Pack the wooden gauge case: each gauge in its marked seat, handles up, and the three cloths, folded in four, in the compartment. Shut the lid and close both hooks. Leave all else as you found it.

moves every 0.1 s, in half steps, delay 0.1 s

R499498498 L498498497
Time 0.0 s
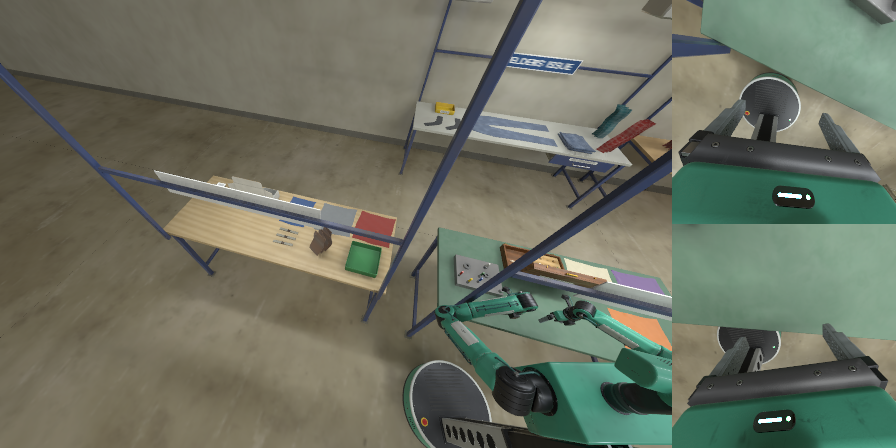C552 R823837338500600500600500501110e881770267 L738820342500600500600500499110e653801332

Re501492506
Re505476513 L499498498
Re509466516
Re507468517
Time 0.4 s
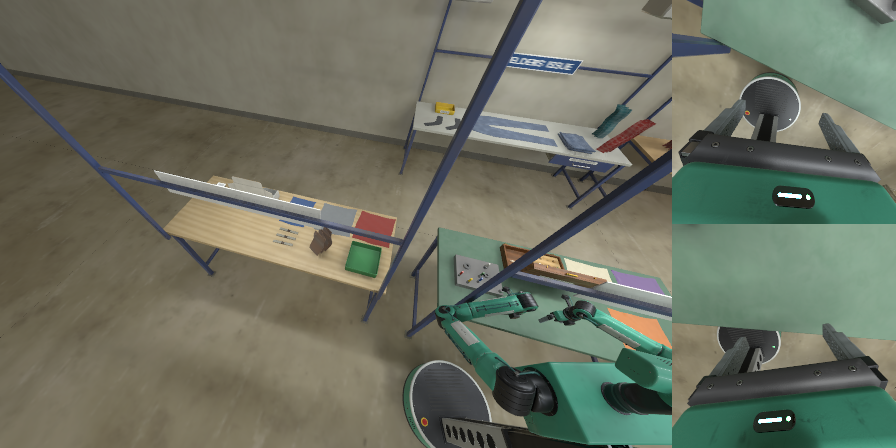C552 R823837339500600499600500501110e882765269 L739820342500600500600500499110e654801332

Re508468514
Re507470512
Re503474514
Re504476511
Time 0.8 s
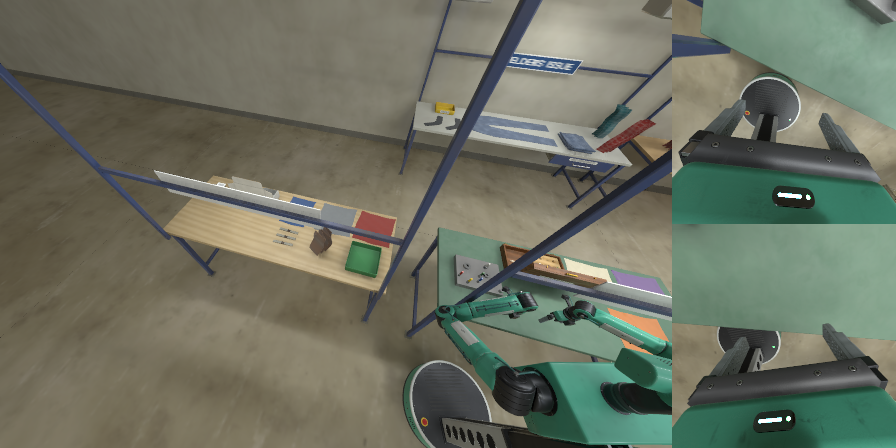C552 R823837339500600500600500501110e883759271 L739820342500600500600500499110e654801332

Re504476511
R498498497e502478512
Re501482511
Re501482511
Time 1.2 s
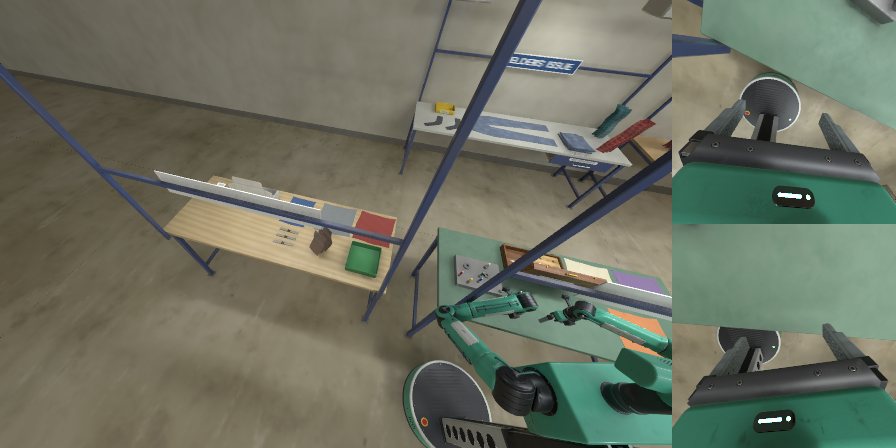C552 R823837338500600500600500501110e883754273 L739820342500600500600500499110e654801332

Re499482514
Re500484512
Re501480511
hold
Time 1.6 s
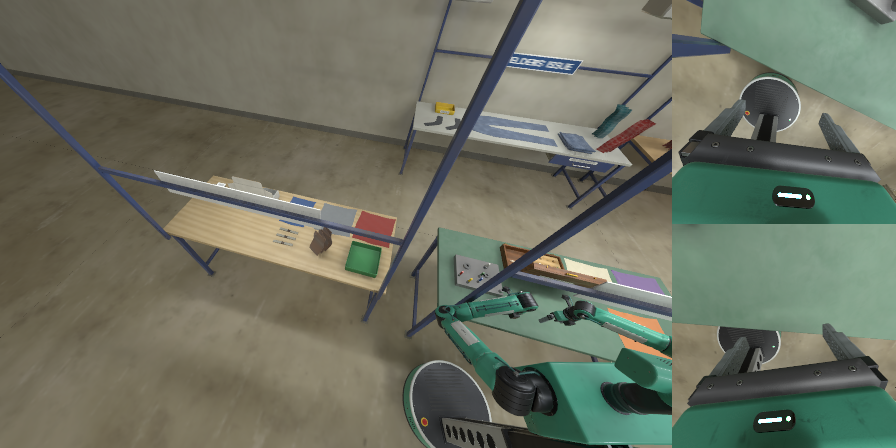C552 R823838338500600499600500501110e884750275 L739820342500600500600500499110e654801332

Re501480511
R496498498500502500500
Re499480514
Re499480514
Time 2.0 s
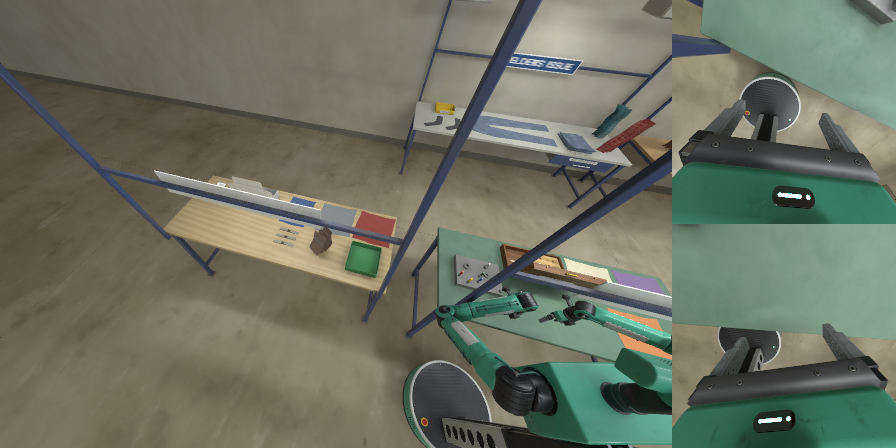C552 R823838338500600499600500500110e884747277 L739820342500600500600500499110e654801332

Re499478514
Re499480514
Re496478518
Re499478514
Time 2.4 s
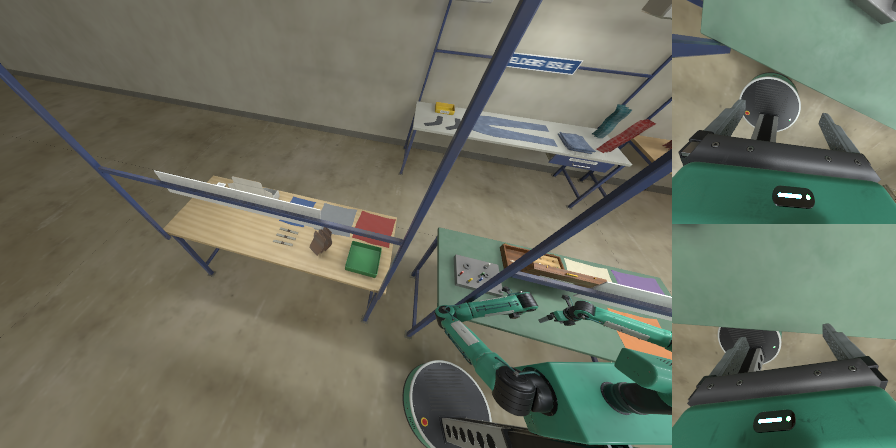C552 R823837338500600500600500501110e883742280 L739820342500600500600500499110e654801332

R499496498e498480513
R507486496504512495500e502486499
R518474495510524490500
R524466493514530488500
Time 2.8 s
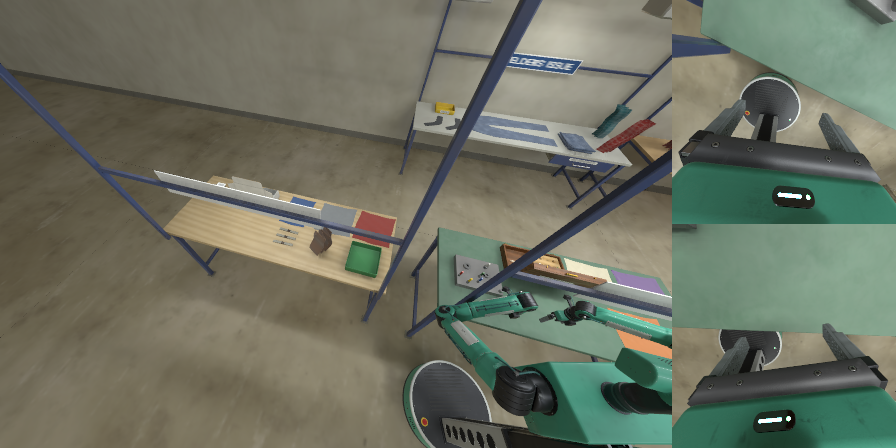C552 R825835338504600503600496492110e884739279 L739820342500600500600500499110e654801332

R526462492514532488500
R526464492513532486500
R524464493513532486500
R525464495513530486500
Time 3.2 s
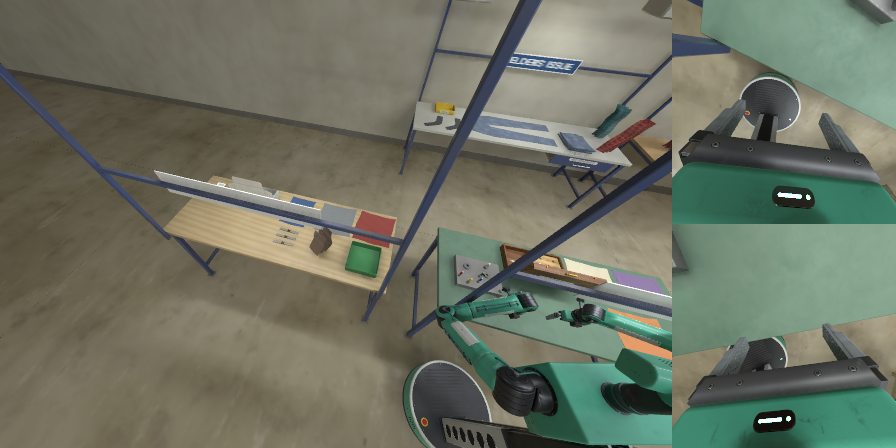C552 R831828337514598511594489469110e885739271 L739820342500600500600500499110e654801332

R524464493513530486500
R526464492513532486500
R525464491513532486500
R526462492513532486500
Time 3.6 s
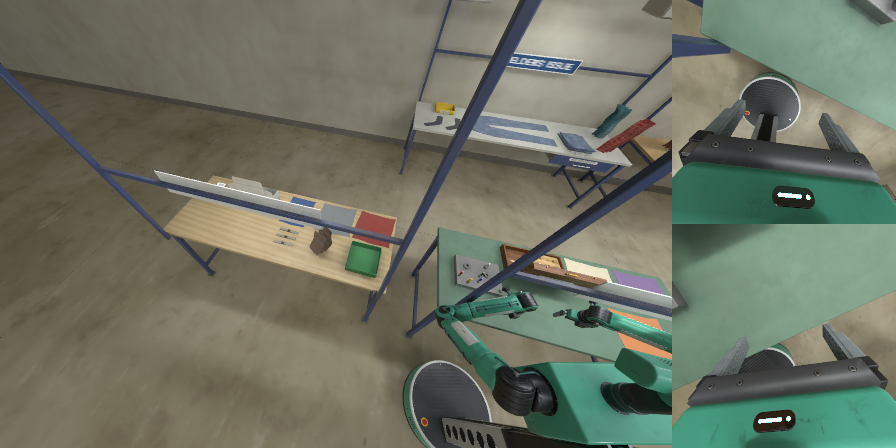C552 R836820336527595515584485447110e886739267 L739820342500600500600500499110e654801332

R525464491511532487500
R526464492514530488500
R526462492514530488500
R525462491513532486500
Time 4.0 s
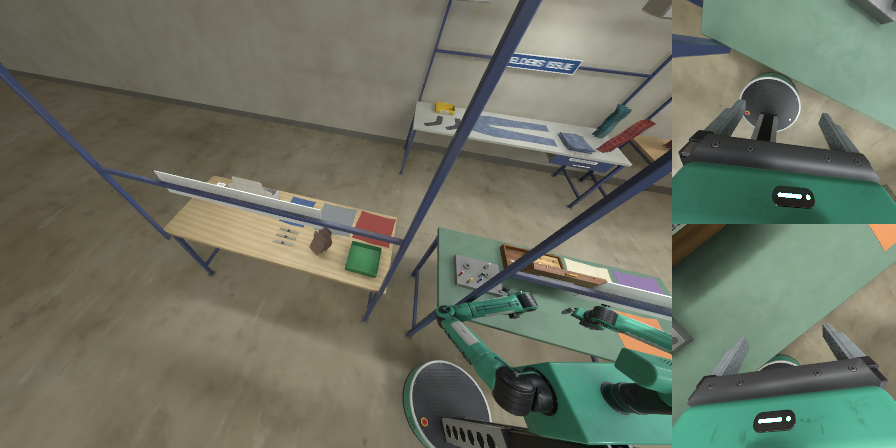C552 R842813335539591517568484429110e886739264 L739820342500600500600500499110e654801332

R524464489513532486500
R525464491513532486500
R525464491513532486500
R525462491513532486500
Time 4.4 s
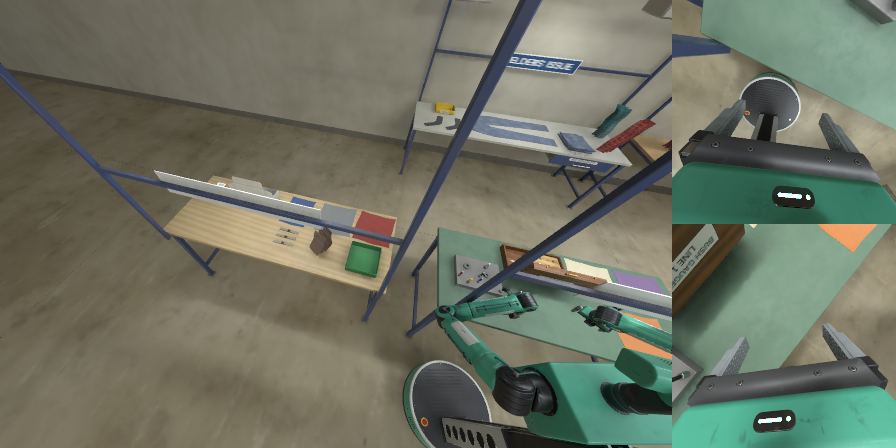C552 R848806334551585514548486413110e886739264 L739820342500600500600500499110e654801332

R524462489513530486500
R524462489513530486500
R524462489513532486500
R524462489511532487500
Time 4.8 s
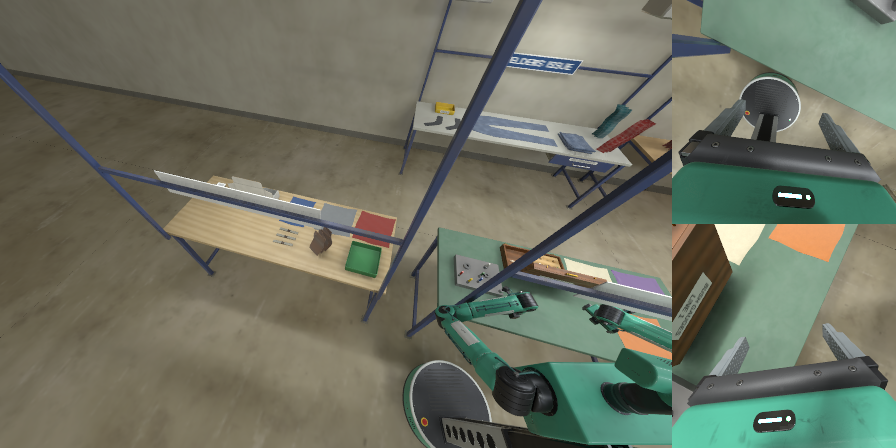C552 R853798332561578510526491404110e886738264 L739820342500600500600500499110e654801332

R524462489511532487500
R524462489513532486500
R523464487513530486500e499488507 Le501498502
R515476489508520491500
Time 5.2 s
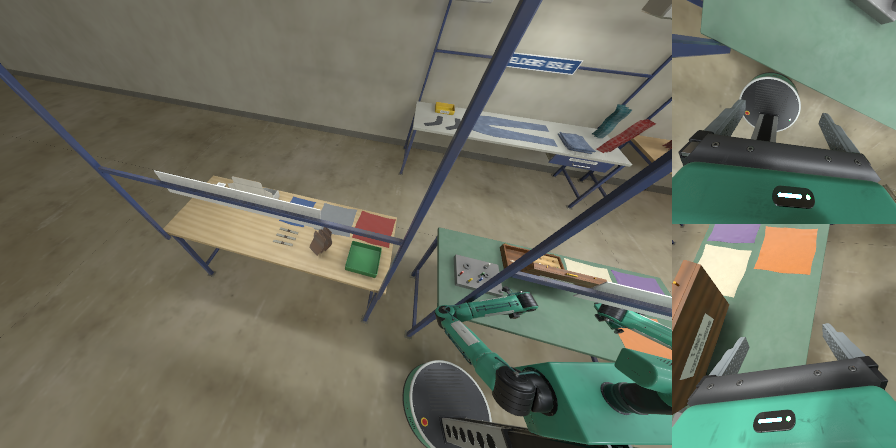C552 R858791330569572502504498400110e886737265 L739820342500600500600500499110e654801332

R506484494
hold
hold
hold
hold
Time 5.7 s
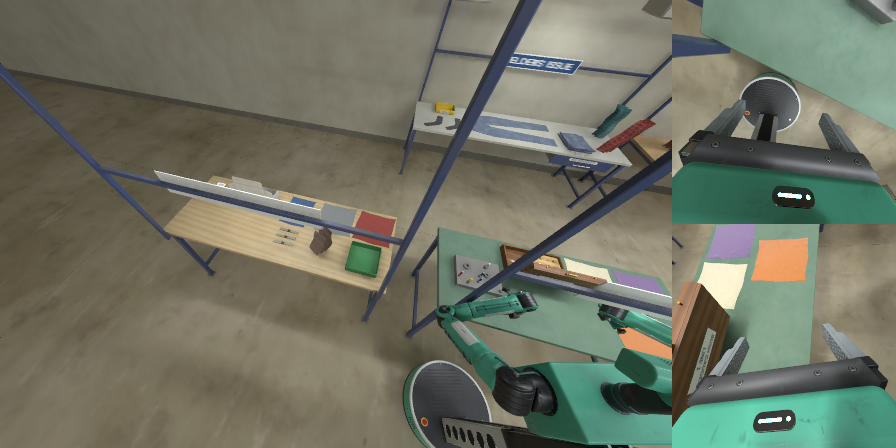C552 R859790330571571500500500400110e886737265 L739820342500600500600500499110e653801332

B498501500
B489503500
B476507500
B463510500
B452513500
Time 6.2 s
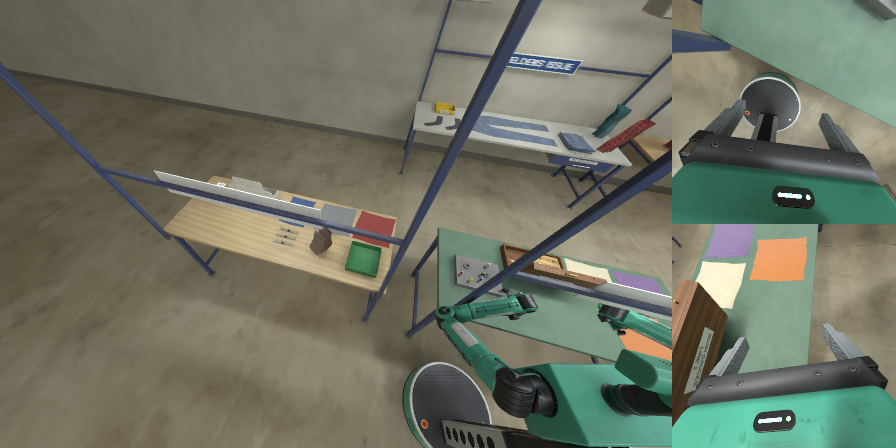C552 R858790325571571500500500400110e884737256 L737820337500600499600500499110e651801324

B444516500
R498498497 B439517500
B438518500
B439517500
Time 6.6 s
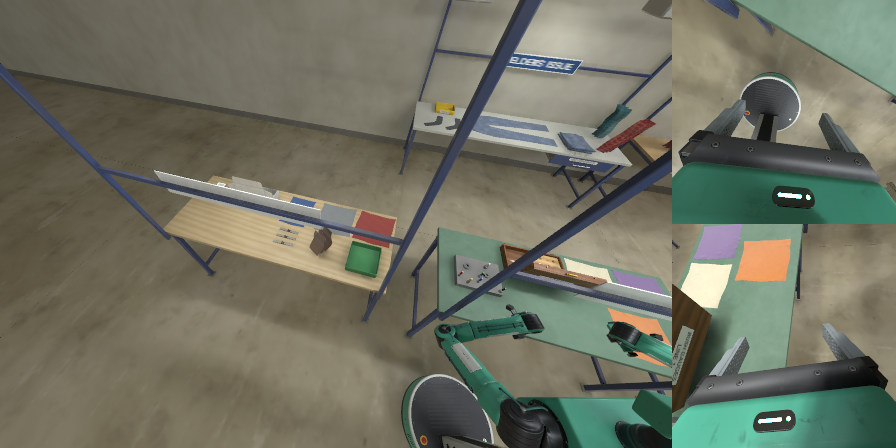C552 R851789299571571500500500400110e877737232 L730820312500600500600500499110e644801299

B446516499
B453513500
B465510500
B477506500
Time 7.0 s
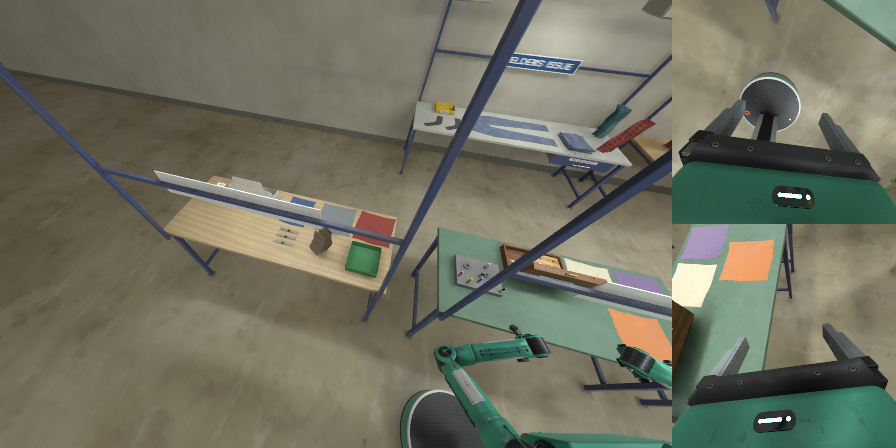C552 R845789277571571500500500400110e871737212 L724819290500600500600500499110e639801280

hold
hold
hold
hold
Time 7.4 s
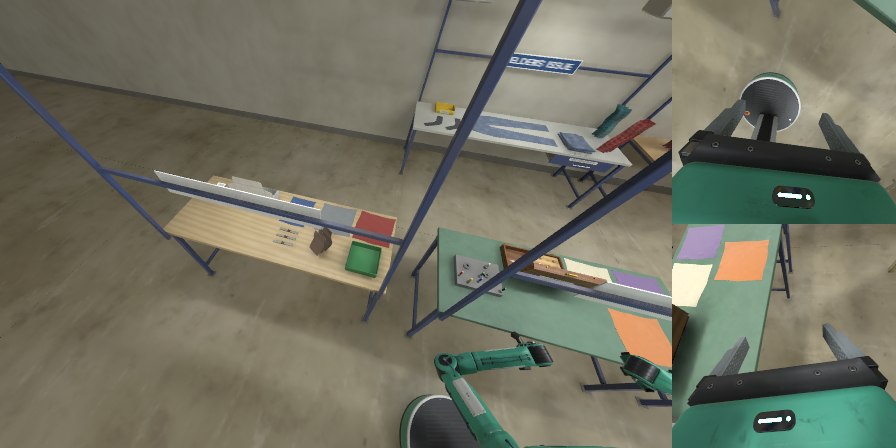C552 R844790275571571500500500400110e870737210 L723820287500600500600500499110e638801277

hold
hold
hold
hold
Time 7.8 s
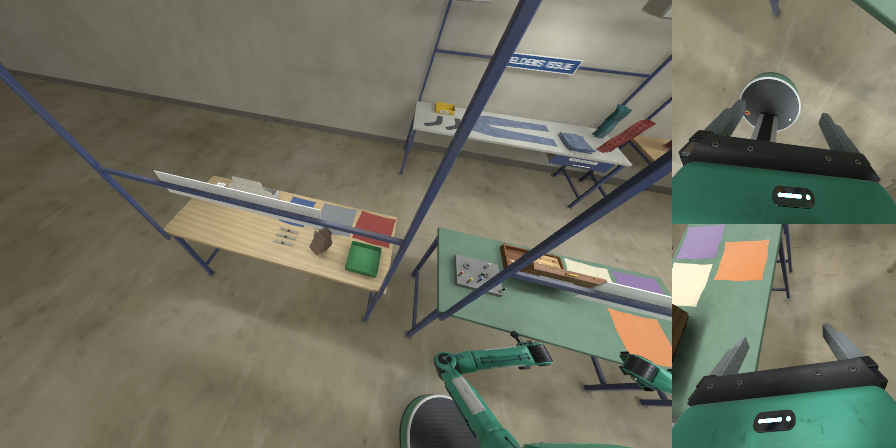C552 R844789274571571500500500400110e870737209 L723820286500600500600500499110e638801277

L498500501
hold
hold
hold
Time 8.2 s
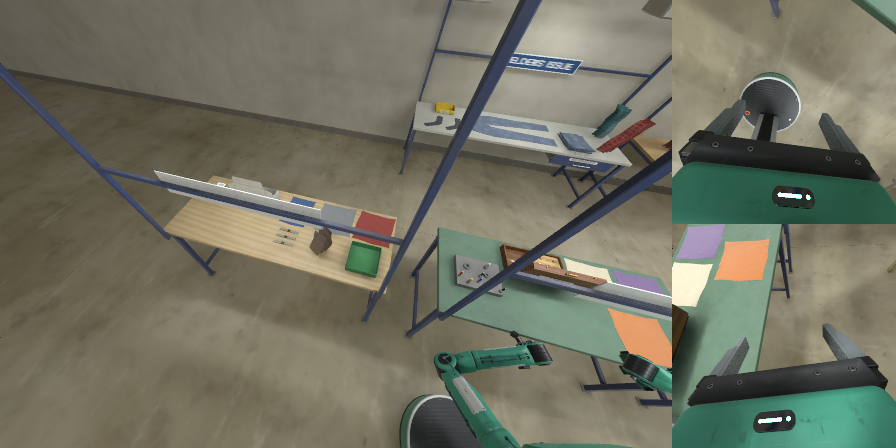C552 R844790275571571500500500400110e870737210 L723820287500600500600500499110e638801277

R493500499502500503500
R486508503502498508500
R476514507502498512500
R464520509505498518500
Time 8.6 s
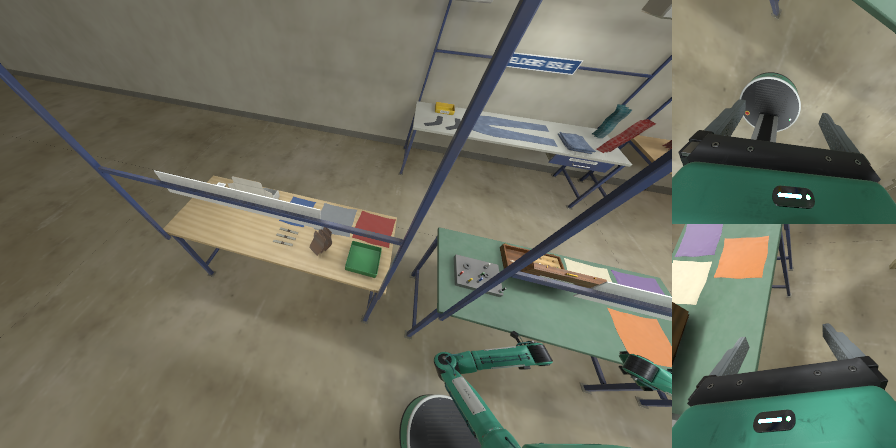C552 R842791275568573501501501400110e870737210 L723820287500600500600500499110e638801277

R453524511507498524500
R441528510505498529500
R430530510506500535500
R416532511508502542500
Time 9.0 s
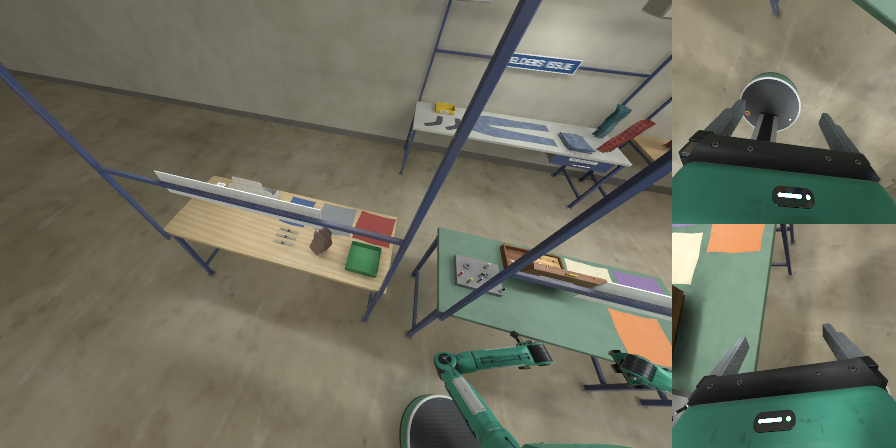C552 R832797278554584505501505400110e870736213 L723820287500600500600500499110e638801277

R402530510509504548500
R388526506507506553500
R373520503506510559500e499506519
R360512501502516564500e498510522
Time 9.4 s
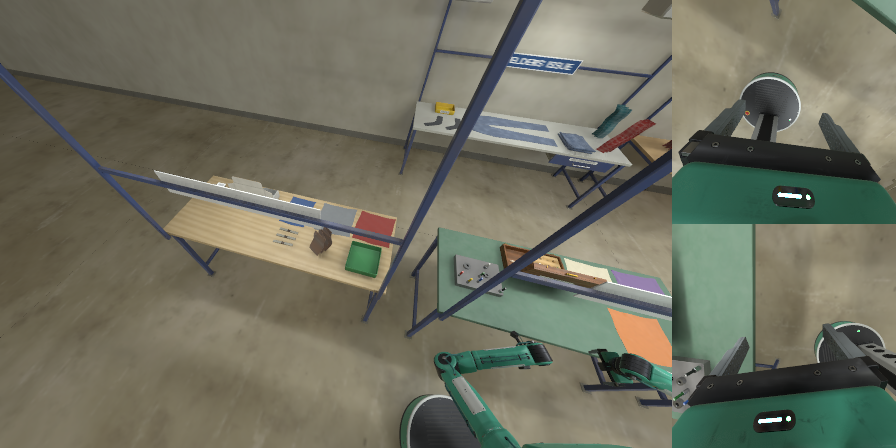C552 R812803280522597508495509401110e869736216 L723820287500600500600500499110e638801277

R349498498498520570500
R341482496496524574500
R338464493492528578500
R339444495485534580500e496514521 Le500500500
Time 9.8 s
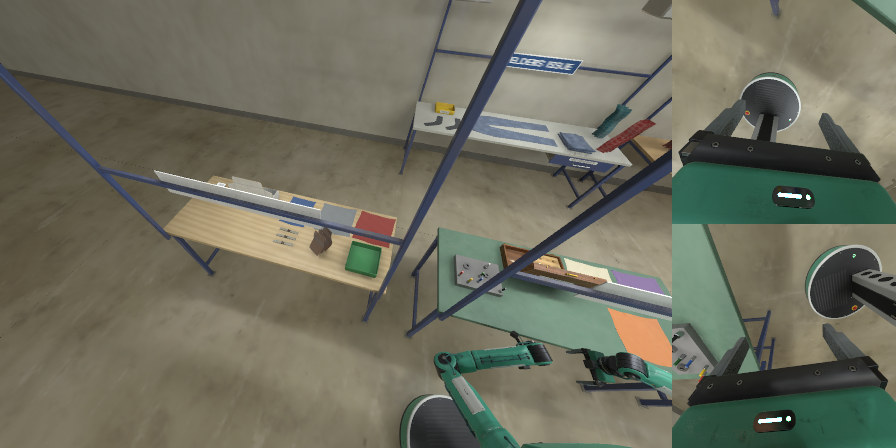C552 R781803279475597506477500403110e868737222 L723820287500600500600500499110e638802278

R345424498479538581500e495520524 Le499500498
R353408505473542582500e493518525
R367392513468544585500e492520523
R384380522460548587500e495524519
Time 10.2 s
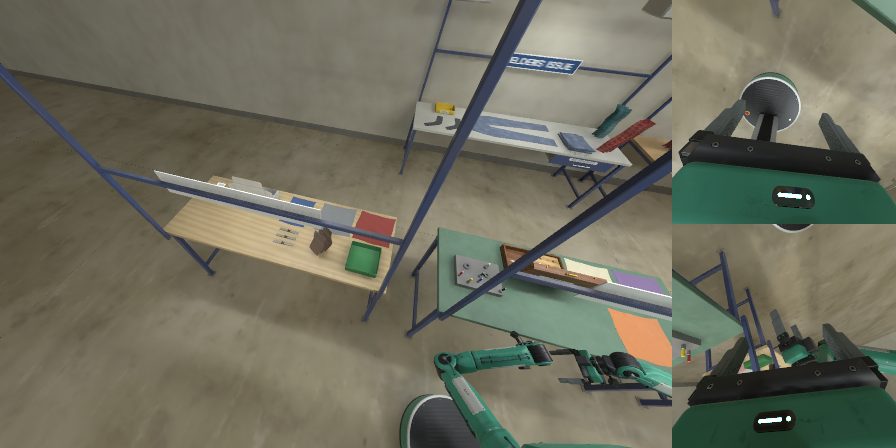C552 R750787279428569506460465415110e867741227 L723820287500600500600500499110e638801277

R407374534453550584500e492526523
R433374547448552582500e491528521
R456380560442552581500e491532521
R480392571440554580500
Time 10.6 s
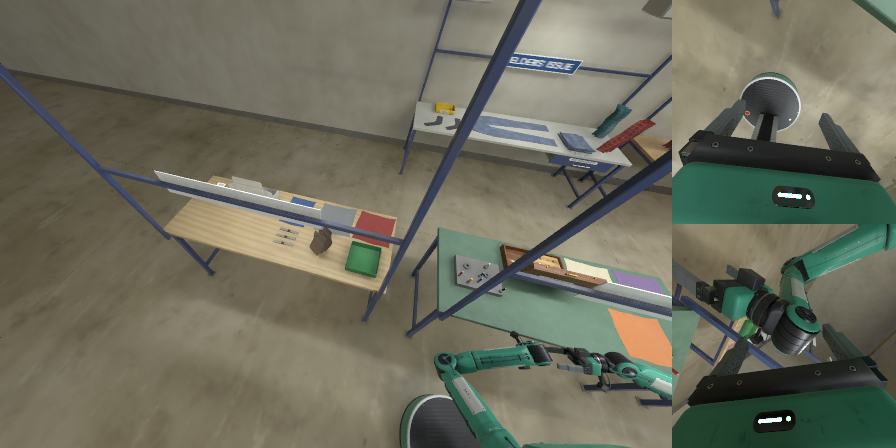C552 R732762288405523521470419450110e865746231 L723820287500600500600500499110e638801277

R503408579436554578500
R521430582432552575500
R537456582432550571500
R550482580430550567500e487542514
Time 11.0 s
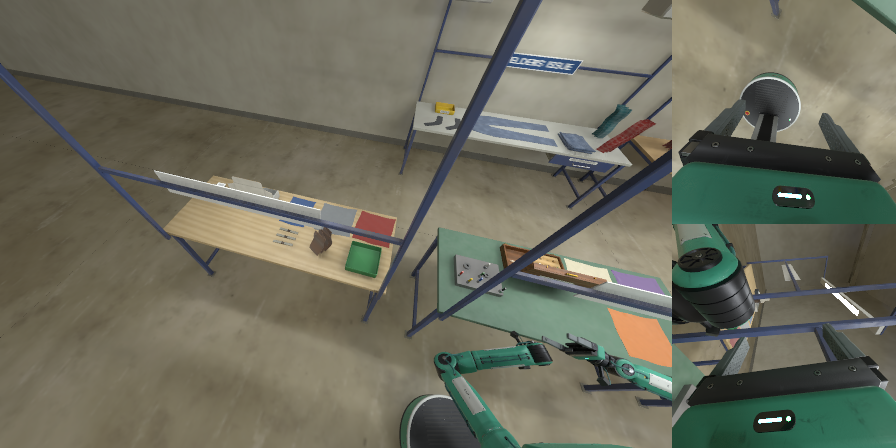C552 R734745304416491553511401500110e864753234 L723820287500600500600500499110e638801277

R559508572430550563500e487544510
R561530559430550558500e487544510
R563550547431548553500e486540508
R560566533434546549500e488538507
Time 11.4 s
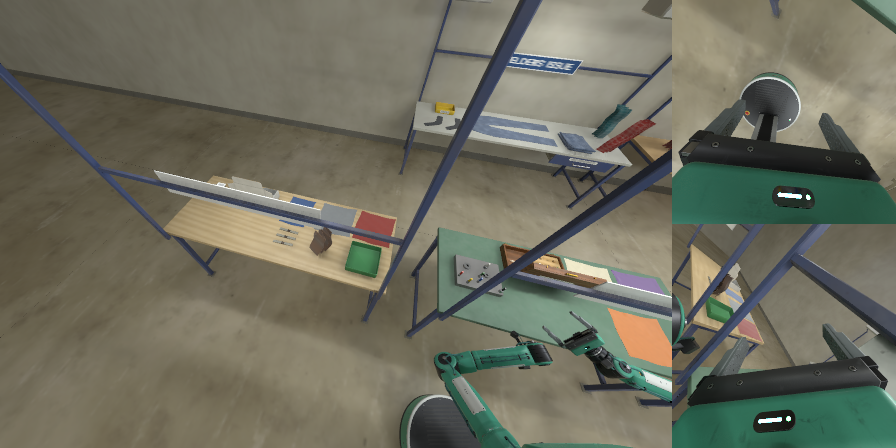C552 R746748319444495583557425534110e861761236 L723820287500600500600500499110e638801277

R557576519437544543500e487536505
R551580505440542536500e489534504
R548582491443540533500e488532502
R542580481447538528500e489532501
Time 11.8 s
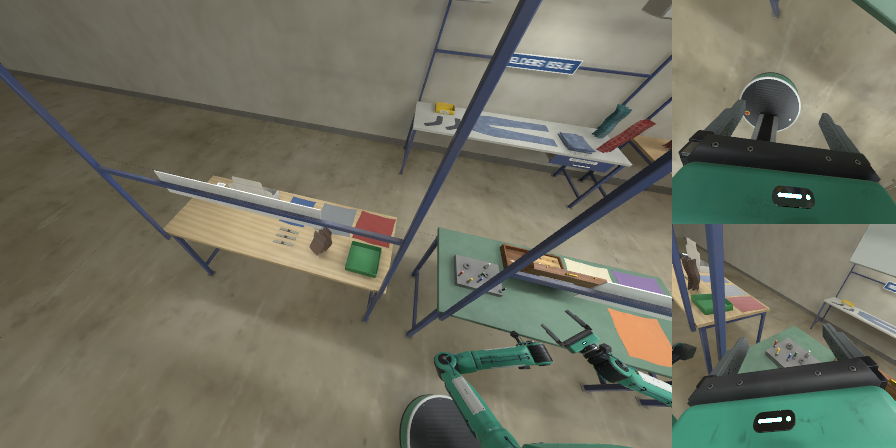C552 R758764323468522592585464538110e859767236 L723820287500600500600500499110e638801277

R535574473451536523500e489530501
R530568467455532518500e489526501
R526560465460526514500e490524499
R521552465465522511500e492522498
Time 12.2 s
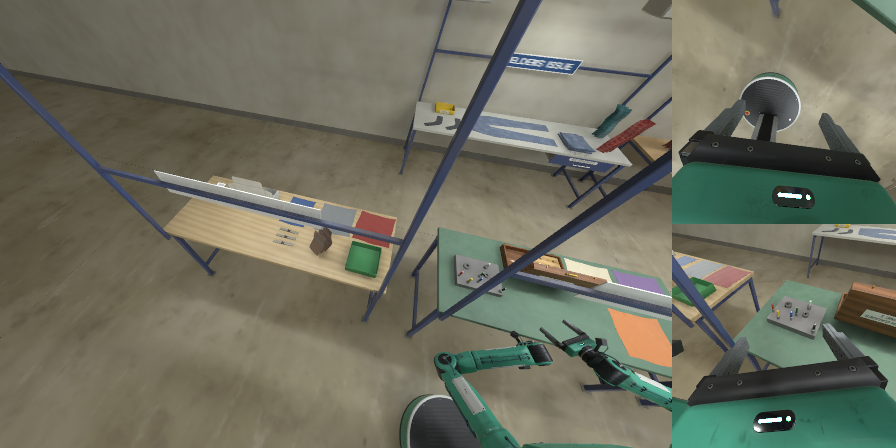C552 R766779317484549586597490524110e858773235 L723820287500600500600500499110e638801277

R518542467472520507500e493518499
R513534470476518507500e494514501
R509524474481512504500e494512501
R505516481488508502500
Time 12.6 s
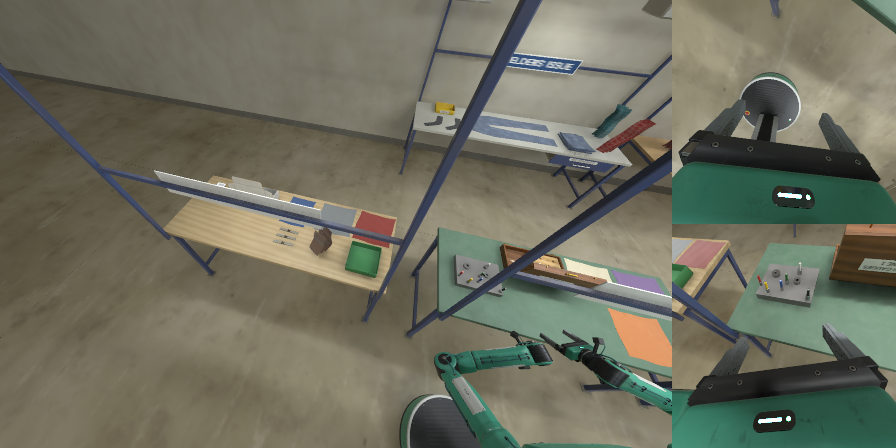C552 R770788311492565576599499512110e857776235 L723820287500600500600500499110e638801277

R502508487494504501500
R500502496497502499500
hold
hold
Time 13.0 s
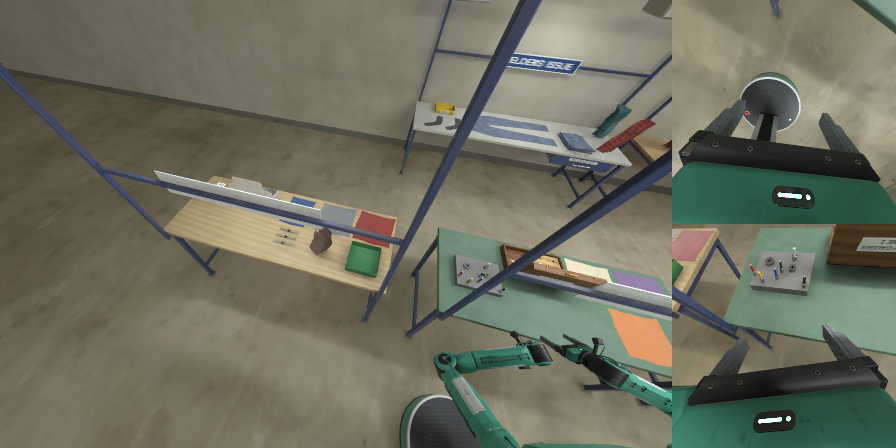C552 R771790310494568573600500509110e856776235 L723820287500600500600500499110e638801277

hold
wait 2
R497496495
R494496494
R495496496
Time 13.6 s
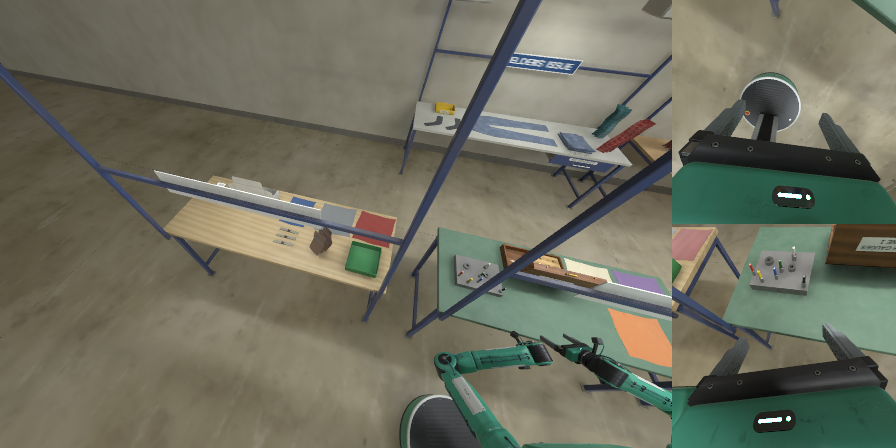C552 R771790309494568573600500509110e856776235 L723820287500600500600500499110e638801277

hold
hold
Re495512498
Re484538495
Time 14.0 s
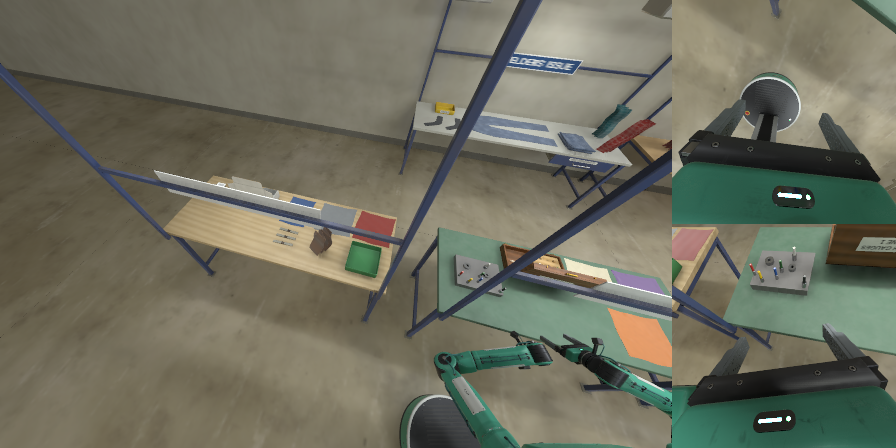C552 R770789309494568573600500509110e856777235 L723820287500600500600500499110e638801277

R496498498e472562491
Re462576489
R496498498e455580489
R496498498e447582488
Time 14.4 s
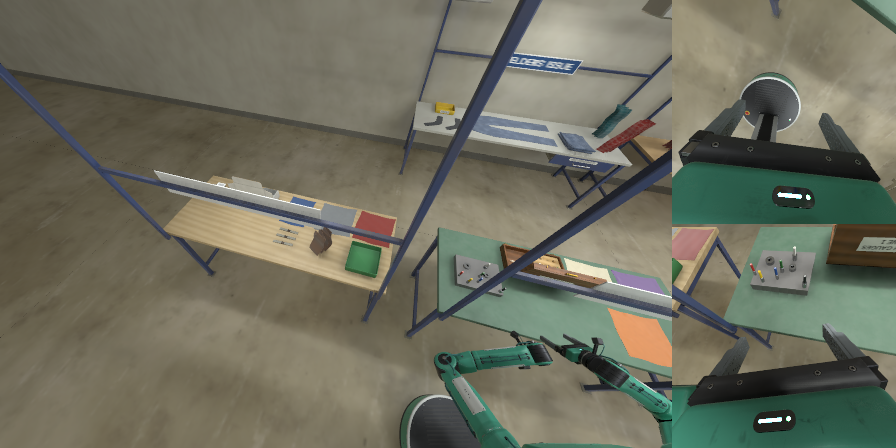C552 R770789309494568573600500509110e849791233 L723820287500600500600500499110e638801277

Re439582489
R496498498e432582490
R496498498500500500500e426580491
Re419578491
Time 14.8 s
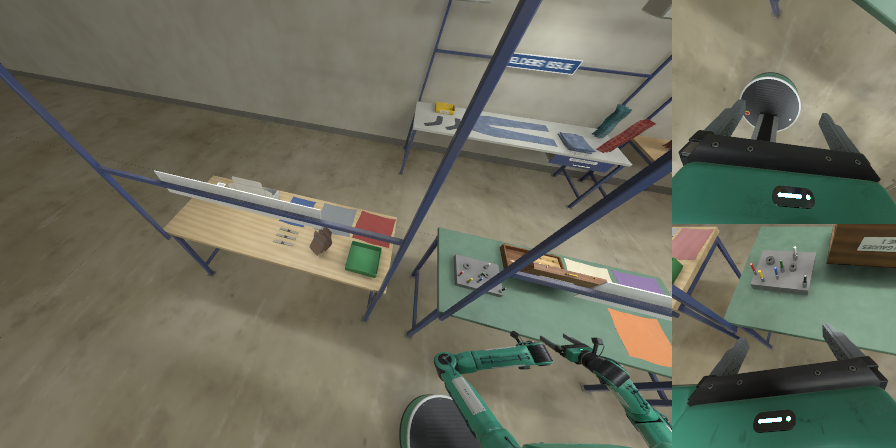C552 R770789309493568573600500509110e836808230 L723820287500600500600500499110e638801277

R495498498e413574492
R495498498502500499500e409566494
Re403562495
Re400554497
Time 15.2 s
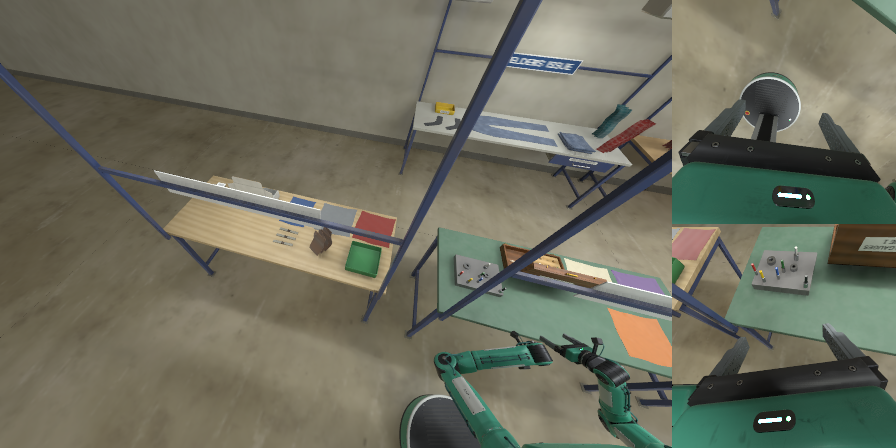C552 R770789309493568573600500509110e817822228 L723820287500600500600500499110e638801277

Re401546499
Re433526499
hold
R499496498
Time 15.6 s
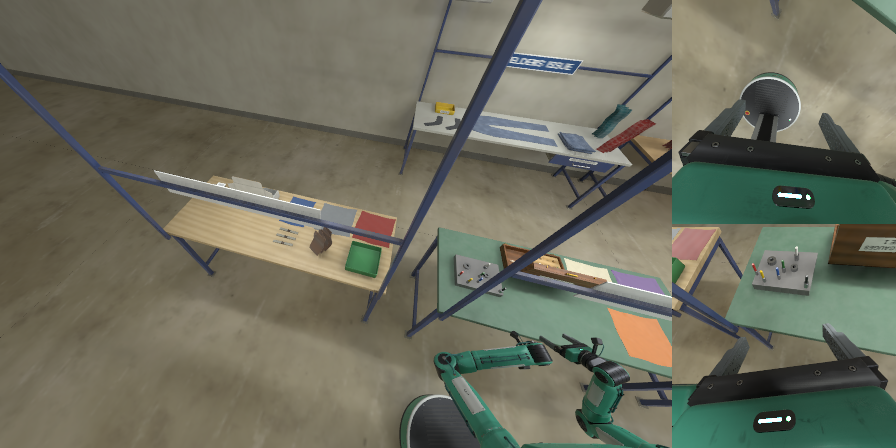C552 R770790309494568573600500509110e803828227 L723820287500600500600500499110e638801277

hold
hold
hold
B500500504
B500500511
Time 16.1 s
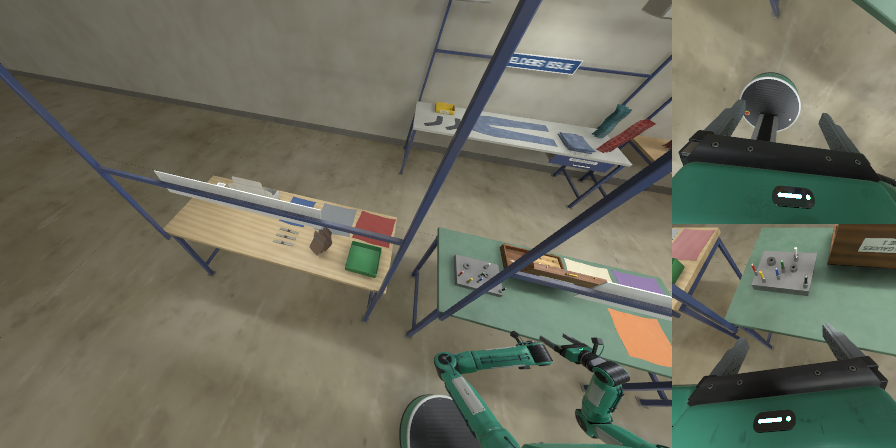C552 R770789309494568573600500509110e803828228 L723820287500600500600500499110e638801277

B500500520
B500500528
B500500535
B500500543
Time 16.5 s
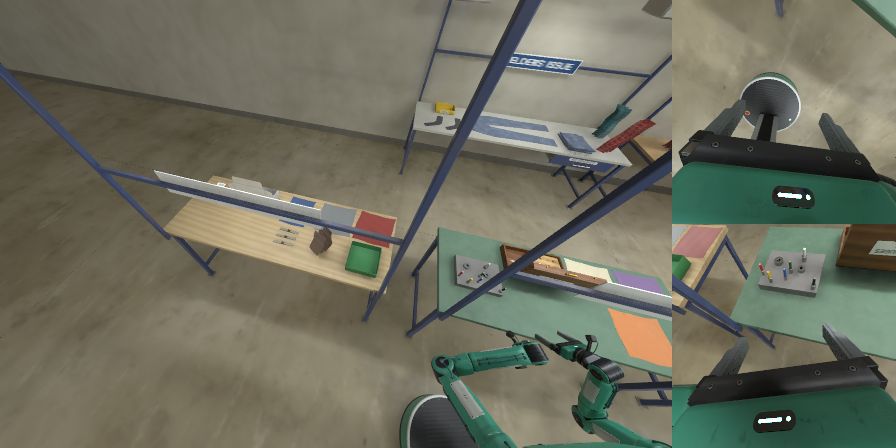C552 R762789313489568572599500515110e799828235 L716820287500600500600500506110e631801271

B500500551
B500500558
B500500563
R498498497 B500500569
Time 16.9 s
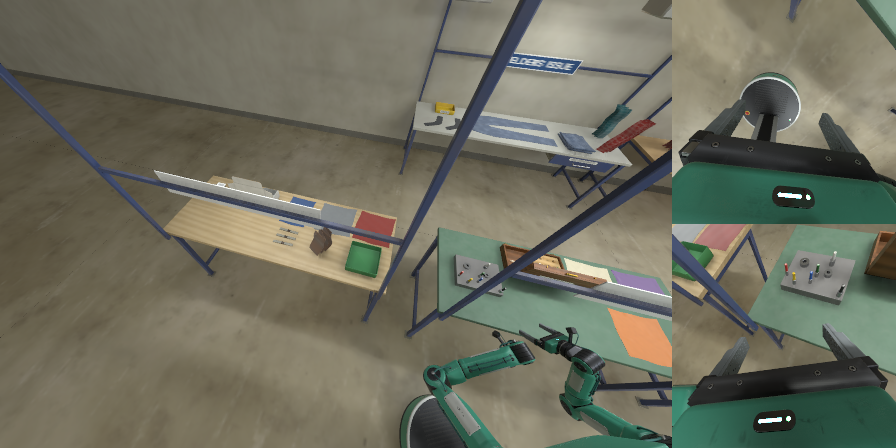C552 R742789320478568570595500530110e790828249 L700820287500600500598500521110e618801258

B500500574
B500500578
B500500582
B500500585
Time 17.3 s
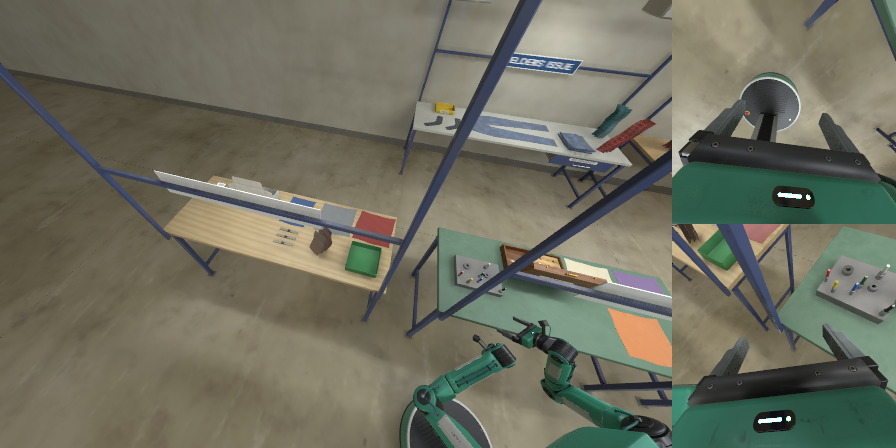C552 R711789324464568563587500550110e773828265 L678820283500600500591500541110e603801236

B500500585
B500500587
B500500587
B500500587
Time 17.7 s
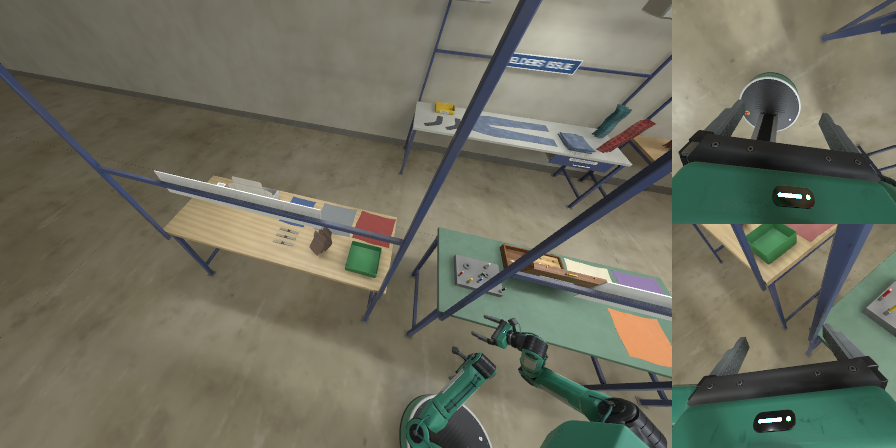C552 R676789320449568552572500569110e750828279 L654820273500600500578500562110e593801208

B500500585
B500500582
B500500581
B500500576
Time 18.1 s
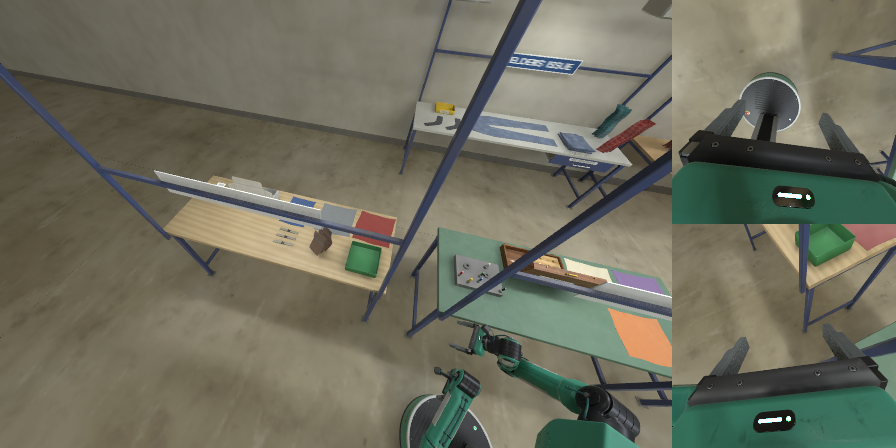C552 R644789308438568539553500585110e726828286 L633820257500600500561500580110e590801180

B500500571
B500500565
B500500559
B500500553
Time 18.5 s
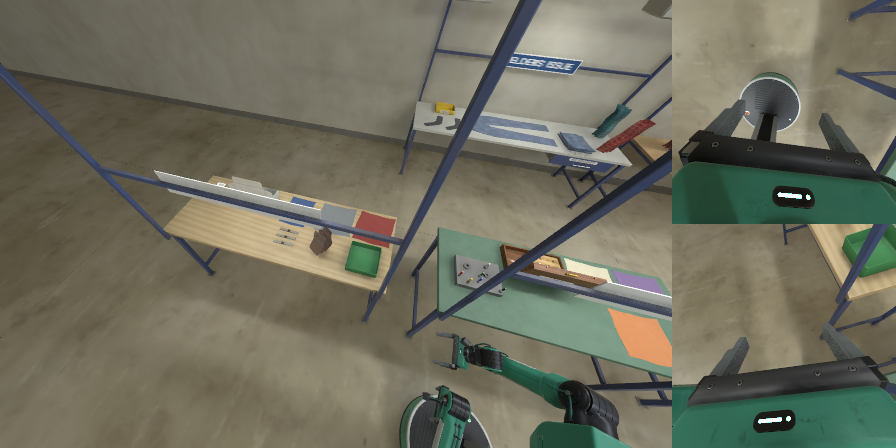C552 R620789293432568526535500594110e706828287 L620820240500600500544500590110e593801157

B500500548
B500500539
B500500532
B500500523
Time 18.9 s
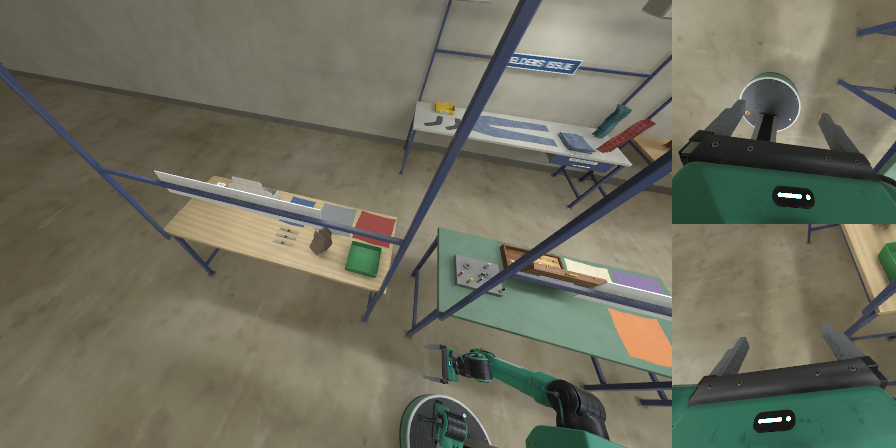C552 R606789280429568516522500597110e693828286 L613820228500600500531500595110e597801144

B500500515
hold
hold
hold
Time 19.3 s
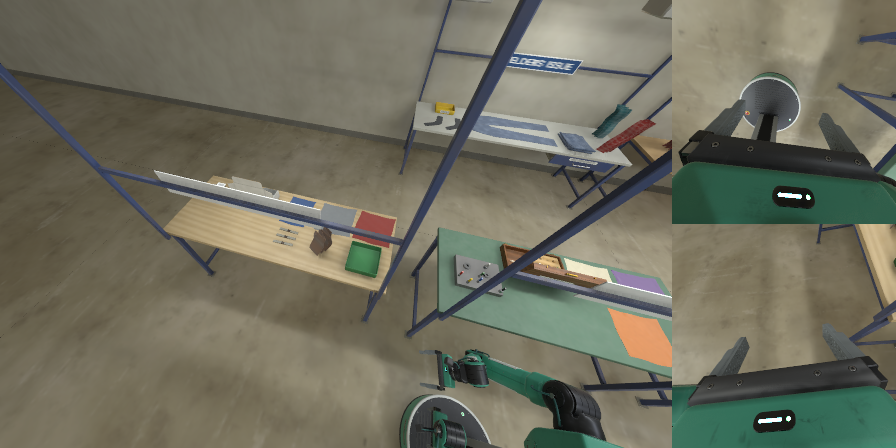C552 R603789276428568514519500598110e690828286 L612820225500600500528500596110e598801141

hold
B502500500
B505500500
B508500500
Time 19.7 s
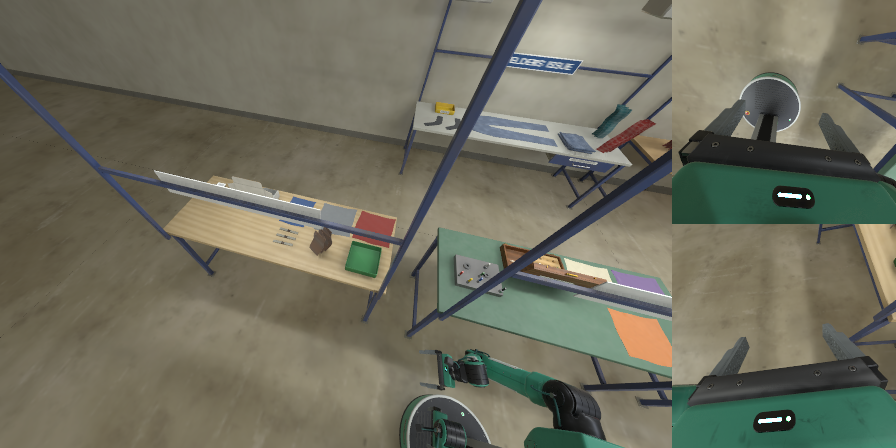C552 R603789277428568514519500598110e690828286 L612820225500600500528500596110e597801141

B510500500
B513500501
B515500500
B518500500
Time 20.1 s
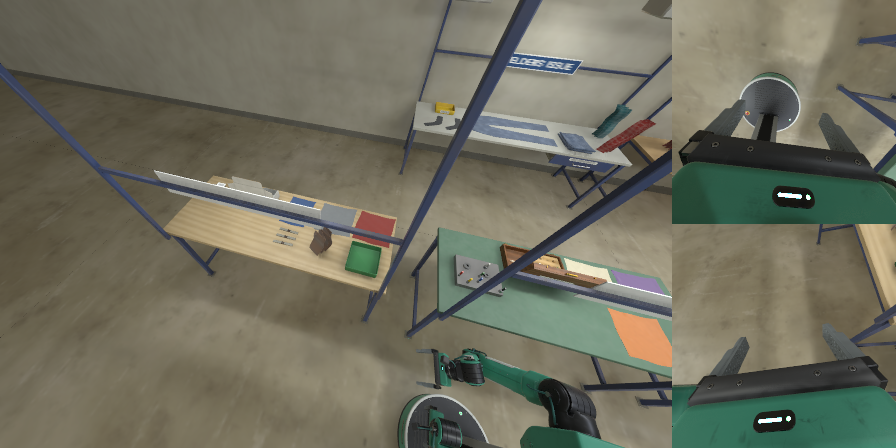C552 R598789278428568514519500598110e685828288 L607820226500600500528500596110e592801142

B520500500
B524500501
B526500500
B529500500
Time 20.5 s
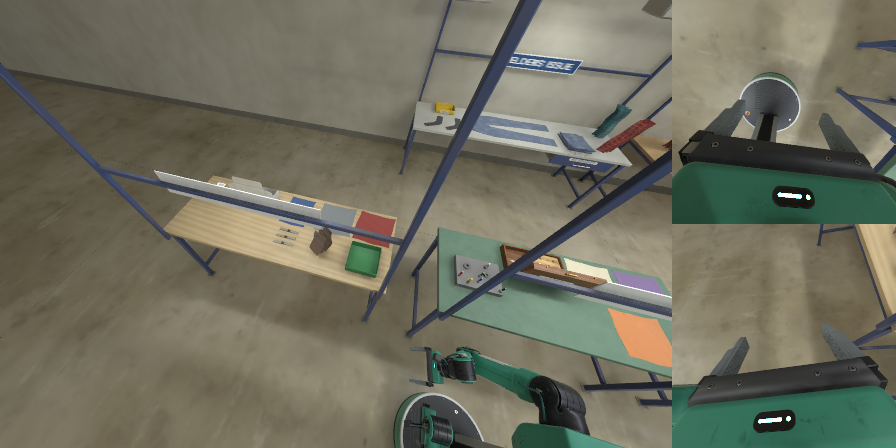C552 R590789280428568514519500598110e676828290 L598820228500600500528500596110e583801145

B531500500
B533500501
B535500501
B538500500
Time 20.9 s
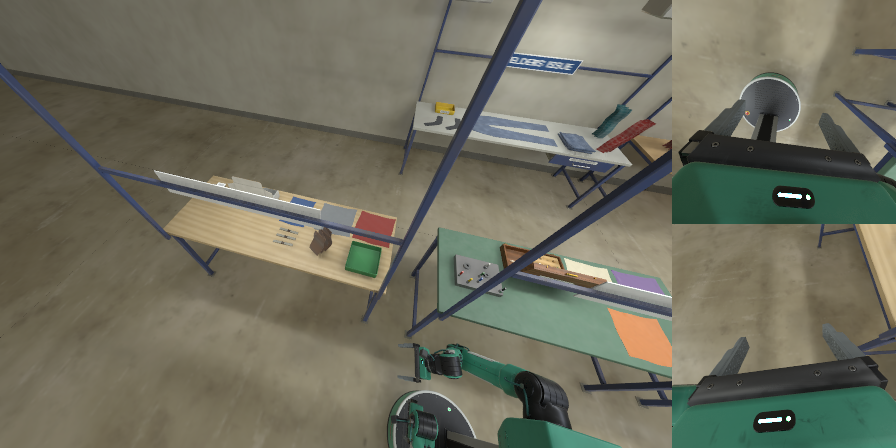C552 R577789284428568513518500598110e662828294 L586820232500600500528500596110e570801148

B541500500
B542500500
B544500501
B546500501
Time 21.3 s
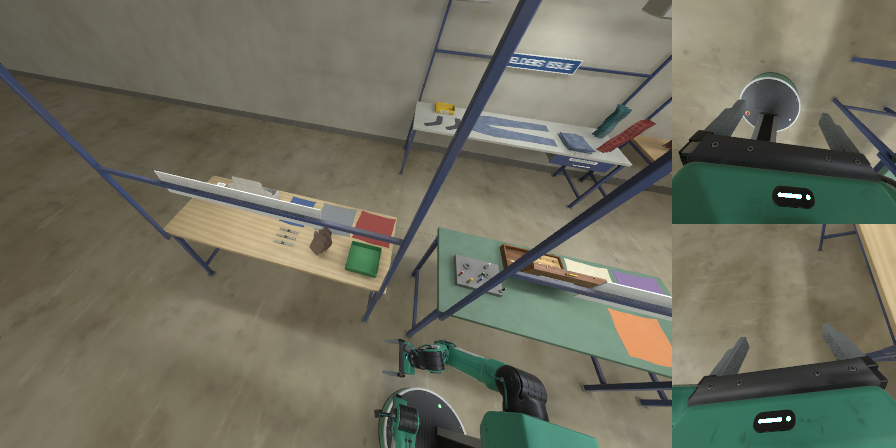C552 R560790288428568513518500598110e646828298 L569820236500600500528500596110e554801153

B549500501
B551500500
B552500500
B553500501
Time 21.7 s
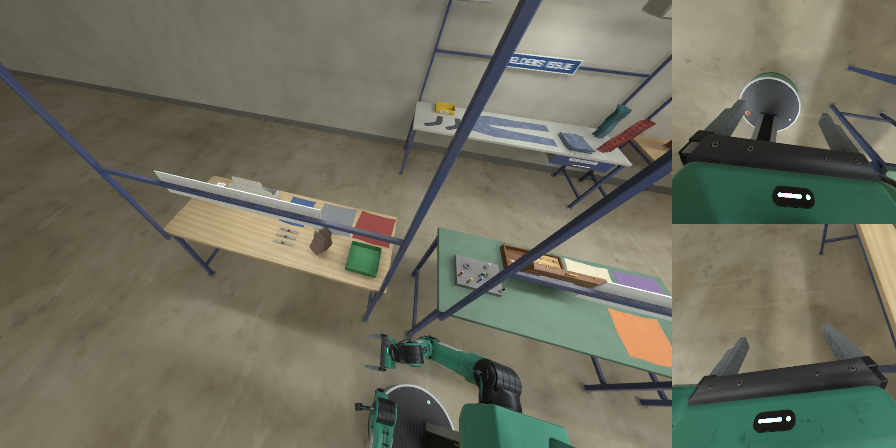C552 R540789294428568513518500598110e625828304 L549820242500600500527500596110e533801158

B555500501
B557500500
B558500500
B560500501
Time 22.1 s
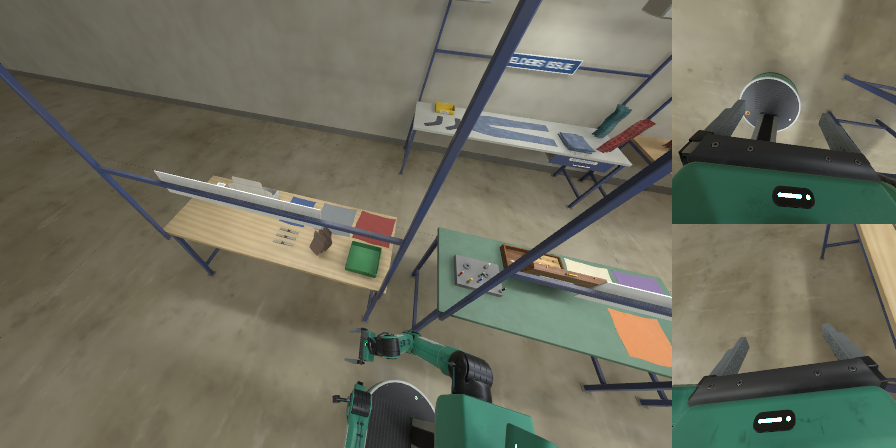C552 R518789300428568513518500598110e602828310 L527820248500600500527500596110e511801164

B562500501
B562500501
B563500501
B564500501
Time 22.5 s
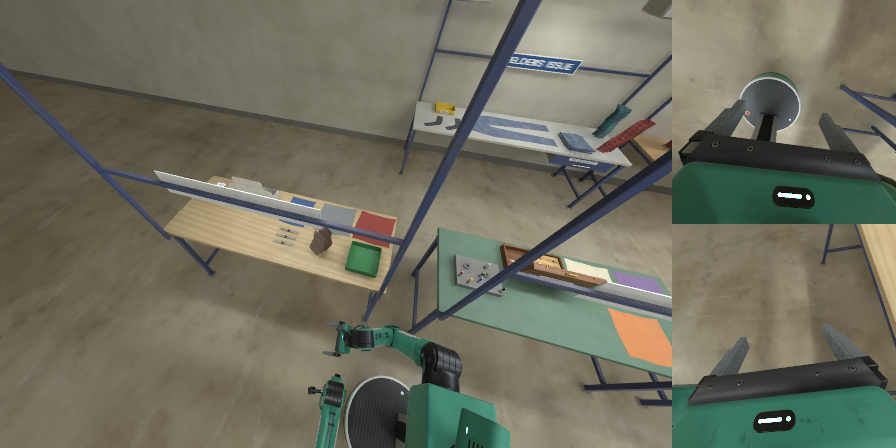C552 R493790306428568513518500598110e577828317 L502820254500600500527500596110e486801171

B566500500
B567500500
B568500501
B568500501
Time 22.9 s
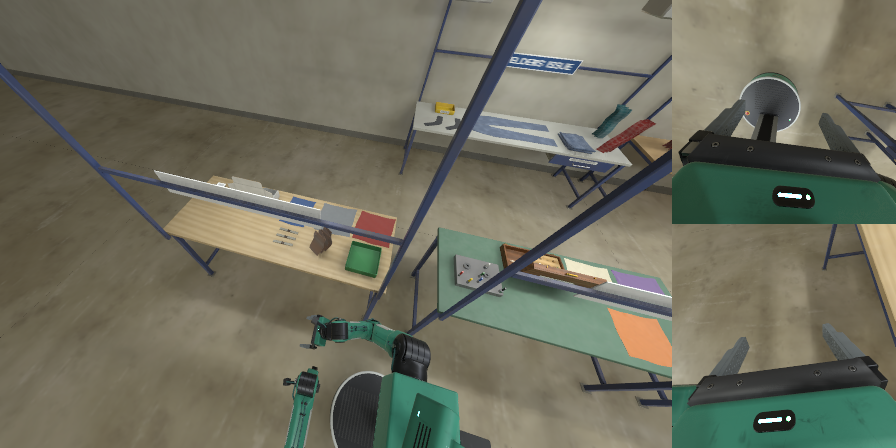C552 R466789313428568513518500598110e550828324 L476820262500600500527500596110e459801178

B568500501
B569500500
B570500501
B570500501
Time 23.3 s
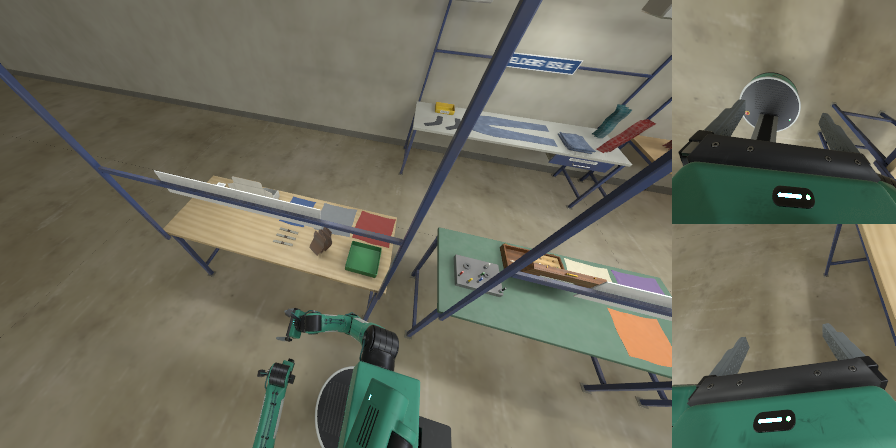C552 R439789321428568513518500598110e522828332 L448820269500600500527500596110e432801186

B569500501
B569500500
B569500501
B569500501
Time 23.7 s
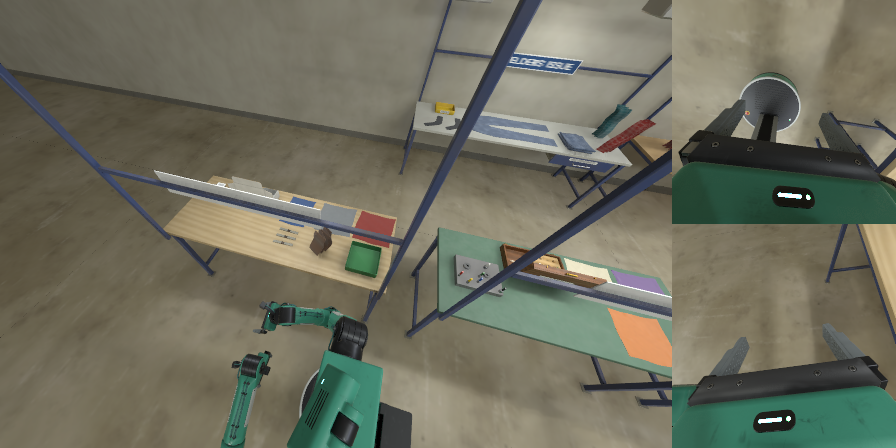C552 R410789328428568513517500598110e494828339 L420820276500600500526500596110e404801193

B569500501
B568500500
B568500500
B567500501
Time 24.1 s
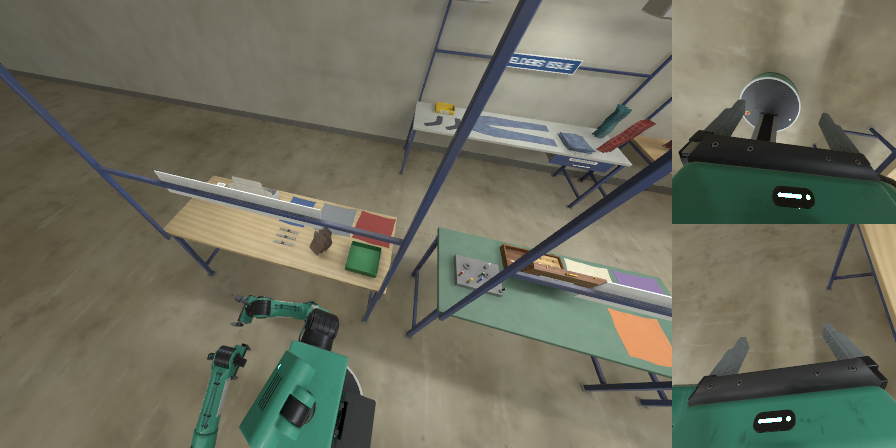C552 R382790335428568513517500599110e466828347 L392820284500600500526500596110e376801200

B566500501
B566500501
B564500501
B563500501
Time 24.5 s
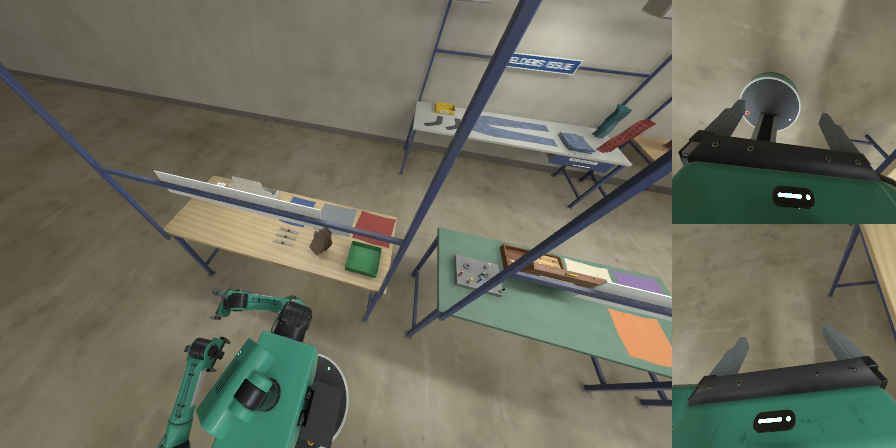C552 R355790342428568512517500599110e440828354 L365820290500600500526500597110e350801207

B564500500
B562500500
B560500501
B558501501
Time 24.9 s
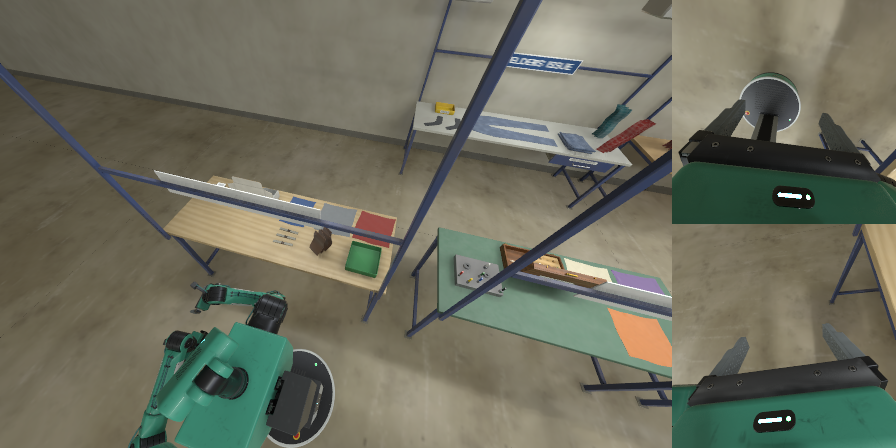C552 R330789348428568512517500599110e414828360 L340820297500600500526500597110e325801213

B558501501
B556500500
B555499500
B552500500
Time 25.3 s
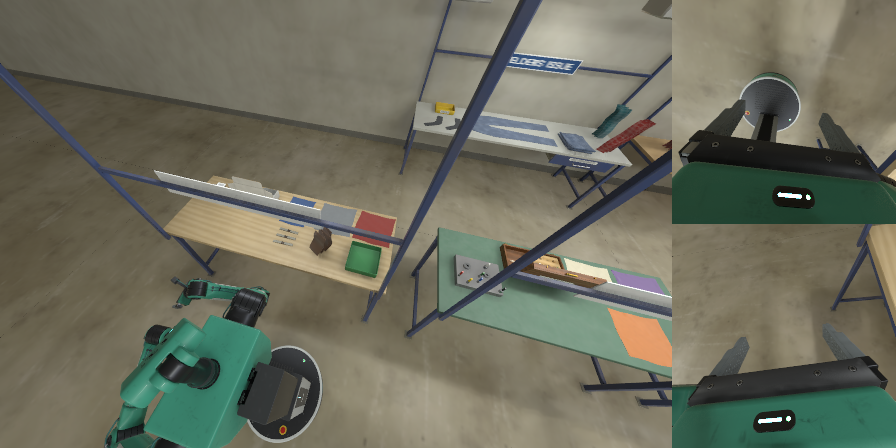C552 R307789354428568512517500599110e391828366 L317820302500600500526500597110e302801219

B550500501
B548500501
B546500501
B544500500
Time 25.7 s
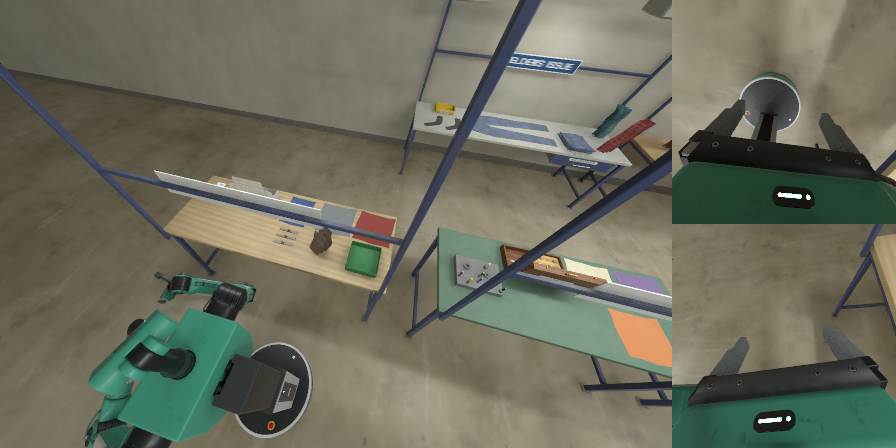C552 R287789359428568512516500599110e372828371 L297820308500600500526500597110e283801224

B543500500
B540500500
B538500501
B536500501
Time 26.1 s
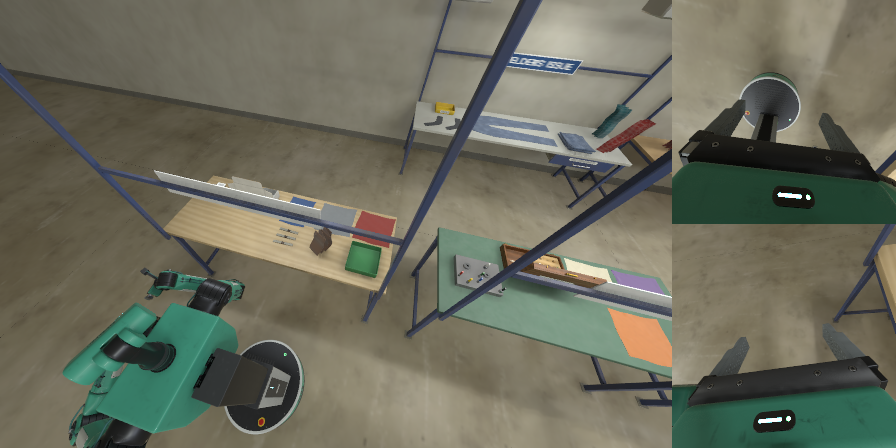C552 R270790364428568512516500599110e355828375 L280820312500600500526500597110e267801228

B533500500
B531500500
B528500500
B526500500
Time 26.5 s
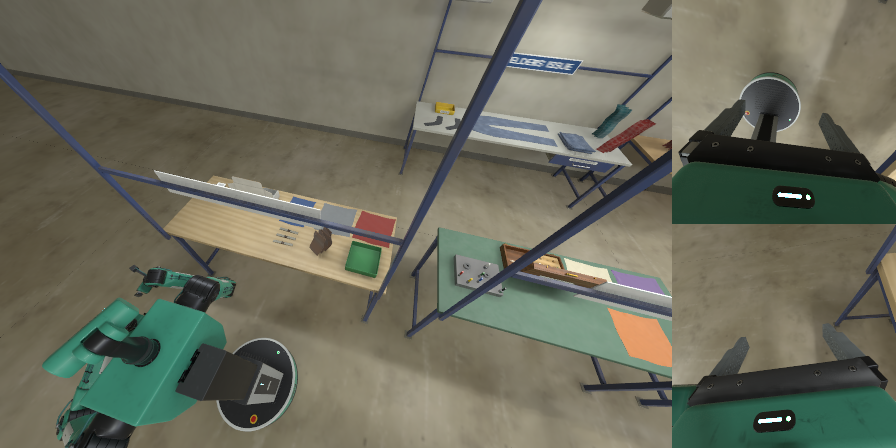C552 R256789367428568512516500599110e342828379 L267820315500600500525500597110e254801231

B523500500
B521500501
B518500501
B516500500
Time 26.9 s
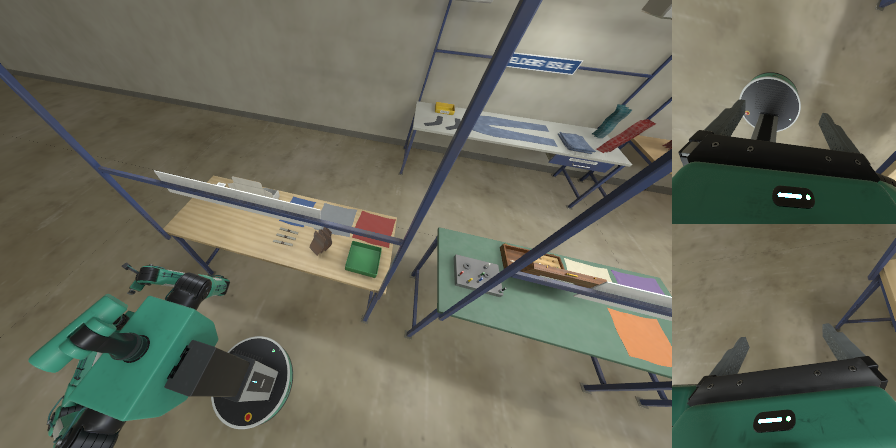C552 R247789369428568512516500599110e334828381 L257820317500600500525500597110e245801233

B513500500
B510500500
B507500500
B505500500
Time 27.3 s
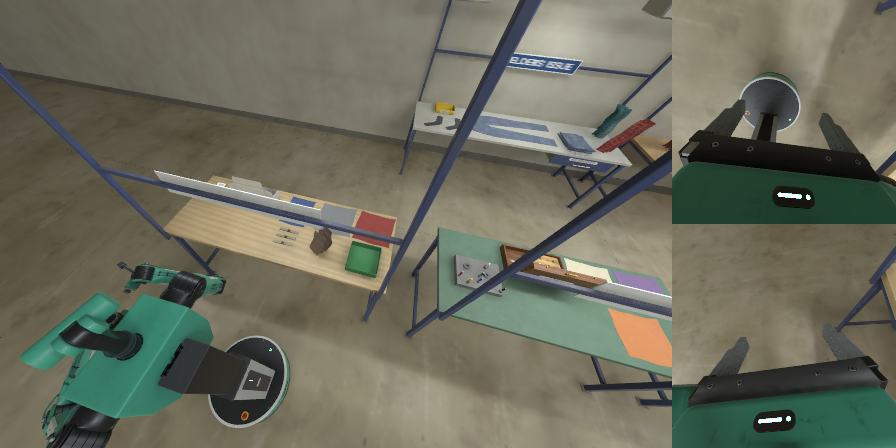C552 R242789370428568512516500599110e329828382 L252820319500600500525500597110e241801234

hold
B502500500
B505500500
B511500500
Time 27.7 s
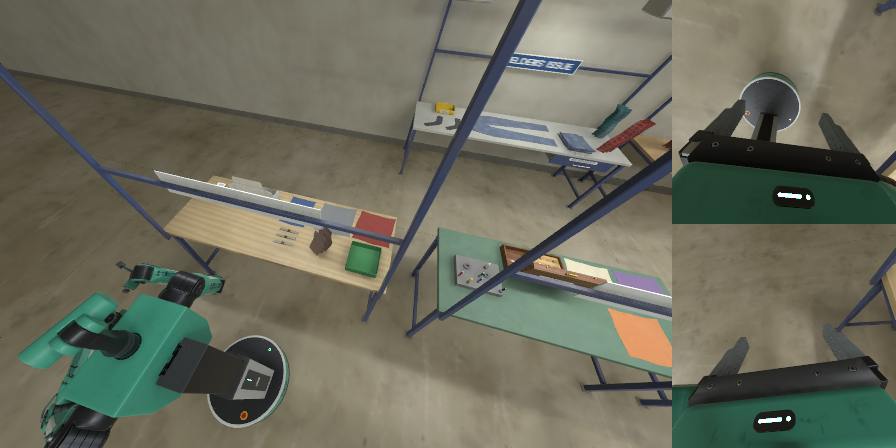C552 R241789370428568512516500599110e328828382 L252820319500600500525500597110e240801234

B515500500
B520500500
B524500500
B529500500
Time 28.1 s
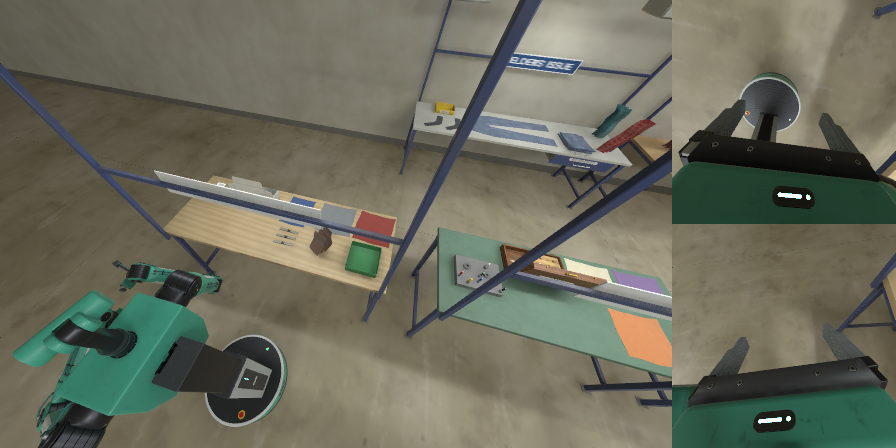C552 R234789372428568512516500599110e320828384 L245820321500600500525500597110e232801236

B532500500
B536500501
B541500501
B545500500
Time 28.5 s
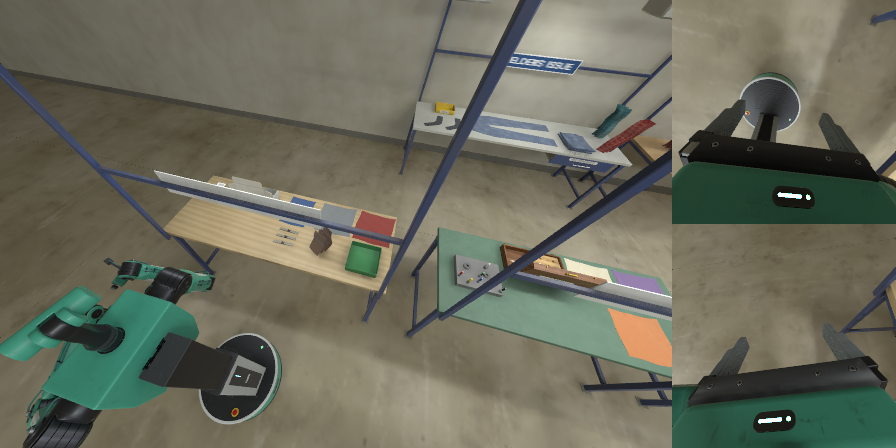C552 R221789375428568512516500599110e306828388 L231820324500600500525500597110e217801240

B548500500
B551500501
B553500501
B557500500
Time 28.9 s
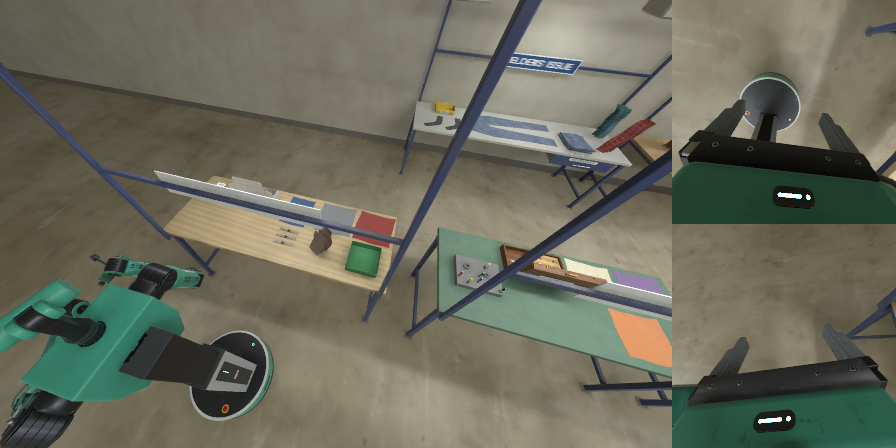C552 R201789380428568511516500599110e285828393 L211820329500600500525500597110e197801245

B559500500
B561500501
B563500501
B564500500
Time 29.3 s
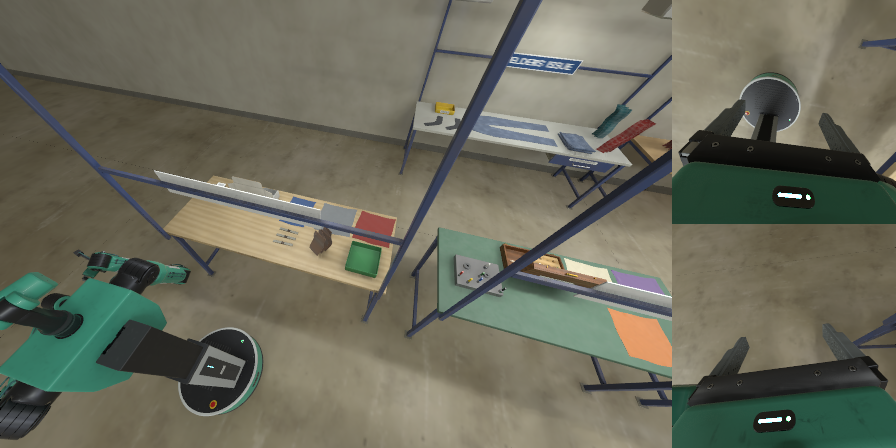C552 R177790386428568511516500599110e261828399 L187820335500600500525500597110e173801251

B566500500
B567500501
B568500501
B568500501
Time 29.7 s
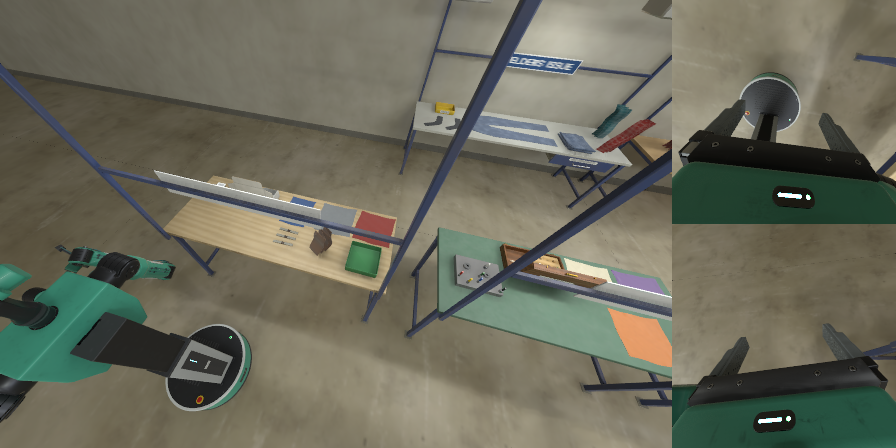C552 R150789393428568511515500599110e234828406 L161820341500600500525500597110e146801257

B566500500
B567500500
B566500501
B565501501
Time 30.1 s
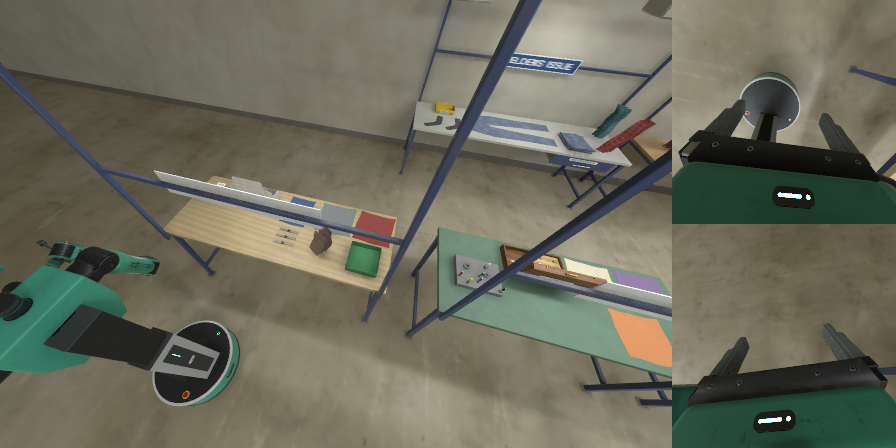C552 R123789399428568511515500599110e207828412 L134820348500600500525500597110e119801264

B563500501
B562500500
B559500500
B558500500
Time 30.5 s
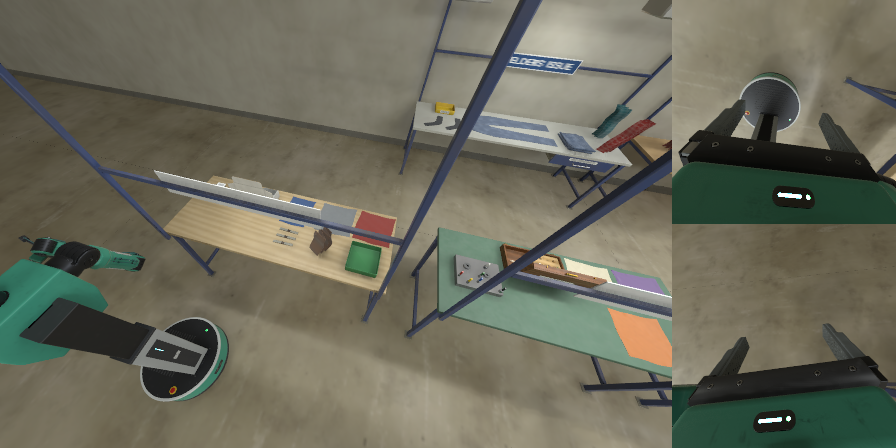C552 R097789405428568511515500599110e182828418 L108820354500600500524500597110e094801270

B554500501
B552500501
B548500500
B546500500
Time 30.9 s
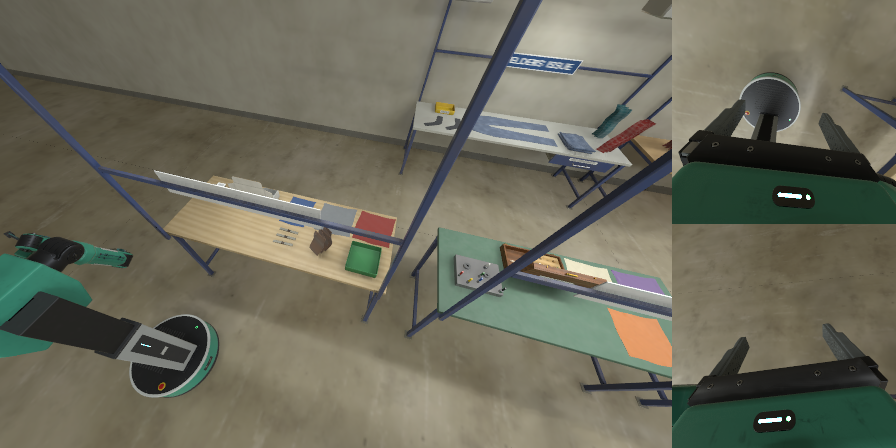C552 R075790410428568511515500599110e160828424 L086820359500600500524500597110e073801275

B541500501
B538500501
B533500500
B529500500
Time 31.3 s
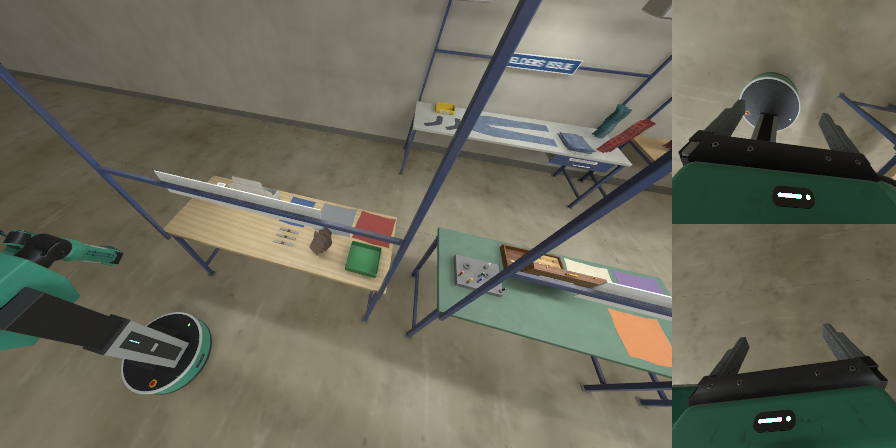C552 R059790414428568511515500599110e145828427 L070820363500600500524500597110e058801279

B525500500
B521500500
B516500500
B512500500
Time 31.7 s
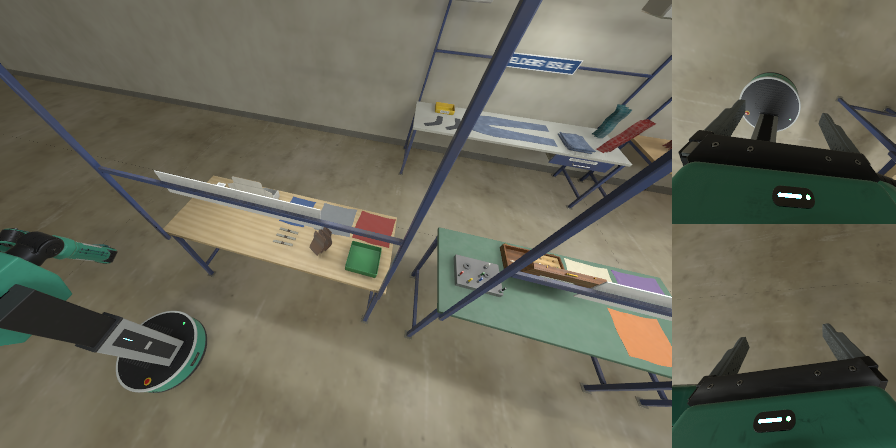C552 R049789417428568511515500599110e136828429 L060820365500600500524500597110e049801281

B507500500
hold
B502500499
B505500496
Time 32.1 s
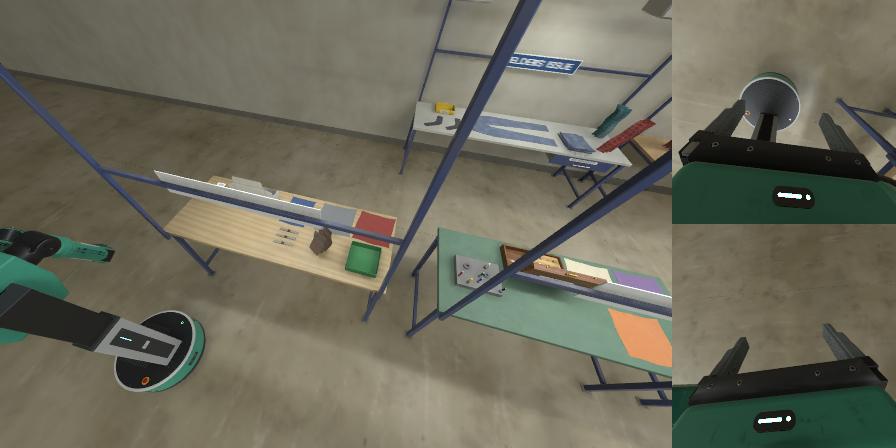C552 R047789417428568511515500599110e134828430 L058820366500600500524500597110e047801281

B509500492
B513500489
B516500487
B519500485
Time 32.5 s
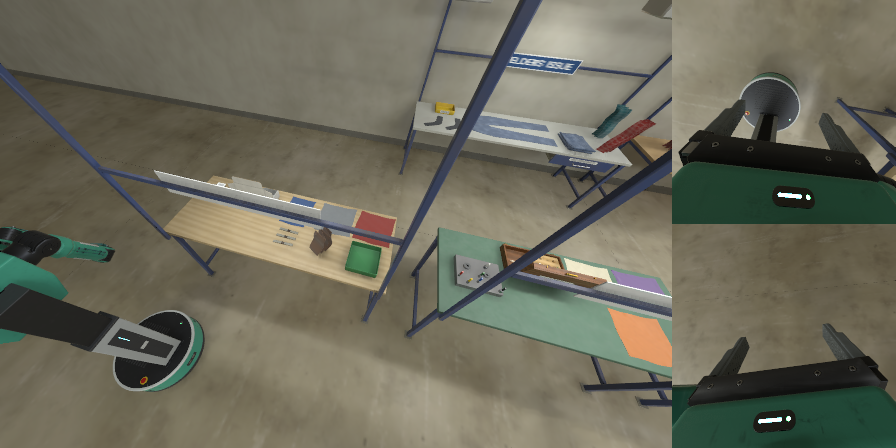C552 R045789421428568513517500598110e132828432 L055820369500600500527500596110e041801285

B523500481
B526499478
B529499476
B533499474
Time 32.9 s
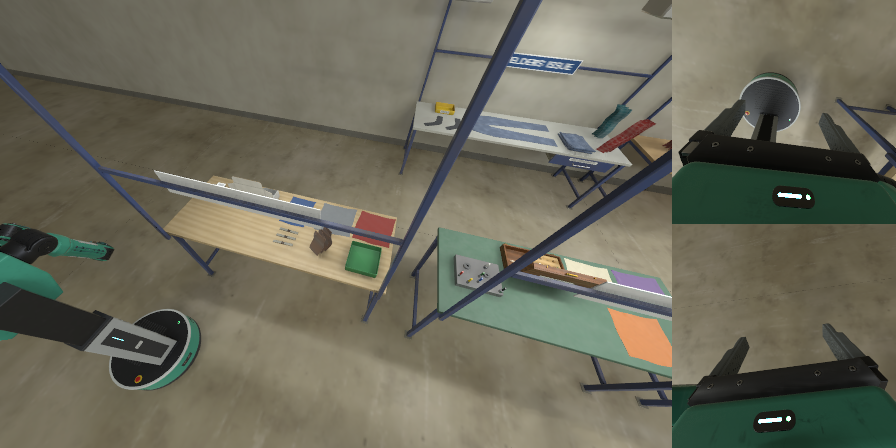C552 R041789429429568517523500597110e128828436 L048820377500600500532500595110e029801295

B536499471
B539499468
B541499466
B544499464
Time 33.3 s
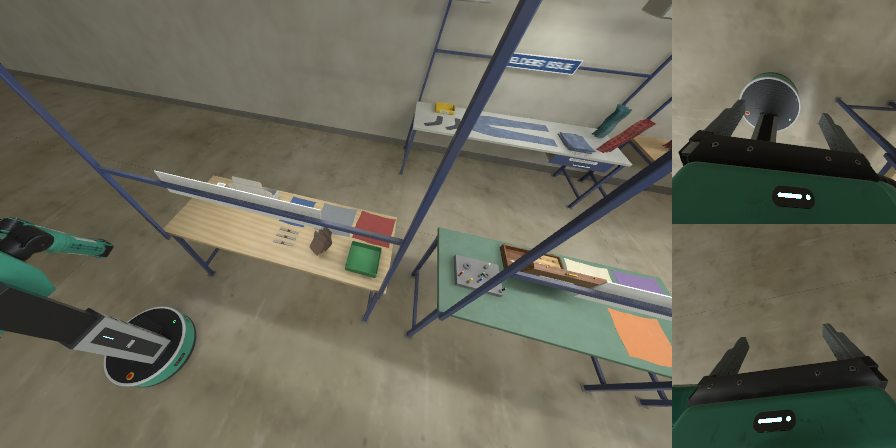C552 R036789443431568523531500595110e123828442 L038820390500600500540500592110e011801311

B547498461
B550498459
B552498457
B553498456
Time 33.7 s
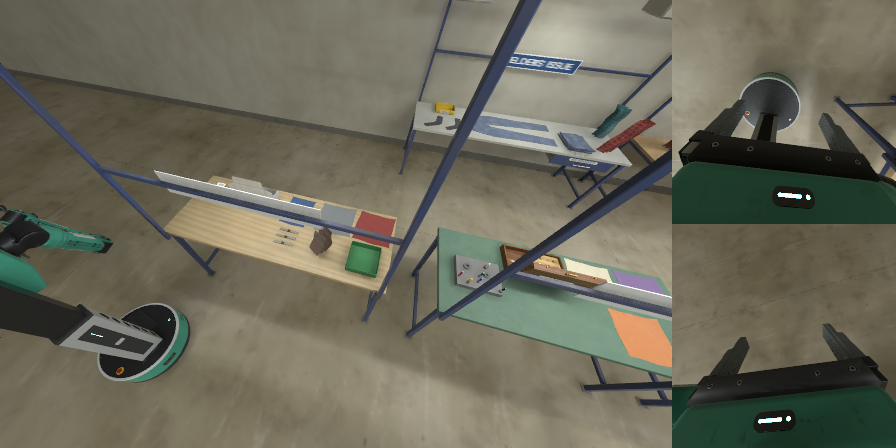C552 R031789462434568530542500591110e117828451 L027820409500600500550500587110e000801334

B556498454
B558498452
B559497451
B562497449
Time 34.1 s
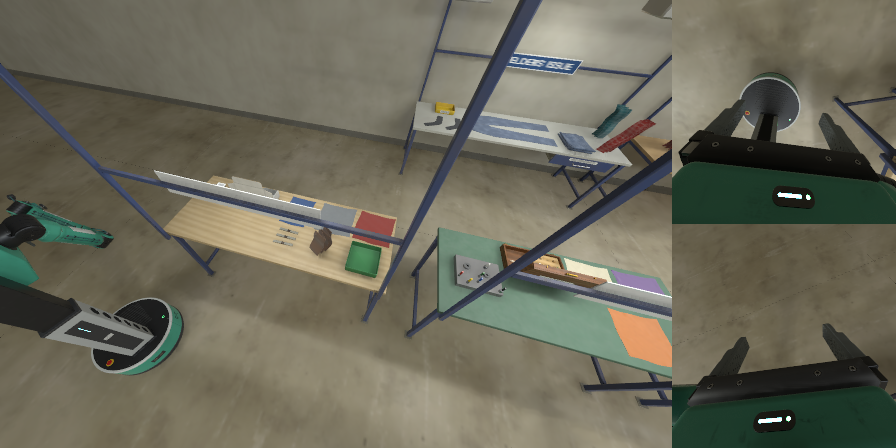C552 R027789484438568539554500584110e112828462 L017820433500600500561500579110e000801364

B564497448
B565497447
B565497446
B565497446
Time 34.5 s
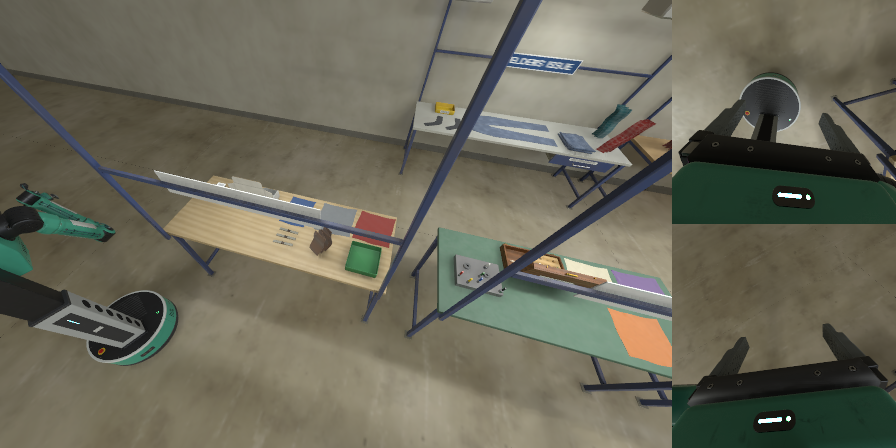C552 R027789510445568548566500575110e108828476 L009820461500600500572500569110e000801400

B567496445
B568496444
B568497444
B568497444
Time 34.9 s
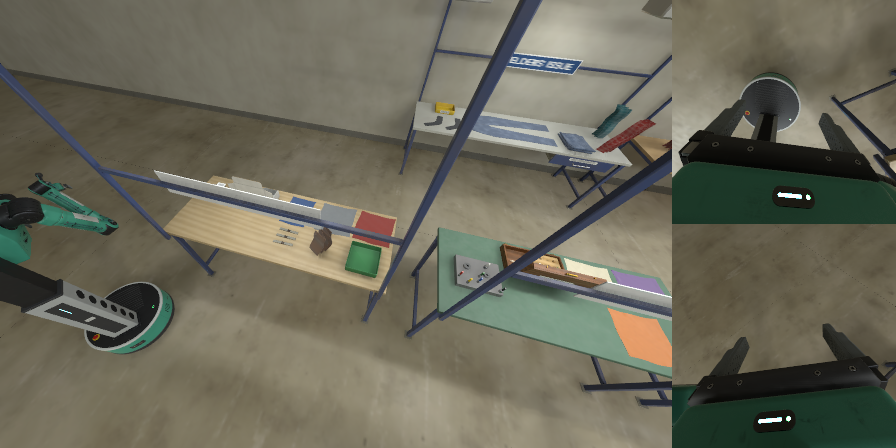C552 R032789537453568556577500564110e105828490 L006820491500600500583500556110e000801440

B569496444
B568496444
B568497444
B568497444
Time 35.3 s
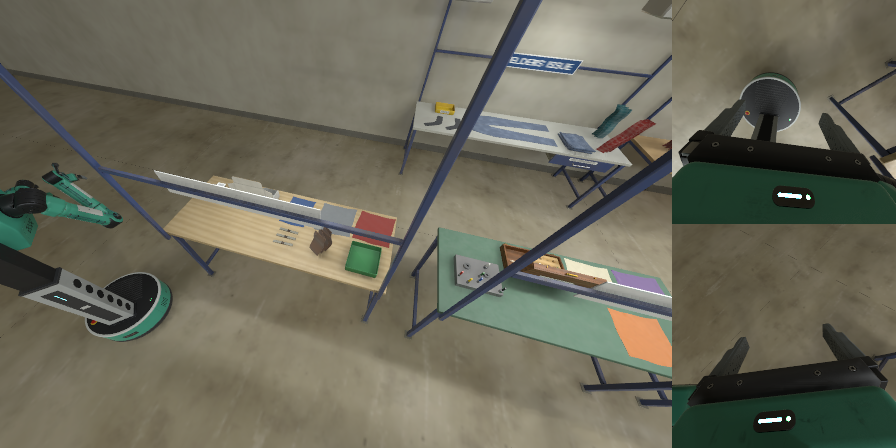C552 R041789563463568563586500550110e106828505 L008820522500600500591500542110e000801483

B566497445
B567496445
B564497447
B563497448
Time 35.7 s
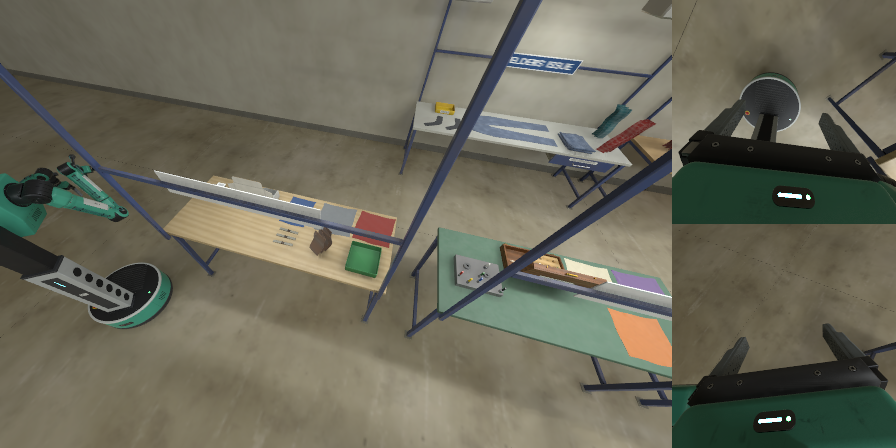C552 R053789587474568568593500536110e108828520 L014820552500600500596500527110e000801524

B561497449
B561497450
B558498452
B557498453
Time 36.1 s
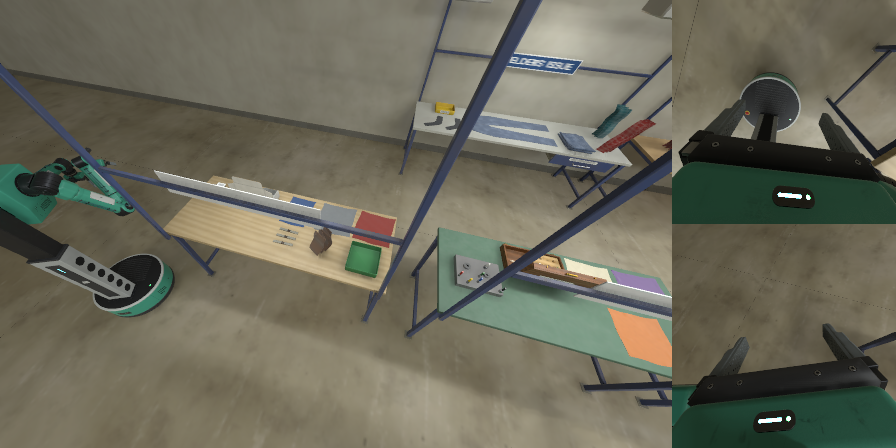C552 R068789607484568571598500522110e113828532 L024820578500600500599500513110e000801562

B556498455
B553498457
B551498458
B548498460
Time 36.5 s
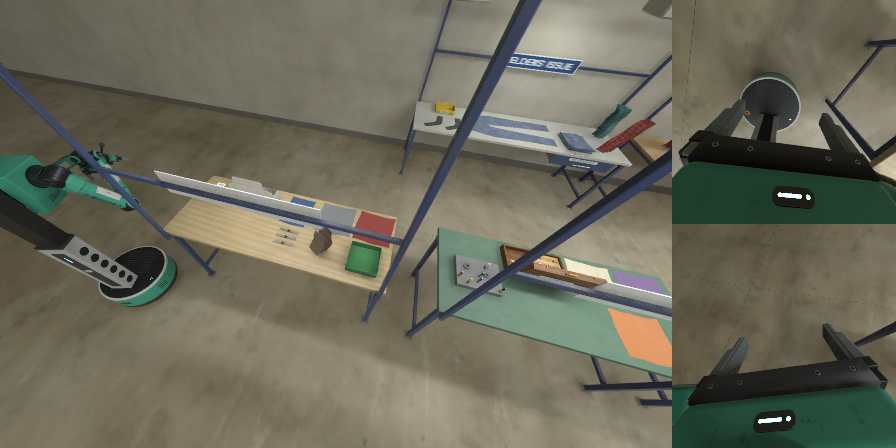C552 R084789623493568573600500509110e118828542 L036820600500600500600500500110e000801593

B546498462
B543498464
B540499467
B537499470
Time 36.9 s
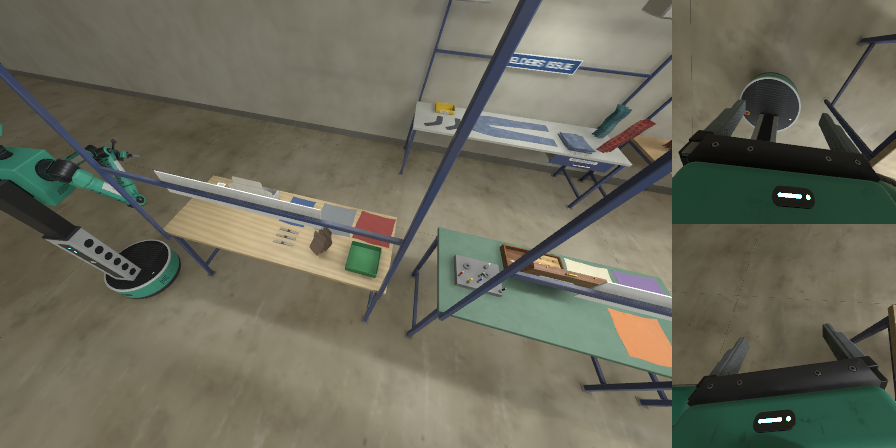C552 R098789634501568573600500498110e123828550 L049820617500600500599500489110e000801618

B534499473
B531499475
B527500477
B524500480
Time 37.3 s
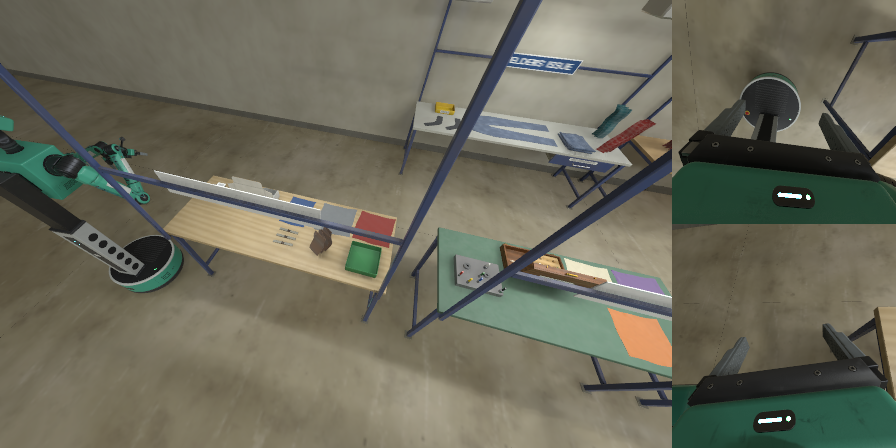C552 R109789642507568573600500491110e127828556 L059820628500600500598500481110e000801636

B521499482
B518499485
B515500488
B511500491
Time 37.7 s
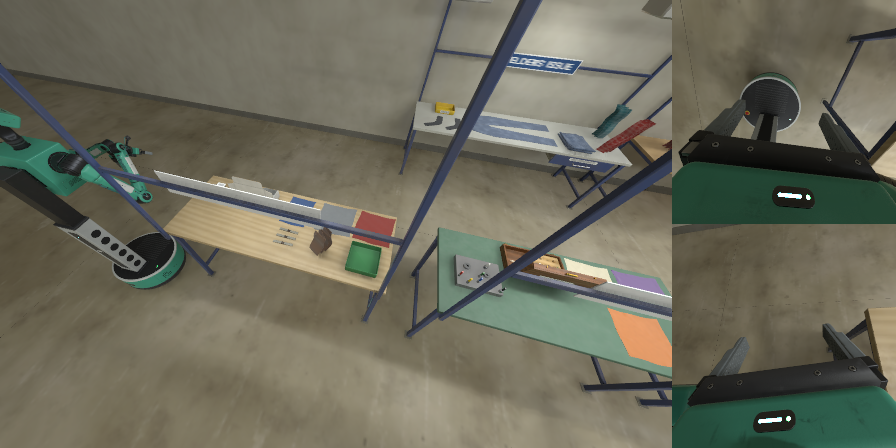C552 R117789646510568572599500486110e130828559 L065820635500600500597500476110e000801645

B507500494
hold
hold
hold
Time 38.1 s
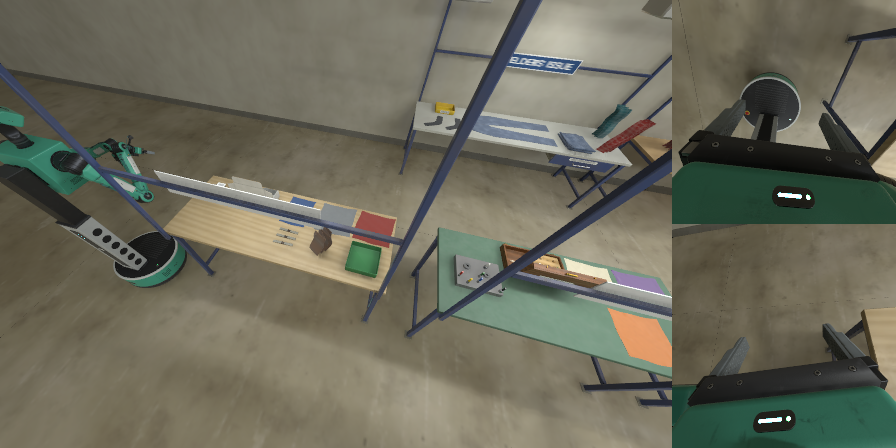C552 R119789647511568572599500484110e131828560 L067820637500600500597500475110e000801648

B502500500
B505500500
B511500500
B516500499
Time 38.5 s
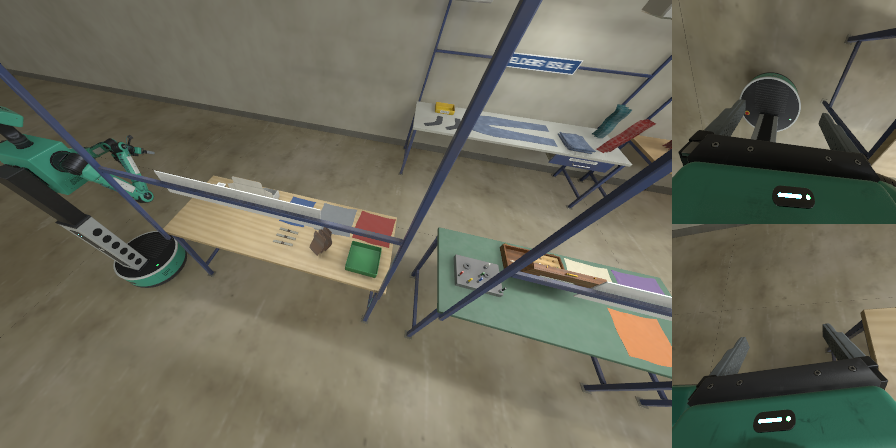C552 R119789648512568572599500484110e131828562 L068820637500600500597500475110e000801650

B522500499
B527500499
B532500499
B537500499
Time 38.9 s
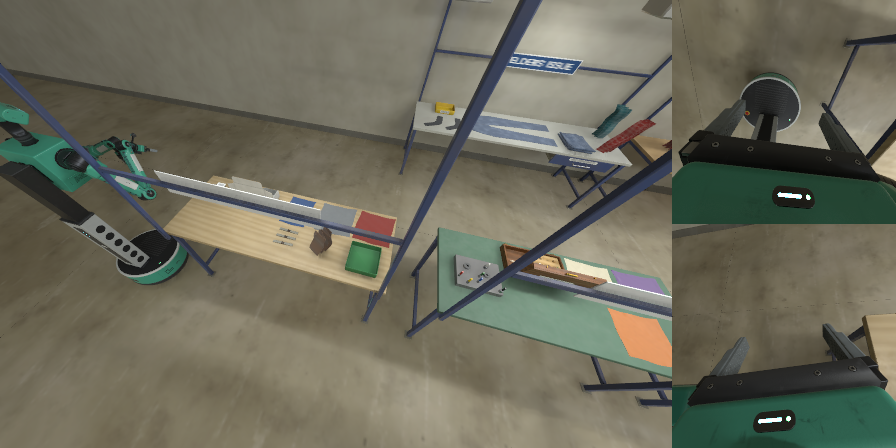C552 R122789657512568572599500484110e134828572 L070820647500600500597500475110e000801660

B541500499
B546500499
B549500499
B554500499
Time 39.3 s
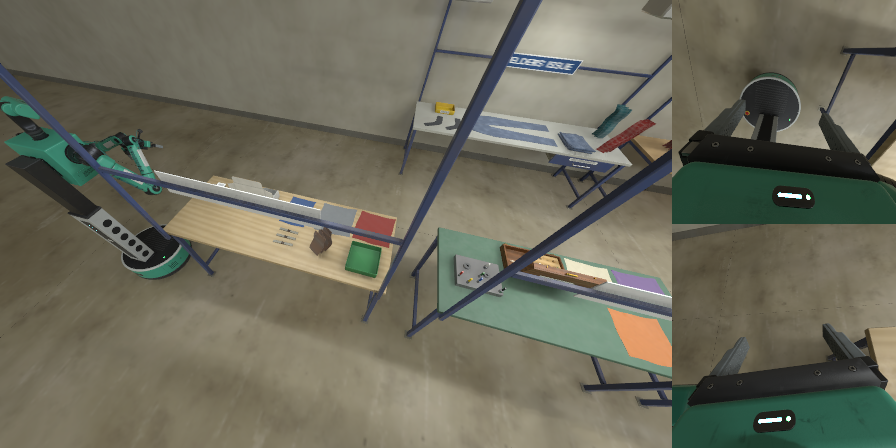C552 R126789674512568572599500484110e139828590 L075820664500600500597500475110e000801678

B556500498
B559500498
B561500498
B563500498
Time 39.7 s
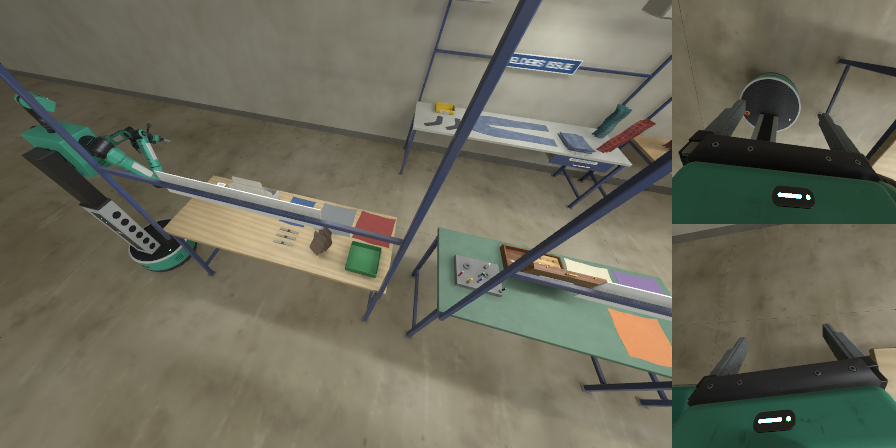C552 R133789697512568572599500483110e145828612 L081820687500600500597500474110e000801702

B565500498
B566500499
B566500499
B565500498
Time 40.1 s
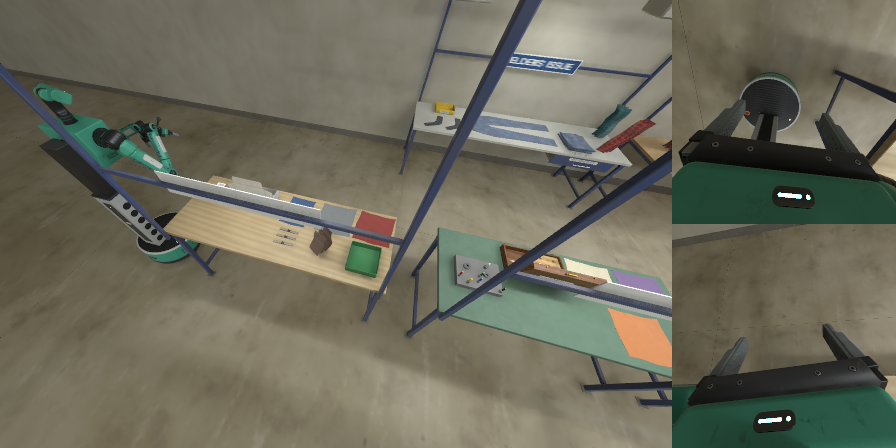C552 R140790723513568572599500483110e152828638 L089820713500600500596500474110e005801728

B566499498
B565499498
B564500498
B561500498
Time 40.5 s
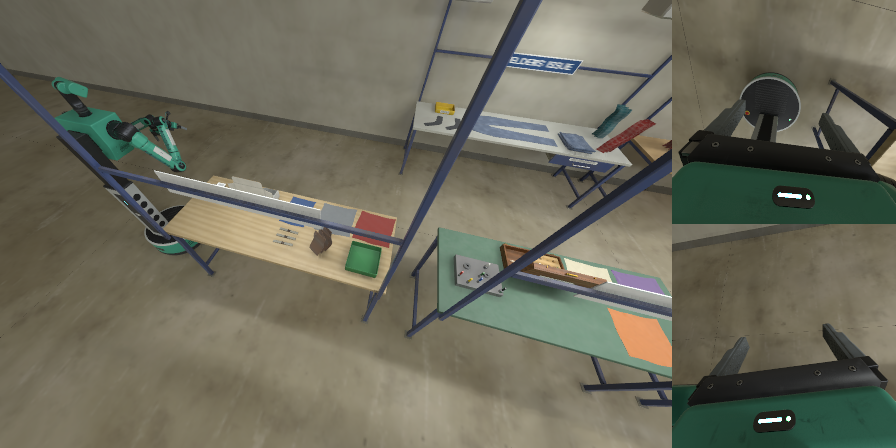C552 R148789748513568572598500482110e159828664 L097820739500600500596500473110e013801755

B559500498
B557500499
B553500499
B550500499
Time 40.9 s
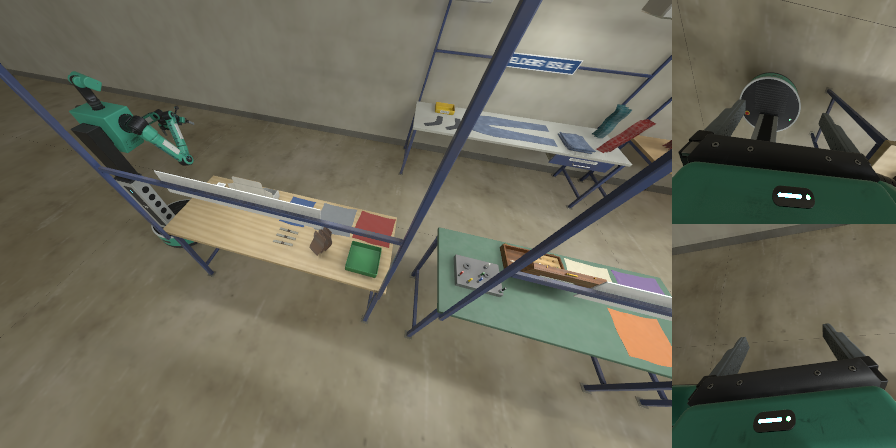C552 R155789771513568572598500482110e166828686 L103820762500600500596500473110e020801778

B546500498
B542500499
B538500499
B533500499
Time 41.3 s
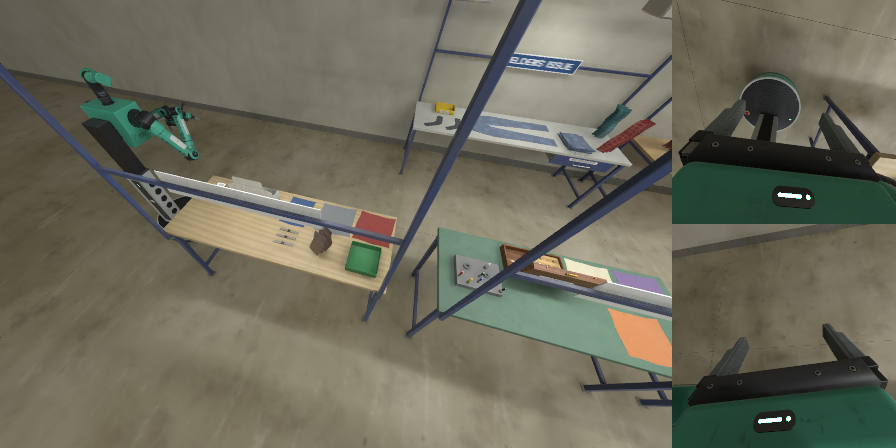C552 R161789789514568572598500481110e170828703 L109820780500600500596500472110e025801795

B527500499
B522500499
B517500499
B512500500
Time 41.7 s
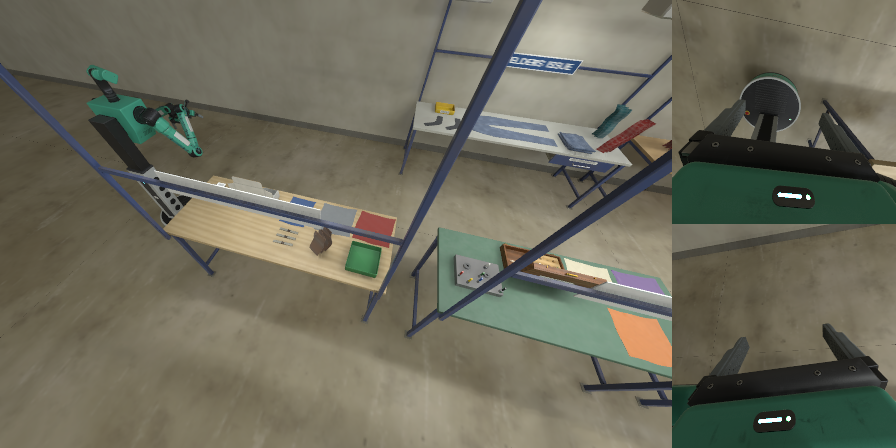C552 R164789799514568572598500481110e173828712 L112820790500600500596500472110e028801805

hold
B503500499
B503500497
B507500495
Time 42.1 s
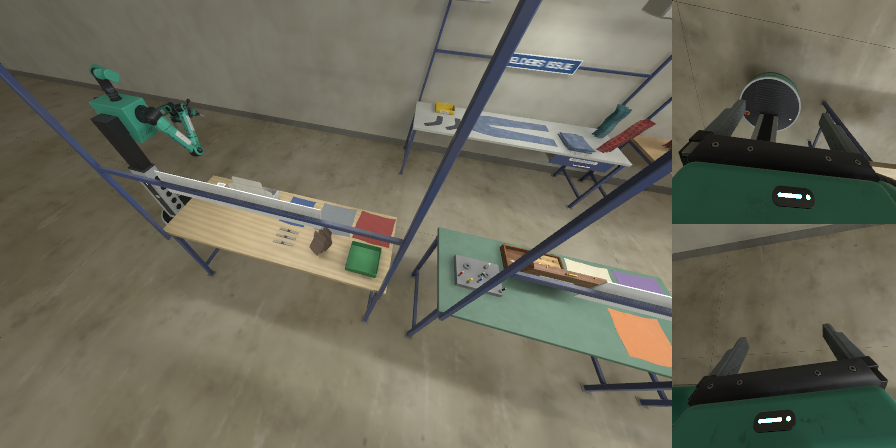C552 R165789801514568572598500481110e174828714 L113820792500600500596500472110e029801807

B510500492
B514500488
B517500486
B521500483
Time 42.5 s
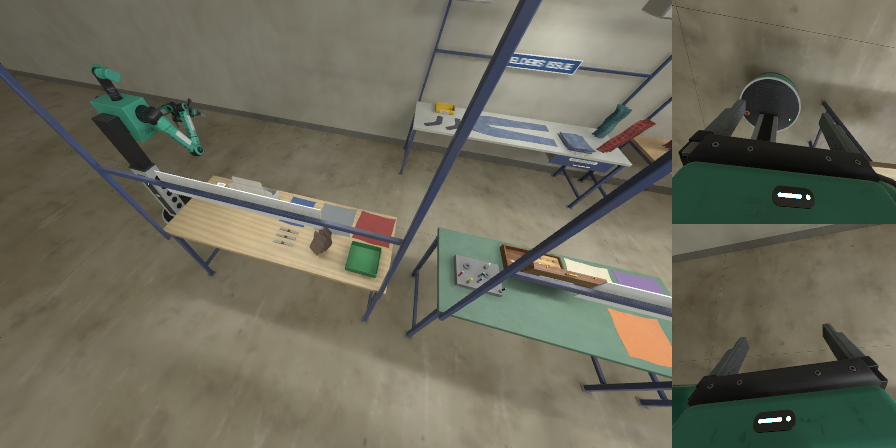C552 R169789803516568571598500478110e176828716 L117820796500600500595500469110e034801813

B524499480
B527499477
B530499475
B534499473
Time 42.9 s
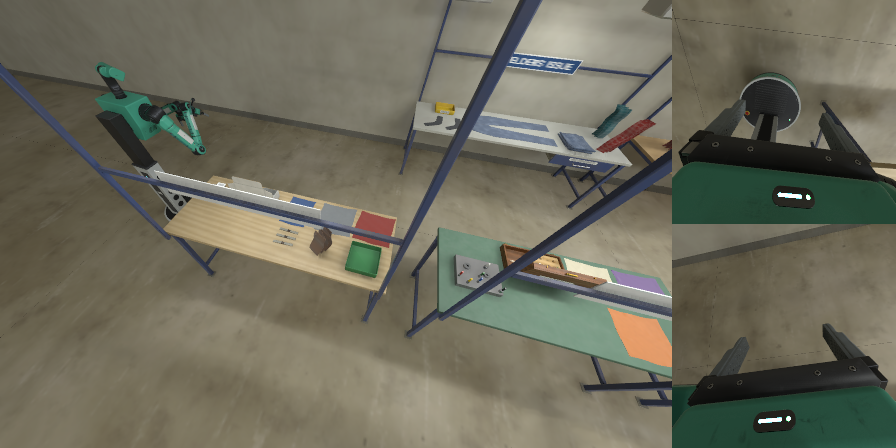C552 R178789807520568570596500473110e180828719 L126820803500600500593500464110e045801826

B537499470
B540499467
B542499465
B546499463
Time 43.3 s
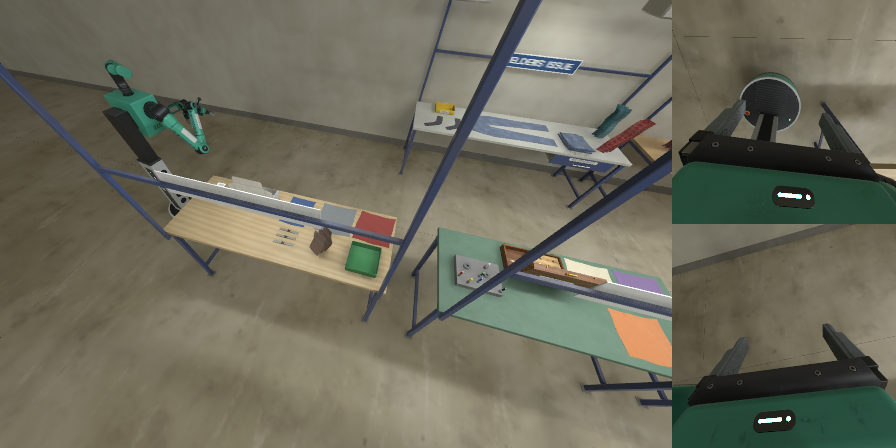C552 R193789812526568568593500464110e187828725 L140820812500600500590500455110e062801843

B548498461
B550498459
B552498457
B555498455
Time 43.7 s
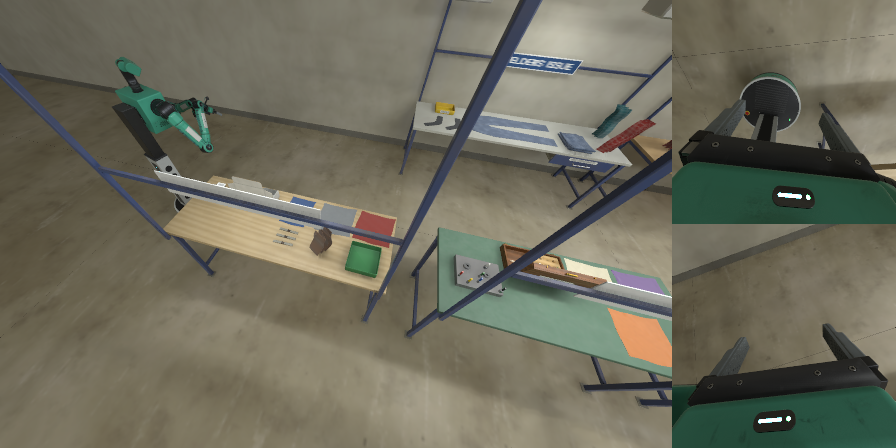C552 R212789816534568565589500454110e196828730 L160820823500600500584500445110e086801862

B558497453
B559498452
B561497450
B562497449
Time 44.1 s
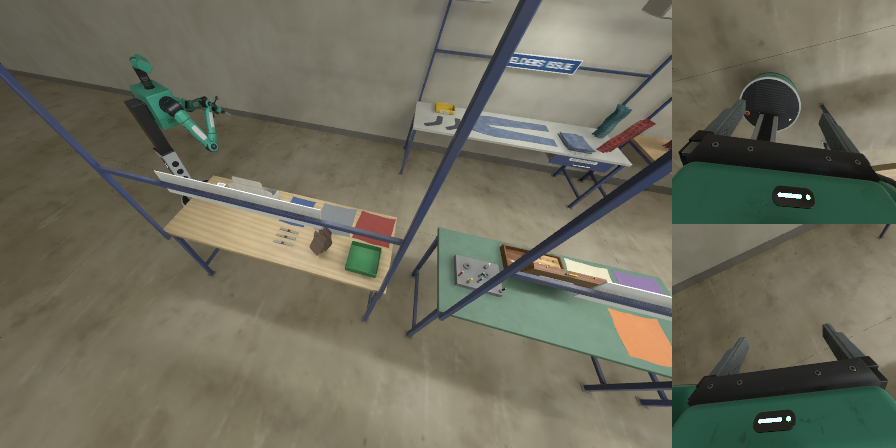C552 R235789818542568559581500442110e208828735 L184820832500600500576500434110e118801882

B563497448
B565497447
B566497446
B566497446
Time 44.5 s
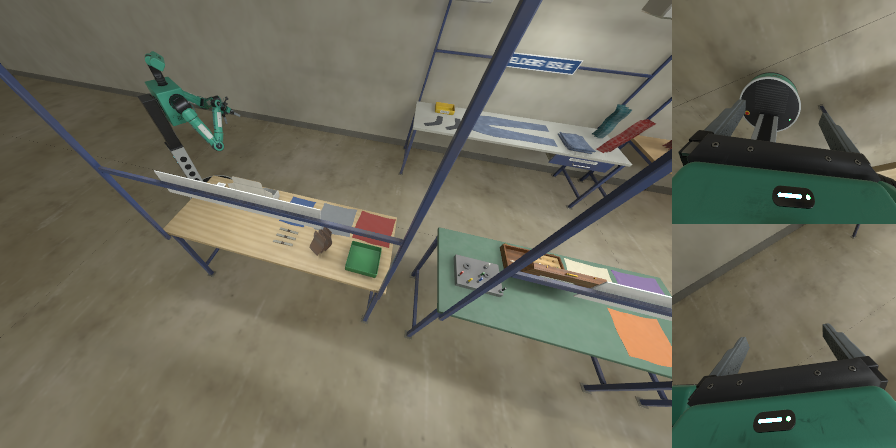C552 R261789817551568552572500430110e222828739 L213820838500600500565500424110e155801897

B568497444
B567496445
B568496444
B568497444
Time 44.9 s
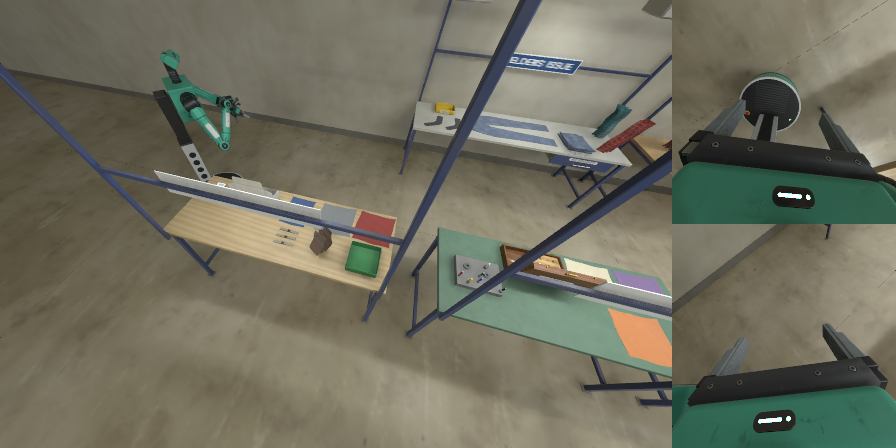C552 R287789811559568543560500420110e237828740 L243820840500600500552500414110e196801907

B569497444
B568497444
B569496444
B567496445
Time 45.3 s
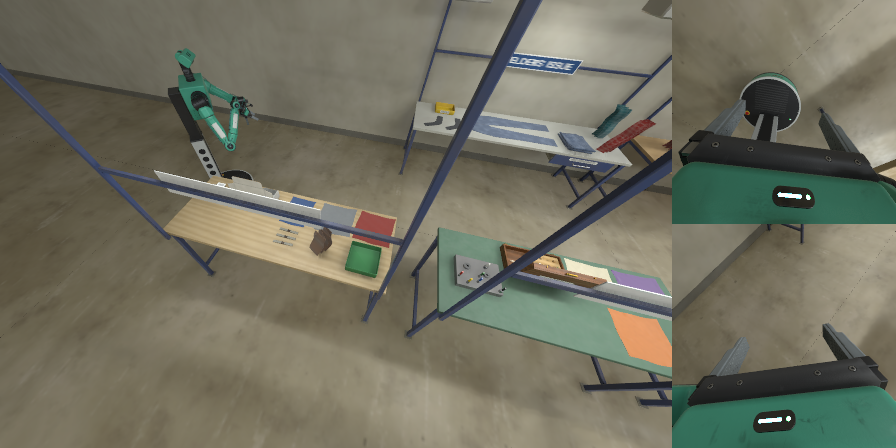C552 R313789801565568533546500411110e252828739 L274820836500600500537500407110e239801911

B566496446
B566497446
B565497447
B564497448
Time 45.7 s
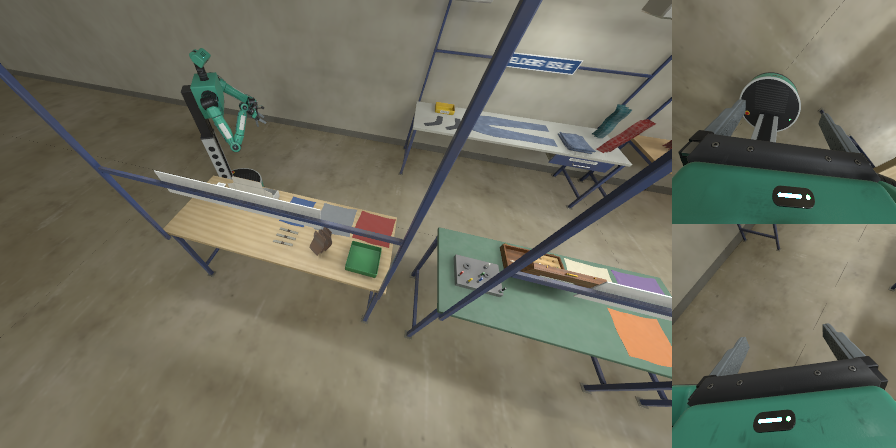C552 R336789787569568523531500405110e266828736 L303820828500600500522500402110e280801907

B561497450
B560498451
B558498452
B556498454
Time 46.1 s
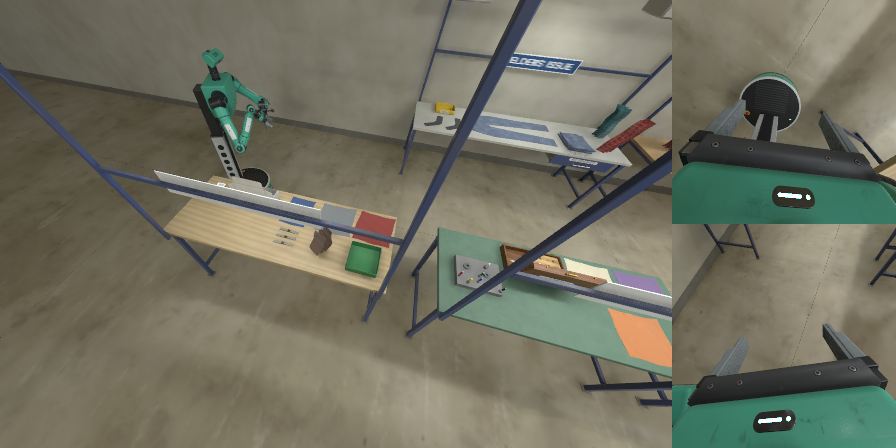C552 R355789771572568513517500401110e278828731 L329820817500600500508500400110e316801899

B554497456
B552498457
B549498459
B547498462
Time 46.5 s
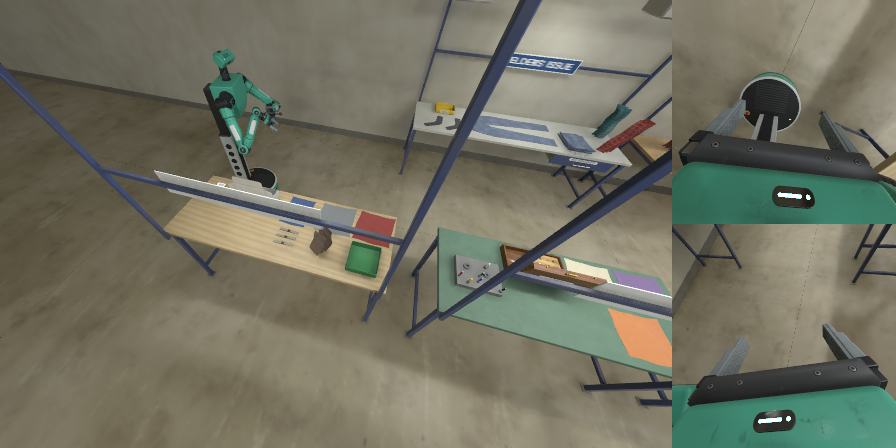C552 R370790755573568503505500400110e288828725 L350820804500600500495500400110e347801887

B545498463
B541499466
B539499468
B536499471
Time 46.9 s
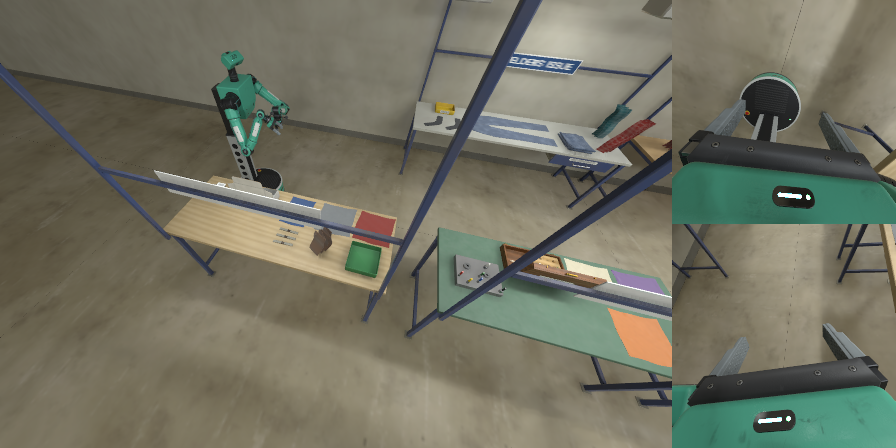C552 R381789741573568496494500400110e296828720 L365820791500600500485500401110e370801875

B532499474
B529500476
B526500479
B523500481
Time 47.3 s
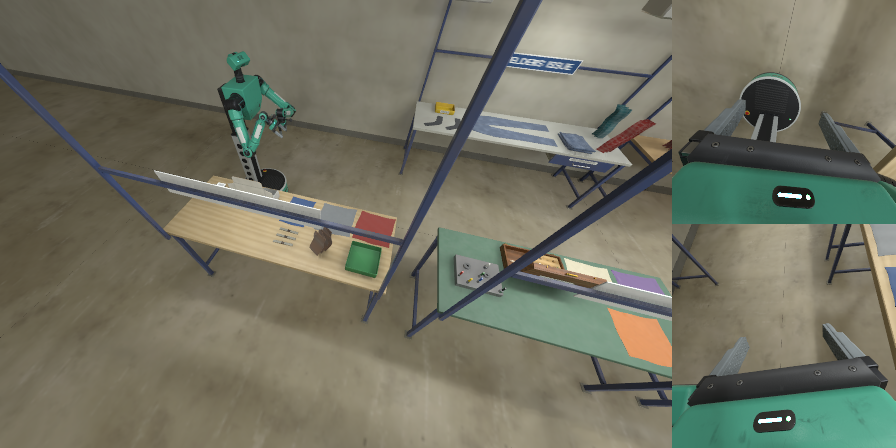C552 R387789730572568490487500401110e301828716 L376820781500600500477500403110e386801865

B520499484
B516499486
B513500490
B509500493
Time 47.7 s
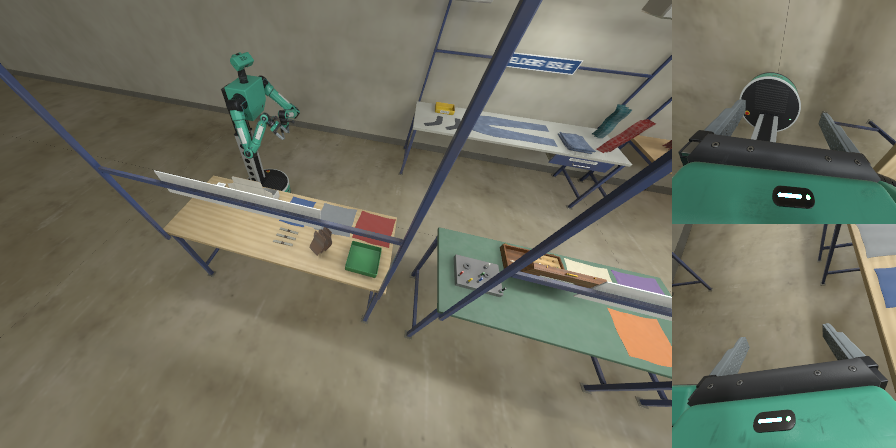C552 R391790723572568487482500402110e303828713 L382820775500600500473500404110e395801859

B506500495
hold
B502500500
B504500501
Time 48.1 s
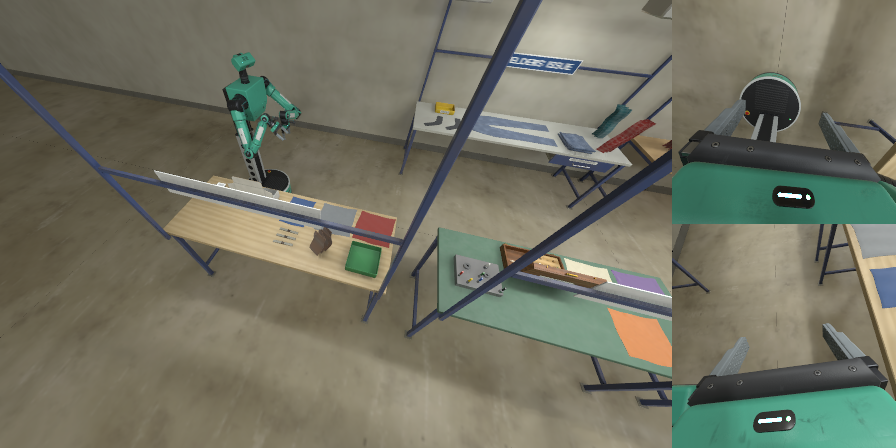C552 R392789722572568486481500402110e304828712 L383820773500600500472500404110e397801857

B508500500
B511500500
B515500500
B518500500
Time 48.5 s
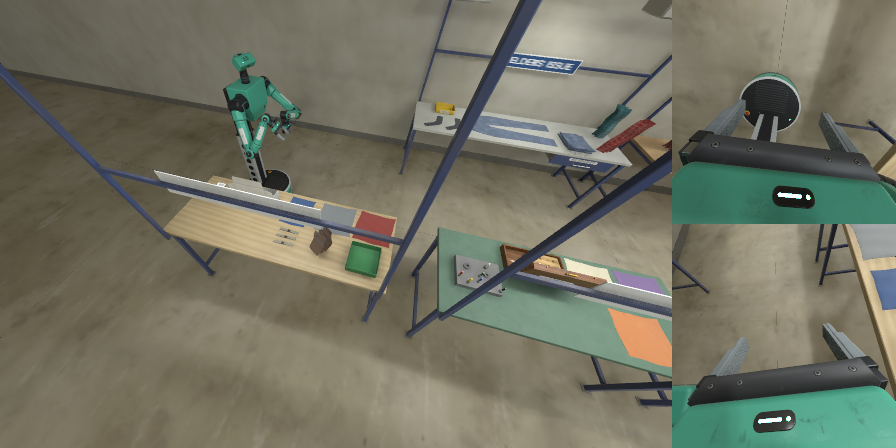C552 R395789721572568486481500402110e309828711 L386820773500600500472500404110e401801856

B521500500
B524500500
B527500500
B530500500
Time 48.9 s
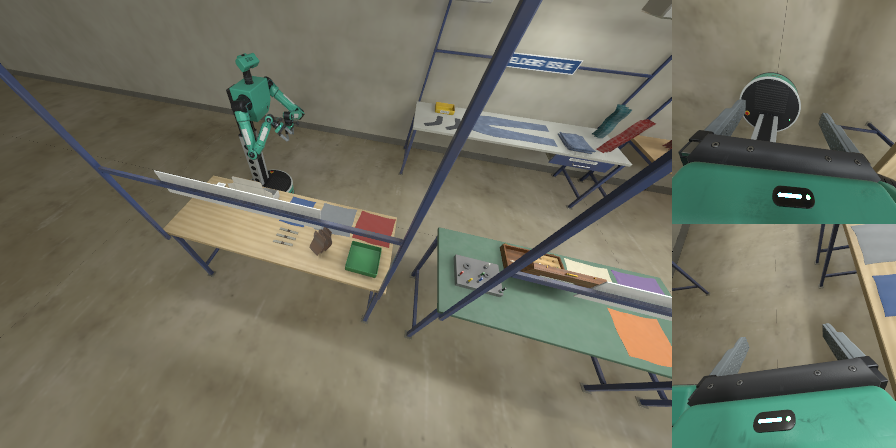C552 R404789718572568486481500402110e318828709 L395820770500600500472500404110e411801854

B533500500
B536500500
B539500500
B542500500
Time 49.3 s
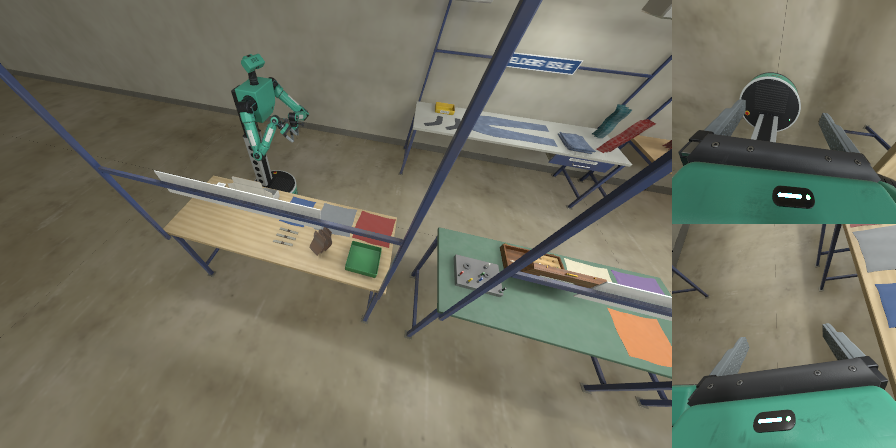C552 R417789714572568486481500402110e332828704 L409820766500600500472500404110e425801850

B544500500
B547500500
B549500500
B551500500
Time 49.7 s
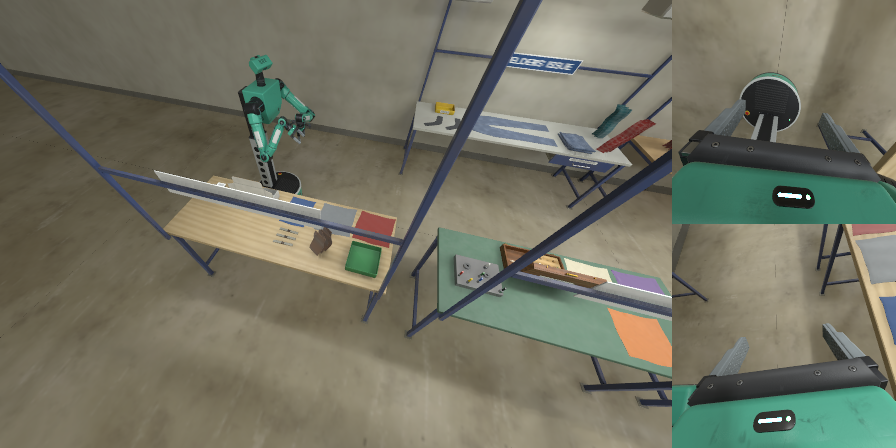C552 R435789709572568486481500402110e351828699 L427820761500600500472500404110e443801844

B553500500
B555500500
B557500501
B560500501
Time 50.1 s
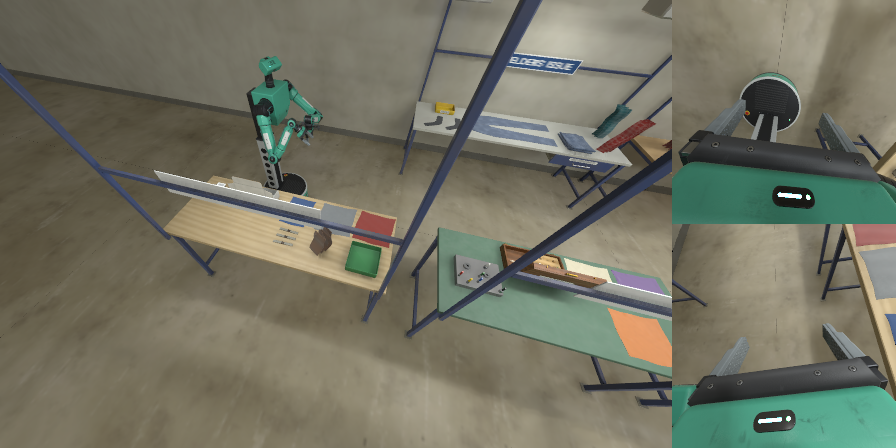C552 R457789703572568486481500402110e373828693 L448820755500600500472500404110e465801838

B561500500
B562500500
B563500500
B564500500
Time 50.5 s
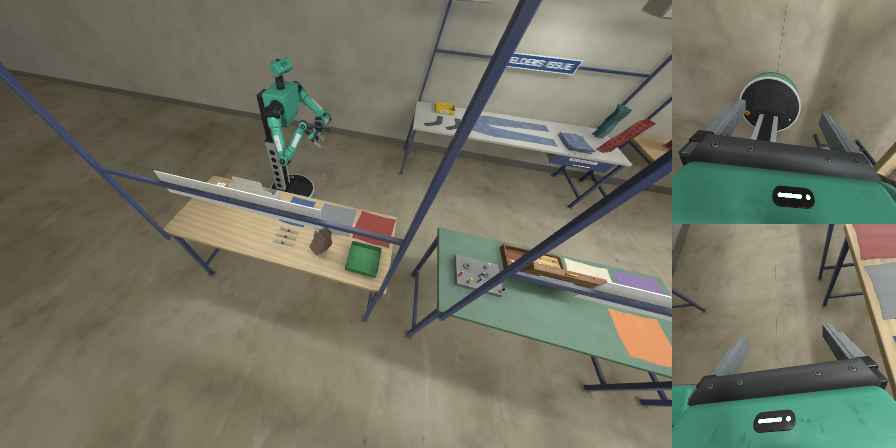C552 R482789696572568486481500402110e398828686 L473820748500600500472500404110e490801831

B565500500
B567500500
B567500500
B568500500
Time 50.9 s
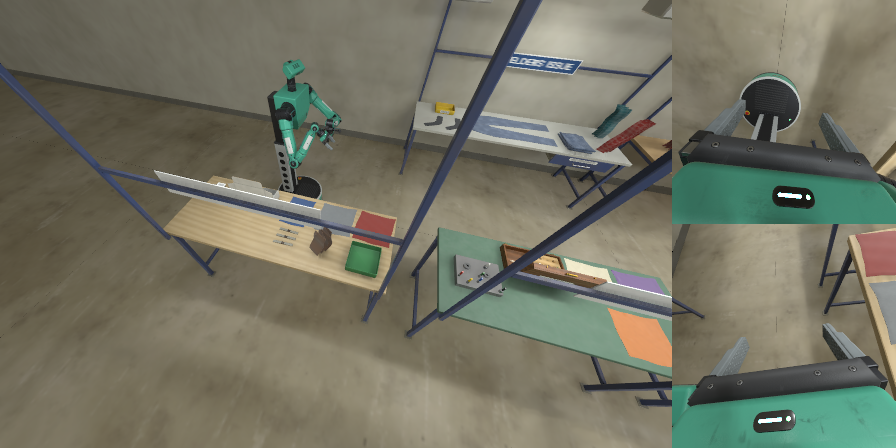C552 R508789689572568486481500402110e424828678 L499820740500600500472500404110e516801824

B569500500
B569500500
B569500500
B569500500
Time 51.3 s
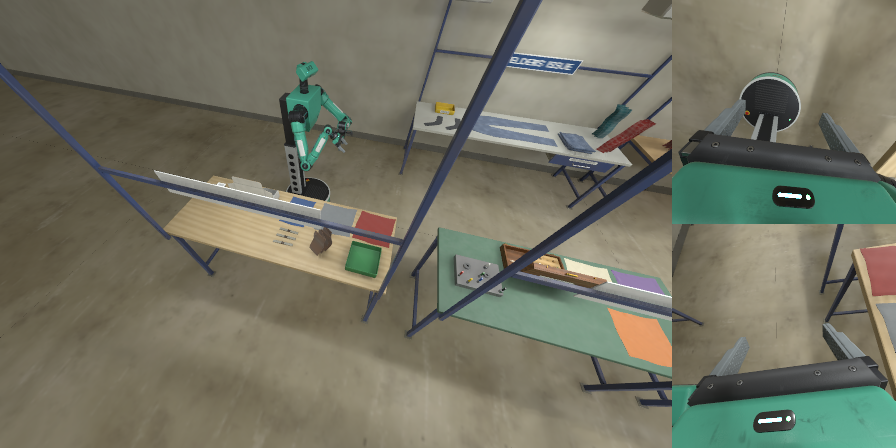C552 R536789681572568486481500402110e452828670 L527820733500600500472500404110e544801816

B568500500
B567500501
B567500501
B566500500
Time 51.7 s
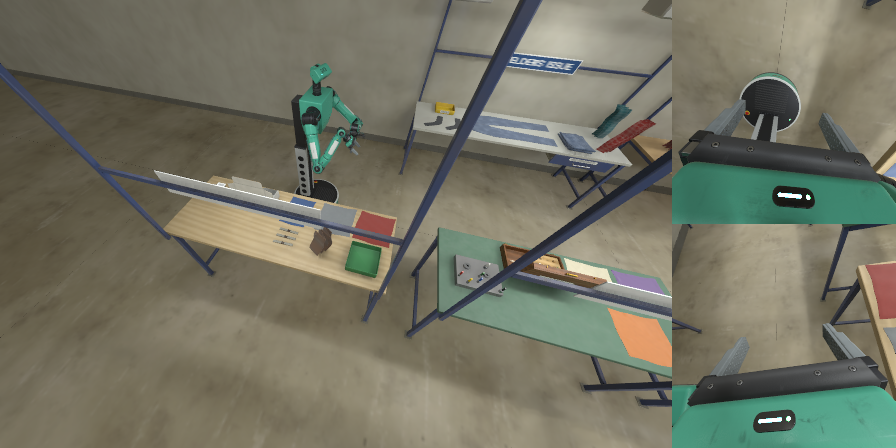C552 R563789673572568486481500402110e479828663 L554820725500600500472500404110e571801808

B567500500
B565500500
B565500500
B562500500
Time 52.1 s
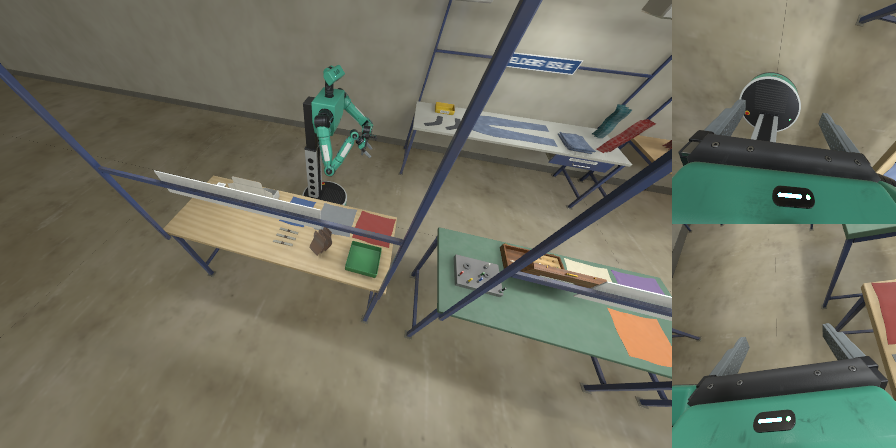C552 R590789666572568486481500402110e505828655 L581820717500600500472500404110e597801801

B561500500
B559500500
B558500500
B557500500
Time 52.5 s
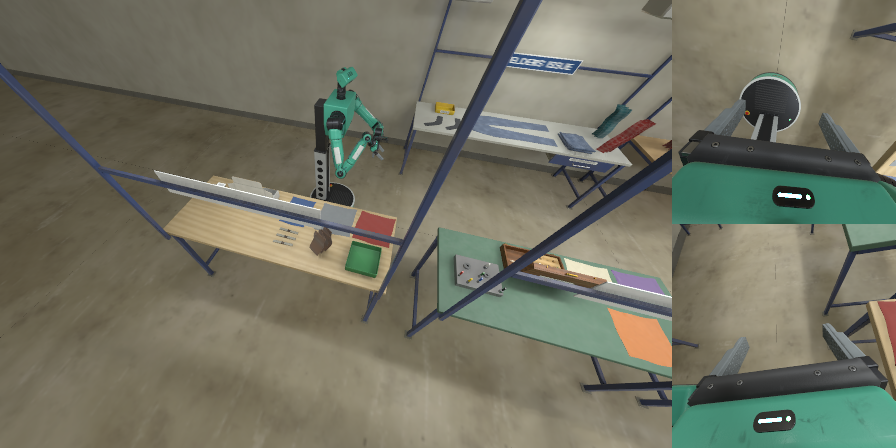C552 R614789659572568486481500402110e529828649 L605820711500600500472500404110e621801794

B554500500
B551500500
B550500500
B548500500
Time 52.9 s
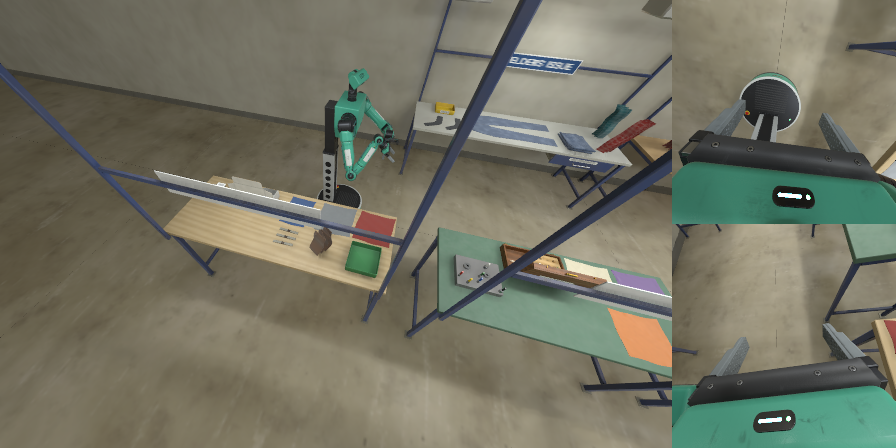C552 R635789653572568486481500402110e550828643 L626820705500600500472500404110e643801788

B544500500
B542500500
B540500500
B537500500
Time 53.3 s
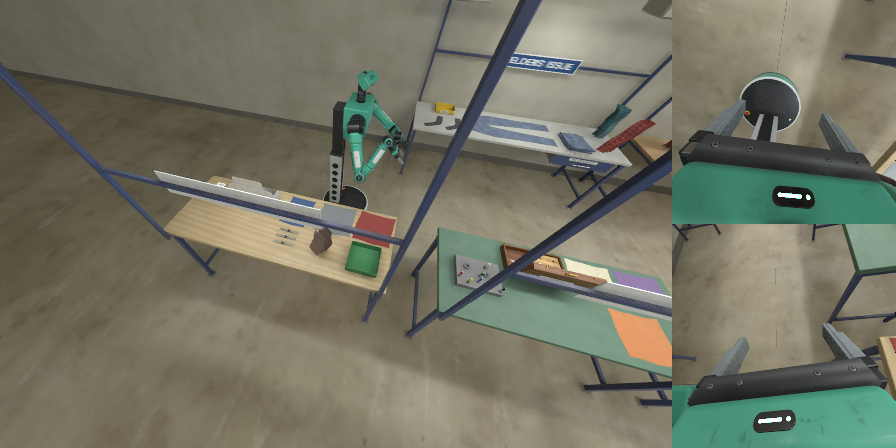C552 R653789648572568486481500402110e567828638 L644820700500600500472500404110e659801783

B535500500
B532500500
B528500500
B525500500
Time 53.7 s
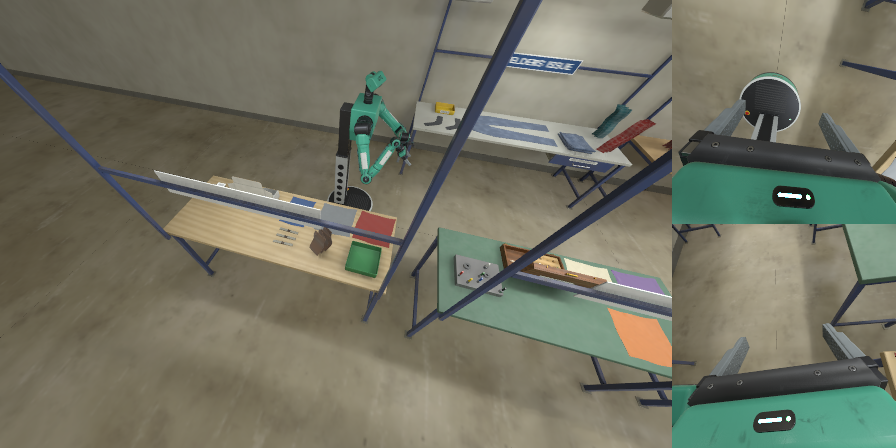C552 R667789644572568486481500402110e580828634 L658820696500600500472500404110e672801780

B522500500
B519500500
B515501500
B513501500
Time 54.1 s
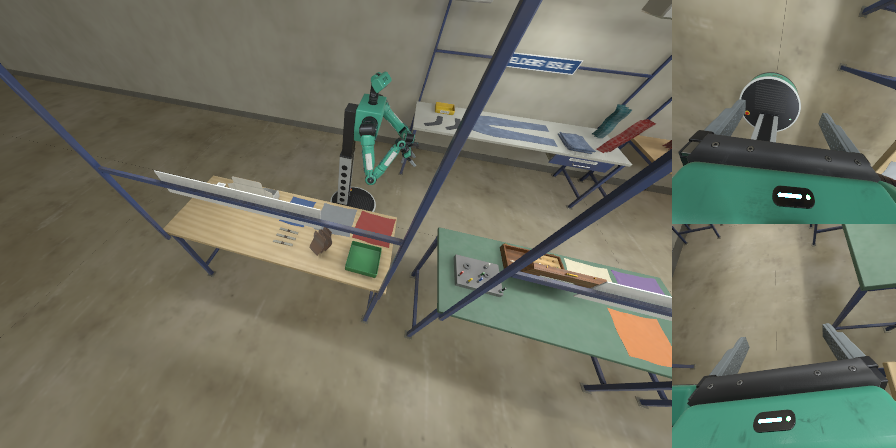C552 R675789642572568486481500402110e588828632 L666820693500600500472500404110e680801777

B509500500
B506499501
hold
B502500500
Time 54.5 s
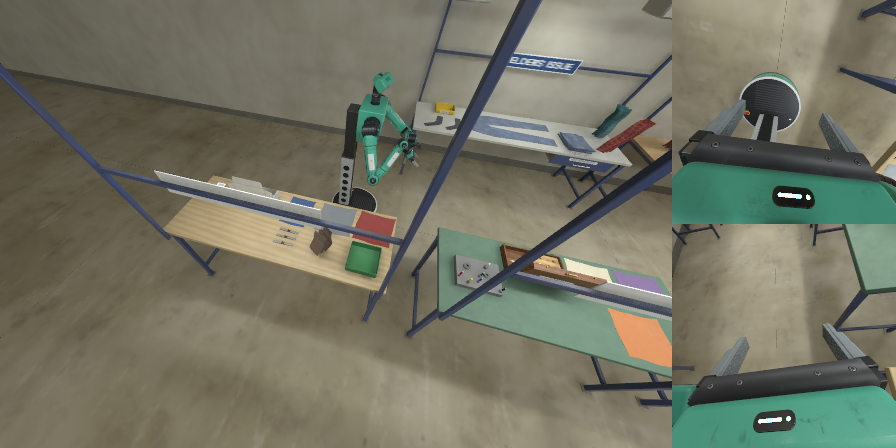C552 R679789641572568486482500402110e591828631 L670820693500600500472500404110e683801777

B504500499
B507500500
B510500500
B514500500
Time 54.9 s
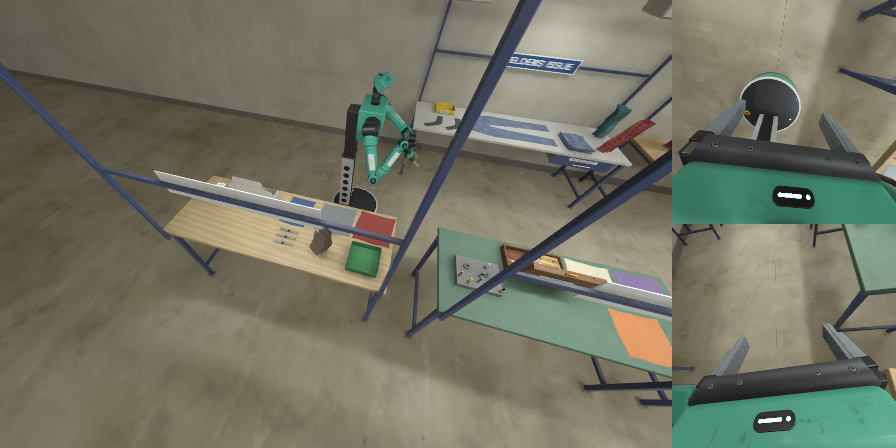C552 R680789640572568486482500402110e593828631 L671820692500600500472500404110e685801776

B518500500
B521500500
B523500500
B526500500
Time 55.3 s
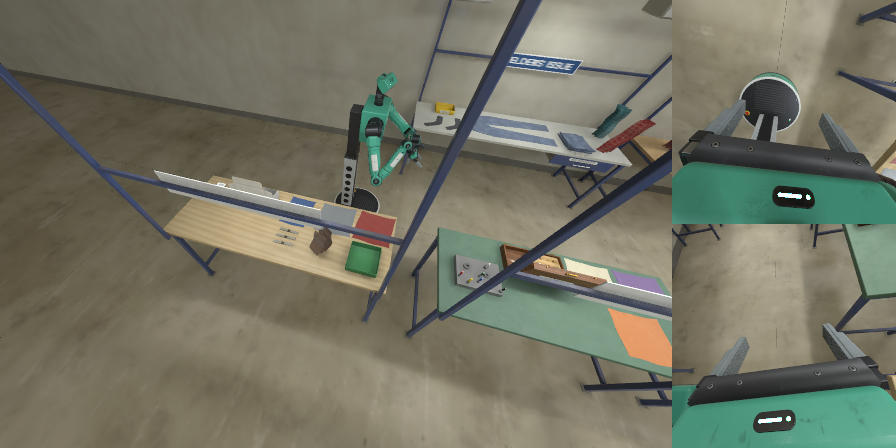C552 R688789638572568486481500402110e601828628 L679820690500600500472500404110e693801774

B530500500
B533500500
B536500500
B538500500
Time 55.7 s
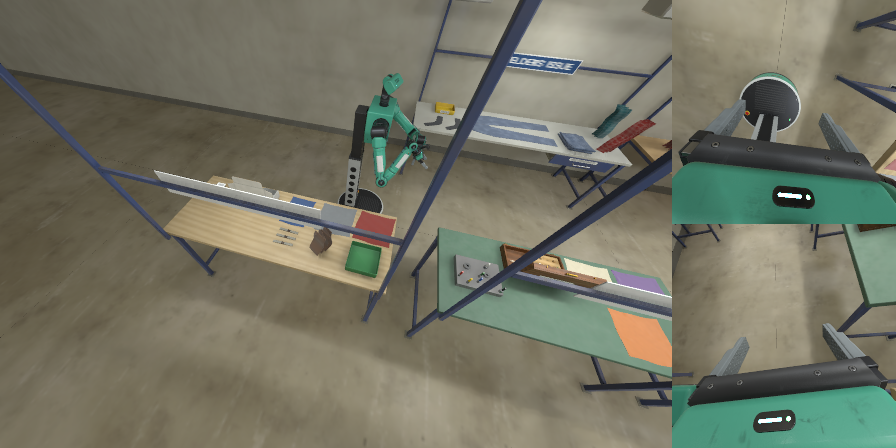C552 R700789635572568486481500402110e614828625 L691820686500600500472500404110e706801770

B541500500
B543500500
B547500500
B549501501
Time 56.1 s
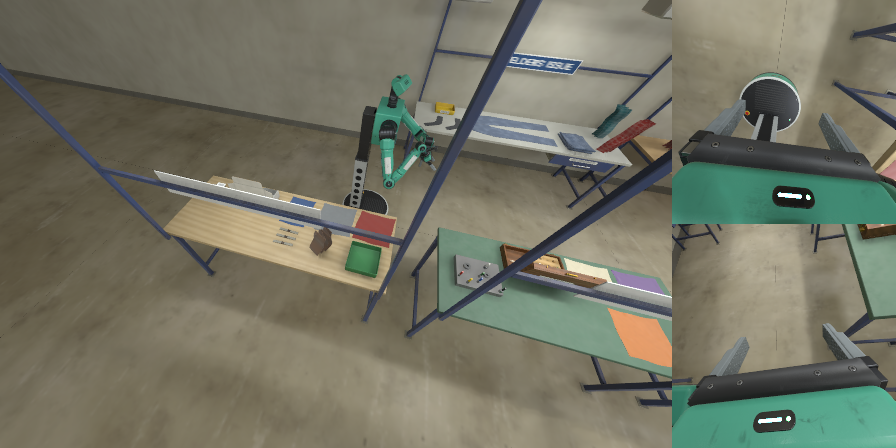C552 R716789630572568486481500402110e632828620 L707820682500600500472500404110e724801765

B550501501
B553500500
B556499500
B557500500
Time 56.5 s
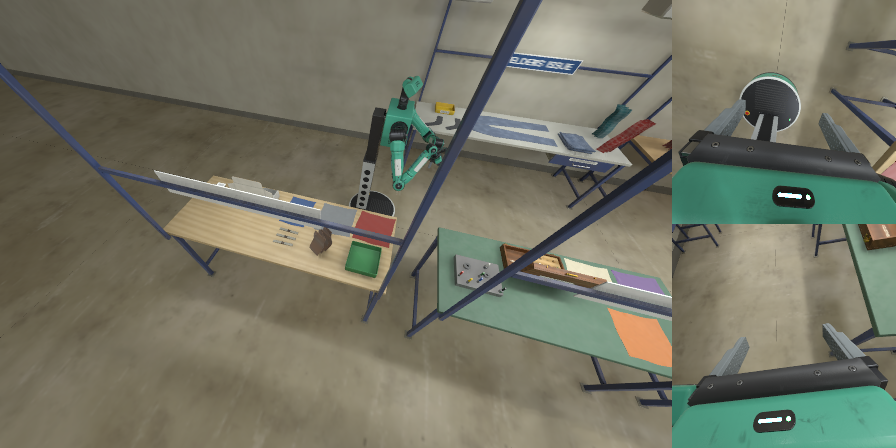C552 R737789625572568486482500402110e653828614 L728820676500600500472500404110e745801760

B559500500
B560500500
B561500500
B563500500
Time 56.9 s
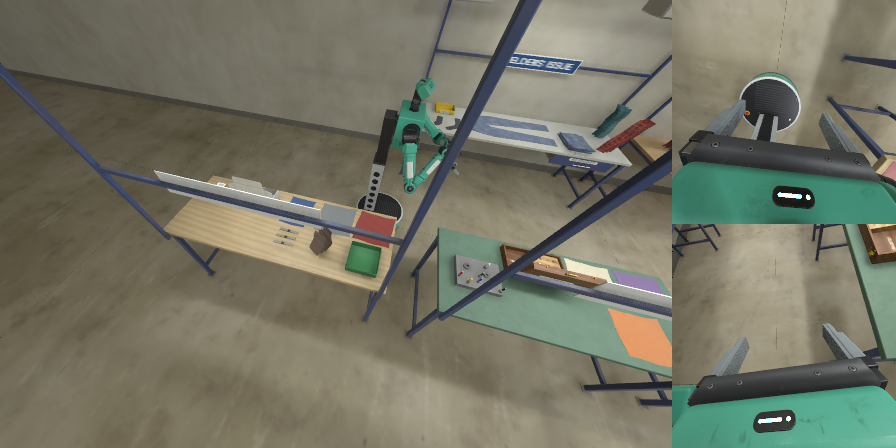C552 R761789618572568487482500402110e677828607 L752820670500600500472500404110e769801753

B565500500
B566500500
B567500500
B568500500
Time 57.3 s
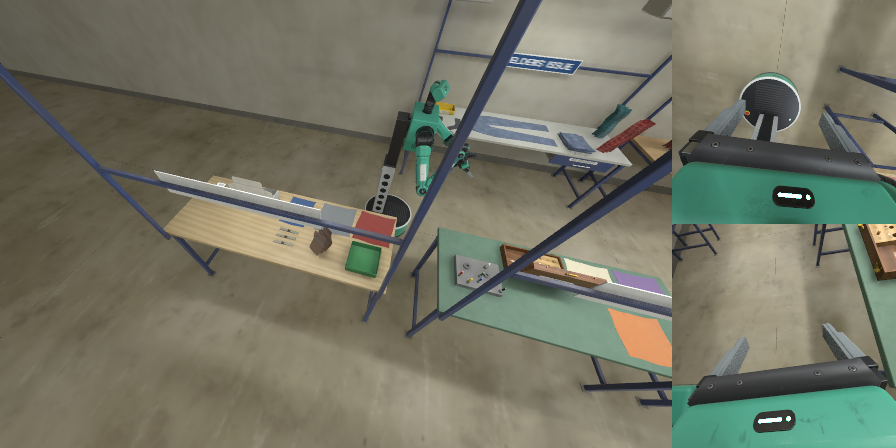C552 R787789610572568487482500402110e703828600 L778820662500600500472500404110e795801745

B568500500
B568500500
B568500501
B570500501
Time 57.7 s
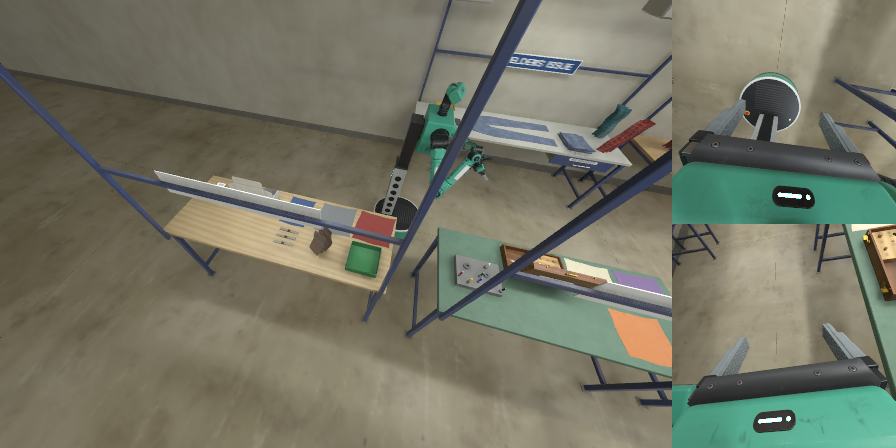C552 R814789603572568487482500402110e730828592 L805820655500600500472500404110e822801738

B569500500
B569500500
B569500500
B569500500
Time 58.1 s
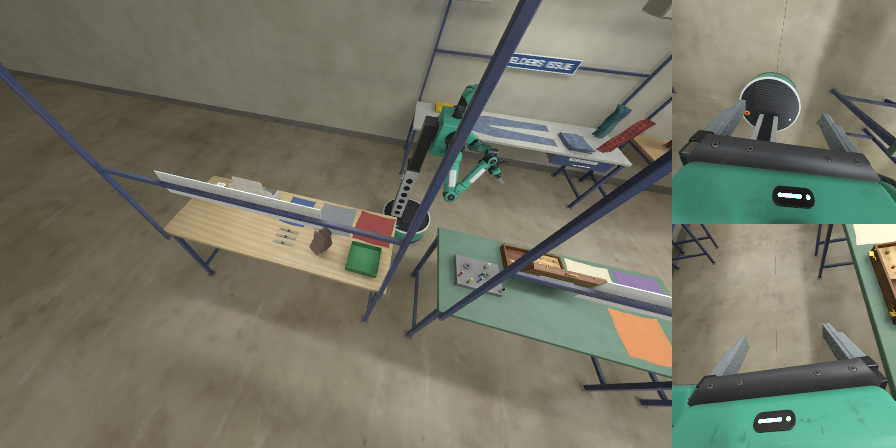C552 R842789595572568487482500402110e758828585 L833820647500600500473500404110e850801730

B567500500
B567500500
B565500500
B564500500
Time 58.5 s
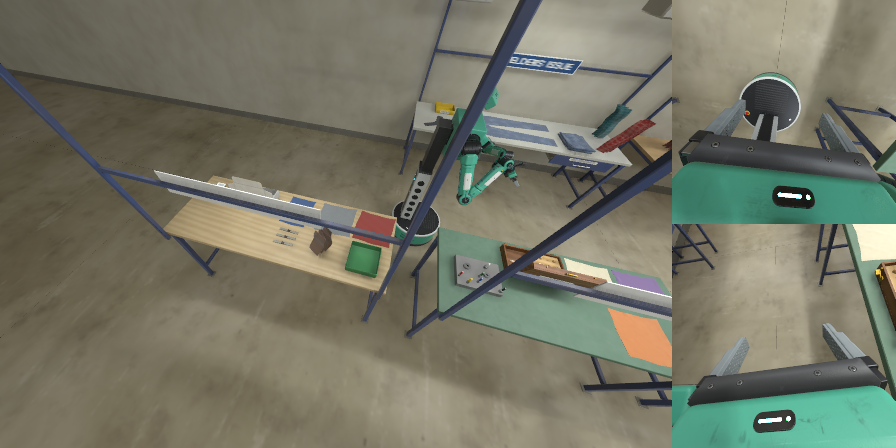C552 R869789588572568487482500402110e785828577 L860820639500600500473500404110e876801723

B563500500
B561500500
B560500500
B558500500
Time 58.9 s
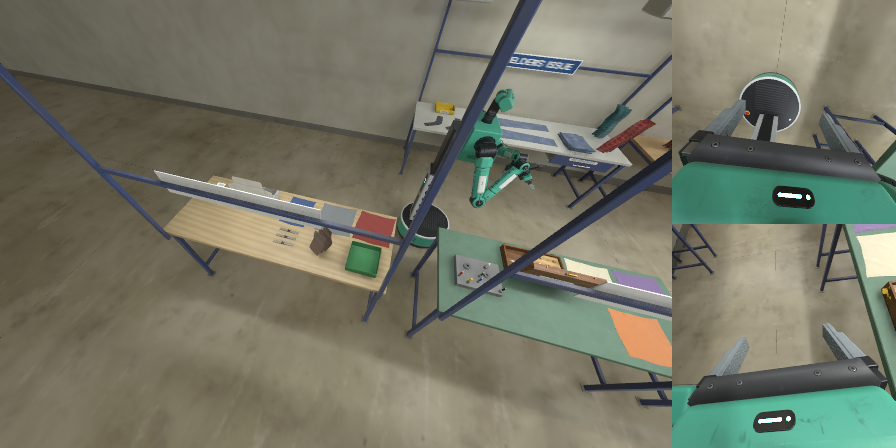C552 R894789581572568487482500402110e809828570 L885820632500600500473500404110e901801716

B557500501
B554500501
B552500500
B550500500
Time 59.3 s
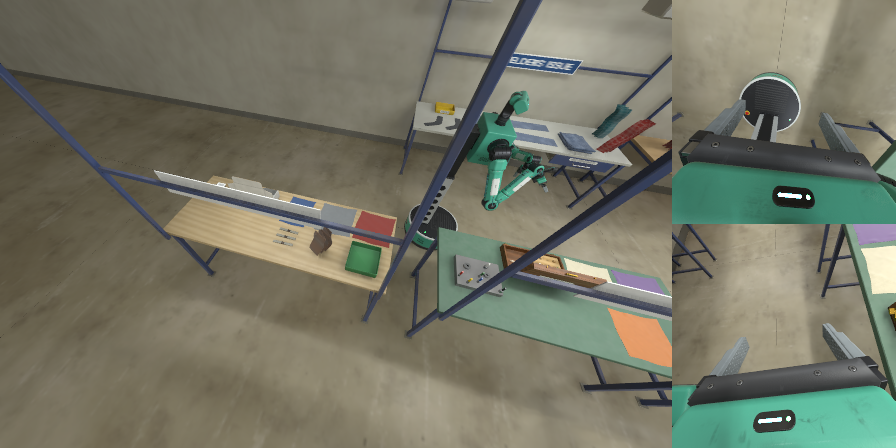C552 R917790575572568487482500402110e831828564 L908820626500600500473500404110e923801710

B548500500
B545500500
B543500500
B540500500
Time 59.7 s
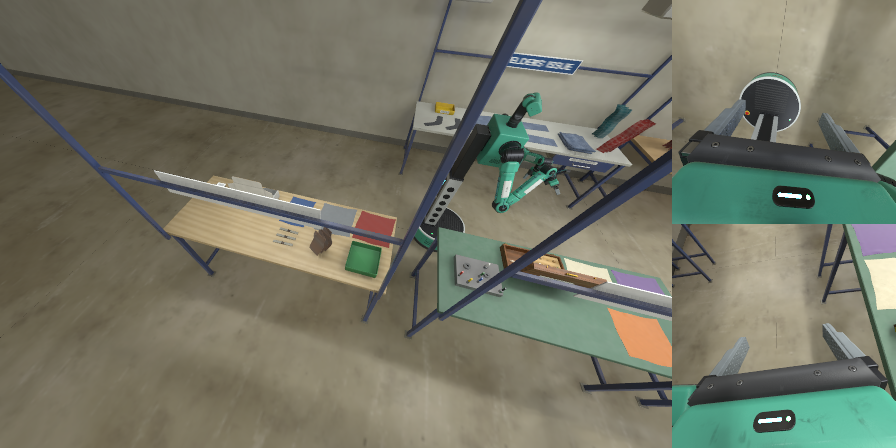C552 R935789569572568487482500402110e850828559 L926820621500600500473500404110e942801705

B537500500
B534500500
B532500500
B529500500
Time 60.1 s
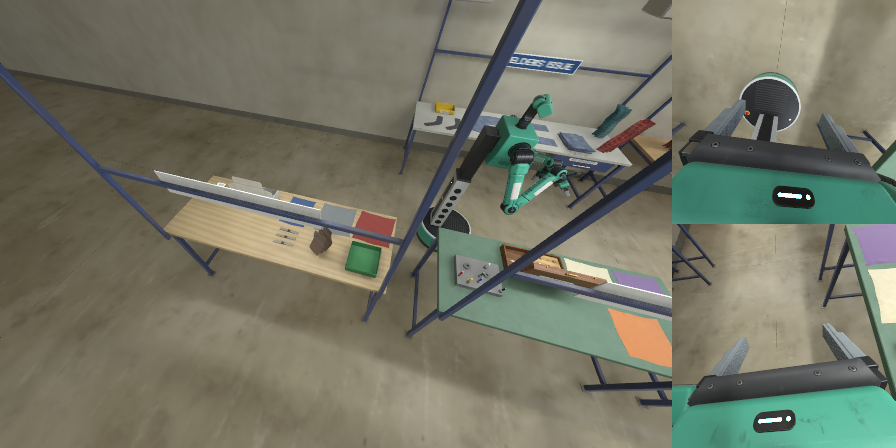C552 R950789565572568487482500402110e864828555 L941820617500600500473500404110e956801701

B525500500
B523500500
B519500500
B516500500
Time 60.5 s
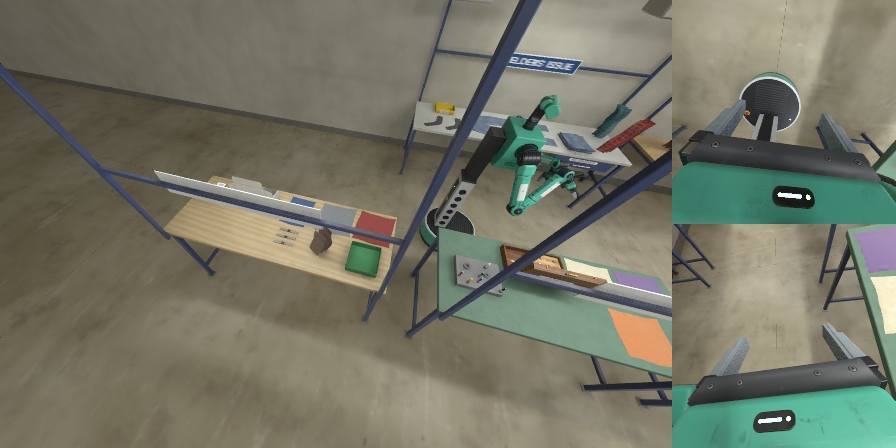C552 R960789563572568487482500402110e873828552 L951820614500600500473500404110e965801698

B513500500
B510500500
B506500500
hold
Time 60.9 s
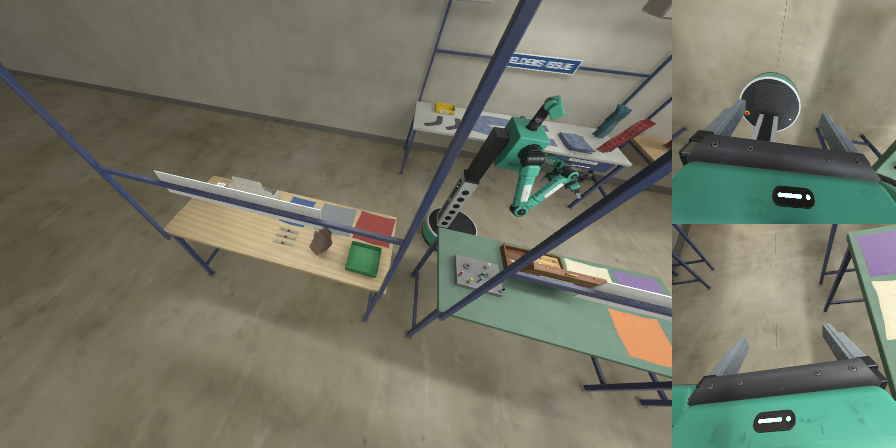C552 R965789561572568487482500402110e877828551 L956820613500600500473500404110e969801697

B502500498
B503500492
B506500485
B510500477
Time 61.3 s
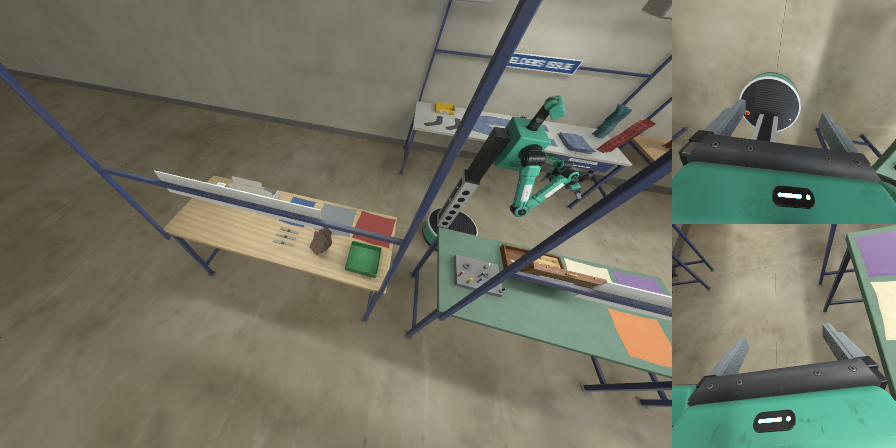C552 R964789560572568486480500402110e877828551 L956820612500600500471500404110e971801694

B513500471
B516500464
B519499457
B521499451
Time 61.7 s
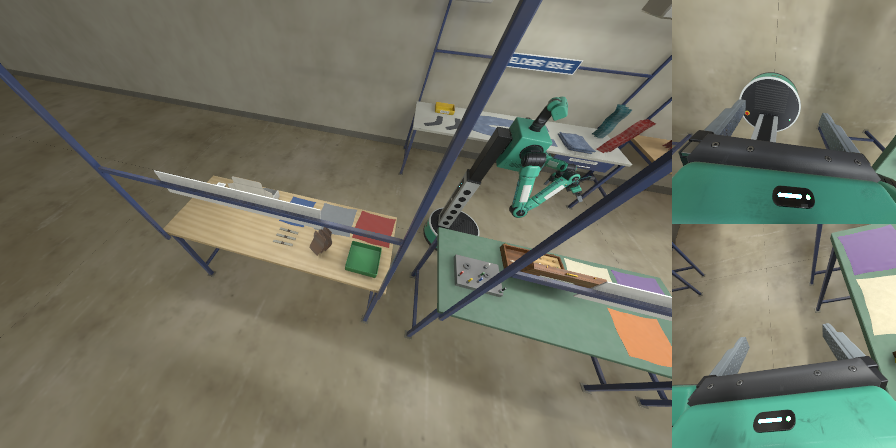C552 R961789549570568479472500404110e872828547 L958820601500600500463500407110e981801681

B523499446
B526499440
B529498434
B530498430
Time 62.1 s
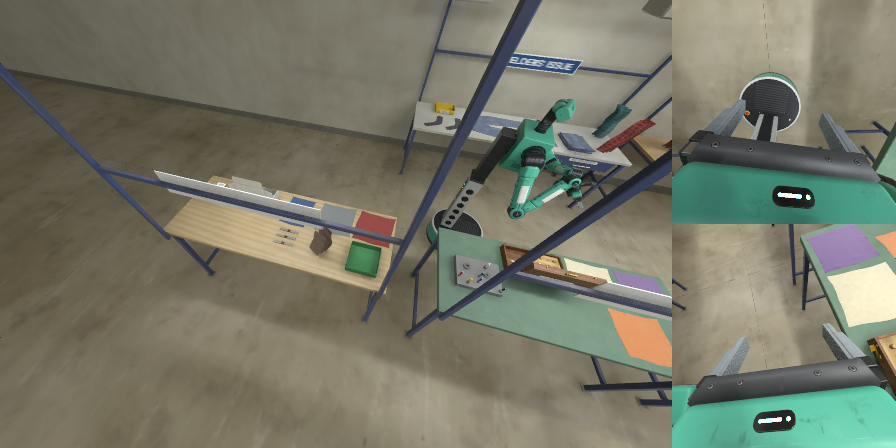C552 R952789530566568468456500410110e864828543 L957820583500600500448500414110e993801656

B532498425
B534498421
B536497419
B536497417
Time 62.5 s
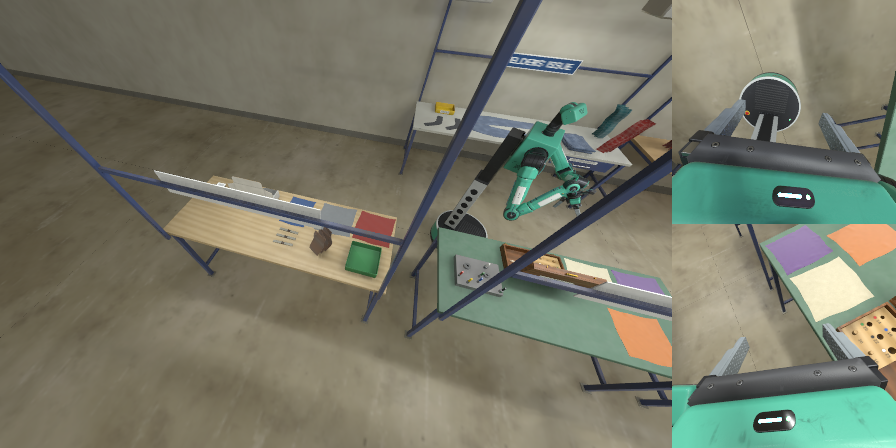C552 R935789508557568455438500422110e852828540 L951820558500600500431500428110e999801621

B537497414
B538497413
B538497413
B538497411
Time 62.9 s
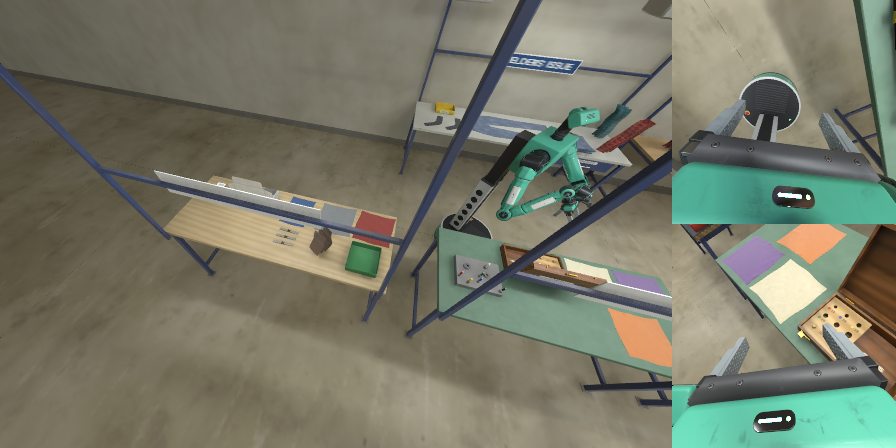C552 R911789488544568442421500439110e838828539 L939820532500600500415500447110e999801581

B538497410
B538497413
B538497413
B537497415
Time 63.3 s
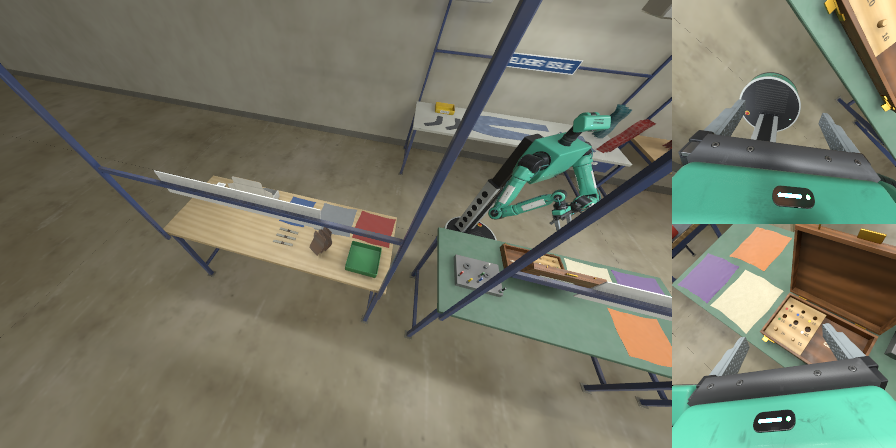C552 R882789474528568433408500461110e824828542 L920820510500600500404500470110e996801540

B534497420
B534497422
B532498426
B530498430
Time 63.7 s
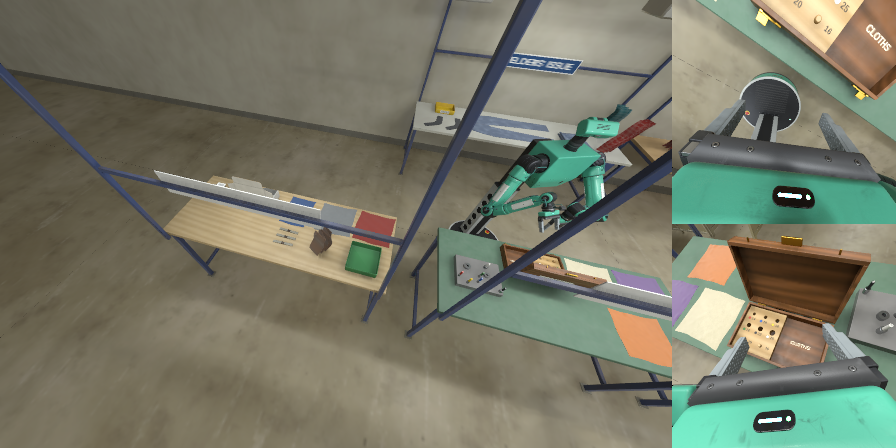C552 R852789468512568428401500484110e812828548 L898820494500600500400500493110e979801506

B528498434
B526499440
B524499445
B521499451
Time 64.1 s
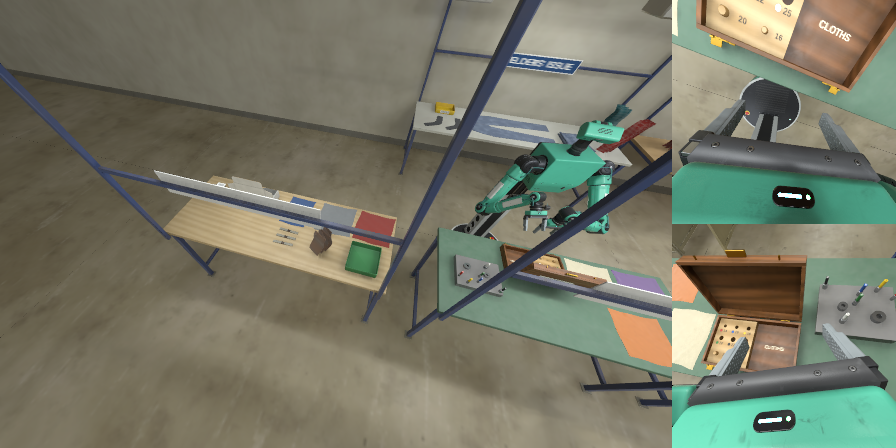C552 R829789469498568427400500502110e804828554 L878820486500600500401500512110e961801484

B519499457
B516500464
B513500470
B509500478
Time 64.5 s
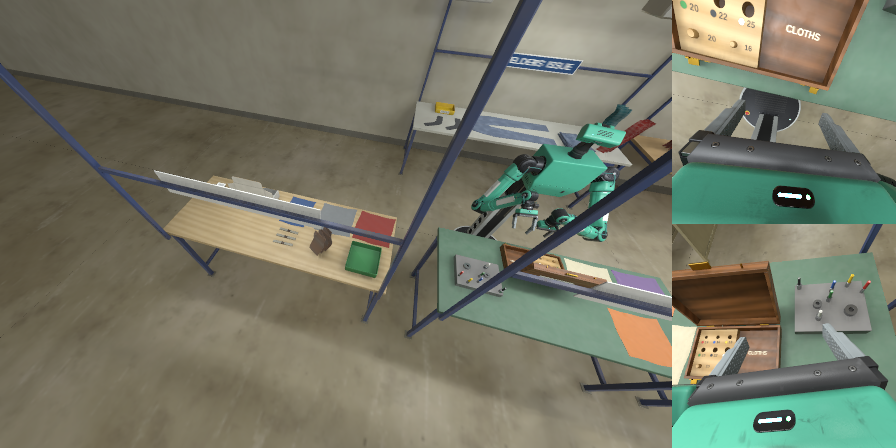C552 R814789471490568428401500514110e800828559 L865820482500600500403500524110e949801471

B507500484
B504500492
hold
hold
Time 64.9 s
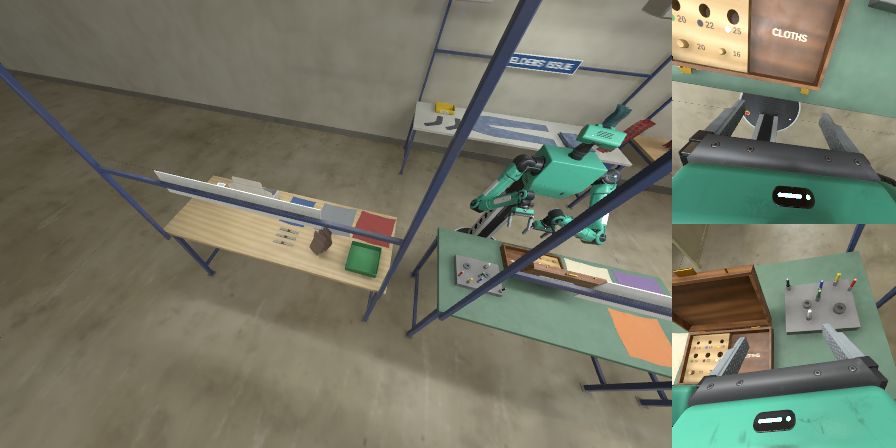C552 R809789472487568428402500518110e799828560 L861820481500600500404500527110e945801468

hold
B504499500
B514497501
B528495502
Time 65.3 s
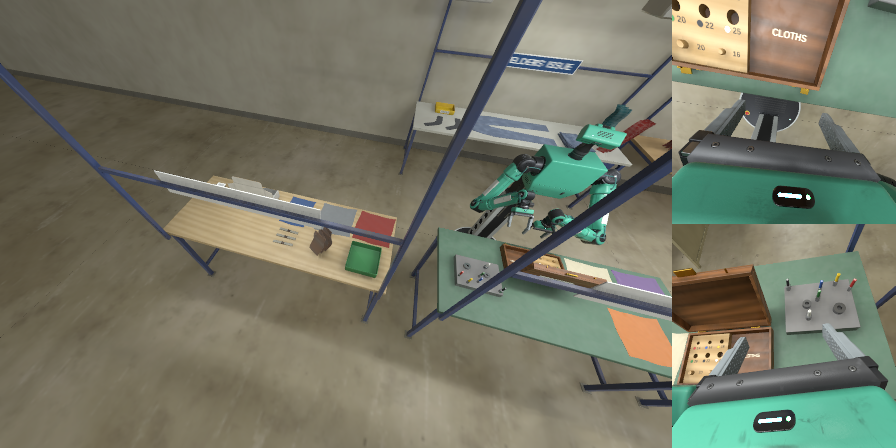C552 R809789472487568428402500518110e798828558 L860820481500600500404500527110e944801466

B539493503
B544491503
B543491503
B534493502
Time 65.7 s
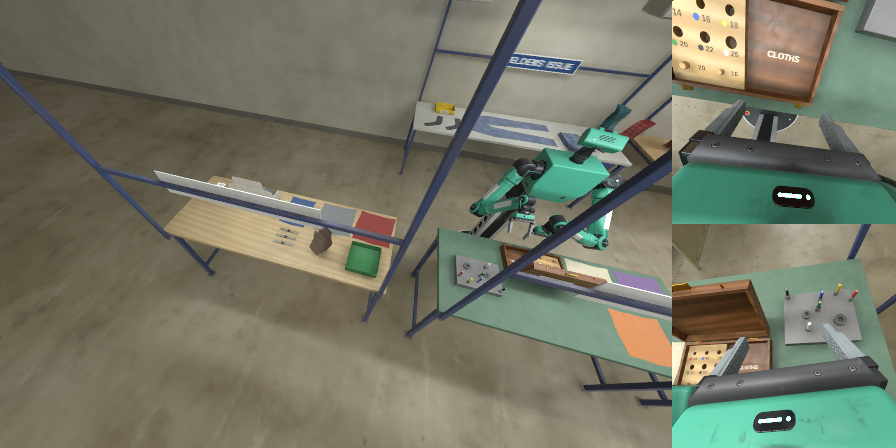C552 R802790455487569428402500518110e791828541 L853820464500600501404500527110e937801451

B521496501
hold
hold
hold
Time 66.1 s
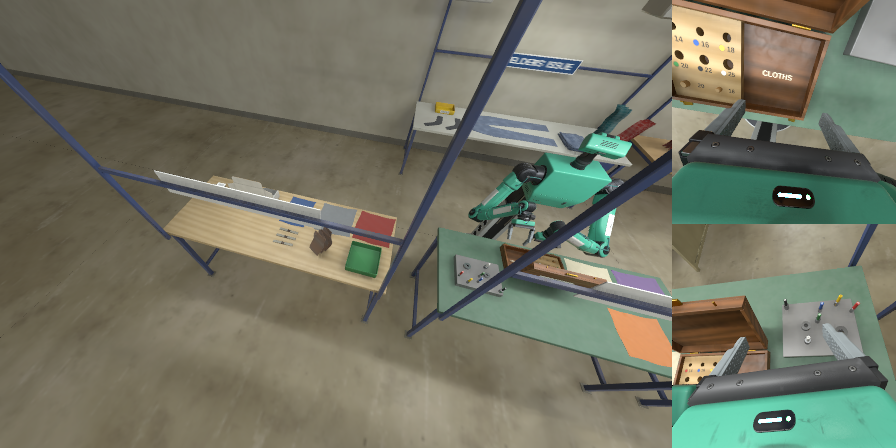C552 R799789449487568428401500517110e788828537 L850820459500600500404500526110e935801446

hold
hold
hold
hold
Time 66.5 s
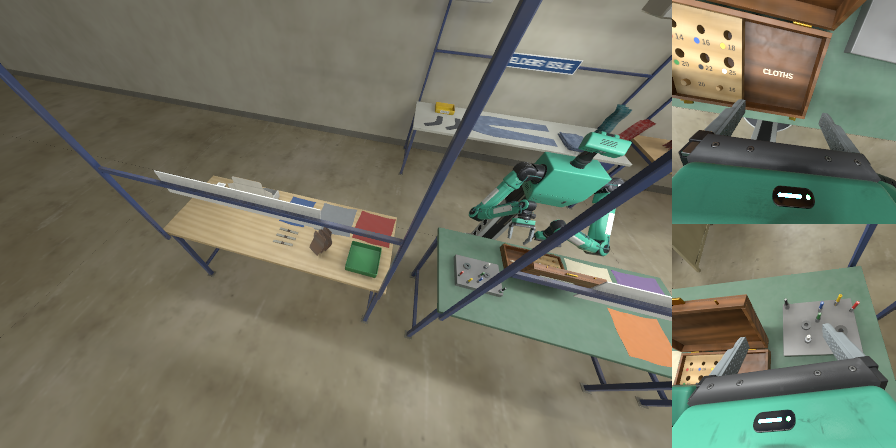C552 R799790449487568428401500517110e788828536 L851820458500600500404500526110e935801446

hold
hold
hold
R499504498504500500460 L520498495e522486485
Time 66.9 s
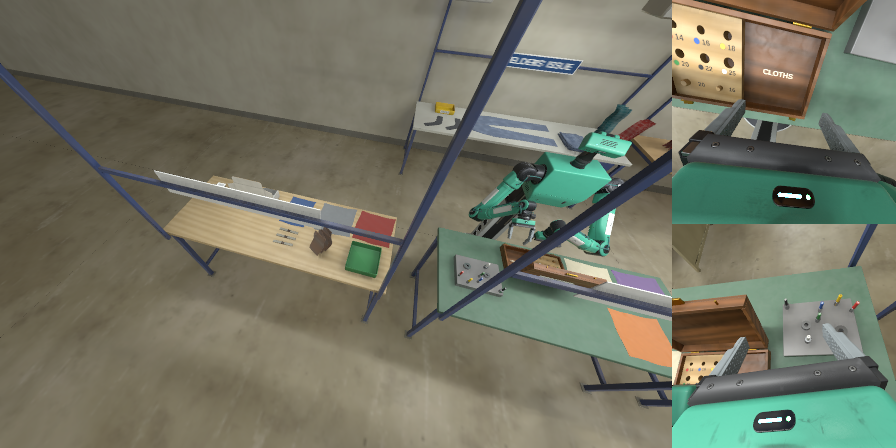C552 R799789449487568428401500517110e788828536 L851820459500600500404500526110e935801446

R494510497506500499500 L542496490e548470471
R491516496511502499500 L568494482e580446455
R490520494514502497500 L584494478e599428448
R489524493516502496500 L594492474e609412449
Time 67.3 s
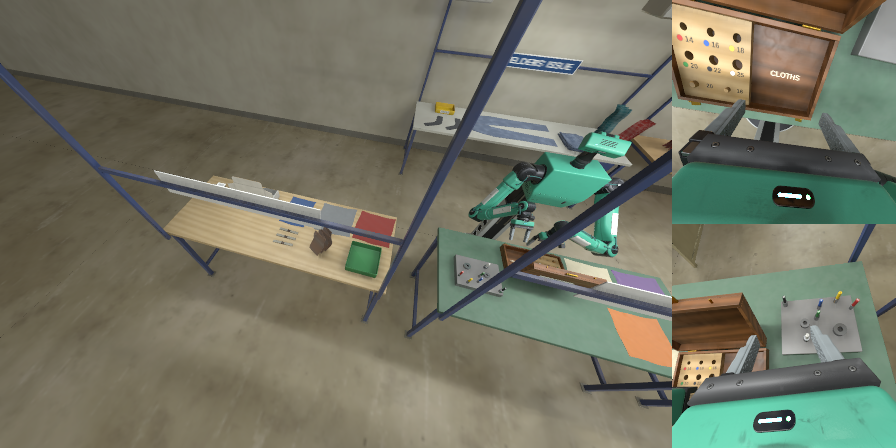C552 R797792448488573432402500518070e788828535 L860819456500600500404500526110e950791438

R487524494514502497500 L596492475e610412463
R485524494515502498500 L595490476e608434484
R484524495517502497500 L593492477e604462505
R485524494516502496500 L591494478
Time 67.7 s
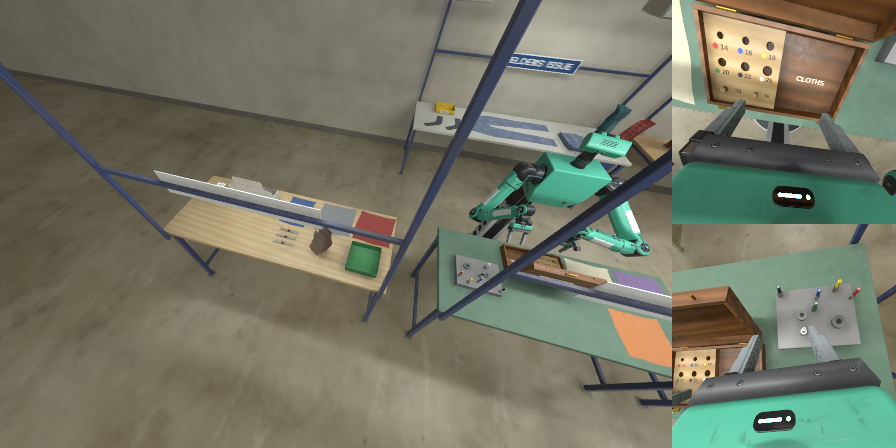C552 R794798446489580441402500519070e786827533 L879818451500600500404500527110e972778434

R485524494516502496500e476488491 L592492475500498500500
R485524494515500498500e457480497 L593492477
R484524495515502498500e449474499 L592494475
R482524496516502496500e451472498 L591494478
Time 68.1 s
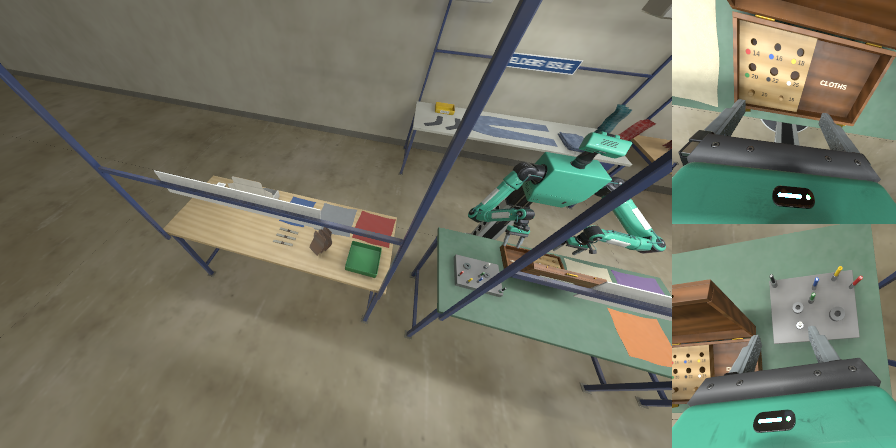C552 R791803445490586451402500520070e780823532 L898817446500600500403500526110e993773441

R484524495516502496500e452470497 L593494477
R483522494516502496500e454470496 L592492475
R484524495516502496500e458470494 L592492475
R483524494516502496500e458468494 L593492477
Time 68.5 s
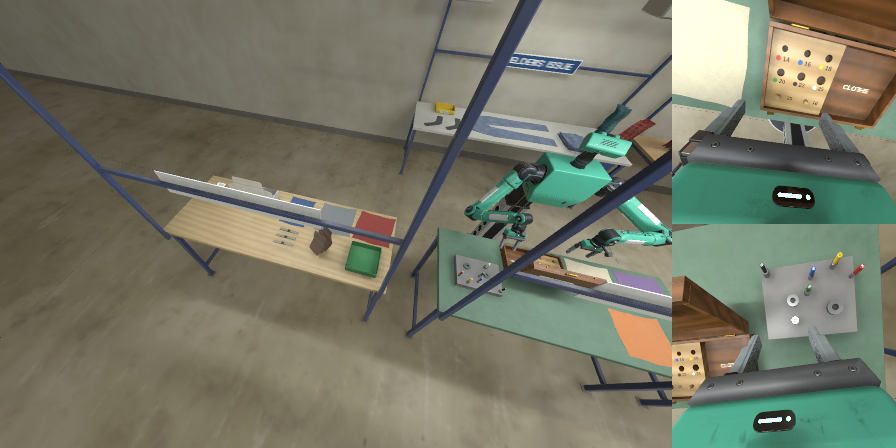C552 R787809443492592461402501522070e770817532 L917816440500600500403500526110e999765451

R484524495514500497500e460468495 L591492478
R484522495514500497500e462466494 L590492476
R484524495516502496500e465466490 L592494475
R483522494517502497500e465466490 L592494475
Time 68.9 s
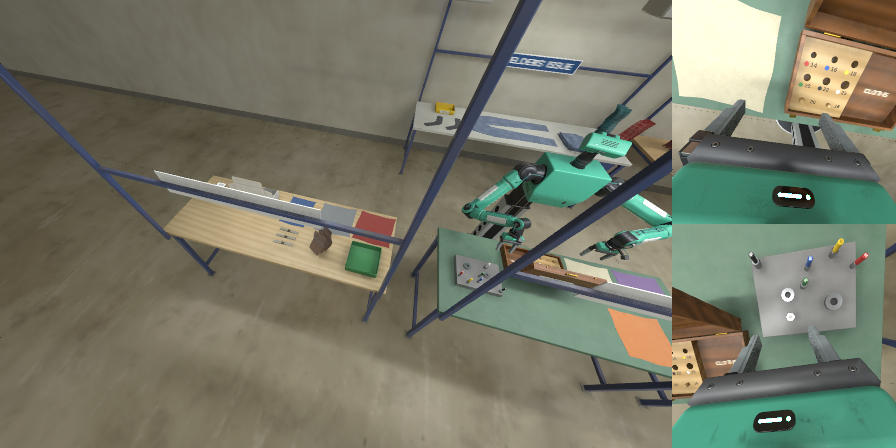C552 R784814441494596472403501522070e762810531 L936814435500600500403500526110e999757465

R484522495514502497500e468466488 L591494478
R484522495514502497500e471466489 L593492477
R482522496516502496500e474466487 L591492478
R482522496516502496500e475466484 L590492476
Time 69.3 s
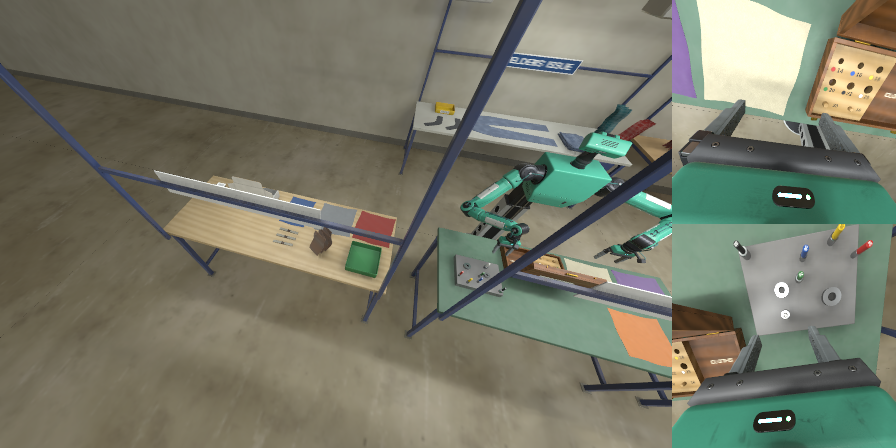C552 R781819440496598483403500524070e756803528 L956813430500600500404500526110e999748478

R483522494514502497500e477468483 L590492476
R483522494514502497500e480468481 L590492476
R484522495516502496500e482468480 L589492479
R487518498512500498500e487474482 L573494484
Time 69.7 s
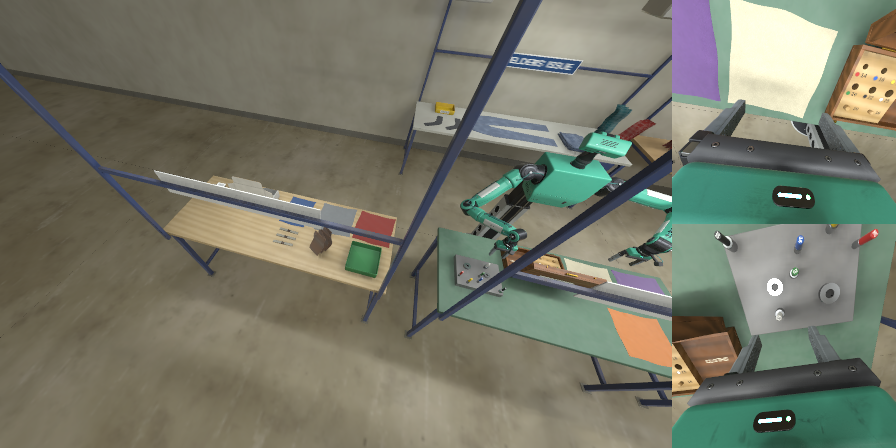C552 R777824438499600494403500525070e751796525 L974812425500600501404500526110e999741489

R490512499508500498500e492482486 L553496488
R493504499 L527496494
L509498500
R499500503500500500500
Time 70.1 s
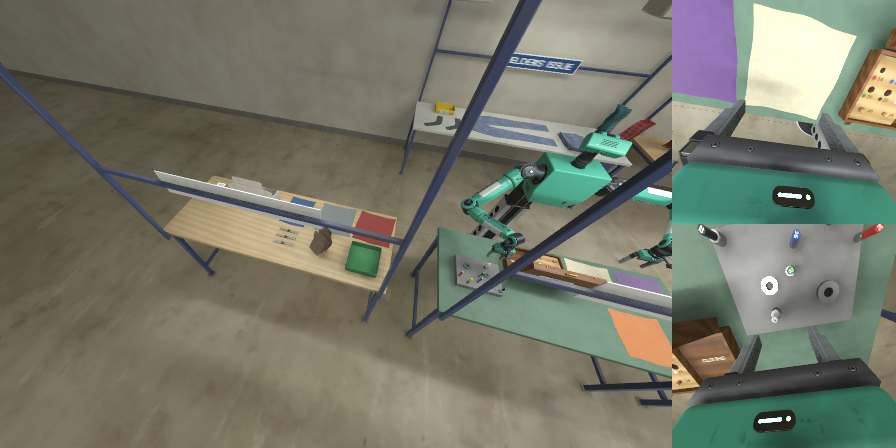C552 R776827437500600500403500525070e750794524 L984812422500600501404500526110e999739492

hold
hold
hold
R497498502 L498496504
L497496506
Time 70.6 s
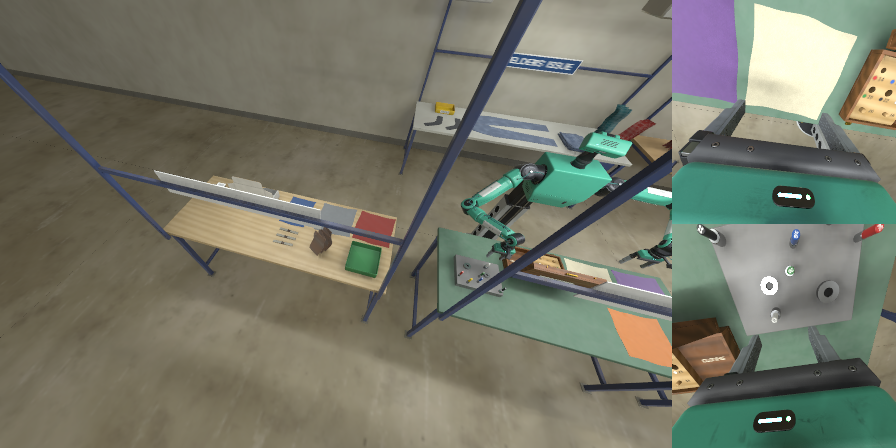C552 R776827437500600500403500525070e750794524 L984812422500600501403500526110e999739492

L498496505498498501500
hold
L499498503500500500500
hold
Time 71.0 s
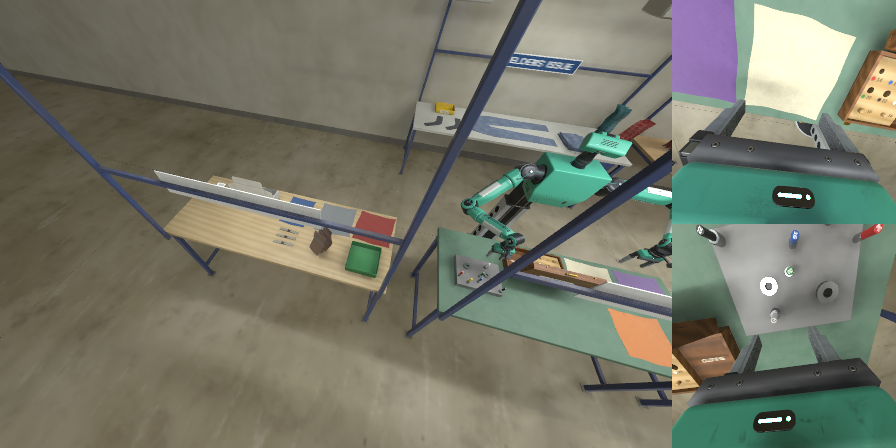C552 R775827437500600500403500525070e750794524 L984812423500600500403500526110e999738493

R501506502500500500470e497496499
R505520502e493488499
R511536503e496492500
R517550502e505508502
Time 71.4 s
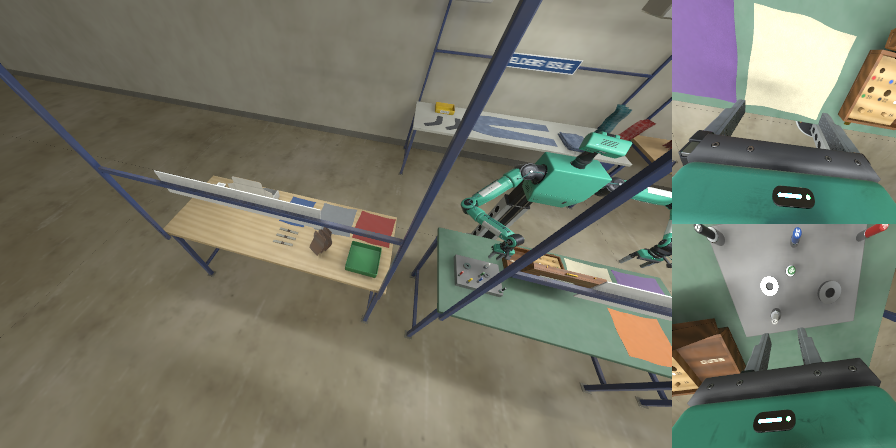C552 R777831437500600500403500525040e749792524 L983812423500600500403500526110e999738493

R519560501
R519566501
R514566501
R508566502
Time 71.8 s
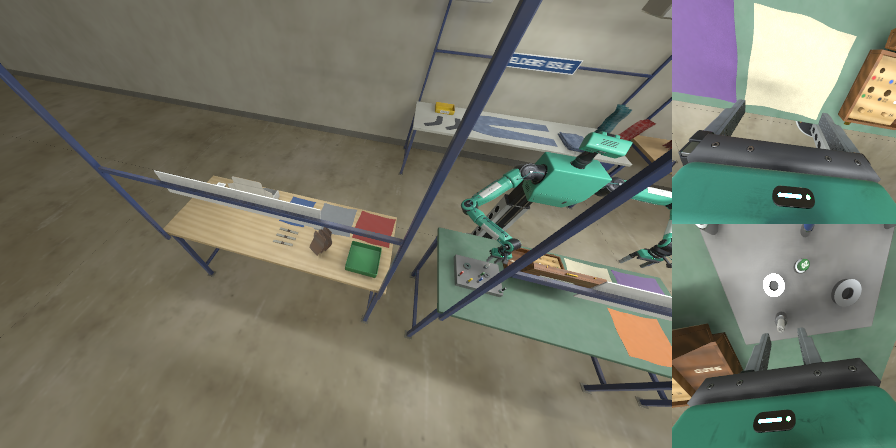C552 R781844437500600500403500525040e752797525 L983812423500600500403500526110e999738493

R502560503
R501548502
R501528502
hold
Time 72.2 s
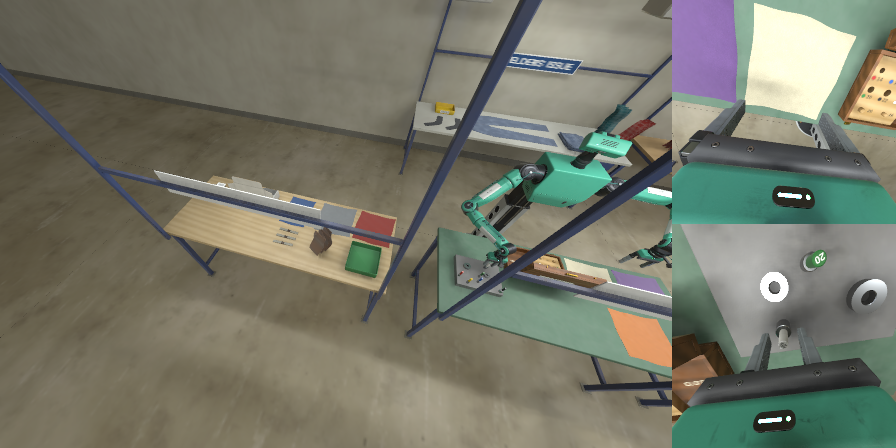C552 R781855437500600500403500525040e754800526 L983812423500600500403500526110e999738493

R498500504
hold
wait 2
R498498501500502500460
hold
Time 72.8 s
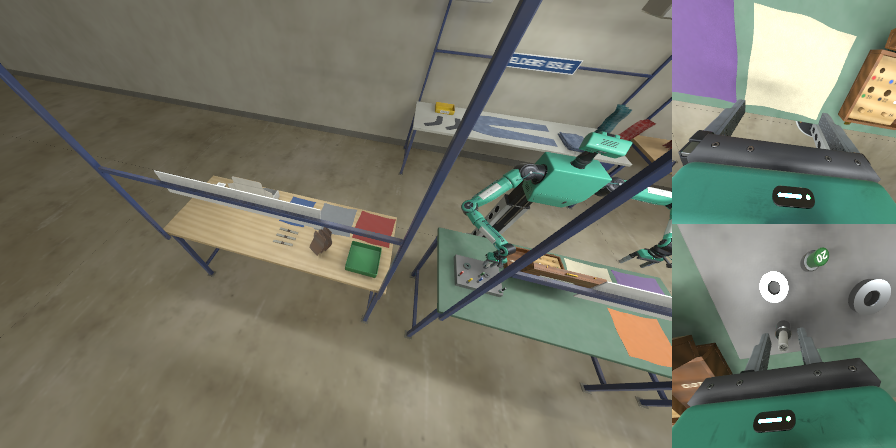C552 R781855437500600500403500525040e754800526 L983812423500600500403500526110e999738493

hold
hold
hold
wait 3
R499478503
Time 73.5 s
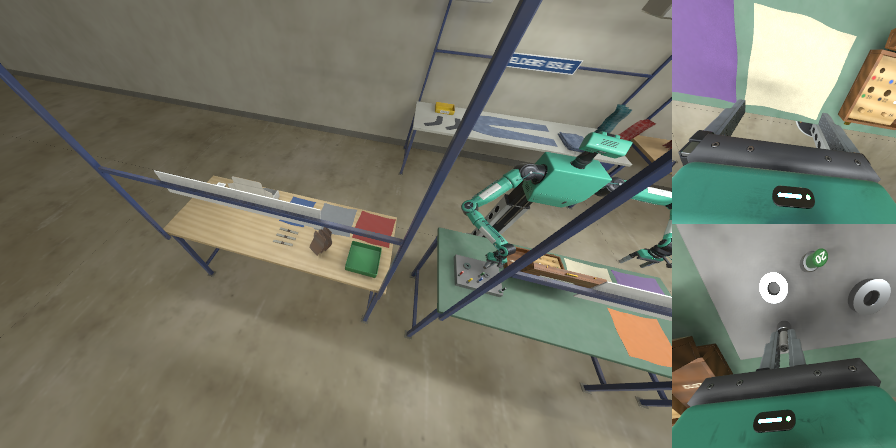C552 R781855437500600500403500526012e754800526 L983812423500600500403500526110e999738493

R503456505500498500500
R511432512
R527426524
R548438540
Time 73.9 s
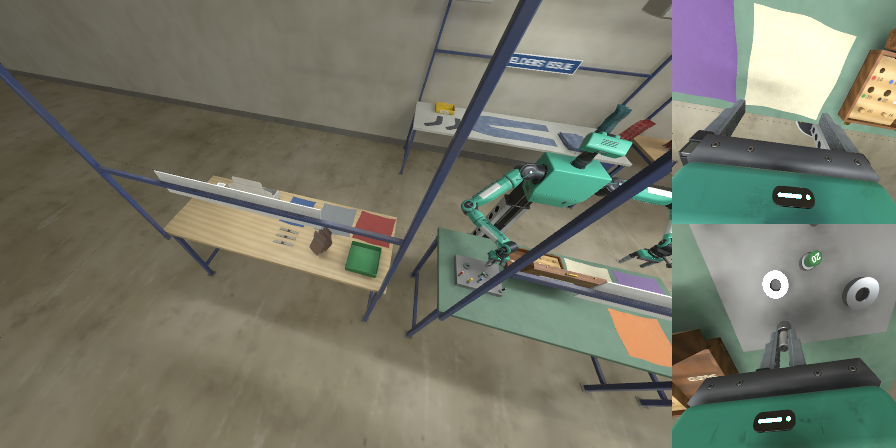C552 R783845439500600500403500525012e752798526 L983812423500600500403500526110e999738493

R564462556
R573482564
R576490565
R579494559e502504503
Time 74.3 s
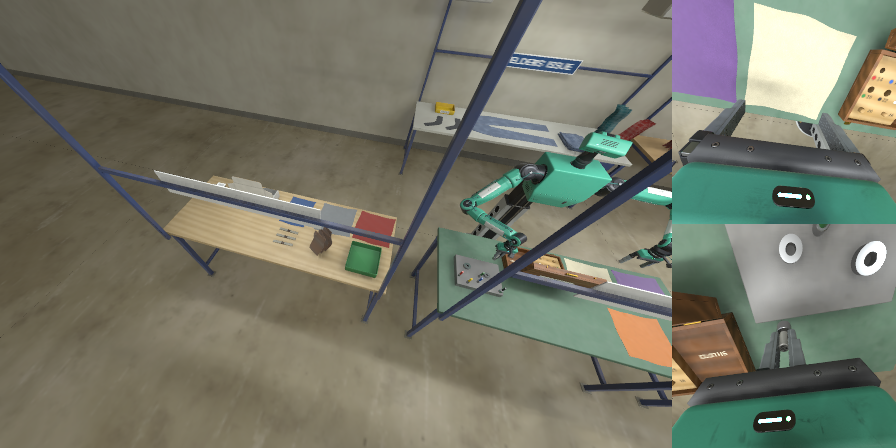C552 R796838450500600500403500525012e752800530 L984812423500600500403500526110e999738493

R584496551e500498488
R591496535e509496467
R598498518e521500449
R596498499e527496430
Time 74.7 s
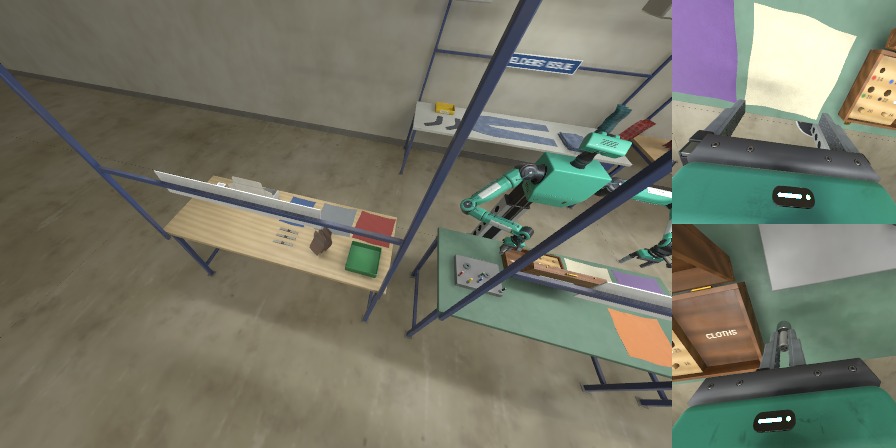C552 R814837458500600500403500525012e754800525 L983811423500600500403500526110e999738493

R596502487e539502423
R595502481e543498418
R597500480e553498419
R597500480e552490418
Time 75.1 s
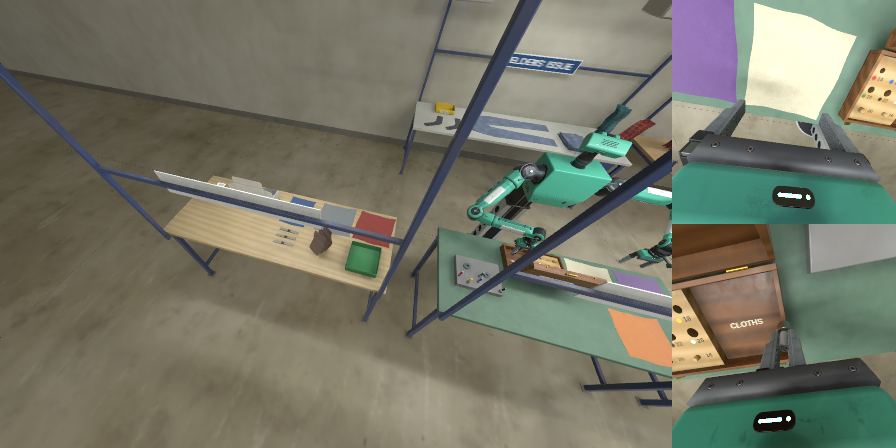C552 R835838455500600500403500525012e763800508 L984812423500600500403500526110e999739493

R597500480e561496424
R595500481e569502431
R595500481e568492429
R595502481e570488433
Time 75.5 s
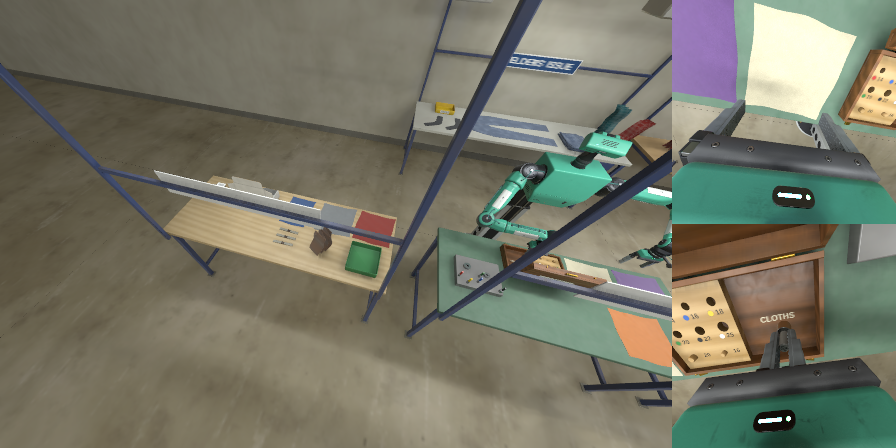C552 R855838451500600500403500525012e776799493 L984812423500600500403500526110e999739493

R596500478
R597504480
R593510482
R577534486
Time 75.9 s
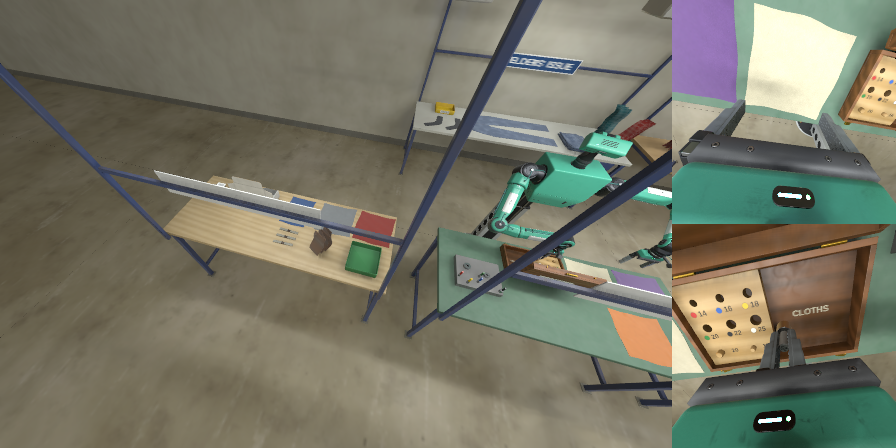C552 R875839446500600501403500525012e794799483 L984812423500600500403500526110e999739493

R554556490
R528562496
R506550499
R497528502
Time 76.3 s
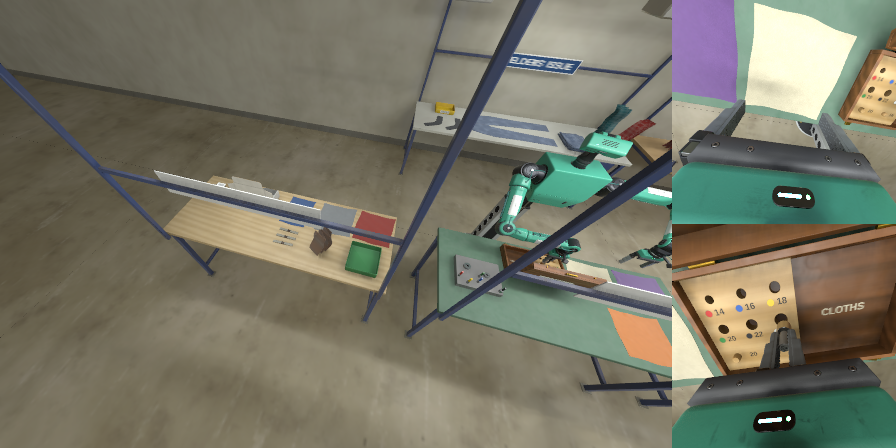C552 R886850444500600500403500525012e801803484 L984812423500600500403500526110e999739493

R495510503
hold
hold
R503504501e505494493
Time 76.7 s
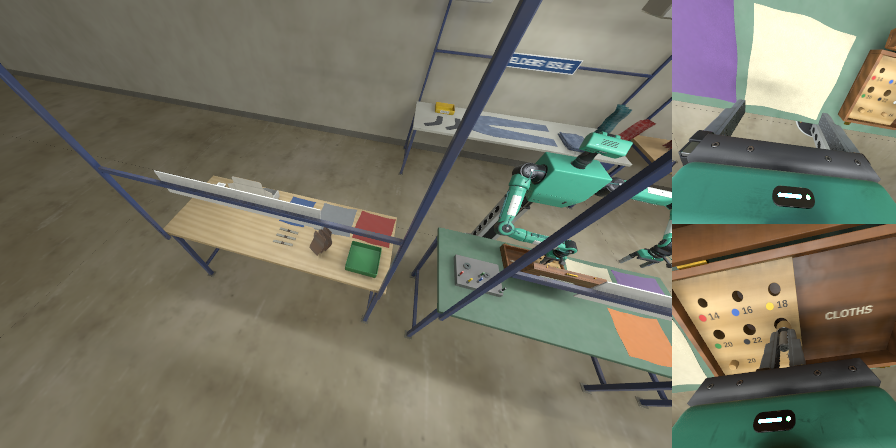C552 R885853444501600500403501525012e801804485 L984812423500600500403500526110e999739493

R506512499
hold
R501502502
hold
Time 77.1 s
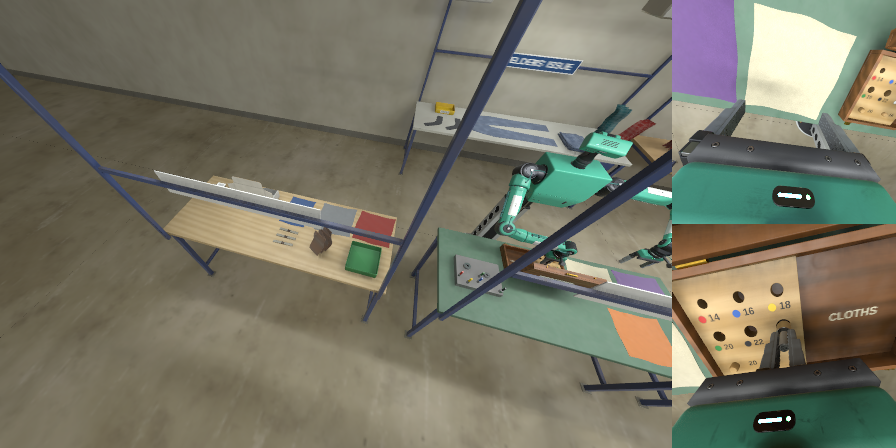C552 R886855444501600500403501525012e802804484 L984812423500600500403500526110e999739493

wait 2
R498500501
R498504501
R499508503
R499510503
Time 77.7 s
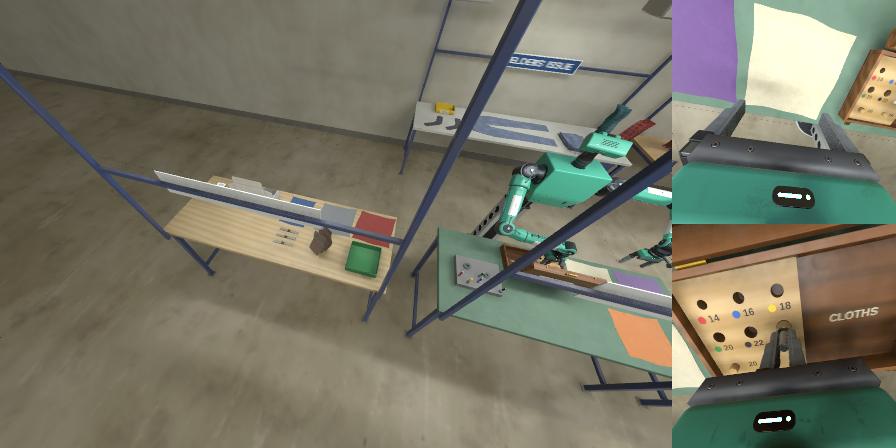C552 R886856443501600500403501525012e802804484 L984812423500600500403500526110e999739493

R499512503
R499512503
R499512503
R499512503
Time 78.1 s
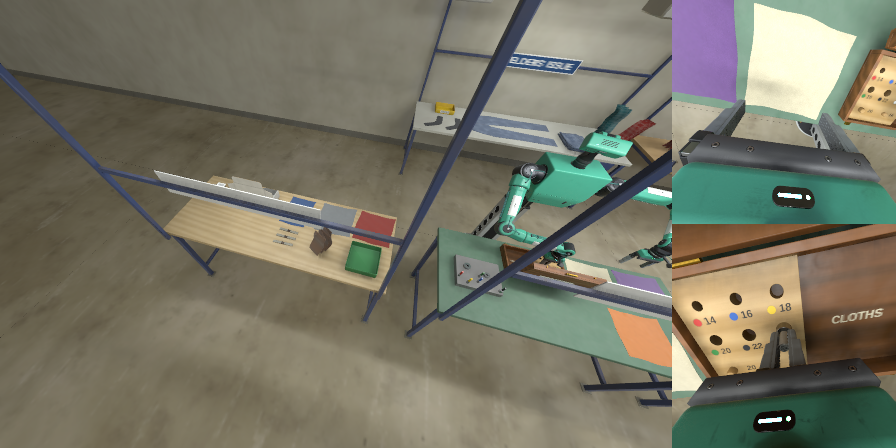C552 R886859444501600500403501525012e802805485 L984812423500600500403500526110e999739493

R499510503
R499506503
R499502503
hold
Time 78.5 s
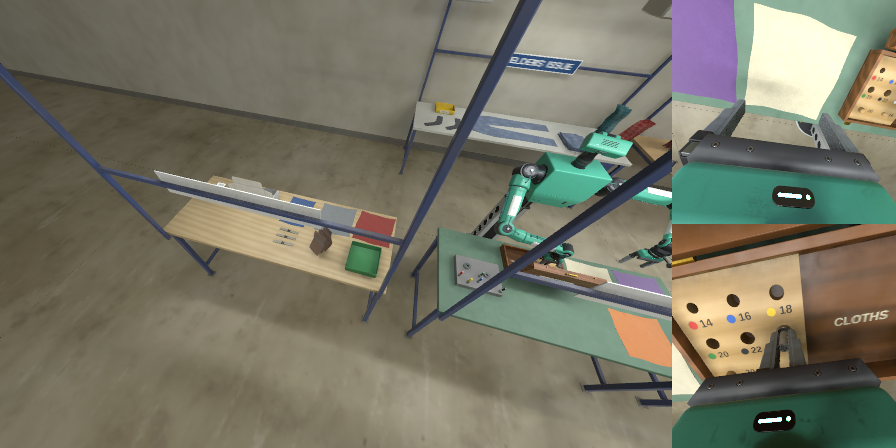C552 R886861444501600500403500525012e803806485 L984812423500600500403500526110e999739493

hold
hold
R497498502500500500520
hold
hold
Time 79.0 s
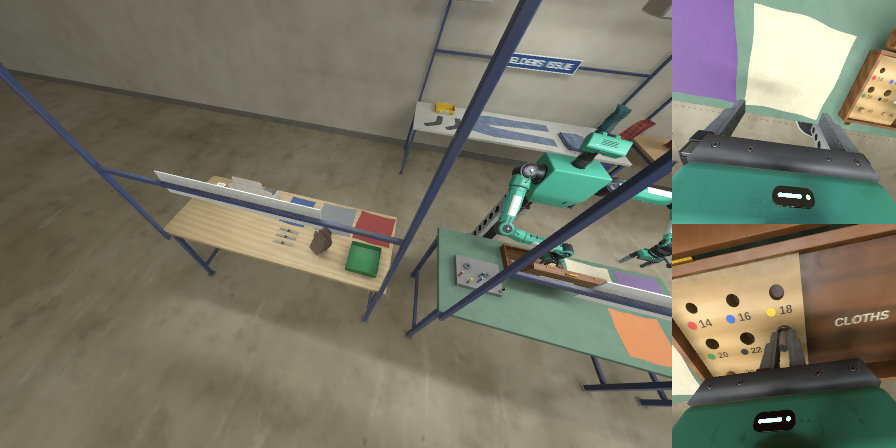C552 R886861444501600500403500525029e802806486 L984812423500600500403500526110e999739493

R499498503
hold
hold
R499478503500500500506
R499452503
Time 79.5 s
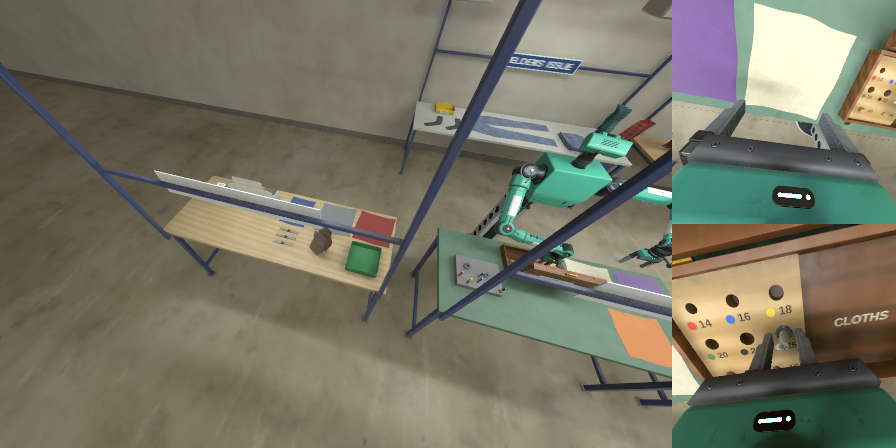C552 R886860444501600500403500525033e802805485 L984812423500600500403500526110e999739493

R495424503498500501500
R482410505
R451426512e457472492
R420454518
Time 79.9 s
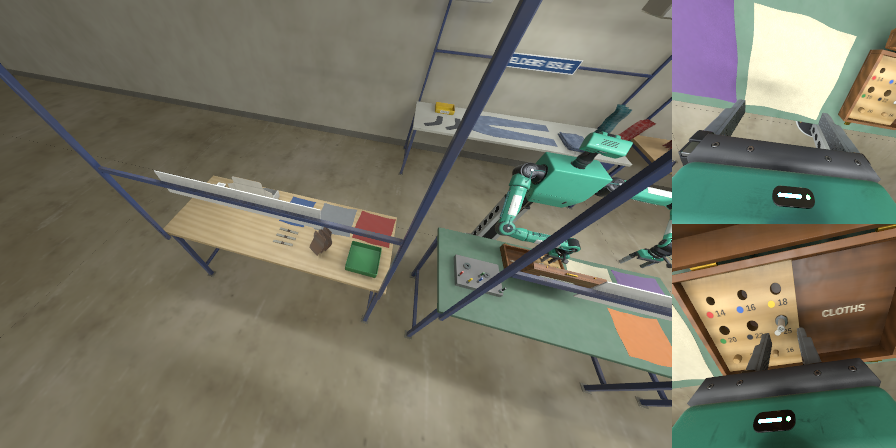C552 R882844444500600499403500525038e798801483 L984812423500600500403500526110e999739493

R399478521
R395490523
R395494523
R395494523501500502500
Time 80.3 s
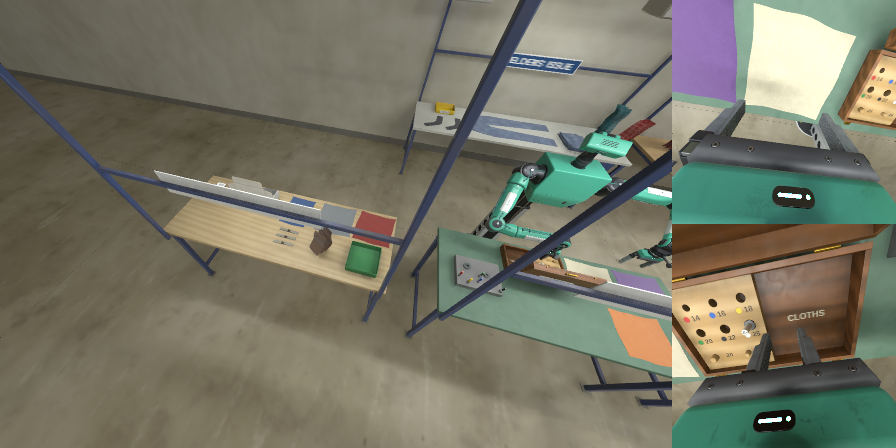C552 R861841448500600499403500525038e779798491 L983812423500600500403500526110e999739493

R395494523e417476549
R395494523e419472553
R396494520e421470556
R396494520
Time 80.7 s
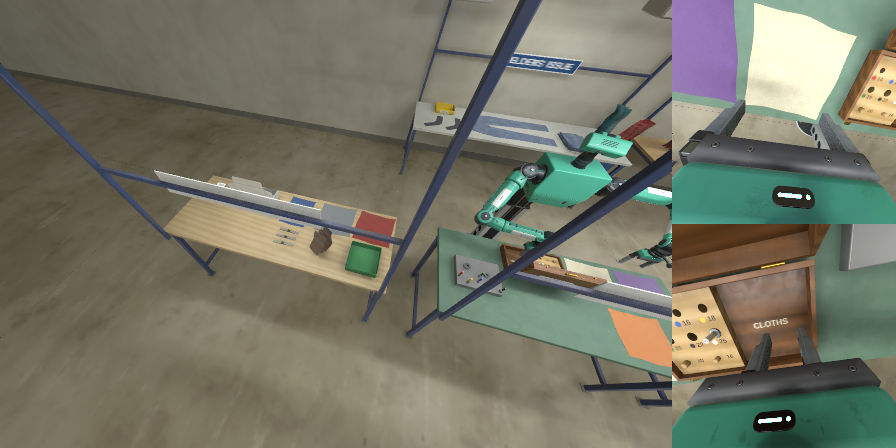C552 R840840452500600499403500525038e762793503 L984812423500600500403500526110e999739493

R395494521
R395494523
R395494521
R396496515
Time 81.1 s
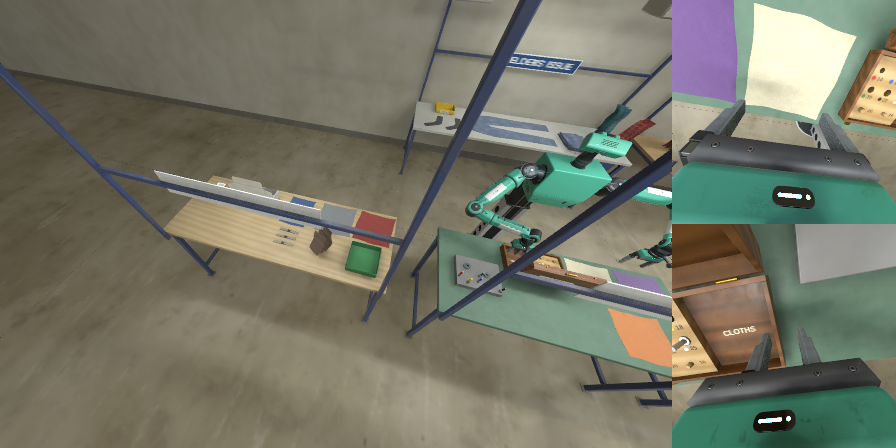C552 R818839456499600500403499525038e748786517 L984812423500600500403500526110e999739493

R399496493
R404496469502502499500
R410496447
R416498437500500500500e494478490
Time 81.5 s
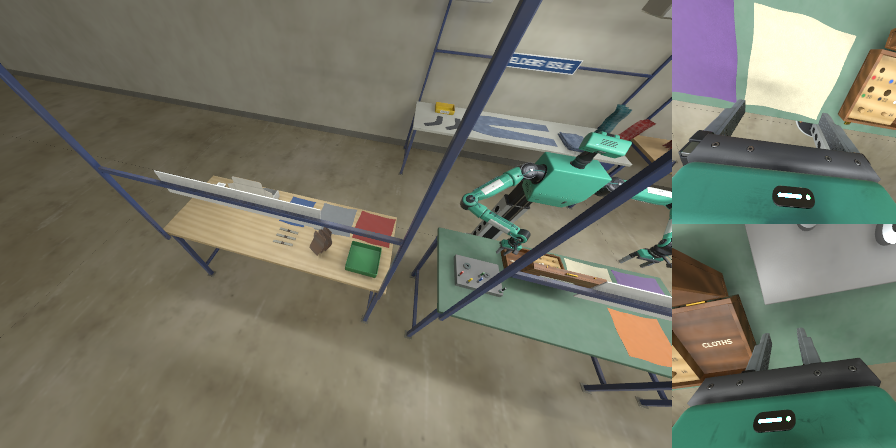C552 R798839450500600501403500526038e741780524 L983812423500600500403500526110e999739493

R420498433e498480480
R422496432498500501500
R423496433
R421496434
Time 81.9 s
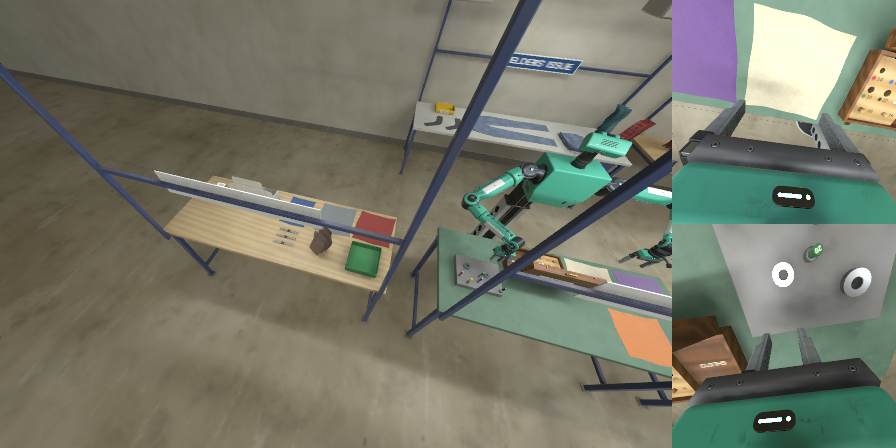C552 R782839435500600501403500525038e742777519 L983812423500600500403500526110e999738493

R420498433
R423508433
R442538450
R462566469498500501500
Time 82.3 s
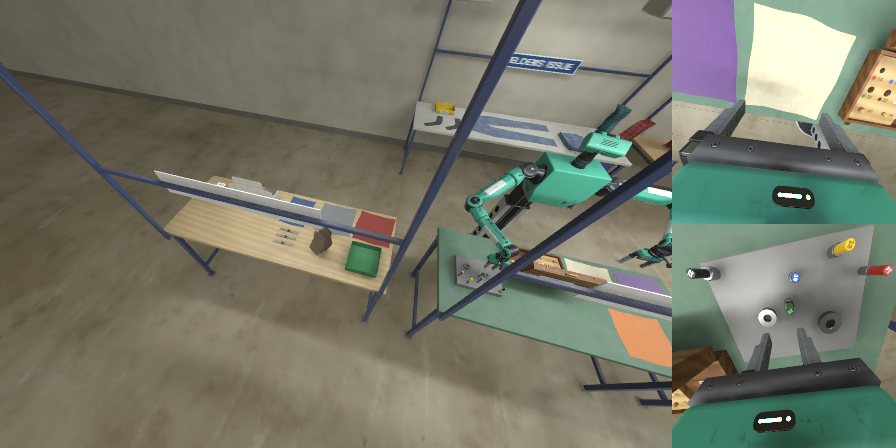C552 R767842422500600501403500525038e745777512 L983812423500600500403500526110e999738493

R481574488
R494558497
R499532503e508508493
hold
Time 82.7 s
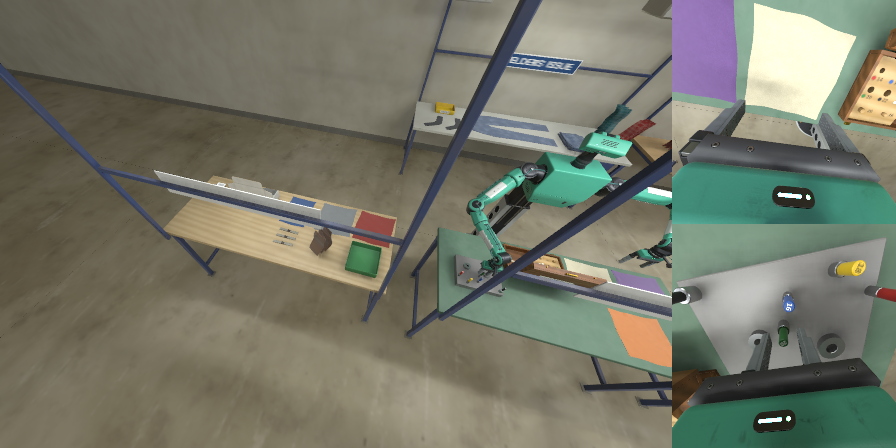C552 R764854420500600500403500525038e748781510 L983812423500600500403500526110e999738493

R499498503
hold
R501500502
R501504502
R503506501499500498500
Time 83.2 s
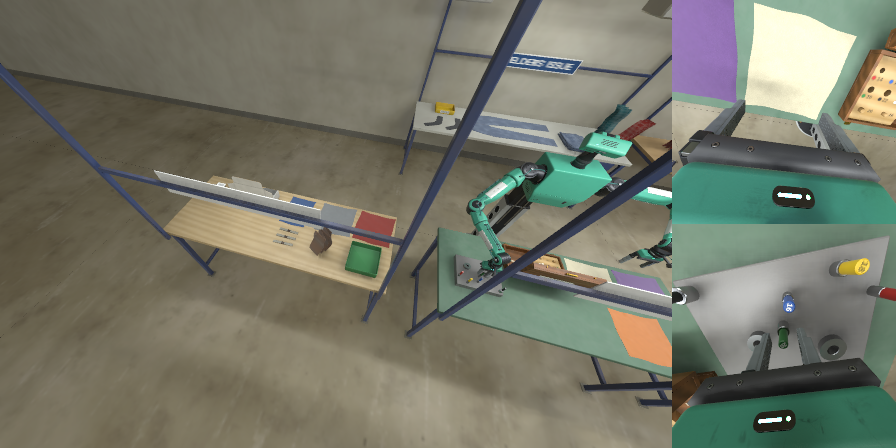C552 R764854420499600500403500525038e748781510 L983812423500600500403500526110e999738493

hold
hold
hold
R499498503500500500462
hold
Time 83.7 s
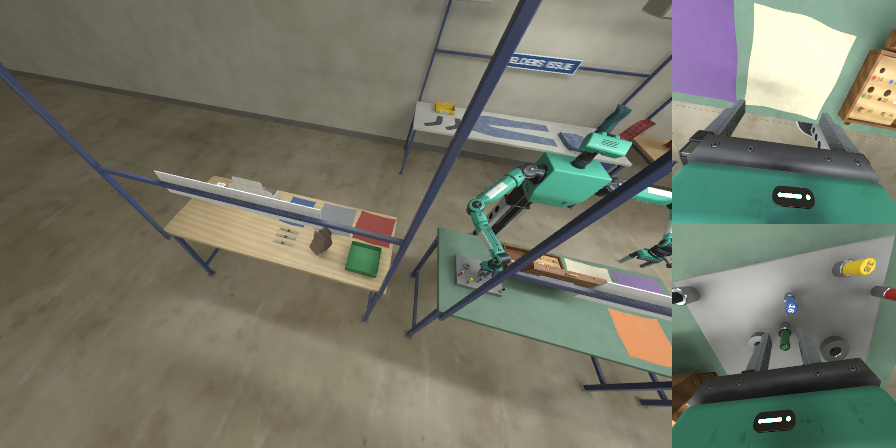C552 R765855420500600500403500525038e748781510 L983812423500600500403500526110e999738493

hold
hold
hold
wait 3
R499478503
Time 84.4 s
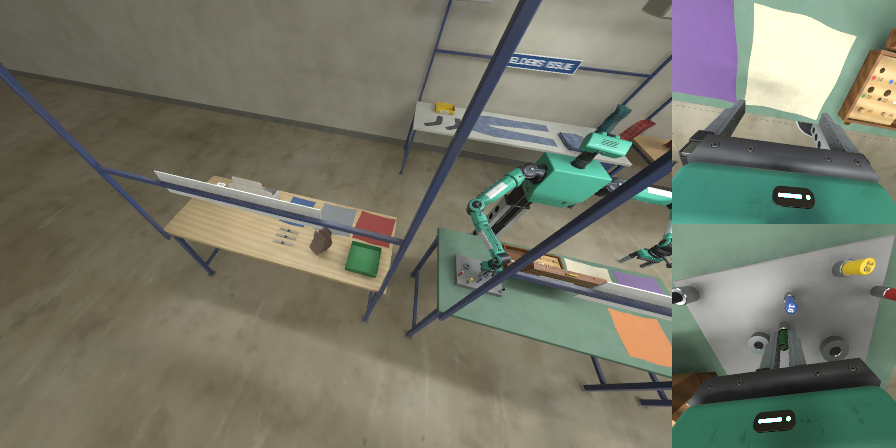C552 R765855420500600500403500525012e748781510 L983812423500600500403500526110e999738493

R500454504
R500422504
R508408509
R526416526
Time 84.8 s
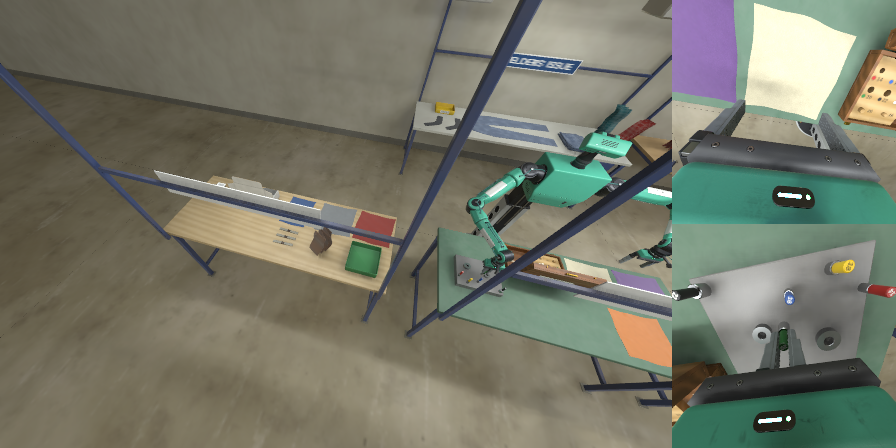C552 R765841420500600499403500525012e745776512 L983812423500600500403500526110e999738493

R550444548502500499500
R568472563e484494528
R576490569
R578500573
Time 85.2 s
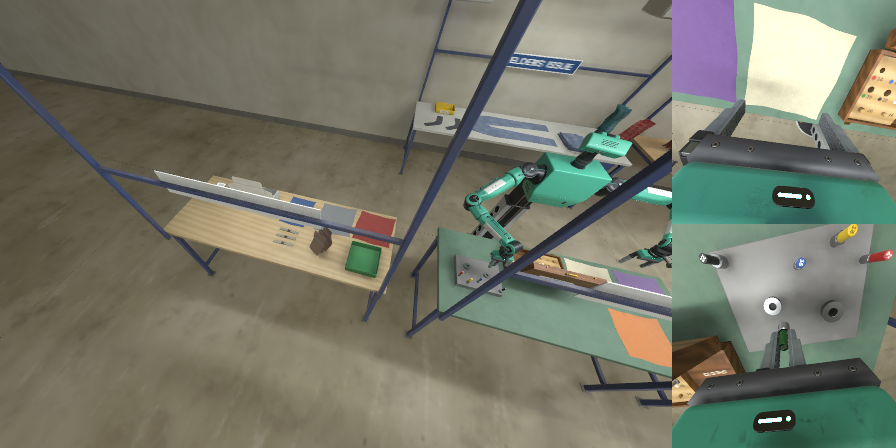C552 R778834432500600499403500525012e741775518 L983812423500600500403500526110e999739493

R578502573
R578502573
R581502574
R581502569
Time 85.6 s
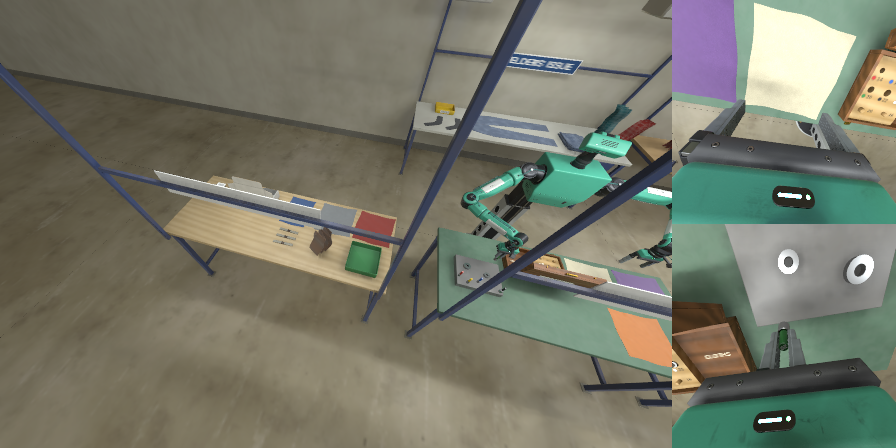C552 R794834446500600500403500526012e740777523 L983812423500600500403500526110e999739493

R583502565
R588502546e521522476
R596504524e533526453
R600504503
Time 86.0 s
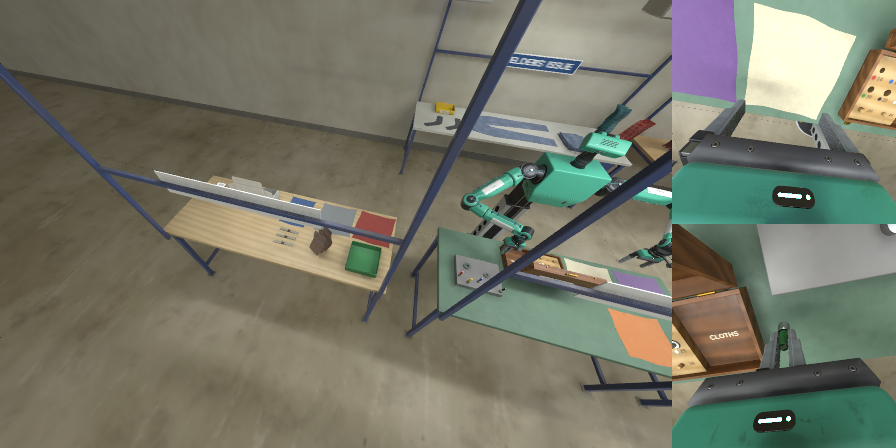C552 R813835456501600500403501526012e744782519 L983811423500600500403500526110e999739493

R601502488501500502500
R601502484
R603502483
R601504484499500498500
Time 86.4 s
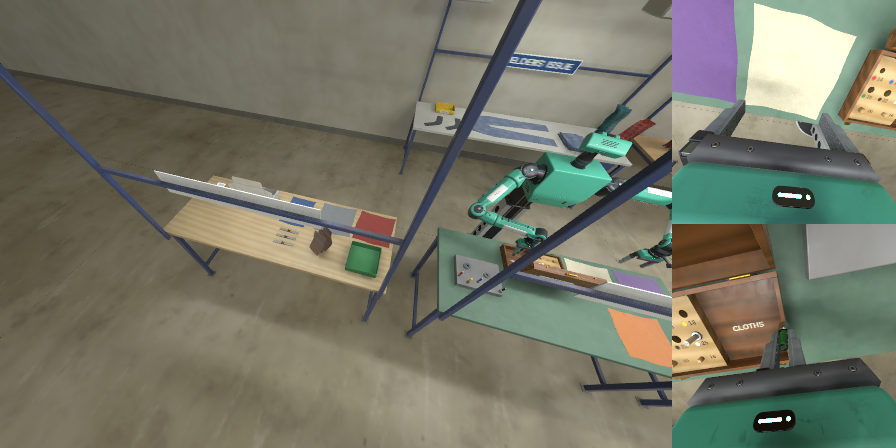C552 R834836453500600500403500526012e757790505 L984812423500600500403500526110e999739493

R601502484
R601504484
R603504483e583518439
R600502482e584512441
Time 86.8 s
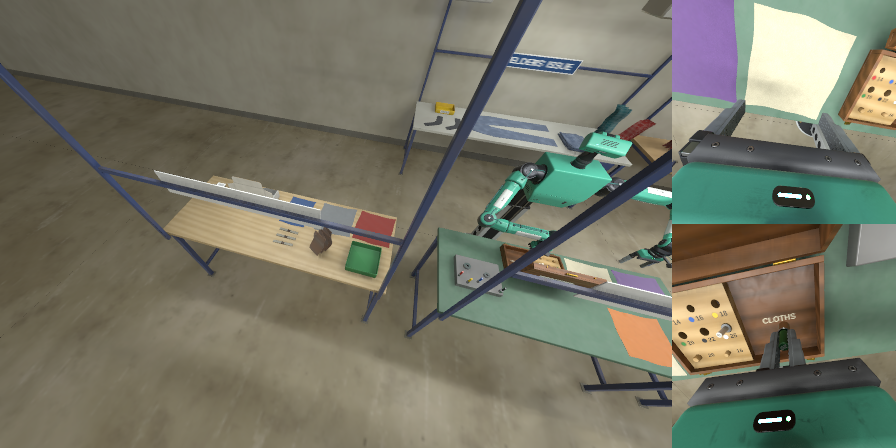C552 R855837449500600501403500526012e774795492 L984812423500600500403500526110e999739493

R600502482e587510446
R599502483
R601502484
R601502484
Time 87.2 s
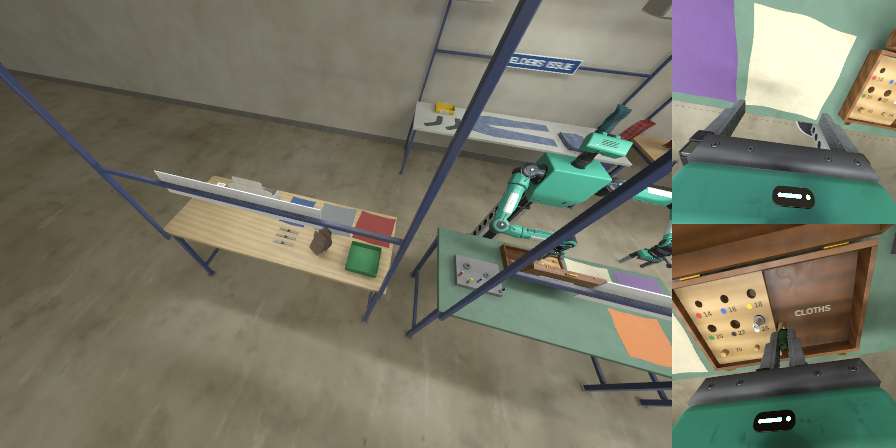C552 R877837445500600501403500526012e792797482 L984812423500600500403500526110e999739493

R601502484
R601502484
R599502483
R600504482e598486474
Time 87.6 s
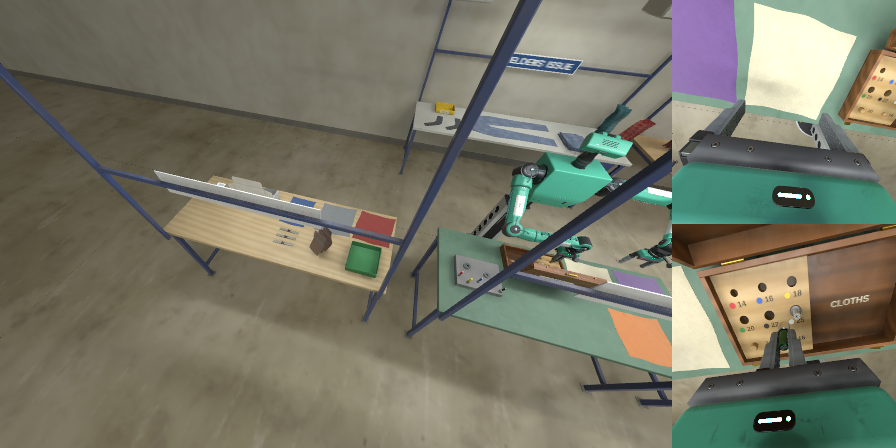C552 R898838441500600501403500526012e813798476 L984812423500600500403500526110e999739493

R596510482e594484479
R575536483497500499500
R547562482
R519568485
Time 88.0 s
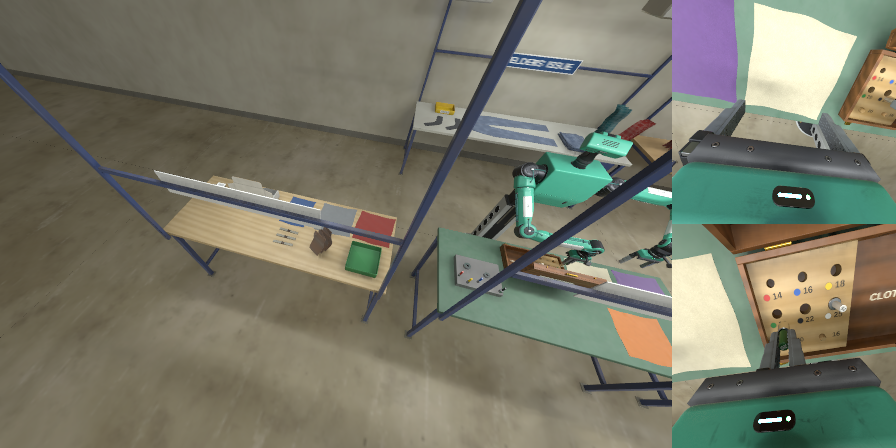C552 R915846437500600500403500526012e829797474 L984812423500600500403500526110e999739492

R502556492
R495530496
hold
hold
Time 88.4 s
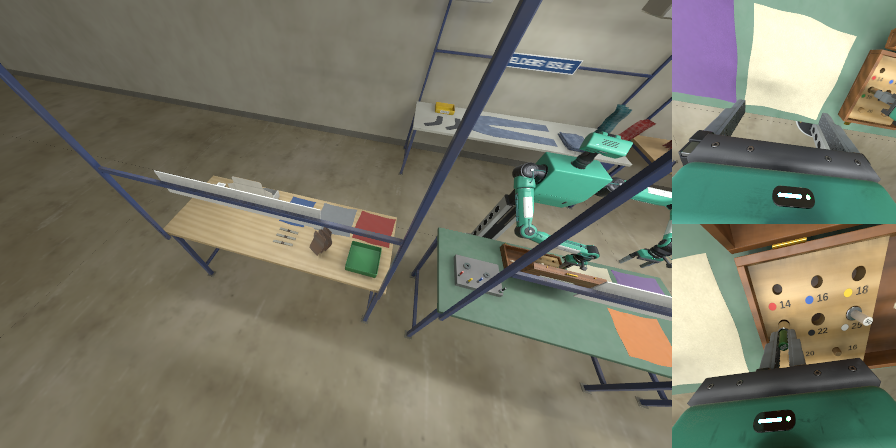C552 R915854436500600500403500526012e830799476 L983812423500600500403500526110e999739492

hold
R498502505
R498506505
hold
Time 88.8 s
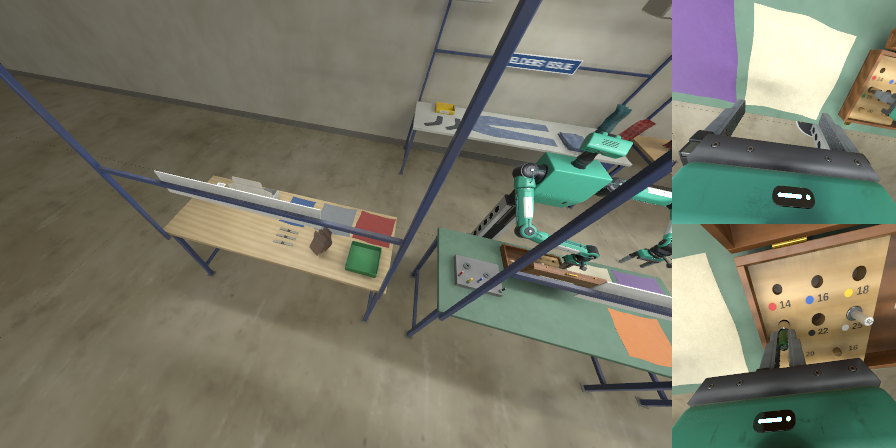C552 R915854436500600500403500526012e830799476 L984812423500600500403500526110e999739493

hold
hold
R499500503
R499502503
R498506504
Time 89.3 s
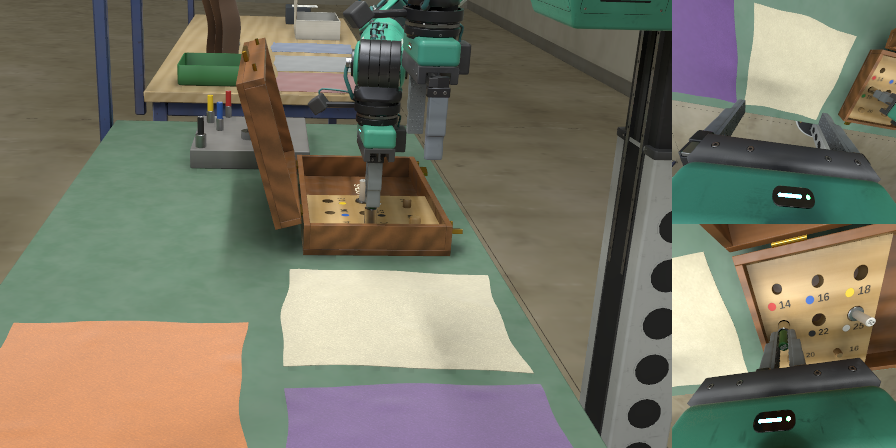C520 R520611581500600500493500600012e530555675 L530567513500600500492500600110e616494480

R500510502
R500512502
R502512502
R503510504
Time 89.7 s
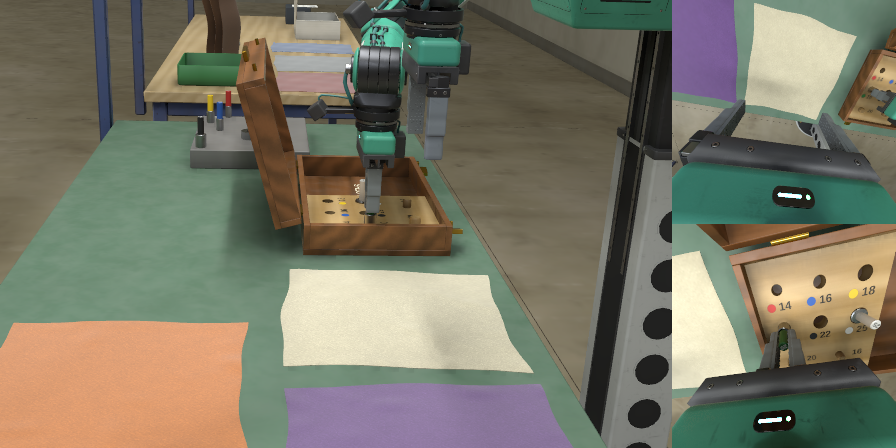C520 R520614581500600499493501600012e531556675 L530567513500600500492500600110e616494480

R503510504
R500512502
R502512502
hold
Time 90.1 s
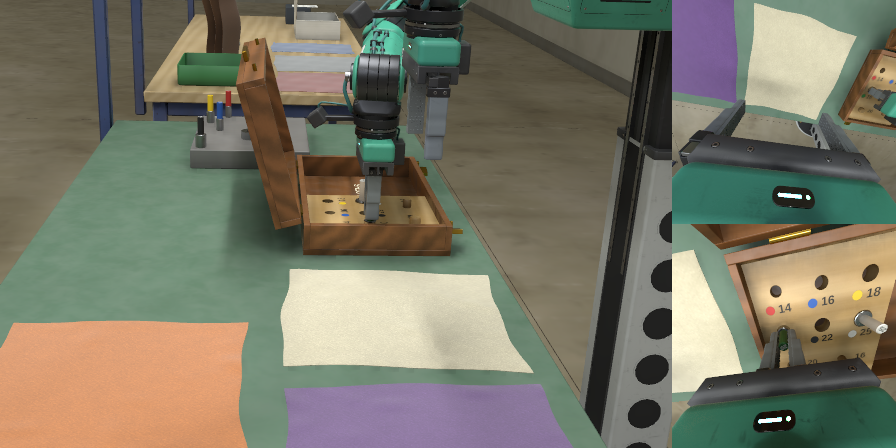C520 R520616581500600500492500600012e532557674 L530567513500600500492500600110e616494480

hold
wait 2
R500498502500500500520
hold
hold
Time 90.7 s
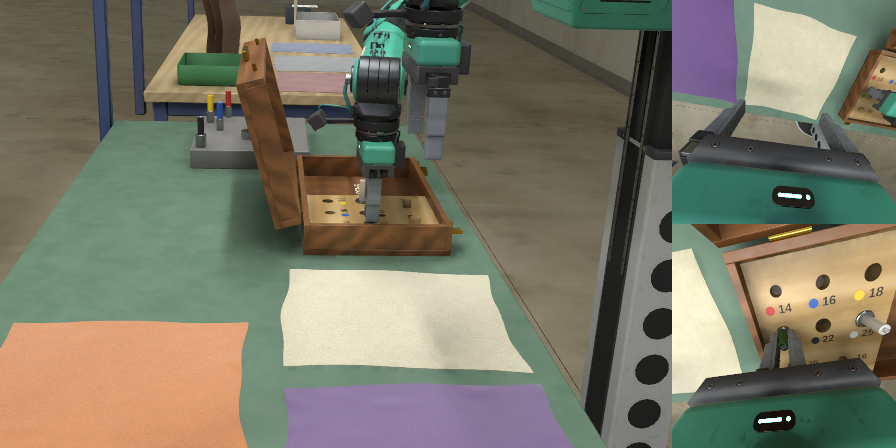C520 R520617581500600500492500600030e532557674 L530567513500600500492500600110e616494480

hold
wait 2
R503476504500500500506e489488498
R503450504
R501422508
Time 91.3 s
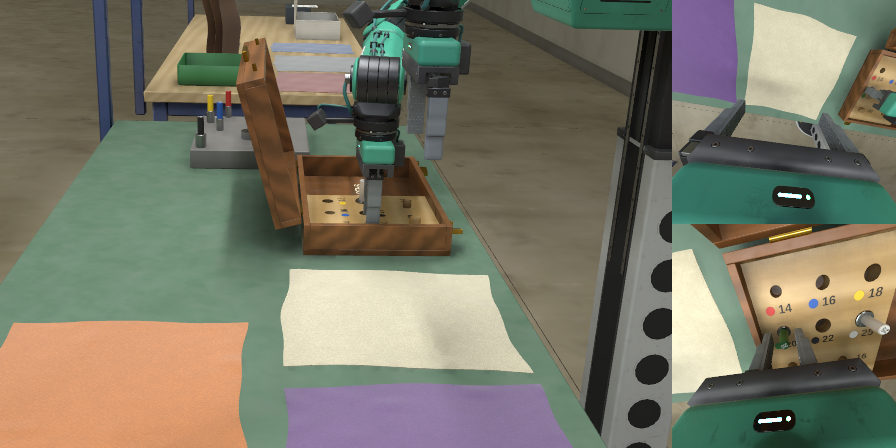C520 R520614581500600500492500600038e530555675 L530567513500600500492500600110e616494480

R500410520
R496426554
R490458589e474496578
R490484610e479504597
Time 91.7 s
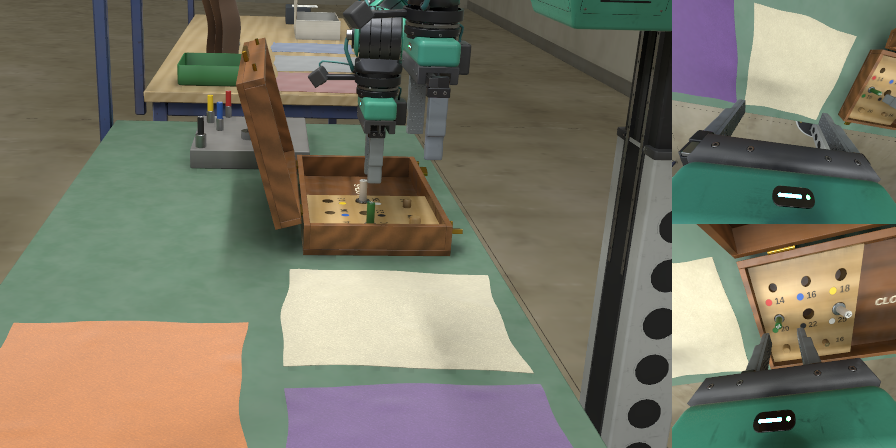C520 R519598588500600499492501600038e525553685 L530567512500600500493500600110e616494480

R488494614e488506602
R488498614e494506603
R488498612e499502604
R488496610e504498601
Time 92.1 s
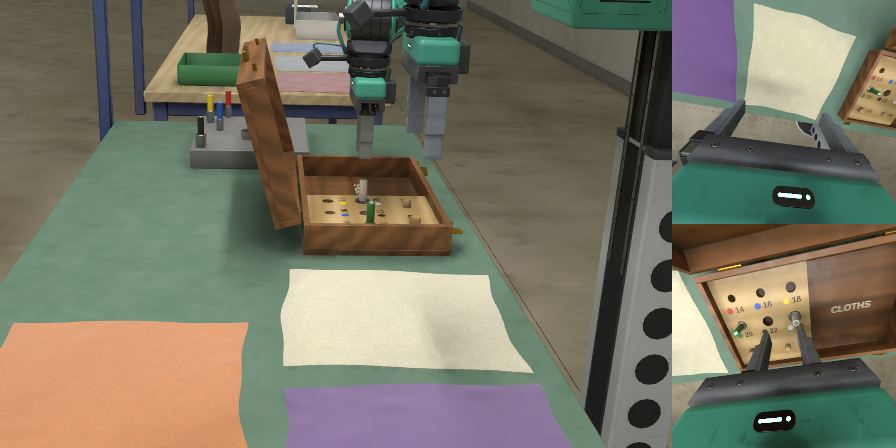C520 R516597611500600499492501600038e523554707 L530567513500600500493500600110e616495480

R488496612e508494602
R488498612e512490601
R488498612e516486601
R488496612
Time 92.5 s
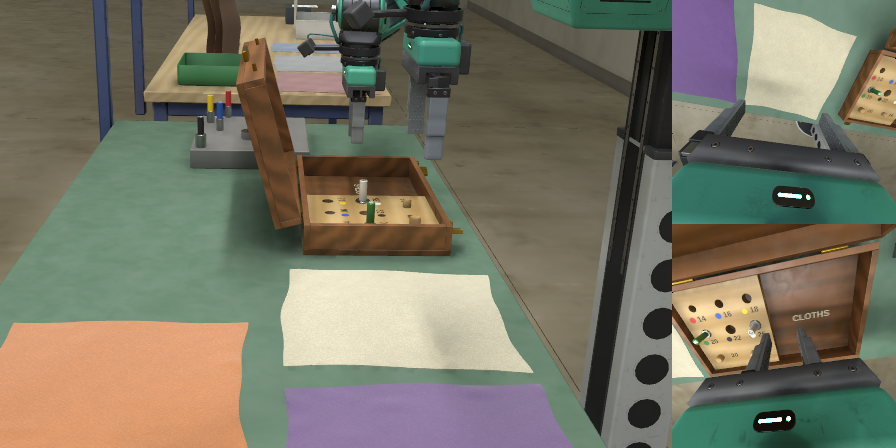C520 R513597634500600499492501600038e526552729 L530567513500600500492500600110e616494480

R488496610
R488496610
R488496610
R490496612
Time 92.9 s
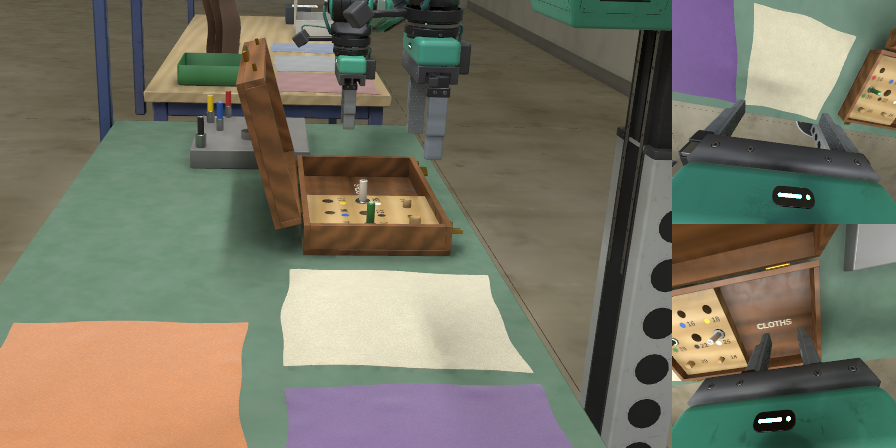C520 R510596657500600499492500600038e533548750 L530567513500600500493500600110e616494480

R488496612
R488496610e542458586
R484496611500500498500
R468496603
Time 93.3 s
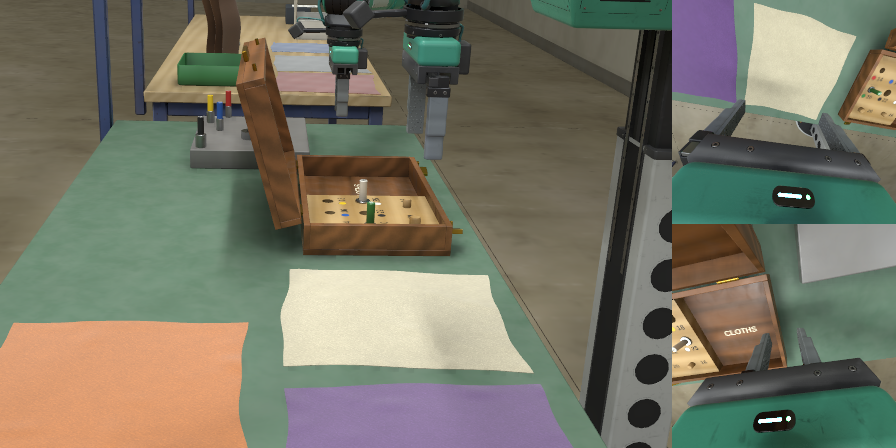C520 R507596679500600500492500600038e542540769 L530567513500600500492500600110e616494480

R450498593
R426498574
R411498557
R403498550
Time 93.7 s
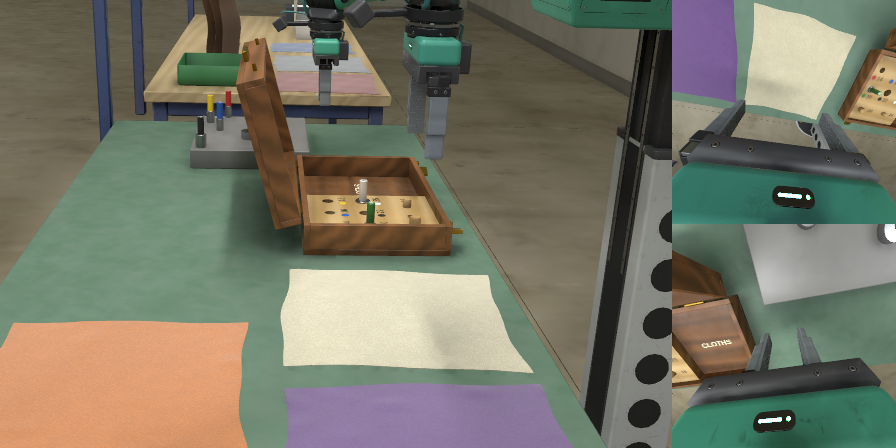C520 R494595697501600500492501600038e545534774 L530567513500600500492500600110e616494480

R403498550
R405496550
R406496552e468486479
R403496550
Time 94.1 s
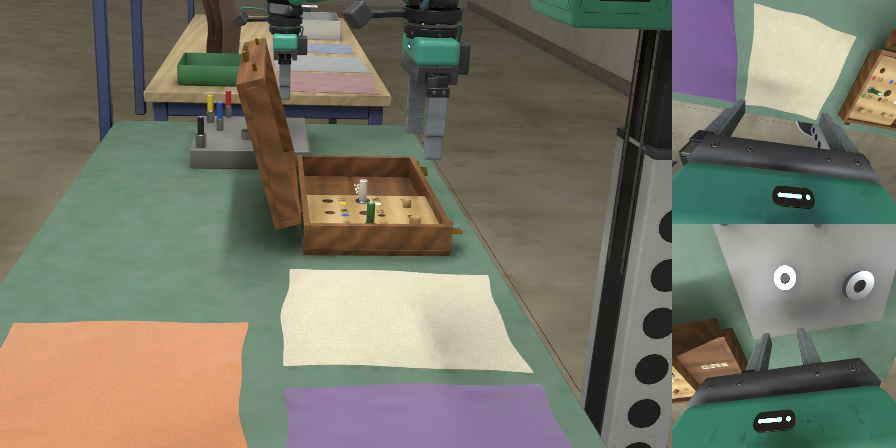C520 R474596707501600500492500600038e540532771 L530567513500600500493500600110e616494480

R403498550
R403500550
R407506547
R428536538
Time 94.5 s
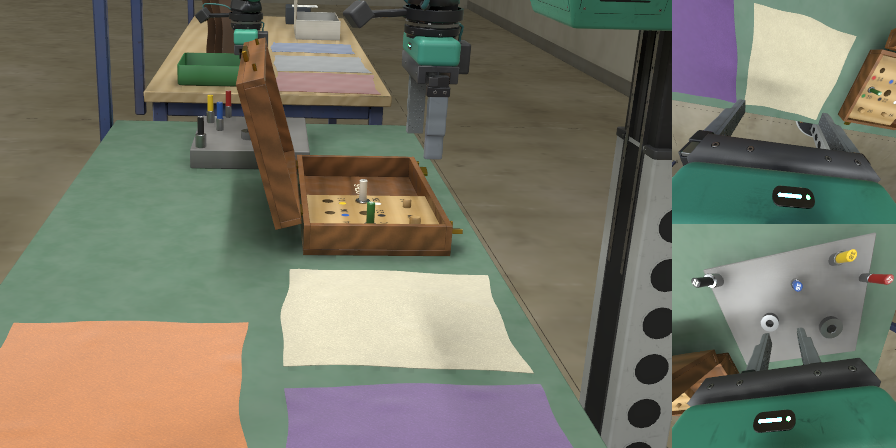C520 R453596717501600500492500600038e532531763 L530567513500600500492500600110e616494480

R452566525
R478574514501500504500
R495558505
R502532502
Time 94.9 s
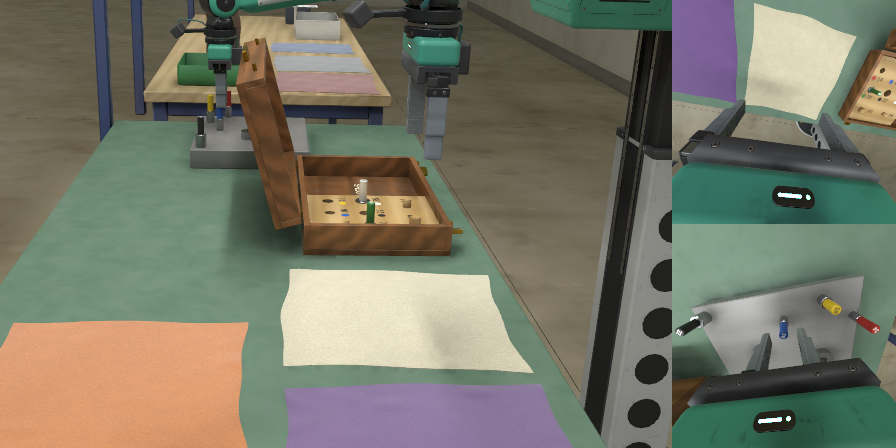C520 R444608722501600500492500600038e529535757 L530567513500600500493500600110e616494480

R504512499
hold
hold
R502498498
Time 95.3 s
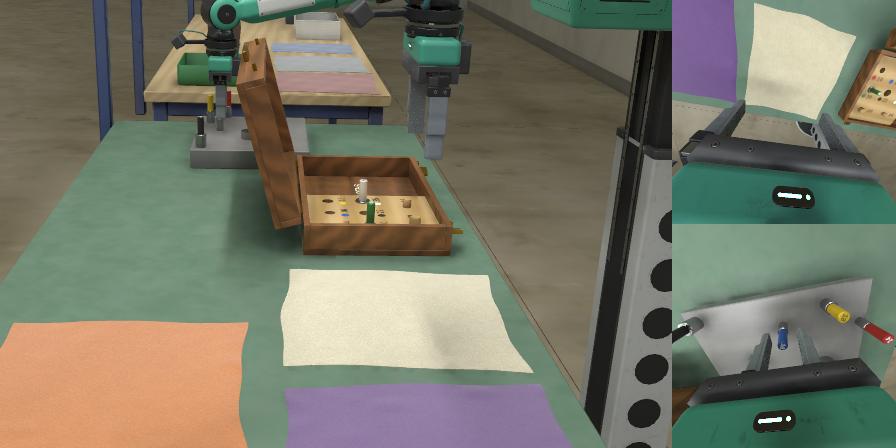C520 R444611722500600500492500600038e529536756 L530567513500600500492500600110e616494480

R502496498500500500462
hold
hold
hold
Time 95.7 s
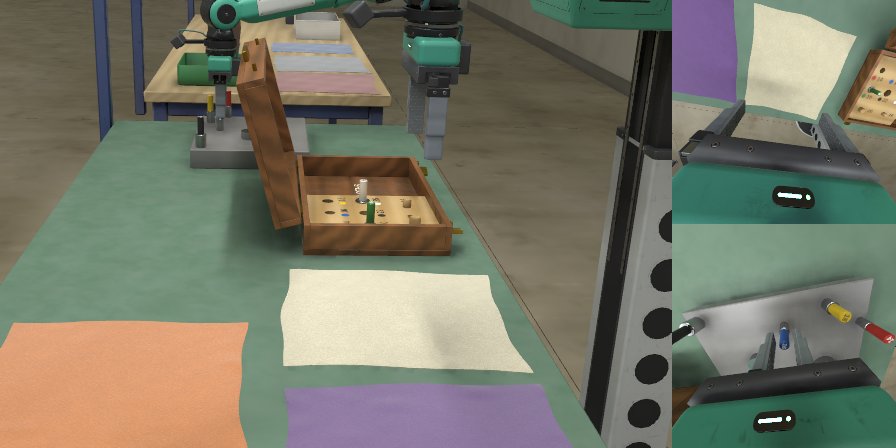C520 R444611721500600500492500600012e529536756 L530567513500600500492500600110e616494480

hold
hold
R502476502e494486503
R502452502e494476511
R506420499e495468519
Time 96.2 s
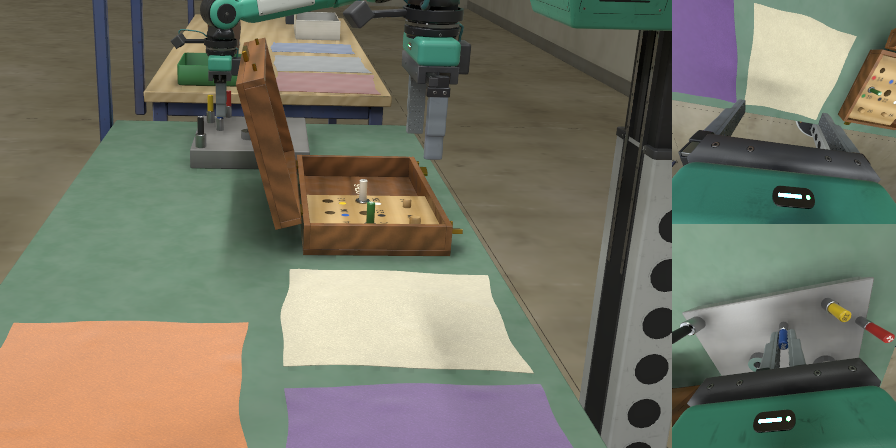C520 R444608721500600500492500600012e529533758 L530567513500600500492500600110e616494480

R513406496e500468522
R540418483e512474532
R570448469
R592476459500500498500
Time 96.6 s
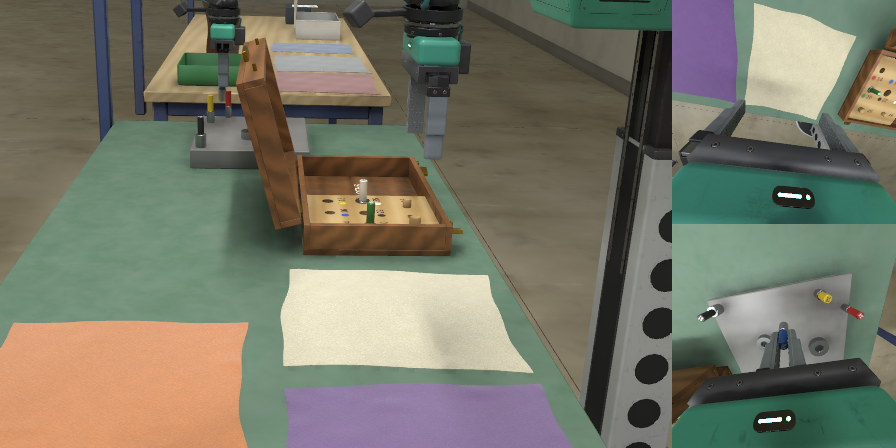C520 R449592719499600500492500600012e532528765 L530567513500600500492500600110e616494480

R600492455
R599500453
R601504451
R599504451
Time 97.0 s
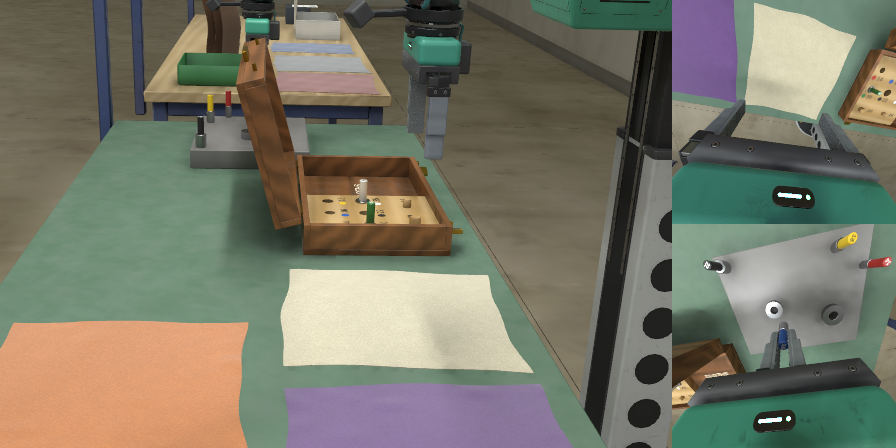C520 R469590709499600500492500600012e539530772 L530567513500600500492500600110e616494480

R599502451
R601502453e521508513
R601502451e516508507
R598502446e508514499
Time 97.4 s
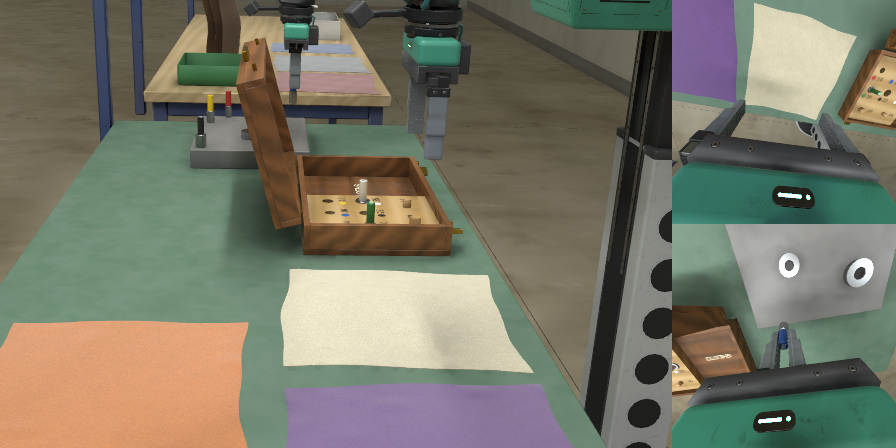C520 R489590699499600500492500600012e544532775 L530567513500600500492500600110e616494480

R587502439e497522486
R563504421e477530462
R538502406
R517502395
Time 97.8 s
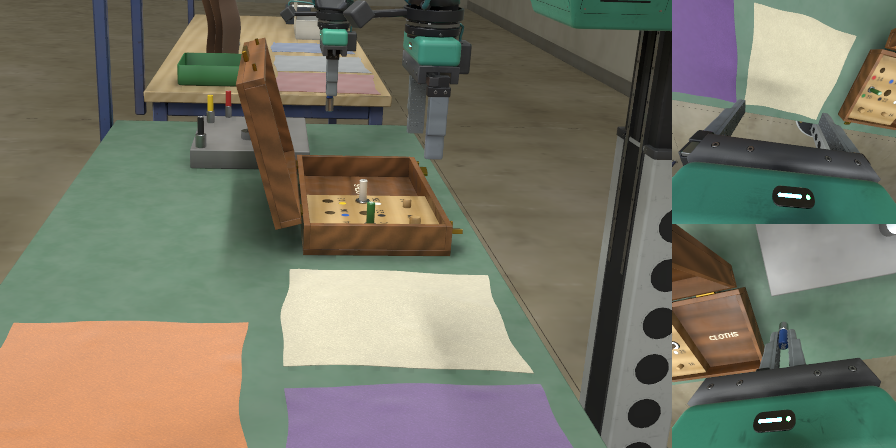C520 R505591685500600500492500600012e540538769 L530567513500600500492500600110e616494480

R509502393
R507502391
R507500393
R507500393
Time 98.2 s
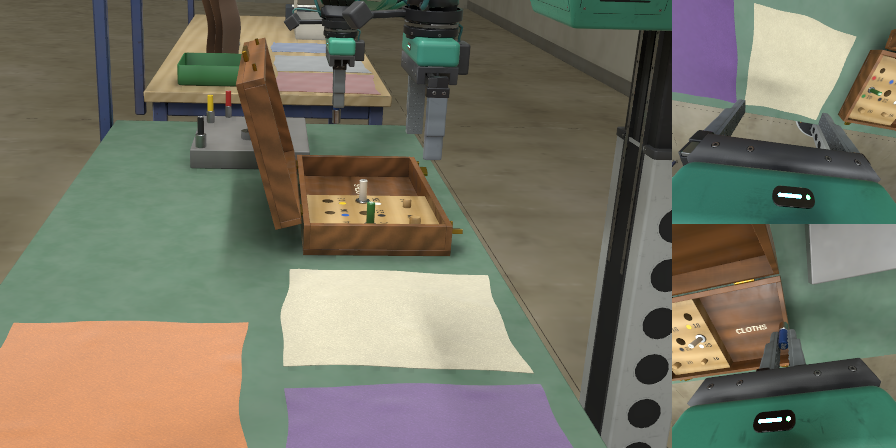C520 R506591662500600500492500600012e530545749 L530567513500600500493500600110e616494480

R507502395e459516400
R507502395
R505500395
R505500393
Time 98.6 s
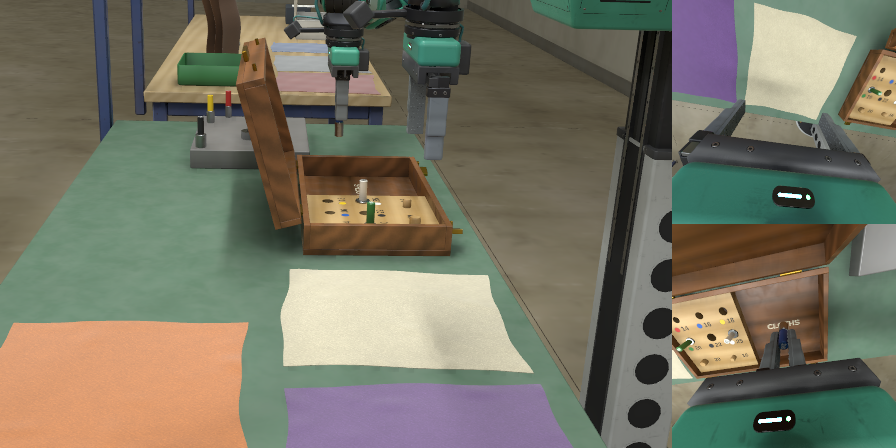C520 R508592640501600500493500600012e523549728 L530567513500600500492500600110e616494480

R505500395
R507500393
R505502395500500502500e488494392
R500512398e493492396
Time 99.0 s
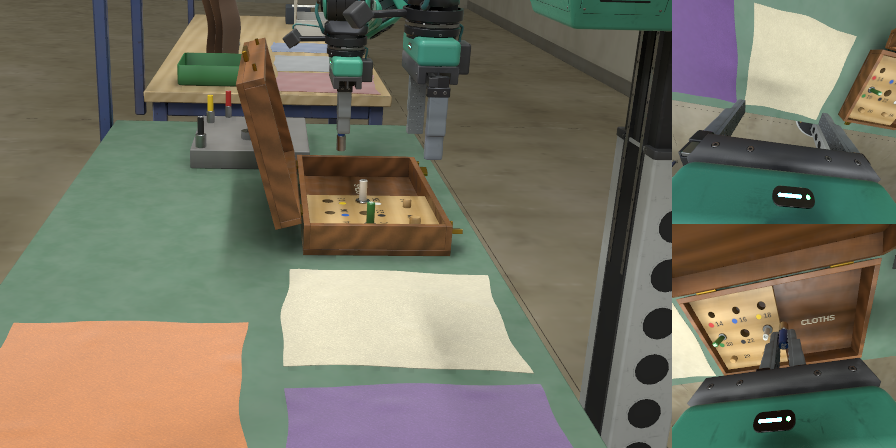C520 R509592617501600500493500600012e520550706 L530567513500600500492500600110e616494480

R490524402e502494400
R481548420e511502417
R475568443e515508436
R483570473
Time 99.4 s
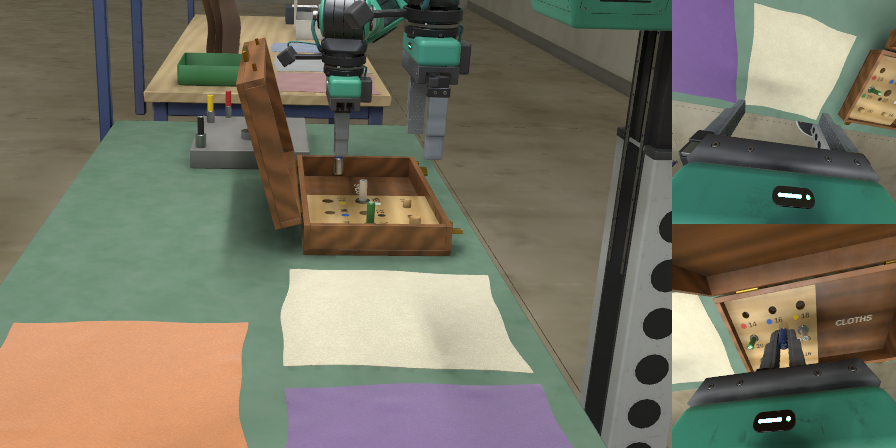C520 R506600598501600501493499600012e522550689 L530567512500600500492500600110e616494480

R495556493
R501530504
R503510504
hold
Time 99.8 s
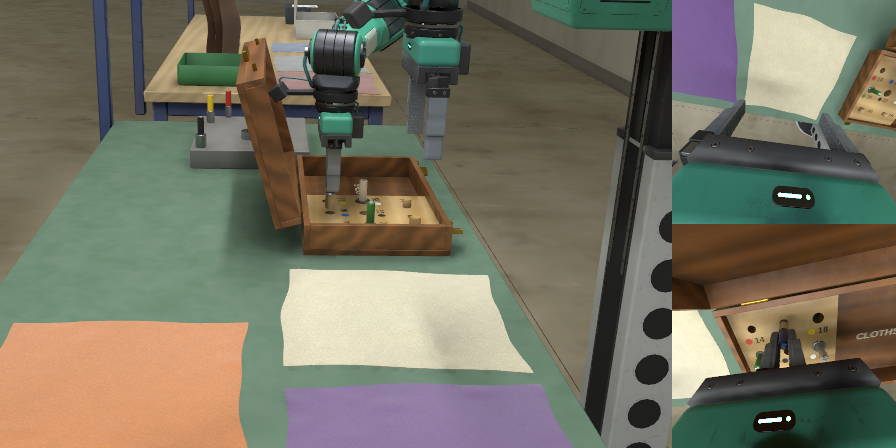C520 R505610595500600500492500600012e524552687 L530567513500600500493500600110e616494480

hold
R500504502
R501508504
R503510504
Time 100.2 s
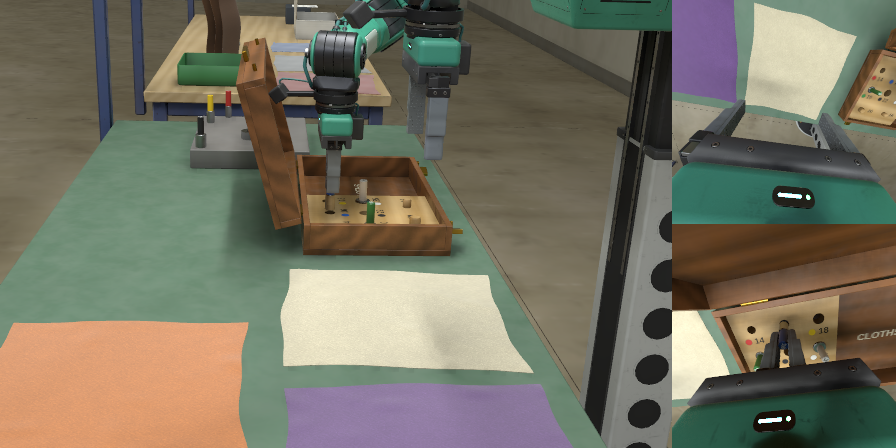C520 R504611595500600500492500600012e524552687 L530567513500600500492500600110e616494480

R503510504
R502512502
R502512502
R502512502
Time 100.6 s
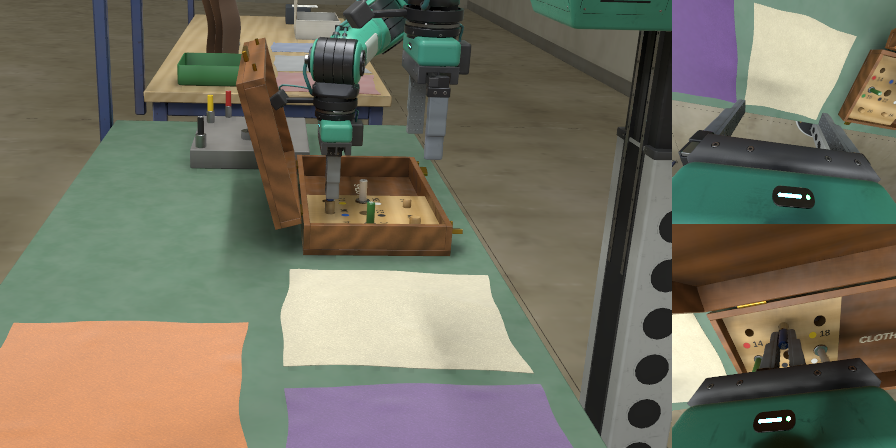C520 R505613595500600500492500600012e525553687 L530567513500600500492500600110e616494480

R503510504
R503510504
R500510502
R500506502
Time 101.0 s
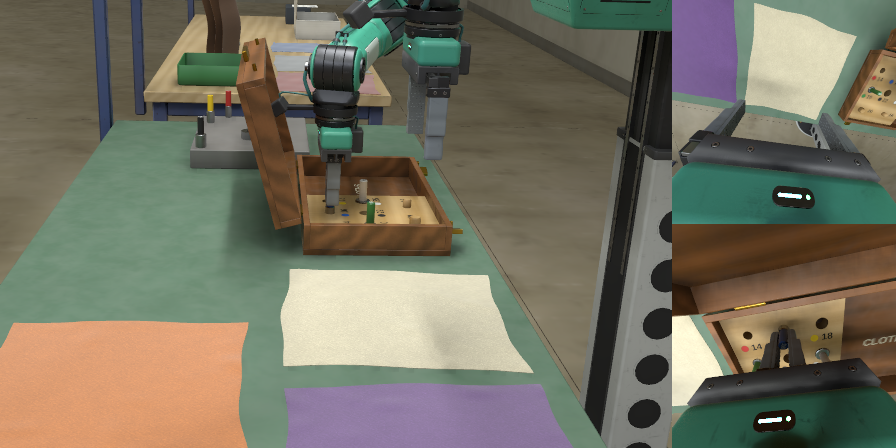C520 R505616595500600500492500600012e526554686 L530567513500600500492500600110e616494480

hold
hold
R502498502
hold
R502498502500500500520
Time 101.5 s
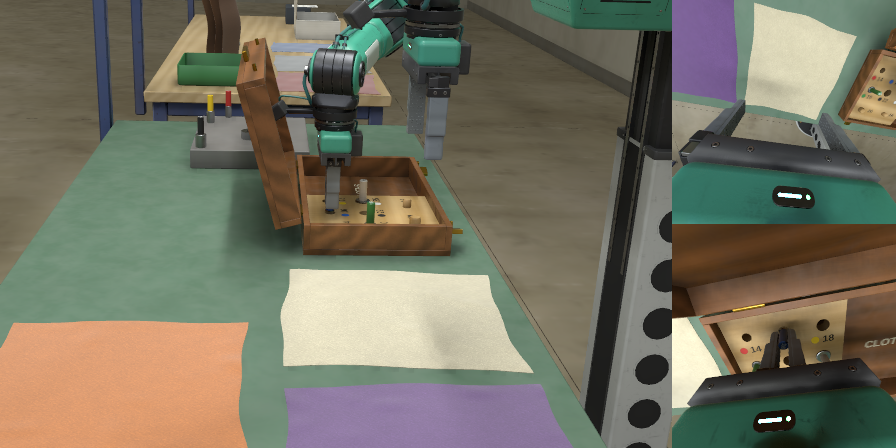C520 R505617595500600500492500600012e526555686 L530567513500600500492500600110e616494480

hold
hold
hold
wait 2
R502476502500500500506
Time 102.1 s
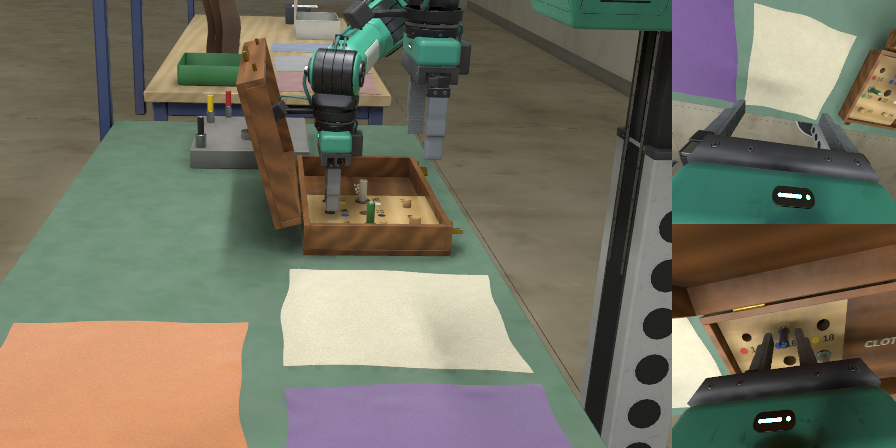C520 R505617595500600500492500600032e526554686 L530567513500600500492500600110e616494480

R503452504
R501424508e477472508
R503412518
R501424549
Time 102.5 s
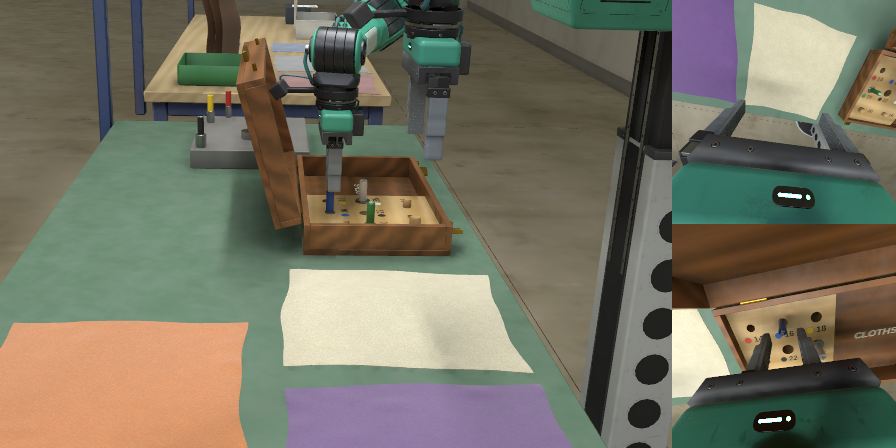C520 R505603597500600500492500600038e522550689 L530567513500600500492500600110e616494480

R503458583
R503480605
R504492609e500502600
R504496609e504498601
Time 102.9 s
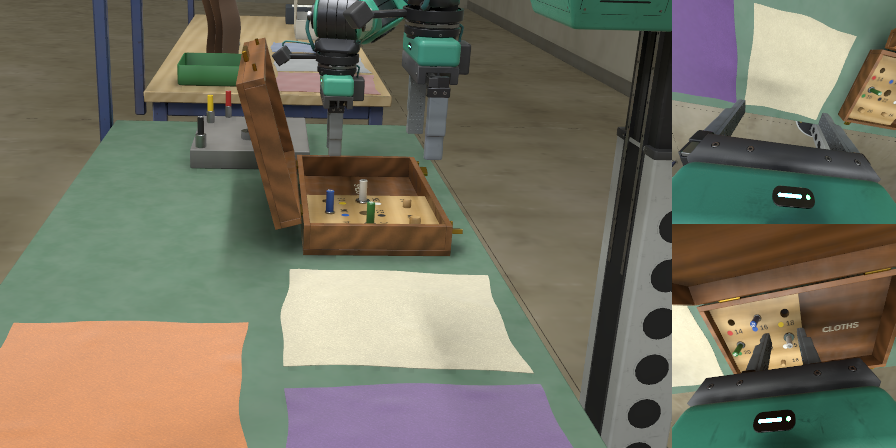C520 R505597616500600500492500600038e521550708 L530567513500600500493500600110e616494480

R503496607e510496600
R505496607
R505496607
R504496609
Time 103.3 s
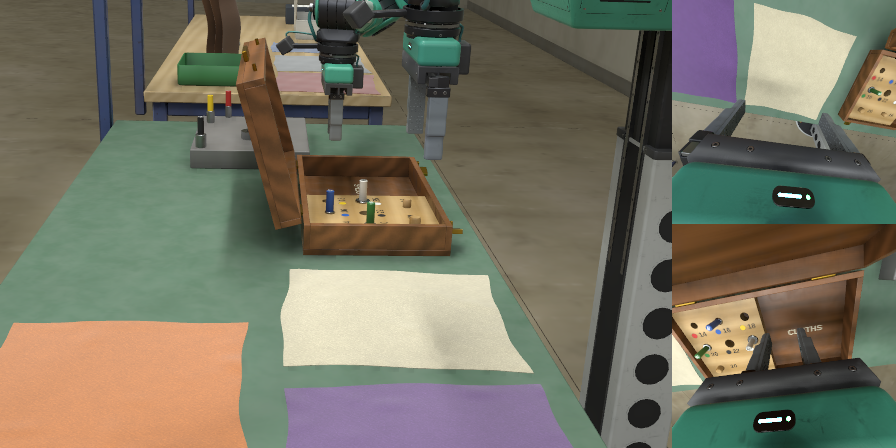C520 R505597637500600500492500600038e524549729 L530567513500600500492500600110e616494480

R504496609
R504496609
R503496607e534474596
R503496607
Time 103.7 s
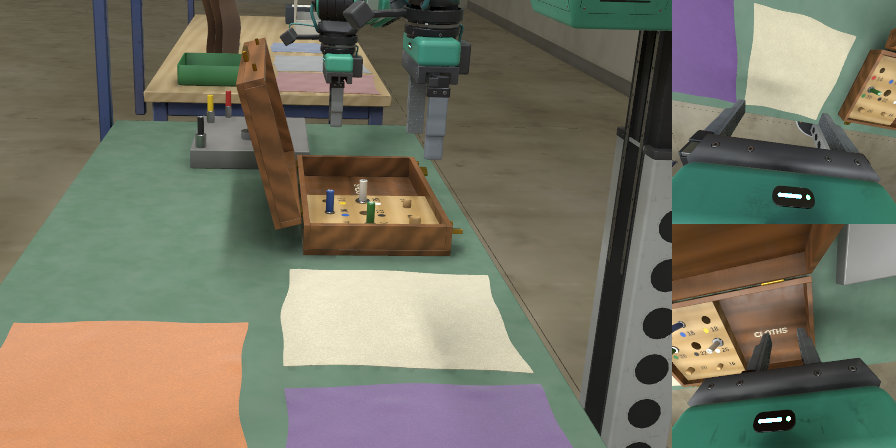C520 R505596660500600500492500600038e531546749 L530567513500600500493500600110e616494480

R503496607
R503496607
R501496608
R491496607
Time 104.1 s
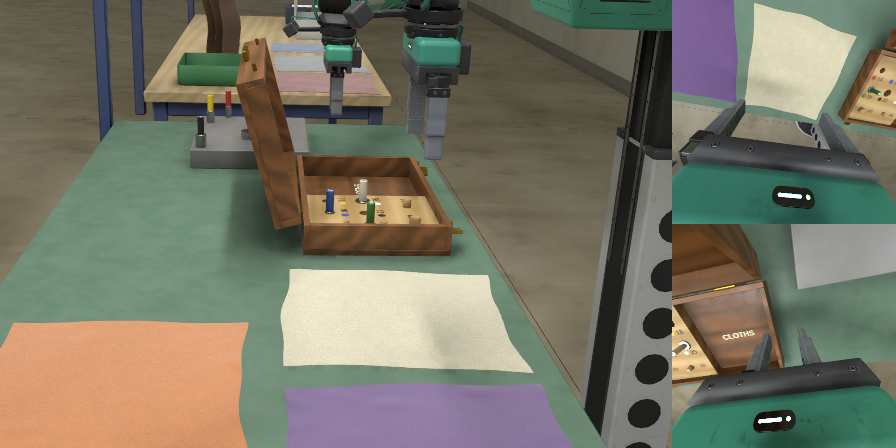C520 R505595682500600500492500600038e541540768 L530567513500600500492500600110e616494480

R476496602
R454496592
R438498583498500500500
R429498578e506472519
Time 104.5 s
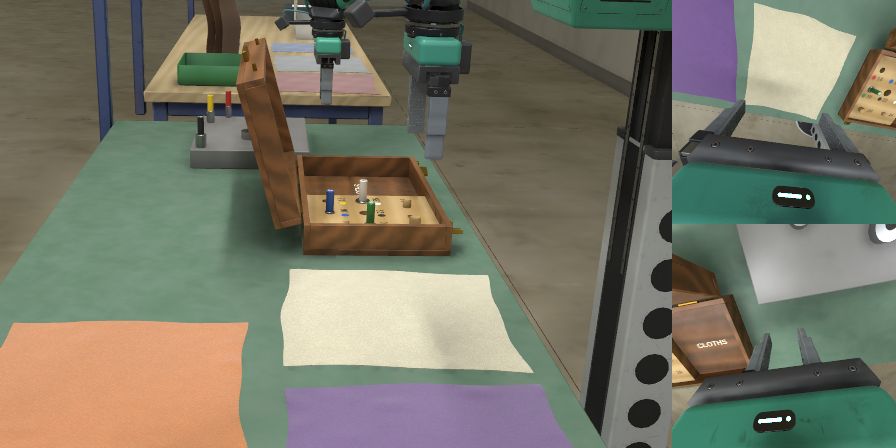C520 R496595701500600500492500600038e548533778 L530567513500600500492500600110e616494480

R429498578e500474512
R428498576
R428498576
R428498576
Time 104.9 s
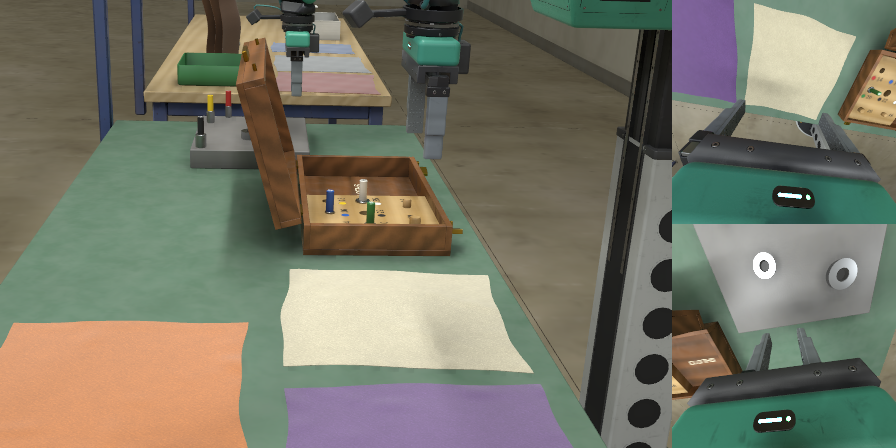C520 R480595717500600499492501600038e548529780 L530567513500600500492500600110e616494480

R428496576
R427498578
R428498576
R428498576
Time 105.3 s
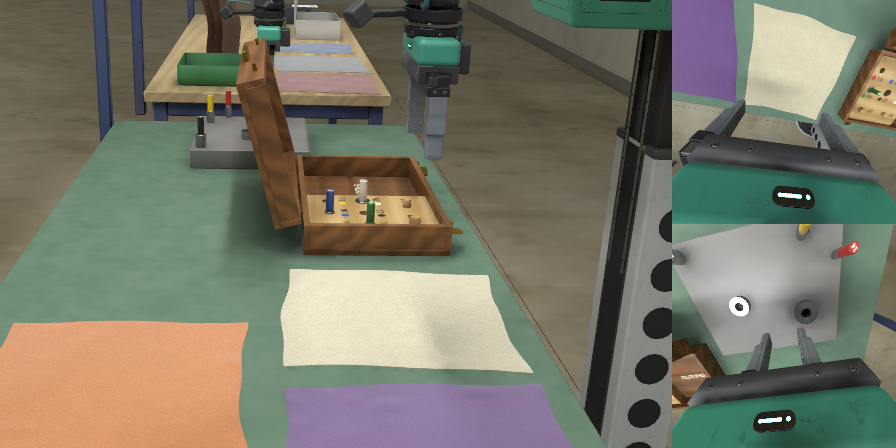C520 R465596732501600499492501600038e545527779 L530567513500600500492500600110e616494480

R428496576
R428500576
R432506571e457494465
R447536556e460506460
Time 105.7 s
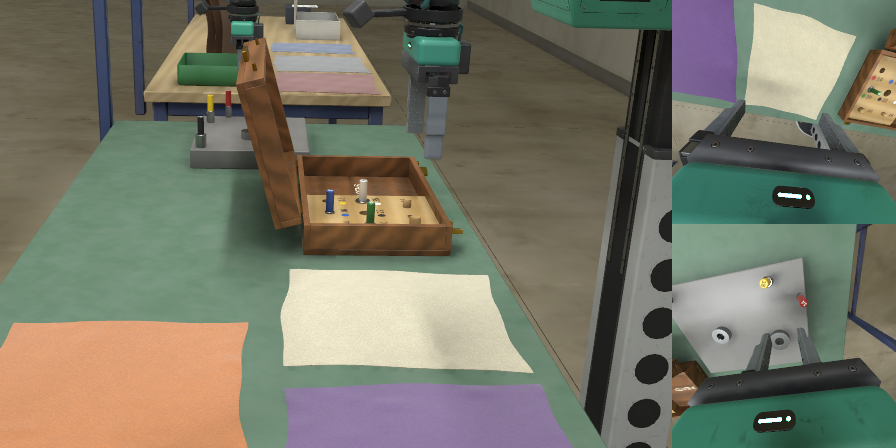C520 R450596748501600499492501600038e538526773 L530567513500600500492500600110e616494480

R466566535e470520459
R485574517
R497558505
R504532499
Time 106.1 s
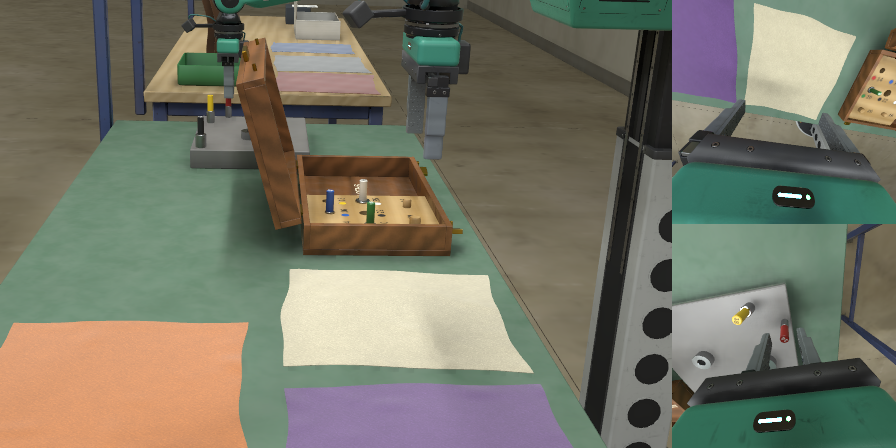C520 R445609753501600500492500600038e534531767 L530567513500600500493500600110e616494480

hold
hold
hold
R502500502
R500500502500500500462
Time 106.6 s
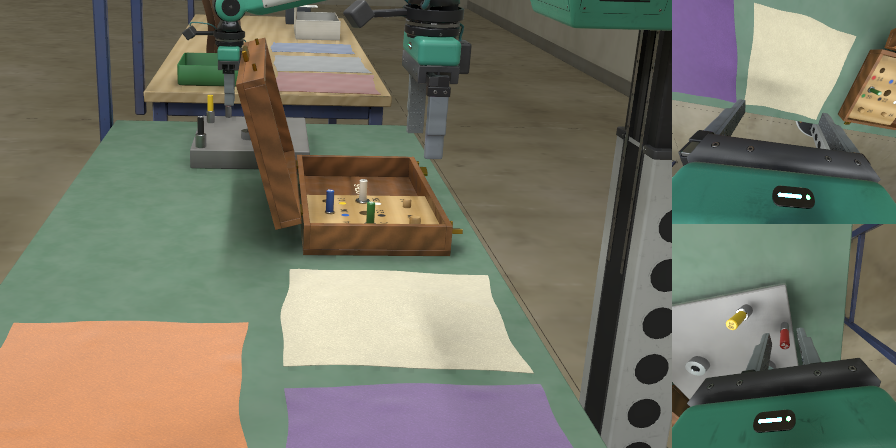C520 R445611753500600500492500600038e534531766 L530567513500600500492500600110e616494480

hold
hold
hold
hold
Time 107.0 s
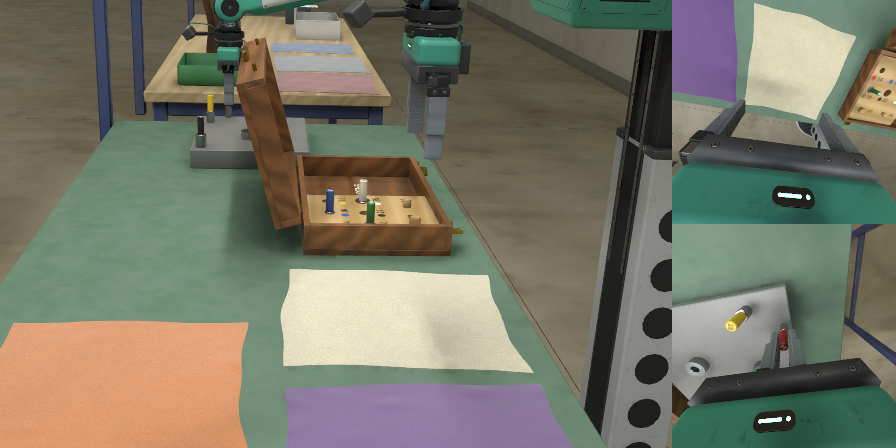C520 R445611753500600500492500600012e534531766 L530567513500600500492500600110e616494480

hold
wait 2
R504476501
R504450501
R506420499
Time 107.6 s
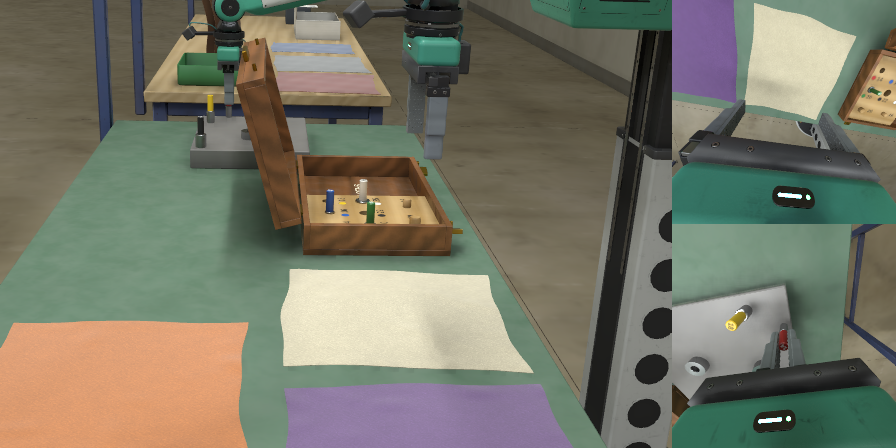C520 R445608753500600500492500600012e535530768 L530567513500600500492500600110e616494480

R510406490
R531418470
R553444448
R571474430e530492531
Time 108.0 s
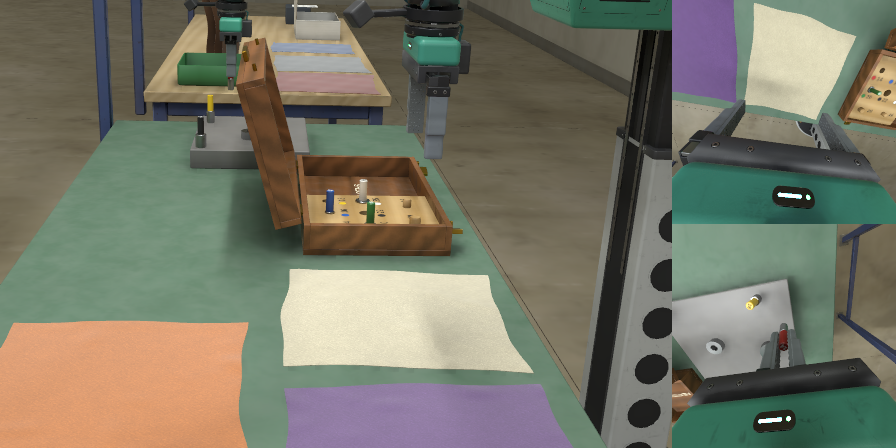C520 R449592749500600500492500600012e540525775 L530567513500600500492500600110e616494480

R576492425
R579502422
R577502423
R579502421
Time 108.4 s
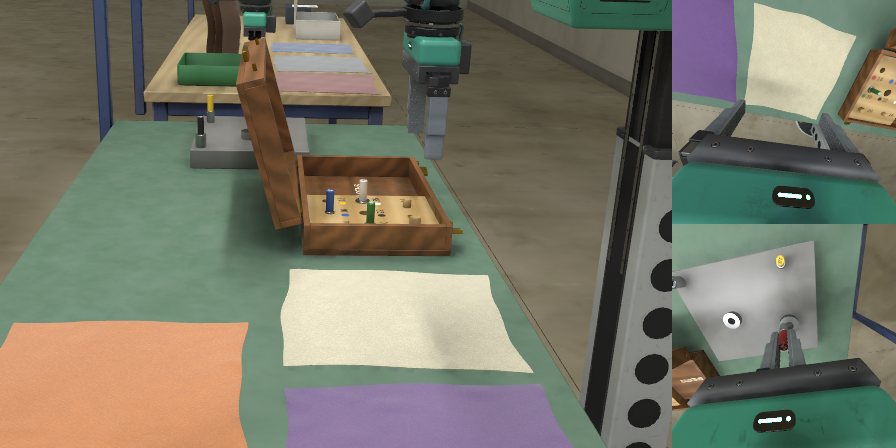C520 R464590733499600500492500600012e546525780 L530567513500600500492500600110e616494480

R579502421
R579502421
R579502421
R579502421e497512492
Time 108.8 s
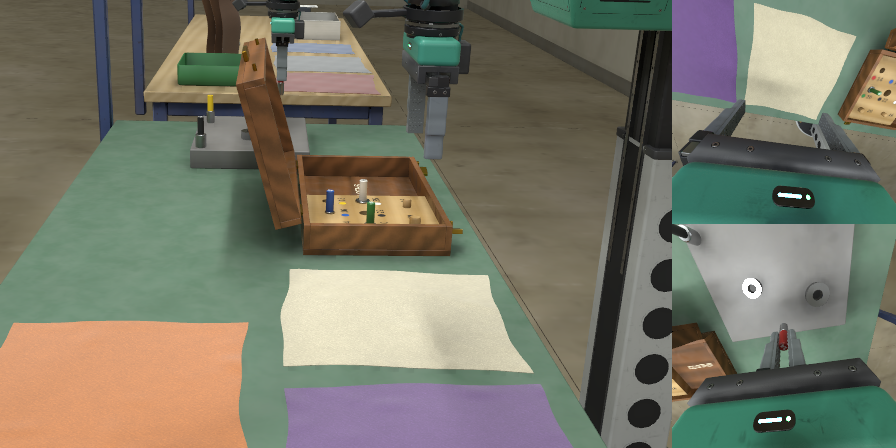C520 R480590717499600500492500600012e548527781 L530567513500600500492500600110e616494480

R577502423500500498500e492512489
R575500423
R575500421
R566502417
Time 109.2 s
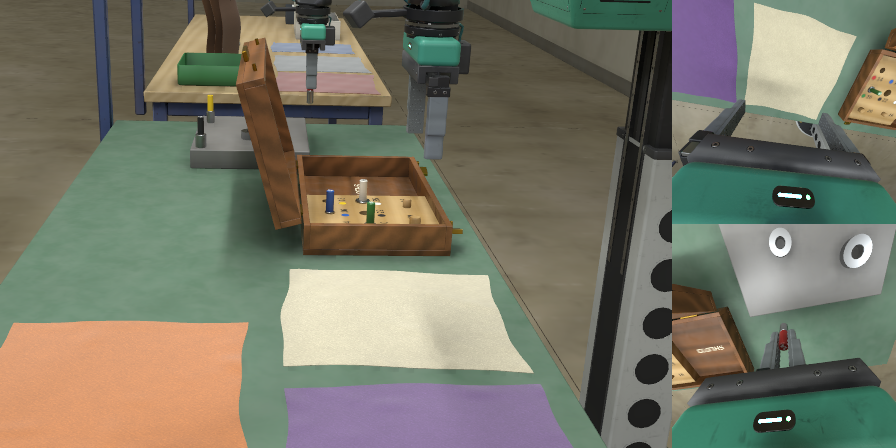C520 R496590701500600500492500600012e547531778 L530567513500600500492500600110e616494480

R555502409
R535502402
R519500395
R509500393
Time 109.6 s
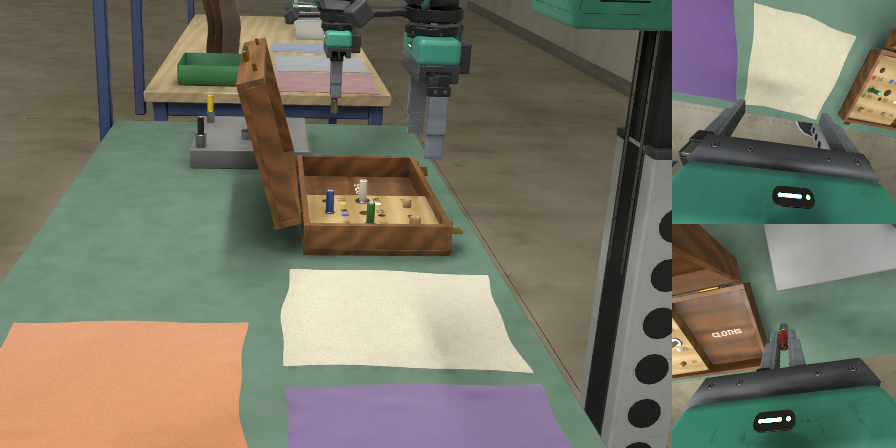C520 R506591681500600500493500600012e538539766 L530567513500600500492500600110e616494480

R505500393e445528408
R507502393e448524406
R507502395
R507500395
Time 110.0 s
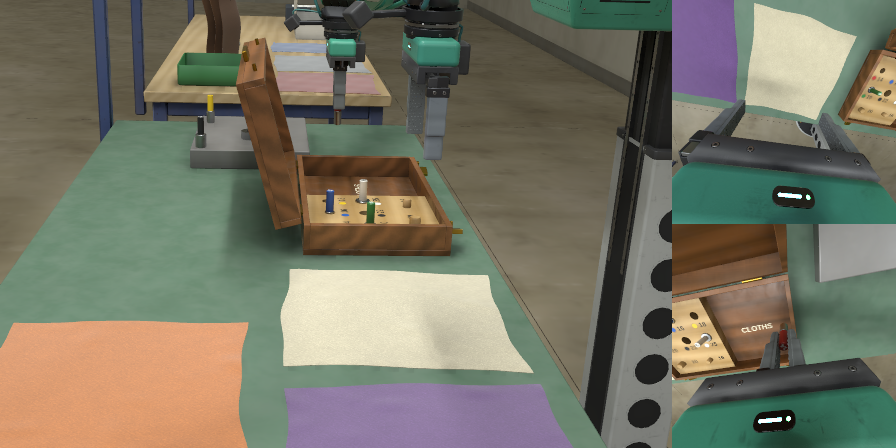C520 R507591658501600500493500600012e528545746 L530567513500600500493500600110e616494480

R505500395
R507500395
R507500395
R507500393500500502500e476502393
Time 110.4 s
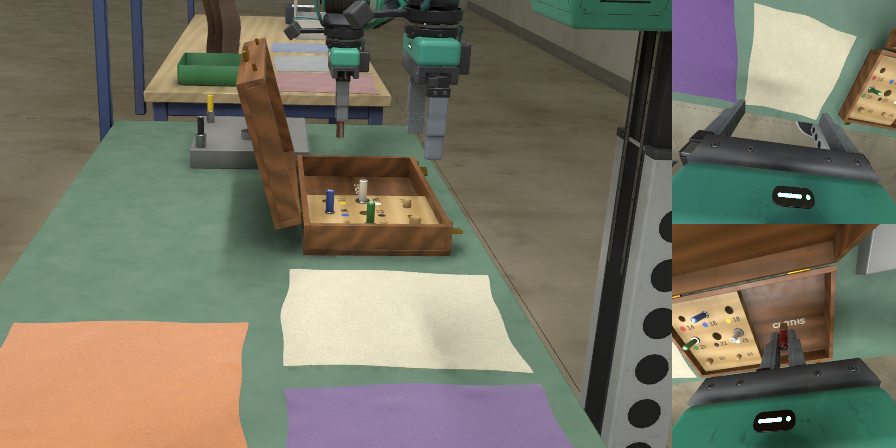C520 R508592636501600500493500600012e522549725 L530567513500600500492500600110e616494480

R505500393
R505500395
R507500395
R507500395
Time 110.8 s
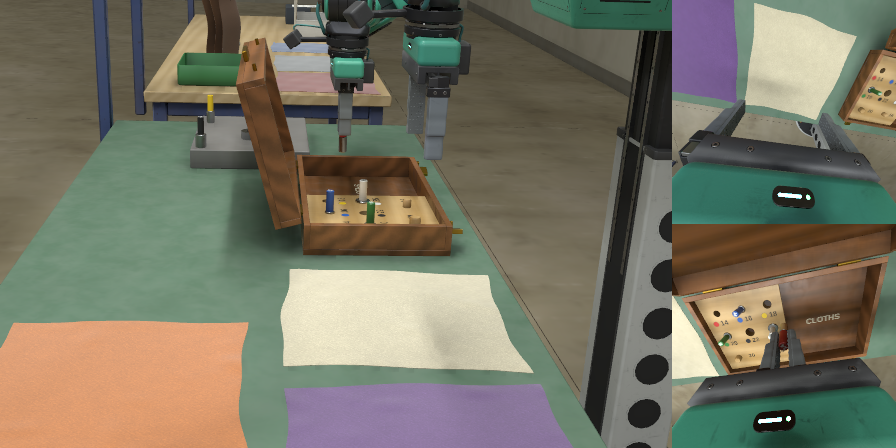C520 R509592613501600500493500600012e520548703 L530567513500600500492500600110e616494480

R505502395
R499510396e508484397
R490524402
R479548420
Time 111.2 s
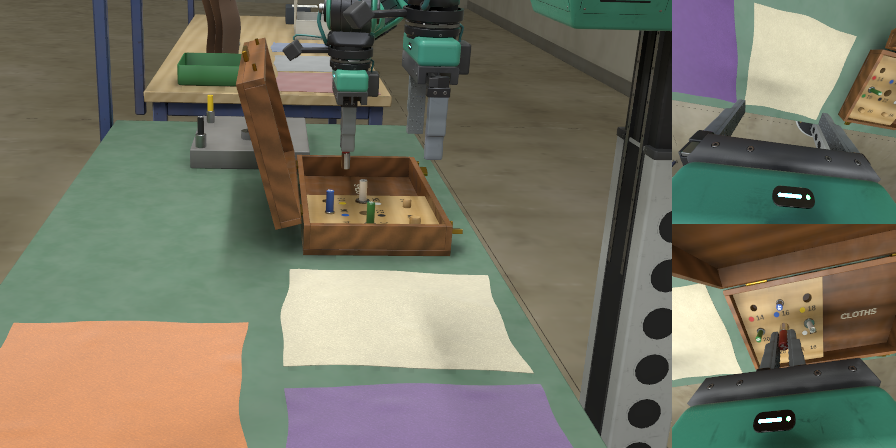C520 R509594591501600501493499600012e521546681 L530567513500600500492500600110e616494480

R476568445
R481570473
R493556493
R499532504
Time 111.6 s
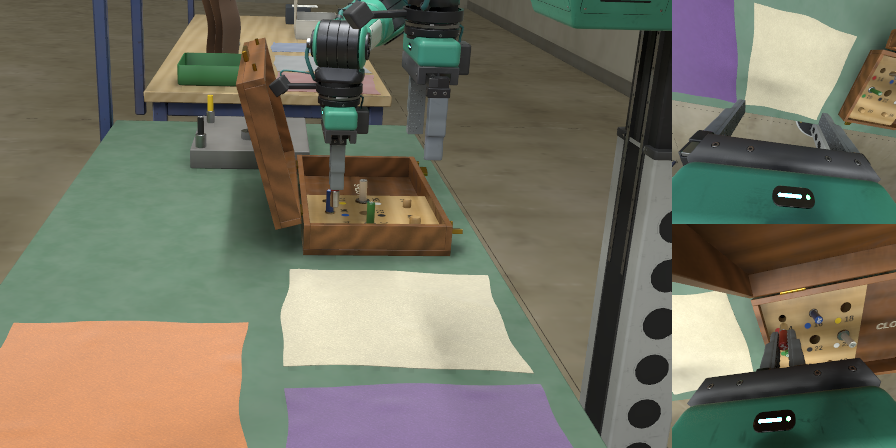C520 R505607580501600501493499600012e526548672 L530567513500600500492500600110e615494480

hold
hold
R502498502
hold
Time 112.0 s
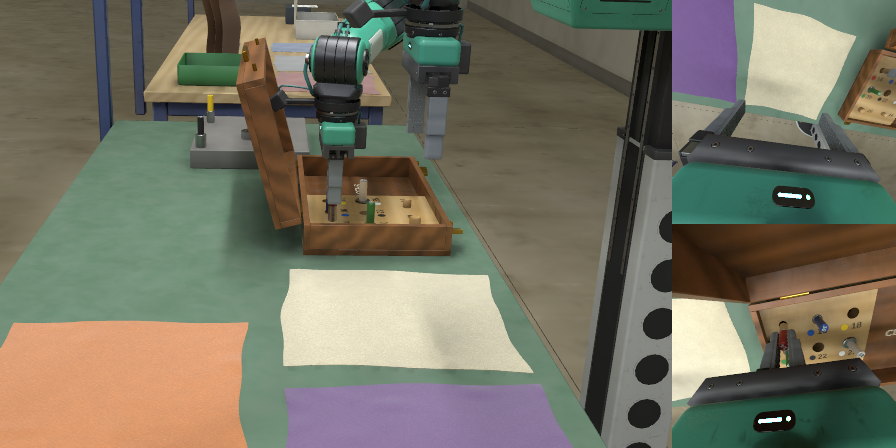C520 R505610581500600500492500600012e526549672 L530567513500600500493500600110e616494480

R502502502
R502504502
hold
hold
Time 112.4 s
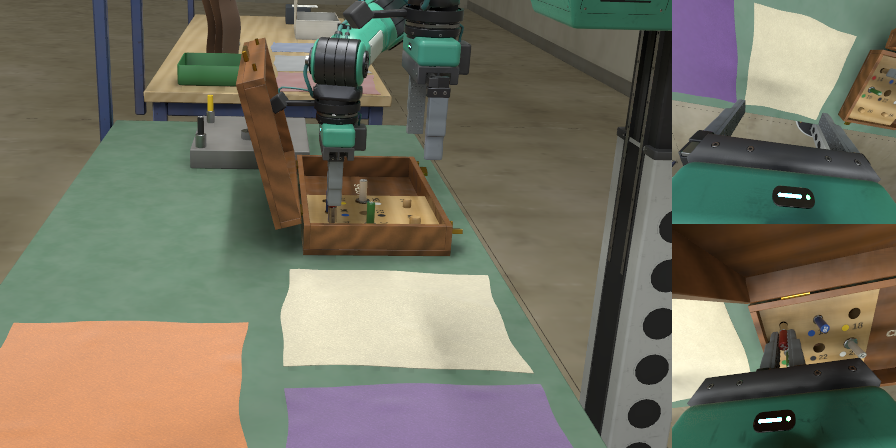C520 R505611580500600500492500600012e527549671 L530567513500600500492500600110e616494480

hold
R502498502
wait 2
R502500502
R502506502
R502510502
R502510502
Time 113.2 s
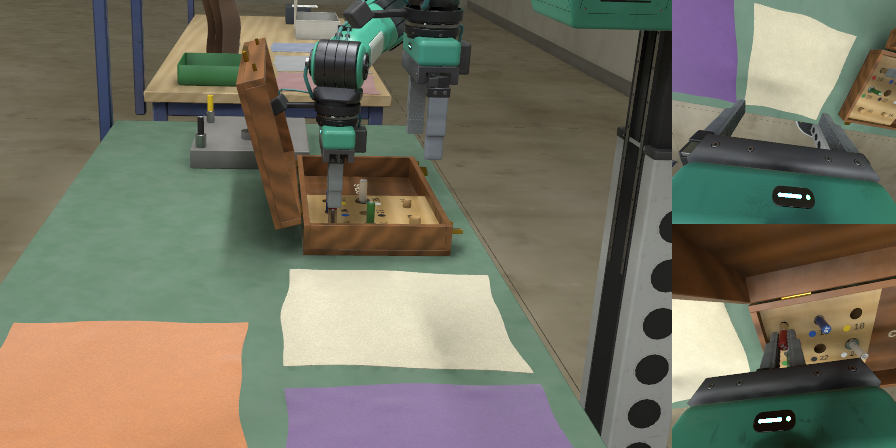C520 R505612580500600500492500600012e527549671 L530567513500600500492500600110e616494480

R502510502
R500512502
R500512502
R502510502
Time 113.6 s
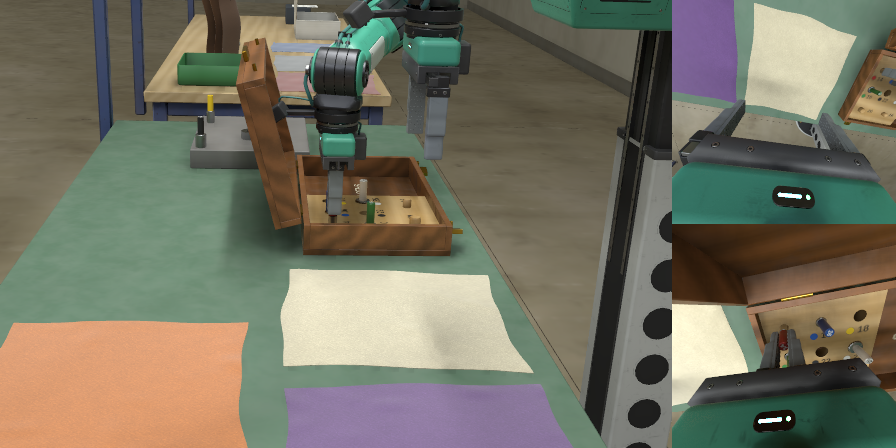C520 R505615580501600500493500600012e528550671 L530567513500600500492500600110e616494480

R502510502
hold
hold
hold
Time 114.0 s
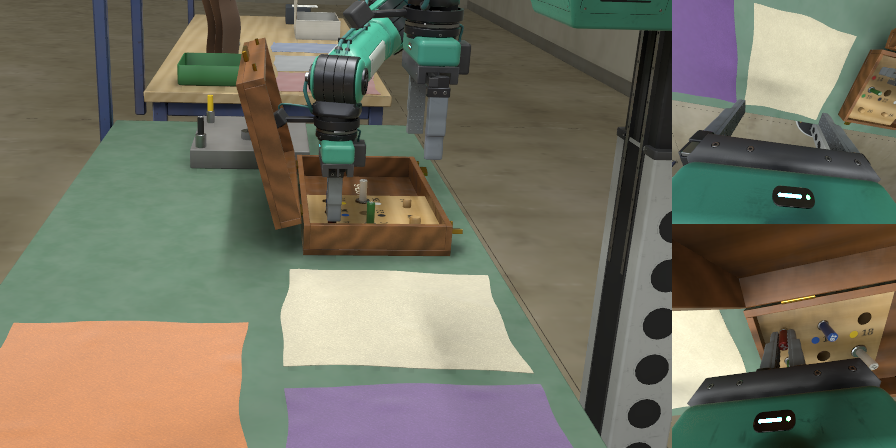C520 R505617580500600500492500600012e529551670 L530567513500600500492500600110e616494480

R502498502498500500516
hold
hold
hold
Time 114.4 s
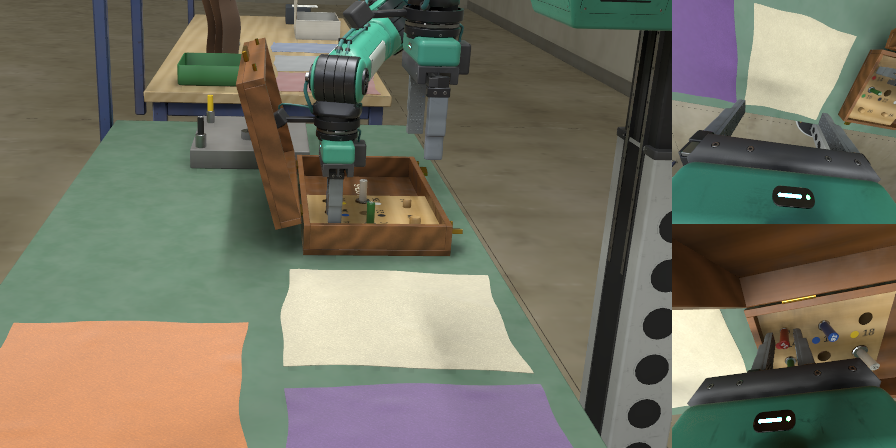C520 R506617580500600499492501600028e529551671 L530567513500600500492500600110e616494480

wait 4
R503498504
hold
hold
hold
R502476502500500500506e489486498
R503450504
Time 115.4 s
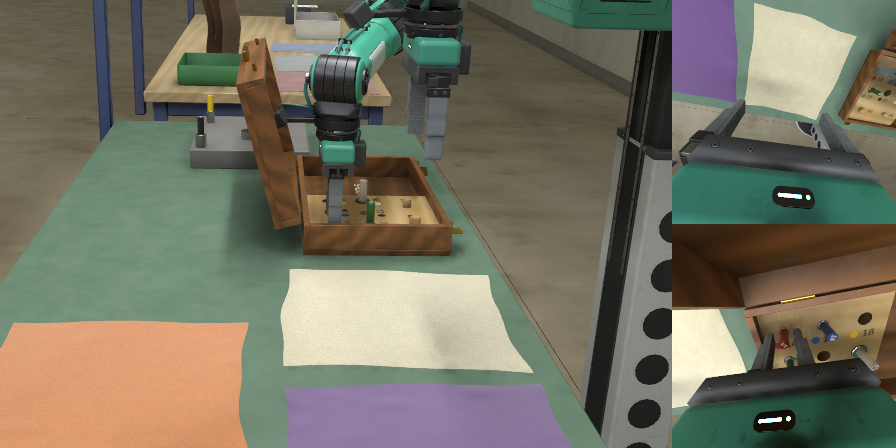C520 R506617580500600499492501600028e528550671 L530567513500600500492500600110e616494480

R501422508
R504410520
R503426550
R501458583
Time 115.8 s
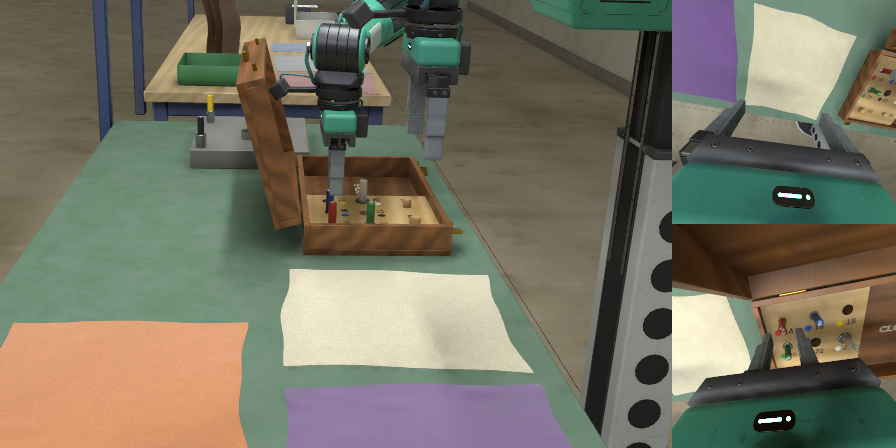C520 R506601583500600499492501600034e523547677 L530567513500600500493500600110e616494480

R501482606e481506595
R502492609e485506598
R504496609e494508601
R504500609e500508600
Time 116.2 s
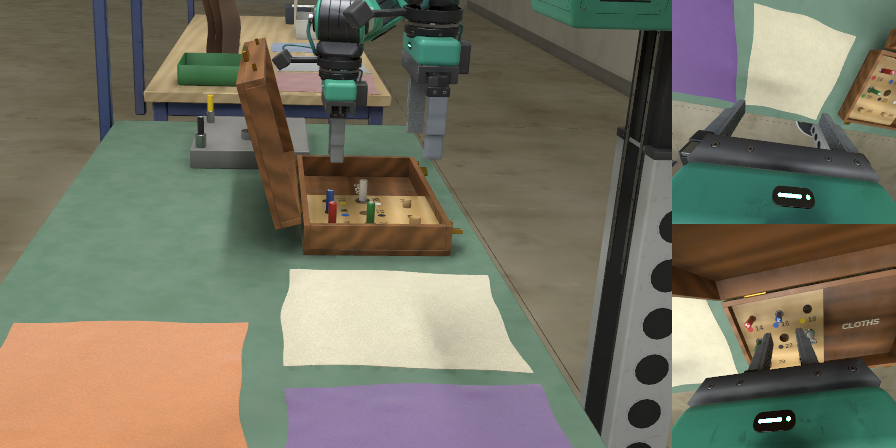C520 R505597603500600499493501600034e520548699 L530567513500600500493500600110e616494480

R504498609
R504498611
R502496611
R502498609
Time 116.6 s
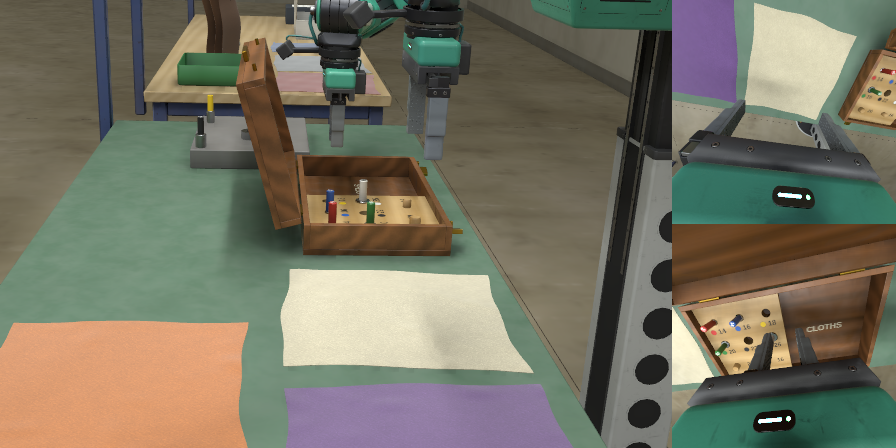C520 R505597626500600499492501600034e522549721 L530567513500600500492500600110e616494480

R503498607
R504496609e522484598
R502496609e525478595
R502496609e531476594
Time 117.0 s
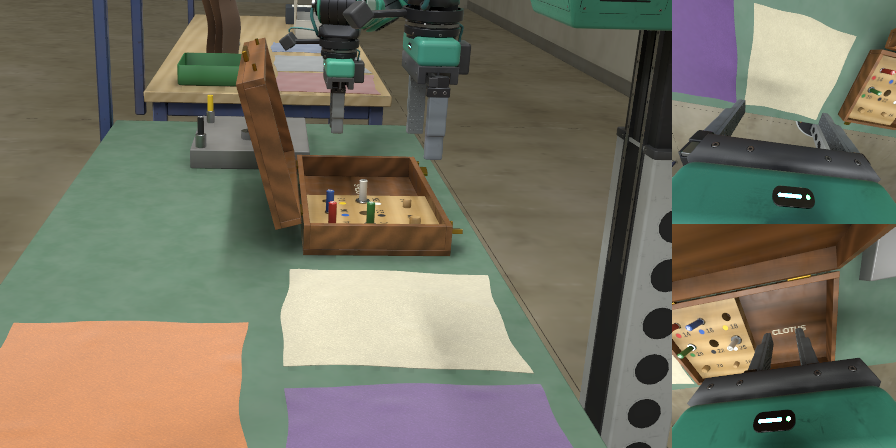C520 R505596648500600499493501600034e527546742 L530567513500600500492500600110e616494480

R503496607
R503496607
R503496607
R501498608
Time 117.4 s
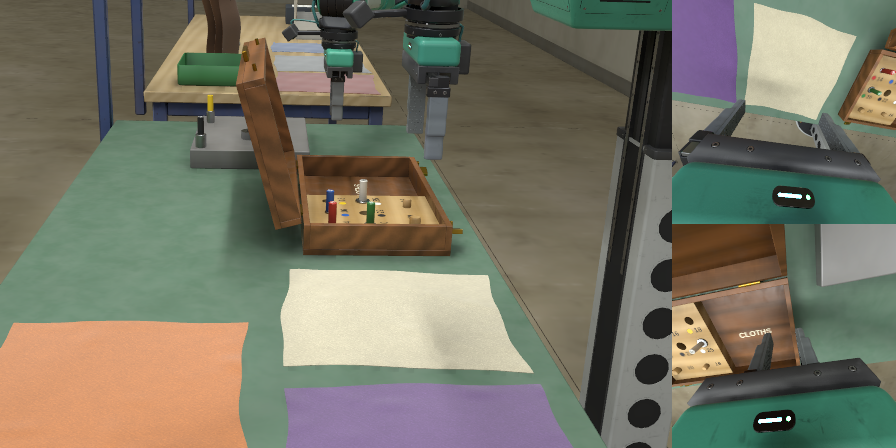C520 R505596670500600499492501600034e536541761 L530567513500600500493500600110e616494480

R493496605
R482496603
R460498591
R435498579e511468526
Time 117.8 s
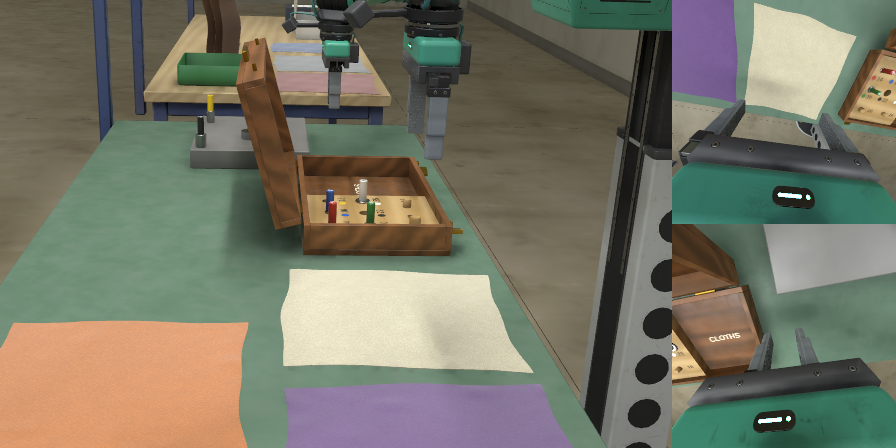C520 R502595691500600500492500600034e546534775 L530567513500600500492500600110e616494480

R419498568
R414498562
R415498560
R416496562
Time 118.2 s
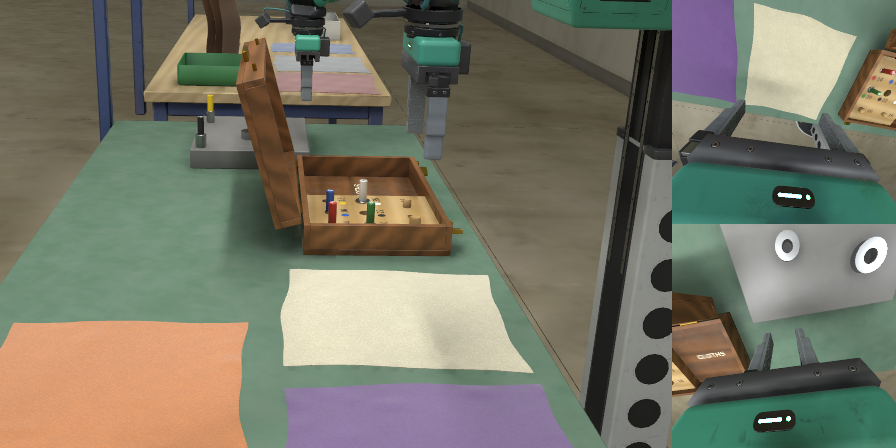C520 R485596705500600500492500600034e544530777 L530567513500600500492500600110e616494480

R414496564
R416496562
R415496560
R415498560
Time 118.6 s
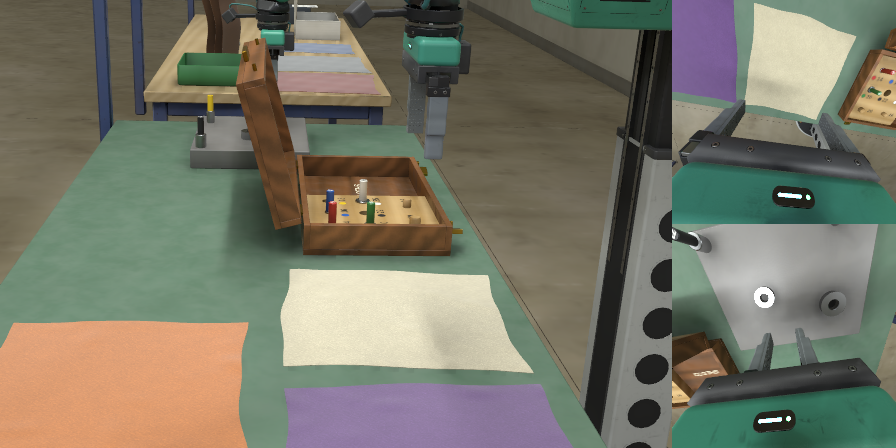C520 R467595718501600500492500600034e540529774 L530567513500600500492500600110e616494480

R414498562e462488470
R416498562
R413498561
R419506557
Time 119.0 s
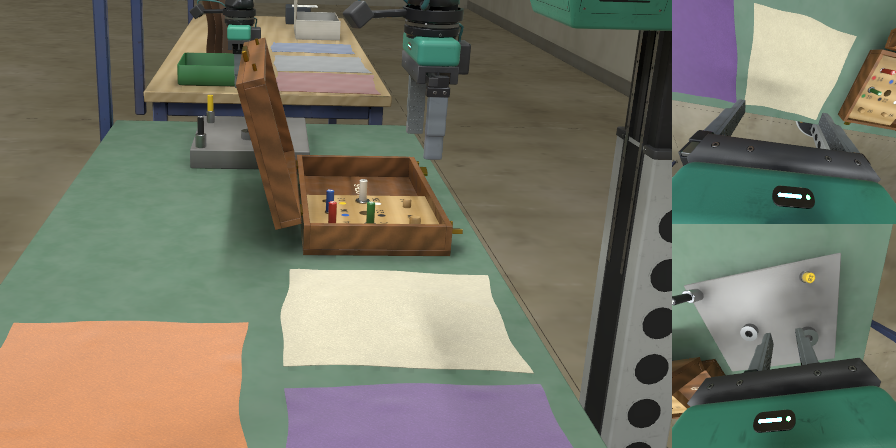C520 R449596731501600500492500600034e532527767 L530567513500600500492500600110e616494480

R437536546500500502500
R459564530
R482574513
R495558505
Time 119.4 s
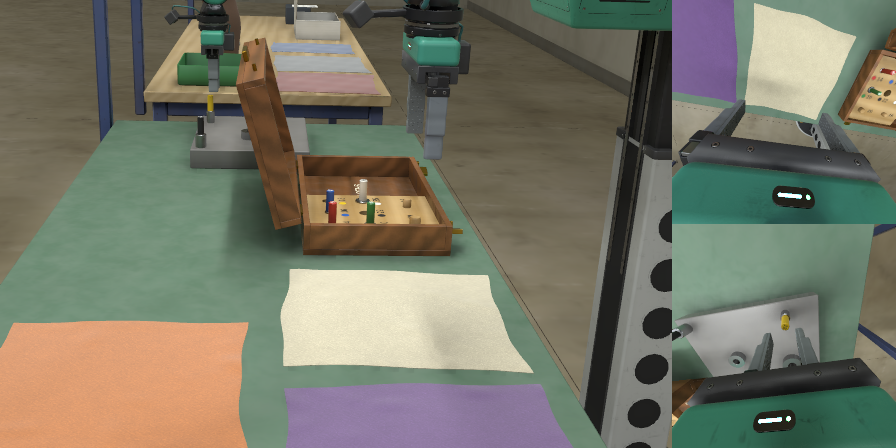C520 R437605739501600499492501600034e526530756 L530567513500600500492500600110e616494480

R502532502
hold
hold
hold
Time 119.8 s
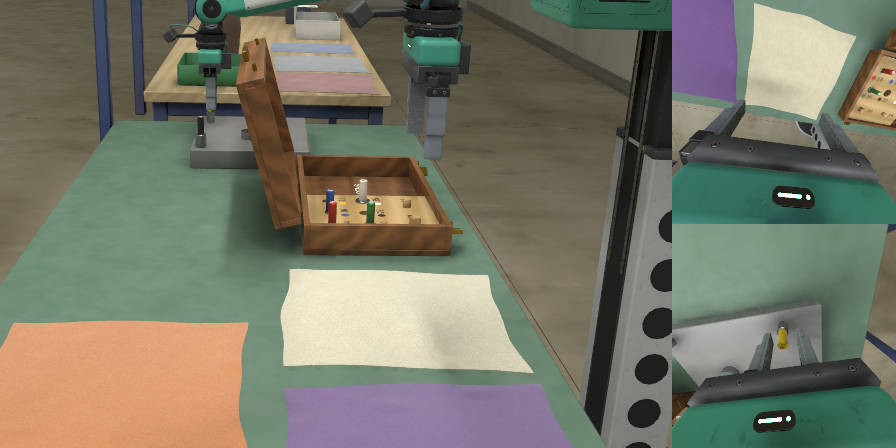C520 R437611739500600500492500600034e526532755 L530567513500600500493500600110e616494480

hold
hold
R502500500
R502500498
hold
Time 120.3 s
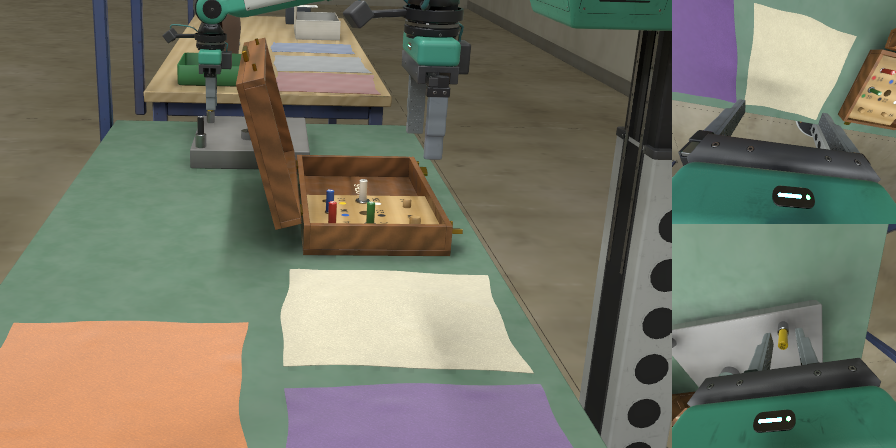C520 R437611739500600500492500600034e526532755 L530567513500600500492500600110e616494480

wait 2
R502496502500500500466
hold
R502498502
hold
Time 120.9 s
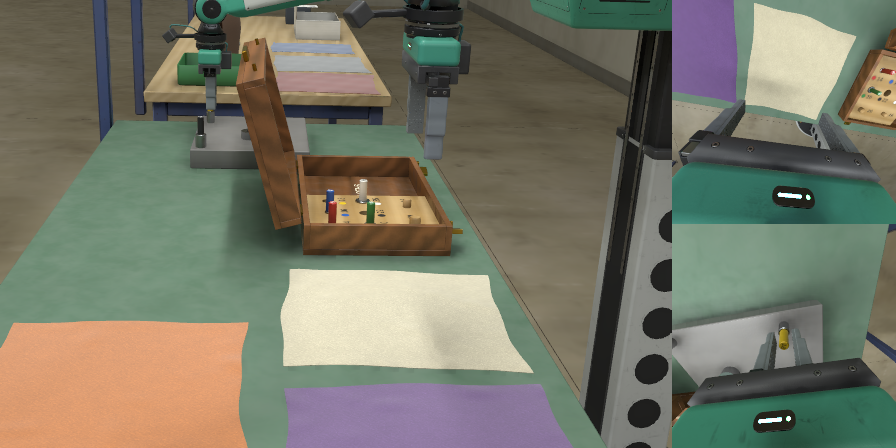C520 R436611739500600500492500600012e526532754 L530567513500600500492500600110e616494480

hold
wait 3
R502478502
R504452499
R506418499e501464526
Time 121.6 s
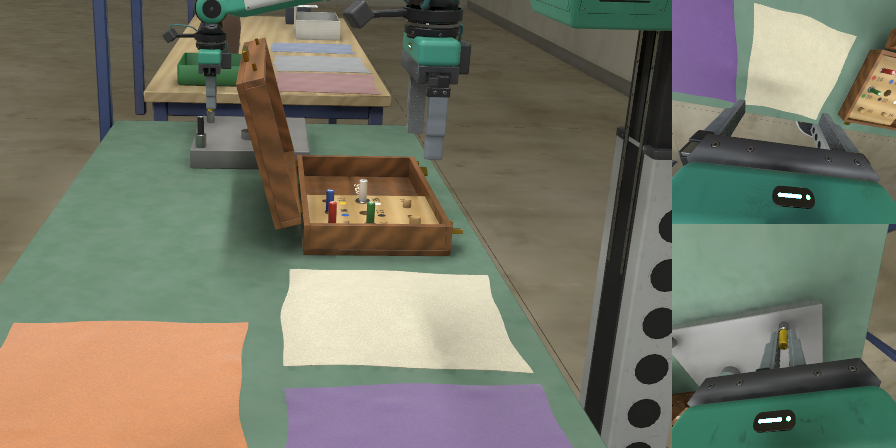C520 R436608739500600500492500600012e526531756 L530567513500600500492500600110e616494480

R513404496
R537416479
R565446458
R583474444
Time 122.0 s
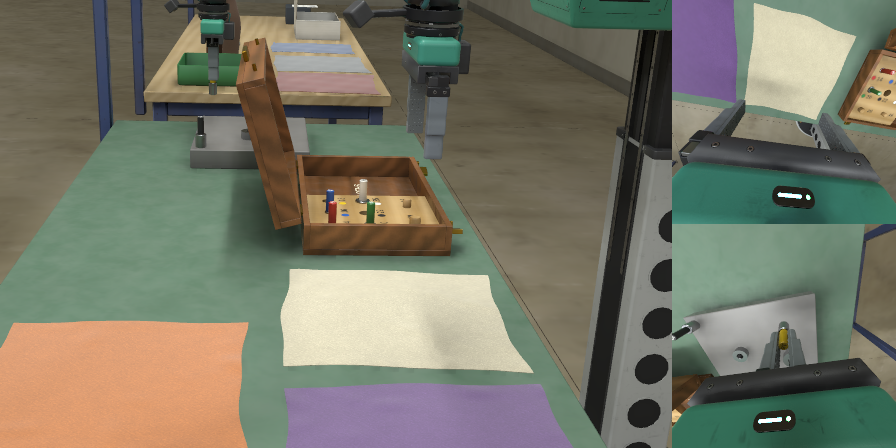C520 R441592736500600500492499600012e531525766 L530567513500600500492500600110e616494480

R590490439
R592502438
R592504438e529504527
R594502436
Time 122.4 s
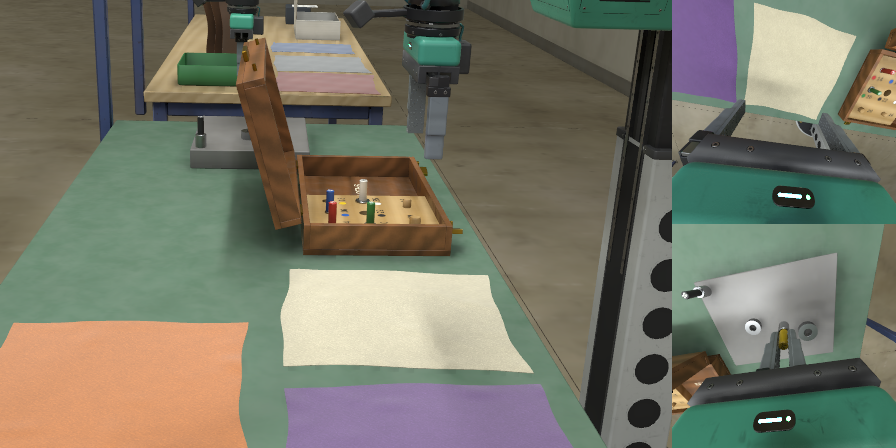C520 R459590723499600500492499600012e539526774 L530567513500600500492500600110e616494480

R594502436
R592502438
R592502436
R592502436
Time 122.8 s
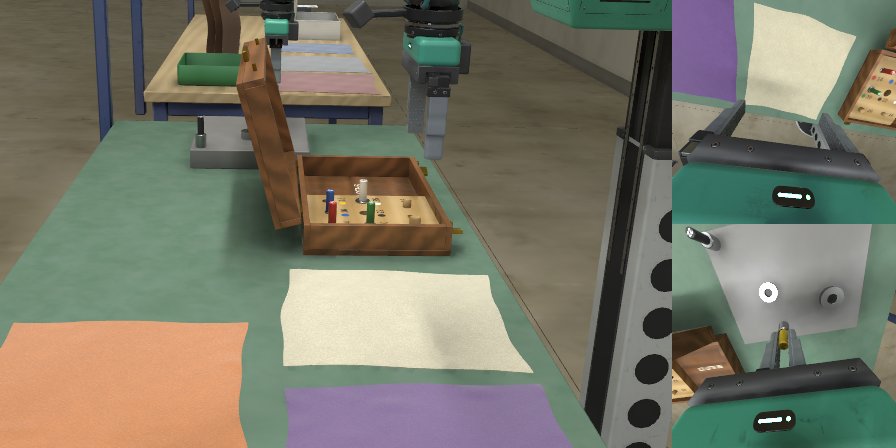C520 R478590710499600500492500600012e544528777 L530567513500600500492500600110e616494480

R592502438
R592502438500500498500
R587502433
R571502420e478524467
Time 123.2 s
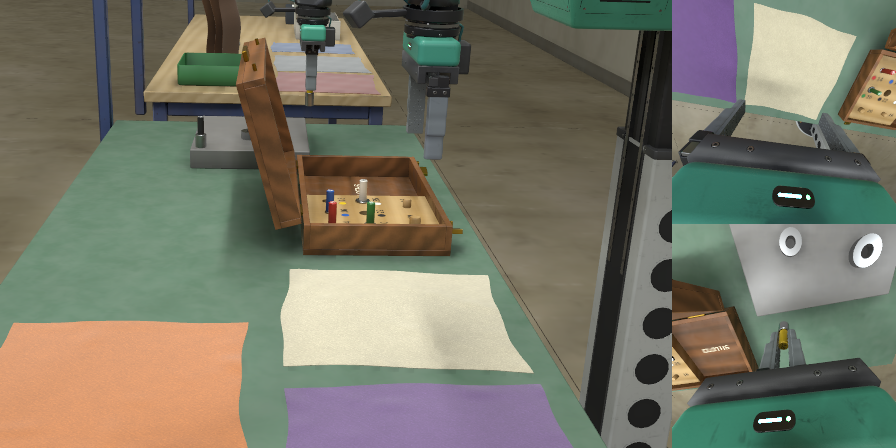C520 R497590697500600500492500600012e545532776 L530567513500600500492500600110e616494480

R550502407e460528448
R528502397
R513502394
R507502393
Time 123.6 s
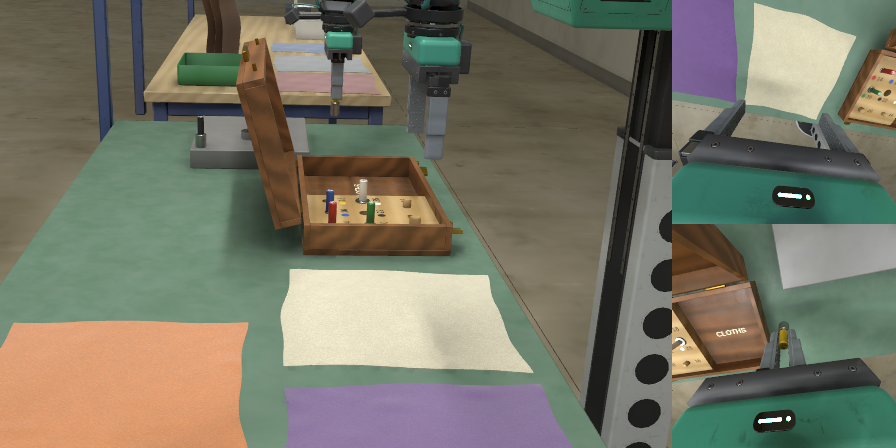C520 R506591677500600500493500600012e536539763 L530567513500600500492500600110e616494480

R505500393
R505500391
R505502393e455520400
R505504395e461516399
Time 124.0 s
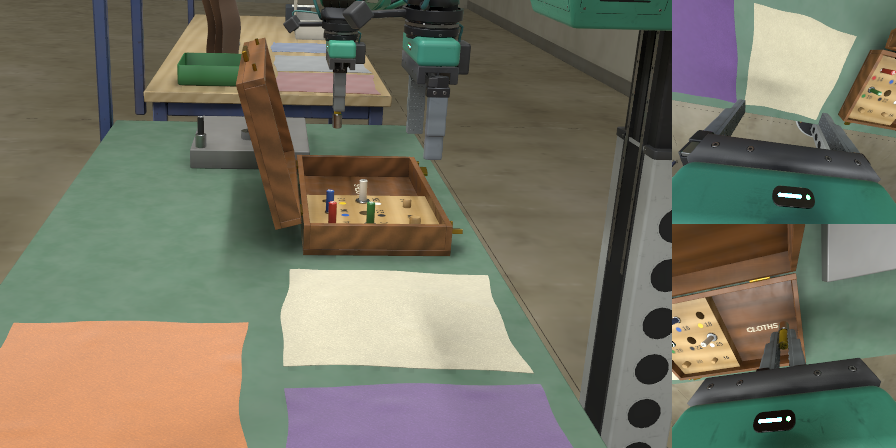C520 R507591654501600500493500600012e526545743 L530567513500600500493500600110e616494480

R505502395e467514398
R505500393e473510395
R505502393
R499510396
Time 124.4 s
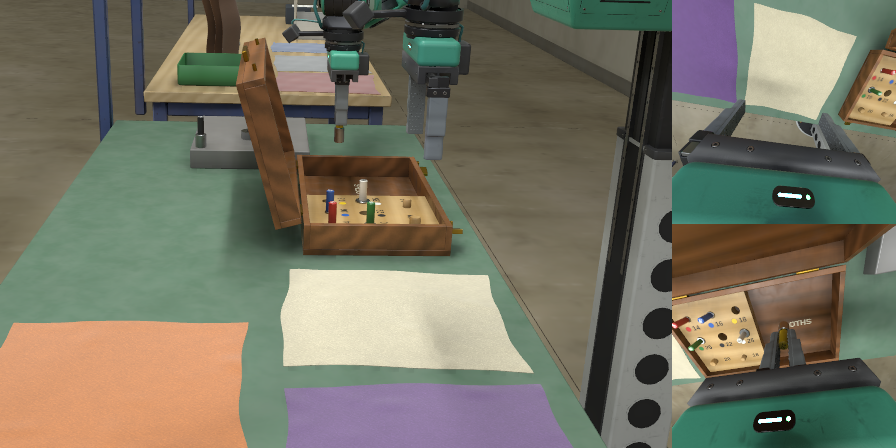C520 R507592632501600500493500600012e520547721 L530567513500600500492500600110e616494480

R493524404
R481548420
R475570442
R482572471
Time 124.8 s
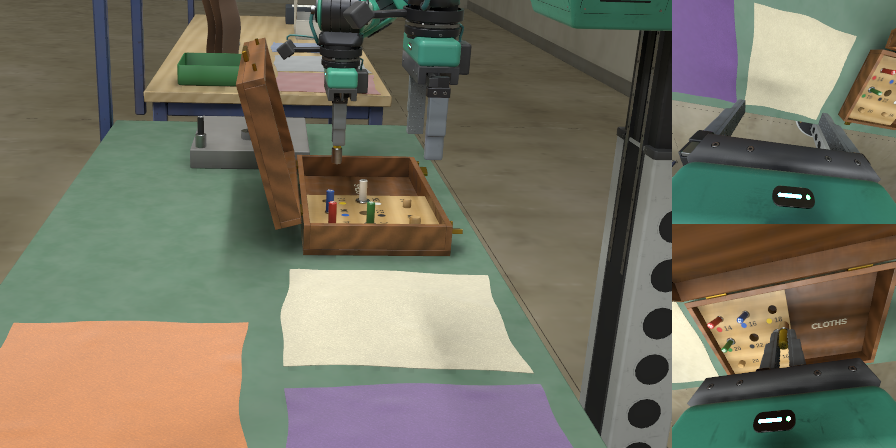C520 R505600613501600500493500600012e521550703 L530567513500600500492500600110e616494480

R495556493
R501532504
hold
R501498504500500502500
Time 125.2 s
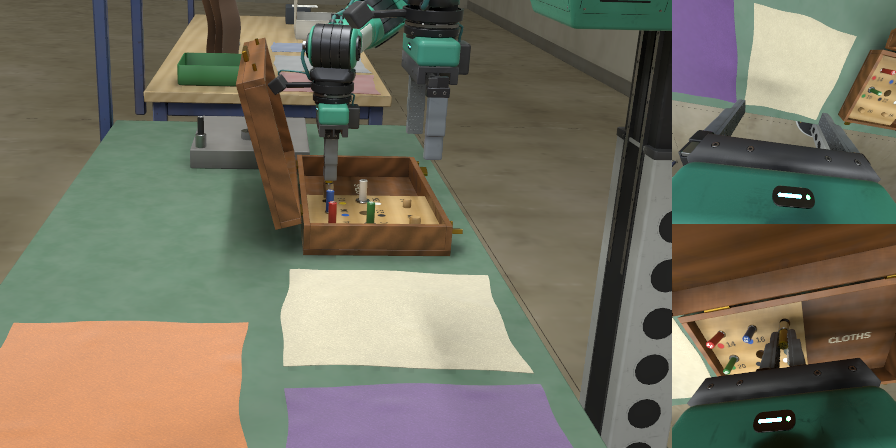C520 R503610610501600499492501600012e523553702 L530567513500600500493500600110e616494480

hold
R500498502
R501500504
hold
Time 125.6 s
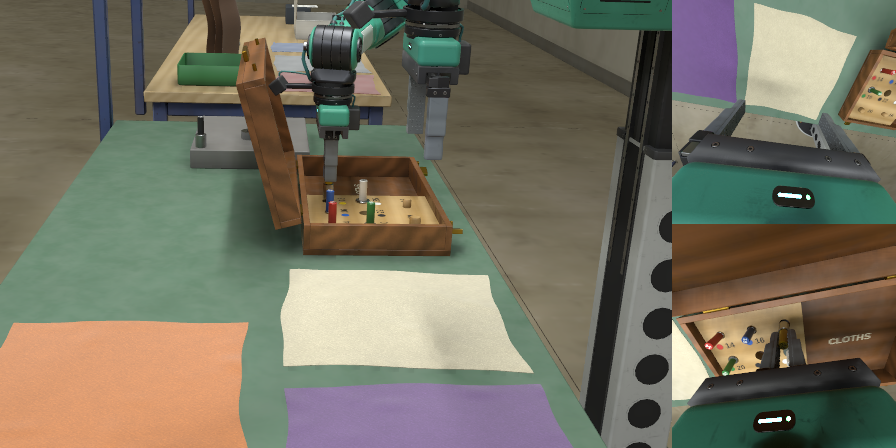C520 R503610610500600500492500600012e523553702 L530567513500600500492500600110e616494480

hold
R501498504
hold
hold
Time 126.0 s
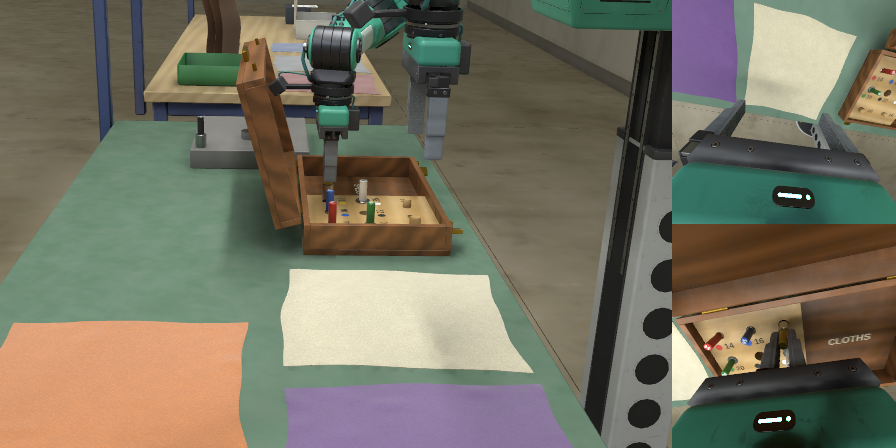C520 R503610611500600500492500600012e523553702 L530567513500600500492500600110e616494480

R502498502
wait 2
R502500502
R502502502
hold
R502498502
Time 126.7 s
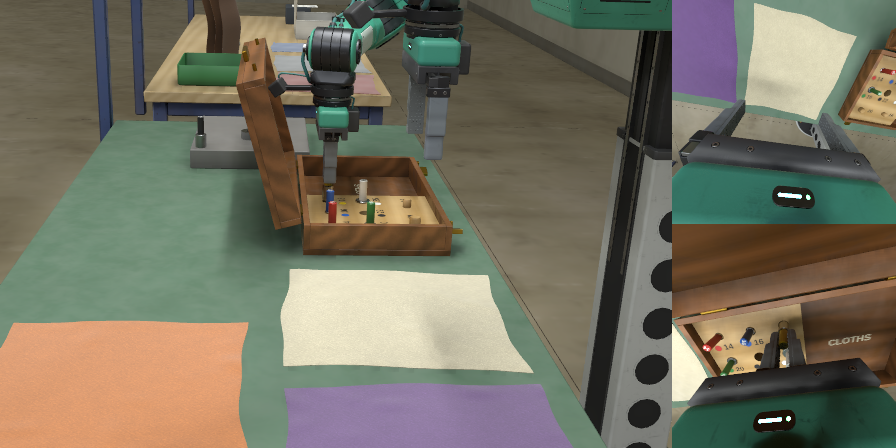C520 R503611610500600500492500600012e523553702 L530567513500600500492500600110e616494480

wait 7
R503498504
R503504504e495494497
R503508504e497496496
R500510502
R500512502
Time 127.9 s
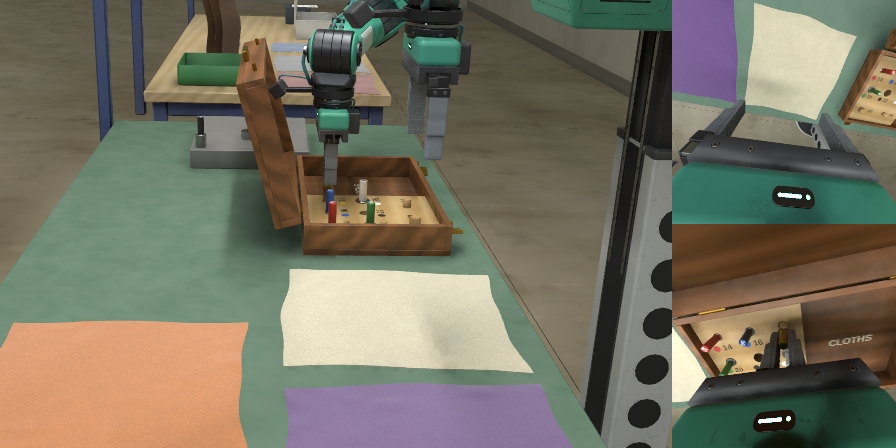C520 R503612610500600500492500600012e523553702 L530567513500600500492500600110e616494480

R502512502
R502512502
R502512502
R502510502
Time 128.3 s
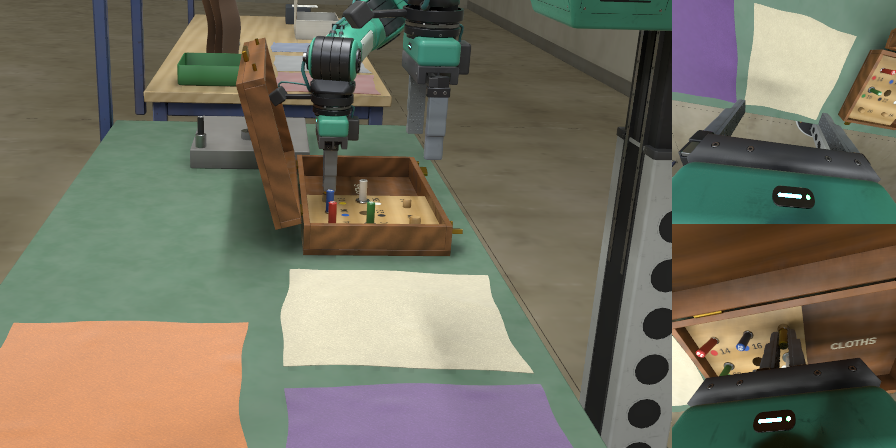C520 R503615610500600500492500600012e523554702 L530567513500600500492500600110e616494480

hold
hold
hold
R503500504500500500518
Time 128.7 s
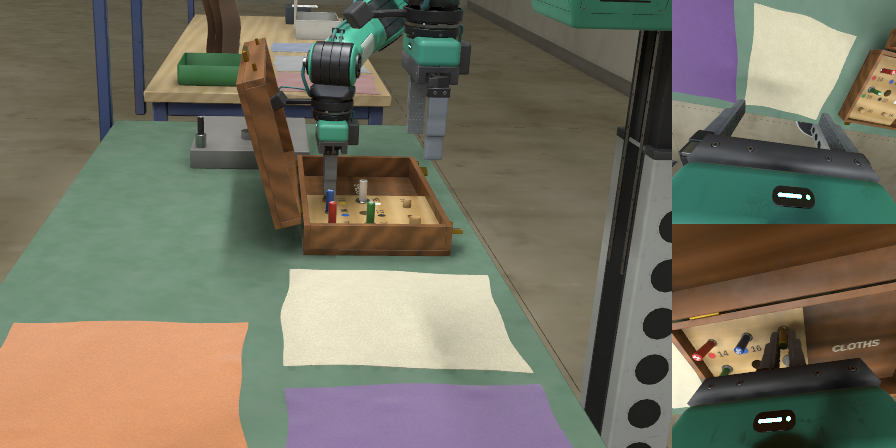C520 R503616610500600500492500600012e524554702 L530567513500600500492500600110e616494480

hold
R500498502
hold
hold
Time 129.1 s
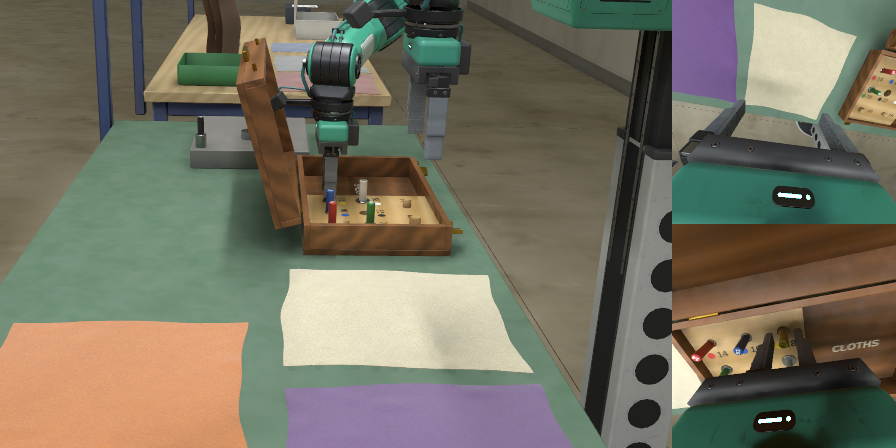C520 R503616610500600500492500600030e524554702 L530567513500600500492500600110e616494480

hold
R503476504500500500506
R503450504
R501422508
R504410520
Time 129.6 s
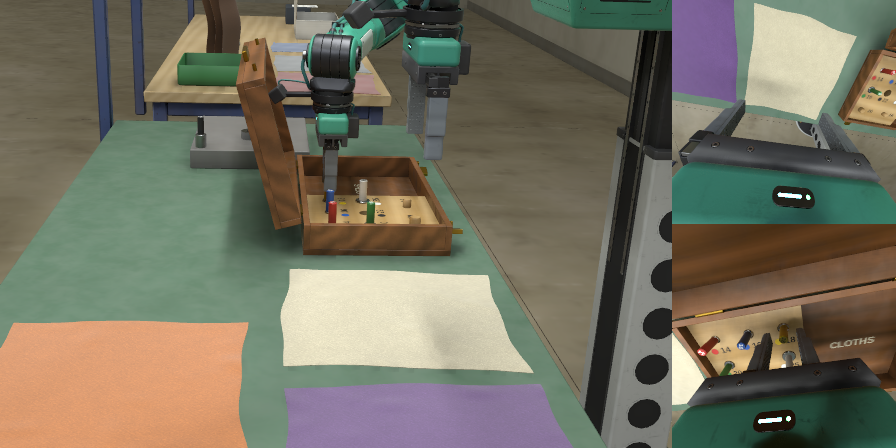C520 R503610611500600500492500600036e522552703 L530567513500600500492500600110e616494480

R503426552e483474550
R506458586e492482581
R505482607
R506492611
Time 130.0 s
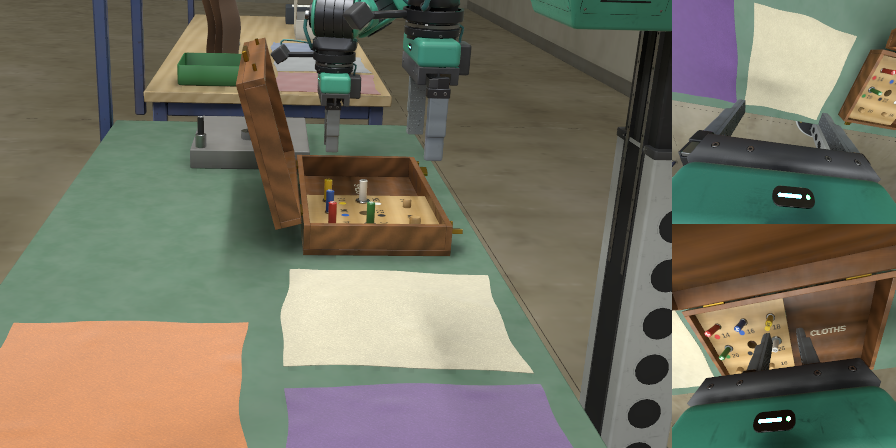C520 R504597623500600500492500600036e520548718 L530567513500600500493500600110e616494480

R506496611
R506496611
R506496611
R506496611e532478598
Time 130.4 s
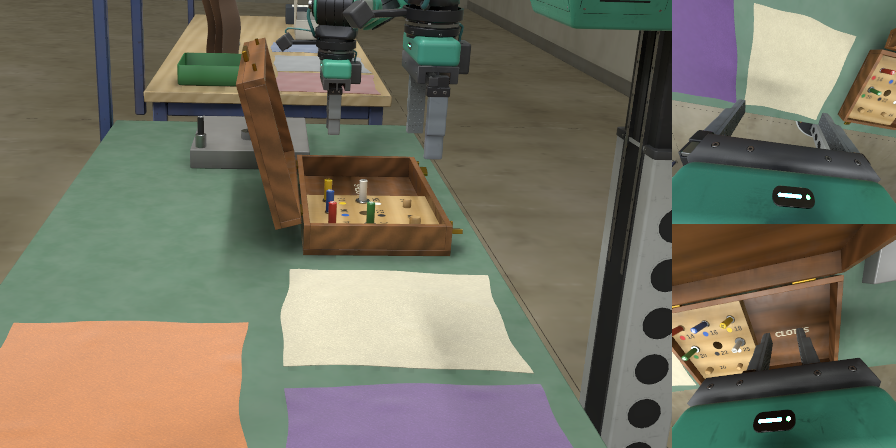C520 R504596646500600500492500600036e526546740 L530567513500600500492500600110e616494480

R506496611e536474597
R504496609e541474592
R506496611e547472591
R504496609e551468588
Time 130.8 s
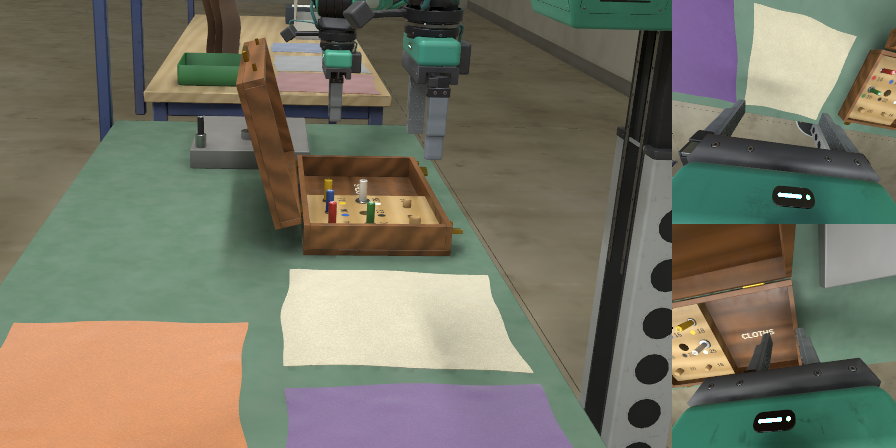C520 R505596668500600500492500600036e535541760 L530567513500600500492500600110e616494480

R497496608e552464582
R487496606500500498500e548462573
R457496587
R427498568
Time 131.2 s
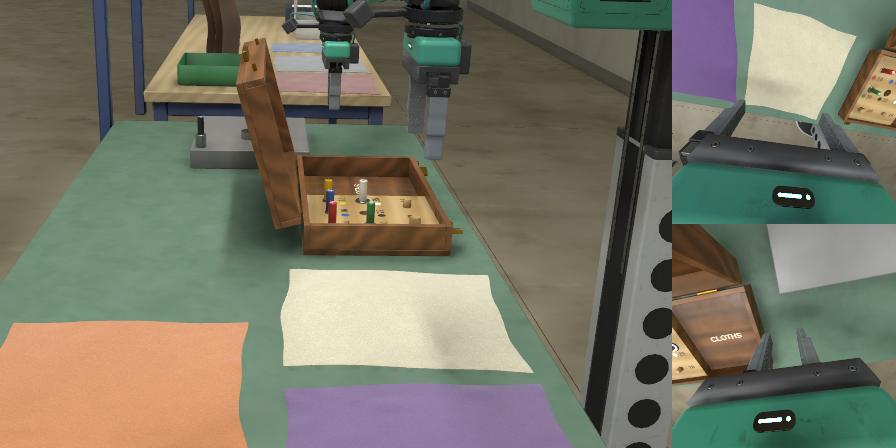C520 R502595690500600500492500600036e544533775 L530567513500600500492500600110e616494480

R408498553
R403498546
R399496539
R399496529
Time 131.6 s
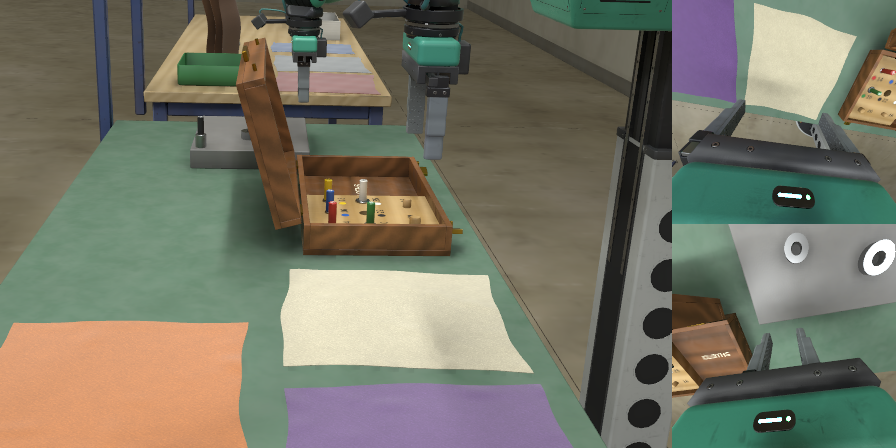C520 R483595701501600500492500600036e540531773 L530567513500600500492500600110e616494480

R399496502e448494450
R402498473
R402496455
R405498448500500502500
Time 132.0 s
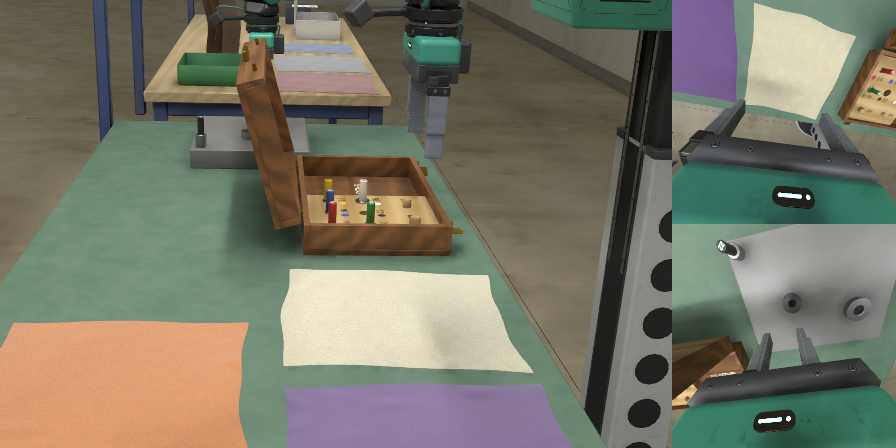C520 R462595700501600500492500600036e529531760 L530567513500600500492500600110e616494480

R407498446
R411504449
R430534460
R452566472
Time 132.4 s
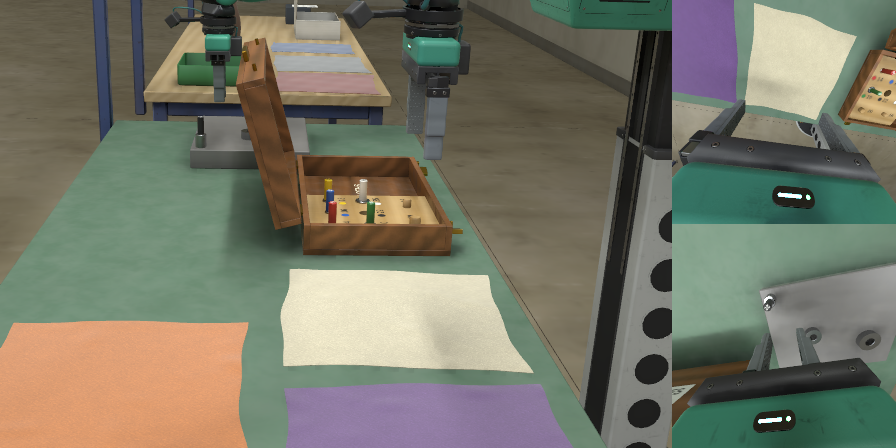C520 R443596689501600500492500600036e518531740 L530567513500600500493500600110e616494480

R479574487
R495558497
R502534502e501508486
hold
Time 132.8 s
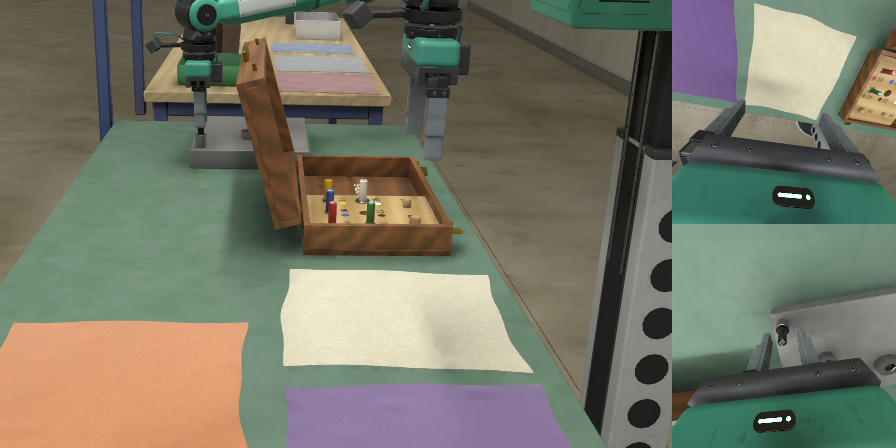C520 R438610686501600500492500600036e517536733 L530567513500600500493500600110e616494480

hold
hold
hold
hold
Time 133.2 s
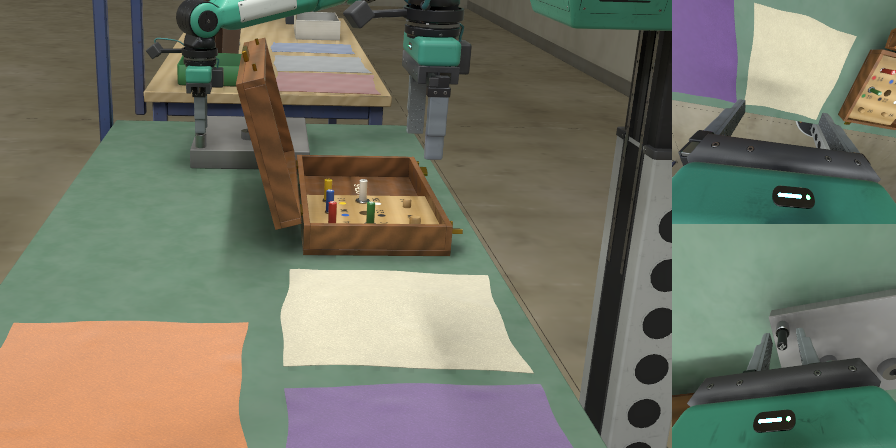C520 R438611686501600500492500600036e517535733 L530567513500600500492500600110e616494480

R504500499
R504500499500500500464
hold
hold
hold
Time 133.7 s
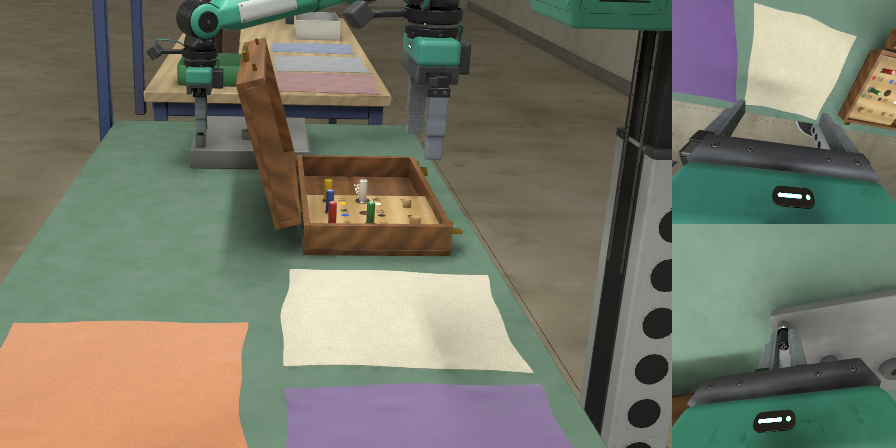C520 R439611686501600500492500600012e517535733 L530567513500600500492500600110e616494480

hold
hold
R503476504
R503452508
R511426514
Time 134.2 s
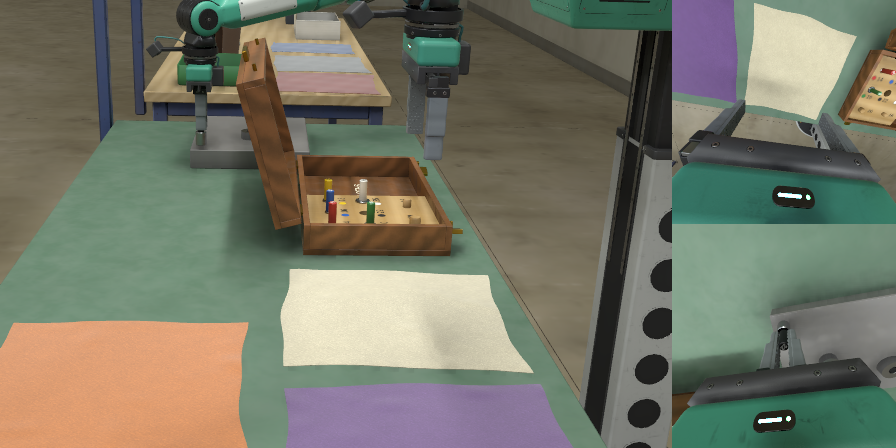C520 R438606686500600500492500600012e517534735 L530567513500600500493500600110e616494480

R524414522
R549430536
R576460547e538490587
R593484554e552496594
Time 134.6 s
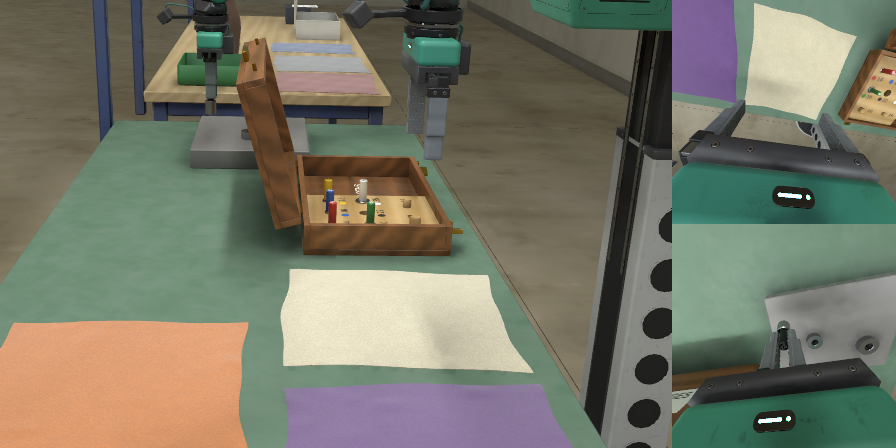C520 R447593693500600500492500600012e522530749 L530567513500600500493500600110e616494480

R597490553
R598496549
R600498545
R602498524
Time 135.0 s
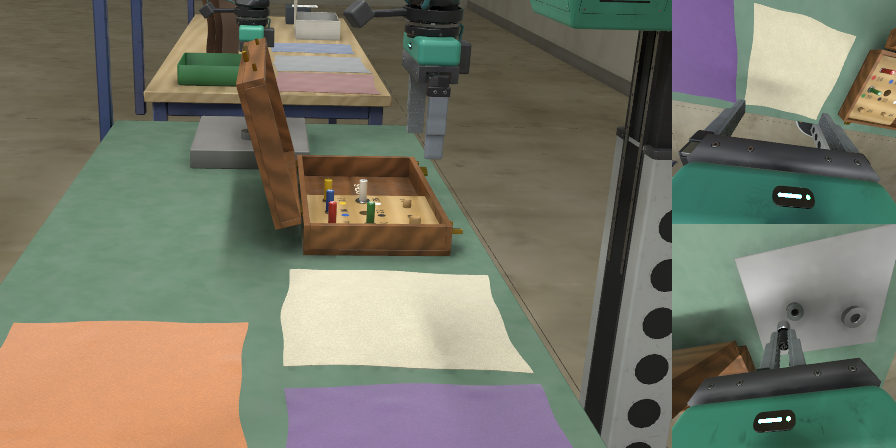C520 R467592703500600500492500600012e534530767 L530567513500600500492500600110e616494480

R604498503
R604498479e534498532
R601500465
R600500457
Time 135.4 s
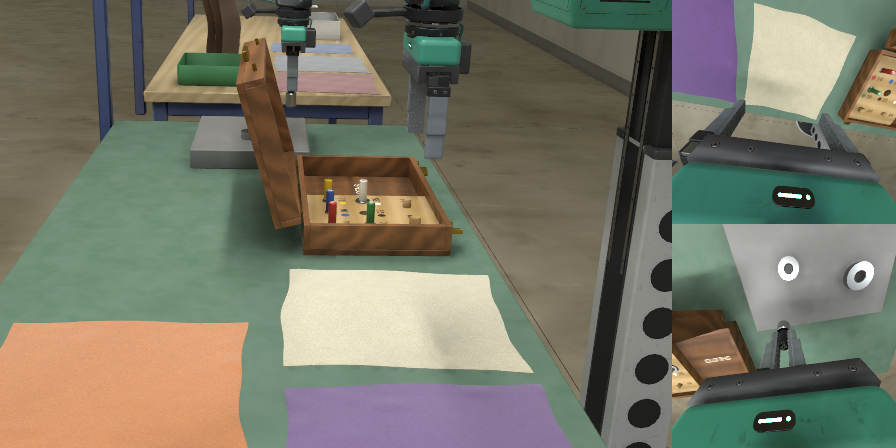C520 R488591700500600500492500600012e543529775 L530567513500600500492500600110e616494480

R597502454
R585500442
R570500426
R547498410
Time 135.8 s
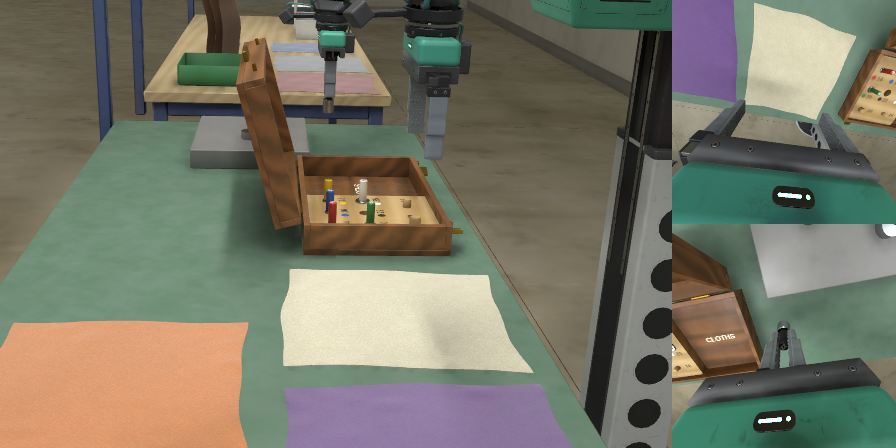C520 R505591688500600500492500600012e543534773 L530567513500600500492500600110e616494480

R528500399
R518500397e444530417
R515498396
R516496397
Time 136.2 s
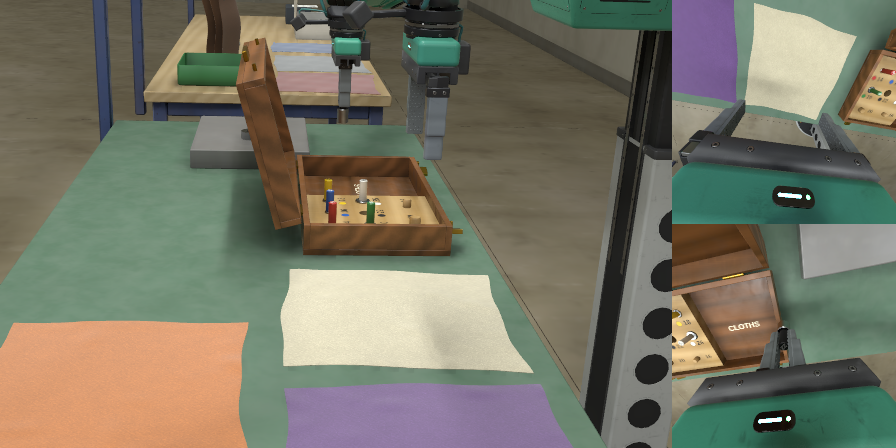C520 R509591667501600500493500600012e532541757 L530567513500600500492500600110e616494480

R516496397
R514498400
R516498397
R516498397
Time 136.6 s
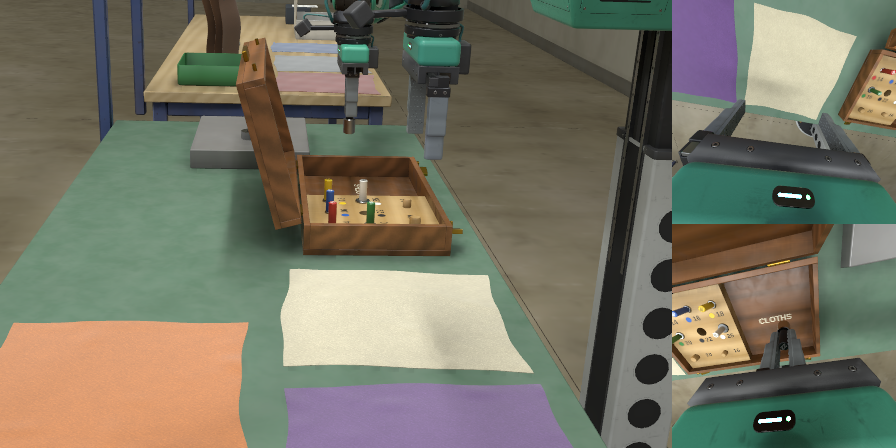C520 R513591645501600500493500600012e525547737 L530567513500600500492500600110e616494480

R515498396e473510395
R514498398500500502500e477506396
R514498398e483504395
R516498397e489504396
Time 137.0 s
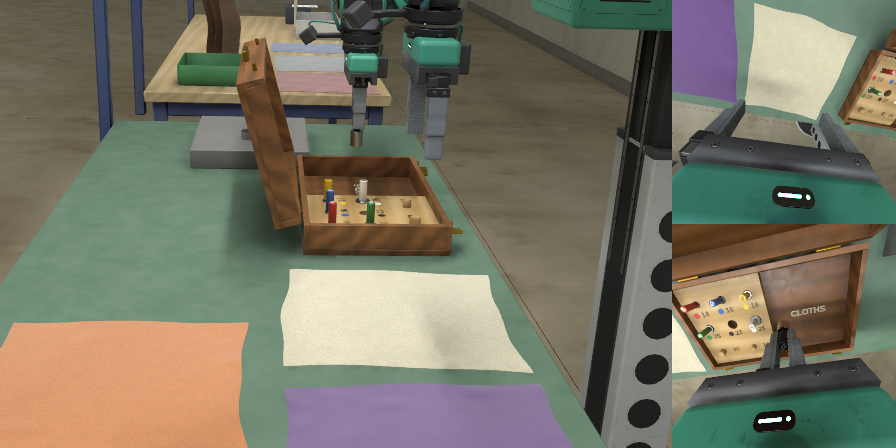C520 R515591623500600500493500600012e520549715 L530567513500600500492500600110e616494480

R516498397e493500398
R517506401
R514518408
R510550433
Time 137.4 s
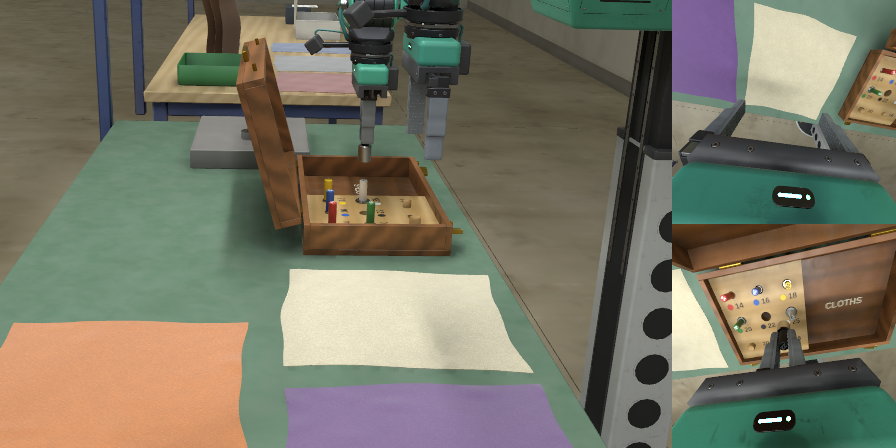C520 R518593602500600500493500600012e521549695 L530567513500600500492500600110e616494480

R505578462
R502578489
R502558500
R501530504
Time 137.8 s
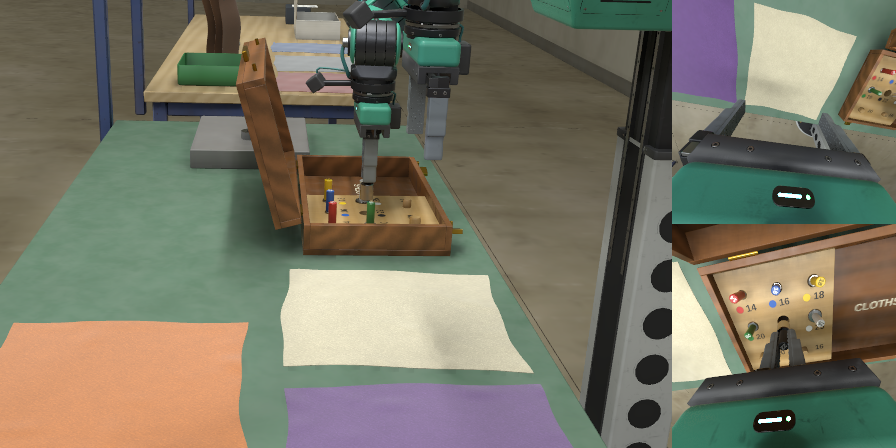C520 R519608596500600500492500600012e525554690 L530567513500600500492500600110e616494480

hold
hold
R503498504
hold
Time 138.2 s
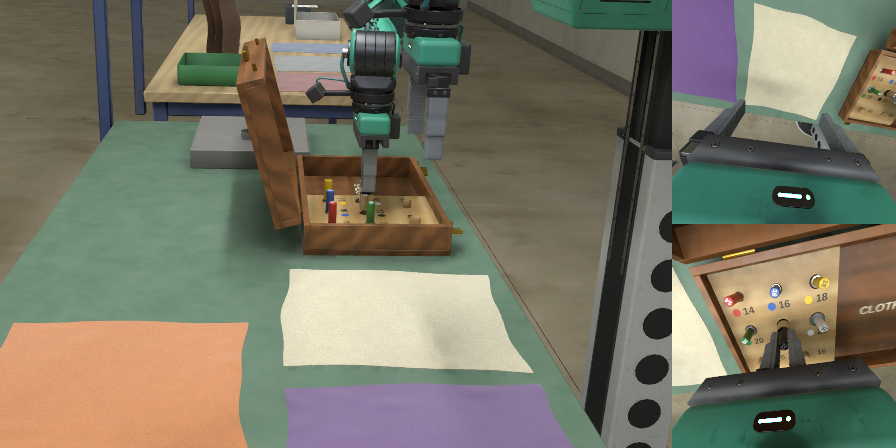C520 R519609597500600500492500600012e525555690 L530567513500600500492500600110e616494480

hold
R502502502
R504504499
R504504499
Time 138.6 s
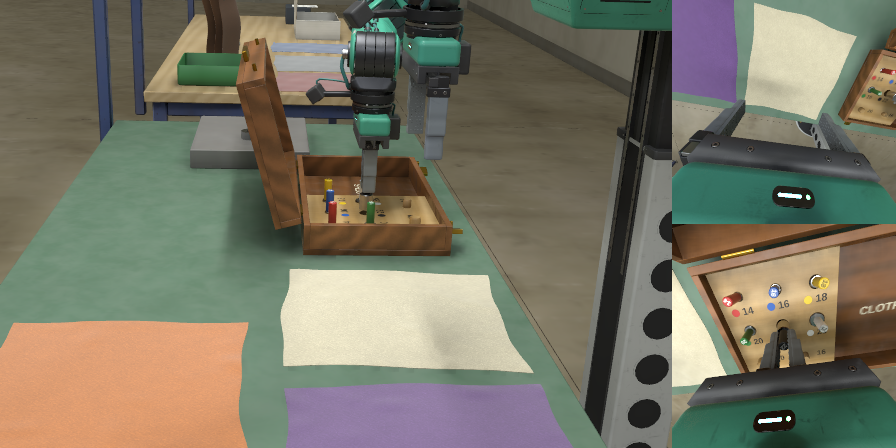C520 R519610597500600500492500600012e526555690 L530567513500600500492500600110e616494480

hold
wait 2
R503498504
R503500504
R502506502e497496496
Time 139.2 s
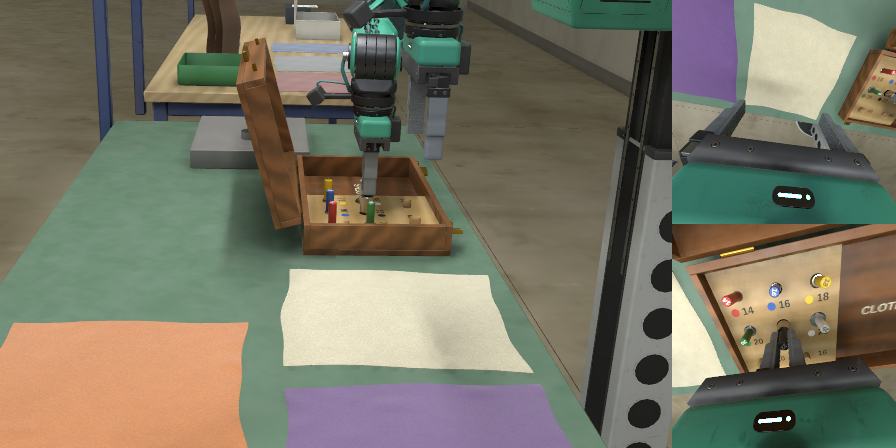C520 R519611597500600500492500600012e526555690 L530567513500600500492500600110e616494480

R502510502
R500510502
R500510502
R502512502
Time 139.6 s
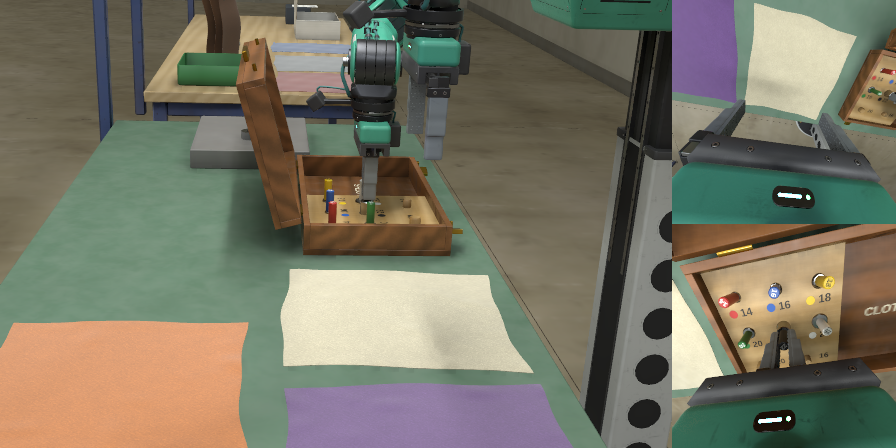C520 R519613596500600500492500600012e526555690 L530567513500600500492500600110e616494480

R502512502
R502510502
R502510502
hold
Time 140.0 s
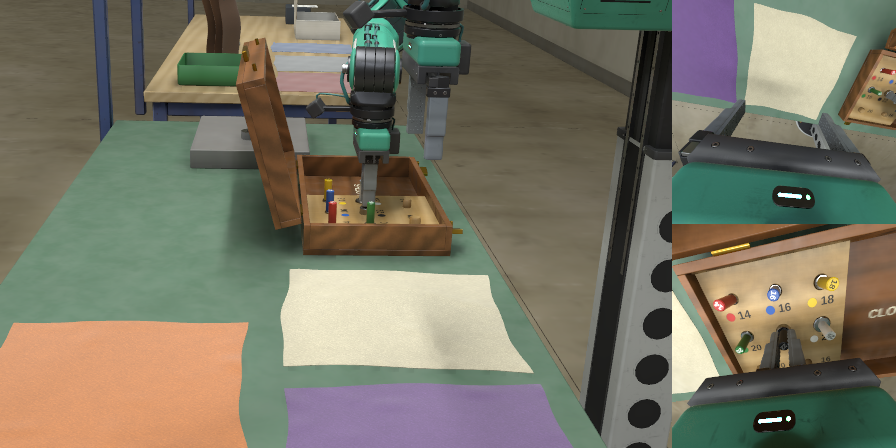C520 R519616596500600500492500600012e527556690 L530567513500600500492500600110e616494480

hold
hold
R501498504500500500518
hold
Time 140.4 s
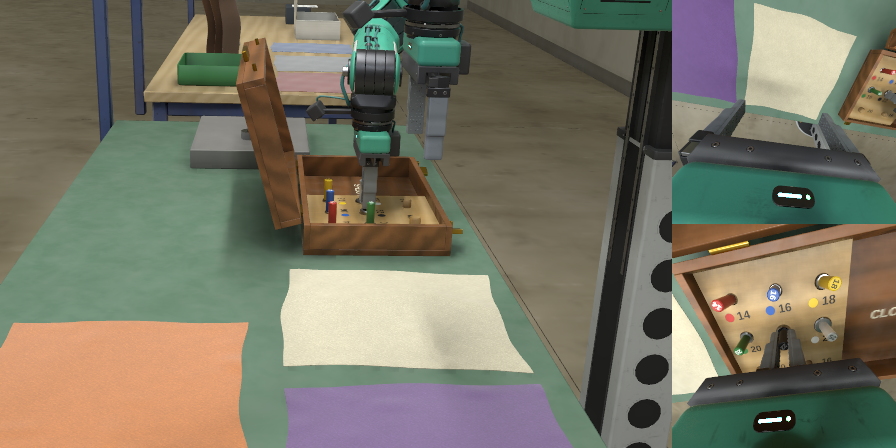C520 R519616596500600500492500600026e527557690 L530567513500600500492500600110e616494480

hold
hold
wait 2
R502478502
R503454504500500500528
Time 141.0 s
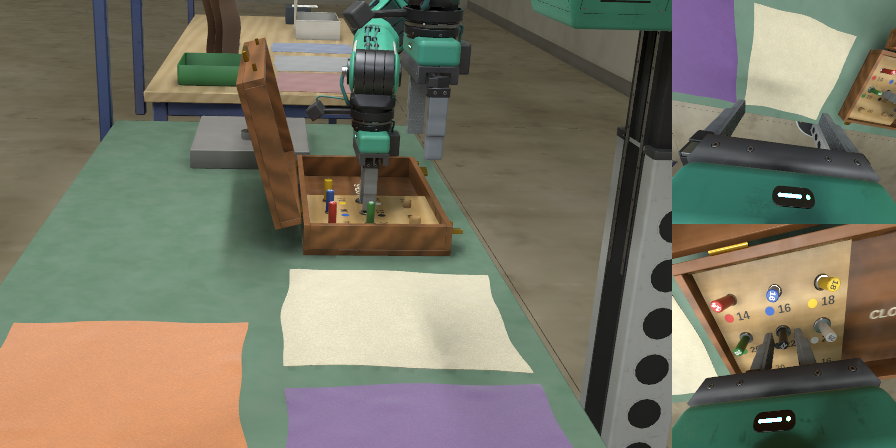C520 R519615597500600500492500600030e527556690 L530567513500600500492500600110e616494480

R500434520
R496430543
R491450573e480482567
R491476593e487488586
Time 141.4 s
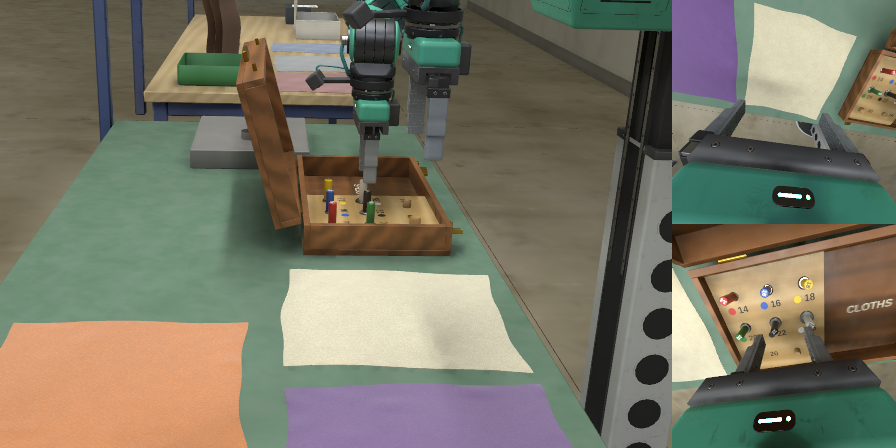C520 R518603604500600500492500600058e523553698 L530567513500600500492500600110e616494480

R487492606e495494596
R487496606e503496597
R488498604e508492598
R488496602e511488596
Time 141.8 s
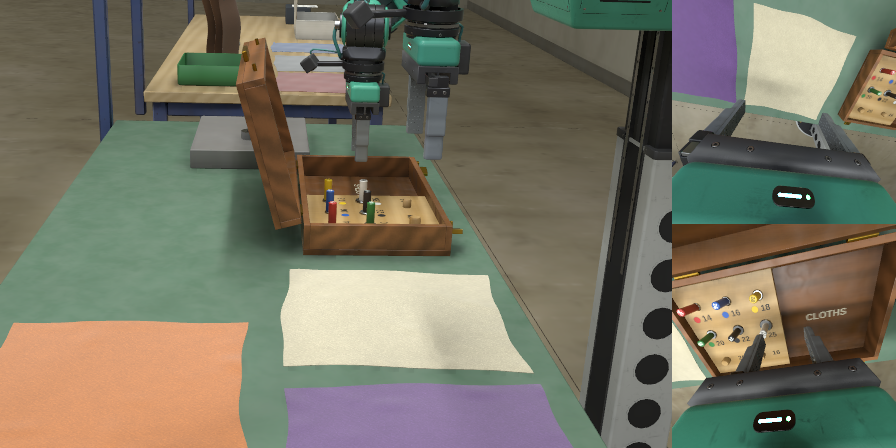C520 R515602626500600500492500600058e523551719 L530567513500600500493500600110e616494480

R488496604e514484597
R486496604
R487496606
R487496606
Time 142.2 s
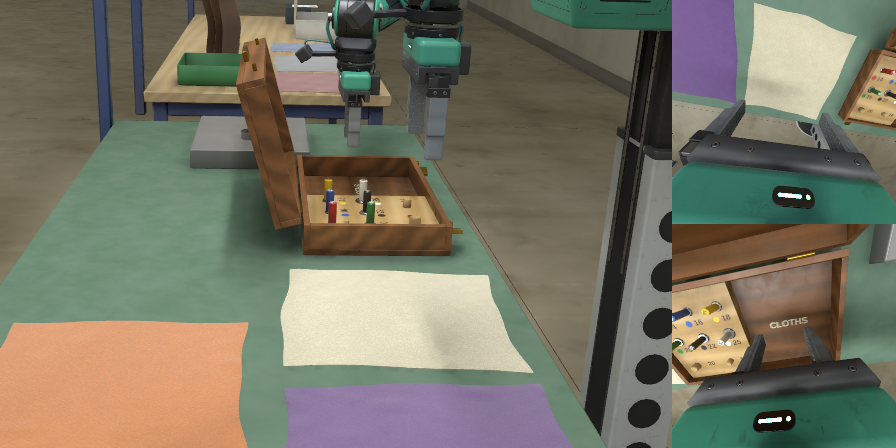C520 R512601647500600500492500600058e527548739 L530567513500600500492500600110e616494480

R488496604
R488496604500500500500
R488496604e536466585
R486496604e537462583
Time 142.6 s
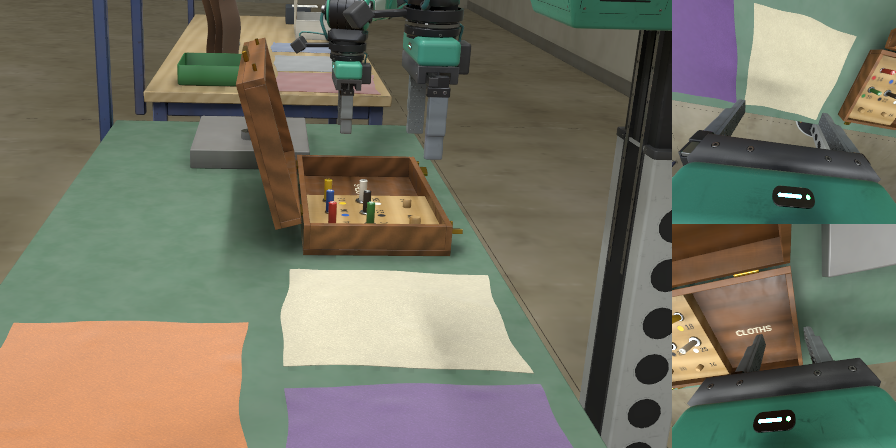C520 R509601668500600500492500600058e535542758 L530567513500600500492500600110e616494480

R485496604e543462578
R482496601e543464569
R464500590e532466551
R439502576
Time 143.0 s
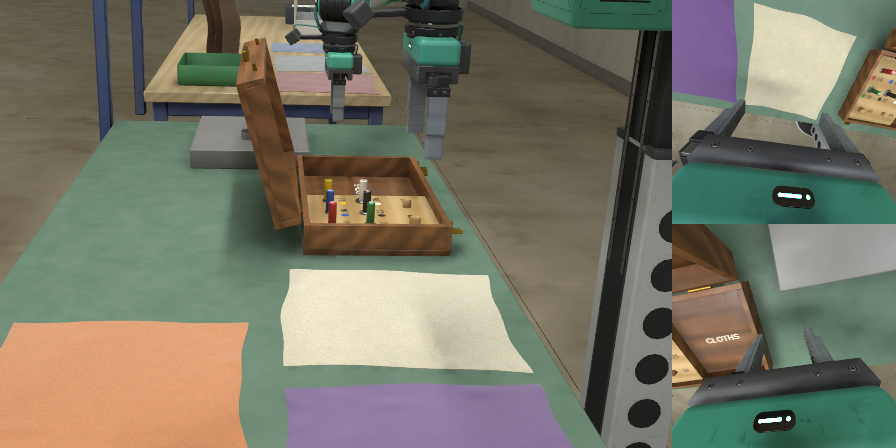C520 R503600689500600500492500600058e543535773 L530567513500600500492500600110e616494480

R419506557
R408508543
R405508536500500500500
R405508536
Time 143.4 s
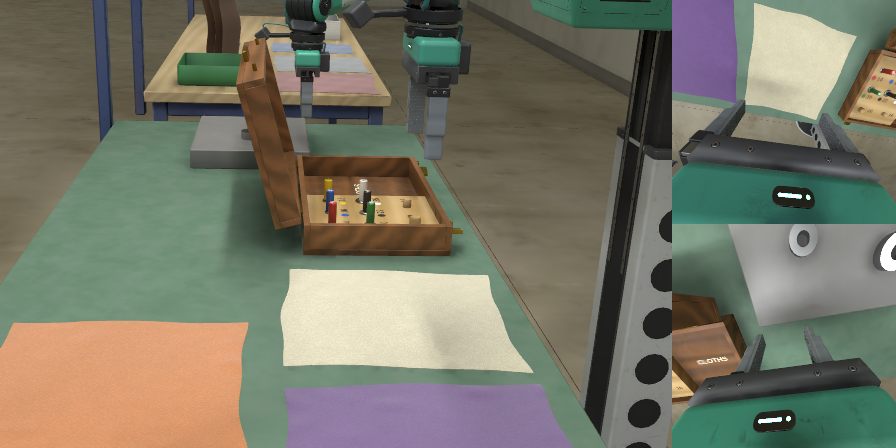C520 R485602699501600500492500600058e541533772 L530567513500600500492500600110e616494480

R407508535
R409512535
R420532531e469504465
R439554523
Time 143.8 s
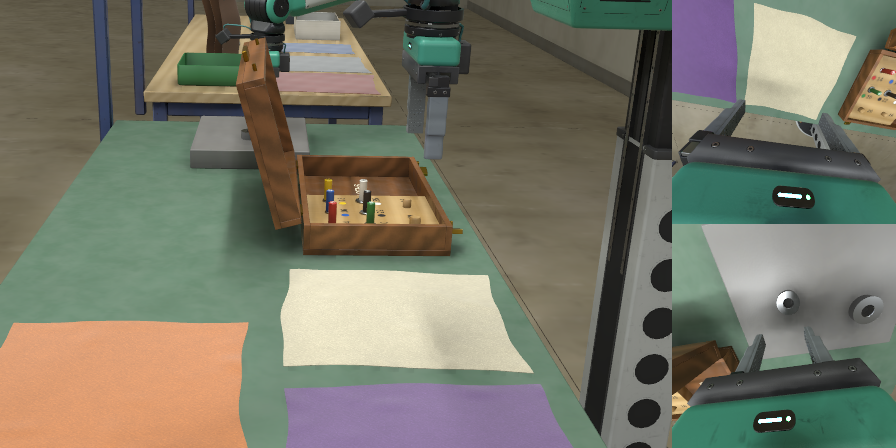C520 R466607706501600500492500600058e535533766 L530567513500600500492500600110e616494480

R466560512
R489552506
R502530502
R504510499498500502500
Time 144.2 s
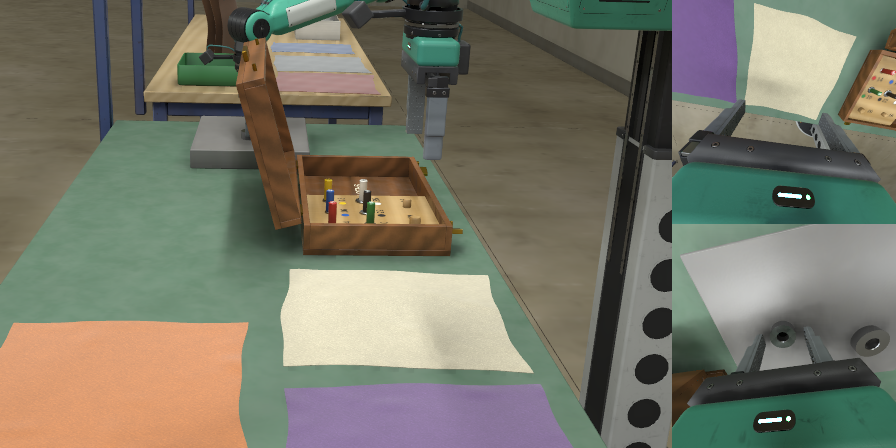C520 R461617707501600500492500600058e533537761 L530567513500600500493500600110e616494480

hold
hold
hold
hold
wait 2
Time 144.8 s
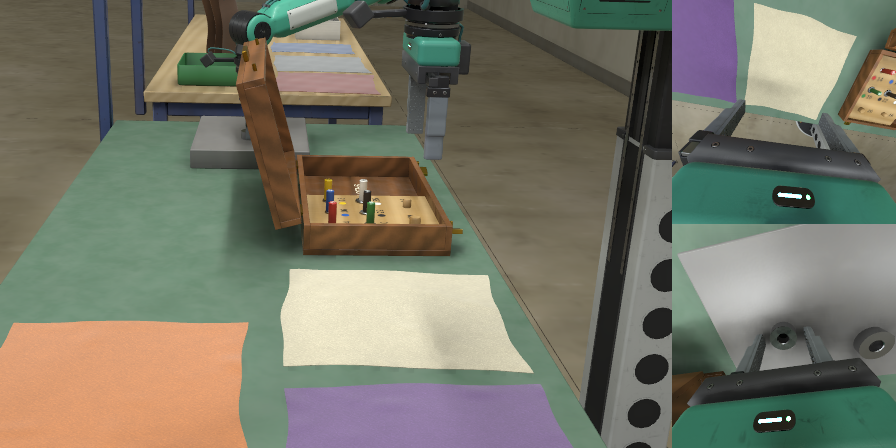C520 R461617707500600500492500600058e533537762 L530567513500600500492500600110e616494480

hold
R502500500
R502500500500500500460
R502500500500500500460
R502498502500500500460
R502498502500500500463
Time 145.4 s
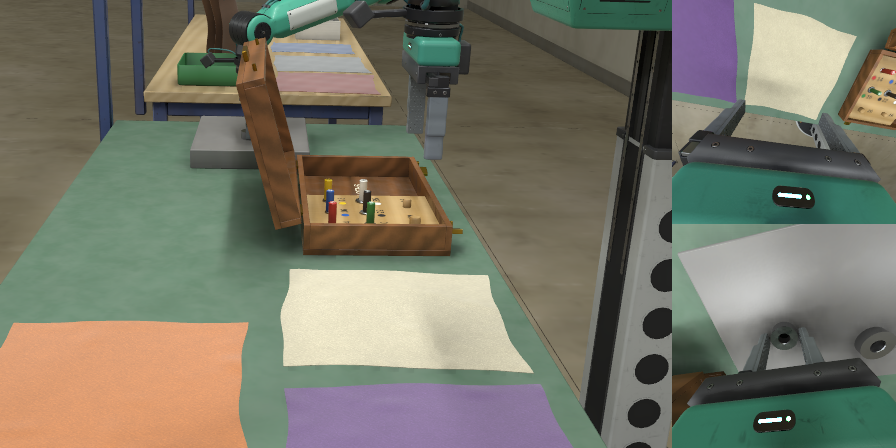C520 R461617707500600500492500600037e533537761 L530567513500600500492500600110e616494480

hold
hold
R502476502
R506454501
R527436493
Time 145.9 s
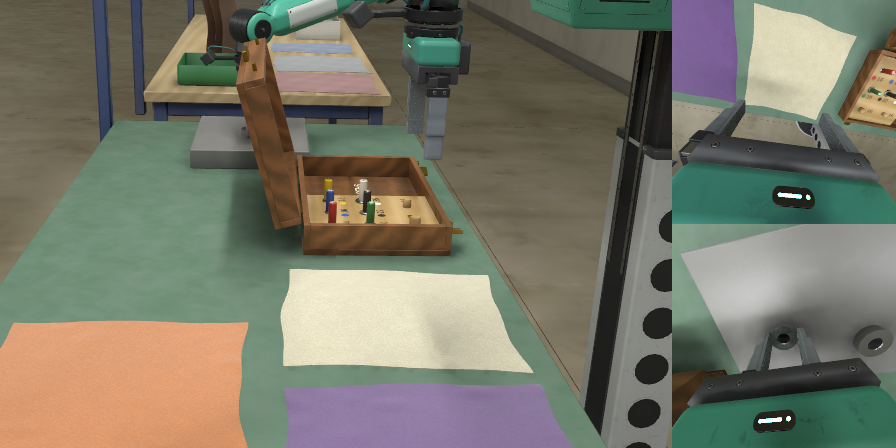C520 R462613707500600500492500600037e533535763 L530567513500600500492500600110e616494480

R554436486
R580454481
R597478476e531492535
R607494472e530496531
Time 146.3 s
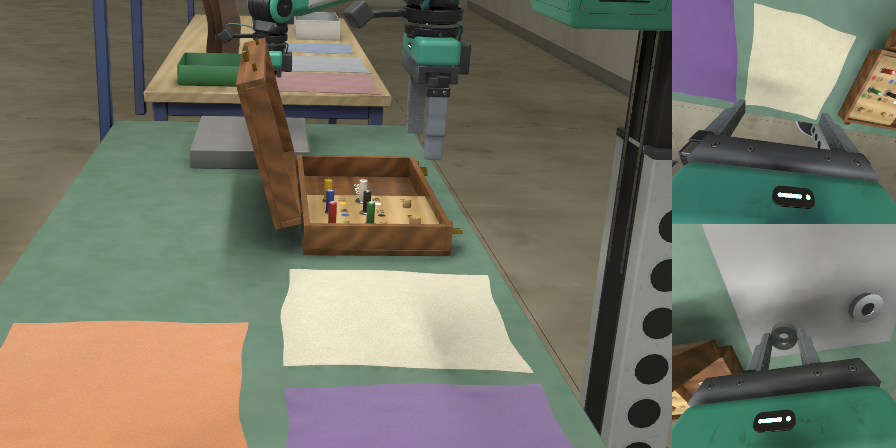C520 R476604703500600500492500600037e539532771 L530567513500600500492500600110e616494480

R607496472
R604496469
R601496461
R587496443
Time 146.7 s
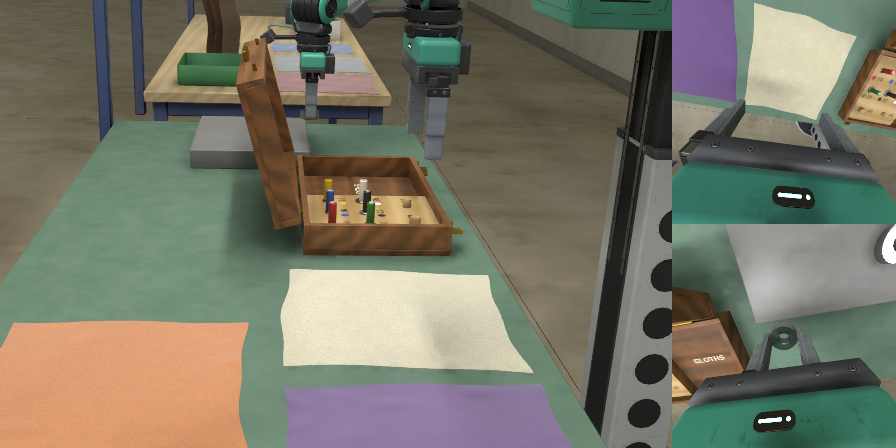C520 R497603696500600500492500600037e545533775 L530567513500600500492500600110e616494480

R576498425
R563498413
R559500410e465534443
R558500408
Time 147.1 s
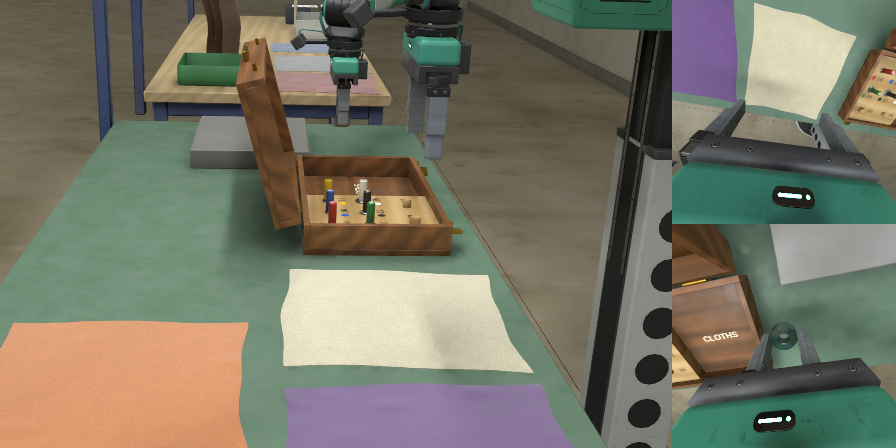C520 R511603679500600499492501600037e541540767 L530567513500600500492500600110e616494480

R559498410500500500500
R559498410
R557498410
R555498411
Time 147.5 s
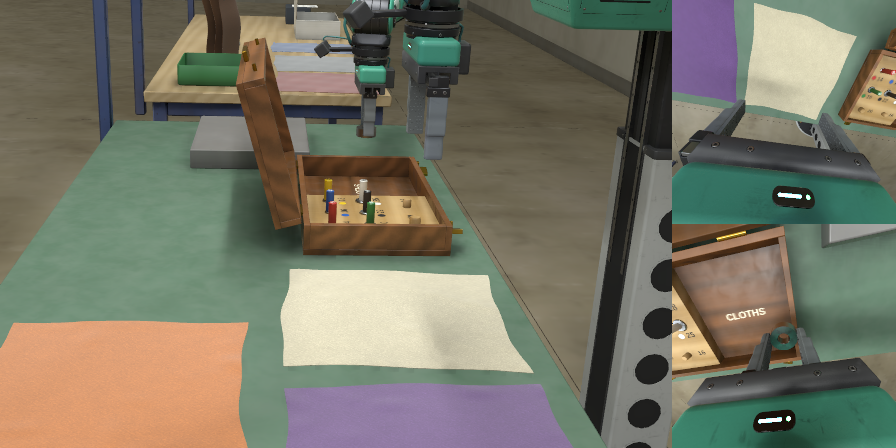C520 R523602660500600500493500600037e535549752 L530567513500600500492500600110e616494480

R555498409e476534411
R548500406e474530403
R537500402
R524502398
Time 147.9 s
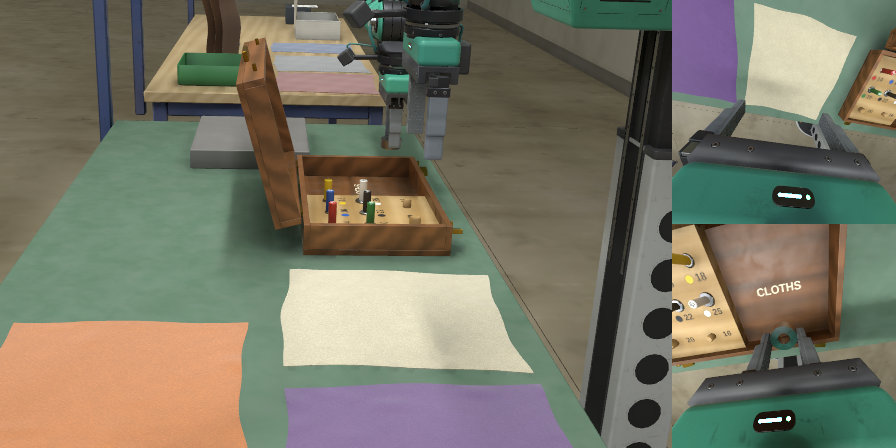C520 R533603639500600500493500600037e530556733 L530567513500600500492500600110e616494480

R514500398
R510500397
R507504395
R507518403e498504399
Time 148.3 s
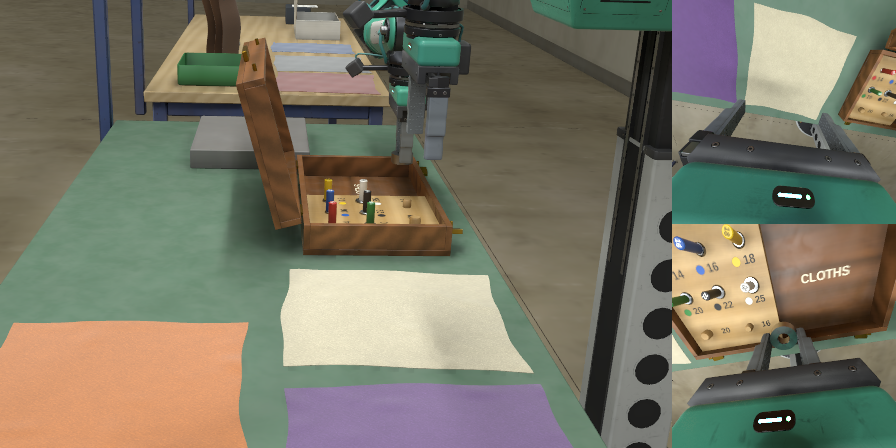C520 R535604618501600500493500600037e528560710 L530567513500600500492500600110e616494480

R507532417
R506544452
R503546485
R501530504
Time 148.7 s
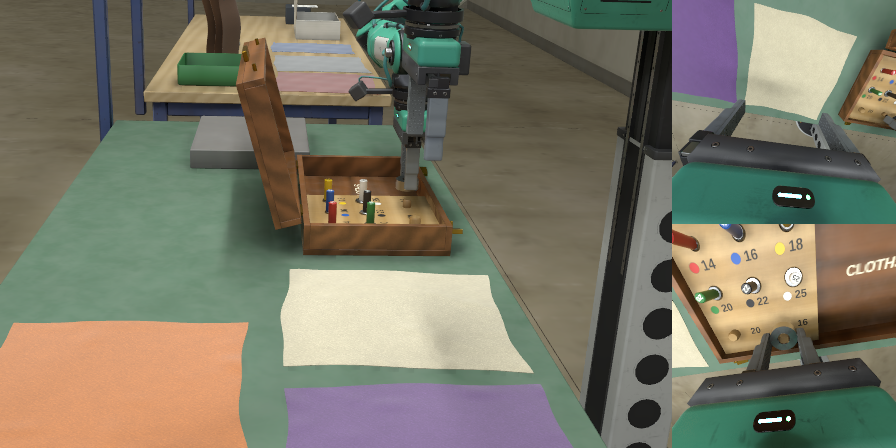C520 R536612605501600500493500600037e530562699 L530567512500600500492500600110e615494480

hold
hold
hold
R504500499
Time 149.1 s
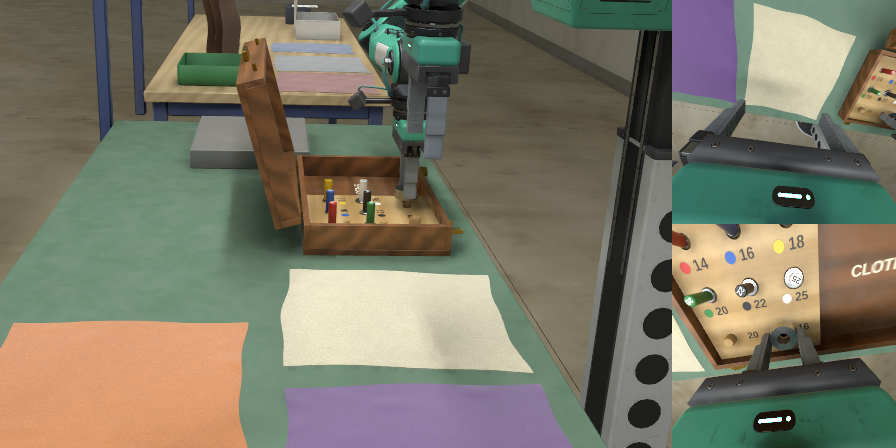C520 R536614606501600499493501600037e531562700 L530567513500600500493500600110e616494480

hold
R504504501
R502508502
R500510502
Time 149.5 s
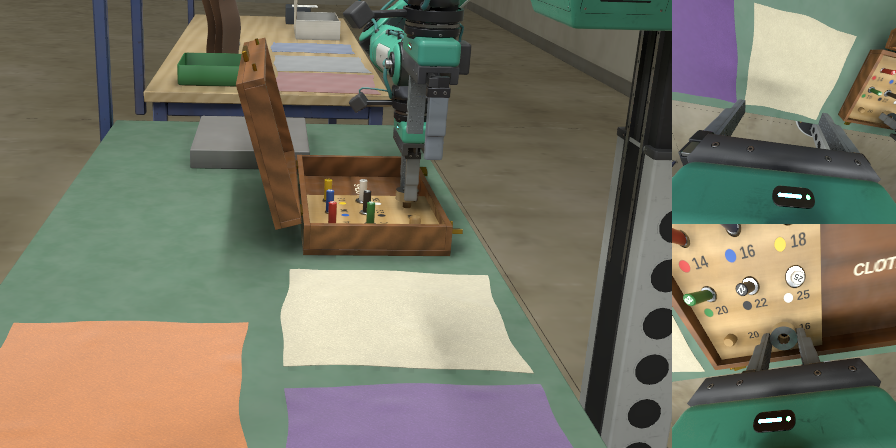C520 R537615606501600499493501600037e531563699 L530567513500600500492500600110e616494480

R500508502500500502500
R500510502500500502500
R500510502
hold
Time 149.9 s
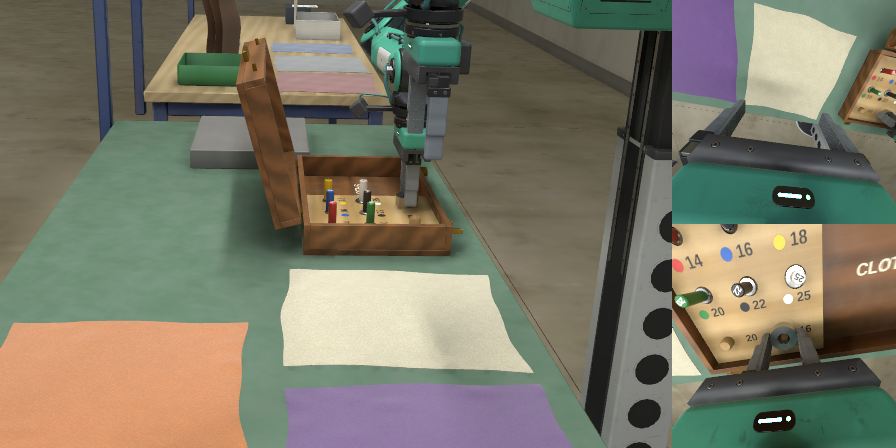C520 R537617606500600500493500600037e532564699 L530567513500600500492500600110e615494480

hold
hold
R500498502500500500515
hold
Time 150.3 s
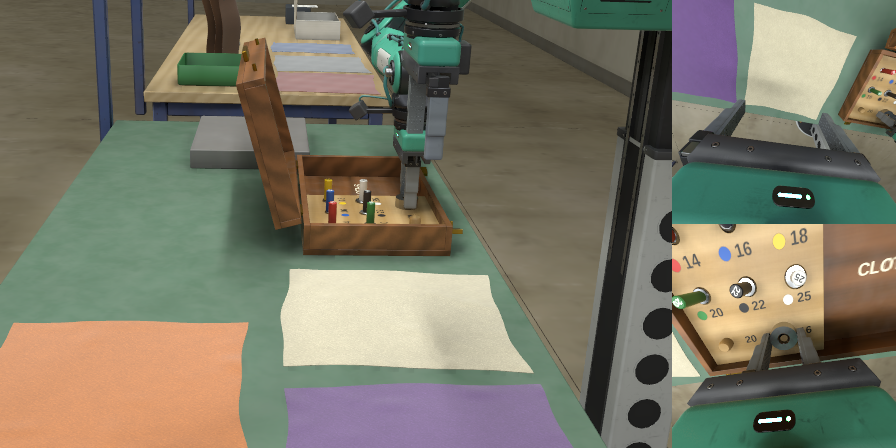C520 R536617606500600500493500600047e532564699 L530567513500600500492500600110e615494480

hold
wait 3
R502500502
R502496502
R502476502
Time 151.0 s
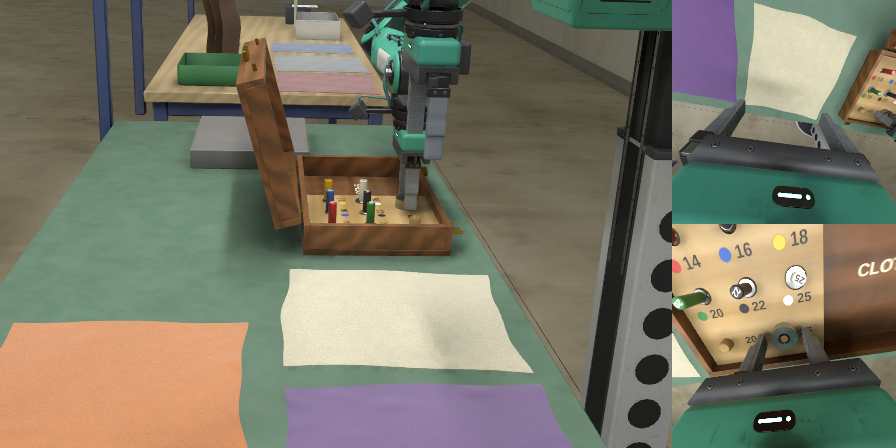C520 R536617606500600500493500600052e532564699 L530567513500600500492500600110e616494480

R501454506500500500516
R494434523e477476516
R484430548
R475450576
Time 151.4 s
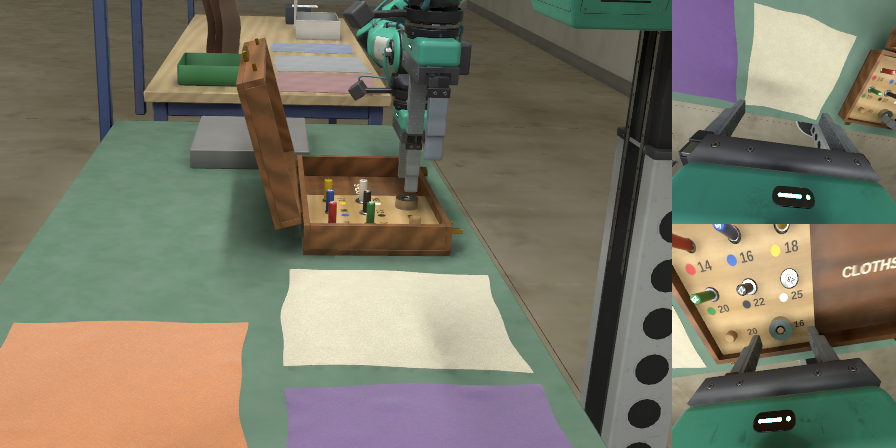C520 R535606610500600500493500600068e528560703 L530567512500600500492500600110e615494480

R469478597
R466494606
R465496608e501476604
R466496604
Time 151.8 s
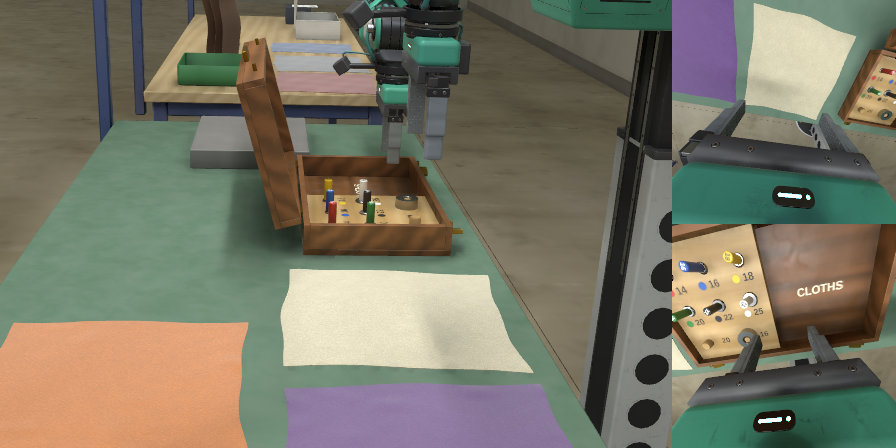C520 R528603630500600500493500600068e528556724 L530567513500600500493500600110e616494480

R464496606
R464496604
R464496606500500500500
R464496606
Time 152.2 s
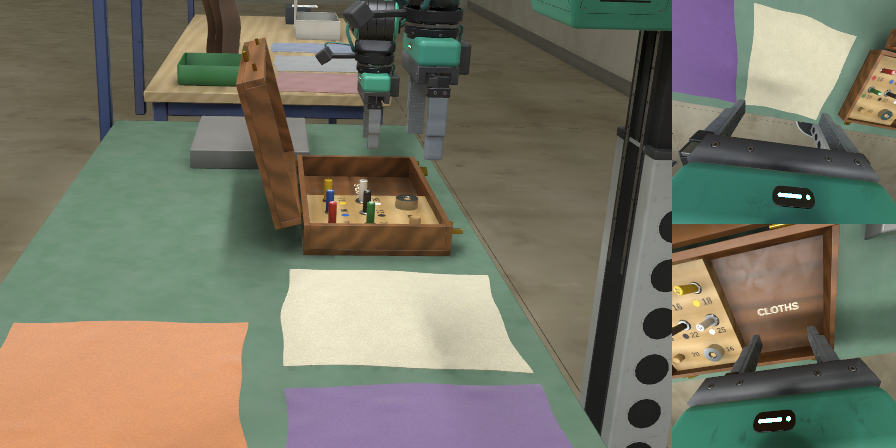C520 R519602652500600500492500600068e531550745 L530567513500600500492500600110e616494480

R464496606e526458589
R464496606
R464494604
R466496604
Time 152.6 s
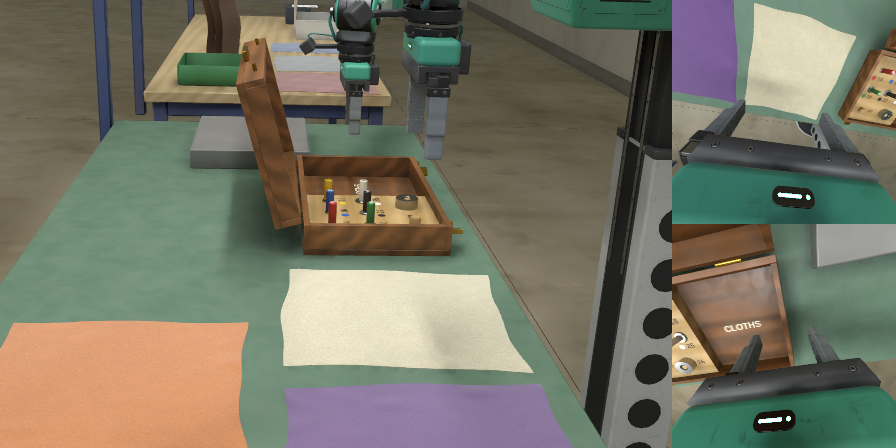C520 R511602674500600500492500600068e538542763 L530567513500600500492500600110e616494480

R464496604
R457498601
R449500599
R442504594e523464538
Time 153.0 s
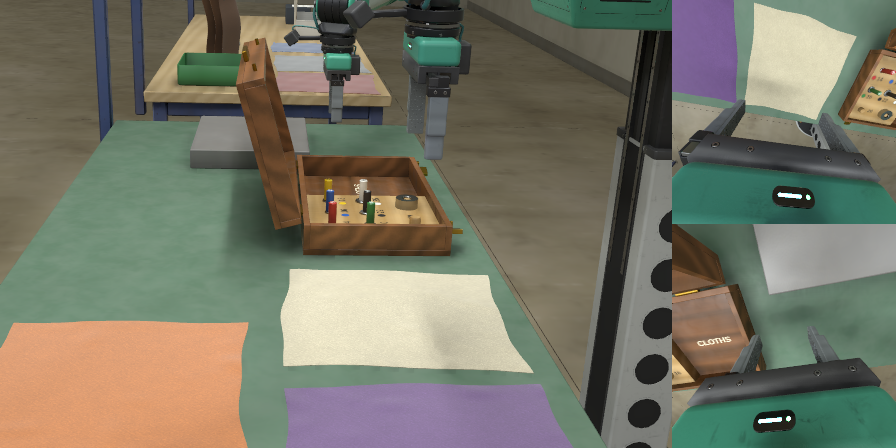C520 R502602694500600500492500600068e546534776 L530567513500600500492500600110e616494480

R437504591498502500500
R435504589
R435506589
R437506589
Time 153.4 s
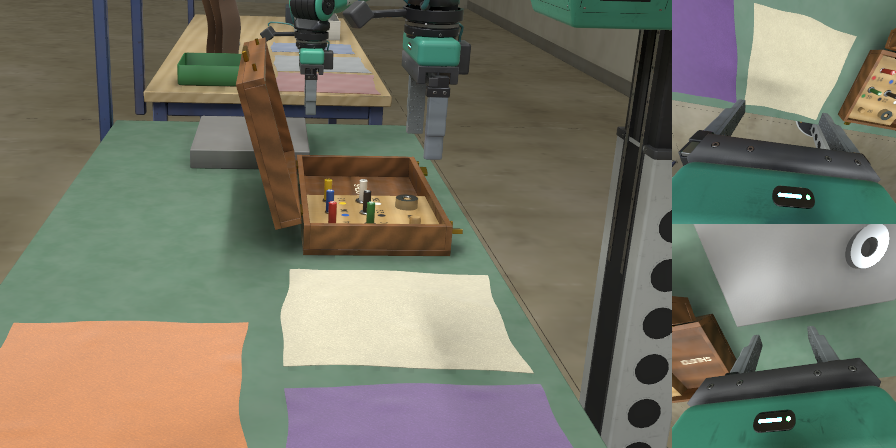C520 R488603713500600499493501600068e550529781 L530567513500600500492500600110e616494480

R437504587
R435504589
R437510587
R443528577
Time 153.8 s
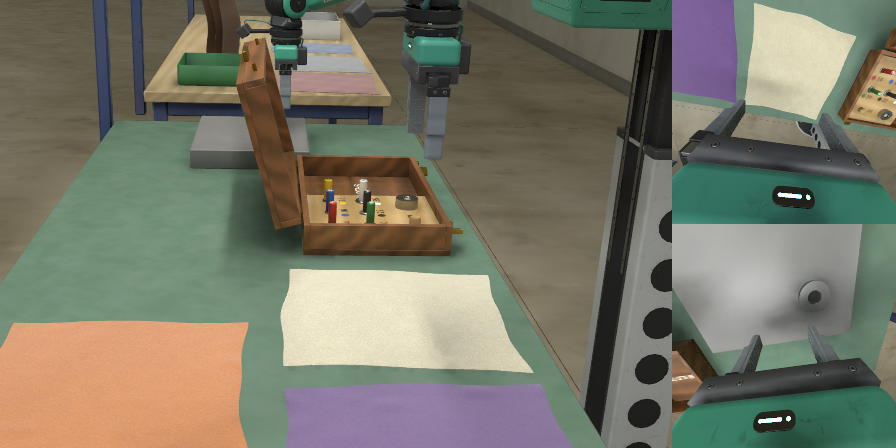C520 R475605731501600499493501600068e550527782 L530567513500600500492500600110e616494480

R454548561e483510483
R476558537
R492552512
R502532500
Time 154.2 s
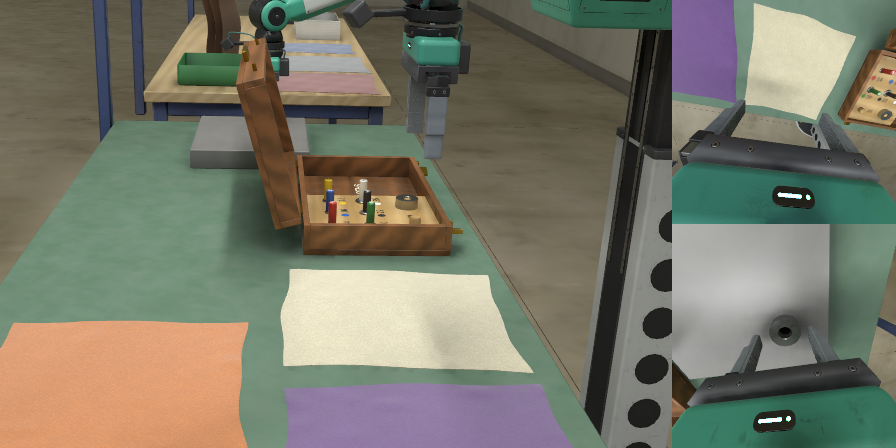C520 R468616740501600499493501600068e547530779 L530567513500600500492500600110e616494480

hold
hold
hold
hold
R502498502500500500460
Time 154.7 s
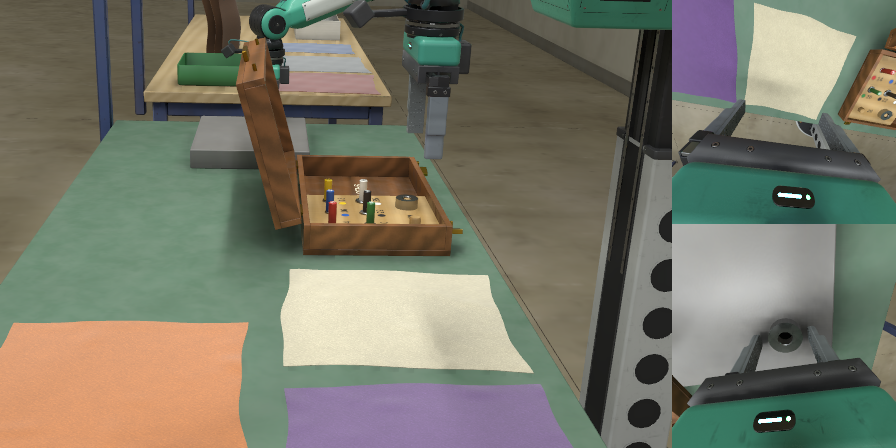C520 R468618739500600500493500600068e547531778 L530567513500600500492500600110e616494480

R502498502500500500460
R502498502500500500460
R502498500500500500460
R502498500500500500490
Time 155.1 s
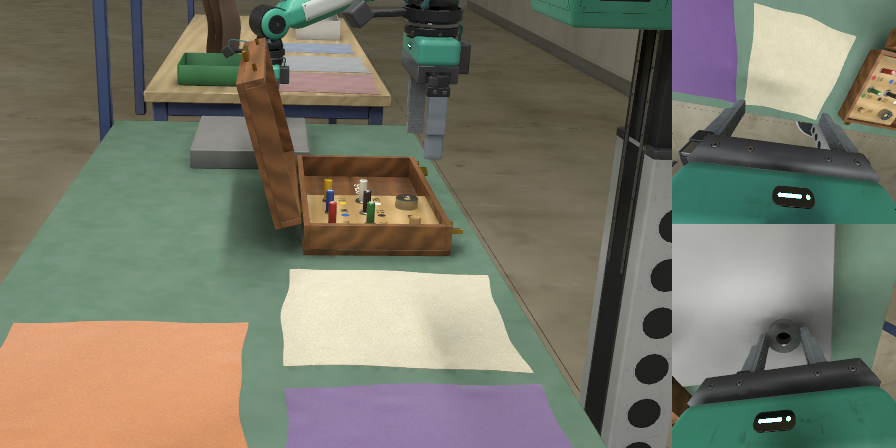C520 R468617739501600500493500600047e547531778 L530567513500600500492500600110e616494480

R502498500500500500490
R502498500500500500490
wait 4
R502478502
R504456499
R514436485500496502500
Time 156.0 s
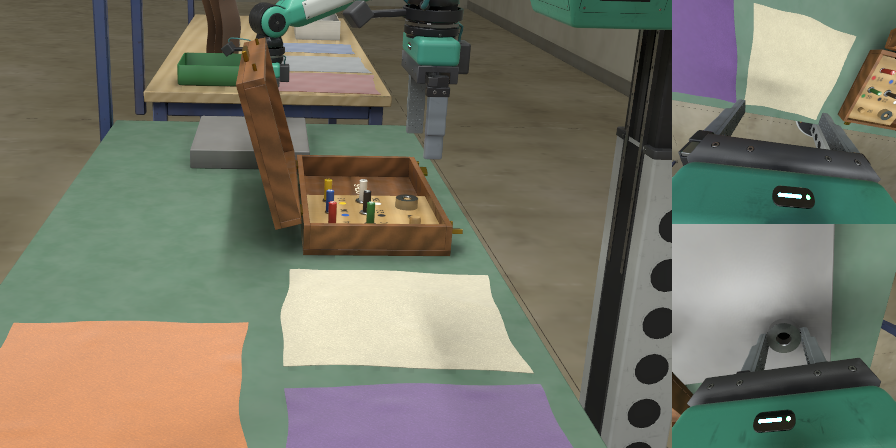C520 R468614739500600500493500600047e548529779 L530567513500600500492500600110e616494480

R531434468500490500500
R547452445500482500500
R558476428500476500500
R565492419500474498500
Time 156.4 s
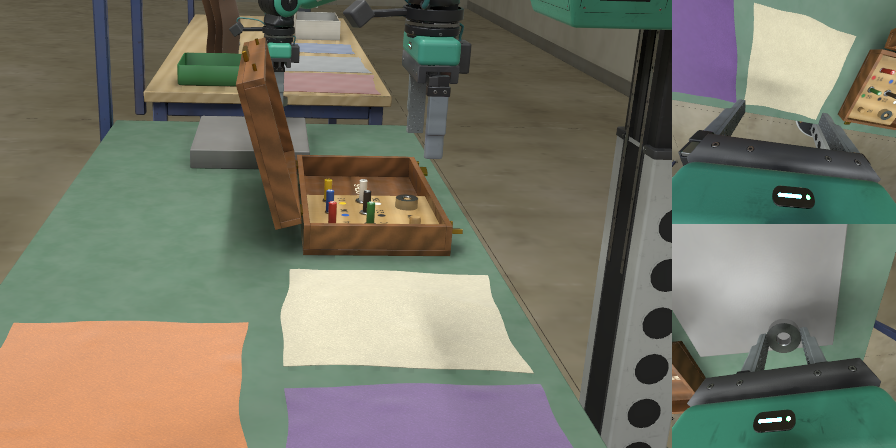C520 R477604729500600500481500598047e550526783 L530567513500600500492500600110e616494480

R566494417500476498500e495504497
R566494417500476500500e491504494
R568492416500474500500
R566492419498474498500
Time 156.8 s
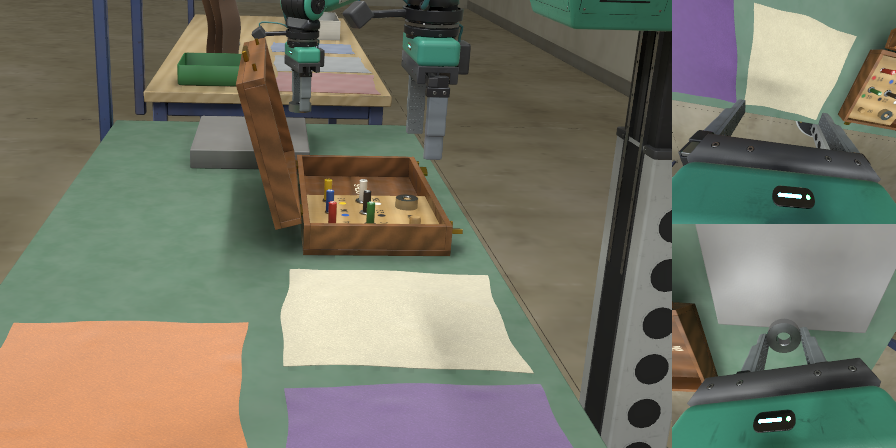C520 R490603712500600500464499593047e549528782 L530567513500600500492500600110e616494480

R568494418498474498500
R562496417500474500500
R560496414500474500500
R557496412500472500500
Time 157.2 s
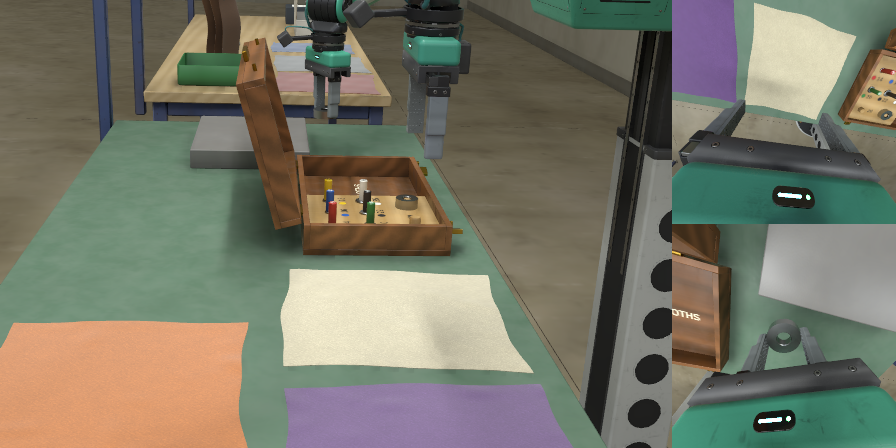C520 R503602694500600500447500585047e545532776 L530567513500600500492500600110e616494480

R555496413500472500500e463524452
R555498411500470500500e459526444
R553498411500470500500e458528438
R555496411500472498500e460530434
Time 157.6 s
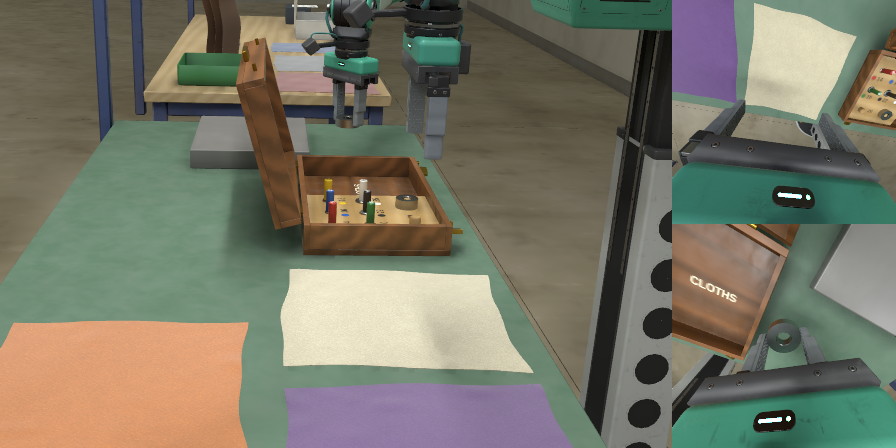C520 R514602675500600500430500572047e538538766 L530567513500600500492500600110e616494480

R555496411500472500500e460530428
R555496411500472500500e462530424
R555498411500470500500e463528417 L502498502
R553496411498470500500
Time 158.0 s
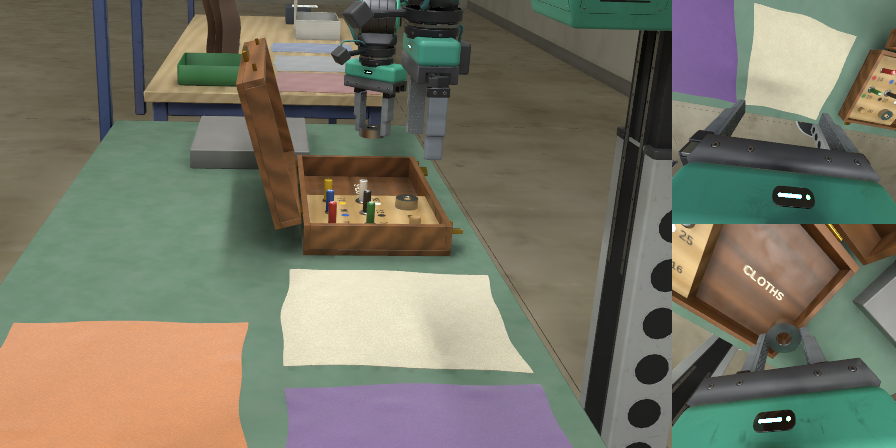C520 R526602657500600500417500556047e530544750 L530567513500600500492500600110e616494480

R550496407498470500500
R538498406500474500500
R527500402500474500500
R516500399500474500500
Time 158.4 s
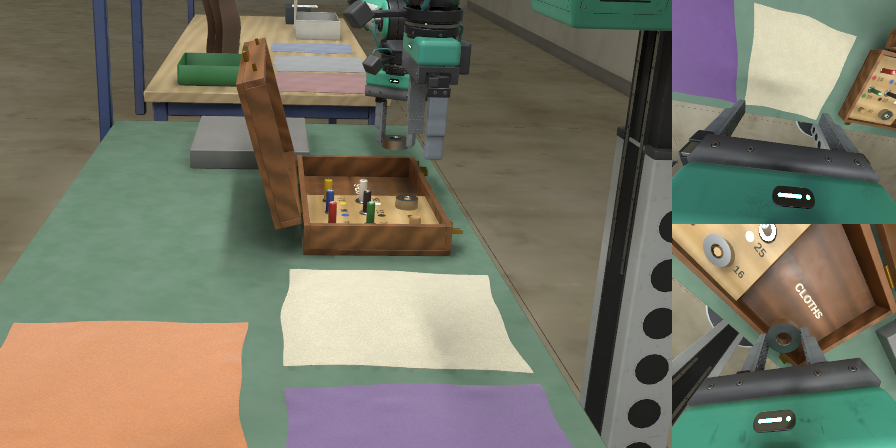C520 R534602636500600500408500538047e524549729 L530567513500600500492500600110e616494480

R512498396498476500500
R508498399498476500500e481496394
R508498399498476500500
R508498399500476500500
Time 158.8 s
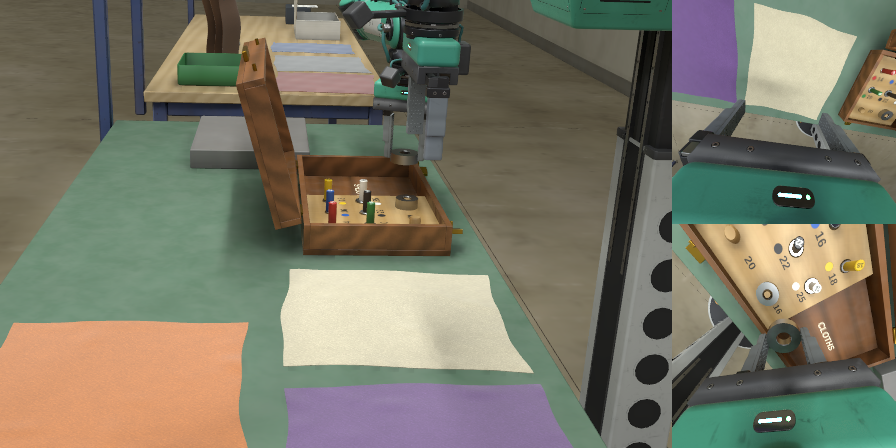C520 R535602615500600500402500521047e520549707 L530567513500600500492500600110e616494480

R510498399500476500500
R510500397498476500500
R508502401498476500500
R507518413498478500500
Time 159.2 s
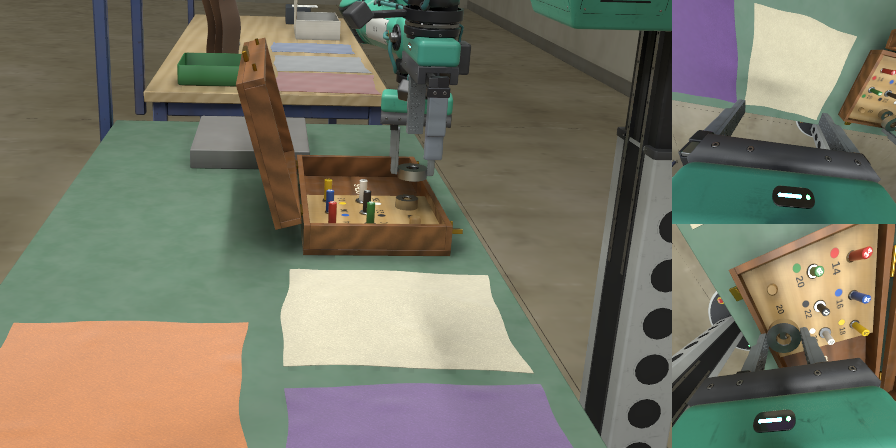C520 R537603593501600500400501504047e521548685 L530567512500600500492500600110e616494480

R506534432498484500500
R503546463498492500500
R502544489e511508484
R501530506e506506497
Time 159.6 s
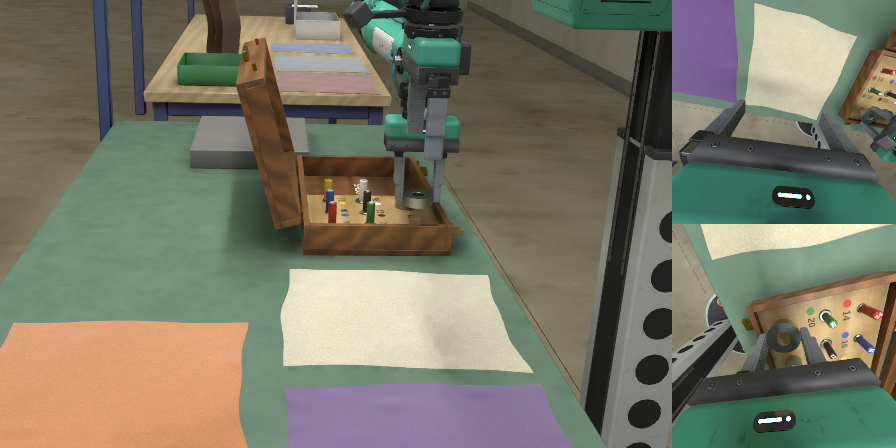C520 R538611583501600500400501496047e525549676 L530567512500600500492500600110e615494480

hold
hold
hold
hold
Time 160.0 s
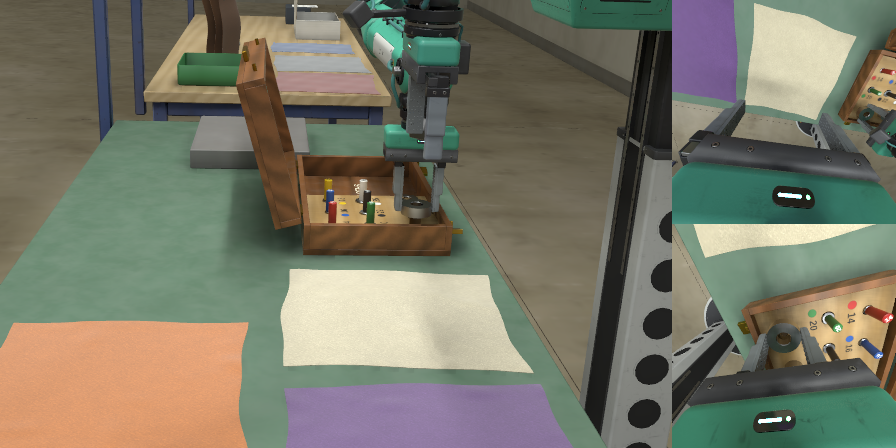C520 R538613583501600500400501496047e525549676 L530567513500600500493500600110e615494480

hold
hold
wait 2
R501502504
R501506506
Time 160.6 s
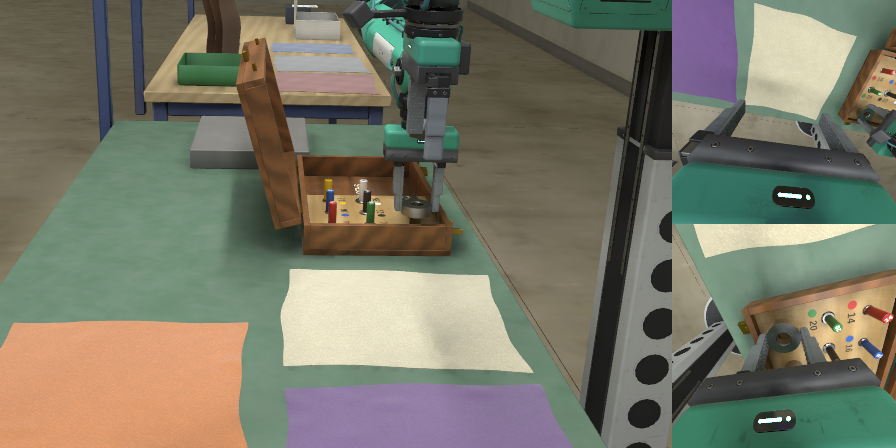C520 R538613583501600500400501496047e525549676 L530567513500600500492500600110e615494480

R501510506
R503508504
R502508502
R502508502
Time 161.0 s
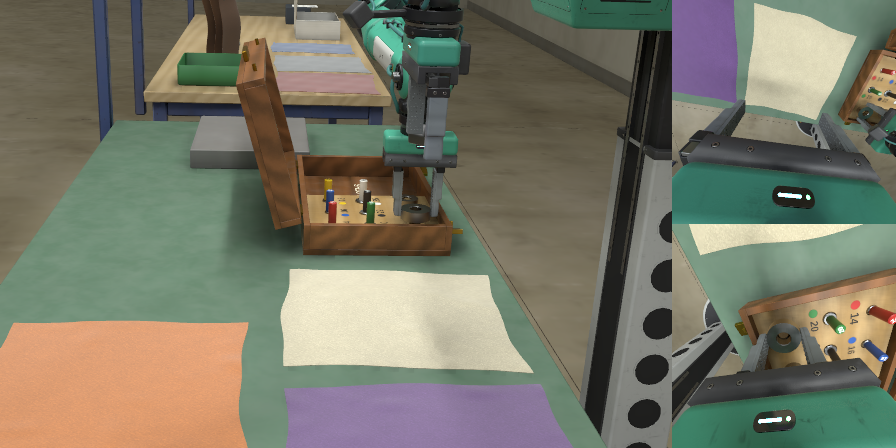C520 R538615584501600499400501496047e526550677 L530567513500600500492500600110e615494480

R502510502
R500508502
R500504502
hold
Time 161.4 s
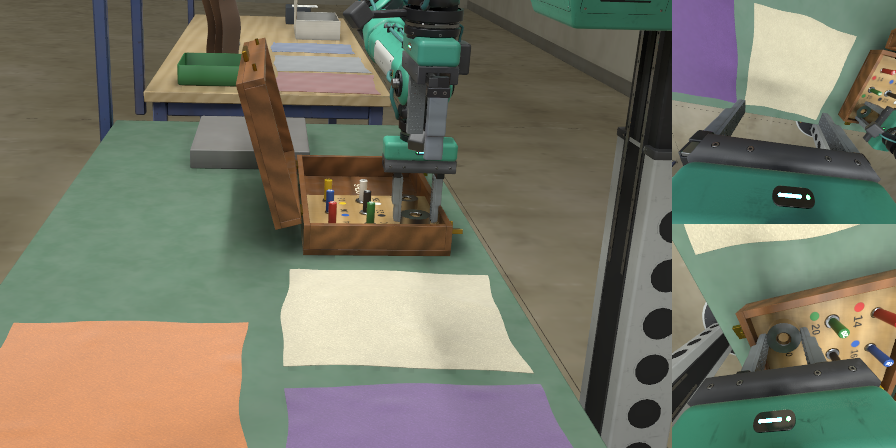C520 R538618584501600500400501496047e526551677 L530567513500600500492500600110e615494480

hold
hold
R503498504500498502510
R503498504500500502507
R502498502500500500500
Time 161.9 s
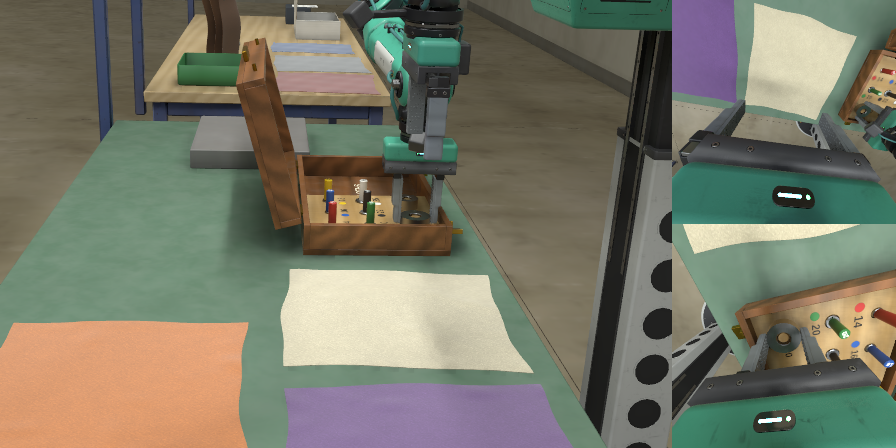C520 R538618584500600500400500496047e527551677 L530567513500600500492500600110e615494480

hold
hold
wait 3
R502478502
R502456502500500500494
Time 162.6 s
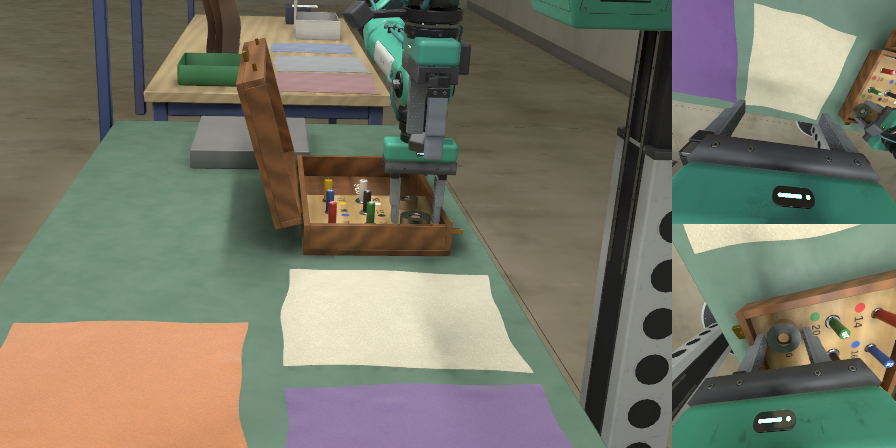C520 R538618584500600500400500496054e526551676 L530567513500600500492500600110e615494480

R502432502
R504422499500504500500
R504436499500516500500
R506464499500526500500
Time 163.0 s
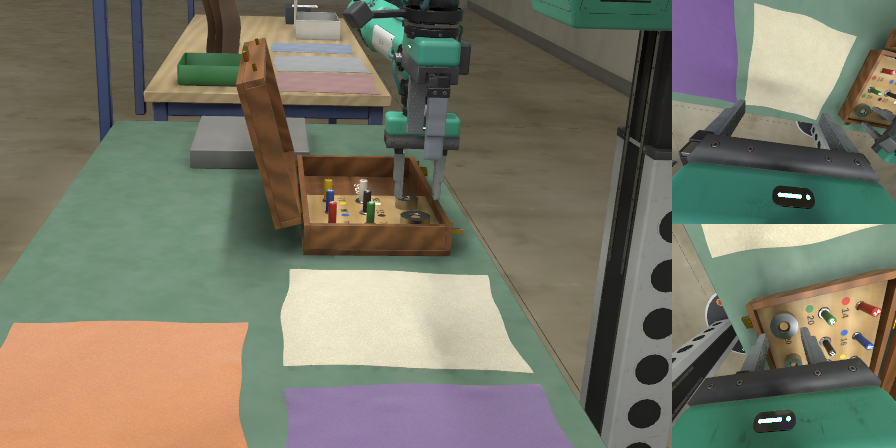C520 R538604583500600499400500498048e523547676 L530567513500600500492500600110e615494480

R506478499500532500500
R504480497500534500500
R504478497500536502500
R506478497500536502500e502498489
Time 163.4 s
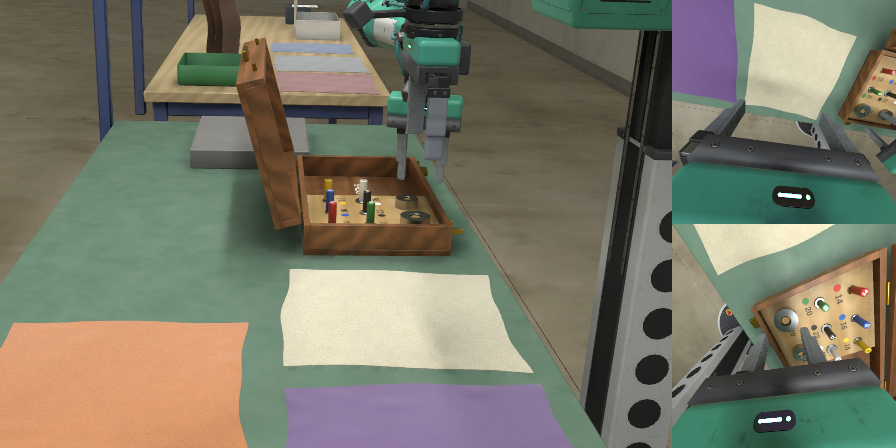C520 R539599583500600500402501521048e525548675 L530567513500600500492500600110e615494480

R508478497500534500500
R506476497500532500500
R506476497500534500500
R506478497500534500500
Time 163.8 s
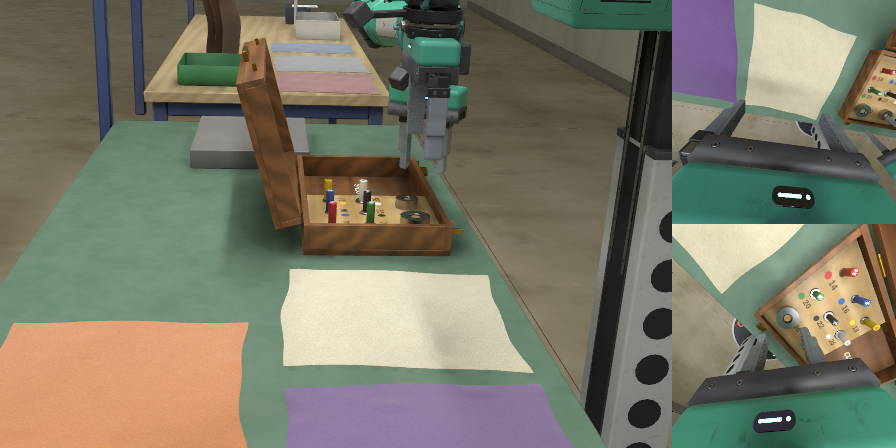C520 R539595582500600500411500545048e525548674 L530567513500600500492500600110e615494480

R506478497500534500500
R506478497500534500500
R506476497498534502500e496490491
R506476497498534502500e486474490
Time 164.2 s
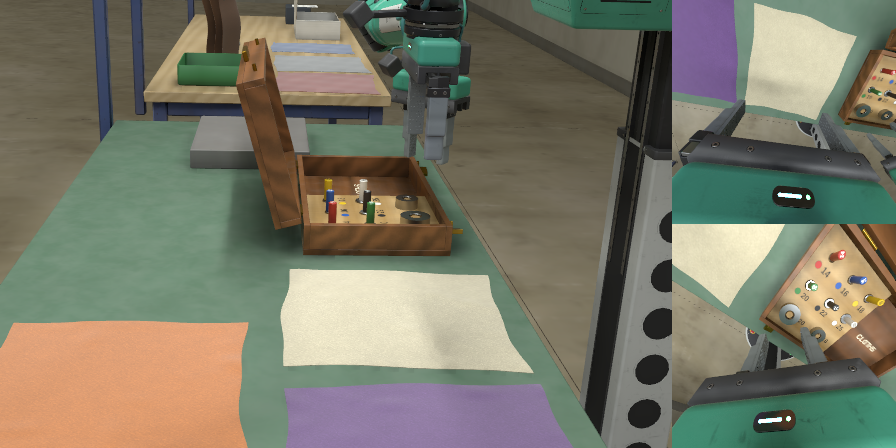C520 R540590581501600500425501566048e526549672 L530567513500600500492500600110e615494480

R504476497500534500500e482466491
R506476497500534500500e484470491
R506476497500534500500e490480490
R506478499500532500500e492480489
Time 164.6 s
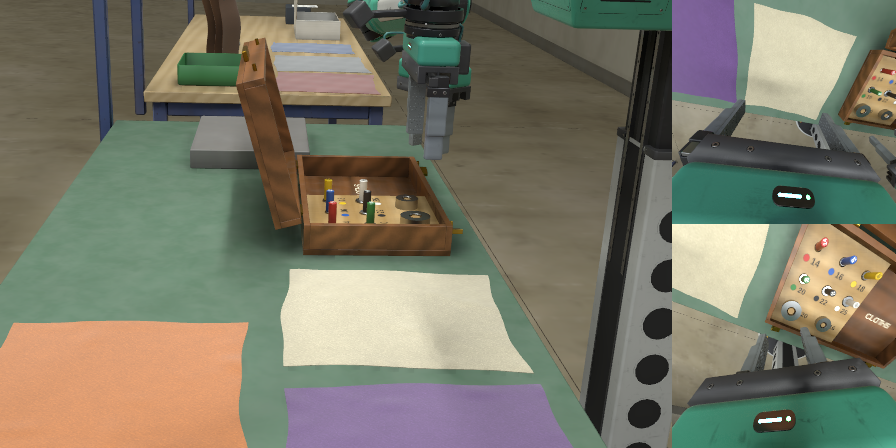C520 R541586580500600500443500582048e523543671 L530567513500600500492500600110e615495480

R504480499500528500500e490478492
R504486499500520500500e493480493
R502492502500510500500e497490494
Re500496498
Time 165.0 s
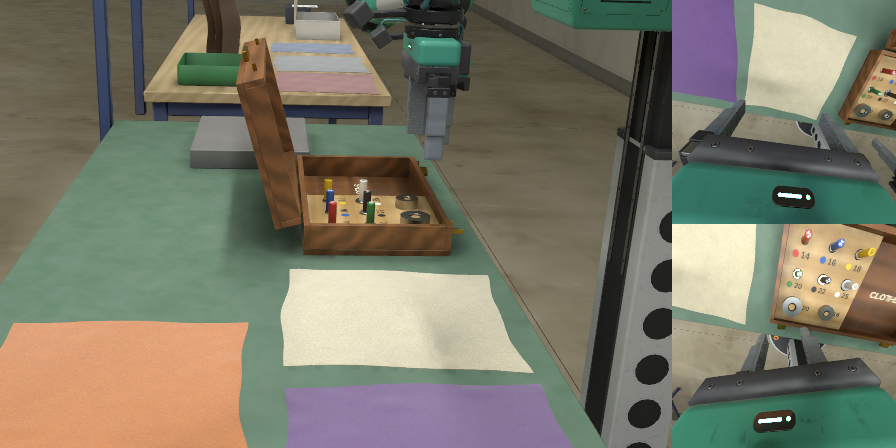C520 R541582579500600500458500591048e522540670 L530567513500600500492500600110e615494480

hold
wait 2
L501498504
R501498504 L501498506 B500501500
R501498506 L501498506 B500502500
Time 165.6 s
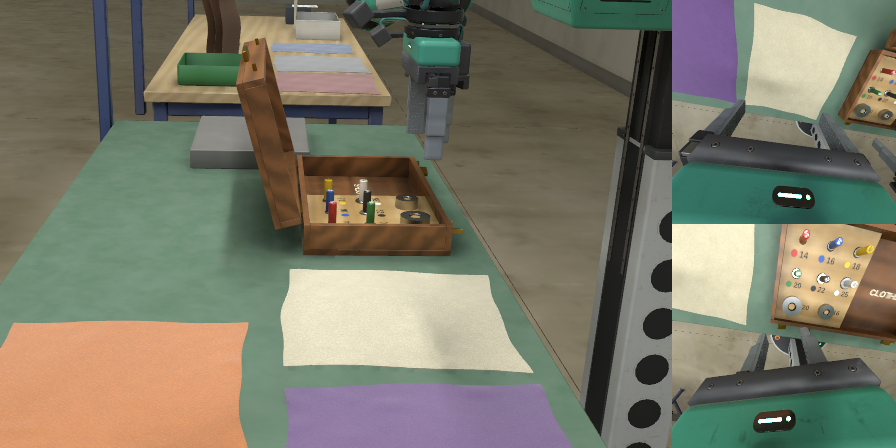C520 R541582579500600500459500591048e522540670 L530567513500600500492500600110e615494480

R501498508 L501498506 B500503500
R501498508 L501498508 B499503500
R500500510 L500496510 B499503500
R500498510 L500496512 B499504500
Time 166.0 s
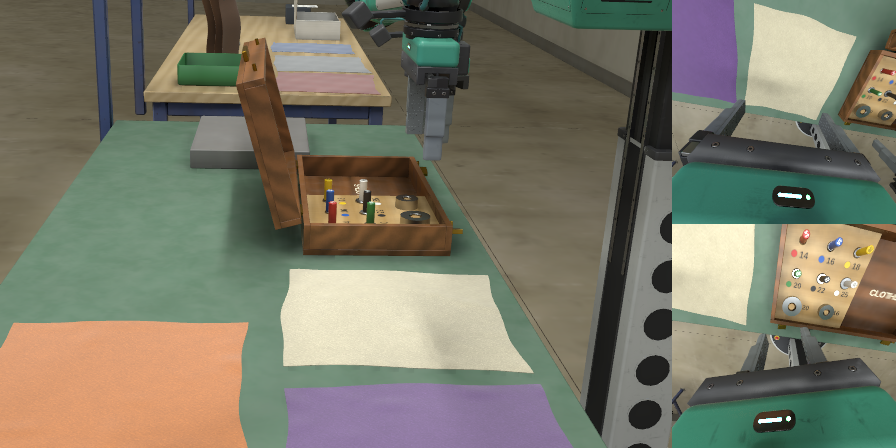C520 R541582579500600500459500591048e522540670 L530568513500600500493500600110e615495478

R500498512 L500496512 B499505500
R498498513 L498498513 B499506500
R498498513 L498498513 B499506500
R499498514 L499498514 B499506500
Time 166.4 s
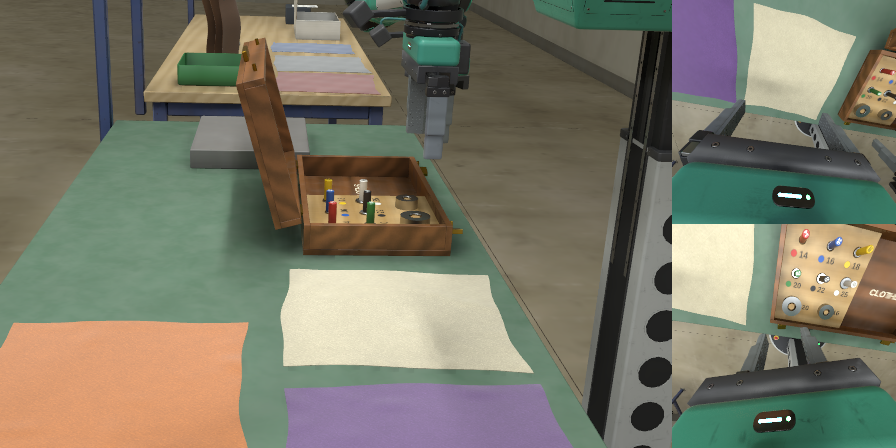C520 R541582579500600500459500591048e521540669 L530567513500600500492500600110e614496476

R499498516 L499498516 B499507500
R499498518 L499496518 B499507500
R499498518 L497498519 B498508500
R497498519 L497498519 B498509500
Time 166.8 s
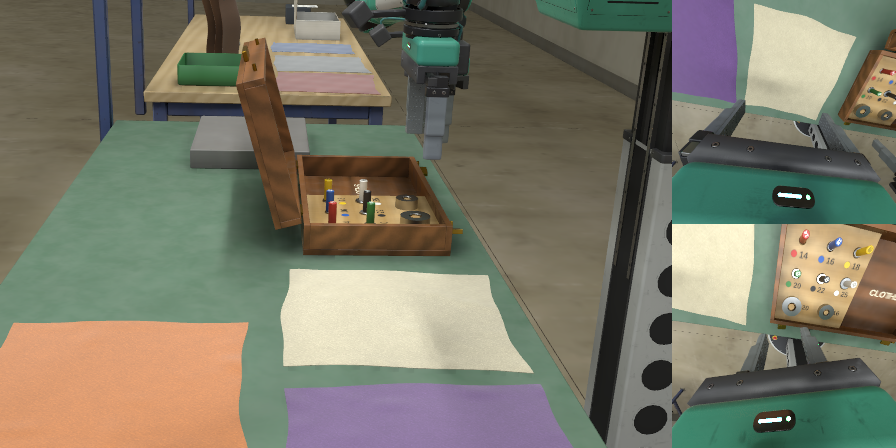C520 R541582579500600500459500591048e521541670 L530567513500600500493500600110e613497473

R498498521 L498498521 B498509500
R497498519 L498498521 B498509500
R496498523 L496498523 B498510500
R496498525 L496496525 B498511500
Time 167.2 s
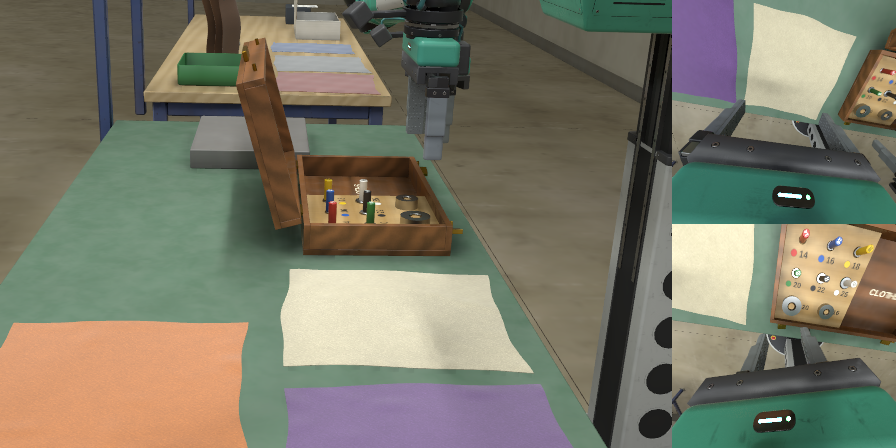C520 R541582579500600500459500591048e522541670 L530567513500600500492500600110e611498470

R496500523 L496498523 B498511500
R496498523 L496498525 B498512500
R494498525 L497498527 B498512500
R495498527 L495498527 B498513500
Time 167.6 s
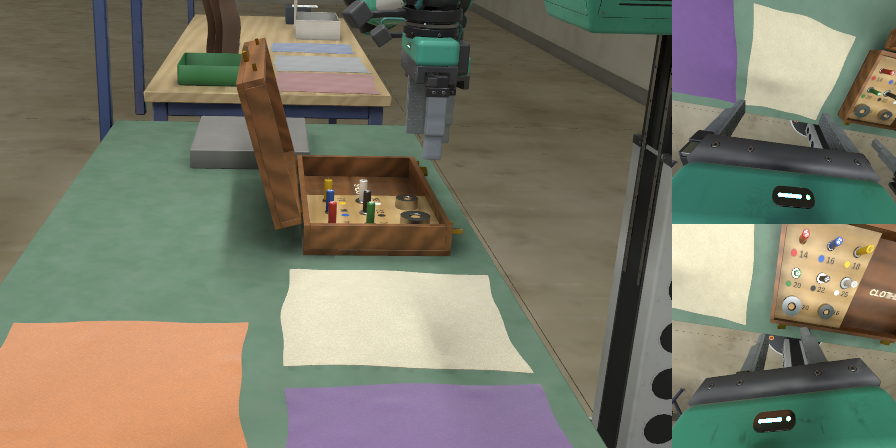C520 R541582579500600500459500591048e522541670 L530567513500600500492500600110e609500465

R495498527 L495498527 B497513500
R495498529 L495498529 B497513500
R497498529e493494526 L495498529 B497513500
R496498531 L496496531 B498514500
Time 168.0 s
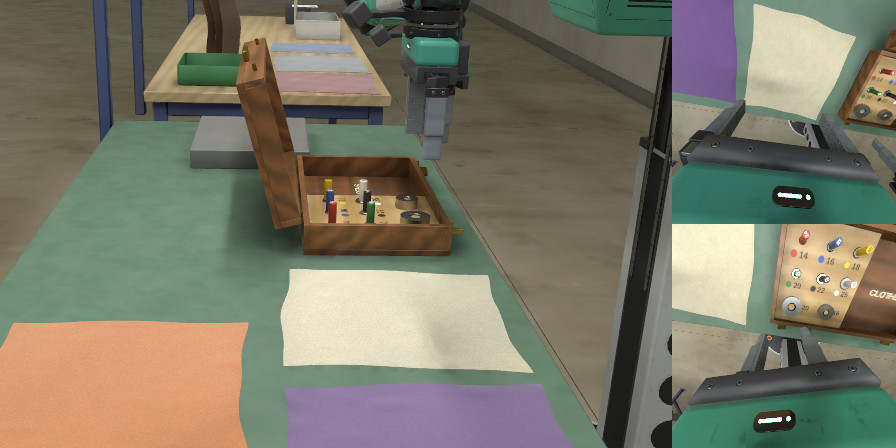C520 R541582579500600500459500591048e522541670 L530567513500600500492500600110e606503460

R493498530 L494498532 B497515500
R494500532 L494498532 B497515500
R496500531 L494498532 B497515500
R496498533 L496498533 B497515500
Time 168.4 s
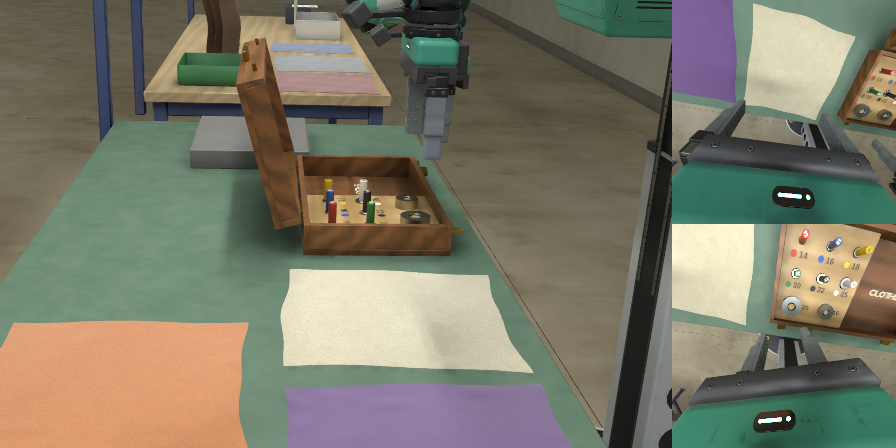C520 R541582579500600500459500591048e523541670 L530567513500600500492500600110e603506455

R494498534 L494498536 B497516500
R492498536 L492498536 B497517500
R494498534 L492498534 B497517500
R494498534 L492498534 B497516500
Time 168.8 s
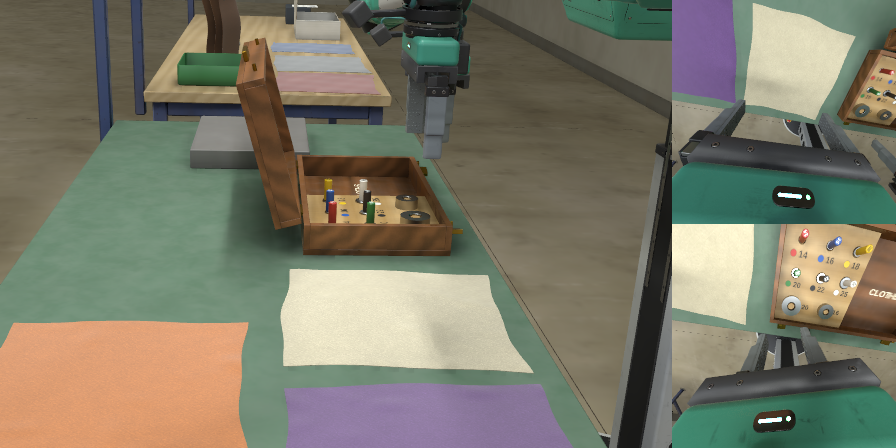C520 R541582579500600500459500591048e524541670 L530567513500600500492500600110e599509450

R494498536 L494496536 B497517500
R493498538 L495496538 B497517500
R493498538 L495498538 B496517500
R494498536 L493500538 B496517500
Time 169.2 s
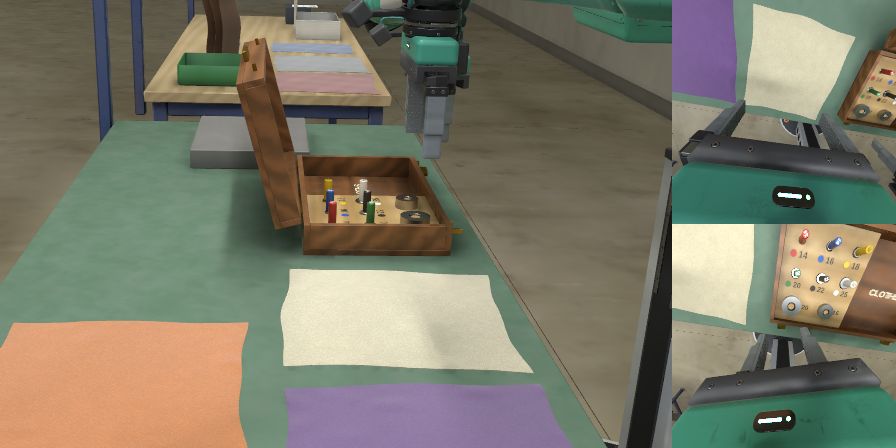C520 R541582580500600500459500591048e526541671 L530567513500600500492500600110e594512446

R494498536 L493498538 B497518500
R494498536 L492498536 B497518500
R490500536 L492498536 B497518500
R493500538 L493498538 B496518500
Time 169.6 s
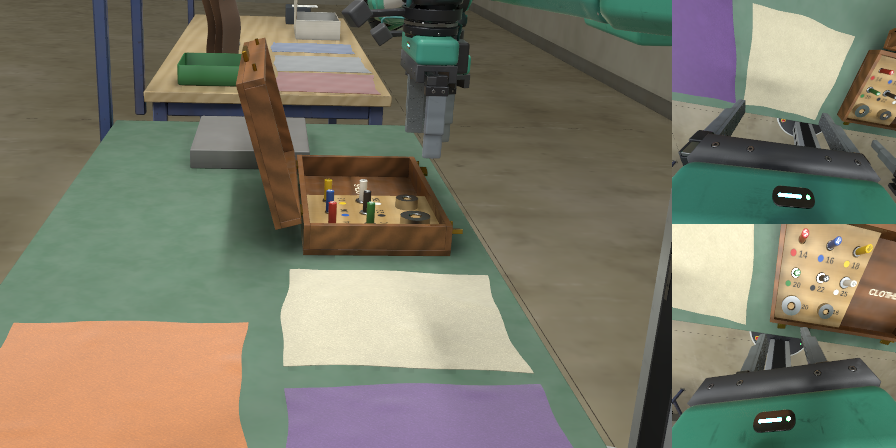C520 R541582579500600500459500591048e529540671 L530567513500600500492500600110e589515442

R493498540 L493498540 B496518500
R493498540 L493498540 B496518500
R493498538e501488540 L493498540 B497519500
R492498536 L492498536 B497518500
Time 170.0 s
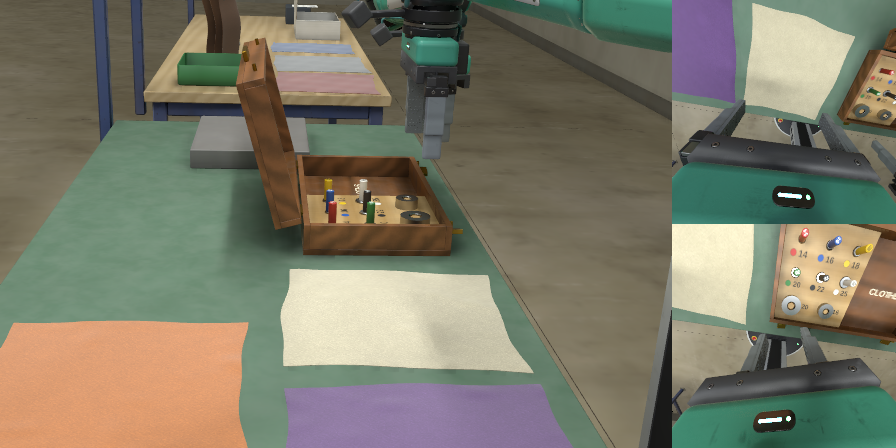C520 R541582580500600500459500591048e532539671 L530567513500600500492500600110e584519438

R492498536 L492498536 B497518500
R493498538 L493498538 B496518500
R495498540 L493498540 B496518500
R495498538 L495498540 B496518500
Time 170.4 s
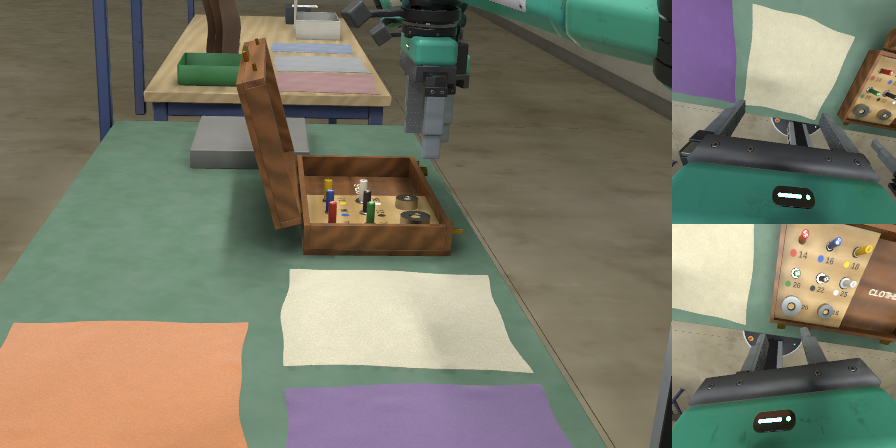C520 R541582579500600500459500591048e535537672 L530567513500600500492500600110e580521435

R493500538 L495498538 B497519500
R490500536 L492498536 B497518500
R492498536 L490498536 B497518500
R495498538 L491498538 B496518500
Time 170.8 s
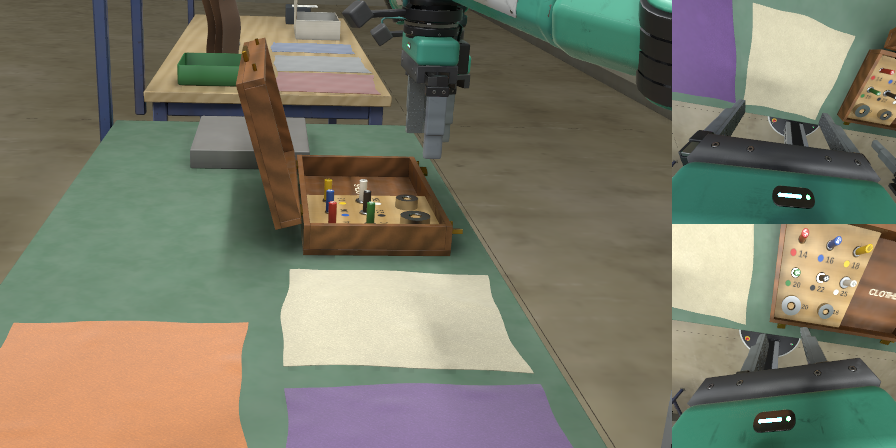C520 R541582579500600500459500591048e539536672 L530567513500600500492500600110e575524433

R495498538 L495498538 B496518500
R494498536 L495498538 B497517500
R494498534 L494498536500500500500 B497517500
R492500536 L492498534e470498526 B497517500
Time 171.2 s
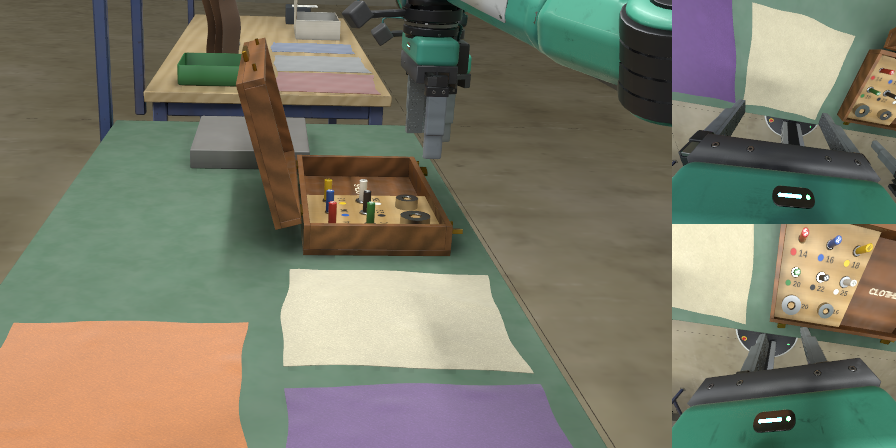C520 R541582580500600500459500591048e544534672 L530567513500600500492500600110e571526431

R492500534 L492498534e472500525 B497517500
R494498534 L494498534 B497517500
R494498534 L494498534 B496516500
R496498531 L496498531 B497516500
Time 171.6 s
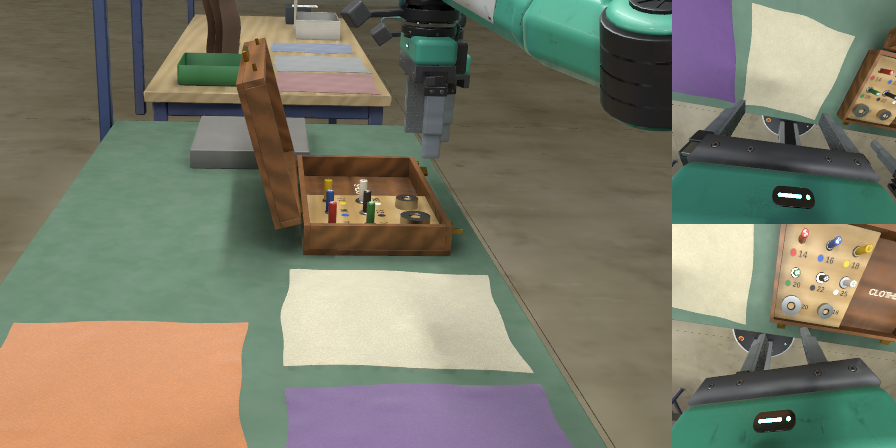C520 R541582580500600500459500591048e549533672 L530567513500600500492500600110e568526430

R494498532 L496498531 B497516500
R493498530 L494498532 B497515500
R493498530 L493500530 B497515500
R495498529 L495498529 B497515500
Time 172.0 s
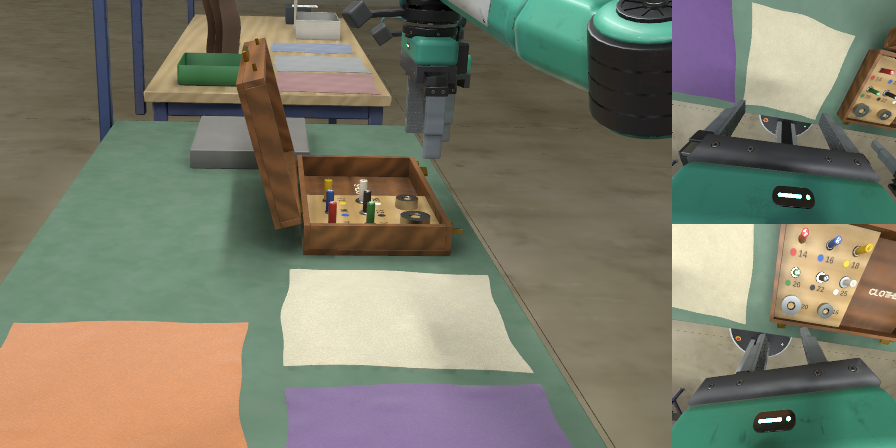C520 R541582580500600500459500591048e554531672 L530567514500600500492500600110e565528429

R495498527498500498500 L495498527 B497514500
R497498527 L495498527 B497513500
R497498527500500500500 L497498527 B498514500
R495500527 L497498527 B498513500
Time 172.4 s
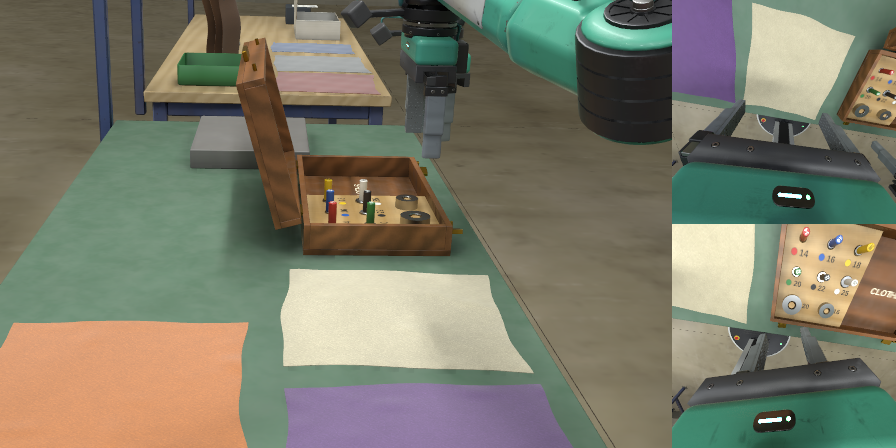C520 R541582580501600499459501591048e559529671 L530567514500600500492500600110e563528428

R494498523e509486519 L496500525 B498513500
R494498523e509484519 L494500523 B497512500
R496498523 L496498523 B497512500
R498498523 L498496521 B498511500
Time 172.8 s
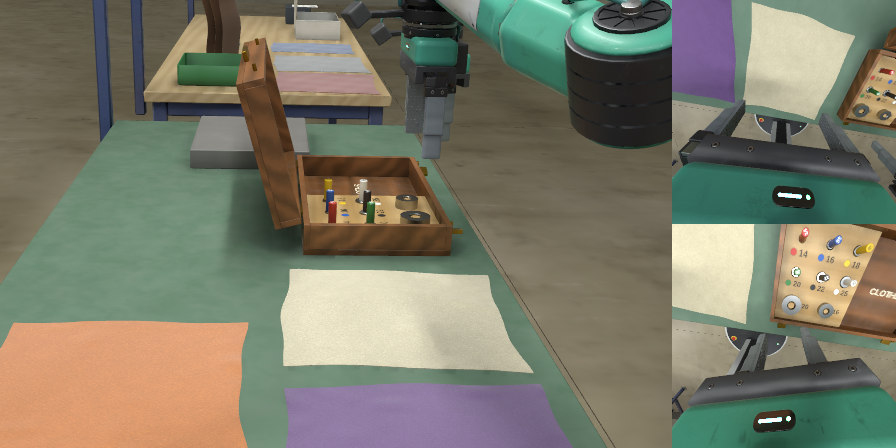C520 R541582580500600500458500591048e563526670 L530567514500600500492500600110e562529428

R498498523 L498498521 B498511500
R497500519 L495498519 B498511500
R497500519 L495500519 B498510500
R499498516 L497498517 B499509500
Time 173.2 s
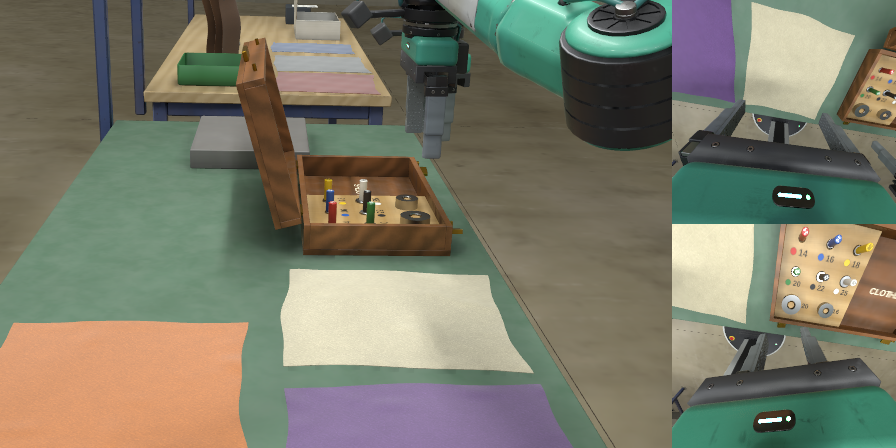C520 R541582580500600500458500591048e567525669 L530567513500600500492500600110e560529427

R497498517 L499498516 B498509500
R497498517 L499498516 B498509500
R499498514 L499498514 B498508500
R500498512 L498498513 B499507500
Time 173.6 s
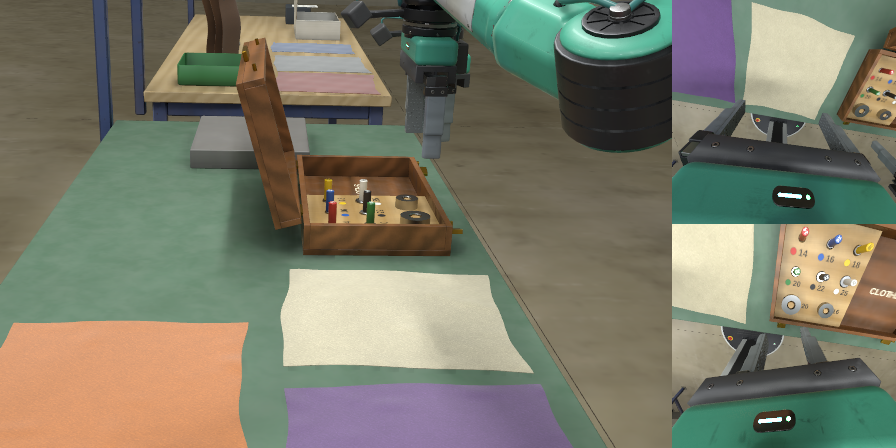C520 R541582580500600500459500591048e571524668 L530567514500600500492500600110e560530427

R498498513 L498498513 B499506500
R498498511 L498498511 B499506500
R499498508 L500498510 B499506500
R499498508 L501498508 B499505500
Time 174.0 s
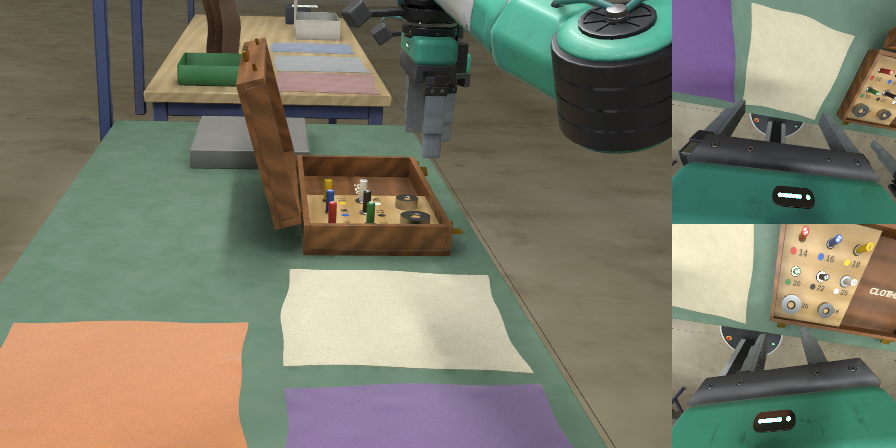C520 R541582580500600500458500591048e573523667 L530567514500600500492500600110e559530427

R501498506 L501498506 B499504500
R501498506 L501500506 B499504500
R501498506 L501500506 B499504500
R499498504 L501498504
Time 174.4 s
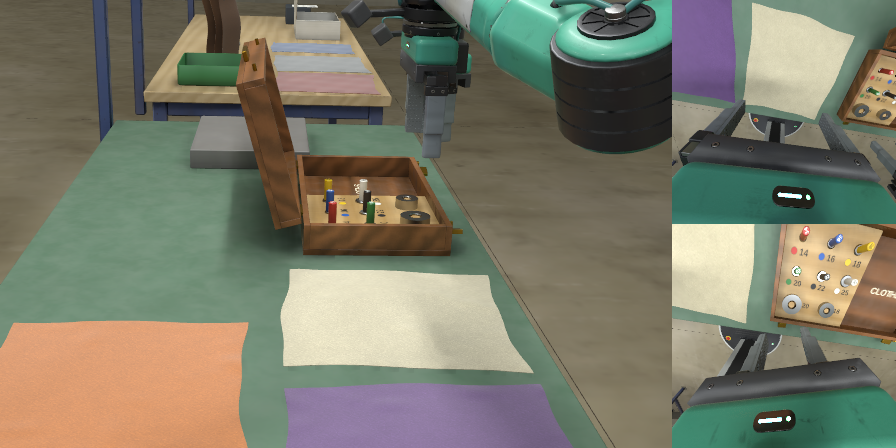C520 R541582580500600500458500591048e574522667 L530567514500600500492500600110e559530427

R500498502 B500502500
R502498502 L502498502
R502498502
hold
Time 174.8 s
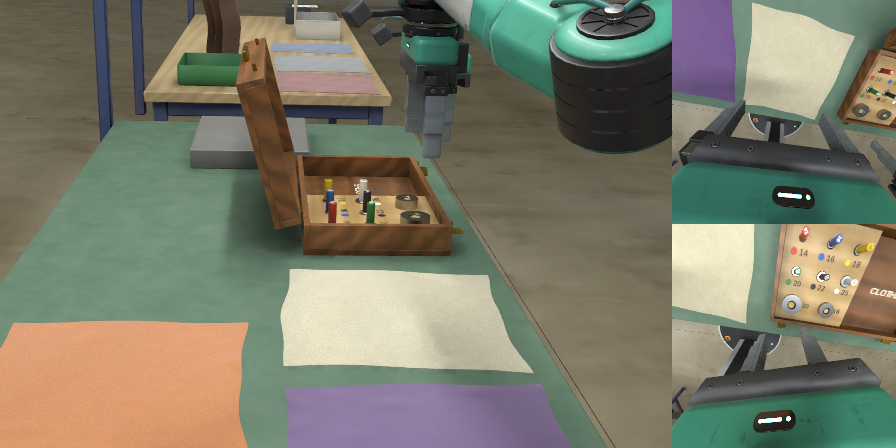C520 R541582580500600500458500591048e575522667 L530567513500600500492500600110e559530427

L502498500
hold
hold
hold
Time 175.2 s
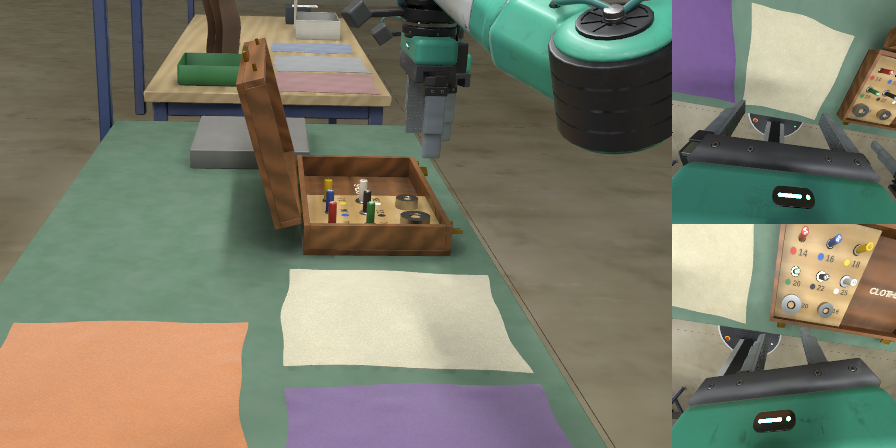C520 R541582580500600500458500591048e575522667 L530567514500600500492500600110e559530427

R507504480500504500496 L490508500500500500460
R513512461500506500500 L474522501500502500460
R521522435500510500500 L454536502500504500460
R526528418500514500500 L440546505500504502468
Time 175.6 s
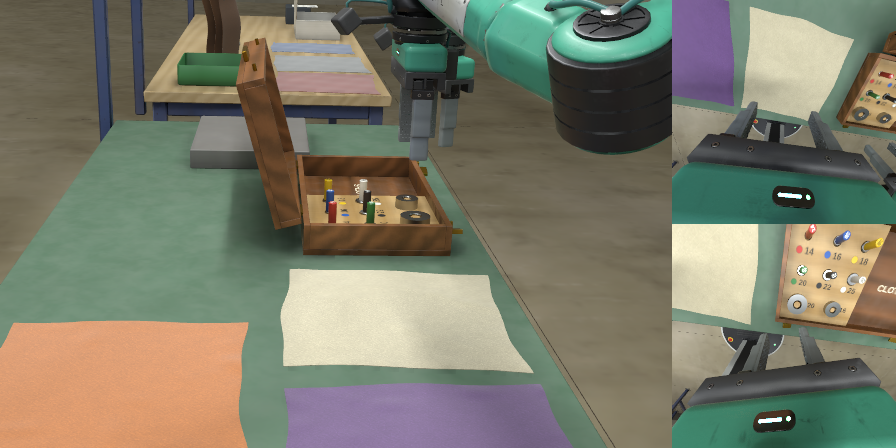C520 R543585573500600500462500593044e571526662 L524572514500600500494500600057e558531429

R529532411502516500500 L434550506500504502500
R529532411500516502500 L434550506
R528532409500516502500 L434548508500504502500
R528534409500516500500e465546419 L436550508500504502500
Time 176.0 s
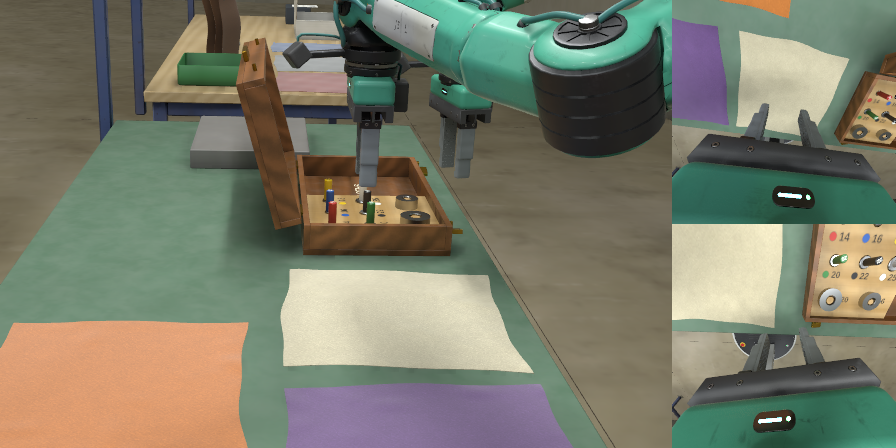C520 R549592554500600500474500597044e563537646 L510582516500600500496500600044e557533435

R525536412500516500500 L438552505500504502500
R523538413500516500500 L440558505500504502500
R523538413500518500500 L448564505500504502500e492508544
R521538413498518502500 L460570505
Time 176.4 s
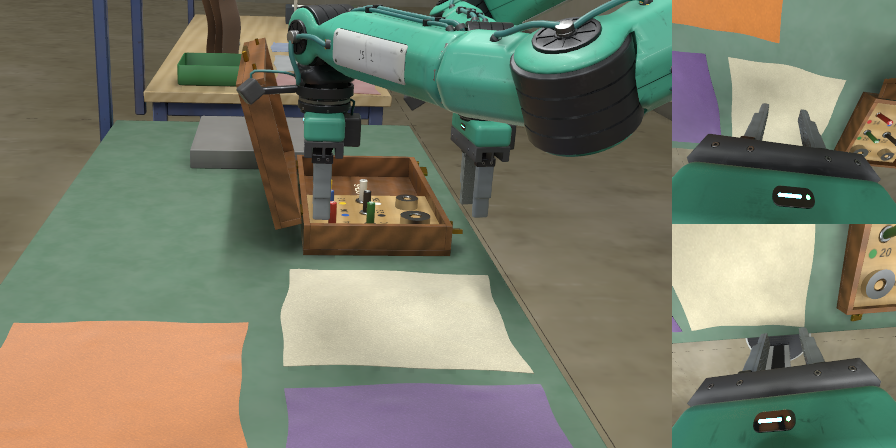C520 R554600536501600501486500599044e558547629 L498595518501600500499500600044e555535444

R521544415498520502500 L474576503
R520550421500520500500 L488580500
R515564438500514500500 L496582499
R511576457e513530459 L500580500
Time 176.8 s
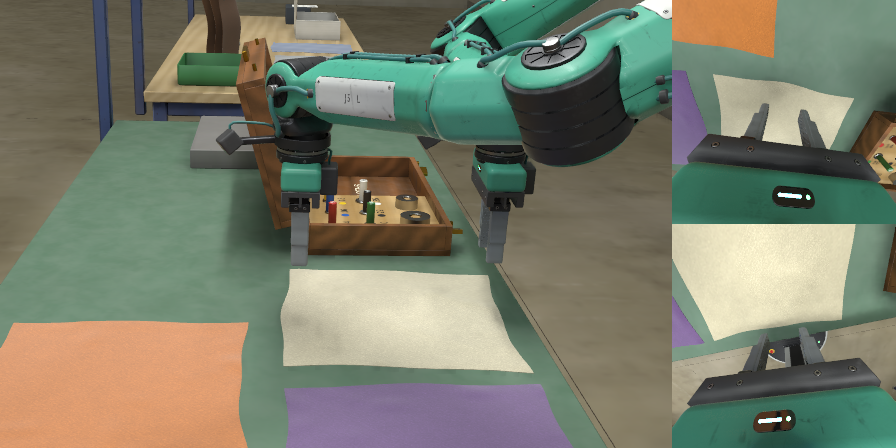C520 R557611520501600501499499600044e559556613 L494612518500600500499500600044e556541451

R505568481498502502500 L502566500
R503552495 L502548500
R502528502 L504526499
R502510502
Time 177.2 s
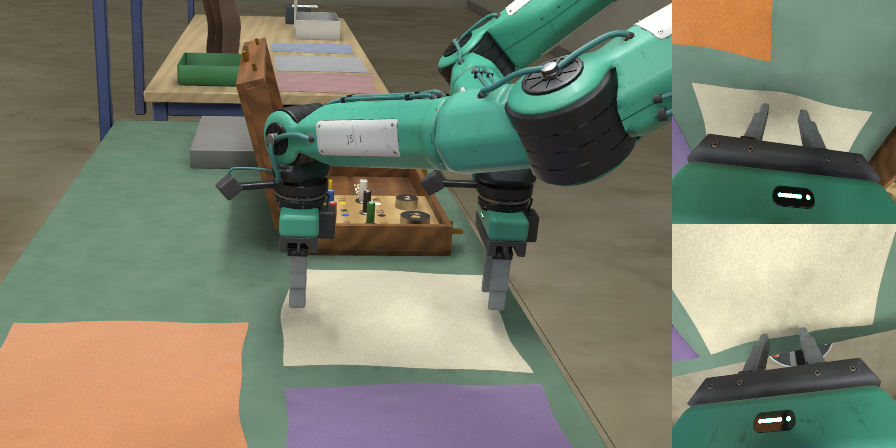C520 R558622518500600500500500600044e562560610 L494623518500600500499500600044e558545454

L502496500
hold
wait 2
R502498498
L502498498
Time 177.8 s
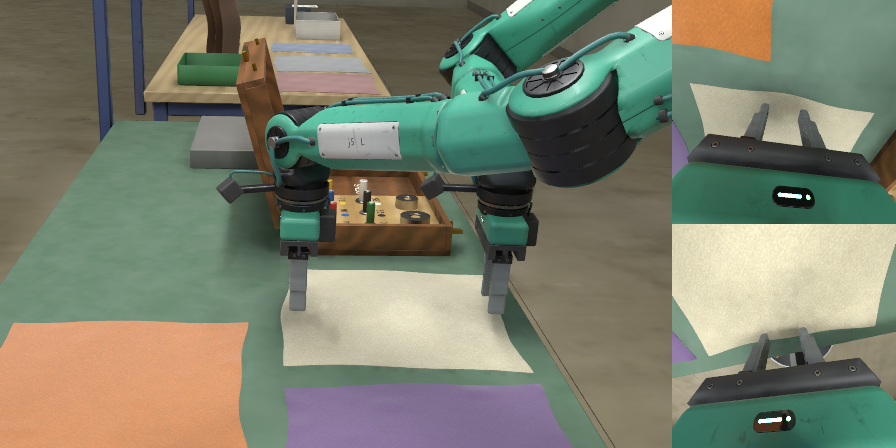C520 R558623518500600500500500600044e562560610 L494623518500600500499500600044e558545454

hold
hold
hold
R500504500500502500500 L503502504500502500500
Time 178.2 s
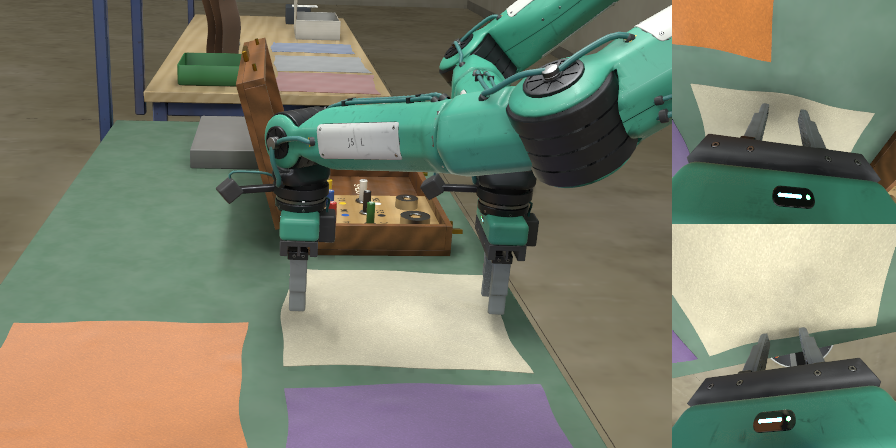C520 R558622517500600500500500600044e562560610 L494623518500600500499500600044e558545454

R496510499 L503508506500504500500
R496514499500504500500 L503512508498504500500
R496514499500504500500 L503514508498504500500
R498512500 L503512508
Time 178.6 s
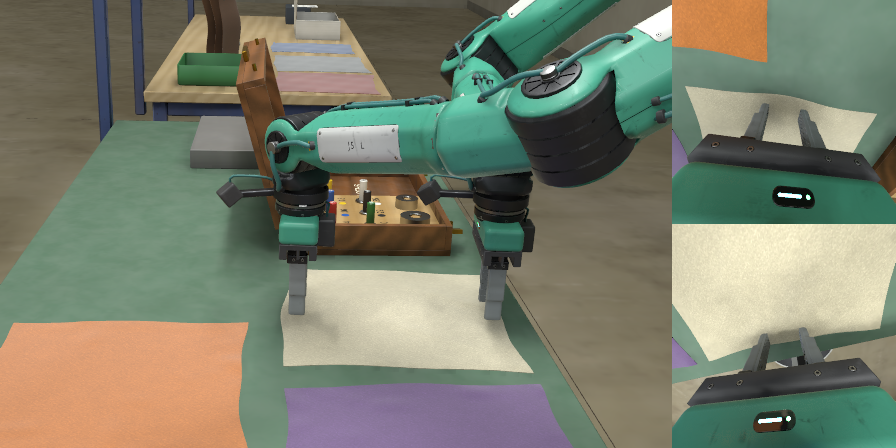C520 R557625517500600500502500600044e562561610 L494625519500600500502500600044e558546456

R500510500 L504510501
R502508500 L504508499
R502508500 L502508498
hold
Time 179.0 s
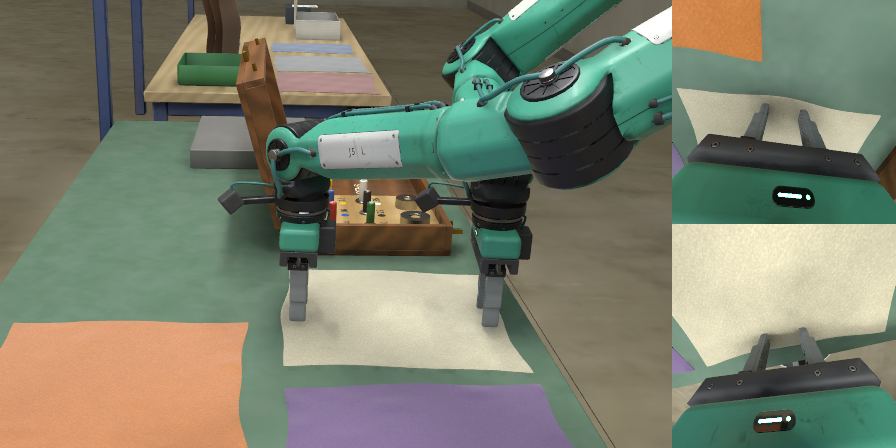C520 R556627517500600500502500600044e563562609 L494627520500600500502500600044e559547457

R502502500 L502502500
hold
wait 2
R502502500500500500495 L502502500500500500495
hold
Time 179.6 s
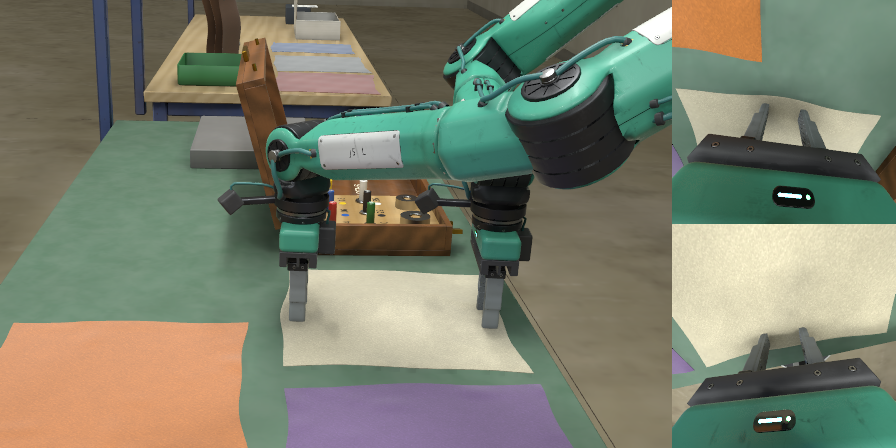C520 R557627517500600499502501600039e563562610 L494627520500600500502500600039e559547458

hold
hold
R502502502502500500495 L502502498500500500495
hold
hold
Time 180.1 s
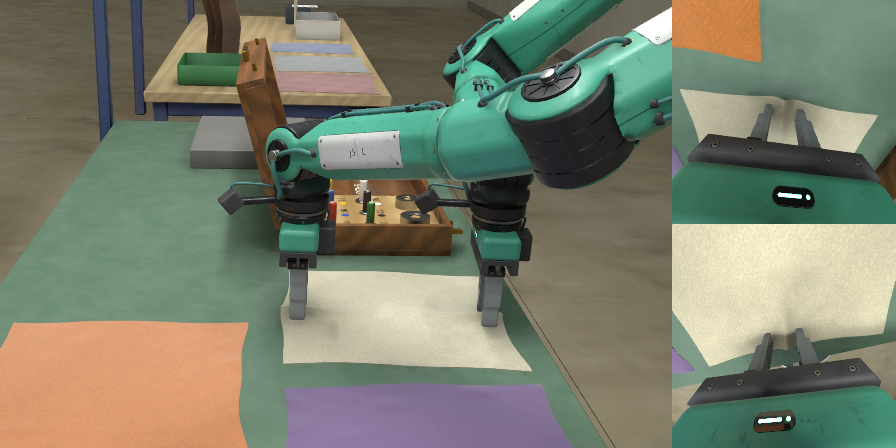C520 R557627517500600500502500600034e563562609 L494627520500600500502500600034e559547458

R502502502500500500494 L502502498500500500495
hold
hold
R502502502502500502495 L502502498498500500494
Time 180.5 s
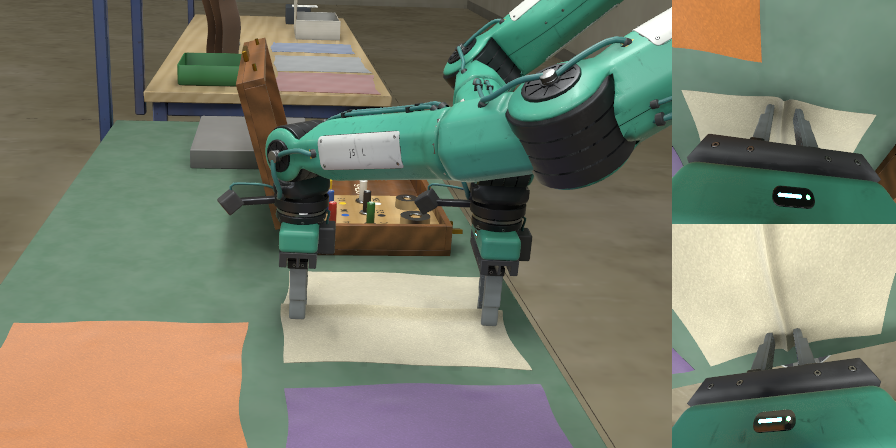C520 R557628517500600499502501600028e563562610 L494627520500600500502500600029e559547457

hold
hold
hold
R502502500500500500495 L502502500500500500496
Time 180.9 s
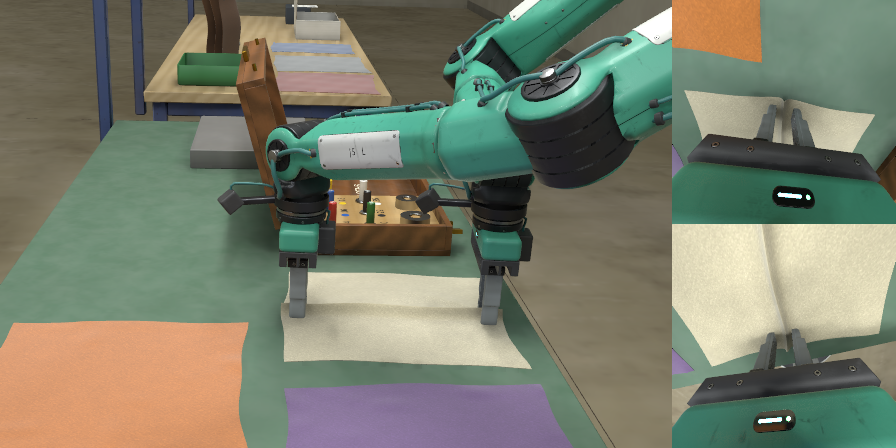C520 R557627517500600500502500600023e563562609 L494627520500600500502500600023e559547458

hold
hold
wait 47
R502502502500500500495 L502502498500500500494
hold
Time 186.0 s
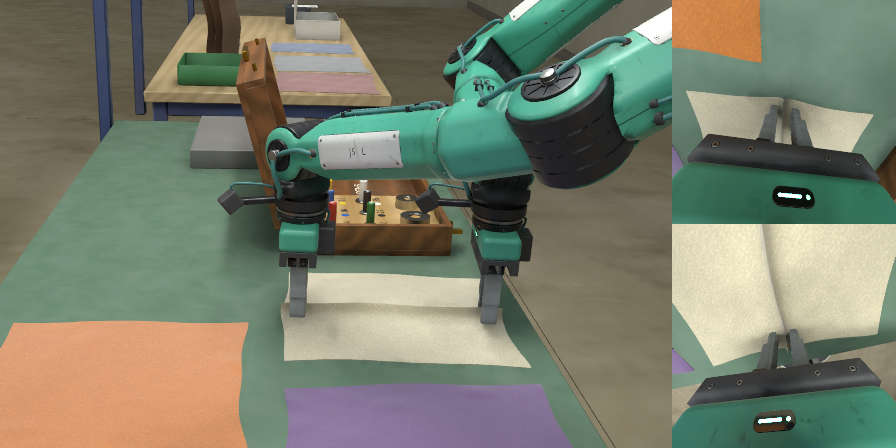C520 R556628517500600500502500600013e563562610 L494627520500600500503500600013e559547458

hold
hold
R502502500502500500493 L504502497500500500493
R502502500502500500493 L504502497500500500493
L502502500500500500495
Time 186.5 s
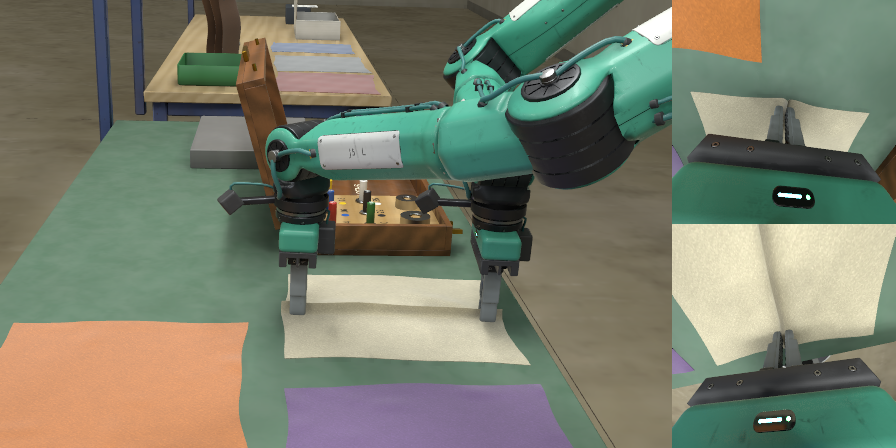C520 R556628517500600500502500600004e563562609 L494627520500600500503500600003e559547457

hold
hold
hold
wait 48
R502492502 L502492500
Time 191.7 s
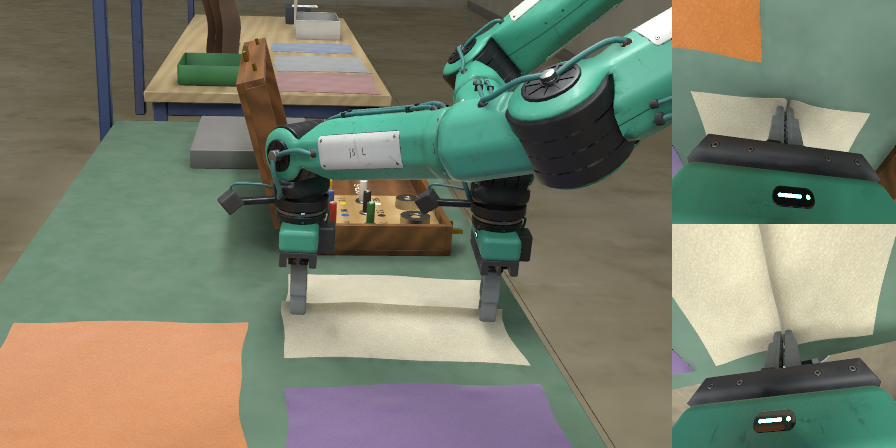C520 R556627517500600500502500600004e563562609 L494627520500600500502500600002e559547458

R503482504 L502482502e493488497
R502474502500502500495 L502474502
R503470504500500500500 L503470504
R502464510e488482512 L503466506500498500500
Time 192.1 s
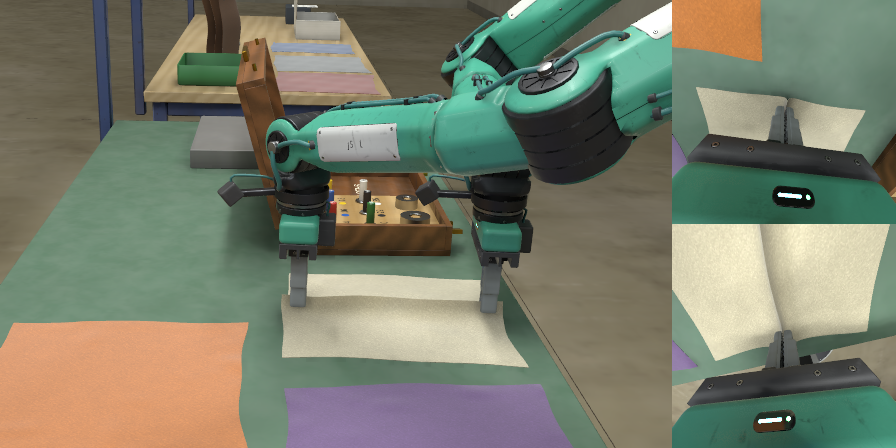C520 R557623518500600500502500600002e562561610 L494623520500600500502500600002e558545456

R501460518500496500500e485478519 L502460510500496500500
R500460522500496500500 L500458512500496500500
R500458522500496500500 L501458514500496500500
R500458520500496500500 L502458512500496500500
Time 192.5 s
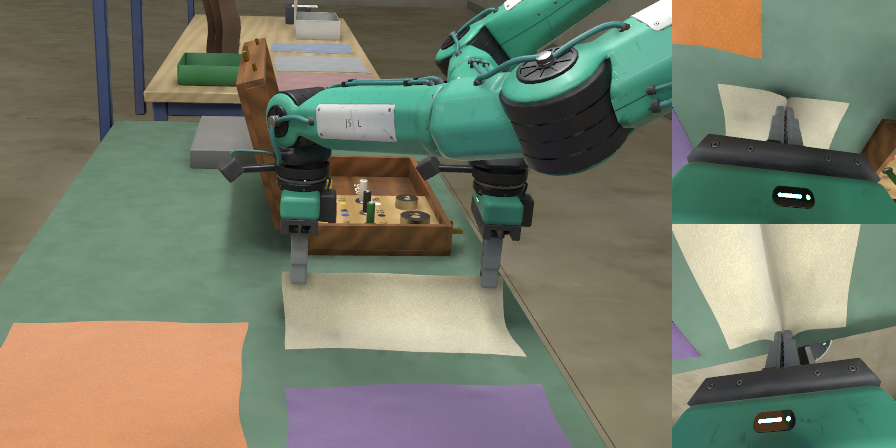C520 R556615522500600500500500600002e560557615 L494615522500600500500500600002e556542455

R502458520500496500500 L502456512500496500500
R502458520500496500500 L502456512500496500500
R502458520502496500500 L502458512500496500500
R502458520502496500500 L502458512500496500500
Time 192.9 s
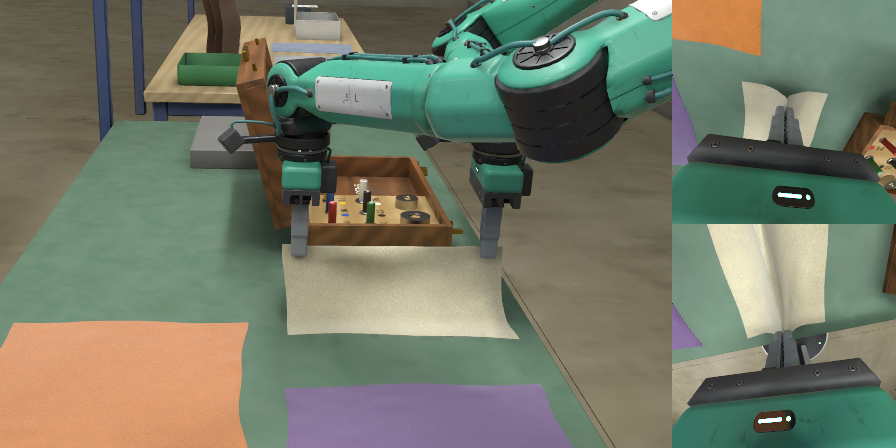C520 R556606526500600500497500600002e558553619 L494606525500600500497500600002e555539455

R502458522500496500500 L502458510500496500500
R500458522500496500500 L502456512500496500500e489478506
R500458520500496500500e489474520 L502458512500496500500e489478508
R502460520500496500500 L500458512500496500500e490480510
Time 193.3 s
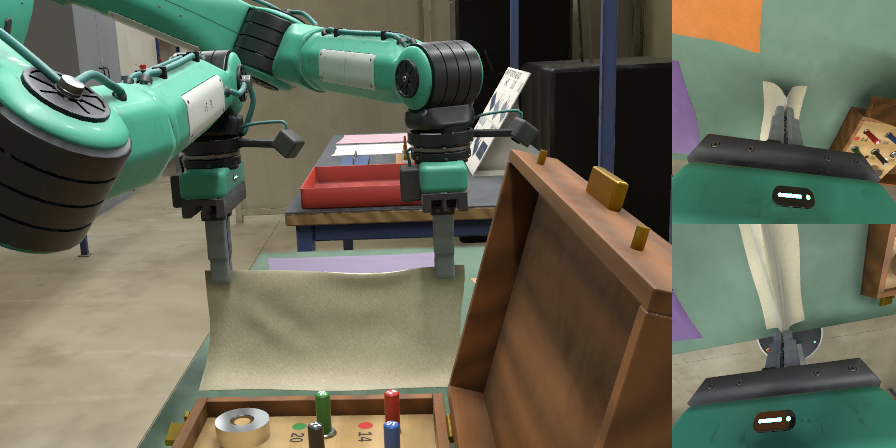C513 R463566472500600500493500400002e450517380 L525566467500600500493500400002e476503546

R496462480498496501500 L497460490500496500500
R496474489 L496474495
L497488499500498500500
hold
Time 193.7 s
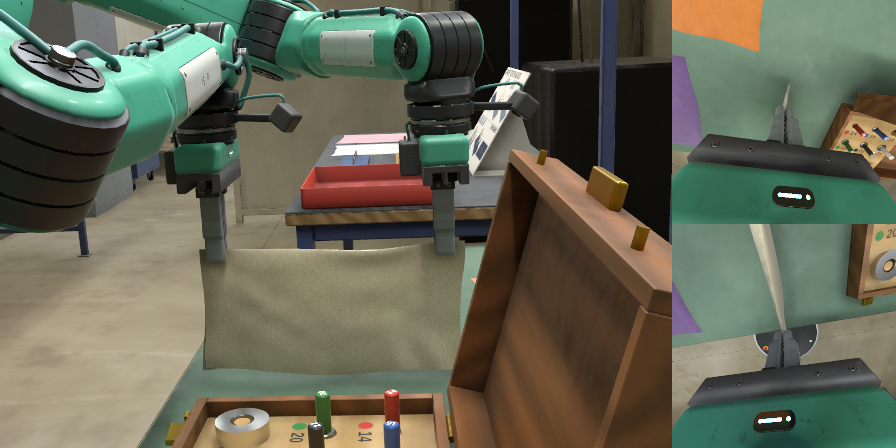C513 R463561469500600500495500400002e451515378 L525561466500600500495500400002e477501545

hold
L499498503
hold
L499498503
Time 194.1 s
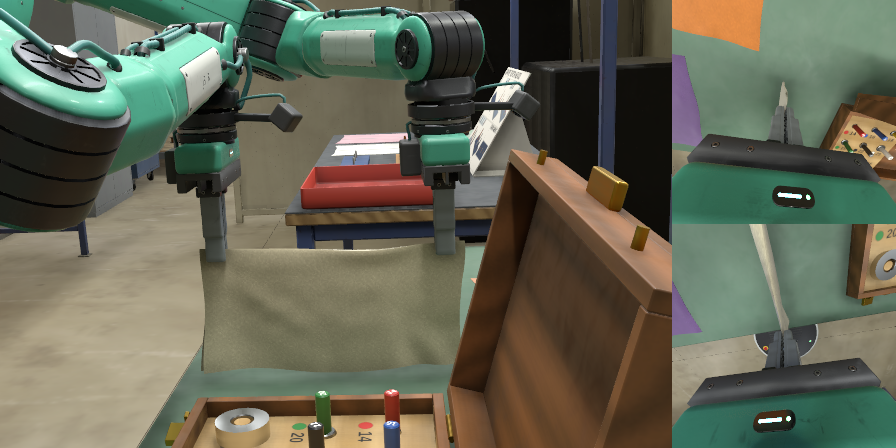C513 R463561469500600500495500400002e451515378 L525561466500600500495500400002e477501545

L499498504
hold
hold
hold
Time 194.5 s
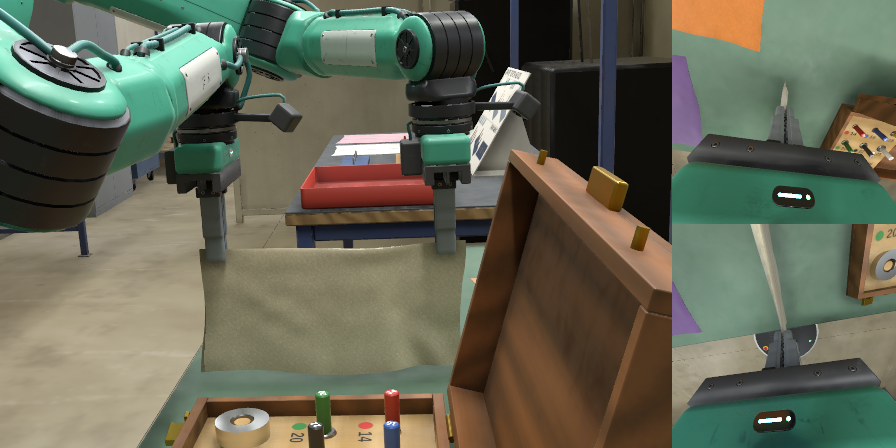C513 R463561469500600500495500400002e451515378 L525561466500600500495500400002e477501546

hold
hold
hold
hold
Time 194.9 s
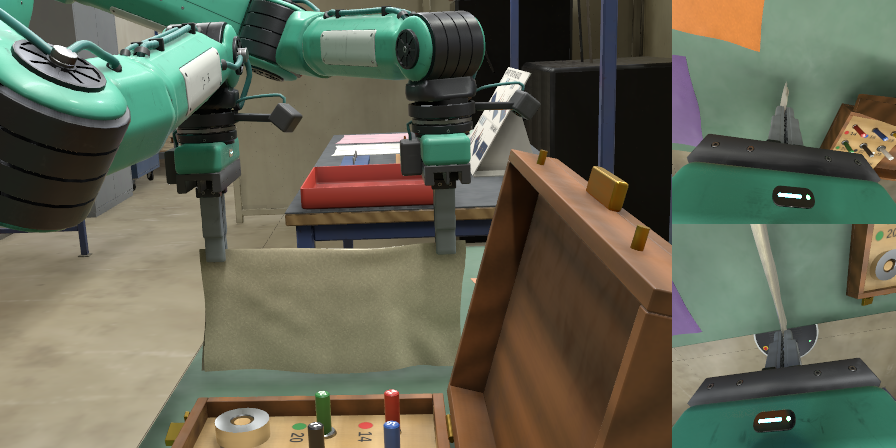C513 R463561469500600500495500400002e451515378 L525561466500600500495500400002e477501546

hold
hold
hold
hold
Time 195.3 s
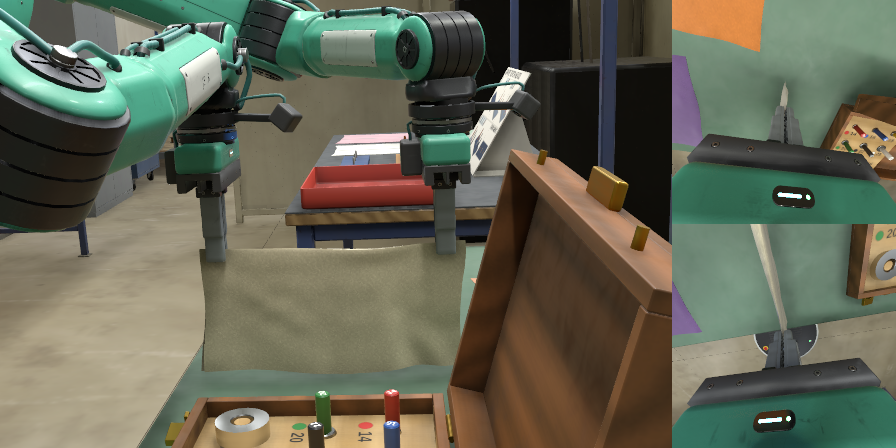C513 R463561469500600500495500400002e451515378 L525561466500600500495500400002e477501546

R499508511 L497508511497500499500
R500518521498500501500 L498518521496500499500
R499524530494500500500 L499524530494500500500
R499522530494500500500 L500522532494500502500
R498522528494500500500 L499522530494500500500
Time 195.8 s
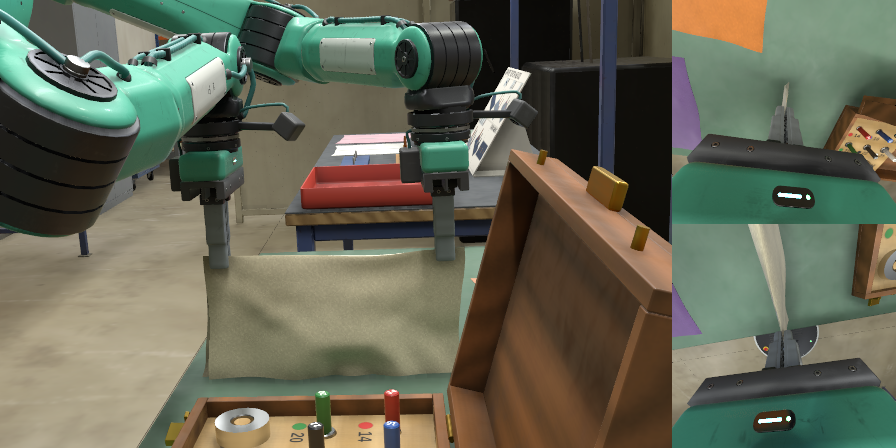C513 R463565473500600497495497400002e452517384 L526565470500600497495497400002e475504551

R500520525492500501500 L500520525492500501500
R500520527489500499500 L498520526490500501500
R500520527489500499500 L498520528490500501500
R500520527492500501500 L499520530489500499500
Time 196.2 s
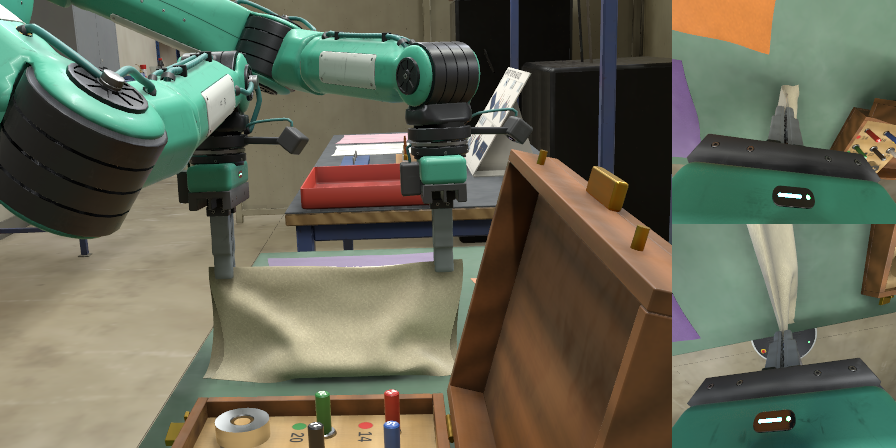C513 R464570479499600491495491401002e455519393 L526570476499600491495491401002e473508558

R500520527492500501500 L498522528489500499500
R500522527489500499500 L498524528489500499500
R498524528487500500500 L501522529490500501500
R499526530487500500500 L499524530488500502500
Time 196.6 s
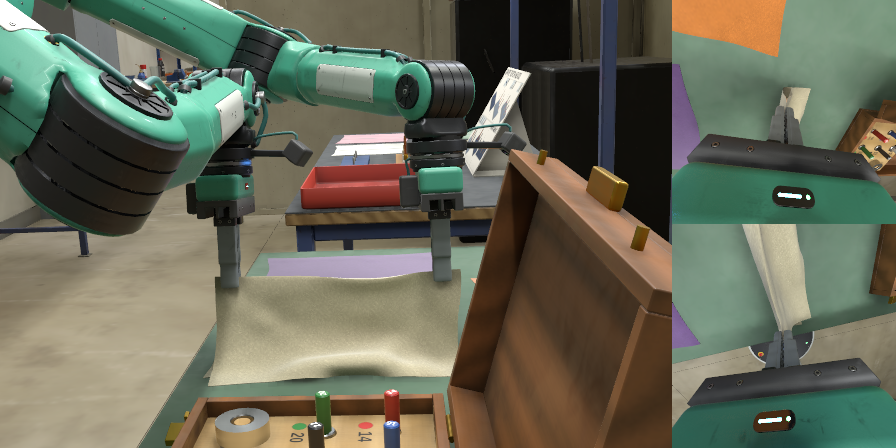C513 R464574484499599484495484401002e456521402 L526575482500599484495484401002e470512565

R499524530489500499500e512498551 L499524530487500500500
R501524529489500499500e518486551 L499526530487500500500
R501524529490500501500e523478553 L502524531487500500500
R501524529488500502500e516486556 L500526532487500500500
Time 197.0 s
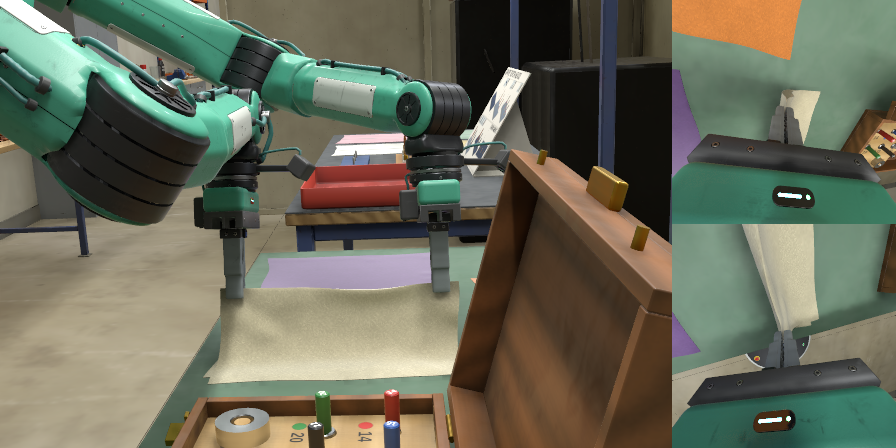C513 R464580491499597475495475403002e459519413 L527580488499597475495475403002e466515572

R501522529487500500500 L499524530489500499500
R499522530489500499500 L499522530490500501500
R499522530489500499500 L499520530488500502500
R501520529490500501500 L500520532487500500500e486508521
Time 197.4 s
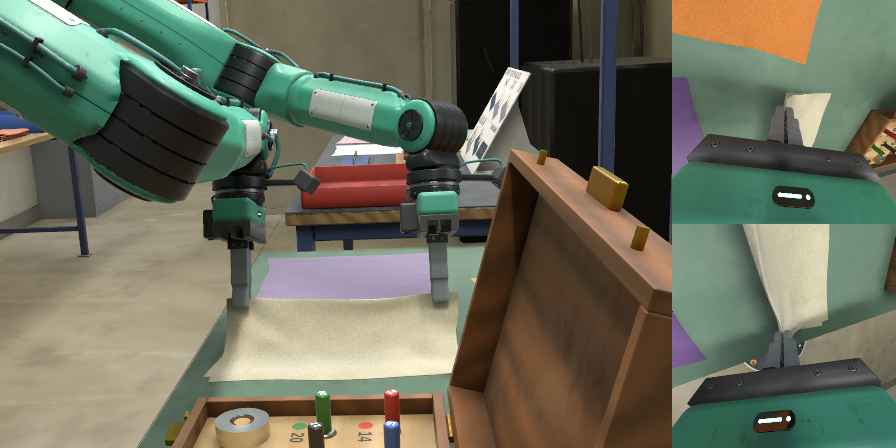C513 R464585497498594467495467406002e459520425 L527585495498594467495467406002e461518578

R502520531490500501500 L499520530489500499500
R500520532489500499500 L499520530489500499500
R499520530489500499500 L500520532490498501500
R500514527492498501500 L498516528490498501500
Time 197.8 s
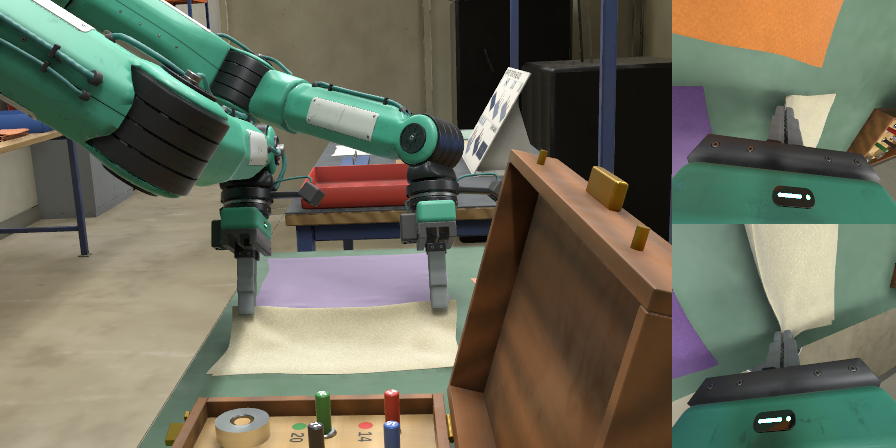C513 R465590504498591459495459409002e457521436 L527590501498591459495459409002e458520583

R500510525494498500500 L499510523492500501500
R501508523494500500500 L498508521494500500500
R500508519494500500500 L500506521494500500500
R499504511496500499500 L500502513
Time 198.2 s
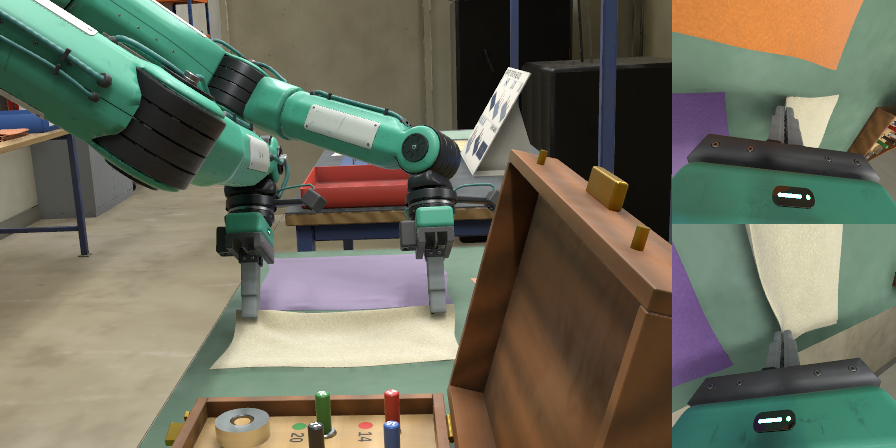C513 R465593509497589454496454411002e455521445 L527593506498589454496454411002e455522585

L497500505
hold
L497498497
R497498499
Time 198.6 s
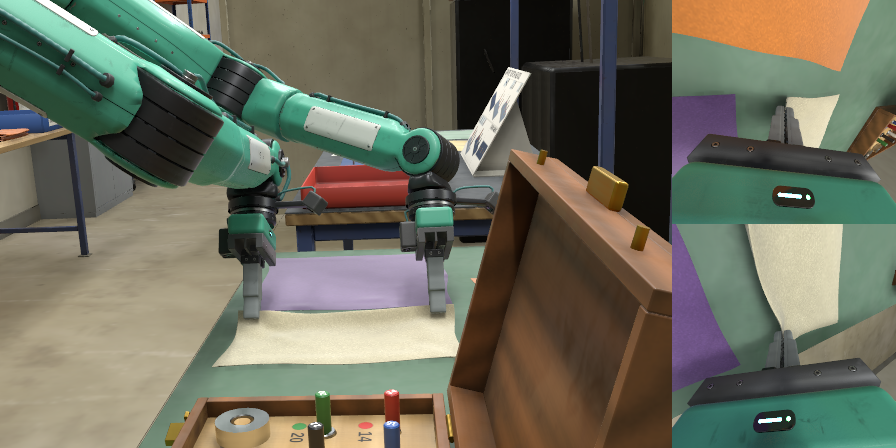C513 R465593511498588453496453412002e455521446 L527593508498588453496453412002e455522586

hold
L497498497
L496498495
hold
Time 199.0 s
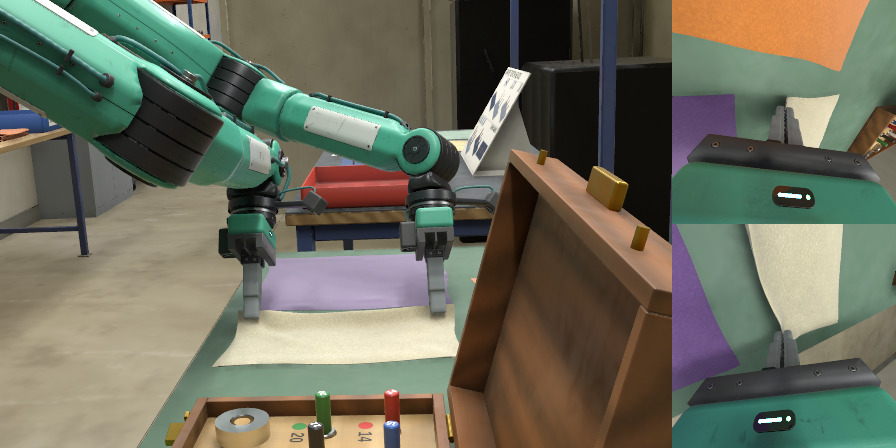C513 R465593511498588453496453412002e455521446 L527593508498588453496453412002e455522586

hold
hold
R497496499500500500516 L497496499500500500516
hold
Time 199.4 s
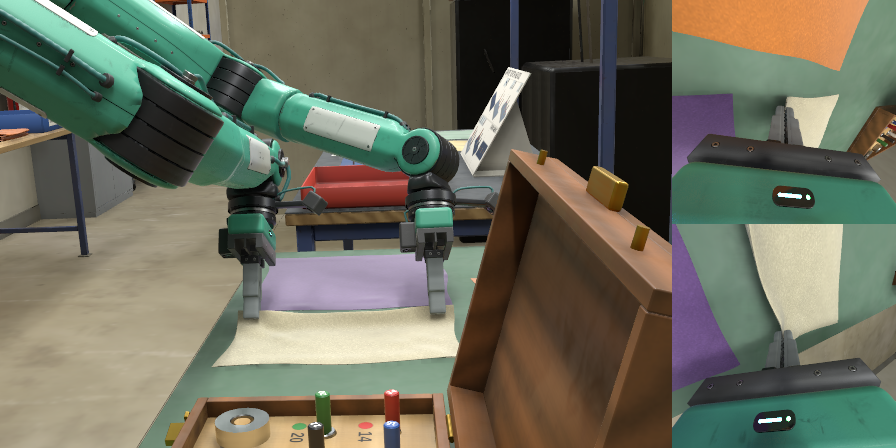C513 R465593511497588453496453412008e455521446 L527593507498588453496453412004e455522586

R497496499 L498494501
R498496501 L498494501
R499492504 L499490504
R499486509 L499488509
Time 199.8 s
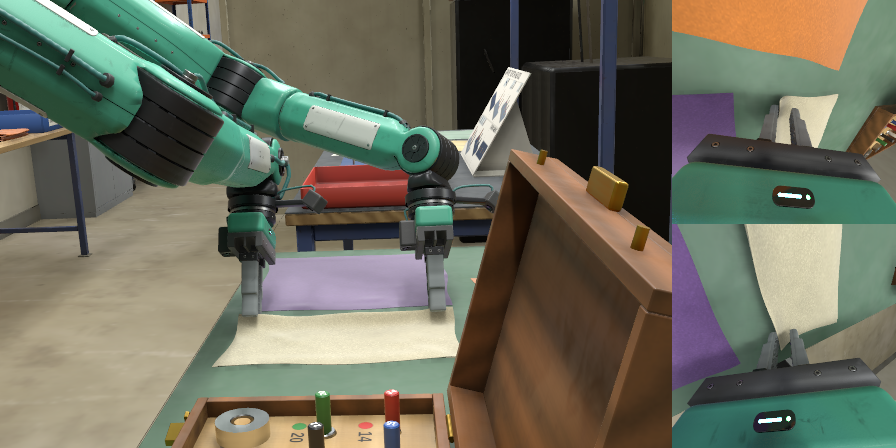C513 R465592511497588453496453412018e455520447 L527592508498588453496453412018e455521586

R499480515 L499480517
R500476519 L498476520
R500474513504494501500 L497474518504506499500
R500474500511488501500e519484481 L494474514510512499500
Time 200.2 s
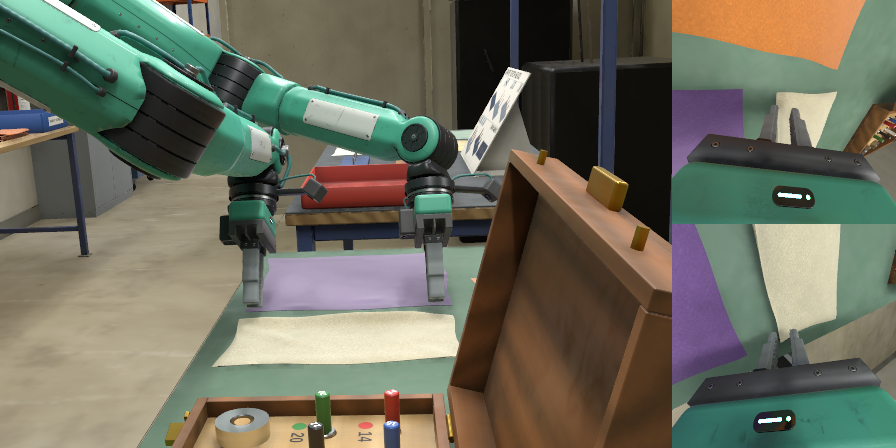C513 R465588515498589454497454411018e455519449 L527588512497589454495454411018e454520590

R503470491517482501500 L494466513518520496500
R504464486521476502500 L490460516522524495500
R505460482523474501500 L484460522524526496500
R505462477522474503528 L478464524522528497528
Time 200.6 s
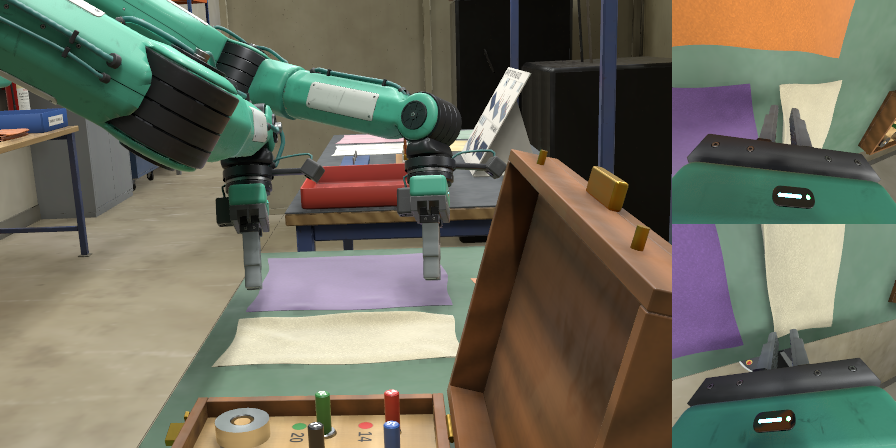C513 R467581513504594467512467406018e461515438 L526581516494594468479467408018e458514592

R508472472518470505500 L480472521519530494500e515470508
R507482468514468506500 L480482515515532493500e511476507
R508488466511468507500 L481488512511534494500
R507492464509468508500 L480490511510534493500
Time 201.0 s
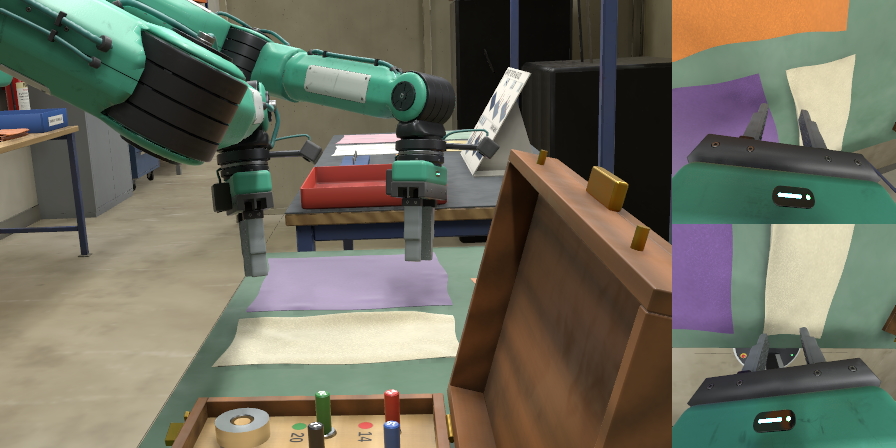C513 R469577507506598479534479408046e464512425 L522577520492598480457478412046e459509594

R511494461511466507500 L478492511510534493500
R511494456511466507500 L476492512508534493500
R511494455511466507500 L476494512508534493500
R509496455508466506500 L476494512510532493500
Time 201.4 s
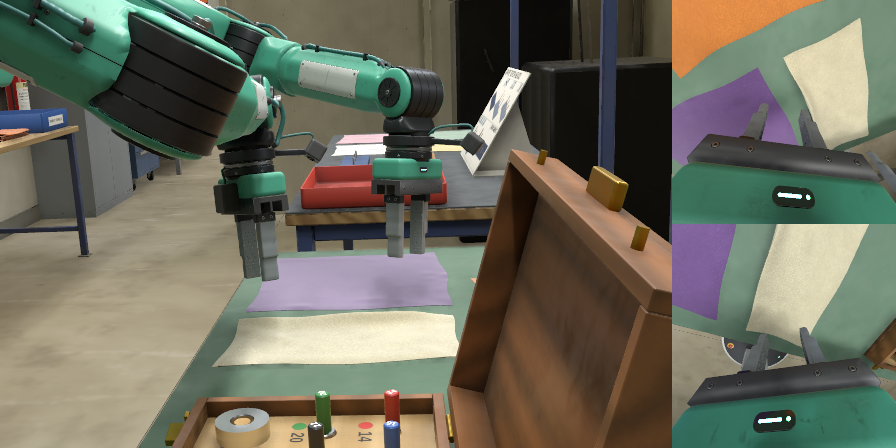C513 R471576498505599488556487418046e465509412 L517576522494599488436487425046e459507597

R509496457508468506500e503478442 L476494510510532493500
R512494458509468508500 L475496506510534493500
R514496460511466507500 L476498504508534493500
R516498464511466507500 L476498504508534493500
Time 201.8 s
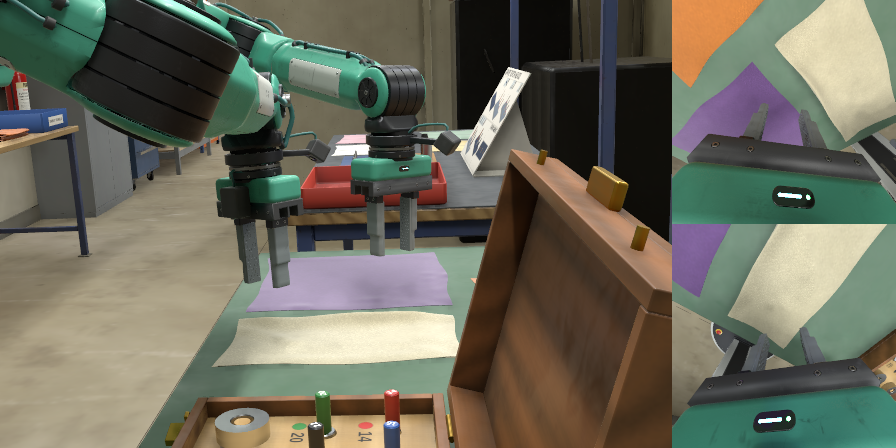C513 R474575490502600496575495434046e465505400 L513576524497600496419495442046e458505599

R518500465508466506500 L473500500506534494500
R523502467506466504500 L472500496505534496500
R530504469503466501500 L468504491504536499500e504492501
R537506471500464500500 L466504486502536499500
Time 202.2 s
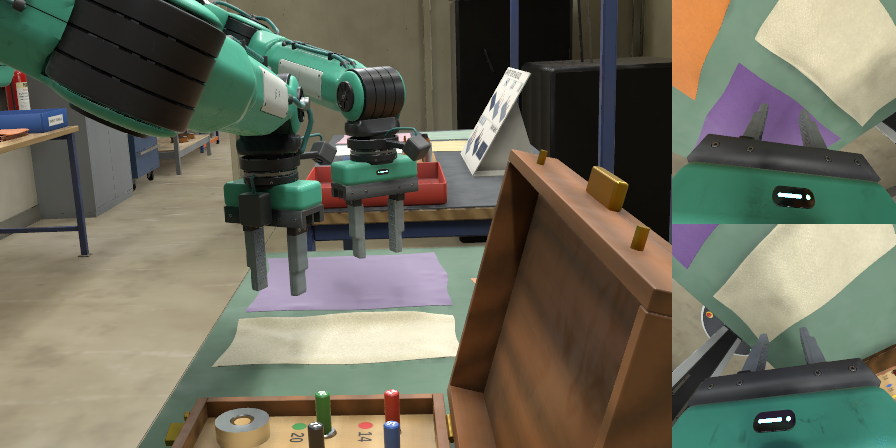C513 R479576483500600501589500455046e465502393 L507576524500600500407500464046e458504601

R542508474500464500500 L464508480500536500500
R543508478500464500500 L465510477500536500500
R544510480500464500500e509482501 L464510474500536500500
R543508482500466500500 L466508473500534500500
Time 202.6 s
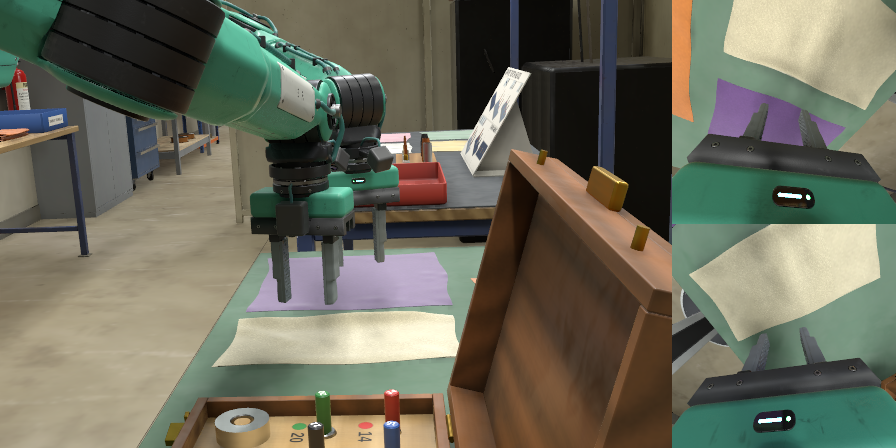C513 R489578479500600500598500480046e466499391 L501578520500600500401500489046e458504600

R535506485500472500500 L472508478500528500500
R524504488500480500500 L480506483500520500500
R511502494500490500500 L489502491500510500500
hold
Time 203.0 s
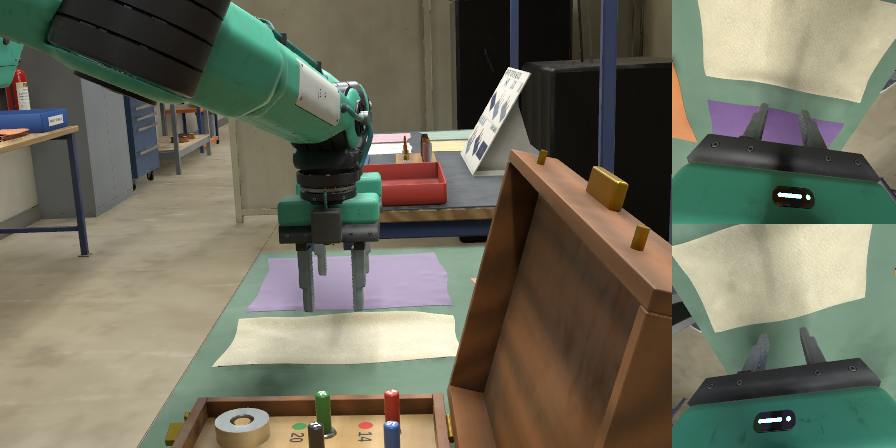C513 R495580476499600500600501495046e466497391 L497580516500600500400500504046e458505599

hold
L498498501
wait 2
R497514503 L496514489
R499530509 L495528478
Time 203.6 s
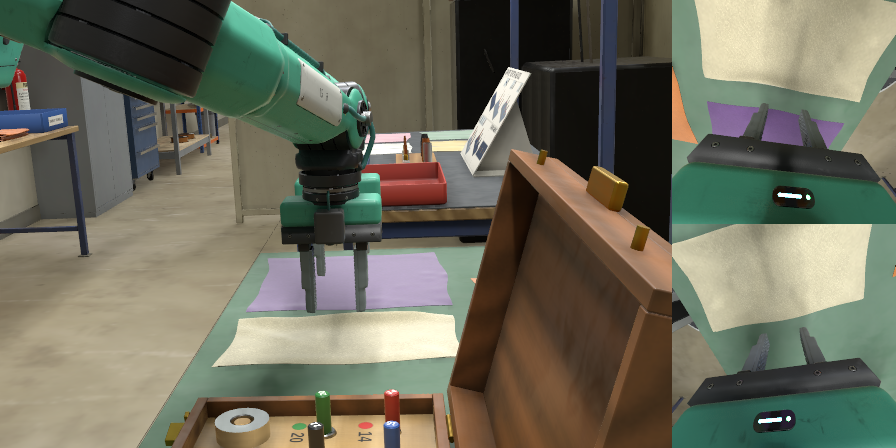C513 R495580477499600500600501495046e466498392 L497580516500600500400500504046e459506598

R498538513 L495538472
R500536513 L497538472
R497536511 L497536472
R497534509 L496532474
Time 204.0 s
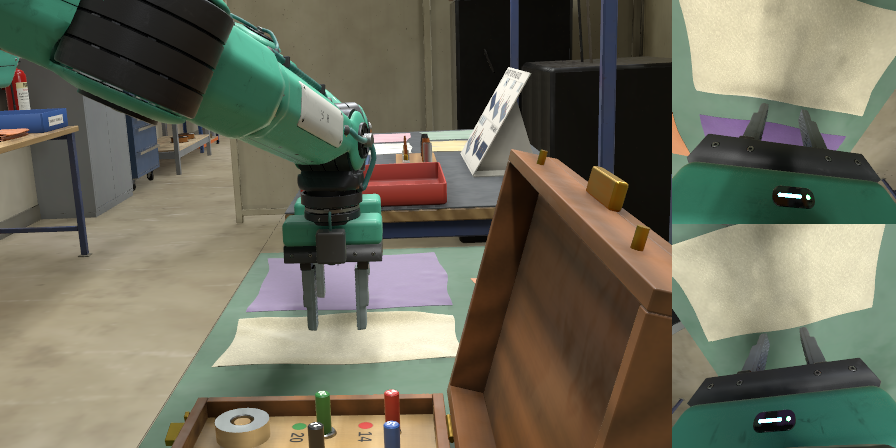C513 R495588479499600500600501495046e466502396 L496588511500600500400500504046e459510592

R498528507 L495526483
R499518503 L496518495
R497514499 L497512499
R497512499 L497512499
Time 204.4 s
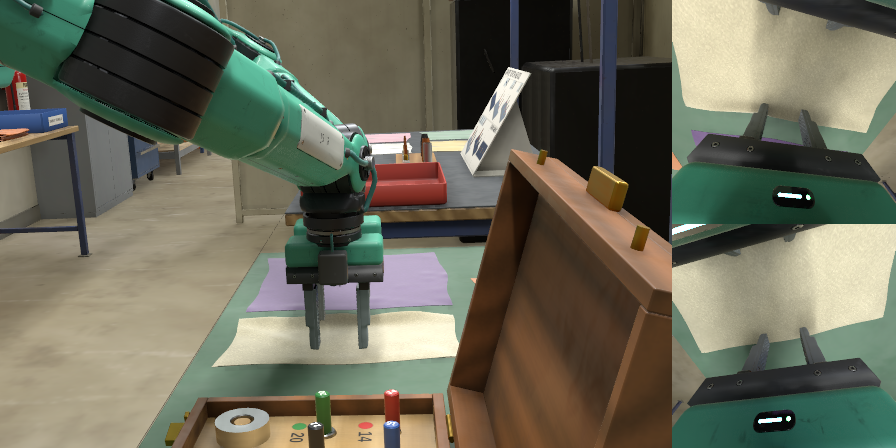C513 R495594481499600500600501495046e465505398 L496593508500600500400500504046e459513590

R498512501 L497512499
R497510499 L498512501502502499500
R499506498
R499502498 L498504501500500500500
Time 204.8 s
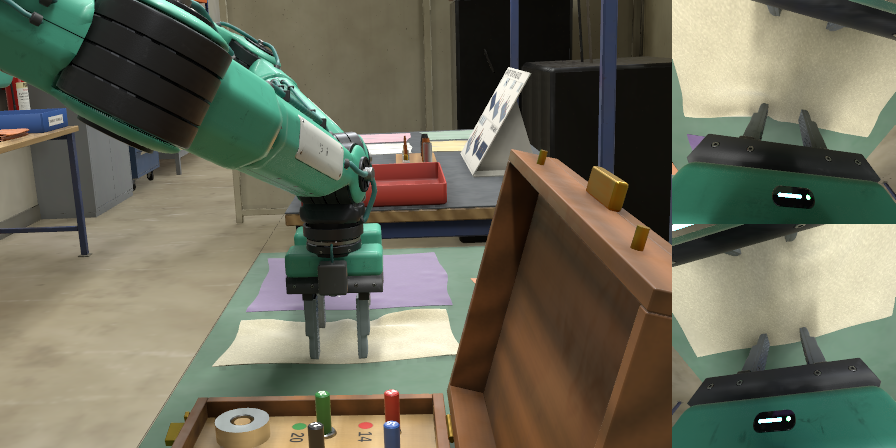C513 R494596481499600500600501495046e464507399 L496595508500600500400500505046e459514589

hold
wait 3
R500502500
hold
R497502499
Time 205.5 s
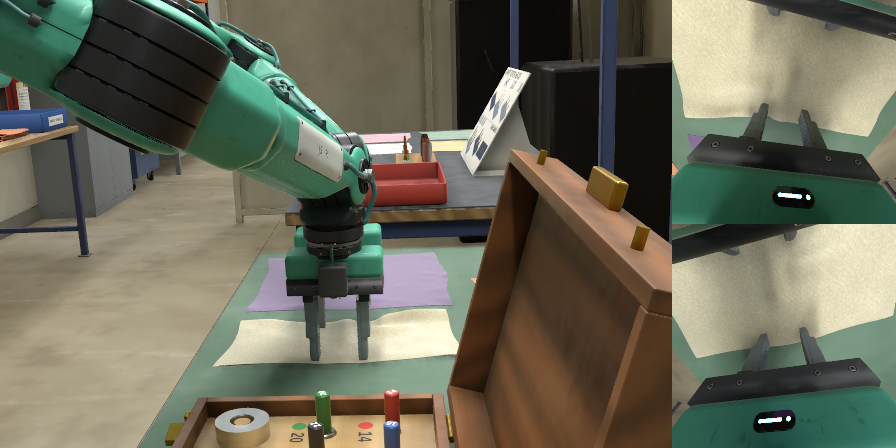C513 R495596481499600500600501495046e464507399 L496595508500600500400500505046e459514589

R497502499500500500495 L498504501500500500495
hold
hold
hold
R497502499500500500495 L498504501502500499494
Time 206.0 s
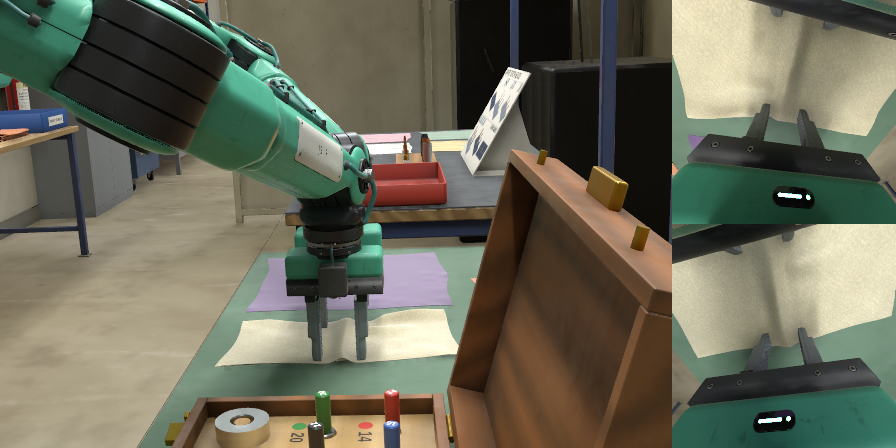C513 R495596481500600500600500495041e464507399 L496595508500600500400500505041e459514589

hold
hold
hold
R497504499500500500495 L498504501500500500495
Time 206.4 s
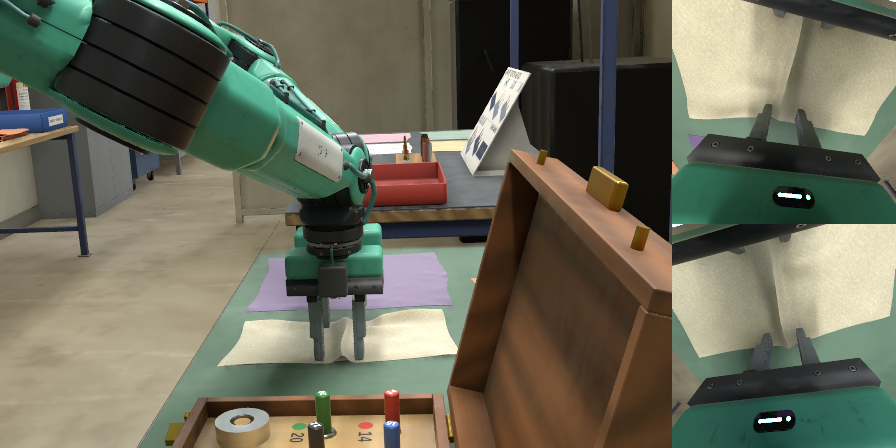C513 R495596481500600500600500495036e464507399 L496595508500600500400500505035e459514589

Re504496505
R497504499500500500497
R497504499500500500490
hold
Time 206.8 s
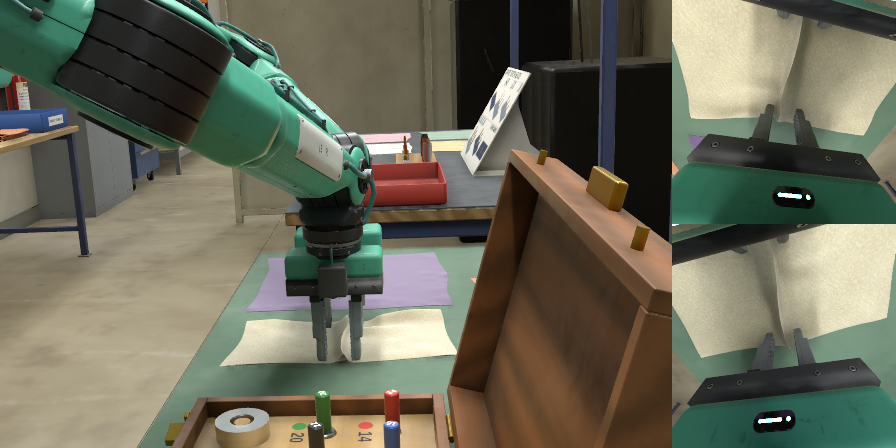C513 R494596481500600500600500495022e465506399 L496595508500600500400500505031e459514589

R499504498500500500504 L498504501500500500495
hold
hold
hold
R497504499498500501495 L496506501500498500495
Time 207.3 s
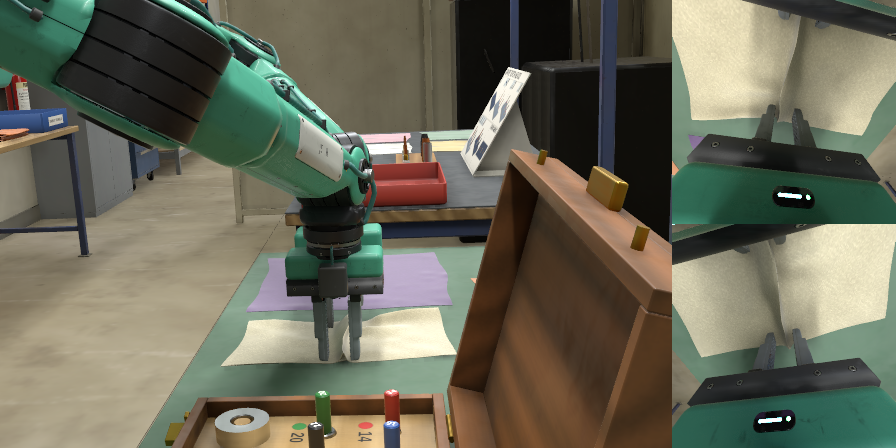C513 R495596481500600501600500495026e465506399 L496595508500600500400500505026e459514589

hold
hold
hold
R497504499500500500495 L496506501500500500495
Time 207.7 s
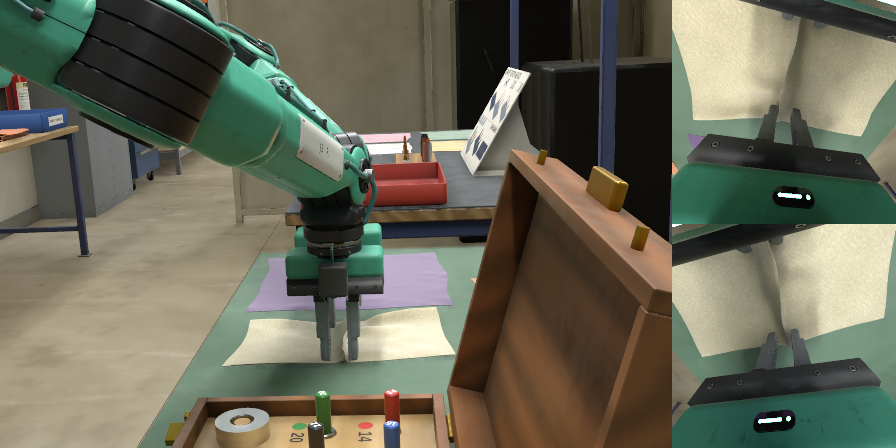C513 R495596481500600500600500495021e465506399 L496595508500600500400500505021e459514589

hold
R497504499500500500497
hold
R497504499500500500497 L498506501502500499494
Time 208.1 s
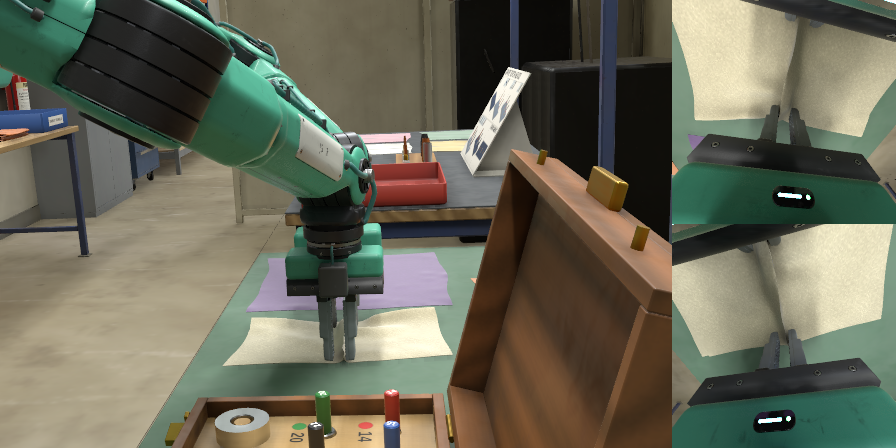C513 R495596481500600500600500495014e465506399 L496595508500600499400500505017e459514589

hold
hold
hold
R497504499500500500494 L496506501500500500494
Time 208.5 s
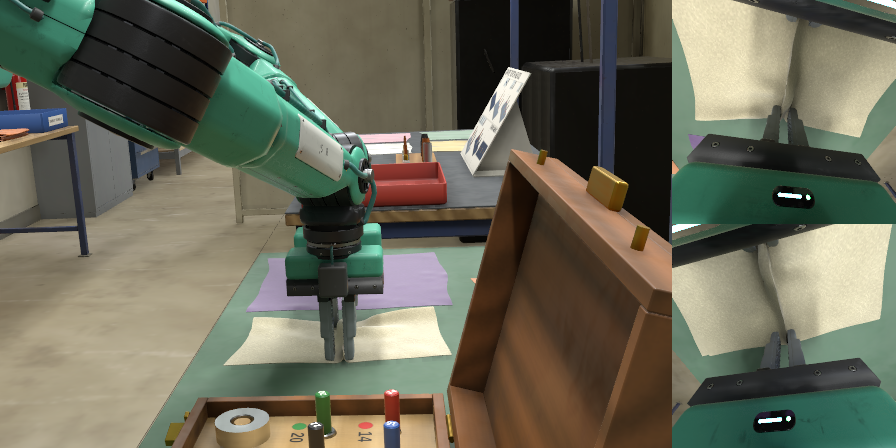C513 R495596481500600500600500495012e465506399 L496595508501600500400501505012e459514589

R497504499500500500494 L496506501500500500494
hold
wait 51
R497492497 L496496501e506492498
R497482497 L496484501
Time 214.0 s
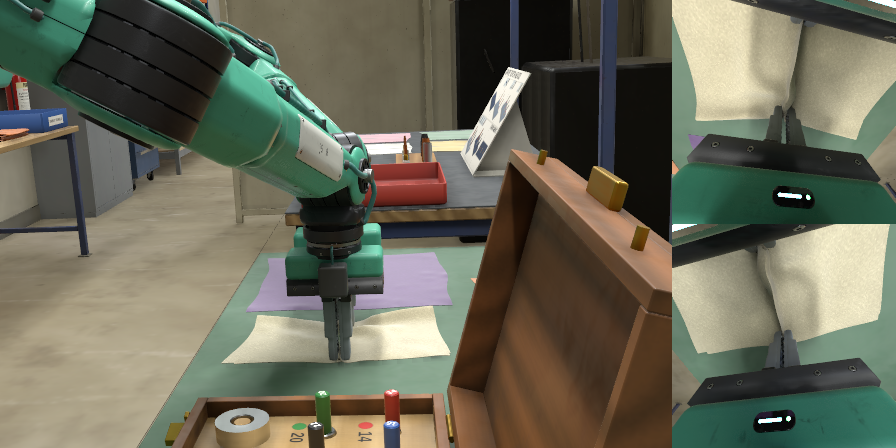C513 R495596481500600501600500495002e465506399 L496595508501600500400501505007e459513589

R497472499 L498474501
R496470499 L498470501
R496468499 L498470501
R497470499 L497470499
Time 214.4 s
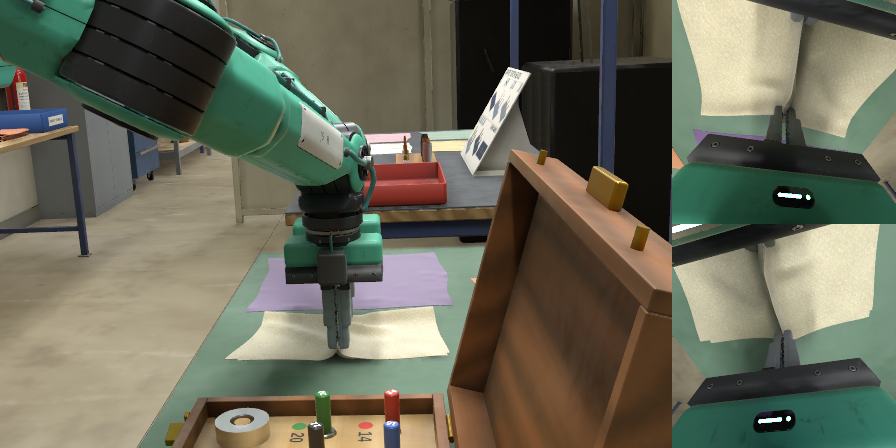C513 R494591481500600500600500495002e466503397 L496591508501600500400501505006e460511591

R499470498 L498472501
R499474498 L500474500
R497482499 L500482500
L497492499
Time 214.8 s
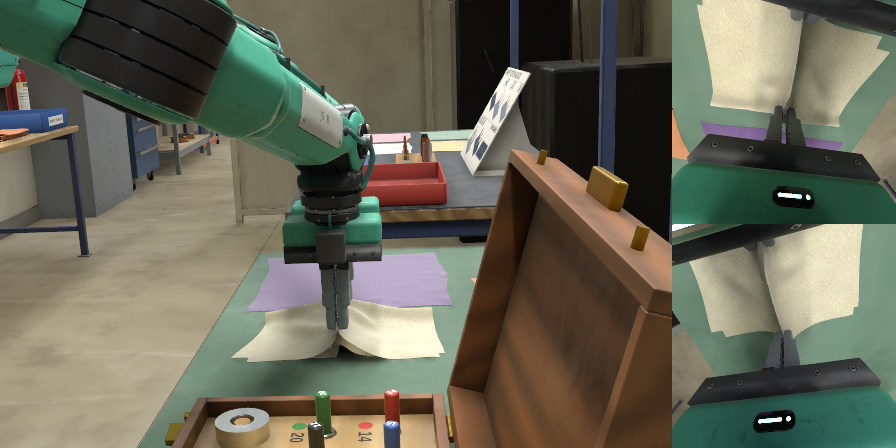C513 R495586481500600500600500495002e466501396 L496585508501600500400501505006e461509592

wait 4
L498500501
hold
hold
hold
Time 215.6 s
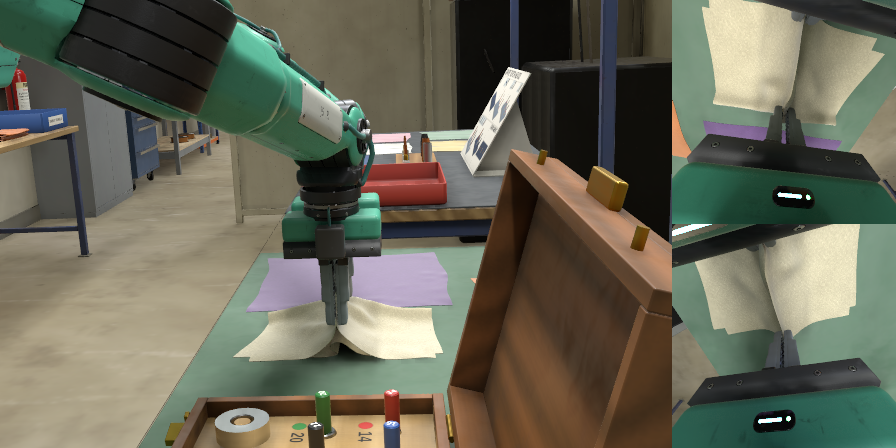C513 R494585481500600500600500495002e466501396 L496585508501600500400501505006e461509592

R497502499
R497506499500500500540
R499510498500500500540
R497508499500500500540
R498506501500500500536
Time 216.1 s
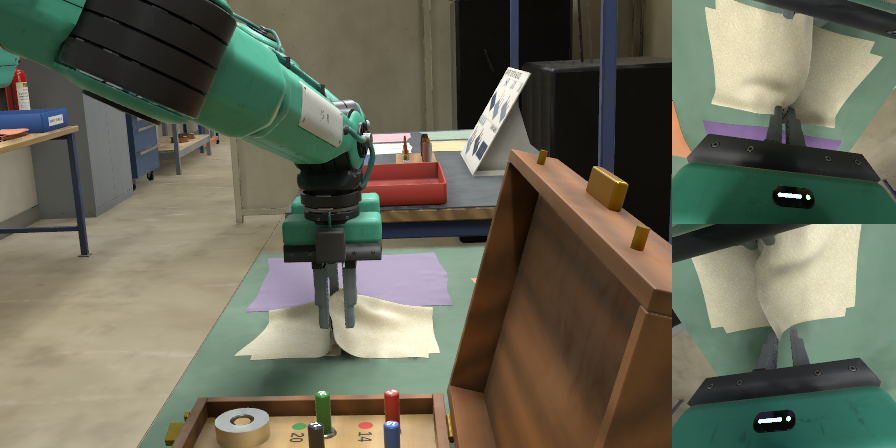C513 R495587480500600500600501495040e466501396 L496585508501600500400501505006e461509592

hold
hold
R497500499
hold
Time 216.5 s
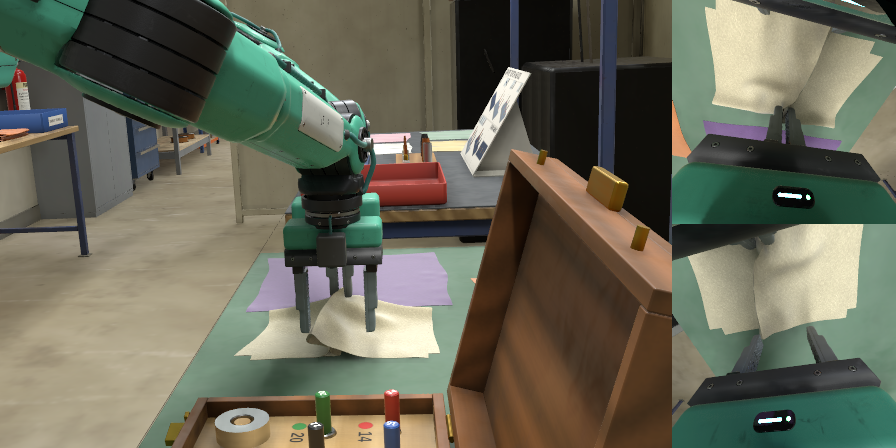C513 R495588481499600500600501495066e466502397 L496585508501600500400501505006e461509592

hold
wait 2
R497494499499500498468 L498510501
R497488499 L498522501
R497486499 L497528499
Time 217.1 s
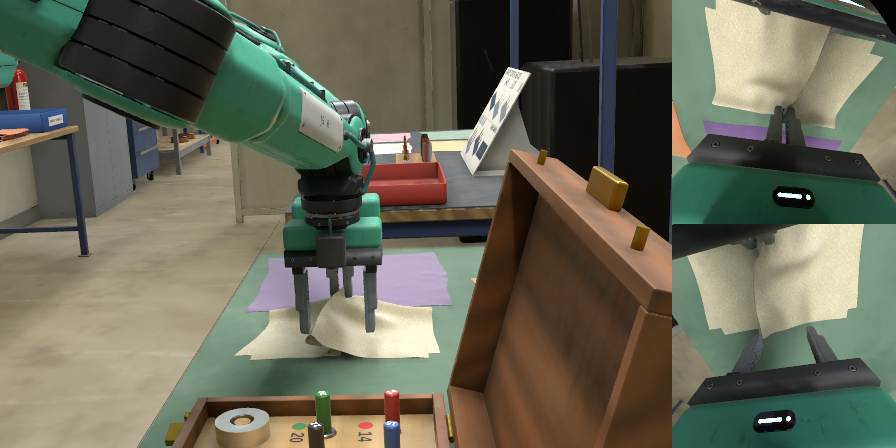C513 R495587481500600500600500495049e466501396 L496587508500600500400500505006e460510591

R498486501 L497526499
R498486501 L498526501
R497486499 L498522501500500500520
R497486499 L497514499
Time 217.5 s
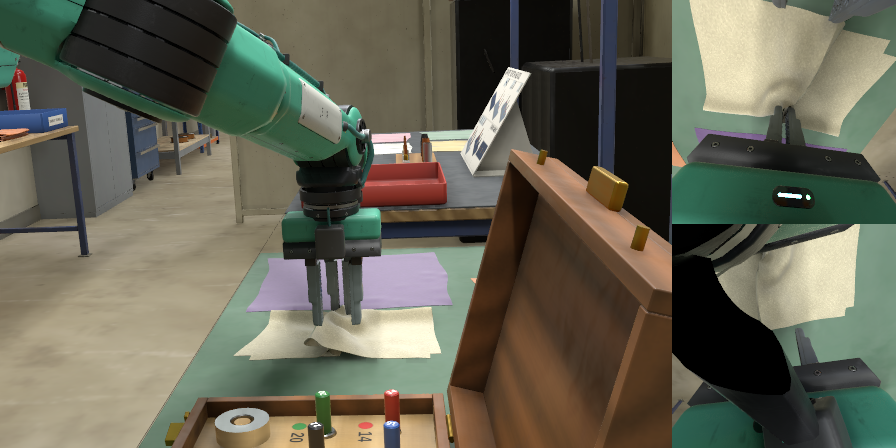C513 R495585481500600500600500495034e466500396 L496593508500600500400500505006e460512590

R497486499
R500486500 L499498498
R499486498 L499494498
R497486499 L497488499
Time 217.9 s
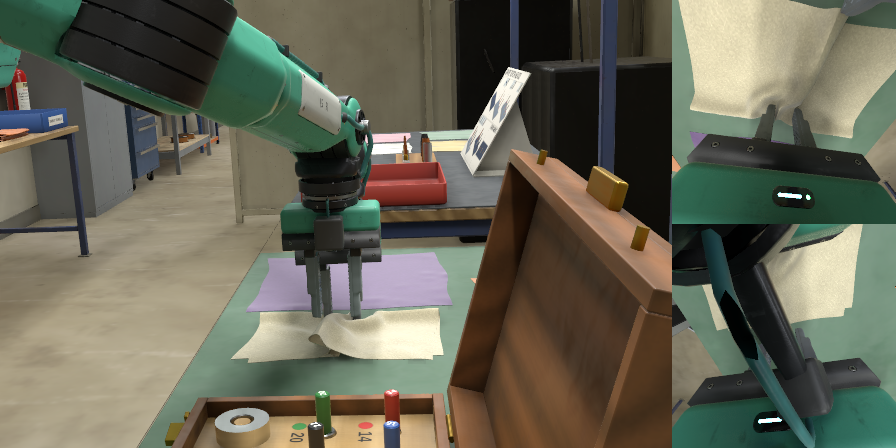C513 R495582481500600500600500495034e467499395 L496594508500600500400500505026e460513590

R496488499 L498480501
R489490497500506500500 L499466503
R480492496500514500500 L502456508500500500508
R465492496500522500500e497500490 L513450515500494500500
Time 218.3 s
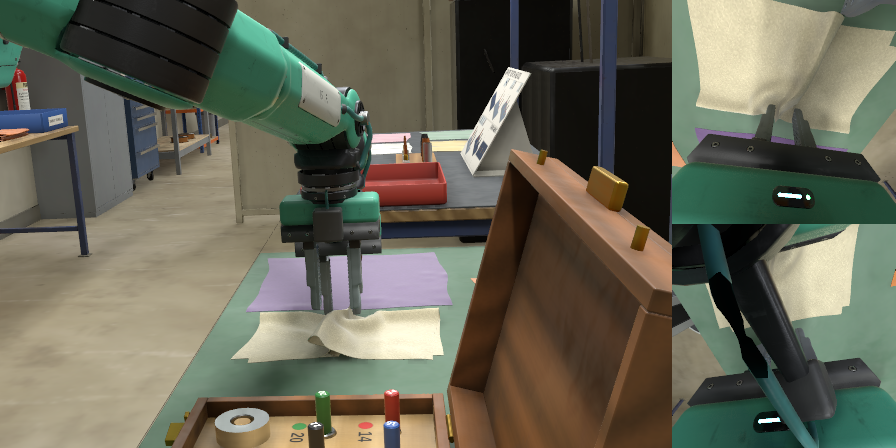C513 R494580480500600500600500492034e467499394 L496589508500600500400500505026e460510592

R456492499500530500500 L522450522500488500500
R460494500500532500500 L525462519500478500500
R469498502500534500500 L523480518500470500500
R473498502500534500500 L524490515500464500500e503494501
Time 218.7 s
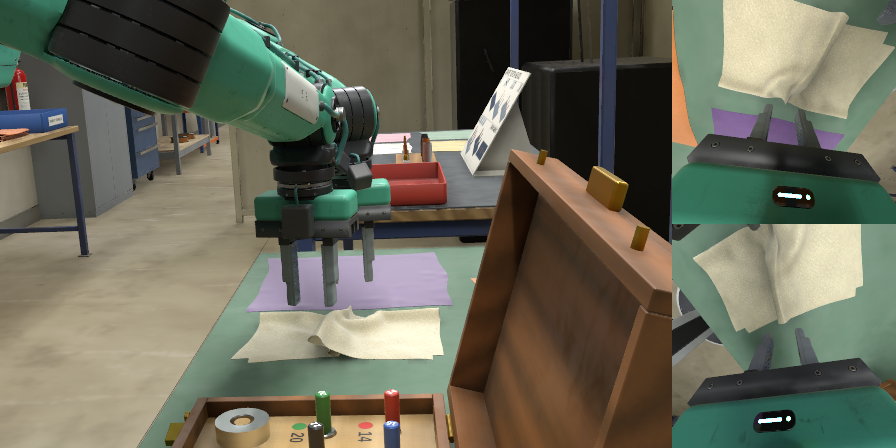C513 R486579480500600500596500471034e465500392 L501580512500600500400500493034e460507595

R472498505500534500500 L525494519500462500500
R470500505500532500500 L529494518500462500500
R469500508500532500500 L529496518500464500500
R470498510500534500500 L528496514500464500500
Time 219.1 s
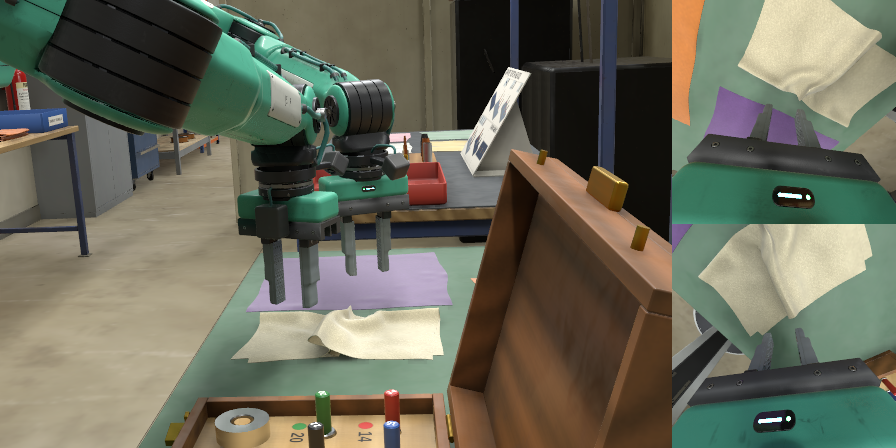C513 R481579481500600500586500449034e464504392 L507579516500600500406500467034e460506595

R470500510500534500500 L527498512500464500500
R472500511500532500500 L526498509500464500500
R473500515500532500500 L525500505500464500500
R477500520500532500500 L521500500499464498500
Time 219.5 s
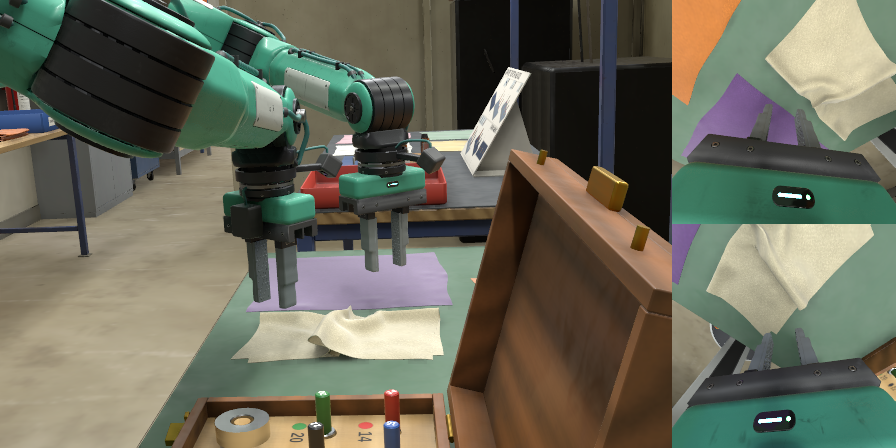C513 R475579484500600500571500430034e462508393 L513579519500600500417500444034e460508594

R480502523500534500500 L518500496499464498500
R483502526500534500500e499516523 L515500493500464500500
R484502530500532500500 L513500489500464500500
R490502535499532498500 L513502488502464499500
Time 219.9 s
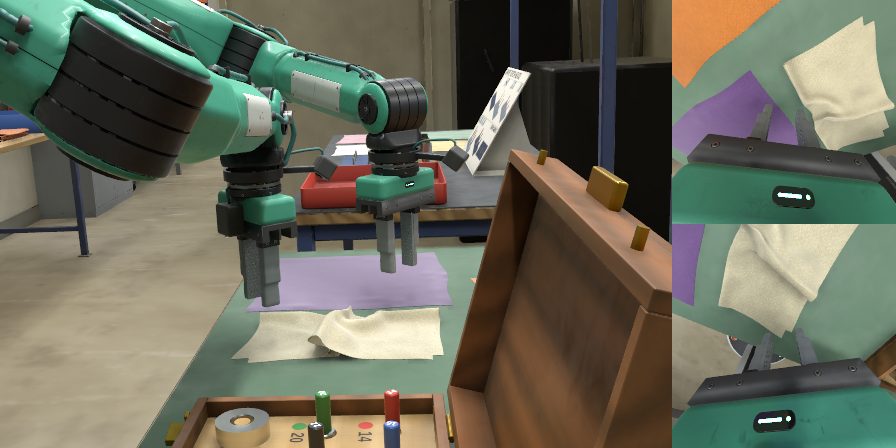C513 R471579489499600500552500415034e461512398 L517580518500600500435500424034e461509591

R494504540501532497500 L511504488502462499500e508506479
R497506543502534499500 L510504484500462500500e507506477
R498506545500534500500 L509502482499464498500
R498504547500534500500 L511502482499464498500
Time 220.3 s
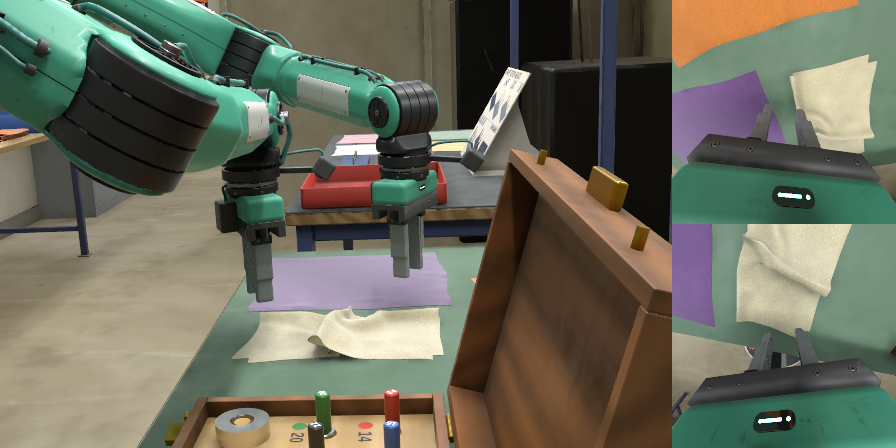C513 R471581497499600500530500405034e460516406 L519581515500600500457500410034e462511587

R498504547499532498500 L509504482500464500500
R499504544499532498500 L509504482500464500500
R497504543502532499500 L511502482500466500500
R498502534502526499500 L508502485499472498500
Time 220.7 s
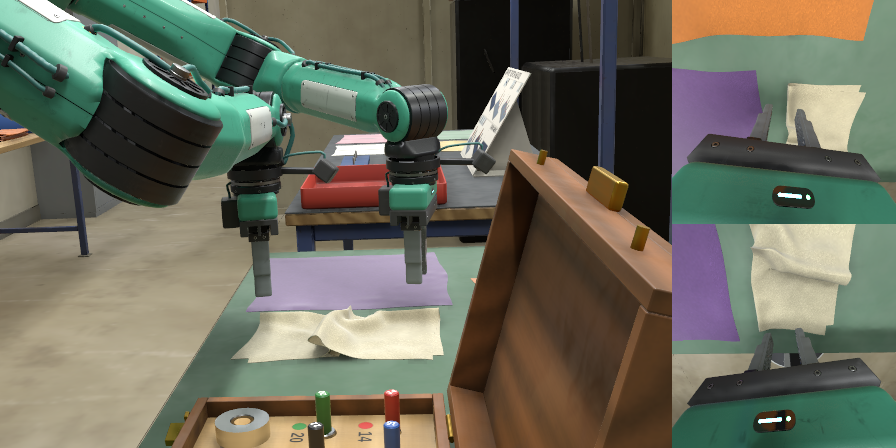C513 R471582507500600499507499400034e459520416 L522582512500600500482500402034e463513582

R497502524500518500500 L505502488499480498500
R498502513499510498500 L502500493500488500500
hold
hold
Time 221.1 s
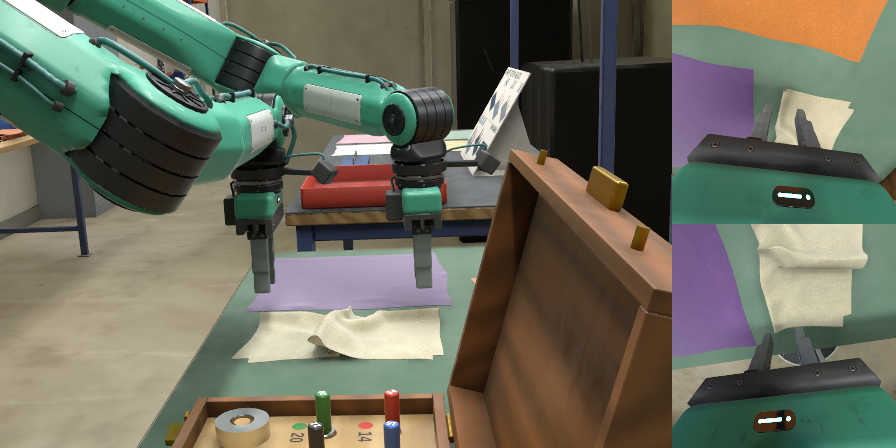C513 R471583512500600500495500400034e458521420 L523583510500600500496500400034e463514580

hold
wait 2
R499498496
hold
hold
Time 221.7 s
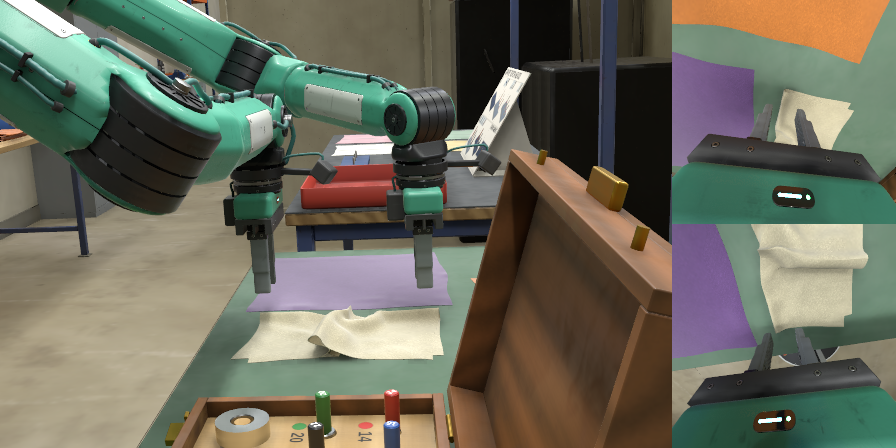C513 R471583512500600500495500400034e458521420 L523583510500600500495500400034e463514580

hold
R501516504 L495516497
R502534508e495506512 L490534495
R503546510e495508516 L487544494
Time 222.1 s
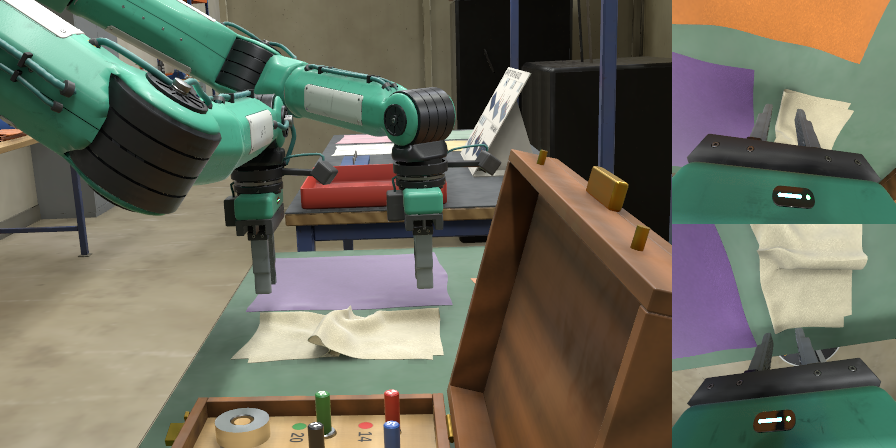C513 R471585512500600500495500400034e458522421 L523585510500600500496500400034e462516579

R505542509 L492540494
R504532505 L495530497
R501518502 L495518497
R497512499 L497512499
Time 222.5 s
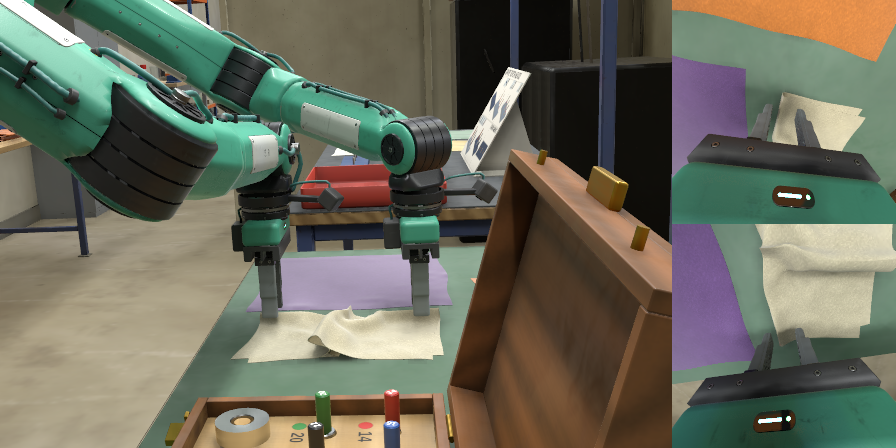C513 R472593514500600500495500400034e456524423 L522593509500600500496500400034e461519577

R497512499 L497510499
R499512496 L499510498
R499510498 L497510499
R497506499 L497506499
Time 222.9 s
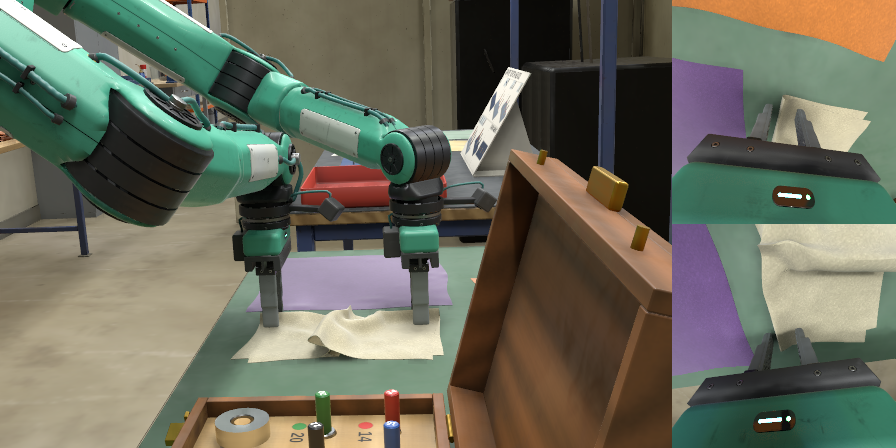C513 R472596514500600500495500400034e455525424 L522595509500600500495500400034e461520577

R497502499
hold
hold
R499502498503500501493 L496504501502500499493
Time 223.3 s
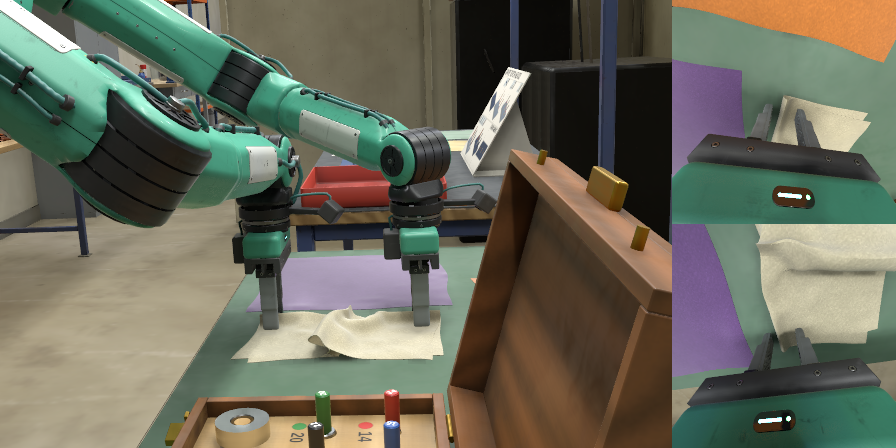C513 R472596514500600500495500400034e455525424 L522595509500600499495499400034e461520577

hold
R497502499500500500500
hold
R497504499500500500493 L496504501501500502493
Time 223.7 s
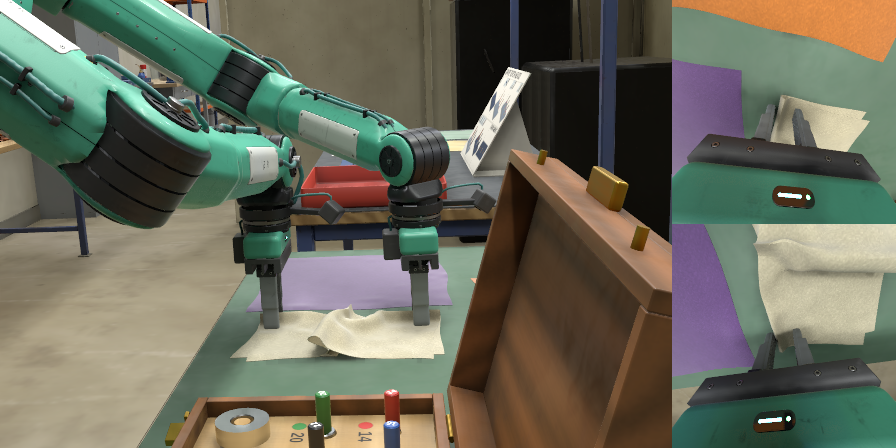C513 R472596514500600500495500400027e455525424 L522595509501600500495500400027e461520577

Le506496494
hold
hold
hold
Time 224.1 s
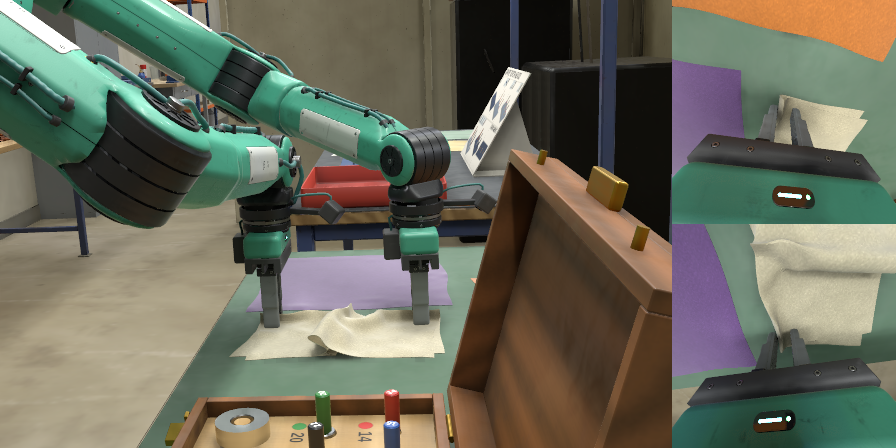C513 R472596514500600500495500400020e455525424 L522595509500600499495499400020e461519577

R499504498500500500492 L498506501502500499492
hold
hold
hold
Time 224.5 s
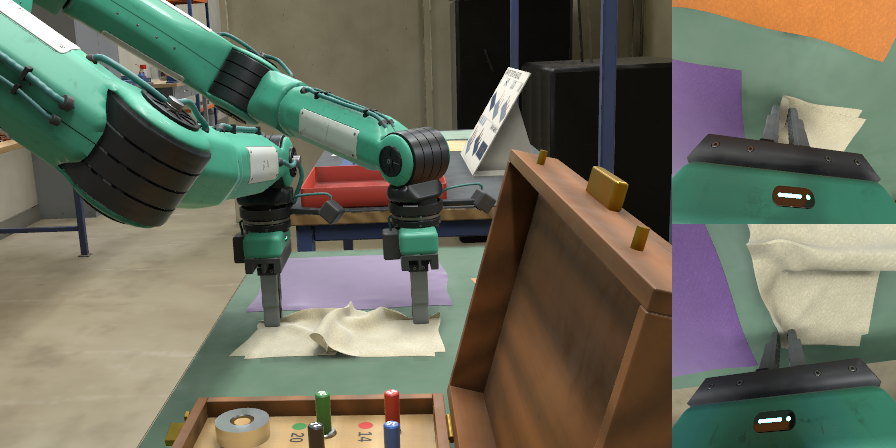C513 R472596514500600500495500400013e455525424 L522595509501600500495500400013e461519577

R499504498502500499494 L496506501501500502493
R499504498502500499494 L496506501501500502493
R499504496500500500495 L496506501500500500495
hold
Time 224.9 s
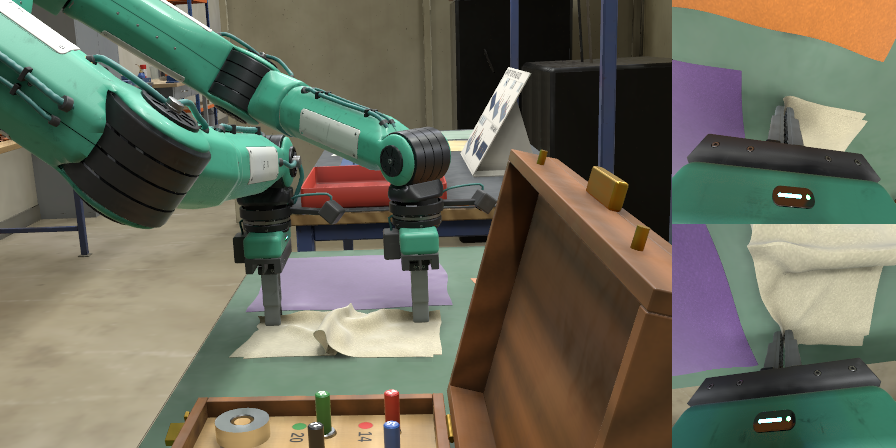C513 R472596514499600500495500400004e455525424 L522595509501600500495500400002e461519577

hold
hold
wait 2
R498504501499500498510 L497506505501500502510
R498504507499500498520 L497506509501500502520
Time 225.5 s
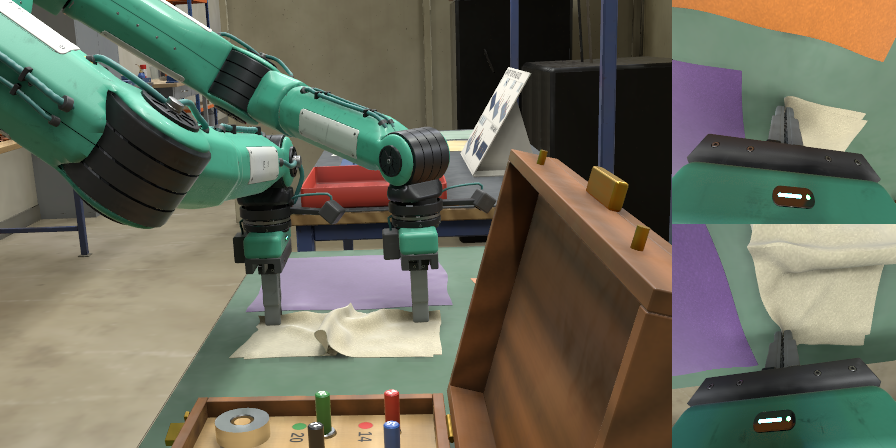C513 R472596515500600500495500400009e455525424 L522595509501600499495499400012e461519577

R499504511500500500500 L497506511
R499504511500500500510 L498506513502500499510
R499504511 L499506515
R499504509 L498506513
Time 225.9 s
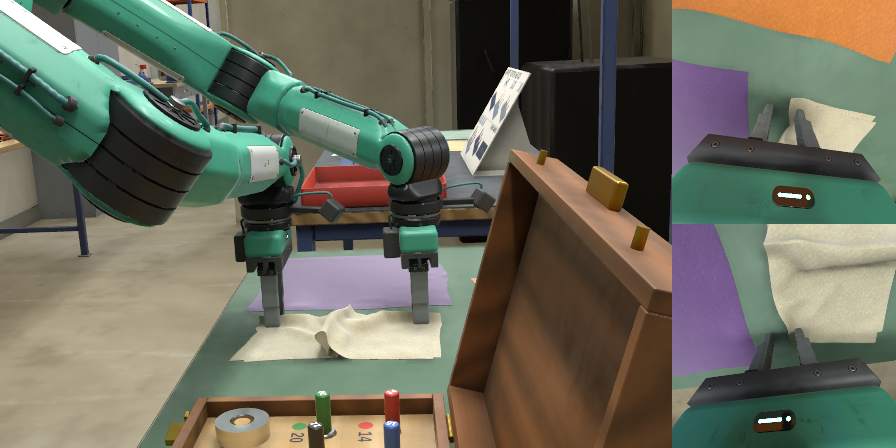C513 R472596517500600500495500400032e455525427 L522595512501600499495499400032e461519579

R498504507
R499504503
hold
R497504499502500499493 L497506503503500501493
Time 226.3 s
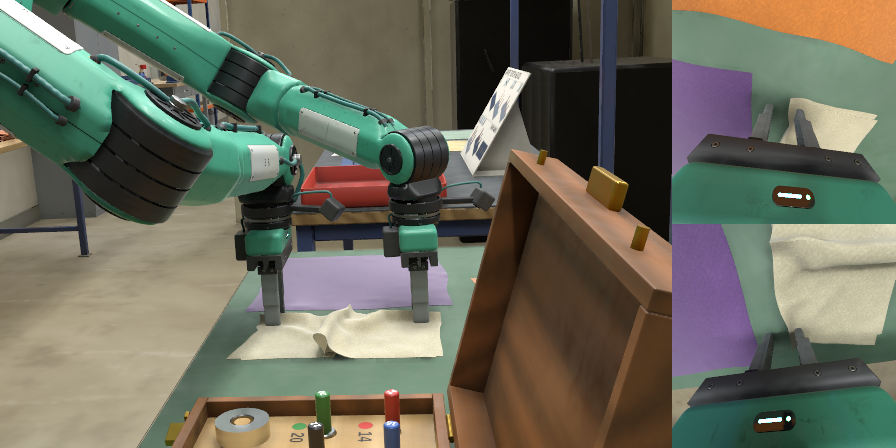C513 R472596518500600500495500400032e455525428 L522595512501600499495499400032e460519579

hold
hold
hold
R499504498500500500492 L497506503502500499492
hold
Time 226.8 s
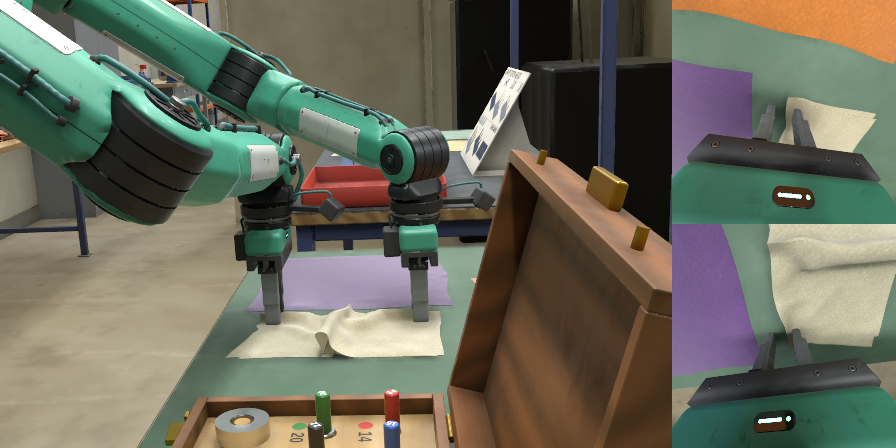C513 R472596518500600500495500400018e455525428 L522595512500600499495499400018e460519579

hold
R497504499502500499493 L497506503503500501493
hold
hold
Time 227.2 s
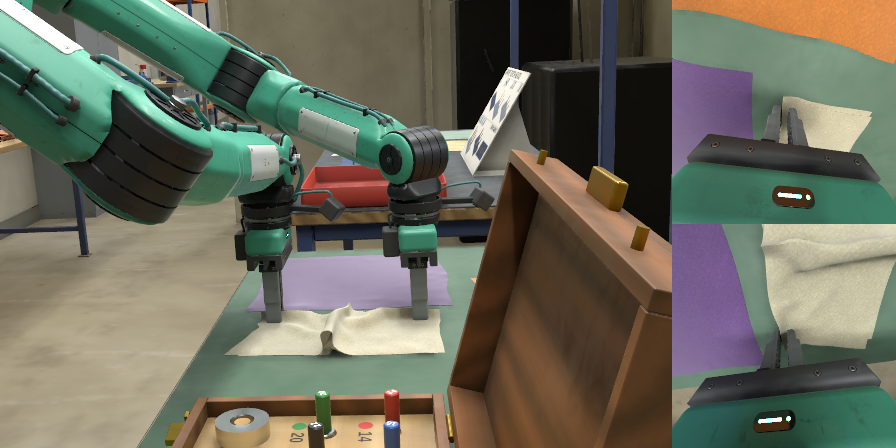C513 R472596518500600500496500400011e455525427 L522595512501600499495499400011e460519579

hold
R497504499500500500489 L497506503500498500494
L497506503501498502494
L497506503503500501500
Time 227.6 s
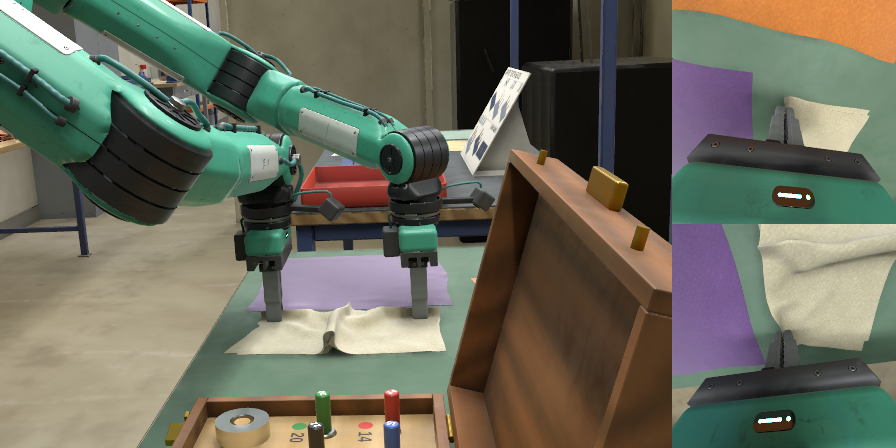C513 R472596518500600500496500400002e455525427 L522595512501600499495499400002e460519580

hold
hold
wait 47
R497494499 L498496501
R495484497 L500486500
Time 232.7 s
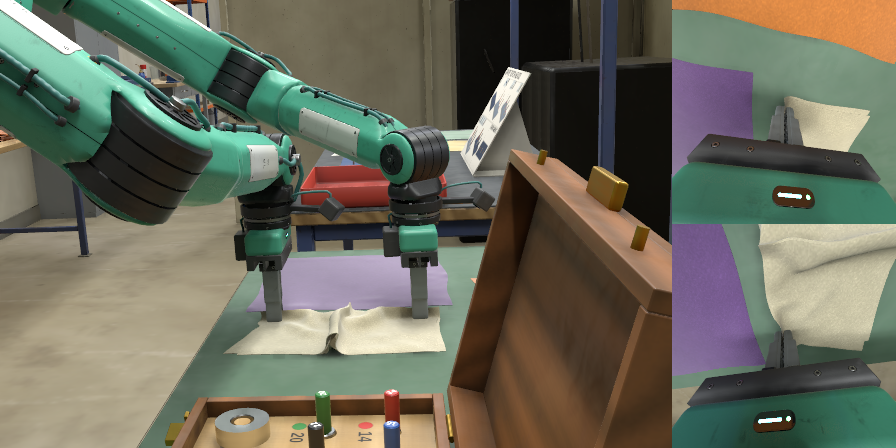C513 R472596518500600500496500400002e455525427 L522595513500600500495500400002e460519579

R495474497 L501478497
R494470494 L500470494
R491466484 L500466485
R490460474e512484473 L501460477
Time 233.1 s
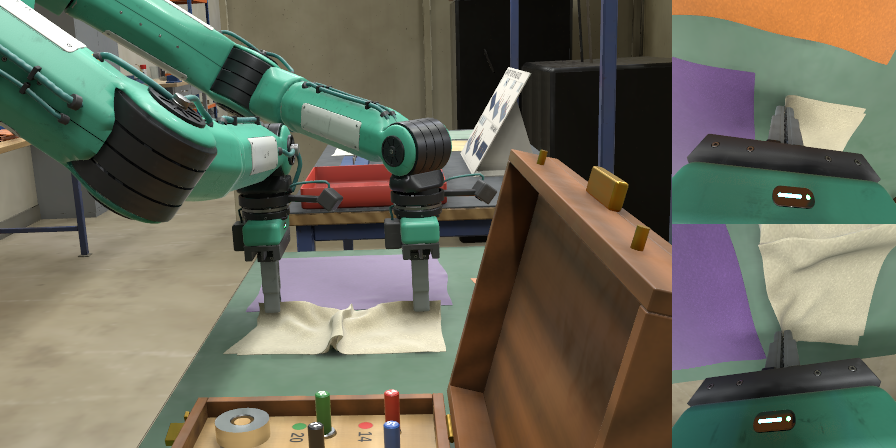C513 R472591517500600500496500400002e456524425 L523591512500600500495500400002e462517580

R490458468e513482469 L502458472
R489458466 L504456472
R488460468 L504458472
R488458468 L503458470
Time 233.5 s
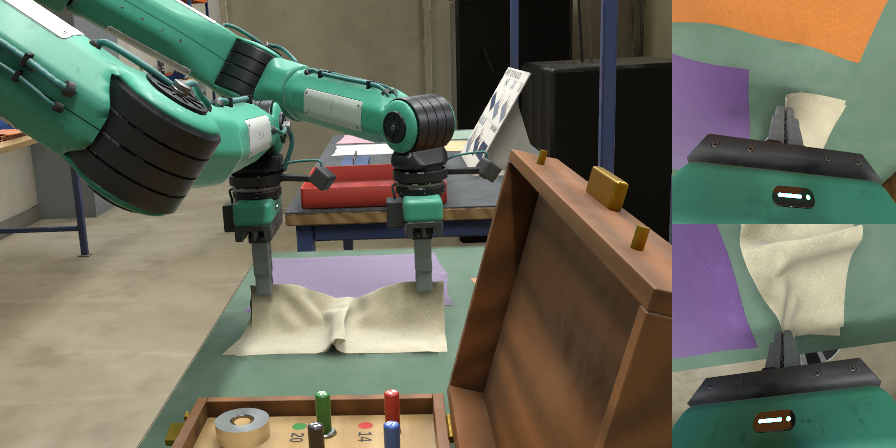C513 R470583511500600500495500400002e458521417 L524583507500600500495500400002e464514577

R488458468 L502456472
R488458468 L502456472
R488458468 L502458472e517482482
R489460466 L503460470e519480479
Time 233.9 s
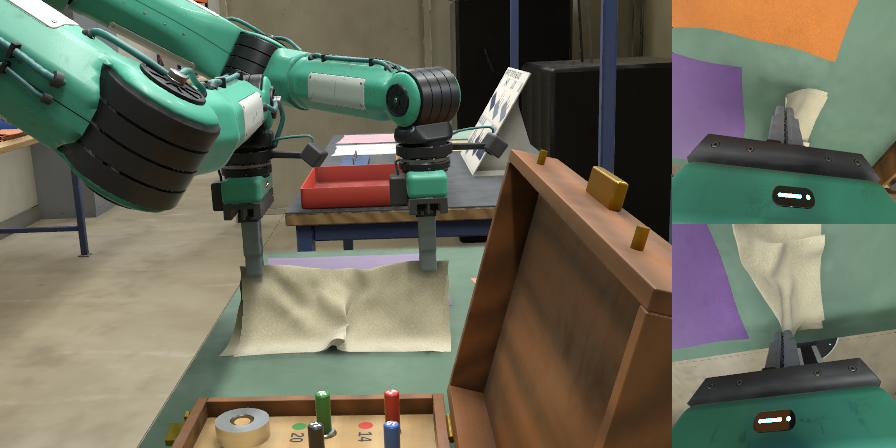C513 R468574505501600500495500400002e459519411 L524574501500600500495500400002e467511574

R491470459 L501470464
R491480452 L499478452
R492484448e497488451 L497484446
R491486446e496486449 L497484446
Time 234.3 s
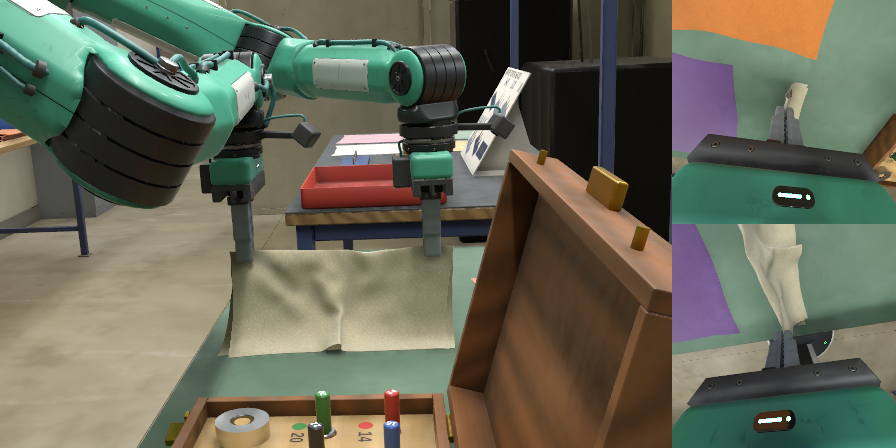C513 R466568496501600500495500400002e459517402 L525569493500600500495500400002e470509567

R491486446 L497484446
R492486448 L497484446
R492484448 L498484448
R492484448 L496484449
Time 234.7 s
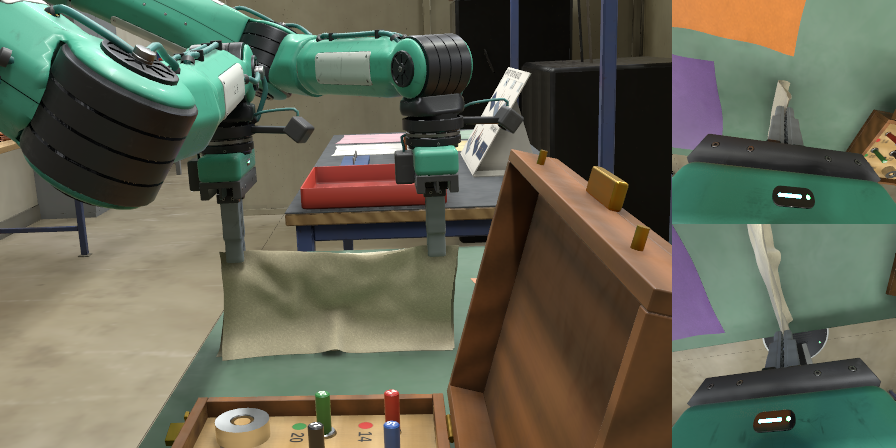C513 R465566485501600501495501400002e457514391 L525566482500600501495501400002e473508558

R492484448 L496484449
R492486448 L496484447
R492486450 L498484448
R494486454 L497486453
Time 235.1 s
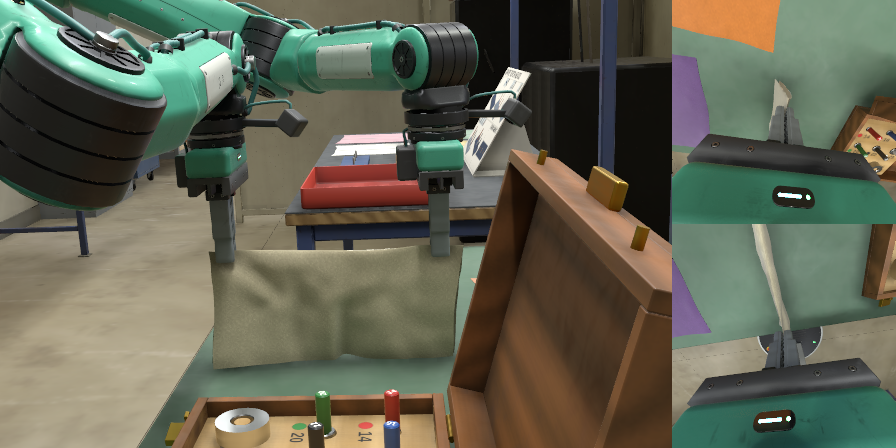C513 R464563474501600500495500400002e454512380 L525563471500600501495501400002e474507548

R495490470499500503500 L499490471
hold
hold
L499498504497500499500
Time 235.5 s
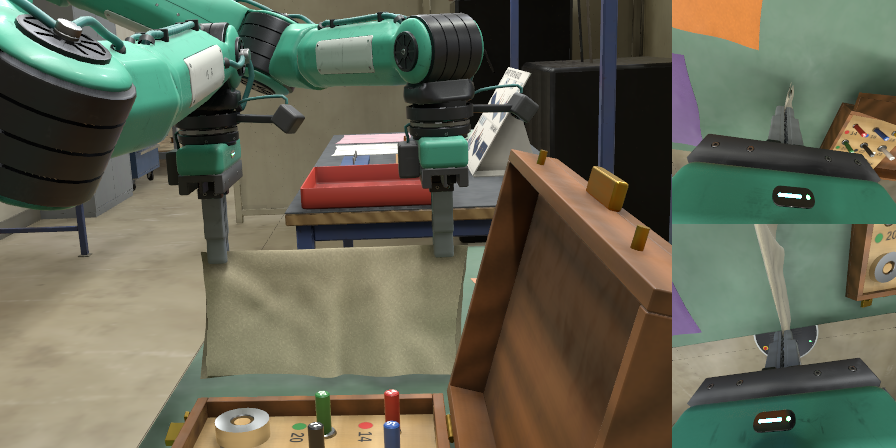C513 R464561468500600500495500400002e452511377 L525561466500600501495501400002e474506544

Le502494499
hold
hold
hold
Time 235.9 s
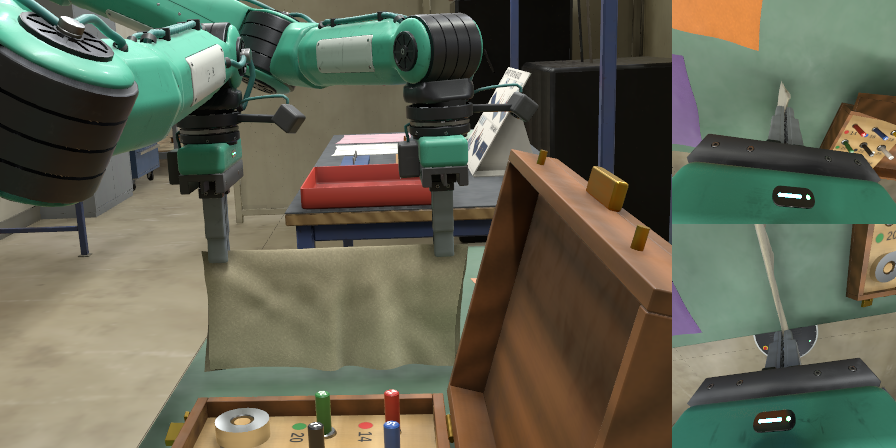C513 R464561469500600500495500400002e452511377 L525561466500600500495500400002e475505545

hold
hold
hold
hold
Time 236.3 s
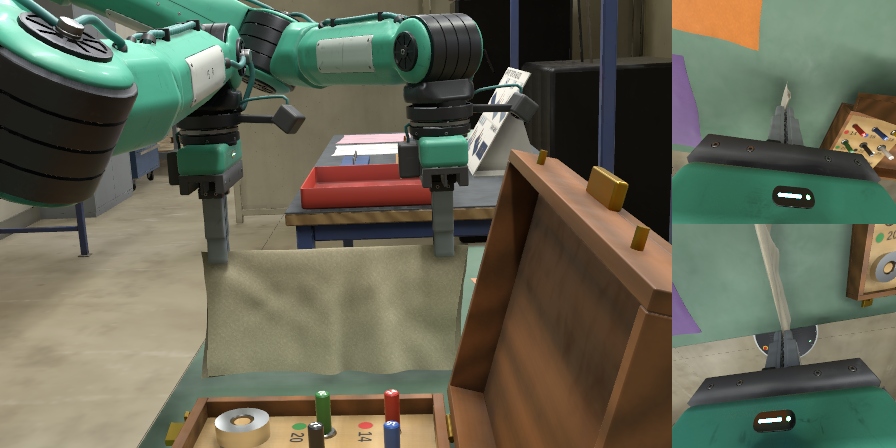C513 R464561469500600500495500400002e452511377 L525561466500600500495500400002e475505545

hold
hold
hold
hold
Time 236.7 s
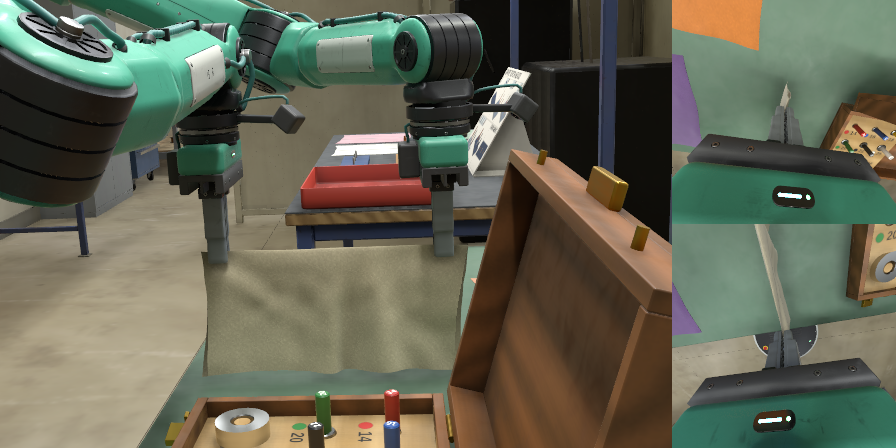C513 R464561469500600500495500400002e452511377 L525561466500600500495500400002e475505545

hold
hold
hold
hold
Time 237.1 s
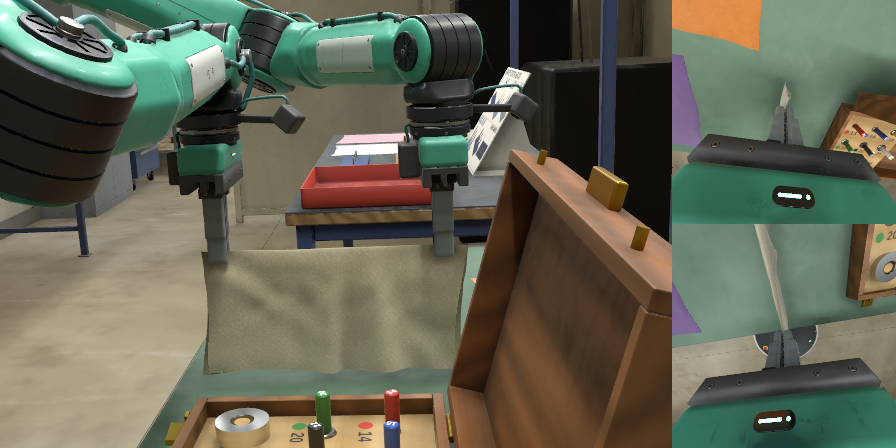C513 R464561469500600500495500400002e452511377 L525561466500600500495500400002e475505545

hold
hold
hold
hold
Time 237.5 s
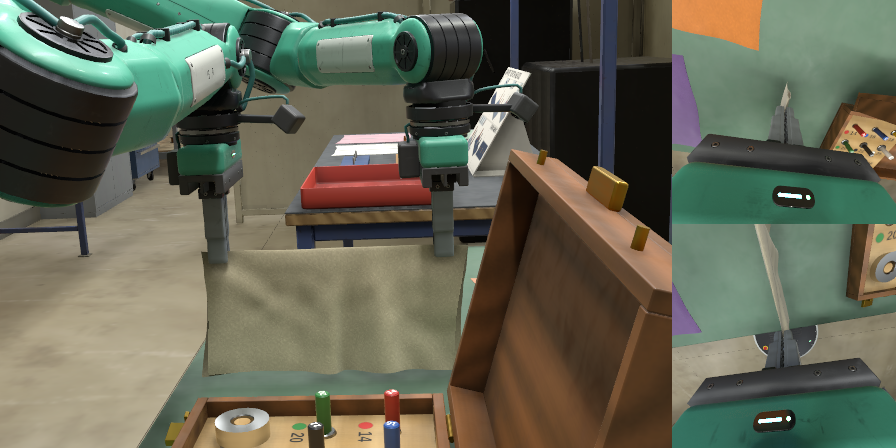C513 R464561469500600500495500400002e452511377 L525561466500600500495500400002e475505545

hold
hold
hold
R497508511497500499500 L499508511497500499500
R497518522496500499500 L501518523496500499500
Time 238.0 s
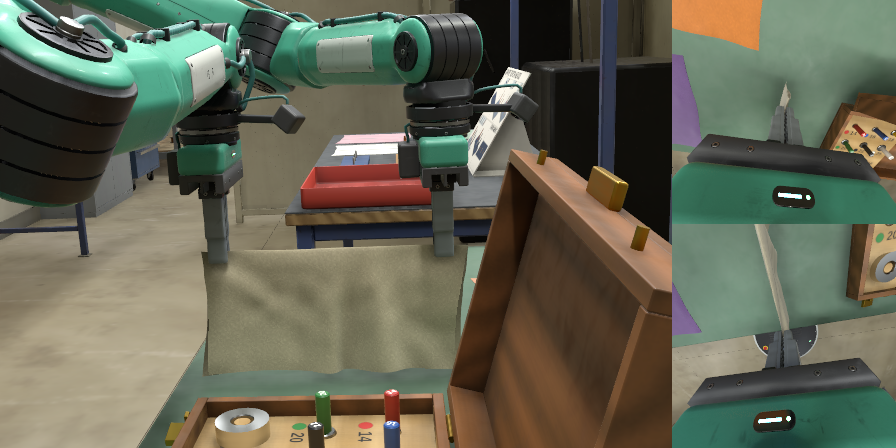C513 R464561469500600500495500400002e453511378 L525562466500600500495500400002e474506545

R496522528494500500500 L503524530496500499500
R497522530494500500500 L503520530494500500500
R496522528492500501500e517506539 L501520529492500501500
R496522527490500501500 L500520527489500499500
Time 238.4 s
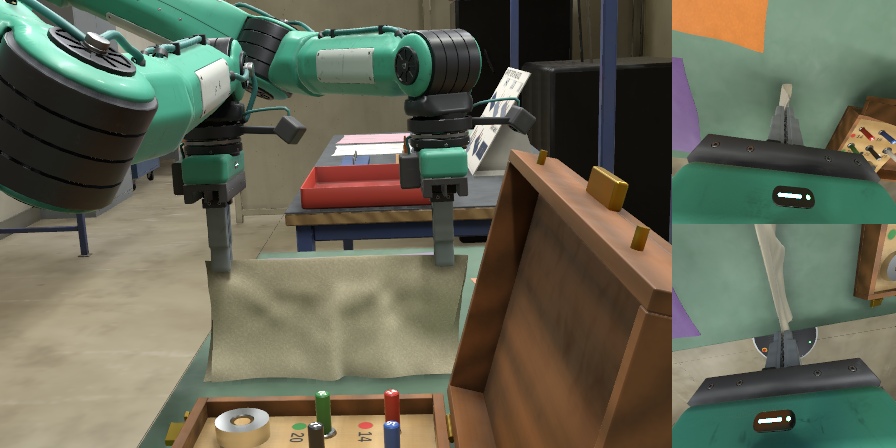C513 R464566474500600496495496400002e455514385 L526566472500600496495496400002e473509552

R498520526490500501500 L502522527489500499500
R498520526490500501500 L500522527489500499500
R498520528490500501500 L500520527489500499500
R498520528487500500500 L502518527487500500500
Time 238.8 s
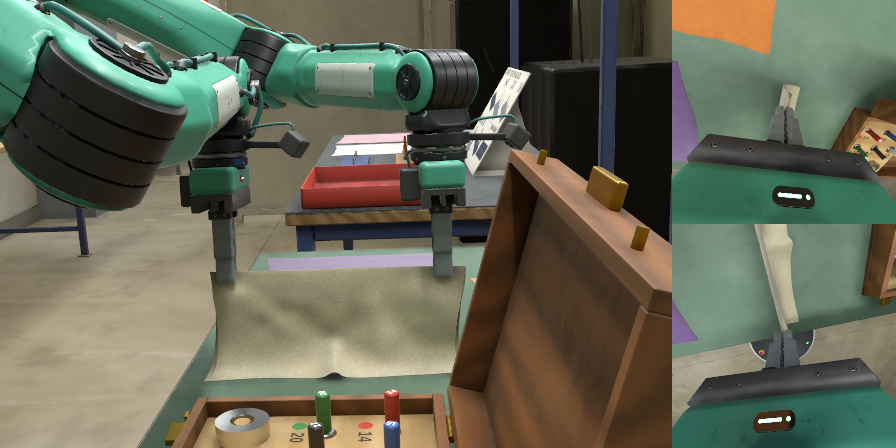C513 R464571480499599488495488401002e458515395 L526571477500599488495488401002e470513559

R498522528487500500500 L501522529487500500500
R498524528487500500500 L501524529487500500500
R499524530485500500500 L501524529485500500500
R499526530485500500500 L501524529485500500500
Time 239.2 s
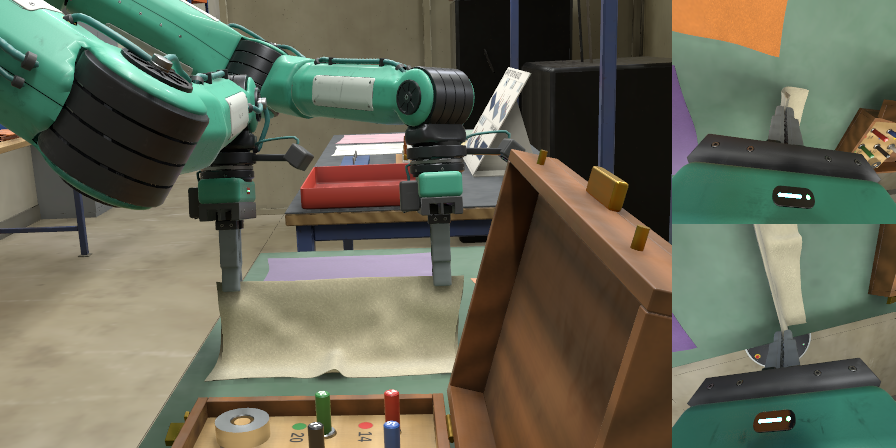C513 R464576486499598479495479402002e459517406 L526576483499598479495479402002e466517566

R499526530486500502500 L502524531485500499500
R499524530488500502500e514490558 L502524531487500498500
R497524530485500500500e520478561 L499526530487500500500e484510528
R499524530485502500500e514484563 L501524529485500500500
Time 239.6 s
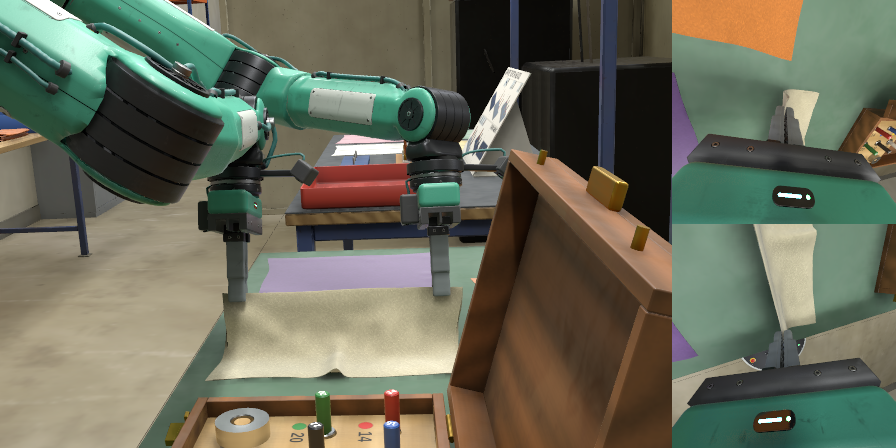C513 R464582492498595470496470405002e462516418 L526582489499595470495470405002e462520573

R499522530488502502500 L502522531485500500500
R499522530487500500500 L500522532487500500500
R499520530487500500500 L501520529487500500500
R499520530487500500500 L500520532487498500500
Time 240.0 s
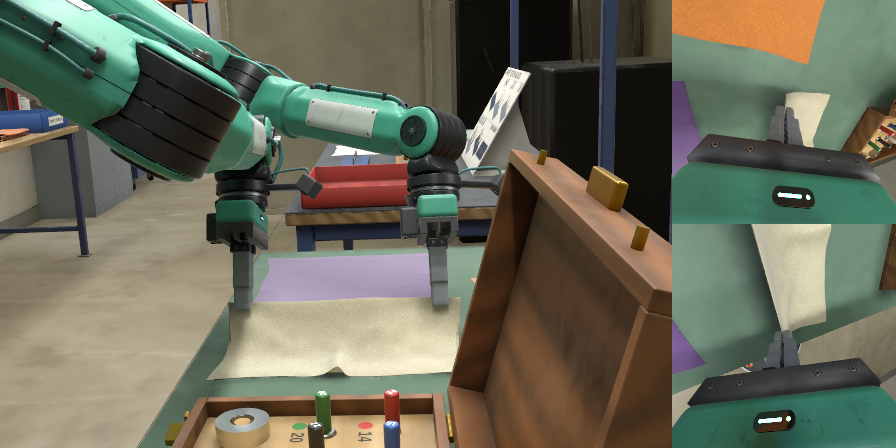C513 R464587499498592460495460408002e461517431 L527587496498592461495461408002e458523578

R499520530488500502500 L502520531487498500500
R499520530488500502500 L499520530487500500500
R498516528485500500500 L500516527485500499500
R500510525483500499500 L500510525483500499500
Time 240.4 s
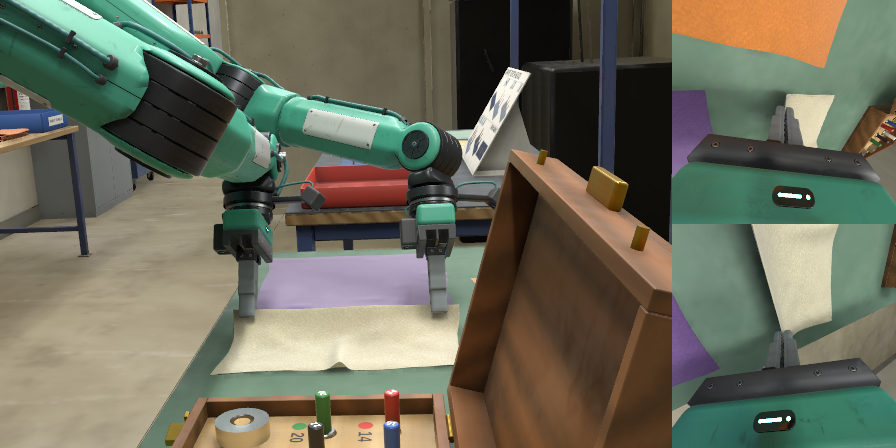C513 R465591505497588452496452412002e458518443 L527591502498588452496452412002e453526582

R499508523481500500500 L499508523481500500500
R498506520484500501500 L500506521482500502500
hold
L501498502496500499500
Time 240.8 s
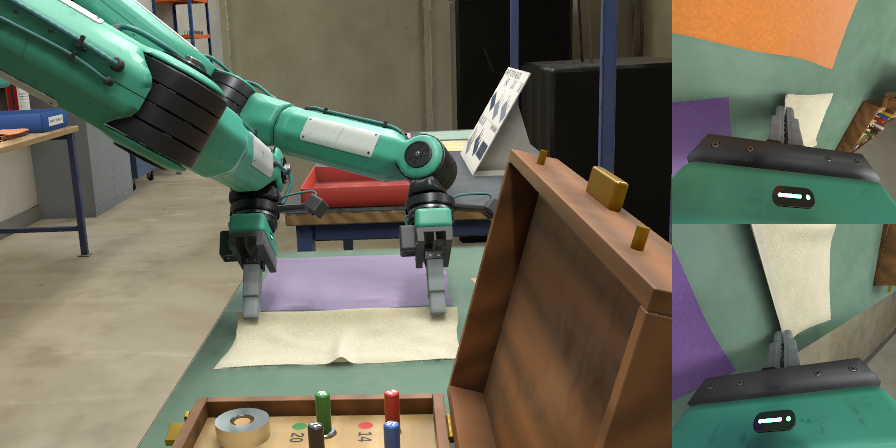C513 R465593510497581442496441419002e454518454 L528593507497581441496441420002e450528584

R499498496 L499498496
hold
hold
R496498499498500501516 L498496501500500500516
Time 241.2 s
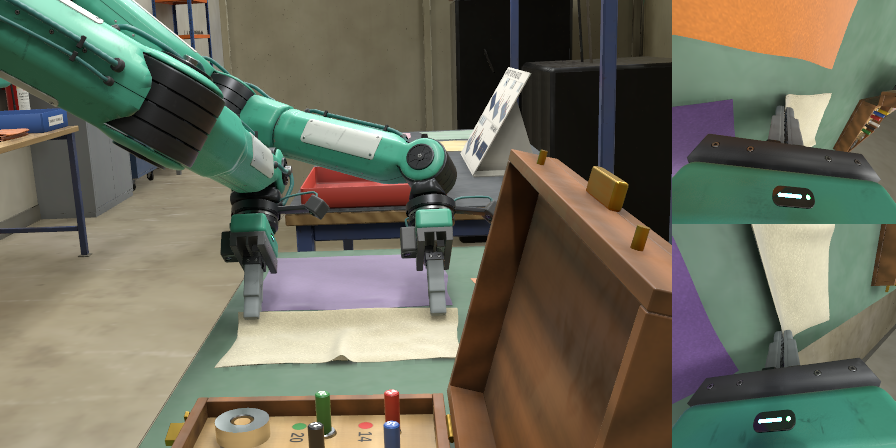C513 R465593510497581442496442419002e454518454 L528593507497580440496440420002e450528584

L498496501
R497496499500500500500
L497500505
R501494502 L498496507
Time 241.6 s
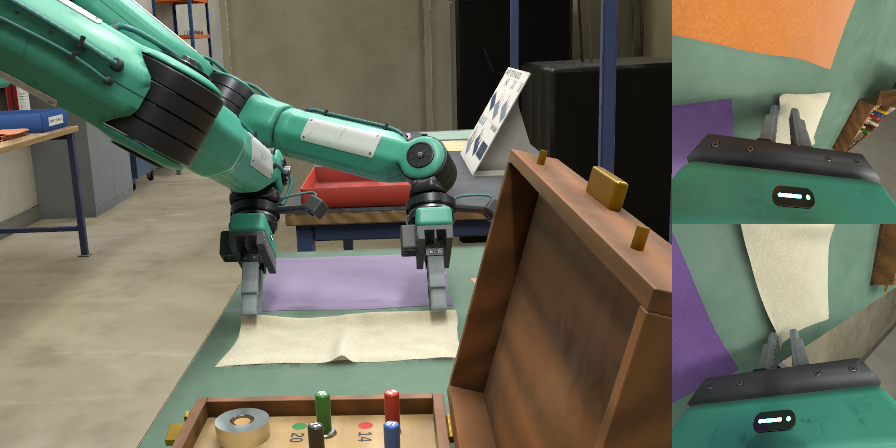C513 R465593510497581441496441419018e454517455 L528593507497580440496440420017e450528585

R499494503 L497492511
hold
L496494501
L497496497
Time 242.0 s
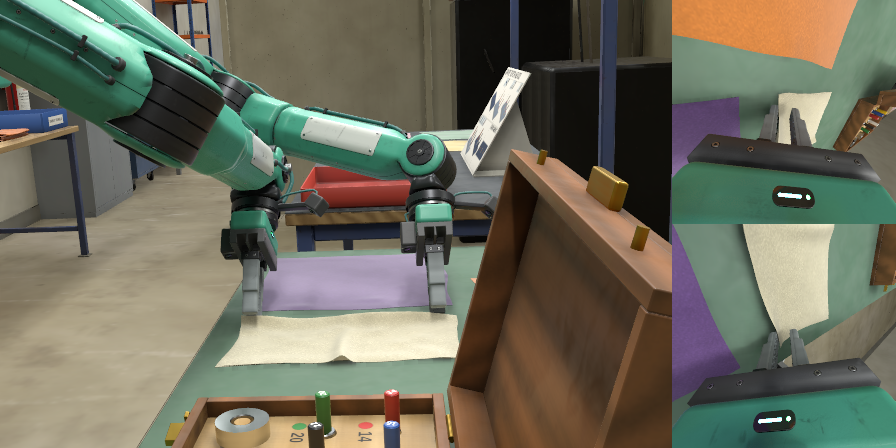C513 R465592511497581441496441419018e454517455 L528592509497580440496440420018e449527586

R499498498
hold
hold
hold
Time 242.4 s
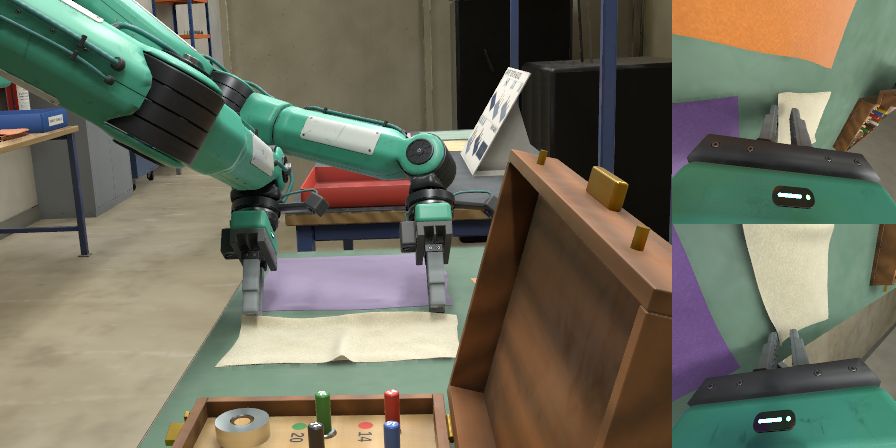C513 R465592511497581441496441419018e454517455 L528592509497580440496440420018e449527586

L497496497
hold
hold
hold
R498492501508500499500 L499490503508500499500
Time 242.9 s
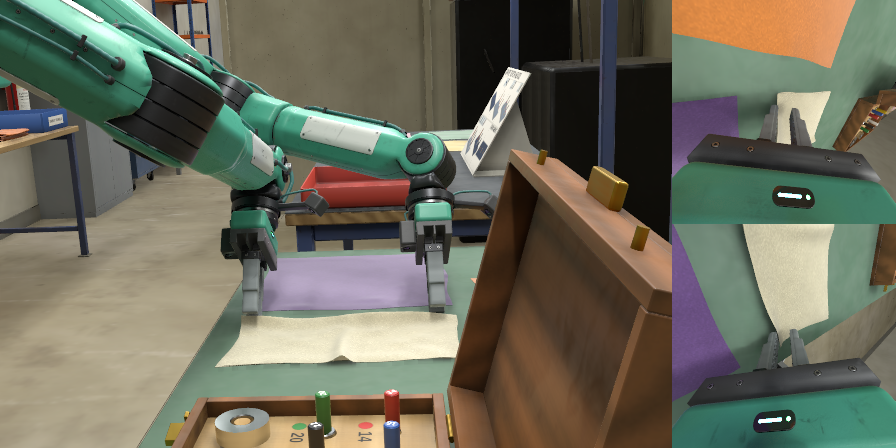C513 R465592511497581441496441419018e454517455 L528592509497580440496440420018e449527586

R497484503516500499500 L498480507516500499500
R498474501527500498500 L499468511527500498500
R498466501532498496500e528488436 L496462514531502498500
R501462496531488498500e529482434 L495460516530512497500
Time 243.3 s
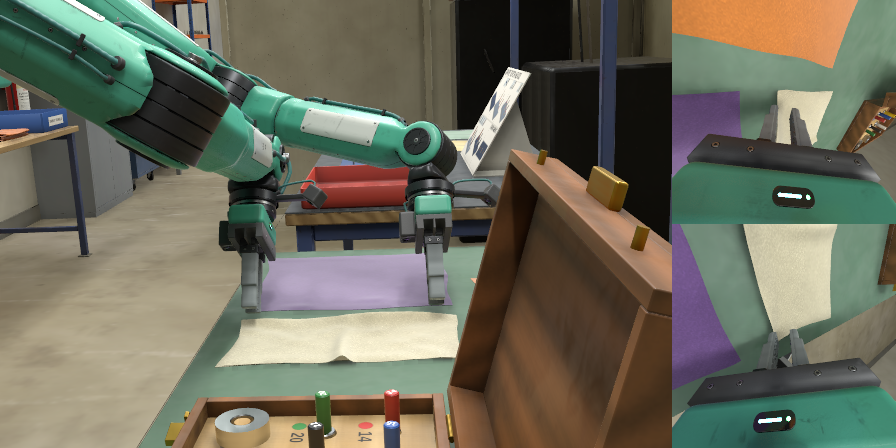C513 R465589512498588453496453412018e459516445 L528588511498587452495452413018e453523588

R501464491526478502500 L490464516528522497500
R503466484524474503500 L488468516526526496500
R506466479522472503528 L485468519526528496528
R507470470520470502500 L481474519522528495500
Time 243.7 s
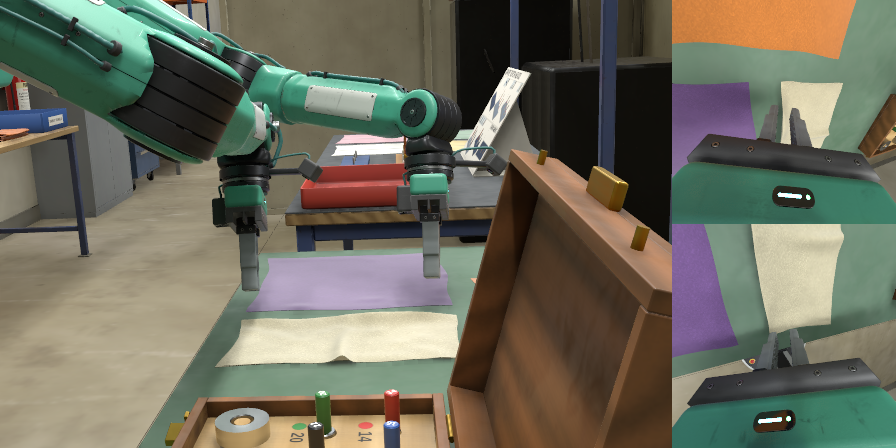C513 R466581510503596471510471405018e464513431 L526581515495595470480470407018e457516589

R506476467518470503500 L478478517519530494500e515474508
R508484466513468506500 L477486514515532495500
R509490468509466508500 L479488513511534494500
R510494465508464506500 L479492513509536495500
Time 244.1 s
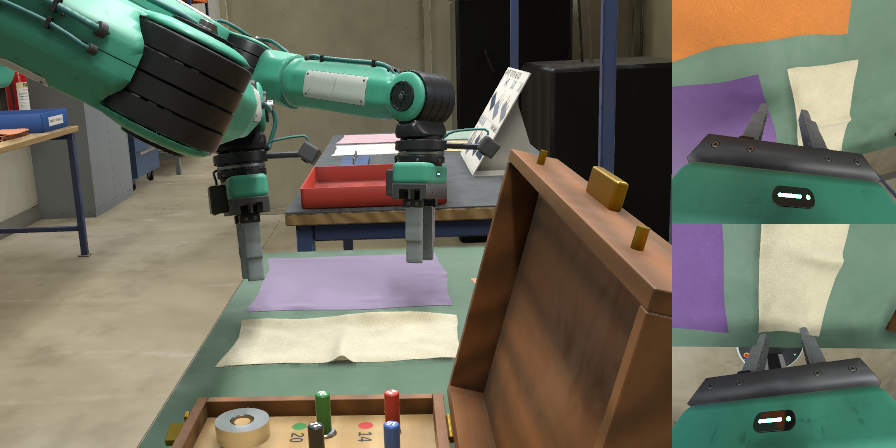C513 R468577503505598483533482407046e466509419 L522577518494599484459483410046e459512592

R511494463508464506500e509476449 L477492514506536494500
R512494460508466506500 L476492510506536494500
R510494459508466506500 L475494512509536495500
R509494457508464506500 L474494510509536495500
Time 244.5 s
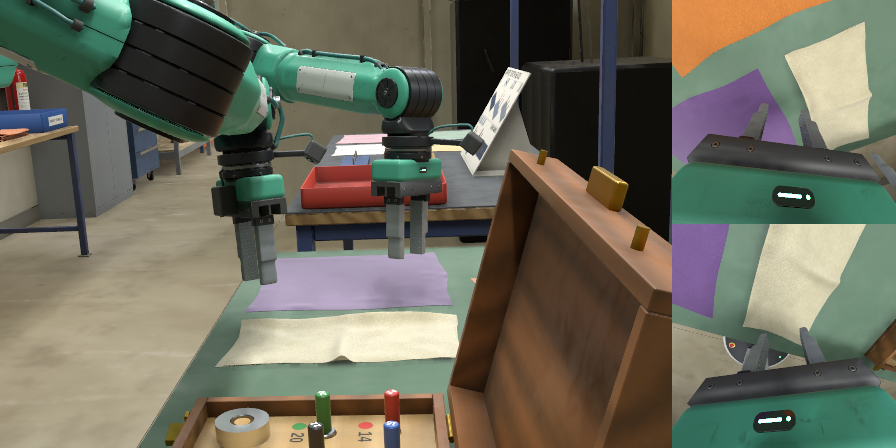C513 R471576496505599490556489418046e467505408 L518576521495599491436490423046e458510595

R512496458508464506500 L473496509508536493500
R514498464508466506500 L475498508506534494500
R515498468506466506500 L475498506507534496500
R520500471506464504500 L473500502507536496500
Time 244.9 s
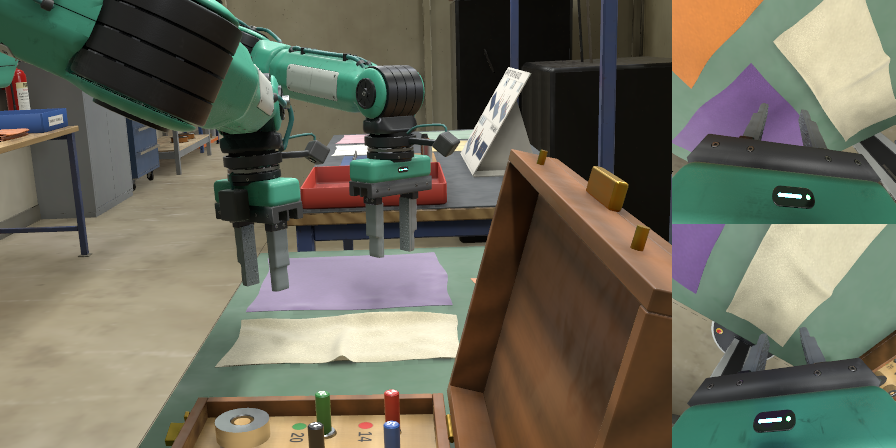C513 R474576488502600497576496435046e466502397 L513576524498600497419497442046e457508598

R524502471506464504500 L472502496505536496500
R531506471503464503500e502478479 L468506491503536497500
R538510473500464500500 L465510484502536499500
R544512480500464500500 L464514478500538500500
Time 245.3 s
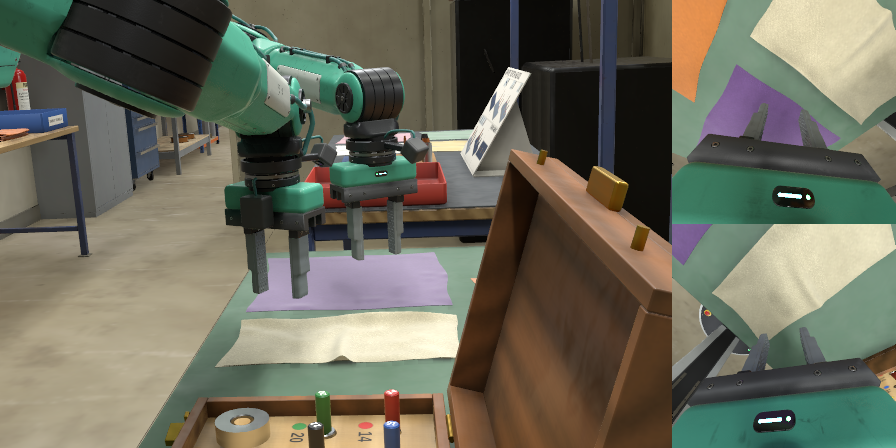C513 R480577482500600500590500457046e466498393 L507577523500600501406501465046e456508599

R543516484500464500500 L464516474500538500500
R544514486500464500500 L464514472500536500500e509500489
R544514486500464500500 L466516471500536500500
R537512490500470500500 L471512476500528500500
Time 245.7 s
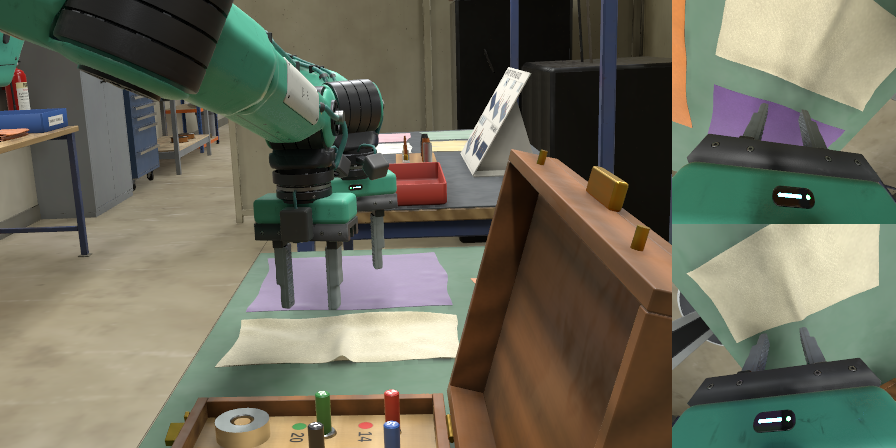C513 R490580479500600500598500482046e467496393 L500580517500600501400500492046e457508598

R525508492499478498500 L477510482500520500500
R511504496 L486504490500512500500
hold
hold
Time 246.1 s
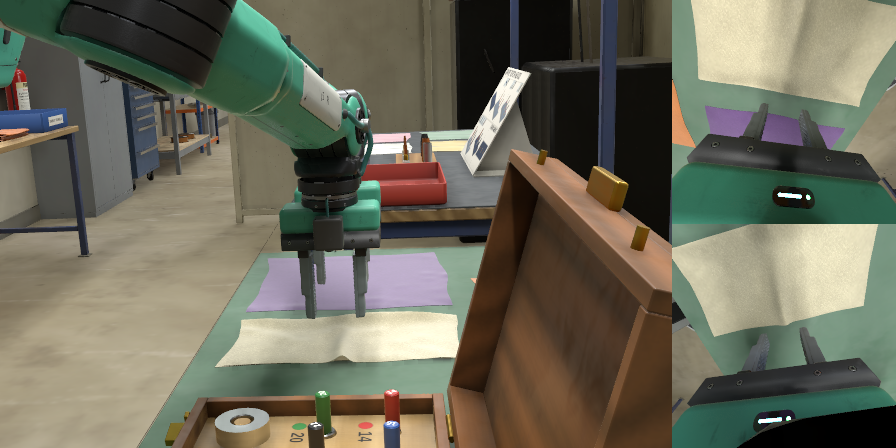C513 R495582478500600500600500495046e468496394 L496582514500600500400500505046e457509597

R497498499
hold
hold
L500498500
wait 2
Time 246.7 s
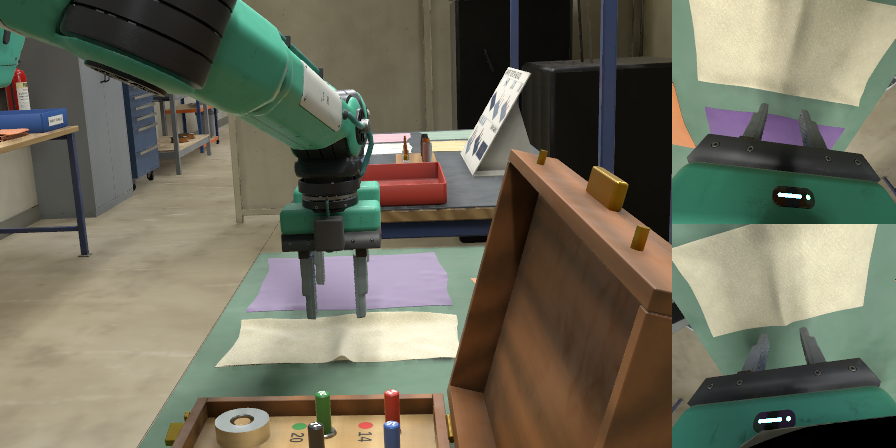C513 R495582478500600500600499495046e468496394 L496582514500600500400500505046e457509597

hold
R499516504 L498516486
R499534511 L498536473
R499546515e498522528 L496546468
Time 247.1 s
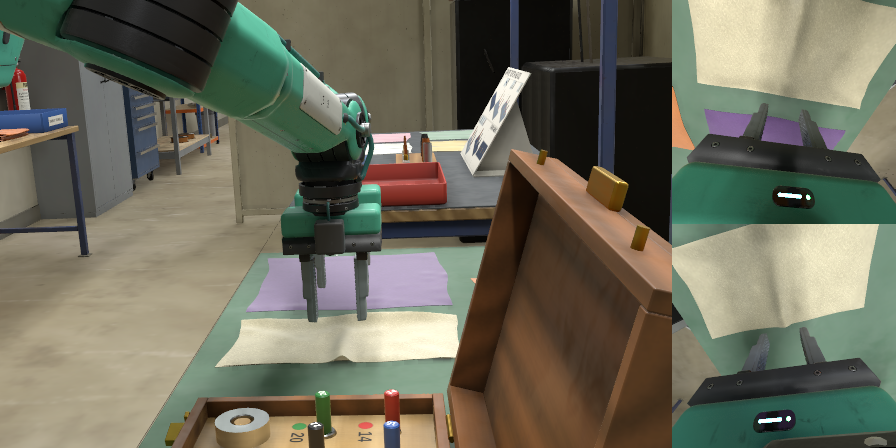C513 R495586479500600500600500495046e467498396 L496586512500600500400500505046e458511594

R502542514 L498542469
R499530509 L498530480
R497518503 L498516492
R497510499 L497508499
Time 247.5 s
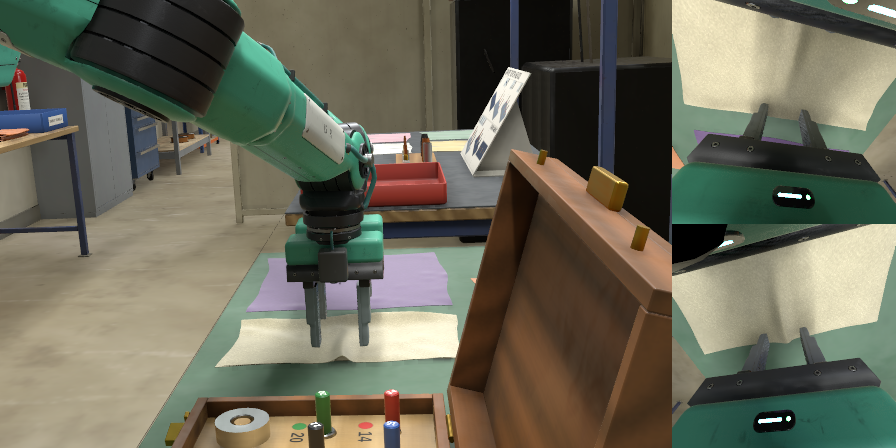C513 R495593481500600500600500495046e467501400 L497593508500600500400500505046e458515589

R497510499 L497508499
R499512498 L497508499
R500512500 L497508499
R498512501 L498508501
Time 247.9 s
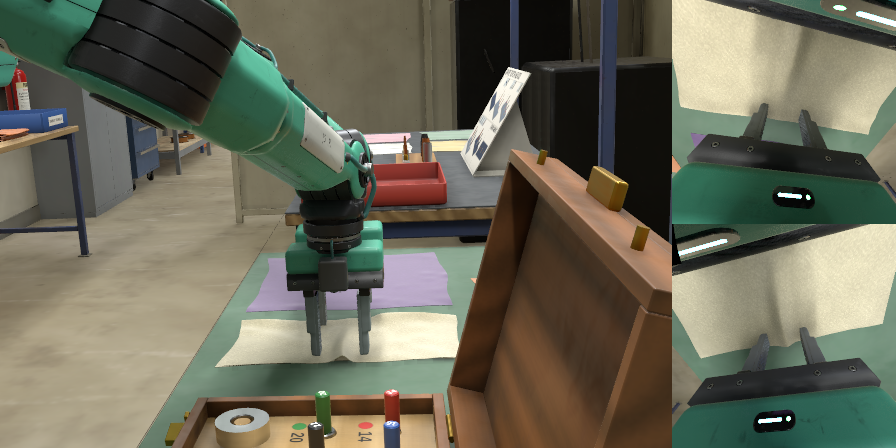C513 R495596481500600500600500495046e466503400 L496595508500600500400500505046e458516589

R497510499 L498508501
R497506499 L498506501
hold
hold
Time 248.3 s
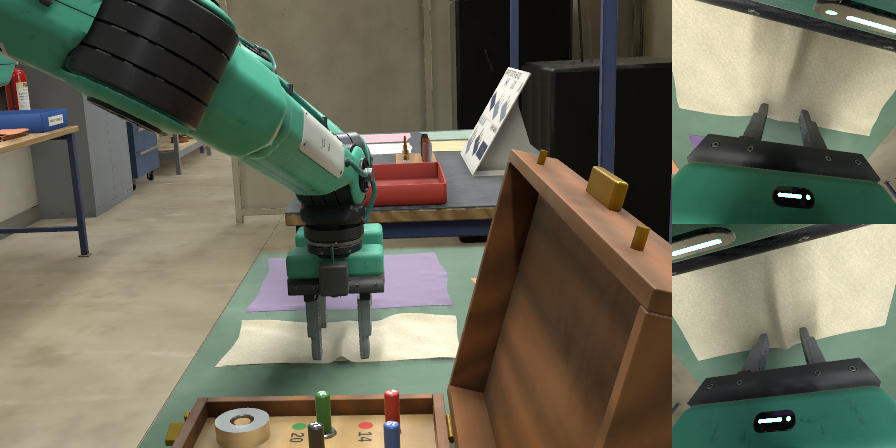C513 R495596481500600500600500495046e466503401 L496595508500600500400500505046e458516589

hold
hold
R497506499500500500493 L498506501502500499492
hold
hold
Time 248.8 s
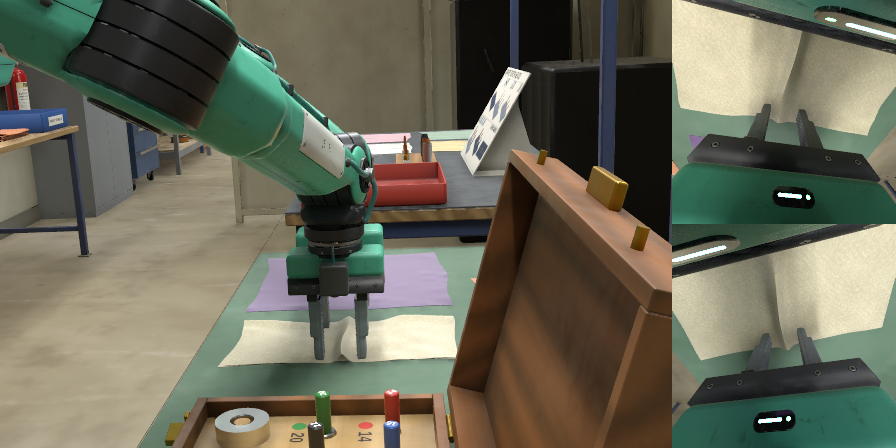C513 R495596482500600500600500495039e466503401 L496595508500600501400500505038e458516588

hold
R499506498500500500492 L498506501500498500493
hold
hold
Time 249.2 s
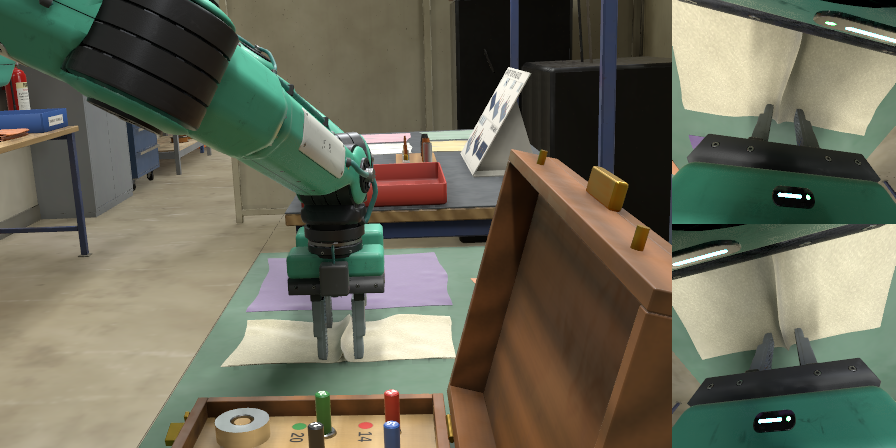C513 R495596482500600500600500495031e466503401 L496595507500600500400500504032e458516588

hold
R499506496499500498493 L499506503500500500493
hold
R497506497500500500500
hold
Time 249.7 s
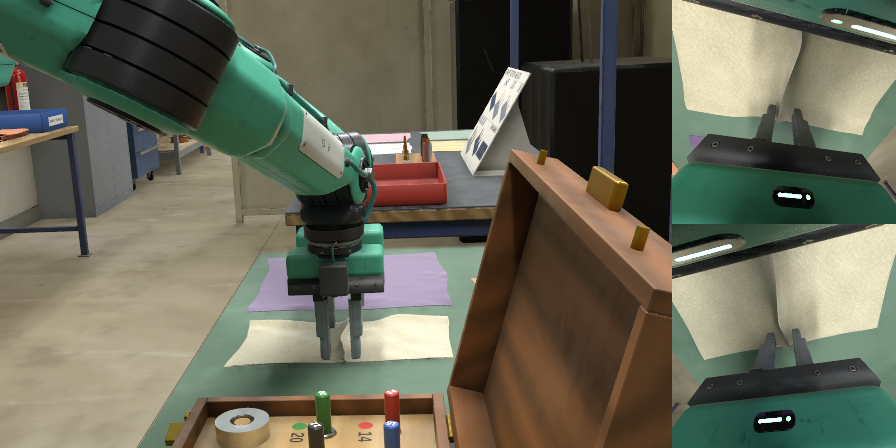C513 R495596482500600500600500495025e466503401 L496595507500600500400500505025e458516588

R499506496500500500493 L499506503502500499493
hold
hold
hold
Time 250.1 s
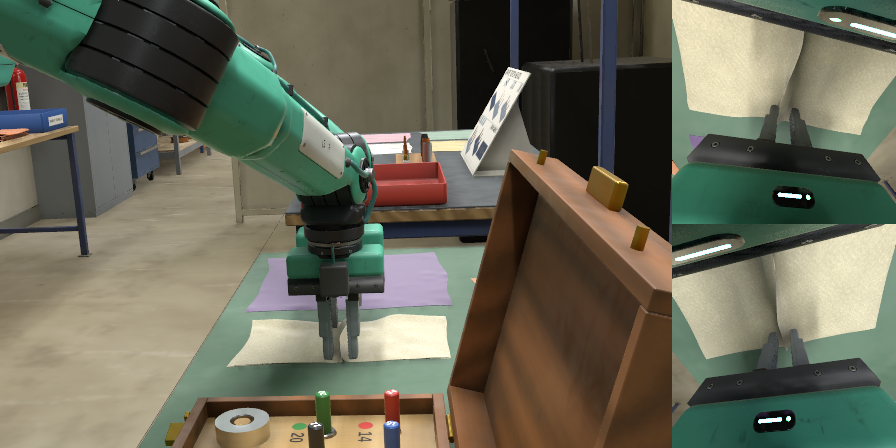C513 R495596482500600500600500495018e466504401 L496595507500600500400500505018e458516588

R499508496500500500492 L498506501500500500492
hold
hold
hold
R497508497500500500494 L499506503502500499494
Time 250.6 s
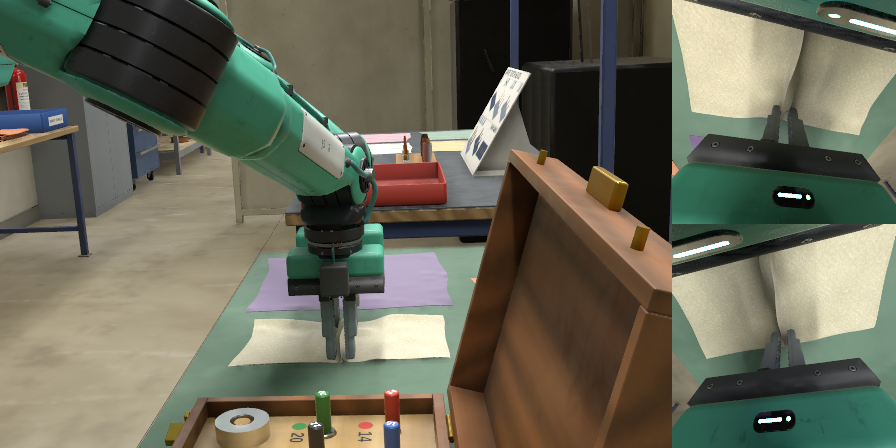C513 R495596482500600501600500495011e466504401 L496595507500600500400500505012e458516588

R497508497500500500494 L499506503502500499494
hold
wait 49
R497494497 L497494503
R497482497 L497482503
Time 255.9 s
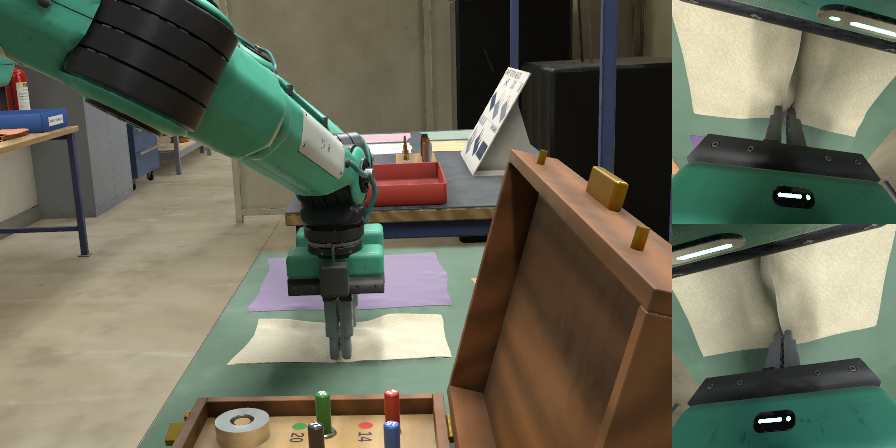C513 R495596482500600501600500496002e466503400 L497595507500600500400500505007e458516588

R499470498 L499472503
R497466499 L497466499
R497464499 L497464499
R497466499e510478497 L497466499500500500500
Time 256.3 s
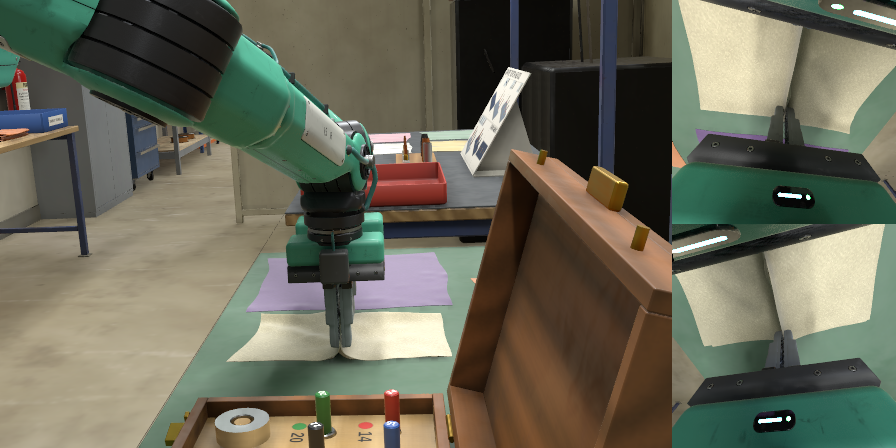C513 R495591481500600501600500495002e467500398 L496590508500600501400500505004e459513590

R497466499 L497466499
R497470499 L498470501
R497480499 L497480499
hold
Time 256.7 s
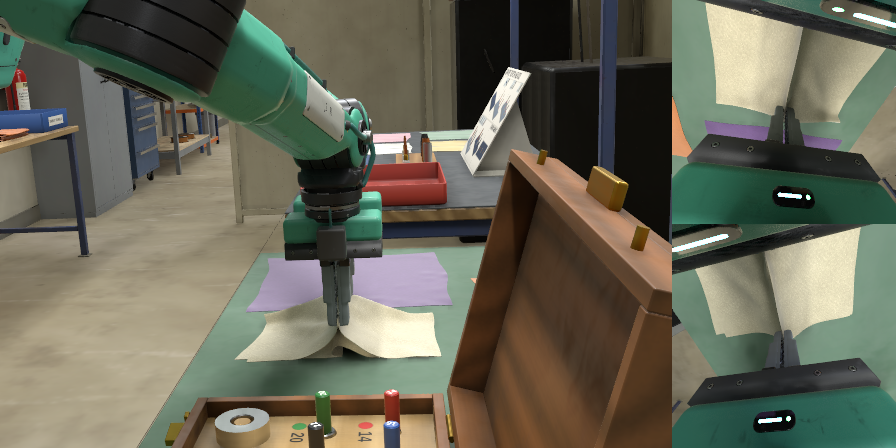C513 R495584481500600501600500495002e468497397 L496583508500600501400500505004e459512591

hold
hold
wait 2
R498500501 L498498501
hold
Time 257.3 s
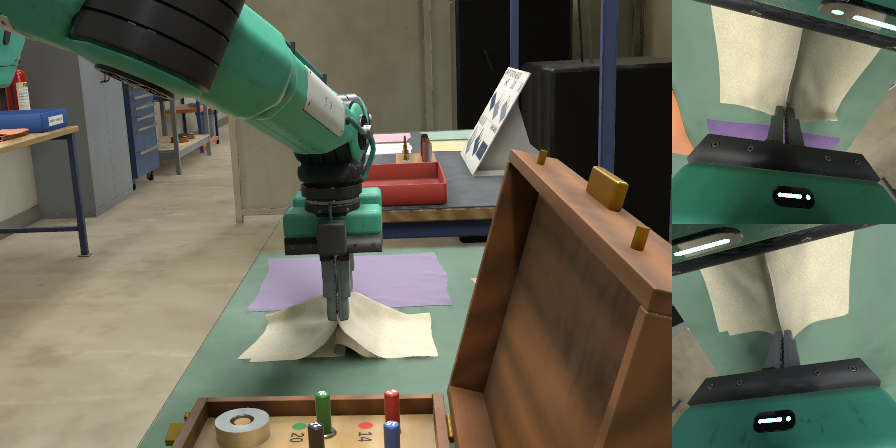C513 R495584481500600501600500495002e468497397 L496583508500600501400500505004e459512591

hold
hold
R496486499 L497486499
R496472499 L497472499
R497464499 L499466498
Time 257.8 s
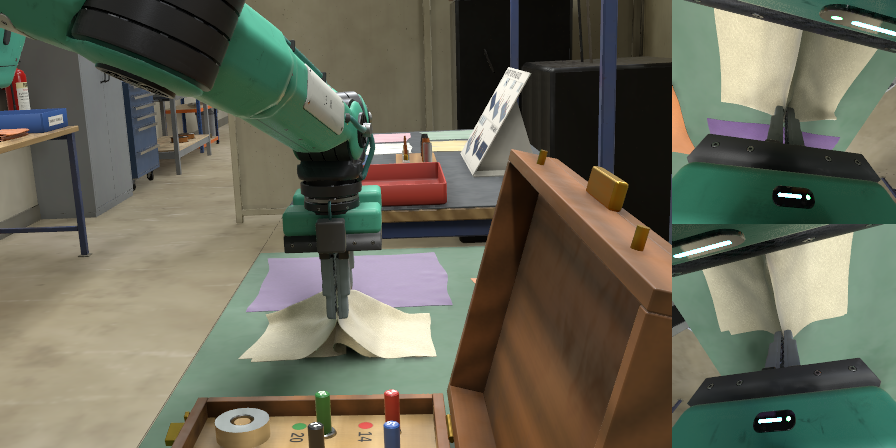C513 R495582482500600500600500495002e469496397 L496581508500600501400500505004e460511592

R497468499 L497468499
R497468499 L497468499
R499468498 L497466499e509482501
R498466501 L497466499e509482501
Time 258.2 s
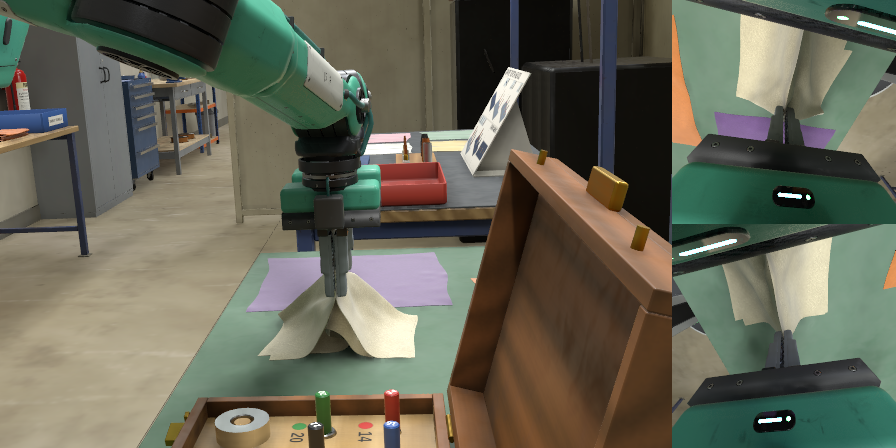C513 R495575482500600500600500496002e469492395 L496574508500600501400500505004e461508593

R497468499 L497468499e507486502
R497480499 L497480499e504494499
R497492499 Le503496497
hold
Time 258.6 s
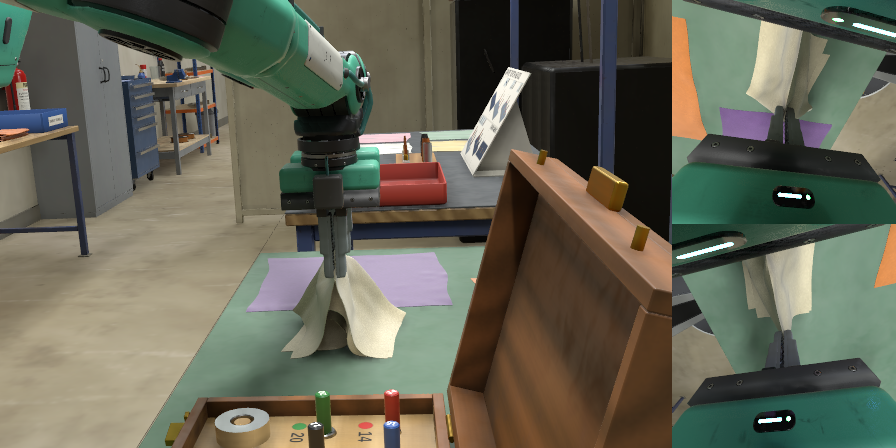C513 R495571482500600501600500495002e470490395 L496570508500600501400500505004e462506593

hold
L497498499
hold
R497496499 L497496499
R497486499 L497486499
R497472499 L497472499
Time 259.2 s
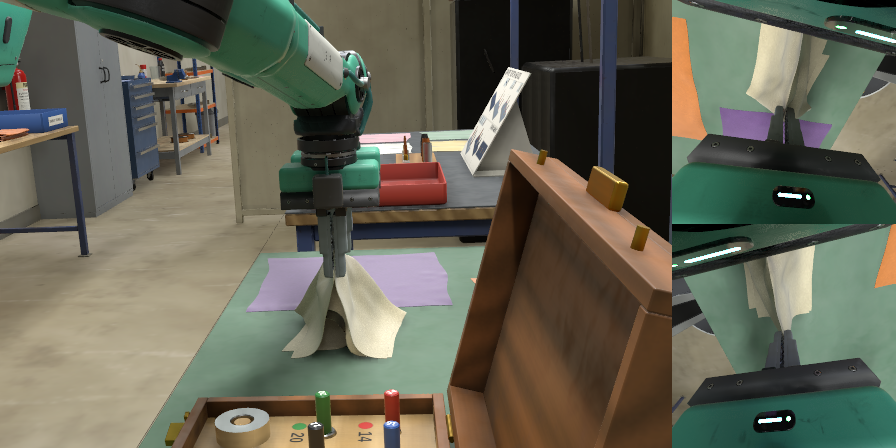C513 R495570482500600500600500495002e470490394 L496569508500600501400500505004e462505593

R497454499 L497454499
R497442499 L497442497
R498436492 L498436492
R498438486 L499436484
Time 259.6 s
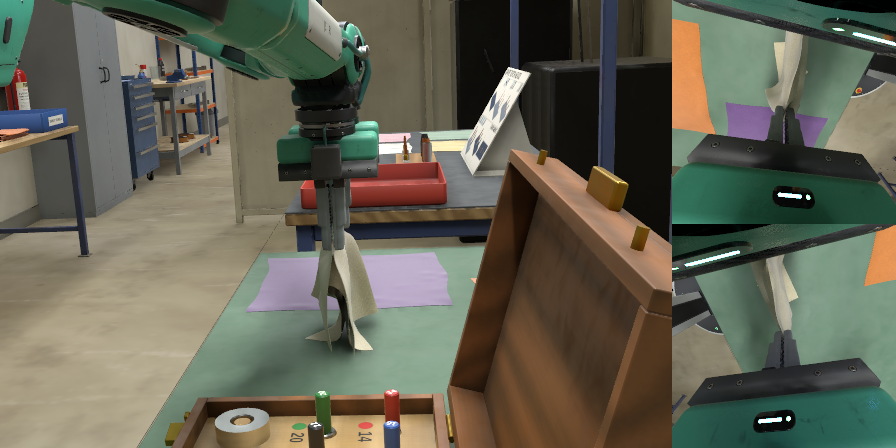C513 R495560481500600500600500495002e471485392 L496558507500600501400500505004e464501594

R498440475e501462477 L498440473
R498444467 L500446466
R497448459 L499450458
R499454456 L500452454
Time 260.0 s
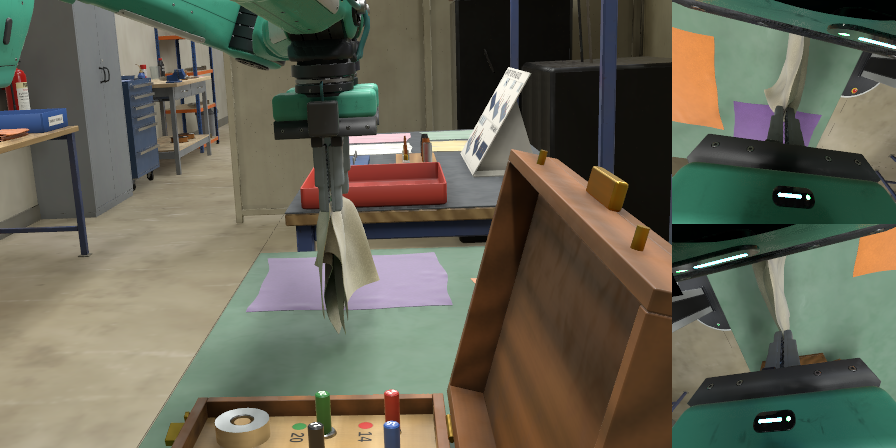C513 R495548475500600500600500495002e470477386 L497547501500600501400500505004e468498589

R499458452 L499456450
R498462448 L500462448
R499470444 L499470444
R498478442 L498478442e523488447
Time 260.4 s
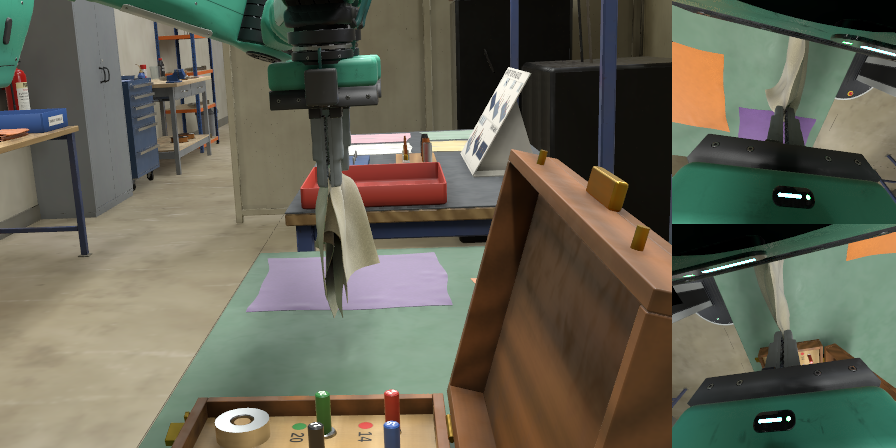C513 R495541464500600501600500495002e466473376 L497539490500600501400500505004e473496579

R498486440 L498486440
R499492437 L499492437
R499496437 L499498437
R498498440e472490459 L499498437
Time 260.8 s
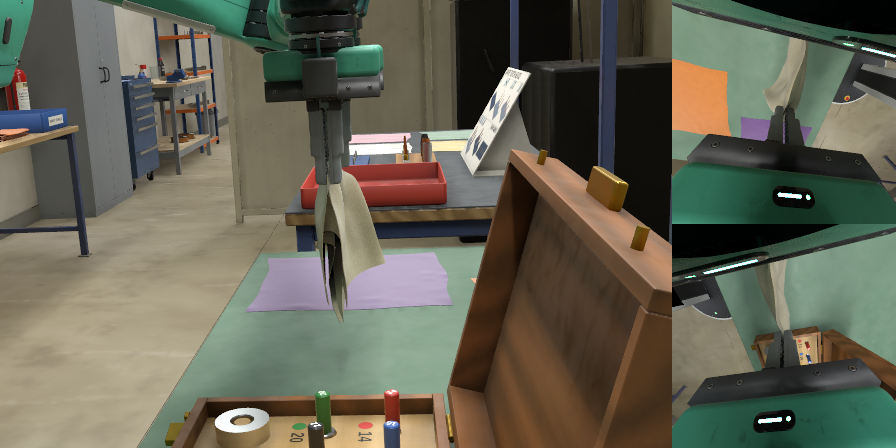C513 R496539451500600501600500495002e460472365 L497538477500600501400500505004e477494567

R497498438 L497498438
R497498438 L497498438
R497498438 L499498437
R498498440 L499500437
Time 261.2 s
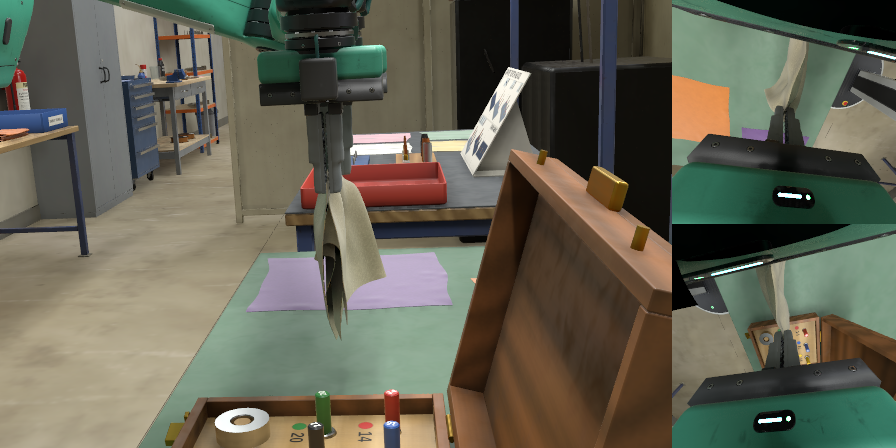C513 R496539438500600500600500496002e452470356 L498538464500600501400500505004e479494554

R498498440 L498500440
R498498440 L498498442
R497498453 L497496453
R498498467 L498498467
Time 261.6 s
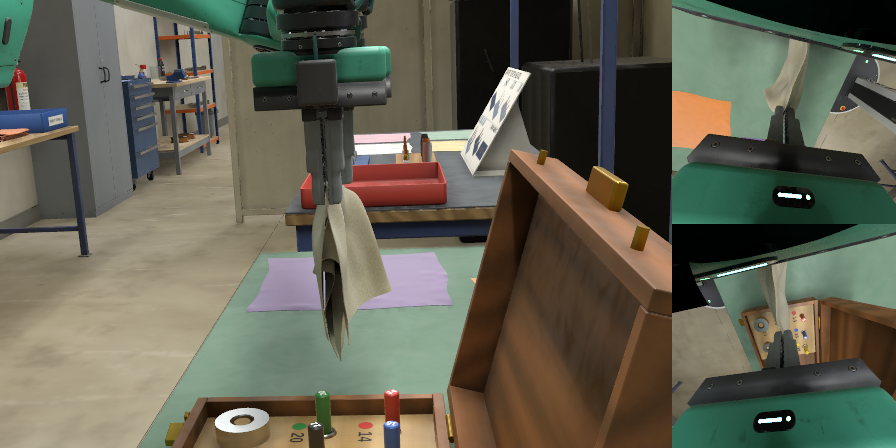C513 R496539425500600500600500495002e445470348 L498538451500600501400500505004e479494542

R498498486 L500498485
R499498496 L499498498
hold
hold
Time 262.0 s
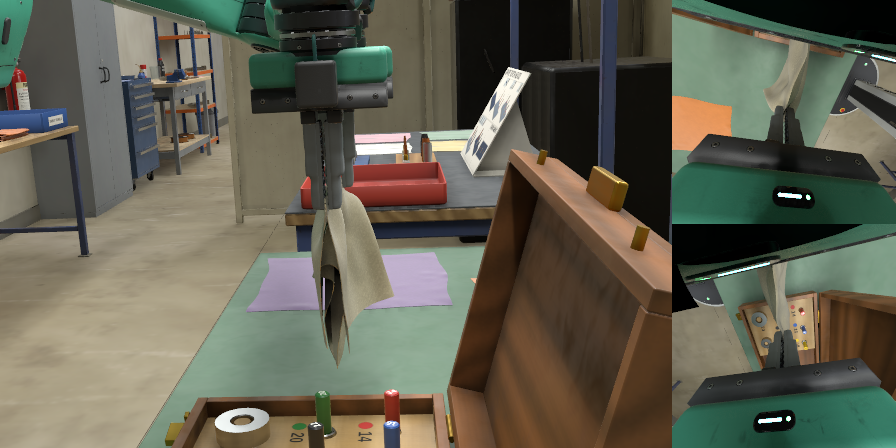C513 R496539423500600500600500496002e444470347 L498538449500600501400500505004e479494540

hold
hold
R497496503 L497498503
R497496505
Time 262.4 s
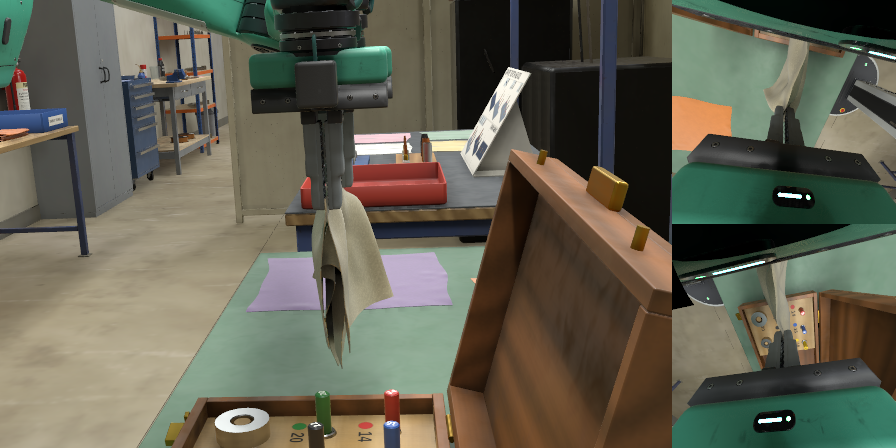C513 R496539423500600500600500495002e443470347 L498538449500600501400500505004e479494540

L497498505
hold
L497498503
hold
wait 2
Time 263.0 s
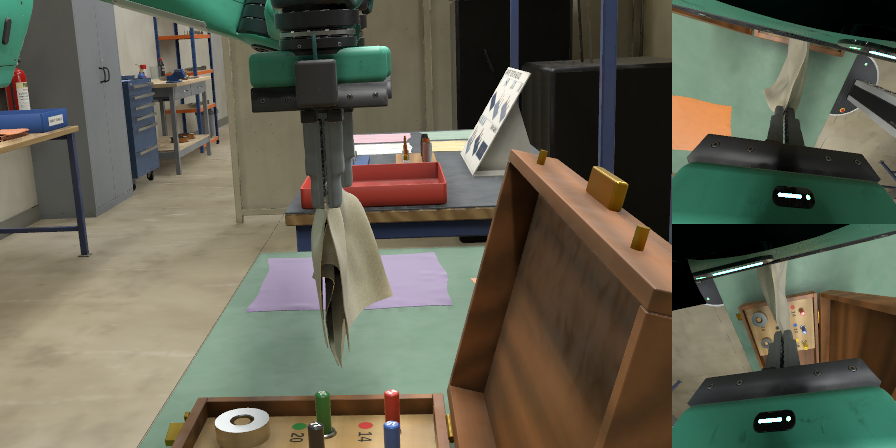C513 R496539423500600500600500495002e444470347 L498538449500600501400500505004e479494540

hold
hold
B500499500
B500494500
B500484500
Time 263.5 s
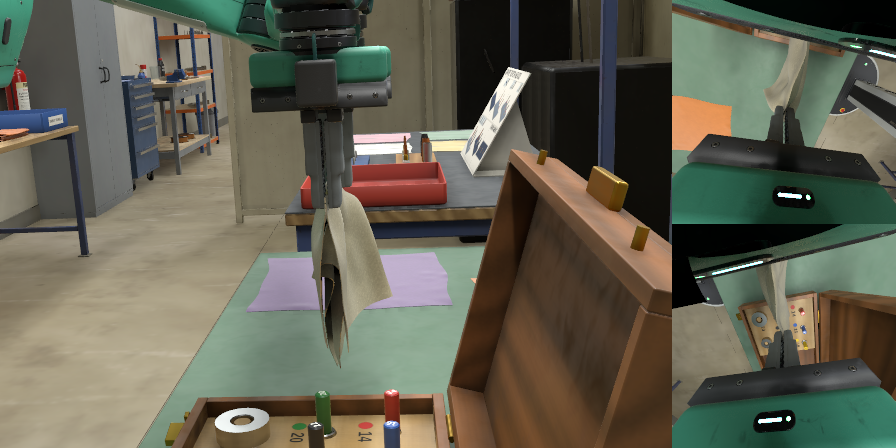C513 R496539423500600500600500495002e444470346 L498538449500600501400500505004e479494539

B500473500
B500463500
B500454500
B500446500
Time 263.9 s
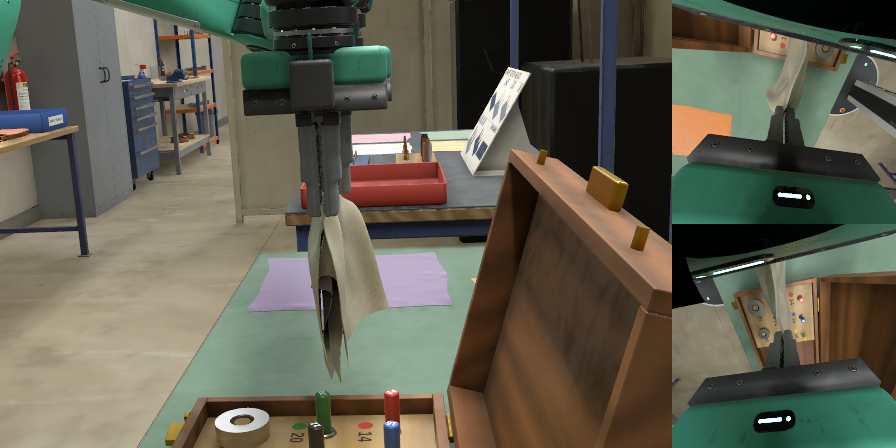C513 R495539409500600500600500495002e443470332 L497538435500600501400500505004e478494525

B500440500
B501436500
B501434500
B500434500
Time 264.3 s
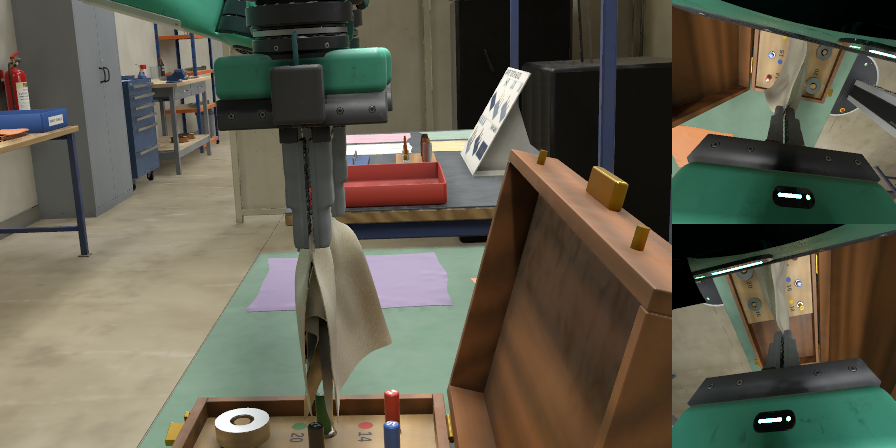C513 R494539382500600500600500495002e442470306 L495538408500600501400500505004e477494499

B500435500
B500438500
B500444500
B500450500
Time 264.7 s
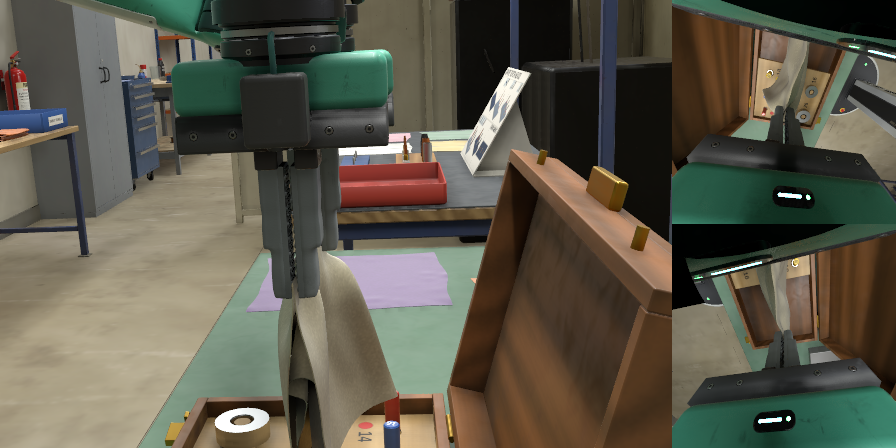C513 R492539356500600500600500496002e440470280 L494538382500600501400500505004e476494473

B500460500
B500470500
B500480500
hold
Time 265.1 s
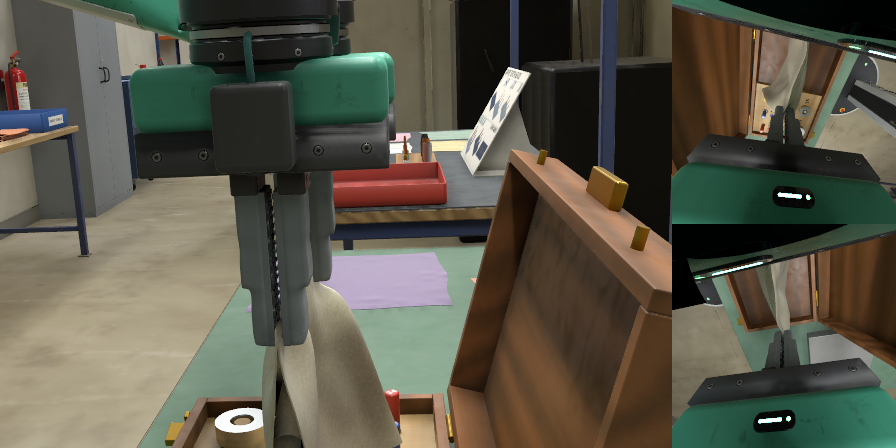C513 R492539343500600500600500496002e440470267 L493538369500600501400500505004e475494460

hold
hold
hold
hold
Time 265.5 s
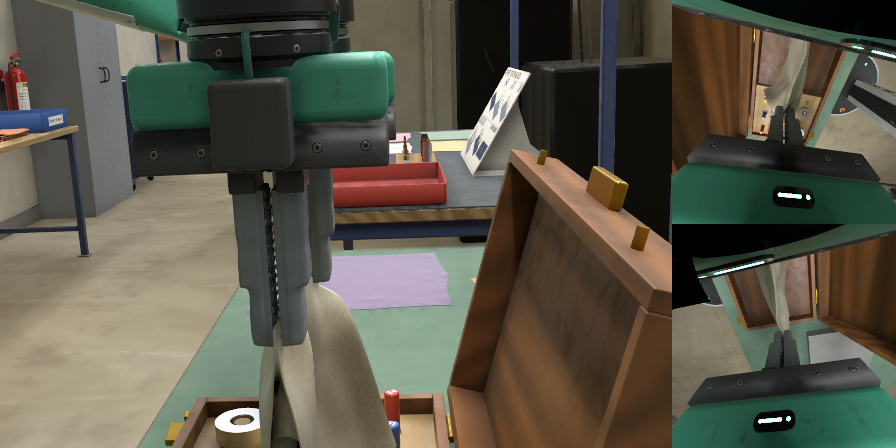C513 R492539344500600500600500496002e440470267 L493538370500600501400500505004e475494460

hold
hold
hold
hold
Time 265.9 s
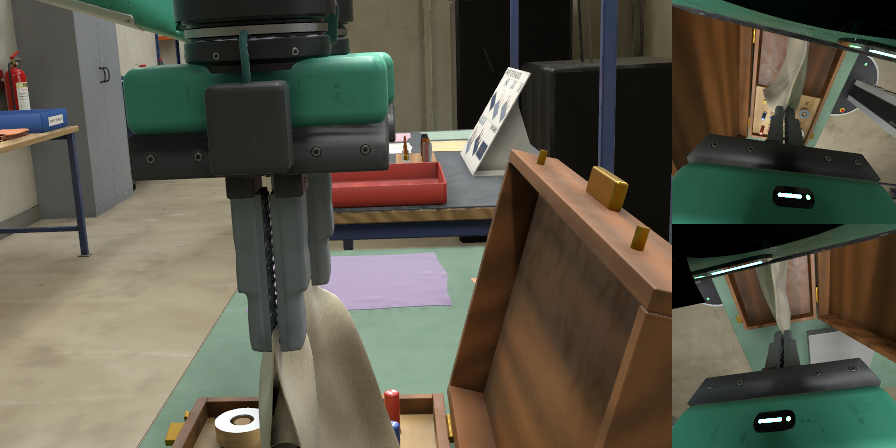C513 R492539343500600500600500495002e439470266 L493538369500600501400500505004e475494459

hold
R498498501
hold
hold
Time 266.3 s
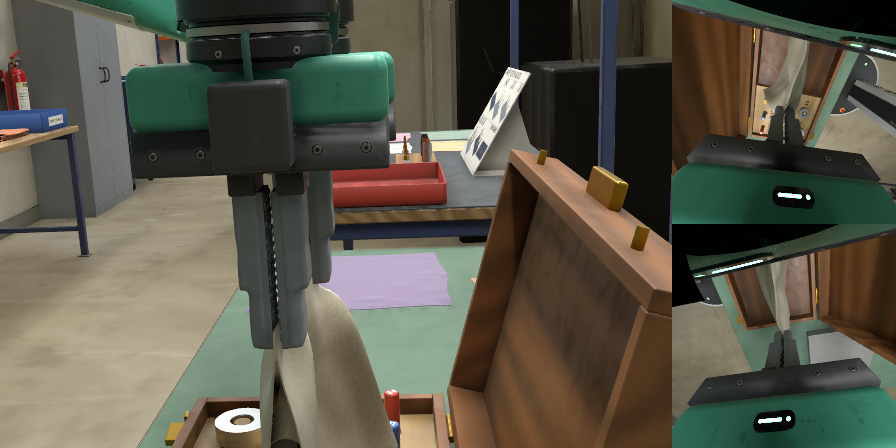C513 R492539343500600500600500496002e439470266 L493538369500600501400500505004e475494459

hold
R497482505 L497482503
R498464507 L498464507
R499446517 L499446517
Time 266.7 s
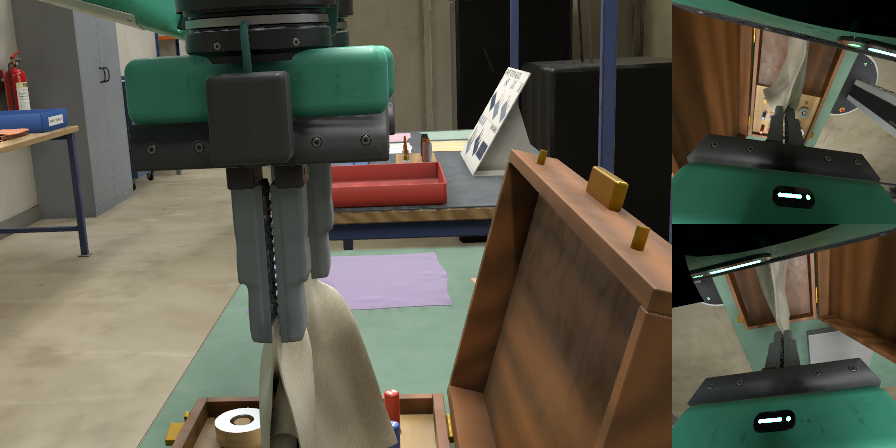C513 R492536343500600500600500495002e440468266 L493535369500600501400500505004e475492459

R499442530 L501442529
R503456554 L504456551e513460546
R505480570 L505478570e511462566
R507494580 L507492580e503480575
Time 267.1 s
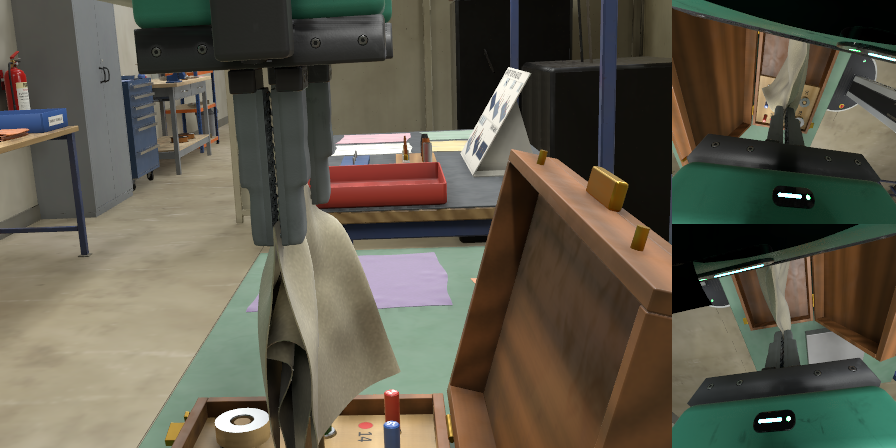C513 R493527352500600500600500496002e446466272 L494526378501600501400501505004e478485469

R507498580 L507498580
R506498578 L505498580
R506498578e547498563 L504498578
R504498578 L504498578
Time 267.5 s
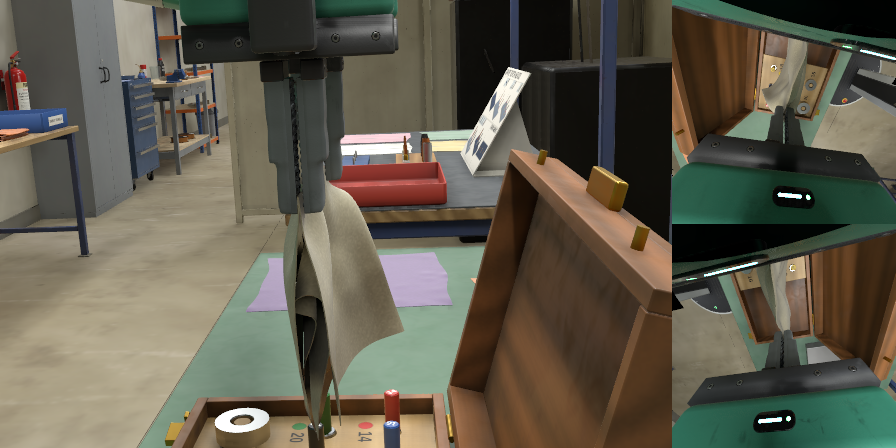C513 R494527369500600500600500495002e455466284 L496526395500600501400500505004e476486484

R506498578 L506498578
R506498578 L507496580
R506498578 L507498580
R506498578 L504498578e477492566
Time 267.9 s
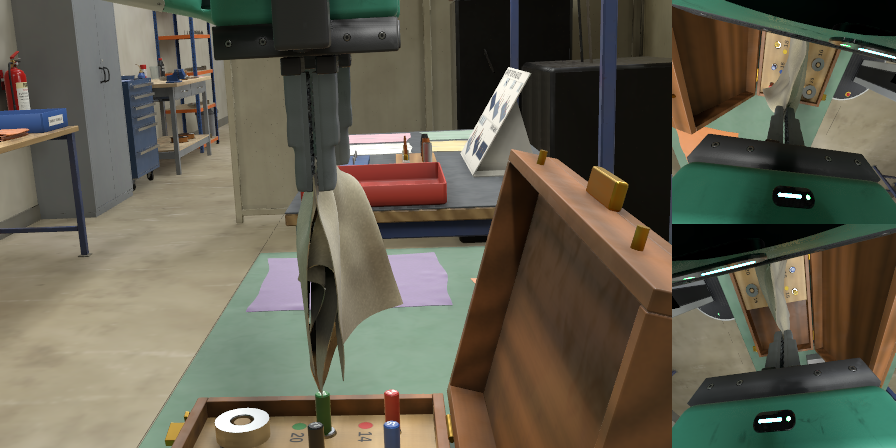C513 R496527385500600500600500495002e463466297 L498526411500600501400500505004e472486499

R505498574 L503498575
R503498562 L503496562
R501498544 L501498544
R500498521 L500498521
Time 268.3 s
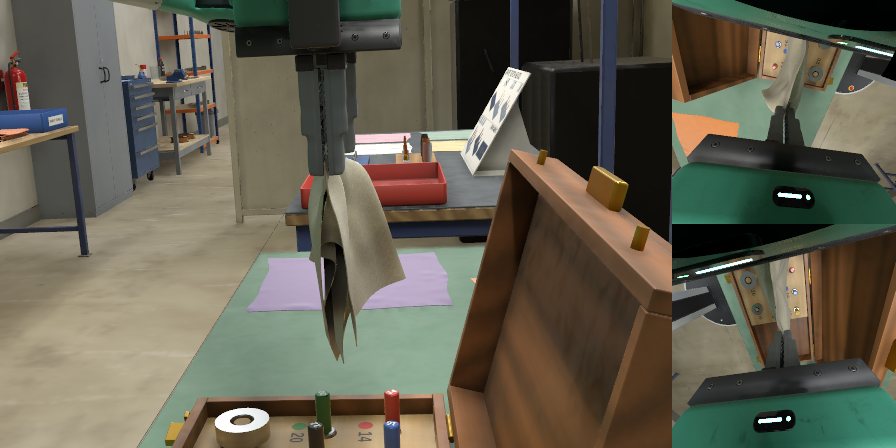C513 R497527398500600500600500495002e468467309 L499526424500600501400500505004e468484510

hold
hold
hold
hold
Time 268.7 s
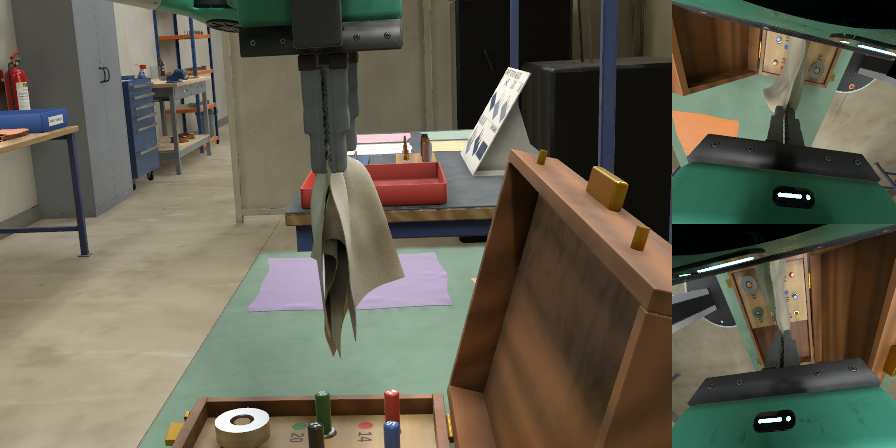C513 R497527399500600500600500495002e468467310 L499526425500600501400500505004e467484511

hold
L497498499
hold
R497498497
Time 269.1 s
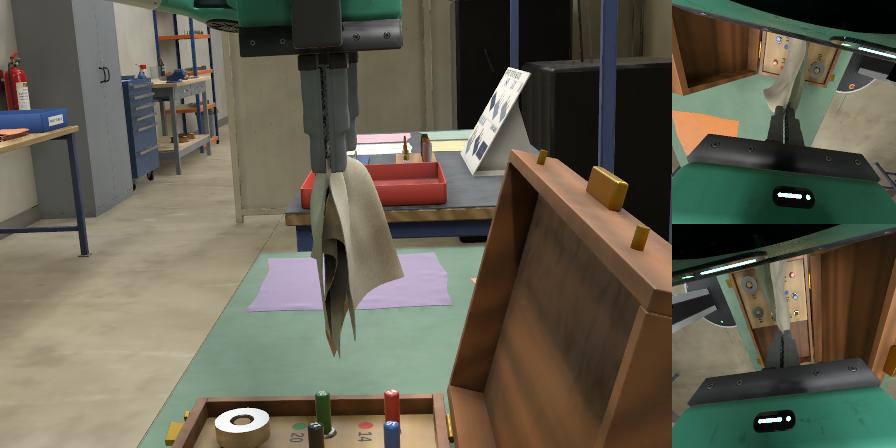C513 R497527399500600500600500495002e468467310 L499526425500600501400500505004e467484511

hold
L497498499
hold
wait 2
B500502500
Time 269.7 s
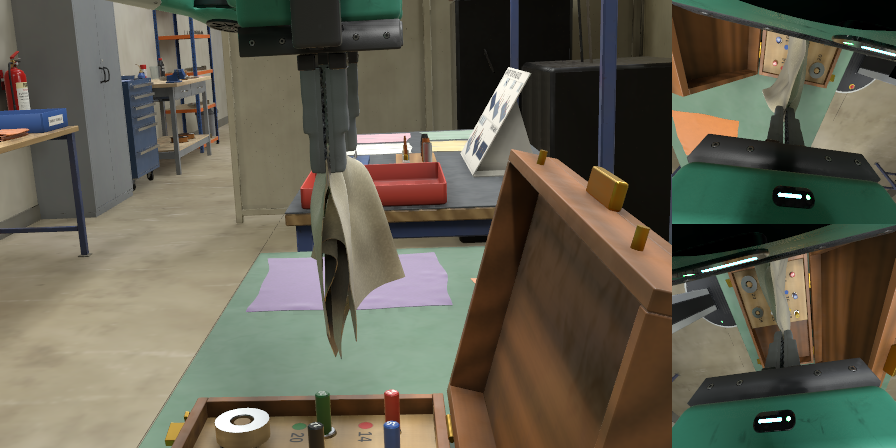C513 R497527399500600500600500495002e468467310 L499526425500600501400500505004e467484511

L497498499 B500510500
B500522500
B499534500
B499544500
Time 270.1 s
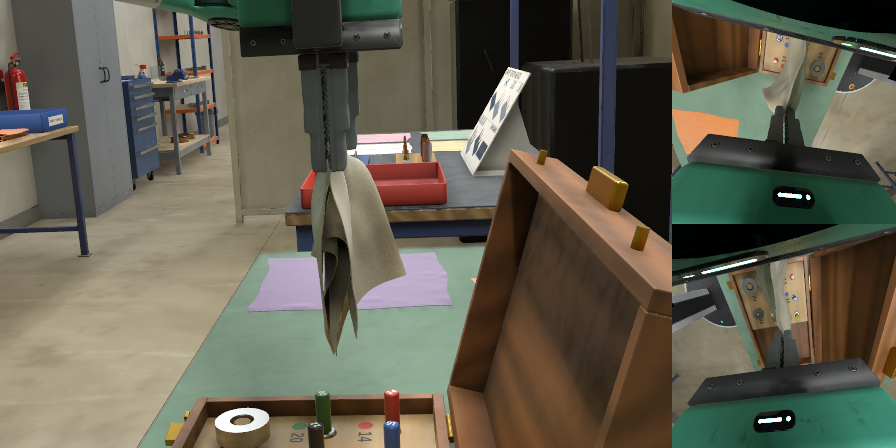C513 R497527403500600501600500495002e469467317 L499526429500600502400500505004e468484518

B499553500
R497498505 B499560500
B498566500
B498569500
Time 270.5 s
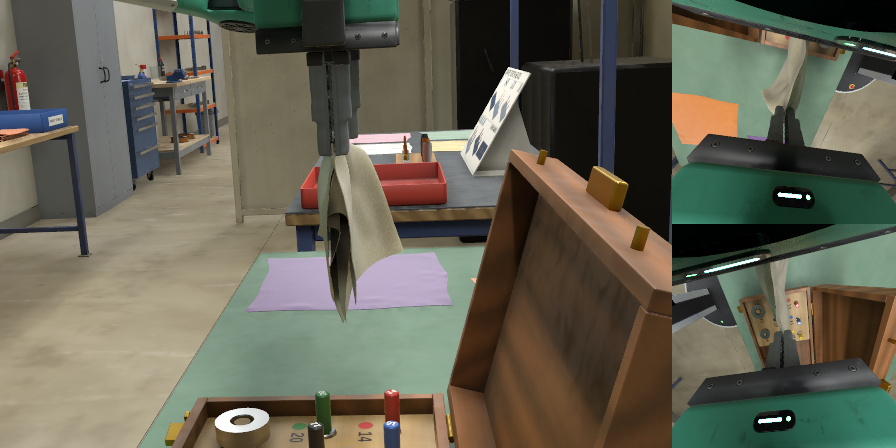C513 R498527427500600500600500496002e469467341 L500526453500600501400500505004e468484542

B498569500
B499568501
B499565501
B499560500
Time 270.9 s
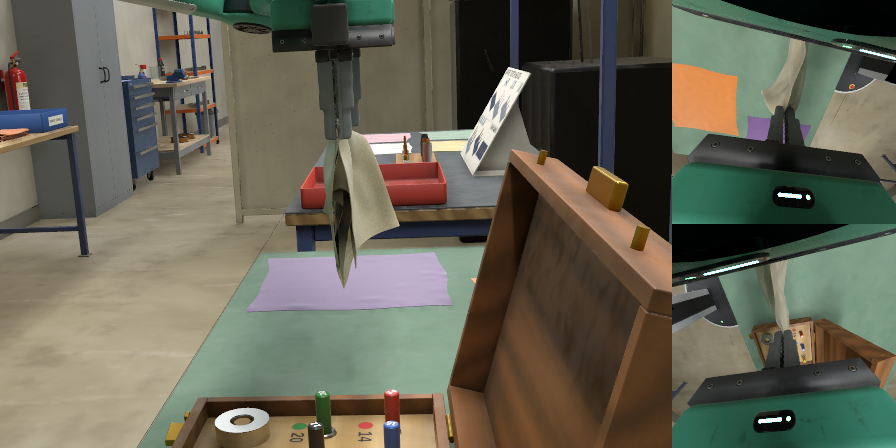C513 R499527456500600500600500496002e470467370 L501526482500600501400500505004e469484571

B498553500
B499544500
B499534501
B500522501
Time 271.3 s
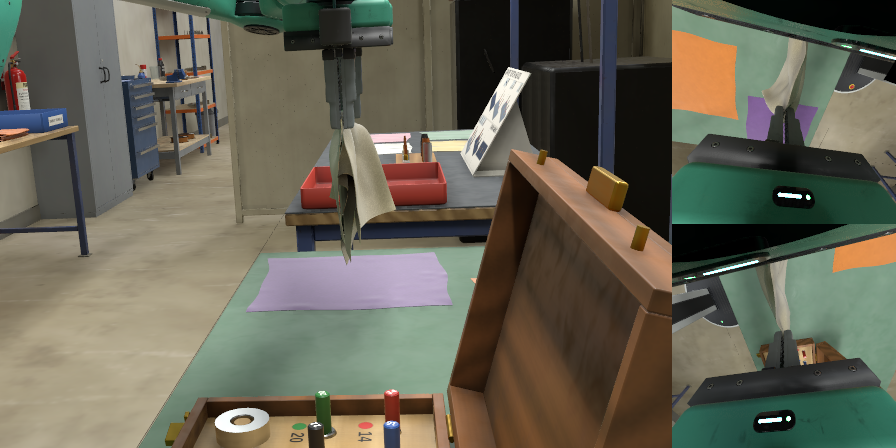C513 R499527477500600500600500496002e471467388 L501526503500600501400500505004e470484589

B500511500
hold
hold
hold
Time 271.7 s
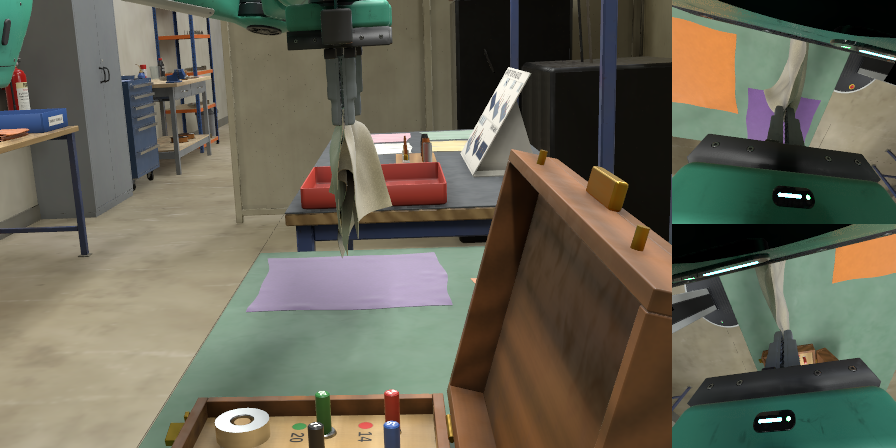C513 R500527481500600500600500496002e471467391 L502526507500600501400500505004e470484592

hold
hold
hold
hold
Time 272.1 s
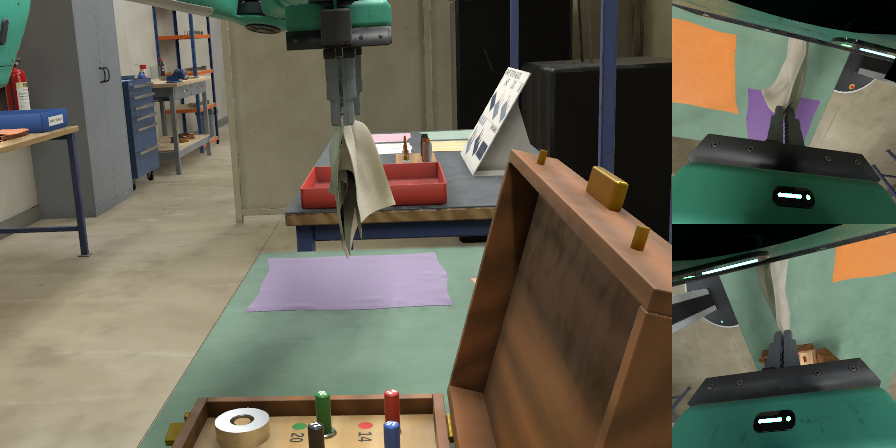C513 R500527481500600500600500496002e471467392 L502526507500600501400500505004e470484593

hold
hold
hold
hold
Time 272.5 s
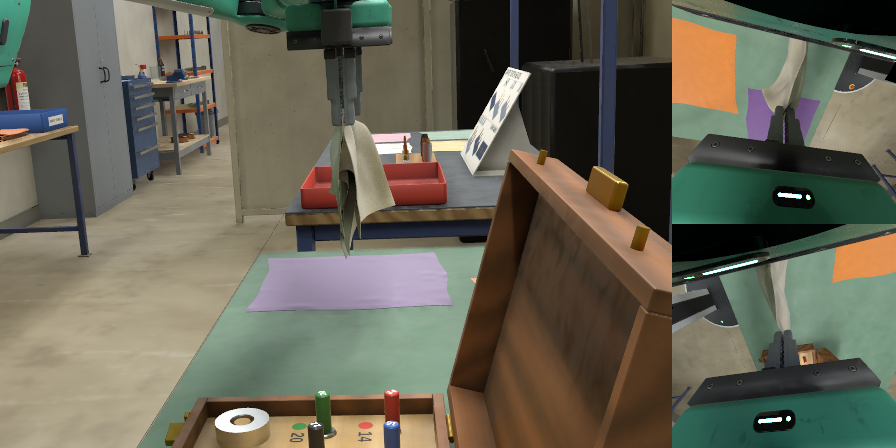C513 R500527481500600500600500496002e471467392 L502526507500600501400500505004e470484592

hold
hold
hold
hold
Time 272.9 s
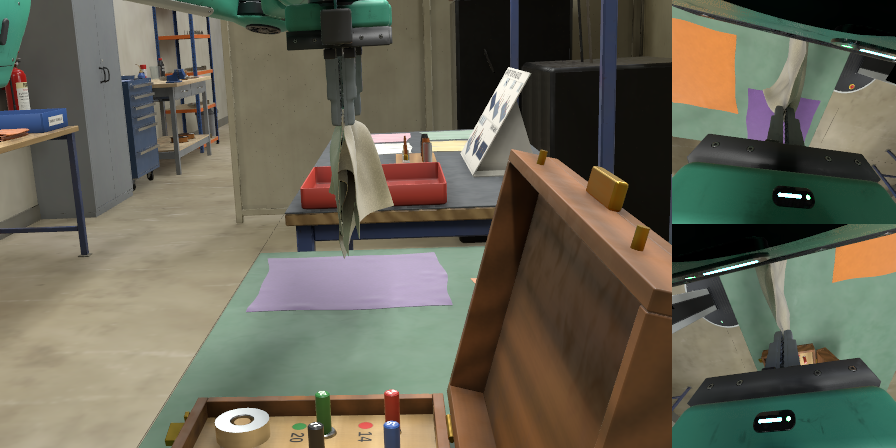C513 R500527481500600500600500496002e471467392 L502526507500600501400500505004e470484592

hold
hold
hold
R521512493 L522512495
R544526488 L545526490
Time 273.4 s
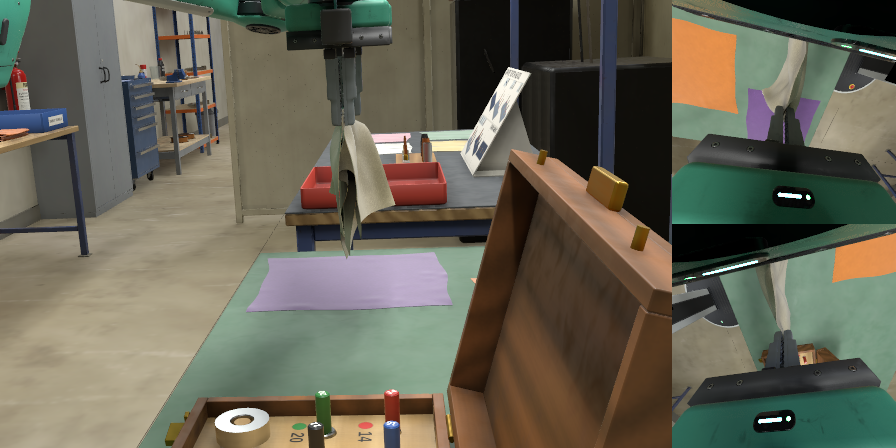C513 R500527481500600500600500496002e471467392 L502526507500600501400500505004e470485592

R558534484 L556534486
R556532484 L556532484
R554530485 L555532487
R554530485 L555530487
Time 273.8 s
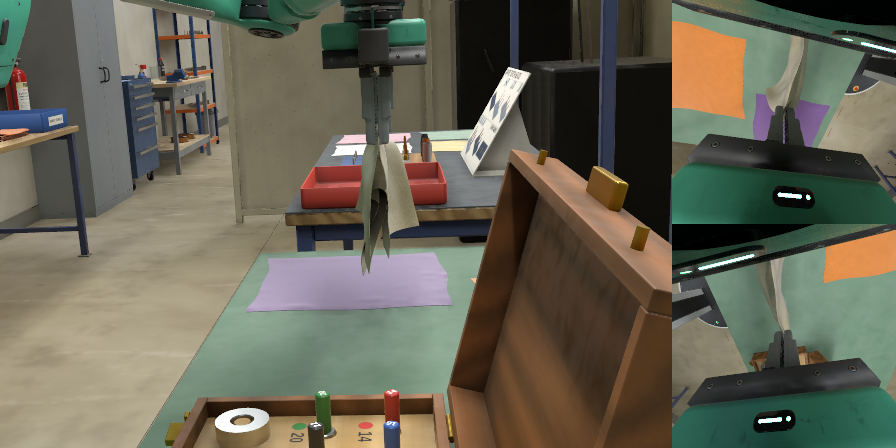C513 R512534478500600500600500496002e472471394 L514533504499600501400499505004e472487585

R554530485 L555530487
R554530485e505512523 L555530487
R556532484e507512529 L555532487
R556530484e505516530 L555532487
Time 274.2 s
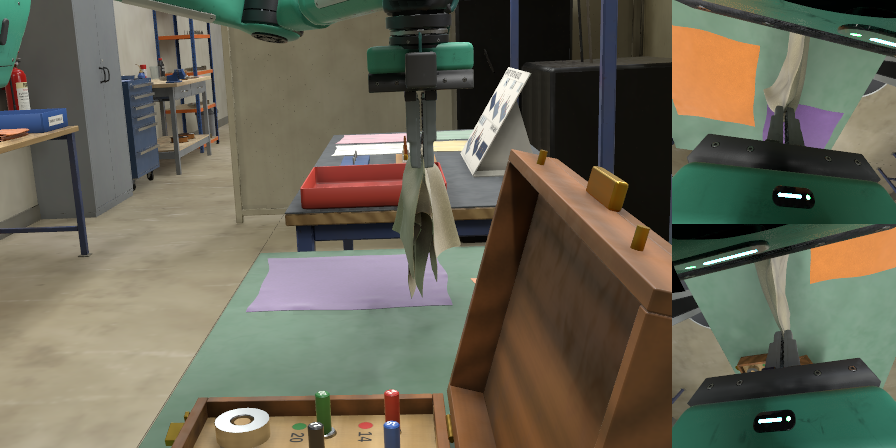C513 R524542475500600500600500496002e473474398 L526540501499600501400499505004e475489577

R555530487e504518532 L555530487
R550530486 L549530489
R525532492 L525532492
R499536496 L499536498501500497500
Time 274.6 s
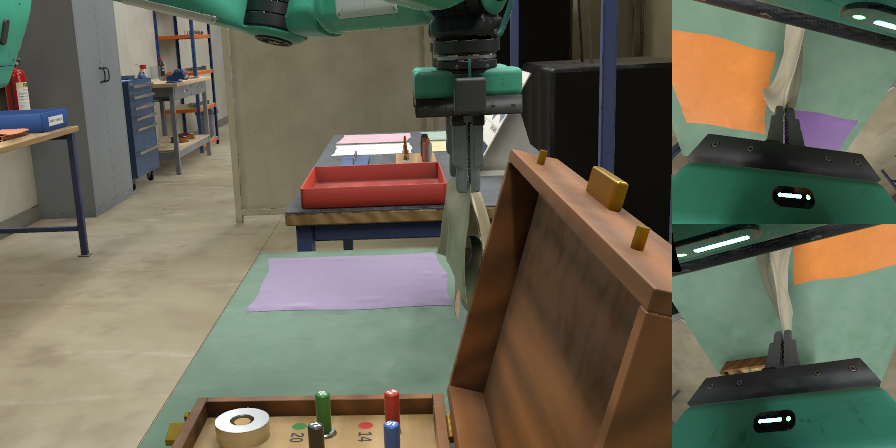C513 R535549472499600500600501496002e473478403 L537547498499600501400499505004e477490569

R484536501 L484534501
R481534500 L480534502
R481534500 L482536502
R483538499 L484538501
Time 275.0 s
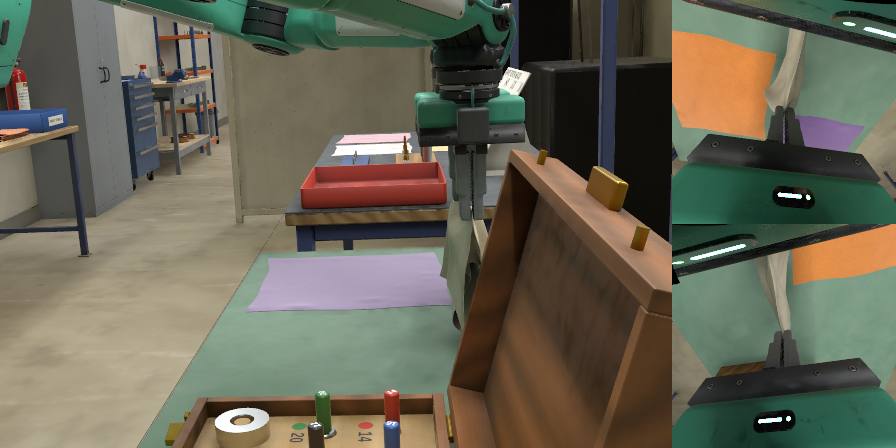C513 R533556472500600500600500496002e472482402 L534555499500600501400500505004e475495570

R485538500 L484536501e496514499
R484534501 L482534502
R477530501501500496500e497512497 L480530502499500496500
R473524500500500494500 L473524502498500494500
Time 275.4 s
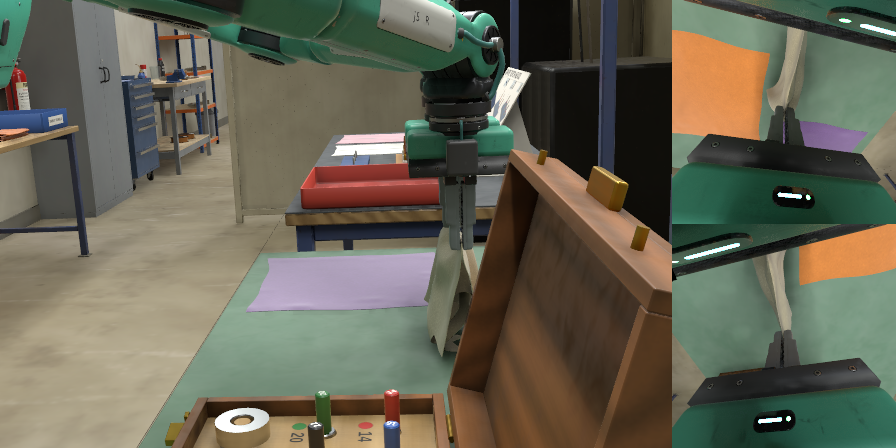C513 R530564473500600500600500496002e471486402 L531563499500600501400500505004e473498572

R470522499500500494500 L471522501500500494500
R471522501500500494500 L471522501500500494500
R473522500500500494500 L473522502500500494500
R473524500498500494500 L473522502500500494500
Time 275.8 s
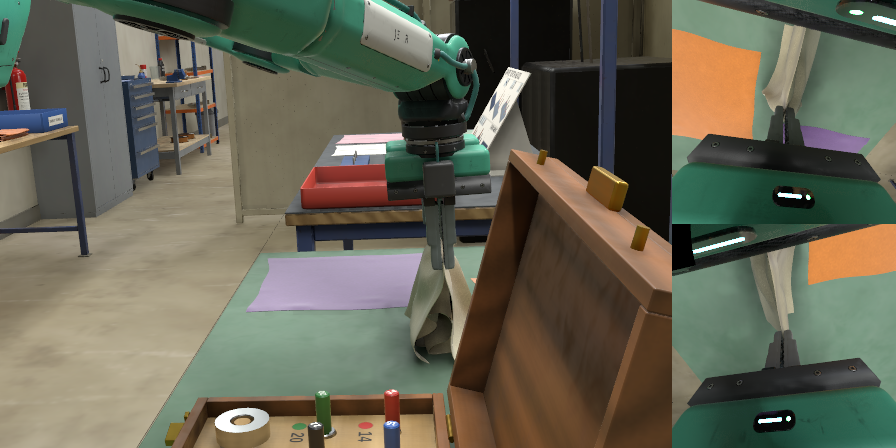C513 R524569473505600500600495496002e470488398 L526568499505600501400505505004e471501576

R471524501499500492500 L471524501499500492500
R469526502499500490500 L469526502499502490500
R468528500498500488500 L467526502500502487500
R468528500498500488500 L467528502500500487500
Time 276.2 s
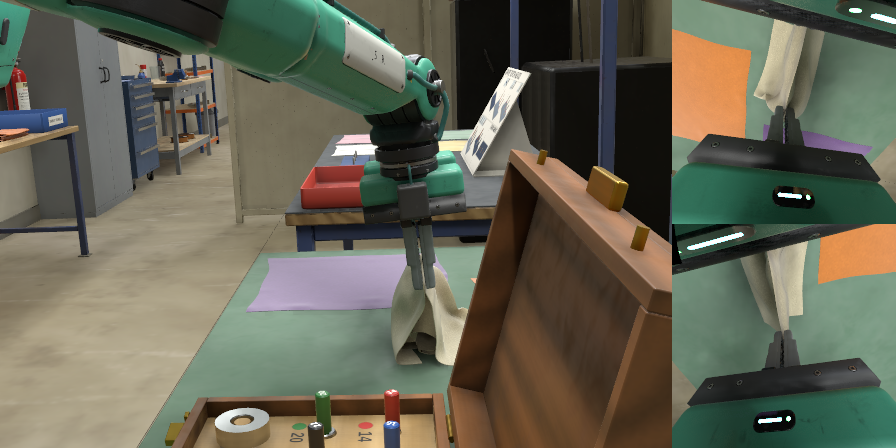C513 R518575473511599500599489496002e468491395 L520574499512599500401512505004e468504580

R468528500500500487500 L467528502498500488500
R469526502500500487500 L470528503499500490500
R469528502498500488500 L469528502501500489500
R468528500498500488500 L467526502500500487500
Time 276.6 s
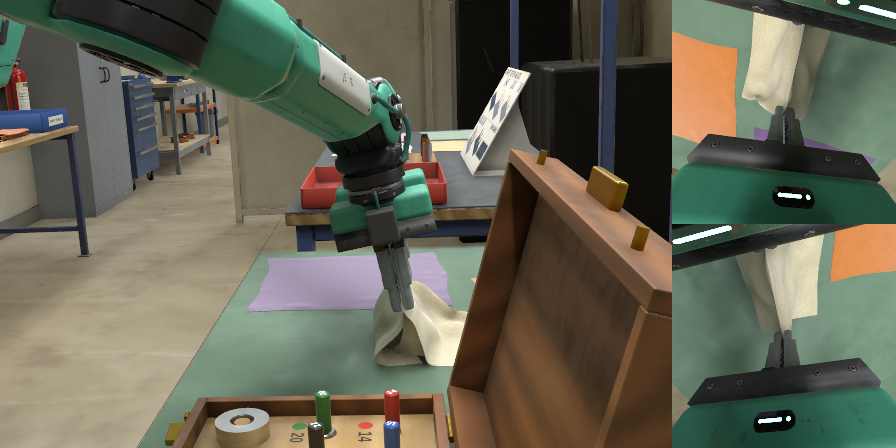C513 R512581473520598500598480496002e466494393 L514580500520598500402520505004e464508583

R468522500499500490500e494512496 L467522502500500487500
R468518500499500490500e497508497 L470518503499500490500
R469516502499500490500 L469516502499500492500
R469516502499500490500 L470516503499500492500e490508507
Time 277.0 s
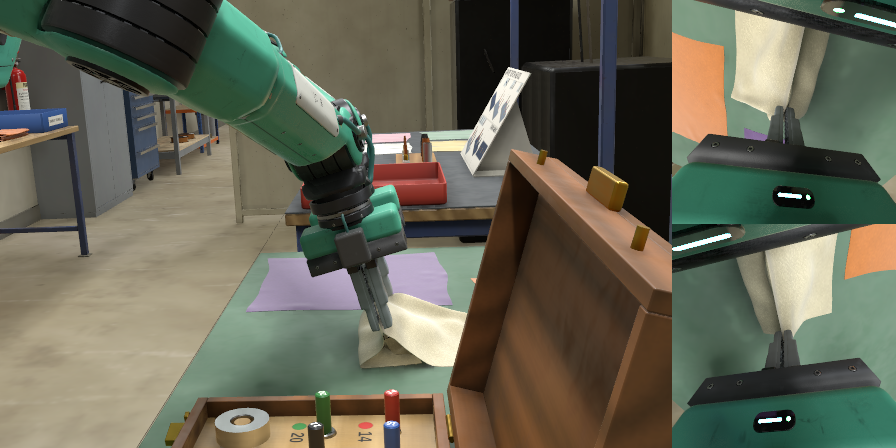C513 R506586474528596499596472496002e465496392 L508585500528596499404528505004e461512586

R470516499499500490500 L472516503501500489500
R470516499499500490500 L469516502501500489500
R468518500499500492500 L467518502501500489500
R468516500499500492500 L471516501499500490500
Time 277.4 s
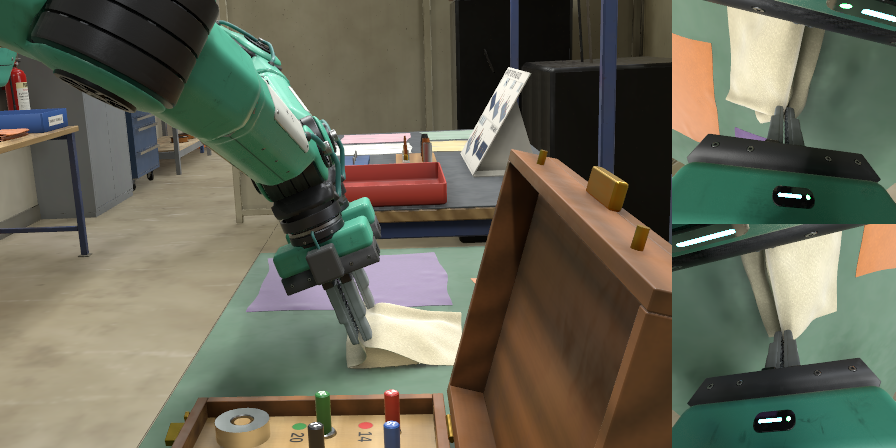C513 R500589474535594499594465496002e463500391 L502588500534594499406534505004e458514588

R470516499499500492500 L469516502499500492500
R473514500499500492500 L472514503500500494500
R473514500499500492500 L472512503500500494500
R475512500499500492500 L473512502500500494500
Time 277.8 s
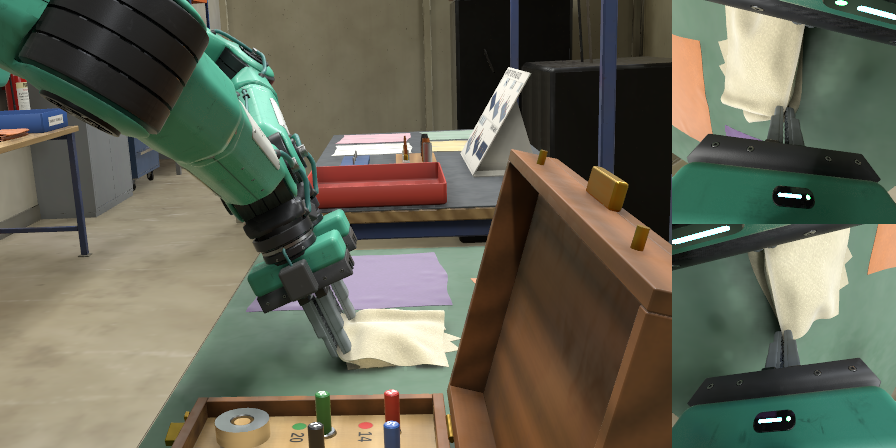C513 R494593474540592499592460496002e461504390 L496592501540592499408540505004e455518590

R483506499 L482508502501500496500
R493502498
hold
hold
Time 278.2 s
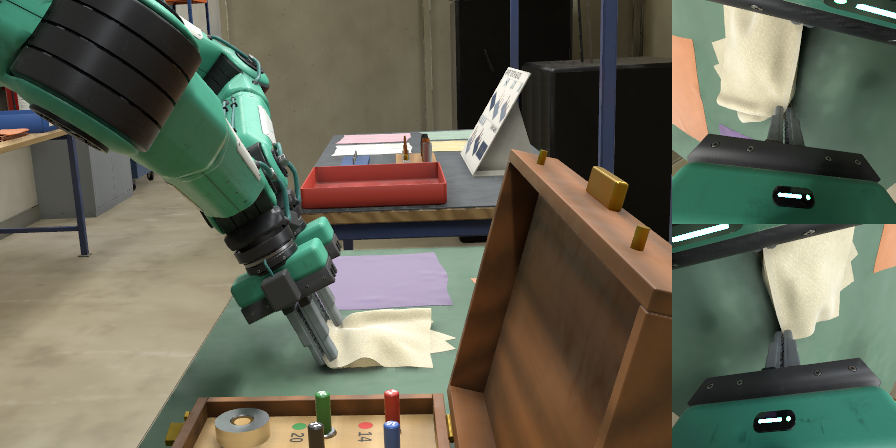C513 R492594474542591499591458496002e460505390 L493593501542591499410542505004e454519590

R497498499498500501516 L498498501502500499514
R497496499
hold
hold
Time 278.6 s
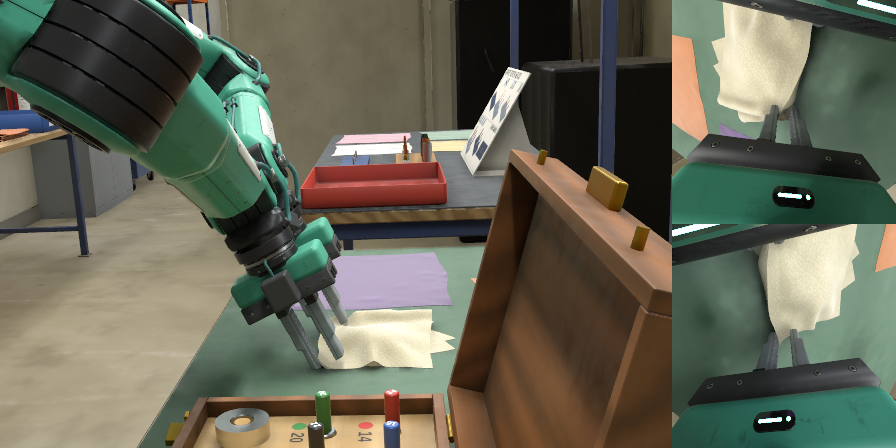C513 R492594474542591498591458496018e461505390 L493593501542591499410542505018e454519590

hold
R498496501 L498496501
R496496499 L498494501
R492492501 L494490500
R487488500 L487488500
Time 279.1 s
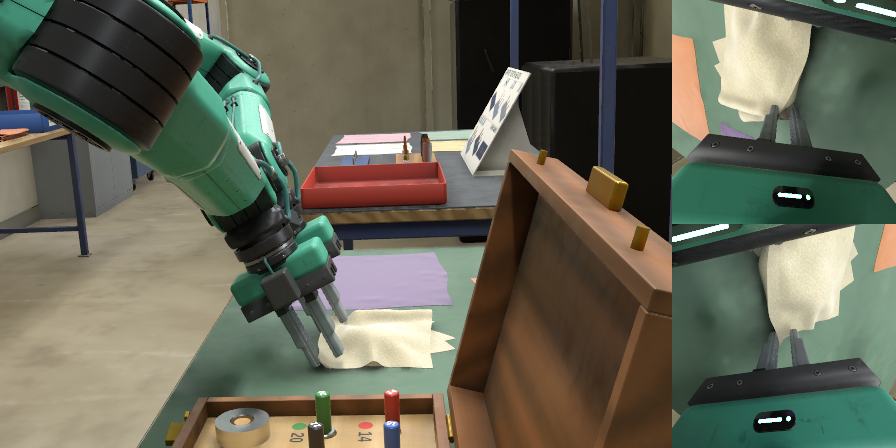C513 R491593474542591498591458496018e461505390 L493592501542591499410542505018e454519590

R484480501 L481482500
R477474501 L477476501
R477468501500500506500 L482474504499500504500
R482462502500502515500 L487474511499500509500
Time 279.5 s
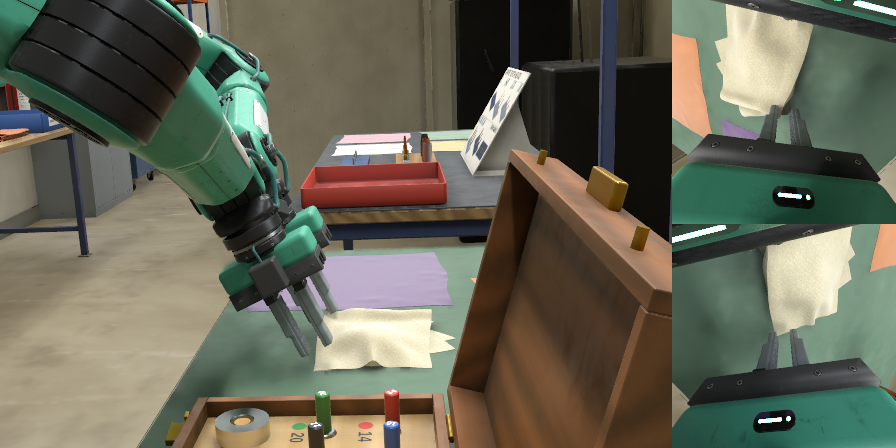C513 R487588474541591498591459496018e461503389 L489588502541591499409541505018e454518592

R488448502502502525500e516458491 L488470516500500515500
R490440503502498533522 L488462523502500518500e512468519
R499448504501488529500 L490458526500500521500
R508466504498478521500 L491460530500498521522
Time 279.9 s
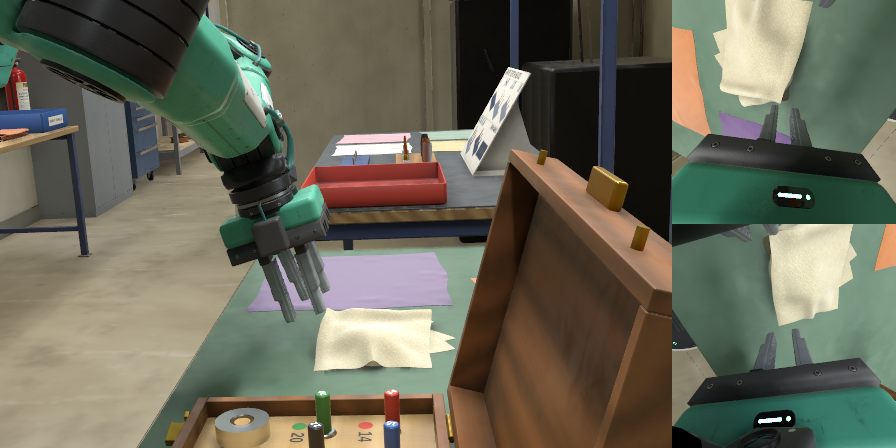C513 R486578475523597500597477499040e464494387 L487581506530595499405530505018e455512597

R514480504497470516500 L496462535500496519500
R518484505497466511500 L505466541501492516500
R523488505497466509500 L512472543500488513500
R527488504497464509500 L517476545499486511500
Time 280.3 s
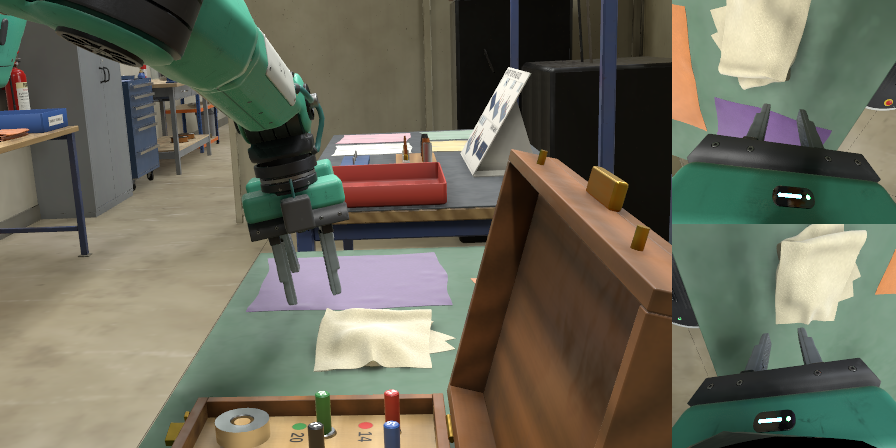C513 R490575476513599501597487522040e466489388 L488574514519598500402519500040e454506603

R527492504497464511500 L518480544499486509500
R527492506497464511500 L521480546499486509500
R528494510497466509500 L521480546499486509500
R528494510497466509500 L522480548501486508500
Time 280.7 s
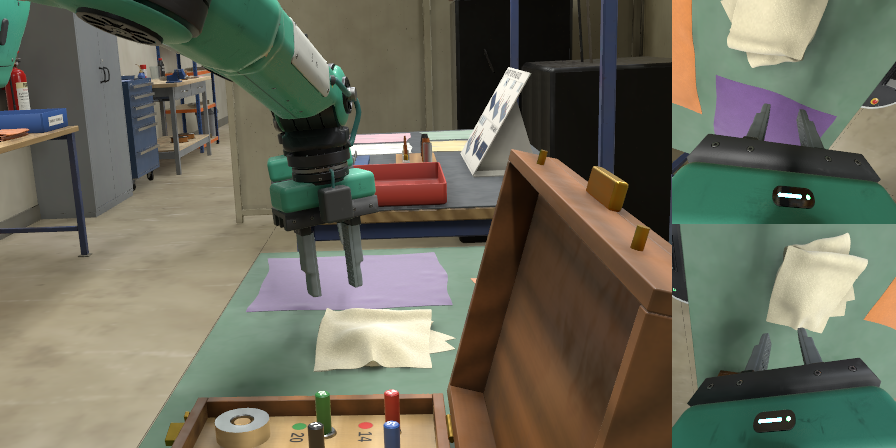C513 R496574477505600501589495546040e468487392 L493570524512599501401512490040e452502609

R529496512499464509500e512490532 L520482548501486508500
R531498513498464507500 L521480546498486507500
R530500516499464503500 L521480546498484507500
R531502517500464500500 L521480546501484508500
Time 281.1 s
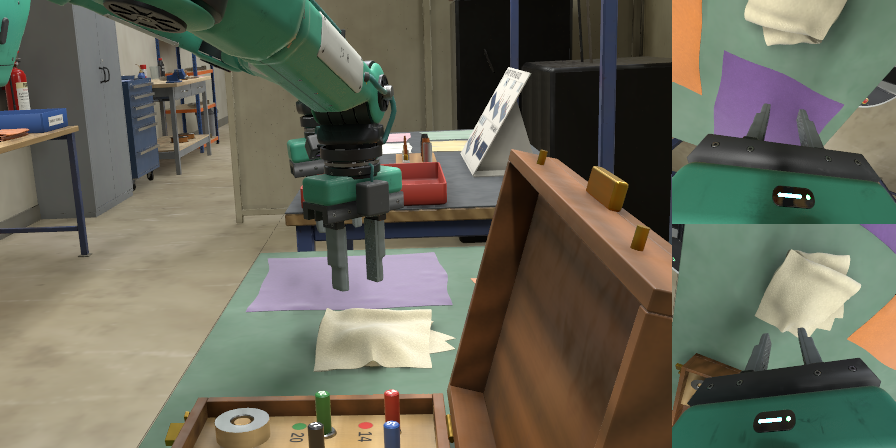C513 R503574480500600500574500567040e471485399 L497567534506600501402506480040e449498614

R532504521500464500500 L523484545501484508500
R533506523500464500500 L524484541499484509500
R531506526500464500500 L526488542499486504500
R532506528501464497500 L529490543501488502500
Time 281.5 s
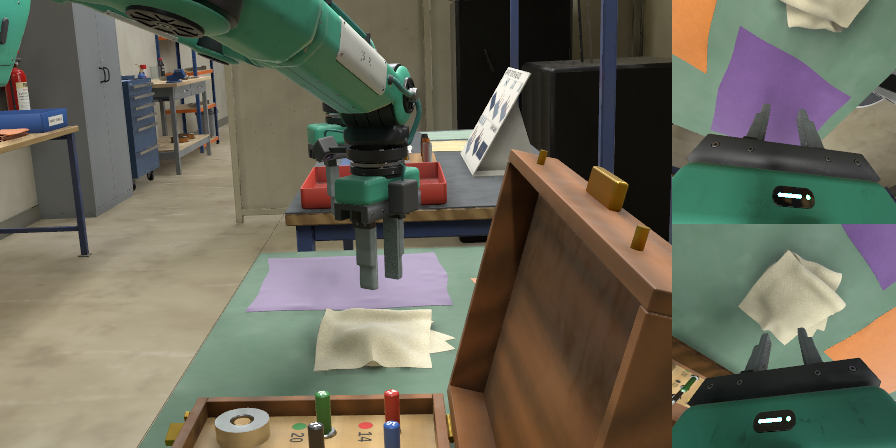C513 R510575486499600500554500584040e472487407 L503564543500600501405501469040e447496617

R532508528501464497500 L532492542500488500500e502486506
R531508526499462498500e506504551 L536492541500486500500
R531508526500462500500 L536494539499486498500
R531506526500464500500 L533496538500486500500
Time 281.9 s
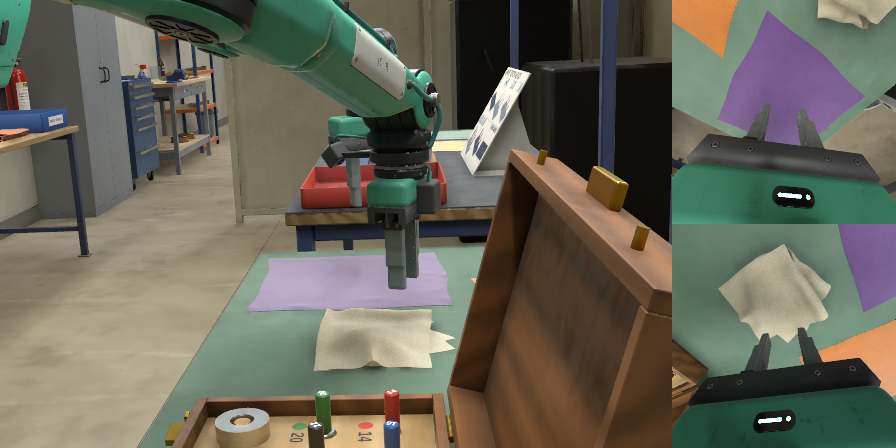C513 R517577492500600500529500596040e473488416 L510563552500600501408500460040e447493619

R524506522500472500500 L527498531502488499500
R518502515501478497500 L519498521502492499500
R508500506501488497500 L509498510
hold
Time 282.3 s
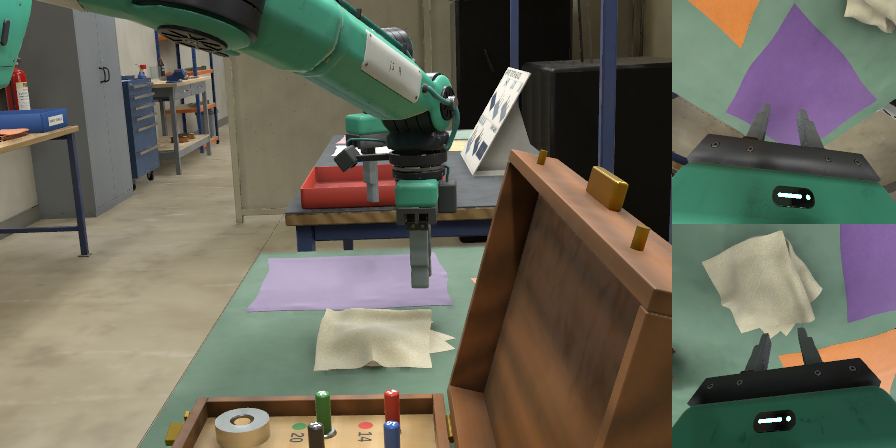C513 R521579496500600500513500599040e473489422 L515563557500600501411500455040e447493619

hold
hold
R498504507500500500497
R499514515500498500500
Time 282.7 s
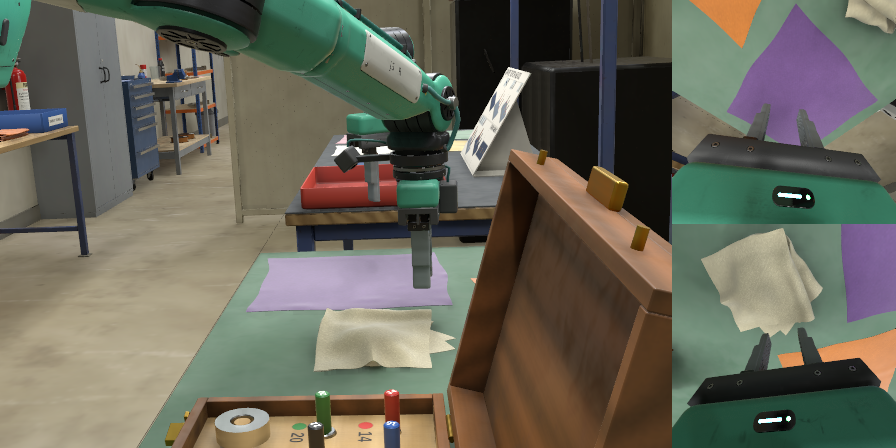C513 R521579496500600500513500599037e473490423 L515563557500600501411501455040e447493619

R498524526500496500500
R499530530500496500500
R498532534500496500500
R498530532499496498500
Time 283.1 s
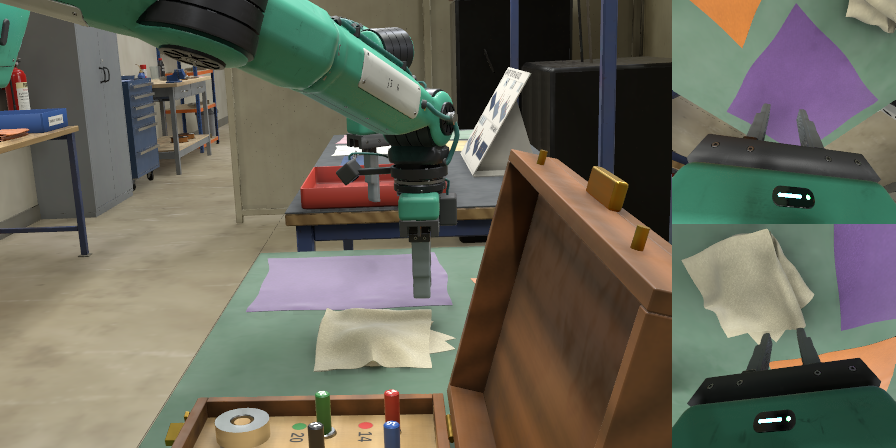C513 R522585502499600500510500599037e471494432 L515563557500600501411501455040e447493619

R496526528501496497500
R498518520502496499500
R499508509
hold
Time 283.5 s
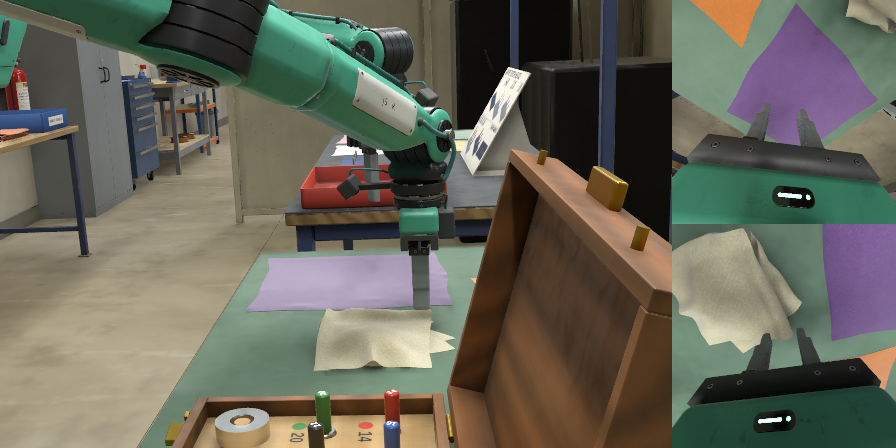C513 R521590507500600500508500600037e469498438 L515563557500600501411501455040e447493619

hold
hold
R497506497
R497516499
R497520499
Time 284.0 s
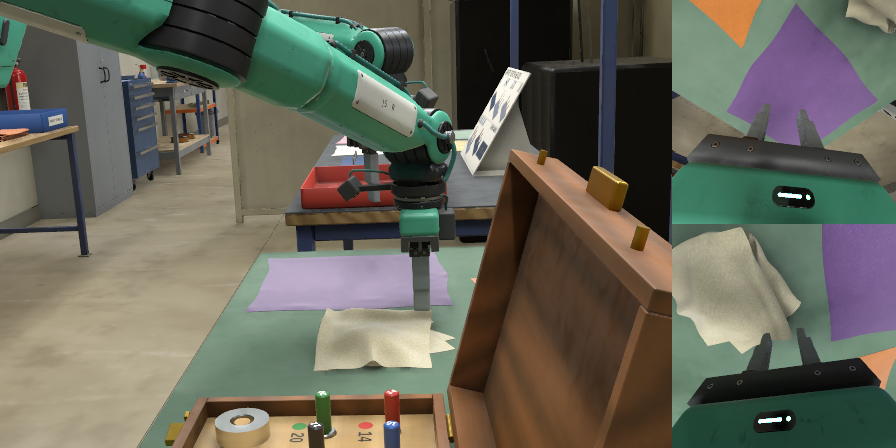C513 R522591507500600501508500600037e468499439 L515563557500600501411501455040e447493619

R497518499
R497518497
R497516497e492508521
R497510497499500498500
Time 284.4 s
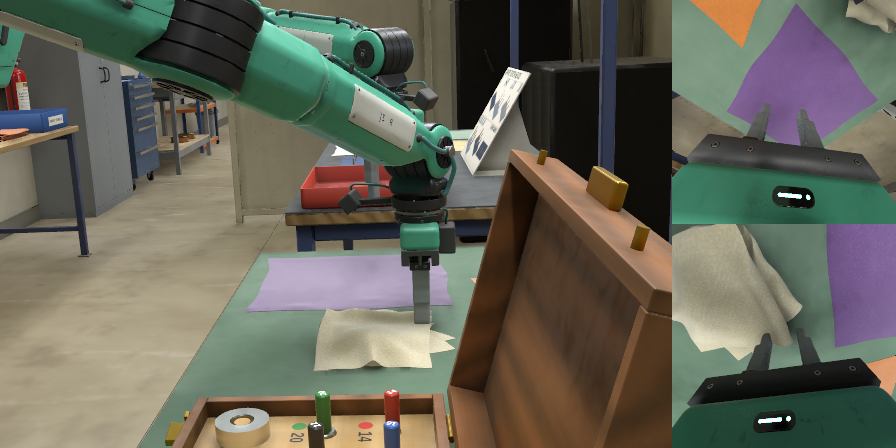C513 R522596507500600501508499600037e467501441 L515563557500600501411501455040e447493619

hold
L497498499
hold
R497498499500500500491
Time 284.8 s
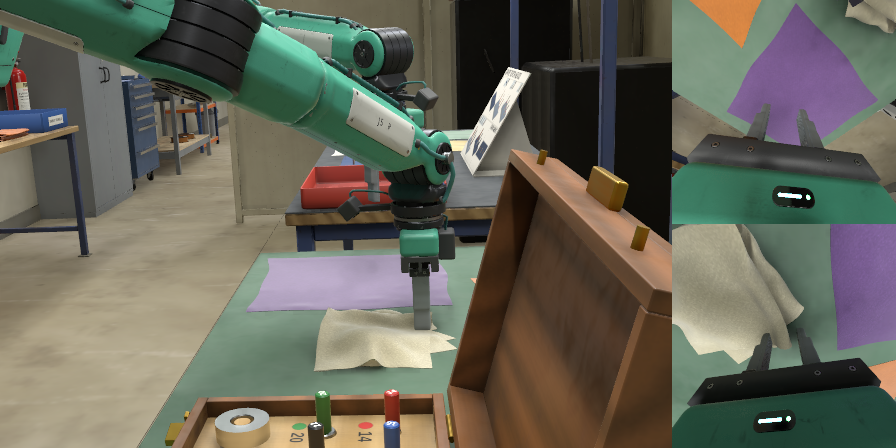C513 R521597507500600500508500600037e467501442 L515563557500600501411501455040e447493619

hold
hold
hold
R497498499500500500490
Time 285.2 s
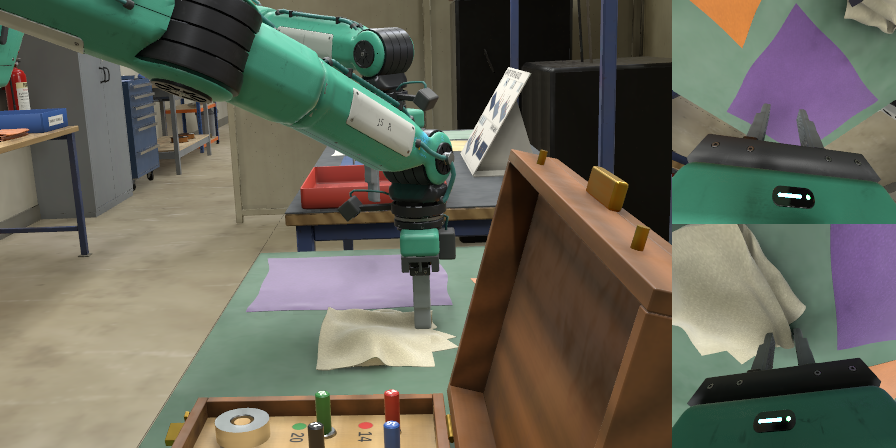C513 R522597507500600500508500600028e467501442 L515563557500600501411500455040e447493619

hold
hold
hold
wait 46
R497498497502500499491
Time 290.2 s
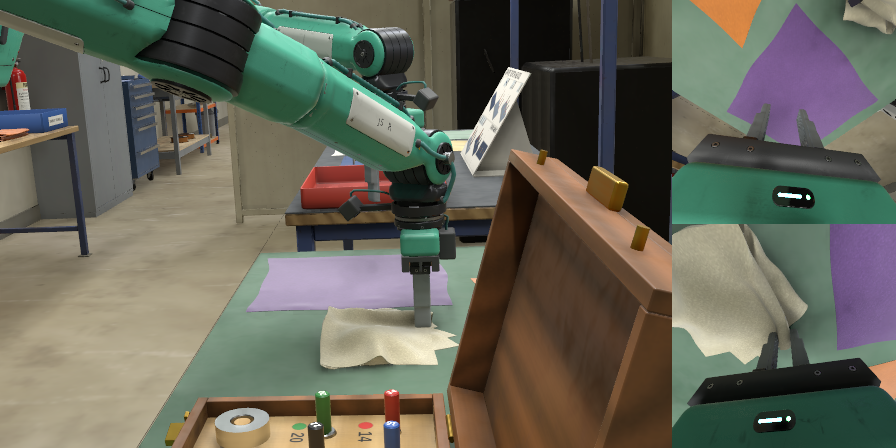C513 R522597507500600500508500600018e467501442 L515563557500600501411501455040e447493619

R497498497502500499491
R497498497500500500491
R497498499500500500494
R496498499500500500494
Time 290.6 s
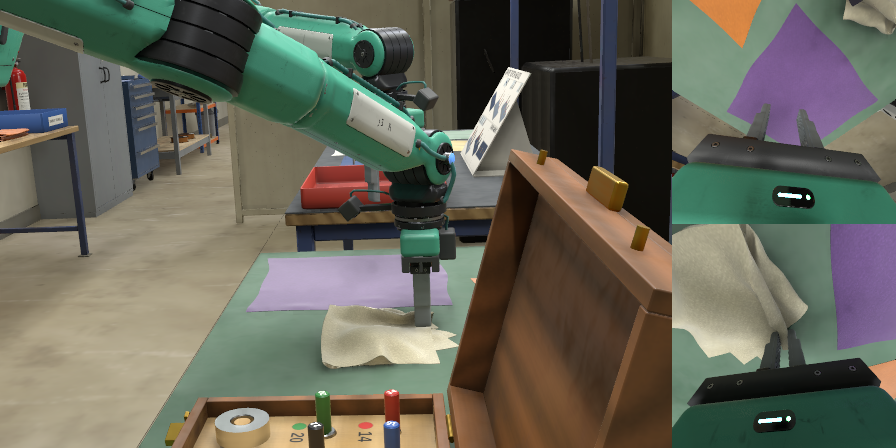C513 R522597507500600500508500600011e467501442 L515563557500600501411501455040e447493619

R497498499500500500494
R497498497
hold
hold
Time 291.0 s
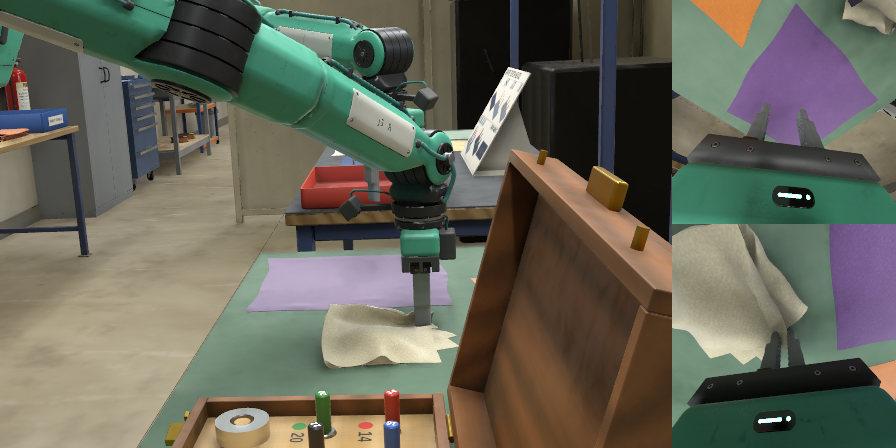C513 R522597507500600500508500600011e467501442 L515563557500600501411501455040e447493619

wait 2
R495488497500504500500
R492476494500508500500
R490462488502512499500
R488454483502516499500
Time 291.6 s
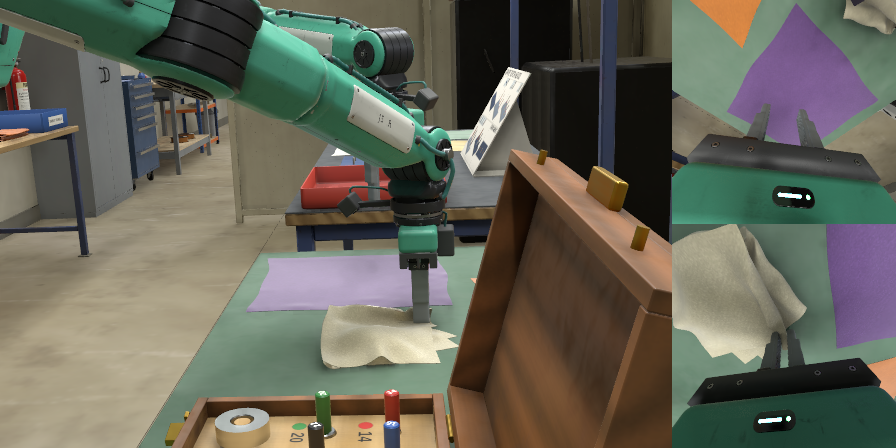C513 R521594507500600500512500599010e468498438 L515563557500600501411500455040e447493619

R485456480500522500500
R484464478500526500500
R483474474501530502500e507482464
R482476470501532502500e507484462
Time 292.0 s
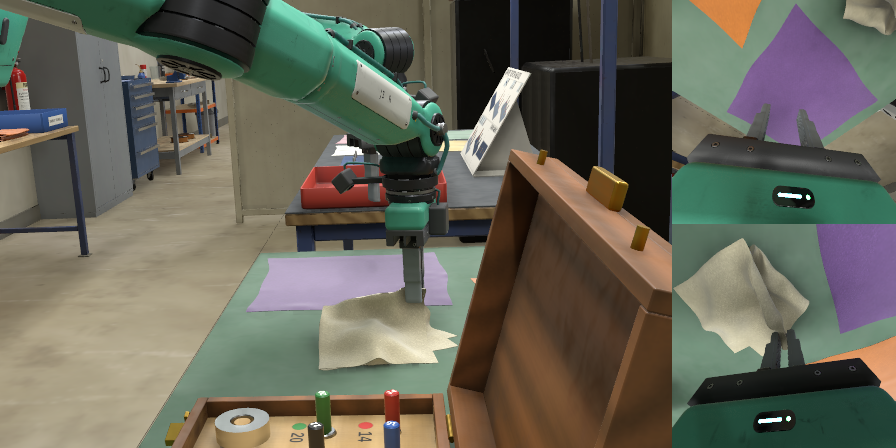C513 R518586503501600501528499596010e471494428 L515563557500600501411501455040e447493619

R481476468500532500500e507484462
R481476466500530500500
R485480471500524500500
R487486479501518502500
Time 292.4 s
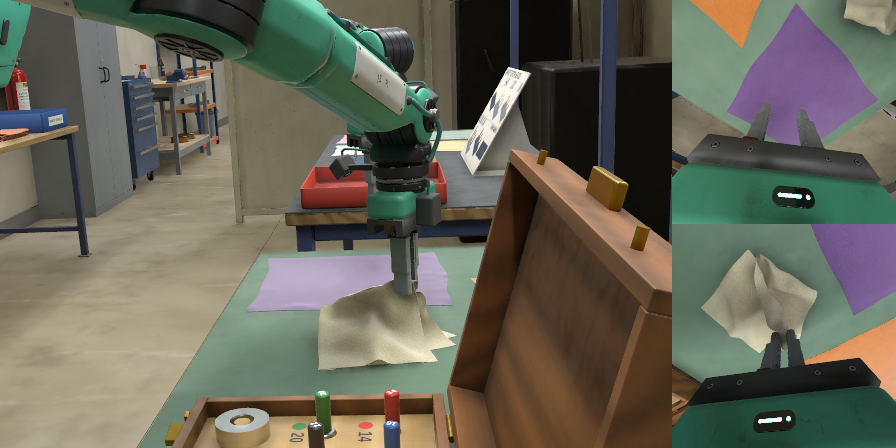C513 R515581496501600501549499587010e472490419 L515563557500600501411500455040e447493619

R493490490
R496496495500504500500
hold
hold
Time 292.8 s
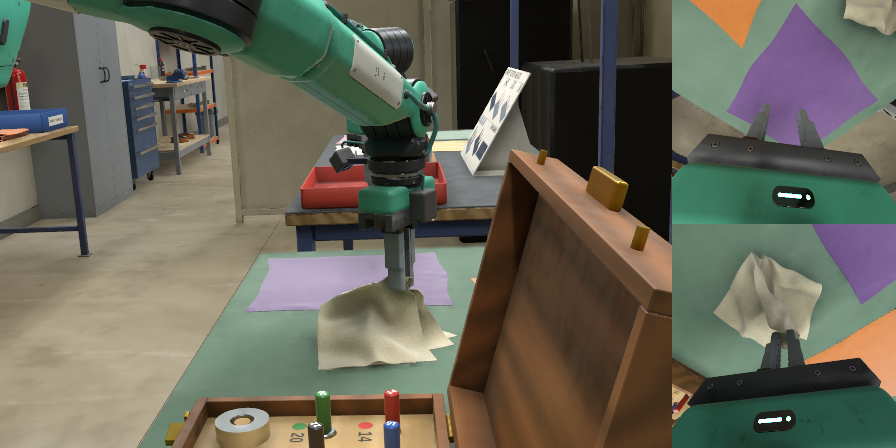C513 R514580495500600501554500584010e472490417 L515563557500600501411500455040e447493619

hold
R492494494500506500500
R486490490500516500500
R479488486500526500500
R474486483500532500500
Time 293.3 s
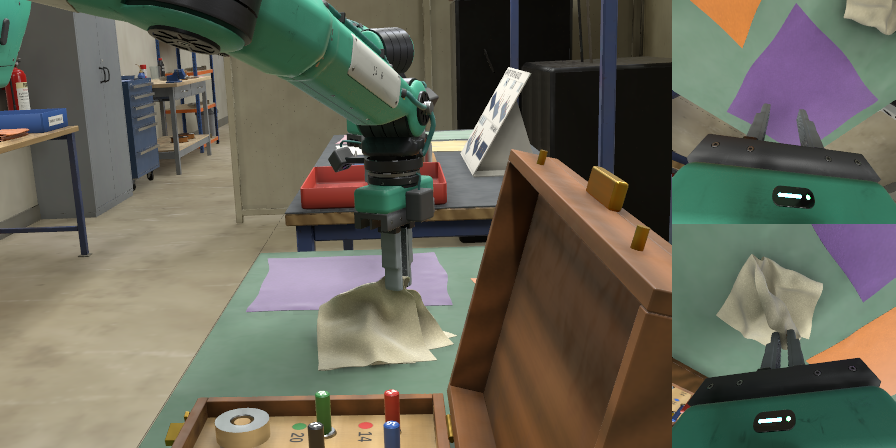C513 R513579494500600500560500580010e472489415 L515563557500600501411500455040e447493619

R473484481500536500500
R471484482500536500500e498492475
R471486482500538500500e499492477
R469488483500538500500e500492479
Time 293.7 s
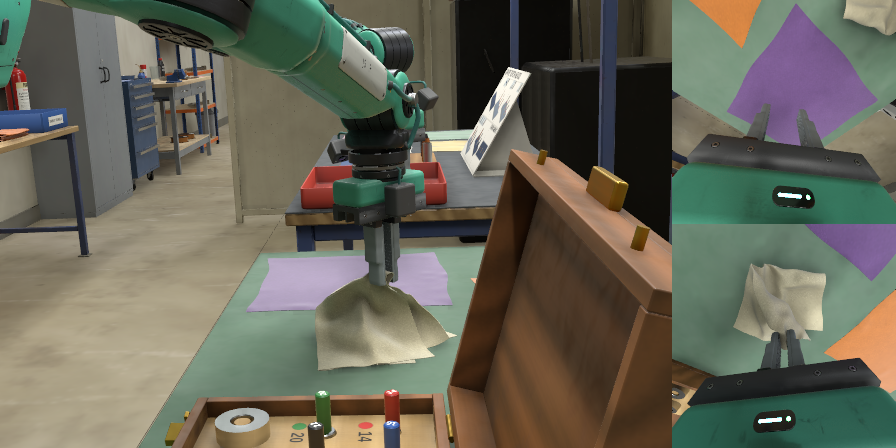C513 R507576490501600500579499562010e472487408 L515563557500600501411500455040e447493619

R470488484501536502500e497498478
R470488486501536502500
R471490488500536500500
R471494488500536500500
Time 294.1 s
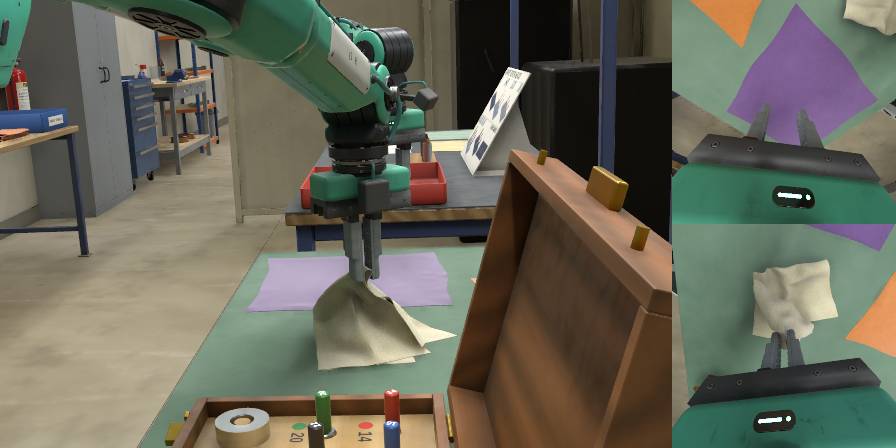C513 R502574487500600500592500538010e471487403 L515563557500600501411500455040e447493619

R470494491500536500500
R470496491500536500500
R470496493500536500500
R471498495500536500500
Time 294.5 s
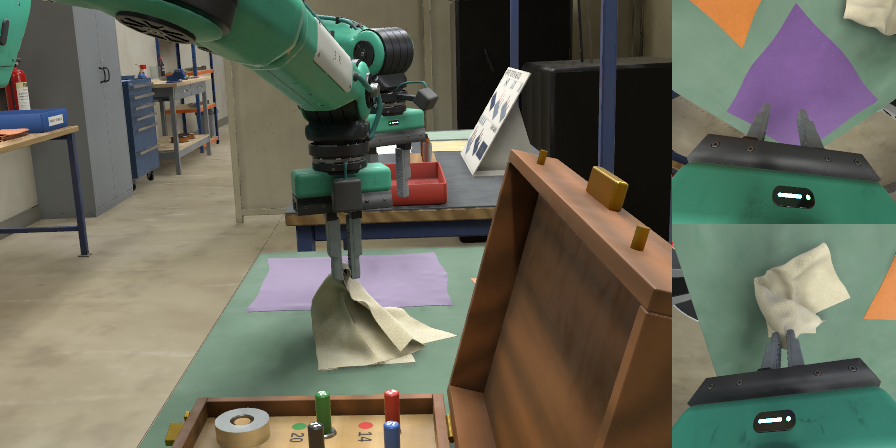C513 R496573486500600500599500513009e470488400 L515563557500600501411500455040e447493619

R472498496500536500500
R470498497500536500500e496506495
R470496499500538500500e496506495
R471498501500536500500e497508497
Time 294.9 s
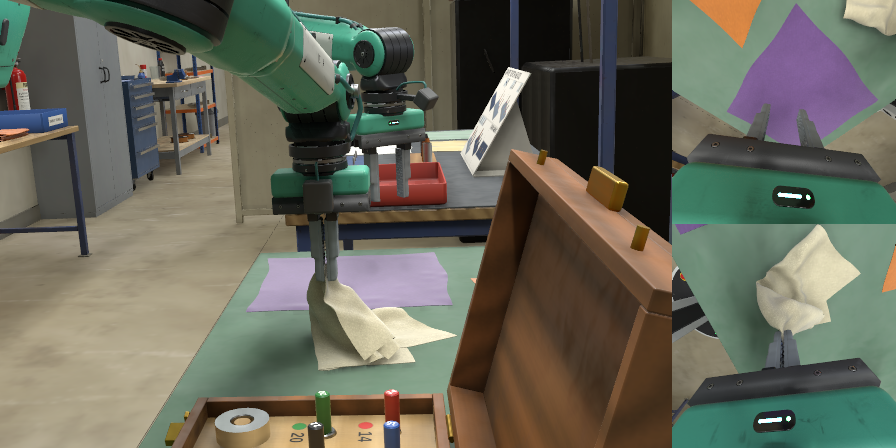C513 R491573485500600500599500486002e469489398 L515563557500600501411500455040e447493619

R471500501500536500500e497510497
R470500503500536500500
R470500505500538500500
R468500506500538500500
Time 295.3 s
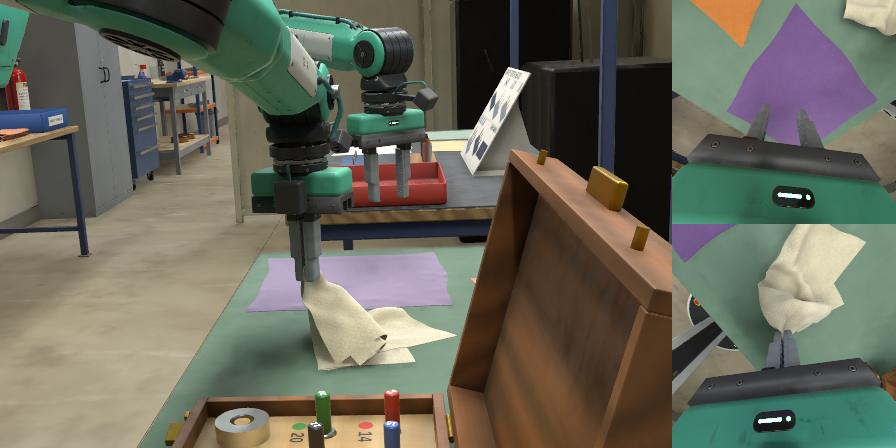C513 R485573486500600500592500461002e469492398 L515563557500600501411500455040e447493619

R469502508500536500500
R469502508500536500500
R471504509500536500500
R472502511502536499500
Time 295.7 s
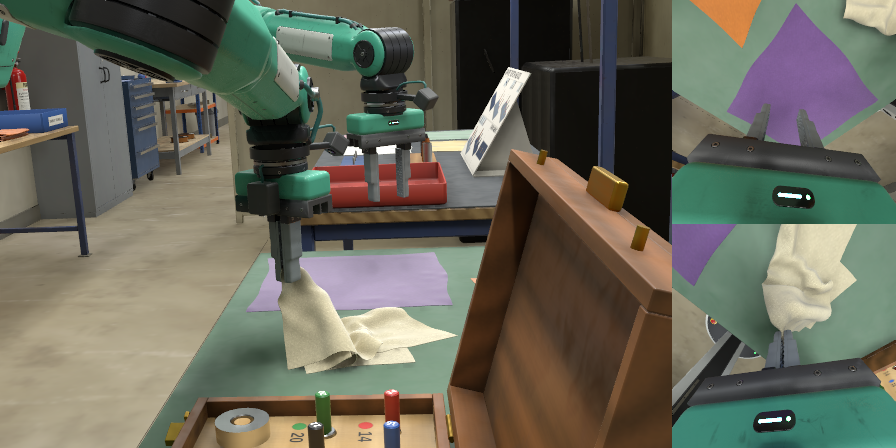C513 R479574488500600500578500437002e467495398 L515563557500600501411501455040e447493619

R471504515502536499500
R471504515500536500500
R472506517500536500500e497516518
R473506519500536500500
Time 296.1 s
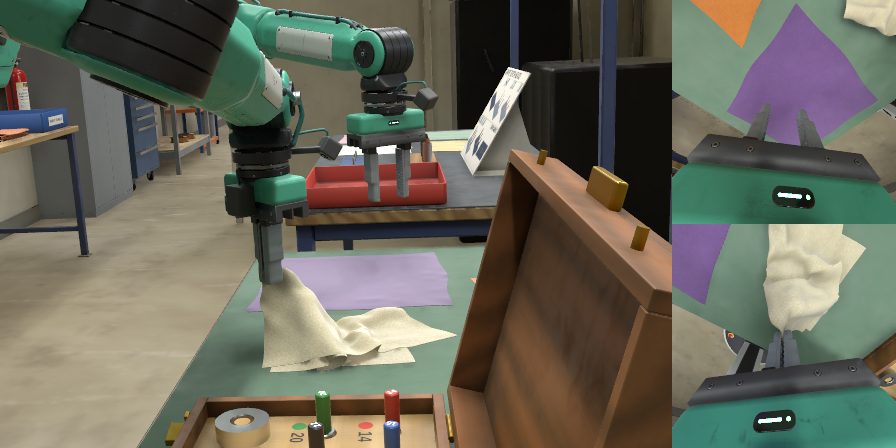C513 R474575491500600500559500419002e466500400 L515563557500600501411501455040e447493619

R473506521500538500500
R474506523500538500500
R474506523499536498500
R475508521501534497500
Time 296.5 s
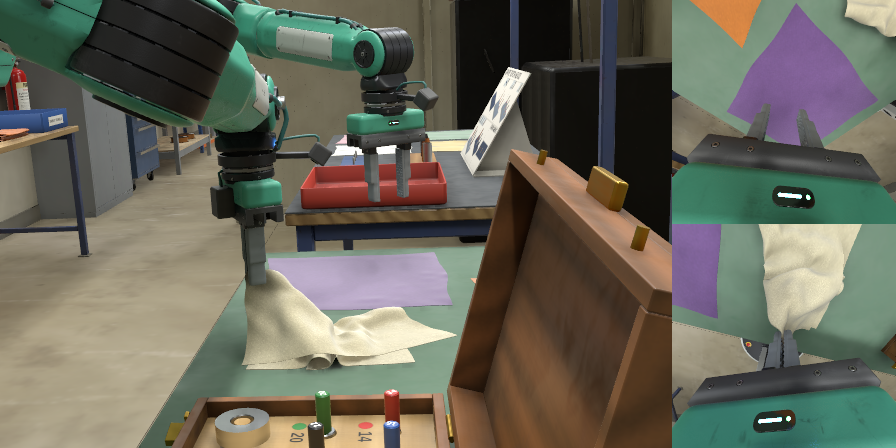C513 R468576496500600500535500406002e465504405 L515563557500600501411500455040e447493619

R478506517502528499500
R483504512500522500500
R489500506500512500500
hold
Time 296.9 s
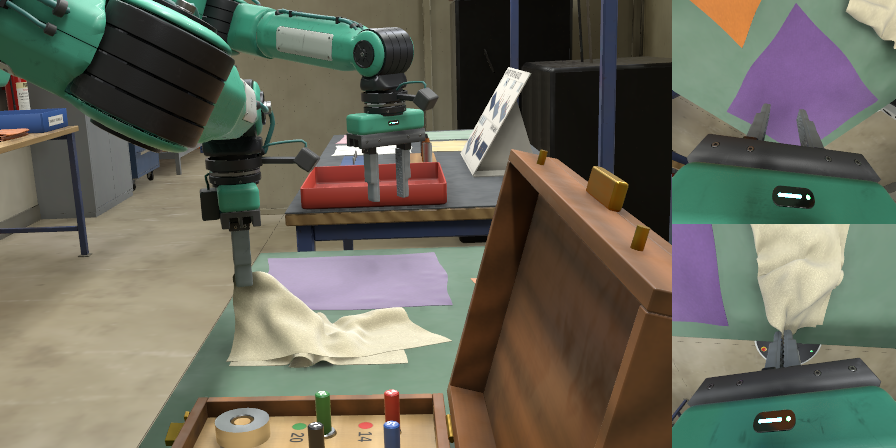C513 R465578500500600500517500401002e464508407 L515563557500600501411501455040e447493619

R499498498
hold
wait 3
L498500488500492500500
L501502477500484500500
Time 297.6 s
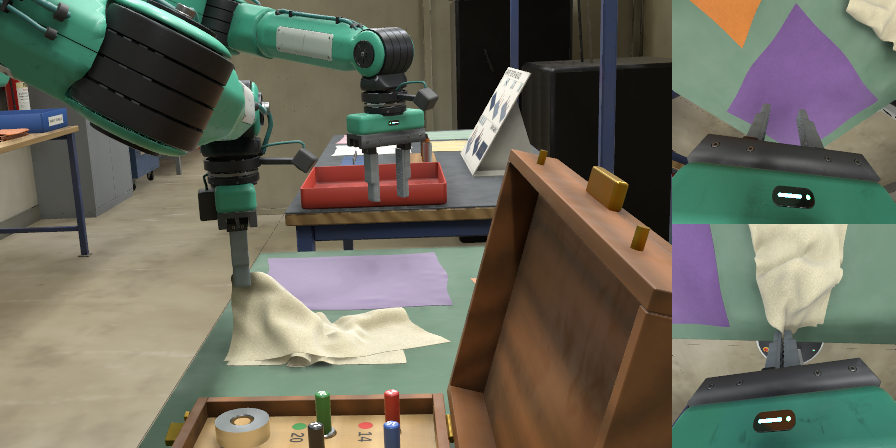C513 R465578500500600500516500401002e464508407 L515563557500600501411501454040e447493618

L504504461499476498500
L506506452499470498500
L506508446500466500500
L506506448500464500500
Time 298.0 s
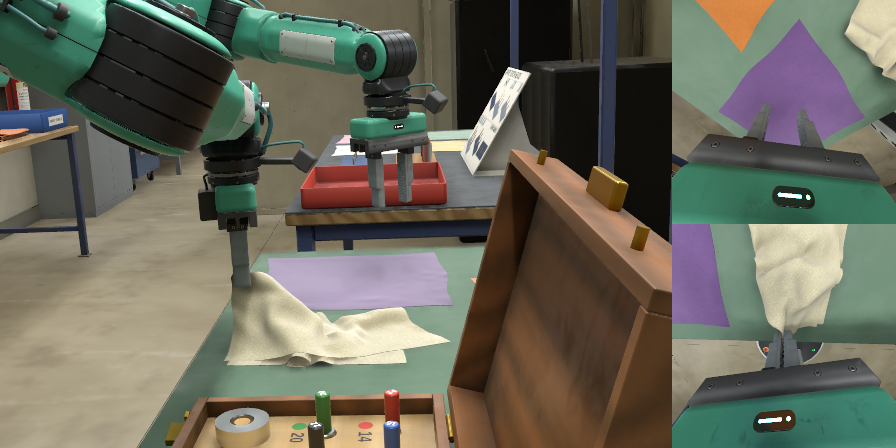C513 R465578500500600500516500401002e464508407 L516565549500600501421501438040e451496613

L506506448500466500500
L504508448499466498500
L504508446499466498500
L506508448500466500500
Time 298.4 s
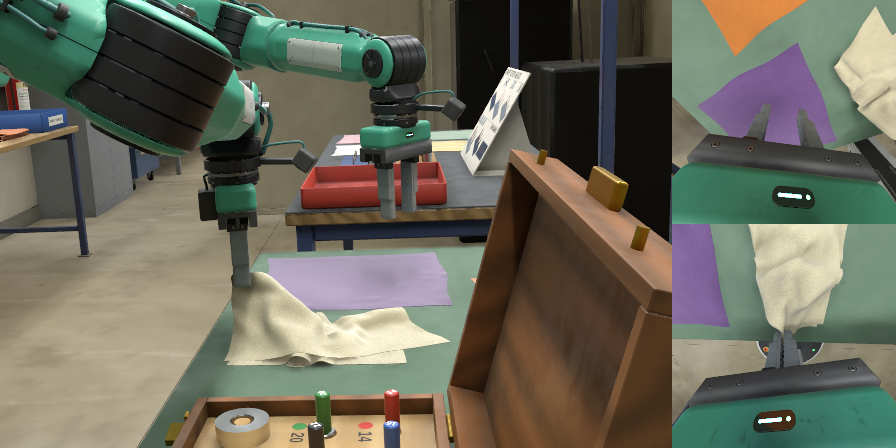C513 R465578500500600500516500401002e464508407 L518567539500600501439501421040e455501605

L506508446500466500500e526514456
L506508446500466500500
R497498499 L506506448499464498500
L504506448499466498500
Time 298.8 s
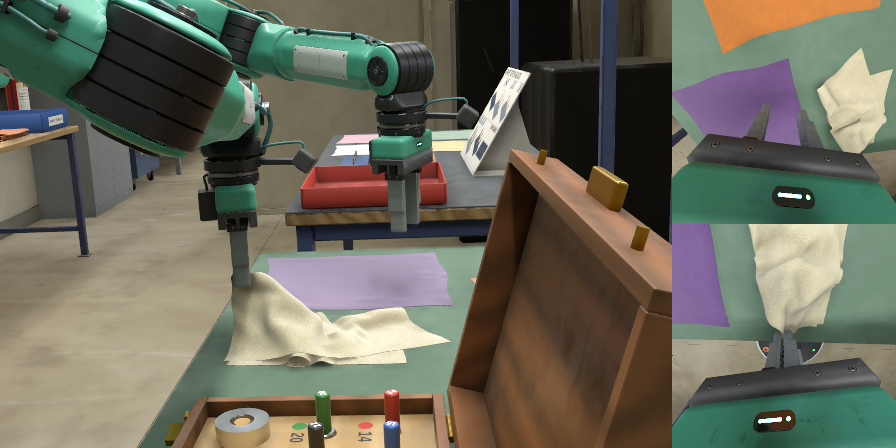C513 R465578500500600500516500401002e464508407 L520569528500600501461501408040e460504597

L504508448500466500500
L504508448500466500500
L506508446499466498500
L506506448499466498500
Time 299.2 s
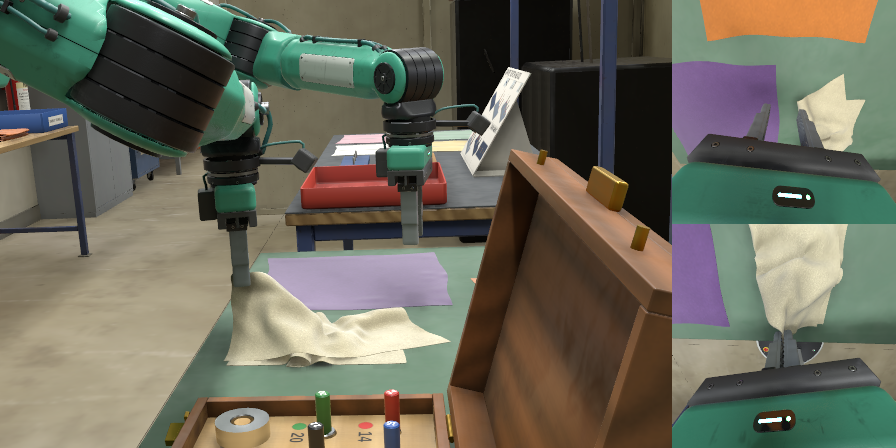C513 R465577500500600500516500401002e464508407 L521571517500600501485501401040e463508588

L505504456500472500500
L503502470502480499500
L499502484
L498500494499496498500
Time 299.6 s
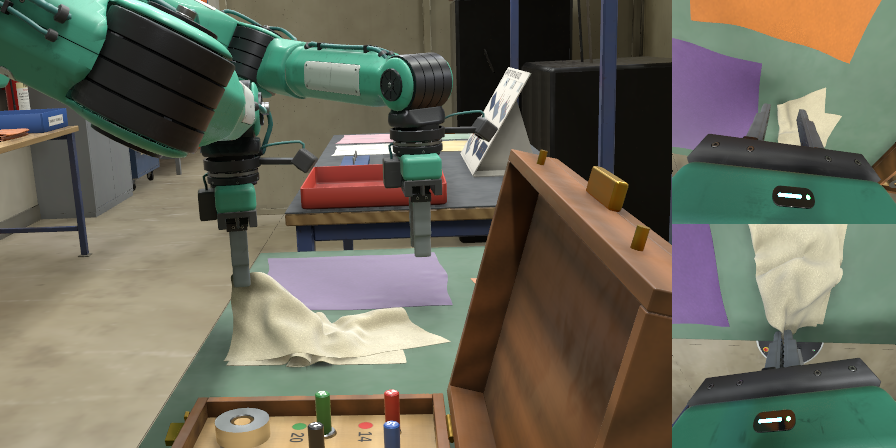C513 R465578500500600500516500401002e464508407 L523572510500600501503501400040e465509581

L498498501
hold
L496498499500500500496
L490506501500498500500
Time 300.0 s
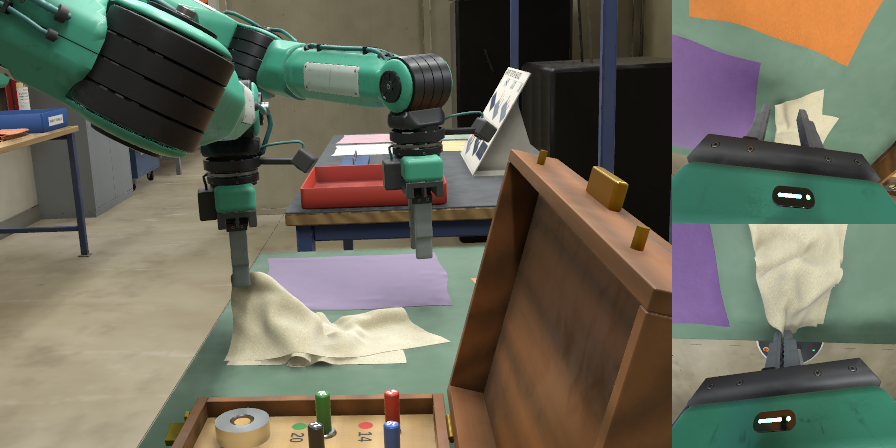C513 R464577500500600500516500401002e464508407 L523572509500600501504501400040e464510582

L483518505500492500500
L474530510500488500500e488512510
L466540513500484500500
L463544516500482500500
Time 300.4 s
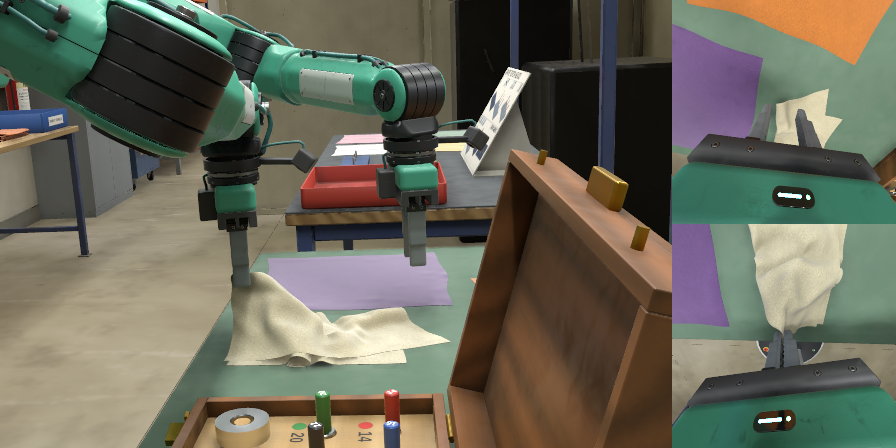C513 R465577500500600500516500401002e464508407 L519577511500600501510501401036e462512584

L463546514500480500500
L468546512500484500500
L471548509500488500500
L481542506
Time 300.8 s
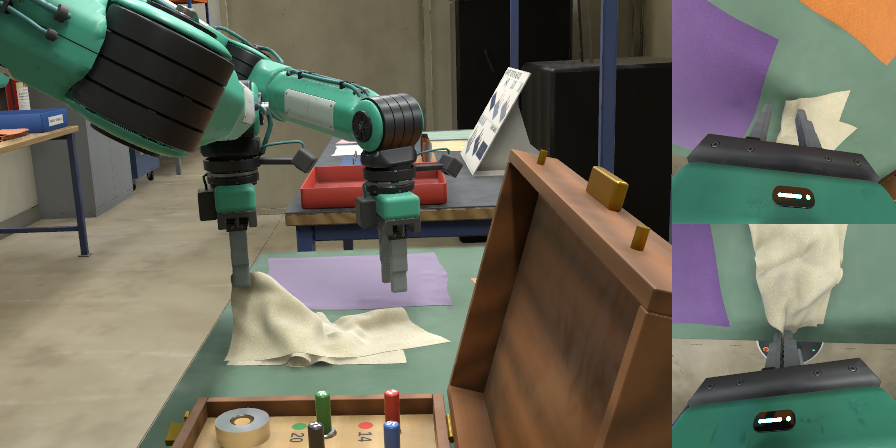C513 R464577500500600500516500401002e464508407 L512587514500600501522501403036e456518587

L490530503
L496514499
L497504499
hold
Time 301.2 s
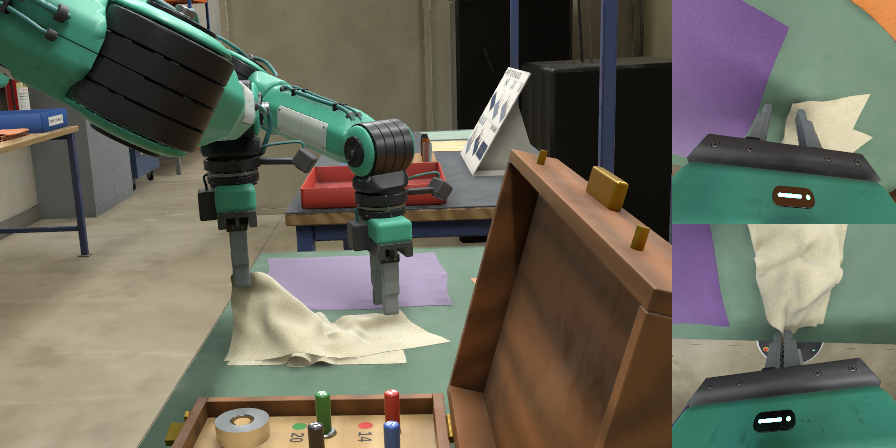C513 R465578500500600500516500401002e464508407 L511593515500600501524501403036e455520587

hold
L500506500
L500514500
L497514499
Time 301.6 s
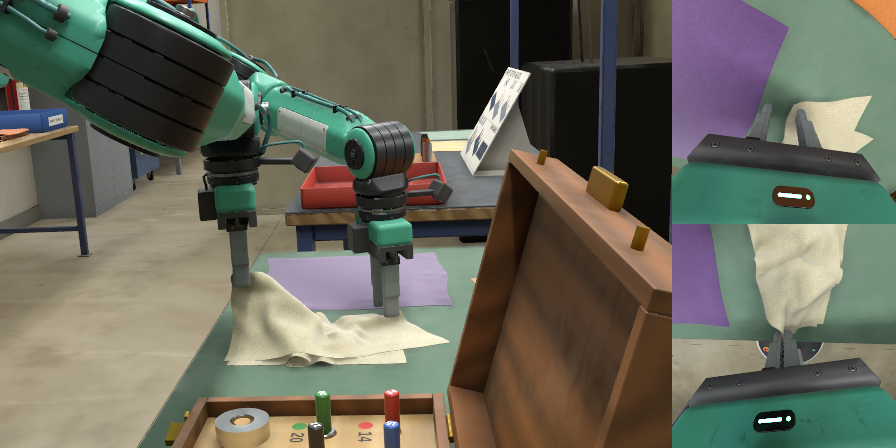C513 R464578500500600500516500401002e464508407 L511595515500600501524501403036e455520586

L497510499
hold
hold
L498504494500504500500
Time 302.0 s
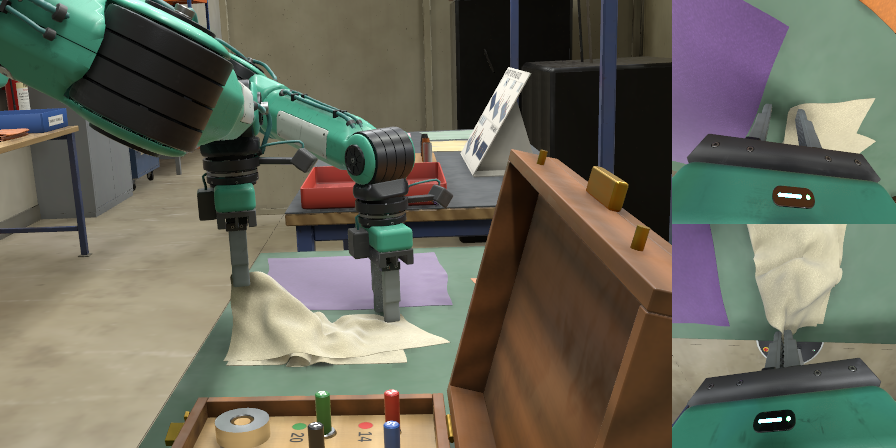C513 R464577500500600500516500401002e464508407 L511595515500600501524500403036e455521586

L501504489502506499500
L501504485502508499500
L499504484503508501500
L500504485501510502500
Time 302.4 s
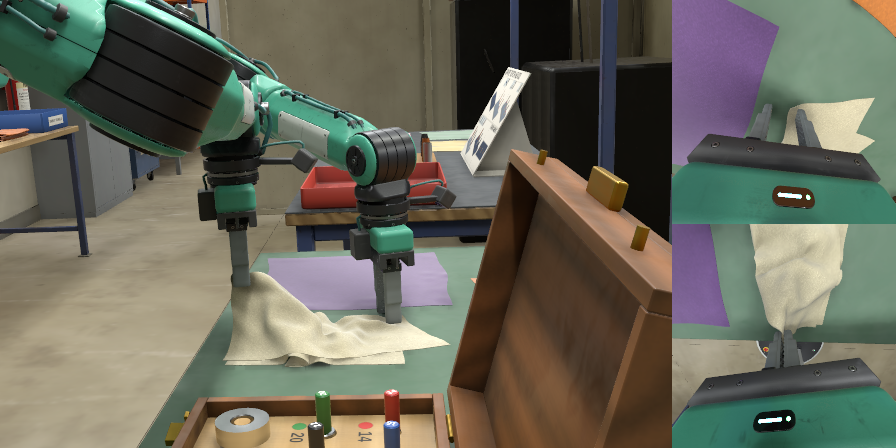C513 R464578500500600500516500401002e464508407 L512595512501600501519501402036e456520584

L500504485500510500500
L501504485500508500500
L501504485502508499500e513496481
L501504485502510499500
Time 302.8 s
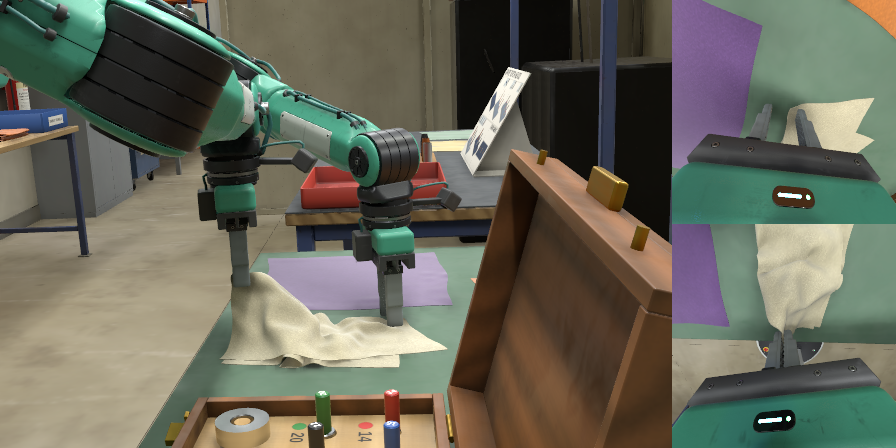C513 R464578500500600500516500401002e464508407 L512595510501600500513500401036e457520582

L500504487502510499500
L499504492
hold
hold
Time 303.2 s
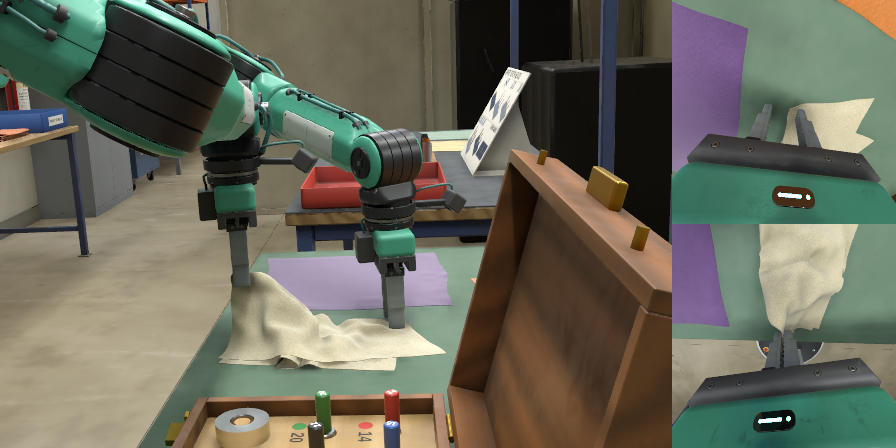C513 R464577500500600500516500401002e464508407 L513595508501600501509501400036e458520580

R497510503500504500500 L496498499
R497522509500506500500 L495492497
R497534516500510500500e494516521 L497480497
R496542520500514500500 L499470498500500500500
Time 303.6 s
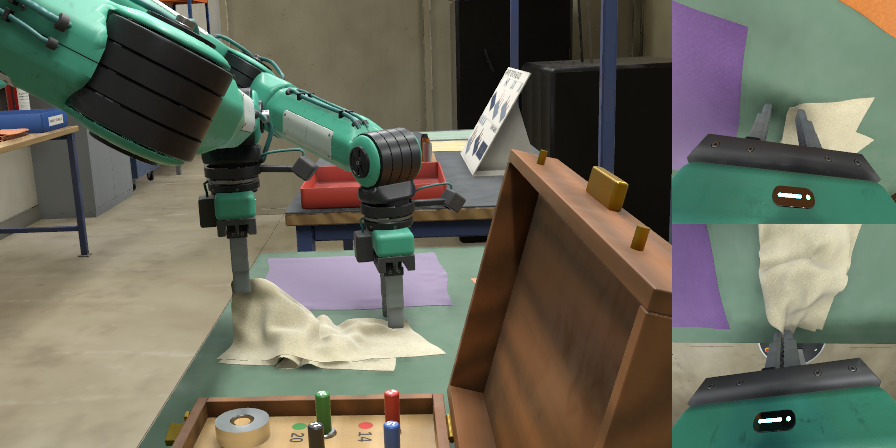C513 R464582502500600500512500401002e463511410 L513594508501600501509501400036e459519581

R494548521500514500500 L501466496
R493548523499512498500 L502470487500500500494
R495538518501508497500 L506474479500498500500
R496526514502506499528 L507480477501496502500
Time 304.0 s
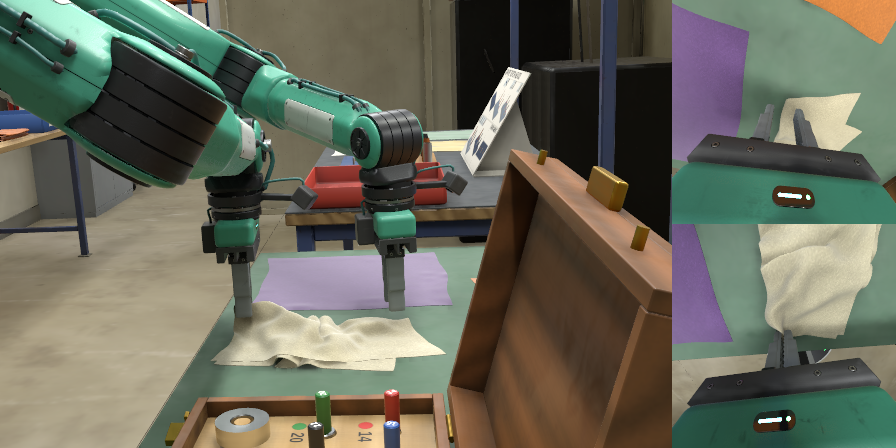C513 R463591507500600500504500400002e460516415 L514588506501600501509501400030e460517580

R497512505 L509482474500496500500
R498504501 L507484470500496500500
L508486472500494500500
R497496499 L509488470500494500500
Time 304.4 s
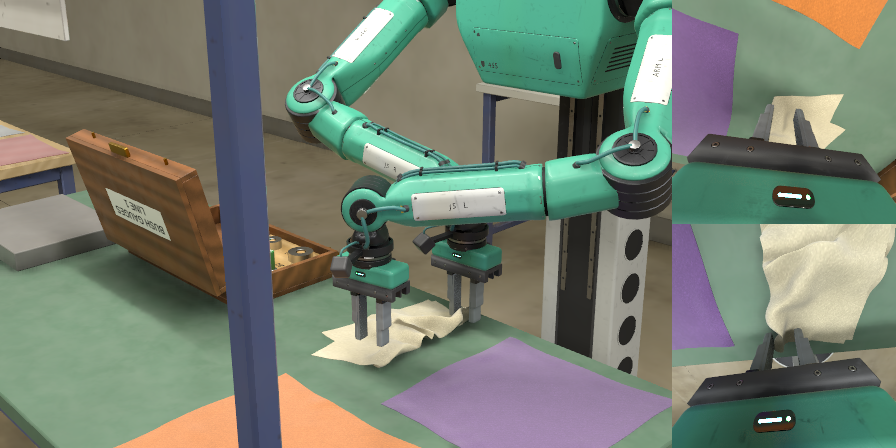C520 R549669603500600500429500571030e489593671 L506661572501600499422501563030e596592554

R502484501 L473490514
R499472502 L475490515500496500500
R491460509500502500500e481478502 L475488515500496500500
R481454520500504500500 L472488516499496502500
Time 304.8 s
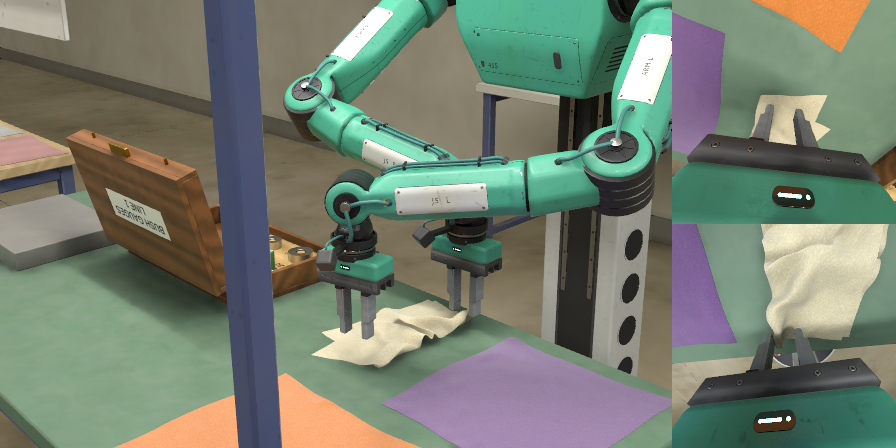C520 R548664603500600500430500571030e487591672 L500659574501600500420501560030e591592557

R467460531500506500500 L471488515499496502500
R458472540500506500500 L472490516498496499500
R454480544500506500500 L472488516498496499500
R456482541 L475490515500496500500
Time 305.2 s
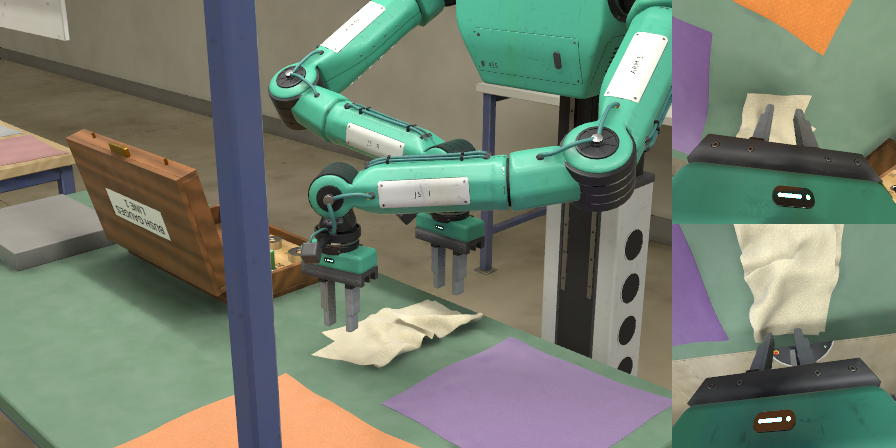C520 R540658610500600499433501574030e479588679 L494657577501600499419501558030e585591560

R464486534500504500500 L481490511500496500500
R474490525 L487492509500496500500e480490508
R487494514
hold
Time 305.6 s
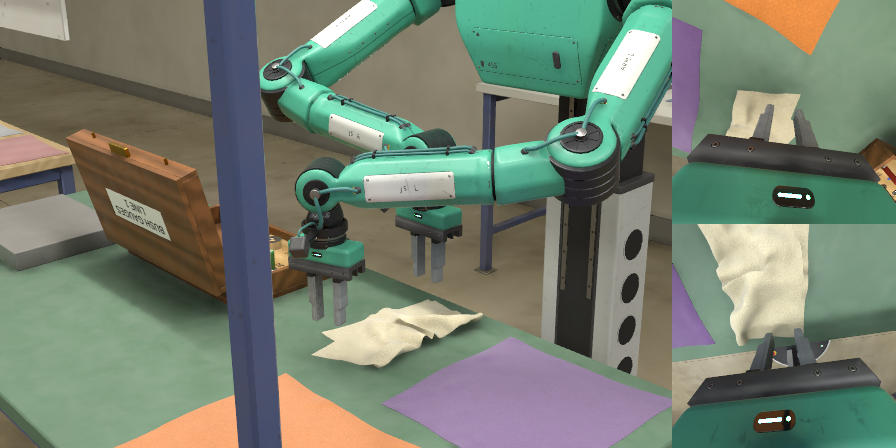C520 R534656615500600499434501575030e474586686 L491656579501600499417501556030e581589562

hold
hold
hold
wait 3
R505506503500504500500 L504506502
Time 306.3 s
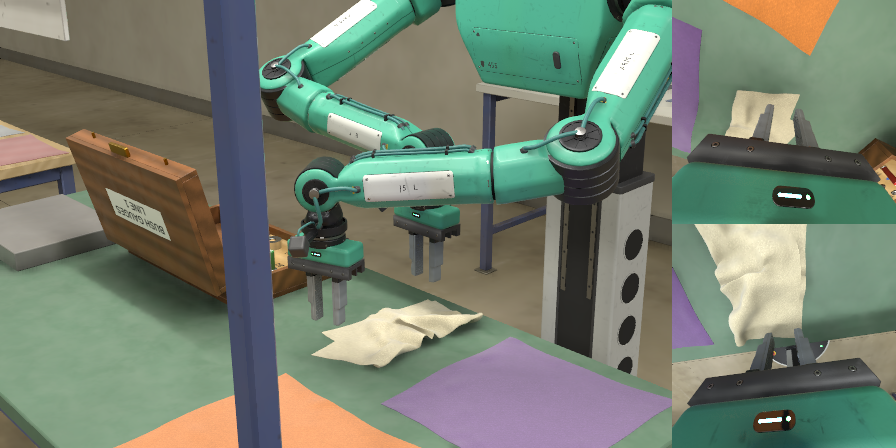C520 R534656615500600499434501575030e474586686 L491656578501600499417501556030e582590562

R510514507500510500500e505506498 L505516503
R515526510500516500500 L508526506500502500500
R517532511500518500500 L507532508
R517538511500522500500 L508536511499502502500
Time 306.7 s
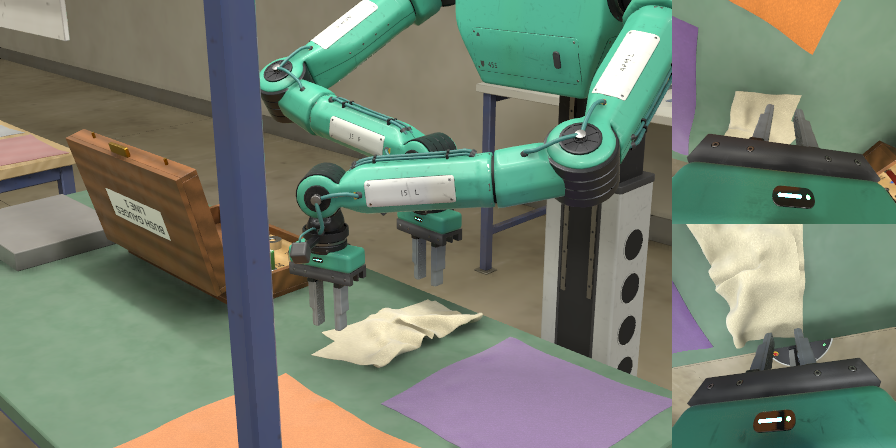C520 R536660616500600500440501580030e476589686 L492660579501600499418501557030e582592563

R515538510499522502500 L509538509499502502500
R514538509499516502500 L507538508
R511536505 L505536504
R505532503500502500500 L503530504
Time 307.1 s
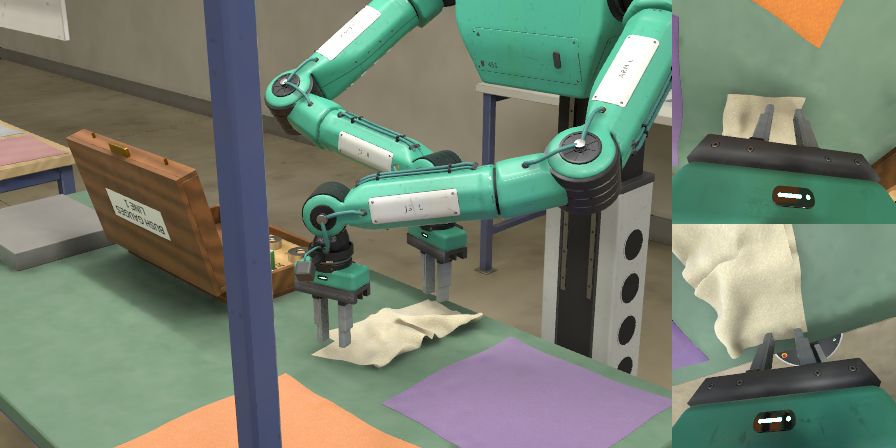C520 R539668618500600500451500587030e480595688 L493668580500600499418501558030e583595566

R504524502 L502520501
R501512503 L502510501
hold
hold
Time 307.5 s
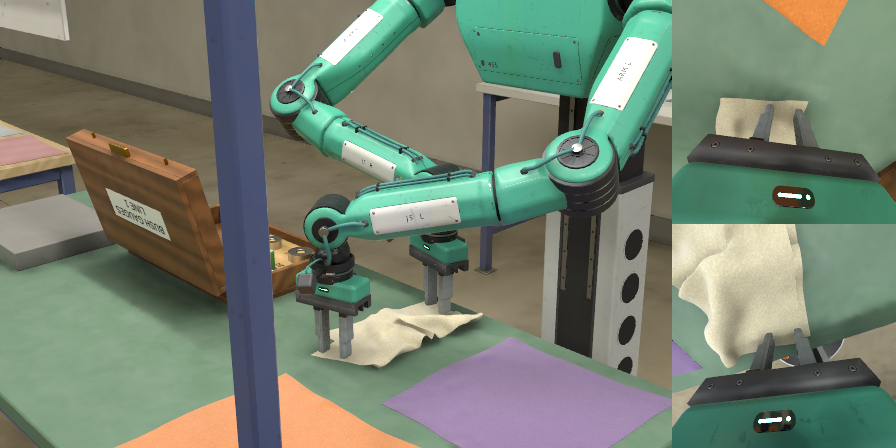C520 R539671618500600499452500587030e481596688 L493671581500600499418500557030e583596566

R499504502500500500490 L502506501501500498490
hold
hold
L504506500498500499500
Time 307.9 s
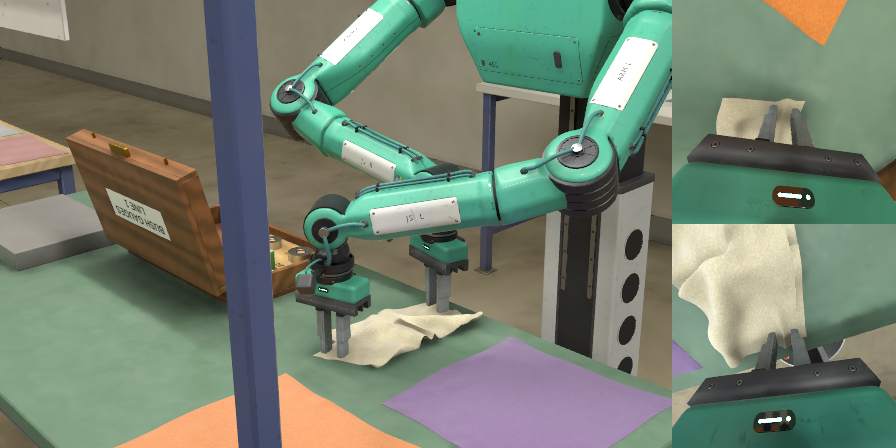C520 R539671618500600499452501587021e481596688 L493671581500600500418500557020e583596567

R501504503502500501490 L504506500498500499490
L503506499498500499490
hold
hold
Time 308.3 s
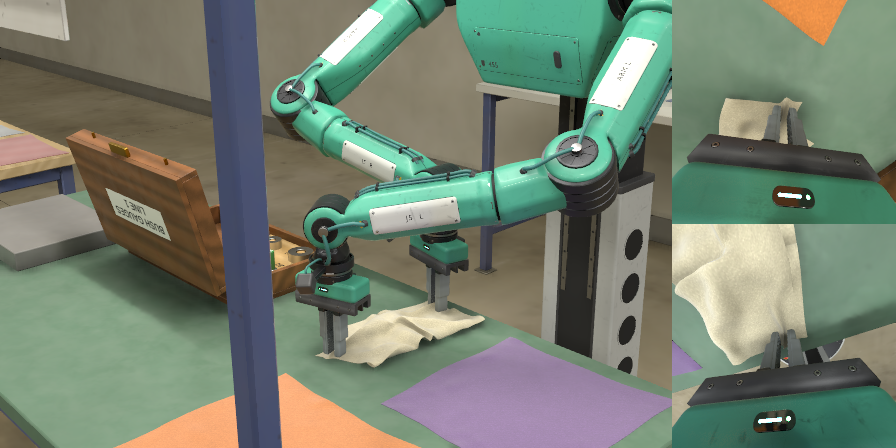C520 R539671618500600499452500588011e481596688 L493671581500600499418501558010e582596567

R501504503500500500494 L504506500500500500495
R501504503500500500494 L504506500500500500495
L503506499500500500495
hold
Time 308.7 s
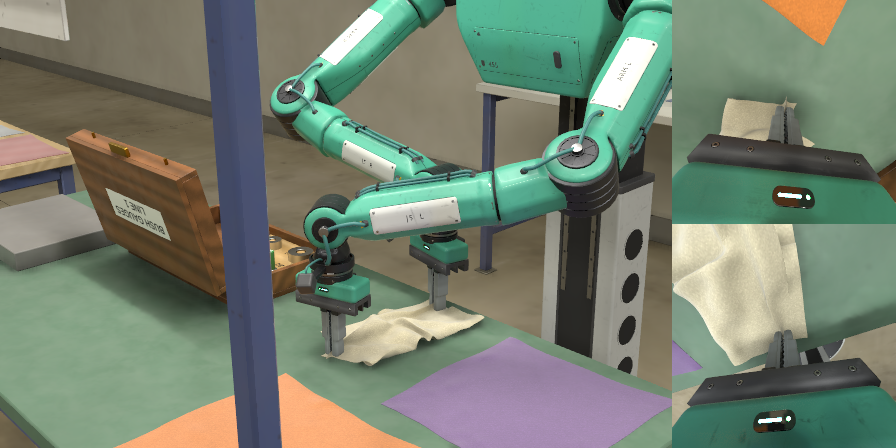C520 R539671618500600499452501588002e481596688 L493671581500600499418500558002e583596567

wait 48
R500492500500498500500 L504494497500502500500
R501476498500496500500e491484491 L503480493500504500500
R500456496500494500500e486474487 L500458487500506500500
R503440495502492501500 L500440487500508500500
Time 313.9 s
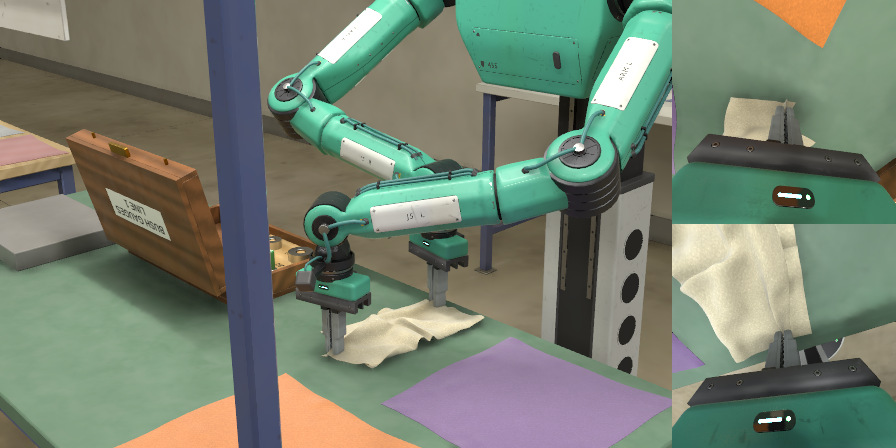C520 R539667617500600499449501586002e479594687 L493667579500600499420501560002e583595565

R503434495502490501500 L499434488500510500500e493466477
R503434495500490500500 L500436487499510497500
R500436496500490500500 L497434488501508498500
R499436497500492500500 L495434491500508500500
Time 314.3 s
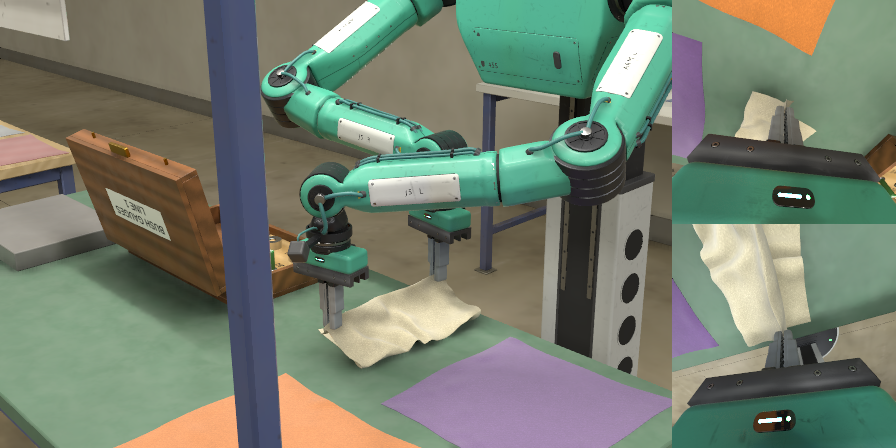C520 R539654616500600499443500582002e476587684 L492654576501600499424501565002e583588560

R496436498500492500500e485466490 L495436493500510500500
R496434500500492500500e482462491 L492434494500510500500
R496436503501492498500 L493436497500510500500
R495436502501492498500 L489436499500510500500
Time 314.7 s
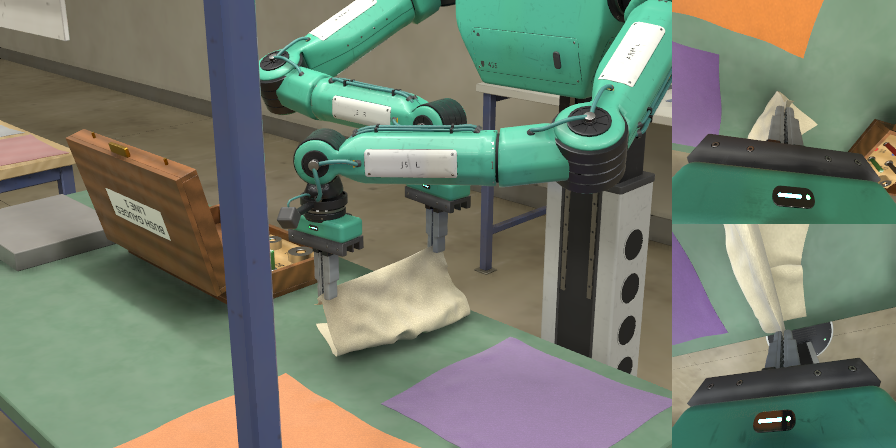C520 R538641616500600499439501579002e473581683 L491641574500600499429501570002e582582557

R491436505500492500500 L488436501500512500500
R491438509502492501500 L487434505500510500500
R489440514 L486438511500508500500
R487440518500498500500 L481438515e471466506
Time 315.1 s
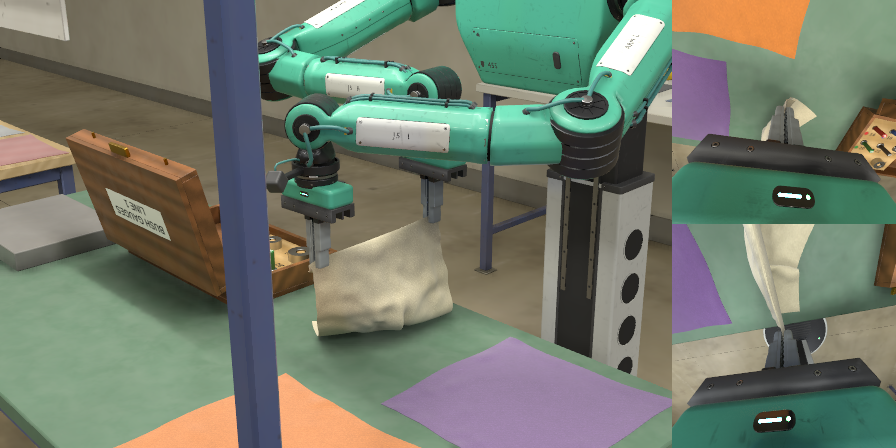C520 R535628617500600500435500576002e470574683 L488628575500600499434501575002e579577556

R481442524 L478442523
R479446530 L475444528
R478448532e476466526 L476448531
R476448531 L474448530
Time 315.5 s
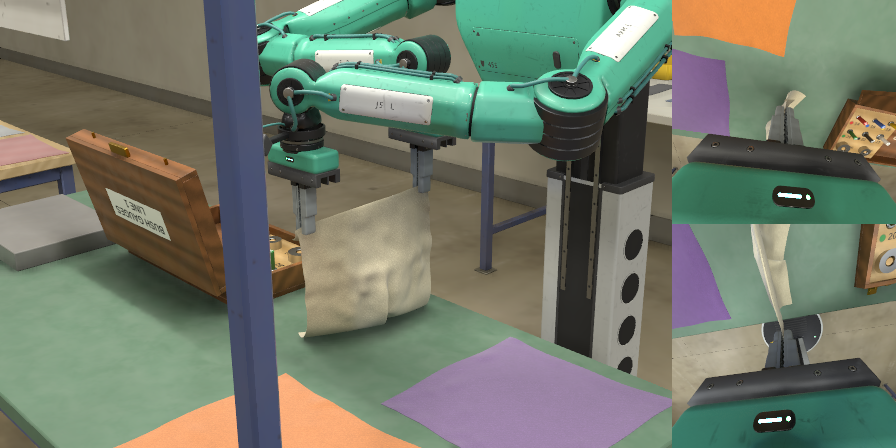C520 R531616622500600499435501576002e465568688 L483617580500600499434501575002e573571558

R478448532 L474446530
R480450532 L476448531
R482458527 L481458524
R489470519 L487470518
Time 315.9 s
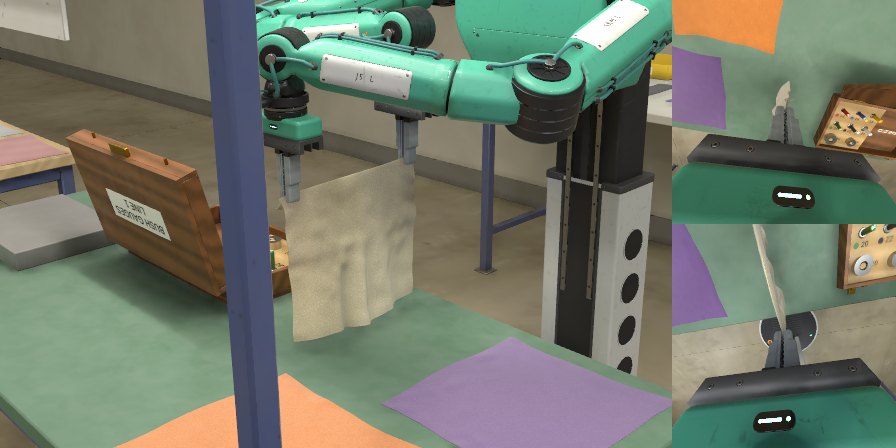C520 R525606628500600499435501576002e461562694 L477606586500600499434501575002e566566562

R496484509 L494484508
hold
hold
hold
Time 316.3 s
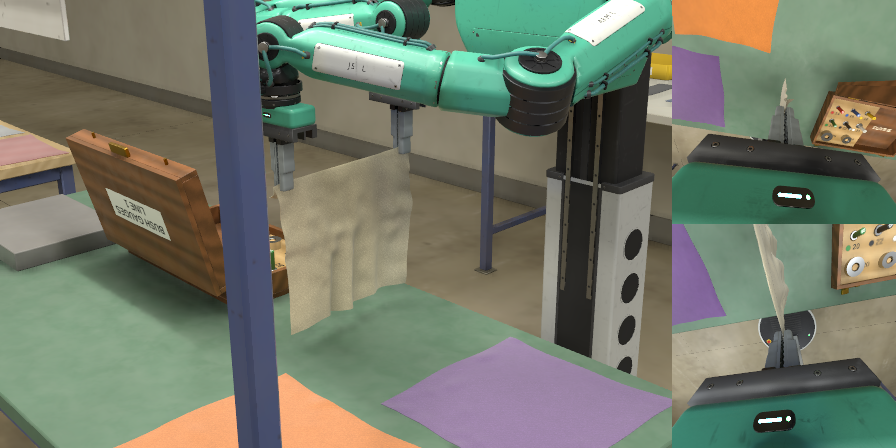C520 R524604629500600499435501576002e460561695 L476605587500600499434501575002e565565563

hold
hold
hold
hold
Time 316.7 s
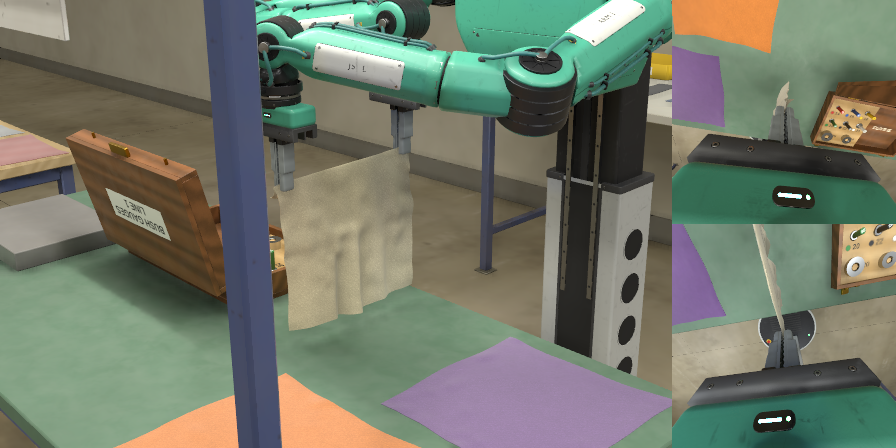C520 R524604629500600500435500576002e460561695 L476605587500600499434501576002e565565563

hold
hold
hold
hold
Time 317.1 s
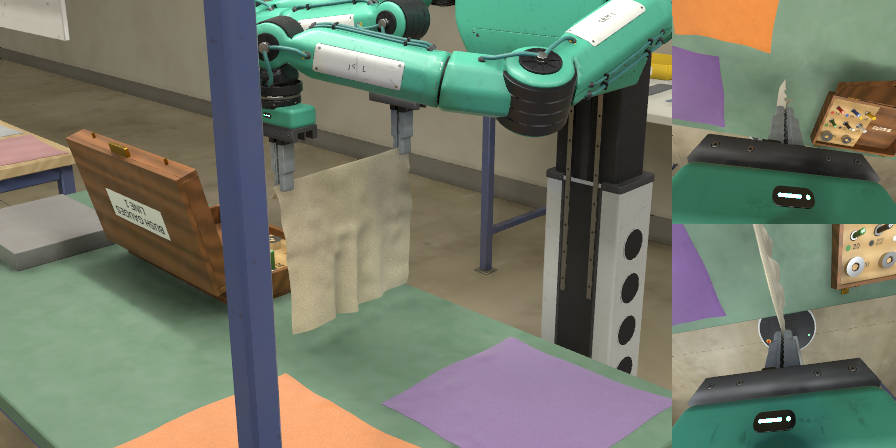C520 R524604629500600500435500576002e460561695 L476605587500600499434501576002e565565563

hold
hold
hold
hold
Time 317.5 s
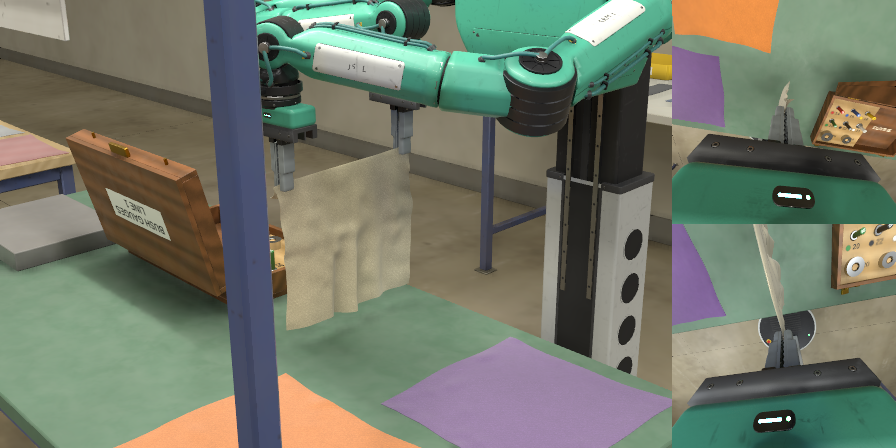C520 R524604629500600500435500576002e460561695 L476605587500600499434501576002e565565563

hold
hold
hold
hold
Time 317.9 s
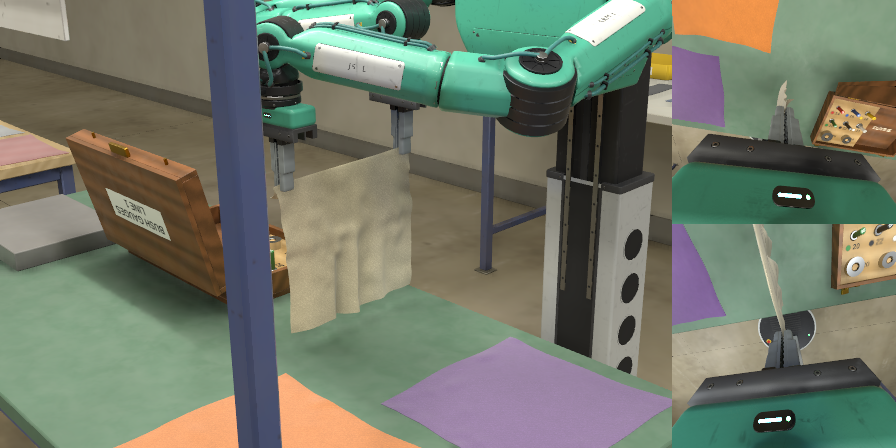C520 R524604629500600500435500576002e460561695 L476605587500600499434501576002e565565563

hold
hold
hold
hold
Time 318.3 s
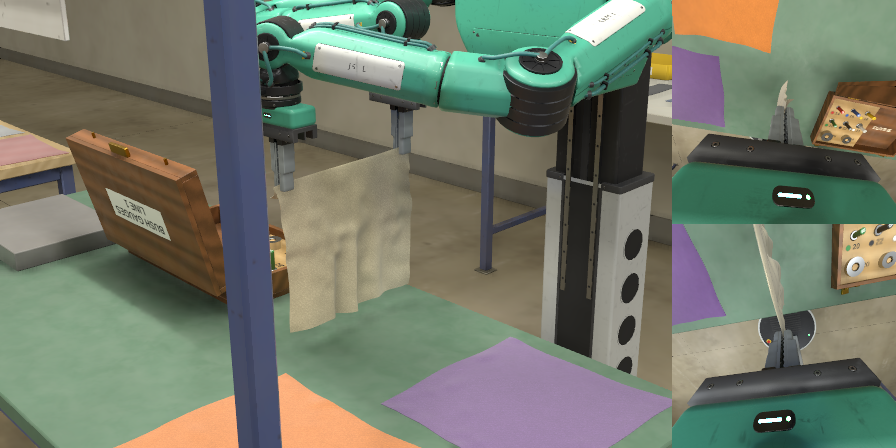C520 R524604629500600500435500576002e460561695 L476605587500600499434501575002e565565563

hold
hold
hold
hold
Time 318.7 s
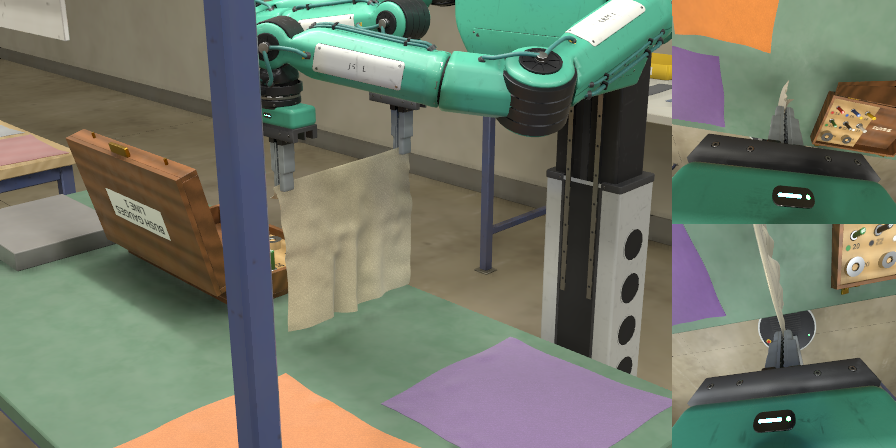C520 R524604629500600500435500576002e460561695 L476605587500600499434501575002e565565563

hold
hold
hold
hold
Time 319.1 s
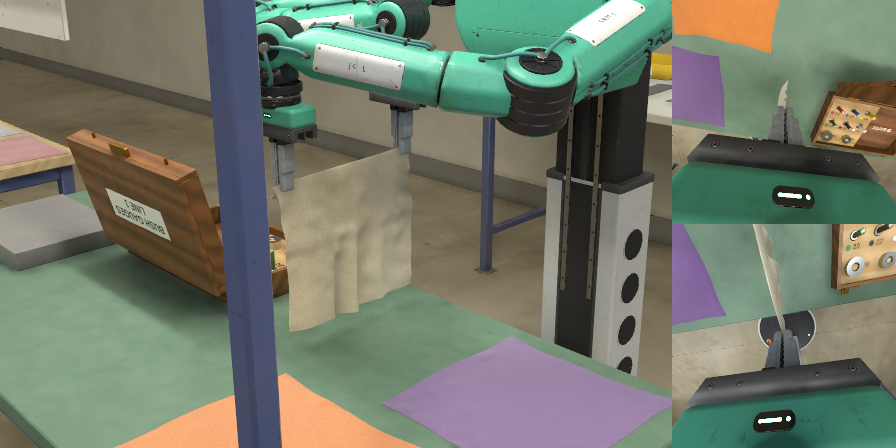C520 R524604629500600500435500576002e460561695 L476605587500600499434501575002e565565563

hold
R506504496 L506504496
R511512492 L511512492
R516522486 L515520483
R520526481 L519524478
R524528478 L523528476e519508485
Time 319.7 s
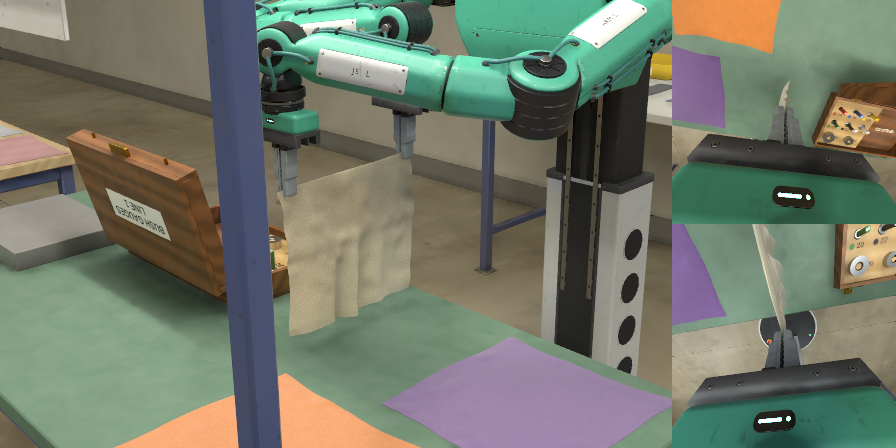C520 R526608627500600500435500576002e462563692 L478608585500600499434501576002e568567561

R525526476 L523526476
R525526476 L523524476
R524528478 L522526477
R522528477 L522528477
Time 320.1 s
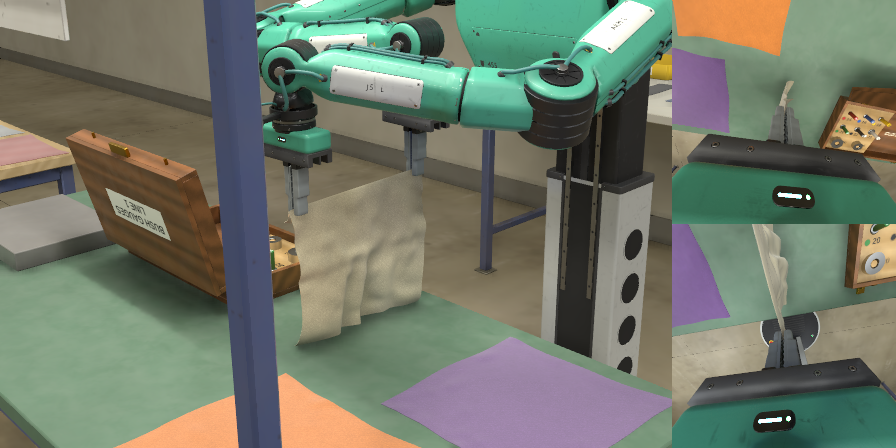C520 R531614622500600500435500576002e465567686 L482614580500600499434501576002e573570557

R522528477 L523528476
R522528477 L522526477
R522528477 L522526477
R522528477 L521528479
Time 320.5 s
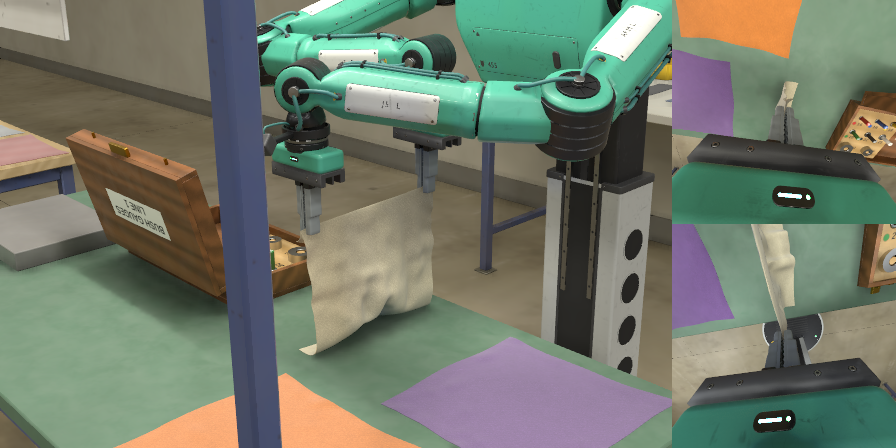C520 R535620617500600500435500576002e469570681 L487620575500600499434501576002e578573554

R521528479 L522528477
R521528479 L521526479
R521528479 L521528479
R521528479 L522528477
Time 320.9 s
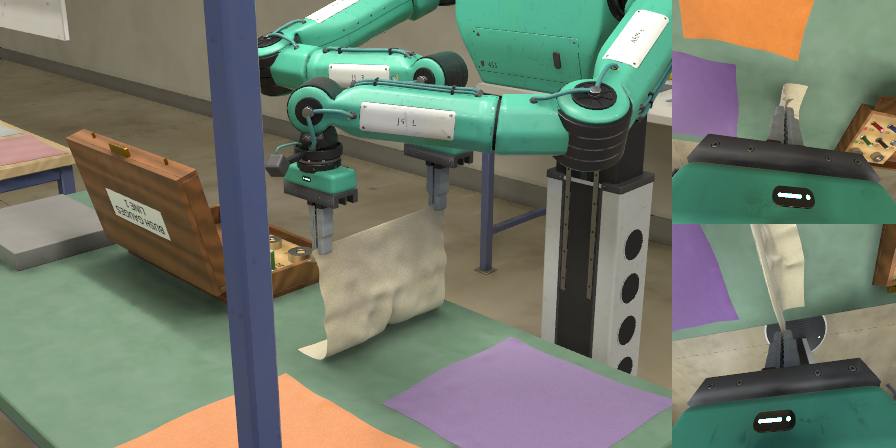C520 R539626612500600500435500576002e473574677 L491626570500600499434501576002e583576552

R521530479e518510477 L522528477
R521528479 L519526478
R519526478 L519526480
R520528481 L521526479
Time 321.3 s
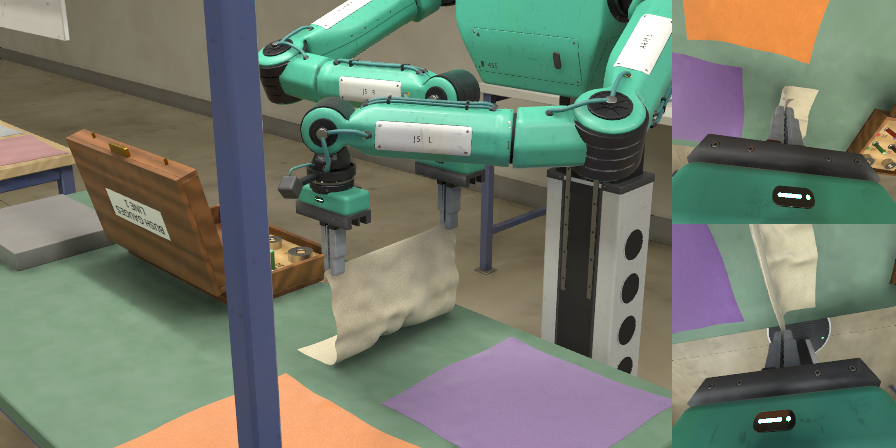C520 R543632607500600500435500576002e477577672 L495632565500600499434501576002e587579551

R520530481 L521528479
R520528481 L521528479
R519526480 L519526480e512502494
R517522484 L515522483
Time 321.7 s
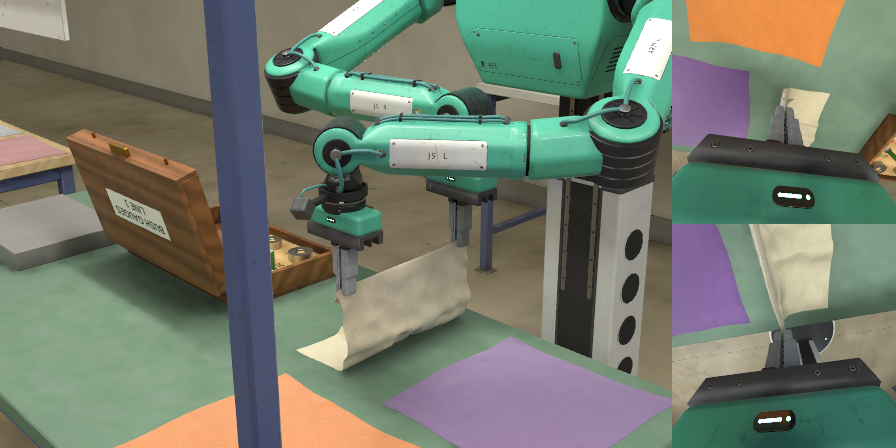C520 R547638603500600500435500576002e482580668 L499638560500600499434501575002e592580549

R512516490 L512514490
R506508496 L506506496
L503500499
hold
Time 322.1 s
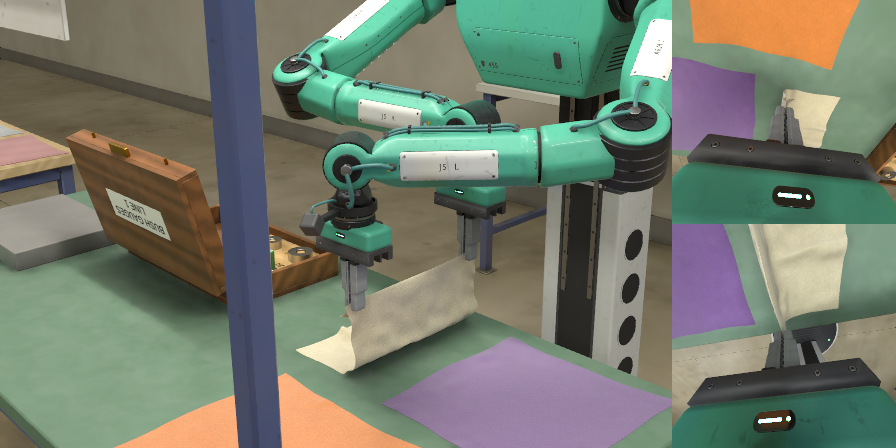C520 R549642600500600500435500576002e484581667 L501641558500600499434501575002e594581548

L501498503
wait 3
L498498504
hold
hold
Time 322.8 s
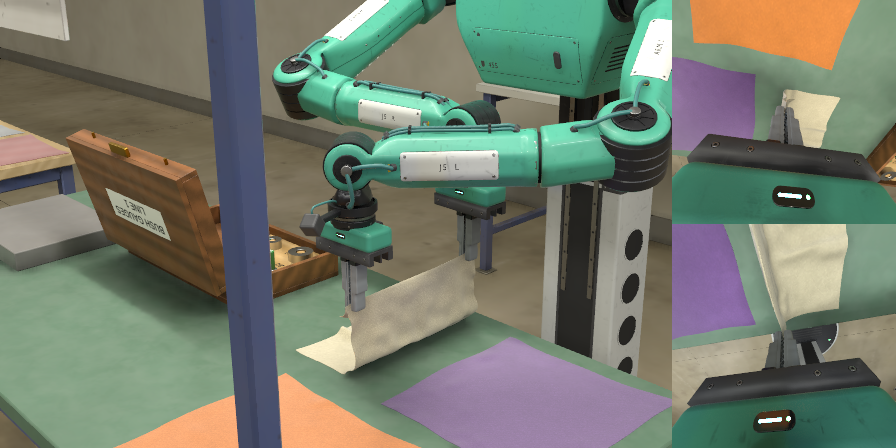C520 R549641600500600500435500576002e484581667 L501641558500600499434501575002e593581549

hold
hold
R504504500 L505502498
R509510495 L507510495
R510518494 L508518493
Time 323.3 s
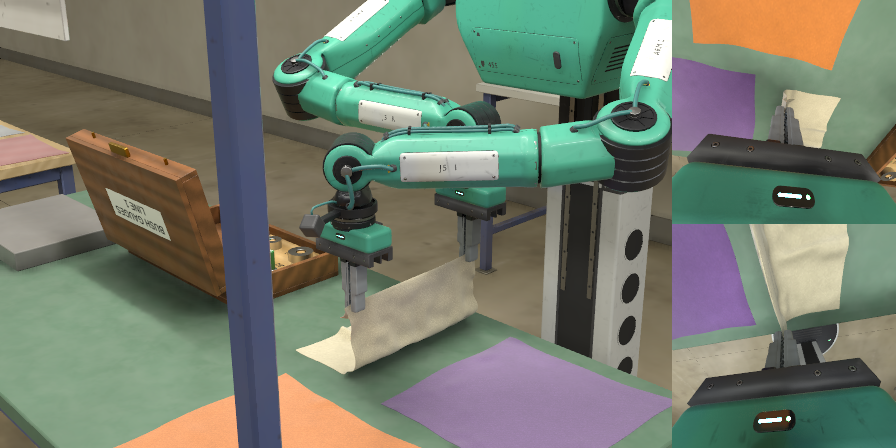C520 R550643600500600500435500576002e484582666 L501642557500600499434501575002e594581548

R507522495 L506524496
R497522507 L496522509
R486518520 L485518522498502499500
R480516528 L477514529
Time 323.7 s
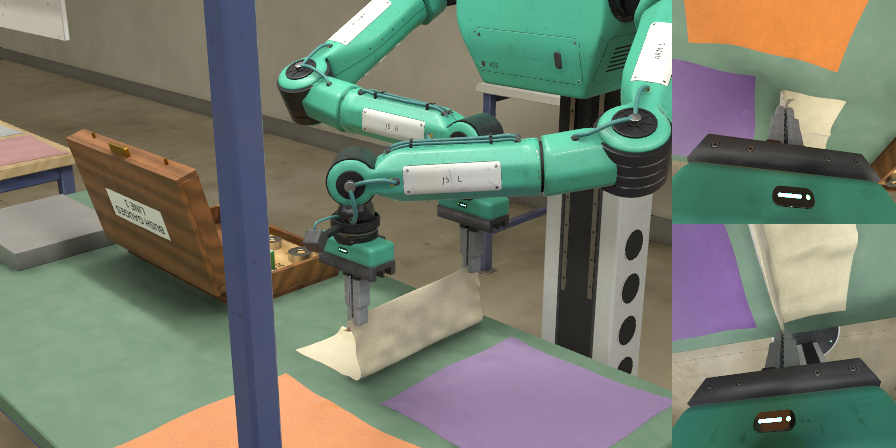C520 R549647600500600500435500576002e485584668 L501647558500600499435501576002e593583550

R480518528 L476516531
R481520526 L481518526
R484522523e485502522 L481520524
R484522523 L482522523
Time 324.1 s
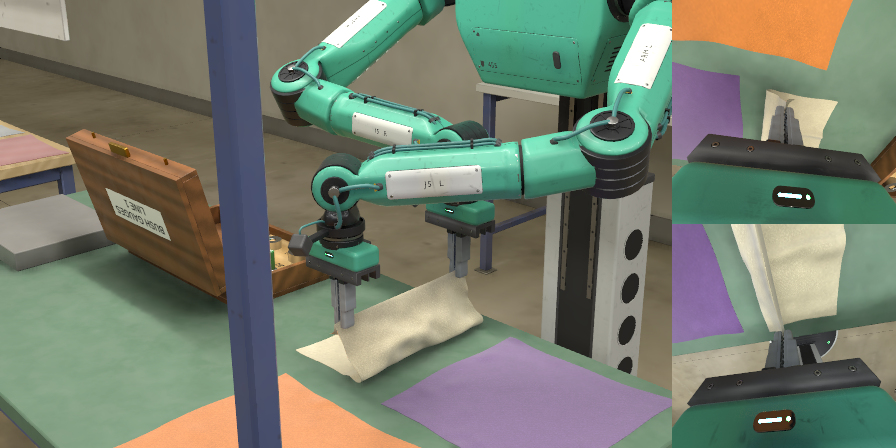C520 R545652605500600500435501576002e482585673 L496651563501600499435501576002e588585554

R485522522 L481522524
R484524523 L484524523
R485526522 L484524523
R486528520 L486526520
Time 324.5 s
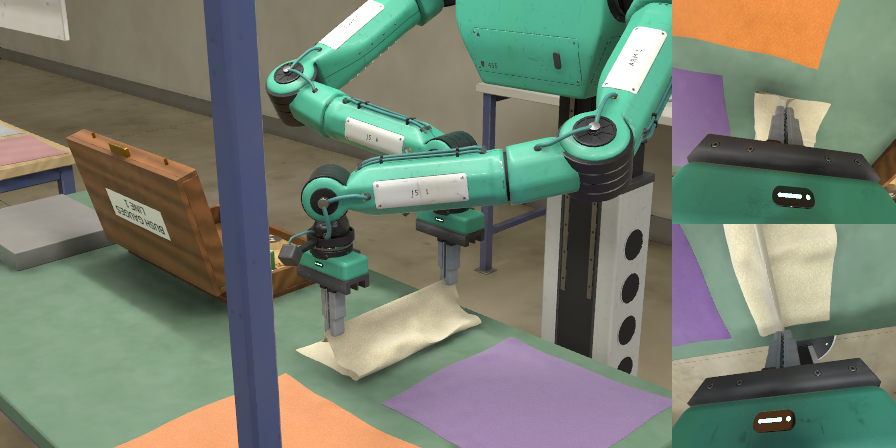C520 R542657609500600500435500576002e479587678 L492657568501600499435501576002e584588559

R487528518 L484526519499500502500
R487528518 L484528519
R487528518 L486528520
R489528517 L489528519
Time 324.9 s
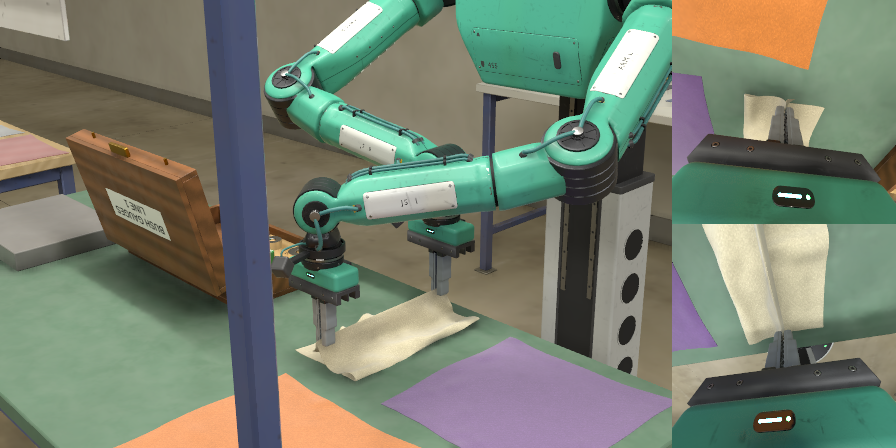C520 R539663613500600500435500576002e479589682 L489663572501600499435501576002e580590563

R490526515 L487526518
R491522514 L489520513
R493516510 L493516510
R497508505 L497508505
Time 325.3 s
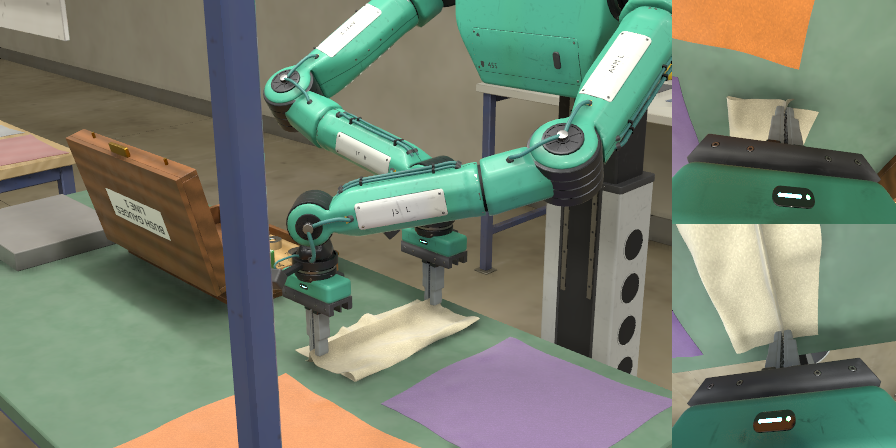C520 R536668615500600500435500576002e478591685 L486668575501600499435501576002e577592568

Le491494505
hold
hold
hold
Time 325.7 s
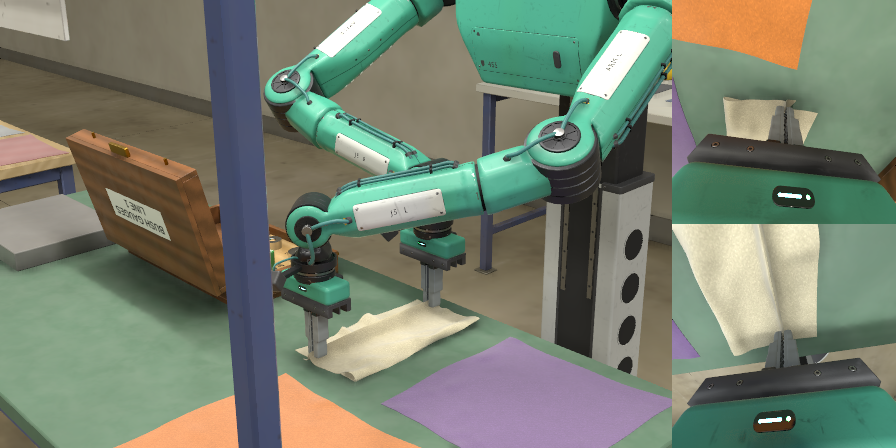C520 R536669615500600500435500576002e478591685 L486668575500600499435501576002e577591568

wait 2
R505502498 L505502498
R507506495 L508506493
R508514493e506502487 L508512493
R506516496 L507514495
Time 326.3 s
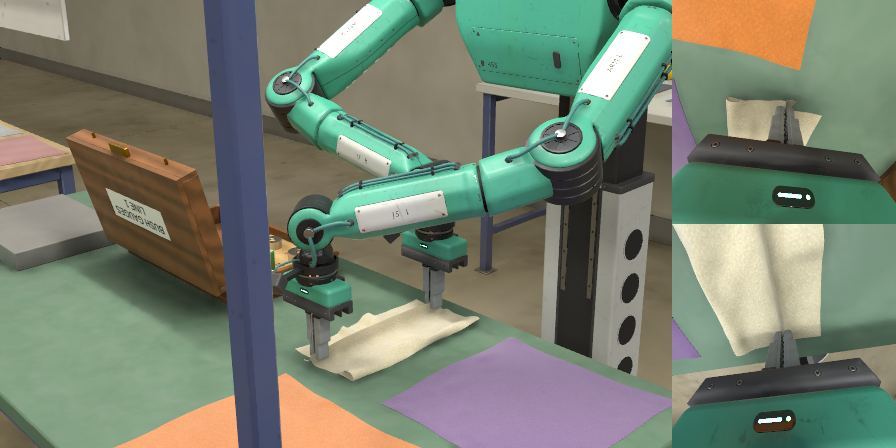C520 R537670614500600500435500576002e479592684 L487670574500600499435501576002e577592567

R504510500 L505508498
R504502502500500500510 L503502499500500500510
R500500504 L500500504
R495500506500500500516 L496500509500500500508
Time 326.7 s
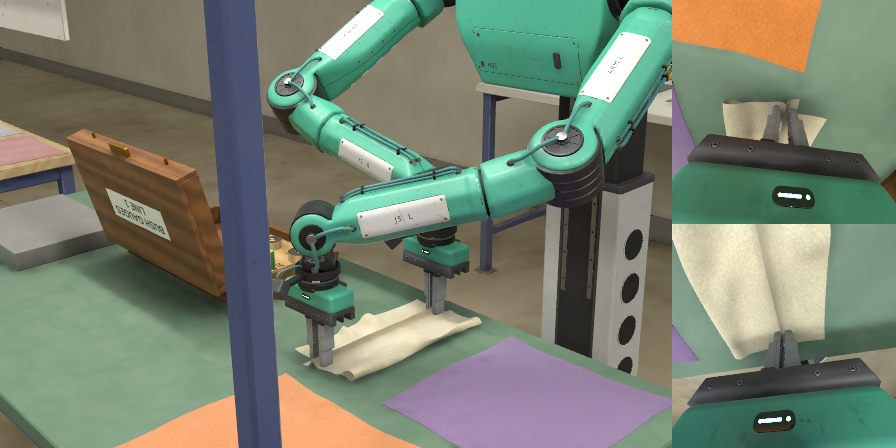C520 R538671614500600500435500576012e480592683 L487671574500600499435501576012e577592568

R493500510 L494500508
R493500510500500500510 L493500510500500500510
R493500510 L495500511
R493500510 L495500511
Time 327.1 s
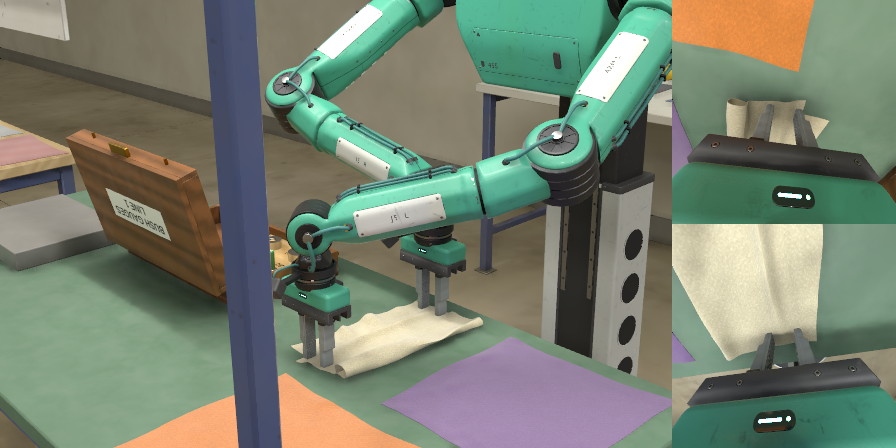C520 R536671616500600500435500576030e478592685 L486671575500600499435501576030e576592569

hold
L500500504
hold
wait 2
L502500501506500505500
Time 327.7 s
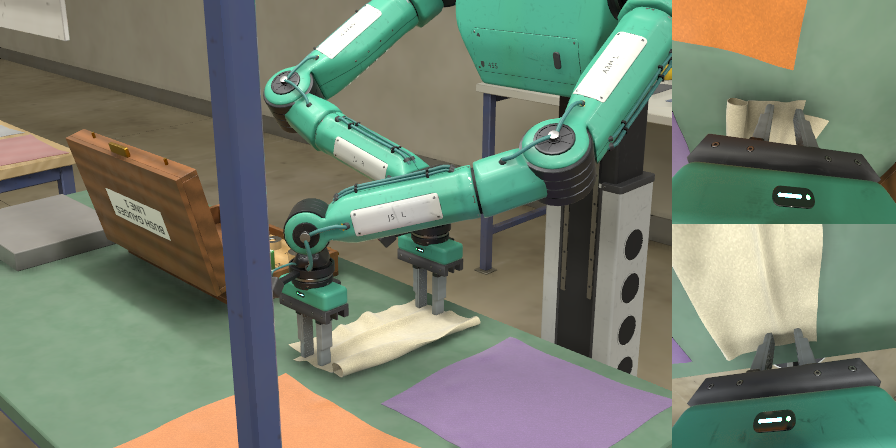C520 R536671616500600500435500576029e478592686 L485671576500600499435501576030e575592570

L501500503513500511500
L499500506511500510500
L495502511
L490504515
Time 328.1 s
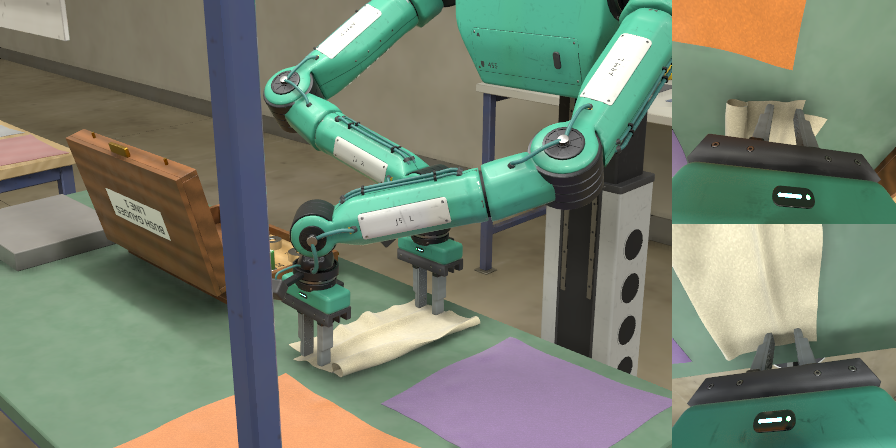C520 R536671616500600500435500576029e478592686 L485671576495600505435493576030e578594568

L489504517
L489504517
L490504515
L490504515
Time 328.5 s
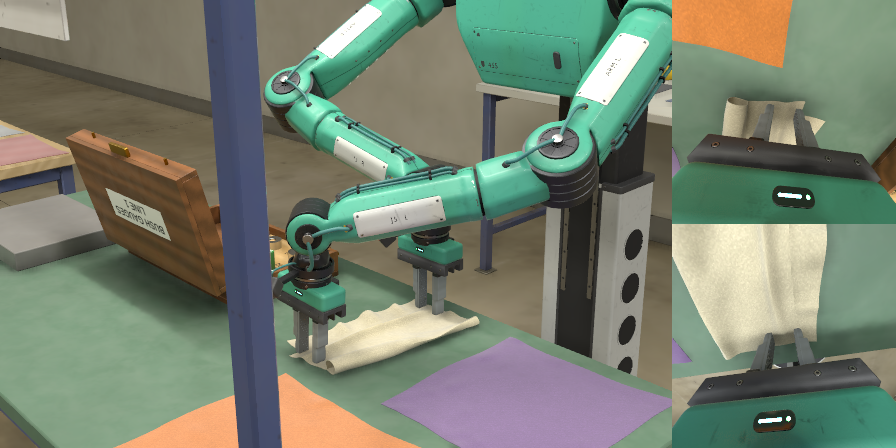C520 R536671617500600500435500576030e478592686 L483671579495600505435493576030e575593571

L490504515
L494504513
hold
hold
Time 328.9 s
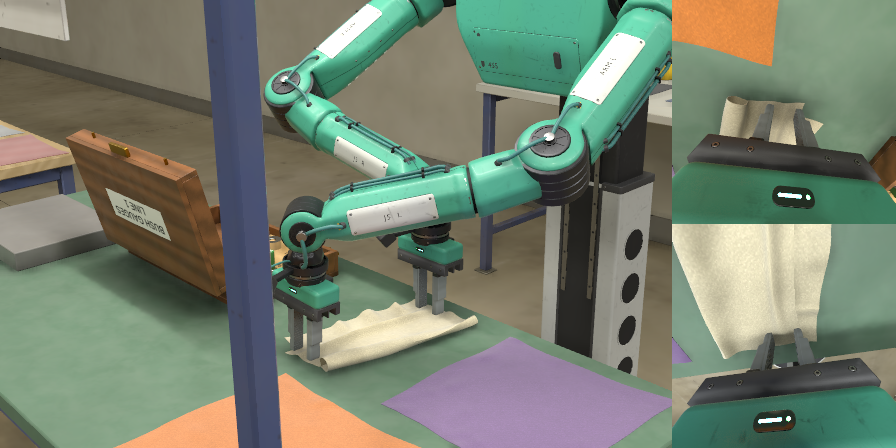C520 R535671617500600500435500576030e478592686 L481671581495600505435493576030e574593572

hold
L501506503494500495500
L501508503487500489500
L501506503
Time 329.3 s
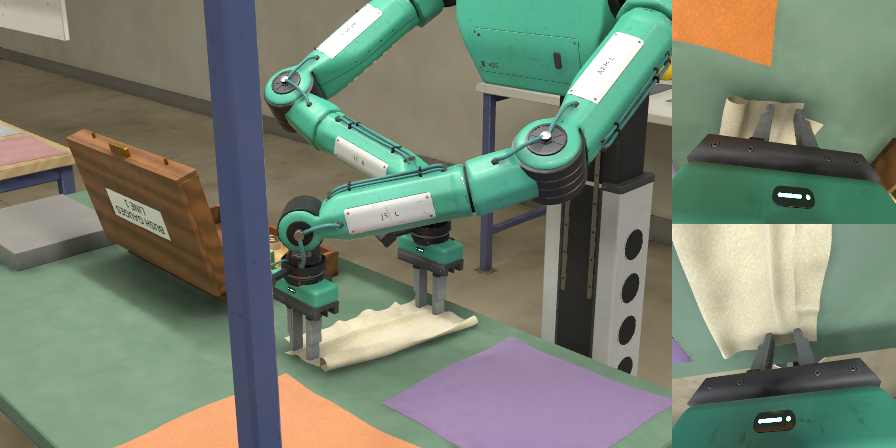C520 R536671617500600500435500576029e478592686 L481671581499600501435499576030e571592574

L501504503496500498500
hold
hold
hold
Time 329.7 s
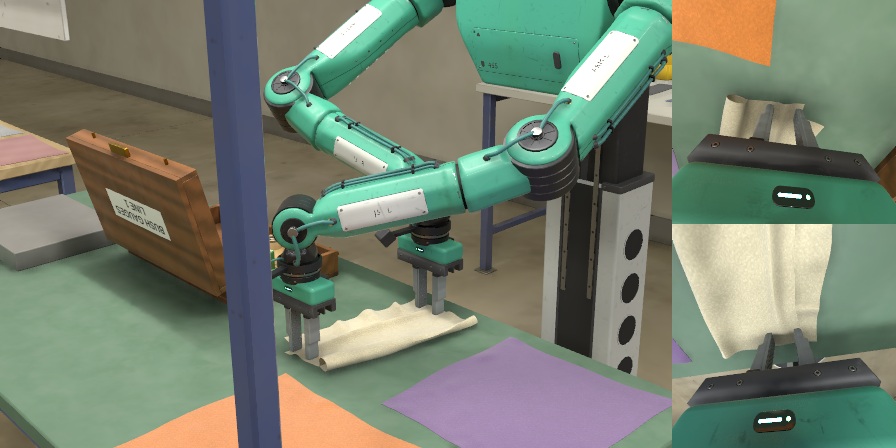C520 R536671617500600500435500576029e478592686 L481671581500600499435500576030e571592575

L504504502498498499490
hold
hold
hold
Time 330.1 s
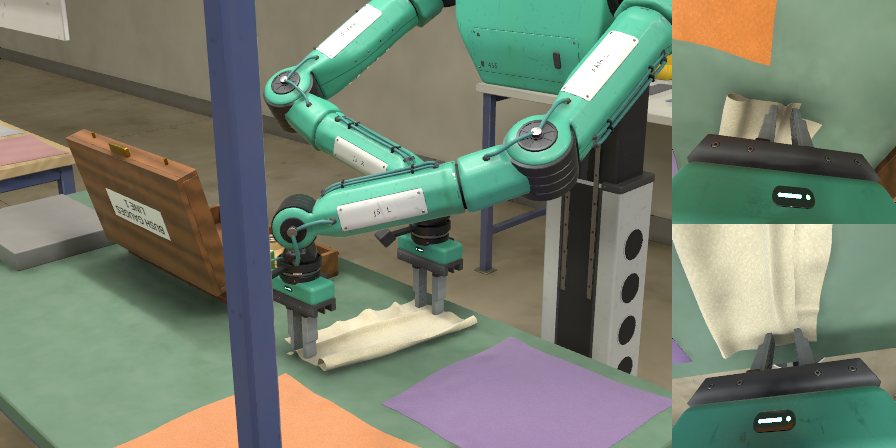C520 R535671617500600500435500576029e478592686 L481671581500600499434501575020e570592575

L504506500500500500490
hold
hold
hold
L504506500500500500495
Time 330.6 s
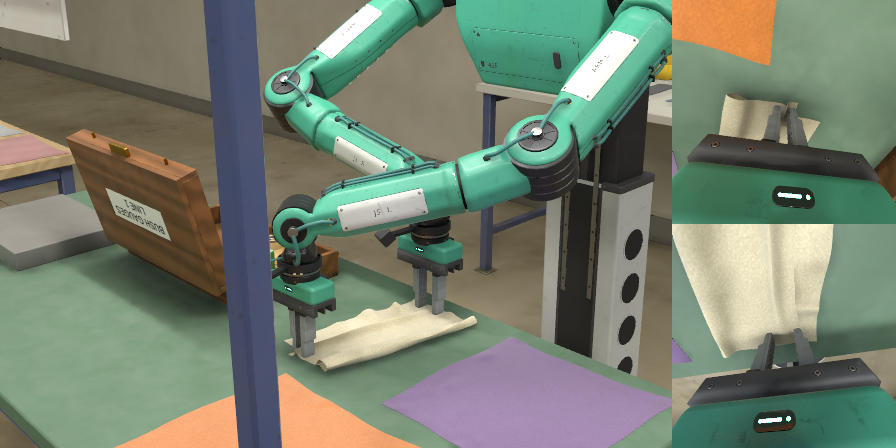C520 R535671617500600500435500576029e478592686 L481671581500600499434501576010e571592575

L504506500500500500495
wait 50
L504502502
L503496504
L504488506
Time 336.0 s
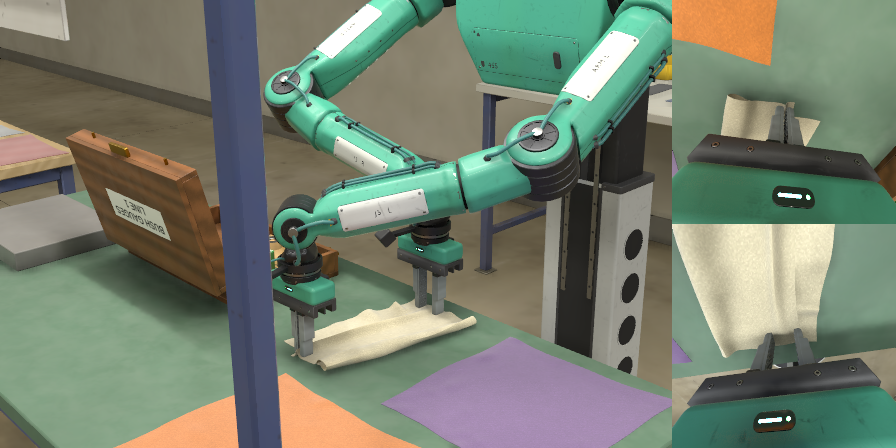C520 R535671617500600500435500576029e478592686 L481671581500600499434501576002e571592575

L504480506e496490494
L504480506e494488495
L503484504
hold
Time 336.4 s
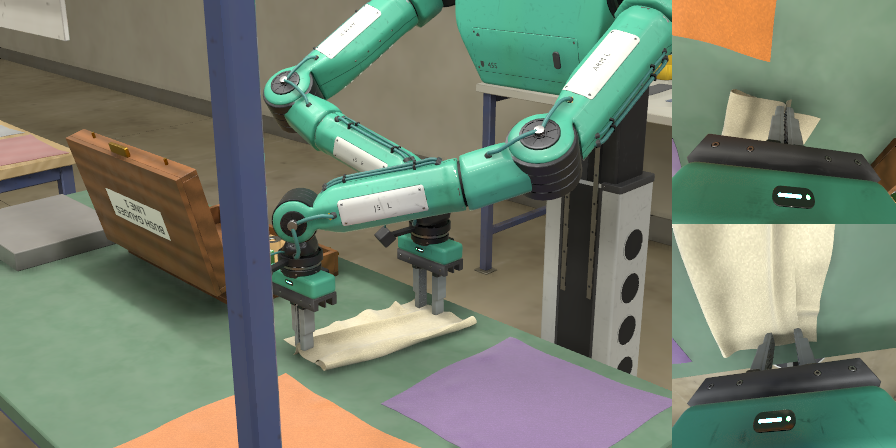C520 R535671617500600500435500576029e478591686 L481668582500600499434501576002e571591573

hold
hold
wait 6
L502498505500504500500
L500500509500508500500
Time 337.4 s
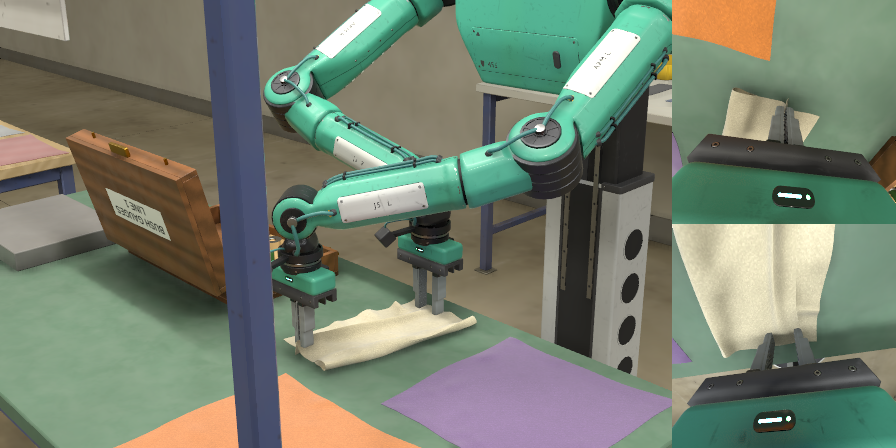C520 R535671617500600500435500576029e478591686 L481668582500600499435501576002e571591573

L499500515500512500500
L498502517498516499500
L499504515500516500500
L501508512500512500500
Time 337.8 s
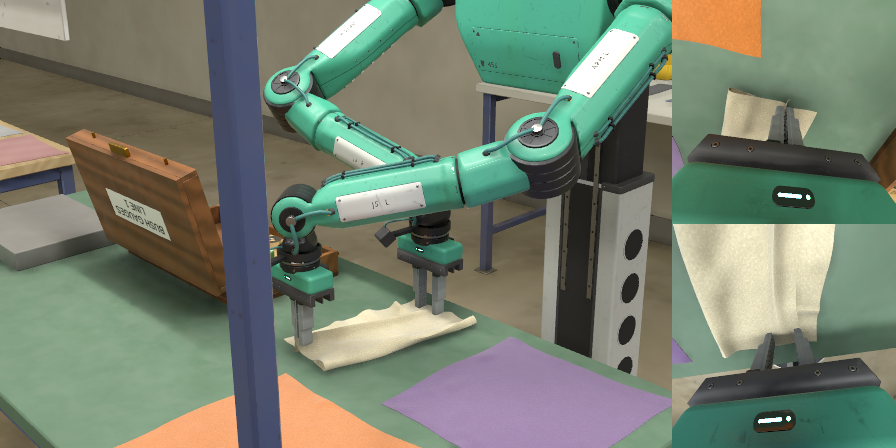C520 R535671617500600500435500576029e478591686 L480668585500600499442501582002e570591574

L505510507500506500500
L505508503
L505502498500502500500
hold
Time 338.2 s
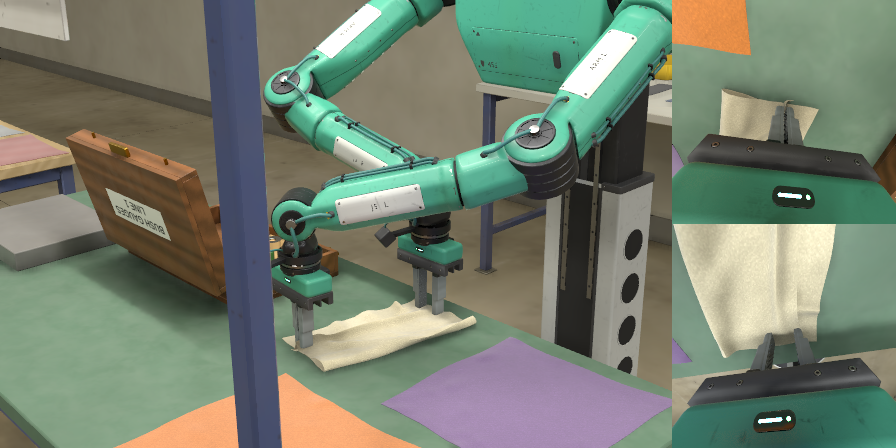C520 R535671617500600500435500576029e478591686 L481670586500600499446501584002e570592575

L502498501
hold
hold
R502498501 L502498501500500500524
R502496501 L502498501500500500528
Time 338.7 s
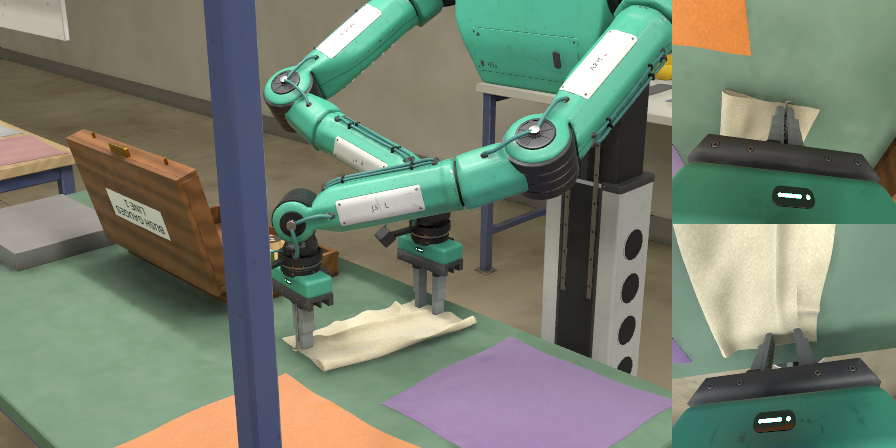C520 R535671617500600500435500576029e478591686 L481670586501600499446501584017e570592575

R502492501 L502494501
R502486501 L502490501
R501472503500496500500 L504476500
R497460505500492500514 L509460495500504500514
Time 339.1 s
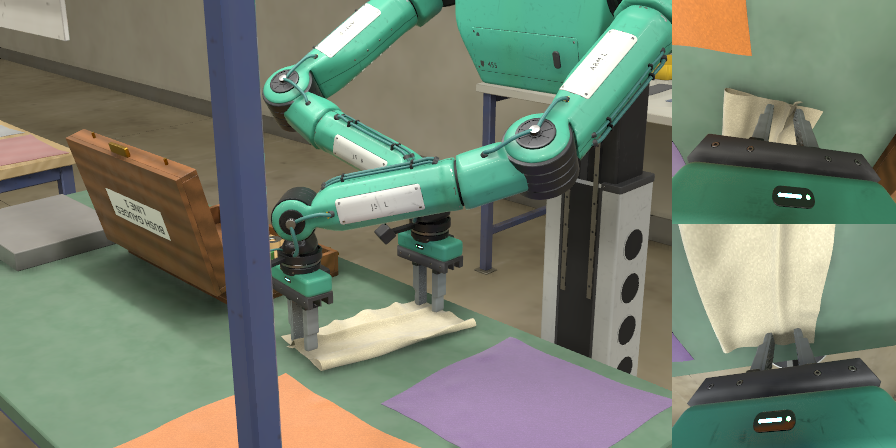C520 R535669617500600500434500575030e477590686 L481668586501600499446501584030e571591574

R490452511500484500500 L518450486500510500500
R481454515500478500500 L527452477500514500500
R481466515500472500500 L529466476500522500500
R482478514500468500500e479468506 L527478480501528498500
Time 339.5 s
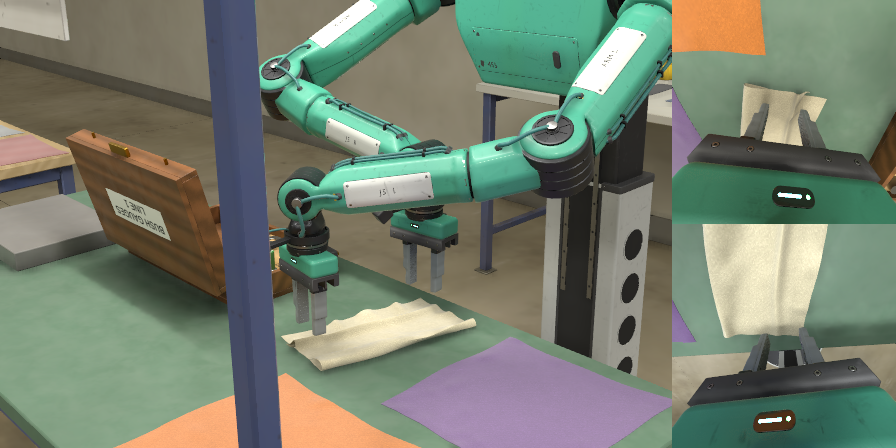C520 R532660619500600499424501565044e472584688 L485659582500600499455501589044e576588566

R485486513500466500500e481468502 L530486479501532498500
R480486513500466500500e481472506 L532486475500532500500e522486468
R480486515502466501500 L534488472500532500500
R480486515502466501500 L535488473501532498500
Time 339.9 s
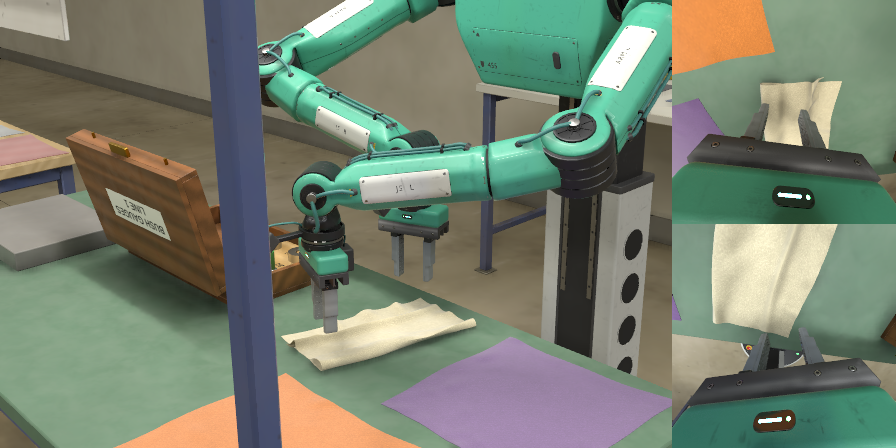C520 R528657622500600500410500543044e468578690 L491657577500600499477501597044e582586559

R478488514500466500500 L537488474501532498500
R475488510500466500500 L537488474500532500500
R476490508500466500500 L536490477500532500500
R476490504500466500500 L536490482500532500500
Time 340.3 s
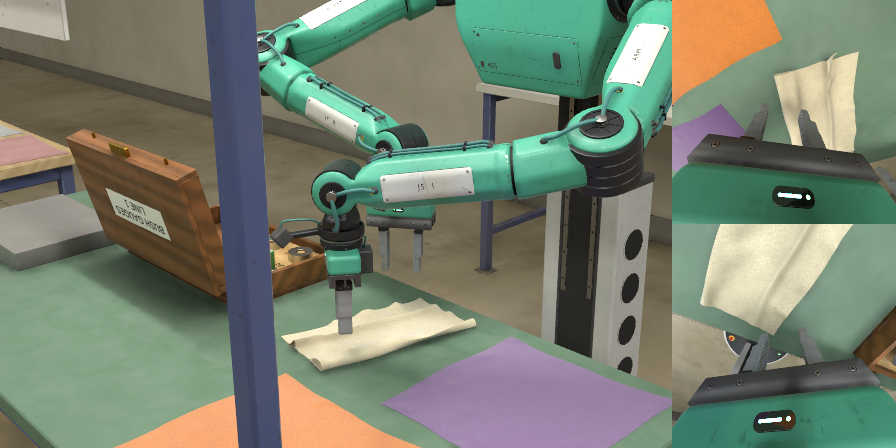C520 R522655624500600499402500520044e465574693 L499655571500600499501501600044e589584553

R475490501500466500500 L536490491501532498500
R475492497500464500500e490470497 L536492495501532498500
R475494492500464500500e494476495 L537494502500532500500
R475494488500466500500e496482494 L536496509500534500500
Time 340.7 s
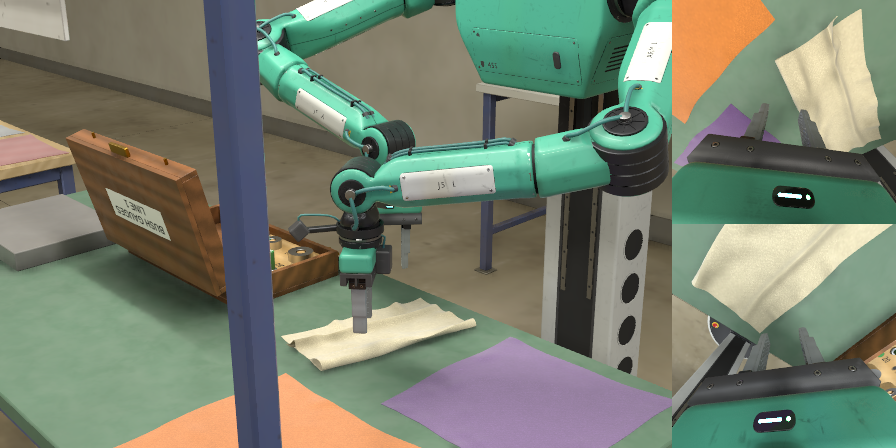C520 R517654623500600499400500494044e463568693 L506653570500600499524501597044e595582549

R474494485502466501500e497484492 L536498513500532500500
R473496482500466500500e499482488 L534498517501532498500
R473498478500466500500 L534498521499532497500
R473498478500466500500 L533498523500532500500
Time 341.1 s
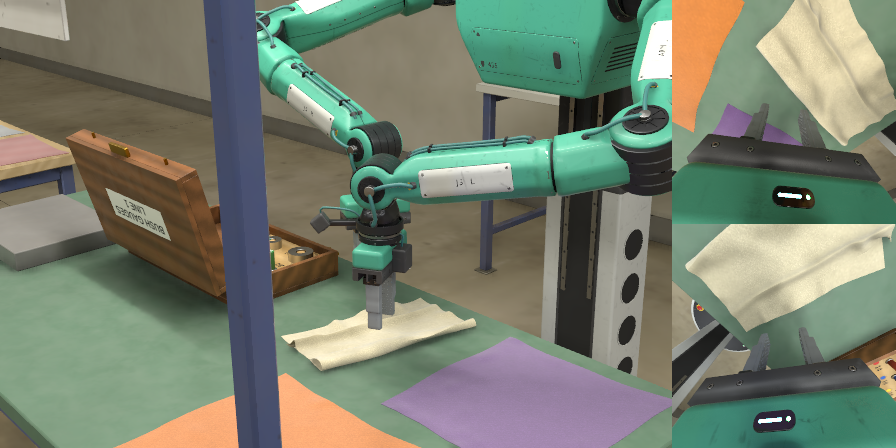C520 R511653619500600500405500470044e463565692 L513653573501600499546500589044e600581546

R473498478500466500500 L535498524500532500500
R473498478500466500500 L537498525500532500500
R474496476500466500500 L534498526501532498500e512490490
R473498478499466502500 L533500523501532498500
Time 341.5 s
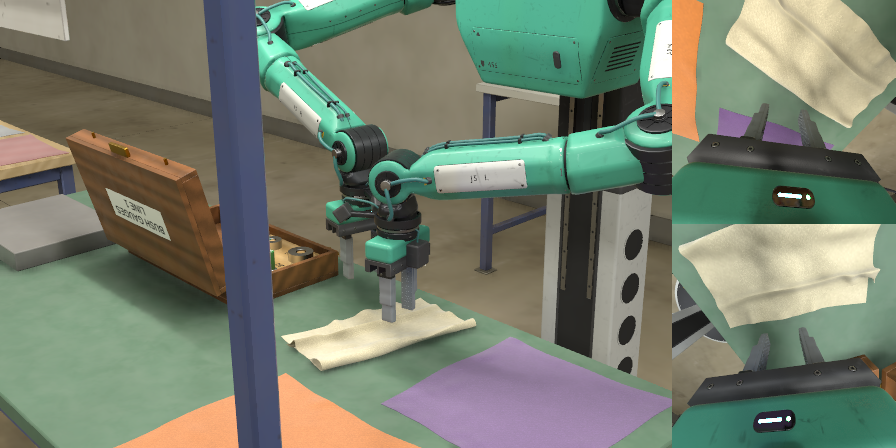C520 R505653614501600500415501447044e463563689 L520653578500600499566500576044e605580544

R477498482499472502500 L526498519500526500500
R484498488500480500500 L522498515500518500500
R492498494500490500500 L514498509500510500500
hold
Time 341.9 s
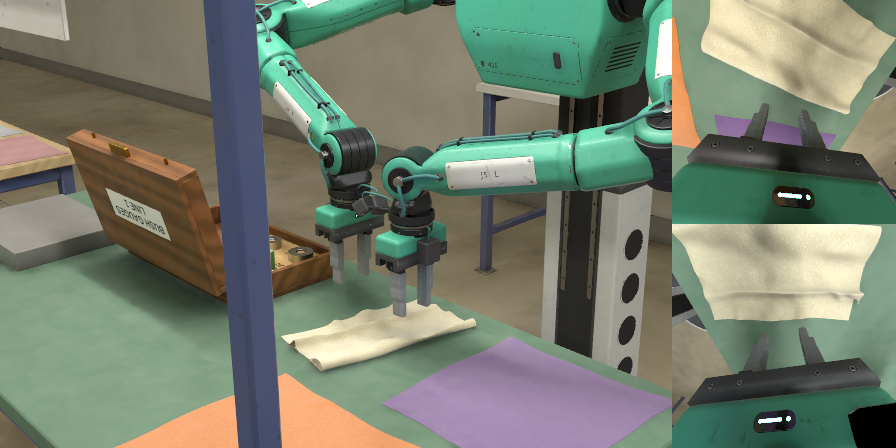C520 R502653610500600500424500435044e463562688 L524653580500600499576501565044e607579542

hold
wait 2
R504506502500502500500 L497506505500502500500
R504514500500506500500 L497514507500506500500
R506524501500510500500e507512490 L493524510500510500500
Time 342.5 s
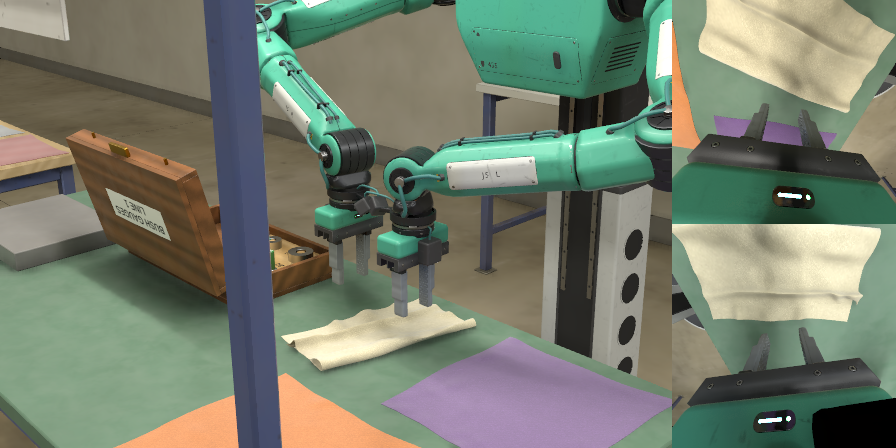C520 R502654610500600500424500435044e464563687 L524654581500600499577500564044e606580543

R506532501498514499500 L490528511500512500500
R507534499500514500500 L489532514500514500500
R507534499500514500500 L491532514498514499500
R507534499499514502500 L491534514498514499500
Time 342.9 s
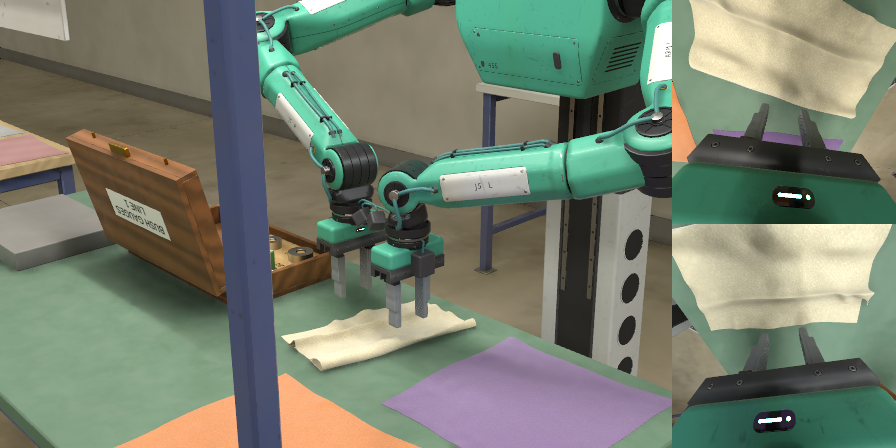C520 R503661610500600500418500443044e466567686 L522661583501600499582500557044e603583546

R506536501499512502500 L492534512500512500500
R504536500 L495534511
R504534500500502500500 L497534505
R504528500 L498528504
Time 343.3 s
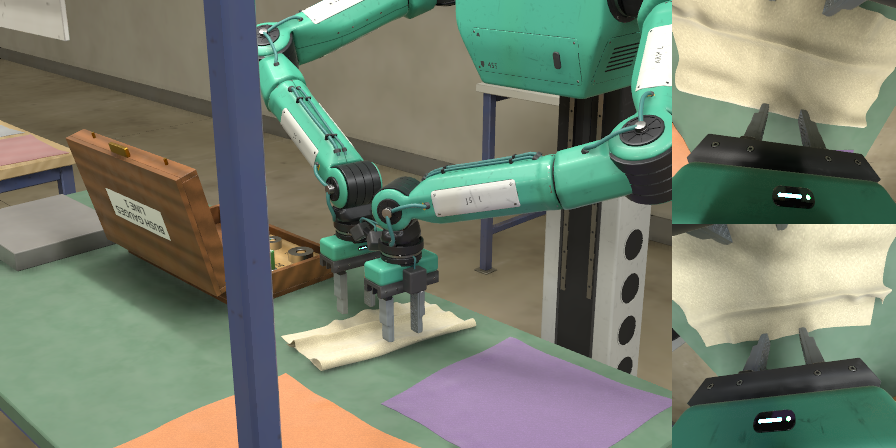C520 R504669610500600500414500448044e468572685 L520668585501600499586499551044e600587548

R504520500 L501520503
L501510503
hold
hold
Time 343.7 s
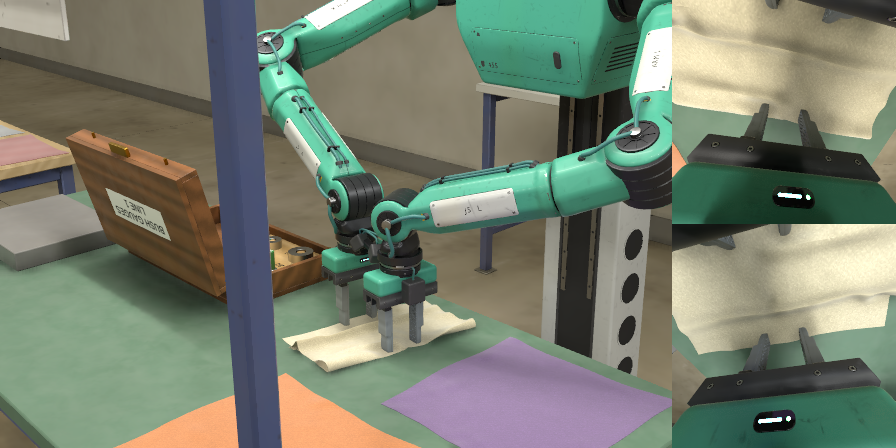C520 R505672609500600500414500448043e469574684 L520671585501600499586500551044e600588549

R499504502
R499504502500500500490 L502506501500500500490
hold
hold
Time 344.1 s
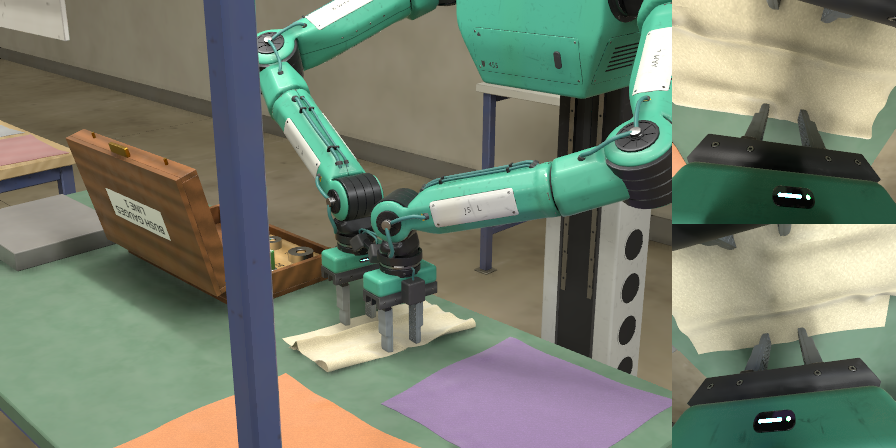C520 R504672609500600500414500448034e469574684 L519671585501600499586500551035e600588549

R501504503500500500497 L502506501499500502497
hold
hold
R501504503499500502490 L502506501500500500490
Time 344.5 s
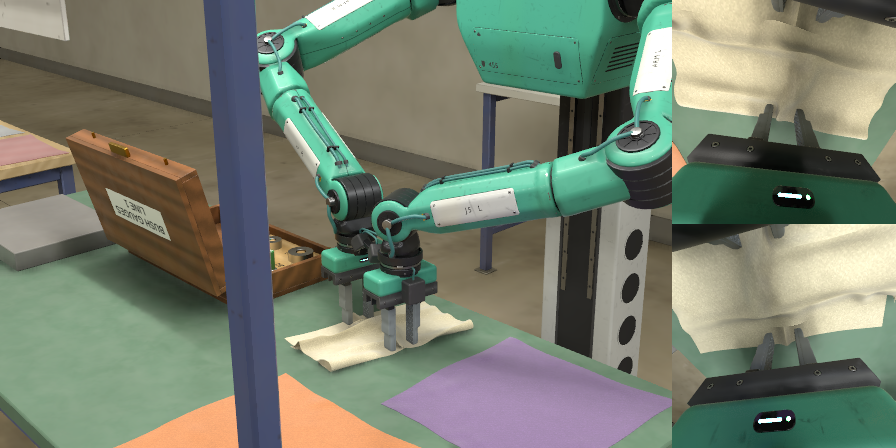C520 R504672609500600500414500448031e469574684 L519671585500600499586500551032e600588549

hold
hold
hold
R499504502500500500490 L502508501498500499490
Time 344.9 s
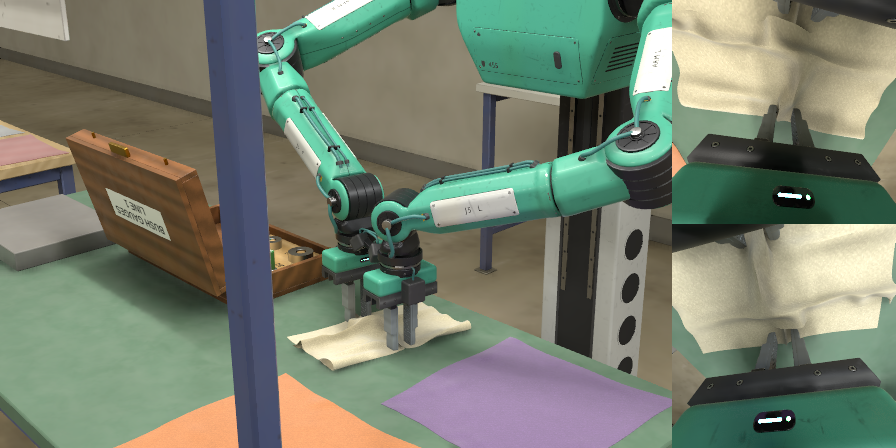C520 R505672609500600500414500448021e469574685 L519671585500600500586500551022e600588549

hold
L503508499500500500497
hold
R499504502500500500494 L503508499500500500494
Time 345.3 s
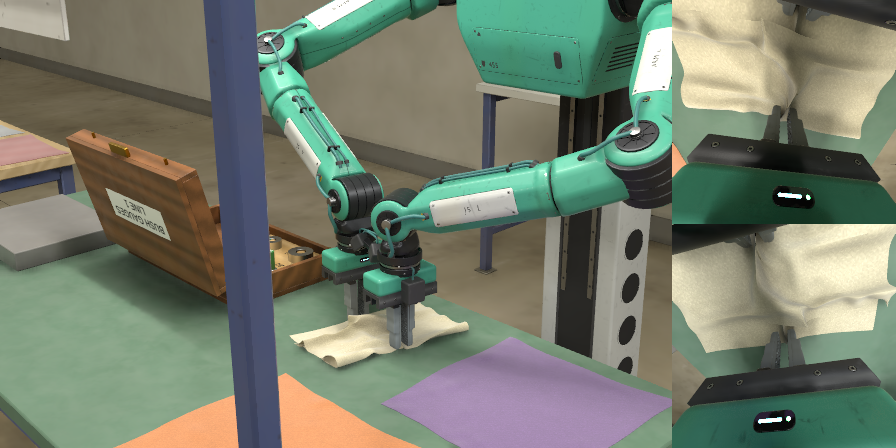C520 R505672609500600499414500448011e469574685 L519671586501600500586500551011e600588549

R499504502500500500494 L503508499498500499494
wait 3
L504508500500500500500
hold
hold
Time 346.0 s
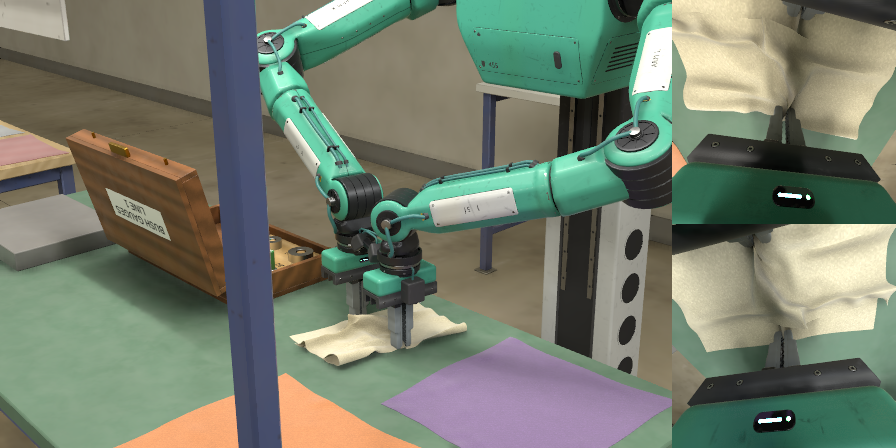C520 R504672609500600499414500448002e469574685 L519671586500600499586500551006e600588549

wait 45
R501494503 L503498499
R501482503 L503484499500498500500
R501464503500498500500e492476498 L503466499500496500490
R503450504500496500500 L504452500
R503444504 L502446501500498500500
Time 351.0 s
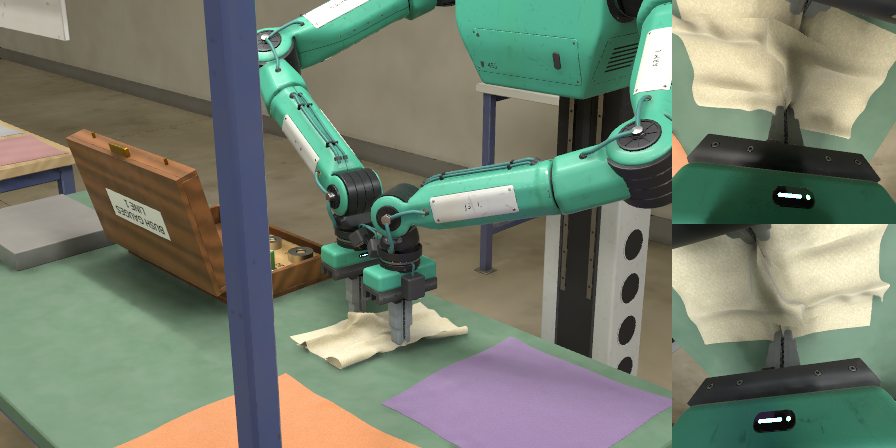C520 R504667609500600499415500448002e467569685 L520667585501600499585500552002e601585548

R501446503500498500500 L502446501500496500500e495474487
R499448502502496501500 L500446500
R499446502 L500448500500496500500
R499446502500498500500 L501446503
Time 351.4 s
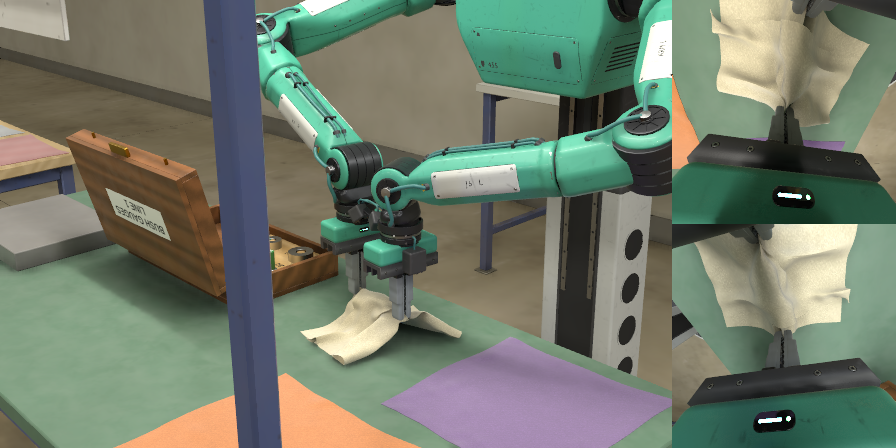C520 R504656609500600500416500445002e464564686 L519656585500600499584500554002e601580545

R499446502500498500500e490468502 L503446504
R499446502500496500500e492466498 L501446503498498499500
R497446501 L499448502498496499500
R496448500500496500500 L496448503500496500500
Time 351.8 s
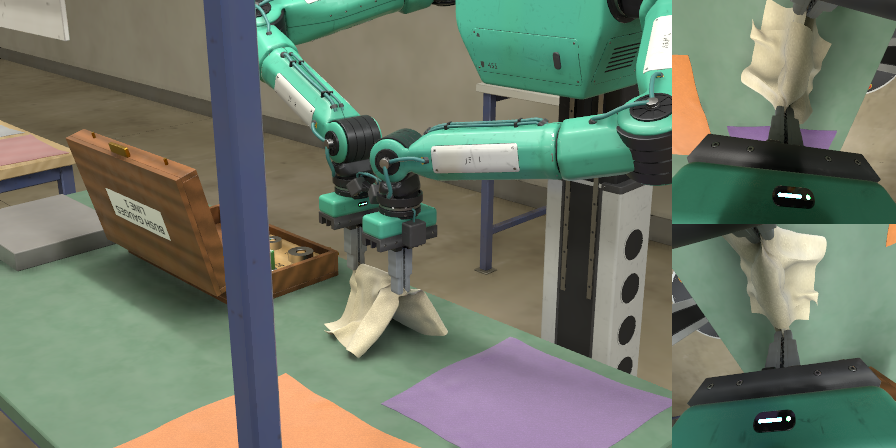C520 R504645609500600499417500444002e462557687 L519645585500600499583500556002e601576543

R493448501 L496448503500496500500
R491448500500494500500 L496446505500494500500
R491448500500492500500 L494446504500492500500
R487450500500492500500 L491450505501492498500
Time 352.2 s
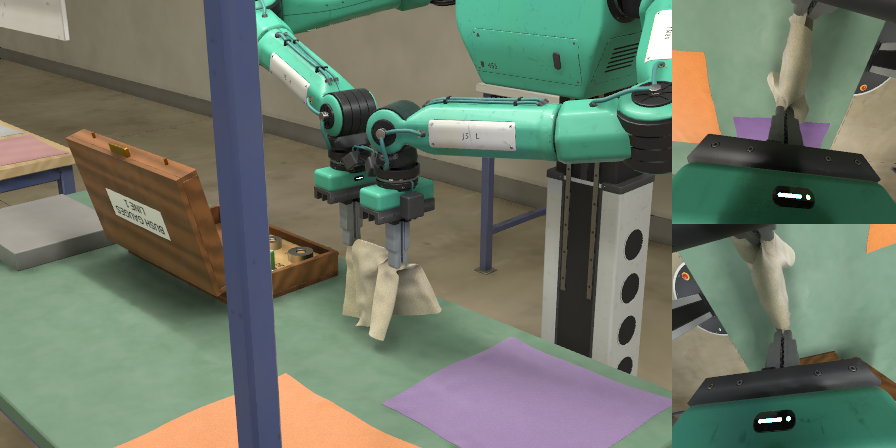C520 R502635609500600499419500441002e461551689 L518634585500600499581501559002e600572541

R485448499500494500500 L489448504500492500500
R484448501500492500500 L488448506500492500500e483474498
R485450499502492501500 L490450506500492500500
R487460500502494501500 L491456505500494500500
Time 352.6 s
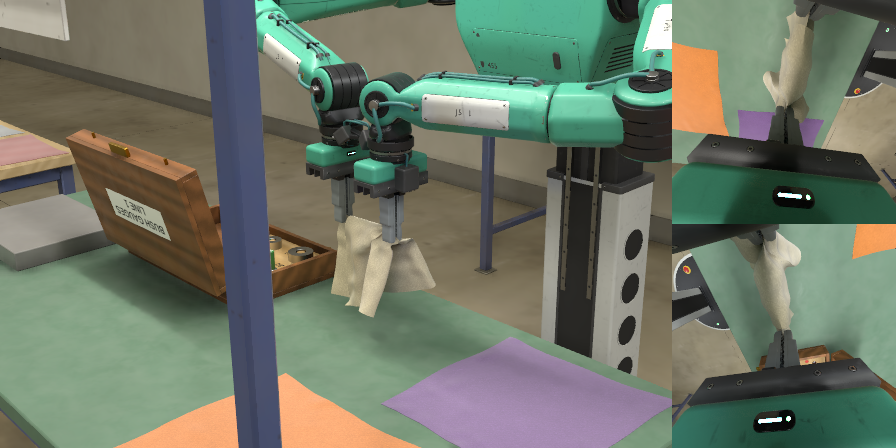C520 R498624608500600499423500436002e459545691 L516624586500600499578500563002e597567541

R491470500500496500500e499484502 L494470504500496500500
Re499490502 L497484501
L501494503
R504500502
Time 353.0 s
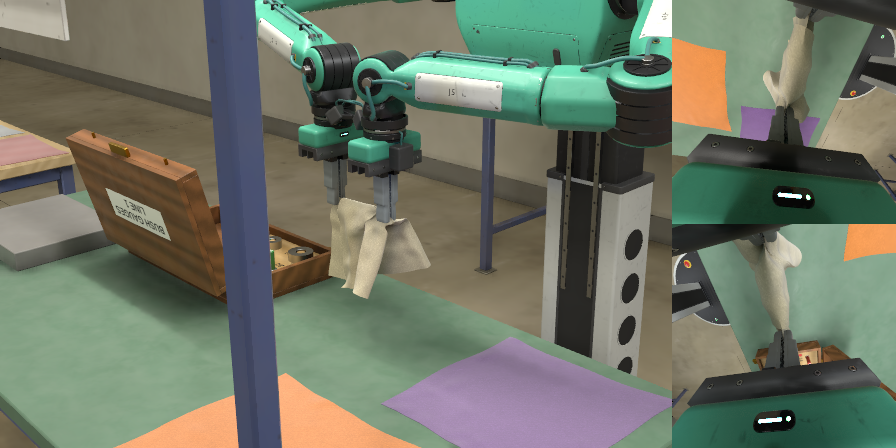C520 R496620608500600500424500435002e459543692 L515618586501600499576500565002e596565541

hold
R502498501
hold
hold
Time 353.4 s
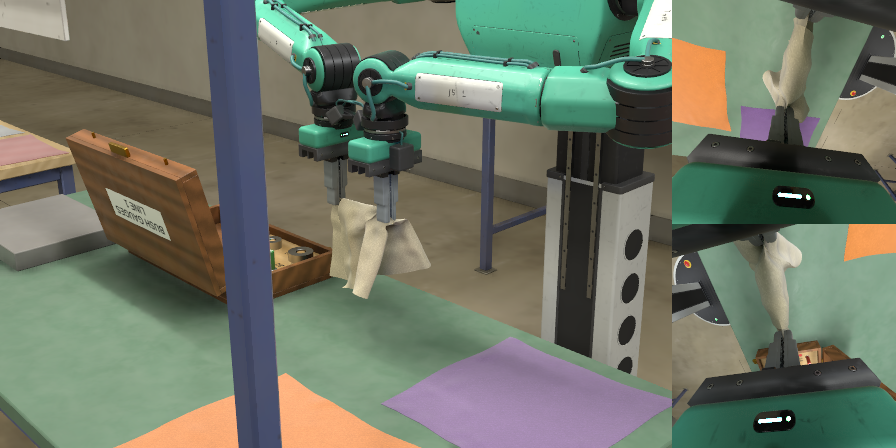C520 R496619608500600500424500435002e459543692 L515618586500600499576500565002e596565541

R502500501
hold
hold
L502498501
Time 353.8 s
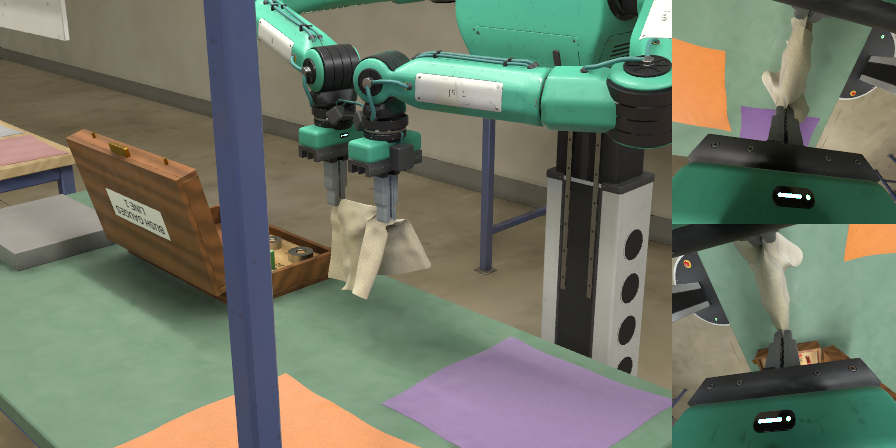C520 R496620608500600500424500435002e459543691 L515618586500600499576500565002e596565541

hold
hold
hold
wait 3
R497488505 L497488505
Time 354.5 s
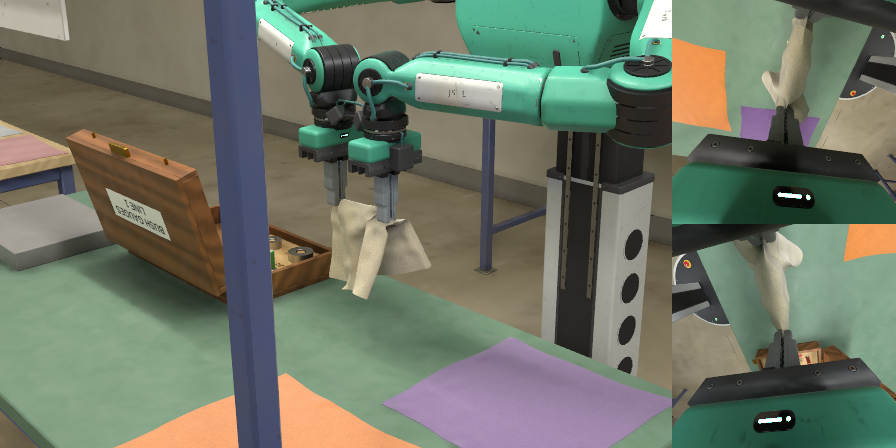C520 R496620608500600500424500435002e459543691 L515618586500600499576500565002e596565541

R490478511 L490478511
R482464518 L482464518
R477458524 L477458524
R471462533 L469462532
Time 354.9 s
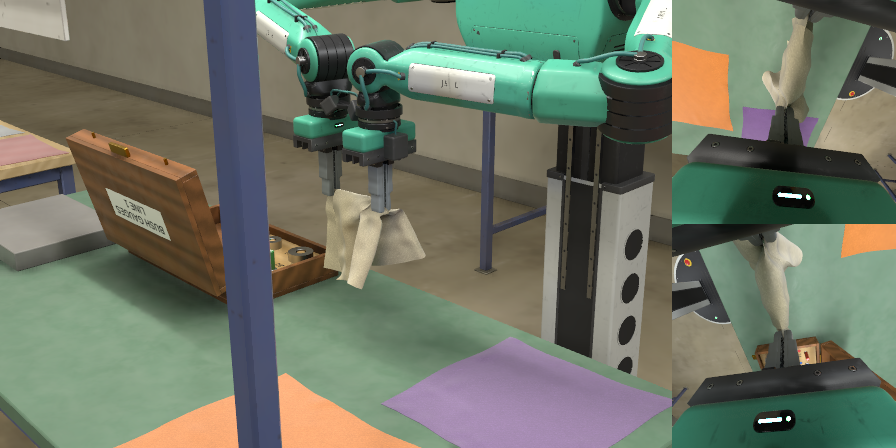C520 R493613611500600500424500435002e457540696 L511612589500600499576500565002e591562542

R468472538 L466472539
R465482541e489488546 L466484543
R464490542e489492546 L465490545
R465496545e493496547 L465496545
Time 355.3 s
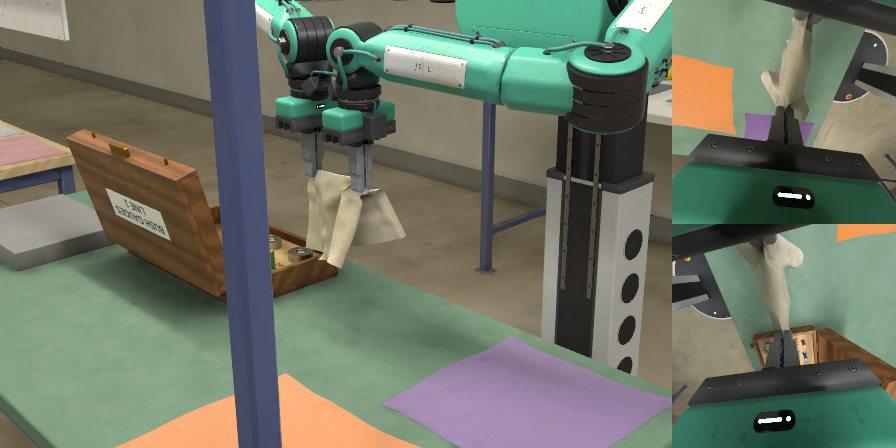C520 R485610619500600499424500435002e455537706 L504609597501600499576500565002e581561548

R465496545e493498552 L463496544
R465496545e494500548 L466498543
R467498546e496500549 L466498543
R467498544e497500547 L466498543
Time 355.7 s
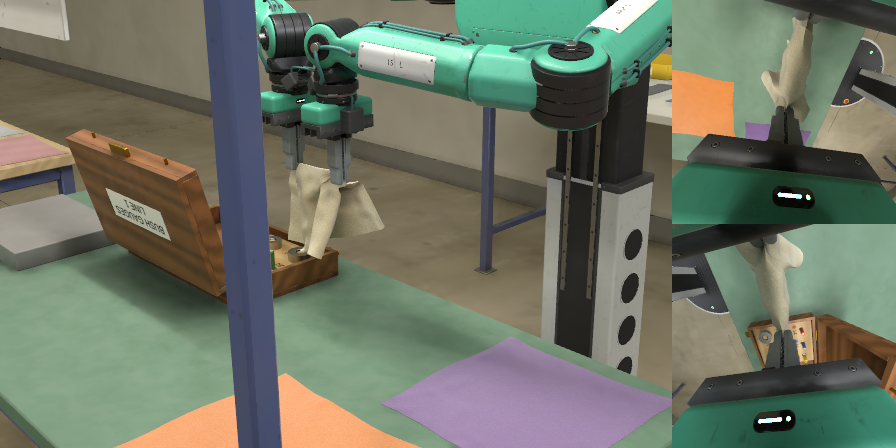C520 R477609628500600499424500435002e454536717 L496608606501600499576500565002e572561555

R465498545e499502548 L465498545
R465496545e501498545 L465496545
R467498544 L467498544
R474496534 L474496534
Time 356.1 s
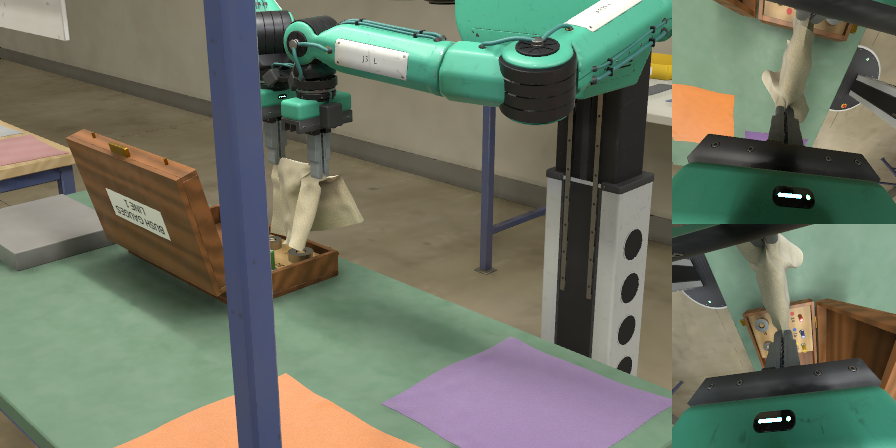C520 R469609637500600500424500435002e454536728 L488608616501600499576500565002e563561563

R482496523 L481496524e476492526
R492498512 L492498512
hold
hold
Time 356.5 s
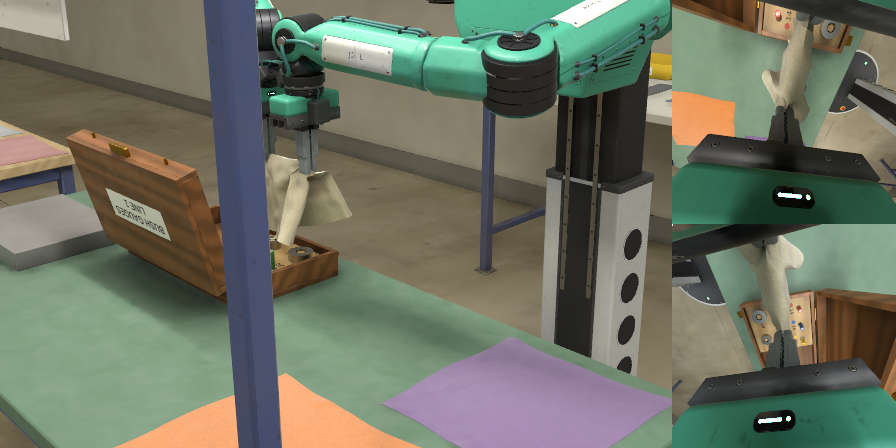C520 R466609641500600500424500435002e454536732 L485608619501600499576500565002e560560566

hold
hold
hold
R504496500
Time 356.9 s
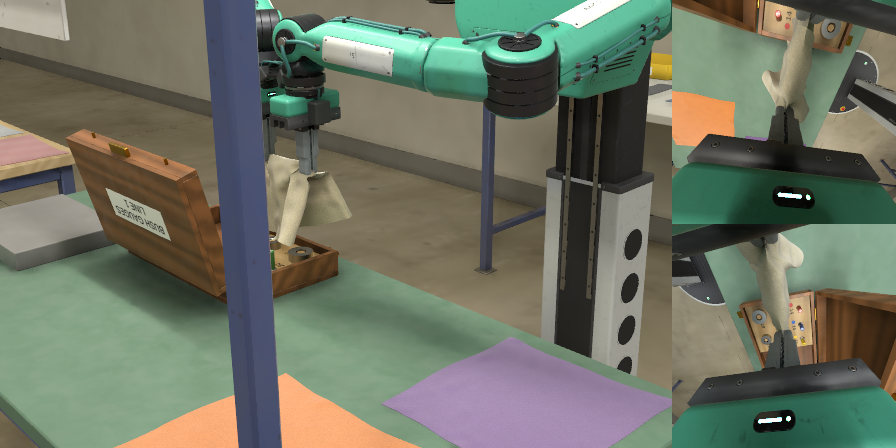C520 R466609641500600500424500435002e454536732 L485608619501600499576500565002e560560566

hold
R505496498
hold
hold
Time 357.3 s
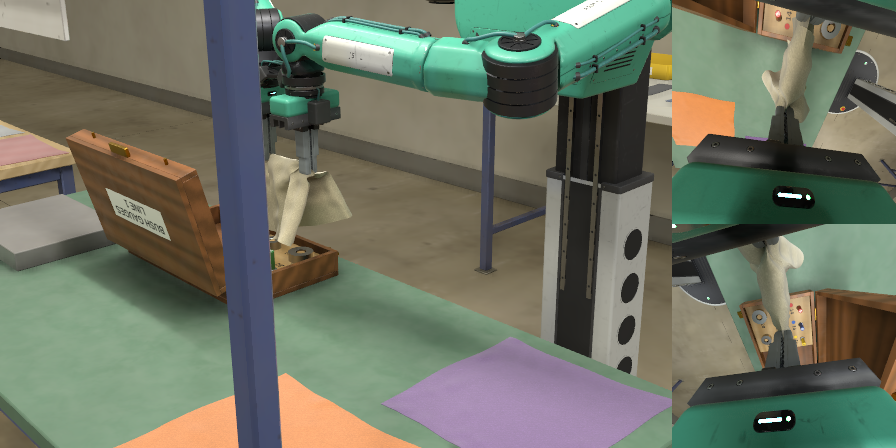C520 R467609640500600500424500435002e454536732 L485608619501600499576500565002e560560566

hold
B500498500
B500491500
R502498501 B501480500
B501469501
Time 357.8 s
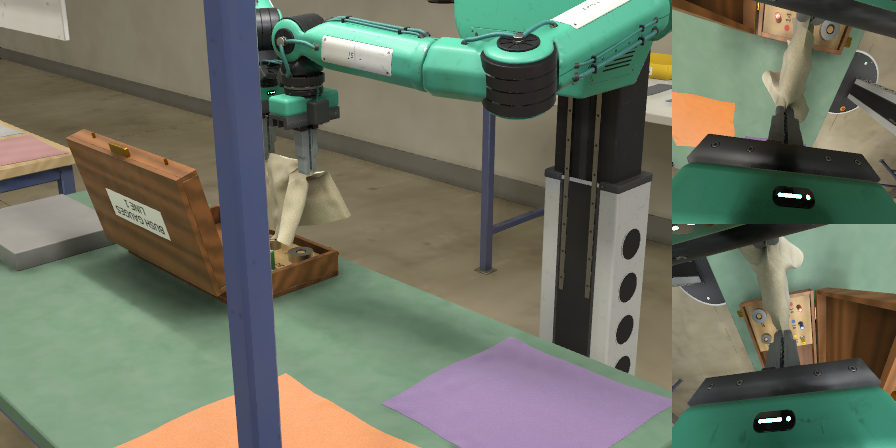C520 R465608642499600500424500435002e451536735 L483608621500600500576500565002e558560569

R494500508499500497500 B501459501
R497500507 B501450500
B501443500
B501439500
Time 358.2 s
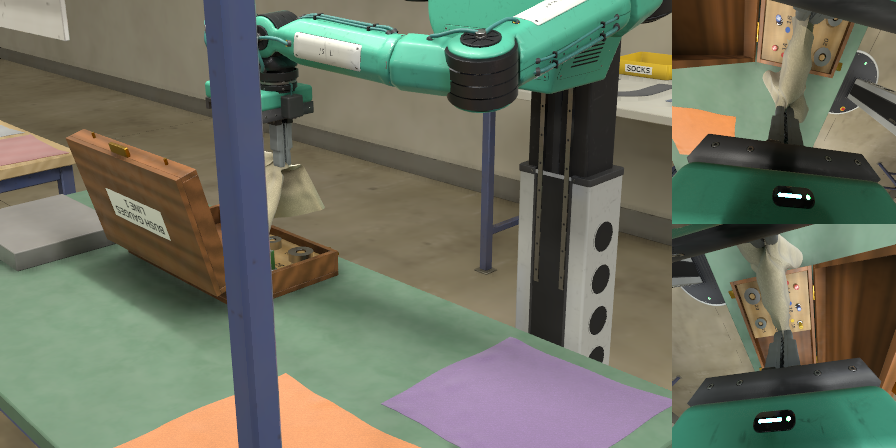C520 R451609658500600500424500435002e438536749 L469608636501600499576500565002e545560583

B502436500
B502434500
B502435500
B501436500
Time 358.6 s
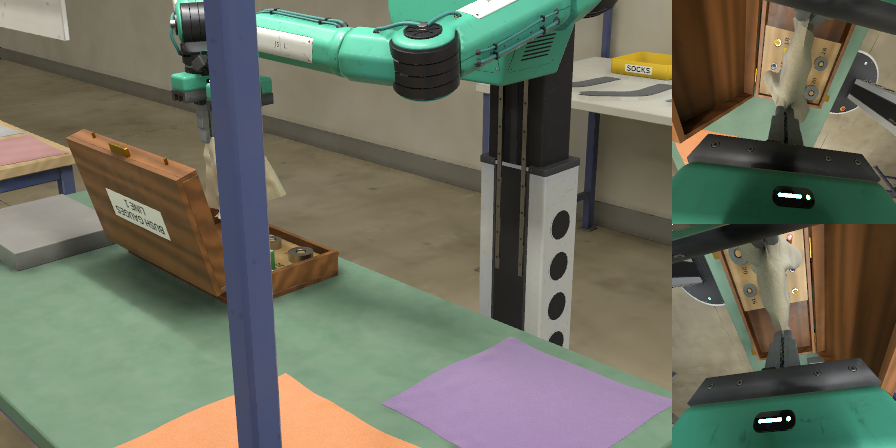C520 R432609678501600500424500434002e420536769 L451608656501600499576500565002e527560603

B501441500
B501447500
B501455500
B501463500
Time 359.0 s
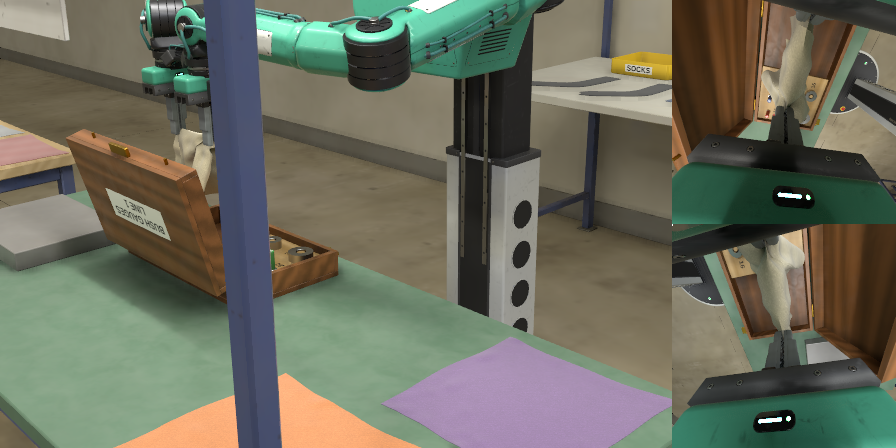C520 R417609695501600500424500434002e405536785 L436608673501600499576500565002e512560620

B501473501
L505498498 B501485500
hold
hold
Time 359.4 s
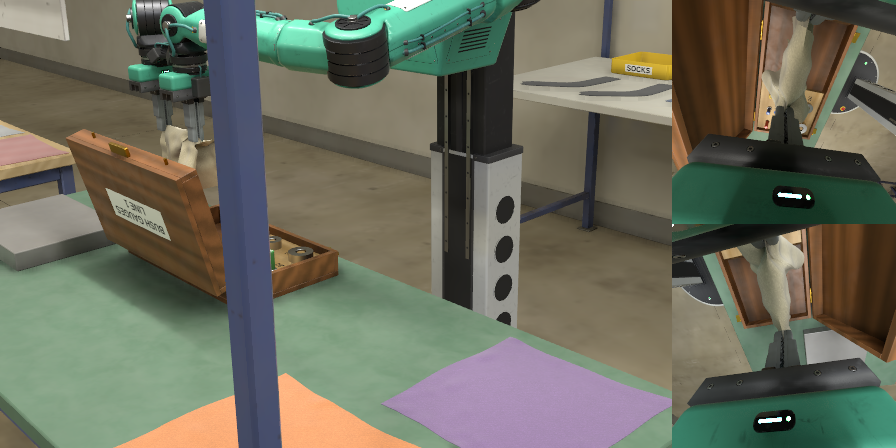C520 R412609700501600500424500434002e400536791 L431608679501600499576500565002e507560625

hold
hold
hold
hold
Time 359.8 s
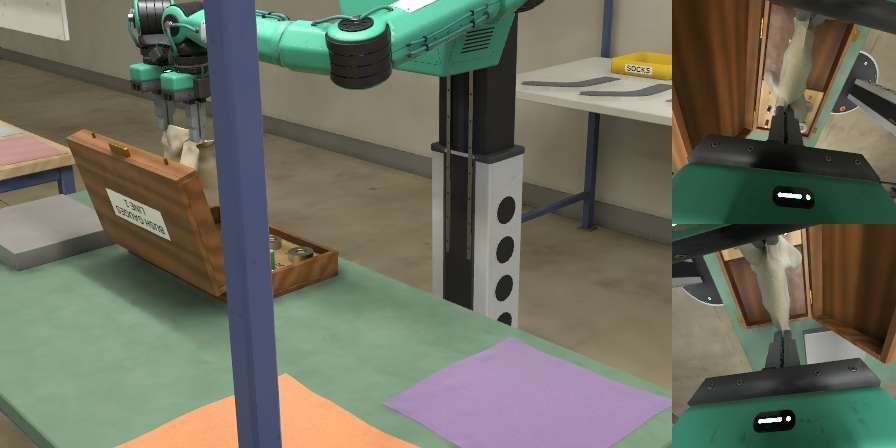C520 R413609700500600500425500434002e400536791 L431608678501600499576500565002e507560625

hold
hold
hold
hold
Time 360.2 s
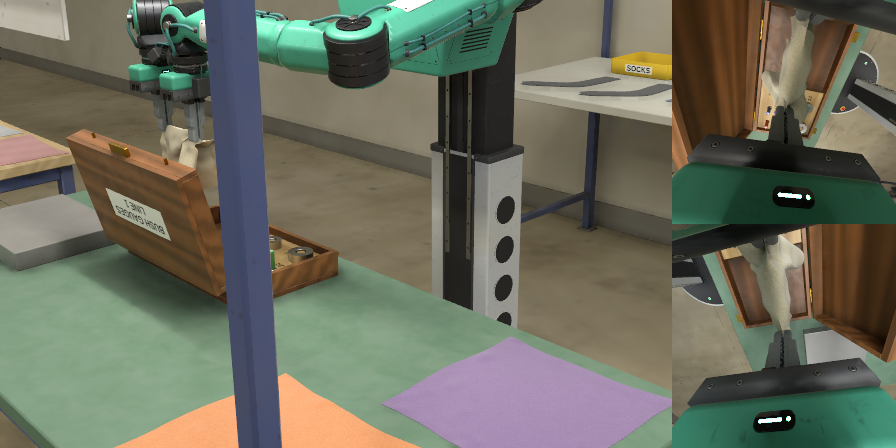C520 R413609700501600500424500434002e400536791 L431608678501600499576500565002e507560625

hold
R501498503
hold
hold
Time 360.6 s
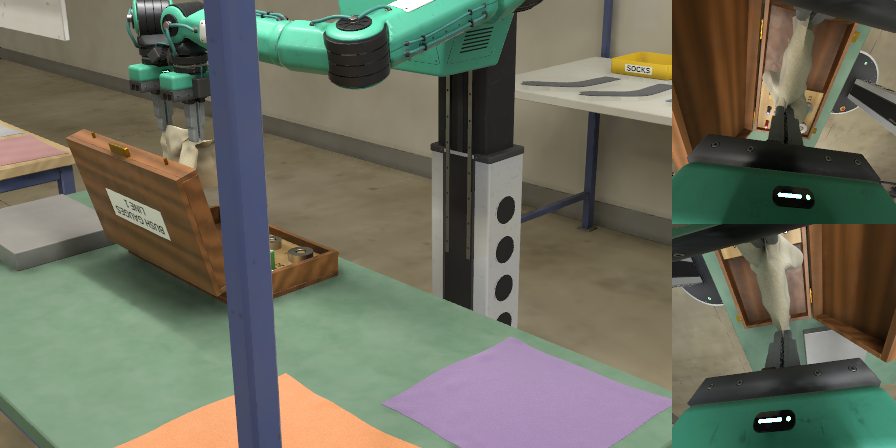C520 R412609700501600500424500434002e400536791 L431608678501600499576500565002e507560625

hold
hold
hold
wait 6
R512502508501500498500 L512502508501500498500
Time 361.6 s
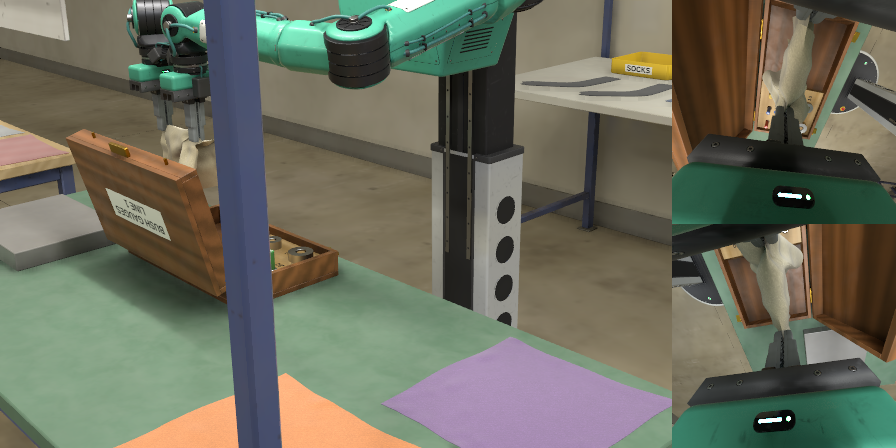C520 R413609700501600500424500434002e400536791 L431608678501600499576500565002e507560625

R523506518504500495500 L522506519504500495500
R533510527505500494500 L533510529505500494500
R541512535508500493500 L541512535506500492500
R545514540509500491500 L545516540509500491500
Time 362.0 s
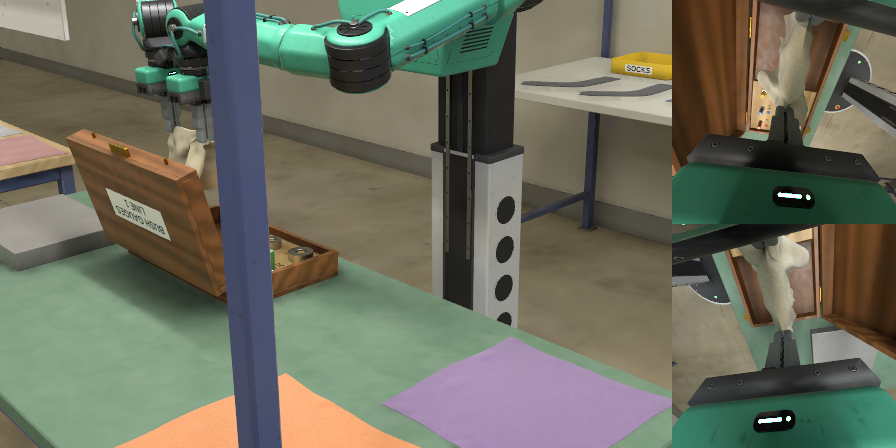C520 R418611705505600503425506435002e400537794 L437610684505600502576495565002e508563626

R545514540509500491500 L544516542509500491500
R545514540507500490500 L546516542510500489500
R547514541507500490500e503508512 L545514540510500489500
R544514542509500491500e502506514 L545514540509500491500
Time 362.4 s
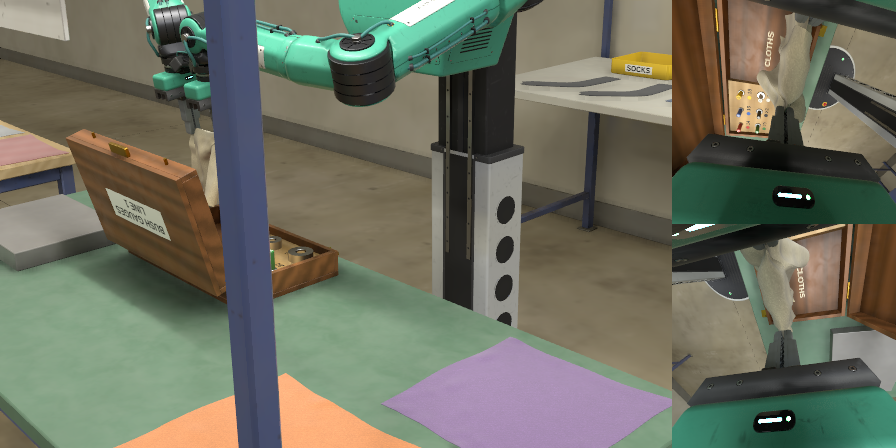C520 R427614714512599509425515435002e401539798 L445614692512599509575485564002e509569627

R545514540509500491500e502504510 L545516540507498490500
R545516540510500489500 L545516540507500490500
R545516540510500489500 L545516540510500489500
R543518539509500491500 L545518540509500491500
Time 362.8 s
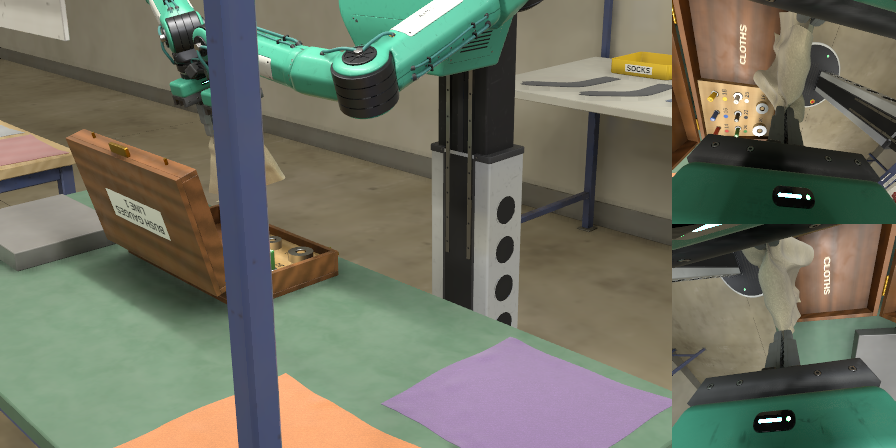C520 R435618722518597515427524436002e401541801 L454617701518597514574477563002e510574628

R544520537507500490500 L543522539509500491500
R543524534506500492500 L542524536506500492500
R542528534505500494500 L540528533505500494500e508522506
R537532529505500494500 L539534530505500494500
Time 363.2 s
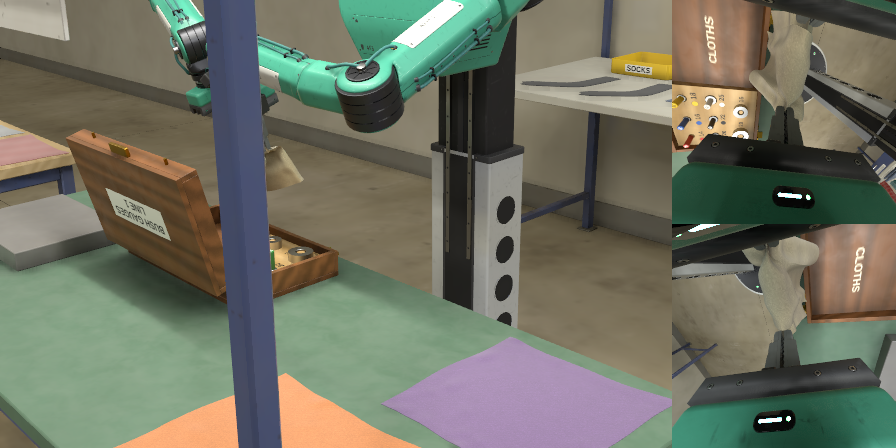C520 R444623730524595520428531438002e402544803 L462623708524595519572470562002e512580630

R533538527505500494500 L536538526505500494500
R526544519 L525544517504500495500
R515548510 L514548507
R498548495e498516481 L497548492
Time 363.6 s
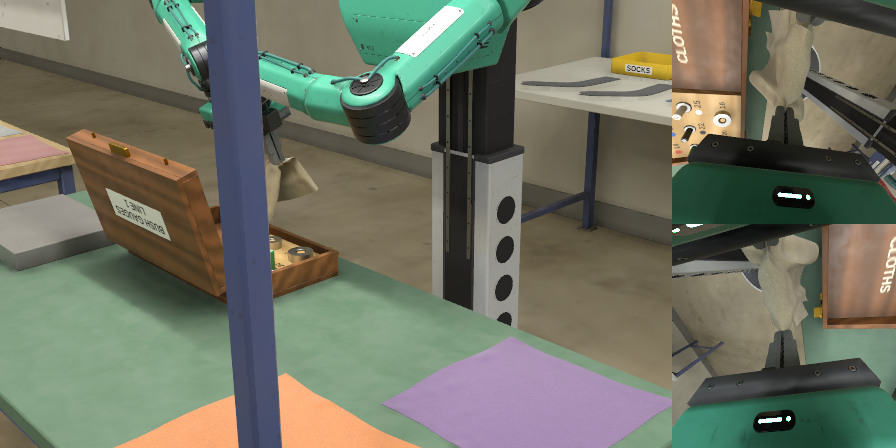C520 R449632734527594522429534438002e402549804 L467632712527594522571466561002e515586631

R482544482 L483544481
R469532472 L470534470
R465524467 L465524467
R463520466499500502500 L463520466498500504500
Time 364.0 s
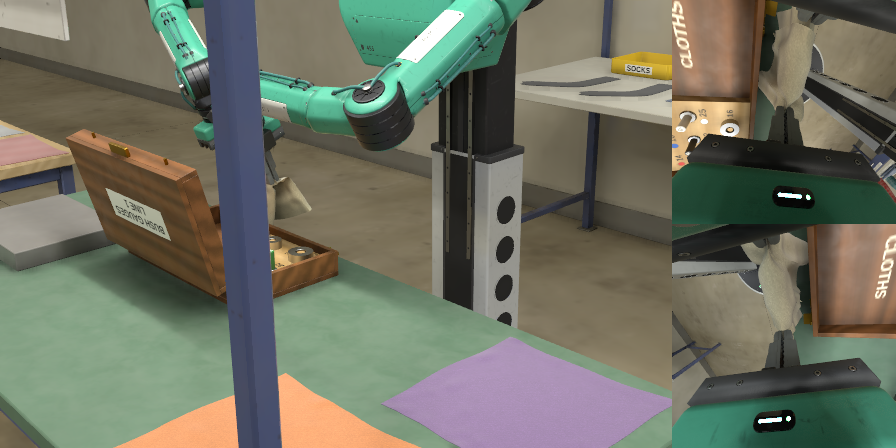C520 R443640729527594522429535438002e402552799 L461640707527594522571465561002e515587632

R461518466498500504500 L463518466
R461518466497500505500 L462518464496500505500
R460518463496500505500 L460516463496500505500
R460516463496500505500 L462516464495500506500
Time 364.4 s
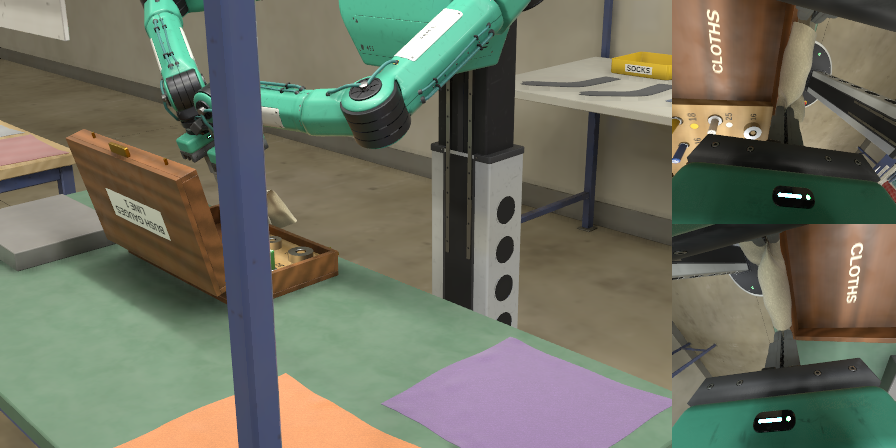C520 R434645722525595521429532438002e401554793 L453644700525595520572468562002e513586633

R462516464495500506500e498504472 L462516464
R469514472e498500472 L470514470496500505500
R478508481498500504500 L479510479
R490502488 L489504490498500504500
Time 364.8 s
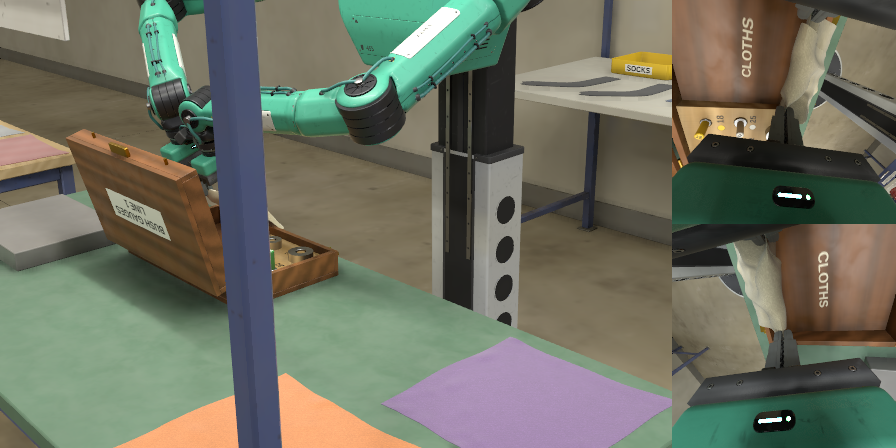C520 R427648715522596519428529437002e401554788 L446647694523596517573472562002e512585634

hold
R503498499499500502500
L504498500
hold
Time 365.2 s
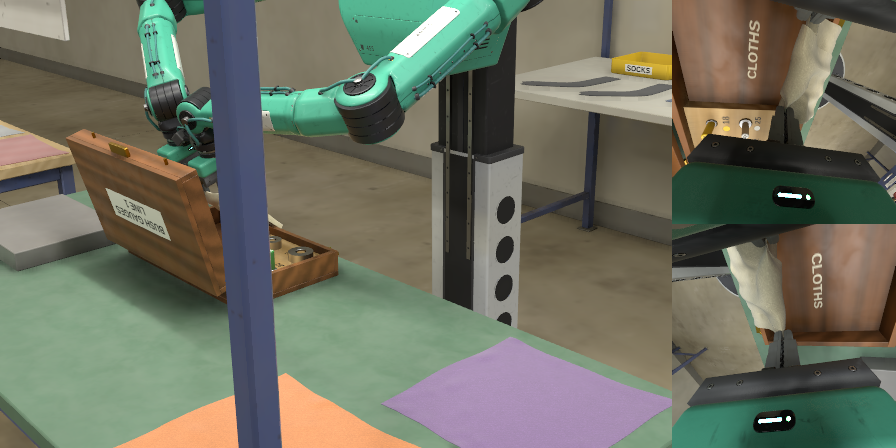C520 R427648715521596518427528437002e401554788 L445647693522596517573473562002e512585634

hold
R497502496497500501500 L497502496499500502500
R492506494496500503500 L491506491496500503500
R483512489496500505500 L484512488496500505500
R478516485495500506500 L478516485495500506500
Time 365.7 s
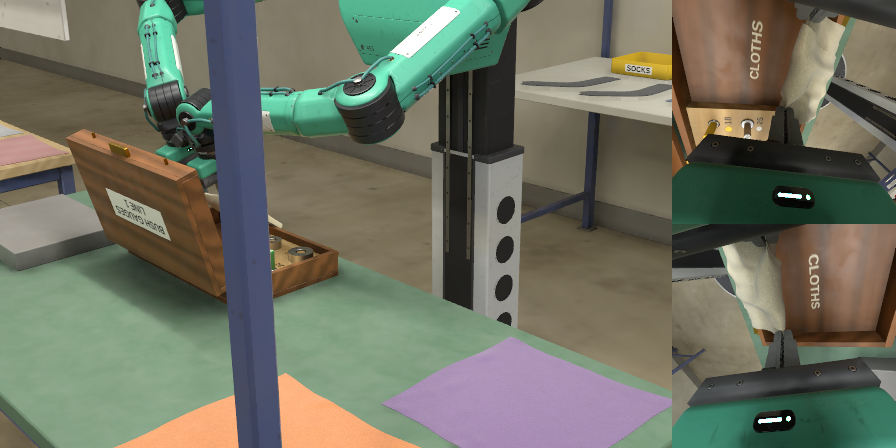C520 R425649714520597517427526437002e401555788 L443649692521597516574474563002e511585635

R476520481494500508500 L476518481494500508500
R476520481494500508500 L477518480493500510500e490492506
R476518481494500508500 L477518480494500508500
R476518481494500508500 L477518480494500508500
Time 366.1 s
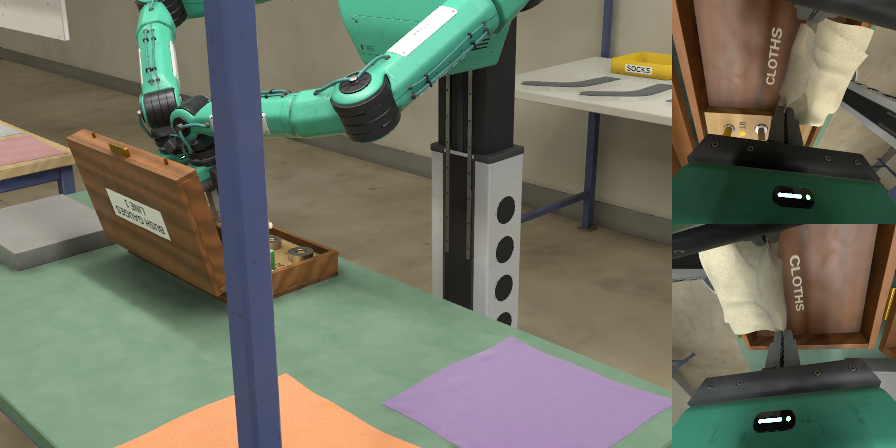C520 R420654710516598513426520436002e401557786 L438653689515598511575481564002e509584636

R477520482494500508500 L477520482494500508500
R477520482493500510500 L477520482494500508500
R477520482493500510500 L478522481494500508500
R480520481494500508500 L481522480493500510500
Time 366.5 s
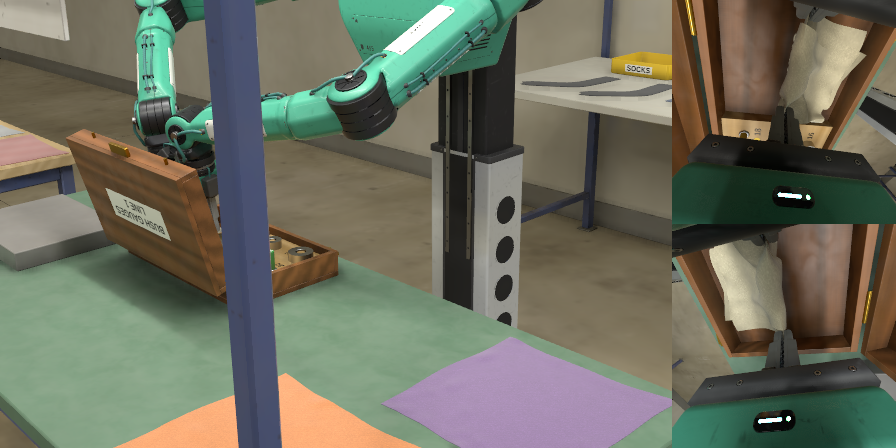C520 R414658706510599508425513435002e402559784 L433657685511599507576487564002e508584638

R481522480494500508500 L481522480493500510500
R480522481494500508500 L481520480494500508500
R480522481494502508500 L482522482492500507500
R482522482494500508500e502510481 L482522482492500507500
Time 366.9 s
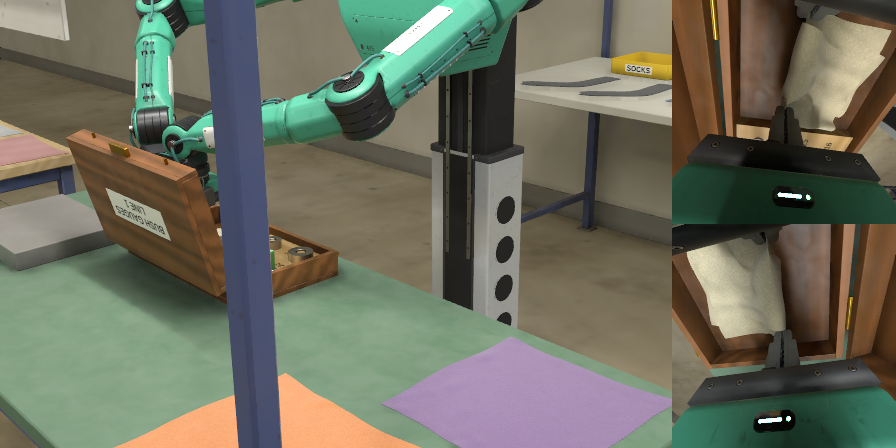C520 R410663702505600504425506435002e403562782 L428663681505600503576494565002e507585640

R485518486494500508500 L486518484495500506500
R489512490 L491512487497498505500
R496504494496500503500 L496504494
hold
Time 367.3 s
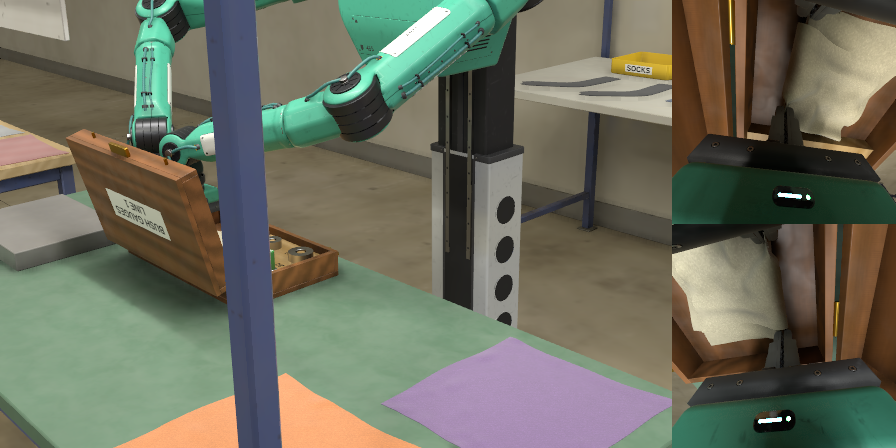C520 R407667700501600500424501435002e403563780 L425666678501600500576499565002e507586642

R502498501 L501500498499500502500
hold
L503500499
hold
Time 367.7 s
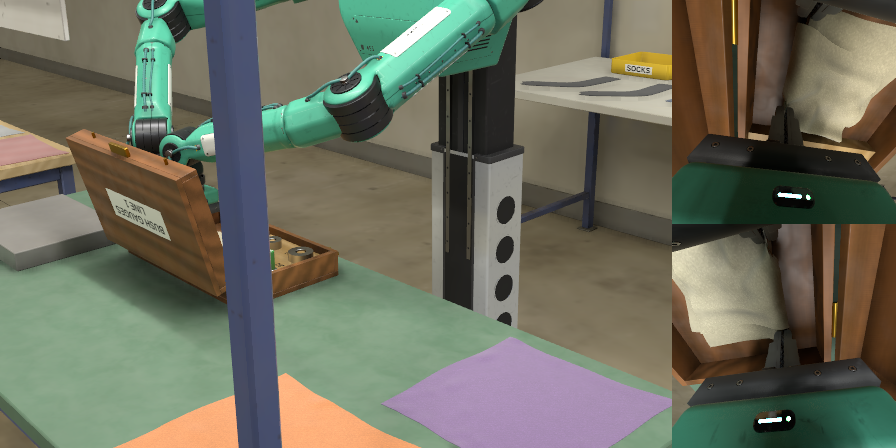C520 R407667700501600499424500435002e403563780 L425666678501600500576500565002e507586642

R503498499500500500520 L503500499499500502520
R501498498 L501500498
R501496498 L501498498500500500500
R501494498 L501494498
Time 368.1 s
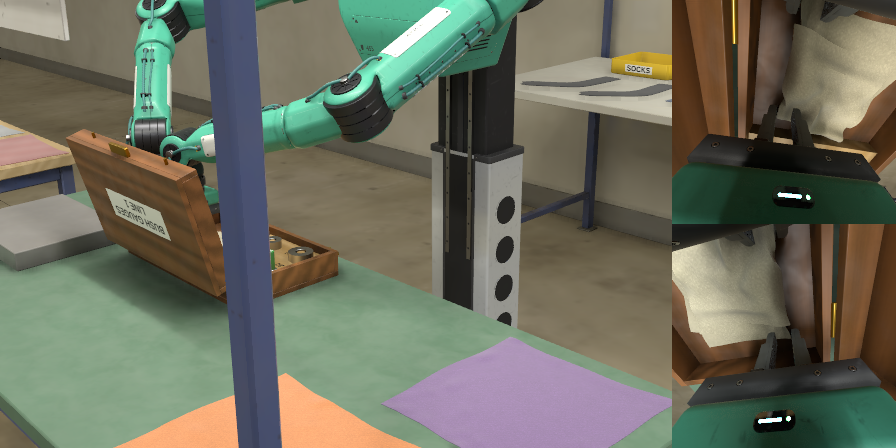C520 R406667699501600499424500435022e403563780 L424667678500600499576500565022e507586642

R501490498 L501488498
R501484498 L501482498
R499476497 L499476497
R499468497 L499470497
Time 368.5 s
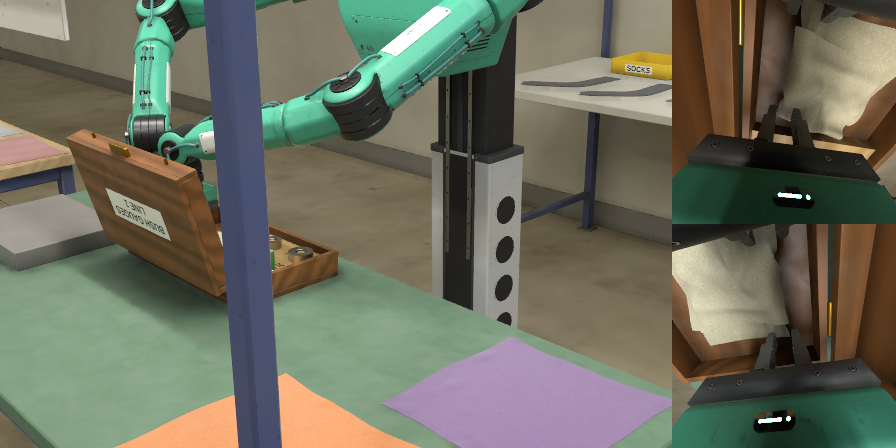C520 R406664699501600499424500434022e403562780 L424664677500600499576500565022e507585641

R501466498502500501508 L501468498500500500508
R504466500 L504466500e494480490
R510462503 L510460503
R515452505 L517450506
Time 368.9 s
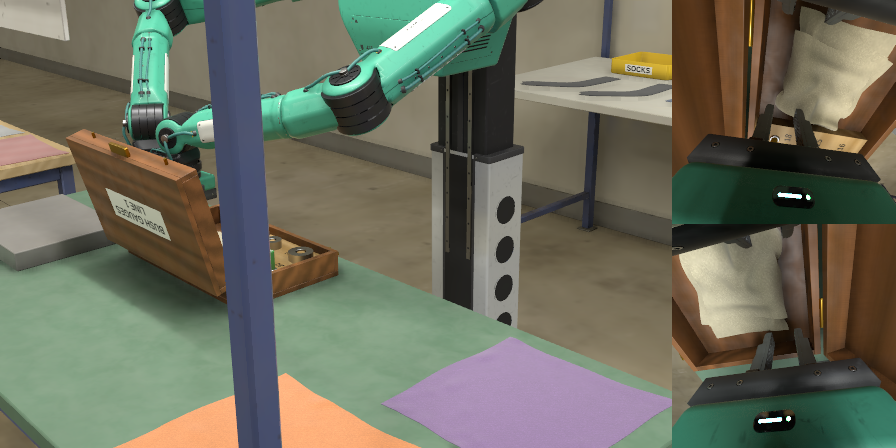C520 R406658699500600500424500435030e402558782 L424657677500600499576500565030e506581638

R522444509500500500514e495472515 L524444510500500500514
R528444516e495470520 L532444511
R533448518e497476521 L537448511
R534452521e498478523 L540452513
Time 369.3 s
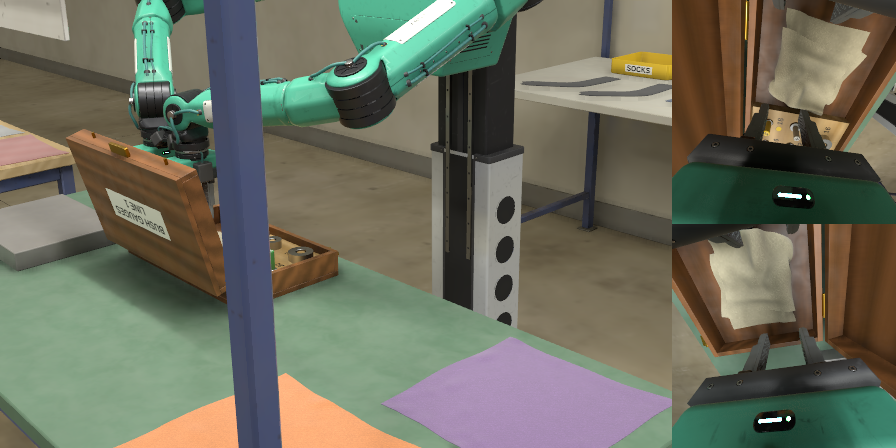C520 R411646702500600500424500435044e401552787 L430646679500600499576501565044e509577632

R532458518 L537458511
R526466515 L531468509
R518478509 L520478505
L512490503
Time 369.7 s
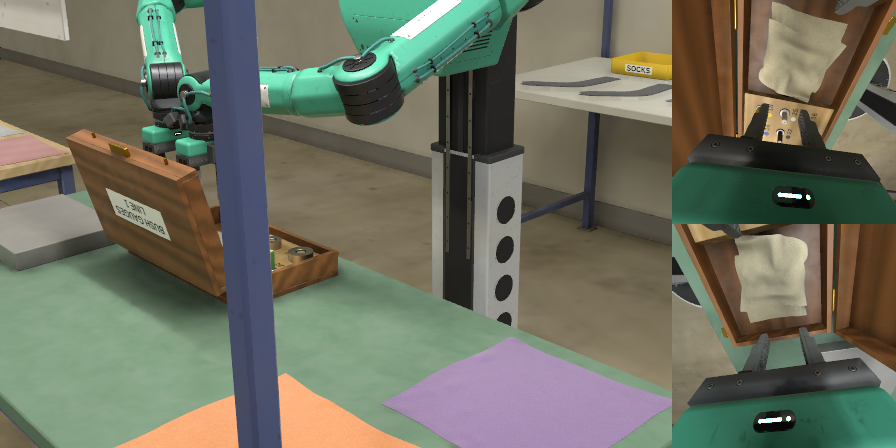C520 R416640705500600500424500435044e401549790 L436639681500600499576501565044e511575628

R504496502
hold
hold
B500502500
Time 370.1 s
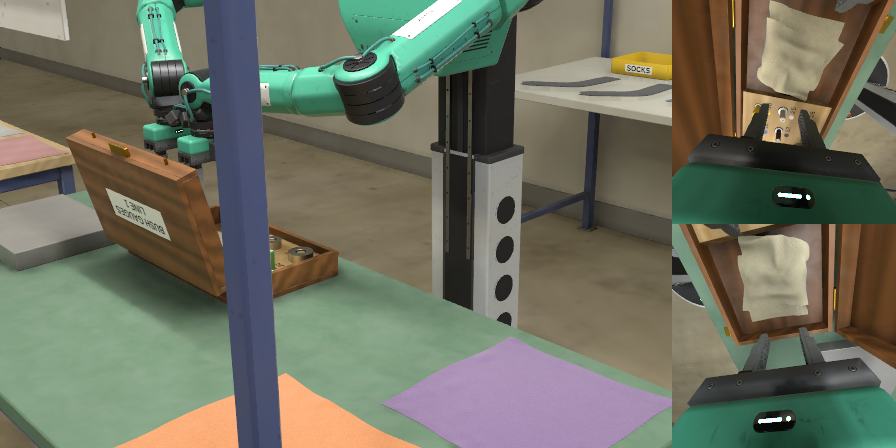C520 R416639705500600500424500435044e401549791 L436639681500600499576500565044e511575627

B500507500
B500516500
B500525500
B499534499
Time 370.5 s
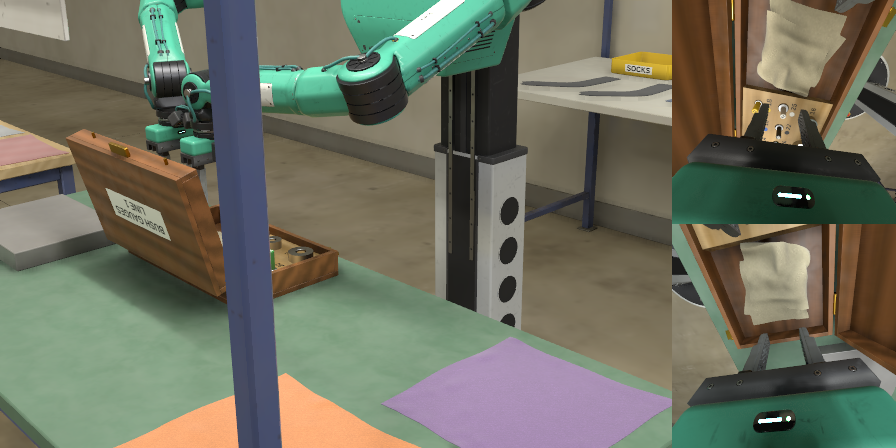C520 R419639701501600500424500435044e404549786 L439639677501600499576500565044e515575623

B499541499
B499548500
B499554500
B499561500
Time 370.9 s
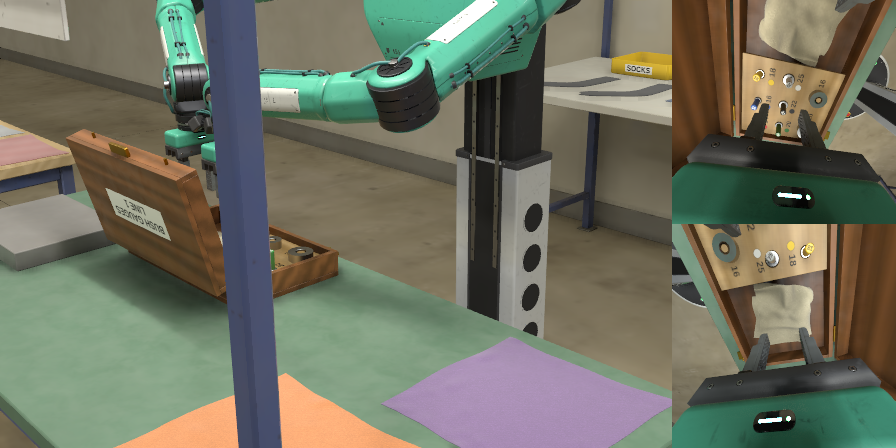C520 R432639686500600500424500435044e417549772 L452639663500600499576500565044e528575608

L504498497 B500566499
B499570500
B499572500
B499573500
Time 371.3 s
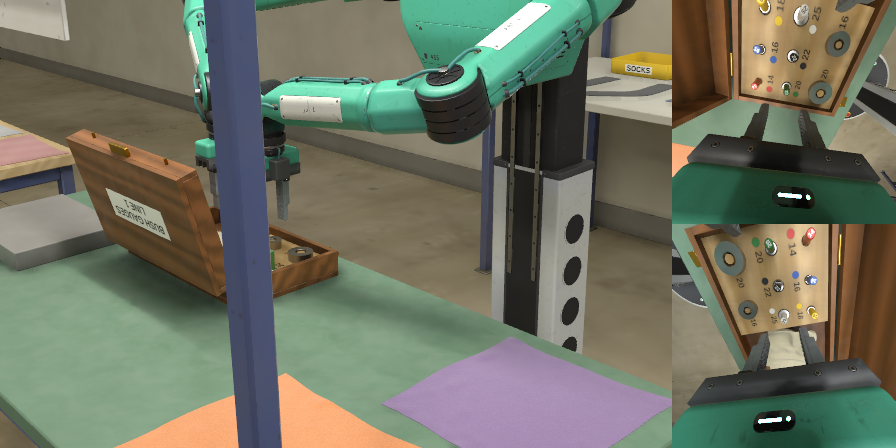C520 R451639665500600500424500435044e436549751 L471639641500600499576500565044e547575587

B499575499
B499574499
B499571500
B499568500
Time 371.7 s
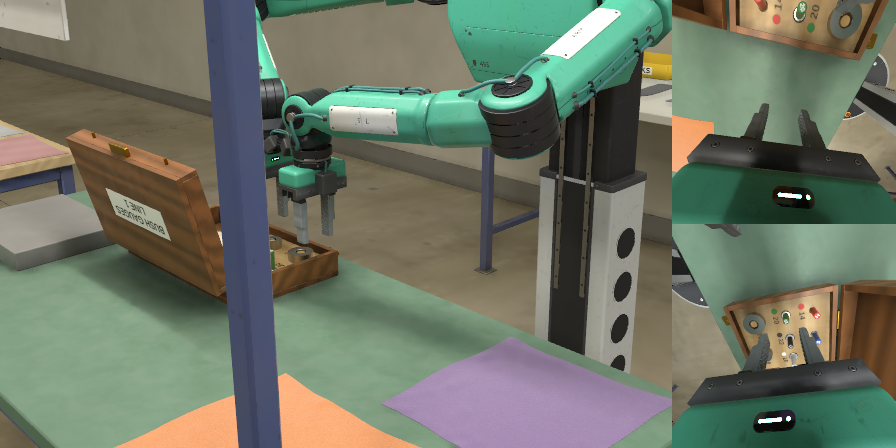C520 R471639642500600500424500435044e456549728 L491639618500600499576500565044e566575565

B499565500
B499560500
B499556500
B499548499
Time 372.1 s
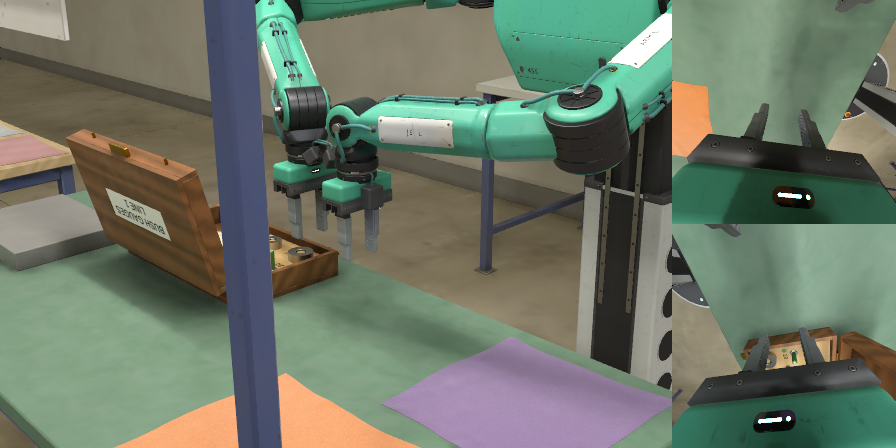C520 R488639623500600500424500435044e473549709 L508639599500600499576500565044e583575546

B500541500
B500533500
B500524500
B499516500
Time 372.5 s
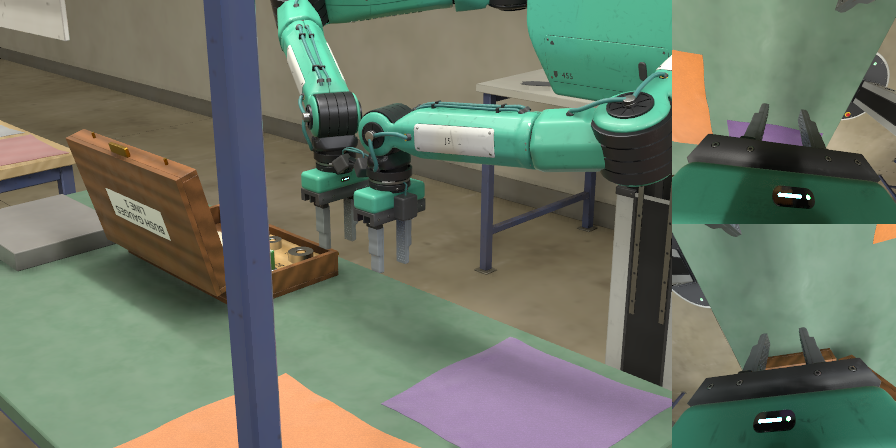C520 R498639612500600500424500435044e483549699 L518639588500600499576500565044e593575535

hold
hold
hold
hold
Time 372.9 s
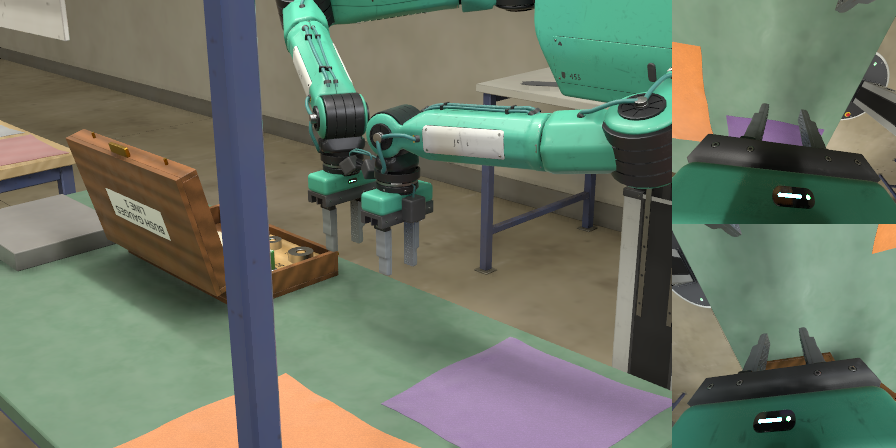C520 R499639612500600500424500435044e484549697 L519639588500600499576500565044e594575534

hold
hold
hold
hold
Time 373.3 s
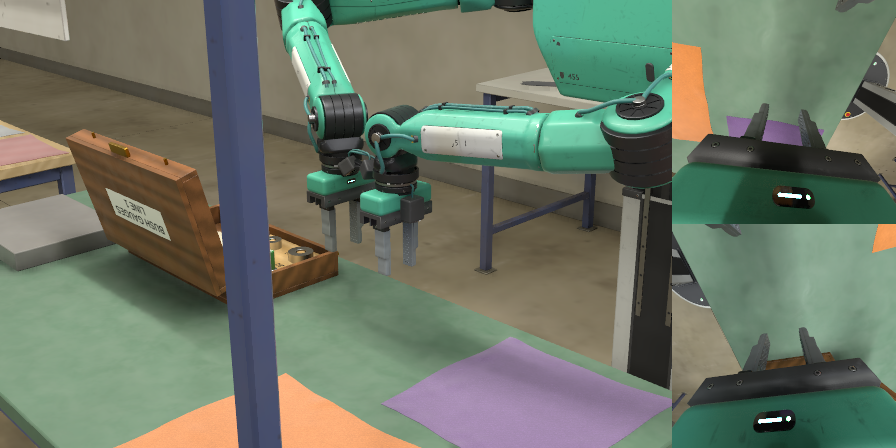C520 R499639611500600500424500435044e484549697 L519639587500600499576500565044e594575533

hold
R517498497500506500500 L504498487500494500500
R536500491500514500500 L506498470500486500500
R556500485500524500500 L507500450500476500500
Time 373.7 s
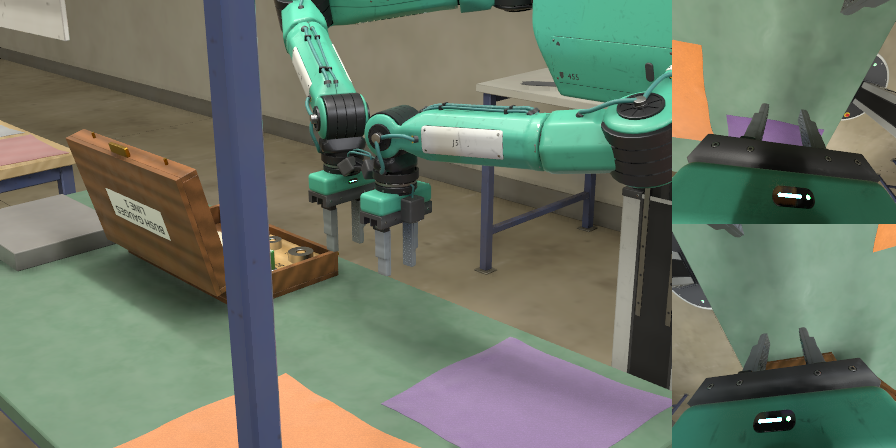C520 R502639611501600500421500439044e484550696 L519639585501600499573500568044e595575532

R570500480500530500500 L506500438499470502500
R576502481500532500500 L506500432499466502500
R574502480502532501500 L507498435502466501500
R576502481502532501500 L507498435502466501500
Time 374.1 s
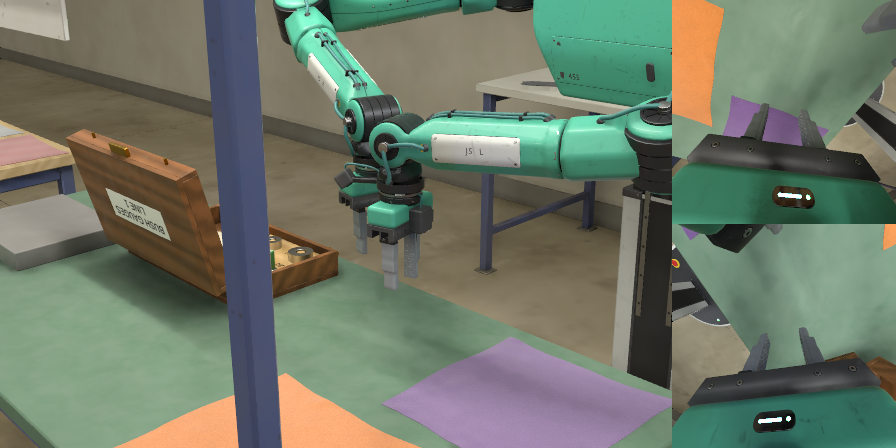C520 R516640607500600500409500458044e484553689 L520639571500600499556501583044e601576527

R575502479500532500500e504516451 L505500434500466500500
R576502477500532500500 L506500436500466500500
R575504474499534502500 L507500435500466500500
R577506470500534500500 L510502438499468502500
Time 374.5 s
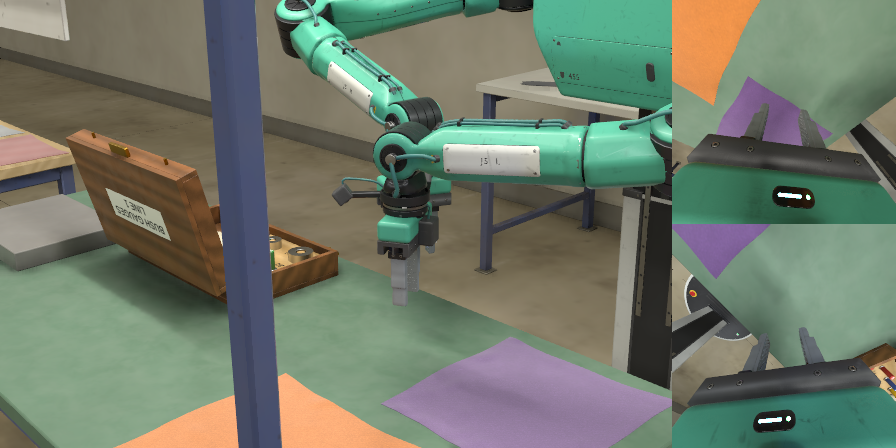C520 R531641602500600500402500480044e486558679 L520639558501600500534500594044e606576522

R576506468500534500500 L512502439499468502500
R570506465500532500500 L515504443500468500500e519496483
R565506463500532500500 L515506445500466500500
R560508458500532500500 L516506448499466502500
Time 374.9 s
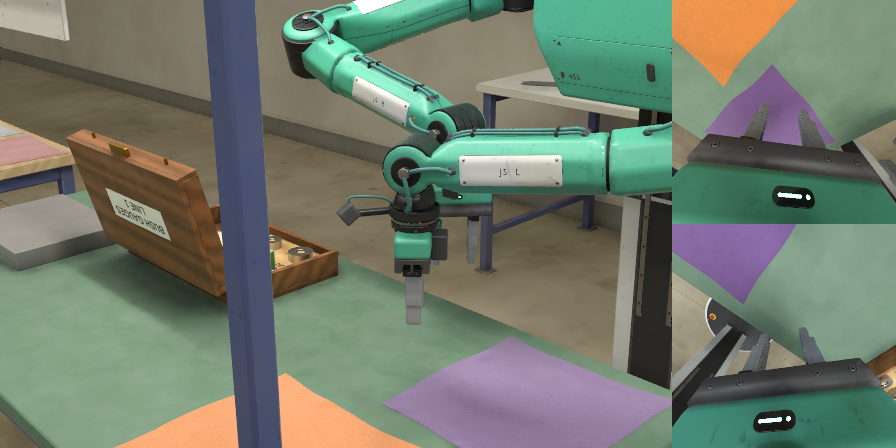C520 R546642595500600500400500504044e489565666 L523641546500600500511500599044e611576518

R561510456499532502500 L520508450500466500500
R560510454497532501500e531528437 L521508452500468500500
R559510451498532499500 L522510455500466500500
R559510447500532500500 L525512459499466502500
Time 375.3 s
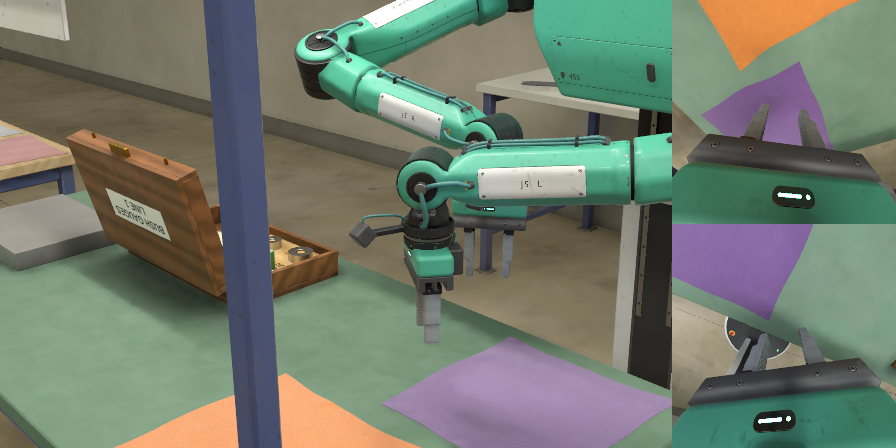C520 R558644585500600500404500528044e496571653 L526643535500600500486500599044e617577515

R560512445500534500500 L526512459499466502500
R560512445499534502500 L528512460500466500500
R559512447497532501500 L527514462500468500500
R559512447498532499500e550524442 L528516465500468500500
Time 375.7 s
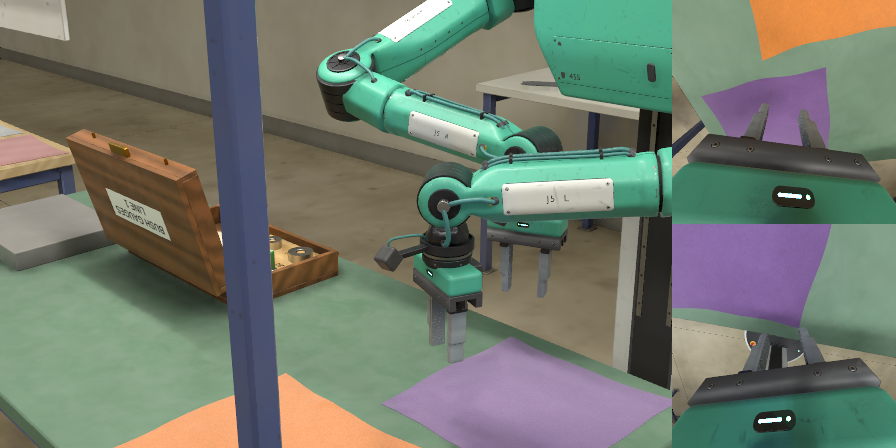C520 R571647573500600500413500550044e506578640 L532646527500600500463500593044e623580513

R558512446498532499500 L528514465500466500500
R558510446499532502500 L529514463498466499500
R557510447499532502500 L528514465498468499500
R547508458498526499500 L522510473499474502500e517500493
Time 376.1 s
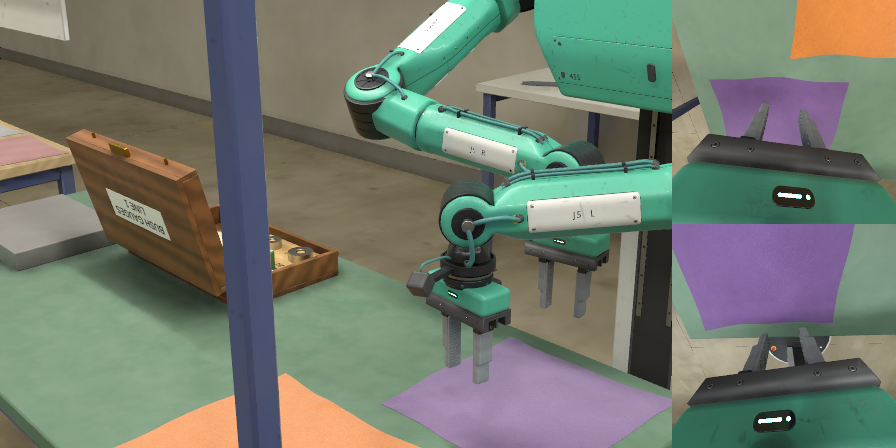C520 R583650562500600501427499569044e518583628 L537650519501600499442501581044e629581511

R534506472498520499500 L517506479499480502500
R518502486 L509502491
hold
L499498502500500500500
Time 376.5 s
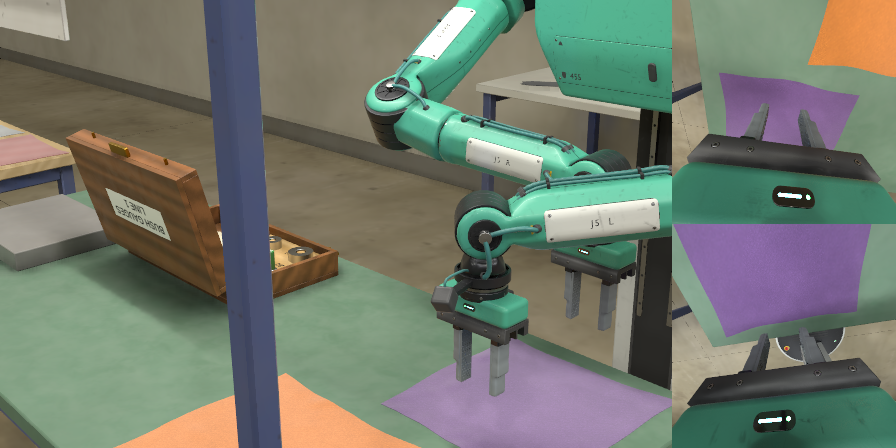C520 R587651558500600500434500575044e523585625 L540651516500600499435501576044e632581510

hold
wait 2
R500500504 L500496504
hold
hold
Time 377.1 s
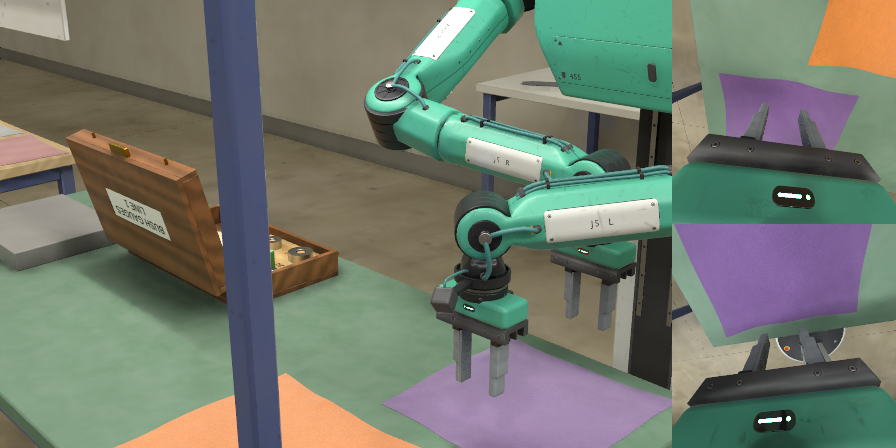C520 R587651558500600500434500575044e523585625 L540651516500600499435500576044e632581510

hold
hold
R499506502 L499506502
R499516502500502500500 L498516504
R500528500 L496528503
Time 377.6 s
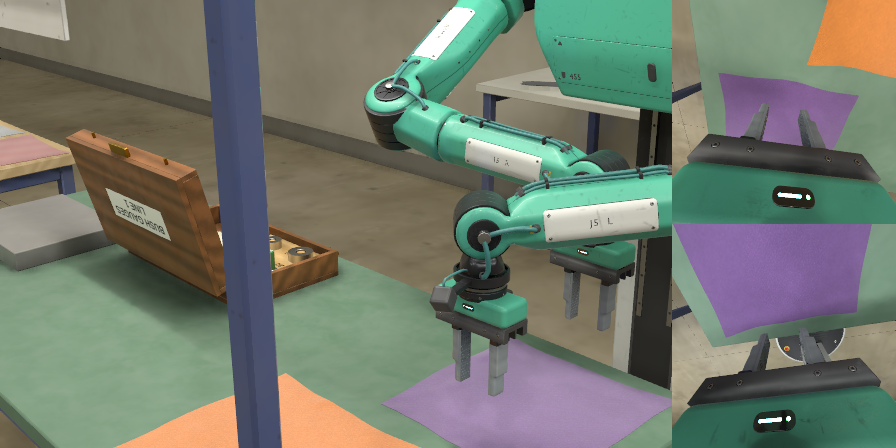C520 R587652558500600500434500575044e523586625 L539652516500600499434500576044e631582511

R498534499500502500500 L495534502500502500500
R499538497500502500500e509512500 L496538500
R499538497498504499500e509512500 L495538502500502500500
R499538497 L497538501498502499500
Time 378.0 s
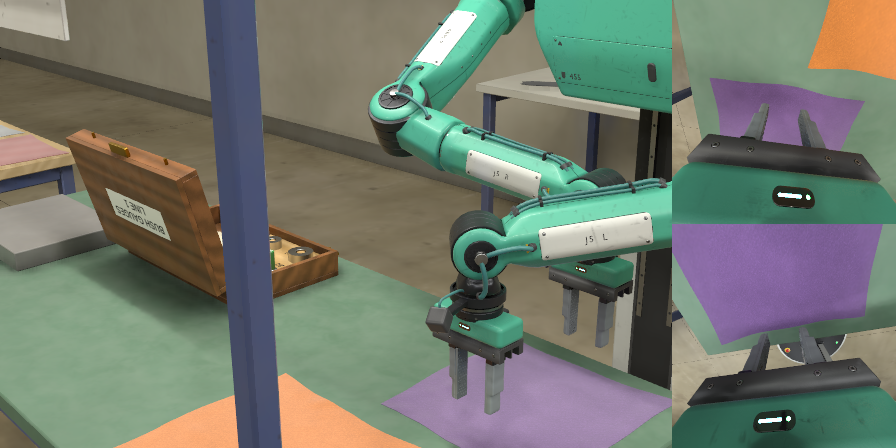C520 R587660557500600501435500576044e525589625 L538659516500600500435500576044e629585513

R498540499499504502500 L497538501
R500540500 L496538503500502500500
R500538500 L497536501
R499530502 L499530502
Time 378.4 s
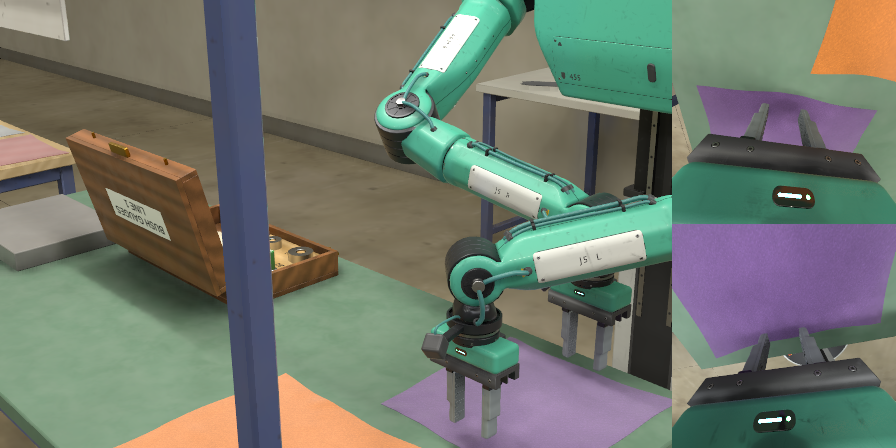C520 R587668556500600500437500577044e528593626 L537668515501600500436501577044e627588516

R501520503 L501522503
R500510504 L501510503
hold
hold
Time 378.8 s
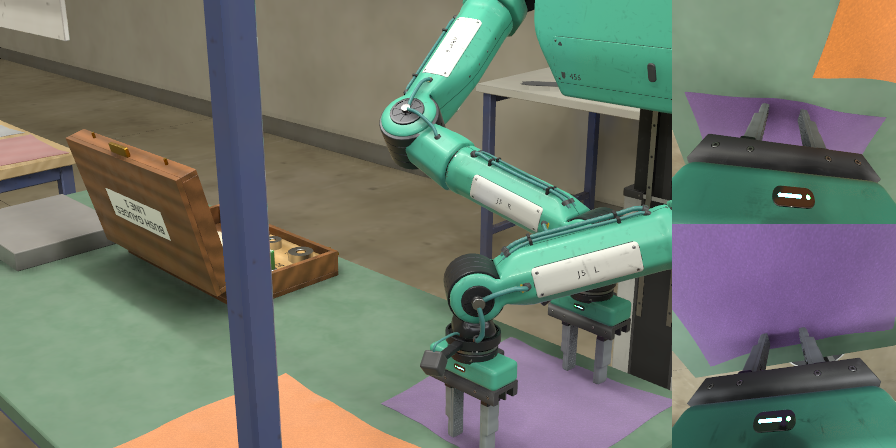C520 R587672556500600500437500577044e529594626 L537671515500600500436500577044e627590517

R498504504500500500490 L502504501498500499490
hold
R498504504502500501497
L504504502498500499497
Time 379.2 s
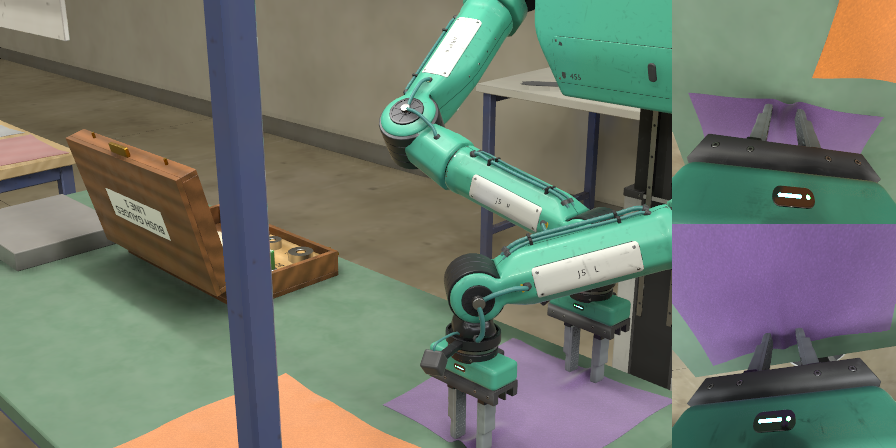C520 R587672556500600499437501577031e529594626 L537671515500600499436500577034e627590517

hold
hold
hold
R498504504500500500490 L504504502501500498490
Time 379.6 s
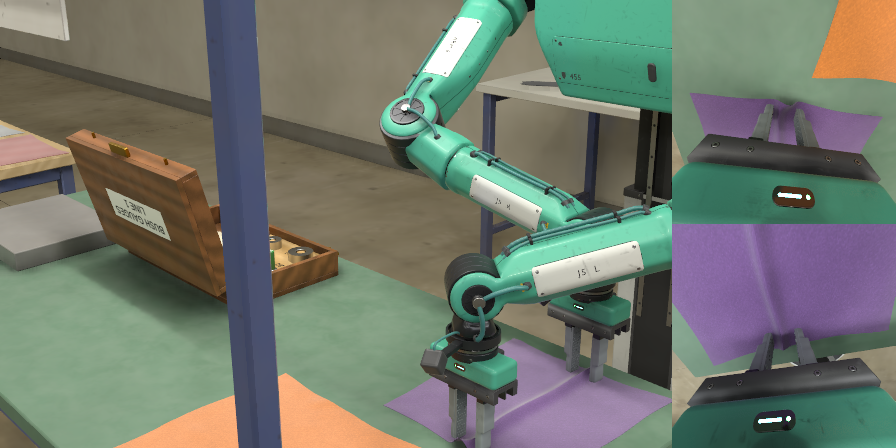C520 R587672556500600500437500577031e529594626 L537671515500600499436500577031e627590517

hold
hold
hold
R500504504502500501490 L503504499498500499490
hold
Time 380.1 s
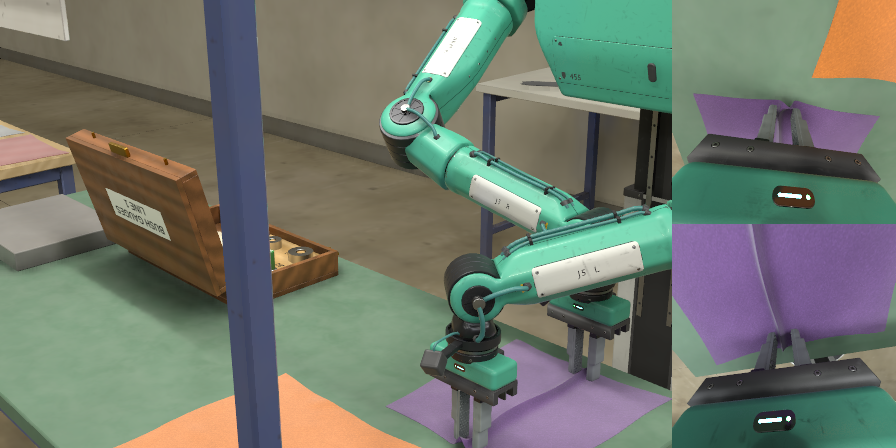C520 R587672556501600500437501577013e529594626 L537671515500600500436500577013e627590517

R498504504500500500497 L504504502498500499497
hold
R498504504500500500495 L502504501501500498495
L502504501501500498495
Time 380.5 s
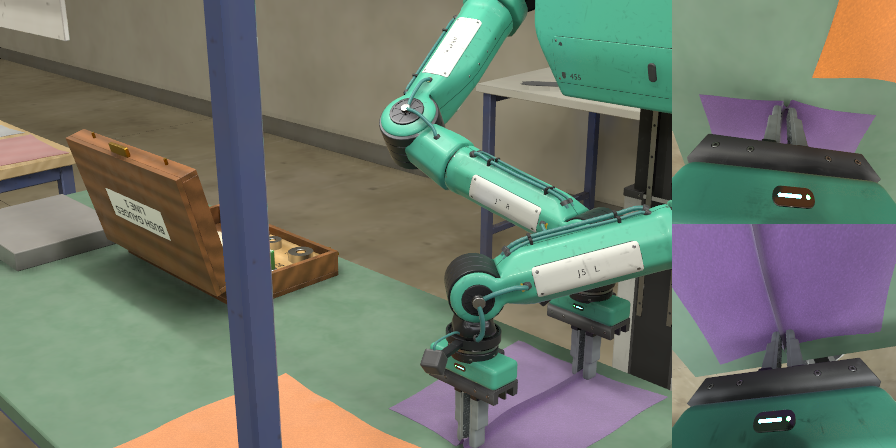C520 R587672556501600500436501577002e529594627 L537671515500600499437501577003e626590517

hold
hold
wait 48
R500494504 L502494501
R500484504 L504482502
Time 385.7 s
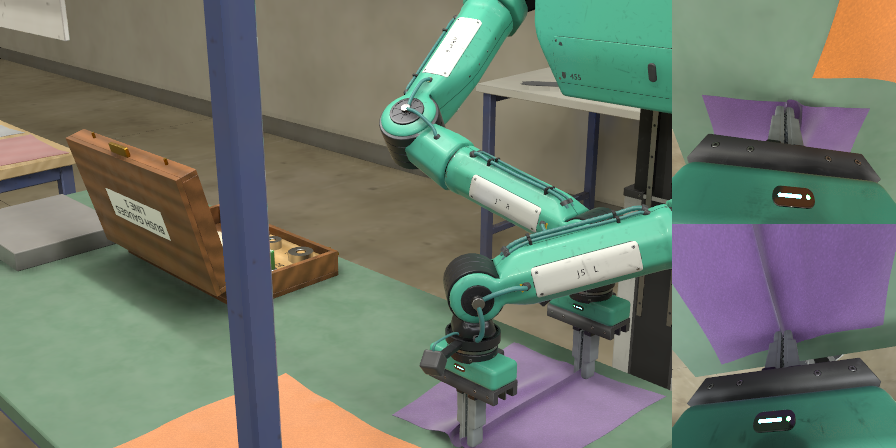C520 R587672556501600500436501577002e529594627 L537671515500600499437501577002e626590517

R501466503e490480493 L501464503
R500452504 L502452505
R500446504 L501446507
R499450506 L499448506e500476487
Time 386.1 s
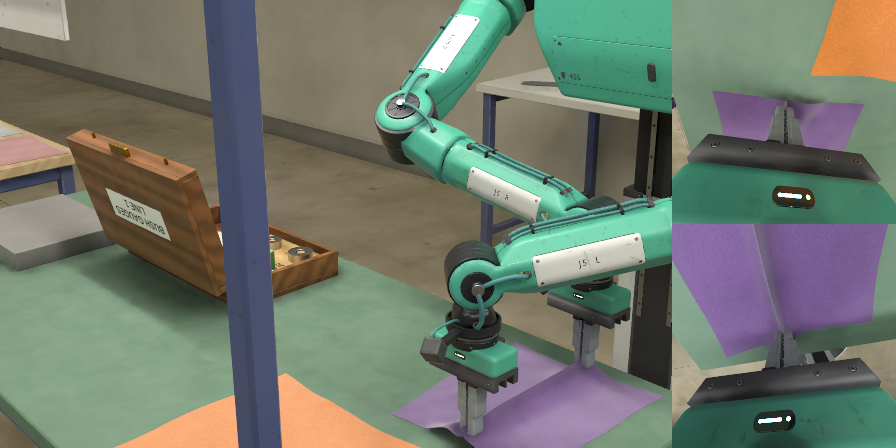C520 R586665556501600500436501577002e526590626 L537664515500600499437501577002e628587515

R497450505 L497448505500498500500
R497450507502498501500 L497450505
R497448507 L499448506
R496450509500498500500 L499448506500498500500
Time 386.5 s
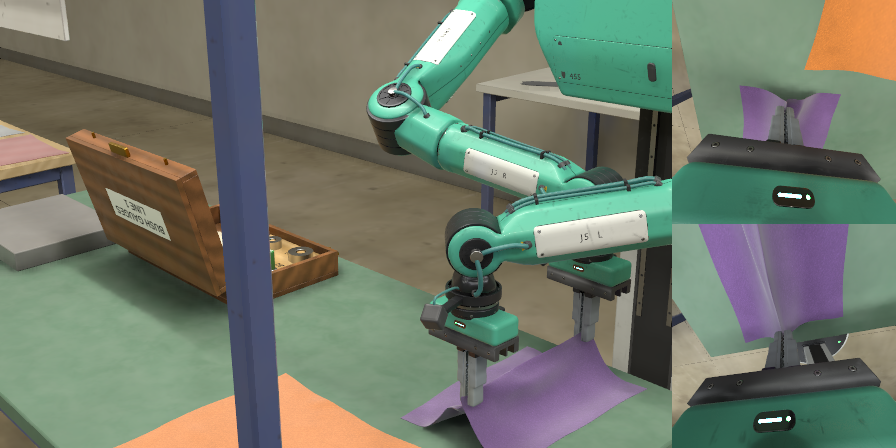C520 R586654557500600500436500577002e523586625 L537654516500600499436501577002e629582512

R497450512500498500500 L499448506
R495450511500498500500e483476498 L497448507
R497450507500498500500e484472497 L497450510500498500500
R496452509500498500500 L498452508
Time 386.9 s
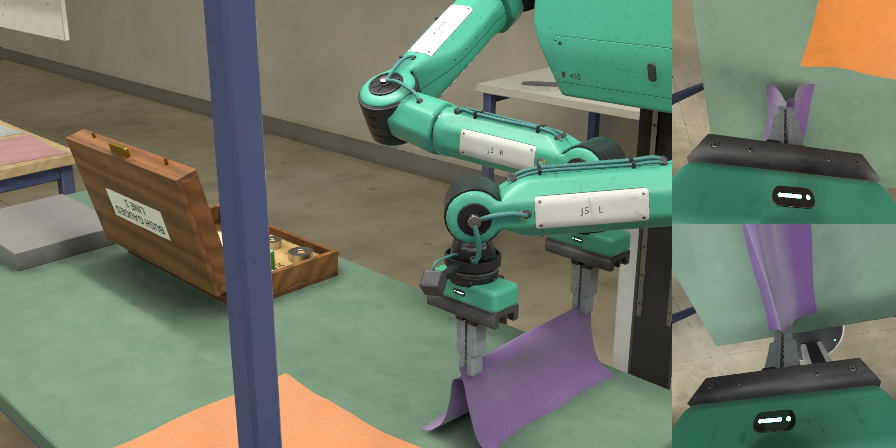C520 R585644558500600500435500576002e519581625 L537643517500600499435501576002e629579510

R497458507500498500500 L497458507
R497470507500498500500 L497468505
L500484504
R499494502
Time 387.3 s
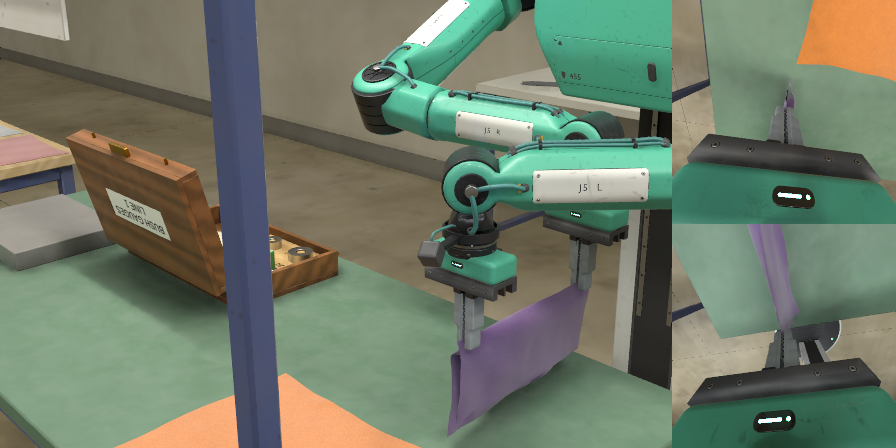C520 R584637559500600500434500575002e518578625 L536636518500600499435501576002e629576509

R501498503
hold
hold
L500498504
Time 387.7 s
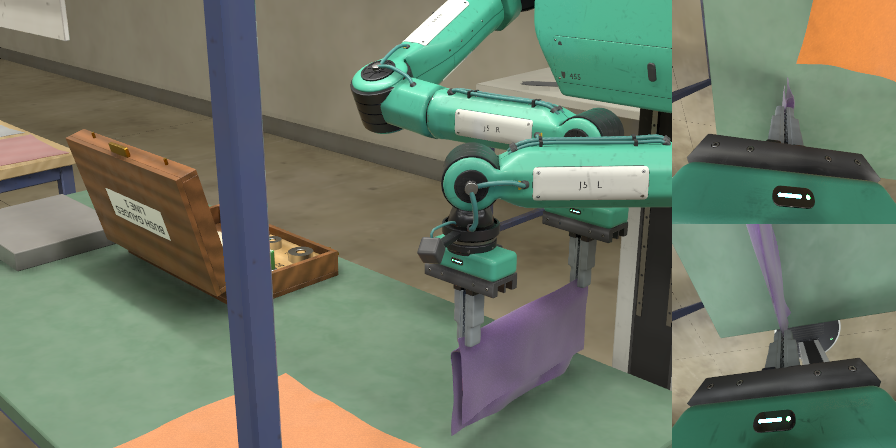C520 R584636559500600500434500575002e518578625 L536636517500600499435501576002e629576509

hold
hold
hold
hold
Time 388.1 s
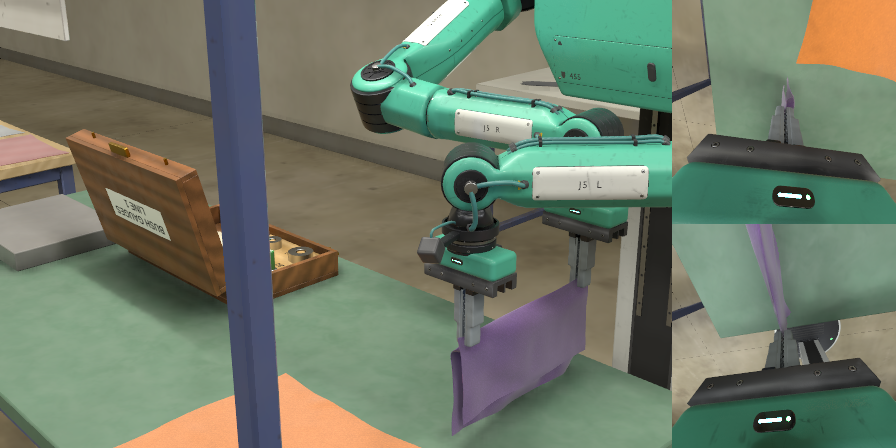C520 R584637559500600500434500575002e518578625 L536636518500600499435501576002e629576509

hold
R495510511498500499500 L495508511498500499500
R487520518496500498500 L487520518497500496500
R481526524497500496500 L481528524495500496500
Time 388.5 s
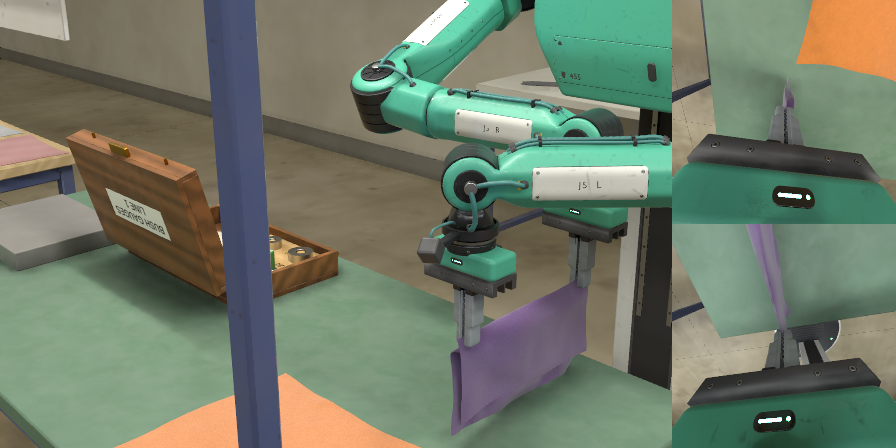C520 R583638560501600499434501575002e516579628 L536637519501600499435501576002e627577510

R481526524495500496500 L481526524495500497500e467506517
R484526523494500495500 L484524523495500497500
R484522523494500495500 L486522520494498495500
R485520522494500495500 L485520522492500494500
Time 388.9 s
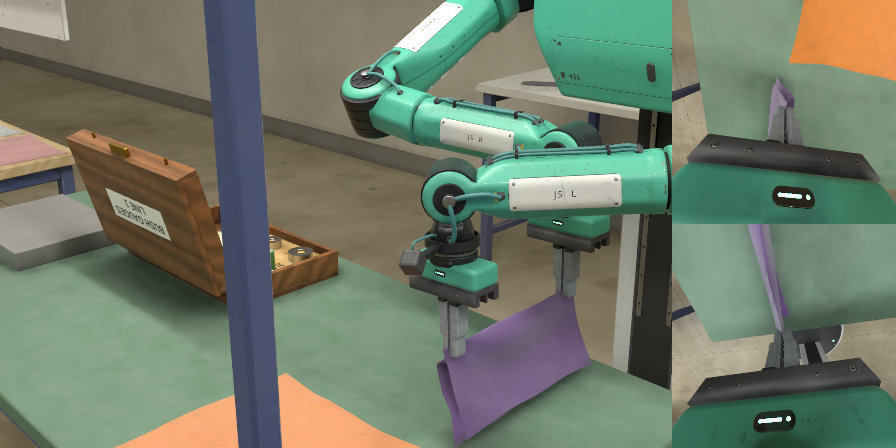C520 R579644565504600496434506575002e512583635 L532643523503600495434506575002e621579514

R483520521492500494500 L482520523492500494500
R482522523492500494500 L482520523492500494500
R482520523492500494500 L484520523492500494500
R484522523493500492500e479508543 L484522523492500494500
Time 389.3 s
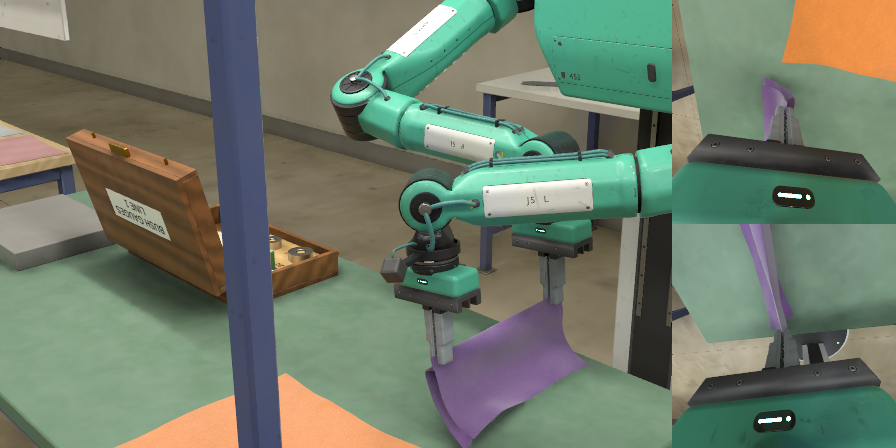C520 R576648569508599491434512574002e508586644 L528648527509599490435513575002e614580519

R483524525491500491500 L482522523492500494500
R480526523491500491500 L482524523490500493500
R481526526490500493500 L481524524490500493500
R481526524490500493500 L481524524490500493500
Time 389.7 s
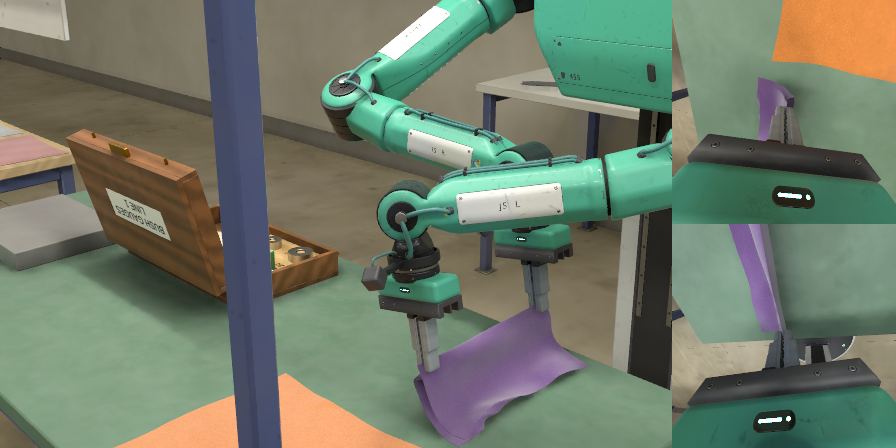C520 R572654573514598485435521573002e504588654 L524653531514598484436521574002e606582526

R481524524491500491500 L481524524490500493500
R481524524491500491500 L482524523490500493500
R481524524490500493500 L482522523490500493500
R481524524492500494500 L482522523490500493500
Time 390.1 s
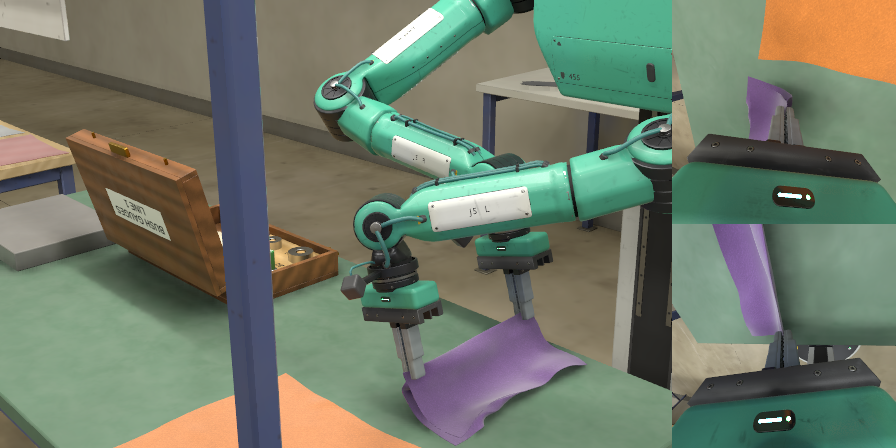C520 R567659578520596478437529572002e502591665 L520659536519596478437529572002e598583535

R481522524493500492500 L481520524490500493500
R481520524491500491500 L481518524492500494500
R481522526490500493500e491498547 L481518524492500494500
R481522526492500494500 L481520524490500493500
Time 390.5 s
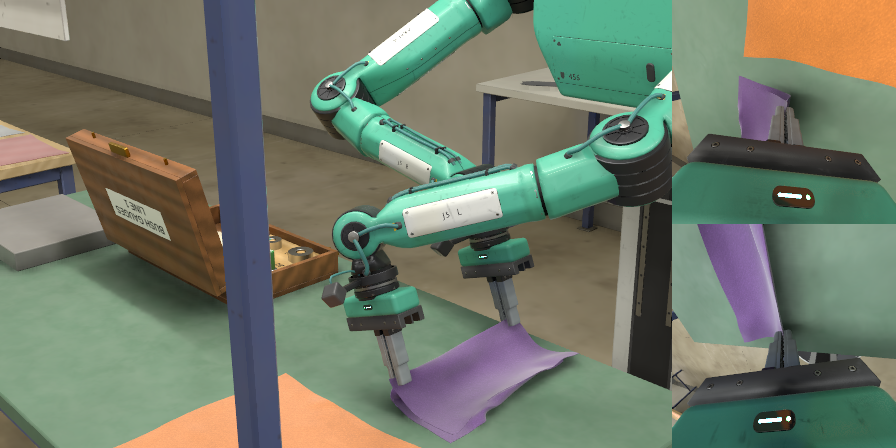C520 R563664583525593472439537570002e500592676 L515664541524593472439537570002e589584546

R481520524492500494500 L481520524490500493500
R484516523493500492500 L484516523492500494500
R486510520494500495500 L486508520494500495500
R487508518494500495500 L489504517495500497500
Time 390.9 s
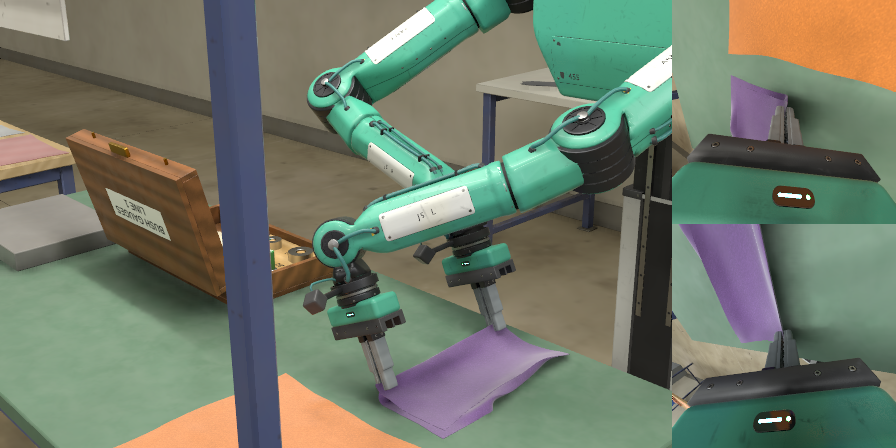C520 R559668588529590467441544567002e499592685 L511668546529590466441545567002e581583563

R488506516495500496500 L494502513496502498500
R495504511 L499500506
hold
hold
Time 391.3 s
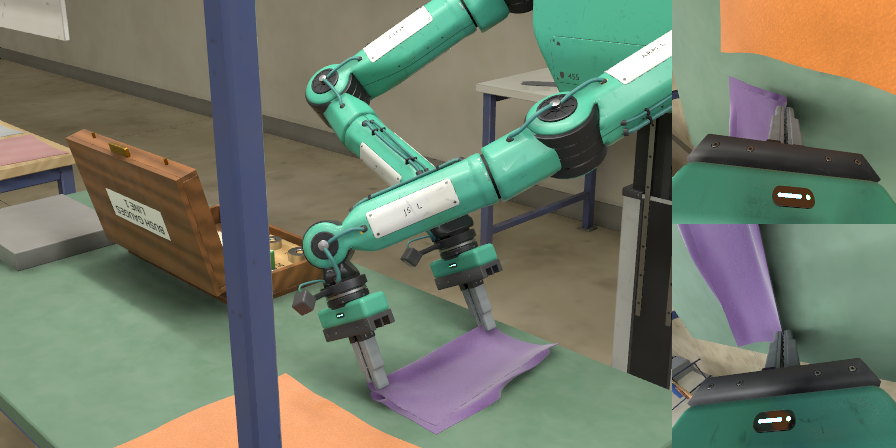C520 R556669591531588465442547566002e499591688 L509669548531588465442547567002e578583570

hold
hold
hold
R504500500
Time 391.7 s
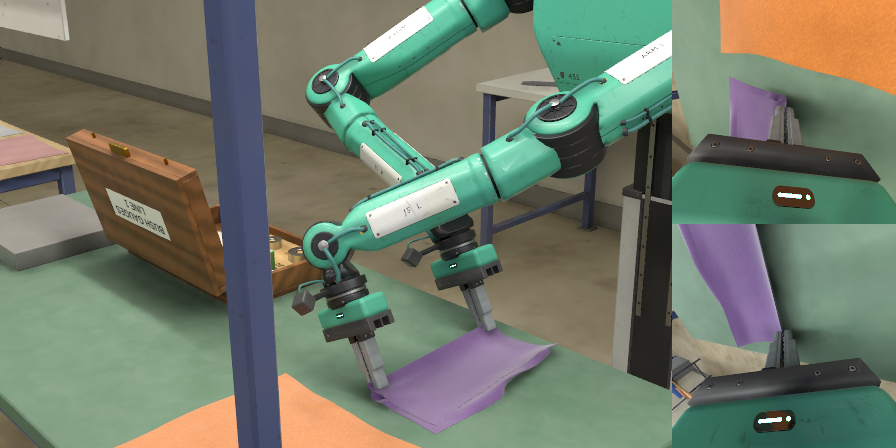C520 R556669591531588465442547566002e499591688 L509669548531588465442547567002e578583570

R505500498
hold
hold
hold
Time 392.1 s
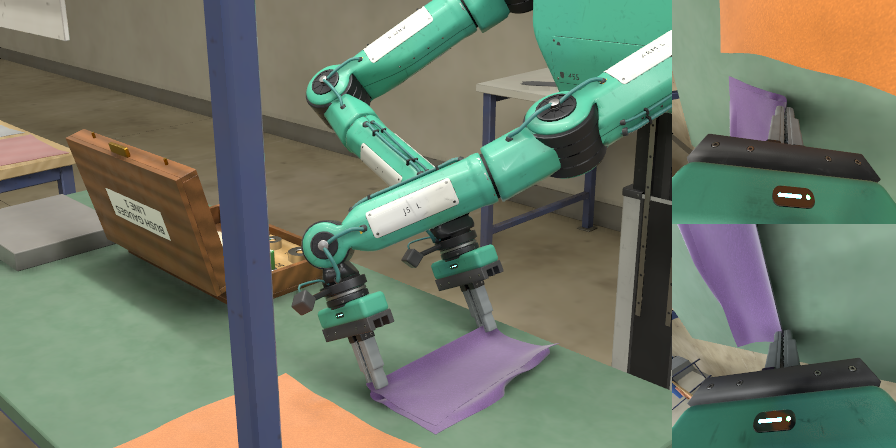C520 R557669590531588465442547566002e499592688 L509669548531588465442547567002e578583570

R504498502500500500516 L506496501500500500516
hold
R502496501 L505494503
hold
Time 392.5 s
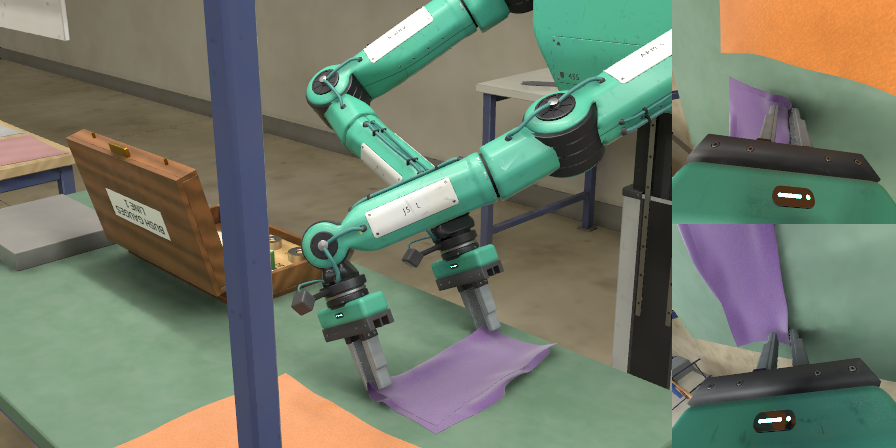C520 R557669591531588465442547566018e499591688 L509669548531588465442547567018e578582571

hold
hold
R502496501501500503500 L504494502501500503500
R499490506506500505500 L502490505506500505500
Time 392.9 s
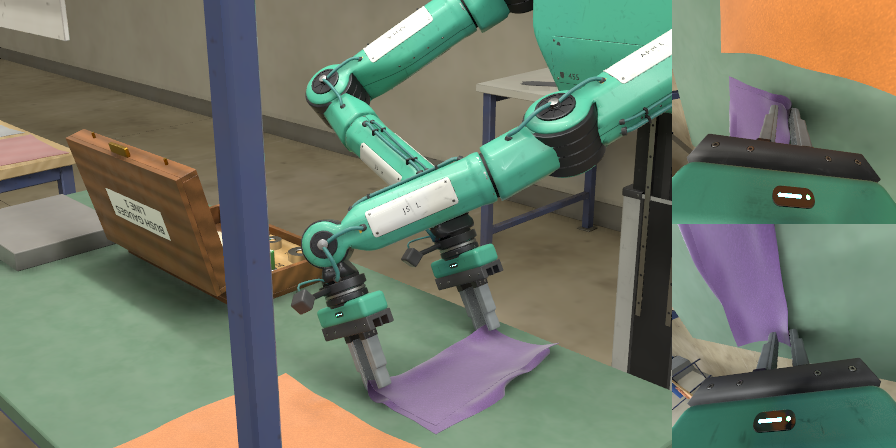C520 R556669591531589465442547566018e499591688 L509669549530589465442546567018e578582570

R496484509511500510500 L500484509511500510500
R492478512515500514500 L497478512515500514500
R491478514517500515512 L494476513517500515512e518494444
R493482510515498514500 L498480508516502512500
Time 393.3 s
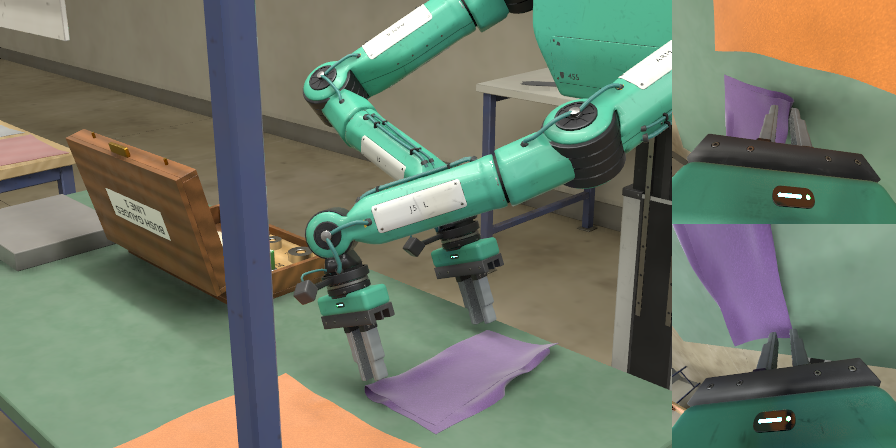C520 R555665593523594474438535570021e497589685 L507665551522594473439535571019e583583557

R497484505515496514500 L503482504516504512500
R500482504518494518500 L504480500522506515500
R497478505523492522500e494478439 L507476495524508519500
R496476505524492523500e497474434 L513476491526508519500
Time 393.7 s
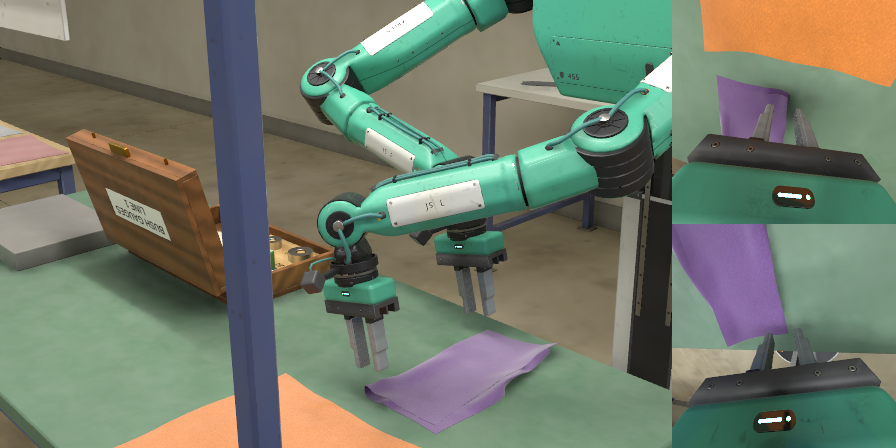C520 R553662594512598487432518571030e496585676 L507661551511598486439518577030e591583544

R495478502521490521514 L520476487524510519514
R496480500517484515500 L526478484518516513500
R496484498511476510500 L530482479512524508500
R497486496505470504500 L535486475505528503500
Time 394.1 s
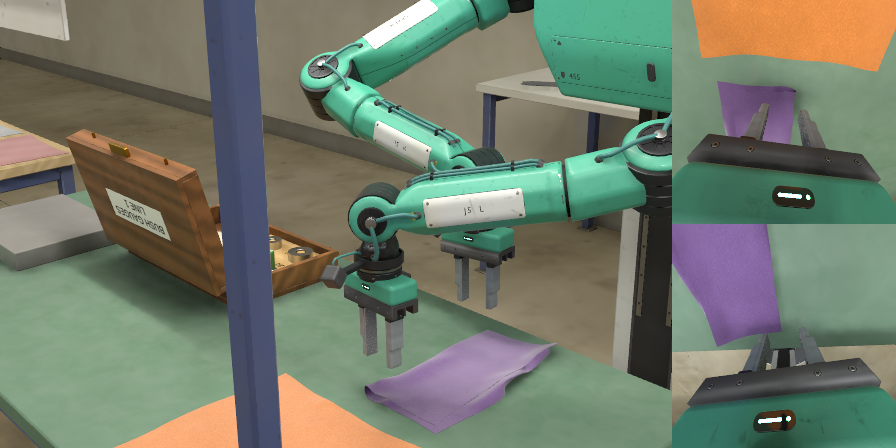C520 R552658594501600499423501564044e496581666 L512657547500600499447501585044e602585532

R497488496502468501500 L539488470502532501500
R498486495500466500500 L543490467500534500500
R498486495500466500500 L547490463500534500500
R497488492500466500500e494476486 L548490461501534498500e539486461
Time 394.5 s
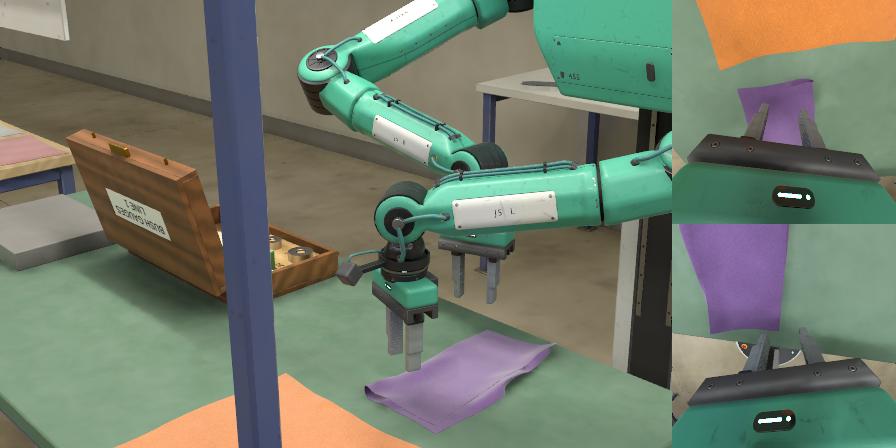C520 R551656593500600500410501543044e495577664 L520655540499600499469500595044e611584523

R495490491500466500500 L549490464501534498500e538484463
R492490489500466500500 L548490465500532500500e539486466
R491490491500468500500 L546490469500532500500
R488490488500468500500 L544490477500534500500
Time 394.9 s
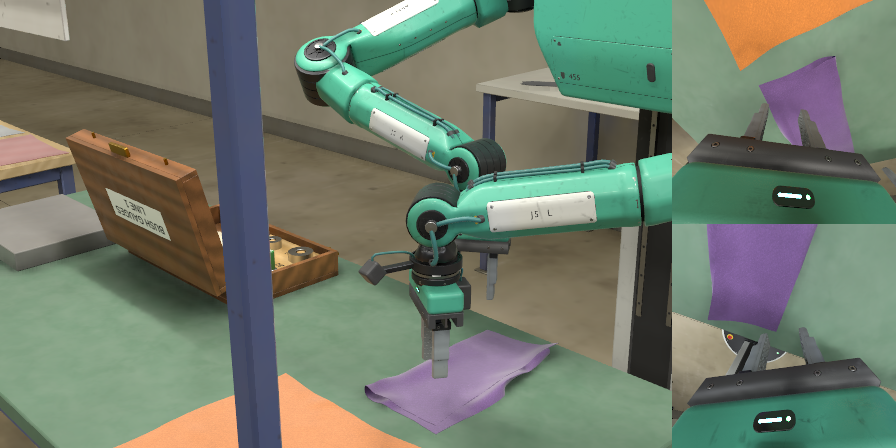C520 R550654591500600500402500520044e494573661 L529653533499600500492500600044e620581515

R487492485500466500500 L544494488498534499500
R486494484500466500500 L540496495499534497500
R484494483500466500500 L537498502501534498500
R481496480500468500500 L536498509500532500500
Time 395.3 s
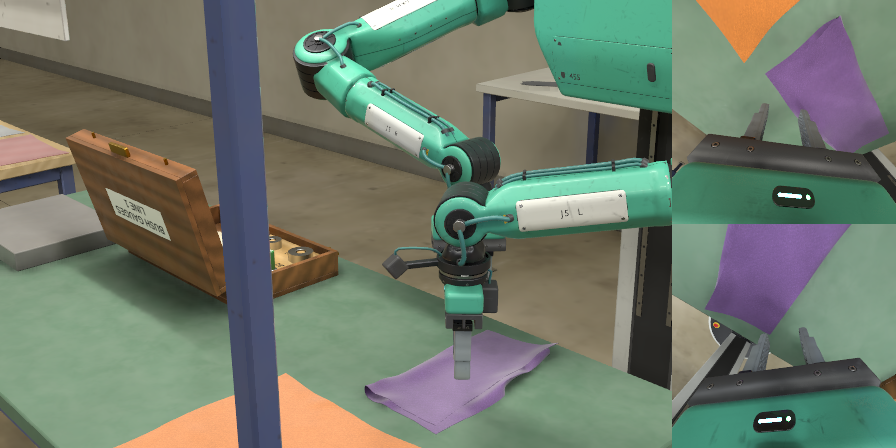C520 R546653587501600500400501496044e493570659 L538652531500600500517500598044e627579511

R480498477500468500500 L535498515500532500500
R478498476500466500500e501482480 L535498519500534500500
R476498475500466500500e501480480 L533500523500534500500
R473498473499466502500 L533502523500534500500
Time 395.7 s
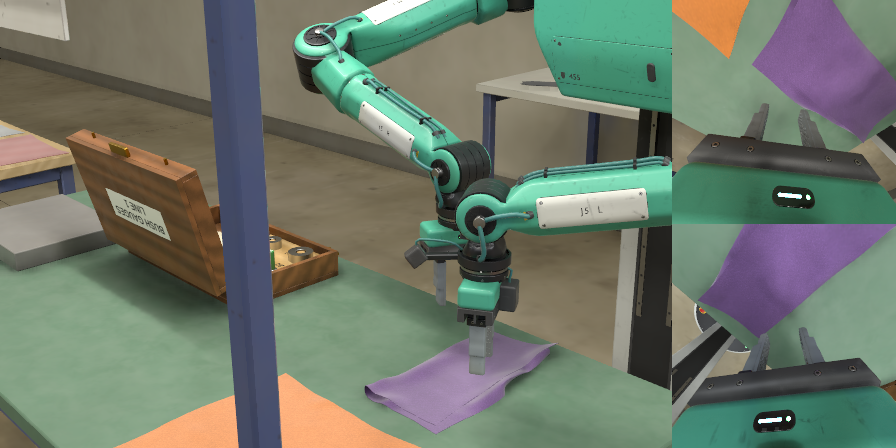C520 R542653582501600500404501472044e493566656 L545652534499600500540501591044e633579508

R473500473499466502500 L532500525501534498500
R475500474500466500500 L534502526499532497500
R475500474500468500500 L533500527498534499500
R473500473500468500500 L532500525500534500500e513492491
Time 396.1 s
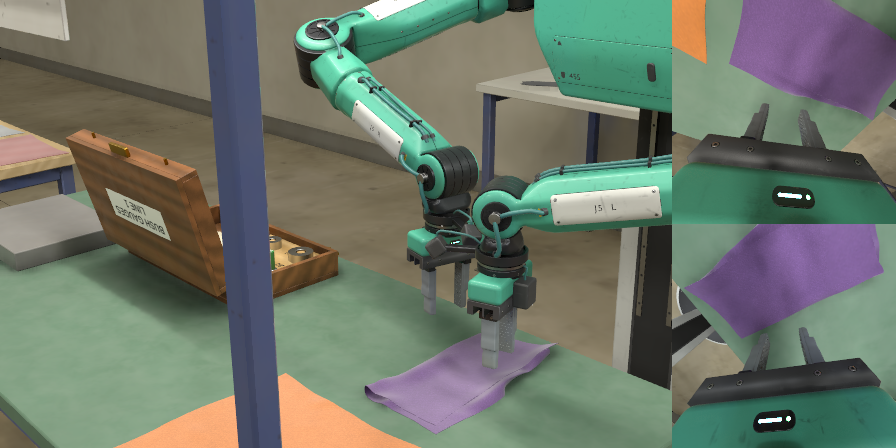C520 R536653576500600500414500449044e494564652 L551653539500600499561501579044e637578507

R476500475500470500500 L530500521500530500500e511490492
R481498480498474499500 L524500519500524500500
R488498488498484499500 L518500513500516500500
R493498497500492500500 L510500507501508498500
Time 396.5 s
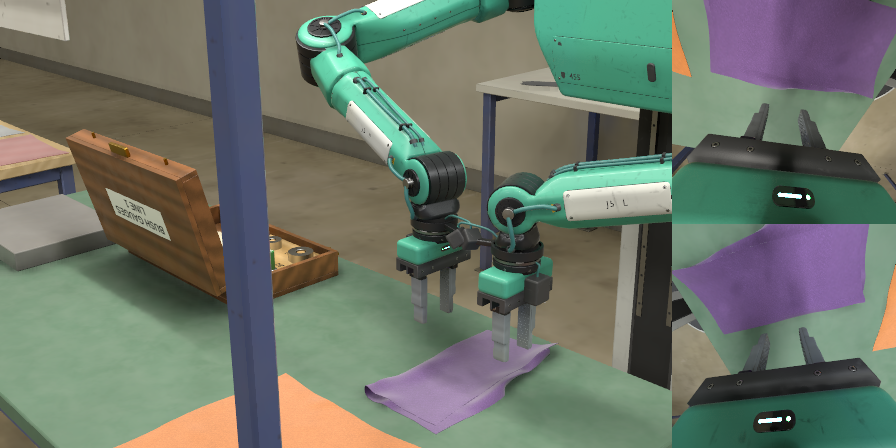C520 R532654571501600500424501435044e494563650 L556653543499600499575501567044e639577505

L503498504
R499498502499500502500 L501498503500500500500
hold
hold
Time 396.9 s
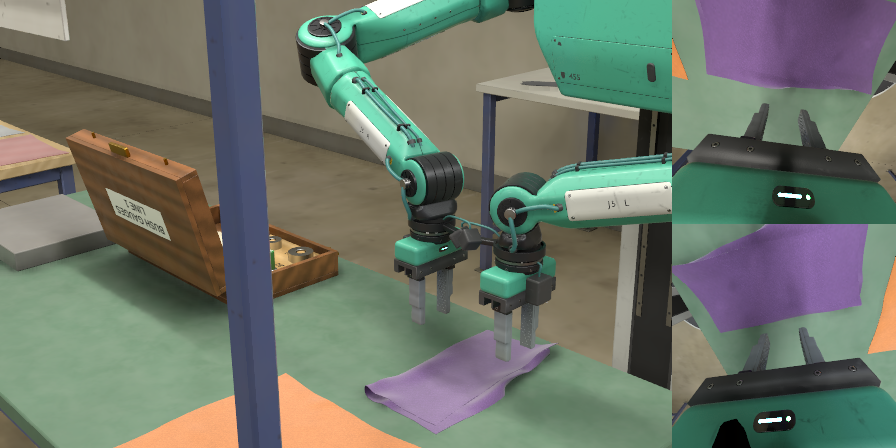C520 R531654571500600500425500434044e495563650 L557653543500600500575500566044e639577505

hold
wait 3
R501506503 L498504504
R502514501 L495512506
R504524497500498500500 L493522510500498500500
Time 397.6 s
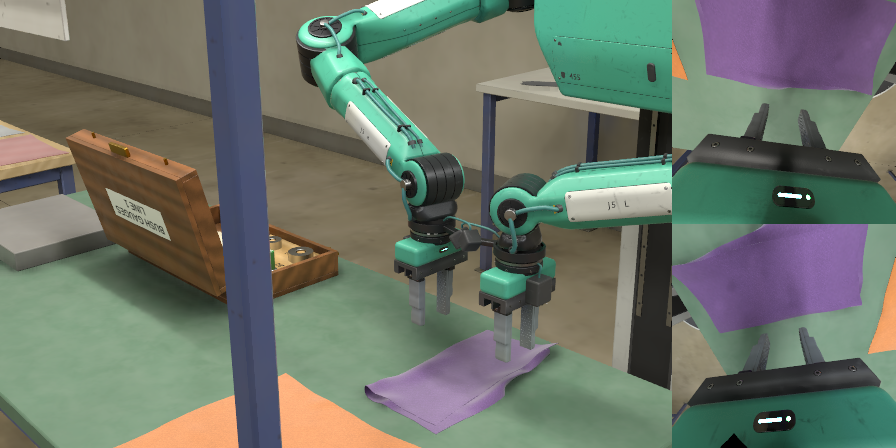C520 R531655571500600500425500434044e495564650 L556655543500600500575500566044e639577506

R503530495500496500500 L492530512
R504534495e511516486 L492534512500496500500
R504534495500498500500 L492534512
R504534497500498500500 L493532510
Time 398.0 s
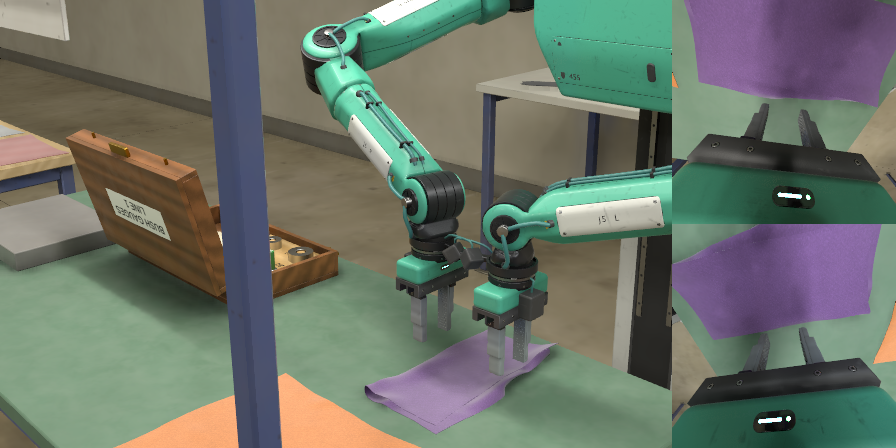C520 R532662570500600500426500432044e497568647 L554662545500600500574500568044e636581508

R504534497500498500500 L493532510499498502500
R503534499 L496534509
R503532499 L499536506
R502526501 L498528504
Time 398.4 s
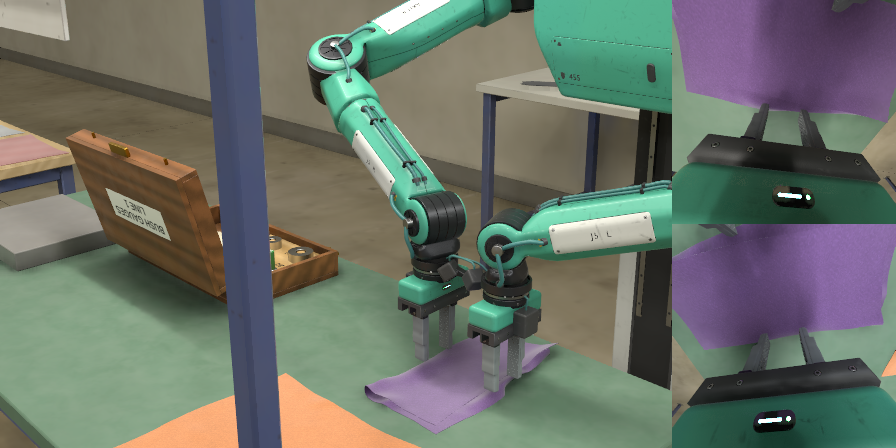C520 R532670569500600501427501432044e500572646 L553669547500600500573500568044e635585511

R502520501 L499520502
R502510501
L504506502
L502506501
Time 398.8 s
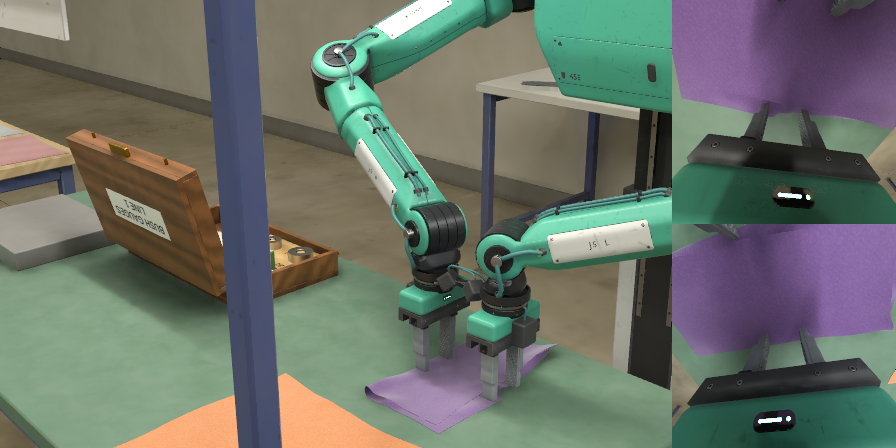C520 R533672569500600500427500432044e500574646 L553671547500600500573500568044e634586512

hold
hold
R501502503 L502506501501500498500
R501504503500498500490 L502506501502500496490
hold
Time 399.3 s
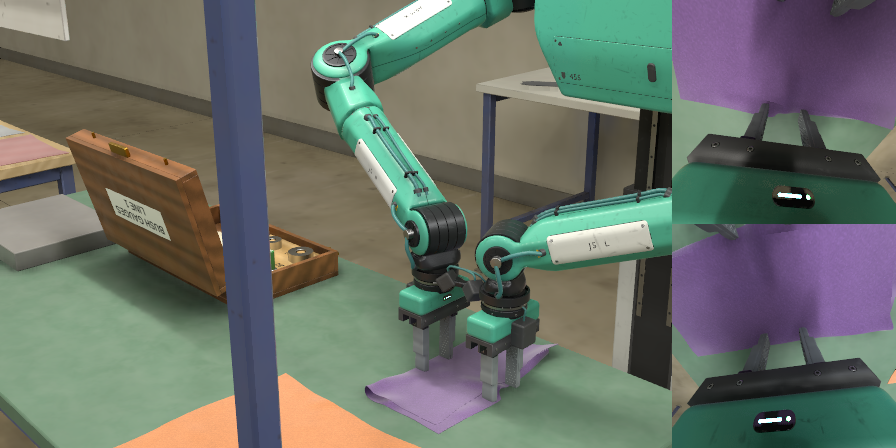C520 R533672569500600500427500431036e500574646 L553671547501600501573498568043e634586512

R499504502500500500500
R499504502500500500497 L504506502500500500497
hold
R501504503
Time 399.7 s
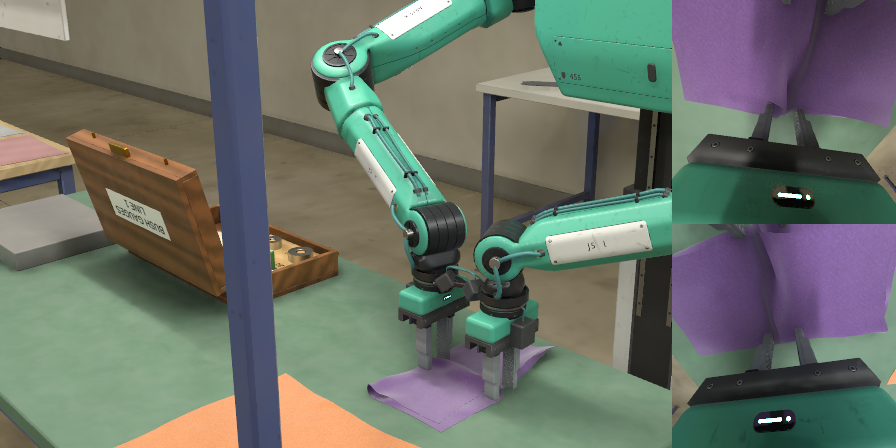C520 R533672569500600500428500431032e500574646 L552671547501600501573499568031e634586512

R501504503500500500490 L504506502499500497490
hold
hold
L504506502500500500500
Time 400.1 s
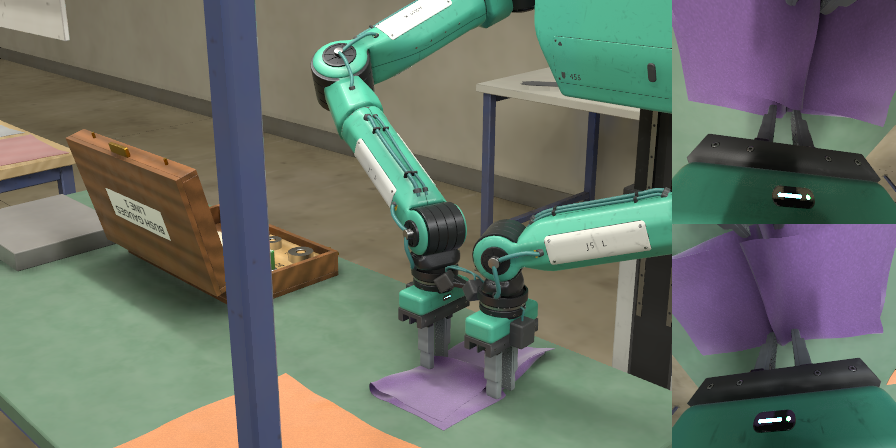C520 R533672569501600500428500431022e500574646 L553671547501600501573498568022e633586512

R501504503500500500490 L504506502500500500490
hold
R501504503502500501497 L503506499500500500497
hold
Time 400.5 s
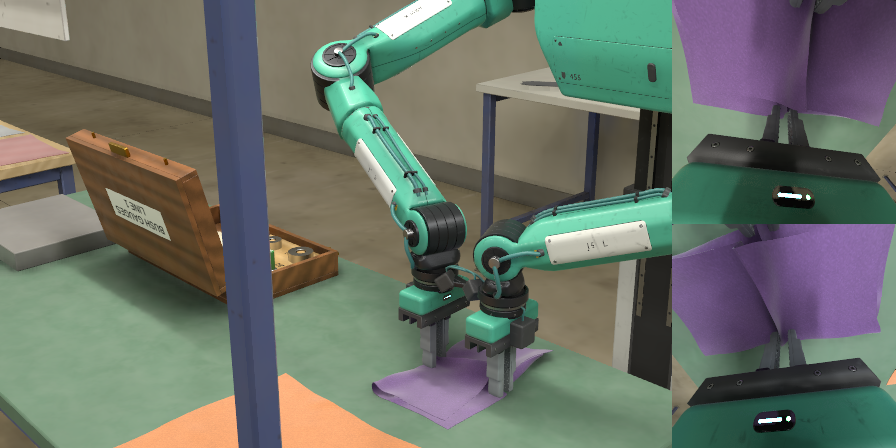C520 R533672569500600500428500431010e500574646 L553671547501600501573498568010e634586512

hold
hold
R501504503500500500495 L504506502498498499495
R501504503500500500495 L504506502498498499495
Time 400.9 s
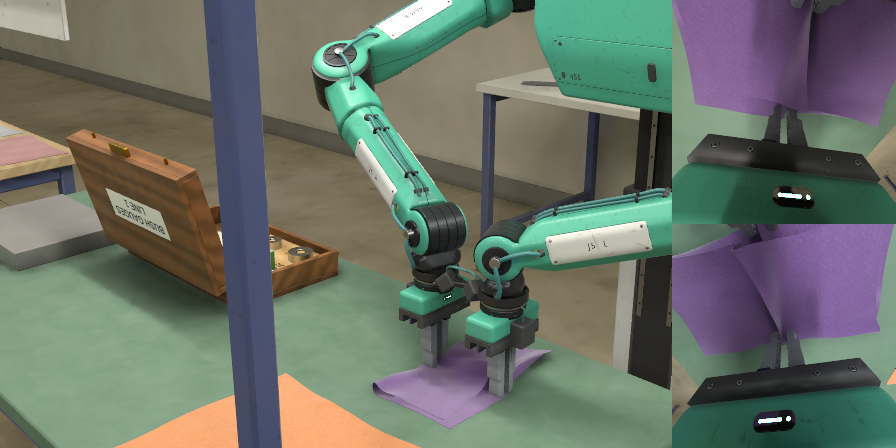C520 R533672569500600500428500431003e501574646 L552671547501600501573499568002e634586512

hold
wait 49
R498494504500502500500 L504494502
R498480504 L502482501500502500500
R501462503500502500495e491476500 L500462500
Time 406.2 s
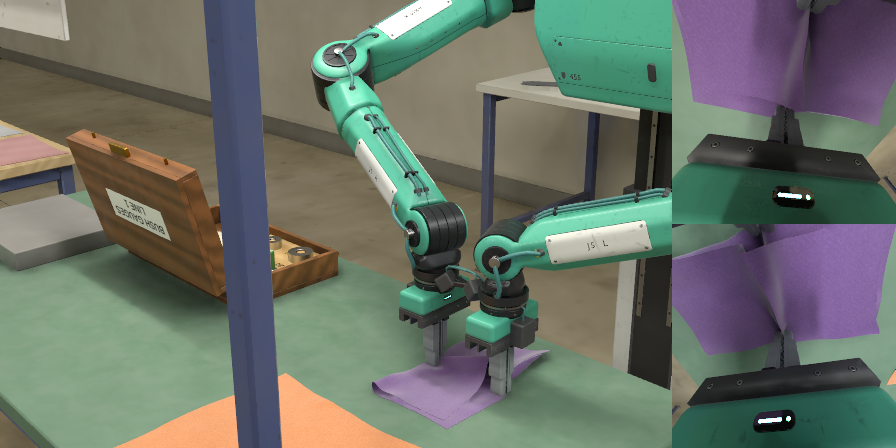C520 R533671569501600500427500431002e500573646 L553670547501600501573499569002e634586512

R503446504 L502446501497502501500
R503442504500502500500 L501440503497502501500
R501442503 L500442504499502502500e495472487
R501444503 L498442504
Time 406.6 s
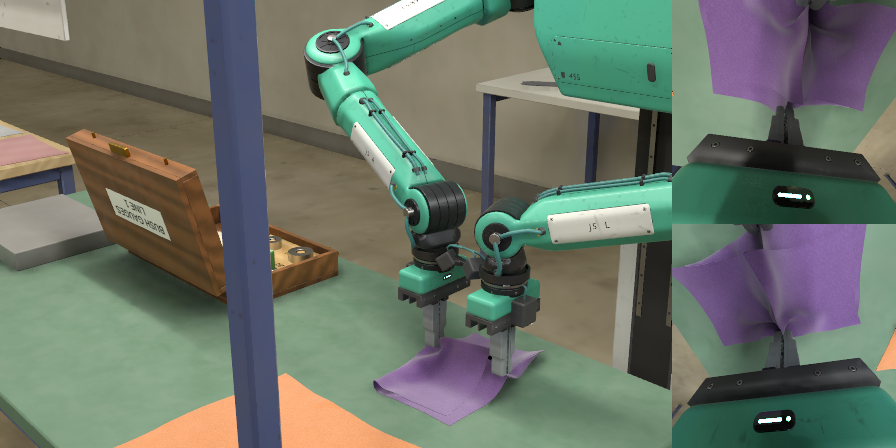C520 R533661569500600500426500432002e497567647 L553660547500600500574500567002e635581509

R499444502 L499442502
R501442503 L499442502
R500442504 L499442502
R500444504e490466502 L500444504
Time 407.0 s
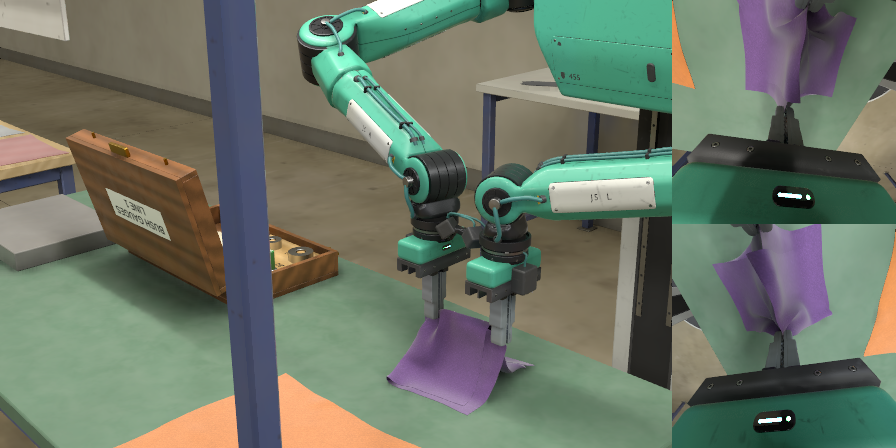C520 R532649569500600500426500432002e494561649 L552648547499600500574501567002e635575506

R497442505 L497442505
R497444505 L497444505
R497444507 L495442506
R494444508 L494442508e484472497
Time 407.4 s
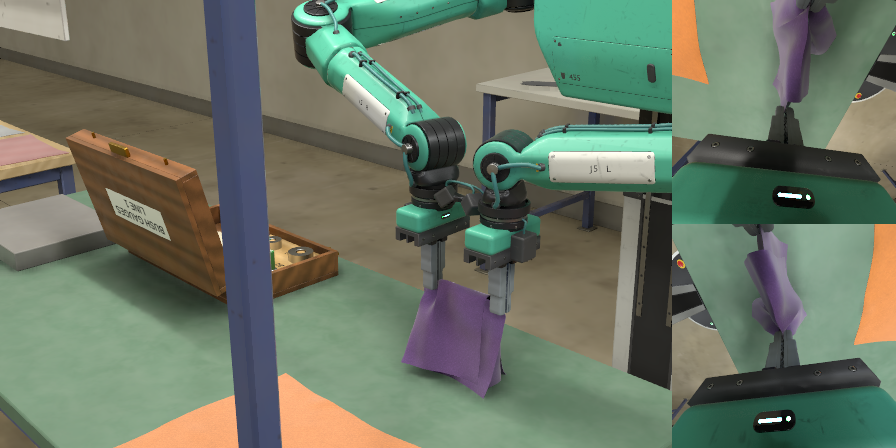C520 R531638570500600500426500432002e492554651 L552637547499600500574501567002e634571505

R494444508500502500500 L491444509e482468496
R491444509 L491446509500502500500e480474499
R492444512 L490444511
R490444511 L490444511
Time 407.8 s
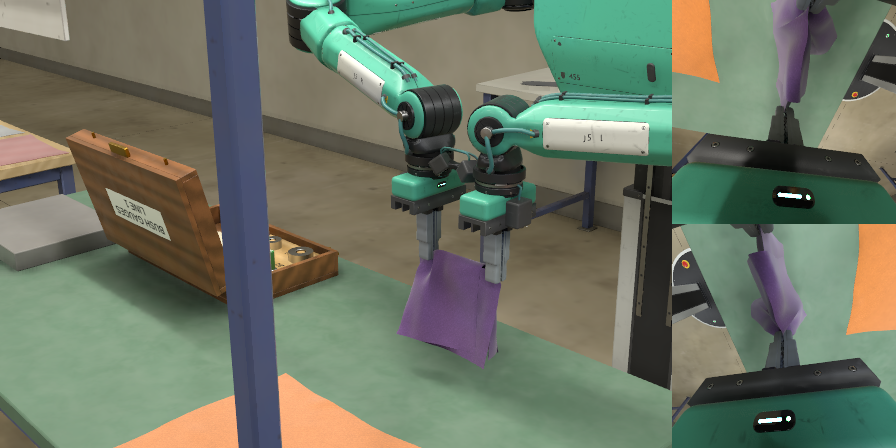C520 R530626571500600500426500433002e490547654 L550625549500600500575501566002e631565504

R491444509 L488442510
R491444509500502500500 L488444510
R493446510e494470513 L490446511500502500500
R493456510e497474505 L494456508
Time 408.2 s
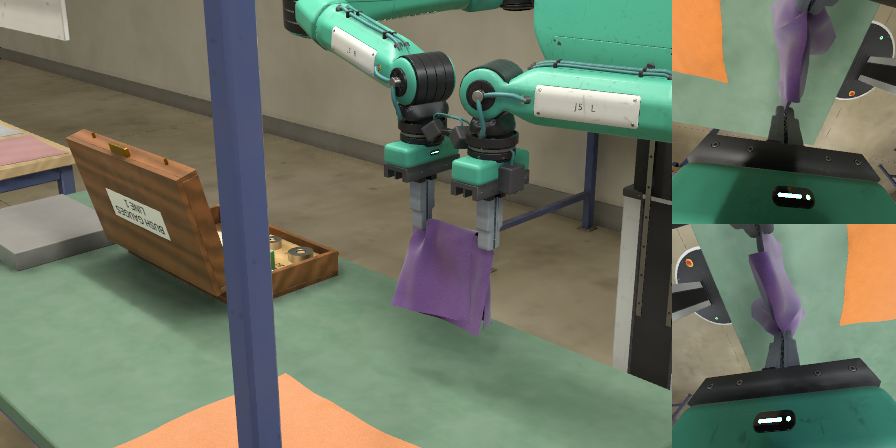C520 R527615573500600500425500434002e488541657 L547614550499600500575501566002e627560504

R495468506 L495468506
R498482504 L498482504
hold
L502498501
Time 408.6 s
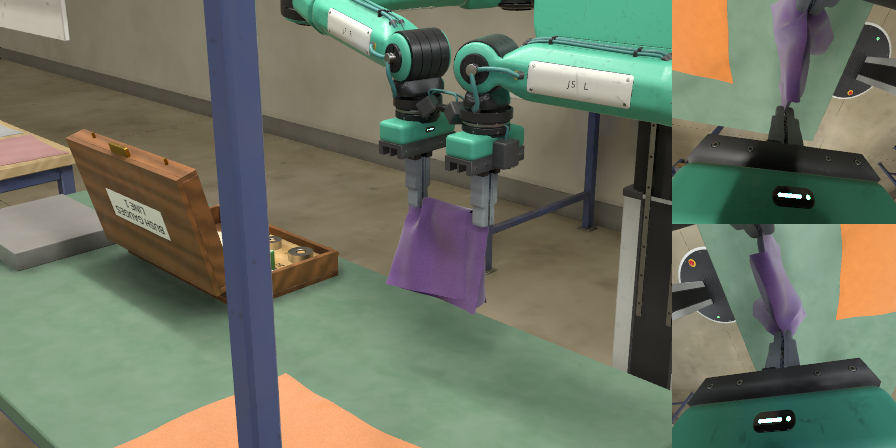C520 R526609574500600500425500434002e488539658 L546608551500600500575501566002e626558504

hold
hold
hold
hold
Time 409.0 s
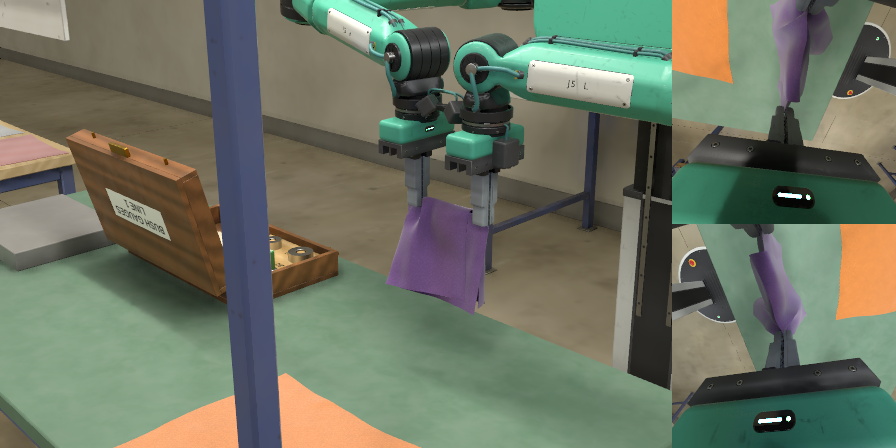C520 R526609574500600500425500434002e488539658 L546608551500600500575501566002e626558504

hold
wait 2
R502500514501500498500 L500500513501500498500
R500502527 L499500529502500496500
R499502544504500497500 L498502546503500495500
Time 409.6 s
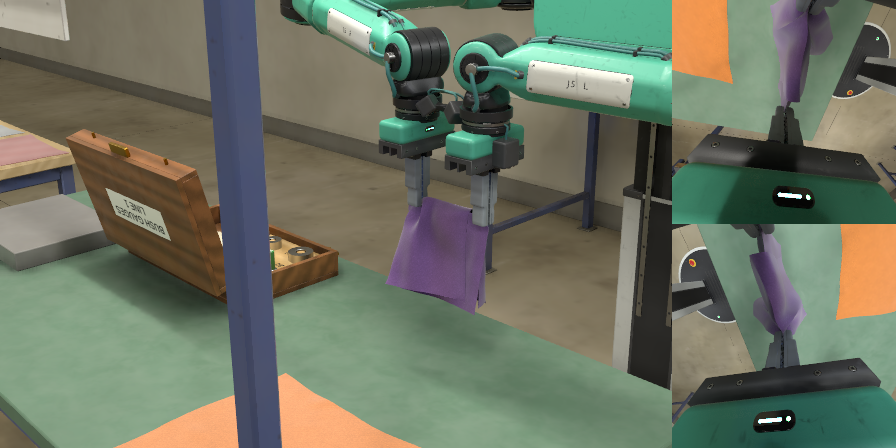C520 R526610575501600500425501434002e487539660 L546608553500600500575500566002e624559505

R497504556505500494500 L498504555504500495500
R497504561505500494500 L497506561504500495500
R495504560505500494500 L497506561504500495500
R497504561505500494500 L497504561505500494500
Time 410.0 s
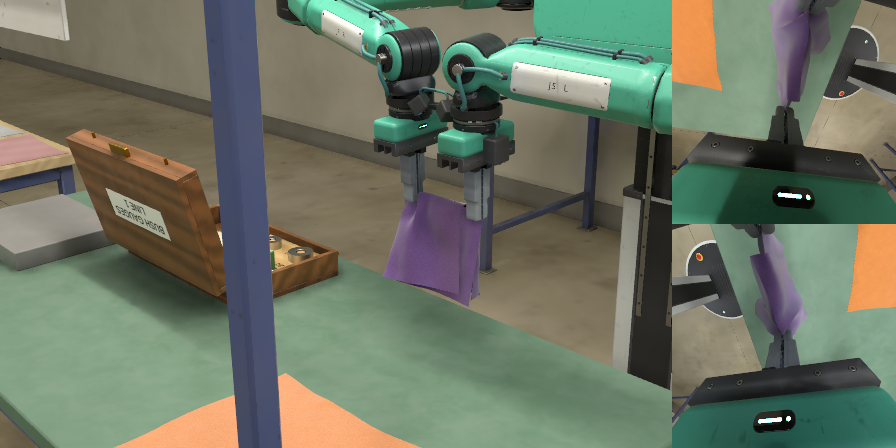C520 R525611586504600503425505434002e485540670 L545609564504600503575495566002e618561509

R498506559505500494500e493500546 L496504558505500494500e462504524
R498506559507500495500 L496504558505500494500
R498504559507500495500 L498506559504500495500
R498504559505500494500 L498506559504500495500
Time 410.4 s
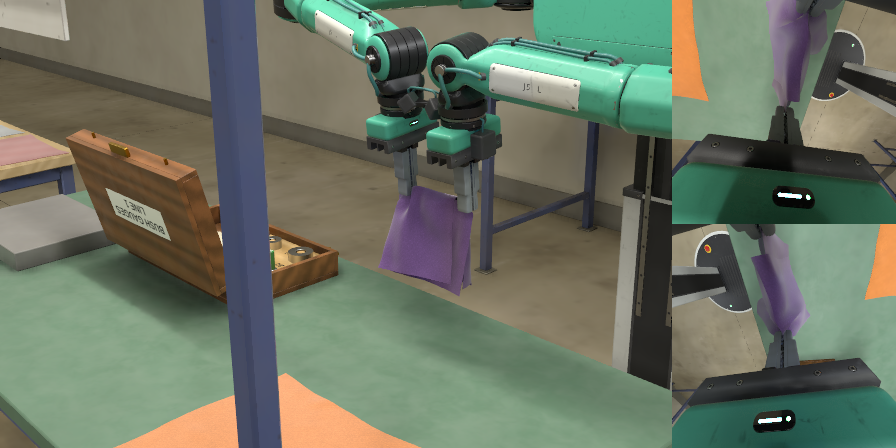C520 R524612598509599507426511434002e483540680 L544611576509599507575489565002e610563514

R498504559504500495500 L498504559506500496500
R498506559505500494500 L498504559507500495500
R499506557505500494500 L499506557505500494500
R499504557505500494500 L499506557505500494500
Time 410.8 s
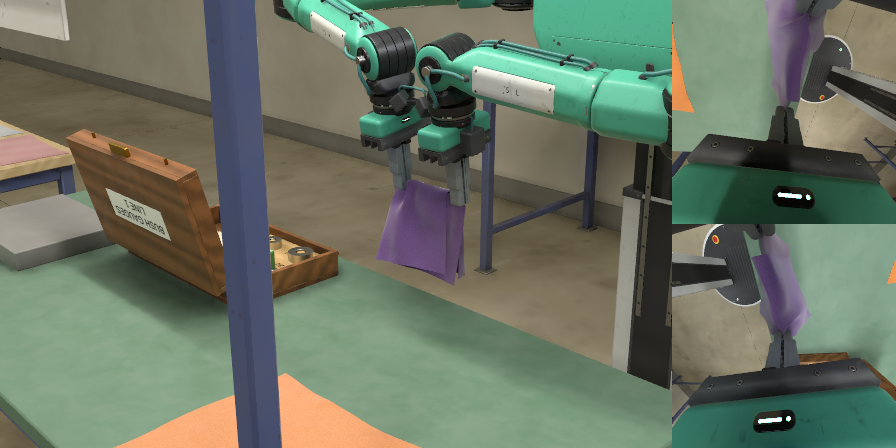C520 R523613610513599510426516435002e483541692 L543612588512599511574484565002e603566520

R499504557505500494500 L498504559504500495500
R499504557507500495500 L498504559504500495500
R500504555506500496500e504496546 L500504555504500495500
R500502547504500495500e505494540 L501504545504500495500
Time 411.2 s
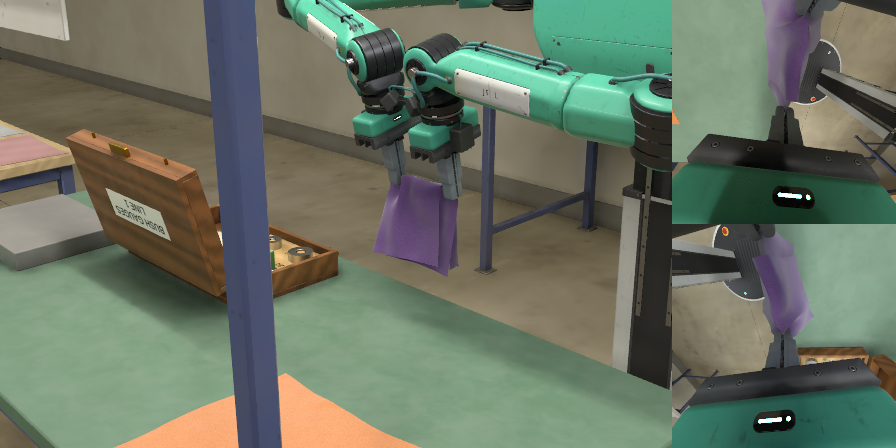C520 R522615622517598514427522435002e484542703 L542613600516598514574479564002e597569527

R501500534 L501502534504500497500
R503500517
L504500506
L503498499
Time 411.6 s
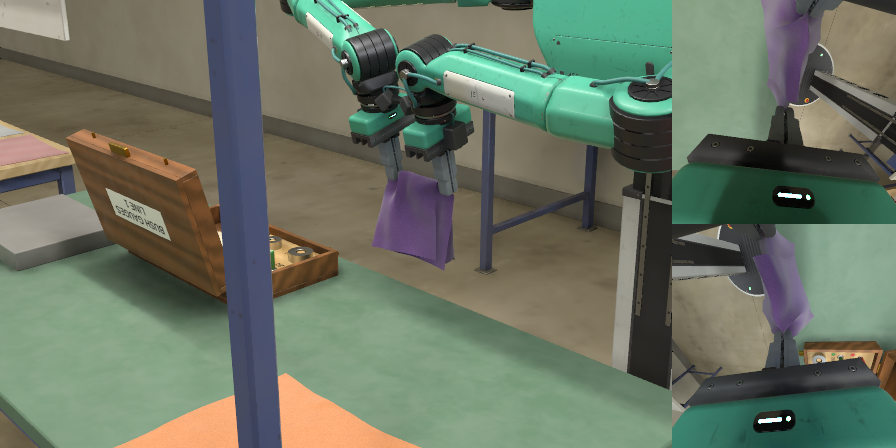C520 R521615629518597515427524436002e485541707 L541614606518597515573476564002e595570530

R503498499
hold
hold
L504498500
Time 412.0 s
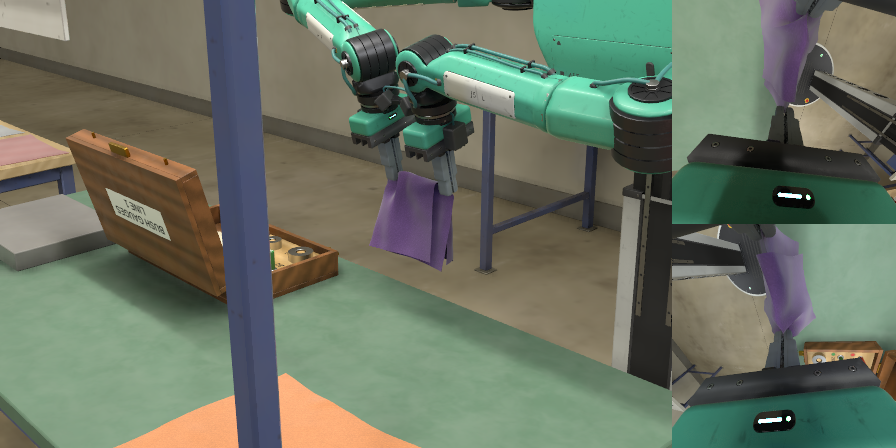C520 R521615629518597516427524436002e485541707 L541614606518597515573476564002e595570530

L505498498
hold
hold
L503500499
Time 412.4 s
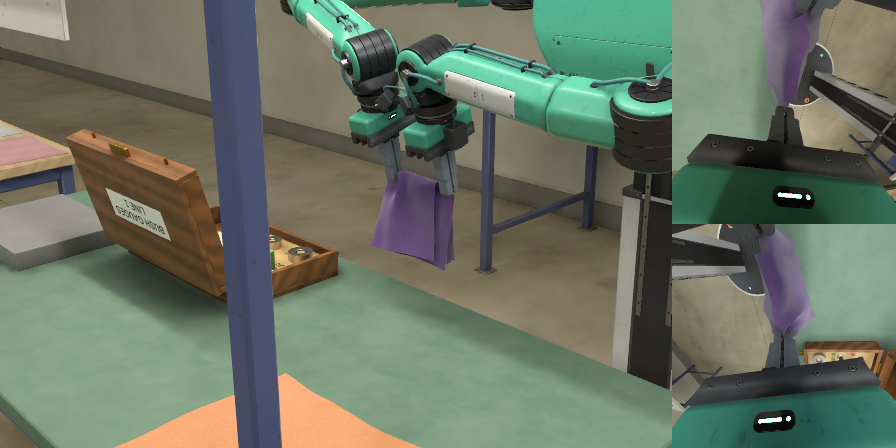C520 R521615628518597515427524436002e485541707 L541614606518597515573476564002e595570530

hold
hold
hold
B500499500
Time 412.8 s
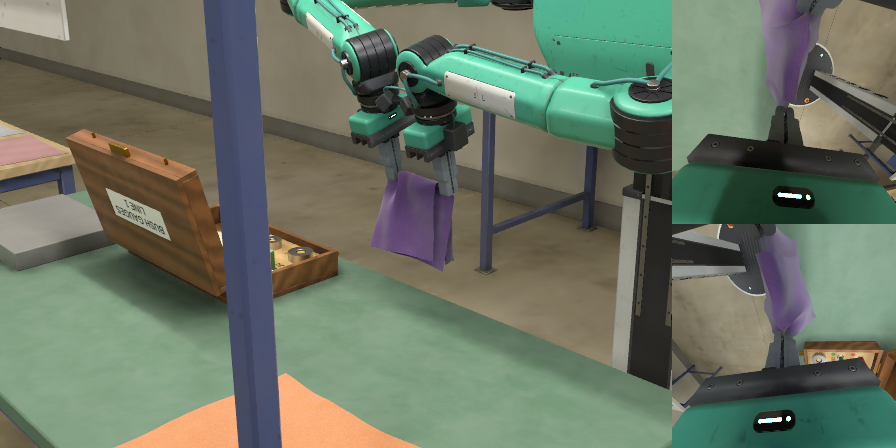C520 R521615629518597515427524436002e485541707 L541614606518597515573476564002e595570530

B500494500
B500486501
B501477501
B501470501
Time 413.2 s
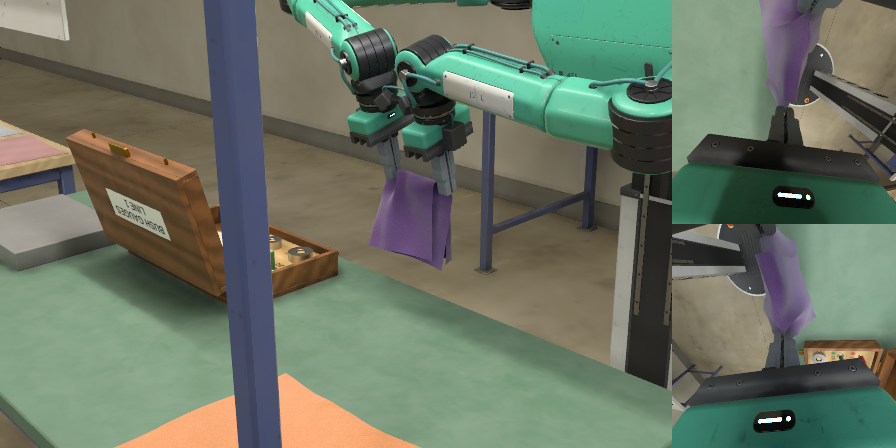C520 R520615630518597516427524435002e481541711 L540614608518597516573476564002e592570533

B501463500
B501456501
B501449501
B501444502
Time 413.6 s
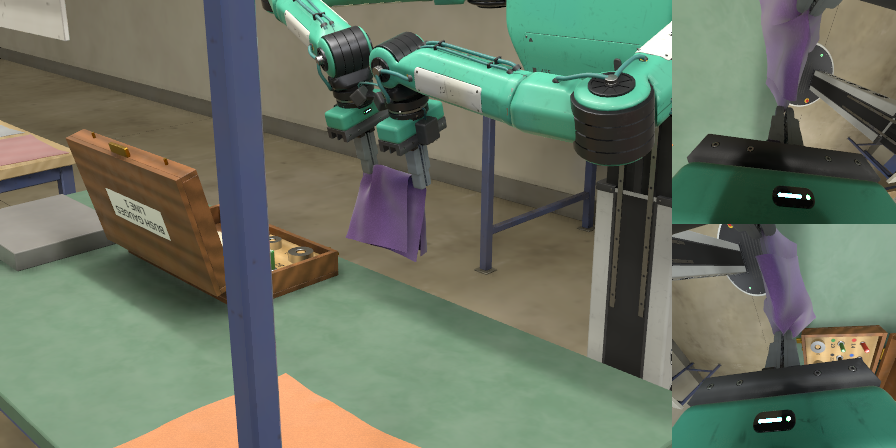C520 R508615643518597516428524435002e469541724 L528614620518597516573476564002e580570547

B501440501
B502435501
L501498503 B502433501
B502430502
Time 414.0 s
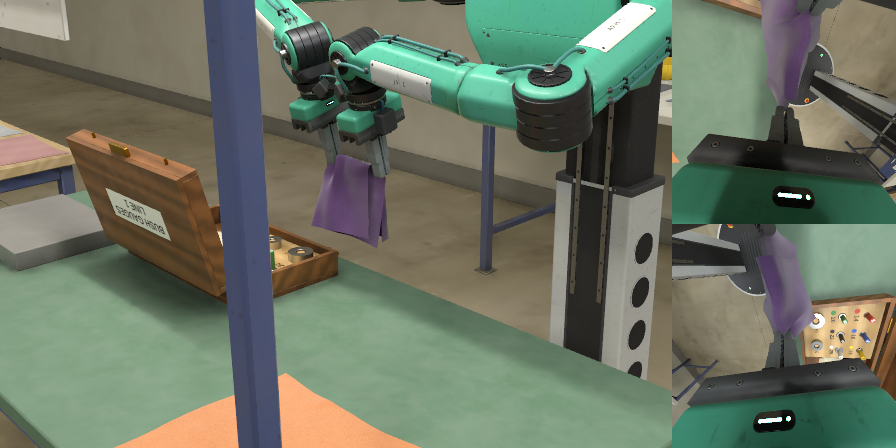C520 R491615662518597516428524435002e451541742 L511614639518597516573476564002e563570566

B501429502
B501429502
B501430501
B502432501
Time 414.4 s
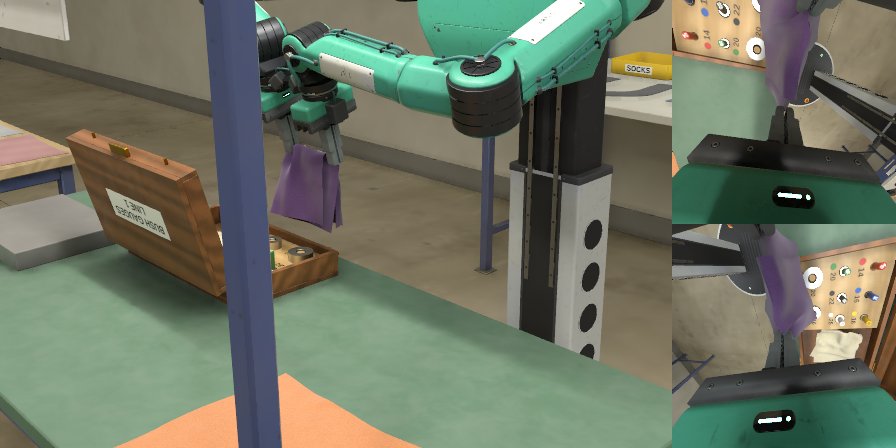C520 R471615683518597516428524435002e431541764 L492614661518597516572476565002e544570587

B502434501
B502438502
B501443502
B501448501
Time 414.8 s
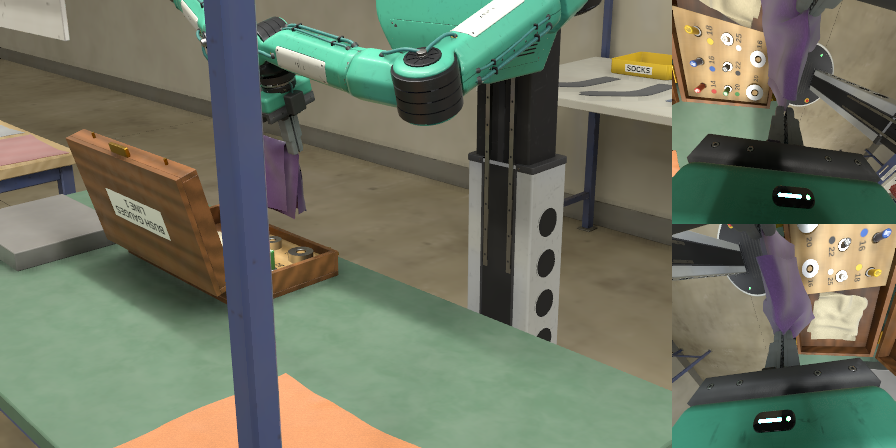C520 R453615702518597516429524434002e413541782 L473614680518597516572476565002e527570606

B501453501
B501460501
B501467501
B500476500
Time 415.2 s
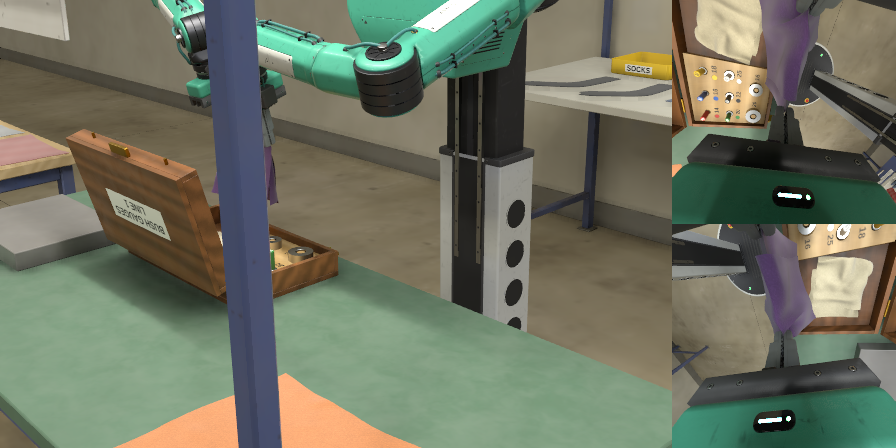C520 R441615715518597516429524434002e401541794 L461614693518597516572476565002e516570619

B500483500
B500491500
hold
hold
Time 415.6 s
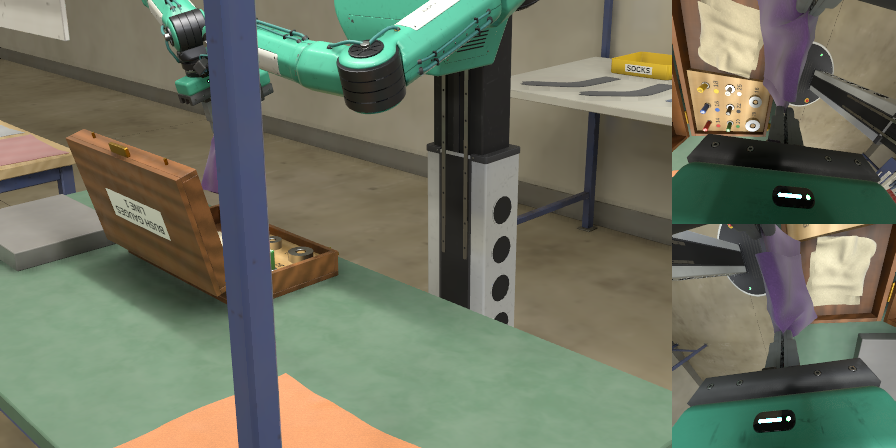C520 R437615720518597516429524434002e398541797 L457614698518597516572476565002e512570622

hold
hold
hold
hold
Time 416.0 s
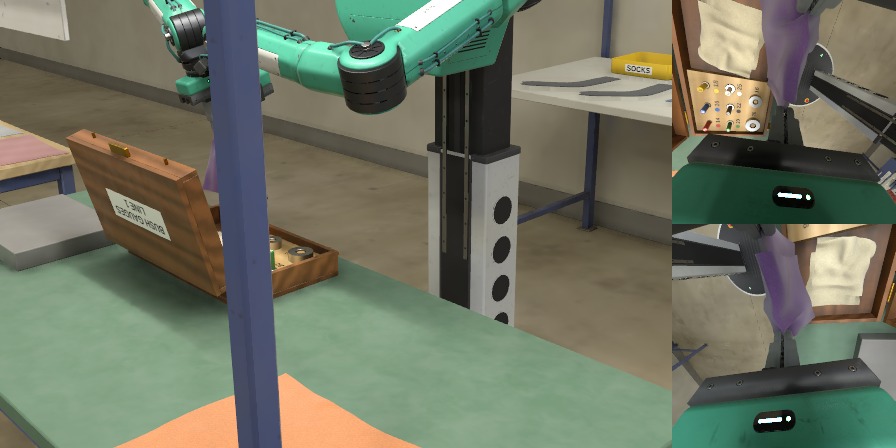C520 R437615720518597516429524434002e398541798 L457614697518597516572476565002e512570622

hold
hold
hold
hold
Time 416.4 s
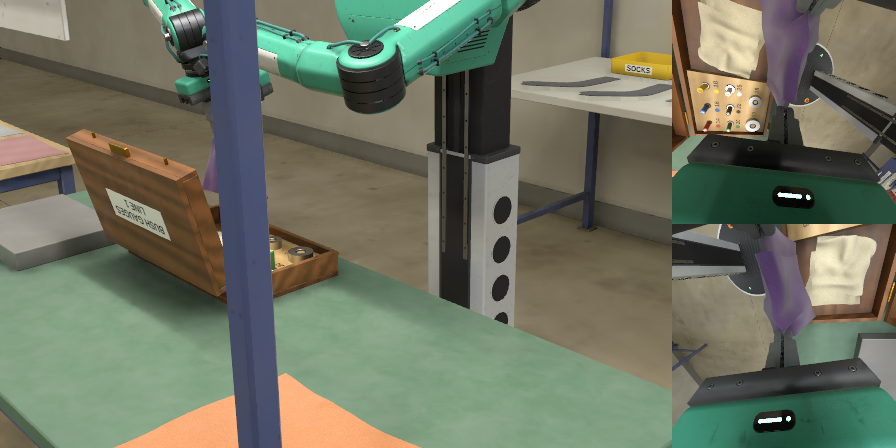C520 R437615720518597516429524434002e398541797 L457614697518597516572476565002e512570622

hold
hold
hold
hold
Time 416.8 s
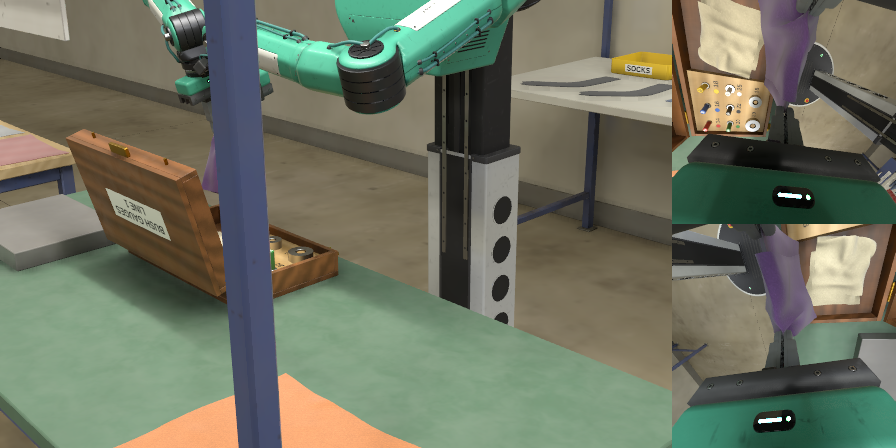C520 R437615720518597516429524434002e398541798 L457614697518597516572476565002e512570622

hold
hold
R510504507501500498500 L510506507501500498500
R517512515504502497500 L517514515504500497500
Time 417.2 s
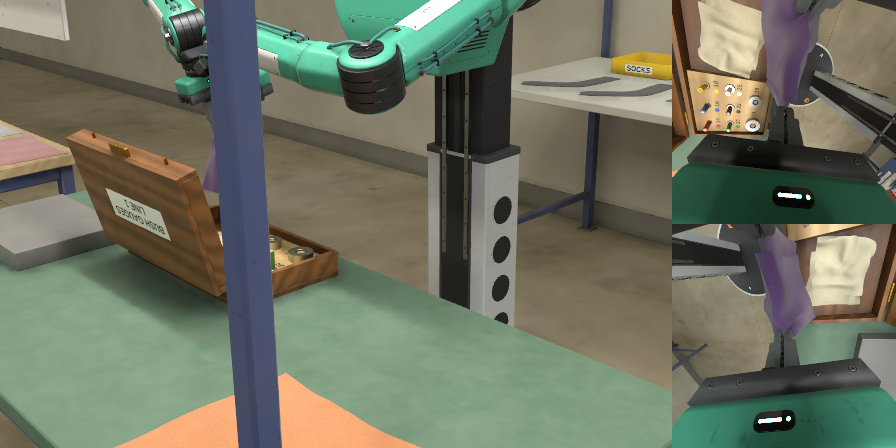C520 R437615720518597516429524434002e399542798 L457614697518597516572476565002e512570622

R524522523504502495500 L524522523504502495500
R530528530504502495500 L529528527504502495500
R534532534505502494500 L533532534505502494500
R535532533505502494500 L534534534505502494500
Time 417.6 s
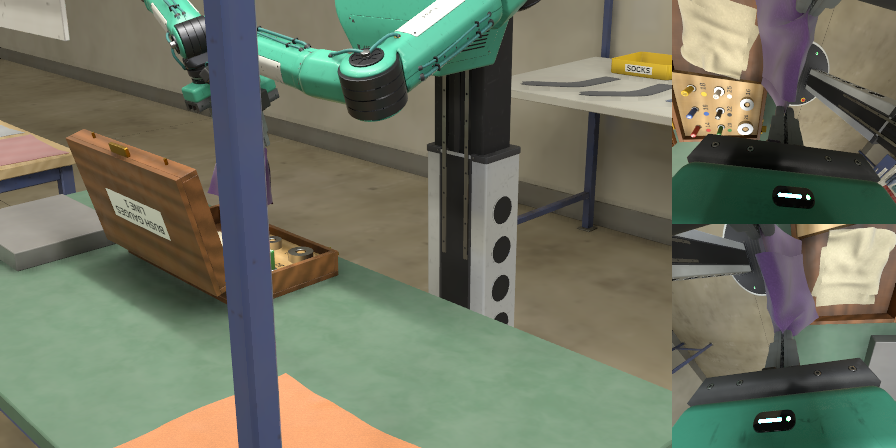C520 R442620725521596518429528436002e399545800 L462619702521596519572472564002e513575624

R533534529505502494500 L533536529505502494500
R527538527504502495500 L529540523504502495500
R522544519504500497500 L521544517504502497500
R514548511e501518489 L511548510
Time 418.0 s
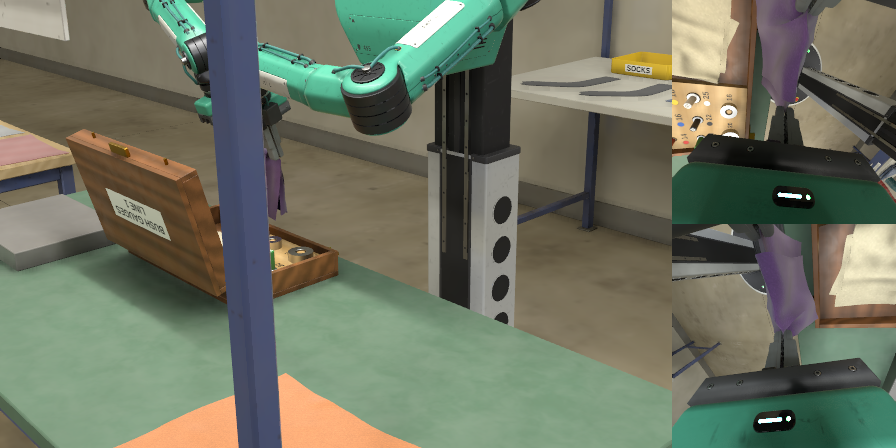C520 R447628731525594521429533438002e400549802 L468628708525594521571467562002e515581627

R499546497 L496544494
R484540483 L485540481
R473532473 L471530473
R467524468 L467524468
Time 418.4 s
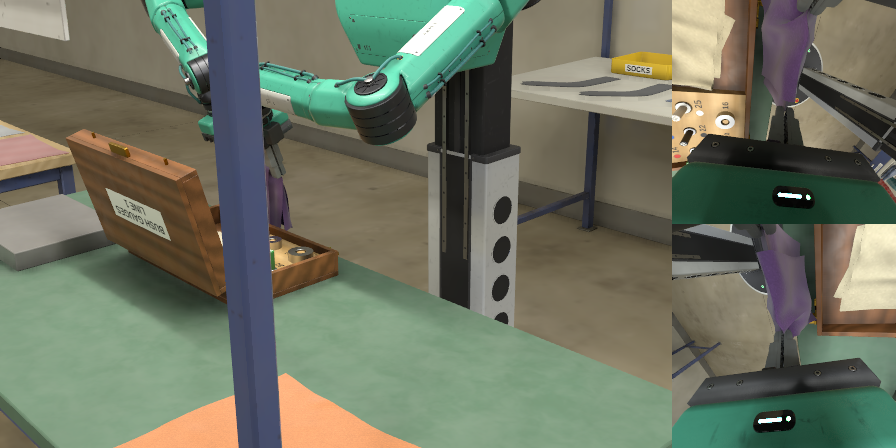C520 R446638730526594522429534438002e400553798 L466637707526594522571466561002e516584628

R465518467 L463518466499500502500
R463516466498500504500 L463516466498500504500
R463514466496502505500 L463516466496500505500
R462514464496502505500 L464516465495500506500
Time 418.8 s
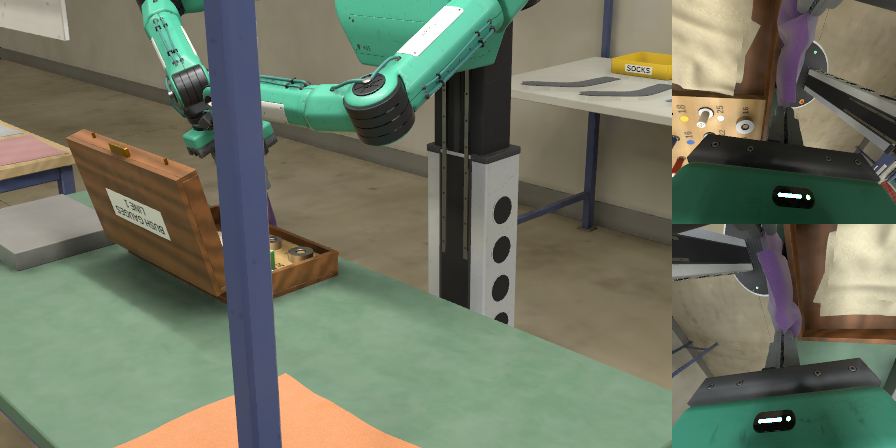C520 R438642723525594522429533438002e399554793 L457641700525594521572467561002e515584628

R462514464496500505500 L462514464495500506500
R463516466495500506500e498502472 L464514465496500505500e489488504
R471512473 L470512470497500505500e489490504
R479506479498500504500 L481508480e492494503
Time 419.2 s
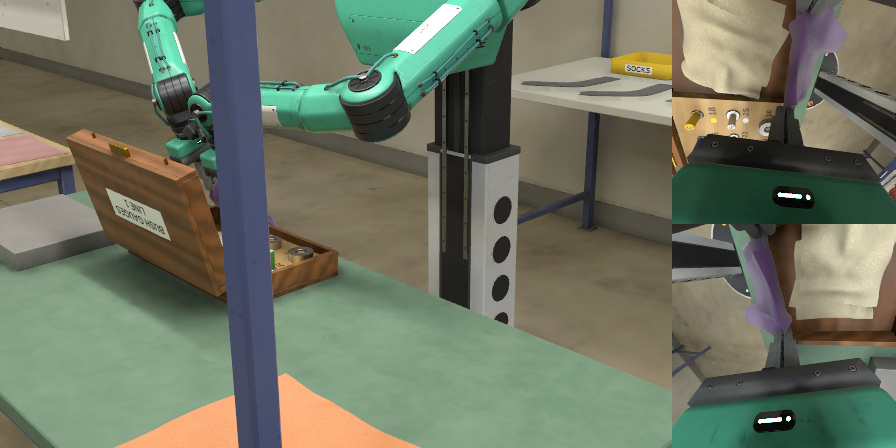C520 R430646716522596518428529437002e399555789 L449645693522596518573471562002e513582629

R490502488 L492502489
L499500497497500501500
hold
L504498502
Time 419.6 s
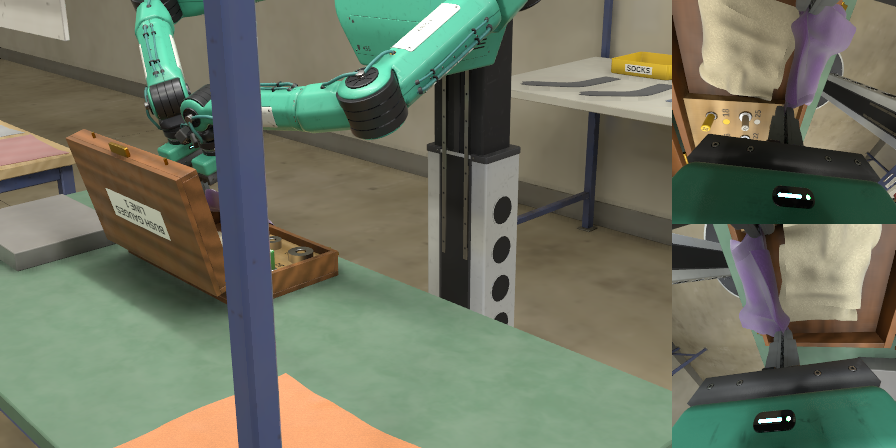C520 R427647714521596518427528437002e399555787 L447646691521596517573473563002e512581629

hold
hold
hold
R504498497
hold
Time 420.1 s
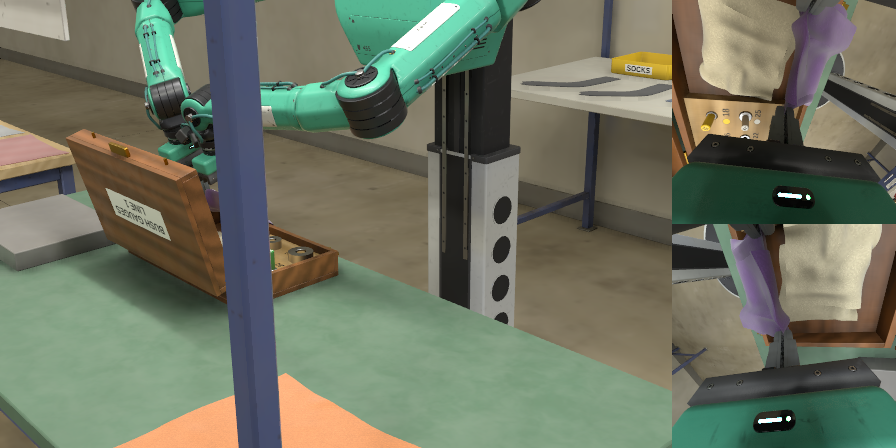C520 R427647713521596518427528437002e399555787 L447646691521596517573473563002e512581629

hold
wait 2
R499500497499500502500 L497502496499500502500
R492506494496500503500 L491506491498500504500
R484512488496500505500 L485512486497500505500
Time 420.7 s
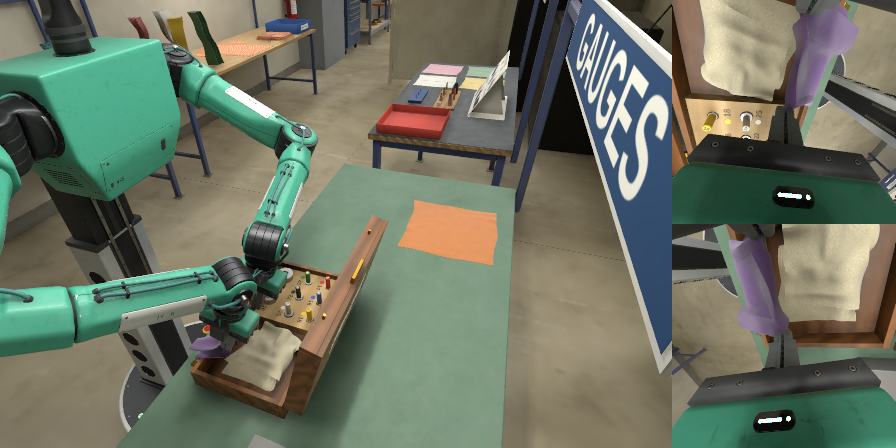C536 R434678384475596510590527466002e382586324 L445677411476597509410474534002e467612498

R525514490497500492500 L525516490497500492500
R529516489496500491500 L526516489497500492500
R528518487496500491500 L528516487496500491500
R525518487496500491500 L529516489496500491500
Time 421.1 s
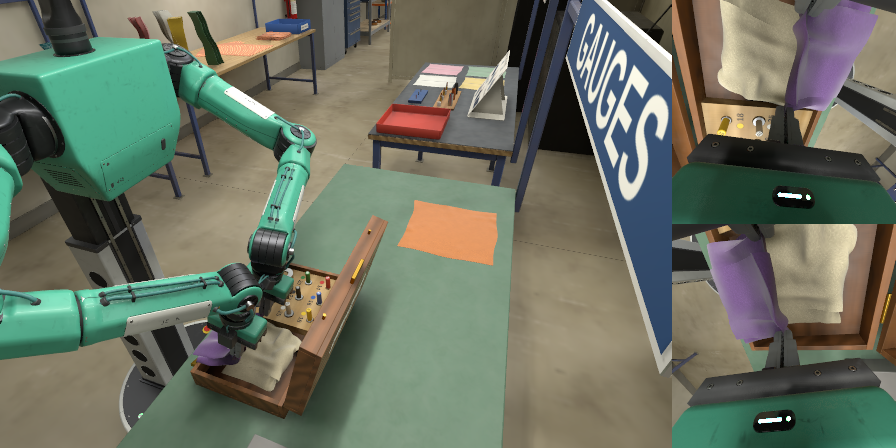C536 R440682381481598508592521466002e384588325 L450681409481598507409480535002e466612497

R526516489496500491500 L527516490496500491500
R526516489496500491500 L527518490496500491500
R527518490496500491500 L527520490496500491500
R526520491496500491500 L525520490496500491500
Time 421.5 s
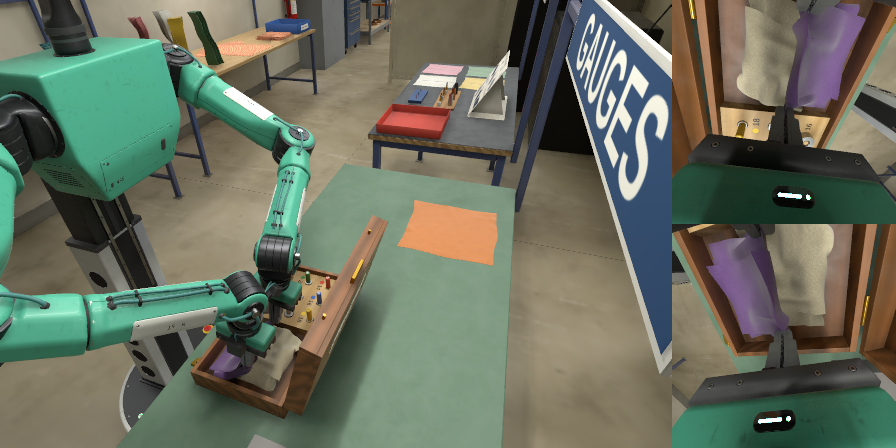C536 R446686378487599505593514466002e385589326 L456685406487599505407486535002e465612495

R526520491496500491500e513504508 L526520491497500490500
R525520490497500490500 L524520493497500490500
R526520491496500488500 L524520493495500489500
R524522493495500489500 L524522493495500489500
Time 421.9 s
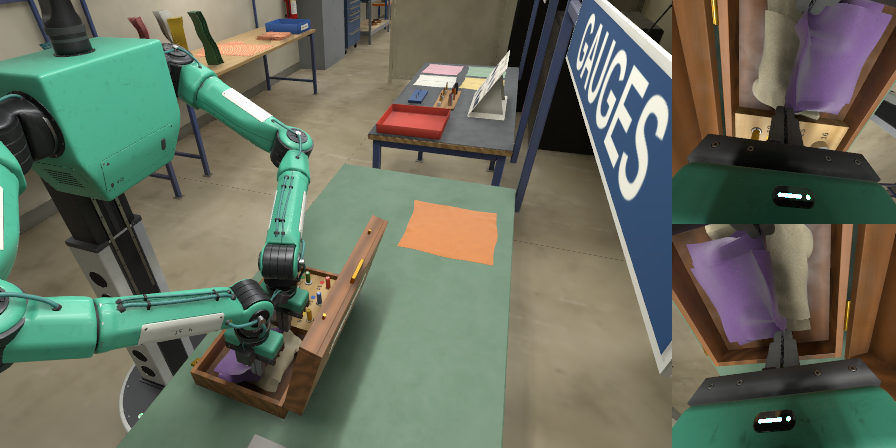C536 R452691376494600503594507465002e387591327 L462690403494600503407494536002e464613493

R524522493495500489500 L525520494495500489500
R520516493496500491500 L521516495497500492500
R515510497 L515512497498500494500
R507504500
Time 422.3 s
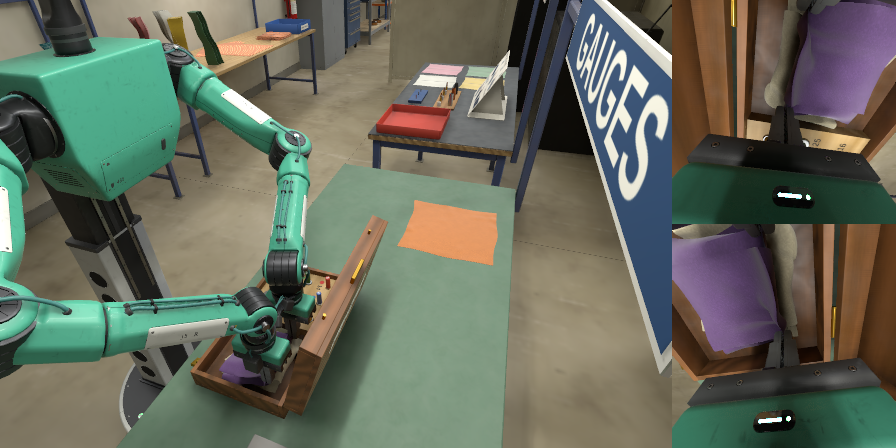C536 R456695374500600501594501465002e388593329 L466694402500600500407500536002e463614492

R501500502499500498500
hold
hold
hold
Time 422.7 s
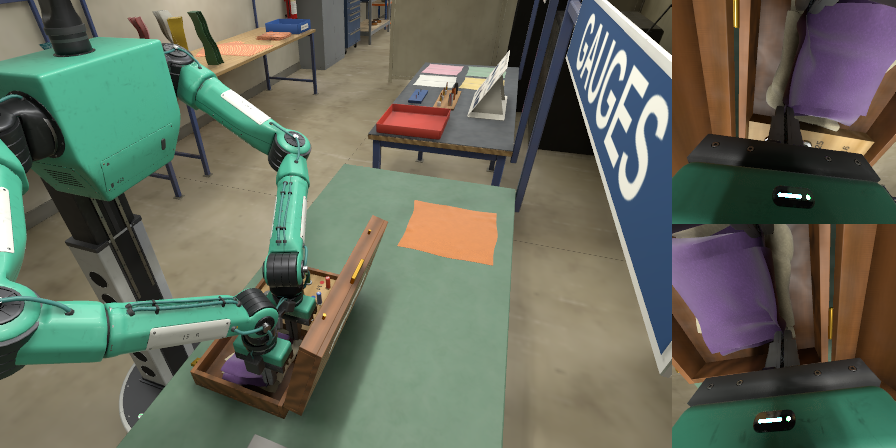C536 R456695374500600500594500465002e388593329 L466694402500600500407500536002e463614492

R500498503500500500520 L501498502499500498520
R501498502
R501496502 L501496502
R501494502 L501492502
R501488502 L501486502
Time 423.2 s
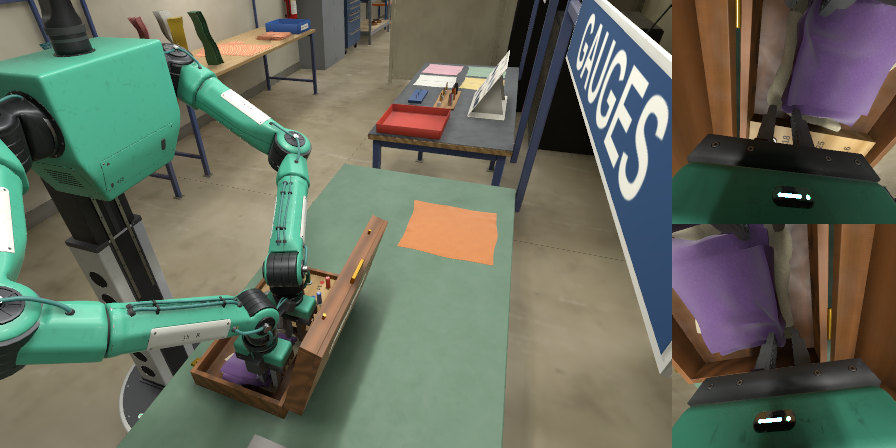C536 R457695374500600500594500465022e389593329 L467694402501600500407501536022e463614492

R501480502 L501482502
R503472500 L503474500e507484495
R503466500500500500508 L501468502500500500508e509480496
R500466503 L500464503
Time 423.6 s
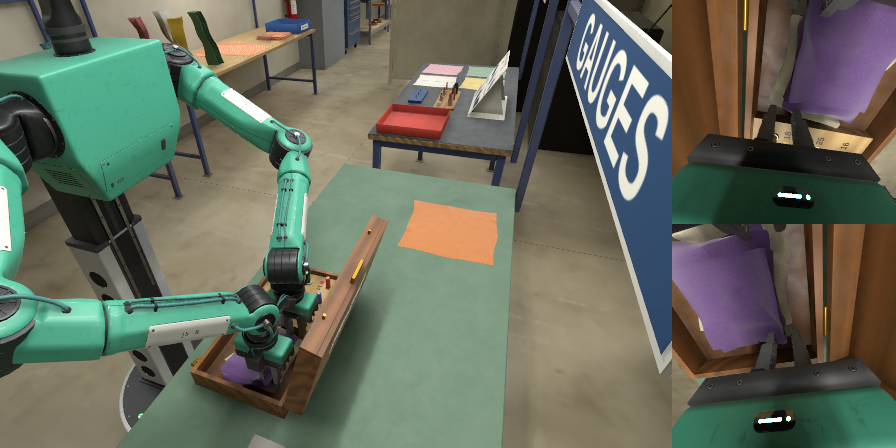C536 R457691374500600500594500465023e388591328 L468690401501600500407501536023e464611492

R493466505 L495462506501500502513
R487458507 L489452515
R482446506500500500514 L485444528
R472444503e481468484 L485444540
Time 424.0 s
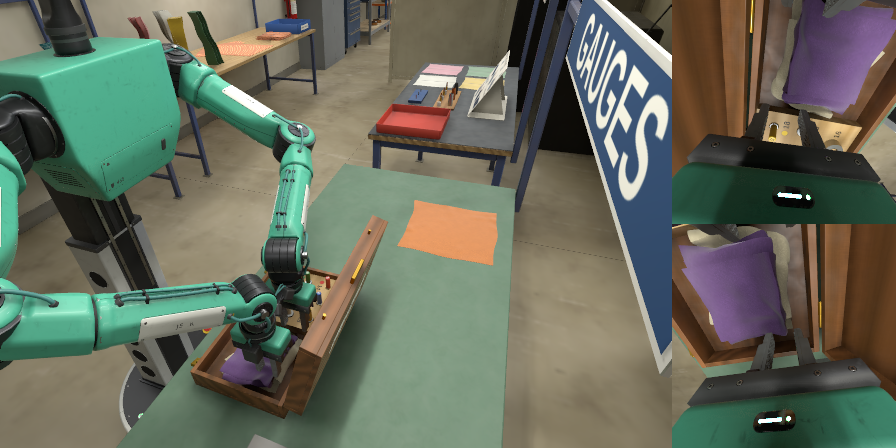C536 R456683374500600500594500465040e385587325 L467681403501600500407500536044e468607496

R464448501 L484452550
R460450499 L483456556
R460456496 L485460555
R465464496 L486468546
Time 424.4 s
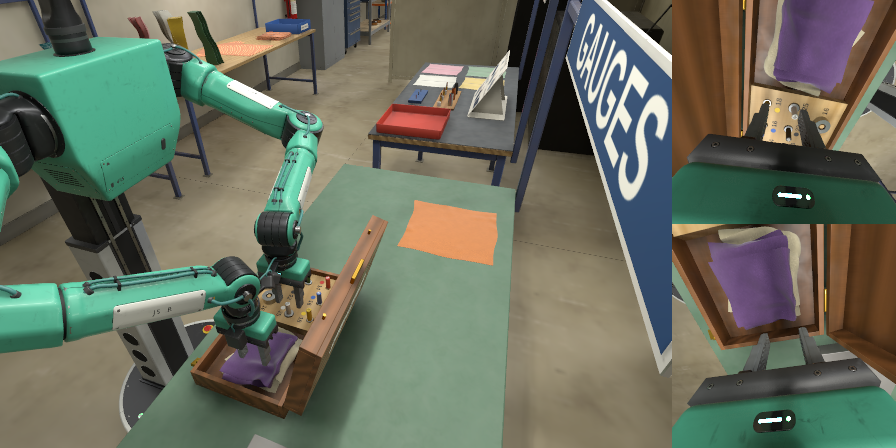C536 R449672373501600500594499465044e378581321 L464671413501600500407501536044e473604507

R474474499 L491476536
R486484500 L494488519
hold
hold
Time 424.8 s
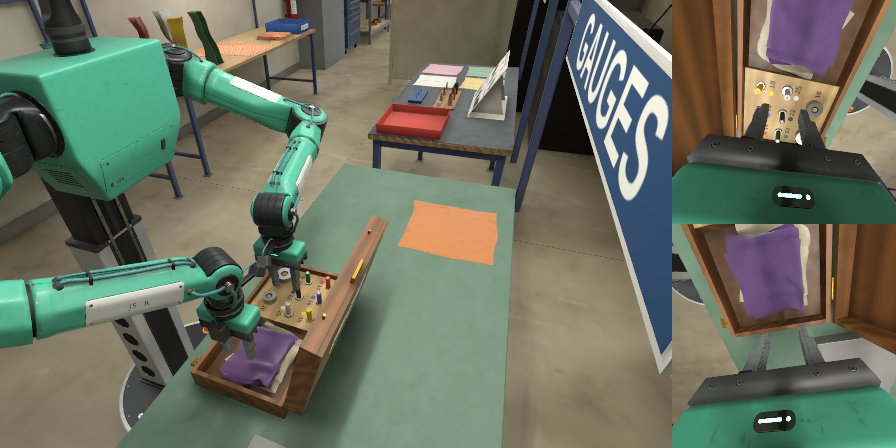C536 R445668373501600500594500465044e375579319 L462667419501600500407501536044e474603511

L500498503
hold
B500505500
B500514500
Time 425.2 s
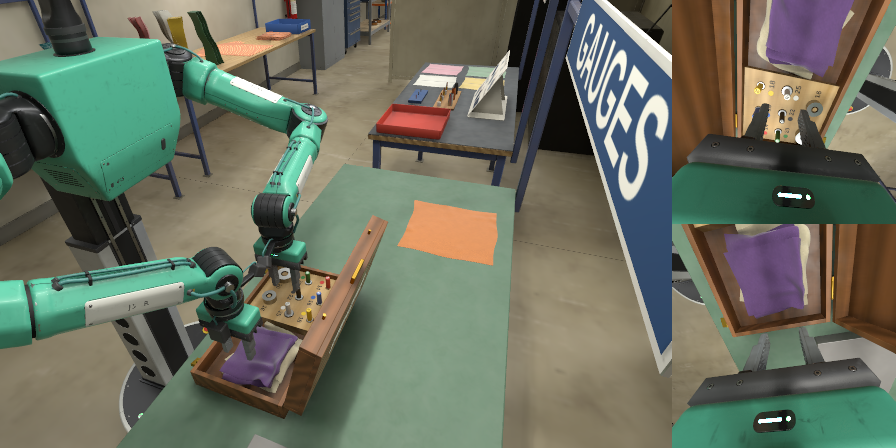C536 R445668373500600501594500465044e375579320 L462667419501600500407501536044e474603511

B500525500
B500534500
B501544500
B501552500
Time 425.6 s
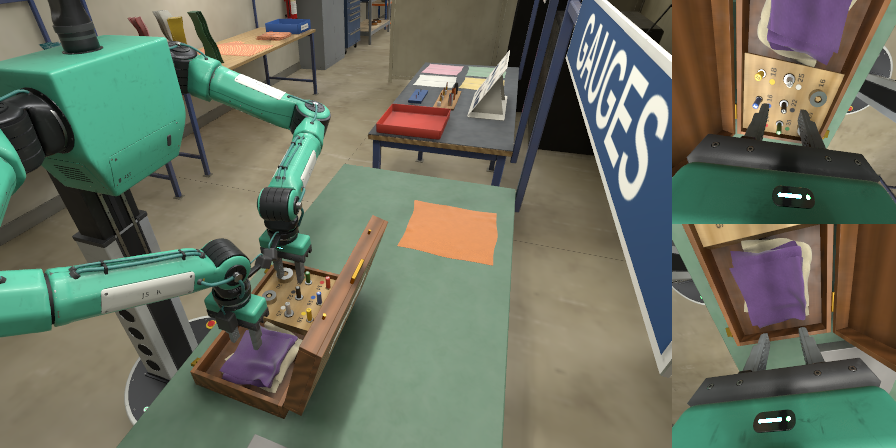C536 R449668383500600501594500465044e380579333 L466667429501600501407501536044e479603524

B501559500
B500564499
B501568500
B501571500
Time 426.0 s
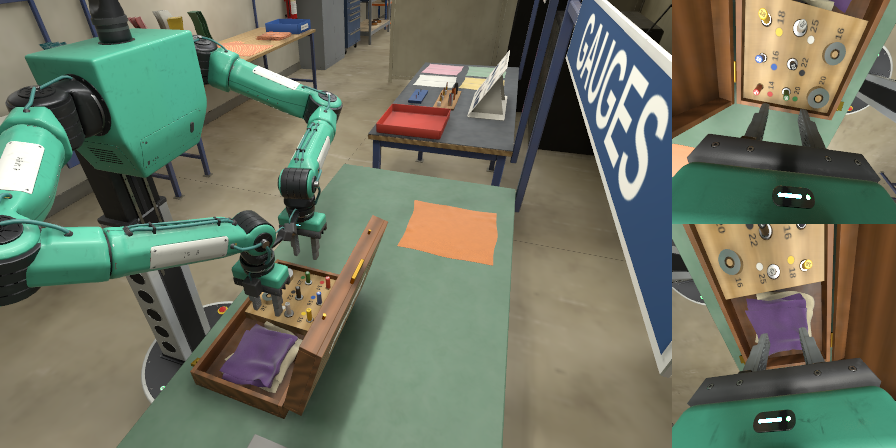C536 R457668406500600501594500465044e389579357 L475667453501600501407501536044e488603548

B501572500
B500571500
B501569500
B501564500
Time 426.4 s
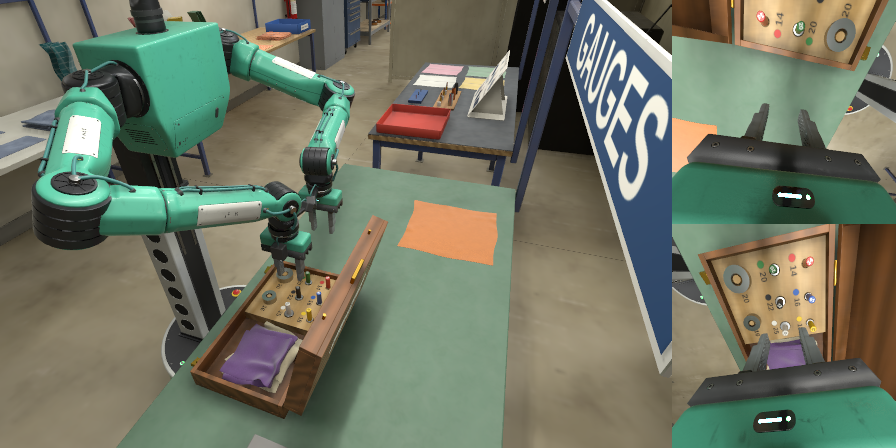C536 R468668435500600500594500465044e399579384 L485667481501600500407501536044e498603576

B501559500
B500552500
B500544500
B500535500
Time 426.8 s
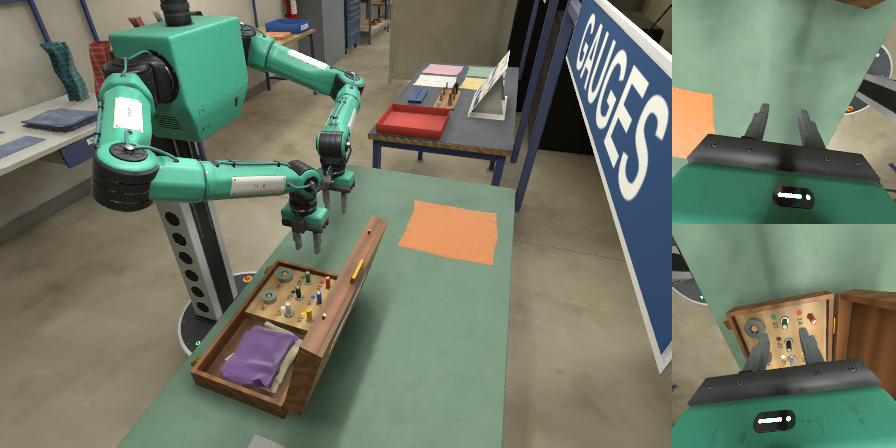C536 R476668457500600500594500465044e406579405 L494667503501600500407501536044e506603596

B500525500
B500515500
L498498497500500500500 B502507500
B510508500
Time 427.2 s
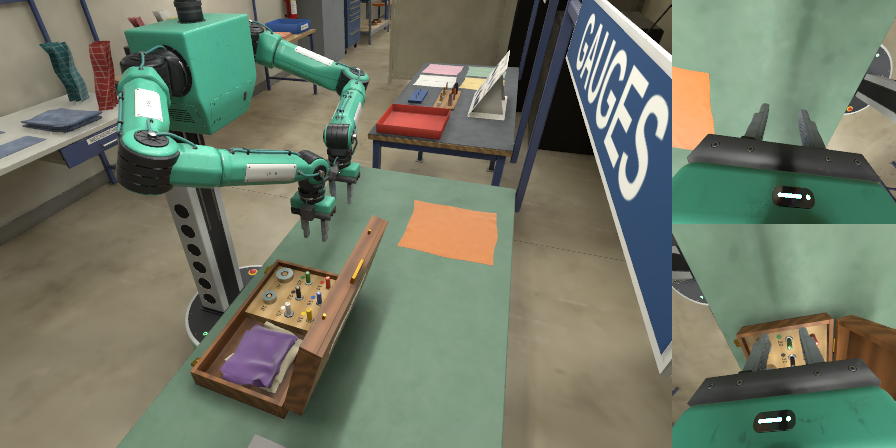C536 R479668466500600500594500465044e409579412 L497667512501600500407501536044e509603603

B521517500
B533528500
B540534500
B544537500
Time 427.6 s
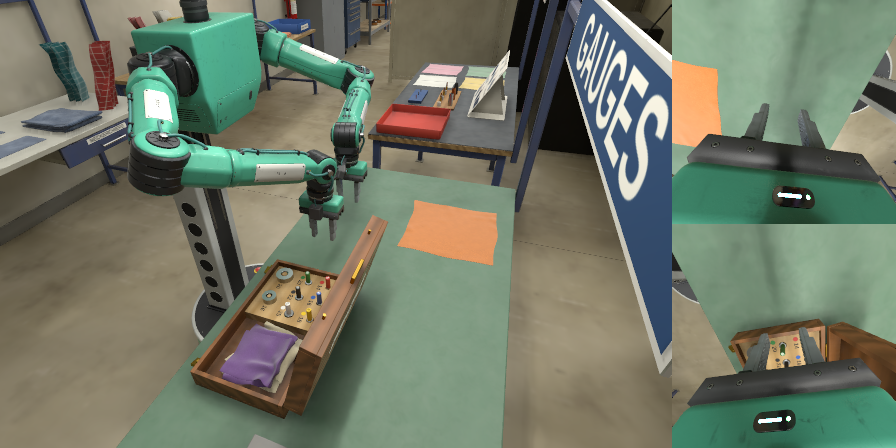C536 R491668469501600501594500465044e425580418 L508667515501600501407501536044e524603609

B543536500
B538532499
B529524499
L490496500 B517514500
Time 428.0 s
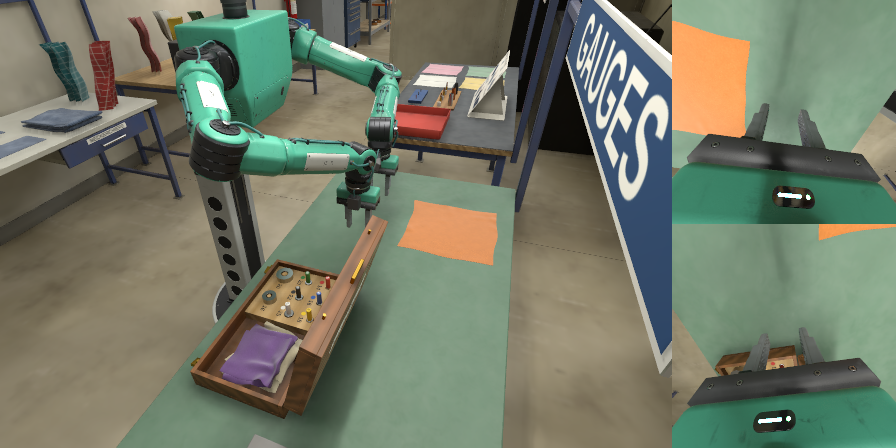C536 R513668477500600500594500465044e443579425 L530668524500600500407500536044e543603616

hold
hold
hold
hold
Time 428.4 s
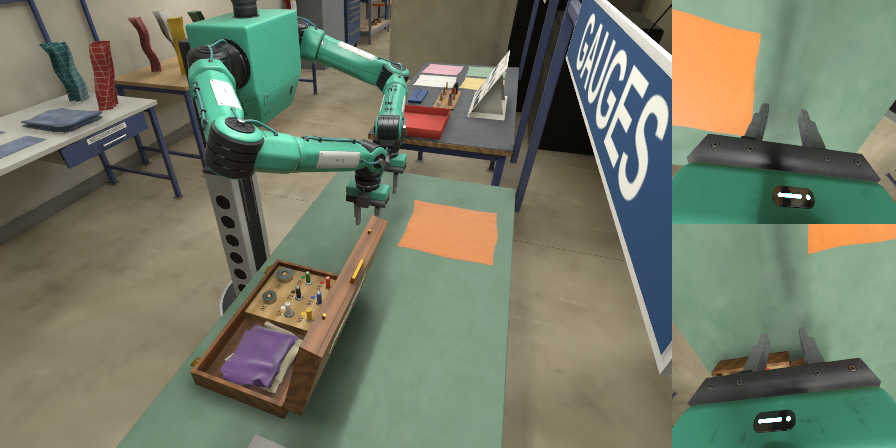C536 R515668478500600500594500465044e445579425 L532667525501600500407501536044e545603617

hold
hold
hold
hold
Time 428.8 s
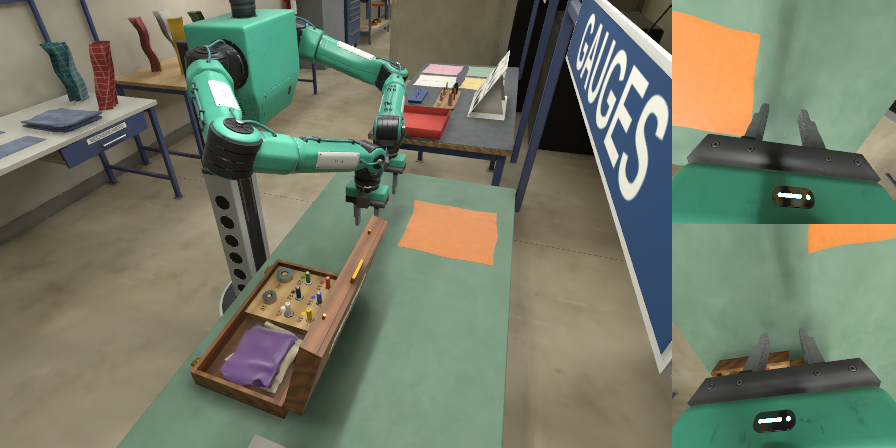C536 R516668478500600501594500465044e445579425 L533667525500600500407500536044e545603617

hold
hold
R516502506 L519502509
R537506510 L540506518
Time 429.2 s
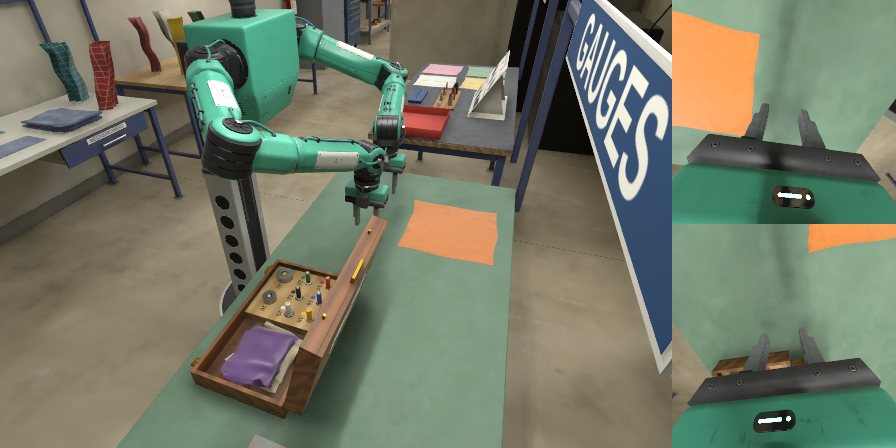C536 R515668478500600501594500465044e446580426 L533667525501600500407501536044e545603617

R561510513 L566512527
R578512516 L582514532
R585514516 L592516535
R585516516 L592516535
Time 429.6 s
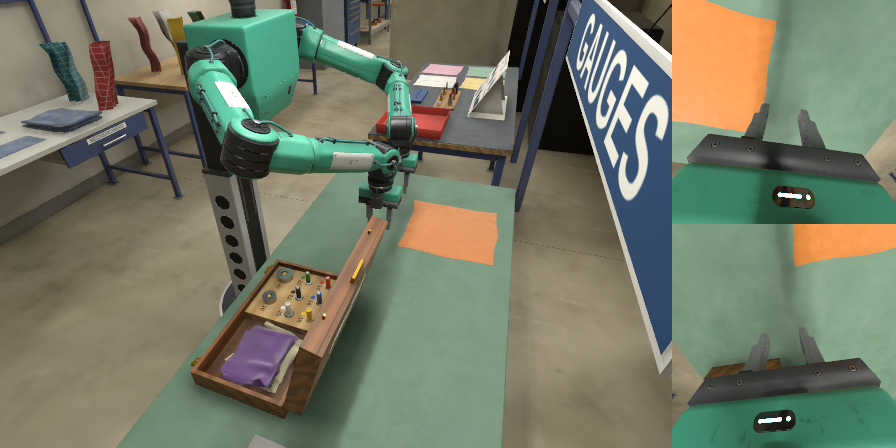C536 R529671481500600501594500465044e458583432 L547670530500600500407500536044e546602623

R582516515e570516546 L590516534
R582514518e570512550 L589514535
R585514516499498498500e568514554 L592514535499498498500
R585514516 L592516535
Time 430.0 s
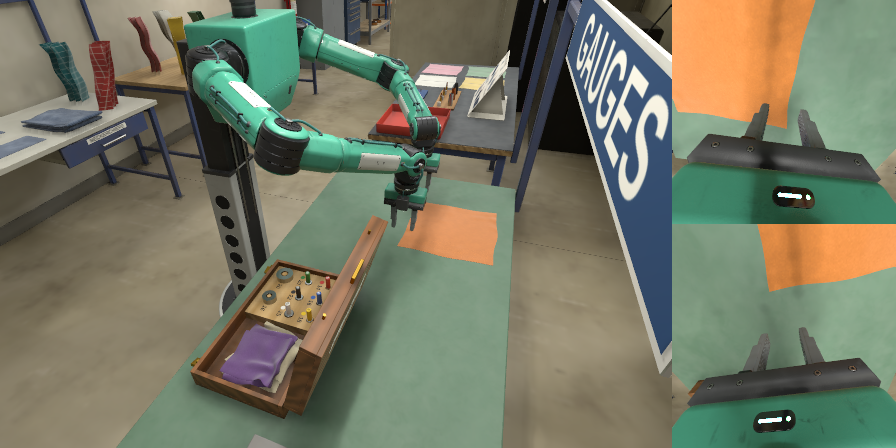C536 R546675484500600501594501465044e472586442 L566674536500600500407500536044e547602626

R585514516 L590516534
R583514517 L589516532
R583514517 L590514534
R579514515 L586514534
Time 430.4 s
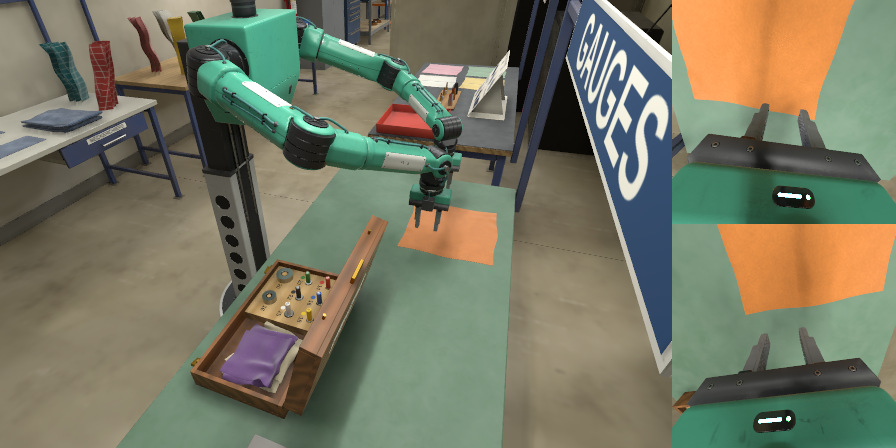C536 R564679487499600501594501466044e485590455 L586678543500600500406500535044e547602625

R567510511 L571510528e498494470
R549508510 L550508521
R523502505 L524500510500500497500
L506498505
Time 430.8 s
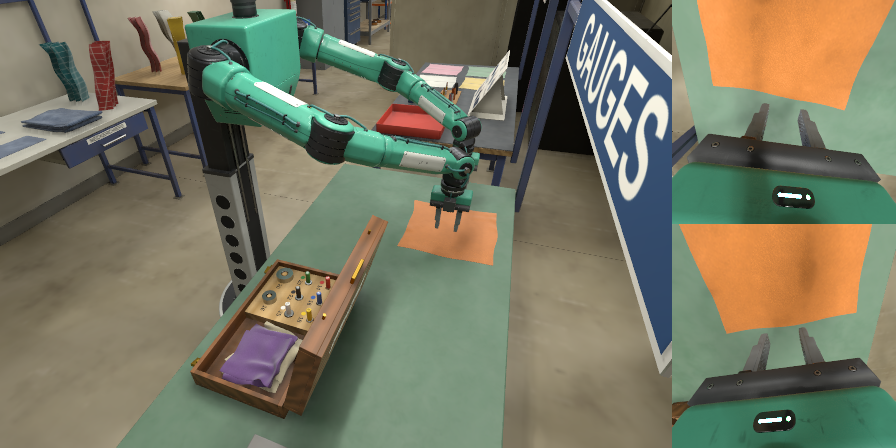C536 R577681489499600501594501466044e492594467 L600681548500600500406500535044e546601622

R496496498
L496498501
hold
hold
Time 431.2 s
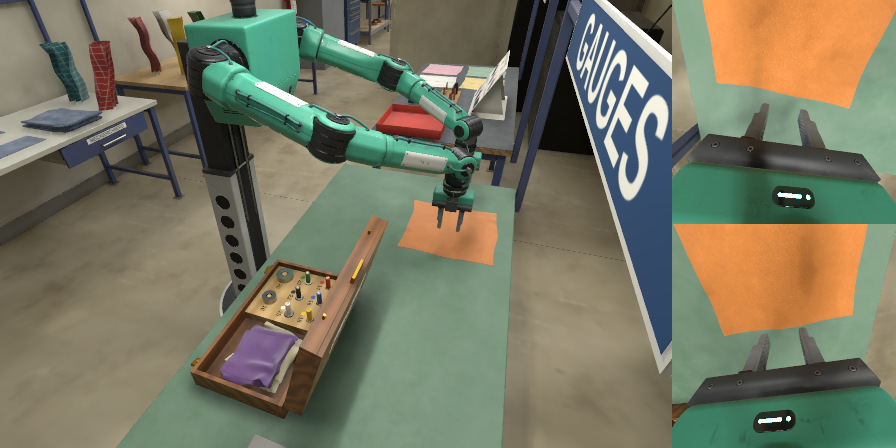C536 R578681489500600500594500466044e492594466 L600681548501600500406501535044e546601622

hold
R497498500 L497498500
hold
hold
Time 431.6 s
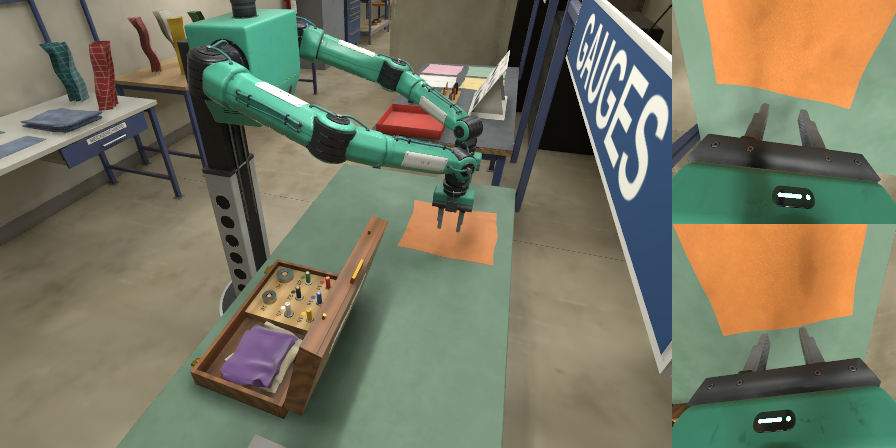C536 R578681489500600500594500466044e492594466 L600681548501600500406501535044e546601622

hold
R497506500 L496506501
R494516499e505508514 L494516499
R493528497e504512517 L490526497
R494534495 L489532495
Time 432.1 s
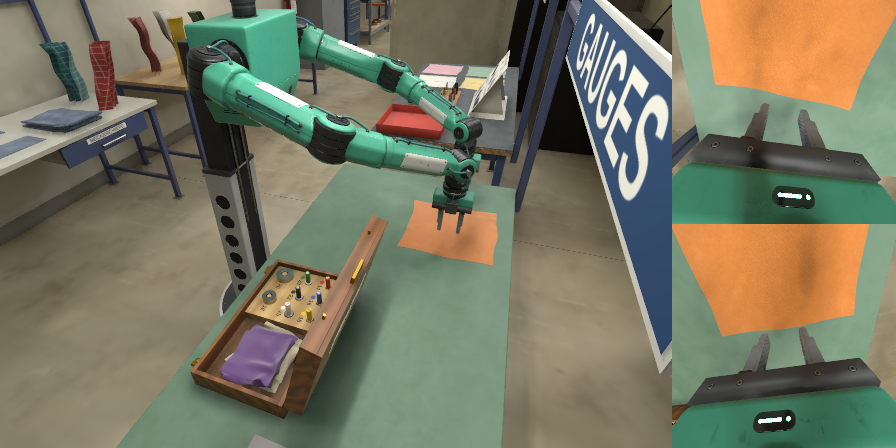C536 R577684489500600500594500466044e492595467 L599683548500600500406500535044e546603620

R492538496 L489538495
R492540499 L489540495
R492538496 L490538497
R492538496 L490536497
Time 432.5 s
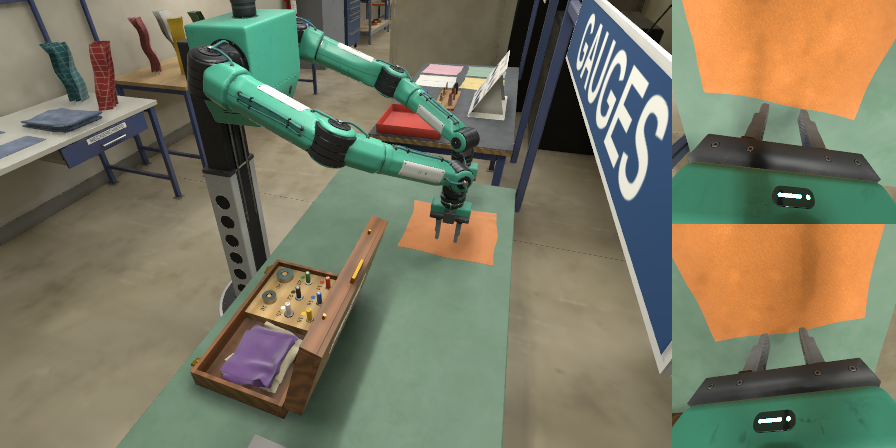C536 R576692488500600500594500466044e492600470 L598692546500600500406500535044e543607617

R493540497 L492538499
R496538501 L493536497
R496530501 L494530499
R497520500 L497522502
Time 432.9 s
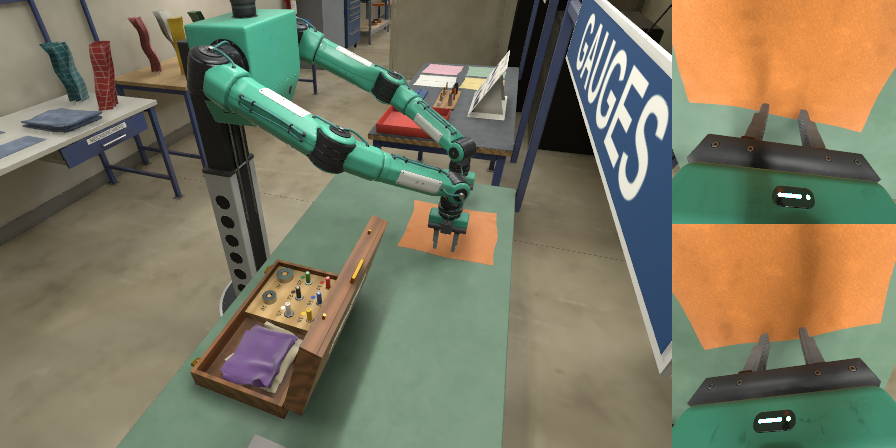C536 R576701487500600500594501466044e492605474 L597700545500600500406500535044e540611612

R498510501
R497502502
hold
hold
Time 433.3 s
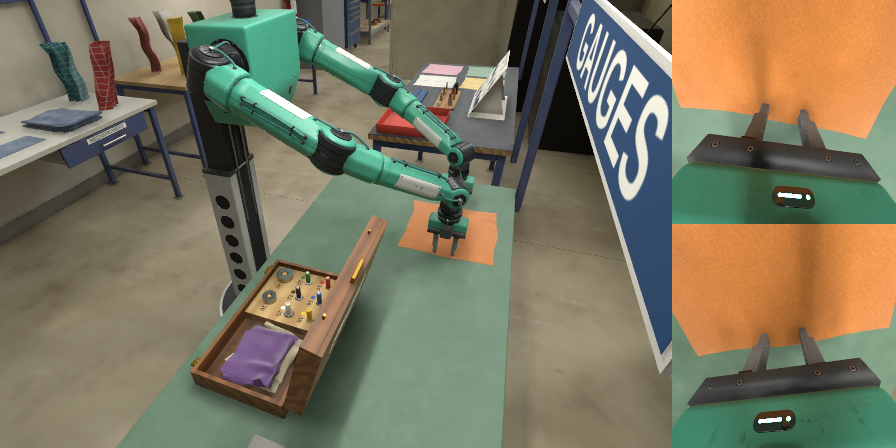C536 R576703487500600500594500466044e492606475 L597702545500600500406500535043e540612611

hold
hold
R497496502
hold
R496496501
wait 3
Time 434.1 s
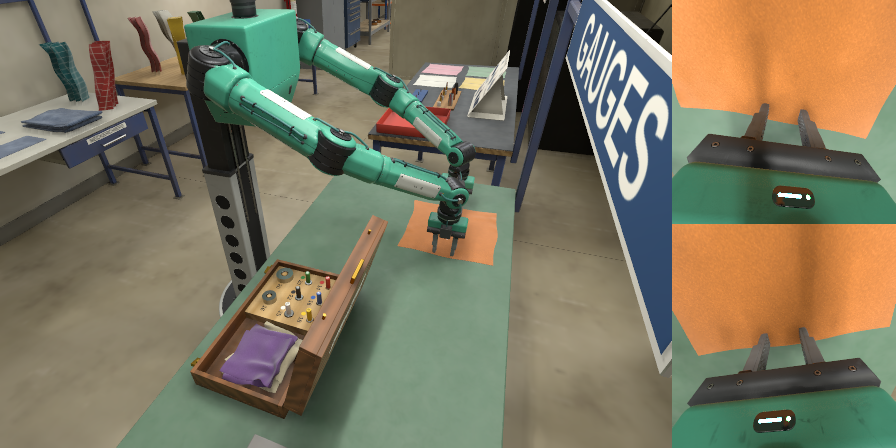C536 R575703487500600500594500466044e492606475 L597702545500600500406500535044e540612611

R497500502 L497500502
R497502502 L497502502
hold
hold
R498500501500500500490 L497502502500500500490
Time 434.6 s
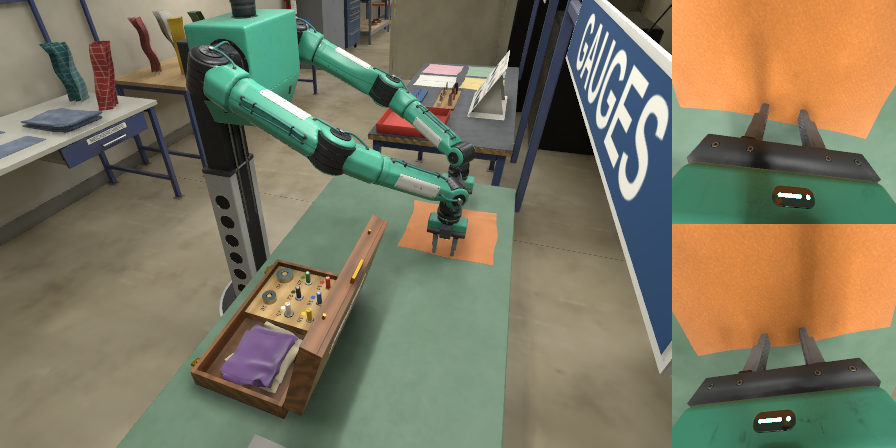C536 R575703487500600500594500466044e492606475 L597702545500600500406500535043e540612611

hold
R497500502499500498497
L498502501500500497497
hold
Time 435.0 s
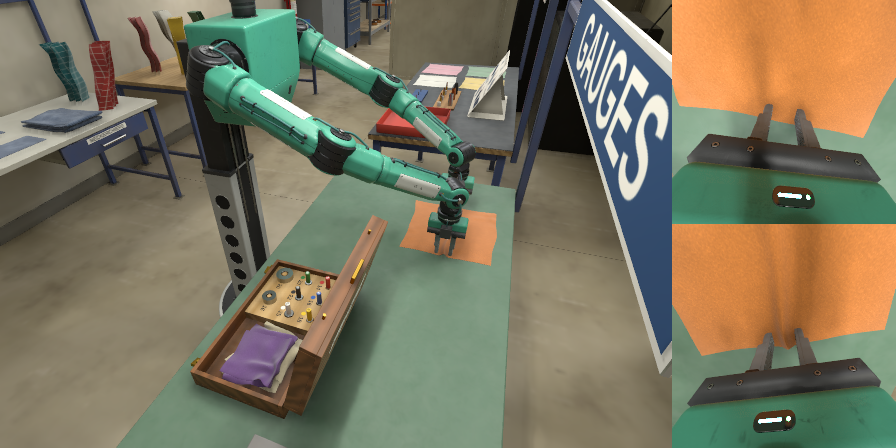C536 R575703487500600500594500466031e492606475 L597702545500600500406500535031e539612611

hold
hold
R497500500500500500490 L498502501500500500490
hold
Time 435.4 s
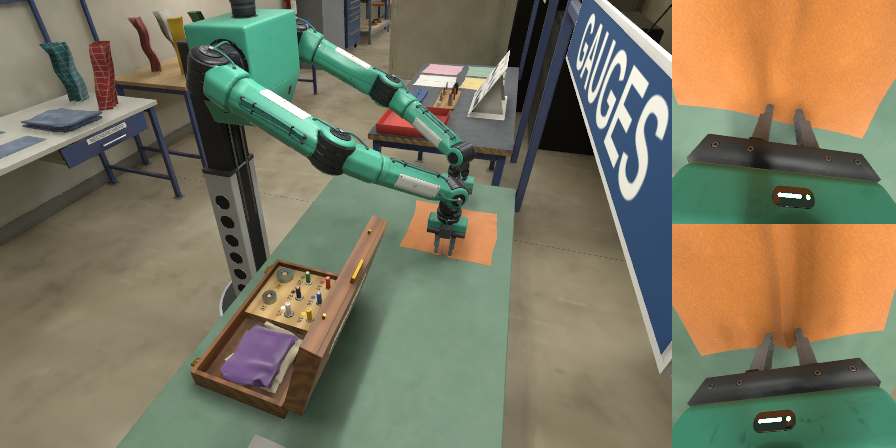C536 R575703487500600500594500466021e492606475 L597702545500600501406500535021e539612611

hold
L497502502499500498500
R498502501500500500490 L497502502499500498490
hold
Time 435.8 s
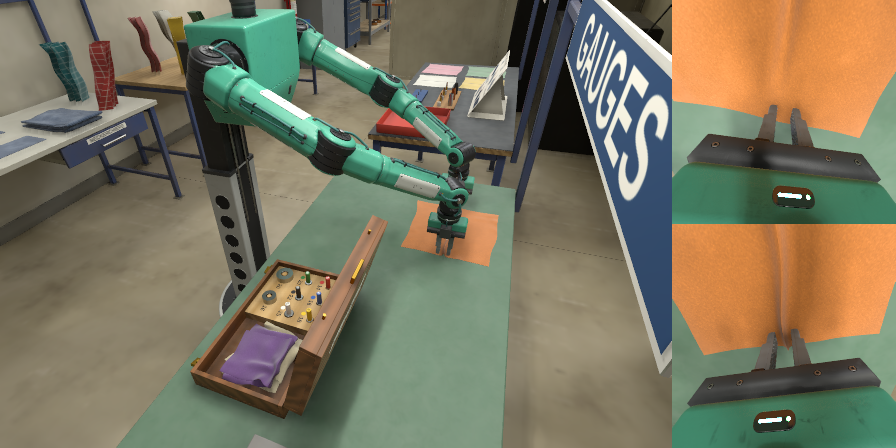C536 R576703487500600500594500466011e492606475 L597702545500600500406500535011e539612611

hold
R496500501
hold
hold
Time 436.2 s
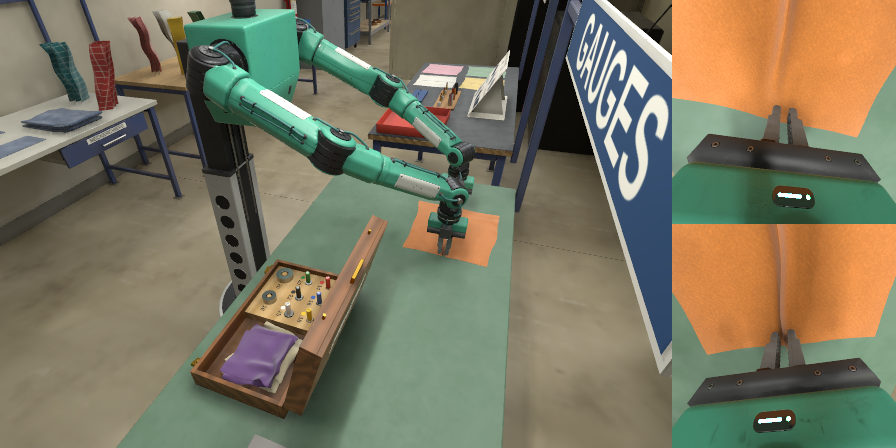C536 R576703487500600500594500466011e492606475 L597702545500600500406500535011e540612611

hold
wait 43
R496502501500500500494 L498502501500500500494
R496502501500500500494 L498504501500500500494
L498504501499500498494
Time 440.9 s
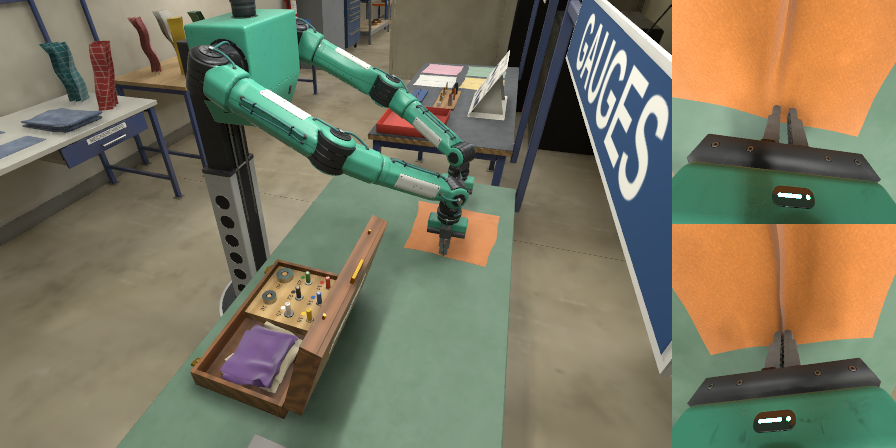C536 R575703487500600500594500466002e492606475 L597702545500600500406500535001e539612610

hold
hold
hold
hold
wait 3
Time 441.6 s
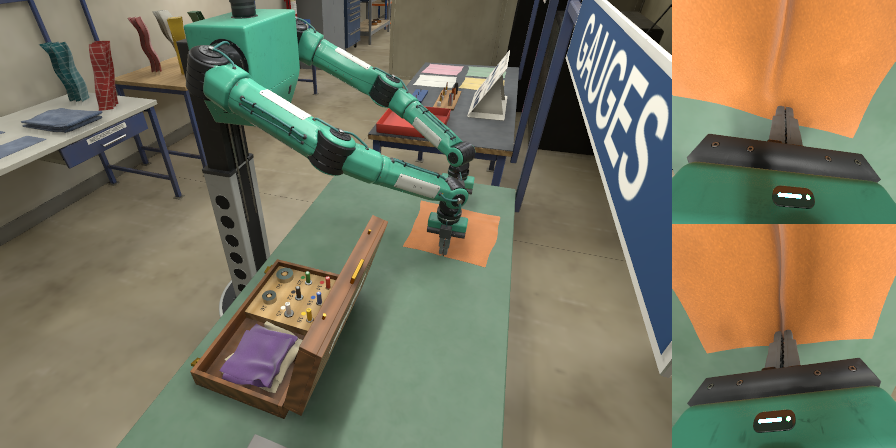C536 R575703487500600500594500466002e492606475 L597702545501600500406501535001e539612611

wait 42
L497494502
L498486501500500500540
L506484498501510502540
L514486492501518502536
L517492490
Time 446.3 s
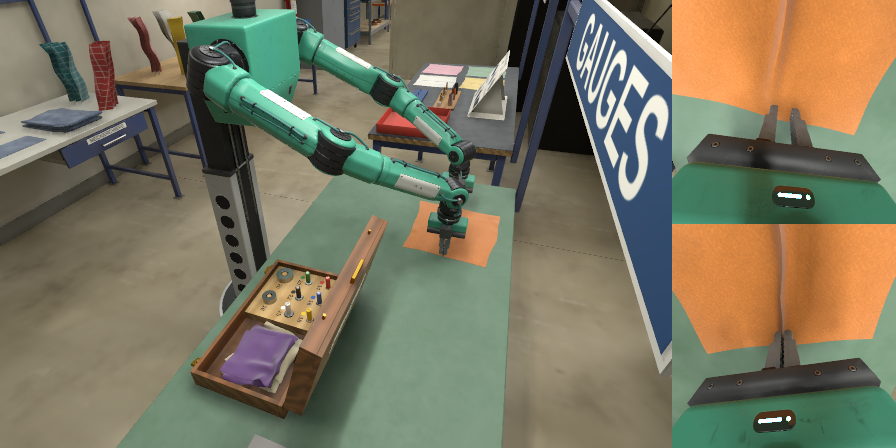C536 R575703487500600500594500466002e492606475 L598700545500600500408500539039e539610609

L515496490500506500500
L507504495
L500510500
L498512504
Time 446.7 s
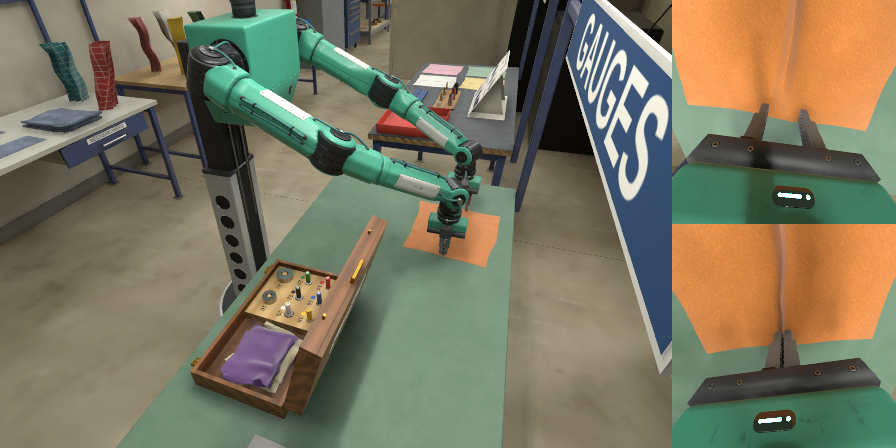C536 R575703487500600500594500466002e492606475 L601701543499600500410499543044e536610600

L495508503
L495502503
hold
R498502501
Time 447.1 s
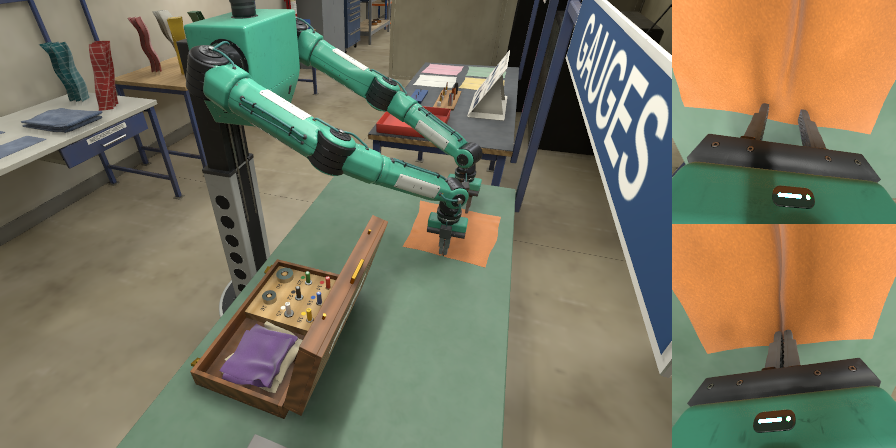C536 R575703487500600500594500466002e492606475 L602702543499600500410499543044e535610596

hold
hold
L493504505
L493504505500498500490
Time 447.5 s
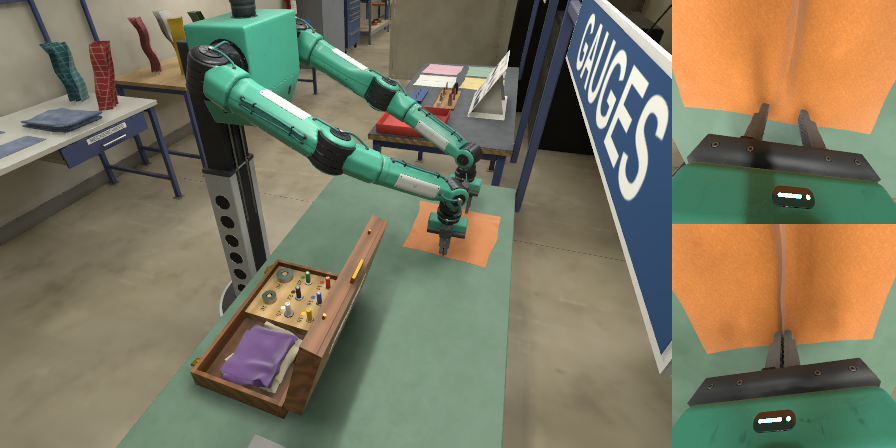C536 R575703487500600500594500466002e492606475 L602702543499600501410499543044e535610596

hold
hold
L493504505499500498497
hold
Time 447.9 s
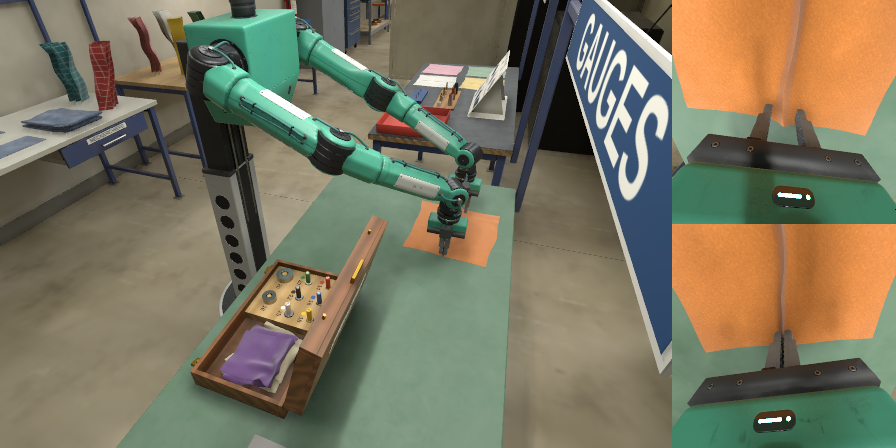C536 R575703487500600500594500466002e492606475 L602702543499600501410499543031e534610595

hold
L493504505500500500490
hold
hold
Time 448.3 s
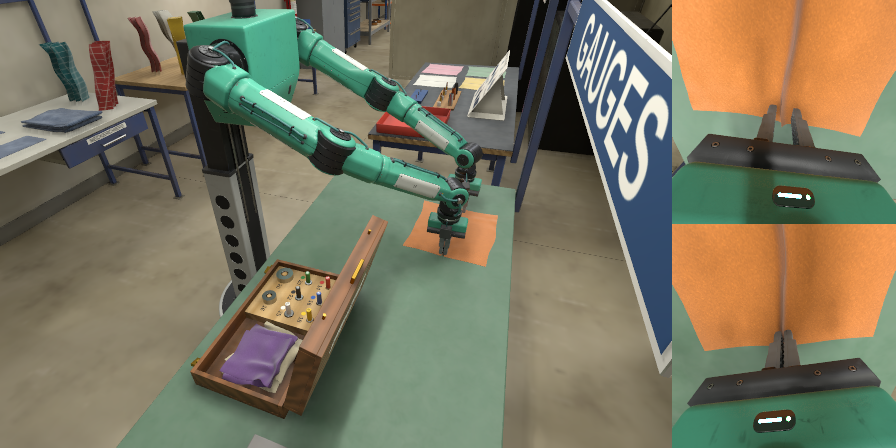C536 R575703487500600500594500466002e492606475 L602702543499600500410499543022e534610595

hold
L493504505500500500490
hold
L491504504500500500497
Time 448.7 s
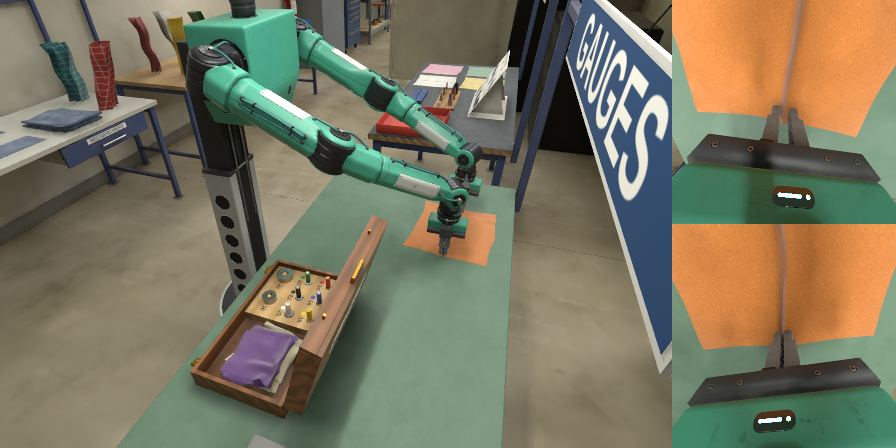C536 R575703487500600500594500466002e492606475 L602702543499600501410499543012e533609593

hold
L492504506500500500495
L492504506500500500495
hold
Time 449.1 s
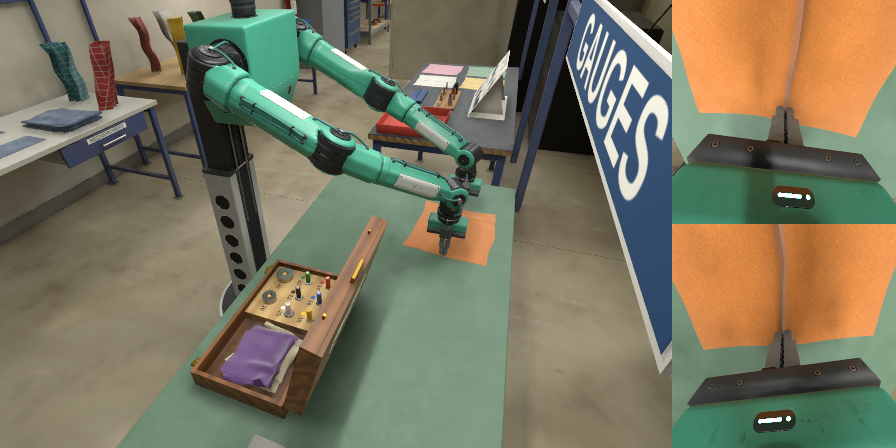C536 R576703487500600500594500466002e492606475 L602702543499600501410499543002e533609593

hold
hold
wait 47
R496486501500502500500 L492492506
R496468501500506500500 L491476504499500498500
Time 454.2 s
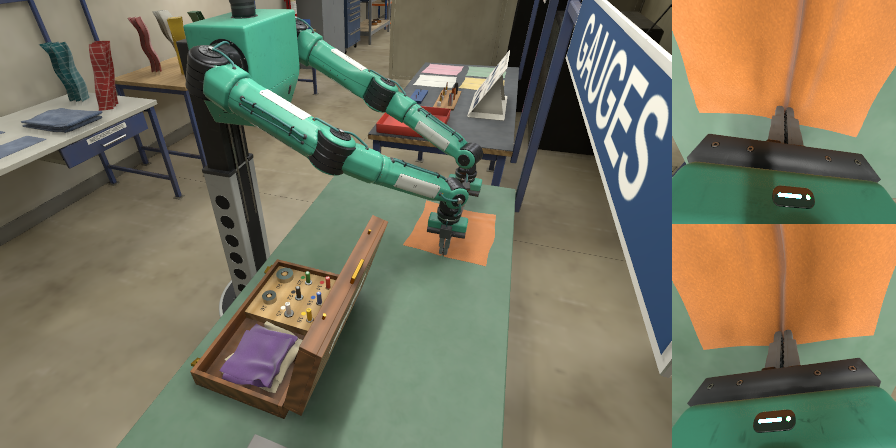C536 R575703487500600500594500466002e492606475 L602702543499600501410499543002e534610595

R497444502500510500500e499464474 L493452507
R492428506500510500500 L492432506499498498500e536470558
R492418506500508500500 L491424504
R489422505 L492426503
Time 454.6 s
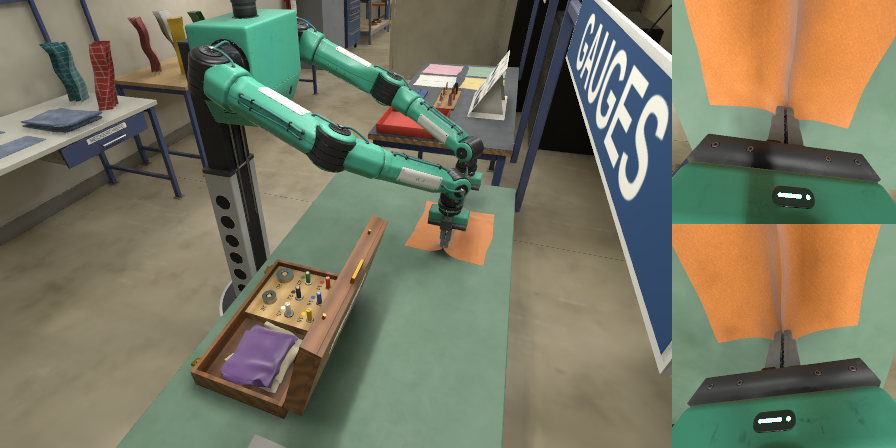C536 R575692487500600500592500460002e491597466 L601693543501600501409500542002e542605610

R491424504502502499500 L492428503
R489426505 L492430506
R490422507500502500500e499456481 L492430506498502501500
R487424512 L492430506
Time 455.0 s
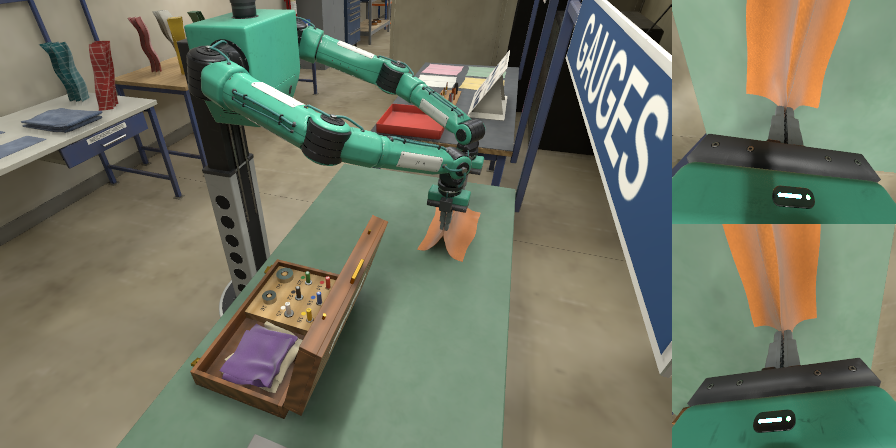C536 R574676488501600501591499458002e488588459 L600678544501600501409501542002e547599618

R477436526501510502500 L493432510500504500500
R465454540501518502500 L495440513500508500500
R457472550500524500500 L497458520500516500500
R453488558500528500500 L500476524500524500500
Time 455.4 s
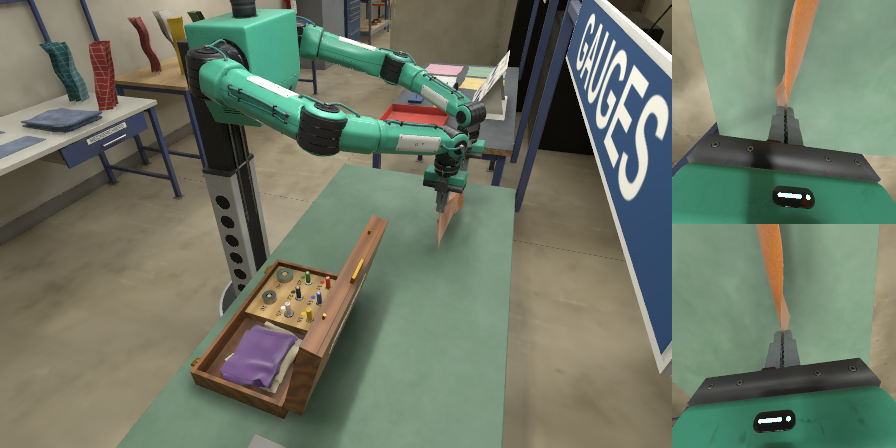C536 R569664494501600500587500451002e486582454 L599665546501600500411501546002e549594625

R453498561501528502500 L501492526501530502500e504490509
R454500563501528502500 L503496525501530502500
R455500564500528500500e509500509 L503498525500530500500
R455500564500528500500 L501500526500530500500
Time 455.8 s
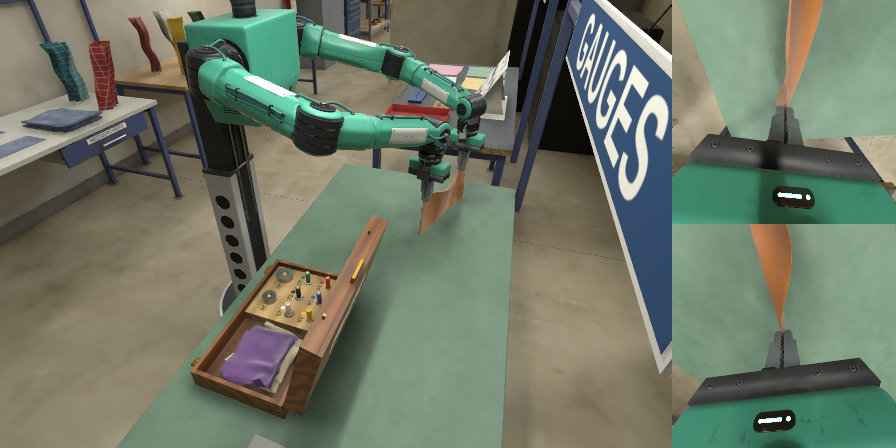C536 R559664506501600501575500434002e485582454 L600663551500600500423500564002e550592629

R456498566500528500500 L497500524500530500500
R459500566501530502500 L497498524500528500500
R460500568501528502500 L497498520500530500500
R462500567500528500500 L496498518500530500500
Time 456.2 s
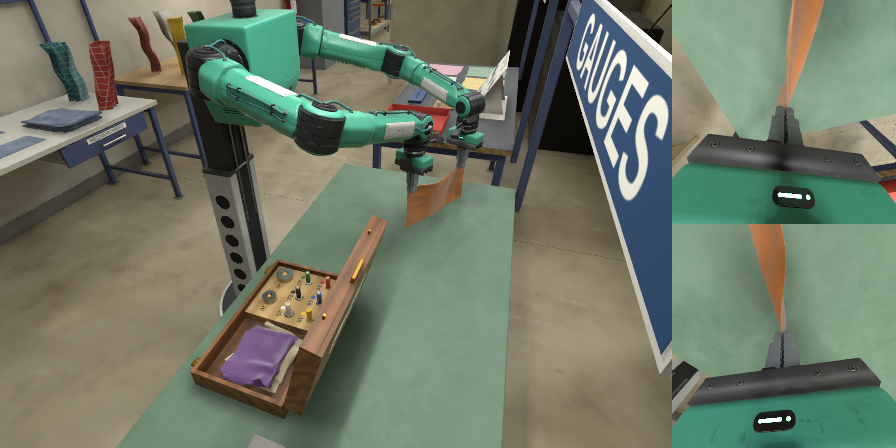C536 R551664520501600500559500420002e487583456 L600664556500600500438500579002e550592634

R462500567500528500500e517508524 L494500519500530500500
R463500568501528502500e521508529 L493500517502528499500
R467500568501528502500e522506531 L490498517502528499500
R467500570500528500500e522514534 L489498515500530500500
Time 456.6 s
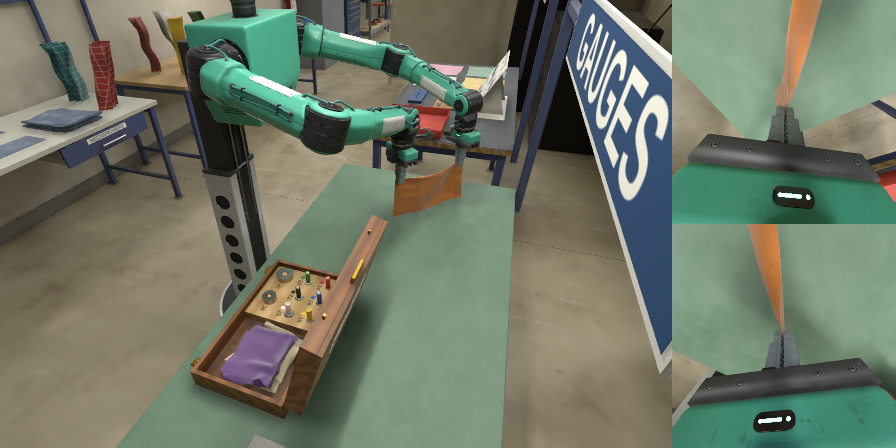C536 R543664534500600501542500409002e491585461 L600664559501600500456500590002e550592638

R468498569500528500500e521516537 L489498515500530500500
R470500571500528500500e522514538 L488500514500530500500
R471500570500528500500e523516543 L485500513500530500500
R472500571500528500500e523518545 L482500513500530500500
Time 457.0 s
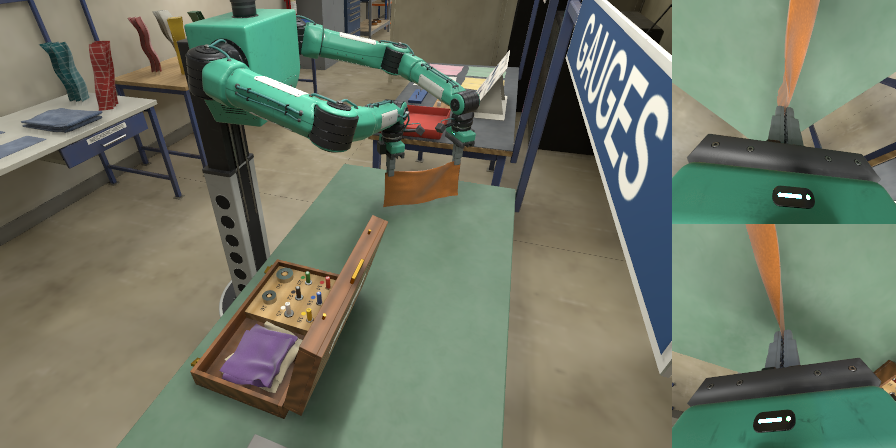C536 R537664548500600500523500403002e495587469 L598664562501600500477500597002e550592642

R473500573500528500500 L479498512500530500500
R475500572500528500500 L479498512500528500500
R477500571502528499500 L479498512500528500500
R478500572502528499500 L475498510500530500500
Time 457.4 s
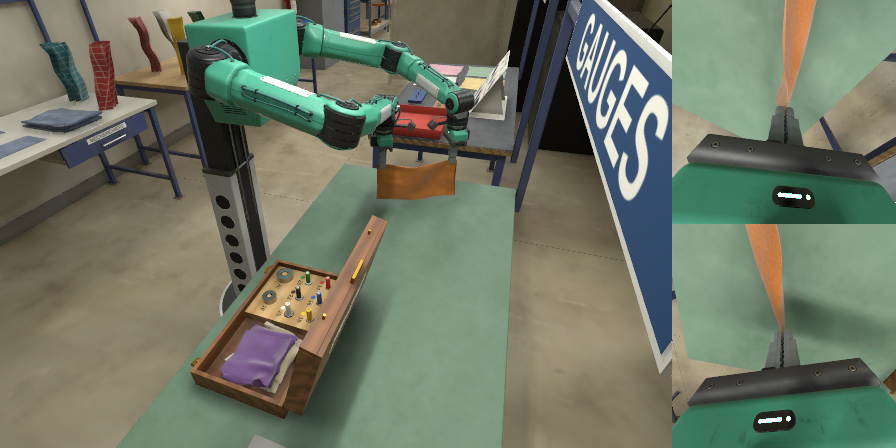C536 R532664564500600500502500400002e500591479 L594664565501600500498500600002e550591647

R480500571500528500500 L474498511503530500500e499494513
R482498574500528500500 L472498513503530500500e499492513
R482498574500530500500 L472498513500530500500
R482500572500528497500 L469500512500528500500
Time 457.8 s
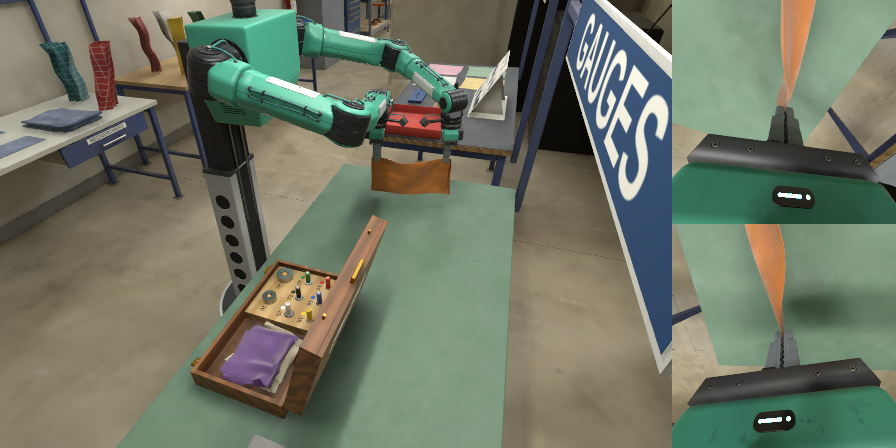C536 R528664579500600500482500402002e503595492 L589664568501600500520499598002e549590651

R486500559500524497500 L474500509500524500500
R489498543502516499500 L480498507500516500500
R494498519500510500500 L490498503500508500500
R496498505
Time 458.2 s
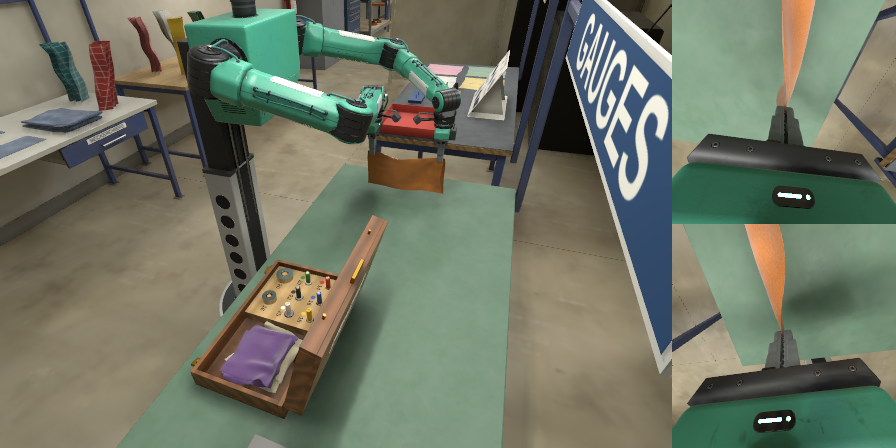C536 R526664590500600501467501406002e504597500 L585664570501600500534500594002e549590654

hold
hold
hold
hold
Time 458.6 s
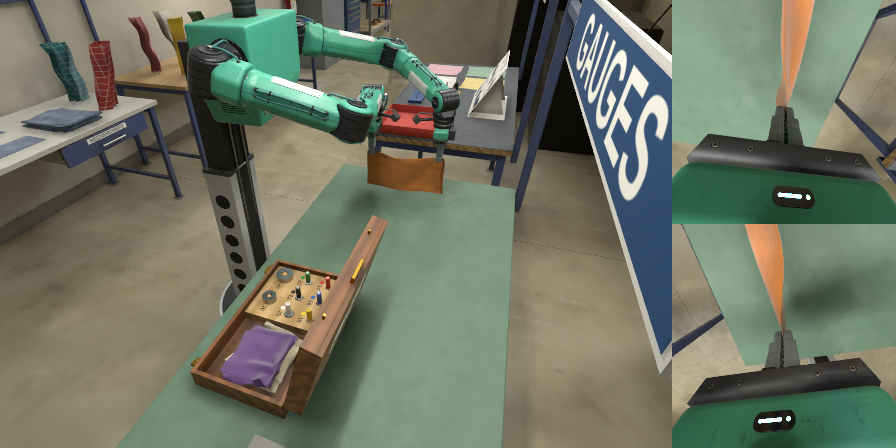C536 R526664591500600500466500406002e504597500 L585665570501600500534500594002e549590654

L496496498
R498498497e502494499 L496496498
hold
hold
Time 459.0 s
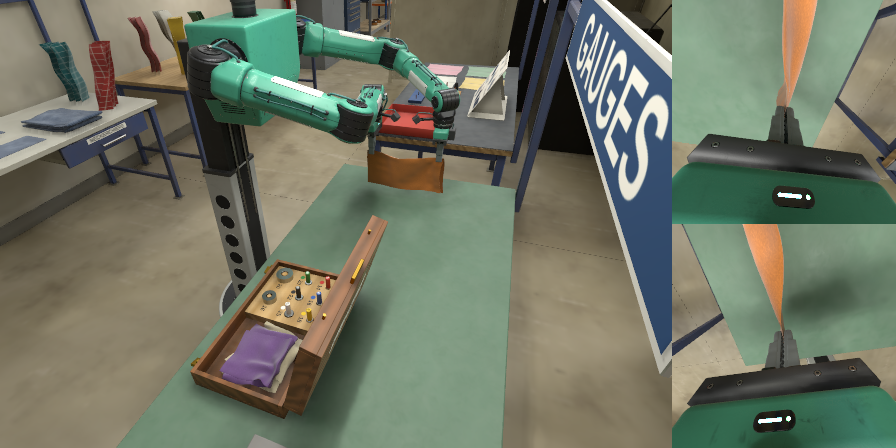C536 R526664590500600500466500406002e505596500 L585664570501600500534500594002e549590654

hold
hold
hold
hold
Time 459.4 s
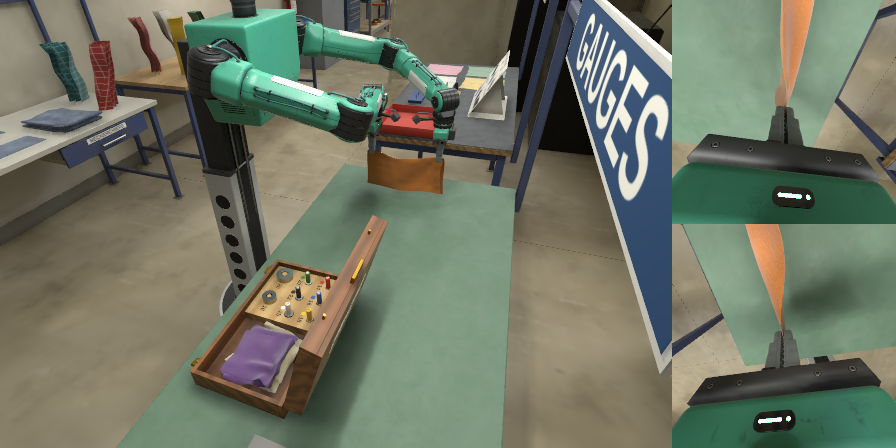C536 R526664590500600500466500406002e505596500 L585664570501600500534500594002e549590654

hold
hold
hold
hold
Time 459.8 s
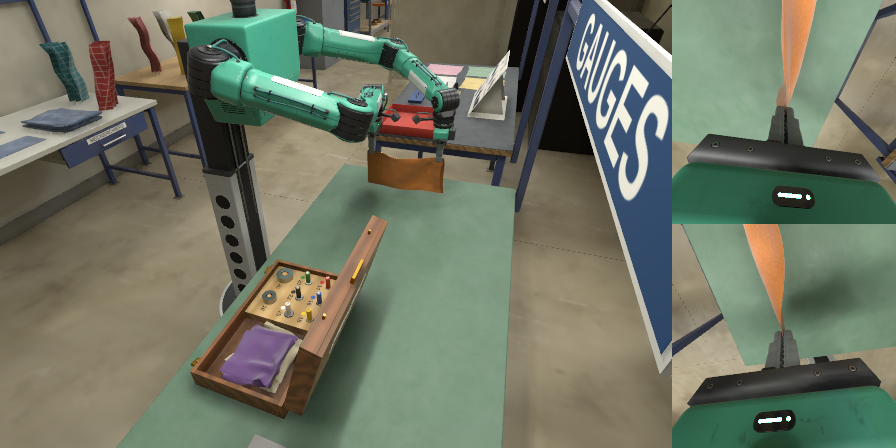C536 R526664590500600500466500406002e505596500 L585664570501600500534500594002e549590654

hold
hold
R496500498 L496498498
R495510489 L493506490
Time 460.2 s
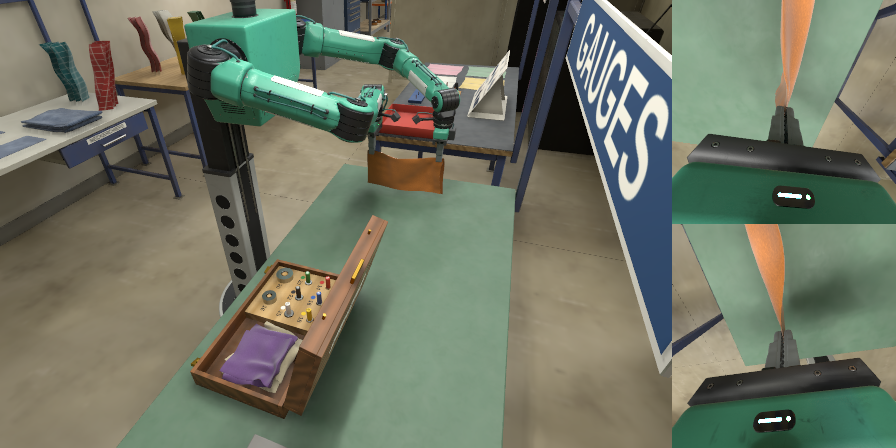C536 R526664590500600500466500406002e505596500 L585664570501600500534500594002e549590654

R493518480 L490516480
R491524474 L487520472
R490522473 L487520472
R490520473503500500500 L487520472502502499500
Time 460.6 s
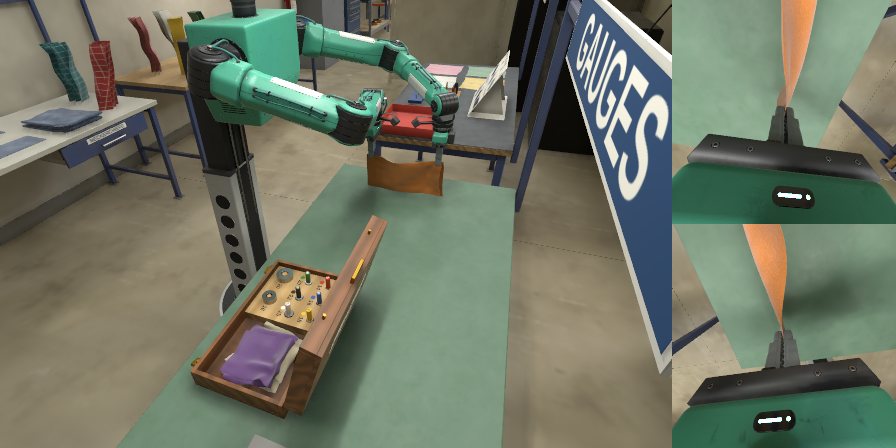C536 R525668587500600500466500406002e503599496 L583668565501600500534500594002e549593650

R487518472504500499500 L487518472503502498500
R486518470503500498500 L486516470505500497500
R485518469505500497500 L486518470506500498500
R486520470508500497500 L486518470506500498500
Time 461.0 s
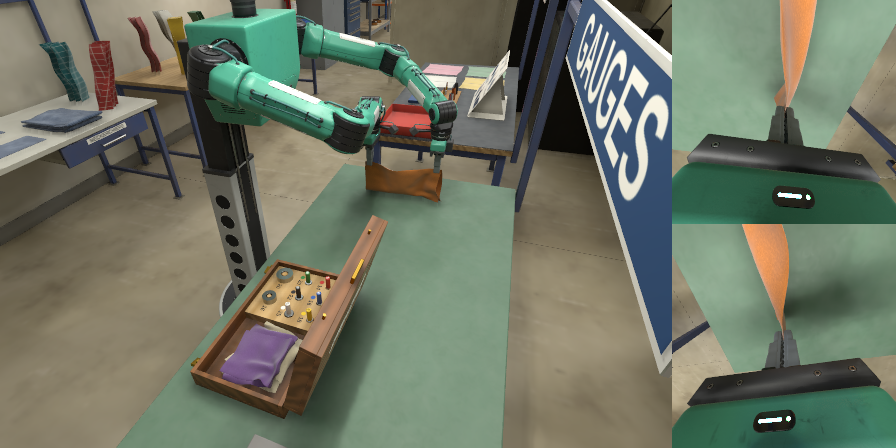C536 R523673581501600503466503406002e500601489 L581672560502600503535497594002e549595643

R487522472508500497500e482510461 L489518474508500497500
R489522474508500497500 L489520474509500496500
R489520474509500496500 L487520475509500496500
R487520472510500497500 L487520475509500496500e497504451
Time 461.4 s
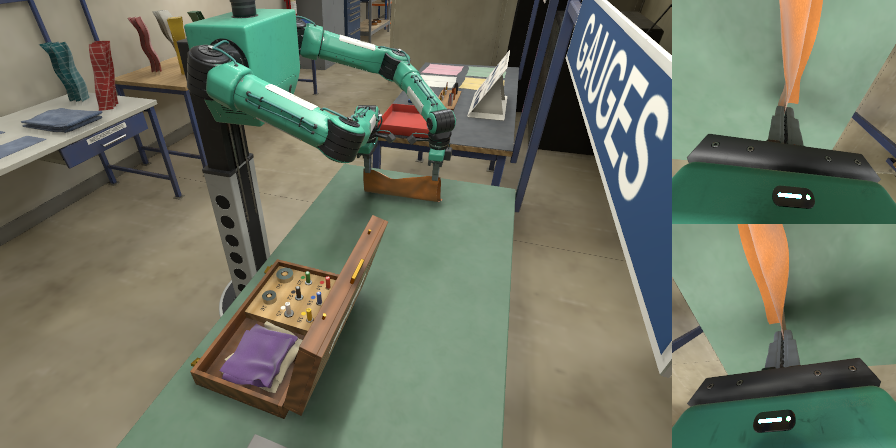C536 R521677575503600508466509406002e496604481 L579677554503600508535491593002e549597634

R489520474510500497500 L487520475509500496500
R487522475509500496500 L487520472509500496500
R487524475509500496500 L489522474509500496500
R490522475509500496500 L488522477509500496500
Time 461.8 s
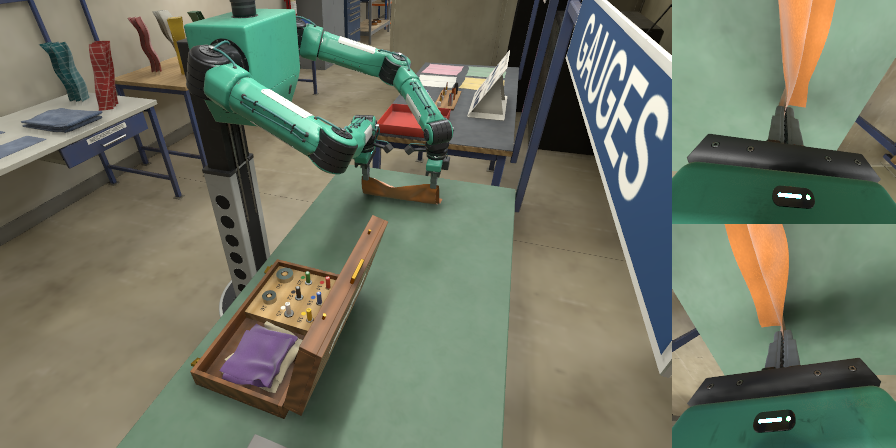C536 R519682570506599515466516407002e490607473 L577681549506599515534484593002e548598624

R490524475509500496500 L488522477511500495500
R488524477510500497500 L490522475511500495500
R490522475512500496500 L490522475509500496500
R490522475511500495500e470508465 L488522477509500496500
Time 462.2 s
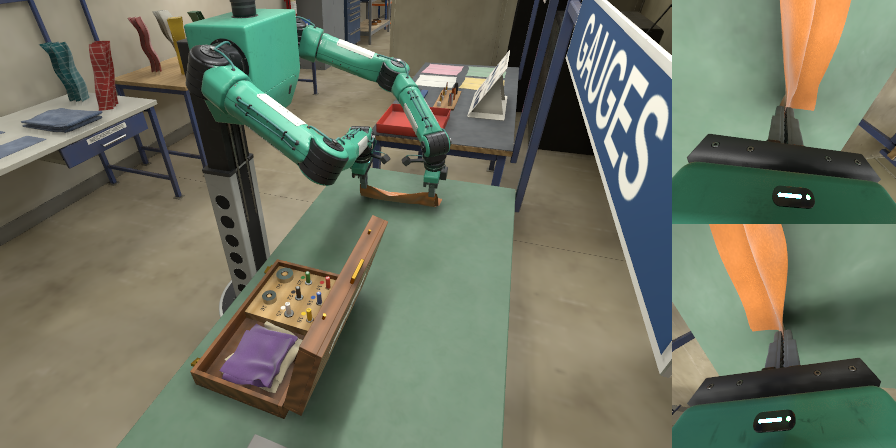C536 R517687565508597523467524409002e484610465 L575687544509597522534476591002e545601614

R488524477509500496500 L488522477509500496500
R488522477509500496500 L488520477509500496500
R489522474509500496500 L490520475509500496500
R487520472509500496500 L489518474509500496500
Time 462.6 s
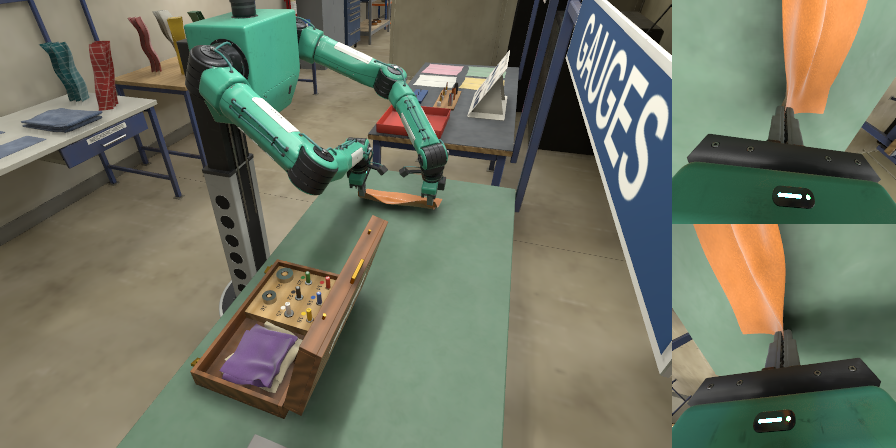C536 R515692559511595530468532411002e477613459 L573692538511595529533469589002e540604604

R489520474510500497500 L487518475509500496500
R489520474509500499500 L487518475509500496500
R488520477508500497500 L490518475508500494500
R489516478508500497500 L491514477507500495500
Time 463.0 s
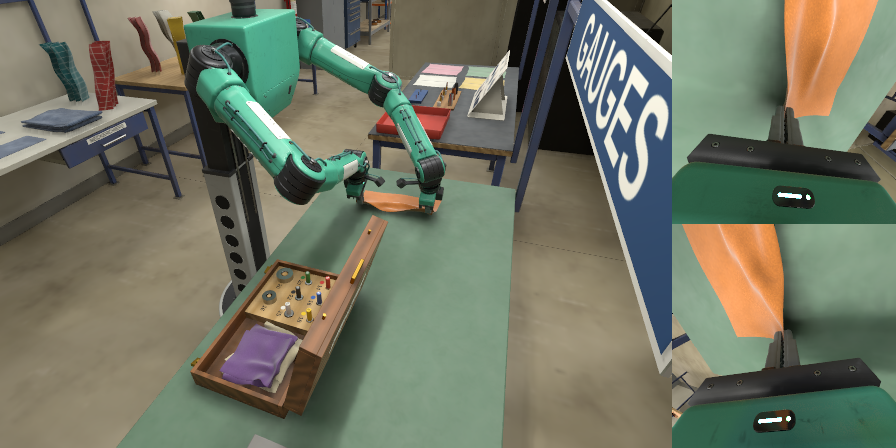C536 R513697554513593536468538413002e470614453 L571696532513593536532462587002e534607592

R489512478508500497500 L490512480508500497500
R489510478508500497500 L490510480508500497500
R492510481505500497500e483496483 L489508481505500497500
R495506489503500498500
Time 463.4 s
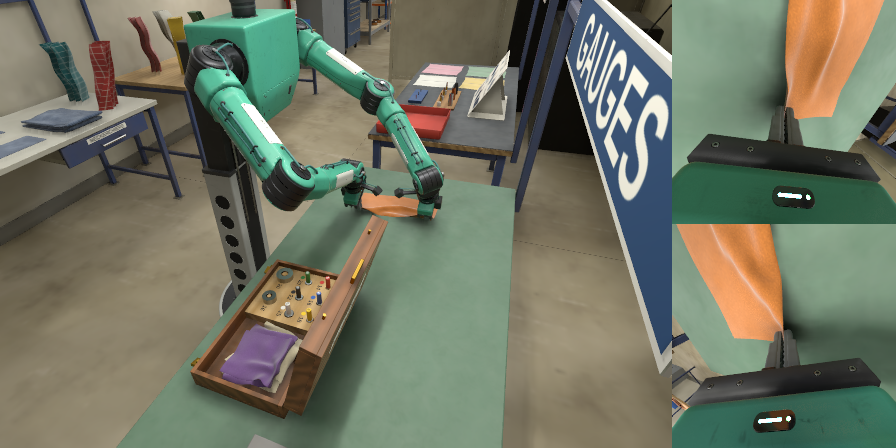C536 R511700549515590541469543415002e464615448 L570699527515590541531457585002e526610582

L497500500
hold
hold
hold
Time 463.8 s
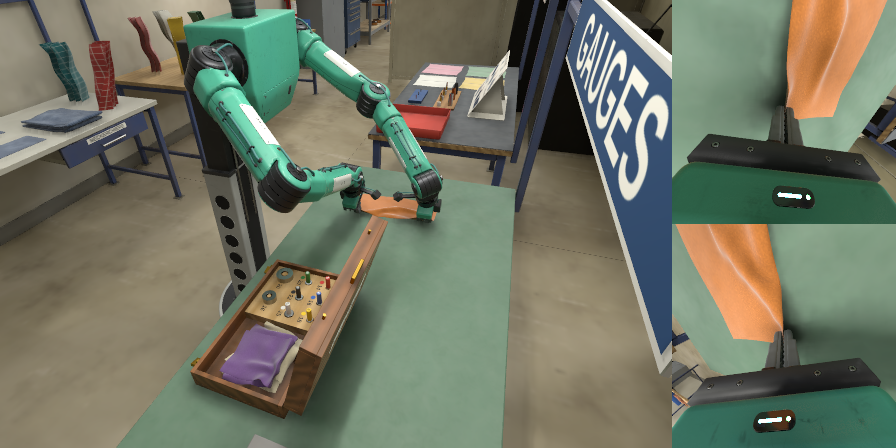C536 R511700548515590542470545416002e464614448 L569700526516590541531456584002e525610581

hold
L496496505
R501498504
hold
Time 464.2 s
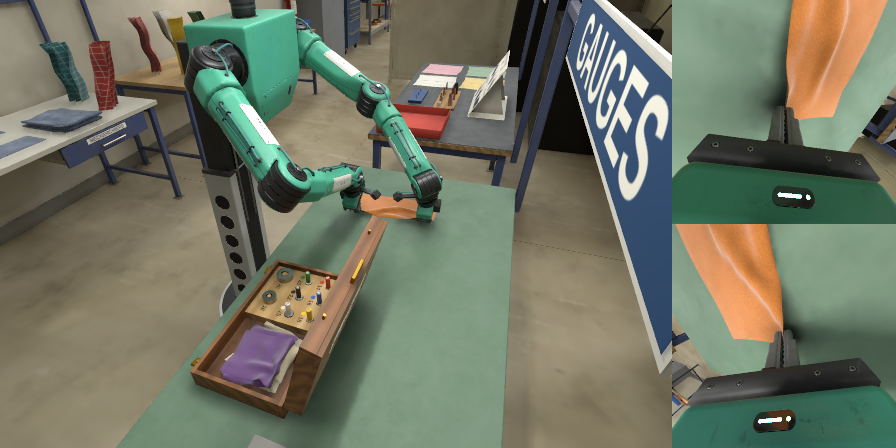C536 R511700547515590542470545416002e464614448 L569700526516590541531456584002e526610582

L498498504
L498498504
hold
R497498502500500500516 L498496504500500500516
hold
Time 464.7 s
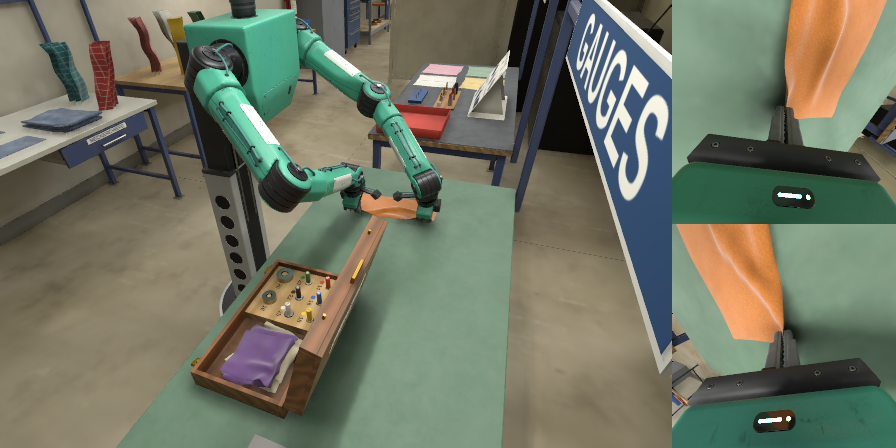C536 R511700548515590542470545416002e464614448 L569700527516590541531456584002e526610582

R498498501 L497496502
L497496502
R499494498496500501500 L496492501498500501500
R497488495491500504500 L496488498492500503500
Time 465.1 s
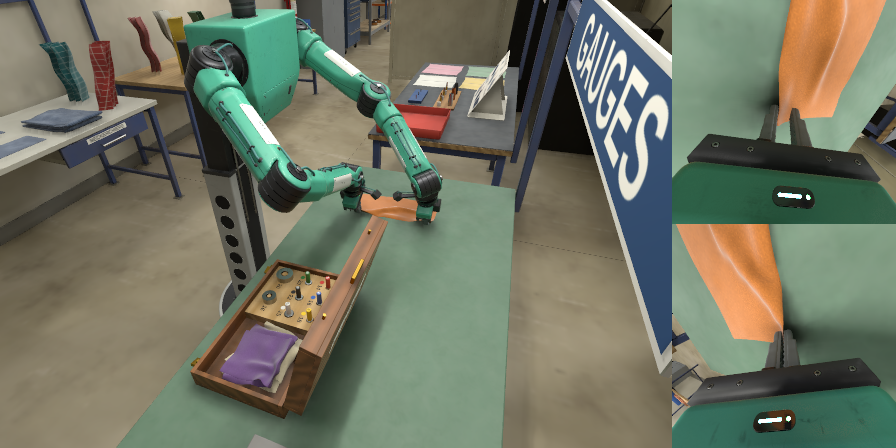C536 R511700548515590542470544416018e464614448 L569699526516590541531456584018e526609582

R494482492486500505500 L494484492486500505500
R491478487482500506500 L493478487480500507500
R491478487480500507512 L492476489480500507512e529484533
R494480492480498507500 L495478496480498507500e530484535
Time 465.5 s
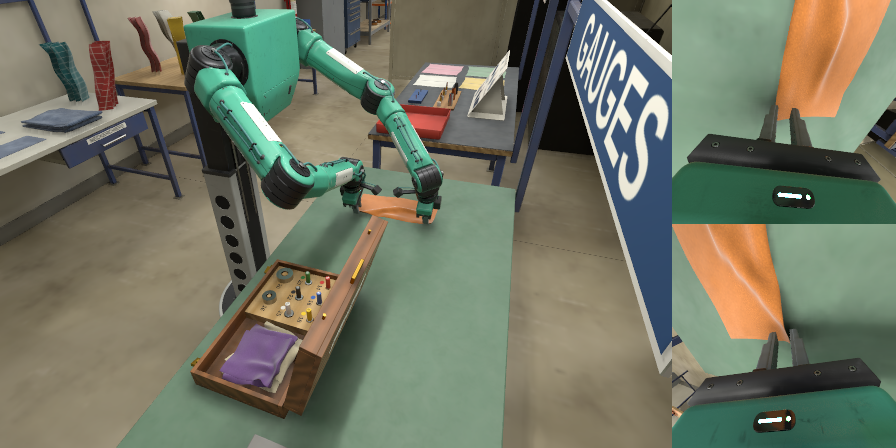C536 R510697545512594532468534412028e468611448 L568696524512594531532466588018e532607589

R495482496479494508500 L497480502479496508500
R495478496473492510500 L500474507473492510500
R497474495468492510500 L500470514468490510500
R499470496465492510500e559466541 L502470523467490512500
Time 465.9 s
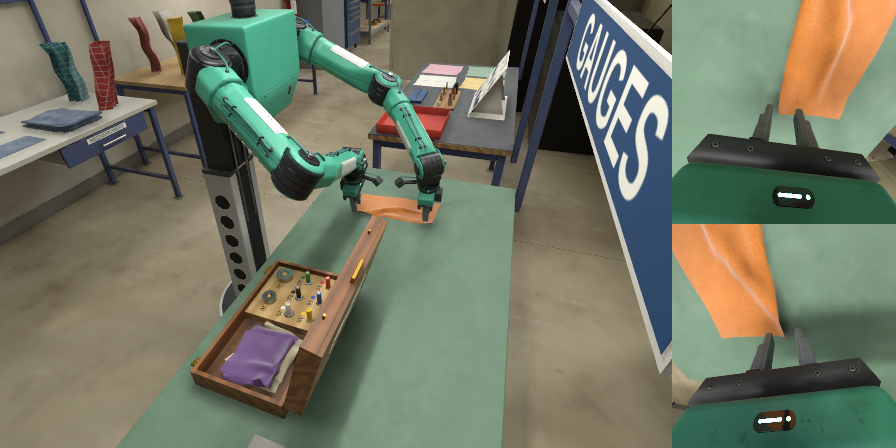C536 R509693543506599516471517406030e476606454 L568691524506599515530484594030e540605603

R501474494471486508514e550468536 L505474531474486509514
R503480498485474506500e532472521 L506480535486476505500
R503486498497468502500e517476507 L506486540494468502500
R503486498500466500500 L508488546498464501500
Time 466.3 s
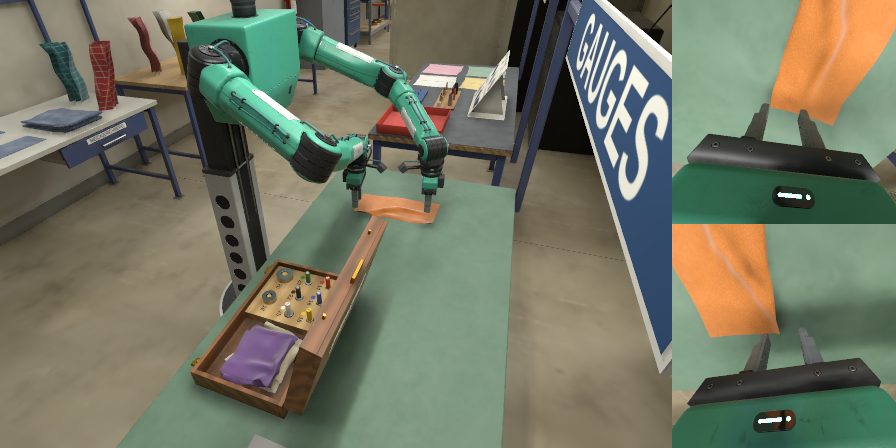C536 R510688542500600500484500401044e484600458 L569687530501600500517500598044e544604617

R504488499500464500500 L511490556500464500500
R507486503500464500500 L511488561500464500500
R508488501500464500500 L512490565500464500500
R510488500500464500500 L513490562500466500500
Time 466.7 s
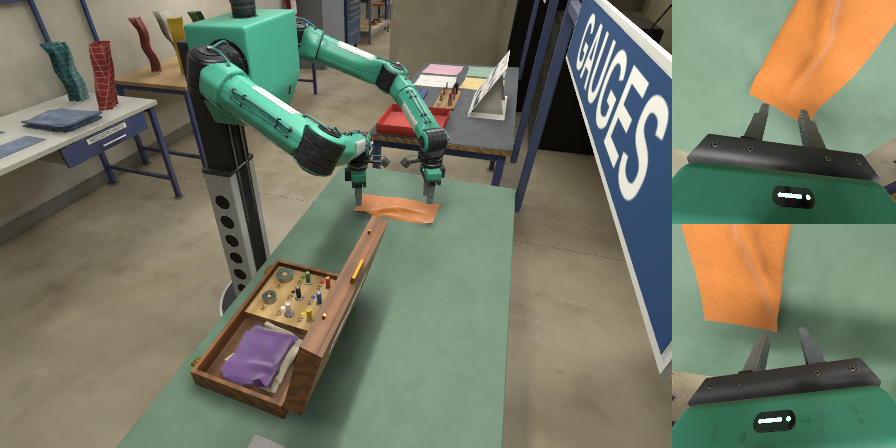C536 R512686542500600501509501400044e486596459 L572684541501600500491500600044e546604630

R512490496500464500500 L510490559500466500500
R517490496500464500500 L504490554498464501500
R518490494500466500500e512478506 L496492550498464501500
R519492496500464500500e513476508 L488496545501464502500e500498537
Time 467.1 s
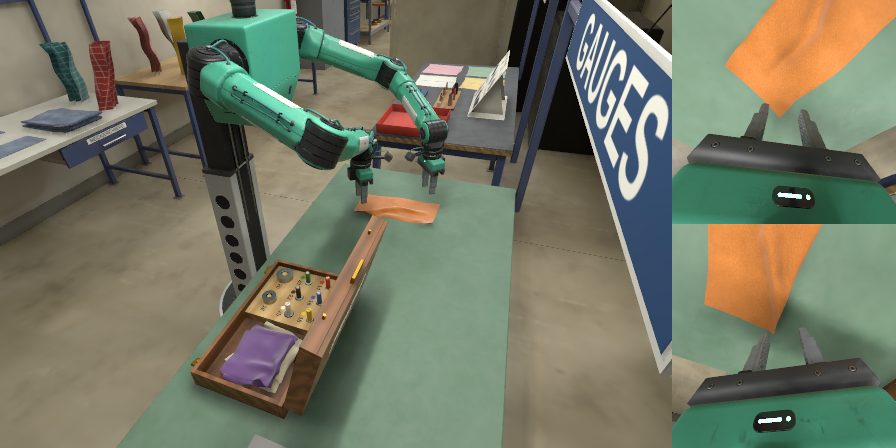C536 R515684541500600501535501406044e487592459 L574683553501600499466501594044e546604641

R524494495499464498500 L481498538501464502500
R524496493500466500500 L475498530500466500500
R527496490500466500500 L471498528500464500500
R532496490500464500500 L467498523500464500500
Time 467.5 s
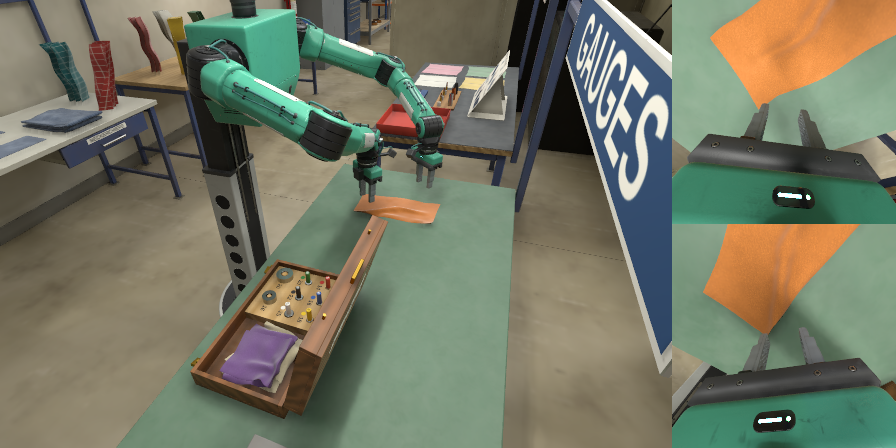C536 R520683540500600501557501418044e489589460 L570683561501600500444501583044e545605649

R535498490499464498500 L463500521500464500500
R536500489500464500500 L461502521500466500500
R536500489500464500500 L461502521500466500500
R537500490500466500500e512488513 L462500520500464500500
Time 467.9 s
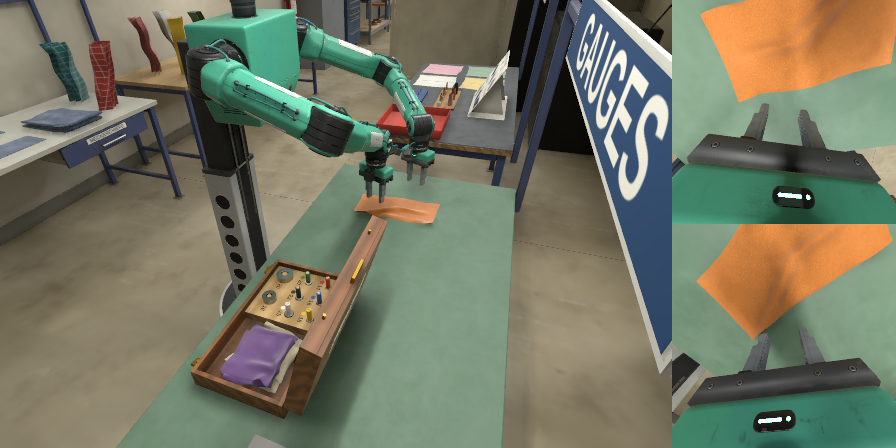C536 R528683538500600501577500436044e491587462 L563683566501600500424501565044e543607655

R537500490500466500500 L461500521500464500500
R536498489500464500500 L460500519498466501500
R530498491499468498500 L466502517500470500500
R524498493499476498500 L472500513501476502500
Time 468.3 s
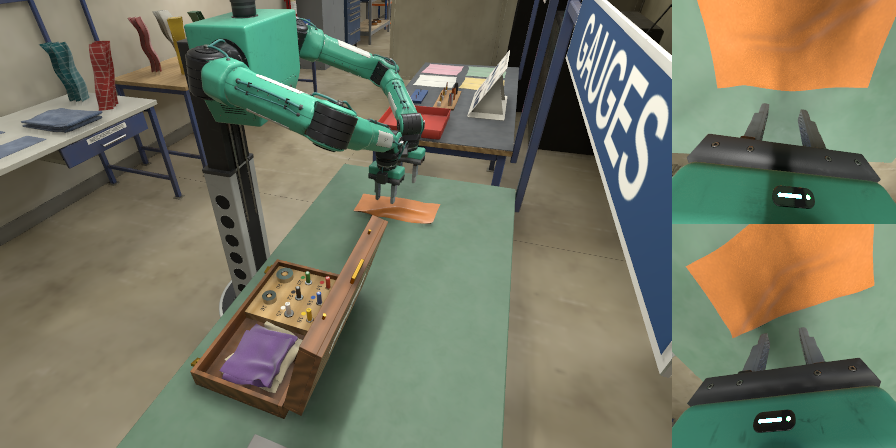C536 R536684536500600500590500457044e493585464 L555683570501600500410501544044e541609661

R515500494500484500500 L481498508501484502500e499500506
Le501496502
L496500501500498500500
hold
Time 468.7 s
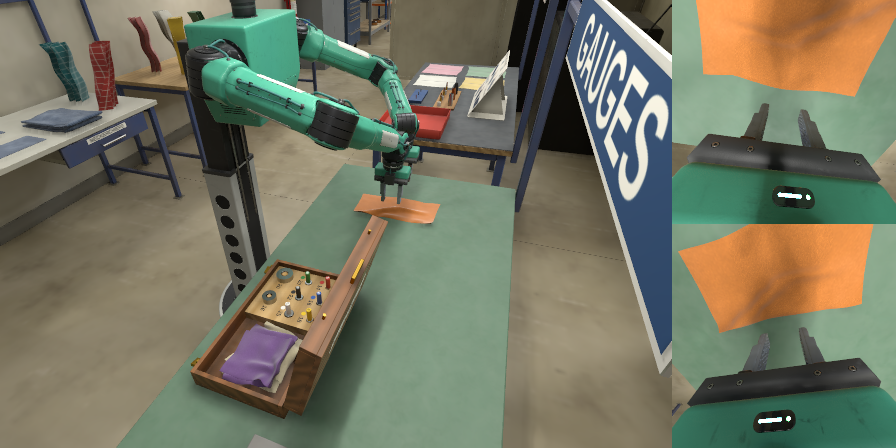C536 R539684535500600500594500466044e493585465 L553683571500600500406500535044e541609662

L497498500
hold
hold
L499498498
R496498498 L500498497
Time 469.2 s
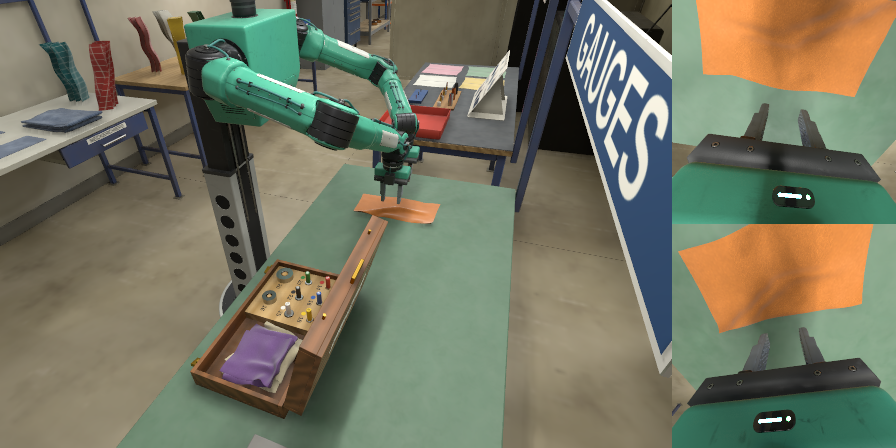C536 R539684535500600500594500466044e493585465 L552683571500600500406500535044e541609662

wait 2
L497498500
hold
R500504503 L496506498
R501514504 L498514497
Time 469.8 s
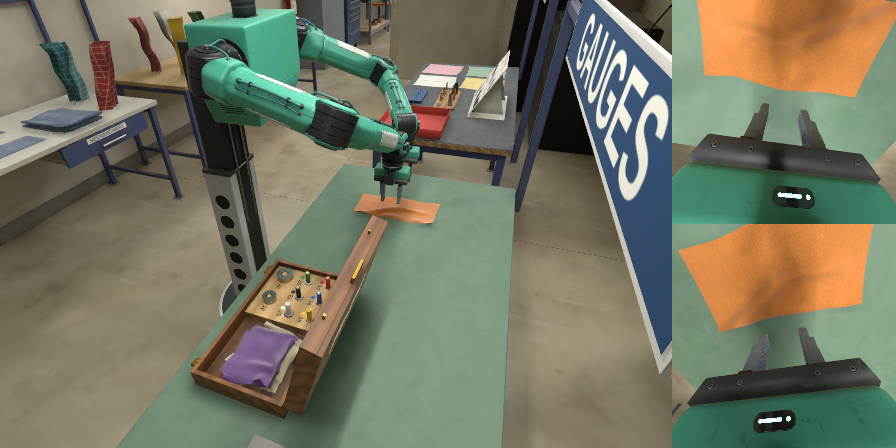C536 R539684535500600500594500466044e493585465 L553683571500600500406500535044e541609661

R503524508 L498524494
R506530508 L500530493
R507534510 L497534492
R505536511 L498534494
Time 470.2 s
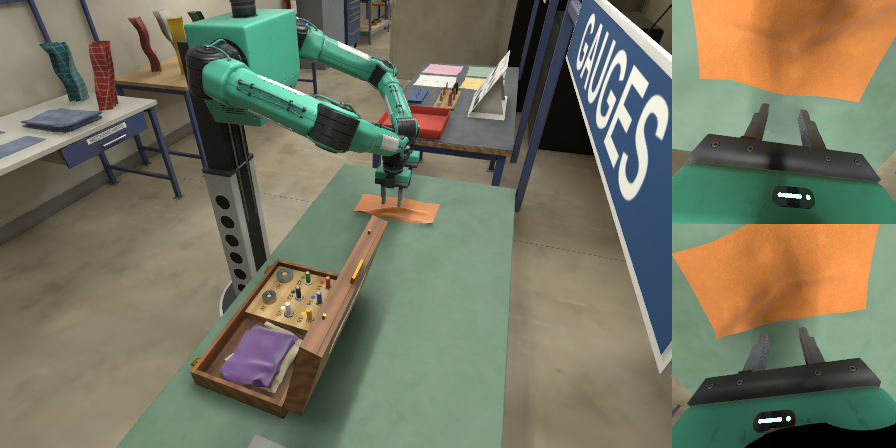C536 R540690536500600500594500466044e494590468 L553689570500600500406500535044e540612659

R504534509e506524523 L498534494
R503534508e505522521 L499534496
R502534506e504522519 L498534497
R502534503e502524516 L498534497
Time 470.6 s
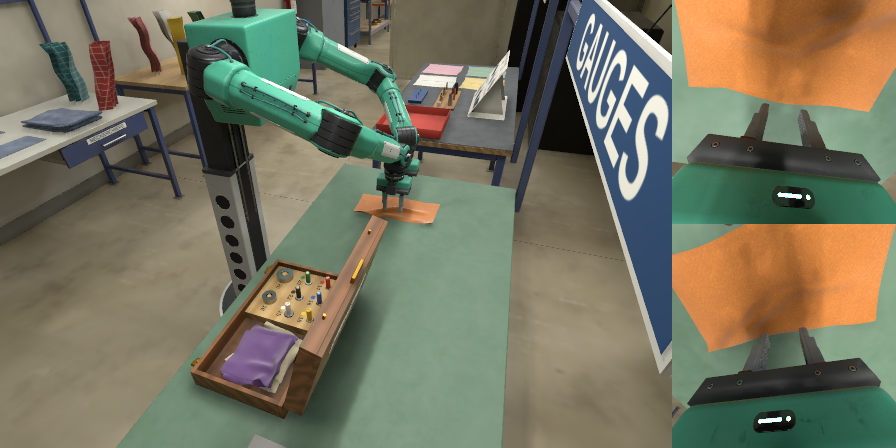C536 R541697538500600500594500466044e495594472 L553697568500600500406500535044e538616656

R500530503e500522514 L498528497
R498520501 L497520500
R497508500 L497508500
hold
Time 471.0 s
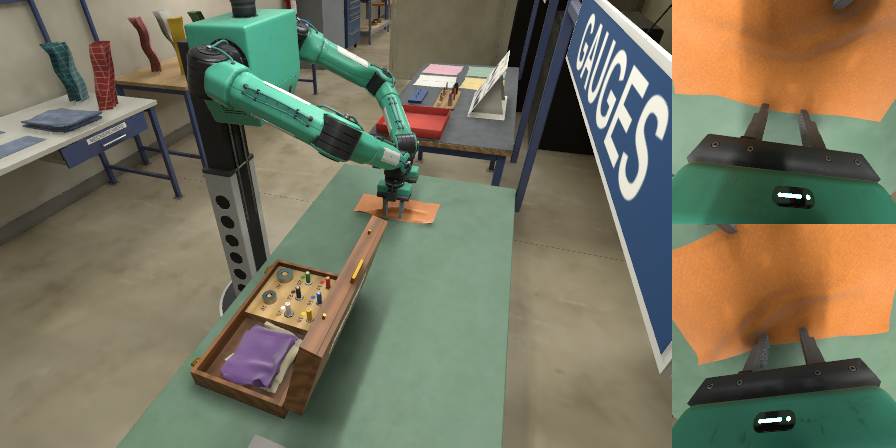C536 R542703539500600500594500466044e495597474 L553701568500600500406500535044e538618655

hold
hold
L497498500
L498492501500500497493
L500490503499496498500
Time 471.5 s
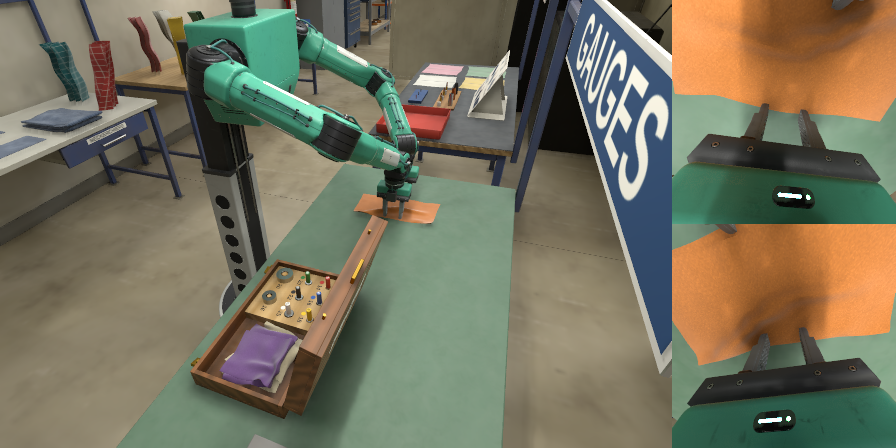C536 R542703539500600500594500466044e495597474 L553701568500600500406500535044e538617655

L500492503500492500500
L498500501500492500500
L499506498
L499508498
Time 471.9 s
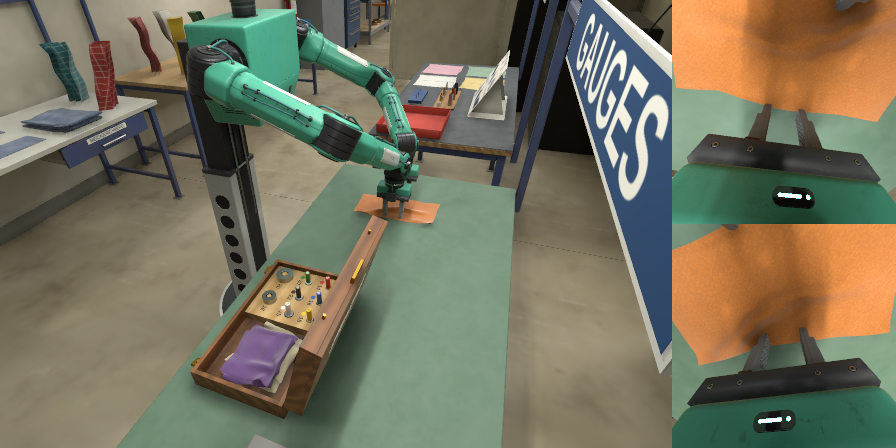C536 R542703539500600500594500466044e495597474 L553701568500600500405500531037e537618656

L497506500
L498506501
hold
hold
R497502500500500500490 L498506501502500499492
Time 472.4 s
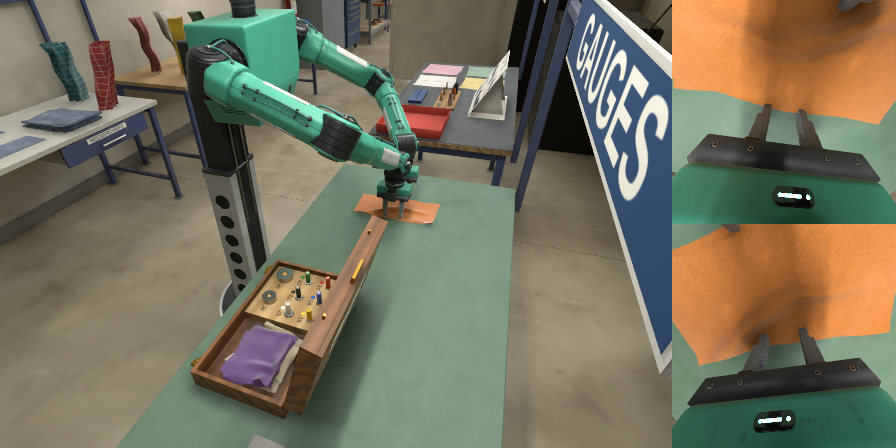C536 R542703539500600500594500466044e495597474 L553701568500600500405500531037e537618656

hold
R499502498499500498497
hold
R499502498500500500500
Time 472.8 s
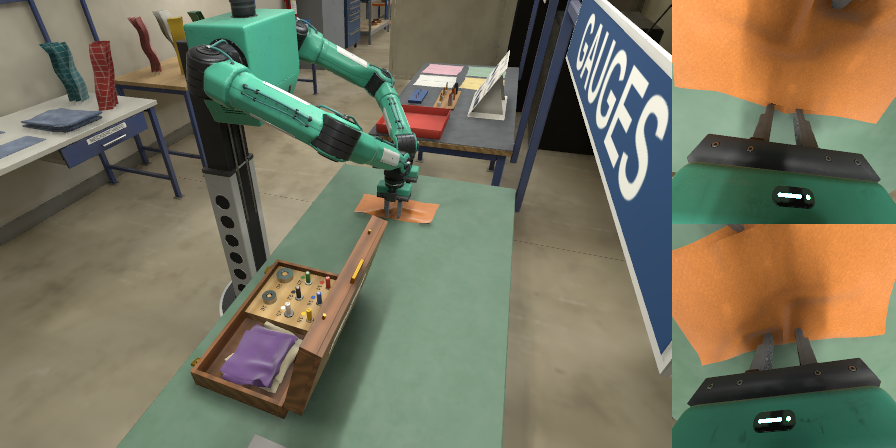C536 R542703539500600500594500466032e495597474 L553701568500600500405500531029e537618655

R499502498500500500490 L498506501499500498490
L498506501499500498490
hold
hold
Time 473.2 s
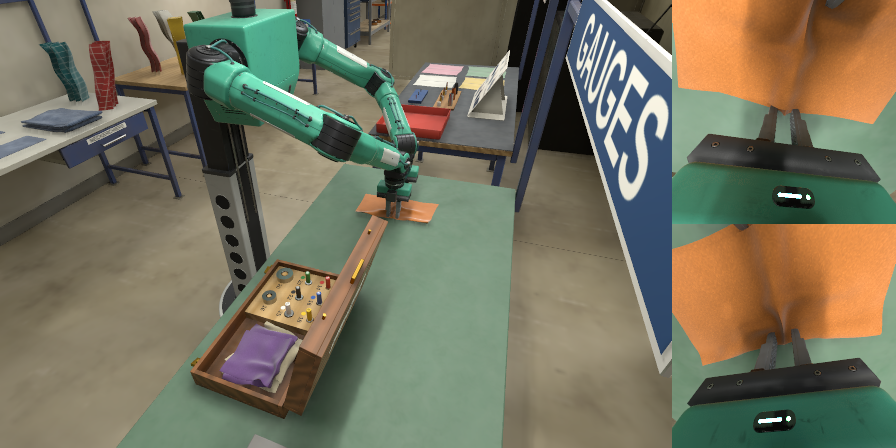C536 R542703539500600500594500466022e495597474 L553701568500600499405500531019e537618656

R496502498500500500490 L498506501502500499490
hold
R499504498500500500497
hold
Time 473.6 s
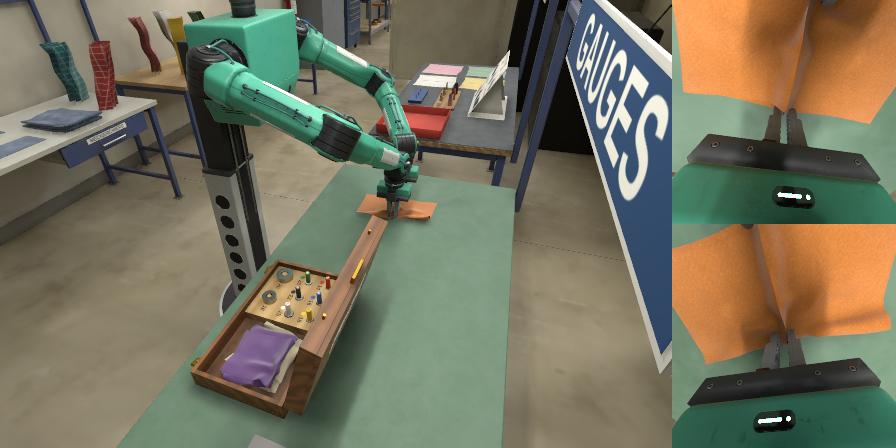C536 R542703539500600501594500466010e495597474 L553701568500600500405500531009e537618656

hold
R496502498500500500495 L498506501500500500495
R496502498500500500495 L498506501500500500495
hold
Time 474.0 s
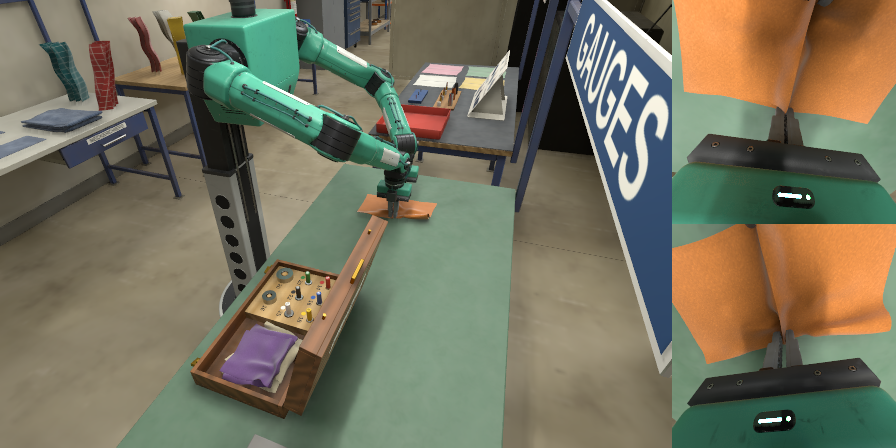C536 R541703539500600501594500466006e495597474 L553701568500600499405500531002e537618656

hold
hold
R499504498
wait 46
R496492498 L498494501502502499500
R496480498 L498482501502504499500
R499462498499502498500 L500462500502506499500
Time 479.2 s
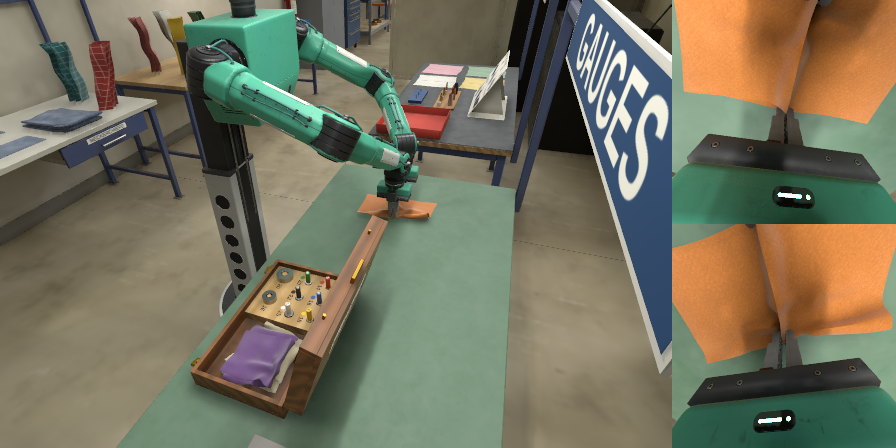C536 R541702539500600501594500466006e495596473 L553701568500600500405500531002e538618656

R497448500 L497448500500506500500
R496442501 L496444501500506500500e515472507
R494444499e503466488 L496444501e513472505
R497444500e503464490 L497444500e512474503
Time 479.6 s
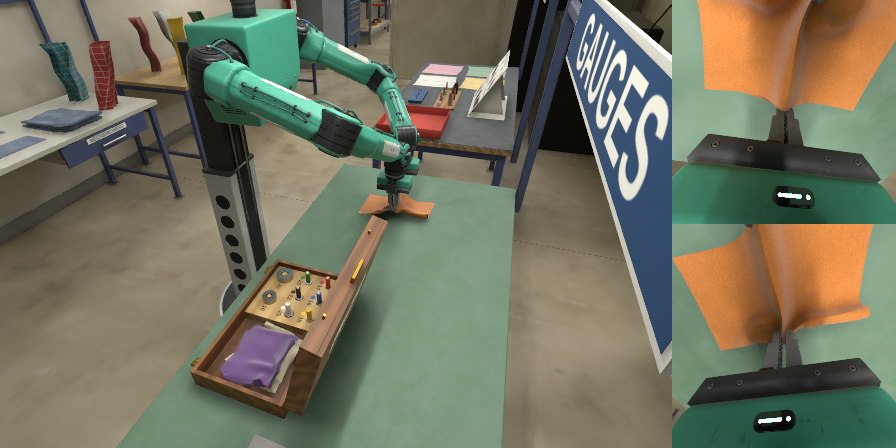C536 R541692539501600500594499465006e495590470 L553691568501600500406501535002e540612658

R497444500e503464490 L496444498
R494446499 L494446499
R494444499 L494444499
R494444499 L493444497
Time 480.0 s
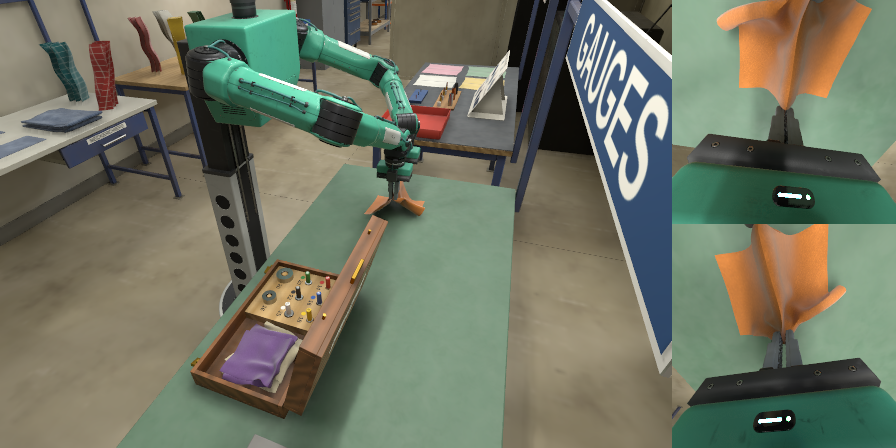C536 R541681539501600500594499466006e495582467 L552680568501600500407501535002e542608660

R493446497 L492444496
R490446497 L491444494
R489444495 L489444495500498500500
R485446493501498502500e493468487 L487446495
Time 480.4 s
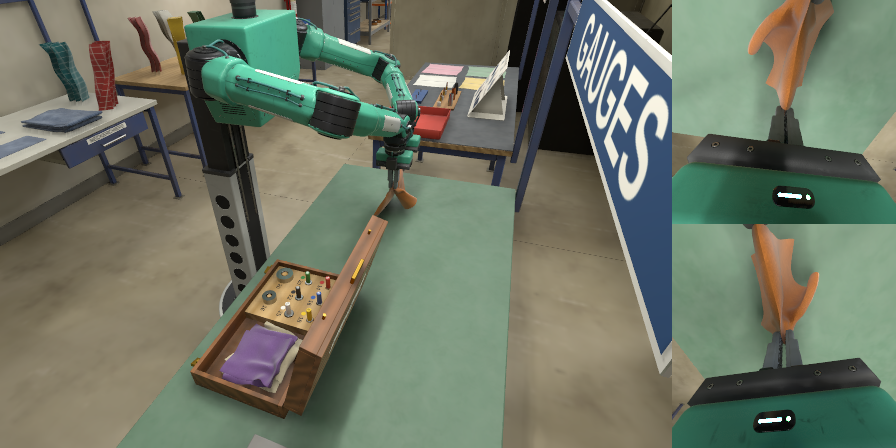C536 R540669538501600500594499466006e494576464 L551668567501600500406501535002e544604660

R484448492e493468487 L484448494
R481448491500500500500e491468484 L481448491
R479450491e490472483 L479450491
R480446490 L479446488
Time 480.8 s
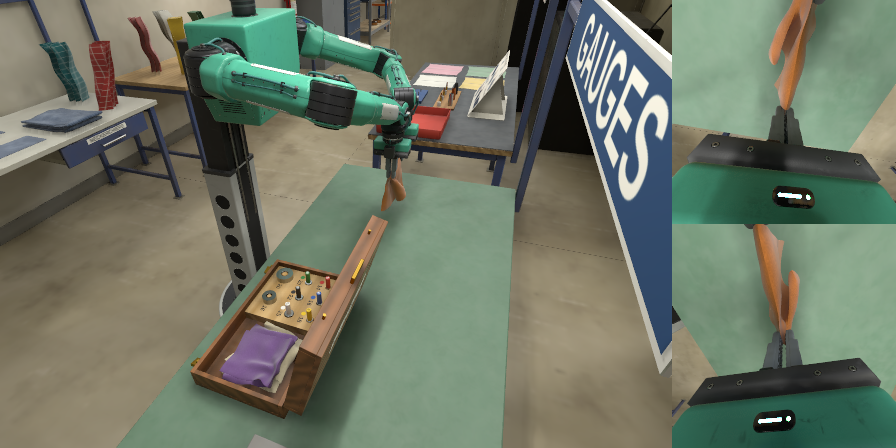C536 R537659537501600501594500466006e492569460 L548658566501600500406501535002e545600659

R480450490 L479450488e510476486
R481460491 L481458491
R487472495 L487470495
R490484497 L492484499
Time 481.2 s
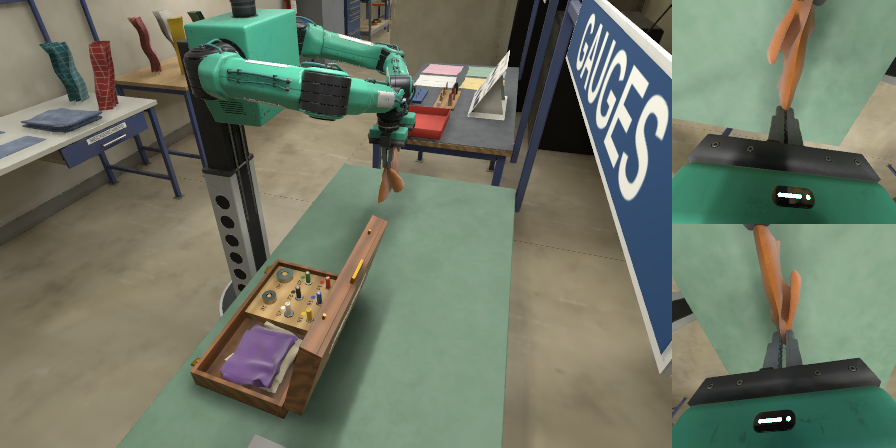C536 R534649535501600501594500466006e489564457 L545648564501600500406501535002e547596657

hold
hold
hold
hold
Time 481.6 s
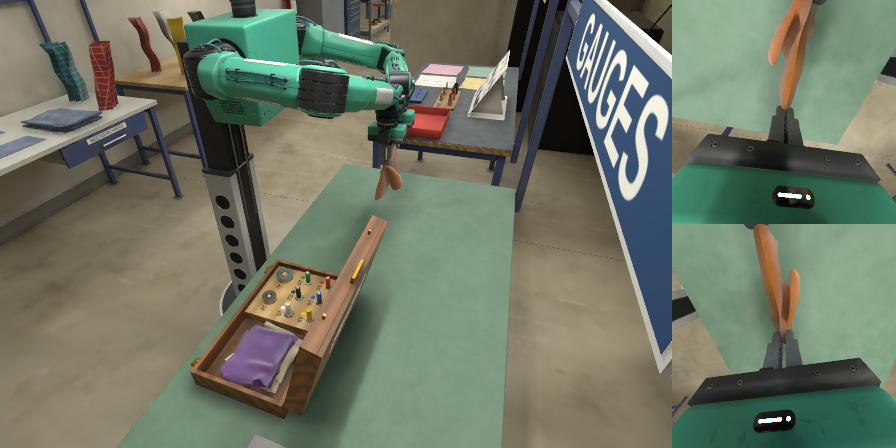C536 R534648534500600500594500466006e489563457 L544647564501600500406501535002e547596657

hold
L497500500
hold
hold
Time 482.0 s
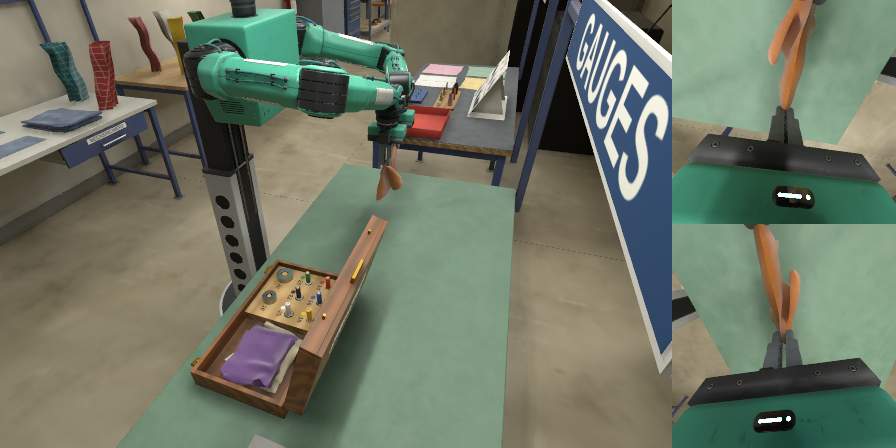C536 R533648534500600500594500466006e489563457 L544647564501600500406501535002e547596657

hold
hold
hold
hold
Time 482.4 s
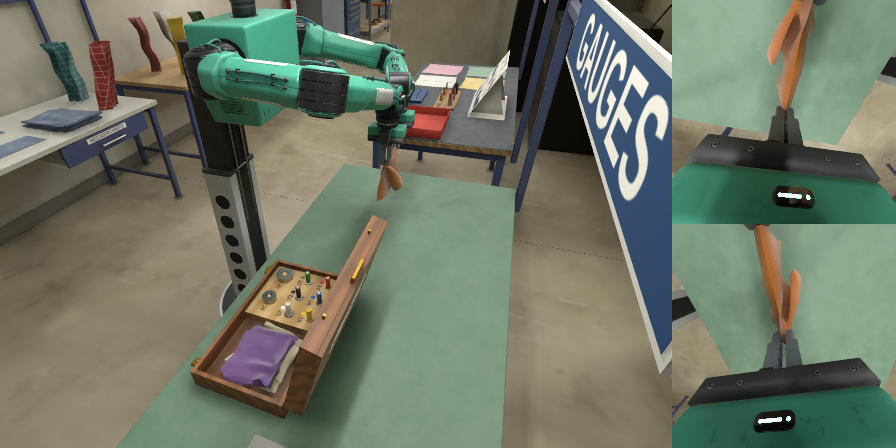C536 R533648534500600500594500466006e489563457 L544647564501600500406501535002e547596657

hold
hold
hold
hold
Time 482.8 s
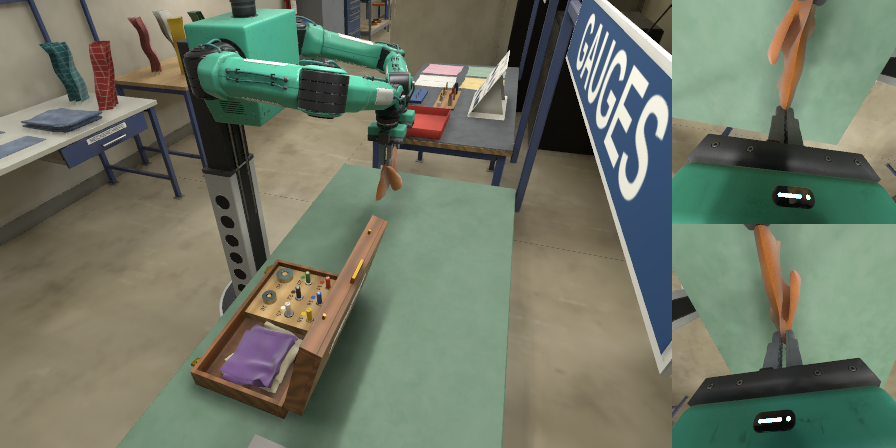C536 R533648534500600500594500466006e489563457 L544647564501600500406501535002e547596657

hold
hold
hold
hold
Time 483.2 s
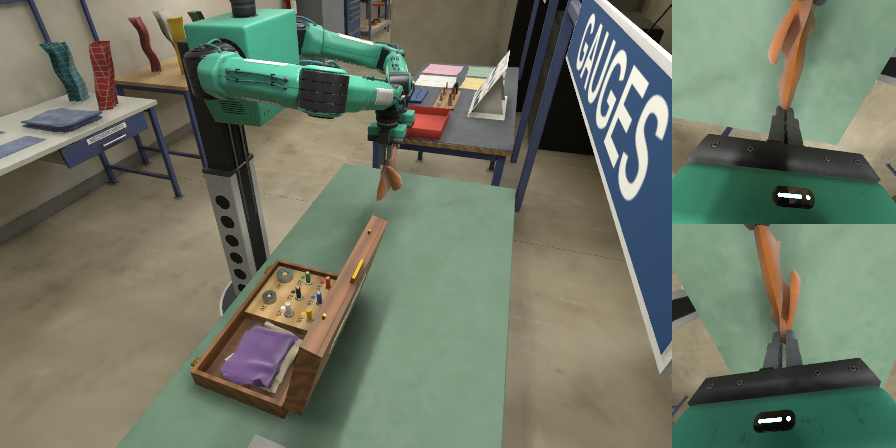C536 R533648534500600500594500466006e489563457 L544647564501600500406501535002e547596657

hold
R490498493501500502500 L487498492501500502500
R480498482 L477496482502500503500
R465496468501500504500 L465496468502500506500
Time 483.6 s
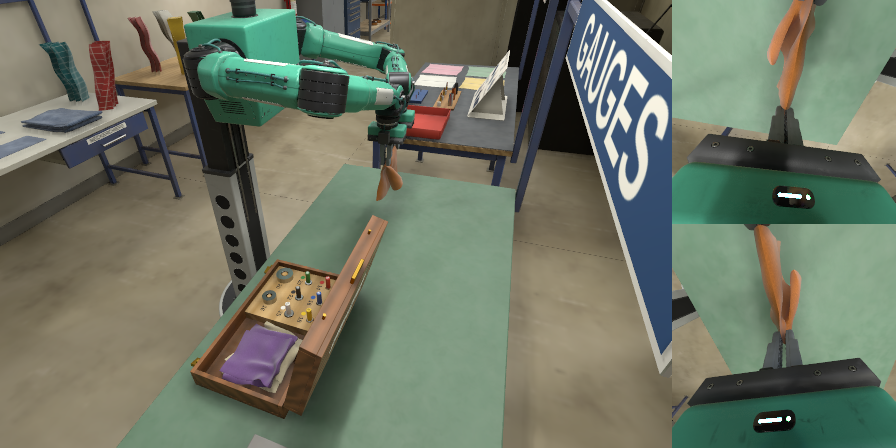C536 R533648534500600501594501466006e488563455 L543647563500600500406500535002e547596655

R457494460502500506500 L457494460502500506500
R453494458503500508500 L453494458502500506500
R451494459503500508500 L453494458503500508500
R452494460503500508500 L453494458503500508500
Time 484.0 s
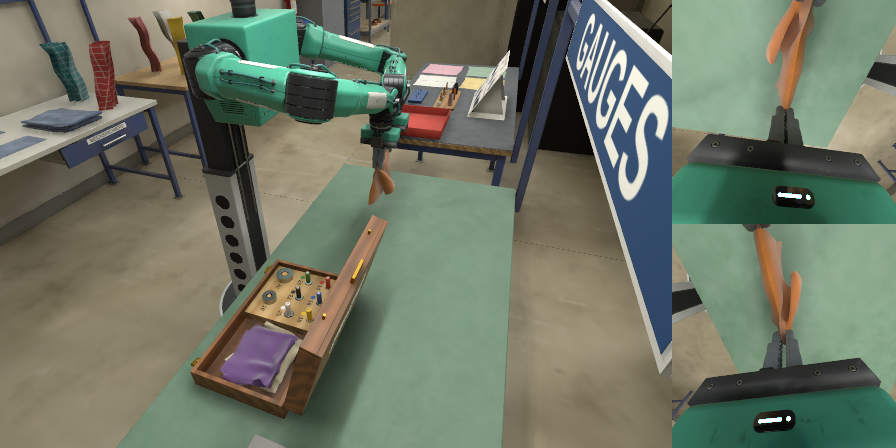C536 R524647525495600502594505466006e480563446 L535647555496600502406495535002e548598645

R455494461503500508500e461494466 L452494460503500508500
R454496459501500509500 L452494460502500506500
R454494459501500509500 L454494459502500506500
R454494459503500508500 L453494458503500508500
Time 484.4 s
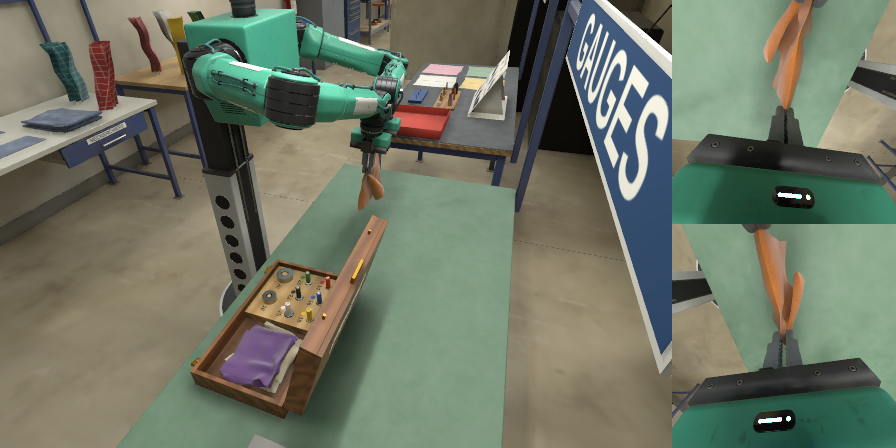C536 R515647517490599504593511466006e471562439 L526646546491599504407490534002e548600634

R454494459502500506500 L453494458503500508500
R454496459502500506500 L452494460502500506500
R453494462503500508500 L453494462502500506500
R453494462503500508500 L453494462502500506500
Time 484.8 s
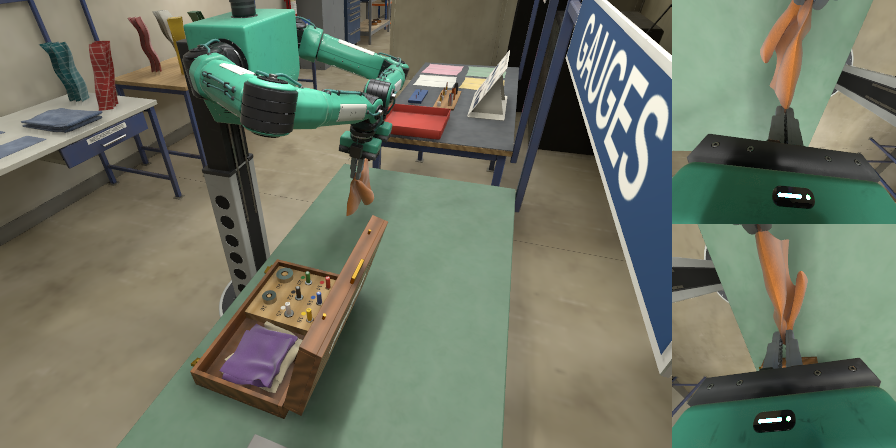C536 R506646508486599506593516466006e460563432 L516645537486599506407484534002e546602622

R453494462501500509500e451494476 L455496461501500509500e490502448
R456494463500500507500 L455496461501500509500
R457494464502500506500 L456494463502500506500
R464494470502500506500 L462494471501500504500
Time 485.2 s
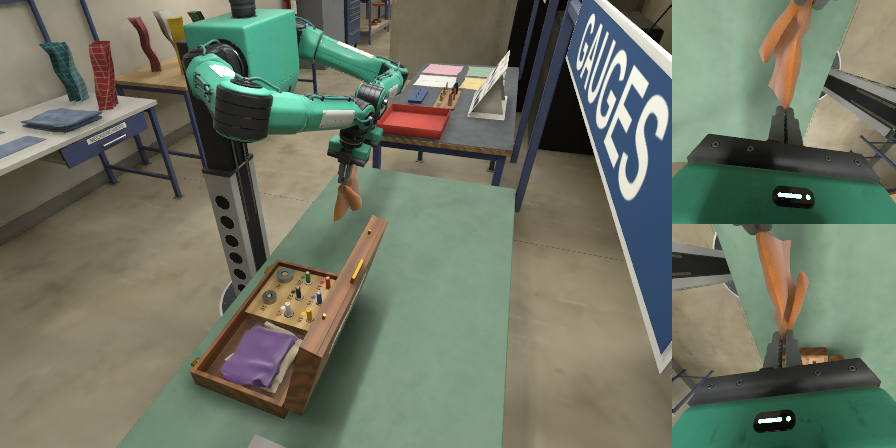C536 R497645499480598508592521467006e449562426 L507644529480598508408479534002e544602611

R472496478 L472496478501500504500
R486496490500500503500 L486496490
hold
hold
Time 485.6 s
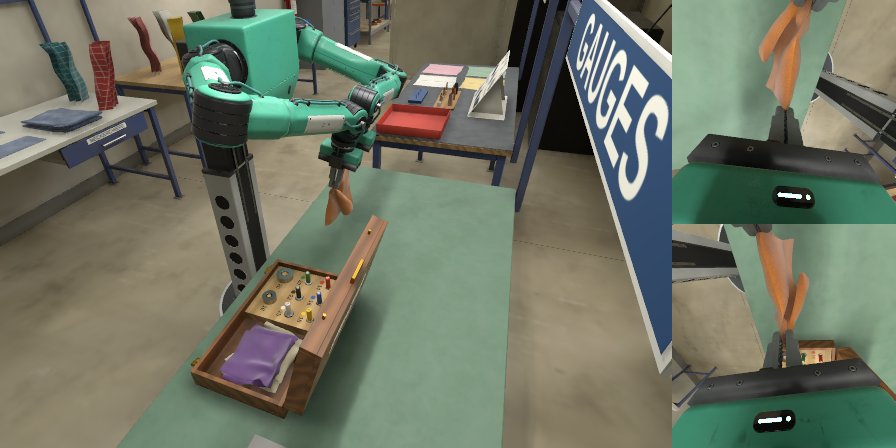C536 R492644495478597509591524467006e444562424 L502643524478597509409476534002e542603608

hold
hold
R497498502
R498498504
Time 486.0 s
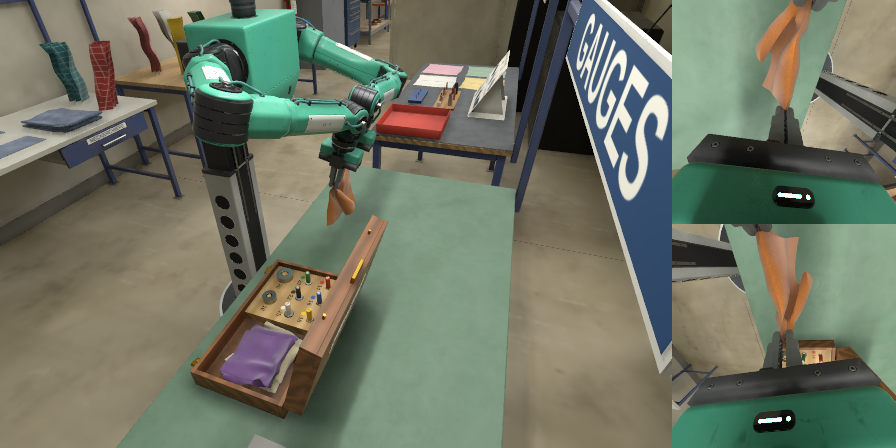C536 R492644495478597509591524467006e444562424 L502643524478597508409476534002e542603608

hold
hold
hold
R498498504
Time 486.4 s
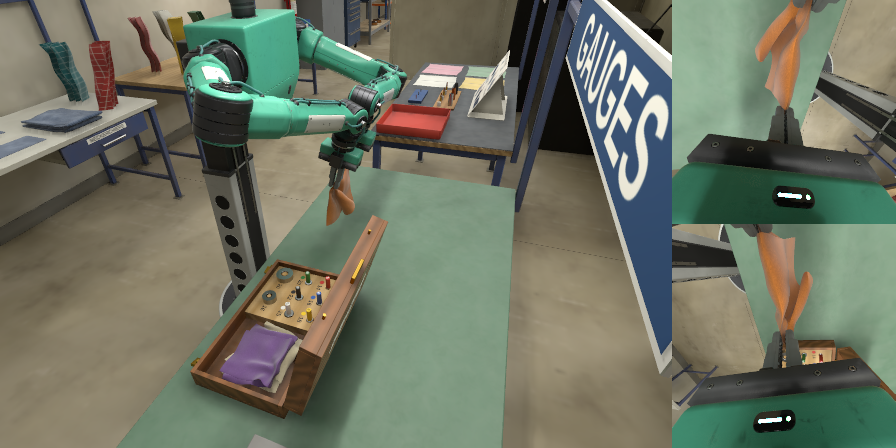C536 R492644495478597509591524467006e444562425 L502643524478597508409476534002e542603608

hold
hold
hold
B500499500
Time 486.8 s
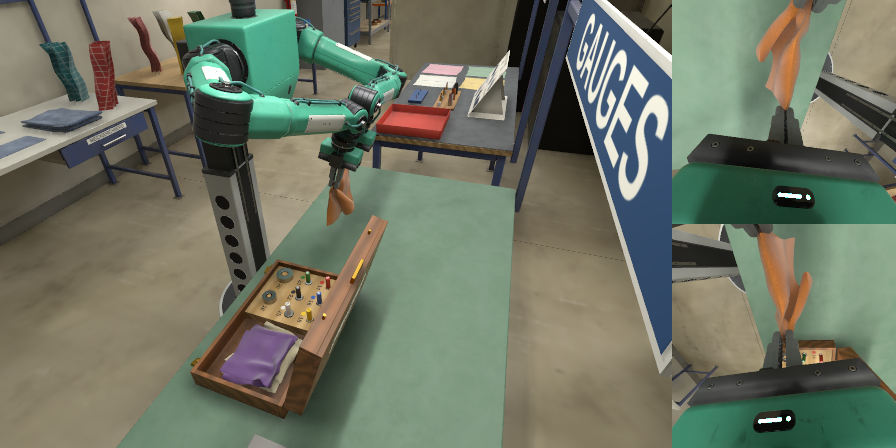C536 R492644495478597509591524467006e444562425 L502643524478597508409476534002e542603608

B499494500
B496486500
B494478500
B492470500
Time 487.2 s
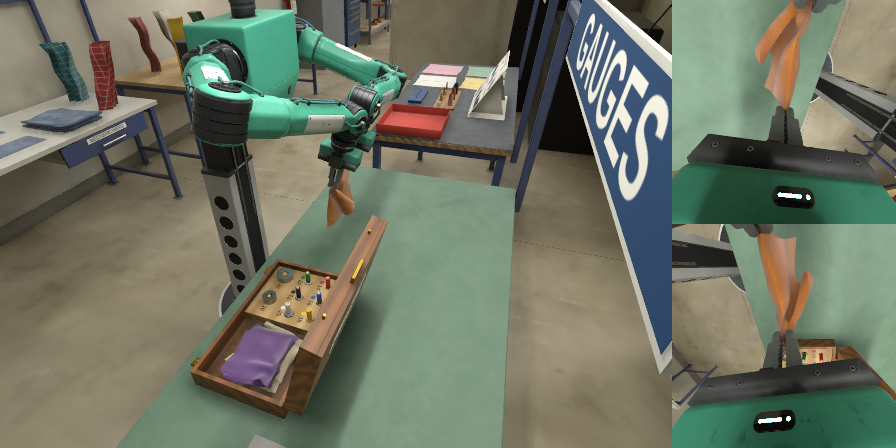C536 R491644493477597508591524467006e441562420 L501643522477597508409476534002e539603603

B490463500
B488455500
B487450500
B486444500
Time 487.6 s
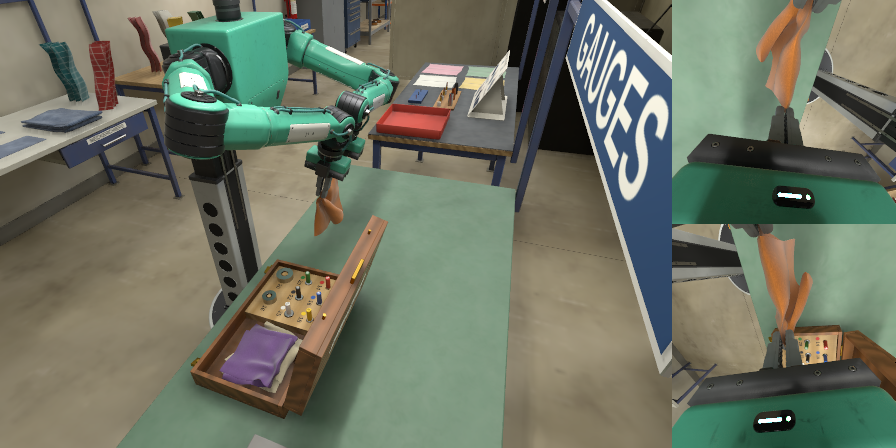C536 R480644478478597508591524467006e431562405 L491643508478597508409476534002e529603588

B484440500
B483435500
B482432500
B482429500
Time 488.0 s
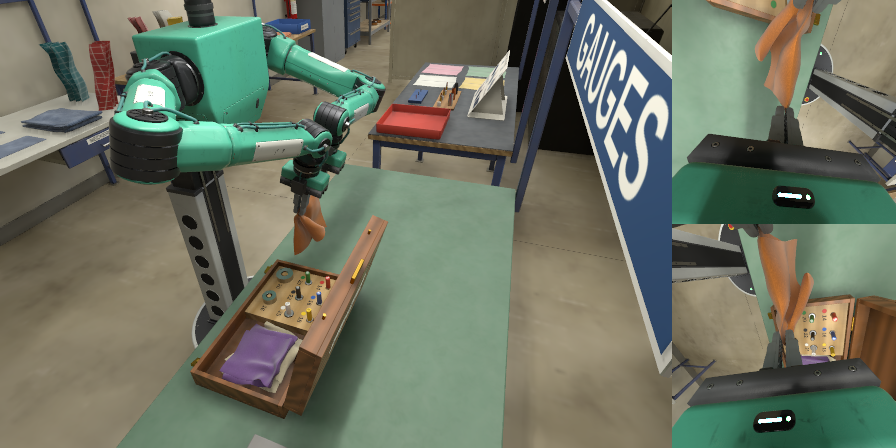C536 R466644457478597508591524467006e416562383 L476643486478597508409476534002e513603566

B482429500
B482430499
B481430499
B482432500
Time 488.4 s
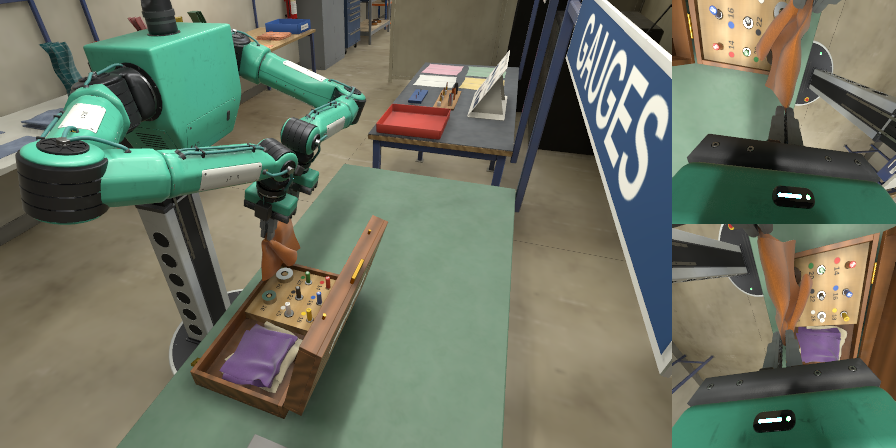C536 R448644431478597509591524467006e398562358 L458643460478597508409476534002e496603540

B483435500
B484437500
B485443500
B486448500
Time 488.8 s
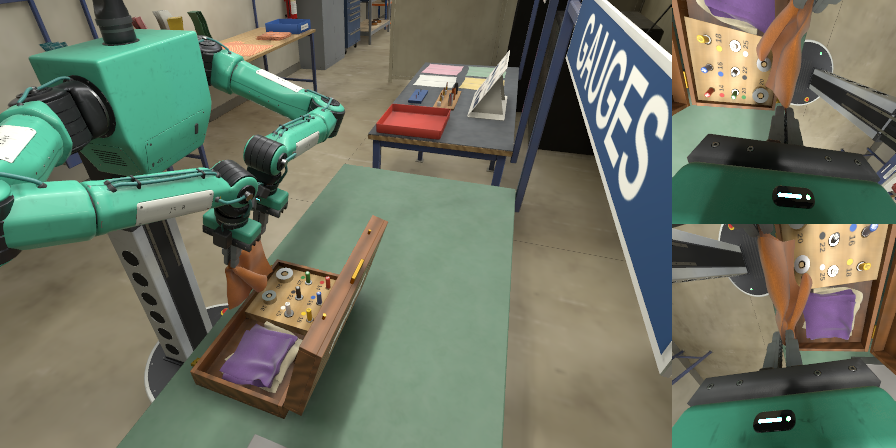C536 R432644408478597509591524467006e383562335 L442643437478597508409476534002e481603518

B488454500
B490460500
B492468500
B493475500
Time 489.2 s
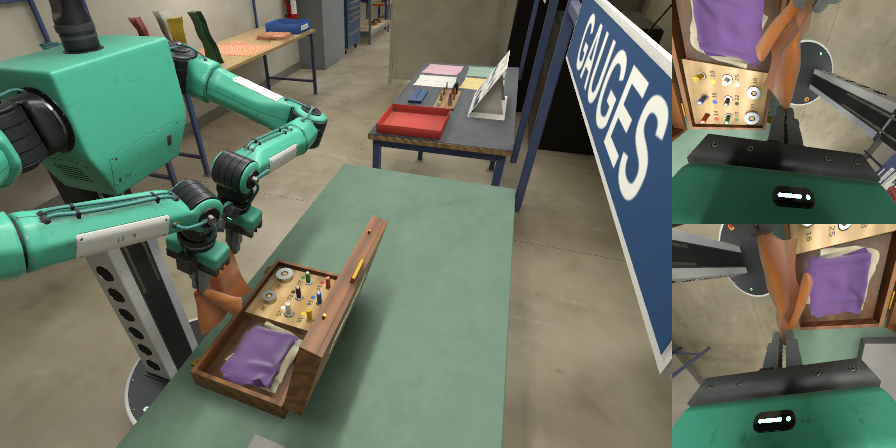C536 R421644393478597509591524467006e374562321 L432643422478597508409476534002e471603504

B495483500
B497491500
hold
hold
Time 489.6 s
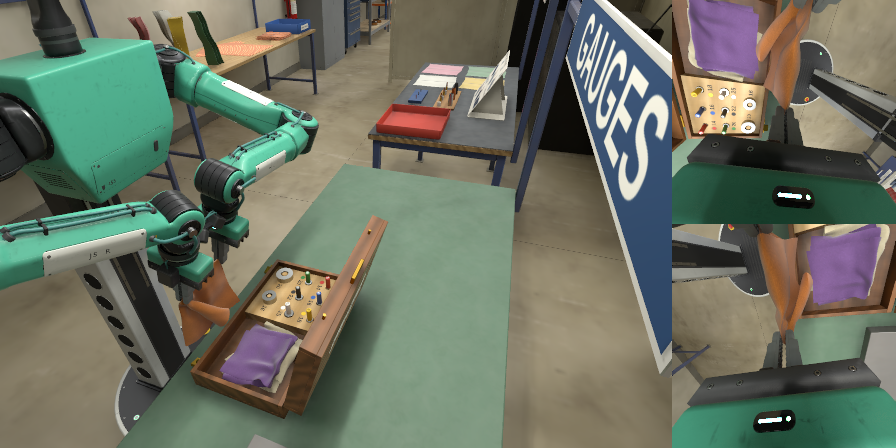C536 R418644387478597509591524467006e371562317 L428643416478597508409476534002e468603500

hold
hold
hold
hold
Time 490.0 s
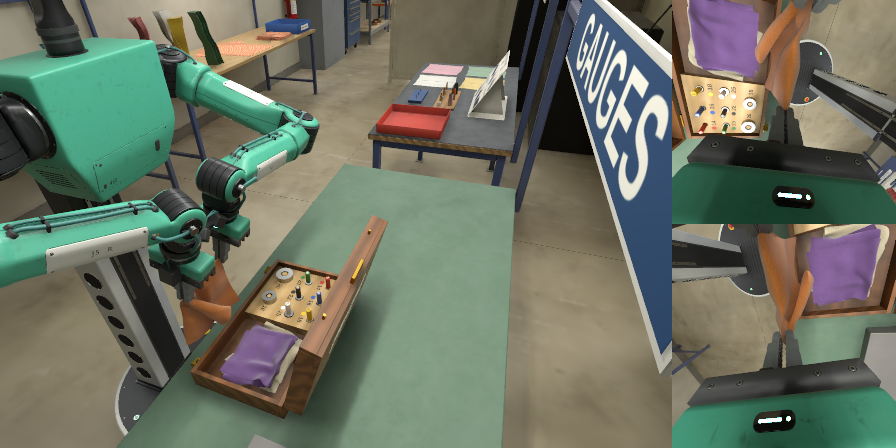C536 R418644388478597509591524467006e370562317 L428643417478597508409476534002e468603500

hold
hold
hold
hold
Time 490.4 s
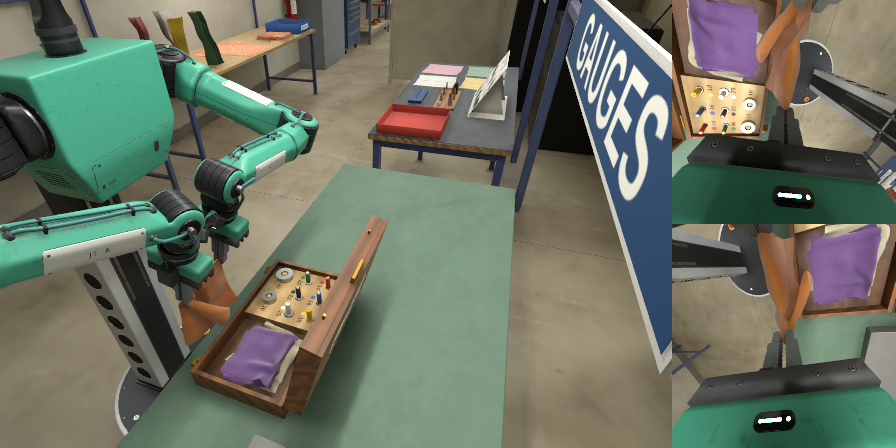C536 R418644388478597509591524467006e370562317 L428643417478597508409476534002e468603500

hold
hold
hold
hold
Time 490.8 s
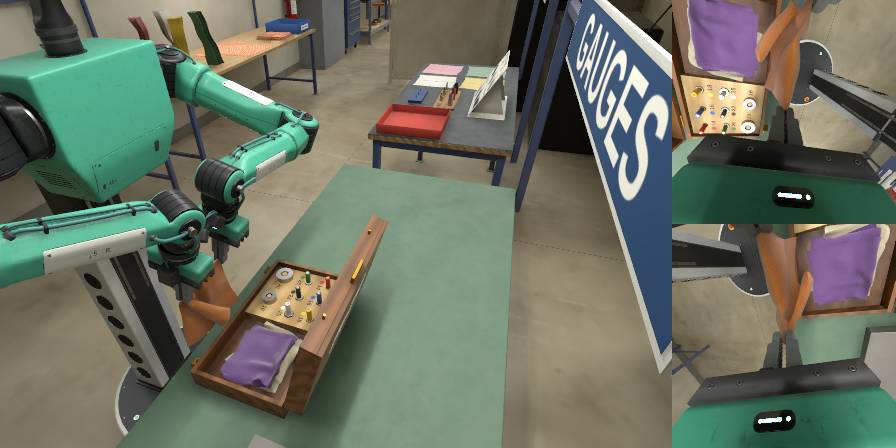C536 R418644388478597509591524467006e370562317 L428643417478597508409476534002e468603500

hold
hold
R490506500501500502500 L490506500501500502500
R483514497 L483514497
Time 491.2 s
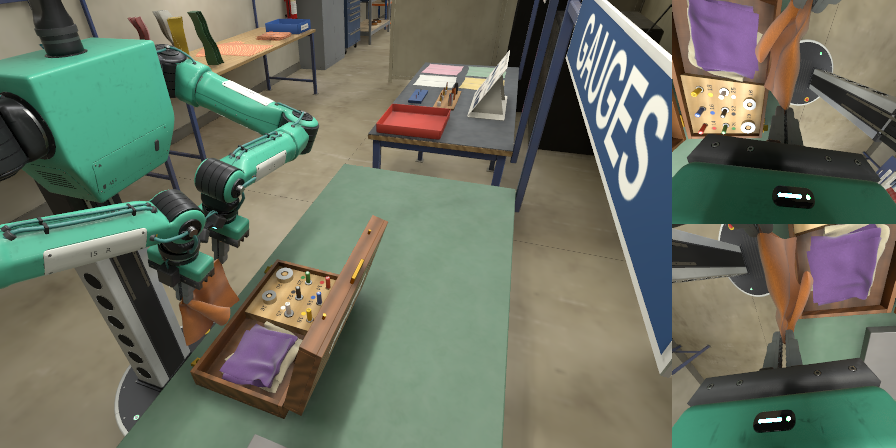C536 R418644388478597509591524467006e370563317 L428643417478597508409476534002e468603500

R474522494501500504500 L474524494501500504500
R465528493502500506500 L468530493502500506500
R463532492503500508500 L464532494503502508500
R464532491503502508500 L464532494503502508500
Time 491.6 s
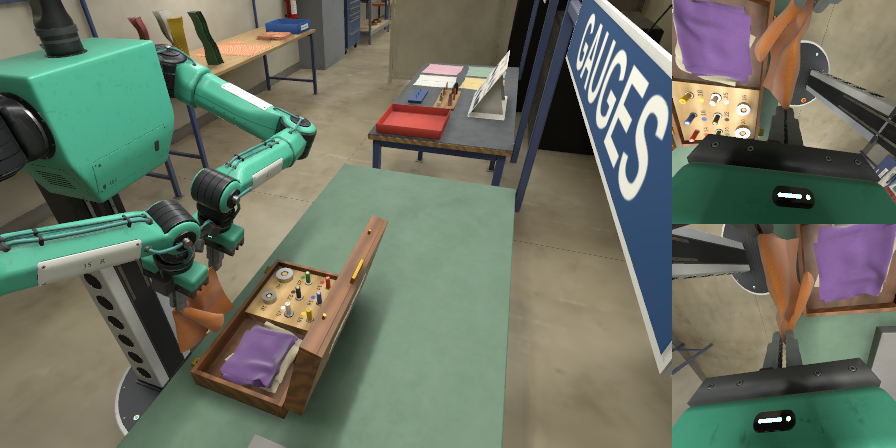C536 R412650386474596510590528467006e366566316 L423649415474596510410472533002e465608497

R464532491501502509500 L468534493501500509500
R467534492501500509500 L470536492501500509500
R473538493 L474540491
R479542491 L480542492
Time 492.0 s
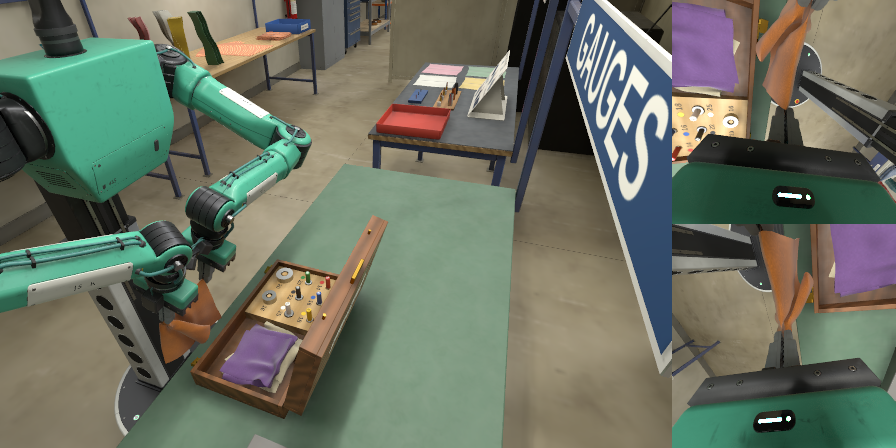C536 R405657383468594512588534467002e363570315 L416657413468594512412466534002e461613494

R489542488e497514500 L489542491
R498544487e506510501 L500542490
R513538488 L515538490
R528530487 L529532489
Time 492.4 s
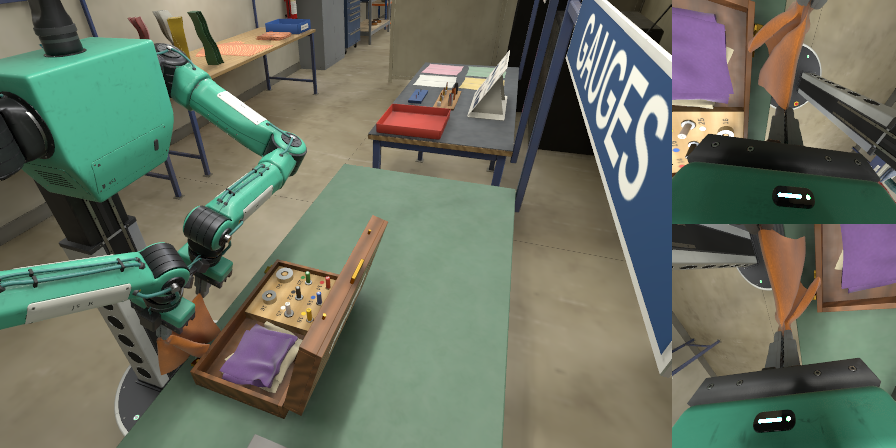C536 R404666381468594512588534467002e363573315 L415666410468594512412466533002e459617493

R539524489 L539524489
R540520491 L541520493
R544518496499500498500 L545518497499500498500
R544514500 L546514502499500496500
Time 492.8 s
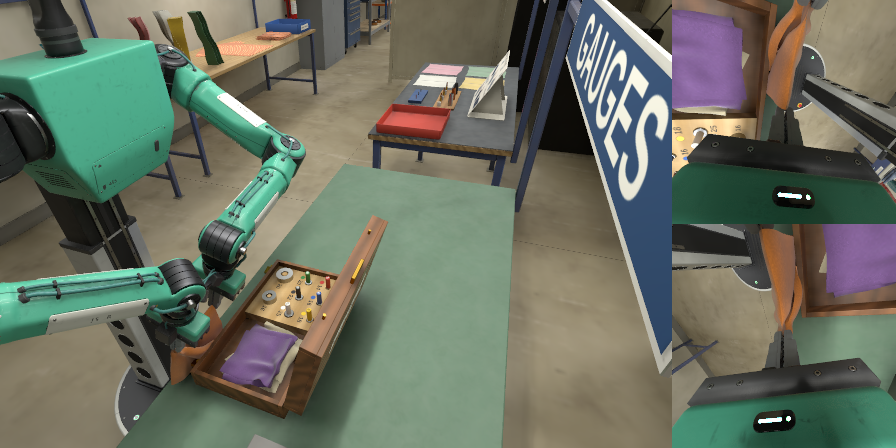C536 R412672378468594512588534467002e369575317 L423671408468594512412466534002e459617493

R546512506499500496500 L546512506499500496500
R546510509498500494500 L547512511498500494500
R547510511497500495500e539506517 L548510512
R547510511497500495500e544504520 L546510514498500494500
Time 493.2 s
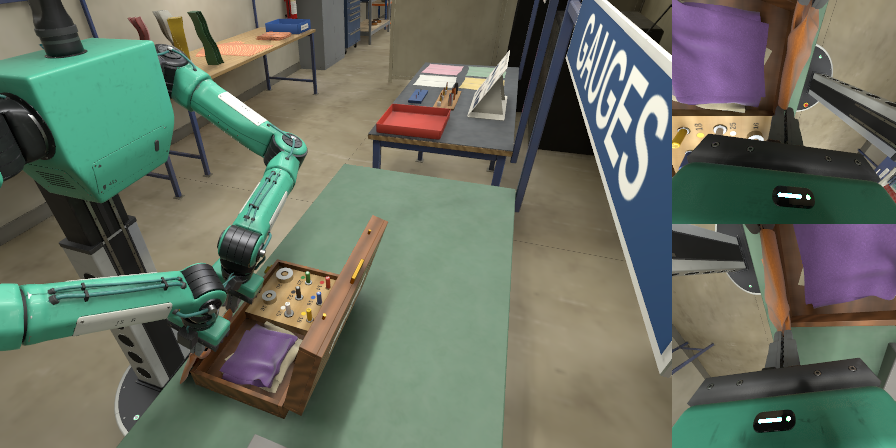C536 R422675379471595512589532467002e377577320 L433674408471595511411469534002e460616495

R547510511497500495500 L546510514
R544510510498500494500 L544510513498500497500
R536506509 L537506510498500497500
R526504509498500497500 L526504509499500496500e507490503
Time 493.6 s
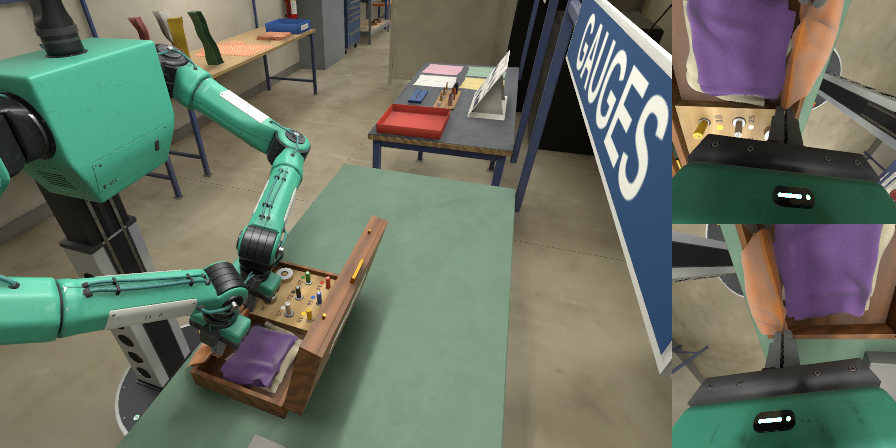C536 R432678381474596511590528467002e384578324 L442677410473596510410472534002e462615498

R513502505 L513502505
hold
L500498503
hold
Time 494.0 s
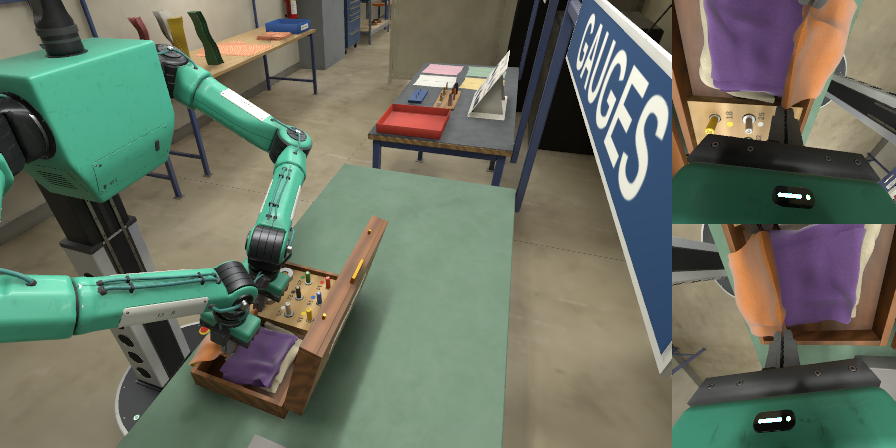C536 R434678382474596510590527466002e385579324 L445678411475596510410473534002e463614498

hold
hold
L499498506
L500498507
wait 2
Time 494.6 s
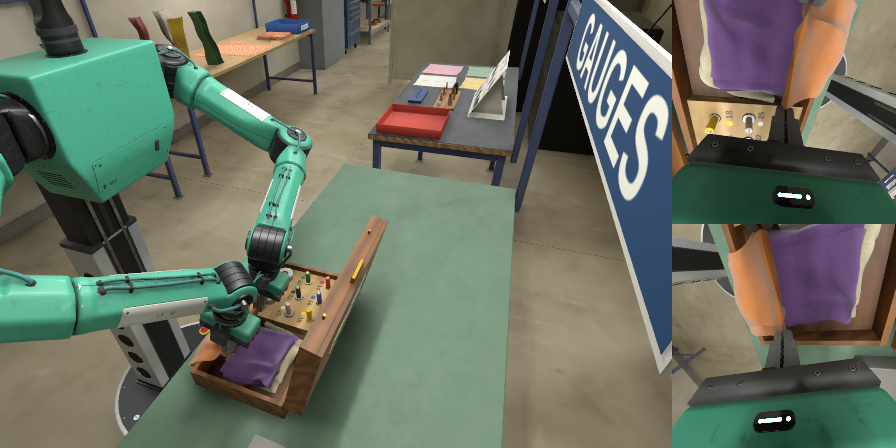C536 R434678382475596510590527466002e385579324 L445678411475596510410473534002e463614499

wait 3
R504500499499500498500 L506500501499500498500
R515502497498500497500 L516502498498500497500
R525506494497500492500 L527506496497500492500
R531510492496500491500 L535508494497500490500
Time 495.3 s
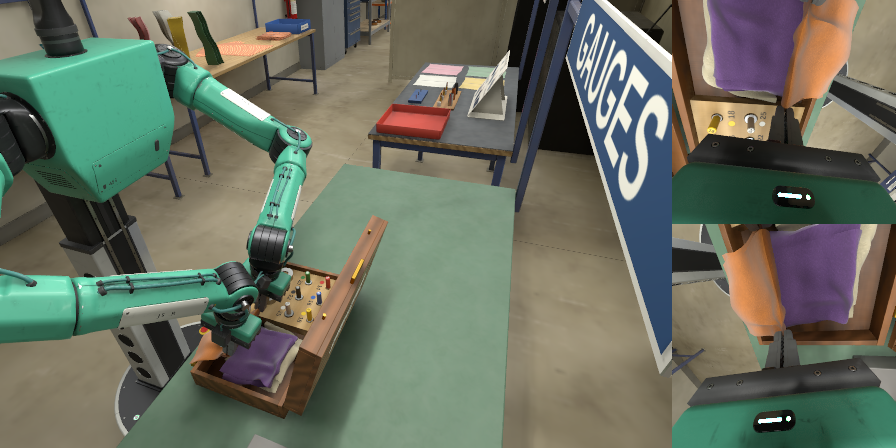C536 R436679381476597509591526466002e386579325 L447678411476597509410474534002e463614499

R536510492496500491500 L537510493497500490500
R536510492496500491500e517500510 L537510493496500491500
R536510492496500491500 L537512493496500491500
R536512492495500489500 L537512493496500488500
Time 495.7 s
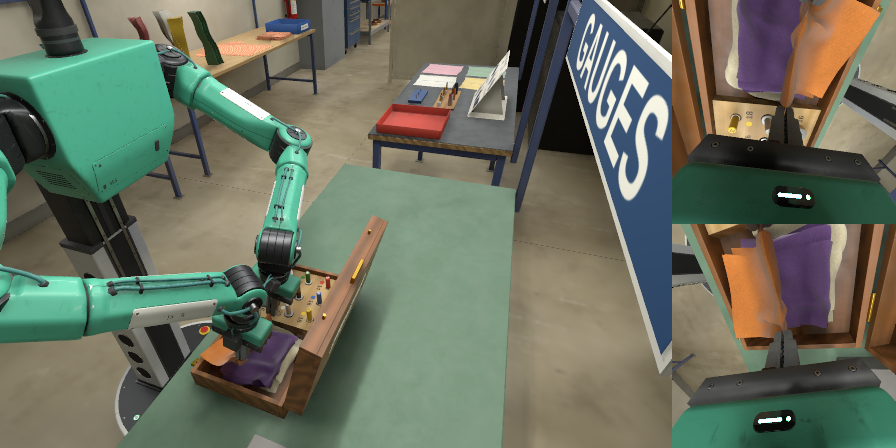C536 R444681379483598507592519466002e389580327 L455681409482598506408481535002e463613497

R532514490495500489500 L534514493496500488500
R532514490495500489500 L533516491496500488500
R533516488495500489500 L533518491496500488500
R533518488495500489500 L533518491496500488500
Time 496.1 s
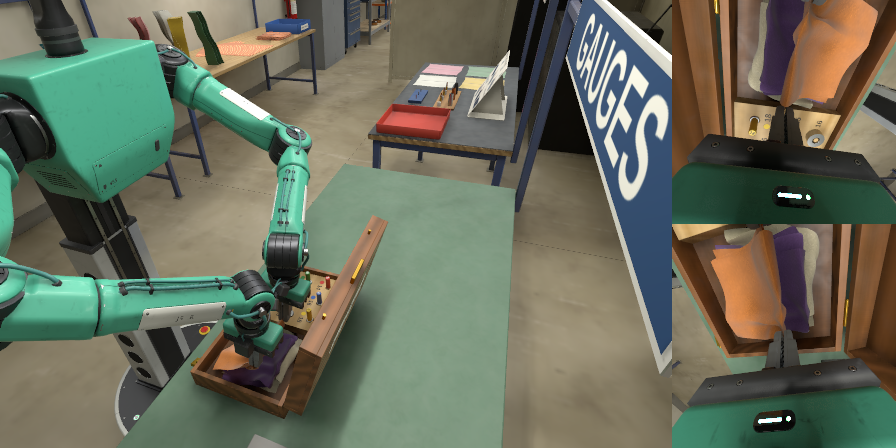C536 R451685377490599504593511465002e391582328 L462684406490599504407489535002e462613496

R531520488495500489500 L533520491495500489500
R527520490495500489500 L530520491495500489500
R523516491495500489500 L524518493496500488500
R517510493496500491500 L518512497
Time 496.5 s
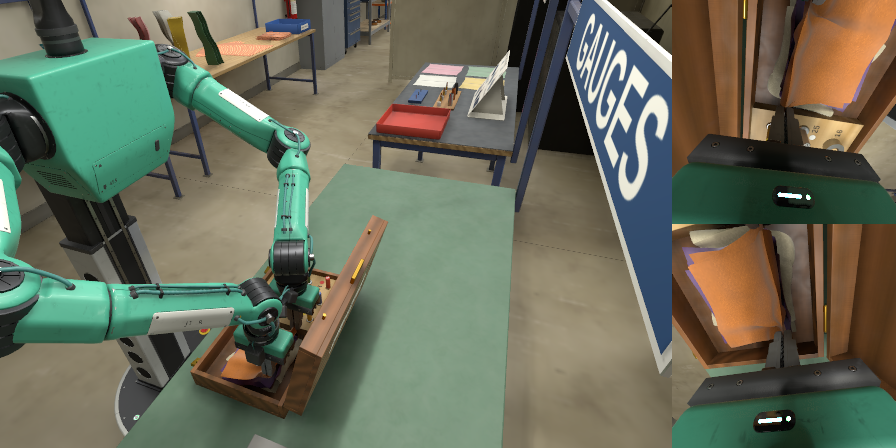C536 R458689375497600501594503465002e393584330 L469688404497600501406497535002e461613494

R508504497 L507504500498500494500
L502500503e501494494
hold
L500498503500500500500
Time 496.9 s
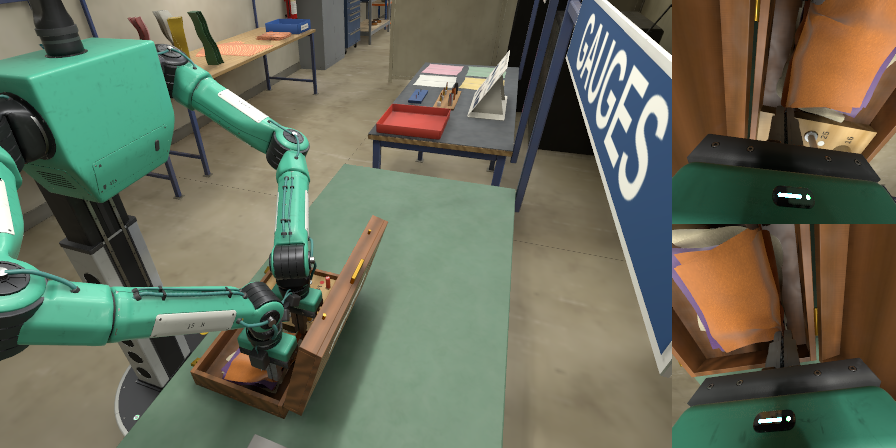C536 R459690374500600500594500465002e393585330 L470690403501600500406501535002e462612494

hold
R498500501 L500500503
R500506500 L500506503
R500514500 L500514503
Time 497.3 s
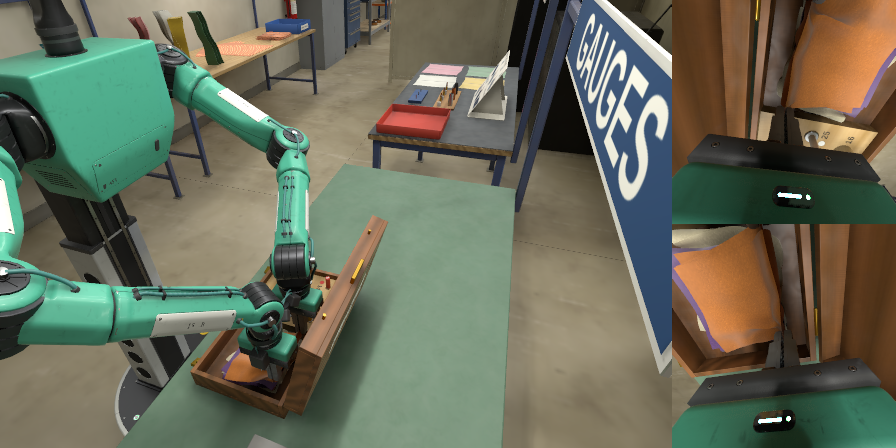C536 R460691374500600500594500465002e393585330 L471690403501600500406501535002e461613493

hold
R498502501500500500520 L501504504500500500520
hold
R501498502 L501498502
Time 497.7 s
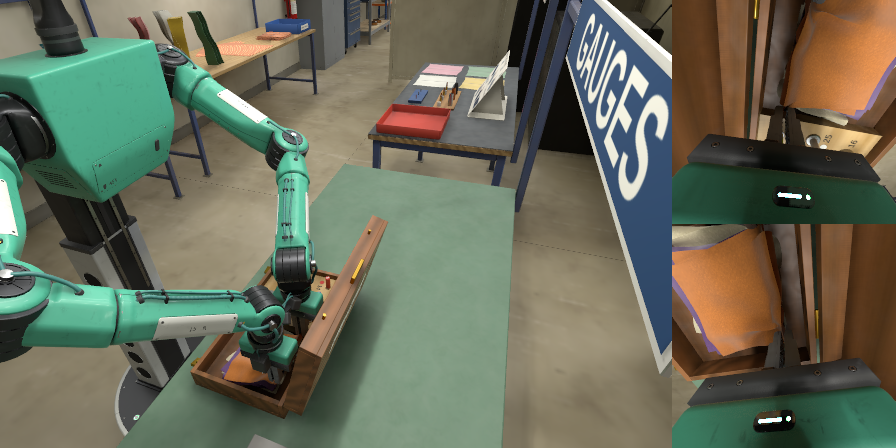C536 R460693373500600501594500465022e393586331 L471692403500600500406500535022e461614493

R502496503 L500494500
R502492503 L501492502
R503486500e507490503 L501486502
R503480500 L501480502
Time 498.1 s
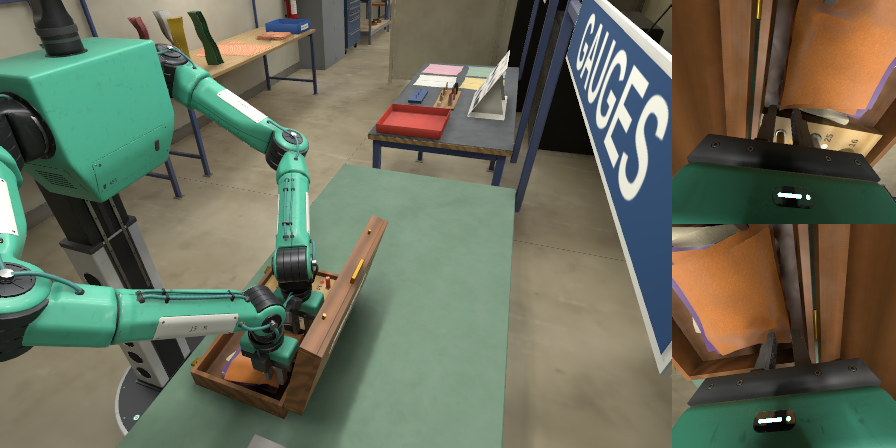C536 R460692373500600501594500465022e393585331 L471691403500600500406500535022e461613493

R501472502 L501472502
R500468503500500500508 L501468502500500500508
R498464504 L497464502
R492462506500500500532 L493462505500500500535
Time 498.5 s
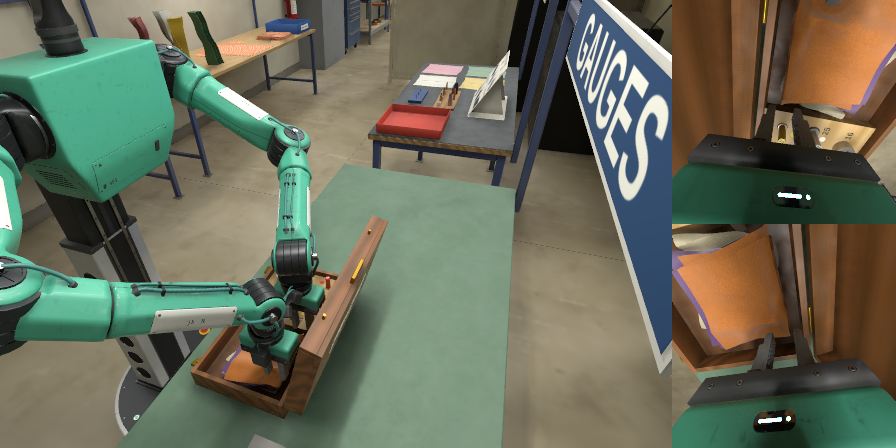C536 R461686373500600501594500465030e393582330 L472685403500600500406500535030e463610494

R482454506 L486452515
R471446504 L479446525
R460444502e473468480 L474444536
R454448501 L469450542e522480538
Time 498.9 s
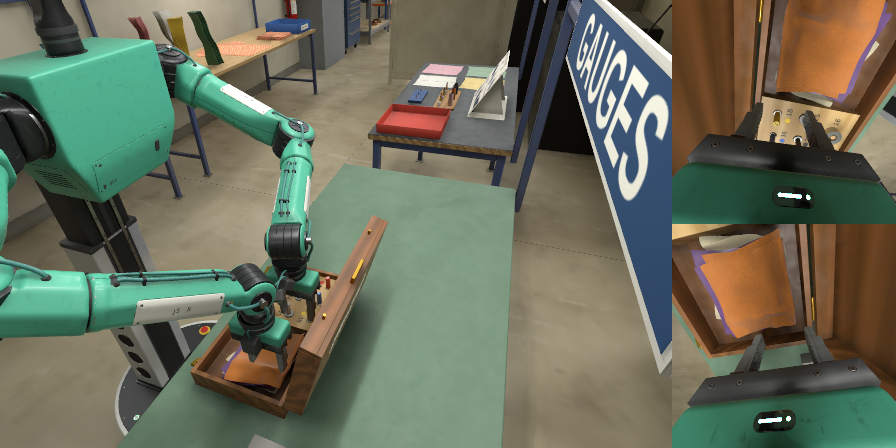C536 R456676373501600501594499465060e387576325 L468675407501600500406501535060e466607500

R449452497 L468454548
R448458496 L468460548
R457466499 L475466540
R468474500 L480476531
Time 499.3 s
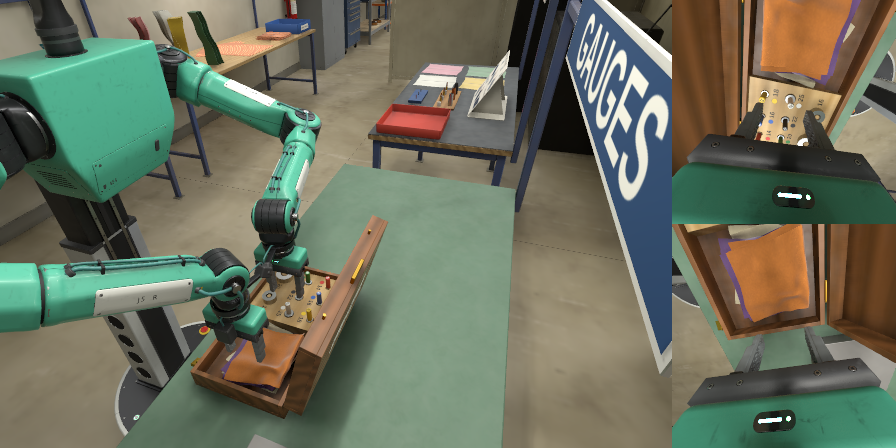C536 R446667372501600501594499465060e378571320 L462666416501600500406501535060e470604509

R484484502 L490486517
R494494502
hold
hold
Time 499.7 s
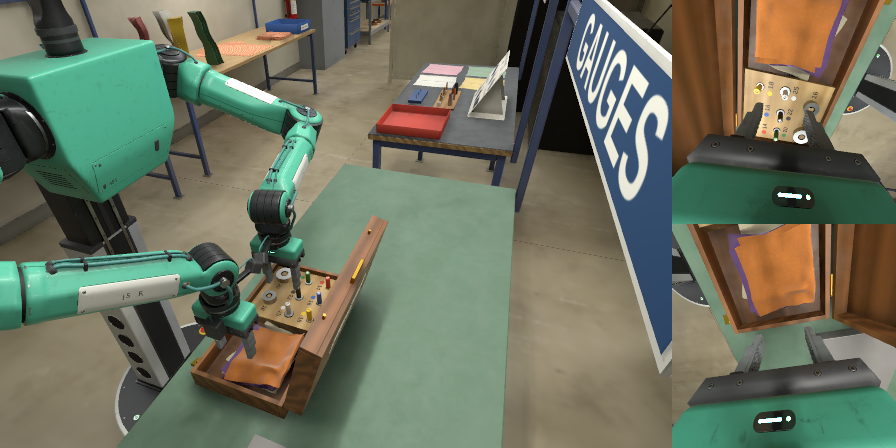C536 R444665372501600501594500465060e376570319 L461665418501600500406501535060e471604510

hold
hold
L497498502
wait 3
B496498500
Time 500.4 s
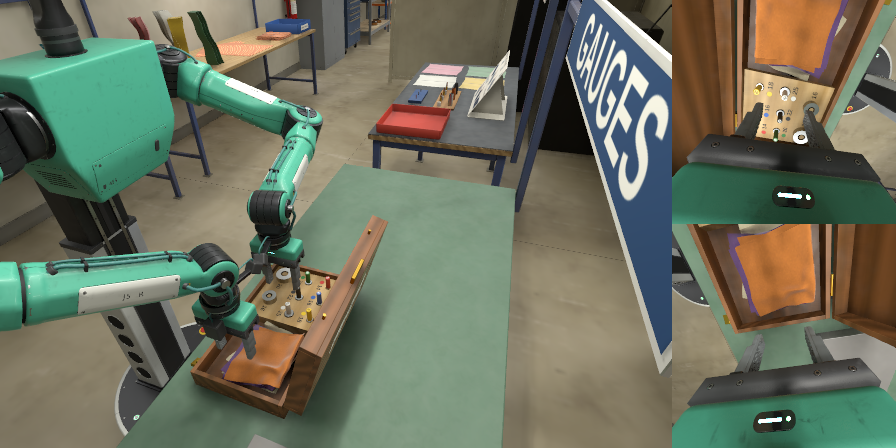C536 R444665372500600501594500465060e376570319 L461665418501600500406501535060e471604510

B484495500
B469490500
L488494504 B459486500
B458485500
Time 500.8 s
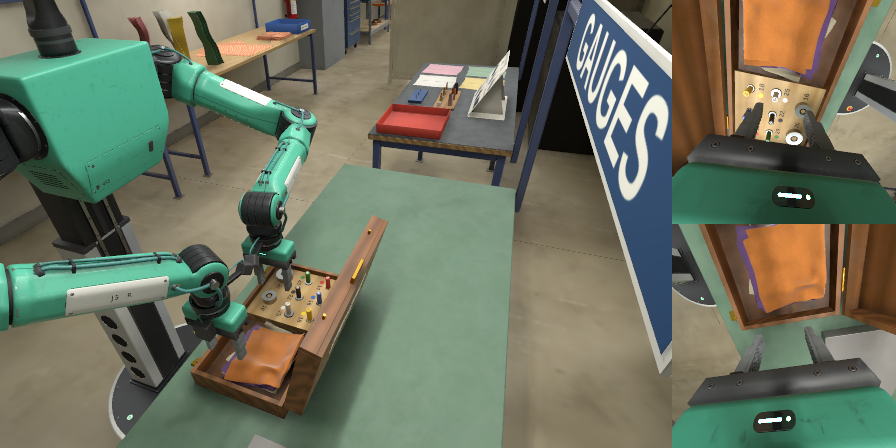C536 R433665373500600501594500465060e365570319 L450665418500600500406500535060e459604511

B466489500
B481494500
hold
L517506503500500503500
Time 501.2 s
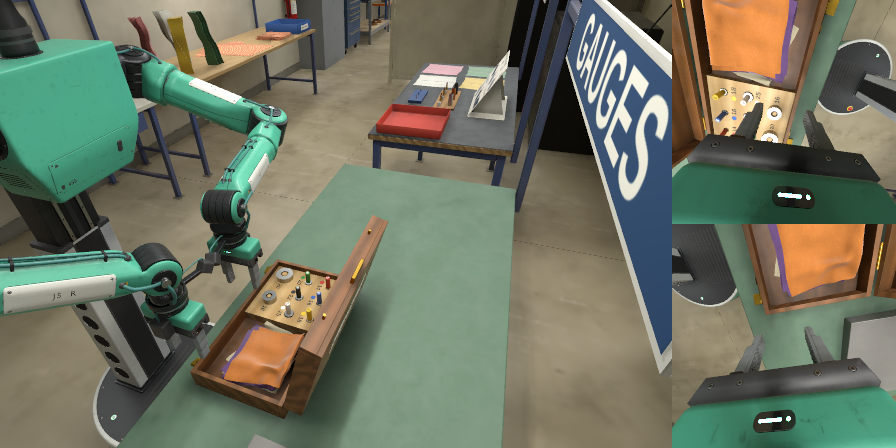C536 R422665372501600501594499465060e356571320 L439665418501600500406501535060e449604511

hold
L490494503
hold
hold
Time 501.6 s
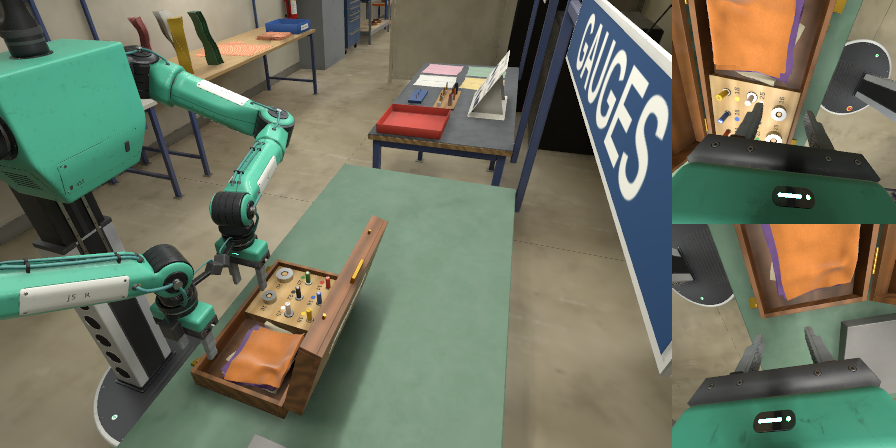C536 R423665372501600501594500465060e355570320 L440665418500600500406500535060e450604511

hold
hold
hold
hold
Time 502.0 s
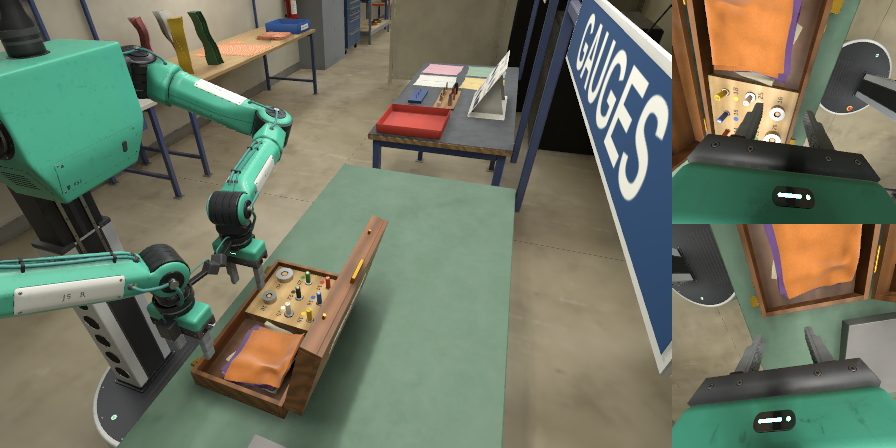C536 R423666372500600501594500465060e356570320 L440665418500600500406500535060e450604511

R503482505500506500520 L496498515498500494470
R514468510500514500500 L498500531496500488500
R526450516502524499500 L502504550492500481500
R534440520502530499500 L504506561491500477500
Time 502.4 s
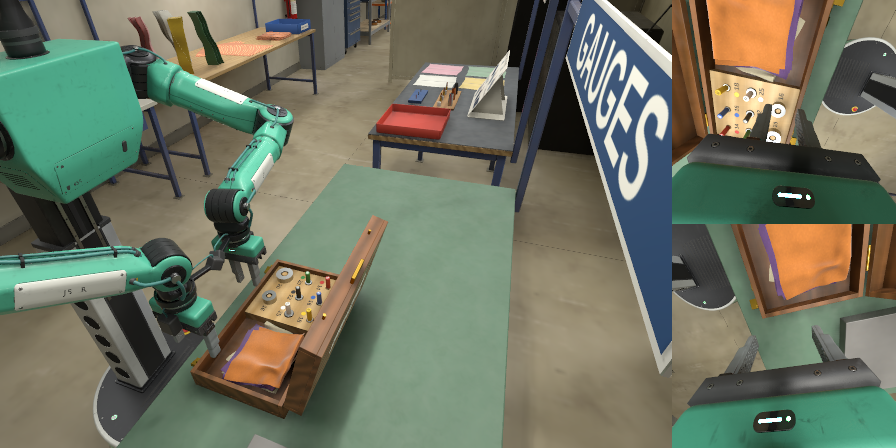C536 R426660374501600501590500456080e357569321 L440665423508600497407509535030e451604517

R537432518502534499500 L503506566490500475500
R537430518502534499500e523472511 L502506568491500474500
R536432516502534499500e524470513 L500508566491500474500
R537432518502534499500e529474516 L499508560491500474486
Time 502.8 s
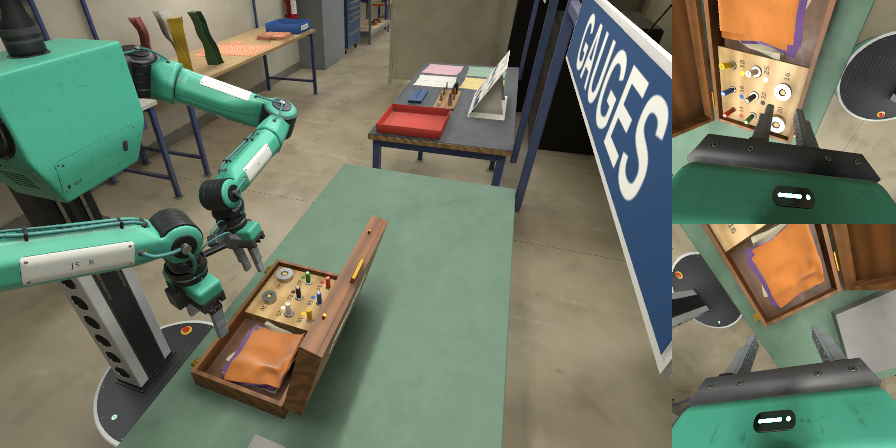C536 R434646377502600502577500436080e361563322 L441667437526596490410528534030e451604531

R540436518502534499500e530476518 L496514557490500475500
R547438521502534499500 L497516554490500473500
R550448521500532497500 L493518549491500474500
R552456522500532497500 L493516542491500474500
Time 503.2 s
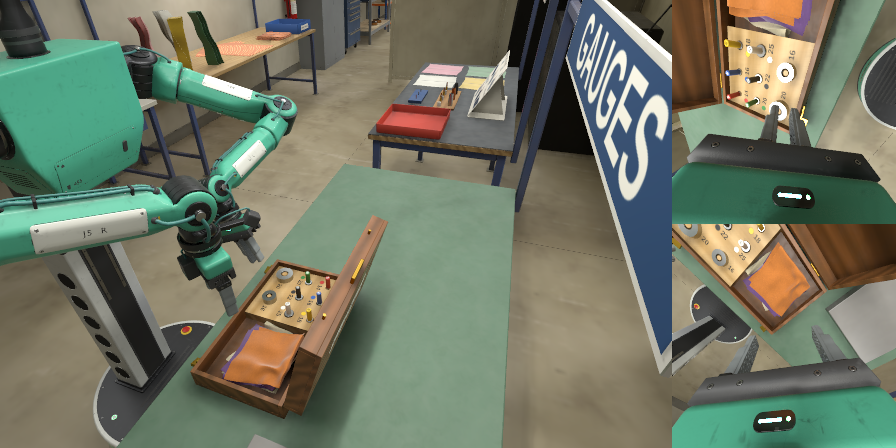C536 R444634381503600503559500419080e367558326 L440670447544588484417547531016e450607542

R554462520502534499500 L491520539491500474500
R556466524502534499500 L488524535490500473500
R562470525500534497500 L487526534490500473500
R563472526499534498500e553486543 L486526532489500474500e486524518
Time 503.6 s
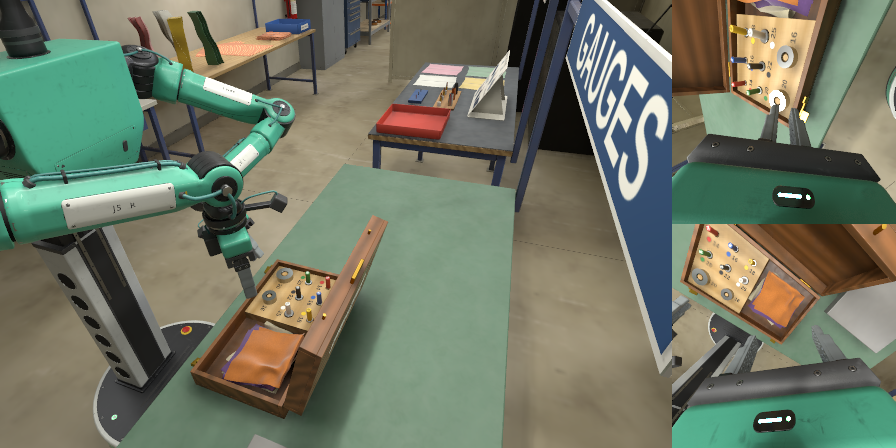C536 R456627385505600502537500407080e376556333 L438675455560577478428564527016e446612548

R565476525499534498500e554488548 L487524529490500475500e485524513
R565476525500532497500e551492547 L487524526491500474500
R563478524500532497500e549496548 L487524524491500474500
R561478520500534497500 L488522521490500473500
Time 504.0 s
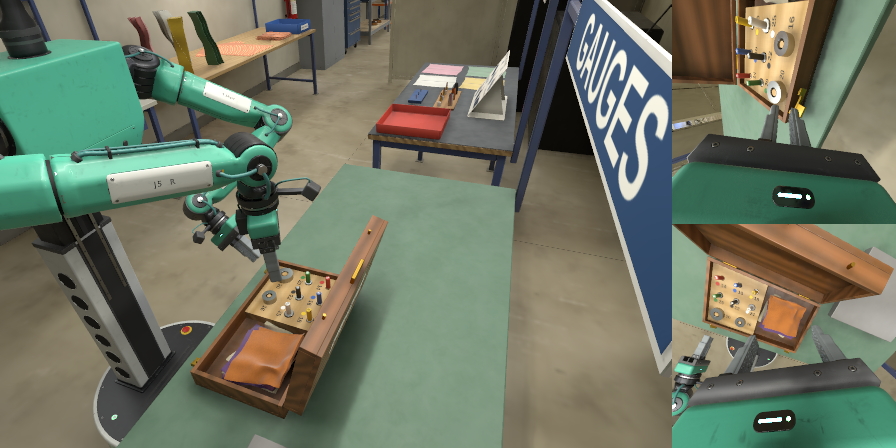C536 R470623390506600501514500401080e386553342 L436680460573563473440577522016e442618550

R557482518500534497500 L488524521490500473500
R556486517500532497500 L485528520491502474500
R566492517500530497500 L486528515491502474500
R579498515499530496500 L488526511490500473500
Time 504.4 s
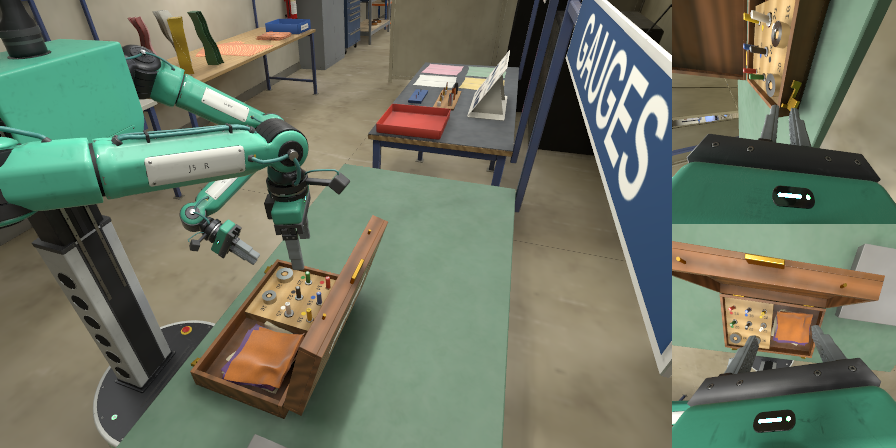C536 R483620394507600500490501400080e395554353 L434686464583547469456588516016e438625551

R589508510499530496500e560520587 L489524508490500473500e472540495
R587514504498530497500e559524596 L489522508490500475500e465542506
R570512502498524497500 L490518507493500480500e465536510
R550510501500518497500 L491512504494500485500e473526507
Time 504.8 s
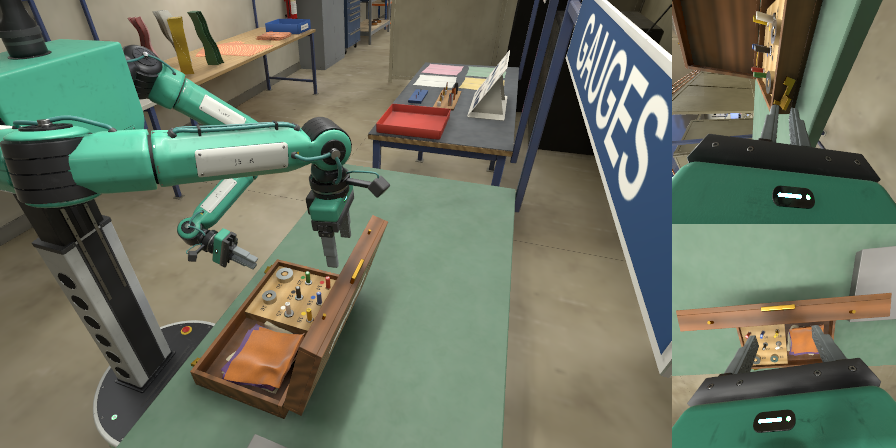C536 R501623396508600498470500405080e406558370 L432691465590529467472596510016e431633551

R526504499500510497500 L493506500e486514505
hold
hold
hold
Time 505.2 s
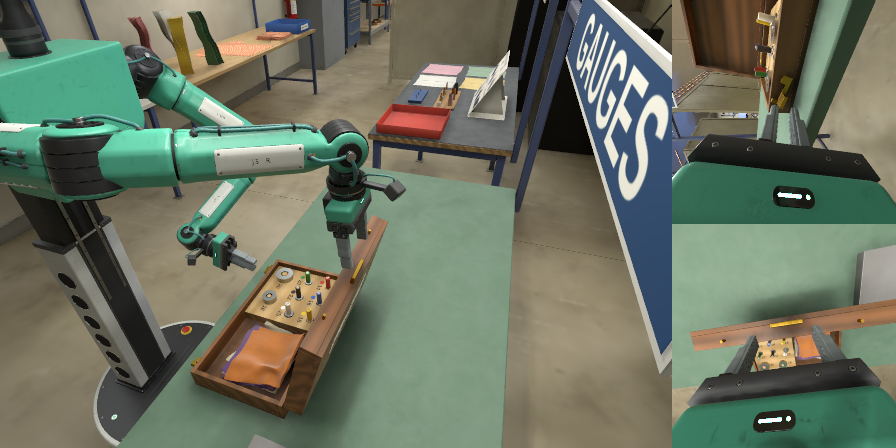C536 R504624396508600498466501406080e408560375 L431692466591526467476597509016e429635552

hold
hold
R494498499
L499498498
hold
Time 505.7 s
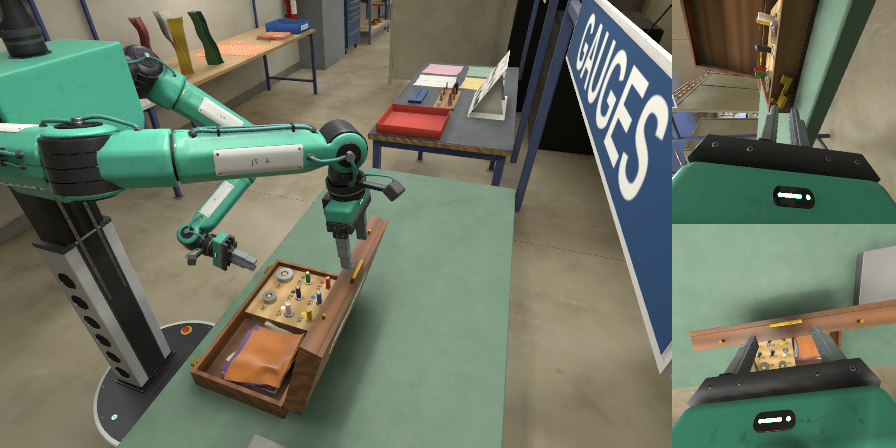C536 R504624395509600498466501406080e408560375 L432692466591526467476597509016e429635552

hold
hold
R496504498500500500496
R496510498
R498520497
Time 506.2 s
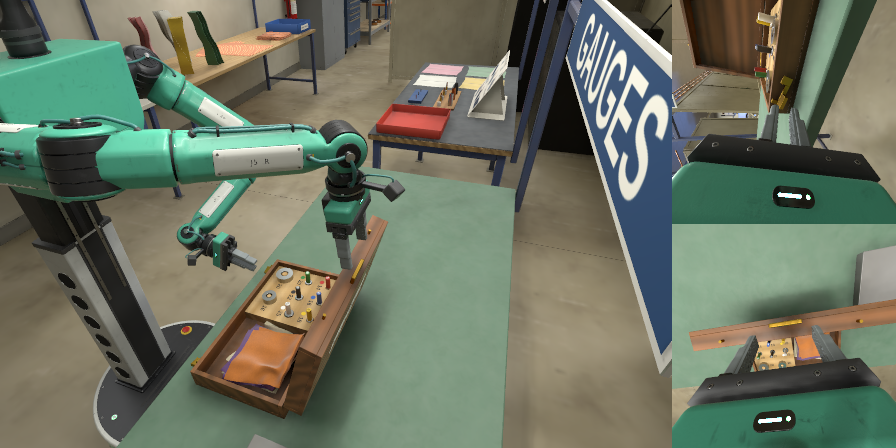C536 R504625395508600498466501406076e408560375 L432692465591526467476597509016e429635551

R499524498500502500500
R499526498
R499526498
R499526496
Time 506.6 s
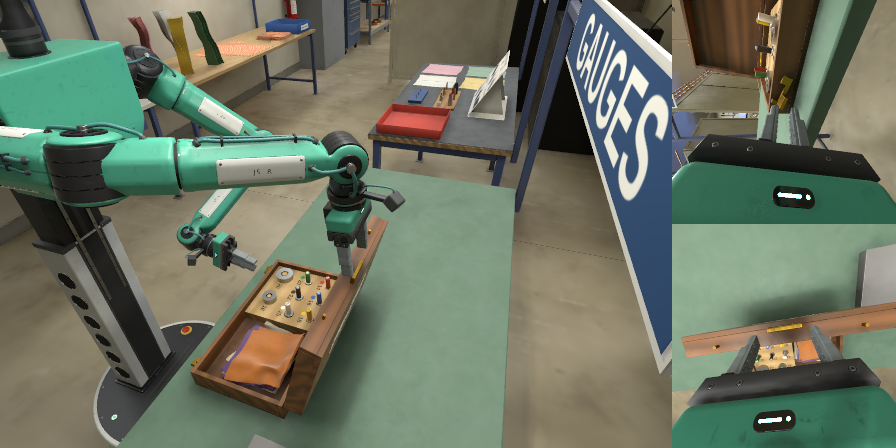C536 R505630395508600498465501406076e409564376 L432692465591526467476597509016e429635551

R499524498
R497520500
R497514500
R497506500
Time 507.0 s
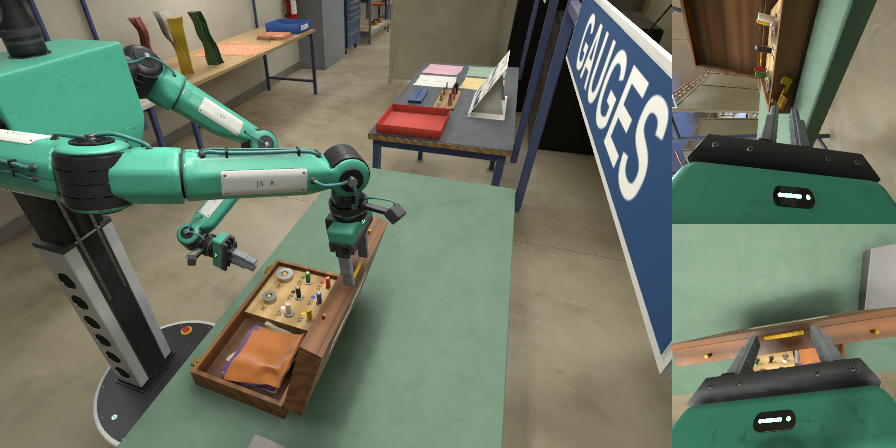C536 R505635394508600498465501406076e409567376 L432692465591526467476597509016e429635551

hold
hold
hold
R497498500499500498486
hold
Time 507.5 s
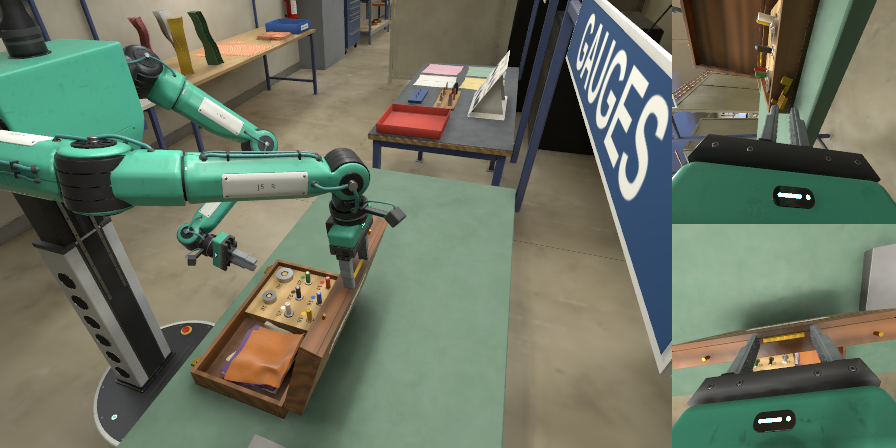C536 R505636394508600498465501406076e409567376 L432692465591526467476597509016e429635551

hold
hold
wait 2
R494498499500500500482
hold
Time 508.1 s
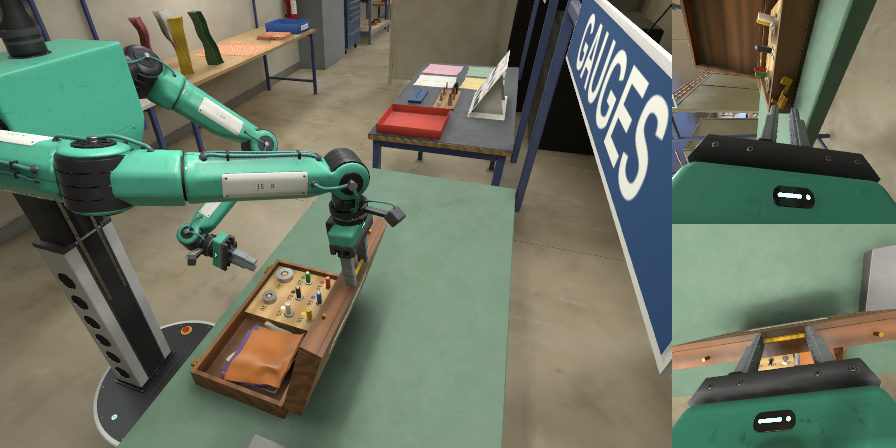C536 R505636394509600497465500406060e409567376 L432692465591526467476597509016e429635551

hold
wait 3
R491496501
R483494504499500496500
R476490507498500494500
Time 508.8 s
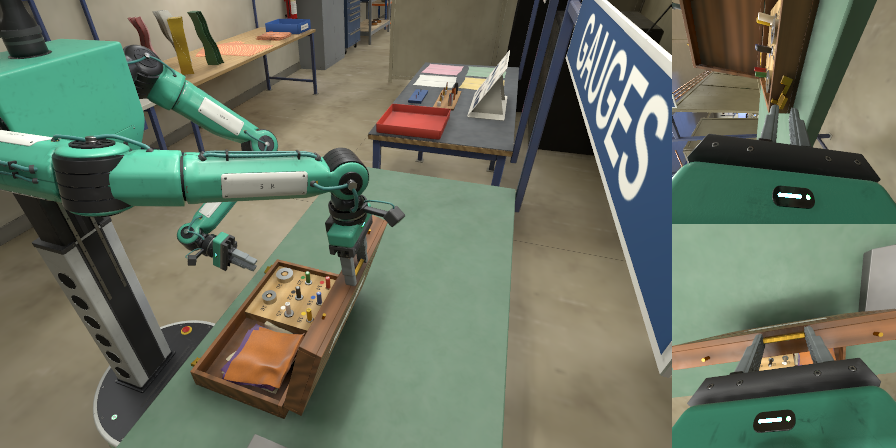C536 R504636395510599496465500406060e408566374 L432692465591526467476597509016e429635551

R468488510498500494500e483478466
R462488512497500492500 L497498500
R456488514497500490500
R452488515497500490500
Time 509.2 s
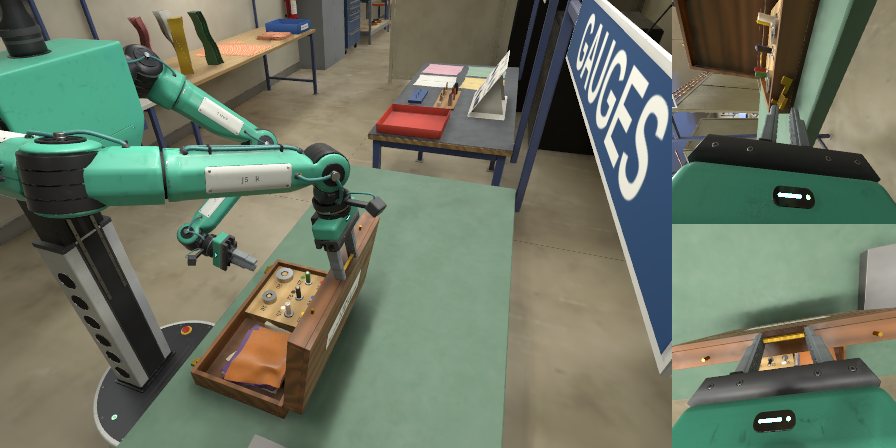C536 R498633397518598493465500406060e403560364 L432692465591526467476597509016e429635551

R450490516497500490500
R448492517496500488500
R447496516496500488500e475474469
R446498517496500488500e479478473
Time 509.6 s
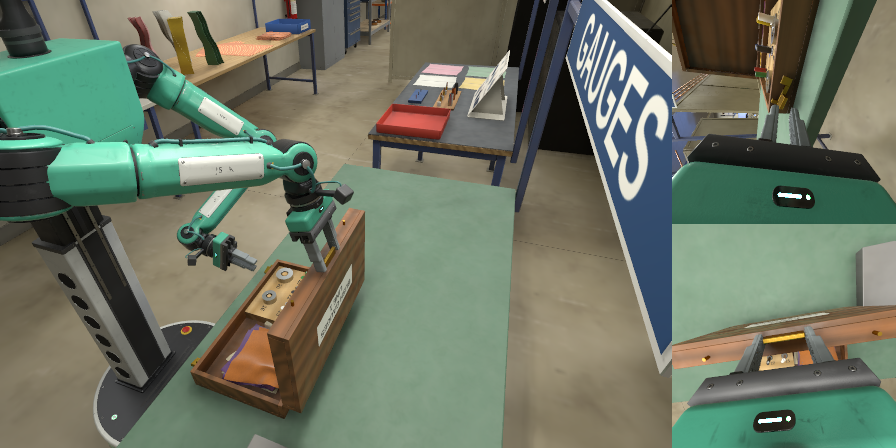C536 R488631401528596490465500406060e397554356 L432692465591526467476597509016e429635551

R447500516496500488500e480486475
R449502514496500488500e482490478
R450504513497500490500e486492483
R450508513497500490500e488494487
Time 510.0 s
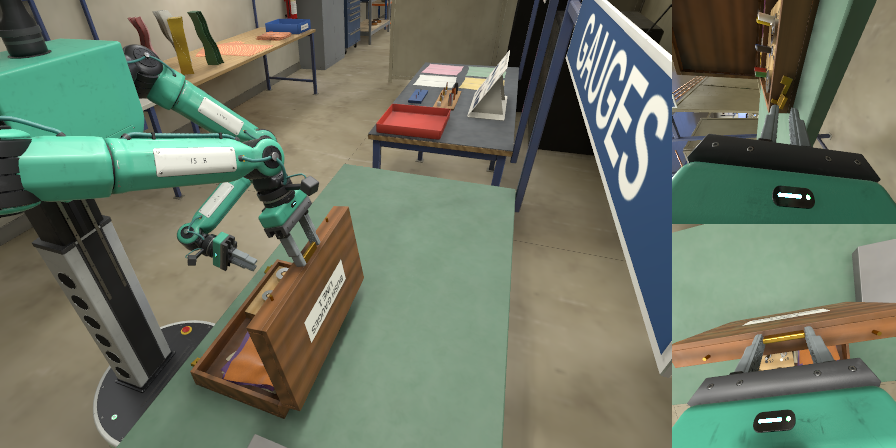C536 R479631405537592487465500406060e393550351 L432692465591526467476597509016e429635551

R450510513496502488500
R449512512496502488500
R449514512496502488500
R452516512496500488500
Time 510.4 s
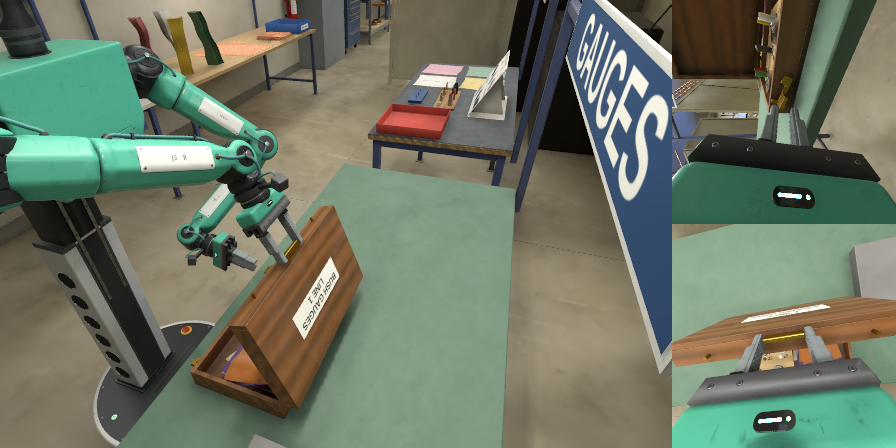C536 R469633409546587484465501406060e391549348 L432692466591526467476597509016e429635551

R454518511496502488500
R455520510495502486500e500510497
R454522508495502486500e503512500
R456524507493502487500e504518499
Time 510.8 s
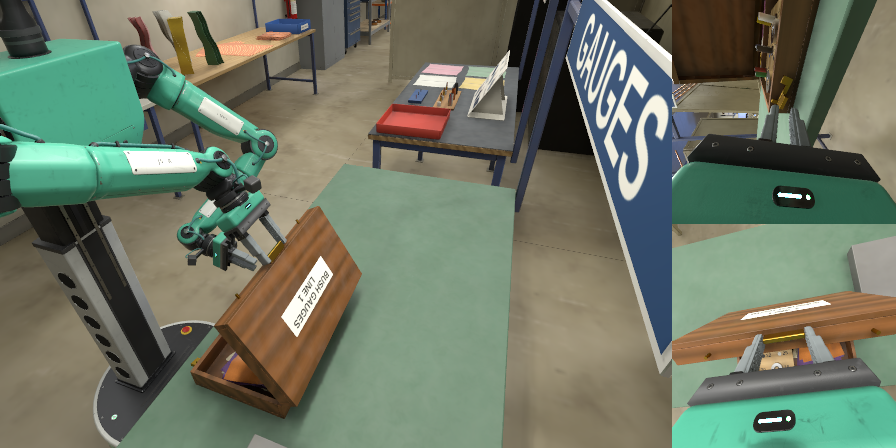C536 R460636412555582481466501406060e391550348 L432692466591526467476597509016e429635551

R456526507495502489500e508524504
R457530506495502489500e510526507
R459532505493502487500e512528506
R462534505493502487500e513536508
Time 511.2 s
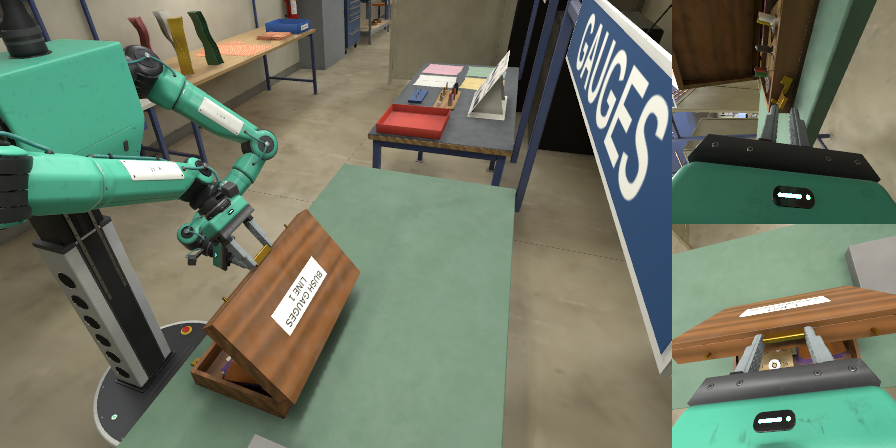C536 R451642416562575478466501406060e393555349 L432692466591526467476597509016e429635551

R463534504495502486500e513536508
R465536503495502486500
R470534502493502487500
R471534501495502489500
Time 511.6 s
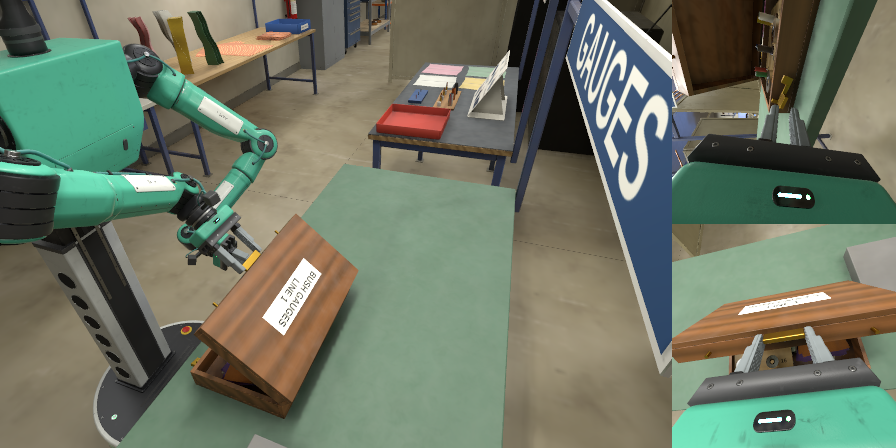C536 R444648419569568475466501406060e396563352 L432692466591526467476597509016e429635551

R476532497495502489500
R480530497496502491500
R484524494497502492500e508522511
R491514491e505508507
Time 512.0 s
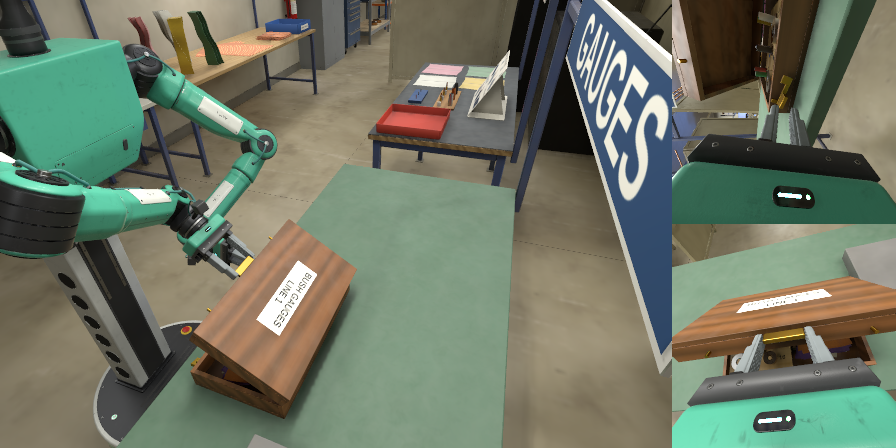C536 R439653420574562474466501406060e398570355 L432692466591526467476597509016e429635551

R497506490e499506498
Re497504495
hold
R500502490
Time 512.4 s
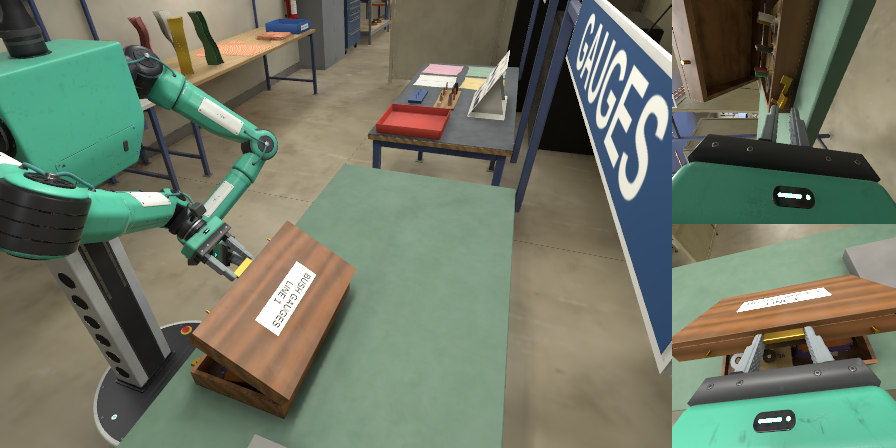C536 R439654421574562474466501406060e398570355 L432692466591526467476597509016e429635551

R495506493499502498500
R490512500498502497500
R485520503497502492500
R481526504496502491500
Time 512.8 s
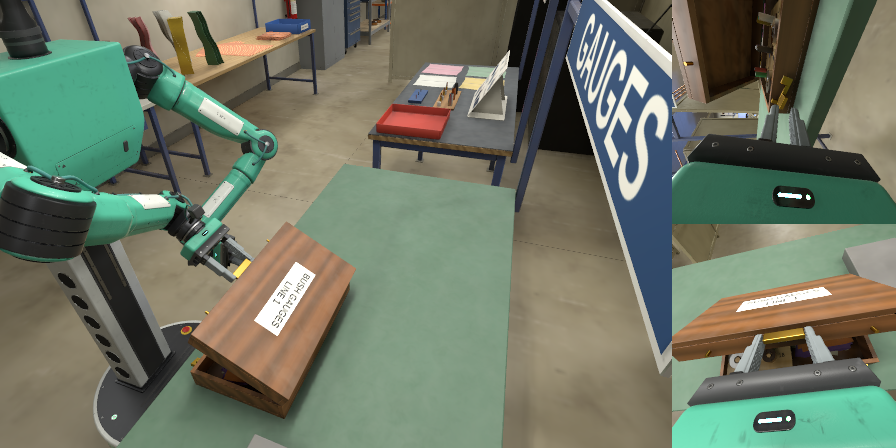C536 R437656421576559473466501406060e399574357 L432692465591526467476597509016e429635551

R481532504496502491500e502552513
R481534504496502491500e493564505
R481536504495502489500e492568506
R482538503495500489500e489566505
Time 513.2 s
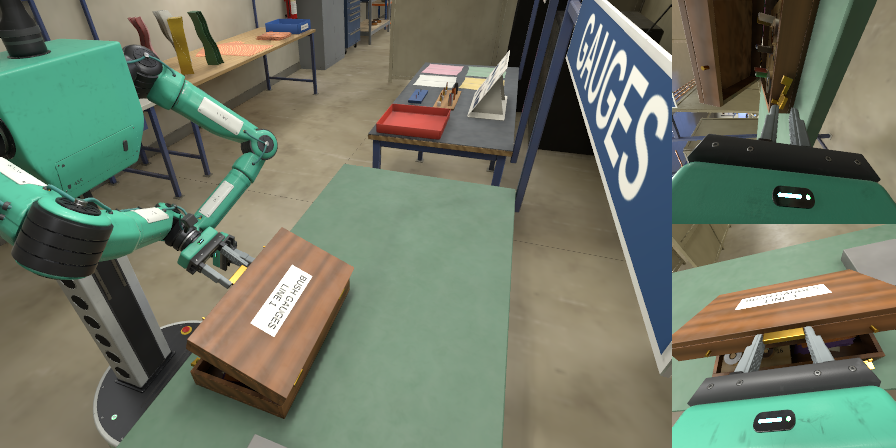C536 R434663423580553471465501406060e399585359 L432692465591526467476597509016e429635551

R485538503496500488500e481572501
R487536502496500488500e475572496
R488536501496500488500e471570494
R491534501496500491500e469566495
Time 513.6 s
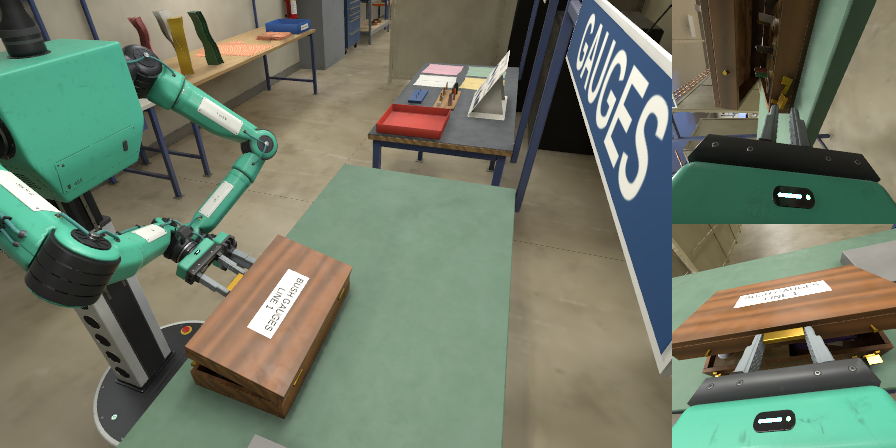C536 R430671424584545469465501406060e395600360 L432692465591526467476597509016e429635551

R493532500497500492500e467562494
R494530499497500492500e467556494
R496526498497500492500e470546497
R496522498497500492500e477536499
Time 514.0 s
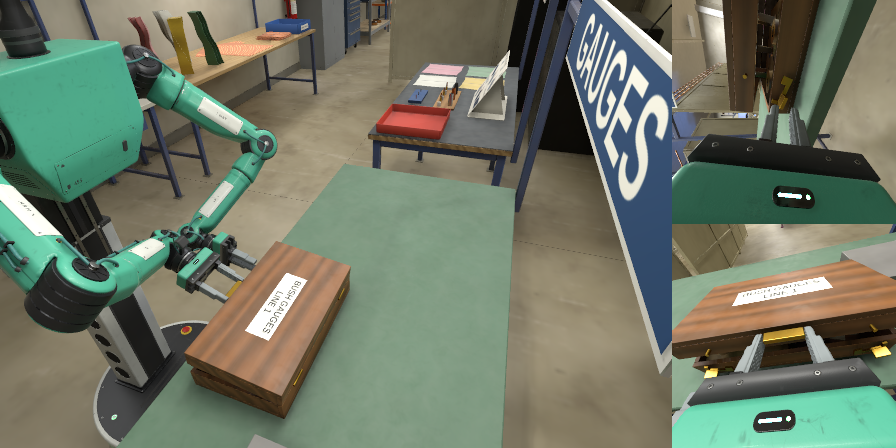C536 R429677425586539468465500406060e388612360 L432692465591526467476597509016e429635551

R499518498498500494500e482528498
R499518498499500496500e482526498
R500514497499500496500e482522496
R500510497e482520496
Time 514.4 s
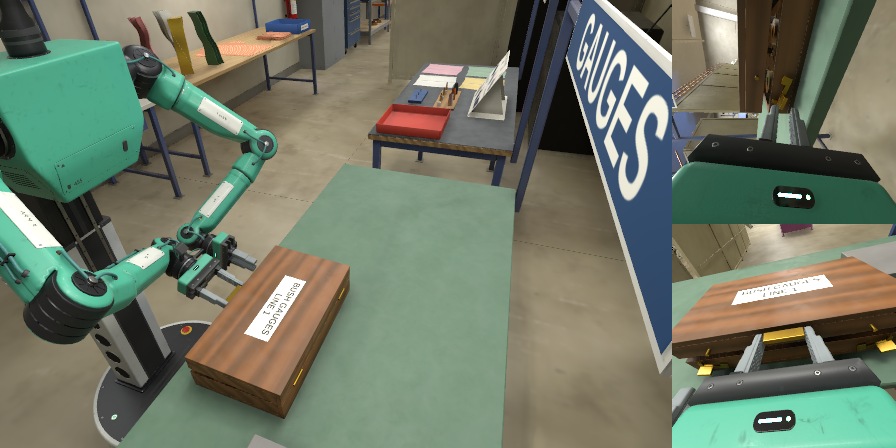C536 R428681425588536467465500406060e385618360 L432692465591526467476597509016e429635551

R500508497500500497500e481518494
R500506497e481516494
R502504496499500498500e489510495
hold
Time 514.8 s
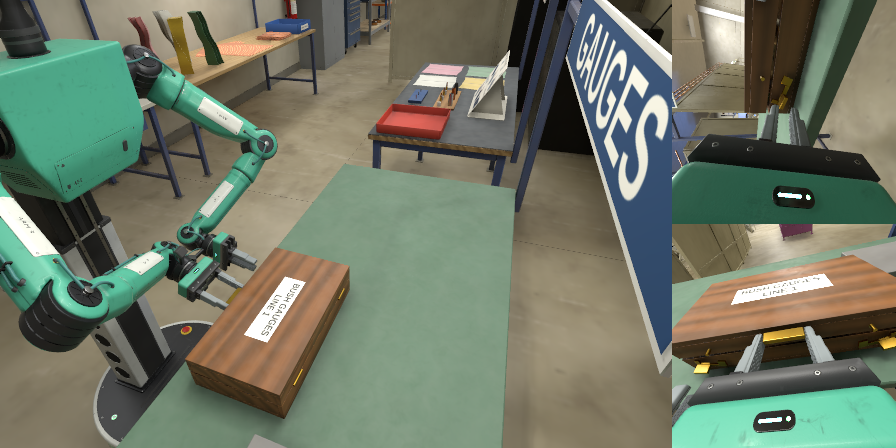C536 R428683425588534467465500406060e382622359 L432692465591526467476597509016e429635551

R502498496500500500500
hold
R502498496
R500502497e492504496
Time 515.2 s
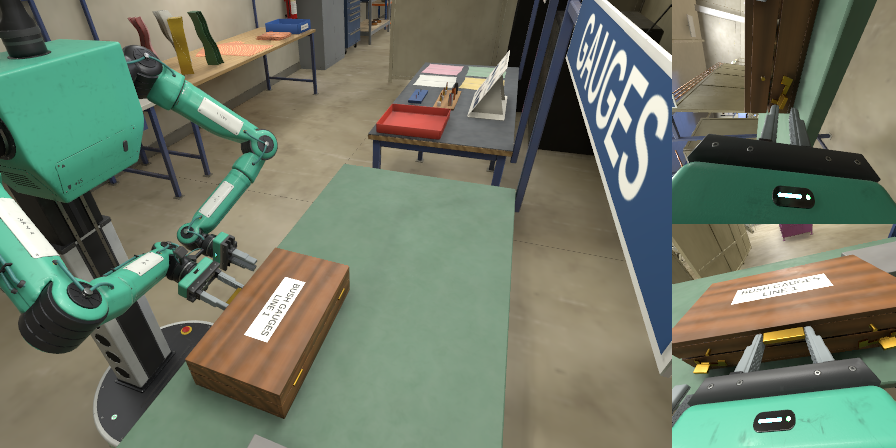C536 R428683425588534467465500406060e381622359 L432692465591526467476597509016e429635551

R500504497e484512494
R500504497e483514493
R500504497e484512494
Re489506495
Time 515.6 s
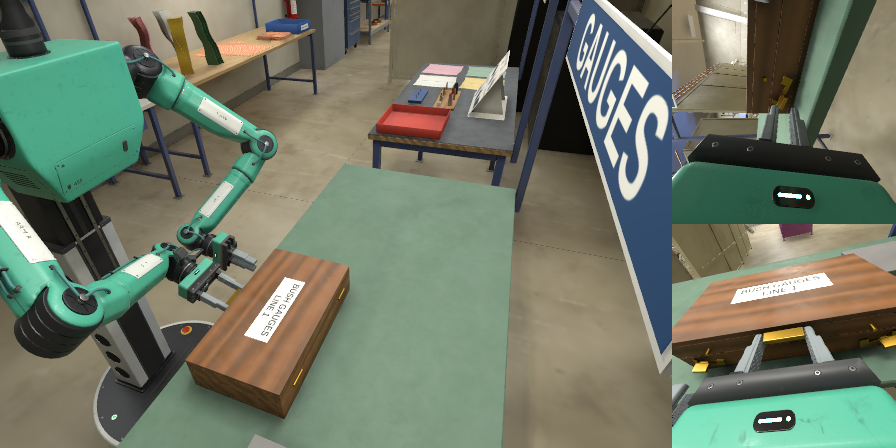C536 R428683425588534467465500406060e378625358 L432692465591526467476597509016e429635551

hold
hold
hold
R500502497500500500518
hold
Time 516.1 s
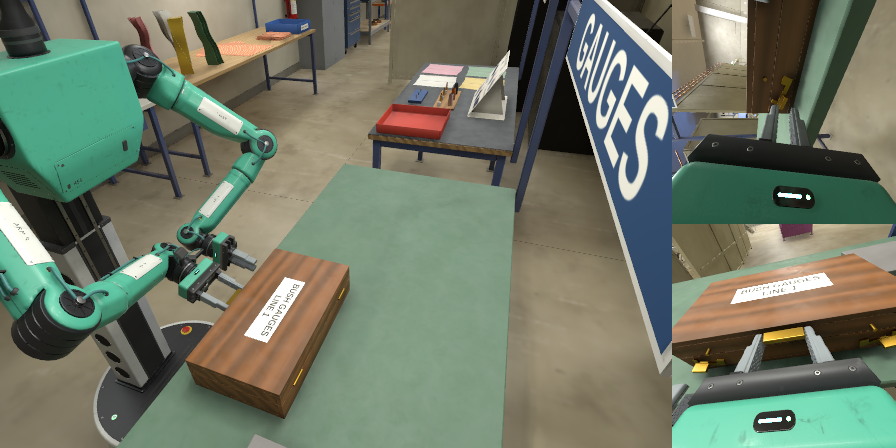C536 R428683425588534467465500406065e378625358 L432692465591526467476597509016e429635551

hold
hold
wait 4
R500500500
hold
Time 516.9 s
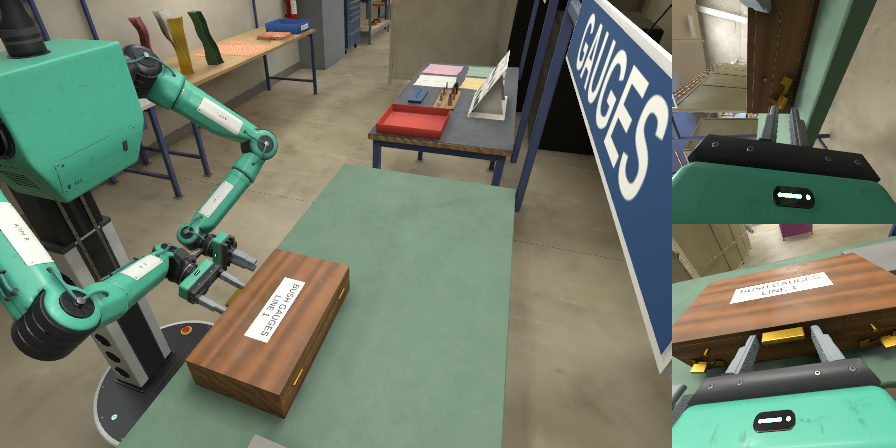C536 R428684425588534467465500406078e378625358 L432692465591526467476597509016e429635551

hold
R498498501
hold
R496498501
R482492506e484512494 L497498500500500497500e496504505
R468488510500500500460e467526492 Le491506509
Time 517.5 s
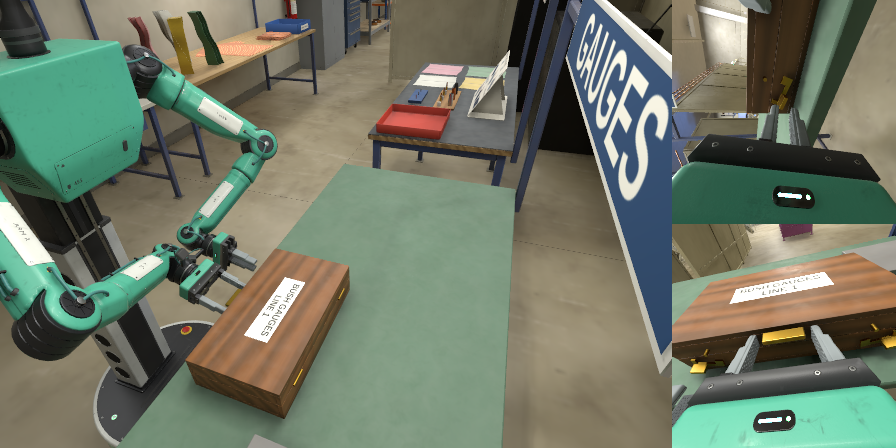C536 R428684425588534467465500406078e377626358 L432692465591526467476597509016e428635552

R456488504494498502460e459530487 L498500501502502496500
R454492494487496502460e457524484 L498500501504502495500
R464498487479494505474e461518483 L500500500504502495500
R477502485470492506500e468514486 L500500500504502495500
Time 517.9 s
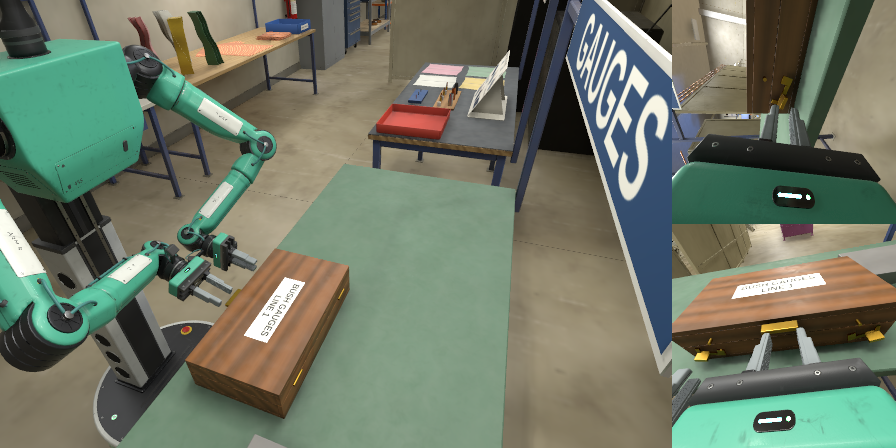C536 R420682425588533467467494406021e368631355 L432692465591523466479597511016e428636552

R482504481467490509500e471510484 L500500500504502495500e495506503
R483504476466490507500e469506480 L500498500504500495500e489510508
R481506474469490508500e466506480 L498498501502500496500e487510512
R479506473469490508500e466506480 L498500501502502496500e490508510
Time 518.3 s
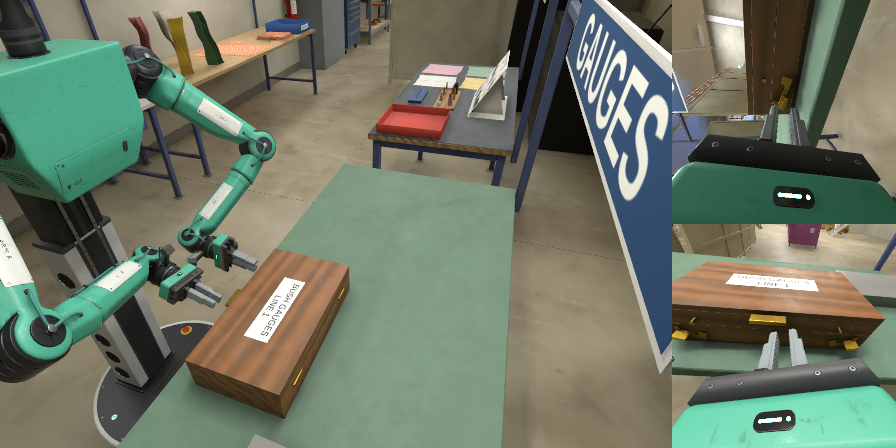C536 R416683420589530465474470408016e362633352 L432692465592521466482598513016e426637553

R479506473467490509500e463504480 L498500501504502495500e493504505
R479506473466490507500e462504481 L501500502504502495500
R481506474466490507500e463504482 L501498502504500495500
R481508474467490509500e462504481 L500498500504500495500
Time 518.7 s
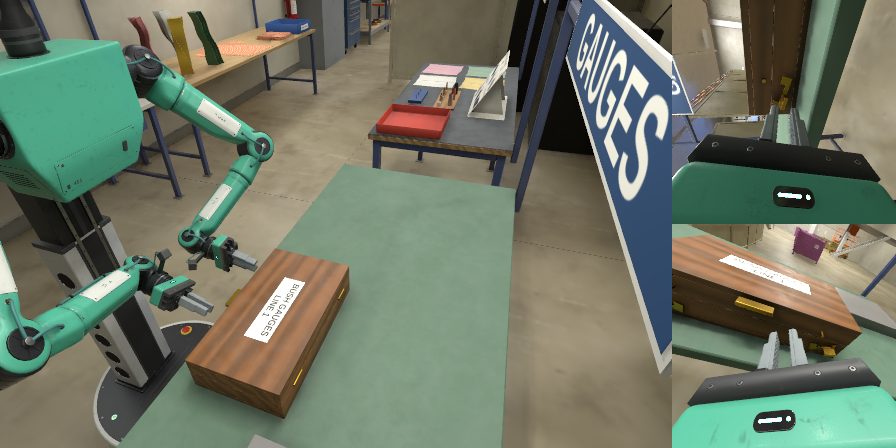C536 R412684415590527465483448416016e354634347 L432692465592519466485598516016e425638554

R481506474469490508500e462502481 L498498501503502493500
R480506472469490508500e464500481 L498500501503502493500
R480506475467490509500e476494483
R480506475466492507500 L500500500502500496500
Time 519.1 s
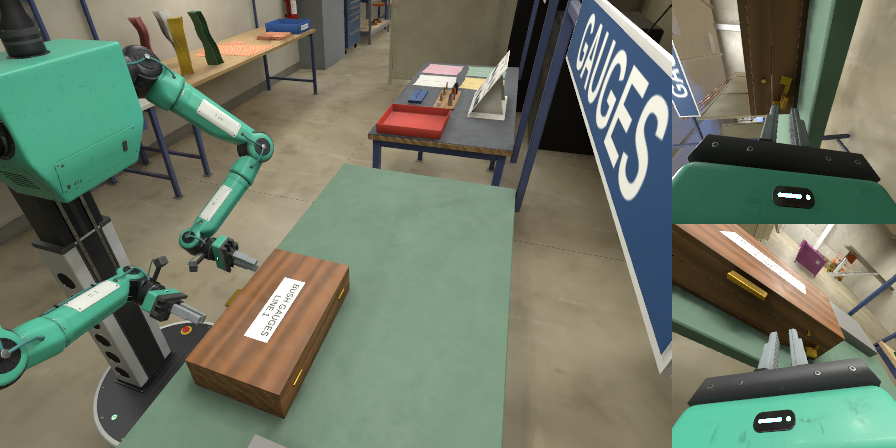C536 R409686409591524465492429430016e347634343 L432692465592516465490598518016e425638553

R483506476466492507500e483492487 L501498502504502495500
R487506478467490509500e475496486 L500500500504502495500
R487508478467490509500 L500498500504502495500
R487508478466492507500 L500498500504500495500
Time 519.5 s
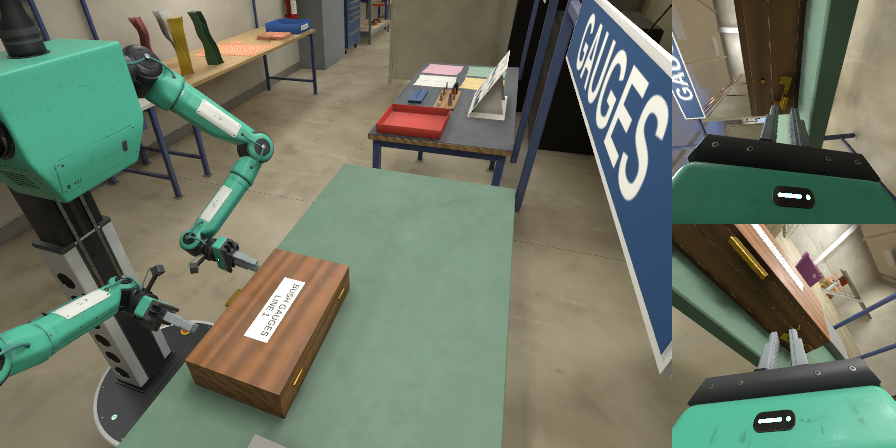C536 R406688404592521466501414449016e343633340 L433693465593514465493598520016e425638553

R488508477466494507500e485498493 L500498500504500495500
R489508478466496507500e474502494 L498500501502502496500e490506507
R489510478467496506500 L498500501502502496500e485508513
R490510480466496507500 L500500503504502495500e485508513
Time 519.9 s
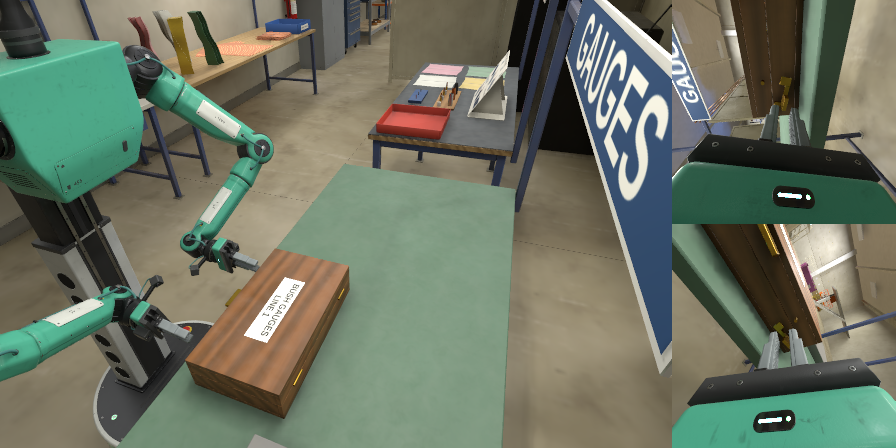C536 R404690399592517465507404472016e339632339 L433693465593512464496597523016e424639554

R493508480466496507500 L501500502504502495500
R496508481466496507500e489502498 L501498502504500495500
R496508483466496507500e479506498 L503498500502500496500
R494508485466496507500e484504499 L503500500502500496500
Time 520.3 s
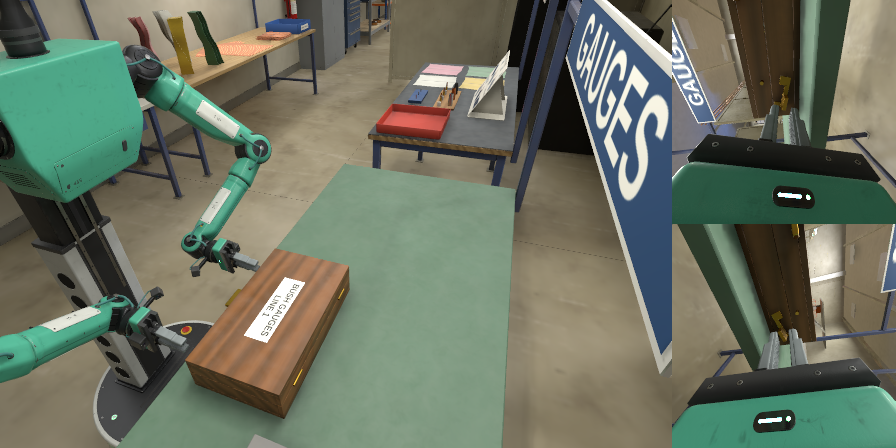C536 R403692395593513465513401496016e337633338 L433693465593510464500597525016e423640554

R499508481467496506500 L507502500
R506510481472496505500 L510504497
R518512480482498503500 L510504497
R526510484 L508502497
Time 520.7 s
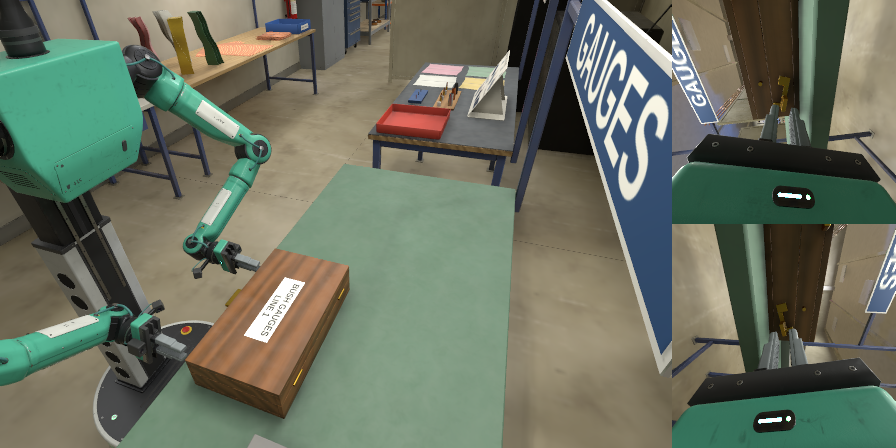C536 R403694391593509465517403518016e337632338 L435694465593509464501597526016e423640554

R519506492
R506500498
hold
hold
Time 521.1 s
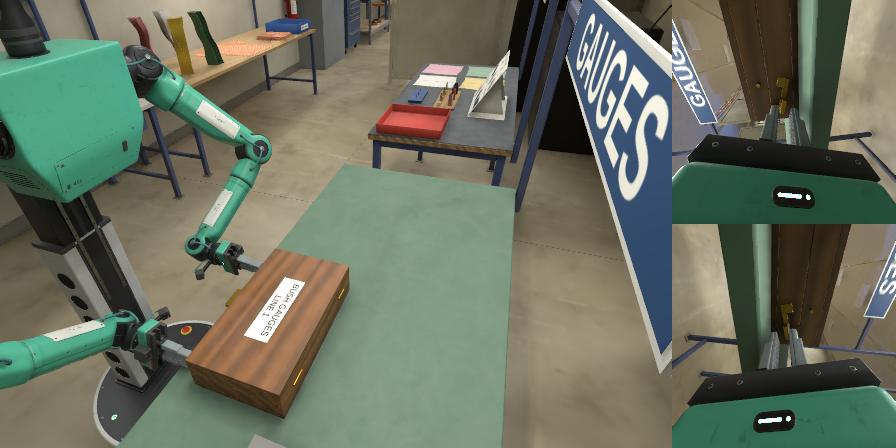C536 R407696389593509465516403519016e338632338 L436694464593509464501597526016e423640553

R500496497500498500500 L503500500497502500500
R501492494 L509500499
R507492493 L514498495
R513496493 L515498494
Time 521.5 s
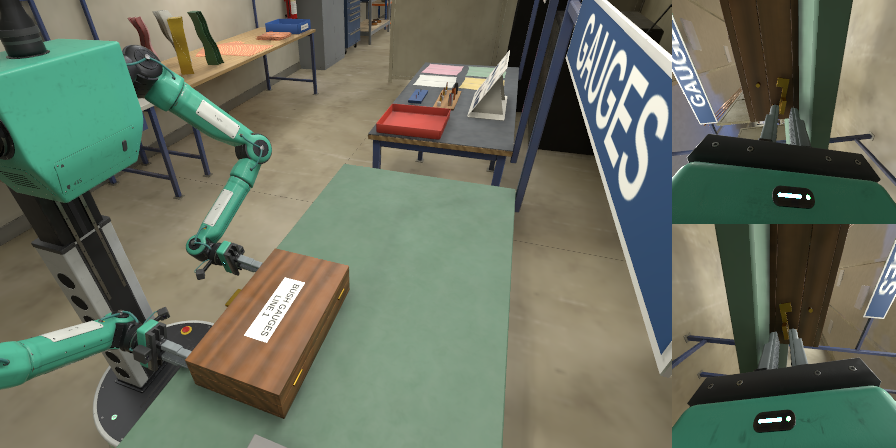C536 R407695388593509465516403519016e338631337 L437694464593508463501597525016e424639553

R515498494 L514498495
R514498495 L515500497
R510498497e513496501 L512498496
R509498499 L508498497
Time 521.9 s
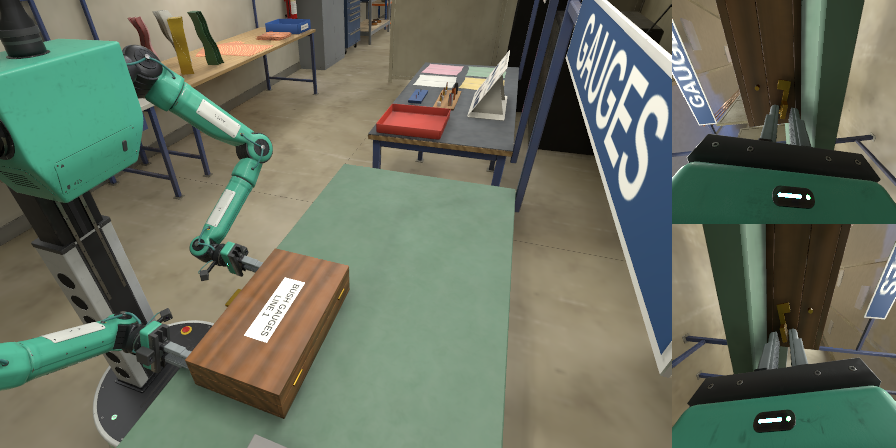C536 R410695387593509466516403519016e339630337 L441694463593508463501597525016e424639553

hold
hold
hold
hold
R498494501496498501500 L498494501503500498500
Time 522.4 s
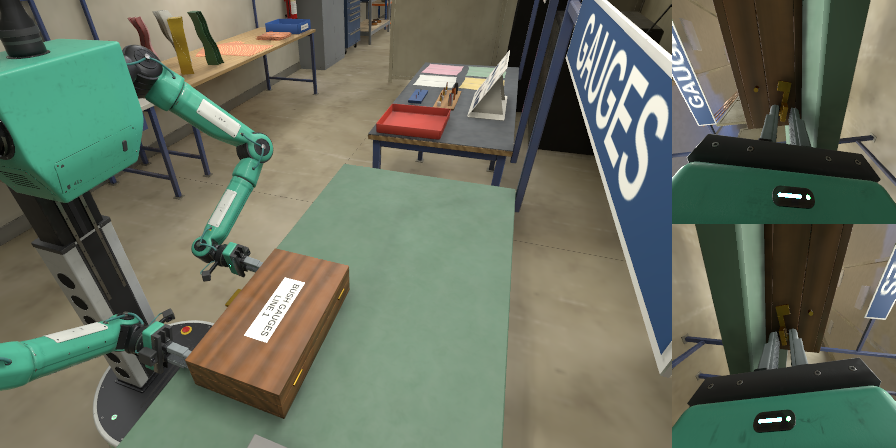C536 R411695387593509466516403519016e340630337 L441694462593508463501597525016e425639553

R500488503490498503500 L500488500508502497500
R500488503485496503500 L499488498513506493500
R500490503482494506500 L497490500517508490500e515488497
R500490503476492505500 L497492500521508488500e515486494
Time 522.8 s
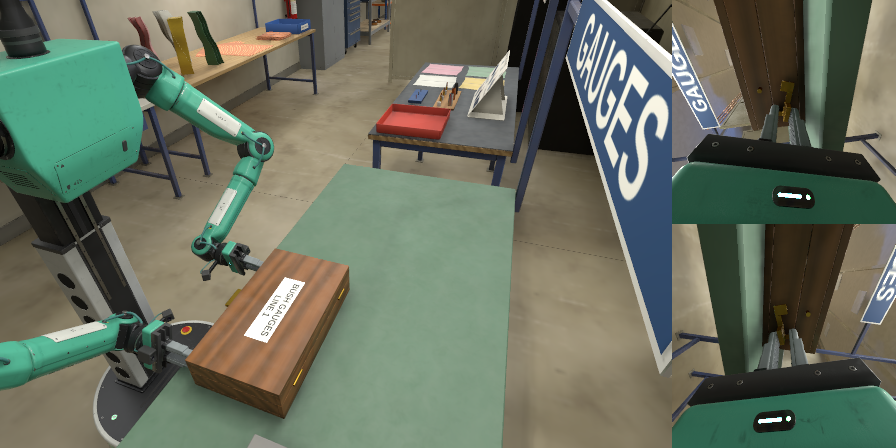C536 R411693387594508467518405527016e341628336 L442692462592508461505595531016e426637553

R501490504472490505500 L497490500524508485500e515486494
R499490506470490506500 L497490500526510484500
R499488506467490506500 L496490498526510481500
R499488506466490504500 L496488498528510480500
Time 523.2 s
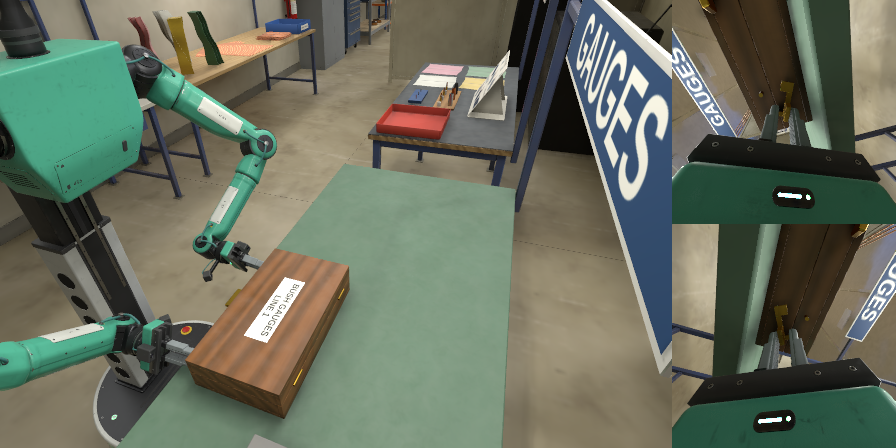C536 R411692387596506472519414547016e342626335 L441691462590506457517587547016e429634552

R499490506466488504500 L496488498528510480500
R500490507466490504500e490496493 L496490498528510480500
R500490507466490504500 L497492495528510480500e508490501
R499492508468490503500 L495492493528510480500e500496507
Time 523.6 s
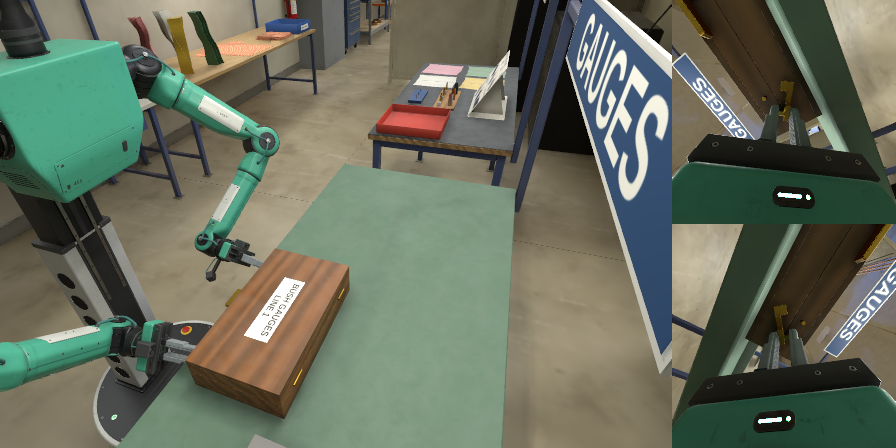C536 R412690389598503478517428568016e341625333 L441689461587502451532572561016e432632552

R500490507467490502500 L494492495527510479500e500496507
R501492509465492503500 L495492496525508480500e506494498
R501492509466494504500 L494492495525506480500
R500492510469496505500e494502499 L495492493525504480500e500498500
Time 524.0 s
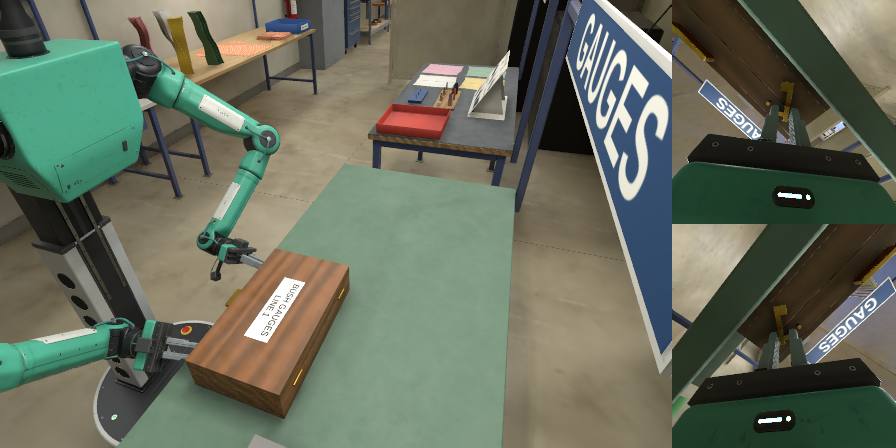C536 R412688390599501484514448584016e343623333 L440688460584500446545554571016e432631552

R500494510471498504500e482508498 L495494493524502483500e491506509
R500494507475500503500e488508501 L497494495521500485500e495506506
R500494507477500502500 L494494495520500486500
R502496506480500502500 L497496495516500488500
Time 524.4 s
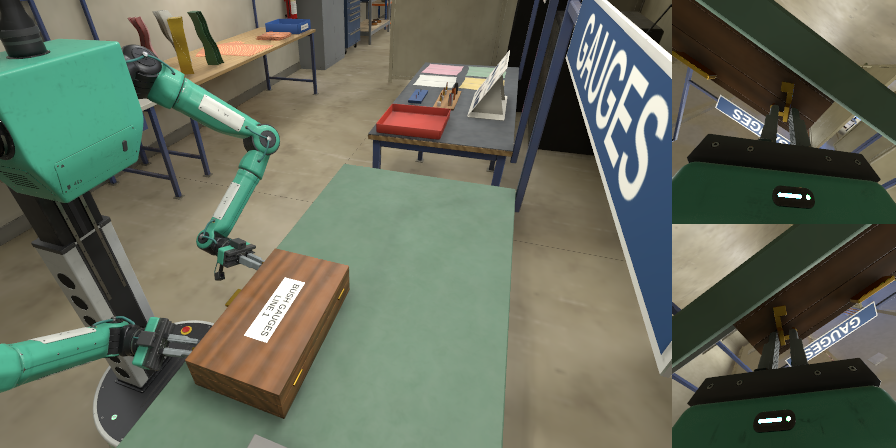C536 R412687391599500485514466593016e341624333 L439686458584499445552535578016e431632553

R502498506484500502500 L498498497513500491500
R501498504491500501500
hold
hold
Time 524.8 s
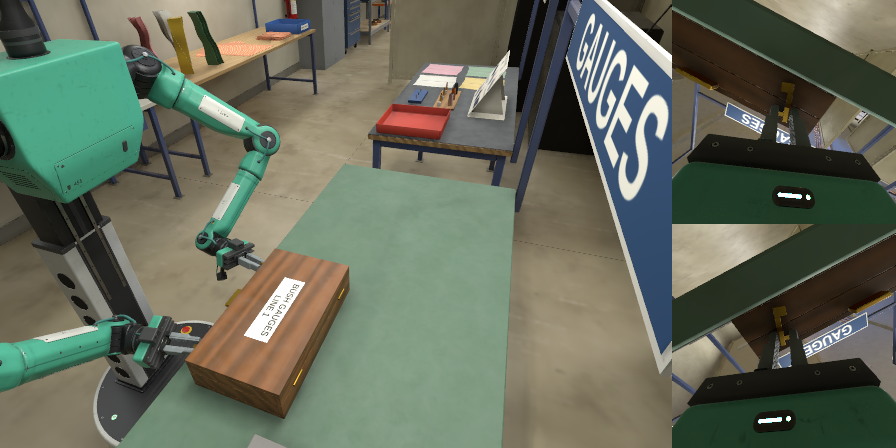C536 R413687392599500485514475596016e342624333 L439686457584499445553526581016e432632552

R500496503491500501500 L497498500507500495500
R499496506484500502500 L496496498514500492500
R500496507480500502500 L497496495519500489500
R500498507478500503500 L497496495520500486500
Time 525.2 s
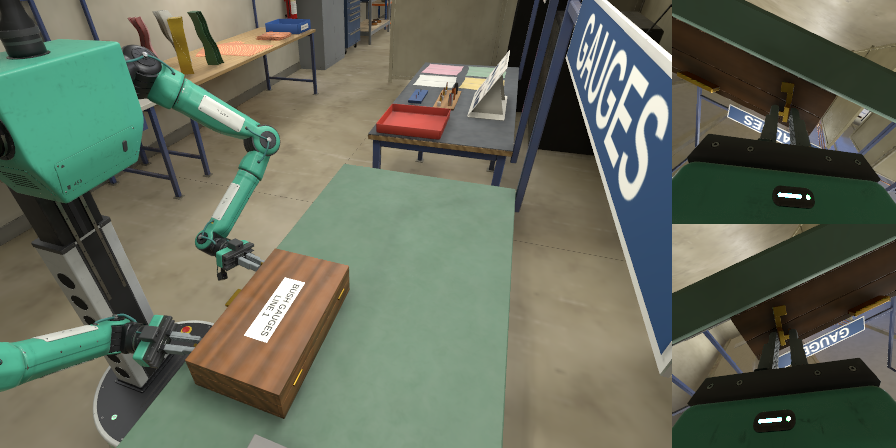C536 R413687393599500485515482597016e342624333 L439686457584500445554519582016e432632551

R500498507479500505500 L497496495518500487500
R500498507481500504500 L497496495515502490500
R500498507487498502500 L497498495511502492500
R499498506491498501500 L497498495507500495500
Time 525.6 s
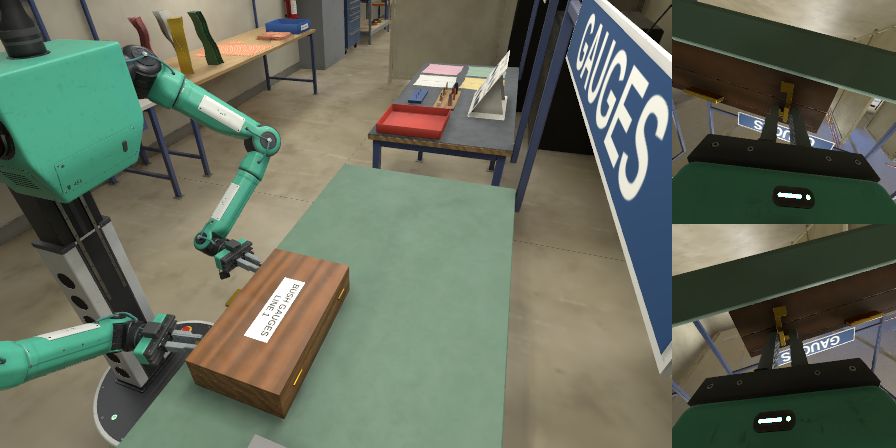C536 R413687394599500485515497599016e343625334 L438686456583500445555504583016e433631550

R499498506
L496498498
R500498503 Le504496492
hold
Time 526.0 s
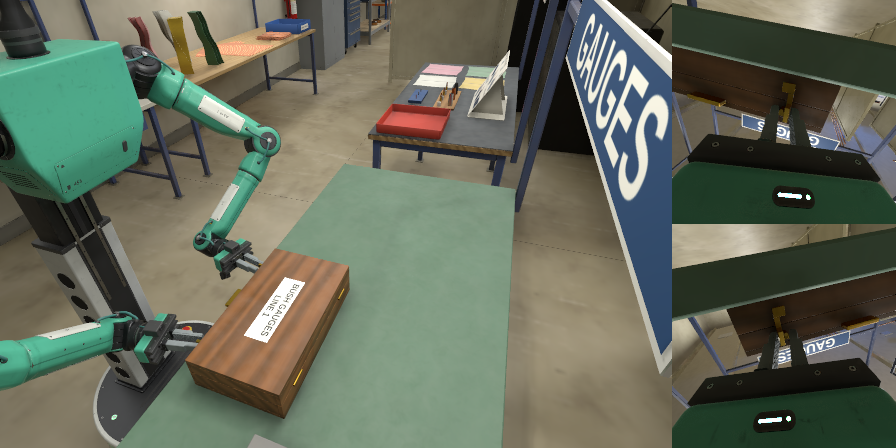C536 R413687394599500486514499599016e344625334 L438686455584500445555502584016e433631549

hold
hold
R500498503
R501498504 L497498500
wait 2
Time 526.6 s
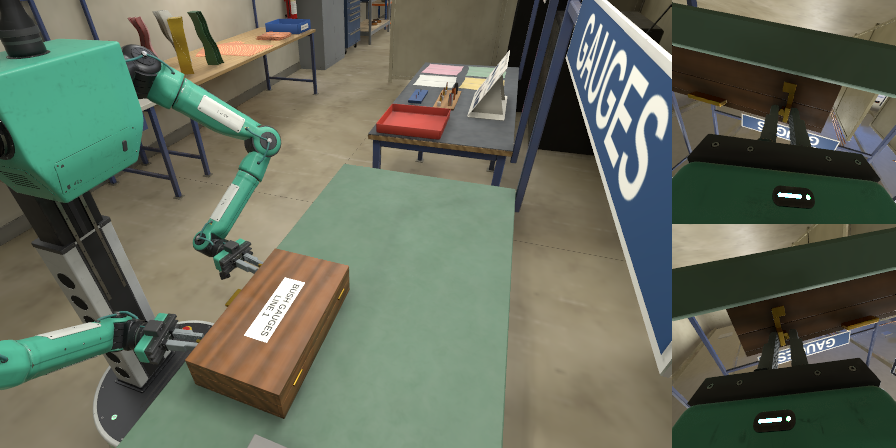C536 R413687394599500485515499599016e344625334 L438686455584500445555502584017e433631548

R498498501 L500500503
R496498498 L500500507
R495498496 L499498508
R490498497e503496498 L494498509
R484498502 L487498509
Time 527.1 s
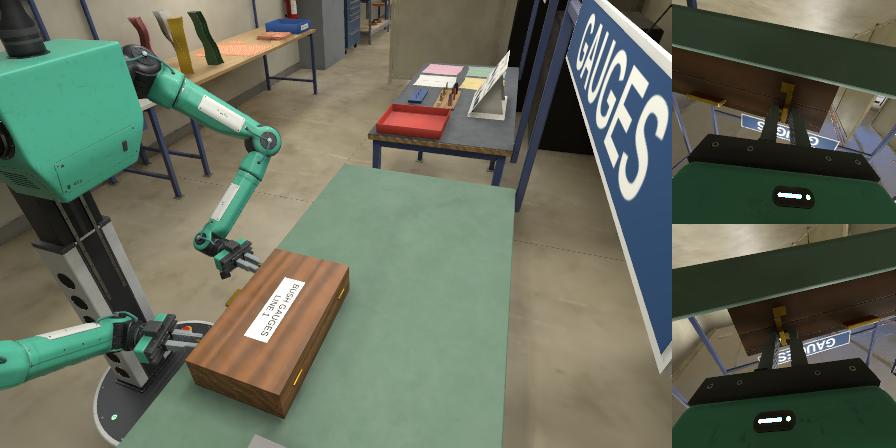C536 R413687394599500486514499599016e343624334 L438686456583500445555502583016e433631549

R479498508 L480500510e484512516
R472498513 L473498510e476518525
R469498512500500500540e478512501 L469498512500500500540e478516521
R470494506501500502540 L474494516501500502540
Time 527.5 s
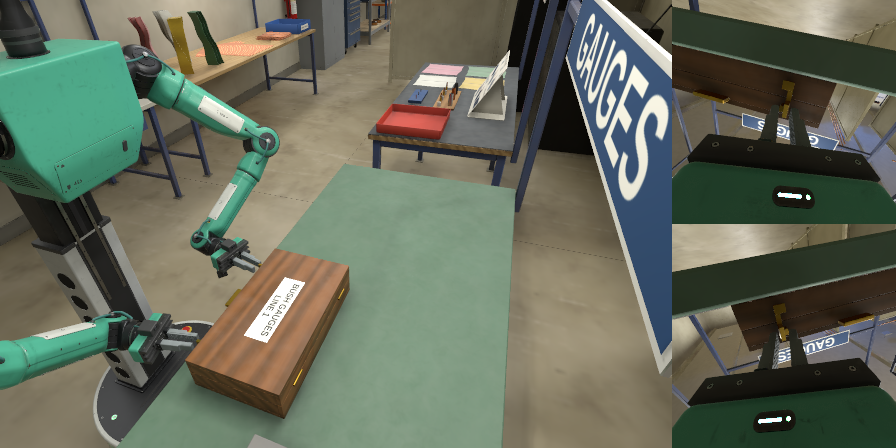C536 R408687395599501486514499599016e341625334 L434686458584500445555502584020e429634553

R474490499502500506540 L481488518501500504540
R470482497504500509539 L480482524503500508528
R464478494504500512500 L475478530505500511500
R458476496504500512500 L472476533505500514500
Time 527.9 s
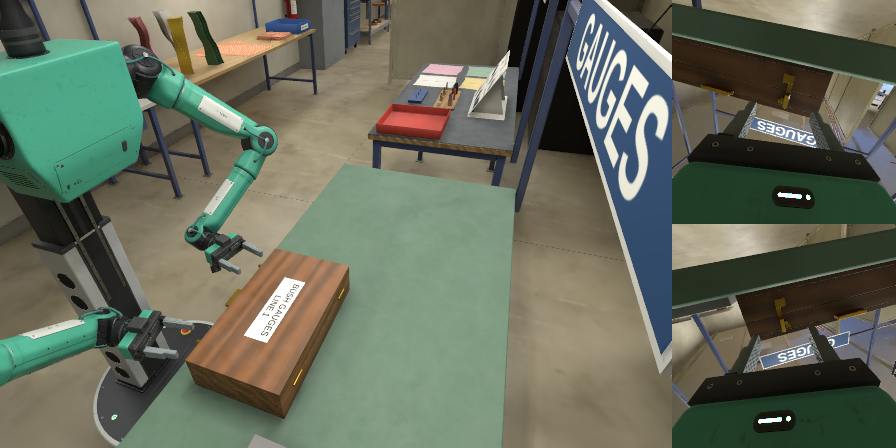C536 R403684395599506486514498599080e336622330 L430683462583505445555503584080e429632559

R455476495504500512500e458476476 L471476535505500514500
R455476495505500514500e445478478 L473476534504500512500
R459476495505500514500 L472476533504500512500
R467480494504500509500 L477480526504500509500
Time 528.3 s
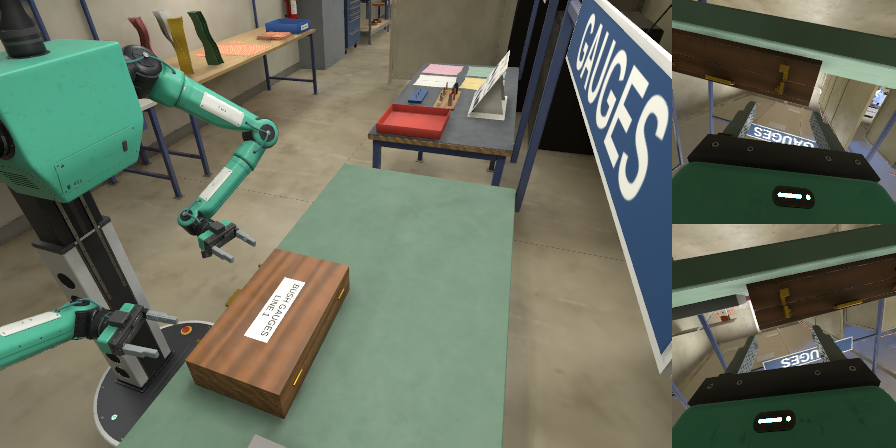C536 R394679393598516486515496599080e326617325 L424678469582515445555505584080e429629566

R476486497502500506500 L484486519503500508500e503488515
R487492499502500503500 L493492510e503492505
R496496501 Le503496500
hold
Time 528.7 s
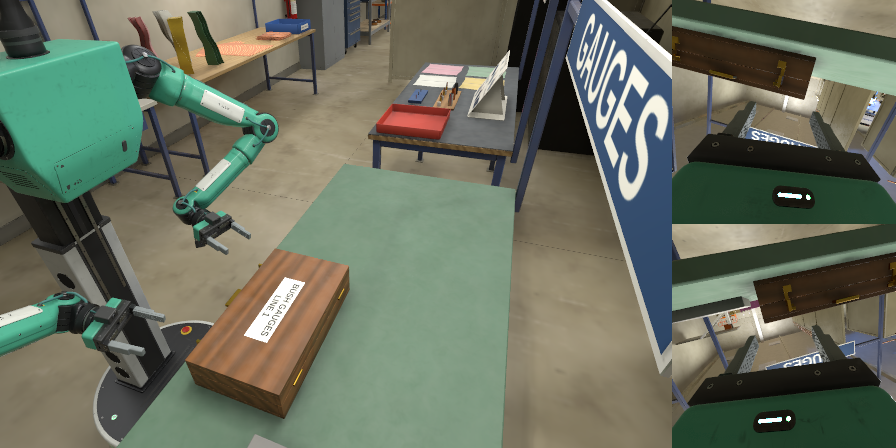C536 R390677393597521487515495599080e323614323 L421676472582520446554506584080e429627568

hold
L497498502
hold
hold
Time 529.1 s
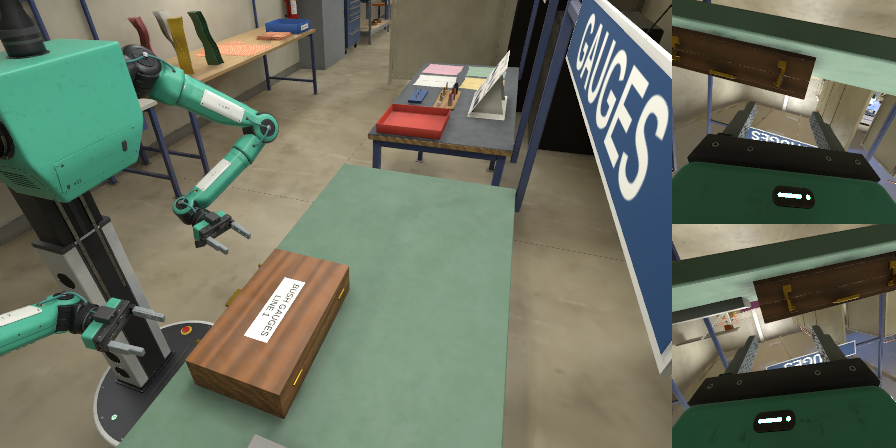C536 R390677393597521487515495599080e323614323 L421676472582520446554506584080e429627568

L498500504
hold
hold
hold
hold
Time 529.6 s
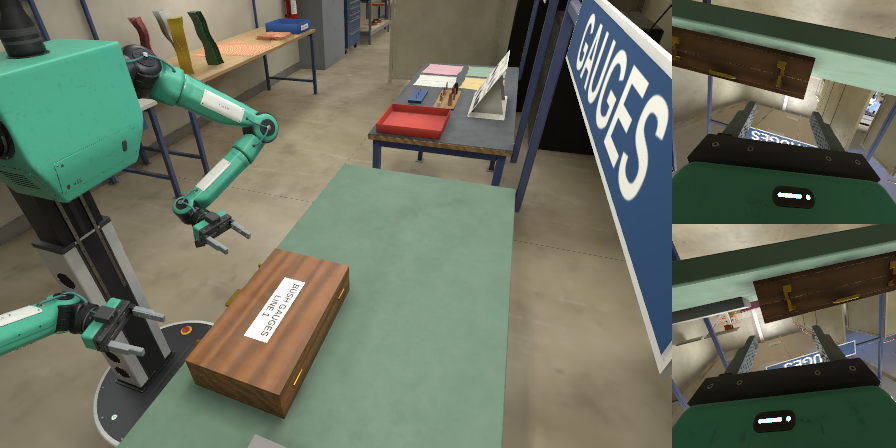C536 R390677393597521487515495599080e323614323 L421676472582520446554506584080e429627568

hold
hold
hold
hold
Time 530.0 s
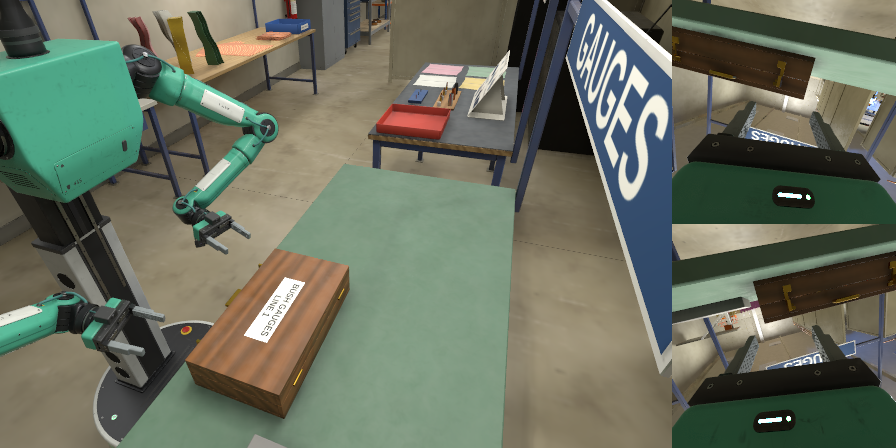C536 R390677393597521487515495599080e323614323 L421676472582520446554506584080e429627568

hold
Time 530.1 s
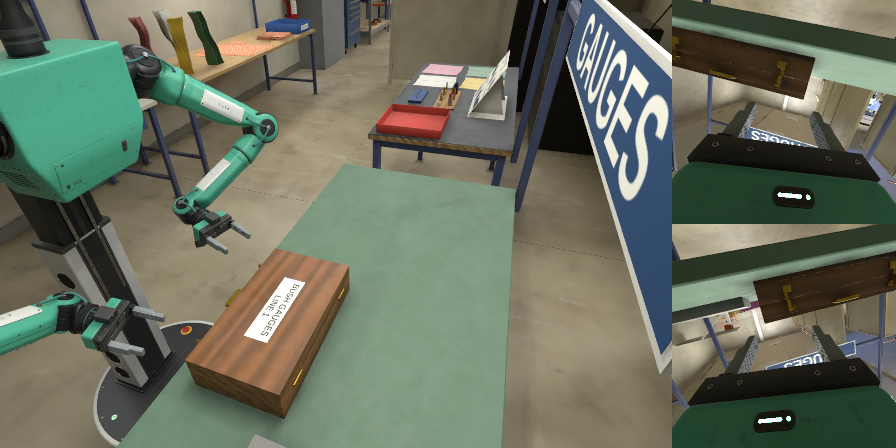C536 R390677393597521487515495599080e323614323 L421676472582520446554506584080e429627568

hold
L498498501
hold
hold
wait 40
done
